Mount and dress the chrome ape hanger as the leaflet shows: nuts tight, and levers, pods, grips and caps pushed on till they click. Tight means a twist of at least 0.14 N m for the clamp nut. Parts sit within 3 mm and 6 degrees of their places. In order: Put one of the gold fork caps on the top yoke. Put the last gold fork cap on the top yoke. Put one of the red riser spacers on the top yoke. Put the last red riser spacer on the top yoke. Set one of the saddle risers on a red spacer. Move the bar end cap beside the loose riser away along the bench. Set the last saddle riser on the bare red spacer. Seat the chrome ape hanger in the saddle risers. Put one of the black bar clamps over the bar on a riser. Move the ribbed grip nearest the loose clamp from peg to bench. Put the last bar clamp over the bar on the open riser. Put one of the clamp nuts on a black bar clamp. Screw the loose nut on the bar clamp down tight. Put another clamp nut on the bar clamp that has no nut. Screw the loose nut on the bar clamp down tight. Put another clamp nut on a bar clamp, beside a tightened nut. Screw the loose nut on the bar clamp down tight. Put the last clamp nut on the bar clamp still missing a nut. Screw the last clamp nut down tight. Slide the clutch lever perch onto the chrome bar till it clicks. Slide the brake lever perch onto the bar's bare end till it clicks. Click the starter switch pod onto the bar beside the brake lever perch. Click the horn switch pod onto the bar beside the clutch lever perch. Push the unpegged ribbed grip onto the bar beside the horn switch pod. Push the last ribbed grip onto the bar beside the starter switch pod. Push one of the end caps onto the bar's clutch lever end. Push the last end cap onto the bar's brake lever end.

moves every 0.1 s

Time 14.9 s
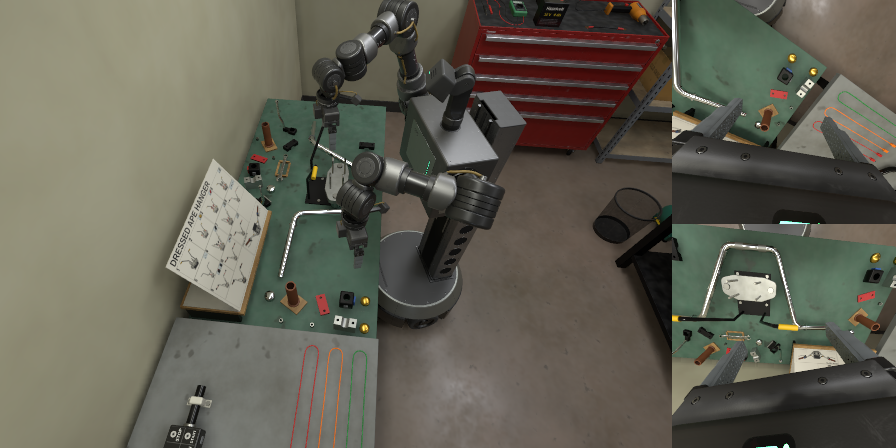C553 R500699484500600500520500402110e552629538 L518720390500600500520500402110e579648373

hold
R500498500 L500498500
R500494500e500494500 L500494500e500494500
R500489500e500488500 L500488500e500488500
R500483501e499482500 L500482501e500482499
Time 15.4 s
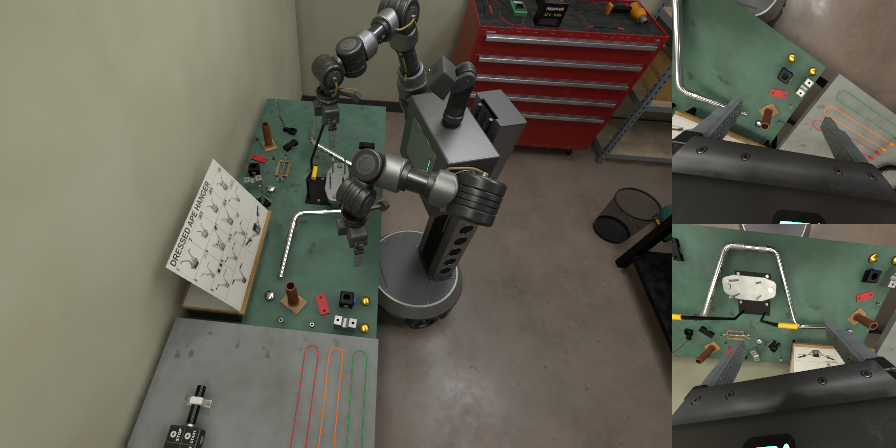C553 R500695484500600500520500402110e553627538 L518717390500600500520500402110e579646373

R500478501e500479500 L500477501e500479500
R500472500e502477500 L500473500e501476502
R501473500e502478499 L500474500e501476502
R501477500e501479500 L501477500e500478501
R500479500e500479500 L501478500e500478500
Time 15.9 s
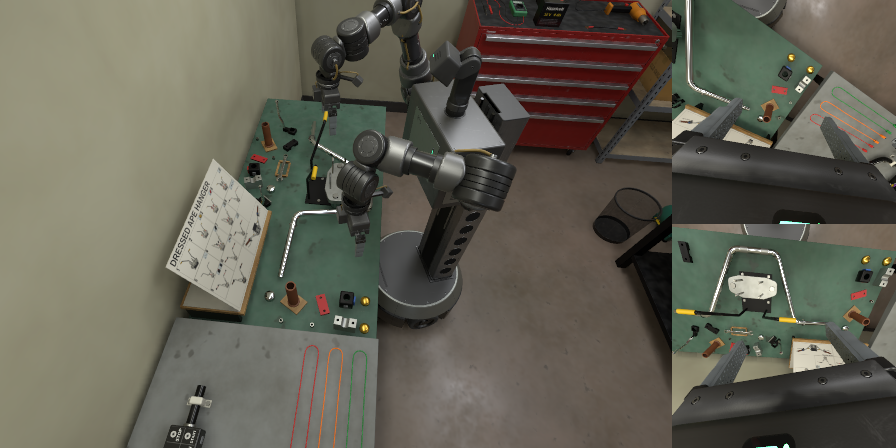C553 R500682484500600500520500402110e553616538 L518704390500600500520500402110e579634374

R500479500e500479500 L500479500e500479500
R500480500e500479500 L500480500e500479500
R500479500e500479500 L500479500e500479500
R500479501e500479500 L500479500e500479500
R500479501e500479500 L500479501e500479500
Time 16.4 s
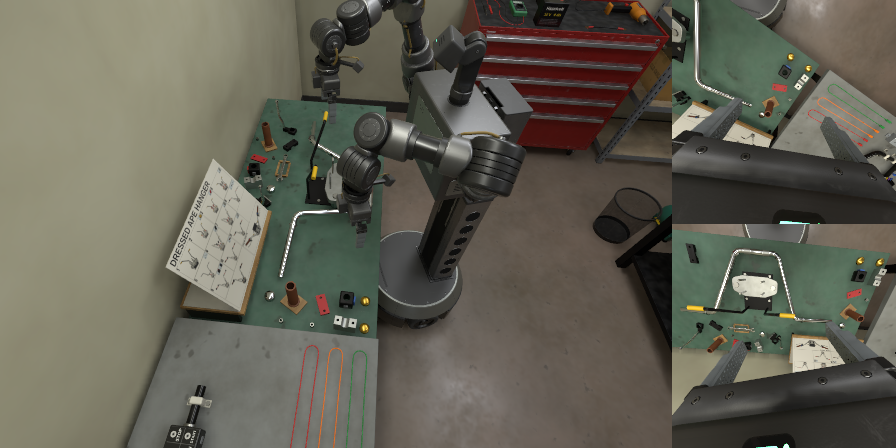C553 R500671484500600500520500402110e553605538 L518693390500600500520500402110e579623374

R500479500e500479500 L500479501e500479500
R500479500e500479500 L500479500e500479500
R500479500e500479500 L500480500e500479499
R500479500e500479500 L500479500e500479499
R500480500e499479500 L500479500e500479499
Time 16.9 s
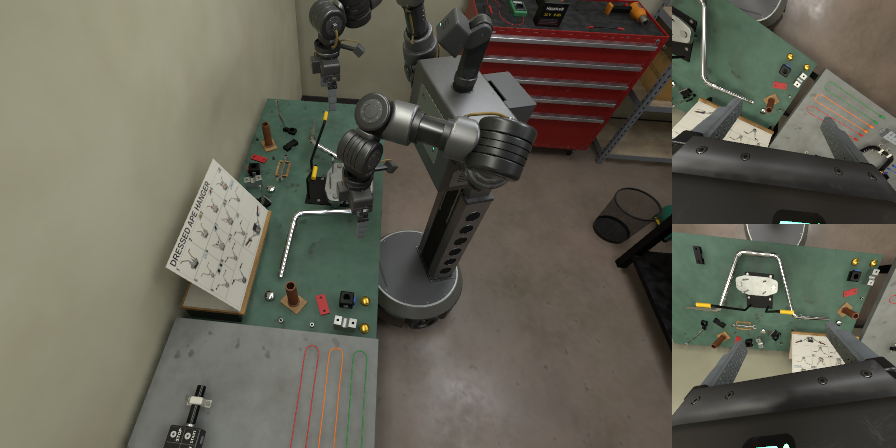C553 R500660484500600500520500402110e553594538 L518682390500600500520500402110e579612374

R500479500e499479500 L500479500e500479500
R500479501e500479501 L500480500e500479500
R500482500e499479501 L500482501e500480498
R501488500e498482501 L501487501e499484497
R501494500e498490501 L500494500e499491498
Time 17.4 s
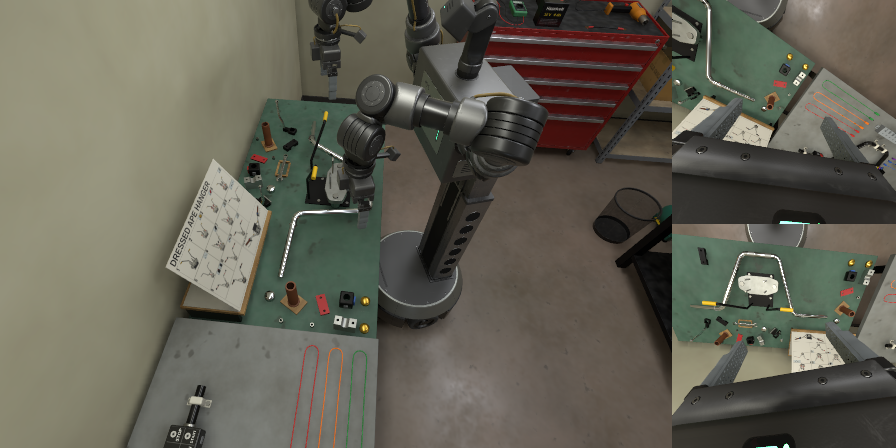C553 R500652484500600500520500402110e552583538 L518673390500600500520500402110e579602373

Le500497499
hold
hold
hold
L502509498500499504460
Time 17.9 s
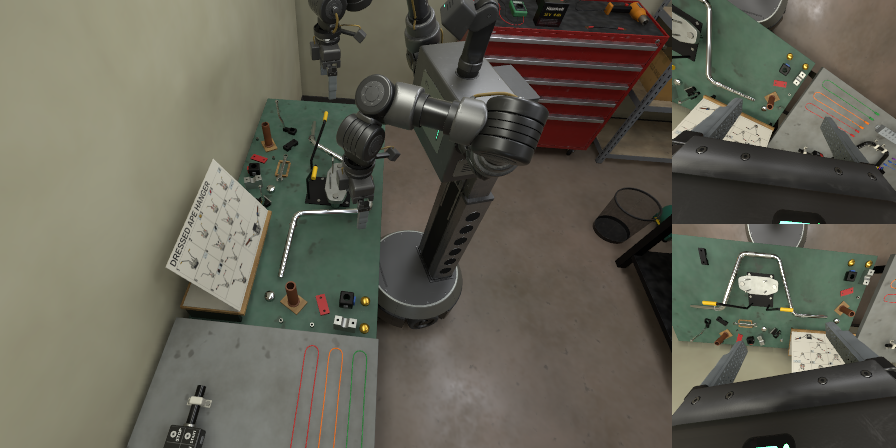C553 R500652484500600500520500402110e552582538 L517674390500600500520500402110e579601373

L502523496500497508460
L503540493500496512460
L504551491502496515460e518546454
L504557491503495517473e519555452
L504559491503495517500e518562455
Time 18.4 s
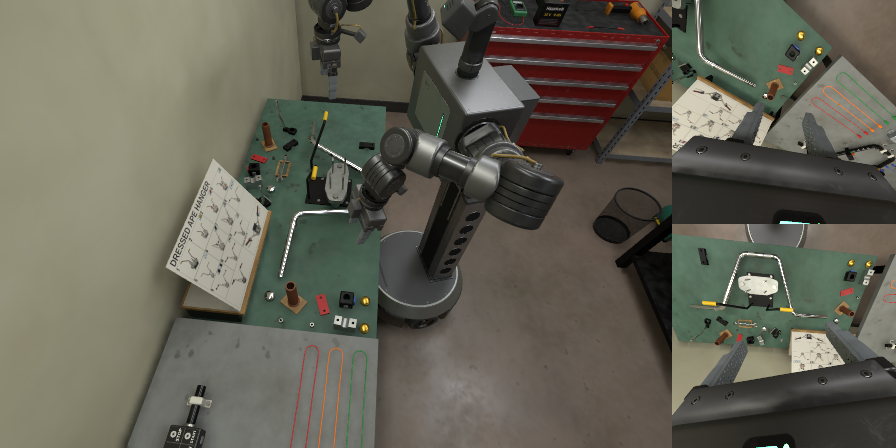C553 R500652484500600500520500402110e552583538 L519698386476597501527508404055e586619354

L504560493503494516500e516564462
L505561493502494515500e517565468
L506560492502494514500e518561476
L506559491501493513500e517557482
L508561491500492511500
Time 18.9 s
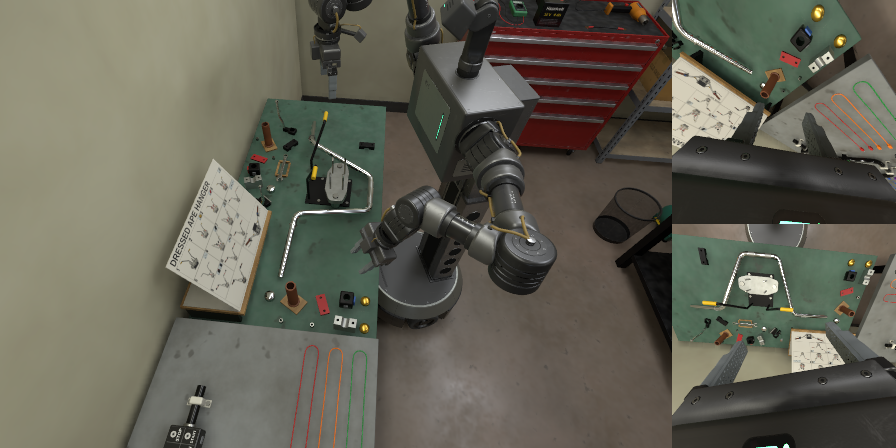C553 R500652484500600500520500402110e552582538 L522729382452588500535519408055e594651339

L508561490499492509500
L509561490498492507500
L510561489496492506500
L512561488494491504500
L514562486493490502500e493531500
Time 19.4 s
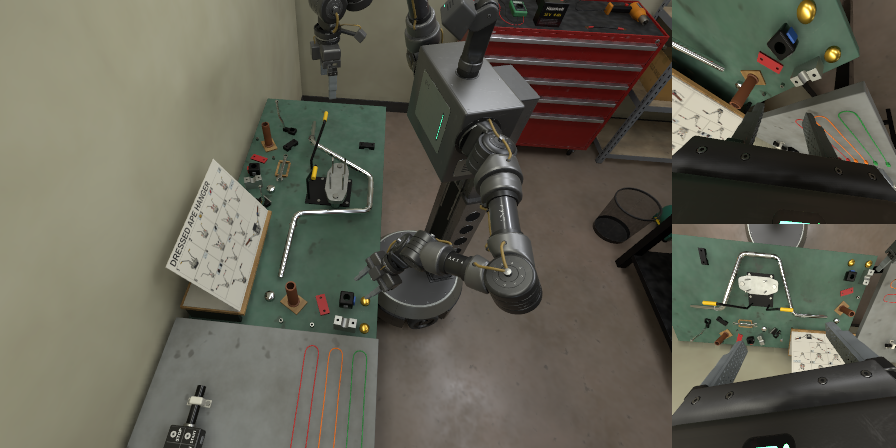C553 R500652484500600500520500402110e552582538 L527761376444582486547517414055e598671337

L516561485491490500500e485531503
L516560483489491499500e480535507
L515559482489491499500e486542508
L513554482489492499500e492547510
L508544486492495499500e497541510
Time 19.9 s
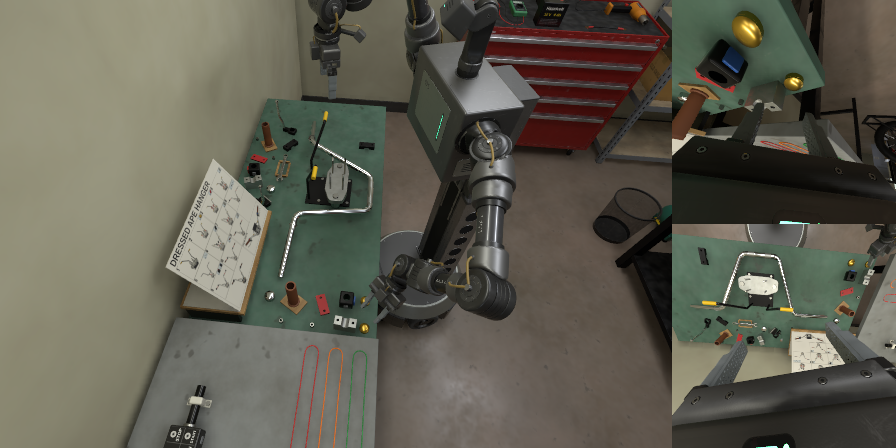C553 R500652484500600500520500402110e552582538 L534790367450578463562502421055e591690340

L502531491495497500500e498529508
L498516496498499501500e499516505
Le499506502
hold
hold
hold
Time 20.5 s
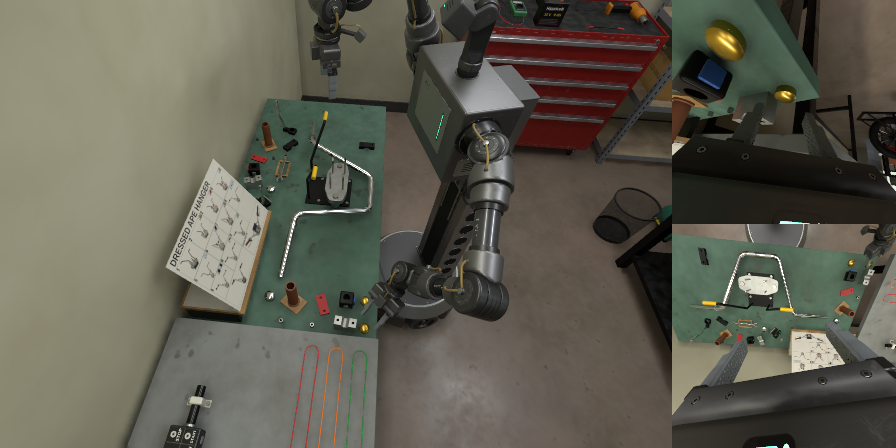C553 R500652484500600500520500402110e552582538 L534796366450577460563500422055e590698342

hold
L497510498e499508503
L494519496e498516506
L493523495
L494519496
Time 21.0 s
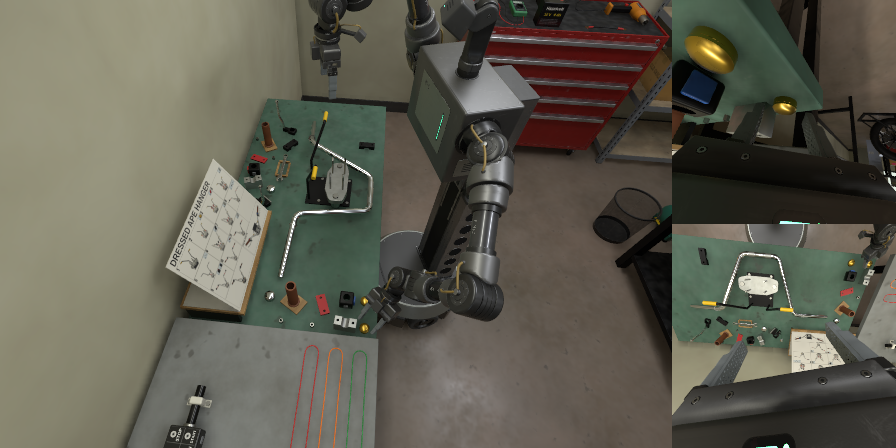C553 R500652484500600500520500402110e552582538 L532803364450577460563500422055e589702344

L497511498
hold
hold
L500500501500500500470
L500500500
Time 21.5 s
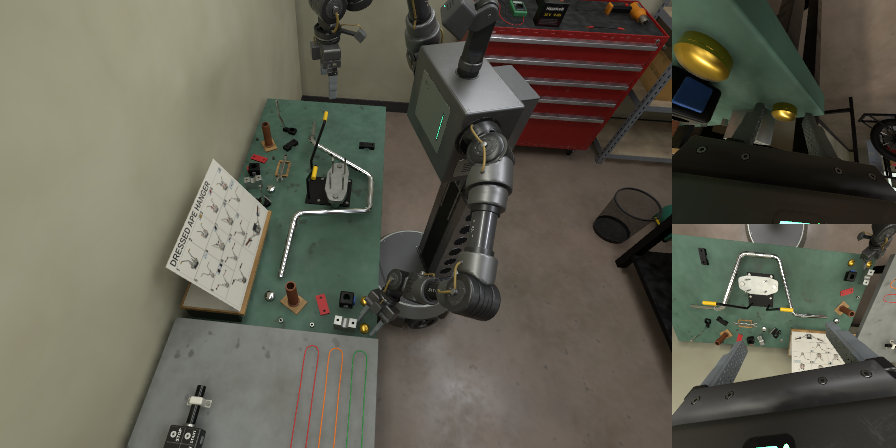C553 R500652484500600500520500402110e552582538 L531805364450577460563500422055e588704345

hold
hold
hold
hold
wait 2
L500489501500501500500
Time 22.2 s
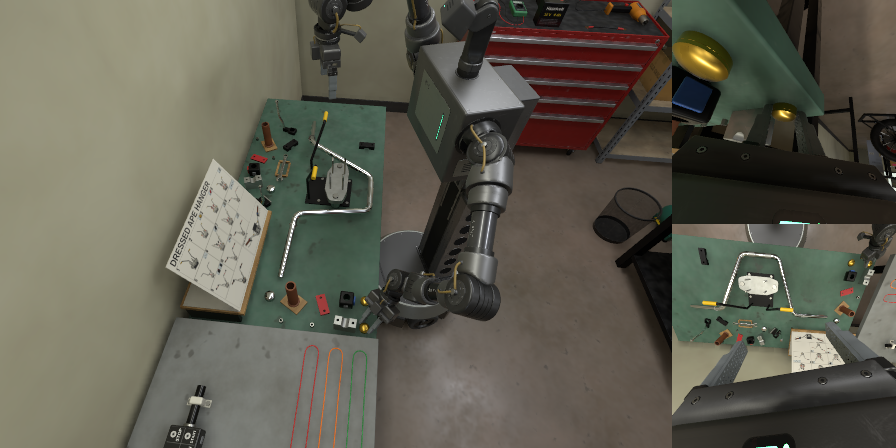C553 R500652484500600500520500402110e552582538 L531805364450577460563500422033e588704345

L502478504500503499500
L509472520501513496500
L515472539502523493500
L513473554503528492500e506483494
L507476562503529493500e493488498
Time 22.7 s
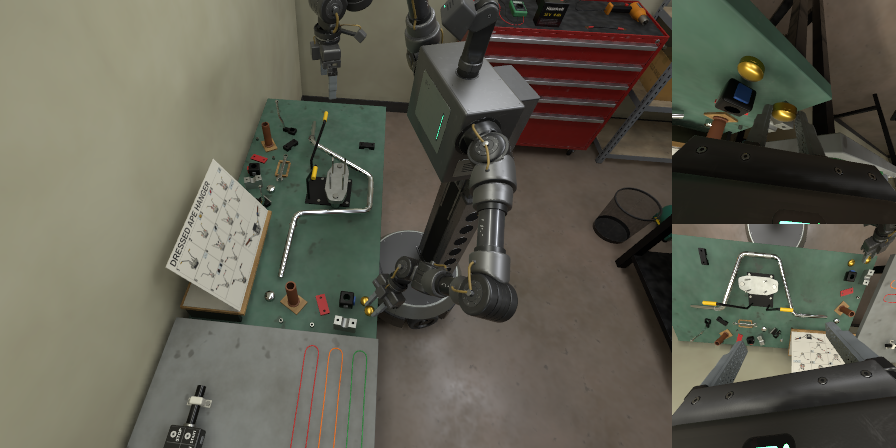C553 R500652484500600500520500402110e552582538 L535794374448581473544498410033e594696341

L498479565503528494500
L492482567502526495500
L487483567502524496500
L485485566502523497500e435494522
L482487565502522497500e427491531
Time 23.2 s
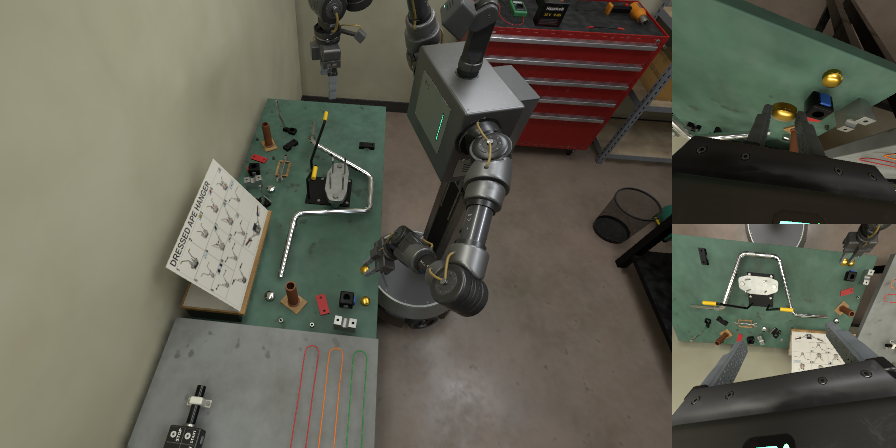C553 R500652484500600500520500402110e552583538 L532783408449586501498500400033e574694346

L480488564502520498500e426489539
L478489565502519499500
L478491564502518500500
L477491563501517501500
L478491564502517502500e455494550
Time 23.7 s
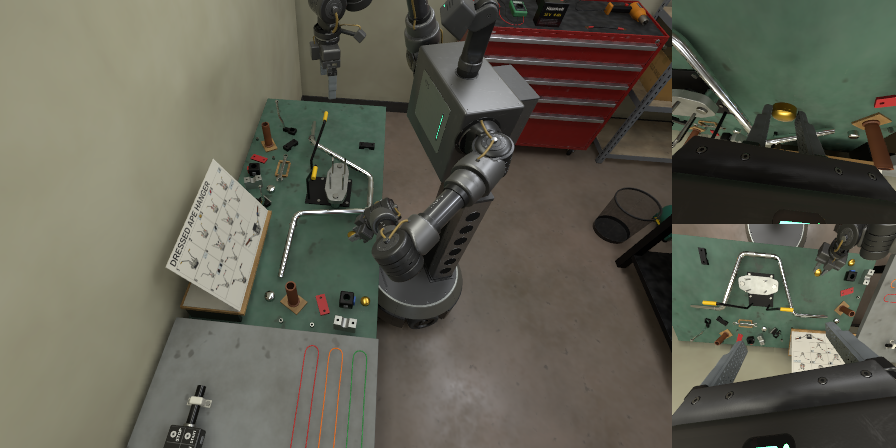C553 R500652484500600500520500402110e552582538 L521777445454586523461503408033e541690368

L478492564502516502500e461495549
L479494563502516503500e469498545
L480495564502515504500
L482497564503515504500
R500500500 L485503563503516505500e486513540
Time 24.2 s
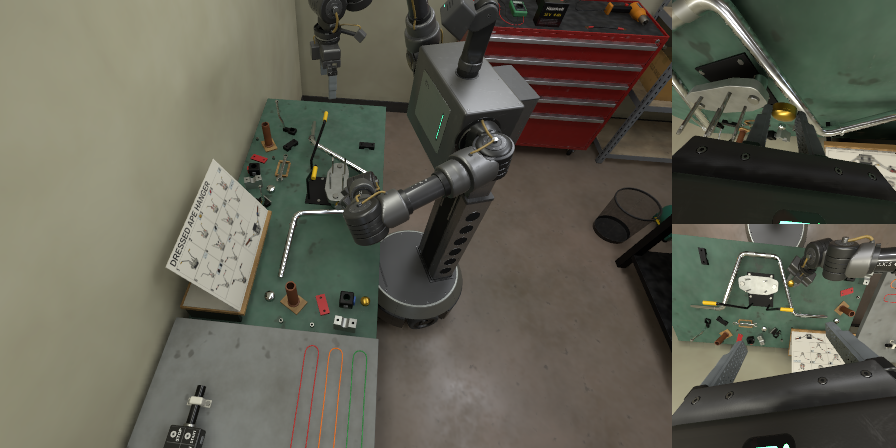C553 R500652484500600500520500402110e552582538 L511775475458583536439503421033e525690393

L488509559503516506500e491518536
L494515542503513506500e498522523
L498518523502509505500
L500513507501505503500
L501505501
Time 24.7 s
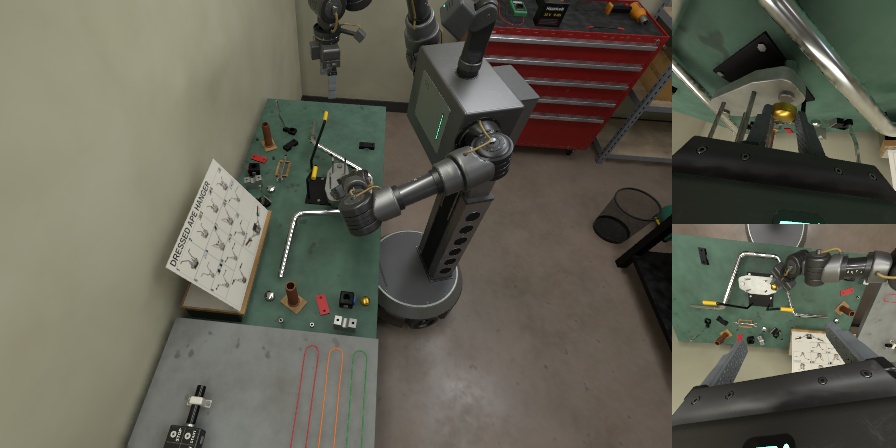C553 R500652484500600500520500402110e552583538 L506781497461578548422500437033e523699404

hold
hold
L500504500
L500507500
L501509500501499500500
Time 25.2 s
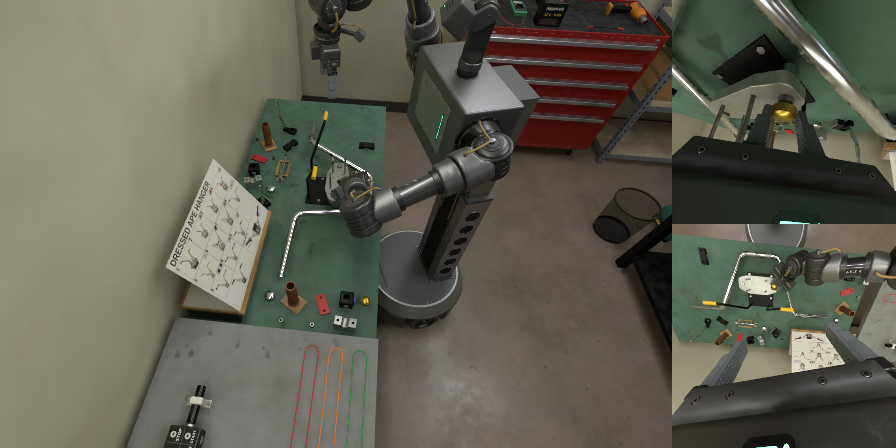C553 R500652484500600500520500402110e552583538 L507783497461578549422500438033e524700404

L501509500
L500508499
L500507500
L500505500
hold
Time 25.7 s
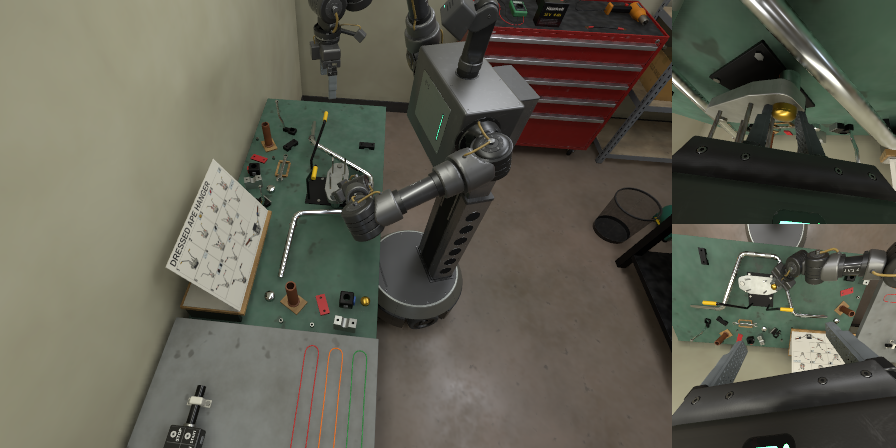C553 R500652484500600500520500402110e552583538 L506786497460577549422500437033e525704404

hold
hold
L501505499
L501507499
hold
hold
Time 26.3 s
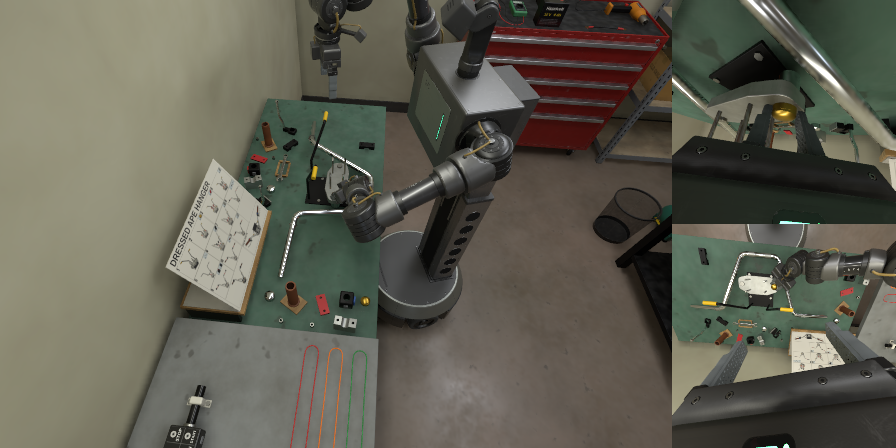C553 R500651484500600500520500402110e552583538 L506786497459577550423500437033e526704403

L501503500
L501500500
L501498500
L501497500
hold
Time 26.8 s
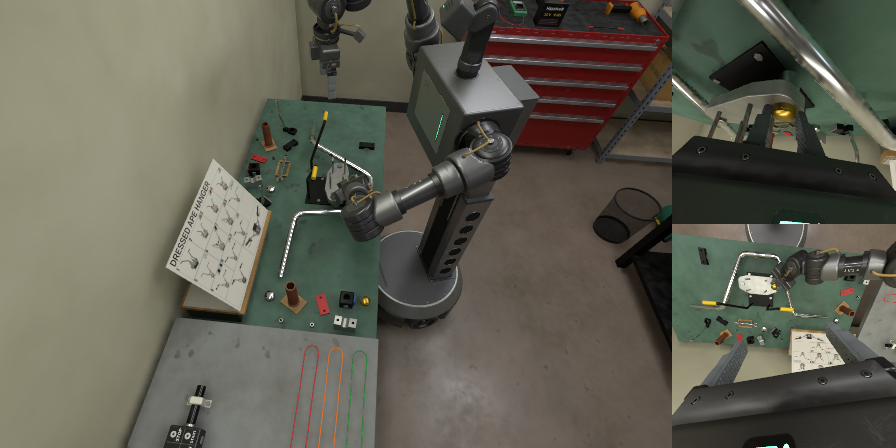C553 R500652484500600500520500402110e552583538 L506786497460578549422500437033e525704404

hold
L501498500500501500511
L501499500
L501500499500500500500
L501500498
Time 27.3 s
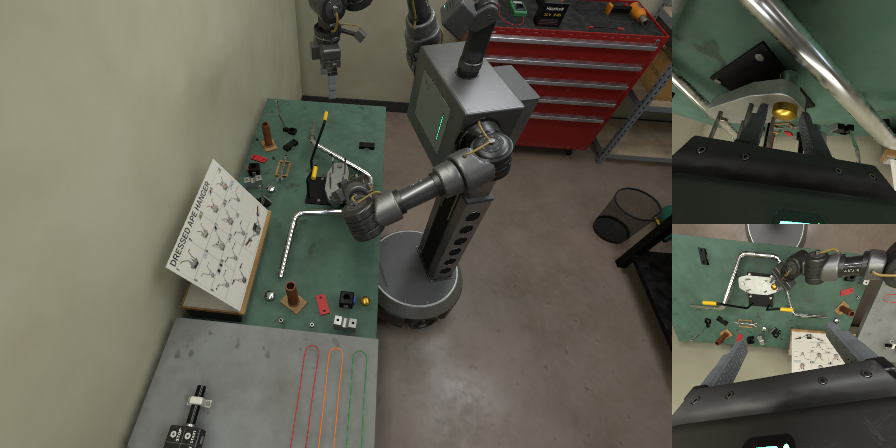C553 R500651484500600500520500402110e552583538 L507786497460578549422500437044e525704404

L504494495e499493496
L507486491
L510481487
L512480486
L507486491
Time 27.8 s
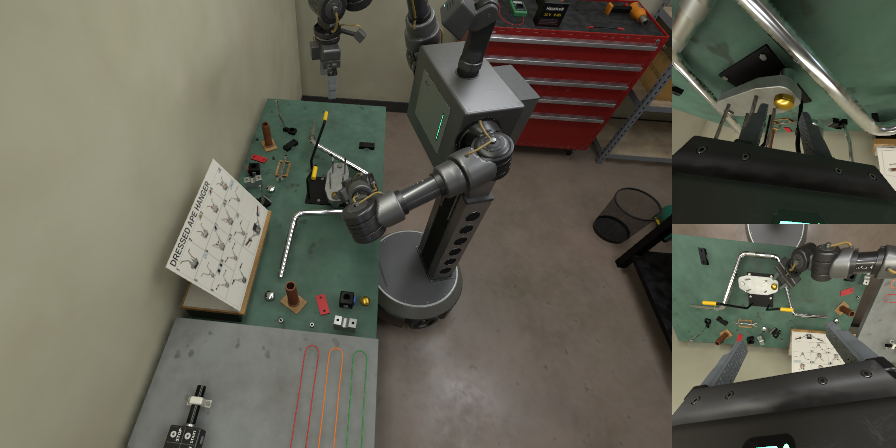C553 R500652484500600500520500402110e552582538 L511778491460578549422500437044e525698399

L503494497
hold
hold
hold
hold
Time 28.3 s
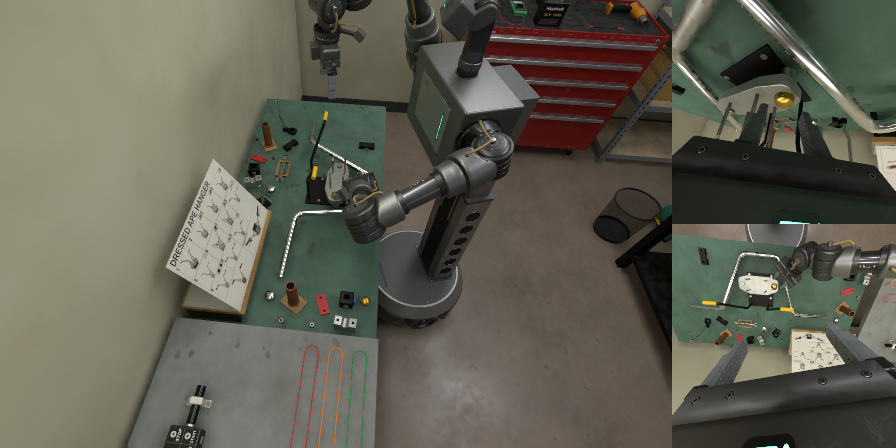C553 R500652484500600500520500402110e552582538 L511778491460578549422500437044e525697398

L503502488499498497511
L506505474497496494500e502490488
L510509457495494492500e505486479
L514512447493492491500
L517513438492491490500
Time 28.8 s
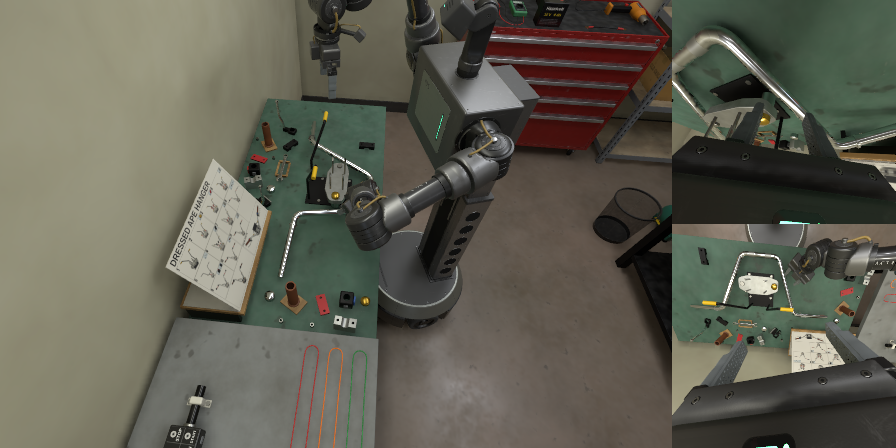C553 R500652484500600500520500402110e552583538 L516781473466586539429504429055e527693390

L518512437492491490500e514486468
L519511436492490489500e517487467
L519510437491489489500e522495466
L520509436491488490500e525496465
L520508435492487490500
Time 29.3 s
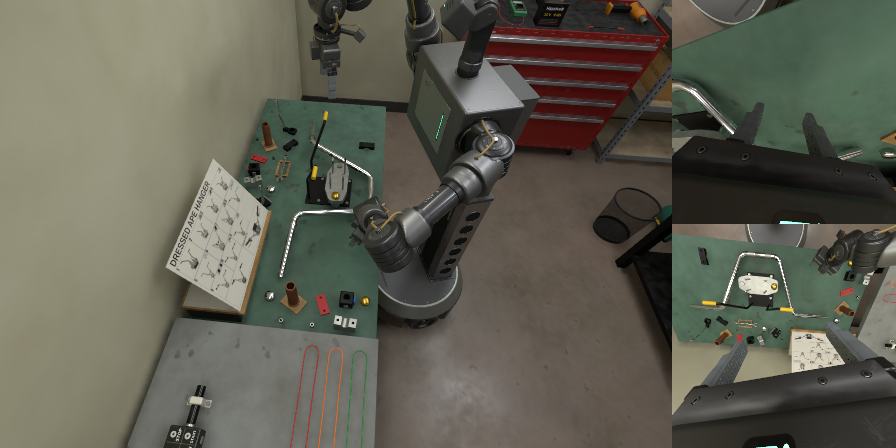C553 R500652484500600500520500402110e552582538 L526787439477595520445504417055e538689371

L519507435492486490500e530496467
L518507436493485490500e531495469
L516508435493484490500
L513508435494483490500
L507510438495483490500e533499475
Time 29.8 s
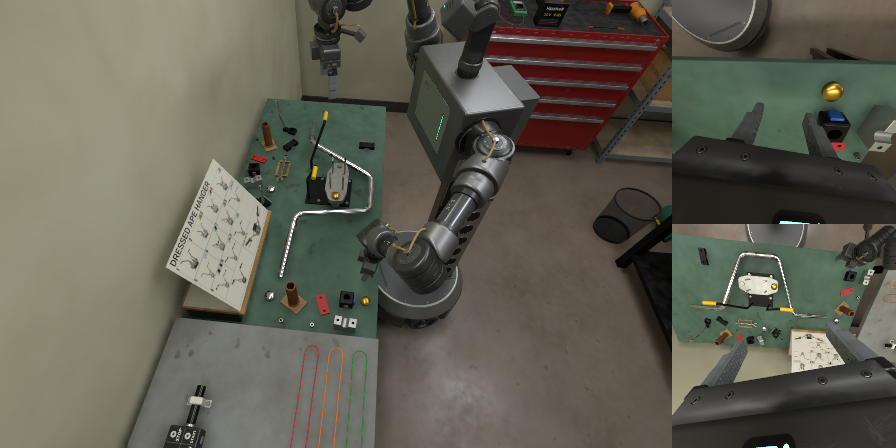C553 R500652484500600500520500402110e552583538 L534791406491599505471502404055e554685355

L503513442496483491500
L499513454497486493500
L496511469498490495500
L496506486
L498502496499498499500
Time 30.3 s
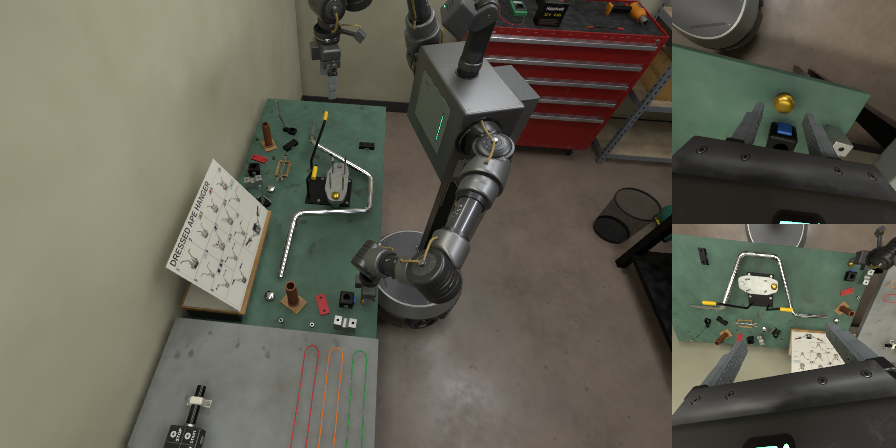C553 R500652484500600500520500402110e552582538 L533796388500600501489501401055e562687350

hold
hold
L500511500
L499523500
L499527500500501500500
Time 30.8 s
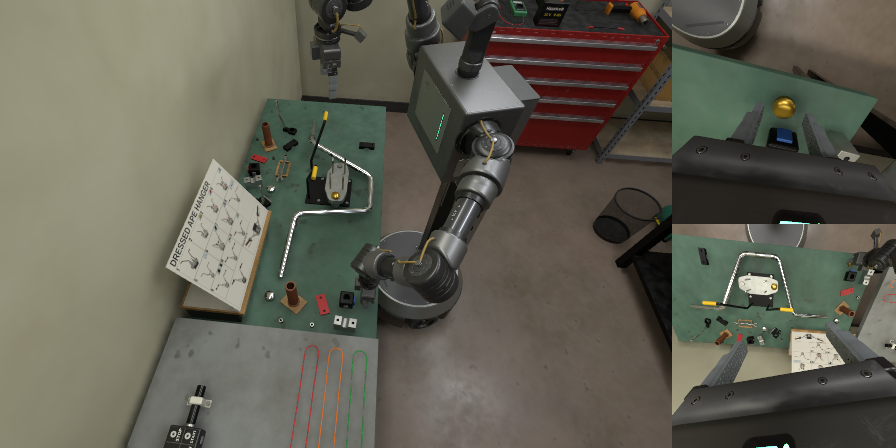C553 R500652484500600500520500402110e552582538 L533800388500600500490500401055e561690352

L499522500
L500514501
hold
hold
L500499500499500501470
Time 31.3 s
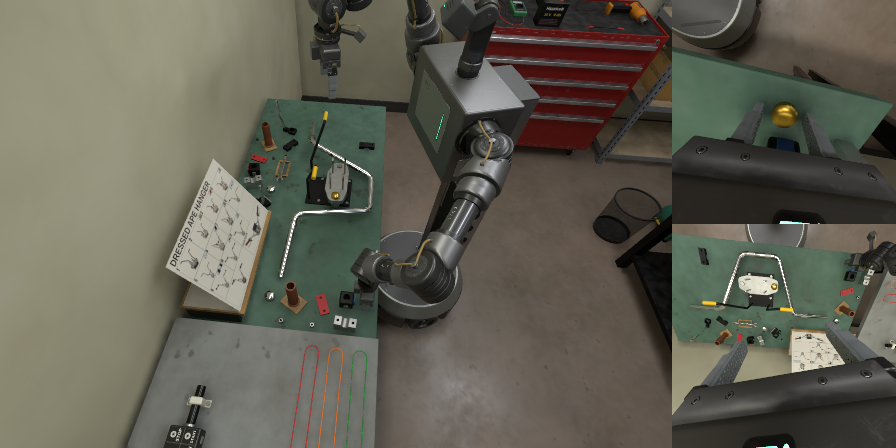C553 R500652484500600500520500402110e552582538 L533807389500600500489500401055e560694353

hold
L500500500500500500500
L501500500
hold
hold
hold
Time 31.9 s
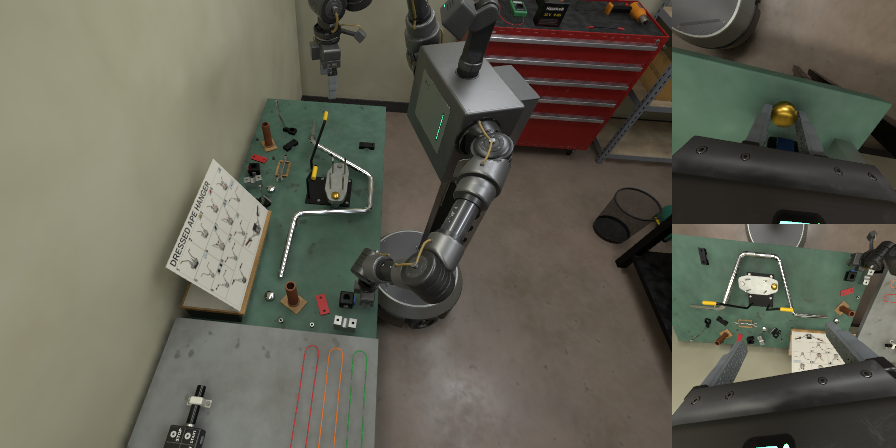C553 R500652484500600500520500402110e552582538 L533807388500600500489500401034e561694353

hold
L500488500500501500500e499491498
L502476504500503500500e500483495
L507468519501510501500e499482496
L513466536501517502500e493485501
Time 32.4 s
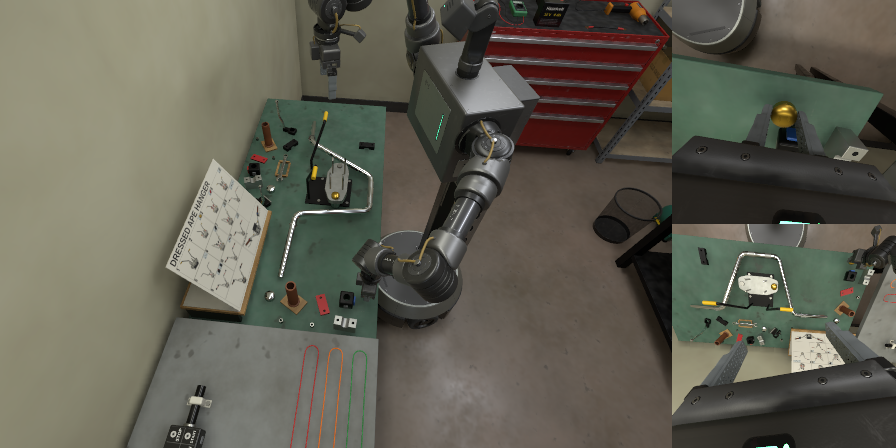C553 R500652484500600500520500402110e552582538 L535797393498600501479501402034e561689352

L511463546501520502500e482484508
L506460551501519502500e471482516
L502458553501518501500e462480525
L500458552500517500500e456478534
L498458552500517500500e454474542
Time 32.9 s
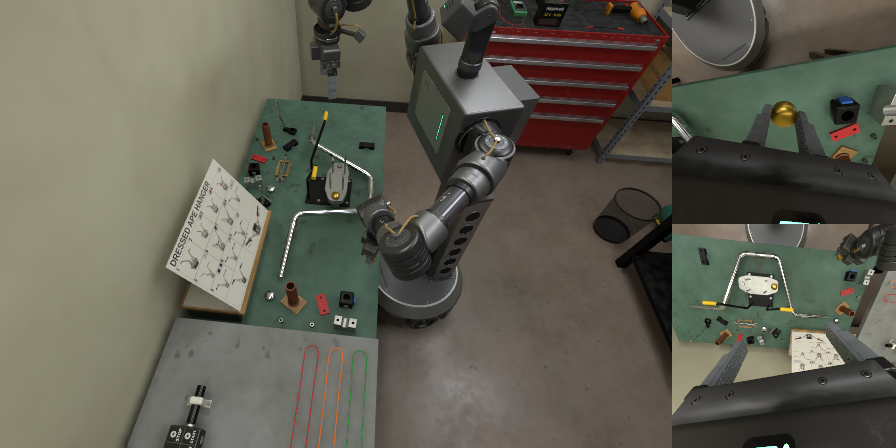C553 R500652484500600500520500402110e552583538 L537776419496600503448500414034e546679361

L497458552499518500500e452468549
L497459552499518500500e456466555
L497459552499518499500e463464558
L498459553499519499500e470462559
L499460553498519499500e475460559
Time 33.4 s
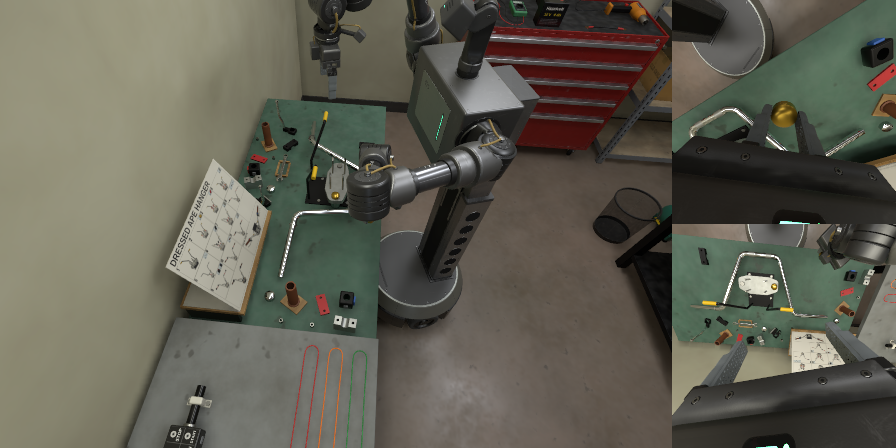C553 R500652484500600500520500402110e552583538 L536756444497600502425499433034e525661389

L500462552498519498500e483462558
L501465551499519498500e490465555
L503474541499515498500e495474543
L503481529499510499500e497483529
L502491514500505499500e499494514
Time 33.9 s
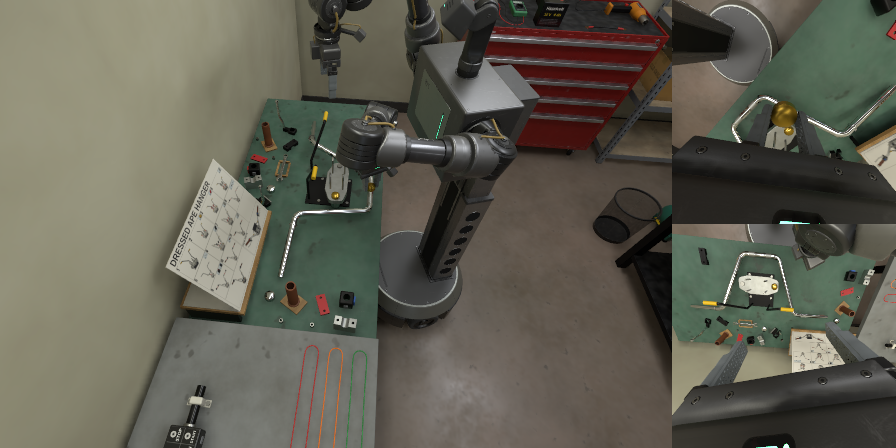C553 R500652484500600500520500402110e552583538 L537740467500600500409500458034e519645414

hold
hold
hold
B500500499
B500500492
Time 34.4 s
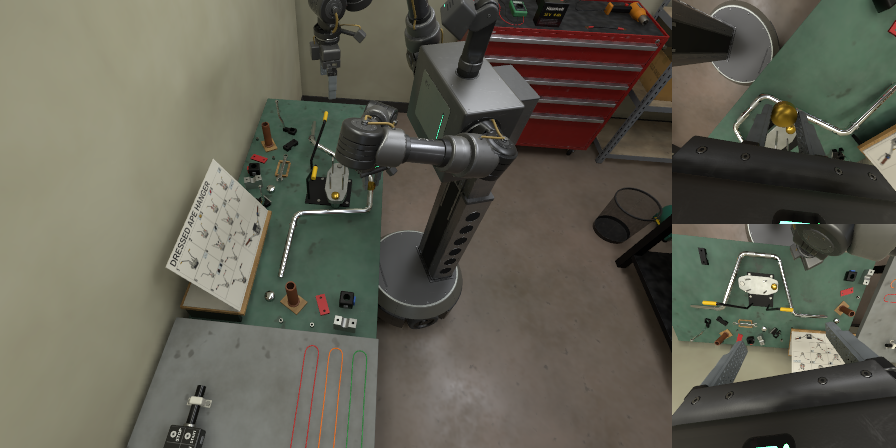C553 R500652484500600500520500402110e552582538 L537740468500600500409500459034e519645415

B500500479
R500500501 B500500463
L500500502 B500500450
R500500504 B500500439
B500500431
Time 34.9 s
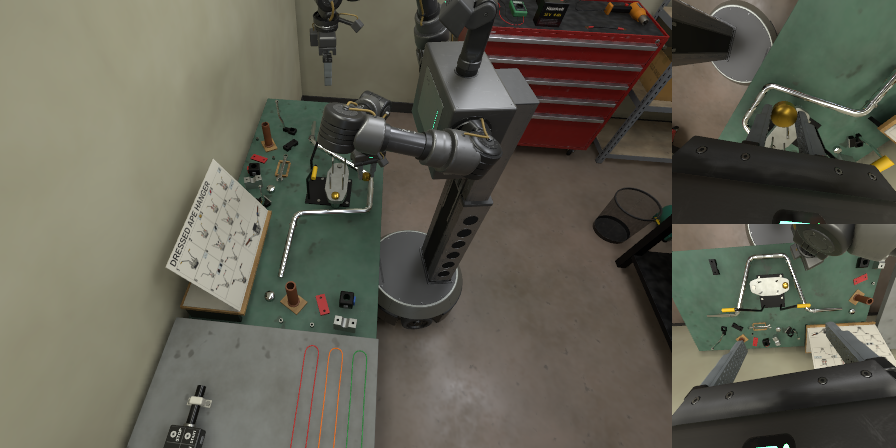C553 R499652503500600500504500400110e558582546 L533740481500600500403500474034e508645430

B500500426
B500500425
B500500429
B500500433
B500500442
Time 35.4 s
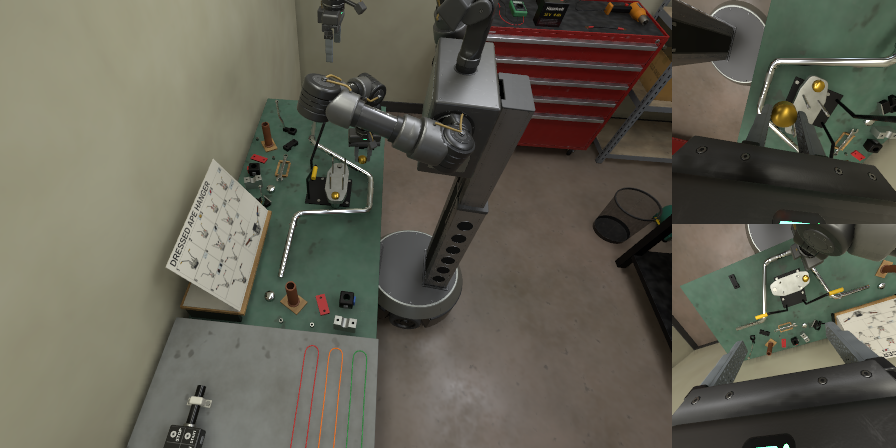C553 R505652533500600500478500402110e573582559 L531740502500600500400500500034e494645459

B500500454
B500500468
B500500483
R499500497 B504500494
L499500498 B516500497
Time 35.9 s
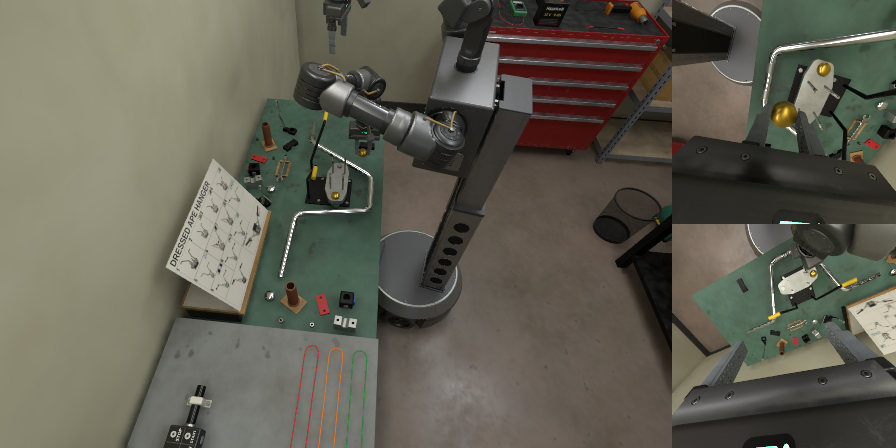C553 R507651542500600500470500405110e579582563 L531740509500600500400500508034e491645472

B531500495
R494502502 B545500491
L494502503 B554499489
B559499487
B557499489
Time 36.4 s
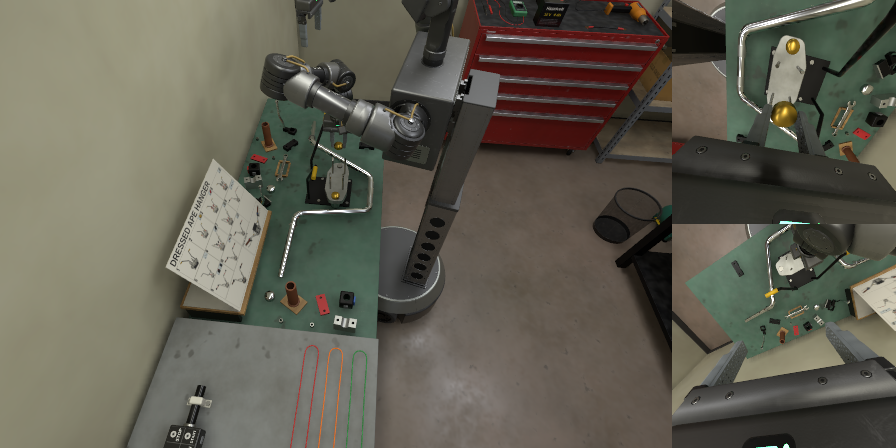C553 R483652554500600500466500406110e559582572 L506740521500600500401500512034e467645484

B553500490
B543500491
B531500493
B515500496
hold
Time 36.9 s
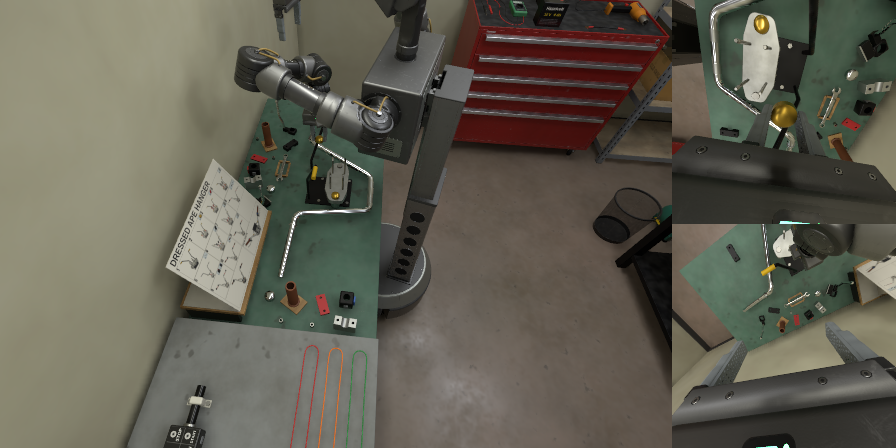C553 R468652562500600500464500407110e542582579 L490740528501600500401501514034e448645494

hold
hold
hold
hold
hold
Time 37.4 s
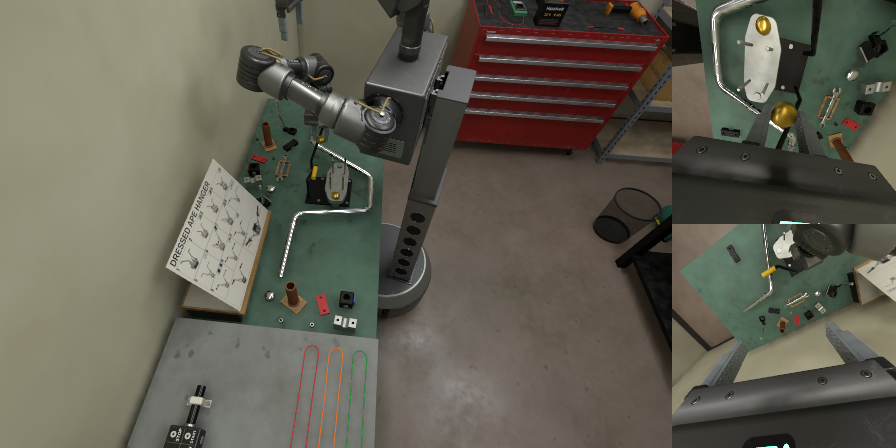C553 R469652562500600500464500407110e542582579 L491740528500600500401500514034e449645494

hold
hold
hold
hold
L508509503500499501500
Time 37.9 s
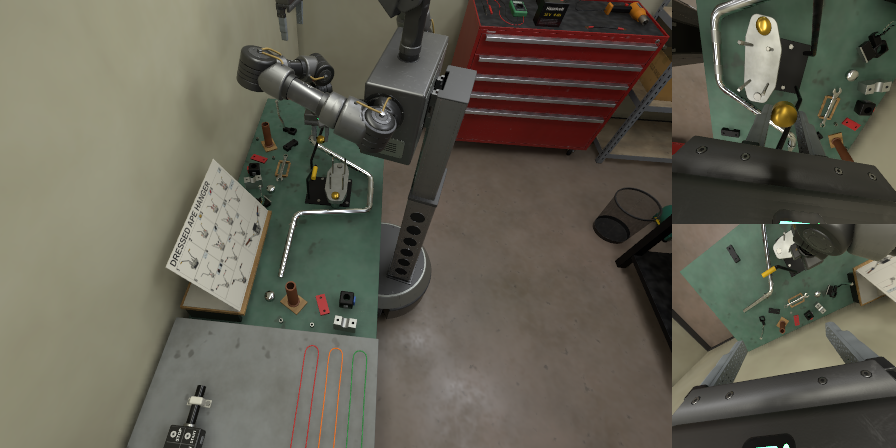C553 R470652562500600500464500407110e542582579 L492740528500600500401500514034e448645494

L517518507500498502500
L530530512500498502500
L539539516500498502500
L538547519500499500500
L530552521
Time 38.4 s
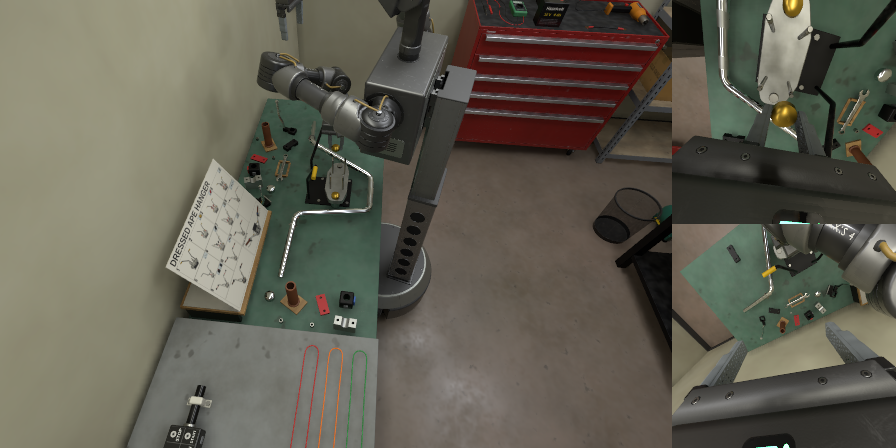C553 R470651562500600500464500407110e542582579 L508759536498600499401498511034e458661515

L517557519501500498500e514553519
L507557515501500498500e509549508
L501546509e503540499
L500533504e500535494
L500517501
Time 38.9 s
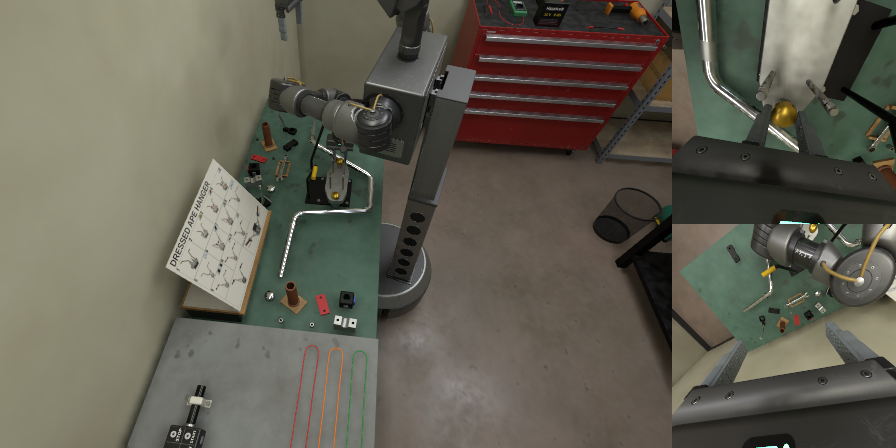C553 R469652562500600500464500407110e542582579 L511783541500600500401500511034e462684519

L500506500
hold
hold
L500503500
L500507500
L500509499
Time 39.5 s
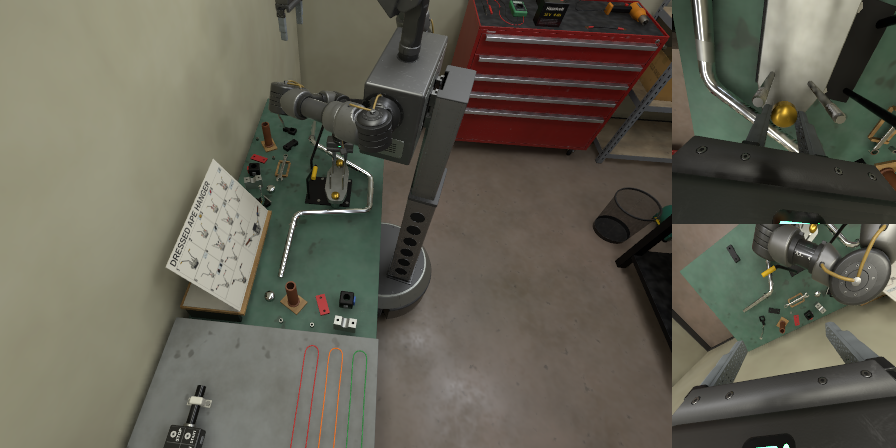C553 R469652562500600500464500407110e542582579 L511785541500600500401500511034e462688519

L500508499
L499508500
L500507500
L500504500
hold
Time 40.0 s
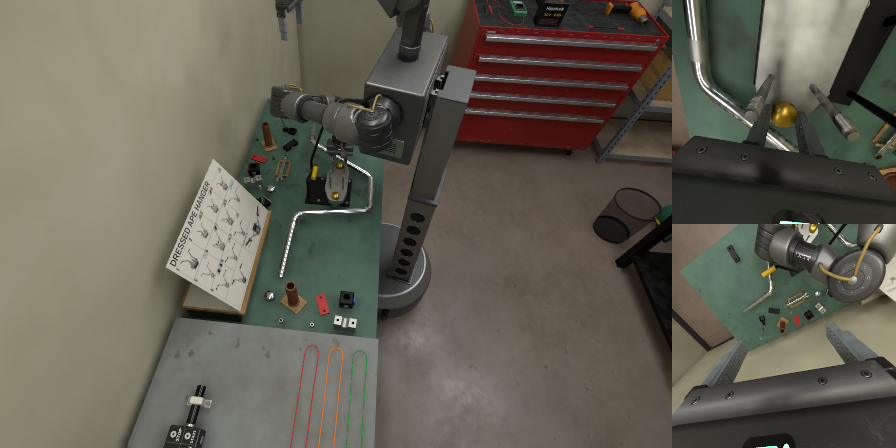C553 R469652562500600500464500407110e542582579 L511788541500600500401500511034e463690518

L500502500
L500502500499500500500
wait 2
L500500500
L500498500
L500497500
hold
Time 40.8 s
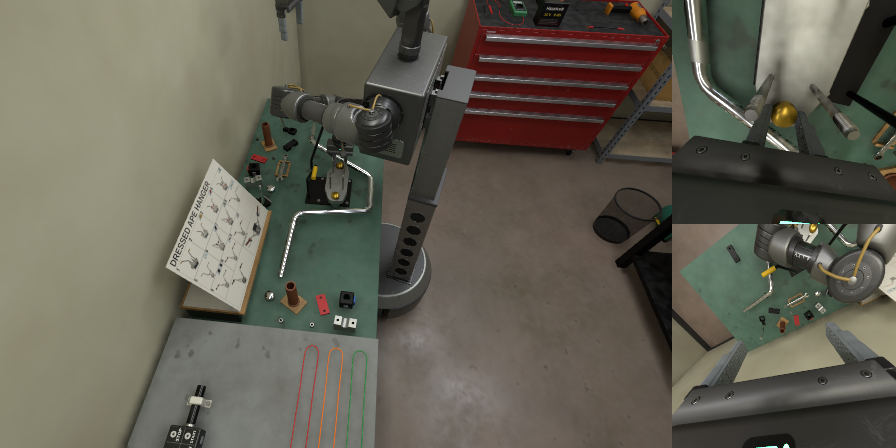C553 R469652562500600500464500407110e542583579 L511788541500600499401500511034e463690519

hold
L500498500500500500510
L500499500
hold
L500499500
L500491500
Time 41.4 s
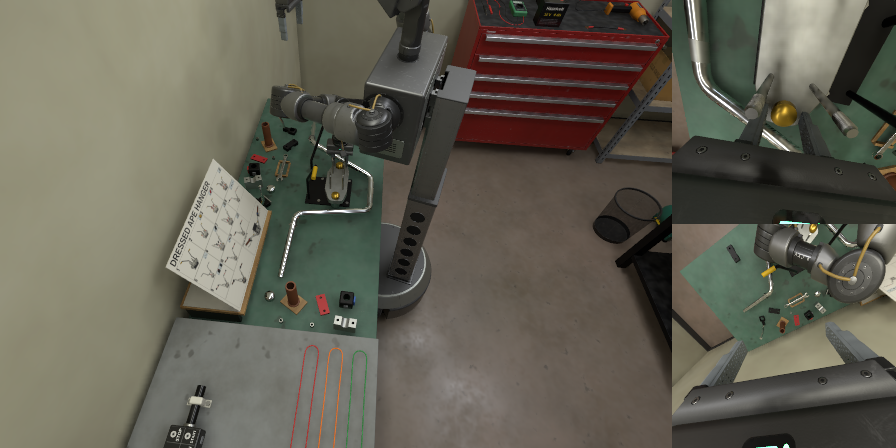C553 R469652562500600500464500407110e542582579 L511788541500600500401500511044e463690519

L500481499
L500474499
L500474500
L500483500
hold
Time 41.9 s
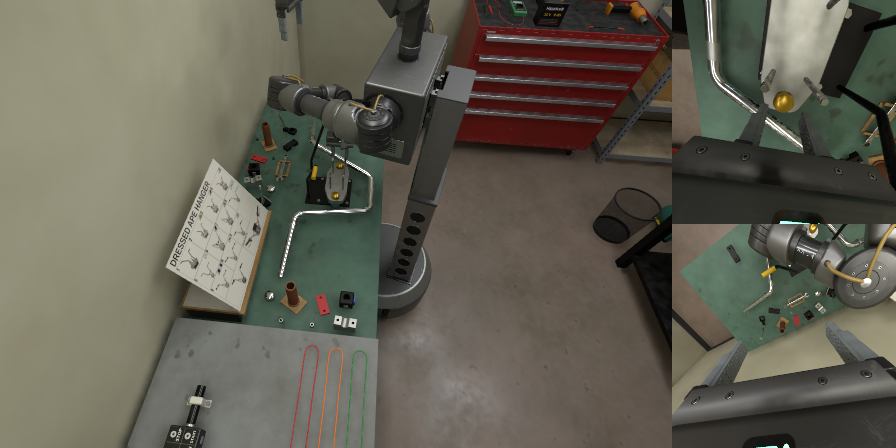C553 R469652562500600500464500407110e542582579 L511777541500600500401500511044e461682519

hold
L500500500
R501500501500501500500 L500498500500500500540
R506499509500507500500 L499487498500500500540
R513498519500514501500 L496474496500500499540
R521497533500524501500 L488461488501500499540e486464485
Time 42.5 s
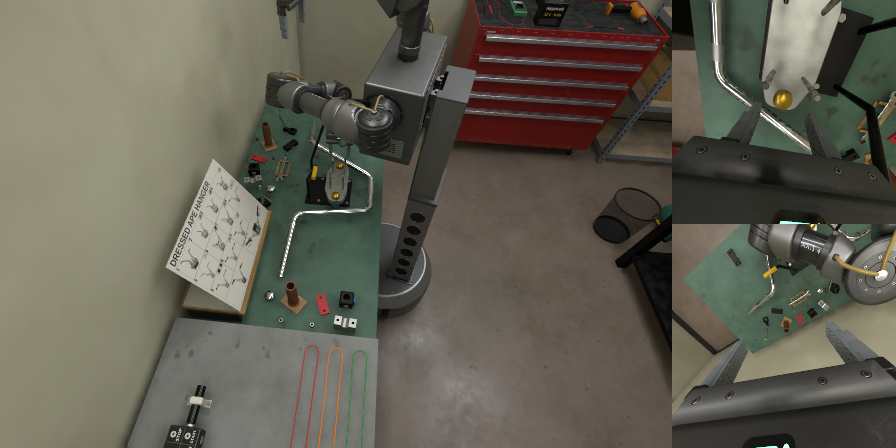C553 R472651565499600500455500411110e545581582 L510771540500600500401500511069e460677518

R527496544500532501500e523494536 L480453480501500499527e479454473
R530496549500539501500e520499546 L471452471501501499500e475443461
R530498547500541499500e516505549 L464457465501502499500e474445447
R525498536500535498500e510506538 L459464461502503499500e473456434
R518498523500524498500e507505524 L456471460502505499500
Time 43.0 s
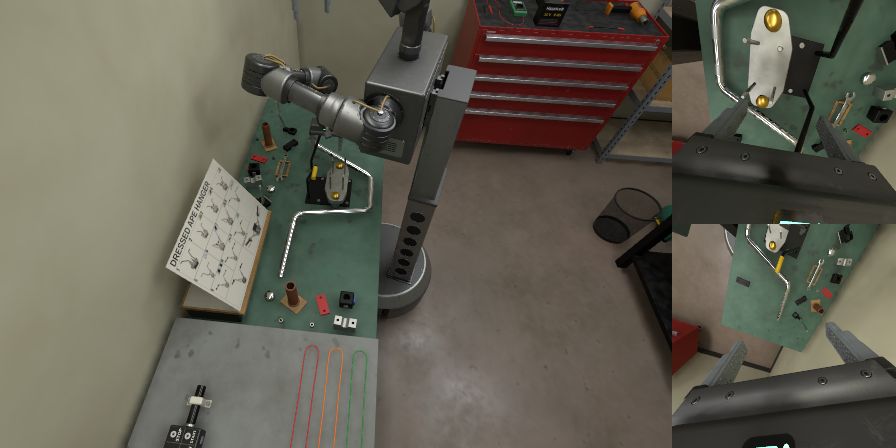C553 R486650588499600499411499454110e554581604 L495749526501600503401501513096e448652496

R510498511501513499500e504503511 L452476457502508500500
R503499502501504499500 L451482456502510501500
L451489456502512502500
R500500499 L450495456502514503500
L452503455502516504500
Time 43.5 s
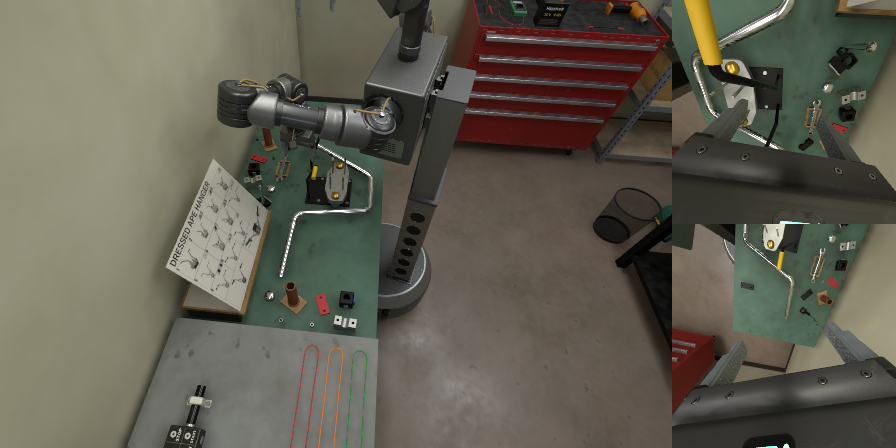C553 R488650591500600500406500465110e555582606 L472741506501600507404499529096e441647451

L455511452501518505500e509515425
L463520449500519506500e513519435
L471527447499520507500
L482533446497521508500
L492537446496520508500
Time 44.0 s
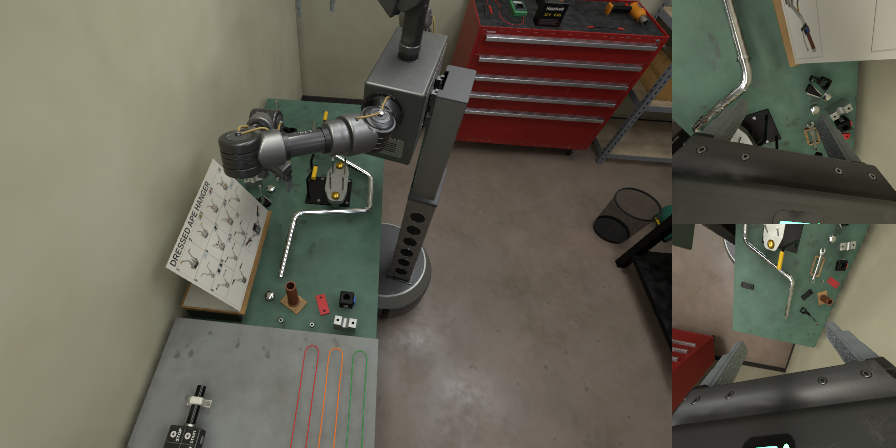C553 R488650591500600500406500465110e555582607 L452752477493599508422490562096e448659416

L504538446495518508500
L512537445495517508500
L518535446494516508500
L523533446494514507500
L526531447494512506500
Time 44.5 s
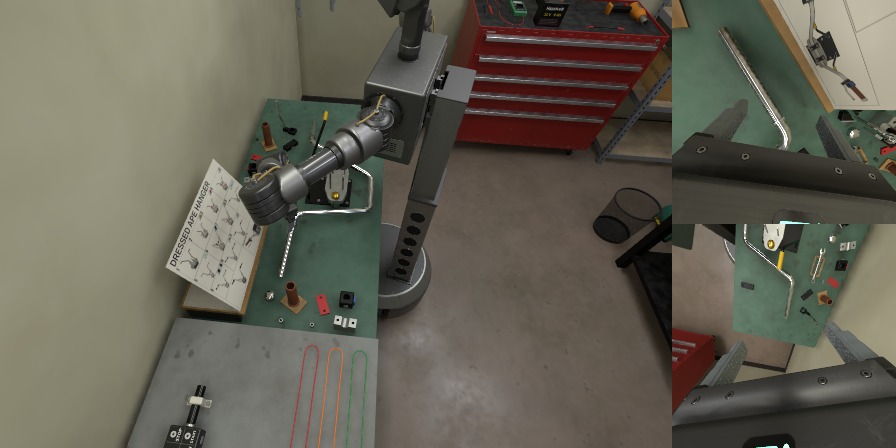C553 R488650591500600500406500465110e555582607 L458771448482598502446488583096e464674392

L528529447494511505500
L530527448495510505500
L533526447495509505500
L534524447495509504500
L534522446495508504500
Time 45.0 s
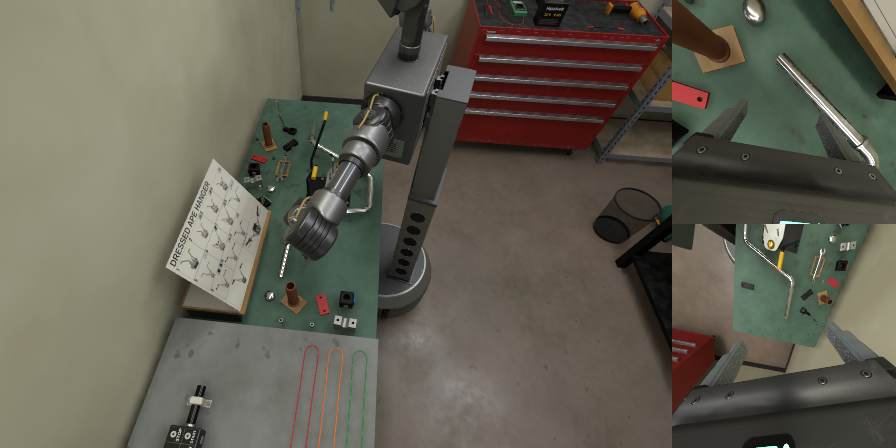C553 R488650591500600500406500465110e555582607 L474785421474597496462494592096e494676372

Re500501500 L533520446495507504500e531485487
L532519447495507504500e513490495
L535520443495507504500e502498498
L534518443496505503500e499504500
L525515461499503502500e496510501
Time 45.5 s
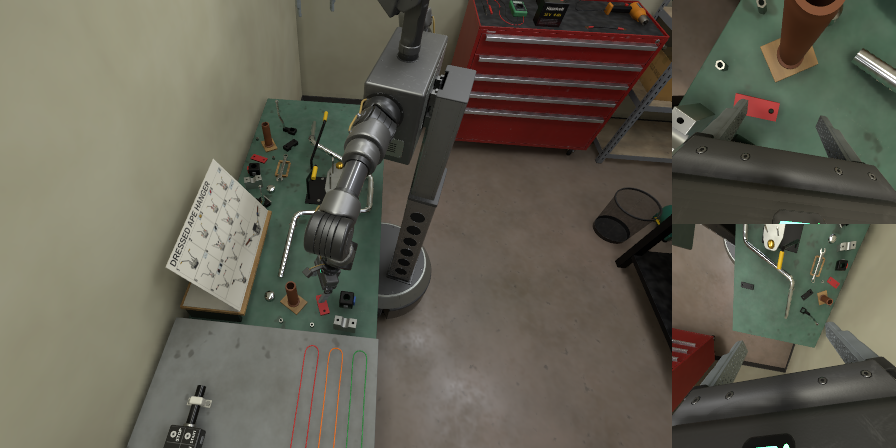C553 R488650591500600500406500465110e555582607 L491795393468594491472500596096e502673368

L518512473499501501500
L509507487
L502502497
hold
hold
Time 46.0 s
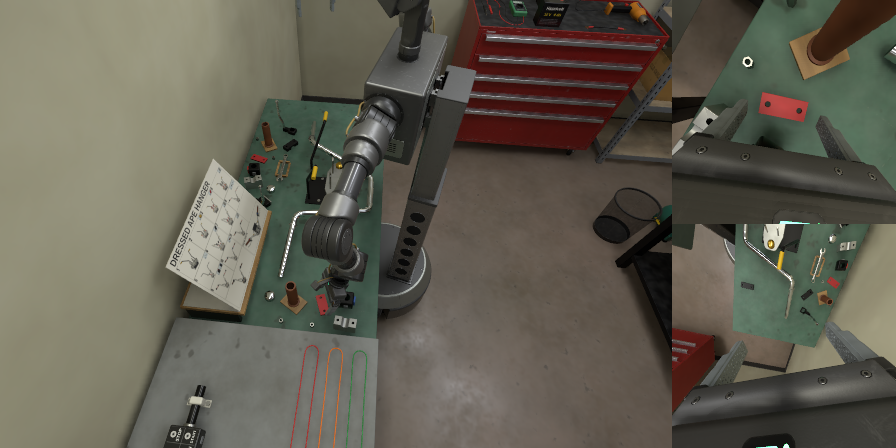C553 R488650591500600500406500465110e555582607 L496798386467594490473500596096e501676369

L499509500
L497518500
L496521500
L497518499500500501500
L498510500
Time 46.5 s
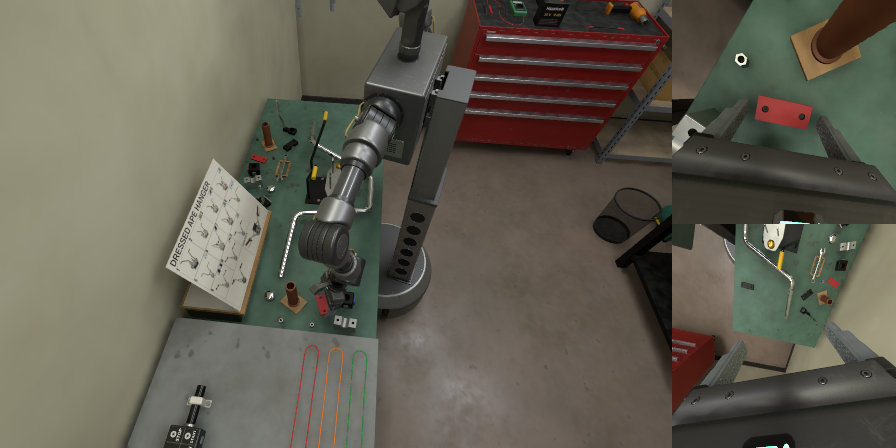C553 R488650591500600500406500465110e555582607 L495806385467594491473500596096e499683370

hold
hold
L501500500500500500470
hold
L500500500
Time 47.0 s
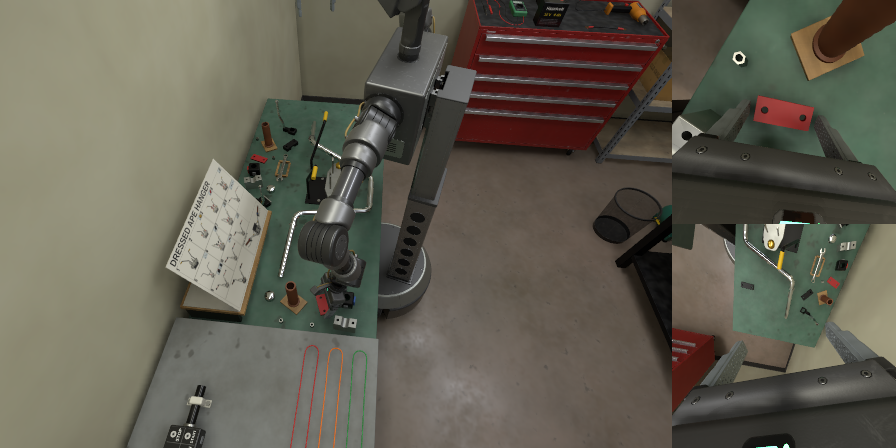C553 R488650591500600500406500465110e555582607 L495807385467594491473500596083e498684371

hold
hold
hold
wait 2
L500488500
L499476503501499499500
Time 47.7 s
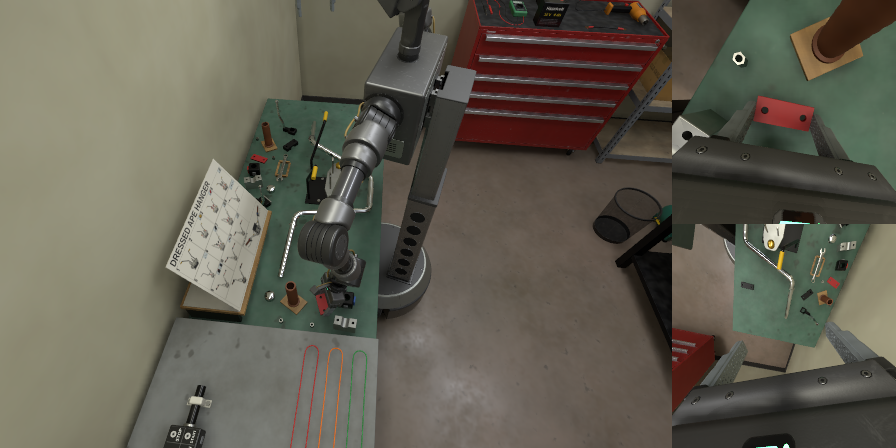C553 R488650591500600500406500465110e555582607 L495805385467594491473500596075e499682370

L491470518504494498500
L482470536507489498500
L475474549510487497500
L472479555512486496500
L471481558512486496500
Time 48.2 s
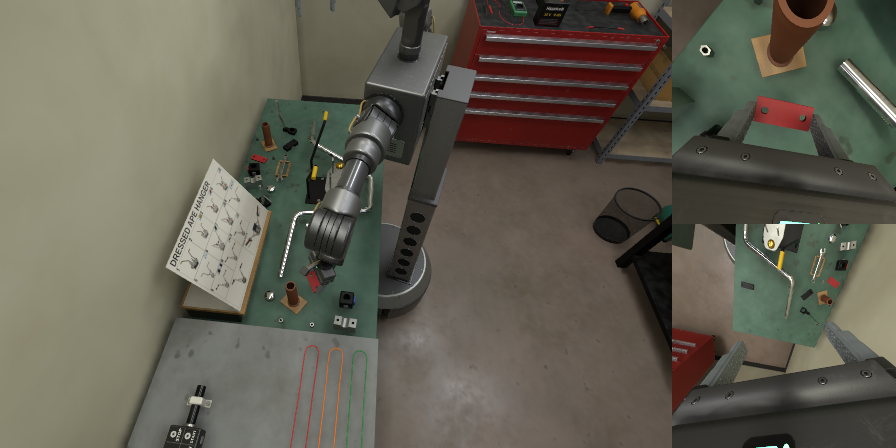C553 R489650591500600500406500465110e555582607 L485791404472596498456489589075e502670368

L471481559511486496500
L472480559511487495500
L474480559511487495500
L475478560510487495500
L476478558509487495500
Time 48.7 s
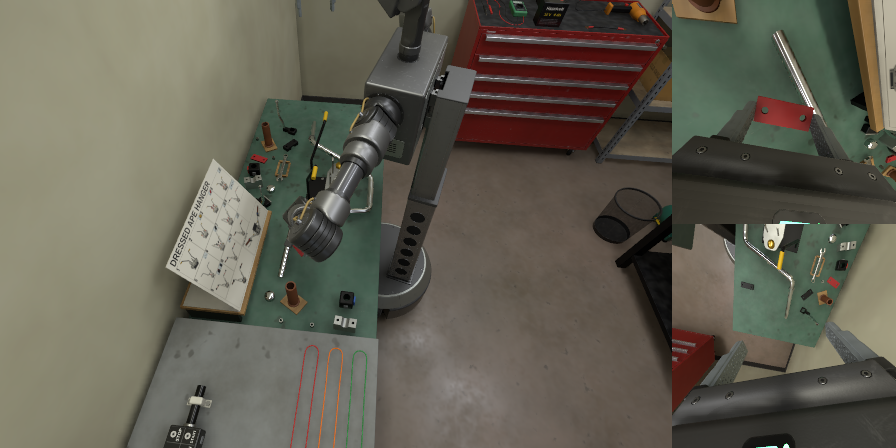C553 R488650591500600500406500465110e555582607 L473782431478597510437478574075e492678373

L477476557508487495500
L479475558507488494500
L482474559506488494500e446517545
L483473560505488494500e443507553
L486472560503488494500e440491561
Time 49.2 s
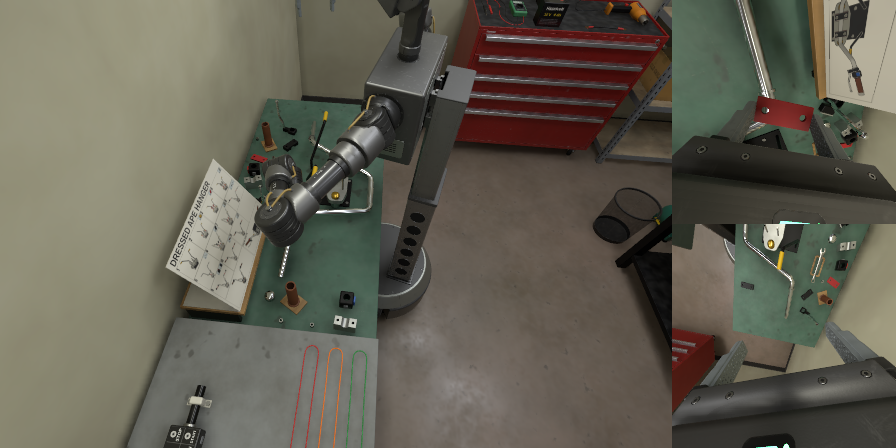C553 R488650591500600500406500465110e555582607 L461767464484597519419476553075e467688392

L490470559502488494500e443475567
L494469558500488494500e448457575
L500468557498489493500e456442581
L507467556494489494500e465431593
L516468553491489494500e479432597
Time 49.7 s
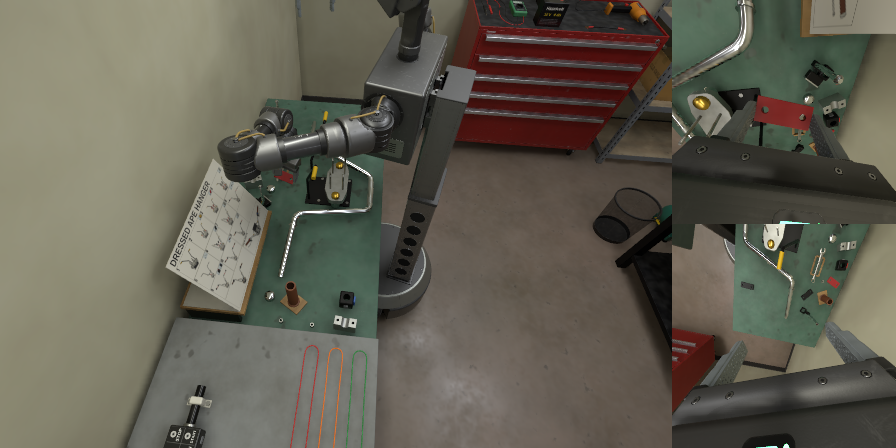C553 R488650591500600500406500465110e555582607 L459751494491598515408486536075e442664432

L529472547487489495500e495435605
L541477539483489496500e509447610
L553487527480491498500e519467608
L561498515480492499500e529481601
L563511504482493500500e536496594
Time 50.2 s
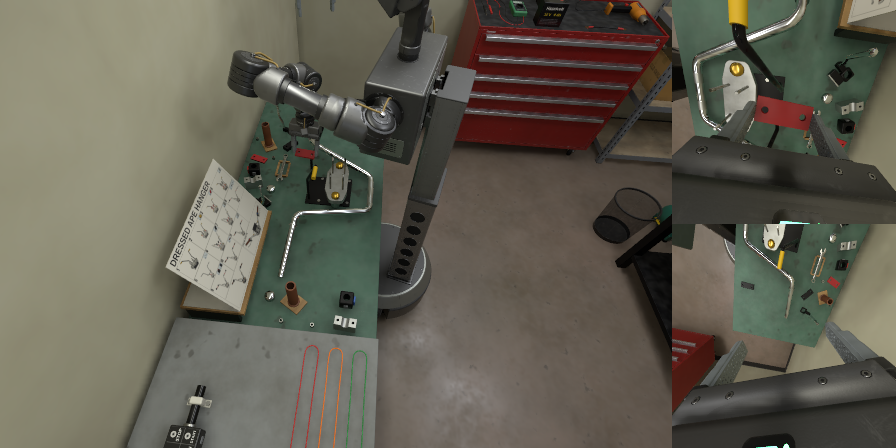C553 R488650591500600500406500465110e555582607 L477742511495599487402498522075e447641487

L562520496483494501500e535515584
L555531491486495501500e528539567
L546538490489496501500e522554552
L530536492494496500500
L516528495497497500500
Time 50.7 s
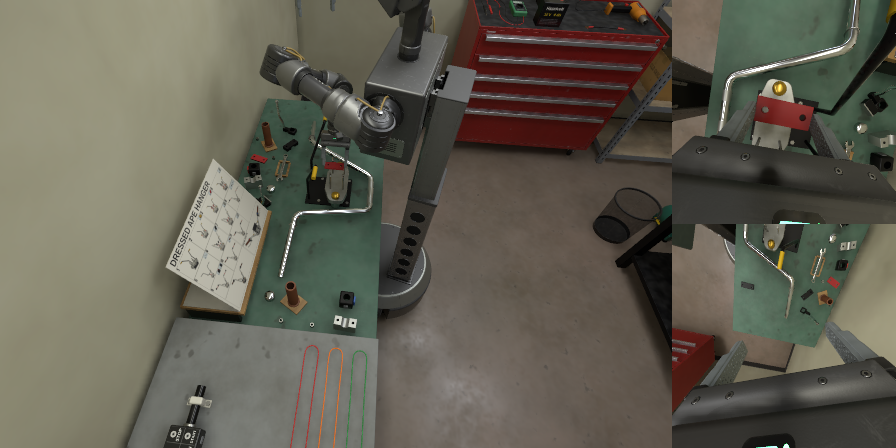C553 R489650591500600500406500465110e555582607 L506757509496592461401500512075e461659519

L506516498
L502506499
hold
hold
hold
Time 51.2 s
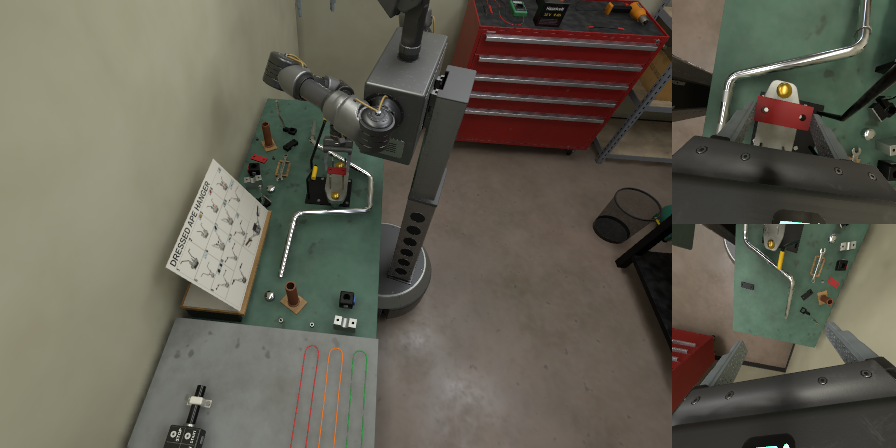C553 R488650591500600500406500465110e555582607 L508761508496592460401500510075e462664521

L500502500
L500504500
L500505500
L500506500501500500500
L500506500
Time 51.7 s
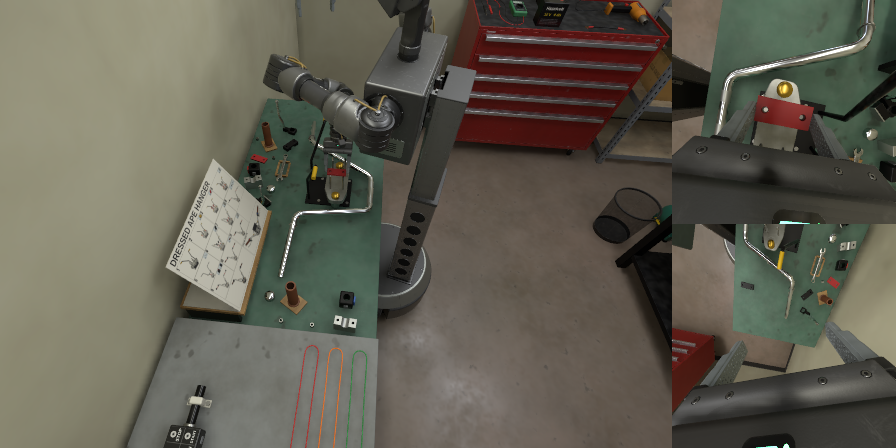C553 R488650591500600500406500465110e555582607 L508764508496592461401500511075e462666521

L500505500
L500505501
L500505501
L500503500
hold
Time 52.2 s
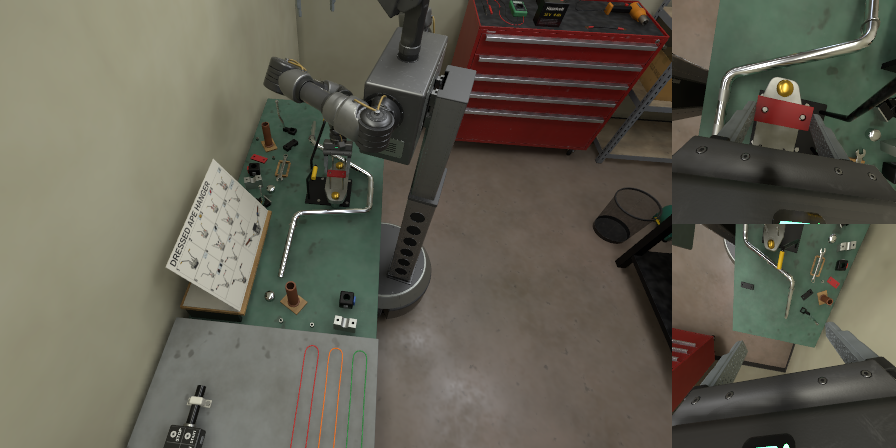C553 R488650591500600500406500465110e555582607 L507766508496592461401500511075e462668521

hold
L500509500
L500518500
L500525500
L500528500
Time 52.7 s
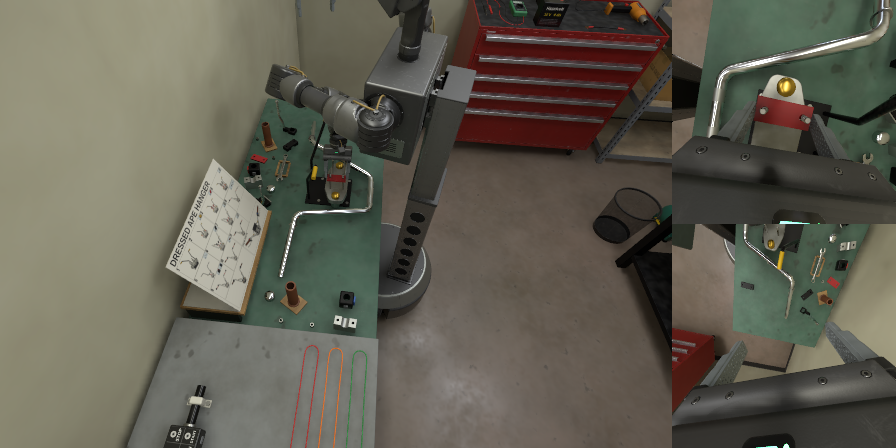C553 R488650591500600500406500465110e555582607 L507774508496592461401501510075e462674521

L501530500e501532497
L501528500e499534493
L500522499e500526494
L499517500e501518496
L500512500e502510499
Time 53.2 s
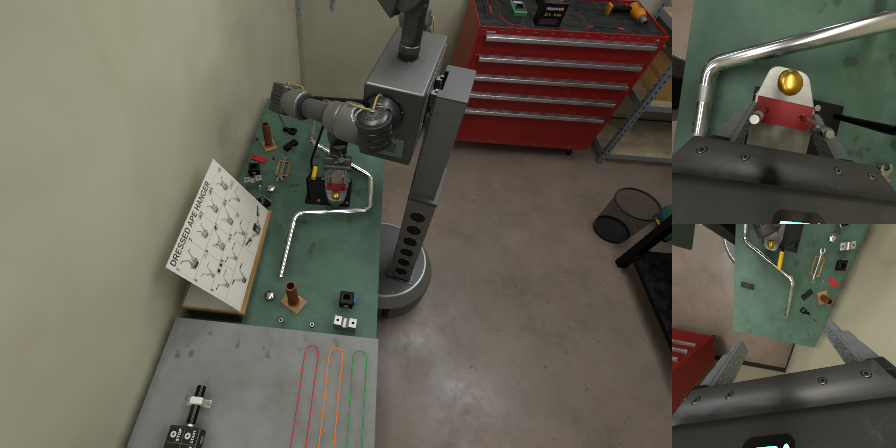C553 R488650591500600500406500465110e555582607 L507786508496592461401501510075e463688519

L501508500e502507500
L500503500
L500501500
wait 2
L500501500500500500510
hold
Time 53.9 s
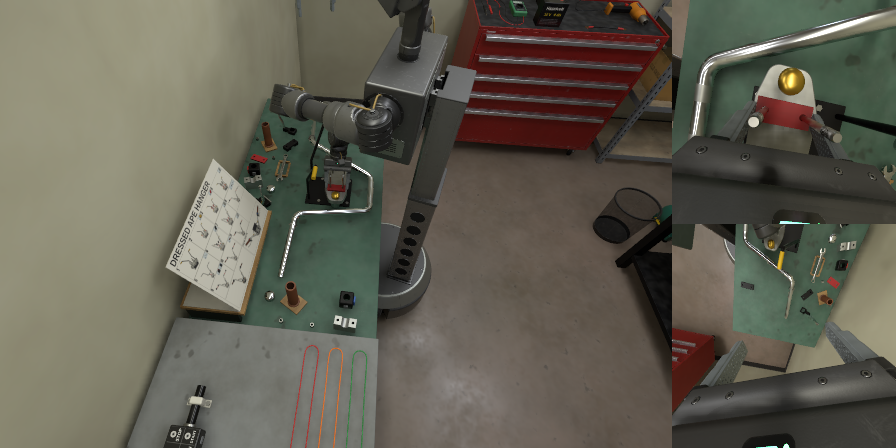C553 R488650591500600500406500465110e555582607 L507787508496592461401500511075e463690519

L500500500
L500499501
L500492503
L501483506
L501473510
L502468512
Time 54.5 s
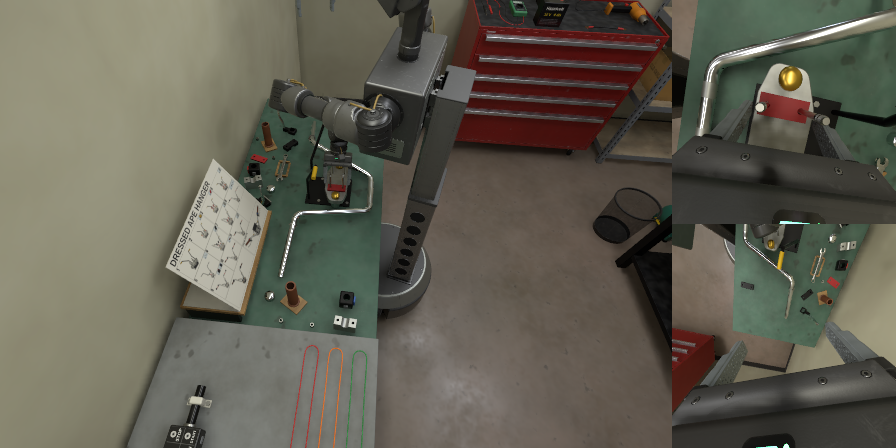C553 R488650591500600500406500465110e555582607 L508781511496592461401500511085e463684521

L502470511
L501477508
L500488504
L500496501
hold
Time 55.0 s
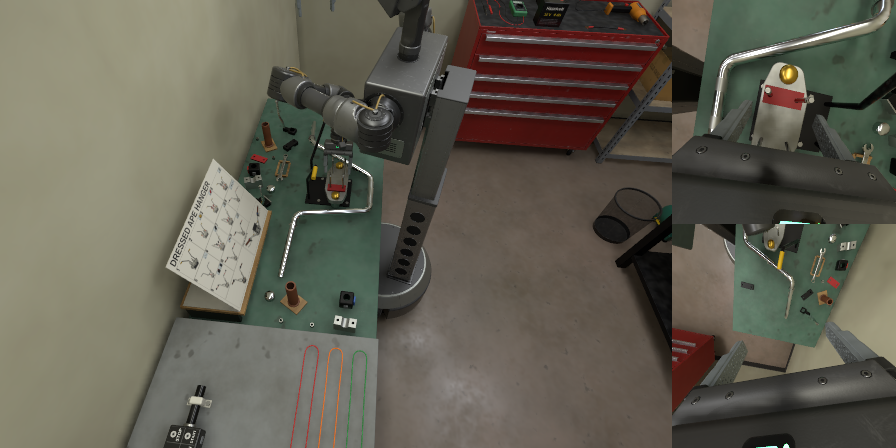C553 R488650591500600500406500465110e555582607 L508771514496592461401500511085e463676522

hold
R496511498500505502460e492507512
R491524495501510503460e480516526
R484541493501514504460e468524533
R479553491501516505463
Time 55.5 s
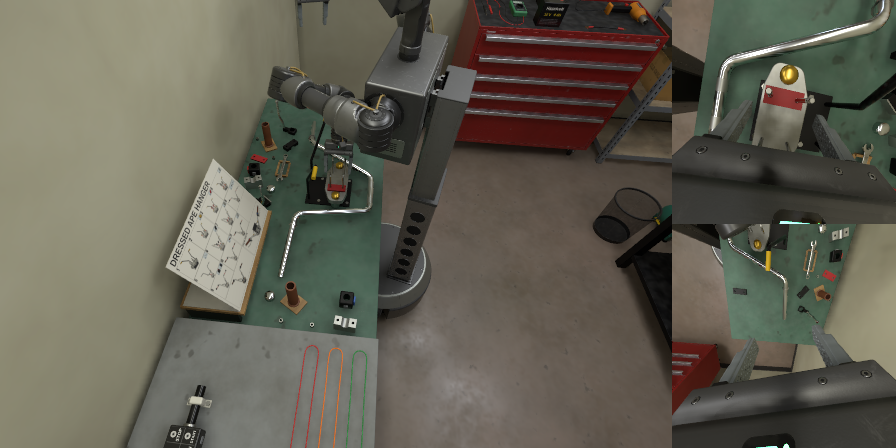C553 R485659589497600501403497476076e547588615 L508771514496592461401500511085e463676522

R477560489500518506500
R477562488500518507500
R477562488500519507500
R477562488499519507500e460529501
R476562489498520508500e461531497
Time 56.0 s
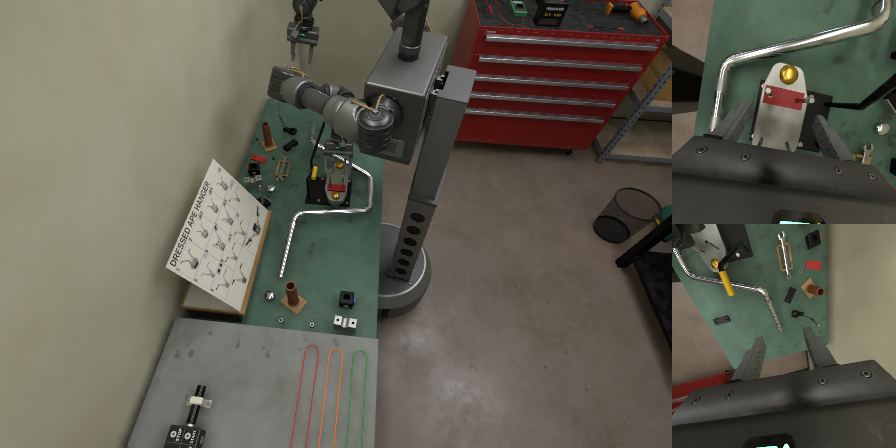C553 R472694583486599504402485513054e527603621 L508771514496592461401500511085e463676522

R476563490498521508500e459535495
R476562491498522508500e459538493
R476562491497523509500e460541490
R475563492497525510500e462544488
R475562493496526511500e464547486
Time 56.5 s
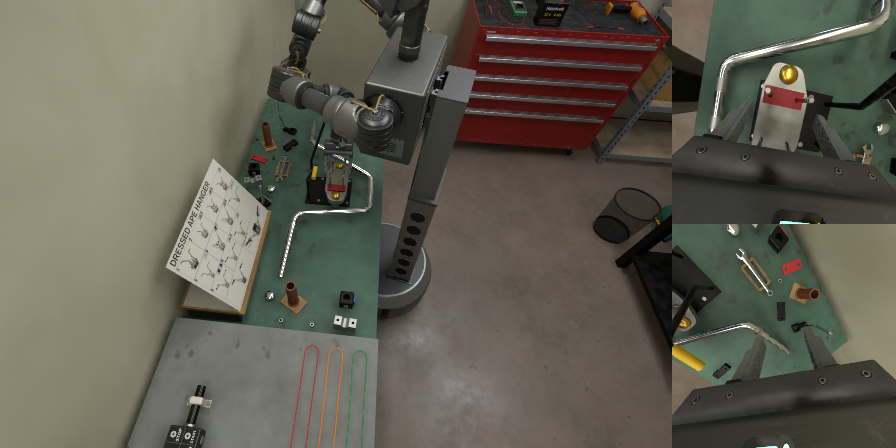C553 R459726578474596508419473552054e506623617 L508771514496592461401500511085e463676522

R474562493495528512500
R473561493494530513500
R472560493493531514500
R471560493492531514500
R470560493490532515500
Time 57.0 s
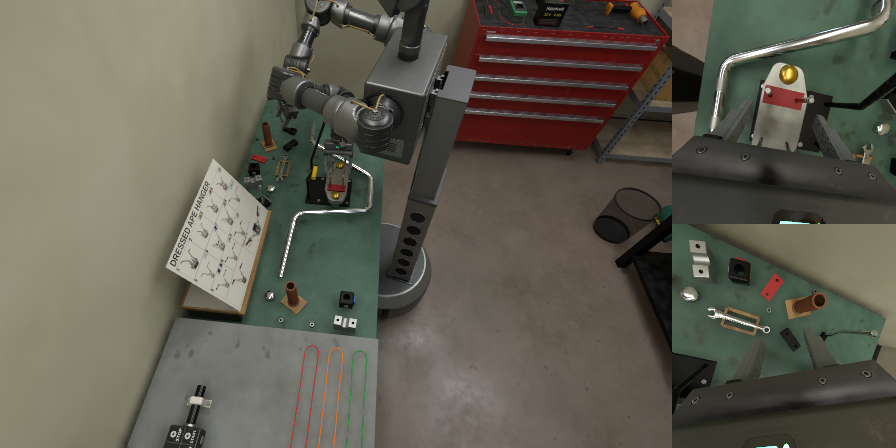C553 R445758574459590515465470589054e491652608 L508771514496592461401500511085e463676522

R469558493490532516500
R468558492489532517500e494573482
R467557491488530516500
R468556490488528516500
R469551490489524515500
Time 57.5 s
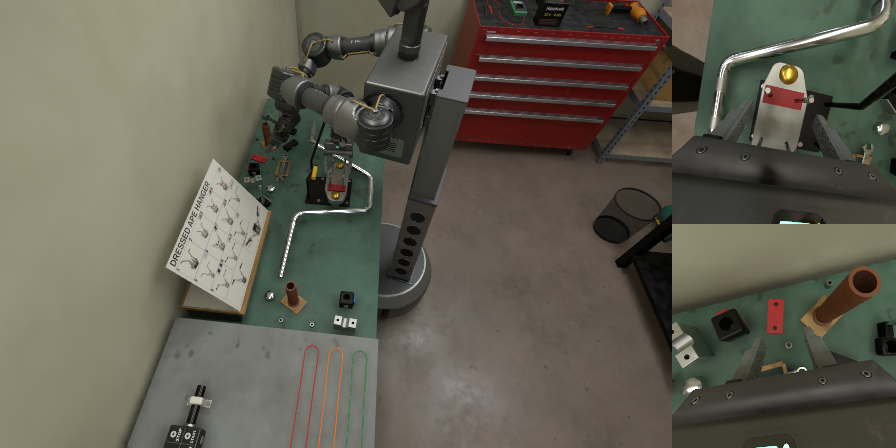C553 R428788570446581523523488596054e488688598 L508771514496592461401500511085e463676522

R475542492491520513500e511555479
R482529495493514510500
R491515498496507506500
R496504500
R499500501500500501500
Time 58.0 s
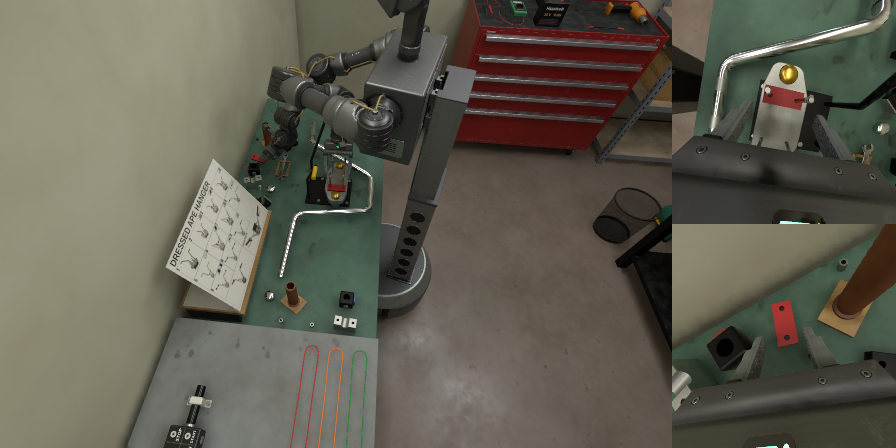C553 R422798568442577526540500591054e492704591 L508771514496592461401500511085e463676522

hold
R499501500
R497507502
R495514503
R495518504e508519496
R495516503500500501500
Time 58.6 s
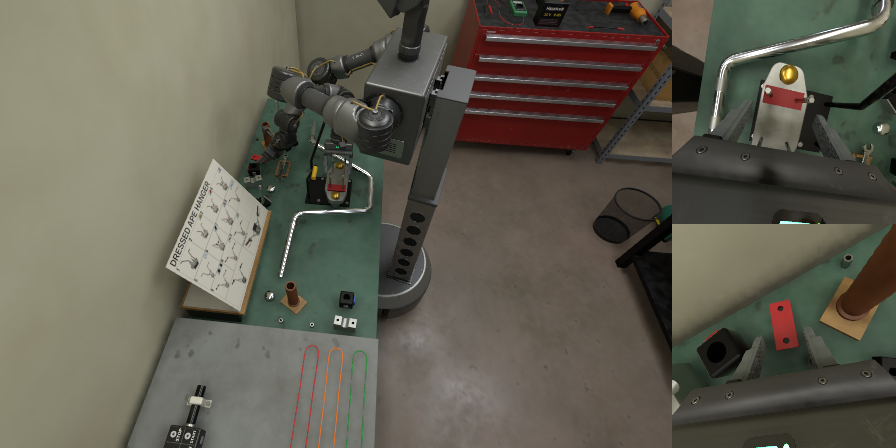C553 R420803569442577526540500592054e493709589 L508771514496592461401500511085e463676522

R497510503
hold
hold
R500500500500500500470
hold
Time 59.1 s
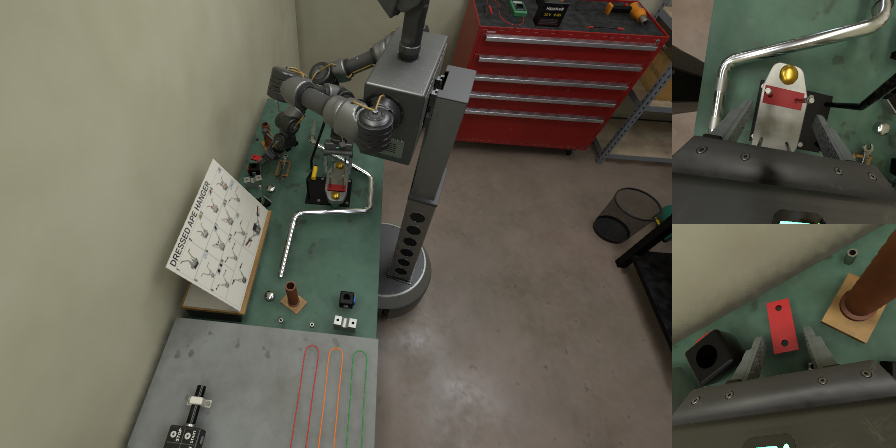C553 R420806570441576526541500591054e495711588 L508771514496592461401500511085e463676522

hold
hold
hold
hold
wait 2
R501489500 L495491504503497501500
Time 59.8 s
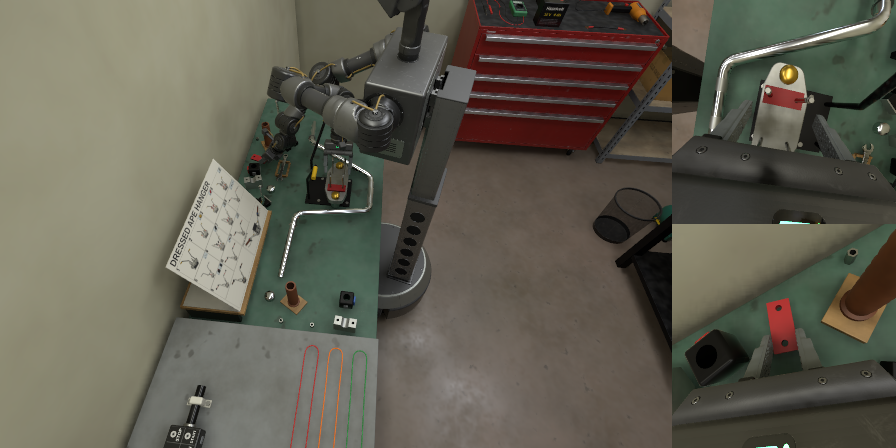C553 R420806570441576526540500591032e495711588 L508771514496592462401500510085e463676522

R503477500499500499500 L488481507506493501500
R513465502497500494500 L476470509509489502500e481456476
R526459503495499488500 L466464508511486503500e477441466
R535453504493498483500 L459459504512484503500e473443450
R540451505490497479500 L456458498512483502500e471453436
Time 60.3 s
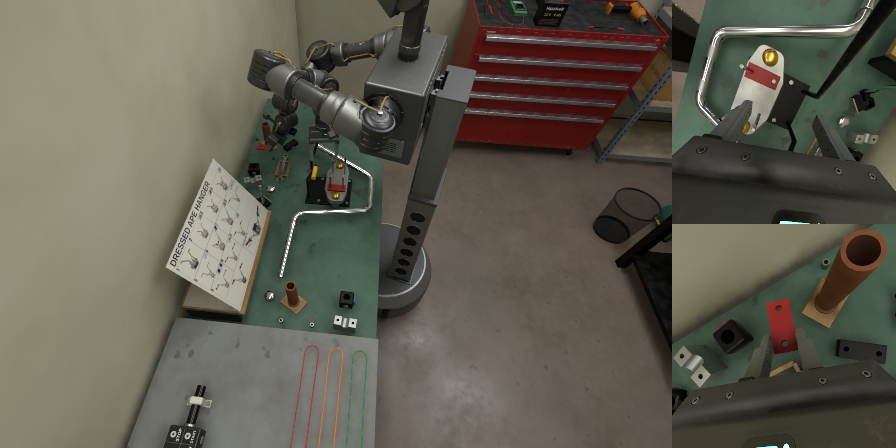C553 R431786571455587518538501592032e492698603 L492754518499598478401496487085e453655507

R542451508490496475500 L455458493511483501500e476460430
R543452513490495473500e501456530 L455459491510484501500e483462429
R543456518492495474500e503450527 L456459489508486502500
R541459523494496478500e504446523 L456458489507487502500
R534469521496497484500 L458458490506488501500
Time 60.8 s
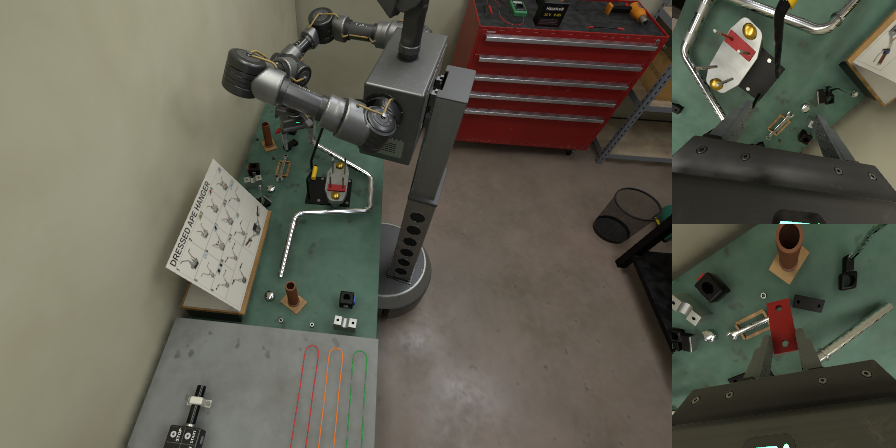C553 R452763579492600502532500595032e493674619 L469732513500600494408498461085e446635471

R524480515497498489500 L462461492505490500500
R513490507498499493500e502480504 L470469494504492500500
L478478497503493501500
R501500500 L489489498
hold
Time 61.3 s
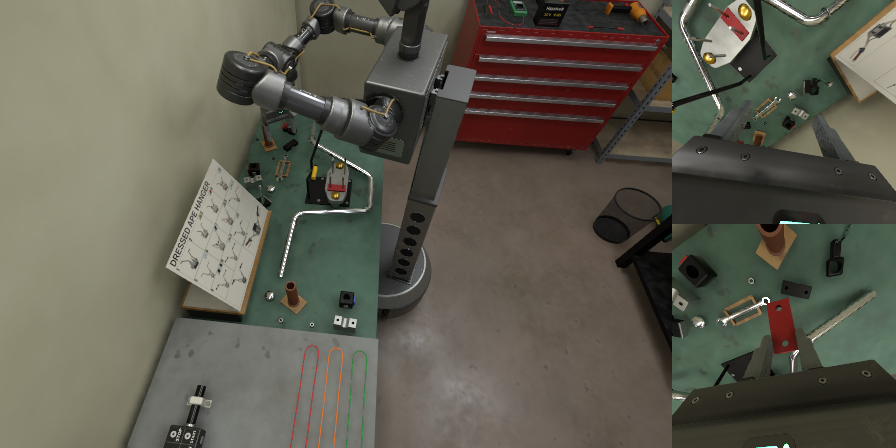C553 R457760582500600500530500595032e495666622 L457720510500600500413500450085e448627454

L501500501500500500500
hold
L500500500
hold
B499500496
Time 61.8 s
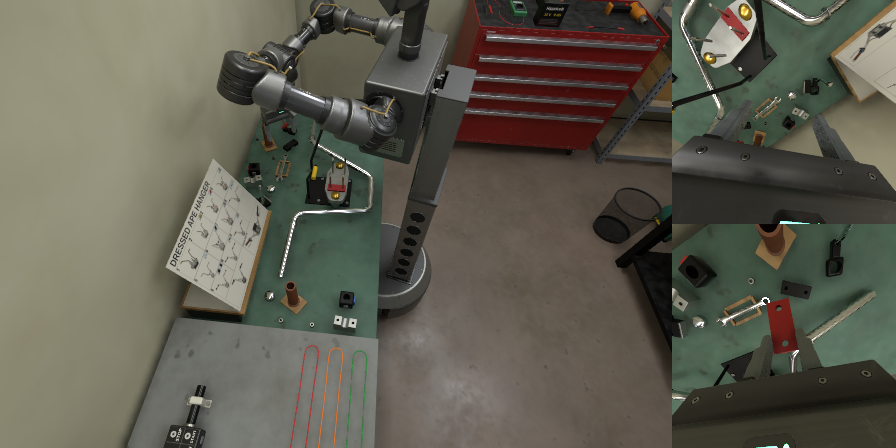C553 R457760582500600500530500595032e495666622 L457720510500600500413500450085e447627454

B496500485
B491500468
R502499502 L502499503 B485501452
B482501440
B480501433
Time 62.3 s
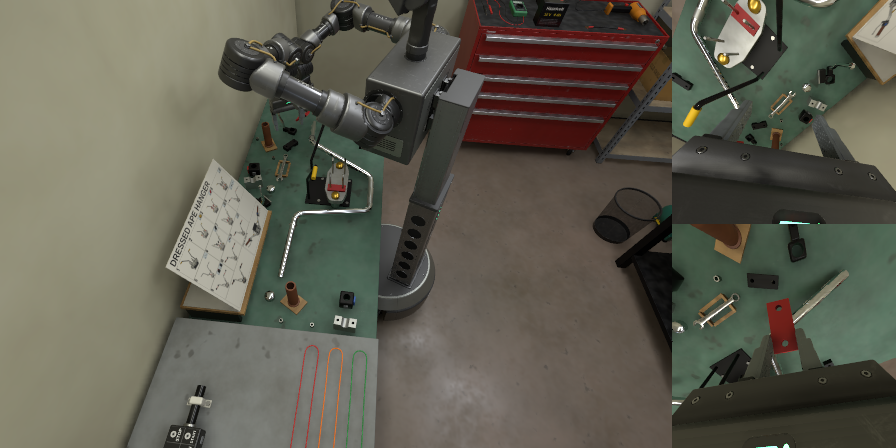C553 R475760597500600500545500589032e515666629 L465720526500600500407500464085e446627469

R502499500 B479501430
B479501432
R499500499 B481501437
B484501448
B489501462
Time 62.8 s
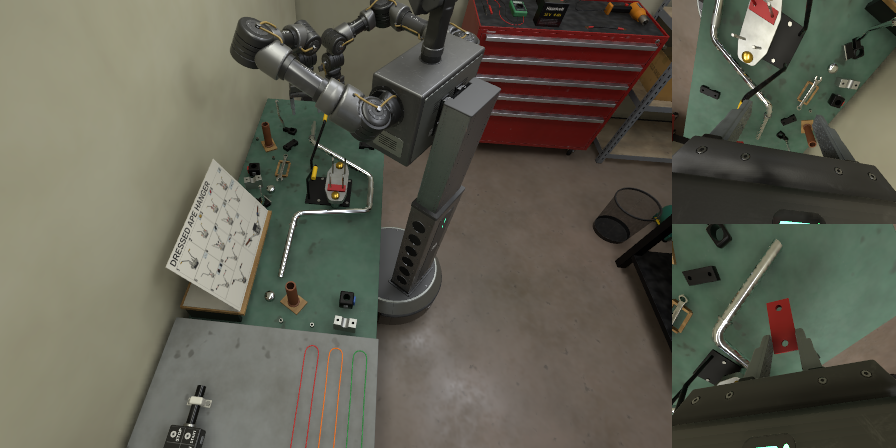C553 R505759612500600500563500577032e553666635 L479719545500600500401500486085e448627495

B494500479
R497500499 L497501499 B494500490
R496500498 B483500488
L499500497 B468501478
R505497498 L506497497 B455501469
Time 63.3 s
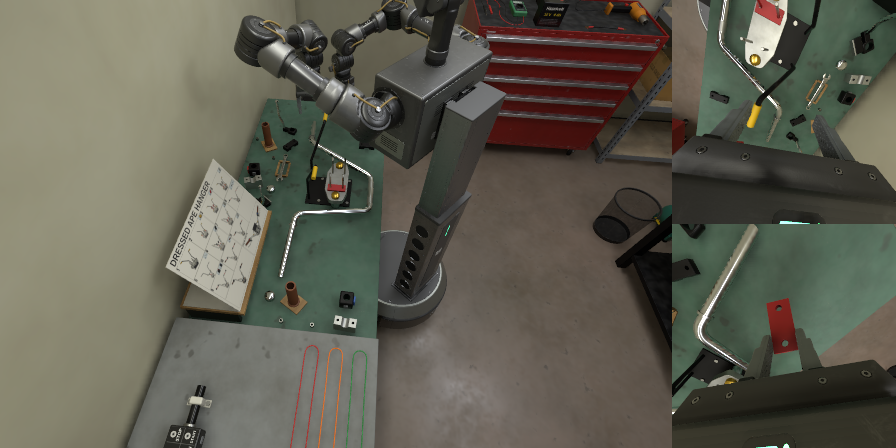C553 R517761611501600500569500573032e568666631 L486721546501600500400501493085e454628498

B451502467
B455501469
L502499497 B465501477
B482500489
R490507505 L488507506
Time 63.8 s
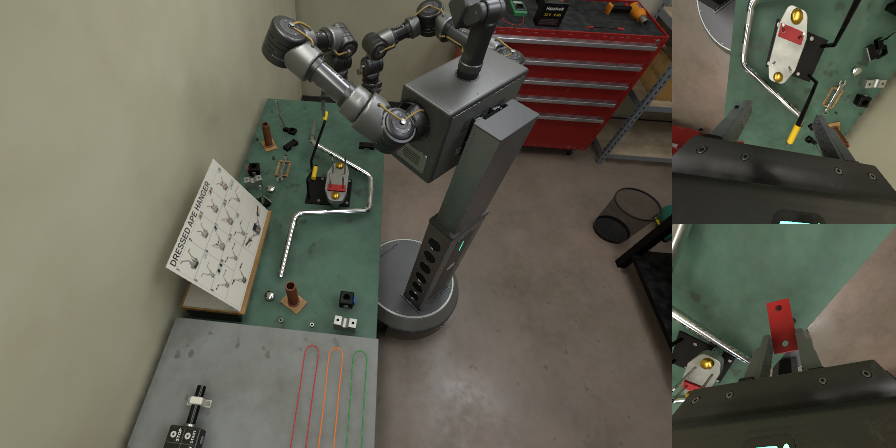C553 R541759601499600501574500567032e594666618 L506719539499600501400499501085e468627497

hold
hold
hold
hold
hold
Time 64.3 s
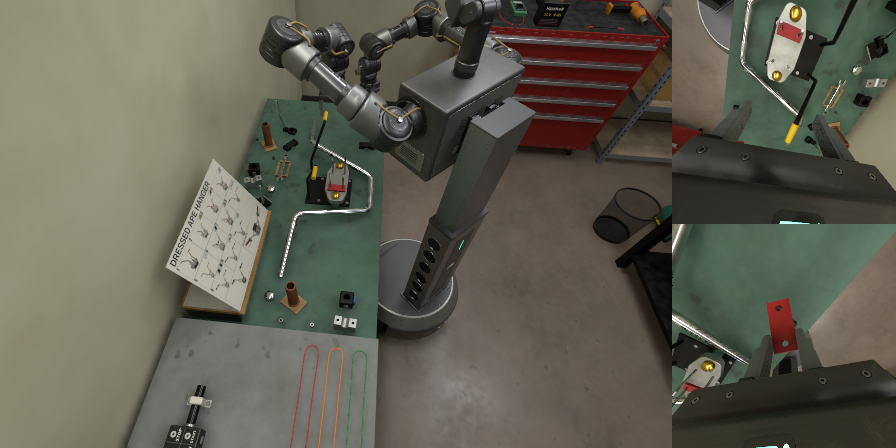C553 R541759602499600500574500567032e593666618 L505719540500600500400500501085e467628497

hold
hold
hold
hold
R496498488500498502500 L495490494500497500500
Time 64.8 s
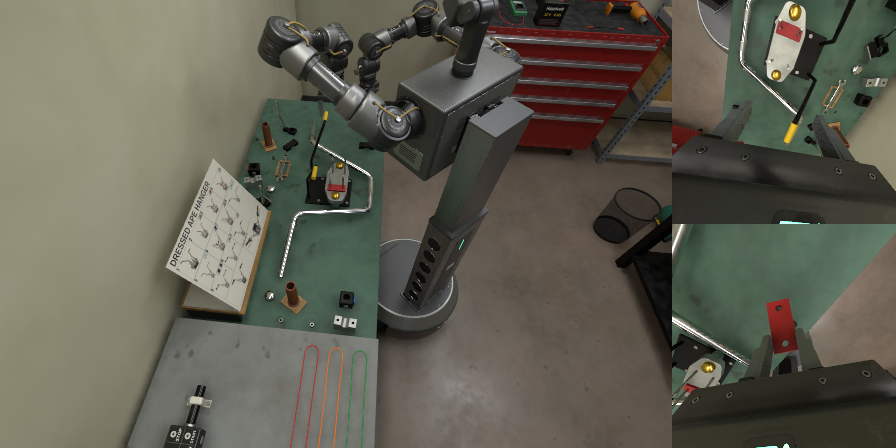C553 R540760602500600500574500567032e593666618 L505720540500600500400500501085e467628497

R487499476501495505500 L485481489500494500500
R479499461502489510500 L472469484500489500500
R475497449504484515500 L465461479500485500500e497475453
R475495440505481518500 L463453477500481500500e503469448
R478493438506481519500 L465451476500479500500e509468451
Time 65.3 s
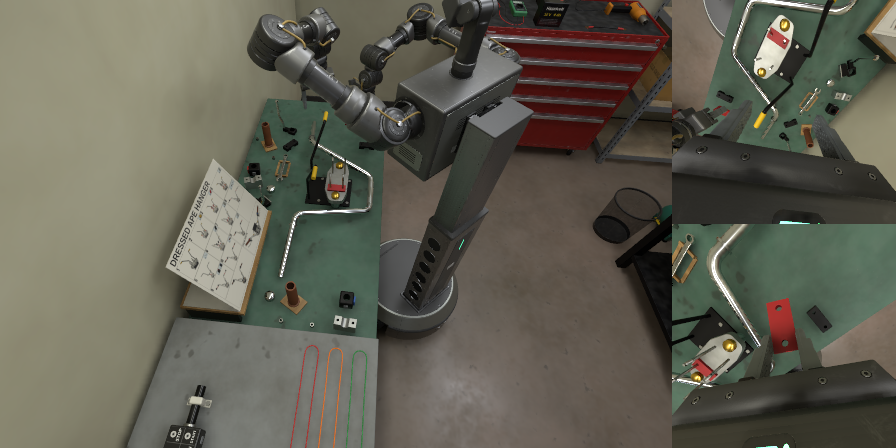C553 R529758578477597503554510583032e588668614 L489701531500600500403501476085e466618477

R480493438507480519500 L466451477499478500500e512471456
R481494437509480519500 L467453480499479501500e515473463
R482496437510482519500 L473463484499484501500e516477473
R483497438511483518500 L481475488500489500500e512484483
R484501439511485517500 L490487493
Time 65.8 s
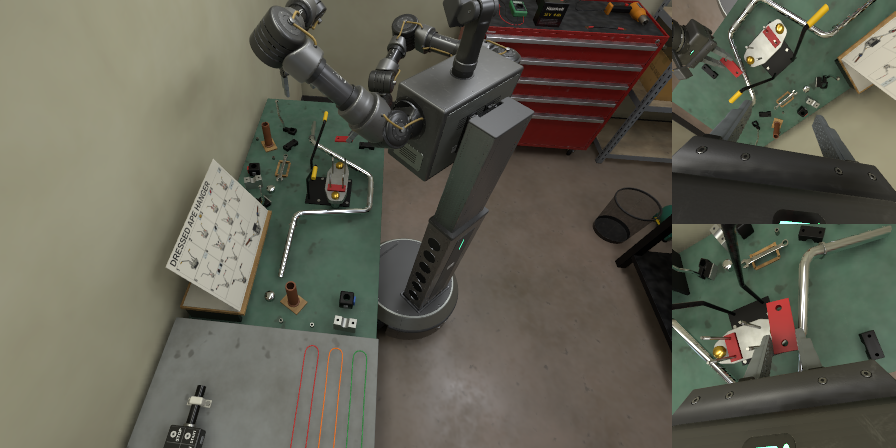C553 R519756546445583506521506598032e572671599 L475682522501600501414501449085e472606460

R485505444510487514500e467520450
R489511457507492509500e478530462 L500499500499500501500
R494514474e489528477
R498510489 L501500502
hold
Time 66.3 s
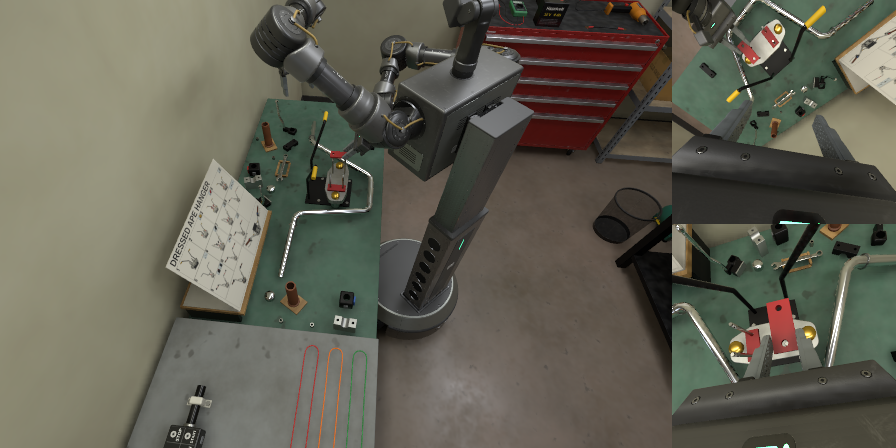C553 R515761530436576507511500599032e562682582 L475681522500600500414500449085e473605459

hold
hold
R500500499
R500502500
R500504500
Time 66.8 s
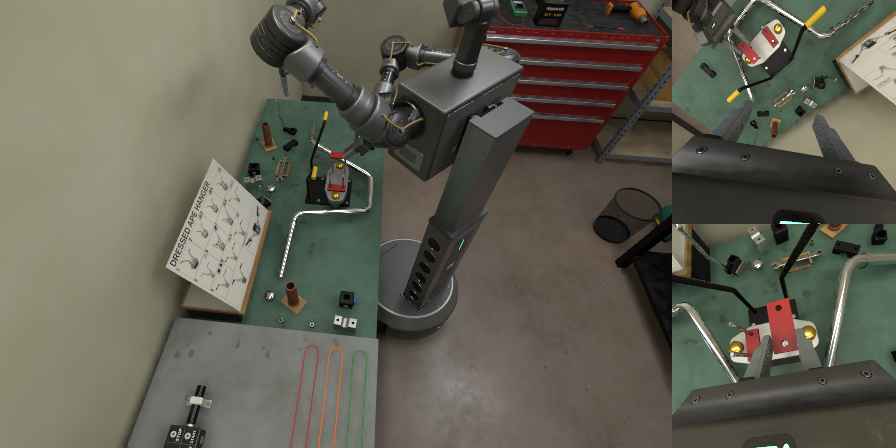C553 R515761530436576507511500599032e562683583 L475681522500600500414500449085e473605459

R500505500
R500505500e504512504
R500505500e506516505
R500506500e505515506
R500506500500500499500e503510503
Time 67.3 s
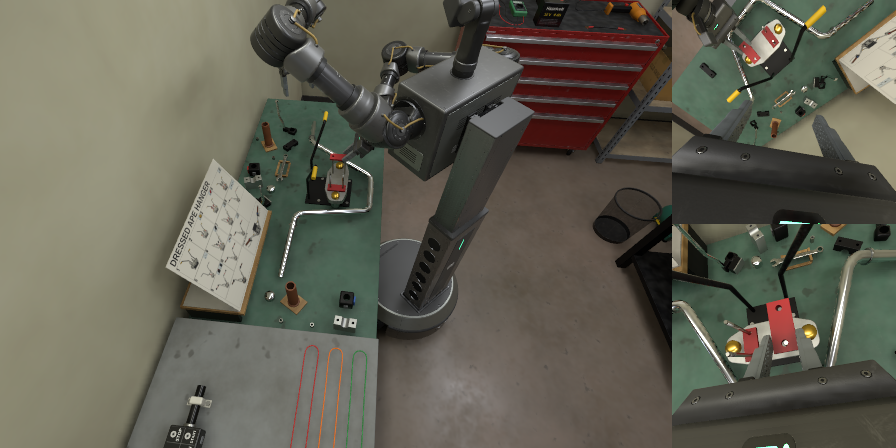C553 R515764530436576507511500599032e564688584 L475681522500600500414500449085e473605459

R500505500
R500503500
hold
hold
R501508500
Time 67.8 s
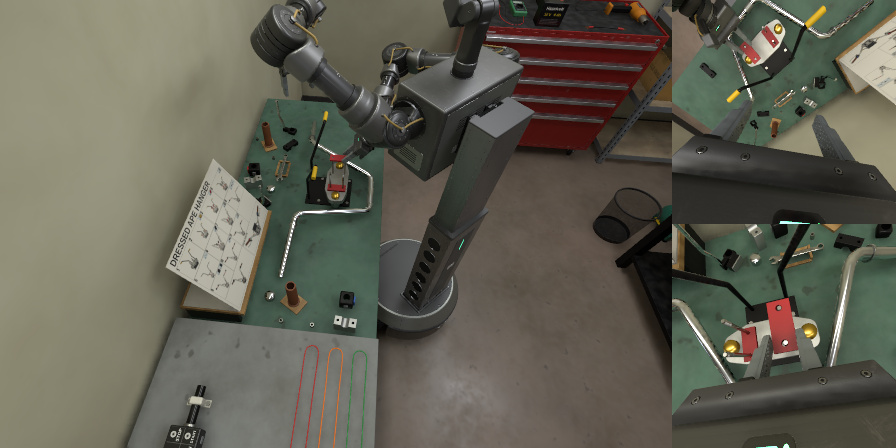C553 R515765530437577507511500599032e564690584 L475681522500600500414500449085e473605459

R500518500e509522505
R500526500e514532507
R501528500
R501529500
R500528499e510519503
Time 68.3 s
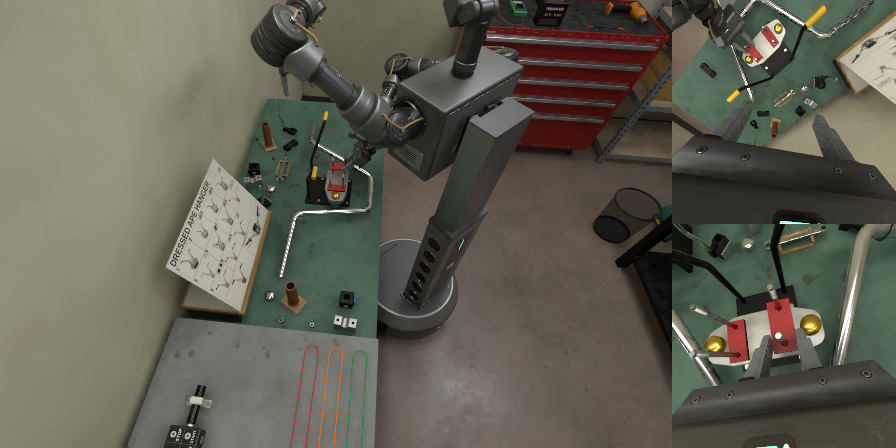C553 R515780530437577507511500599032e569701586 L475681522500600500414500449085e473605459

R500523500e511518504
R501516500e509514503
R501511500e507511502
R500508500e505508502
R500504500e504505502
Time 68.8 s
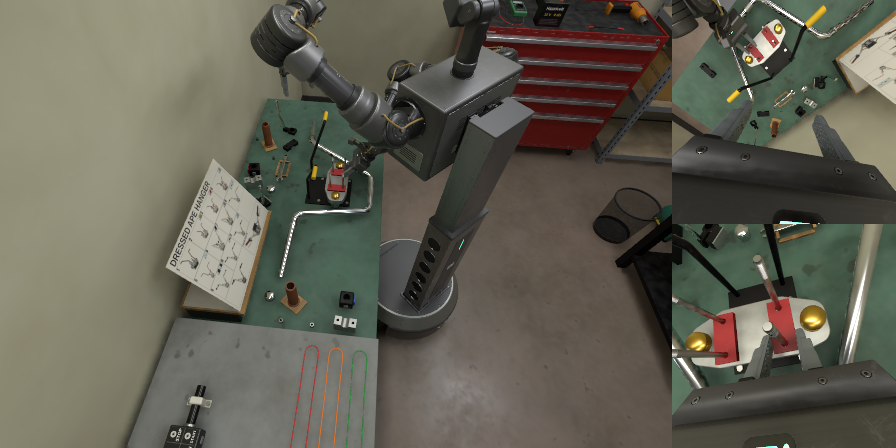C553 R515787530437577507511500599032e573709586 L475681522500600500414500449085e473605459

hold
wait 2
R501500500500500500511
R501499500
hold
R502498500
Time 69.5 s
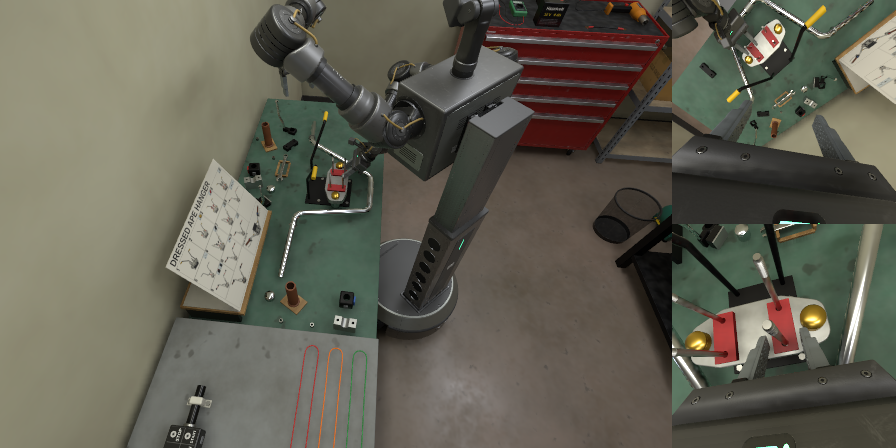C553 R515787530437577507511500599043e574709587 L475681522500600500414500449085e473605459

R506493499
R512486498
R518479498
R522474498
R520476498e501509495
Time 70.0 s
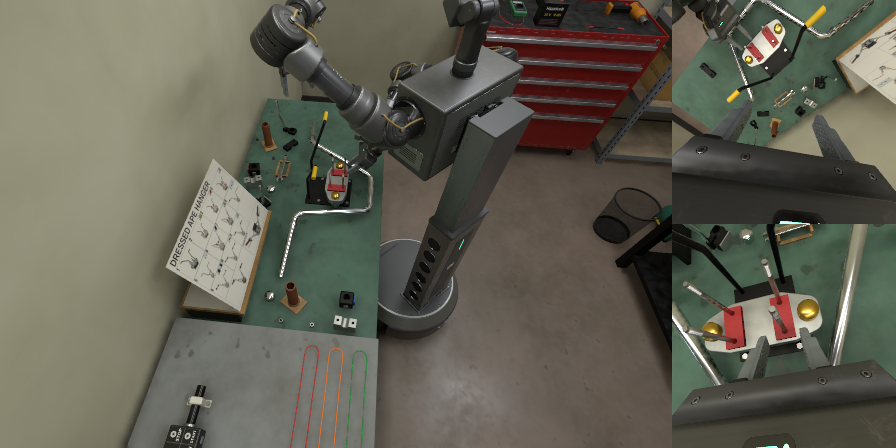C553 R521780529437577507511500599043e577712588 L475681522500600500414500449085e473605459

R515482498e492500491
R508490499e491495492
hold
hold
hold
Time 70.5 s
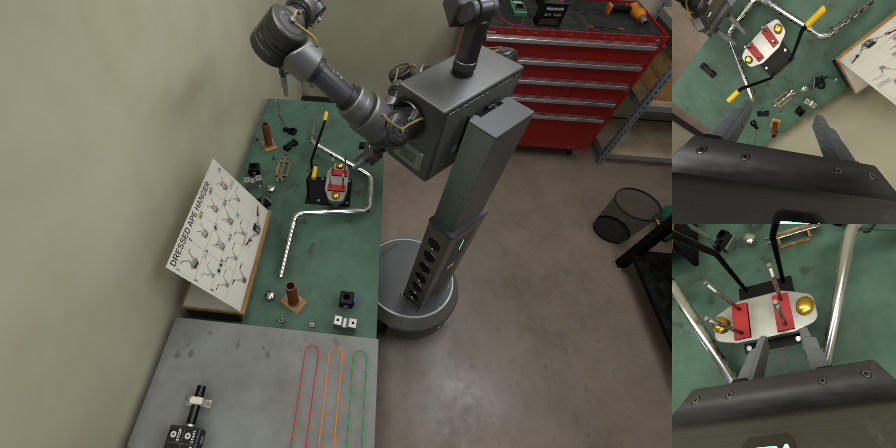C553 R526773528437577507511500599043e575711586 L475681522500600500414500449085e473605459

R507499510499501498500e497485509 L494510501499506501467
R515497522497502494500e497467520 L486523501499512502500
R523495538495504489500e501448534 L477538502498518502500
R530493549493506484500e515448545 L470549502497522502500
R535490555492508480500 L467555503496524502500
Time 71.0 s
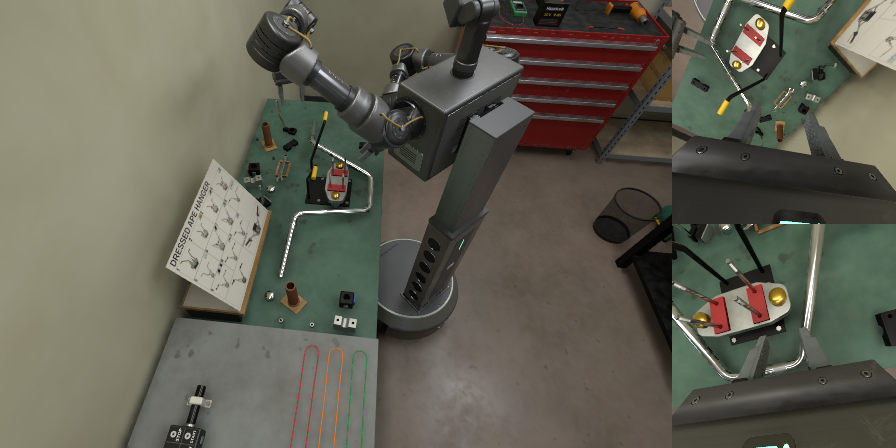C553 R535772542448585505517504599043e576694598 L467695522497600497405496471052e468611464

R539488556492509479500 L467557503496525503500
R540486554493509480500 L467556504496525503500e480536519
R541484553493509480500e541461538 L467556503496525503500e479543518
R540483552495508482500e540456532 L466557503496526502500e481545517
R539483552497508484500e541462527 L465557504496527502500e483546516
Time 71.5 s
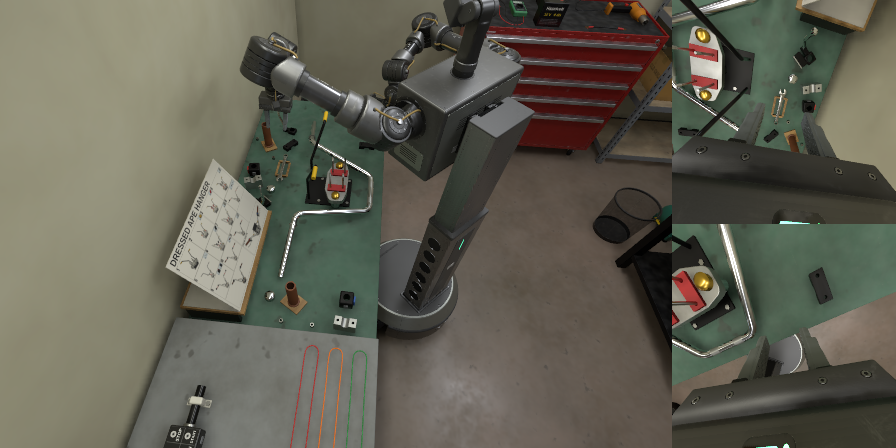C553 R555764570480598500534507594043e597675620 L449725524491599492402493516052e458631474

R539485552498508487500e543472523 L466557505496527503500e486546516
R537487551499507489500 L467558505496528504500e489547515
R530491541500505491500 L468558505495529504500e491551513
R521494528501504493500e516486505 L468557506495530504500e493554511
R510497514501503495500e505489501 L467558505494532504500e496554513
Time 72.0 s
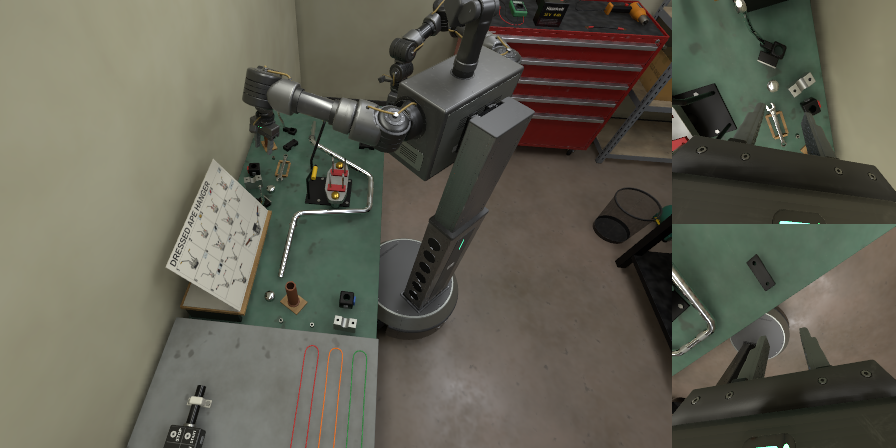C553 R571759593498600500545501589043e615665628 L432755527482598489422492562052e452656482

L466559505494534505500e499554511
L469559505493535505500e503553510
L474555505493534506500e505548511
L482544503494526505500e506538509
L489532501496517504500
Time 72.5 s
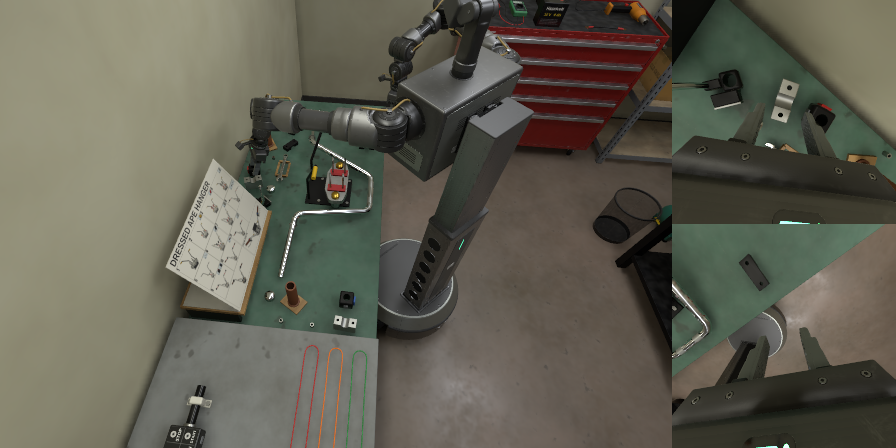C553 R572759594500600500546500589043e614664628 L418784528469595491469499595052e454681488

L495515501499508502500
L499506500
hold
hold
L498507500
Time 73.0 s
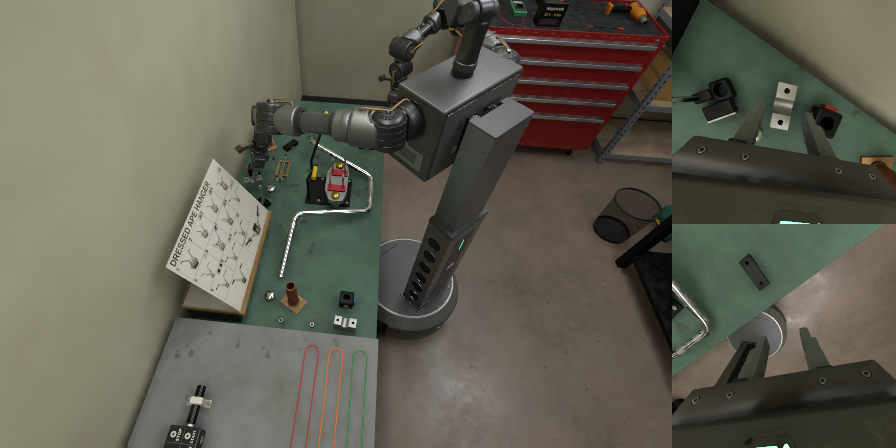C553 R572758593500600500546500589043e614663628 L417788529467594492476500597052e455684489

L496517499
L496525498
L496527499
L496524499
L497518499
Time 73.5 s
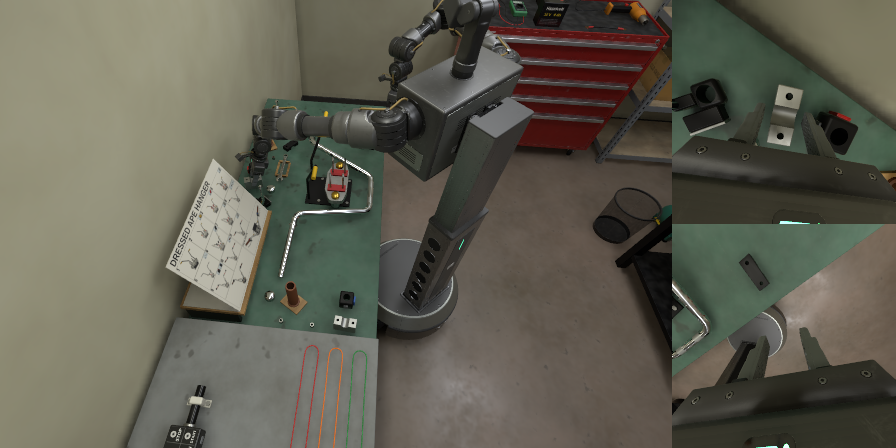C553 R572759593500600500546500589043e614663628 L415798528467594492476500597052e458693492

L499510499
hold
L500500500
L500499500500500500470
hold
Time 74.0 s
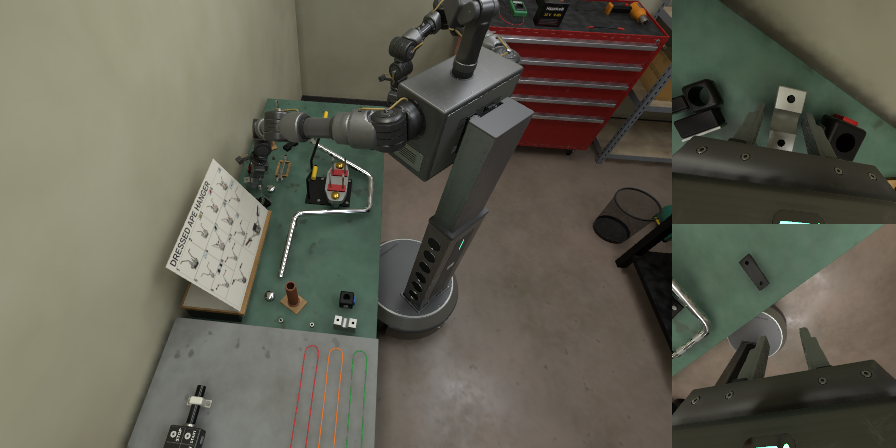C553 R572758593500600500546500589043e614663628 L414802528467594492476500597051e459696493

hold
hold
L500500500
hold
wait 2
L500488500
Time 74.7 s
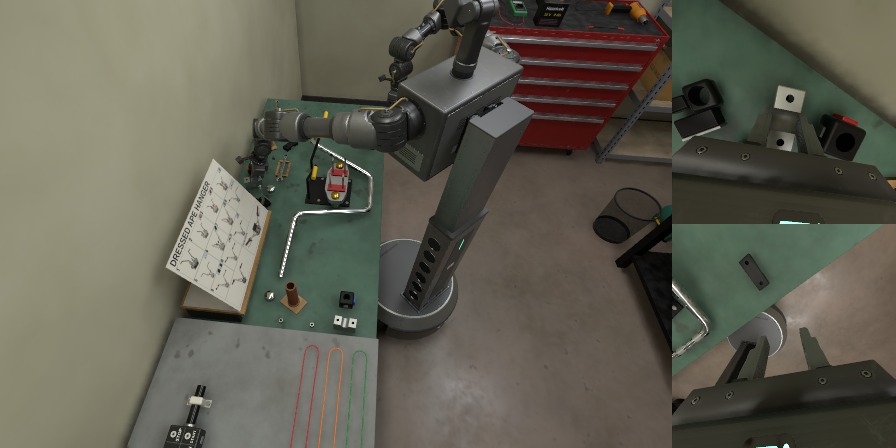C553 R572759594500600500546500589043e614663628 L414802528467594492476500597032e459696493

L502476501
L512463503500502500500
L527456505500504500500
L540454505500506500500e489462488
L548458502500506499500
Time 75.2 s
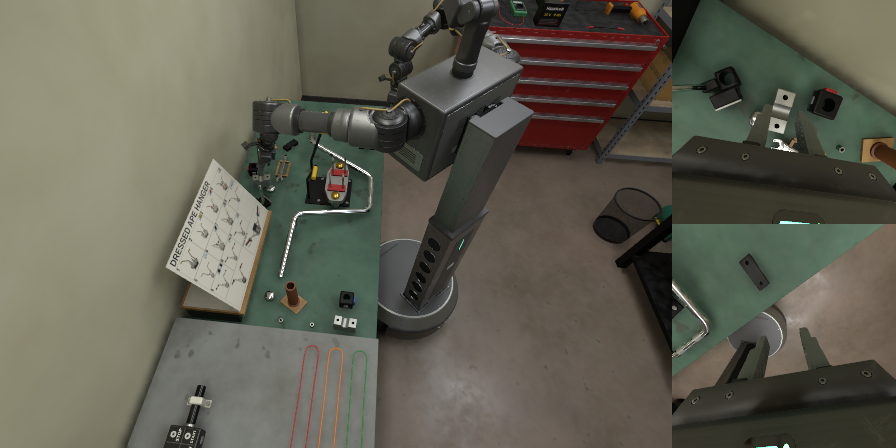C553 R572758593500600500546500589043e614663628 L426782530466594495482499598028e453681486

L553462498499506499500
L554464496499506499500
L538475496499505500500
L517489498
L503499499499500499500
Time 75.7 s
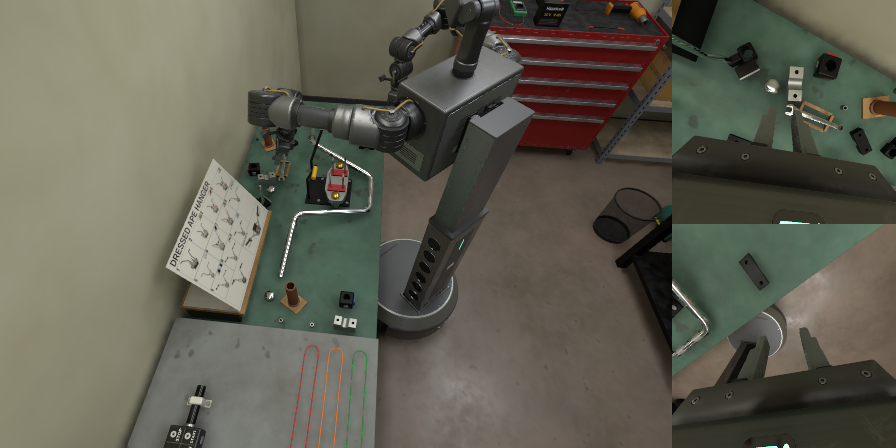C553 R572758593500600500546500589043e614663628 L445769529466594497489500599022e452671483

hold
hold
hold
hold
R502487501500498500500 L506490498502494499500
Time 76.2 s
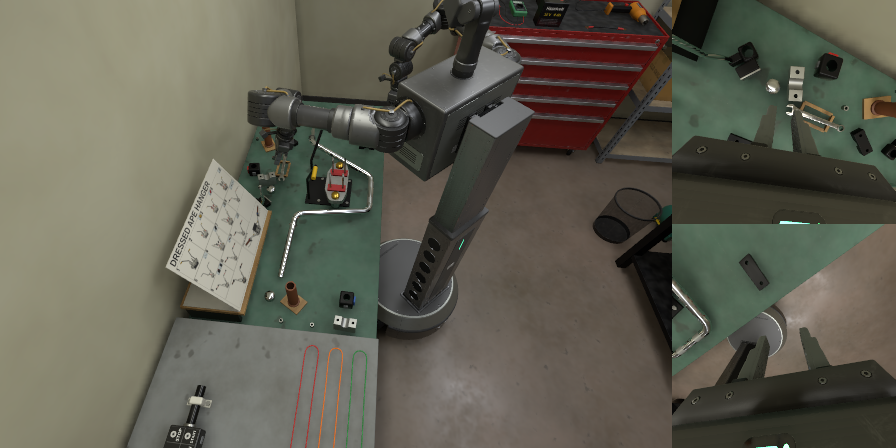C553 R572758593500600500546500589043e614663628 L445769528467594496488500599022e452671483

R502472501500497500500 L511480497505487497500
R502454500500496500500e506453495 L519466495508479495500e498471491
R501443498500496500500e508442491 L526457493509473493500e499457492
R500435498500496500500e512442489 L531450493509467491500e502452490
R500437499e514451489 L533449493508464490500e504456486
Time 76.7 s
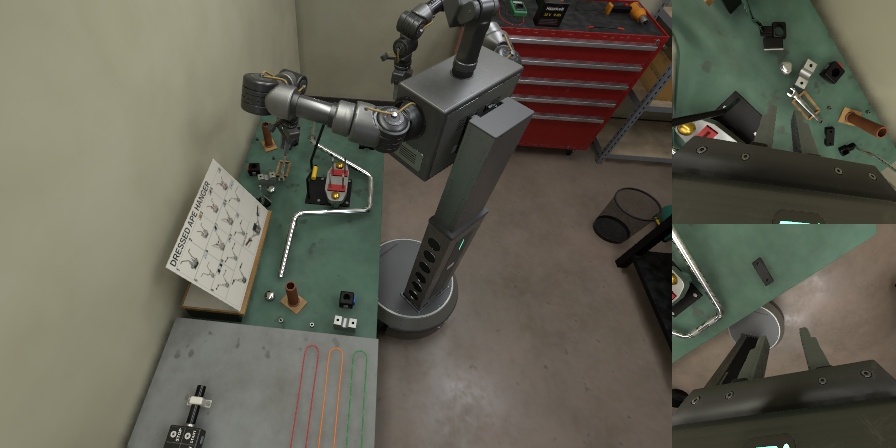C553 R572732593500600500540500592043e619642625 L456749526479598498446490583022e451655479

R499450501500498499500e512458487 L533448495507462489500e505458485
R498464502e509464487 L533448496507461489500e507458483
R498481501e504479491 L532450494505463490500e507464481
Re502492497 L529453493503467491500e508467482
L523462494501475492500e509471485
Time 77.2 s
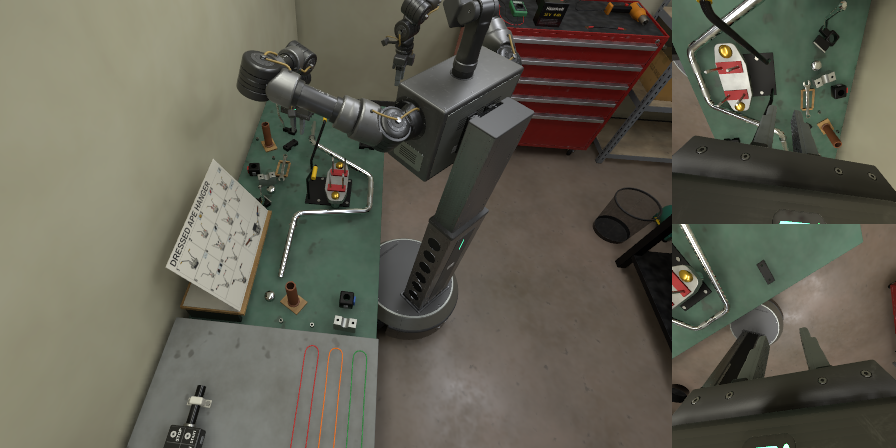C553 R572719594500600500539500592043e623627620 L472724523496600500406496534022e455636470

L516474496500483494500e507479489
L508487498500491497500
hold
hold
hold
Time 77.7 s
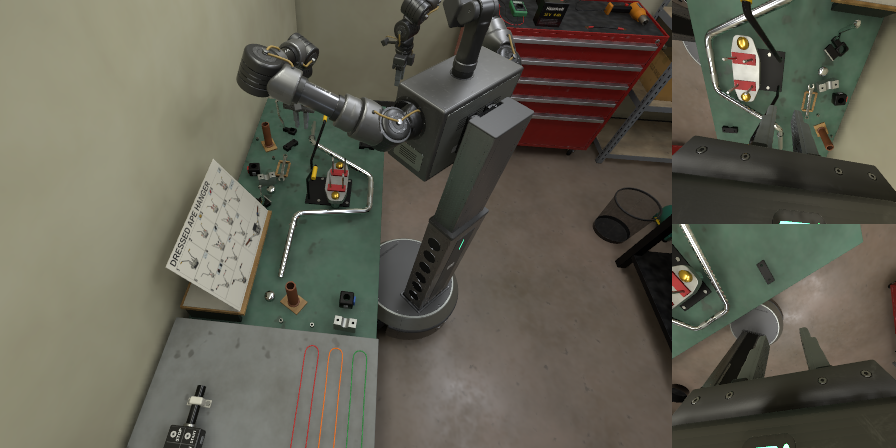C553 R572719594500600500539500592043e622627620 L475719522500600500403500523022e457630467

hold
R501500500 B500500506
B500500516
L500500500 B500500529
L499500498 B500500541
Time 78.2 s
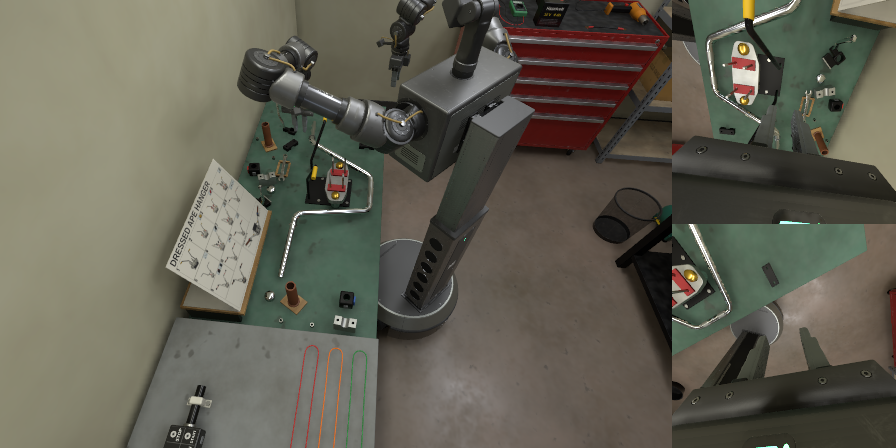C553 R566719592500600500533500594043e617627621 L473719515499600500402499517022e458630460

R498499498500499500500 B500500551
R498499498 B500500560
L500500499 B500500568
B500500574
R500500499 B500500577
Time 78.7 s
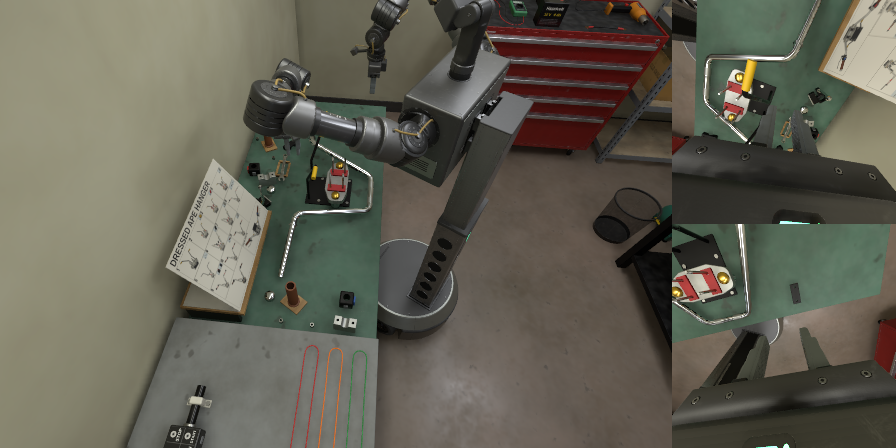C553 R541719579500600500509500600043e586627620 L470719482500600500400500494022e467630428

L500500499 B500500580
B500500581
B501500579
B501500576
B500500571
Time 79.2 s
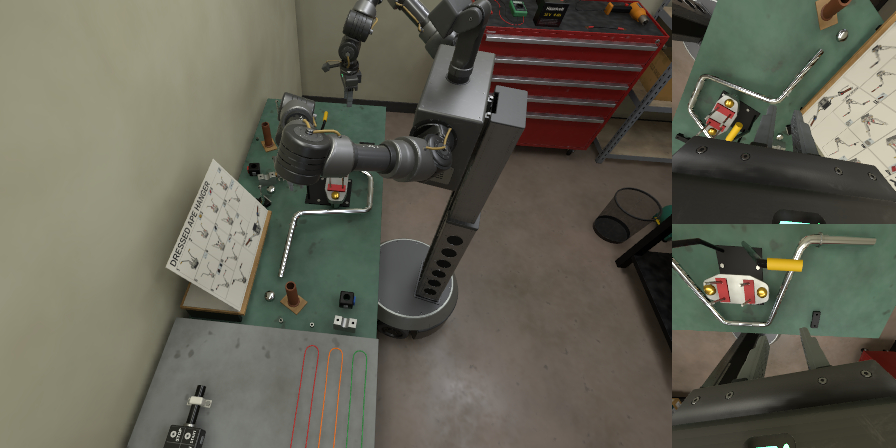C553 R516719557500600500481500598043e547627609 L475719443500600500406500465022e488630391

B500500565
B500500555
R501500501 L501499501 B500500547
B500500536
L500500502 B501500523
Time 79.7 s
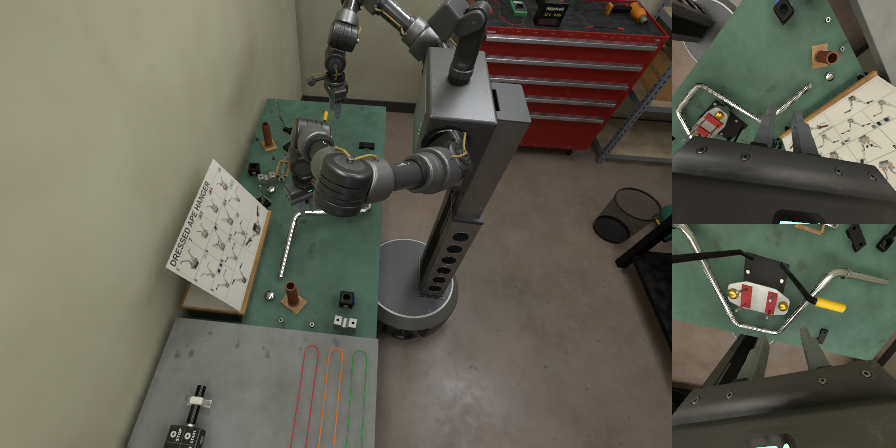C553 R505719540500600500464500593043e524627595 L485719421500600500414500449022e509630370

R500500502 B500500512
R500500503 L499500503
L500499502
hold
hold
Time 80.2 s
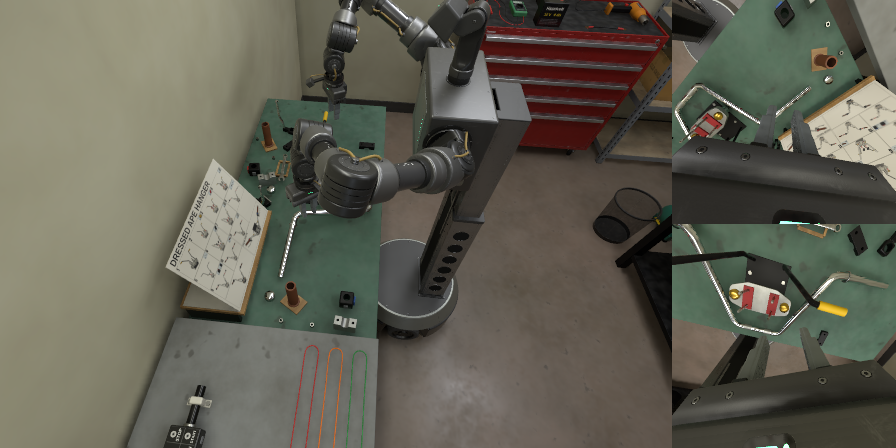C553 R504719540500600500462500593043e522627594 L486719421500600500414500448022e511630368

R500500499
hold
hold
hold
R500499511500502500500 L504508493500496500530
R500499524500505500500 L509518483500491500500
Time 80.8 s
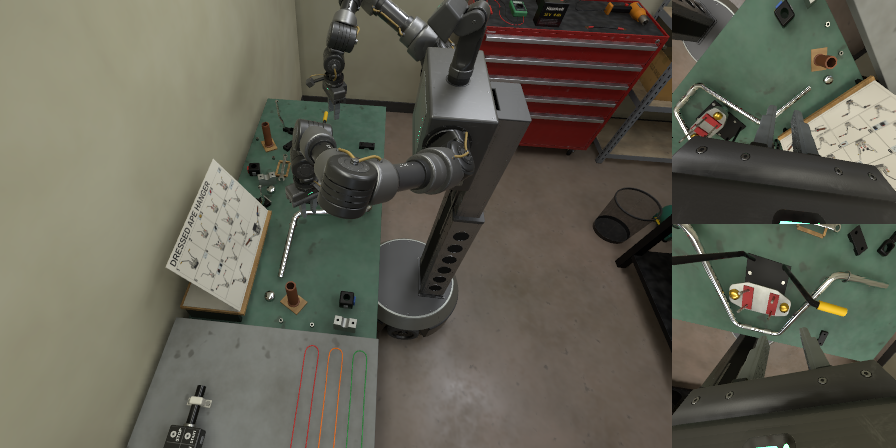C553 R504719541500600500463500593043e523627595 L486720420500600500415499447022e511631367

R500499540499510500500 L515531472500487499500
R500499551499514500500 L519539466500485499500
R501500557500520500500 L522546462500484499500
R502501555501522500500e532502534 L523548462500484500500e521535467
R502502544501518500500e527495522 L523549462500484500500
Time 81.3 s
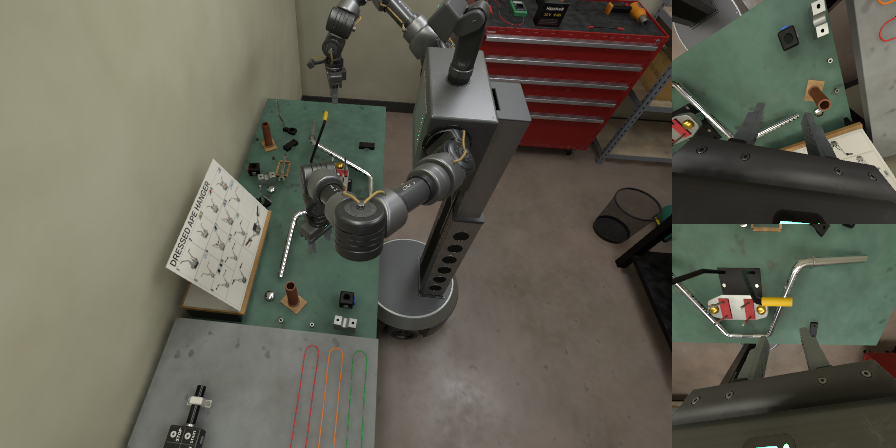C553 R504719566500600499491501600043e537631615 L495740403501600500432501427052e518647352

R501500530501512500500e519495513 L523549462500484500500e527541470
R501500515501506500500 L522550462500484500500e530545471
L522550462500484500500e534544473
Re499500499 L521550462500484500500e536538477
L520549462499484501500e535530481
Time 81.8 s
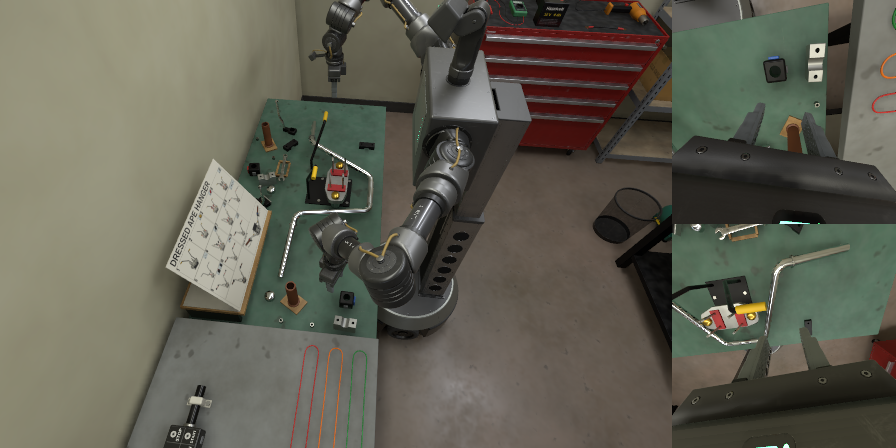C553 R505719574500600500502500600043e542630619 L507767383502600501456501410052e534668338

L518547461499485501500e533525485
L516544463499486501500
L512535470499488501500
L508524478500490502500
L503511489500494501500
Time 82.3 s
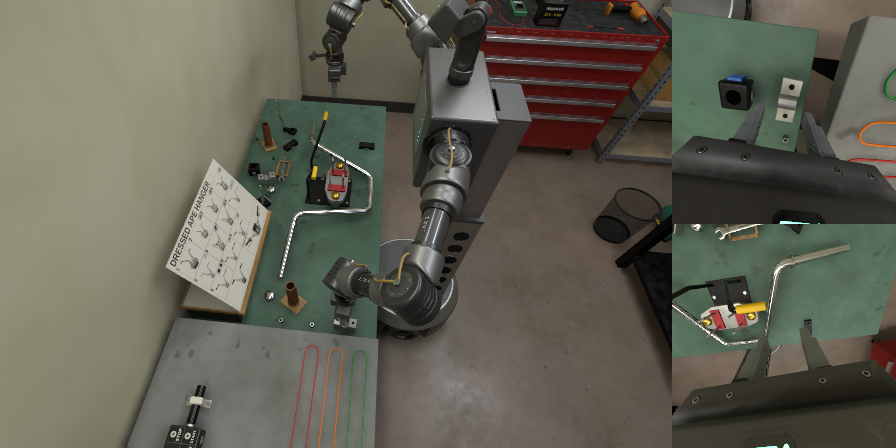C553 R505719574500600500502500600043e542630618 L514787366500600499478500402052e546677333

hold
hold
hold
L500500500
hold
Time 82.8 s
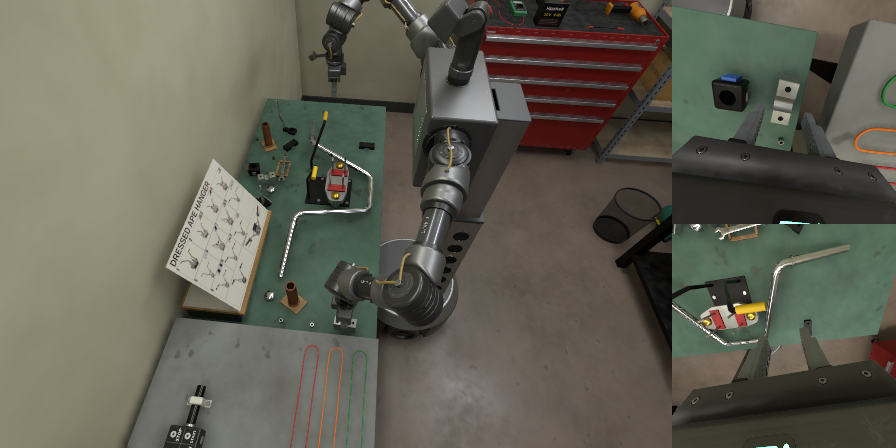C553 R505719574500600500502500600043e542630618 L514788365500600499480499402052e546677333

L500505500
L500513500
L500521500
L500527501
L500527500501500501500
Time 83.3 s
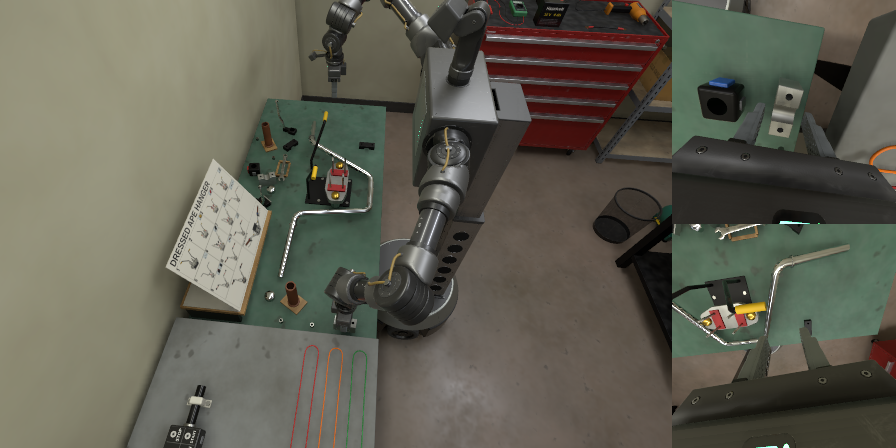C553 R505719574500600500502500600043e542630618 L514797365500600499480499402052e542680335

L500522500
L500514500
hold
hold
hold
L500500500500500500470
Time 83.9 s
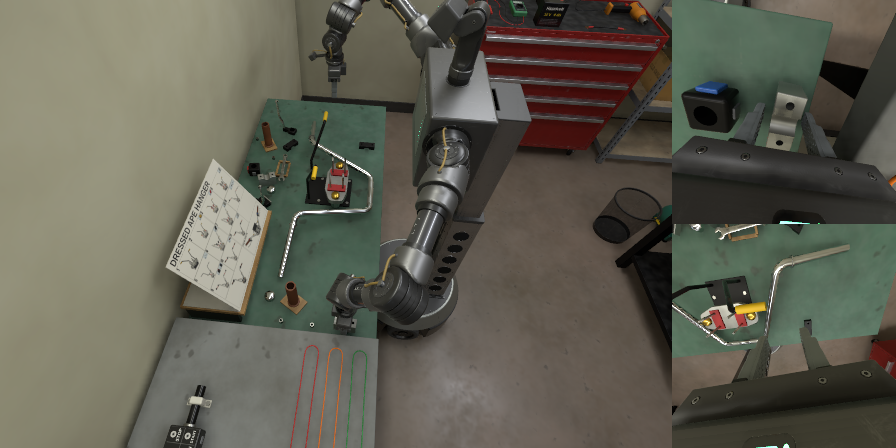C553 R505719574500600500502500600043e542630618 L514802365500600500480500402052e540683336

hold
hold
hold
hold
hold
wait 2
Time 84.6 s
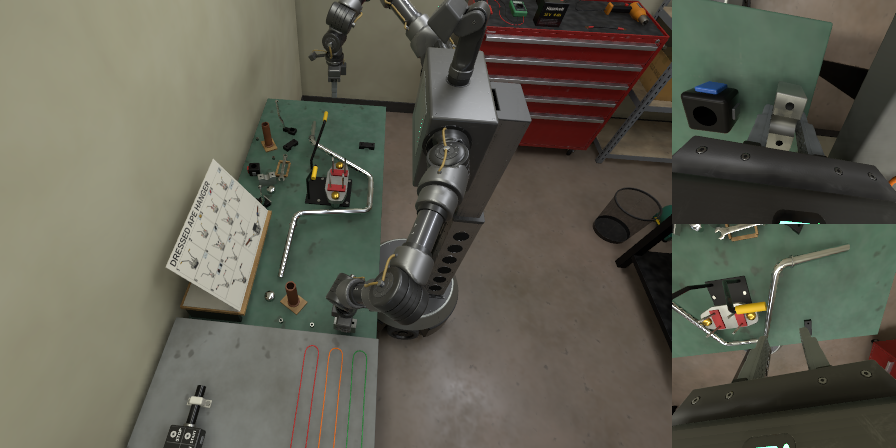C553 R505719574500600500502500600043e542630618 L514802365500600500480500402032e540683336

L500488500500501500500
L500475503500504500500
L498462514500515500500
L497456529500528500500
L495457544499536500500
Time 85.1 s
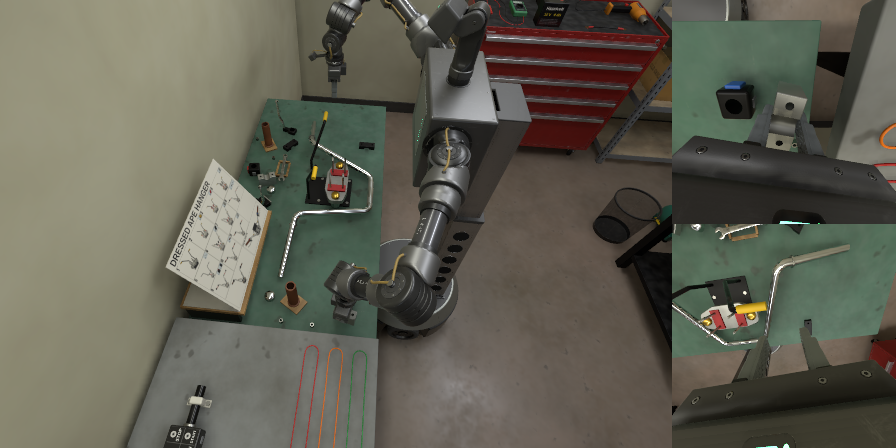C553 R505719574500600500502500600043e542630618 L514789371499600500461500408032e543678334

L495462554499539500500
L495468559500540499500
L495472561500540499500
L497475562500540499500
L498476563500540499500e440492549
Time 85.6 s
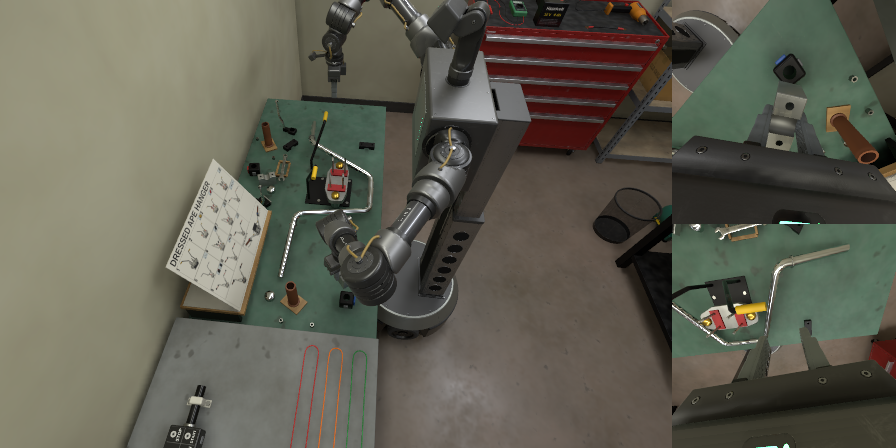C553 R505719574500600500502500600043e542630618 L511772400500600500410500456032e521676347

L498477564500539500500e441490558
L498479565500539500500e442482566
L499481565500539499500e448478574
L499482564500540499500e458479575
L500483564500540500500e468486574
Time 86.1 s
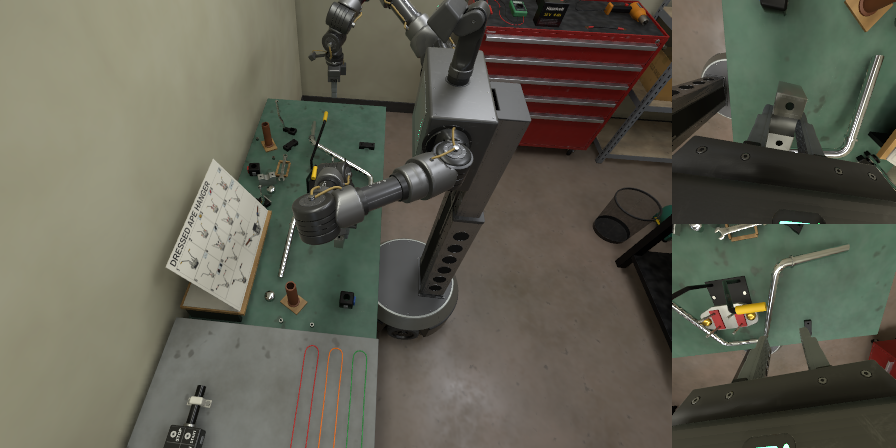C553 R505719574500600500502500600043e542630618 L510762434501600499404501526032e493668382

L500484564501539500500e477485574
L500485565501539500500e483475574
L498487565501539500500e491477573
L499489566500540500500e496485569
L499489567501540500500e501491563
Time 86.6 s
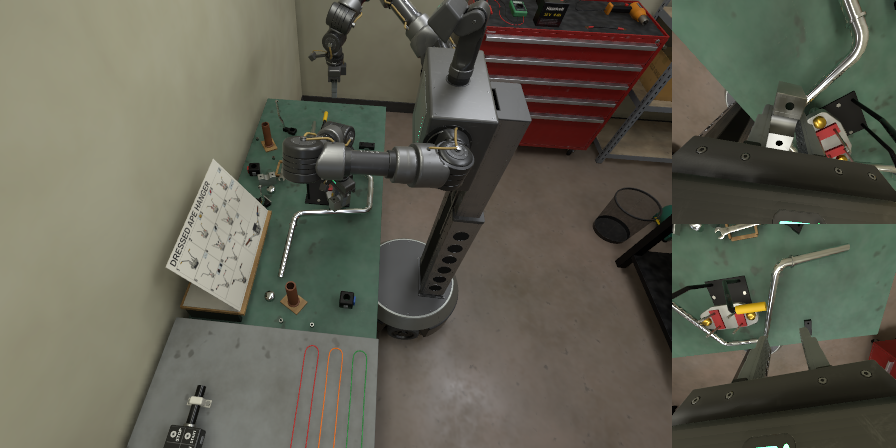C553 R505719574500600500502500600043e542630618 L510755467500600499445501583032e485658420

L498492566501539500500e505493560
L497494566501538500500e509495559
L497498563501534500500e512499556
L496503560501529500500e514502552
L496510545501518500500
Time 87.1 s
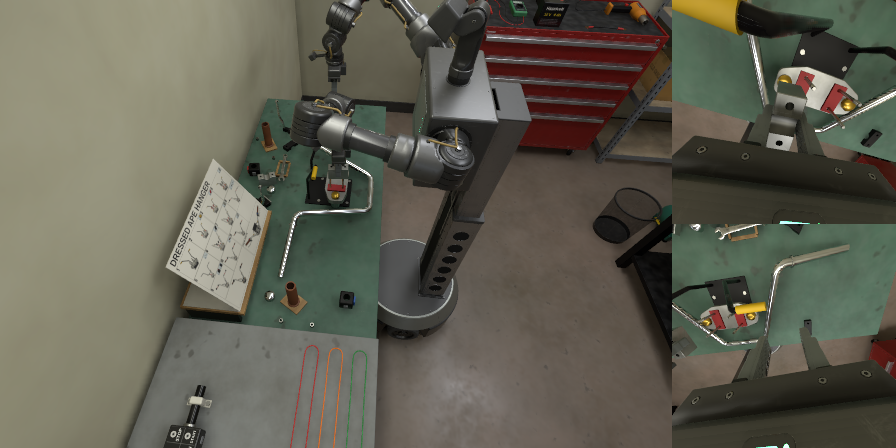C553 R505719574500600500502500600043e542630618 L508754501501600499505501600032e490657450

L496513527
L498509511
hold
L500500498
hold
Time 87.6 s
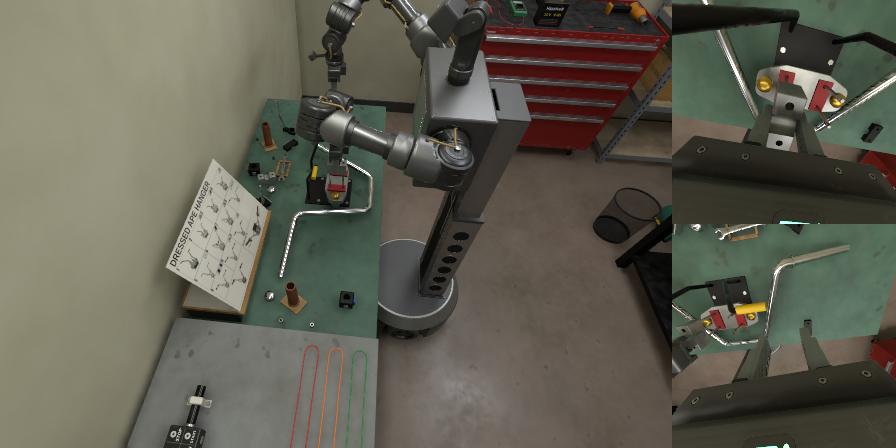C553 R505719574500600500502500600043e542630618 L507758508501600500511500599032e492660456

L500500500
L500501500
L500503499
L500504499
L500504499
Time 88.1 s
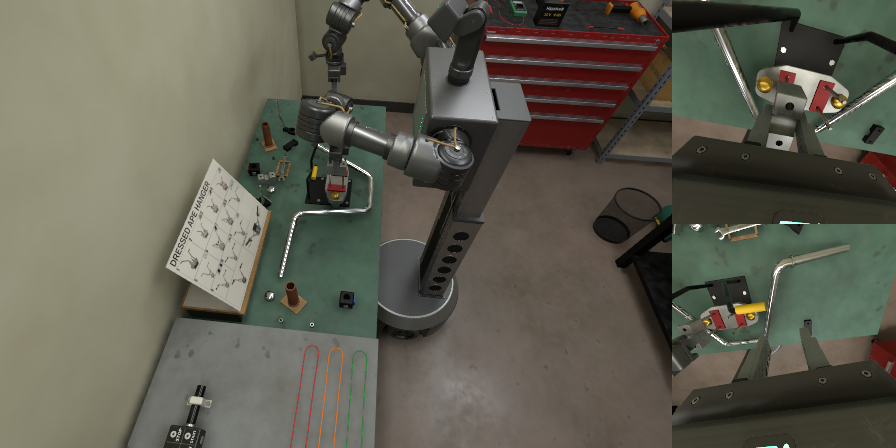C553 R505719574500600500502500600043e542630618 L507759508501600500511500599032e492661456

L500504500
L500504500500500501500
L500504500
L501504499
hold
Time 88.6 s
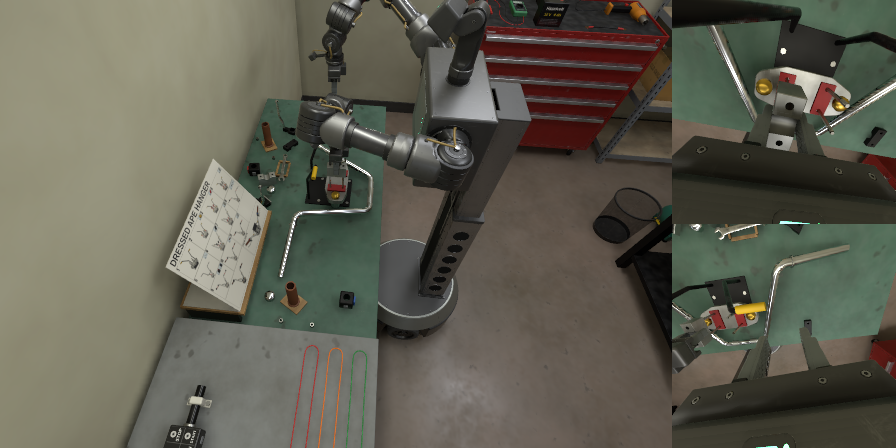C553 R505719574500600500502500600043e542630618 L507762508500600500511500599032e492663457

hold
L500499500
hold
L500501500
L500510500
L500521500
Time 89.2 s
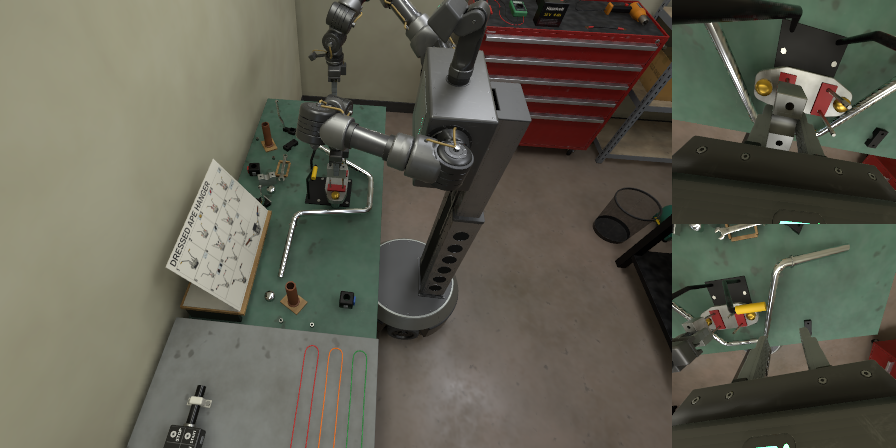C553 R505719574500600500502500600043e542630618 L507764508500600500511500599032e492665457

L500529500
L500532500
L500529499
L501523499
L501515500
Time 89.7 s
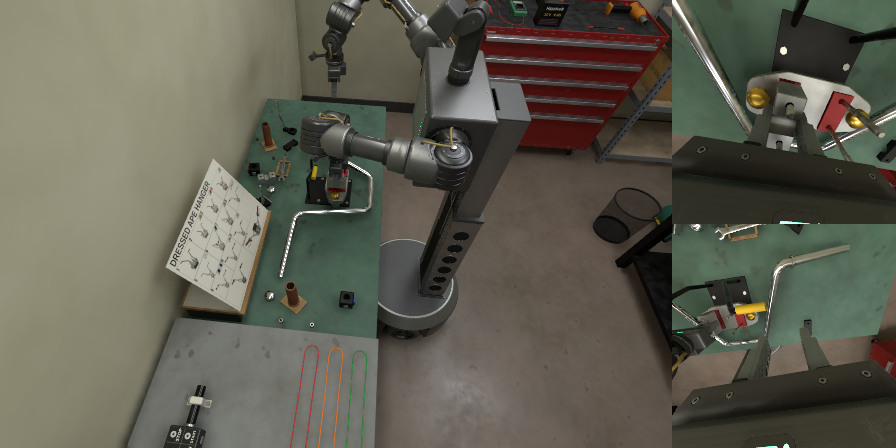C553 R505719574500600500502500600043e542630618 L507779508500600500511500599032e492677459

L500509500
L500504500
hold
hold
L501500500500500500510
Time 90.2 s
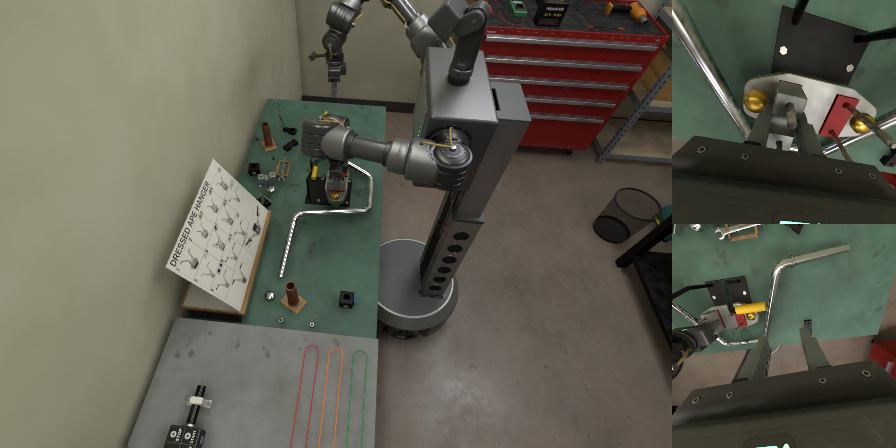C553 R505719574500600500502500600043e542630618 L507781508500600500511500599032e493679459

hold
hold
L500498500
L500490500
L500481500
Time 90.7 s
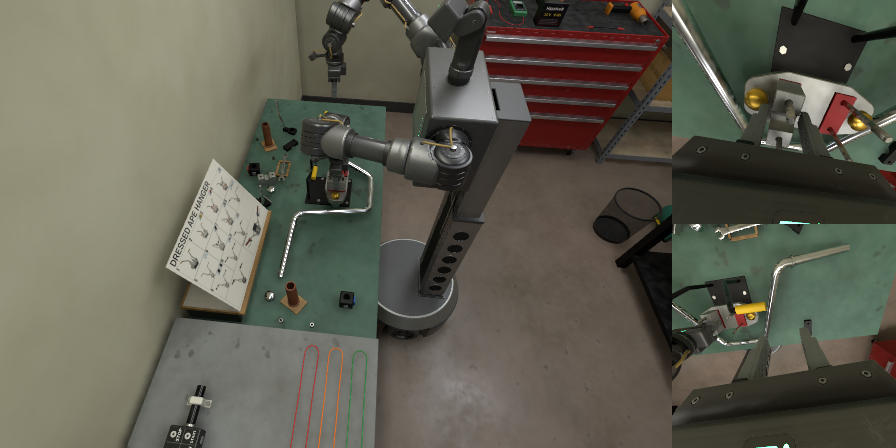C553 R505719574500600500502500600043e542630618 L508779508500600500511500599042e493678459

L500472499
L500466499
L500469499
L500476500
L500487500
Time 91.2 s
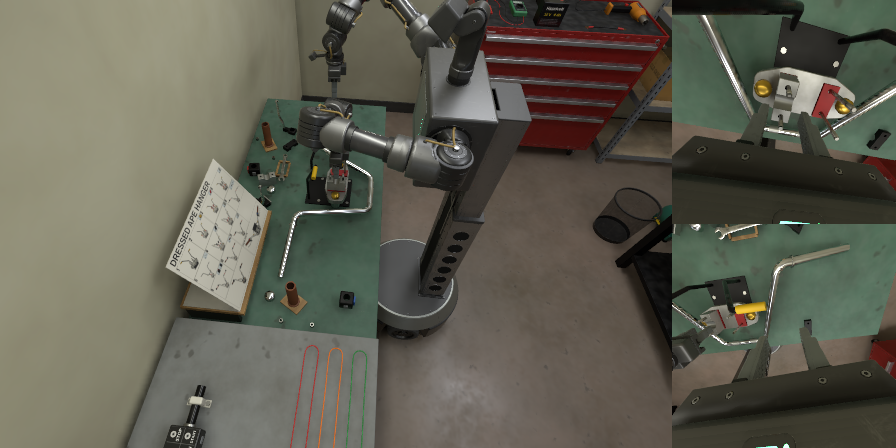C553 R505719574500600500502500600043e542630618 L508765508500600500511500599042e491667457

L500495500
hold
L500500500
L500498499
L501491496500501500500
L503481492500503500500
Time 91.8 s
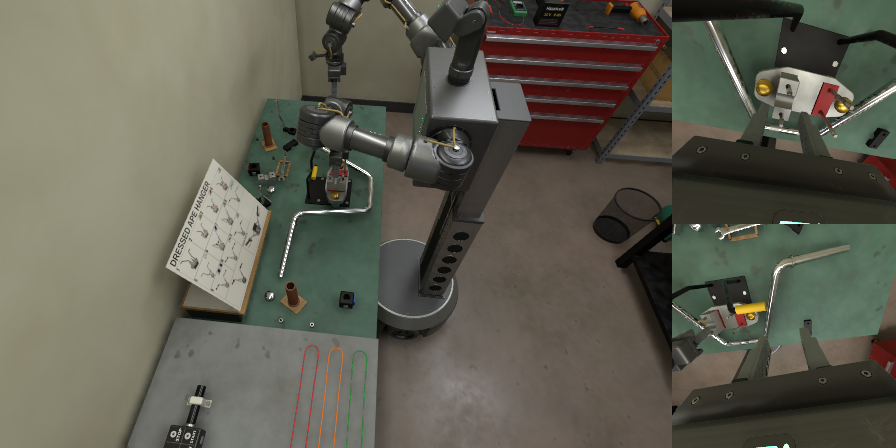C553 R505719574500600500502500600043e542630618 L508763507500600500512500599042e491665456

L506469485499506500500
L509460477499509500500
L513455472499511500500
L515454470499511500500
L516454469499512499500
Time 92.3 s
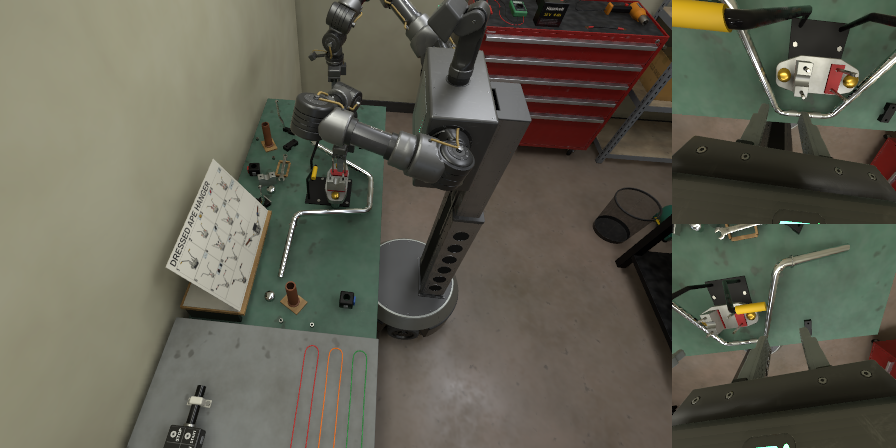C553 R505719574500600500502500600043e542630618 L513743496499600499527501596042e490649446

L518454469500513499500
L518456470500512499500
L517460472500511500500e508463472
L513469478500509500500e508470477
L509479484500506499500
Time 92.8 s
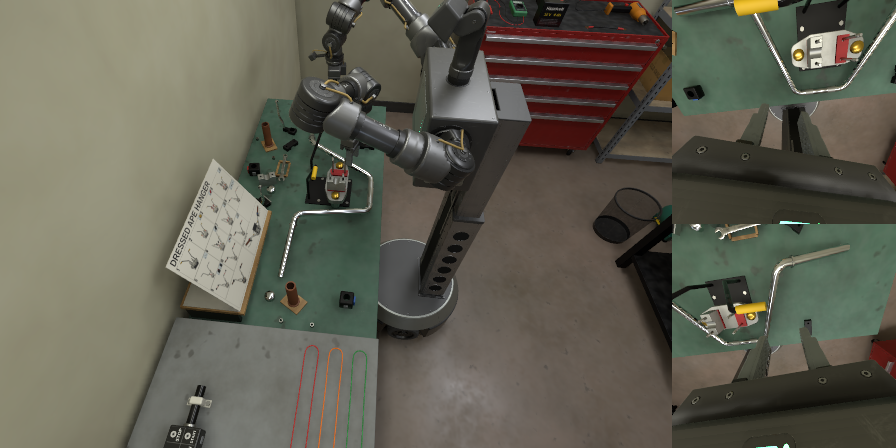C553 R505719574500600500502500600043e542630618 L521722481499600500545500589042e493630432

L505490492
hold
L500500500
hold
B500500501
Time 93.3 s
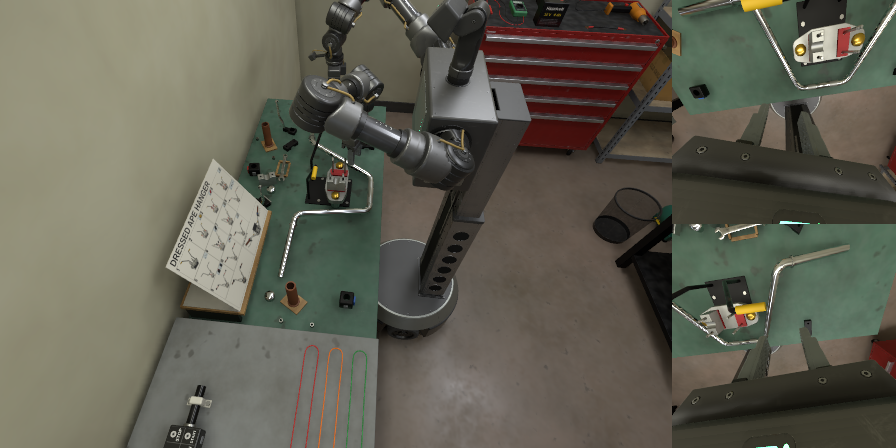C553 R505719574500600500502500600043e542630618 L522719480500600500548500588042e494628429

B500500510
B500500527
R499500498 B500500545
R498499497 B500500558
B500500563
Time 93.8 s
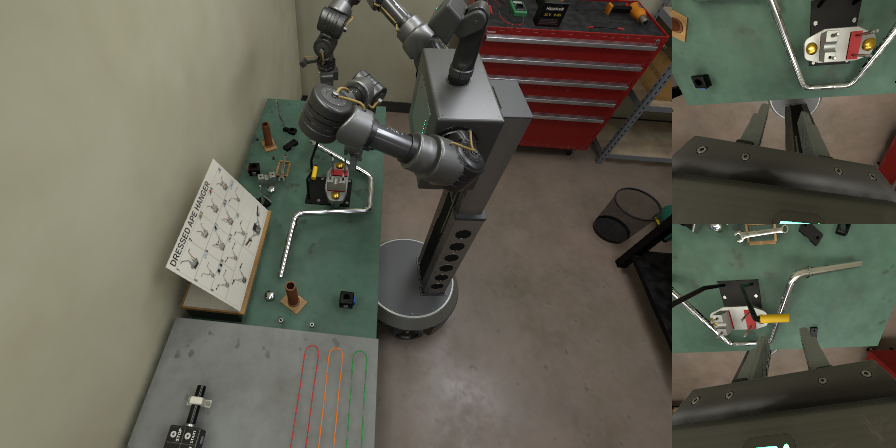C553 R497719565500600500492500600043e527630610 L523719472500600500539500592042e501628417

R500499498 L501500498 B500500561
B500500551
B500500536
B500500517
R500501503
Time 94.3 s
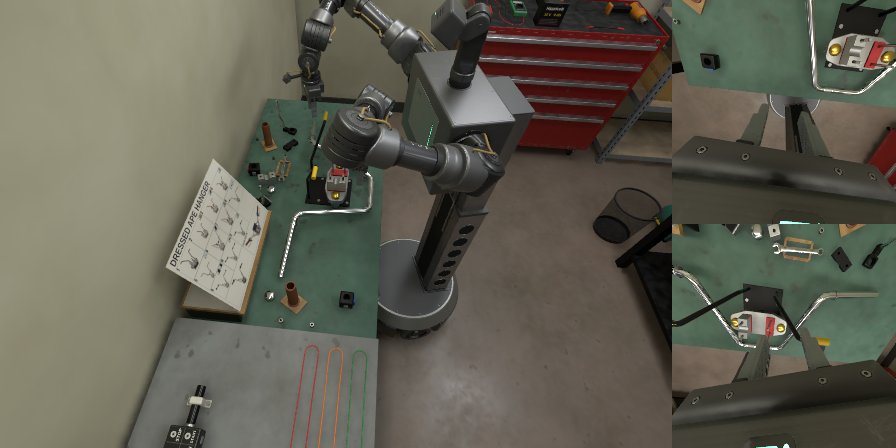C553 R484719543500600500475500597043e508630596 L527719457500600500522500598042e513628401

R500500503 L499500502
hold
hold
R501500499 L501500499
hold
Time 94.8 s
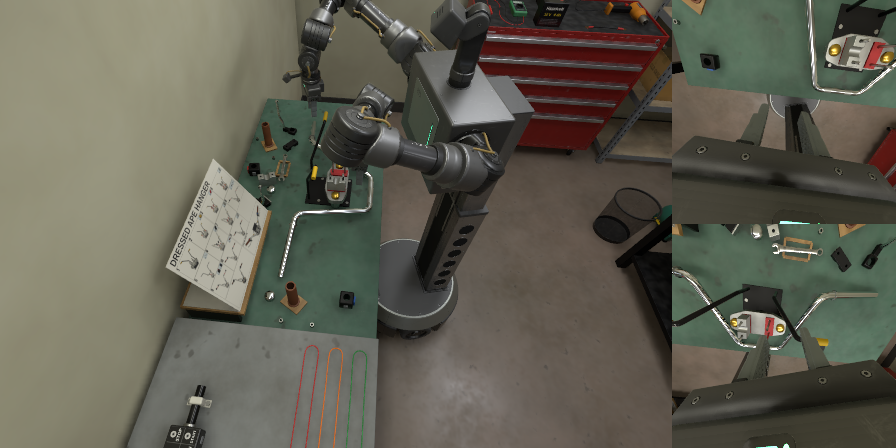C553 R484719544500600500475500597043e508630597 L526719457500600500522500598042e513629402

hold
hold
R494510497502506501514
R487521493504512502500
R477535488506518502500
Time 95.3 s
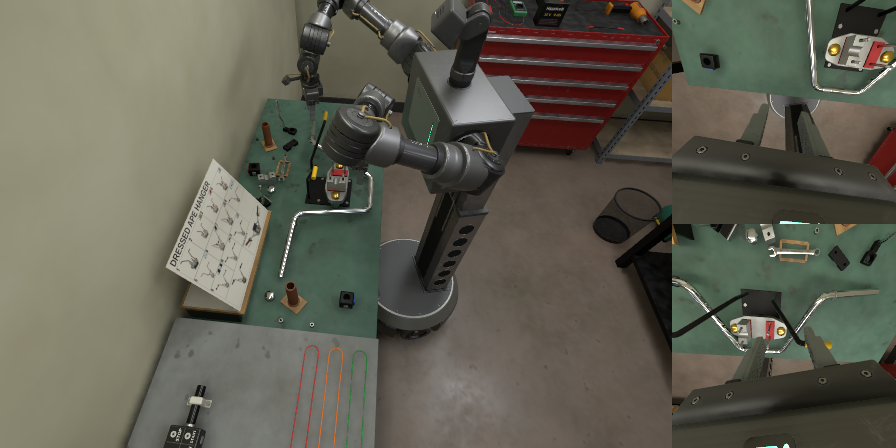C553 R482723543499600503483497598057e505632593 L527719458500600500522500598042e513628402

R469545485506521503500
R465551484507522505500
R464551484507522506500e470532453
R463551482506523507500e474534452
R462551482505523509500e478539451
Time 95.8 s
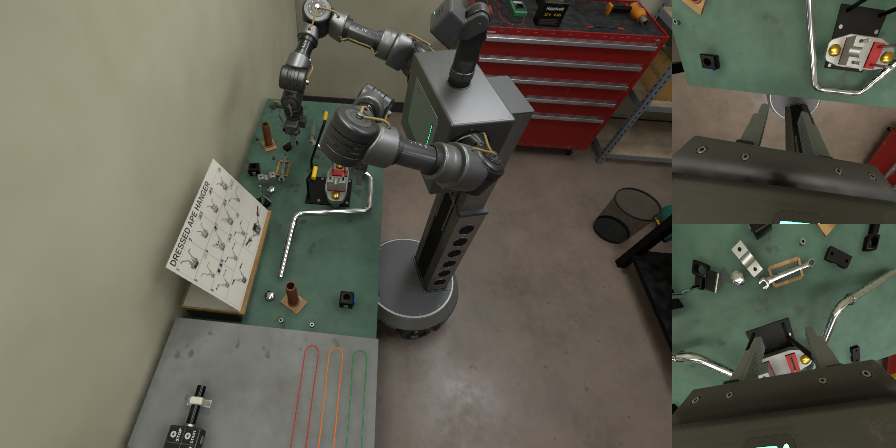C553 R464748535495599516522486596057e489647571 L526719458500600500522500598042e512628402

R462551481505522510500
R463551481505521512500
R463552480504521514500e492554457 Le500500500
R465552481502521515500e497557459
R468554482501520516500e503556459
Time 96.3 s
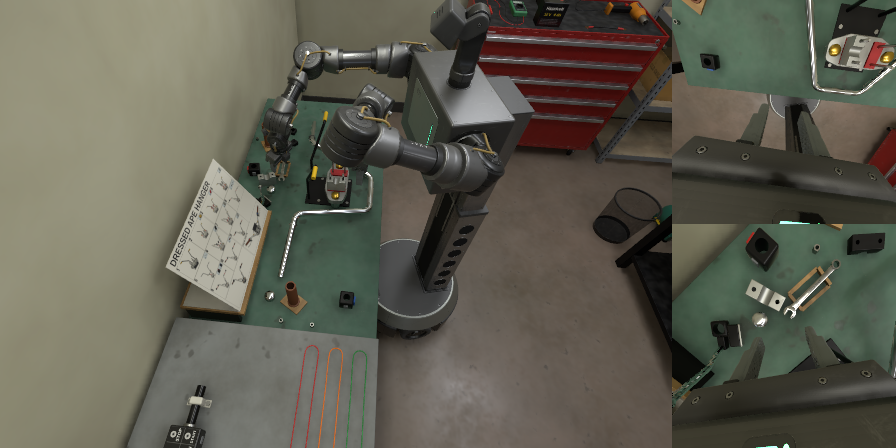C553 R447772526486595526557486581057e483673547 L526719457500600500522500598042e513628402

R471551484501518516500e509556461
R480542489501514513500e511549469
R489531495500510509500
R494516499500505505500
R497505500500502502500
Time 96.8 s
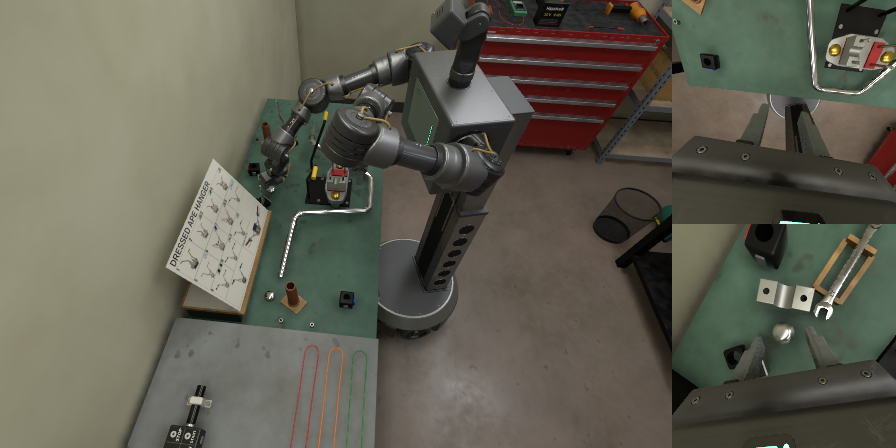C553 R436795520474591533578499563057e487694532 L526719457500600500522500598042e513628402

hold
R500499500
R500501500
R499512501
R498523501
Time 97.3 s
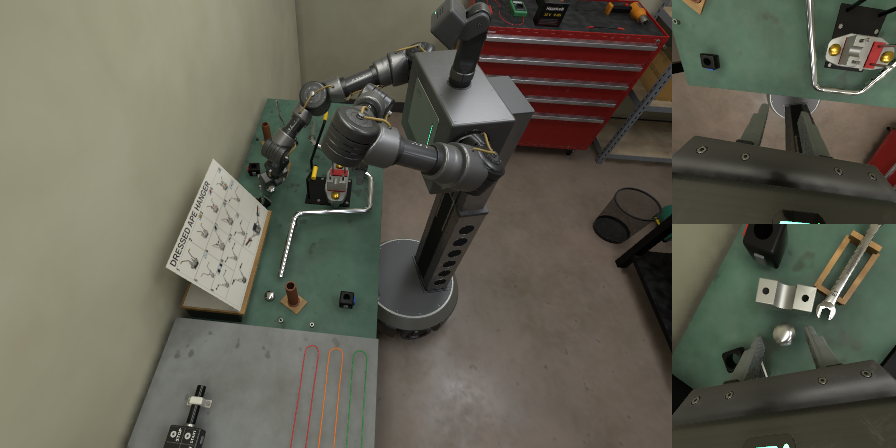C553 R436798521474591533578500563057e488696531 L527719457500600500522500598042e513628402

R497527502e512527489
R497522503
R498514502500500501500
hold
hold
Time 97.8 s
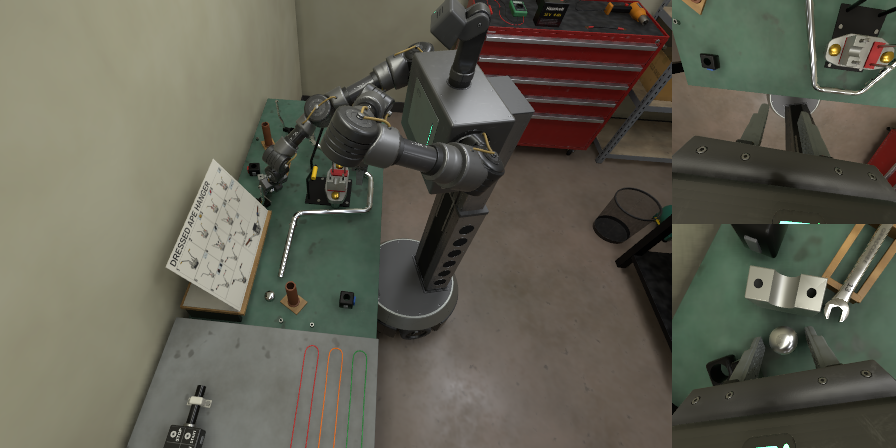C553 R435806521473591533578500563057e492705527 L526719457500600500522500598042e513628402

R500499500500500500470
R500500500
hold
hold
hold
hold
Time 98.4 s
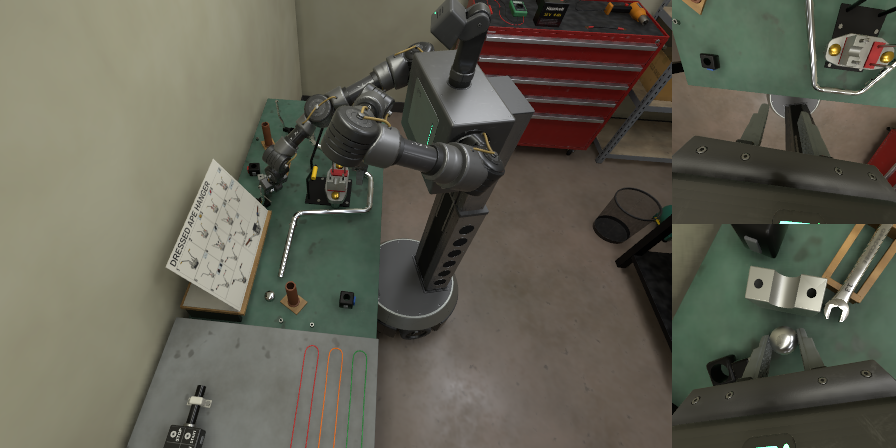C553 R434806521473591533578500563036e492705526 L526719457500600500522500598042e513628402

R501489500
R502477500499502500500
R510463500494511500500
R520456500489522499500
R527452508486530498500e489464554
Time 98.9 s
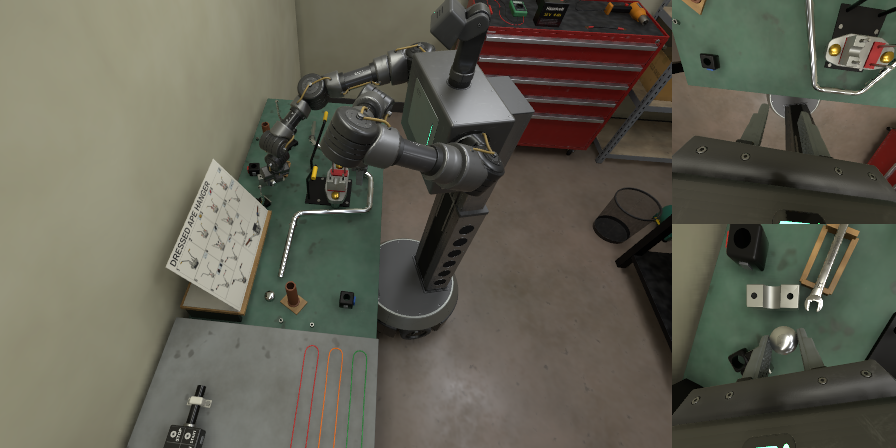C553 R440790521479594528589506545036e487694539 L526719457500600500522500598042e513628402

R533454519485534497500e492461558
R535460533486535496500e498459565
R535468542487534495500e506464568
R533476549489532495500e513475569
R532481553491530494500e519478566
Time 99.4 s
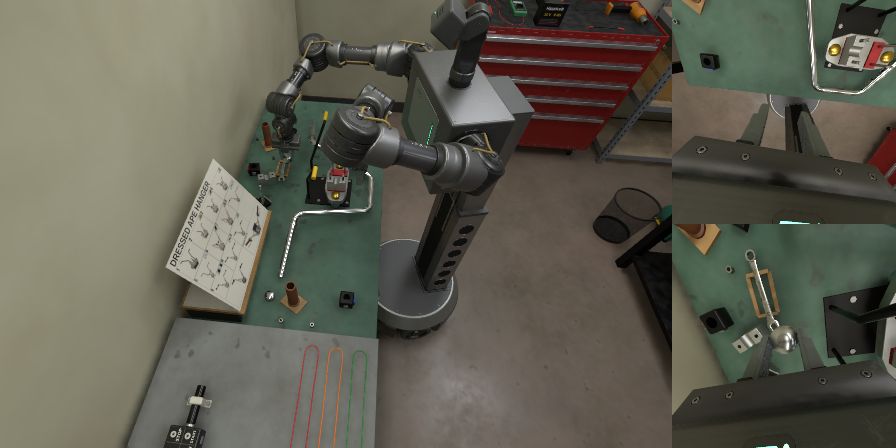C553 R457773540497599513599505486035e487676572 L526719457500600500522500598042e512628402

R531487555493528493500e523486561
R529490556494526494500e527493559
R529496557496525494500e532498555
R528497558496524494500
R528501557498522493500
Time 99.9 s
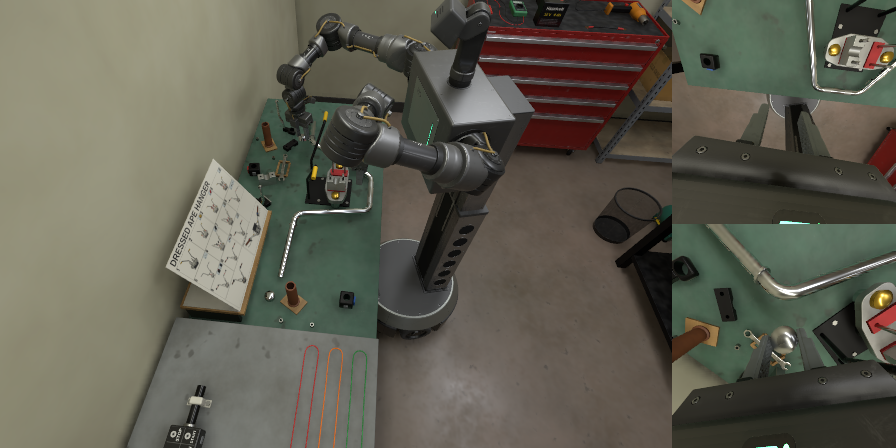C553 R470769567509600502585493448035e502672602 L526719457500600500522500598042e512628402

R528503557499521494500
R528505557500521494500
R528506556501520494500
R529508555502519493500
R530511555503518493500
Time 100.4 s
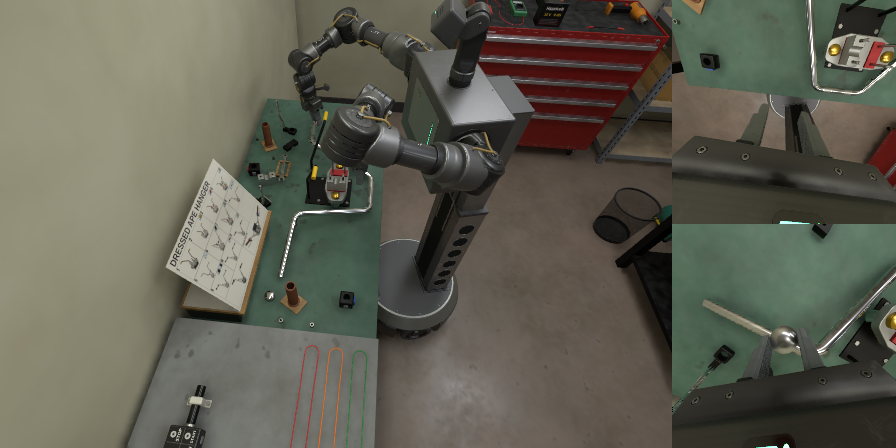C553 R485772596521598497559485421035e519674619 L527719457500600500522500598042e512628402

R531513553503518494500
R533515553504518494500
R534516550505518494500e518505512
R535518549506517494500e514506509
R537520546506517494500e513507507
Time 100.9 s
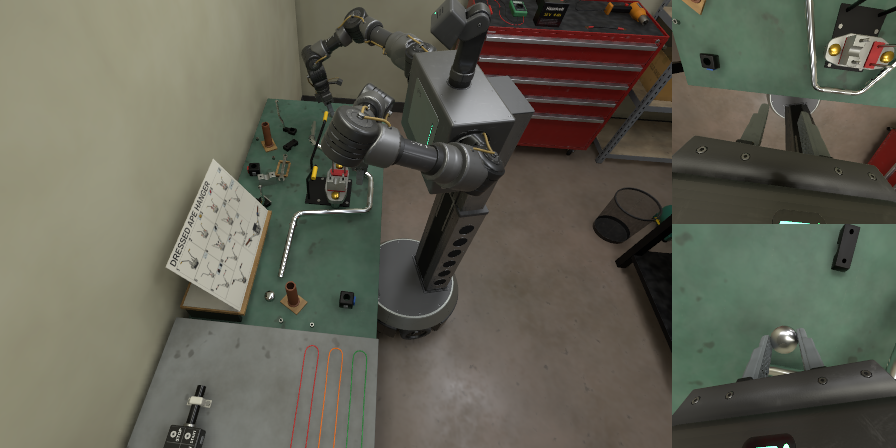C553 R504781626531595496525487404035e529677627 L526719457500600500522500598042e513629402

R540523544507518493500e512513505
R541524538508518493500e510516504
R541524533508518493500e508515502
R533520523507516494500
R523514512505513496500
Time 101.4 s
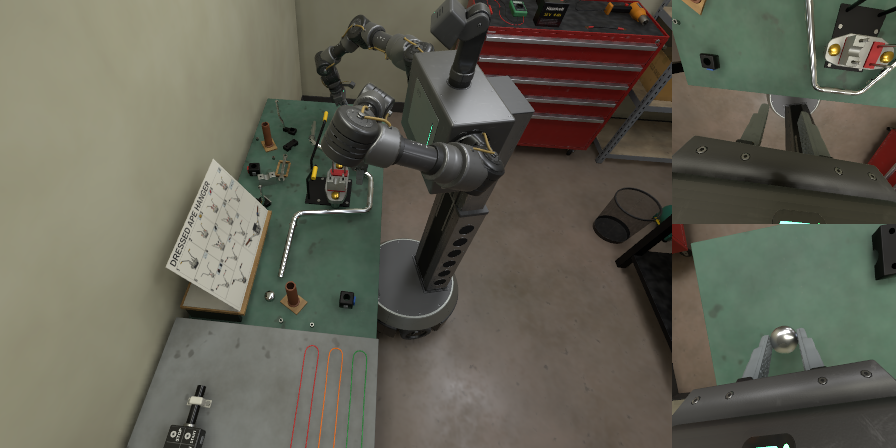C553 R523793642541591496494498400035e534684628 L527719458500600500522500598042e513628402

R512508505503507498500
R504502501502503499500
hold
hold
hold
hold
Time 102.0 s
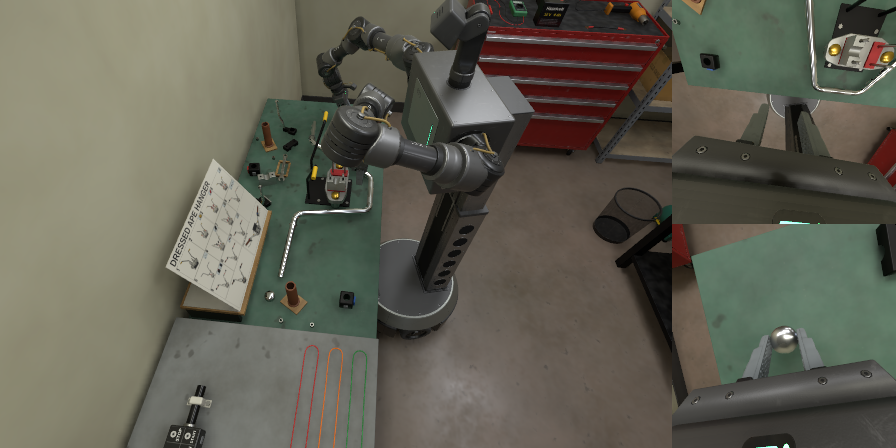C553 R525794643542591496489501401035e534686628 L526719457500600500522500598042e513628402

R503510499500500503500
R505521499500500505500
R506522500500500505500
R503517500
R502513499500500502500
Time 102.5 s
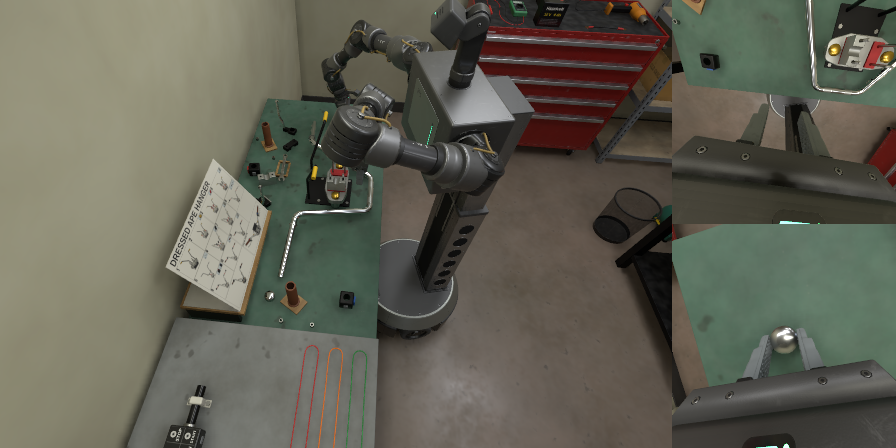C553 R527803643537593496489500401035e536689628 L527719458500600500522500598042e513628402

R502510499
R502505499
hold
hold
hold
R500501500500500500511
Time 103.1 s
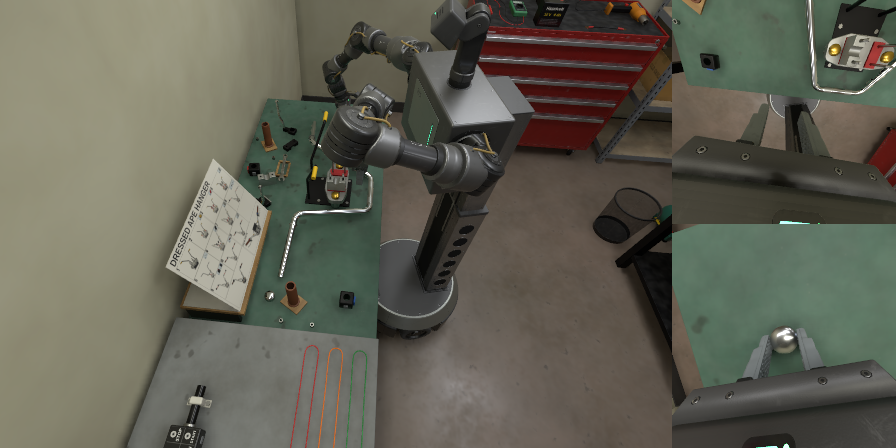C553 R528805643536593496489500401035e536690628 L526719457500600500522500598042e513628402

hold
hold
R500498500
R498488500
R495478500
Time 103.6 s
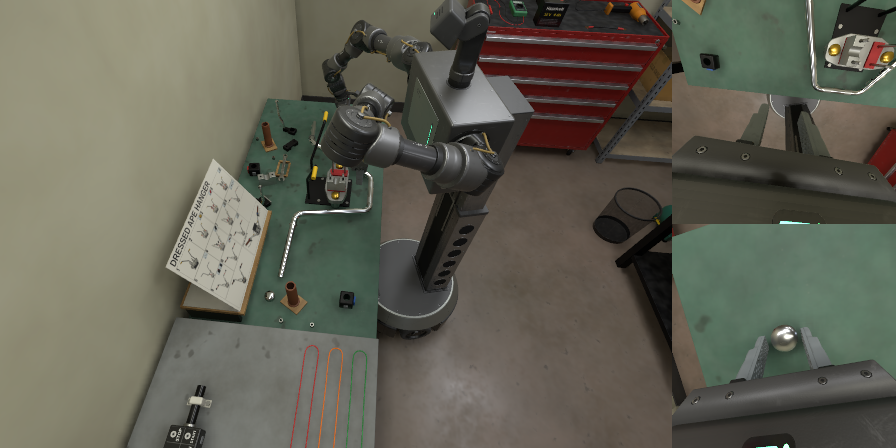C553 R527802643536593496489500401046e537689628 L526719458500600500522500598042e513628402

R494473500
R495474500
R497484501
R499494500
hold
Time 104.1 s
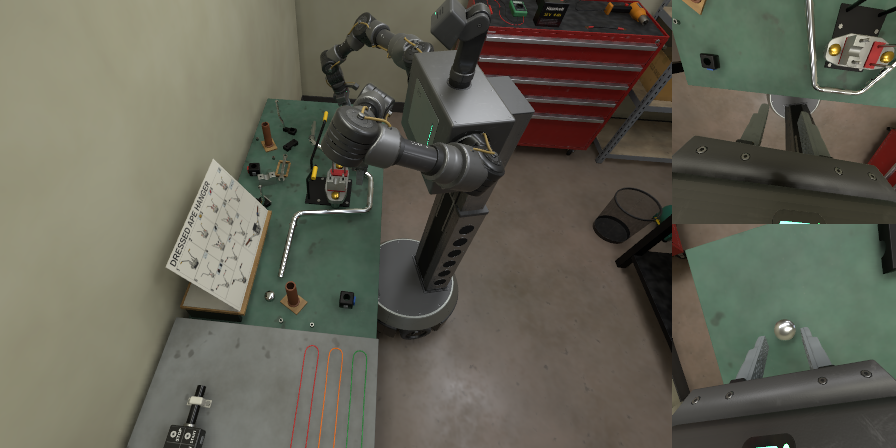C553 R525794643536593496489500401046e539684631 L526719457500600500522500598042e513628402

hold
R491493494499499502506
R480486487499498504500
R467480477498497507500
R458478468498496508500
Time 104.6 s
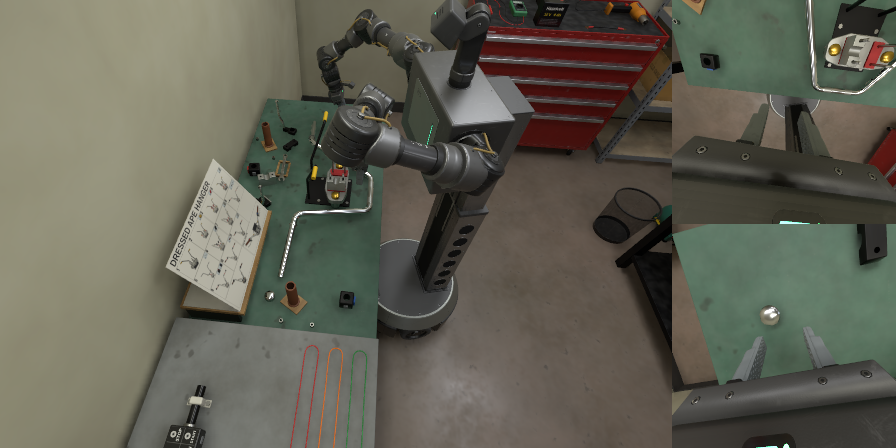C553 R516788636529595495493497400052e540681631 L527719458500600500522500598042e513628402

R452478461498496508500e487489495
R451480458498496508500
R450483456498496508500
R451485455499496508500
R452487454499496508500
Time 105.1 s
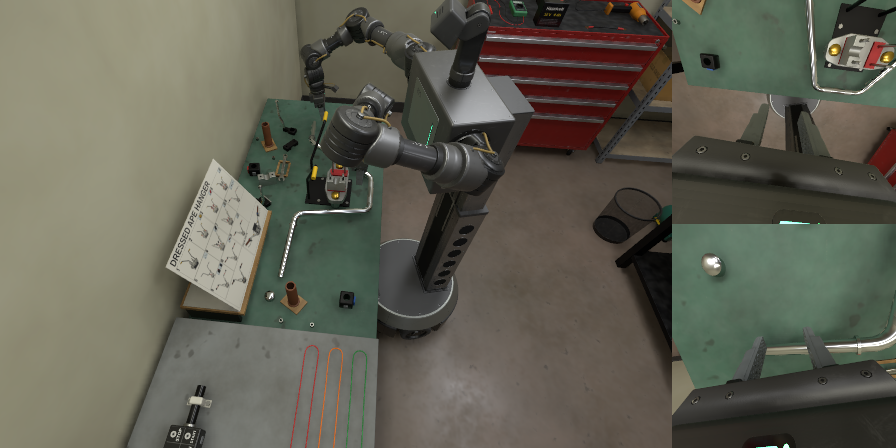C553 R490778614516599495501495400052e531678627 L526719457500600500522500598042e513628402

R454490453498496508500
R454492450498496509500
R455494450499496509500e471499479
R456496449499496509500
R457498448499496509500
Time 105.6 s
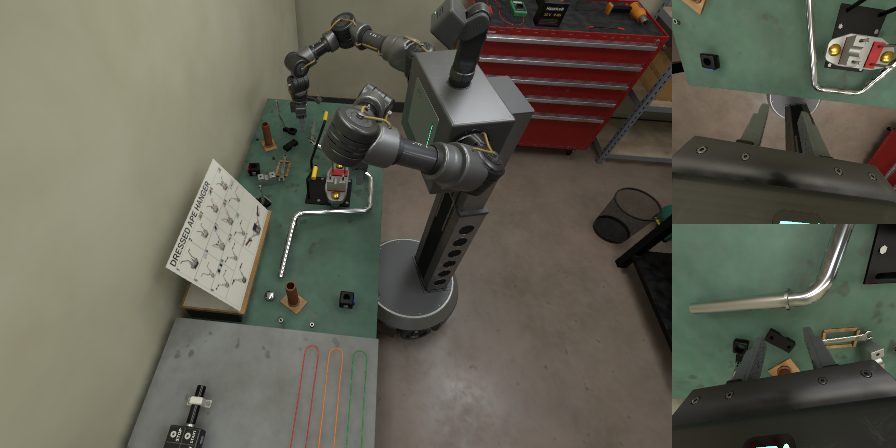C553 R466775588501600493509493401052e516678617 L526719457500600500522500598042e513628402

R459501447499496509500
R459502445500496510500
R461505446500496510500
R462507444500495510500e473508464
R465509444500495510500e474508462
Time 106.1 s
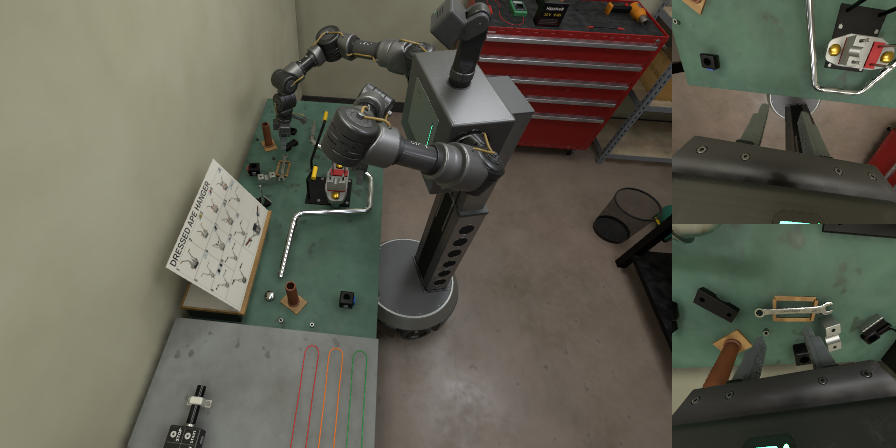C553 R446778560485599492518495402052e502682600 L526719457500600500522500598042e513628402

R467511444500496510500
R469515444500496510500
R473517448501495510500
R480518460501496509500
R488516475500497508500
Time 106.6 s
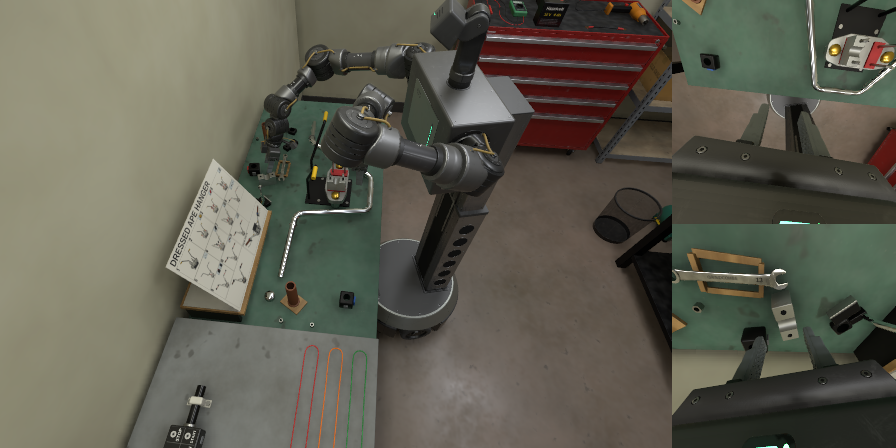C553 R432786534470595492525499403052e492690580 L526719457500600500522500598042e513628402

R494510490
hold
R500500501
hold
R500501500
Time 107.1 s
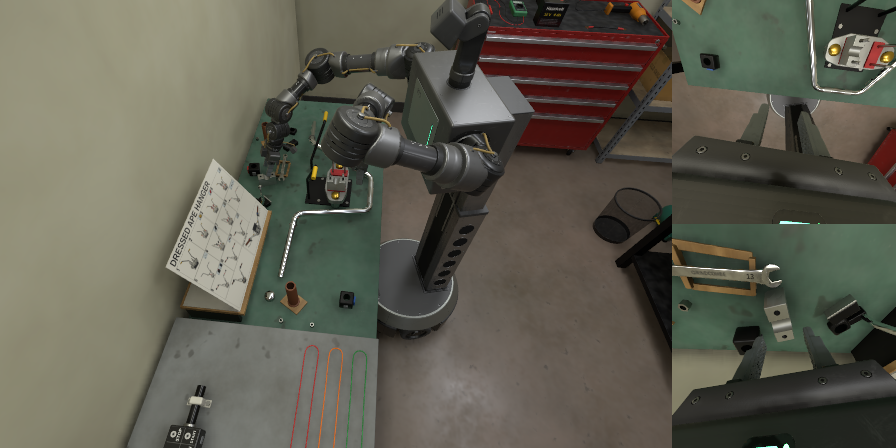C553 R431787533467594491526500404052e492692578 L526719457500600500522500598042e513628402

R498508501
R497517501
R497525500
R496528500501500501500e500516485
R496524500e500513486
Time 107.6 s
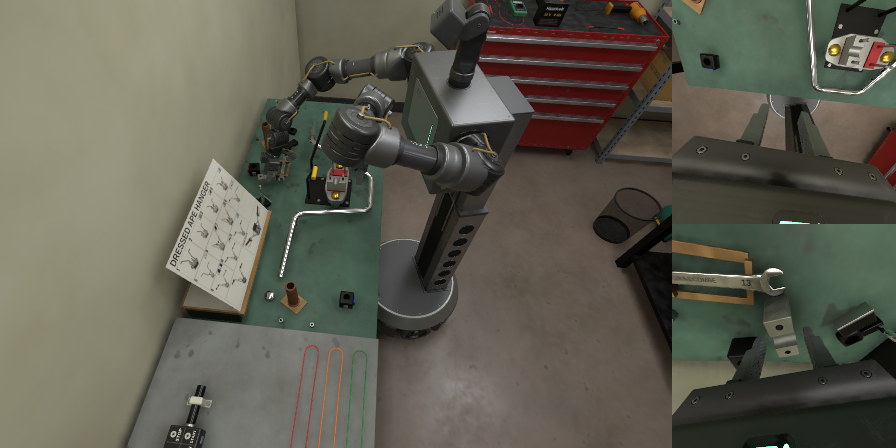C553 R429798533467594492526501404052e492698574 L526719458500600500522500598042e513628402

R497518499
R498510500
hold
hold
R501500500500500500470
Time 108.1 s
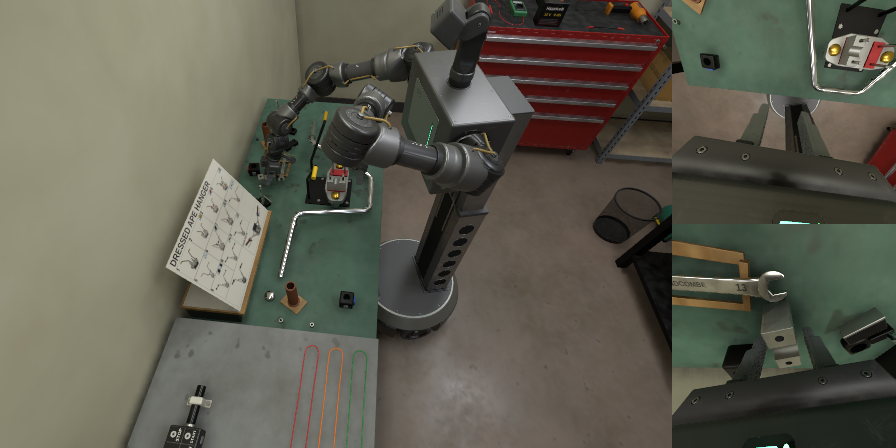C553 R429802533467594492526501404052e492701570 L526719457500600500522500598042e513628402

hold
hold
R500499500
hold
hold
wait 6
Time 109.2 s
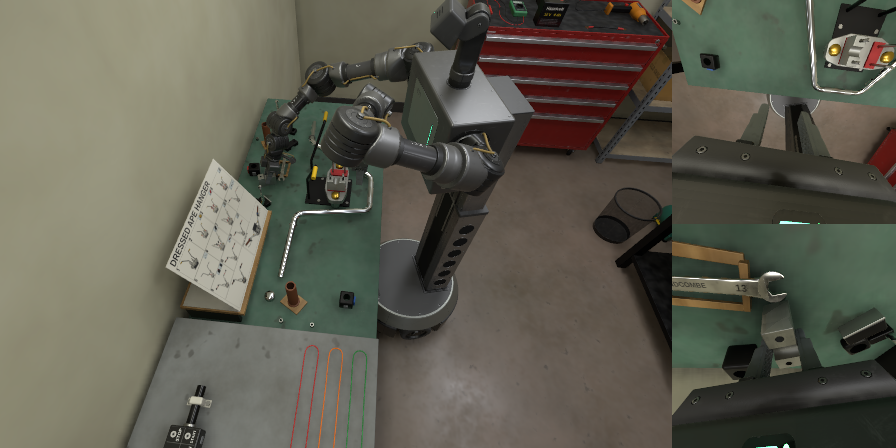C553 R429802533467594491526501404032e492701571 L526719457500600500522500598042e513628402

R500488500
R502476500501498499500
R510463499504485497500
R522458498508471493500
R532457496509461491500e493457510
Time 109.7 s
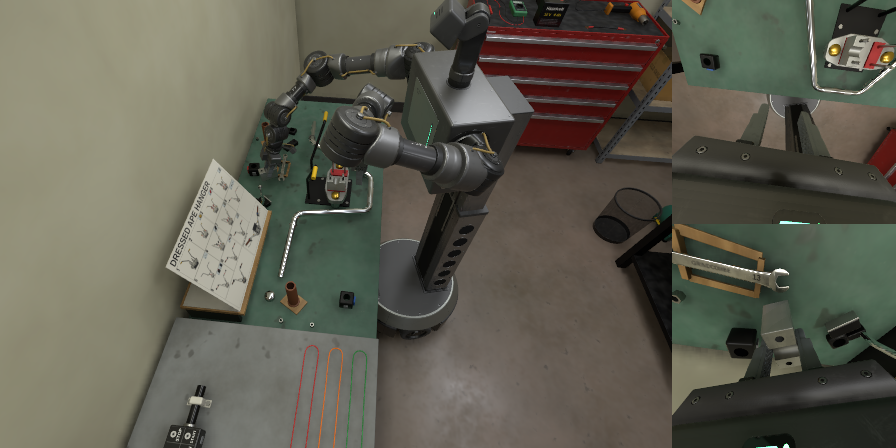C553 R431791533471595491540503408032e491691576 L526719457500600500522500598042e513628402

R540459493509456489500e493457504
R546462490508454489500e495461502
R548463488505453489500e497463501
R550464487503452490500
R551464487501452490500
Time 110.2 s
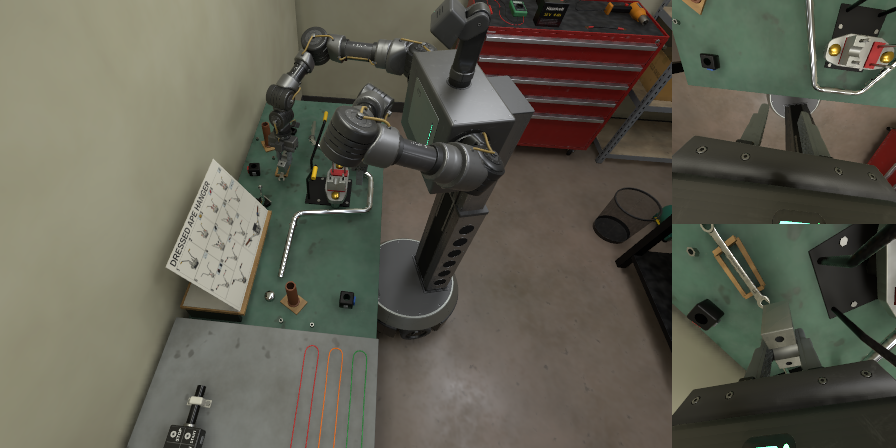C553 R456769528498600490596499473032e489671578 L526719457500600500522500598042e512628402

R554465487499451491500
R556466488497450491500
R557469491495450492500e503474502
R558472495494450493500e503475502
R559478501492451493500e505482507
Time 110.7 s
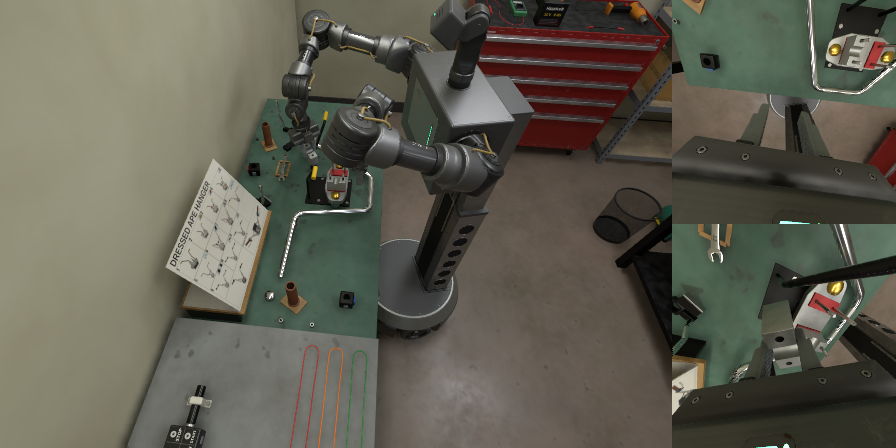C553 R484753523519598493581488557032e490658579 L526719457500600500522500598042e513629402

R558484506490451493500e506488510
R557499514489453494500e507501515
R550508518488456495500e506508516
R535517516491469495500e503515512
R518519510494481496500e501516504
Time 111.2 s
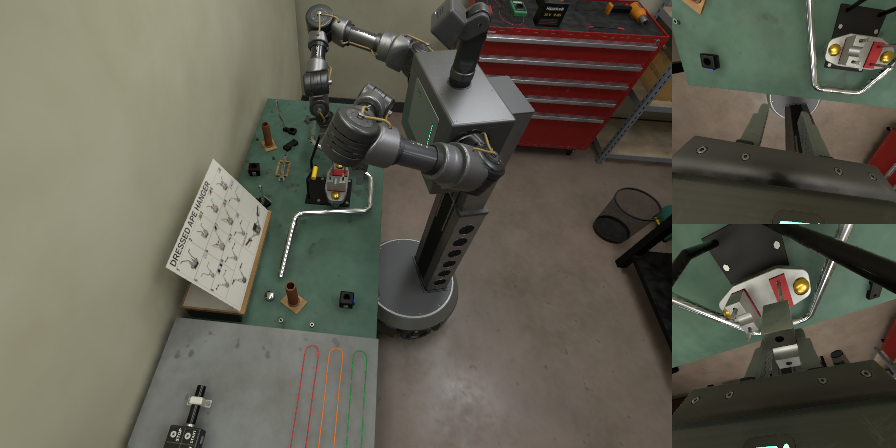C553 R509753529532595496518498598032e492658585 L527719458500600500522500598042e513628402

R507513504e500511500
R502504501e500502502
hold
R501499500
hold
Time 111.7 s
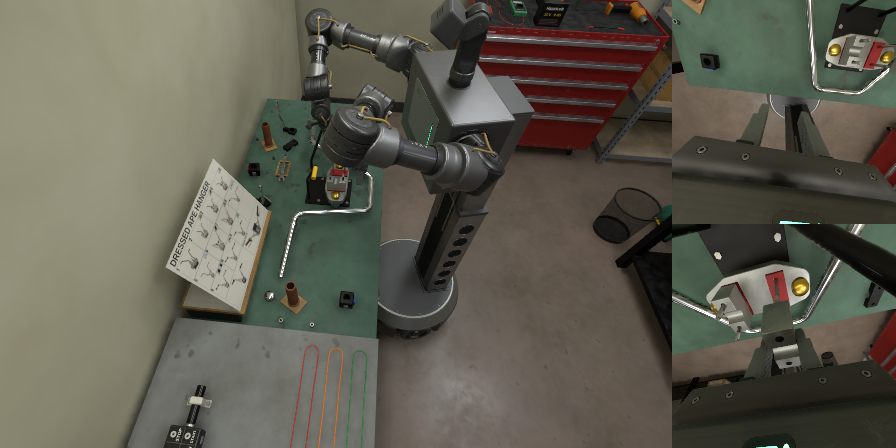C553 R511757530534594496511500599032e492661586 L526719457500600500522500598042e512628402

R500501500
R500504500500499500500
R500505500
R500504500
R500504500
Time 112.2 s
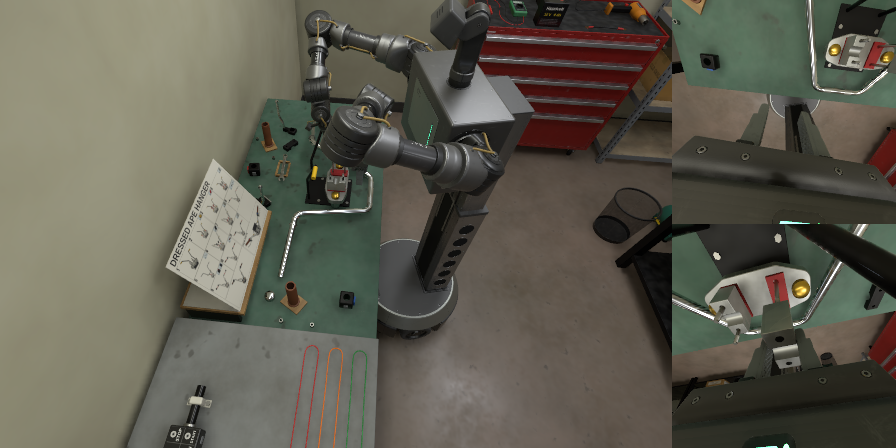C553 R511759530534594496510500599032e492662585 L526719457500600500522500598042e513628402

R500505500
R500505500
R500504500
R500502500500500501500
hold
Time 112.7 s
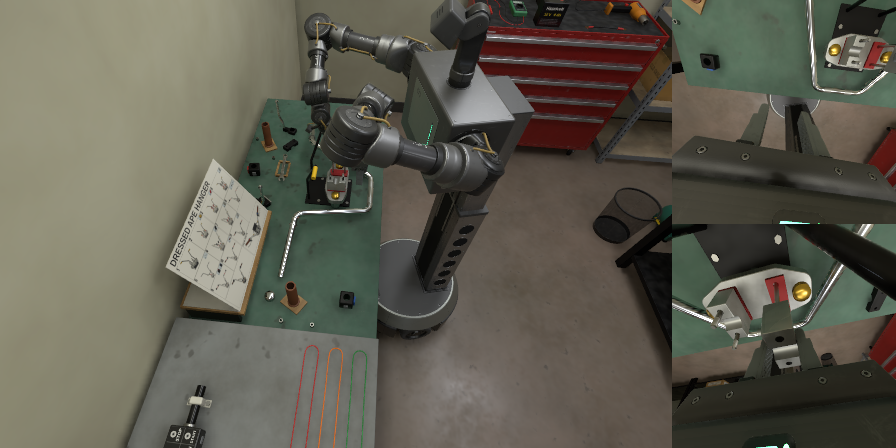C553 R511762530534594496510500599032e492664585 L526719457500600500522500598042e513628402

hold
R501510500
R500521500
R500530500
R500531499
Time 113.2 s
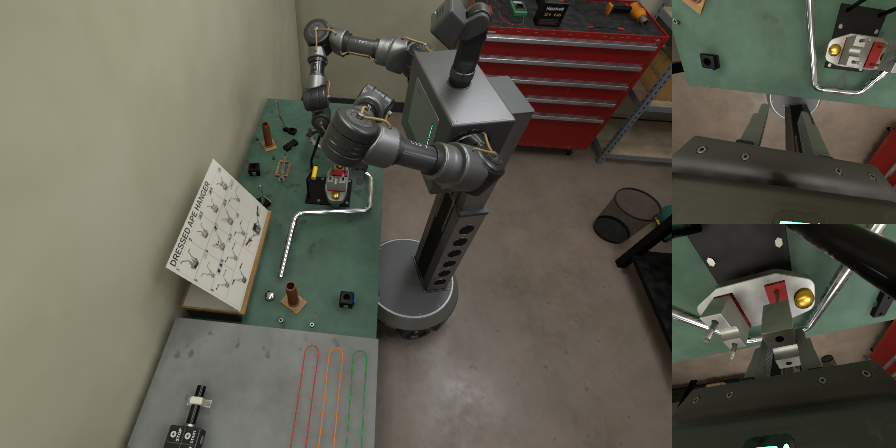C553 R511769530534594496510500599032e491670584 L526719457500600500522500598042e513628402

R501529500
R501523500
R500516500
R500510500e499506496
R500504500e499502497
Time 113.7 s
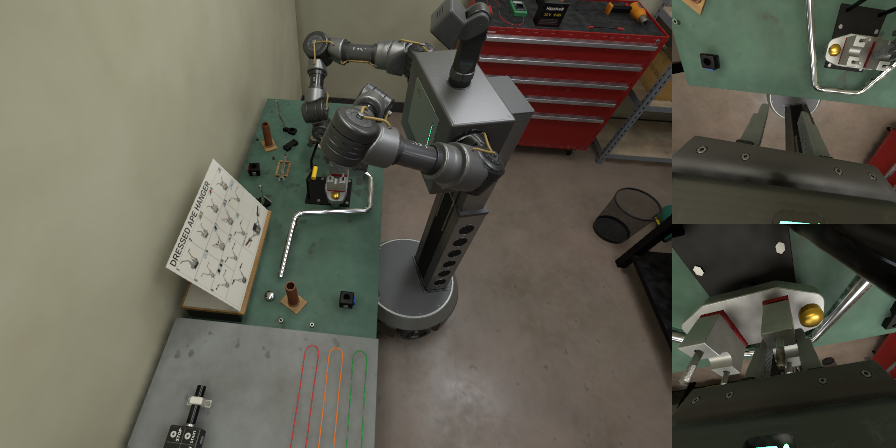C553 R511781530533594496510500599032e491679582 L526719457500600500522500598042e513628402

Re499499498
hold
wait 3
R500500500
hold
hold
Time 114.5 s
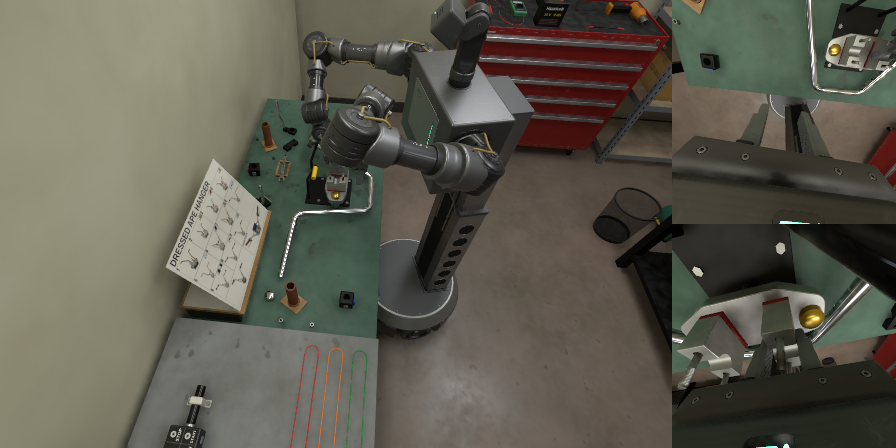C553 R511781530534594496510500599032e491678581 L526719457500600500522500598042e513628402

R500501500500500500510
R500500500500500500509
hold
R500498500
R497491500
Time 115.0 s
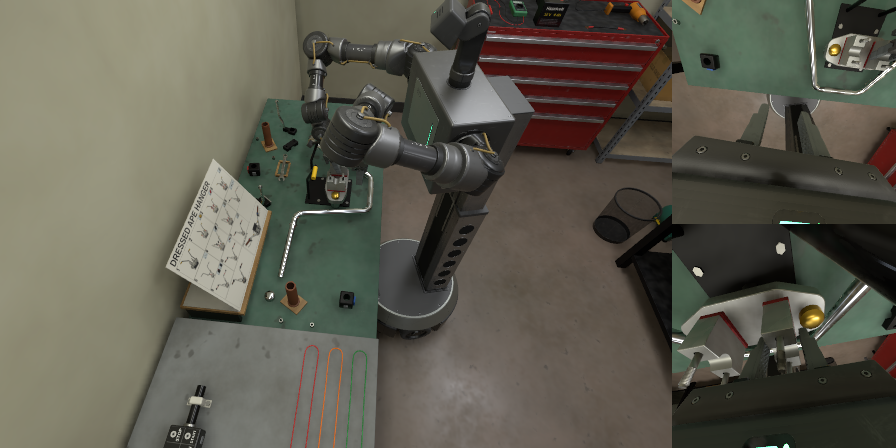C553 R511781530534594496510500599041e491678581 L526719457500600500522500598042e513628402

R494483501
R490473501
R489468501
R490470501
R492478501
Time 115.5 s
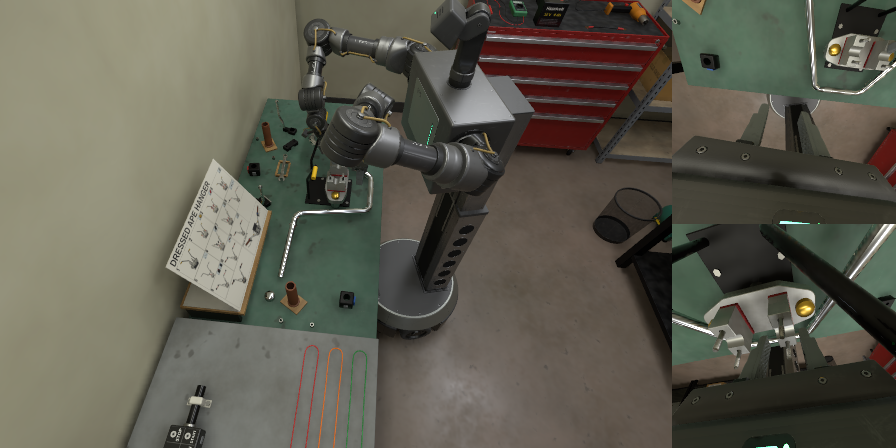C553 R506768531533594496510500599041e491669584 L526719457500600500522500598042e513628402

R495487500
hold
hold
hold
R498489500500500500509 L495509502506500501508
R496476501499501501500e504479505 L489520505514500502500
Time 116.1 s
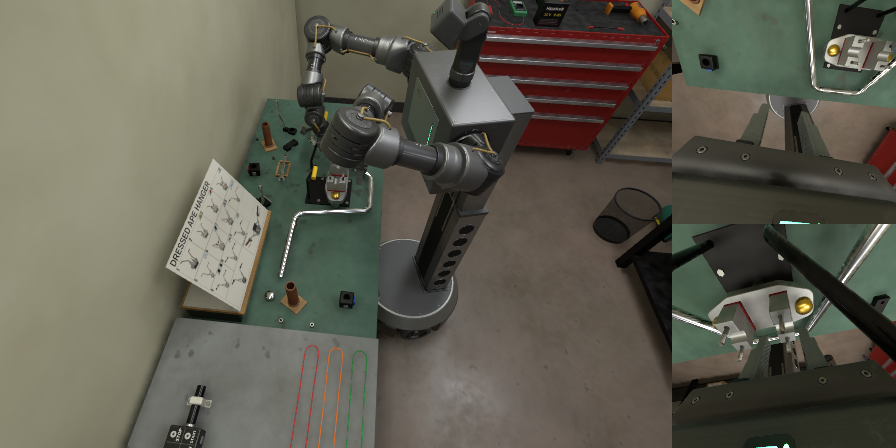C553 R505765531534594496510500599041e491666585 L526719458500600501522499598042e512630400

R496460500496502503500e511469517 L481536508523501501500
R500452501492503506500e522471535 L477548511530502500500
R507458511485506512500e543484563 L476556512534499500500
R514474522479508516500 L478557512535495501500
R516497532476509518500 L479556512534491503500
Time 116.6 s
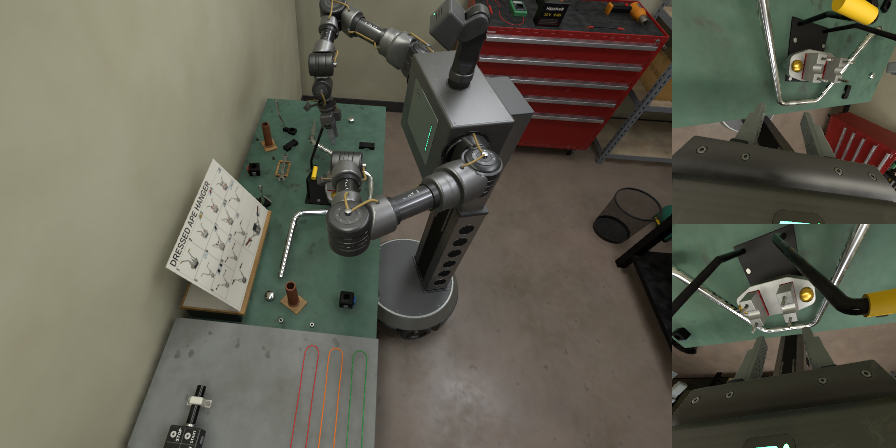C553 R506744535517595475517522596050e509656609 L515745463500586552521450584050e516674368

R513518538476508518500 L479555511531489504500e557597453
R509533540478508517500 L477557507529487506500e559586470
R504539538480508516500 L475558504527487507500
R501543537481507516500 L475558501524487508500
R499546537482507516500 L475555501522488508500
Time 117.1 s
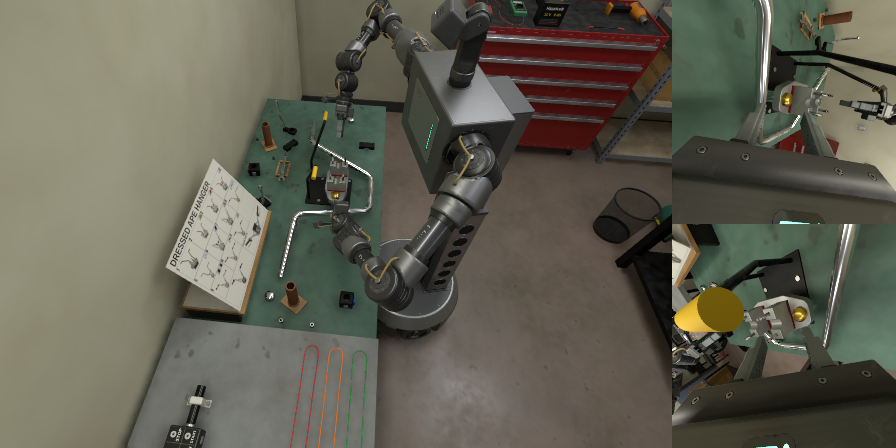C553 R510760554485579440516562577050e555673637 L503774468479551584513417554050e542717356

R498545535484507515500 L480541502517491507500
R497543532485507515500 L485529503512494505500
R496539527485506514500 L489517503507496503500
R497534520486505513500 L495508501
R498531515486505513500
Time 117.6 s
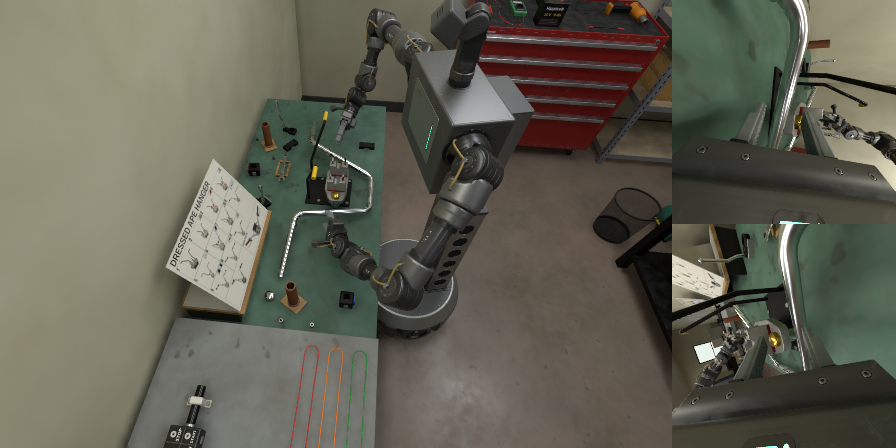C553 R508780569461553425505583556050e551682635 L497788469468532589515409538050e550731362

R499525509487504512500
R500516502488503511500e493551483
R500508498491503508500e504538489
R501504498495502504500
R501502498498501502500
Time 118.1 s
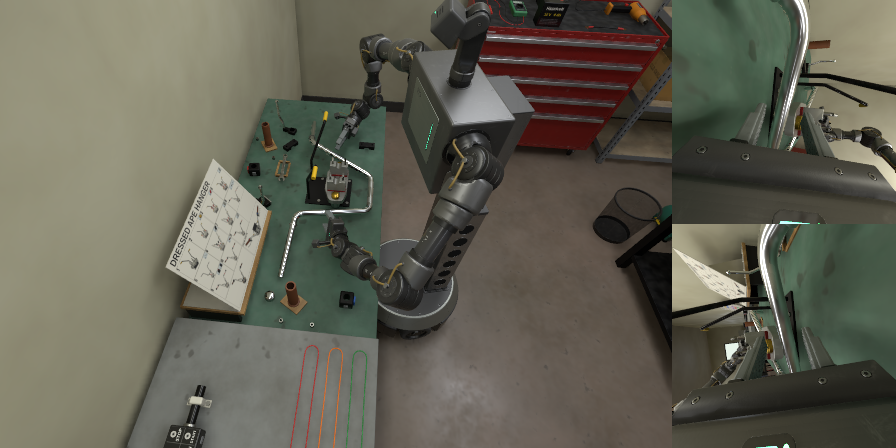C553 R508788572450533420494591541050e546702629 L497788469468532589515409539050e550731362

hold
hold
hold
R495503493 L497502508
R490505485e498505497 L494505516
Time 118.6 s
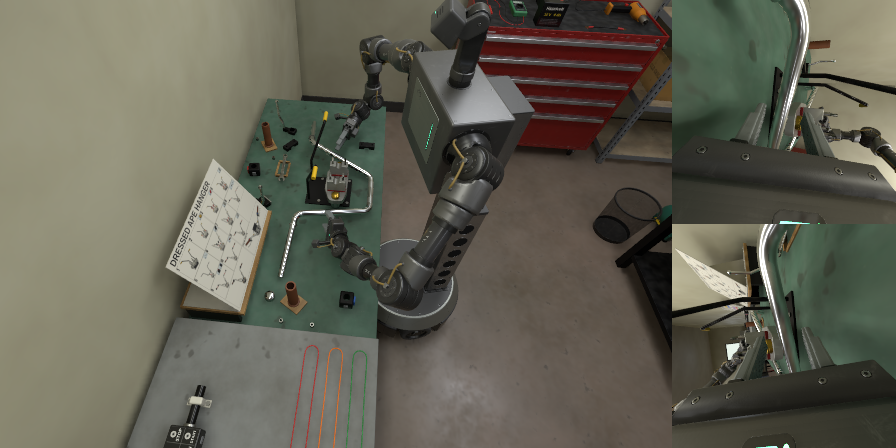C553 R508788571449532420493591541050e546703628 L497788469468532589515409539050e550731363

R487507480e499507497 L493507522
R488508480e499508496 L492508522
R489507482 L493507519
R491506485 L494505516
R494503491 L497503509
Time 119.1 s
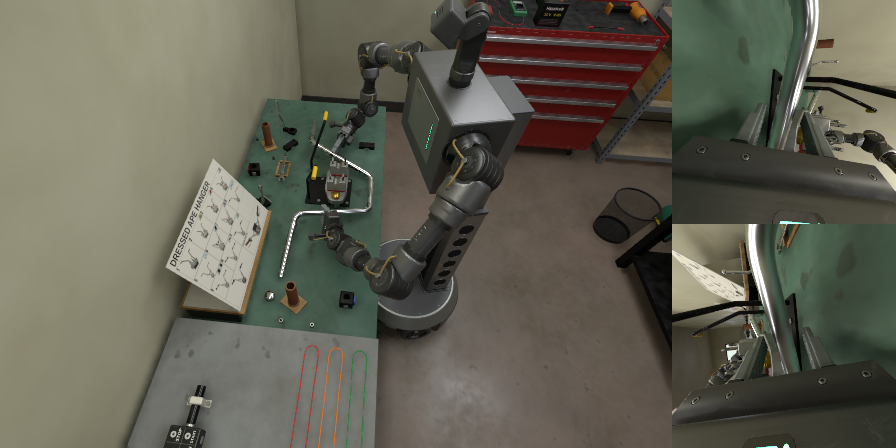C553 R502792561449532420493591540050e544707625 L493792480468532589515409538050e546736373

hold
hold
R501500500500500500466 L501500500500500500466
R501500500
L500500500
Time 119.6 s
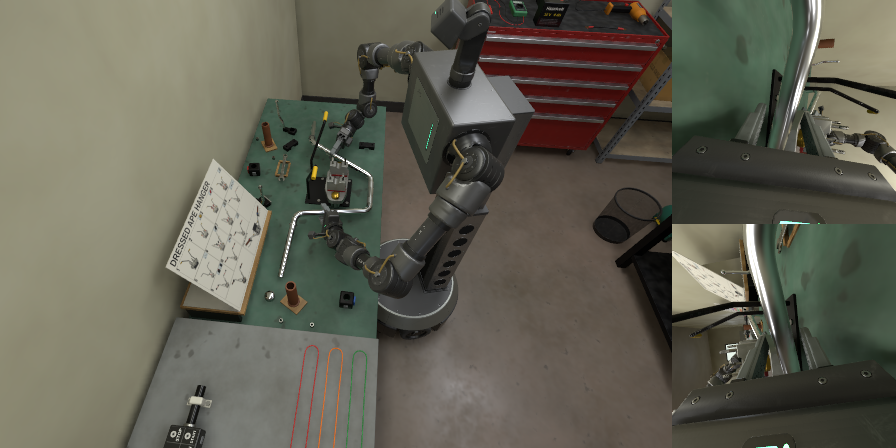C553 R501792560449532420493591541038e544708625 L492792481468532589515409539050e545736374

hold
hold
hold
hold
hold
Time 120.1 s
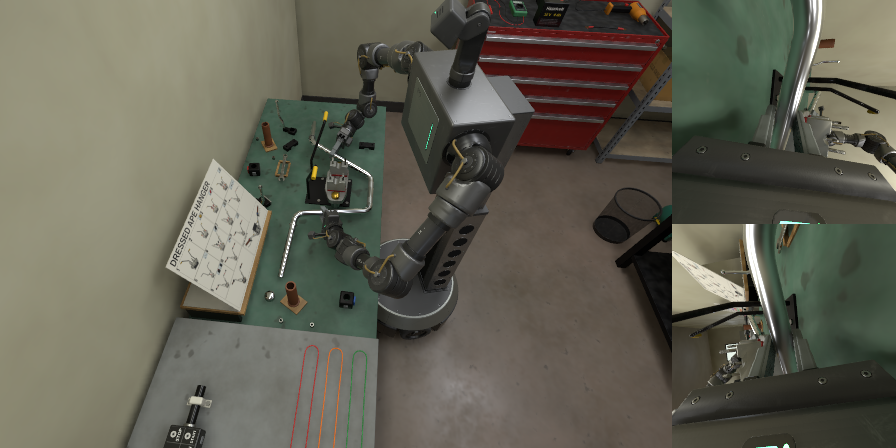C553 R501792560449532420493591541025e544708625 L492792481468533589515409539025e545736374

hold
hold
R507483499500500503500 L506483499501500504500
R514465499501500508500 L514465498501500508500
R523445498501500512500 L523445498502500513500e509486471
R532438496501500514500 L532436496503501515500
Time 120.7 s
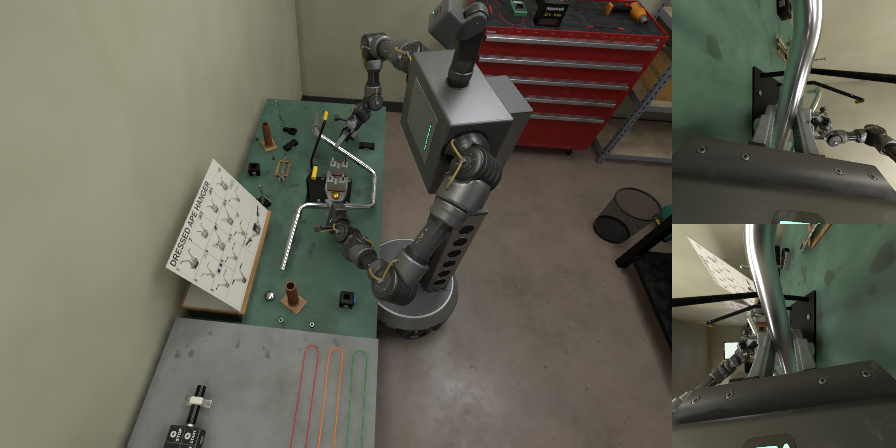C553 R508778560445527421483589543025e548700630 L499778480464528589526412539025e548733367

R540436495501500515500 L540436495504501515500
R542440496501500515500 L542440495504501516500
R529441498501499516500 L530442497505501516500
R512439500500499518500 L512440499505501518500
R494443501500500517500 L494443501504501517500
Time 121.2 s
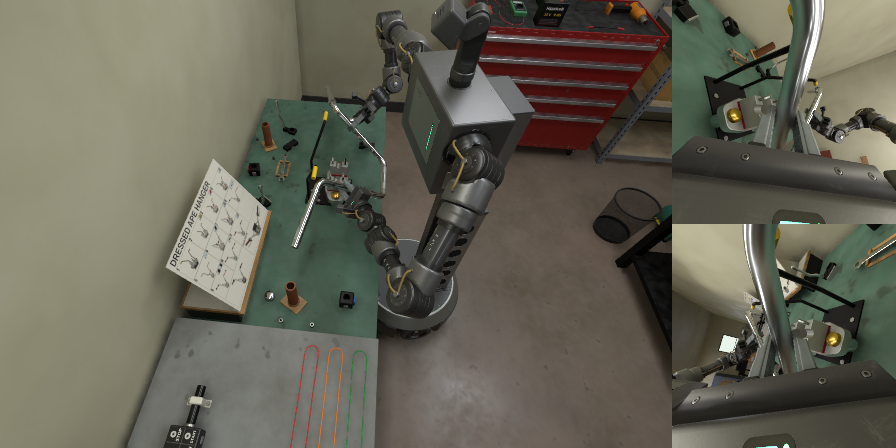C553 R521748558440514421458578546025e561682638 L512748479458514590551422536025e556729356

R484448502500500515500 L484449502504501515500e485487498
R478453502500500514500 L479454502504501514500
R478456503499500514500 L479456503504501513500
R479457503499500514500 L480457503503501513500
R480457502500500514500 L480458502503501513500
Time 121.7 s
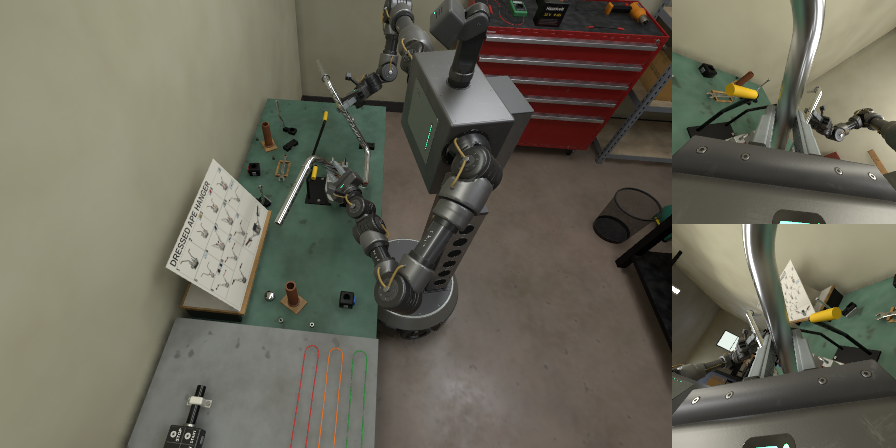C553 R510726560438501421441565547025e568669640 L501726480457501590568435534025e548722356

R480460501500500514500 L480462502503501513500
R480463502500500514500 L480464502503501514500
R480469502500500514500 L481470502503501514500e486491506
R481478502500500515500 L481478502503500514500e489495507
R484496501499500513500 L484496501503500513500e495504508
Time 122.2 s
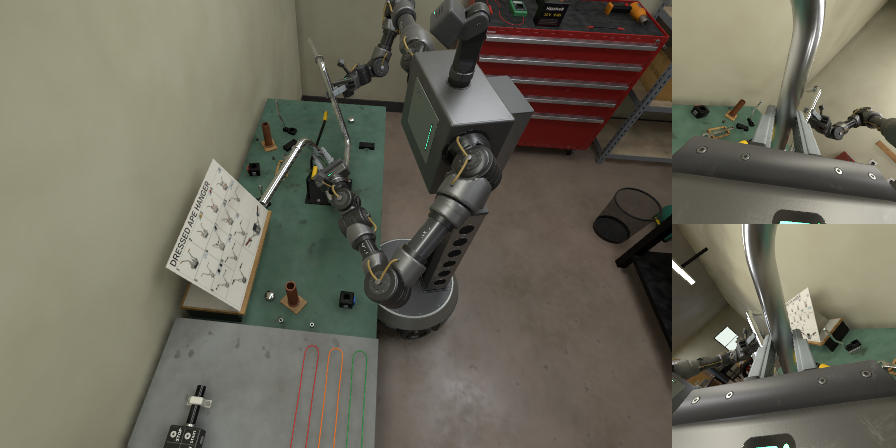C553 R500712561440490421428550549025e570666640 L491712481459489590581450531025e540717358

R487513501499500511500 L487514501502500510500
R493523500499500506500 L493524500502500505500
R498521499 L497522500501499502500
R501512499 L501513499
hold
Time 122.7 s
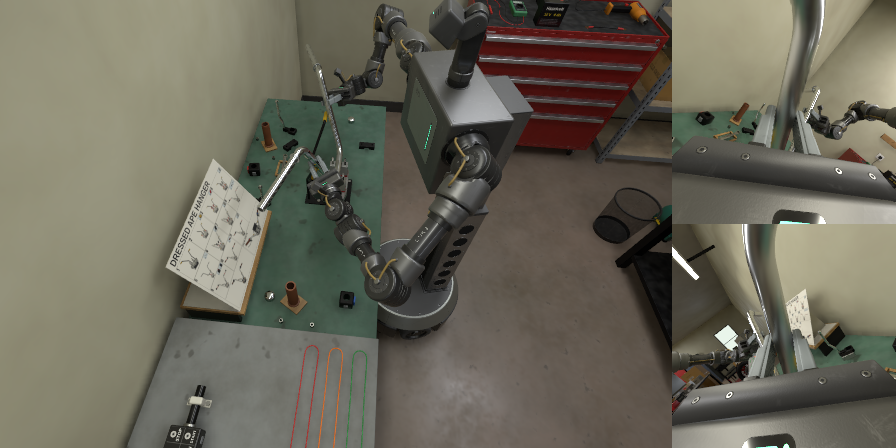C553 R496722561441485421424542549025e561677638 L487722482461484590586458530025e542723362

hold
R502497499
hold
hold
hold
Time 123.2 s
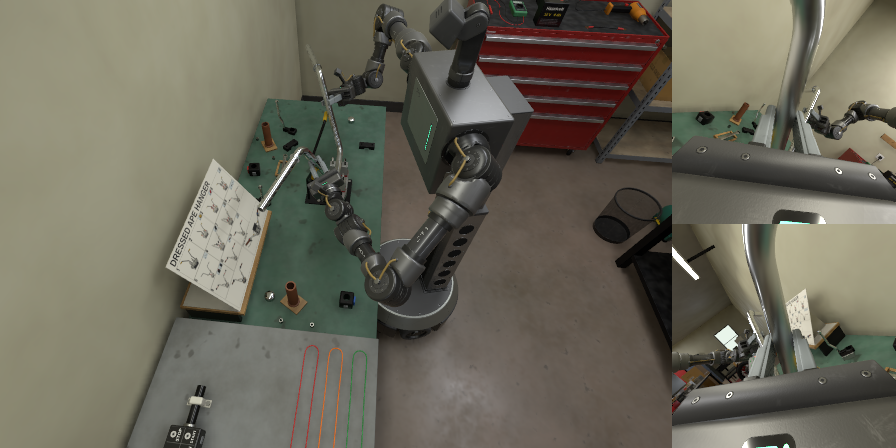C553 R496722561441485421424543548025e561677638 L487722481461484590586458530025e542723362

R503496498
hold
hold
R501497499
hold
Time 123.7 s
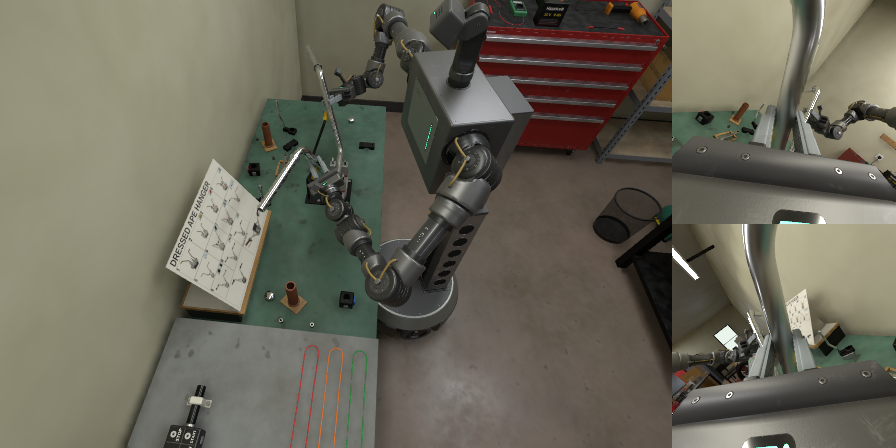C553 R496722561441485421424543549025e561677638 L487722481461484590586457530025e542723362

R501500499499500502500 L501501500
R501506498 L502507499500498502500
R501510498499500502500 L502511499
R501508499 L501509499
R501505499 L500506500
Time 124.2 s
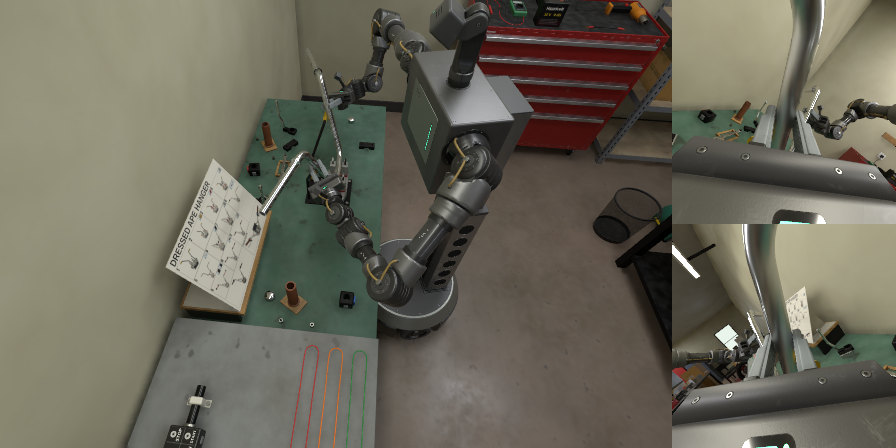C553 R496726561442484420423542548025e558680637 L488726481460483590586458530025e543725362

R501504499 L501505500
R502503499 L501504499
hold
hold
hold
R501500499500500501517 L501502499500499501517
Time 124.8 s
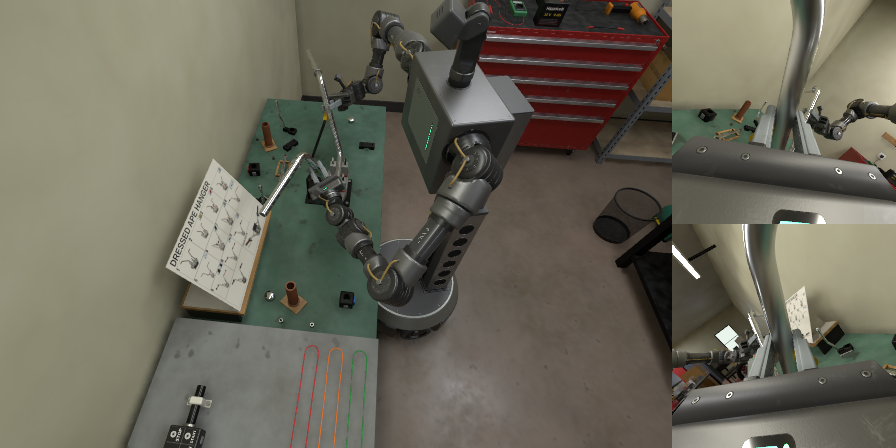C553 R496727561441483421423542548025e557682637 L488727481460483590586458530025e543726363

L501501499
hold
R502501502 L502501497
R508503511 L506503488
R515505521 L510505477
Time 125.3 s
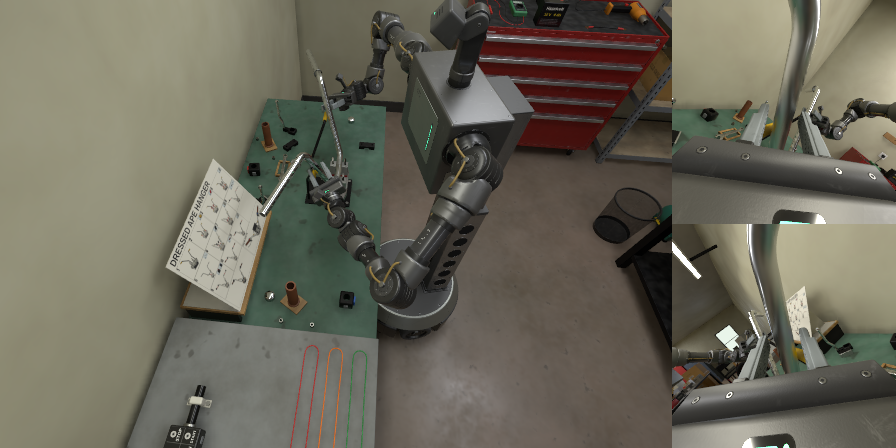C553 R498728564442483421423541548042e557682637 L489728478460483590586459531042e545726361

R520505525 L513505471
R519504523 L513504472
R511502514 L508502482
R503501505
hold
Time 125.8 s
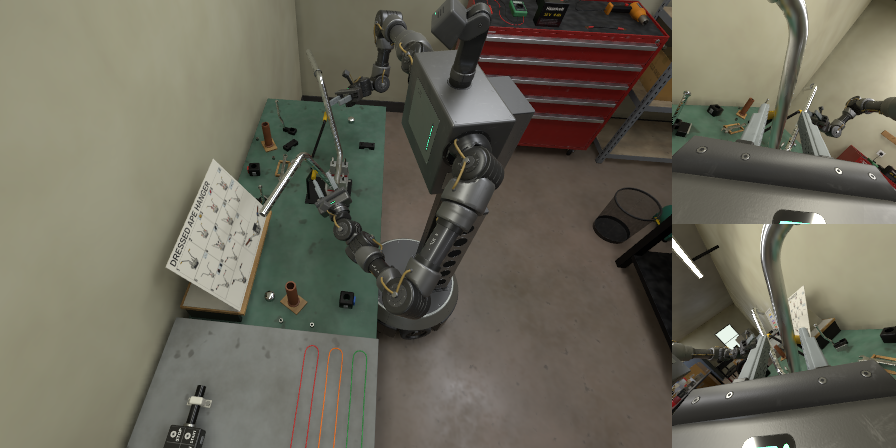C553 R505730571442483421423541548042e560681638 L493730469460483590586459531042e553724353

hold
L501500500
hold
L502500499
R500500500
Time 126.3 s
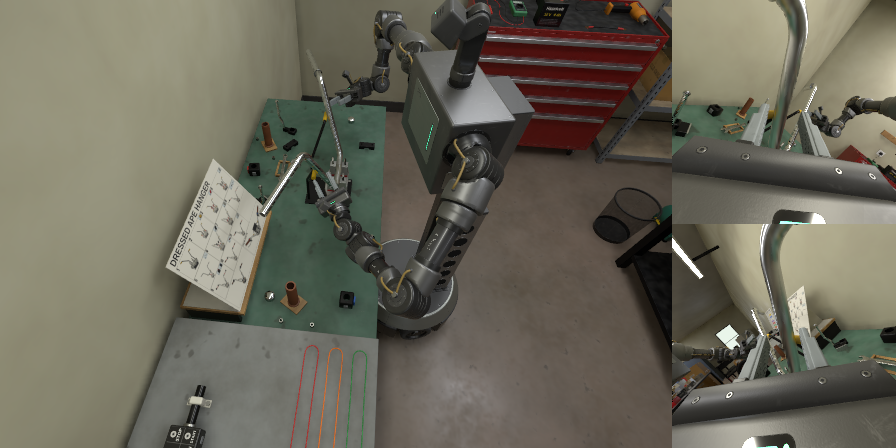C553 R505730571442483421423541548042e560681638 L494730468460483590586459531042e553724353

hold
hold
hold
R503512501506501499540
R505526502512503497540
R508545500519503494540
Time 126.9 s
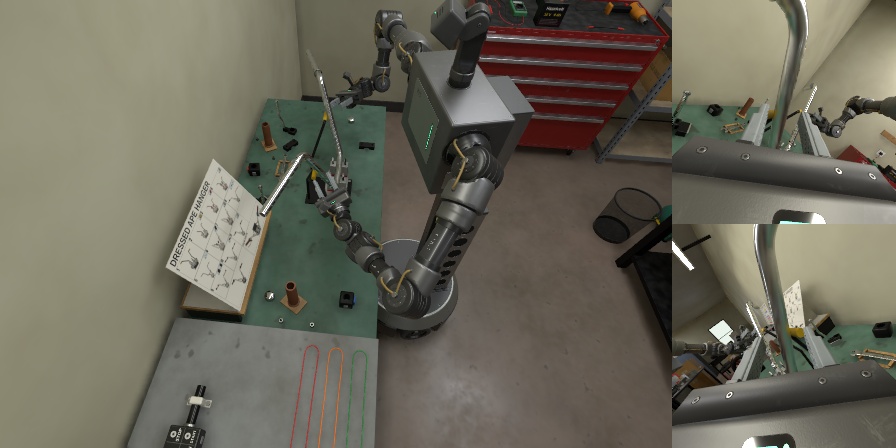C553 R505735572440490421424538553061e561681638 L494730468460483590586459531042e553724353

R510559497525503492535
R512567496530501490500
R513565495533499489500
R515557496535496488500
R517549498535493488500
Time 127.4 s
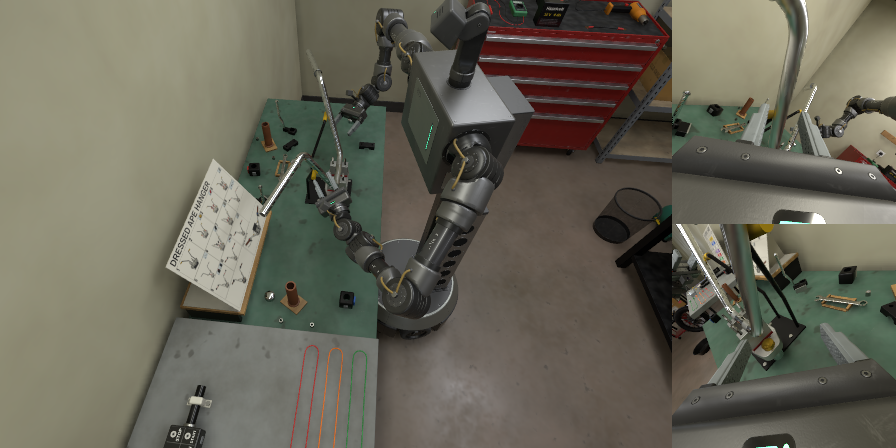C553 R511767570442541429429518568096e561679638 L494730469460483590586459531042e553724353

R519538501535491489500
R521530503535489489500
R523523506535487488500
R523518510535485488500
R525514514534484489500
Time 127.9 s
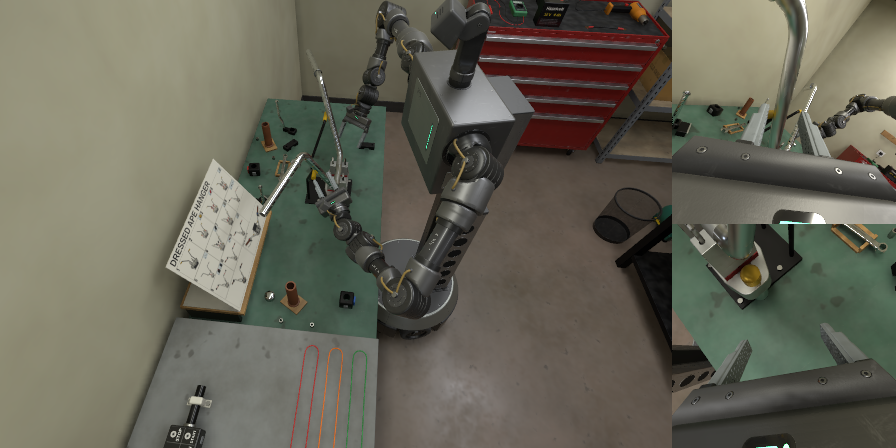C553 R522782572466585460417493555096e562675639 L494730469460483590586459531042e553724353

R527512517534484489500
R530512521533485488500
R531513524532485487500e458531484
R532517528531486486500e443540474
R530521531530487485500e431548461
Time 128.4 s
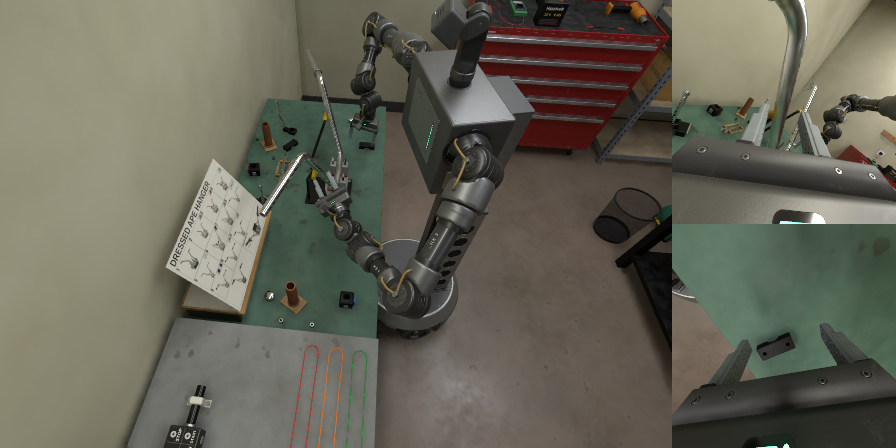C553 R538788583491599508403489523096e546686633 L494730469460483590586459531042e553724353

R523520525524490487500e438545457
R515515518518493489500e448533460
R509509510511497493500e467519473
Re484509486
hold
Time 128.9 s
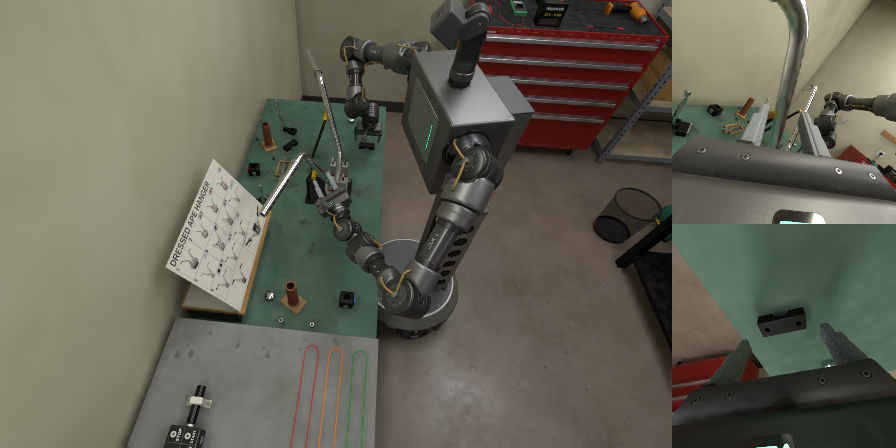C553 R545795591503594534400499510096e526700619 L494730468460483590586459531042e553724353

hold
hold
hold
R500501500
hold
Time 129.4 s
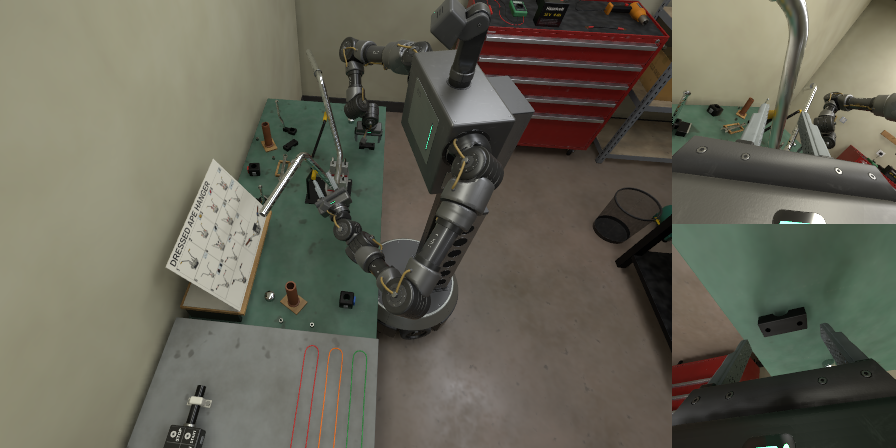C553 R545795591503594534401500510096e526700618 L494730468460483590586459531042e553724353

R500501500
hold
hold
hold
R500511503
R501522505500501500500
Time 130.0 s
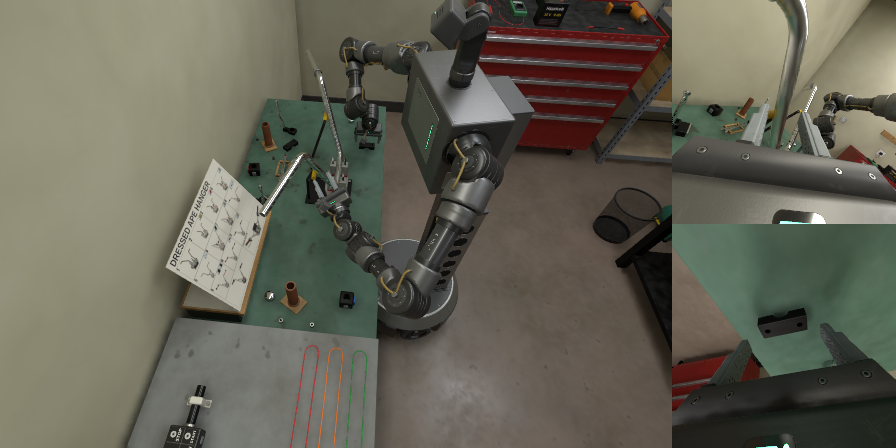C553 R545797591503594534401500510096e526701618 L494730468460483590586459531042e553724353

R501526506
R500521505
R500512503
R500504501
hold
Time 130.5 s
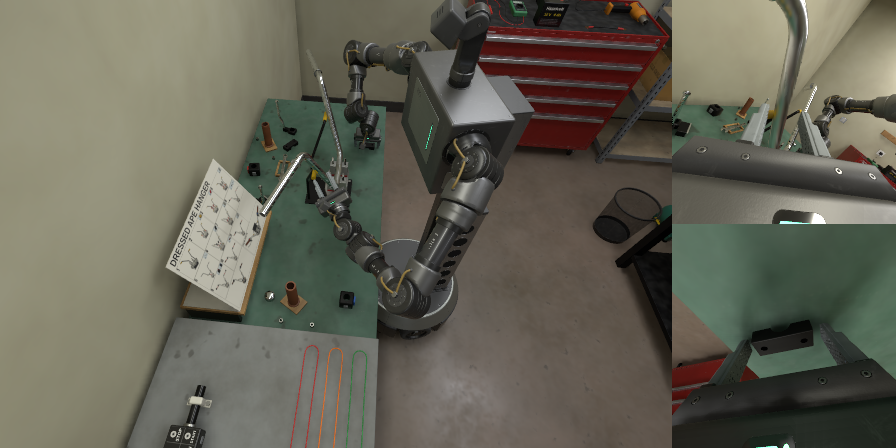C553 R545806594504594534401500511096e530704620 L494730469460483590586459531042e553724353

R500500500500500500470
hold
hold
hold
hold
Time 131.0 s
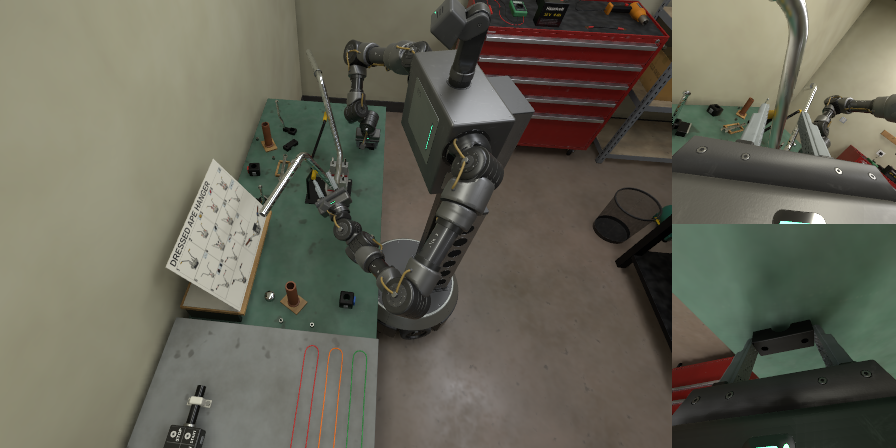C553 R545806594504594534401500511076e530704620 L494730469460483590586459531042e553724353

hold
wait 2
R501488499
R501475497499501499500
R500461488497504496500e485479499
R499453478495507493500e471470490
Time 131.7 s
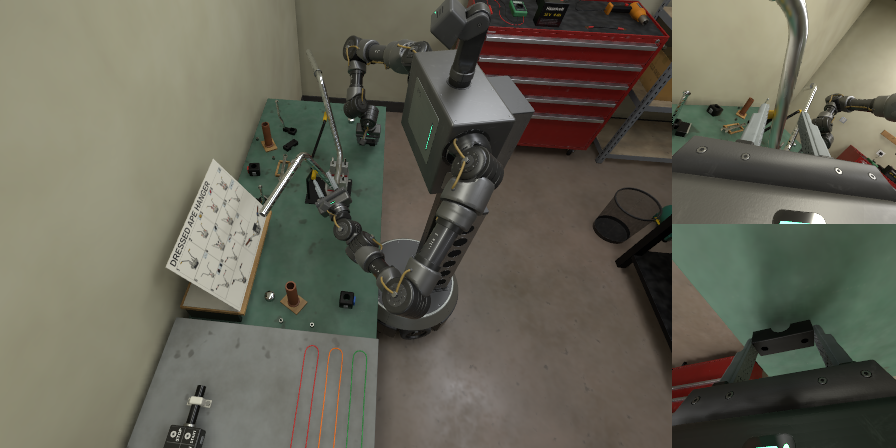C553 R545797592506595532401502513075e528699620 L494730469460483590586459531042e553724353

R497451465494510489500e459464482 L500500499
R494454455493512486500e458463476
R491458448493511486500e460467473
R488461445493510488500
R485463445495507491500e465474467
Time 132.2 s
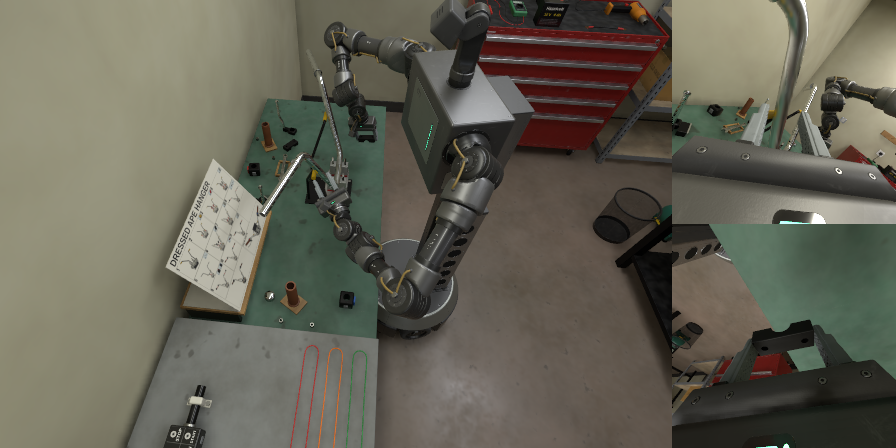C553 R542774569530594517408524530075e509682609 L494730468460483590586459531042e553724353

R482464445496505493500e462467457
R477467447499502497500e462466450
R472469447501499501500e465467443
R467472450504494506500e466463432
R460475455507490511500e471456419
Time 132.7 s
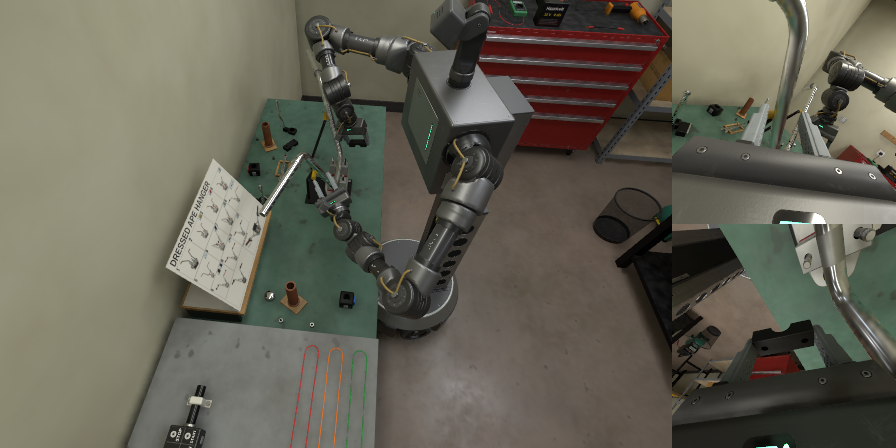C553 R529757542531594516408526530075e490665582 L494730469460483590586459531042e553724353

R455489465510485516500e478461413
R453504475511483518500e487477416
R466517487508487513500e493500443
R482522496504494507500e496515473
R494516502e498514492
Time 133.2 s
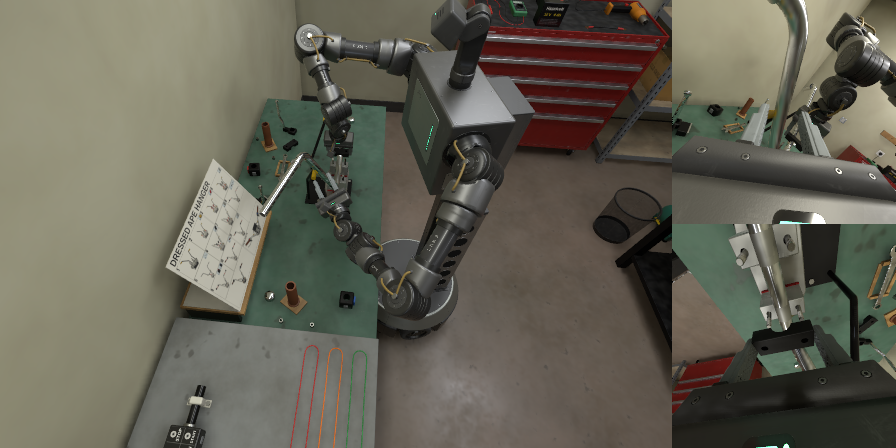C553 R510760530505594534401501512075e484657548 L494730468460483590586459530042e553724353

R499507503
hold
hold
hold
hold
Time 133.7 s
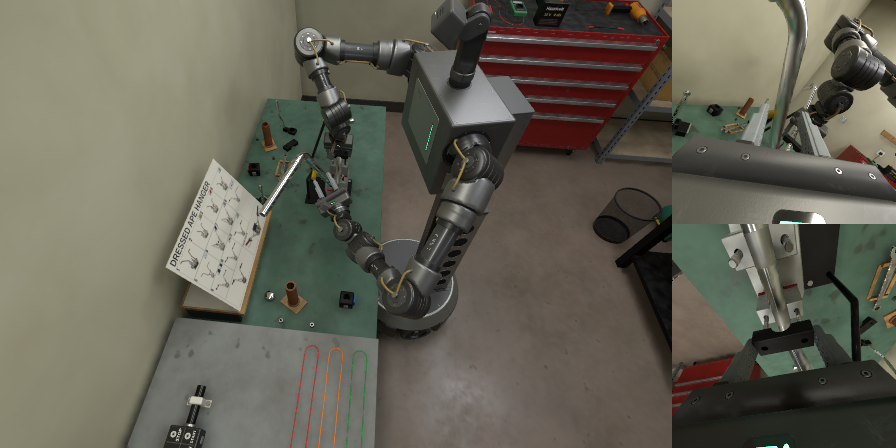C553 R510761531504594534401500511075e483659548 L494730468460483590586459531042e553724353

R500501501
R500503501
R500505500
R500505500
R500505500
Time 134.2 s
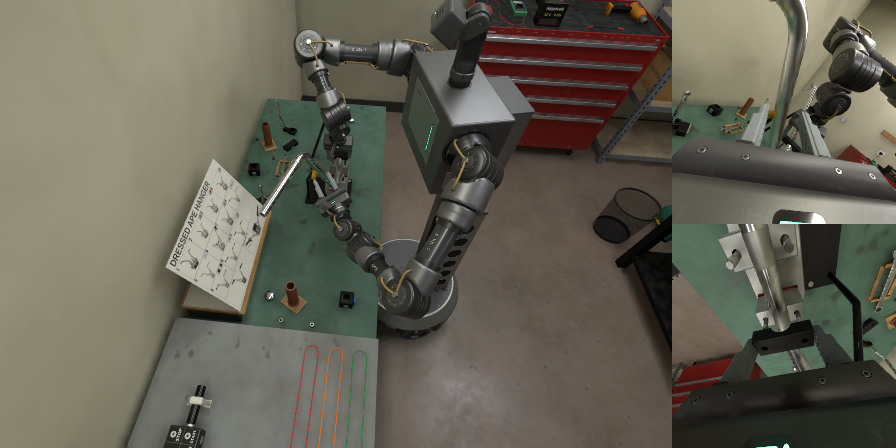C553 R510763531504594534401500511075e483661548 L494730468460483590586459531042e553724353

R500505500
R500505501
R500505501
R500504500
hold
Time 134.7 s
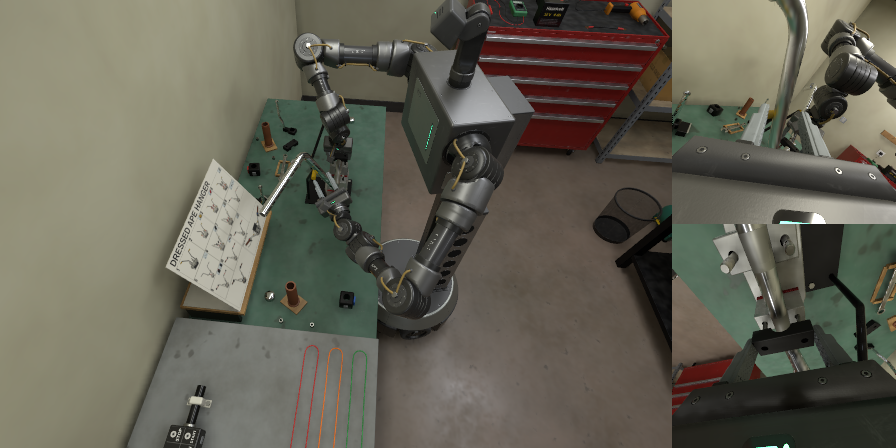C553 R510766531504594534401500511075e483663548 L494730468460483590586459531042e553724353

hold
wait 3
R501499501
hold
hold
hold
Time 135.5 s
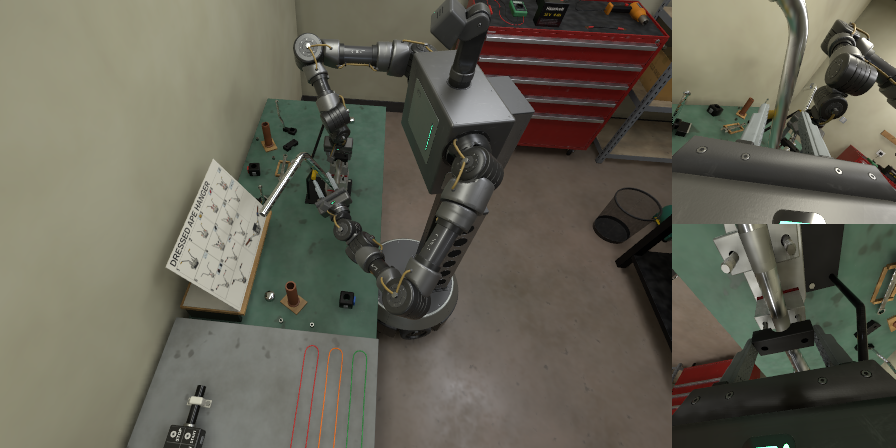C553 R510766531504594534401500511075e483663548 L494730468460483590586459531042e553724353

R500506500
R500512500
R500513500
R500511500
R500508500
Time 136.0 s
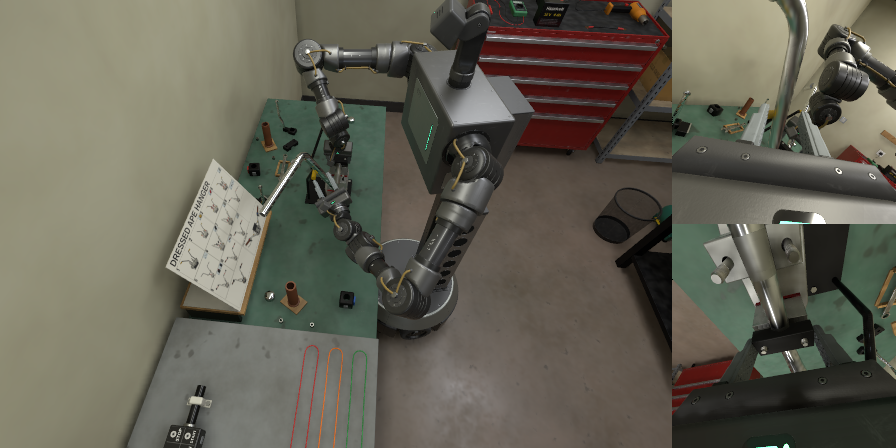C553 R510771531504594534401500511075e483668547 L494730468460483590586459531042e553724353

R501506500
R500503500
hold
hold
R499501500499500501510
R499500500
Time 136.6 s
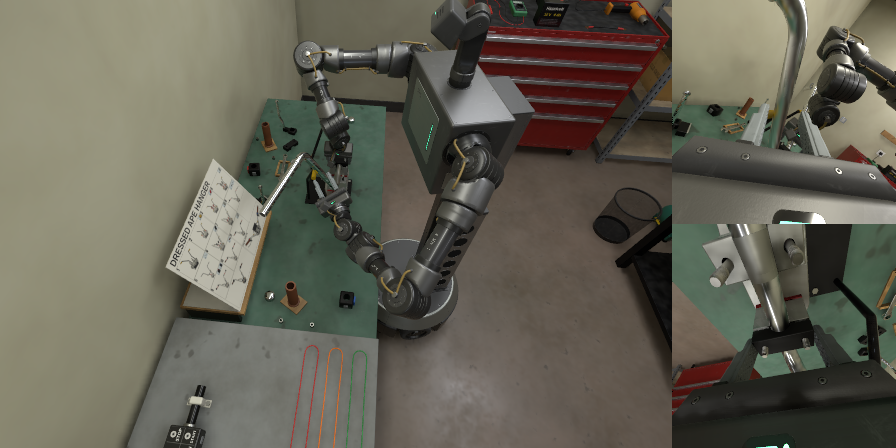C553 R510772531504594534401500511077e483669547 L494730468460483590586459531042e553724353

hold
R500498499
R500490496
R499481493
R499476491
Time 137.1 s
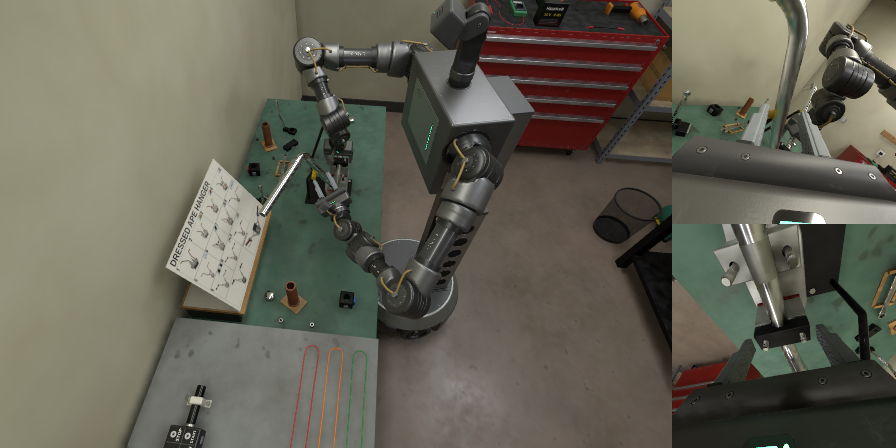C553 R509767529503594533401500511085e483666547 L494730468460483590586459531042e553724353

R500476492
R500485495
hold
hold
hold
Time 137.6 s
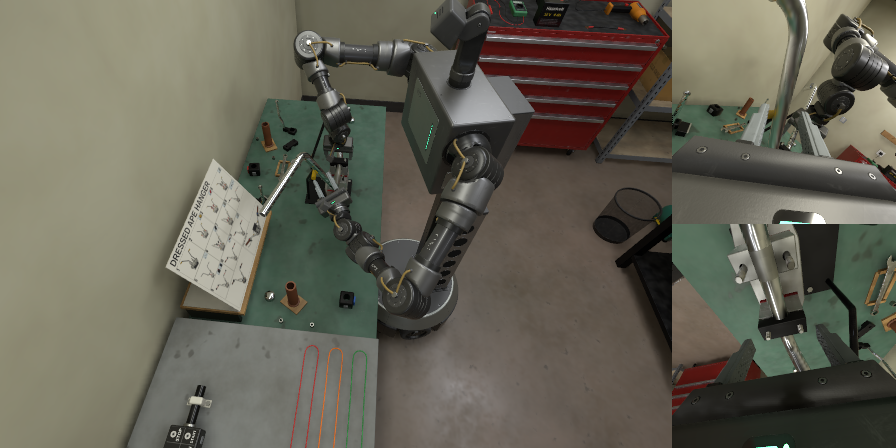C553 R509762528503594533401500511085e483660546 L494730468460483590586459531042e553724353

hold
hold
R498491496498501501500e501488501 L502499496498500493500e499490493
R494480491495503502500 L504497492496500484500
R486469482489506504500 L505492486494497474500
R478465476484508505500 L506487483492495467500
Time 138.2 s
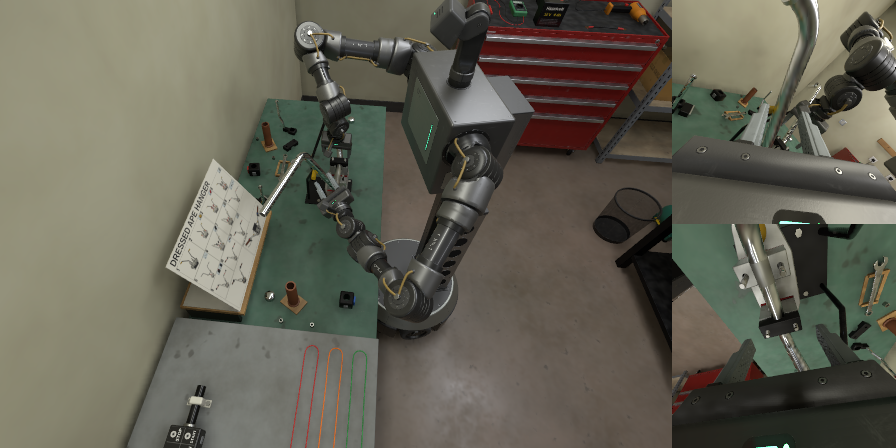C553 R507755523502597526401498516085e484652550 L495729465456496590575443534042e553717348

R471464472482511504500 L505481481492491463500
R470467472483512502500 L503480480492488463500e487445480
R475475478487510501500 L501479478493486464500
R482483485492506500500 L500479477494484466500
R491490491496503500500 L500478476495482467500
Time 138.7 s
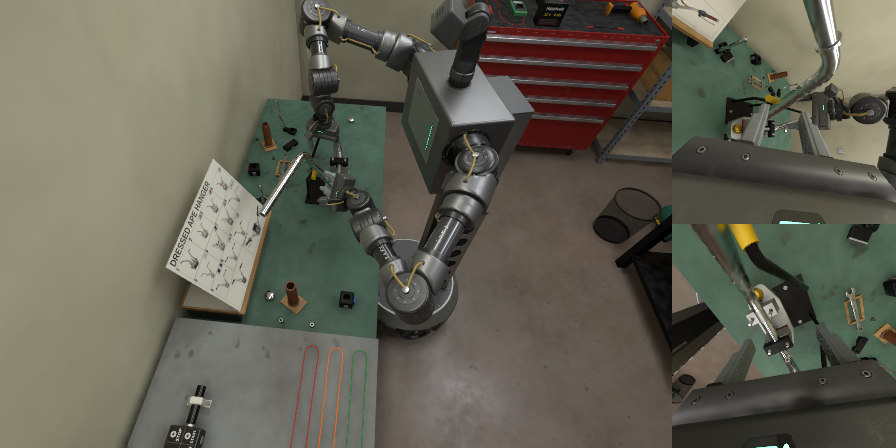C553 R494740512500600501405500533085e489643564 L497718455449537577519417552042e547689338

R497495496 L499477476496481468500
L498477475496479467500
L498475472496476466500e488417515
L497474470495474465500e495421517
L496472468495472465500e501430518
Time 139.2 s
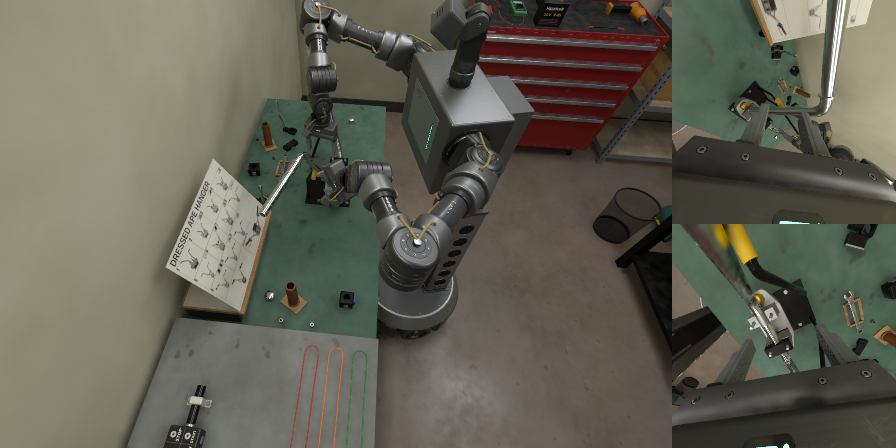C553 R493739511500600500406500533085e489642565 L496706440454570555451429550042e541650342

R500500500 L495471468495470467500
L495471468494469468500
L493470469493468469500
L492471471491468471500e494455533
L491472474489468473500e496447543
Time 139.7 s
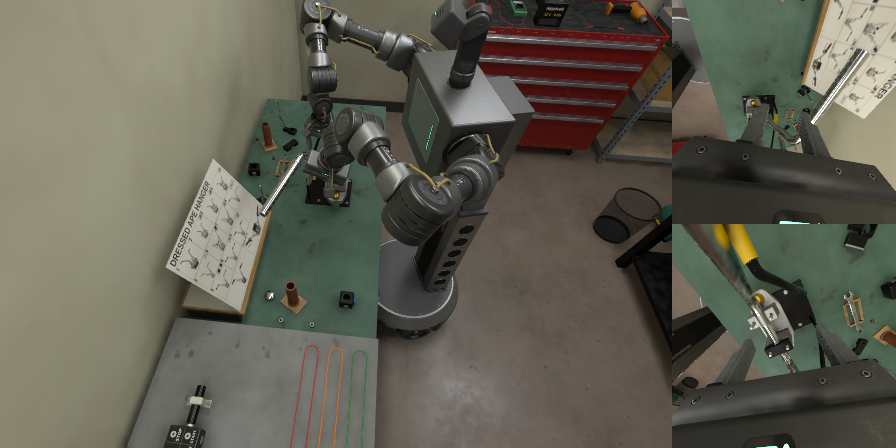C553 R493739510500600500406500533085e489642565 L493691424477594526404473512042e541625353

L490474477487468476500e499440555
L491479482486471482500e499448558
L494485488488477488500e497465549
L497493494492486493500e495484531
L498498497496494497500
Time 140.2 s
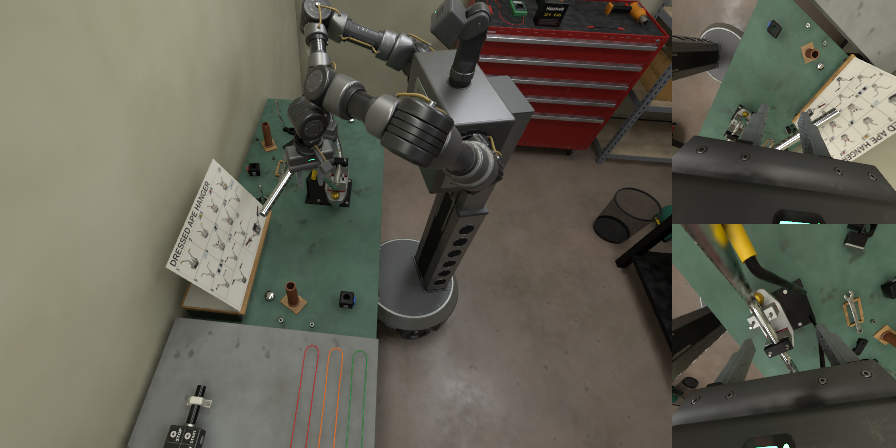C553 R493739511500600500406500533085e489642565 L489681415499600501404500470042e540604377

hold
hold
L501500500500500500500
B497500496
B486500484
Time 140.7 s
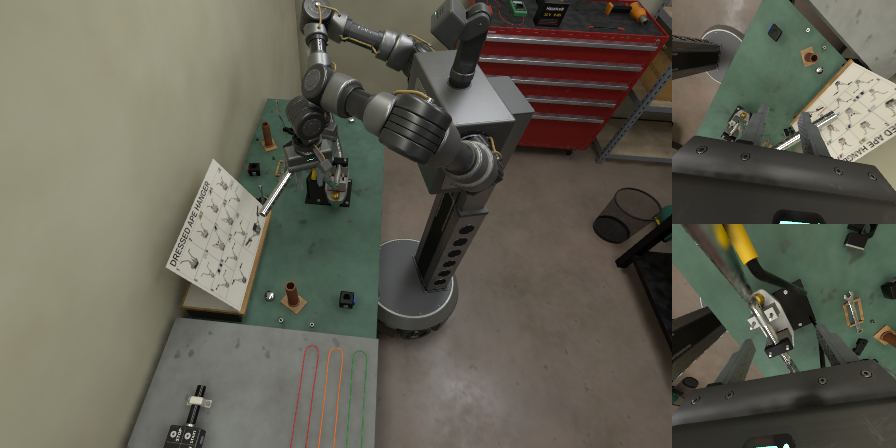C553 R493739511500600500406500534085e489642565 L489682415500600500405500469042e540604378

B470501465
R505498502500501501500 L505498503 B457502449
R508497504 B449503439
L508495505 B446503438
B451503444
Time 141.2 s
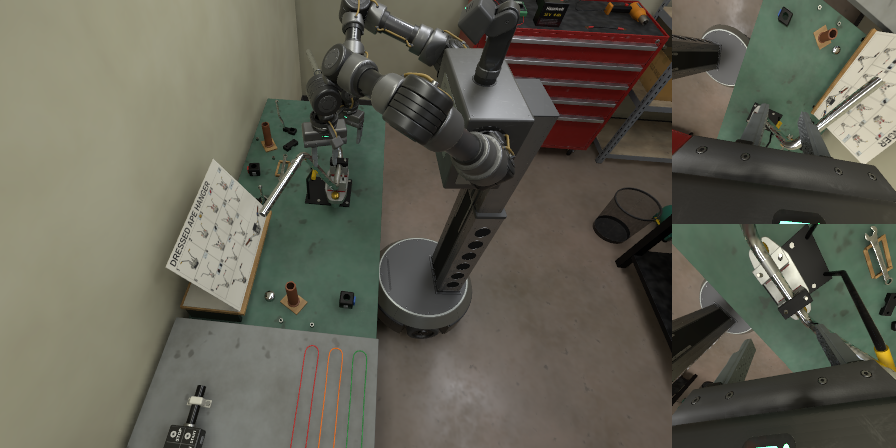C553 R522739532500600500414500550085e527642586 L501681439500600500401500487042e544604393

L498501497 B463502458
B478501476
R493502497 B494500492
R494502498 L494504497 B505500491
L496502499 B512500479
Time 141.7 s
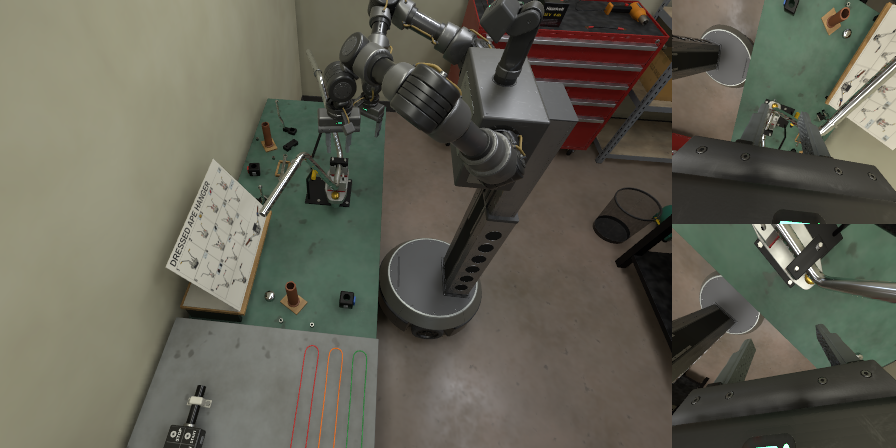C553 R536739540499600500419499558085e547642594 L507681449500600500400500496042e545604400

B516500466
L501499505 B521499455
R501500503 B525499445
B529499438
B533498430
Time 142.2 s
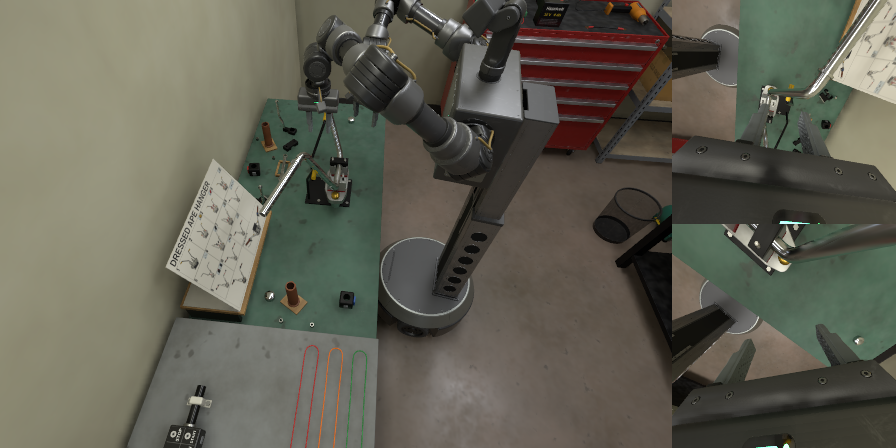C553 R536739556499600500428500569085e555642610 L494681471500600500401500510042e521604419

L498500501 B536498424
R500501502 B537498422
B538497419
B539497416
B538497420
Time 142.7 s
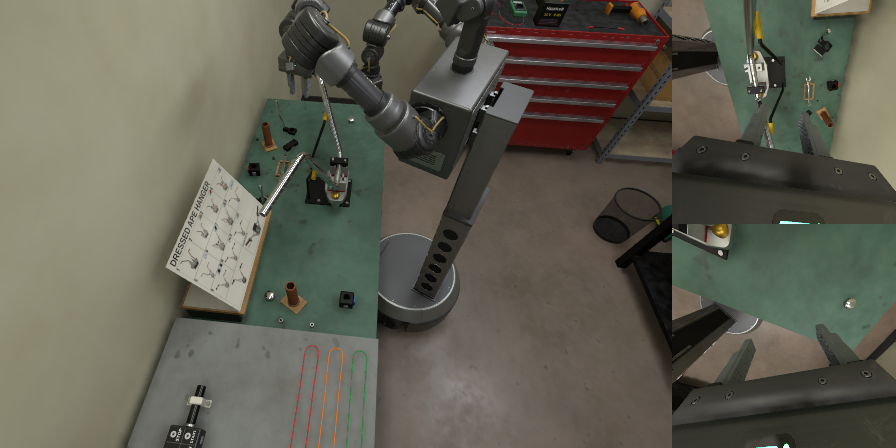C553 R542739590500600500453500588085e576642633 L475682522500600500409500541042e489604460

B537497424
B534498428
R501499499 B531498435
B527498442
R501499499500500500500 L502499498 B523499451
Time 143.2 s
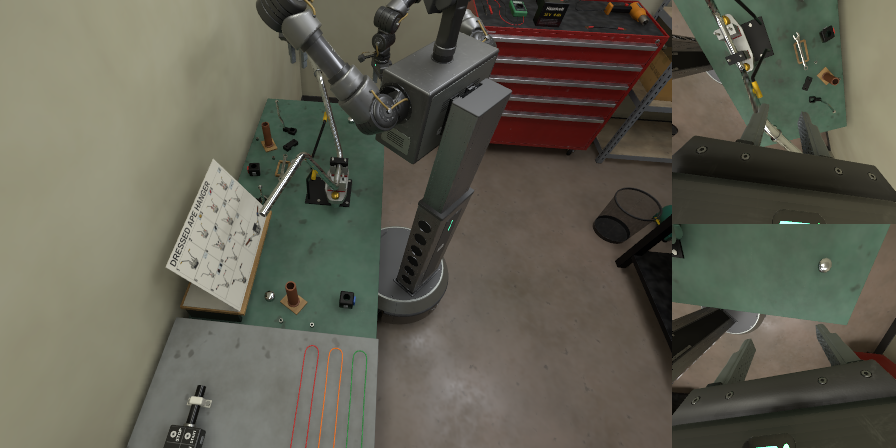C553 R555739615500600500477500597085e598642648 L473682566500600500422500562042e470604502

B518499464
L499500497 B513499474
R499498497 B508500485
R499499497 L499499496
hold
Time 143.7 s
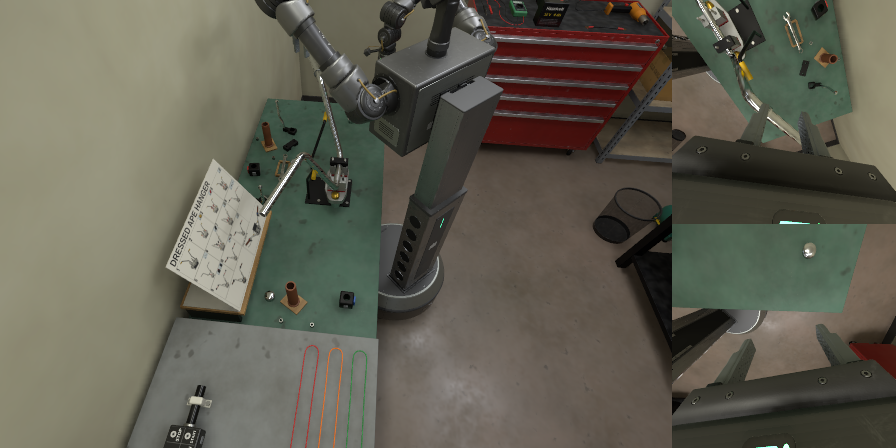C553 R560739622500600500485500599085e606642651 L474682580500600500427500569042e467604517

hold
hold
hold
hold
hold
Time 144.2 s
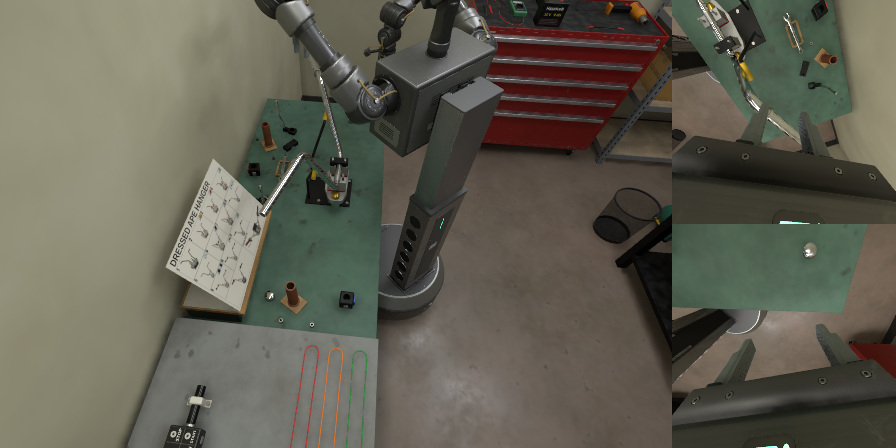C553 R560739622500600500485500599085e606642651 L474681579500600500427500569042e466604517

L500500499
hold
hold
L495510502502497499515
L488521504505494499500
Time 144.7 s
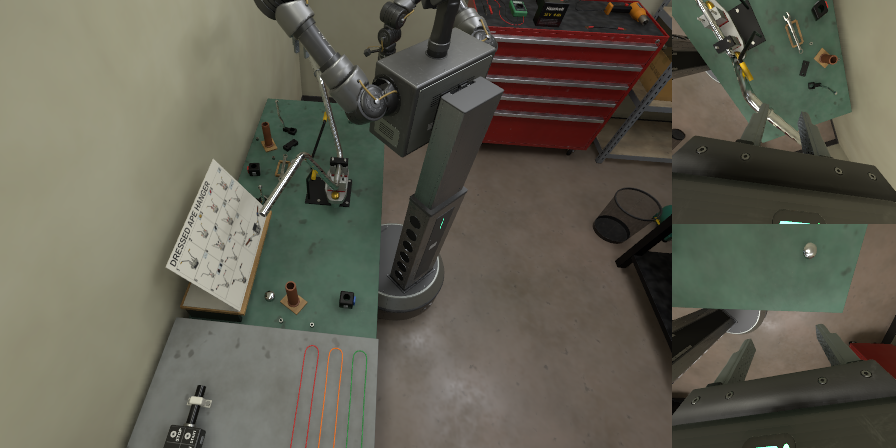C553 R560739622500600500485500599085e606642651 L474683579500600501426499568042e465605516

L479535505507492498500
L473545506508490496500
L469552506509489495500
L468553507510488495500e468541485
L468553508511487496500e471542484
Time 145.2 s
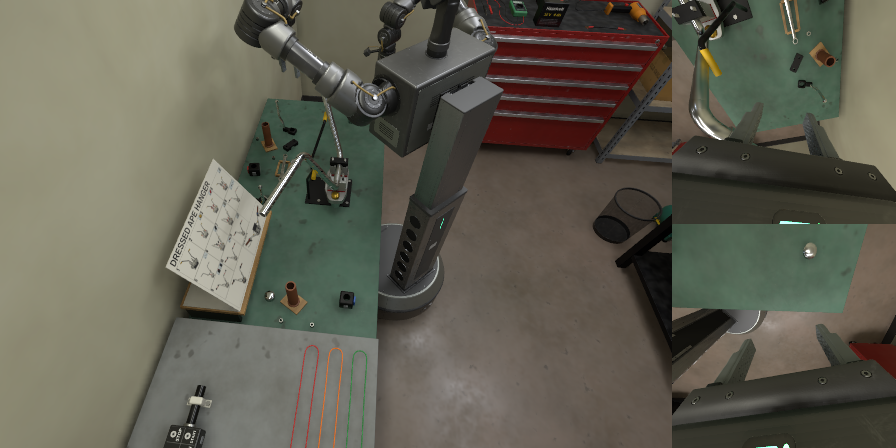C553 R560739622500600500485500599085e606642651 L460706583505599515415496553057e449623511

L468552508511486496500e474542483
L467551508512486495500e476544482
L466552507512487495500
L465552508512487495500
L466552508512488496500
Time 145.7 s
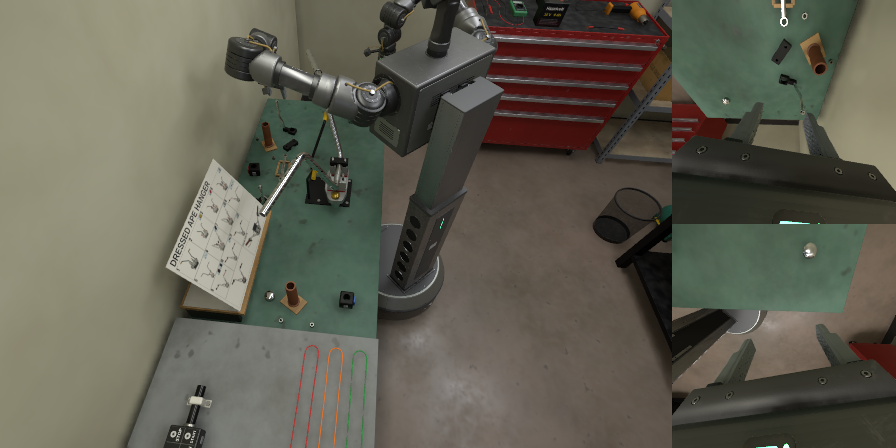C553 R560739621500600500485500599085e606642651 L443733587508593536405496530057e438646503

L467552508512489496500
L469553508511491497500e493543493
L471552509510492497500e496541498
Re500501500 L474550509509493497500e499541502
L481540507507495498500e501533502
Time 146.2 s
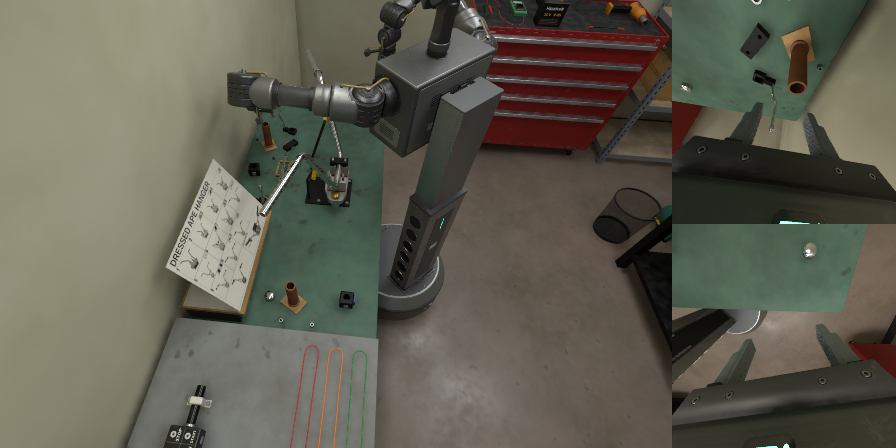C553 R560739622500600500485500599085e606642651 L428760591507585553401499514057e435669501

L488528506506497499500
L495513504
hold
hold
hold
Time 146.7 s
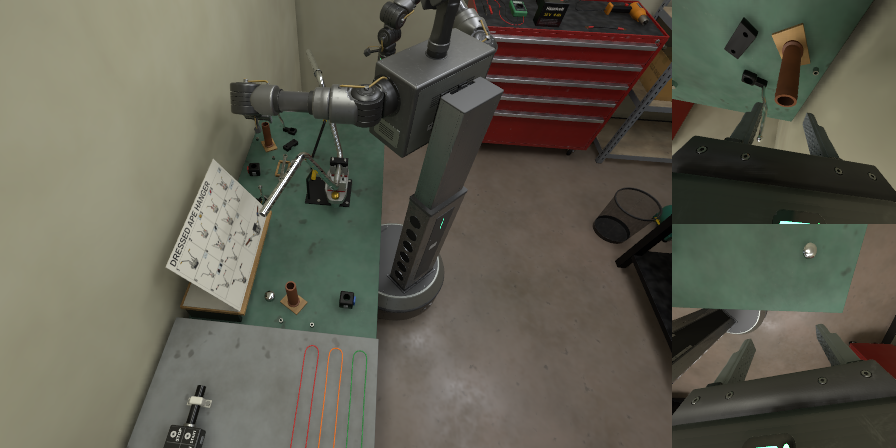C553 R560739622500600500485500599085e606643651 L425767592506582557401500511057e435675502

hold
hold
L500500501
L500500502
hold
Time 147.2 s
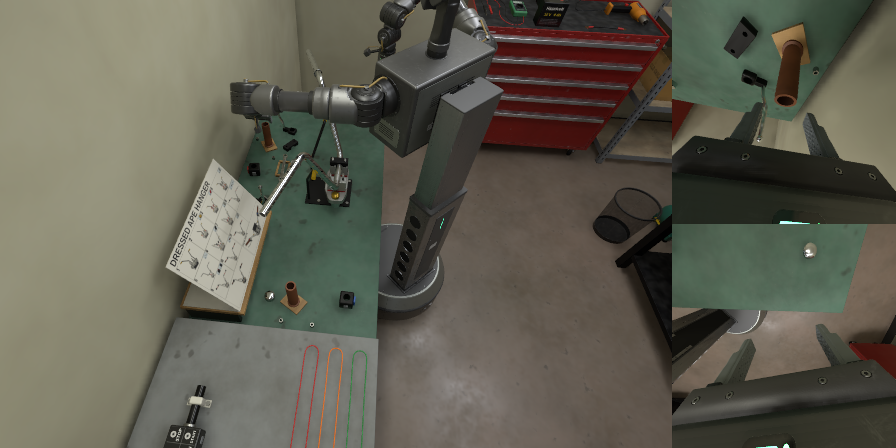C553 R560739622500600500485500599085e606643651 L425768593506582557401499511057e435675502

hold
hold
L500509503
L500519506
L501528508500500499500
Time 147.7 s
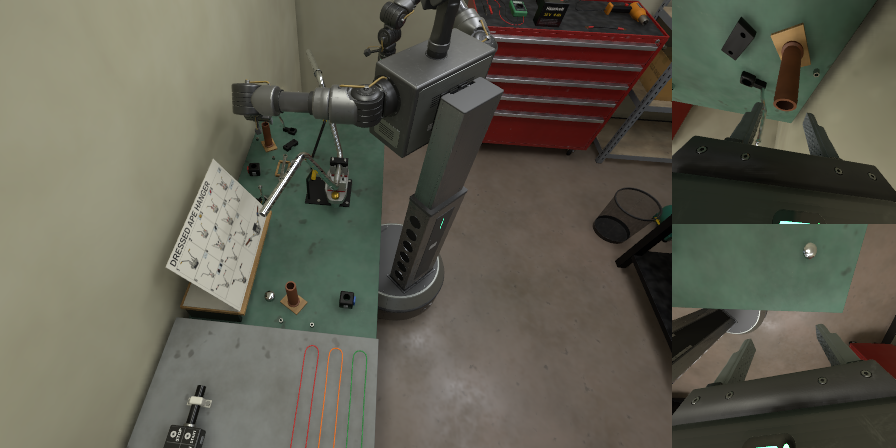C553 R560739621500600500485500599085e606643651 L424771594506582557401500511057e436678505

L501531509
L501527508
L501520506
L501511503
hold
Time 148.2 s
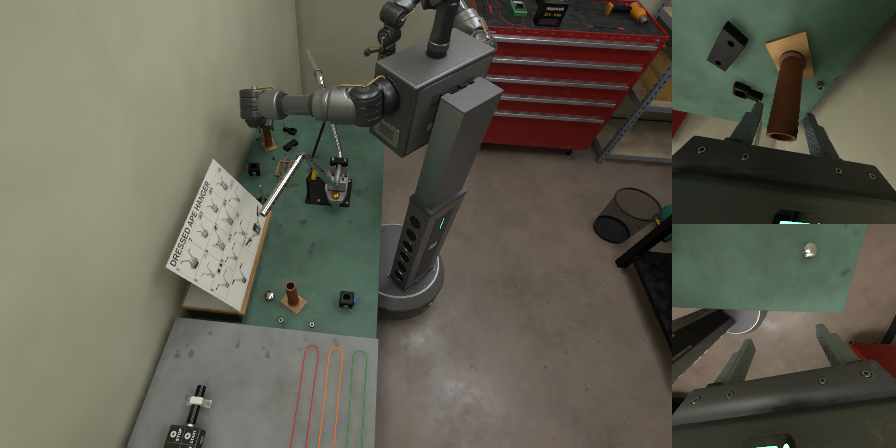C553 R560739622500600500485500599085e606643651 L425783598507582557401501511057e439688511

hold
L500499500500500500470
hold
L500500500
hold
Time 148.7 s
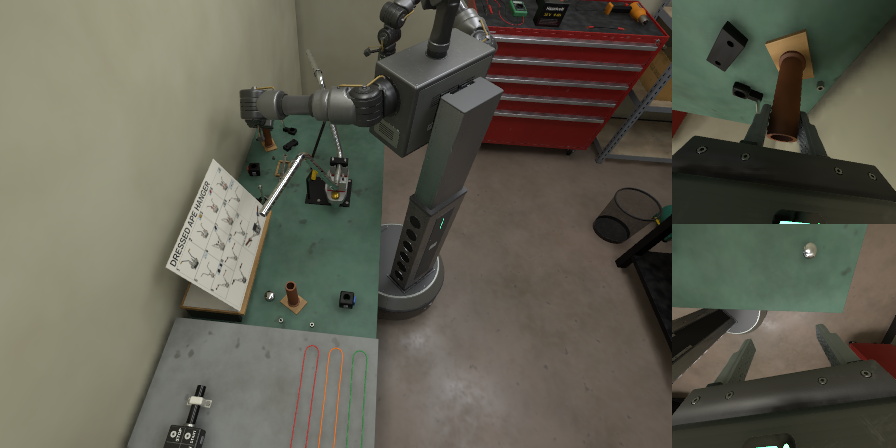C553 R560739622500600500485500599085e606643651 L425783598507582557401501511036e439688511

hold
hold
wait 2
L500488500
L501476500e496480494
L506466500500502500500e494473493
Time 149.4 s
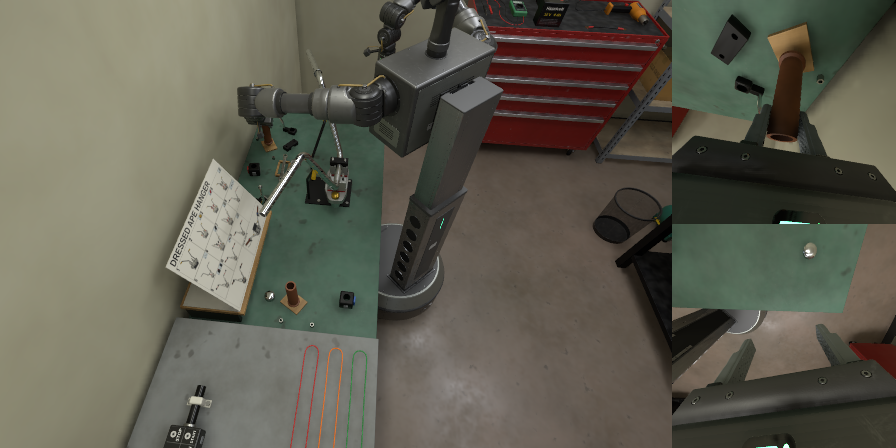C553 R560739622500600500485500599085e606643651 L425779598507582557401500511036e438684510

L515466499500504500500
L536475498499509501500
L556485497499513501500
L569493497499518500500e500490504
L571495498499523500500e502491513
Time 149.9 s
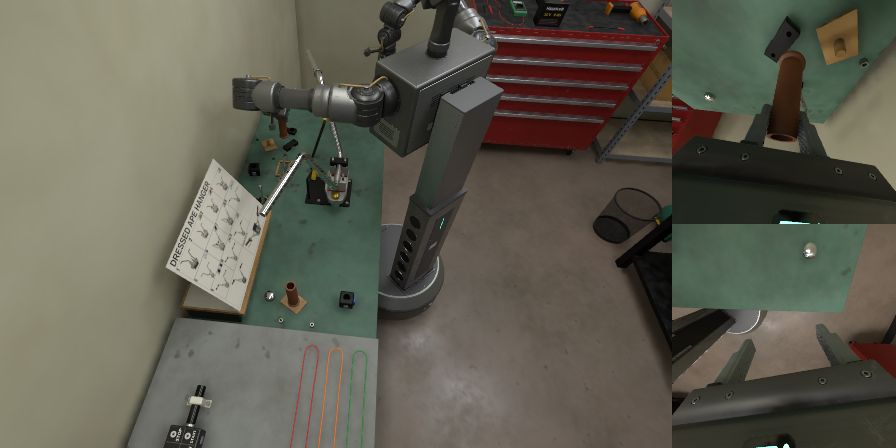C553 R560739621500600500485500599085e606643651 L450768596518583553406499533036e436675507

L574499499499531500500e506492521
L574501499499536499500e509495530
L572503498500533498500e510500532
L567506497501525498500e510505526
L554504497501515499500e508506519
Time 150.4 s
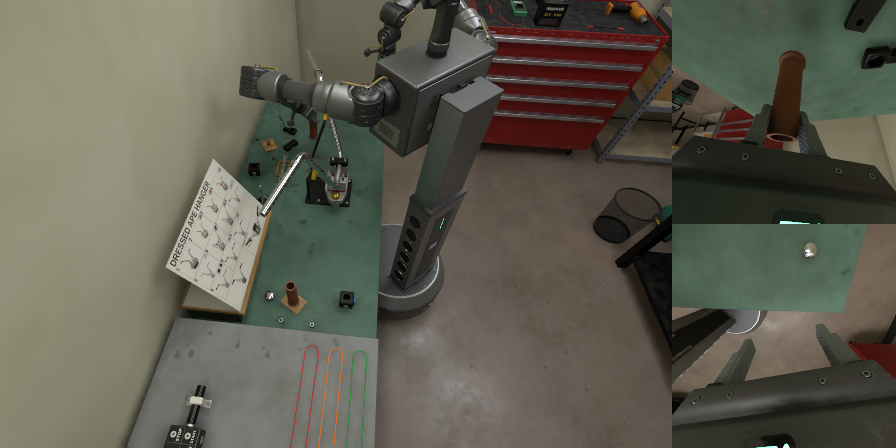C553 R560739622500600500485500599085e606643651 L486769596543582537434500575036e440673520

L537502498501508499500e506505514
L518501498e503502507
L506500499
hold
L500500500
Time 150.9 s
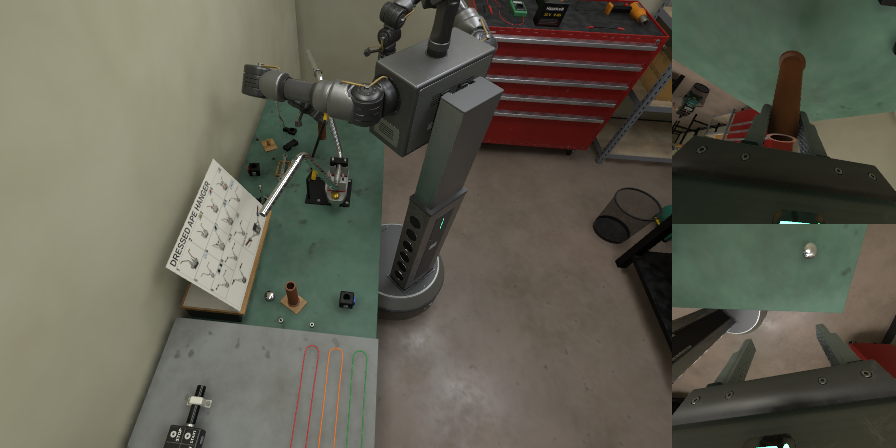C553 R560739622500600500485500599085e606642651 L493770595545582536437500578036e442674524

L501502500
L503510502
L505519504
L507526505
L507528506
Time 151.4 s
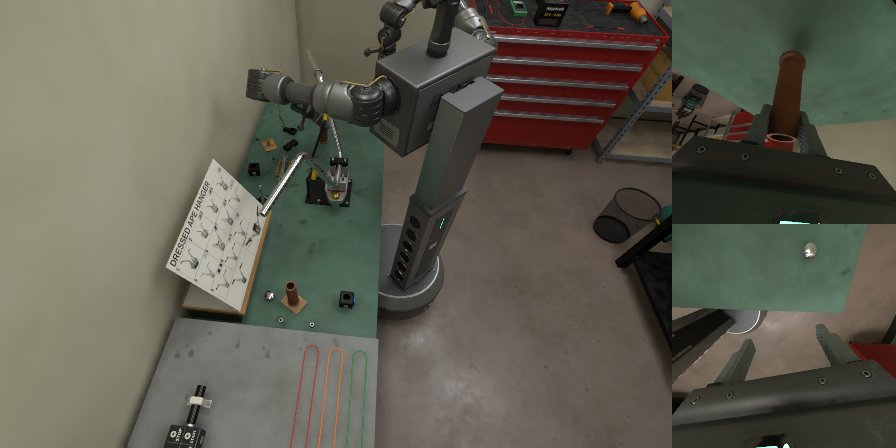C553 R560739622500600500485500599085e606642651 L495778597545582536438501578036e443680526

L506523504
L503516502
L502510502
L502508501
L501505501
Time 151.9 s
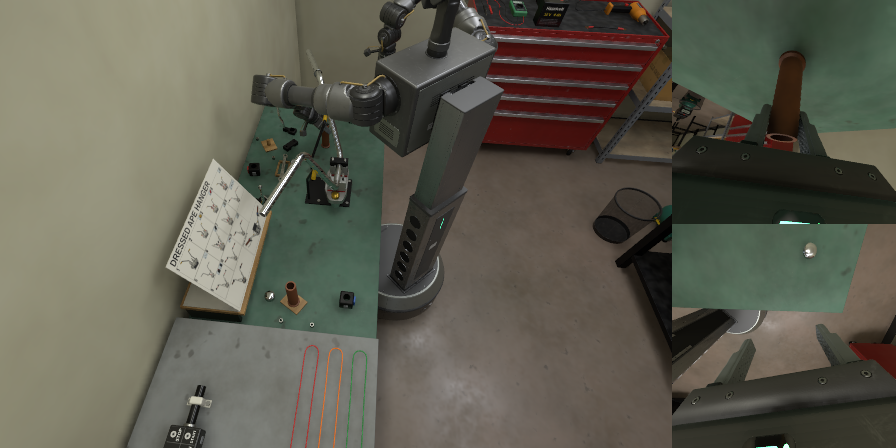C553 R560739622500600500485500599085e606642651 L497785598545582536437500578036e446687529

hold
hold
L500501500500500500510
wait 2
L500499500
L499491498e498489501
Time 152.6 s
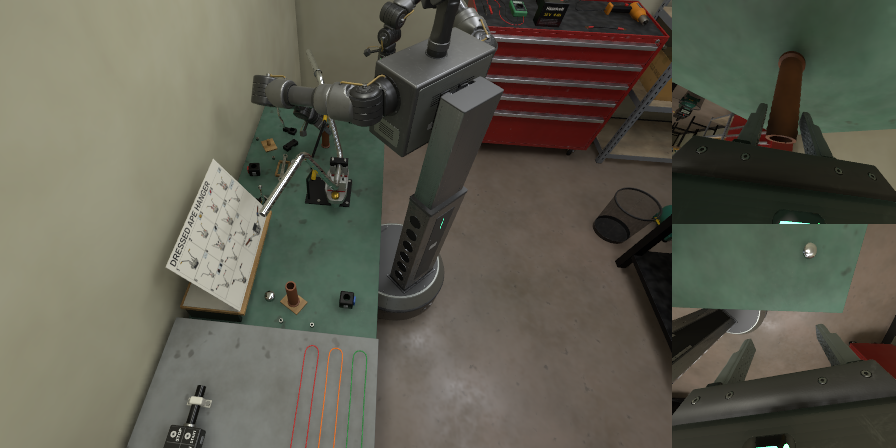C553 R560739622500600500485500599085e606642651 L497786598545582536437500578046e446687529

L496482496e494483495
L493473495e492478492
L492469493e491477489
L493471494e492477488
L495478495e494485490
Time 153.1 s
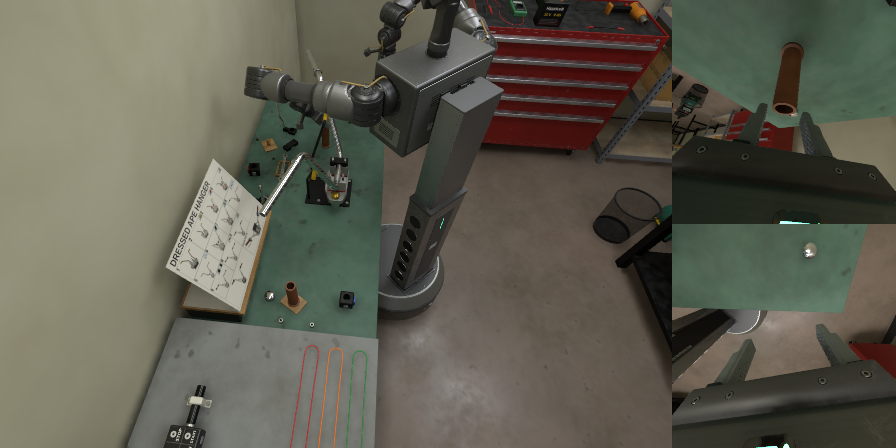C553 R560739622500600500485500599085e606643651 L493773595545582536437500578046e442676525

L498488498
hold
hold
hold
L492502497500507505540
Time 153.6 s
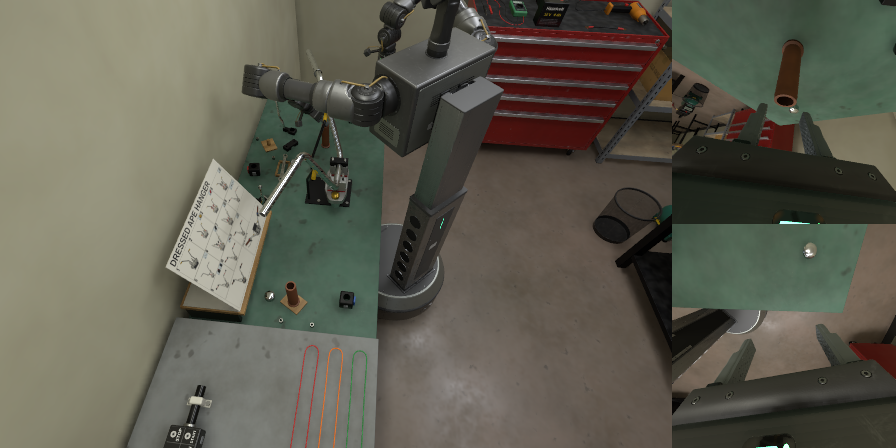C553 R560739622500600500485500599085e606642651 L493770595545582536437500578046e442675524

L483505494501515510540e501498503
L469512493501525514540e504497507
L459521491501532517540e505506512
L452525494501538519526e510507520
L453528496500540520500e515509525
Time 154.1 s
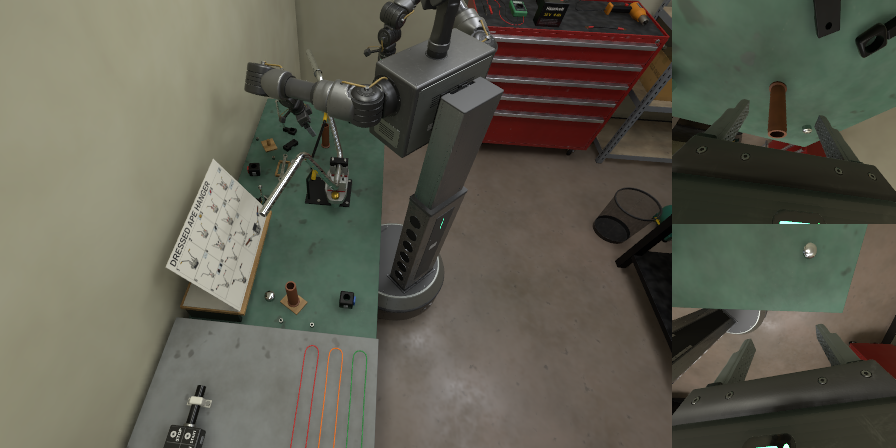C553 R560739621500600500485500599085e606643651 L476778591536592519481488597096e444675529

L454527500501540520500e516514528
L457528502501540520500e518517527
L461528505500539520500e521519526
L467526507499536519500e522521525
L478520505499529515500
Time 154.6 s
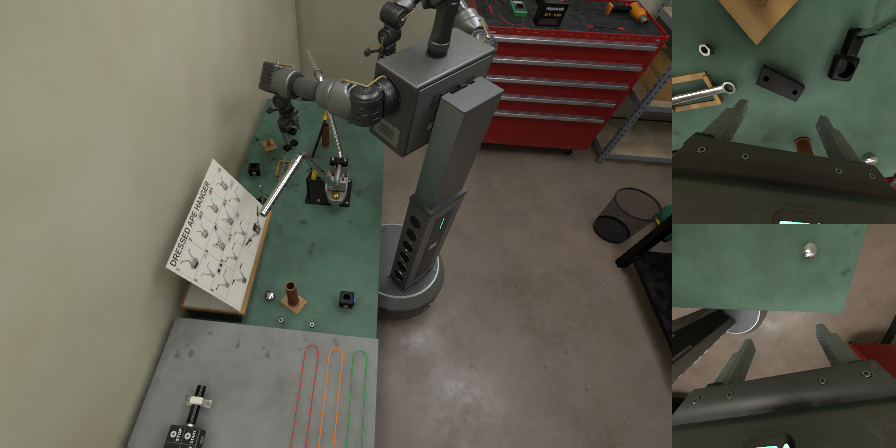C553 R560739622500600500485500599085e606643651 L455792593510599503552493585096e454684542

L487513504498520511500
L495506502499510506500
hold
L499500499500501501500
hold
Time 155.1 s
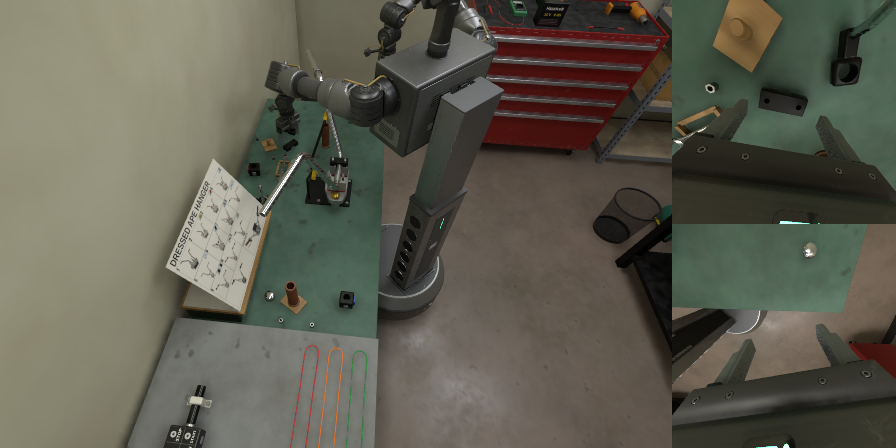C553 R560739622500600500485500599085e606643651 L452795594500600500568500574096e457686546

hold
L500513500500499500500
L501525500e508526499
L501529499e510532499
L500524499
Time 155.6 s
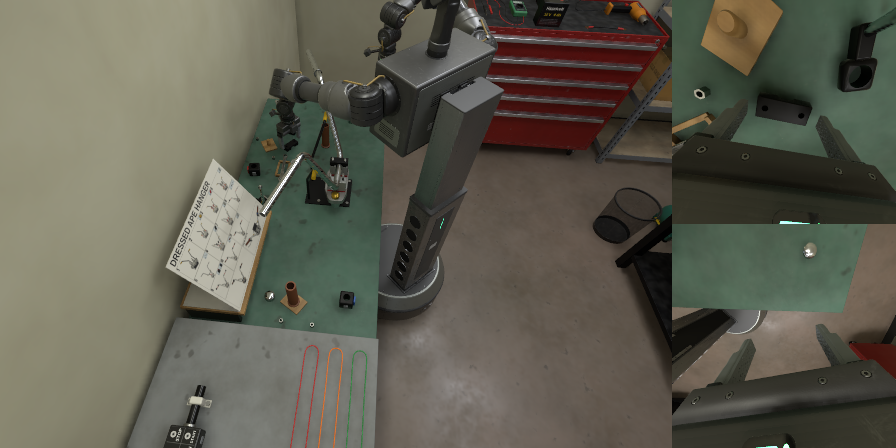C553 R560739622500600500485500599085e606643651 L452803594500600500567500574096e460694546

L500515499
hold
hold
L500499501501500500470
hold
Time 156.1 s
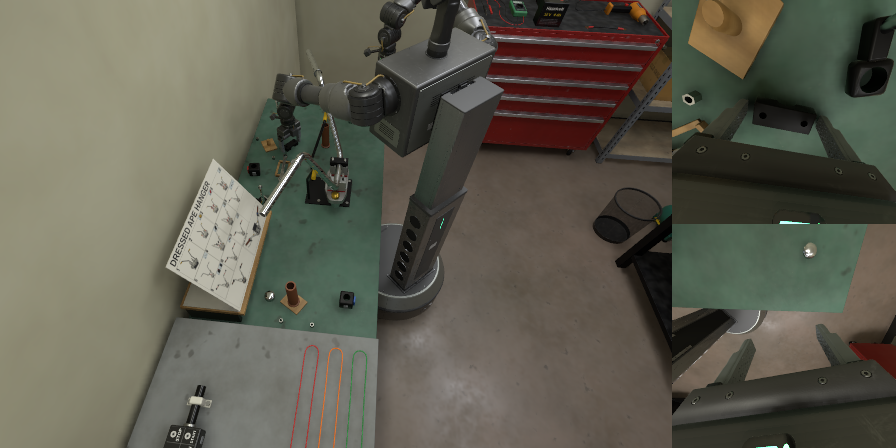C553 R560739622500600500485500599085e606643651 L452807594500600500567500574096e462697547

hold
hold
hold
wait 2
L500500499
hold
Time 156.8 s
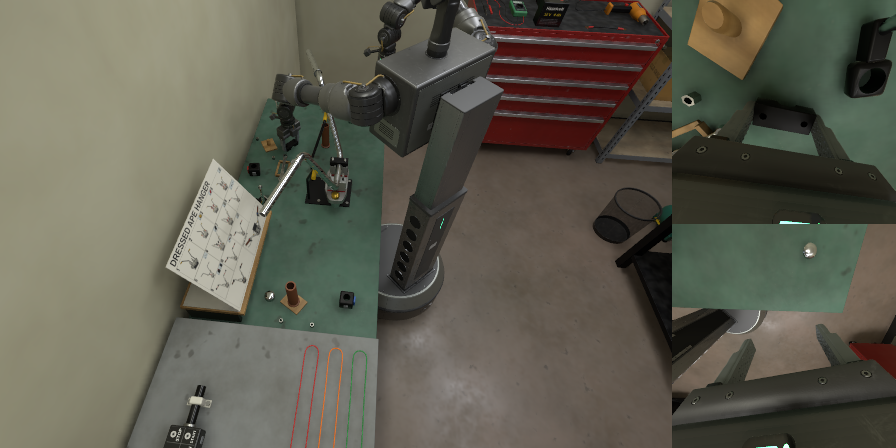C553 R560739622500600500485500599085e606643651 L451807594500600501567499574075e461697546

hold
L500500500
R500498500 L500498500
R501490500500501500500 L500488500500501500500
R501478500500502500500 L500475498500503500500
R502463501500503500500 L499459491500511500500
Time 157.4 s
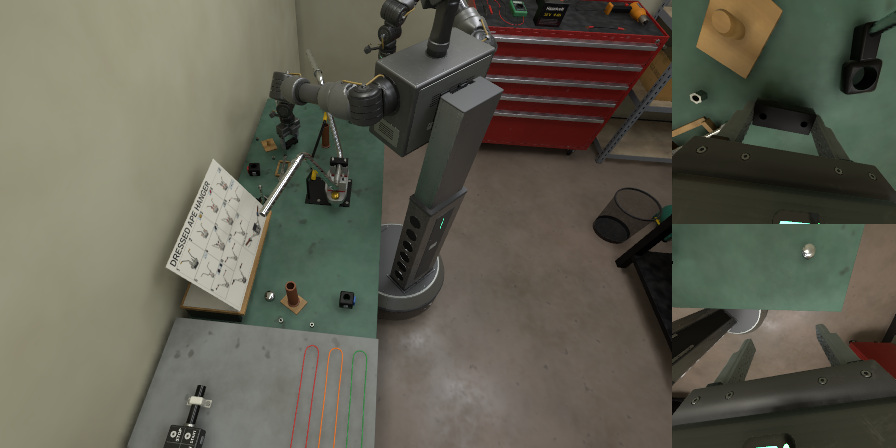C553 R560735622500600500486500599085e607639651 L451802594500600501569500573075e459693545

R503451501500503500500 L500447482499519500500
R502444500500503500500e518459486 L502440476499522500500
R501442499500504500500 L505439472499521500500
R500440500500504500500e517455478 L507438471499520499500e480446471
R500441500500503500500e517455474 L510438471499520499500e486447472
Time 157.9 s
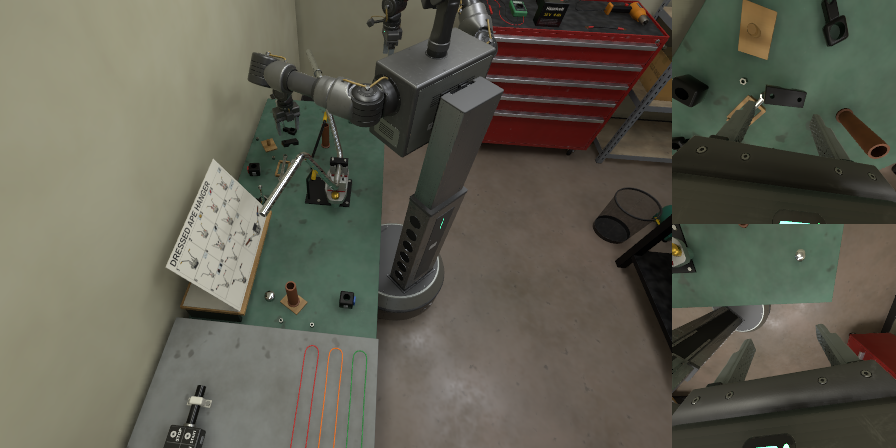C553 R561707622499600500492500600085e617619644 L453772582499600501590500545072e446667532

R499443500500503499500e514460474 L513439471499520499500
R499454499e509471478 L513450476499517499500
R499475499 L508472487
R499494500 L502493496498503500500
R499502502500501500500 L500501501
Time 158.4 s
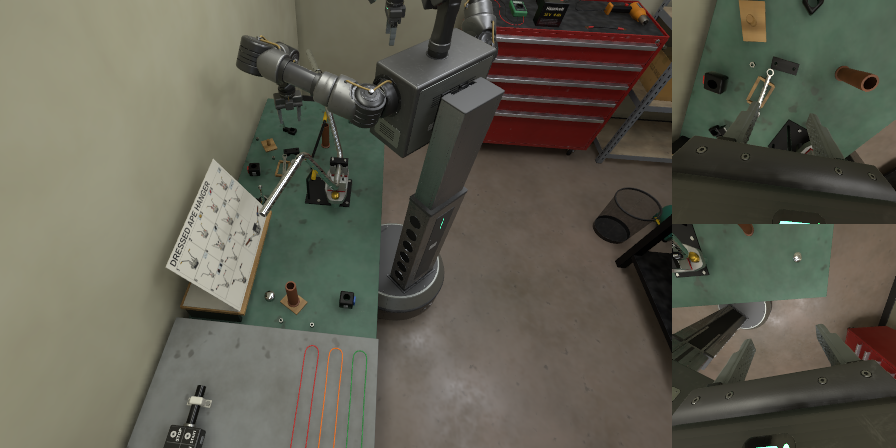C553 R561688621500600500495500600085e621607635 L457752572500600500597500524066e443651523

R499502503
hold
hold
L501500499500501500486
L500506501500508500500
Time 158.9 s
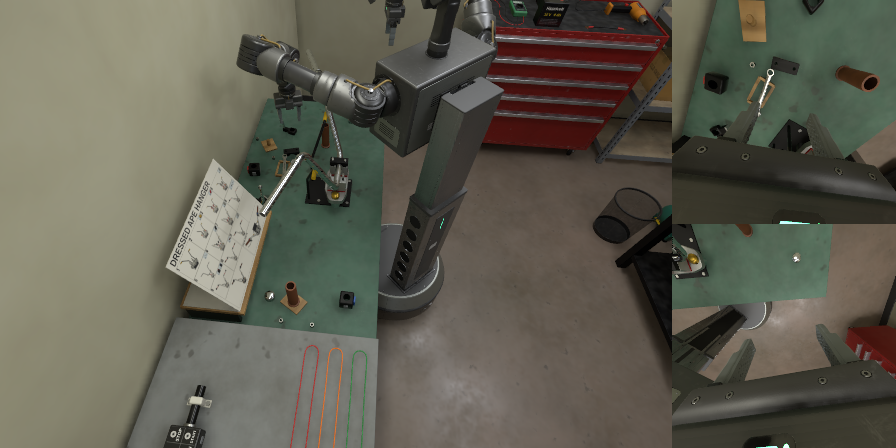C553 R561688622500600500496500600085e621607635 L458753573500600499597501523066e443651523

L500515504500517499500
L502527507500529499500e500521508
L503538509500539499500e501529512
L504543510501544499500e503532514
L504544510501547499500e506532516
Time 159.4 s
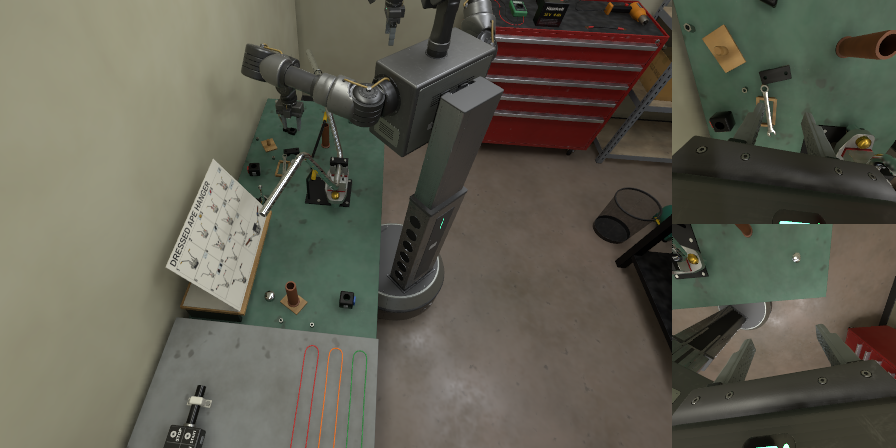C553 R560688622500600500496500600085e621607635 L458767577501600499595499469052e444662529

L504543510501548499500e507533516
L503542510501548500500e509532514
L503539510502546501500e509531513
L502537509501543501500e510530511
L501530506501534501500
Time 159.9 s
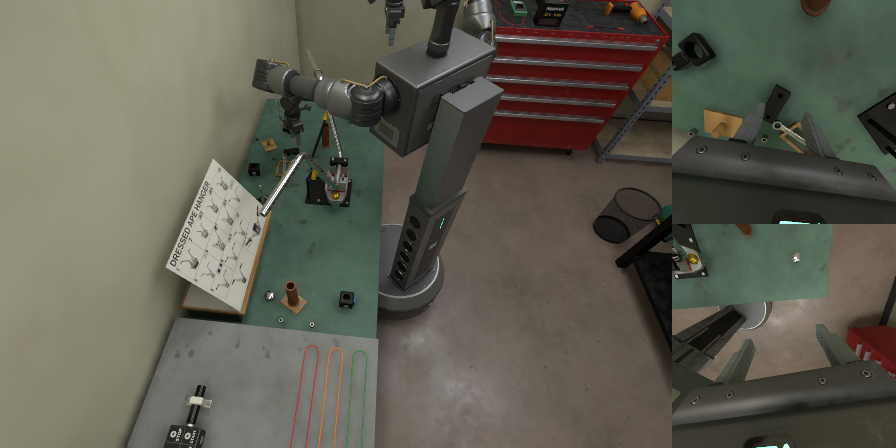C553 R561689622500600500496500600085e621607635 L460789581501600499541499409052e449679537

L500520504501523500500
L500511501500512500500
hold
hold
hold
hold
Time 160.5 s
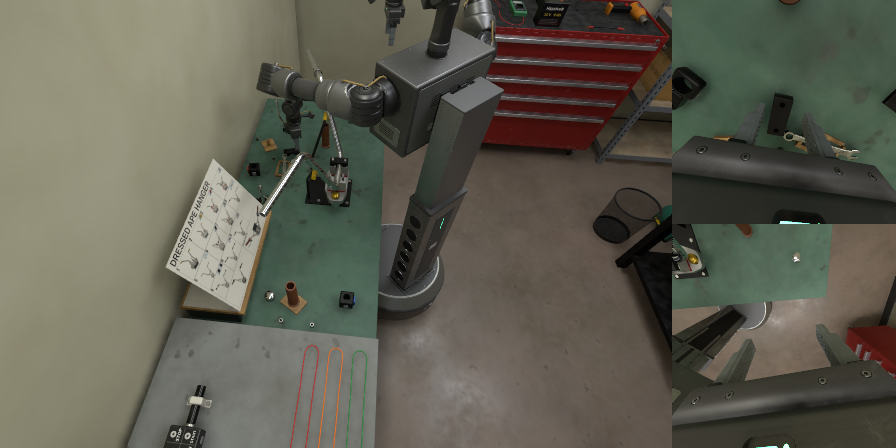C553 R561688622500600500496500600085e621607635 L460795583501600500520499402052e451683539

hold
L499512500
L499524501501500501500
L500529500
L500525500
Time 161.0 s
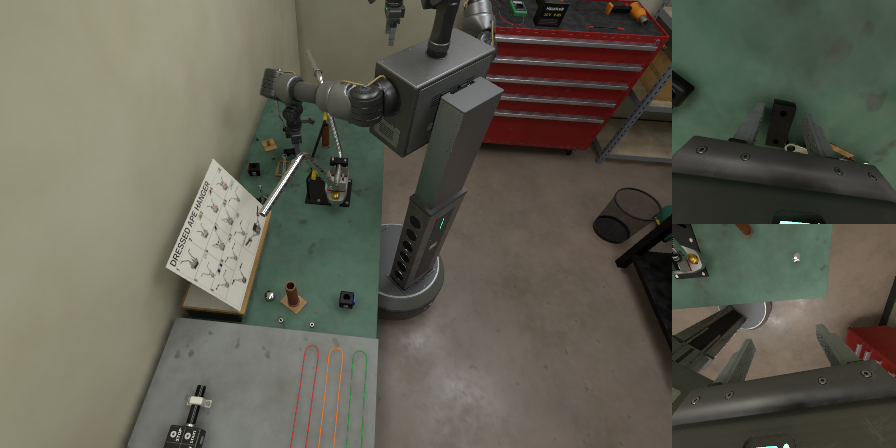C553 R561688622500600500496500600085e621607635 L460802583500600500520500402052e453688540

L500515500
hold
L500500500
L500500500500499500470
hold
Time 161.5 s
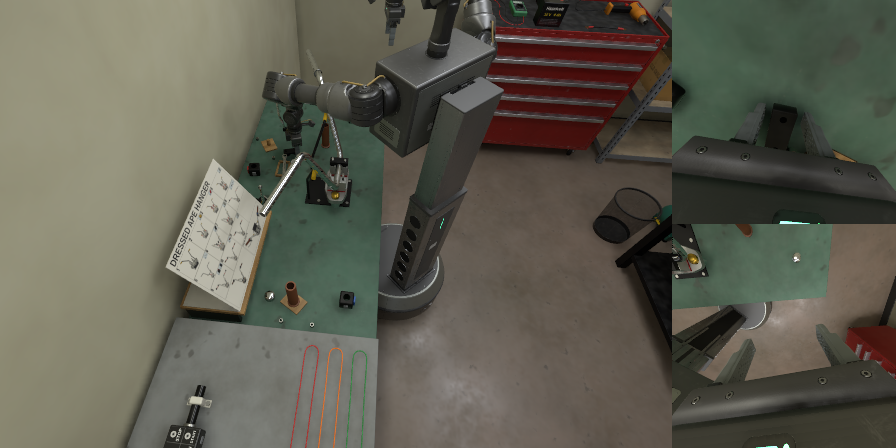C553 R561688622500600500496500600085e621607635 L460806583500600500521500402043e454692540

L500500500500500500500
hold
hold
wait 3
L500488500
L500474498500501500500
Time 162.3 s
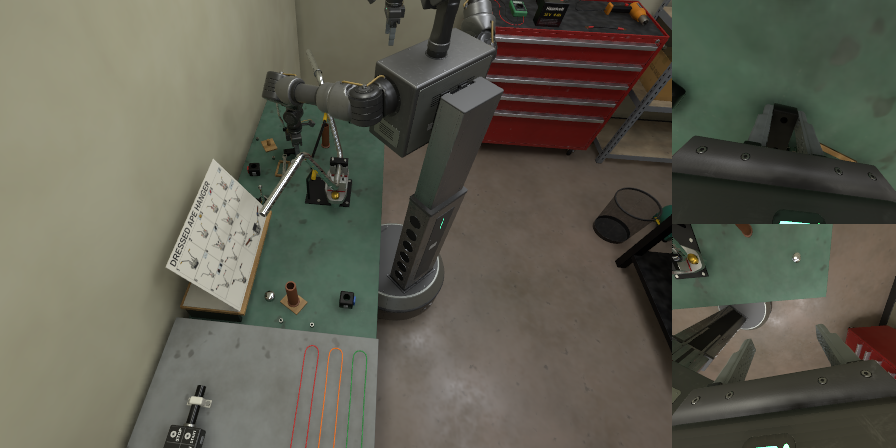C553 R560688622500600500496500600085e621607635 L460805583500600500520500402031e454691540

L497459491500506500500
L497451482500511499500
L497444474501515499500
L499443469501517499500e476457462
L501441467501519499500e479462457
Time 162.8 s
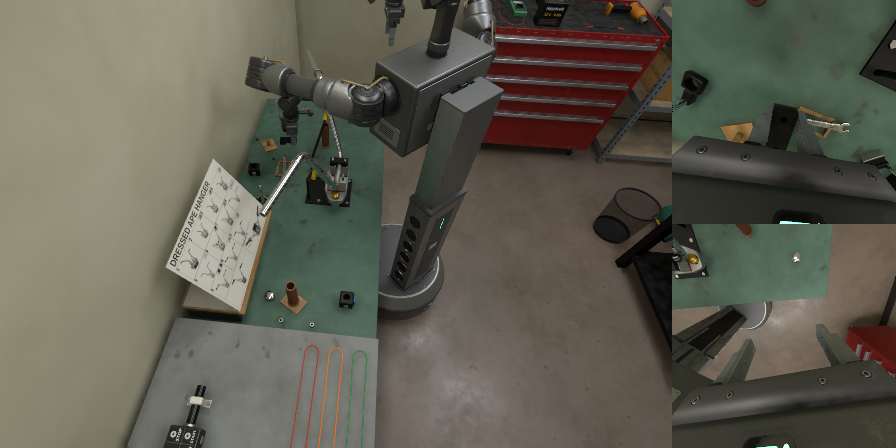C553 R560688622500600500496500600085e621607635 L459780573500600502501502400031e443670528

L505441469501520499500e484460459
L509440471501520500500
L513441473501519500500
L516440475500519500500
L520440478500519499500
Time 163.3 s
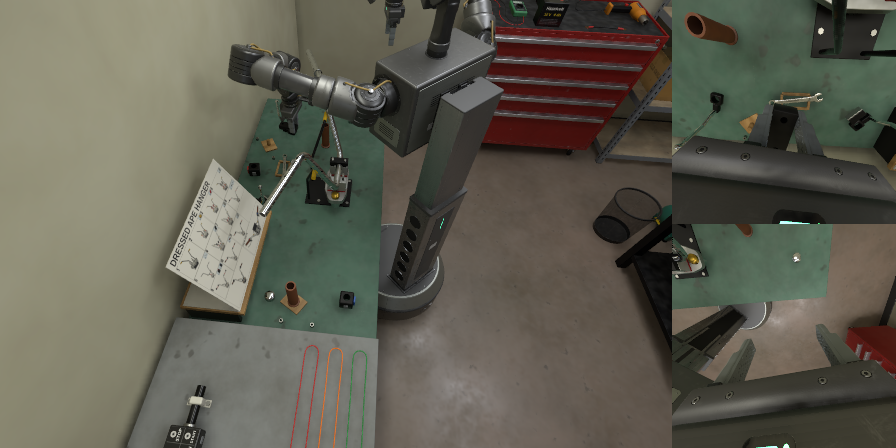C553 R560688622500600500496500600085e621607635 L464749559502600505467505406031e438649508

L524440481500518499500e507458479
L528442484500517500500e511457485
L532444488500516501500e514458491
L537445492500515500500e518458495
L542448497499514500500e522458503
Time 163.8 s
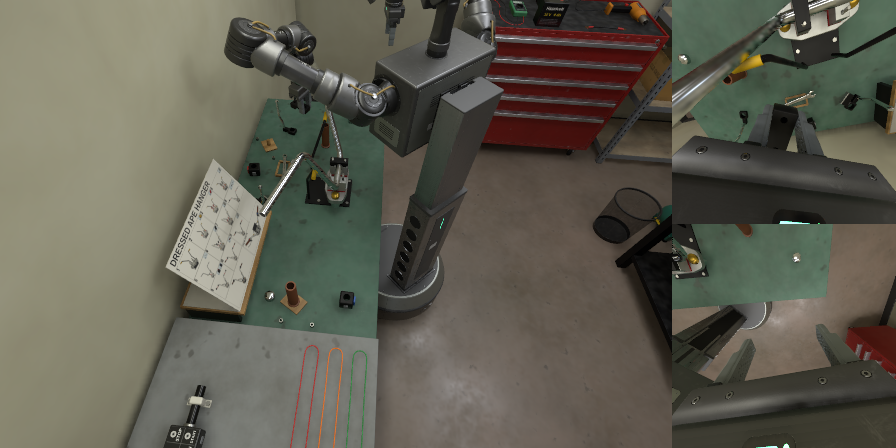C553 R560688622500600500496500600085e621607635 L479720551503600506440506420031e444628500

L546451500499512500500e527457510
L550457505499510501500e531459518
L554462511499508501500e536461526
L558472516498506501500e539467535
L560479521498505500500e543472542
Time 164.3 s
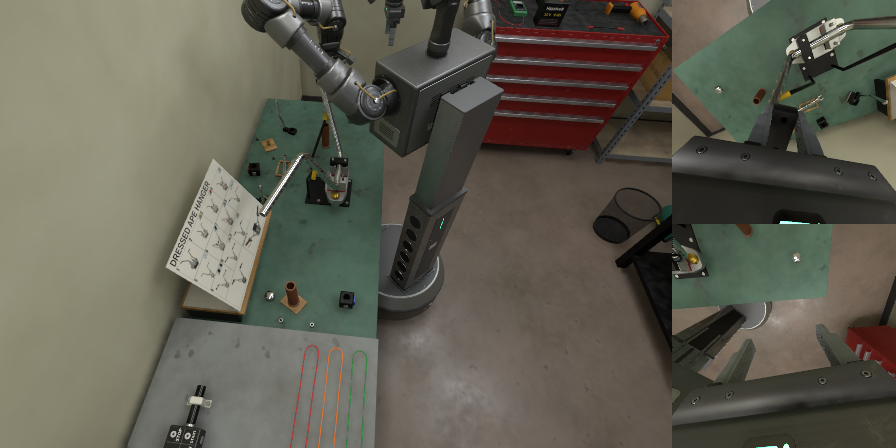C553 R560688622500600500496500600085e621607635 L504699554501600504428503431031e461607511

L560490525498504500500e545481549
L556499527498503500500e544490550
L544506522498503500500
L529508516499503500500
L514506508
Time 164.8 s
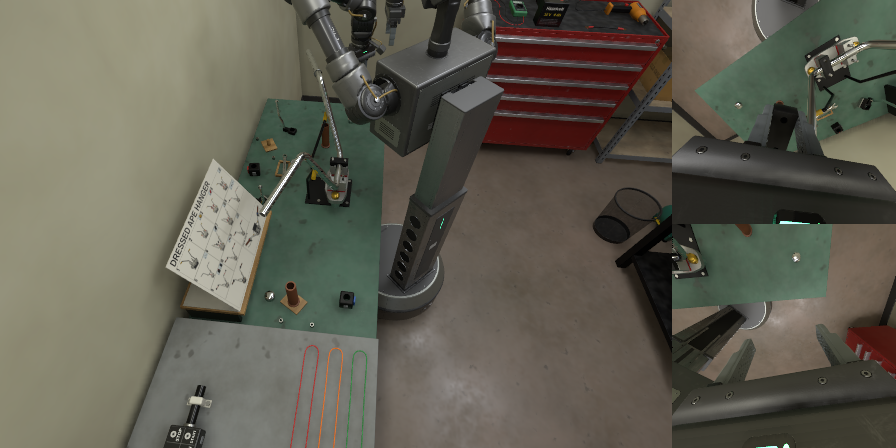C553 R561688622500600500496500600085e621607635 L528698565500600500424500435031e480602533

L505503502
hold
hold
hold
B500500506
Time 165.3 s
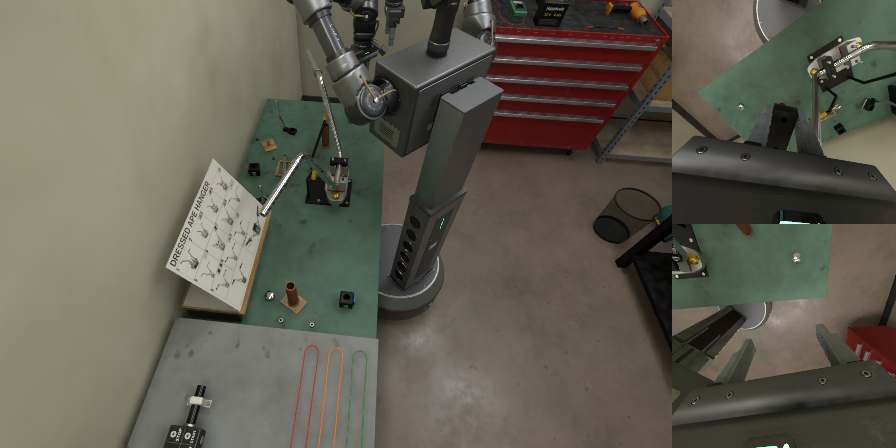C553 R560688622500600500496500600085e621607635 L530699566500600500423500436031e481603534

B500500516
B500500529
B500500540
R497499498 L497499498 B500500550
B500500559
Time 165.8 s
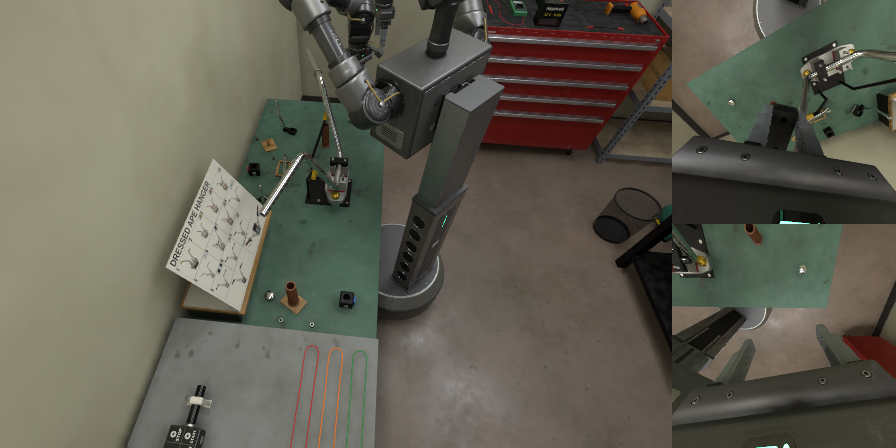C553 R551688619500600500487500599085e607607638 L525699561500600500430500429031e479603522

R499500499 B500500566
B500500572
B500500576
L500500499 B500500581
B500500580
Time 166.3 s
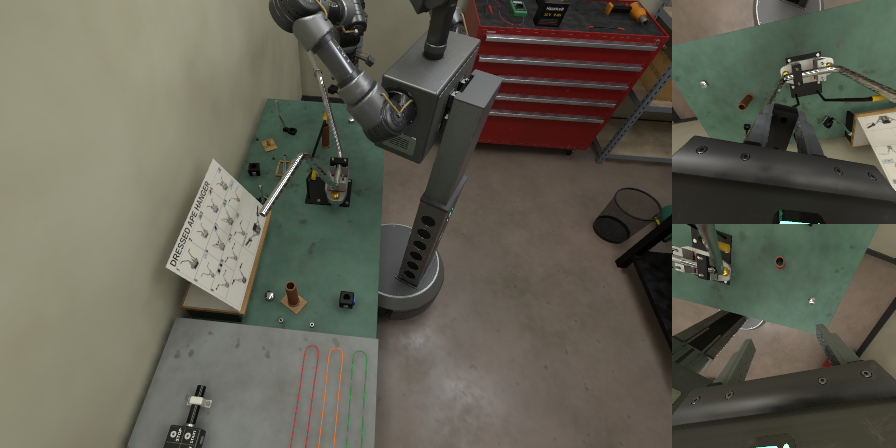C553 R524688605500600500462500592085e573607637 L514699542500600500450500413031e480603492

B500500580
B499500577
B499500574
B500500568
B500500560
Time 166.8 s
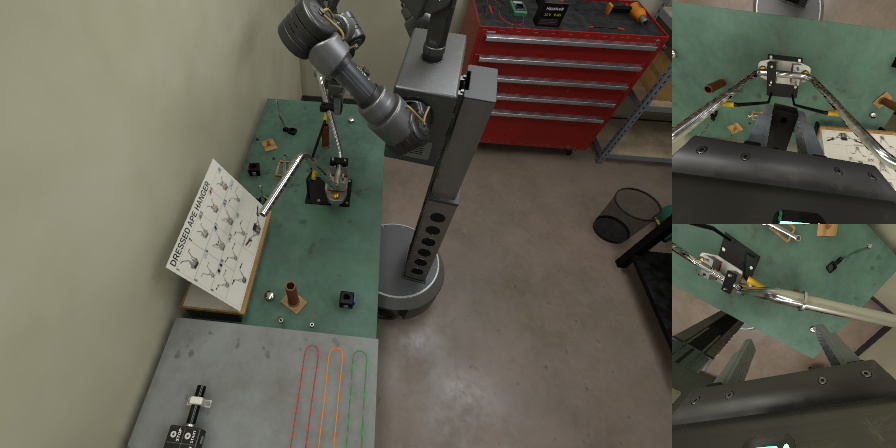C553 R498688580500600500436500577085e539607628 L508699517500600500479500402031e489603462

B500500550
B500500540
L501499502 B500500529
B500500518
R502500502
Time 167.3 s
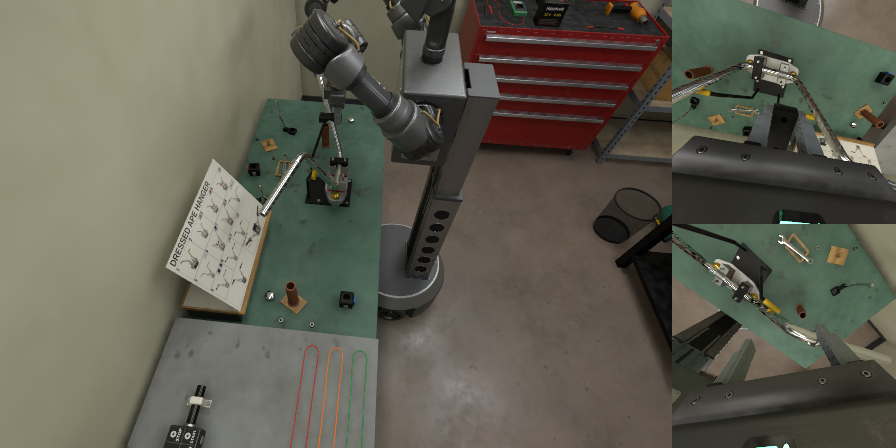C553 R490688567500600500426500567085e523607620 L508699506500600500492500400031e497603449

hold
hold
hold
hold
hold
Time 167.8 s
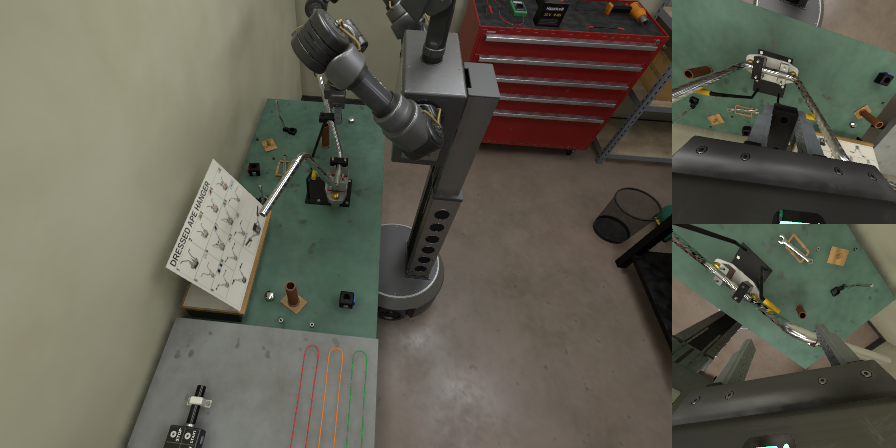C553 R490688567500600500426500567085e523607620 L508699507500600500492500400031e497603449

L502511499
L504525500
L505541500499501500500
L506553500
L507560501500501500500e475541533
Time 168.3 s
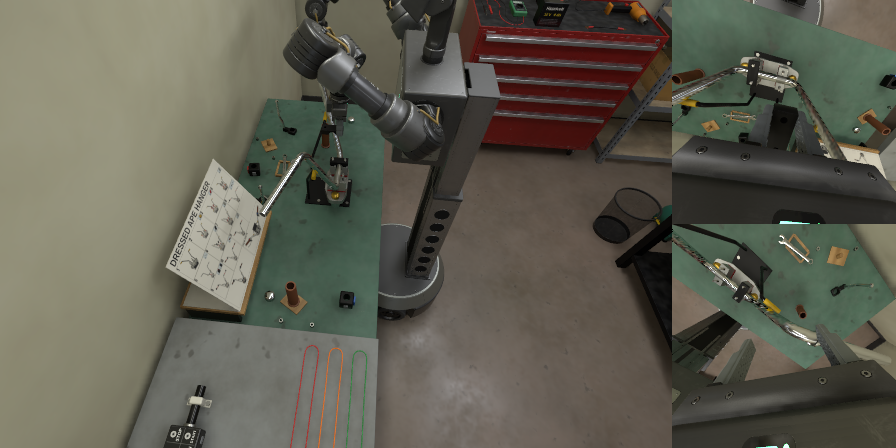C553 R490688567500600500426500567085e523607620 L510715506500600499491499400031e489613458

L507562501e477545534
L507562501e478550533
L507562500501501501500e480556531
L505560501e484558526
L504557501e487556519
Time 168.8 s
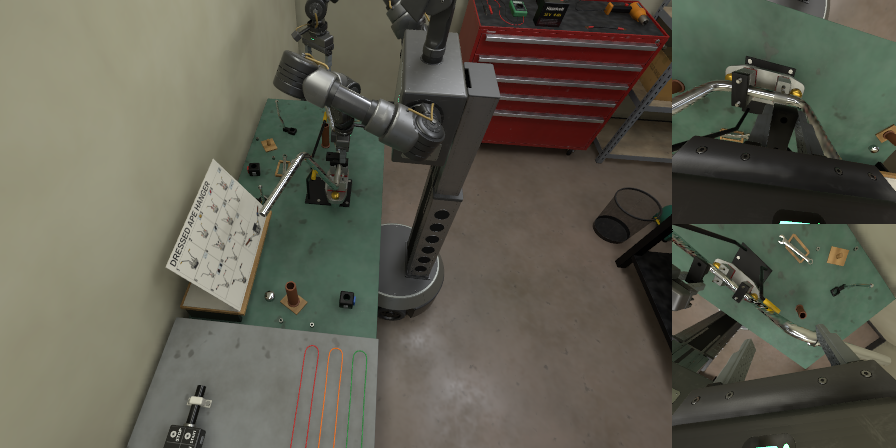C553 R490688567500600500426500567085e523607620 L513747507500600500490500400031e478640474

L502545500e492545512
L501531499e495531506
L500516499e498516503
hold
hold
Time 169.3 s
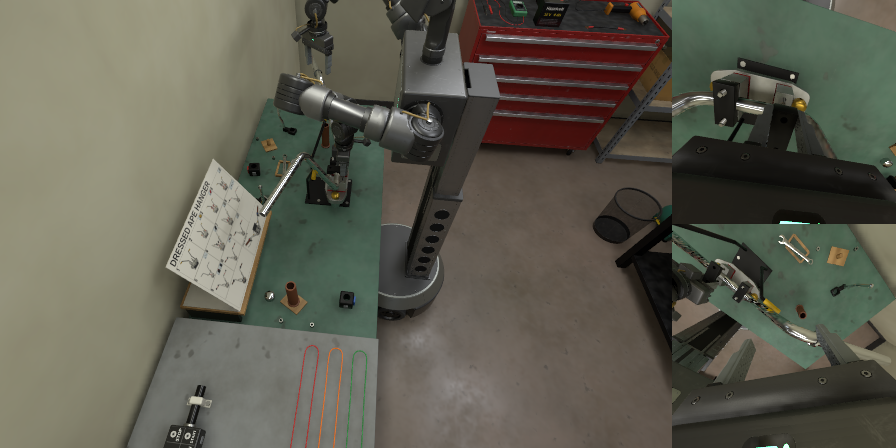C553 R490688567500600500426500567085e523607620 L514762507500600500490500400031e476655478

L501499500500501500500
hold
hold
L500500500
L500502500
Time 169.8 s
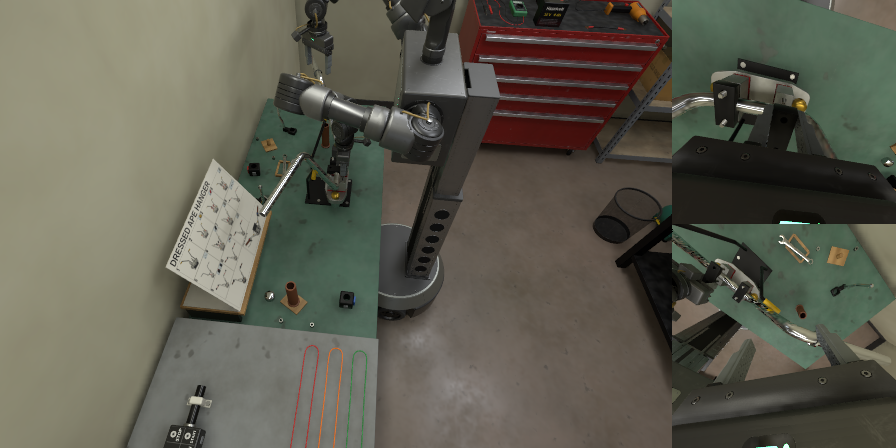C553 R490688567500600500426500567085e523607620 L514762507500600500489500401031e476655478

L500504500
L500505500500499500500
L499505501
L499505501
L500504500
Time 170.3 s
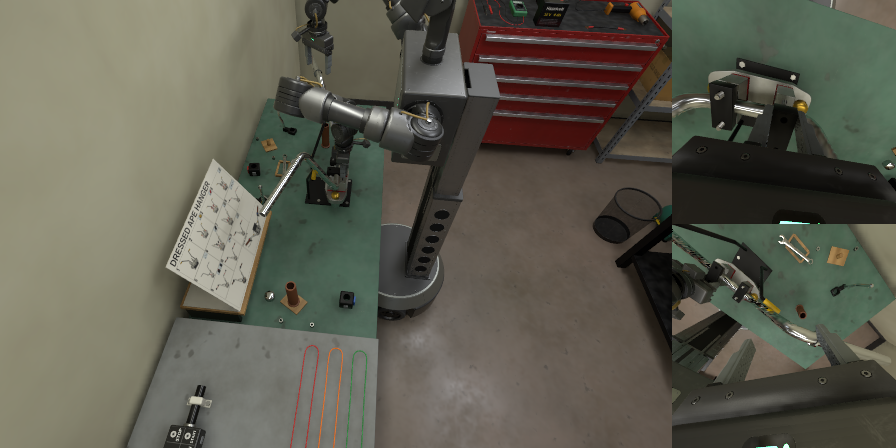C553 R490688567500600500426500567085e523607620 L514765507500600500490500400031e475657478

L501504500
L500505500
hold
L500501500
hold
hold
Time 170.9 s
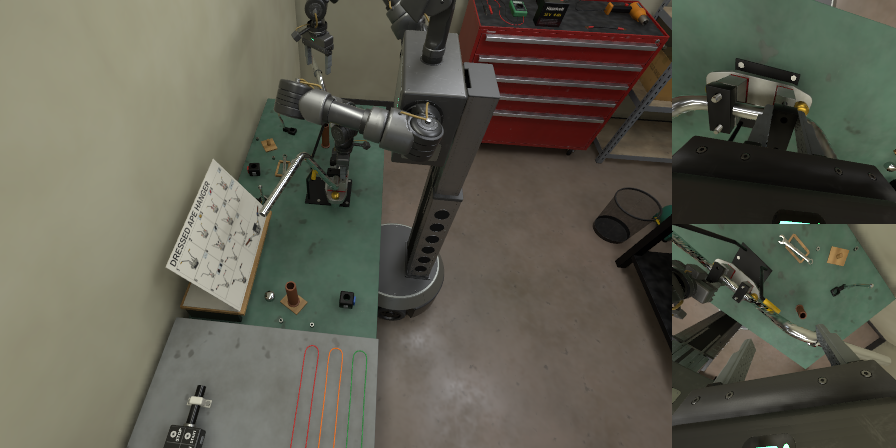C553 R490688567500600500426500567085e523607620 L514766507500600500490500400031e475659478

hold
hold
L501499499
hold
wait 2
L500506500
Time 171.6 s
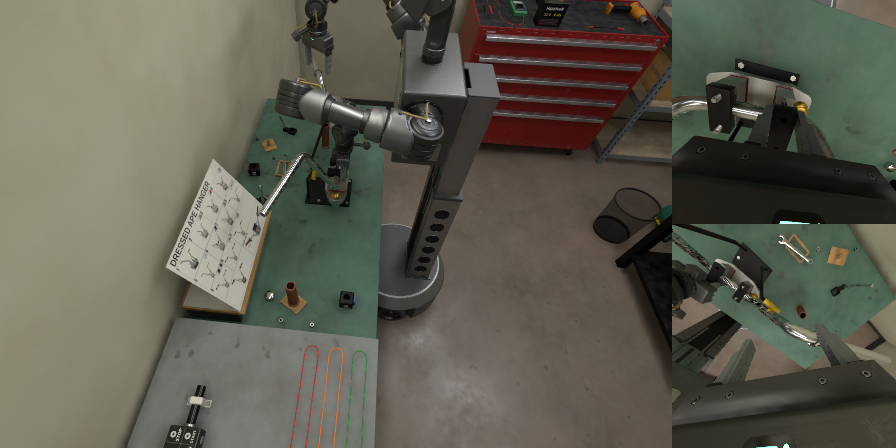C553 R490688567500600500426500567085e523607620 L514766507500600500490500400031e475659478

L500512500
L500513500
L500511500
L500508500
L500506500e499510499
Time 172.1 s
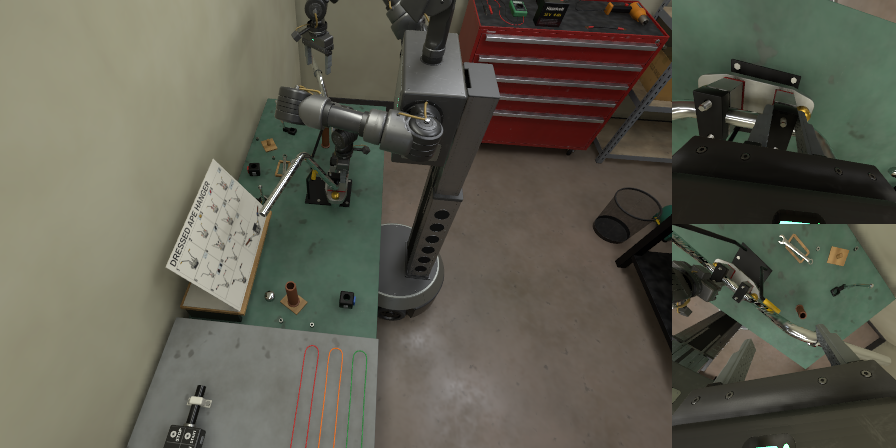C553 R490688567500600500426500567085e523607620 L514772507500600500490500401031e475665478

L500503500e498510498
Le499505499
hold
L500501500
L500501500500500500510
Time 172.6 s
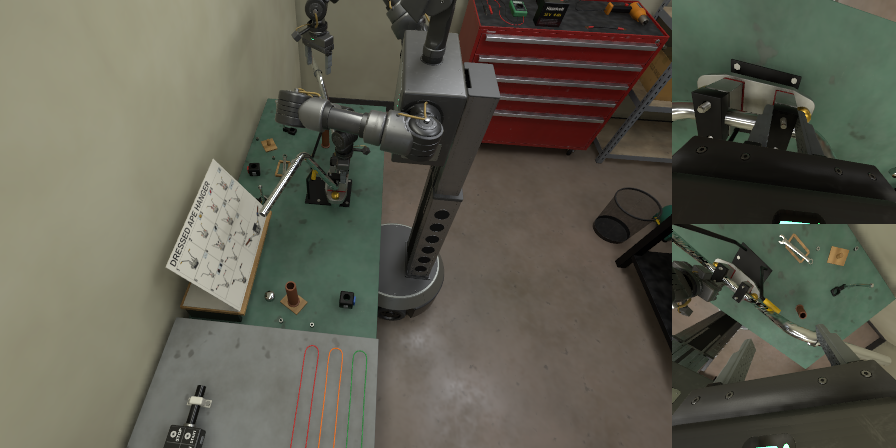C553 R490688567500600500426500567085e523607620 L514773507500600500490500401031e475667478

L500500500
hold
hold
L500497500
L500489500
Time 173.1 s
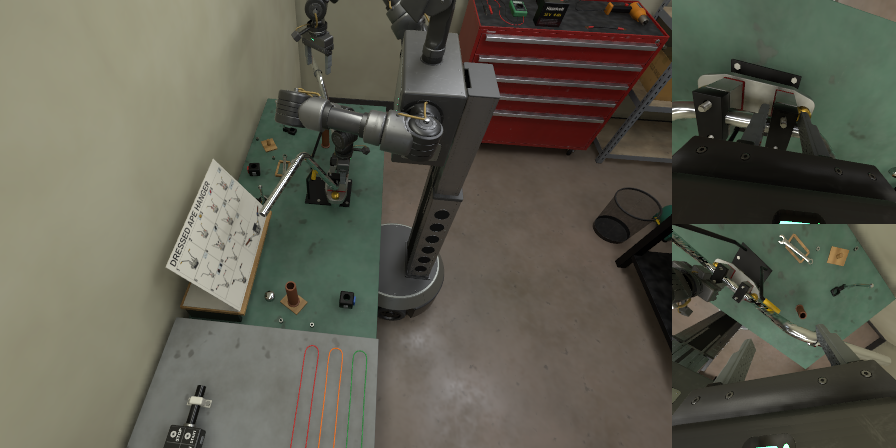C553 R490688567500600500426500567085e523607620 L514773507500600500490500401041e475667478

L500479500
L500474500
L501476499
L501485500
L500494500
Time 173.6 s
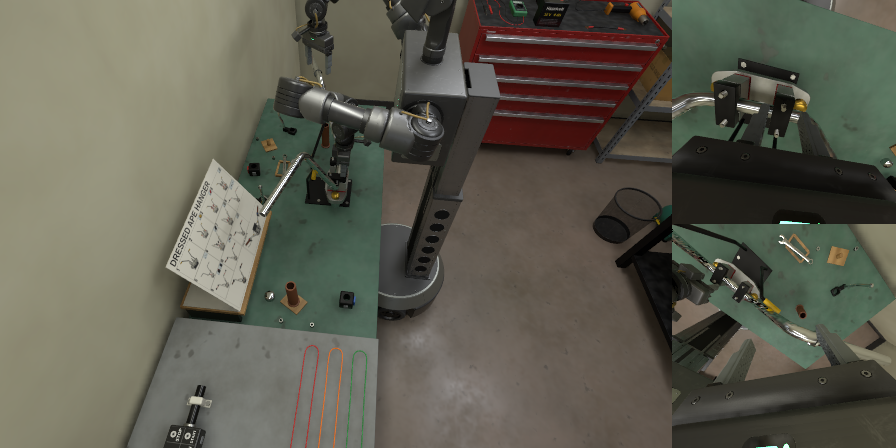C553 R490688567500600500426500567085e523607620 L514762507500600500490500401041e475657477

hold
hold
R501498511500503500500e509496506 L499488499500494500492
R502496523500506500500e518492512 L497473498500487500500
R503492539500511500500e525495523 L494456494500479499500
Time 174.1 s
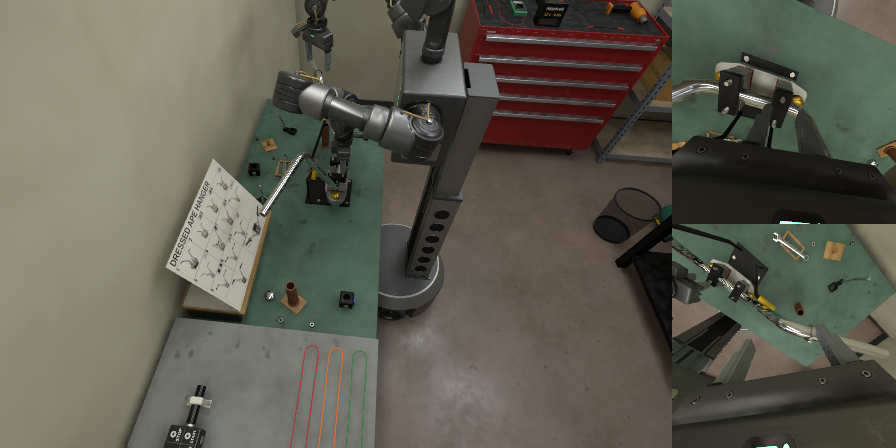C553 R490688572500600500429500570085e527605622 L513757507500600500499500400034e476651475

R504490550500515500500e527501529 L493445490501473497500
R502488555500520500500e531499527 L490440485501468496500
R500487552501523500500e530496520 L488440479500464495500
R500489542501520500500e523497514 L487442471499459494500e519450434
R501493528501514500500 L488446464499455494500e524458428
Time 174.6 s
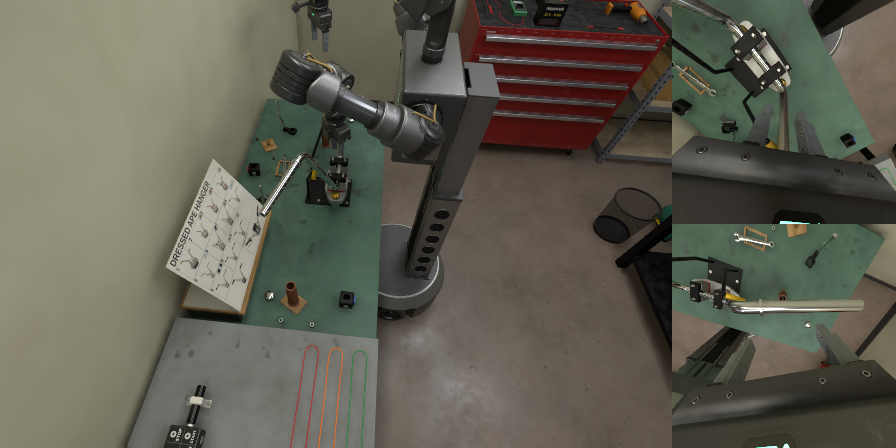C553 R491682598500600500456500590085e541605635 L508727498506600502555499417033e481624449

R500497514501508500500 L488454457498452493500e526470423
L488461450496448492500e529482421
L489474445495447492500e530494426
L490484442494446493500e531502430
L492496439493446493500e529511435
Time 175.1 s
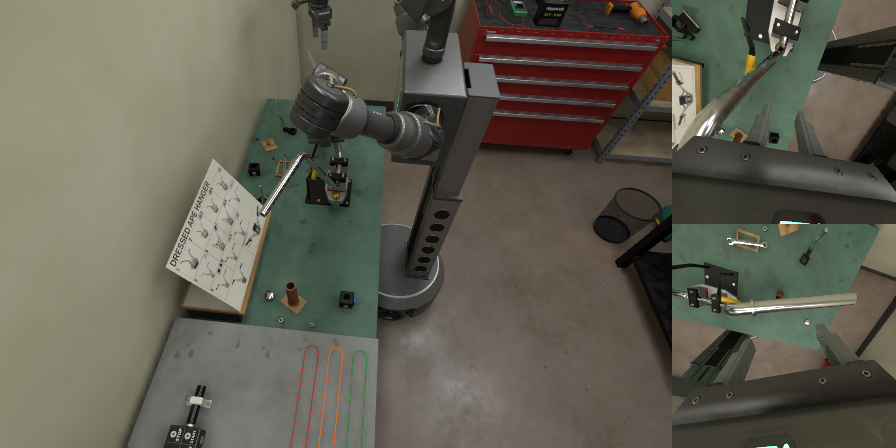C553 R491682601500600500462500593085e543605636 L502709469515599506599485503033e497616409

R501499500 L493505438492447493500e528518441
L494513438491448494500
L494520437490449495500
L495527437490451496500
L495531439490453497500e526534460
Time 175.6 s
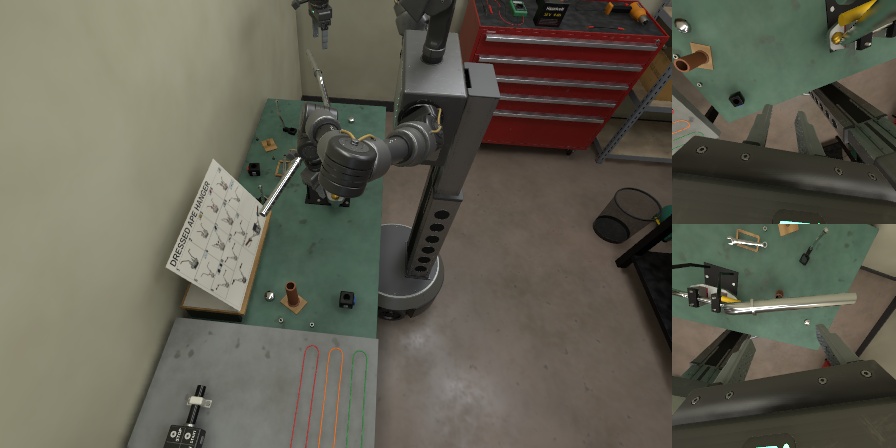C553 R491681601500600500462500593085e543605636 L499718437518598508555483582033e511630381

L495535441490454498500e525534466
L495537443490455499500e525536469
L495540445491457500500e526537472
L495542446491459500500e525538476
L494545447491459501500e524542479
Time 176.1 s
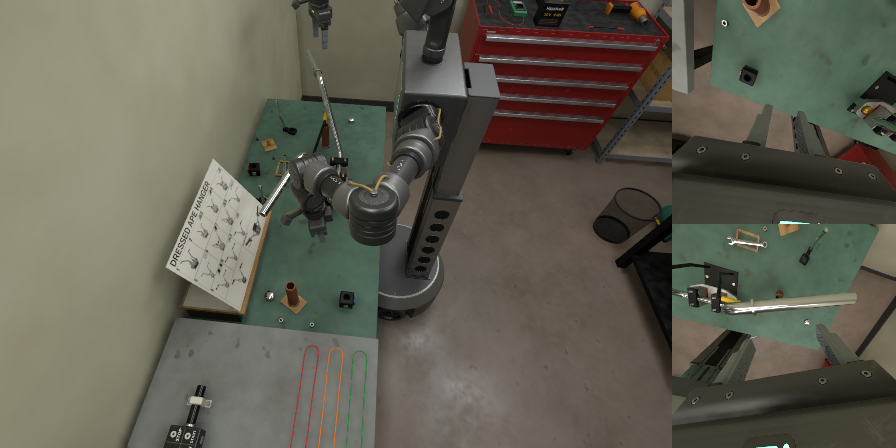C553 R491681601500600500462500593085e543605636 L496737409515599506481496598033e525648365

L494546447492460501500e524544482
L494547449493461502500e523540486
L493549450493461502500e519534489
L492550452493462503500e514527493
Re501500499 L492551454493463504500e510522496
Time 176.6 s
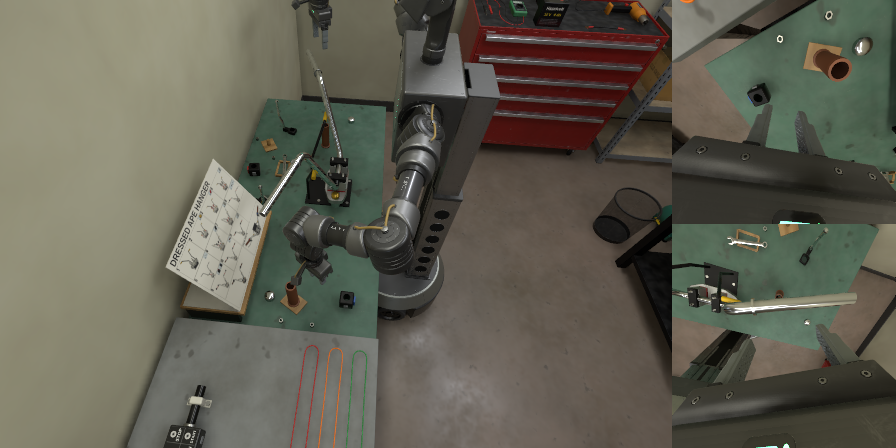C553 R491681601500600500462500593085e543605636 L492762385509600504423504563033e535667358

Re500498499 L491553457494464504500e503518499
L490555459495466504500
L489557464496472505500
L489556471497480504500
L493546482498490503500e485520508
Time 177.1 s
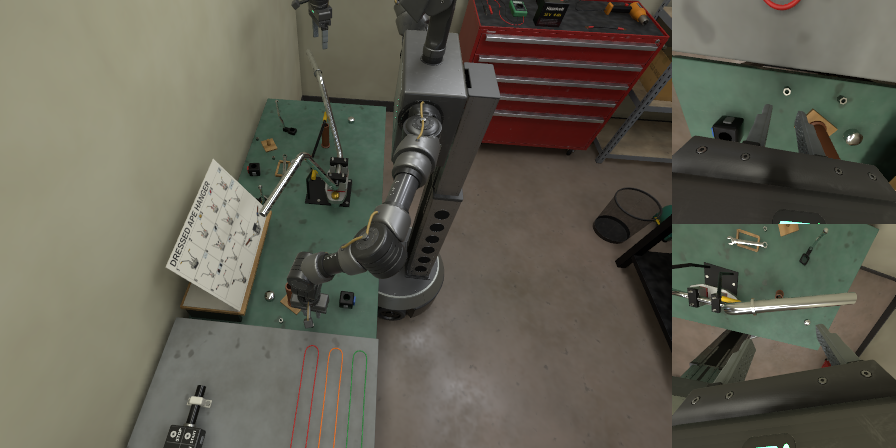C553 R491681601500600500462500593085e543605636 L486790367502600501402502519033e530676360

L497534491e488517507
L500518496
L500507499499500501500
hold
L501500500
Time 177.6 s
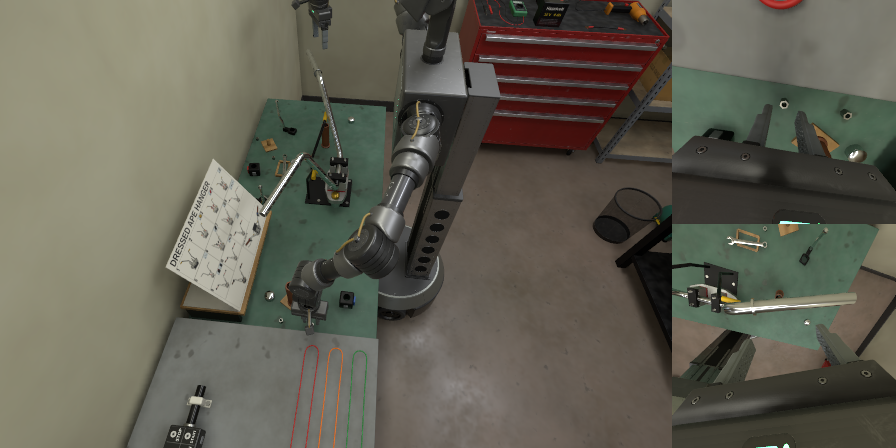C553 R491681601500600500462500593085e543604636 L486797366500600500402500518033e526680362

L501500499500501500500
L500502499500507500500
L500505500500511500500
L500514501500509500500
L500522500500505500500
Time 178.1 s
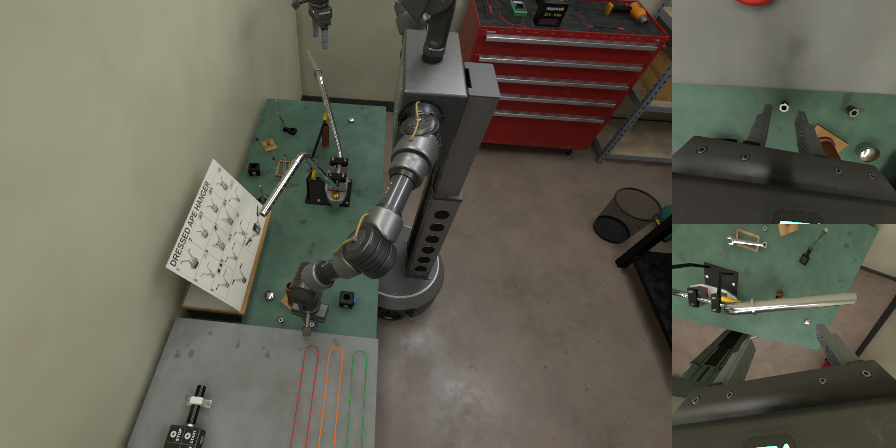C553 R491681601500600500462500593085e543604636 L486801366500600500404500529033e525681363

L500522500
L500517500
L501509500
L501503500
hold
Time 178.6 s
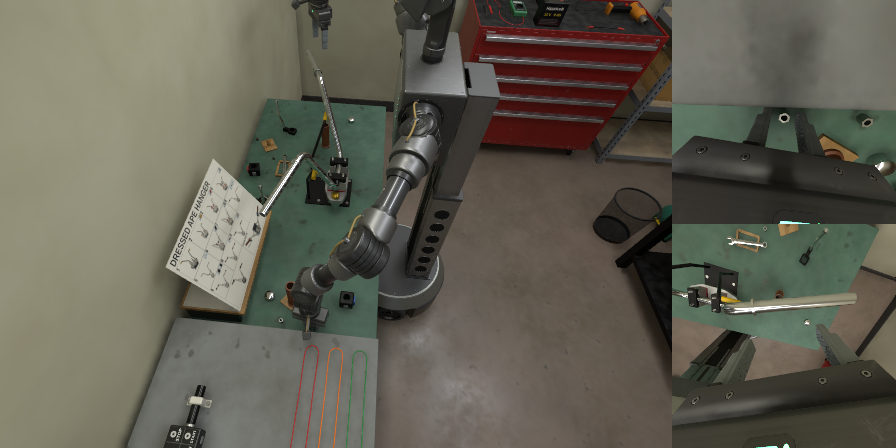C553 R491681601500600500462500593085e543604636 L486807366500600500405500530033e522686365

L500500500500500500467
hold
hold
hold
hold
hold
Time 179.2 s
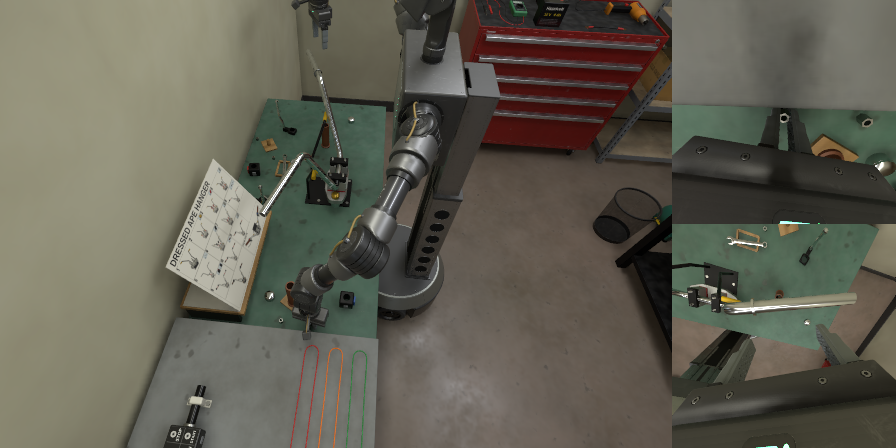C553 R491681601500600500462500593085e543604636 L486807366500600500405500530012e522686365

hold
hold
L500488500
L500475501
L501461505501499500500
L501450512502499500500
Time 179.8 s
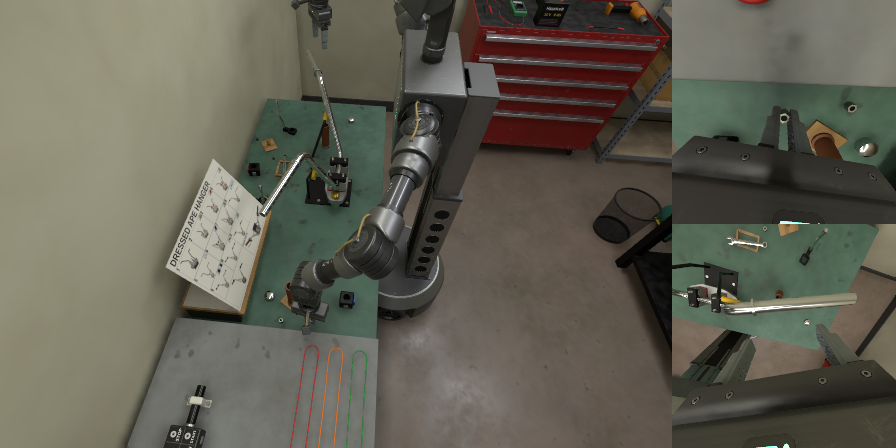C553 R491681601500600500462500593085e543604636 L486795367500600501404500529012e527681362

L502445521504500499500
L502445530506500498500
L503447537507501497500
L503450541507501497500
L503452544507501497500
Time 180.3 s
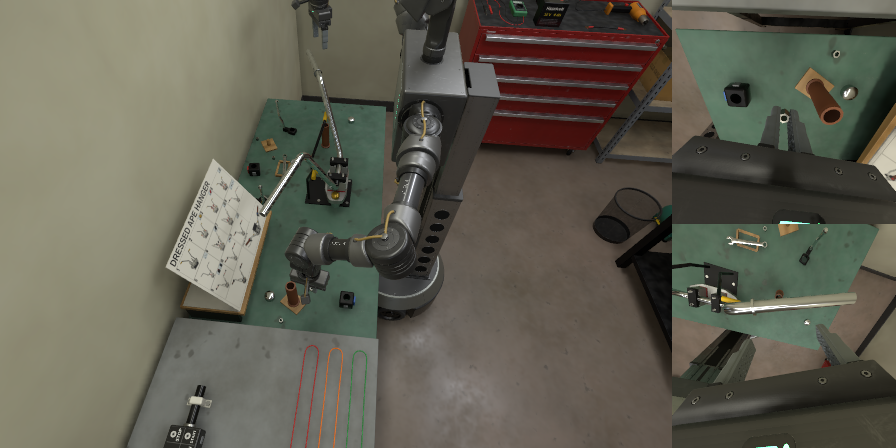C553 R491681601500600500462500593085e543604636 L487767384502599511405499530012e537672358

L504452546507501496500
L504453548507502496500
L504455550507501496500
Re500501500 L505457550507501497500e486487505
L505457551507501497500
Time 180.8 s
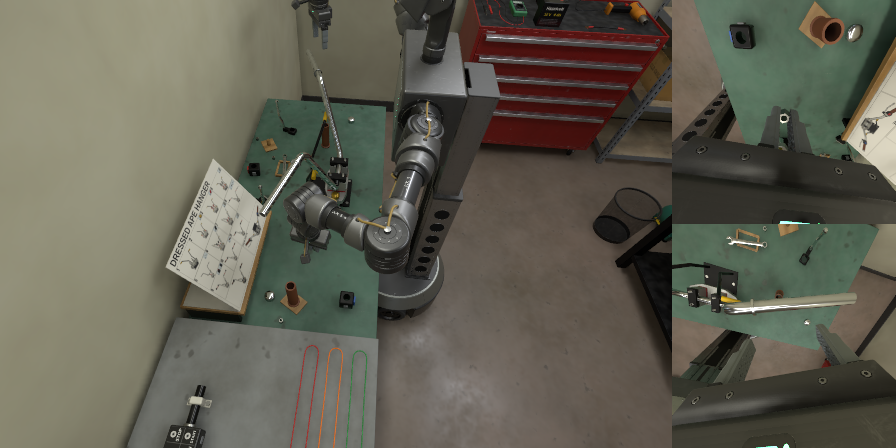C553 R491681601500600500462500593085e543604636 L489746406507598520405500532012e534667359

L505457552506500496500
L507459553506500496500e477481511
L507461554505499496500e475473514
L507461555505499496500e474471516
L507463556504498496500e471471520
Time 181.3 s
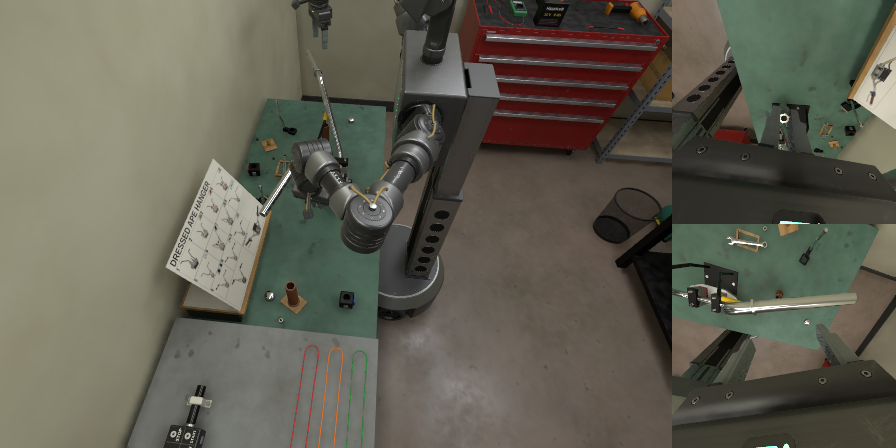C553 R491681601500600500462500593085e543605636 L492725433511595529405502531012e522656365

L507466556503497497500e470472523
L508468558502496497500e468471527
L509470559502496497500e467472532
L510473560501495497500e466471538
L510477561500494497500e465470545
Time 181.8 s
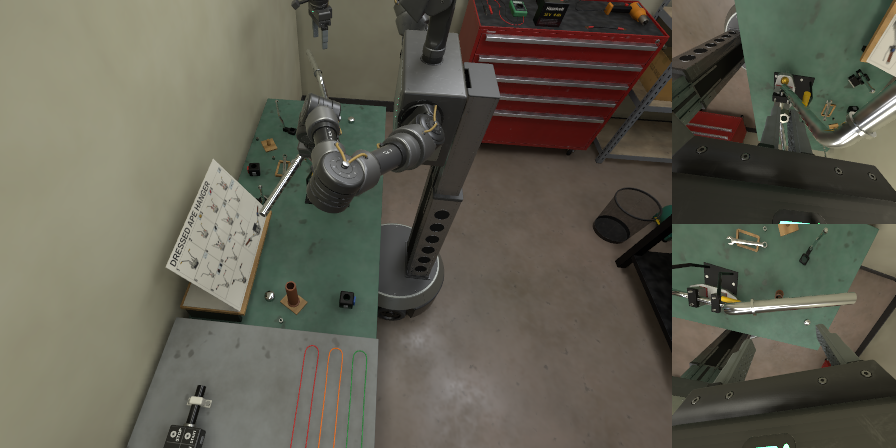C553 R491681601500600501462500593085e543605636 L497708465513594532403506523012e505641380

L511483562498492497500e463471554
L512489564497490497500e463472563
L514497564496489498500e465475571
L515505563495487499500e469478579
L515515560493486499500
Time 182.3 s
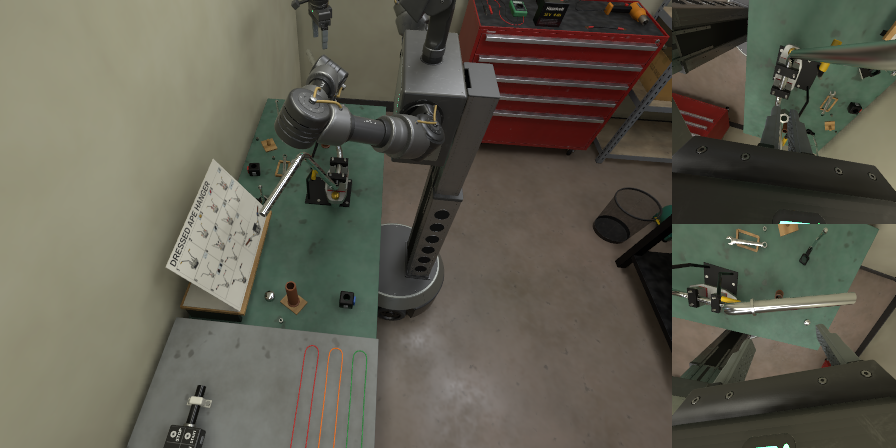C553 R491681601500600501462500593085e543605636 L503706497510596526400509503012e487627414

L516525557492485500500
L516535550491485501500
L515543544491485501500
L515550538492486501500
L514554532492487501500
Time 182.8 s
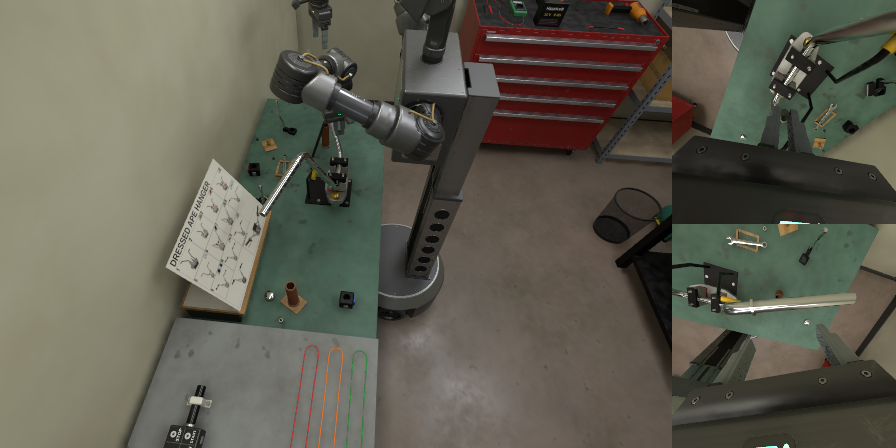C553 R491681601500600500462500593085e543605636 L510726520504599512403506476012e479631460

L513557526493488502500
L513559521493489502500
L512561516494491501500
L510558512495494501500
L507547507497496501500
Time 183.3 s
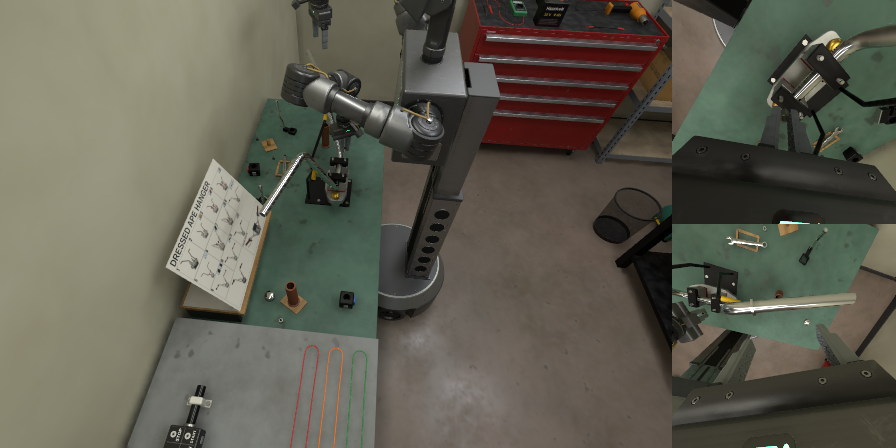C553 R491681601500600500462500593085e543605636 L516756529501600500408501461012e480654488

L504532503e502531512
L502517501e500521503
hold
hold
hold
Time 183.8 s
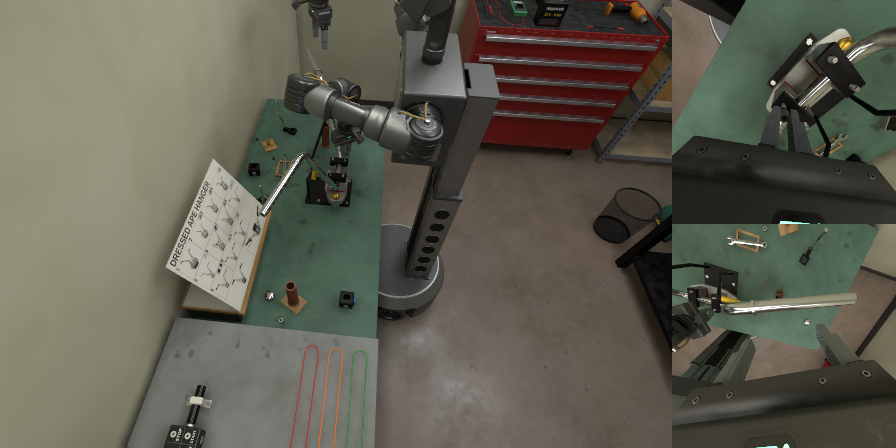C553 R491681601500600500462500593085e543605636 L516762530500600500408500460012e480663491

L501500500
L501502500
L500504499
L500505499
L500505500
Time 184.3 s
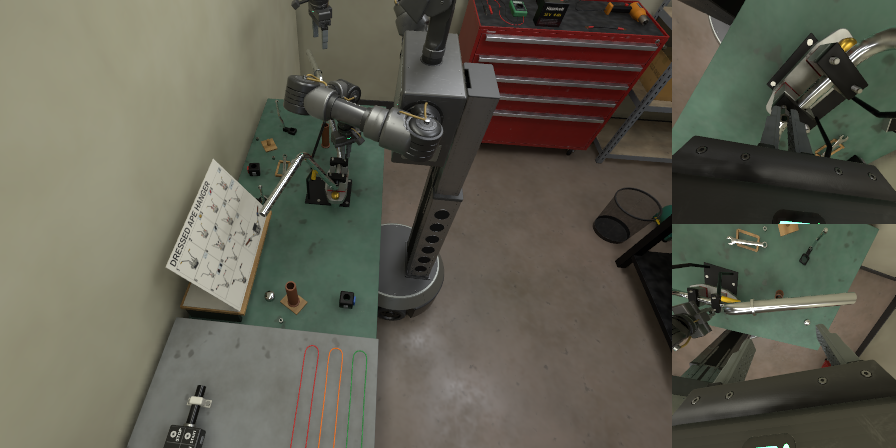C553 R491681601500600500462500593085e543605636 L516764529500600500408500460012e480664491

L500505500
L500505500
L500505500
L500505500
L500505500
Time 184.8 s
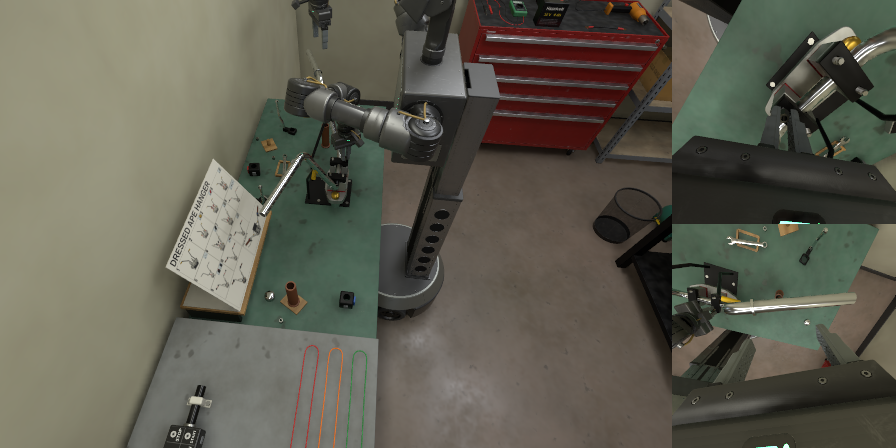C553 R491681601500600500462500593085e543605636 L516766530500600500408500460012e480667491

L501504500e499509499
Le499508499
L500502500
hold
hold
L500501500500524500500
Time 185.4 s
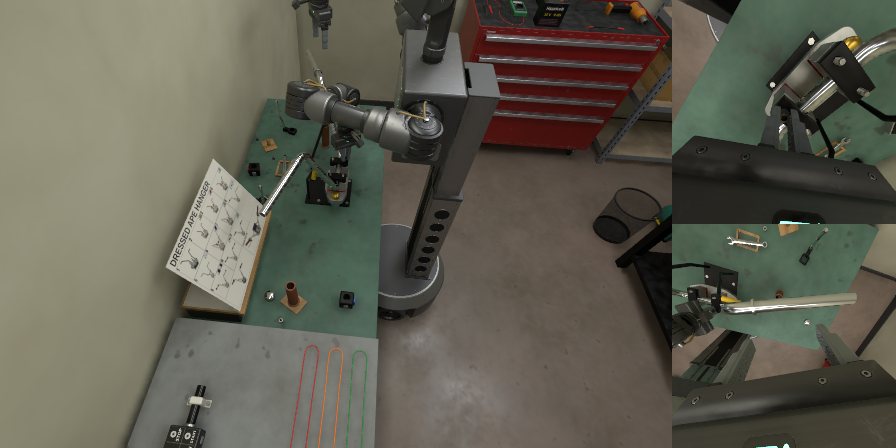C553 R491681601500600500462500593085e543605636 L516767530500600500408500460012e480669490

L500500500500548500500
L500500500500559500500
L500500500500560501500e501499502
L500500500500560501500
L500500500500560500500
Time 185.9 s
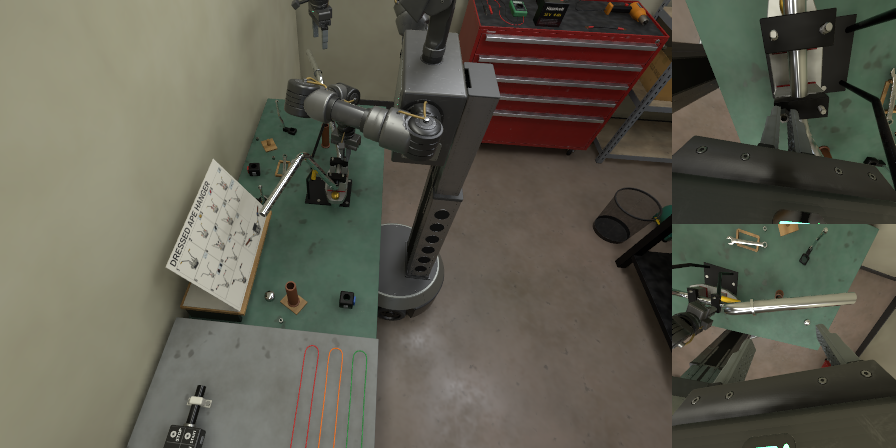C553 R491681601500600500462500593085e543605636 L516767530500600500415500553012e480667491

L501500500500561500500
L501500500500560501500e499506499
L501500500500559500500
L501500500500560500500
L501500500500560500500e500497501
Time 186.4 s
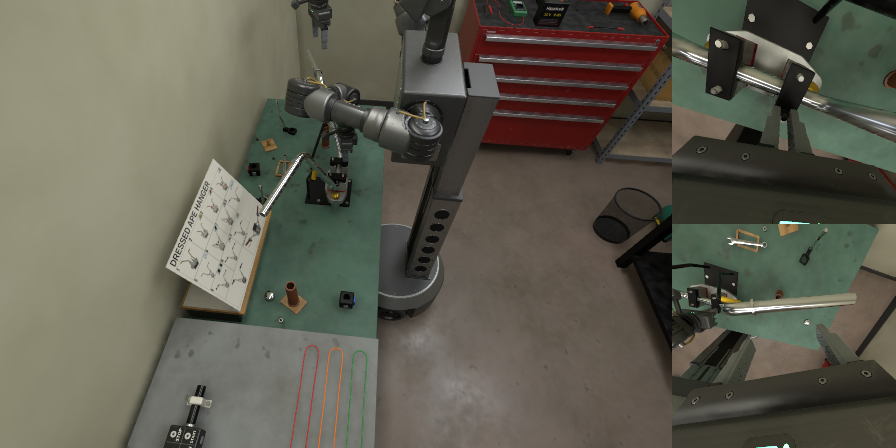C553 R491681601500600500462500593085e543605636 L516767530500600500507500600012e480667492

Re500500500 L501500500500560500500e499504498
L501500500500560500500
L501500500500561500500
L501500500500560500500e499501499
L501500499500560500500
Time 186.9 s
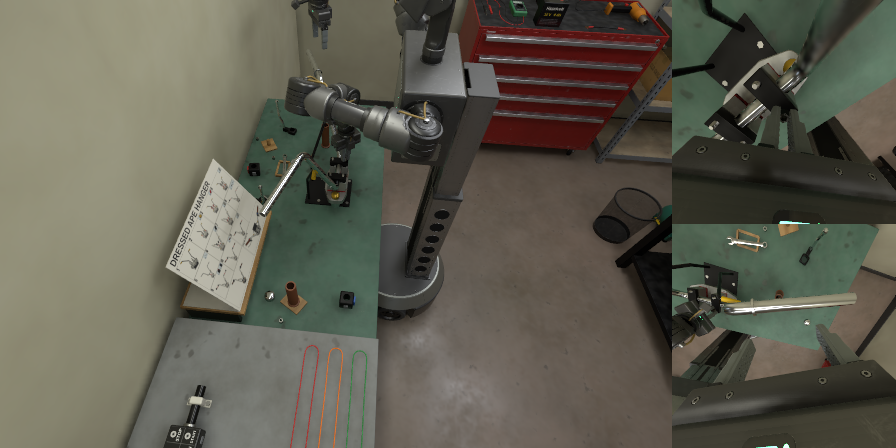C553 R491681601500600500462500593085e543605636 L516767530500600500591500541012e480667492

L501500499500560500500
L501500499500561500500e500500500
L500500499500560500500e498506497
L500500499500560500500
L500500499500560500500
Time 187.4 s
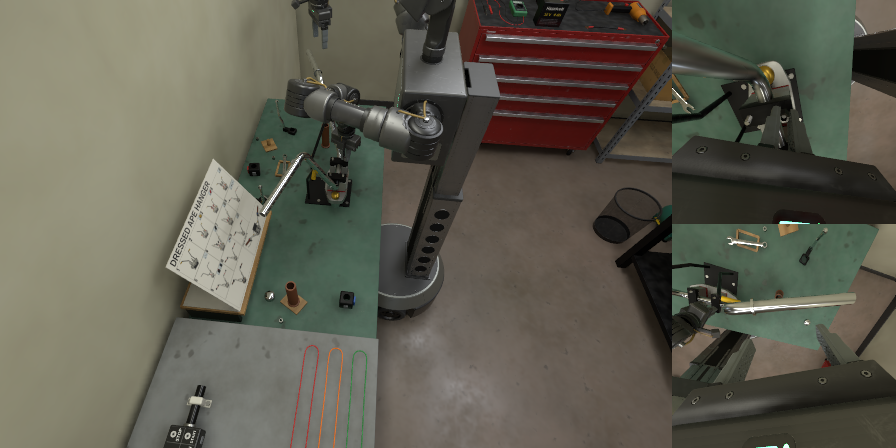C553 R491681601500600500462500593085e543604636 L516767530500600500579500438012e480667491

Re500502500 L500500499500560500500e500501500
L500500499500561500500e498505497
L500500500500560500500
L500500500500560500500
L500500500500556500510
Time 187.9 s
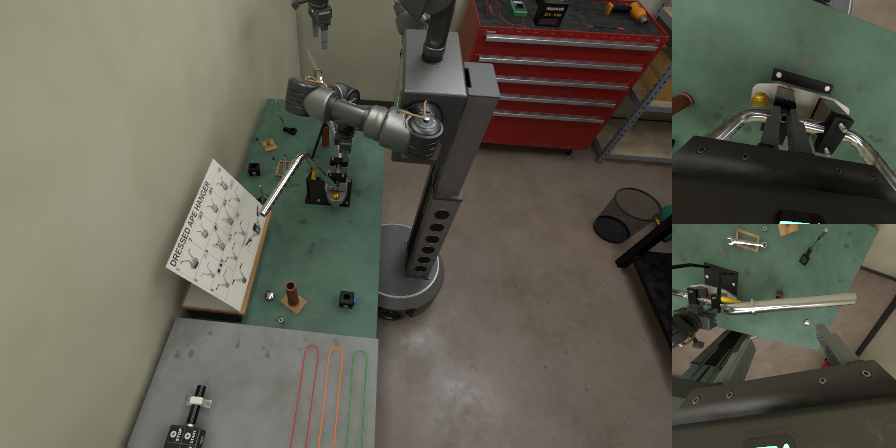C553 R491681601500600500462500593085e543604636 L516767530500600500482500402012e481666492

L500500500500535500509
L500500500500512500500
L500500500500496500500
L500500499500487500500
L500500499500470500500
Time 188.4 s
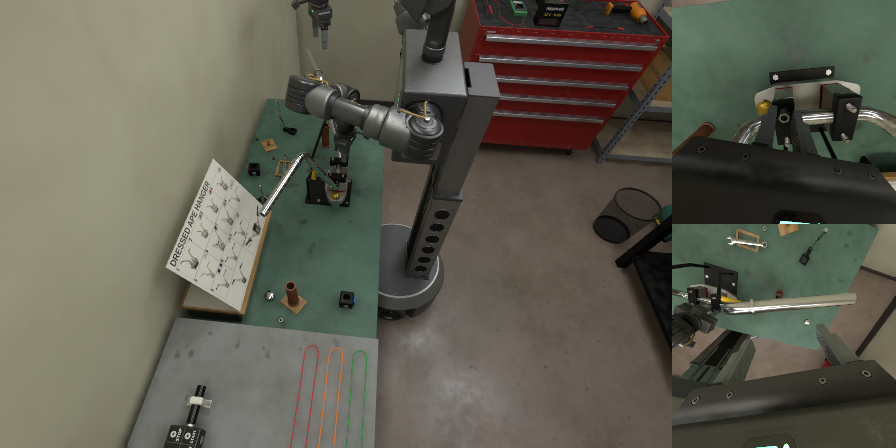C553 R491681601500600500462500593085e543604636 L516767530500600500461500408021e481665492

L500500500500453500500
L500500500500443500500
L500500500500442500500
L500500500500442500500
L500500500500441500500
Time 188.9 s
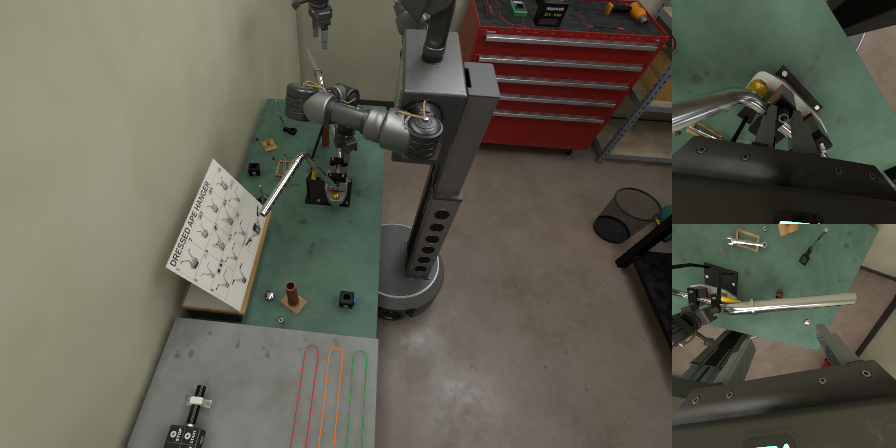C553 R491681601500600500462500593085e543604636 L516767530500600500553500415021e480670490

L500500500500442500500
L501500500500442500500
L501500500500441500500
L500500499500441500500e501498502
L500500500500442500500e501490504
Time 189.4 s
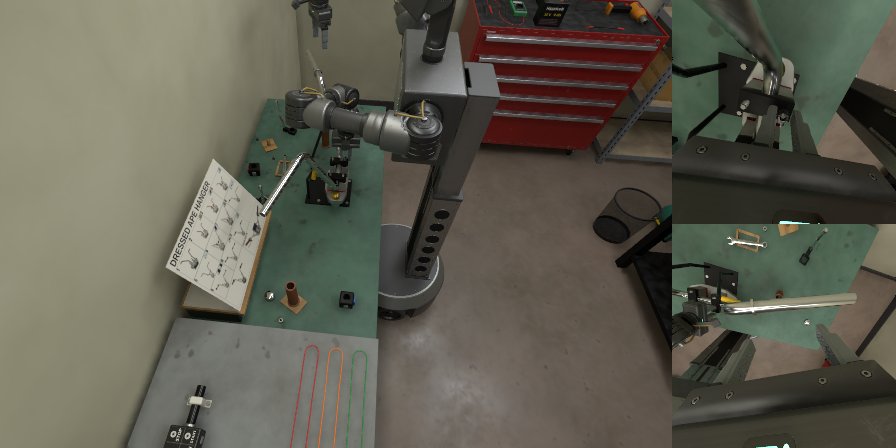C553 R491681601500600500462500593085e543605636 L516767530500600500600500503021e479674488

L500499500500441500500
L500500500500441500500
L500500500500442500500e500501500
L500500500500442500500e501493503
L500500500500442500500
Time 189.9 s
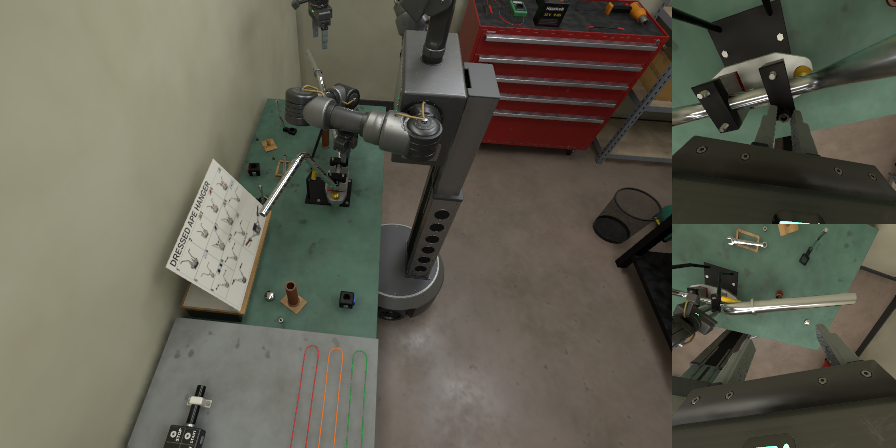C553 R491681601500600500462500593085e543605636 L516767530500600501547499588021e479673489

L500500500500442500500
L500500500500441500500e500501500
L500500499500441500500e501493503
L500500499500441500500
L501500500500442500500
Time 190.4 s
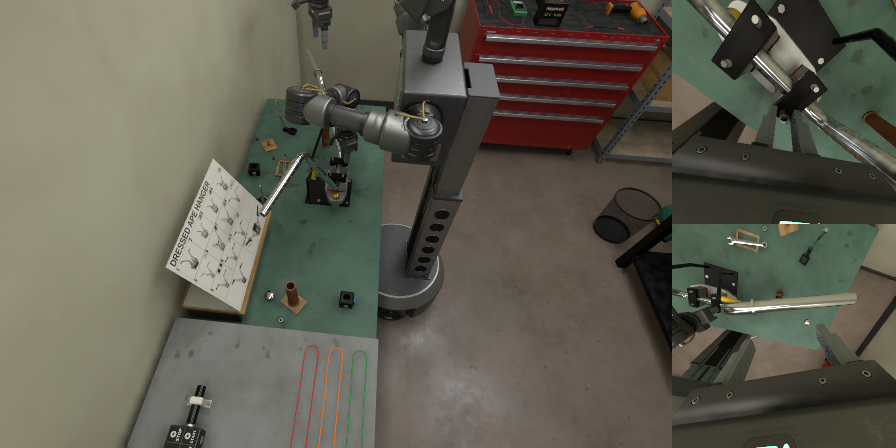C553 R491681601500600500462500593085e543605636 L516767529499600500447499585021e479673489

L500499500500441499500e500499500
L500500500500441499500e500493501
L500500500500444500479
L501500500500460500500
L500500500500478500500
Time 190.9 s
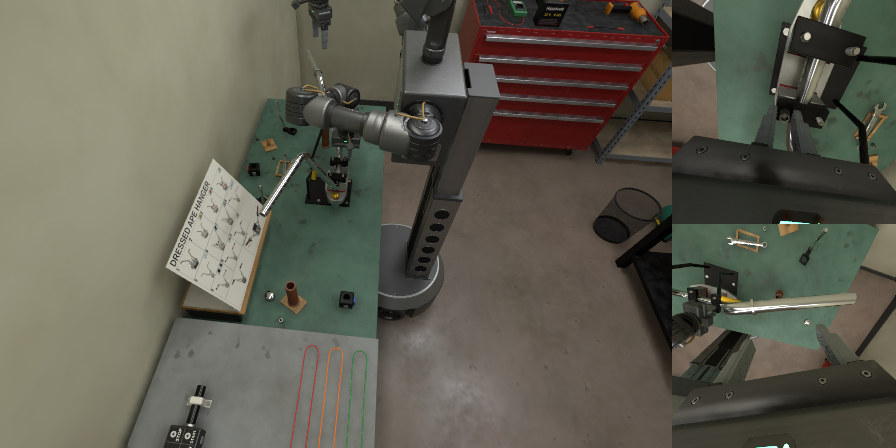C553 R491681601500600500462500593085e543605636 L517767530500600500400500505015e479673489

L500500500500491500500
hold
hold
hold
hold
L500500500500525500500
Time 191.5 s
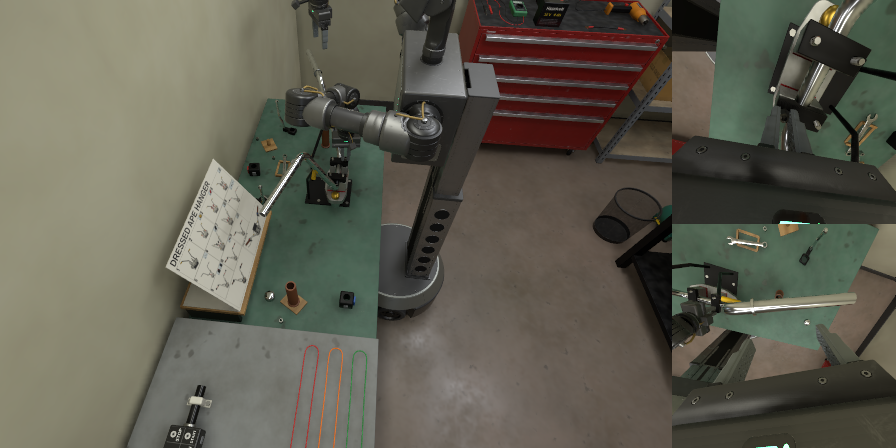C553 R491681601500600500462500593085e543605636 L516767530500600500400500500012e479674489

L500500500500549500500e502491504
L500500500500560500500
L500500500500560500500
L500500500500560500500
Re500501500 L500500500500561500500e503489505
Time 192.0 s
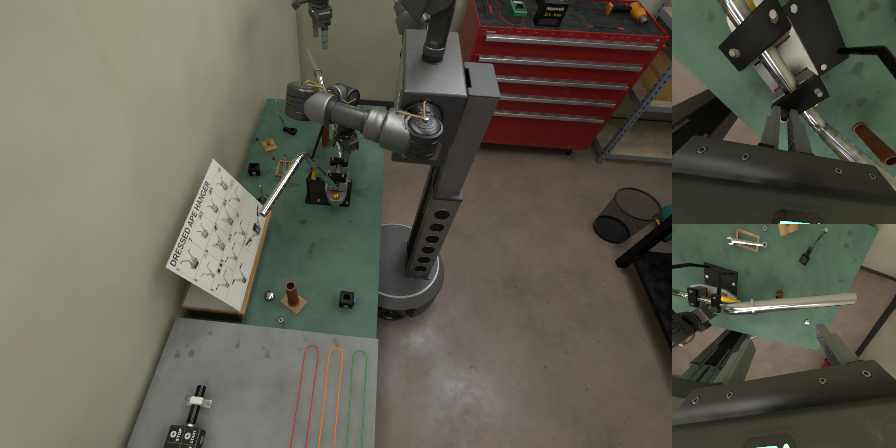C553 R491681601500600500462500593085e543605636 L516767530500600500452500588012e480670490

L500500500500561500500
L500500500500560501500e500499501
L500500500500561500500
L500500500500560500500
L500500500500560500500e500496501
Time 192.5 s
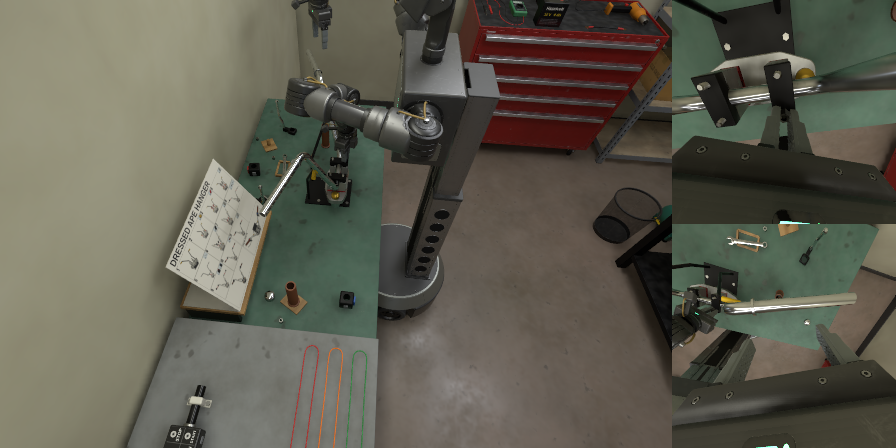C553 R491681601500600500462500593085e543605636 L516767530500600500556500583012e480667492

L500500500500560500500e499506498
L500500500500560500500
L500500500500561500500
L500500500501560500500e500497500
L500500500500560500500e498505498
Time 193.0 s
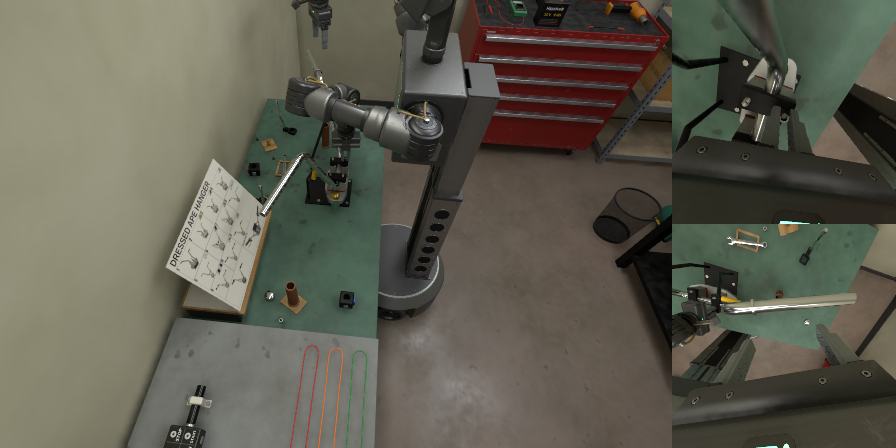C553 R491681601500600500462500593085e543605636 L516767530500600500599500490012e480667492

L500500500500561500500
L500500500501561500500
Re500501500 L501500500500561500500e499503498
L501500500500561500500
L500500500500561500500
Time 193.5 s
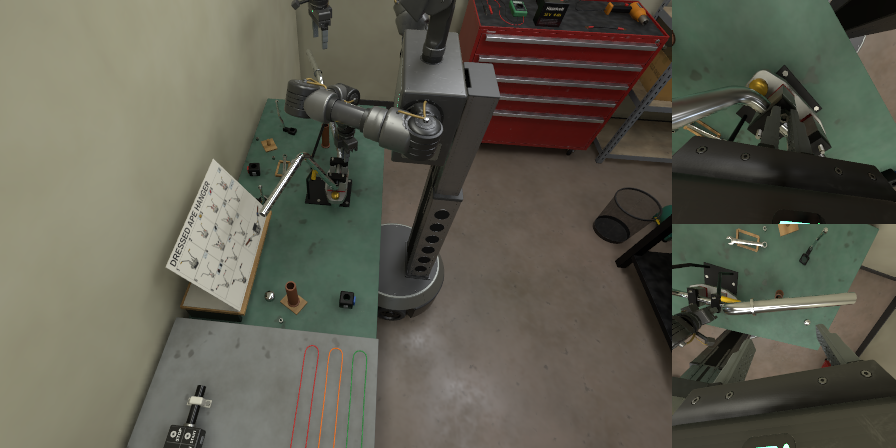C553 R491681601500600500462500593085e543605636 L516768530500600500536500407012e480668491

L501500500500561500500
L500500500500560500500
L500500500500557500510
L500500500500536500509
L500500500500511500500
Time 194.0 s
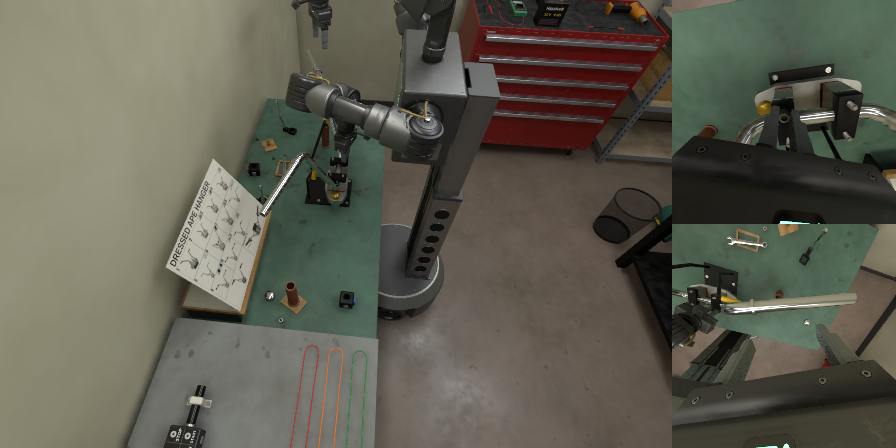C553 R491681601500600500462500593085e543605636 L516768530500600500453500412021e481664493

L500500499500496500500
L500500499500487500500
L500499500500469500500
L500499500500452500500
L500500500500443500500
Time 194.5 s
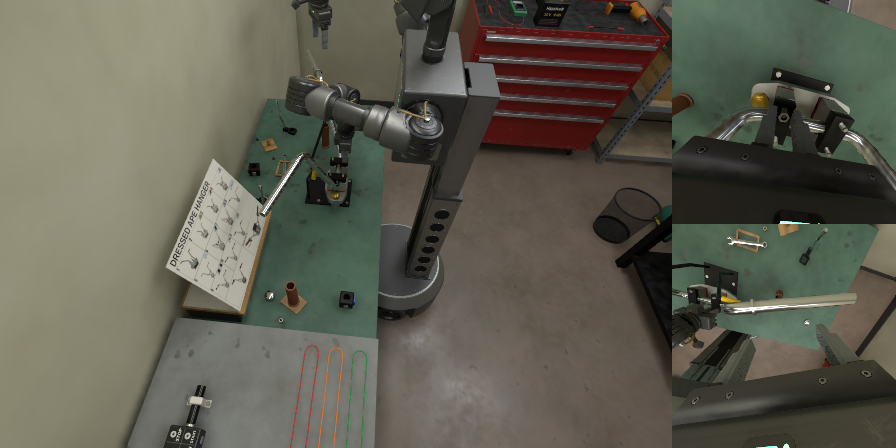C553 R491681601500600500462500593085e543605636 L516767529500600500502500400021e481666492

L501501500500442500500
L500500500500441500500
L500500500500442500500
L500500500500442500500
L500500499500441500500e498507496
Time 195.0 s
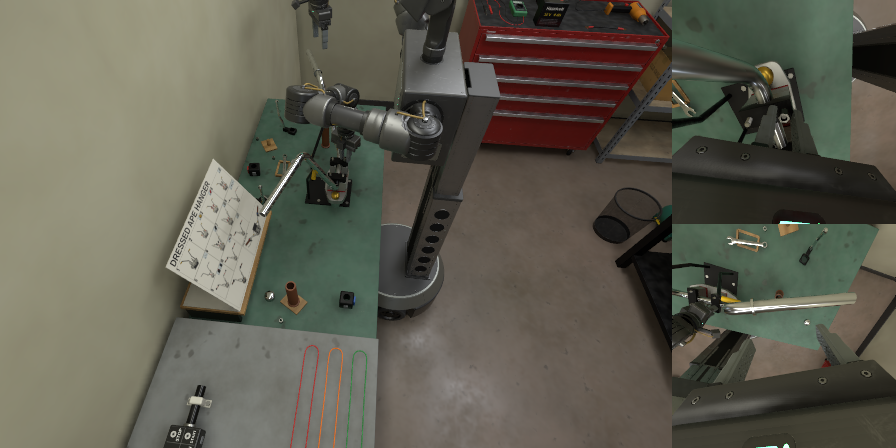C553 R491681601500600500462500593085e543605636 L516768530501600500588500453021e479672490

L500500500500442500500
L500500500500442500500
L501500500500442500500e500500500
L501500500500442500500e502494504
L500500500500441500500
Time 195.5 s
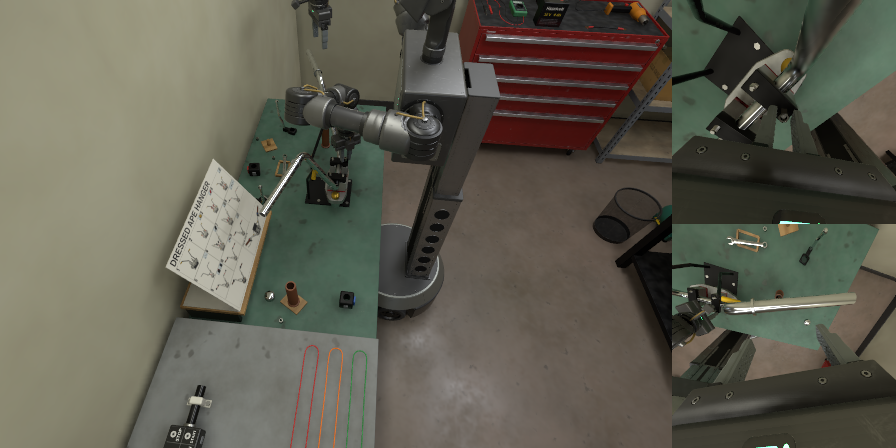C553 R491681601500600500462500593085e543605636 L516767530500600500590499544021e479673489

L500500500500442500500
L500500499500442500500e500501500
L500500499500441500500e501494503
L500499500500442500500
L500499500500441500500
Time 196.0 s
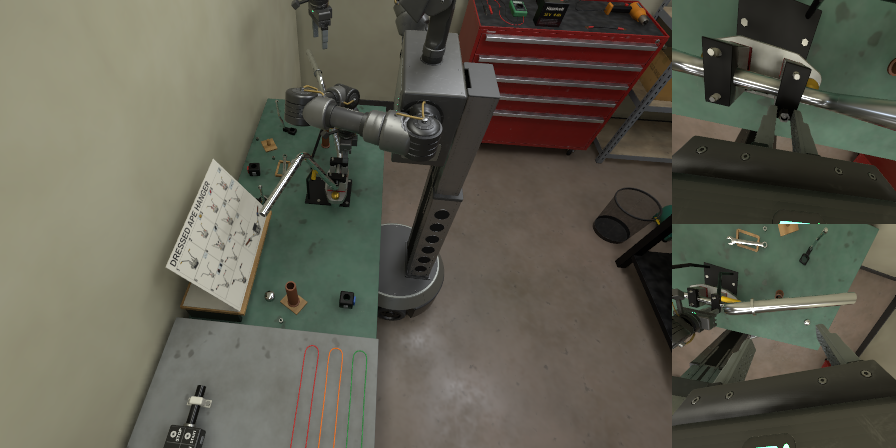C553 R491681601500600500462500593085e543605636 L516767530500600501507499600021e479673489

L500500500500441500500e501499502
L500501500500442500500e502492505
L500500500500442500500
L500500500500442499500
L500500500500442499500e499502498
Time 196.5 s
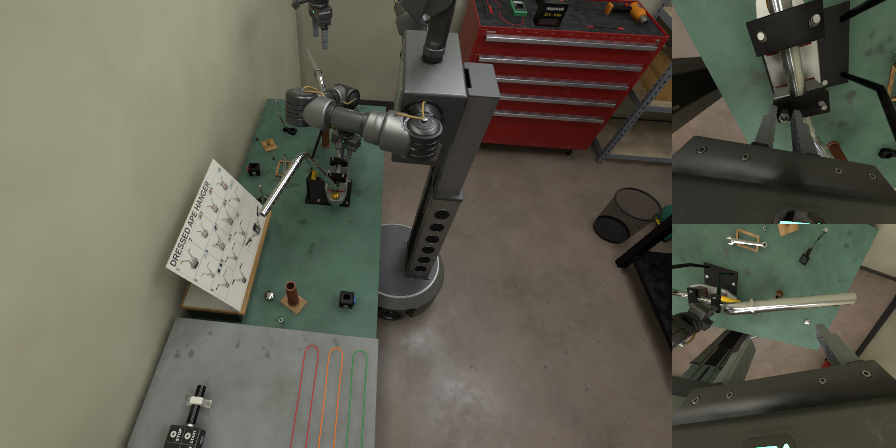C553 R491681601500600500462500593085e543605636 L516768530500600500411500546021e479674489

L500500499500445500479e501493503
L500499500500461500500
L501499500500478500500
L500499500500491500500
L500499500500497500500
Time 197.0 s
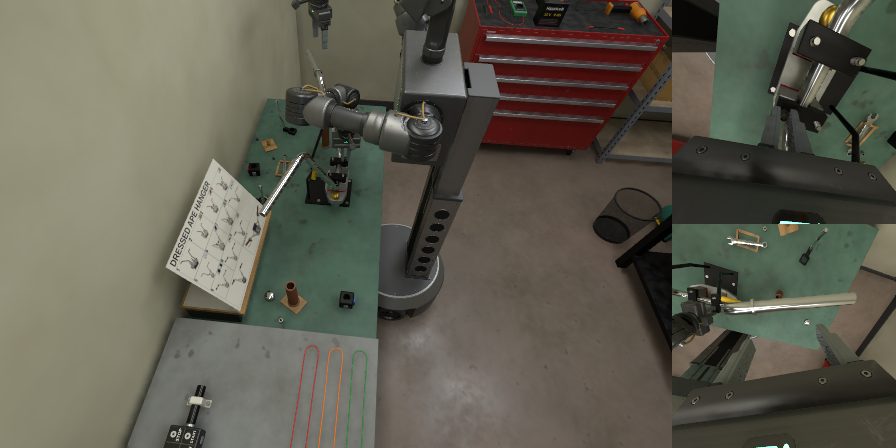C553 R491681601500600500462500593085e543605636 L516768529500600500400500498012e479673489

hold
hold
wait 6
L500499501500524500500
Re499500500 L500499501500548500500e502489504
L500499501500560500500
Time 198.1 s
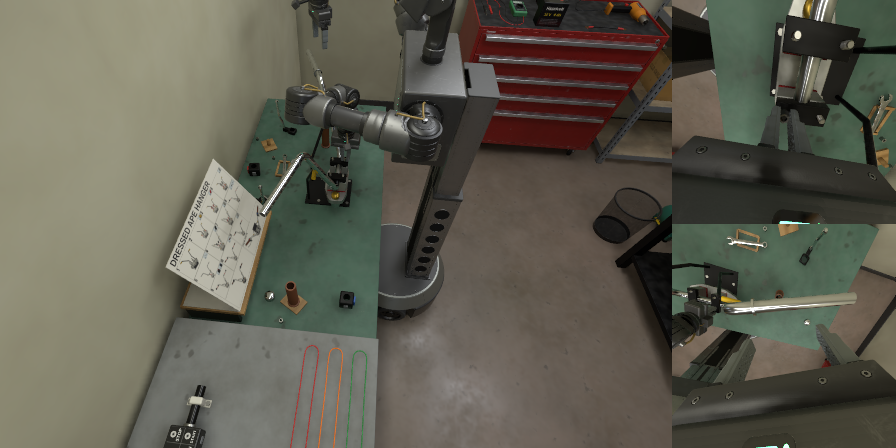C553 R491681601500600500462500593085e543605636 L516768529500600500404500529012e480672490

L500499500500561500500
L500499500500561500500
L500499500500561500500
L501499500500560500500e500499501
L501499500500561500500
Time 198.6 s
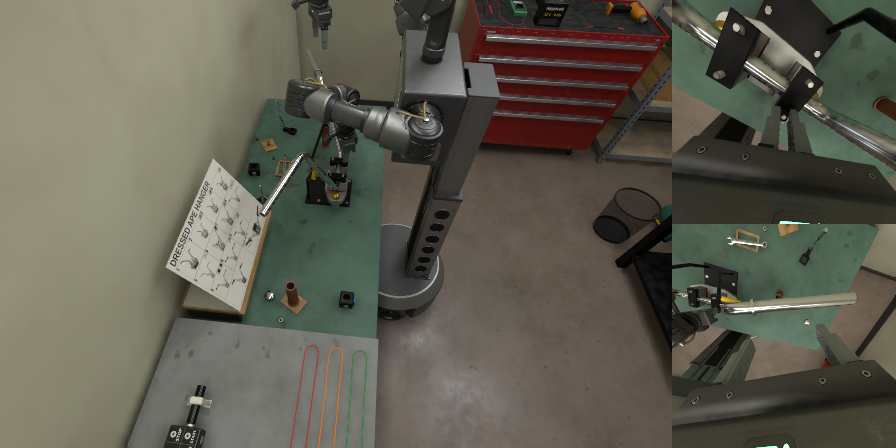C553 R491681601500600500462500593085e543605636 L516768530500600500483500599012e480668491

L501499500500560500500
L501499500500561500500e500496501
L501499500500561500500e498503498
L501499500501561500500
L501499499501560500500
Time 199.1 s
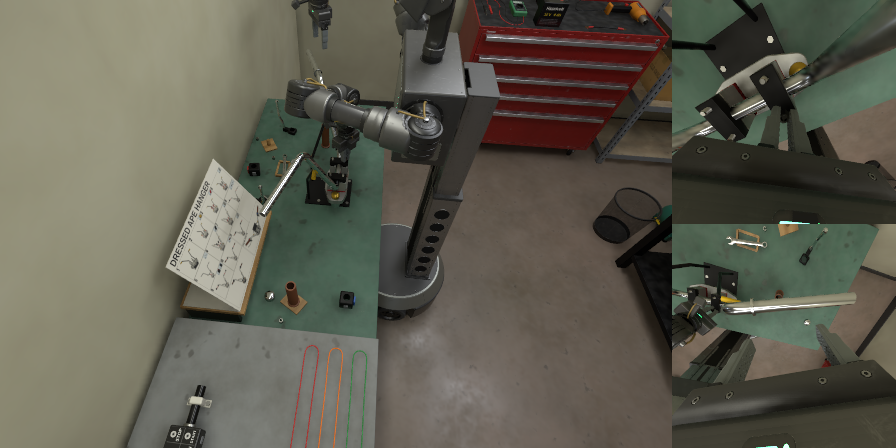C553 R491681601500600500462500593085e543605636 L516768530500600500579500561012e480668491

L500499499500561500500e499499499
L500499499500560500500e498504497
L500499499500561500500
L500499499500560500500
L500499499500561500500e498503498
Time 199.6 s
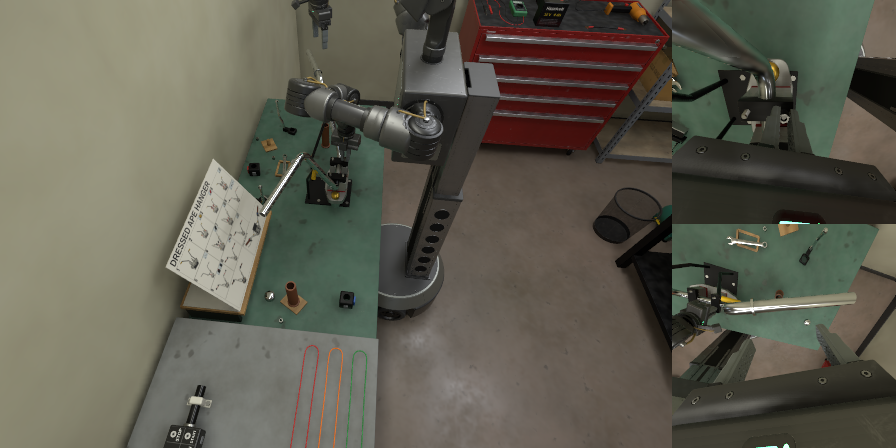C553 R491681601500600500462500593085e542605636 L516768530500600500591500458012e481667492

L500499499500561500500
L500499499500560500500
Re500501500 L500499499500561500500e500497501
L500499499500561500500e499503498
L499499500500560500500
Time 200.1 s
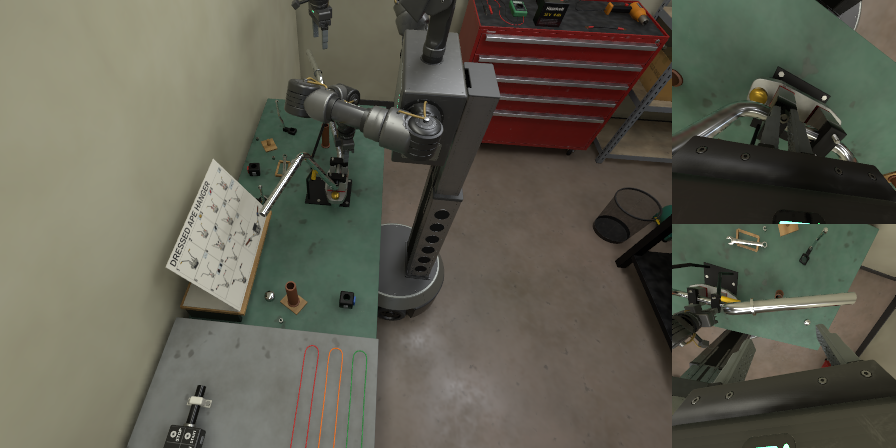C553 R491681601500600500462500593085e543605636 L517768530500600500504500400012e480668491

L499499500500556500510
L499499500500536500509
L499499500500512500500
L500499500500496500500
L500500500500487500500
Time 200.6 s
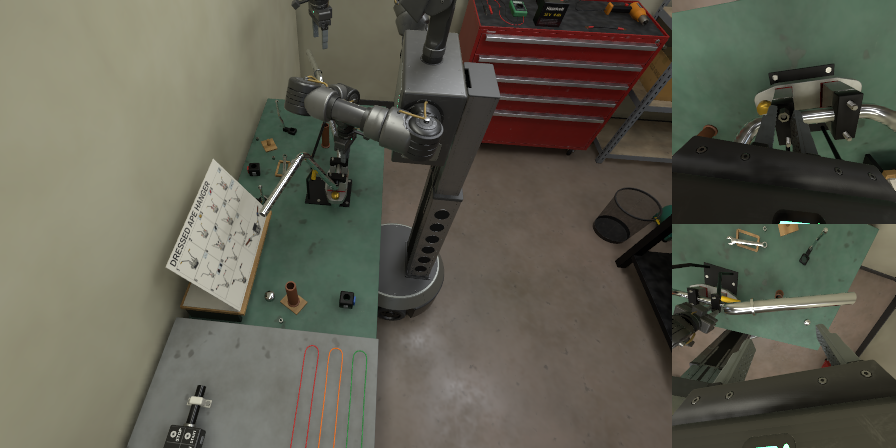C553 R491681601500600500462500593085e543605636 L516768530500600500456500410021e480666492

L501500500500470500500
L501500500500453500500
L500500500500444500500
L499500499500442500500
L500500499500441500500
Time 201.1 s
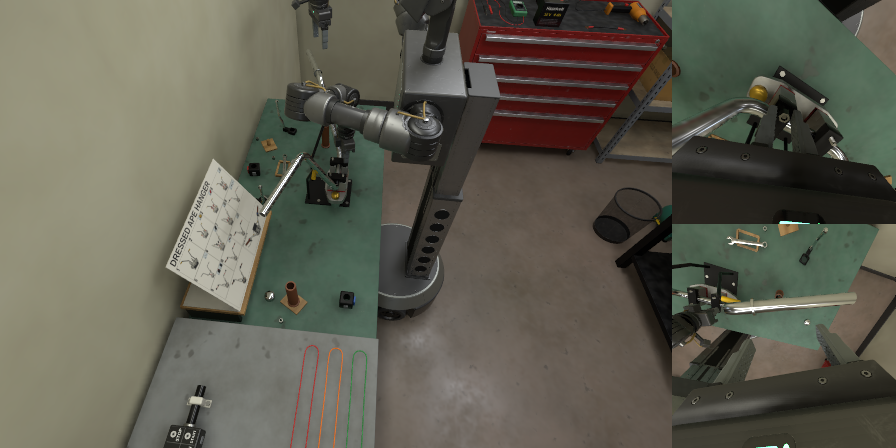C553 R491681601500600500462500593085e543605636 L516768530500600500533500406021e480671490

L500500499500441500500
L501500500500441500500
L500500500500442500500
L500500500500442500500e501497502
L500500500500442500500e501493503
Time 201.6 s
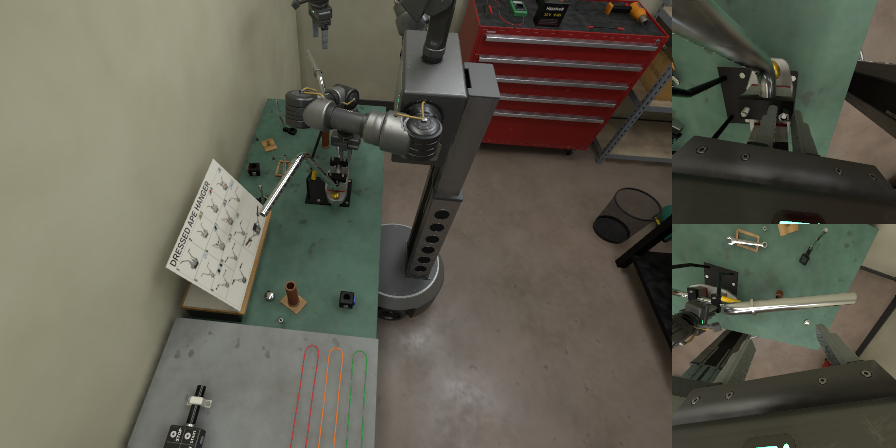C553 R491681601500600500462500593085e543605636 L516768529500600500598500483021e479674489

L500499500500442500500
L501500500500441500500
L500500500500442500500e500496501
L500500500500442500500
L500499500500442500500e500500500
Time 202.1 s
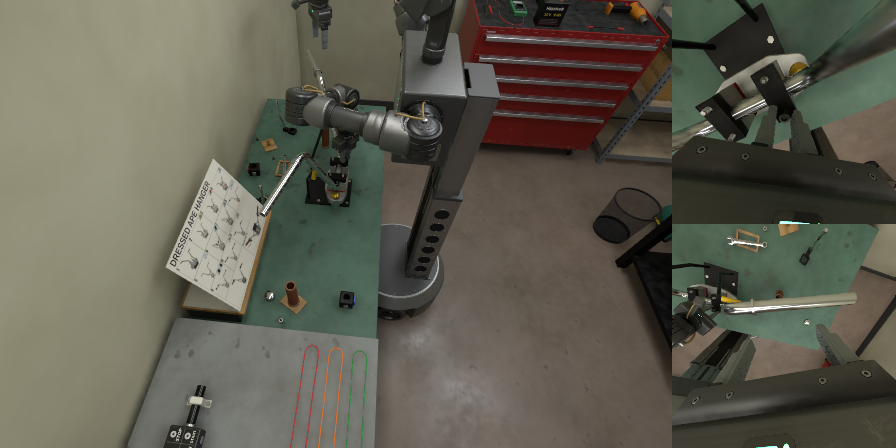C553 R491681601500600500462500593085e543605636 L516768530500600500564500577021e479673489

L501500500500441500500
L500500500500442500500e500495501
L500500500500442500500e501494503
L500499500500442500500
L501500500500441500500e499505498
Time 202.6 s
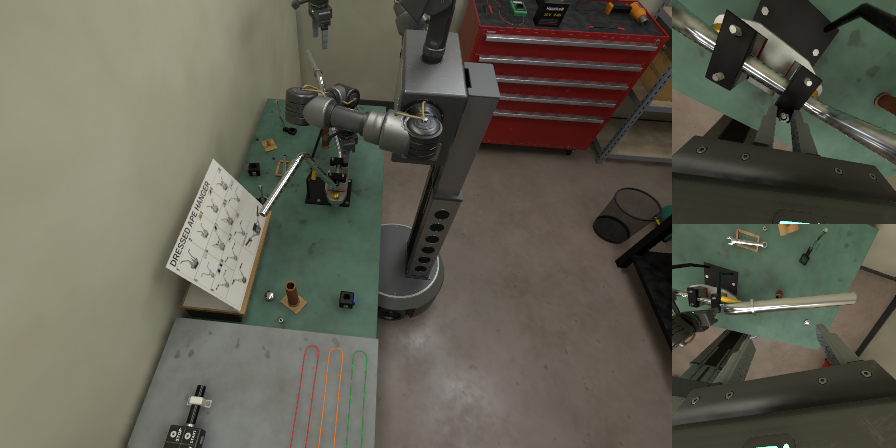C553 R491681601500600500462500593085e542605636 L516767530500600500466500594021e479674489

L500500499500441500500e500496501
L500500500500442500500e501494503
L500500500500441500500
L500500500500445500479
L500500499500460500500
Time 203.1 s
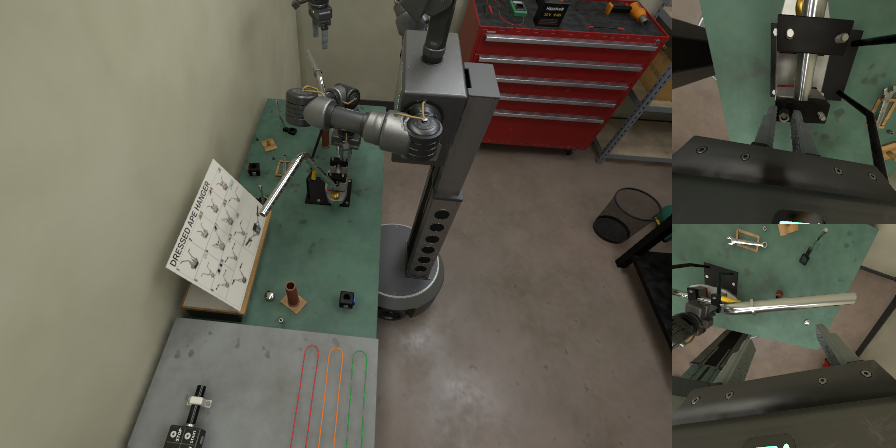C553 R491681601500600500462500593085e543605636 L516768530499600500402499518021e479674489

L500500500500478500500
L500500500500491500500
L500500500
hold
hold
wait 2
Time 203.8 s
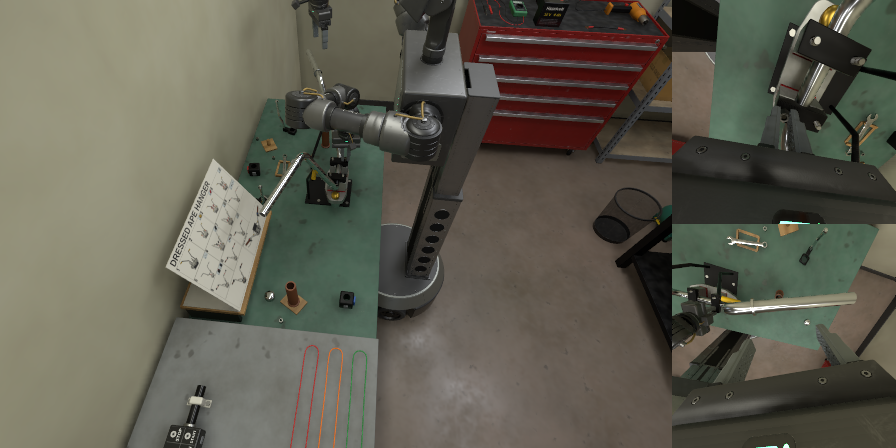C553 R491681601500600500462500593085e543605636 L516768530500600500400500498012e479676489

hold
hold
L500501500
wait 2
L500501500500524500500
L500501500500548500500e501492503
L500501500500560500500
L500501500500561500500
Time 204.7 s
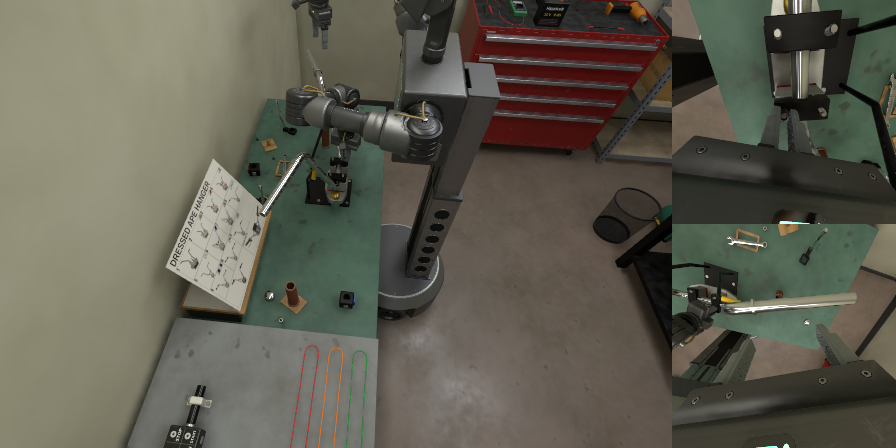C553 R491681601500600500462500593085e542605636 L516768530500600500408500539012e479673489

L500501500500561500500e502489505
L500501500500561500500
L500501500500561500500
L500501500500560500500
L500501500500560500500e501499502
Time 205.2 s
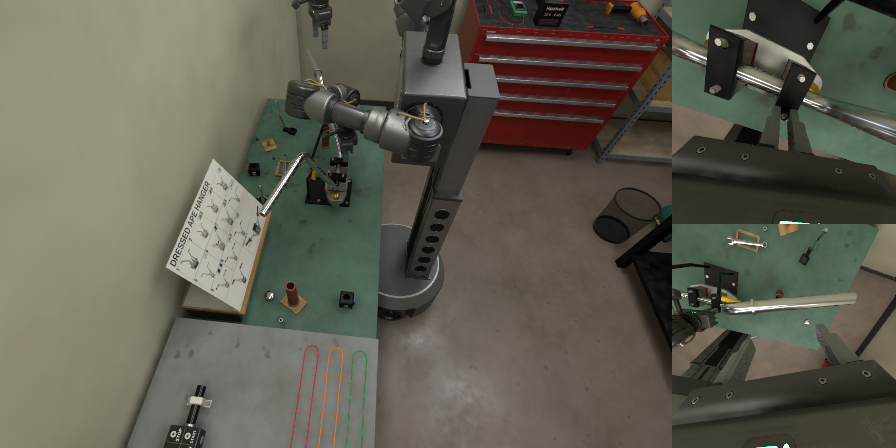C553 R491681601500600500462500593085e543606636 L516768530500600500505500600012e480668491

L500501500500560500500e499503500
L500501500500560500500
L500501500500560500500
L500501500500561500500e499503499
L500501500500561500500
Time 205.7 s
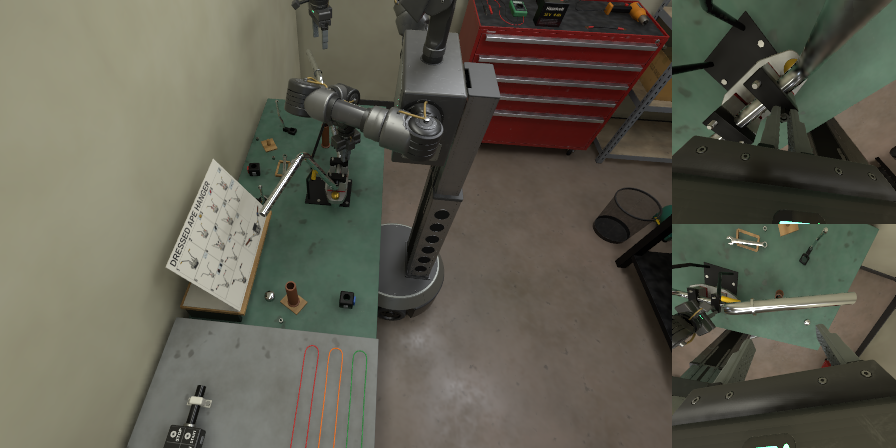C553 R491681601500600500462500593085e543605636 L516768530500600500591500542012e480668491

L500501500500560500500
L500501500500561500500e499500500
L500501500500561500500e498506498
L500501500500561500500
L500501500500561500500
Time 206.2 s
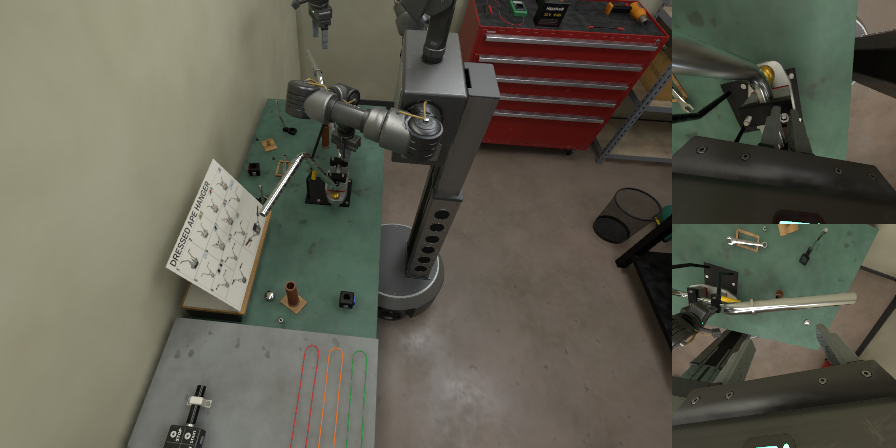C553 R491681601500600500462500593085e543605636 L516768530500600500585500448012e480668491

L500501500500560500500e499502499
L500501500500561500500
L500501500500560500500
L500501500500561500500
L500501500500556500510
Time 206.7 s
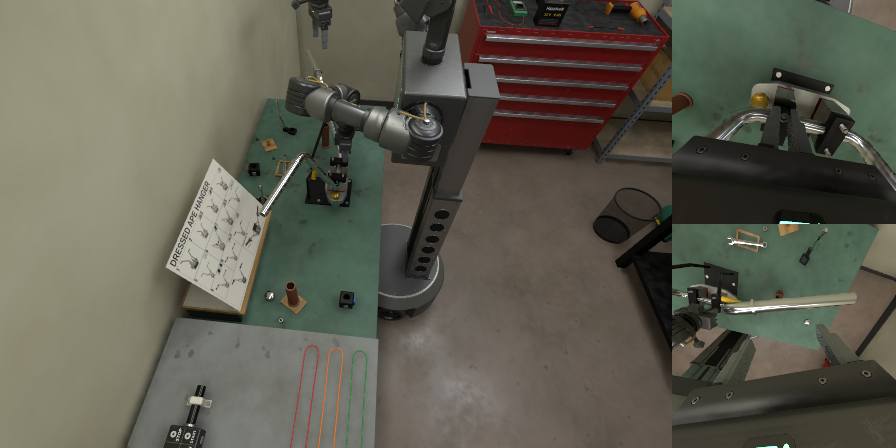C553 R491681601500600500462500593085e543606636 L516768530500600500482500402012e481666492

L500501500500535500509
L500501500500512500500
L500501500500496500500
L500500500500487500500
L500499499500470500500
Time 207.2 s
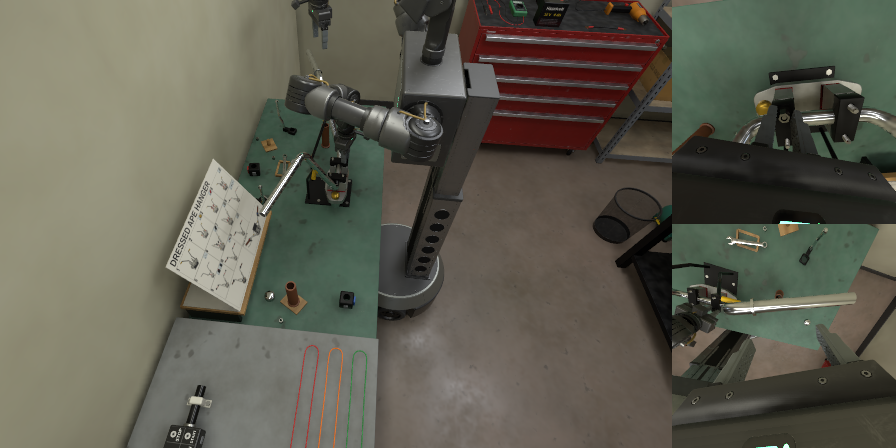C553 R491681601500600500462500593085e543606636 L516768530500600500461500408021e481666493

L500500499500452500500
L500500500500443500500
L500500500500441500500
L500500500500442500500
L500500500500442500500
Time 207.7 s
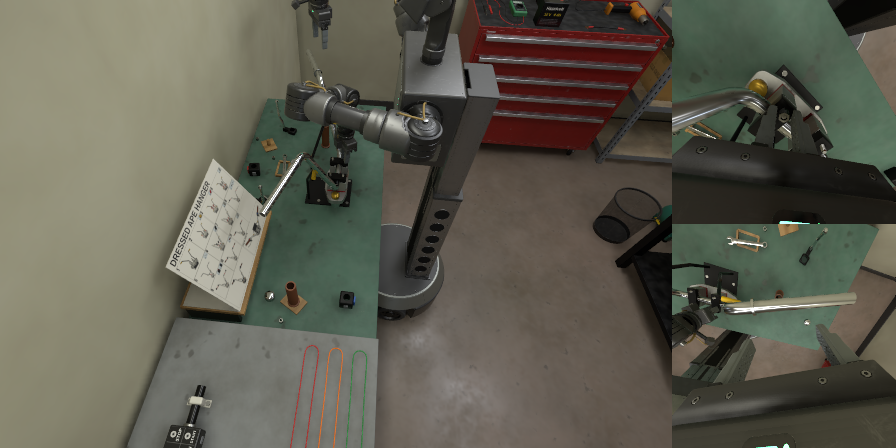C553 R491681601500600500462500593085e543606636 L516768530500600500553500415021e480671490

L500500500500442500500
L501500500500441500500
L501500500500441500500
L500500500500442500500e500499500
L500500500500443500500e502493504
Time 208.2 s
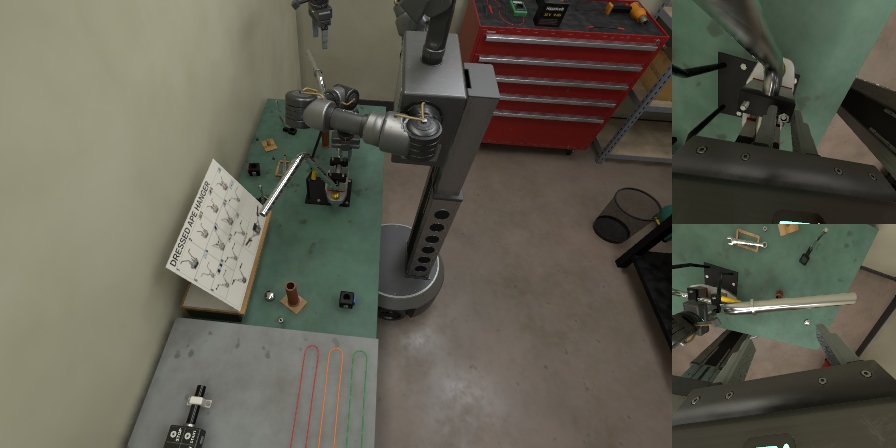C553 R491681601500600500462500593085e543606636 L516768530501600500600499503021e479675489

L500500500500442501500
L501500499500441500500
L500500499500441500500e500501500
L499500500500441500500e501494503
L500500500500441500500
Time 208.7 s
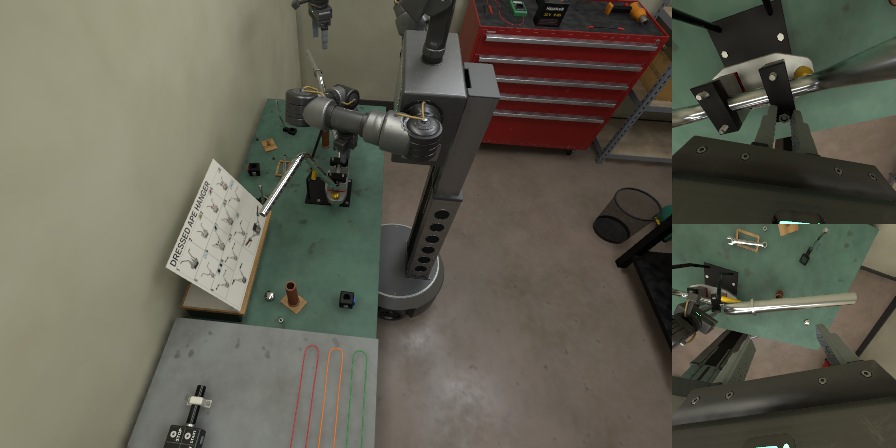C553 R491681601500600500462500593085e543605636 L516768530500600500547500588021e479674489

L501500500500442500500
L500500500500442500500e500500500
L500500500500441500500e501493503
L500500500500441500500
L500500499500441500500
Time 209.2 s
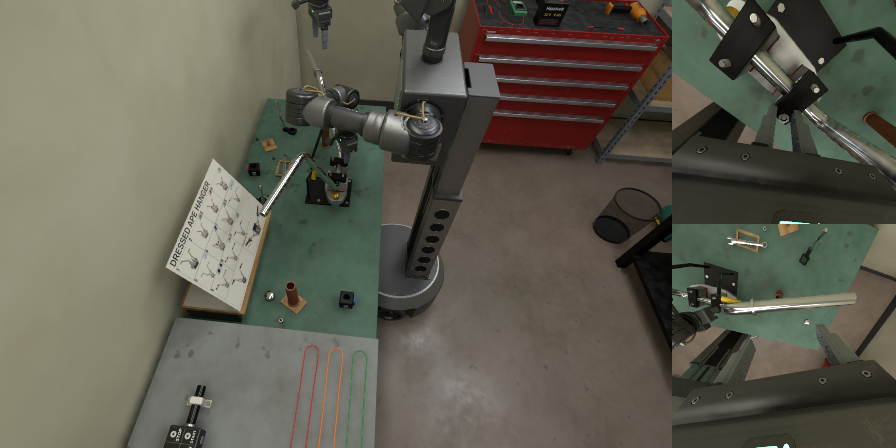C553 R491681601500600500462500593085e542605636 L516768530500600500447500585021e479674489

L500500500500441500500e499499499
L500500500500441500500e500492502
L500499500500444500479
L501499500500461500500
L500500500500479500500
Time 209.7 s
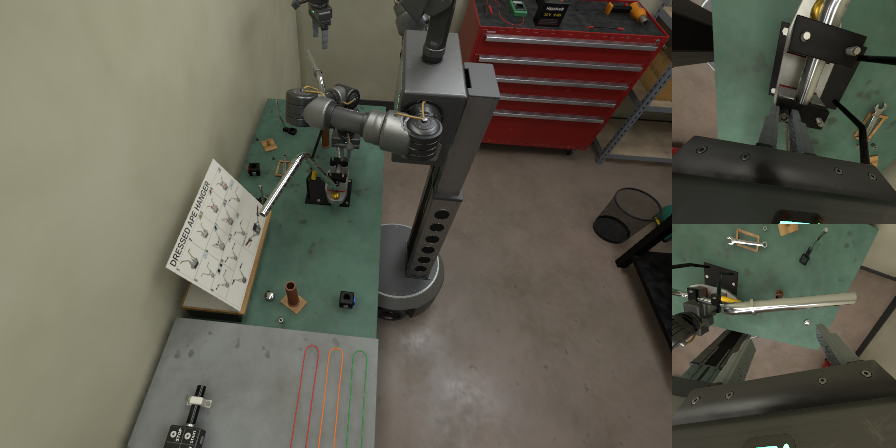C553 R491681601500600500462500593085e543605636 L516768530499600500400499506013e479675489

L500500500500491500500
hold
hold
hold
hold
L500501500500524500500e500495501
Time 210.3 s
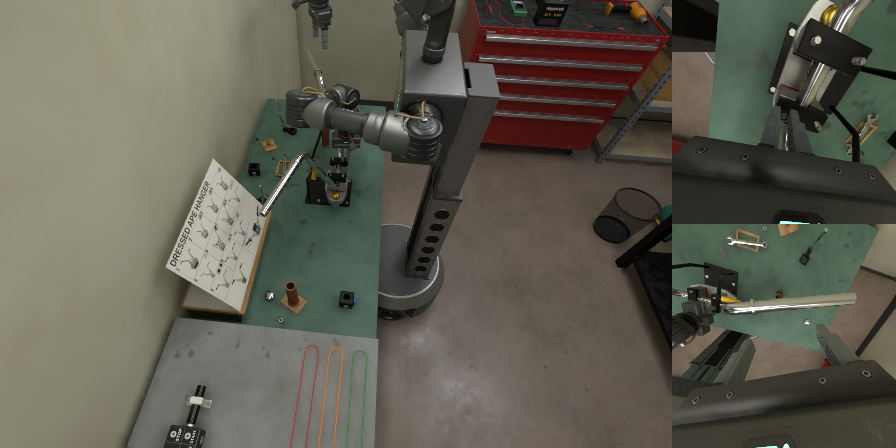C553 R491681601500600500462500593085e543605636 L516768530500600500400500501012e479675489

L500501500500548500500
L500501500500559500500
Re500500500 L500501500500560500500e501489504
L500501500500561500500
L500501500500562500500
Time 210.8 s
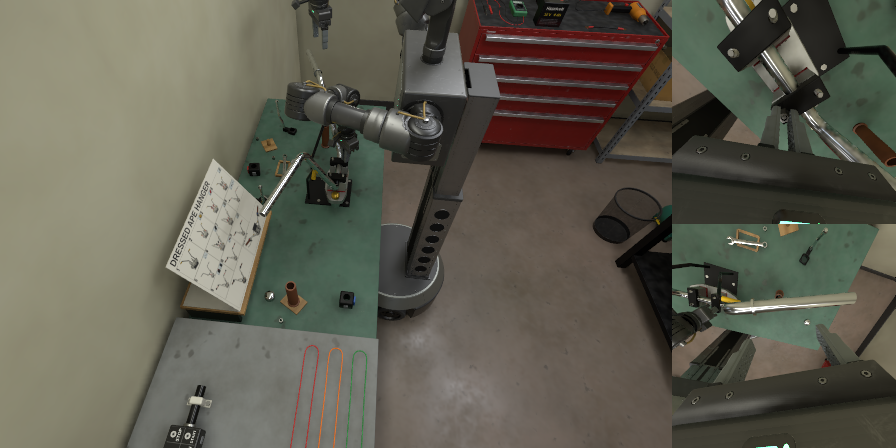C553 R491681601500600500462500593085e543605636 L516768530500600500452500588012e480670491

L500501500500561500500
L500501500500560500500e500501501
L500501500500561500500
L500501500500560500500
L500501500500561500500
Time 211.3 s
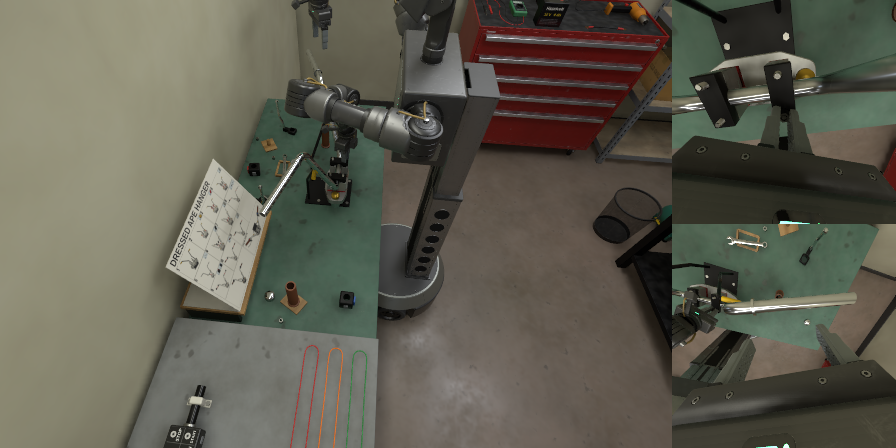C553 R491681601500600500462500593085e543605636 L516768530500600500546500589012e480668492

L500501500500561500500e498505498
L500501500500561500500
L500501500500560500500
L500501500500560500500e499503500
Re500500501 L500501500500560500500e498506497
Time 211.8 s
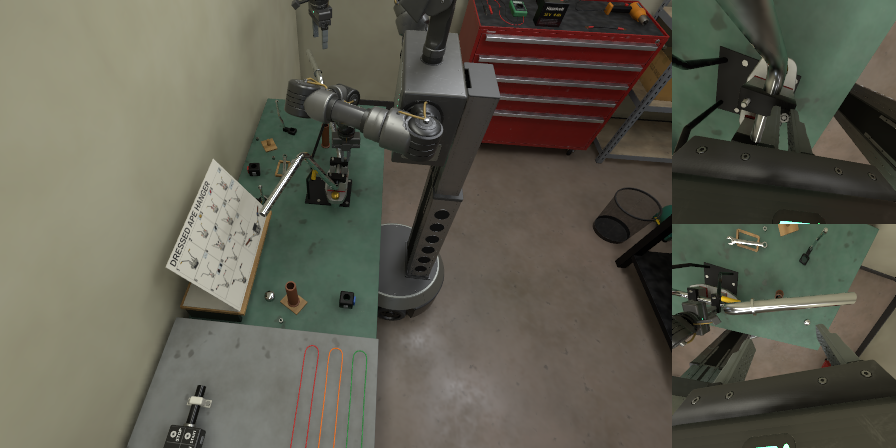C553 R491681601500600500462500593085e543605636 L516768530500600500599500489012e480668491

L500501500500561500500
L500501500500561500500e500498502
Re499500501 L500501500500561500500e499504498
Re502498498 L500501500500561500500
L500501500500561500500
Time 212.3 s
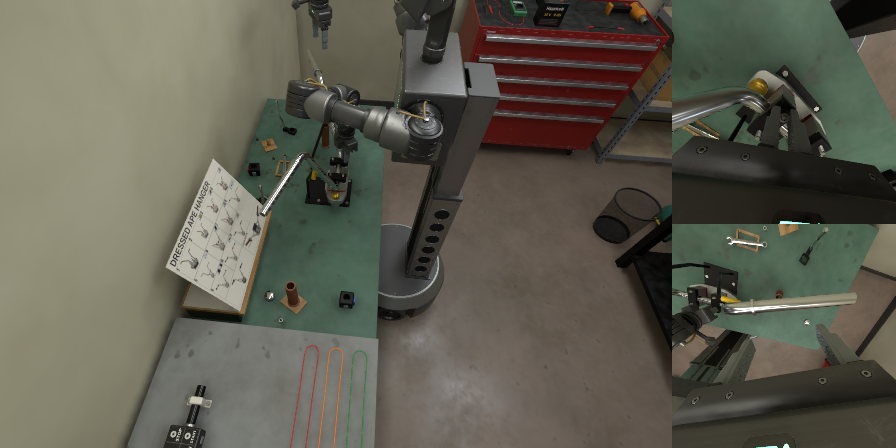C553 R491681601500600500462500593085e543605636 L516768530500600500536500407012e480668491

L500501500500561500500
L500501500500561500500
L500501500500557500510
L500501500500535500509
L500500500500511500500
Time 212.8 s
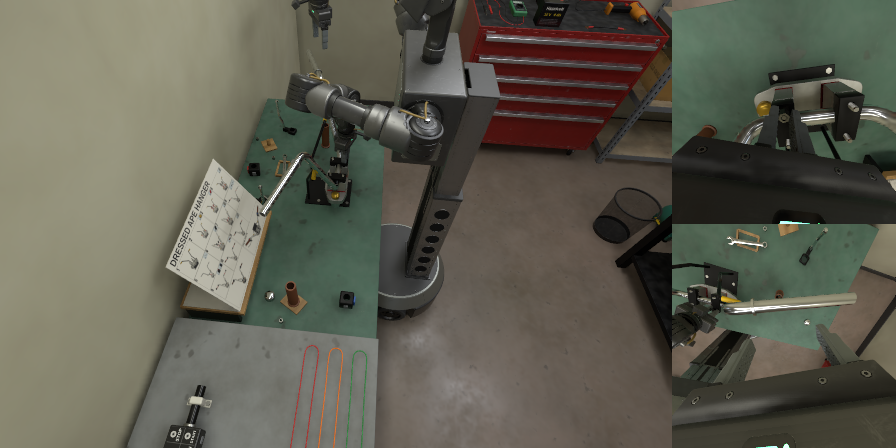C553 R491681601500600500462500593085e543605636 L516768530500600500455500411016e481664493

L500500499500497500500
L500500499500488500500
L500500500500469500500
L500500500500452500500
L500500500500444500500
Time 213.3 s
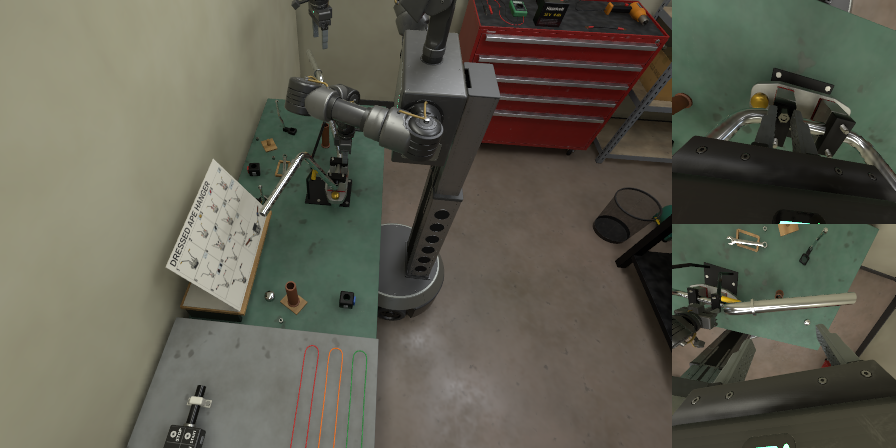C553 R491681601500600500462500593085e543605636 L516768530500600500503500400021e481667492

L500500500500442500500
L500500500500442500500
L501500500500441500500
L500500500500441500500
L500500500500442500500
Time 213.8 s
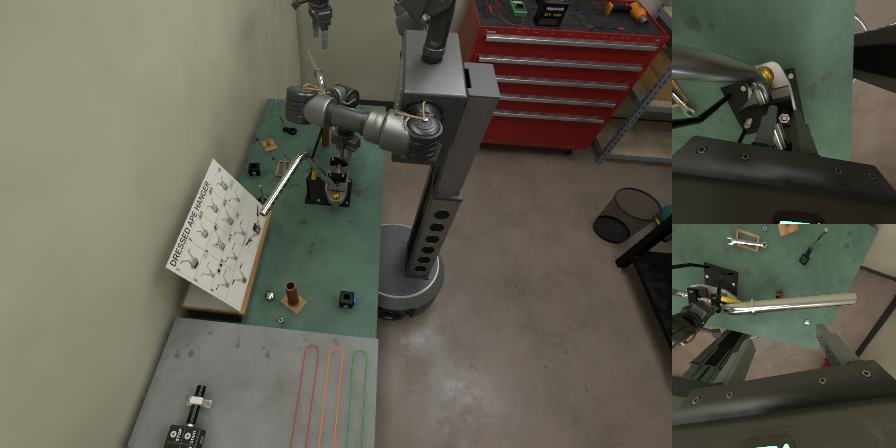C553 R491681601500600500462500593085e543605636 L516768530500600500588500453021e479672490

L500500499500443500500e499507497
L500500500500441500500
L500500500500441500500e500505499
L501500500500442500500e501494503
L500500500500442501500
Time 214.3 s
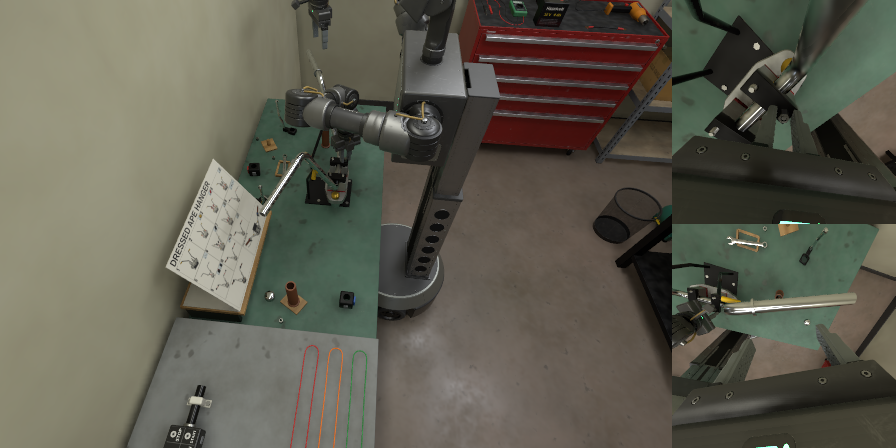C553 R491681601500600500462500593085e543605636 L516768530500600500585500553021e479674489

L500500499500442501500
L501500500500442500500e500501500
L500500500500442500500e501493503
L499500500500442500500
L500500500500442500500
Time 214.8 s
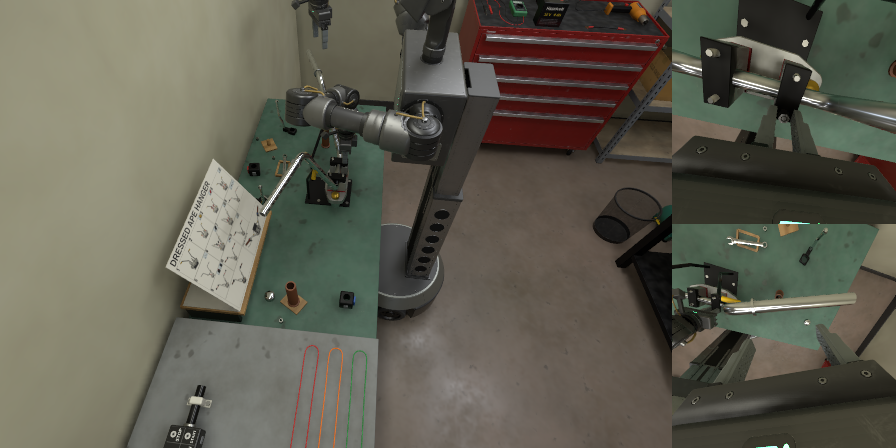C553 R491681601500600500462500593085e543605636 L516768530500600500496500600021e479674489

L501500500500442500500e500502500
L500500499500442500500e501493503
L500499500500442500500
L500499500500442500500
L501500500500441500500e500502500
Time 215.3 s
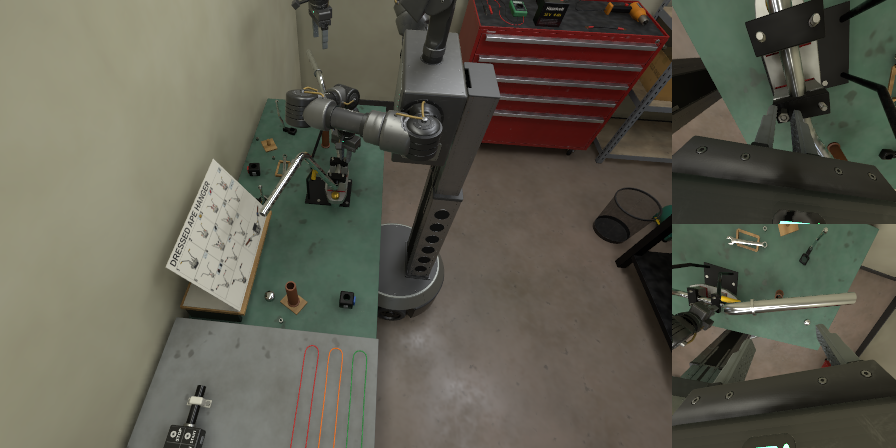C553 R491681601500600500462500593085e543605636 L516768530500600500411500546021e479675489

L500501499500445500479e501493503
L500500500500460500500
L500500500500478500500
L500500500501491500500
L500500500501497500500
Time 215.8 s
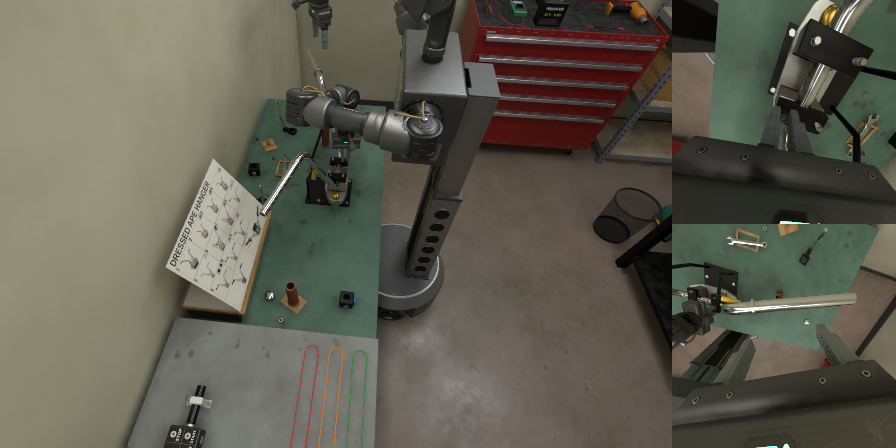C553 R491681601500600500462500593085e543605636 L516768529500600500400500498012e479674489

hold
L500500500500500500500
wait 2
L500500500500524500500
L500500500500549500500e502490505
L500500500500561500500
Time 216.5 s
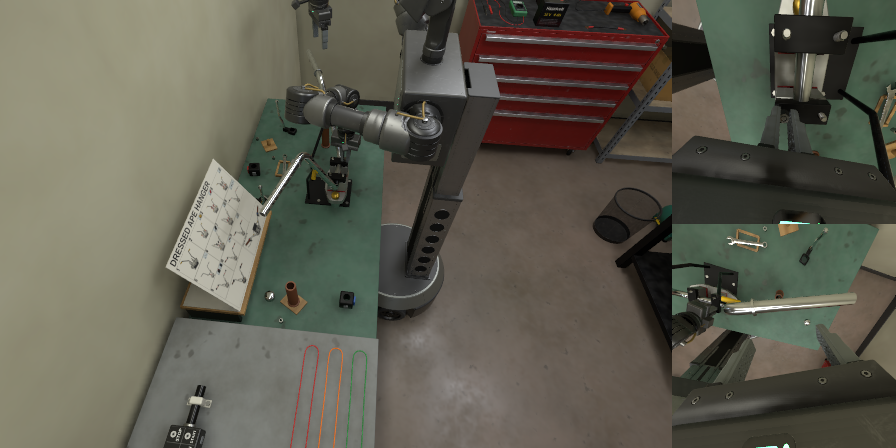C553 R491682601500600500462500593085e543605636 L516768529500600500408500540012e480672490

L500500500500560500500
L500500500500561500500
L500500500500561500500
L500500500500561500500e500499502
L500500500500561500500
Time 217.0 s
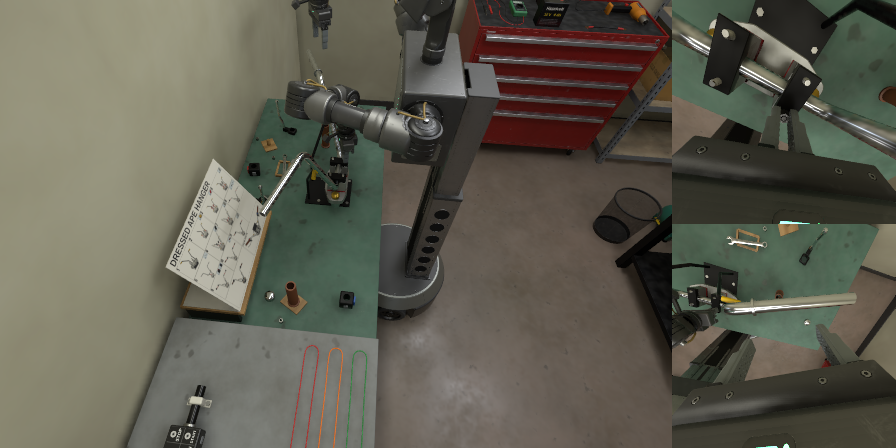C553 R491681601500600500462500593085e543605636 L516768530500600500482500598012e480669491

L500500500500561500500
L500500500500561500500e499500500
L500500500500561500500e498505498
L500500500500559500500
L500500499500545500500
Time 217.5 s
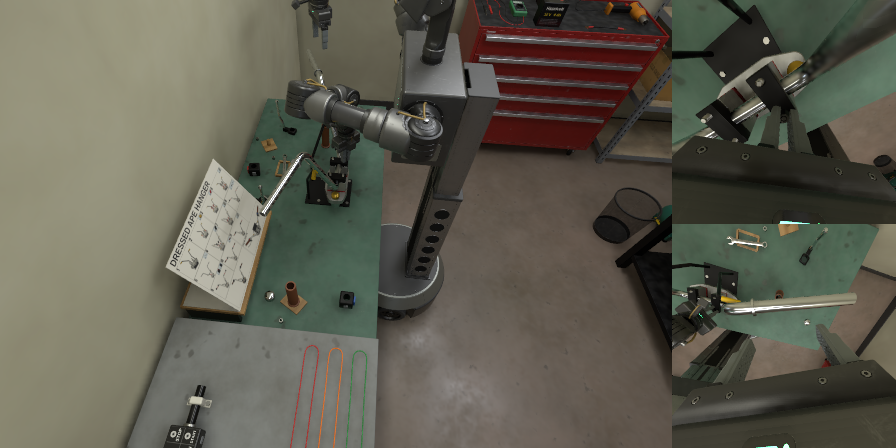C553 R491681601500600500462500593085e543605636 L516769530500600500578500563012e480669491

L500500500500496500500
hold
hold
hold
hold
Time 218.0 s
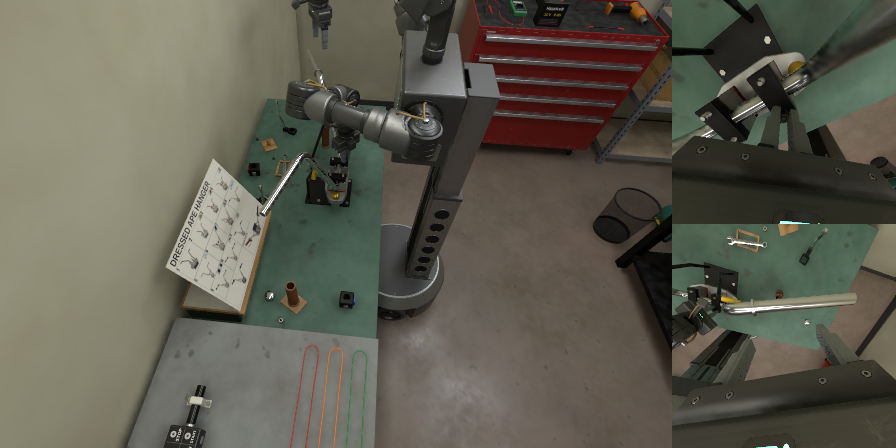C553 R491681601500600500462500593085e543605636 L516769530500600500576500565012e480669491

L500500500500503500500
L500500500500508500500
L500500500501507500500
hold
L500500500500502500500
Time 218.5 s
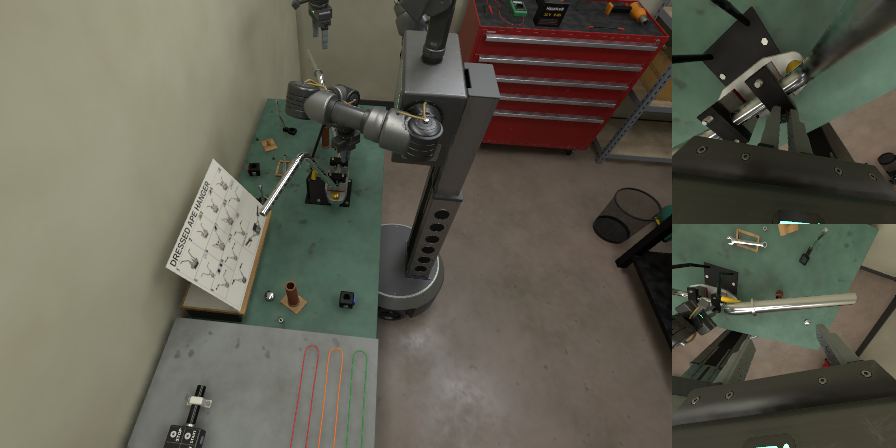C553 R491681601500600500462500593085e543605636 L516769530500600500580500560012e480669491

hold
hold
L500499500500501500510
hold
hold
L500497499
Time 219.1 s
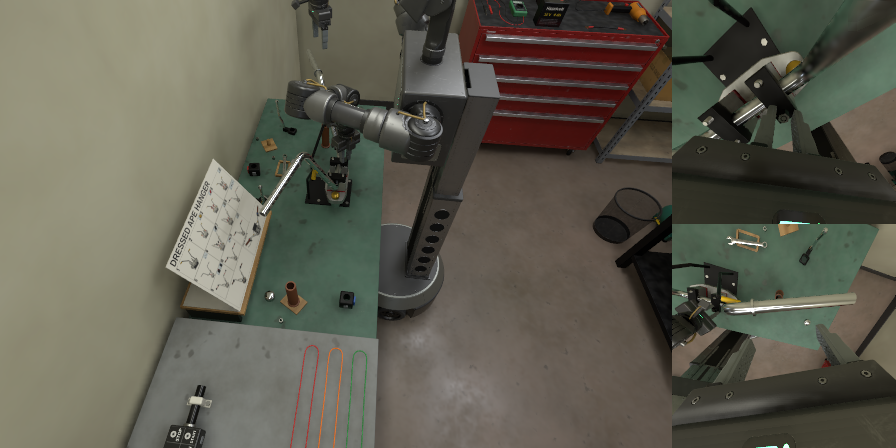C553 R491681601500600500462500593085e543605636 L516768530500600500581500559022e480669491

L500489499
L500479500
L500474500
L500476499
L500485500
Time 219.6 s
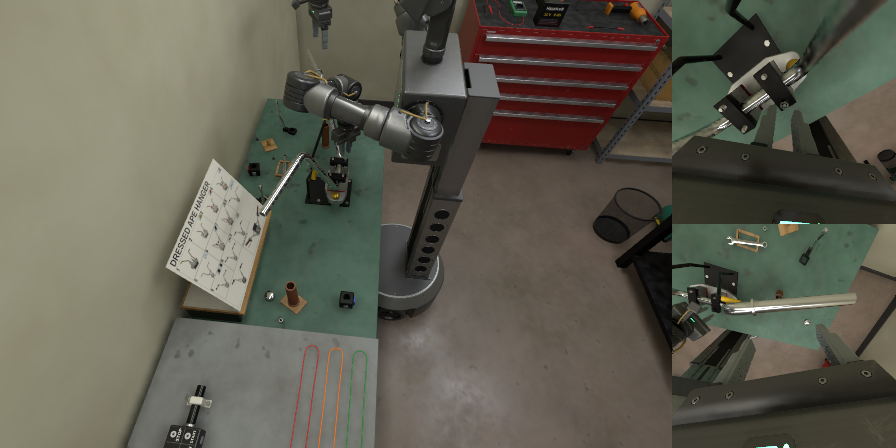C553 R491681601500600500462500593085e543605636 L516758530500600500581500559022e480661490

L500494500
hold
hold
L499488497500495500511
L497474492500490499500e498477488
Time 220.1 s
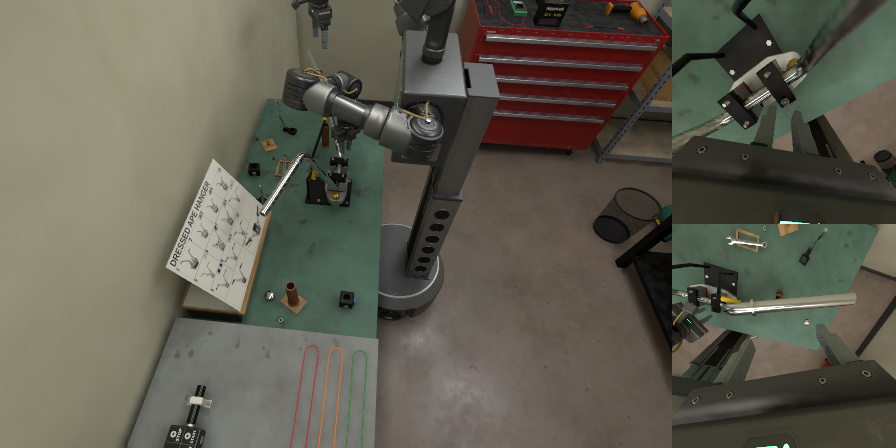C553 R491681601500600500462500593085e543605636 L516756529500600500579500561022e480659489

L493460482501485498500e494464471
L489452472501482497500e491460455
L487450463501480497500
L485451457501479497500
L485456451500479496500
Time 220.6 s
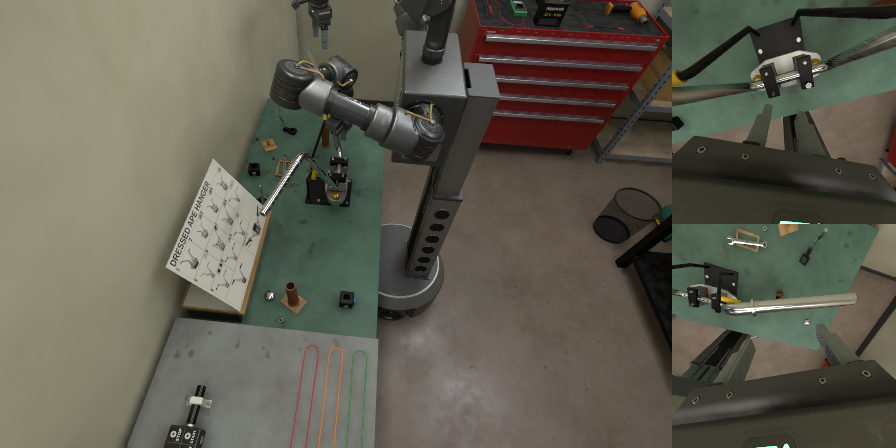C553 R491681601500600500462500593085e543605636 L510730512504600503553495585033e476639466

L484460448500479495500
L484466445500478495500
L484470442499477495500e516483417
L484476439498477495500e522489420
L484480438498477496500e527496422
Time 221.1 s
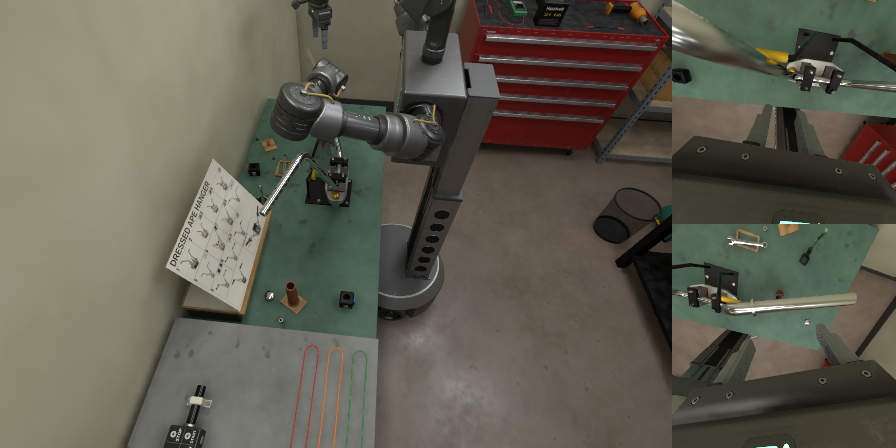C553 R491681601500600500462500593085e543605636 L501714482510599506515493599033e482629423

L483486437498477496500e533499425
L483491436498477496500e539499432
L483497434497476496500e542498440
L483501435497476497500e542499450
L482507435496476497500e538504456
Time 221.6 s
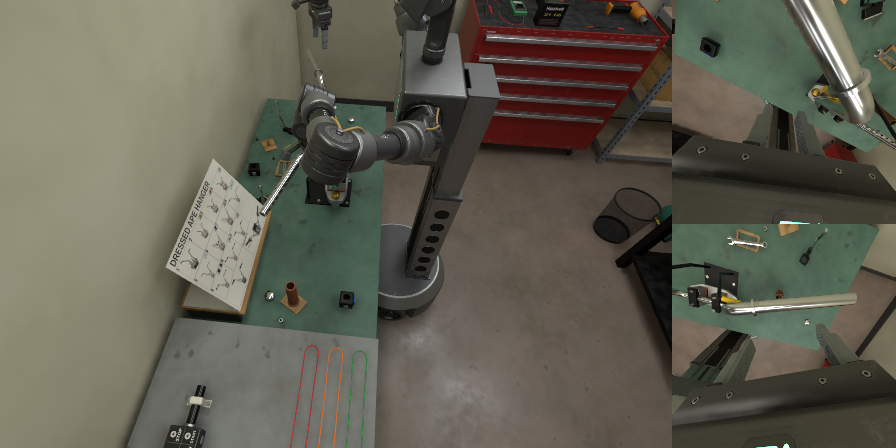C553 R491681601500600500462500593085e543605636 L492711449514599508472496596033e502629389

L482511435496475498500e533515461
L482517436496475498500e526524466
L481522437495475499500e523522472
L481527438495476499500e519519479
L482530441495476499500e516520482
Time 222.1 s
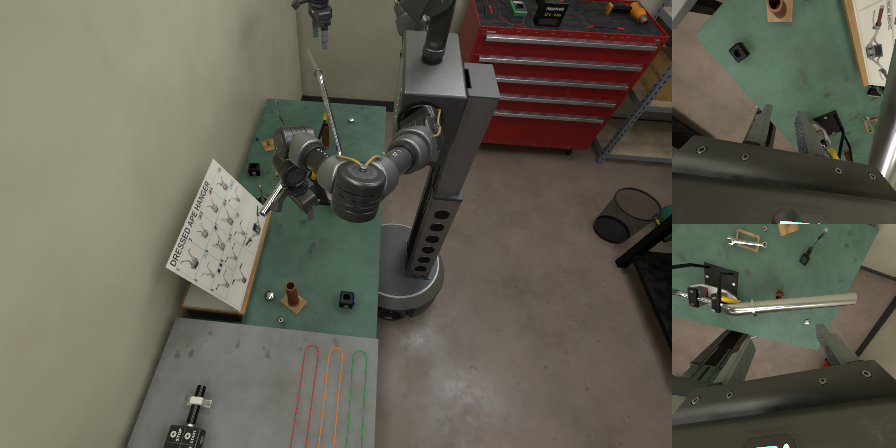C553 R491681601500600500462500593085e543605636 L483721417514599508434503575033e517639373

L482534443495475500500e512524484
L482538445494475501500e508527487
L482542447494475501500
L482546450495475501500
L482549454495476502500
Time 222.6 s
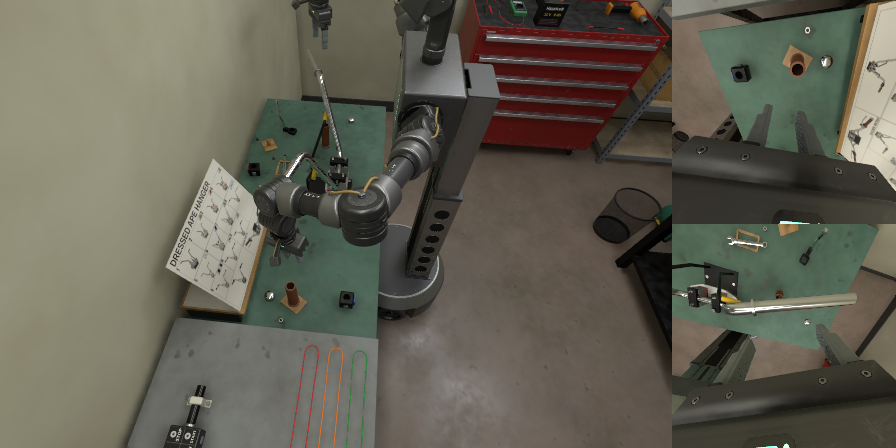C553 R491681601500600500462500593085e543605636 L474742391510599506408507539033e520652367

L482552458495476503500e496530497
L481556462495476503500e491535500
L482558465495476503500e489536502
Re499500500 L482561470496476503500e486535507
L483563476496476504500e483533511
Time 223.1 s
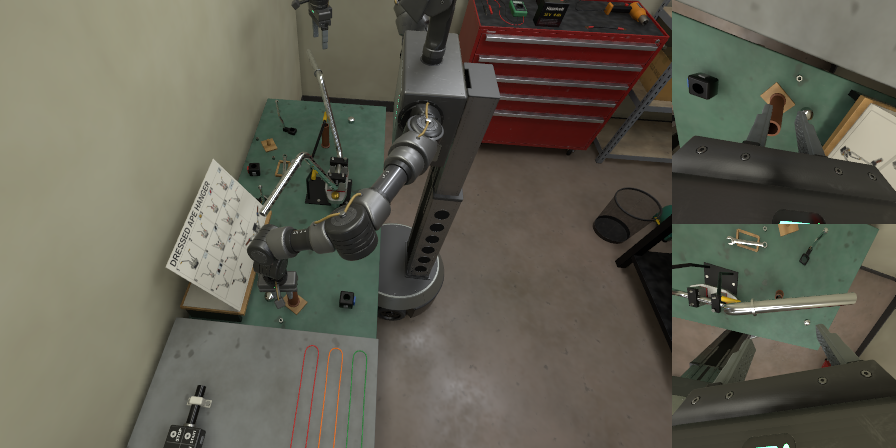C553 R491681601500600500462500593085e543605636 L464771374505600503400505496033e514668368

L485563483496476504500
L486560488497478503500
L490549493498483503500
L495536497499488502500
L499519499499493501500
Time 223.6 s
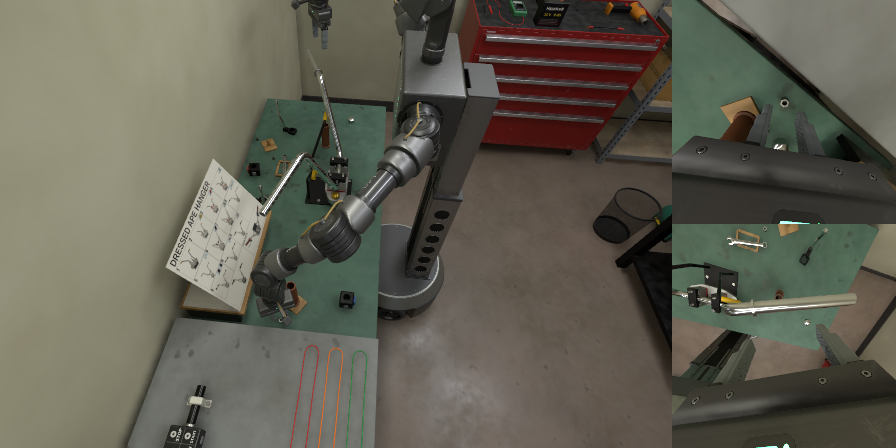C553 R491681601500600500462500593085e543605636 L459795370501600501406501467033e506684376

L500507499
hold
hold
L500511501500504501500
L500521500500506501500
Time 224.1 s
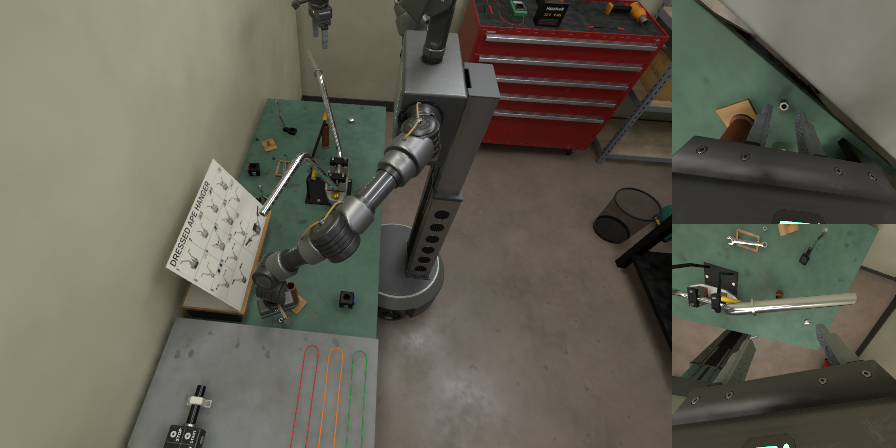C553 R491681601500600500462500593085e543605636 L459799370500600500405500468033e505687377

L500525500500506500500
L500521500
L500513500
hold
hold
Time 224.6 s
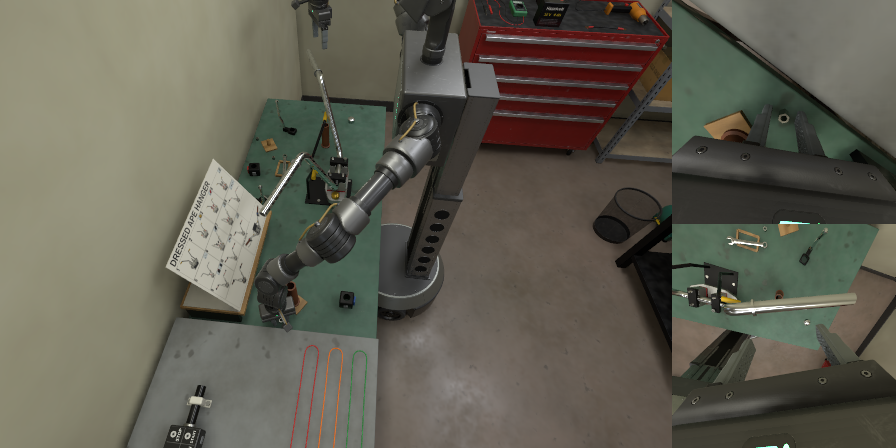C553 R491681601500600500462500593085e543605636 L459807370500600500404500471033e503693381

L500499501500501501467
hold
L500500500500500500500
hold
hold
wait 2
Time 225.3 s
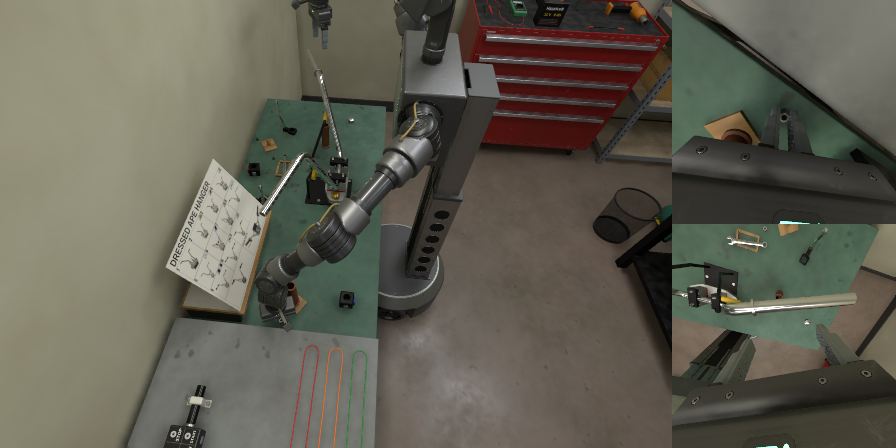C553 R491681601500600500462500593085e543605636 L459807370500600500404500472012e503693380

hold
L500488500
L498476501500502500500
L490463505500511498500
L481456513501521496500
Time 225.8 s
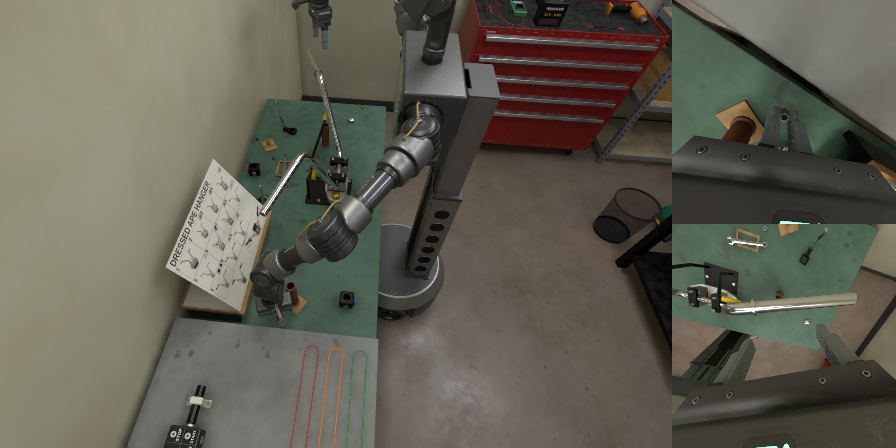C553 R491681601500600501462500593085e543605636 L456796371501600500402501482012e504687378

L475452524502527495500
L475453533502528494500e477478519
L478455541502527494500
L482458547503526494500
L486462551504526495500
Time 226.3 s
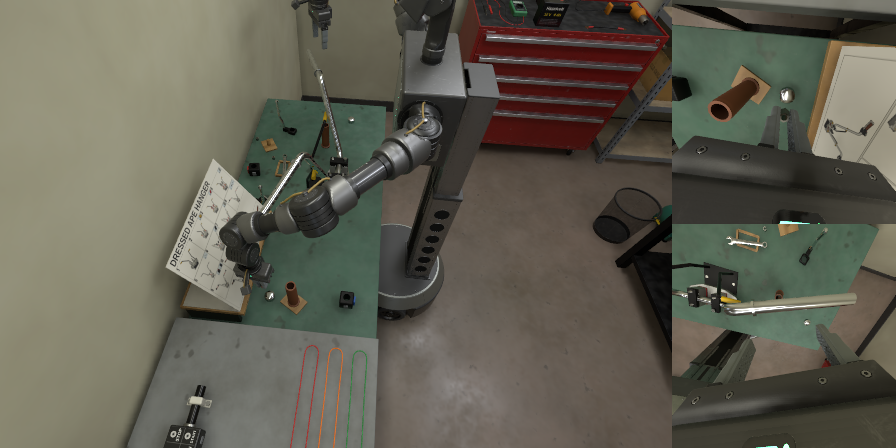C553 R491681601500600500462500593085e543605636 L445772391511599502405509530012e493674387

L490465554505526496500
L493468556505525496500
L495470559505524496500
L499473560505523497500e484476528
L502475561505523498500e486477527
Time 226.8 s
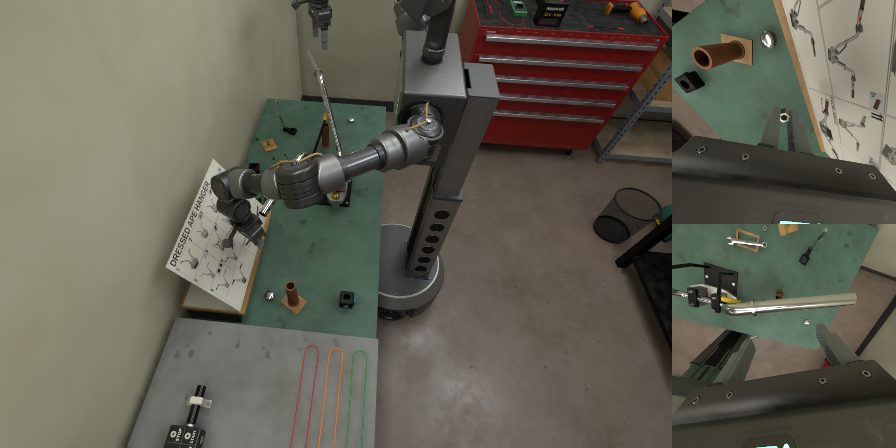C553 R491681601500600500462500593085e543605636 L442757420518598504427510568012e484663399

L505477561505523498500
L507479562505523499500
L509482562505523499500
L511484562505523500500
L514485562505522500500
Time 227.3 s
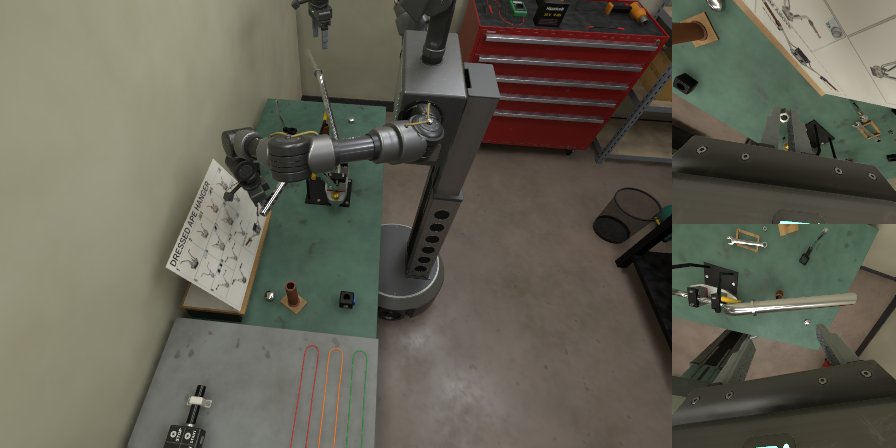C553 R491681601500600500462500593085e543605636 L447747452520598504462504592012e478655413

L516487561505522501500e492488529
L520489561505522501500
L522491559505522502500
L525493559505523503500
L528496557504523503500
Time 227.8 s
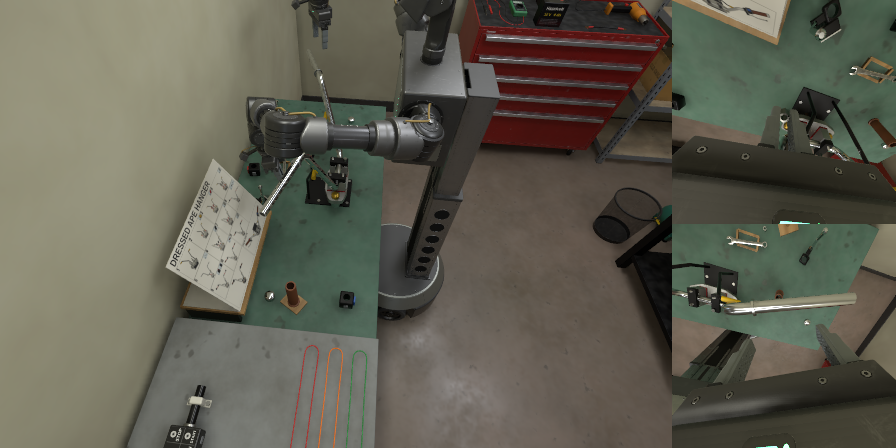C553 R491681601500600500462500593085e543605636 L458742484518598504502496600012e474651429

L533498554504523504500
L537501551504524505500e497495536
L541505547503524506500
L546509541502524506500
L551515531501523506500
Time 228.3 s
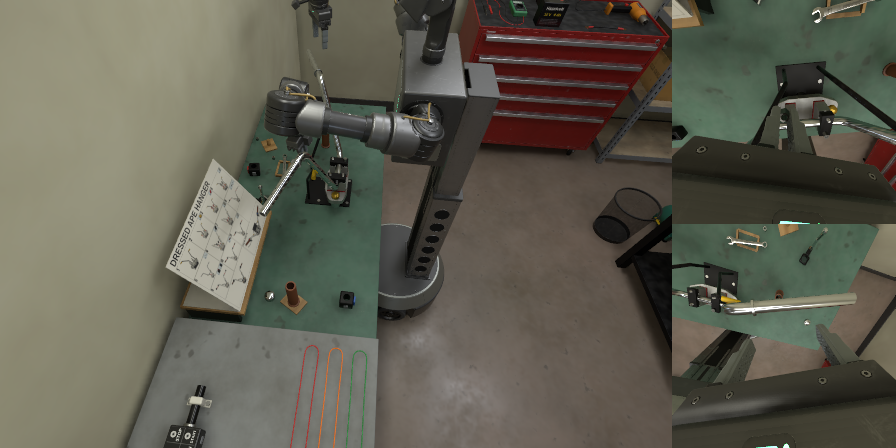C553 R491681601500600500462500593085e543605636 L479745508510600502544494589012e472649449

L553521520500520507500
L550528505500513506500
L544533494500506505500
R500500499 L530532491500502503500
L516526493
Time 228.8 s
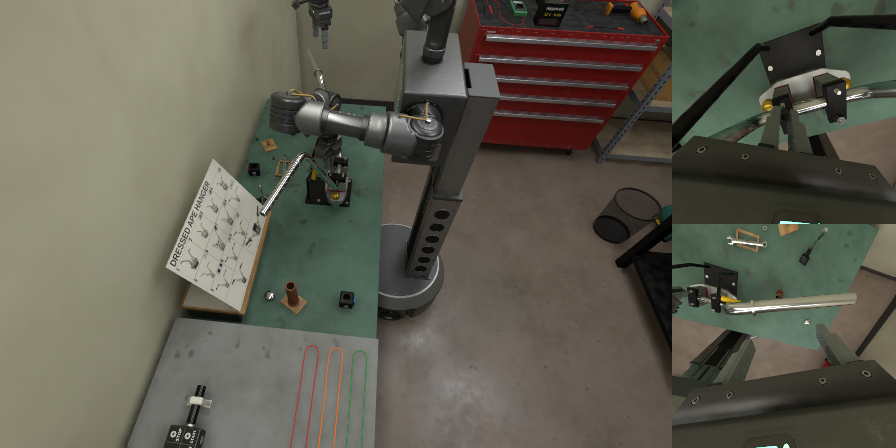C553 R491681601500600500462500593085e543605636 L500760509501600501559499581012e472660464

L505515496500500501500
hold
hold
hold
L501500499
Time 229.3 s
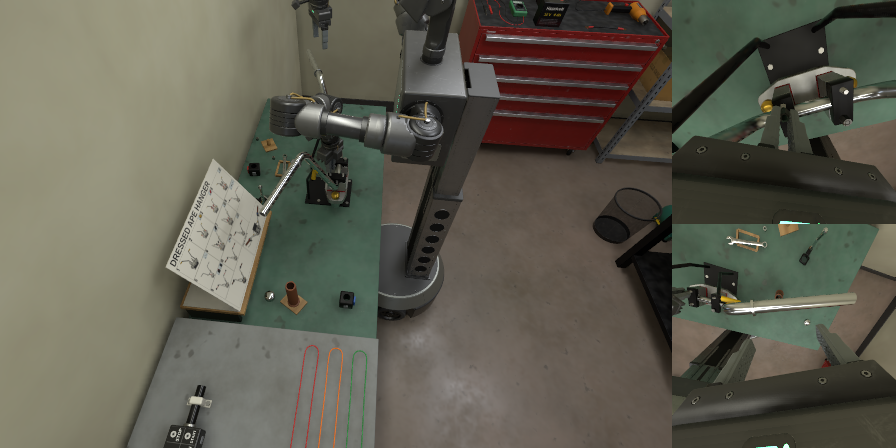C553 R491681601500600500462500593085e543605636 L501762509500600501559499581012e471663464

L500502499
L500504499
L500505500
L500505500499500500500
L500505500
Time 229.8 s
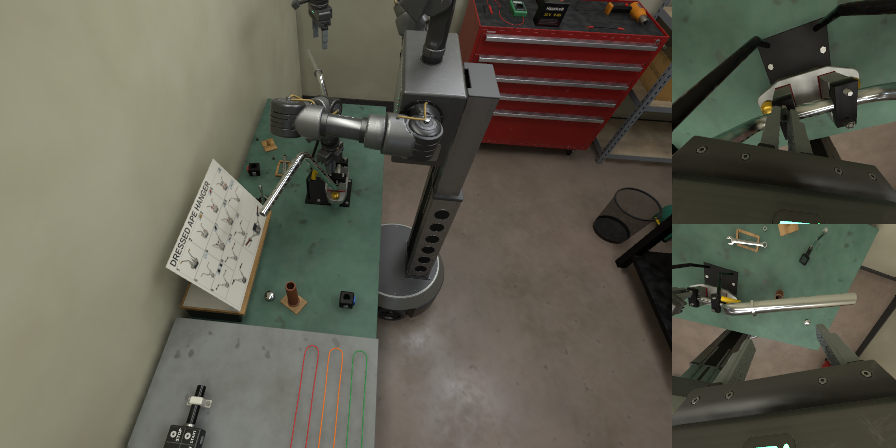C553 R491681601500600500462500593085e543605636 L501764509500600500559500581012e471665465

L500505499
L500505499
L500505500
L500505500
L500504500
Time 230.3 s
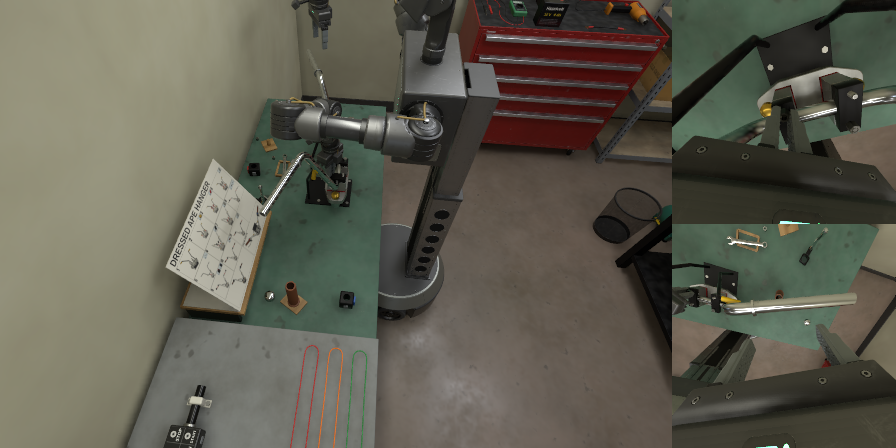C553 R491681601500600500462500593085e543605636 L501767509500600500559500581012e471667465

L500502499
hold
hold
L500501499500522500500
L500500499500545500500
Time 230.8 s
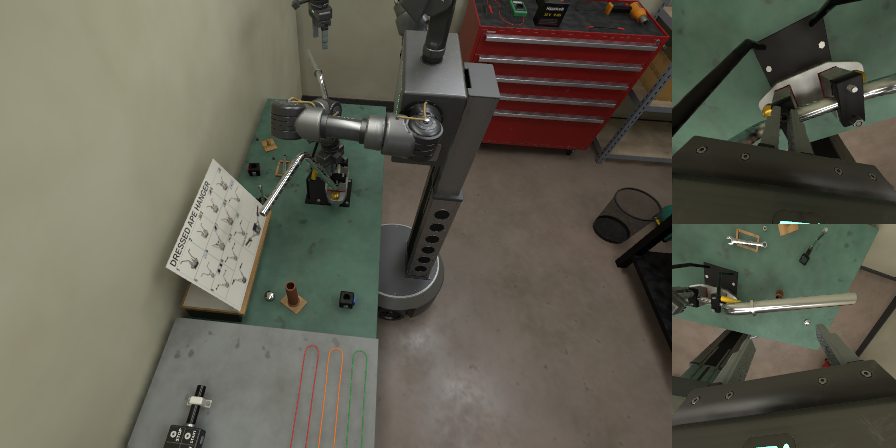C553 R491682601500600500462500593085e543605636 L501767509500600500574500567012e471667465

L500500500500556500500
L500500500500556500500
L500500500500556500500
L500500500500555500500
L500500500500555499500e501493503
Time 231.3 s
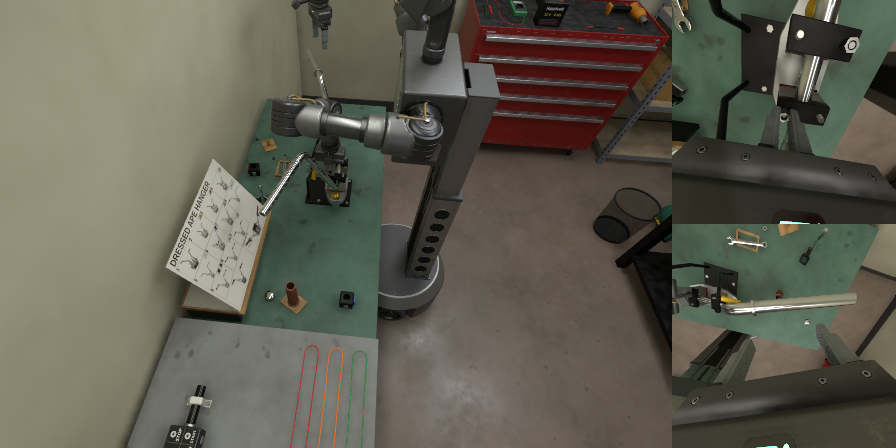C553 R491681601500600500462500593085e543605636 L501767509500600500596500474012e472665466

L500500500500556499500
L500500500500556500500
L501500500500556499500
L501500500500556499500e501494503
L501500499500556500500
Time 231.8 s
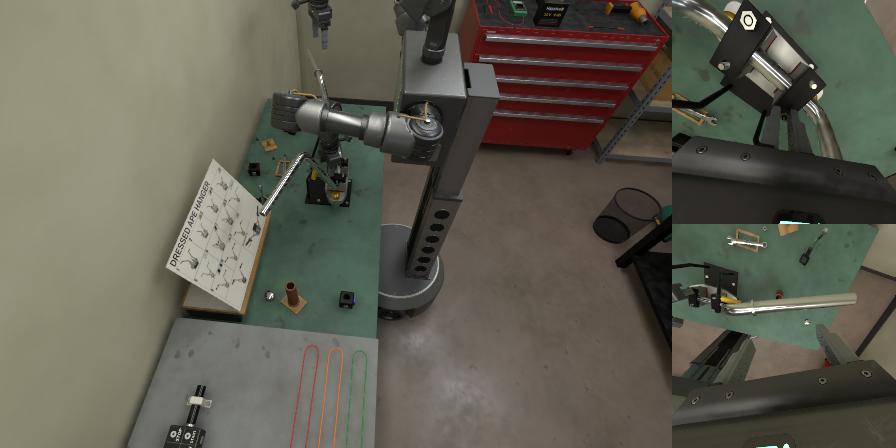C553 R491682601500600500462500593085e543605636 L501767509500600500529500404012e472662468

L501500499500556499500
L501500499500552500510e501493503
L501500499500533500509
L501500499500511500500
L500500500500496500500
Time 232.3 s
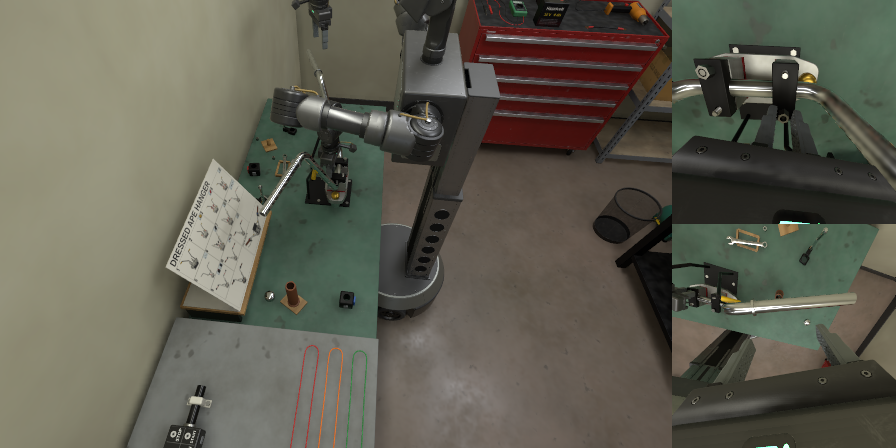C553 R491681601500600500462500593085e543605636 L501767508500600500471500404021e473660469

L499500500500487500500
L499500500500469500500
L500500500500452500500
L501500500500443500500
L500500499500442500500e500505499
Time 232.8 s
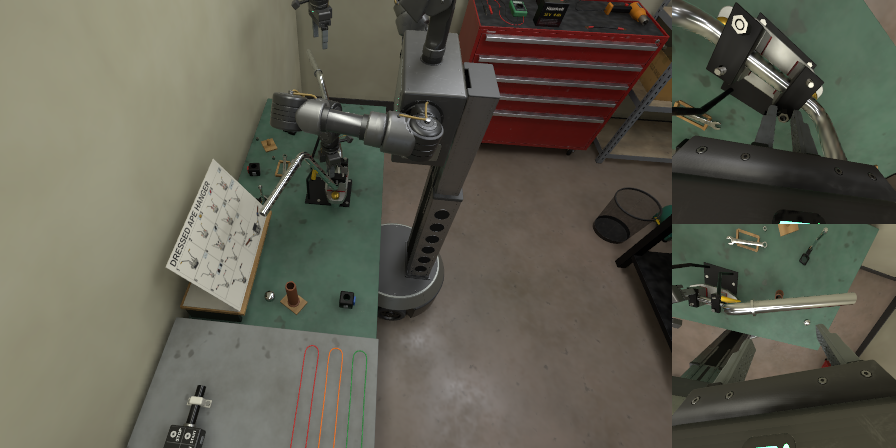C553 R491681601500600500462500593085e543605636 L501767508500600500541500409021e472662468

L500500500500441500500
L500500500500441500500
L500500500500442500500
L500500500500442500500
L500500500500442500500e500504499
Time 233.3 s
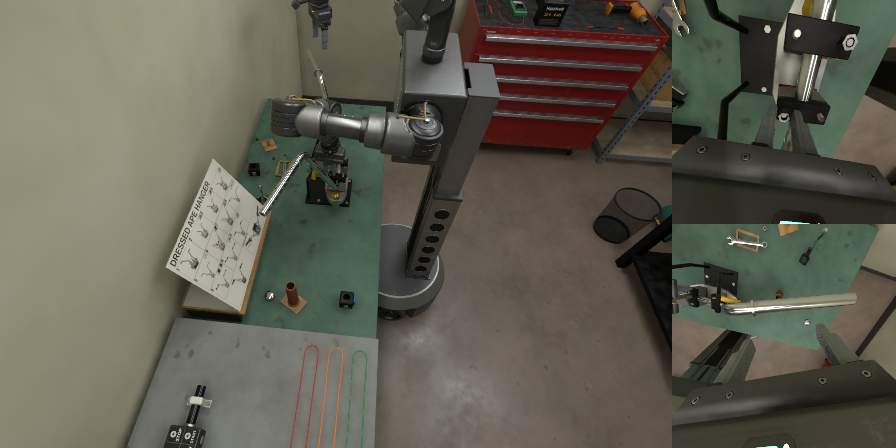C553 R491681601500600500462500593085e543605636 L501767508500600500600499491021e472666466

L500500500500441500500
L500500500499441500500
L501500500499441500500
L500500500500442501500
L500500499500445501479e499504498
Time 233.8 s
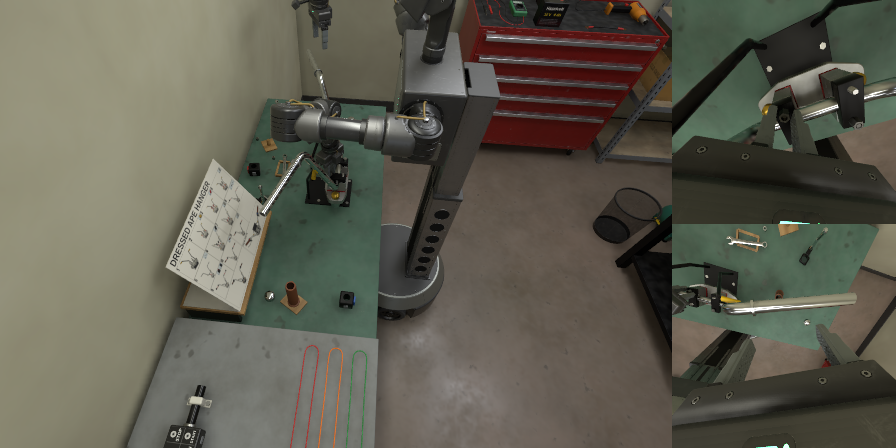C553 R491682601500600500462500593085e543605636 L501767509500600500557500582021e471669464

L500500500500460500500
L500500500500478500500
L500500499500491500500
hold
hold
hold
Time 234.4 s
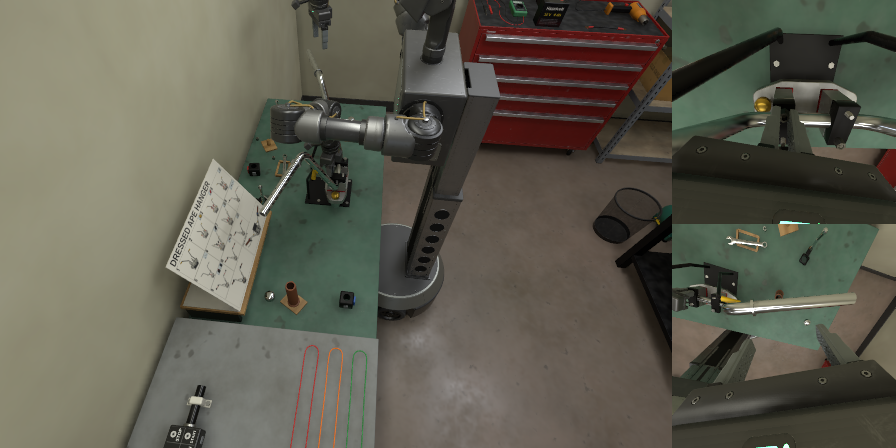C553 R491681601500600500462500593085e543605636 L501767509500600500531500595012e471670464

hold
hold
L500500499500522500500
L500500499500544500500
L500500499500554500500
L500500499500554500500e501491505
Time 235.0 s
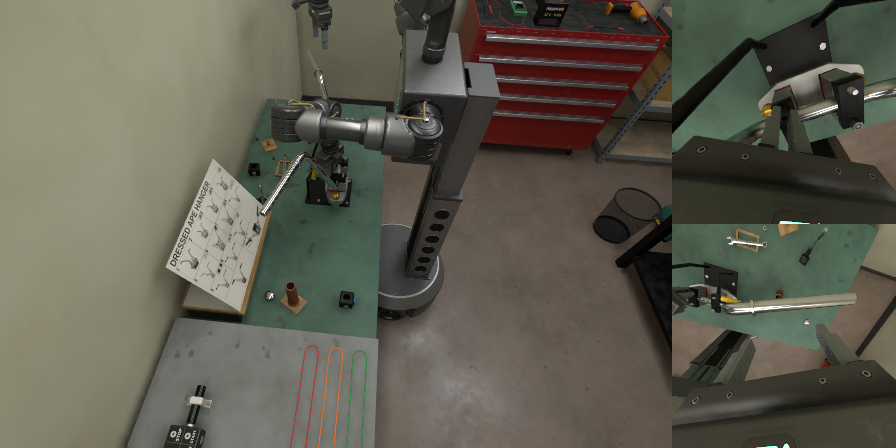C553 R491681601500600500462500593085e543605636 L501767509500600500565500576012e471669464

L500500499500555500500
L500500499500555500500
L500500500500555500500
L500500500500555500500
L500500500500554500500
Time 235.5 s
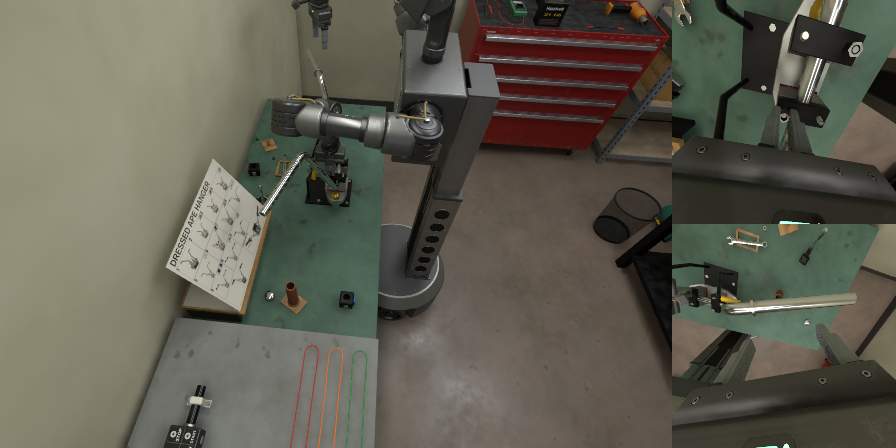C553 R491681601500600500462500593085e543605636 L501767509500600500598500479012e472665466

L500500500500555500500e501491504
L500500499500554500500
L500500499500555500500
L500500499500554499500
L501500499500555499500
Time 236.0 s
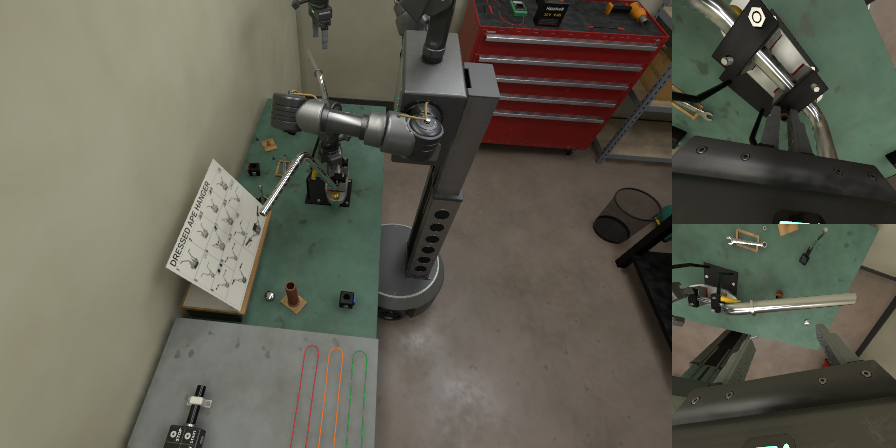C553 R491682601500600500462500593085e543605636 L501767509500600500537500407012e472662468

L501500499500555500500
L501500499500551500510e502493505
L501500499500531500509
L501500499500510500500
L500499500500496500500
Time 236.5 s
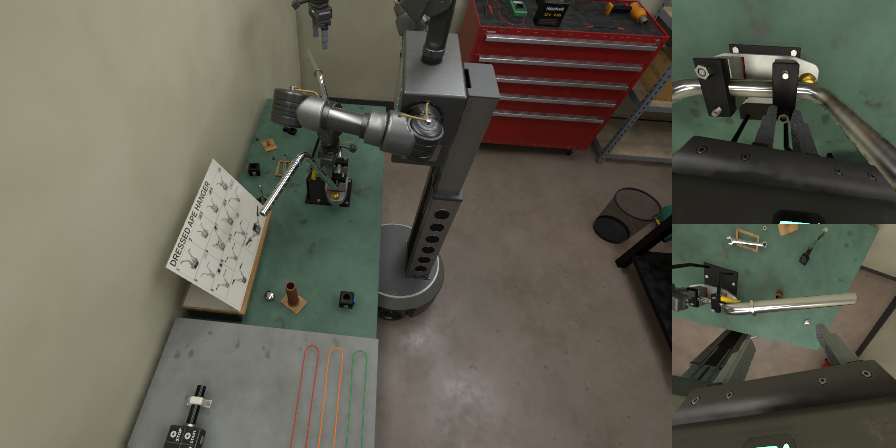C553 R491681601500600500462500593085e543605636 L501767508500600500471500404021e473660469

L499500500500487500500
L499500500500470500500
L500500500500453500500
L501500500500443500500
L501500500500441500500e499504498
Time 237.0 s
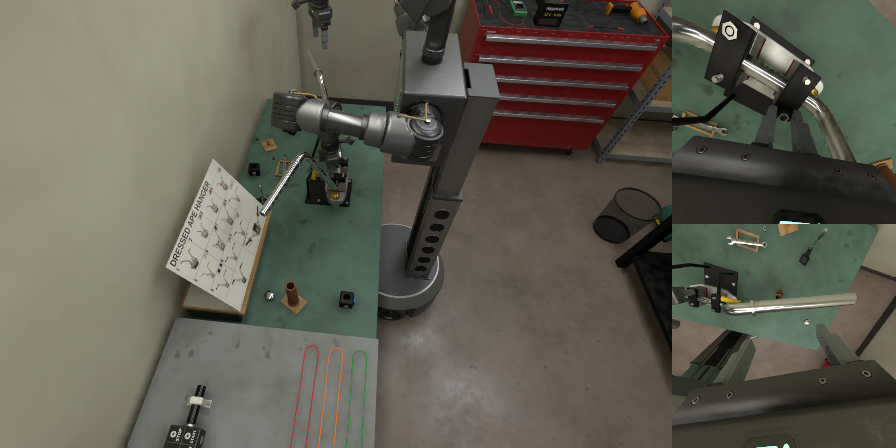C553 R491681601500600500462500593085e543605636 L501767508500600500531500405021e472663468

L500500500500441500500
L500500500500442500500
L500500500500441500500
L500500500500441500500
L500500500499442500500e500505499
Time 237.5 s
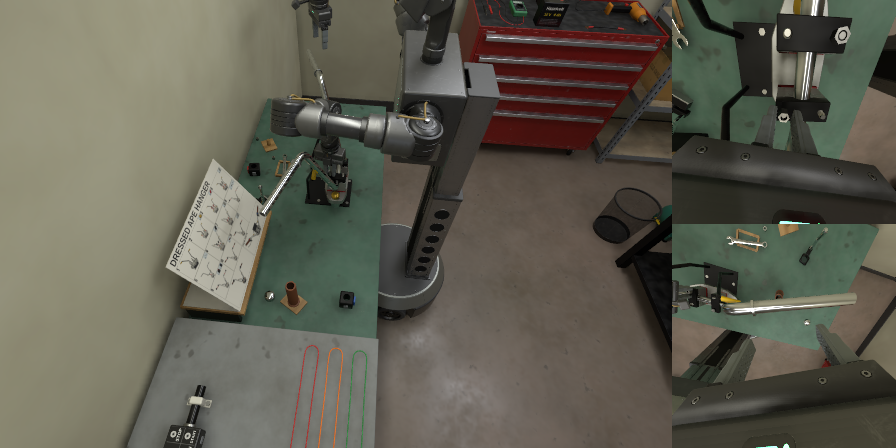C553 R491682601500600500462500593085e543605636 L501767509500600500598500481021e472666466

L500500500499441500500
L500499500500441501500
L500499499500442501500
L501501499500442500500e499505498
L500500500500444500479
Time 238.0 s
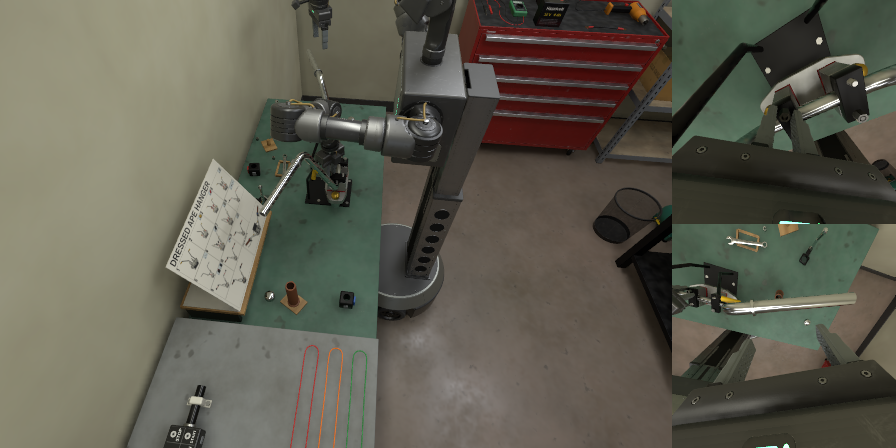C553 R491681601500600500462500593085e543605636 L501767508500600500573500568021e471669464

L500500500500460500500
L500501500500477500500
L500501499500491500500
hold
hold
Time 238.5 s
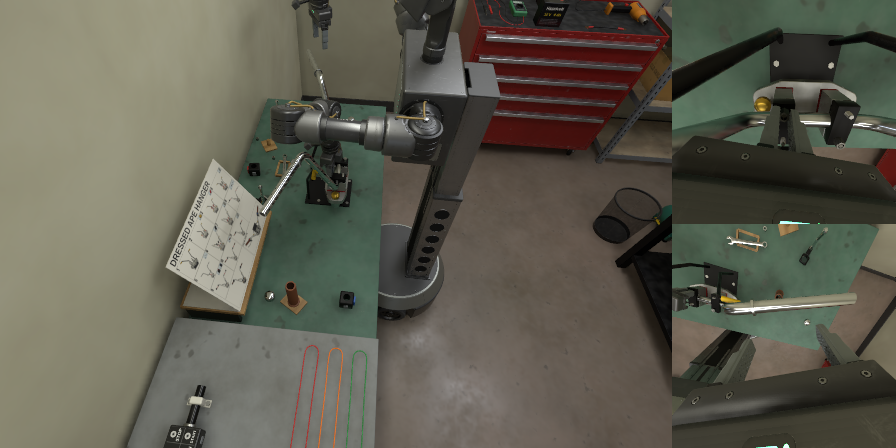C553 R491681601500600500462500593085e543605636 L501767509501600500530500595013e471670464

hold
hold
L500501499499522500500
L500501499499544500500
L500501499500555500500e501492505
L500501499500555500500
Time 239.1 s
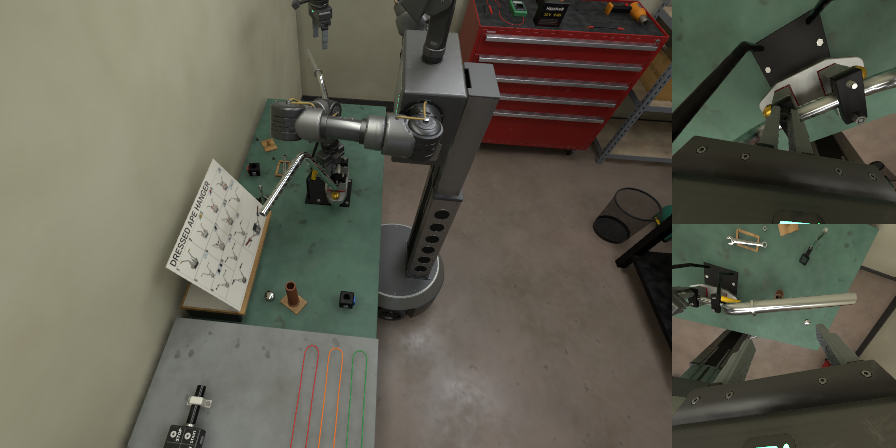C553 R491682601500600500462500593085e543605636 L501767509500600500577500563013e471668465

L500501500500556500500
L500501500500556500500
L500501500500555499500
L500501500500555499500
L500501500500556500500e500493502
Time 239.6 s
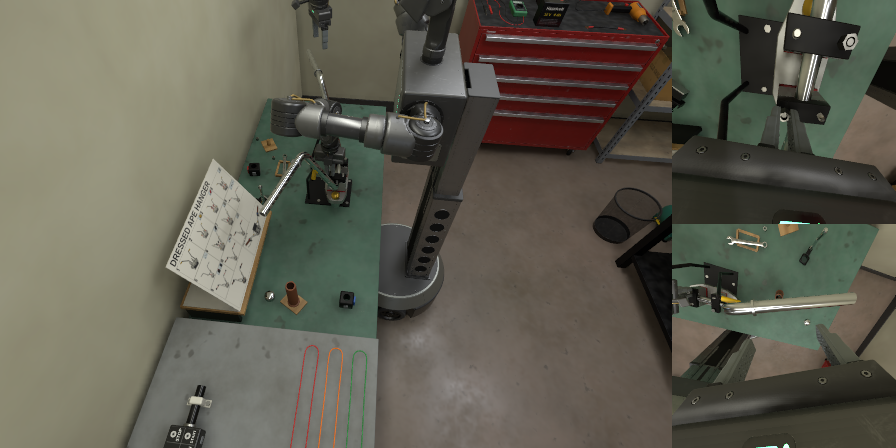C553 R491681601500600500462500593085e543605636 L501767508500600499596500470012e472666466

L500501500500556500500
L501501500500556499500
L501501500500555499500
L501501500500555499500e501492504
L501501500500555499500
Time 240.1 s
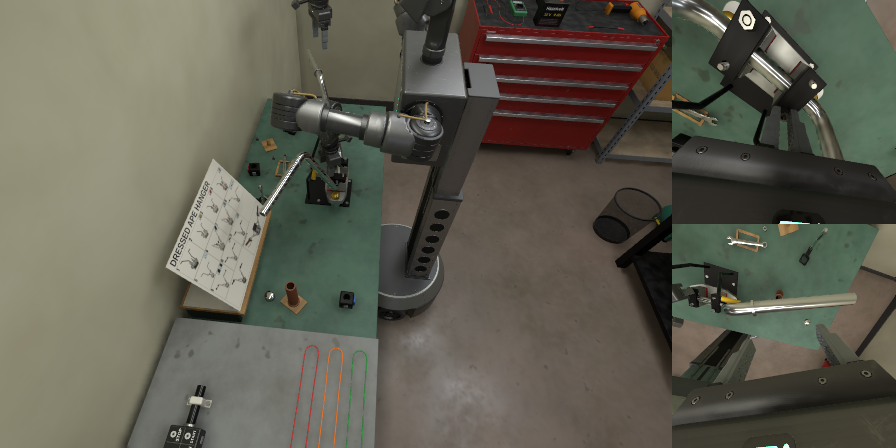C553 R491681601500600500462500593085e543605636 L501767509500600500527500404012e472662468

L501501499500555499500
L501501499500550499510
L501501499500533499509
L501501499500511499500
L500500499500496500500
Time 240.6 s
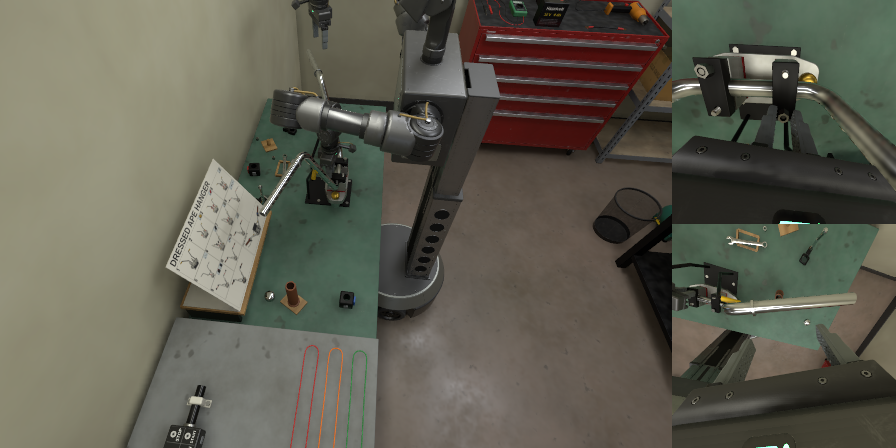C553 R491681601500600500462500593085e543605636 L501768508500600500472500404021e473661469

L500499500500487500500
L501499500499470500500
L500500500499452500500e500504500
L500500500500443500500
L500500500500442500500
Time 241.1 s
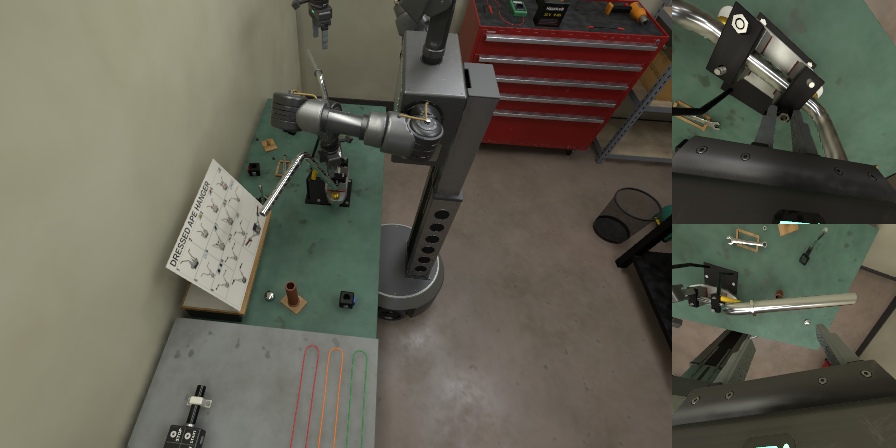C553 R491682601500600500462500593085e543605636 L501767508500600500541500409021e472662468

L500500500500441500500
L500500500500441501500e499504498
L500500500500441501500
L501500500500442500500
L500500500500442500500
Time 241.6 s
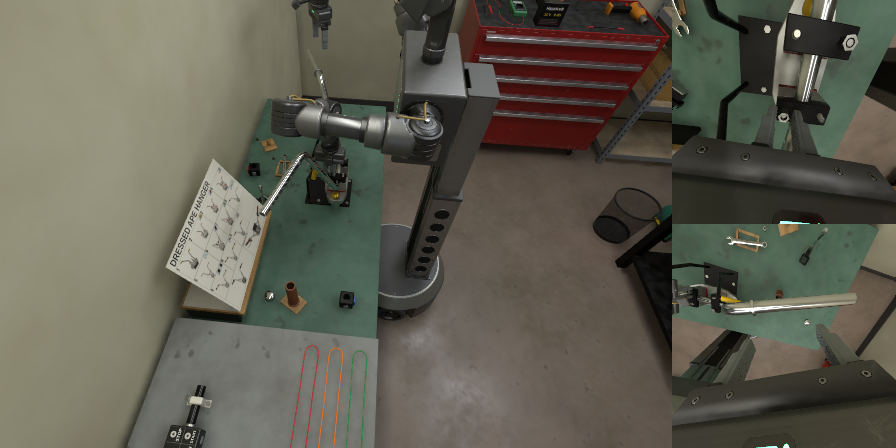C553 R491681601500600500462500593085e543605636 L501767508500600500600500491021e472666466

L500500500500441500500e500505498
L500500500500442500500
L500500499499442500500
L500500500499441500500
L500500500500444500479e499505499
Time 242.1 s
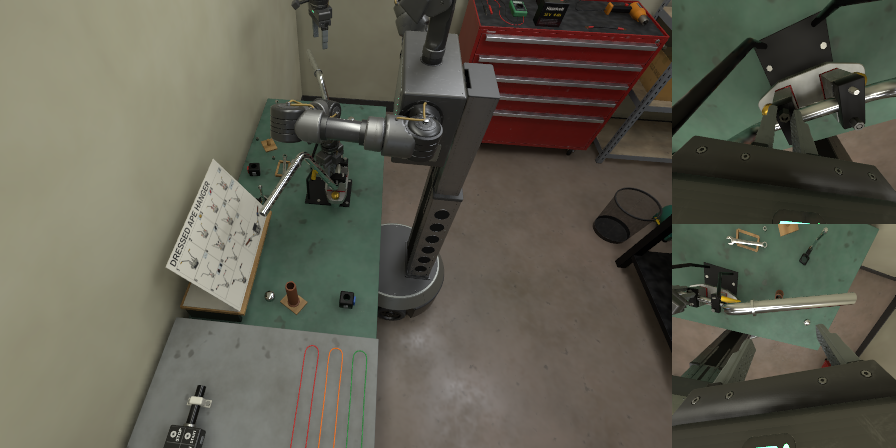C553 R491681601500600500462500593085e543605636 L501767509501600500557500582021e471669464

L500500500500460500500
L500500499500478500500
L500500499500491501500
hold
hold
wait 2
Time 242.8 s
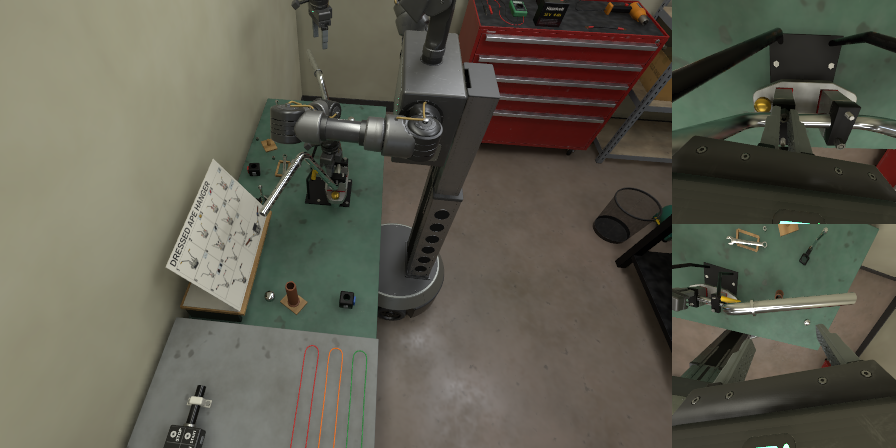C553 R491681601500600500462500593085e543605636 L501767509500600500530500595012e471670464

hold
L500500499500522500500
L500500499500544500500
L500500499500554500500
L500500499500555500500e501491505
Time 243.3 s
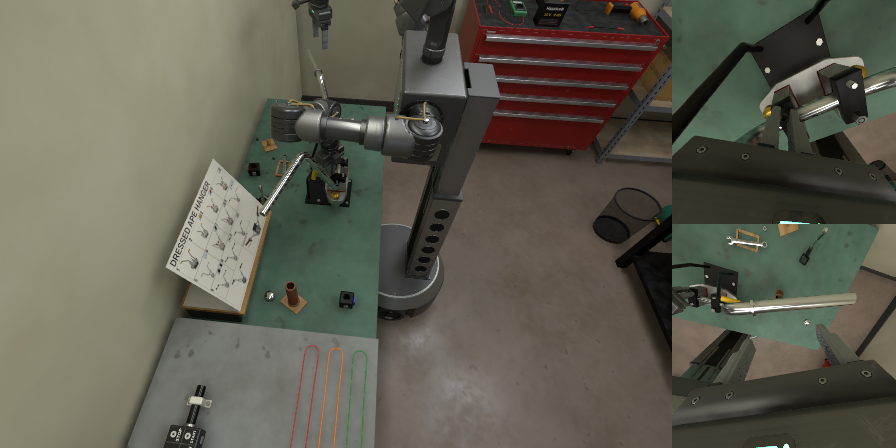C553 R491681601500600500462500593085e543605636 L501767509501600500578500562012e471669464

L500500499500555500500
L500500499500555500500
L500500499500554500500
L500500499500554500500
L500500499500555500500
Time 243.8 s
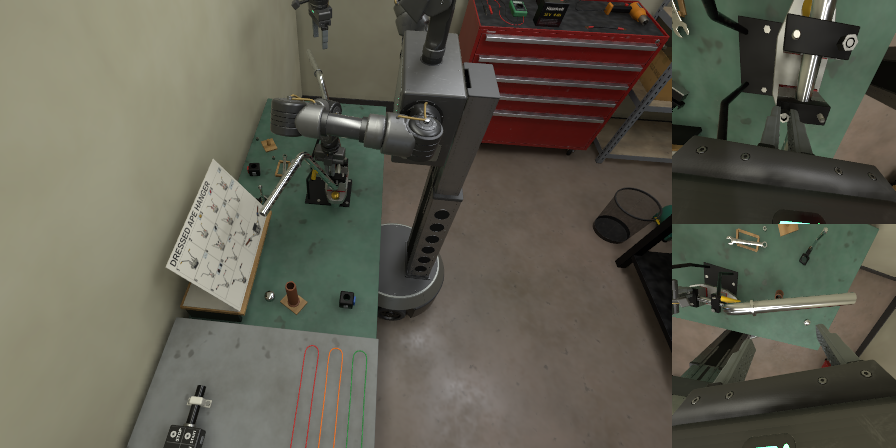C553 R491682601500600500462500593085e543605636 L501767509500600499598500480012e472666466

L500500499500555500500e501492504
L500500499500554500500
L500500499500555500500
L500500499500555500500
L500500499500555499500e501493503
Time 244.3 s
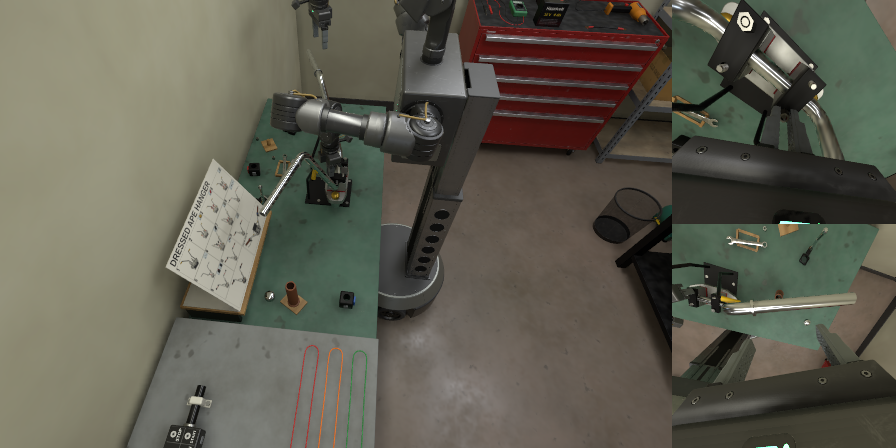C553 R491682601500600500462500593085e543605636 L501767509500600500536500407012e472663468

L500500499500554499500
L500500499500551500510
L500500499500532500509
L500500499500510500500
L500500500500496500500
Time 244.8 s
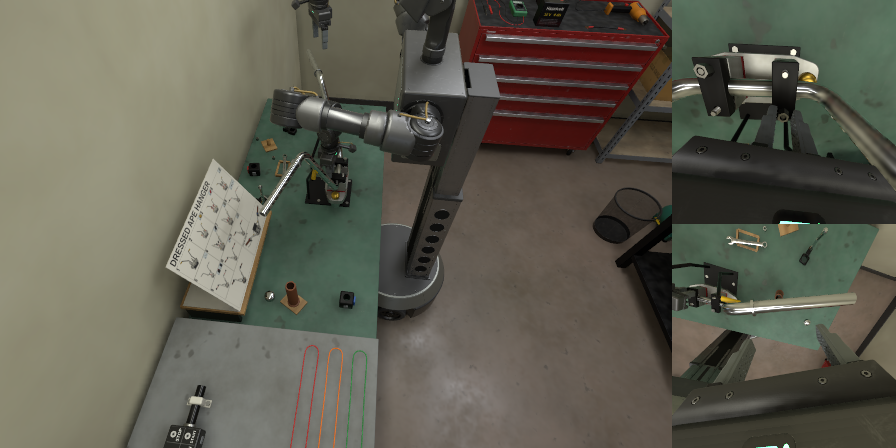C553 R491682601500600500462500593085e543605636 L501768508500600500472500404021e473661469

L501500500500487500500
L501500500500469500500
L500500500500452500500e499503497
L500500500500444500500
L500500500500441500500
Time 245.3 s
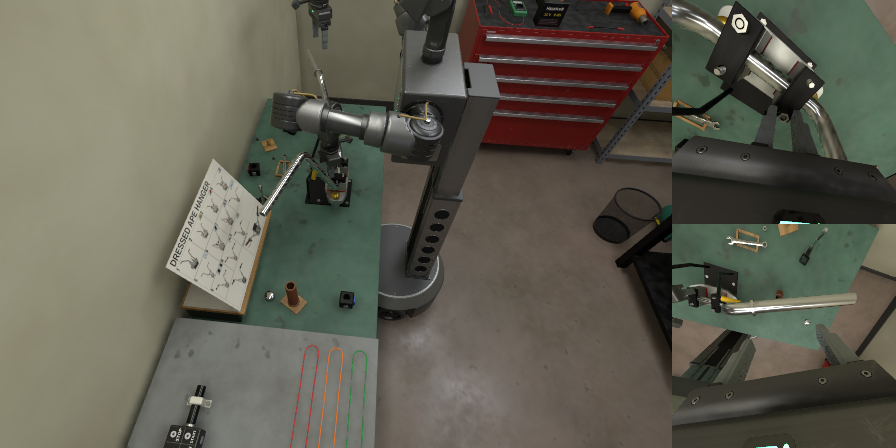C553 R491682601500600500462500593085e543605636 L501768508500600500541500409021e472662468

L500500500500442500500
L500500500500441500500
L500500500500441500500e500504499
L500500500500441500500
L500500500499442501500
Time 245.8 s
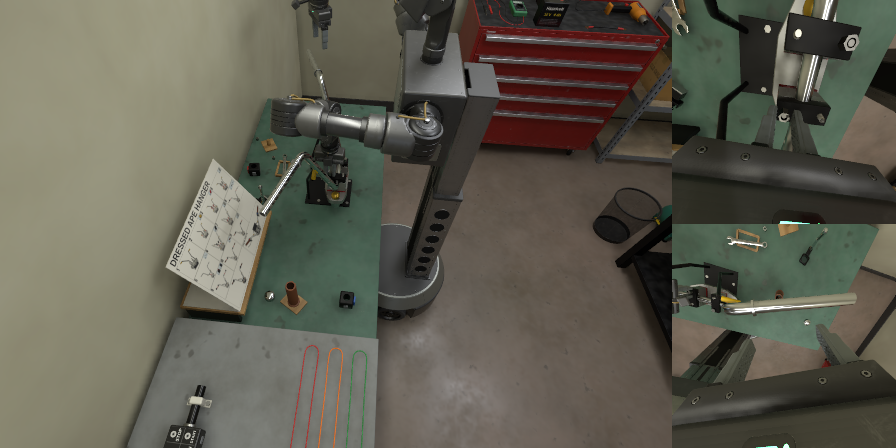C553 R491681601500600500462500593085e543605636 L501768508501600500600499491021e472665466

L500500500499442500500
L500500500500441500500
Re500501500 L500500500500441501500e499505497
L500500499500442501500
L501500500500444500479
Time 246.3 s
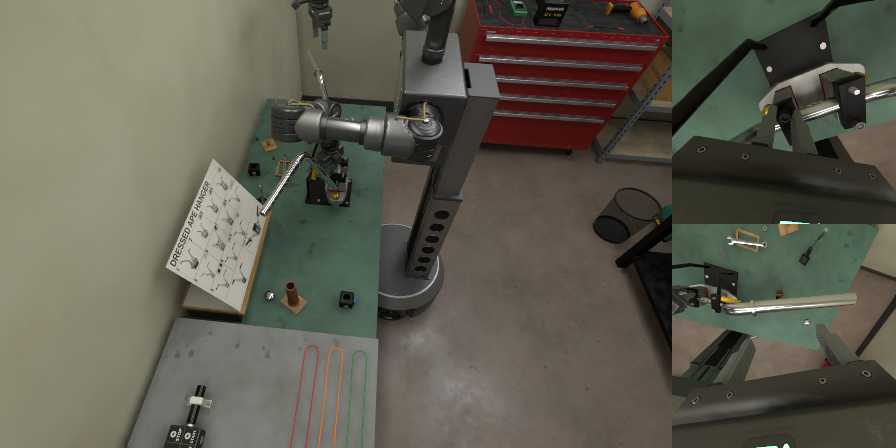C553 R491681601500600500462500593085e543605636 L501768508500600500558500582021e471669465

L501500500500459500500
L500500500500478500500
L499500499499492500500
hold
L500500499500500500500
L500500499500500500500
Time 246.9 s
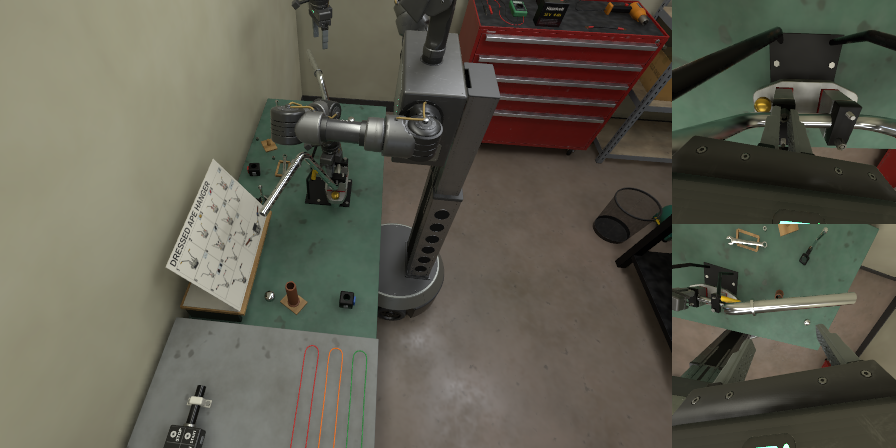C553 R491681601500600500462500593085e543605636 L501768509501600500530500595012e471671464

hold
hold
L500500499500522500500e500494503
L499500499500544500500
L500500499500555500500
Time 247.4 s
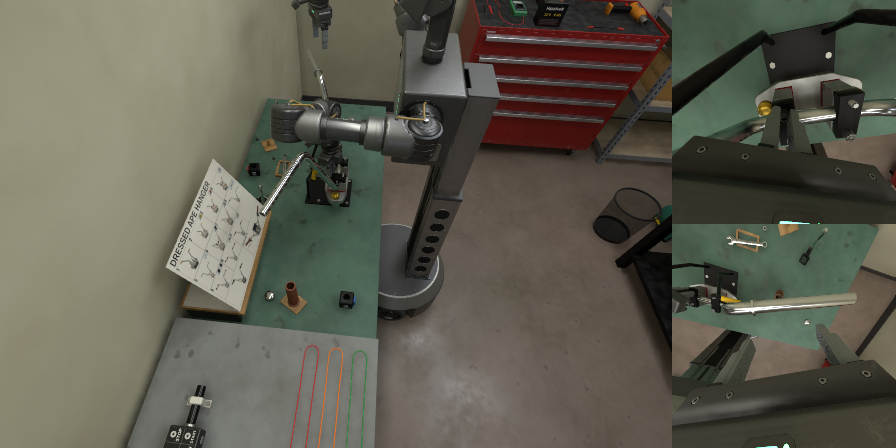C553 R491681601500600500462500593085e543605636 L501768509501600500557500582012e471669465

L500500500500555500500
L500500500500554500500
L500500500500554500500e500491503
L500500500500555500500
L500500500500554500500
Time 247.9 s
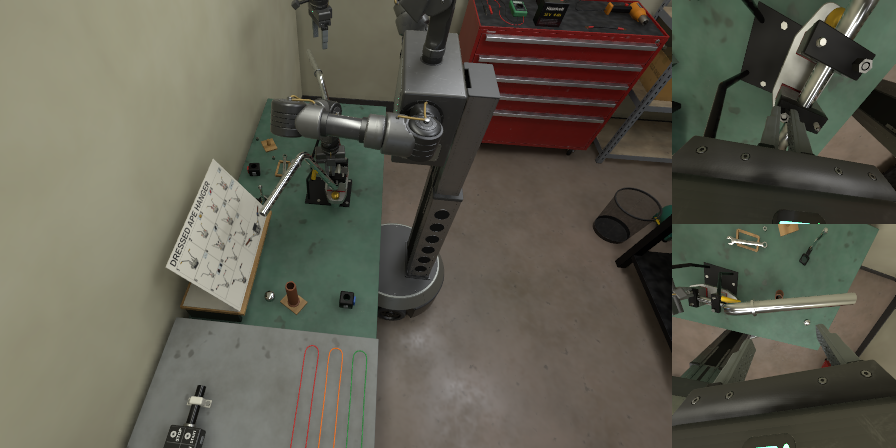C553 R491681601500600500462500593085e543605636 L501768508500600499600500499012e472666466

L500500500500555499500
L500500500500555499500
L500500500500555499500
L501500500500555499500e501493503
L501500500500555499500
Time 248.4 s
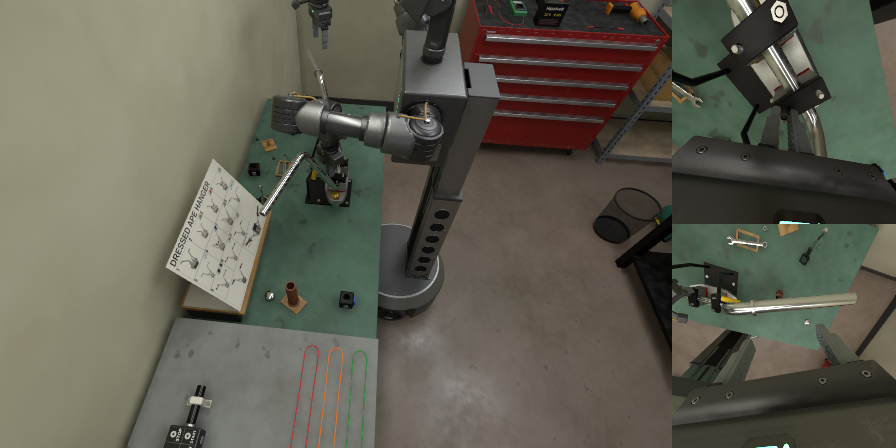C553 R491681601500600500462500593085e543605636 L501768509500600500554500416012e472663468

L501500500500554499500
L501500499500555499500
L501500499500551499510e501491503
L501500499500531499509
L501499500500510500500
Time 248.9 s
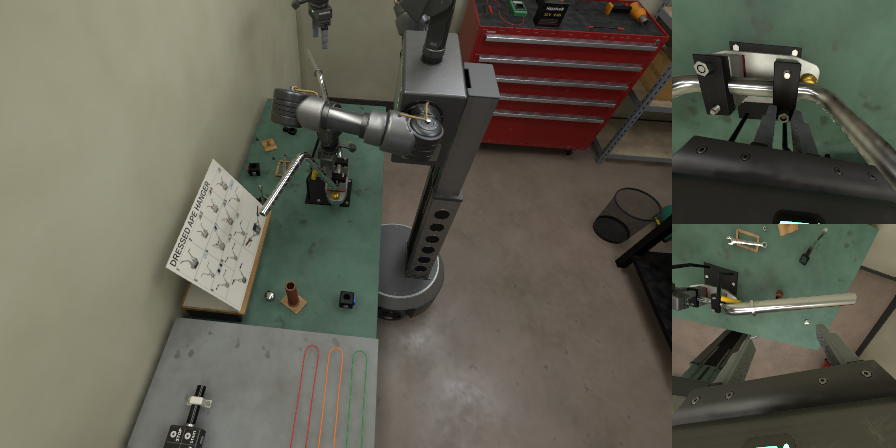C553 R491681601500600500462500593085e543605636 L501768509500600500472500404022e473660470

L500500500500496500500
L499500500500487500500
L500500499500469500500
L500500499500452500500
L500500500500444500500
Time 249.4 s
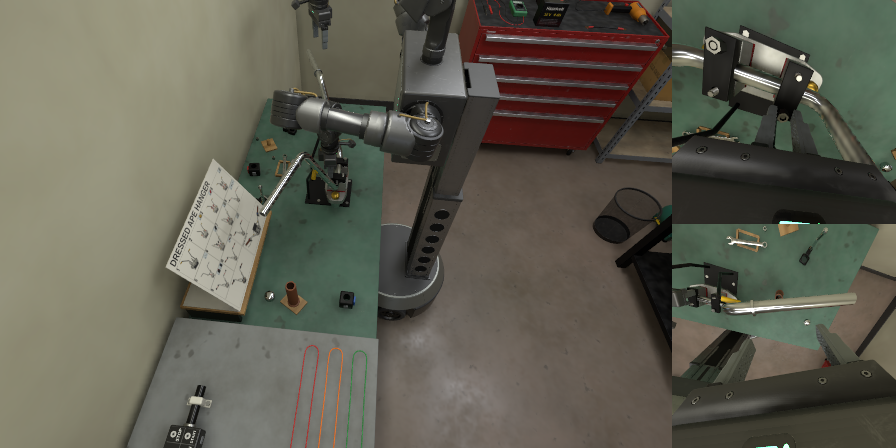C553 R491682601500600500462500593085e543605636 L501768508500600500501500400021e472662469

L500500500500442500500
L500500500500441500500
L500500500500441500500e500504499
L500500500500441500500
L500499500500441500500
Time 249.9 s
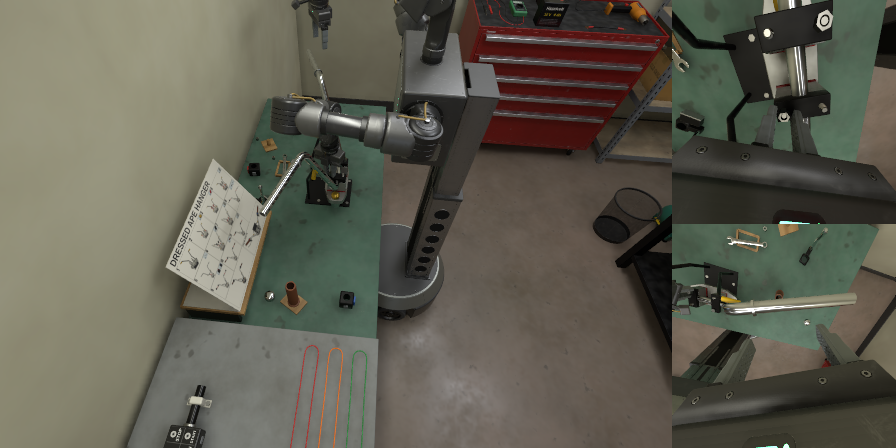C553 R491681601500600500462500593085e543605636 L501768508501600500592499461021e472665467

L501500500499442500500
L500500500499441501500
L500500500500441501500
L500500500500442500500e499505497
L500500499500442500500
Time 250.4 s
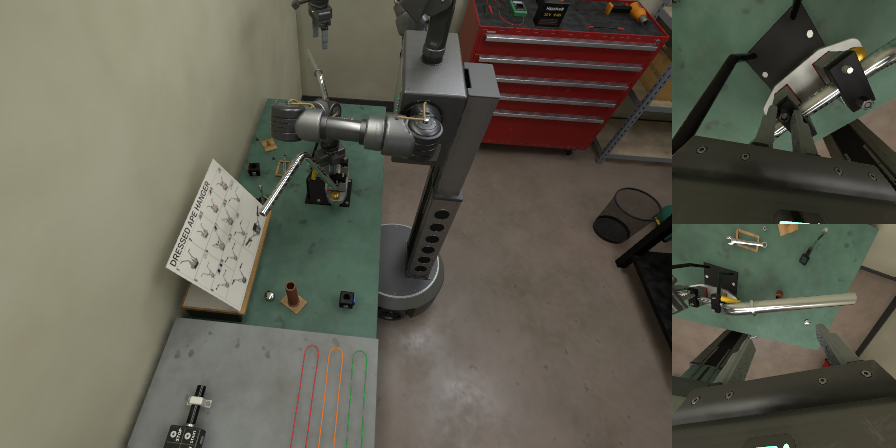C553 R491681601500600500462500593085e543605636 L501768509501600500580500560021e471669465

L500500500500445500479
L501500500500459500500
L500500500500477500500
L500500500499491500500
hold
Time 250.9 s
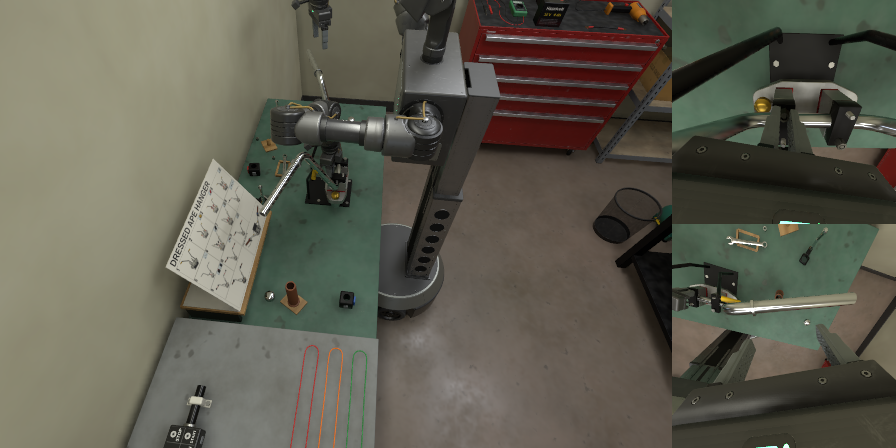C553 R491681601500600500462500593085e543605636 L501768509501600500530500595012e471671464

hold
hold
hold
L500500499500522500500e500494503
L500500499500544500500
L500500499500554500500
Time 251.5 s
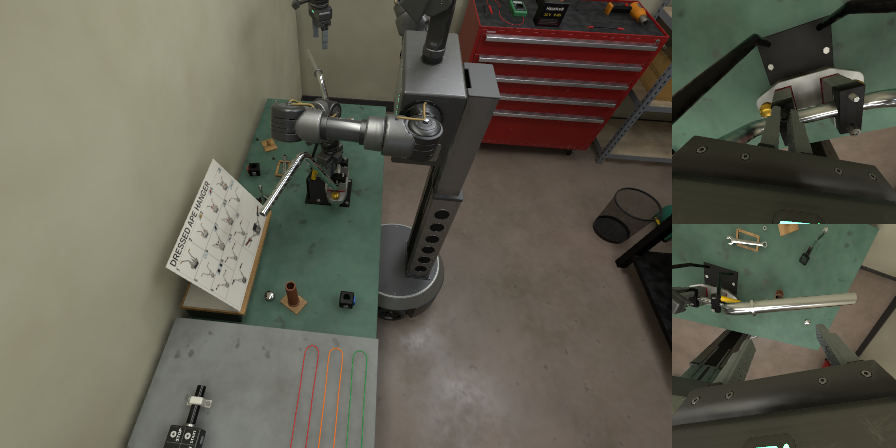C553 R491682601500600500462500593085e543605636 L501768509501600499565500576012e471669465

L500500499500554500500
L500500499500554500500
L500500500500555500500e500492503
L500500500500554500500
L500500500500554499500
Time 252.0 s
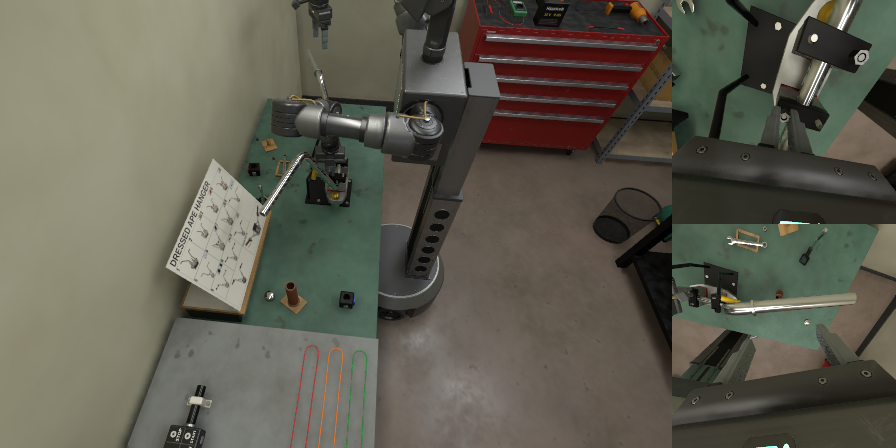C553 R491681601500600500462500593085e543605636 L501768509500600499599500488012e472666466

L500500500500554499500
L500500500500554499500
L500500500500555499500e501493503
L500500499500555499500
L501500499500555499500
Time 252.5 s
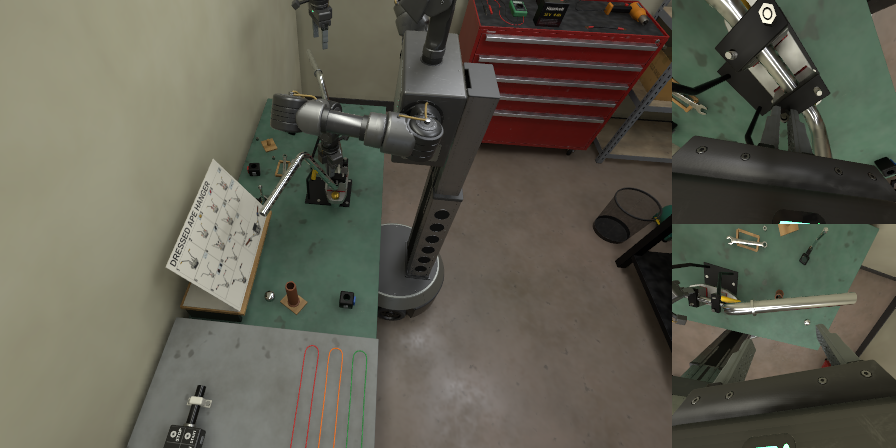C553 R491681601500600500462500593085e543605636 L501768509500600500545500411012e472663468

L501500499500554499500e501493503
L501500499500554499500
L501500499500551499510
L501500499500531499509
hold
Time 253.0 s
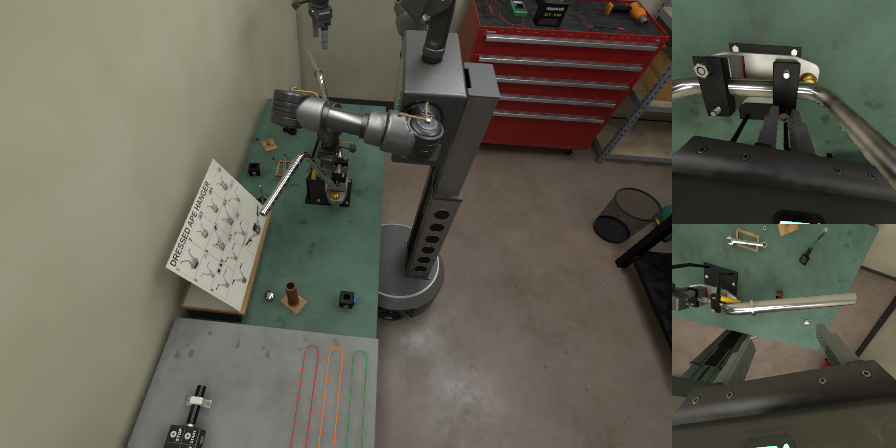C553 R491682601500600500462500593085e543605636 L501768509500600500471500404022e473661469

L500500499500496500500
L500500500500487500500
L500500500500469500500
L500500500500452500500
L500500500500443500500e499504497
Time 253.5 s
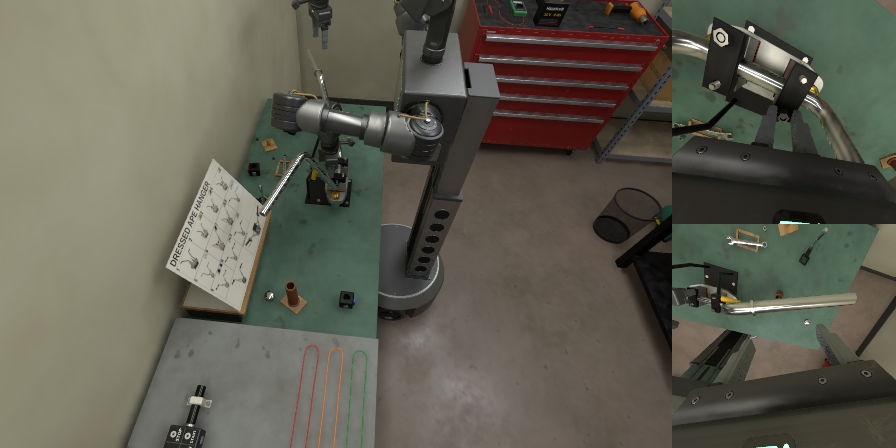C553 R491681601500600500462500593085e543605636 L501768508500600500522500402021e472663468

L500500500500442500500
L500500500500442500500
L500500500500441500500
L500500500499442500500e499506497
L500500500500442500500
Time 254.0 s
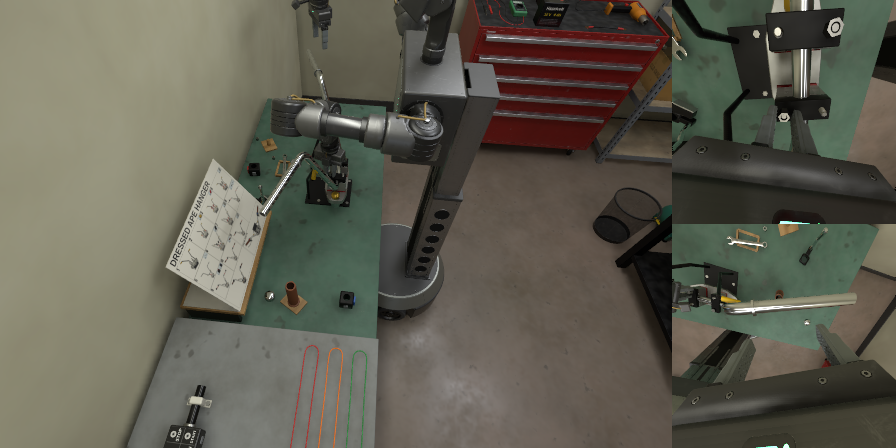C553 R491681601500600500462500593085e543605636 L501768509501600500596499471021e472666466

L500500500500442501500
Re501500500 L501500500500442501500e500504499
L500500500499442500500
L500500500500442500500
L500500500500441500500
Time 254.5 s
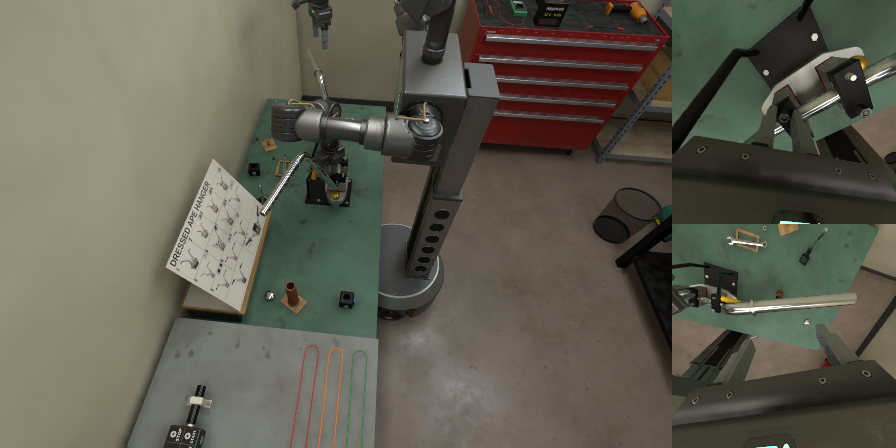C553 R491681601500600500462500593085e543605636 L501768509500600500573500569021e471669465

L500500499500444500479e500505498
L500500500500460500500
L500500500500479500500
L500500499499491500500
hold
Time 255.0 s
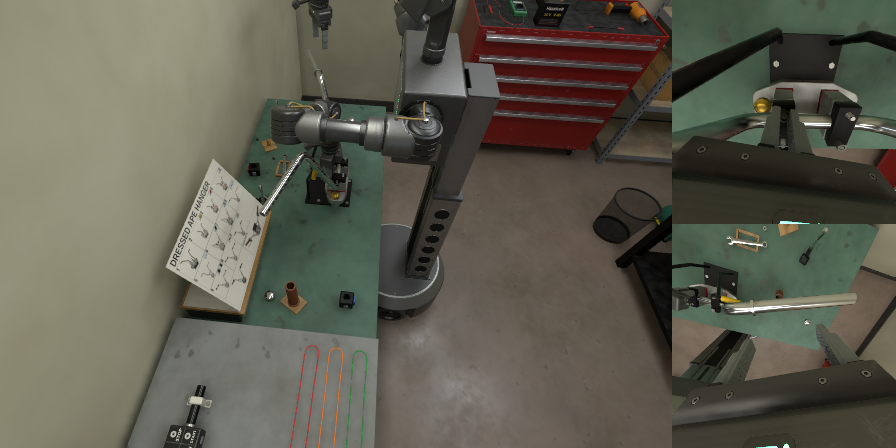C553 R491681601500600500462500593085e543605636 L501768509501600500530500595012e471670464

hold
hold
hold
L500500499500522500500
L500500499500544500500
L500500499500554500500
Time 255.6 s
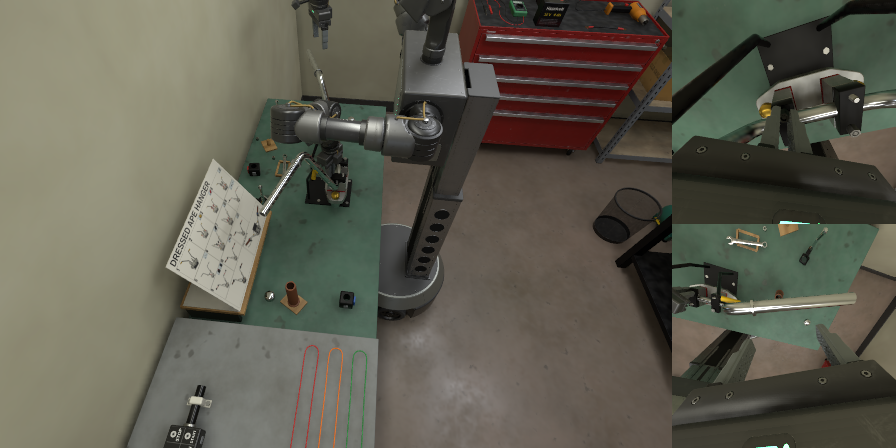C553 R491681601500600500462500593085e543605636 L501768509501600500557500582012e471670464

L500500499500555500500e501492505
L500500499500555500500
L500500499500555500500
L500500499500555500500
L500500499500556500500e500493502
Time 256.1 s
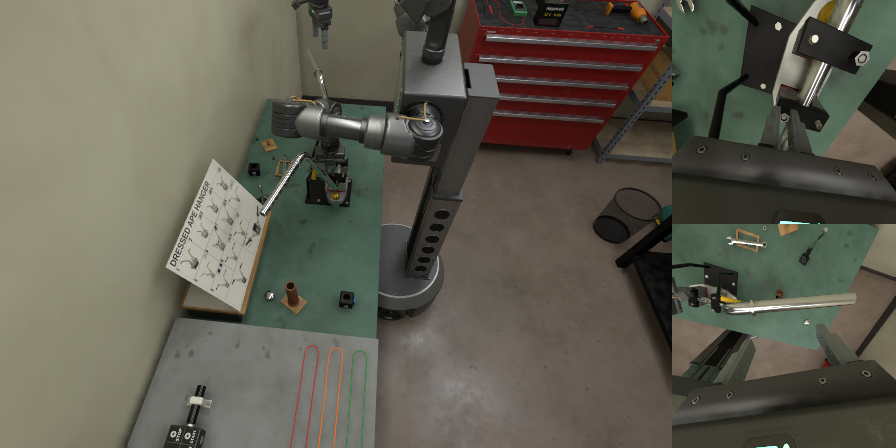C553 R491681601500600500462500593085e543605636 L501768509500600499599500489012e472667466

L500500499500555500500
L500500499500555499500
L500500499500555499500e501493503
L500500499500555499500
L500500499500555499500
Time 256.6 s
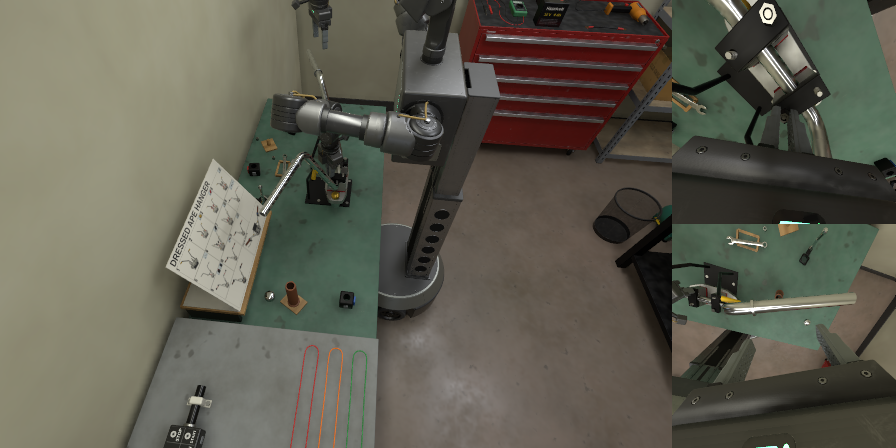C553 R491681601500600500462500593085e543605636 L501768509500600500555500416012e472663468

L500500499500555499500
L500500499500555499500
L500500499500551500510e502493505
L500500499500532500509
L500500499500510499500
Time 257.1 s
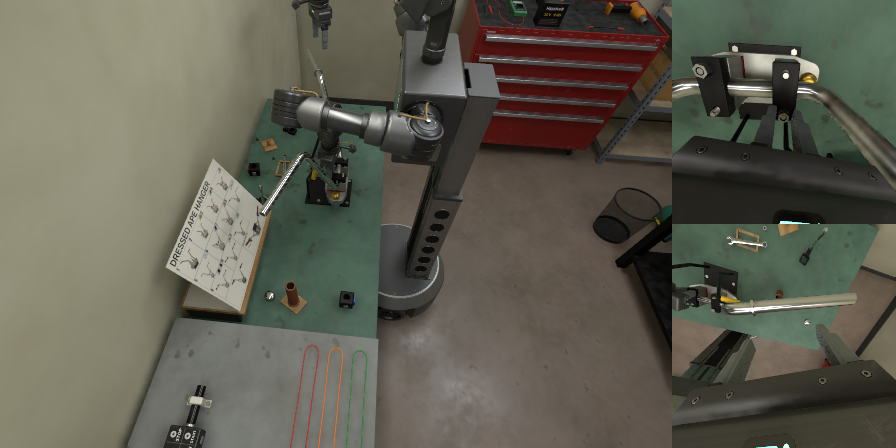C553 R491682601500600500462500593085e543605636 L501768509500600500472500404022e473661470

L500500500500496499500
L500500500500487500500
L501500500500470500500
L501499500500452500500
L500500500500443500500
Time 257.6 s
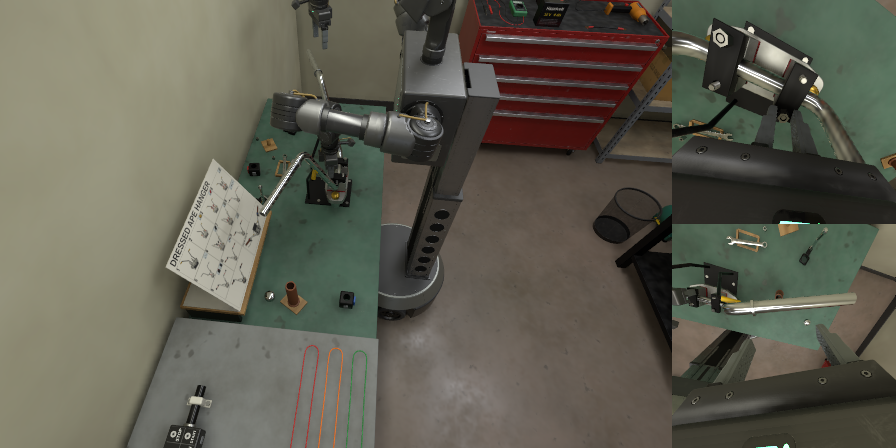C553 R491681601500600500462500593085e543605636 L501768509500600500522500402021e472662468

L500500500499441500500e499504498
L500500500500442500500
L500500500500441501500
L500500500500441501500
L500500500500442500500e500504499
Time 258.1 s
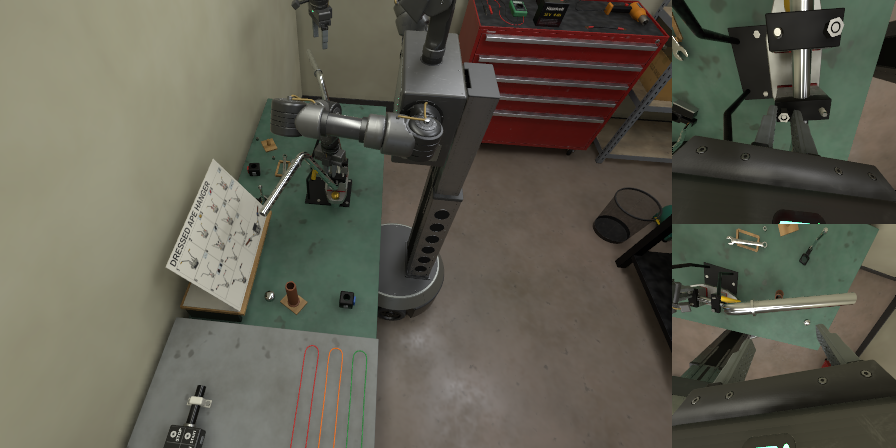C553 R491681601500600500462500593085e543605636 L501768508500600500592500461021e472666466

L500500500500442500500
L500500500500442500500
L501500500500442500500
L500500500499441500500
L500500500499441500500e499505499
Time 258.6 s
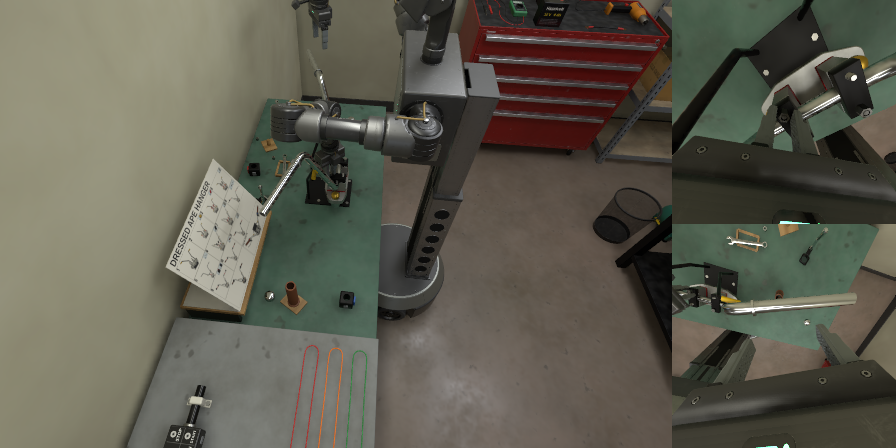C553 R491681601500600500462500593085e543605636 L501768509501600499573500569021e471669465

L500500500500445500479
L501500500500460500500
L501500499500477500500
L500500499500491501500
hold
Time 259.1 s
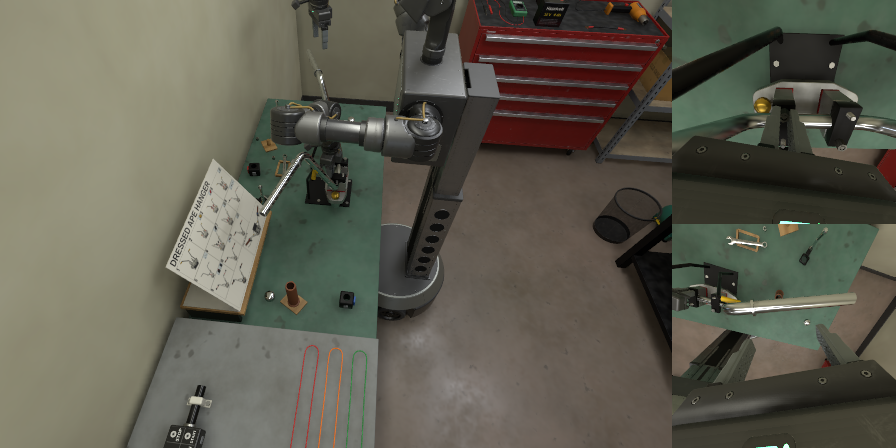C553 R491681601500600500462500593085e543605636 L501768509500600500530500595012e471671464

L500500499500500500500
hold
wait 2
L500500499500522500500
L500500499500544500500e500493504
L500500499500554500500
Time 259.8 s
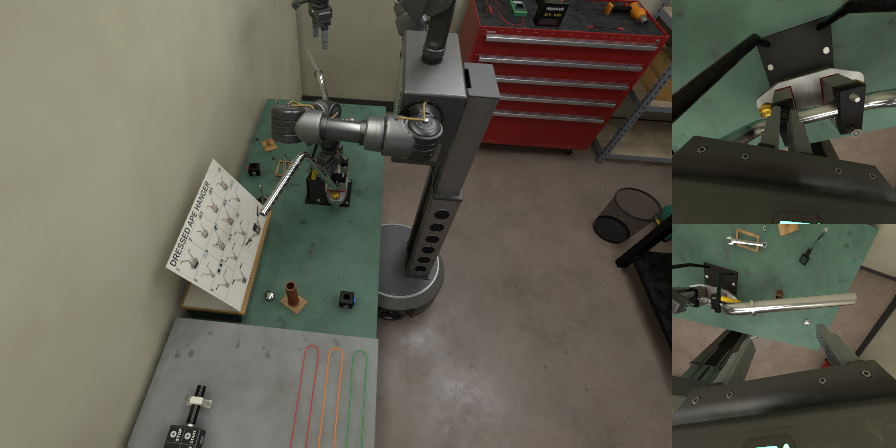C553 R491681601500600500462500593085e543605636 L501768509501600500565500576012e471670464

L500500499500554500500
L500500500500555500500
L500500500500555500500
L500500500500554500500e501491505
L500500500500554500500
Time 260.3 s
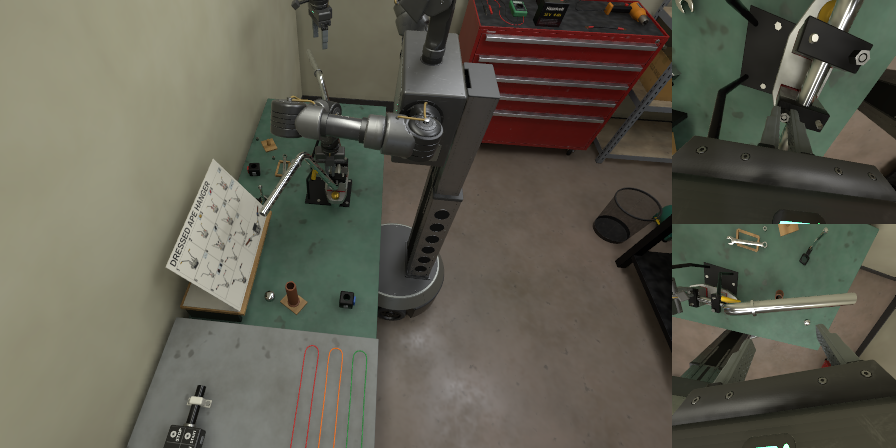C553 R491682601500600500462500593085e543605636 L501768509500600499599500488012e472667466

L500500500500555500500
L500500500500554500500
L500500500500555499500
L501500500500555499500
L501500500500555500500e501492504
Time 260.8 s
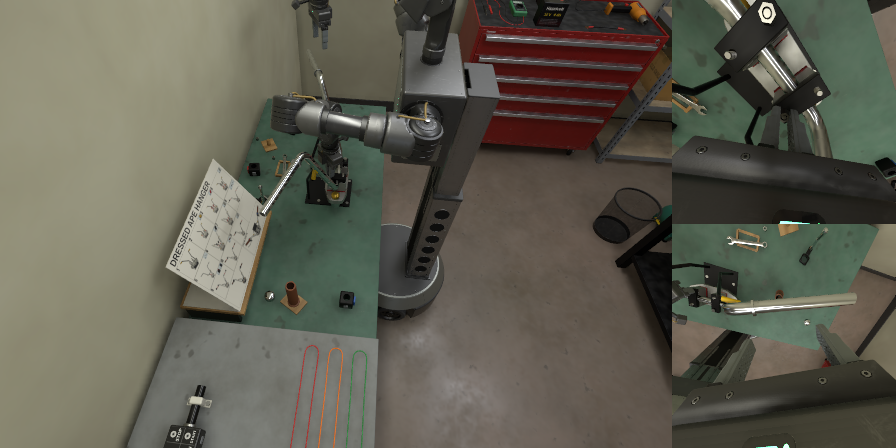C553 R491681601500600500462500593085e543605636 L501768509500600500545500411012e472664468

L501500499500554500500
L501500499500554499500
L501500499500551499510
L501500499500532499509
L501500499500511500500
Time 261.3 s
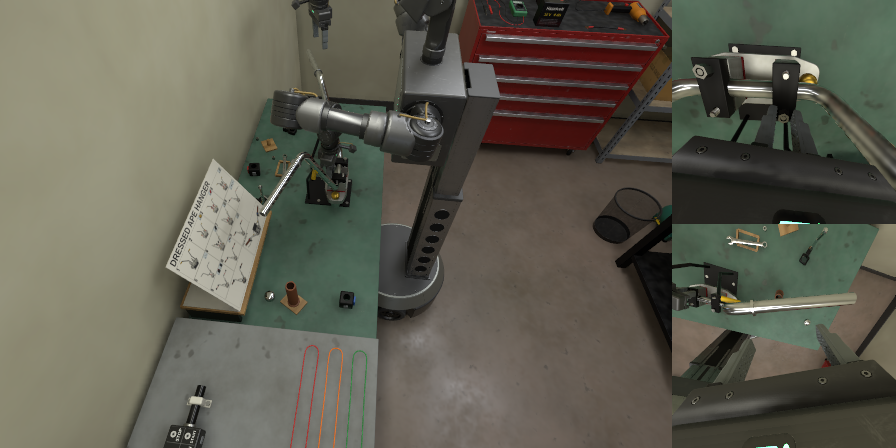C553 R491681601500600500462500593085e543605636 L501768508500600500470500404021e473662469

L500499500500496500500
L500500500500487500500
L500500500500469500500e500500500
L500500500500452500500
L500499500500443500500
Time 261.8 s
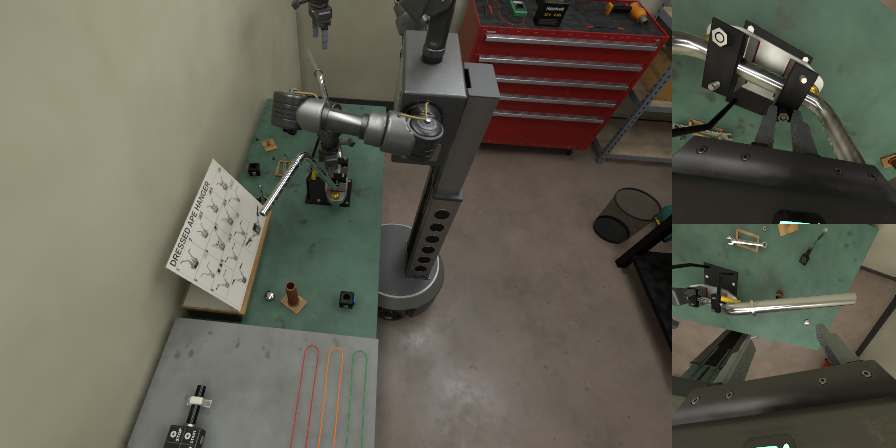C553 R491681601500600500462500593085e543605636 L501768508500600500511500401021e472662469

L500500500500441500500
L500500499500442500500
L500500500500441500500
L500500500500442500500e500504499
L500500500500442500500
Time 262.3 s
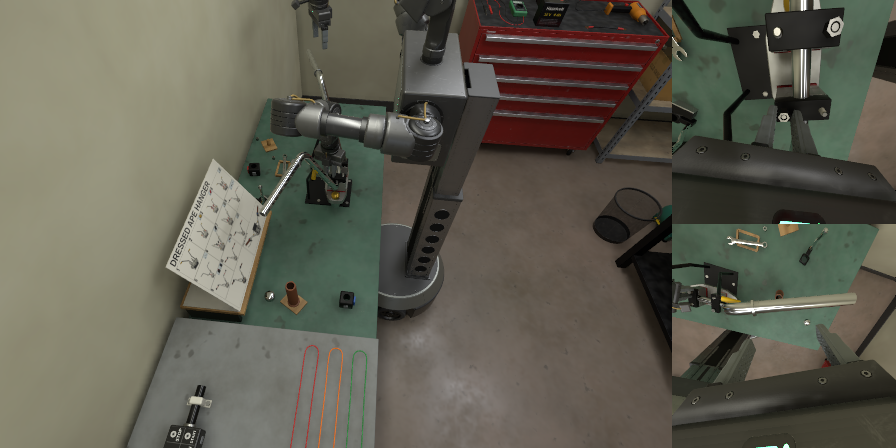C553 R491681601500600500462500593085e543605636 L501768508500600500592500461021e472666466

L500500500499442500500
L500500500499442500500
L500500500500442501500
L500500500500440501500e499506498
L501500500500442500500
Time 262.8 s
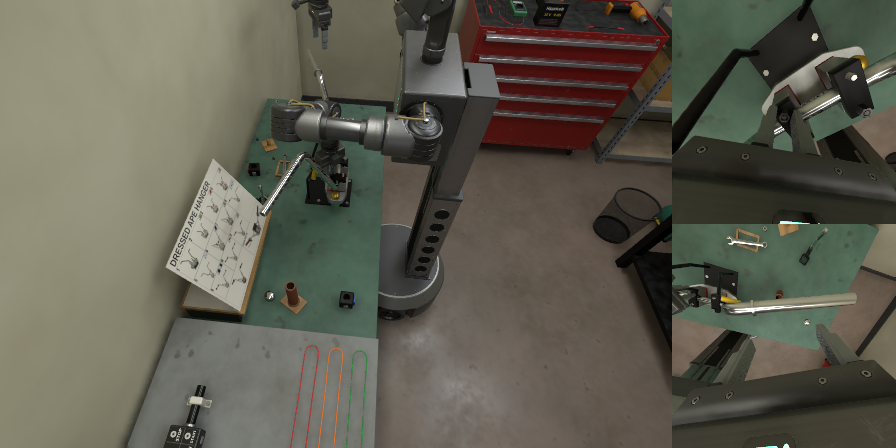C553 R491681601500600500462500593085e543605636 L501768509500600500580500560021e471669465

L500500500500444500479
L500500500500460500500
L500500499500477500500
hold
hold
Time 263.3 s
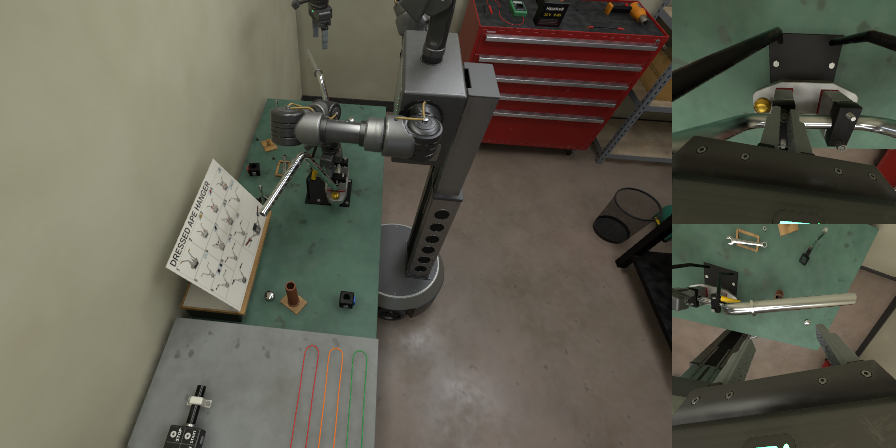C553 R491682601500600500462500593085e543605636 L501768509501600500531500595012e471671463

L500500499500500500500
hold
hold
hold
L500500499500522500500e500494505
L500500499500544500500
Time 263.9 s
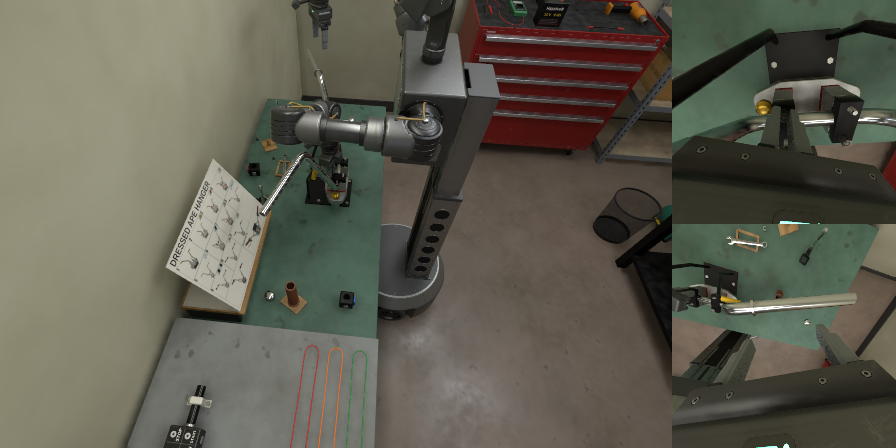C553 R491682601500600500462500593085e543605636 L501768509501600500549500587012e471671464

L500500499500555500500
L500500499500555500500
L500500499500555500500
L500500499500554500500e501492505
L500500499500554500500
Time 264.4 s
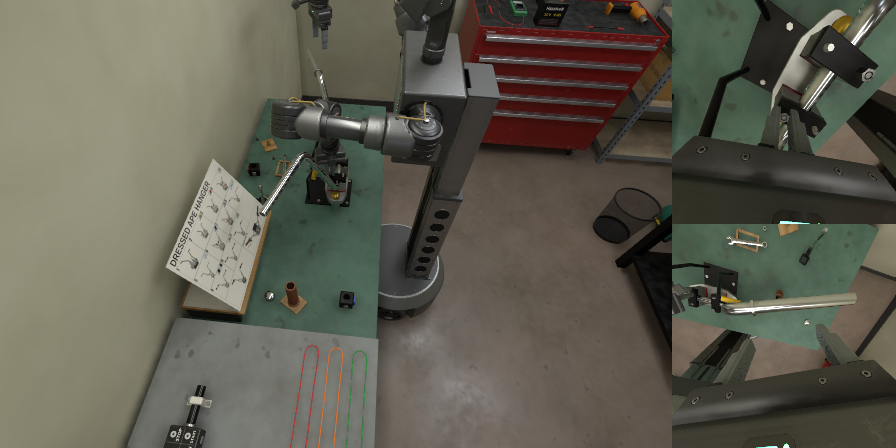C553 R491681601500600500462500593085e543605636 L501768509500600500598500518012e472667466

L500500499500555500500
L500500499500555500500
L500500499500555500500
L500500499500555500500e501492504
L500500499500555500500
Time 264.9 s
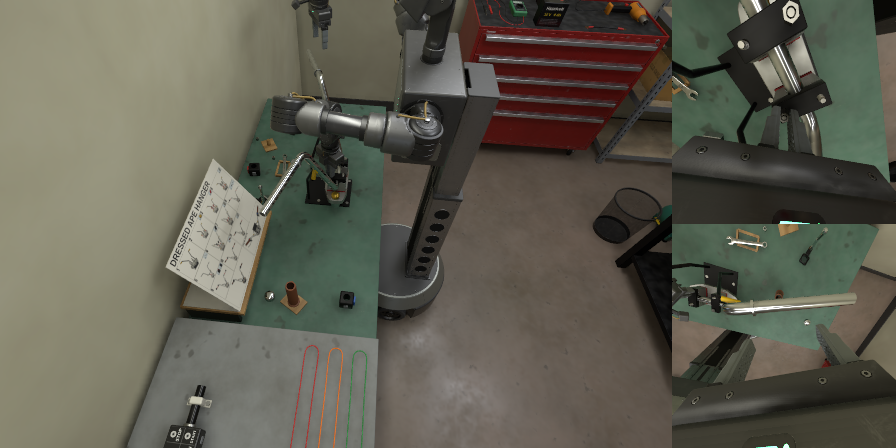C553 R491681601500600500462500593085e543605636 L501768509500600500562500422012e472664467

L500500499500554500500
L500500499500554500500
L500500499500555500500
L500500499500551500510e502492505
L500500499500531500509
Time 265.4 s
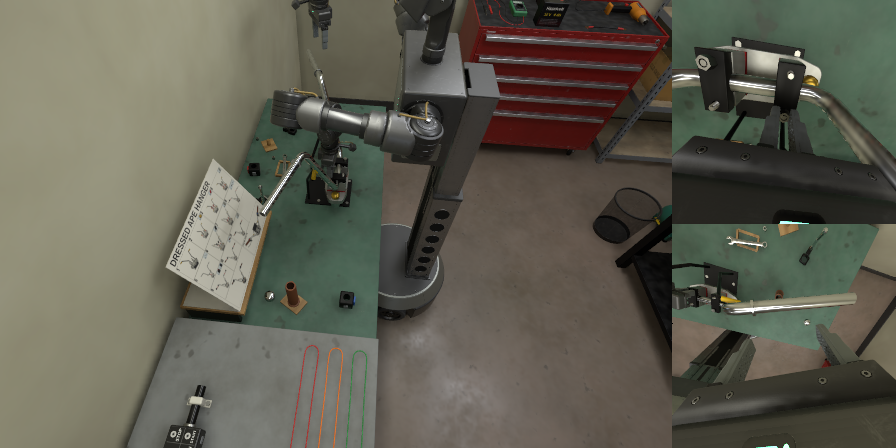C553 R491682601500600500462500593085e543605636 L501768508500600500474500403020e473661469

hold
L501500500500496500500
L500500500500487500500
L500500500500470500500
L500500500500452500500
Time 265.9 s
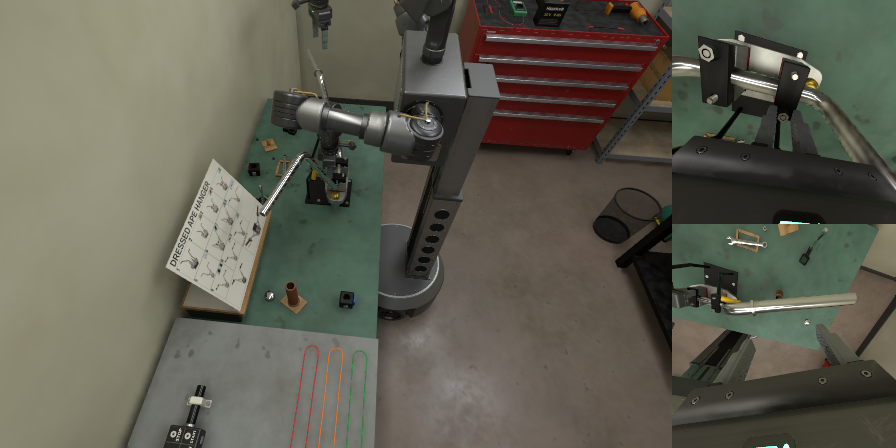C553 R491681601500600500462500593085e543605636 L501768508500600500501500400021e473661469

L500500500500443500500
L500500500500442500500
L500500500500442500500e499504497
L500500500500442500500
L500500500500441500500
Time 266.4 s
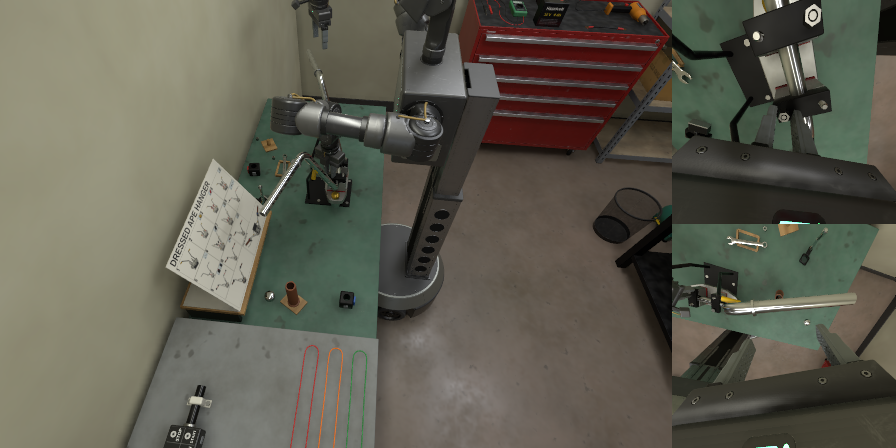C553 R491681601500600500462500593085e543605636 L501768508500600500581500442021e472665467

L500500500500441500500
L500500500500442500500
Re500500500 L500500500499442500500e500505499
L500500500499441500500
L500500500500442501500
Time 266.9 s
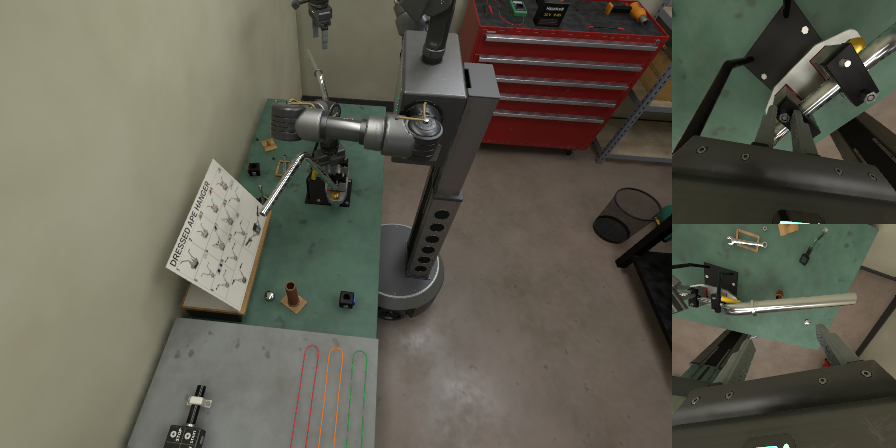C553 R491681601500600500462500593085e543605636 L501768509501600500585500552021e471668465

L501500500500442501500
L501500499500445500479e500503499
L500500500500460500500
L500500500500478500500
L500500501500490500500
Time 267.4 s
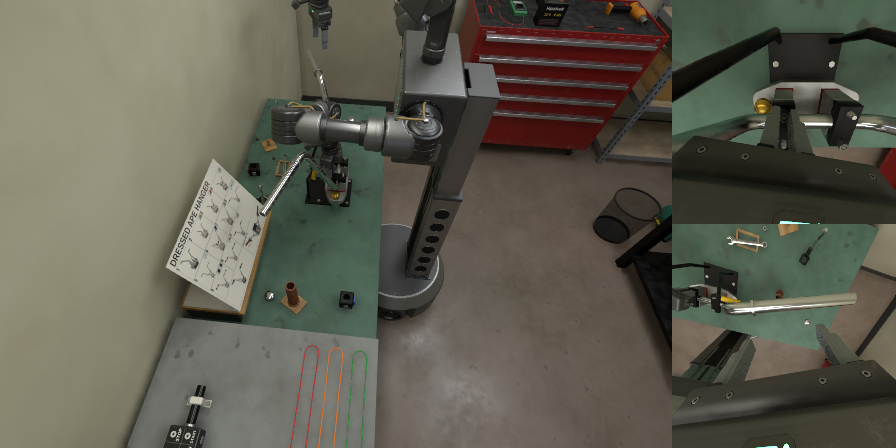C553 R491681601500600500462500593085e543605636 L501768509501600500531500595012e471671464

L500500499
hold
hold
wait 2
L500500499500522500500
L500500499500544500500
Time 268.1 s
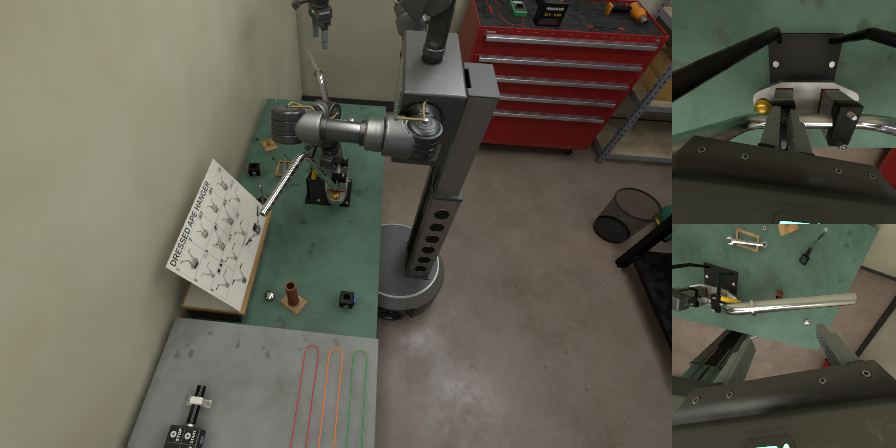C553 R491681601500600500462500593085e543605636 L501768509500600500533500595012e471670464

L500500499500554500500
L500500499500555500500
L500500499500555500500e501492505
L500500499500554500500
L500500500500491500500
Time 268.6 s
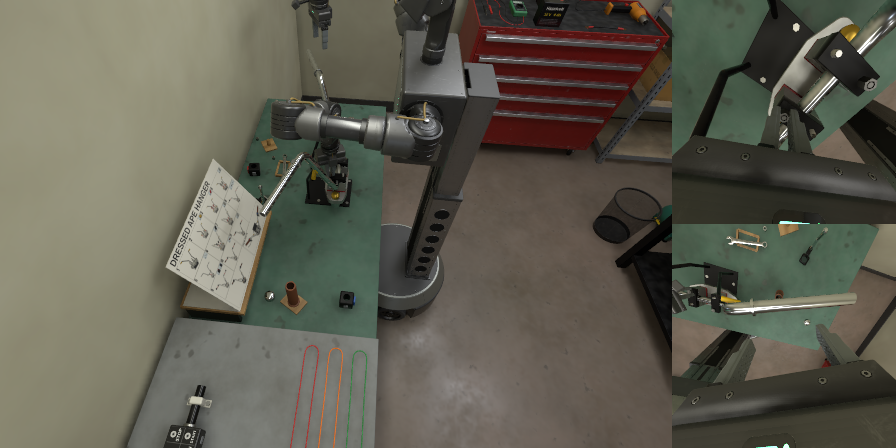C553 R491682601500600500462500593085e543605636 L501768509500600500598500520012e472668466

hold
hold
hold
hold
L500500500500504500500
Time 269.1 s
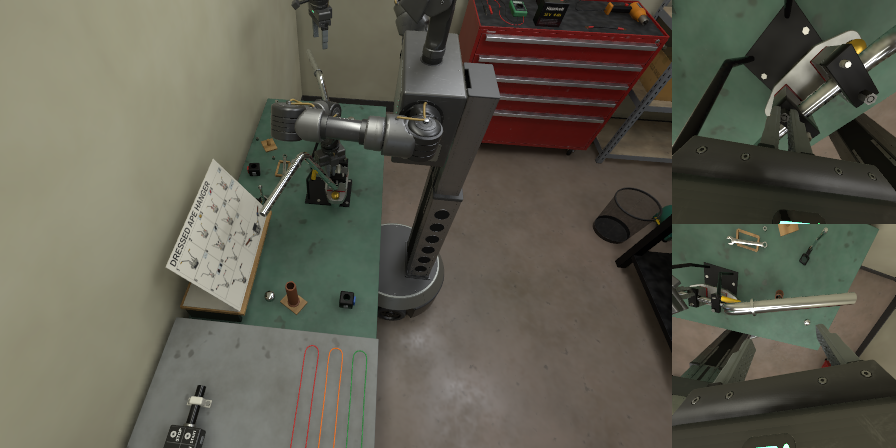C553 R491681601500600500462500593085e543605636 L501768509500600500590500544012e471669465

L500500500500508500500
L500500500501507500500
hold
hold
L500499500500502500510
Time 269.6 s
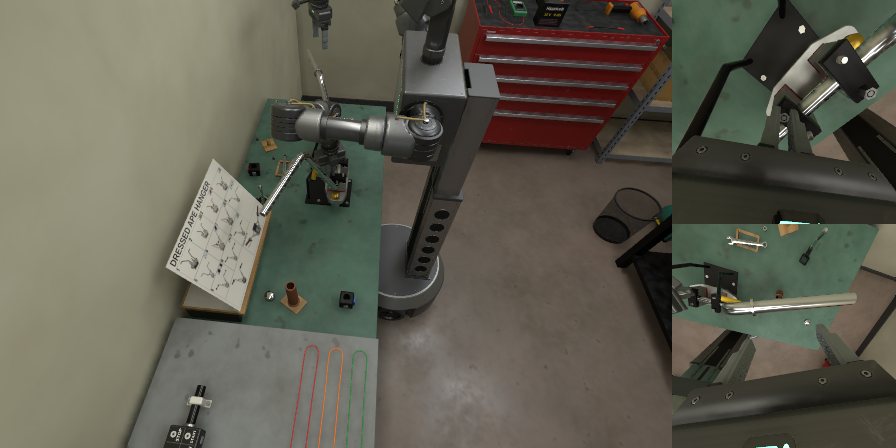C553 R491681601500600500462500593085e543605636 L501768509501600500592500538012e471669465

hold
hold
L500497500
L500489499
L500479499
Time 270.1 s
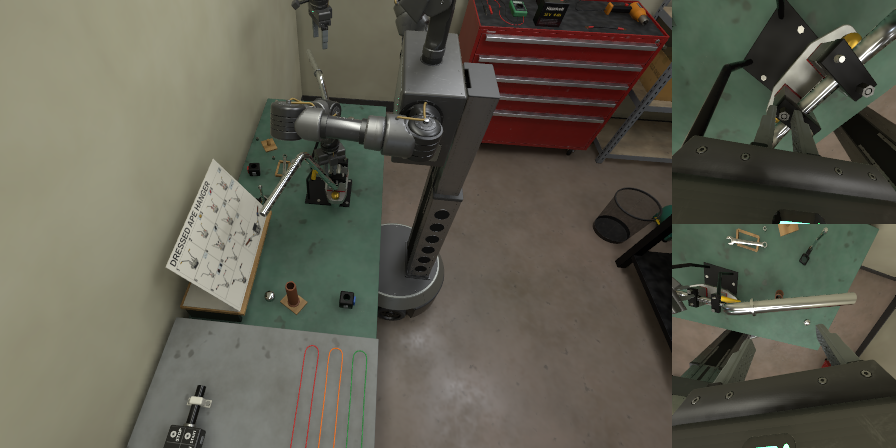C553 R491681601500600500462500593085e543605636 L501766509501600500593500537022e471667465

L500474500
L500476500
L501485500
hold
hold
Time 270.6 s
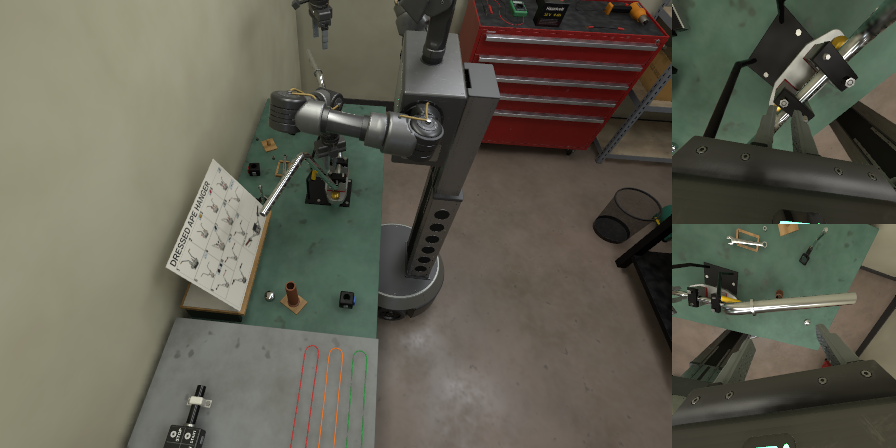C553 R491681601500600500462500593085e543605636 L501757508500600500593500537022e472659464

L500500500
L500498500
L501487500
L503474499500502500500
L507457498500505500500
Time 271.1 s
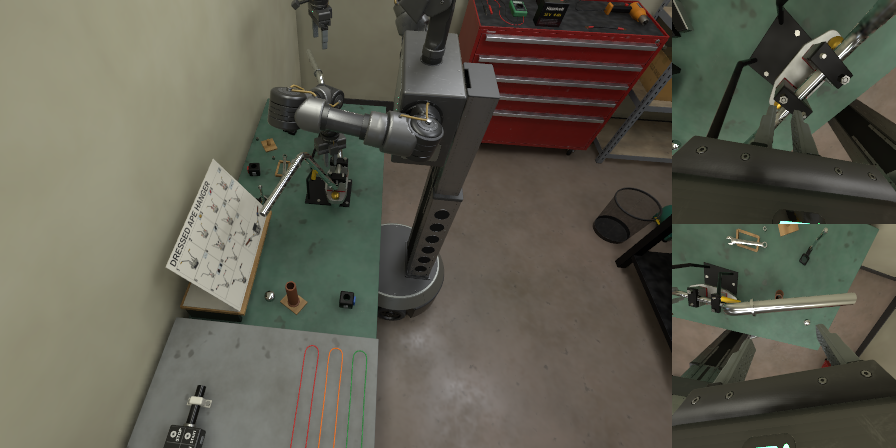C553 R491682601500600500462500593085e543605636 L501752508500600500593500536022e472655463

L511445497500507500500
L512440496500509500500e514445490
L513441496500510500500e517446488
L510452497500509500500e516457488
L507467498499506500500
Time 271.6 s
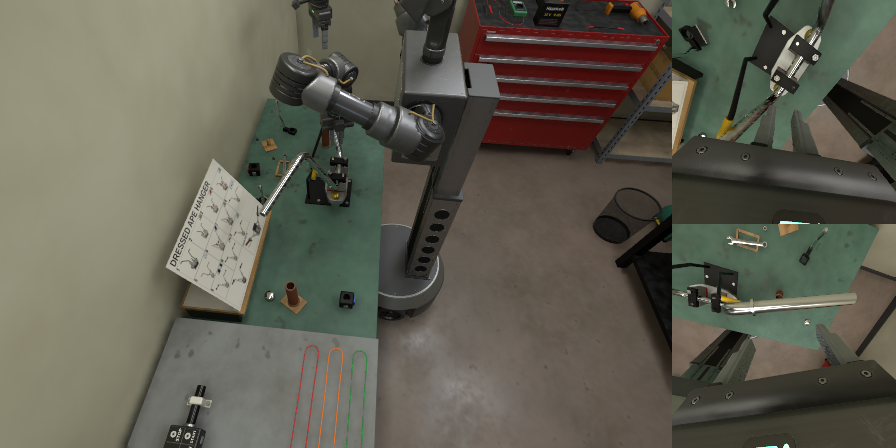C553 R491681601500600500462500593085e543605636 L507724507500600501598500522022e479629458

L503483499499503499500
hold
L500500500
L500501500500500500500
L501500500
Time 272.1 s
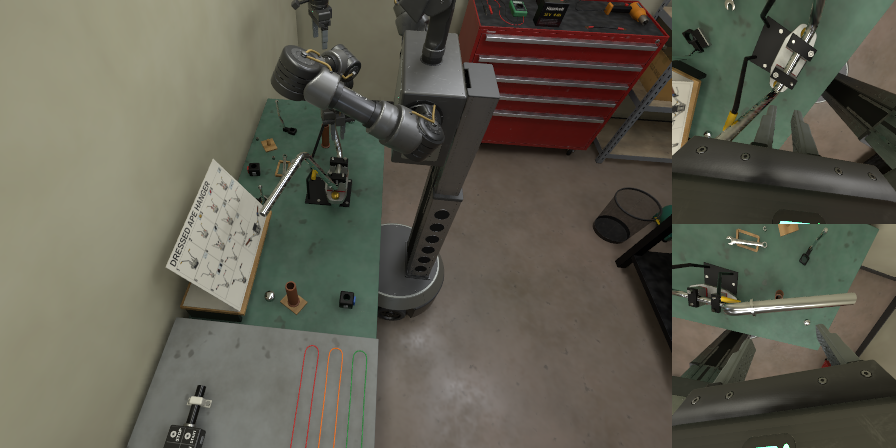C553 R491682601500600500462500593085e543605636 L508719507500600500598500519022e481626457

hold
B500500504
B500500511
B500500520
R499500498 B500500528
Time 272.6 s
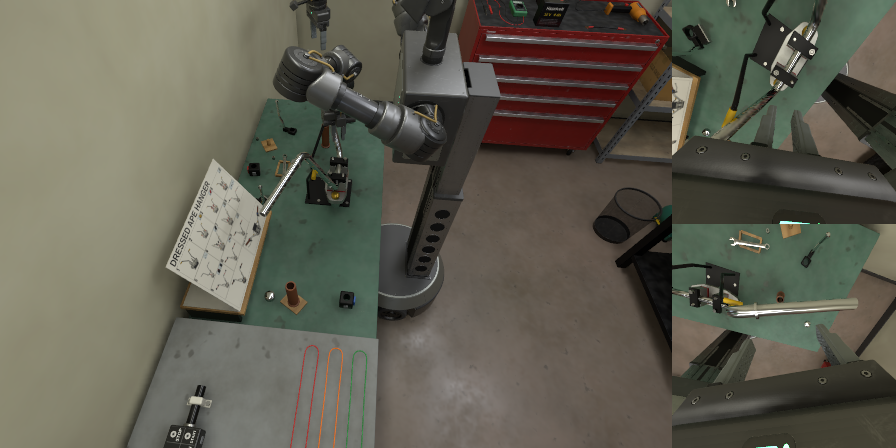C553 R488682599500600500459500591085e539605635 L508719505500600500598500522022e483626454

B500500536
L500500498 B500500544
B500500552
B500500558
B500500563
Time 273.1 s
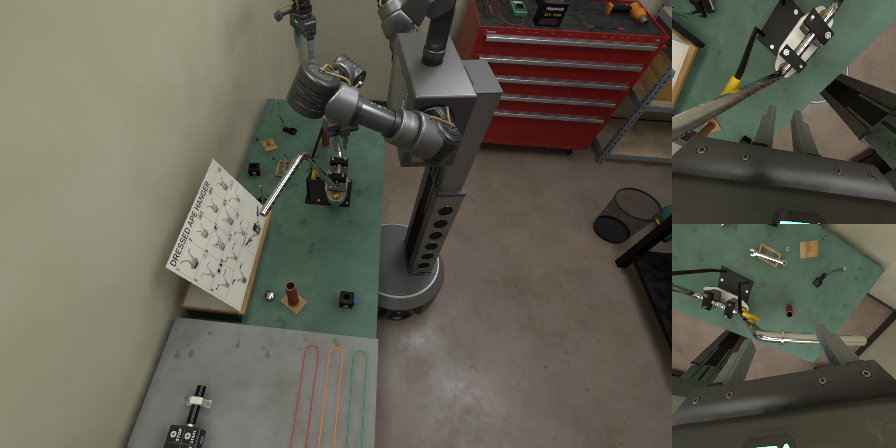C553 R475682580500600500445500583085e519605624 L510719491500600500593500538022e493626437

R500499498 B500500569
B500500574
R500500499 B500500578
R500500499 B500500580
L501500499 B500500583
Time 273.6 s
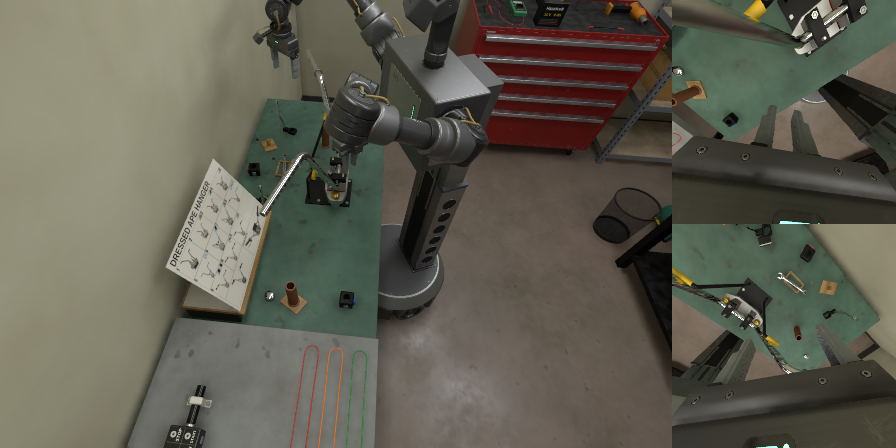C553 R460682546500600500424500565085e491605600 L519720470500600500579500561022e517626413

B500500585
B500500585
B500500585
B500500585
B500500584
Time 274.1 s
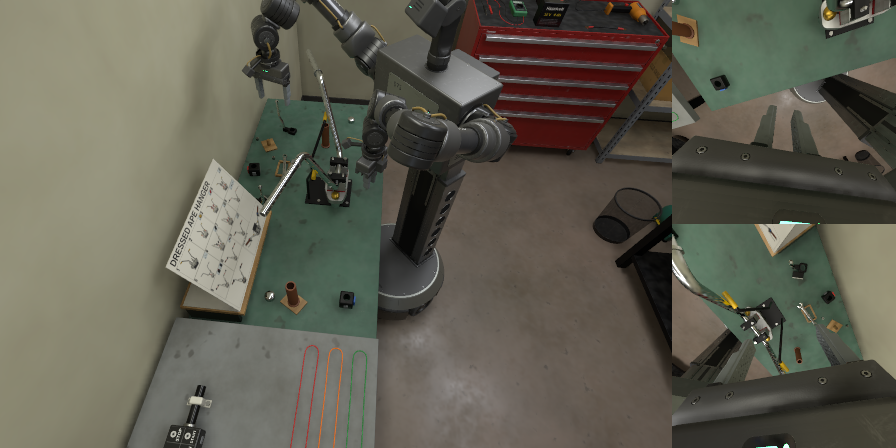C553 R456682504500600500408500539085e468605565 L535720449500600500556500583022e551626395

B500500582
B500500579
B500500574
B500500570
B500500564
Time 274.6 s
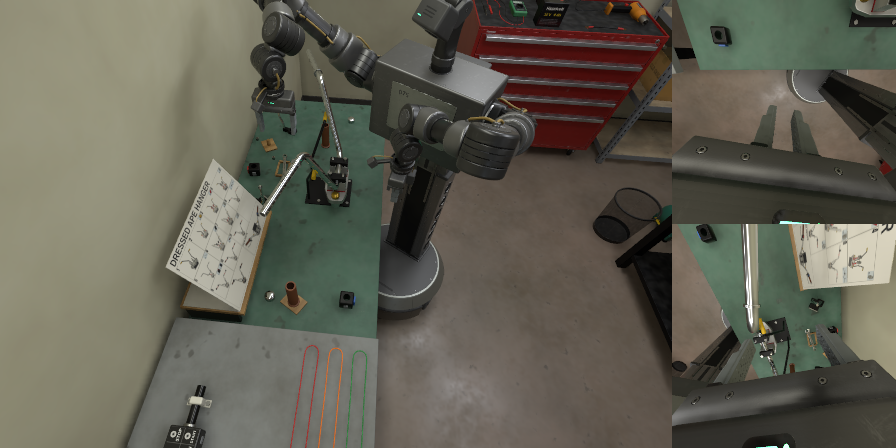C553 R463682467500600500401500512085e458605529 L554720436500600500531500595022e585626389

R500500501 B500500557
B500500550
R499500502 L499500501 B500500545
B500500537
B500500529
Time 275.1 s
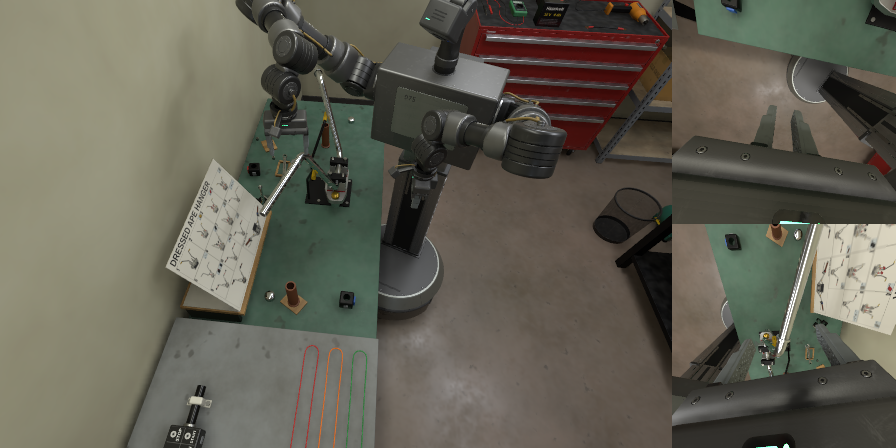C553 R473682445500600500400500494085e457605505 L568720431500600500514500599022e607626390

B500500520
L499499501 B500500512
R499500502 B499500505
B493500502
B482500503
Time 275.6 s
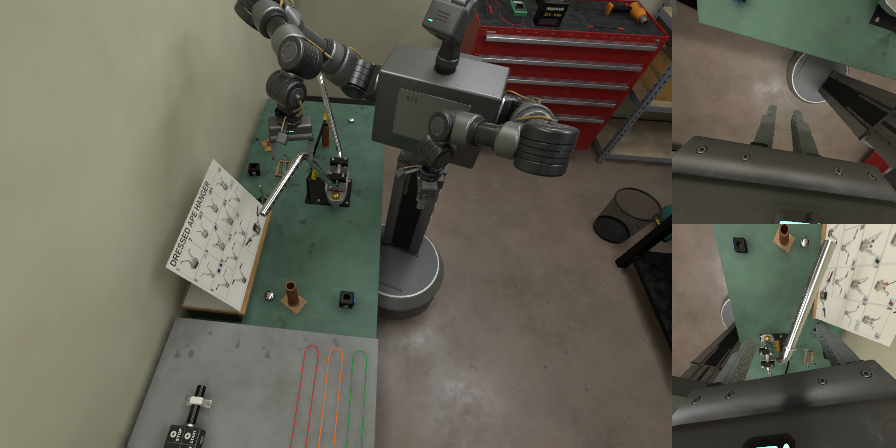C553 R476682441500600500401500489085e457605501 L571720431500600500509500600022e612626391

B469500506
B458500509
B449500511
B442499513
L500500501 B436499514
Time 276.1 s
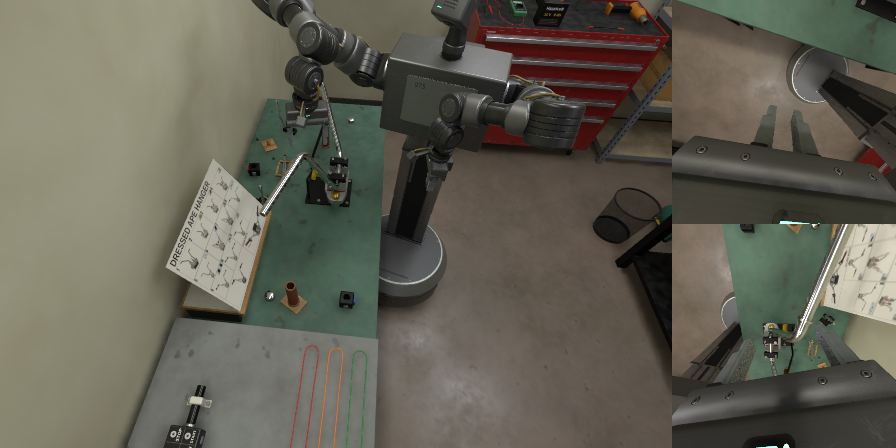C553 R488682458500600500401500486085e466605517 L583719452500600500506500600022e625626413

B434499513
B432499513
B435499514
B436499513
B443499511
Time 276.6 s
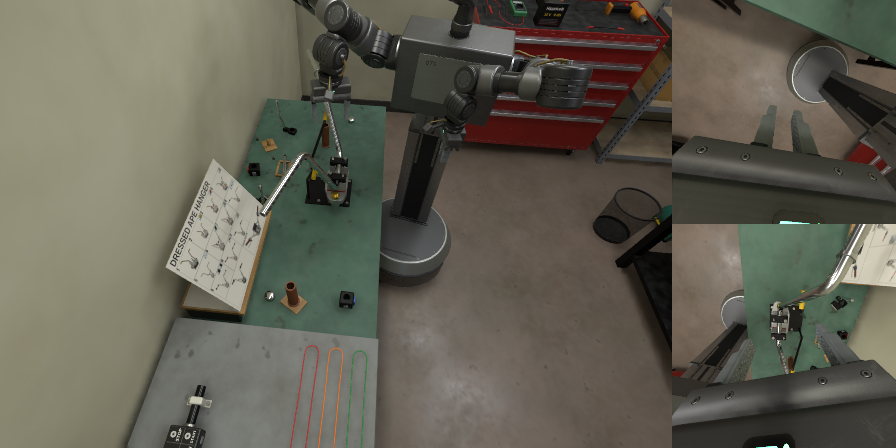C553 R503681486500600500402500481085e479605543 L599719484500600500501500600022e643626447

B451500510
B461500508
B471500507
B483500505
hold
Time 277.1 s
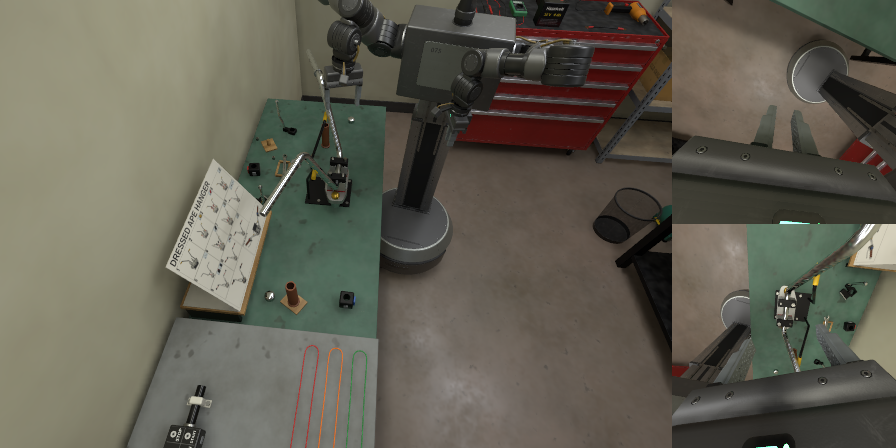C553 R511681501500600500402499478085e486605557 L607719502500600500498500600022e652626466

hold
hold
hold
hold
hold
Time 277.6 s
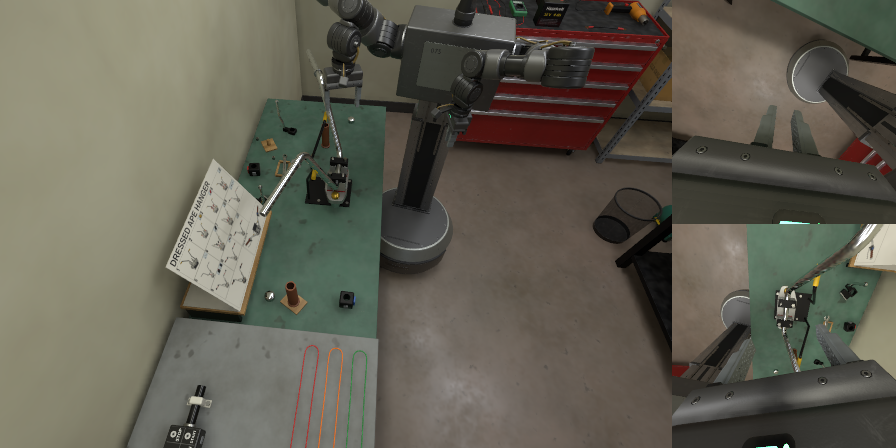C553 R511682500500600500402500478085e486605557 L607720501500600500498500600022e652626466

hold
hold
hold
hold
R494509504500498500460
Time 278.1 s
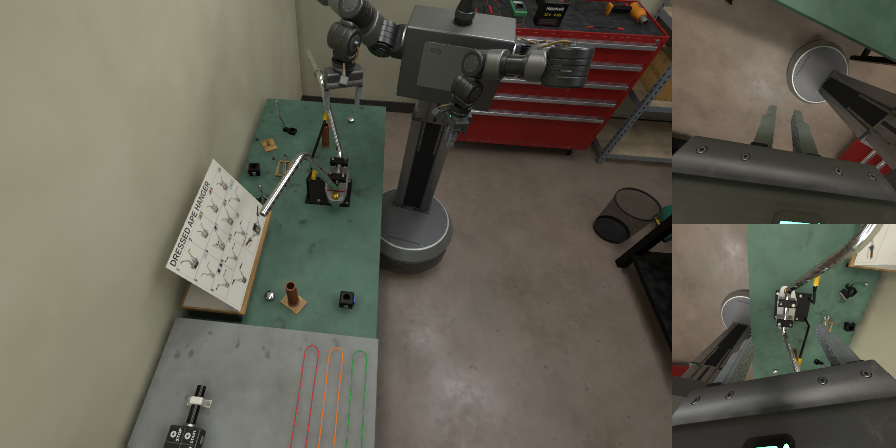C553 R511682500500600500402500478085e486605557 L607720501500600500498500600022e652626466

R487519509500496500460
R477533515500494500460
R470542519500494500461
R466548523500494500500
R467548525500494500500e472533521
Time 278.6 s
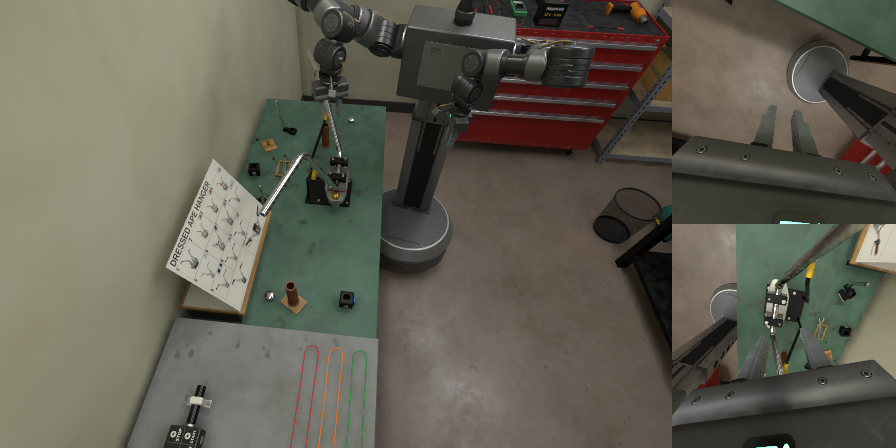C553 R499699508500600500405500469038e474617563 L607720501500600500498500600022e652626466

R468548527500493500500e474534523
R469546526500494500500e476535524
R468546527500494500500e478538526
R467548528500494500500e478545529
R467546528499494501500e480549532
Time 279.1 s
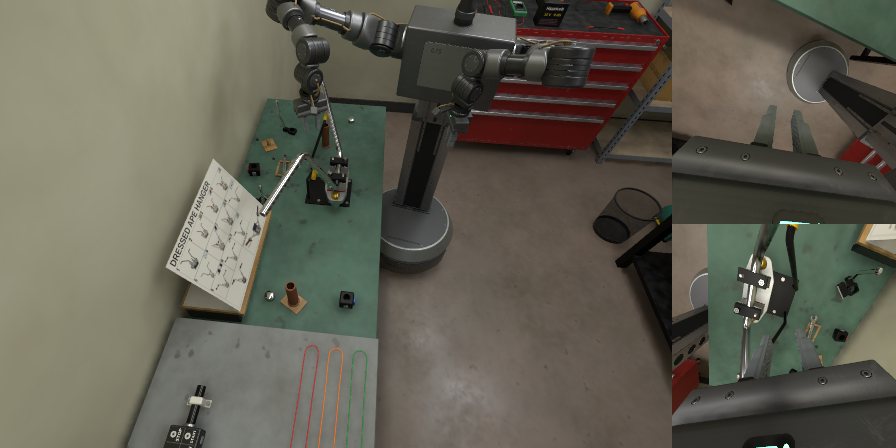C553 R484722521500600500409500459033e461637576 L607720501500600500498500600022e652626466

R467547530500493501500e483552534
R469546531500493501500e488550536
R469545531500493500500e493547537
R469544531500493500500e497544535
R468545532500493501500e500538534
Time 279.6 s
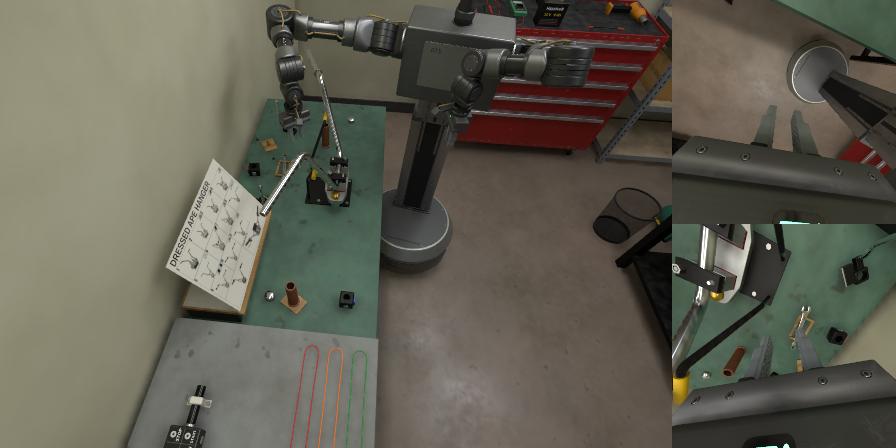C553 R466748538501600500415501447033e456663594 L607719501500600500498500600022e652626466

R468546533500493501500e504528532
R469544532499493501500
R469544532500493501500
R469544533500492501500
R469543532499491500500
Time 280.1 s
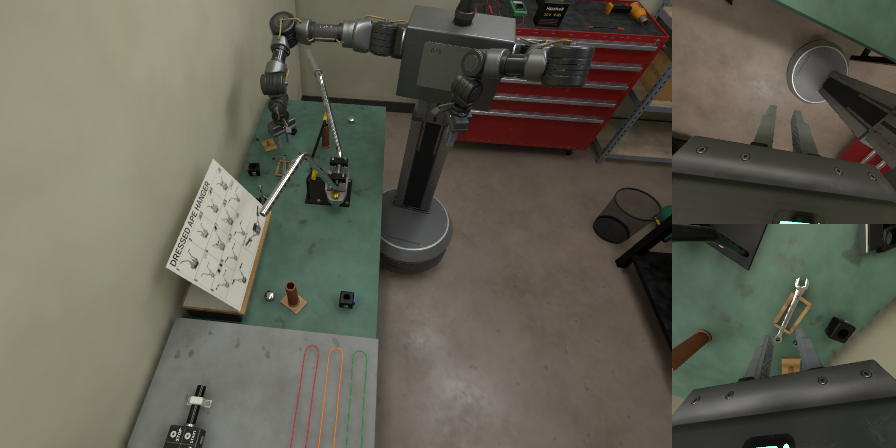C553 R451770553500600501422500438033e457673607 L607719501500600500498500600022e652626466

R468544533499491500500
R469543531499490500500
R471541529500489501500e497503485
R478533520499490501500e498508486 Le500500499
R485524512499492501500
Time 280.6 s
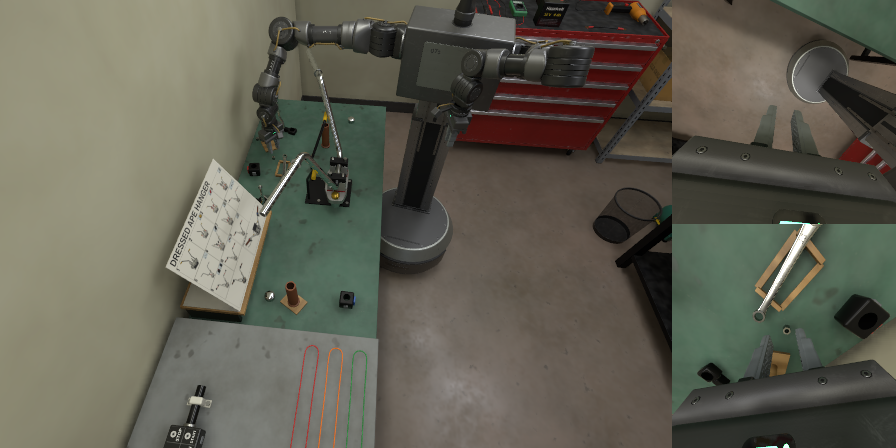C553 R435793571500600501435500424033e457675604 L607720501500600500498500600022e652626466

R492516507499495500500
hold
hold
hold
hold
hold
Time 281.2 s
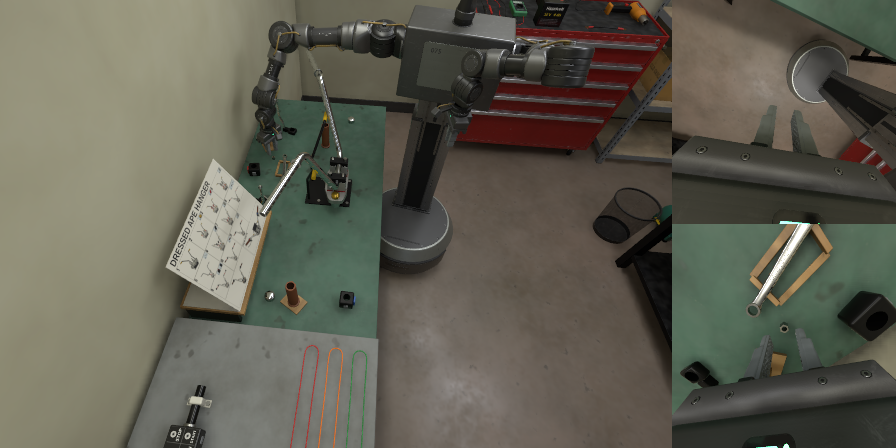C553 R432797572500600500438500421033e457677602 L607719501500600500498500600022e652626466

R501500499
hold
hold
hold
R500511500500501500500
R500521501500502500500
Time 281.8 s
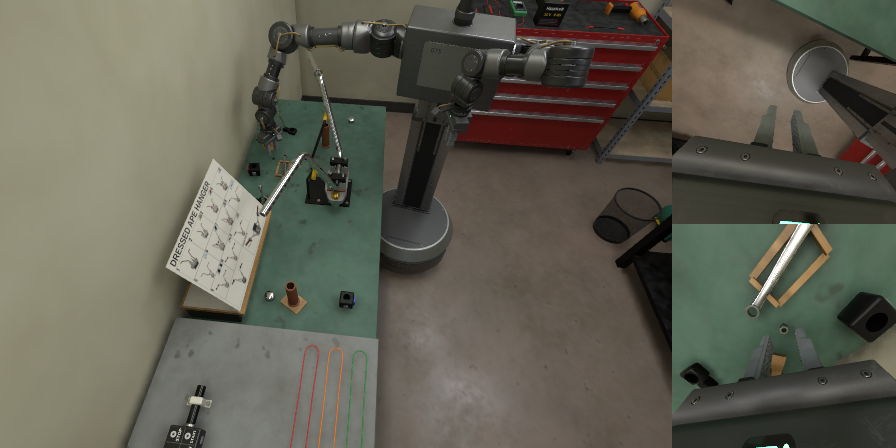C553 R433798572500600500438500422033e457678600 L607719501500600500498500600022e652626466

R500524501500502500500e500514486
R500521500500502500500
R500513501
R500504500
hold
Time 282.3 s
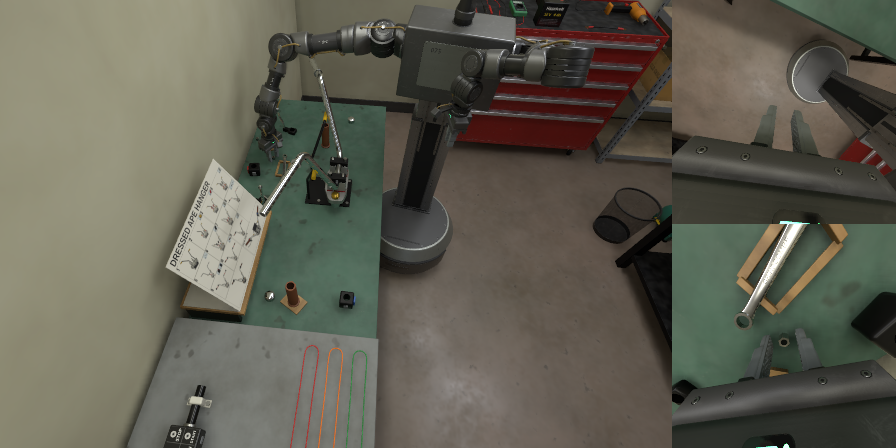C553 R432807572500600500436500423033e456683595 L607720501500600500498500600022e652626466

R501499500500500500467
hold
hold
hold
hold
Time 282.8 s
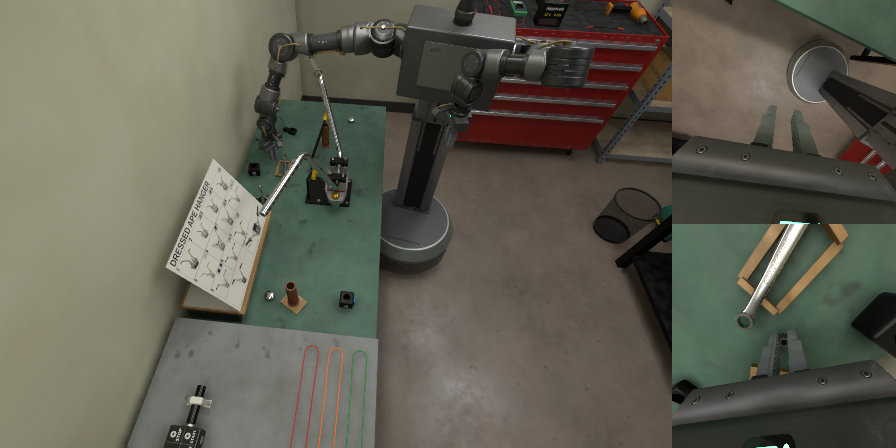C553 R433807572500600500436500423012e456683595 L607719501500600500498500600022e652626466

hold
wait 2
R500488500500499500500
R502474497500498500500
R511462486500493500500
R522458474500487500500
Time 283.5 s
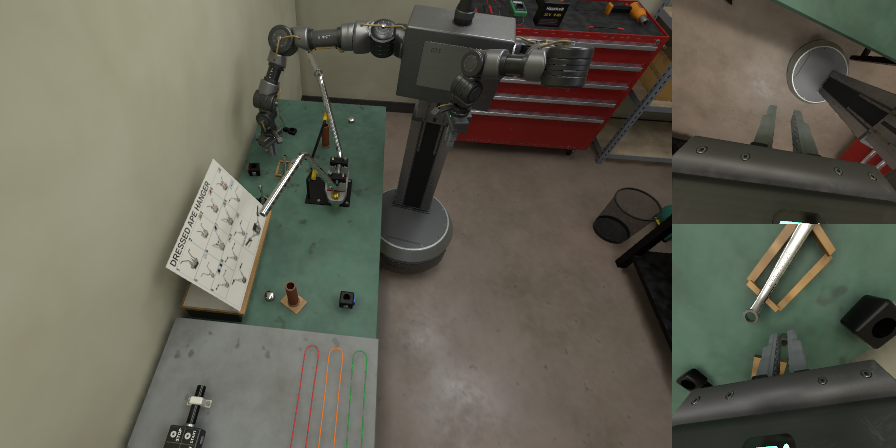C553 R434798570500600500439500420012e457678601 L607720501500600500498500600022e652626466

R530458463500483500500
R534460457500482500500
R537463455500481500500
R538465455500480500500
R541466455500480500500
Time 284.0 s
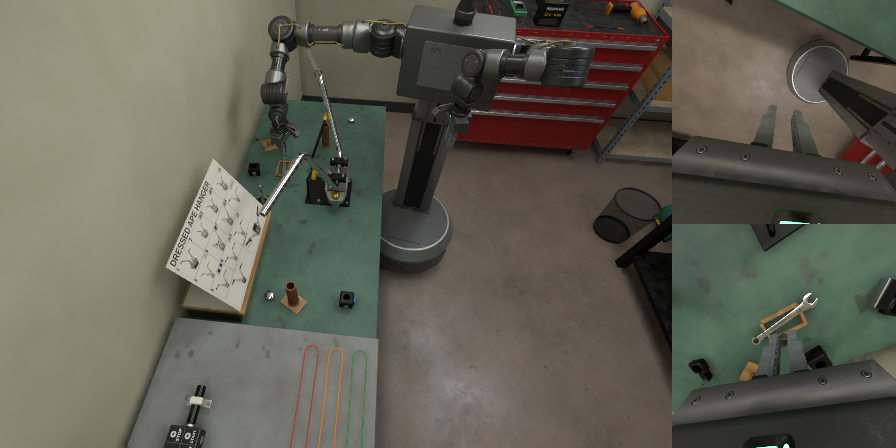C553 R451778549499600499468499405012e456674601 L607720501500600500498500600022e652626466

R544468455500479500500
R547471458500478500500
R550474461500478500500e497493457
R556477467501476500500
R560482476501475500500
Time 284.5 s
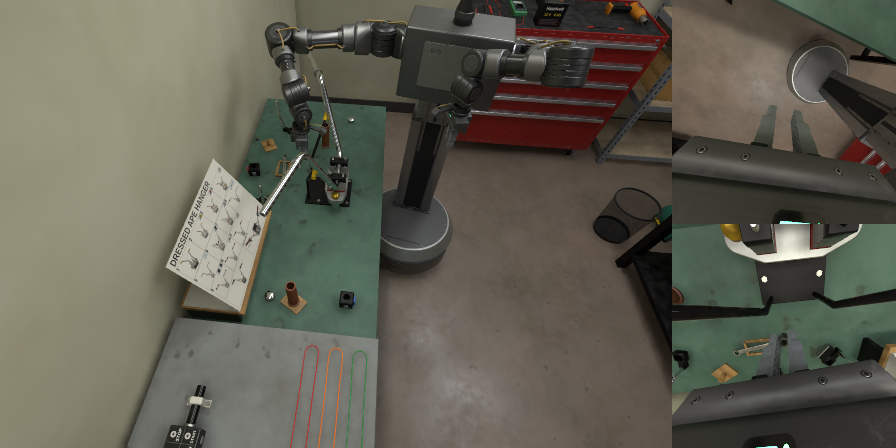C553 R476763529499600498507498400012e455672581 L607720501500600500498500600022e652626466

R563491491501475499500e504493454
R560498505501478499500e506495460
R547503514501484499500
R531507516501491499500
R515505510501496499500
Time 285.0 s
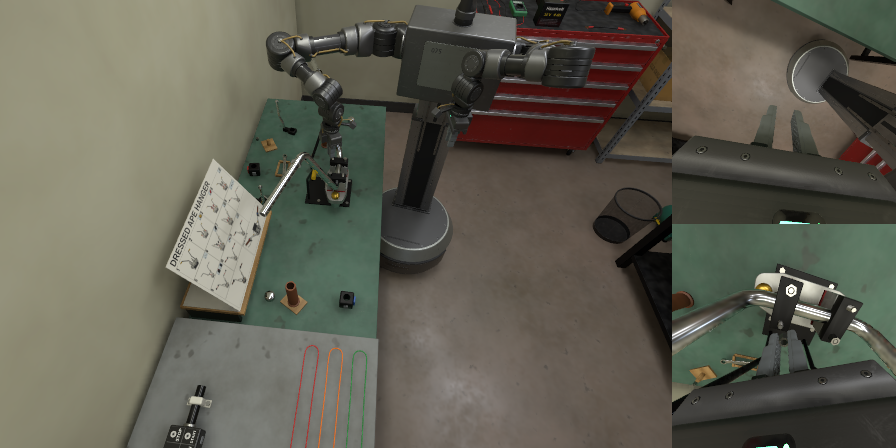C553 R503762530500600500539500408012e457671563 L607720501500600500498500600022e652626466

R505502504
hold
hold
R500500500
R500502500
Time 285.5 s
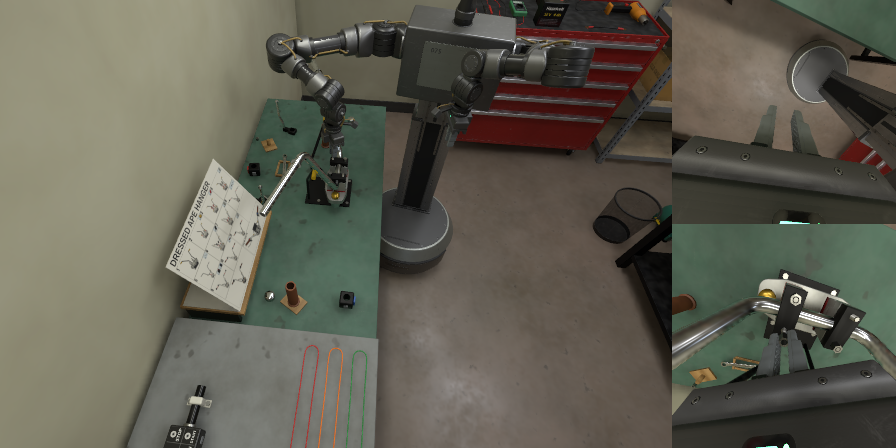C553 R504762531500600500541500409012e458671563 L607720501500600500498500600022e652626466

R500504500
R500505500
R500505500
R500505500
R500505500
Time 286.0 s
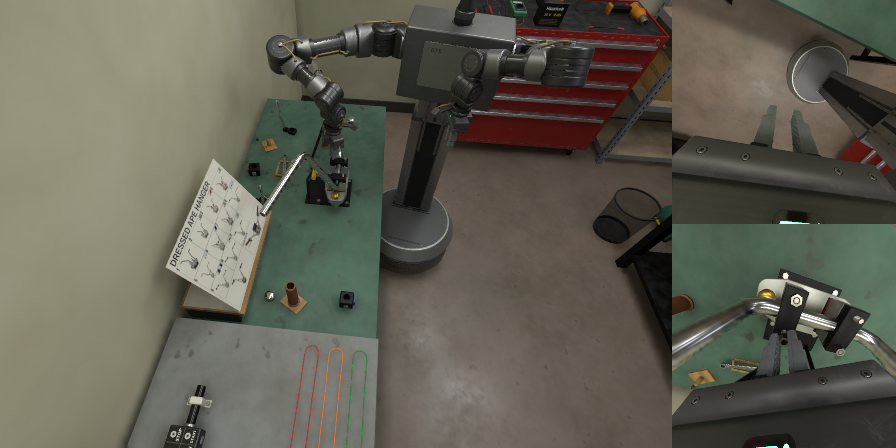C553 R504765531500600500540500409012e458673562 L607720501500600500498500600022e652626466

R500505500
R500505500
R500505500
R500504500
R500502500
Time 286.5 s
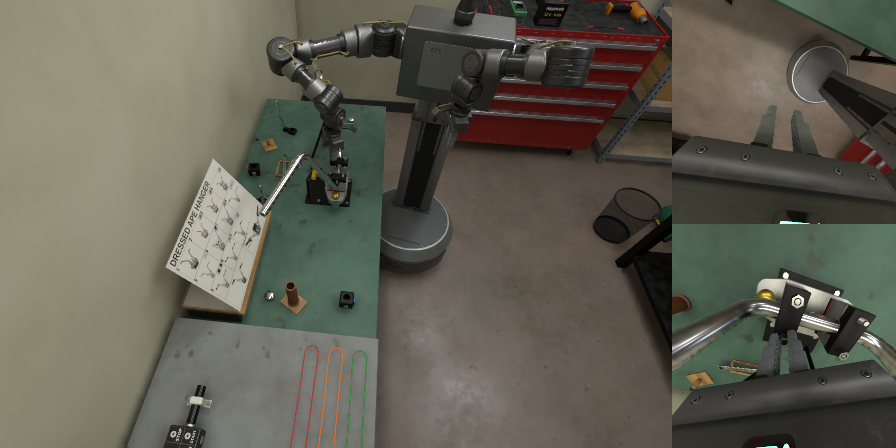C553 R503767531500600500540500409012e458674562 L607719501500600500498500600022e652626466

hold
hold
hold
R500502500500523499500
R500501500500546499500
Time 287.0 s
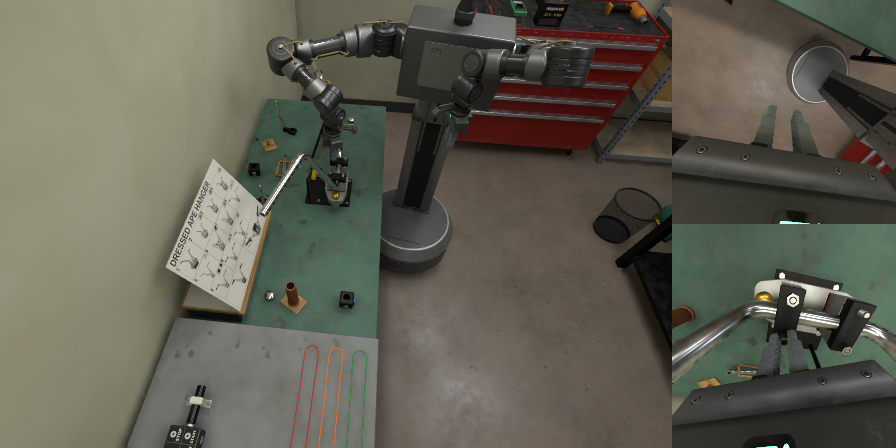C553 R503767531500600500520500402012e458674563 L607720501500600500498500600022e652626466

R500501500500557500500e500498499
R500501500500557500500
R500501500500558500500
R500501500501558500500
R500501500501558500500e500498498
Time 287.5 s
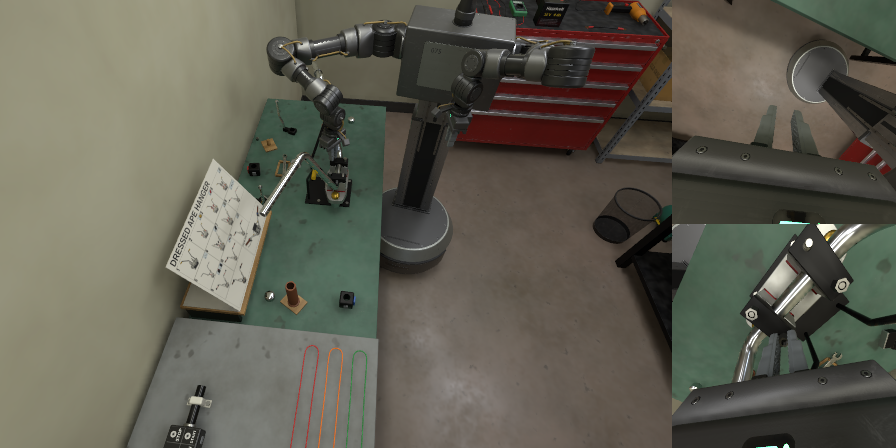C553 R503767531500600500427500431012e458674563 L607719501500600500498500600022e652626466

R500501500500558500500
R500501501501558500500
R500501501501556500500
R500501501501557500500
R500501501501557500500e500497498
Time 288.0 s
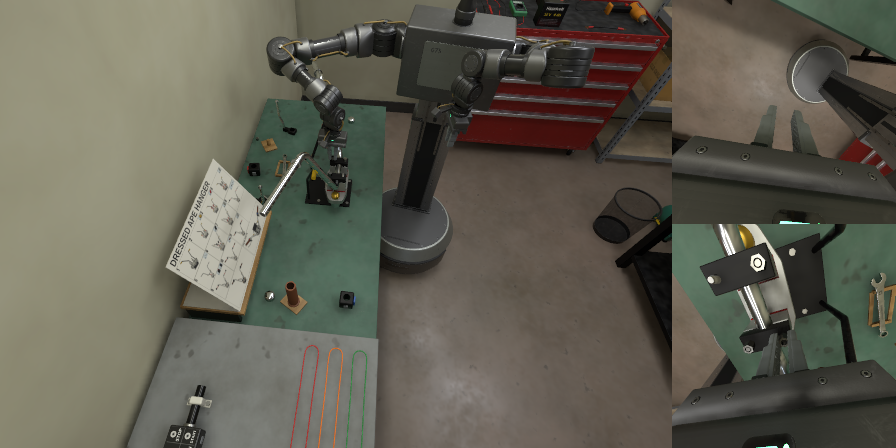C553 R503767531500600500404500527012e458674563 L607720501500600500498500600022e651626466

R501501501501557500500
R501501501501557500500
R501501501501557499500
R501501501501557499500
R501501501501557500500e499499499
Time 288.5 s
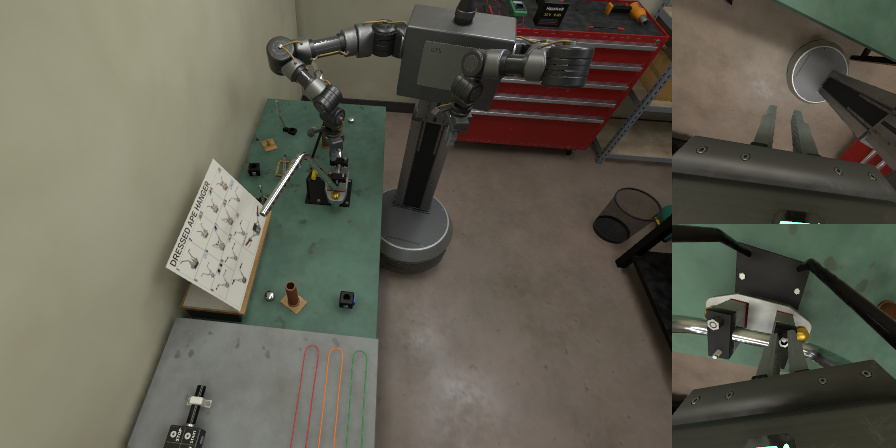C553 R503767531500600500473500596012e458674563 L607720501500600500498500600022e651626466

R501501500501556500500
R501501500501557499500
R501501500501553500510
R501501500501533500509
R501501500500510499500
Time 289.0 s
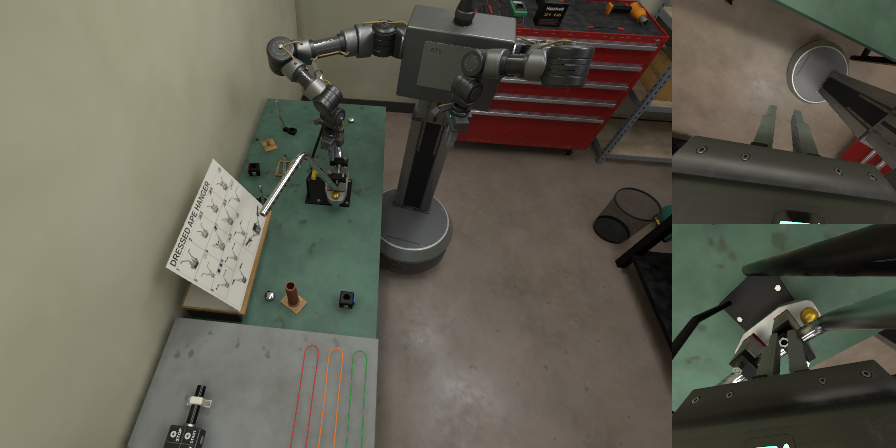C553 R503767531500600500551499586019e458674562 L607719501500600500498500600022e652626466

R501501500500496499500
R500499500500487500500e500495498
R500499500500471500500
R501499500500455500500
R501500500500446500500
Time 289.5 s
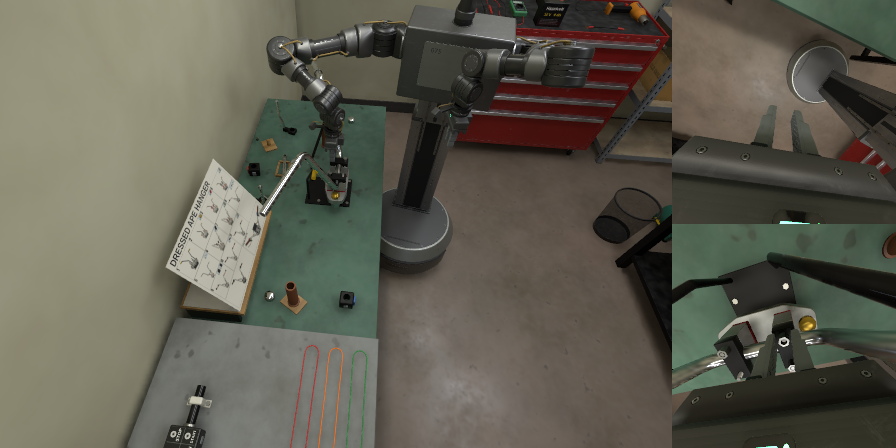C553 R503767531501600501505499600021e458674562 L607719501500600500498500600022e652626466

R500500500499444500500
R500500500499444500500e500498500
R500500501500444500500
R500500500500444500500
R500500500500445500500
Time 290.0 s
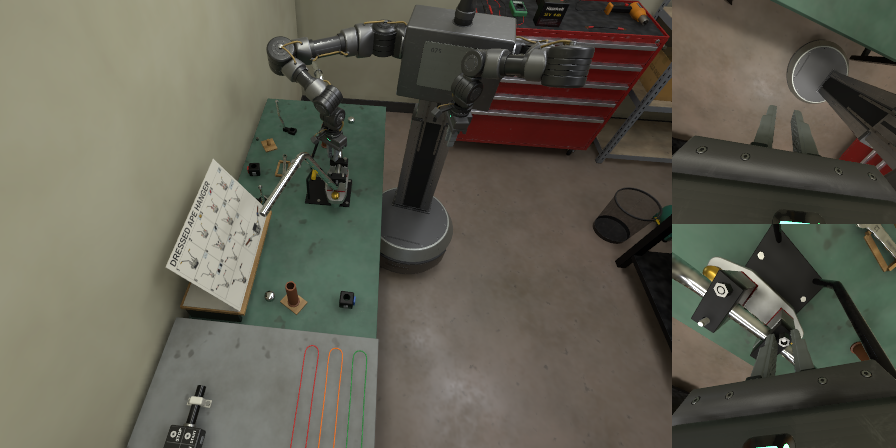C553 R503767531501600501418500557021e458674562 L607719501500600500498500600022e652626466

R500500500499445500500
R500500500499445500500e500498500
R500500500500445500500
R500499500500445500500
R501500500500444499500
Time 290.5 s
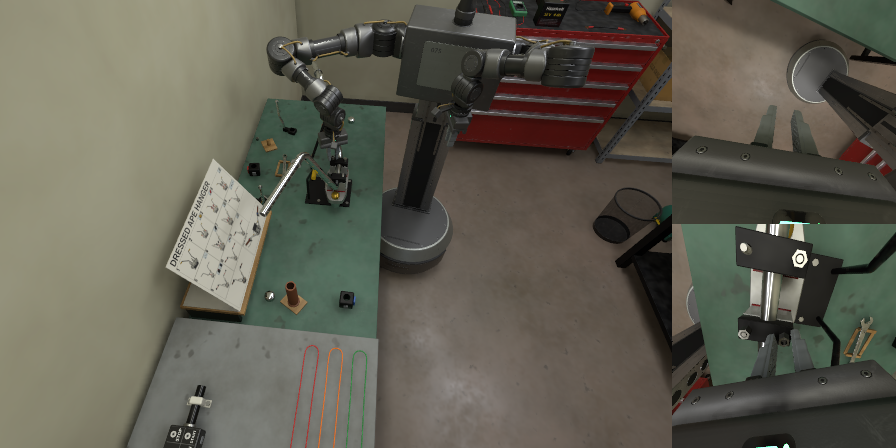C553 R503767531500600500407500463021e458674562 L607720501500600500498500600022e652626466

R500500500500444499500
R500500500499444500500e500498500
R500500500499444500500
R501499500499445500500
R500500500500445500500
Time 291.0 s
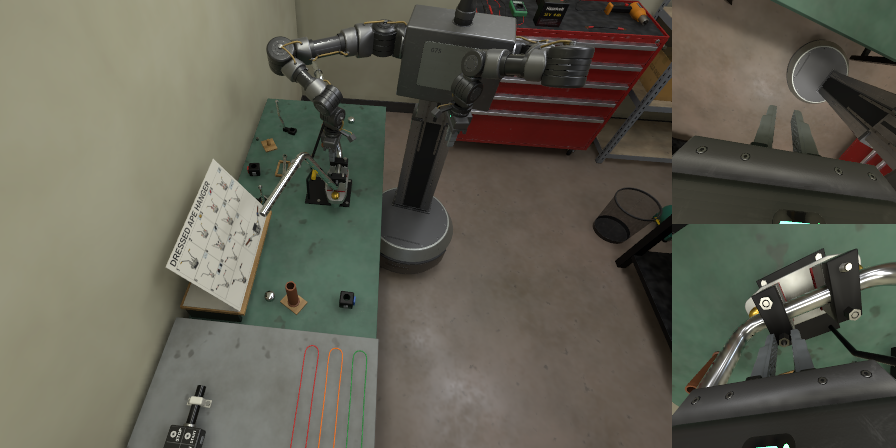C553 R503767531500600500482500402021e458674563 L607720501500600500498500600022e651626466

R500500500500445500500
R500500500500447500479e500499499
R500500501500462500500
R500500500500478500500
R500499500500491500500
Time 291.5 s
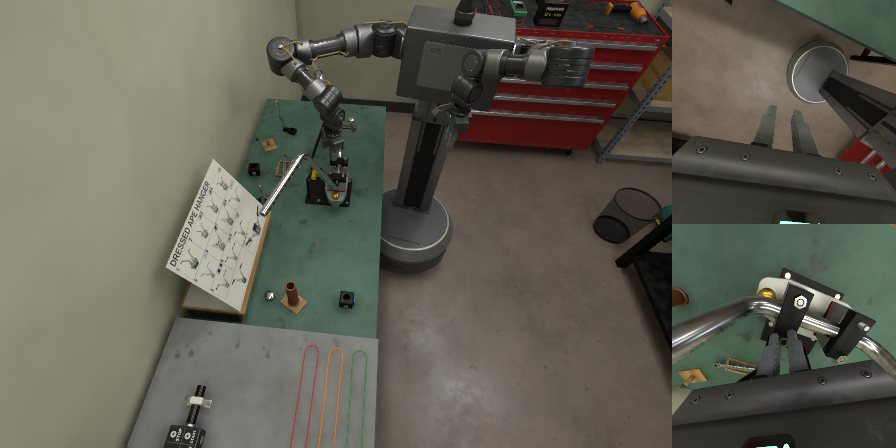C553 R503767531500600500548500412012e458674563 L607719501500600500498500600022e652626466

hold
hold
hold
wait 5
R500499500500523500500
R500499500500546500500
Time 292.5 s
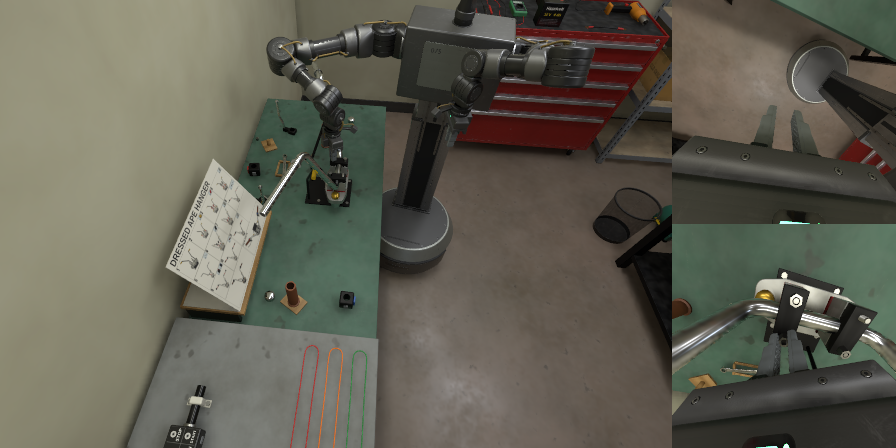C553 R503767531501600500528500404012e458675563 L607719501500600500498500600022e652626466

R500499500500557500500e500498500
R500499500500558500500
R500499500501559500500
R500499501501558500500
R500499501501558500500e500496499
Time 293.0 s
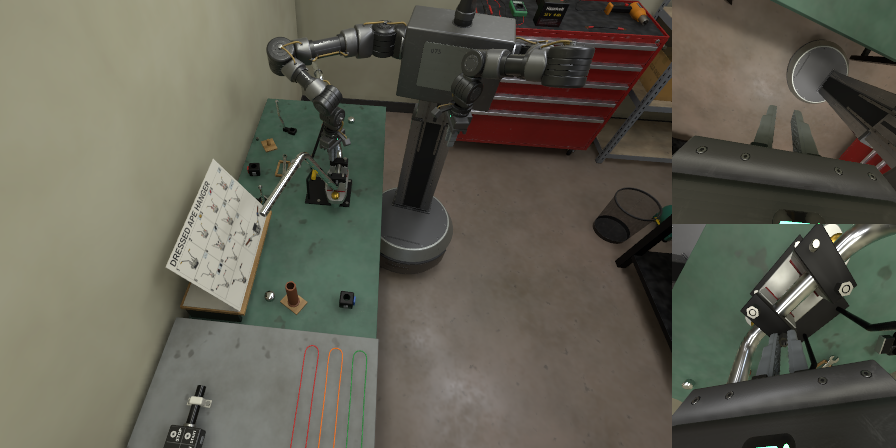C553 R503767531501600500440501420012e458675563 L607719501500600500498500600022e652626466

R500499501501559500500
R500499501501558500500
R500499501501558500500
R500499501501558500500
R500499501501558500500e500498499
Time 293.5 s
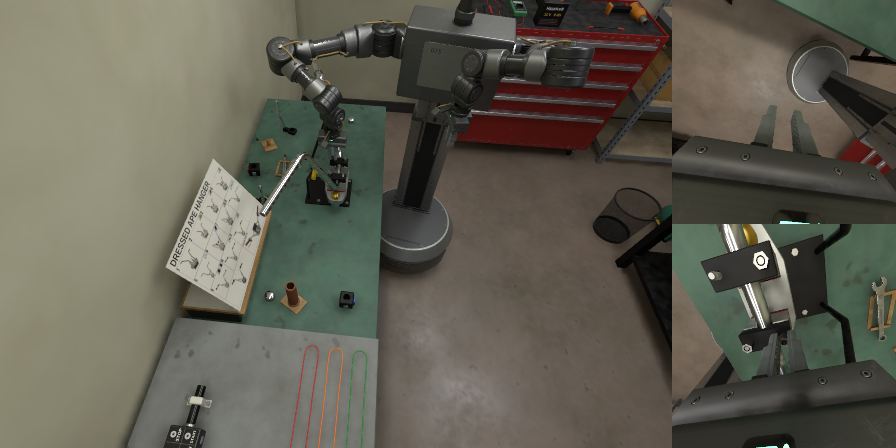C553 R503768531501600500403501523012e458675563 L607720501500600500498500600022e652626466

R500499501501559500500
R500499501501558500500
R500499501501558500500
R500499501501558500500e500497498
R500499501501559500500
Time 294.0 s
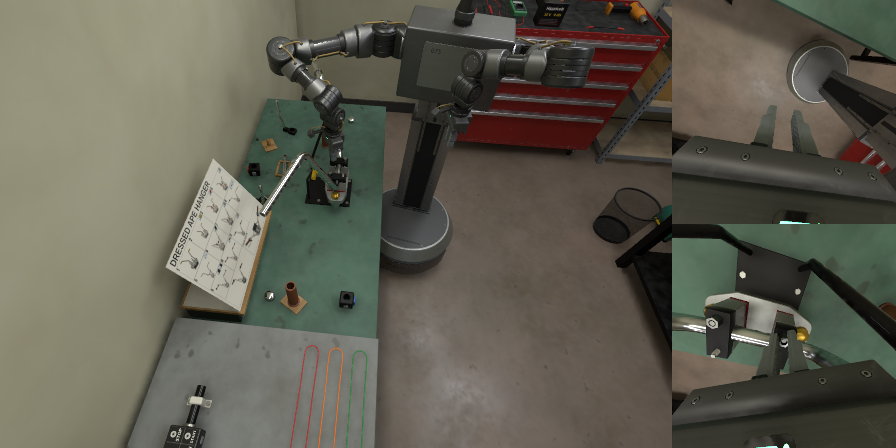C553 R503768531500600500472500596012e458674563 L607720501500600500498500600022e652626466

R500499501501558500500
R500499501501558499500
R500499501501554499510
R500499501501533500509e499497499
R500499501501511500500
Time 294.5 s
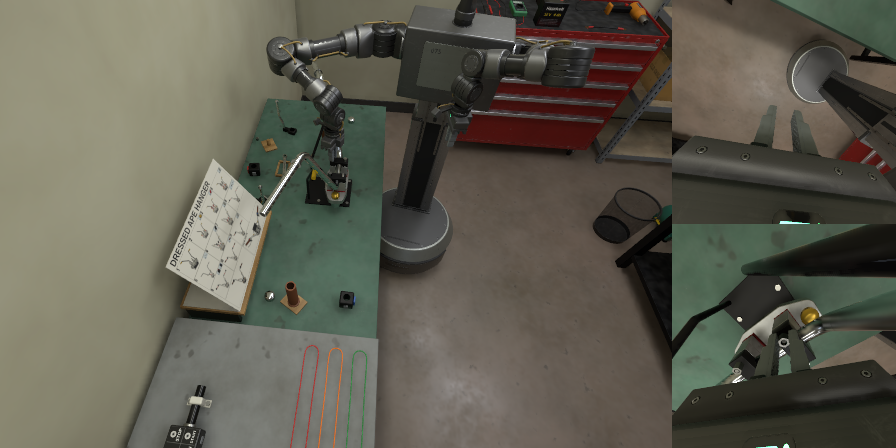C553 R503768531500600500551500586021e458674563 L607719501500600500498500600022e652626466

R500499500501496499500
R500499500500487499500
R500499500500471500500
R500500500500455500500
R501500500500446500500e500499498
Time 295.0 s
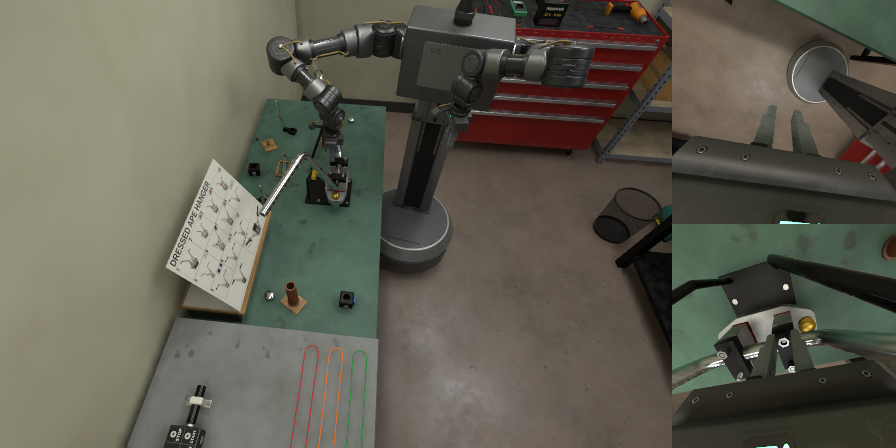C553 R503767531501600501514499599021e458674563 L607720501500600500498500600022e652626466

R501500500499444500500
R500500500499444500500
R500500500500445500500
R500500500500444500500e499498499
R500500499499444500500
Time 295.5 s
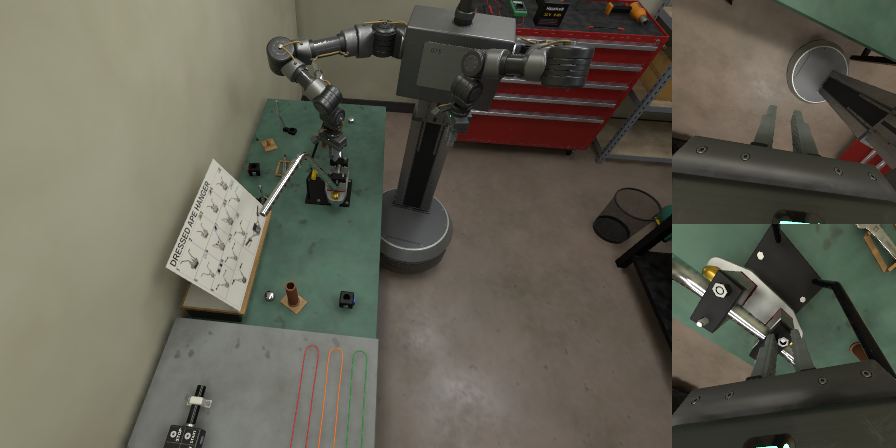C553 R503767531500600501418500557021e458674562 L607720501500600500498500600022e652626466

R500499500499445500500
R500499501500445500500
R500500501500445500500e501499499
R500500499500445500500
R501500499499444499500
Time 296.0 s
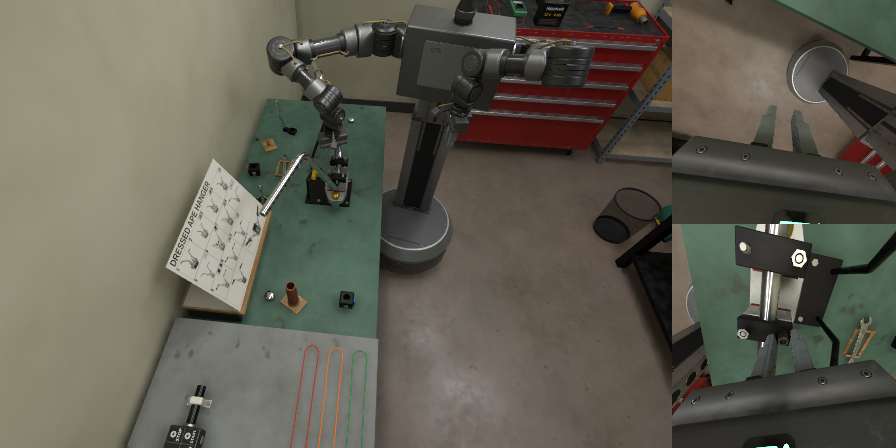C553 R503767531500600500408500462021e458674562 L607719501500600500498500600022e651626466

R501500500500445499500
R500500500500445500500e499499500
R500500500499445500500
R500500500499444500500
R500500501500445500500e500498499
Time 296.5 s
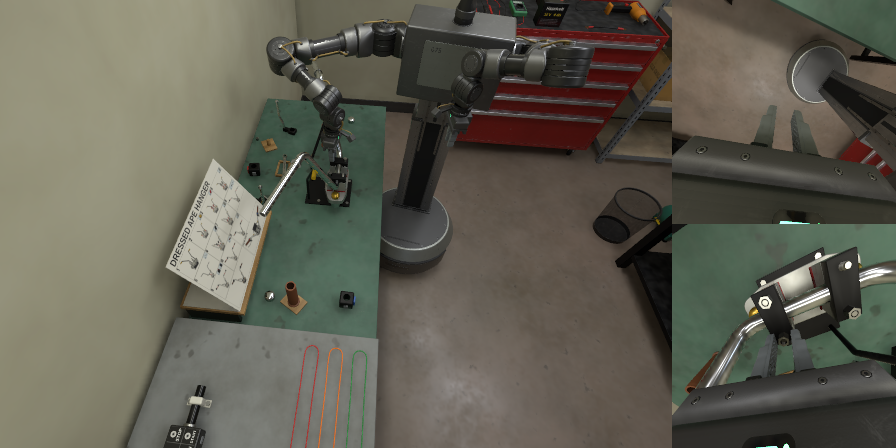C553 R503767531500600500482500402021e458675563 L607720501500600500498500600022e651626466

R500500501500444500500
R501499500500448500479
R501499500500462500500
R500500500500478500500
R500500500500491500500
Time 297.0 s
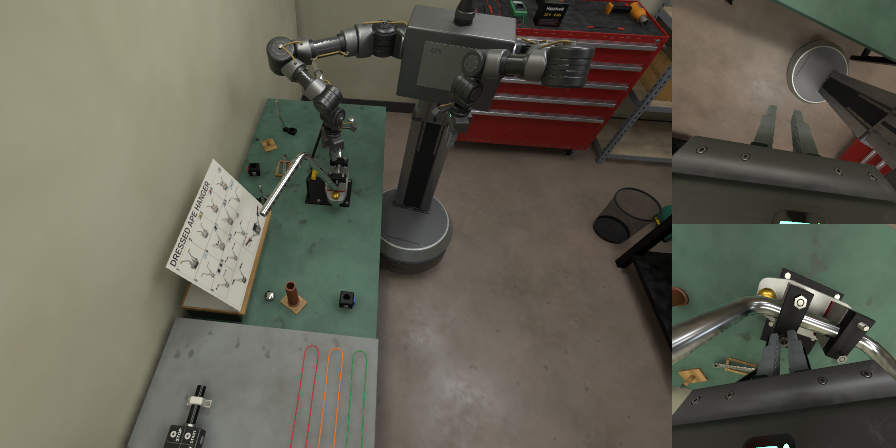C553 R503767531501600500547500412012e458674563 L607719501500600500498500600022e652626466

hold
hold
hold
hold
R499500500500523500500
R499500500500547500500
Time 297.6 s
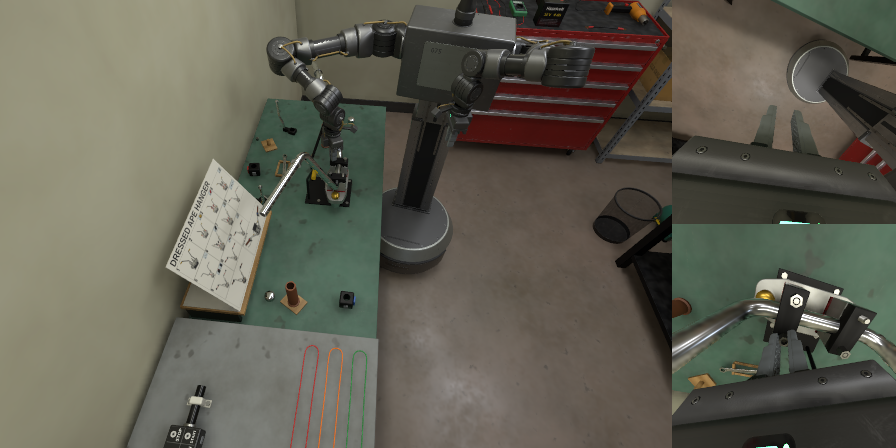C553 R503767531501600500528500404012e458675563 L607720501500600500498500600022e652626466

R499500500501558500500e500498499
R499500500501558500500
R499500500501559500500
R499500501501558501500
R499500501501558501500e500499498
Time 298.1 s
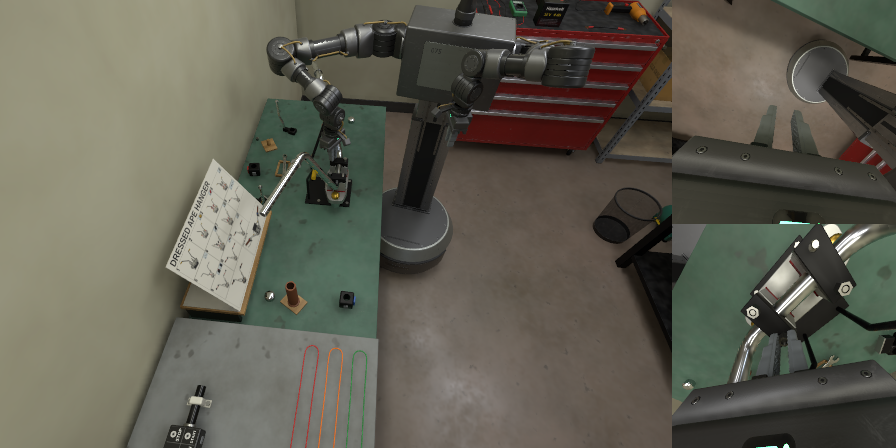C553 R503767531501600500431500427012e458675563 L607719501500600500498500600022e652626466

R499500501501558500500
R500500501501558500500e500496498
R500500501501558500500
R500500501501558500500
R500500501501558500500
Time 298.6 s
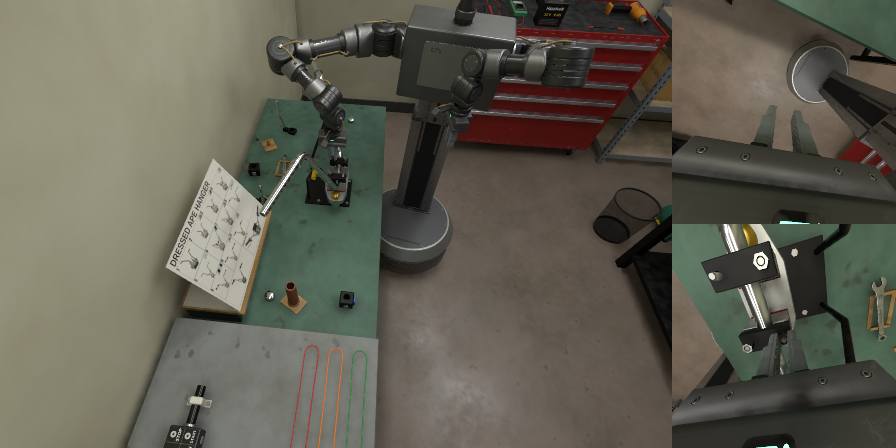C553 R503767531500600499403501523012e458674563 L607720501500600500498500600022e651626466

R500500501501558500500
R500500501501558500500e500499498
R500500501501558499500
R500500501501559499500
R500500501501559499500e501497499
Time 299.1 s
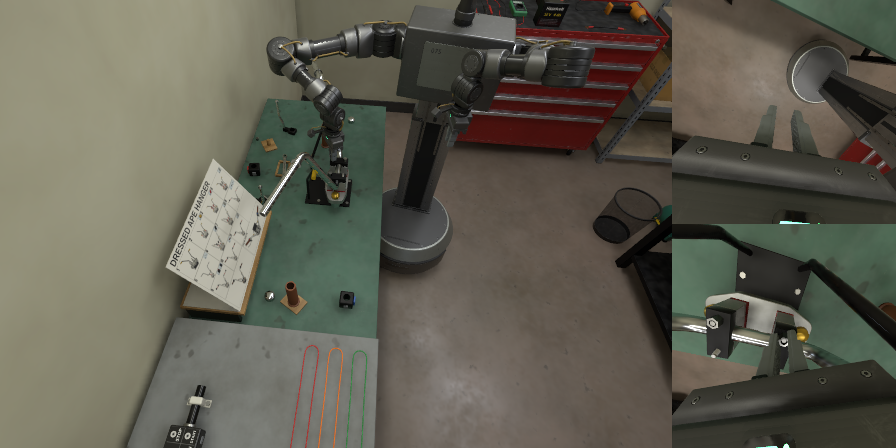C553 R503767531500600500462500593012e458674563 L607720501500600500498500600022e652626466

R500500501501558499500
R500500501501558500500
R500500501501553500510
R500500500501534500509
R500500500501511500500
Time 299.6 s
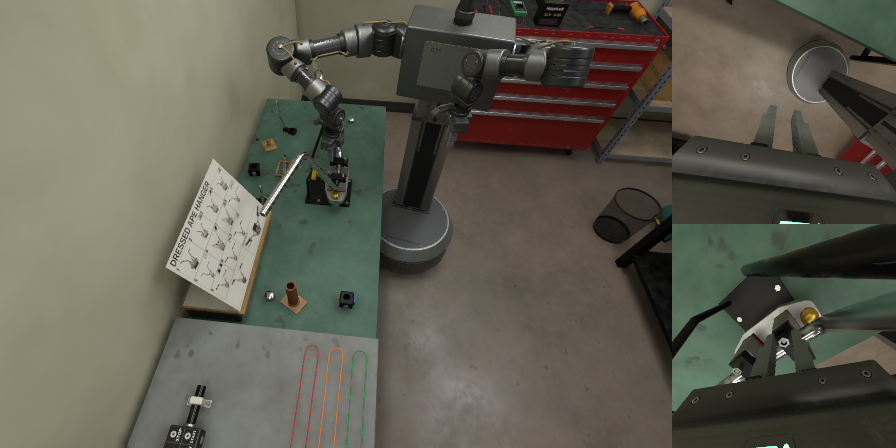C553 R503768531500600500551500586022e458674563 L607720501500600500498500600022e651626466

R500500500500496500500
R501500500500487500500
R501500500500471499500
R500499500500455499500e500499501
R500499500500446500500
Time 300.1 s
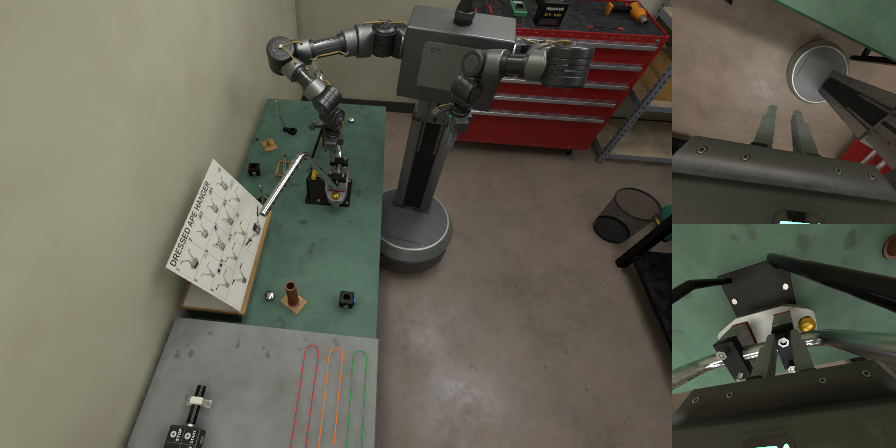C553 R503768531501600501505499600021e458674563 L607720501500600500498500600022e652626466

R500500500499444500500
R500500500499444500500e500497500
R500500500499444500500
R500500500500444500500
R500500500500445500500
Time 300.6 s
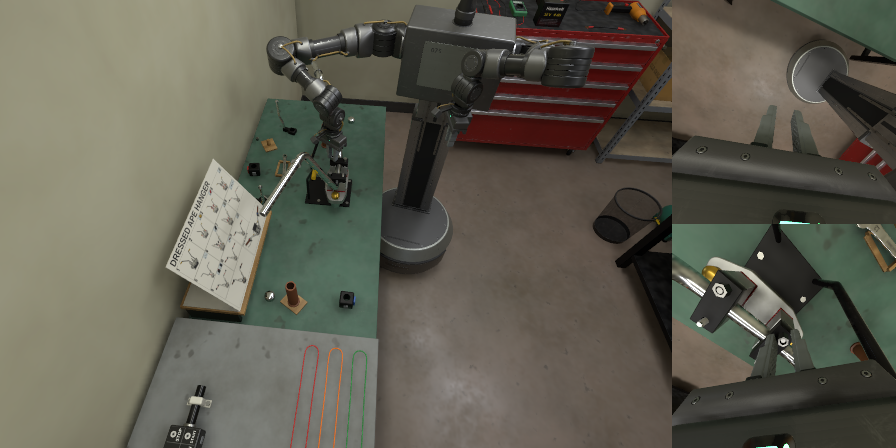C553 R503768531501600501418500558021e458674562 L607720501500600500498500600022e652626466

R500500500499445500500
R500500500499444500500e500498500
R500500500500445500500
R500499500500444500500
R501500500500445500500
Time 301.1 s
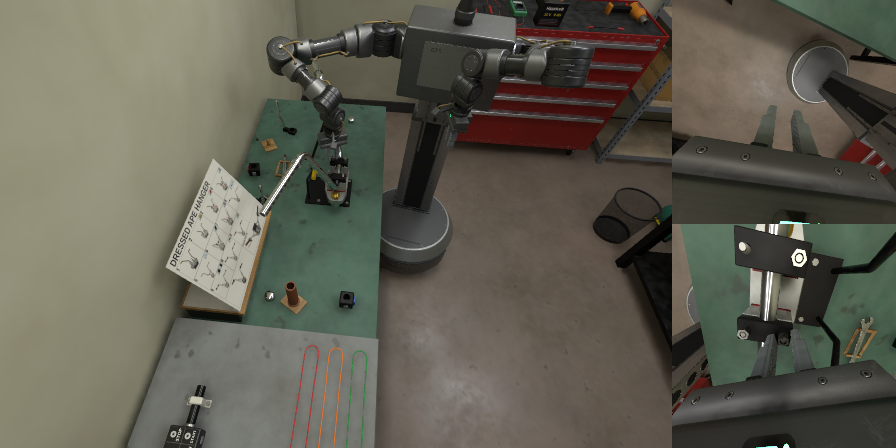C553 R503768531500600500407500462021e458674562 L607720501500600500498500600022e652626466

R501500500499444500500
R500500500499445499500e500498502
R500499500500445499500
R500499500500444500500
R500500500500445500500
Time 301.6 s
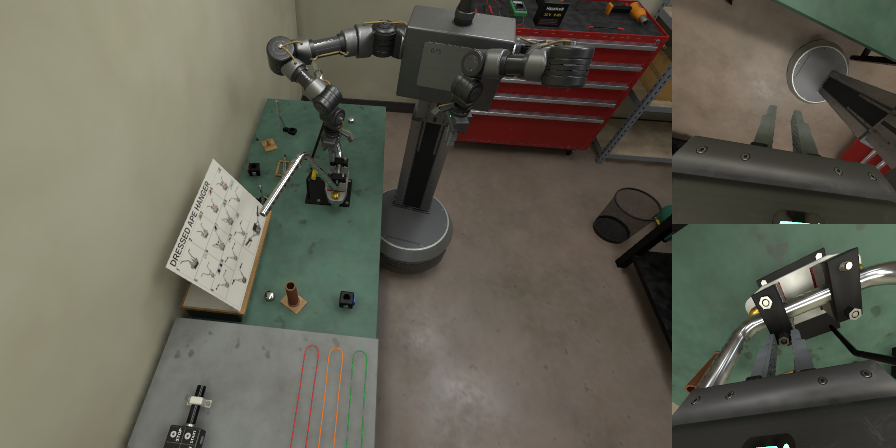C553 R503767531501600500472500404021e458674563 L607719501500600500498500600022e652626466

R500500500500445500500
R500500500499448500479
R500500500499462500500e500497500
R500500501500478500500
R500500501500491500500
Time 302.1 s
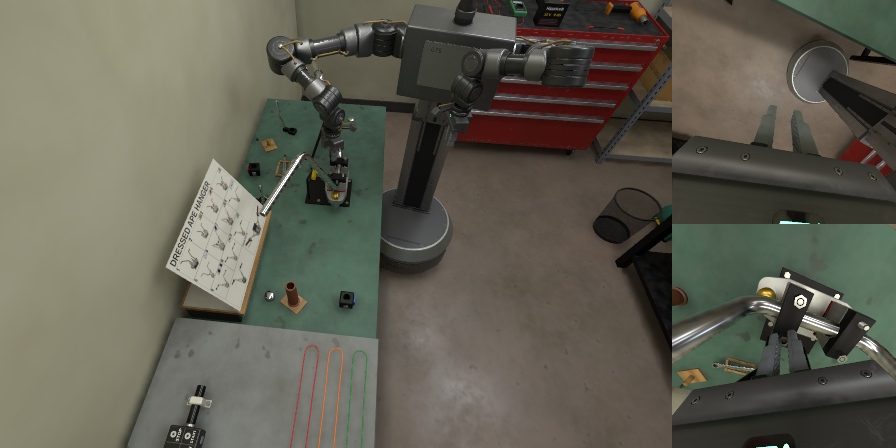C553 R503768531501600500546500411012e458674563 L607719501500600500498500600022e651626466

hold
hold
hold
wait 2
R500500501501523500500
R500500501501547500500
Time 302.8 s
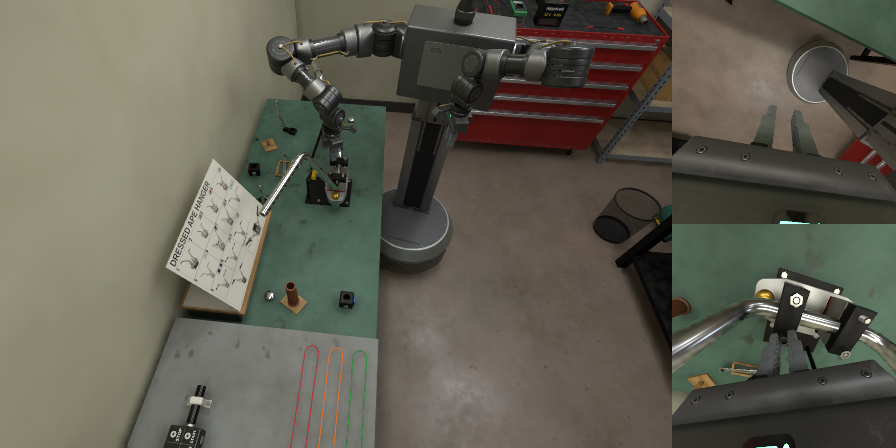C553 R503768531501600500529500404012e458674563 L607720501500600500498500600022e651626466

R500500501501558500500
R500500501500558500500
R500500500501558500500e500498498
R500500500501558500500
R500500500501558500500
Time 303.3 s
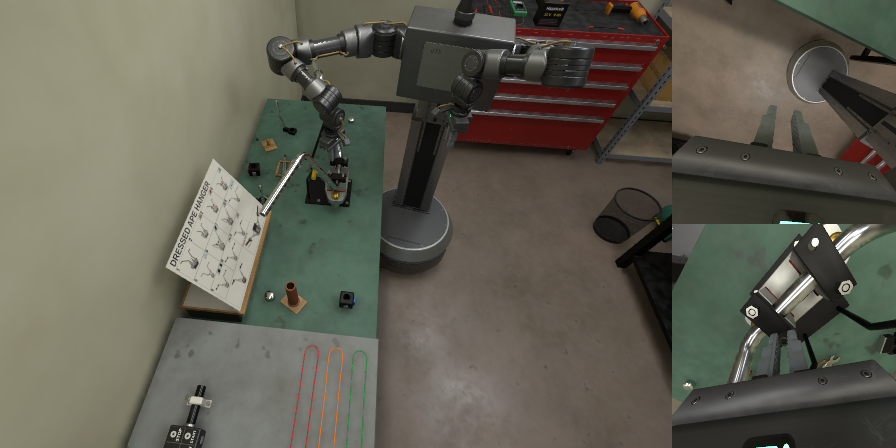C553 R503768531501600500439501421012e458674563 L607720501500600500498500600022e652626466

R500500500501558500500
R500500500501559500500e501499498
R500500500501558500500
R500500500501558500500
R500500500501558500500e501498497
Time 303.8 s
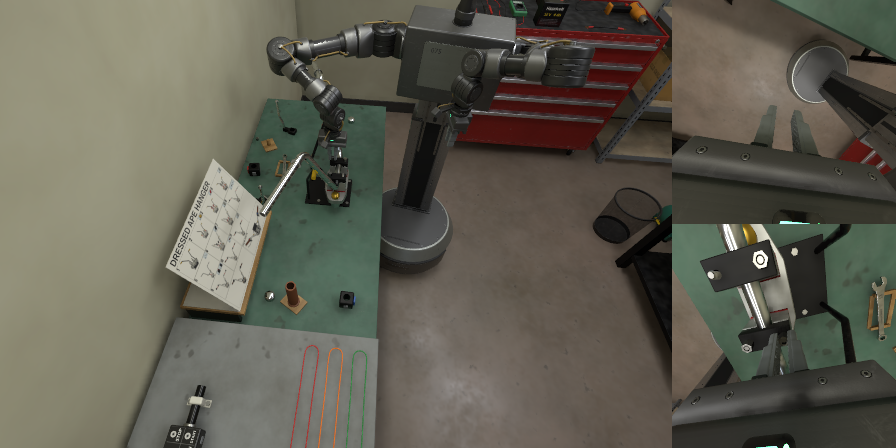C553 R503768531500600500403501523012e458675563 L607719501500600500498500600022e652626466

R500500500501558500500
R500500500501559500500
R499500500501559500500
R499500500501558500500e500497498
R499500500501558499500
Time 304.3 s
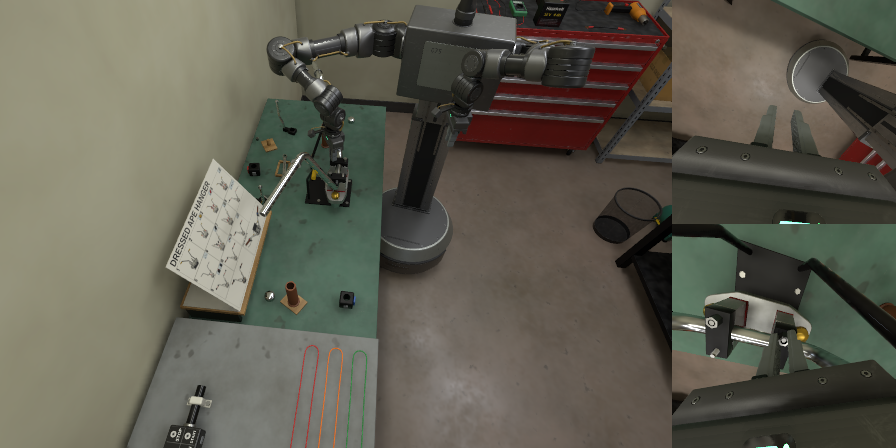C553 R503768531500600500471500596012e458674562 L607719501500600500498500600022e652626466

R499500500501558499500
R499500500501558500500
R499500500501554500510
R499500501501534500509
R499500501501511500500
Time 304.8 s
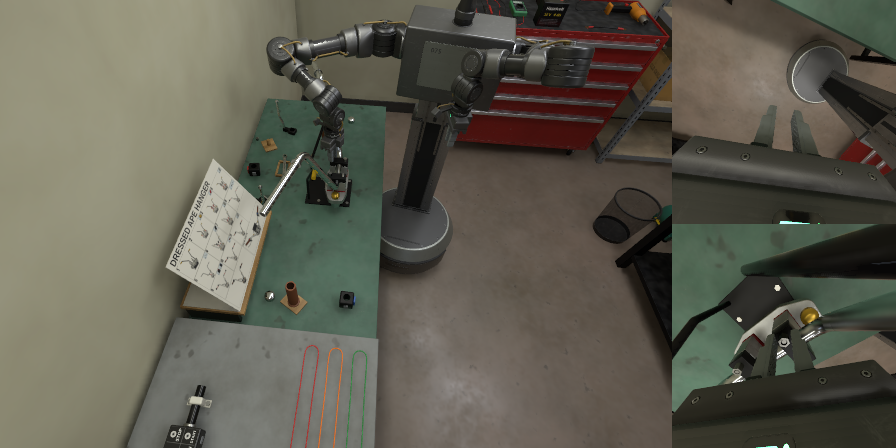C553 R503768531501600500551499586021e458675563 L607719501500600500498500600022e652626466

R500500500500496500500
R501500500500487500500e500497498
R501499500500471500500
R500499500500455500500
R500500500500446500500
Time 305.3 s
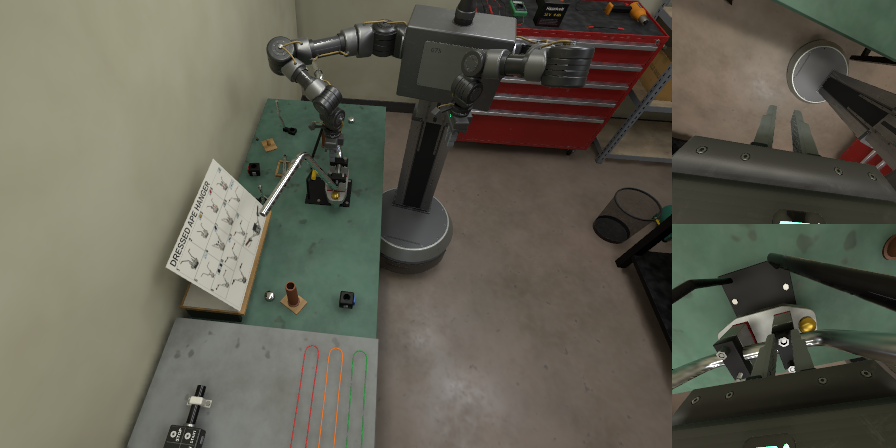C553 R503768531501600501505499600021e458674563 L607720501500600500498500600022e651626466

R500500500499445500500e500499500
R501500500499444500500
R500500500500444500500
R500500500500444500500
R500500500500445500500e499499500
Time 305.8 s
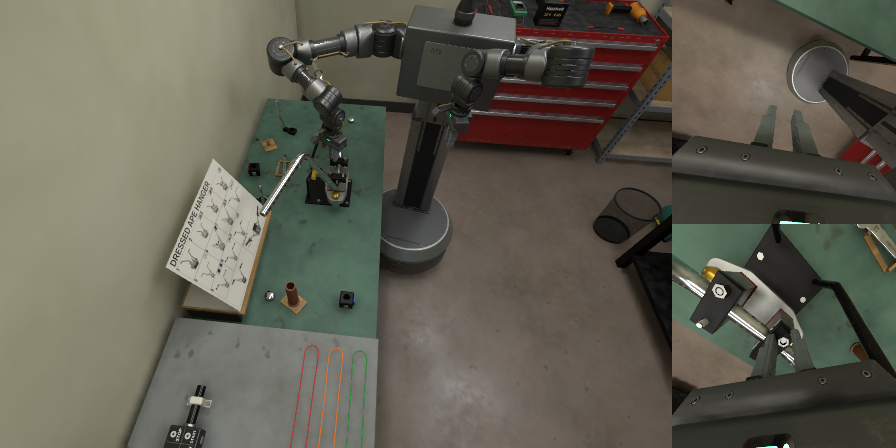C553 R503768531500600501418500557021e458675562 L607719501500600500498500600022e652626466

R500500500499445500500
R500500500499445499500
R501500501500444500500e499499500
R500499500500445500500
R500499499500445500500
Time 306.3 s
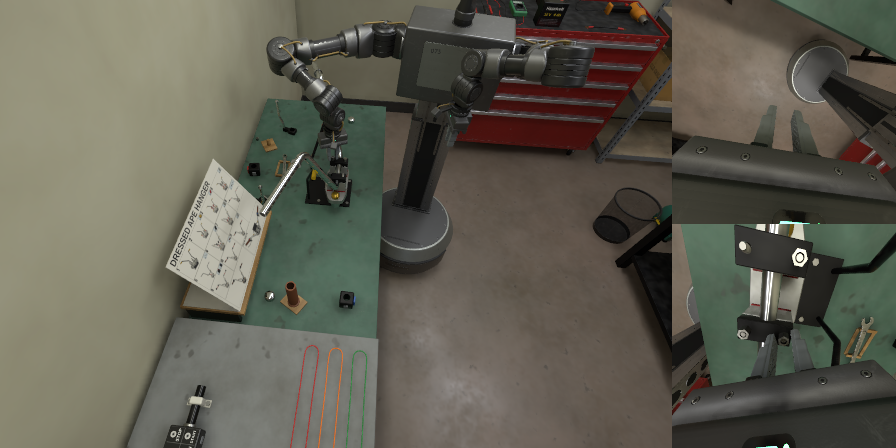C553 R503768531500600500407501462021e458674562 L607720501500600500498500600022e652626466

R500500500500444500500
R500500501499445500500e500498501
R500500500499444499500
R500500500500444500500
R501500500500445500500
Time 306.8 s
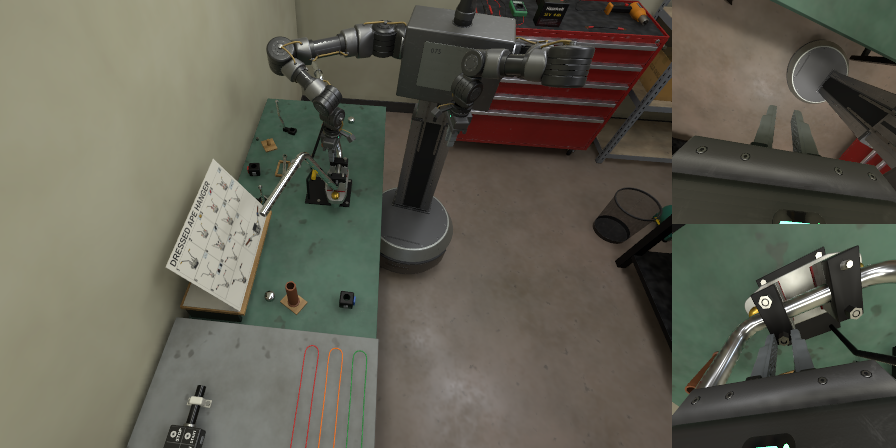C553 R503768531500600500472500404021e458674563 L607719501500600500498500600022e652626466

R501500500500444500500
R500500500500447500479e499498500
R500500500500462500500
R500499500500479500500
R500499501500491500500
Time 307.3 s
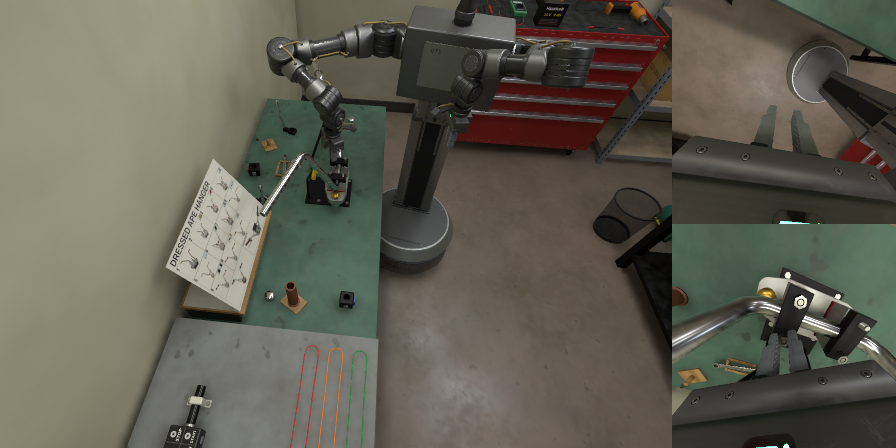C553 R503768531500600500548500412012e458674562 L607720501500600500498500600022e652626466

hold
hold
hold
hold
R500500501500524500500
R500500501500547500500
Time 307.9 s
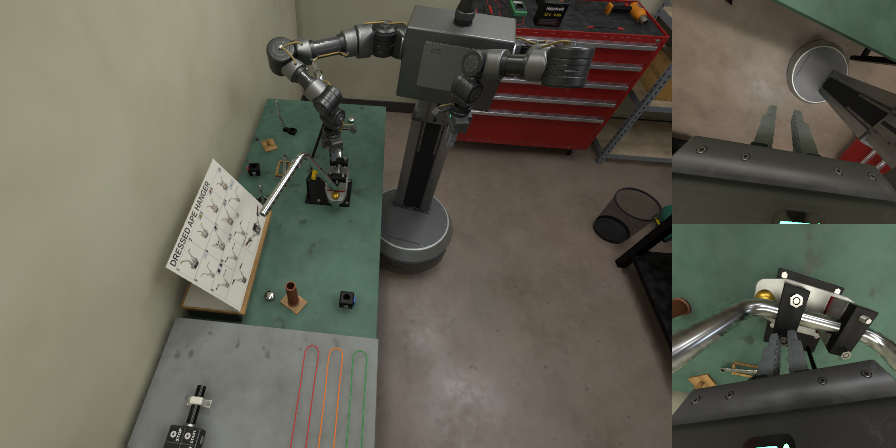C553 R503768531500600500528500404012e458675563 L607720501500600500498500600022e652626466

R500500500500557500500
R500500500500559500500e499497500
R500500500500559500500
R500500500500559500500
R500500500501558500500
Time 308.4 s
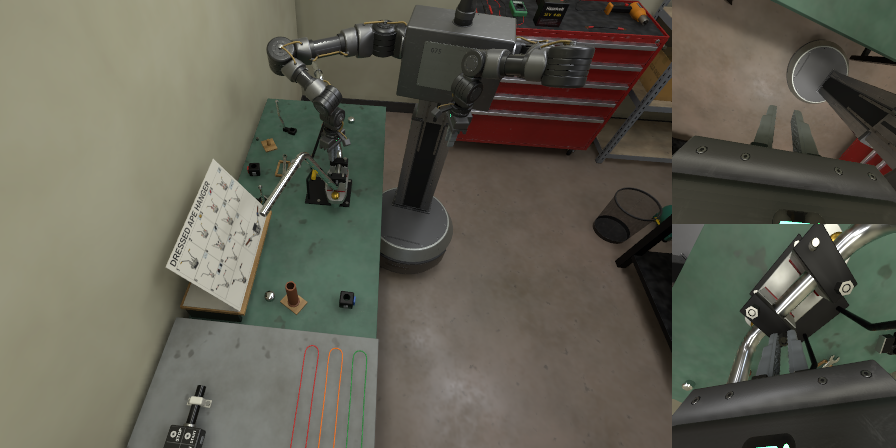C553 R503768531500600500439500421012e458674563 L607720501500600500498500600022e652626466

R500500500501558500500
R500500500500558500500e500497499
R500500500500558500500
R500500500501558500500
R500500500501559500500
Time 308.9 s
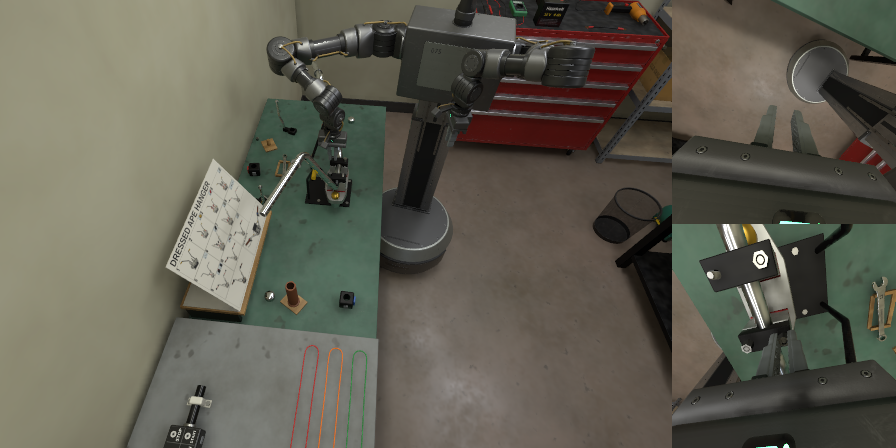C553 R503768531501600500403501523012e458674563 L607719501500600500498500600022e652626466

R500500500501559500500
R500500500501558500500e500498499
R499500500501559500500
R499500500501558500500
R499500500501558500500
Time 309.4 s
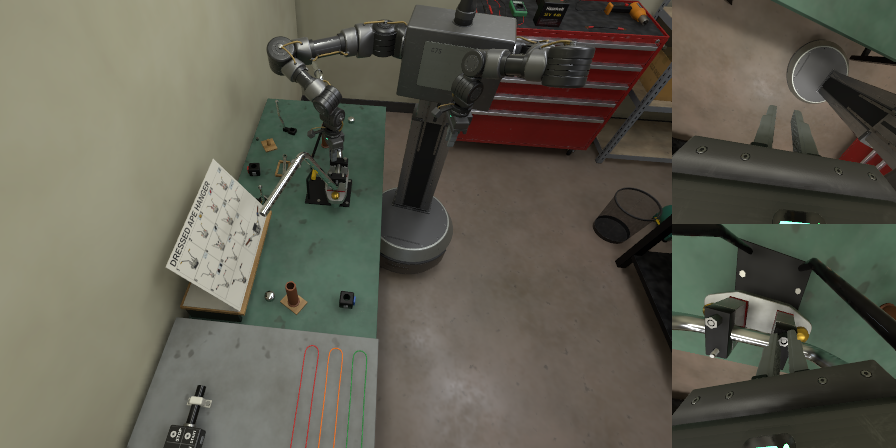C553 R503768531501600500461501592012e458675563 L607720501500600500498500600022e652626466

R499500500501559500500e502499497
R499500500501559500500
R499500501501555500510
R499500501501536500509
hold
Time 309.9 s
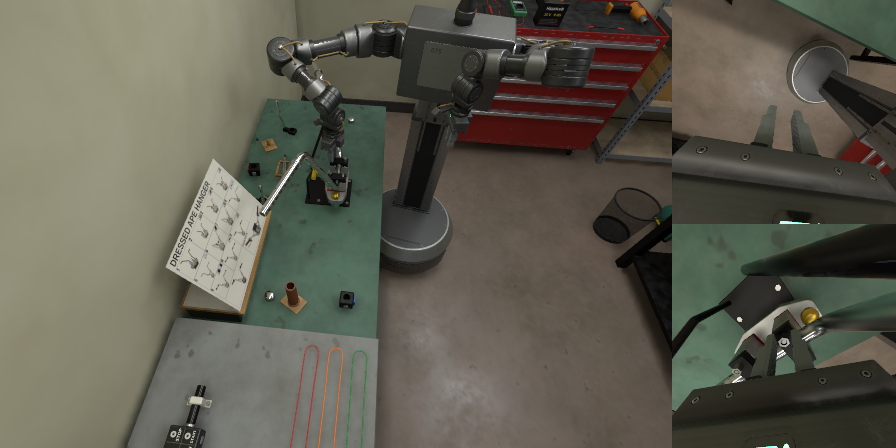C553 R503768531500600500551500586021e458675563 L607720501500600500498500600022e652626466

hold
R501499500
R501499500501499500500
R501500500500498500500
R500500500500494500500
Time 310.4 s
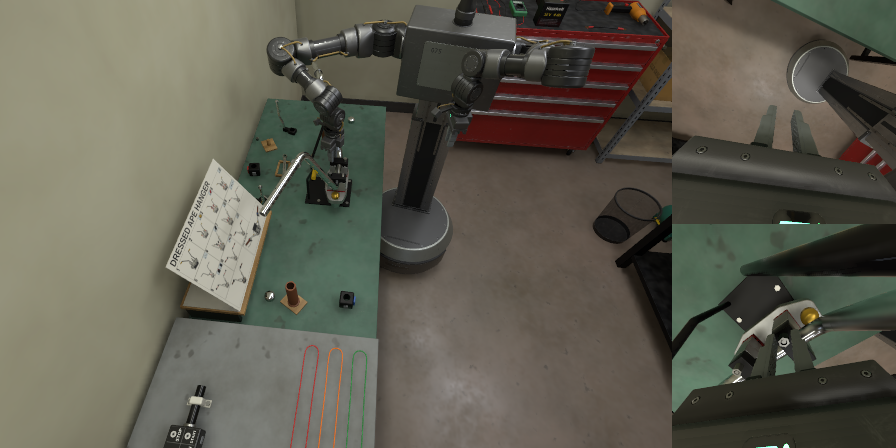C553 R503768531500600500550500587021e458675563 L607720501500600500498500600022e652626466

R500500500500488500500
R500500500500471500500e499497499
R501500500500455499500
R501499500500446500500
R500499500499444500500
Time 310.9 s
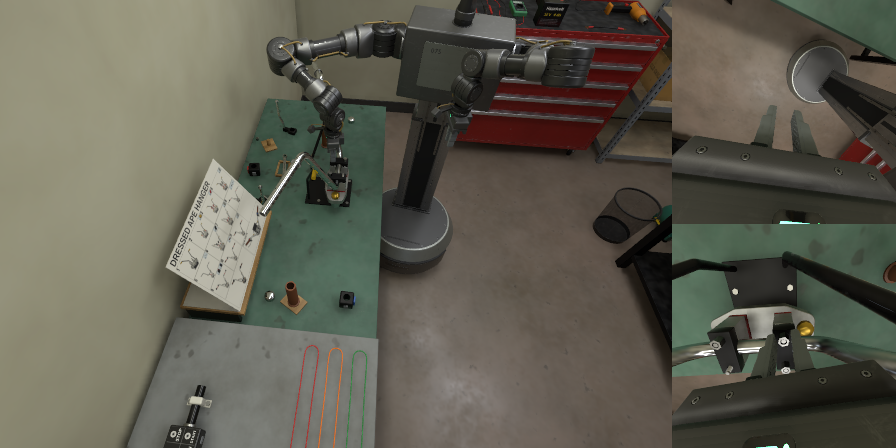C553 R503768531501600501495499600021e458674562 L607719501500600500498500600022e652626466

R500500500499444500500e500498500
R500500500500445500500
R500500500500445500500
R500500500500445500500
R500500500499445500500
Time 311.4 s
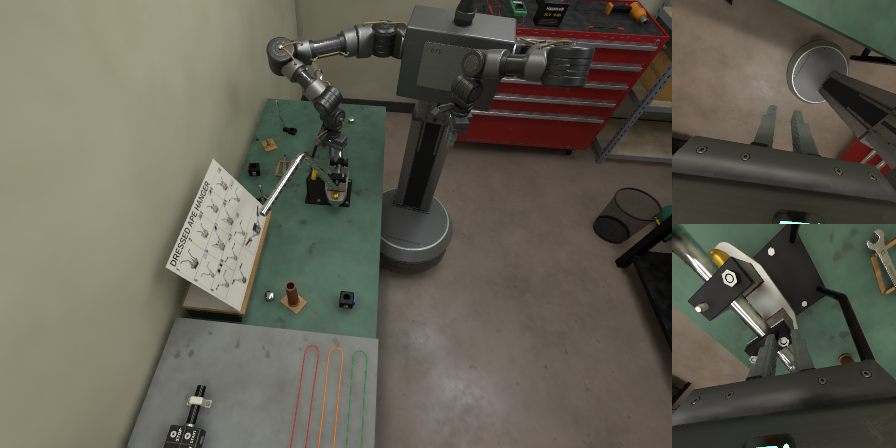C553 R503768531500600501409500541021e458675562 L607720501500600500498500600022e652626466

R500500500499444500500e500500501
R500500500500444500500
R500500500500445500500
R501500500500445499500e499498501
R501499500500444499500
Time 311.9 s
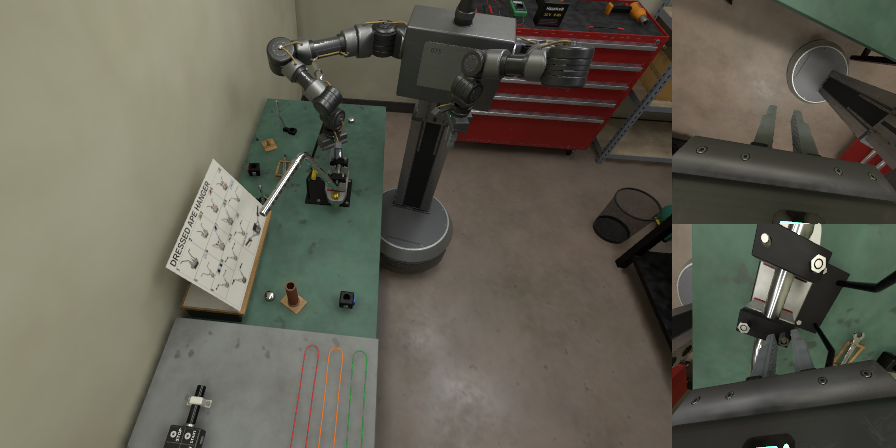C553 R503768531501600500417501445021e458675563 L607720501500600500498500600022e652626466

R500499500499444500500
R500500501499445500500
R500500501500445500500e500498499
R500500500500444500500
R500500499500445500500
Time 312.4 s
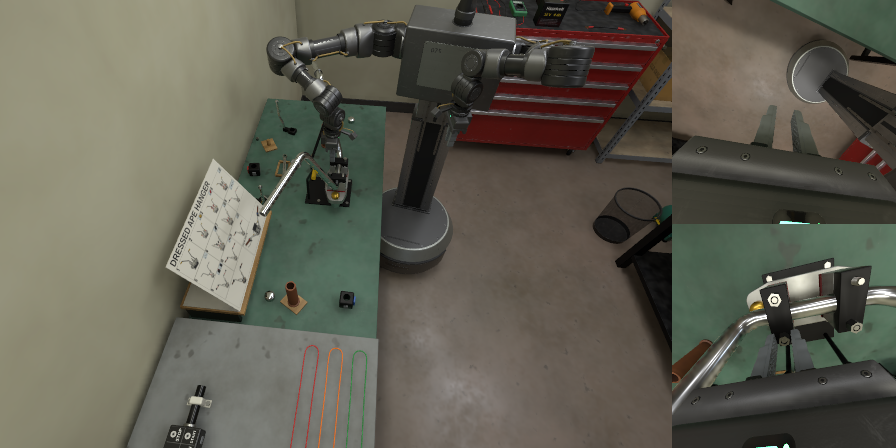C553 R503768531500600500501500400021e458674562 L607719501500600500498500600022e652626466

R500500500500447500479
R500500500500461500500
R500500500500479500500
R500500500500491500500
hold
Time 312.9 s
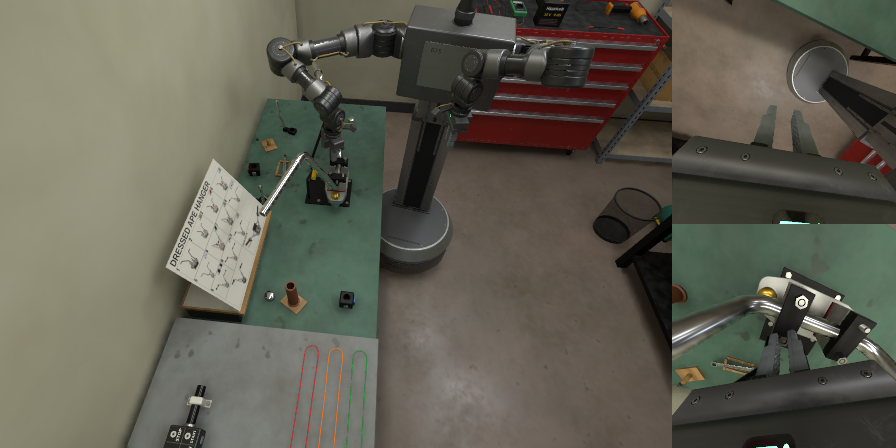C553 R503768531500600500549500413012e458675563 L607720501500600500498500600022e652626466

hold
hold
hold
R500500501500524500500
R500500501500547500500e500498500
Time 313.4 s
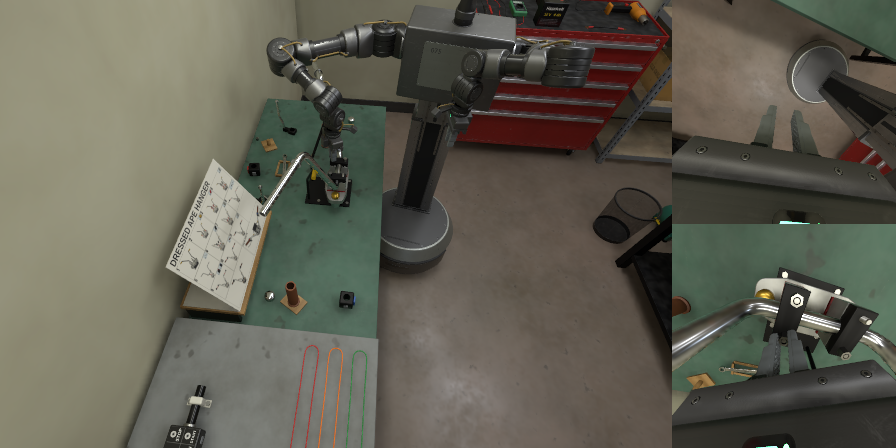C553 R503768531500600500529500404012e458675563 L607720501500600500498500600022e652626466

R500500501500559500500
R500500501500559500500
R500500500500559500500e500500500
R500500500501559500500
R500500500501559500500
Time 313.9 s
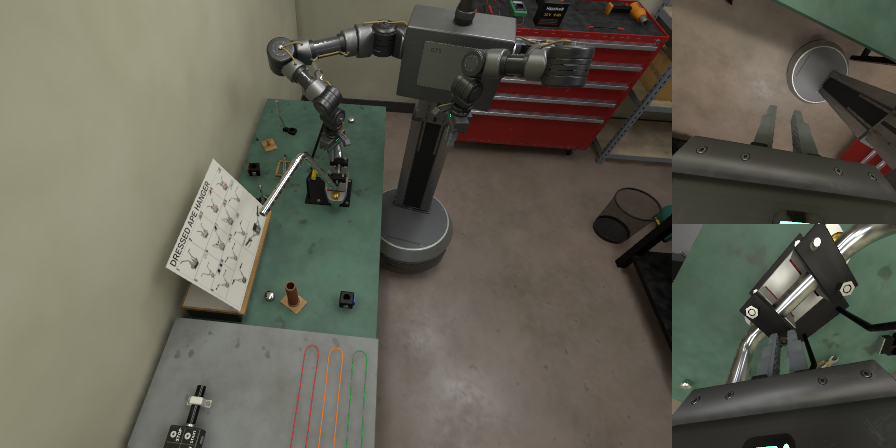C553 R503768531500600500432500427012e458675563 L607719501500600500498500600022e652626466

R500500500500559500500e500498499
R500500500500559500500
R500500500500560500500
R500500500500559500500
R500500500500558499500e500497501
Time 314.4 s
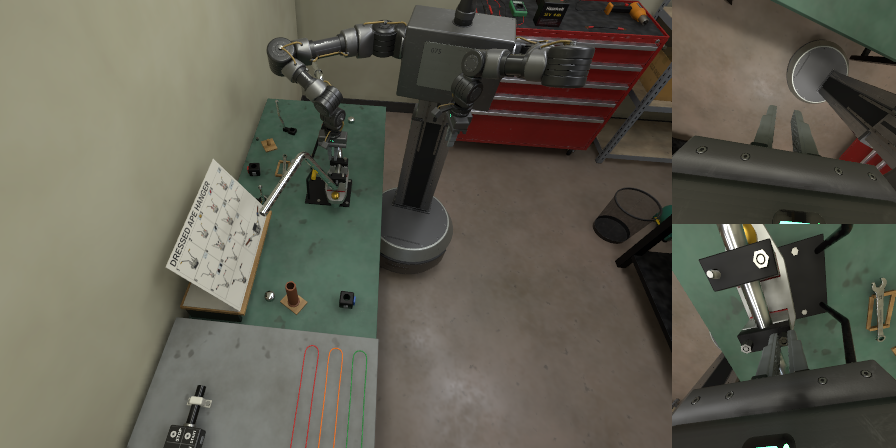C553 R503768531500600500402500522012e458675562 L607719501500600500498500600022e652626466

R500500500500544499500
R500500500501530500500
R499500500501523500500
R499500500500521500500
R499500500500520500500
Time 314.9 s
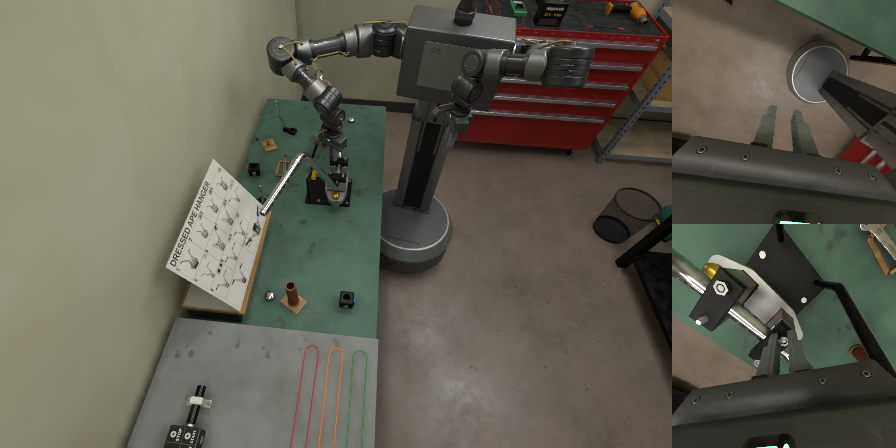C553 R503768531500600500424500566012e458674562 L607719501500600500498500600022e652626466

R499500500500520500500
R499500500500521500500
R499500500500521500500
R499500500500521500500
R499500500500520500500
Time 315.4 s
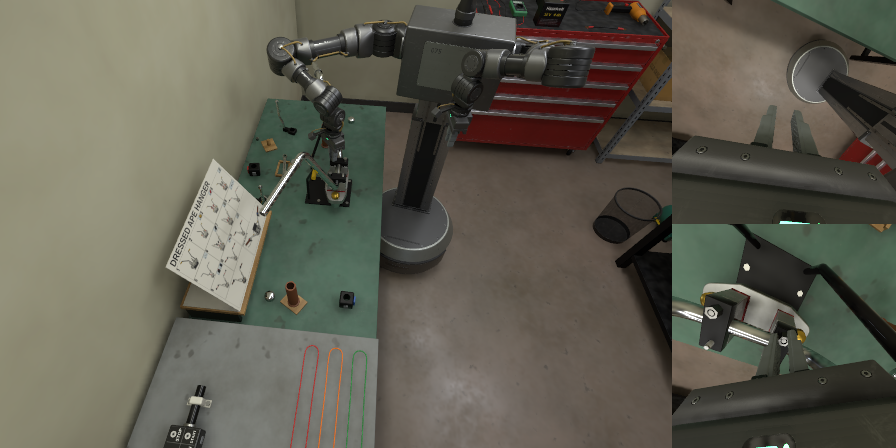C553 R503768531501600500451500587012e458675563 L607719501500600500498500600022e652626466

R499500500501520500500
R499500500501521500500
R499500500501521500500
R499500500500521500500
R499500500500521500500e500496499
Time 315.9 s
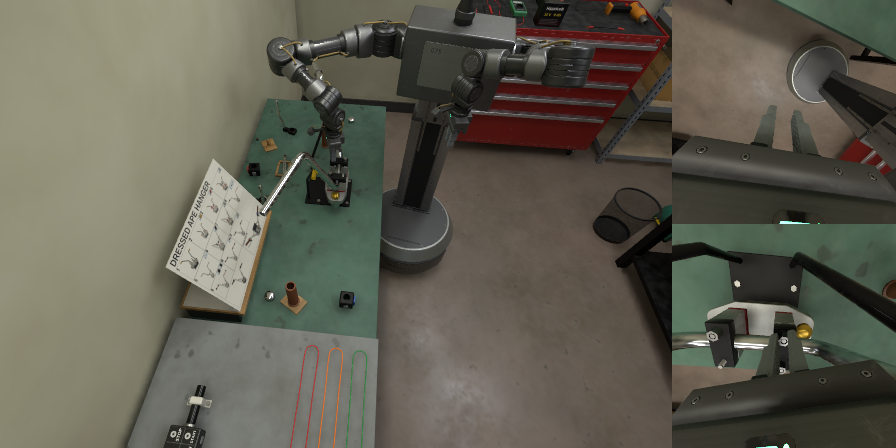C553 R503768531501600500480500598012e458675563 L607719501500600500498500600022e652626466

R500500500500494500500
hold
hold
R500500500500498500500
hold
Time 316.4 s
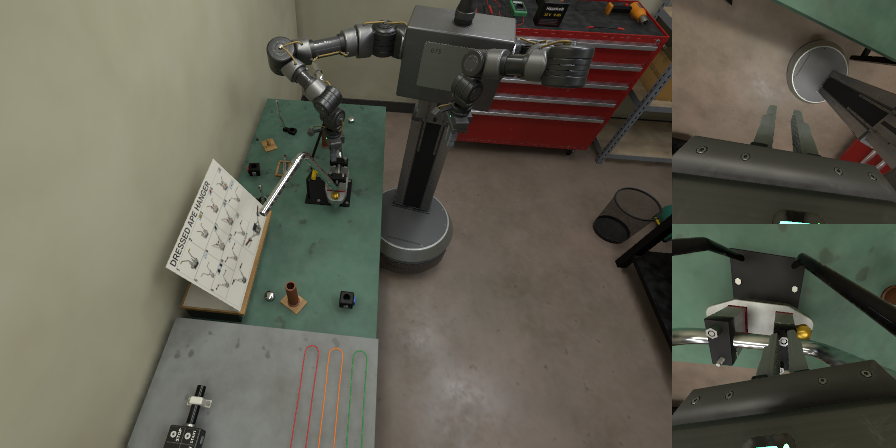C553 R503768531501600500476500597012e458674562 L607719501500600500498500600022e652626466

R500500500500501500500
R500500500500506500500
R500500500500508500500
R500500500500506500500
hold
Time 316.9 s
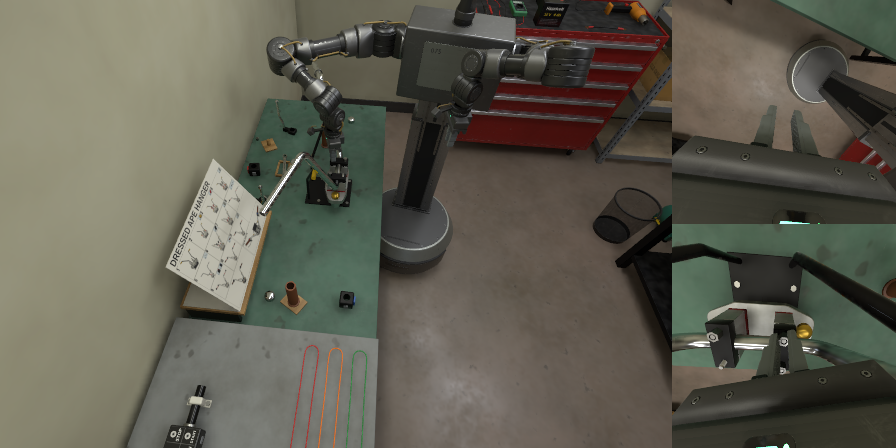C553 R503768531501600500482500598012e458674562 L607719501500600500498500600022e652626466

hold
hold
R500501500
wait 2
R500501500500502500510
hold
R500500500
R500498500
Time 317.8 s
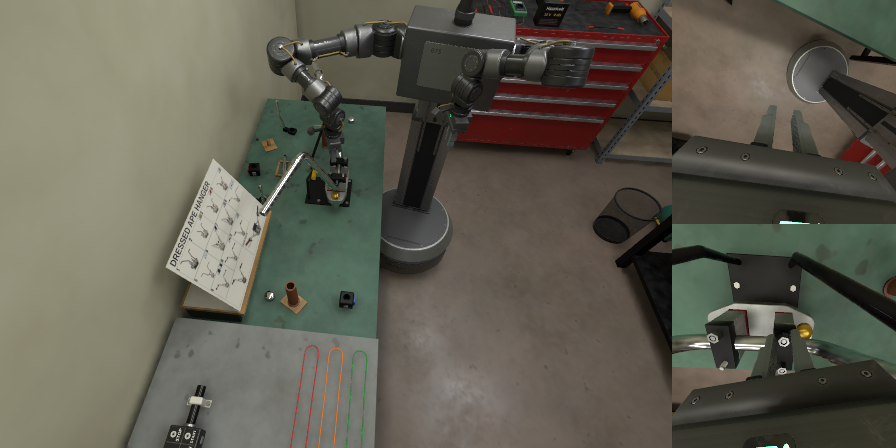C553 R503768531501600500483500599022e458674562 L607720501500600500498500600022e652626466

R500489500
R500480500
R500474500
R500475501e500481500 Le500499500
R500484500
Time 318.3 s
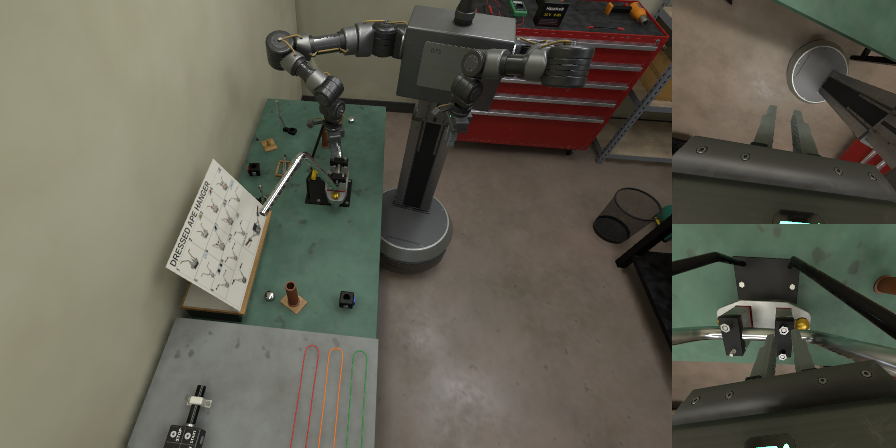C553 R503759531501600500484500599022e457668564 L607719501500600500498500600022e652626466

hold
hold
hold
R489496498501500501511e500492503
R477493496502501502500e497487511
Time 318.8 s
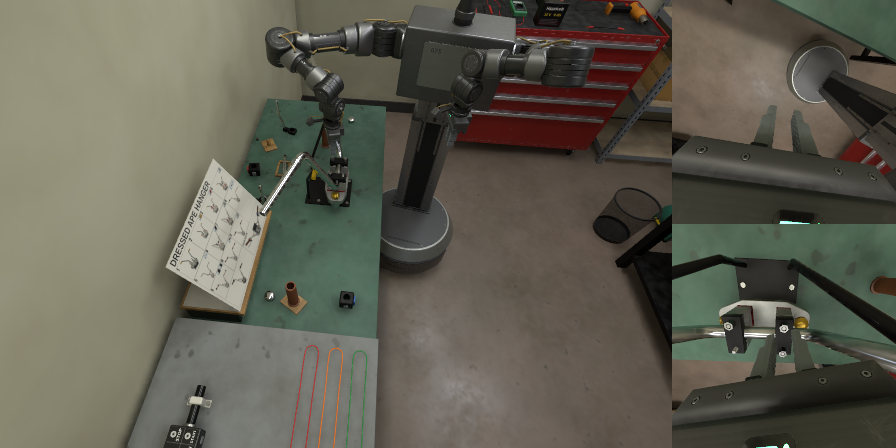C553 R502757531500600501484499599022e457666564 L607719501500600500498500600022e652626466

R459494496503502503500e496491520
R446499500503503503500e495498529
R439505510503504504500
R439512521503505506500
R446517531503506508500
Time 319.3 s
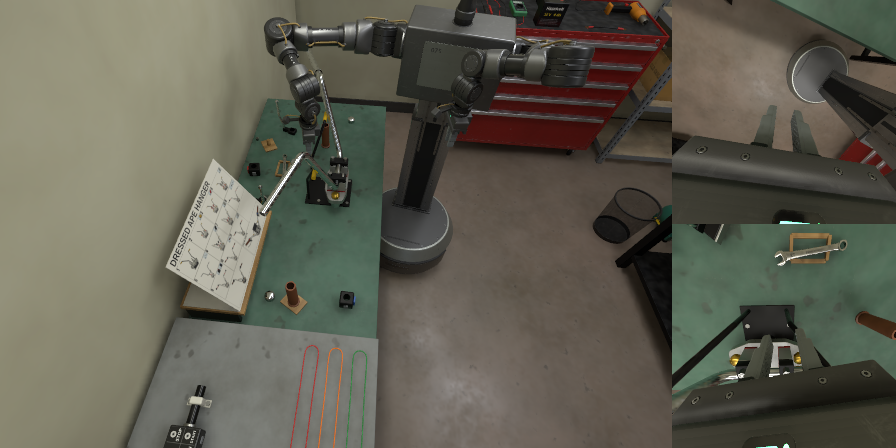C553 R475758534495600506490493599033e455665579 L607720501500600500498500600022e652626466

R451520539502507509500
R457522544502507509500
R460523547501508510500
R461525550500508510500
R463525550500508510500
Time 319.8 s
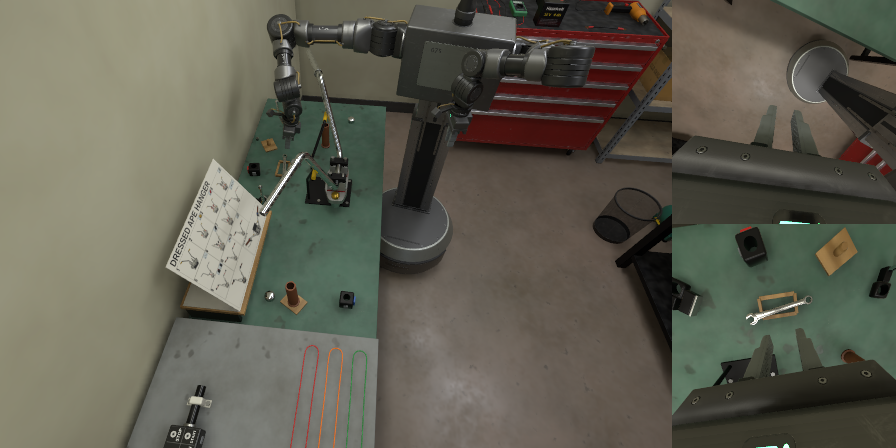C553 R452769556481598510505490599033e456672600 L607719501500600500498500600022e652626466

R463524551500508510500
R464523549499508510500
R463523550499509511500
R462524550499509511500
R461524549499508510500e504498512
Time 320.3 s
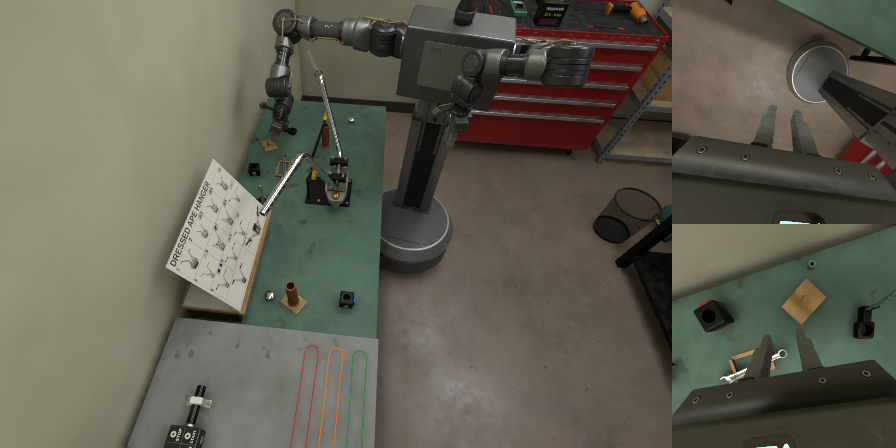C553 R433782582466593514521493597033e460674616 L607719501500600500498500600022e652626466

R460525547499508509500e500496503
R460525544499507509500e496500492
R462524538498506509500e494505486
R470522529499505507500
R481518517499504505500
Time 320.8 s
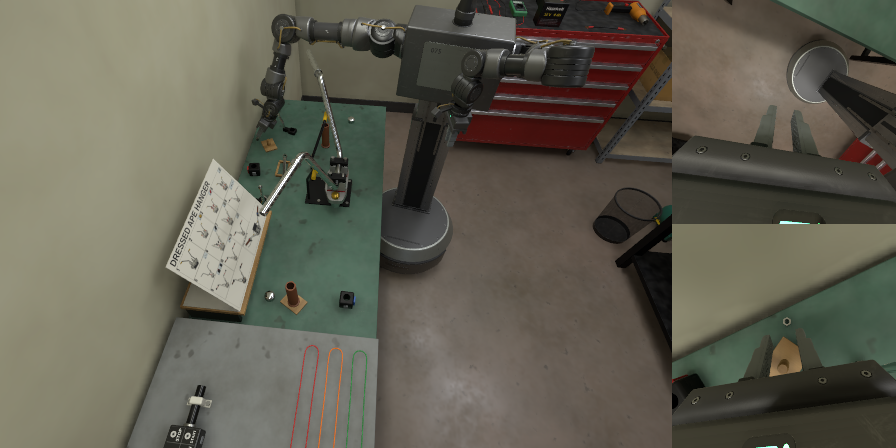C553 R414794603455587518533498594033e459675612 L607720501500600500498500600022e652626466

R491511507
hold
hold
hold
hold
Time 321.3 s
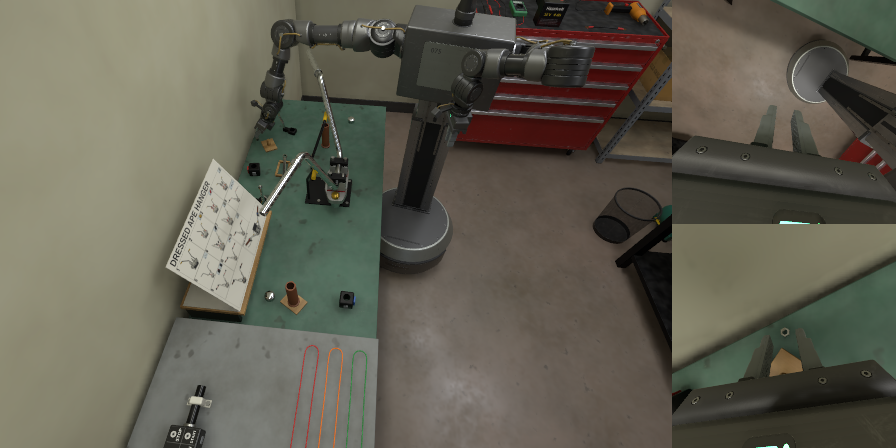C553 R411797605453586518535499594033e458677609 L607719501500600500498500600022e652626466

hold
R500500500500507500500
R499501500500513500500
R497509499500515500500
R495518501500512500500
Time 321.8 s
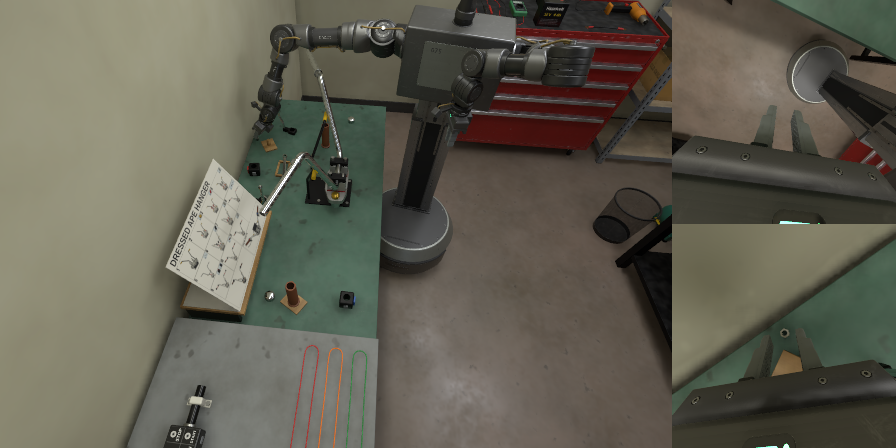C553 R410800605457587525550500587033e458680605 L607719501500600500498500600022e652626466

R495521503500507500500
R496518503
R499510502
R500503501
hold
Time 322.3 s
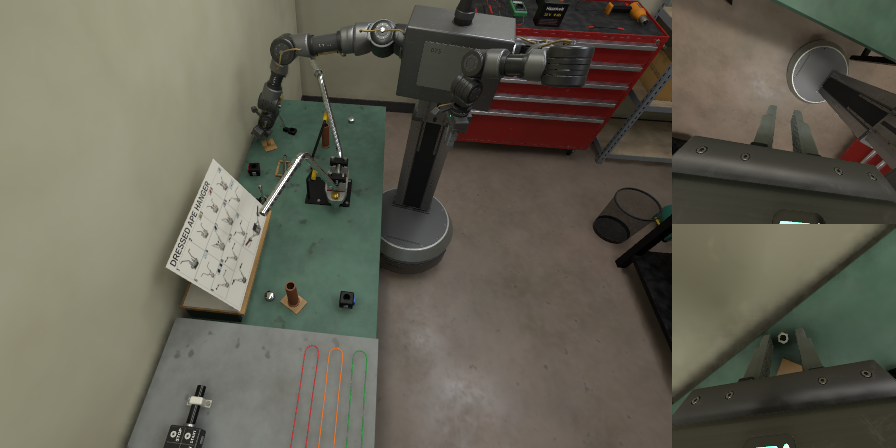C553 R409806606458587527554500584033e457686598 L607719501500600500498500600022e652626466

R500499500500500500467
R500500500
hold
hold
hold
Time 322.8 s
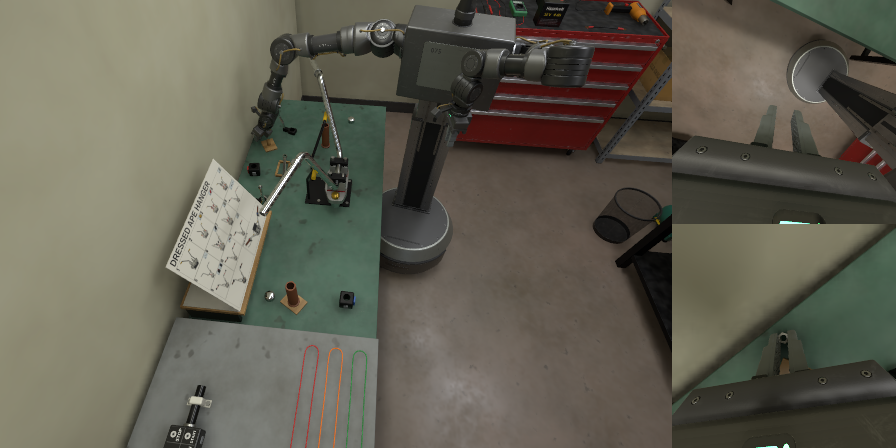C553 R409806606458587527554500584012e457686598 L607719501500600500498500600022e652626466

hold
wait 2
R500488500
R502476497500499500500
R511467486499493498500
R521465473499484495500
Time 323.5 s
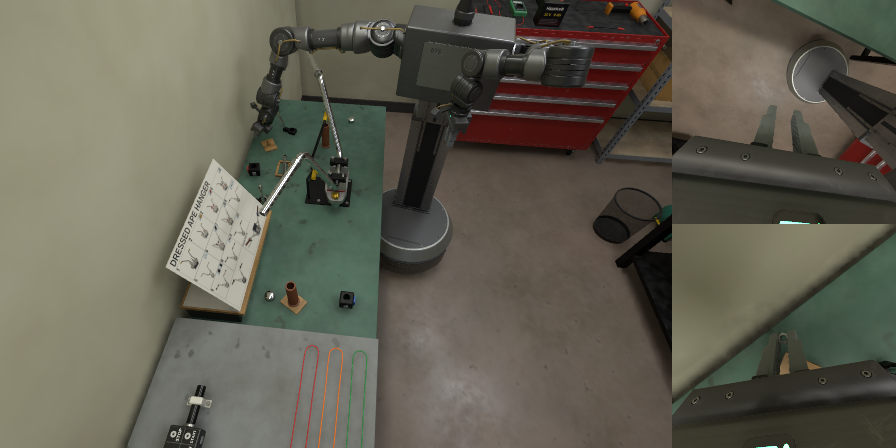C553 R411798604458587525550500586012e457679605 L607720501500600500498500600022e652626466

R529465461499474491500
R533469455500467489500
R536471451501462488500
R538473451501459488500
R539473450501458489500
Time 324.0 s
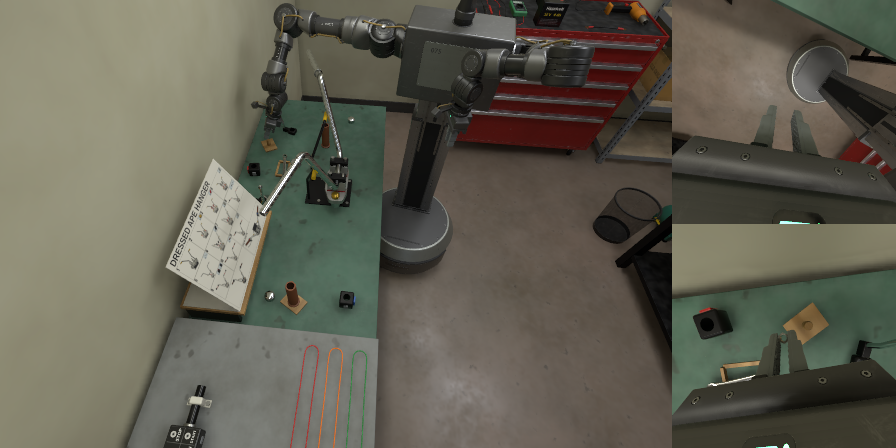C553 R428781581466594503494495600012e461669620 L607720501500600500498500600022e652626466

R541473451500457491500
R541474451500457492500
R542475452500457492500
R543477451499457493500
R545478452498457494500
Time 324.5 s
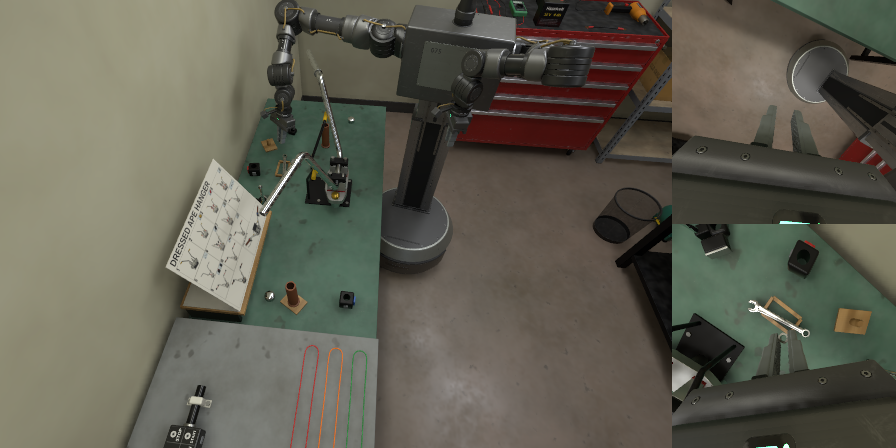C553 R449768556485598484426500567012e461668620 L607719501500600500498500600022e652626466

R547478453498456495500
R547479455497457495500
R548482455495457495500
R549484455494458496500
R551486456493459496500
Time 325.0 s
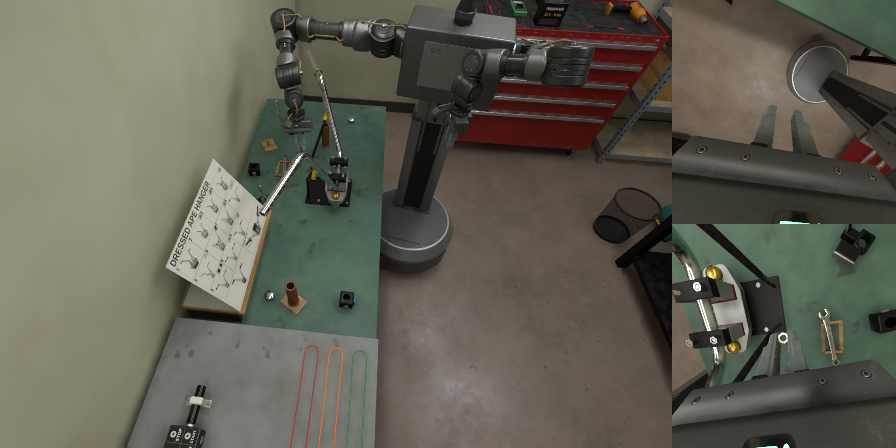C553 R473758533509596475400508496012e457671607 L607719501500600500498500600022e652626466

R552489459492460496500
R555494460490461496500
R556499462488463497500e497511459
R555506467486467497500e499511463
R552511472486471497500
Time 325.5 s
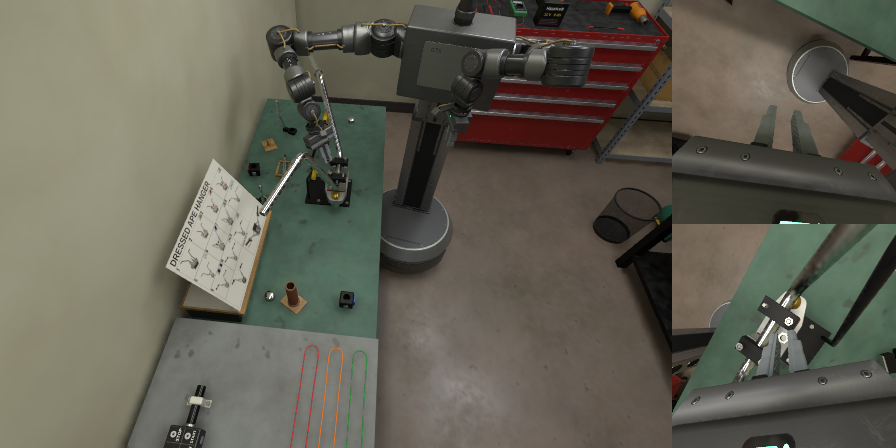C553 R501756513533590472426506433012e455677586 L607720501500600500498500600022e651626466

R541515482490480498500
R527514490494490499500
R513510496
hold
hold
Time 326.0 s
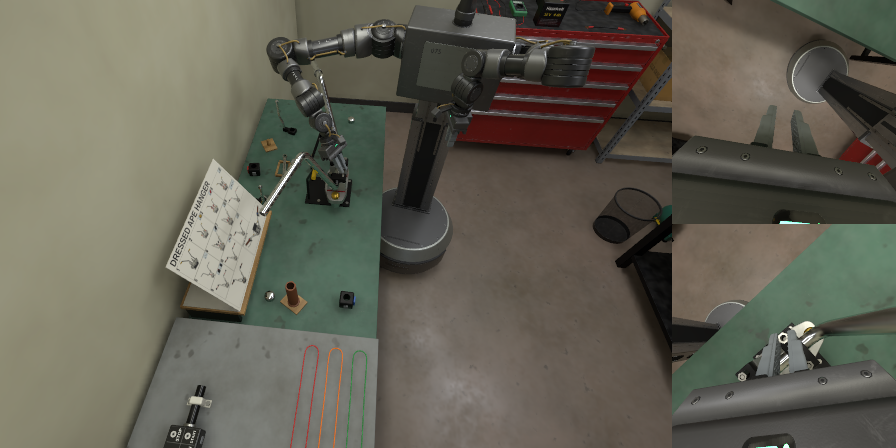C553 R514762507540587470441500419012e456682578 L607719501500600500498500600022e652626466

hold
hold
R500502500500500499500
R500504500
R499505500499500499500
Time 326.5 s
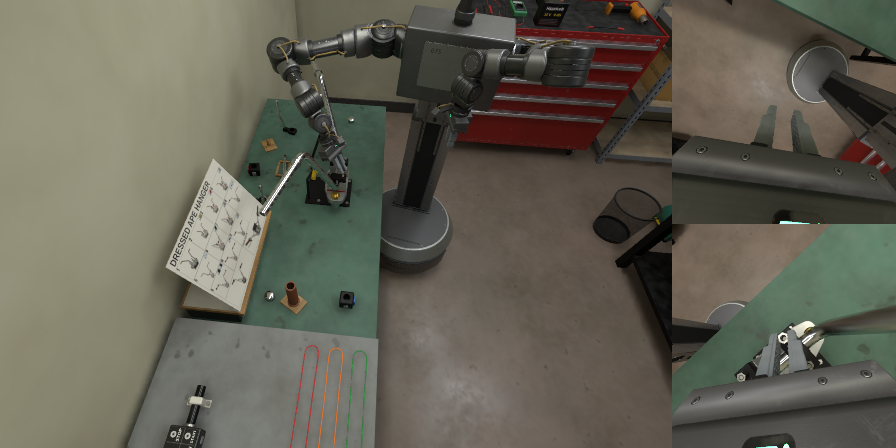C553 R514763507541586470441500419012e456683578 L607720501500600500498500600022e652626466

R500505501
R500505501
R500505500499500500500
R500505500499500499500
R500505500
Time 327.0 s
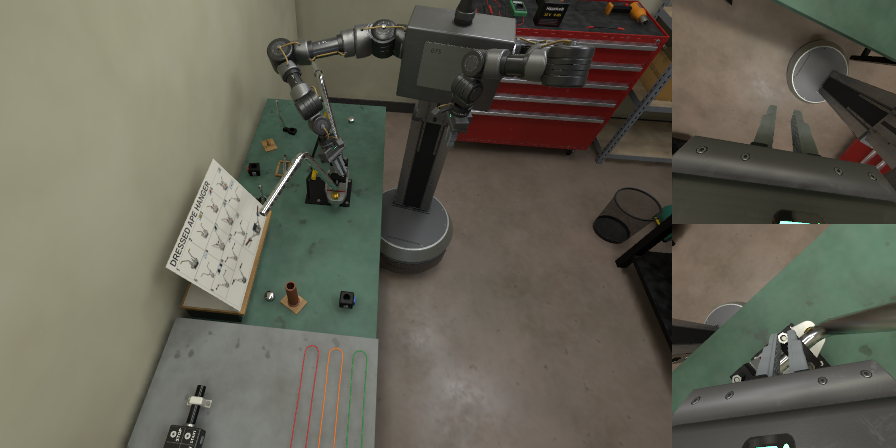C553 R514765507542585469441500419012e456684579 L607720501500600500498500600022e652626466

R500505500499500499500
R500505500
hold
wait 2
R499500499
hold
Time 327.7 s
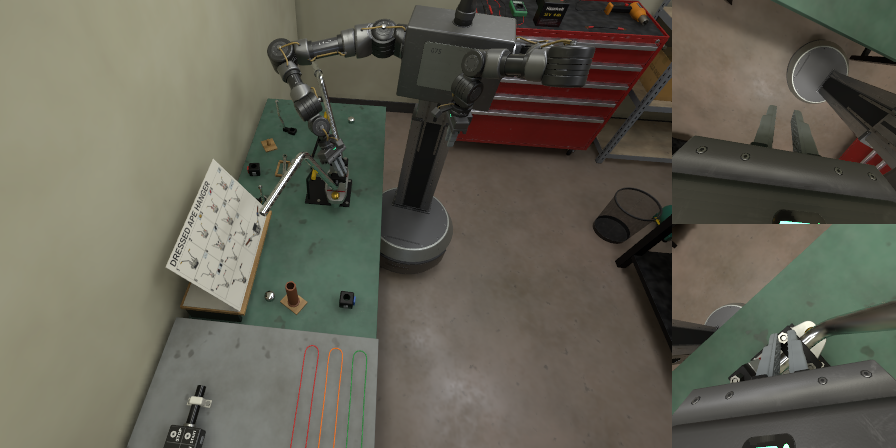C553 R514766507543585469441500419012e456684580 L607720501500600500498500600022e652626466

hold
hold
R500500500500500500500
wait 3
R500500500500500500510
R500500500500500500509
hold
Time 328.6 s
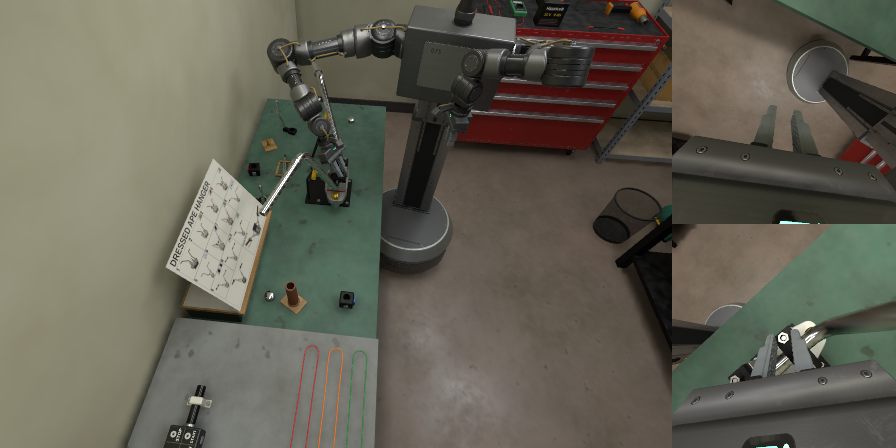C553 R514766507543585469441500419022e456684580 L607719501500600500498500600022e652626466

hold
hold
R500500500502500503500
R500501500505500507500
R501501500509500513500
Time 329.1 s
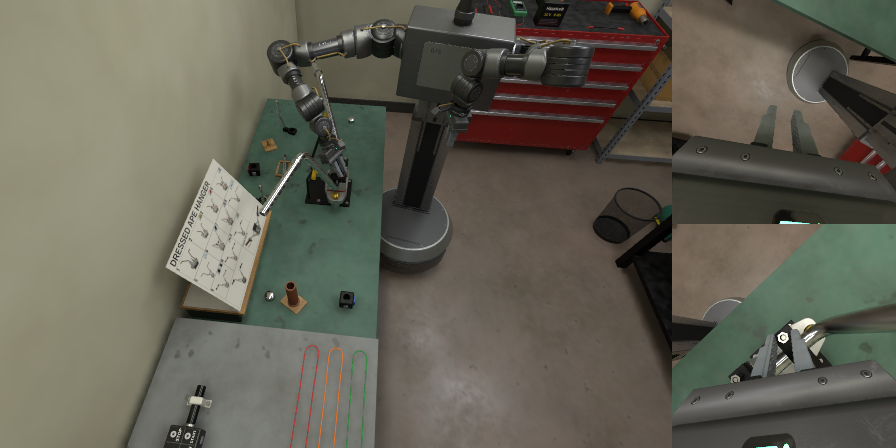C553 R513767507537589473441500419021e456685577 L607719501500600500498500600022e652626466

R501501500513500517500
R501500499515500520500
R500500499516500520500e518494433
R499500499514500518500e521488437
R499500500511500515479e520482447
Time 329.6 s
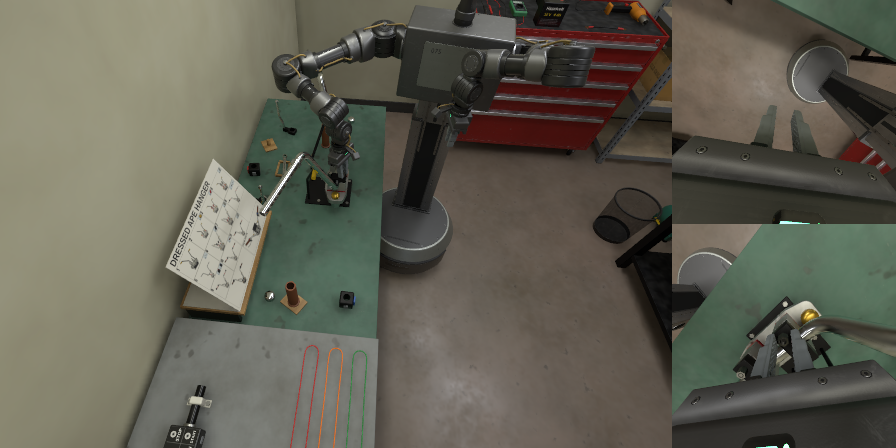C553 R514767507507600496441501419021e463682549 L607719501500600500498500600022e652626466

R499500501507500510500
hold
hold
hold
hold
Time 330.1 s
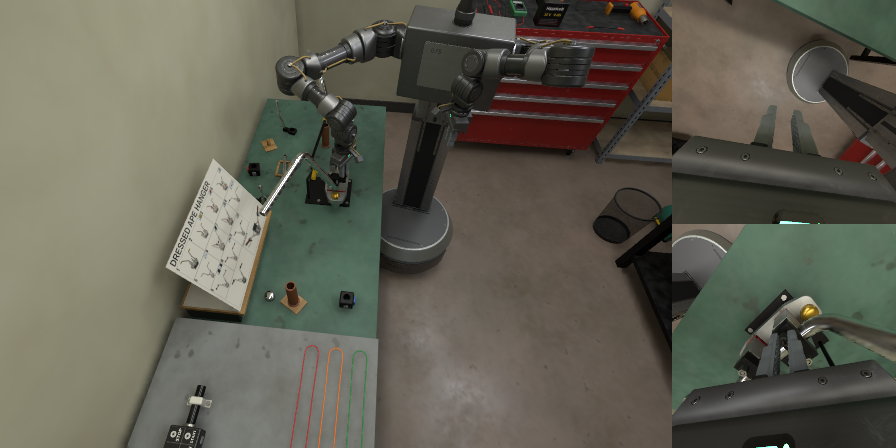C553 R514767507501600500441501419012e467679540 L607719501500600500498500600022e652626466

hold
R499500500500523501500e502485494
R499500500500545501500e502481493
R499500500500555500500e503481493
R499500500500555500500e503489495
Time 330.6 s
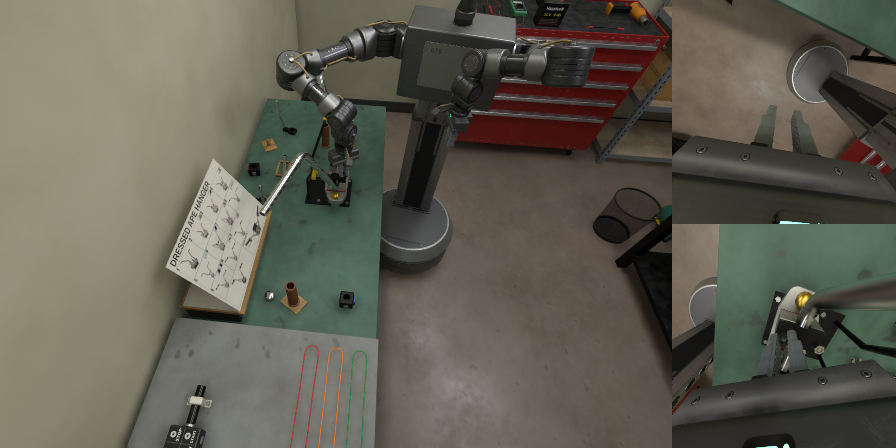C553 R514767507501600500406500467012e468673538 L607720501500600500498500600022e652626466

R499500500500556500500
R499500500500557500500
R499500500500556500500e501501499
R499500500500556500500
R499500500500556500500
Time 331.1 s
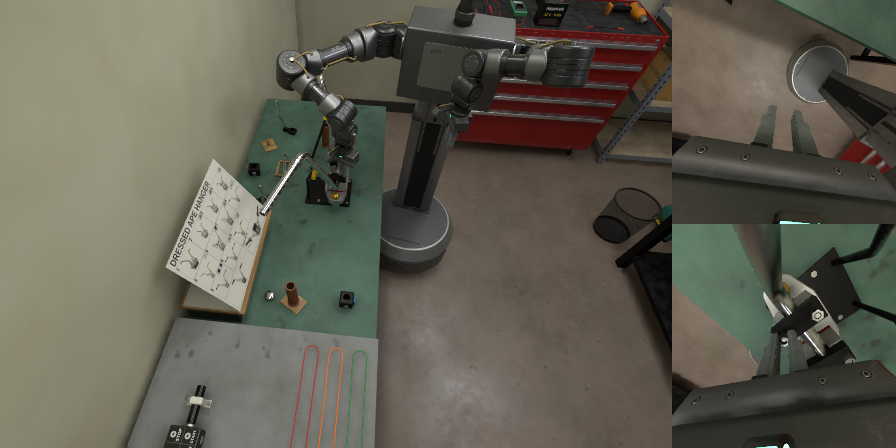C553 R514767507500600499422500562012e468673538 L607720501500600500498500600022e652626466

R499500500500556500500
R499500500500556500500e500501500
R499500500500555500500
R499500500500555500500e502495497
R499500500500556500500e500492498
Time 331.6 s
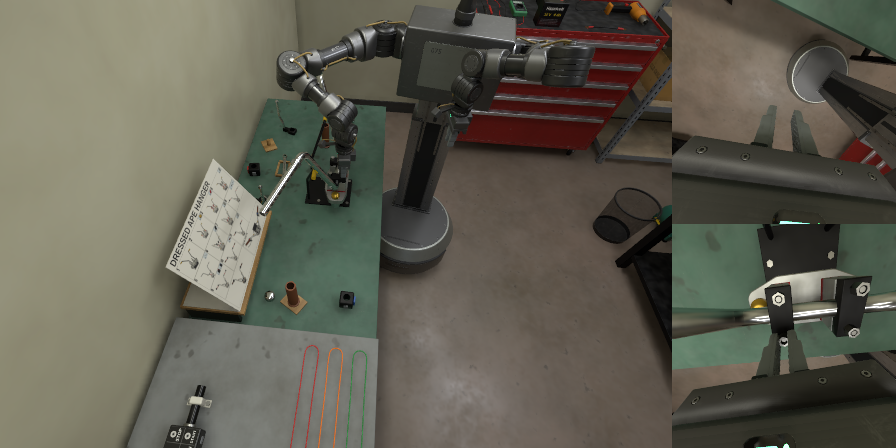C553 R514767507500600500500500600012e468673537 L607720501500600500498500600022e652626466

R499500500500556500500
R499500500500556500500
R499500500500555500500e500501500
R499500500500555500500
R499500500500556500500
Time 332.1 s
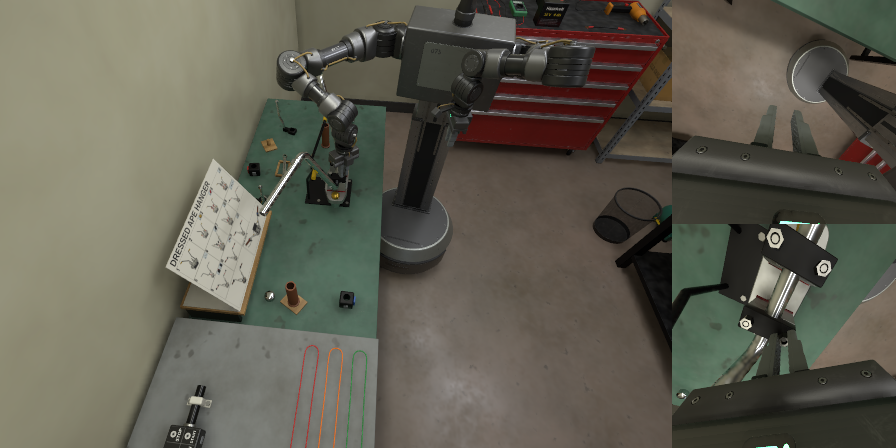C553 R514767507500600500589500545012e468673537 L607719501500600500498500600022e652626466

R499500500500556500500
R499500500500556500500e499500501
R499500500500552500510
R499500500500532500509
R499500500500511500500
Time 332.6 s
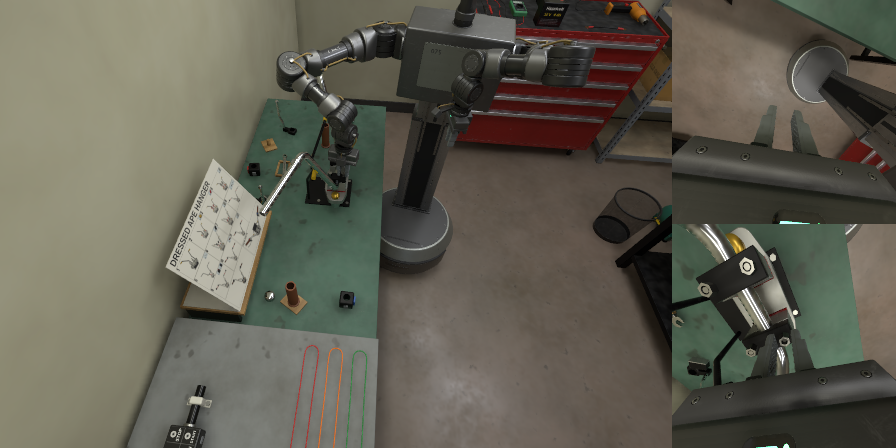C553 R513767507500600500595500469021e468674538 L607719501500600500498500600022e652626466

R500500500500496500500
R500500500500487500500
R501500500500470500500
R501500500500453500500e500496499
R500500500500443500500
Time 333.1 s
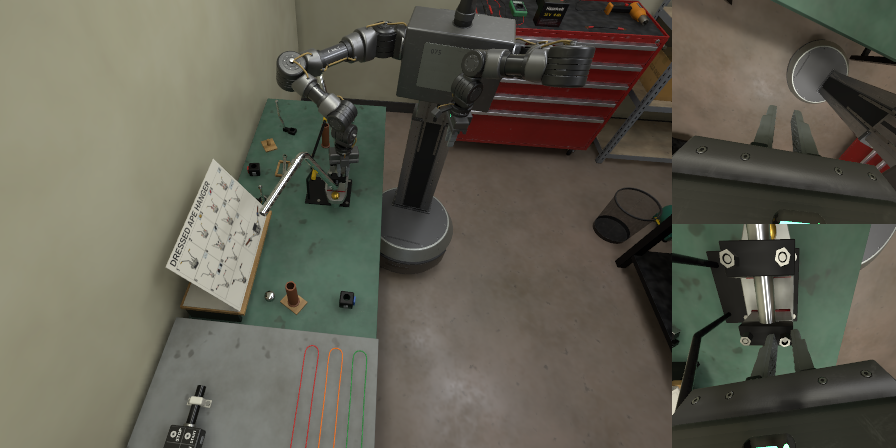C553 R513767507500600500598500519021e468674537 L607720501500600500498500600022e652626466

R500499500500442500500
R500500501500441500500
R500500501500441500500e501496499 Le500500499
R500500500500442500500
R501499499500442500500
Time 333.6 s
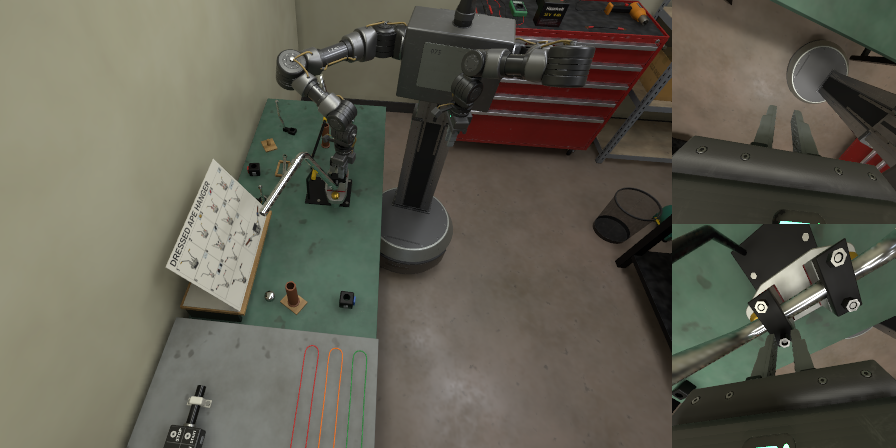C553 R513767507500600500532500595021e468672537 L607719501500600500498500600022e652626466

R501500500500442500500
R500500500500442500500e501496499 Le500500499
R500500500500441500500
R500500500500442500500
R500500501500442500500e500496499
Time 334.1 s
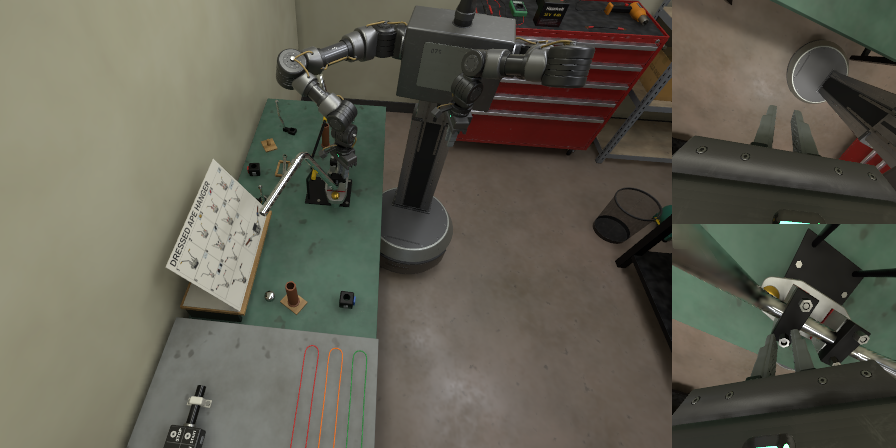C553 R513767507500600500434500575021e468671537 L607720501500600500498500600022e652626466

R500500500500442500500
R500499500500441500500
R500500500500442500500
R500500500500441500500e500497499
R500500500500441500500
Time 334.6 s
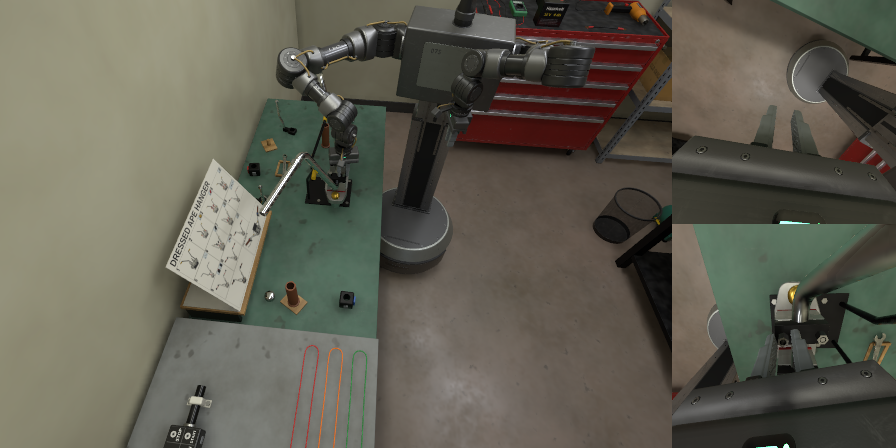C553 R513767507500600500402500479021e469670536 L607719501500600500498500600022e652626466

R500499500500441500500
R501500500500442499500e500496500 Le500500500
R500500500500442499500
R500500500500442500500
R500500501500442500500e501495498
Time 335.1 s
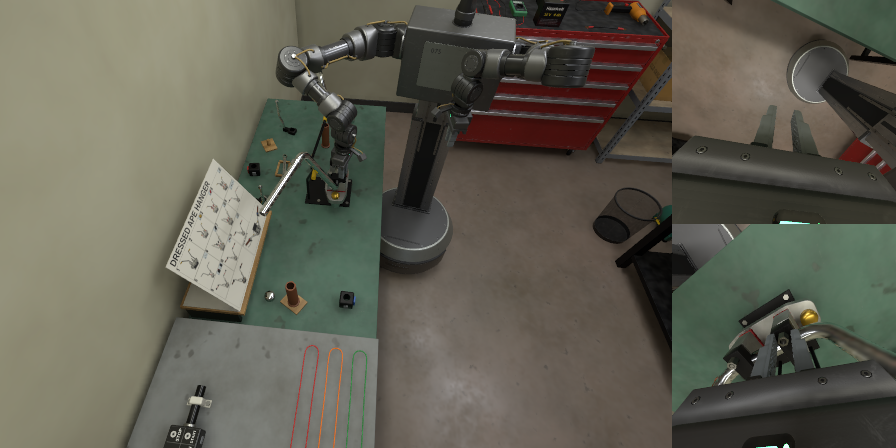C553 R513767507500600500470500405021e469668535 L607719501500600500498500600022e652626466

R500499500500445500479
R500499499500461500500
R500500500500478500500
R500500500500491500500
hold
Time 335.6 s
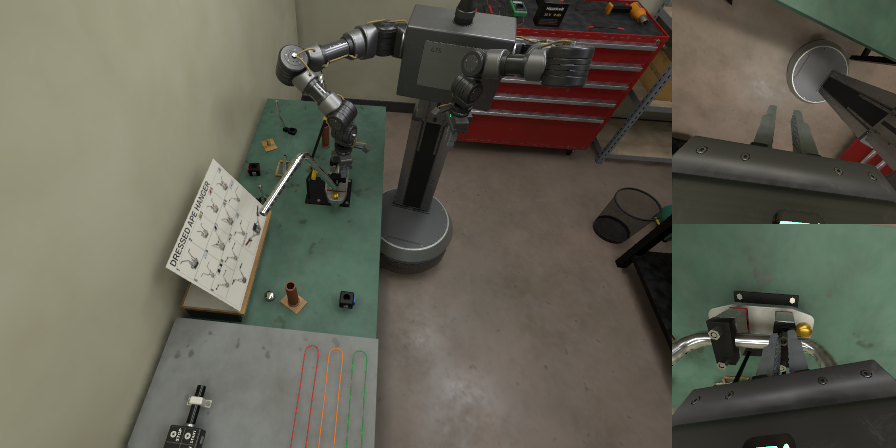C553 R513767507500600500519500402012e469667535 L607720501500600500498500600022e651626466

hold
R500500500500500500500
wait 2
R500500500500524500500
R500500500500548500500
R500500500500560500500e499503502 Le500500501
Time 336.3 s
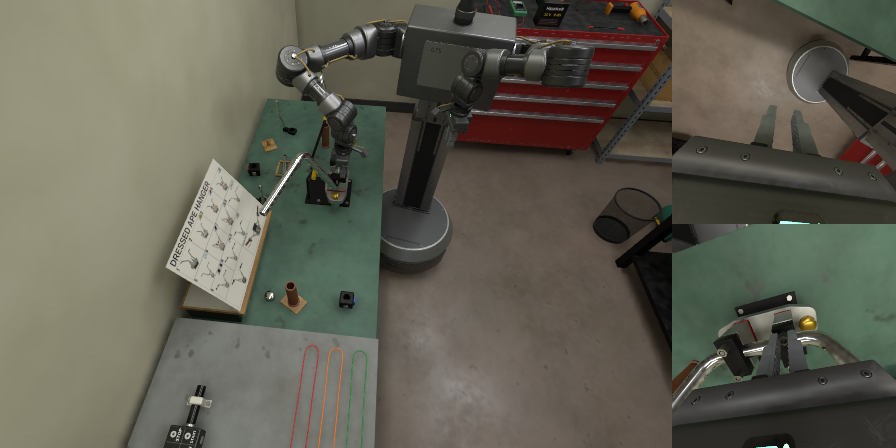C553 R513767507500600500476501403012e469668535 L607719501500600500498500600022e651626466

R500500500500560500500
R500500500499561500500
R500500499500561500500e500503500
R500500499500561500500
R500500499500560500500
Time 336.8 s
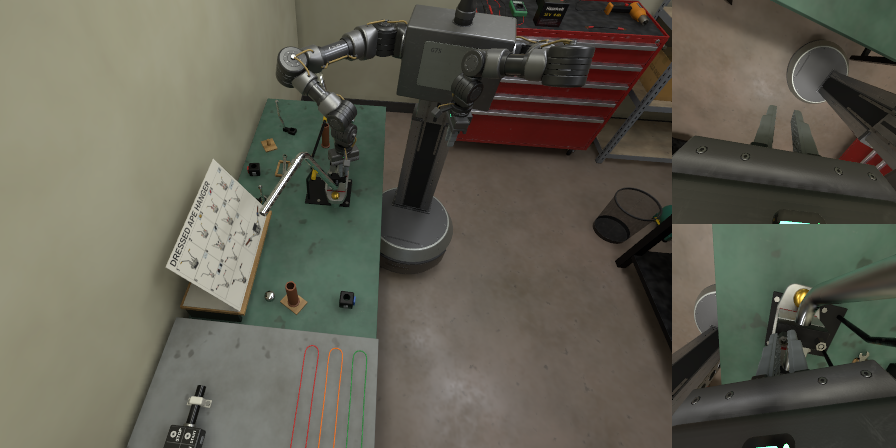C553 R514767508500600500403500477012e469669536 L607719501500600500498500600022e652626466

R499500499500560500500e500502500
R499500499500560501500
R499500499500561501500
R499500499500560500500e500501500
R498500499500561500500
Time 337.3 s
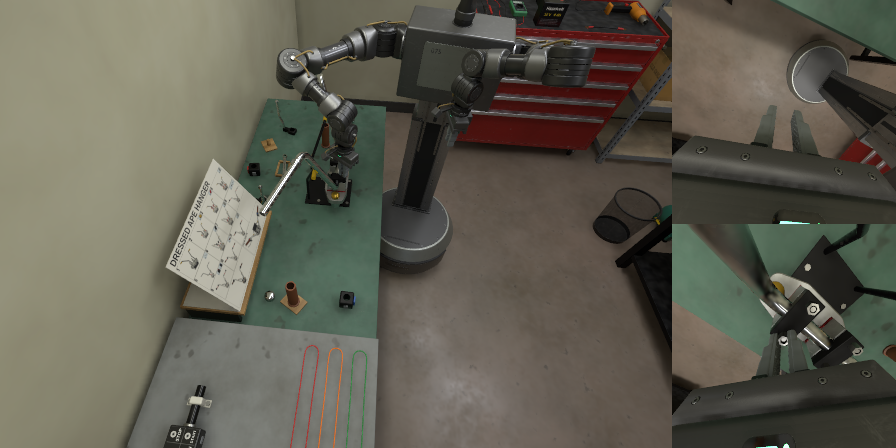C553 R514767507500600500434500575012e468671537 L607719501500600500498500600022e652626466

R498500499500561501500
R498500499500562501500
R498500499500561500500e499500501
R498500500500561500500
R498500500500560501500
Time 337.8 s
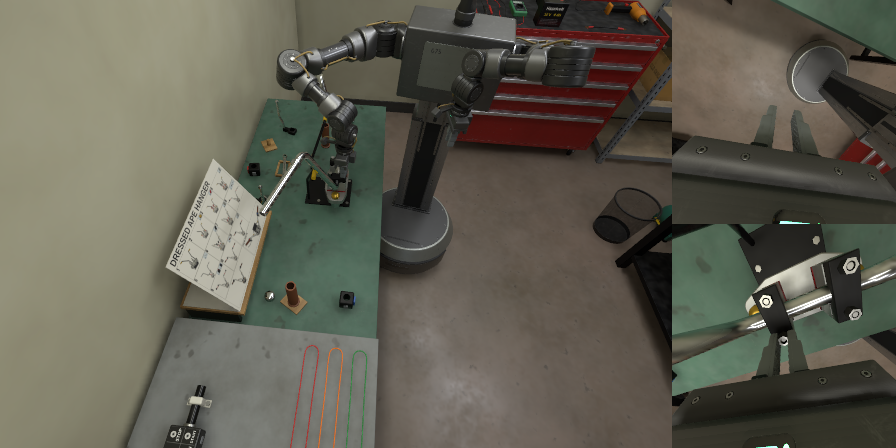C553 R514767507500600500537500593012e468672537 L607720501500600500498500600022e652626466

R498500500500561501500
R498500501500561500500
R498500501500560500500e501502500
R498500501501561500500
R498500501501560500500
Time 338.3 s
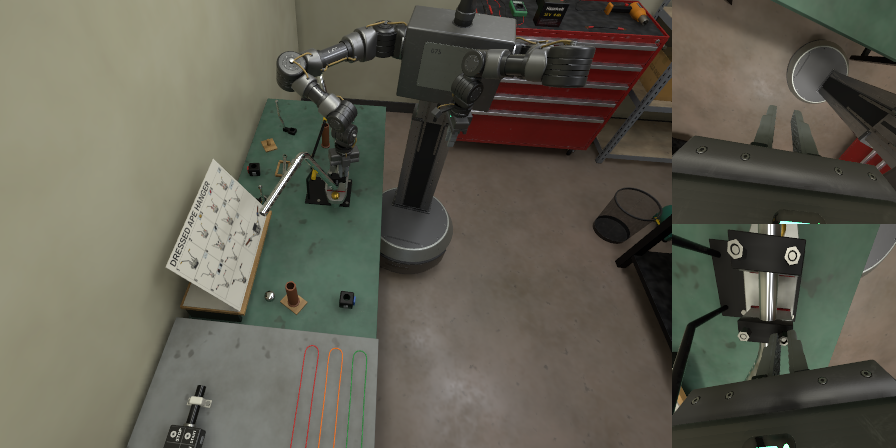C553 R514767507500600500600500510012e468674538 L607720501500600500498500600022e652626466

R499500501501556500510e500501500
R499500501500535500509
R499500501500511500500
R500500501501496500500
R501500501501487500500
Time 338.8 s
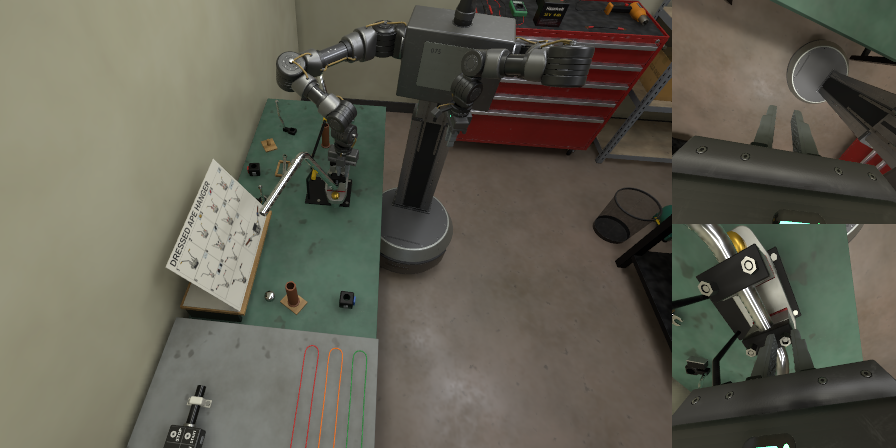C553 R513767507500600500597500474021e468674538 L607719501500600500498500600022e652626466

R501500500500470500500
R500500500500453500500
R500500500500443500500e501495498
R500500500500442500500
R500499500500441500500
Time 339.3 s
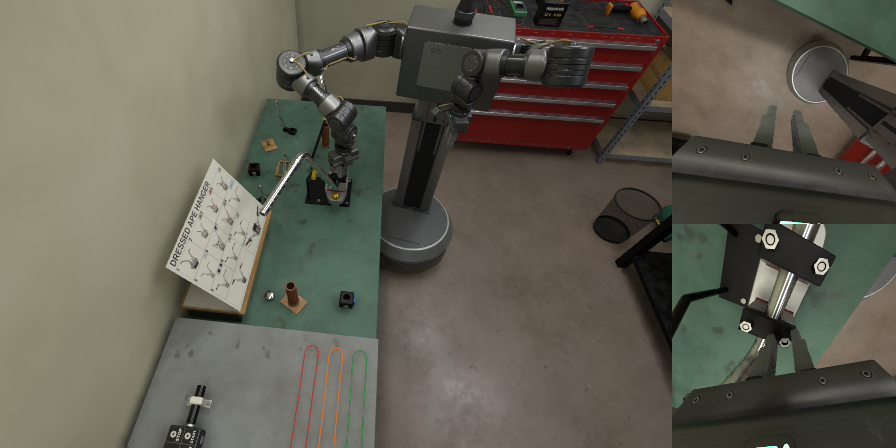C553 R513768507500600500582500558021e468673537 L607719501500600500498500600022e652626466

R500500500500442500500
R500500500500441500500e501496499 Le500501500
R500500500500442500500
R501499500500442500500
R500499500500442500500
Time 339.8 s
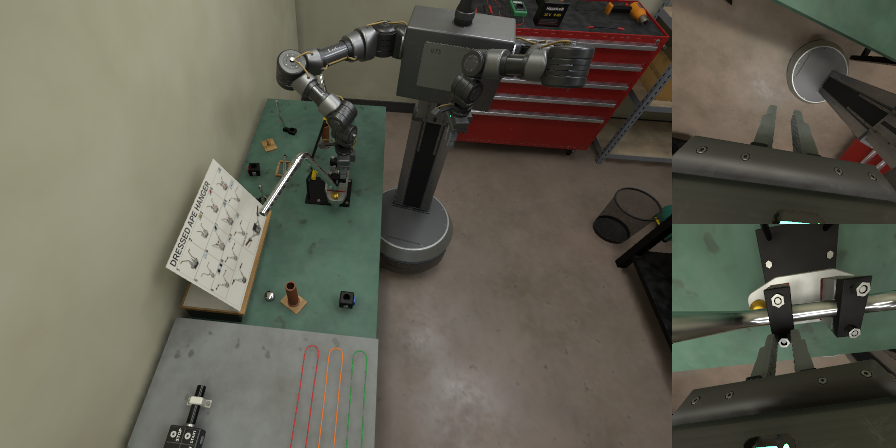C553 R513768507500600500501500600021e468672537 L607720501500600500498500600022e652626466

R500500500500441500500e500496500
R500500500500441500500
R500500500500442500500
R500500500500443500500e500496499
R500500500500442500500
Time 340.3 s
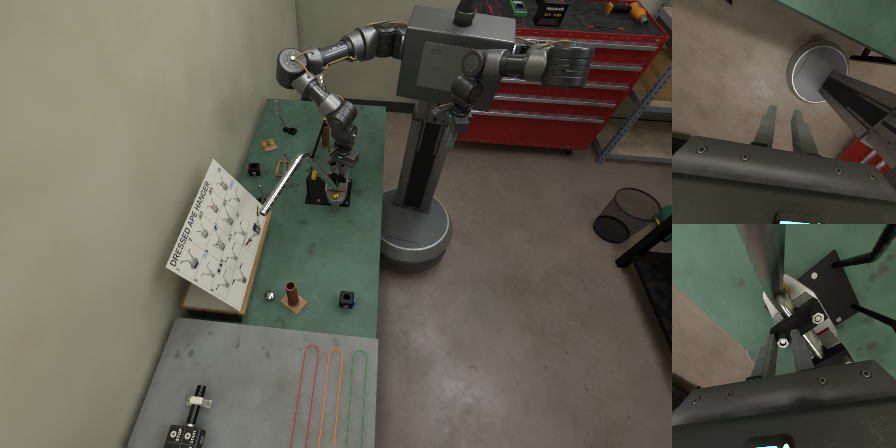C553 R513768507500600500409500542021e469670536 L607720501500600500498500600022e652626466

R501499500500441500500
R500499501500441500500
R500500500500441500500e500495499
R500500500500442499500
R500500500500442499500
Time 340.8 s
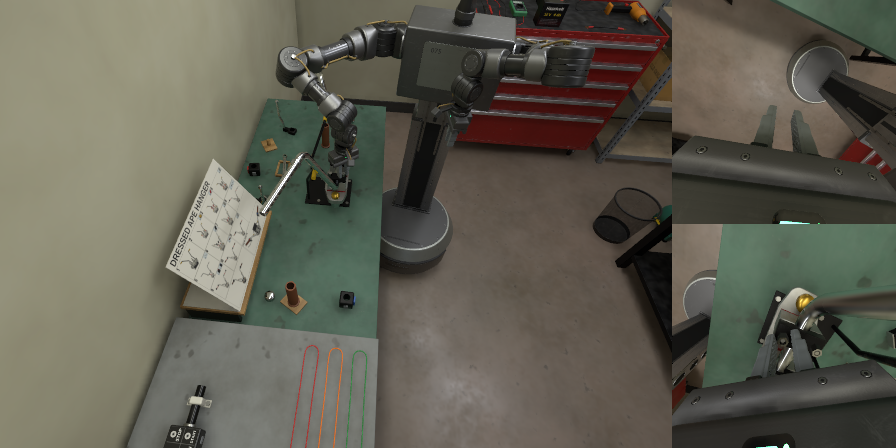C553 R513767507500600500419500441021e469669536 L607719501500600500498500600022e652626466

R500500501500442500500
R500500500500442500500e501496498
R500500500500441500500
R500500500500444500479
R501500500500461500500
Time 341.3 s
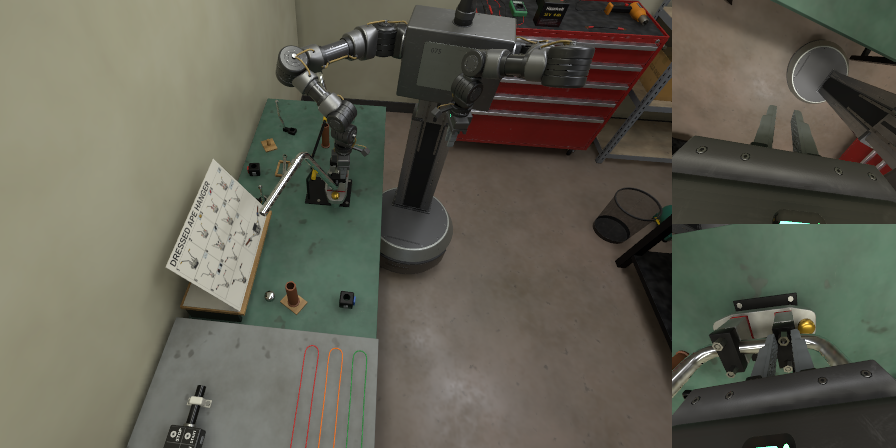C553 R513768507500600500499500400021e469668535 L607719501500600500498500600022e652626466

R501500500500478500500
R500500500500491500500
hold
hold
hold
hold
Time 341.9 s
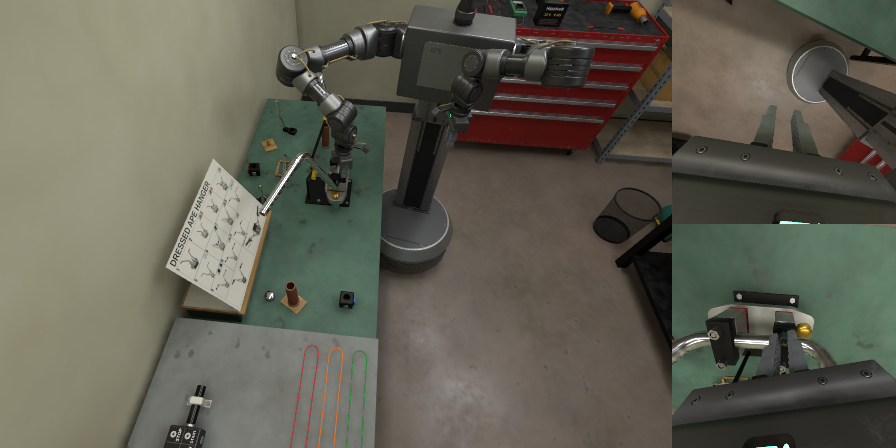C553 R513768507500600500519500402012e469668535 L607720501500600500498500600022e652626466

R500500500500524500500e501499500
R500500500500548500500
R500500500500560500500
R500500500500560500500e499502501 Le500500501
R500500500500561500500
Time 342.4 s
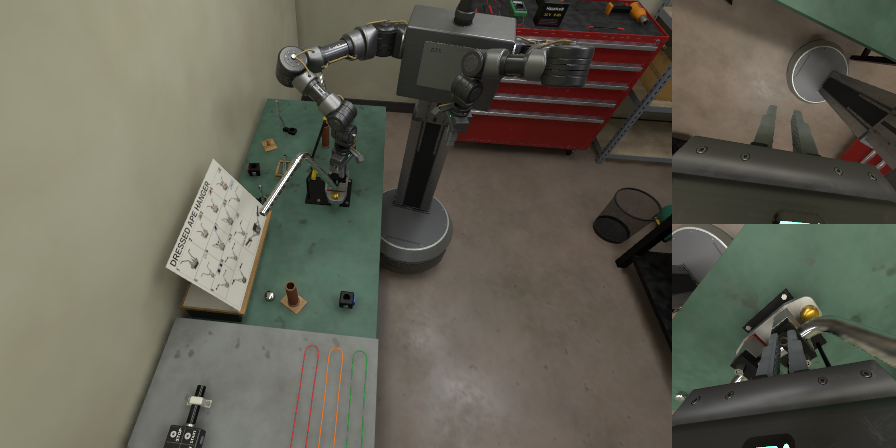C553 R513768507500600500446500416012e469668536 L607720501500600500498500600022e652626466

R500500499500560500500
R500500499500560500500e499502501 Le500501500
R500500499500561500500
R499500499500561500500
R499500499500561500500e499502501
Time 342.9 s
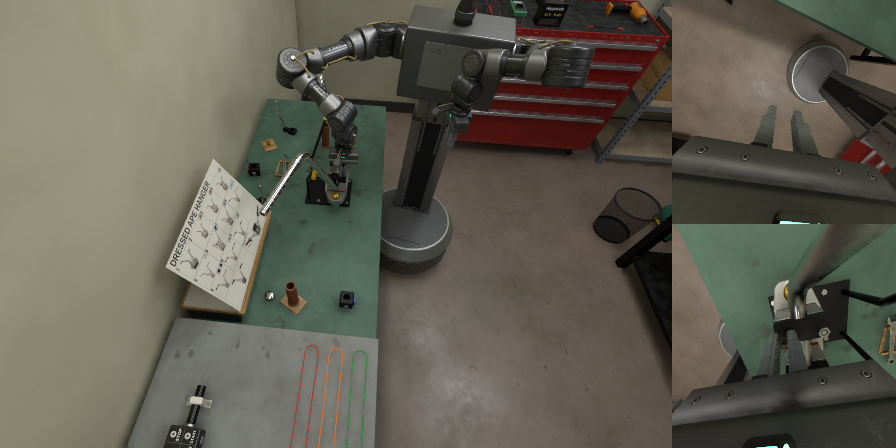C553 R514768508500600500400500509012e468670536 L607719501500600500498500600022e652626466

R499500499500561500500
R499500499500561500500
R498500499500561501500
R498500499500561501500e499500500
R498500499500560501500
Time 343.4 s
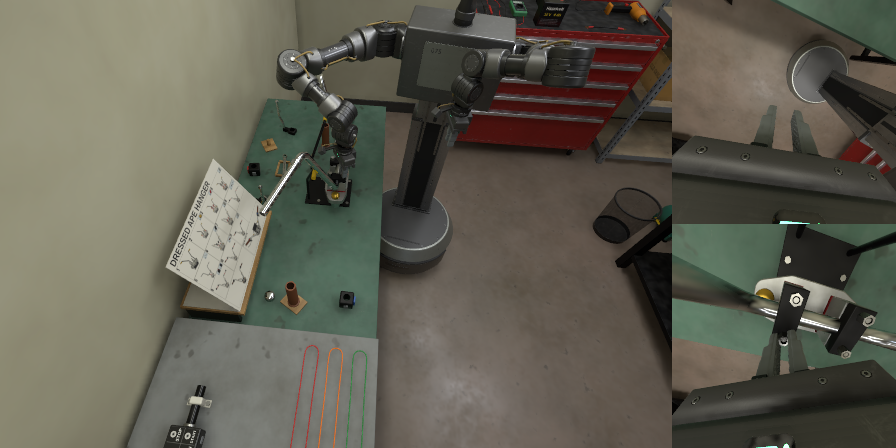C553 R514768507500600500472500596012e468672537 L607719501500600500498500600022e652626466

R498500499500560501500
R498500500500562500500
R498500500500561500500e500502501
R498500500500560500500
R498500501500560500500
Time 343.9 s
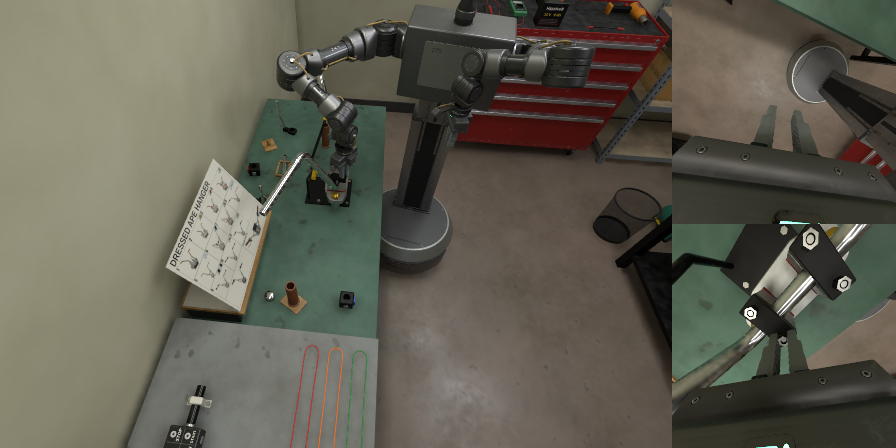C553 R514768507500600500573500569012e468673537 L607720501500600500498500600022e651626466

R498500501501561500500e500501500
R498500501501561500500
R498500501501560500500
R499500501501556500510
R499500501500535500509
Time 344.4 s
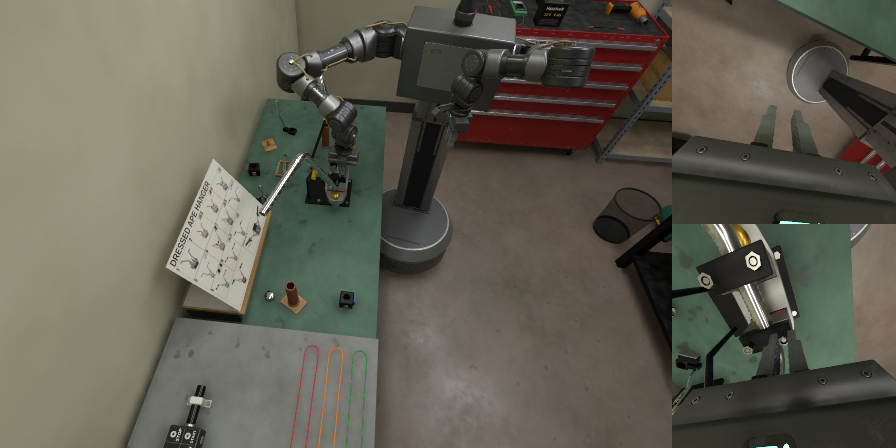C553 R514768507500600500596500473012e468675538 L607719501500600500498500600022e652626466

R499500501500512500500
R500499501501496500500e501496498
R501499500501487500500e500494498
R501500500500469500500
R500501500500452500500
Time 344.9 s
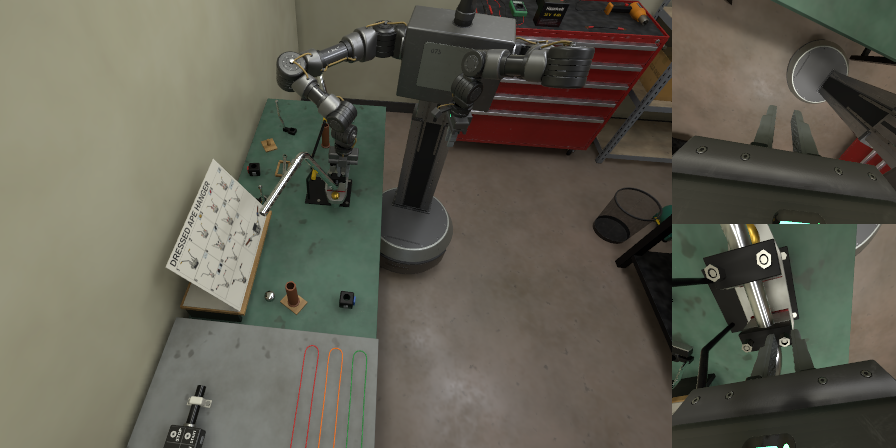C553 R514768507500600500600500490021e468674538 L607720501500600500498500600022e652626466

R500500500500444500500
R500499500500442500500e500495499
R500499500500442500500
R500500500500442500500
R501500500500441500500
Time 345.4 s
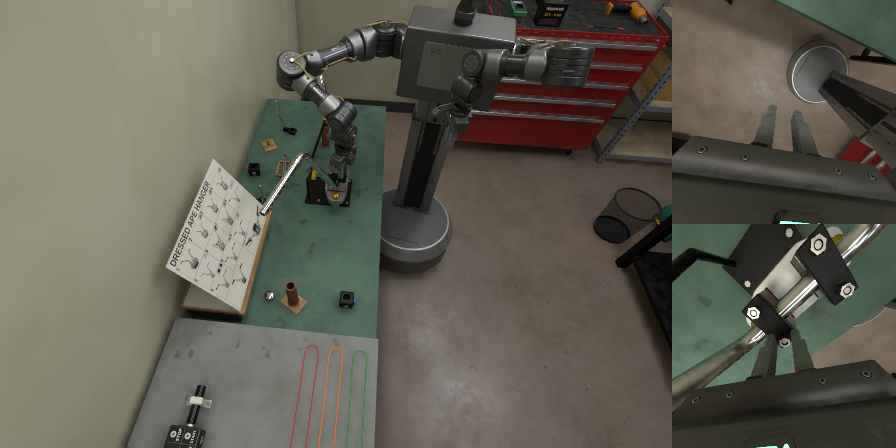C553 R513768507500600500551500586021e468673537 L607720501500600500498500600022e652626466

R500500500500441500500e500495499
R500500500500441500500
R500500500500441500500
R500499500499441500500
R500499500499442500500e500496500 Le500500500
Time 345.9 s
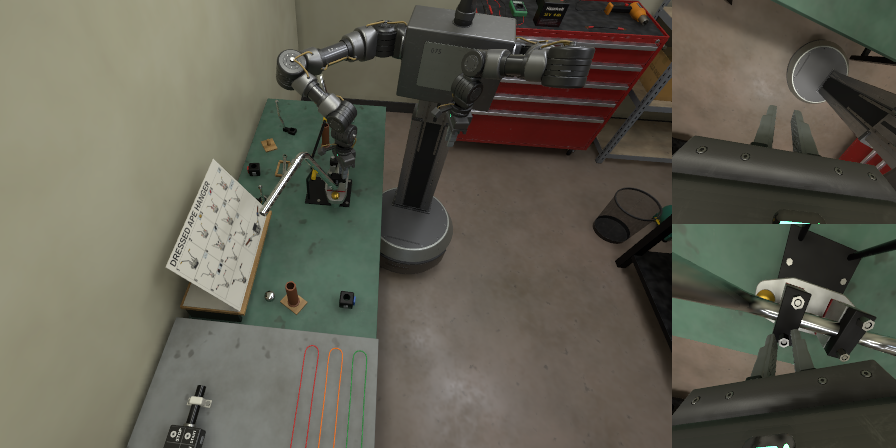C553 R513768507500600500450500587021e468672537 L607720501500600500498500600022e652626466

R500500500500442500500
R501500500500441500500
R500500500500442500500
R500500500500442500500e500496498
R500500500500442500500
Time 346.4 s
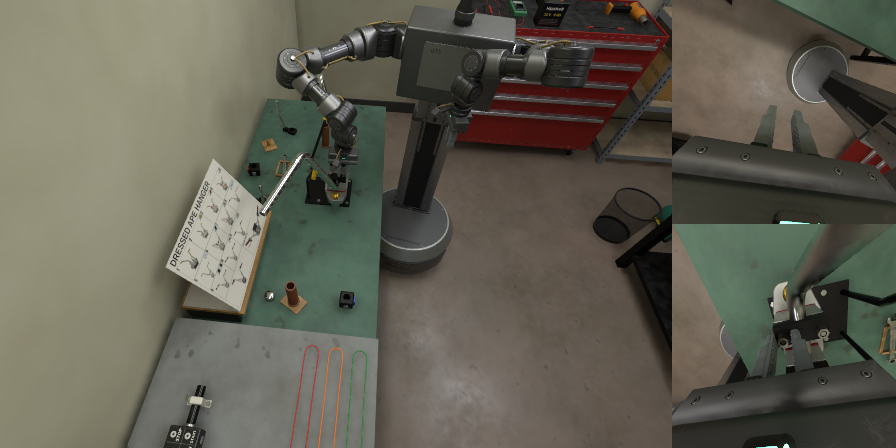C553 R513768507500600500400500500021e469670536 L607720501500600500498500600022e652626466

R500500501500442500500
R500499500500442500500e500496499
R500499500500442500500
R500500500500442500500
R500501501500442500500e501497498
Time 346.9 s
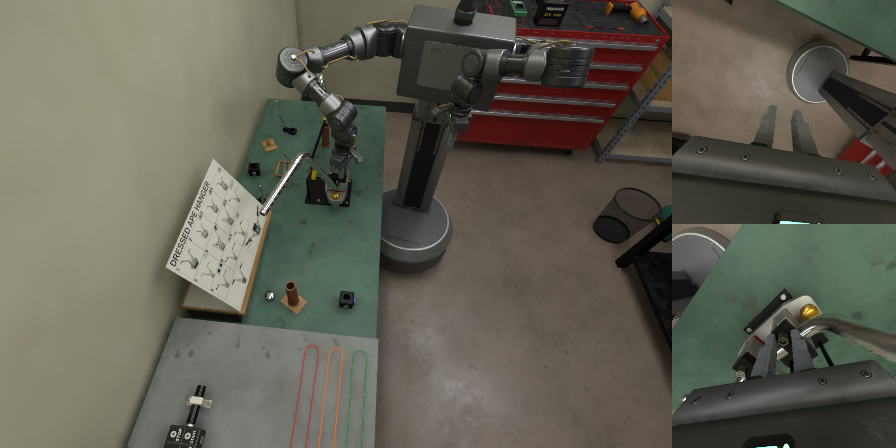C553 R513768507500600500442500419021e469669536 L607720501500600500498500600022e651626466

R500500500500442500500
R500499500500445500479
R501500500500460500500
R501500500500478500500
R500500500500491500500
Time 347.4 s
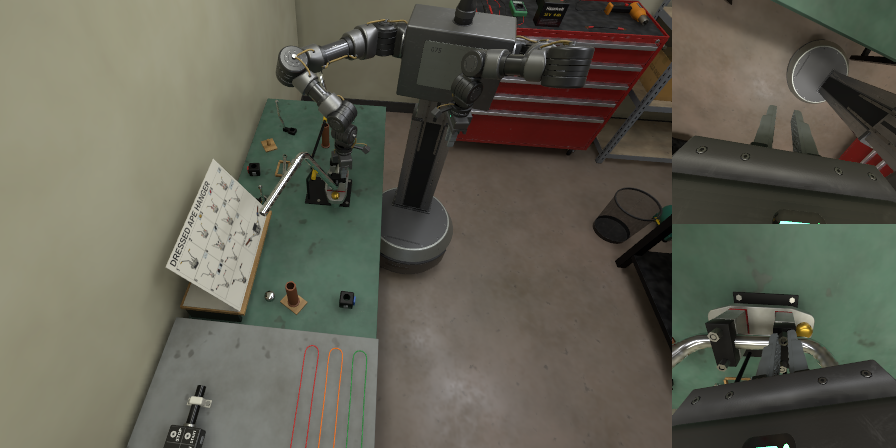C553 R513768507500600500518500402012e469668535 L607720501500600500498500600022e651626466

hold
hold
hold
hold
R500500500500524500500
R500500500500548499500
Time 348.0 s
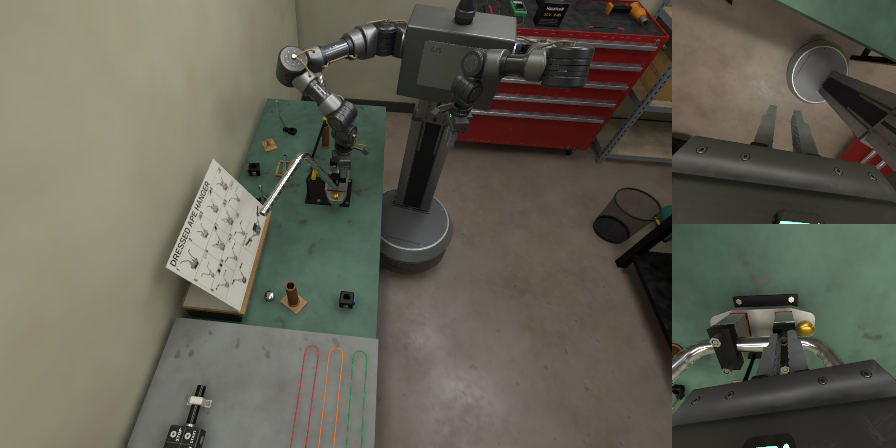C553 R513768507500600500497500400012e469668535 L607720501500600500498500600022e651626466

R500500500500560499500
R500500500500560500500e499502501
R500500500500561500500
R500500499500561500500
R500500499500561500500e499502501
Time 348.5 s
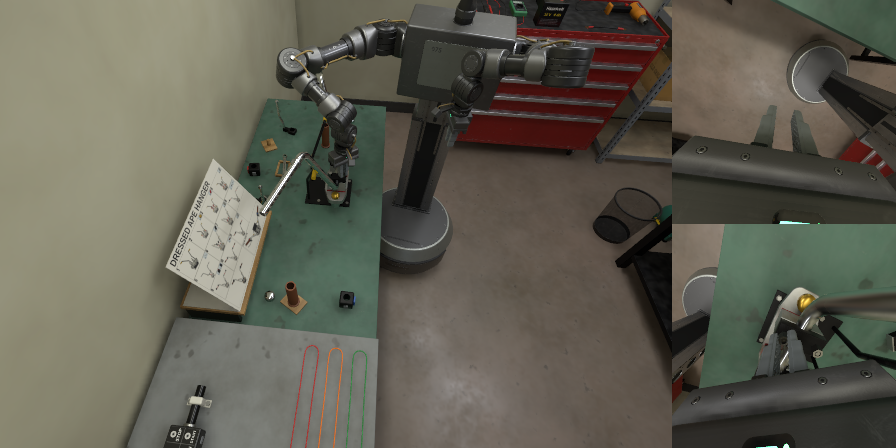C553 R514768508501600500415500448012e468670537 L607719501500600500498500600022e651626466

R500500499500560500500
R499500499500561500500
R499500499500560500500
R499500499500560500500e501500499
R499500499500561500500
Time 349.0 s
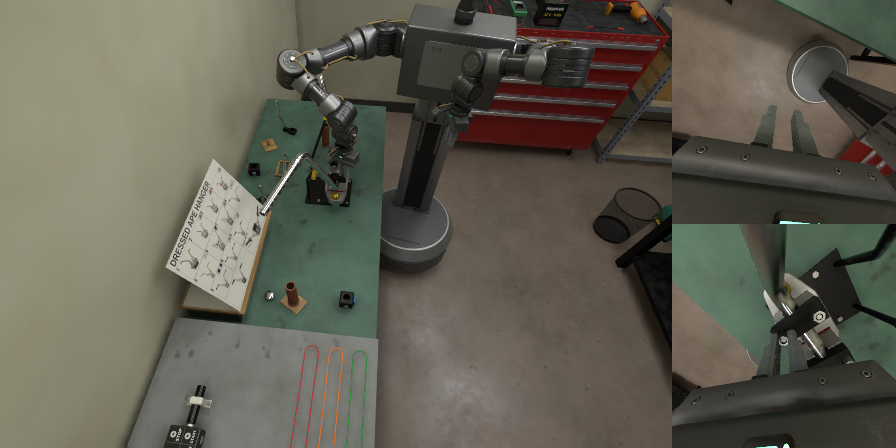C553 R514768508500600500420500560012e468672537 L607719501500600500498500600022e651626466

R498500499500560500500
R498500499500561500500
R498500499500562500500
R498500499500560500500e500500500
R498500500500560500500
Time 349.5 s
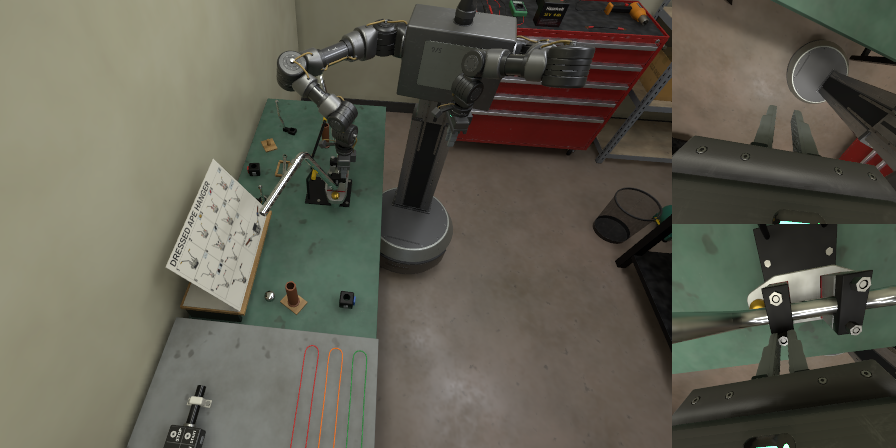C553 R514768507500600500516500599012e468673537 L607719501500600500498500600022e651626466

R498500500500561500500
R498500500500561500500
R498500501500561500500e500503501
R498500501500561500500
R498500501500561500500
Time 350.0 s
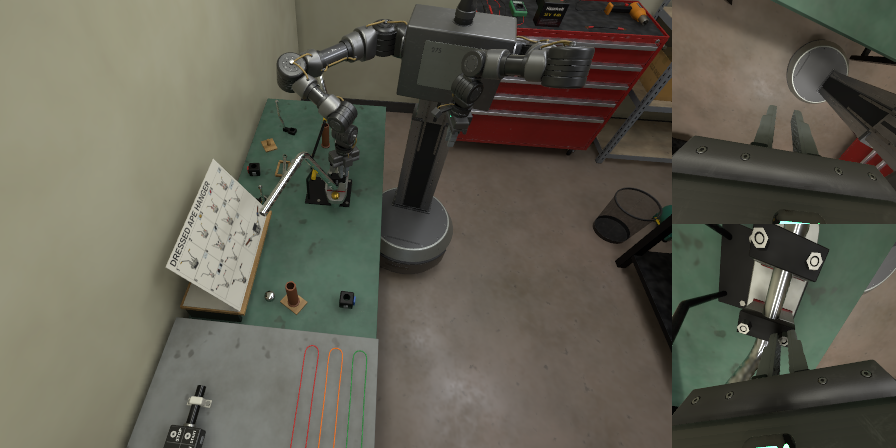C553 R514768507500600500590500543012e468675538 L607720501500600500498500600022e651626466

R499500501500562500500e499500501
R499500501500558500510
R499500501500537500509
hold
hold
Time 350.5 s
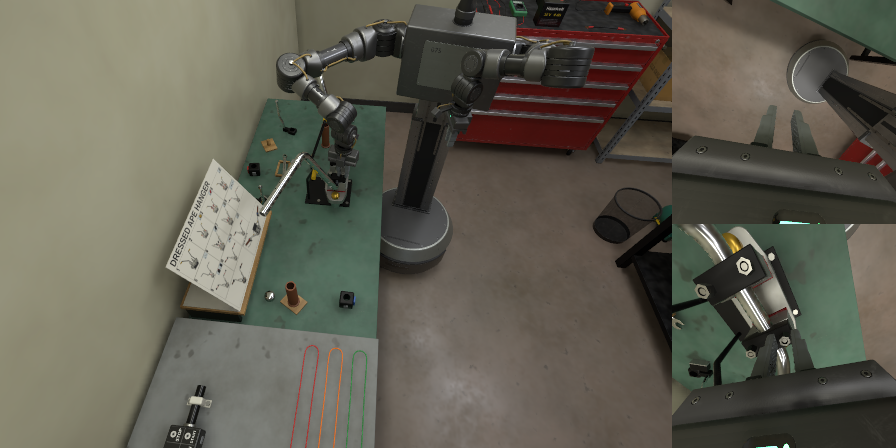C553 R513768507500600500595500468021e468675538 L607719501500600500498500600022e651626466

hold
R500500500500499500500
R500500500500498500500
R500500500500495500500
R501500501500488500500
R501500501500470500500
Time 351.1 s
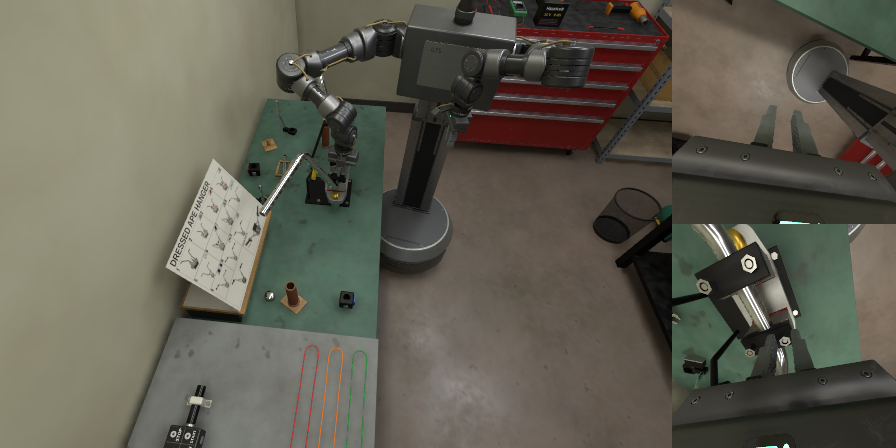C553 R513768507500600500597500477021e468675538 L607720501500600500498500600022e651626466

R500500500500452500500
R500499500500444500500e501494498
R500499500500442500500
R500499500500442500500
R500500500500441500500
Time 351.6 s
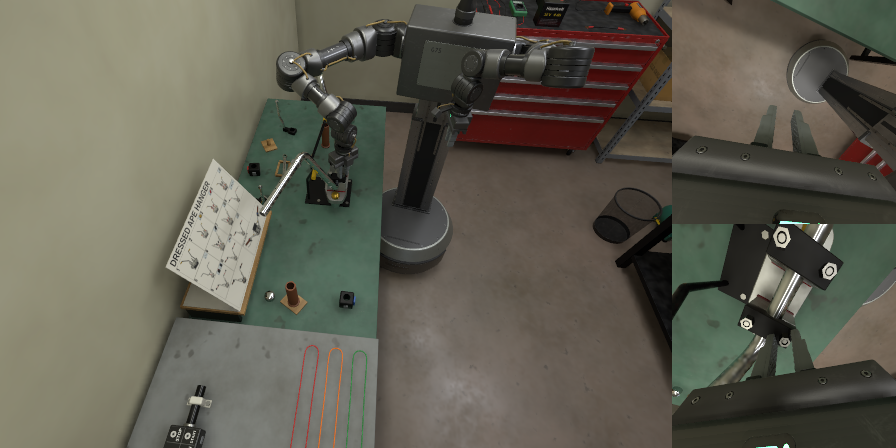C553 R513768507500600500575500566021e468674538 L607720501500600500498500600022e651626466

R500500500500442500500
R500500500500442501500e501495497
R500500500500441501500
R501500500500441500500
R501500500500442500500
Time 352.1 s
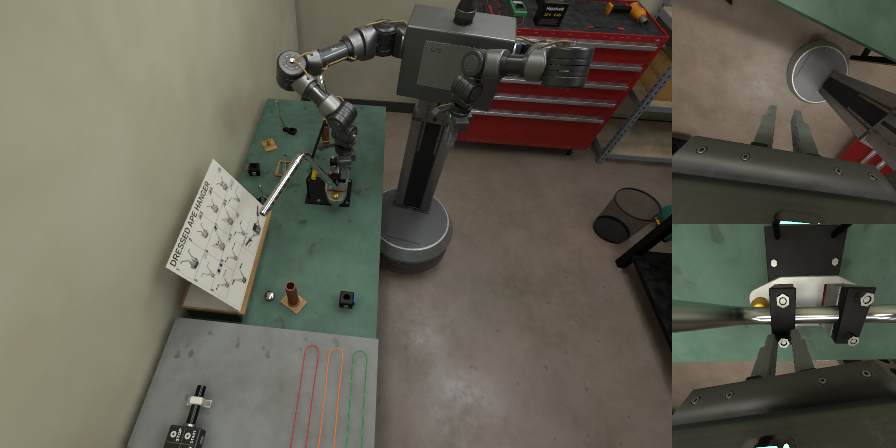C553 R513768507500600500480500598021e468673537 L607720501500600500498500600022e651626466

R500500500500442500500e499496500
R500500500500442500500
R500499499500441500500
R500500500500442500500e500496499 Le500499500
R500500500500442500500
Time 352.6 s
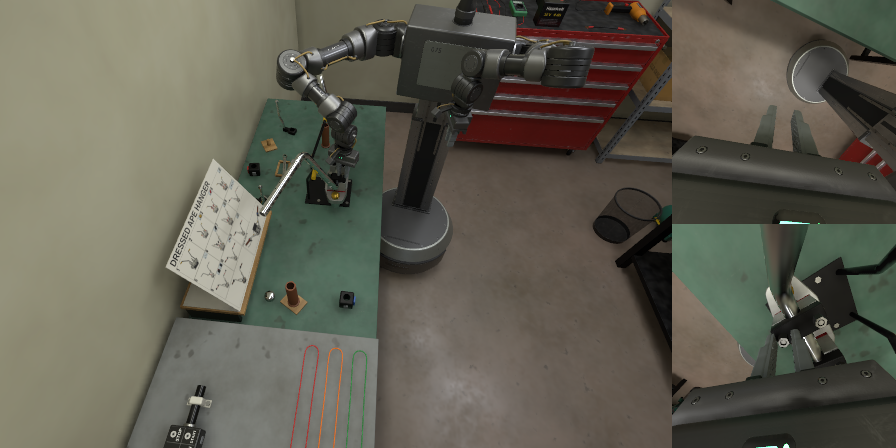C553 R513768507500600500405500531021e468671537 L607720501500600500498500600022e651626466

R500500500500442500500
R500499500500442500500e501496499
R500499500500442500500
R500500500500441500500
R500500501500442500500e500496499
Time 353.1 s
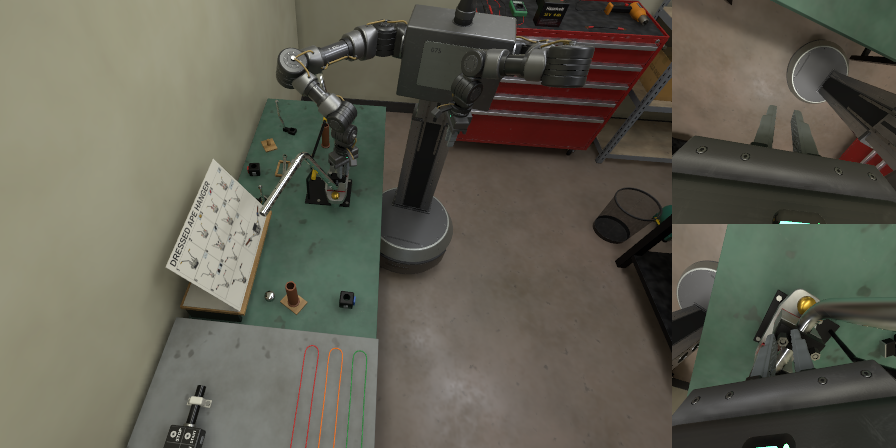C553 R513768507500600500426500433021e469670536 L607719501500600500498500600022e651626466

R500500501500442500500
R501500500500442499500
R500500500500444500479
R500500500500461500500e501496498
R500500500500478500500
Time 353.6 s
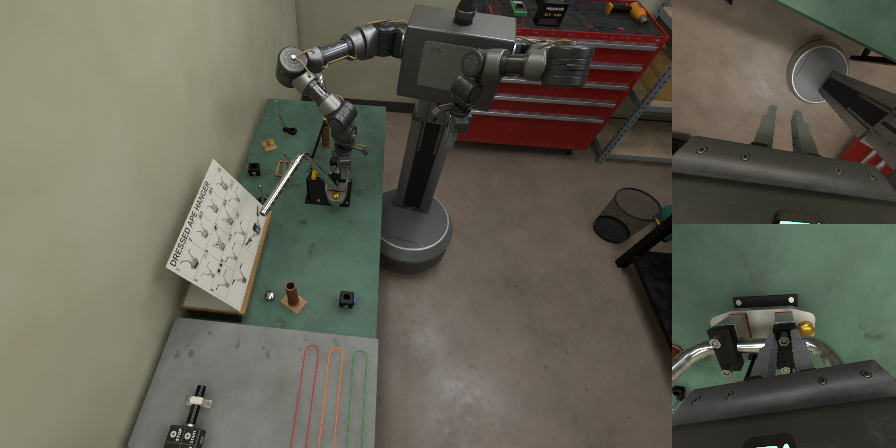C553 R513768507500600500511500401016e469668535 L607719501500600500498500600022e651626466

R500500500500491500500
R500500500
hold
hold
hold
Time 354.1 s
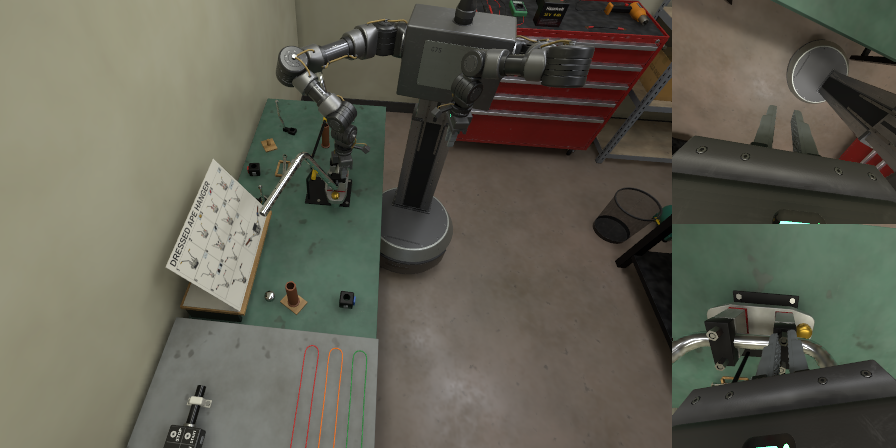C553 R513768507500600500520500402012e469668535 L607720501500600500498500600022e651626466

hold
R500500500500525500500
R500500500500549500500
R500500500500561500500
R500500500500560500500e499502501
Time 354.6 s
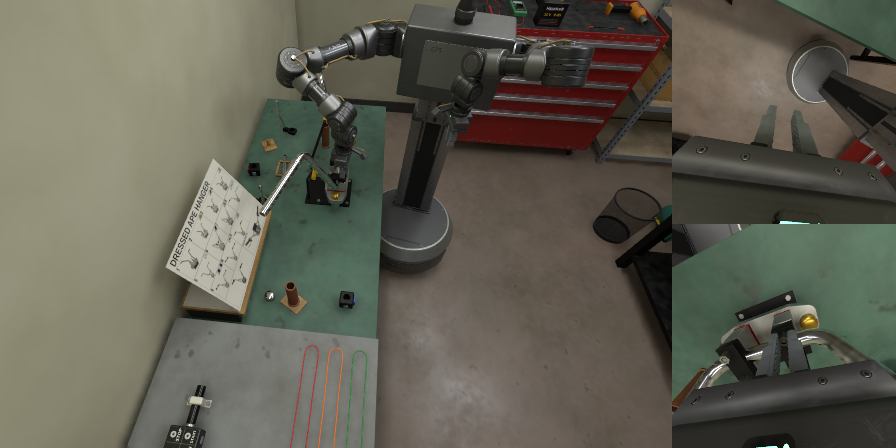C553 R513768507500600500466500406012e469669536 L607719501500600500498500600022e651626466

R500500500500561500500
R500500499500562500500
R500500499500561500500e500502500
R500500499500561500500
R499500499500562500500
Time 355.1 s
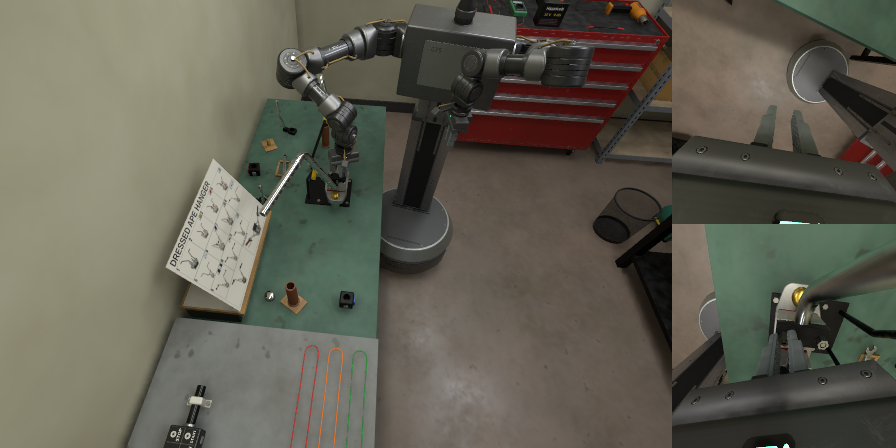C553 R514768508500600500401500486012e469671536 L607720501500600500498500600022e651626466

R499500499500560500500
R499500499500546500500e500499500
R499500499499531501500
R499500499499523501500
R498500499500521500500
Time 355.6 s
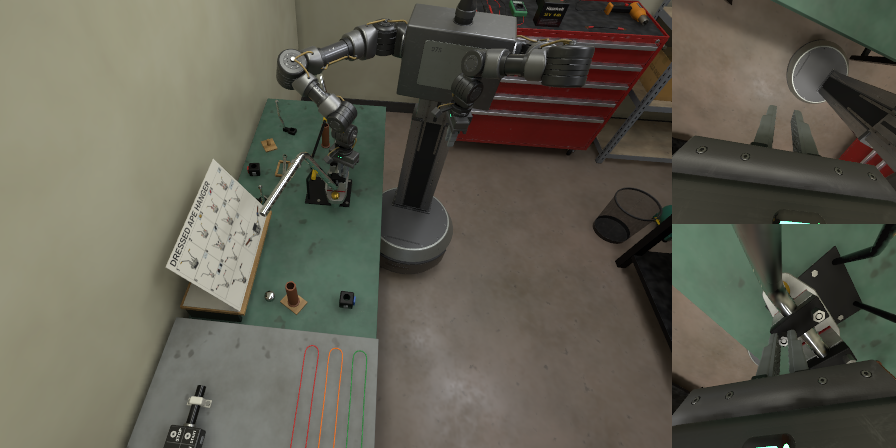C553 R514768507500600500417500556012e468671536 L607719501500600500498500600022e651626466

R498500499500521500500
R498500499500521500500
R498500499500521501500
R498500499500521501500
R498500499500522501500
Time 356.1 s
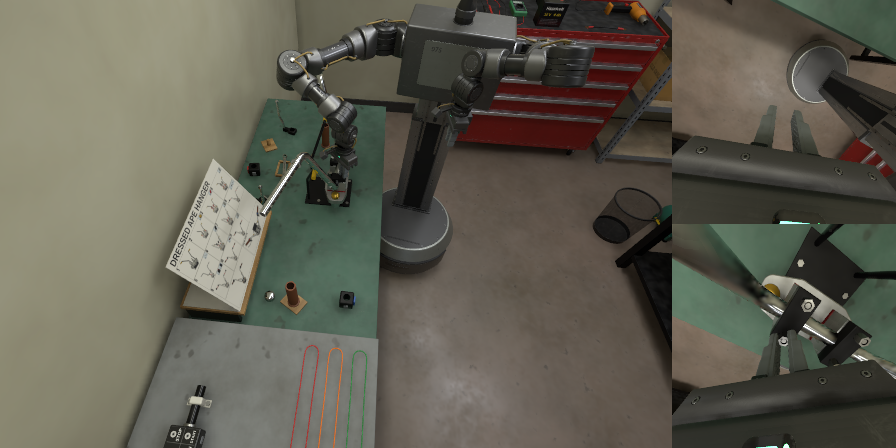C553 R514768507500600500442500581012e468672537 L607719501500600500498500600022e651626466

R498500499500522501500
R498500499500521501500
R498500499500521501500
R498500500500521500500
R498500500500521500500
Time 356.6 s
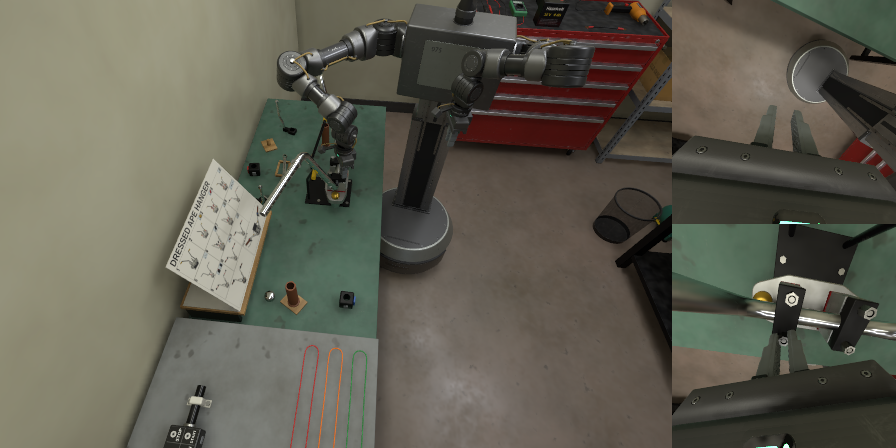C553 R514768507500600500475500597012e468673537 L607719501500600500498500600022e651626466

R498500500500521501500e500498499
R498500500500522501500
R498500500500521501500
R498500500500521501500
R498500500500521501500
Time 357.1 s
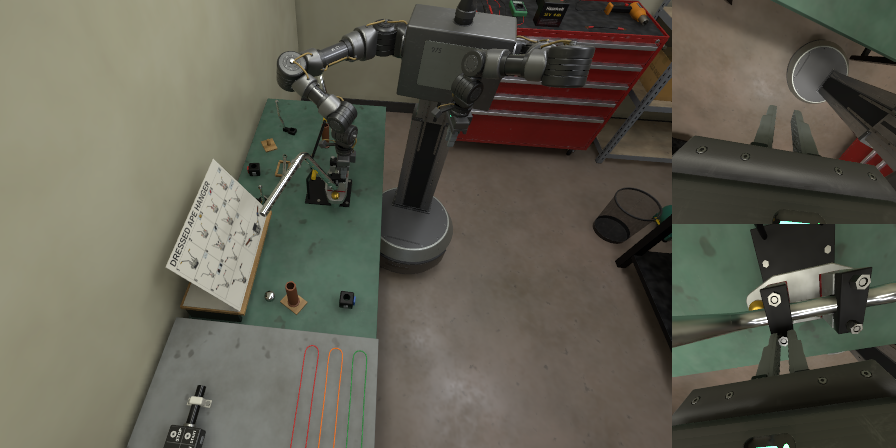C553 R514768507500600500511500599012e468674537 L607719501500600500498500600022e651626466

R498500500500521501500
R498500500500522501500
R498500500500522501500
R498500500500521501500e499498500
R498500500500521501500
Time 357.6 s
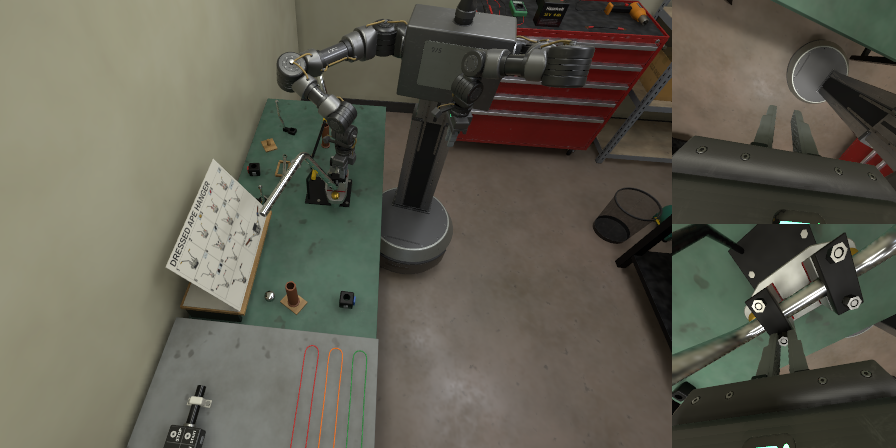C553 R514768507500600500545500589012e468674537 L607719501500600500498500600022e651626466

R500500500500495500500
hold
R500500500500491500500
hold
hold
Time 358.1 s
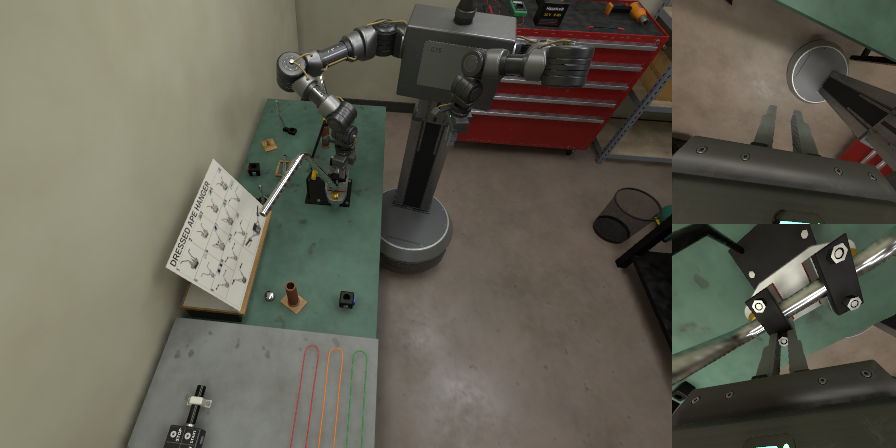C553 R514768507500600500542500591012e468674537 L607719501500600500498500600022e651626466

R499500500500504500500
R498500500500508501500
R498499500500508501500
hold
hold
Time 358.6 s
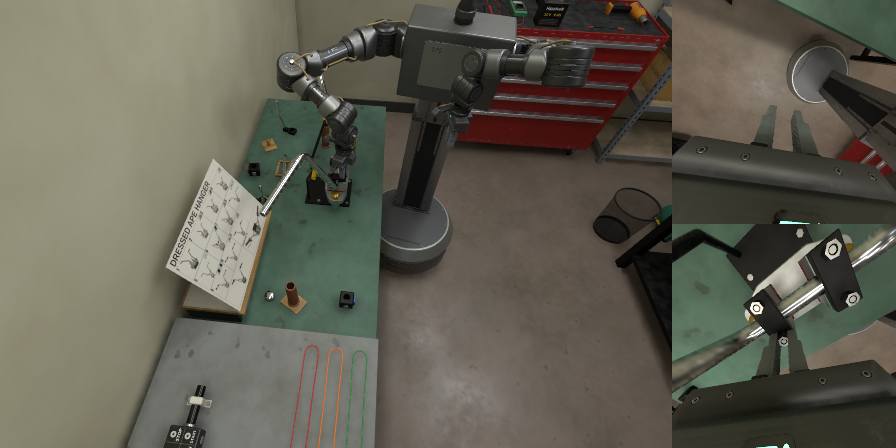C553 R514768507500600500548500588012e468674538 L607720501500600500498500600022e651626466

R499499500500501500510
hold
R499498500
R499497500
R500489500e500488499
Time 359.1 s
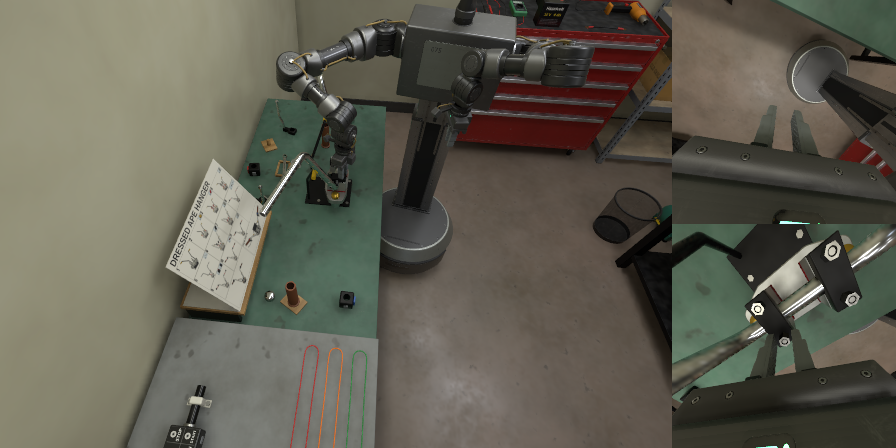C553 R513768507500600500549500587022e468674538 L607719501500600500498500600022e651626466

R500480500e500478498
R501474500e500476500
R501476501e499481502
R500484501
hold
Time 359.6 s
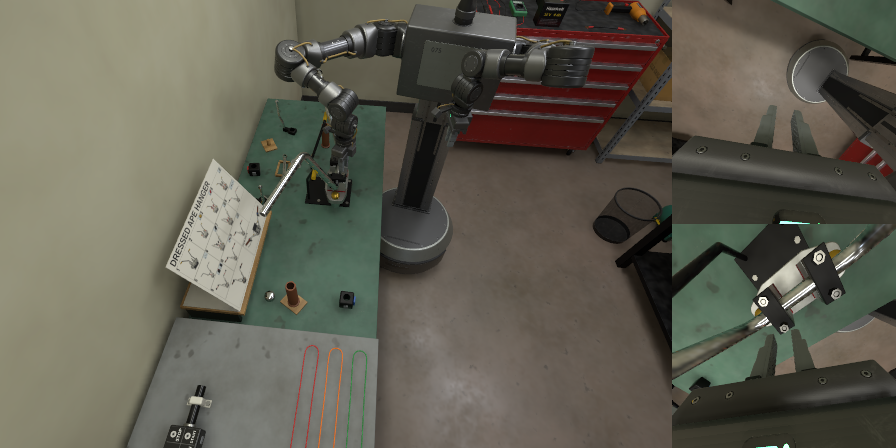C553 R514757507500600500549500587022e467664538 L607720501500600500498500600022e651626466

hold
hold
R504492494497494502500e505489493 L506499489500495500500
R509482488494488504500e511479486 L513498477500489499500
R518471478491482507500e518469477 L523499462500481499500
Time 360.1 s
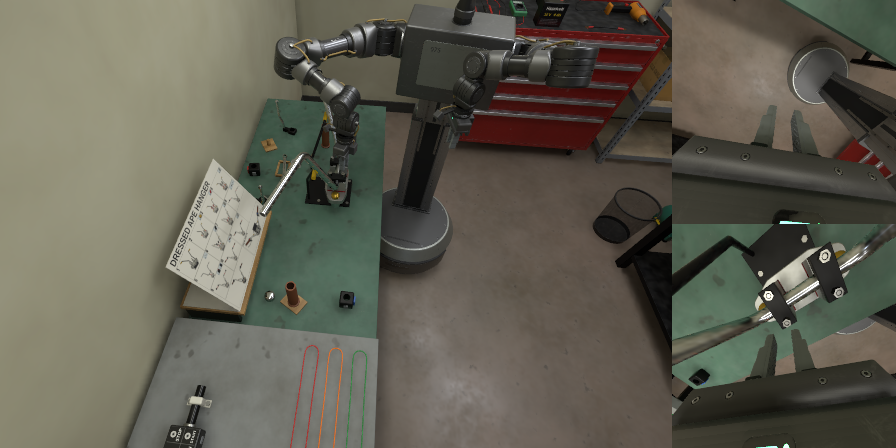C553 R515754505498600496541505591022e469660536 L609719497501600500491500600022e656626465

R525465470490477510500e530458467 L531500450500475499500
R529461465490475512500e539454463 L534500446500473500500
R530459463490476512500e546450466 L534500448499475501500e552503498
R530458464491477512500e548452472 L528499460499480501500e540495503
R529458465491477512500e547458478 L519498473499486501500e527494505
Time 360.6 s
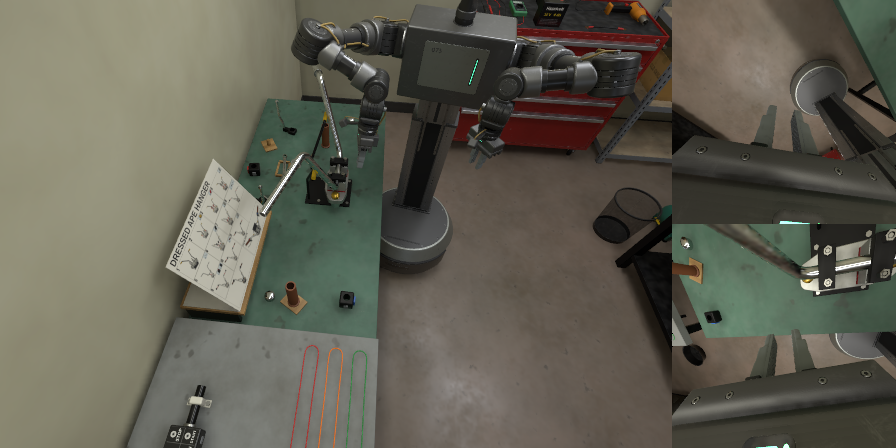C553 R529734487485595475498525597022e490637519 L625719472500600501450499587022e681628462

R529458466492478513500e549457484 L509499487499493500500
R529458466492478513500e550457491
R530457465492479513500e545463495
R530457464491479513500e540471498 L500499500
R529458466492481514500e538474500
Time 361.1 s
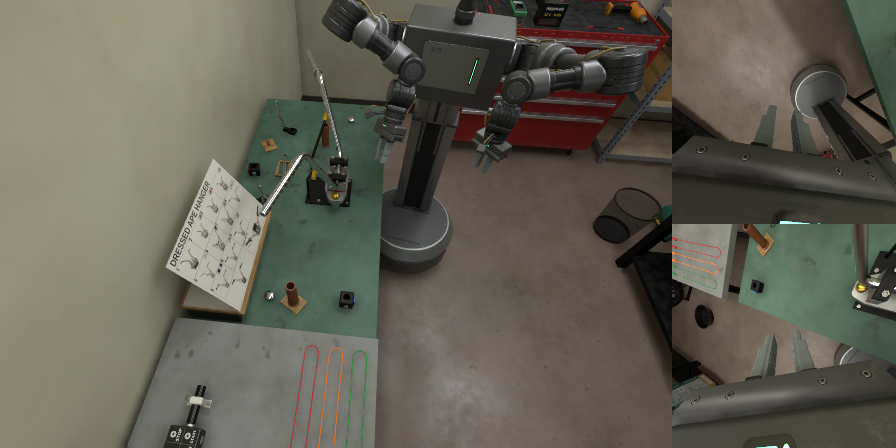C553 R545711469477585453455533583022e513617514 L627719468500600500445500583022e684627463

R526461470492483513500e540471505
R521468476494487510500e533475507
R514478484496491507500
R507489492
R501496497499499501500
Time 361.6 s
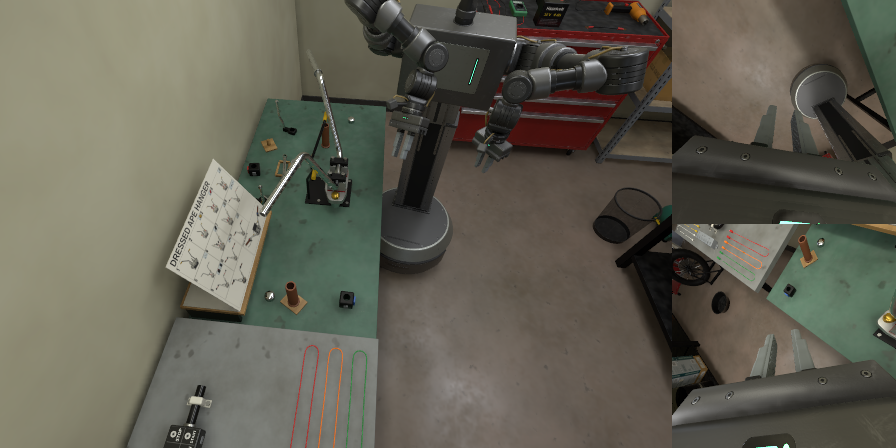C553 R554697458475577441434530568022e527607517 L628719469500600500445500584022e684627463

R499500499499500500500
hold
hold
hold
B501500497
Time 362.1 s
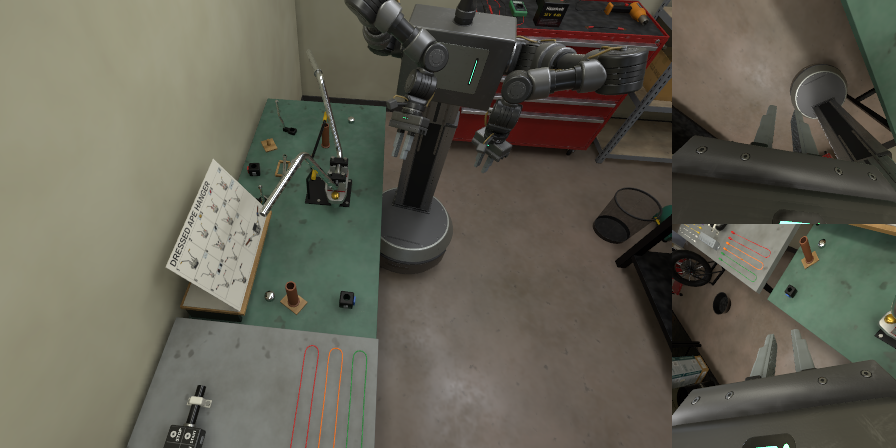C553 R554697458475576441434531568022e527607516 L627719469500600500445500584022e684627463

B502500491
B503500483
B504500477
R498500501 B506500470
L499500500 B508500464
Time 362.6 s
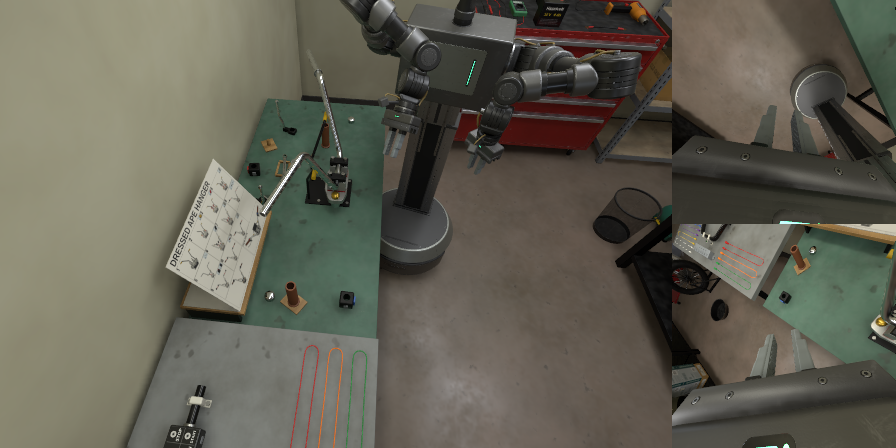C553 R547697460472576442437531572022e522607521 L621719467500600500449500586022e676627457

B509500457
B510500452
L499500500 B511499446
L498500501 B512499441
R499500501 B513499436
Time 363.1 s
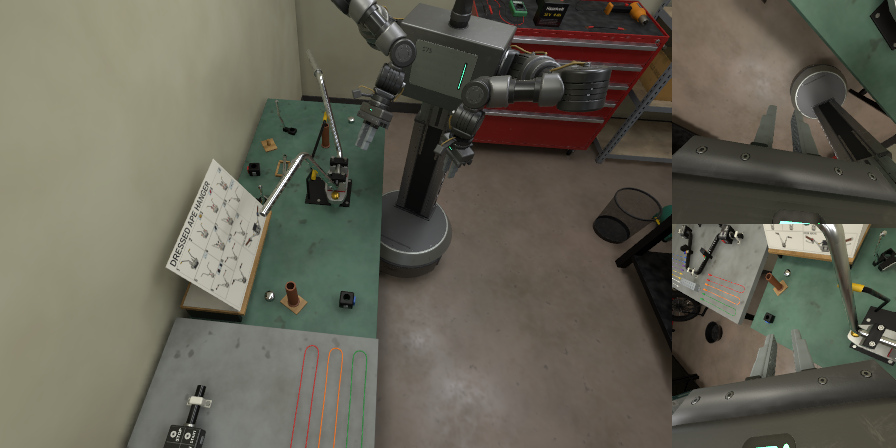C553 R523697471461576449452531582022e510607534 L596719463500600500467500594022e650627443

B515499432
R499500501 B515499428
B516499424
B516499421
B517499417
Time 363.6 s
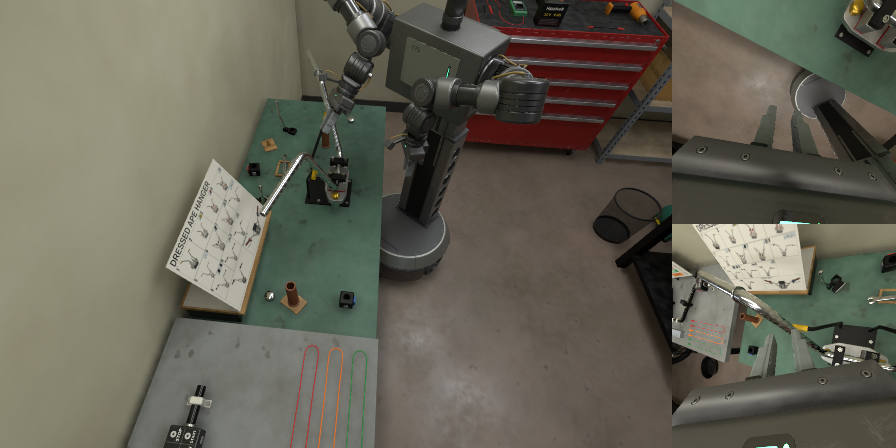C553 R496697490450577459473531591022e498607557 L565719465500600500490500600022e608627432

B518499415
B519498413
R499500501 B518498412
L499500501 B518498413
B518498412
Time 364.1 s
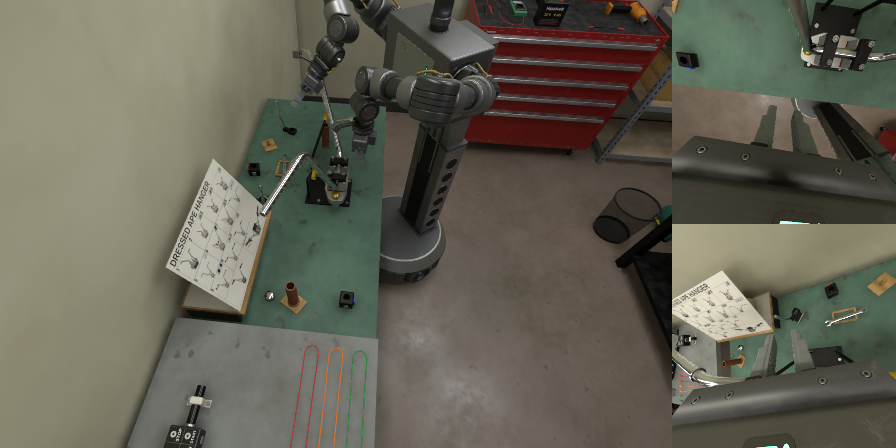C553 R466697528439577479506531595022e491607587 L523719480500600500525500597022e557627434

B518498412
B518498415
B518498416
B517498418
B517498419
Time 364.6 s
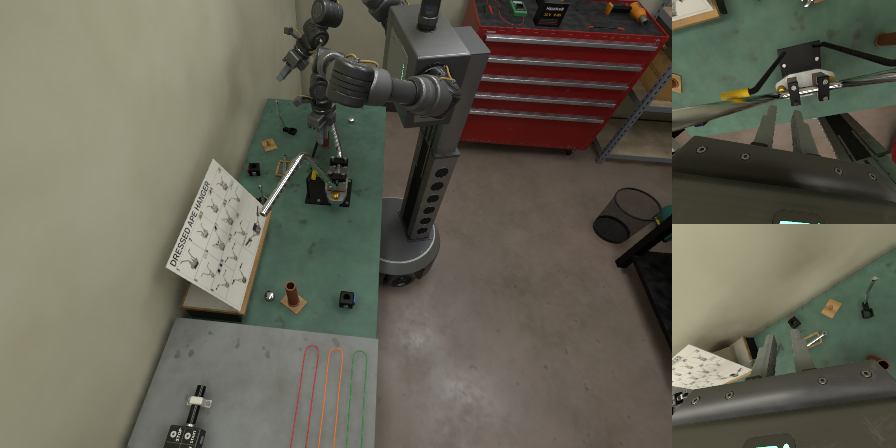C553 R453697569436577499535531588022e495607617 L492719506500600500554500584022e510627452

B516498423
B515499428
B514499431
B514499435
B513499439
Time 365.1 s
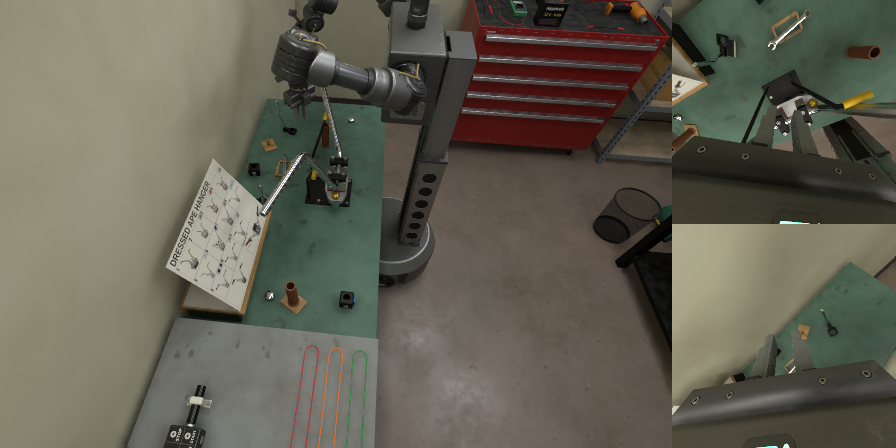C553 R451697606438577516557531576022e505607641 L473719535500600500574500567022e476627478

R500500499 B511499445
L500500499 B510499450
B509499455
L501499499 B508499462
B506499467
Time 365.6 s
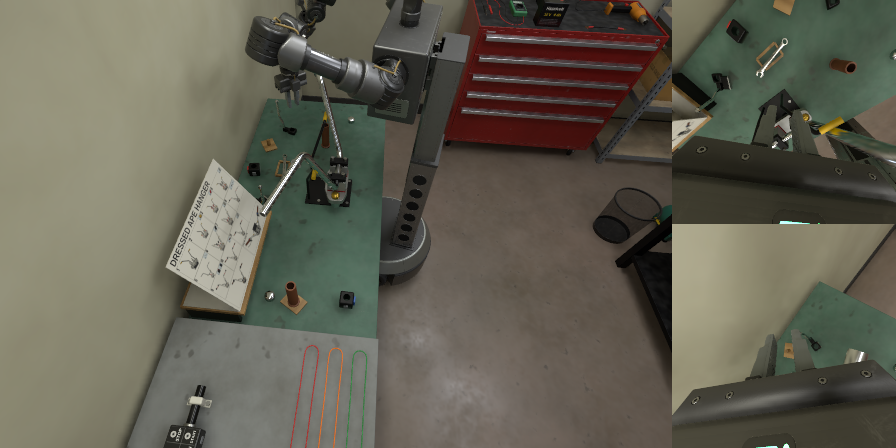C553 R456697629441577526570531565022e515607655 L464719556500600500585500553022e457627499

B505499475
R500499499 L501500499 B504499481
B503499488
R500500498 L500500498
R500500498
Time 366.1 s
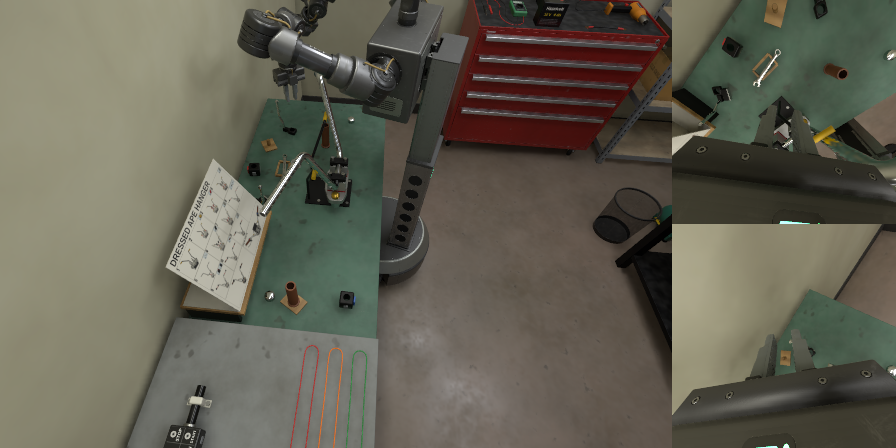C553 R458697637443577530573531561022e518607659 L462719563500600500588500548022e452627507

hold
hold
hold
hold
R496508508493501499540 B500500500
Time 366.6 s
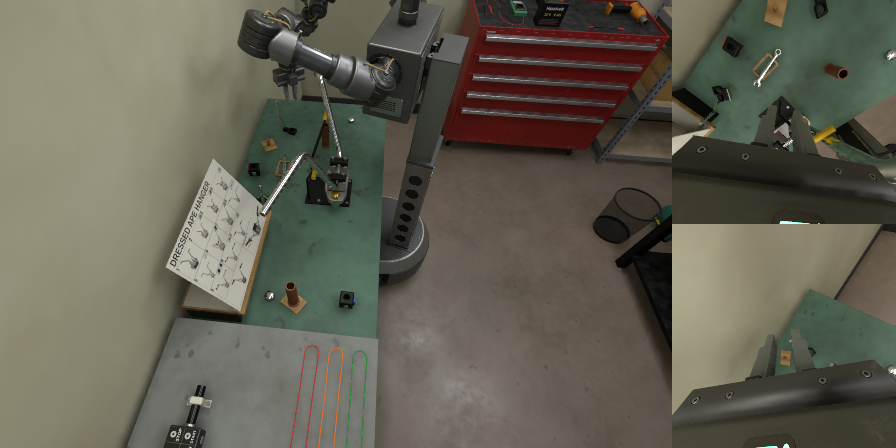C553 R458697637443576530573531561022e518607659 L462719563500600500588500548022e452627507

R492519514486503499540
R487534521478505496540
R483547524471507494540
R483557520467510491539e505562562
R486562512466513488500e503564547
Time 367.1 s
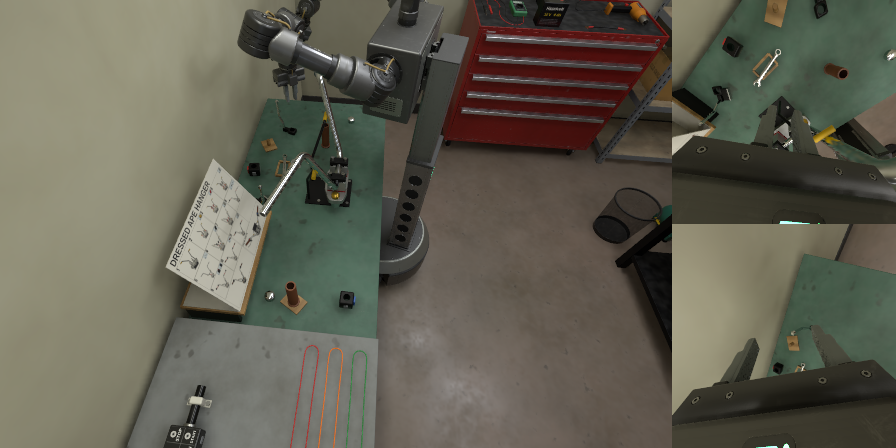C553 R451716646452588502582544536082e520628687 L462719563500600500588500548022e452627507

R491564501467515486500e499564533
R496564494469516485500
R501564490472518484500
R505564489474518484500
R509565488476518485500
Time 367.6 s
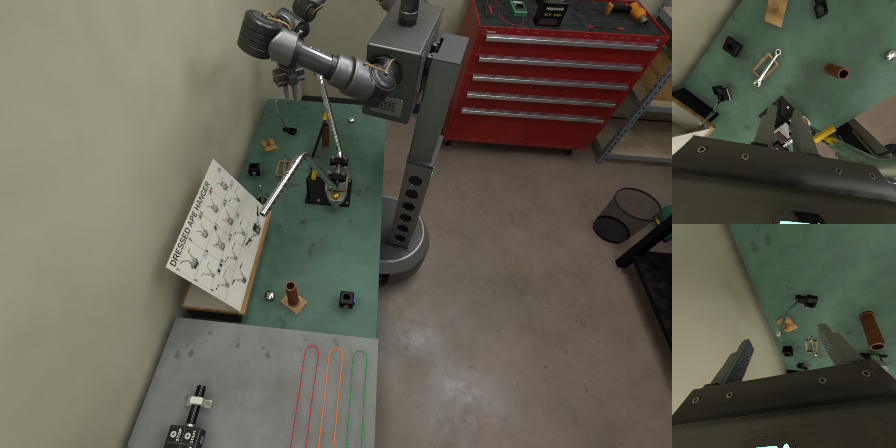C553 R450750644472589465596526488091e518662698 L462719563500600500588500548022e452627507

R511564488479517486500e503559502
R511561487484514488500e502551496
R510558486487511490500
R506546487492507494500
R502532489
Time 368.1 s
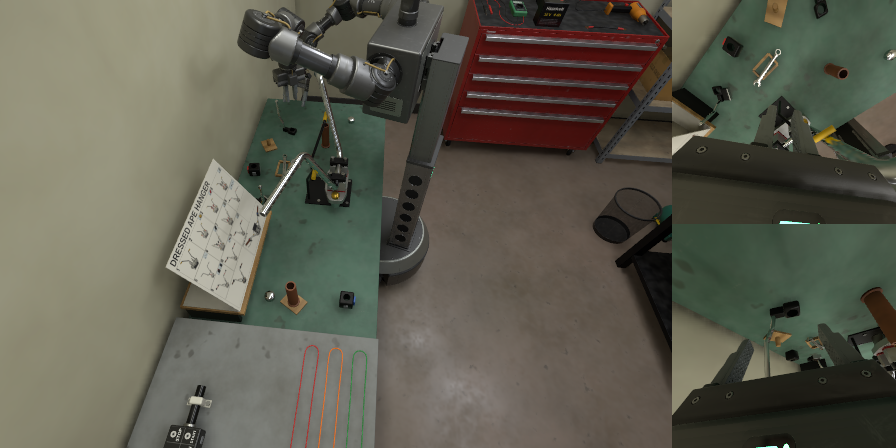C553 R454780638479582447593500463091e518689695 L462719563500600500588500548022e452627507

R500515494
hold
hold
hold
R497509494
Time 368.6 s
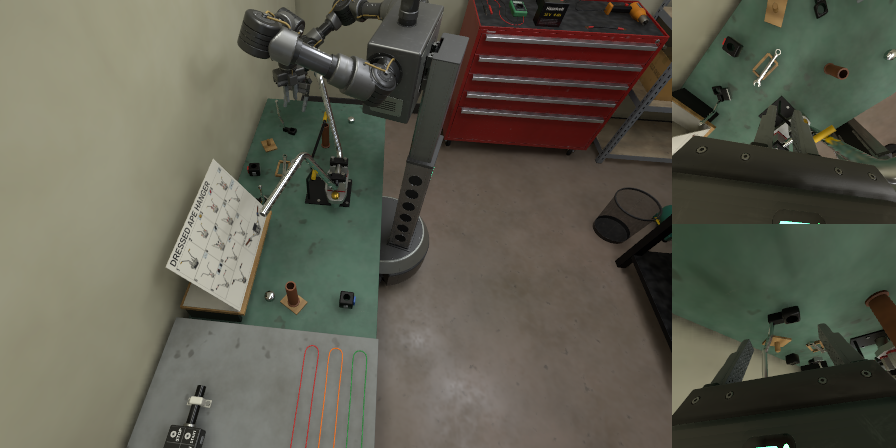C553 R454784636479582447593500462091e518692694 L463719563500600500588500548022e452627507

R494519488
R493527482
R492529480500501501500
R492531479
R492530480
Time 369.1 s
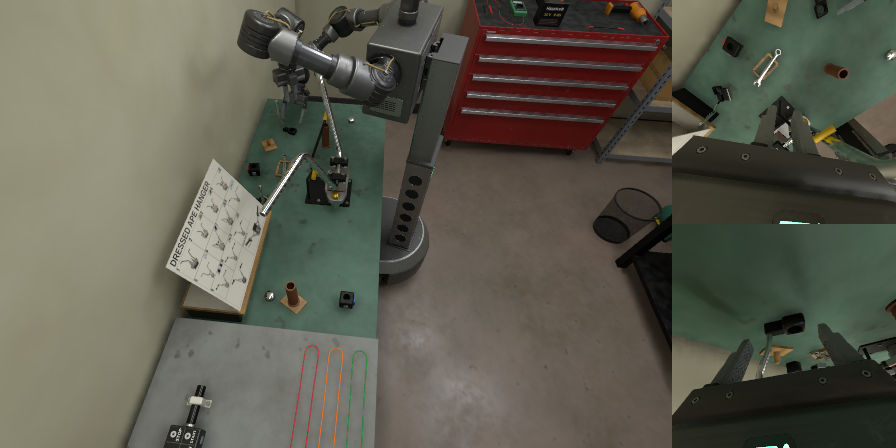C553 R451797627478582447592500462091e514702683 L462719563500600500588500548022e452627507

R493526484
R495519488
R497510493
hold
hold
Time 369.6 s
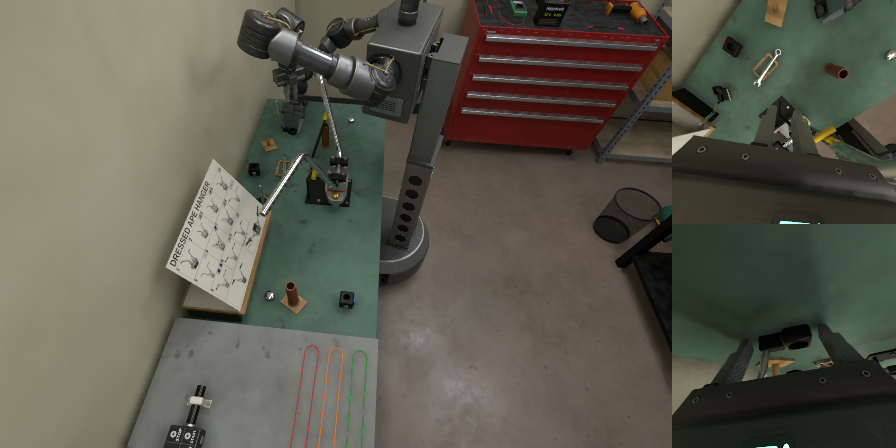C553 R448806622478582447592500462091e511709675 L462719563500600500588500548022e452627507

R500499501500500500470
hold
R500500500
hold
hold
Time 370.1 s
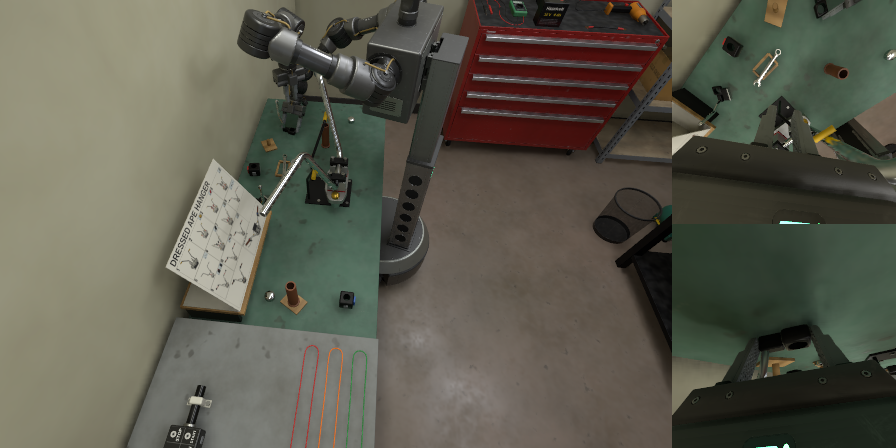C553 R448806622478582447592500462070e511709675 L462719563500600500588500548022e452627507

hold
hold
hold
R500489500e498489507
R501476501500497502500
R505463508500483509500
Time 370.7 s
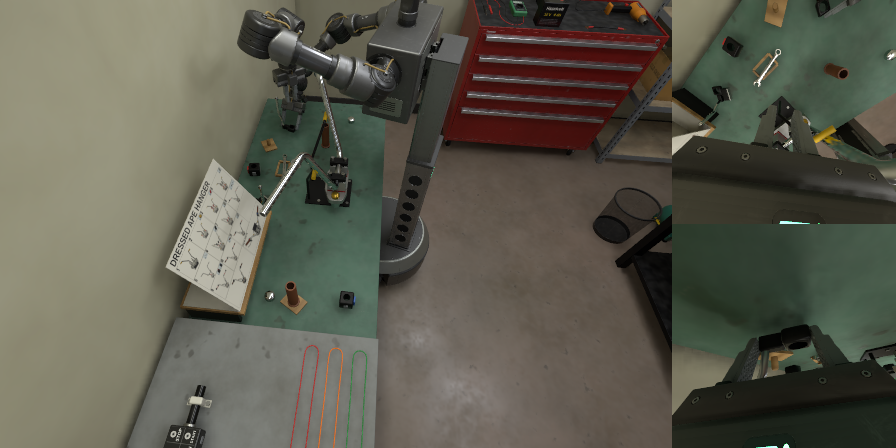C553 R449799622478581446594502465070e511705678 L462719563500600500588500548022e452627507

R511457515499469516500
R515449522497460522500
R518446526496458525500
R519445527494458527500
R520446526494459529500
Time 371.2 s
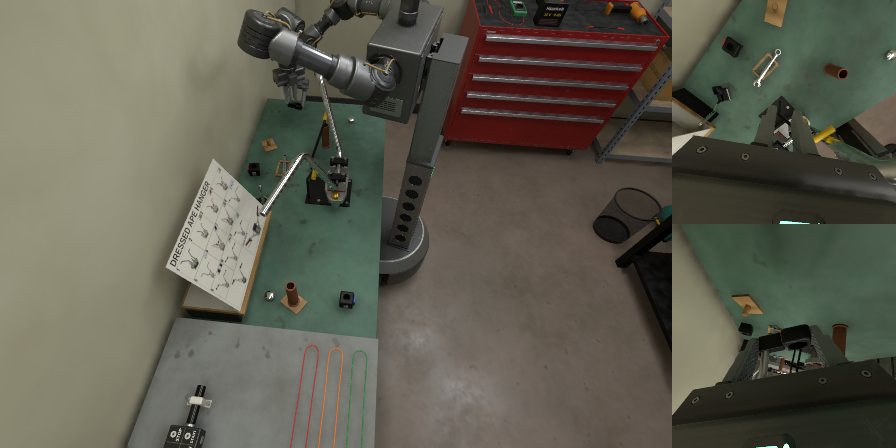C553 R456776633488572432589538525070e516685693 L462719563500600500588500548022e452627507

R521445525493459531500
R521445523493460531500e515467520
R521445522492461532500e517469516
R520446520491461533500e513470512
R519447518491462534500e512472509
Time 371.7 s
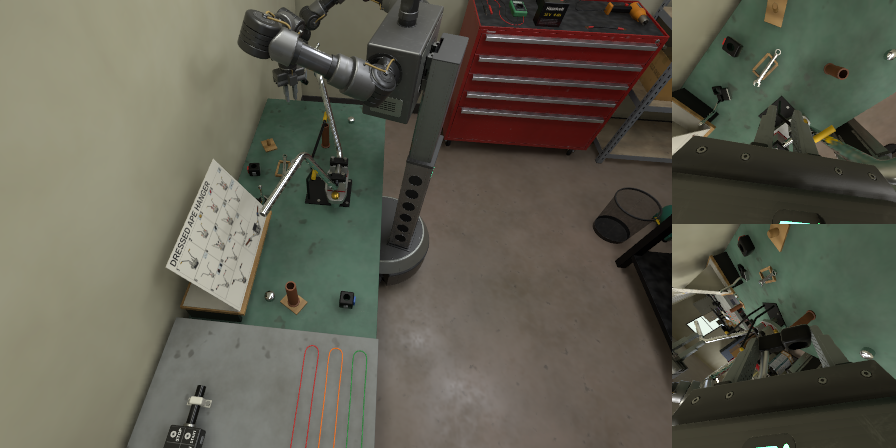C553 R468746646505559420512580559070e524668703 L462719563500600500588500548022e452627507

R518448516490463535500
R517449513489464535500
R517450510489463536500
R515453506488464536500e502471496
R512457501487465535500
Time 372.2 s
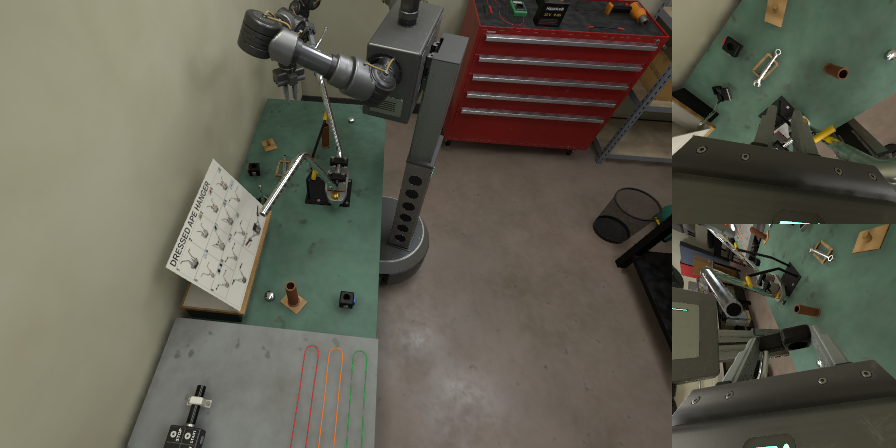C553 R476721651522552417432569525070e528651704 L462719563500600500588500548022e452627507

R509461495485467534500
R507467489485469532500
R505477485486475525500
R504487486489483517500
R502494491494492509500
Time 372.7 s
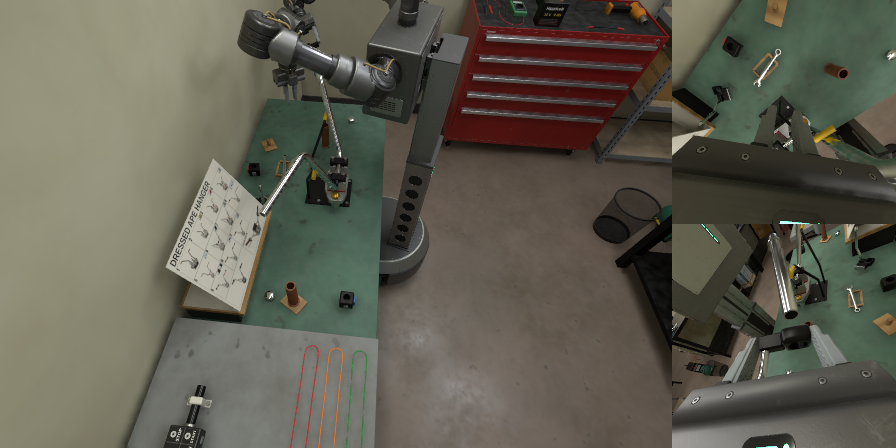C553 R479709645536546419408530476070e525643700 L462719563500600500588500548022e452627507

R501498497498498503500
hold
hold
R501499493
R503498485
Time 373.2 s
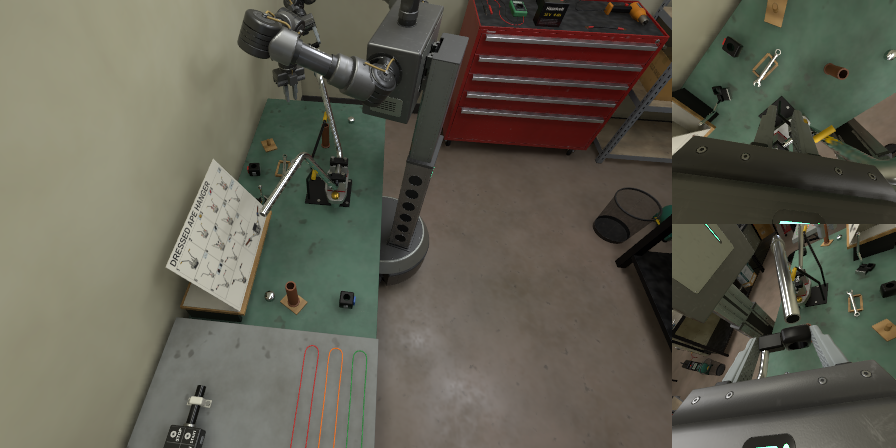C553 R479708643536546419407529476070e525643700 L462719563500600500588500548022e452627507

R504498482
R504497484
R503497486
R503498486
R504498483
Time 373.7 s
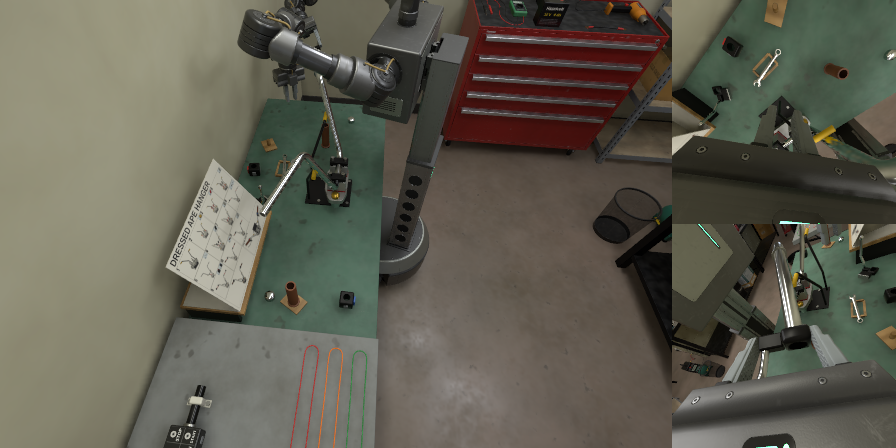C553 R481708635536546419407529476070e525643700 L462719563500600500588500548022e452627507

R505497478
R507496471
R508496466
R509495464
R509495464
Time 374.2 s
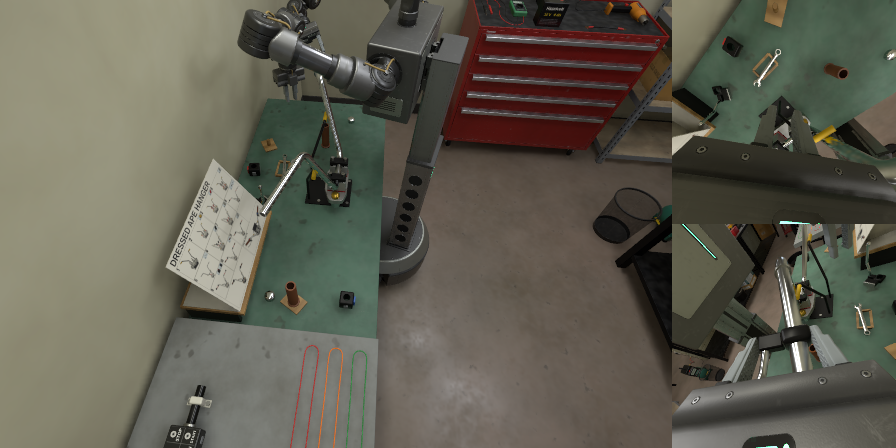C553 R485706619536546419407529476070e524642698 L462719563500600500588500548022e452627507

R508496464
R508496464
R509495463
R509495463
R508496466
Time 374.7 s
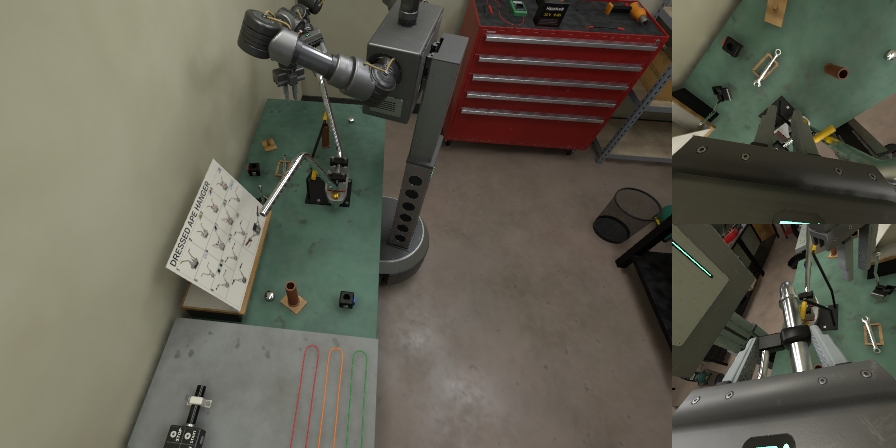C553 R489704600536546419407529476070e519643694 L462719563500600500588500548022e452627507

R507496469
R506497476
R504497482
R503498487
R503498490
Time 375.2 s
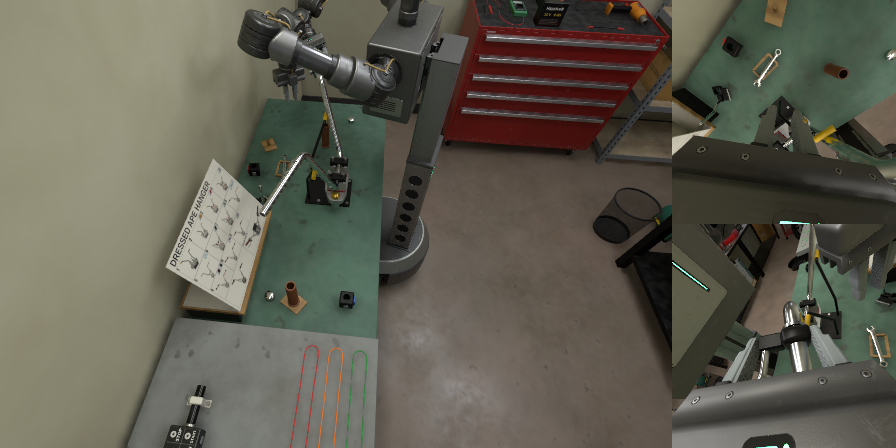C553 R491703589536546419407529476070e515643689 L462719563500600500588500548022e452627507

hold
hold
hold
hold
R502499492
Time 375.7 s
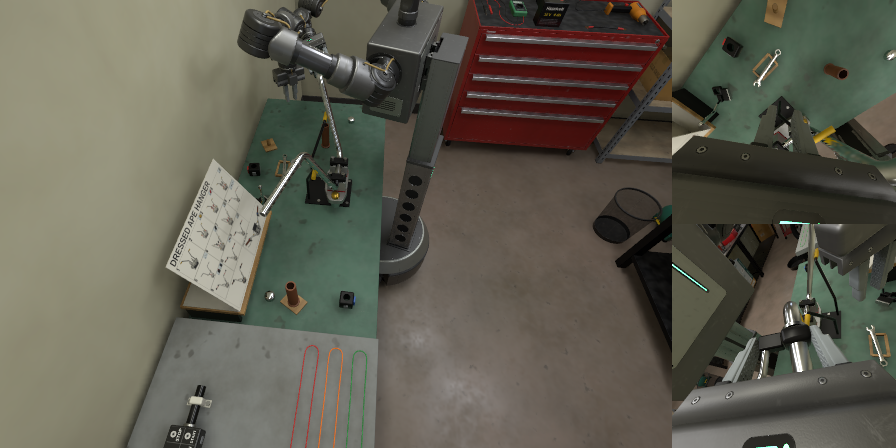C553 R491702589535547419407530477070e515643689 L462719563500600500588500548022e452627507

R503498489
R503498487
R504498485
hold
R503498486
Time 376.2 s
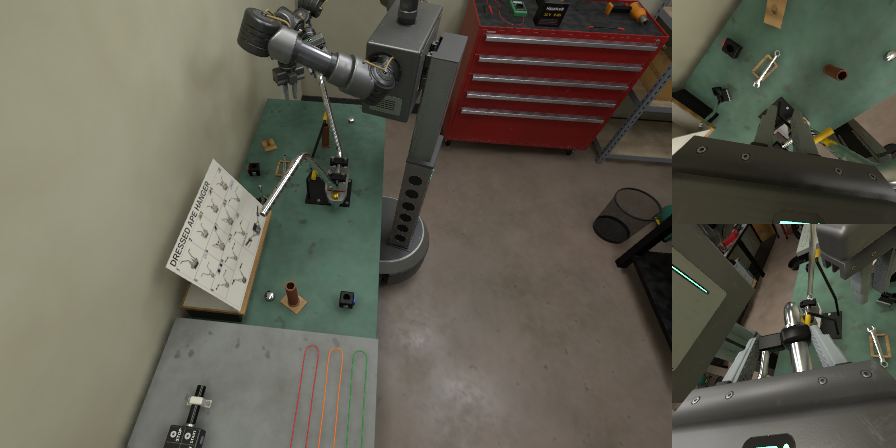C553 R491702589536546419408530476070e514643688 L462719565500600499588500548022e452627507

R502499493e499499498
R500500499
R500500502
R499500504
hold
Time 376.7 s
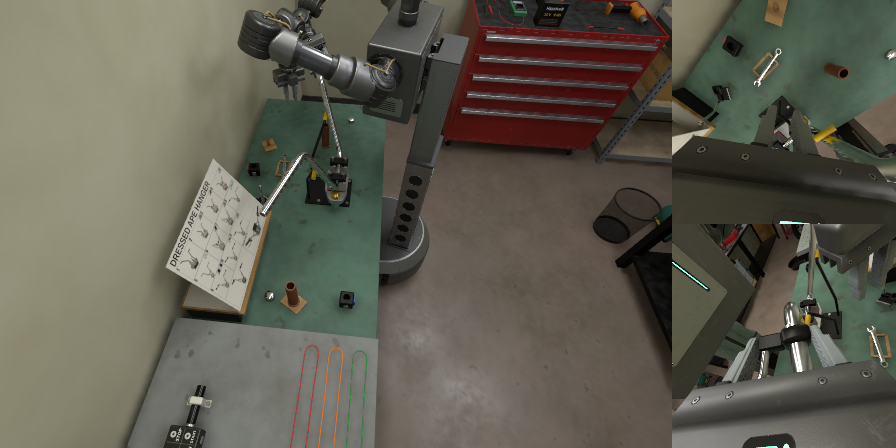C553 R491702589536546419408530476070e515643689 L463719562500600500588500548022e452627506

hold
R500501502500500500510 L500500502
R500500501
R500500500
R500500501
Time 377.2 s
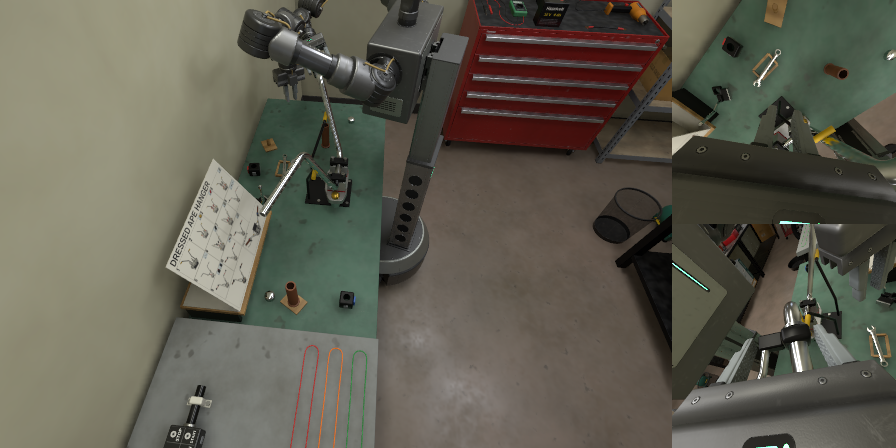C553 R491702589536546419408530476080e515643689 L462719563500600500588500548022e452627507

R499499502 L500500499
R498496505
R495492512
R492489519
R491490520
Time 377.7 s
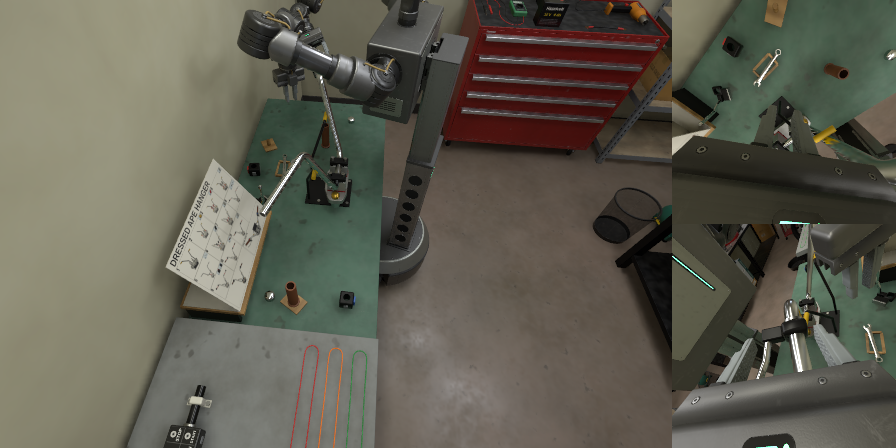C553 R489699595536546419407529476080e517641691 L462719563500600500588500548022e452627507

R493492516
R497495509
hold
hold
hold
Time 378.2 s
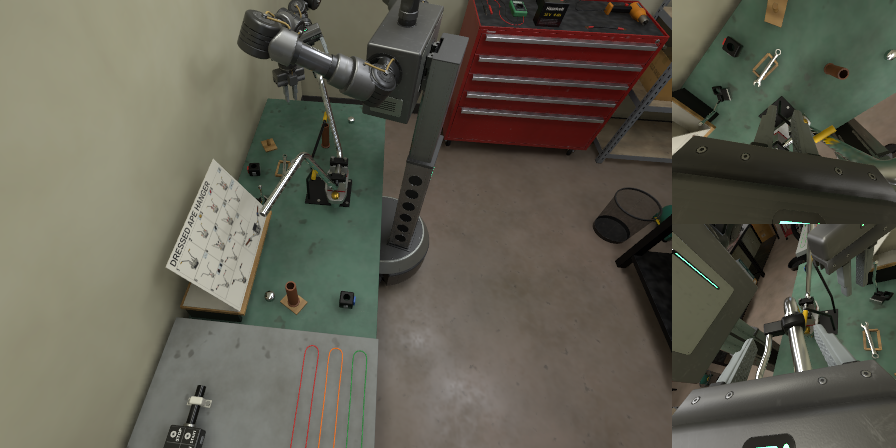C553 R488697598536546419407530476080e519640693 L462719563500600500588500548022e452627507

L497508493498505501540
L493518486496510503540
L487530476494515504540
L483539468492519505540
L481545464491521504540
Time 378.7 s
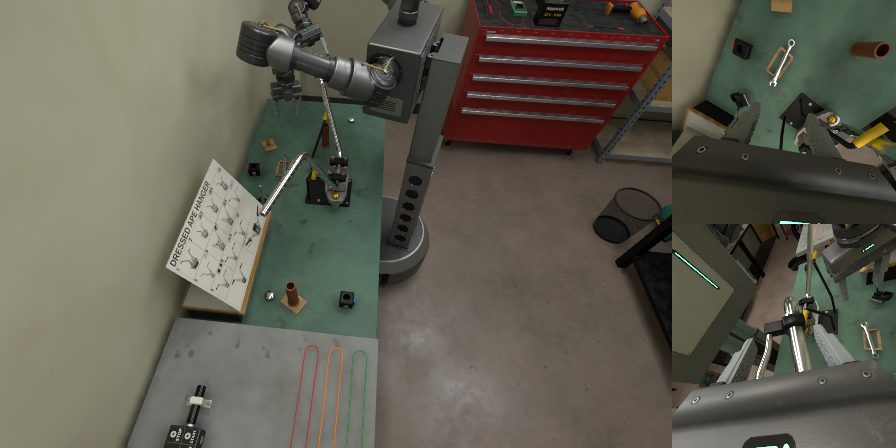C553 R488697599536546419407530476080e519640693 L457733552493599491596509525070e449634506

L481547462490522504528e490529499
L481547462489522504500
L481546463488523504500
L481546463487524504500
L481545462486525503500
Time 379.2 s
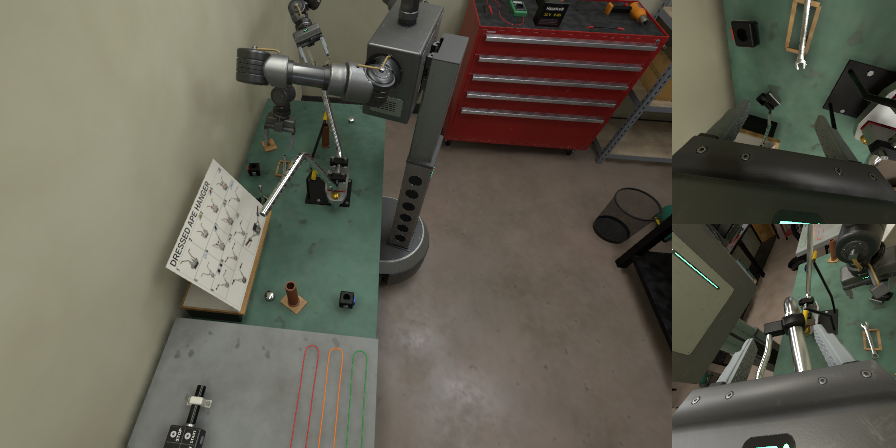C553 R488697599536546419407529476080e519640693 L447757532480595475597515481090e444651506

L481546461485527503500
L480545462483527503500e496538509
Re500498499 L481543463482527502500e498537512
L482540466482525501500
L486532474486519501500
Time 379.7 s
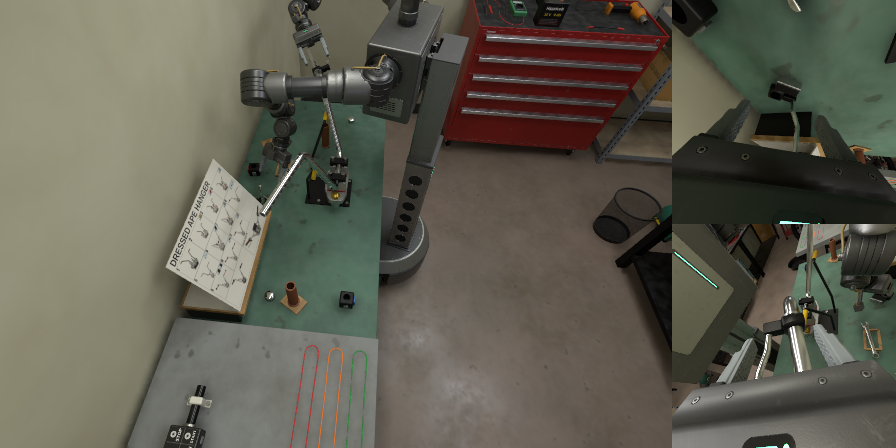C553 R488697598536546419407530476080e519640692 L437780513464584461577504437090e442671510

L488521483490513501500e501524501
L494511491e501514497
L498504497e501507497
hold
L501500501500500500500
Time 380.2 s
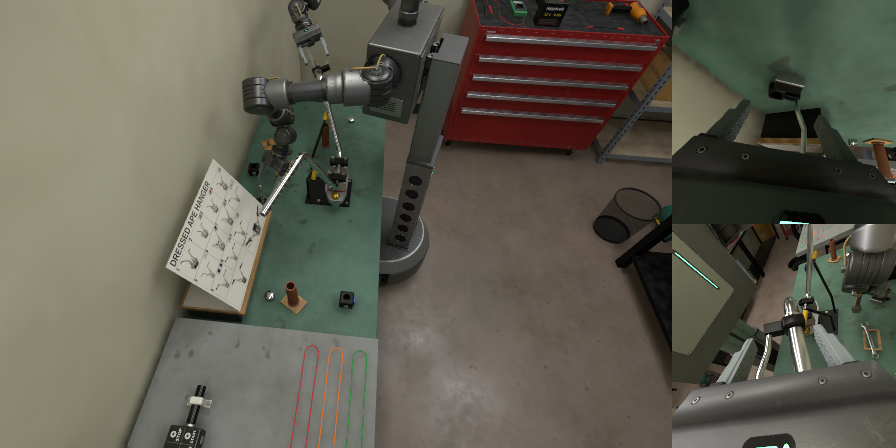C553 R488697598536546419408530476080e519640692 L435784510460582459572500431090e443678509

L500499501
hold
L497505497
L494513492e502513487
L490522488e505525476
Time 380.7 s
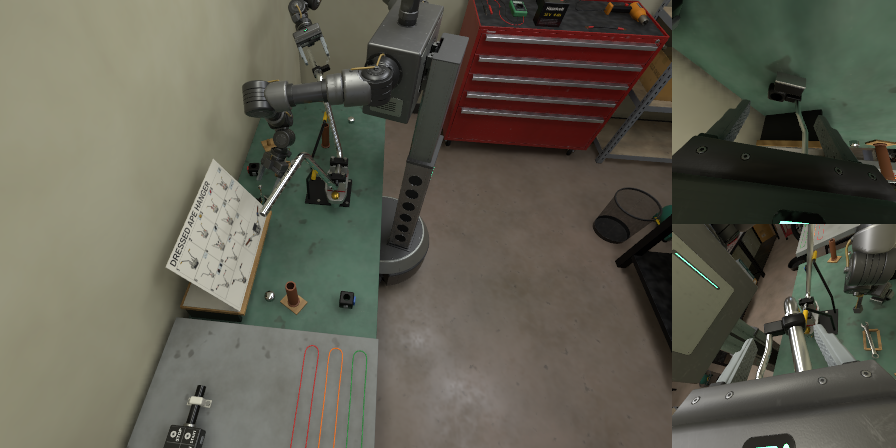C553 R488697599536546419407529476080e519640692 L433787508460582459572500431090e443680507

L487529485e507530470
L485531483500499500500e510533469
L485532483e511532470
L487528485e512529475
L489522489e510522481
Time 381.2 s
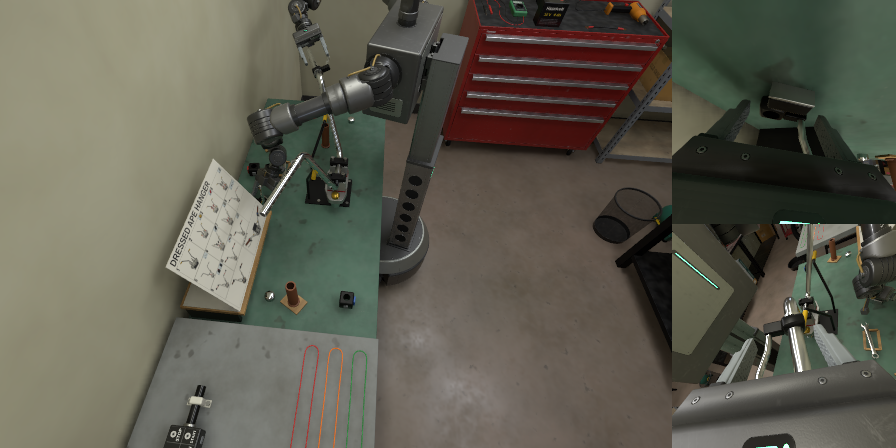C553 R487697598536546419407530476080e519640692 L426803500461582458573500432090e448696493

L492514493e507513488
L497507497e504507494
hold
hold
L500499501500500500470
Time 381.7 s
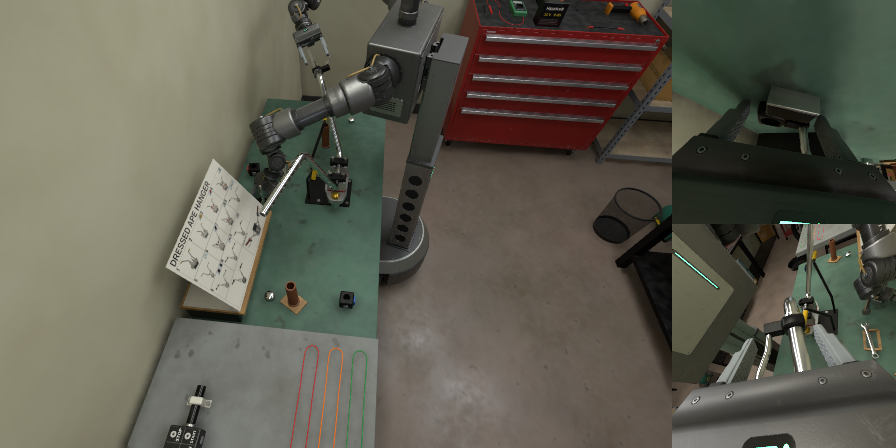C553 R488697598536546419407530476080e519640692 L424806499460582458573500431090e450700490

hold
L500500500
hold
hold
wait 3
R503494503505500503500 L500489500
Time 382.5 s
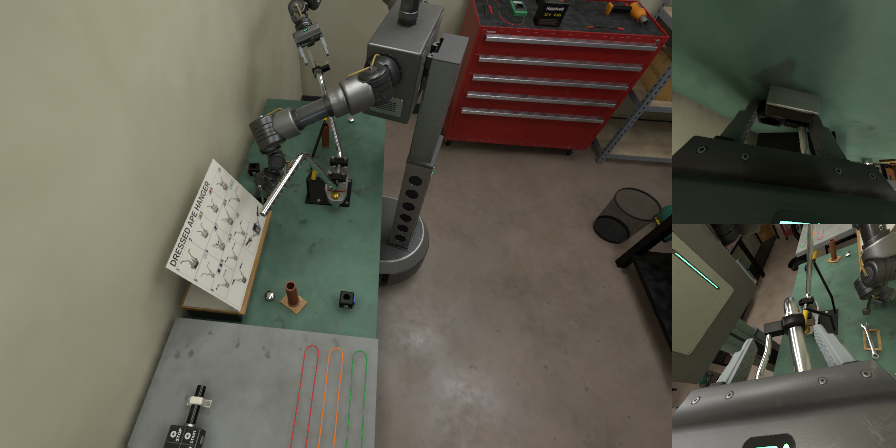C553 R488697598536546419407530476080e519640692 L424805499461582458573500431070e450700490

R507488507511499506500 L501476501501500500500
R514482511518499510500 L502458503503498499500
R521480515524499513500 L506446506505496498500
R525482519527498515500 L509439512507495498500e493453487
R526486523529497515500 L511438516509495497500e493443492
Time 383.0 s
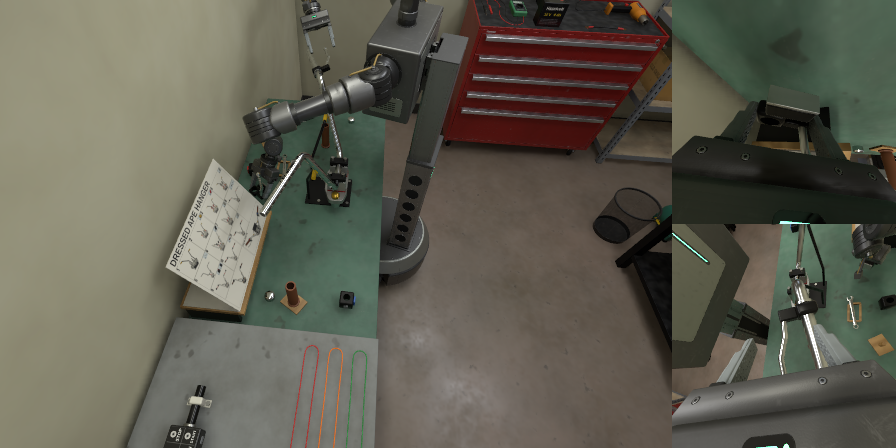C553 R495689605525576440403519483080e531613686 L426784502464586463575503434070e447684483

R528489525530497514500 L512438518510494496500e496438495
R531489526530497514500e541451469 L512437518510493495500e500437495
R537488525529496513500e539463477 L513437518510492494500e505440493
R539487524527496512500e534474484 L513438517509493494500e509443492
R533489519521497509500e526482487 L512437518509493495500e513448489
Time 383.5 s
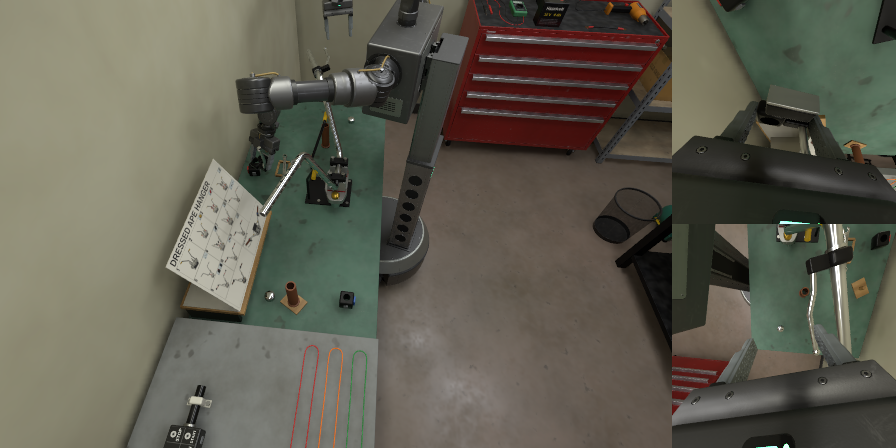C553 R512683617506599486402503483080e552590673 L433753511475594476583508445070e449654479

R522492513515498506500e518486487 L512436518509493495500e516448490
R511496506508499502500e509492490 L511437518508493494500e519449492
L510437518507493494500e520454493
R500500500 L510437518507493494500e523454496
R500500500500500500500 L510437518506493495500e525454498
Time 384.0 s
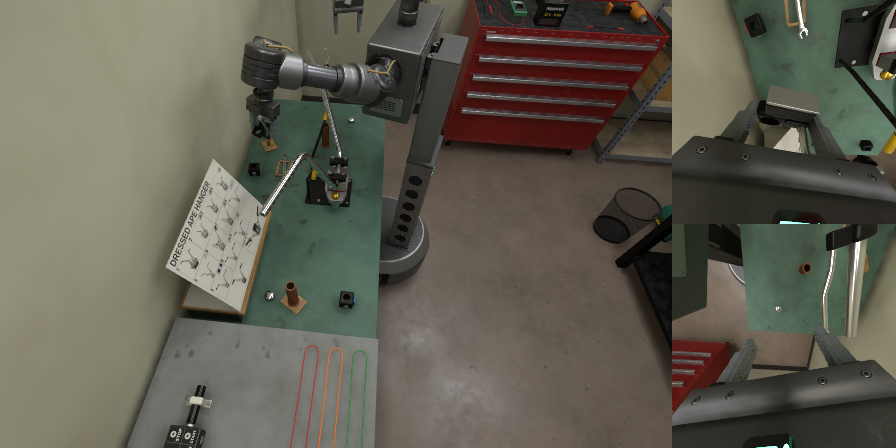C553 R517681621501600500402501481080e557587669 L439721520486598487590507457070e459629474

L511437519506493495500e524459500
L512436520506493494500e527458503
L511438520506494494500e526461506
L510442519505494495500e523469507
L508454516504494495500e516479506
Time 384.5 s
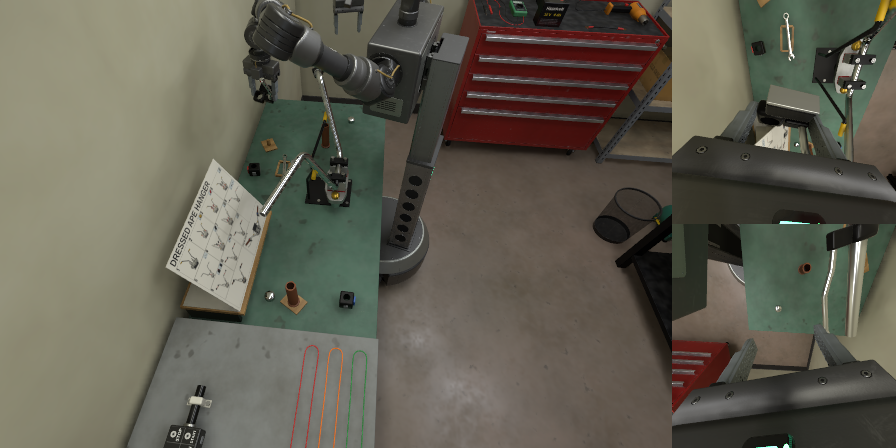C553 R518681621500600500402500481080e557586669 L444690529496600496595503468070e471609476

L507467512504495496500e511487504
L504483507e505493502
Le502497501
R500500500 L500498500
hold
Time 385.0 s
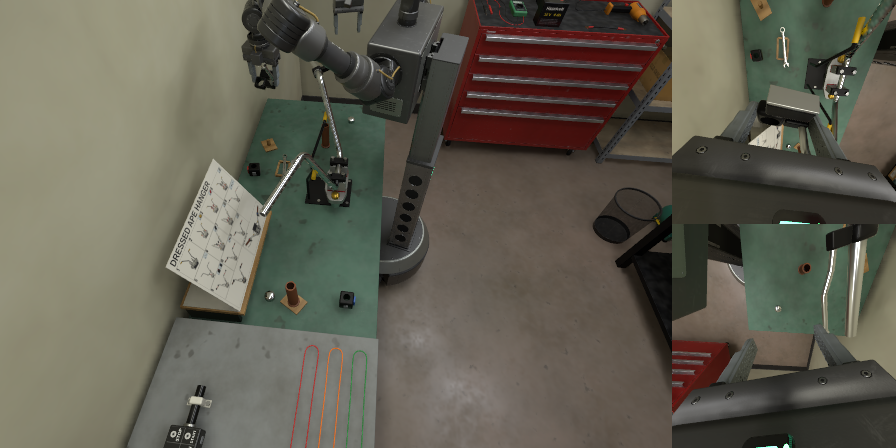C553 R518681621500600500402500481080e557586669 L446681533500600500596500472070e474606477

hold
B498500497
B494500490
B490500483
B486500476
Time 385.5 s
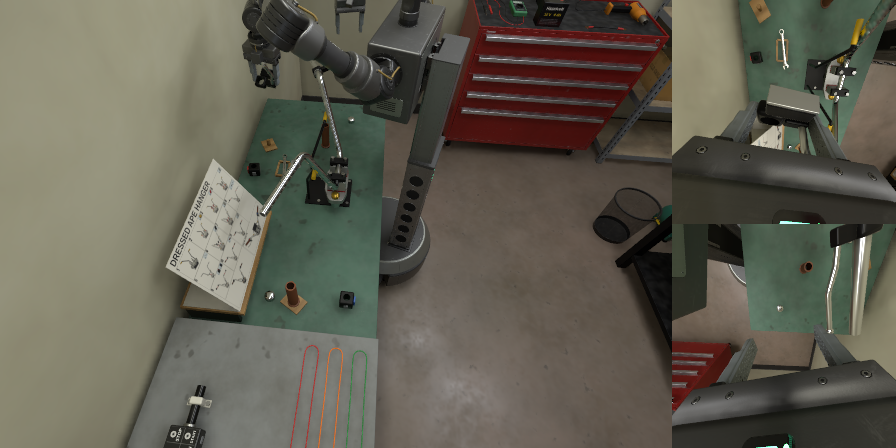C553 R520681621501600500401501484080e561587669 L447681535500600500595500470070e474606479

L503498501 B482501469
B478501462
B475501456
L501498501 B471501450
R502499500 B467502444
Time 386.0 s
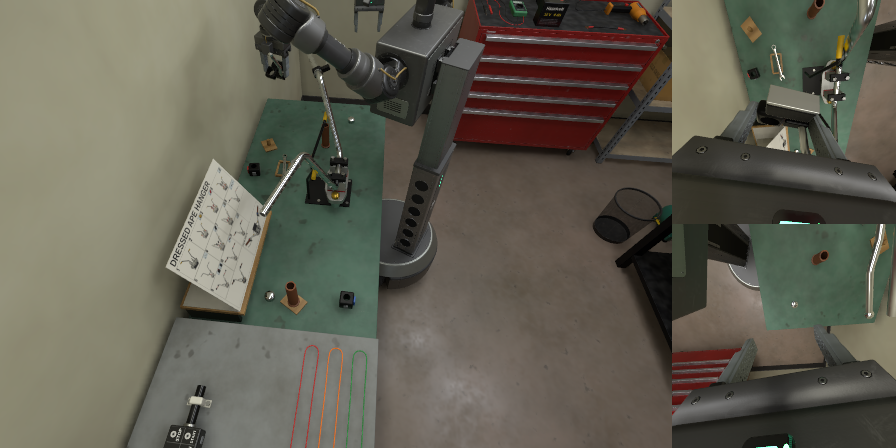C553 R540681624500600500400500498080e587587665 L455681550500600500590500456070e474606490

B464502439
B462502435
B459503430
B456503425
R501500499 B455503423
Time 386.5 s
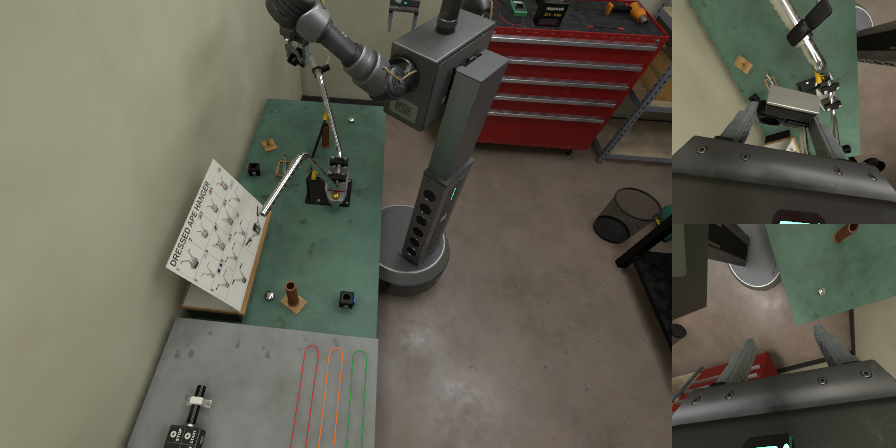C553 R575681622500600500403500523080e631587649 L474681571500600500576500435070e477606508

B454504421
L501499499 B452504417
B449504416
L501498499 B449504416
B450504414
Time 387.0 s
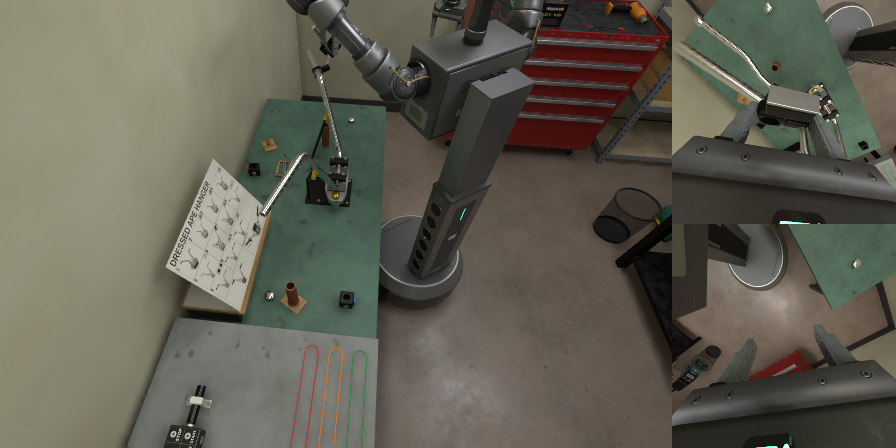C553 R615681607500600500414500551080e676587616 L503681589500600500553500415070e487606528

B450505413
B450504415
B450504417
B450504417
B452504418
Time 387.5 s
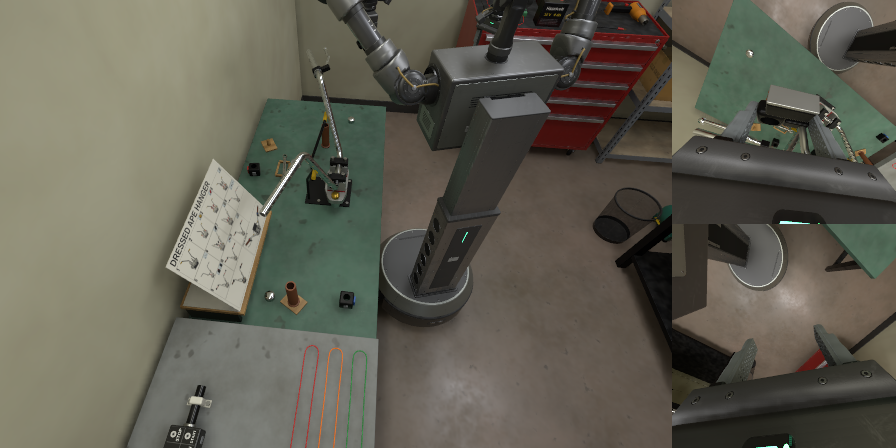C553 R646681583500600500432500574080e711587569 L534681597500600500527500404070e503606545

B455504423
B457504427
B459503431
B461503436
B464503439
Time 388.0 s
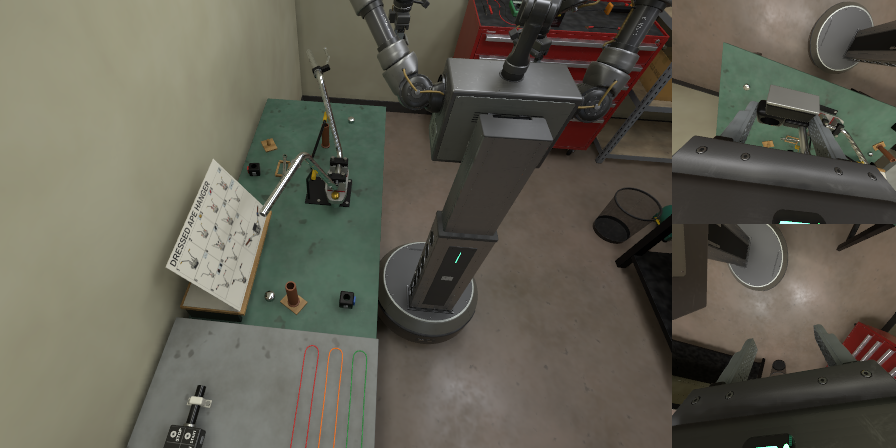C553 R670681548500600500457500590080e727587523 L567681596500600500497500400070e520605554

L499499499 B467503443
B471502452
B473502457
B478502464
R498500501 L498499501 B482502471
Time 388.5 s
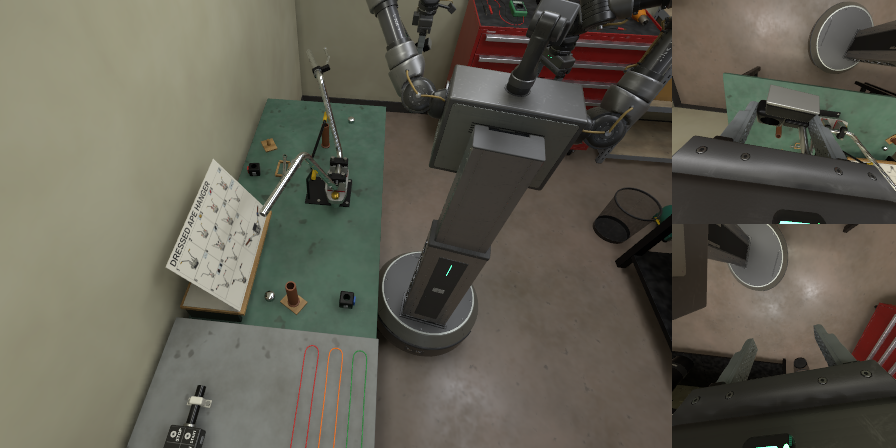C553 R680681524500600500475500597080e731587489 L587681590500600501479500402070e533606558

B486501478
L499500501 B490501484
R500500501 L499500500 B494501489
hold
B500501501
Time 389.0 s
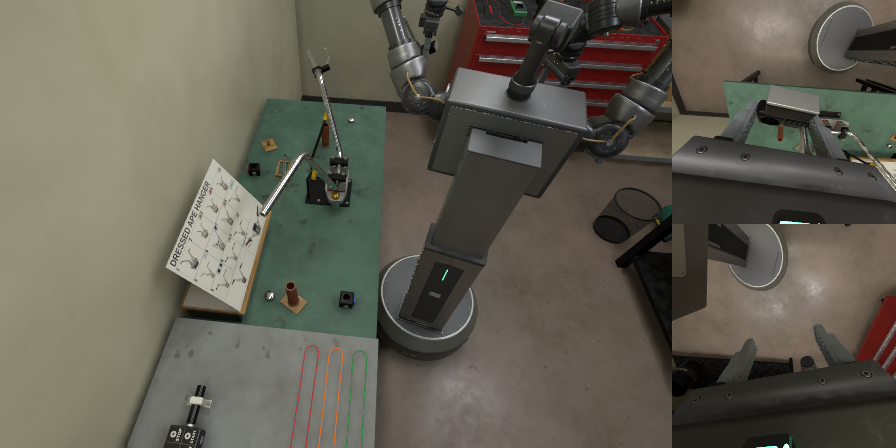C553 R681681517500600500479500598080e730587479 L592681587500600501474500403070e536606558

R500500501 L500499501499500500500 B500501508
B500501515
B500501523
L498498498 B500501531
R499500500 B500501538
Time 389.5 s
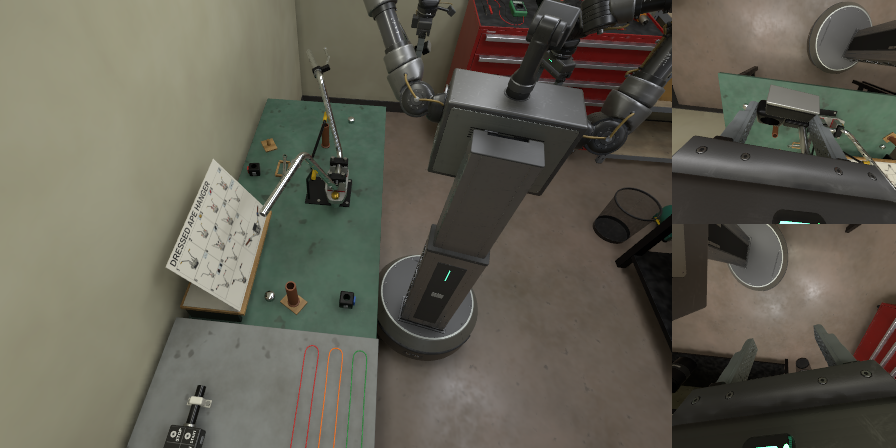C553 R677681521500600500473500596080e728587486 L583681585500600500481500402070e530606552

B500501544
R499500500 B500501549
B500501556
L500499499 B500501562
R499499499 B499501566
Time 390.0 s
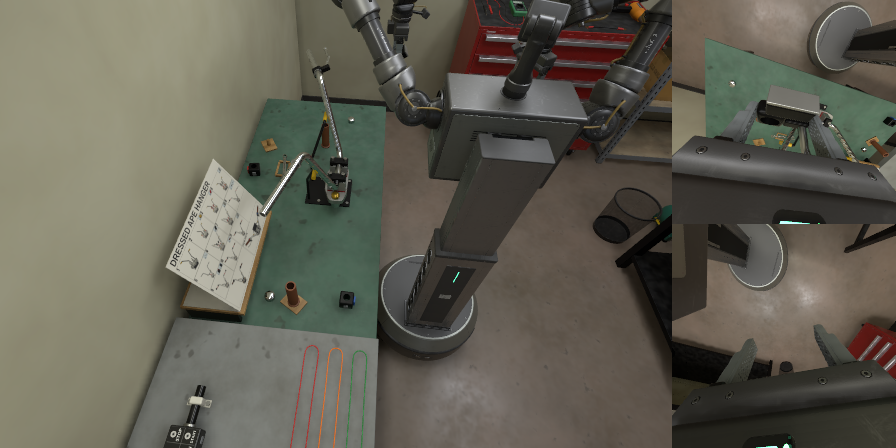C553 R664681530500600500455500589080e721587506 L559681575500600500500500400070e513606532

L499499499 B499501570
B499501575
R500500500500499500500 B499501579
B499501581
B499501585
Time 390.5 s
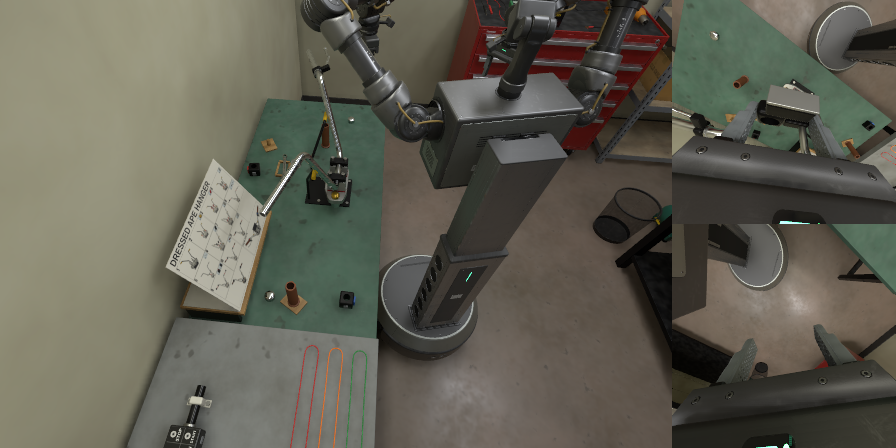C553 R642681538500600500432500573080e704587530 L529681552500600500527500404070e497606498

L500498498 B499501585
B499501586
B499501588
B499502586
B499502586
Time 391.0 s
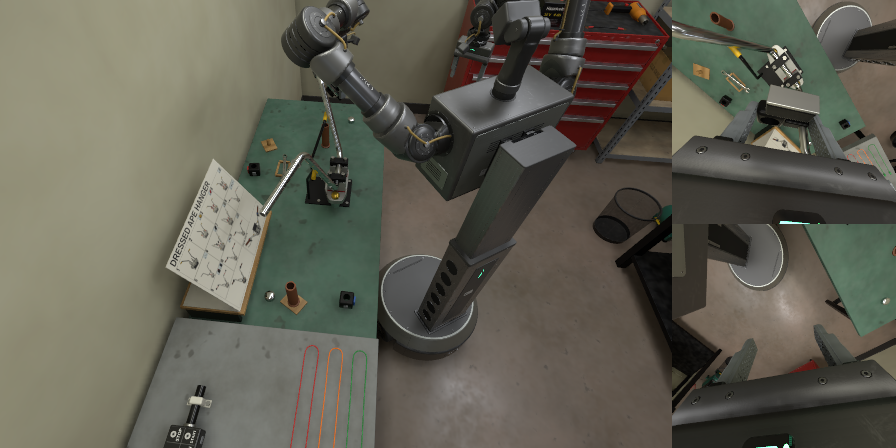C553 R615681539500600500412500548080e676587551 L504681517500600500556500417070e490606456

B499502585
L501499500 B499502584
B499502581
B499502579
B499502577
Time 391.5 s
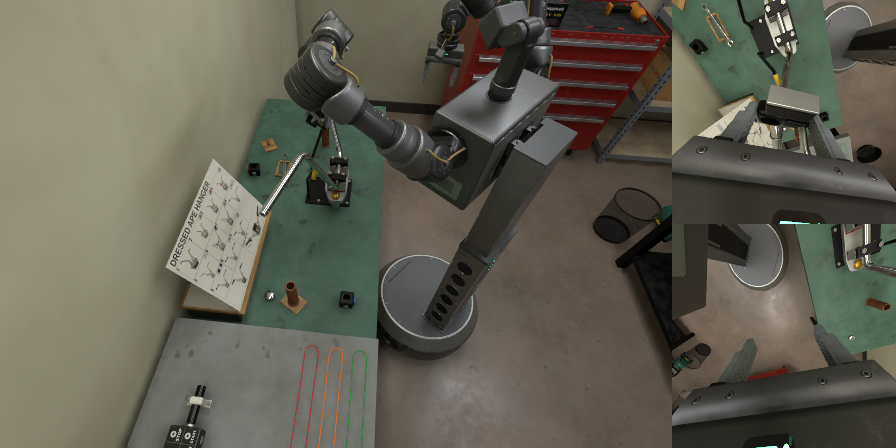C553 R591681532500600500402500520080e646587562 L492681478500600500578500437070e496606416

B499502573
B499502568
B499502562
L501498501 B498502558
B498502552
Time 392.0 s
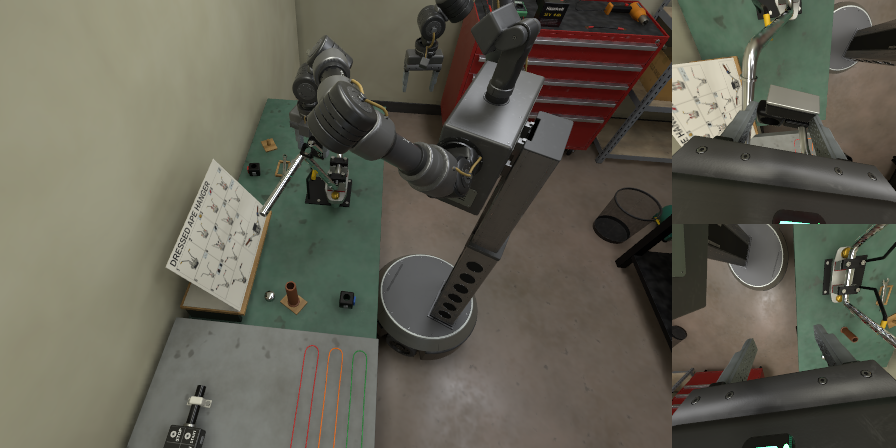C553 R573681522501600500400500495080e619587564 L490681445500600500591500458070e510606386

L501498501 B498502546
B498502541
B498502534
R501500501 L501499501 B498502528
B498503520
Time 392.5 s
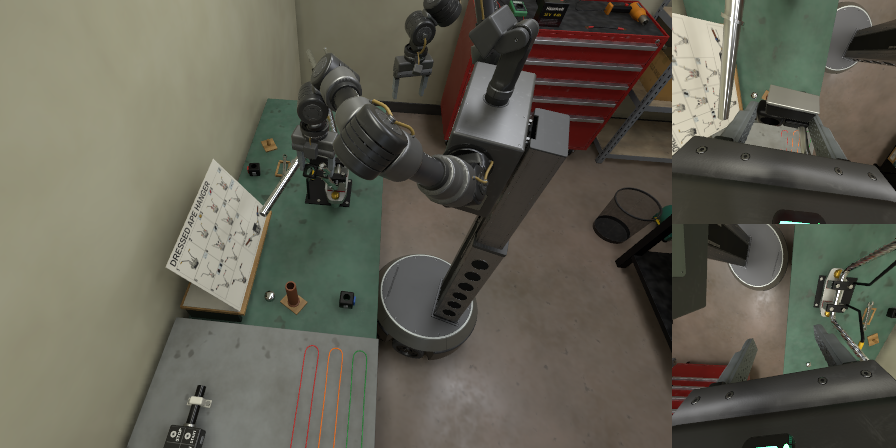C553 R565681514500600500402500481080e605587562 L493681427500600500596500471070e521606371

L501499502 B498503514
R502500501500501500500
hold
hold
hold
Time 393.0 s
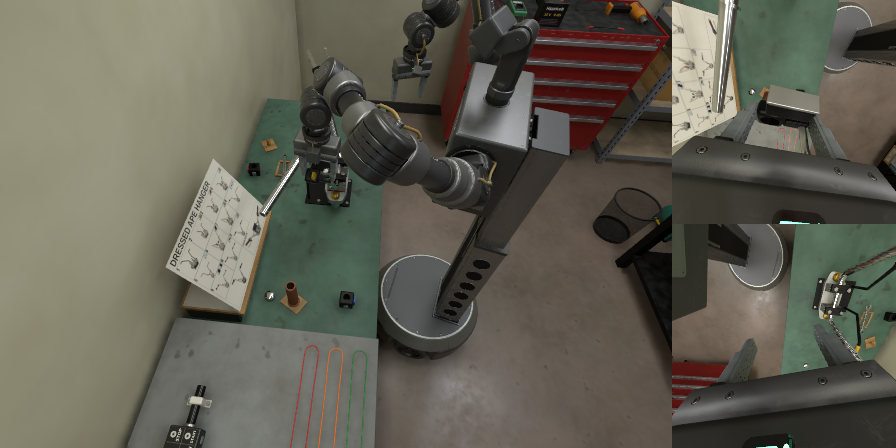C553 R564681513501600500402501480080e602587562 L494681423500600500597500474070e523606368

hold
hold
L498501499505498496500 B500500500
L494504499510496492500
L488509495516493487500
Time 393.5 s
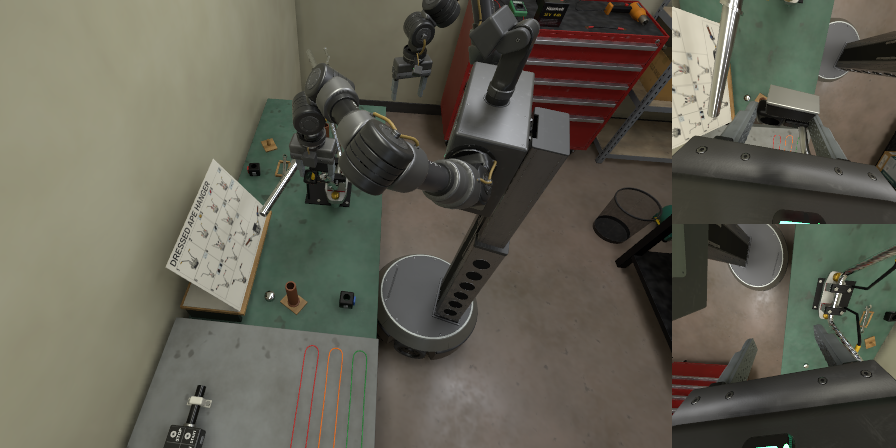C553 R564681513500600500402500480080e602587562 L493682424506600507597496476070e522609365

L484512492521489483500
L481512488524487482500
L480509487526486482500
L481506486527485483500
L481505485527485484500
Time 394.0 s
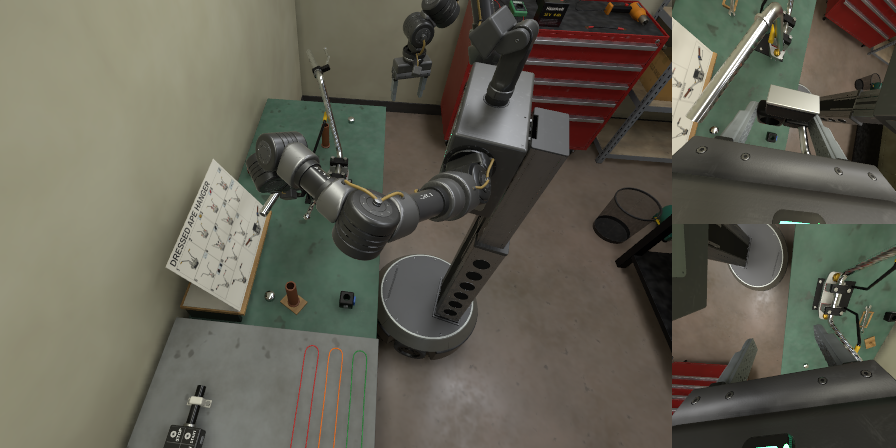C553 R564681513500600500402500480080e602587562 L482688417529578556595470493070e519631346

L479505482528486485500
L476504480528487487500
L472505475530489488500
L469507471530493491500
L465515471523503498500e478518518
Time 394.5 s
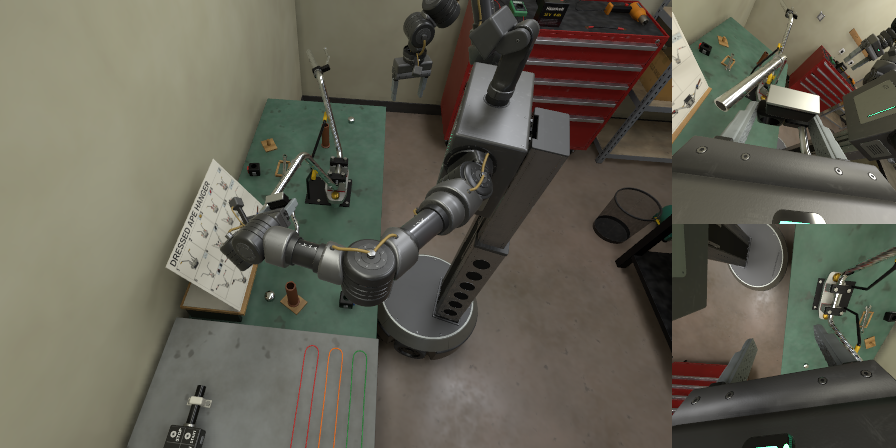C553 R564681513500600500402500480080e602587562 L468691404529533590588455488070e521654335

L462524476513514505500e457503549
L465531490500521512500e447499569
L471534503491524515500e454509571
L480527513489520513500e469514553
L490520514492513508500
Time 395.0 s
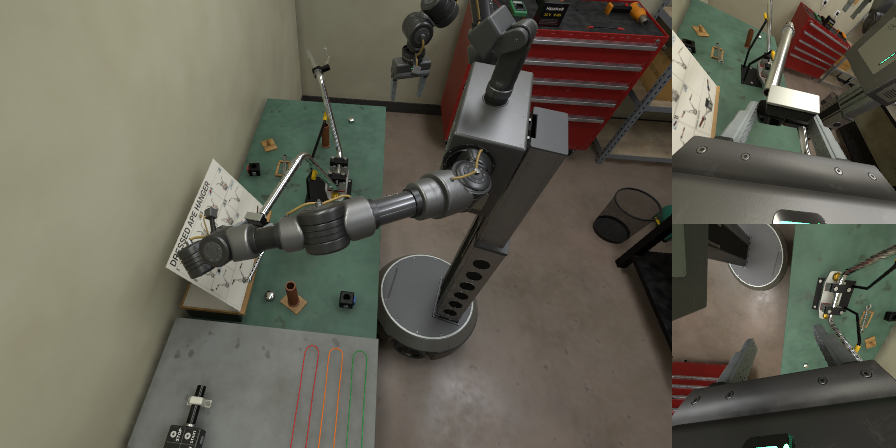C553 R564681514501600500402501480080e602587562 L453707401551543574586469459070e500658363

L497510509496506504500
L500503504499502502500
L500499501
hold
hold
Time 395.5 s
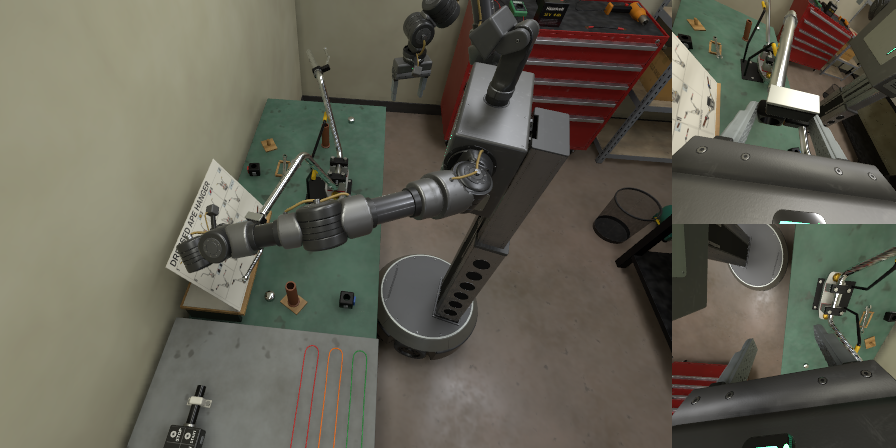C553 R564681513501600500402501480080e602587562 L453709403552546572585471457070e498660367

hold
L500498501
L500497501
L501498501
hold
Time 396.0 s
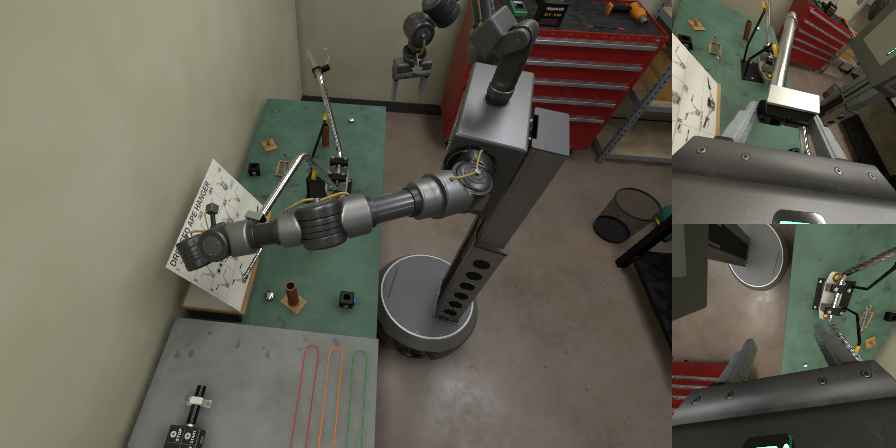C553 R564681513501600500402501480080e602587562 L453708403552546572585471457070e498660367

hold
hold
L504498507
L507498514499501499500e505493493
L508498516e504493493
L507497515500500500500e503492495
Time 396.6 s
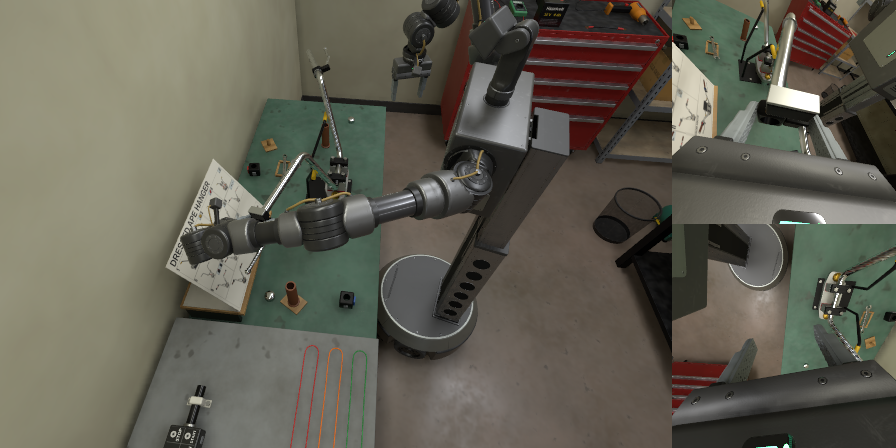C553 R564681513501600500402501480080e602587562 L455708408553546571585470456070e499658365

L506497513
L507498513
L509497517
L510496521
L513495526
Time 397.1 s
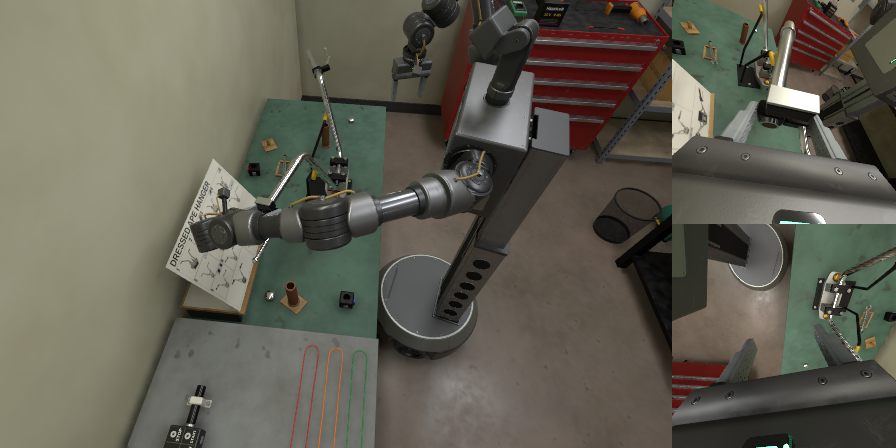C553 R564681513501600500402501480080e602587562 L458707415553546571585470456070e501653363

L515495531
L516495533
L516495533
L516494534
L516495534
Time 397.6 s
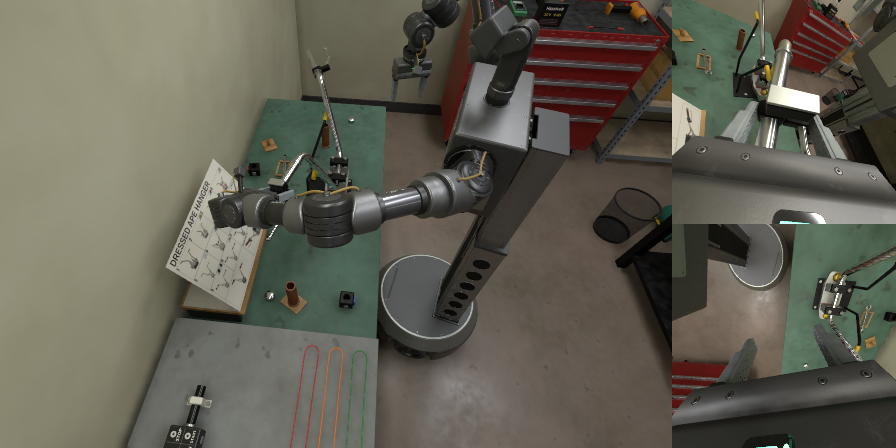C553 R564681513501600500402501480080e602587562 L467705433553546571585470456070e502649363

L516495534
L516495533
L515495531
L514495529
L511496523e497504504
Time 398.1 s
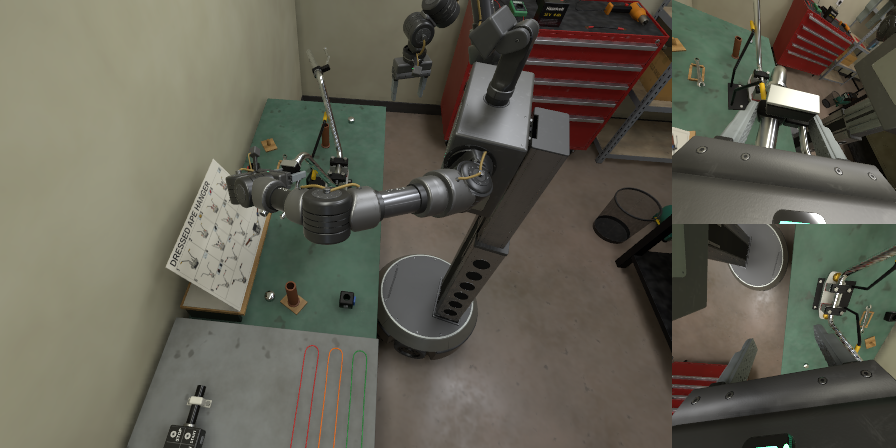C553 R564681513501600500402501480080e602587562 L474703450553546571585470456070e501648365

L508497517
L506498511
L505498509
hold
hold
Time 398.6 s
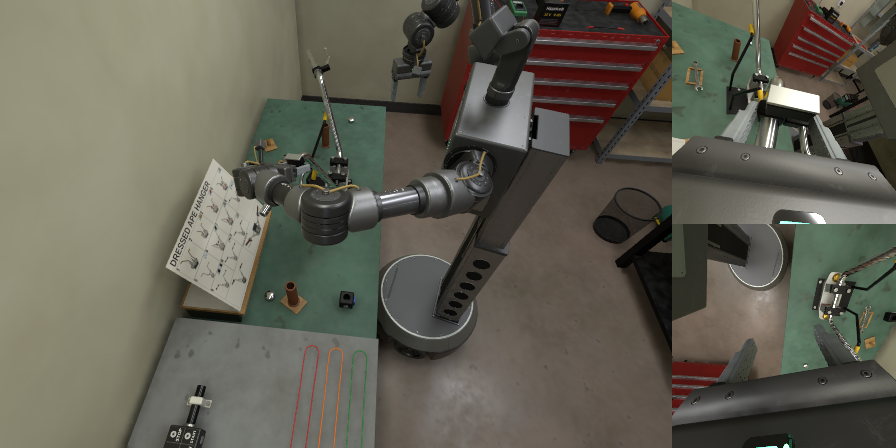C553 R564681512501600500402501480080e602586562 L477703454552547571585470457070e500649366

hold
hold
L504498507
L505498509
L506497511
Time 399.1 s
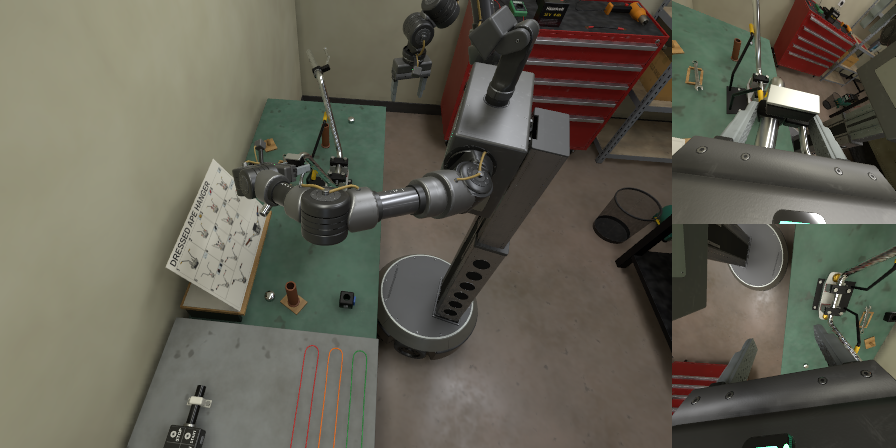C553 R564681512501600500402501480080e602586562 L477703454552547571585470457070e500649366

L506497512
L506498512
L506498511
L503498506
L501499501
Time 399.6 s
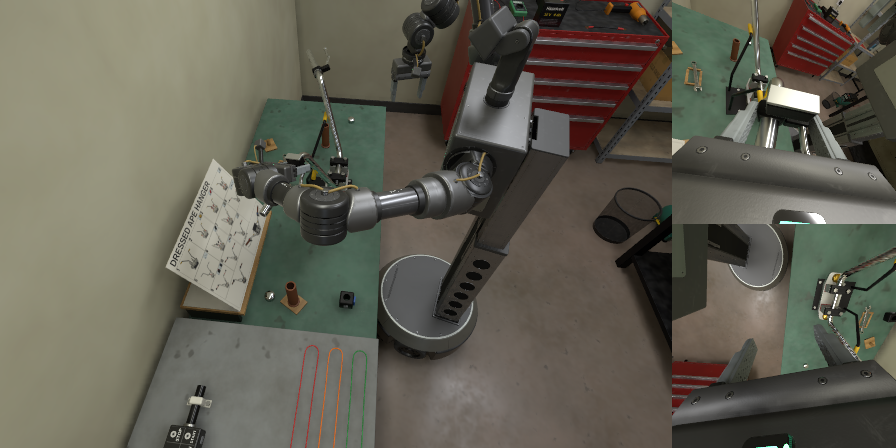C553 R564681512501600500402501480080e602586562 L477702454553547571585470456070e500649366

L500499499
L499499499
L499499499
L499499498
hold
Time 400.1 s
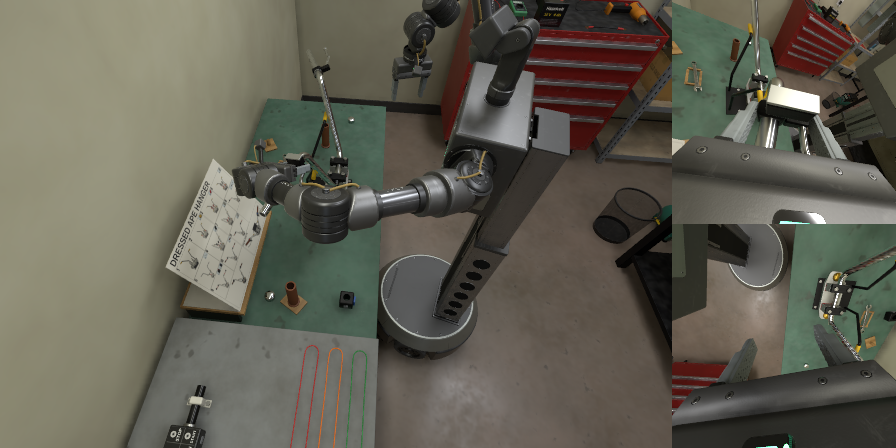C553 R564681513500600500402500480080e602586562 L477702454553547571585470456070e500649366

R500500500
hold
hold
L500500499500500500510
L501499501500500500509
hold
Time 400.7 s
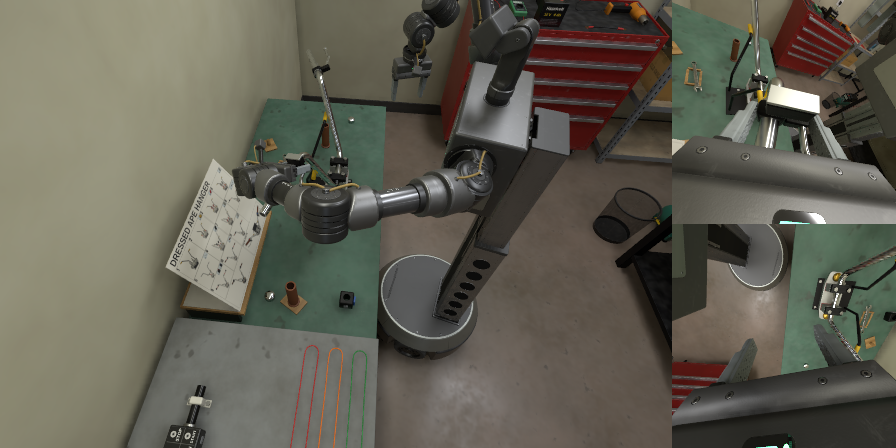C553 R564681513501600500402501480080e602586562 L477702455553546571585470456079e500649366

L500499500
L495496494
L491492488
L486488482
L486488480
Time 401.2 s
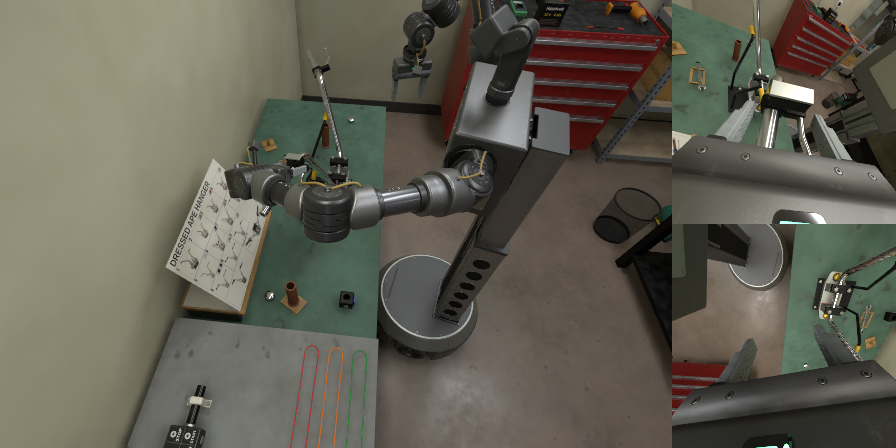C553 R564681513500600500402500480080e602586562 L474699450553546571585470456079e501647365

L490491486
hold
hold
hold
hold
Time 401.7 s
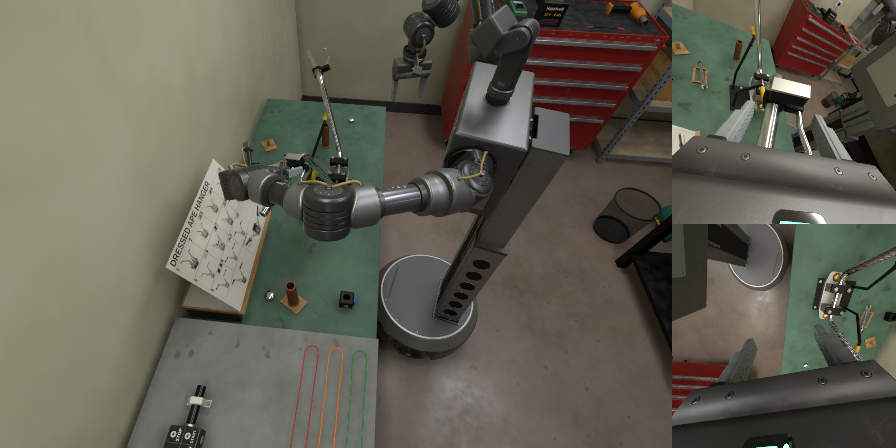C553 R564681513501600500402501480080e602586562 L471697447553546571585470456079e501646365

hold
L500501499
L500501499
hold
hold
L503492492495497499500
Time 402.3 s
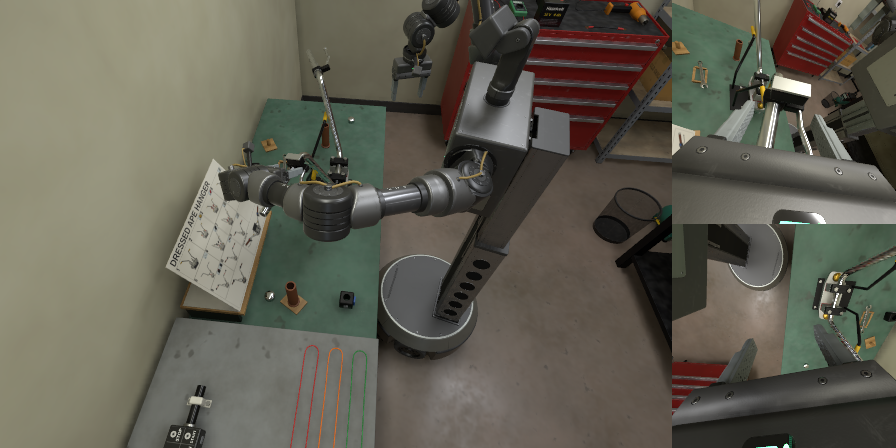C553 R564681513500600500402501480080e602586562 L471697446553546571585470456079e501646365

L509484484488494497500
L525475482478488496500e522464481
L542474486470483496500e527466476
L554482495466479496500e525475477
L555496506465475497500
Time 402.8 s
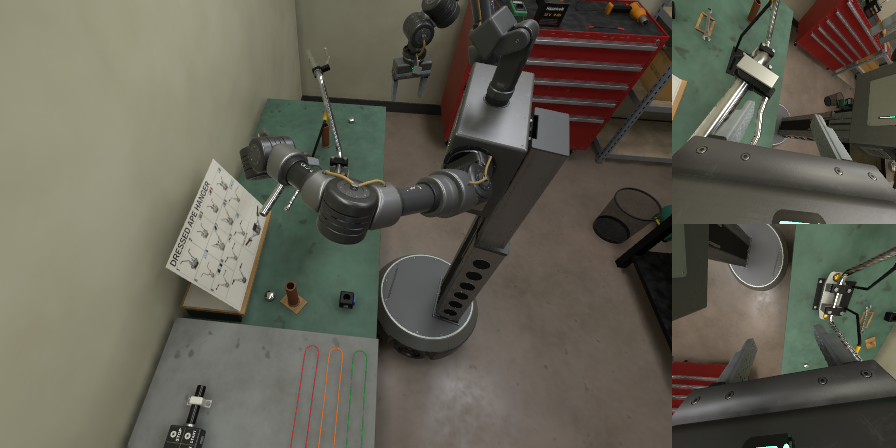C553 R564681513501600500402501480080e602587562 L486688440541569559588454494079e512633355

L552510519466472499500
L547521528468472500500
L543528535472473501500
L541532537476474502500e485475564
L539534538479476504500
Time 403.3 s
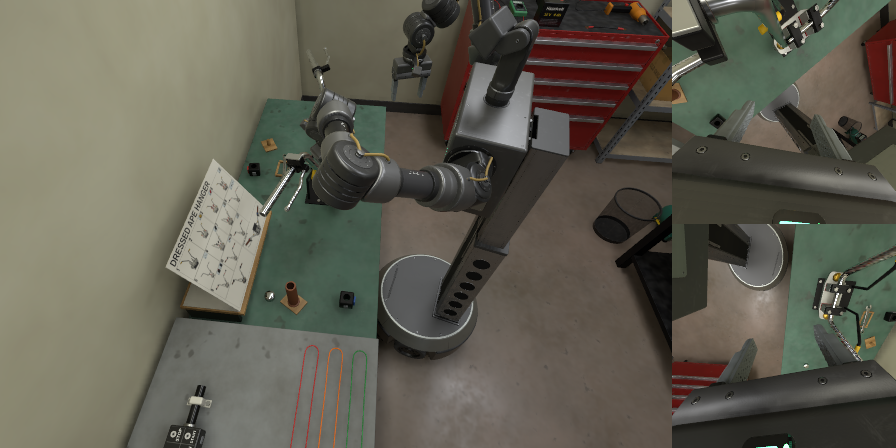C553 R564681513501600500402501480080e602587562 L510699454518594529575468558079e509621372

L538536539482477505500
L535536538484479505500
L532534536486481505500
L525527528488483505500
L517518519492487505500e511499555
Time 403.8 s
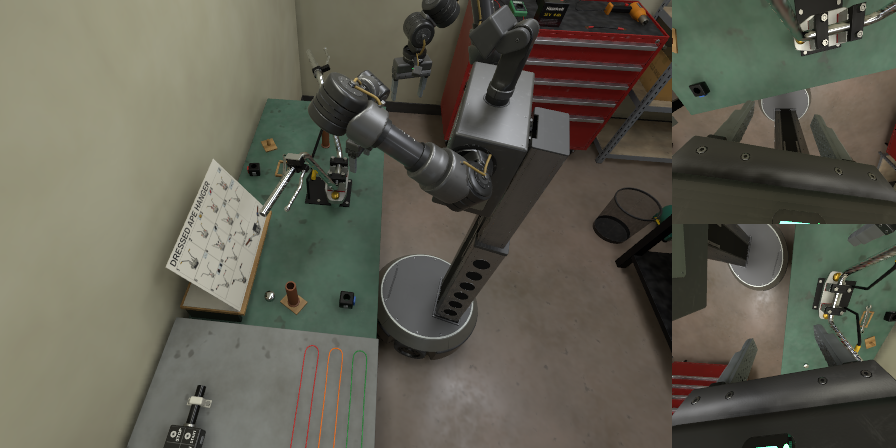C553 R564681513501600500402501480080e602586562 L527716473503600504550496586079e507618418

L509509509496493503500
hold
hold
hold
hold
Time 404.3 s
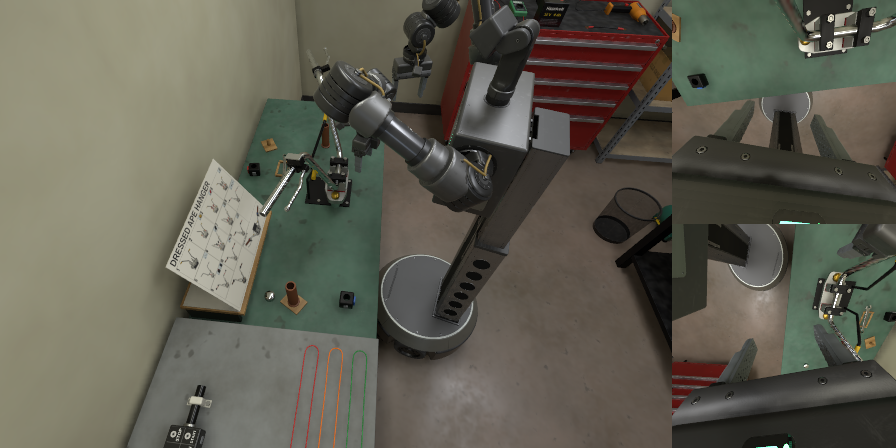C553 R564681513500600500402501480080e602587562 L529718475500600500545500590079e509617425

hold
L501499501
L500499501
hold
hold
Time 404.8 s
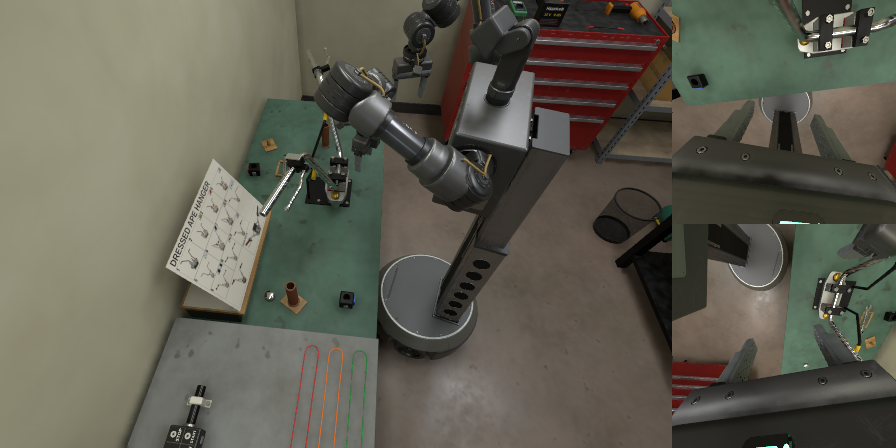C553 R564681513500600500402500480080e602587562 L529718475500600500545500589079e509617425

hold
hold
B502500497
B508500487
B517500472
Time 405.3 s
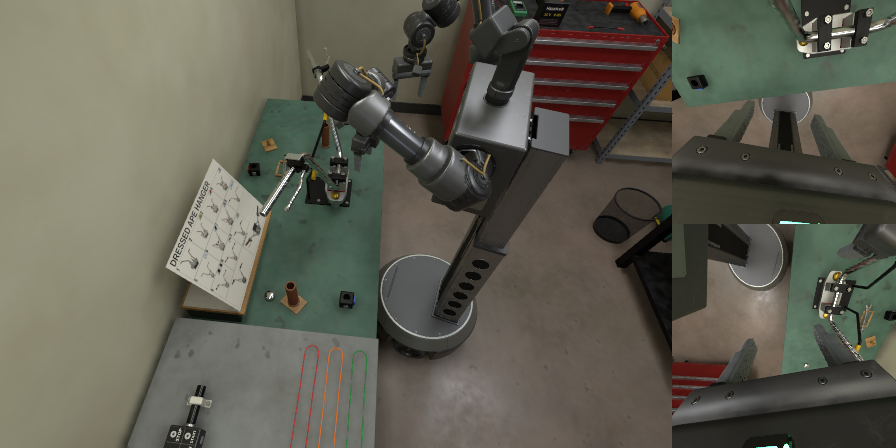C553 R564681514500600500402500481080e602587563 L529718477500600500546500589079e507617427

R498501502 B525499457
B533498445
R498501505 L498501504 B539498435
B544497429
R501500501 B546497424
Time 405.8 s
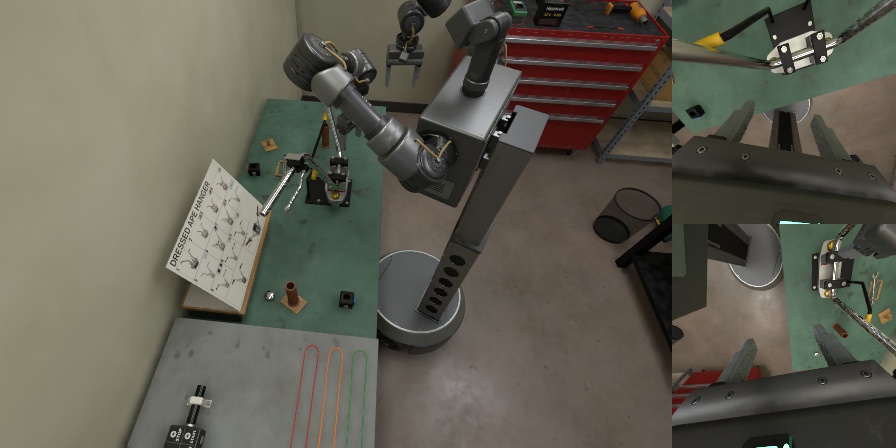C553 R561681531501600500400501499080e609587573 L519718500500600500561500579079e488617460

B546497425
B544497427
B541497433
B536498443
B530498453
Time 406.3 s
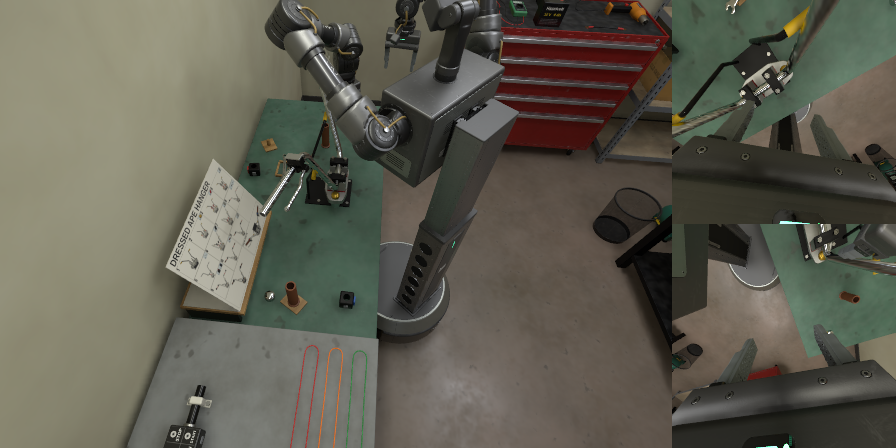C553 R563681558501600500404501527080e619587584 L514718540500600500581500559079e473617504

B521499466
L501499497 B512499481
hold
R500499496
L500499497
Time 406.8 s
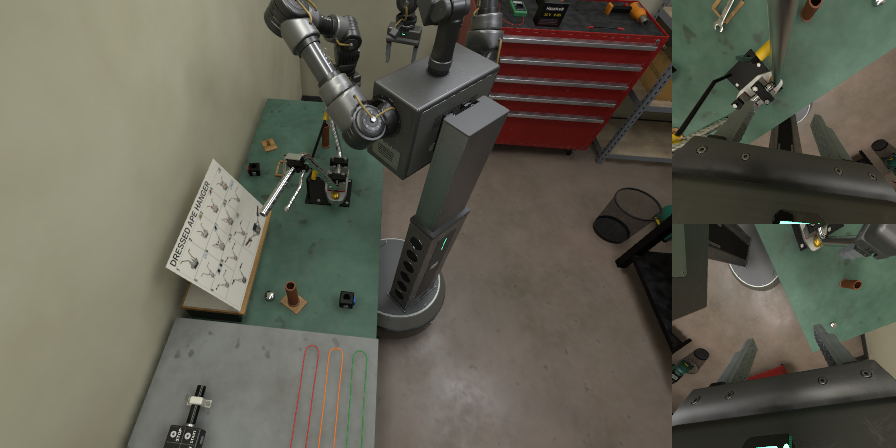C553 R564681564500600500406501533080e622587586 L515718549500600500584500554079e471617517

hold
hold
hold
hold
hold
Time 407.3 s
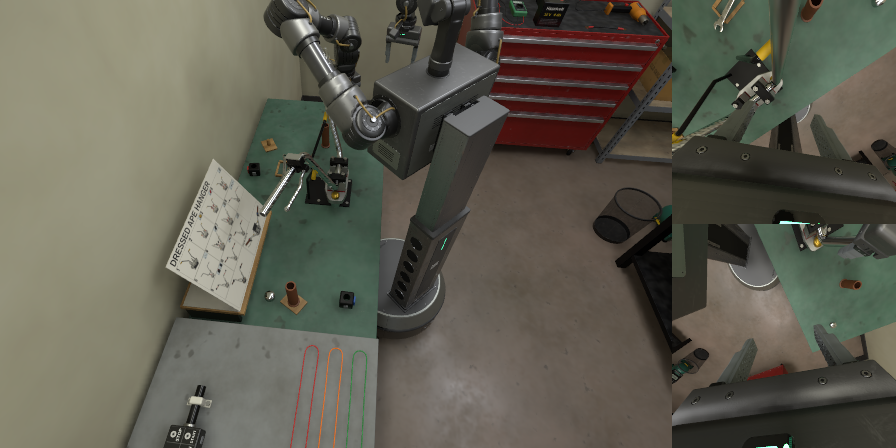C553 R564681564501600500406501533080e622587586 L514718550500600500584500554079e471617516

hold
hold
L488501497500500500495
L474503492
L456508487
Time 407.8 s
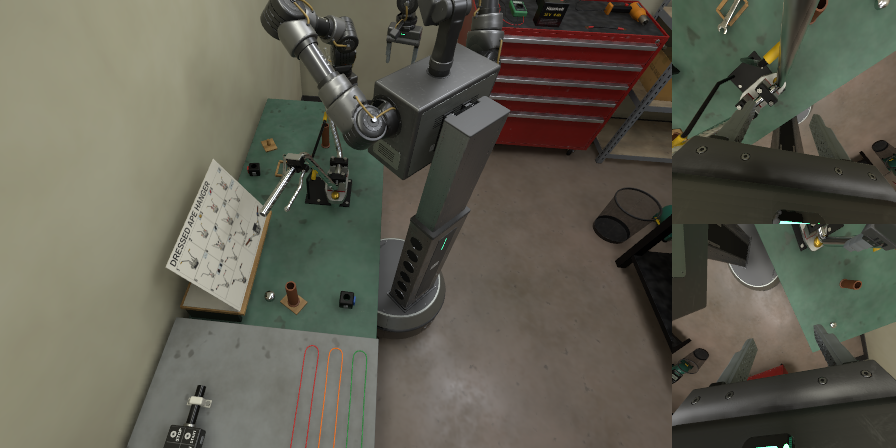C553 R564681564500600500406500533080e622587586 L510719548500600500584500554074e468618513

L444514485501498501500
L437520486501494502500e466516469
L437524489501492504500e471518474
L439529493501490506500e475522481
L442533496501488507500e478527487
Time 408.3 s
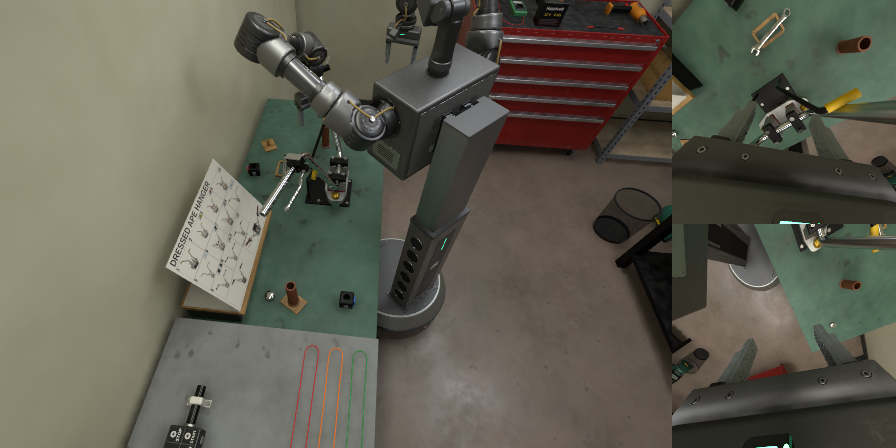C553 R564681563500600500406500533080e622587586 L479730542496600501578503562074e451627499

L443538498502486508500e478538491
L444540501503485509500e478547493
L446544503503483510500e483549499
L448546505504481511500
L451547509505480513500e494546508
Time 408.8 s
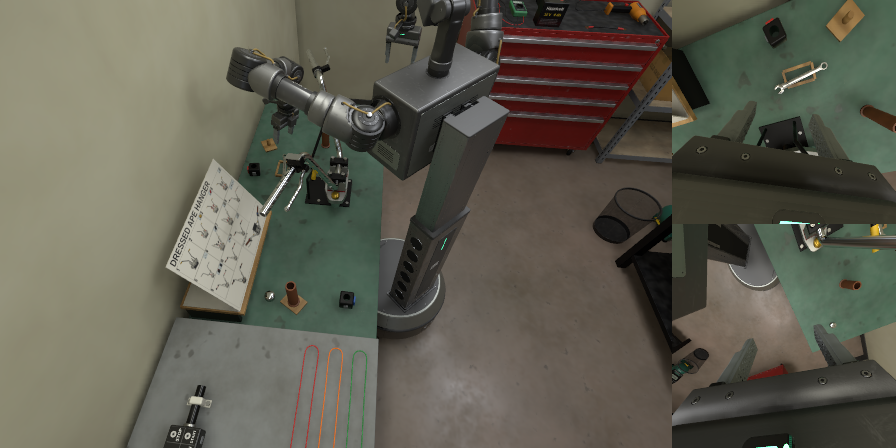C553 R564681563500600500406500533080e622587586 L450751542480598502556510582074e441649497

L452549511506478514500e498550512
L455550513507475515500
L455549514509473517500
L455549513511473519500e513556520
L458546509512474519500e516557518
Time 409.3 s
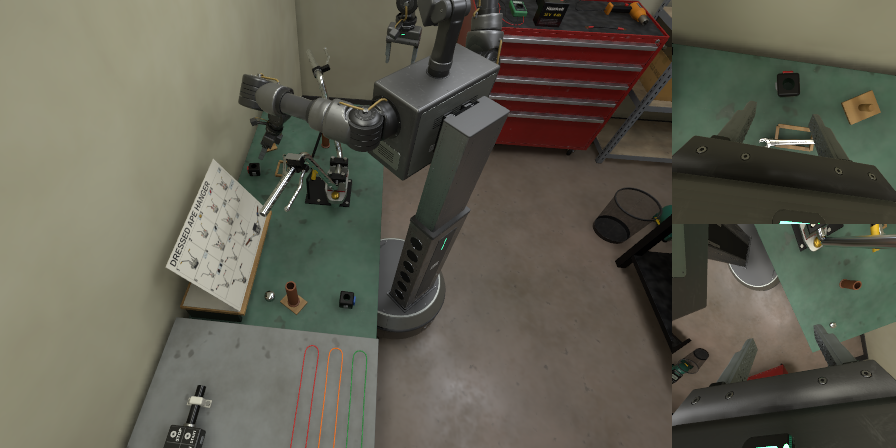C553 R564681564500600500406500533080e622587586 L426777548454589499513508599074e444675505

L469539504509481514500e515546513
L481528502505490508500
L492514502503497504500
L499505502
hold
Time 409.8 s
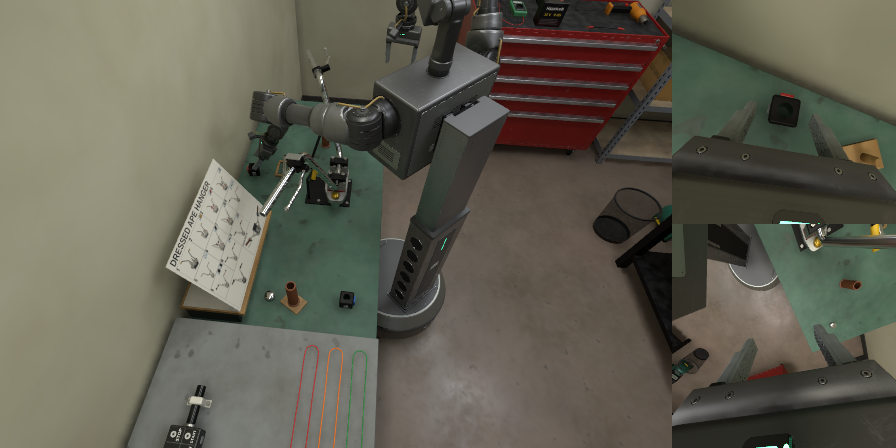C553 R564681564500600500406500533080e621586586 L416790548443582496494500600074e448689508

hold
L498509501
L495518501e504517499
L493525501500499500500e507525499
L492527500
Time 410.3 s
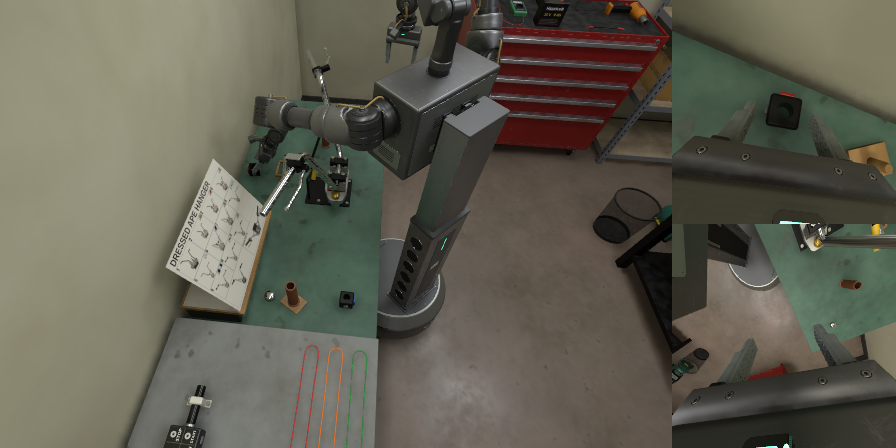C553 R564681564501600500406501533080e622587586 L414796549443582496493500600074e450695508

L493525500
L495518500
L497509501
hold
L500500500
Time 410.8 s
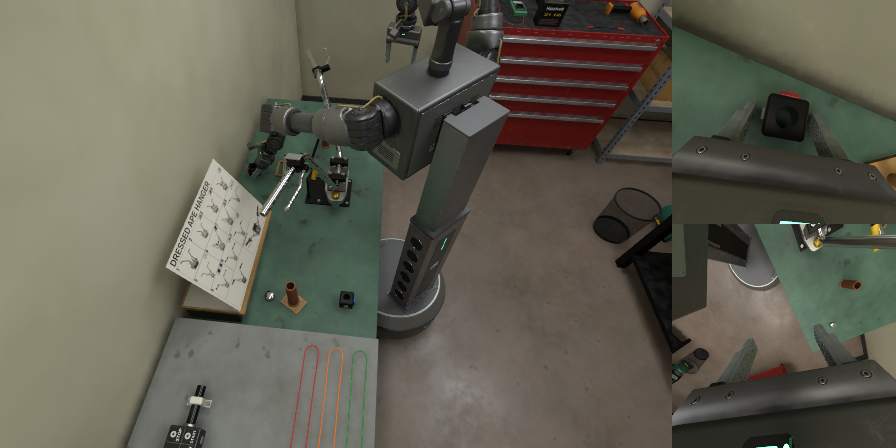C553 R564681564500600500406500533080e622587586 L412804549443582496493500600074e453702509

L500500500500500500470
hold
hold
hold
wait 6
L500499499
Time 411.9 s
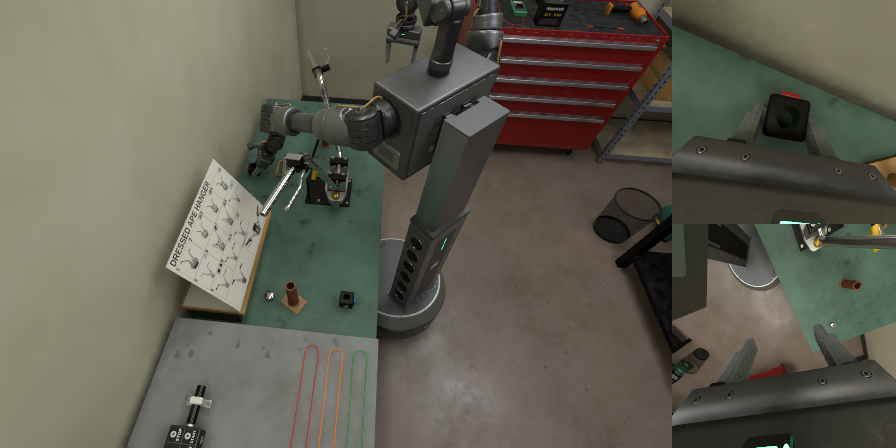C553 R564681564500600500406501533080e622587586 L412804549443582496493500600053e453702509

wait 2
L500500500
hold
L500498500
L500489500
L503477500499501499500
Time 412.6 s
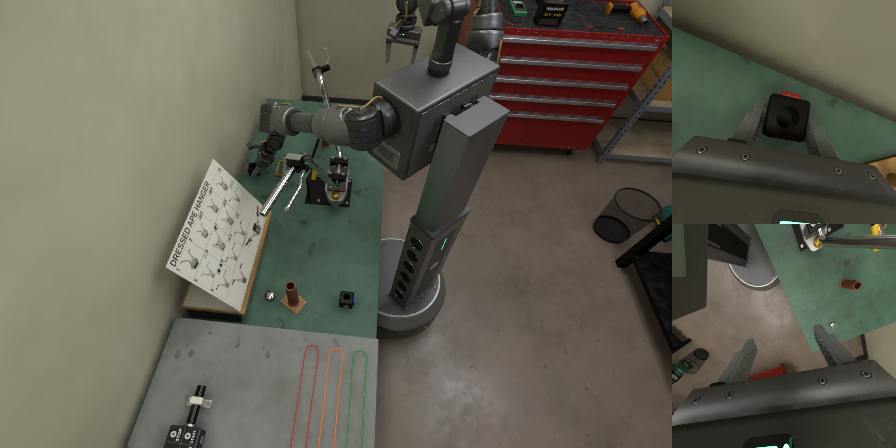C553 R564681564501600500406501533080e622587586 L412802549443582496493500600053e452700509

L515467500495509493500
L529461501490517488500
L540457501488522485500
L545456502488523485500
L546455502490524485500e492458497
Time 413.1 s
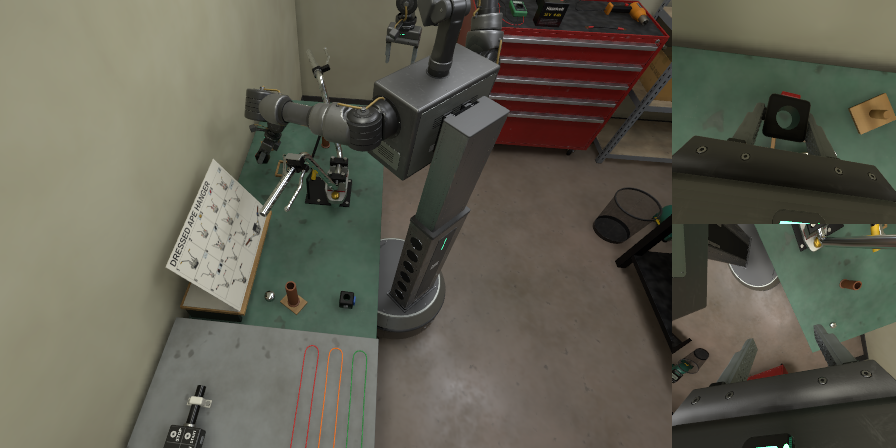C553 R564681564501600500406501533080e622587586 L427783549458591498523513596053e444682505

L546455501491524485500
L546454500492525485500
L546453501493526486500
L546452501494527486500
L545453502495526487500e503461499
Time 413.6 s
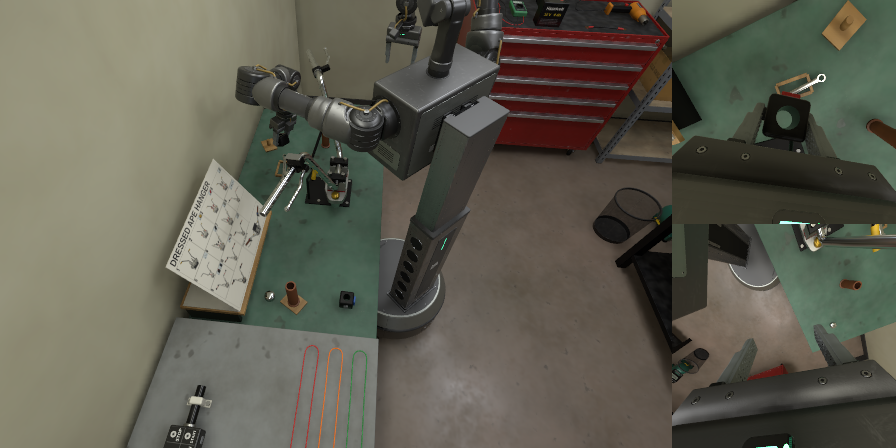C553 R564681564501600500406501533080e622587586 L450759550481598499566513574053e442663502

L545453502496527487500e505457499
L542457502497526488500e506463499
L534465502499521490500e504475497
L524477501499515493500e503484498
L512488500500508496500
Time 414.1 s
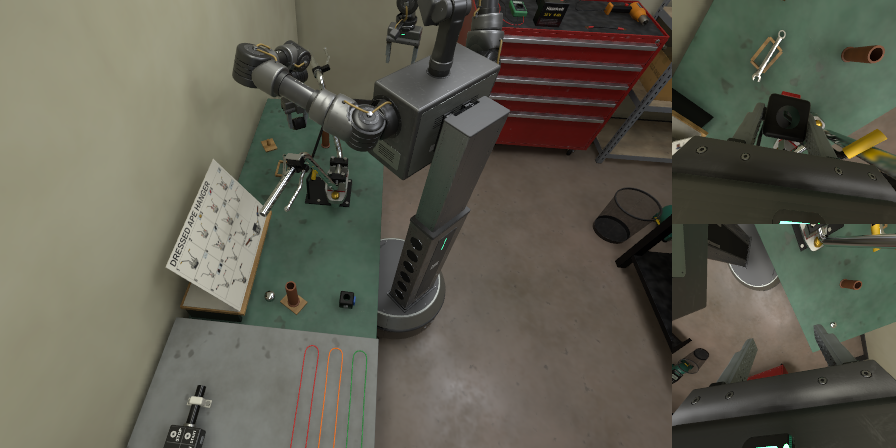C553 R564681564500600500406500533080e622587586 L469740551498600500591502542053e444647501

L505496500500503498500
hold
hold
B500500501
B499500509
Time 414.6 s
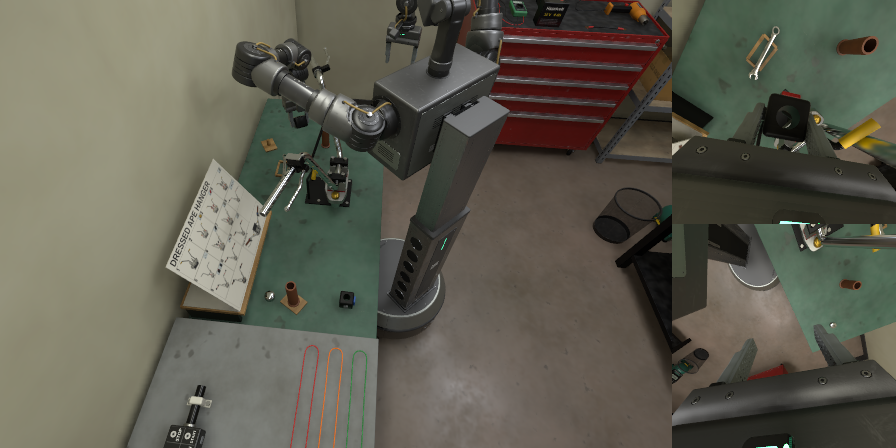C553 R564681564500600500405500533080e622587586 L470739551500600500592500540053e444646501

L500499500 B497500524
B495500540
R498499497 L498499497 B494500553
B493500562
B493500566
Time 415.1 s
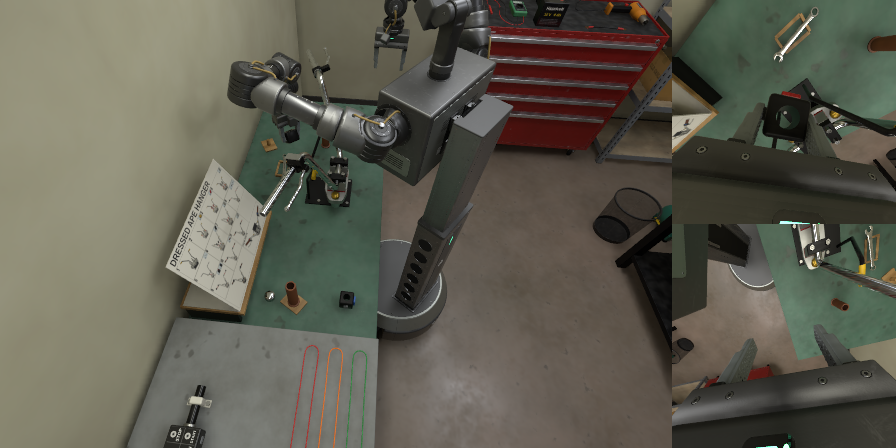C553 R551681555501600500401501515080e607587588 L461739525500600500583500556053e445646475

B493500566
B493500563
B494500555
B496500542
B498500526
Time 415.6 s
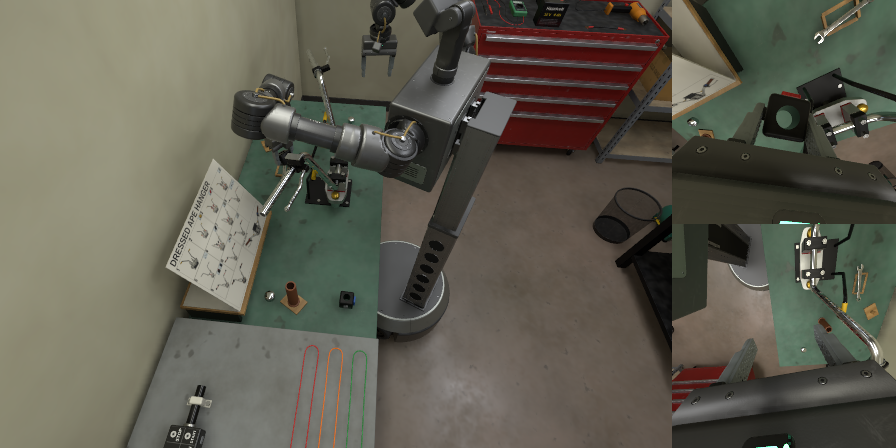C553 R541681545501600500400501496080e587587587 L458739499500600500571500570053e453646443

L500500502 B501500514
R501501503 B505500514
B511500529
B517500547
R496500498 B523501563
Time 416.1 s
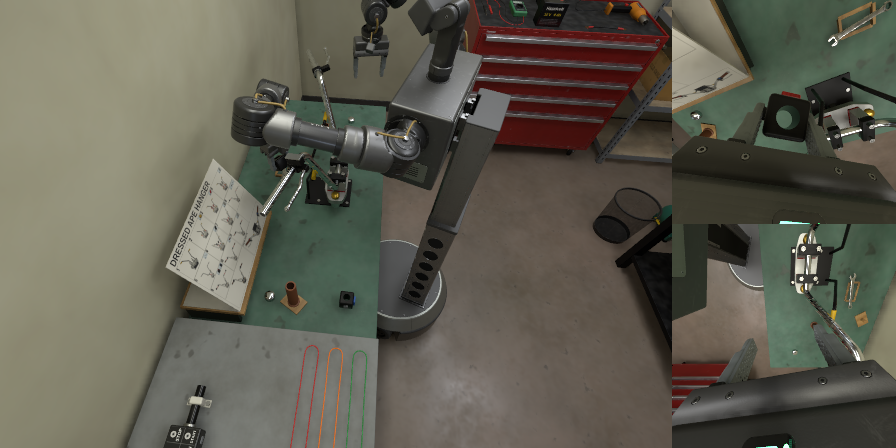C553 R532681543500600500401500487080e576587589 L454738489500600500564501577053e453646435

R495500496 L497502496 B526502574
B528502580
B528502579
B526502574
B522502565
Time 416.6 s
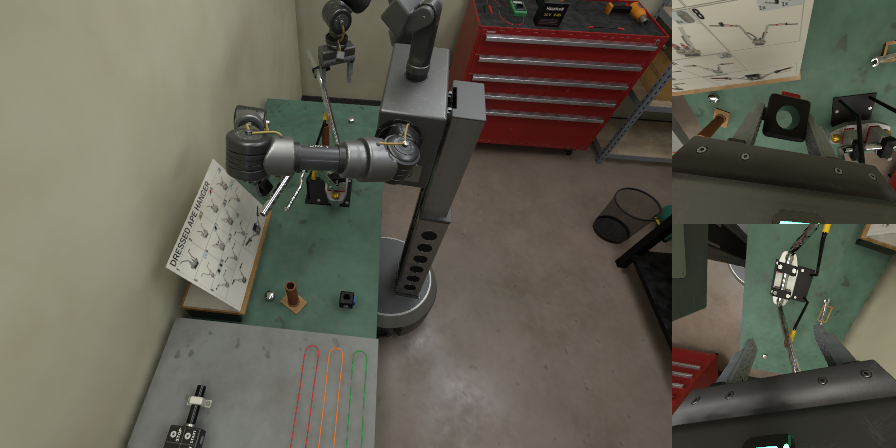C553 R504681531501600500407501463080e537587586 L442739459500600500543500590053e455646407

B517502550
L501498500 B511501532
L501498501
R503499503 L502498503
hold
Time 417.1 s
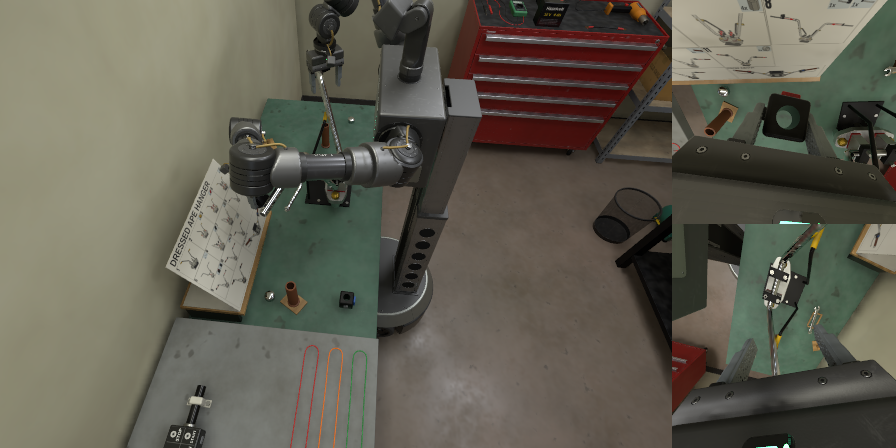C553 R497681525501600500411501455080e522587583 L441739449500600500536500593053e459646396

hold
hold
hold
hold
R501500500
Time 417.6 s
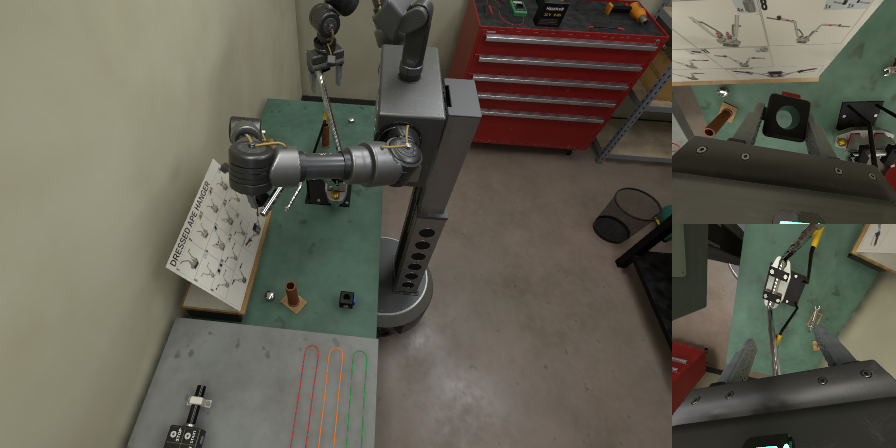C553 R498681526501600500410501456080e523587583 L441739450500600500536500593053e459646397

hold
hold
L498498498506503499500
L495496494512506498500
L490492484520510497500
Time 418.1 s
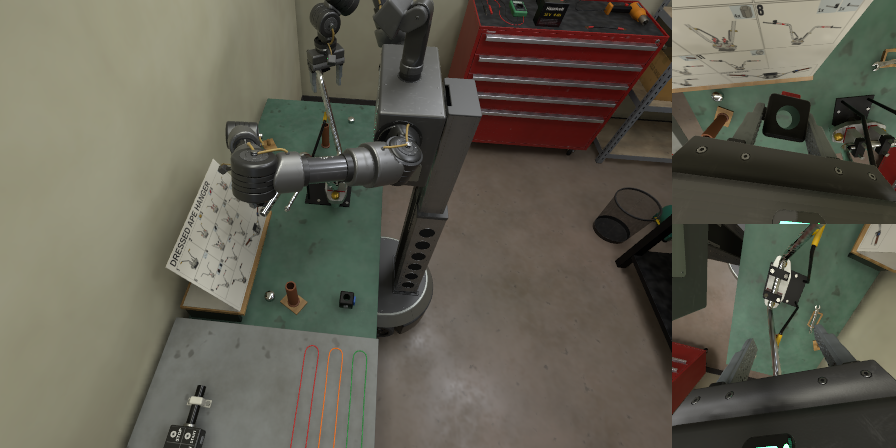C553 R498681527500600500410500456080e523587583 L440737449502599511542489590053e461647391

L486487476527513497500
L484483469531514498500
L484480466533514500500
L486479466533514501500
L488479467533513502500
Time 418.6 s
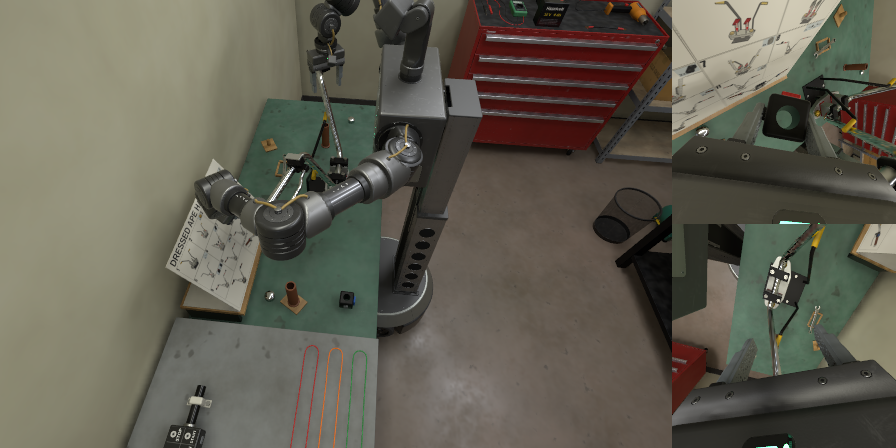C553 R498681526500600500410500456080e523587583 L432728433513579560561446558053e477657361

L491479468533512503500
L494479467534510504500
L498479468535509505500
L501481470535507505500
L505482472535506506500
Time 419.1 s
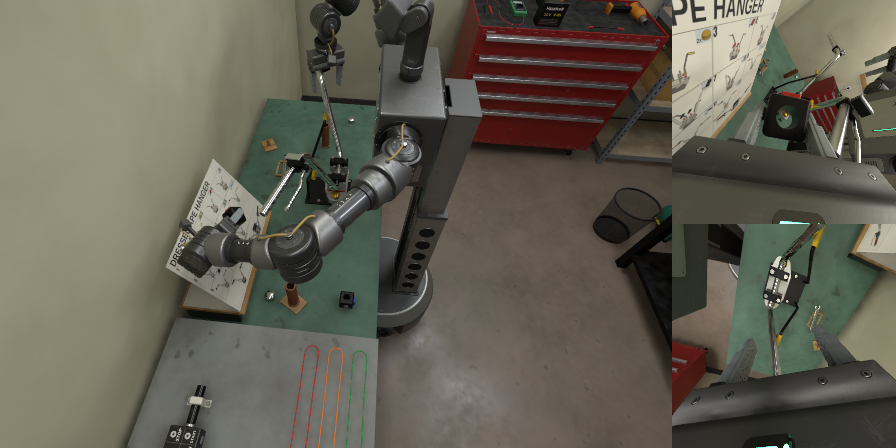C553 R498681526500600500410500456080e523587583 L430718416521532593572431508053e484667353

L508483474534504506500
L512485477535503506500
L515487479535501505500
L519490482535499505500
L522492486535497505500
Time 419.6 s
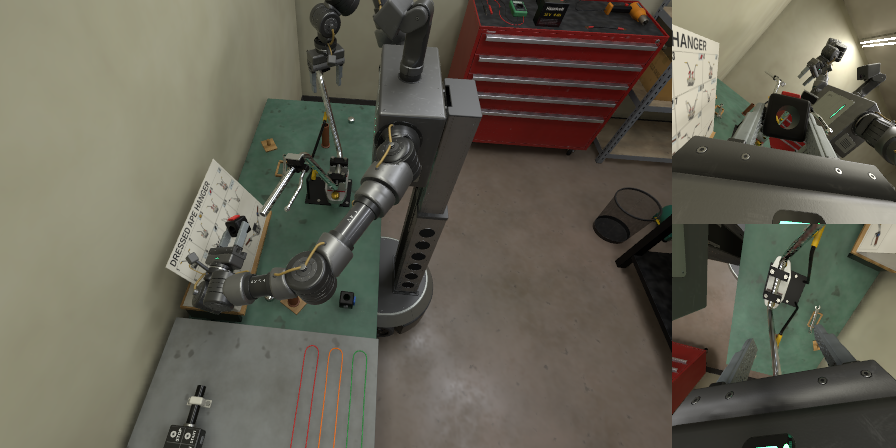C553 R498681526500600500410500456080e523587583 L436711405523481596579446471053e492688350

L525495492535495504500
L526497497532495503500e518546507
L521498502526496502500e515538508
L514498506518497502500e512530508
L508499506510498501500e508519506
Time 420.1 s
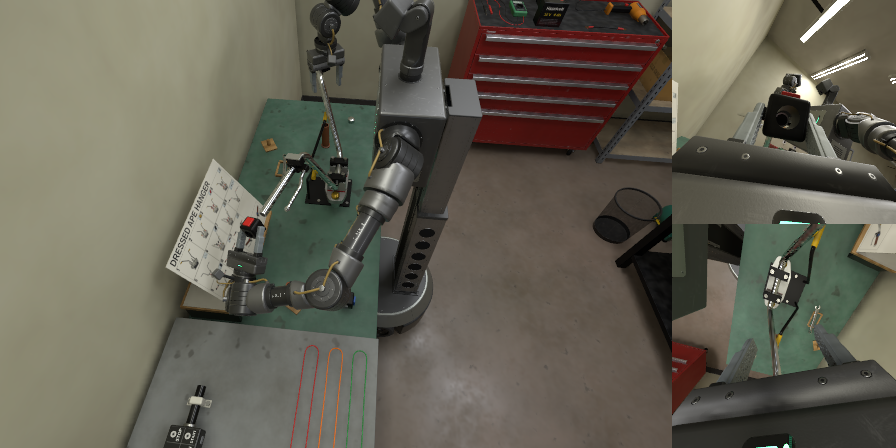C553 R498681526500600500410500456080e522587583 L447709403518439577585470457053e501710352

Le503508502
hold
hold
L503499507
L506499513
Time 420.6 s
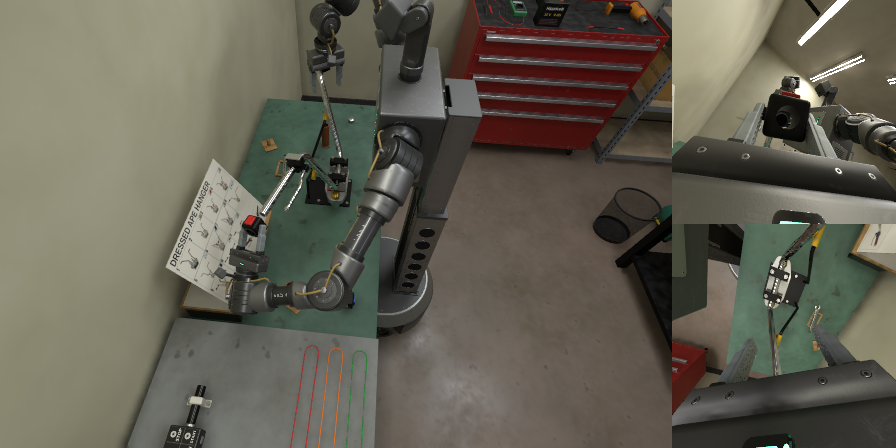C553 R498681526500600500410501456080e523587583 L449709405517437575585471457053e502712353

L507499516
L507498515
L506498514500500499500
L506498513
L507499513
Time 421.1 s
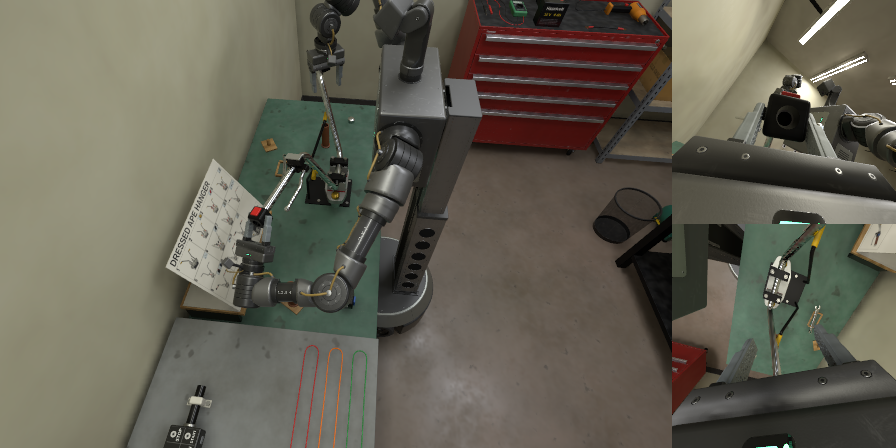C553 R498681526500600500410501456080e523587583 L452708412516436575585470457053e504717355

L507498514e507516507
L507498515e510521510
L507498515e511523511
L505499510e507516508
Le502506503
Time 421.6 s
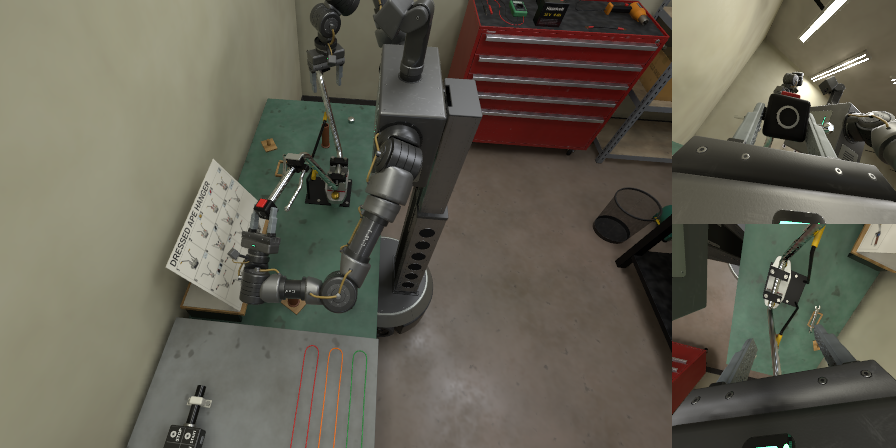C553 R498681526500600500410500456080e522587583 L455708419516436575585471457053e508727360

hold
hold
L500500500500500500510
L500500500500500500507
Le503501499
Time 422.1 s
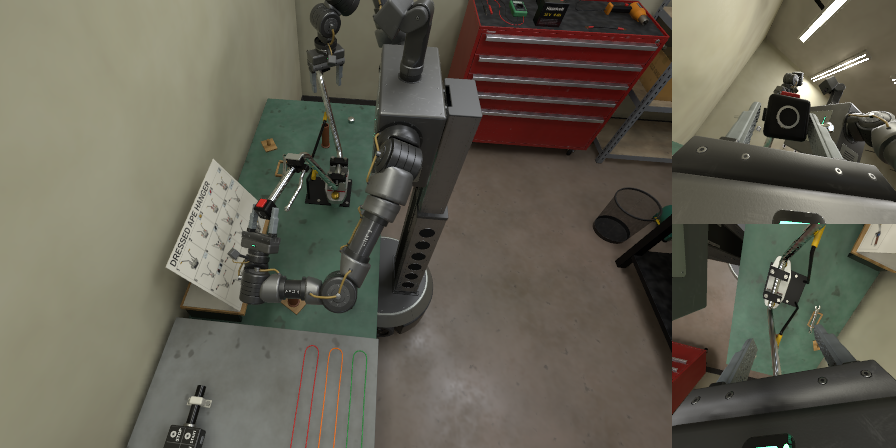C553 R498681526500600500410501456080e523587583 L455708419516436575585471457063e508727360

hold
L501500501499501501500
L501500501495502503500
L500500501490503505500
L500501501484505508500
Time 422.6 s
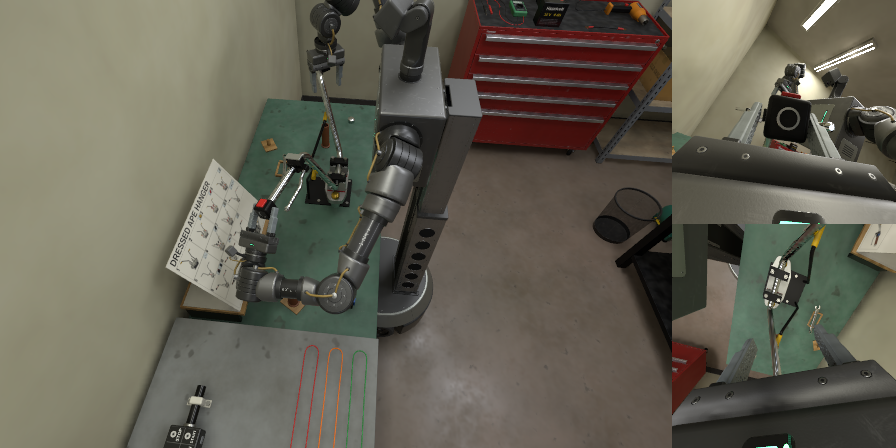C553 R498681526500600500410500456080e522587583 L455708419522445580585471456060e507721356

L501502501480507510500
L502502500479507510500
L502502500480506510500
L501503500481506509500
L501503500482506509500
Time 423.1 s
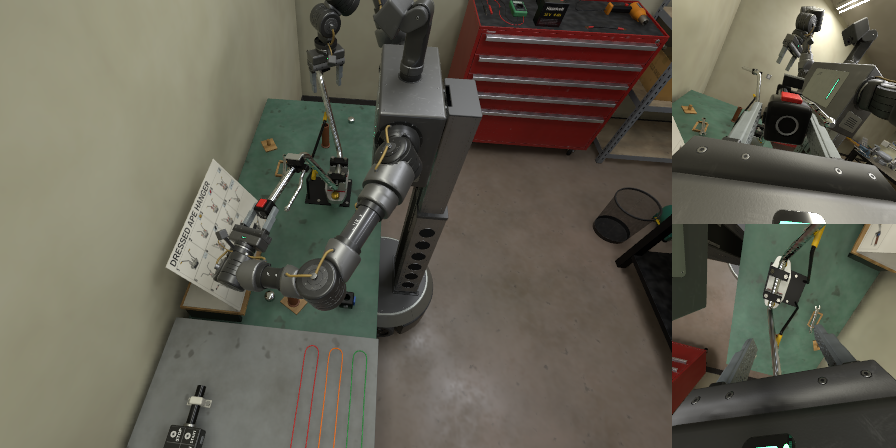C553 R498681526500600500410501456080e522587583 L455709419540481590585471456060e497691347

L501502500483506508500
L501502500483506508500
L501503500482506509500
L501502500480506510500
L501502500479507511500
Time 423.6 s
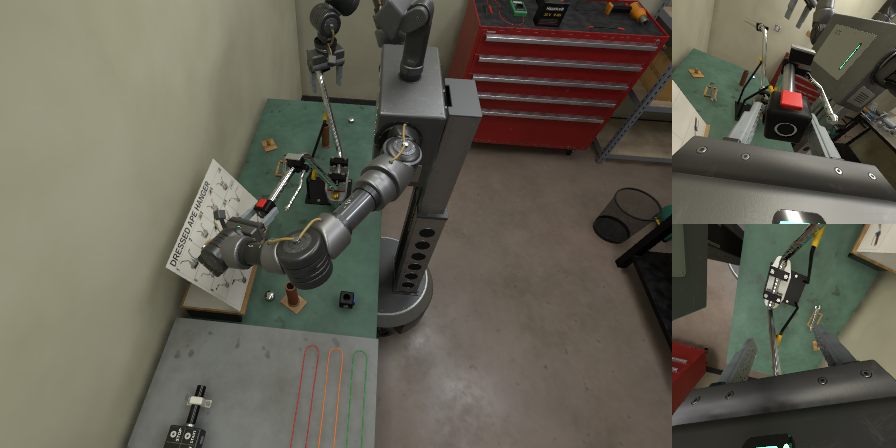C553 R498681526500600500410501456080e522587583 L456710419548512587585471457060e489665349

L500502499477508511500
L500502499477508511500e485451524
L500502499477508512500e487460524
L500502498477508512500e489469522
L500502498479508511500
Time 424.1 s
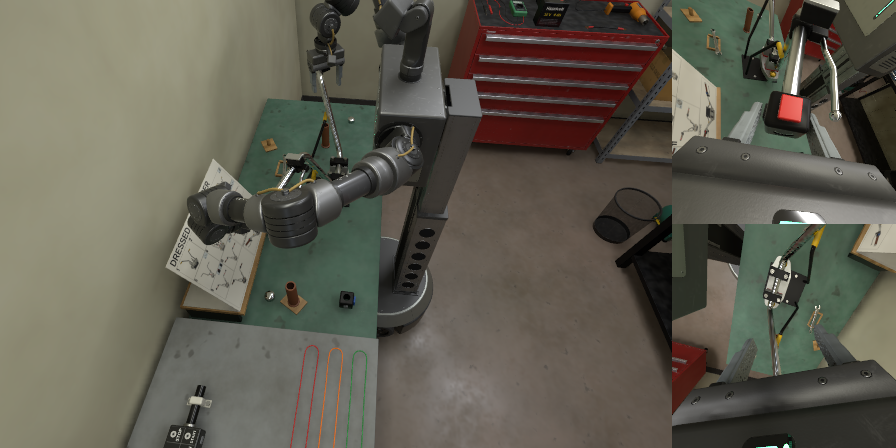C553 R498681526501600500410501456080e522587583 L456711418551558564586471457060e483643359

L500501499483506508500e493485514
L501501500489504505500
hold
L500500499498501500484
hold
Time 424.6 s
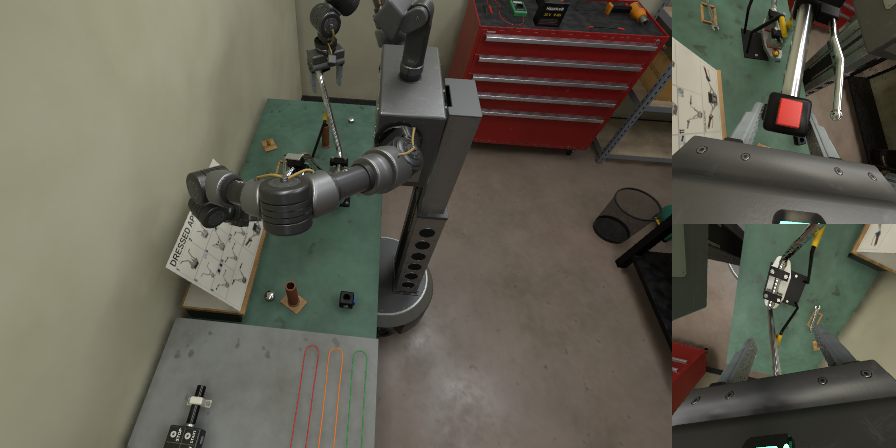C553 R498681526500600500410501456080e523587583 L456712418550569552585470457054e481638363

hold
hold
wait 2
L505498511
L510497522
L514496530
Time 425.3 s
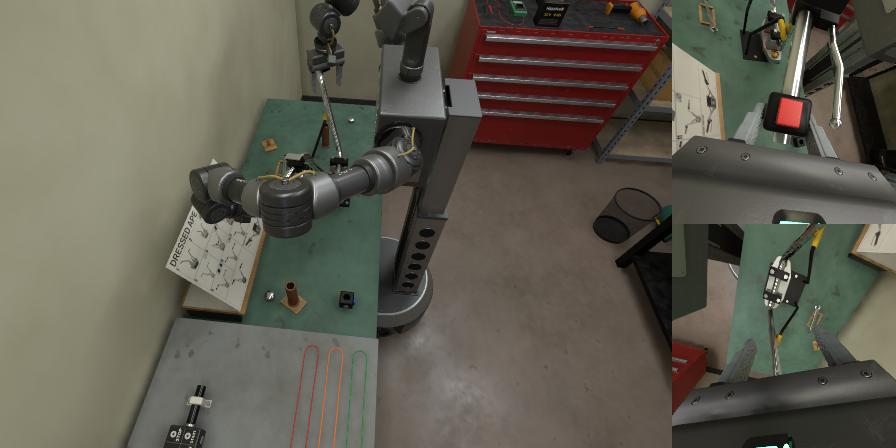C553 R498681526500600500410501456080e523587583 L457711421551569552585470457053e482639362

L516496535
L518495537
L517495536
L516496535
L515496532
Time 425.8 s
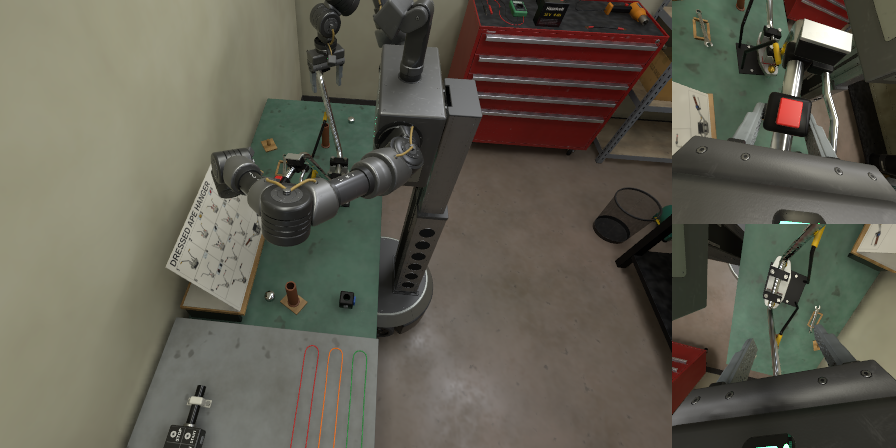C553 R498681526500600500410501456080e523587583 L466709440551569552585470457053e481643361

L513497526
L509498520
L507498514
L505499510
L503499506
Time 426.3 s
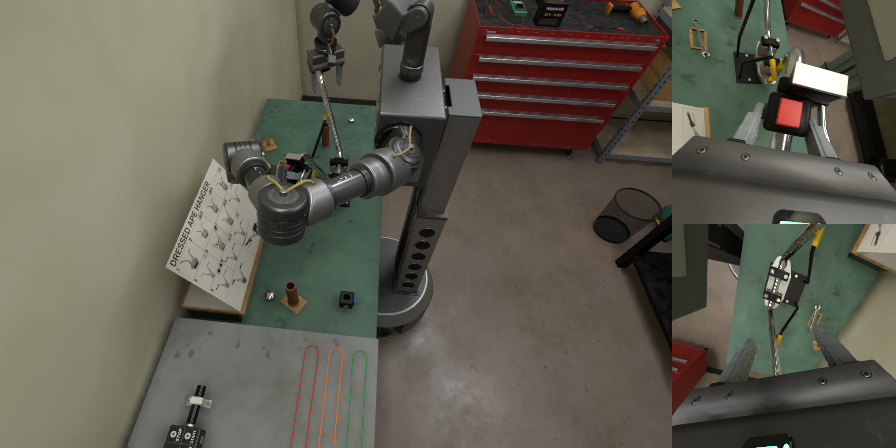C553 R498681526500600500410501456080e523587583 L471708449550569552585470457053e479645363

hold
hold
hold
L504499509500500500500
L505499511
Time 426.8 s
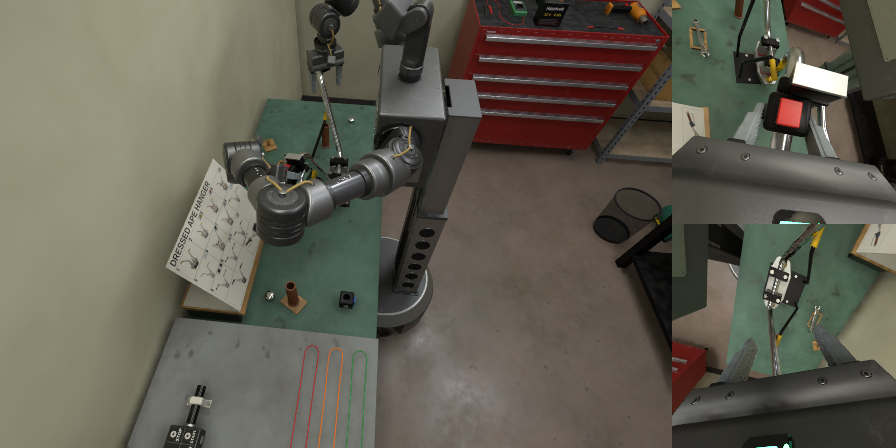C553 R498681525501600500410501456080e523587583 L471708449551569552585470457053e478645363

L505499512
L505499510
L503500506
L501500501
L500500499
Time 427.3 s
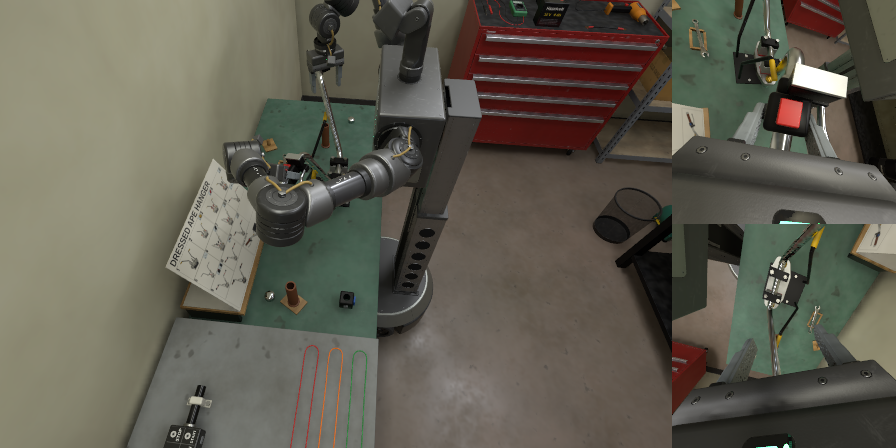C553 R498681526501600500410501456080e523587583 L471708449551569552585470457053e478645363

L499501498
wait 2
L499501498
hold
L499501498500500500510
L499501499
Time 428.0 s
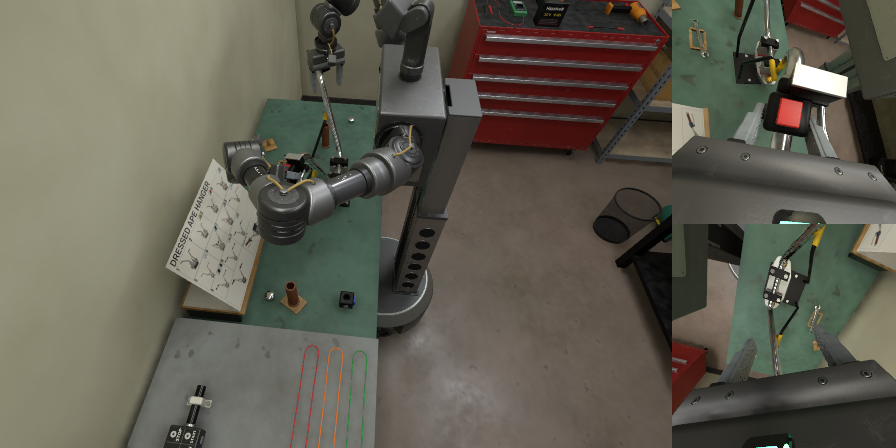C553 R498681527500600500410500456080e523587583 L471708449551569552585470457053e479645363

L500500500
hold
L499499500
L496493496
L491487491
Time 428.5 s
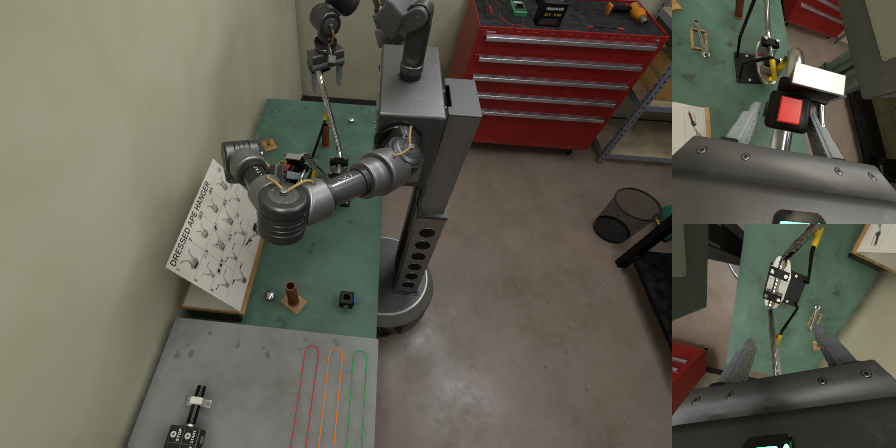C553 R498681526500600500410501456080e523587583 L469706448551569552585470457063e479645363

L487482487
L487482486
L491488490
hold
hold
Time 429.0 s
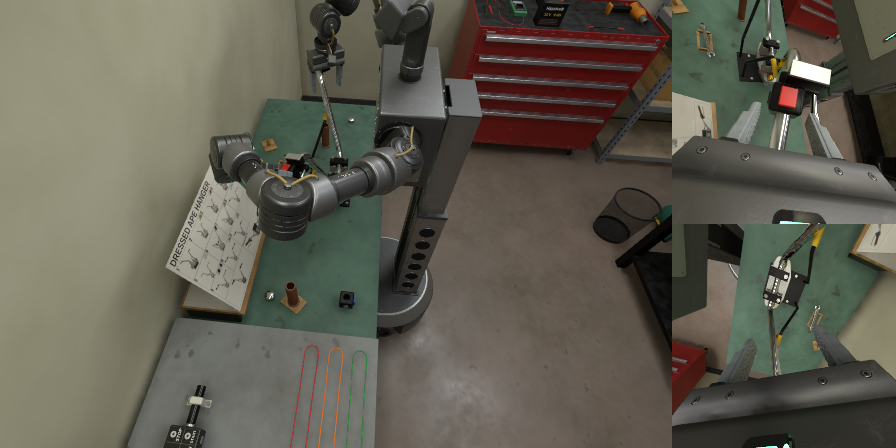C553 R498681526500600500410501456080e523587583 L465700443551568552585470457063e480640363

hold
L494493498496500503500
L487486496491500507500
L479479500485501512500e497457529
L473476505480501516500
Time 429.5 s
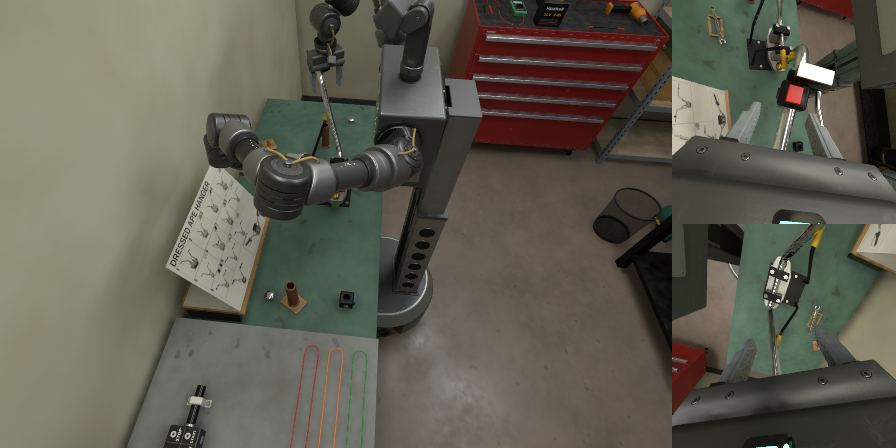C553 R498681526500600500410501456080e523587583 L459694443542581541588474461063e480631369

L468475511477501519500
L467477514477501522500
L469479515478500523500
L472480513481500522500
L481485509485499517500
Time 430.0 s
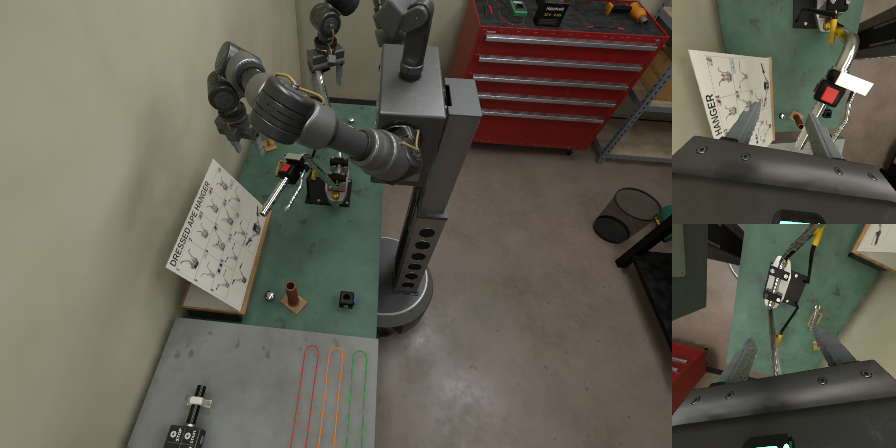C553 R498681527500600500410501456080e522587583 L444684449511599509594493466063e480608395

L489491505490499512500
L495496502495500507500
hold
hold
hold
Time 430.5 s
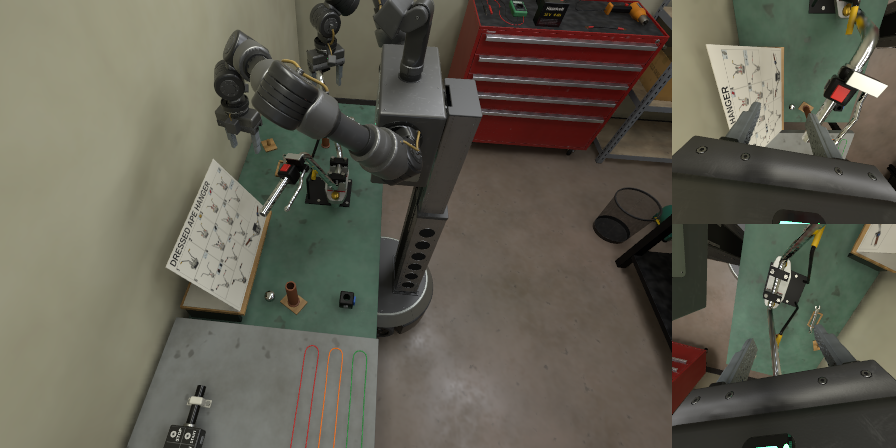C553 R498681526500600500410501456080e522587583 L441681450500600500594500467063e481604401

hold
B497500506
B492500516
B485500529
B479499543
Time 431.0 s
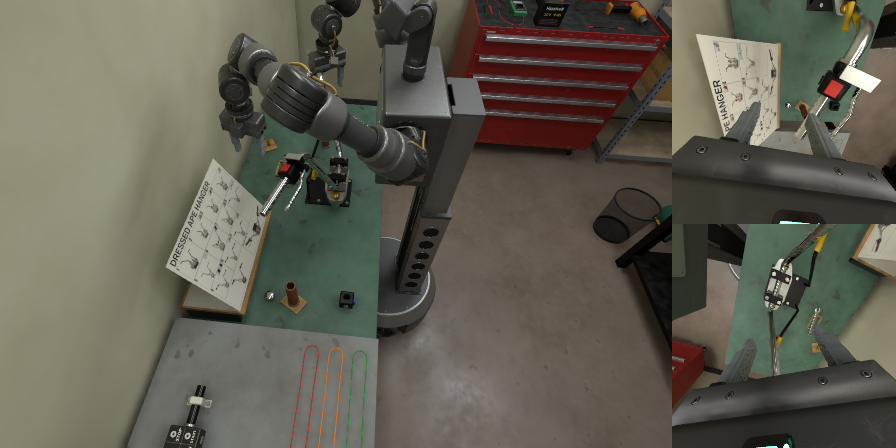C553 R499682524501600500412501453080e523587581 L445682447500600500595500470063e487604399

L504498497 B474498556
R503499497 B469498566
L502500498 B465497573
L501500499 B461496581
L501499500500499500500 B458496586
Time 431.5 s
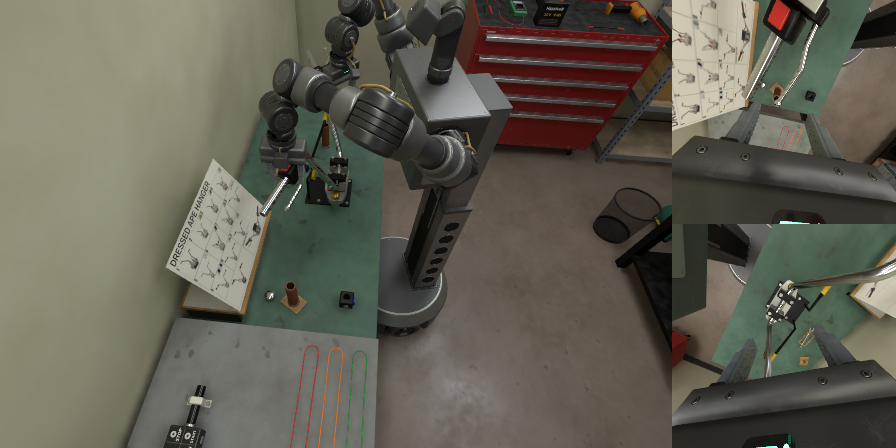C553 R511681505501600500426501433080e520587568 L478681416500600500600500494063e525604382

L502499500 B456495586
R502499500 B456495588
B456495585
B456495582
B459495577
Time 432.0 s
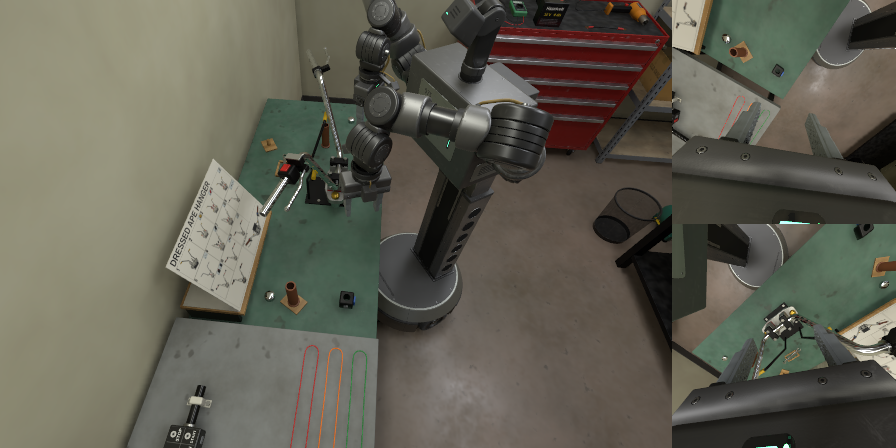C553 R533681486500600501450501414080e521587549 L527681392500600500597500526063e582604373

B462496570
B465496561
R498500502 L498500501 B469497553
B475497544
L497500501 B480498533
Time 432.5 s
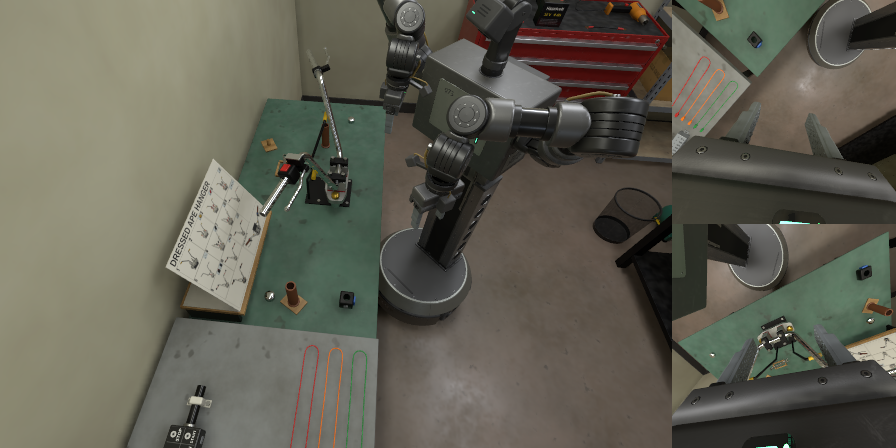C553 R550681479500600500469500405080e525587537 L565681385500600500589500545063e624604379

B487498522
R497501500 L497501500500501499500 B493498512
L496501500 B498498509
B500498521
L499500499 B501498539
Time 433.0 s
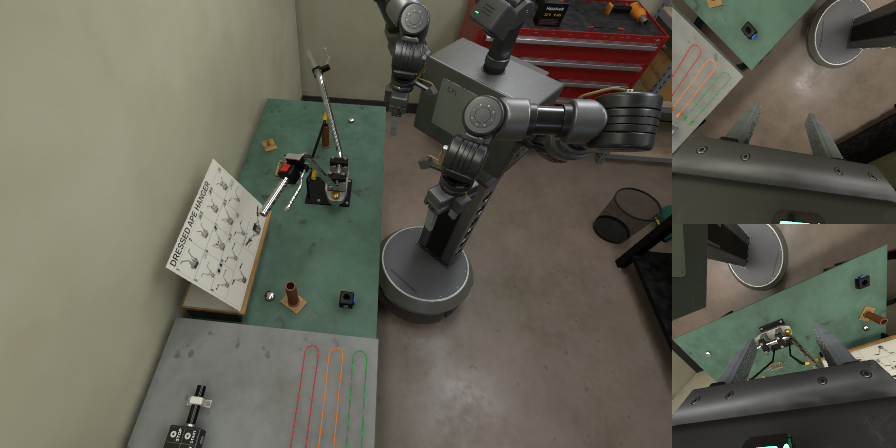C553 R552681476500600500474500403080e526587533 L572681384501600500587500550063e634604382

L503500498 B500498555
B500498560
R504499498 L505500499 B500498555
B500498544
B500498526
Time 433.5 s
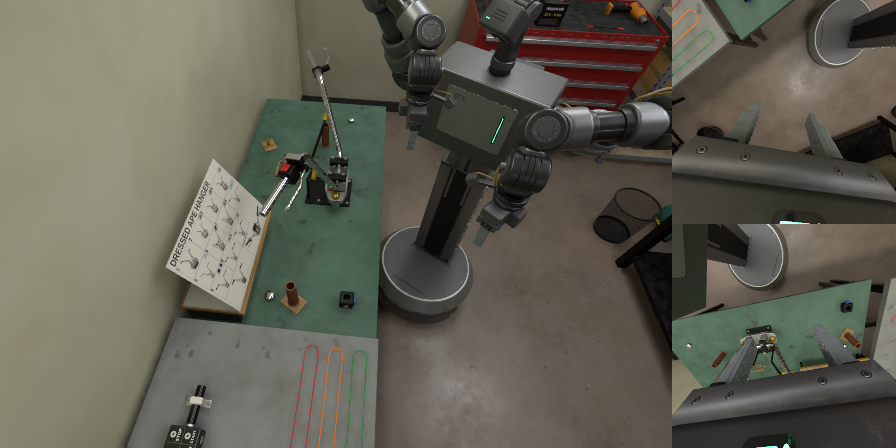C553 R561681462500600501493501400080e523587513 L598681374500600500576500565063e658604385

hold
R497501503 L496499502
hold
hold
R502499499
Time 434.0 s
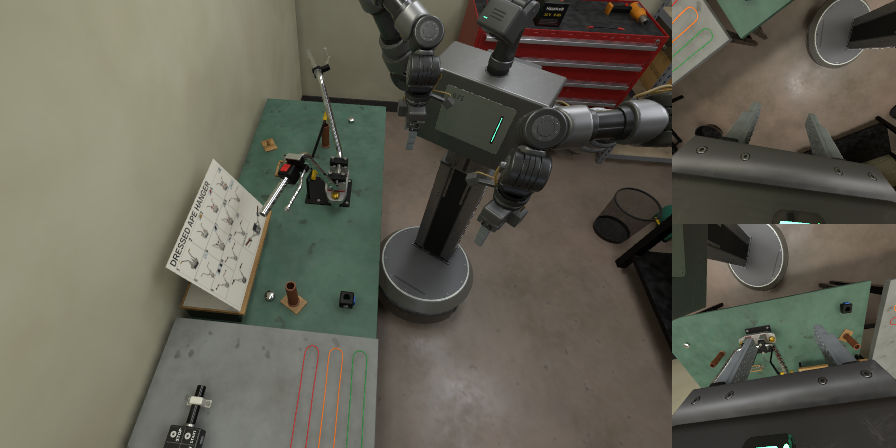C553 R560681462500600500493500400080e523587512 L597681375500600500576500565063e659604385

hold
hold
hold
B500500500
R500503500 L500503500
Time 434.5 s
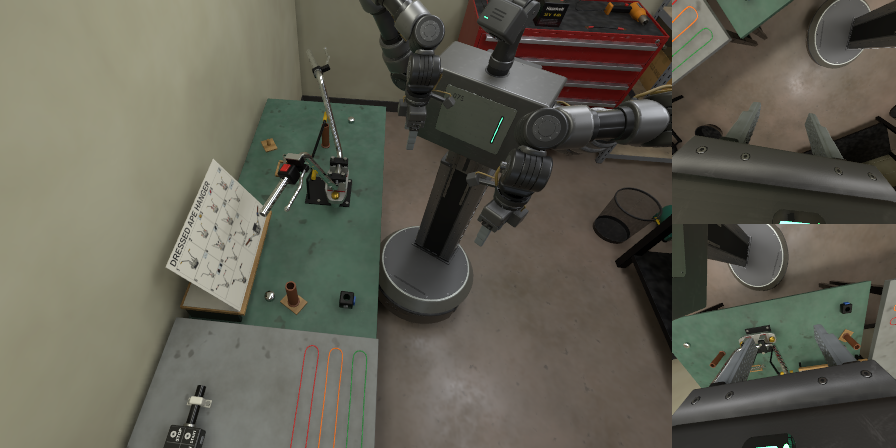C553 R560681462500600500494500400080e523587512 L597681375500600500576500565063e660604385

R501508500e500508500 L501508500e500508500
R501514500e500515501 L501514500e500515501
R500519500e500521502 L500519500e500520501
R499523500e500522499 L499523500e500522499
R499528500e499524495 L499528500e500525497
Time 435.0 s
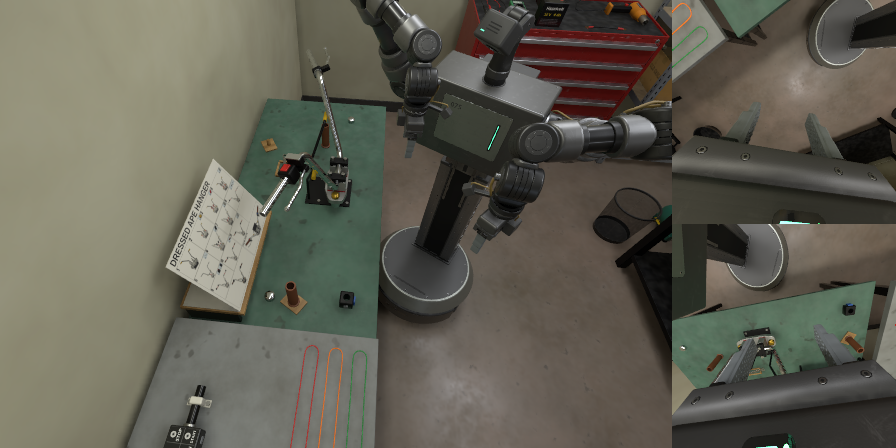C553 R560689462500600500493500400080e523594511 L598689375500600500576500565063e659612385

R500526500e499523497 L500526500e500524498
R501522500e500522500 L501522499e500522500
R501520500e500521501 L501520500e500521500
R500521501e500521500 L500521501e500522500
R499520501e500521501 L500520501e500521500
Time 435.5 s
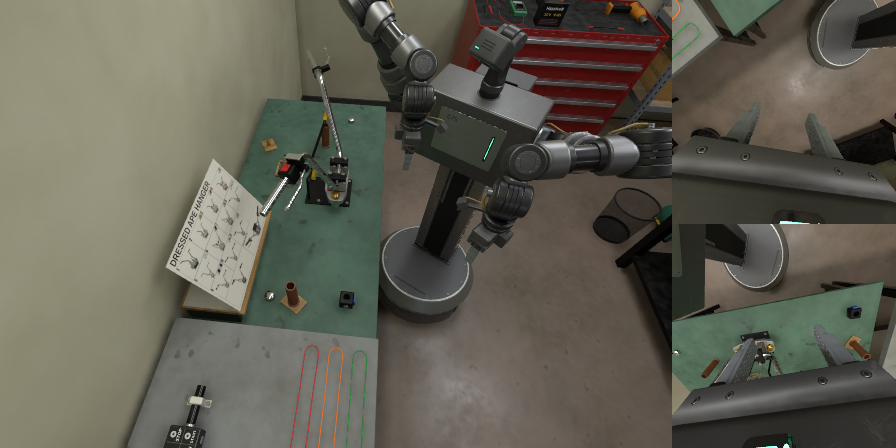C553 R560703462500600501493501400080e523606510 L598703375500600500576500565063e660623384

R500521500e500522500 L500522500e500521500
R500522499e500522499 L500522500e500521500
R500521500e500521500 L500521500e500521500
R500520500e500521501 L500520500e500521500
R500520500e500521501 L500520500e500521500
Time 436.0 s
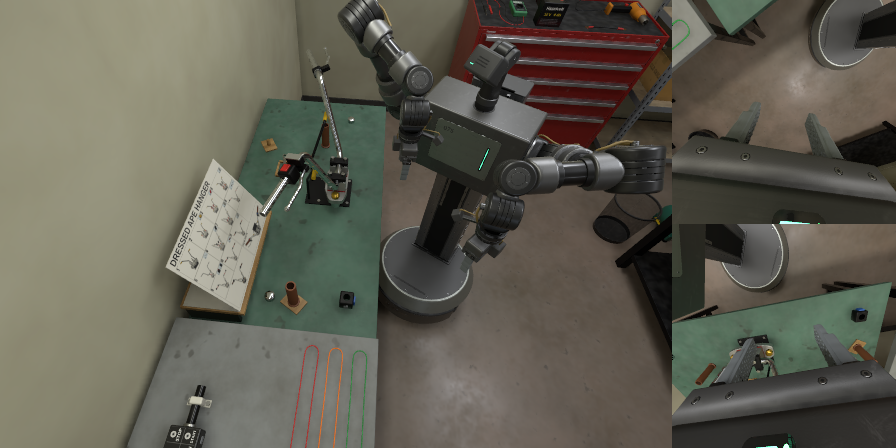C553 R560714462500600500493500400080e523617510 L598714375500600500576500565063e660634384

R500521501e500521500 L500520500e500521500
R500521500e500520500 L500520500e500520500
R500521500e500521500 L500521500e500521500
R500520500e500521501 L500521500e500521500
R500520500e500521501 L500520500e500521500
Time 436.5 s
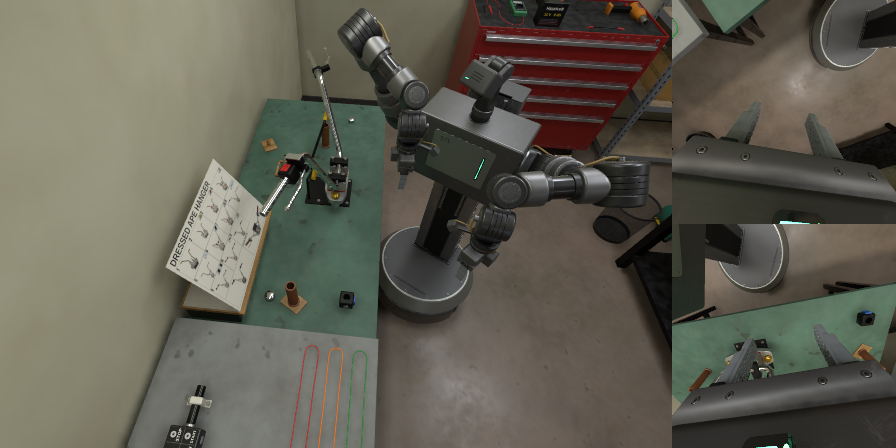C553 R560725462500600501493501400080e523628510 L598725375500600500576500565063e659646384

R500519500e501521502 L500518500e500520502
R500514500e502519505 L500514500e500517503
R501508500e501512504 L500508501e500510503
R501502501
hold
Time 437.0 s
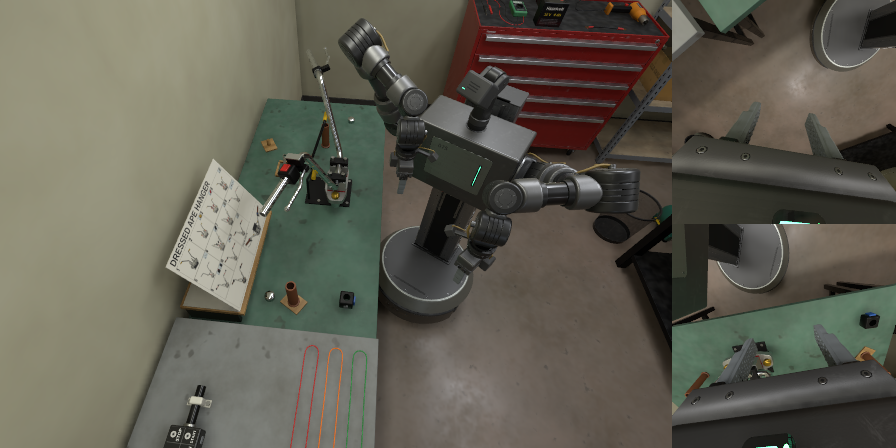C553 R560730462500600500493500400080e523635512 L597729375500600500576500565063e660652386

hold
hold
hold
R492506493502501498494
R484513484504502495500
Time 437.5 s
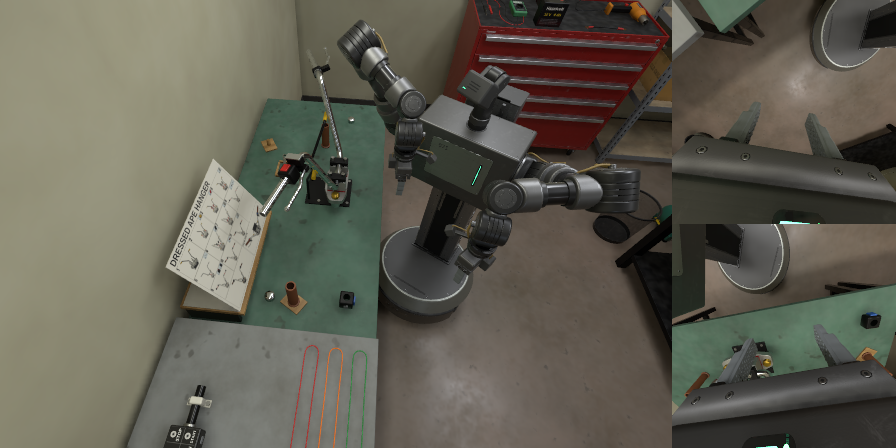C553 R558731460502600502493502400079e522636511 L598730375500600500576500565063e659652385

R475521472506503494500
R469528462508504494500e485523460
R467532456507504494500e489526455 L500501499
R469533453506503494500e491529454
R470534452504503494500e490535455 L501500500
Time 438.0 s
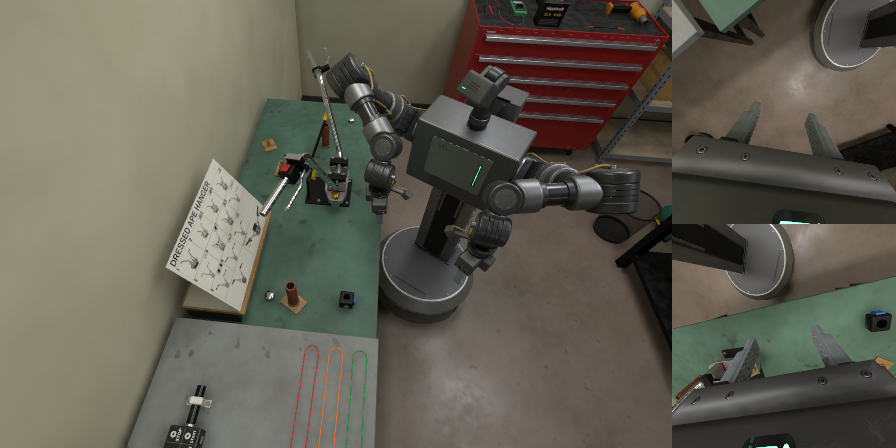C553 R543746440514598514488516402074e515649491 L598730375500600500576500565063e660652385

R471535452502503494500e489541457
R471536451500503494500e489544460
R472536451499503494500e492546461
R473537450498502494500e495548463
R474537450496502494500e498550465
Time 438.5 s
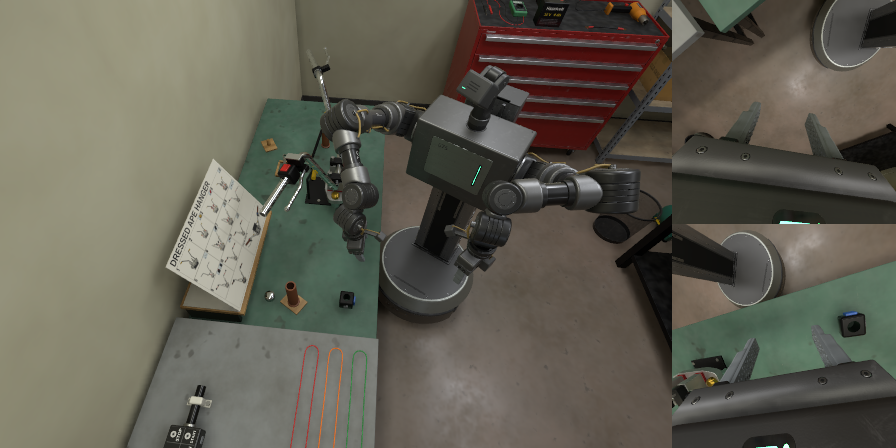C553 R528765414526595514485518403074e510672469 L598730375500600500576500565063e660652385

R475538450494501494500
R475539451492501493500
R475540453490500492500
R477540456488500491500
R482534467489500491500
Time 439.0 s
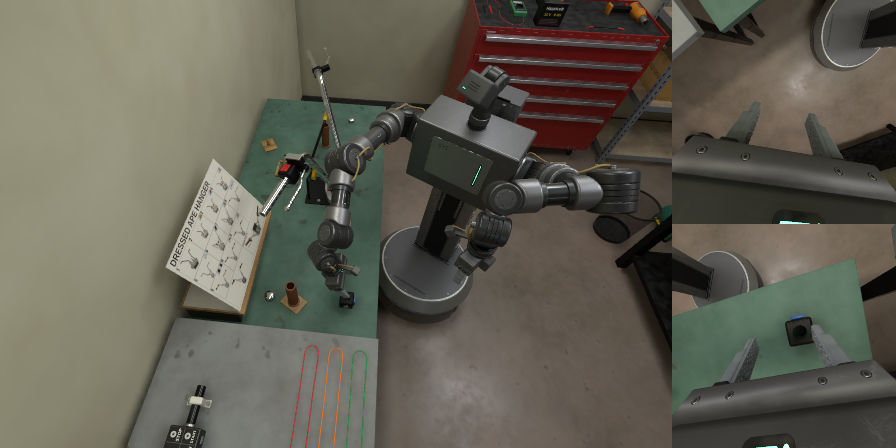C553 R516785391540592500487506401074e513698454 L598730375500600500576500565063e660652385

R488525479491500493500
R494513489494500496500
hold
hold
hold
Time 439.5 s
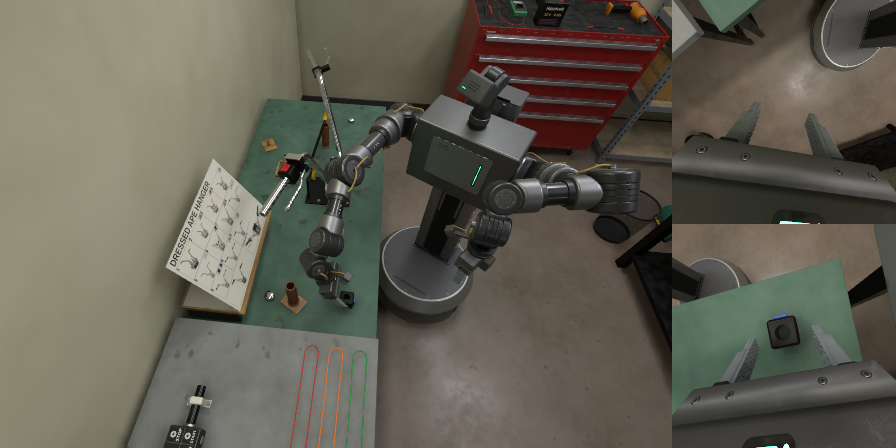C553 R514790387545589494487500401074e513708453 L598730375500600500576500565063e660652385

R502508499
R504517500
R507525500
R507528500
R506525499
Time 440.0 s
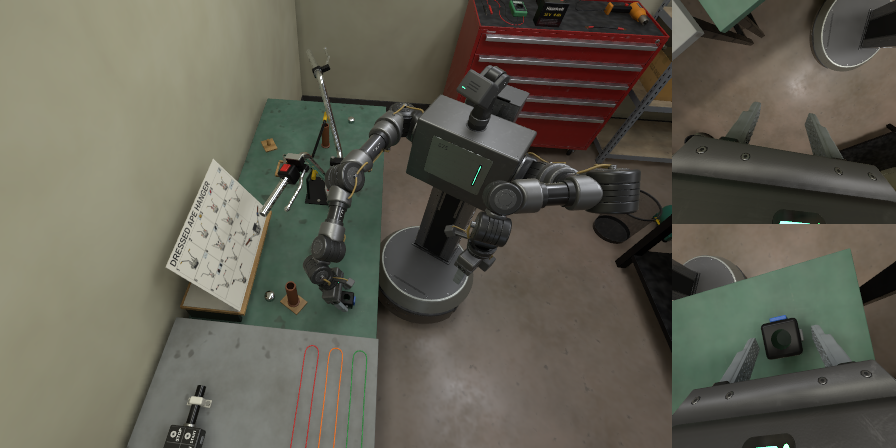C553 R516801387545589495487500401074e513714452 L598730375500600500576500565063e660652385

R505518499
R503510499499501500500
hold
hold
R500499500500500500470
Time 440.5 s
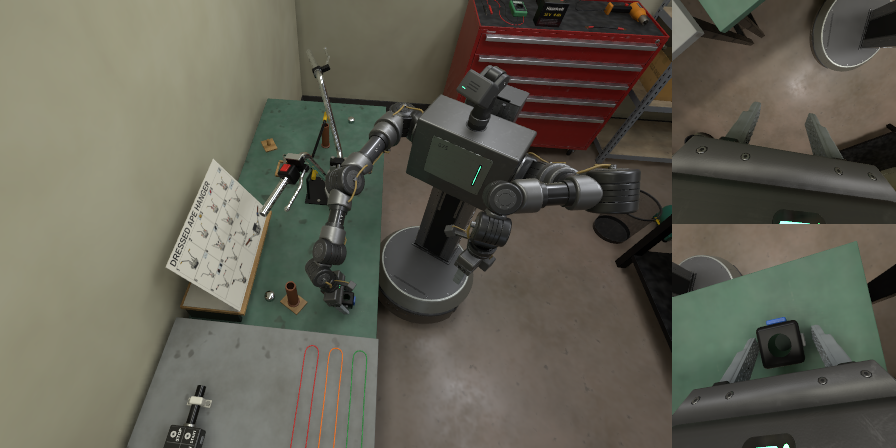C553 R517804387545589493486500401074e513718452 L598730375500600500576500565063e660652385

hold
hold
hold
hold
hold
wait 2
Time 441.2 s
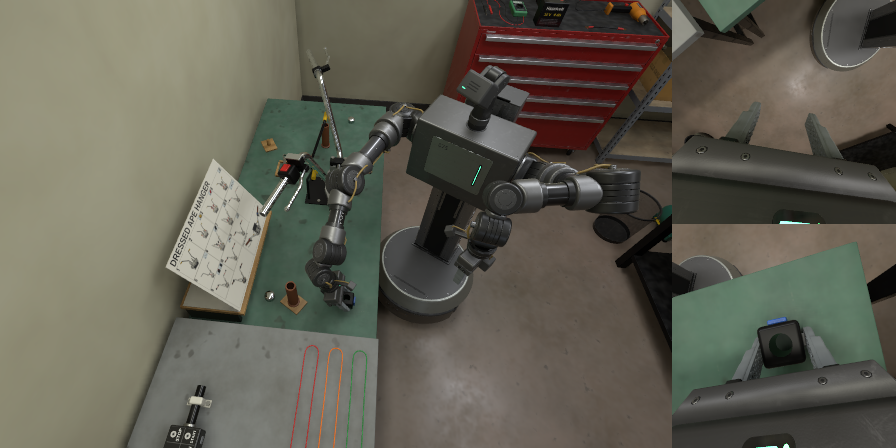C553 R517804387545589494486500401053e513718452 L598730375500600500576500565063e660652385

R500487501 L498497510500502500500e499494507
R500473501501501501500 L495493522500505500500e498487514
R502455505503506502500 L492487538500508500500e496484518
R506444510505511503500 L490483549500511500500e494484519
R510437514506516504500 L488480555500515500500
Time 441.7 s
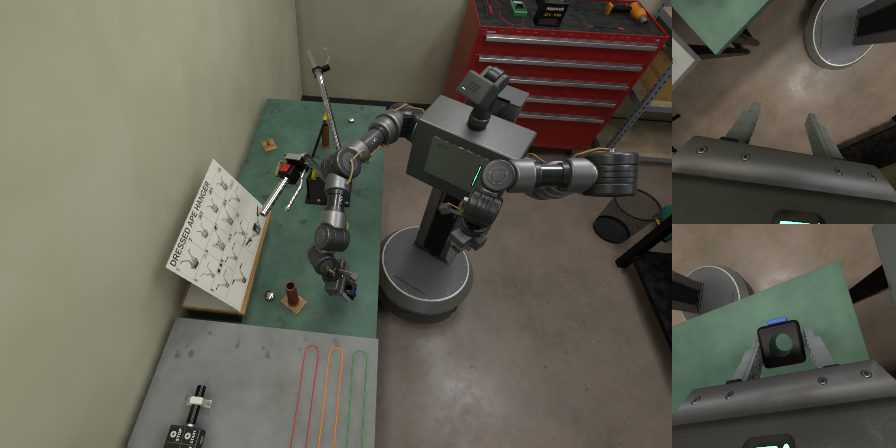C553 R519785389541591493475504403053e510704456 L594724391501600500584500555063e658646392

R513436517507520505500 L487479556500517500500
R514436519508524506500 L487479555500519500500
R515436521509528507500 L488481551501520500500e488489519
R515436522510533507500 L491486540501518500500
R514437521510537508500 L494491527501513501500
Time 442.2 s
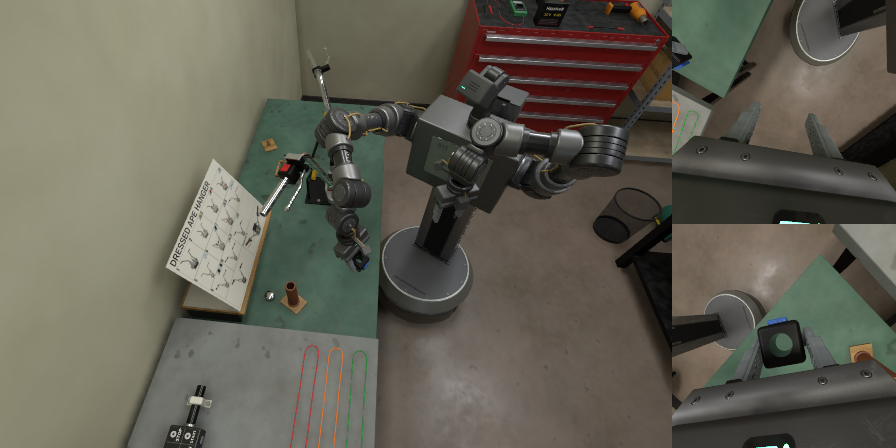C553 R526752399526596490431511428053e506679469 L588715416501600499597500525063e652639403

R514437521511541509500 L497496514501507501500
R514437521512543510500e535447511
R513437521512542510500e551439511 L501500500
R511440520510538510500e558443511
R509451517507528508500e549460508
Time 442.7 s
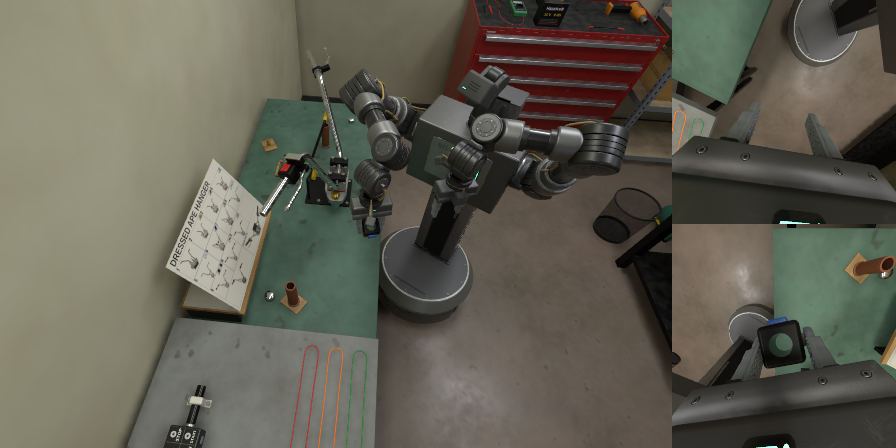C553 R532721410503600497400503491053e524652476 L588715418500600500598500522063e652639404

R506465512504518505500e538473505
R502483506503509502500
R500495501501503501500
hold
hold
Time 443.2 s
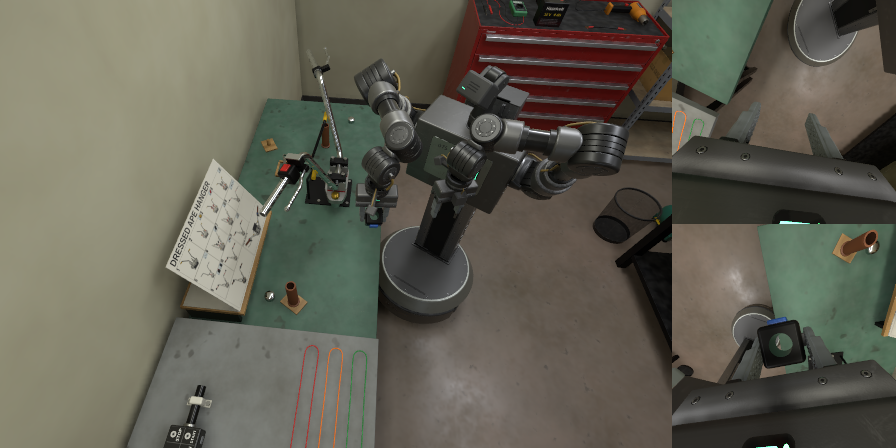C553 R533715412500600500400500503053e534645478 L587715418500600500598500522063e652639404

B500500499
B498500492
B494500480
R499499502 L499500501 B490500464
B486501449
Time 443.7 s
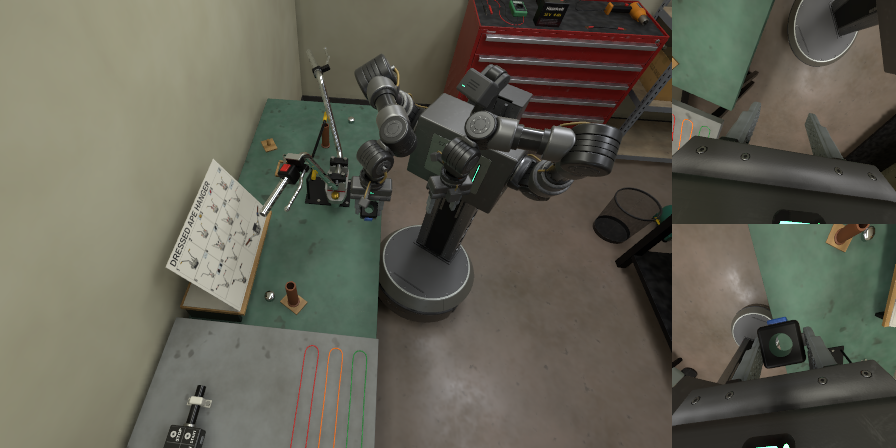C553 R529715421500600500401500510053e534645485 L583715423500600501599500515063e648639404

B483501438
B480501430
R500499501 L500499501 B479501426
B479502424
B480502425
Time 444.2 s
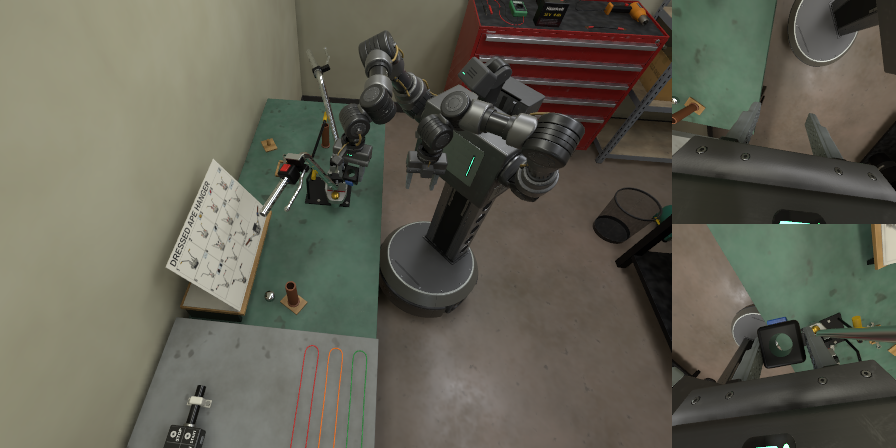C553 R518715454500600500405500533053e538645517 L572715443500600500600500492063e629639411

R500500501 L500500501 B481501431
B483501441
B486501451
R502499498 B490501465
L501500498 B494500481
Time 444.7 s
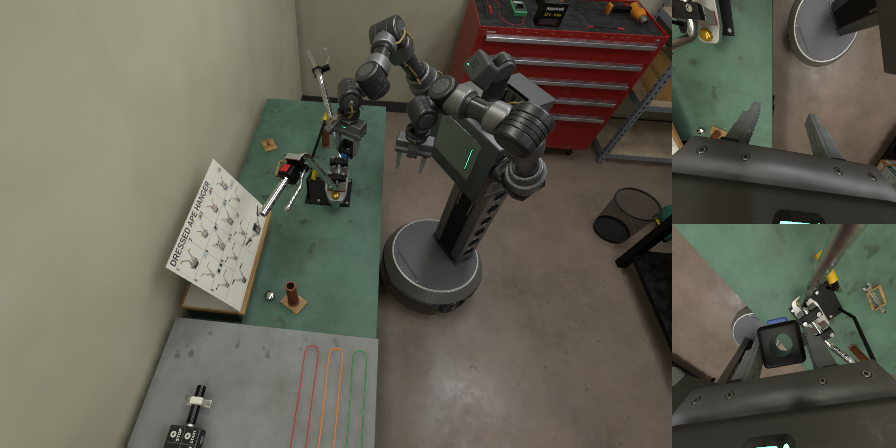C553 R516714485500600500414500552053e547645541 L566715464500600500596500471063e615639419

R500500497 B500500492
L500501497500500500500 B509500488
B521500475
L496501500 B532499459
R494502502 B541498446
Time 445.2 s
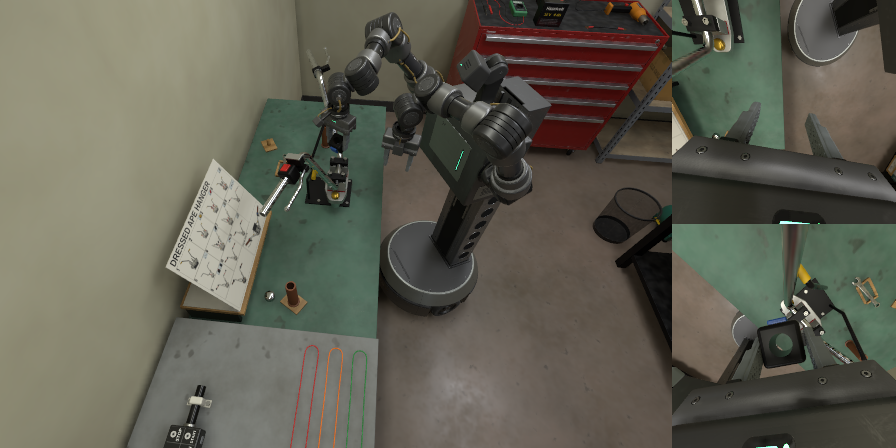C553 R507714491499600500418499558053e543645546 L556714466499600500593501464063e601639419

B548498437
R499500502 B555497430
B557496425
L500500501 B558496423
B555497429
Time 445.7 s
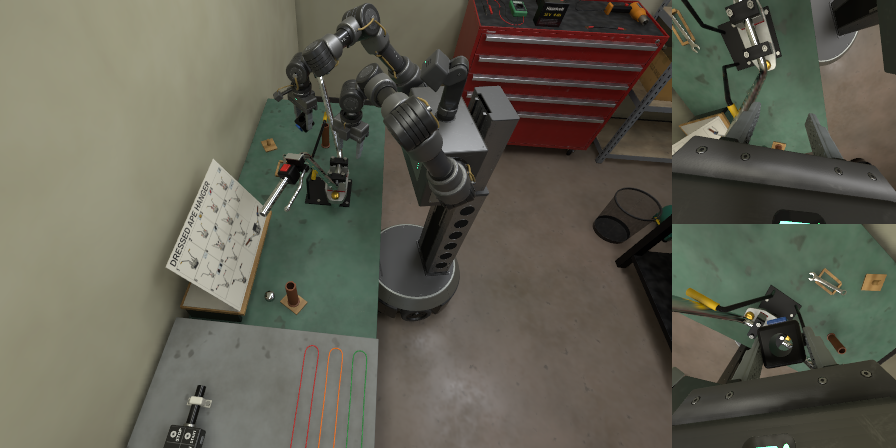C553 R474715523500600500438500578053e527645564 L514715485500600500580500439063e550639426

B551497435
B544498442
B535498453
L503499499 B524499469
L504499498 B513499484
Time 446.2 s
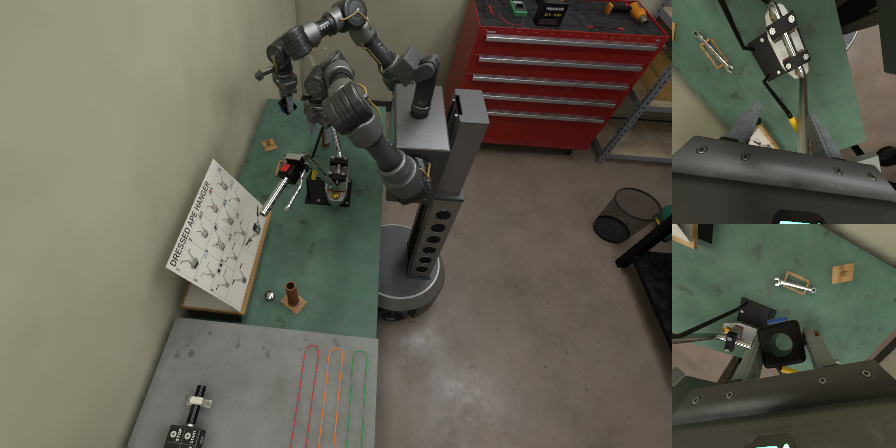C553 R459715547500600500452500588053e518645579 L492715503500600500568500427063e514639440

R503498497
hold
L502499498
hold
hold
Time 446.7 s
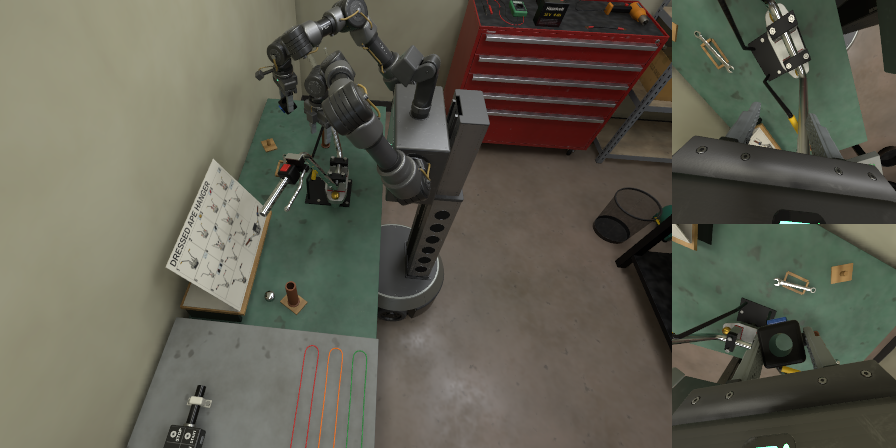C553 R460715546500600500452500588053e517645579 L492715502500600500568500427063e513639440

hold
hold
R501498500499500500500 L503499498 B500500500
R501497502494498500500 L510499492500503500500
R501494507487496499500 L518499484500507500500
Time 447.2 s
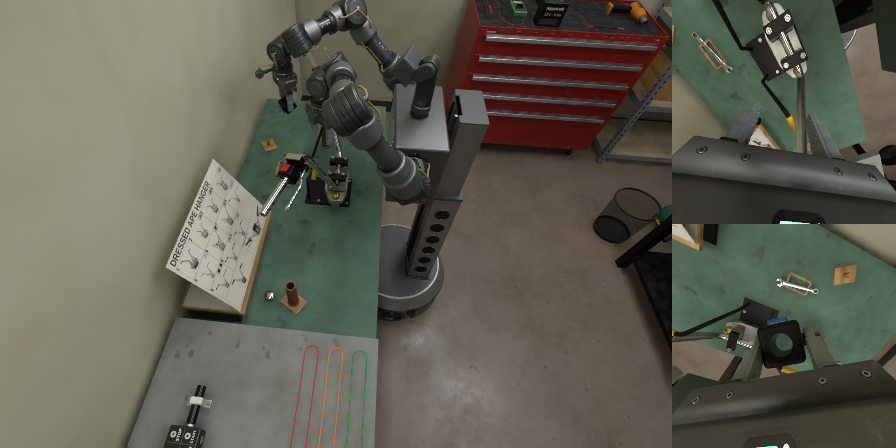C553 R460714547500600495451505587053e517646582 L495715500500600500566500425063e513639438

R503488516478493499500 L530499474500511500500
R505482525471491500500 L538500467500514500500
R506477531466491502500 L535500470500513500500
R506474534465492503500 L526500479499509499500
R504474537465492504500 L514500490499505499500
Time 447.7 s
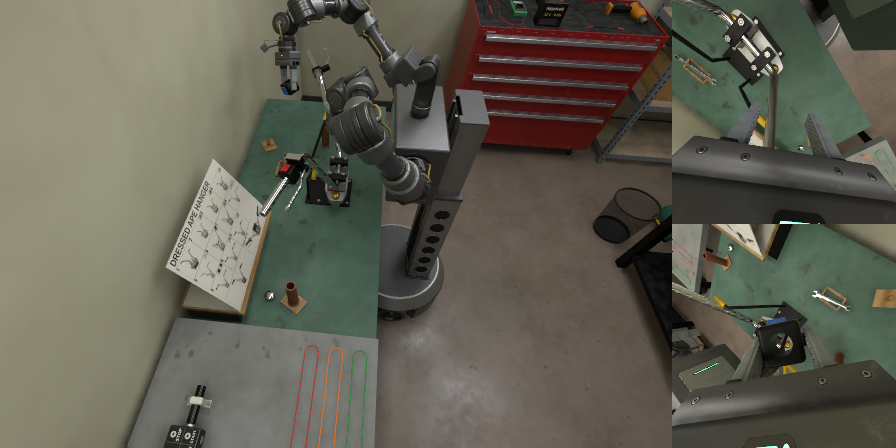C553 R462703560502583444438545565053e522656621 L510715487499600500550500413063e518639421

R503474538465493505500
R504474539465495507500 L500500500
R505473540465497509500
R505473540465499510500
R505473541465500511500
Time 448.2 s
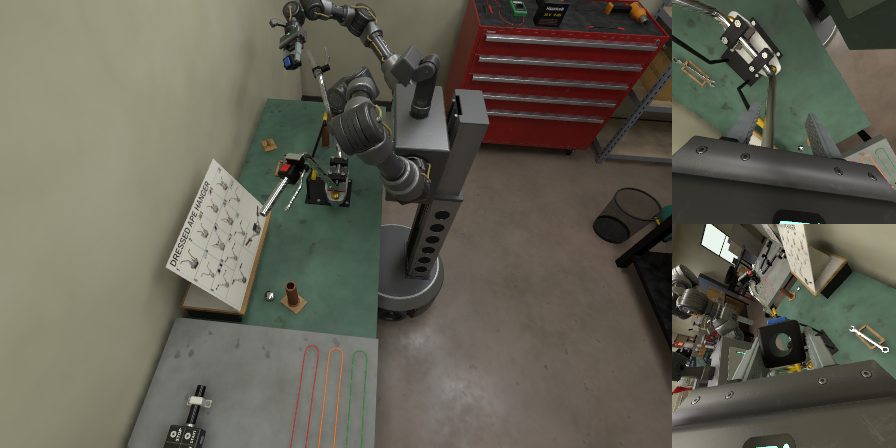C553 R464690581498535406426562525053e533684652 L511715486500600500549500413063e519639420

R504474542466502511500
R504475543467503512500
R504477543469505512500
R504479543470506512500
R504480547471508512500
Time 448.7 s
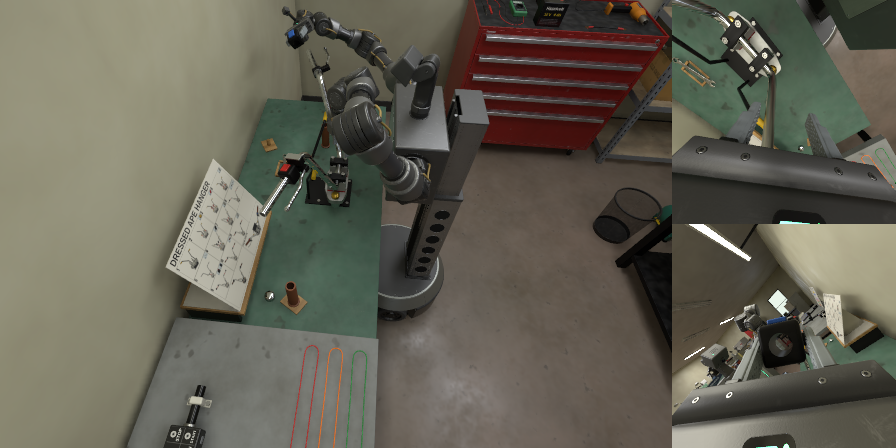C553 R467678604488480403414551500053e543717664 L511715487500600500549500413063e519639421

R505482554470510512500e513551501
R507488560476509509500
R508497564485507505500
R508509561493504502500
R507524554497500501500
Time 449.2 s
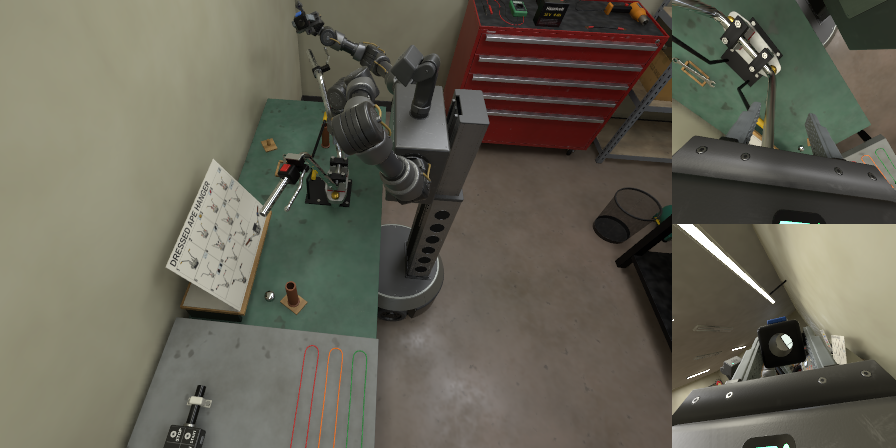C553 R471677635479452415409541500053e550733665 L511715487500600500549500413063e519639421

R506539544498496502500
R504552533498492504500
R502558521497488505500
R501561512497485506500
R501549499497487506500
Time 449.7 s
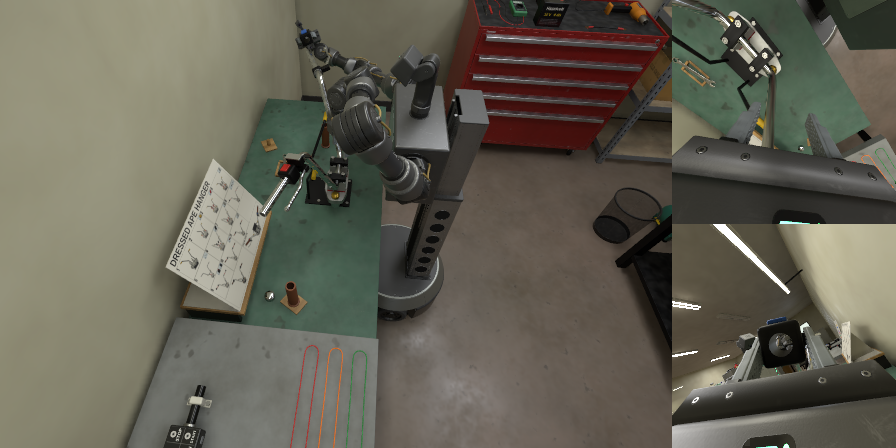C553 R473701649495449414407534485053e540747657 L510715487500600500549500413063e519639421

R503530487498490505500
R504513483
R503504490500497501500
hold
hold
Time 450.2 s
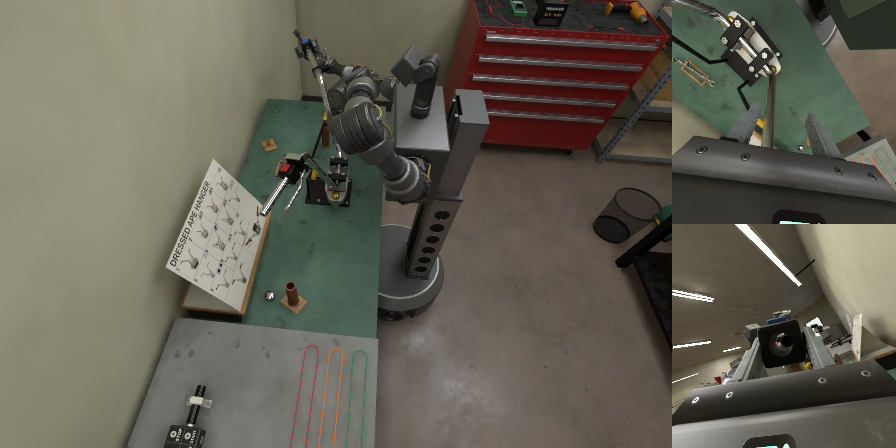C553 R475709645505447415407529476053e537753653 L511715486500600500549500413063e519639421

hold
hold
R501499492
R503499486
R504499483
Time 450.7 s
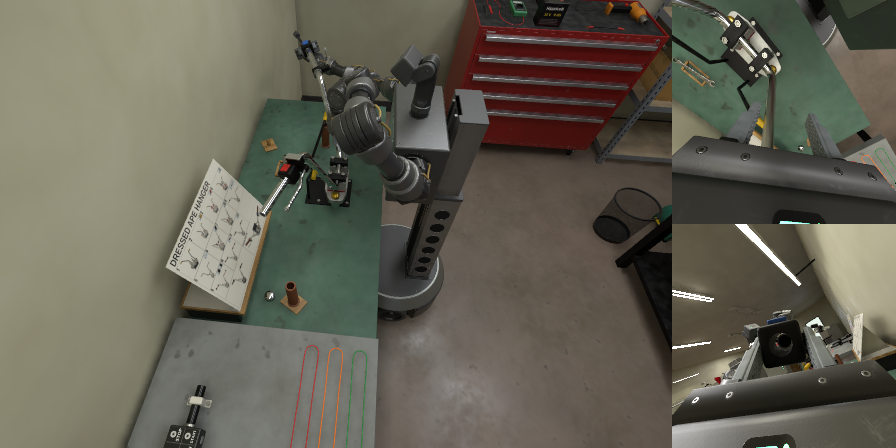C553 R475709641505447415408529476053e538754653 L511715486500600500549500413063e519639421

R504498485500501500500
R503498486
R503498486
R503498486
R503498485
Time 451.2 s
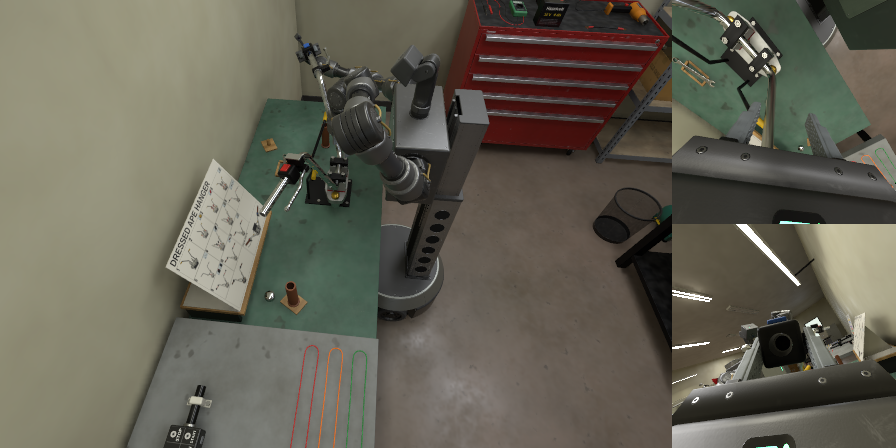C553 R477708634505447415407529476053e543757654 L511715487500600500549500413063e519639421

R504498484
R504498483
R503498489
hold
hold
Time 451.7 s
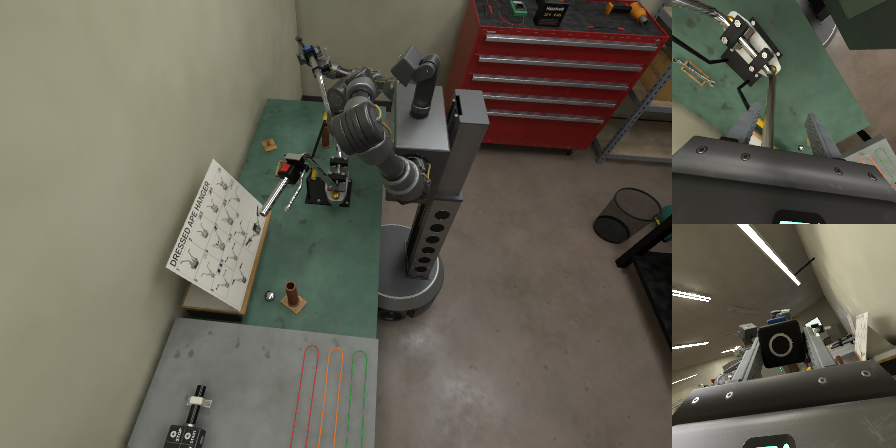C553 R478708629505447415407530476053e546758655 L511715486500600500549500413063e519639421

R500500500
R500500499500500500510
R500500499500500500507
R500499499499500500500
R500499499494502498500
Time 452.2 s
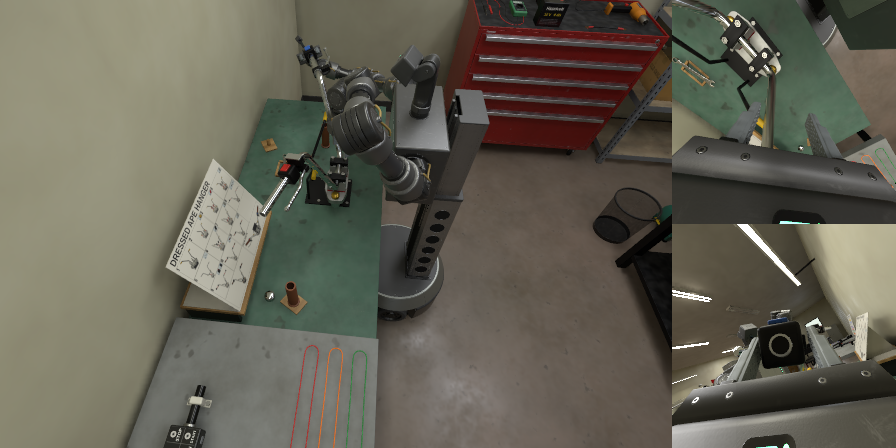C553 R478707628504446416407529476060e546758655 L511715486500600500549500413063e519639421

R500499500487504497500
R499499502481505495500
R499499502477506494500
R499499502479506495500
R500499502483505496500
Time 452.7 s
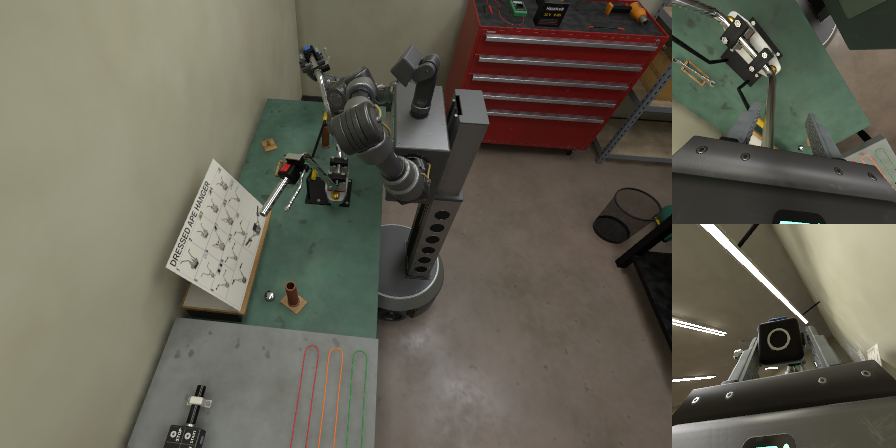C553 R477707629491422438408529476060e553772648 L511715486500600500549500413063e519639421

R500499502490503498500
R500500501496501499484
hold
hold
hold
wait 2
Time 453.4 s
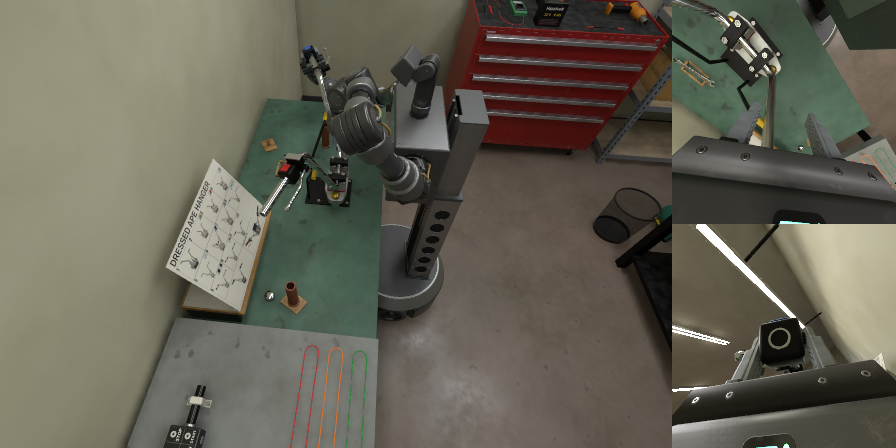C553 R477707629489418443408529475053e554776646 L511715486500600500549500413063e519639421

R503499488
R506498476
R508496467
R508496463
R509496461
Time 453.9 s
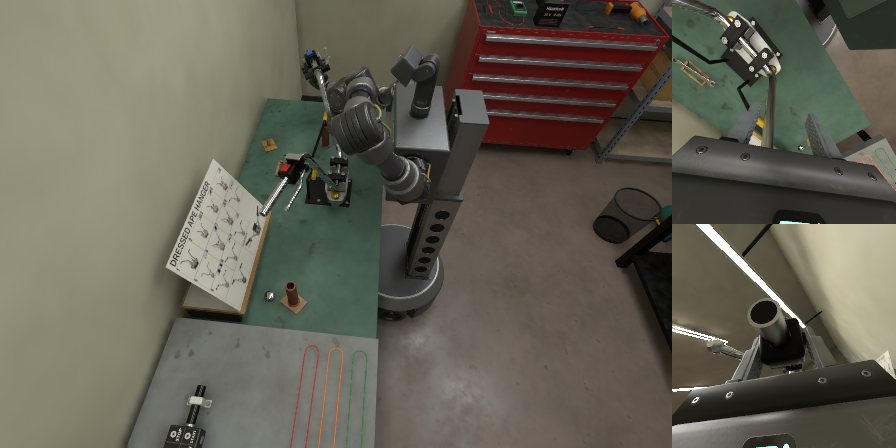C553 R480706617489418444408529475053e558776647 L511715486500600500549500413063e519639421

R509495461
R509495462
R508496464
R507497472
R505497479
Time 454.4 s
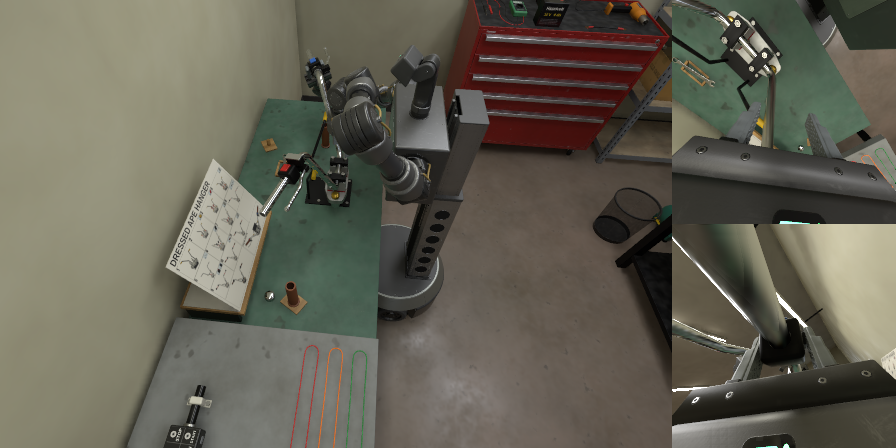C553 R485703598489418444408529475053e559775648 L511715486500600500549500413063e519639421

R503498486
R503498489
R502499494
hold
hold
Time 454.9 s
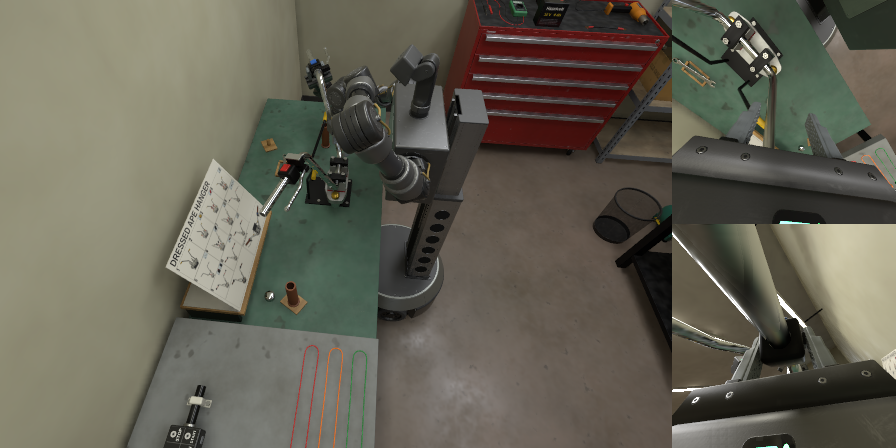C553 R485703596489418444407529476053e559776648 L510715487500600500549500413063e519639421

R503498490
R503498487
hold
hold
R502499493
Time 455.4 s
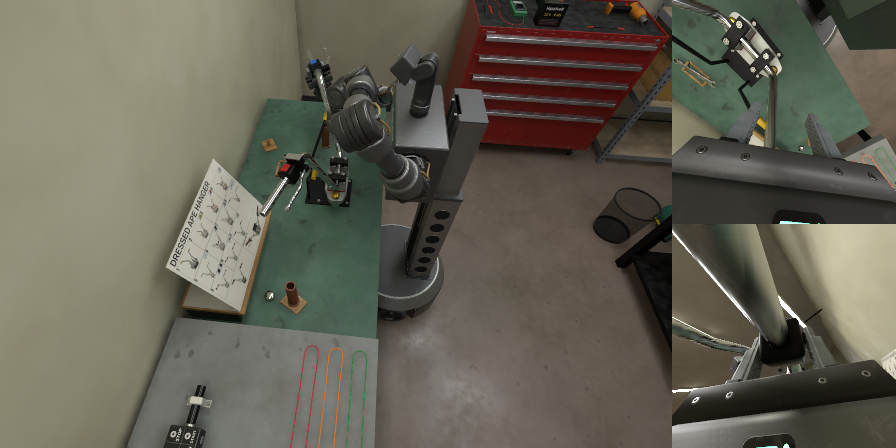C553 R485703596488418444407529476053e559775648 L510715488500600499549499413063e519639421

R501499498
R500500500
R500500501
hold
R500500501
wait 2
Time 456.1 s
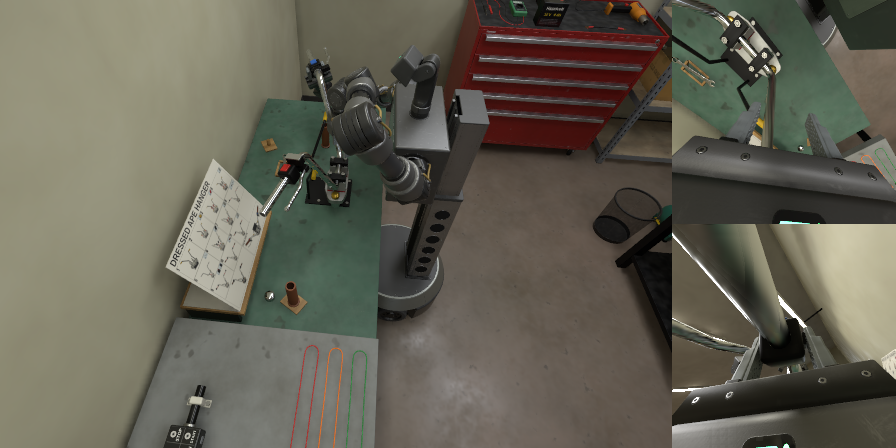C553 R485703596489418444408529476053e559776648 L511715486500600500549500413063e519639421

R500500500500500500510
R500500499
hold
R500501500
R501507504
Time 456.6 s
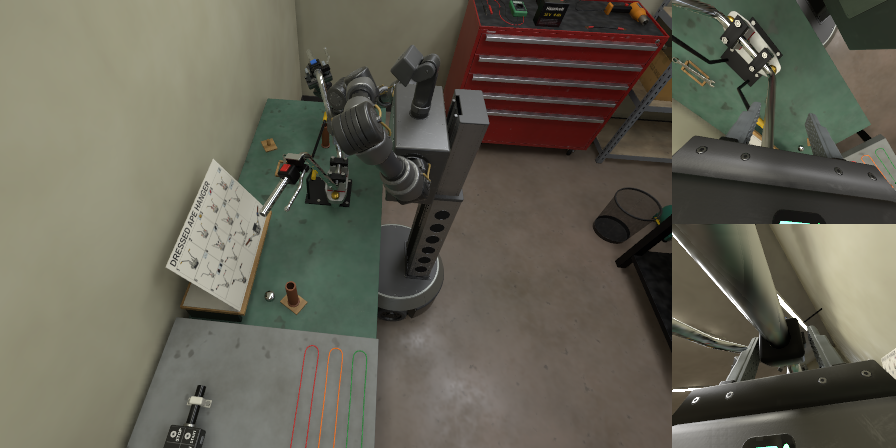C553 R485703596489418444407529476063e559776648 L511715486500600500549500413063e519639421

R502515510
R503521515
R504522516
R502515510
hold
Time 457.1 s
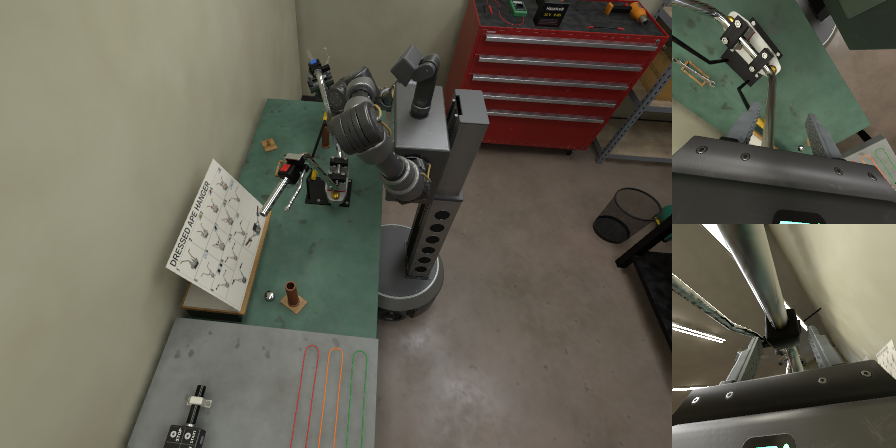C553 R486712602488418444407530476063e564778647 L511715487500600500549500413063e519639421

R500500500
hold
R500501501501500500500
R495509505506501500500
R488518510513504500500
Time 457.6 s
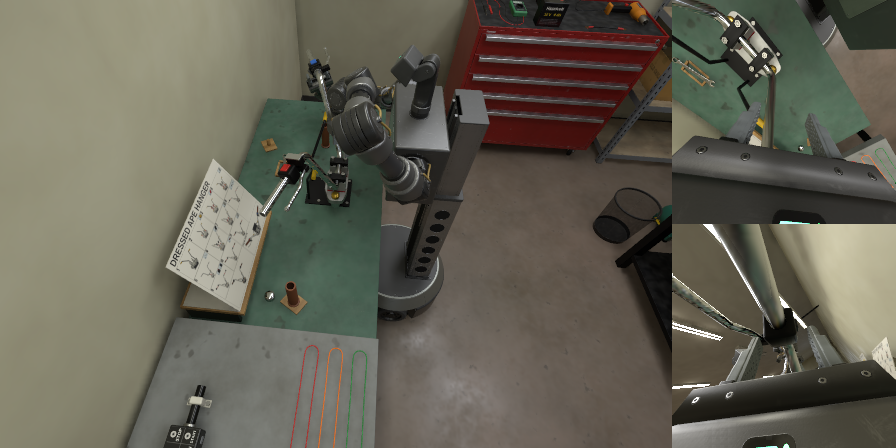C553 R486714602488420441407530477063e564777648 L511715486500600500549500413063e519639421

R475523514522507499500
R462524514529509499500
R456521511533509499500
R457518508535508499500
R463514505534507499500e479438520
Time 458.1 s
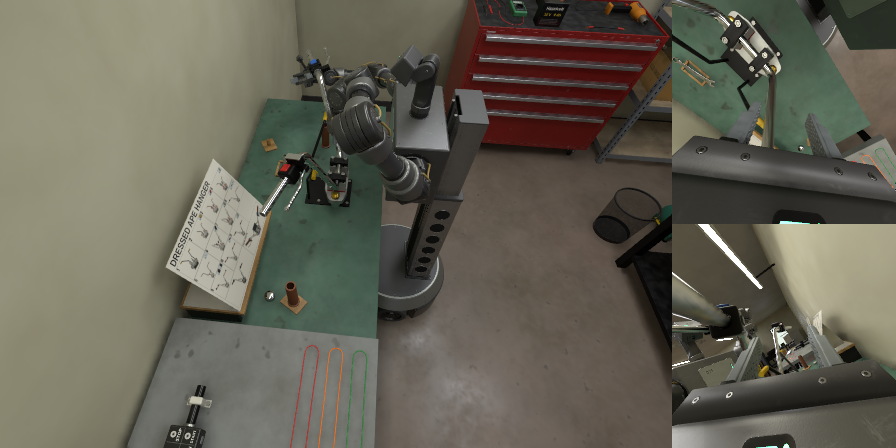C553 R465726609477463410407534510063e557752661 L510715487500600500549500413063e519639421

R470511502531505500500e479446512
R475510498529503500500e476451506
R478509496529501500500e472450501
R481509494529500500500e470452496
R483507492530498500500e467448491
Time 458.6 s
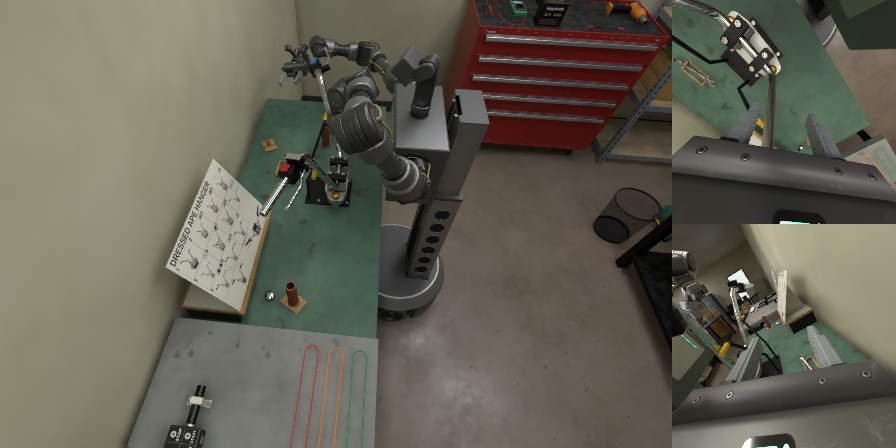C553 R453731608474510404407524527063e544727663 L511715487500600500549500413063e519639421

R486508489531497500500e468446488
R489507486532495500500e467445482
R492507482534492500500
R495508478536490500500
R498508474536488501500
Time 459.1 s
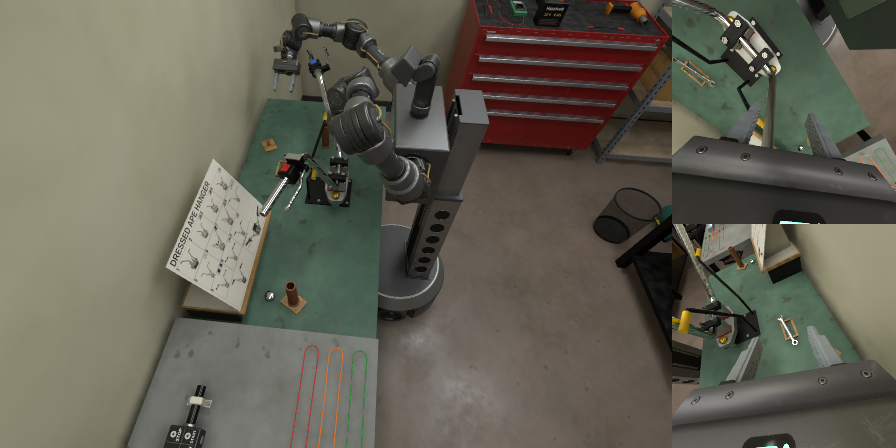C553 R449735599485562423403507524063e527699653 L510715487500600500549500413063e519639421

R502508469536486500500
R505508464535485500500e472447452
R508509459534484500500e476445445
R512510453534484499500e475452437
R514510448531485499500e475459430
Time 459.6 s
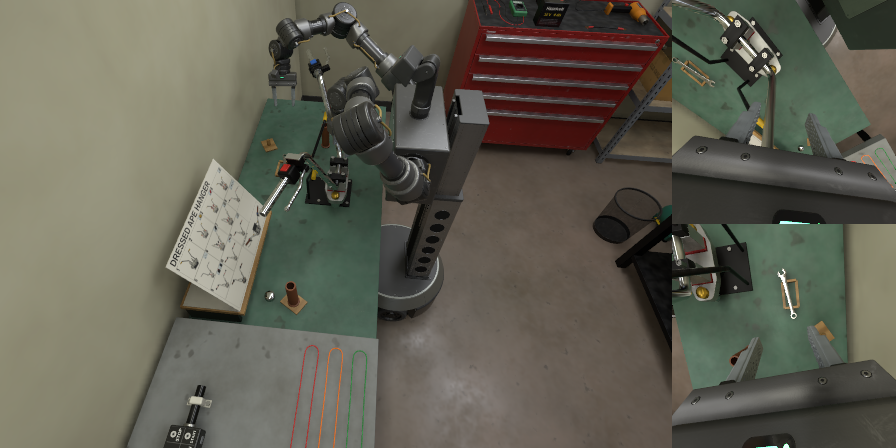C553 R453740579500596471400500498063e512673627 L511715487500600500549500413063e519639421

R515511444528485500500e478466426
R514512443521488500500e482478432
R514512443514492501500
R512511448507495502500
R508509461503497502500
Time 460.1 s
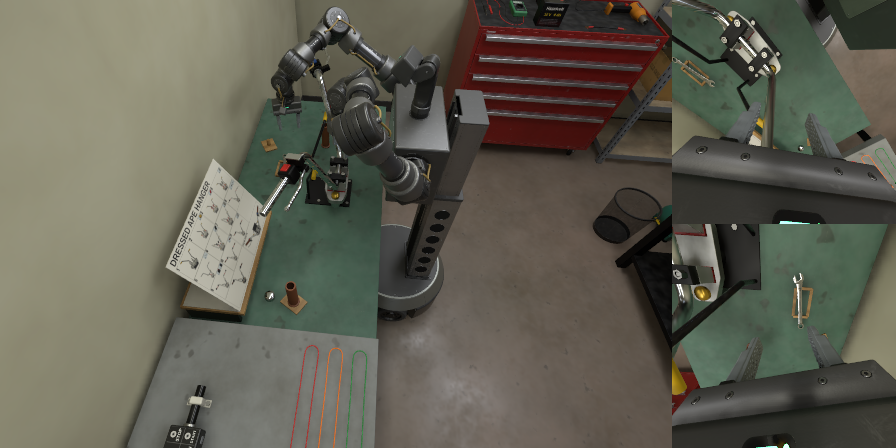C553 R459746551501600500402501482063e503663595 L511715486500600500549500413063e519639421

R505506476
R502503488
hold
hold
hold
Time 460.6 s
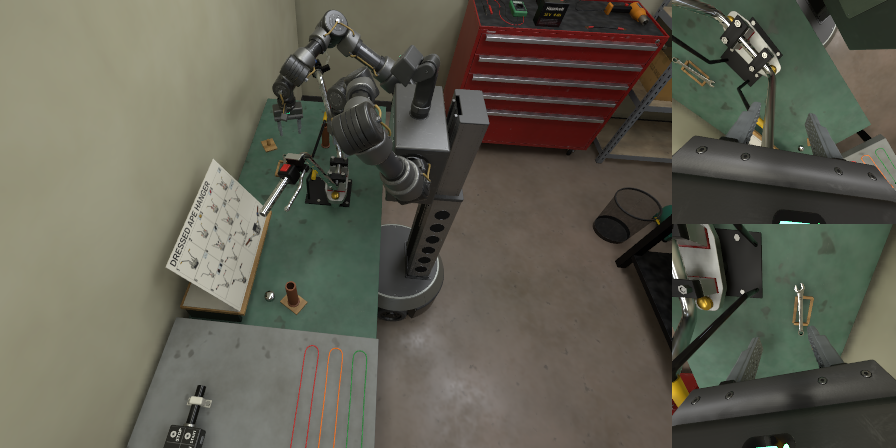C553 R460747546500600500402500481063e502664591 L511715486500600500549500413063e519639421

hold
hold
R500497500 L500497500
R500492500e501492501 L500492500e503492499
R501486500e501485502 L500486500e502484499
R501481500e500480502 L501481500e500479500
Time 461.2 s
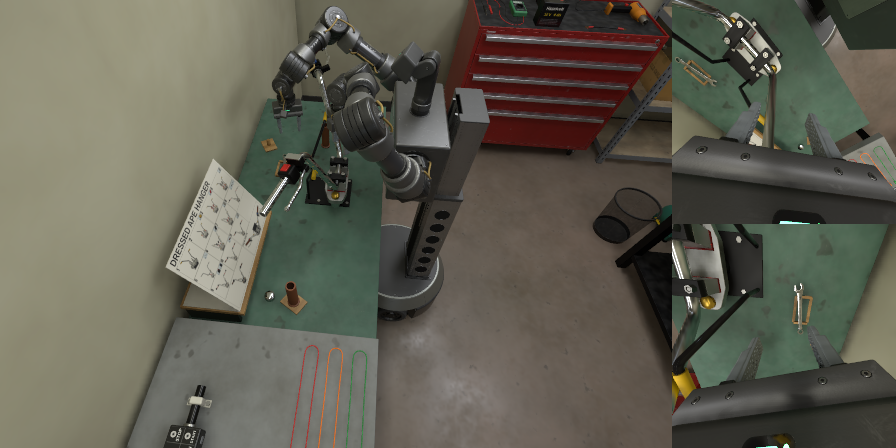C553 R460743546500600500402500481063e502661591 L510711486500600500549500413063e520636421

R501476500e501477501 L501476500e501478500
R500473500e502475500 L500473500e503477500
R500474500e502476500 L500474500e502477500
R500476500e501477500 L500477500e501477500
R500478500e500478501 L500479500e500479500
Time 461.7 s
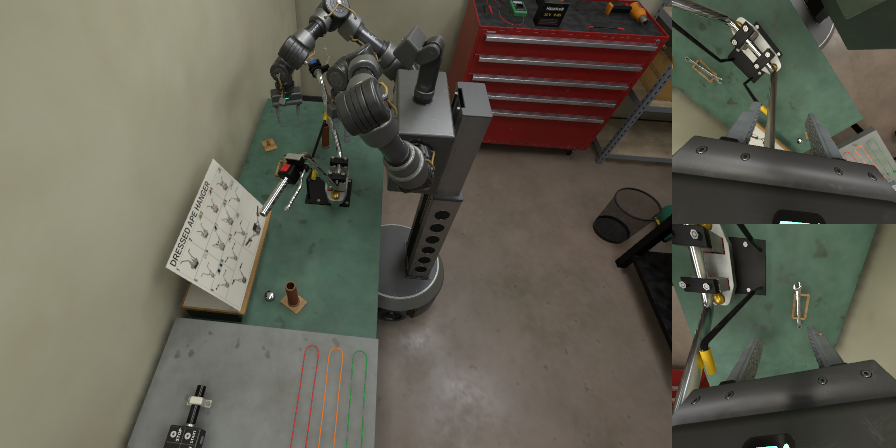C553 R460730546500600500402500481063e503649591 L511698486500600500549500413063e520624421

R500480500e500479501 L500480500e499479500
R500480500e500479501 L500479500e499479500
R500479500e500479501 L500478500e500479500
R500477500e501478501 L500477500e501479500
R500478500e500479501 L501479500e500479500
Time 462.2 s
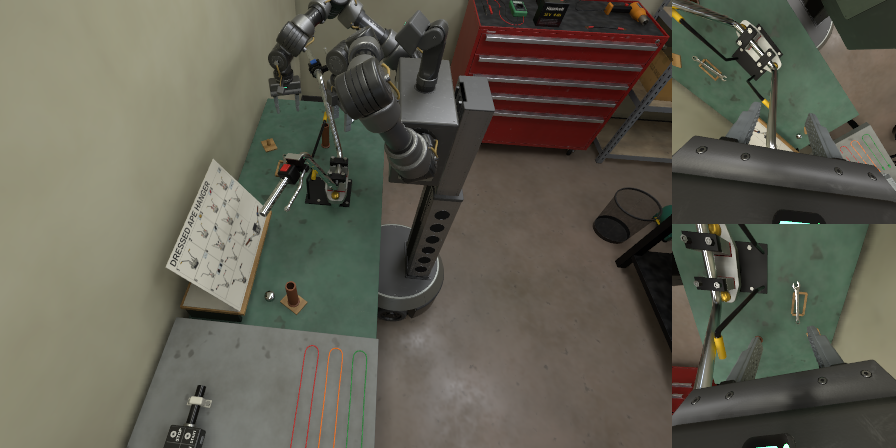C553 R460718546500600500402500481063e503638591 L510686486500600500549500413063e520613420

R500480500e500479501 L501480500e499479500
R500479500e500478501 L500479500e500478500
R500477500e501477501 L499477500e500478500
R500478500e500478501 L500478500e500478500
R500479500e500479501 L501479500e500479500
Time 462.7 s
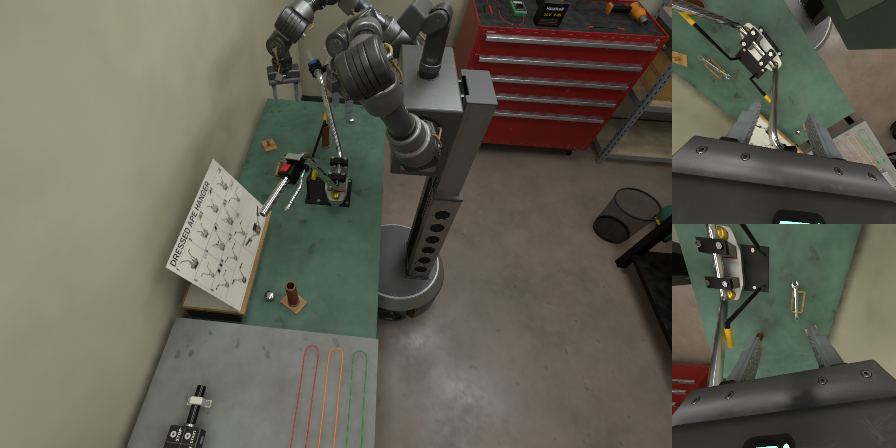C553 R460707546500600500402500481063e503626591 L511675486500600500549500413063e520601420

R500479500e500479501 L500479500e500479500
R500481500e500480501 L500481500e499480500
R500486500e498482502 L500486501e496481500
R500492500e498489502 L500492500e497488500
L500497500
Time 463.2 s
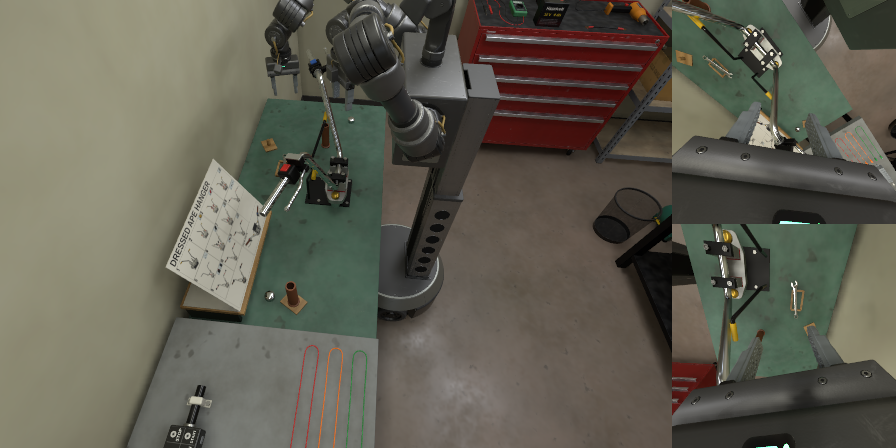C553 R460700546500600500402500481063e502617591 L511668486500600500549500413063e519592421

hold
hold
hold
hold
R510494506498500499493
R521488513496500497500
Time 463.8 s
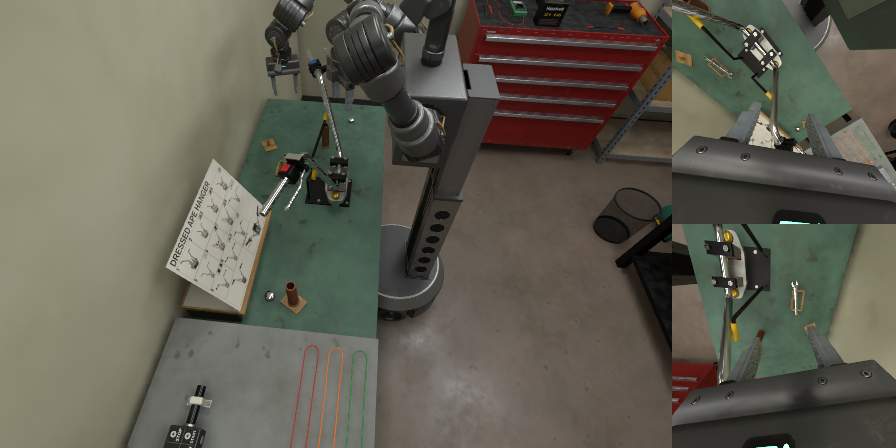C553 R461699547501600499402501481063e503617593 L510668486500600500549500413063e519592421

R535482523494501495500
R546480530492502493500
R554481534490503491500
R556484535489503489500
R557489535489503488500
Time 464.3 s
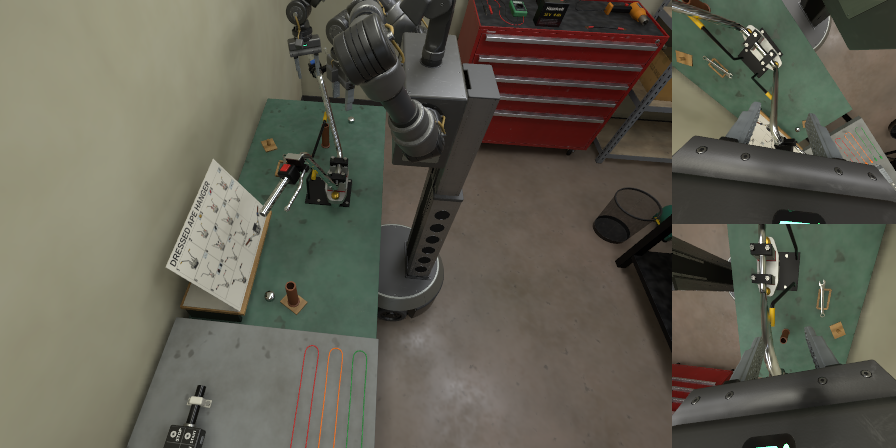C553 R484690561512598484402510484056e516616621 L511668487500600500549500413063e519592421

R557494535489503487500e540517561
R557501536489503488500e543523559
R556507537488504488500e546532557
R553516536489507490500
R548525535490511491500
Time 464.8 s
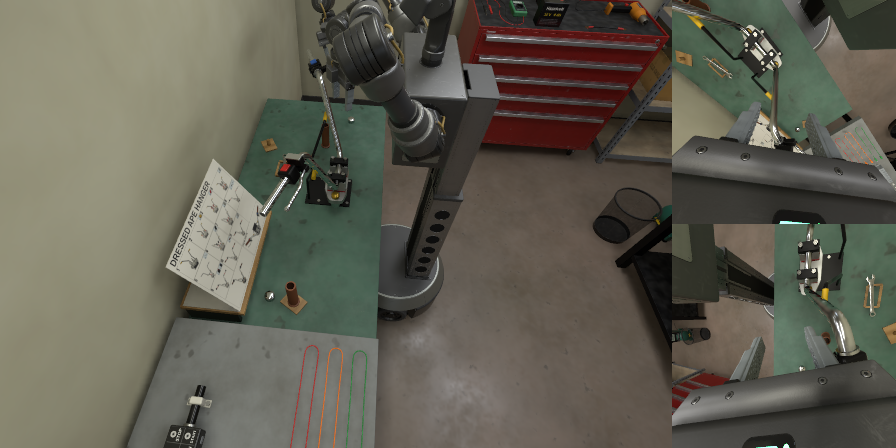C553 R513692580528589464404525488056e539630652 L511668486500600500549500413063e519592421

R541535533492515493500
R533544530494519496500
R522551526498521499500
R513558523500523501500
R502561518502524505500
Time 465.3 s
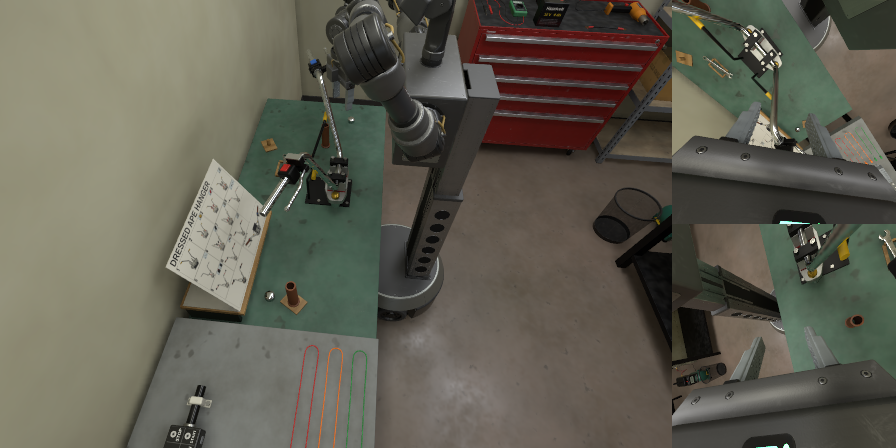C553 R528716595517583448406530518056e567659669 L511668487500600500549500413063e519592421

R493563514503524508500
R483562511503524511500
R474561508502524513500
R466558504502523515500
R460555502501522517500
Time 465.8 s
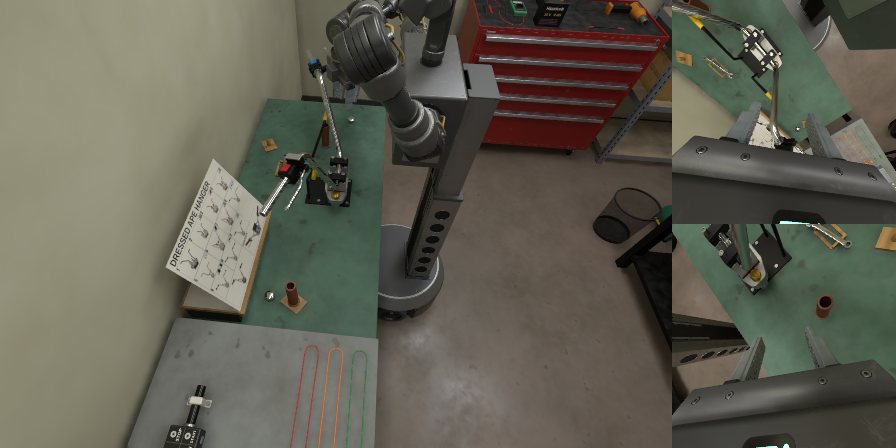C553 R518749600479585451418513556056e579672671 L511668486500600500549500413063e519592421

R455549499498520518500e475508499
R453543498496518517500
R460532498495514514500
R473522497494510509500
R485510497496505506500
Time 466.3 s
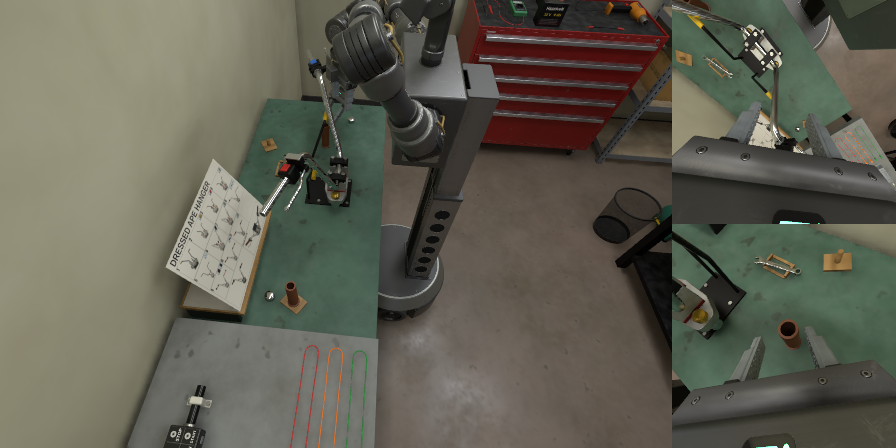C553 R499769599447573456436500577056e564678669 L510668486500600500549500413063e519592421

R494502498498502503500e498507499
hold
R499499499
hold
hold
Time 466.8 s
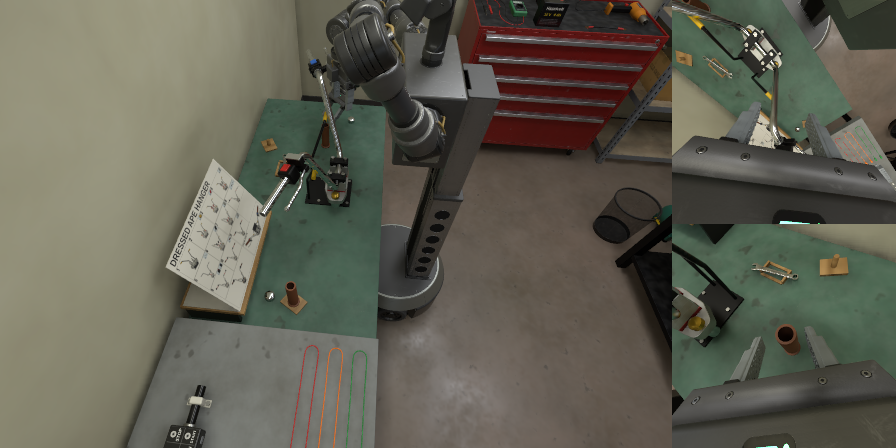C553 R497770599445571456438500578056e563679669 L511668486500600500549500413063e519592421

hold
hold
hold
hold
hold
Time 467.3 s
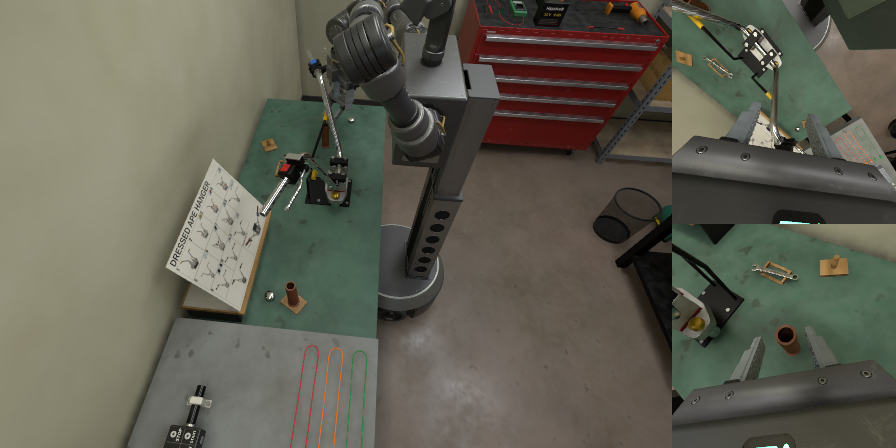C553 R497769598445571456438500578056e563679669 L511668486500600500549500413063e519592421

R497509497
R494519495e484514495
R491527493e484522494
R490529493e485526492
R492526494e488522493
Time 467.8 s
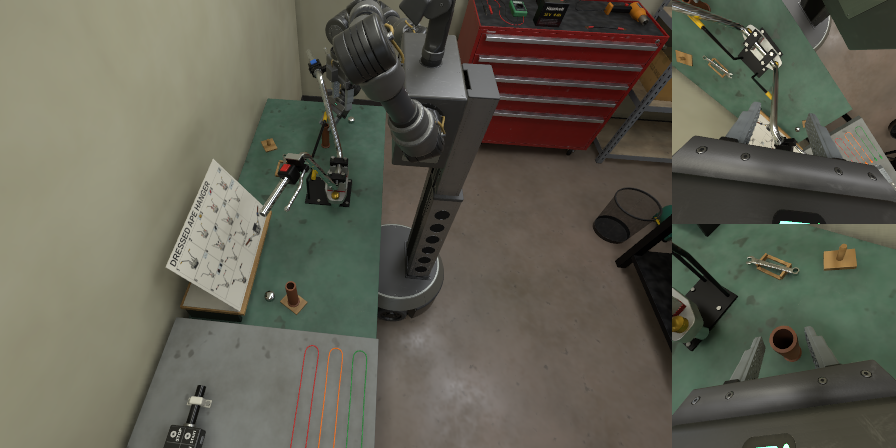C553 R493781596445571456437500578056e556687667 L510668486500600500549500413063e519592421

R495520495e491517494
R497510497
R499503499
hold
R501500500500500500470
hold
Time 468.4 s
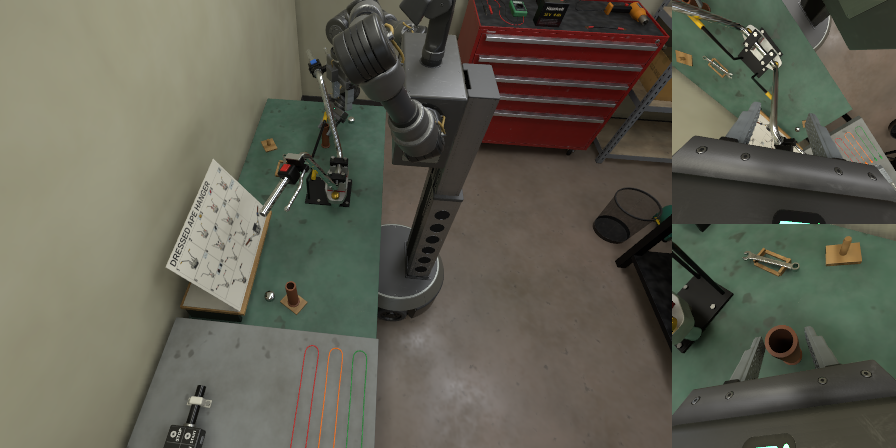C553 R492785595445571456437500578056e554692665 L511668486500600500549500413063e519592421

hold
hold
hold
hold
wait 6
R500489500
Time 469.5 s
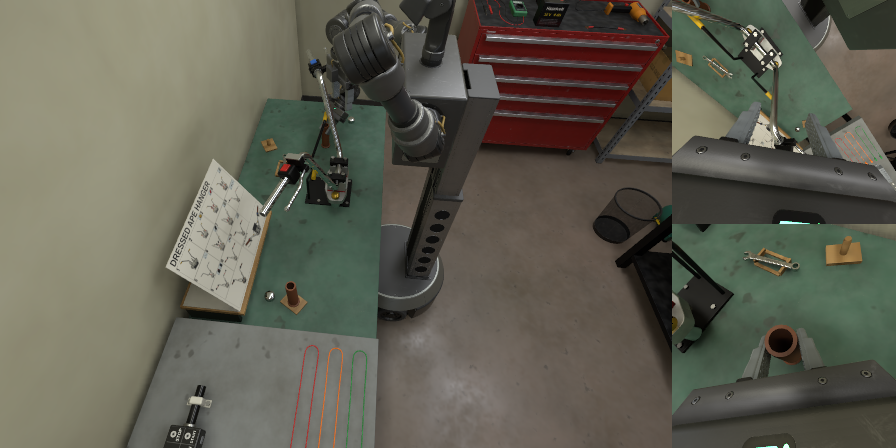C553 R492785595445571456437500578036e554692665 L511668486500600500549500413063e519592421

R500477501
R500468502498501500500
R500463505496502498500
R498463520489506495500
R495465536481510492500
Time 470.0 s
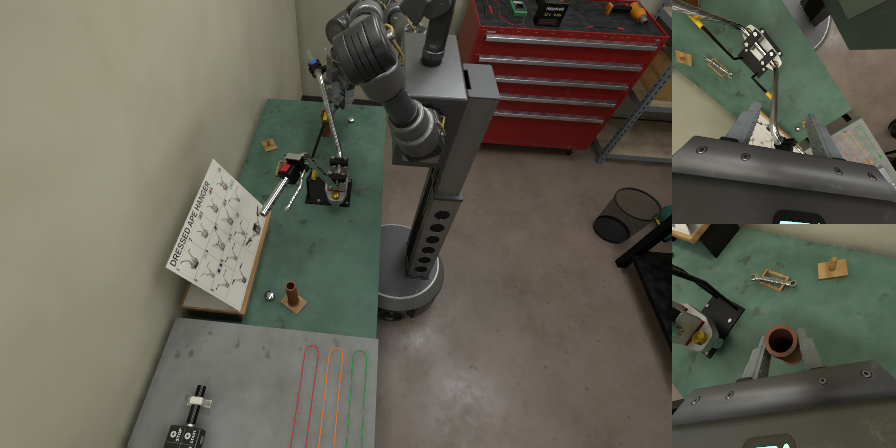C553 R492767600445568452443511581036e563682669 L511668486500600500549500413063e519592421

R491468548477512490500
R488469553476513488500
R485471553476513487500
R482471552476512487500
R479469551475512487500
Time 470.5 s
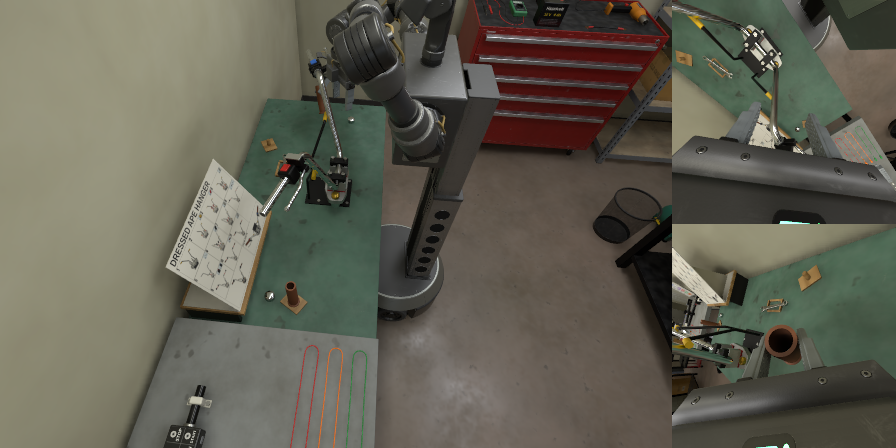C553 R486753624446557438466552578036e576676671 L511668487500600500549500413063e519592421

R478468550474511486500
R477467548474510485500
R476464547473510484500
R476461544471509483500
R477457541470508482500
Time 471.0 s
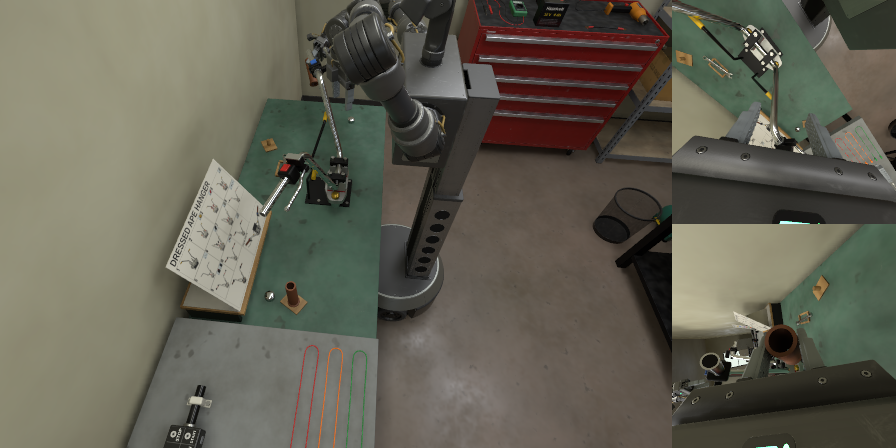C553 R474735650447538424498589546036e568677670 L511668487500600500549500413063e519592421

R481453536469506481500
R486452530469504481500
R493462519474502484500
R498474509481501488500e489507497
R500487502489500494500
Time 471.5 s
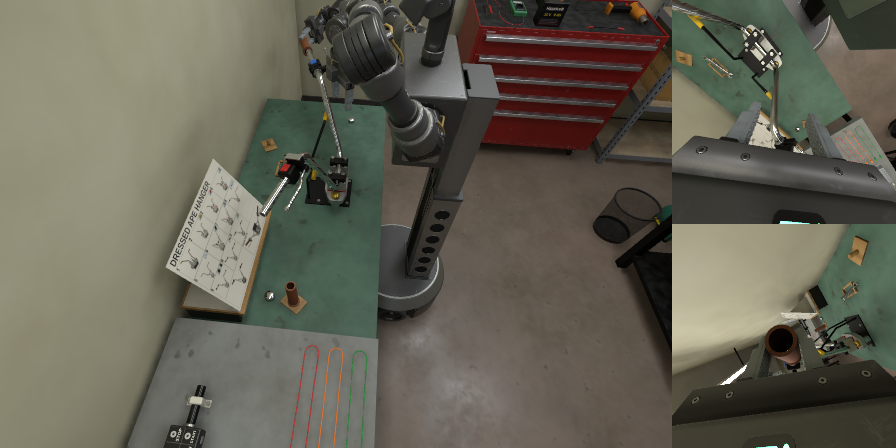C553 R468715663450515415529596500036e555681667 L510668487500600500549500413063e519592421

hold
R500499499499500500500
hold
R500500498
R502499492
R504498486
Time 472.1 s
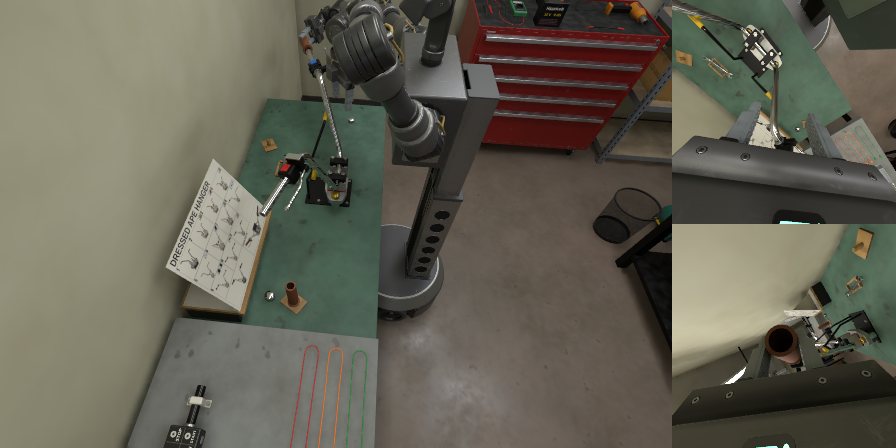C553 R468714662450513414531595497036e556681667 L510668487500600500549500413063e519592421

R505497483
R505497484500500500500
R504498485
R504498486
R504498483
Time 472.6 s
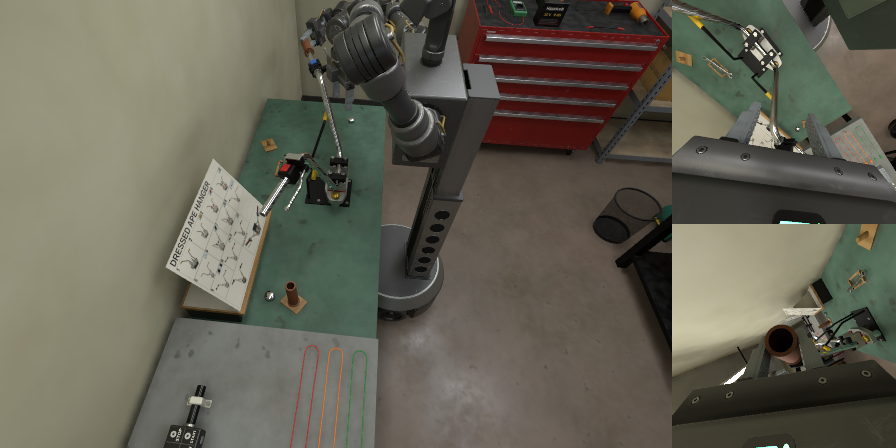C553 R470713655450513414531595497036e564681669 L511668486500600500549500413063e519592421

R505498479
R507497473
R508496467
R508495464500500500500
R508495464
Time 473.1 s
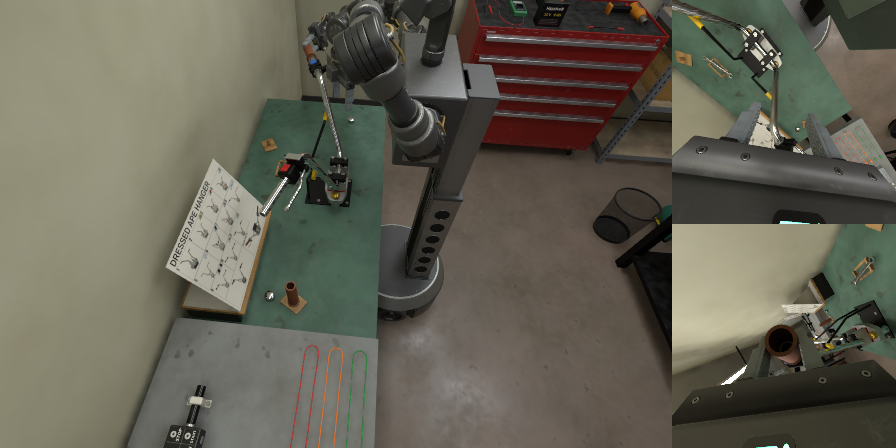C553 R474711639450513415531595497036e573679670 L511668487500600500549500413063e519592421

R508496466
R507496469
R506497476
R504498483
R503498488
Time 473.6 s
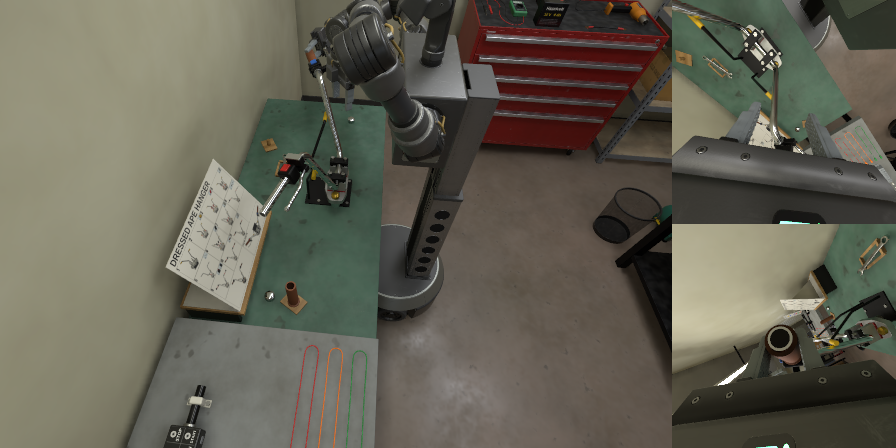C553 R477709626450513414531595497036e578676671 L511668486500600500549500413063e519592421

R503499490
R502499494
hold
hold
hold
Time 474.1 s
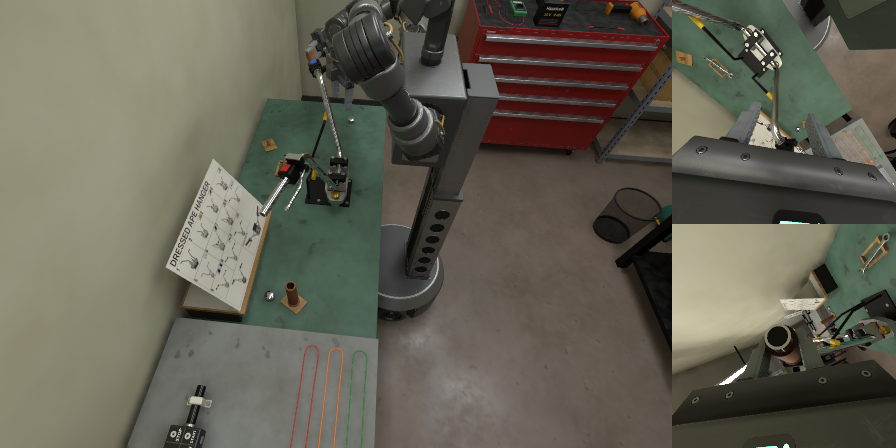C553 R477709624449513415531595496036e579676671 L510668487500600500549500413063e519592421

R502498492
R503498490
R503498488
R503498486
hold
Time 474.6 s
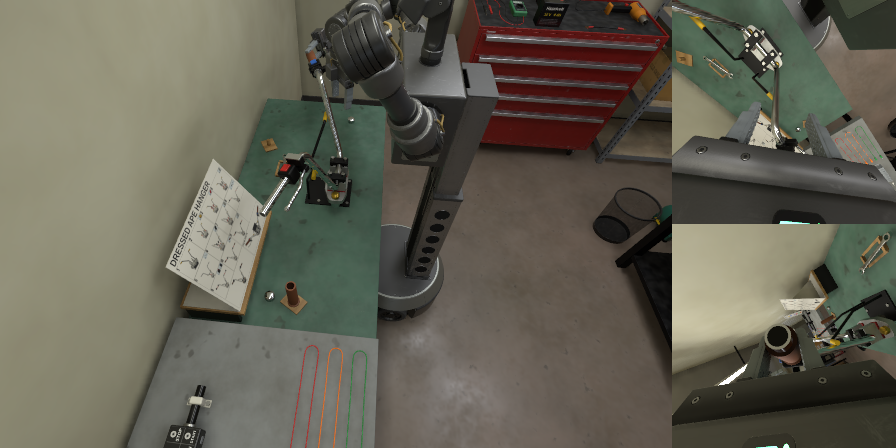C553 R477709624450513415531595496036e579675671 L510668488500600499549499413063e519592421

hold
R502499493
R501499499
R500500501
R500500502
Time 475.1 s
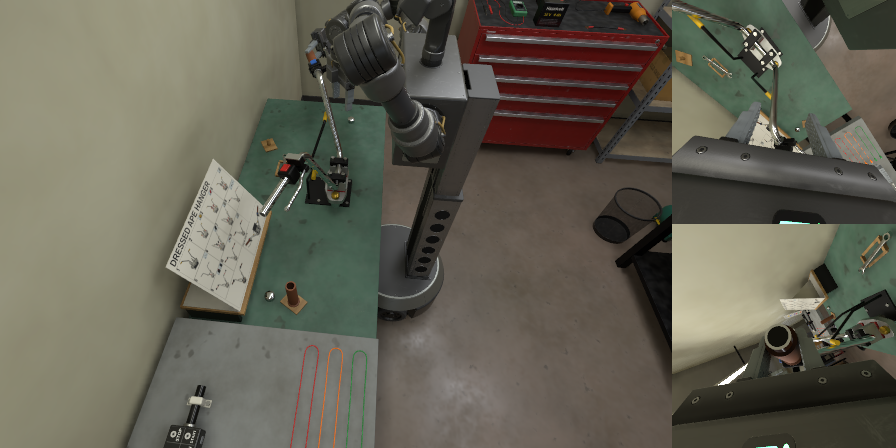C553 R477709624450513415531595496036e578676671 L511668486500600500549500413063e519592421

hold
hold
hold
hold
R500500501500500500510
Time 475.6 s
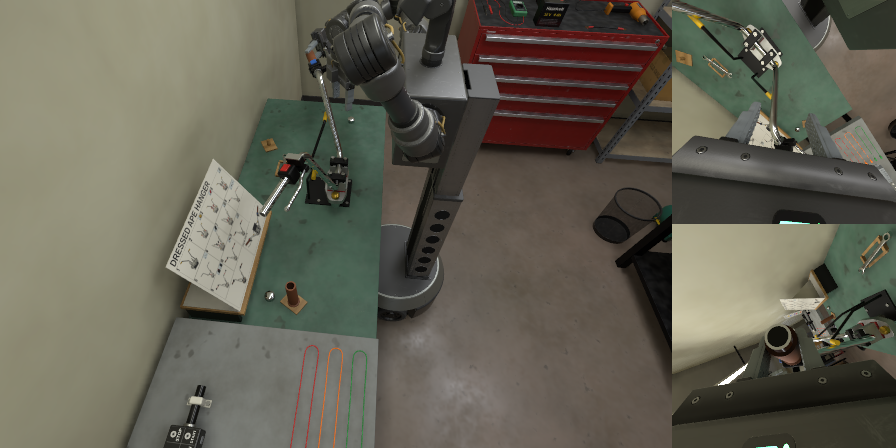C553 R477709624450513415531595496036e578676671 L511668486500600500549500413063e519592421

R500500500
hold
R501499501
R505498507
R509497514
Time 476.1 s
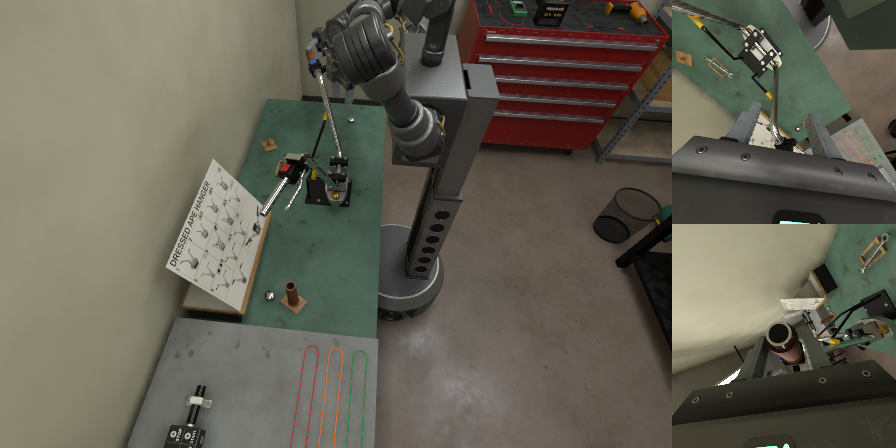C553 R478709626449513415531595496046e579675671 L510668486500600500549500413063e519592421

R513497521
R514497523
R510498517
hold
hold
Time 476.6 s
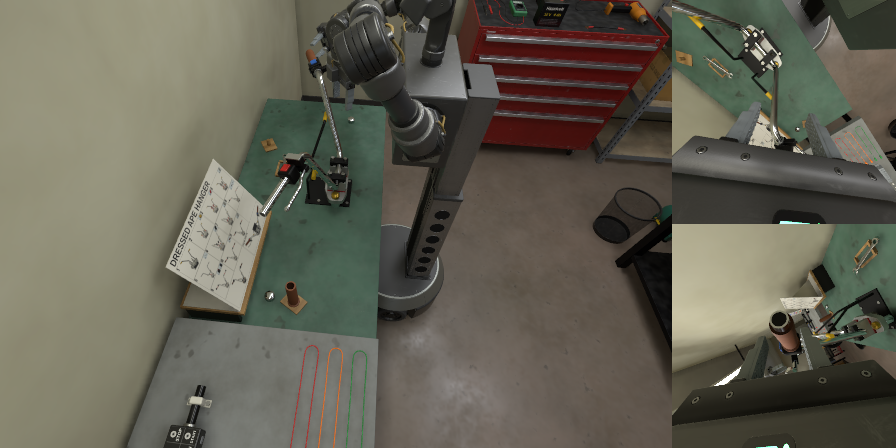C553 R483708633450513415531595496046e582672671 L511668487500600500549500413063e519592421

hold
hold
L495499490503497502493
L487497478505494504500
L478497462508491505500
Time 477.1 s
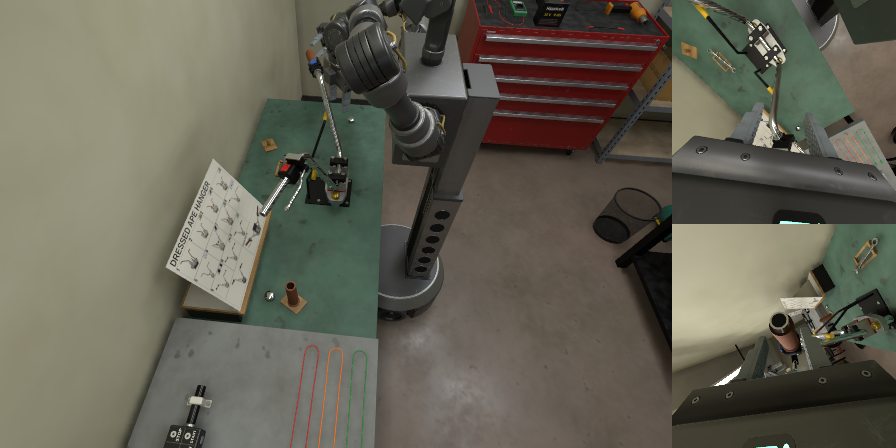C553 R483708634450513415531595496046e582672671 L507667481496600504554506416056e520593414

L471498450509491506500
L466500444510491506500e517529438
L465502444511491506500
L465505446511491506500
L464508448512491506500
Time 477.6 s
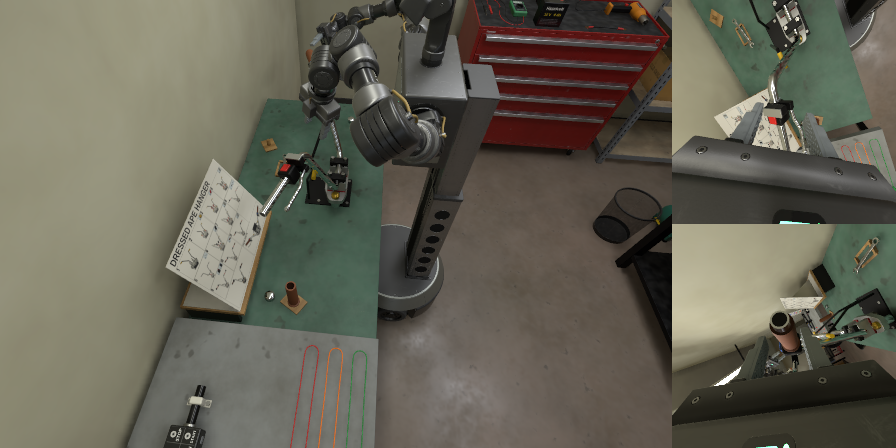C553 R483708633450513415531595496046e582672671 L490668453484596523565528429056e528610384

L462512448513491505500
L462515448513490504500e515549460
L462519448514489503500e516550465
L463522451516489502500e515551470
L465527454517489500500
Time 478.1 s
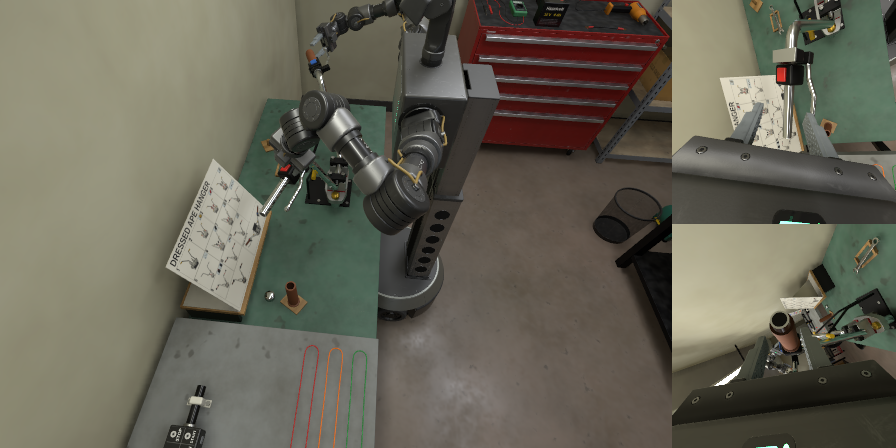C553 R483708633450513415531595496046e582672671 L471678427474586544574547452056e535637363

L465532455517488499500
L467537457518487498500
L470541459519486497500
L475545463519485495500
L479550467520484493500
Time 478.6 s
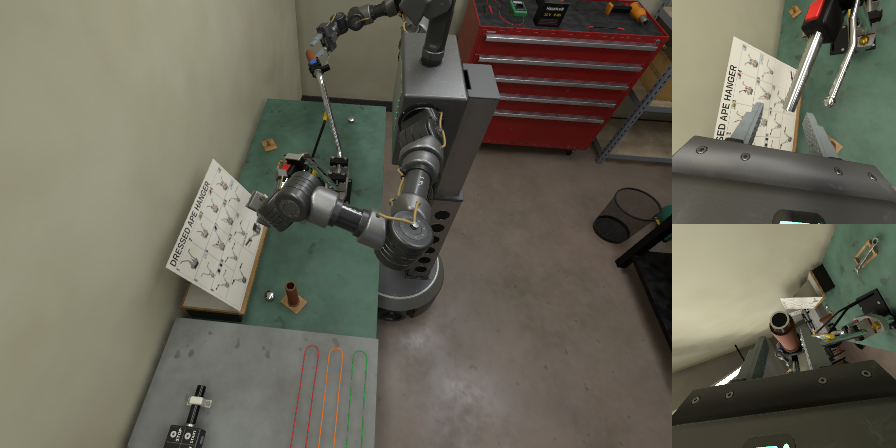C553 R483708633450513415531595496046e582672671 L457696408468572562584552484056e541658356

L484554471520484492500
L489557472520483491500
L495558476518483490500
L501561478518483490500
L508561481518483490500
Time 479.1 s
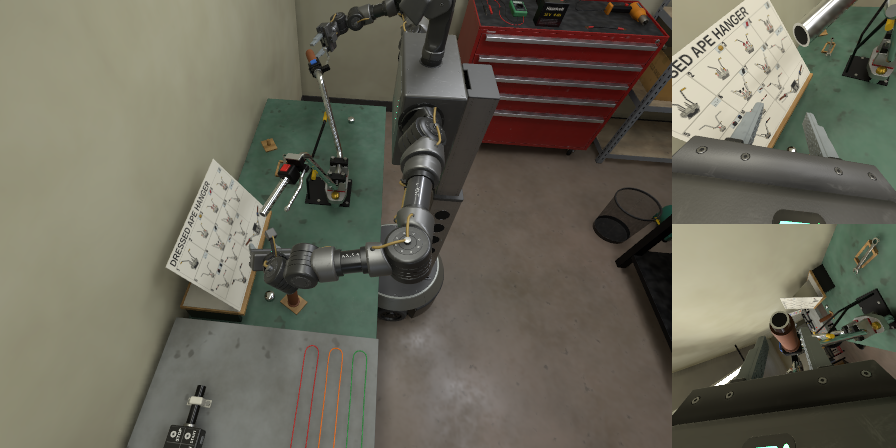C553 R483708633450513415531595496046e582672671 L453729394458553574590532529056e545670354

L514561483517483490500
L519556486515484490500
L523555487514485490500
L526550488512487492500
L528544489510488494500
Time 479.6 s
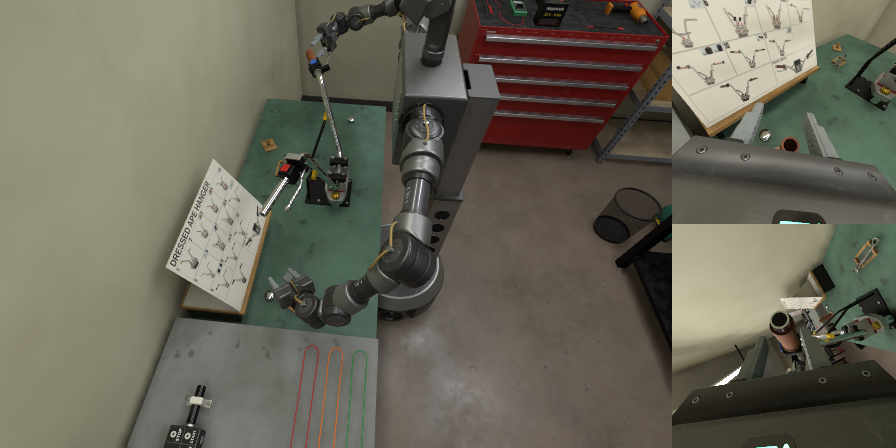C553 R483708633450513415531595496046e582672671 L464757386447543573583507556056e545676354

L528538490507490495500
L524529493504494497500
L517519496501497498500
L508509499
hold
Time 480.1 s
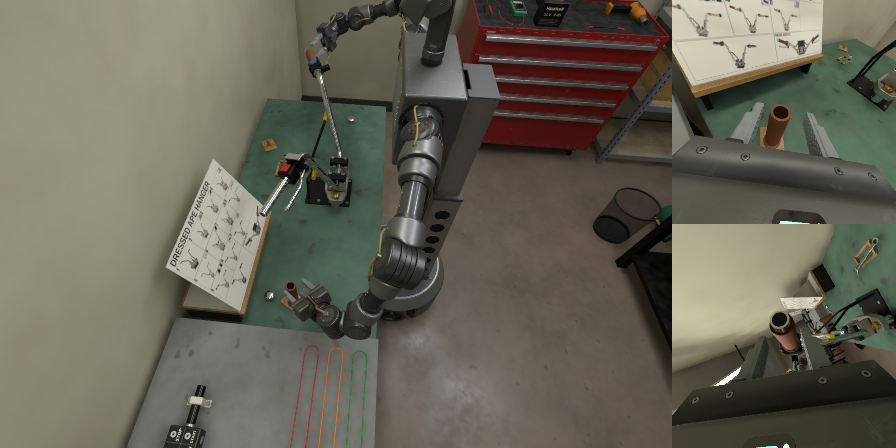C553 R483708633450513415531595496046e582672671 L473768384443542571578500563056e542683356

hold
hold
L496509504e494509503
L492518508e489517506
R500500500 L489525512e487525508
L488527513e488527509
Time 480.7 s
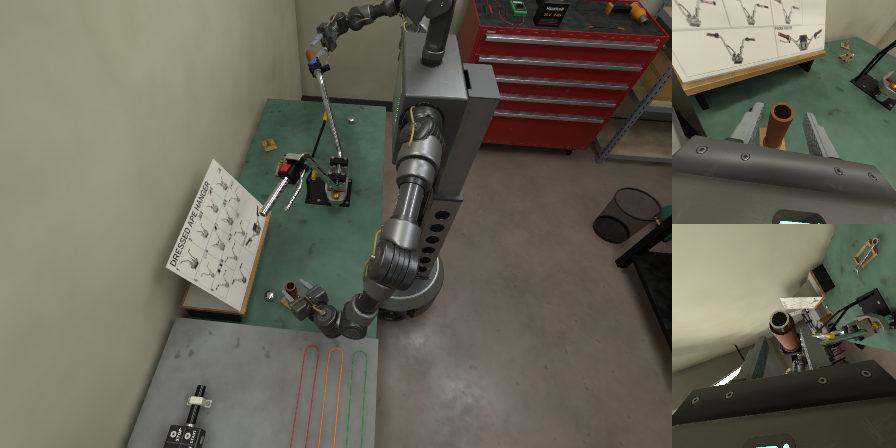C553 R483708633450513415531595496046e582672671 L470772386443542571578500563056e538689358

L490524512e492524508
L493518509e493518507
L496510504
hold
hold
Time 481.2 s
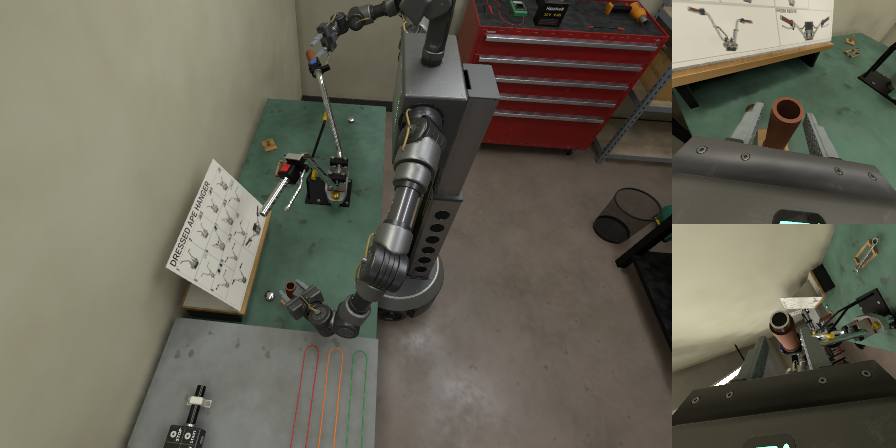C553 R483708633450513415531595496046e582672671 L466782390443542571578500563056e535697361

L500499500500500500470
hold
hold
hold
hold
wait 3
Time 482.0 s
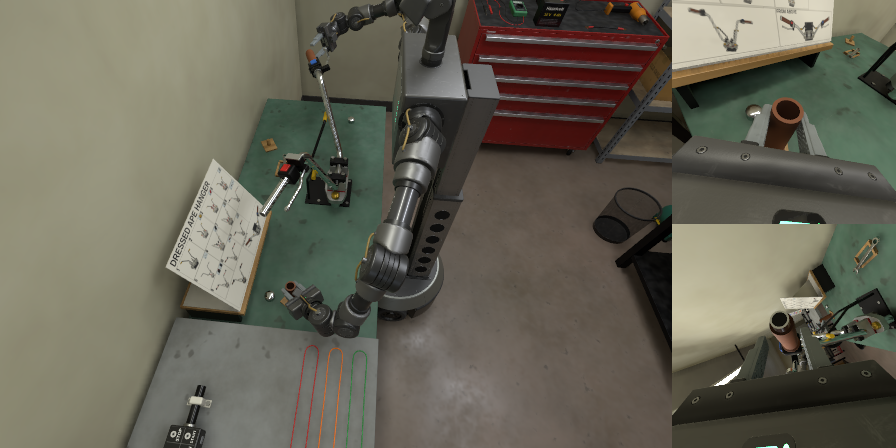C553 R483708633450513415531595496046e582672671 L466782390443542571578500563035e535696361

L500490500
L500479500
L500470499501499498500
L497465499503498495500
L483462496510494484500
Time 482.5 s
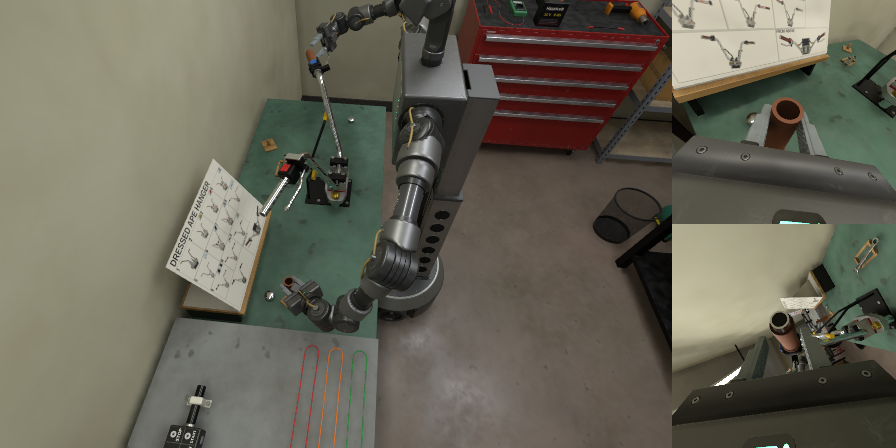C553 R483708633450513415531595496046e582672671 L466771390443543570577497564035e540686357

L469462493517490472500
L459463491521487463500
L458464490521485460500
L461465491519483458500
L466466493517482458500
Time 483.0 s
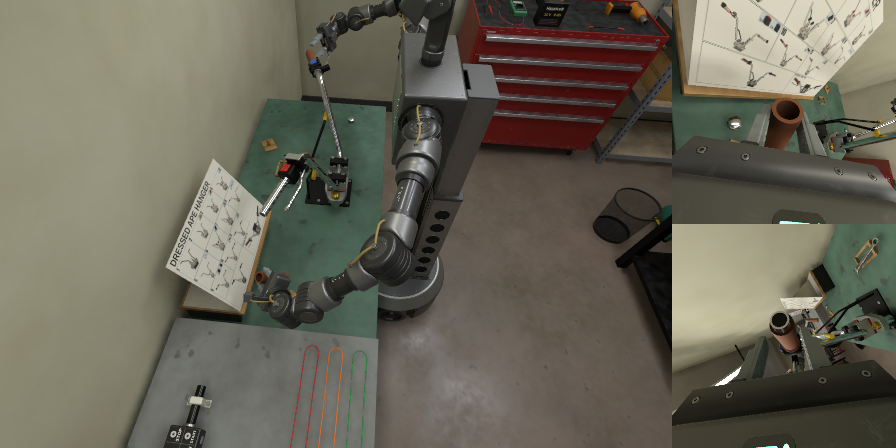C553 R483708633450513415531595496046e582672671 L447752386456550574537435566035e534679358

L472466495514481458500
L478467497512481457500
L484464499508479456500
L490461502504478457500e465464520
L497456504500478460500e472457519
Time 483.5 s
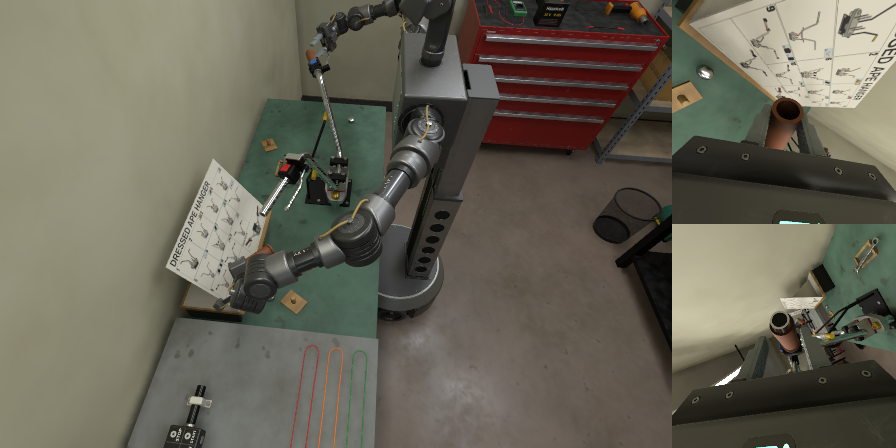C553 R483708633450513415531595496046e582672671 L437735384470561573465422552035e516667366

L503453505498478463500
L506461506497483472500
L506473505498488482500
L504487502499494491500
L501497500499499496500
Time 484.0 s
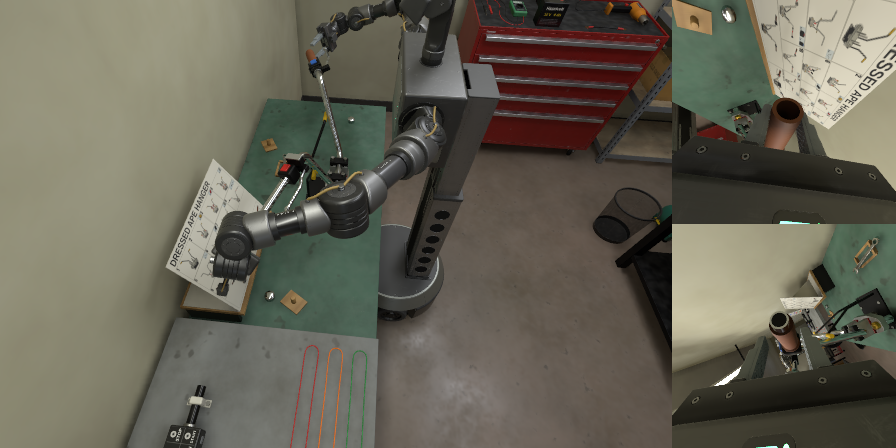C553 R483708634450513415531595496046e582672671 L439716387482575564419452533035e510653372

hold
L500501500
L501500502
L504499507
L507499512
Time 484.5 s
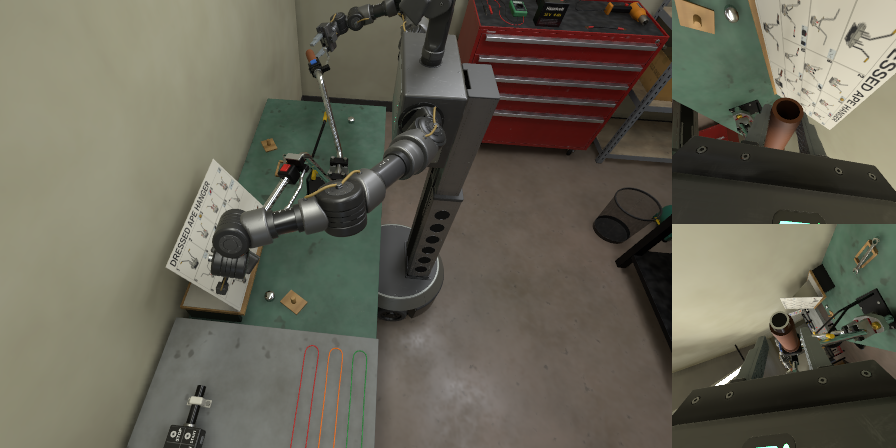C553 R483708633450513415531595496046e582672671 L439716387484576563418454534035e510652372

L507498513
L506498511
L504498510
L503498508
L503499506500500500500
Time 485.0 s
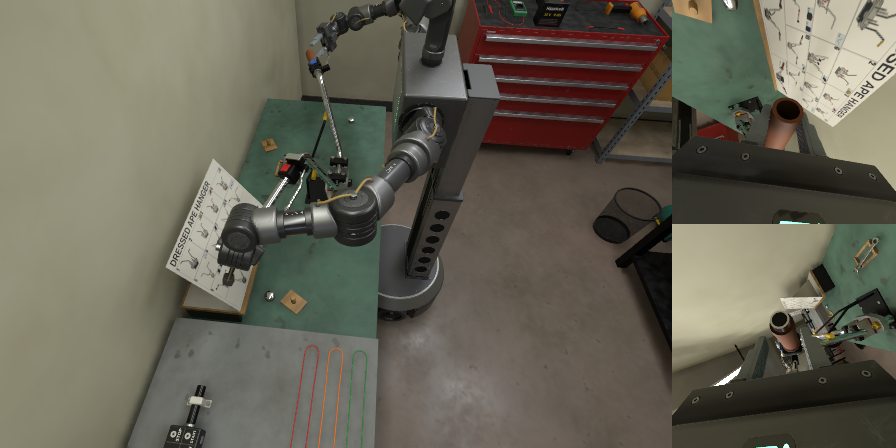C553 R483708633450513415531595496046e582672671 L442715393484575564418454534035e515654368

hold
hold
hold
hold
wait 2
L500501500
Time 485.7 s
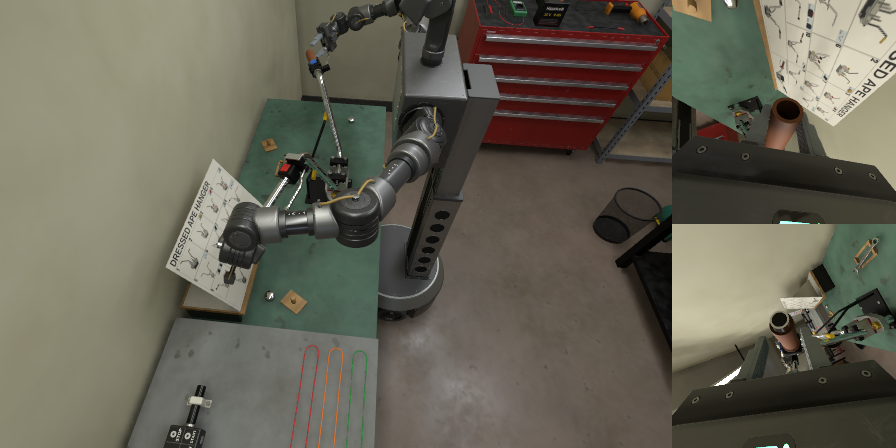C553 R483708633450513415531595496046e582672671 L442715394483575564418453534035e516654367

hold
hold
hold
L505499509
L509498519
L514497528
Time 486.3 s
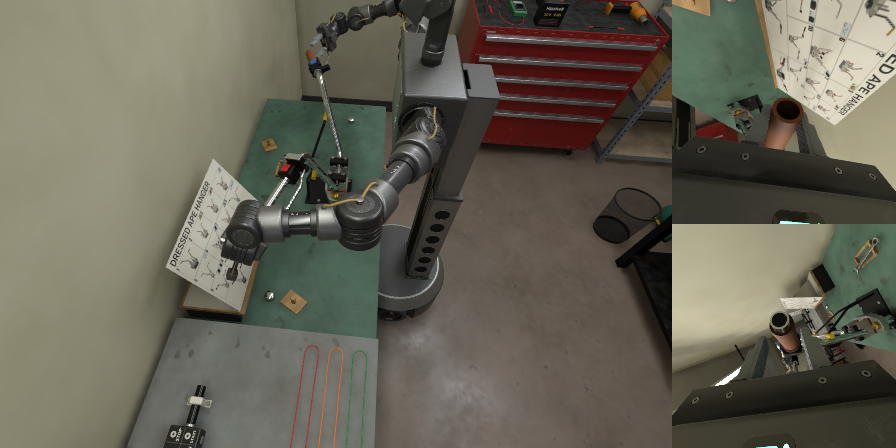C553 R483708633450513415531595496046e582672671 L444715398483575564418454534035e519655365

L516497532
L516497534
L516497534
L516497533
L515497530
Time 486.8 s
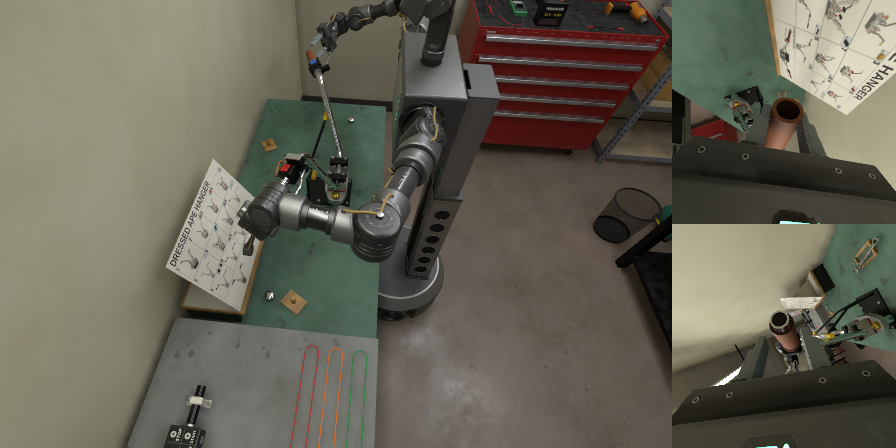C553 R483708633450513415531595496046e582672671 L452713414483575564418454534035e527659361

L511498524
L508499517
L506499513
L505499510
L503500505
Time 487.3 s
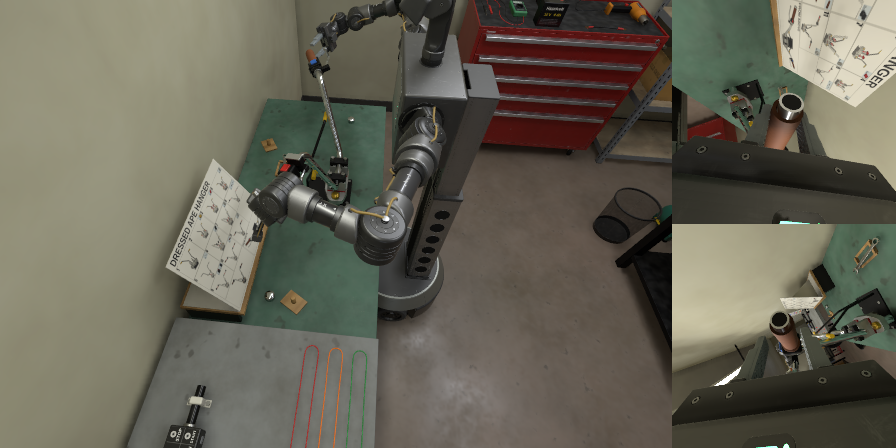C553 R483708633450513415531595497046e582672671 L456712423483575564418453533035e529660360

hold
hold
L504500507
L505499509
L506499511
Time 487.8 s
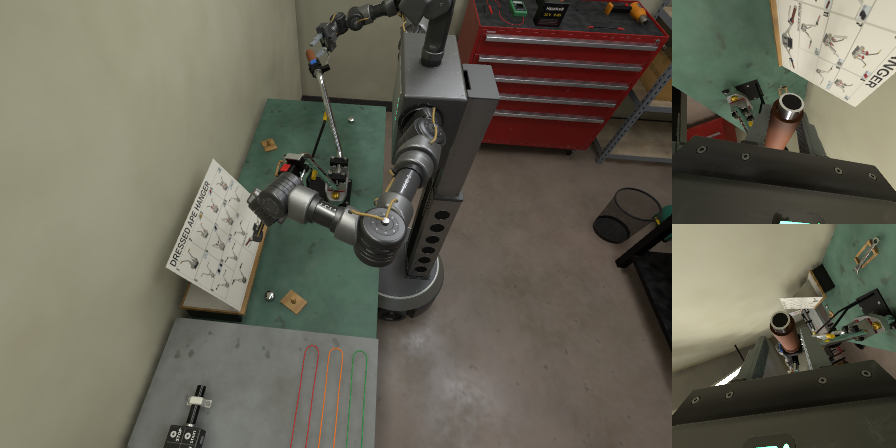C553 R482708632450513415531595497046e582672671 L456712423483575564418453533035e529660360

L506499512
L506499512
L506500511
L503500506
L501501501
L500501498
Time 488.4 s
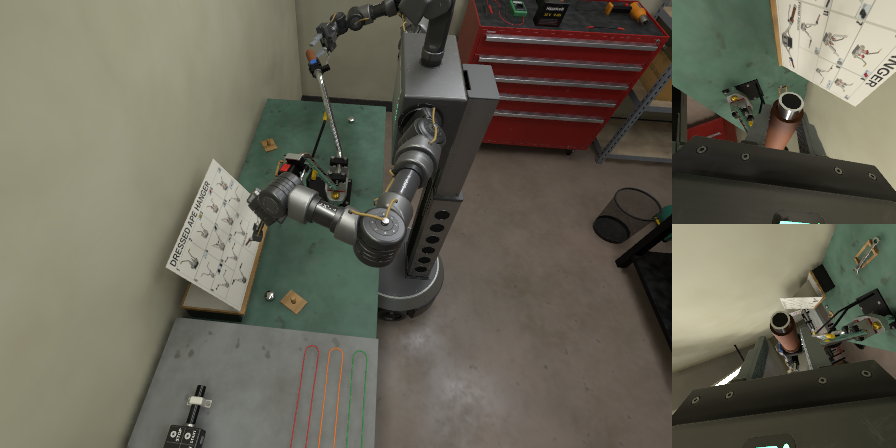C553 R483708633450513415531595497046e582672671 L456712423483575564418453533035e529660360

L499501497
hold
hold
L499501497
R499500499
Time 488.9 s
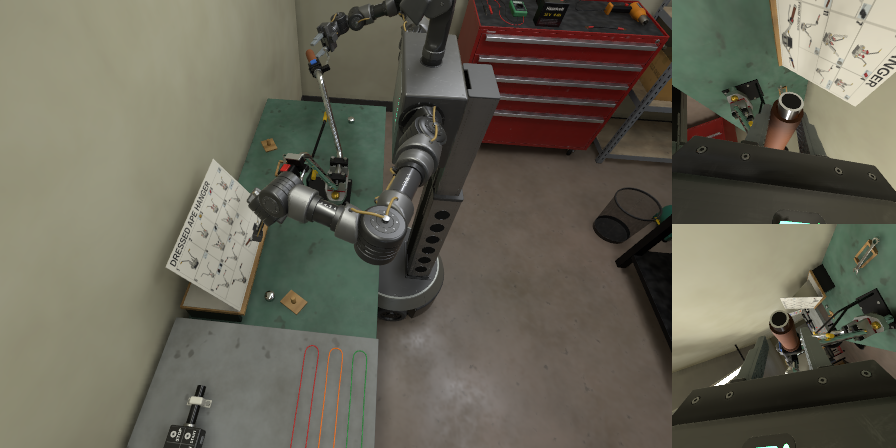C553 R483708634449513415531595496046e583672671 L456712423483575564418453533035e529660360

L499502497500500500511
L500501499
R500499499 L500501500
hold
L500499500
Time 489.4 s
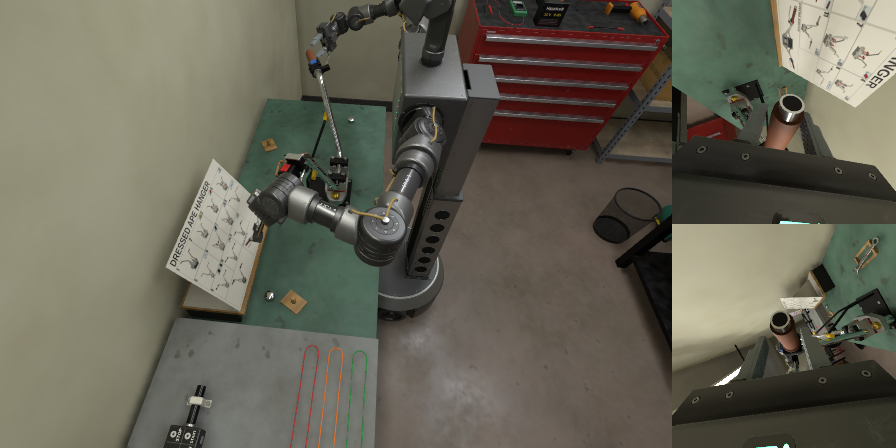C553 R483708633450513415531595497046e582672671 L456712423483575564418453533046e529660360

L501496499
L502493495
L503488489e505492500
L504483484e506493499
L504482485e505495499
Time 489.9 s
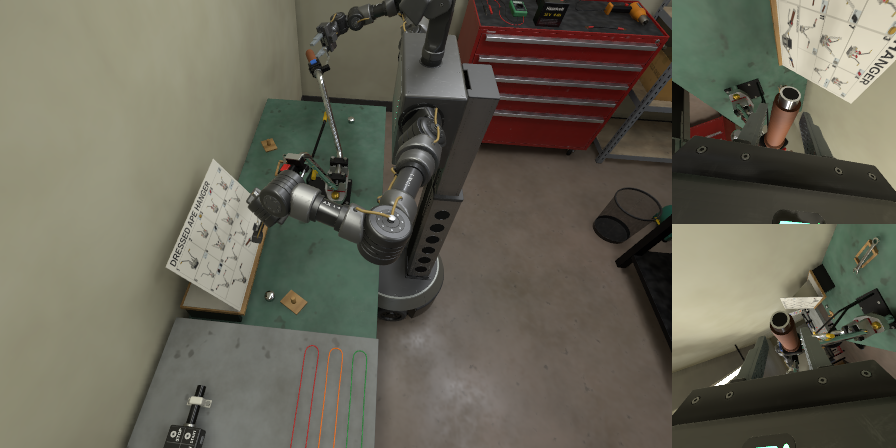C553 R483708633450513415531595496046e582672671 L457706418483575564418453533046e531658359

L503487489
L501492494
hold
L500500500
hold
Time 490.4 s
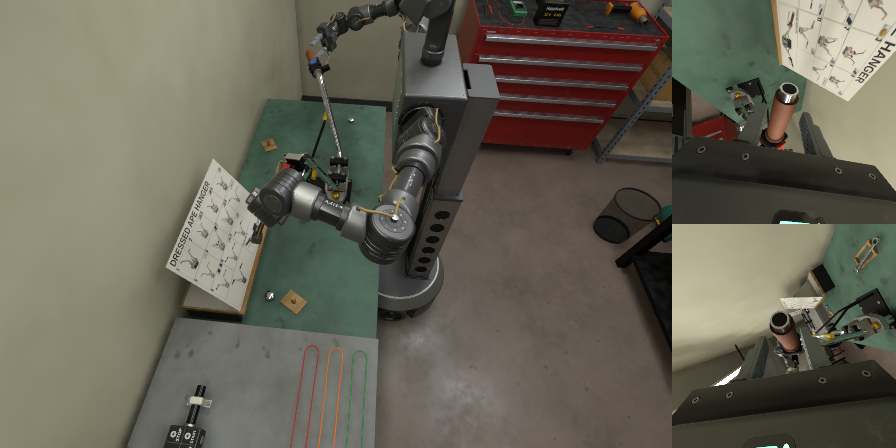C553 R483708633450513415531595496046e582672671 L458703416483575564418453533046e532658359

R501500501501500500511
R507503508504502499500
R513508516508505497500
R522522520514510493500
R529537519520514490500e531469495
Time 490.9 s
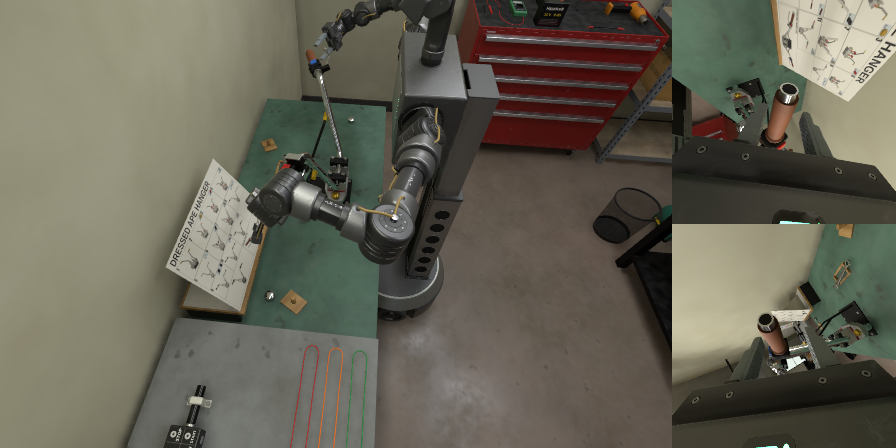C553 R488712639444525421535593505057e588666670 L458704416483575564418453533046e532658359

R531549514524515488500
R530555509526514487500
R528559504527511486500
R527559501528509485500
R527560498528507485500
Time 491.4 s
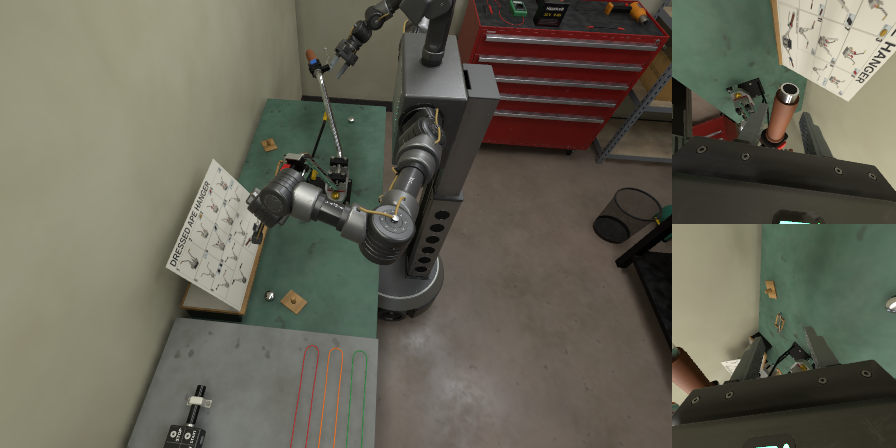C553 R503741643441568456559573533057e596655668 L458704416483575564418453533046e532658359

R528559497528505486500
R528558497528503486500
R528556497528502487500
R528556496527501487500
R528556497526501488500
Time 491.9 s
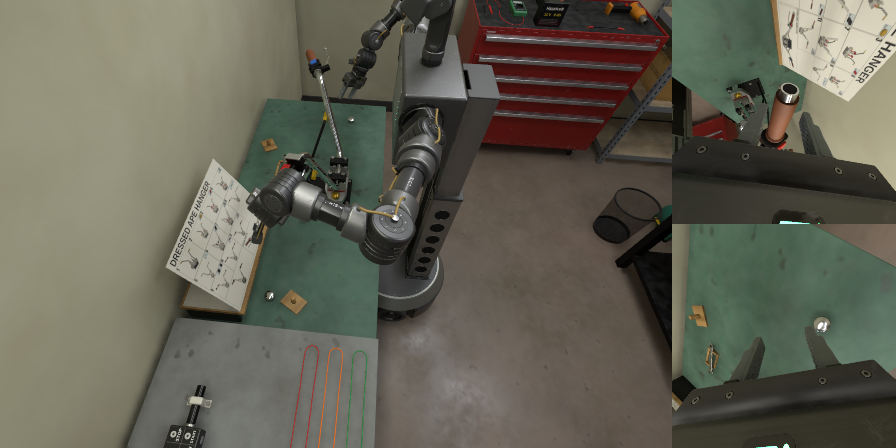C553 R519773641461592503575530559057e587667671 L458704416483575564418453533046e532658359

R527554498525501489500
R524550499523501490500
R516540500518501493500
R508529501512501495500
R503515502
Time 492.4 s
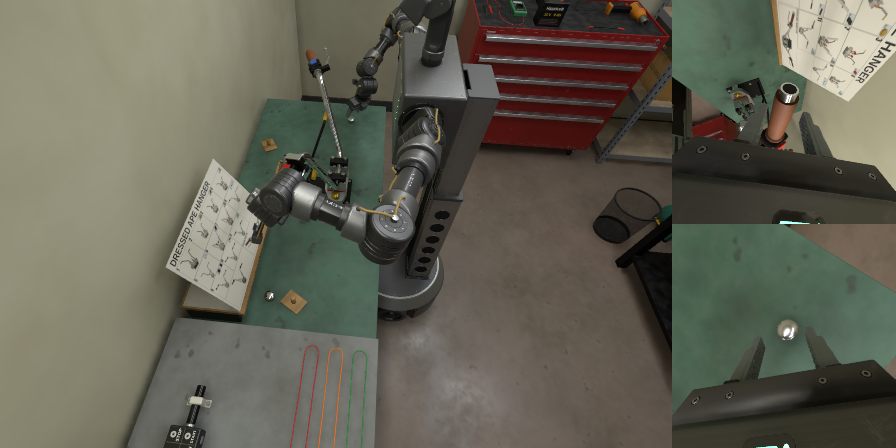C553 R528794640473591532578501563057e576694668 L458704416483575564418453533046e532658359

R501505501502501499500
hold
hold
R498513503e498503499
R497525505
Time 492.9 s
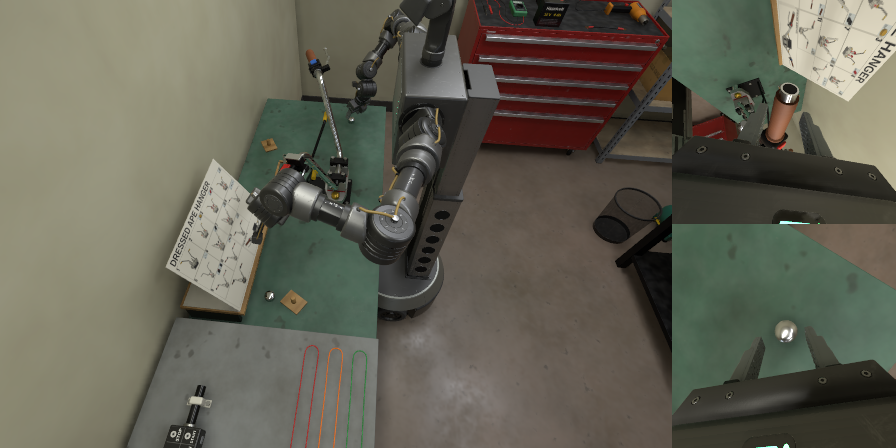C553 R528798641474591533578499562057e575696667 L458704416483575564418453533046e532658359

R497528506
R498524505
R498514503
hold
hold
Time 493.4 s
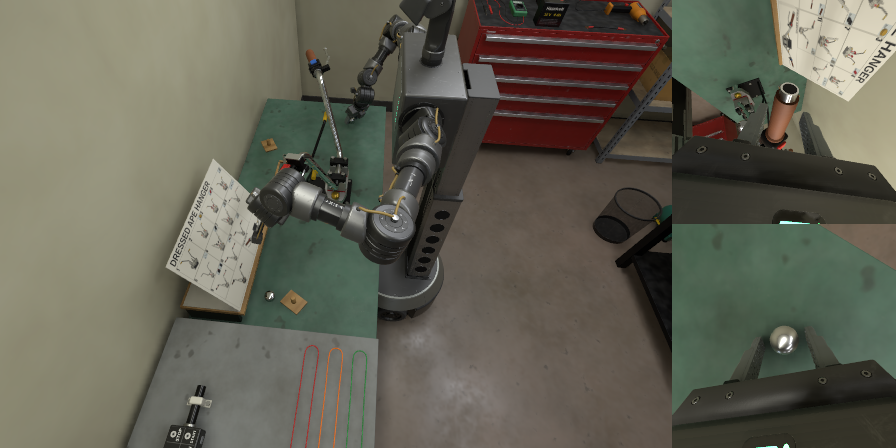C553 R527806643474591533578500562057e575701666 L458704416483575564418453533046e532658359

R500500500500500500470
R500500500
hold
hold
hold
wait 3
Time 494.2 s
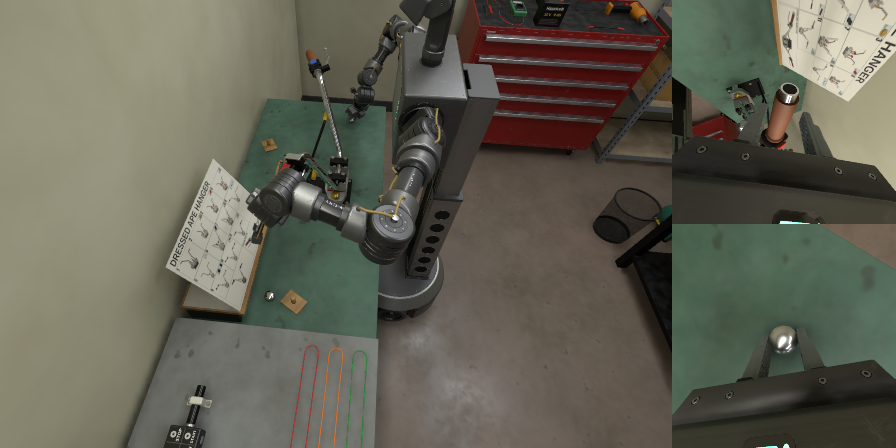C553 R527806643474591533578500562036e575701666 L458704416483575564418453533046e532658359

R500488500499500500500
R498477500496499501500
R490471499486498504500
R480472497475496506500
R470469498468495509500
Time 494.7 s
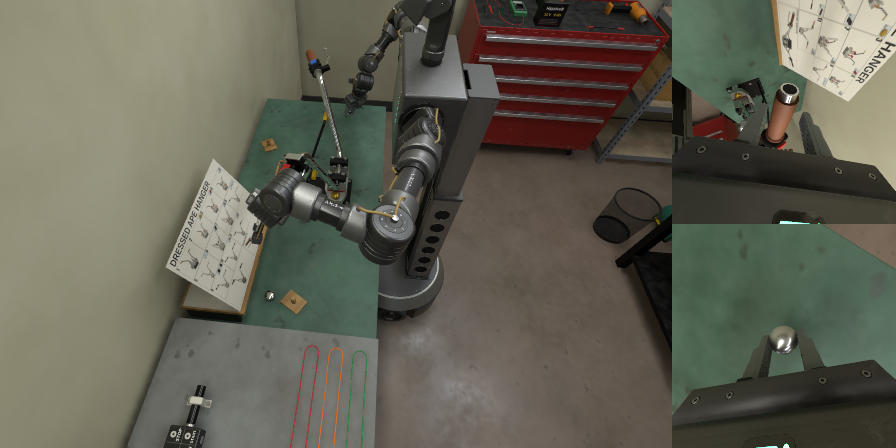C553 R521794642468594510575519563036e579689669 L458704416483575564418453533046e532658359

R464467499465494510500
R459463501464494512500
R457460502464493512500
R456454504465493513500
R455450505466492513500
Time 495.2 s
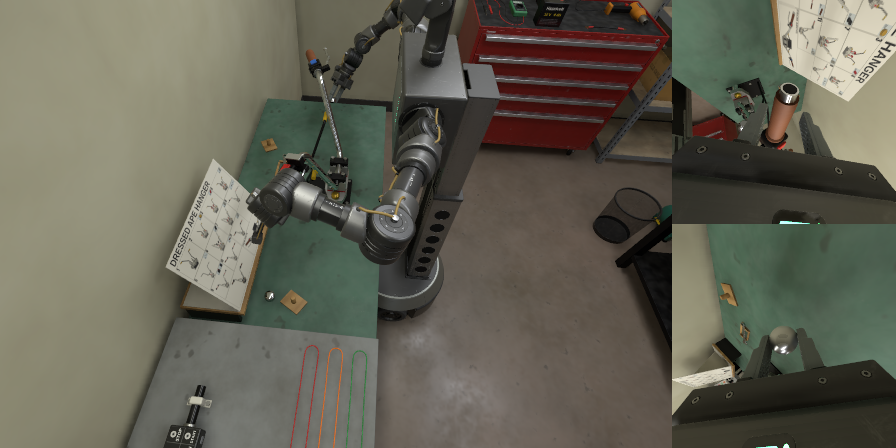C553 R500774643453573451560568543036e581679670 L458704416483575564418453533046e532658359

R456446506468491512500
R456443506470490512500
R459442506474490511500
R464443505478489509500
R471445502482489508500
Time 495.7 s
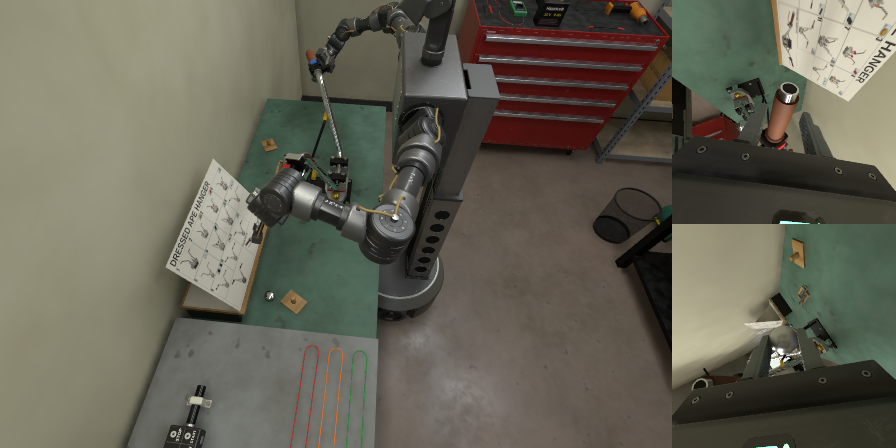C553 R480745646455532417540591513036e567688668 L458704416483575564418453533046e532658359

R476446500485489506500
R482447499488488505500e458479493
R488440497489485504500e465472493
R496441494489484503500e472474494
R503453492489487502500
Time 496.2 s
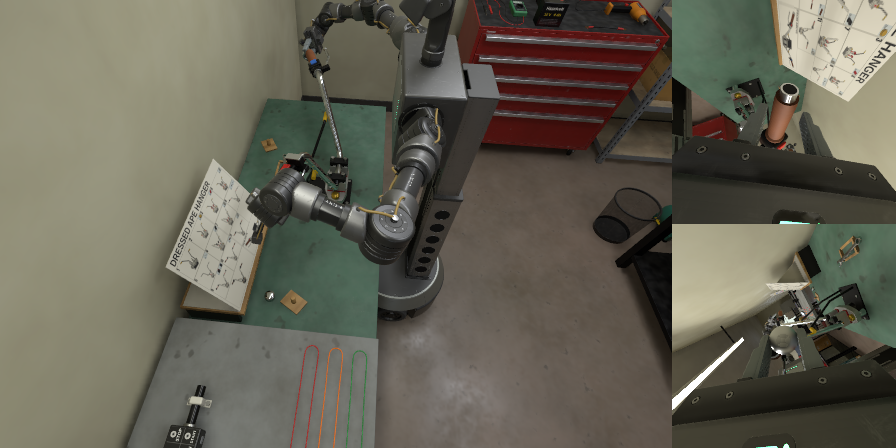C553 R474716645475510404531595502036e547678665 L458704416483575564418453533046e532658359

R506471492490491501500
R505487496494495500500
R502496499
hold
hold
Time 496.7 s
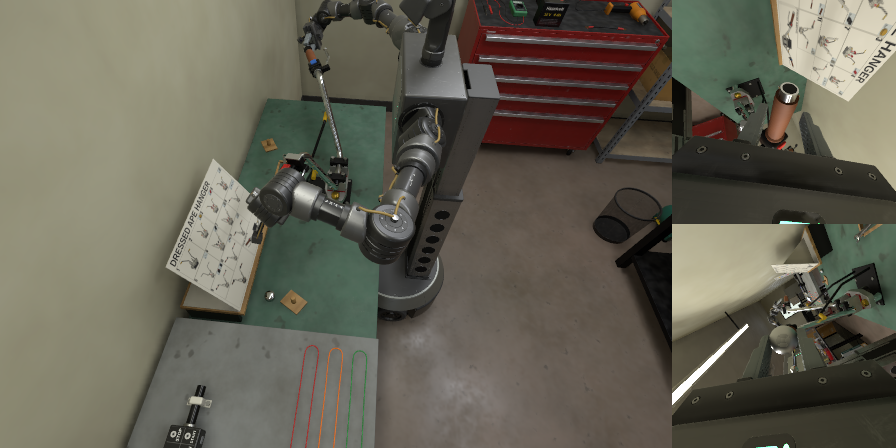C553 R475711643481503402531595497036e545677664 L458704416483575564418453533046e532658359

hold
R502499493
R503498487
R503498486
R503499487
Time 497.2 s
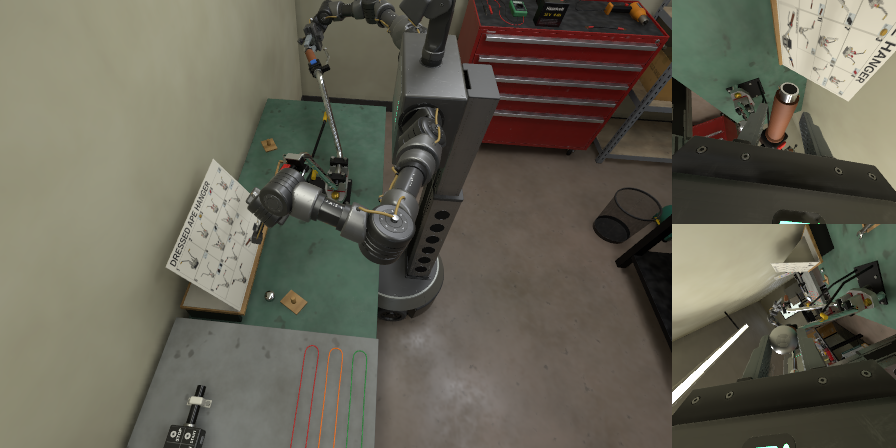C553 R476710638481503402531595497036e548677665 L458704416483575564418453533046e532658359

R503499489
R503499490
R502499490
R502499492
R502499495
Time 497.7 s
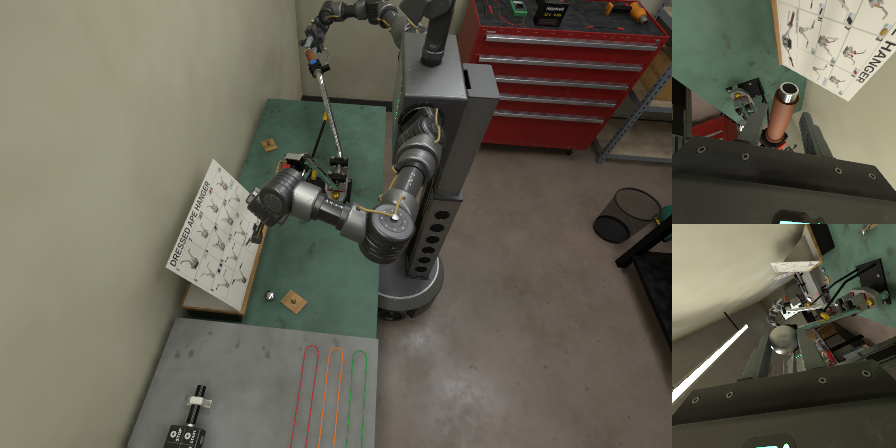C553 R477710634480503402531595497036e551678666 L458703416483575564418453533046e532658359

hold
hold
hold
R502498492
R502498489
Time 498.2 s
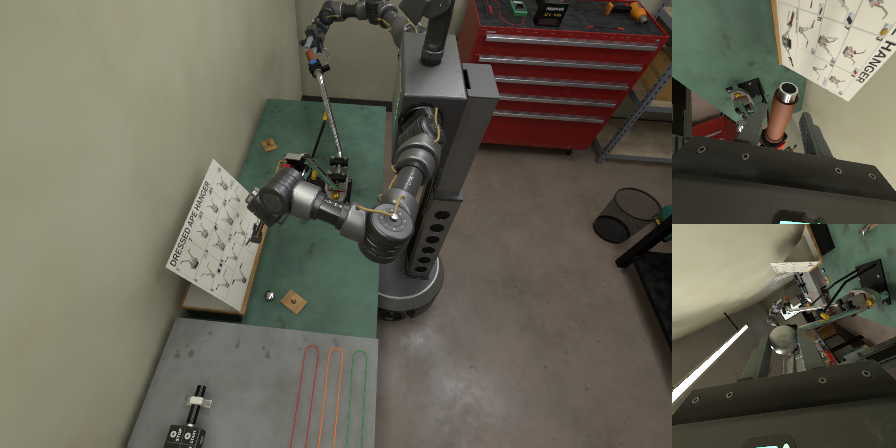C553 R477710634480504402531595497036e552678667 L458704416483575564418453533046e532658359

R503498488499499500500
R503498486
R503498485
R503498487
R502499493
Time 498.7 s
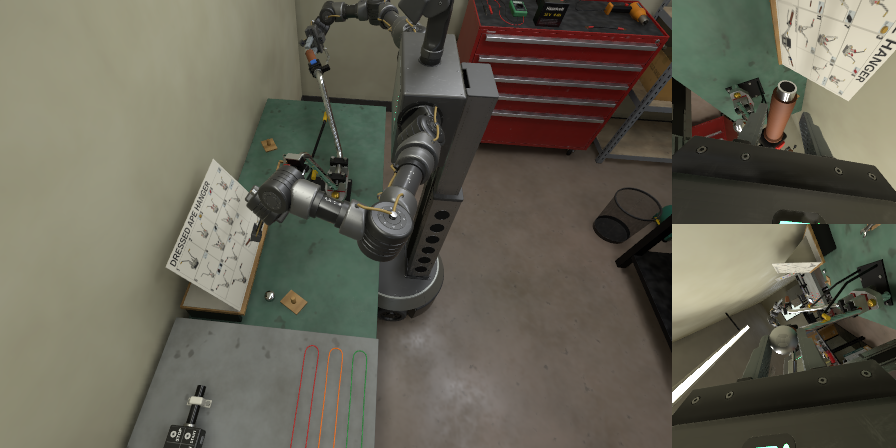C553 R477710634479503402531595496036e554679667 L457703417483575563418453533046e532658359

R500500499
R500500502
R499500503
hold
hold
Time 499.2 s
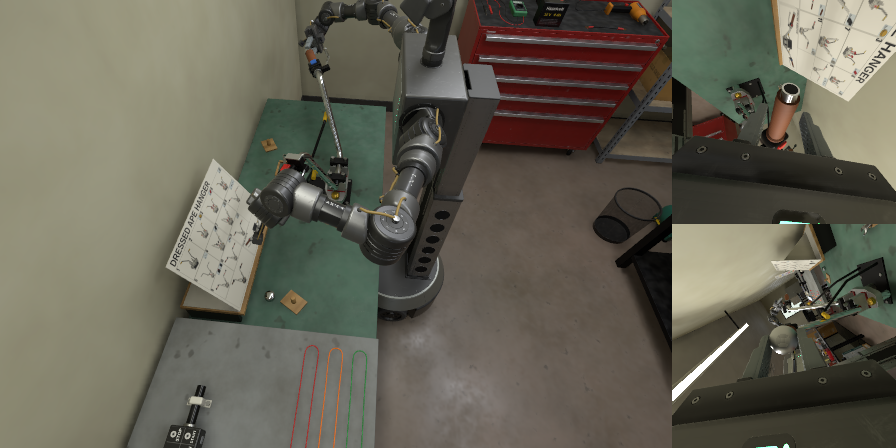C553 R477710634481502402530595496036e551679666 L458704415483575564418453533046e532658359

hold
hold
R499500501500500500511
R500500500
hold
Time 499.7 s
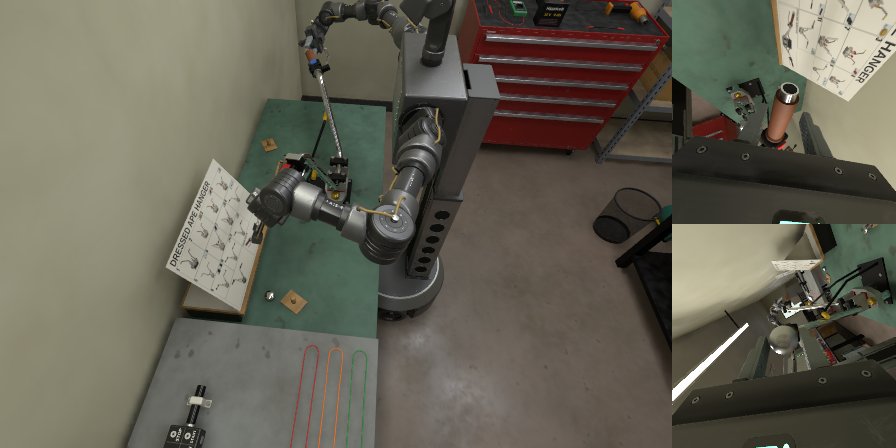C553 R477710634481502402530595496047e551679666 L458704416483575564418453533046e532658359

hold
R501500503
R502499507
R503499516
R504500523e492492498
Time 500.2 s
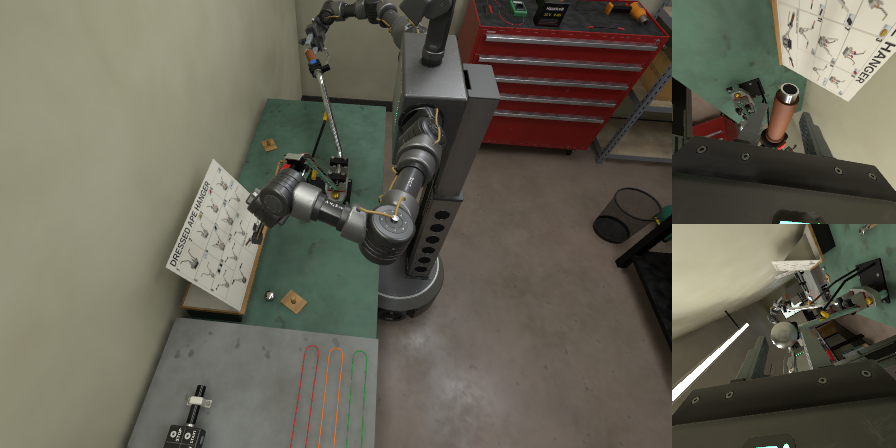C553 R478710639481502402530595496047e551677666 L458704416483575564418453533046e532658359

R504500523
R503499518
R502499509
hold
R501500500
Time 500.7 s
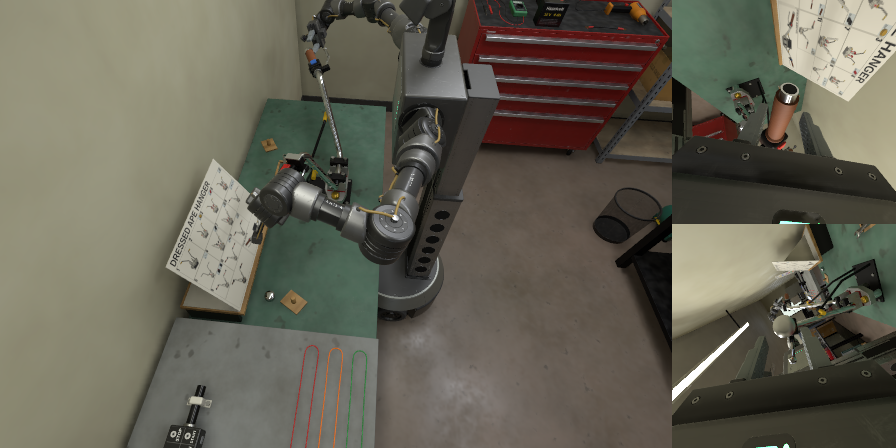C553 R479709645481502402531595496047e548675666 L458704416483575564418453533046e532658359

hold
L500500498499501500511
L498499490497502502500
L495501479495502504500
L488517469492503506500
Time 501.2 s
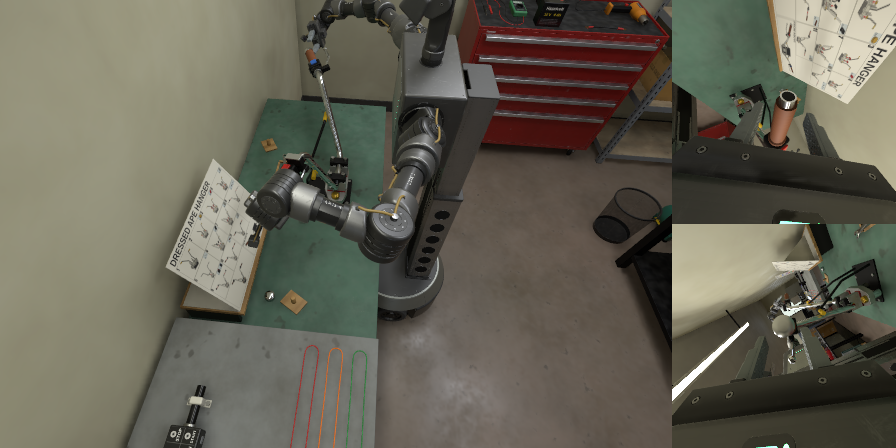C553 R479710645481502402530595496047e548675666 L456704410481578560421452538057e532657359

L483535464488504508500
L482549466486505508500
L484557470484506507500
L487561476483507507500
L491563481483509508500e492509503
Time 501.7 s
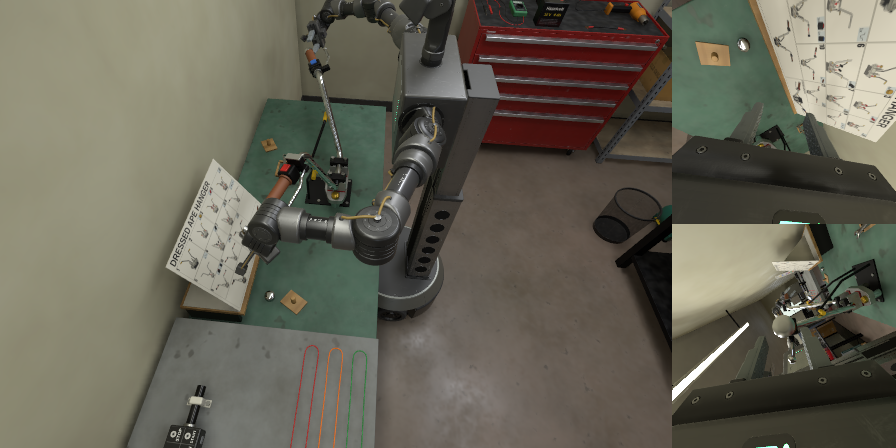C553 R479710645481502402531595496047e548675666 L448732395476588541433455559057e527661361

L496564486483510508500
L500563489483512508500
L504564493483514508500
L506564497482517509500
Re501500500 L508565502481521510500e492525504
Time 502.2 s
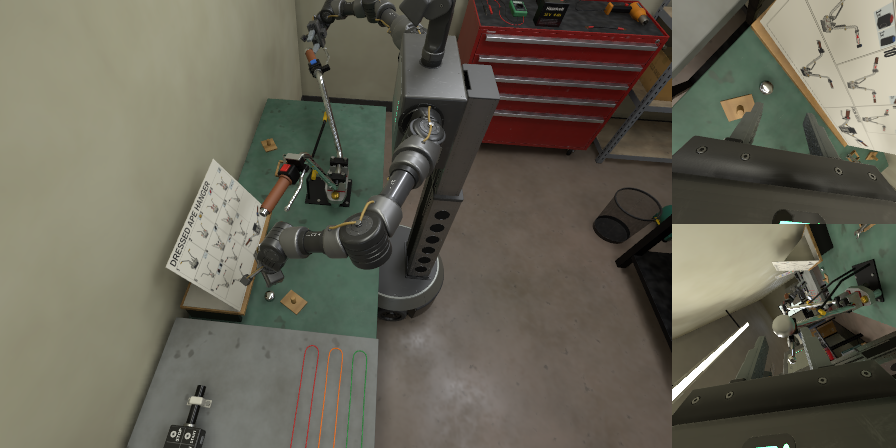C553 R479710645481502402531595496047e549676666 L449765390471594519458470585057e522668362

L508562505482524511500e494529504
L506561507481528512500
L502557507481530512500
L496544505484525510500e489527510
L493530502488518507500
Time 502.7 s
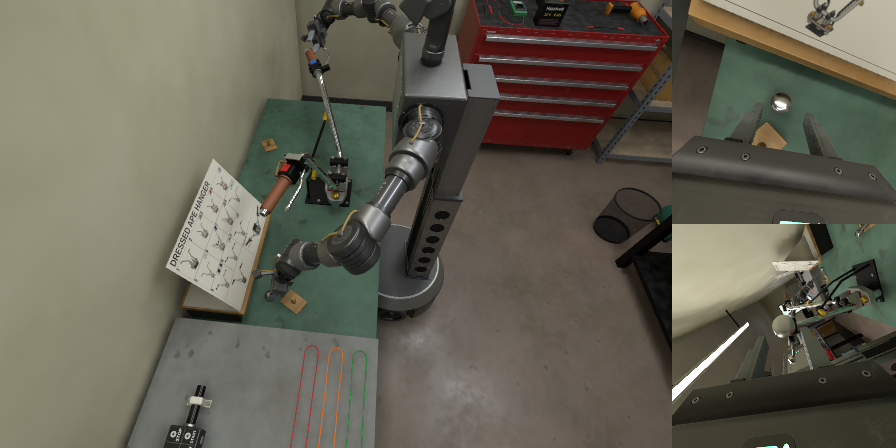C553 R479710645481502402530595496047e549676666 L450791393461592507502494600057e516683367

L495515501493509504500
L498505501
hold
hold
L497512500
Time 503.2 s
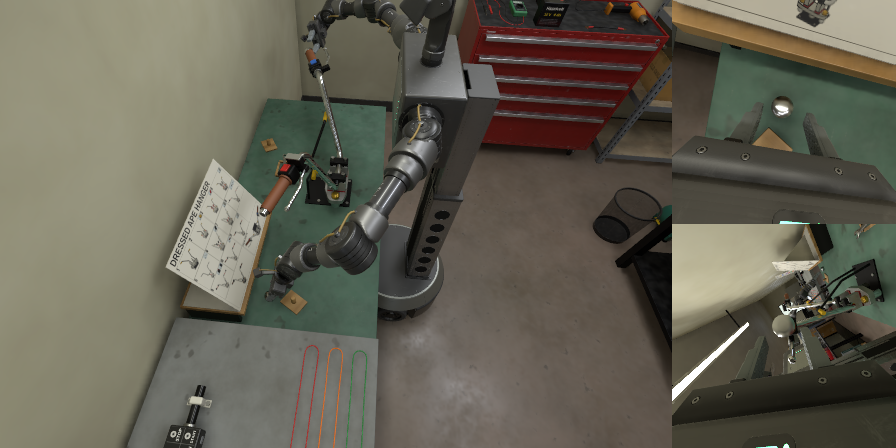C553 R479710645481502402530595496047e549676666 L449795393458591504510500599057e515685368

L494523500
L494527500500501500500
L495523500
L498513500500500501500
hold
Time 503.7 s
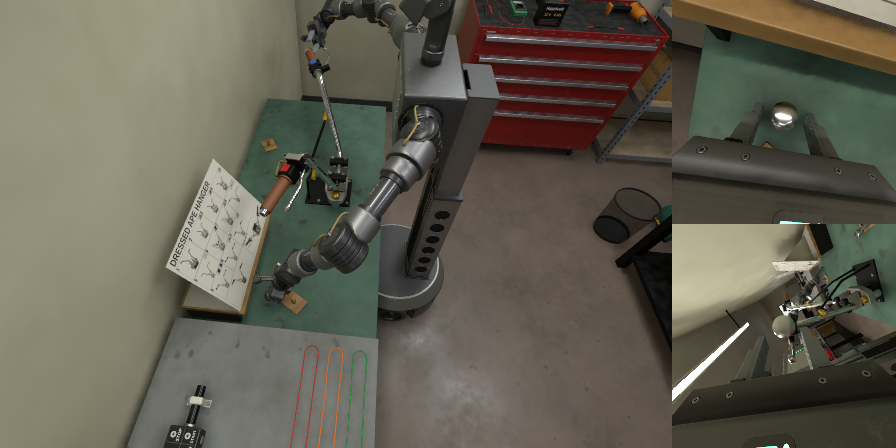C553 R479710645481502402531595496047e549676666 L446806393458591505511500599057e510693373

L500500500
L500500500500500500470
hold
hold
hold
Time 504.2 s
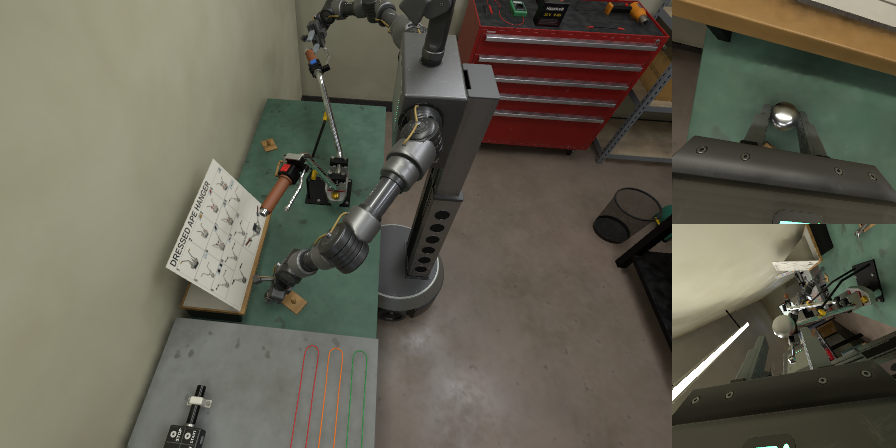C553 R479710645481502402531595496047e549676666 L446806393458590505511500599036e511693373

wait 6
L500499500
hold
hold
hold
L500488500501500500500
L501475500504499499500
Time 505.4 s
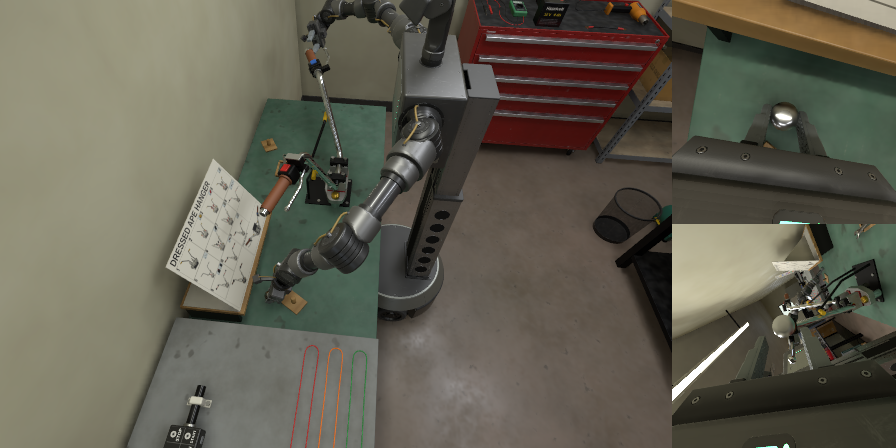C553 R479710645481502402531595496047e549676666 L446804393458591505511500599036e511692372

L506459501515496497500
L511449504527493495500
L510439506535491493500
L507432508538491491500
L502429510539492489500
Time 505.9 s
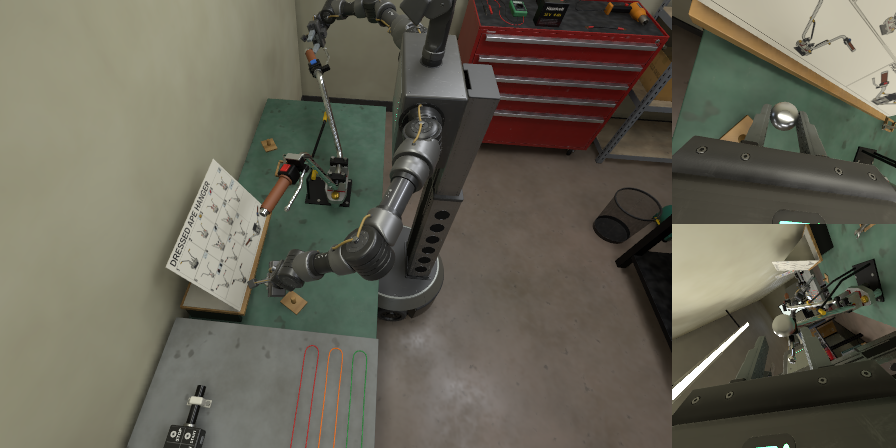C553 R480709645481502402530595496047e549676666 L450777395463584540497456590036e526680361

L499428512540494489500
L496428514540497489500e504491497
L495429513538500490500
L494429514537505490500
L495429513536509489500
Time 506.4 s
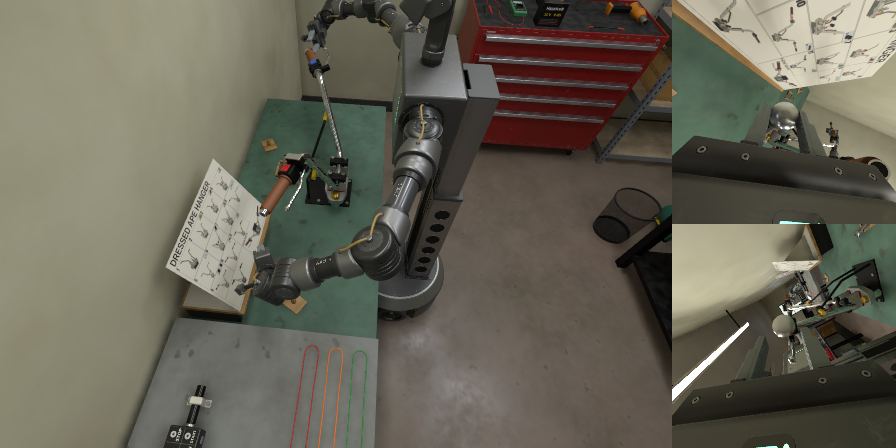C553 R479709645481502402530595496047e549676666 L448740402474546585481411542036e529677360

L497432512533513489500
L500436510530516490500
L503450507523515492500
L505466504516511494500
L504482502508506496500
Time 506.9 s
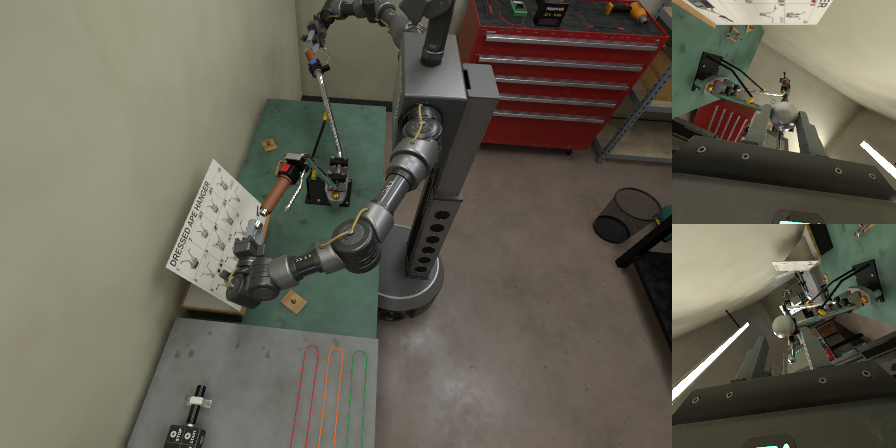C553 R479710645481502402531595496047e549676666 L449712406500506600471405505036e518679365

L502493500
L500498500501501500500
hold
hold
hold
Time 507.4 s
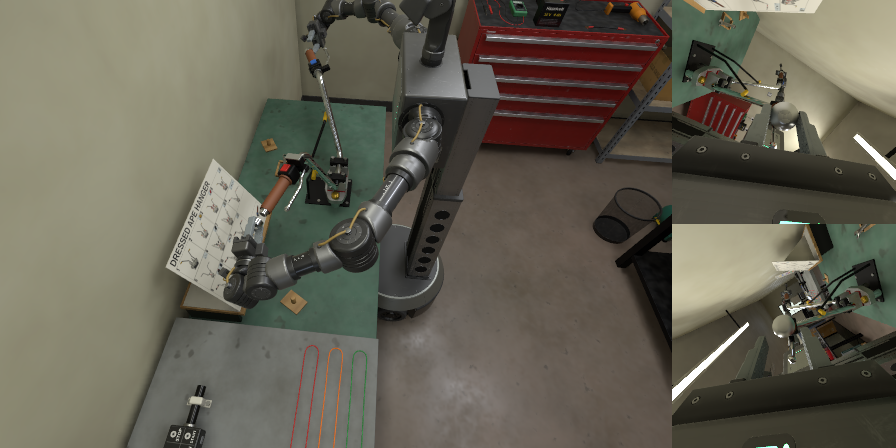C553 R479710645481502402531595496047e549676666 L449710406502503600469405503036e517679366

hold
L504500506
L506499512
L507499513
L507498511
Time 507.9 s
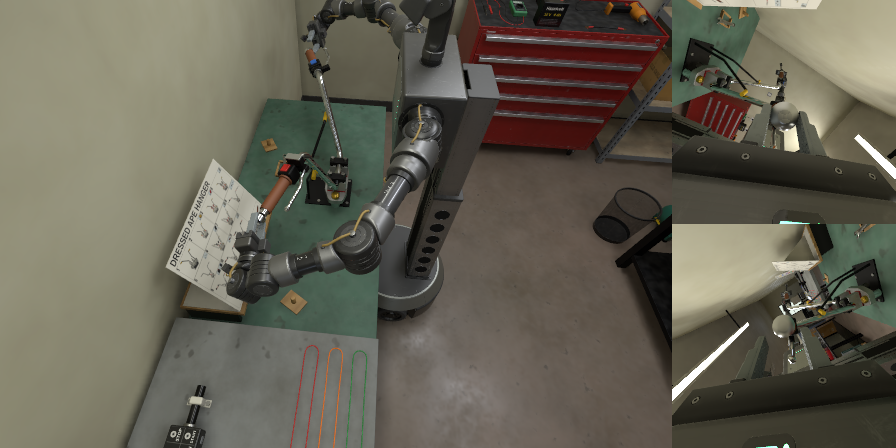C553 R479710645481502402530595496047e549676666 L451710410502503600469405503036e519679364

L506498511
L505498510
L504499508
L504499507
hold
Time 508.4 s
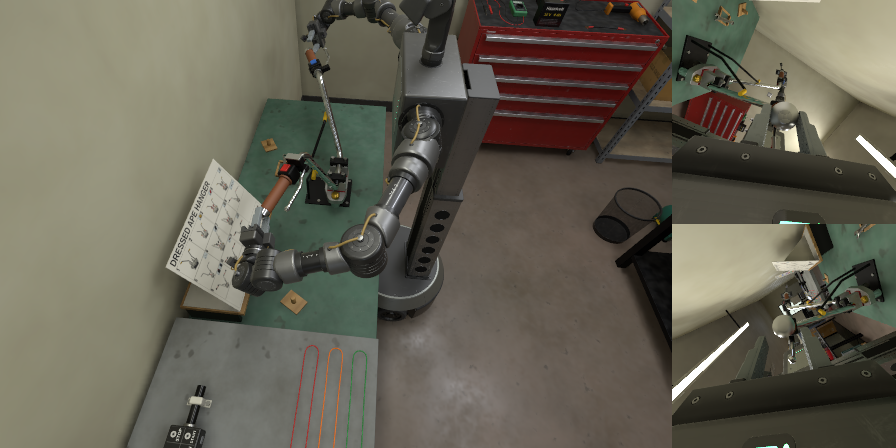C553 R479710645481502402531595496047e549676666 L453710414502503600469405503036e523680363

hold
hold
L504499508
L505498510
L506498512
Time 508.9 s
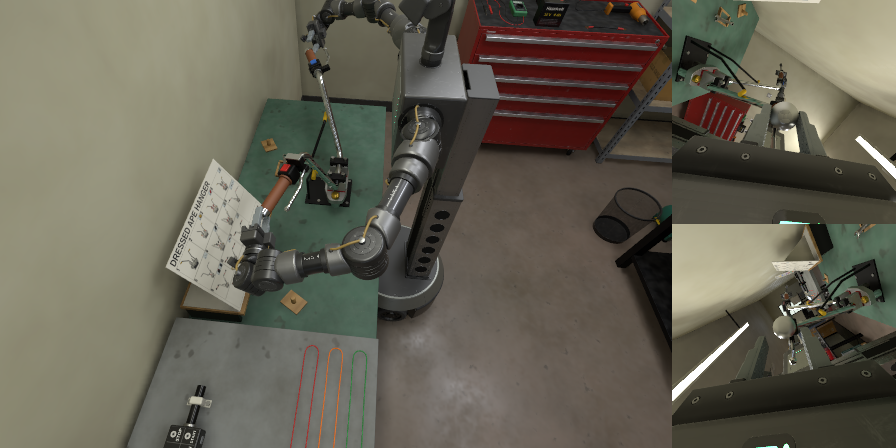C553 R479709644481502402531595496047e549676666 L453710414501503600469405503036e524681362

R502500502500500500500 L507498514
hold
hold
R503501505 L504499507
L501500501
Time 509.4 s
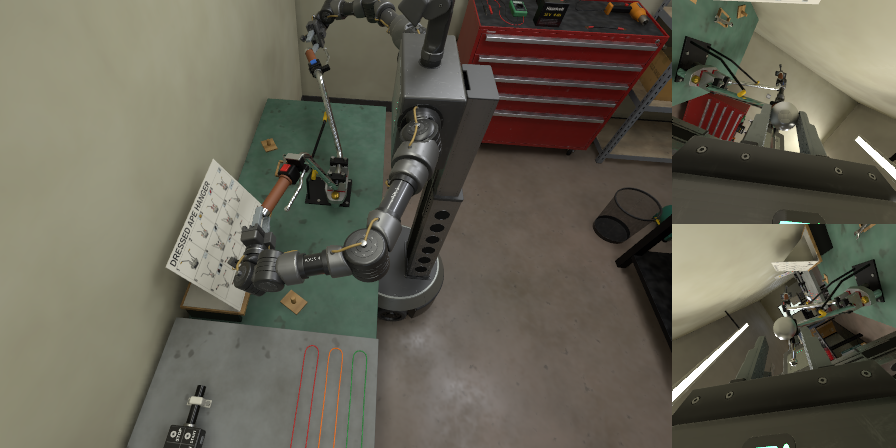C553 R479709644481503402531595497047e549676666 L453710414501503600469405503036e524681362

L499500498
L498500497
hold
hold
R498500499 L498501497
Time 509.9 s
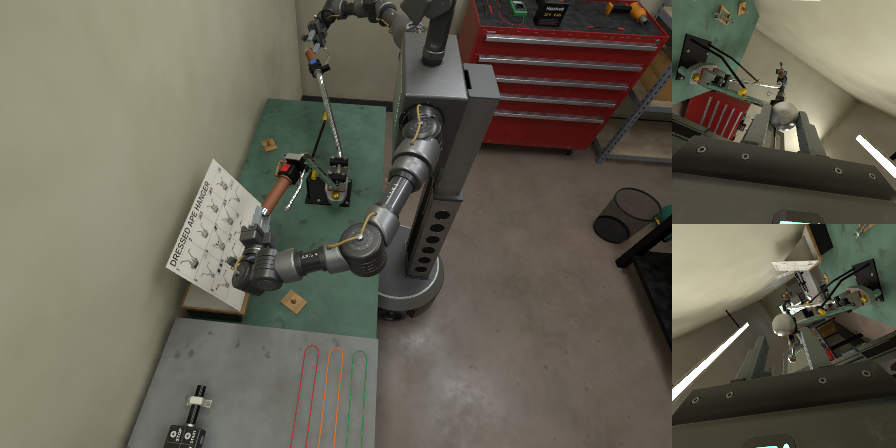C553 R480709645481502402531595496047e549676666 L453710414502503600469405503036e522680363

hold
R500500499
hold
hold
L499500498499500500510
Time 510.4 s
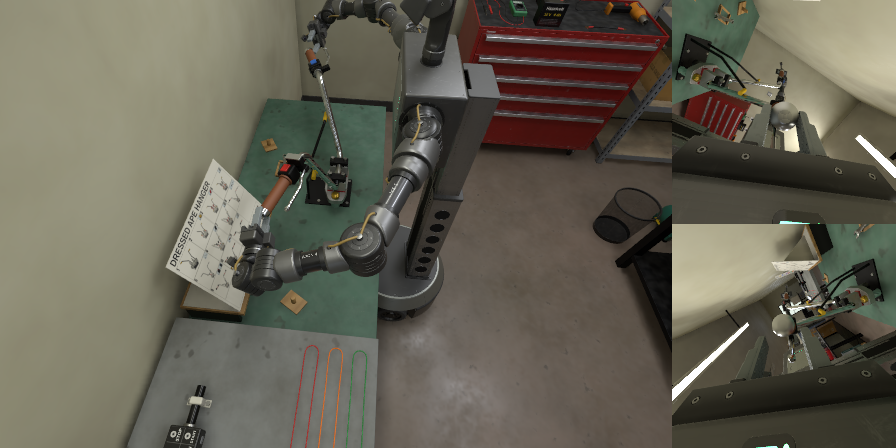C553 R480710645481502402531595496047e549676666 L453710414502503600469405503036e522680363

L500500500
hold
hold
R500500501 L500500497
L500500493
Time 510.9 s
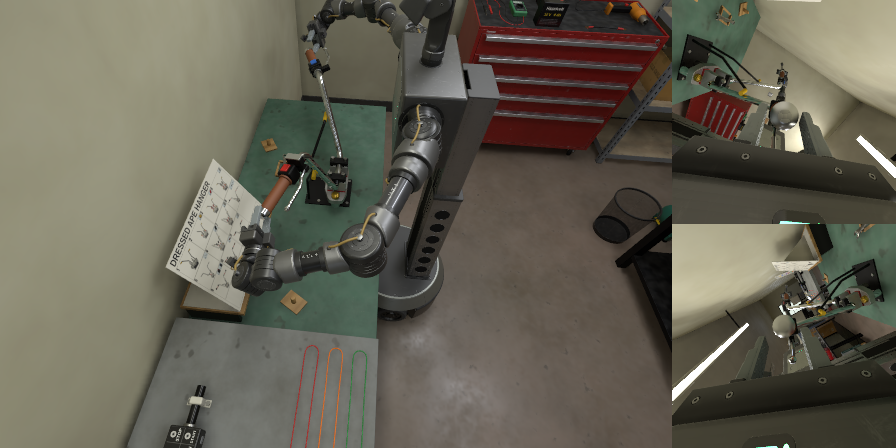C553 R479709645481502402531595496047e549676666 L453710413502503600469405504046e522680363

L500499484
L499499477
L499499476
L500500481
L500500490
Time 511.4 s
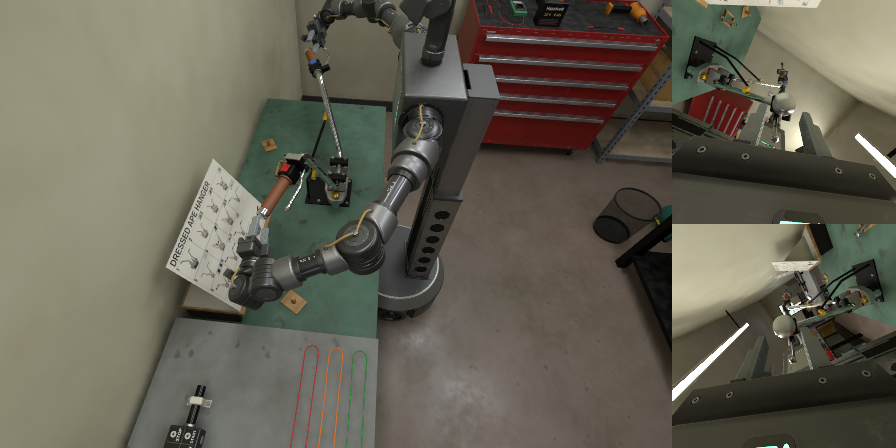C553 R479709645481502402531595496047e549676666 L453709404502504600469405504046e520677364

hold
hold
L501500500
hold
hold
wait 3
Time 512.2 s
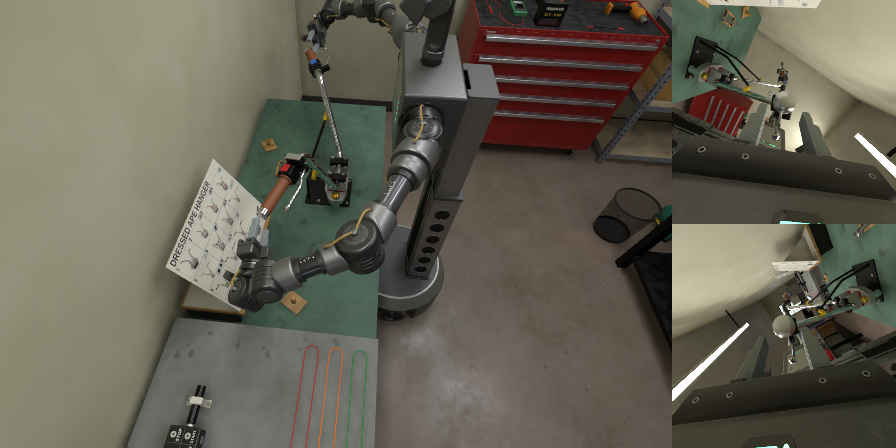C553 R479710645481502402531595496047e549676666 L453709403502504600469405504046e520677364

R504499511500502500500 L502500492
R508499522499504500500 L504501482
R510497527498507500500 L510502474500499499500
R510496524498509500500e511501502 L515503471499498499500
R507497514498507500500 L515503474498497499500
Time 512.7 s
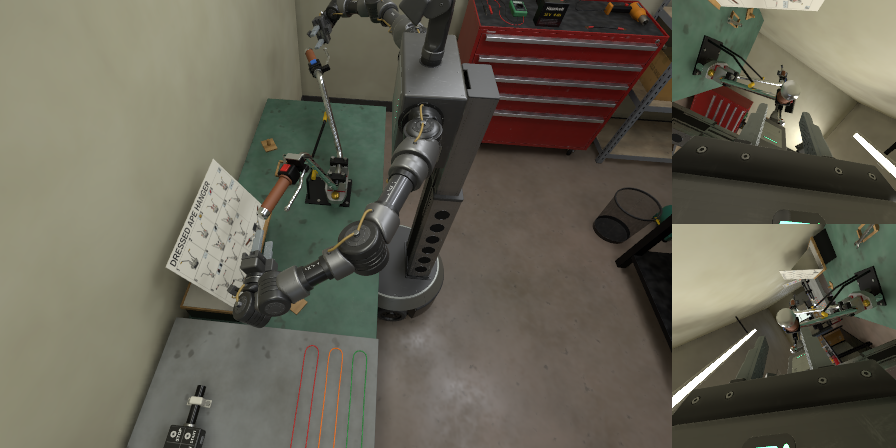C553 R483708656470500404530595491047e552676667 L457710392500505600468405504046e522677363

R503498505 L511502481498497500500
R500500500500500500500 L505502490
hold
hold
hold
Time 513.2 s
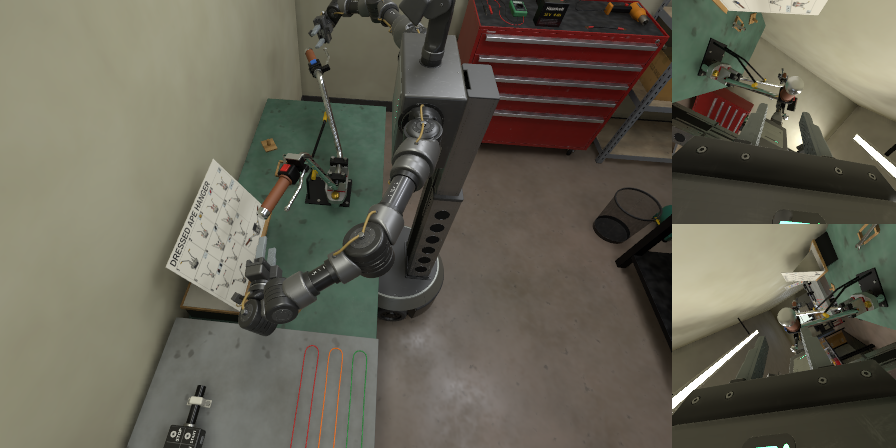C553 R483708656470500405530595490047e553676667 L459711388498506600468405505046e525676361

hold
L501500500500499500500
hold
R500500499
hold
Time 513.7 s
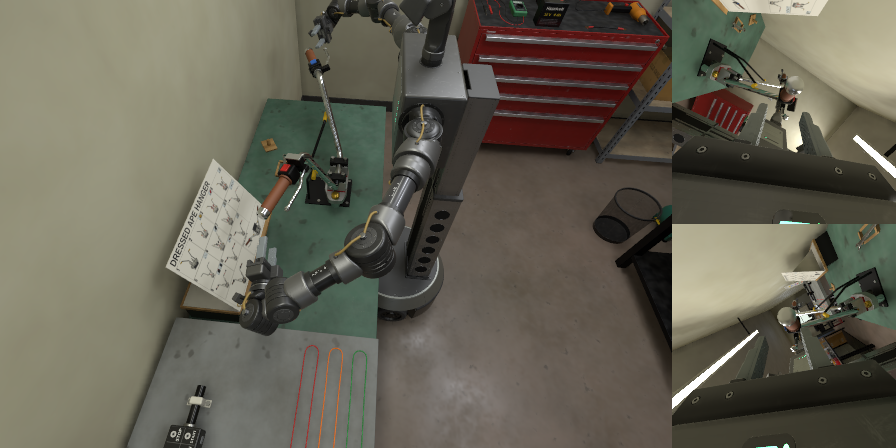C553 R483708656470500405530595490047e553676667 L459711388497506600468405505046e525676361

hold
hold
hold
hold
hold
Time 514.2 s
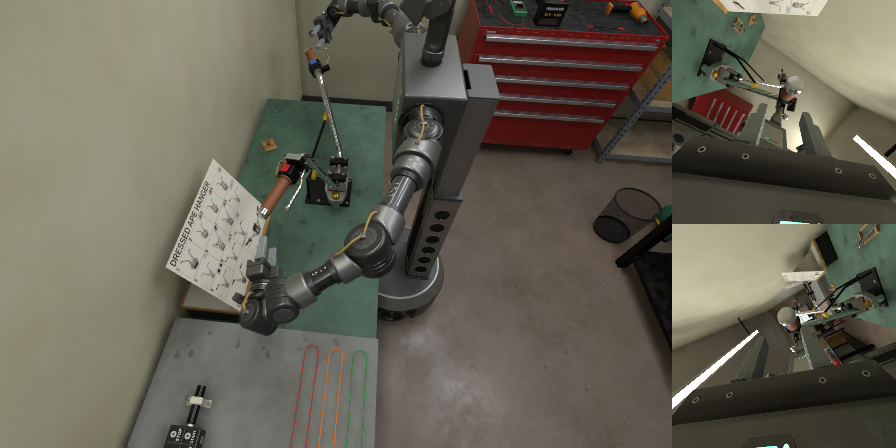C553 R483708656470500405530595490047e553676667 L459711388497506600468405505046e525676361

hold
hold
hold
hold
hold
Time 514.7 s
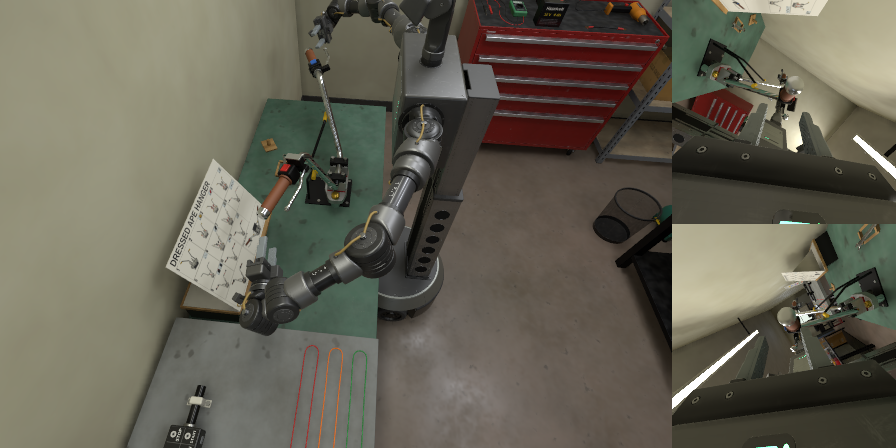C553 R483708656470500405530595490047e553676667 L459711388497506600468405505046e525676361

done
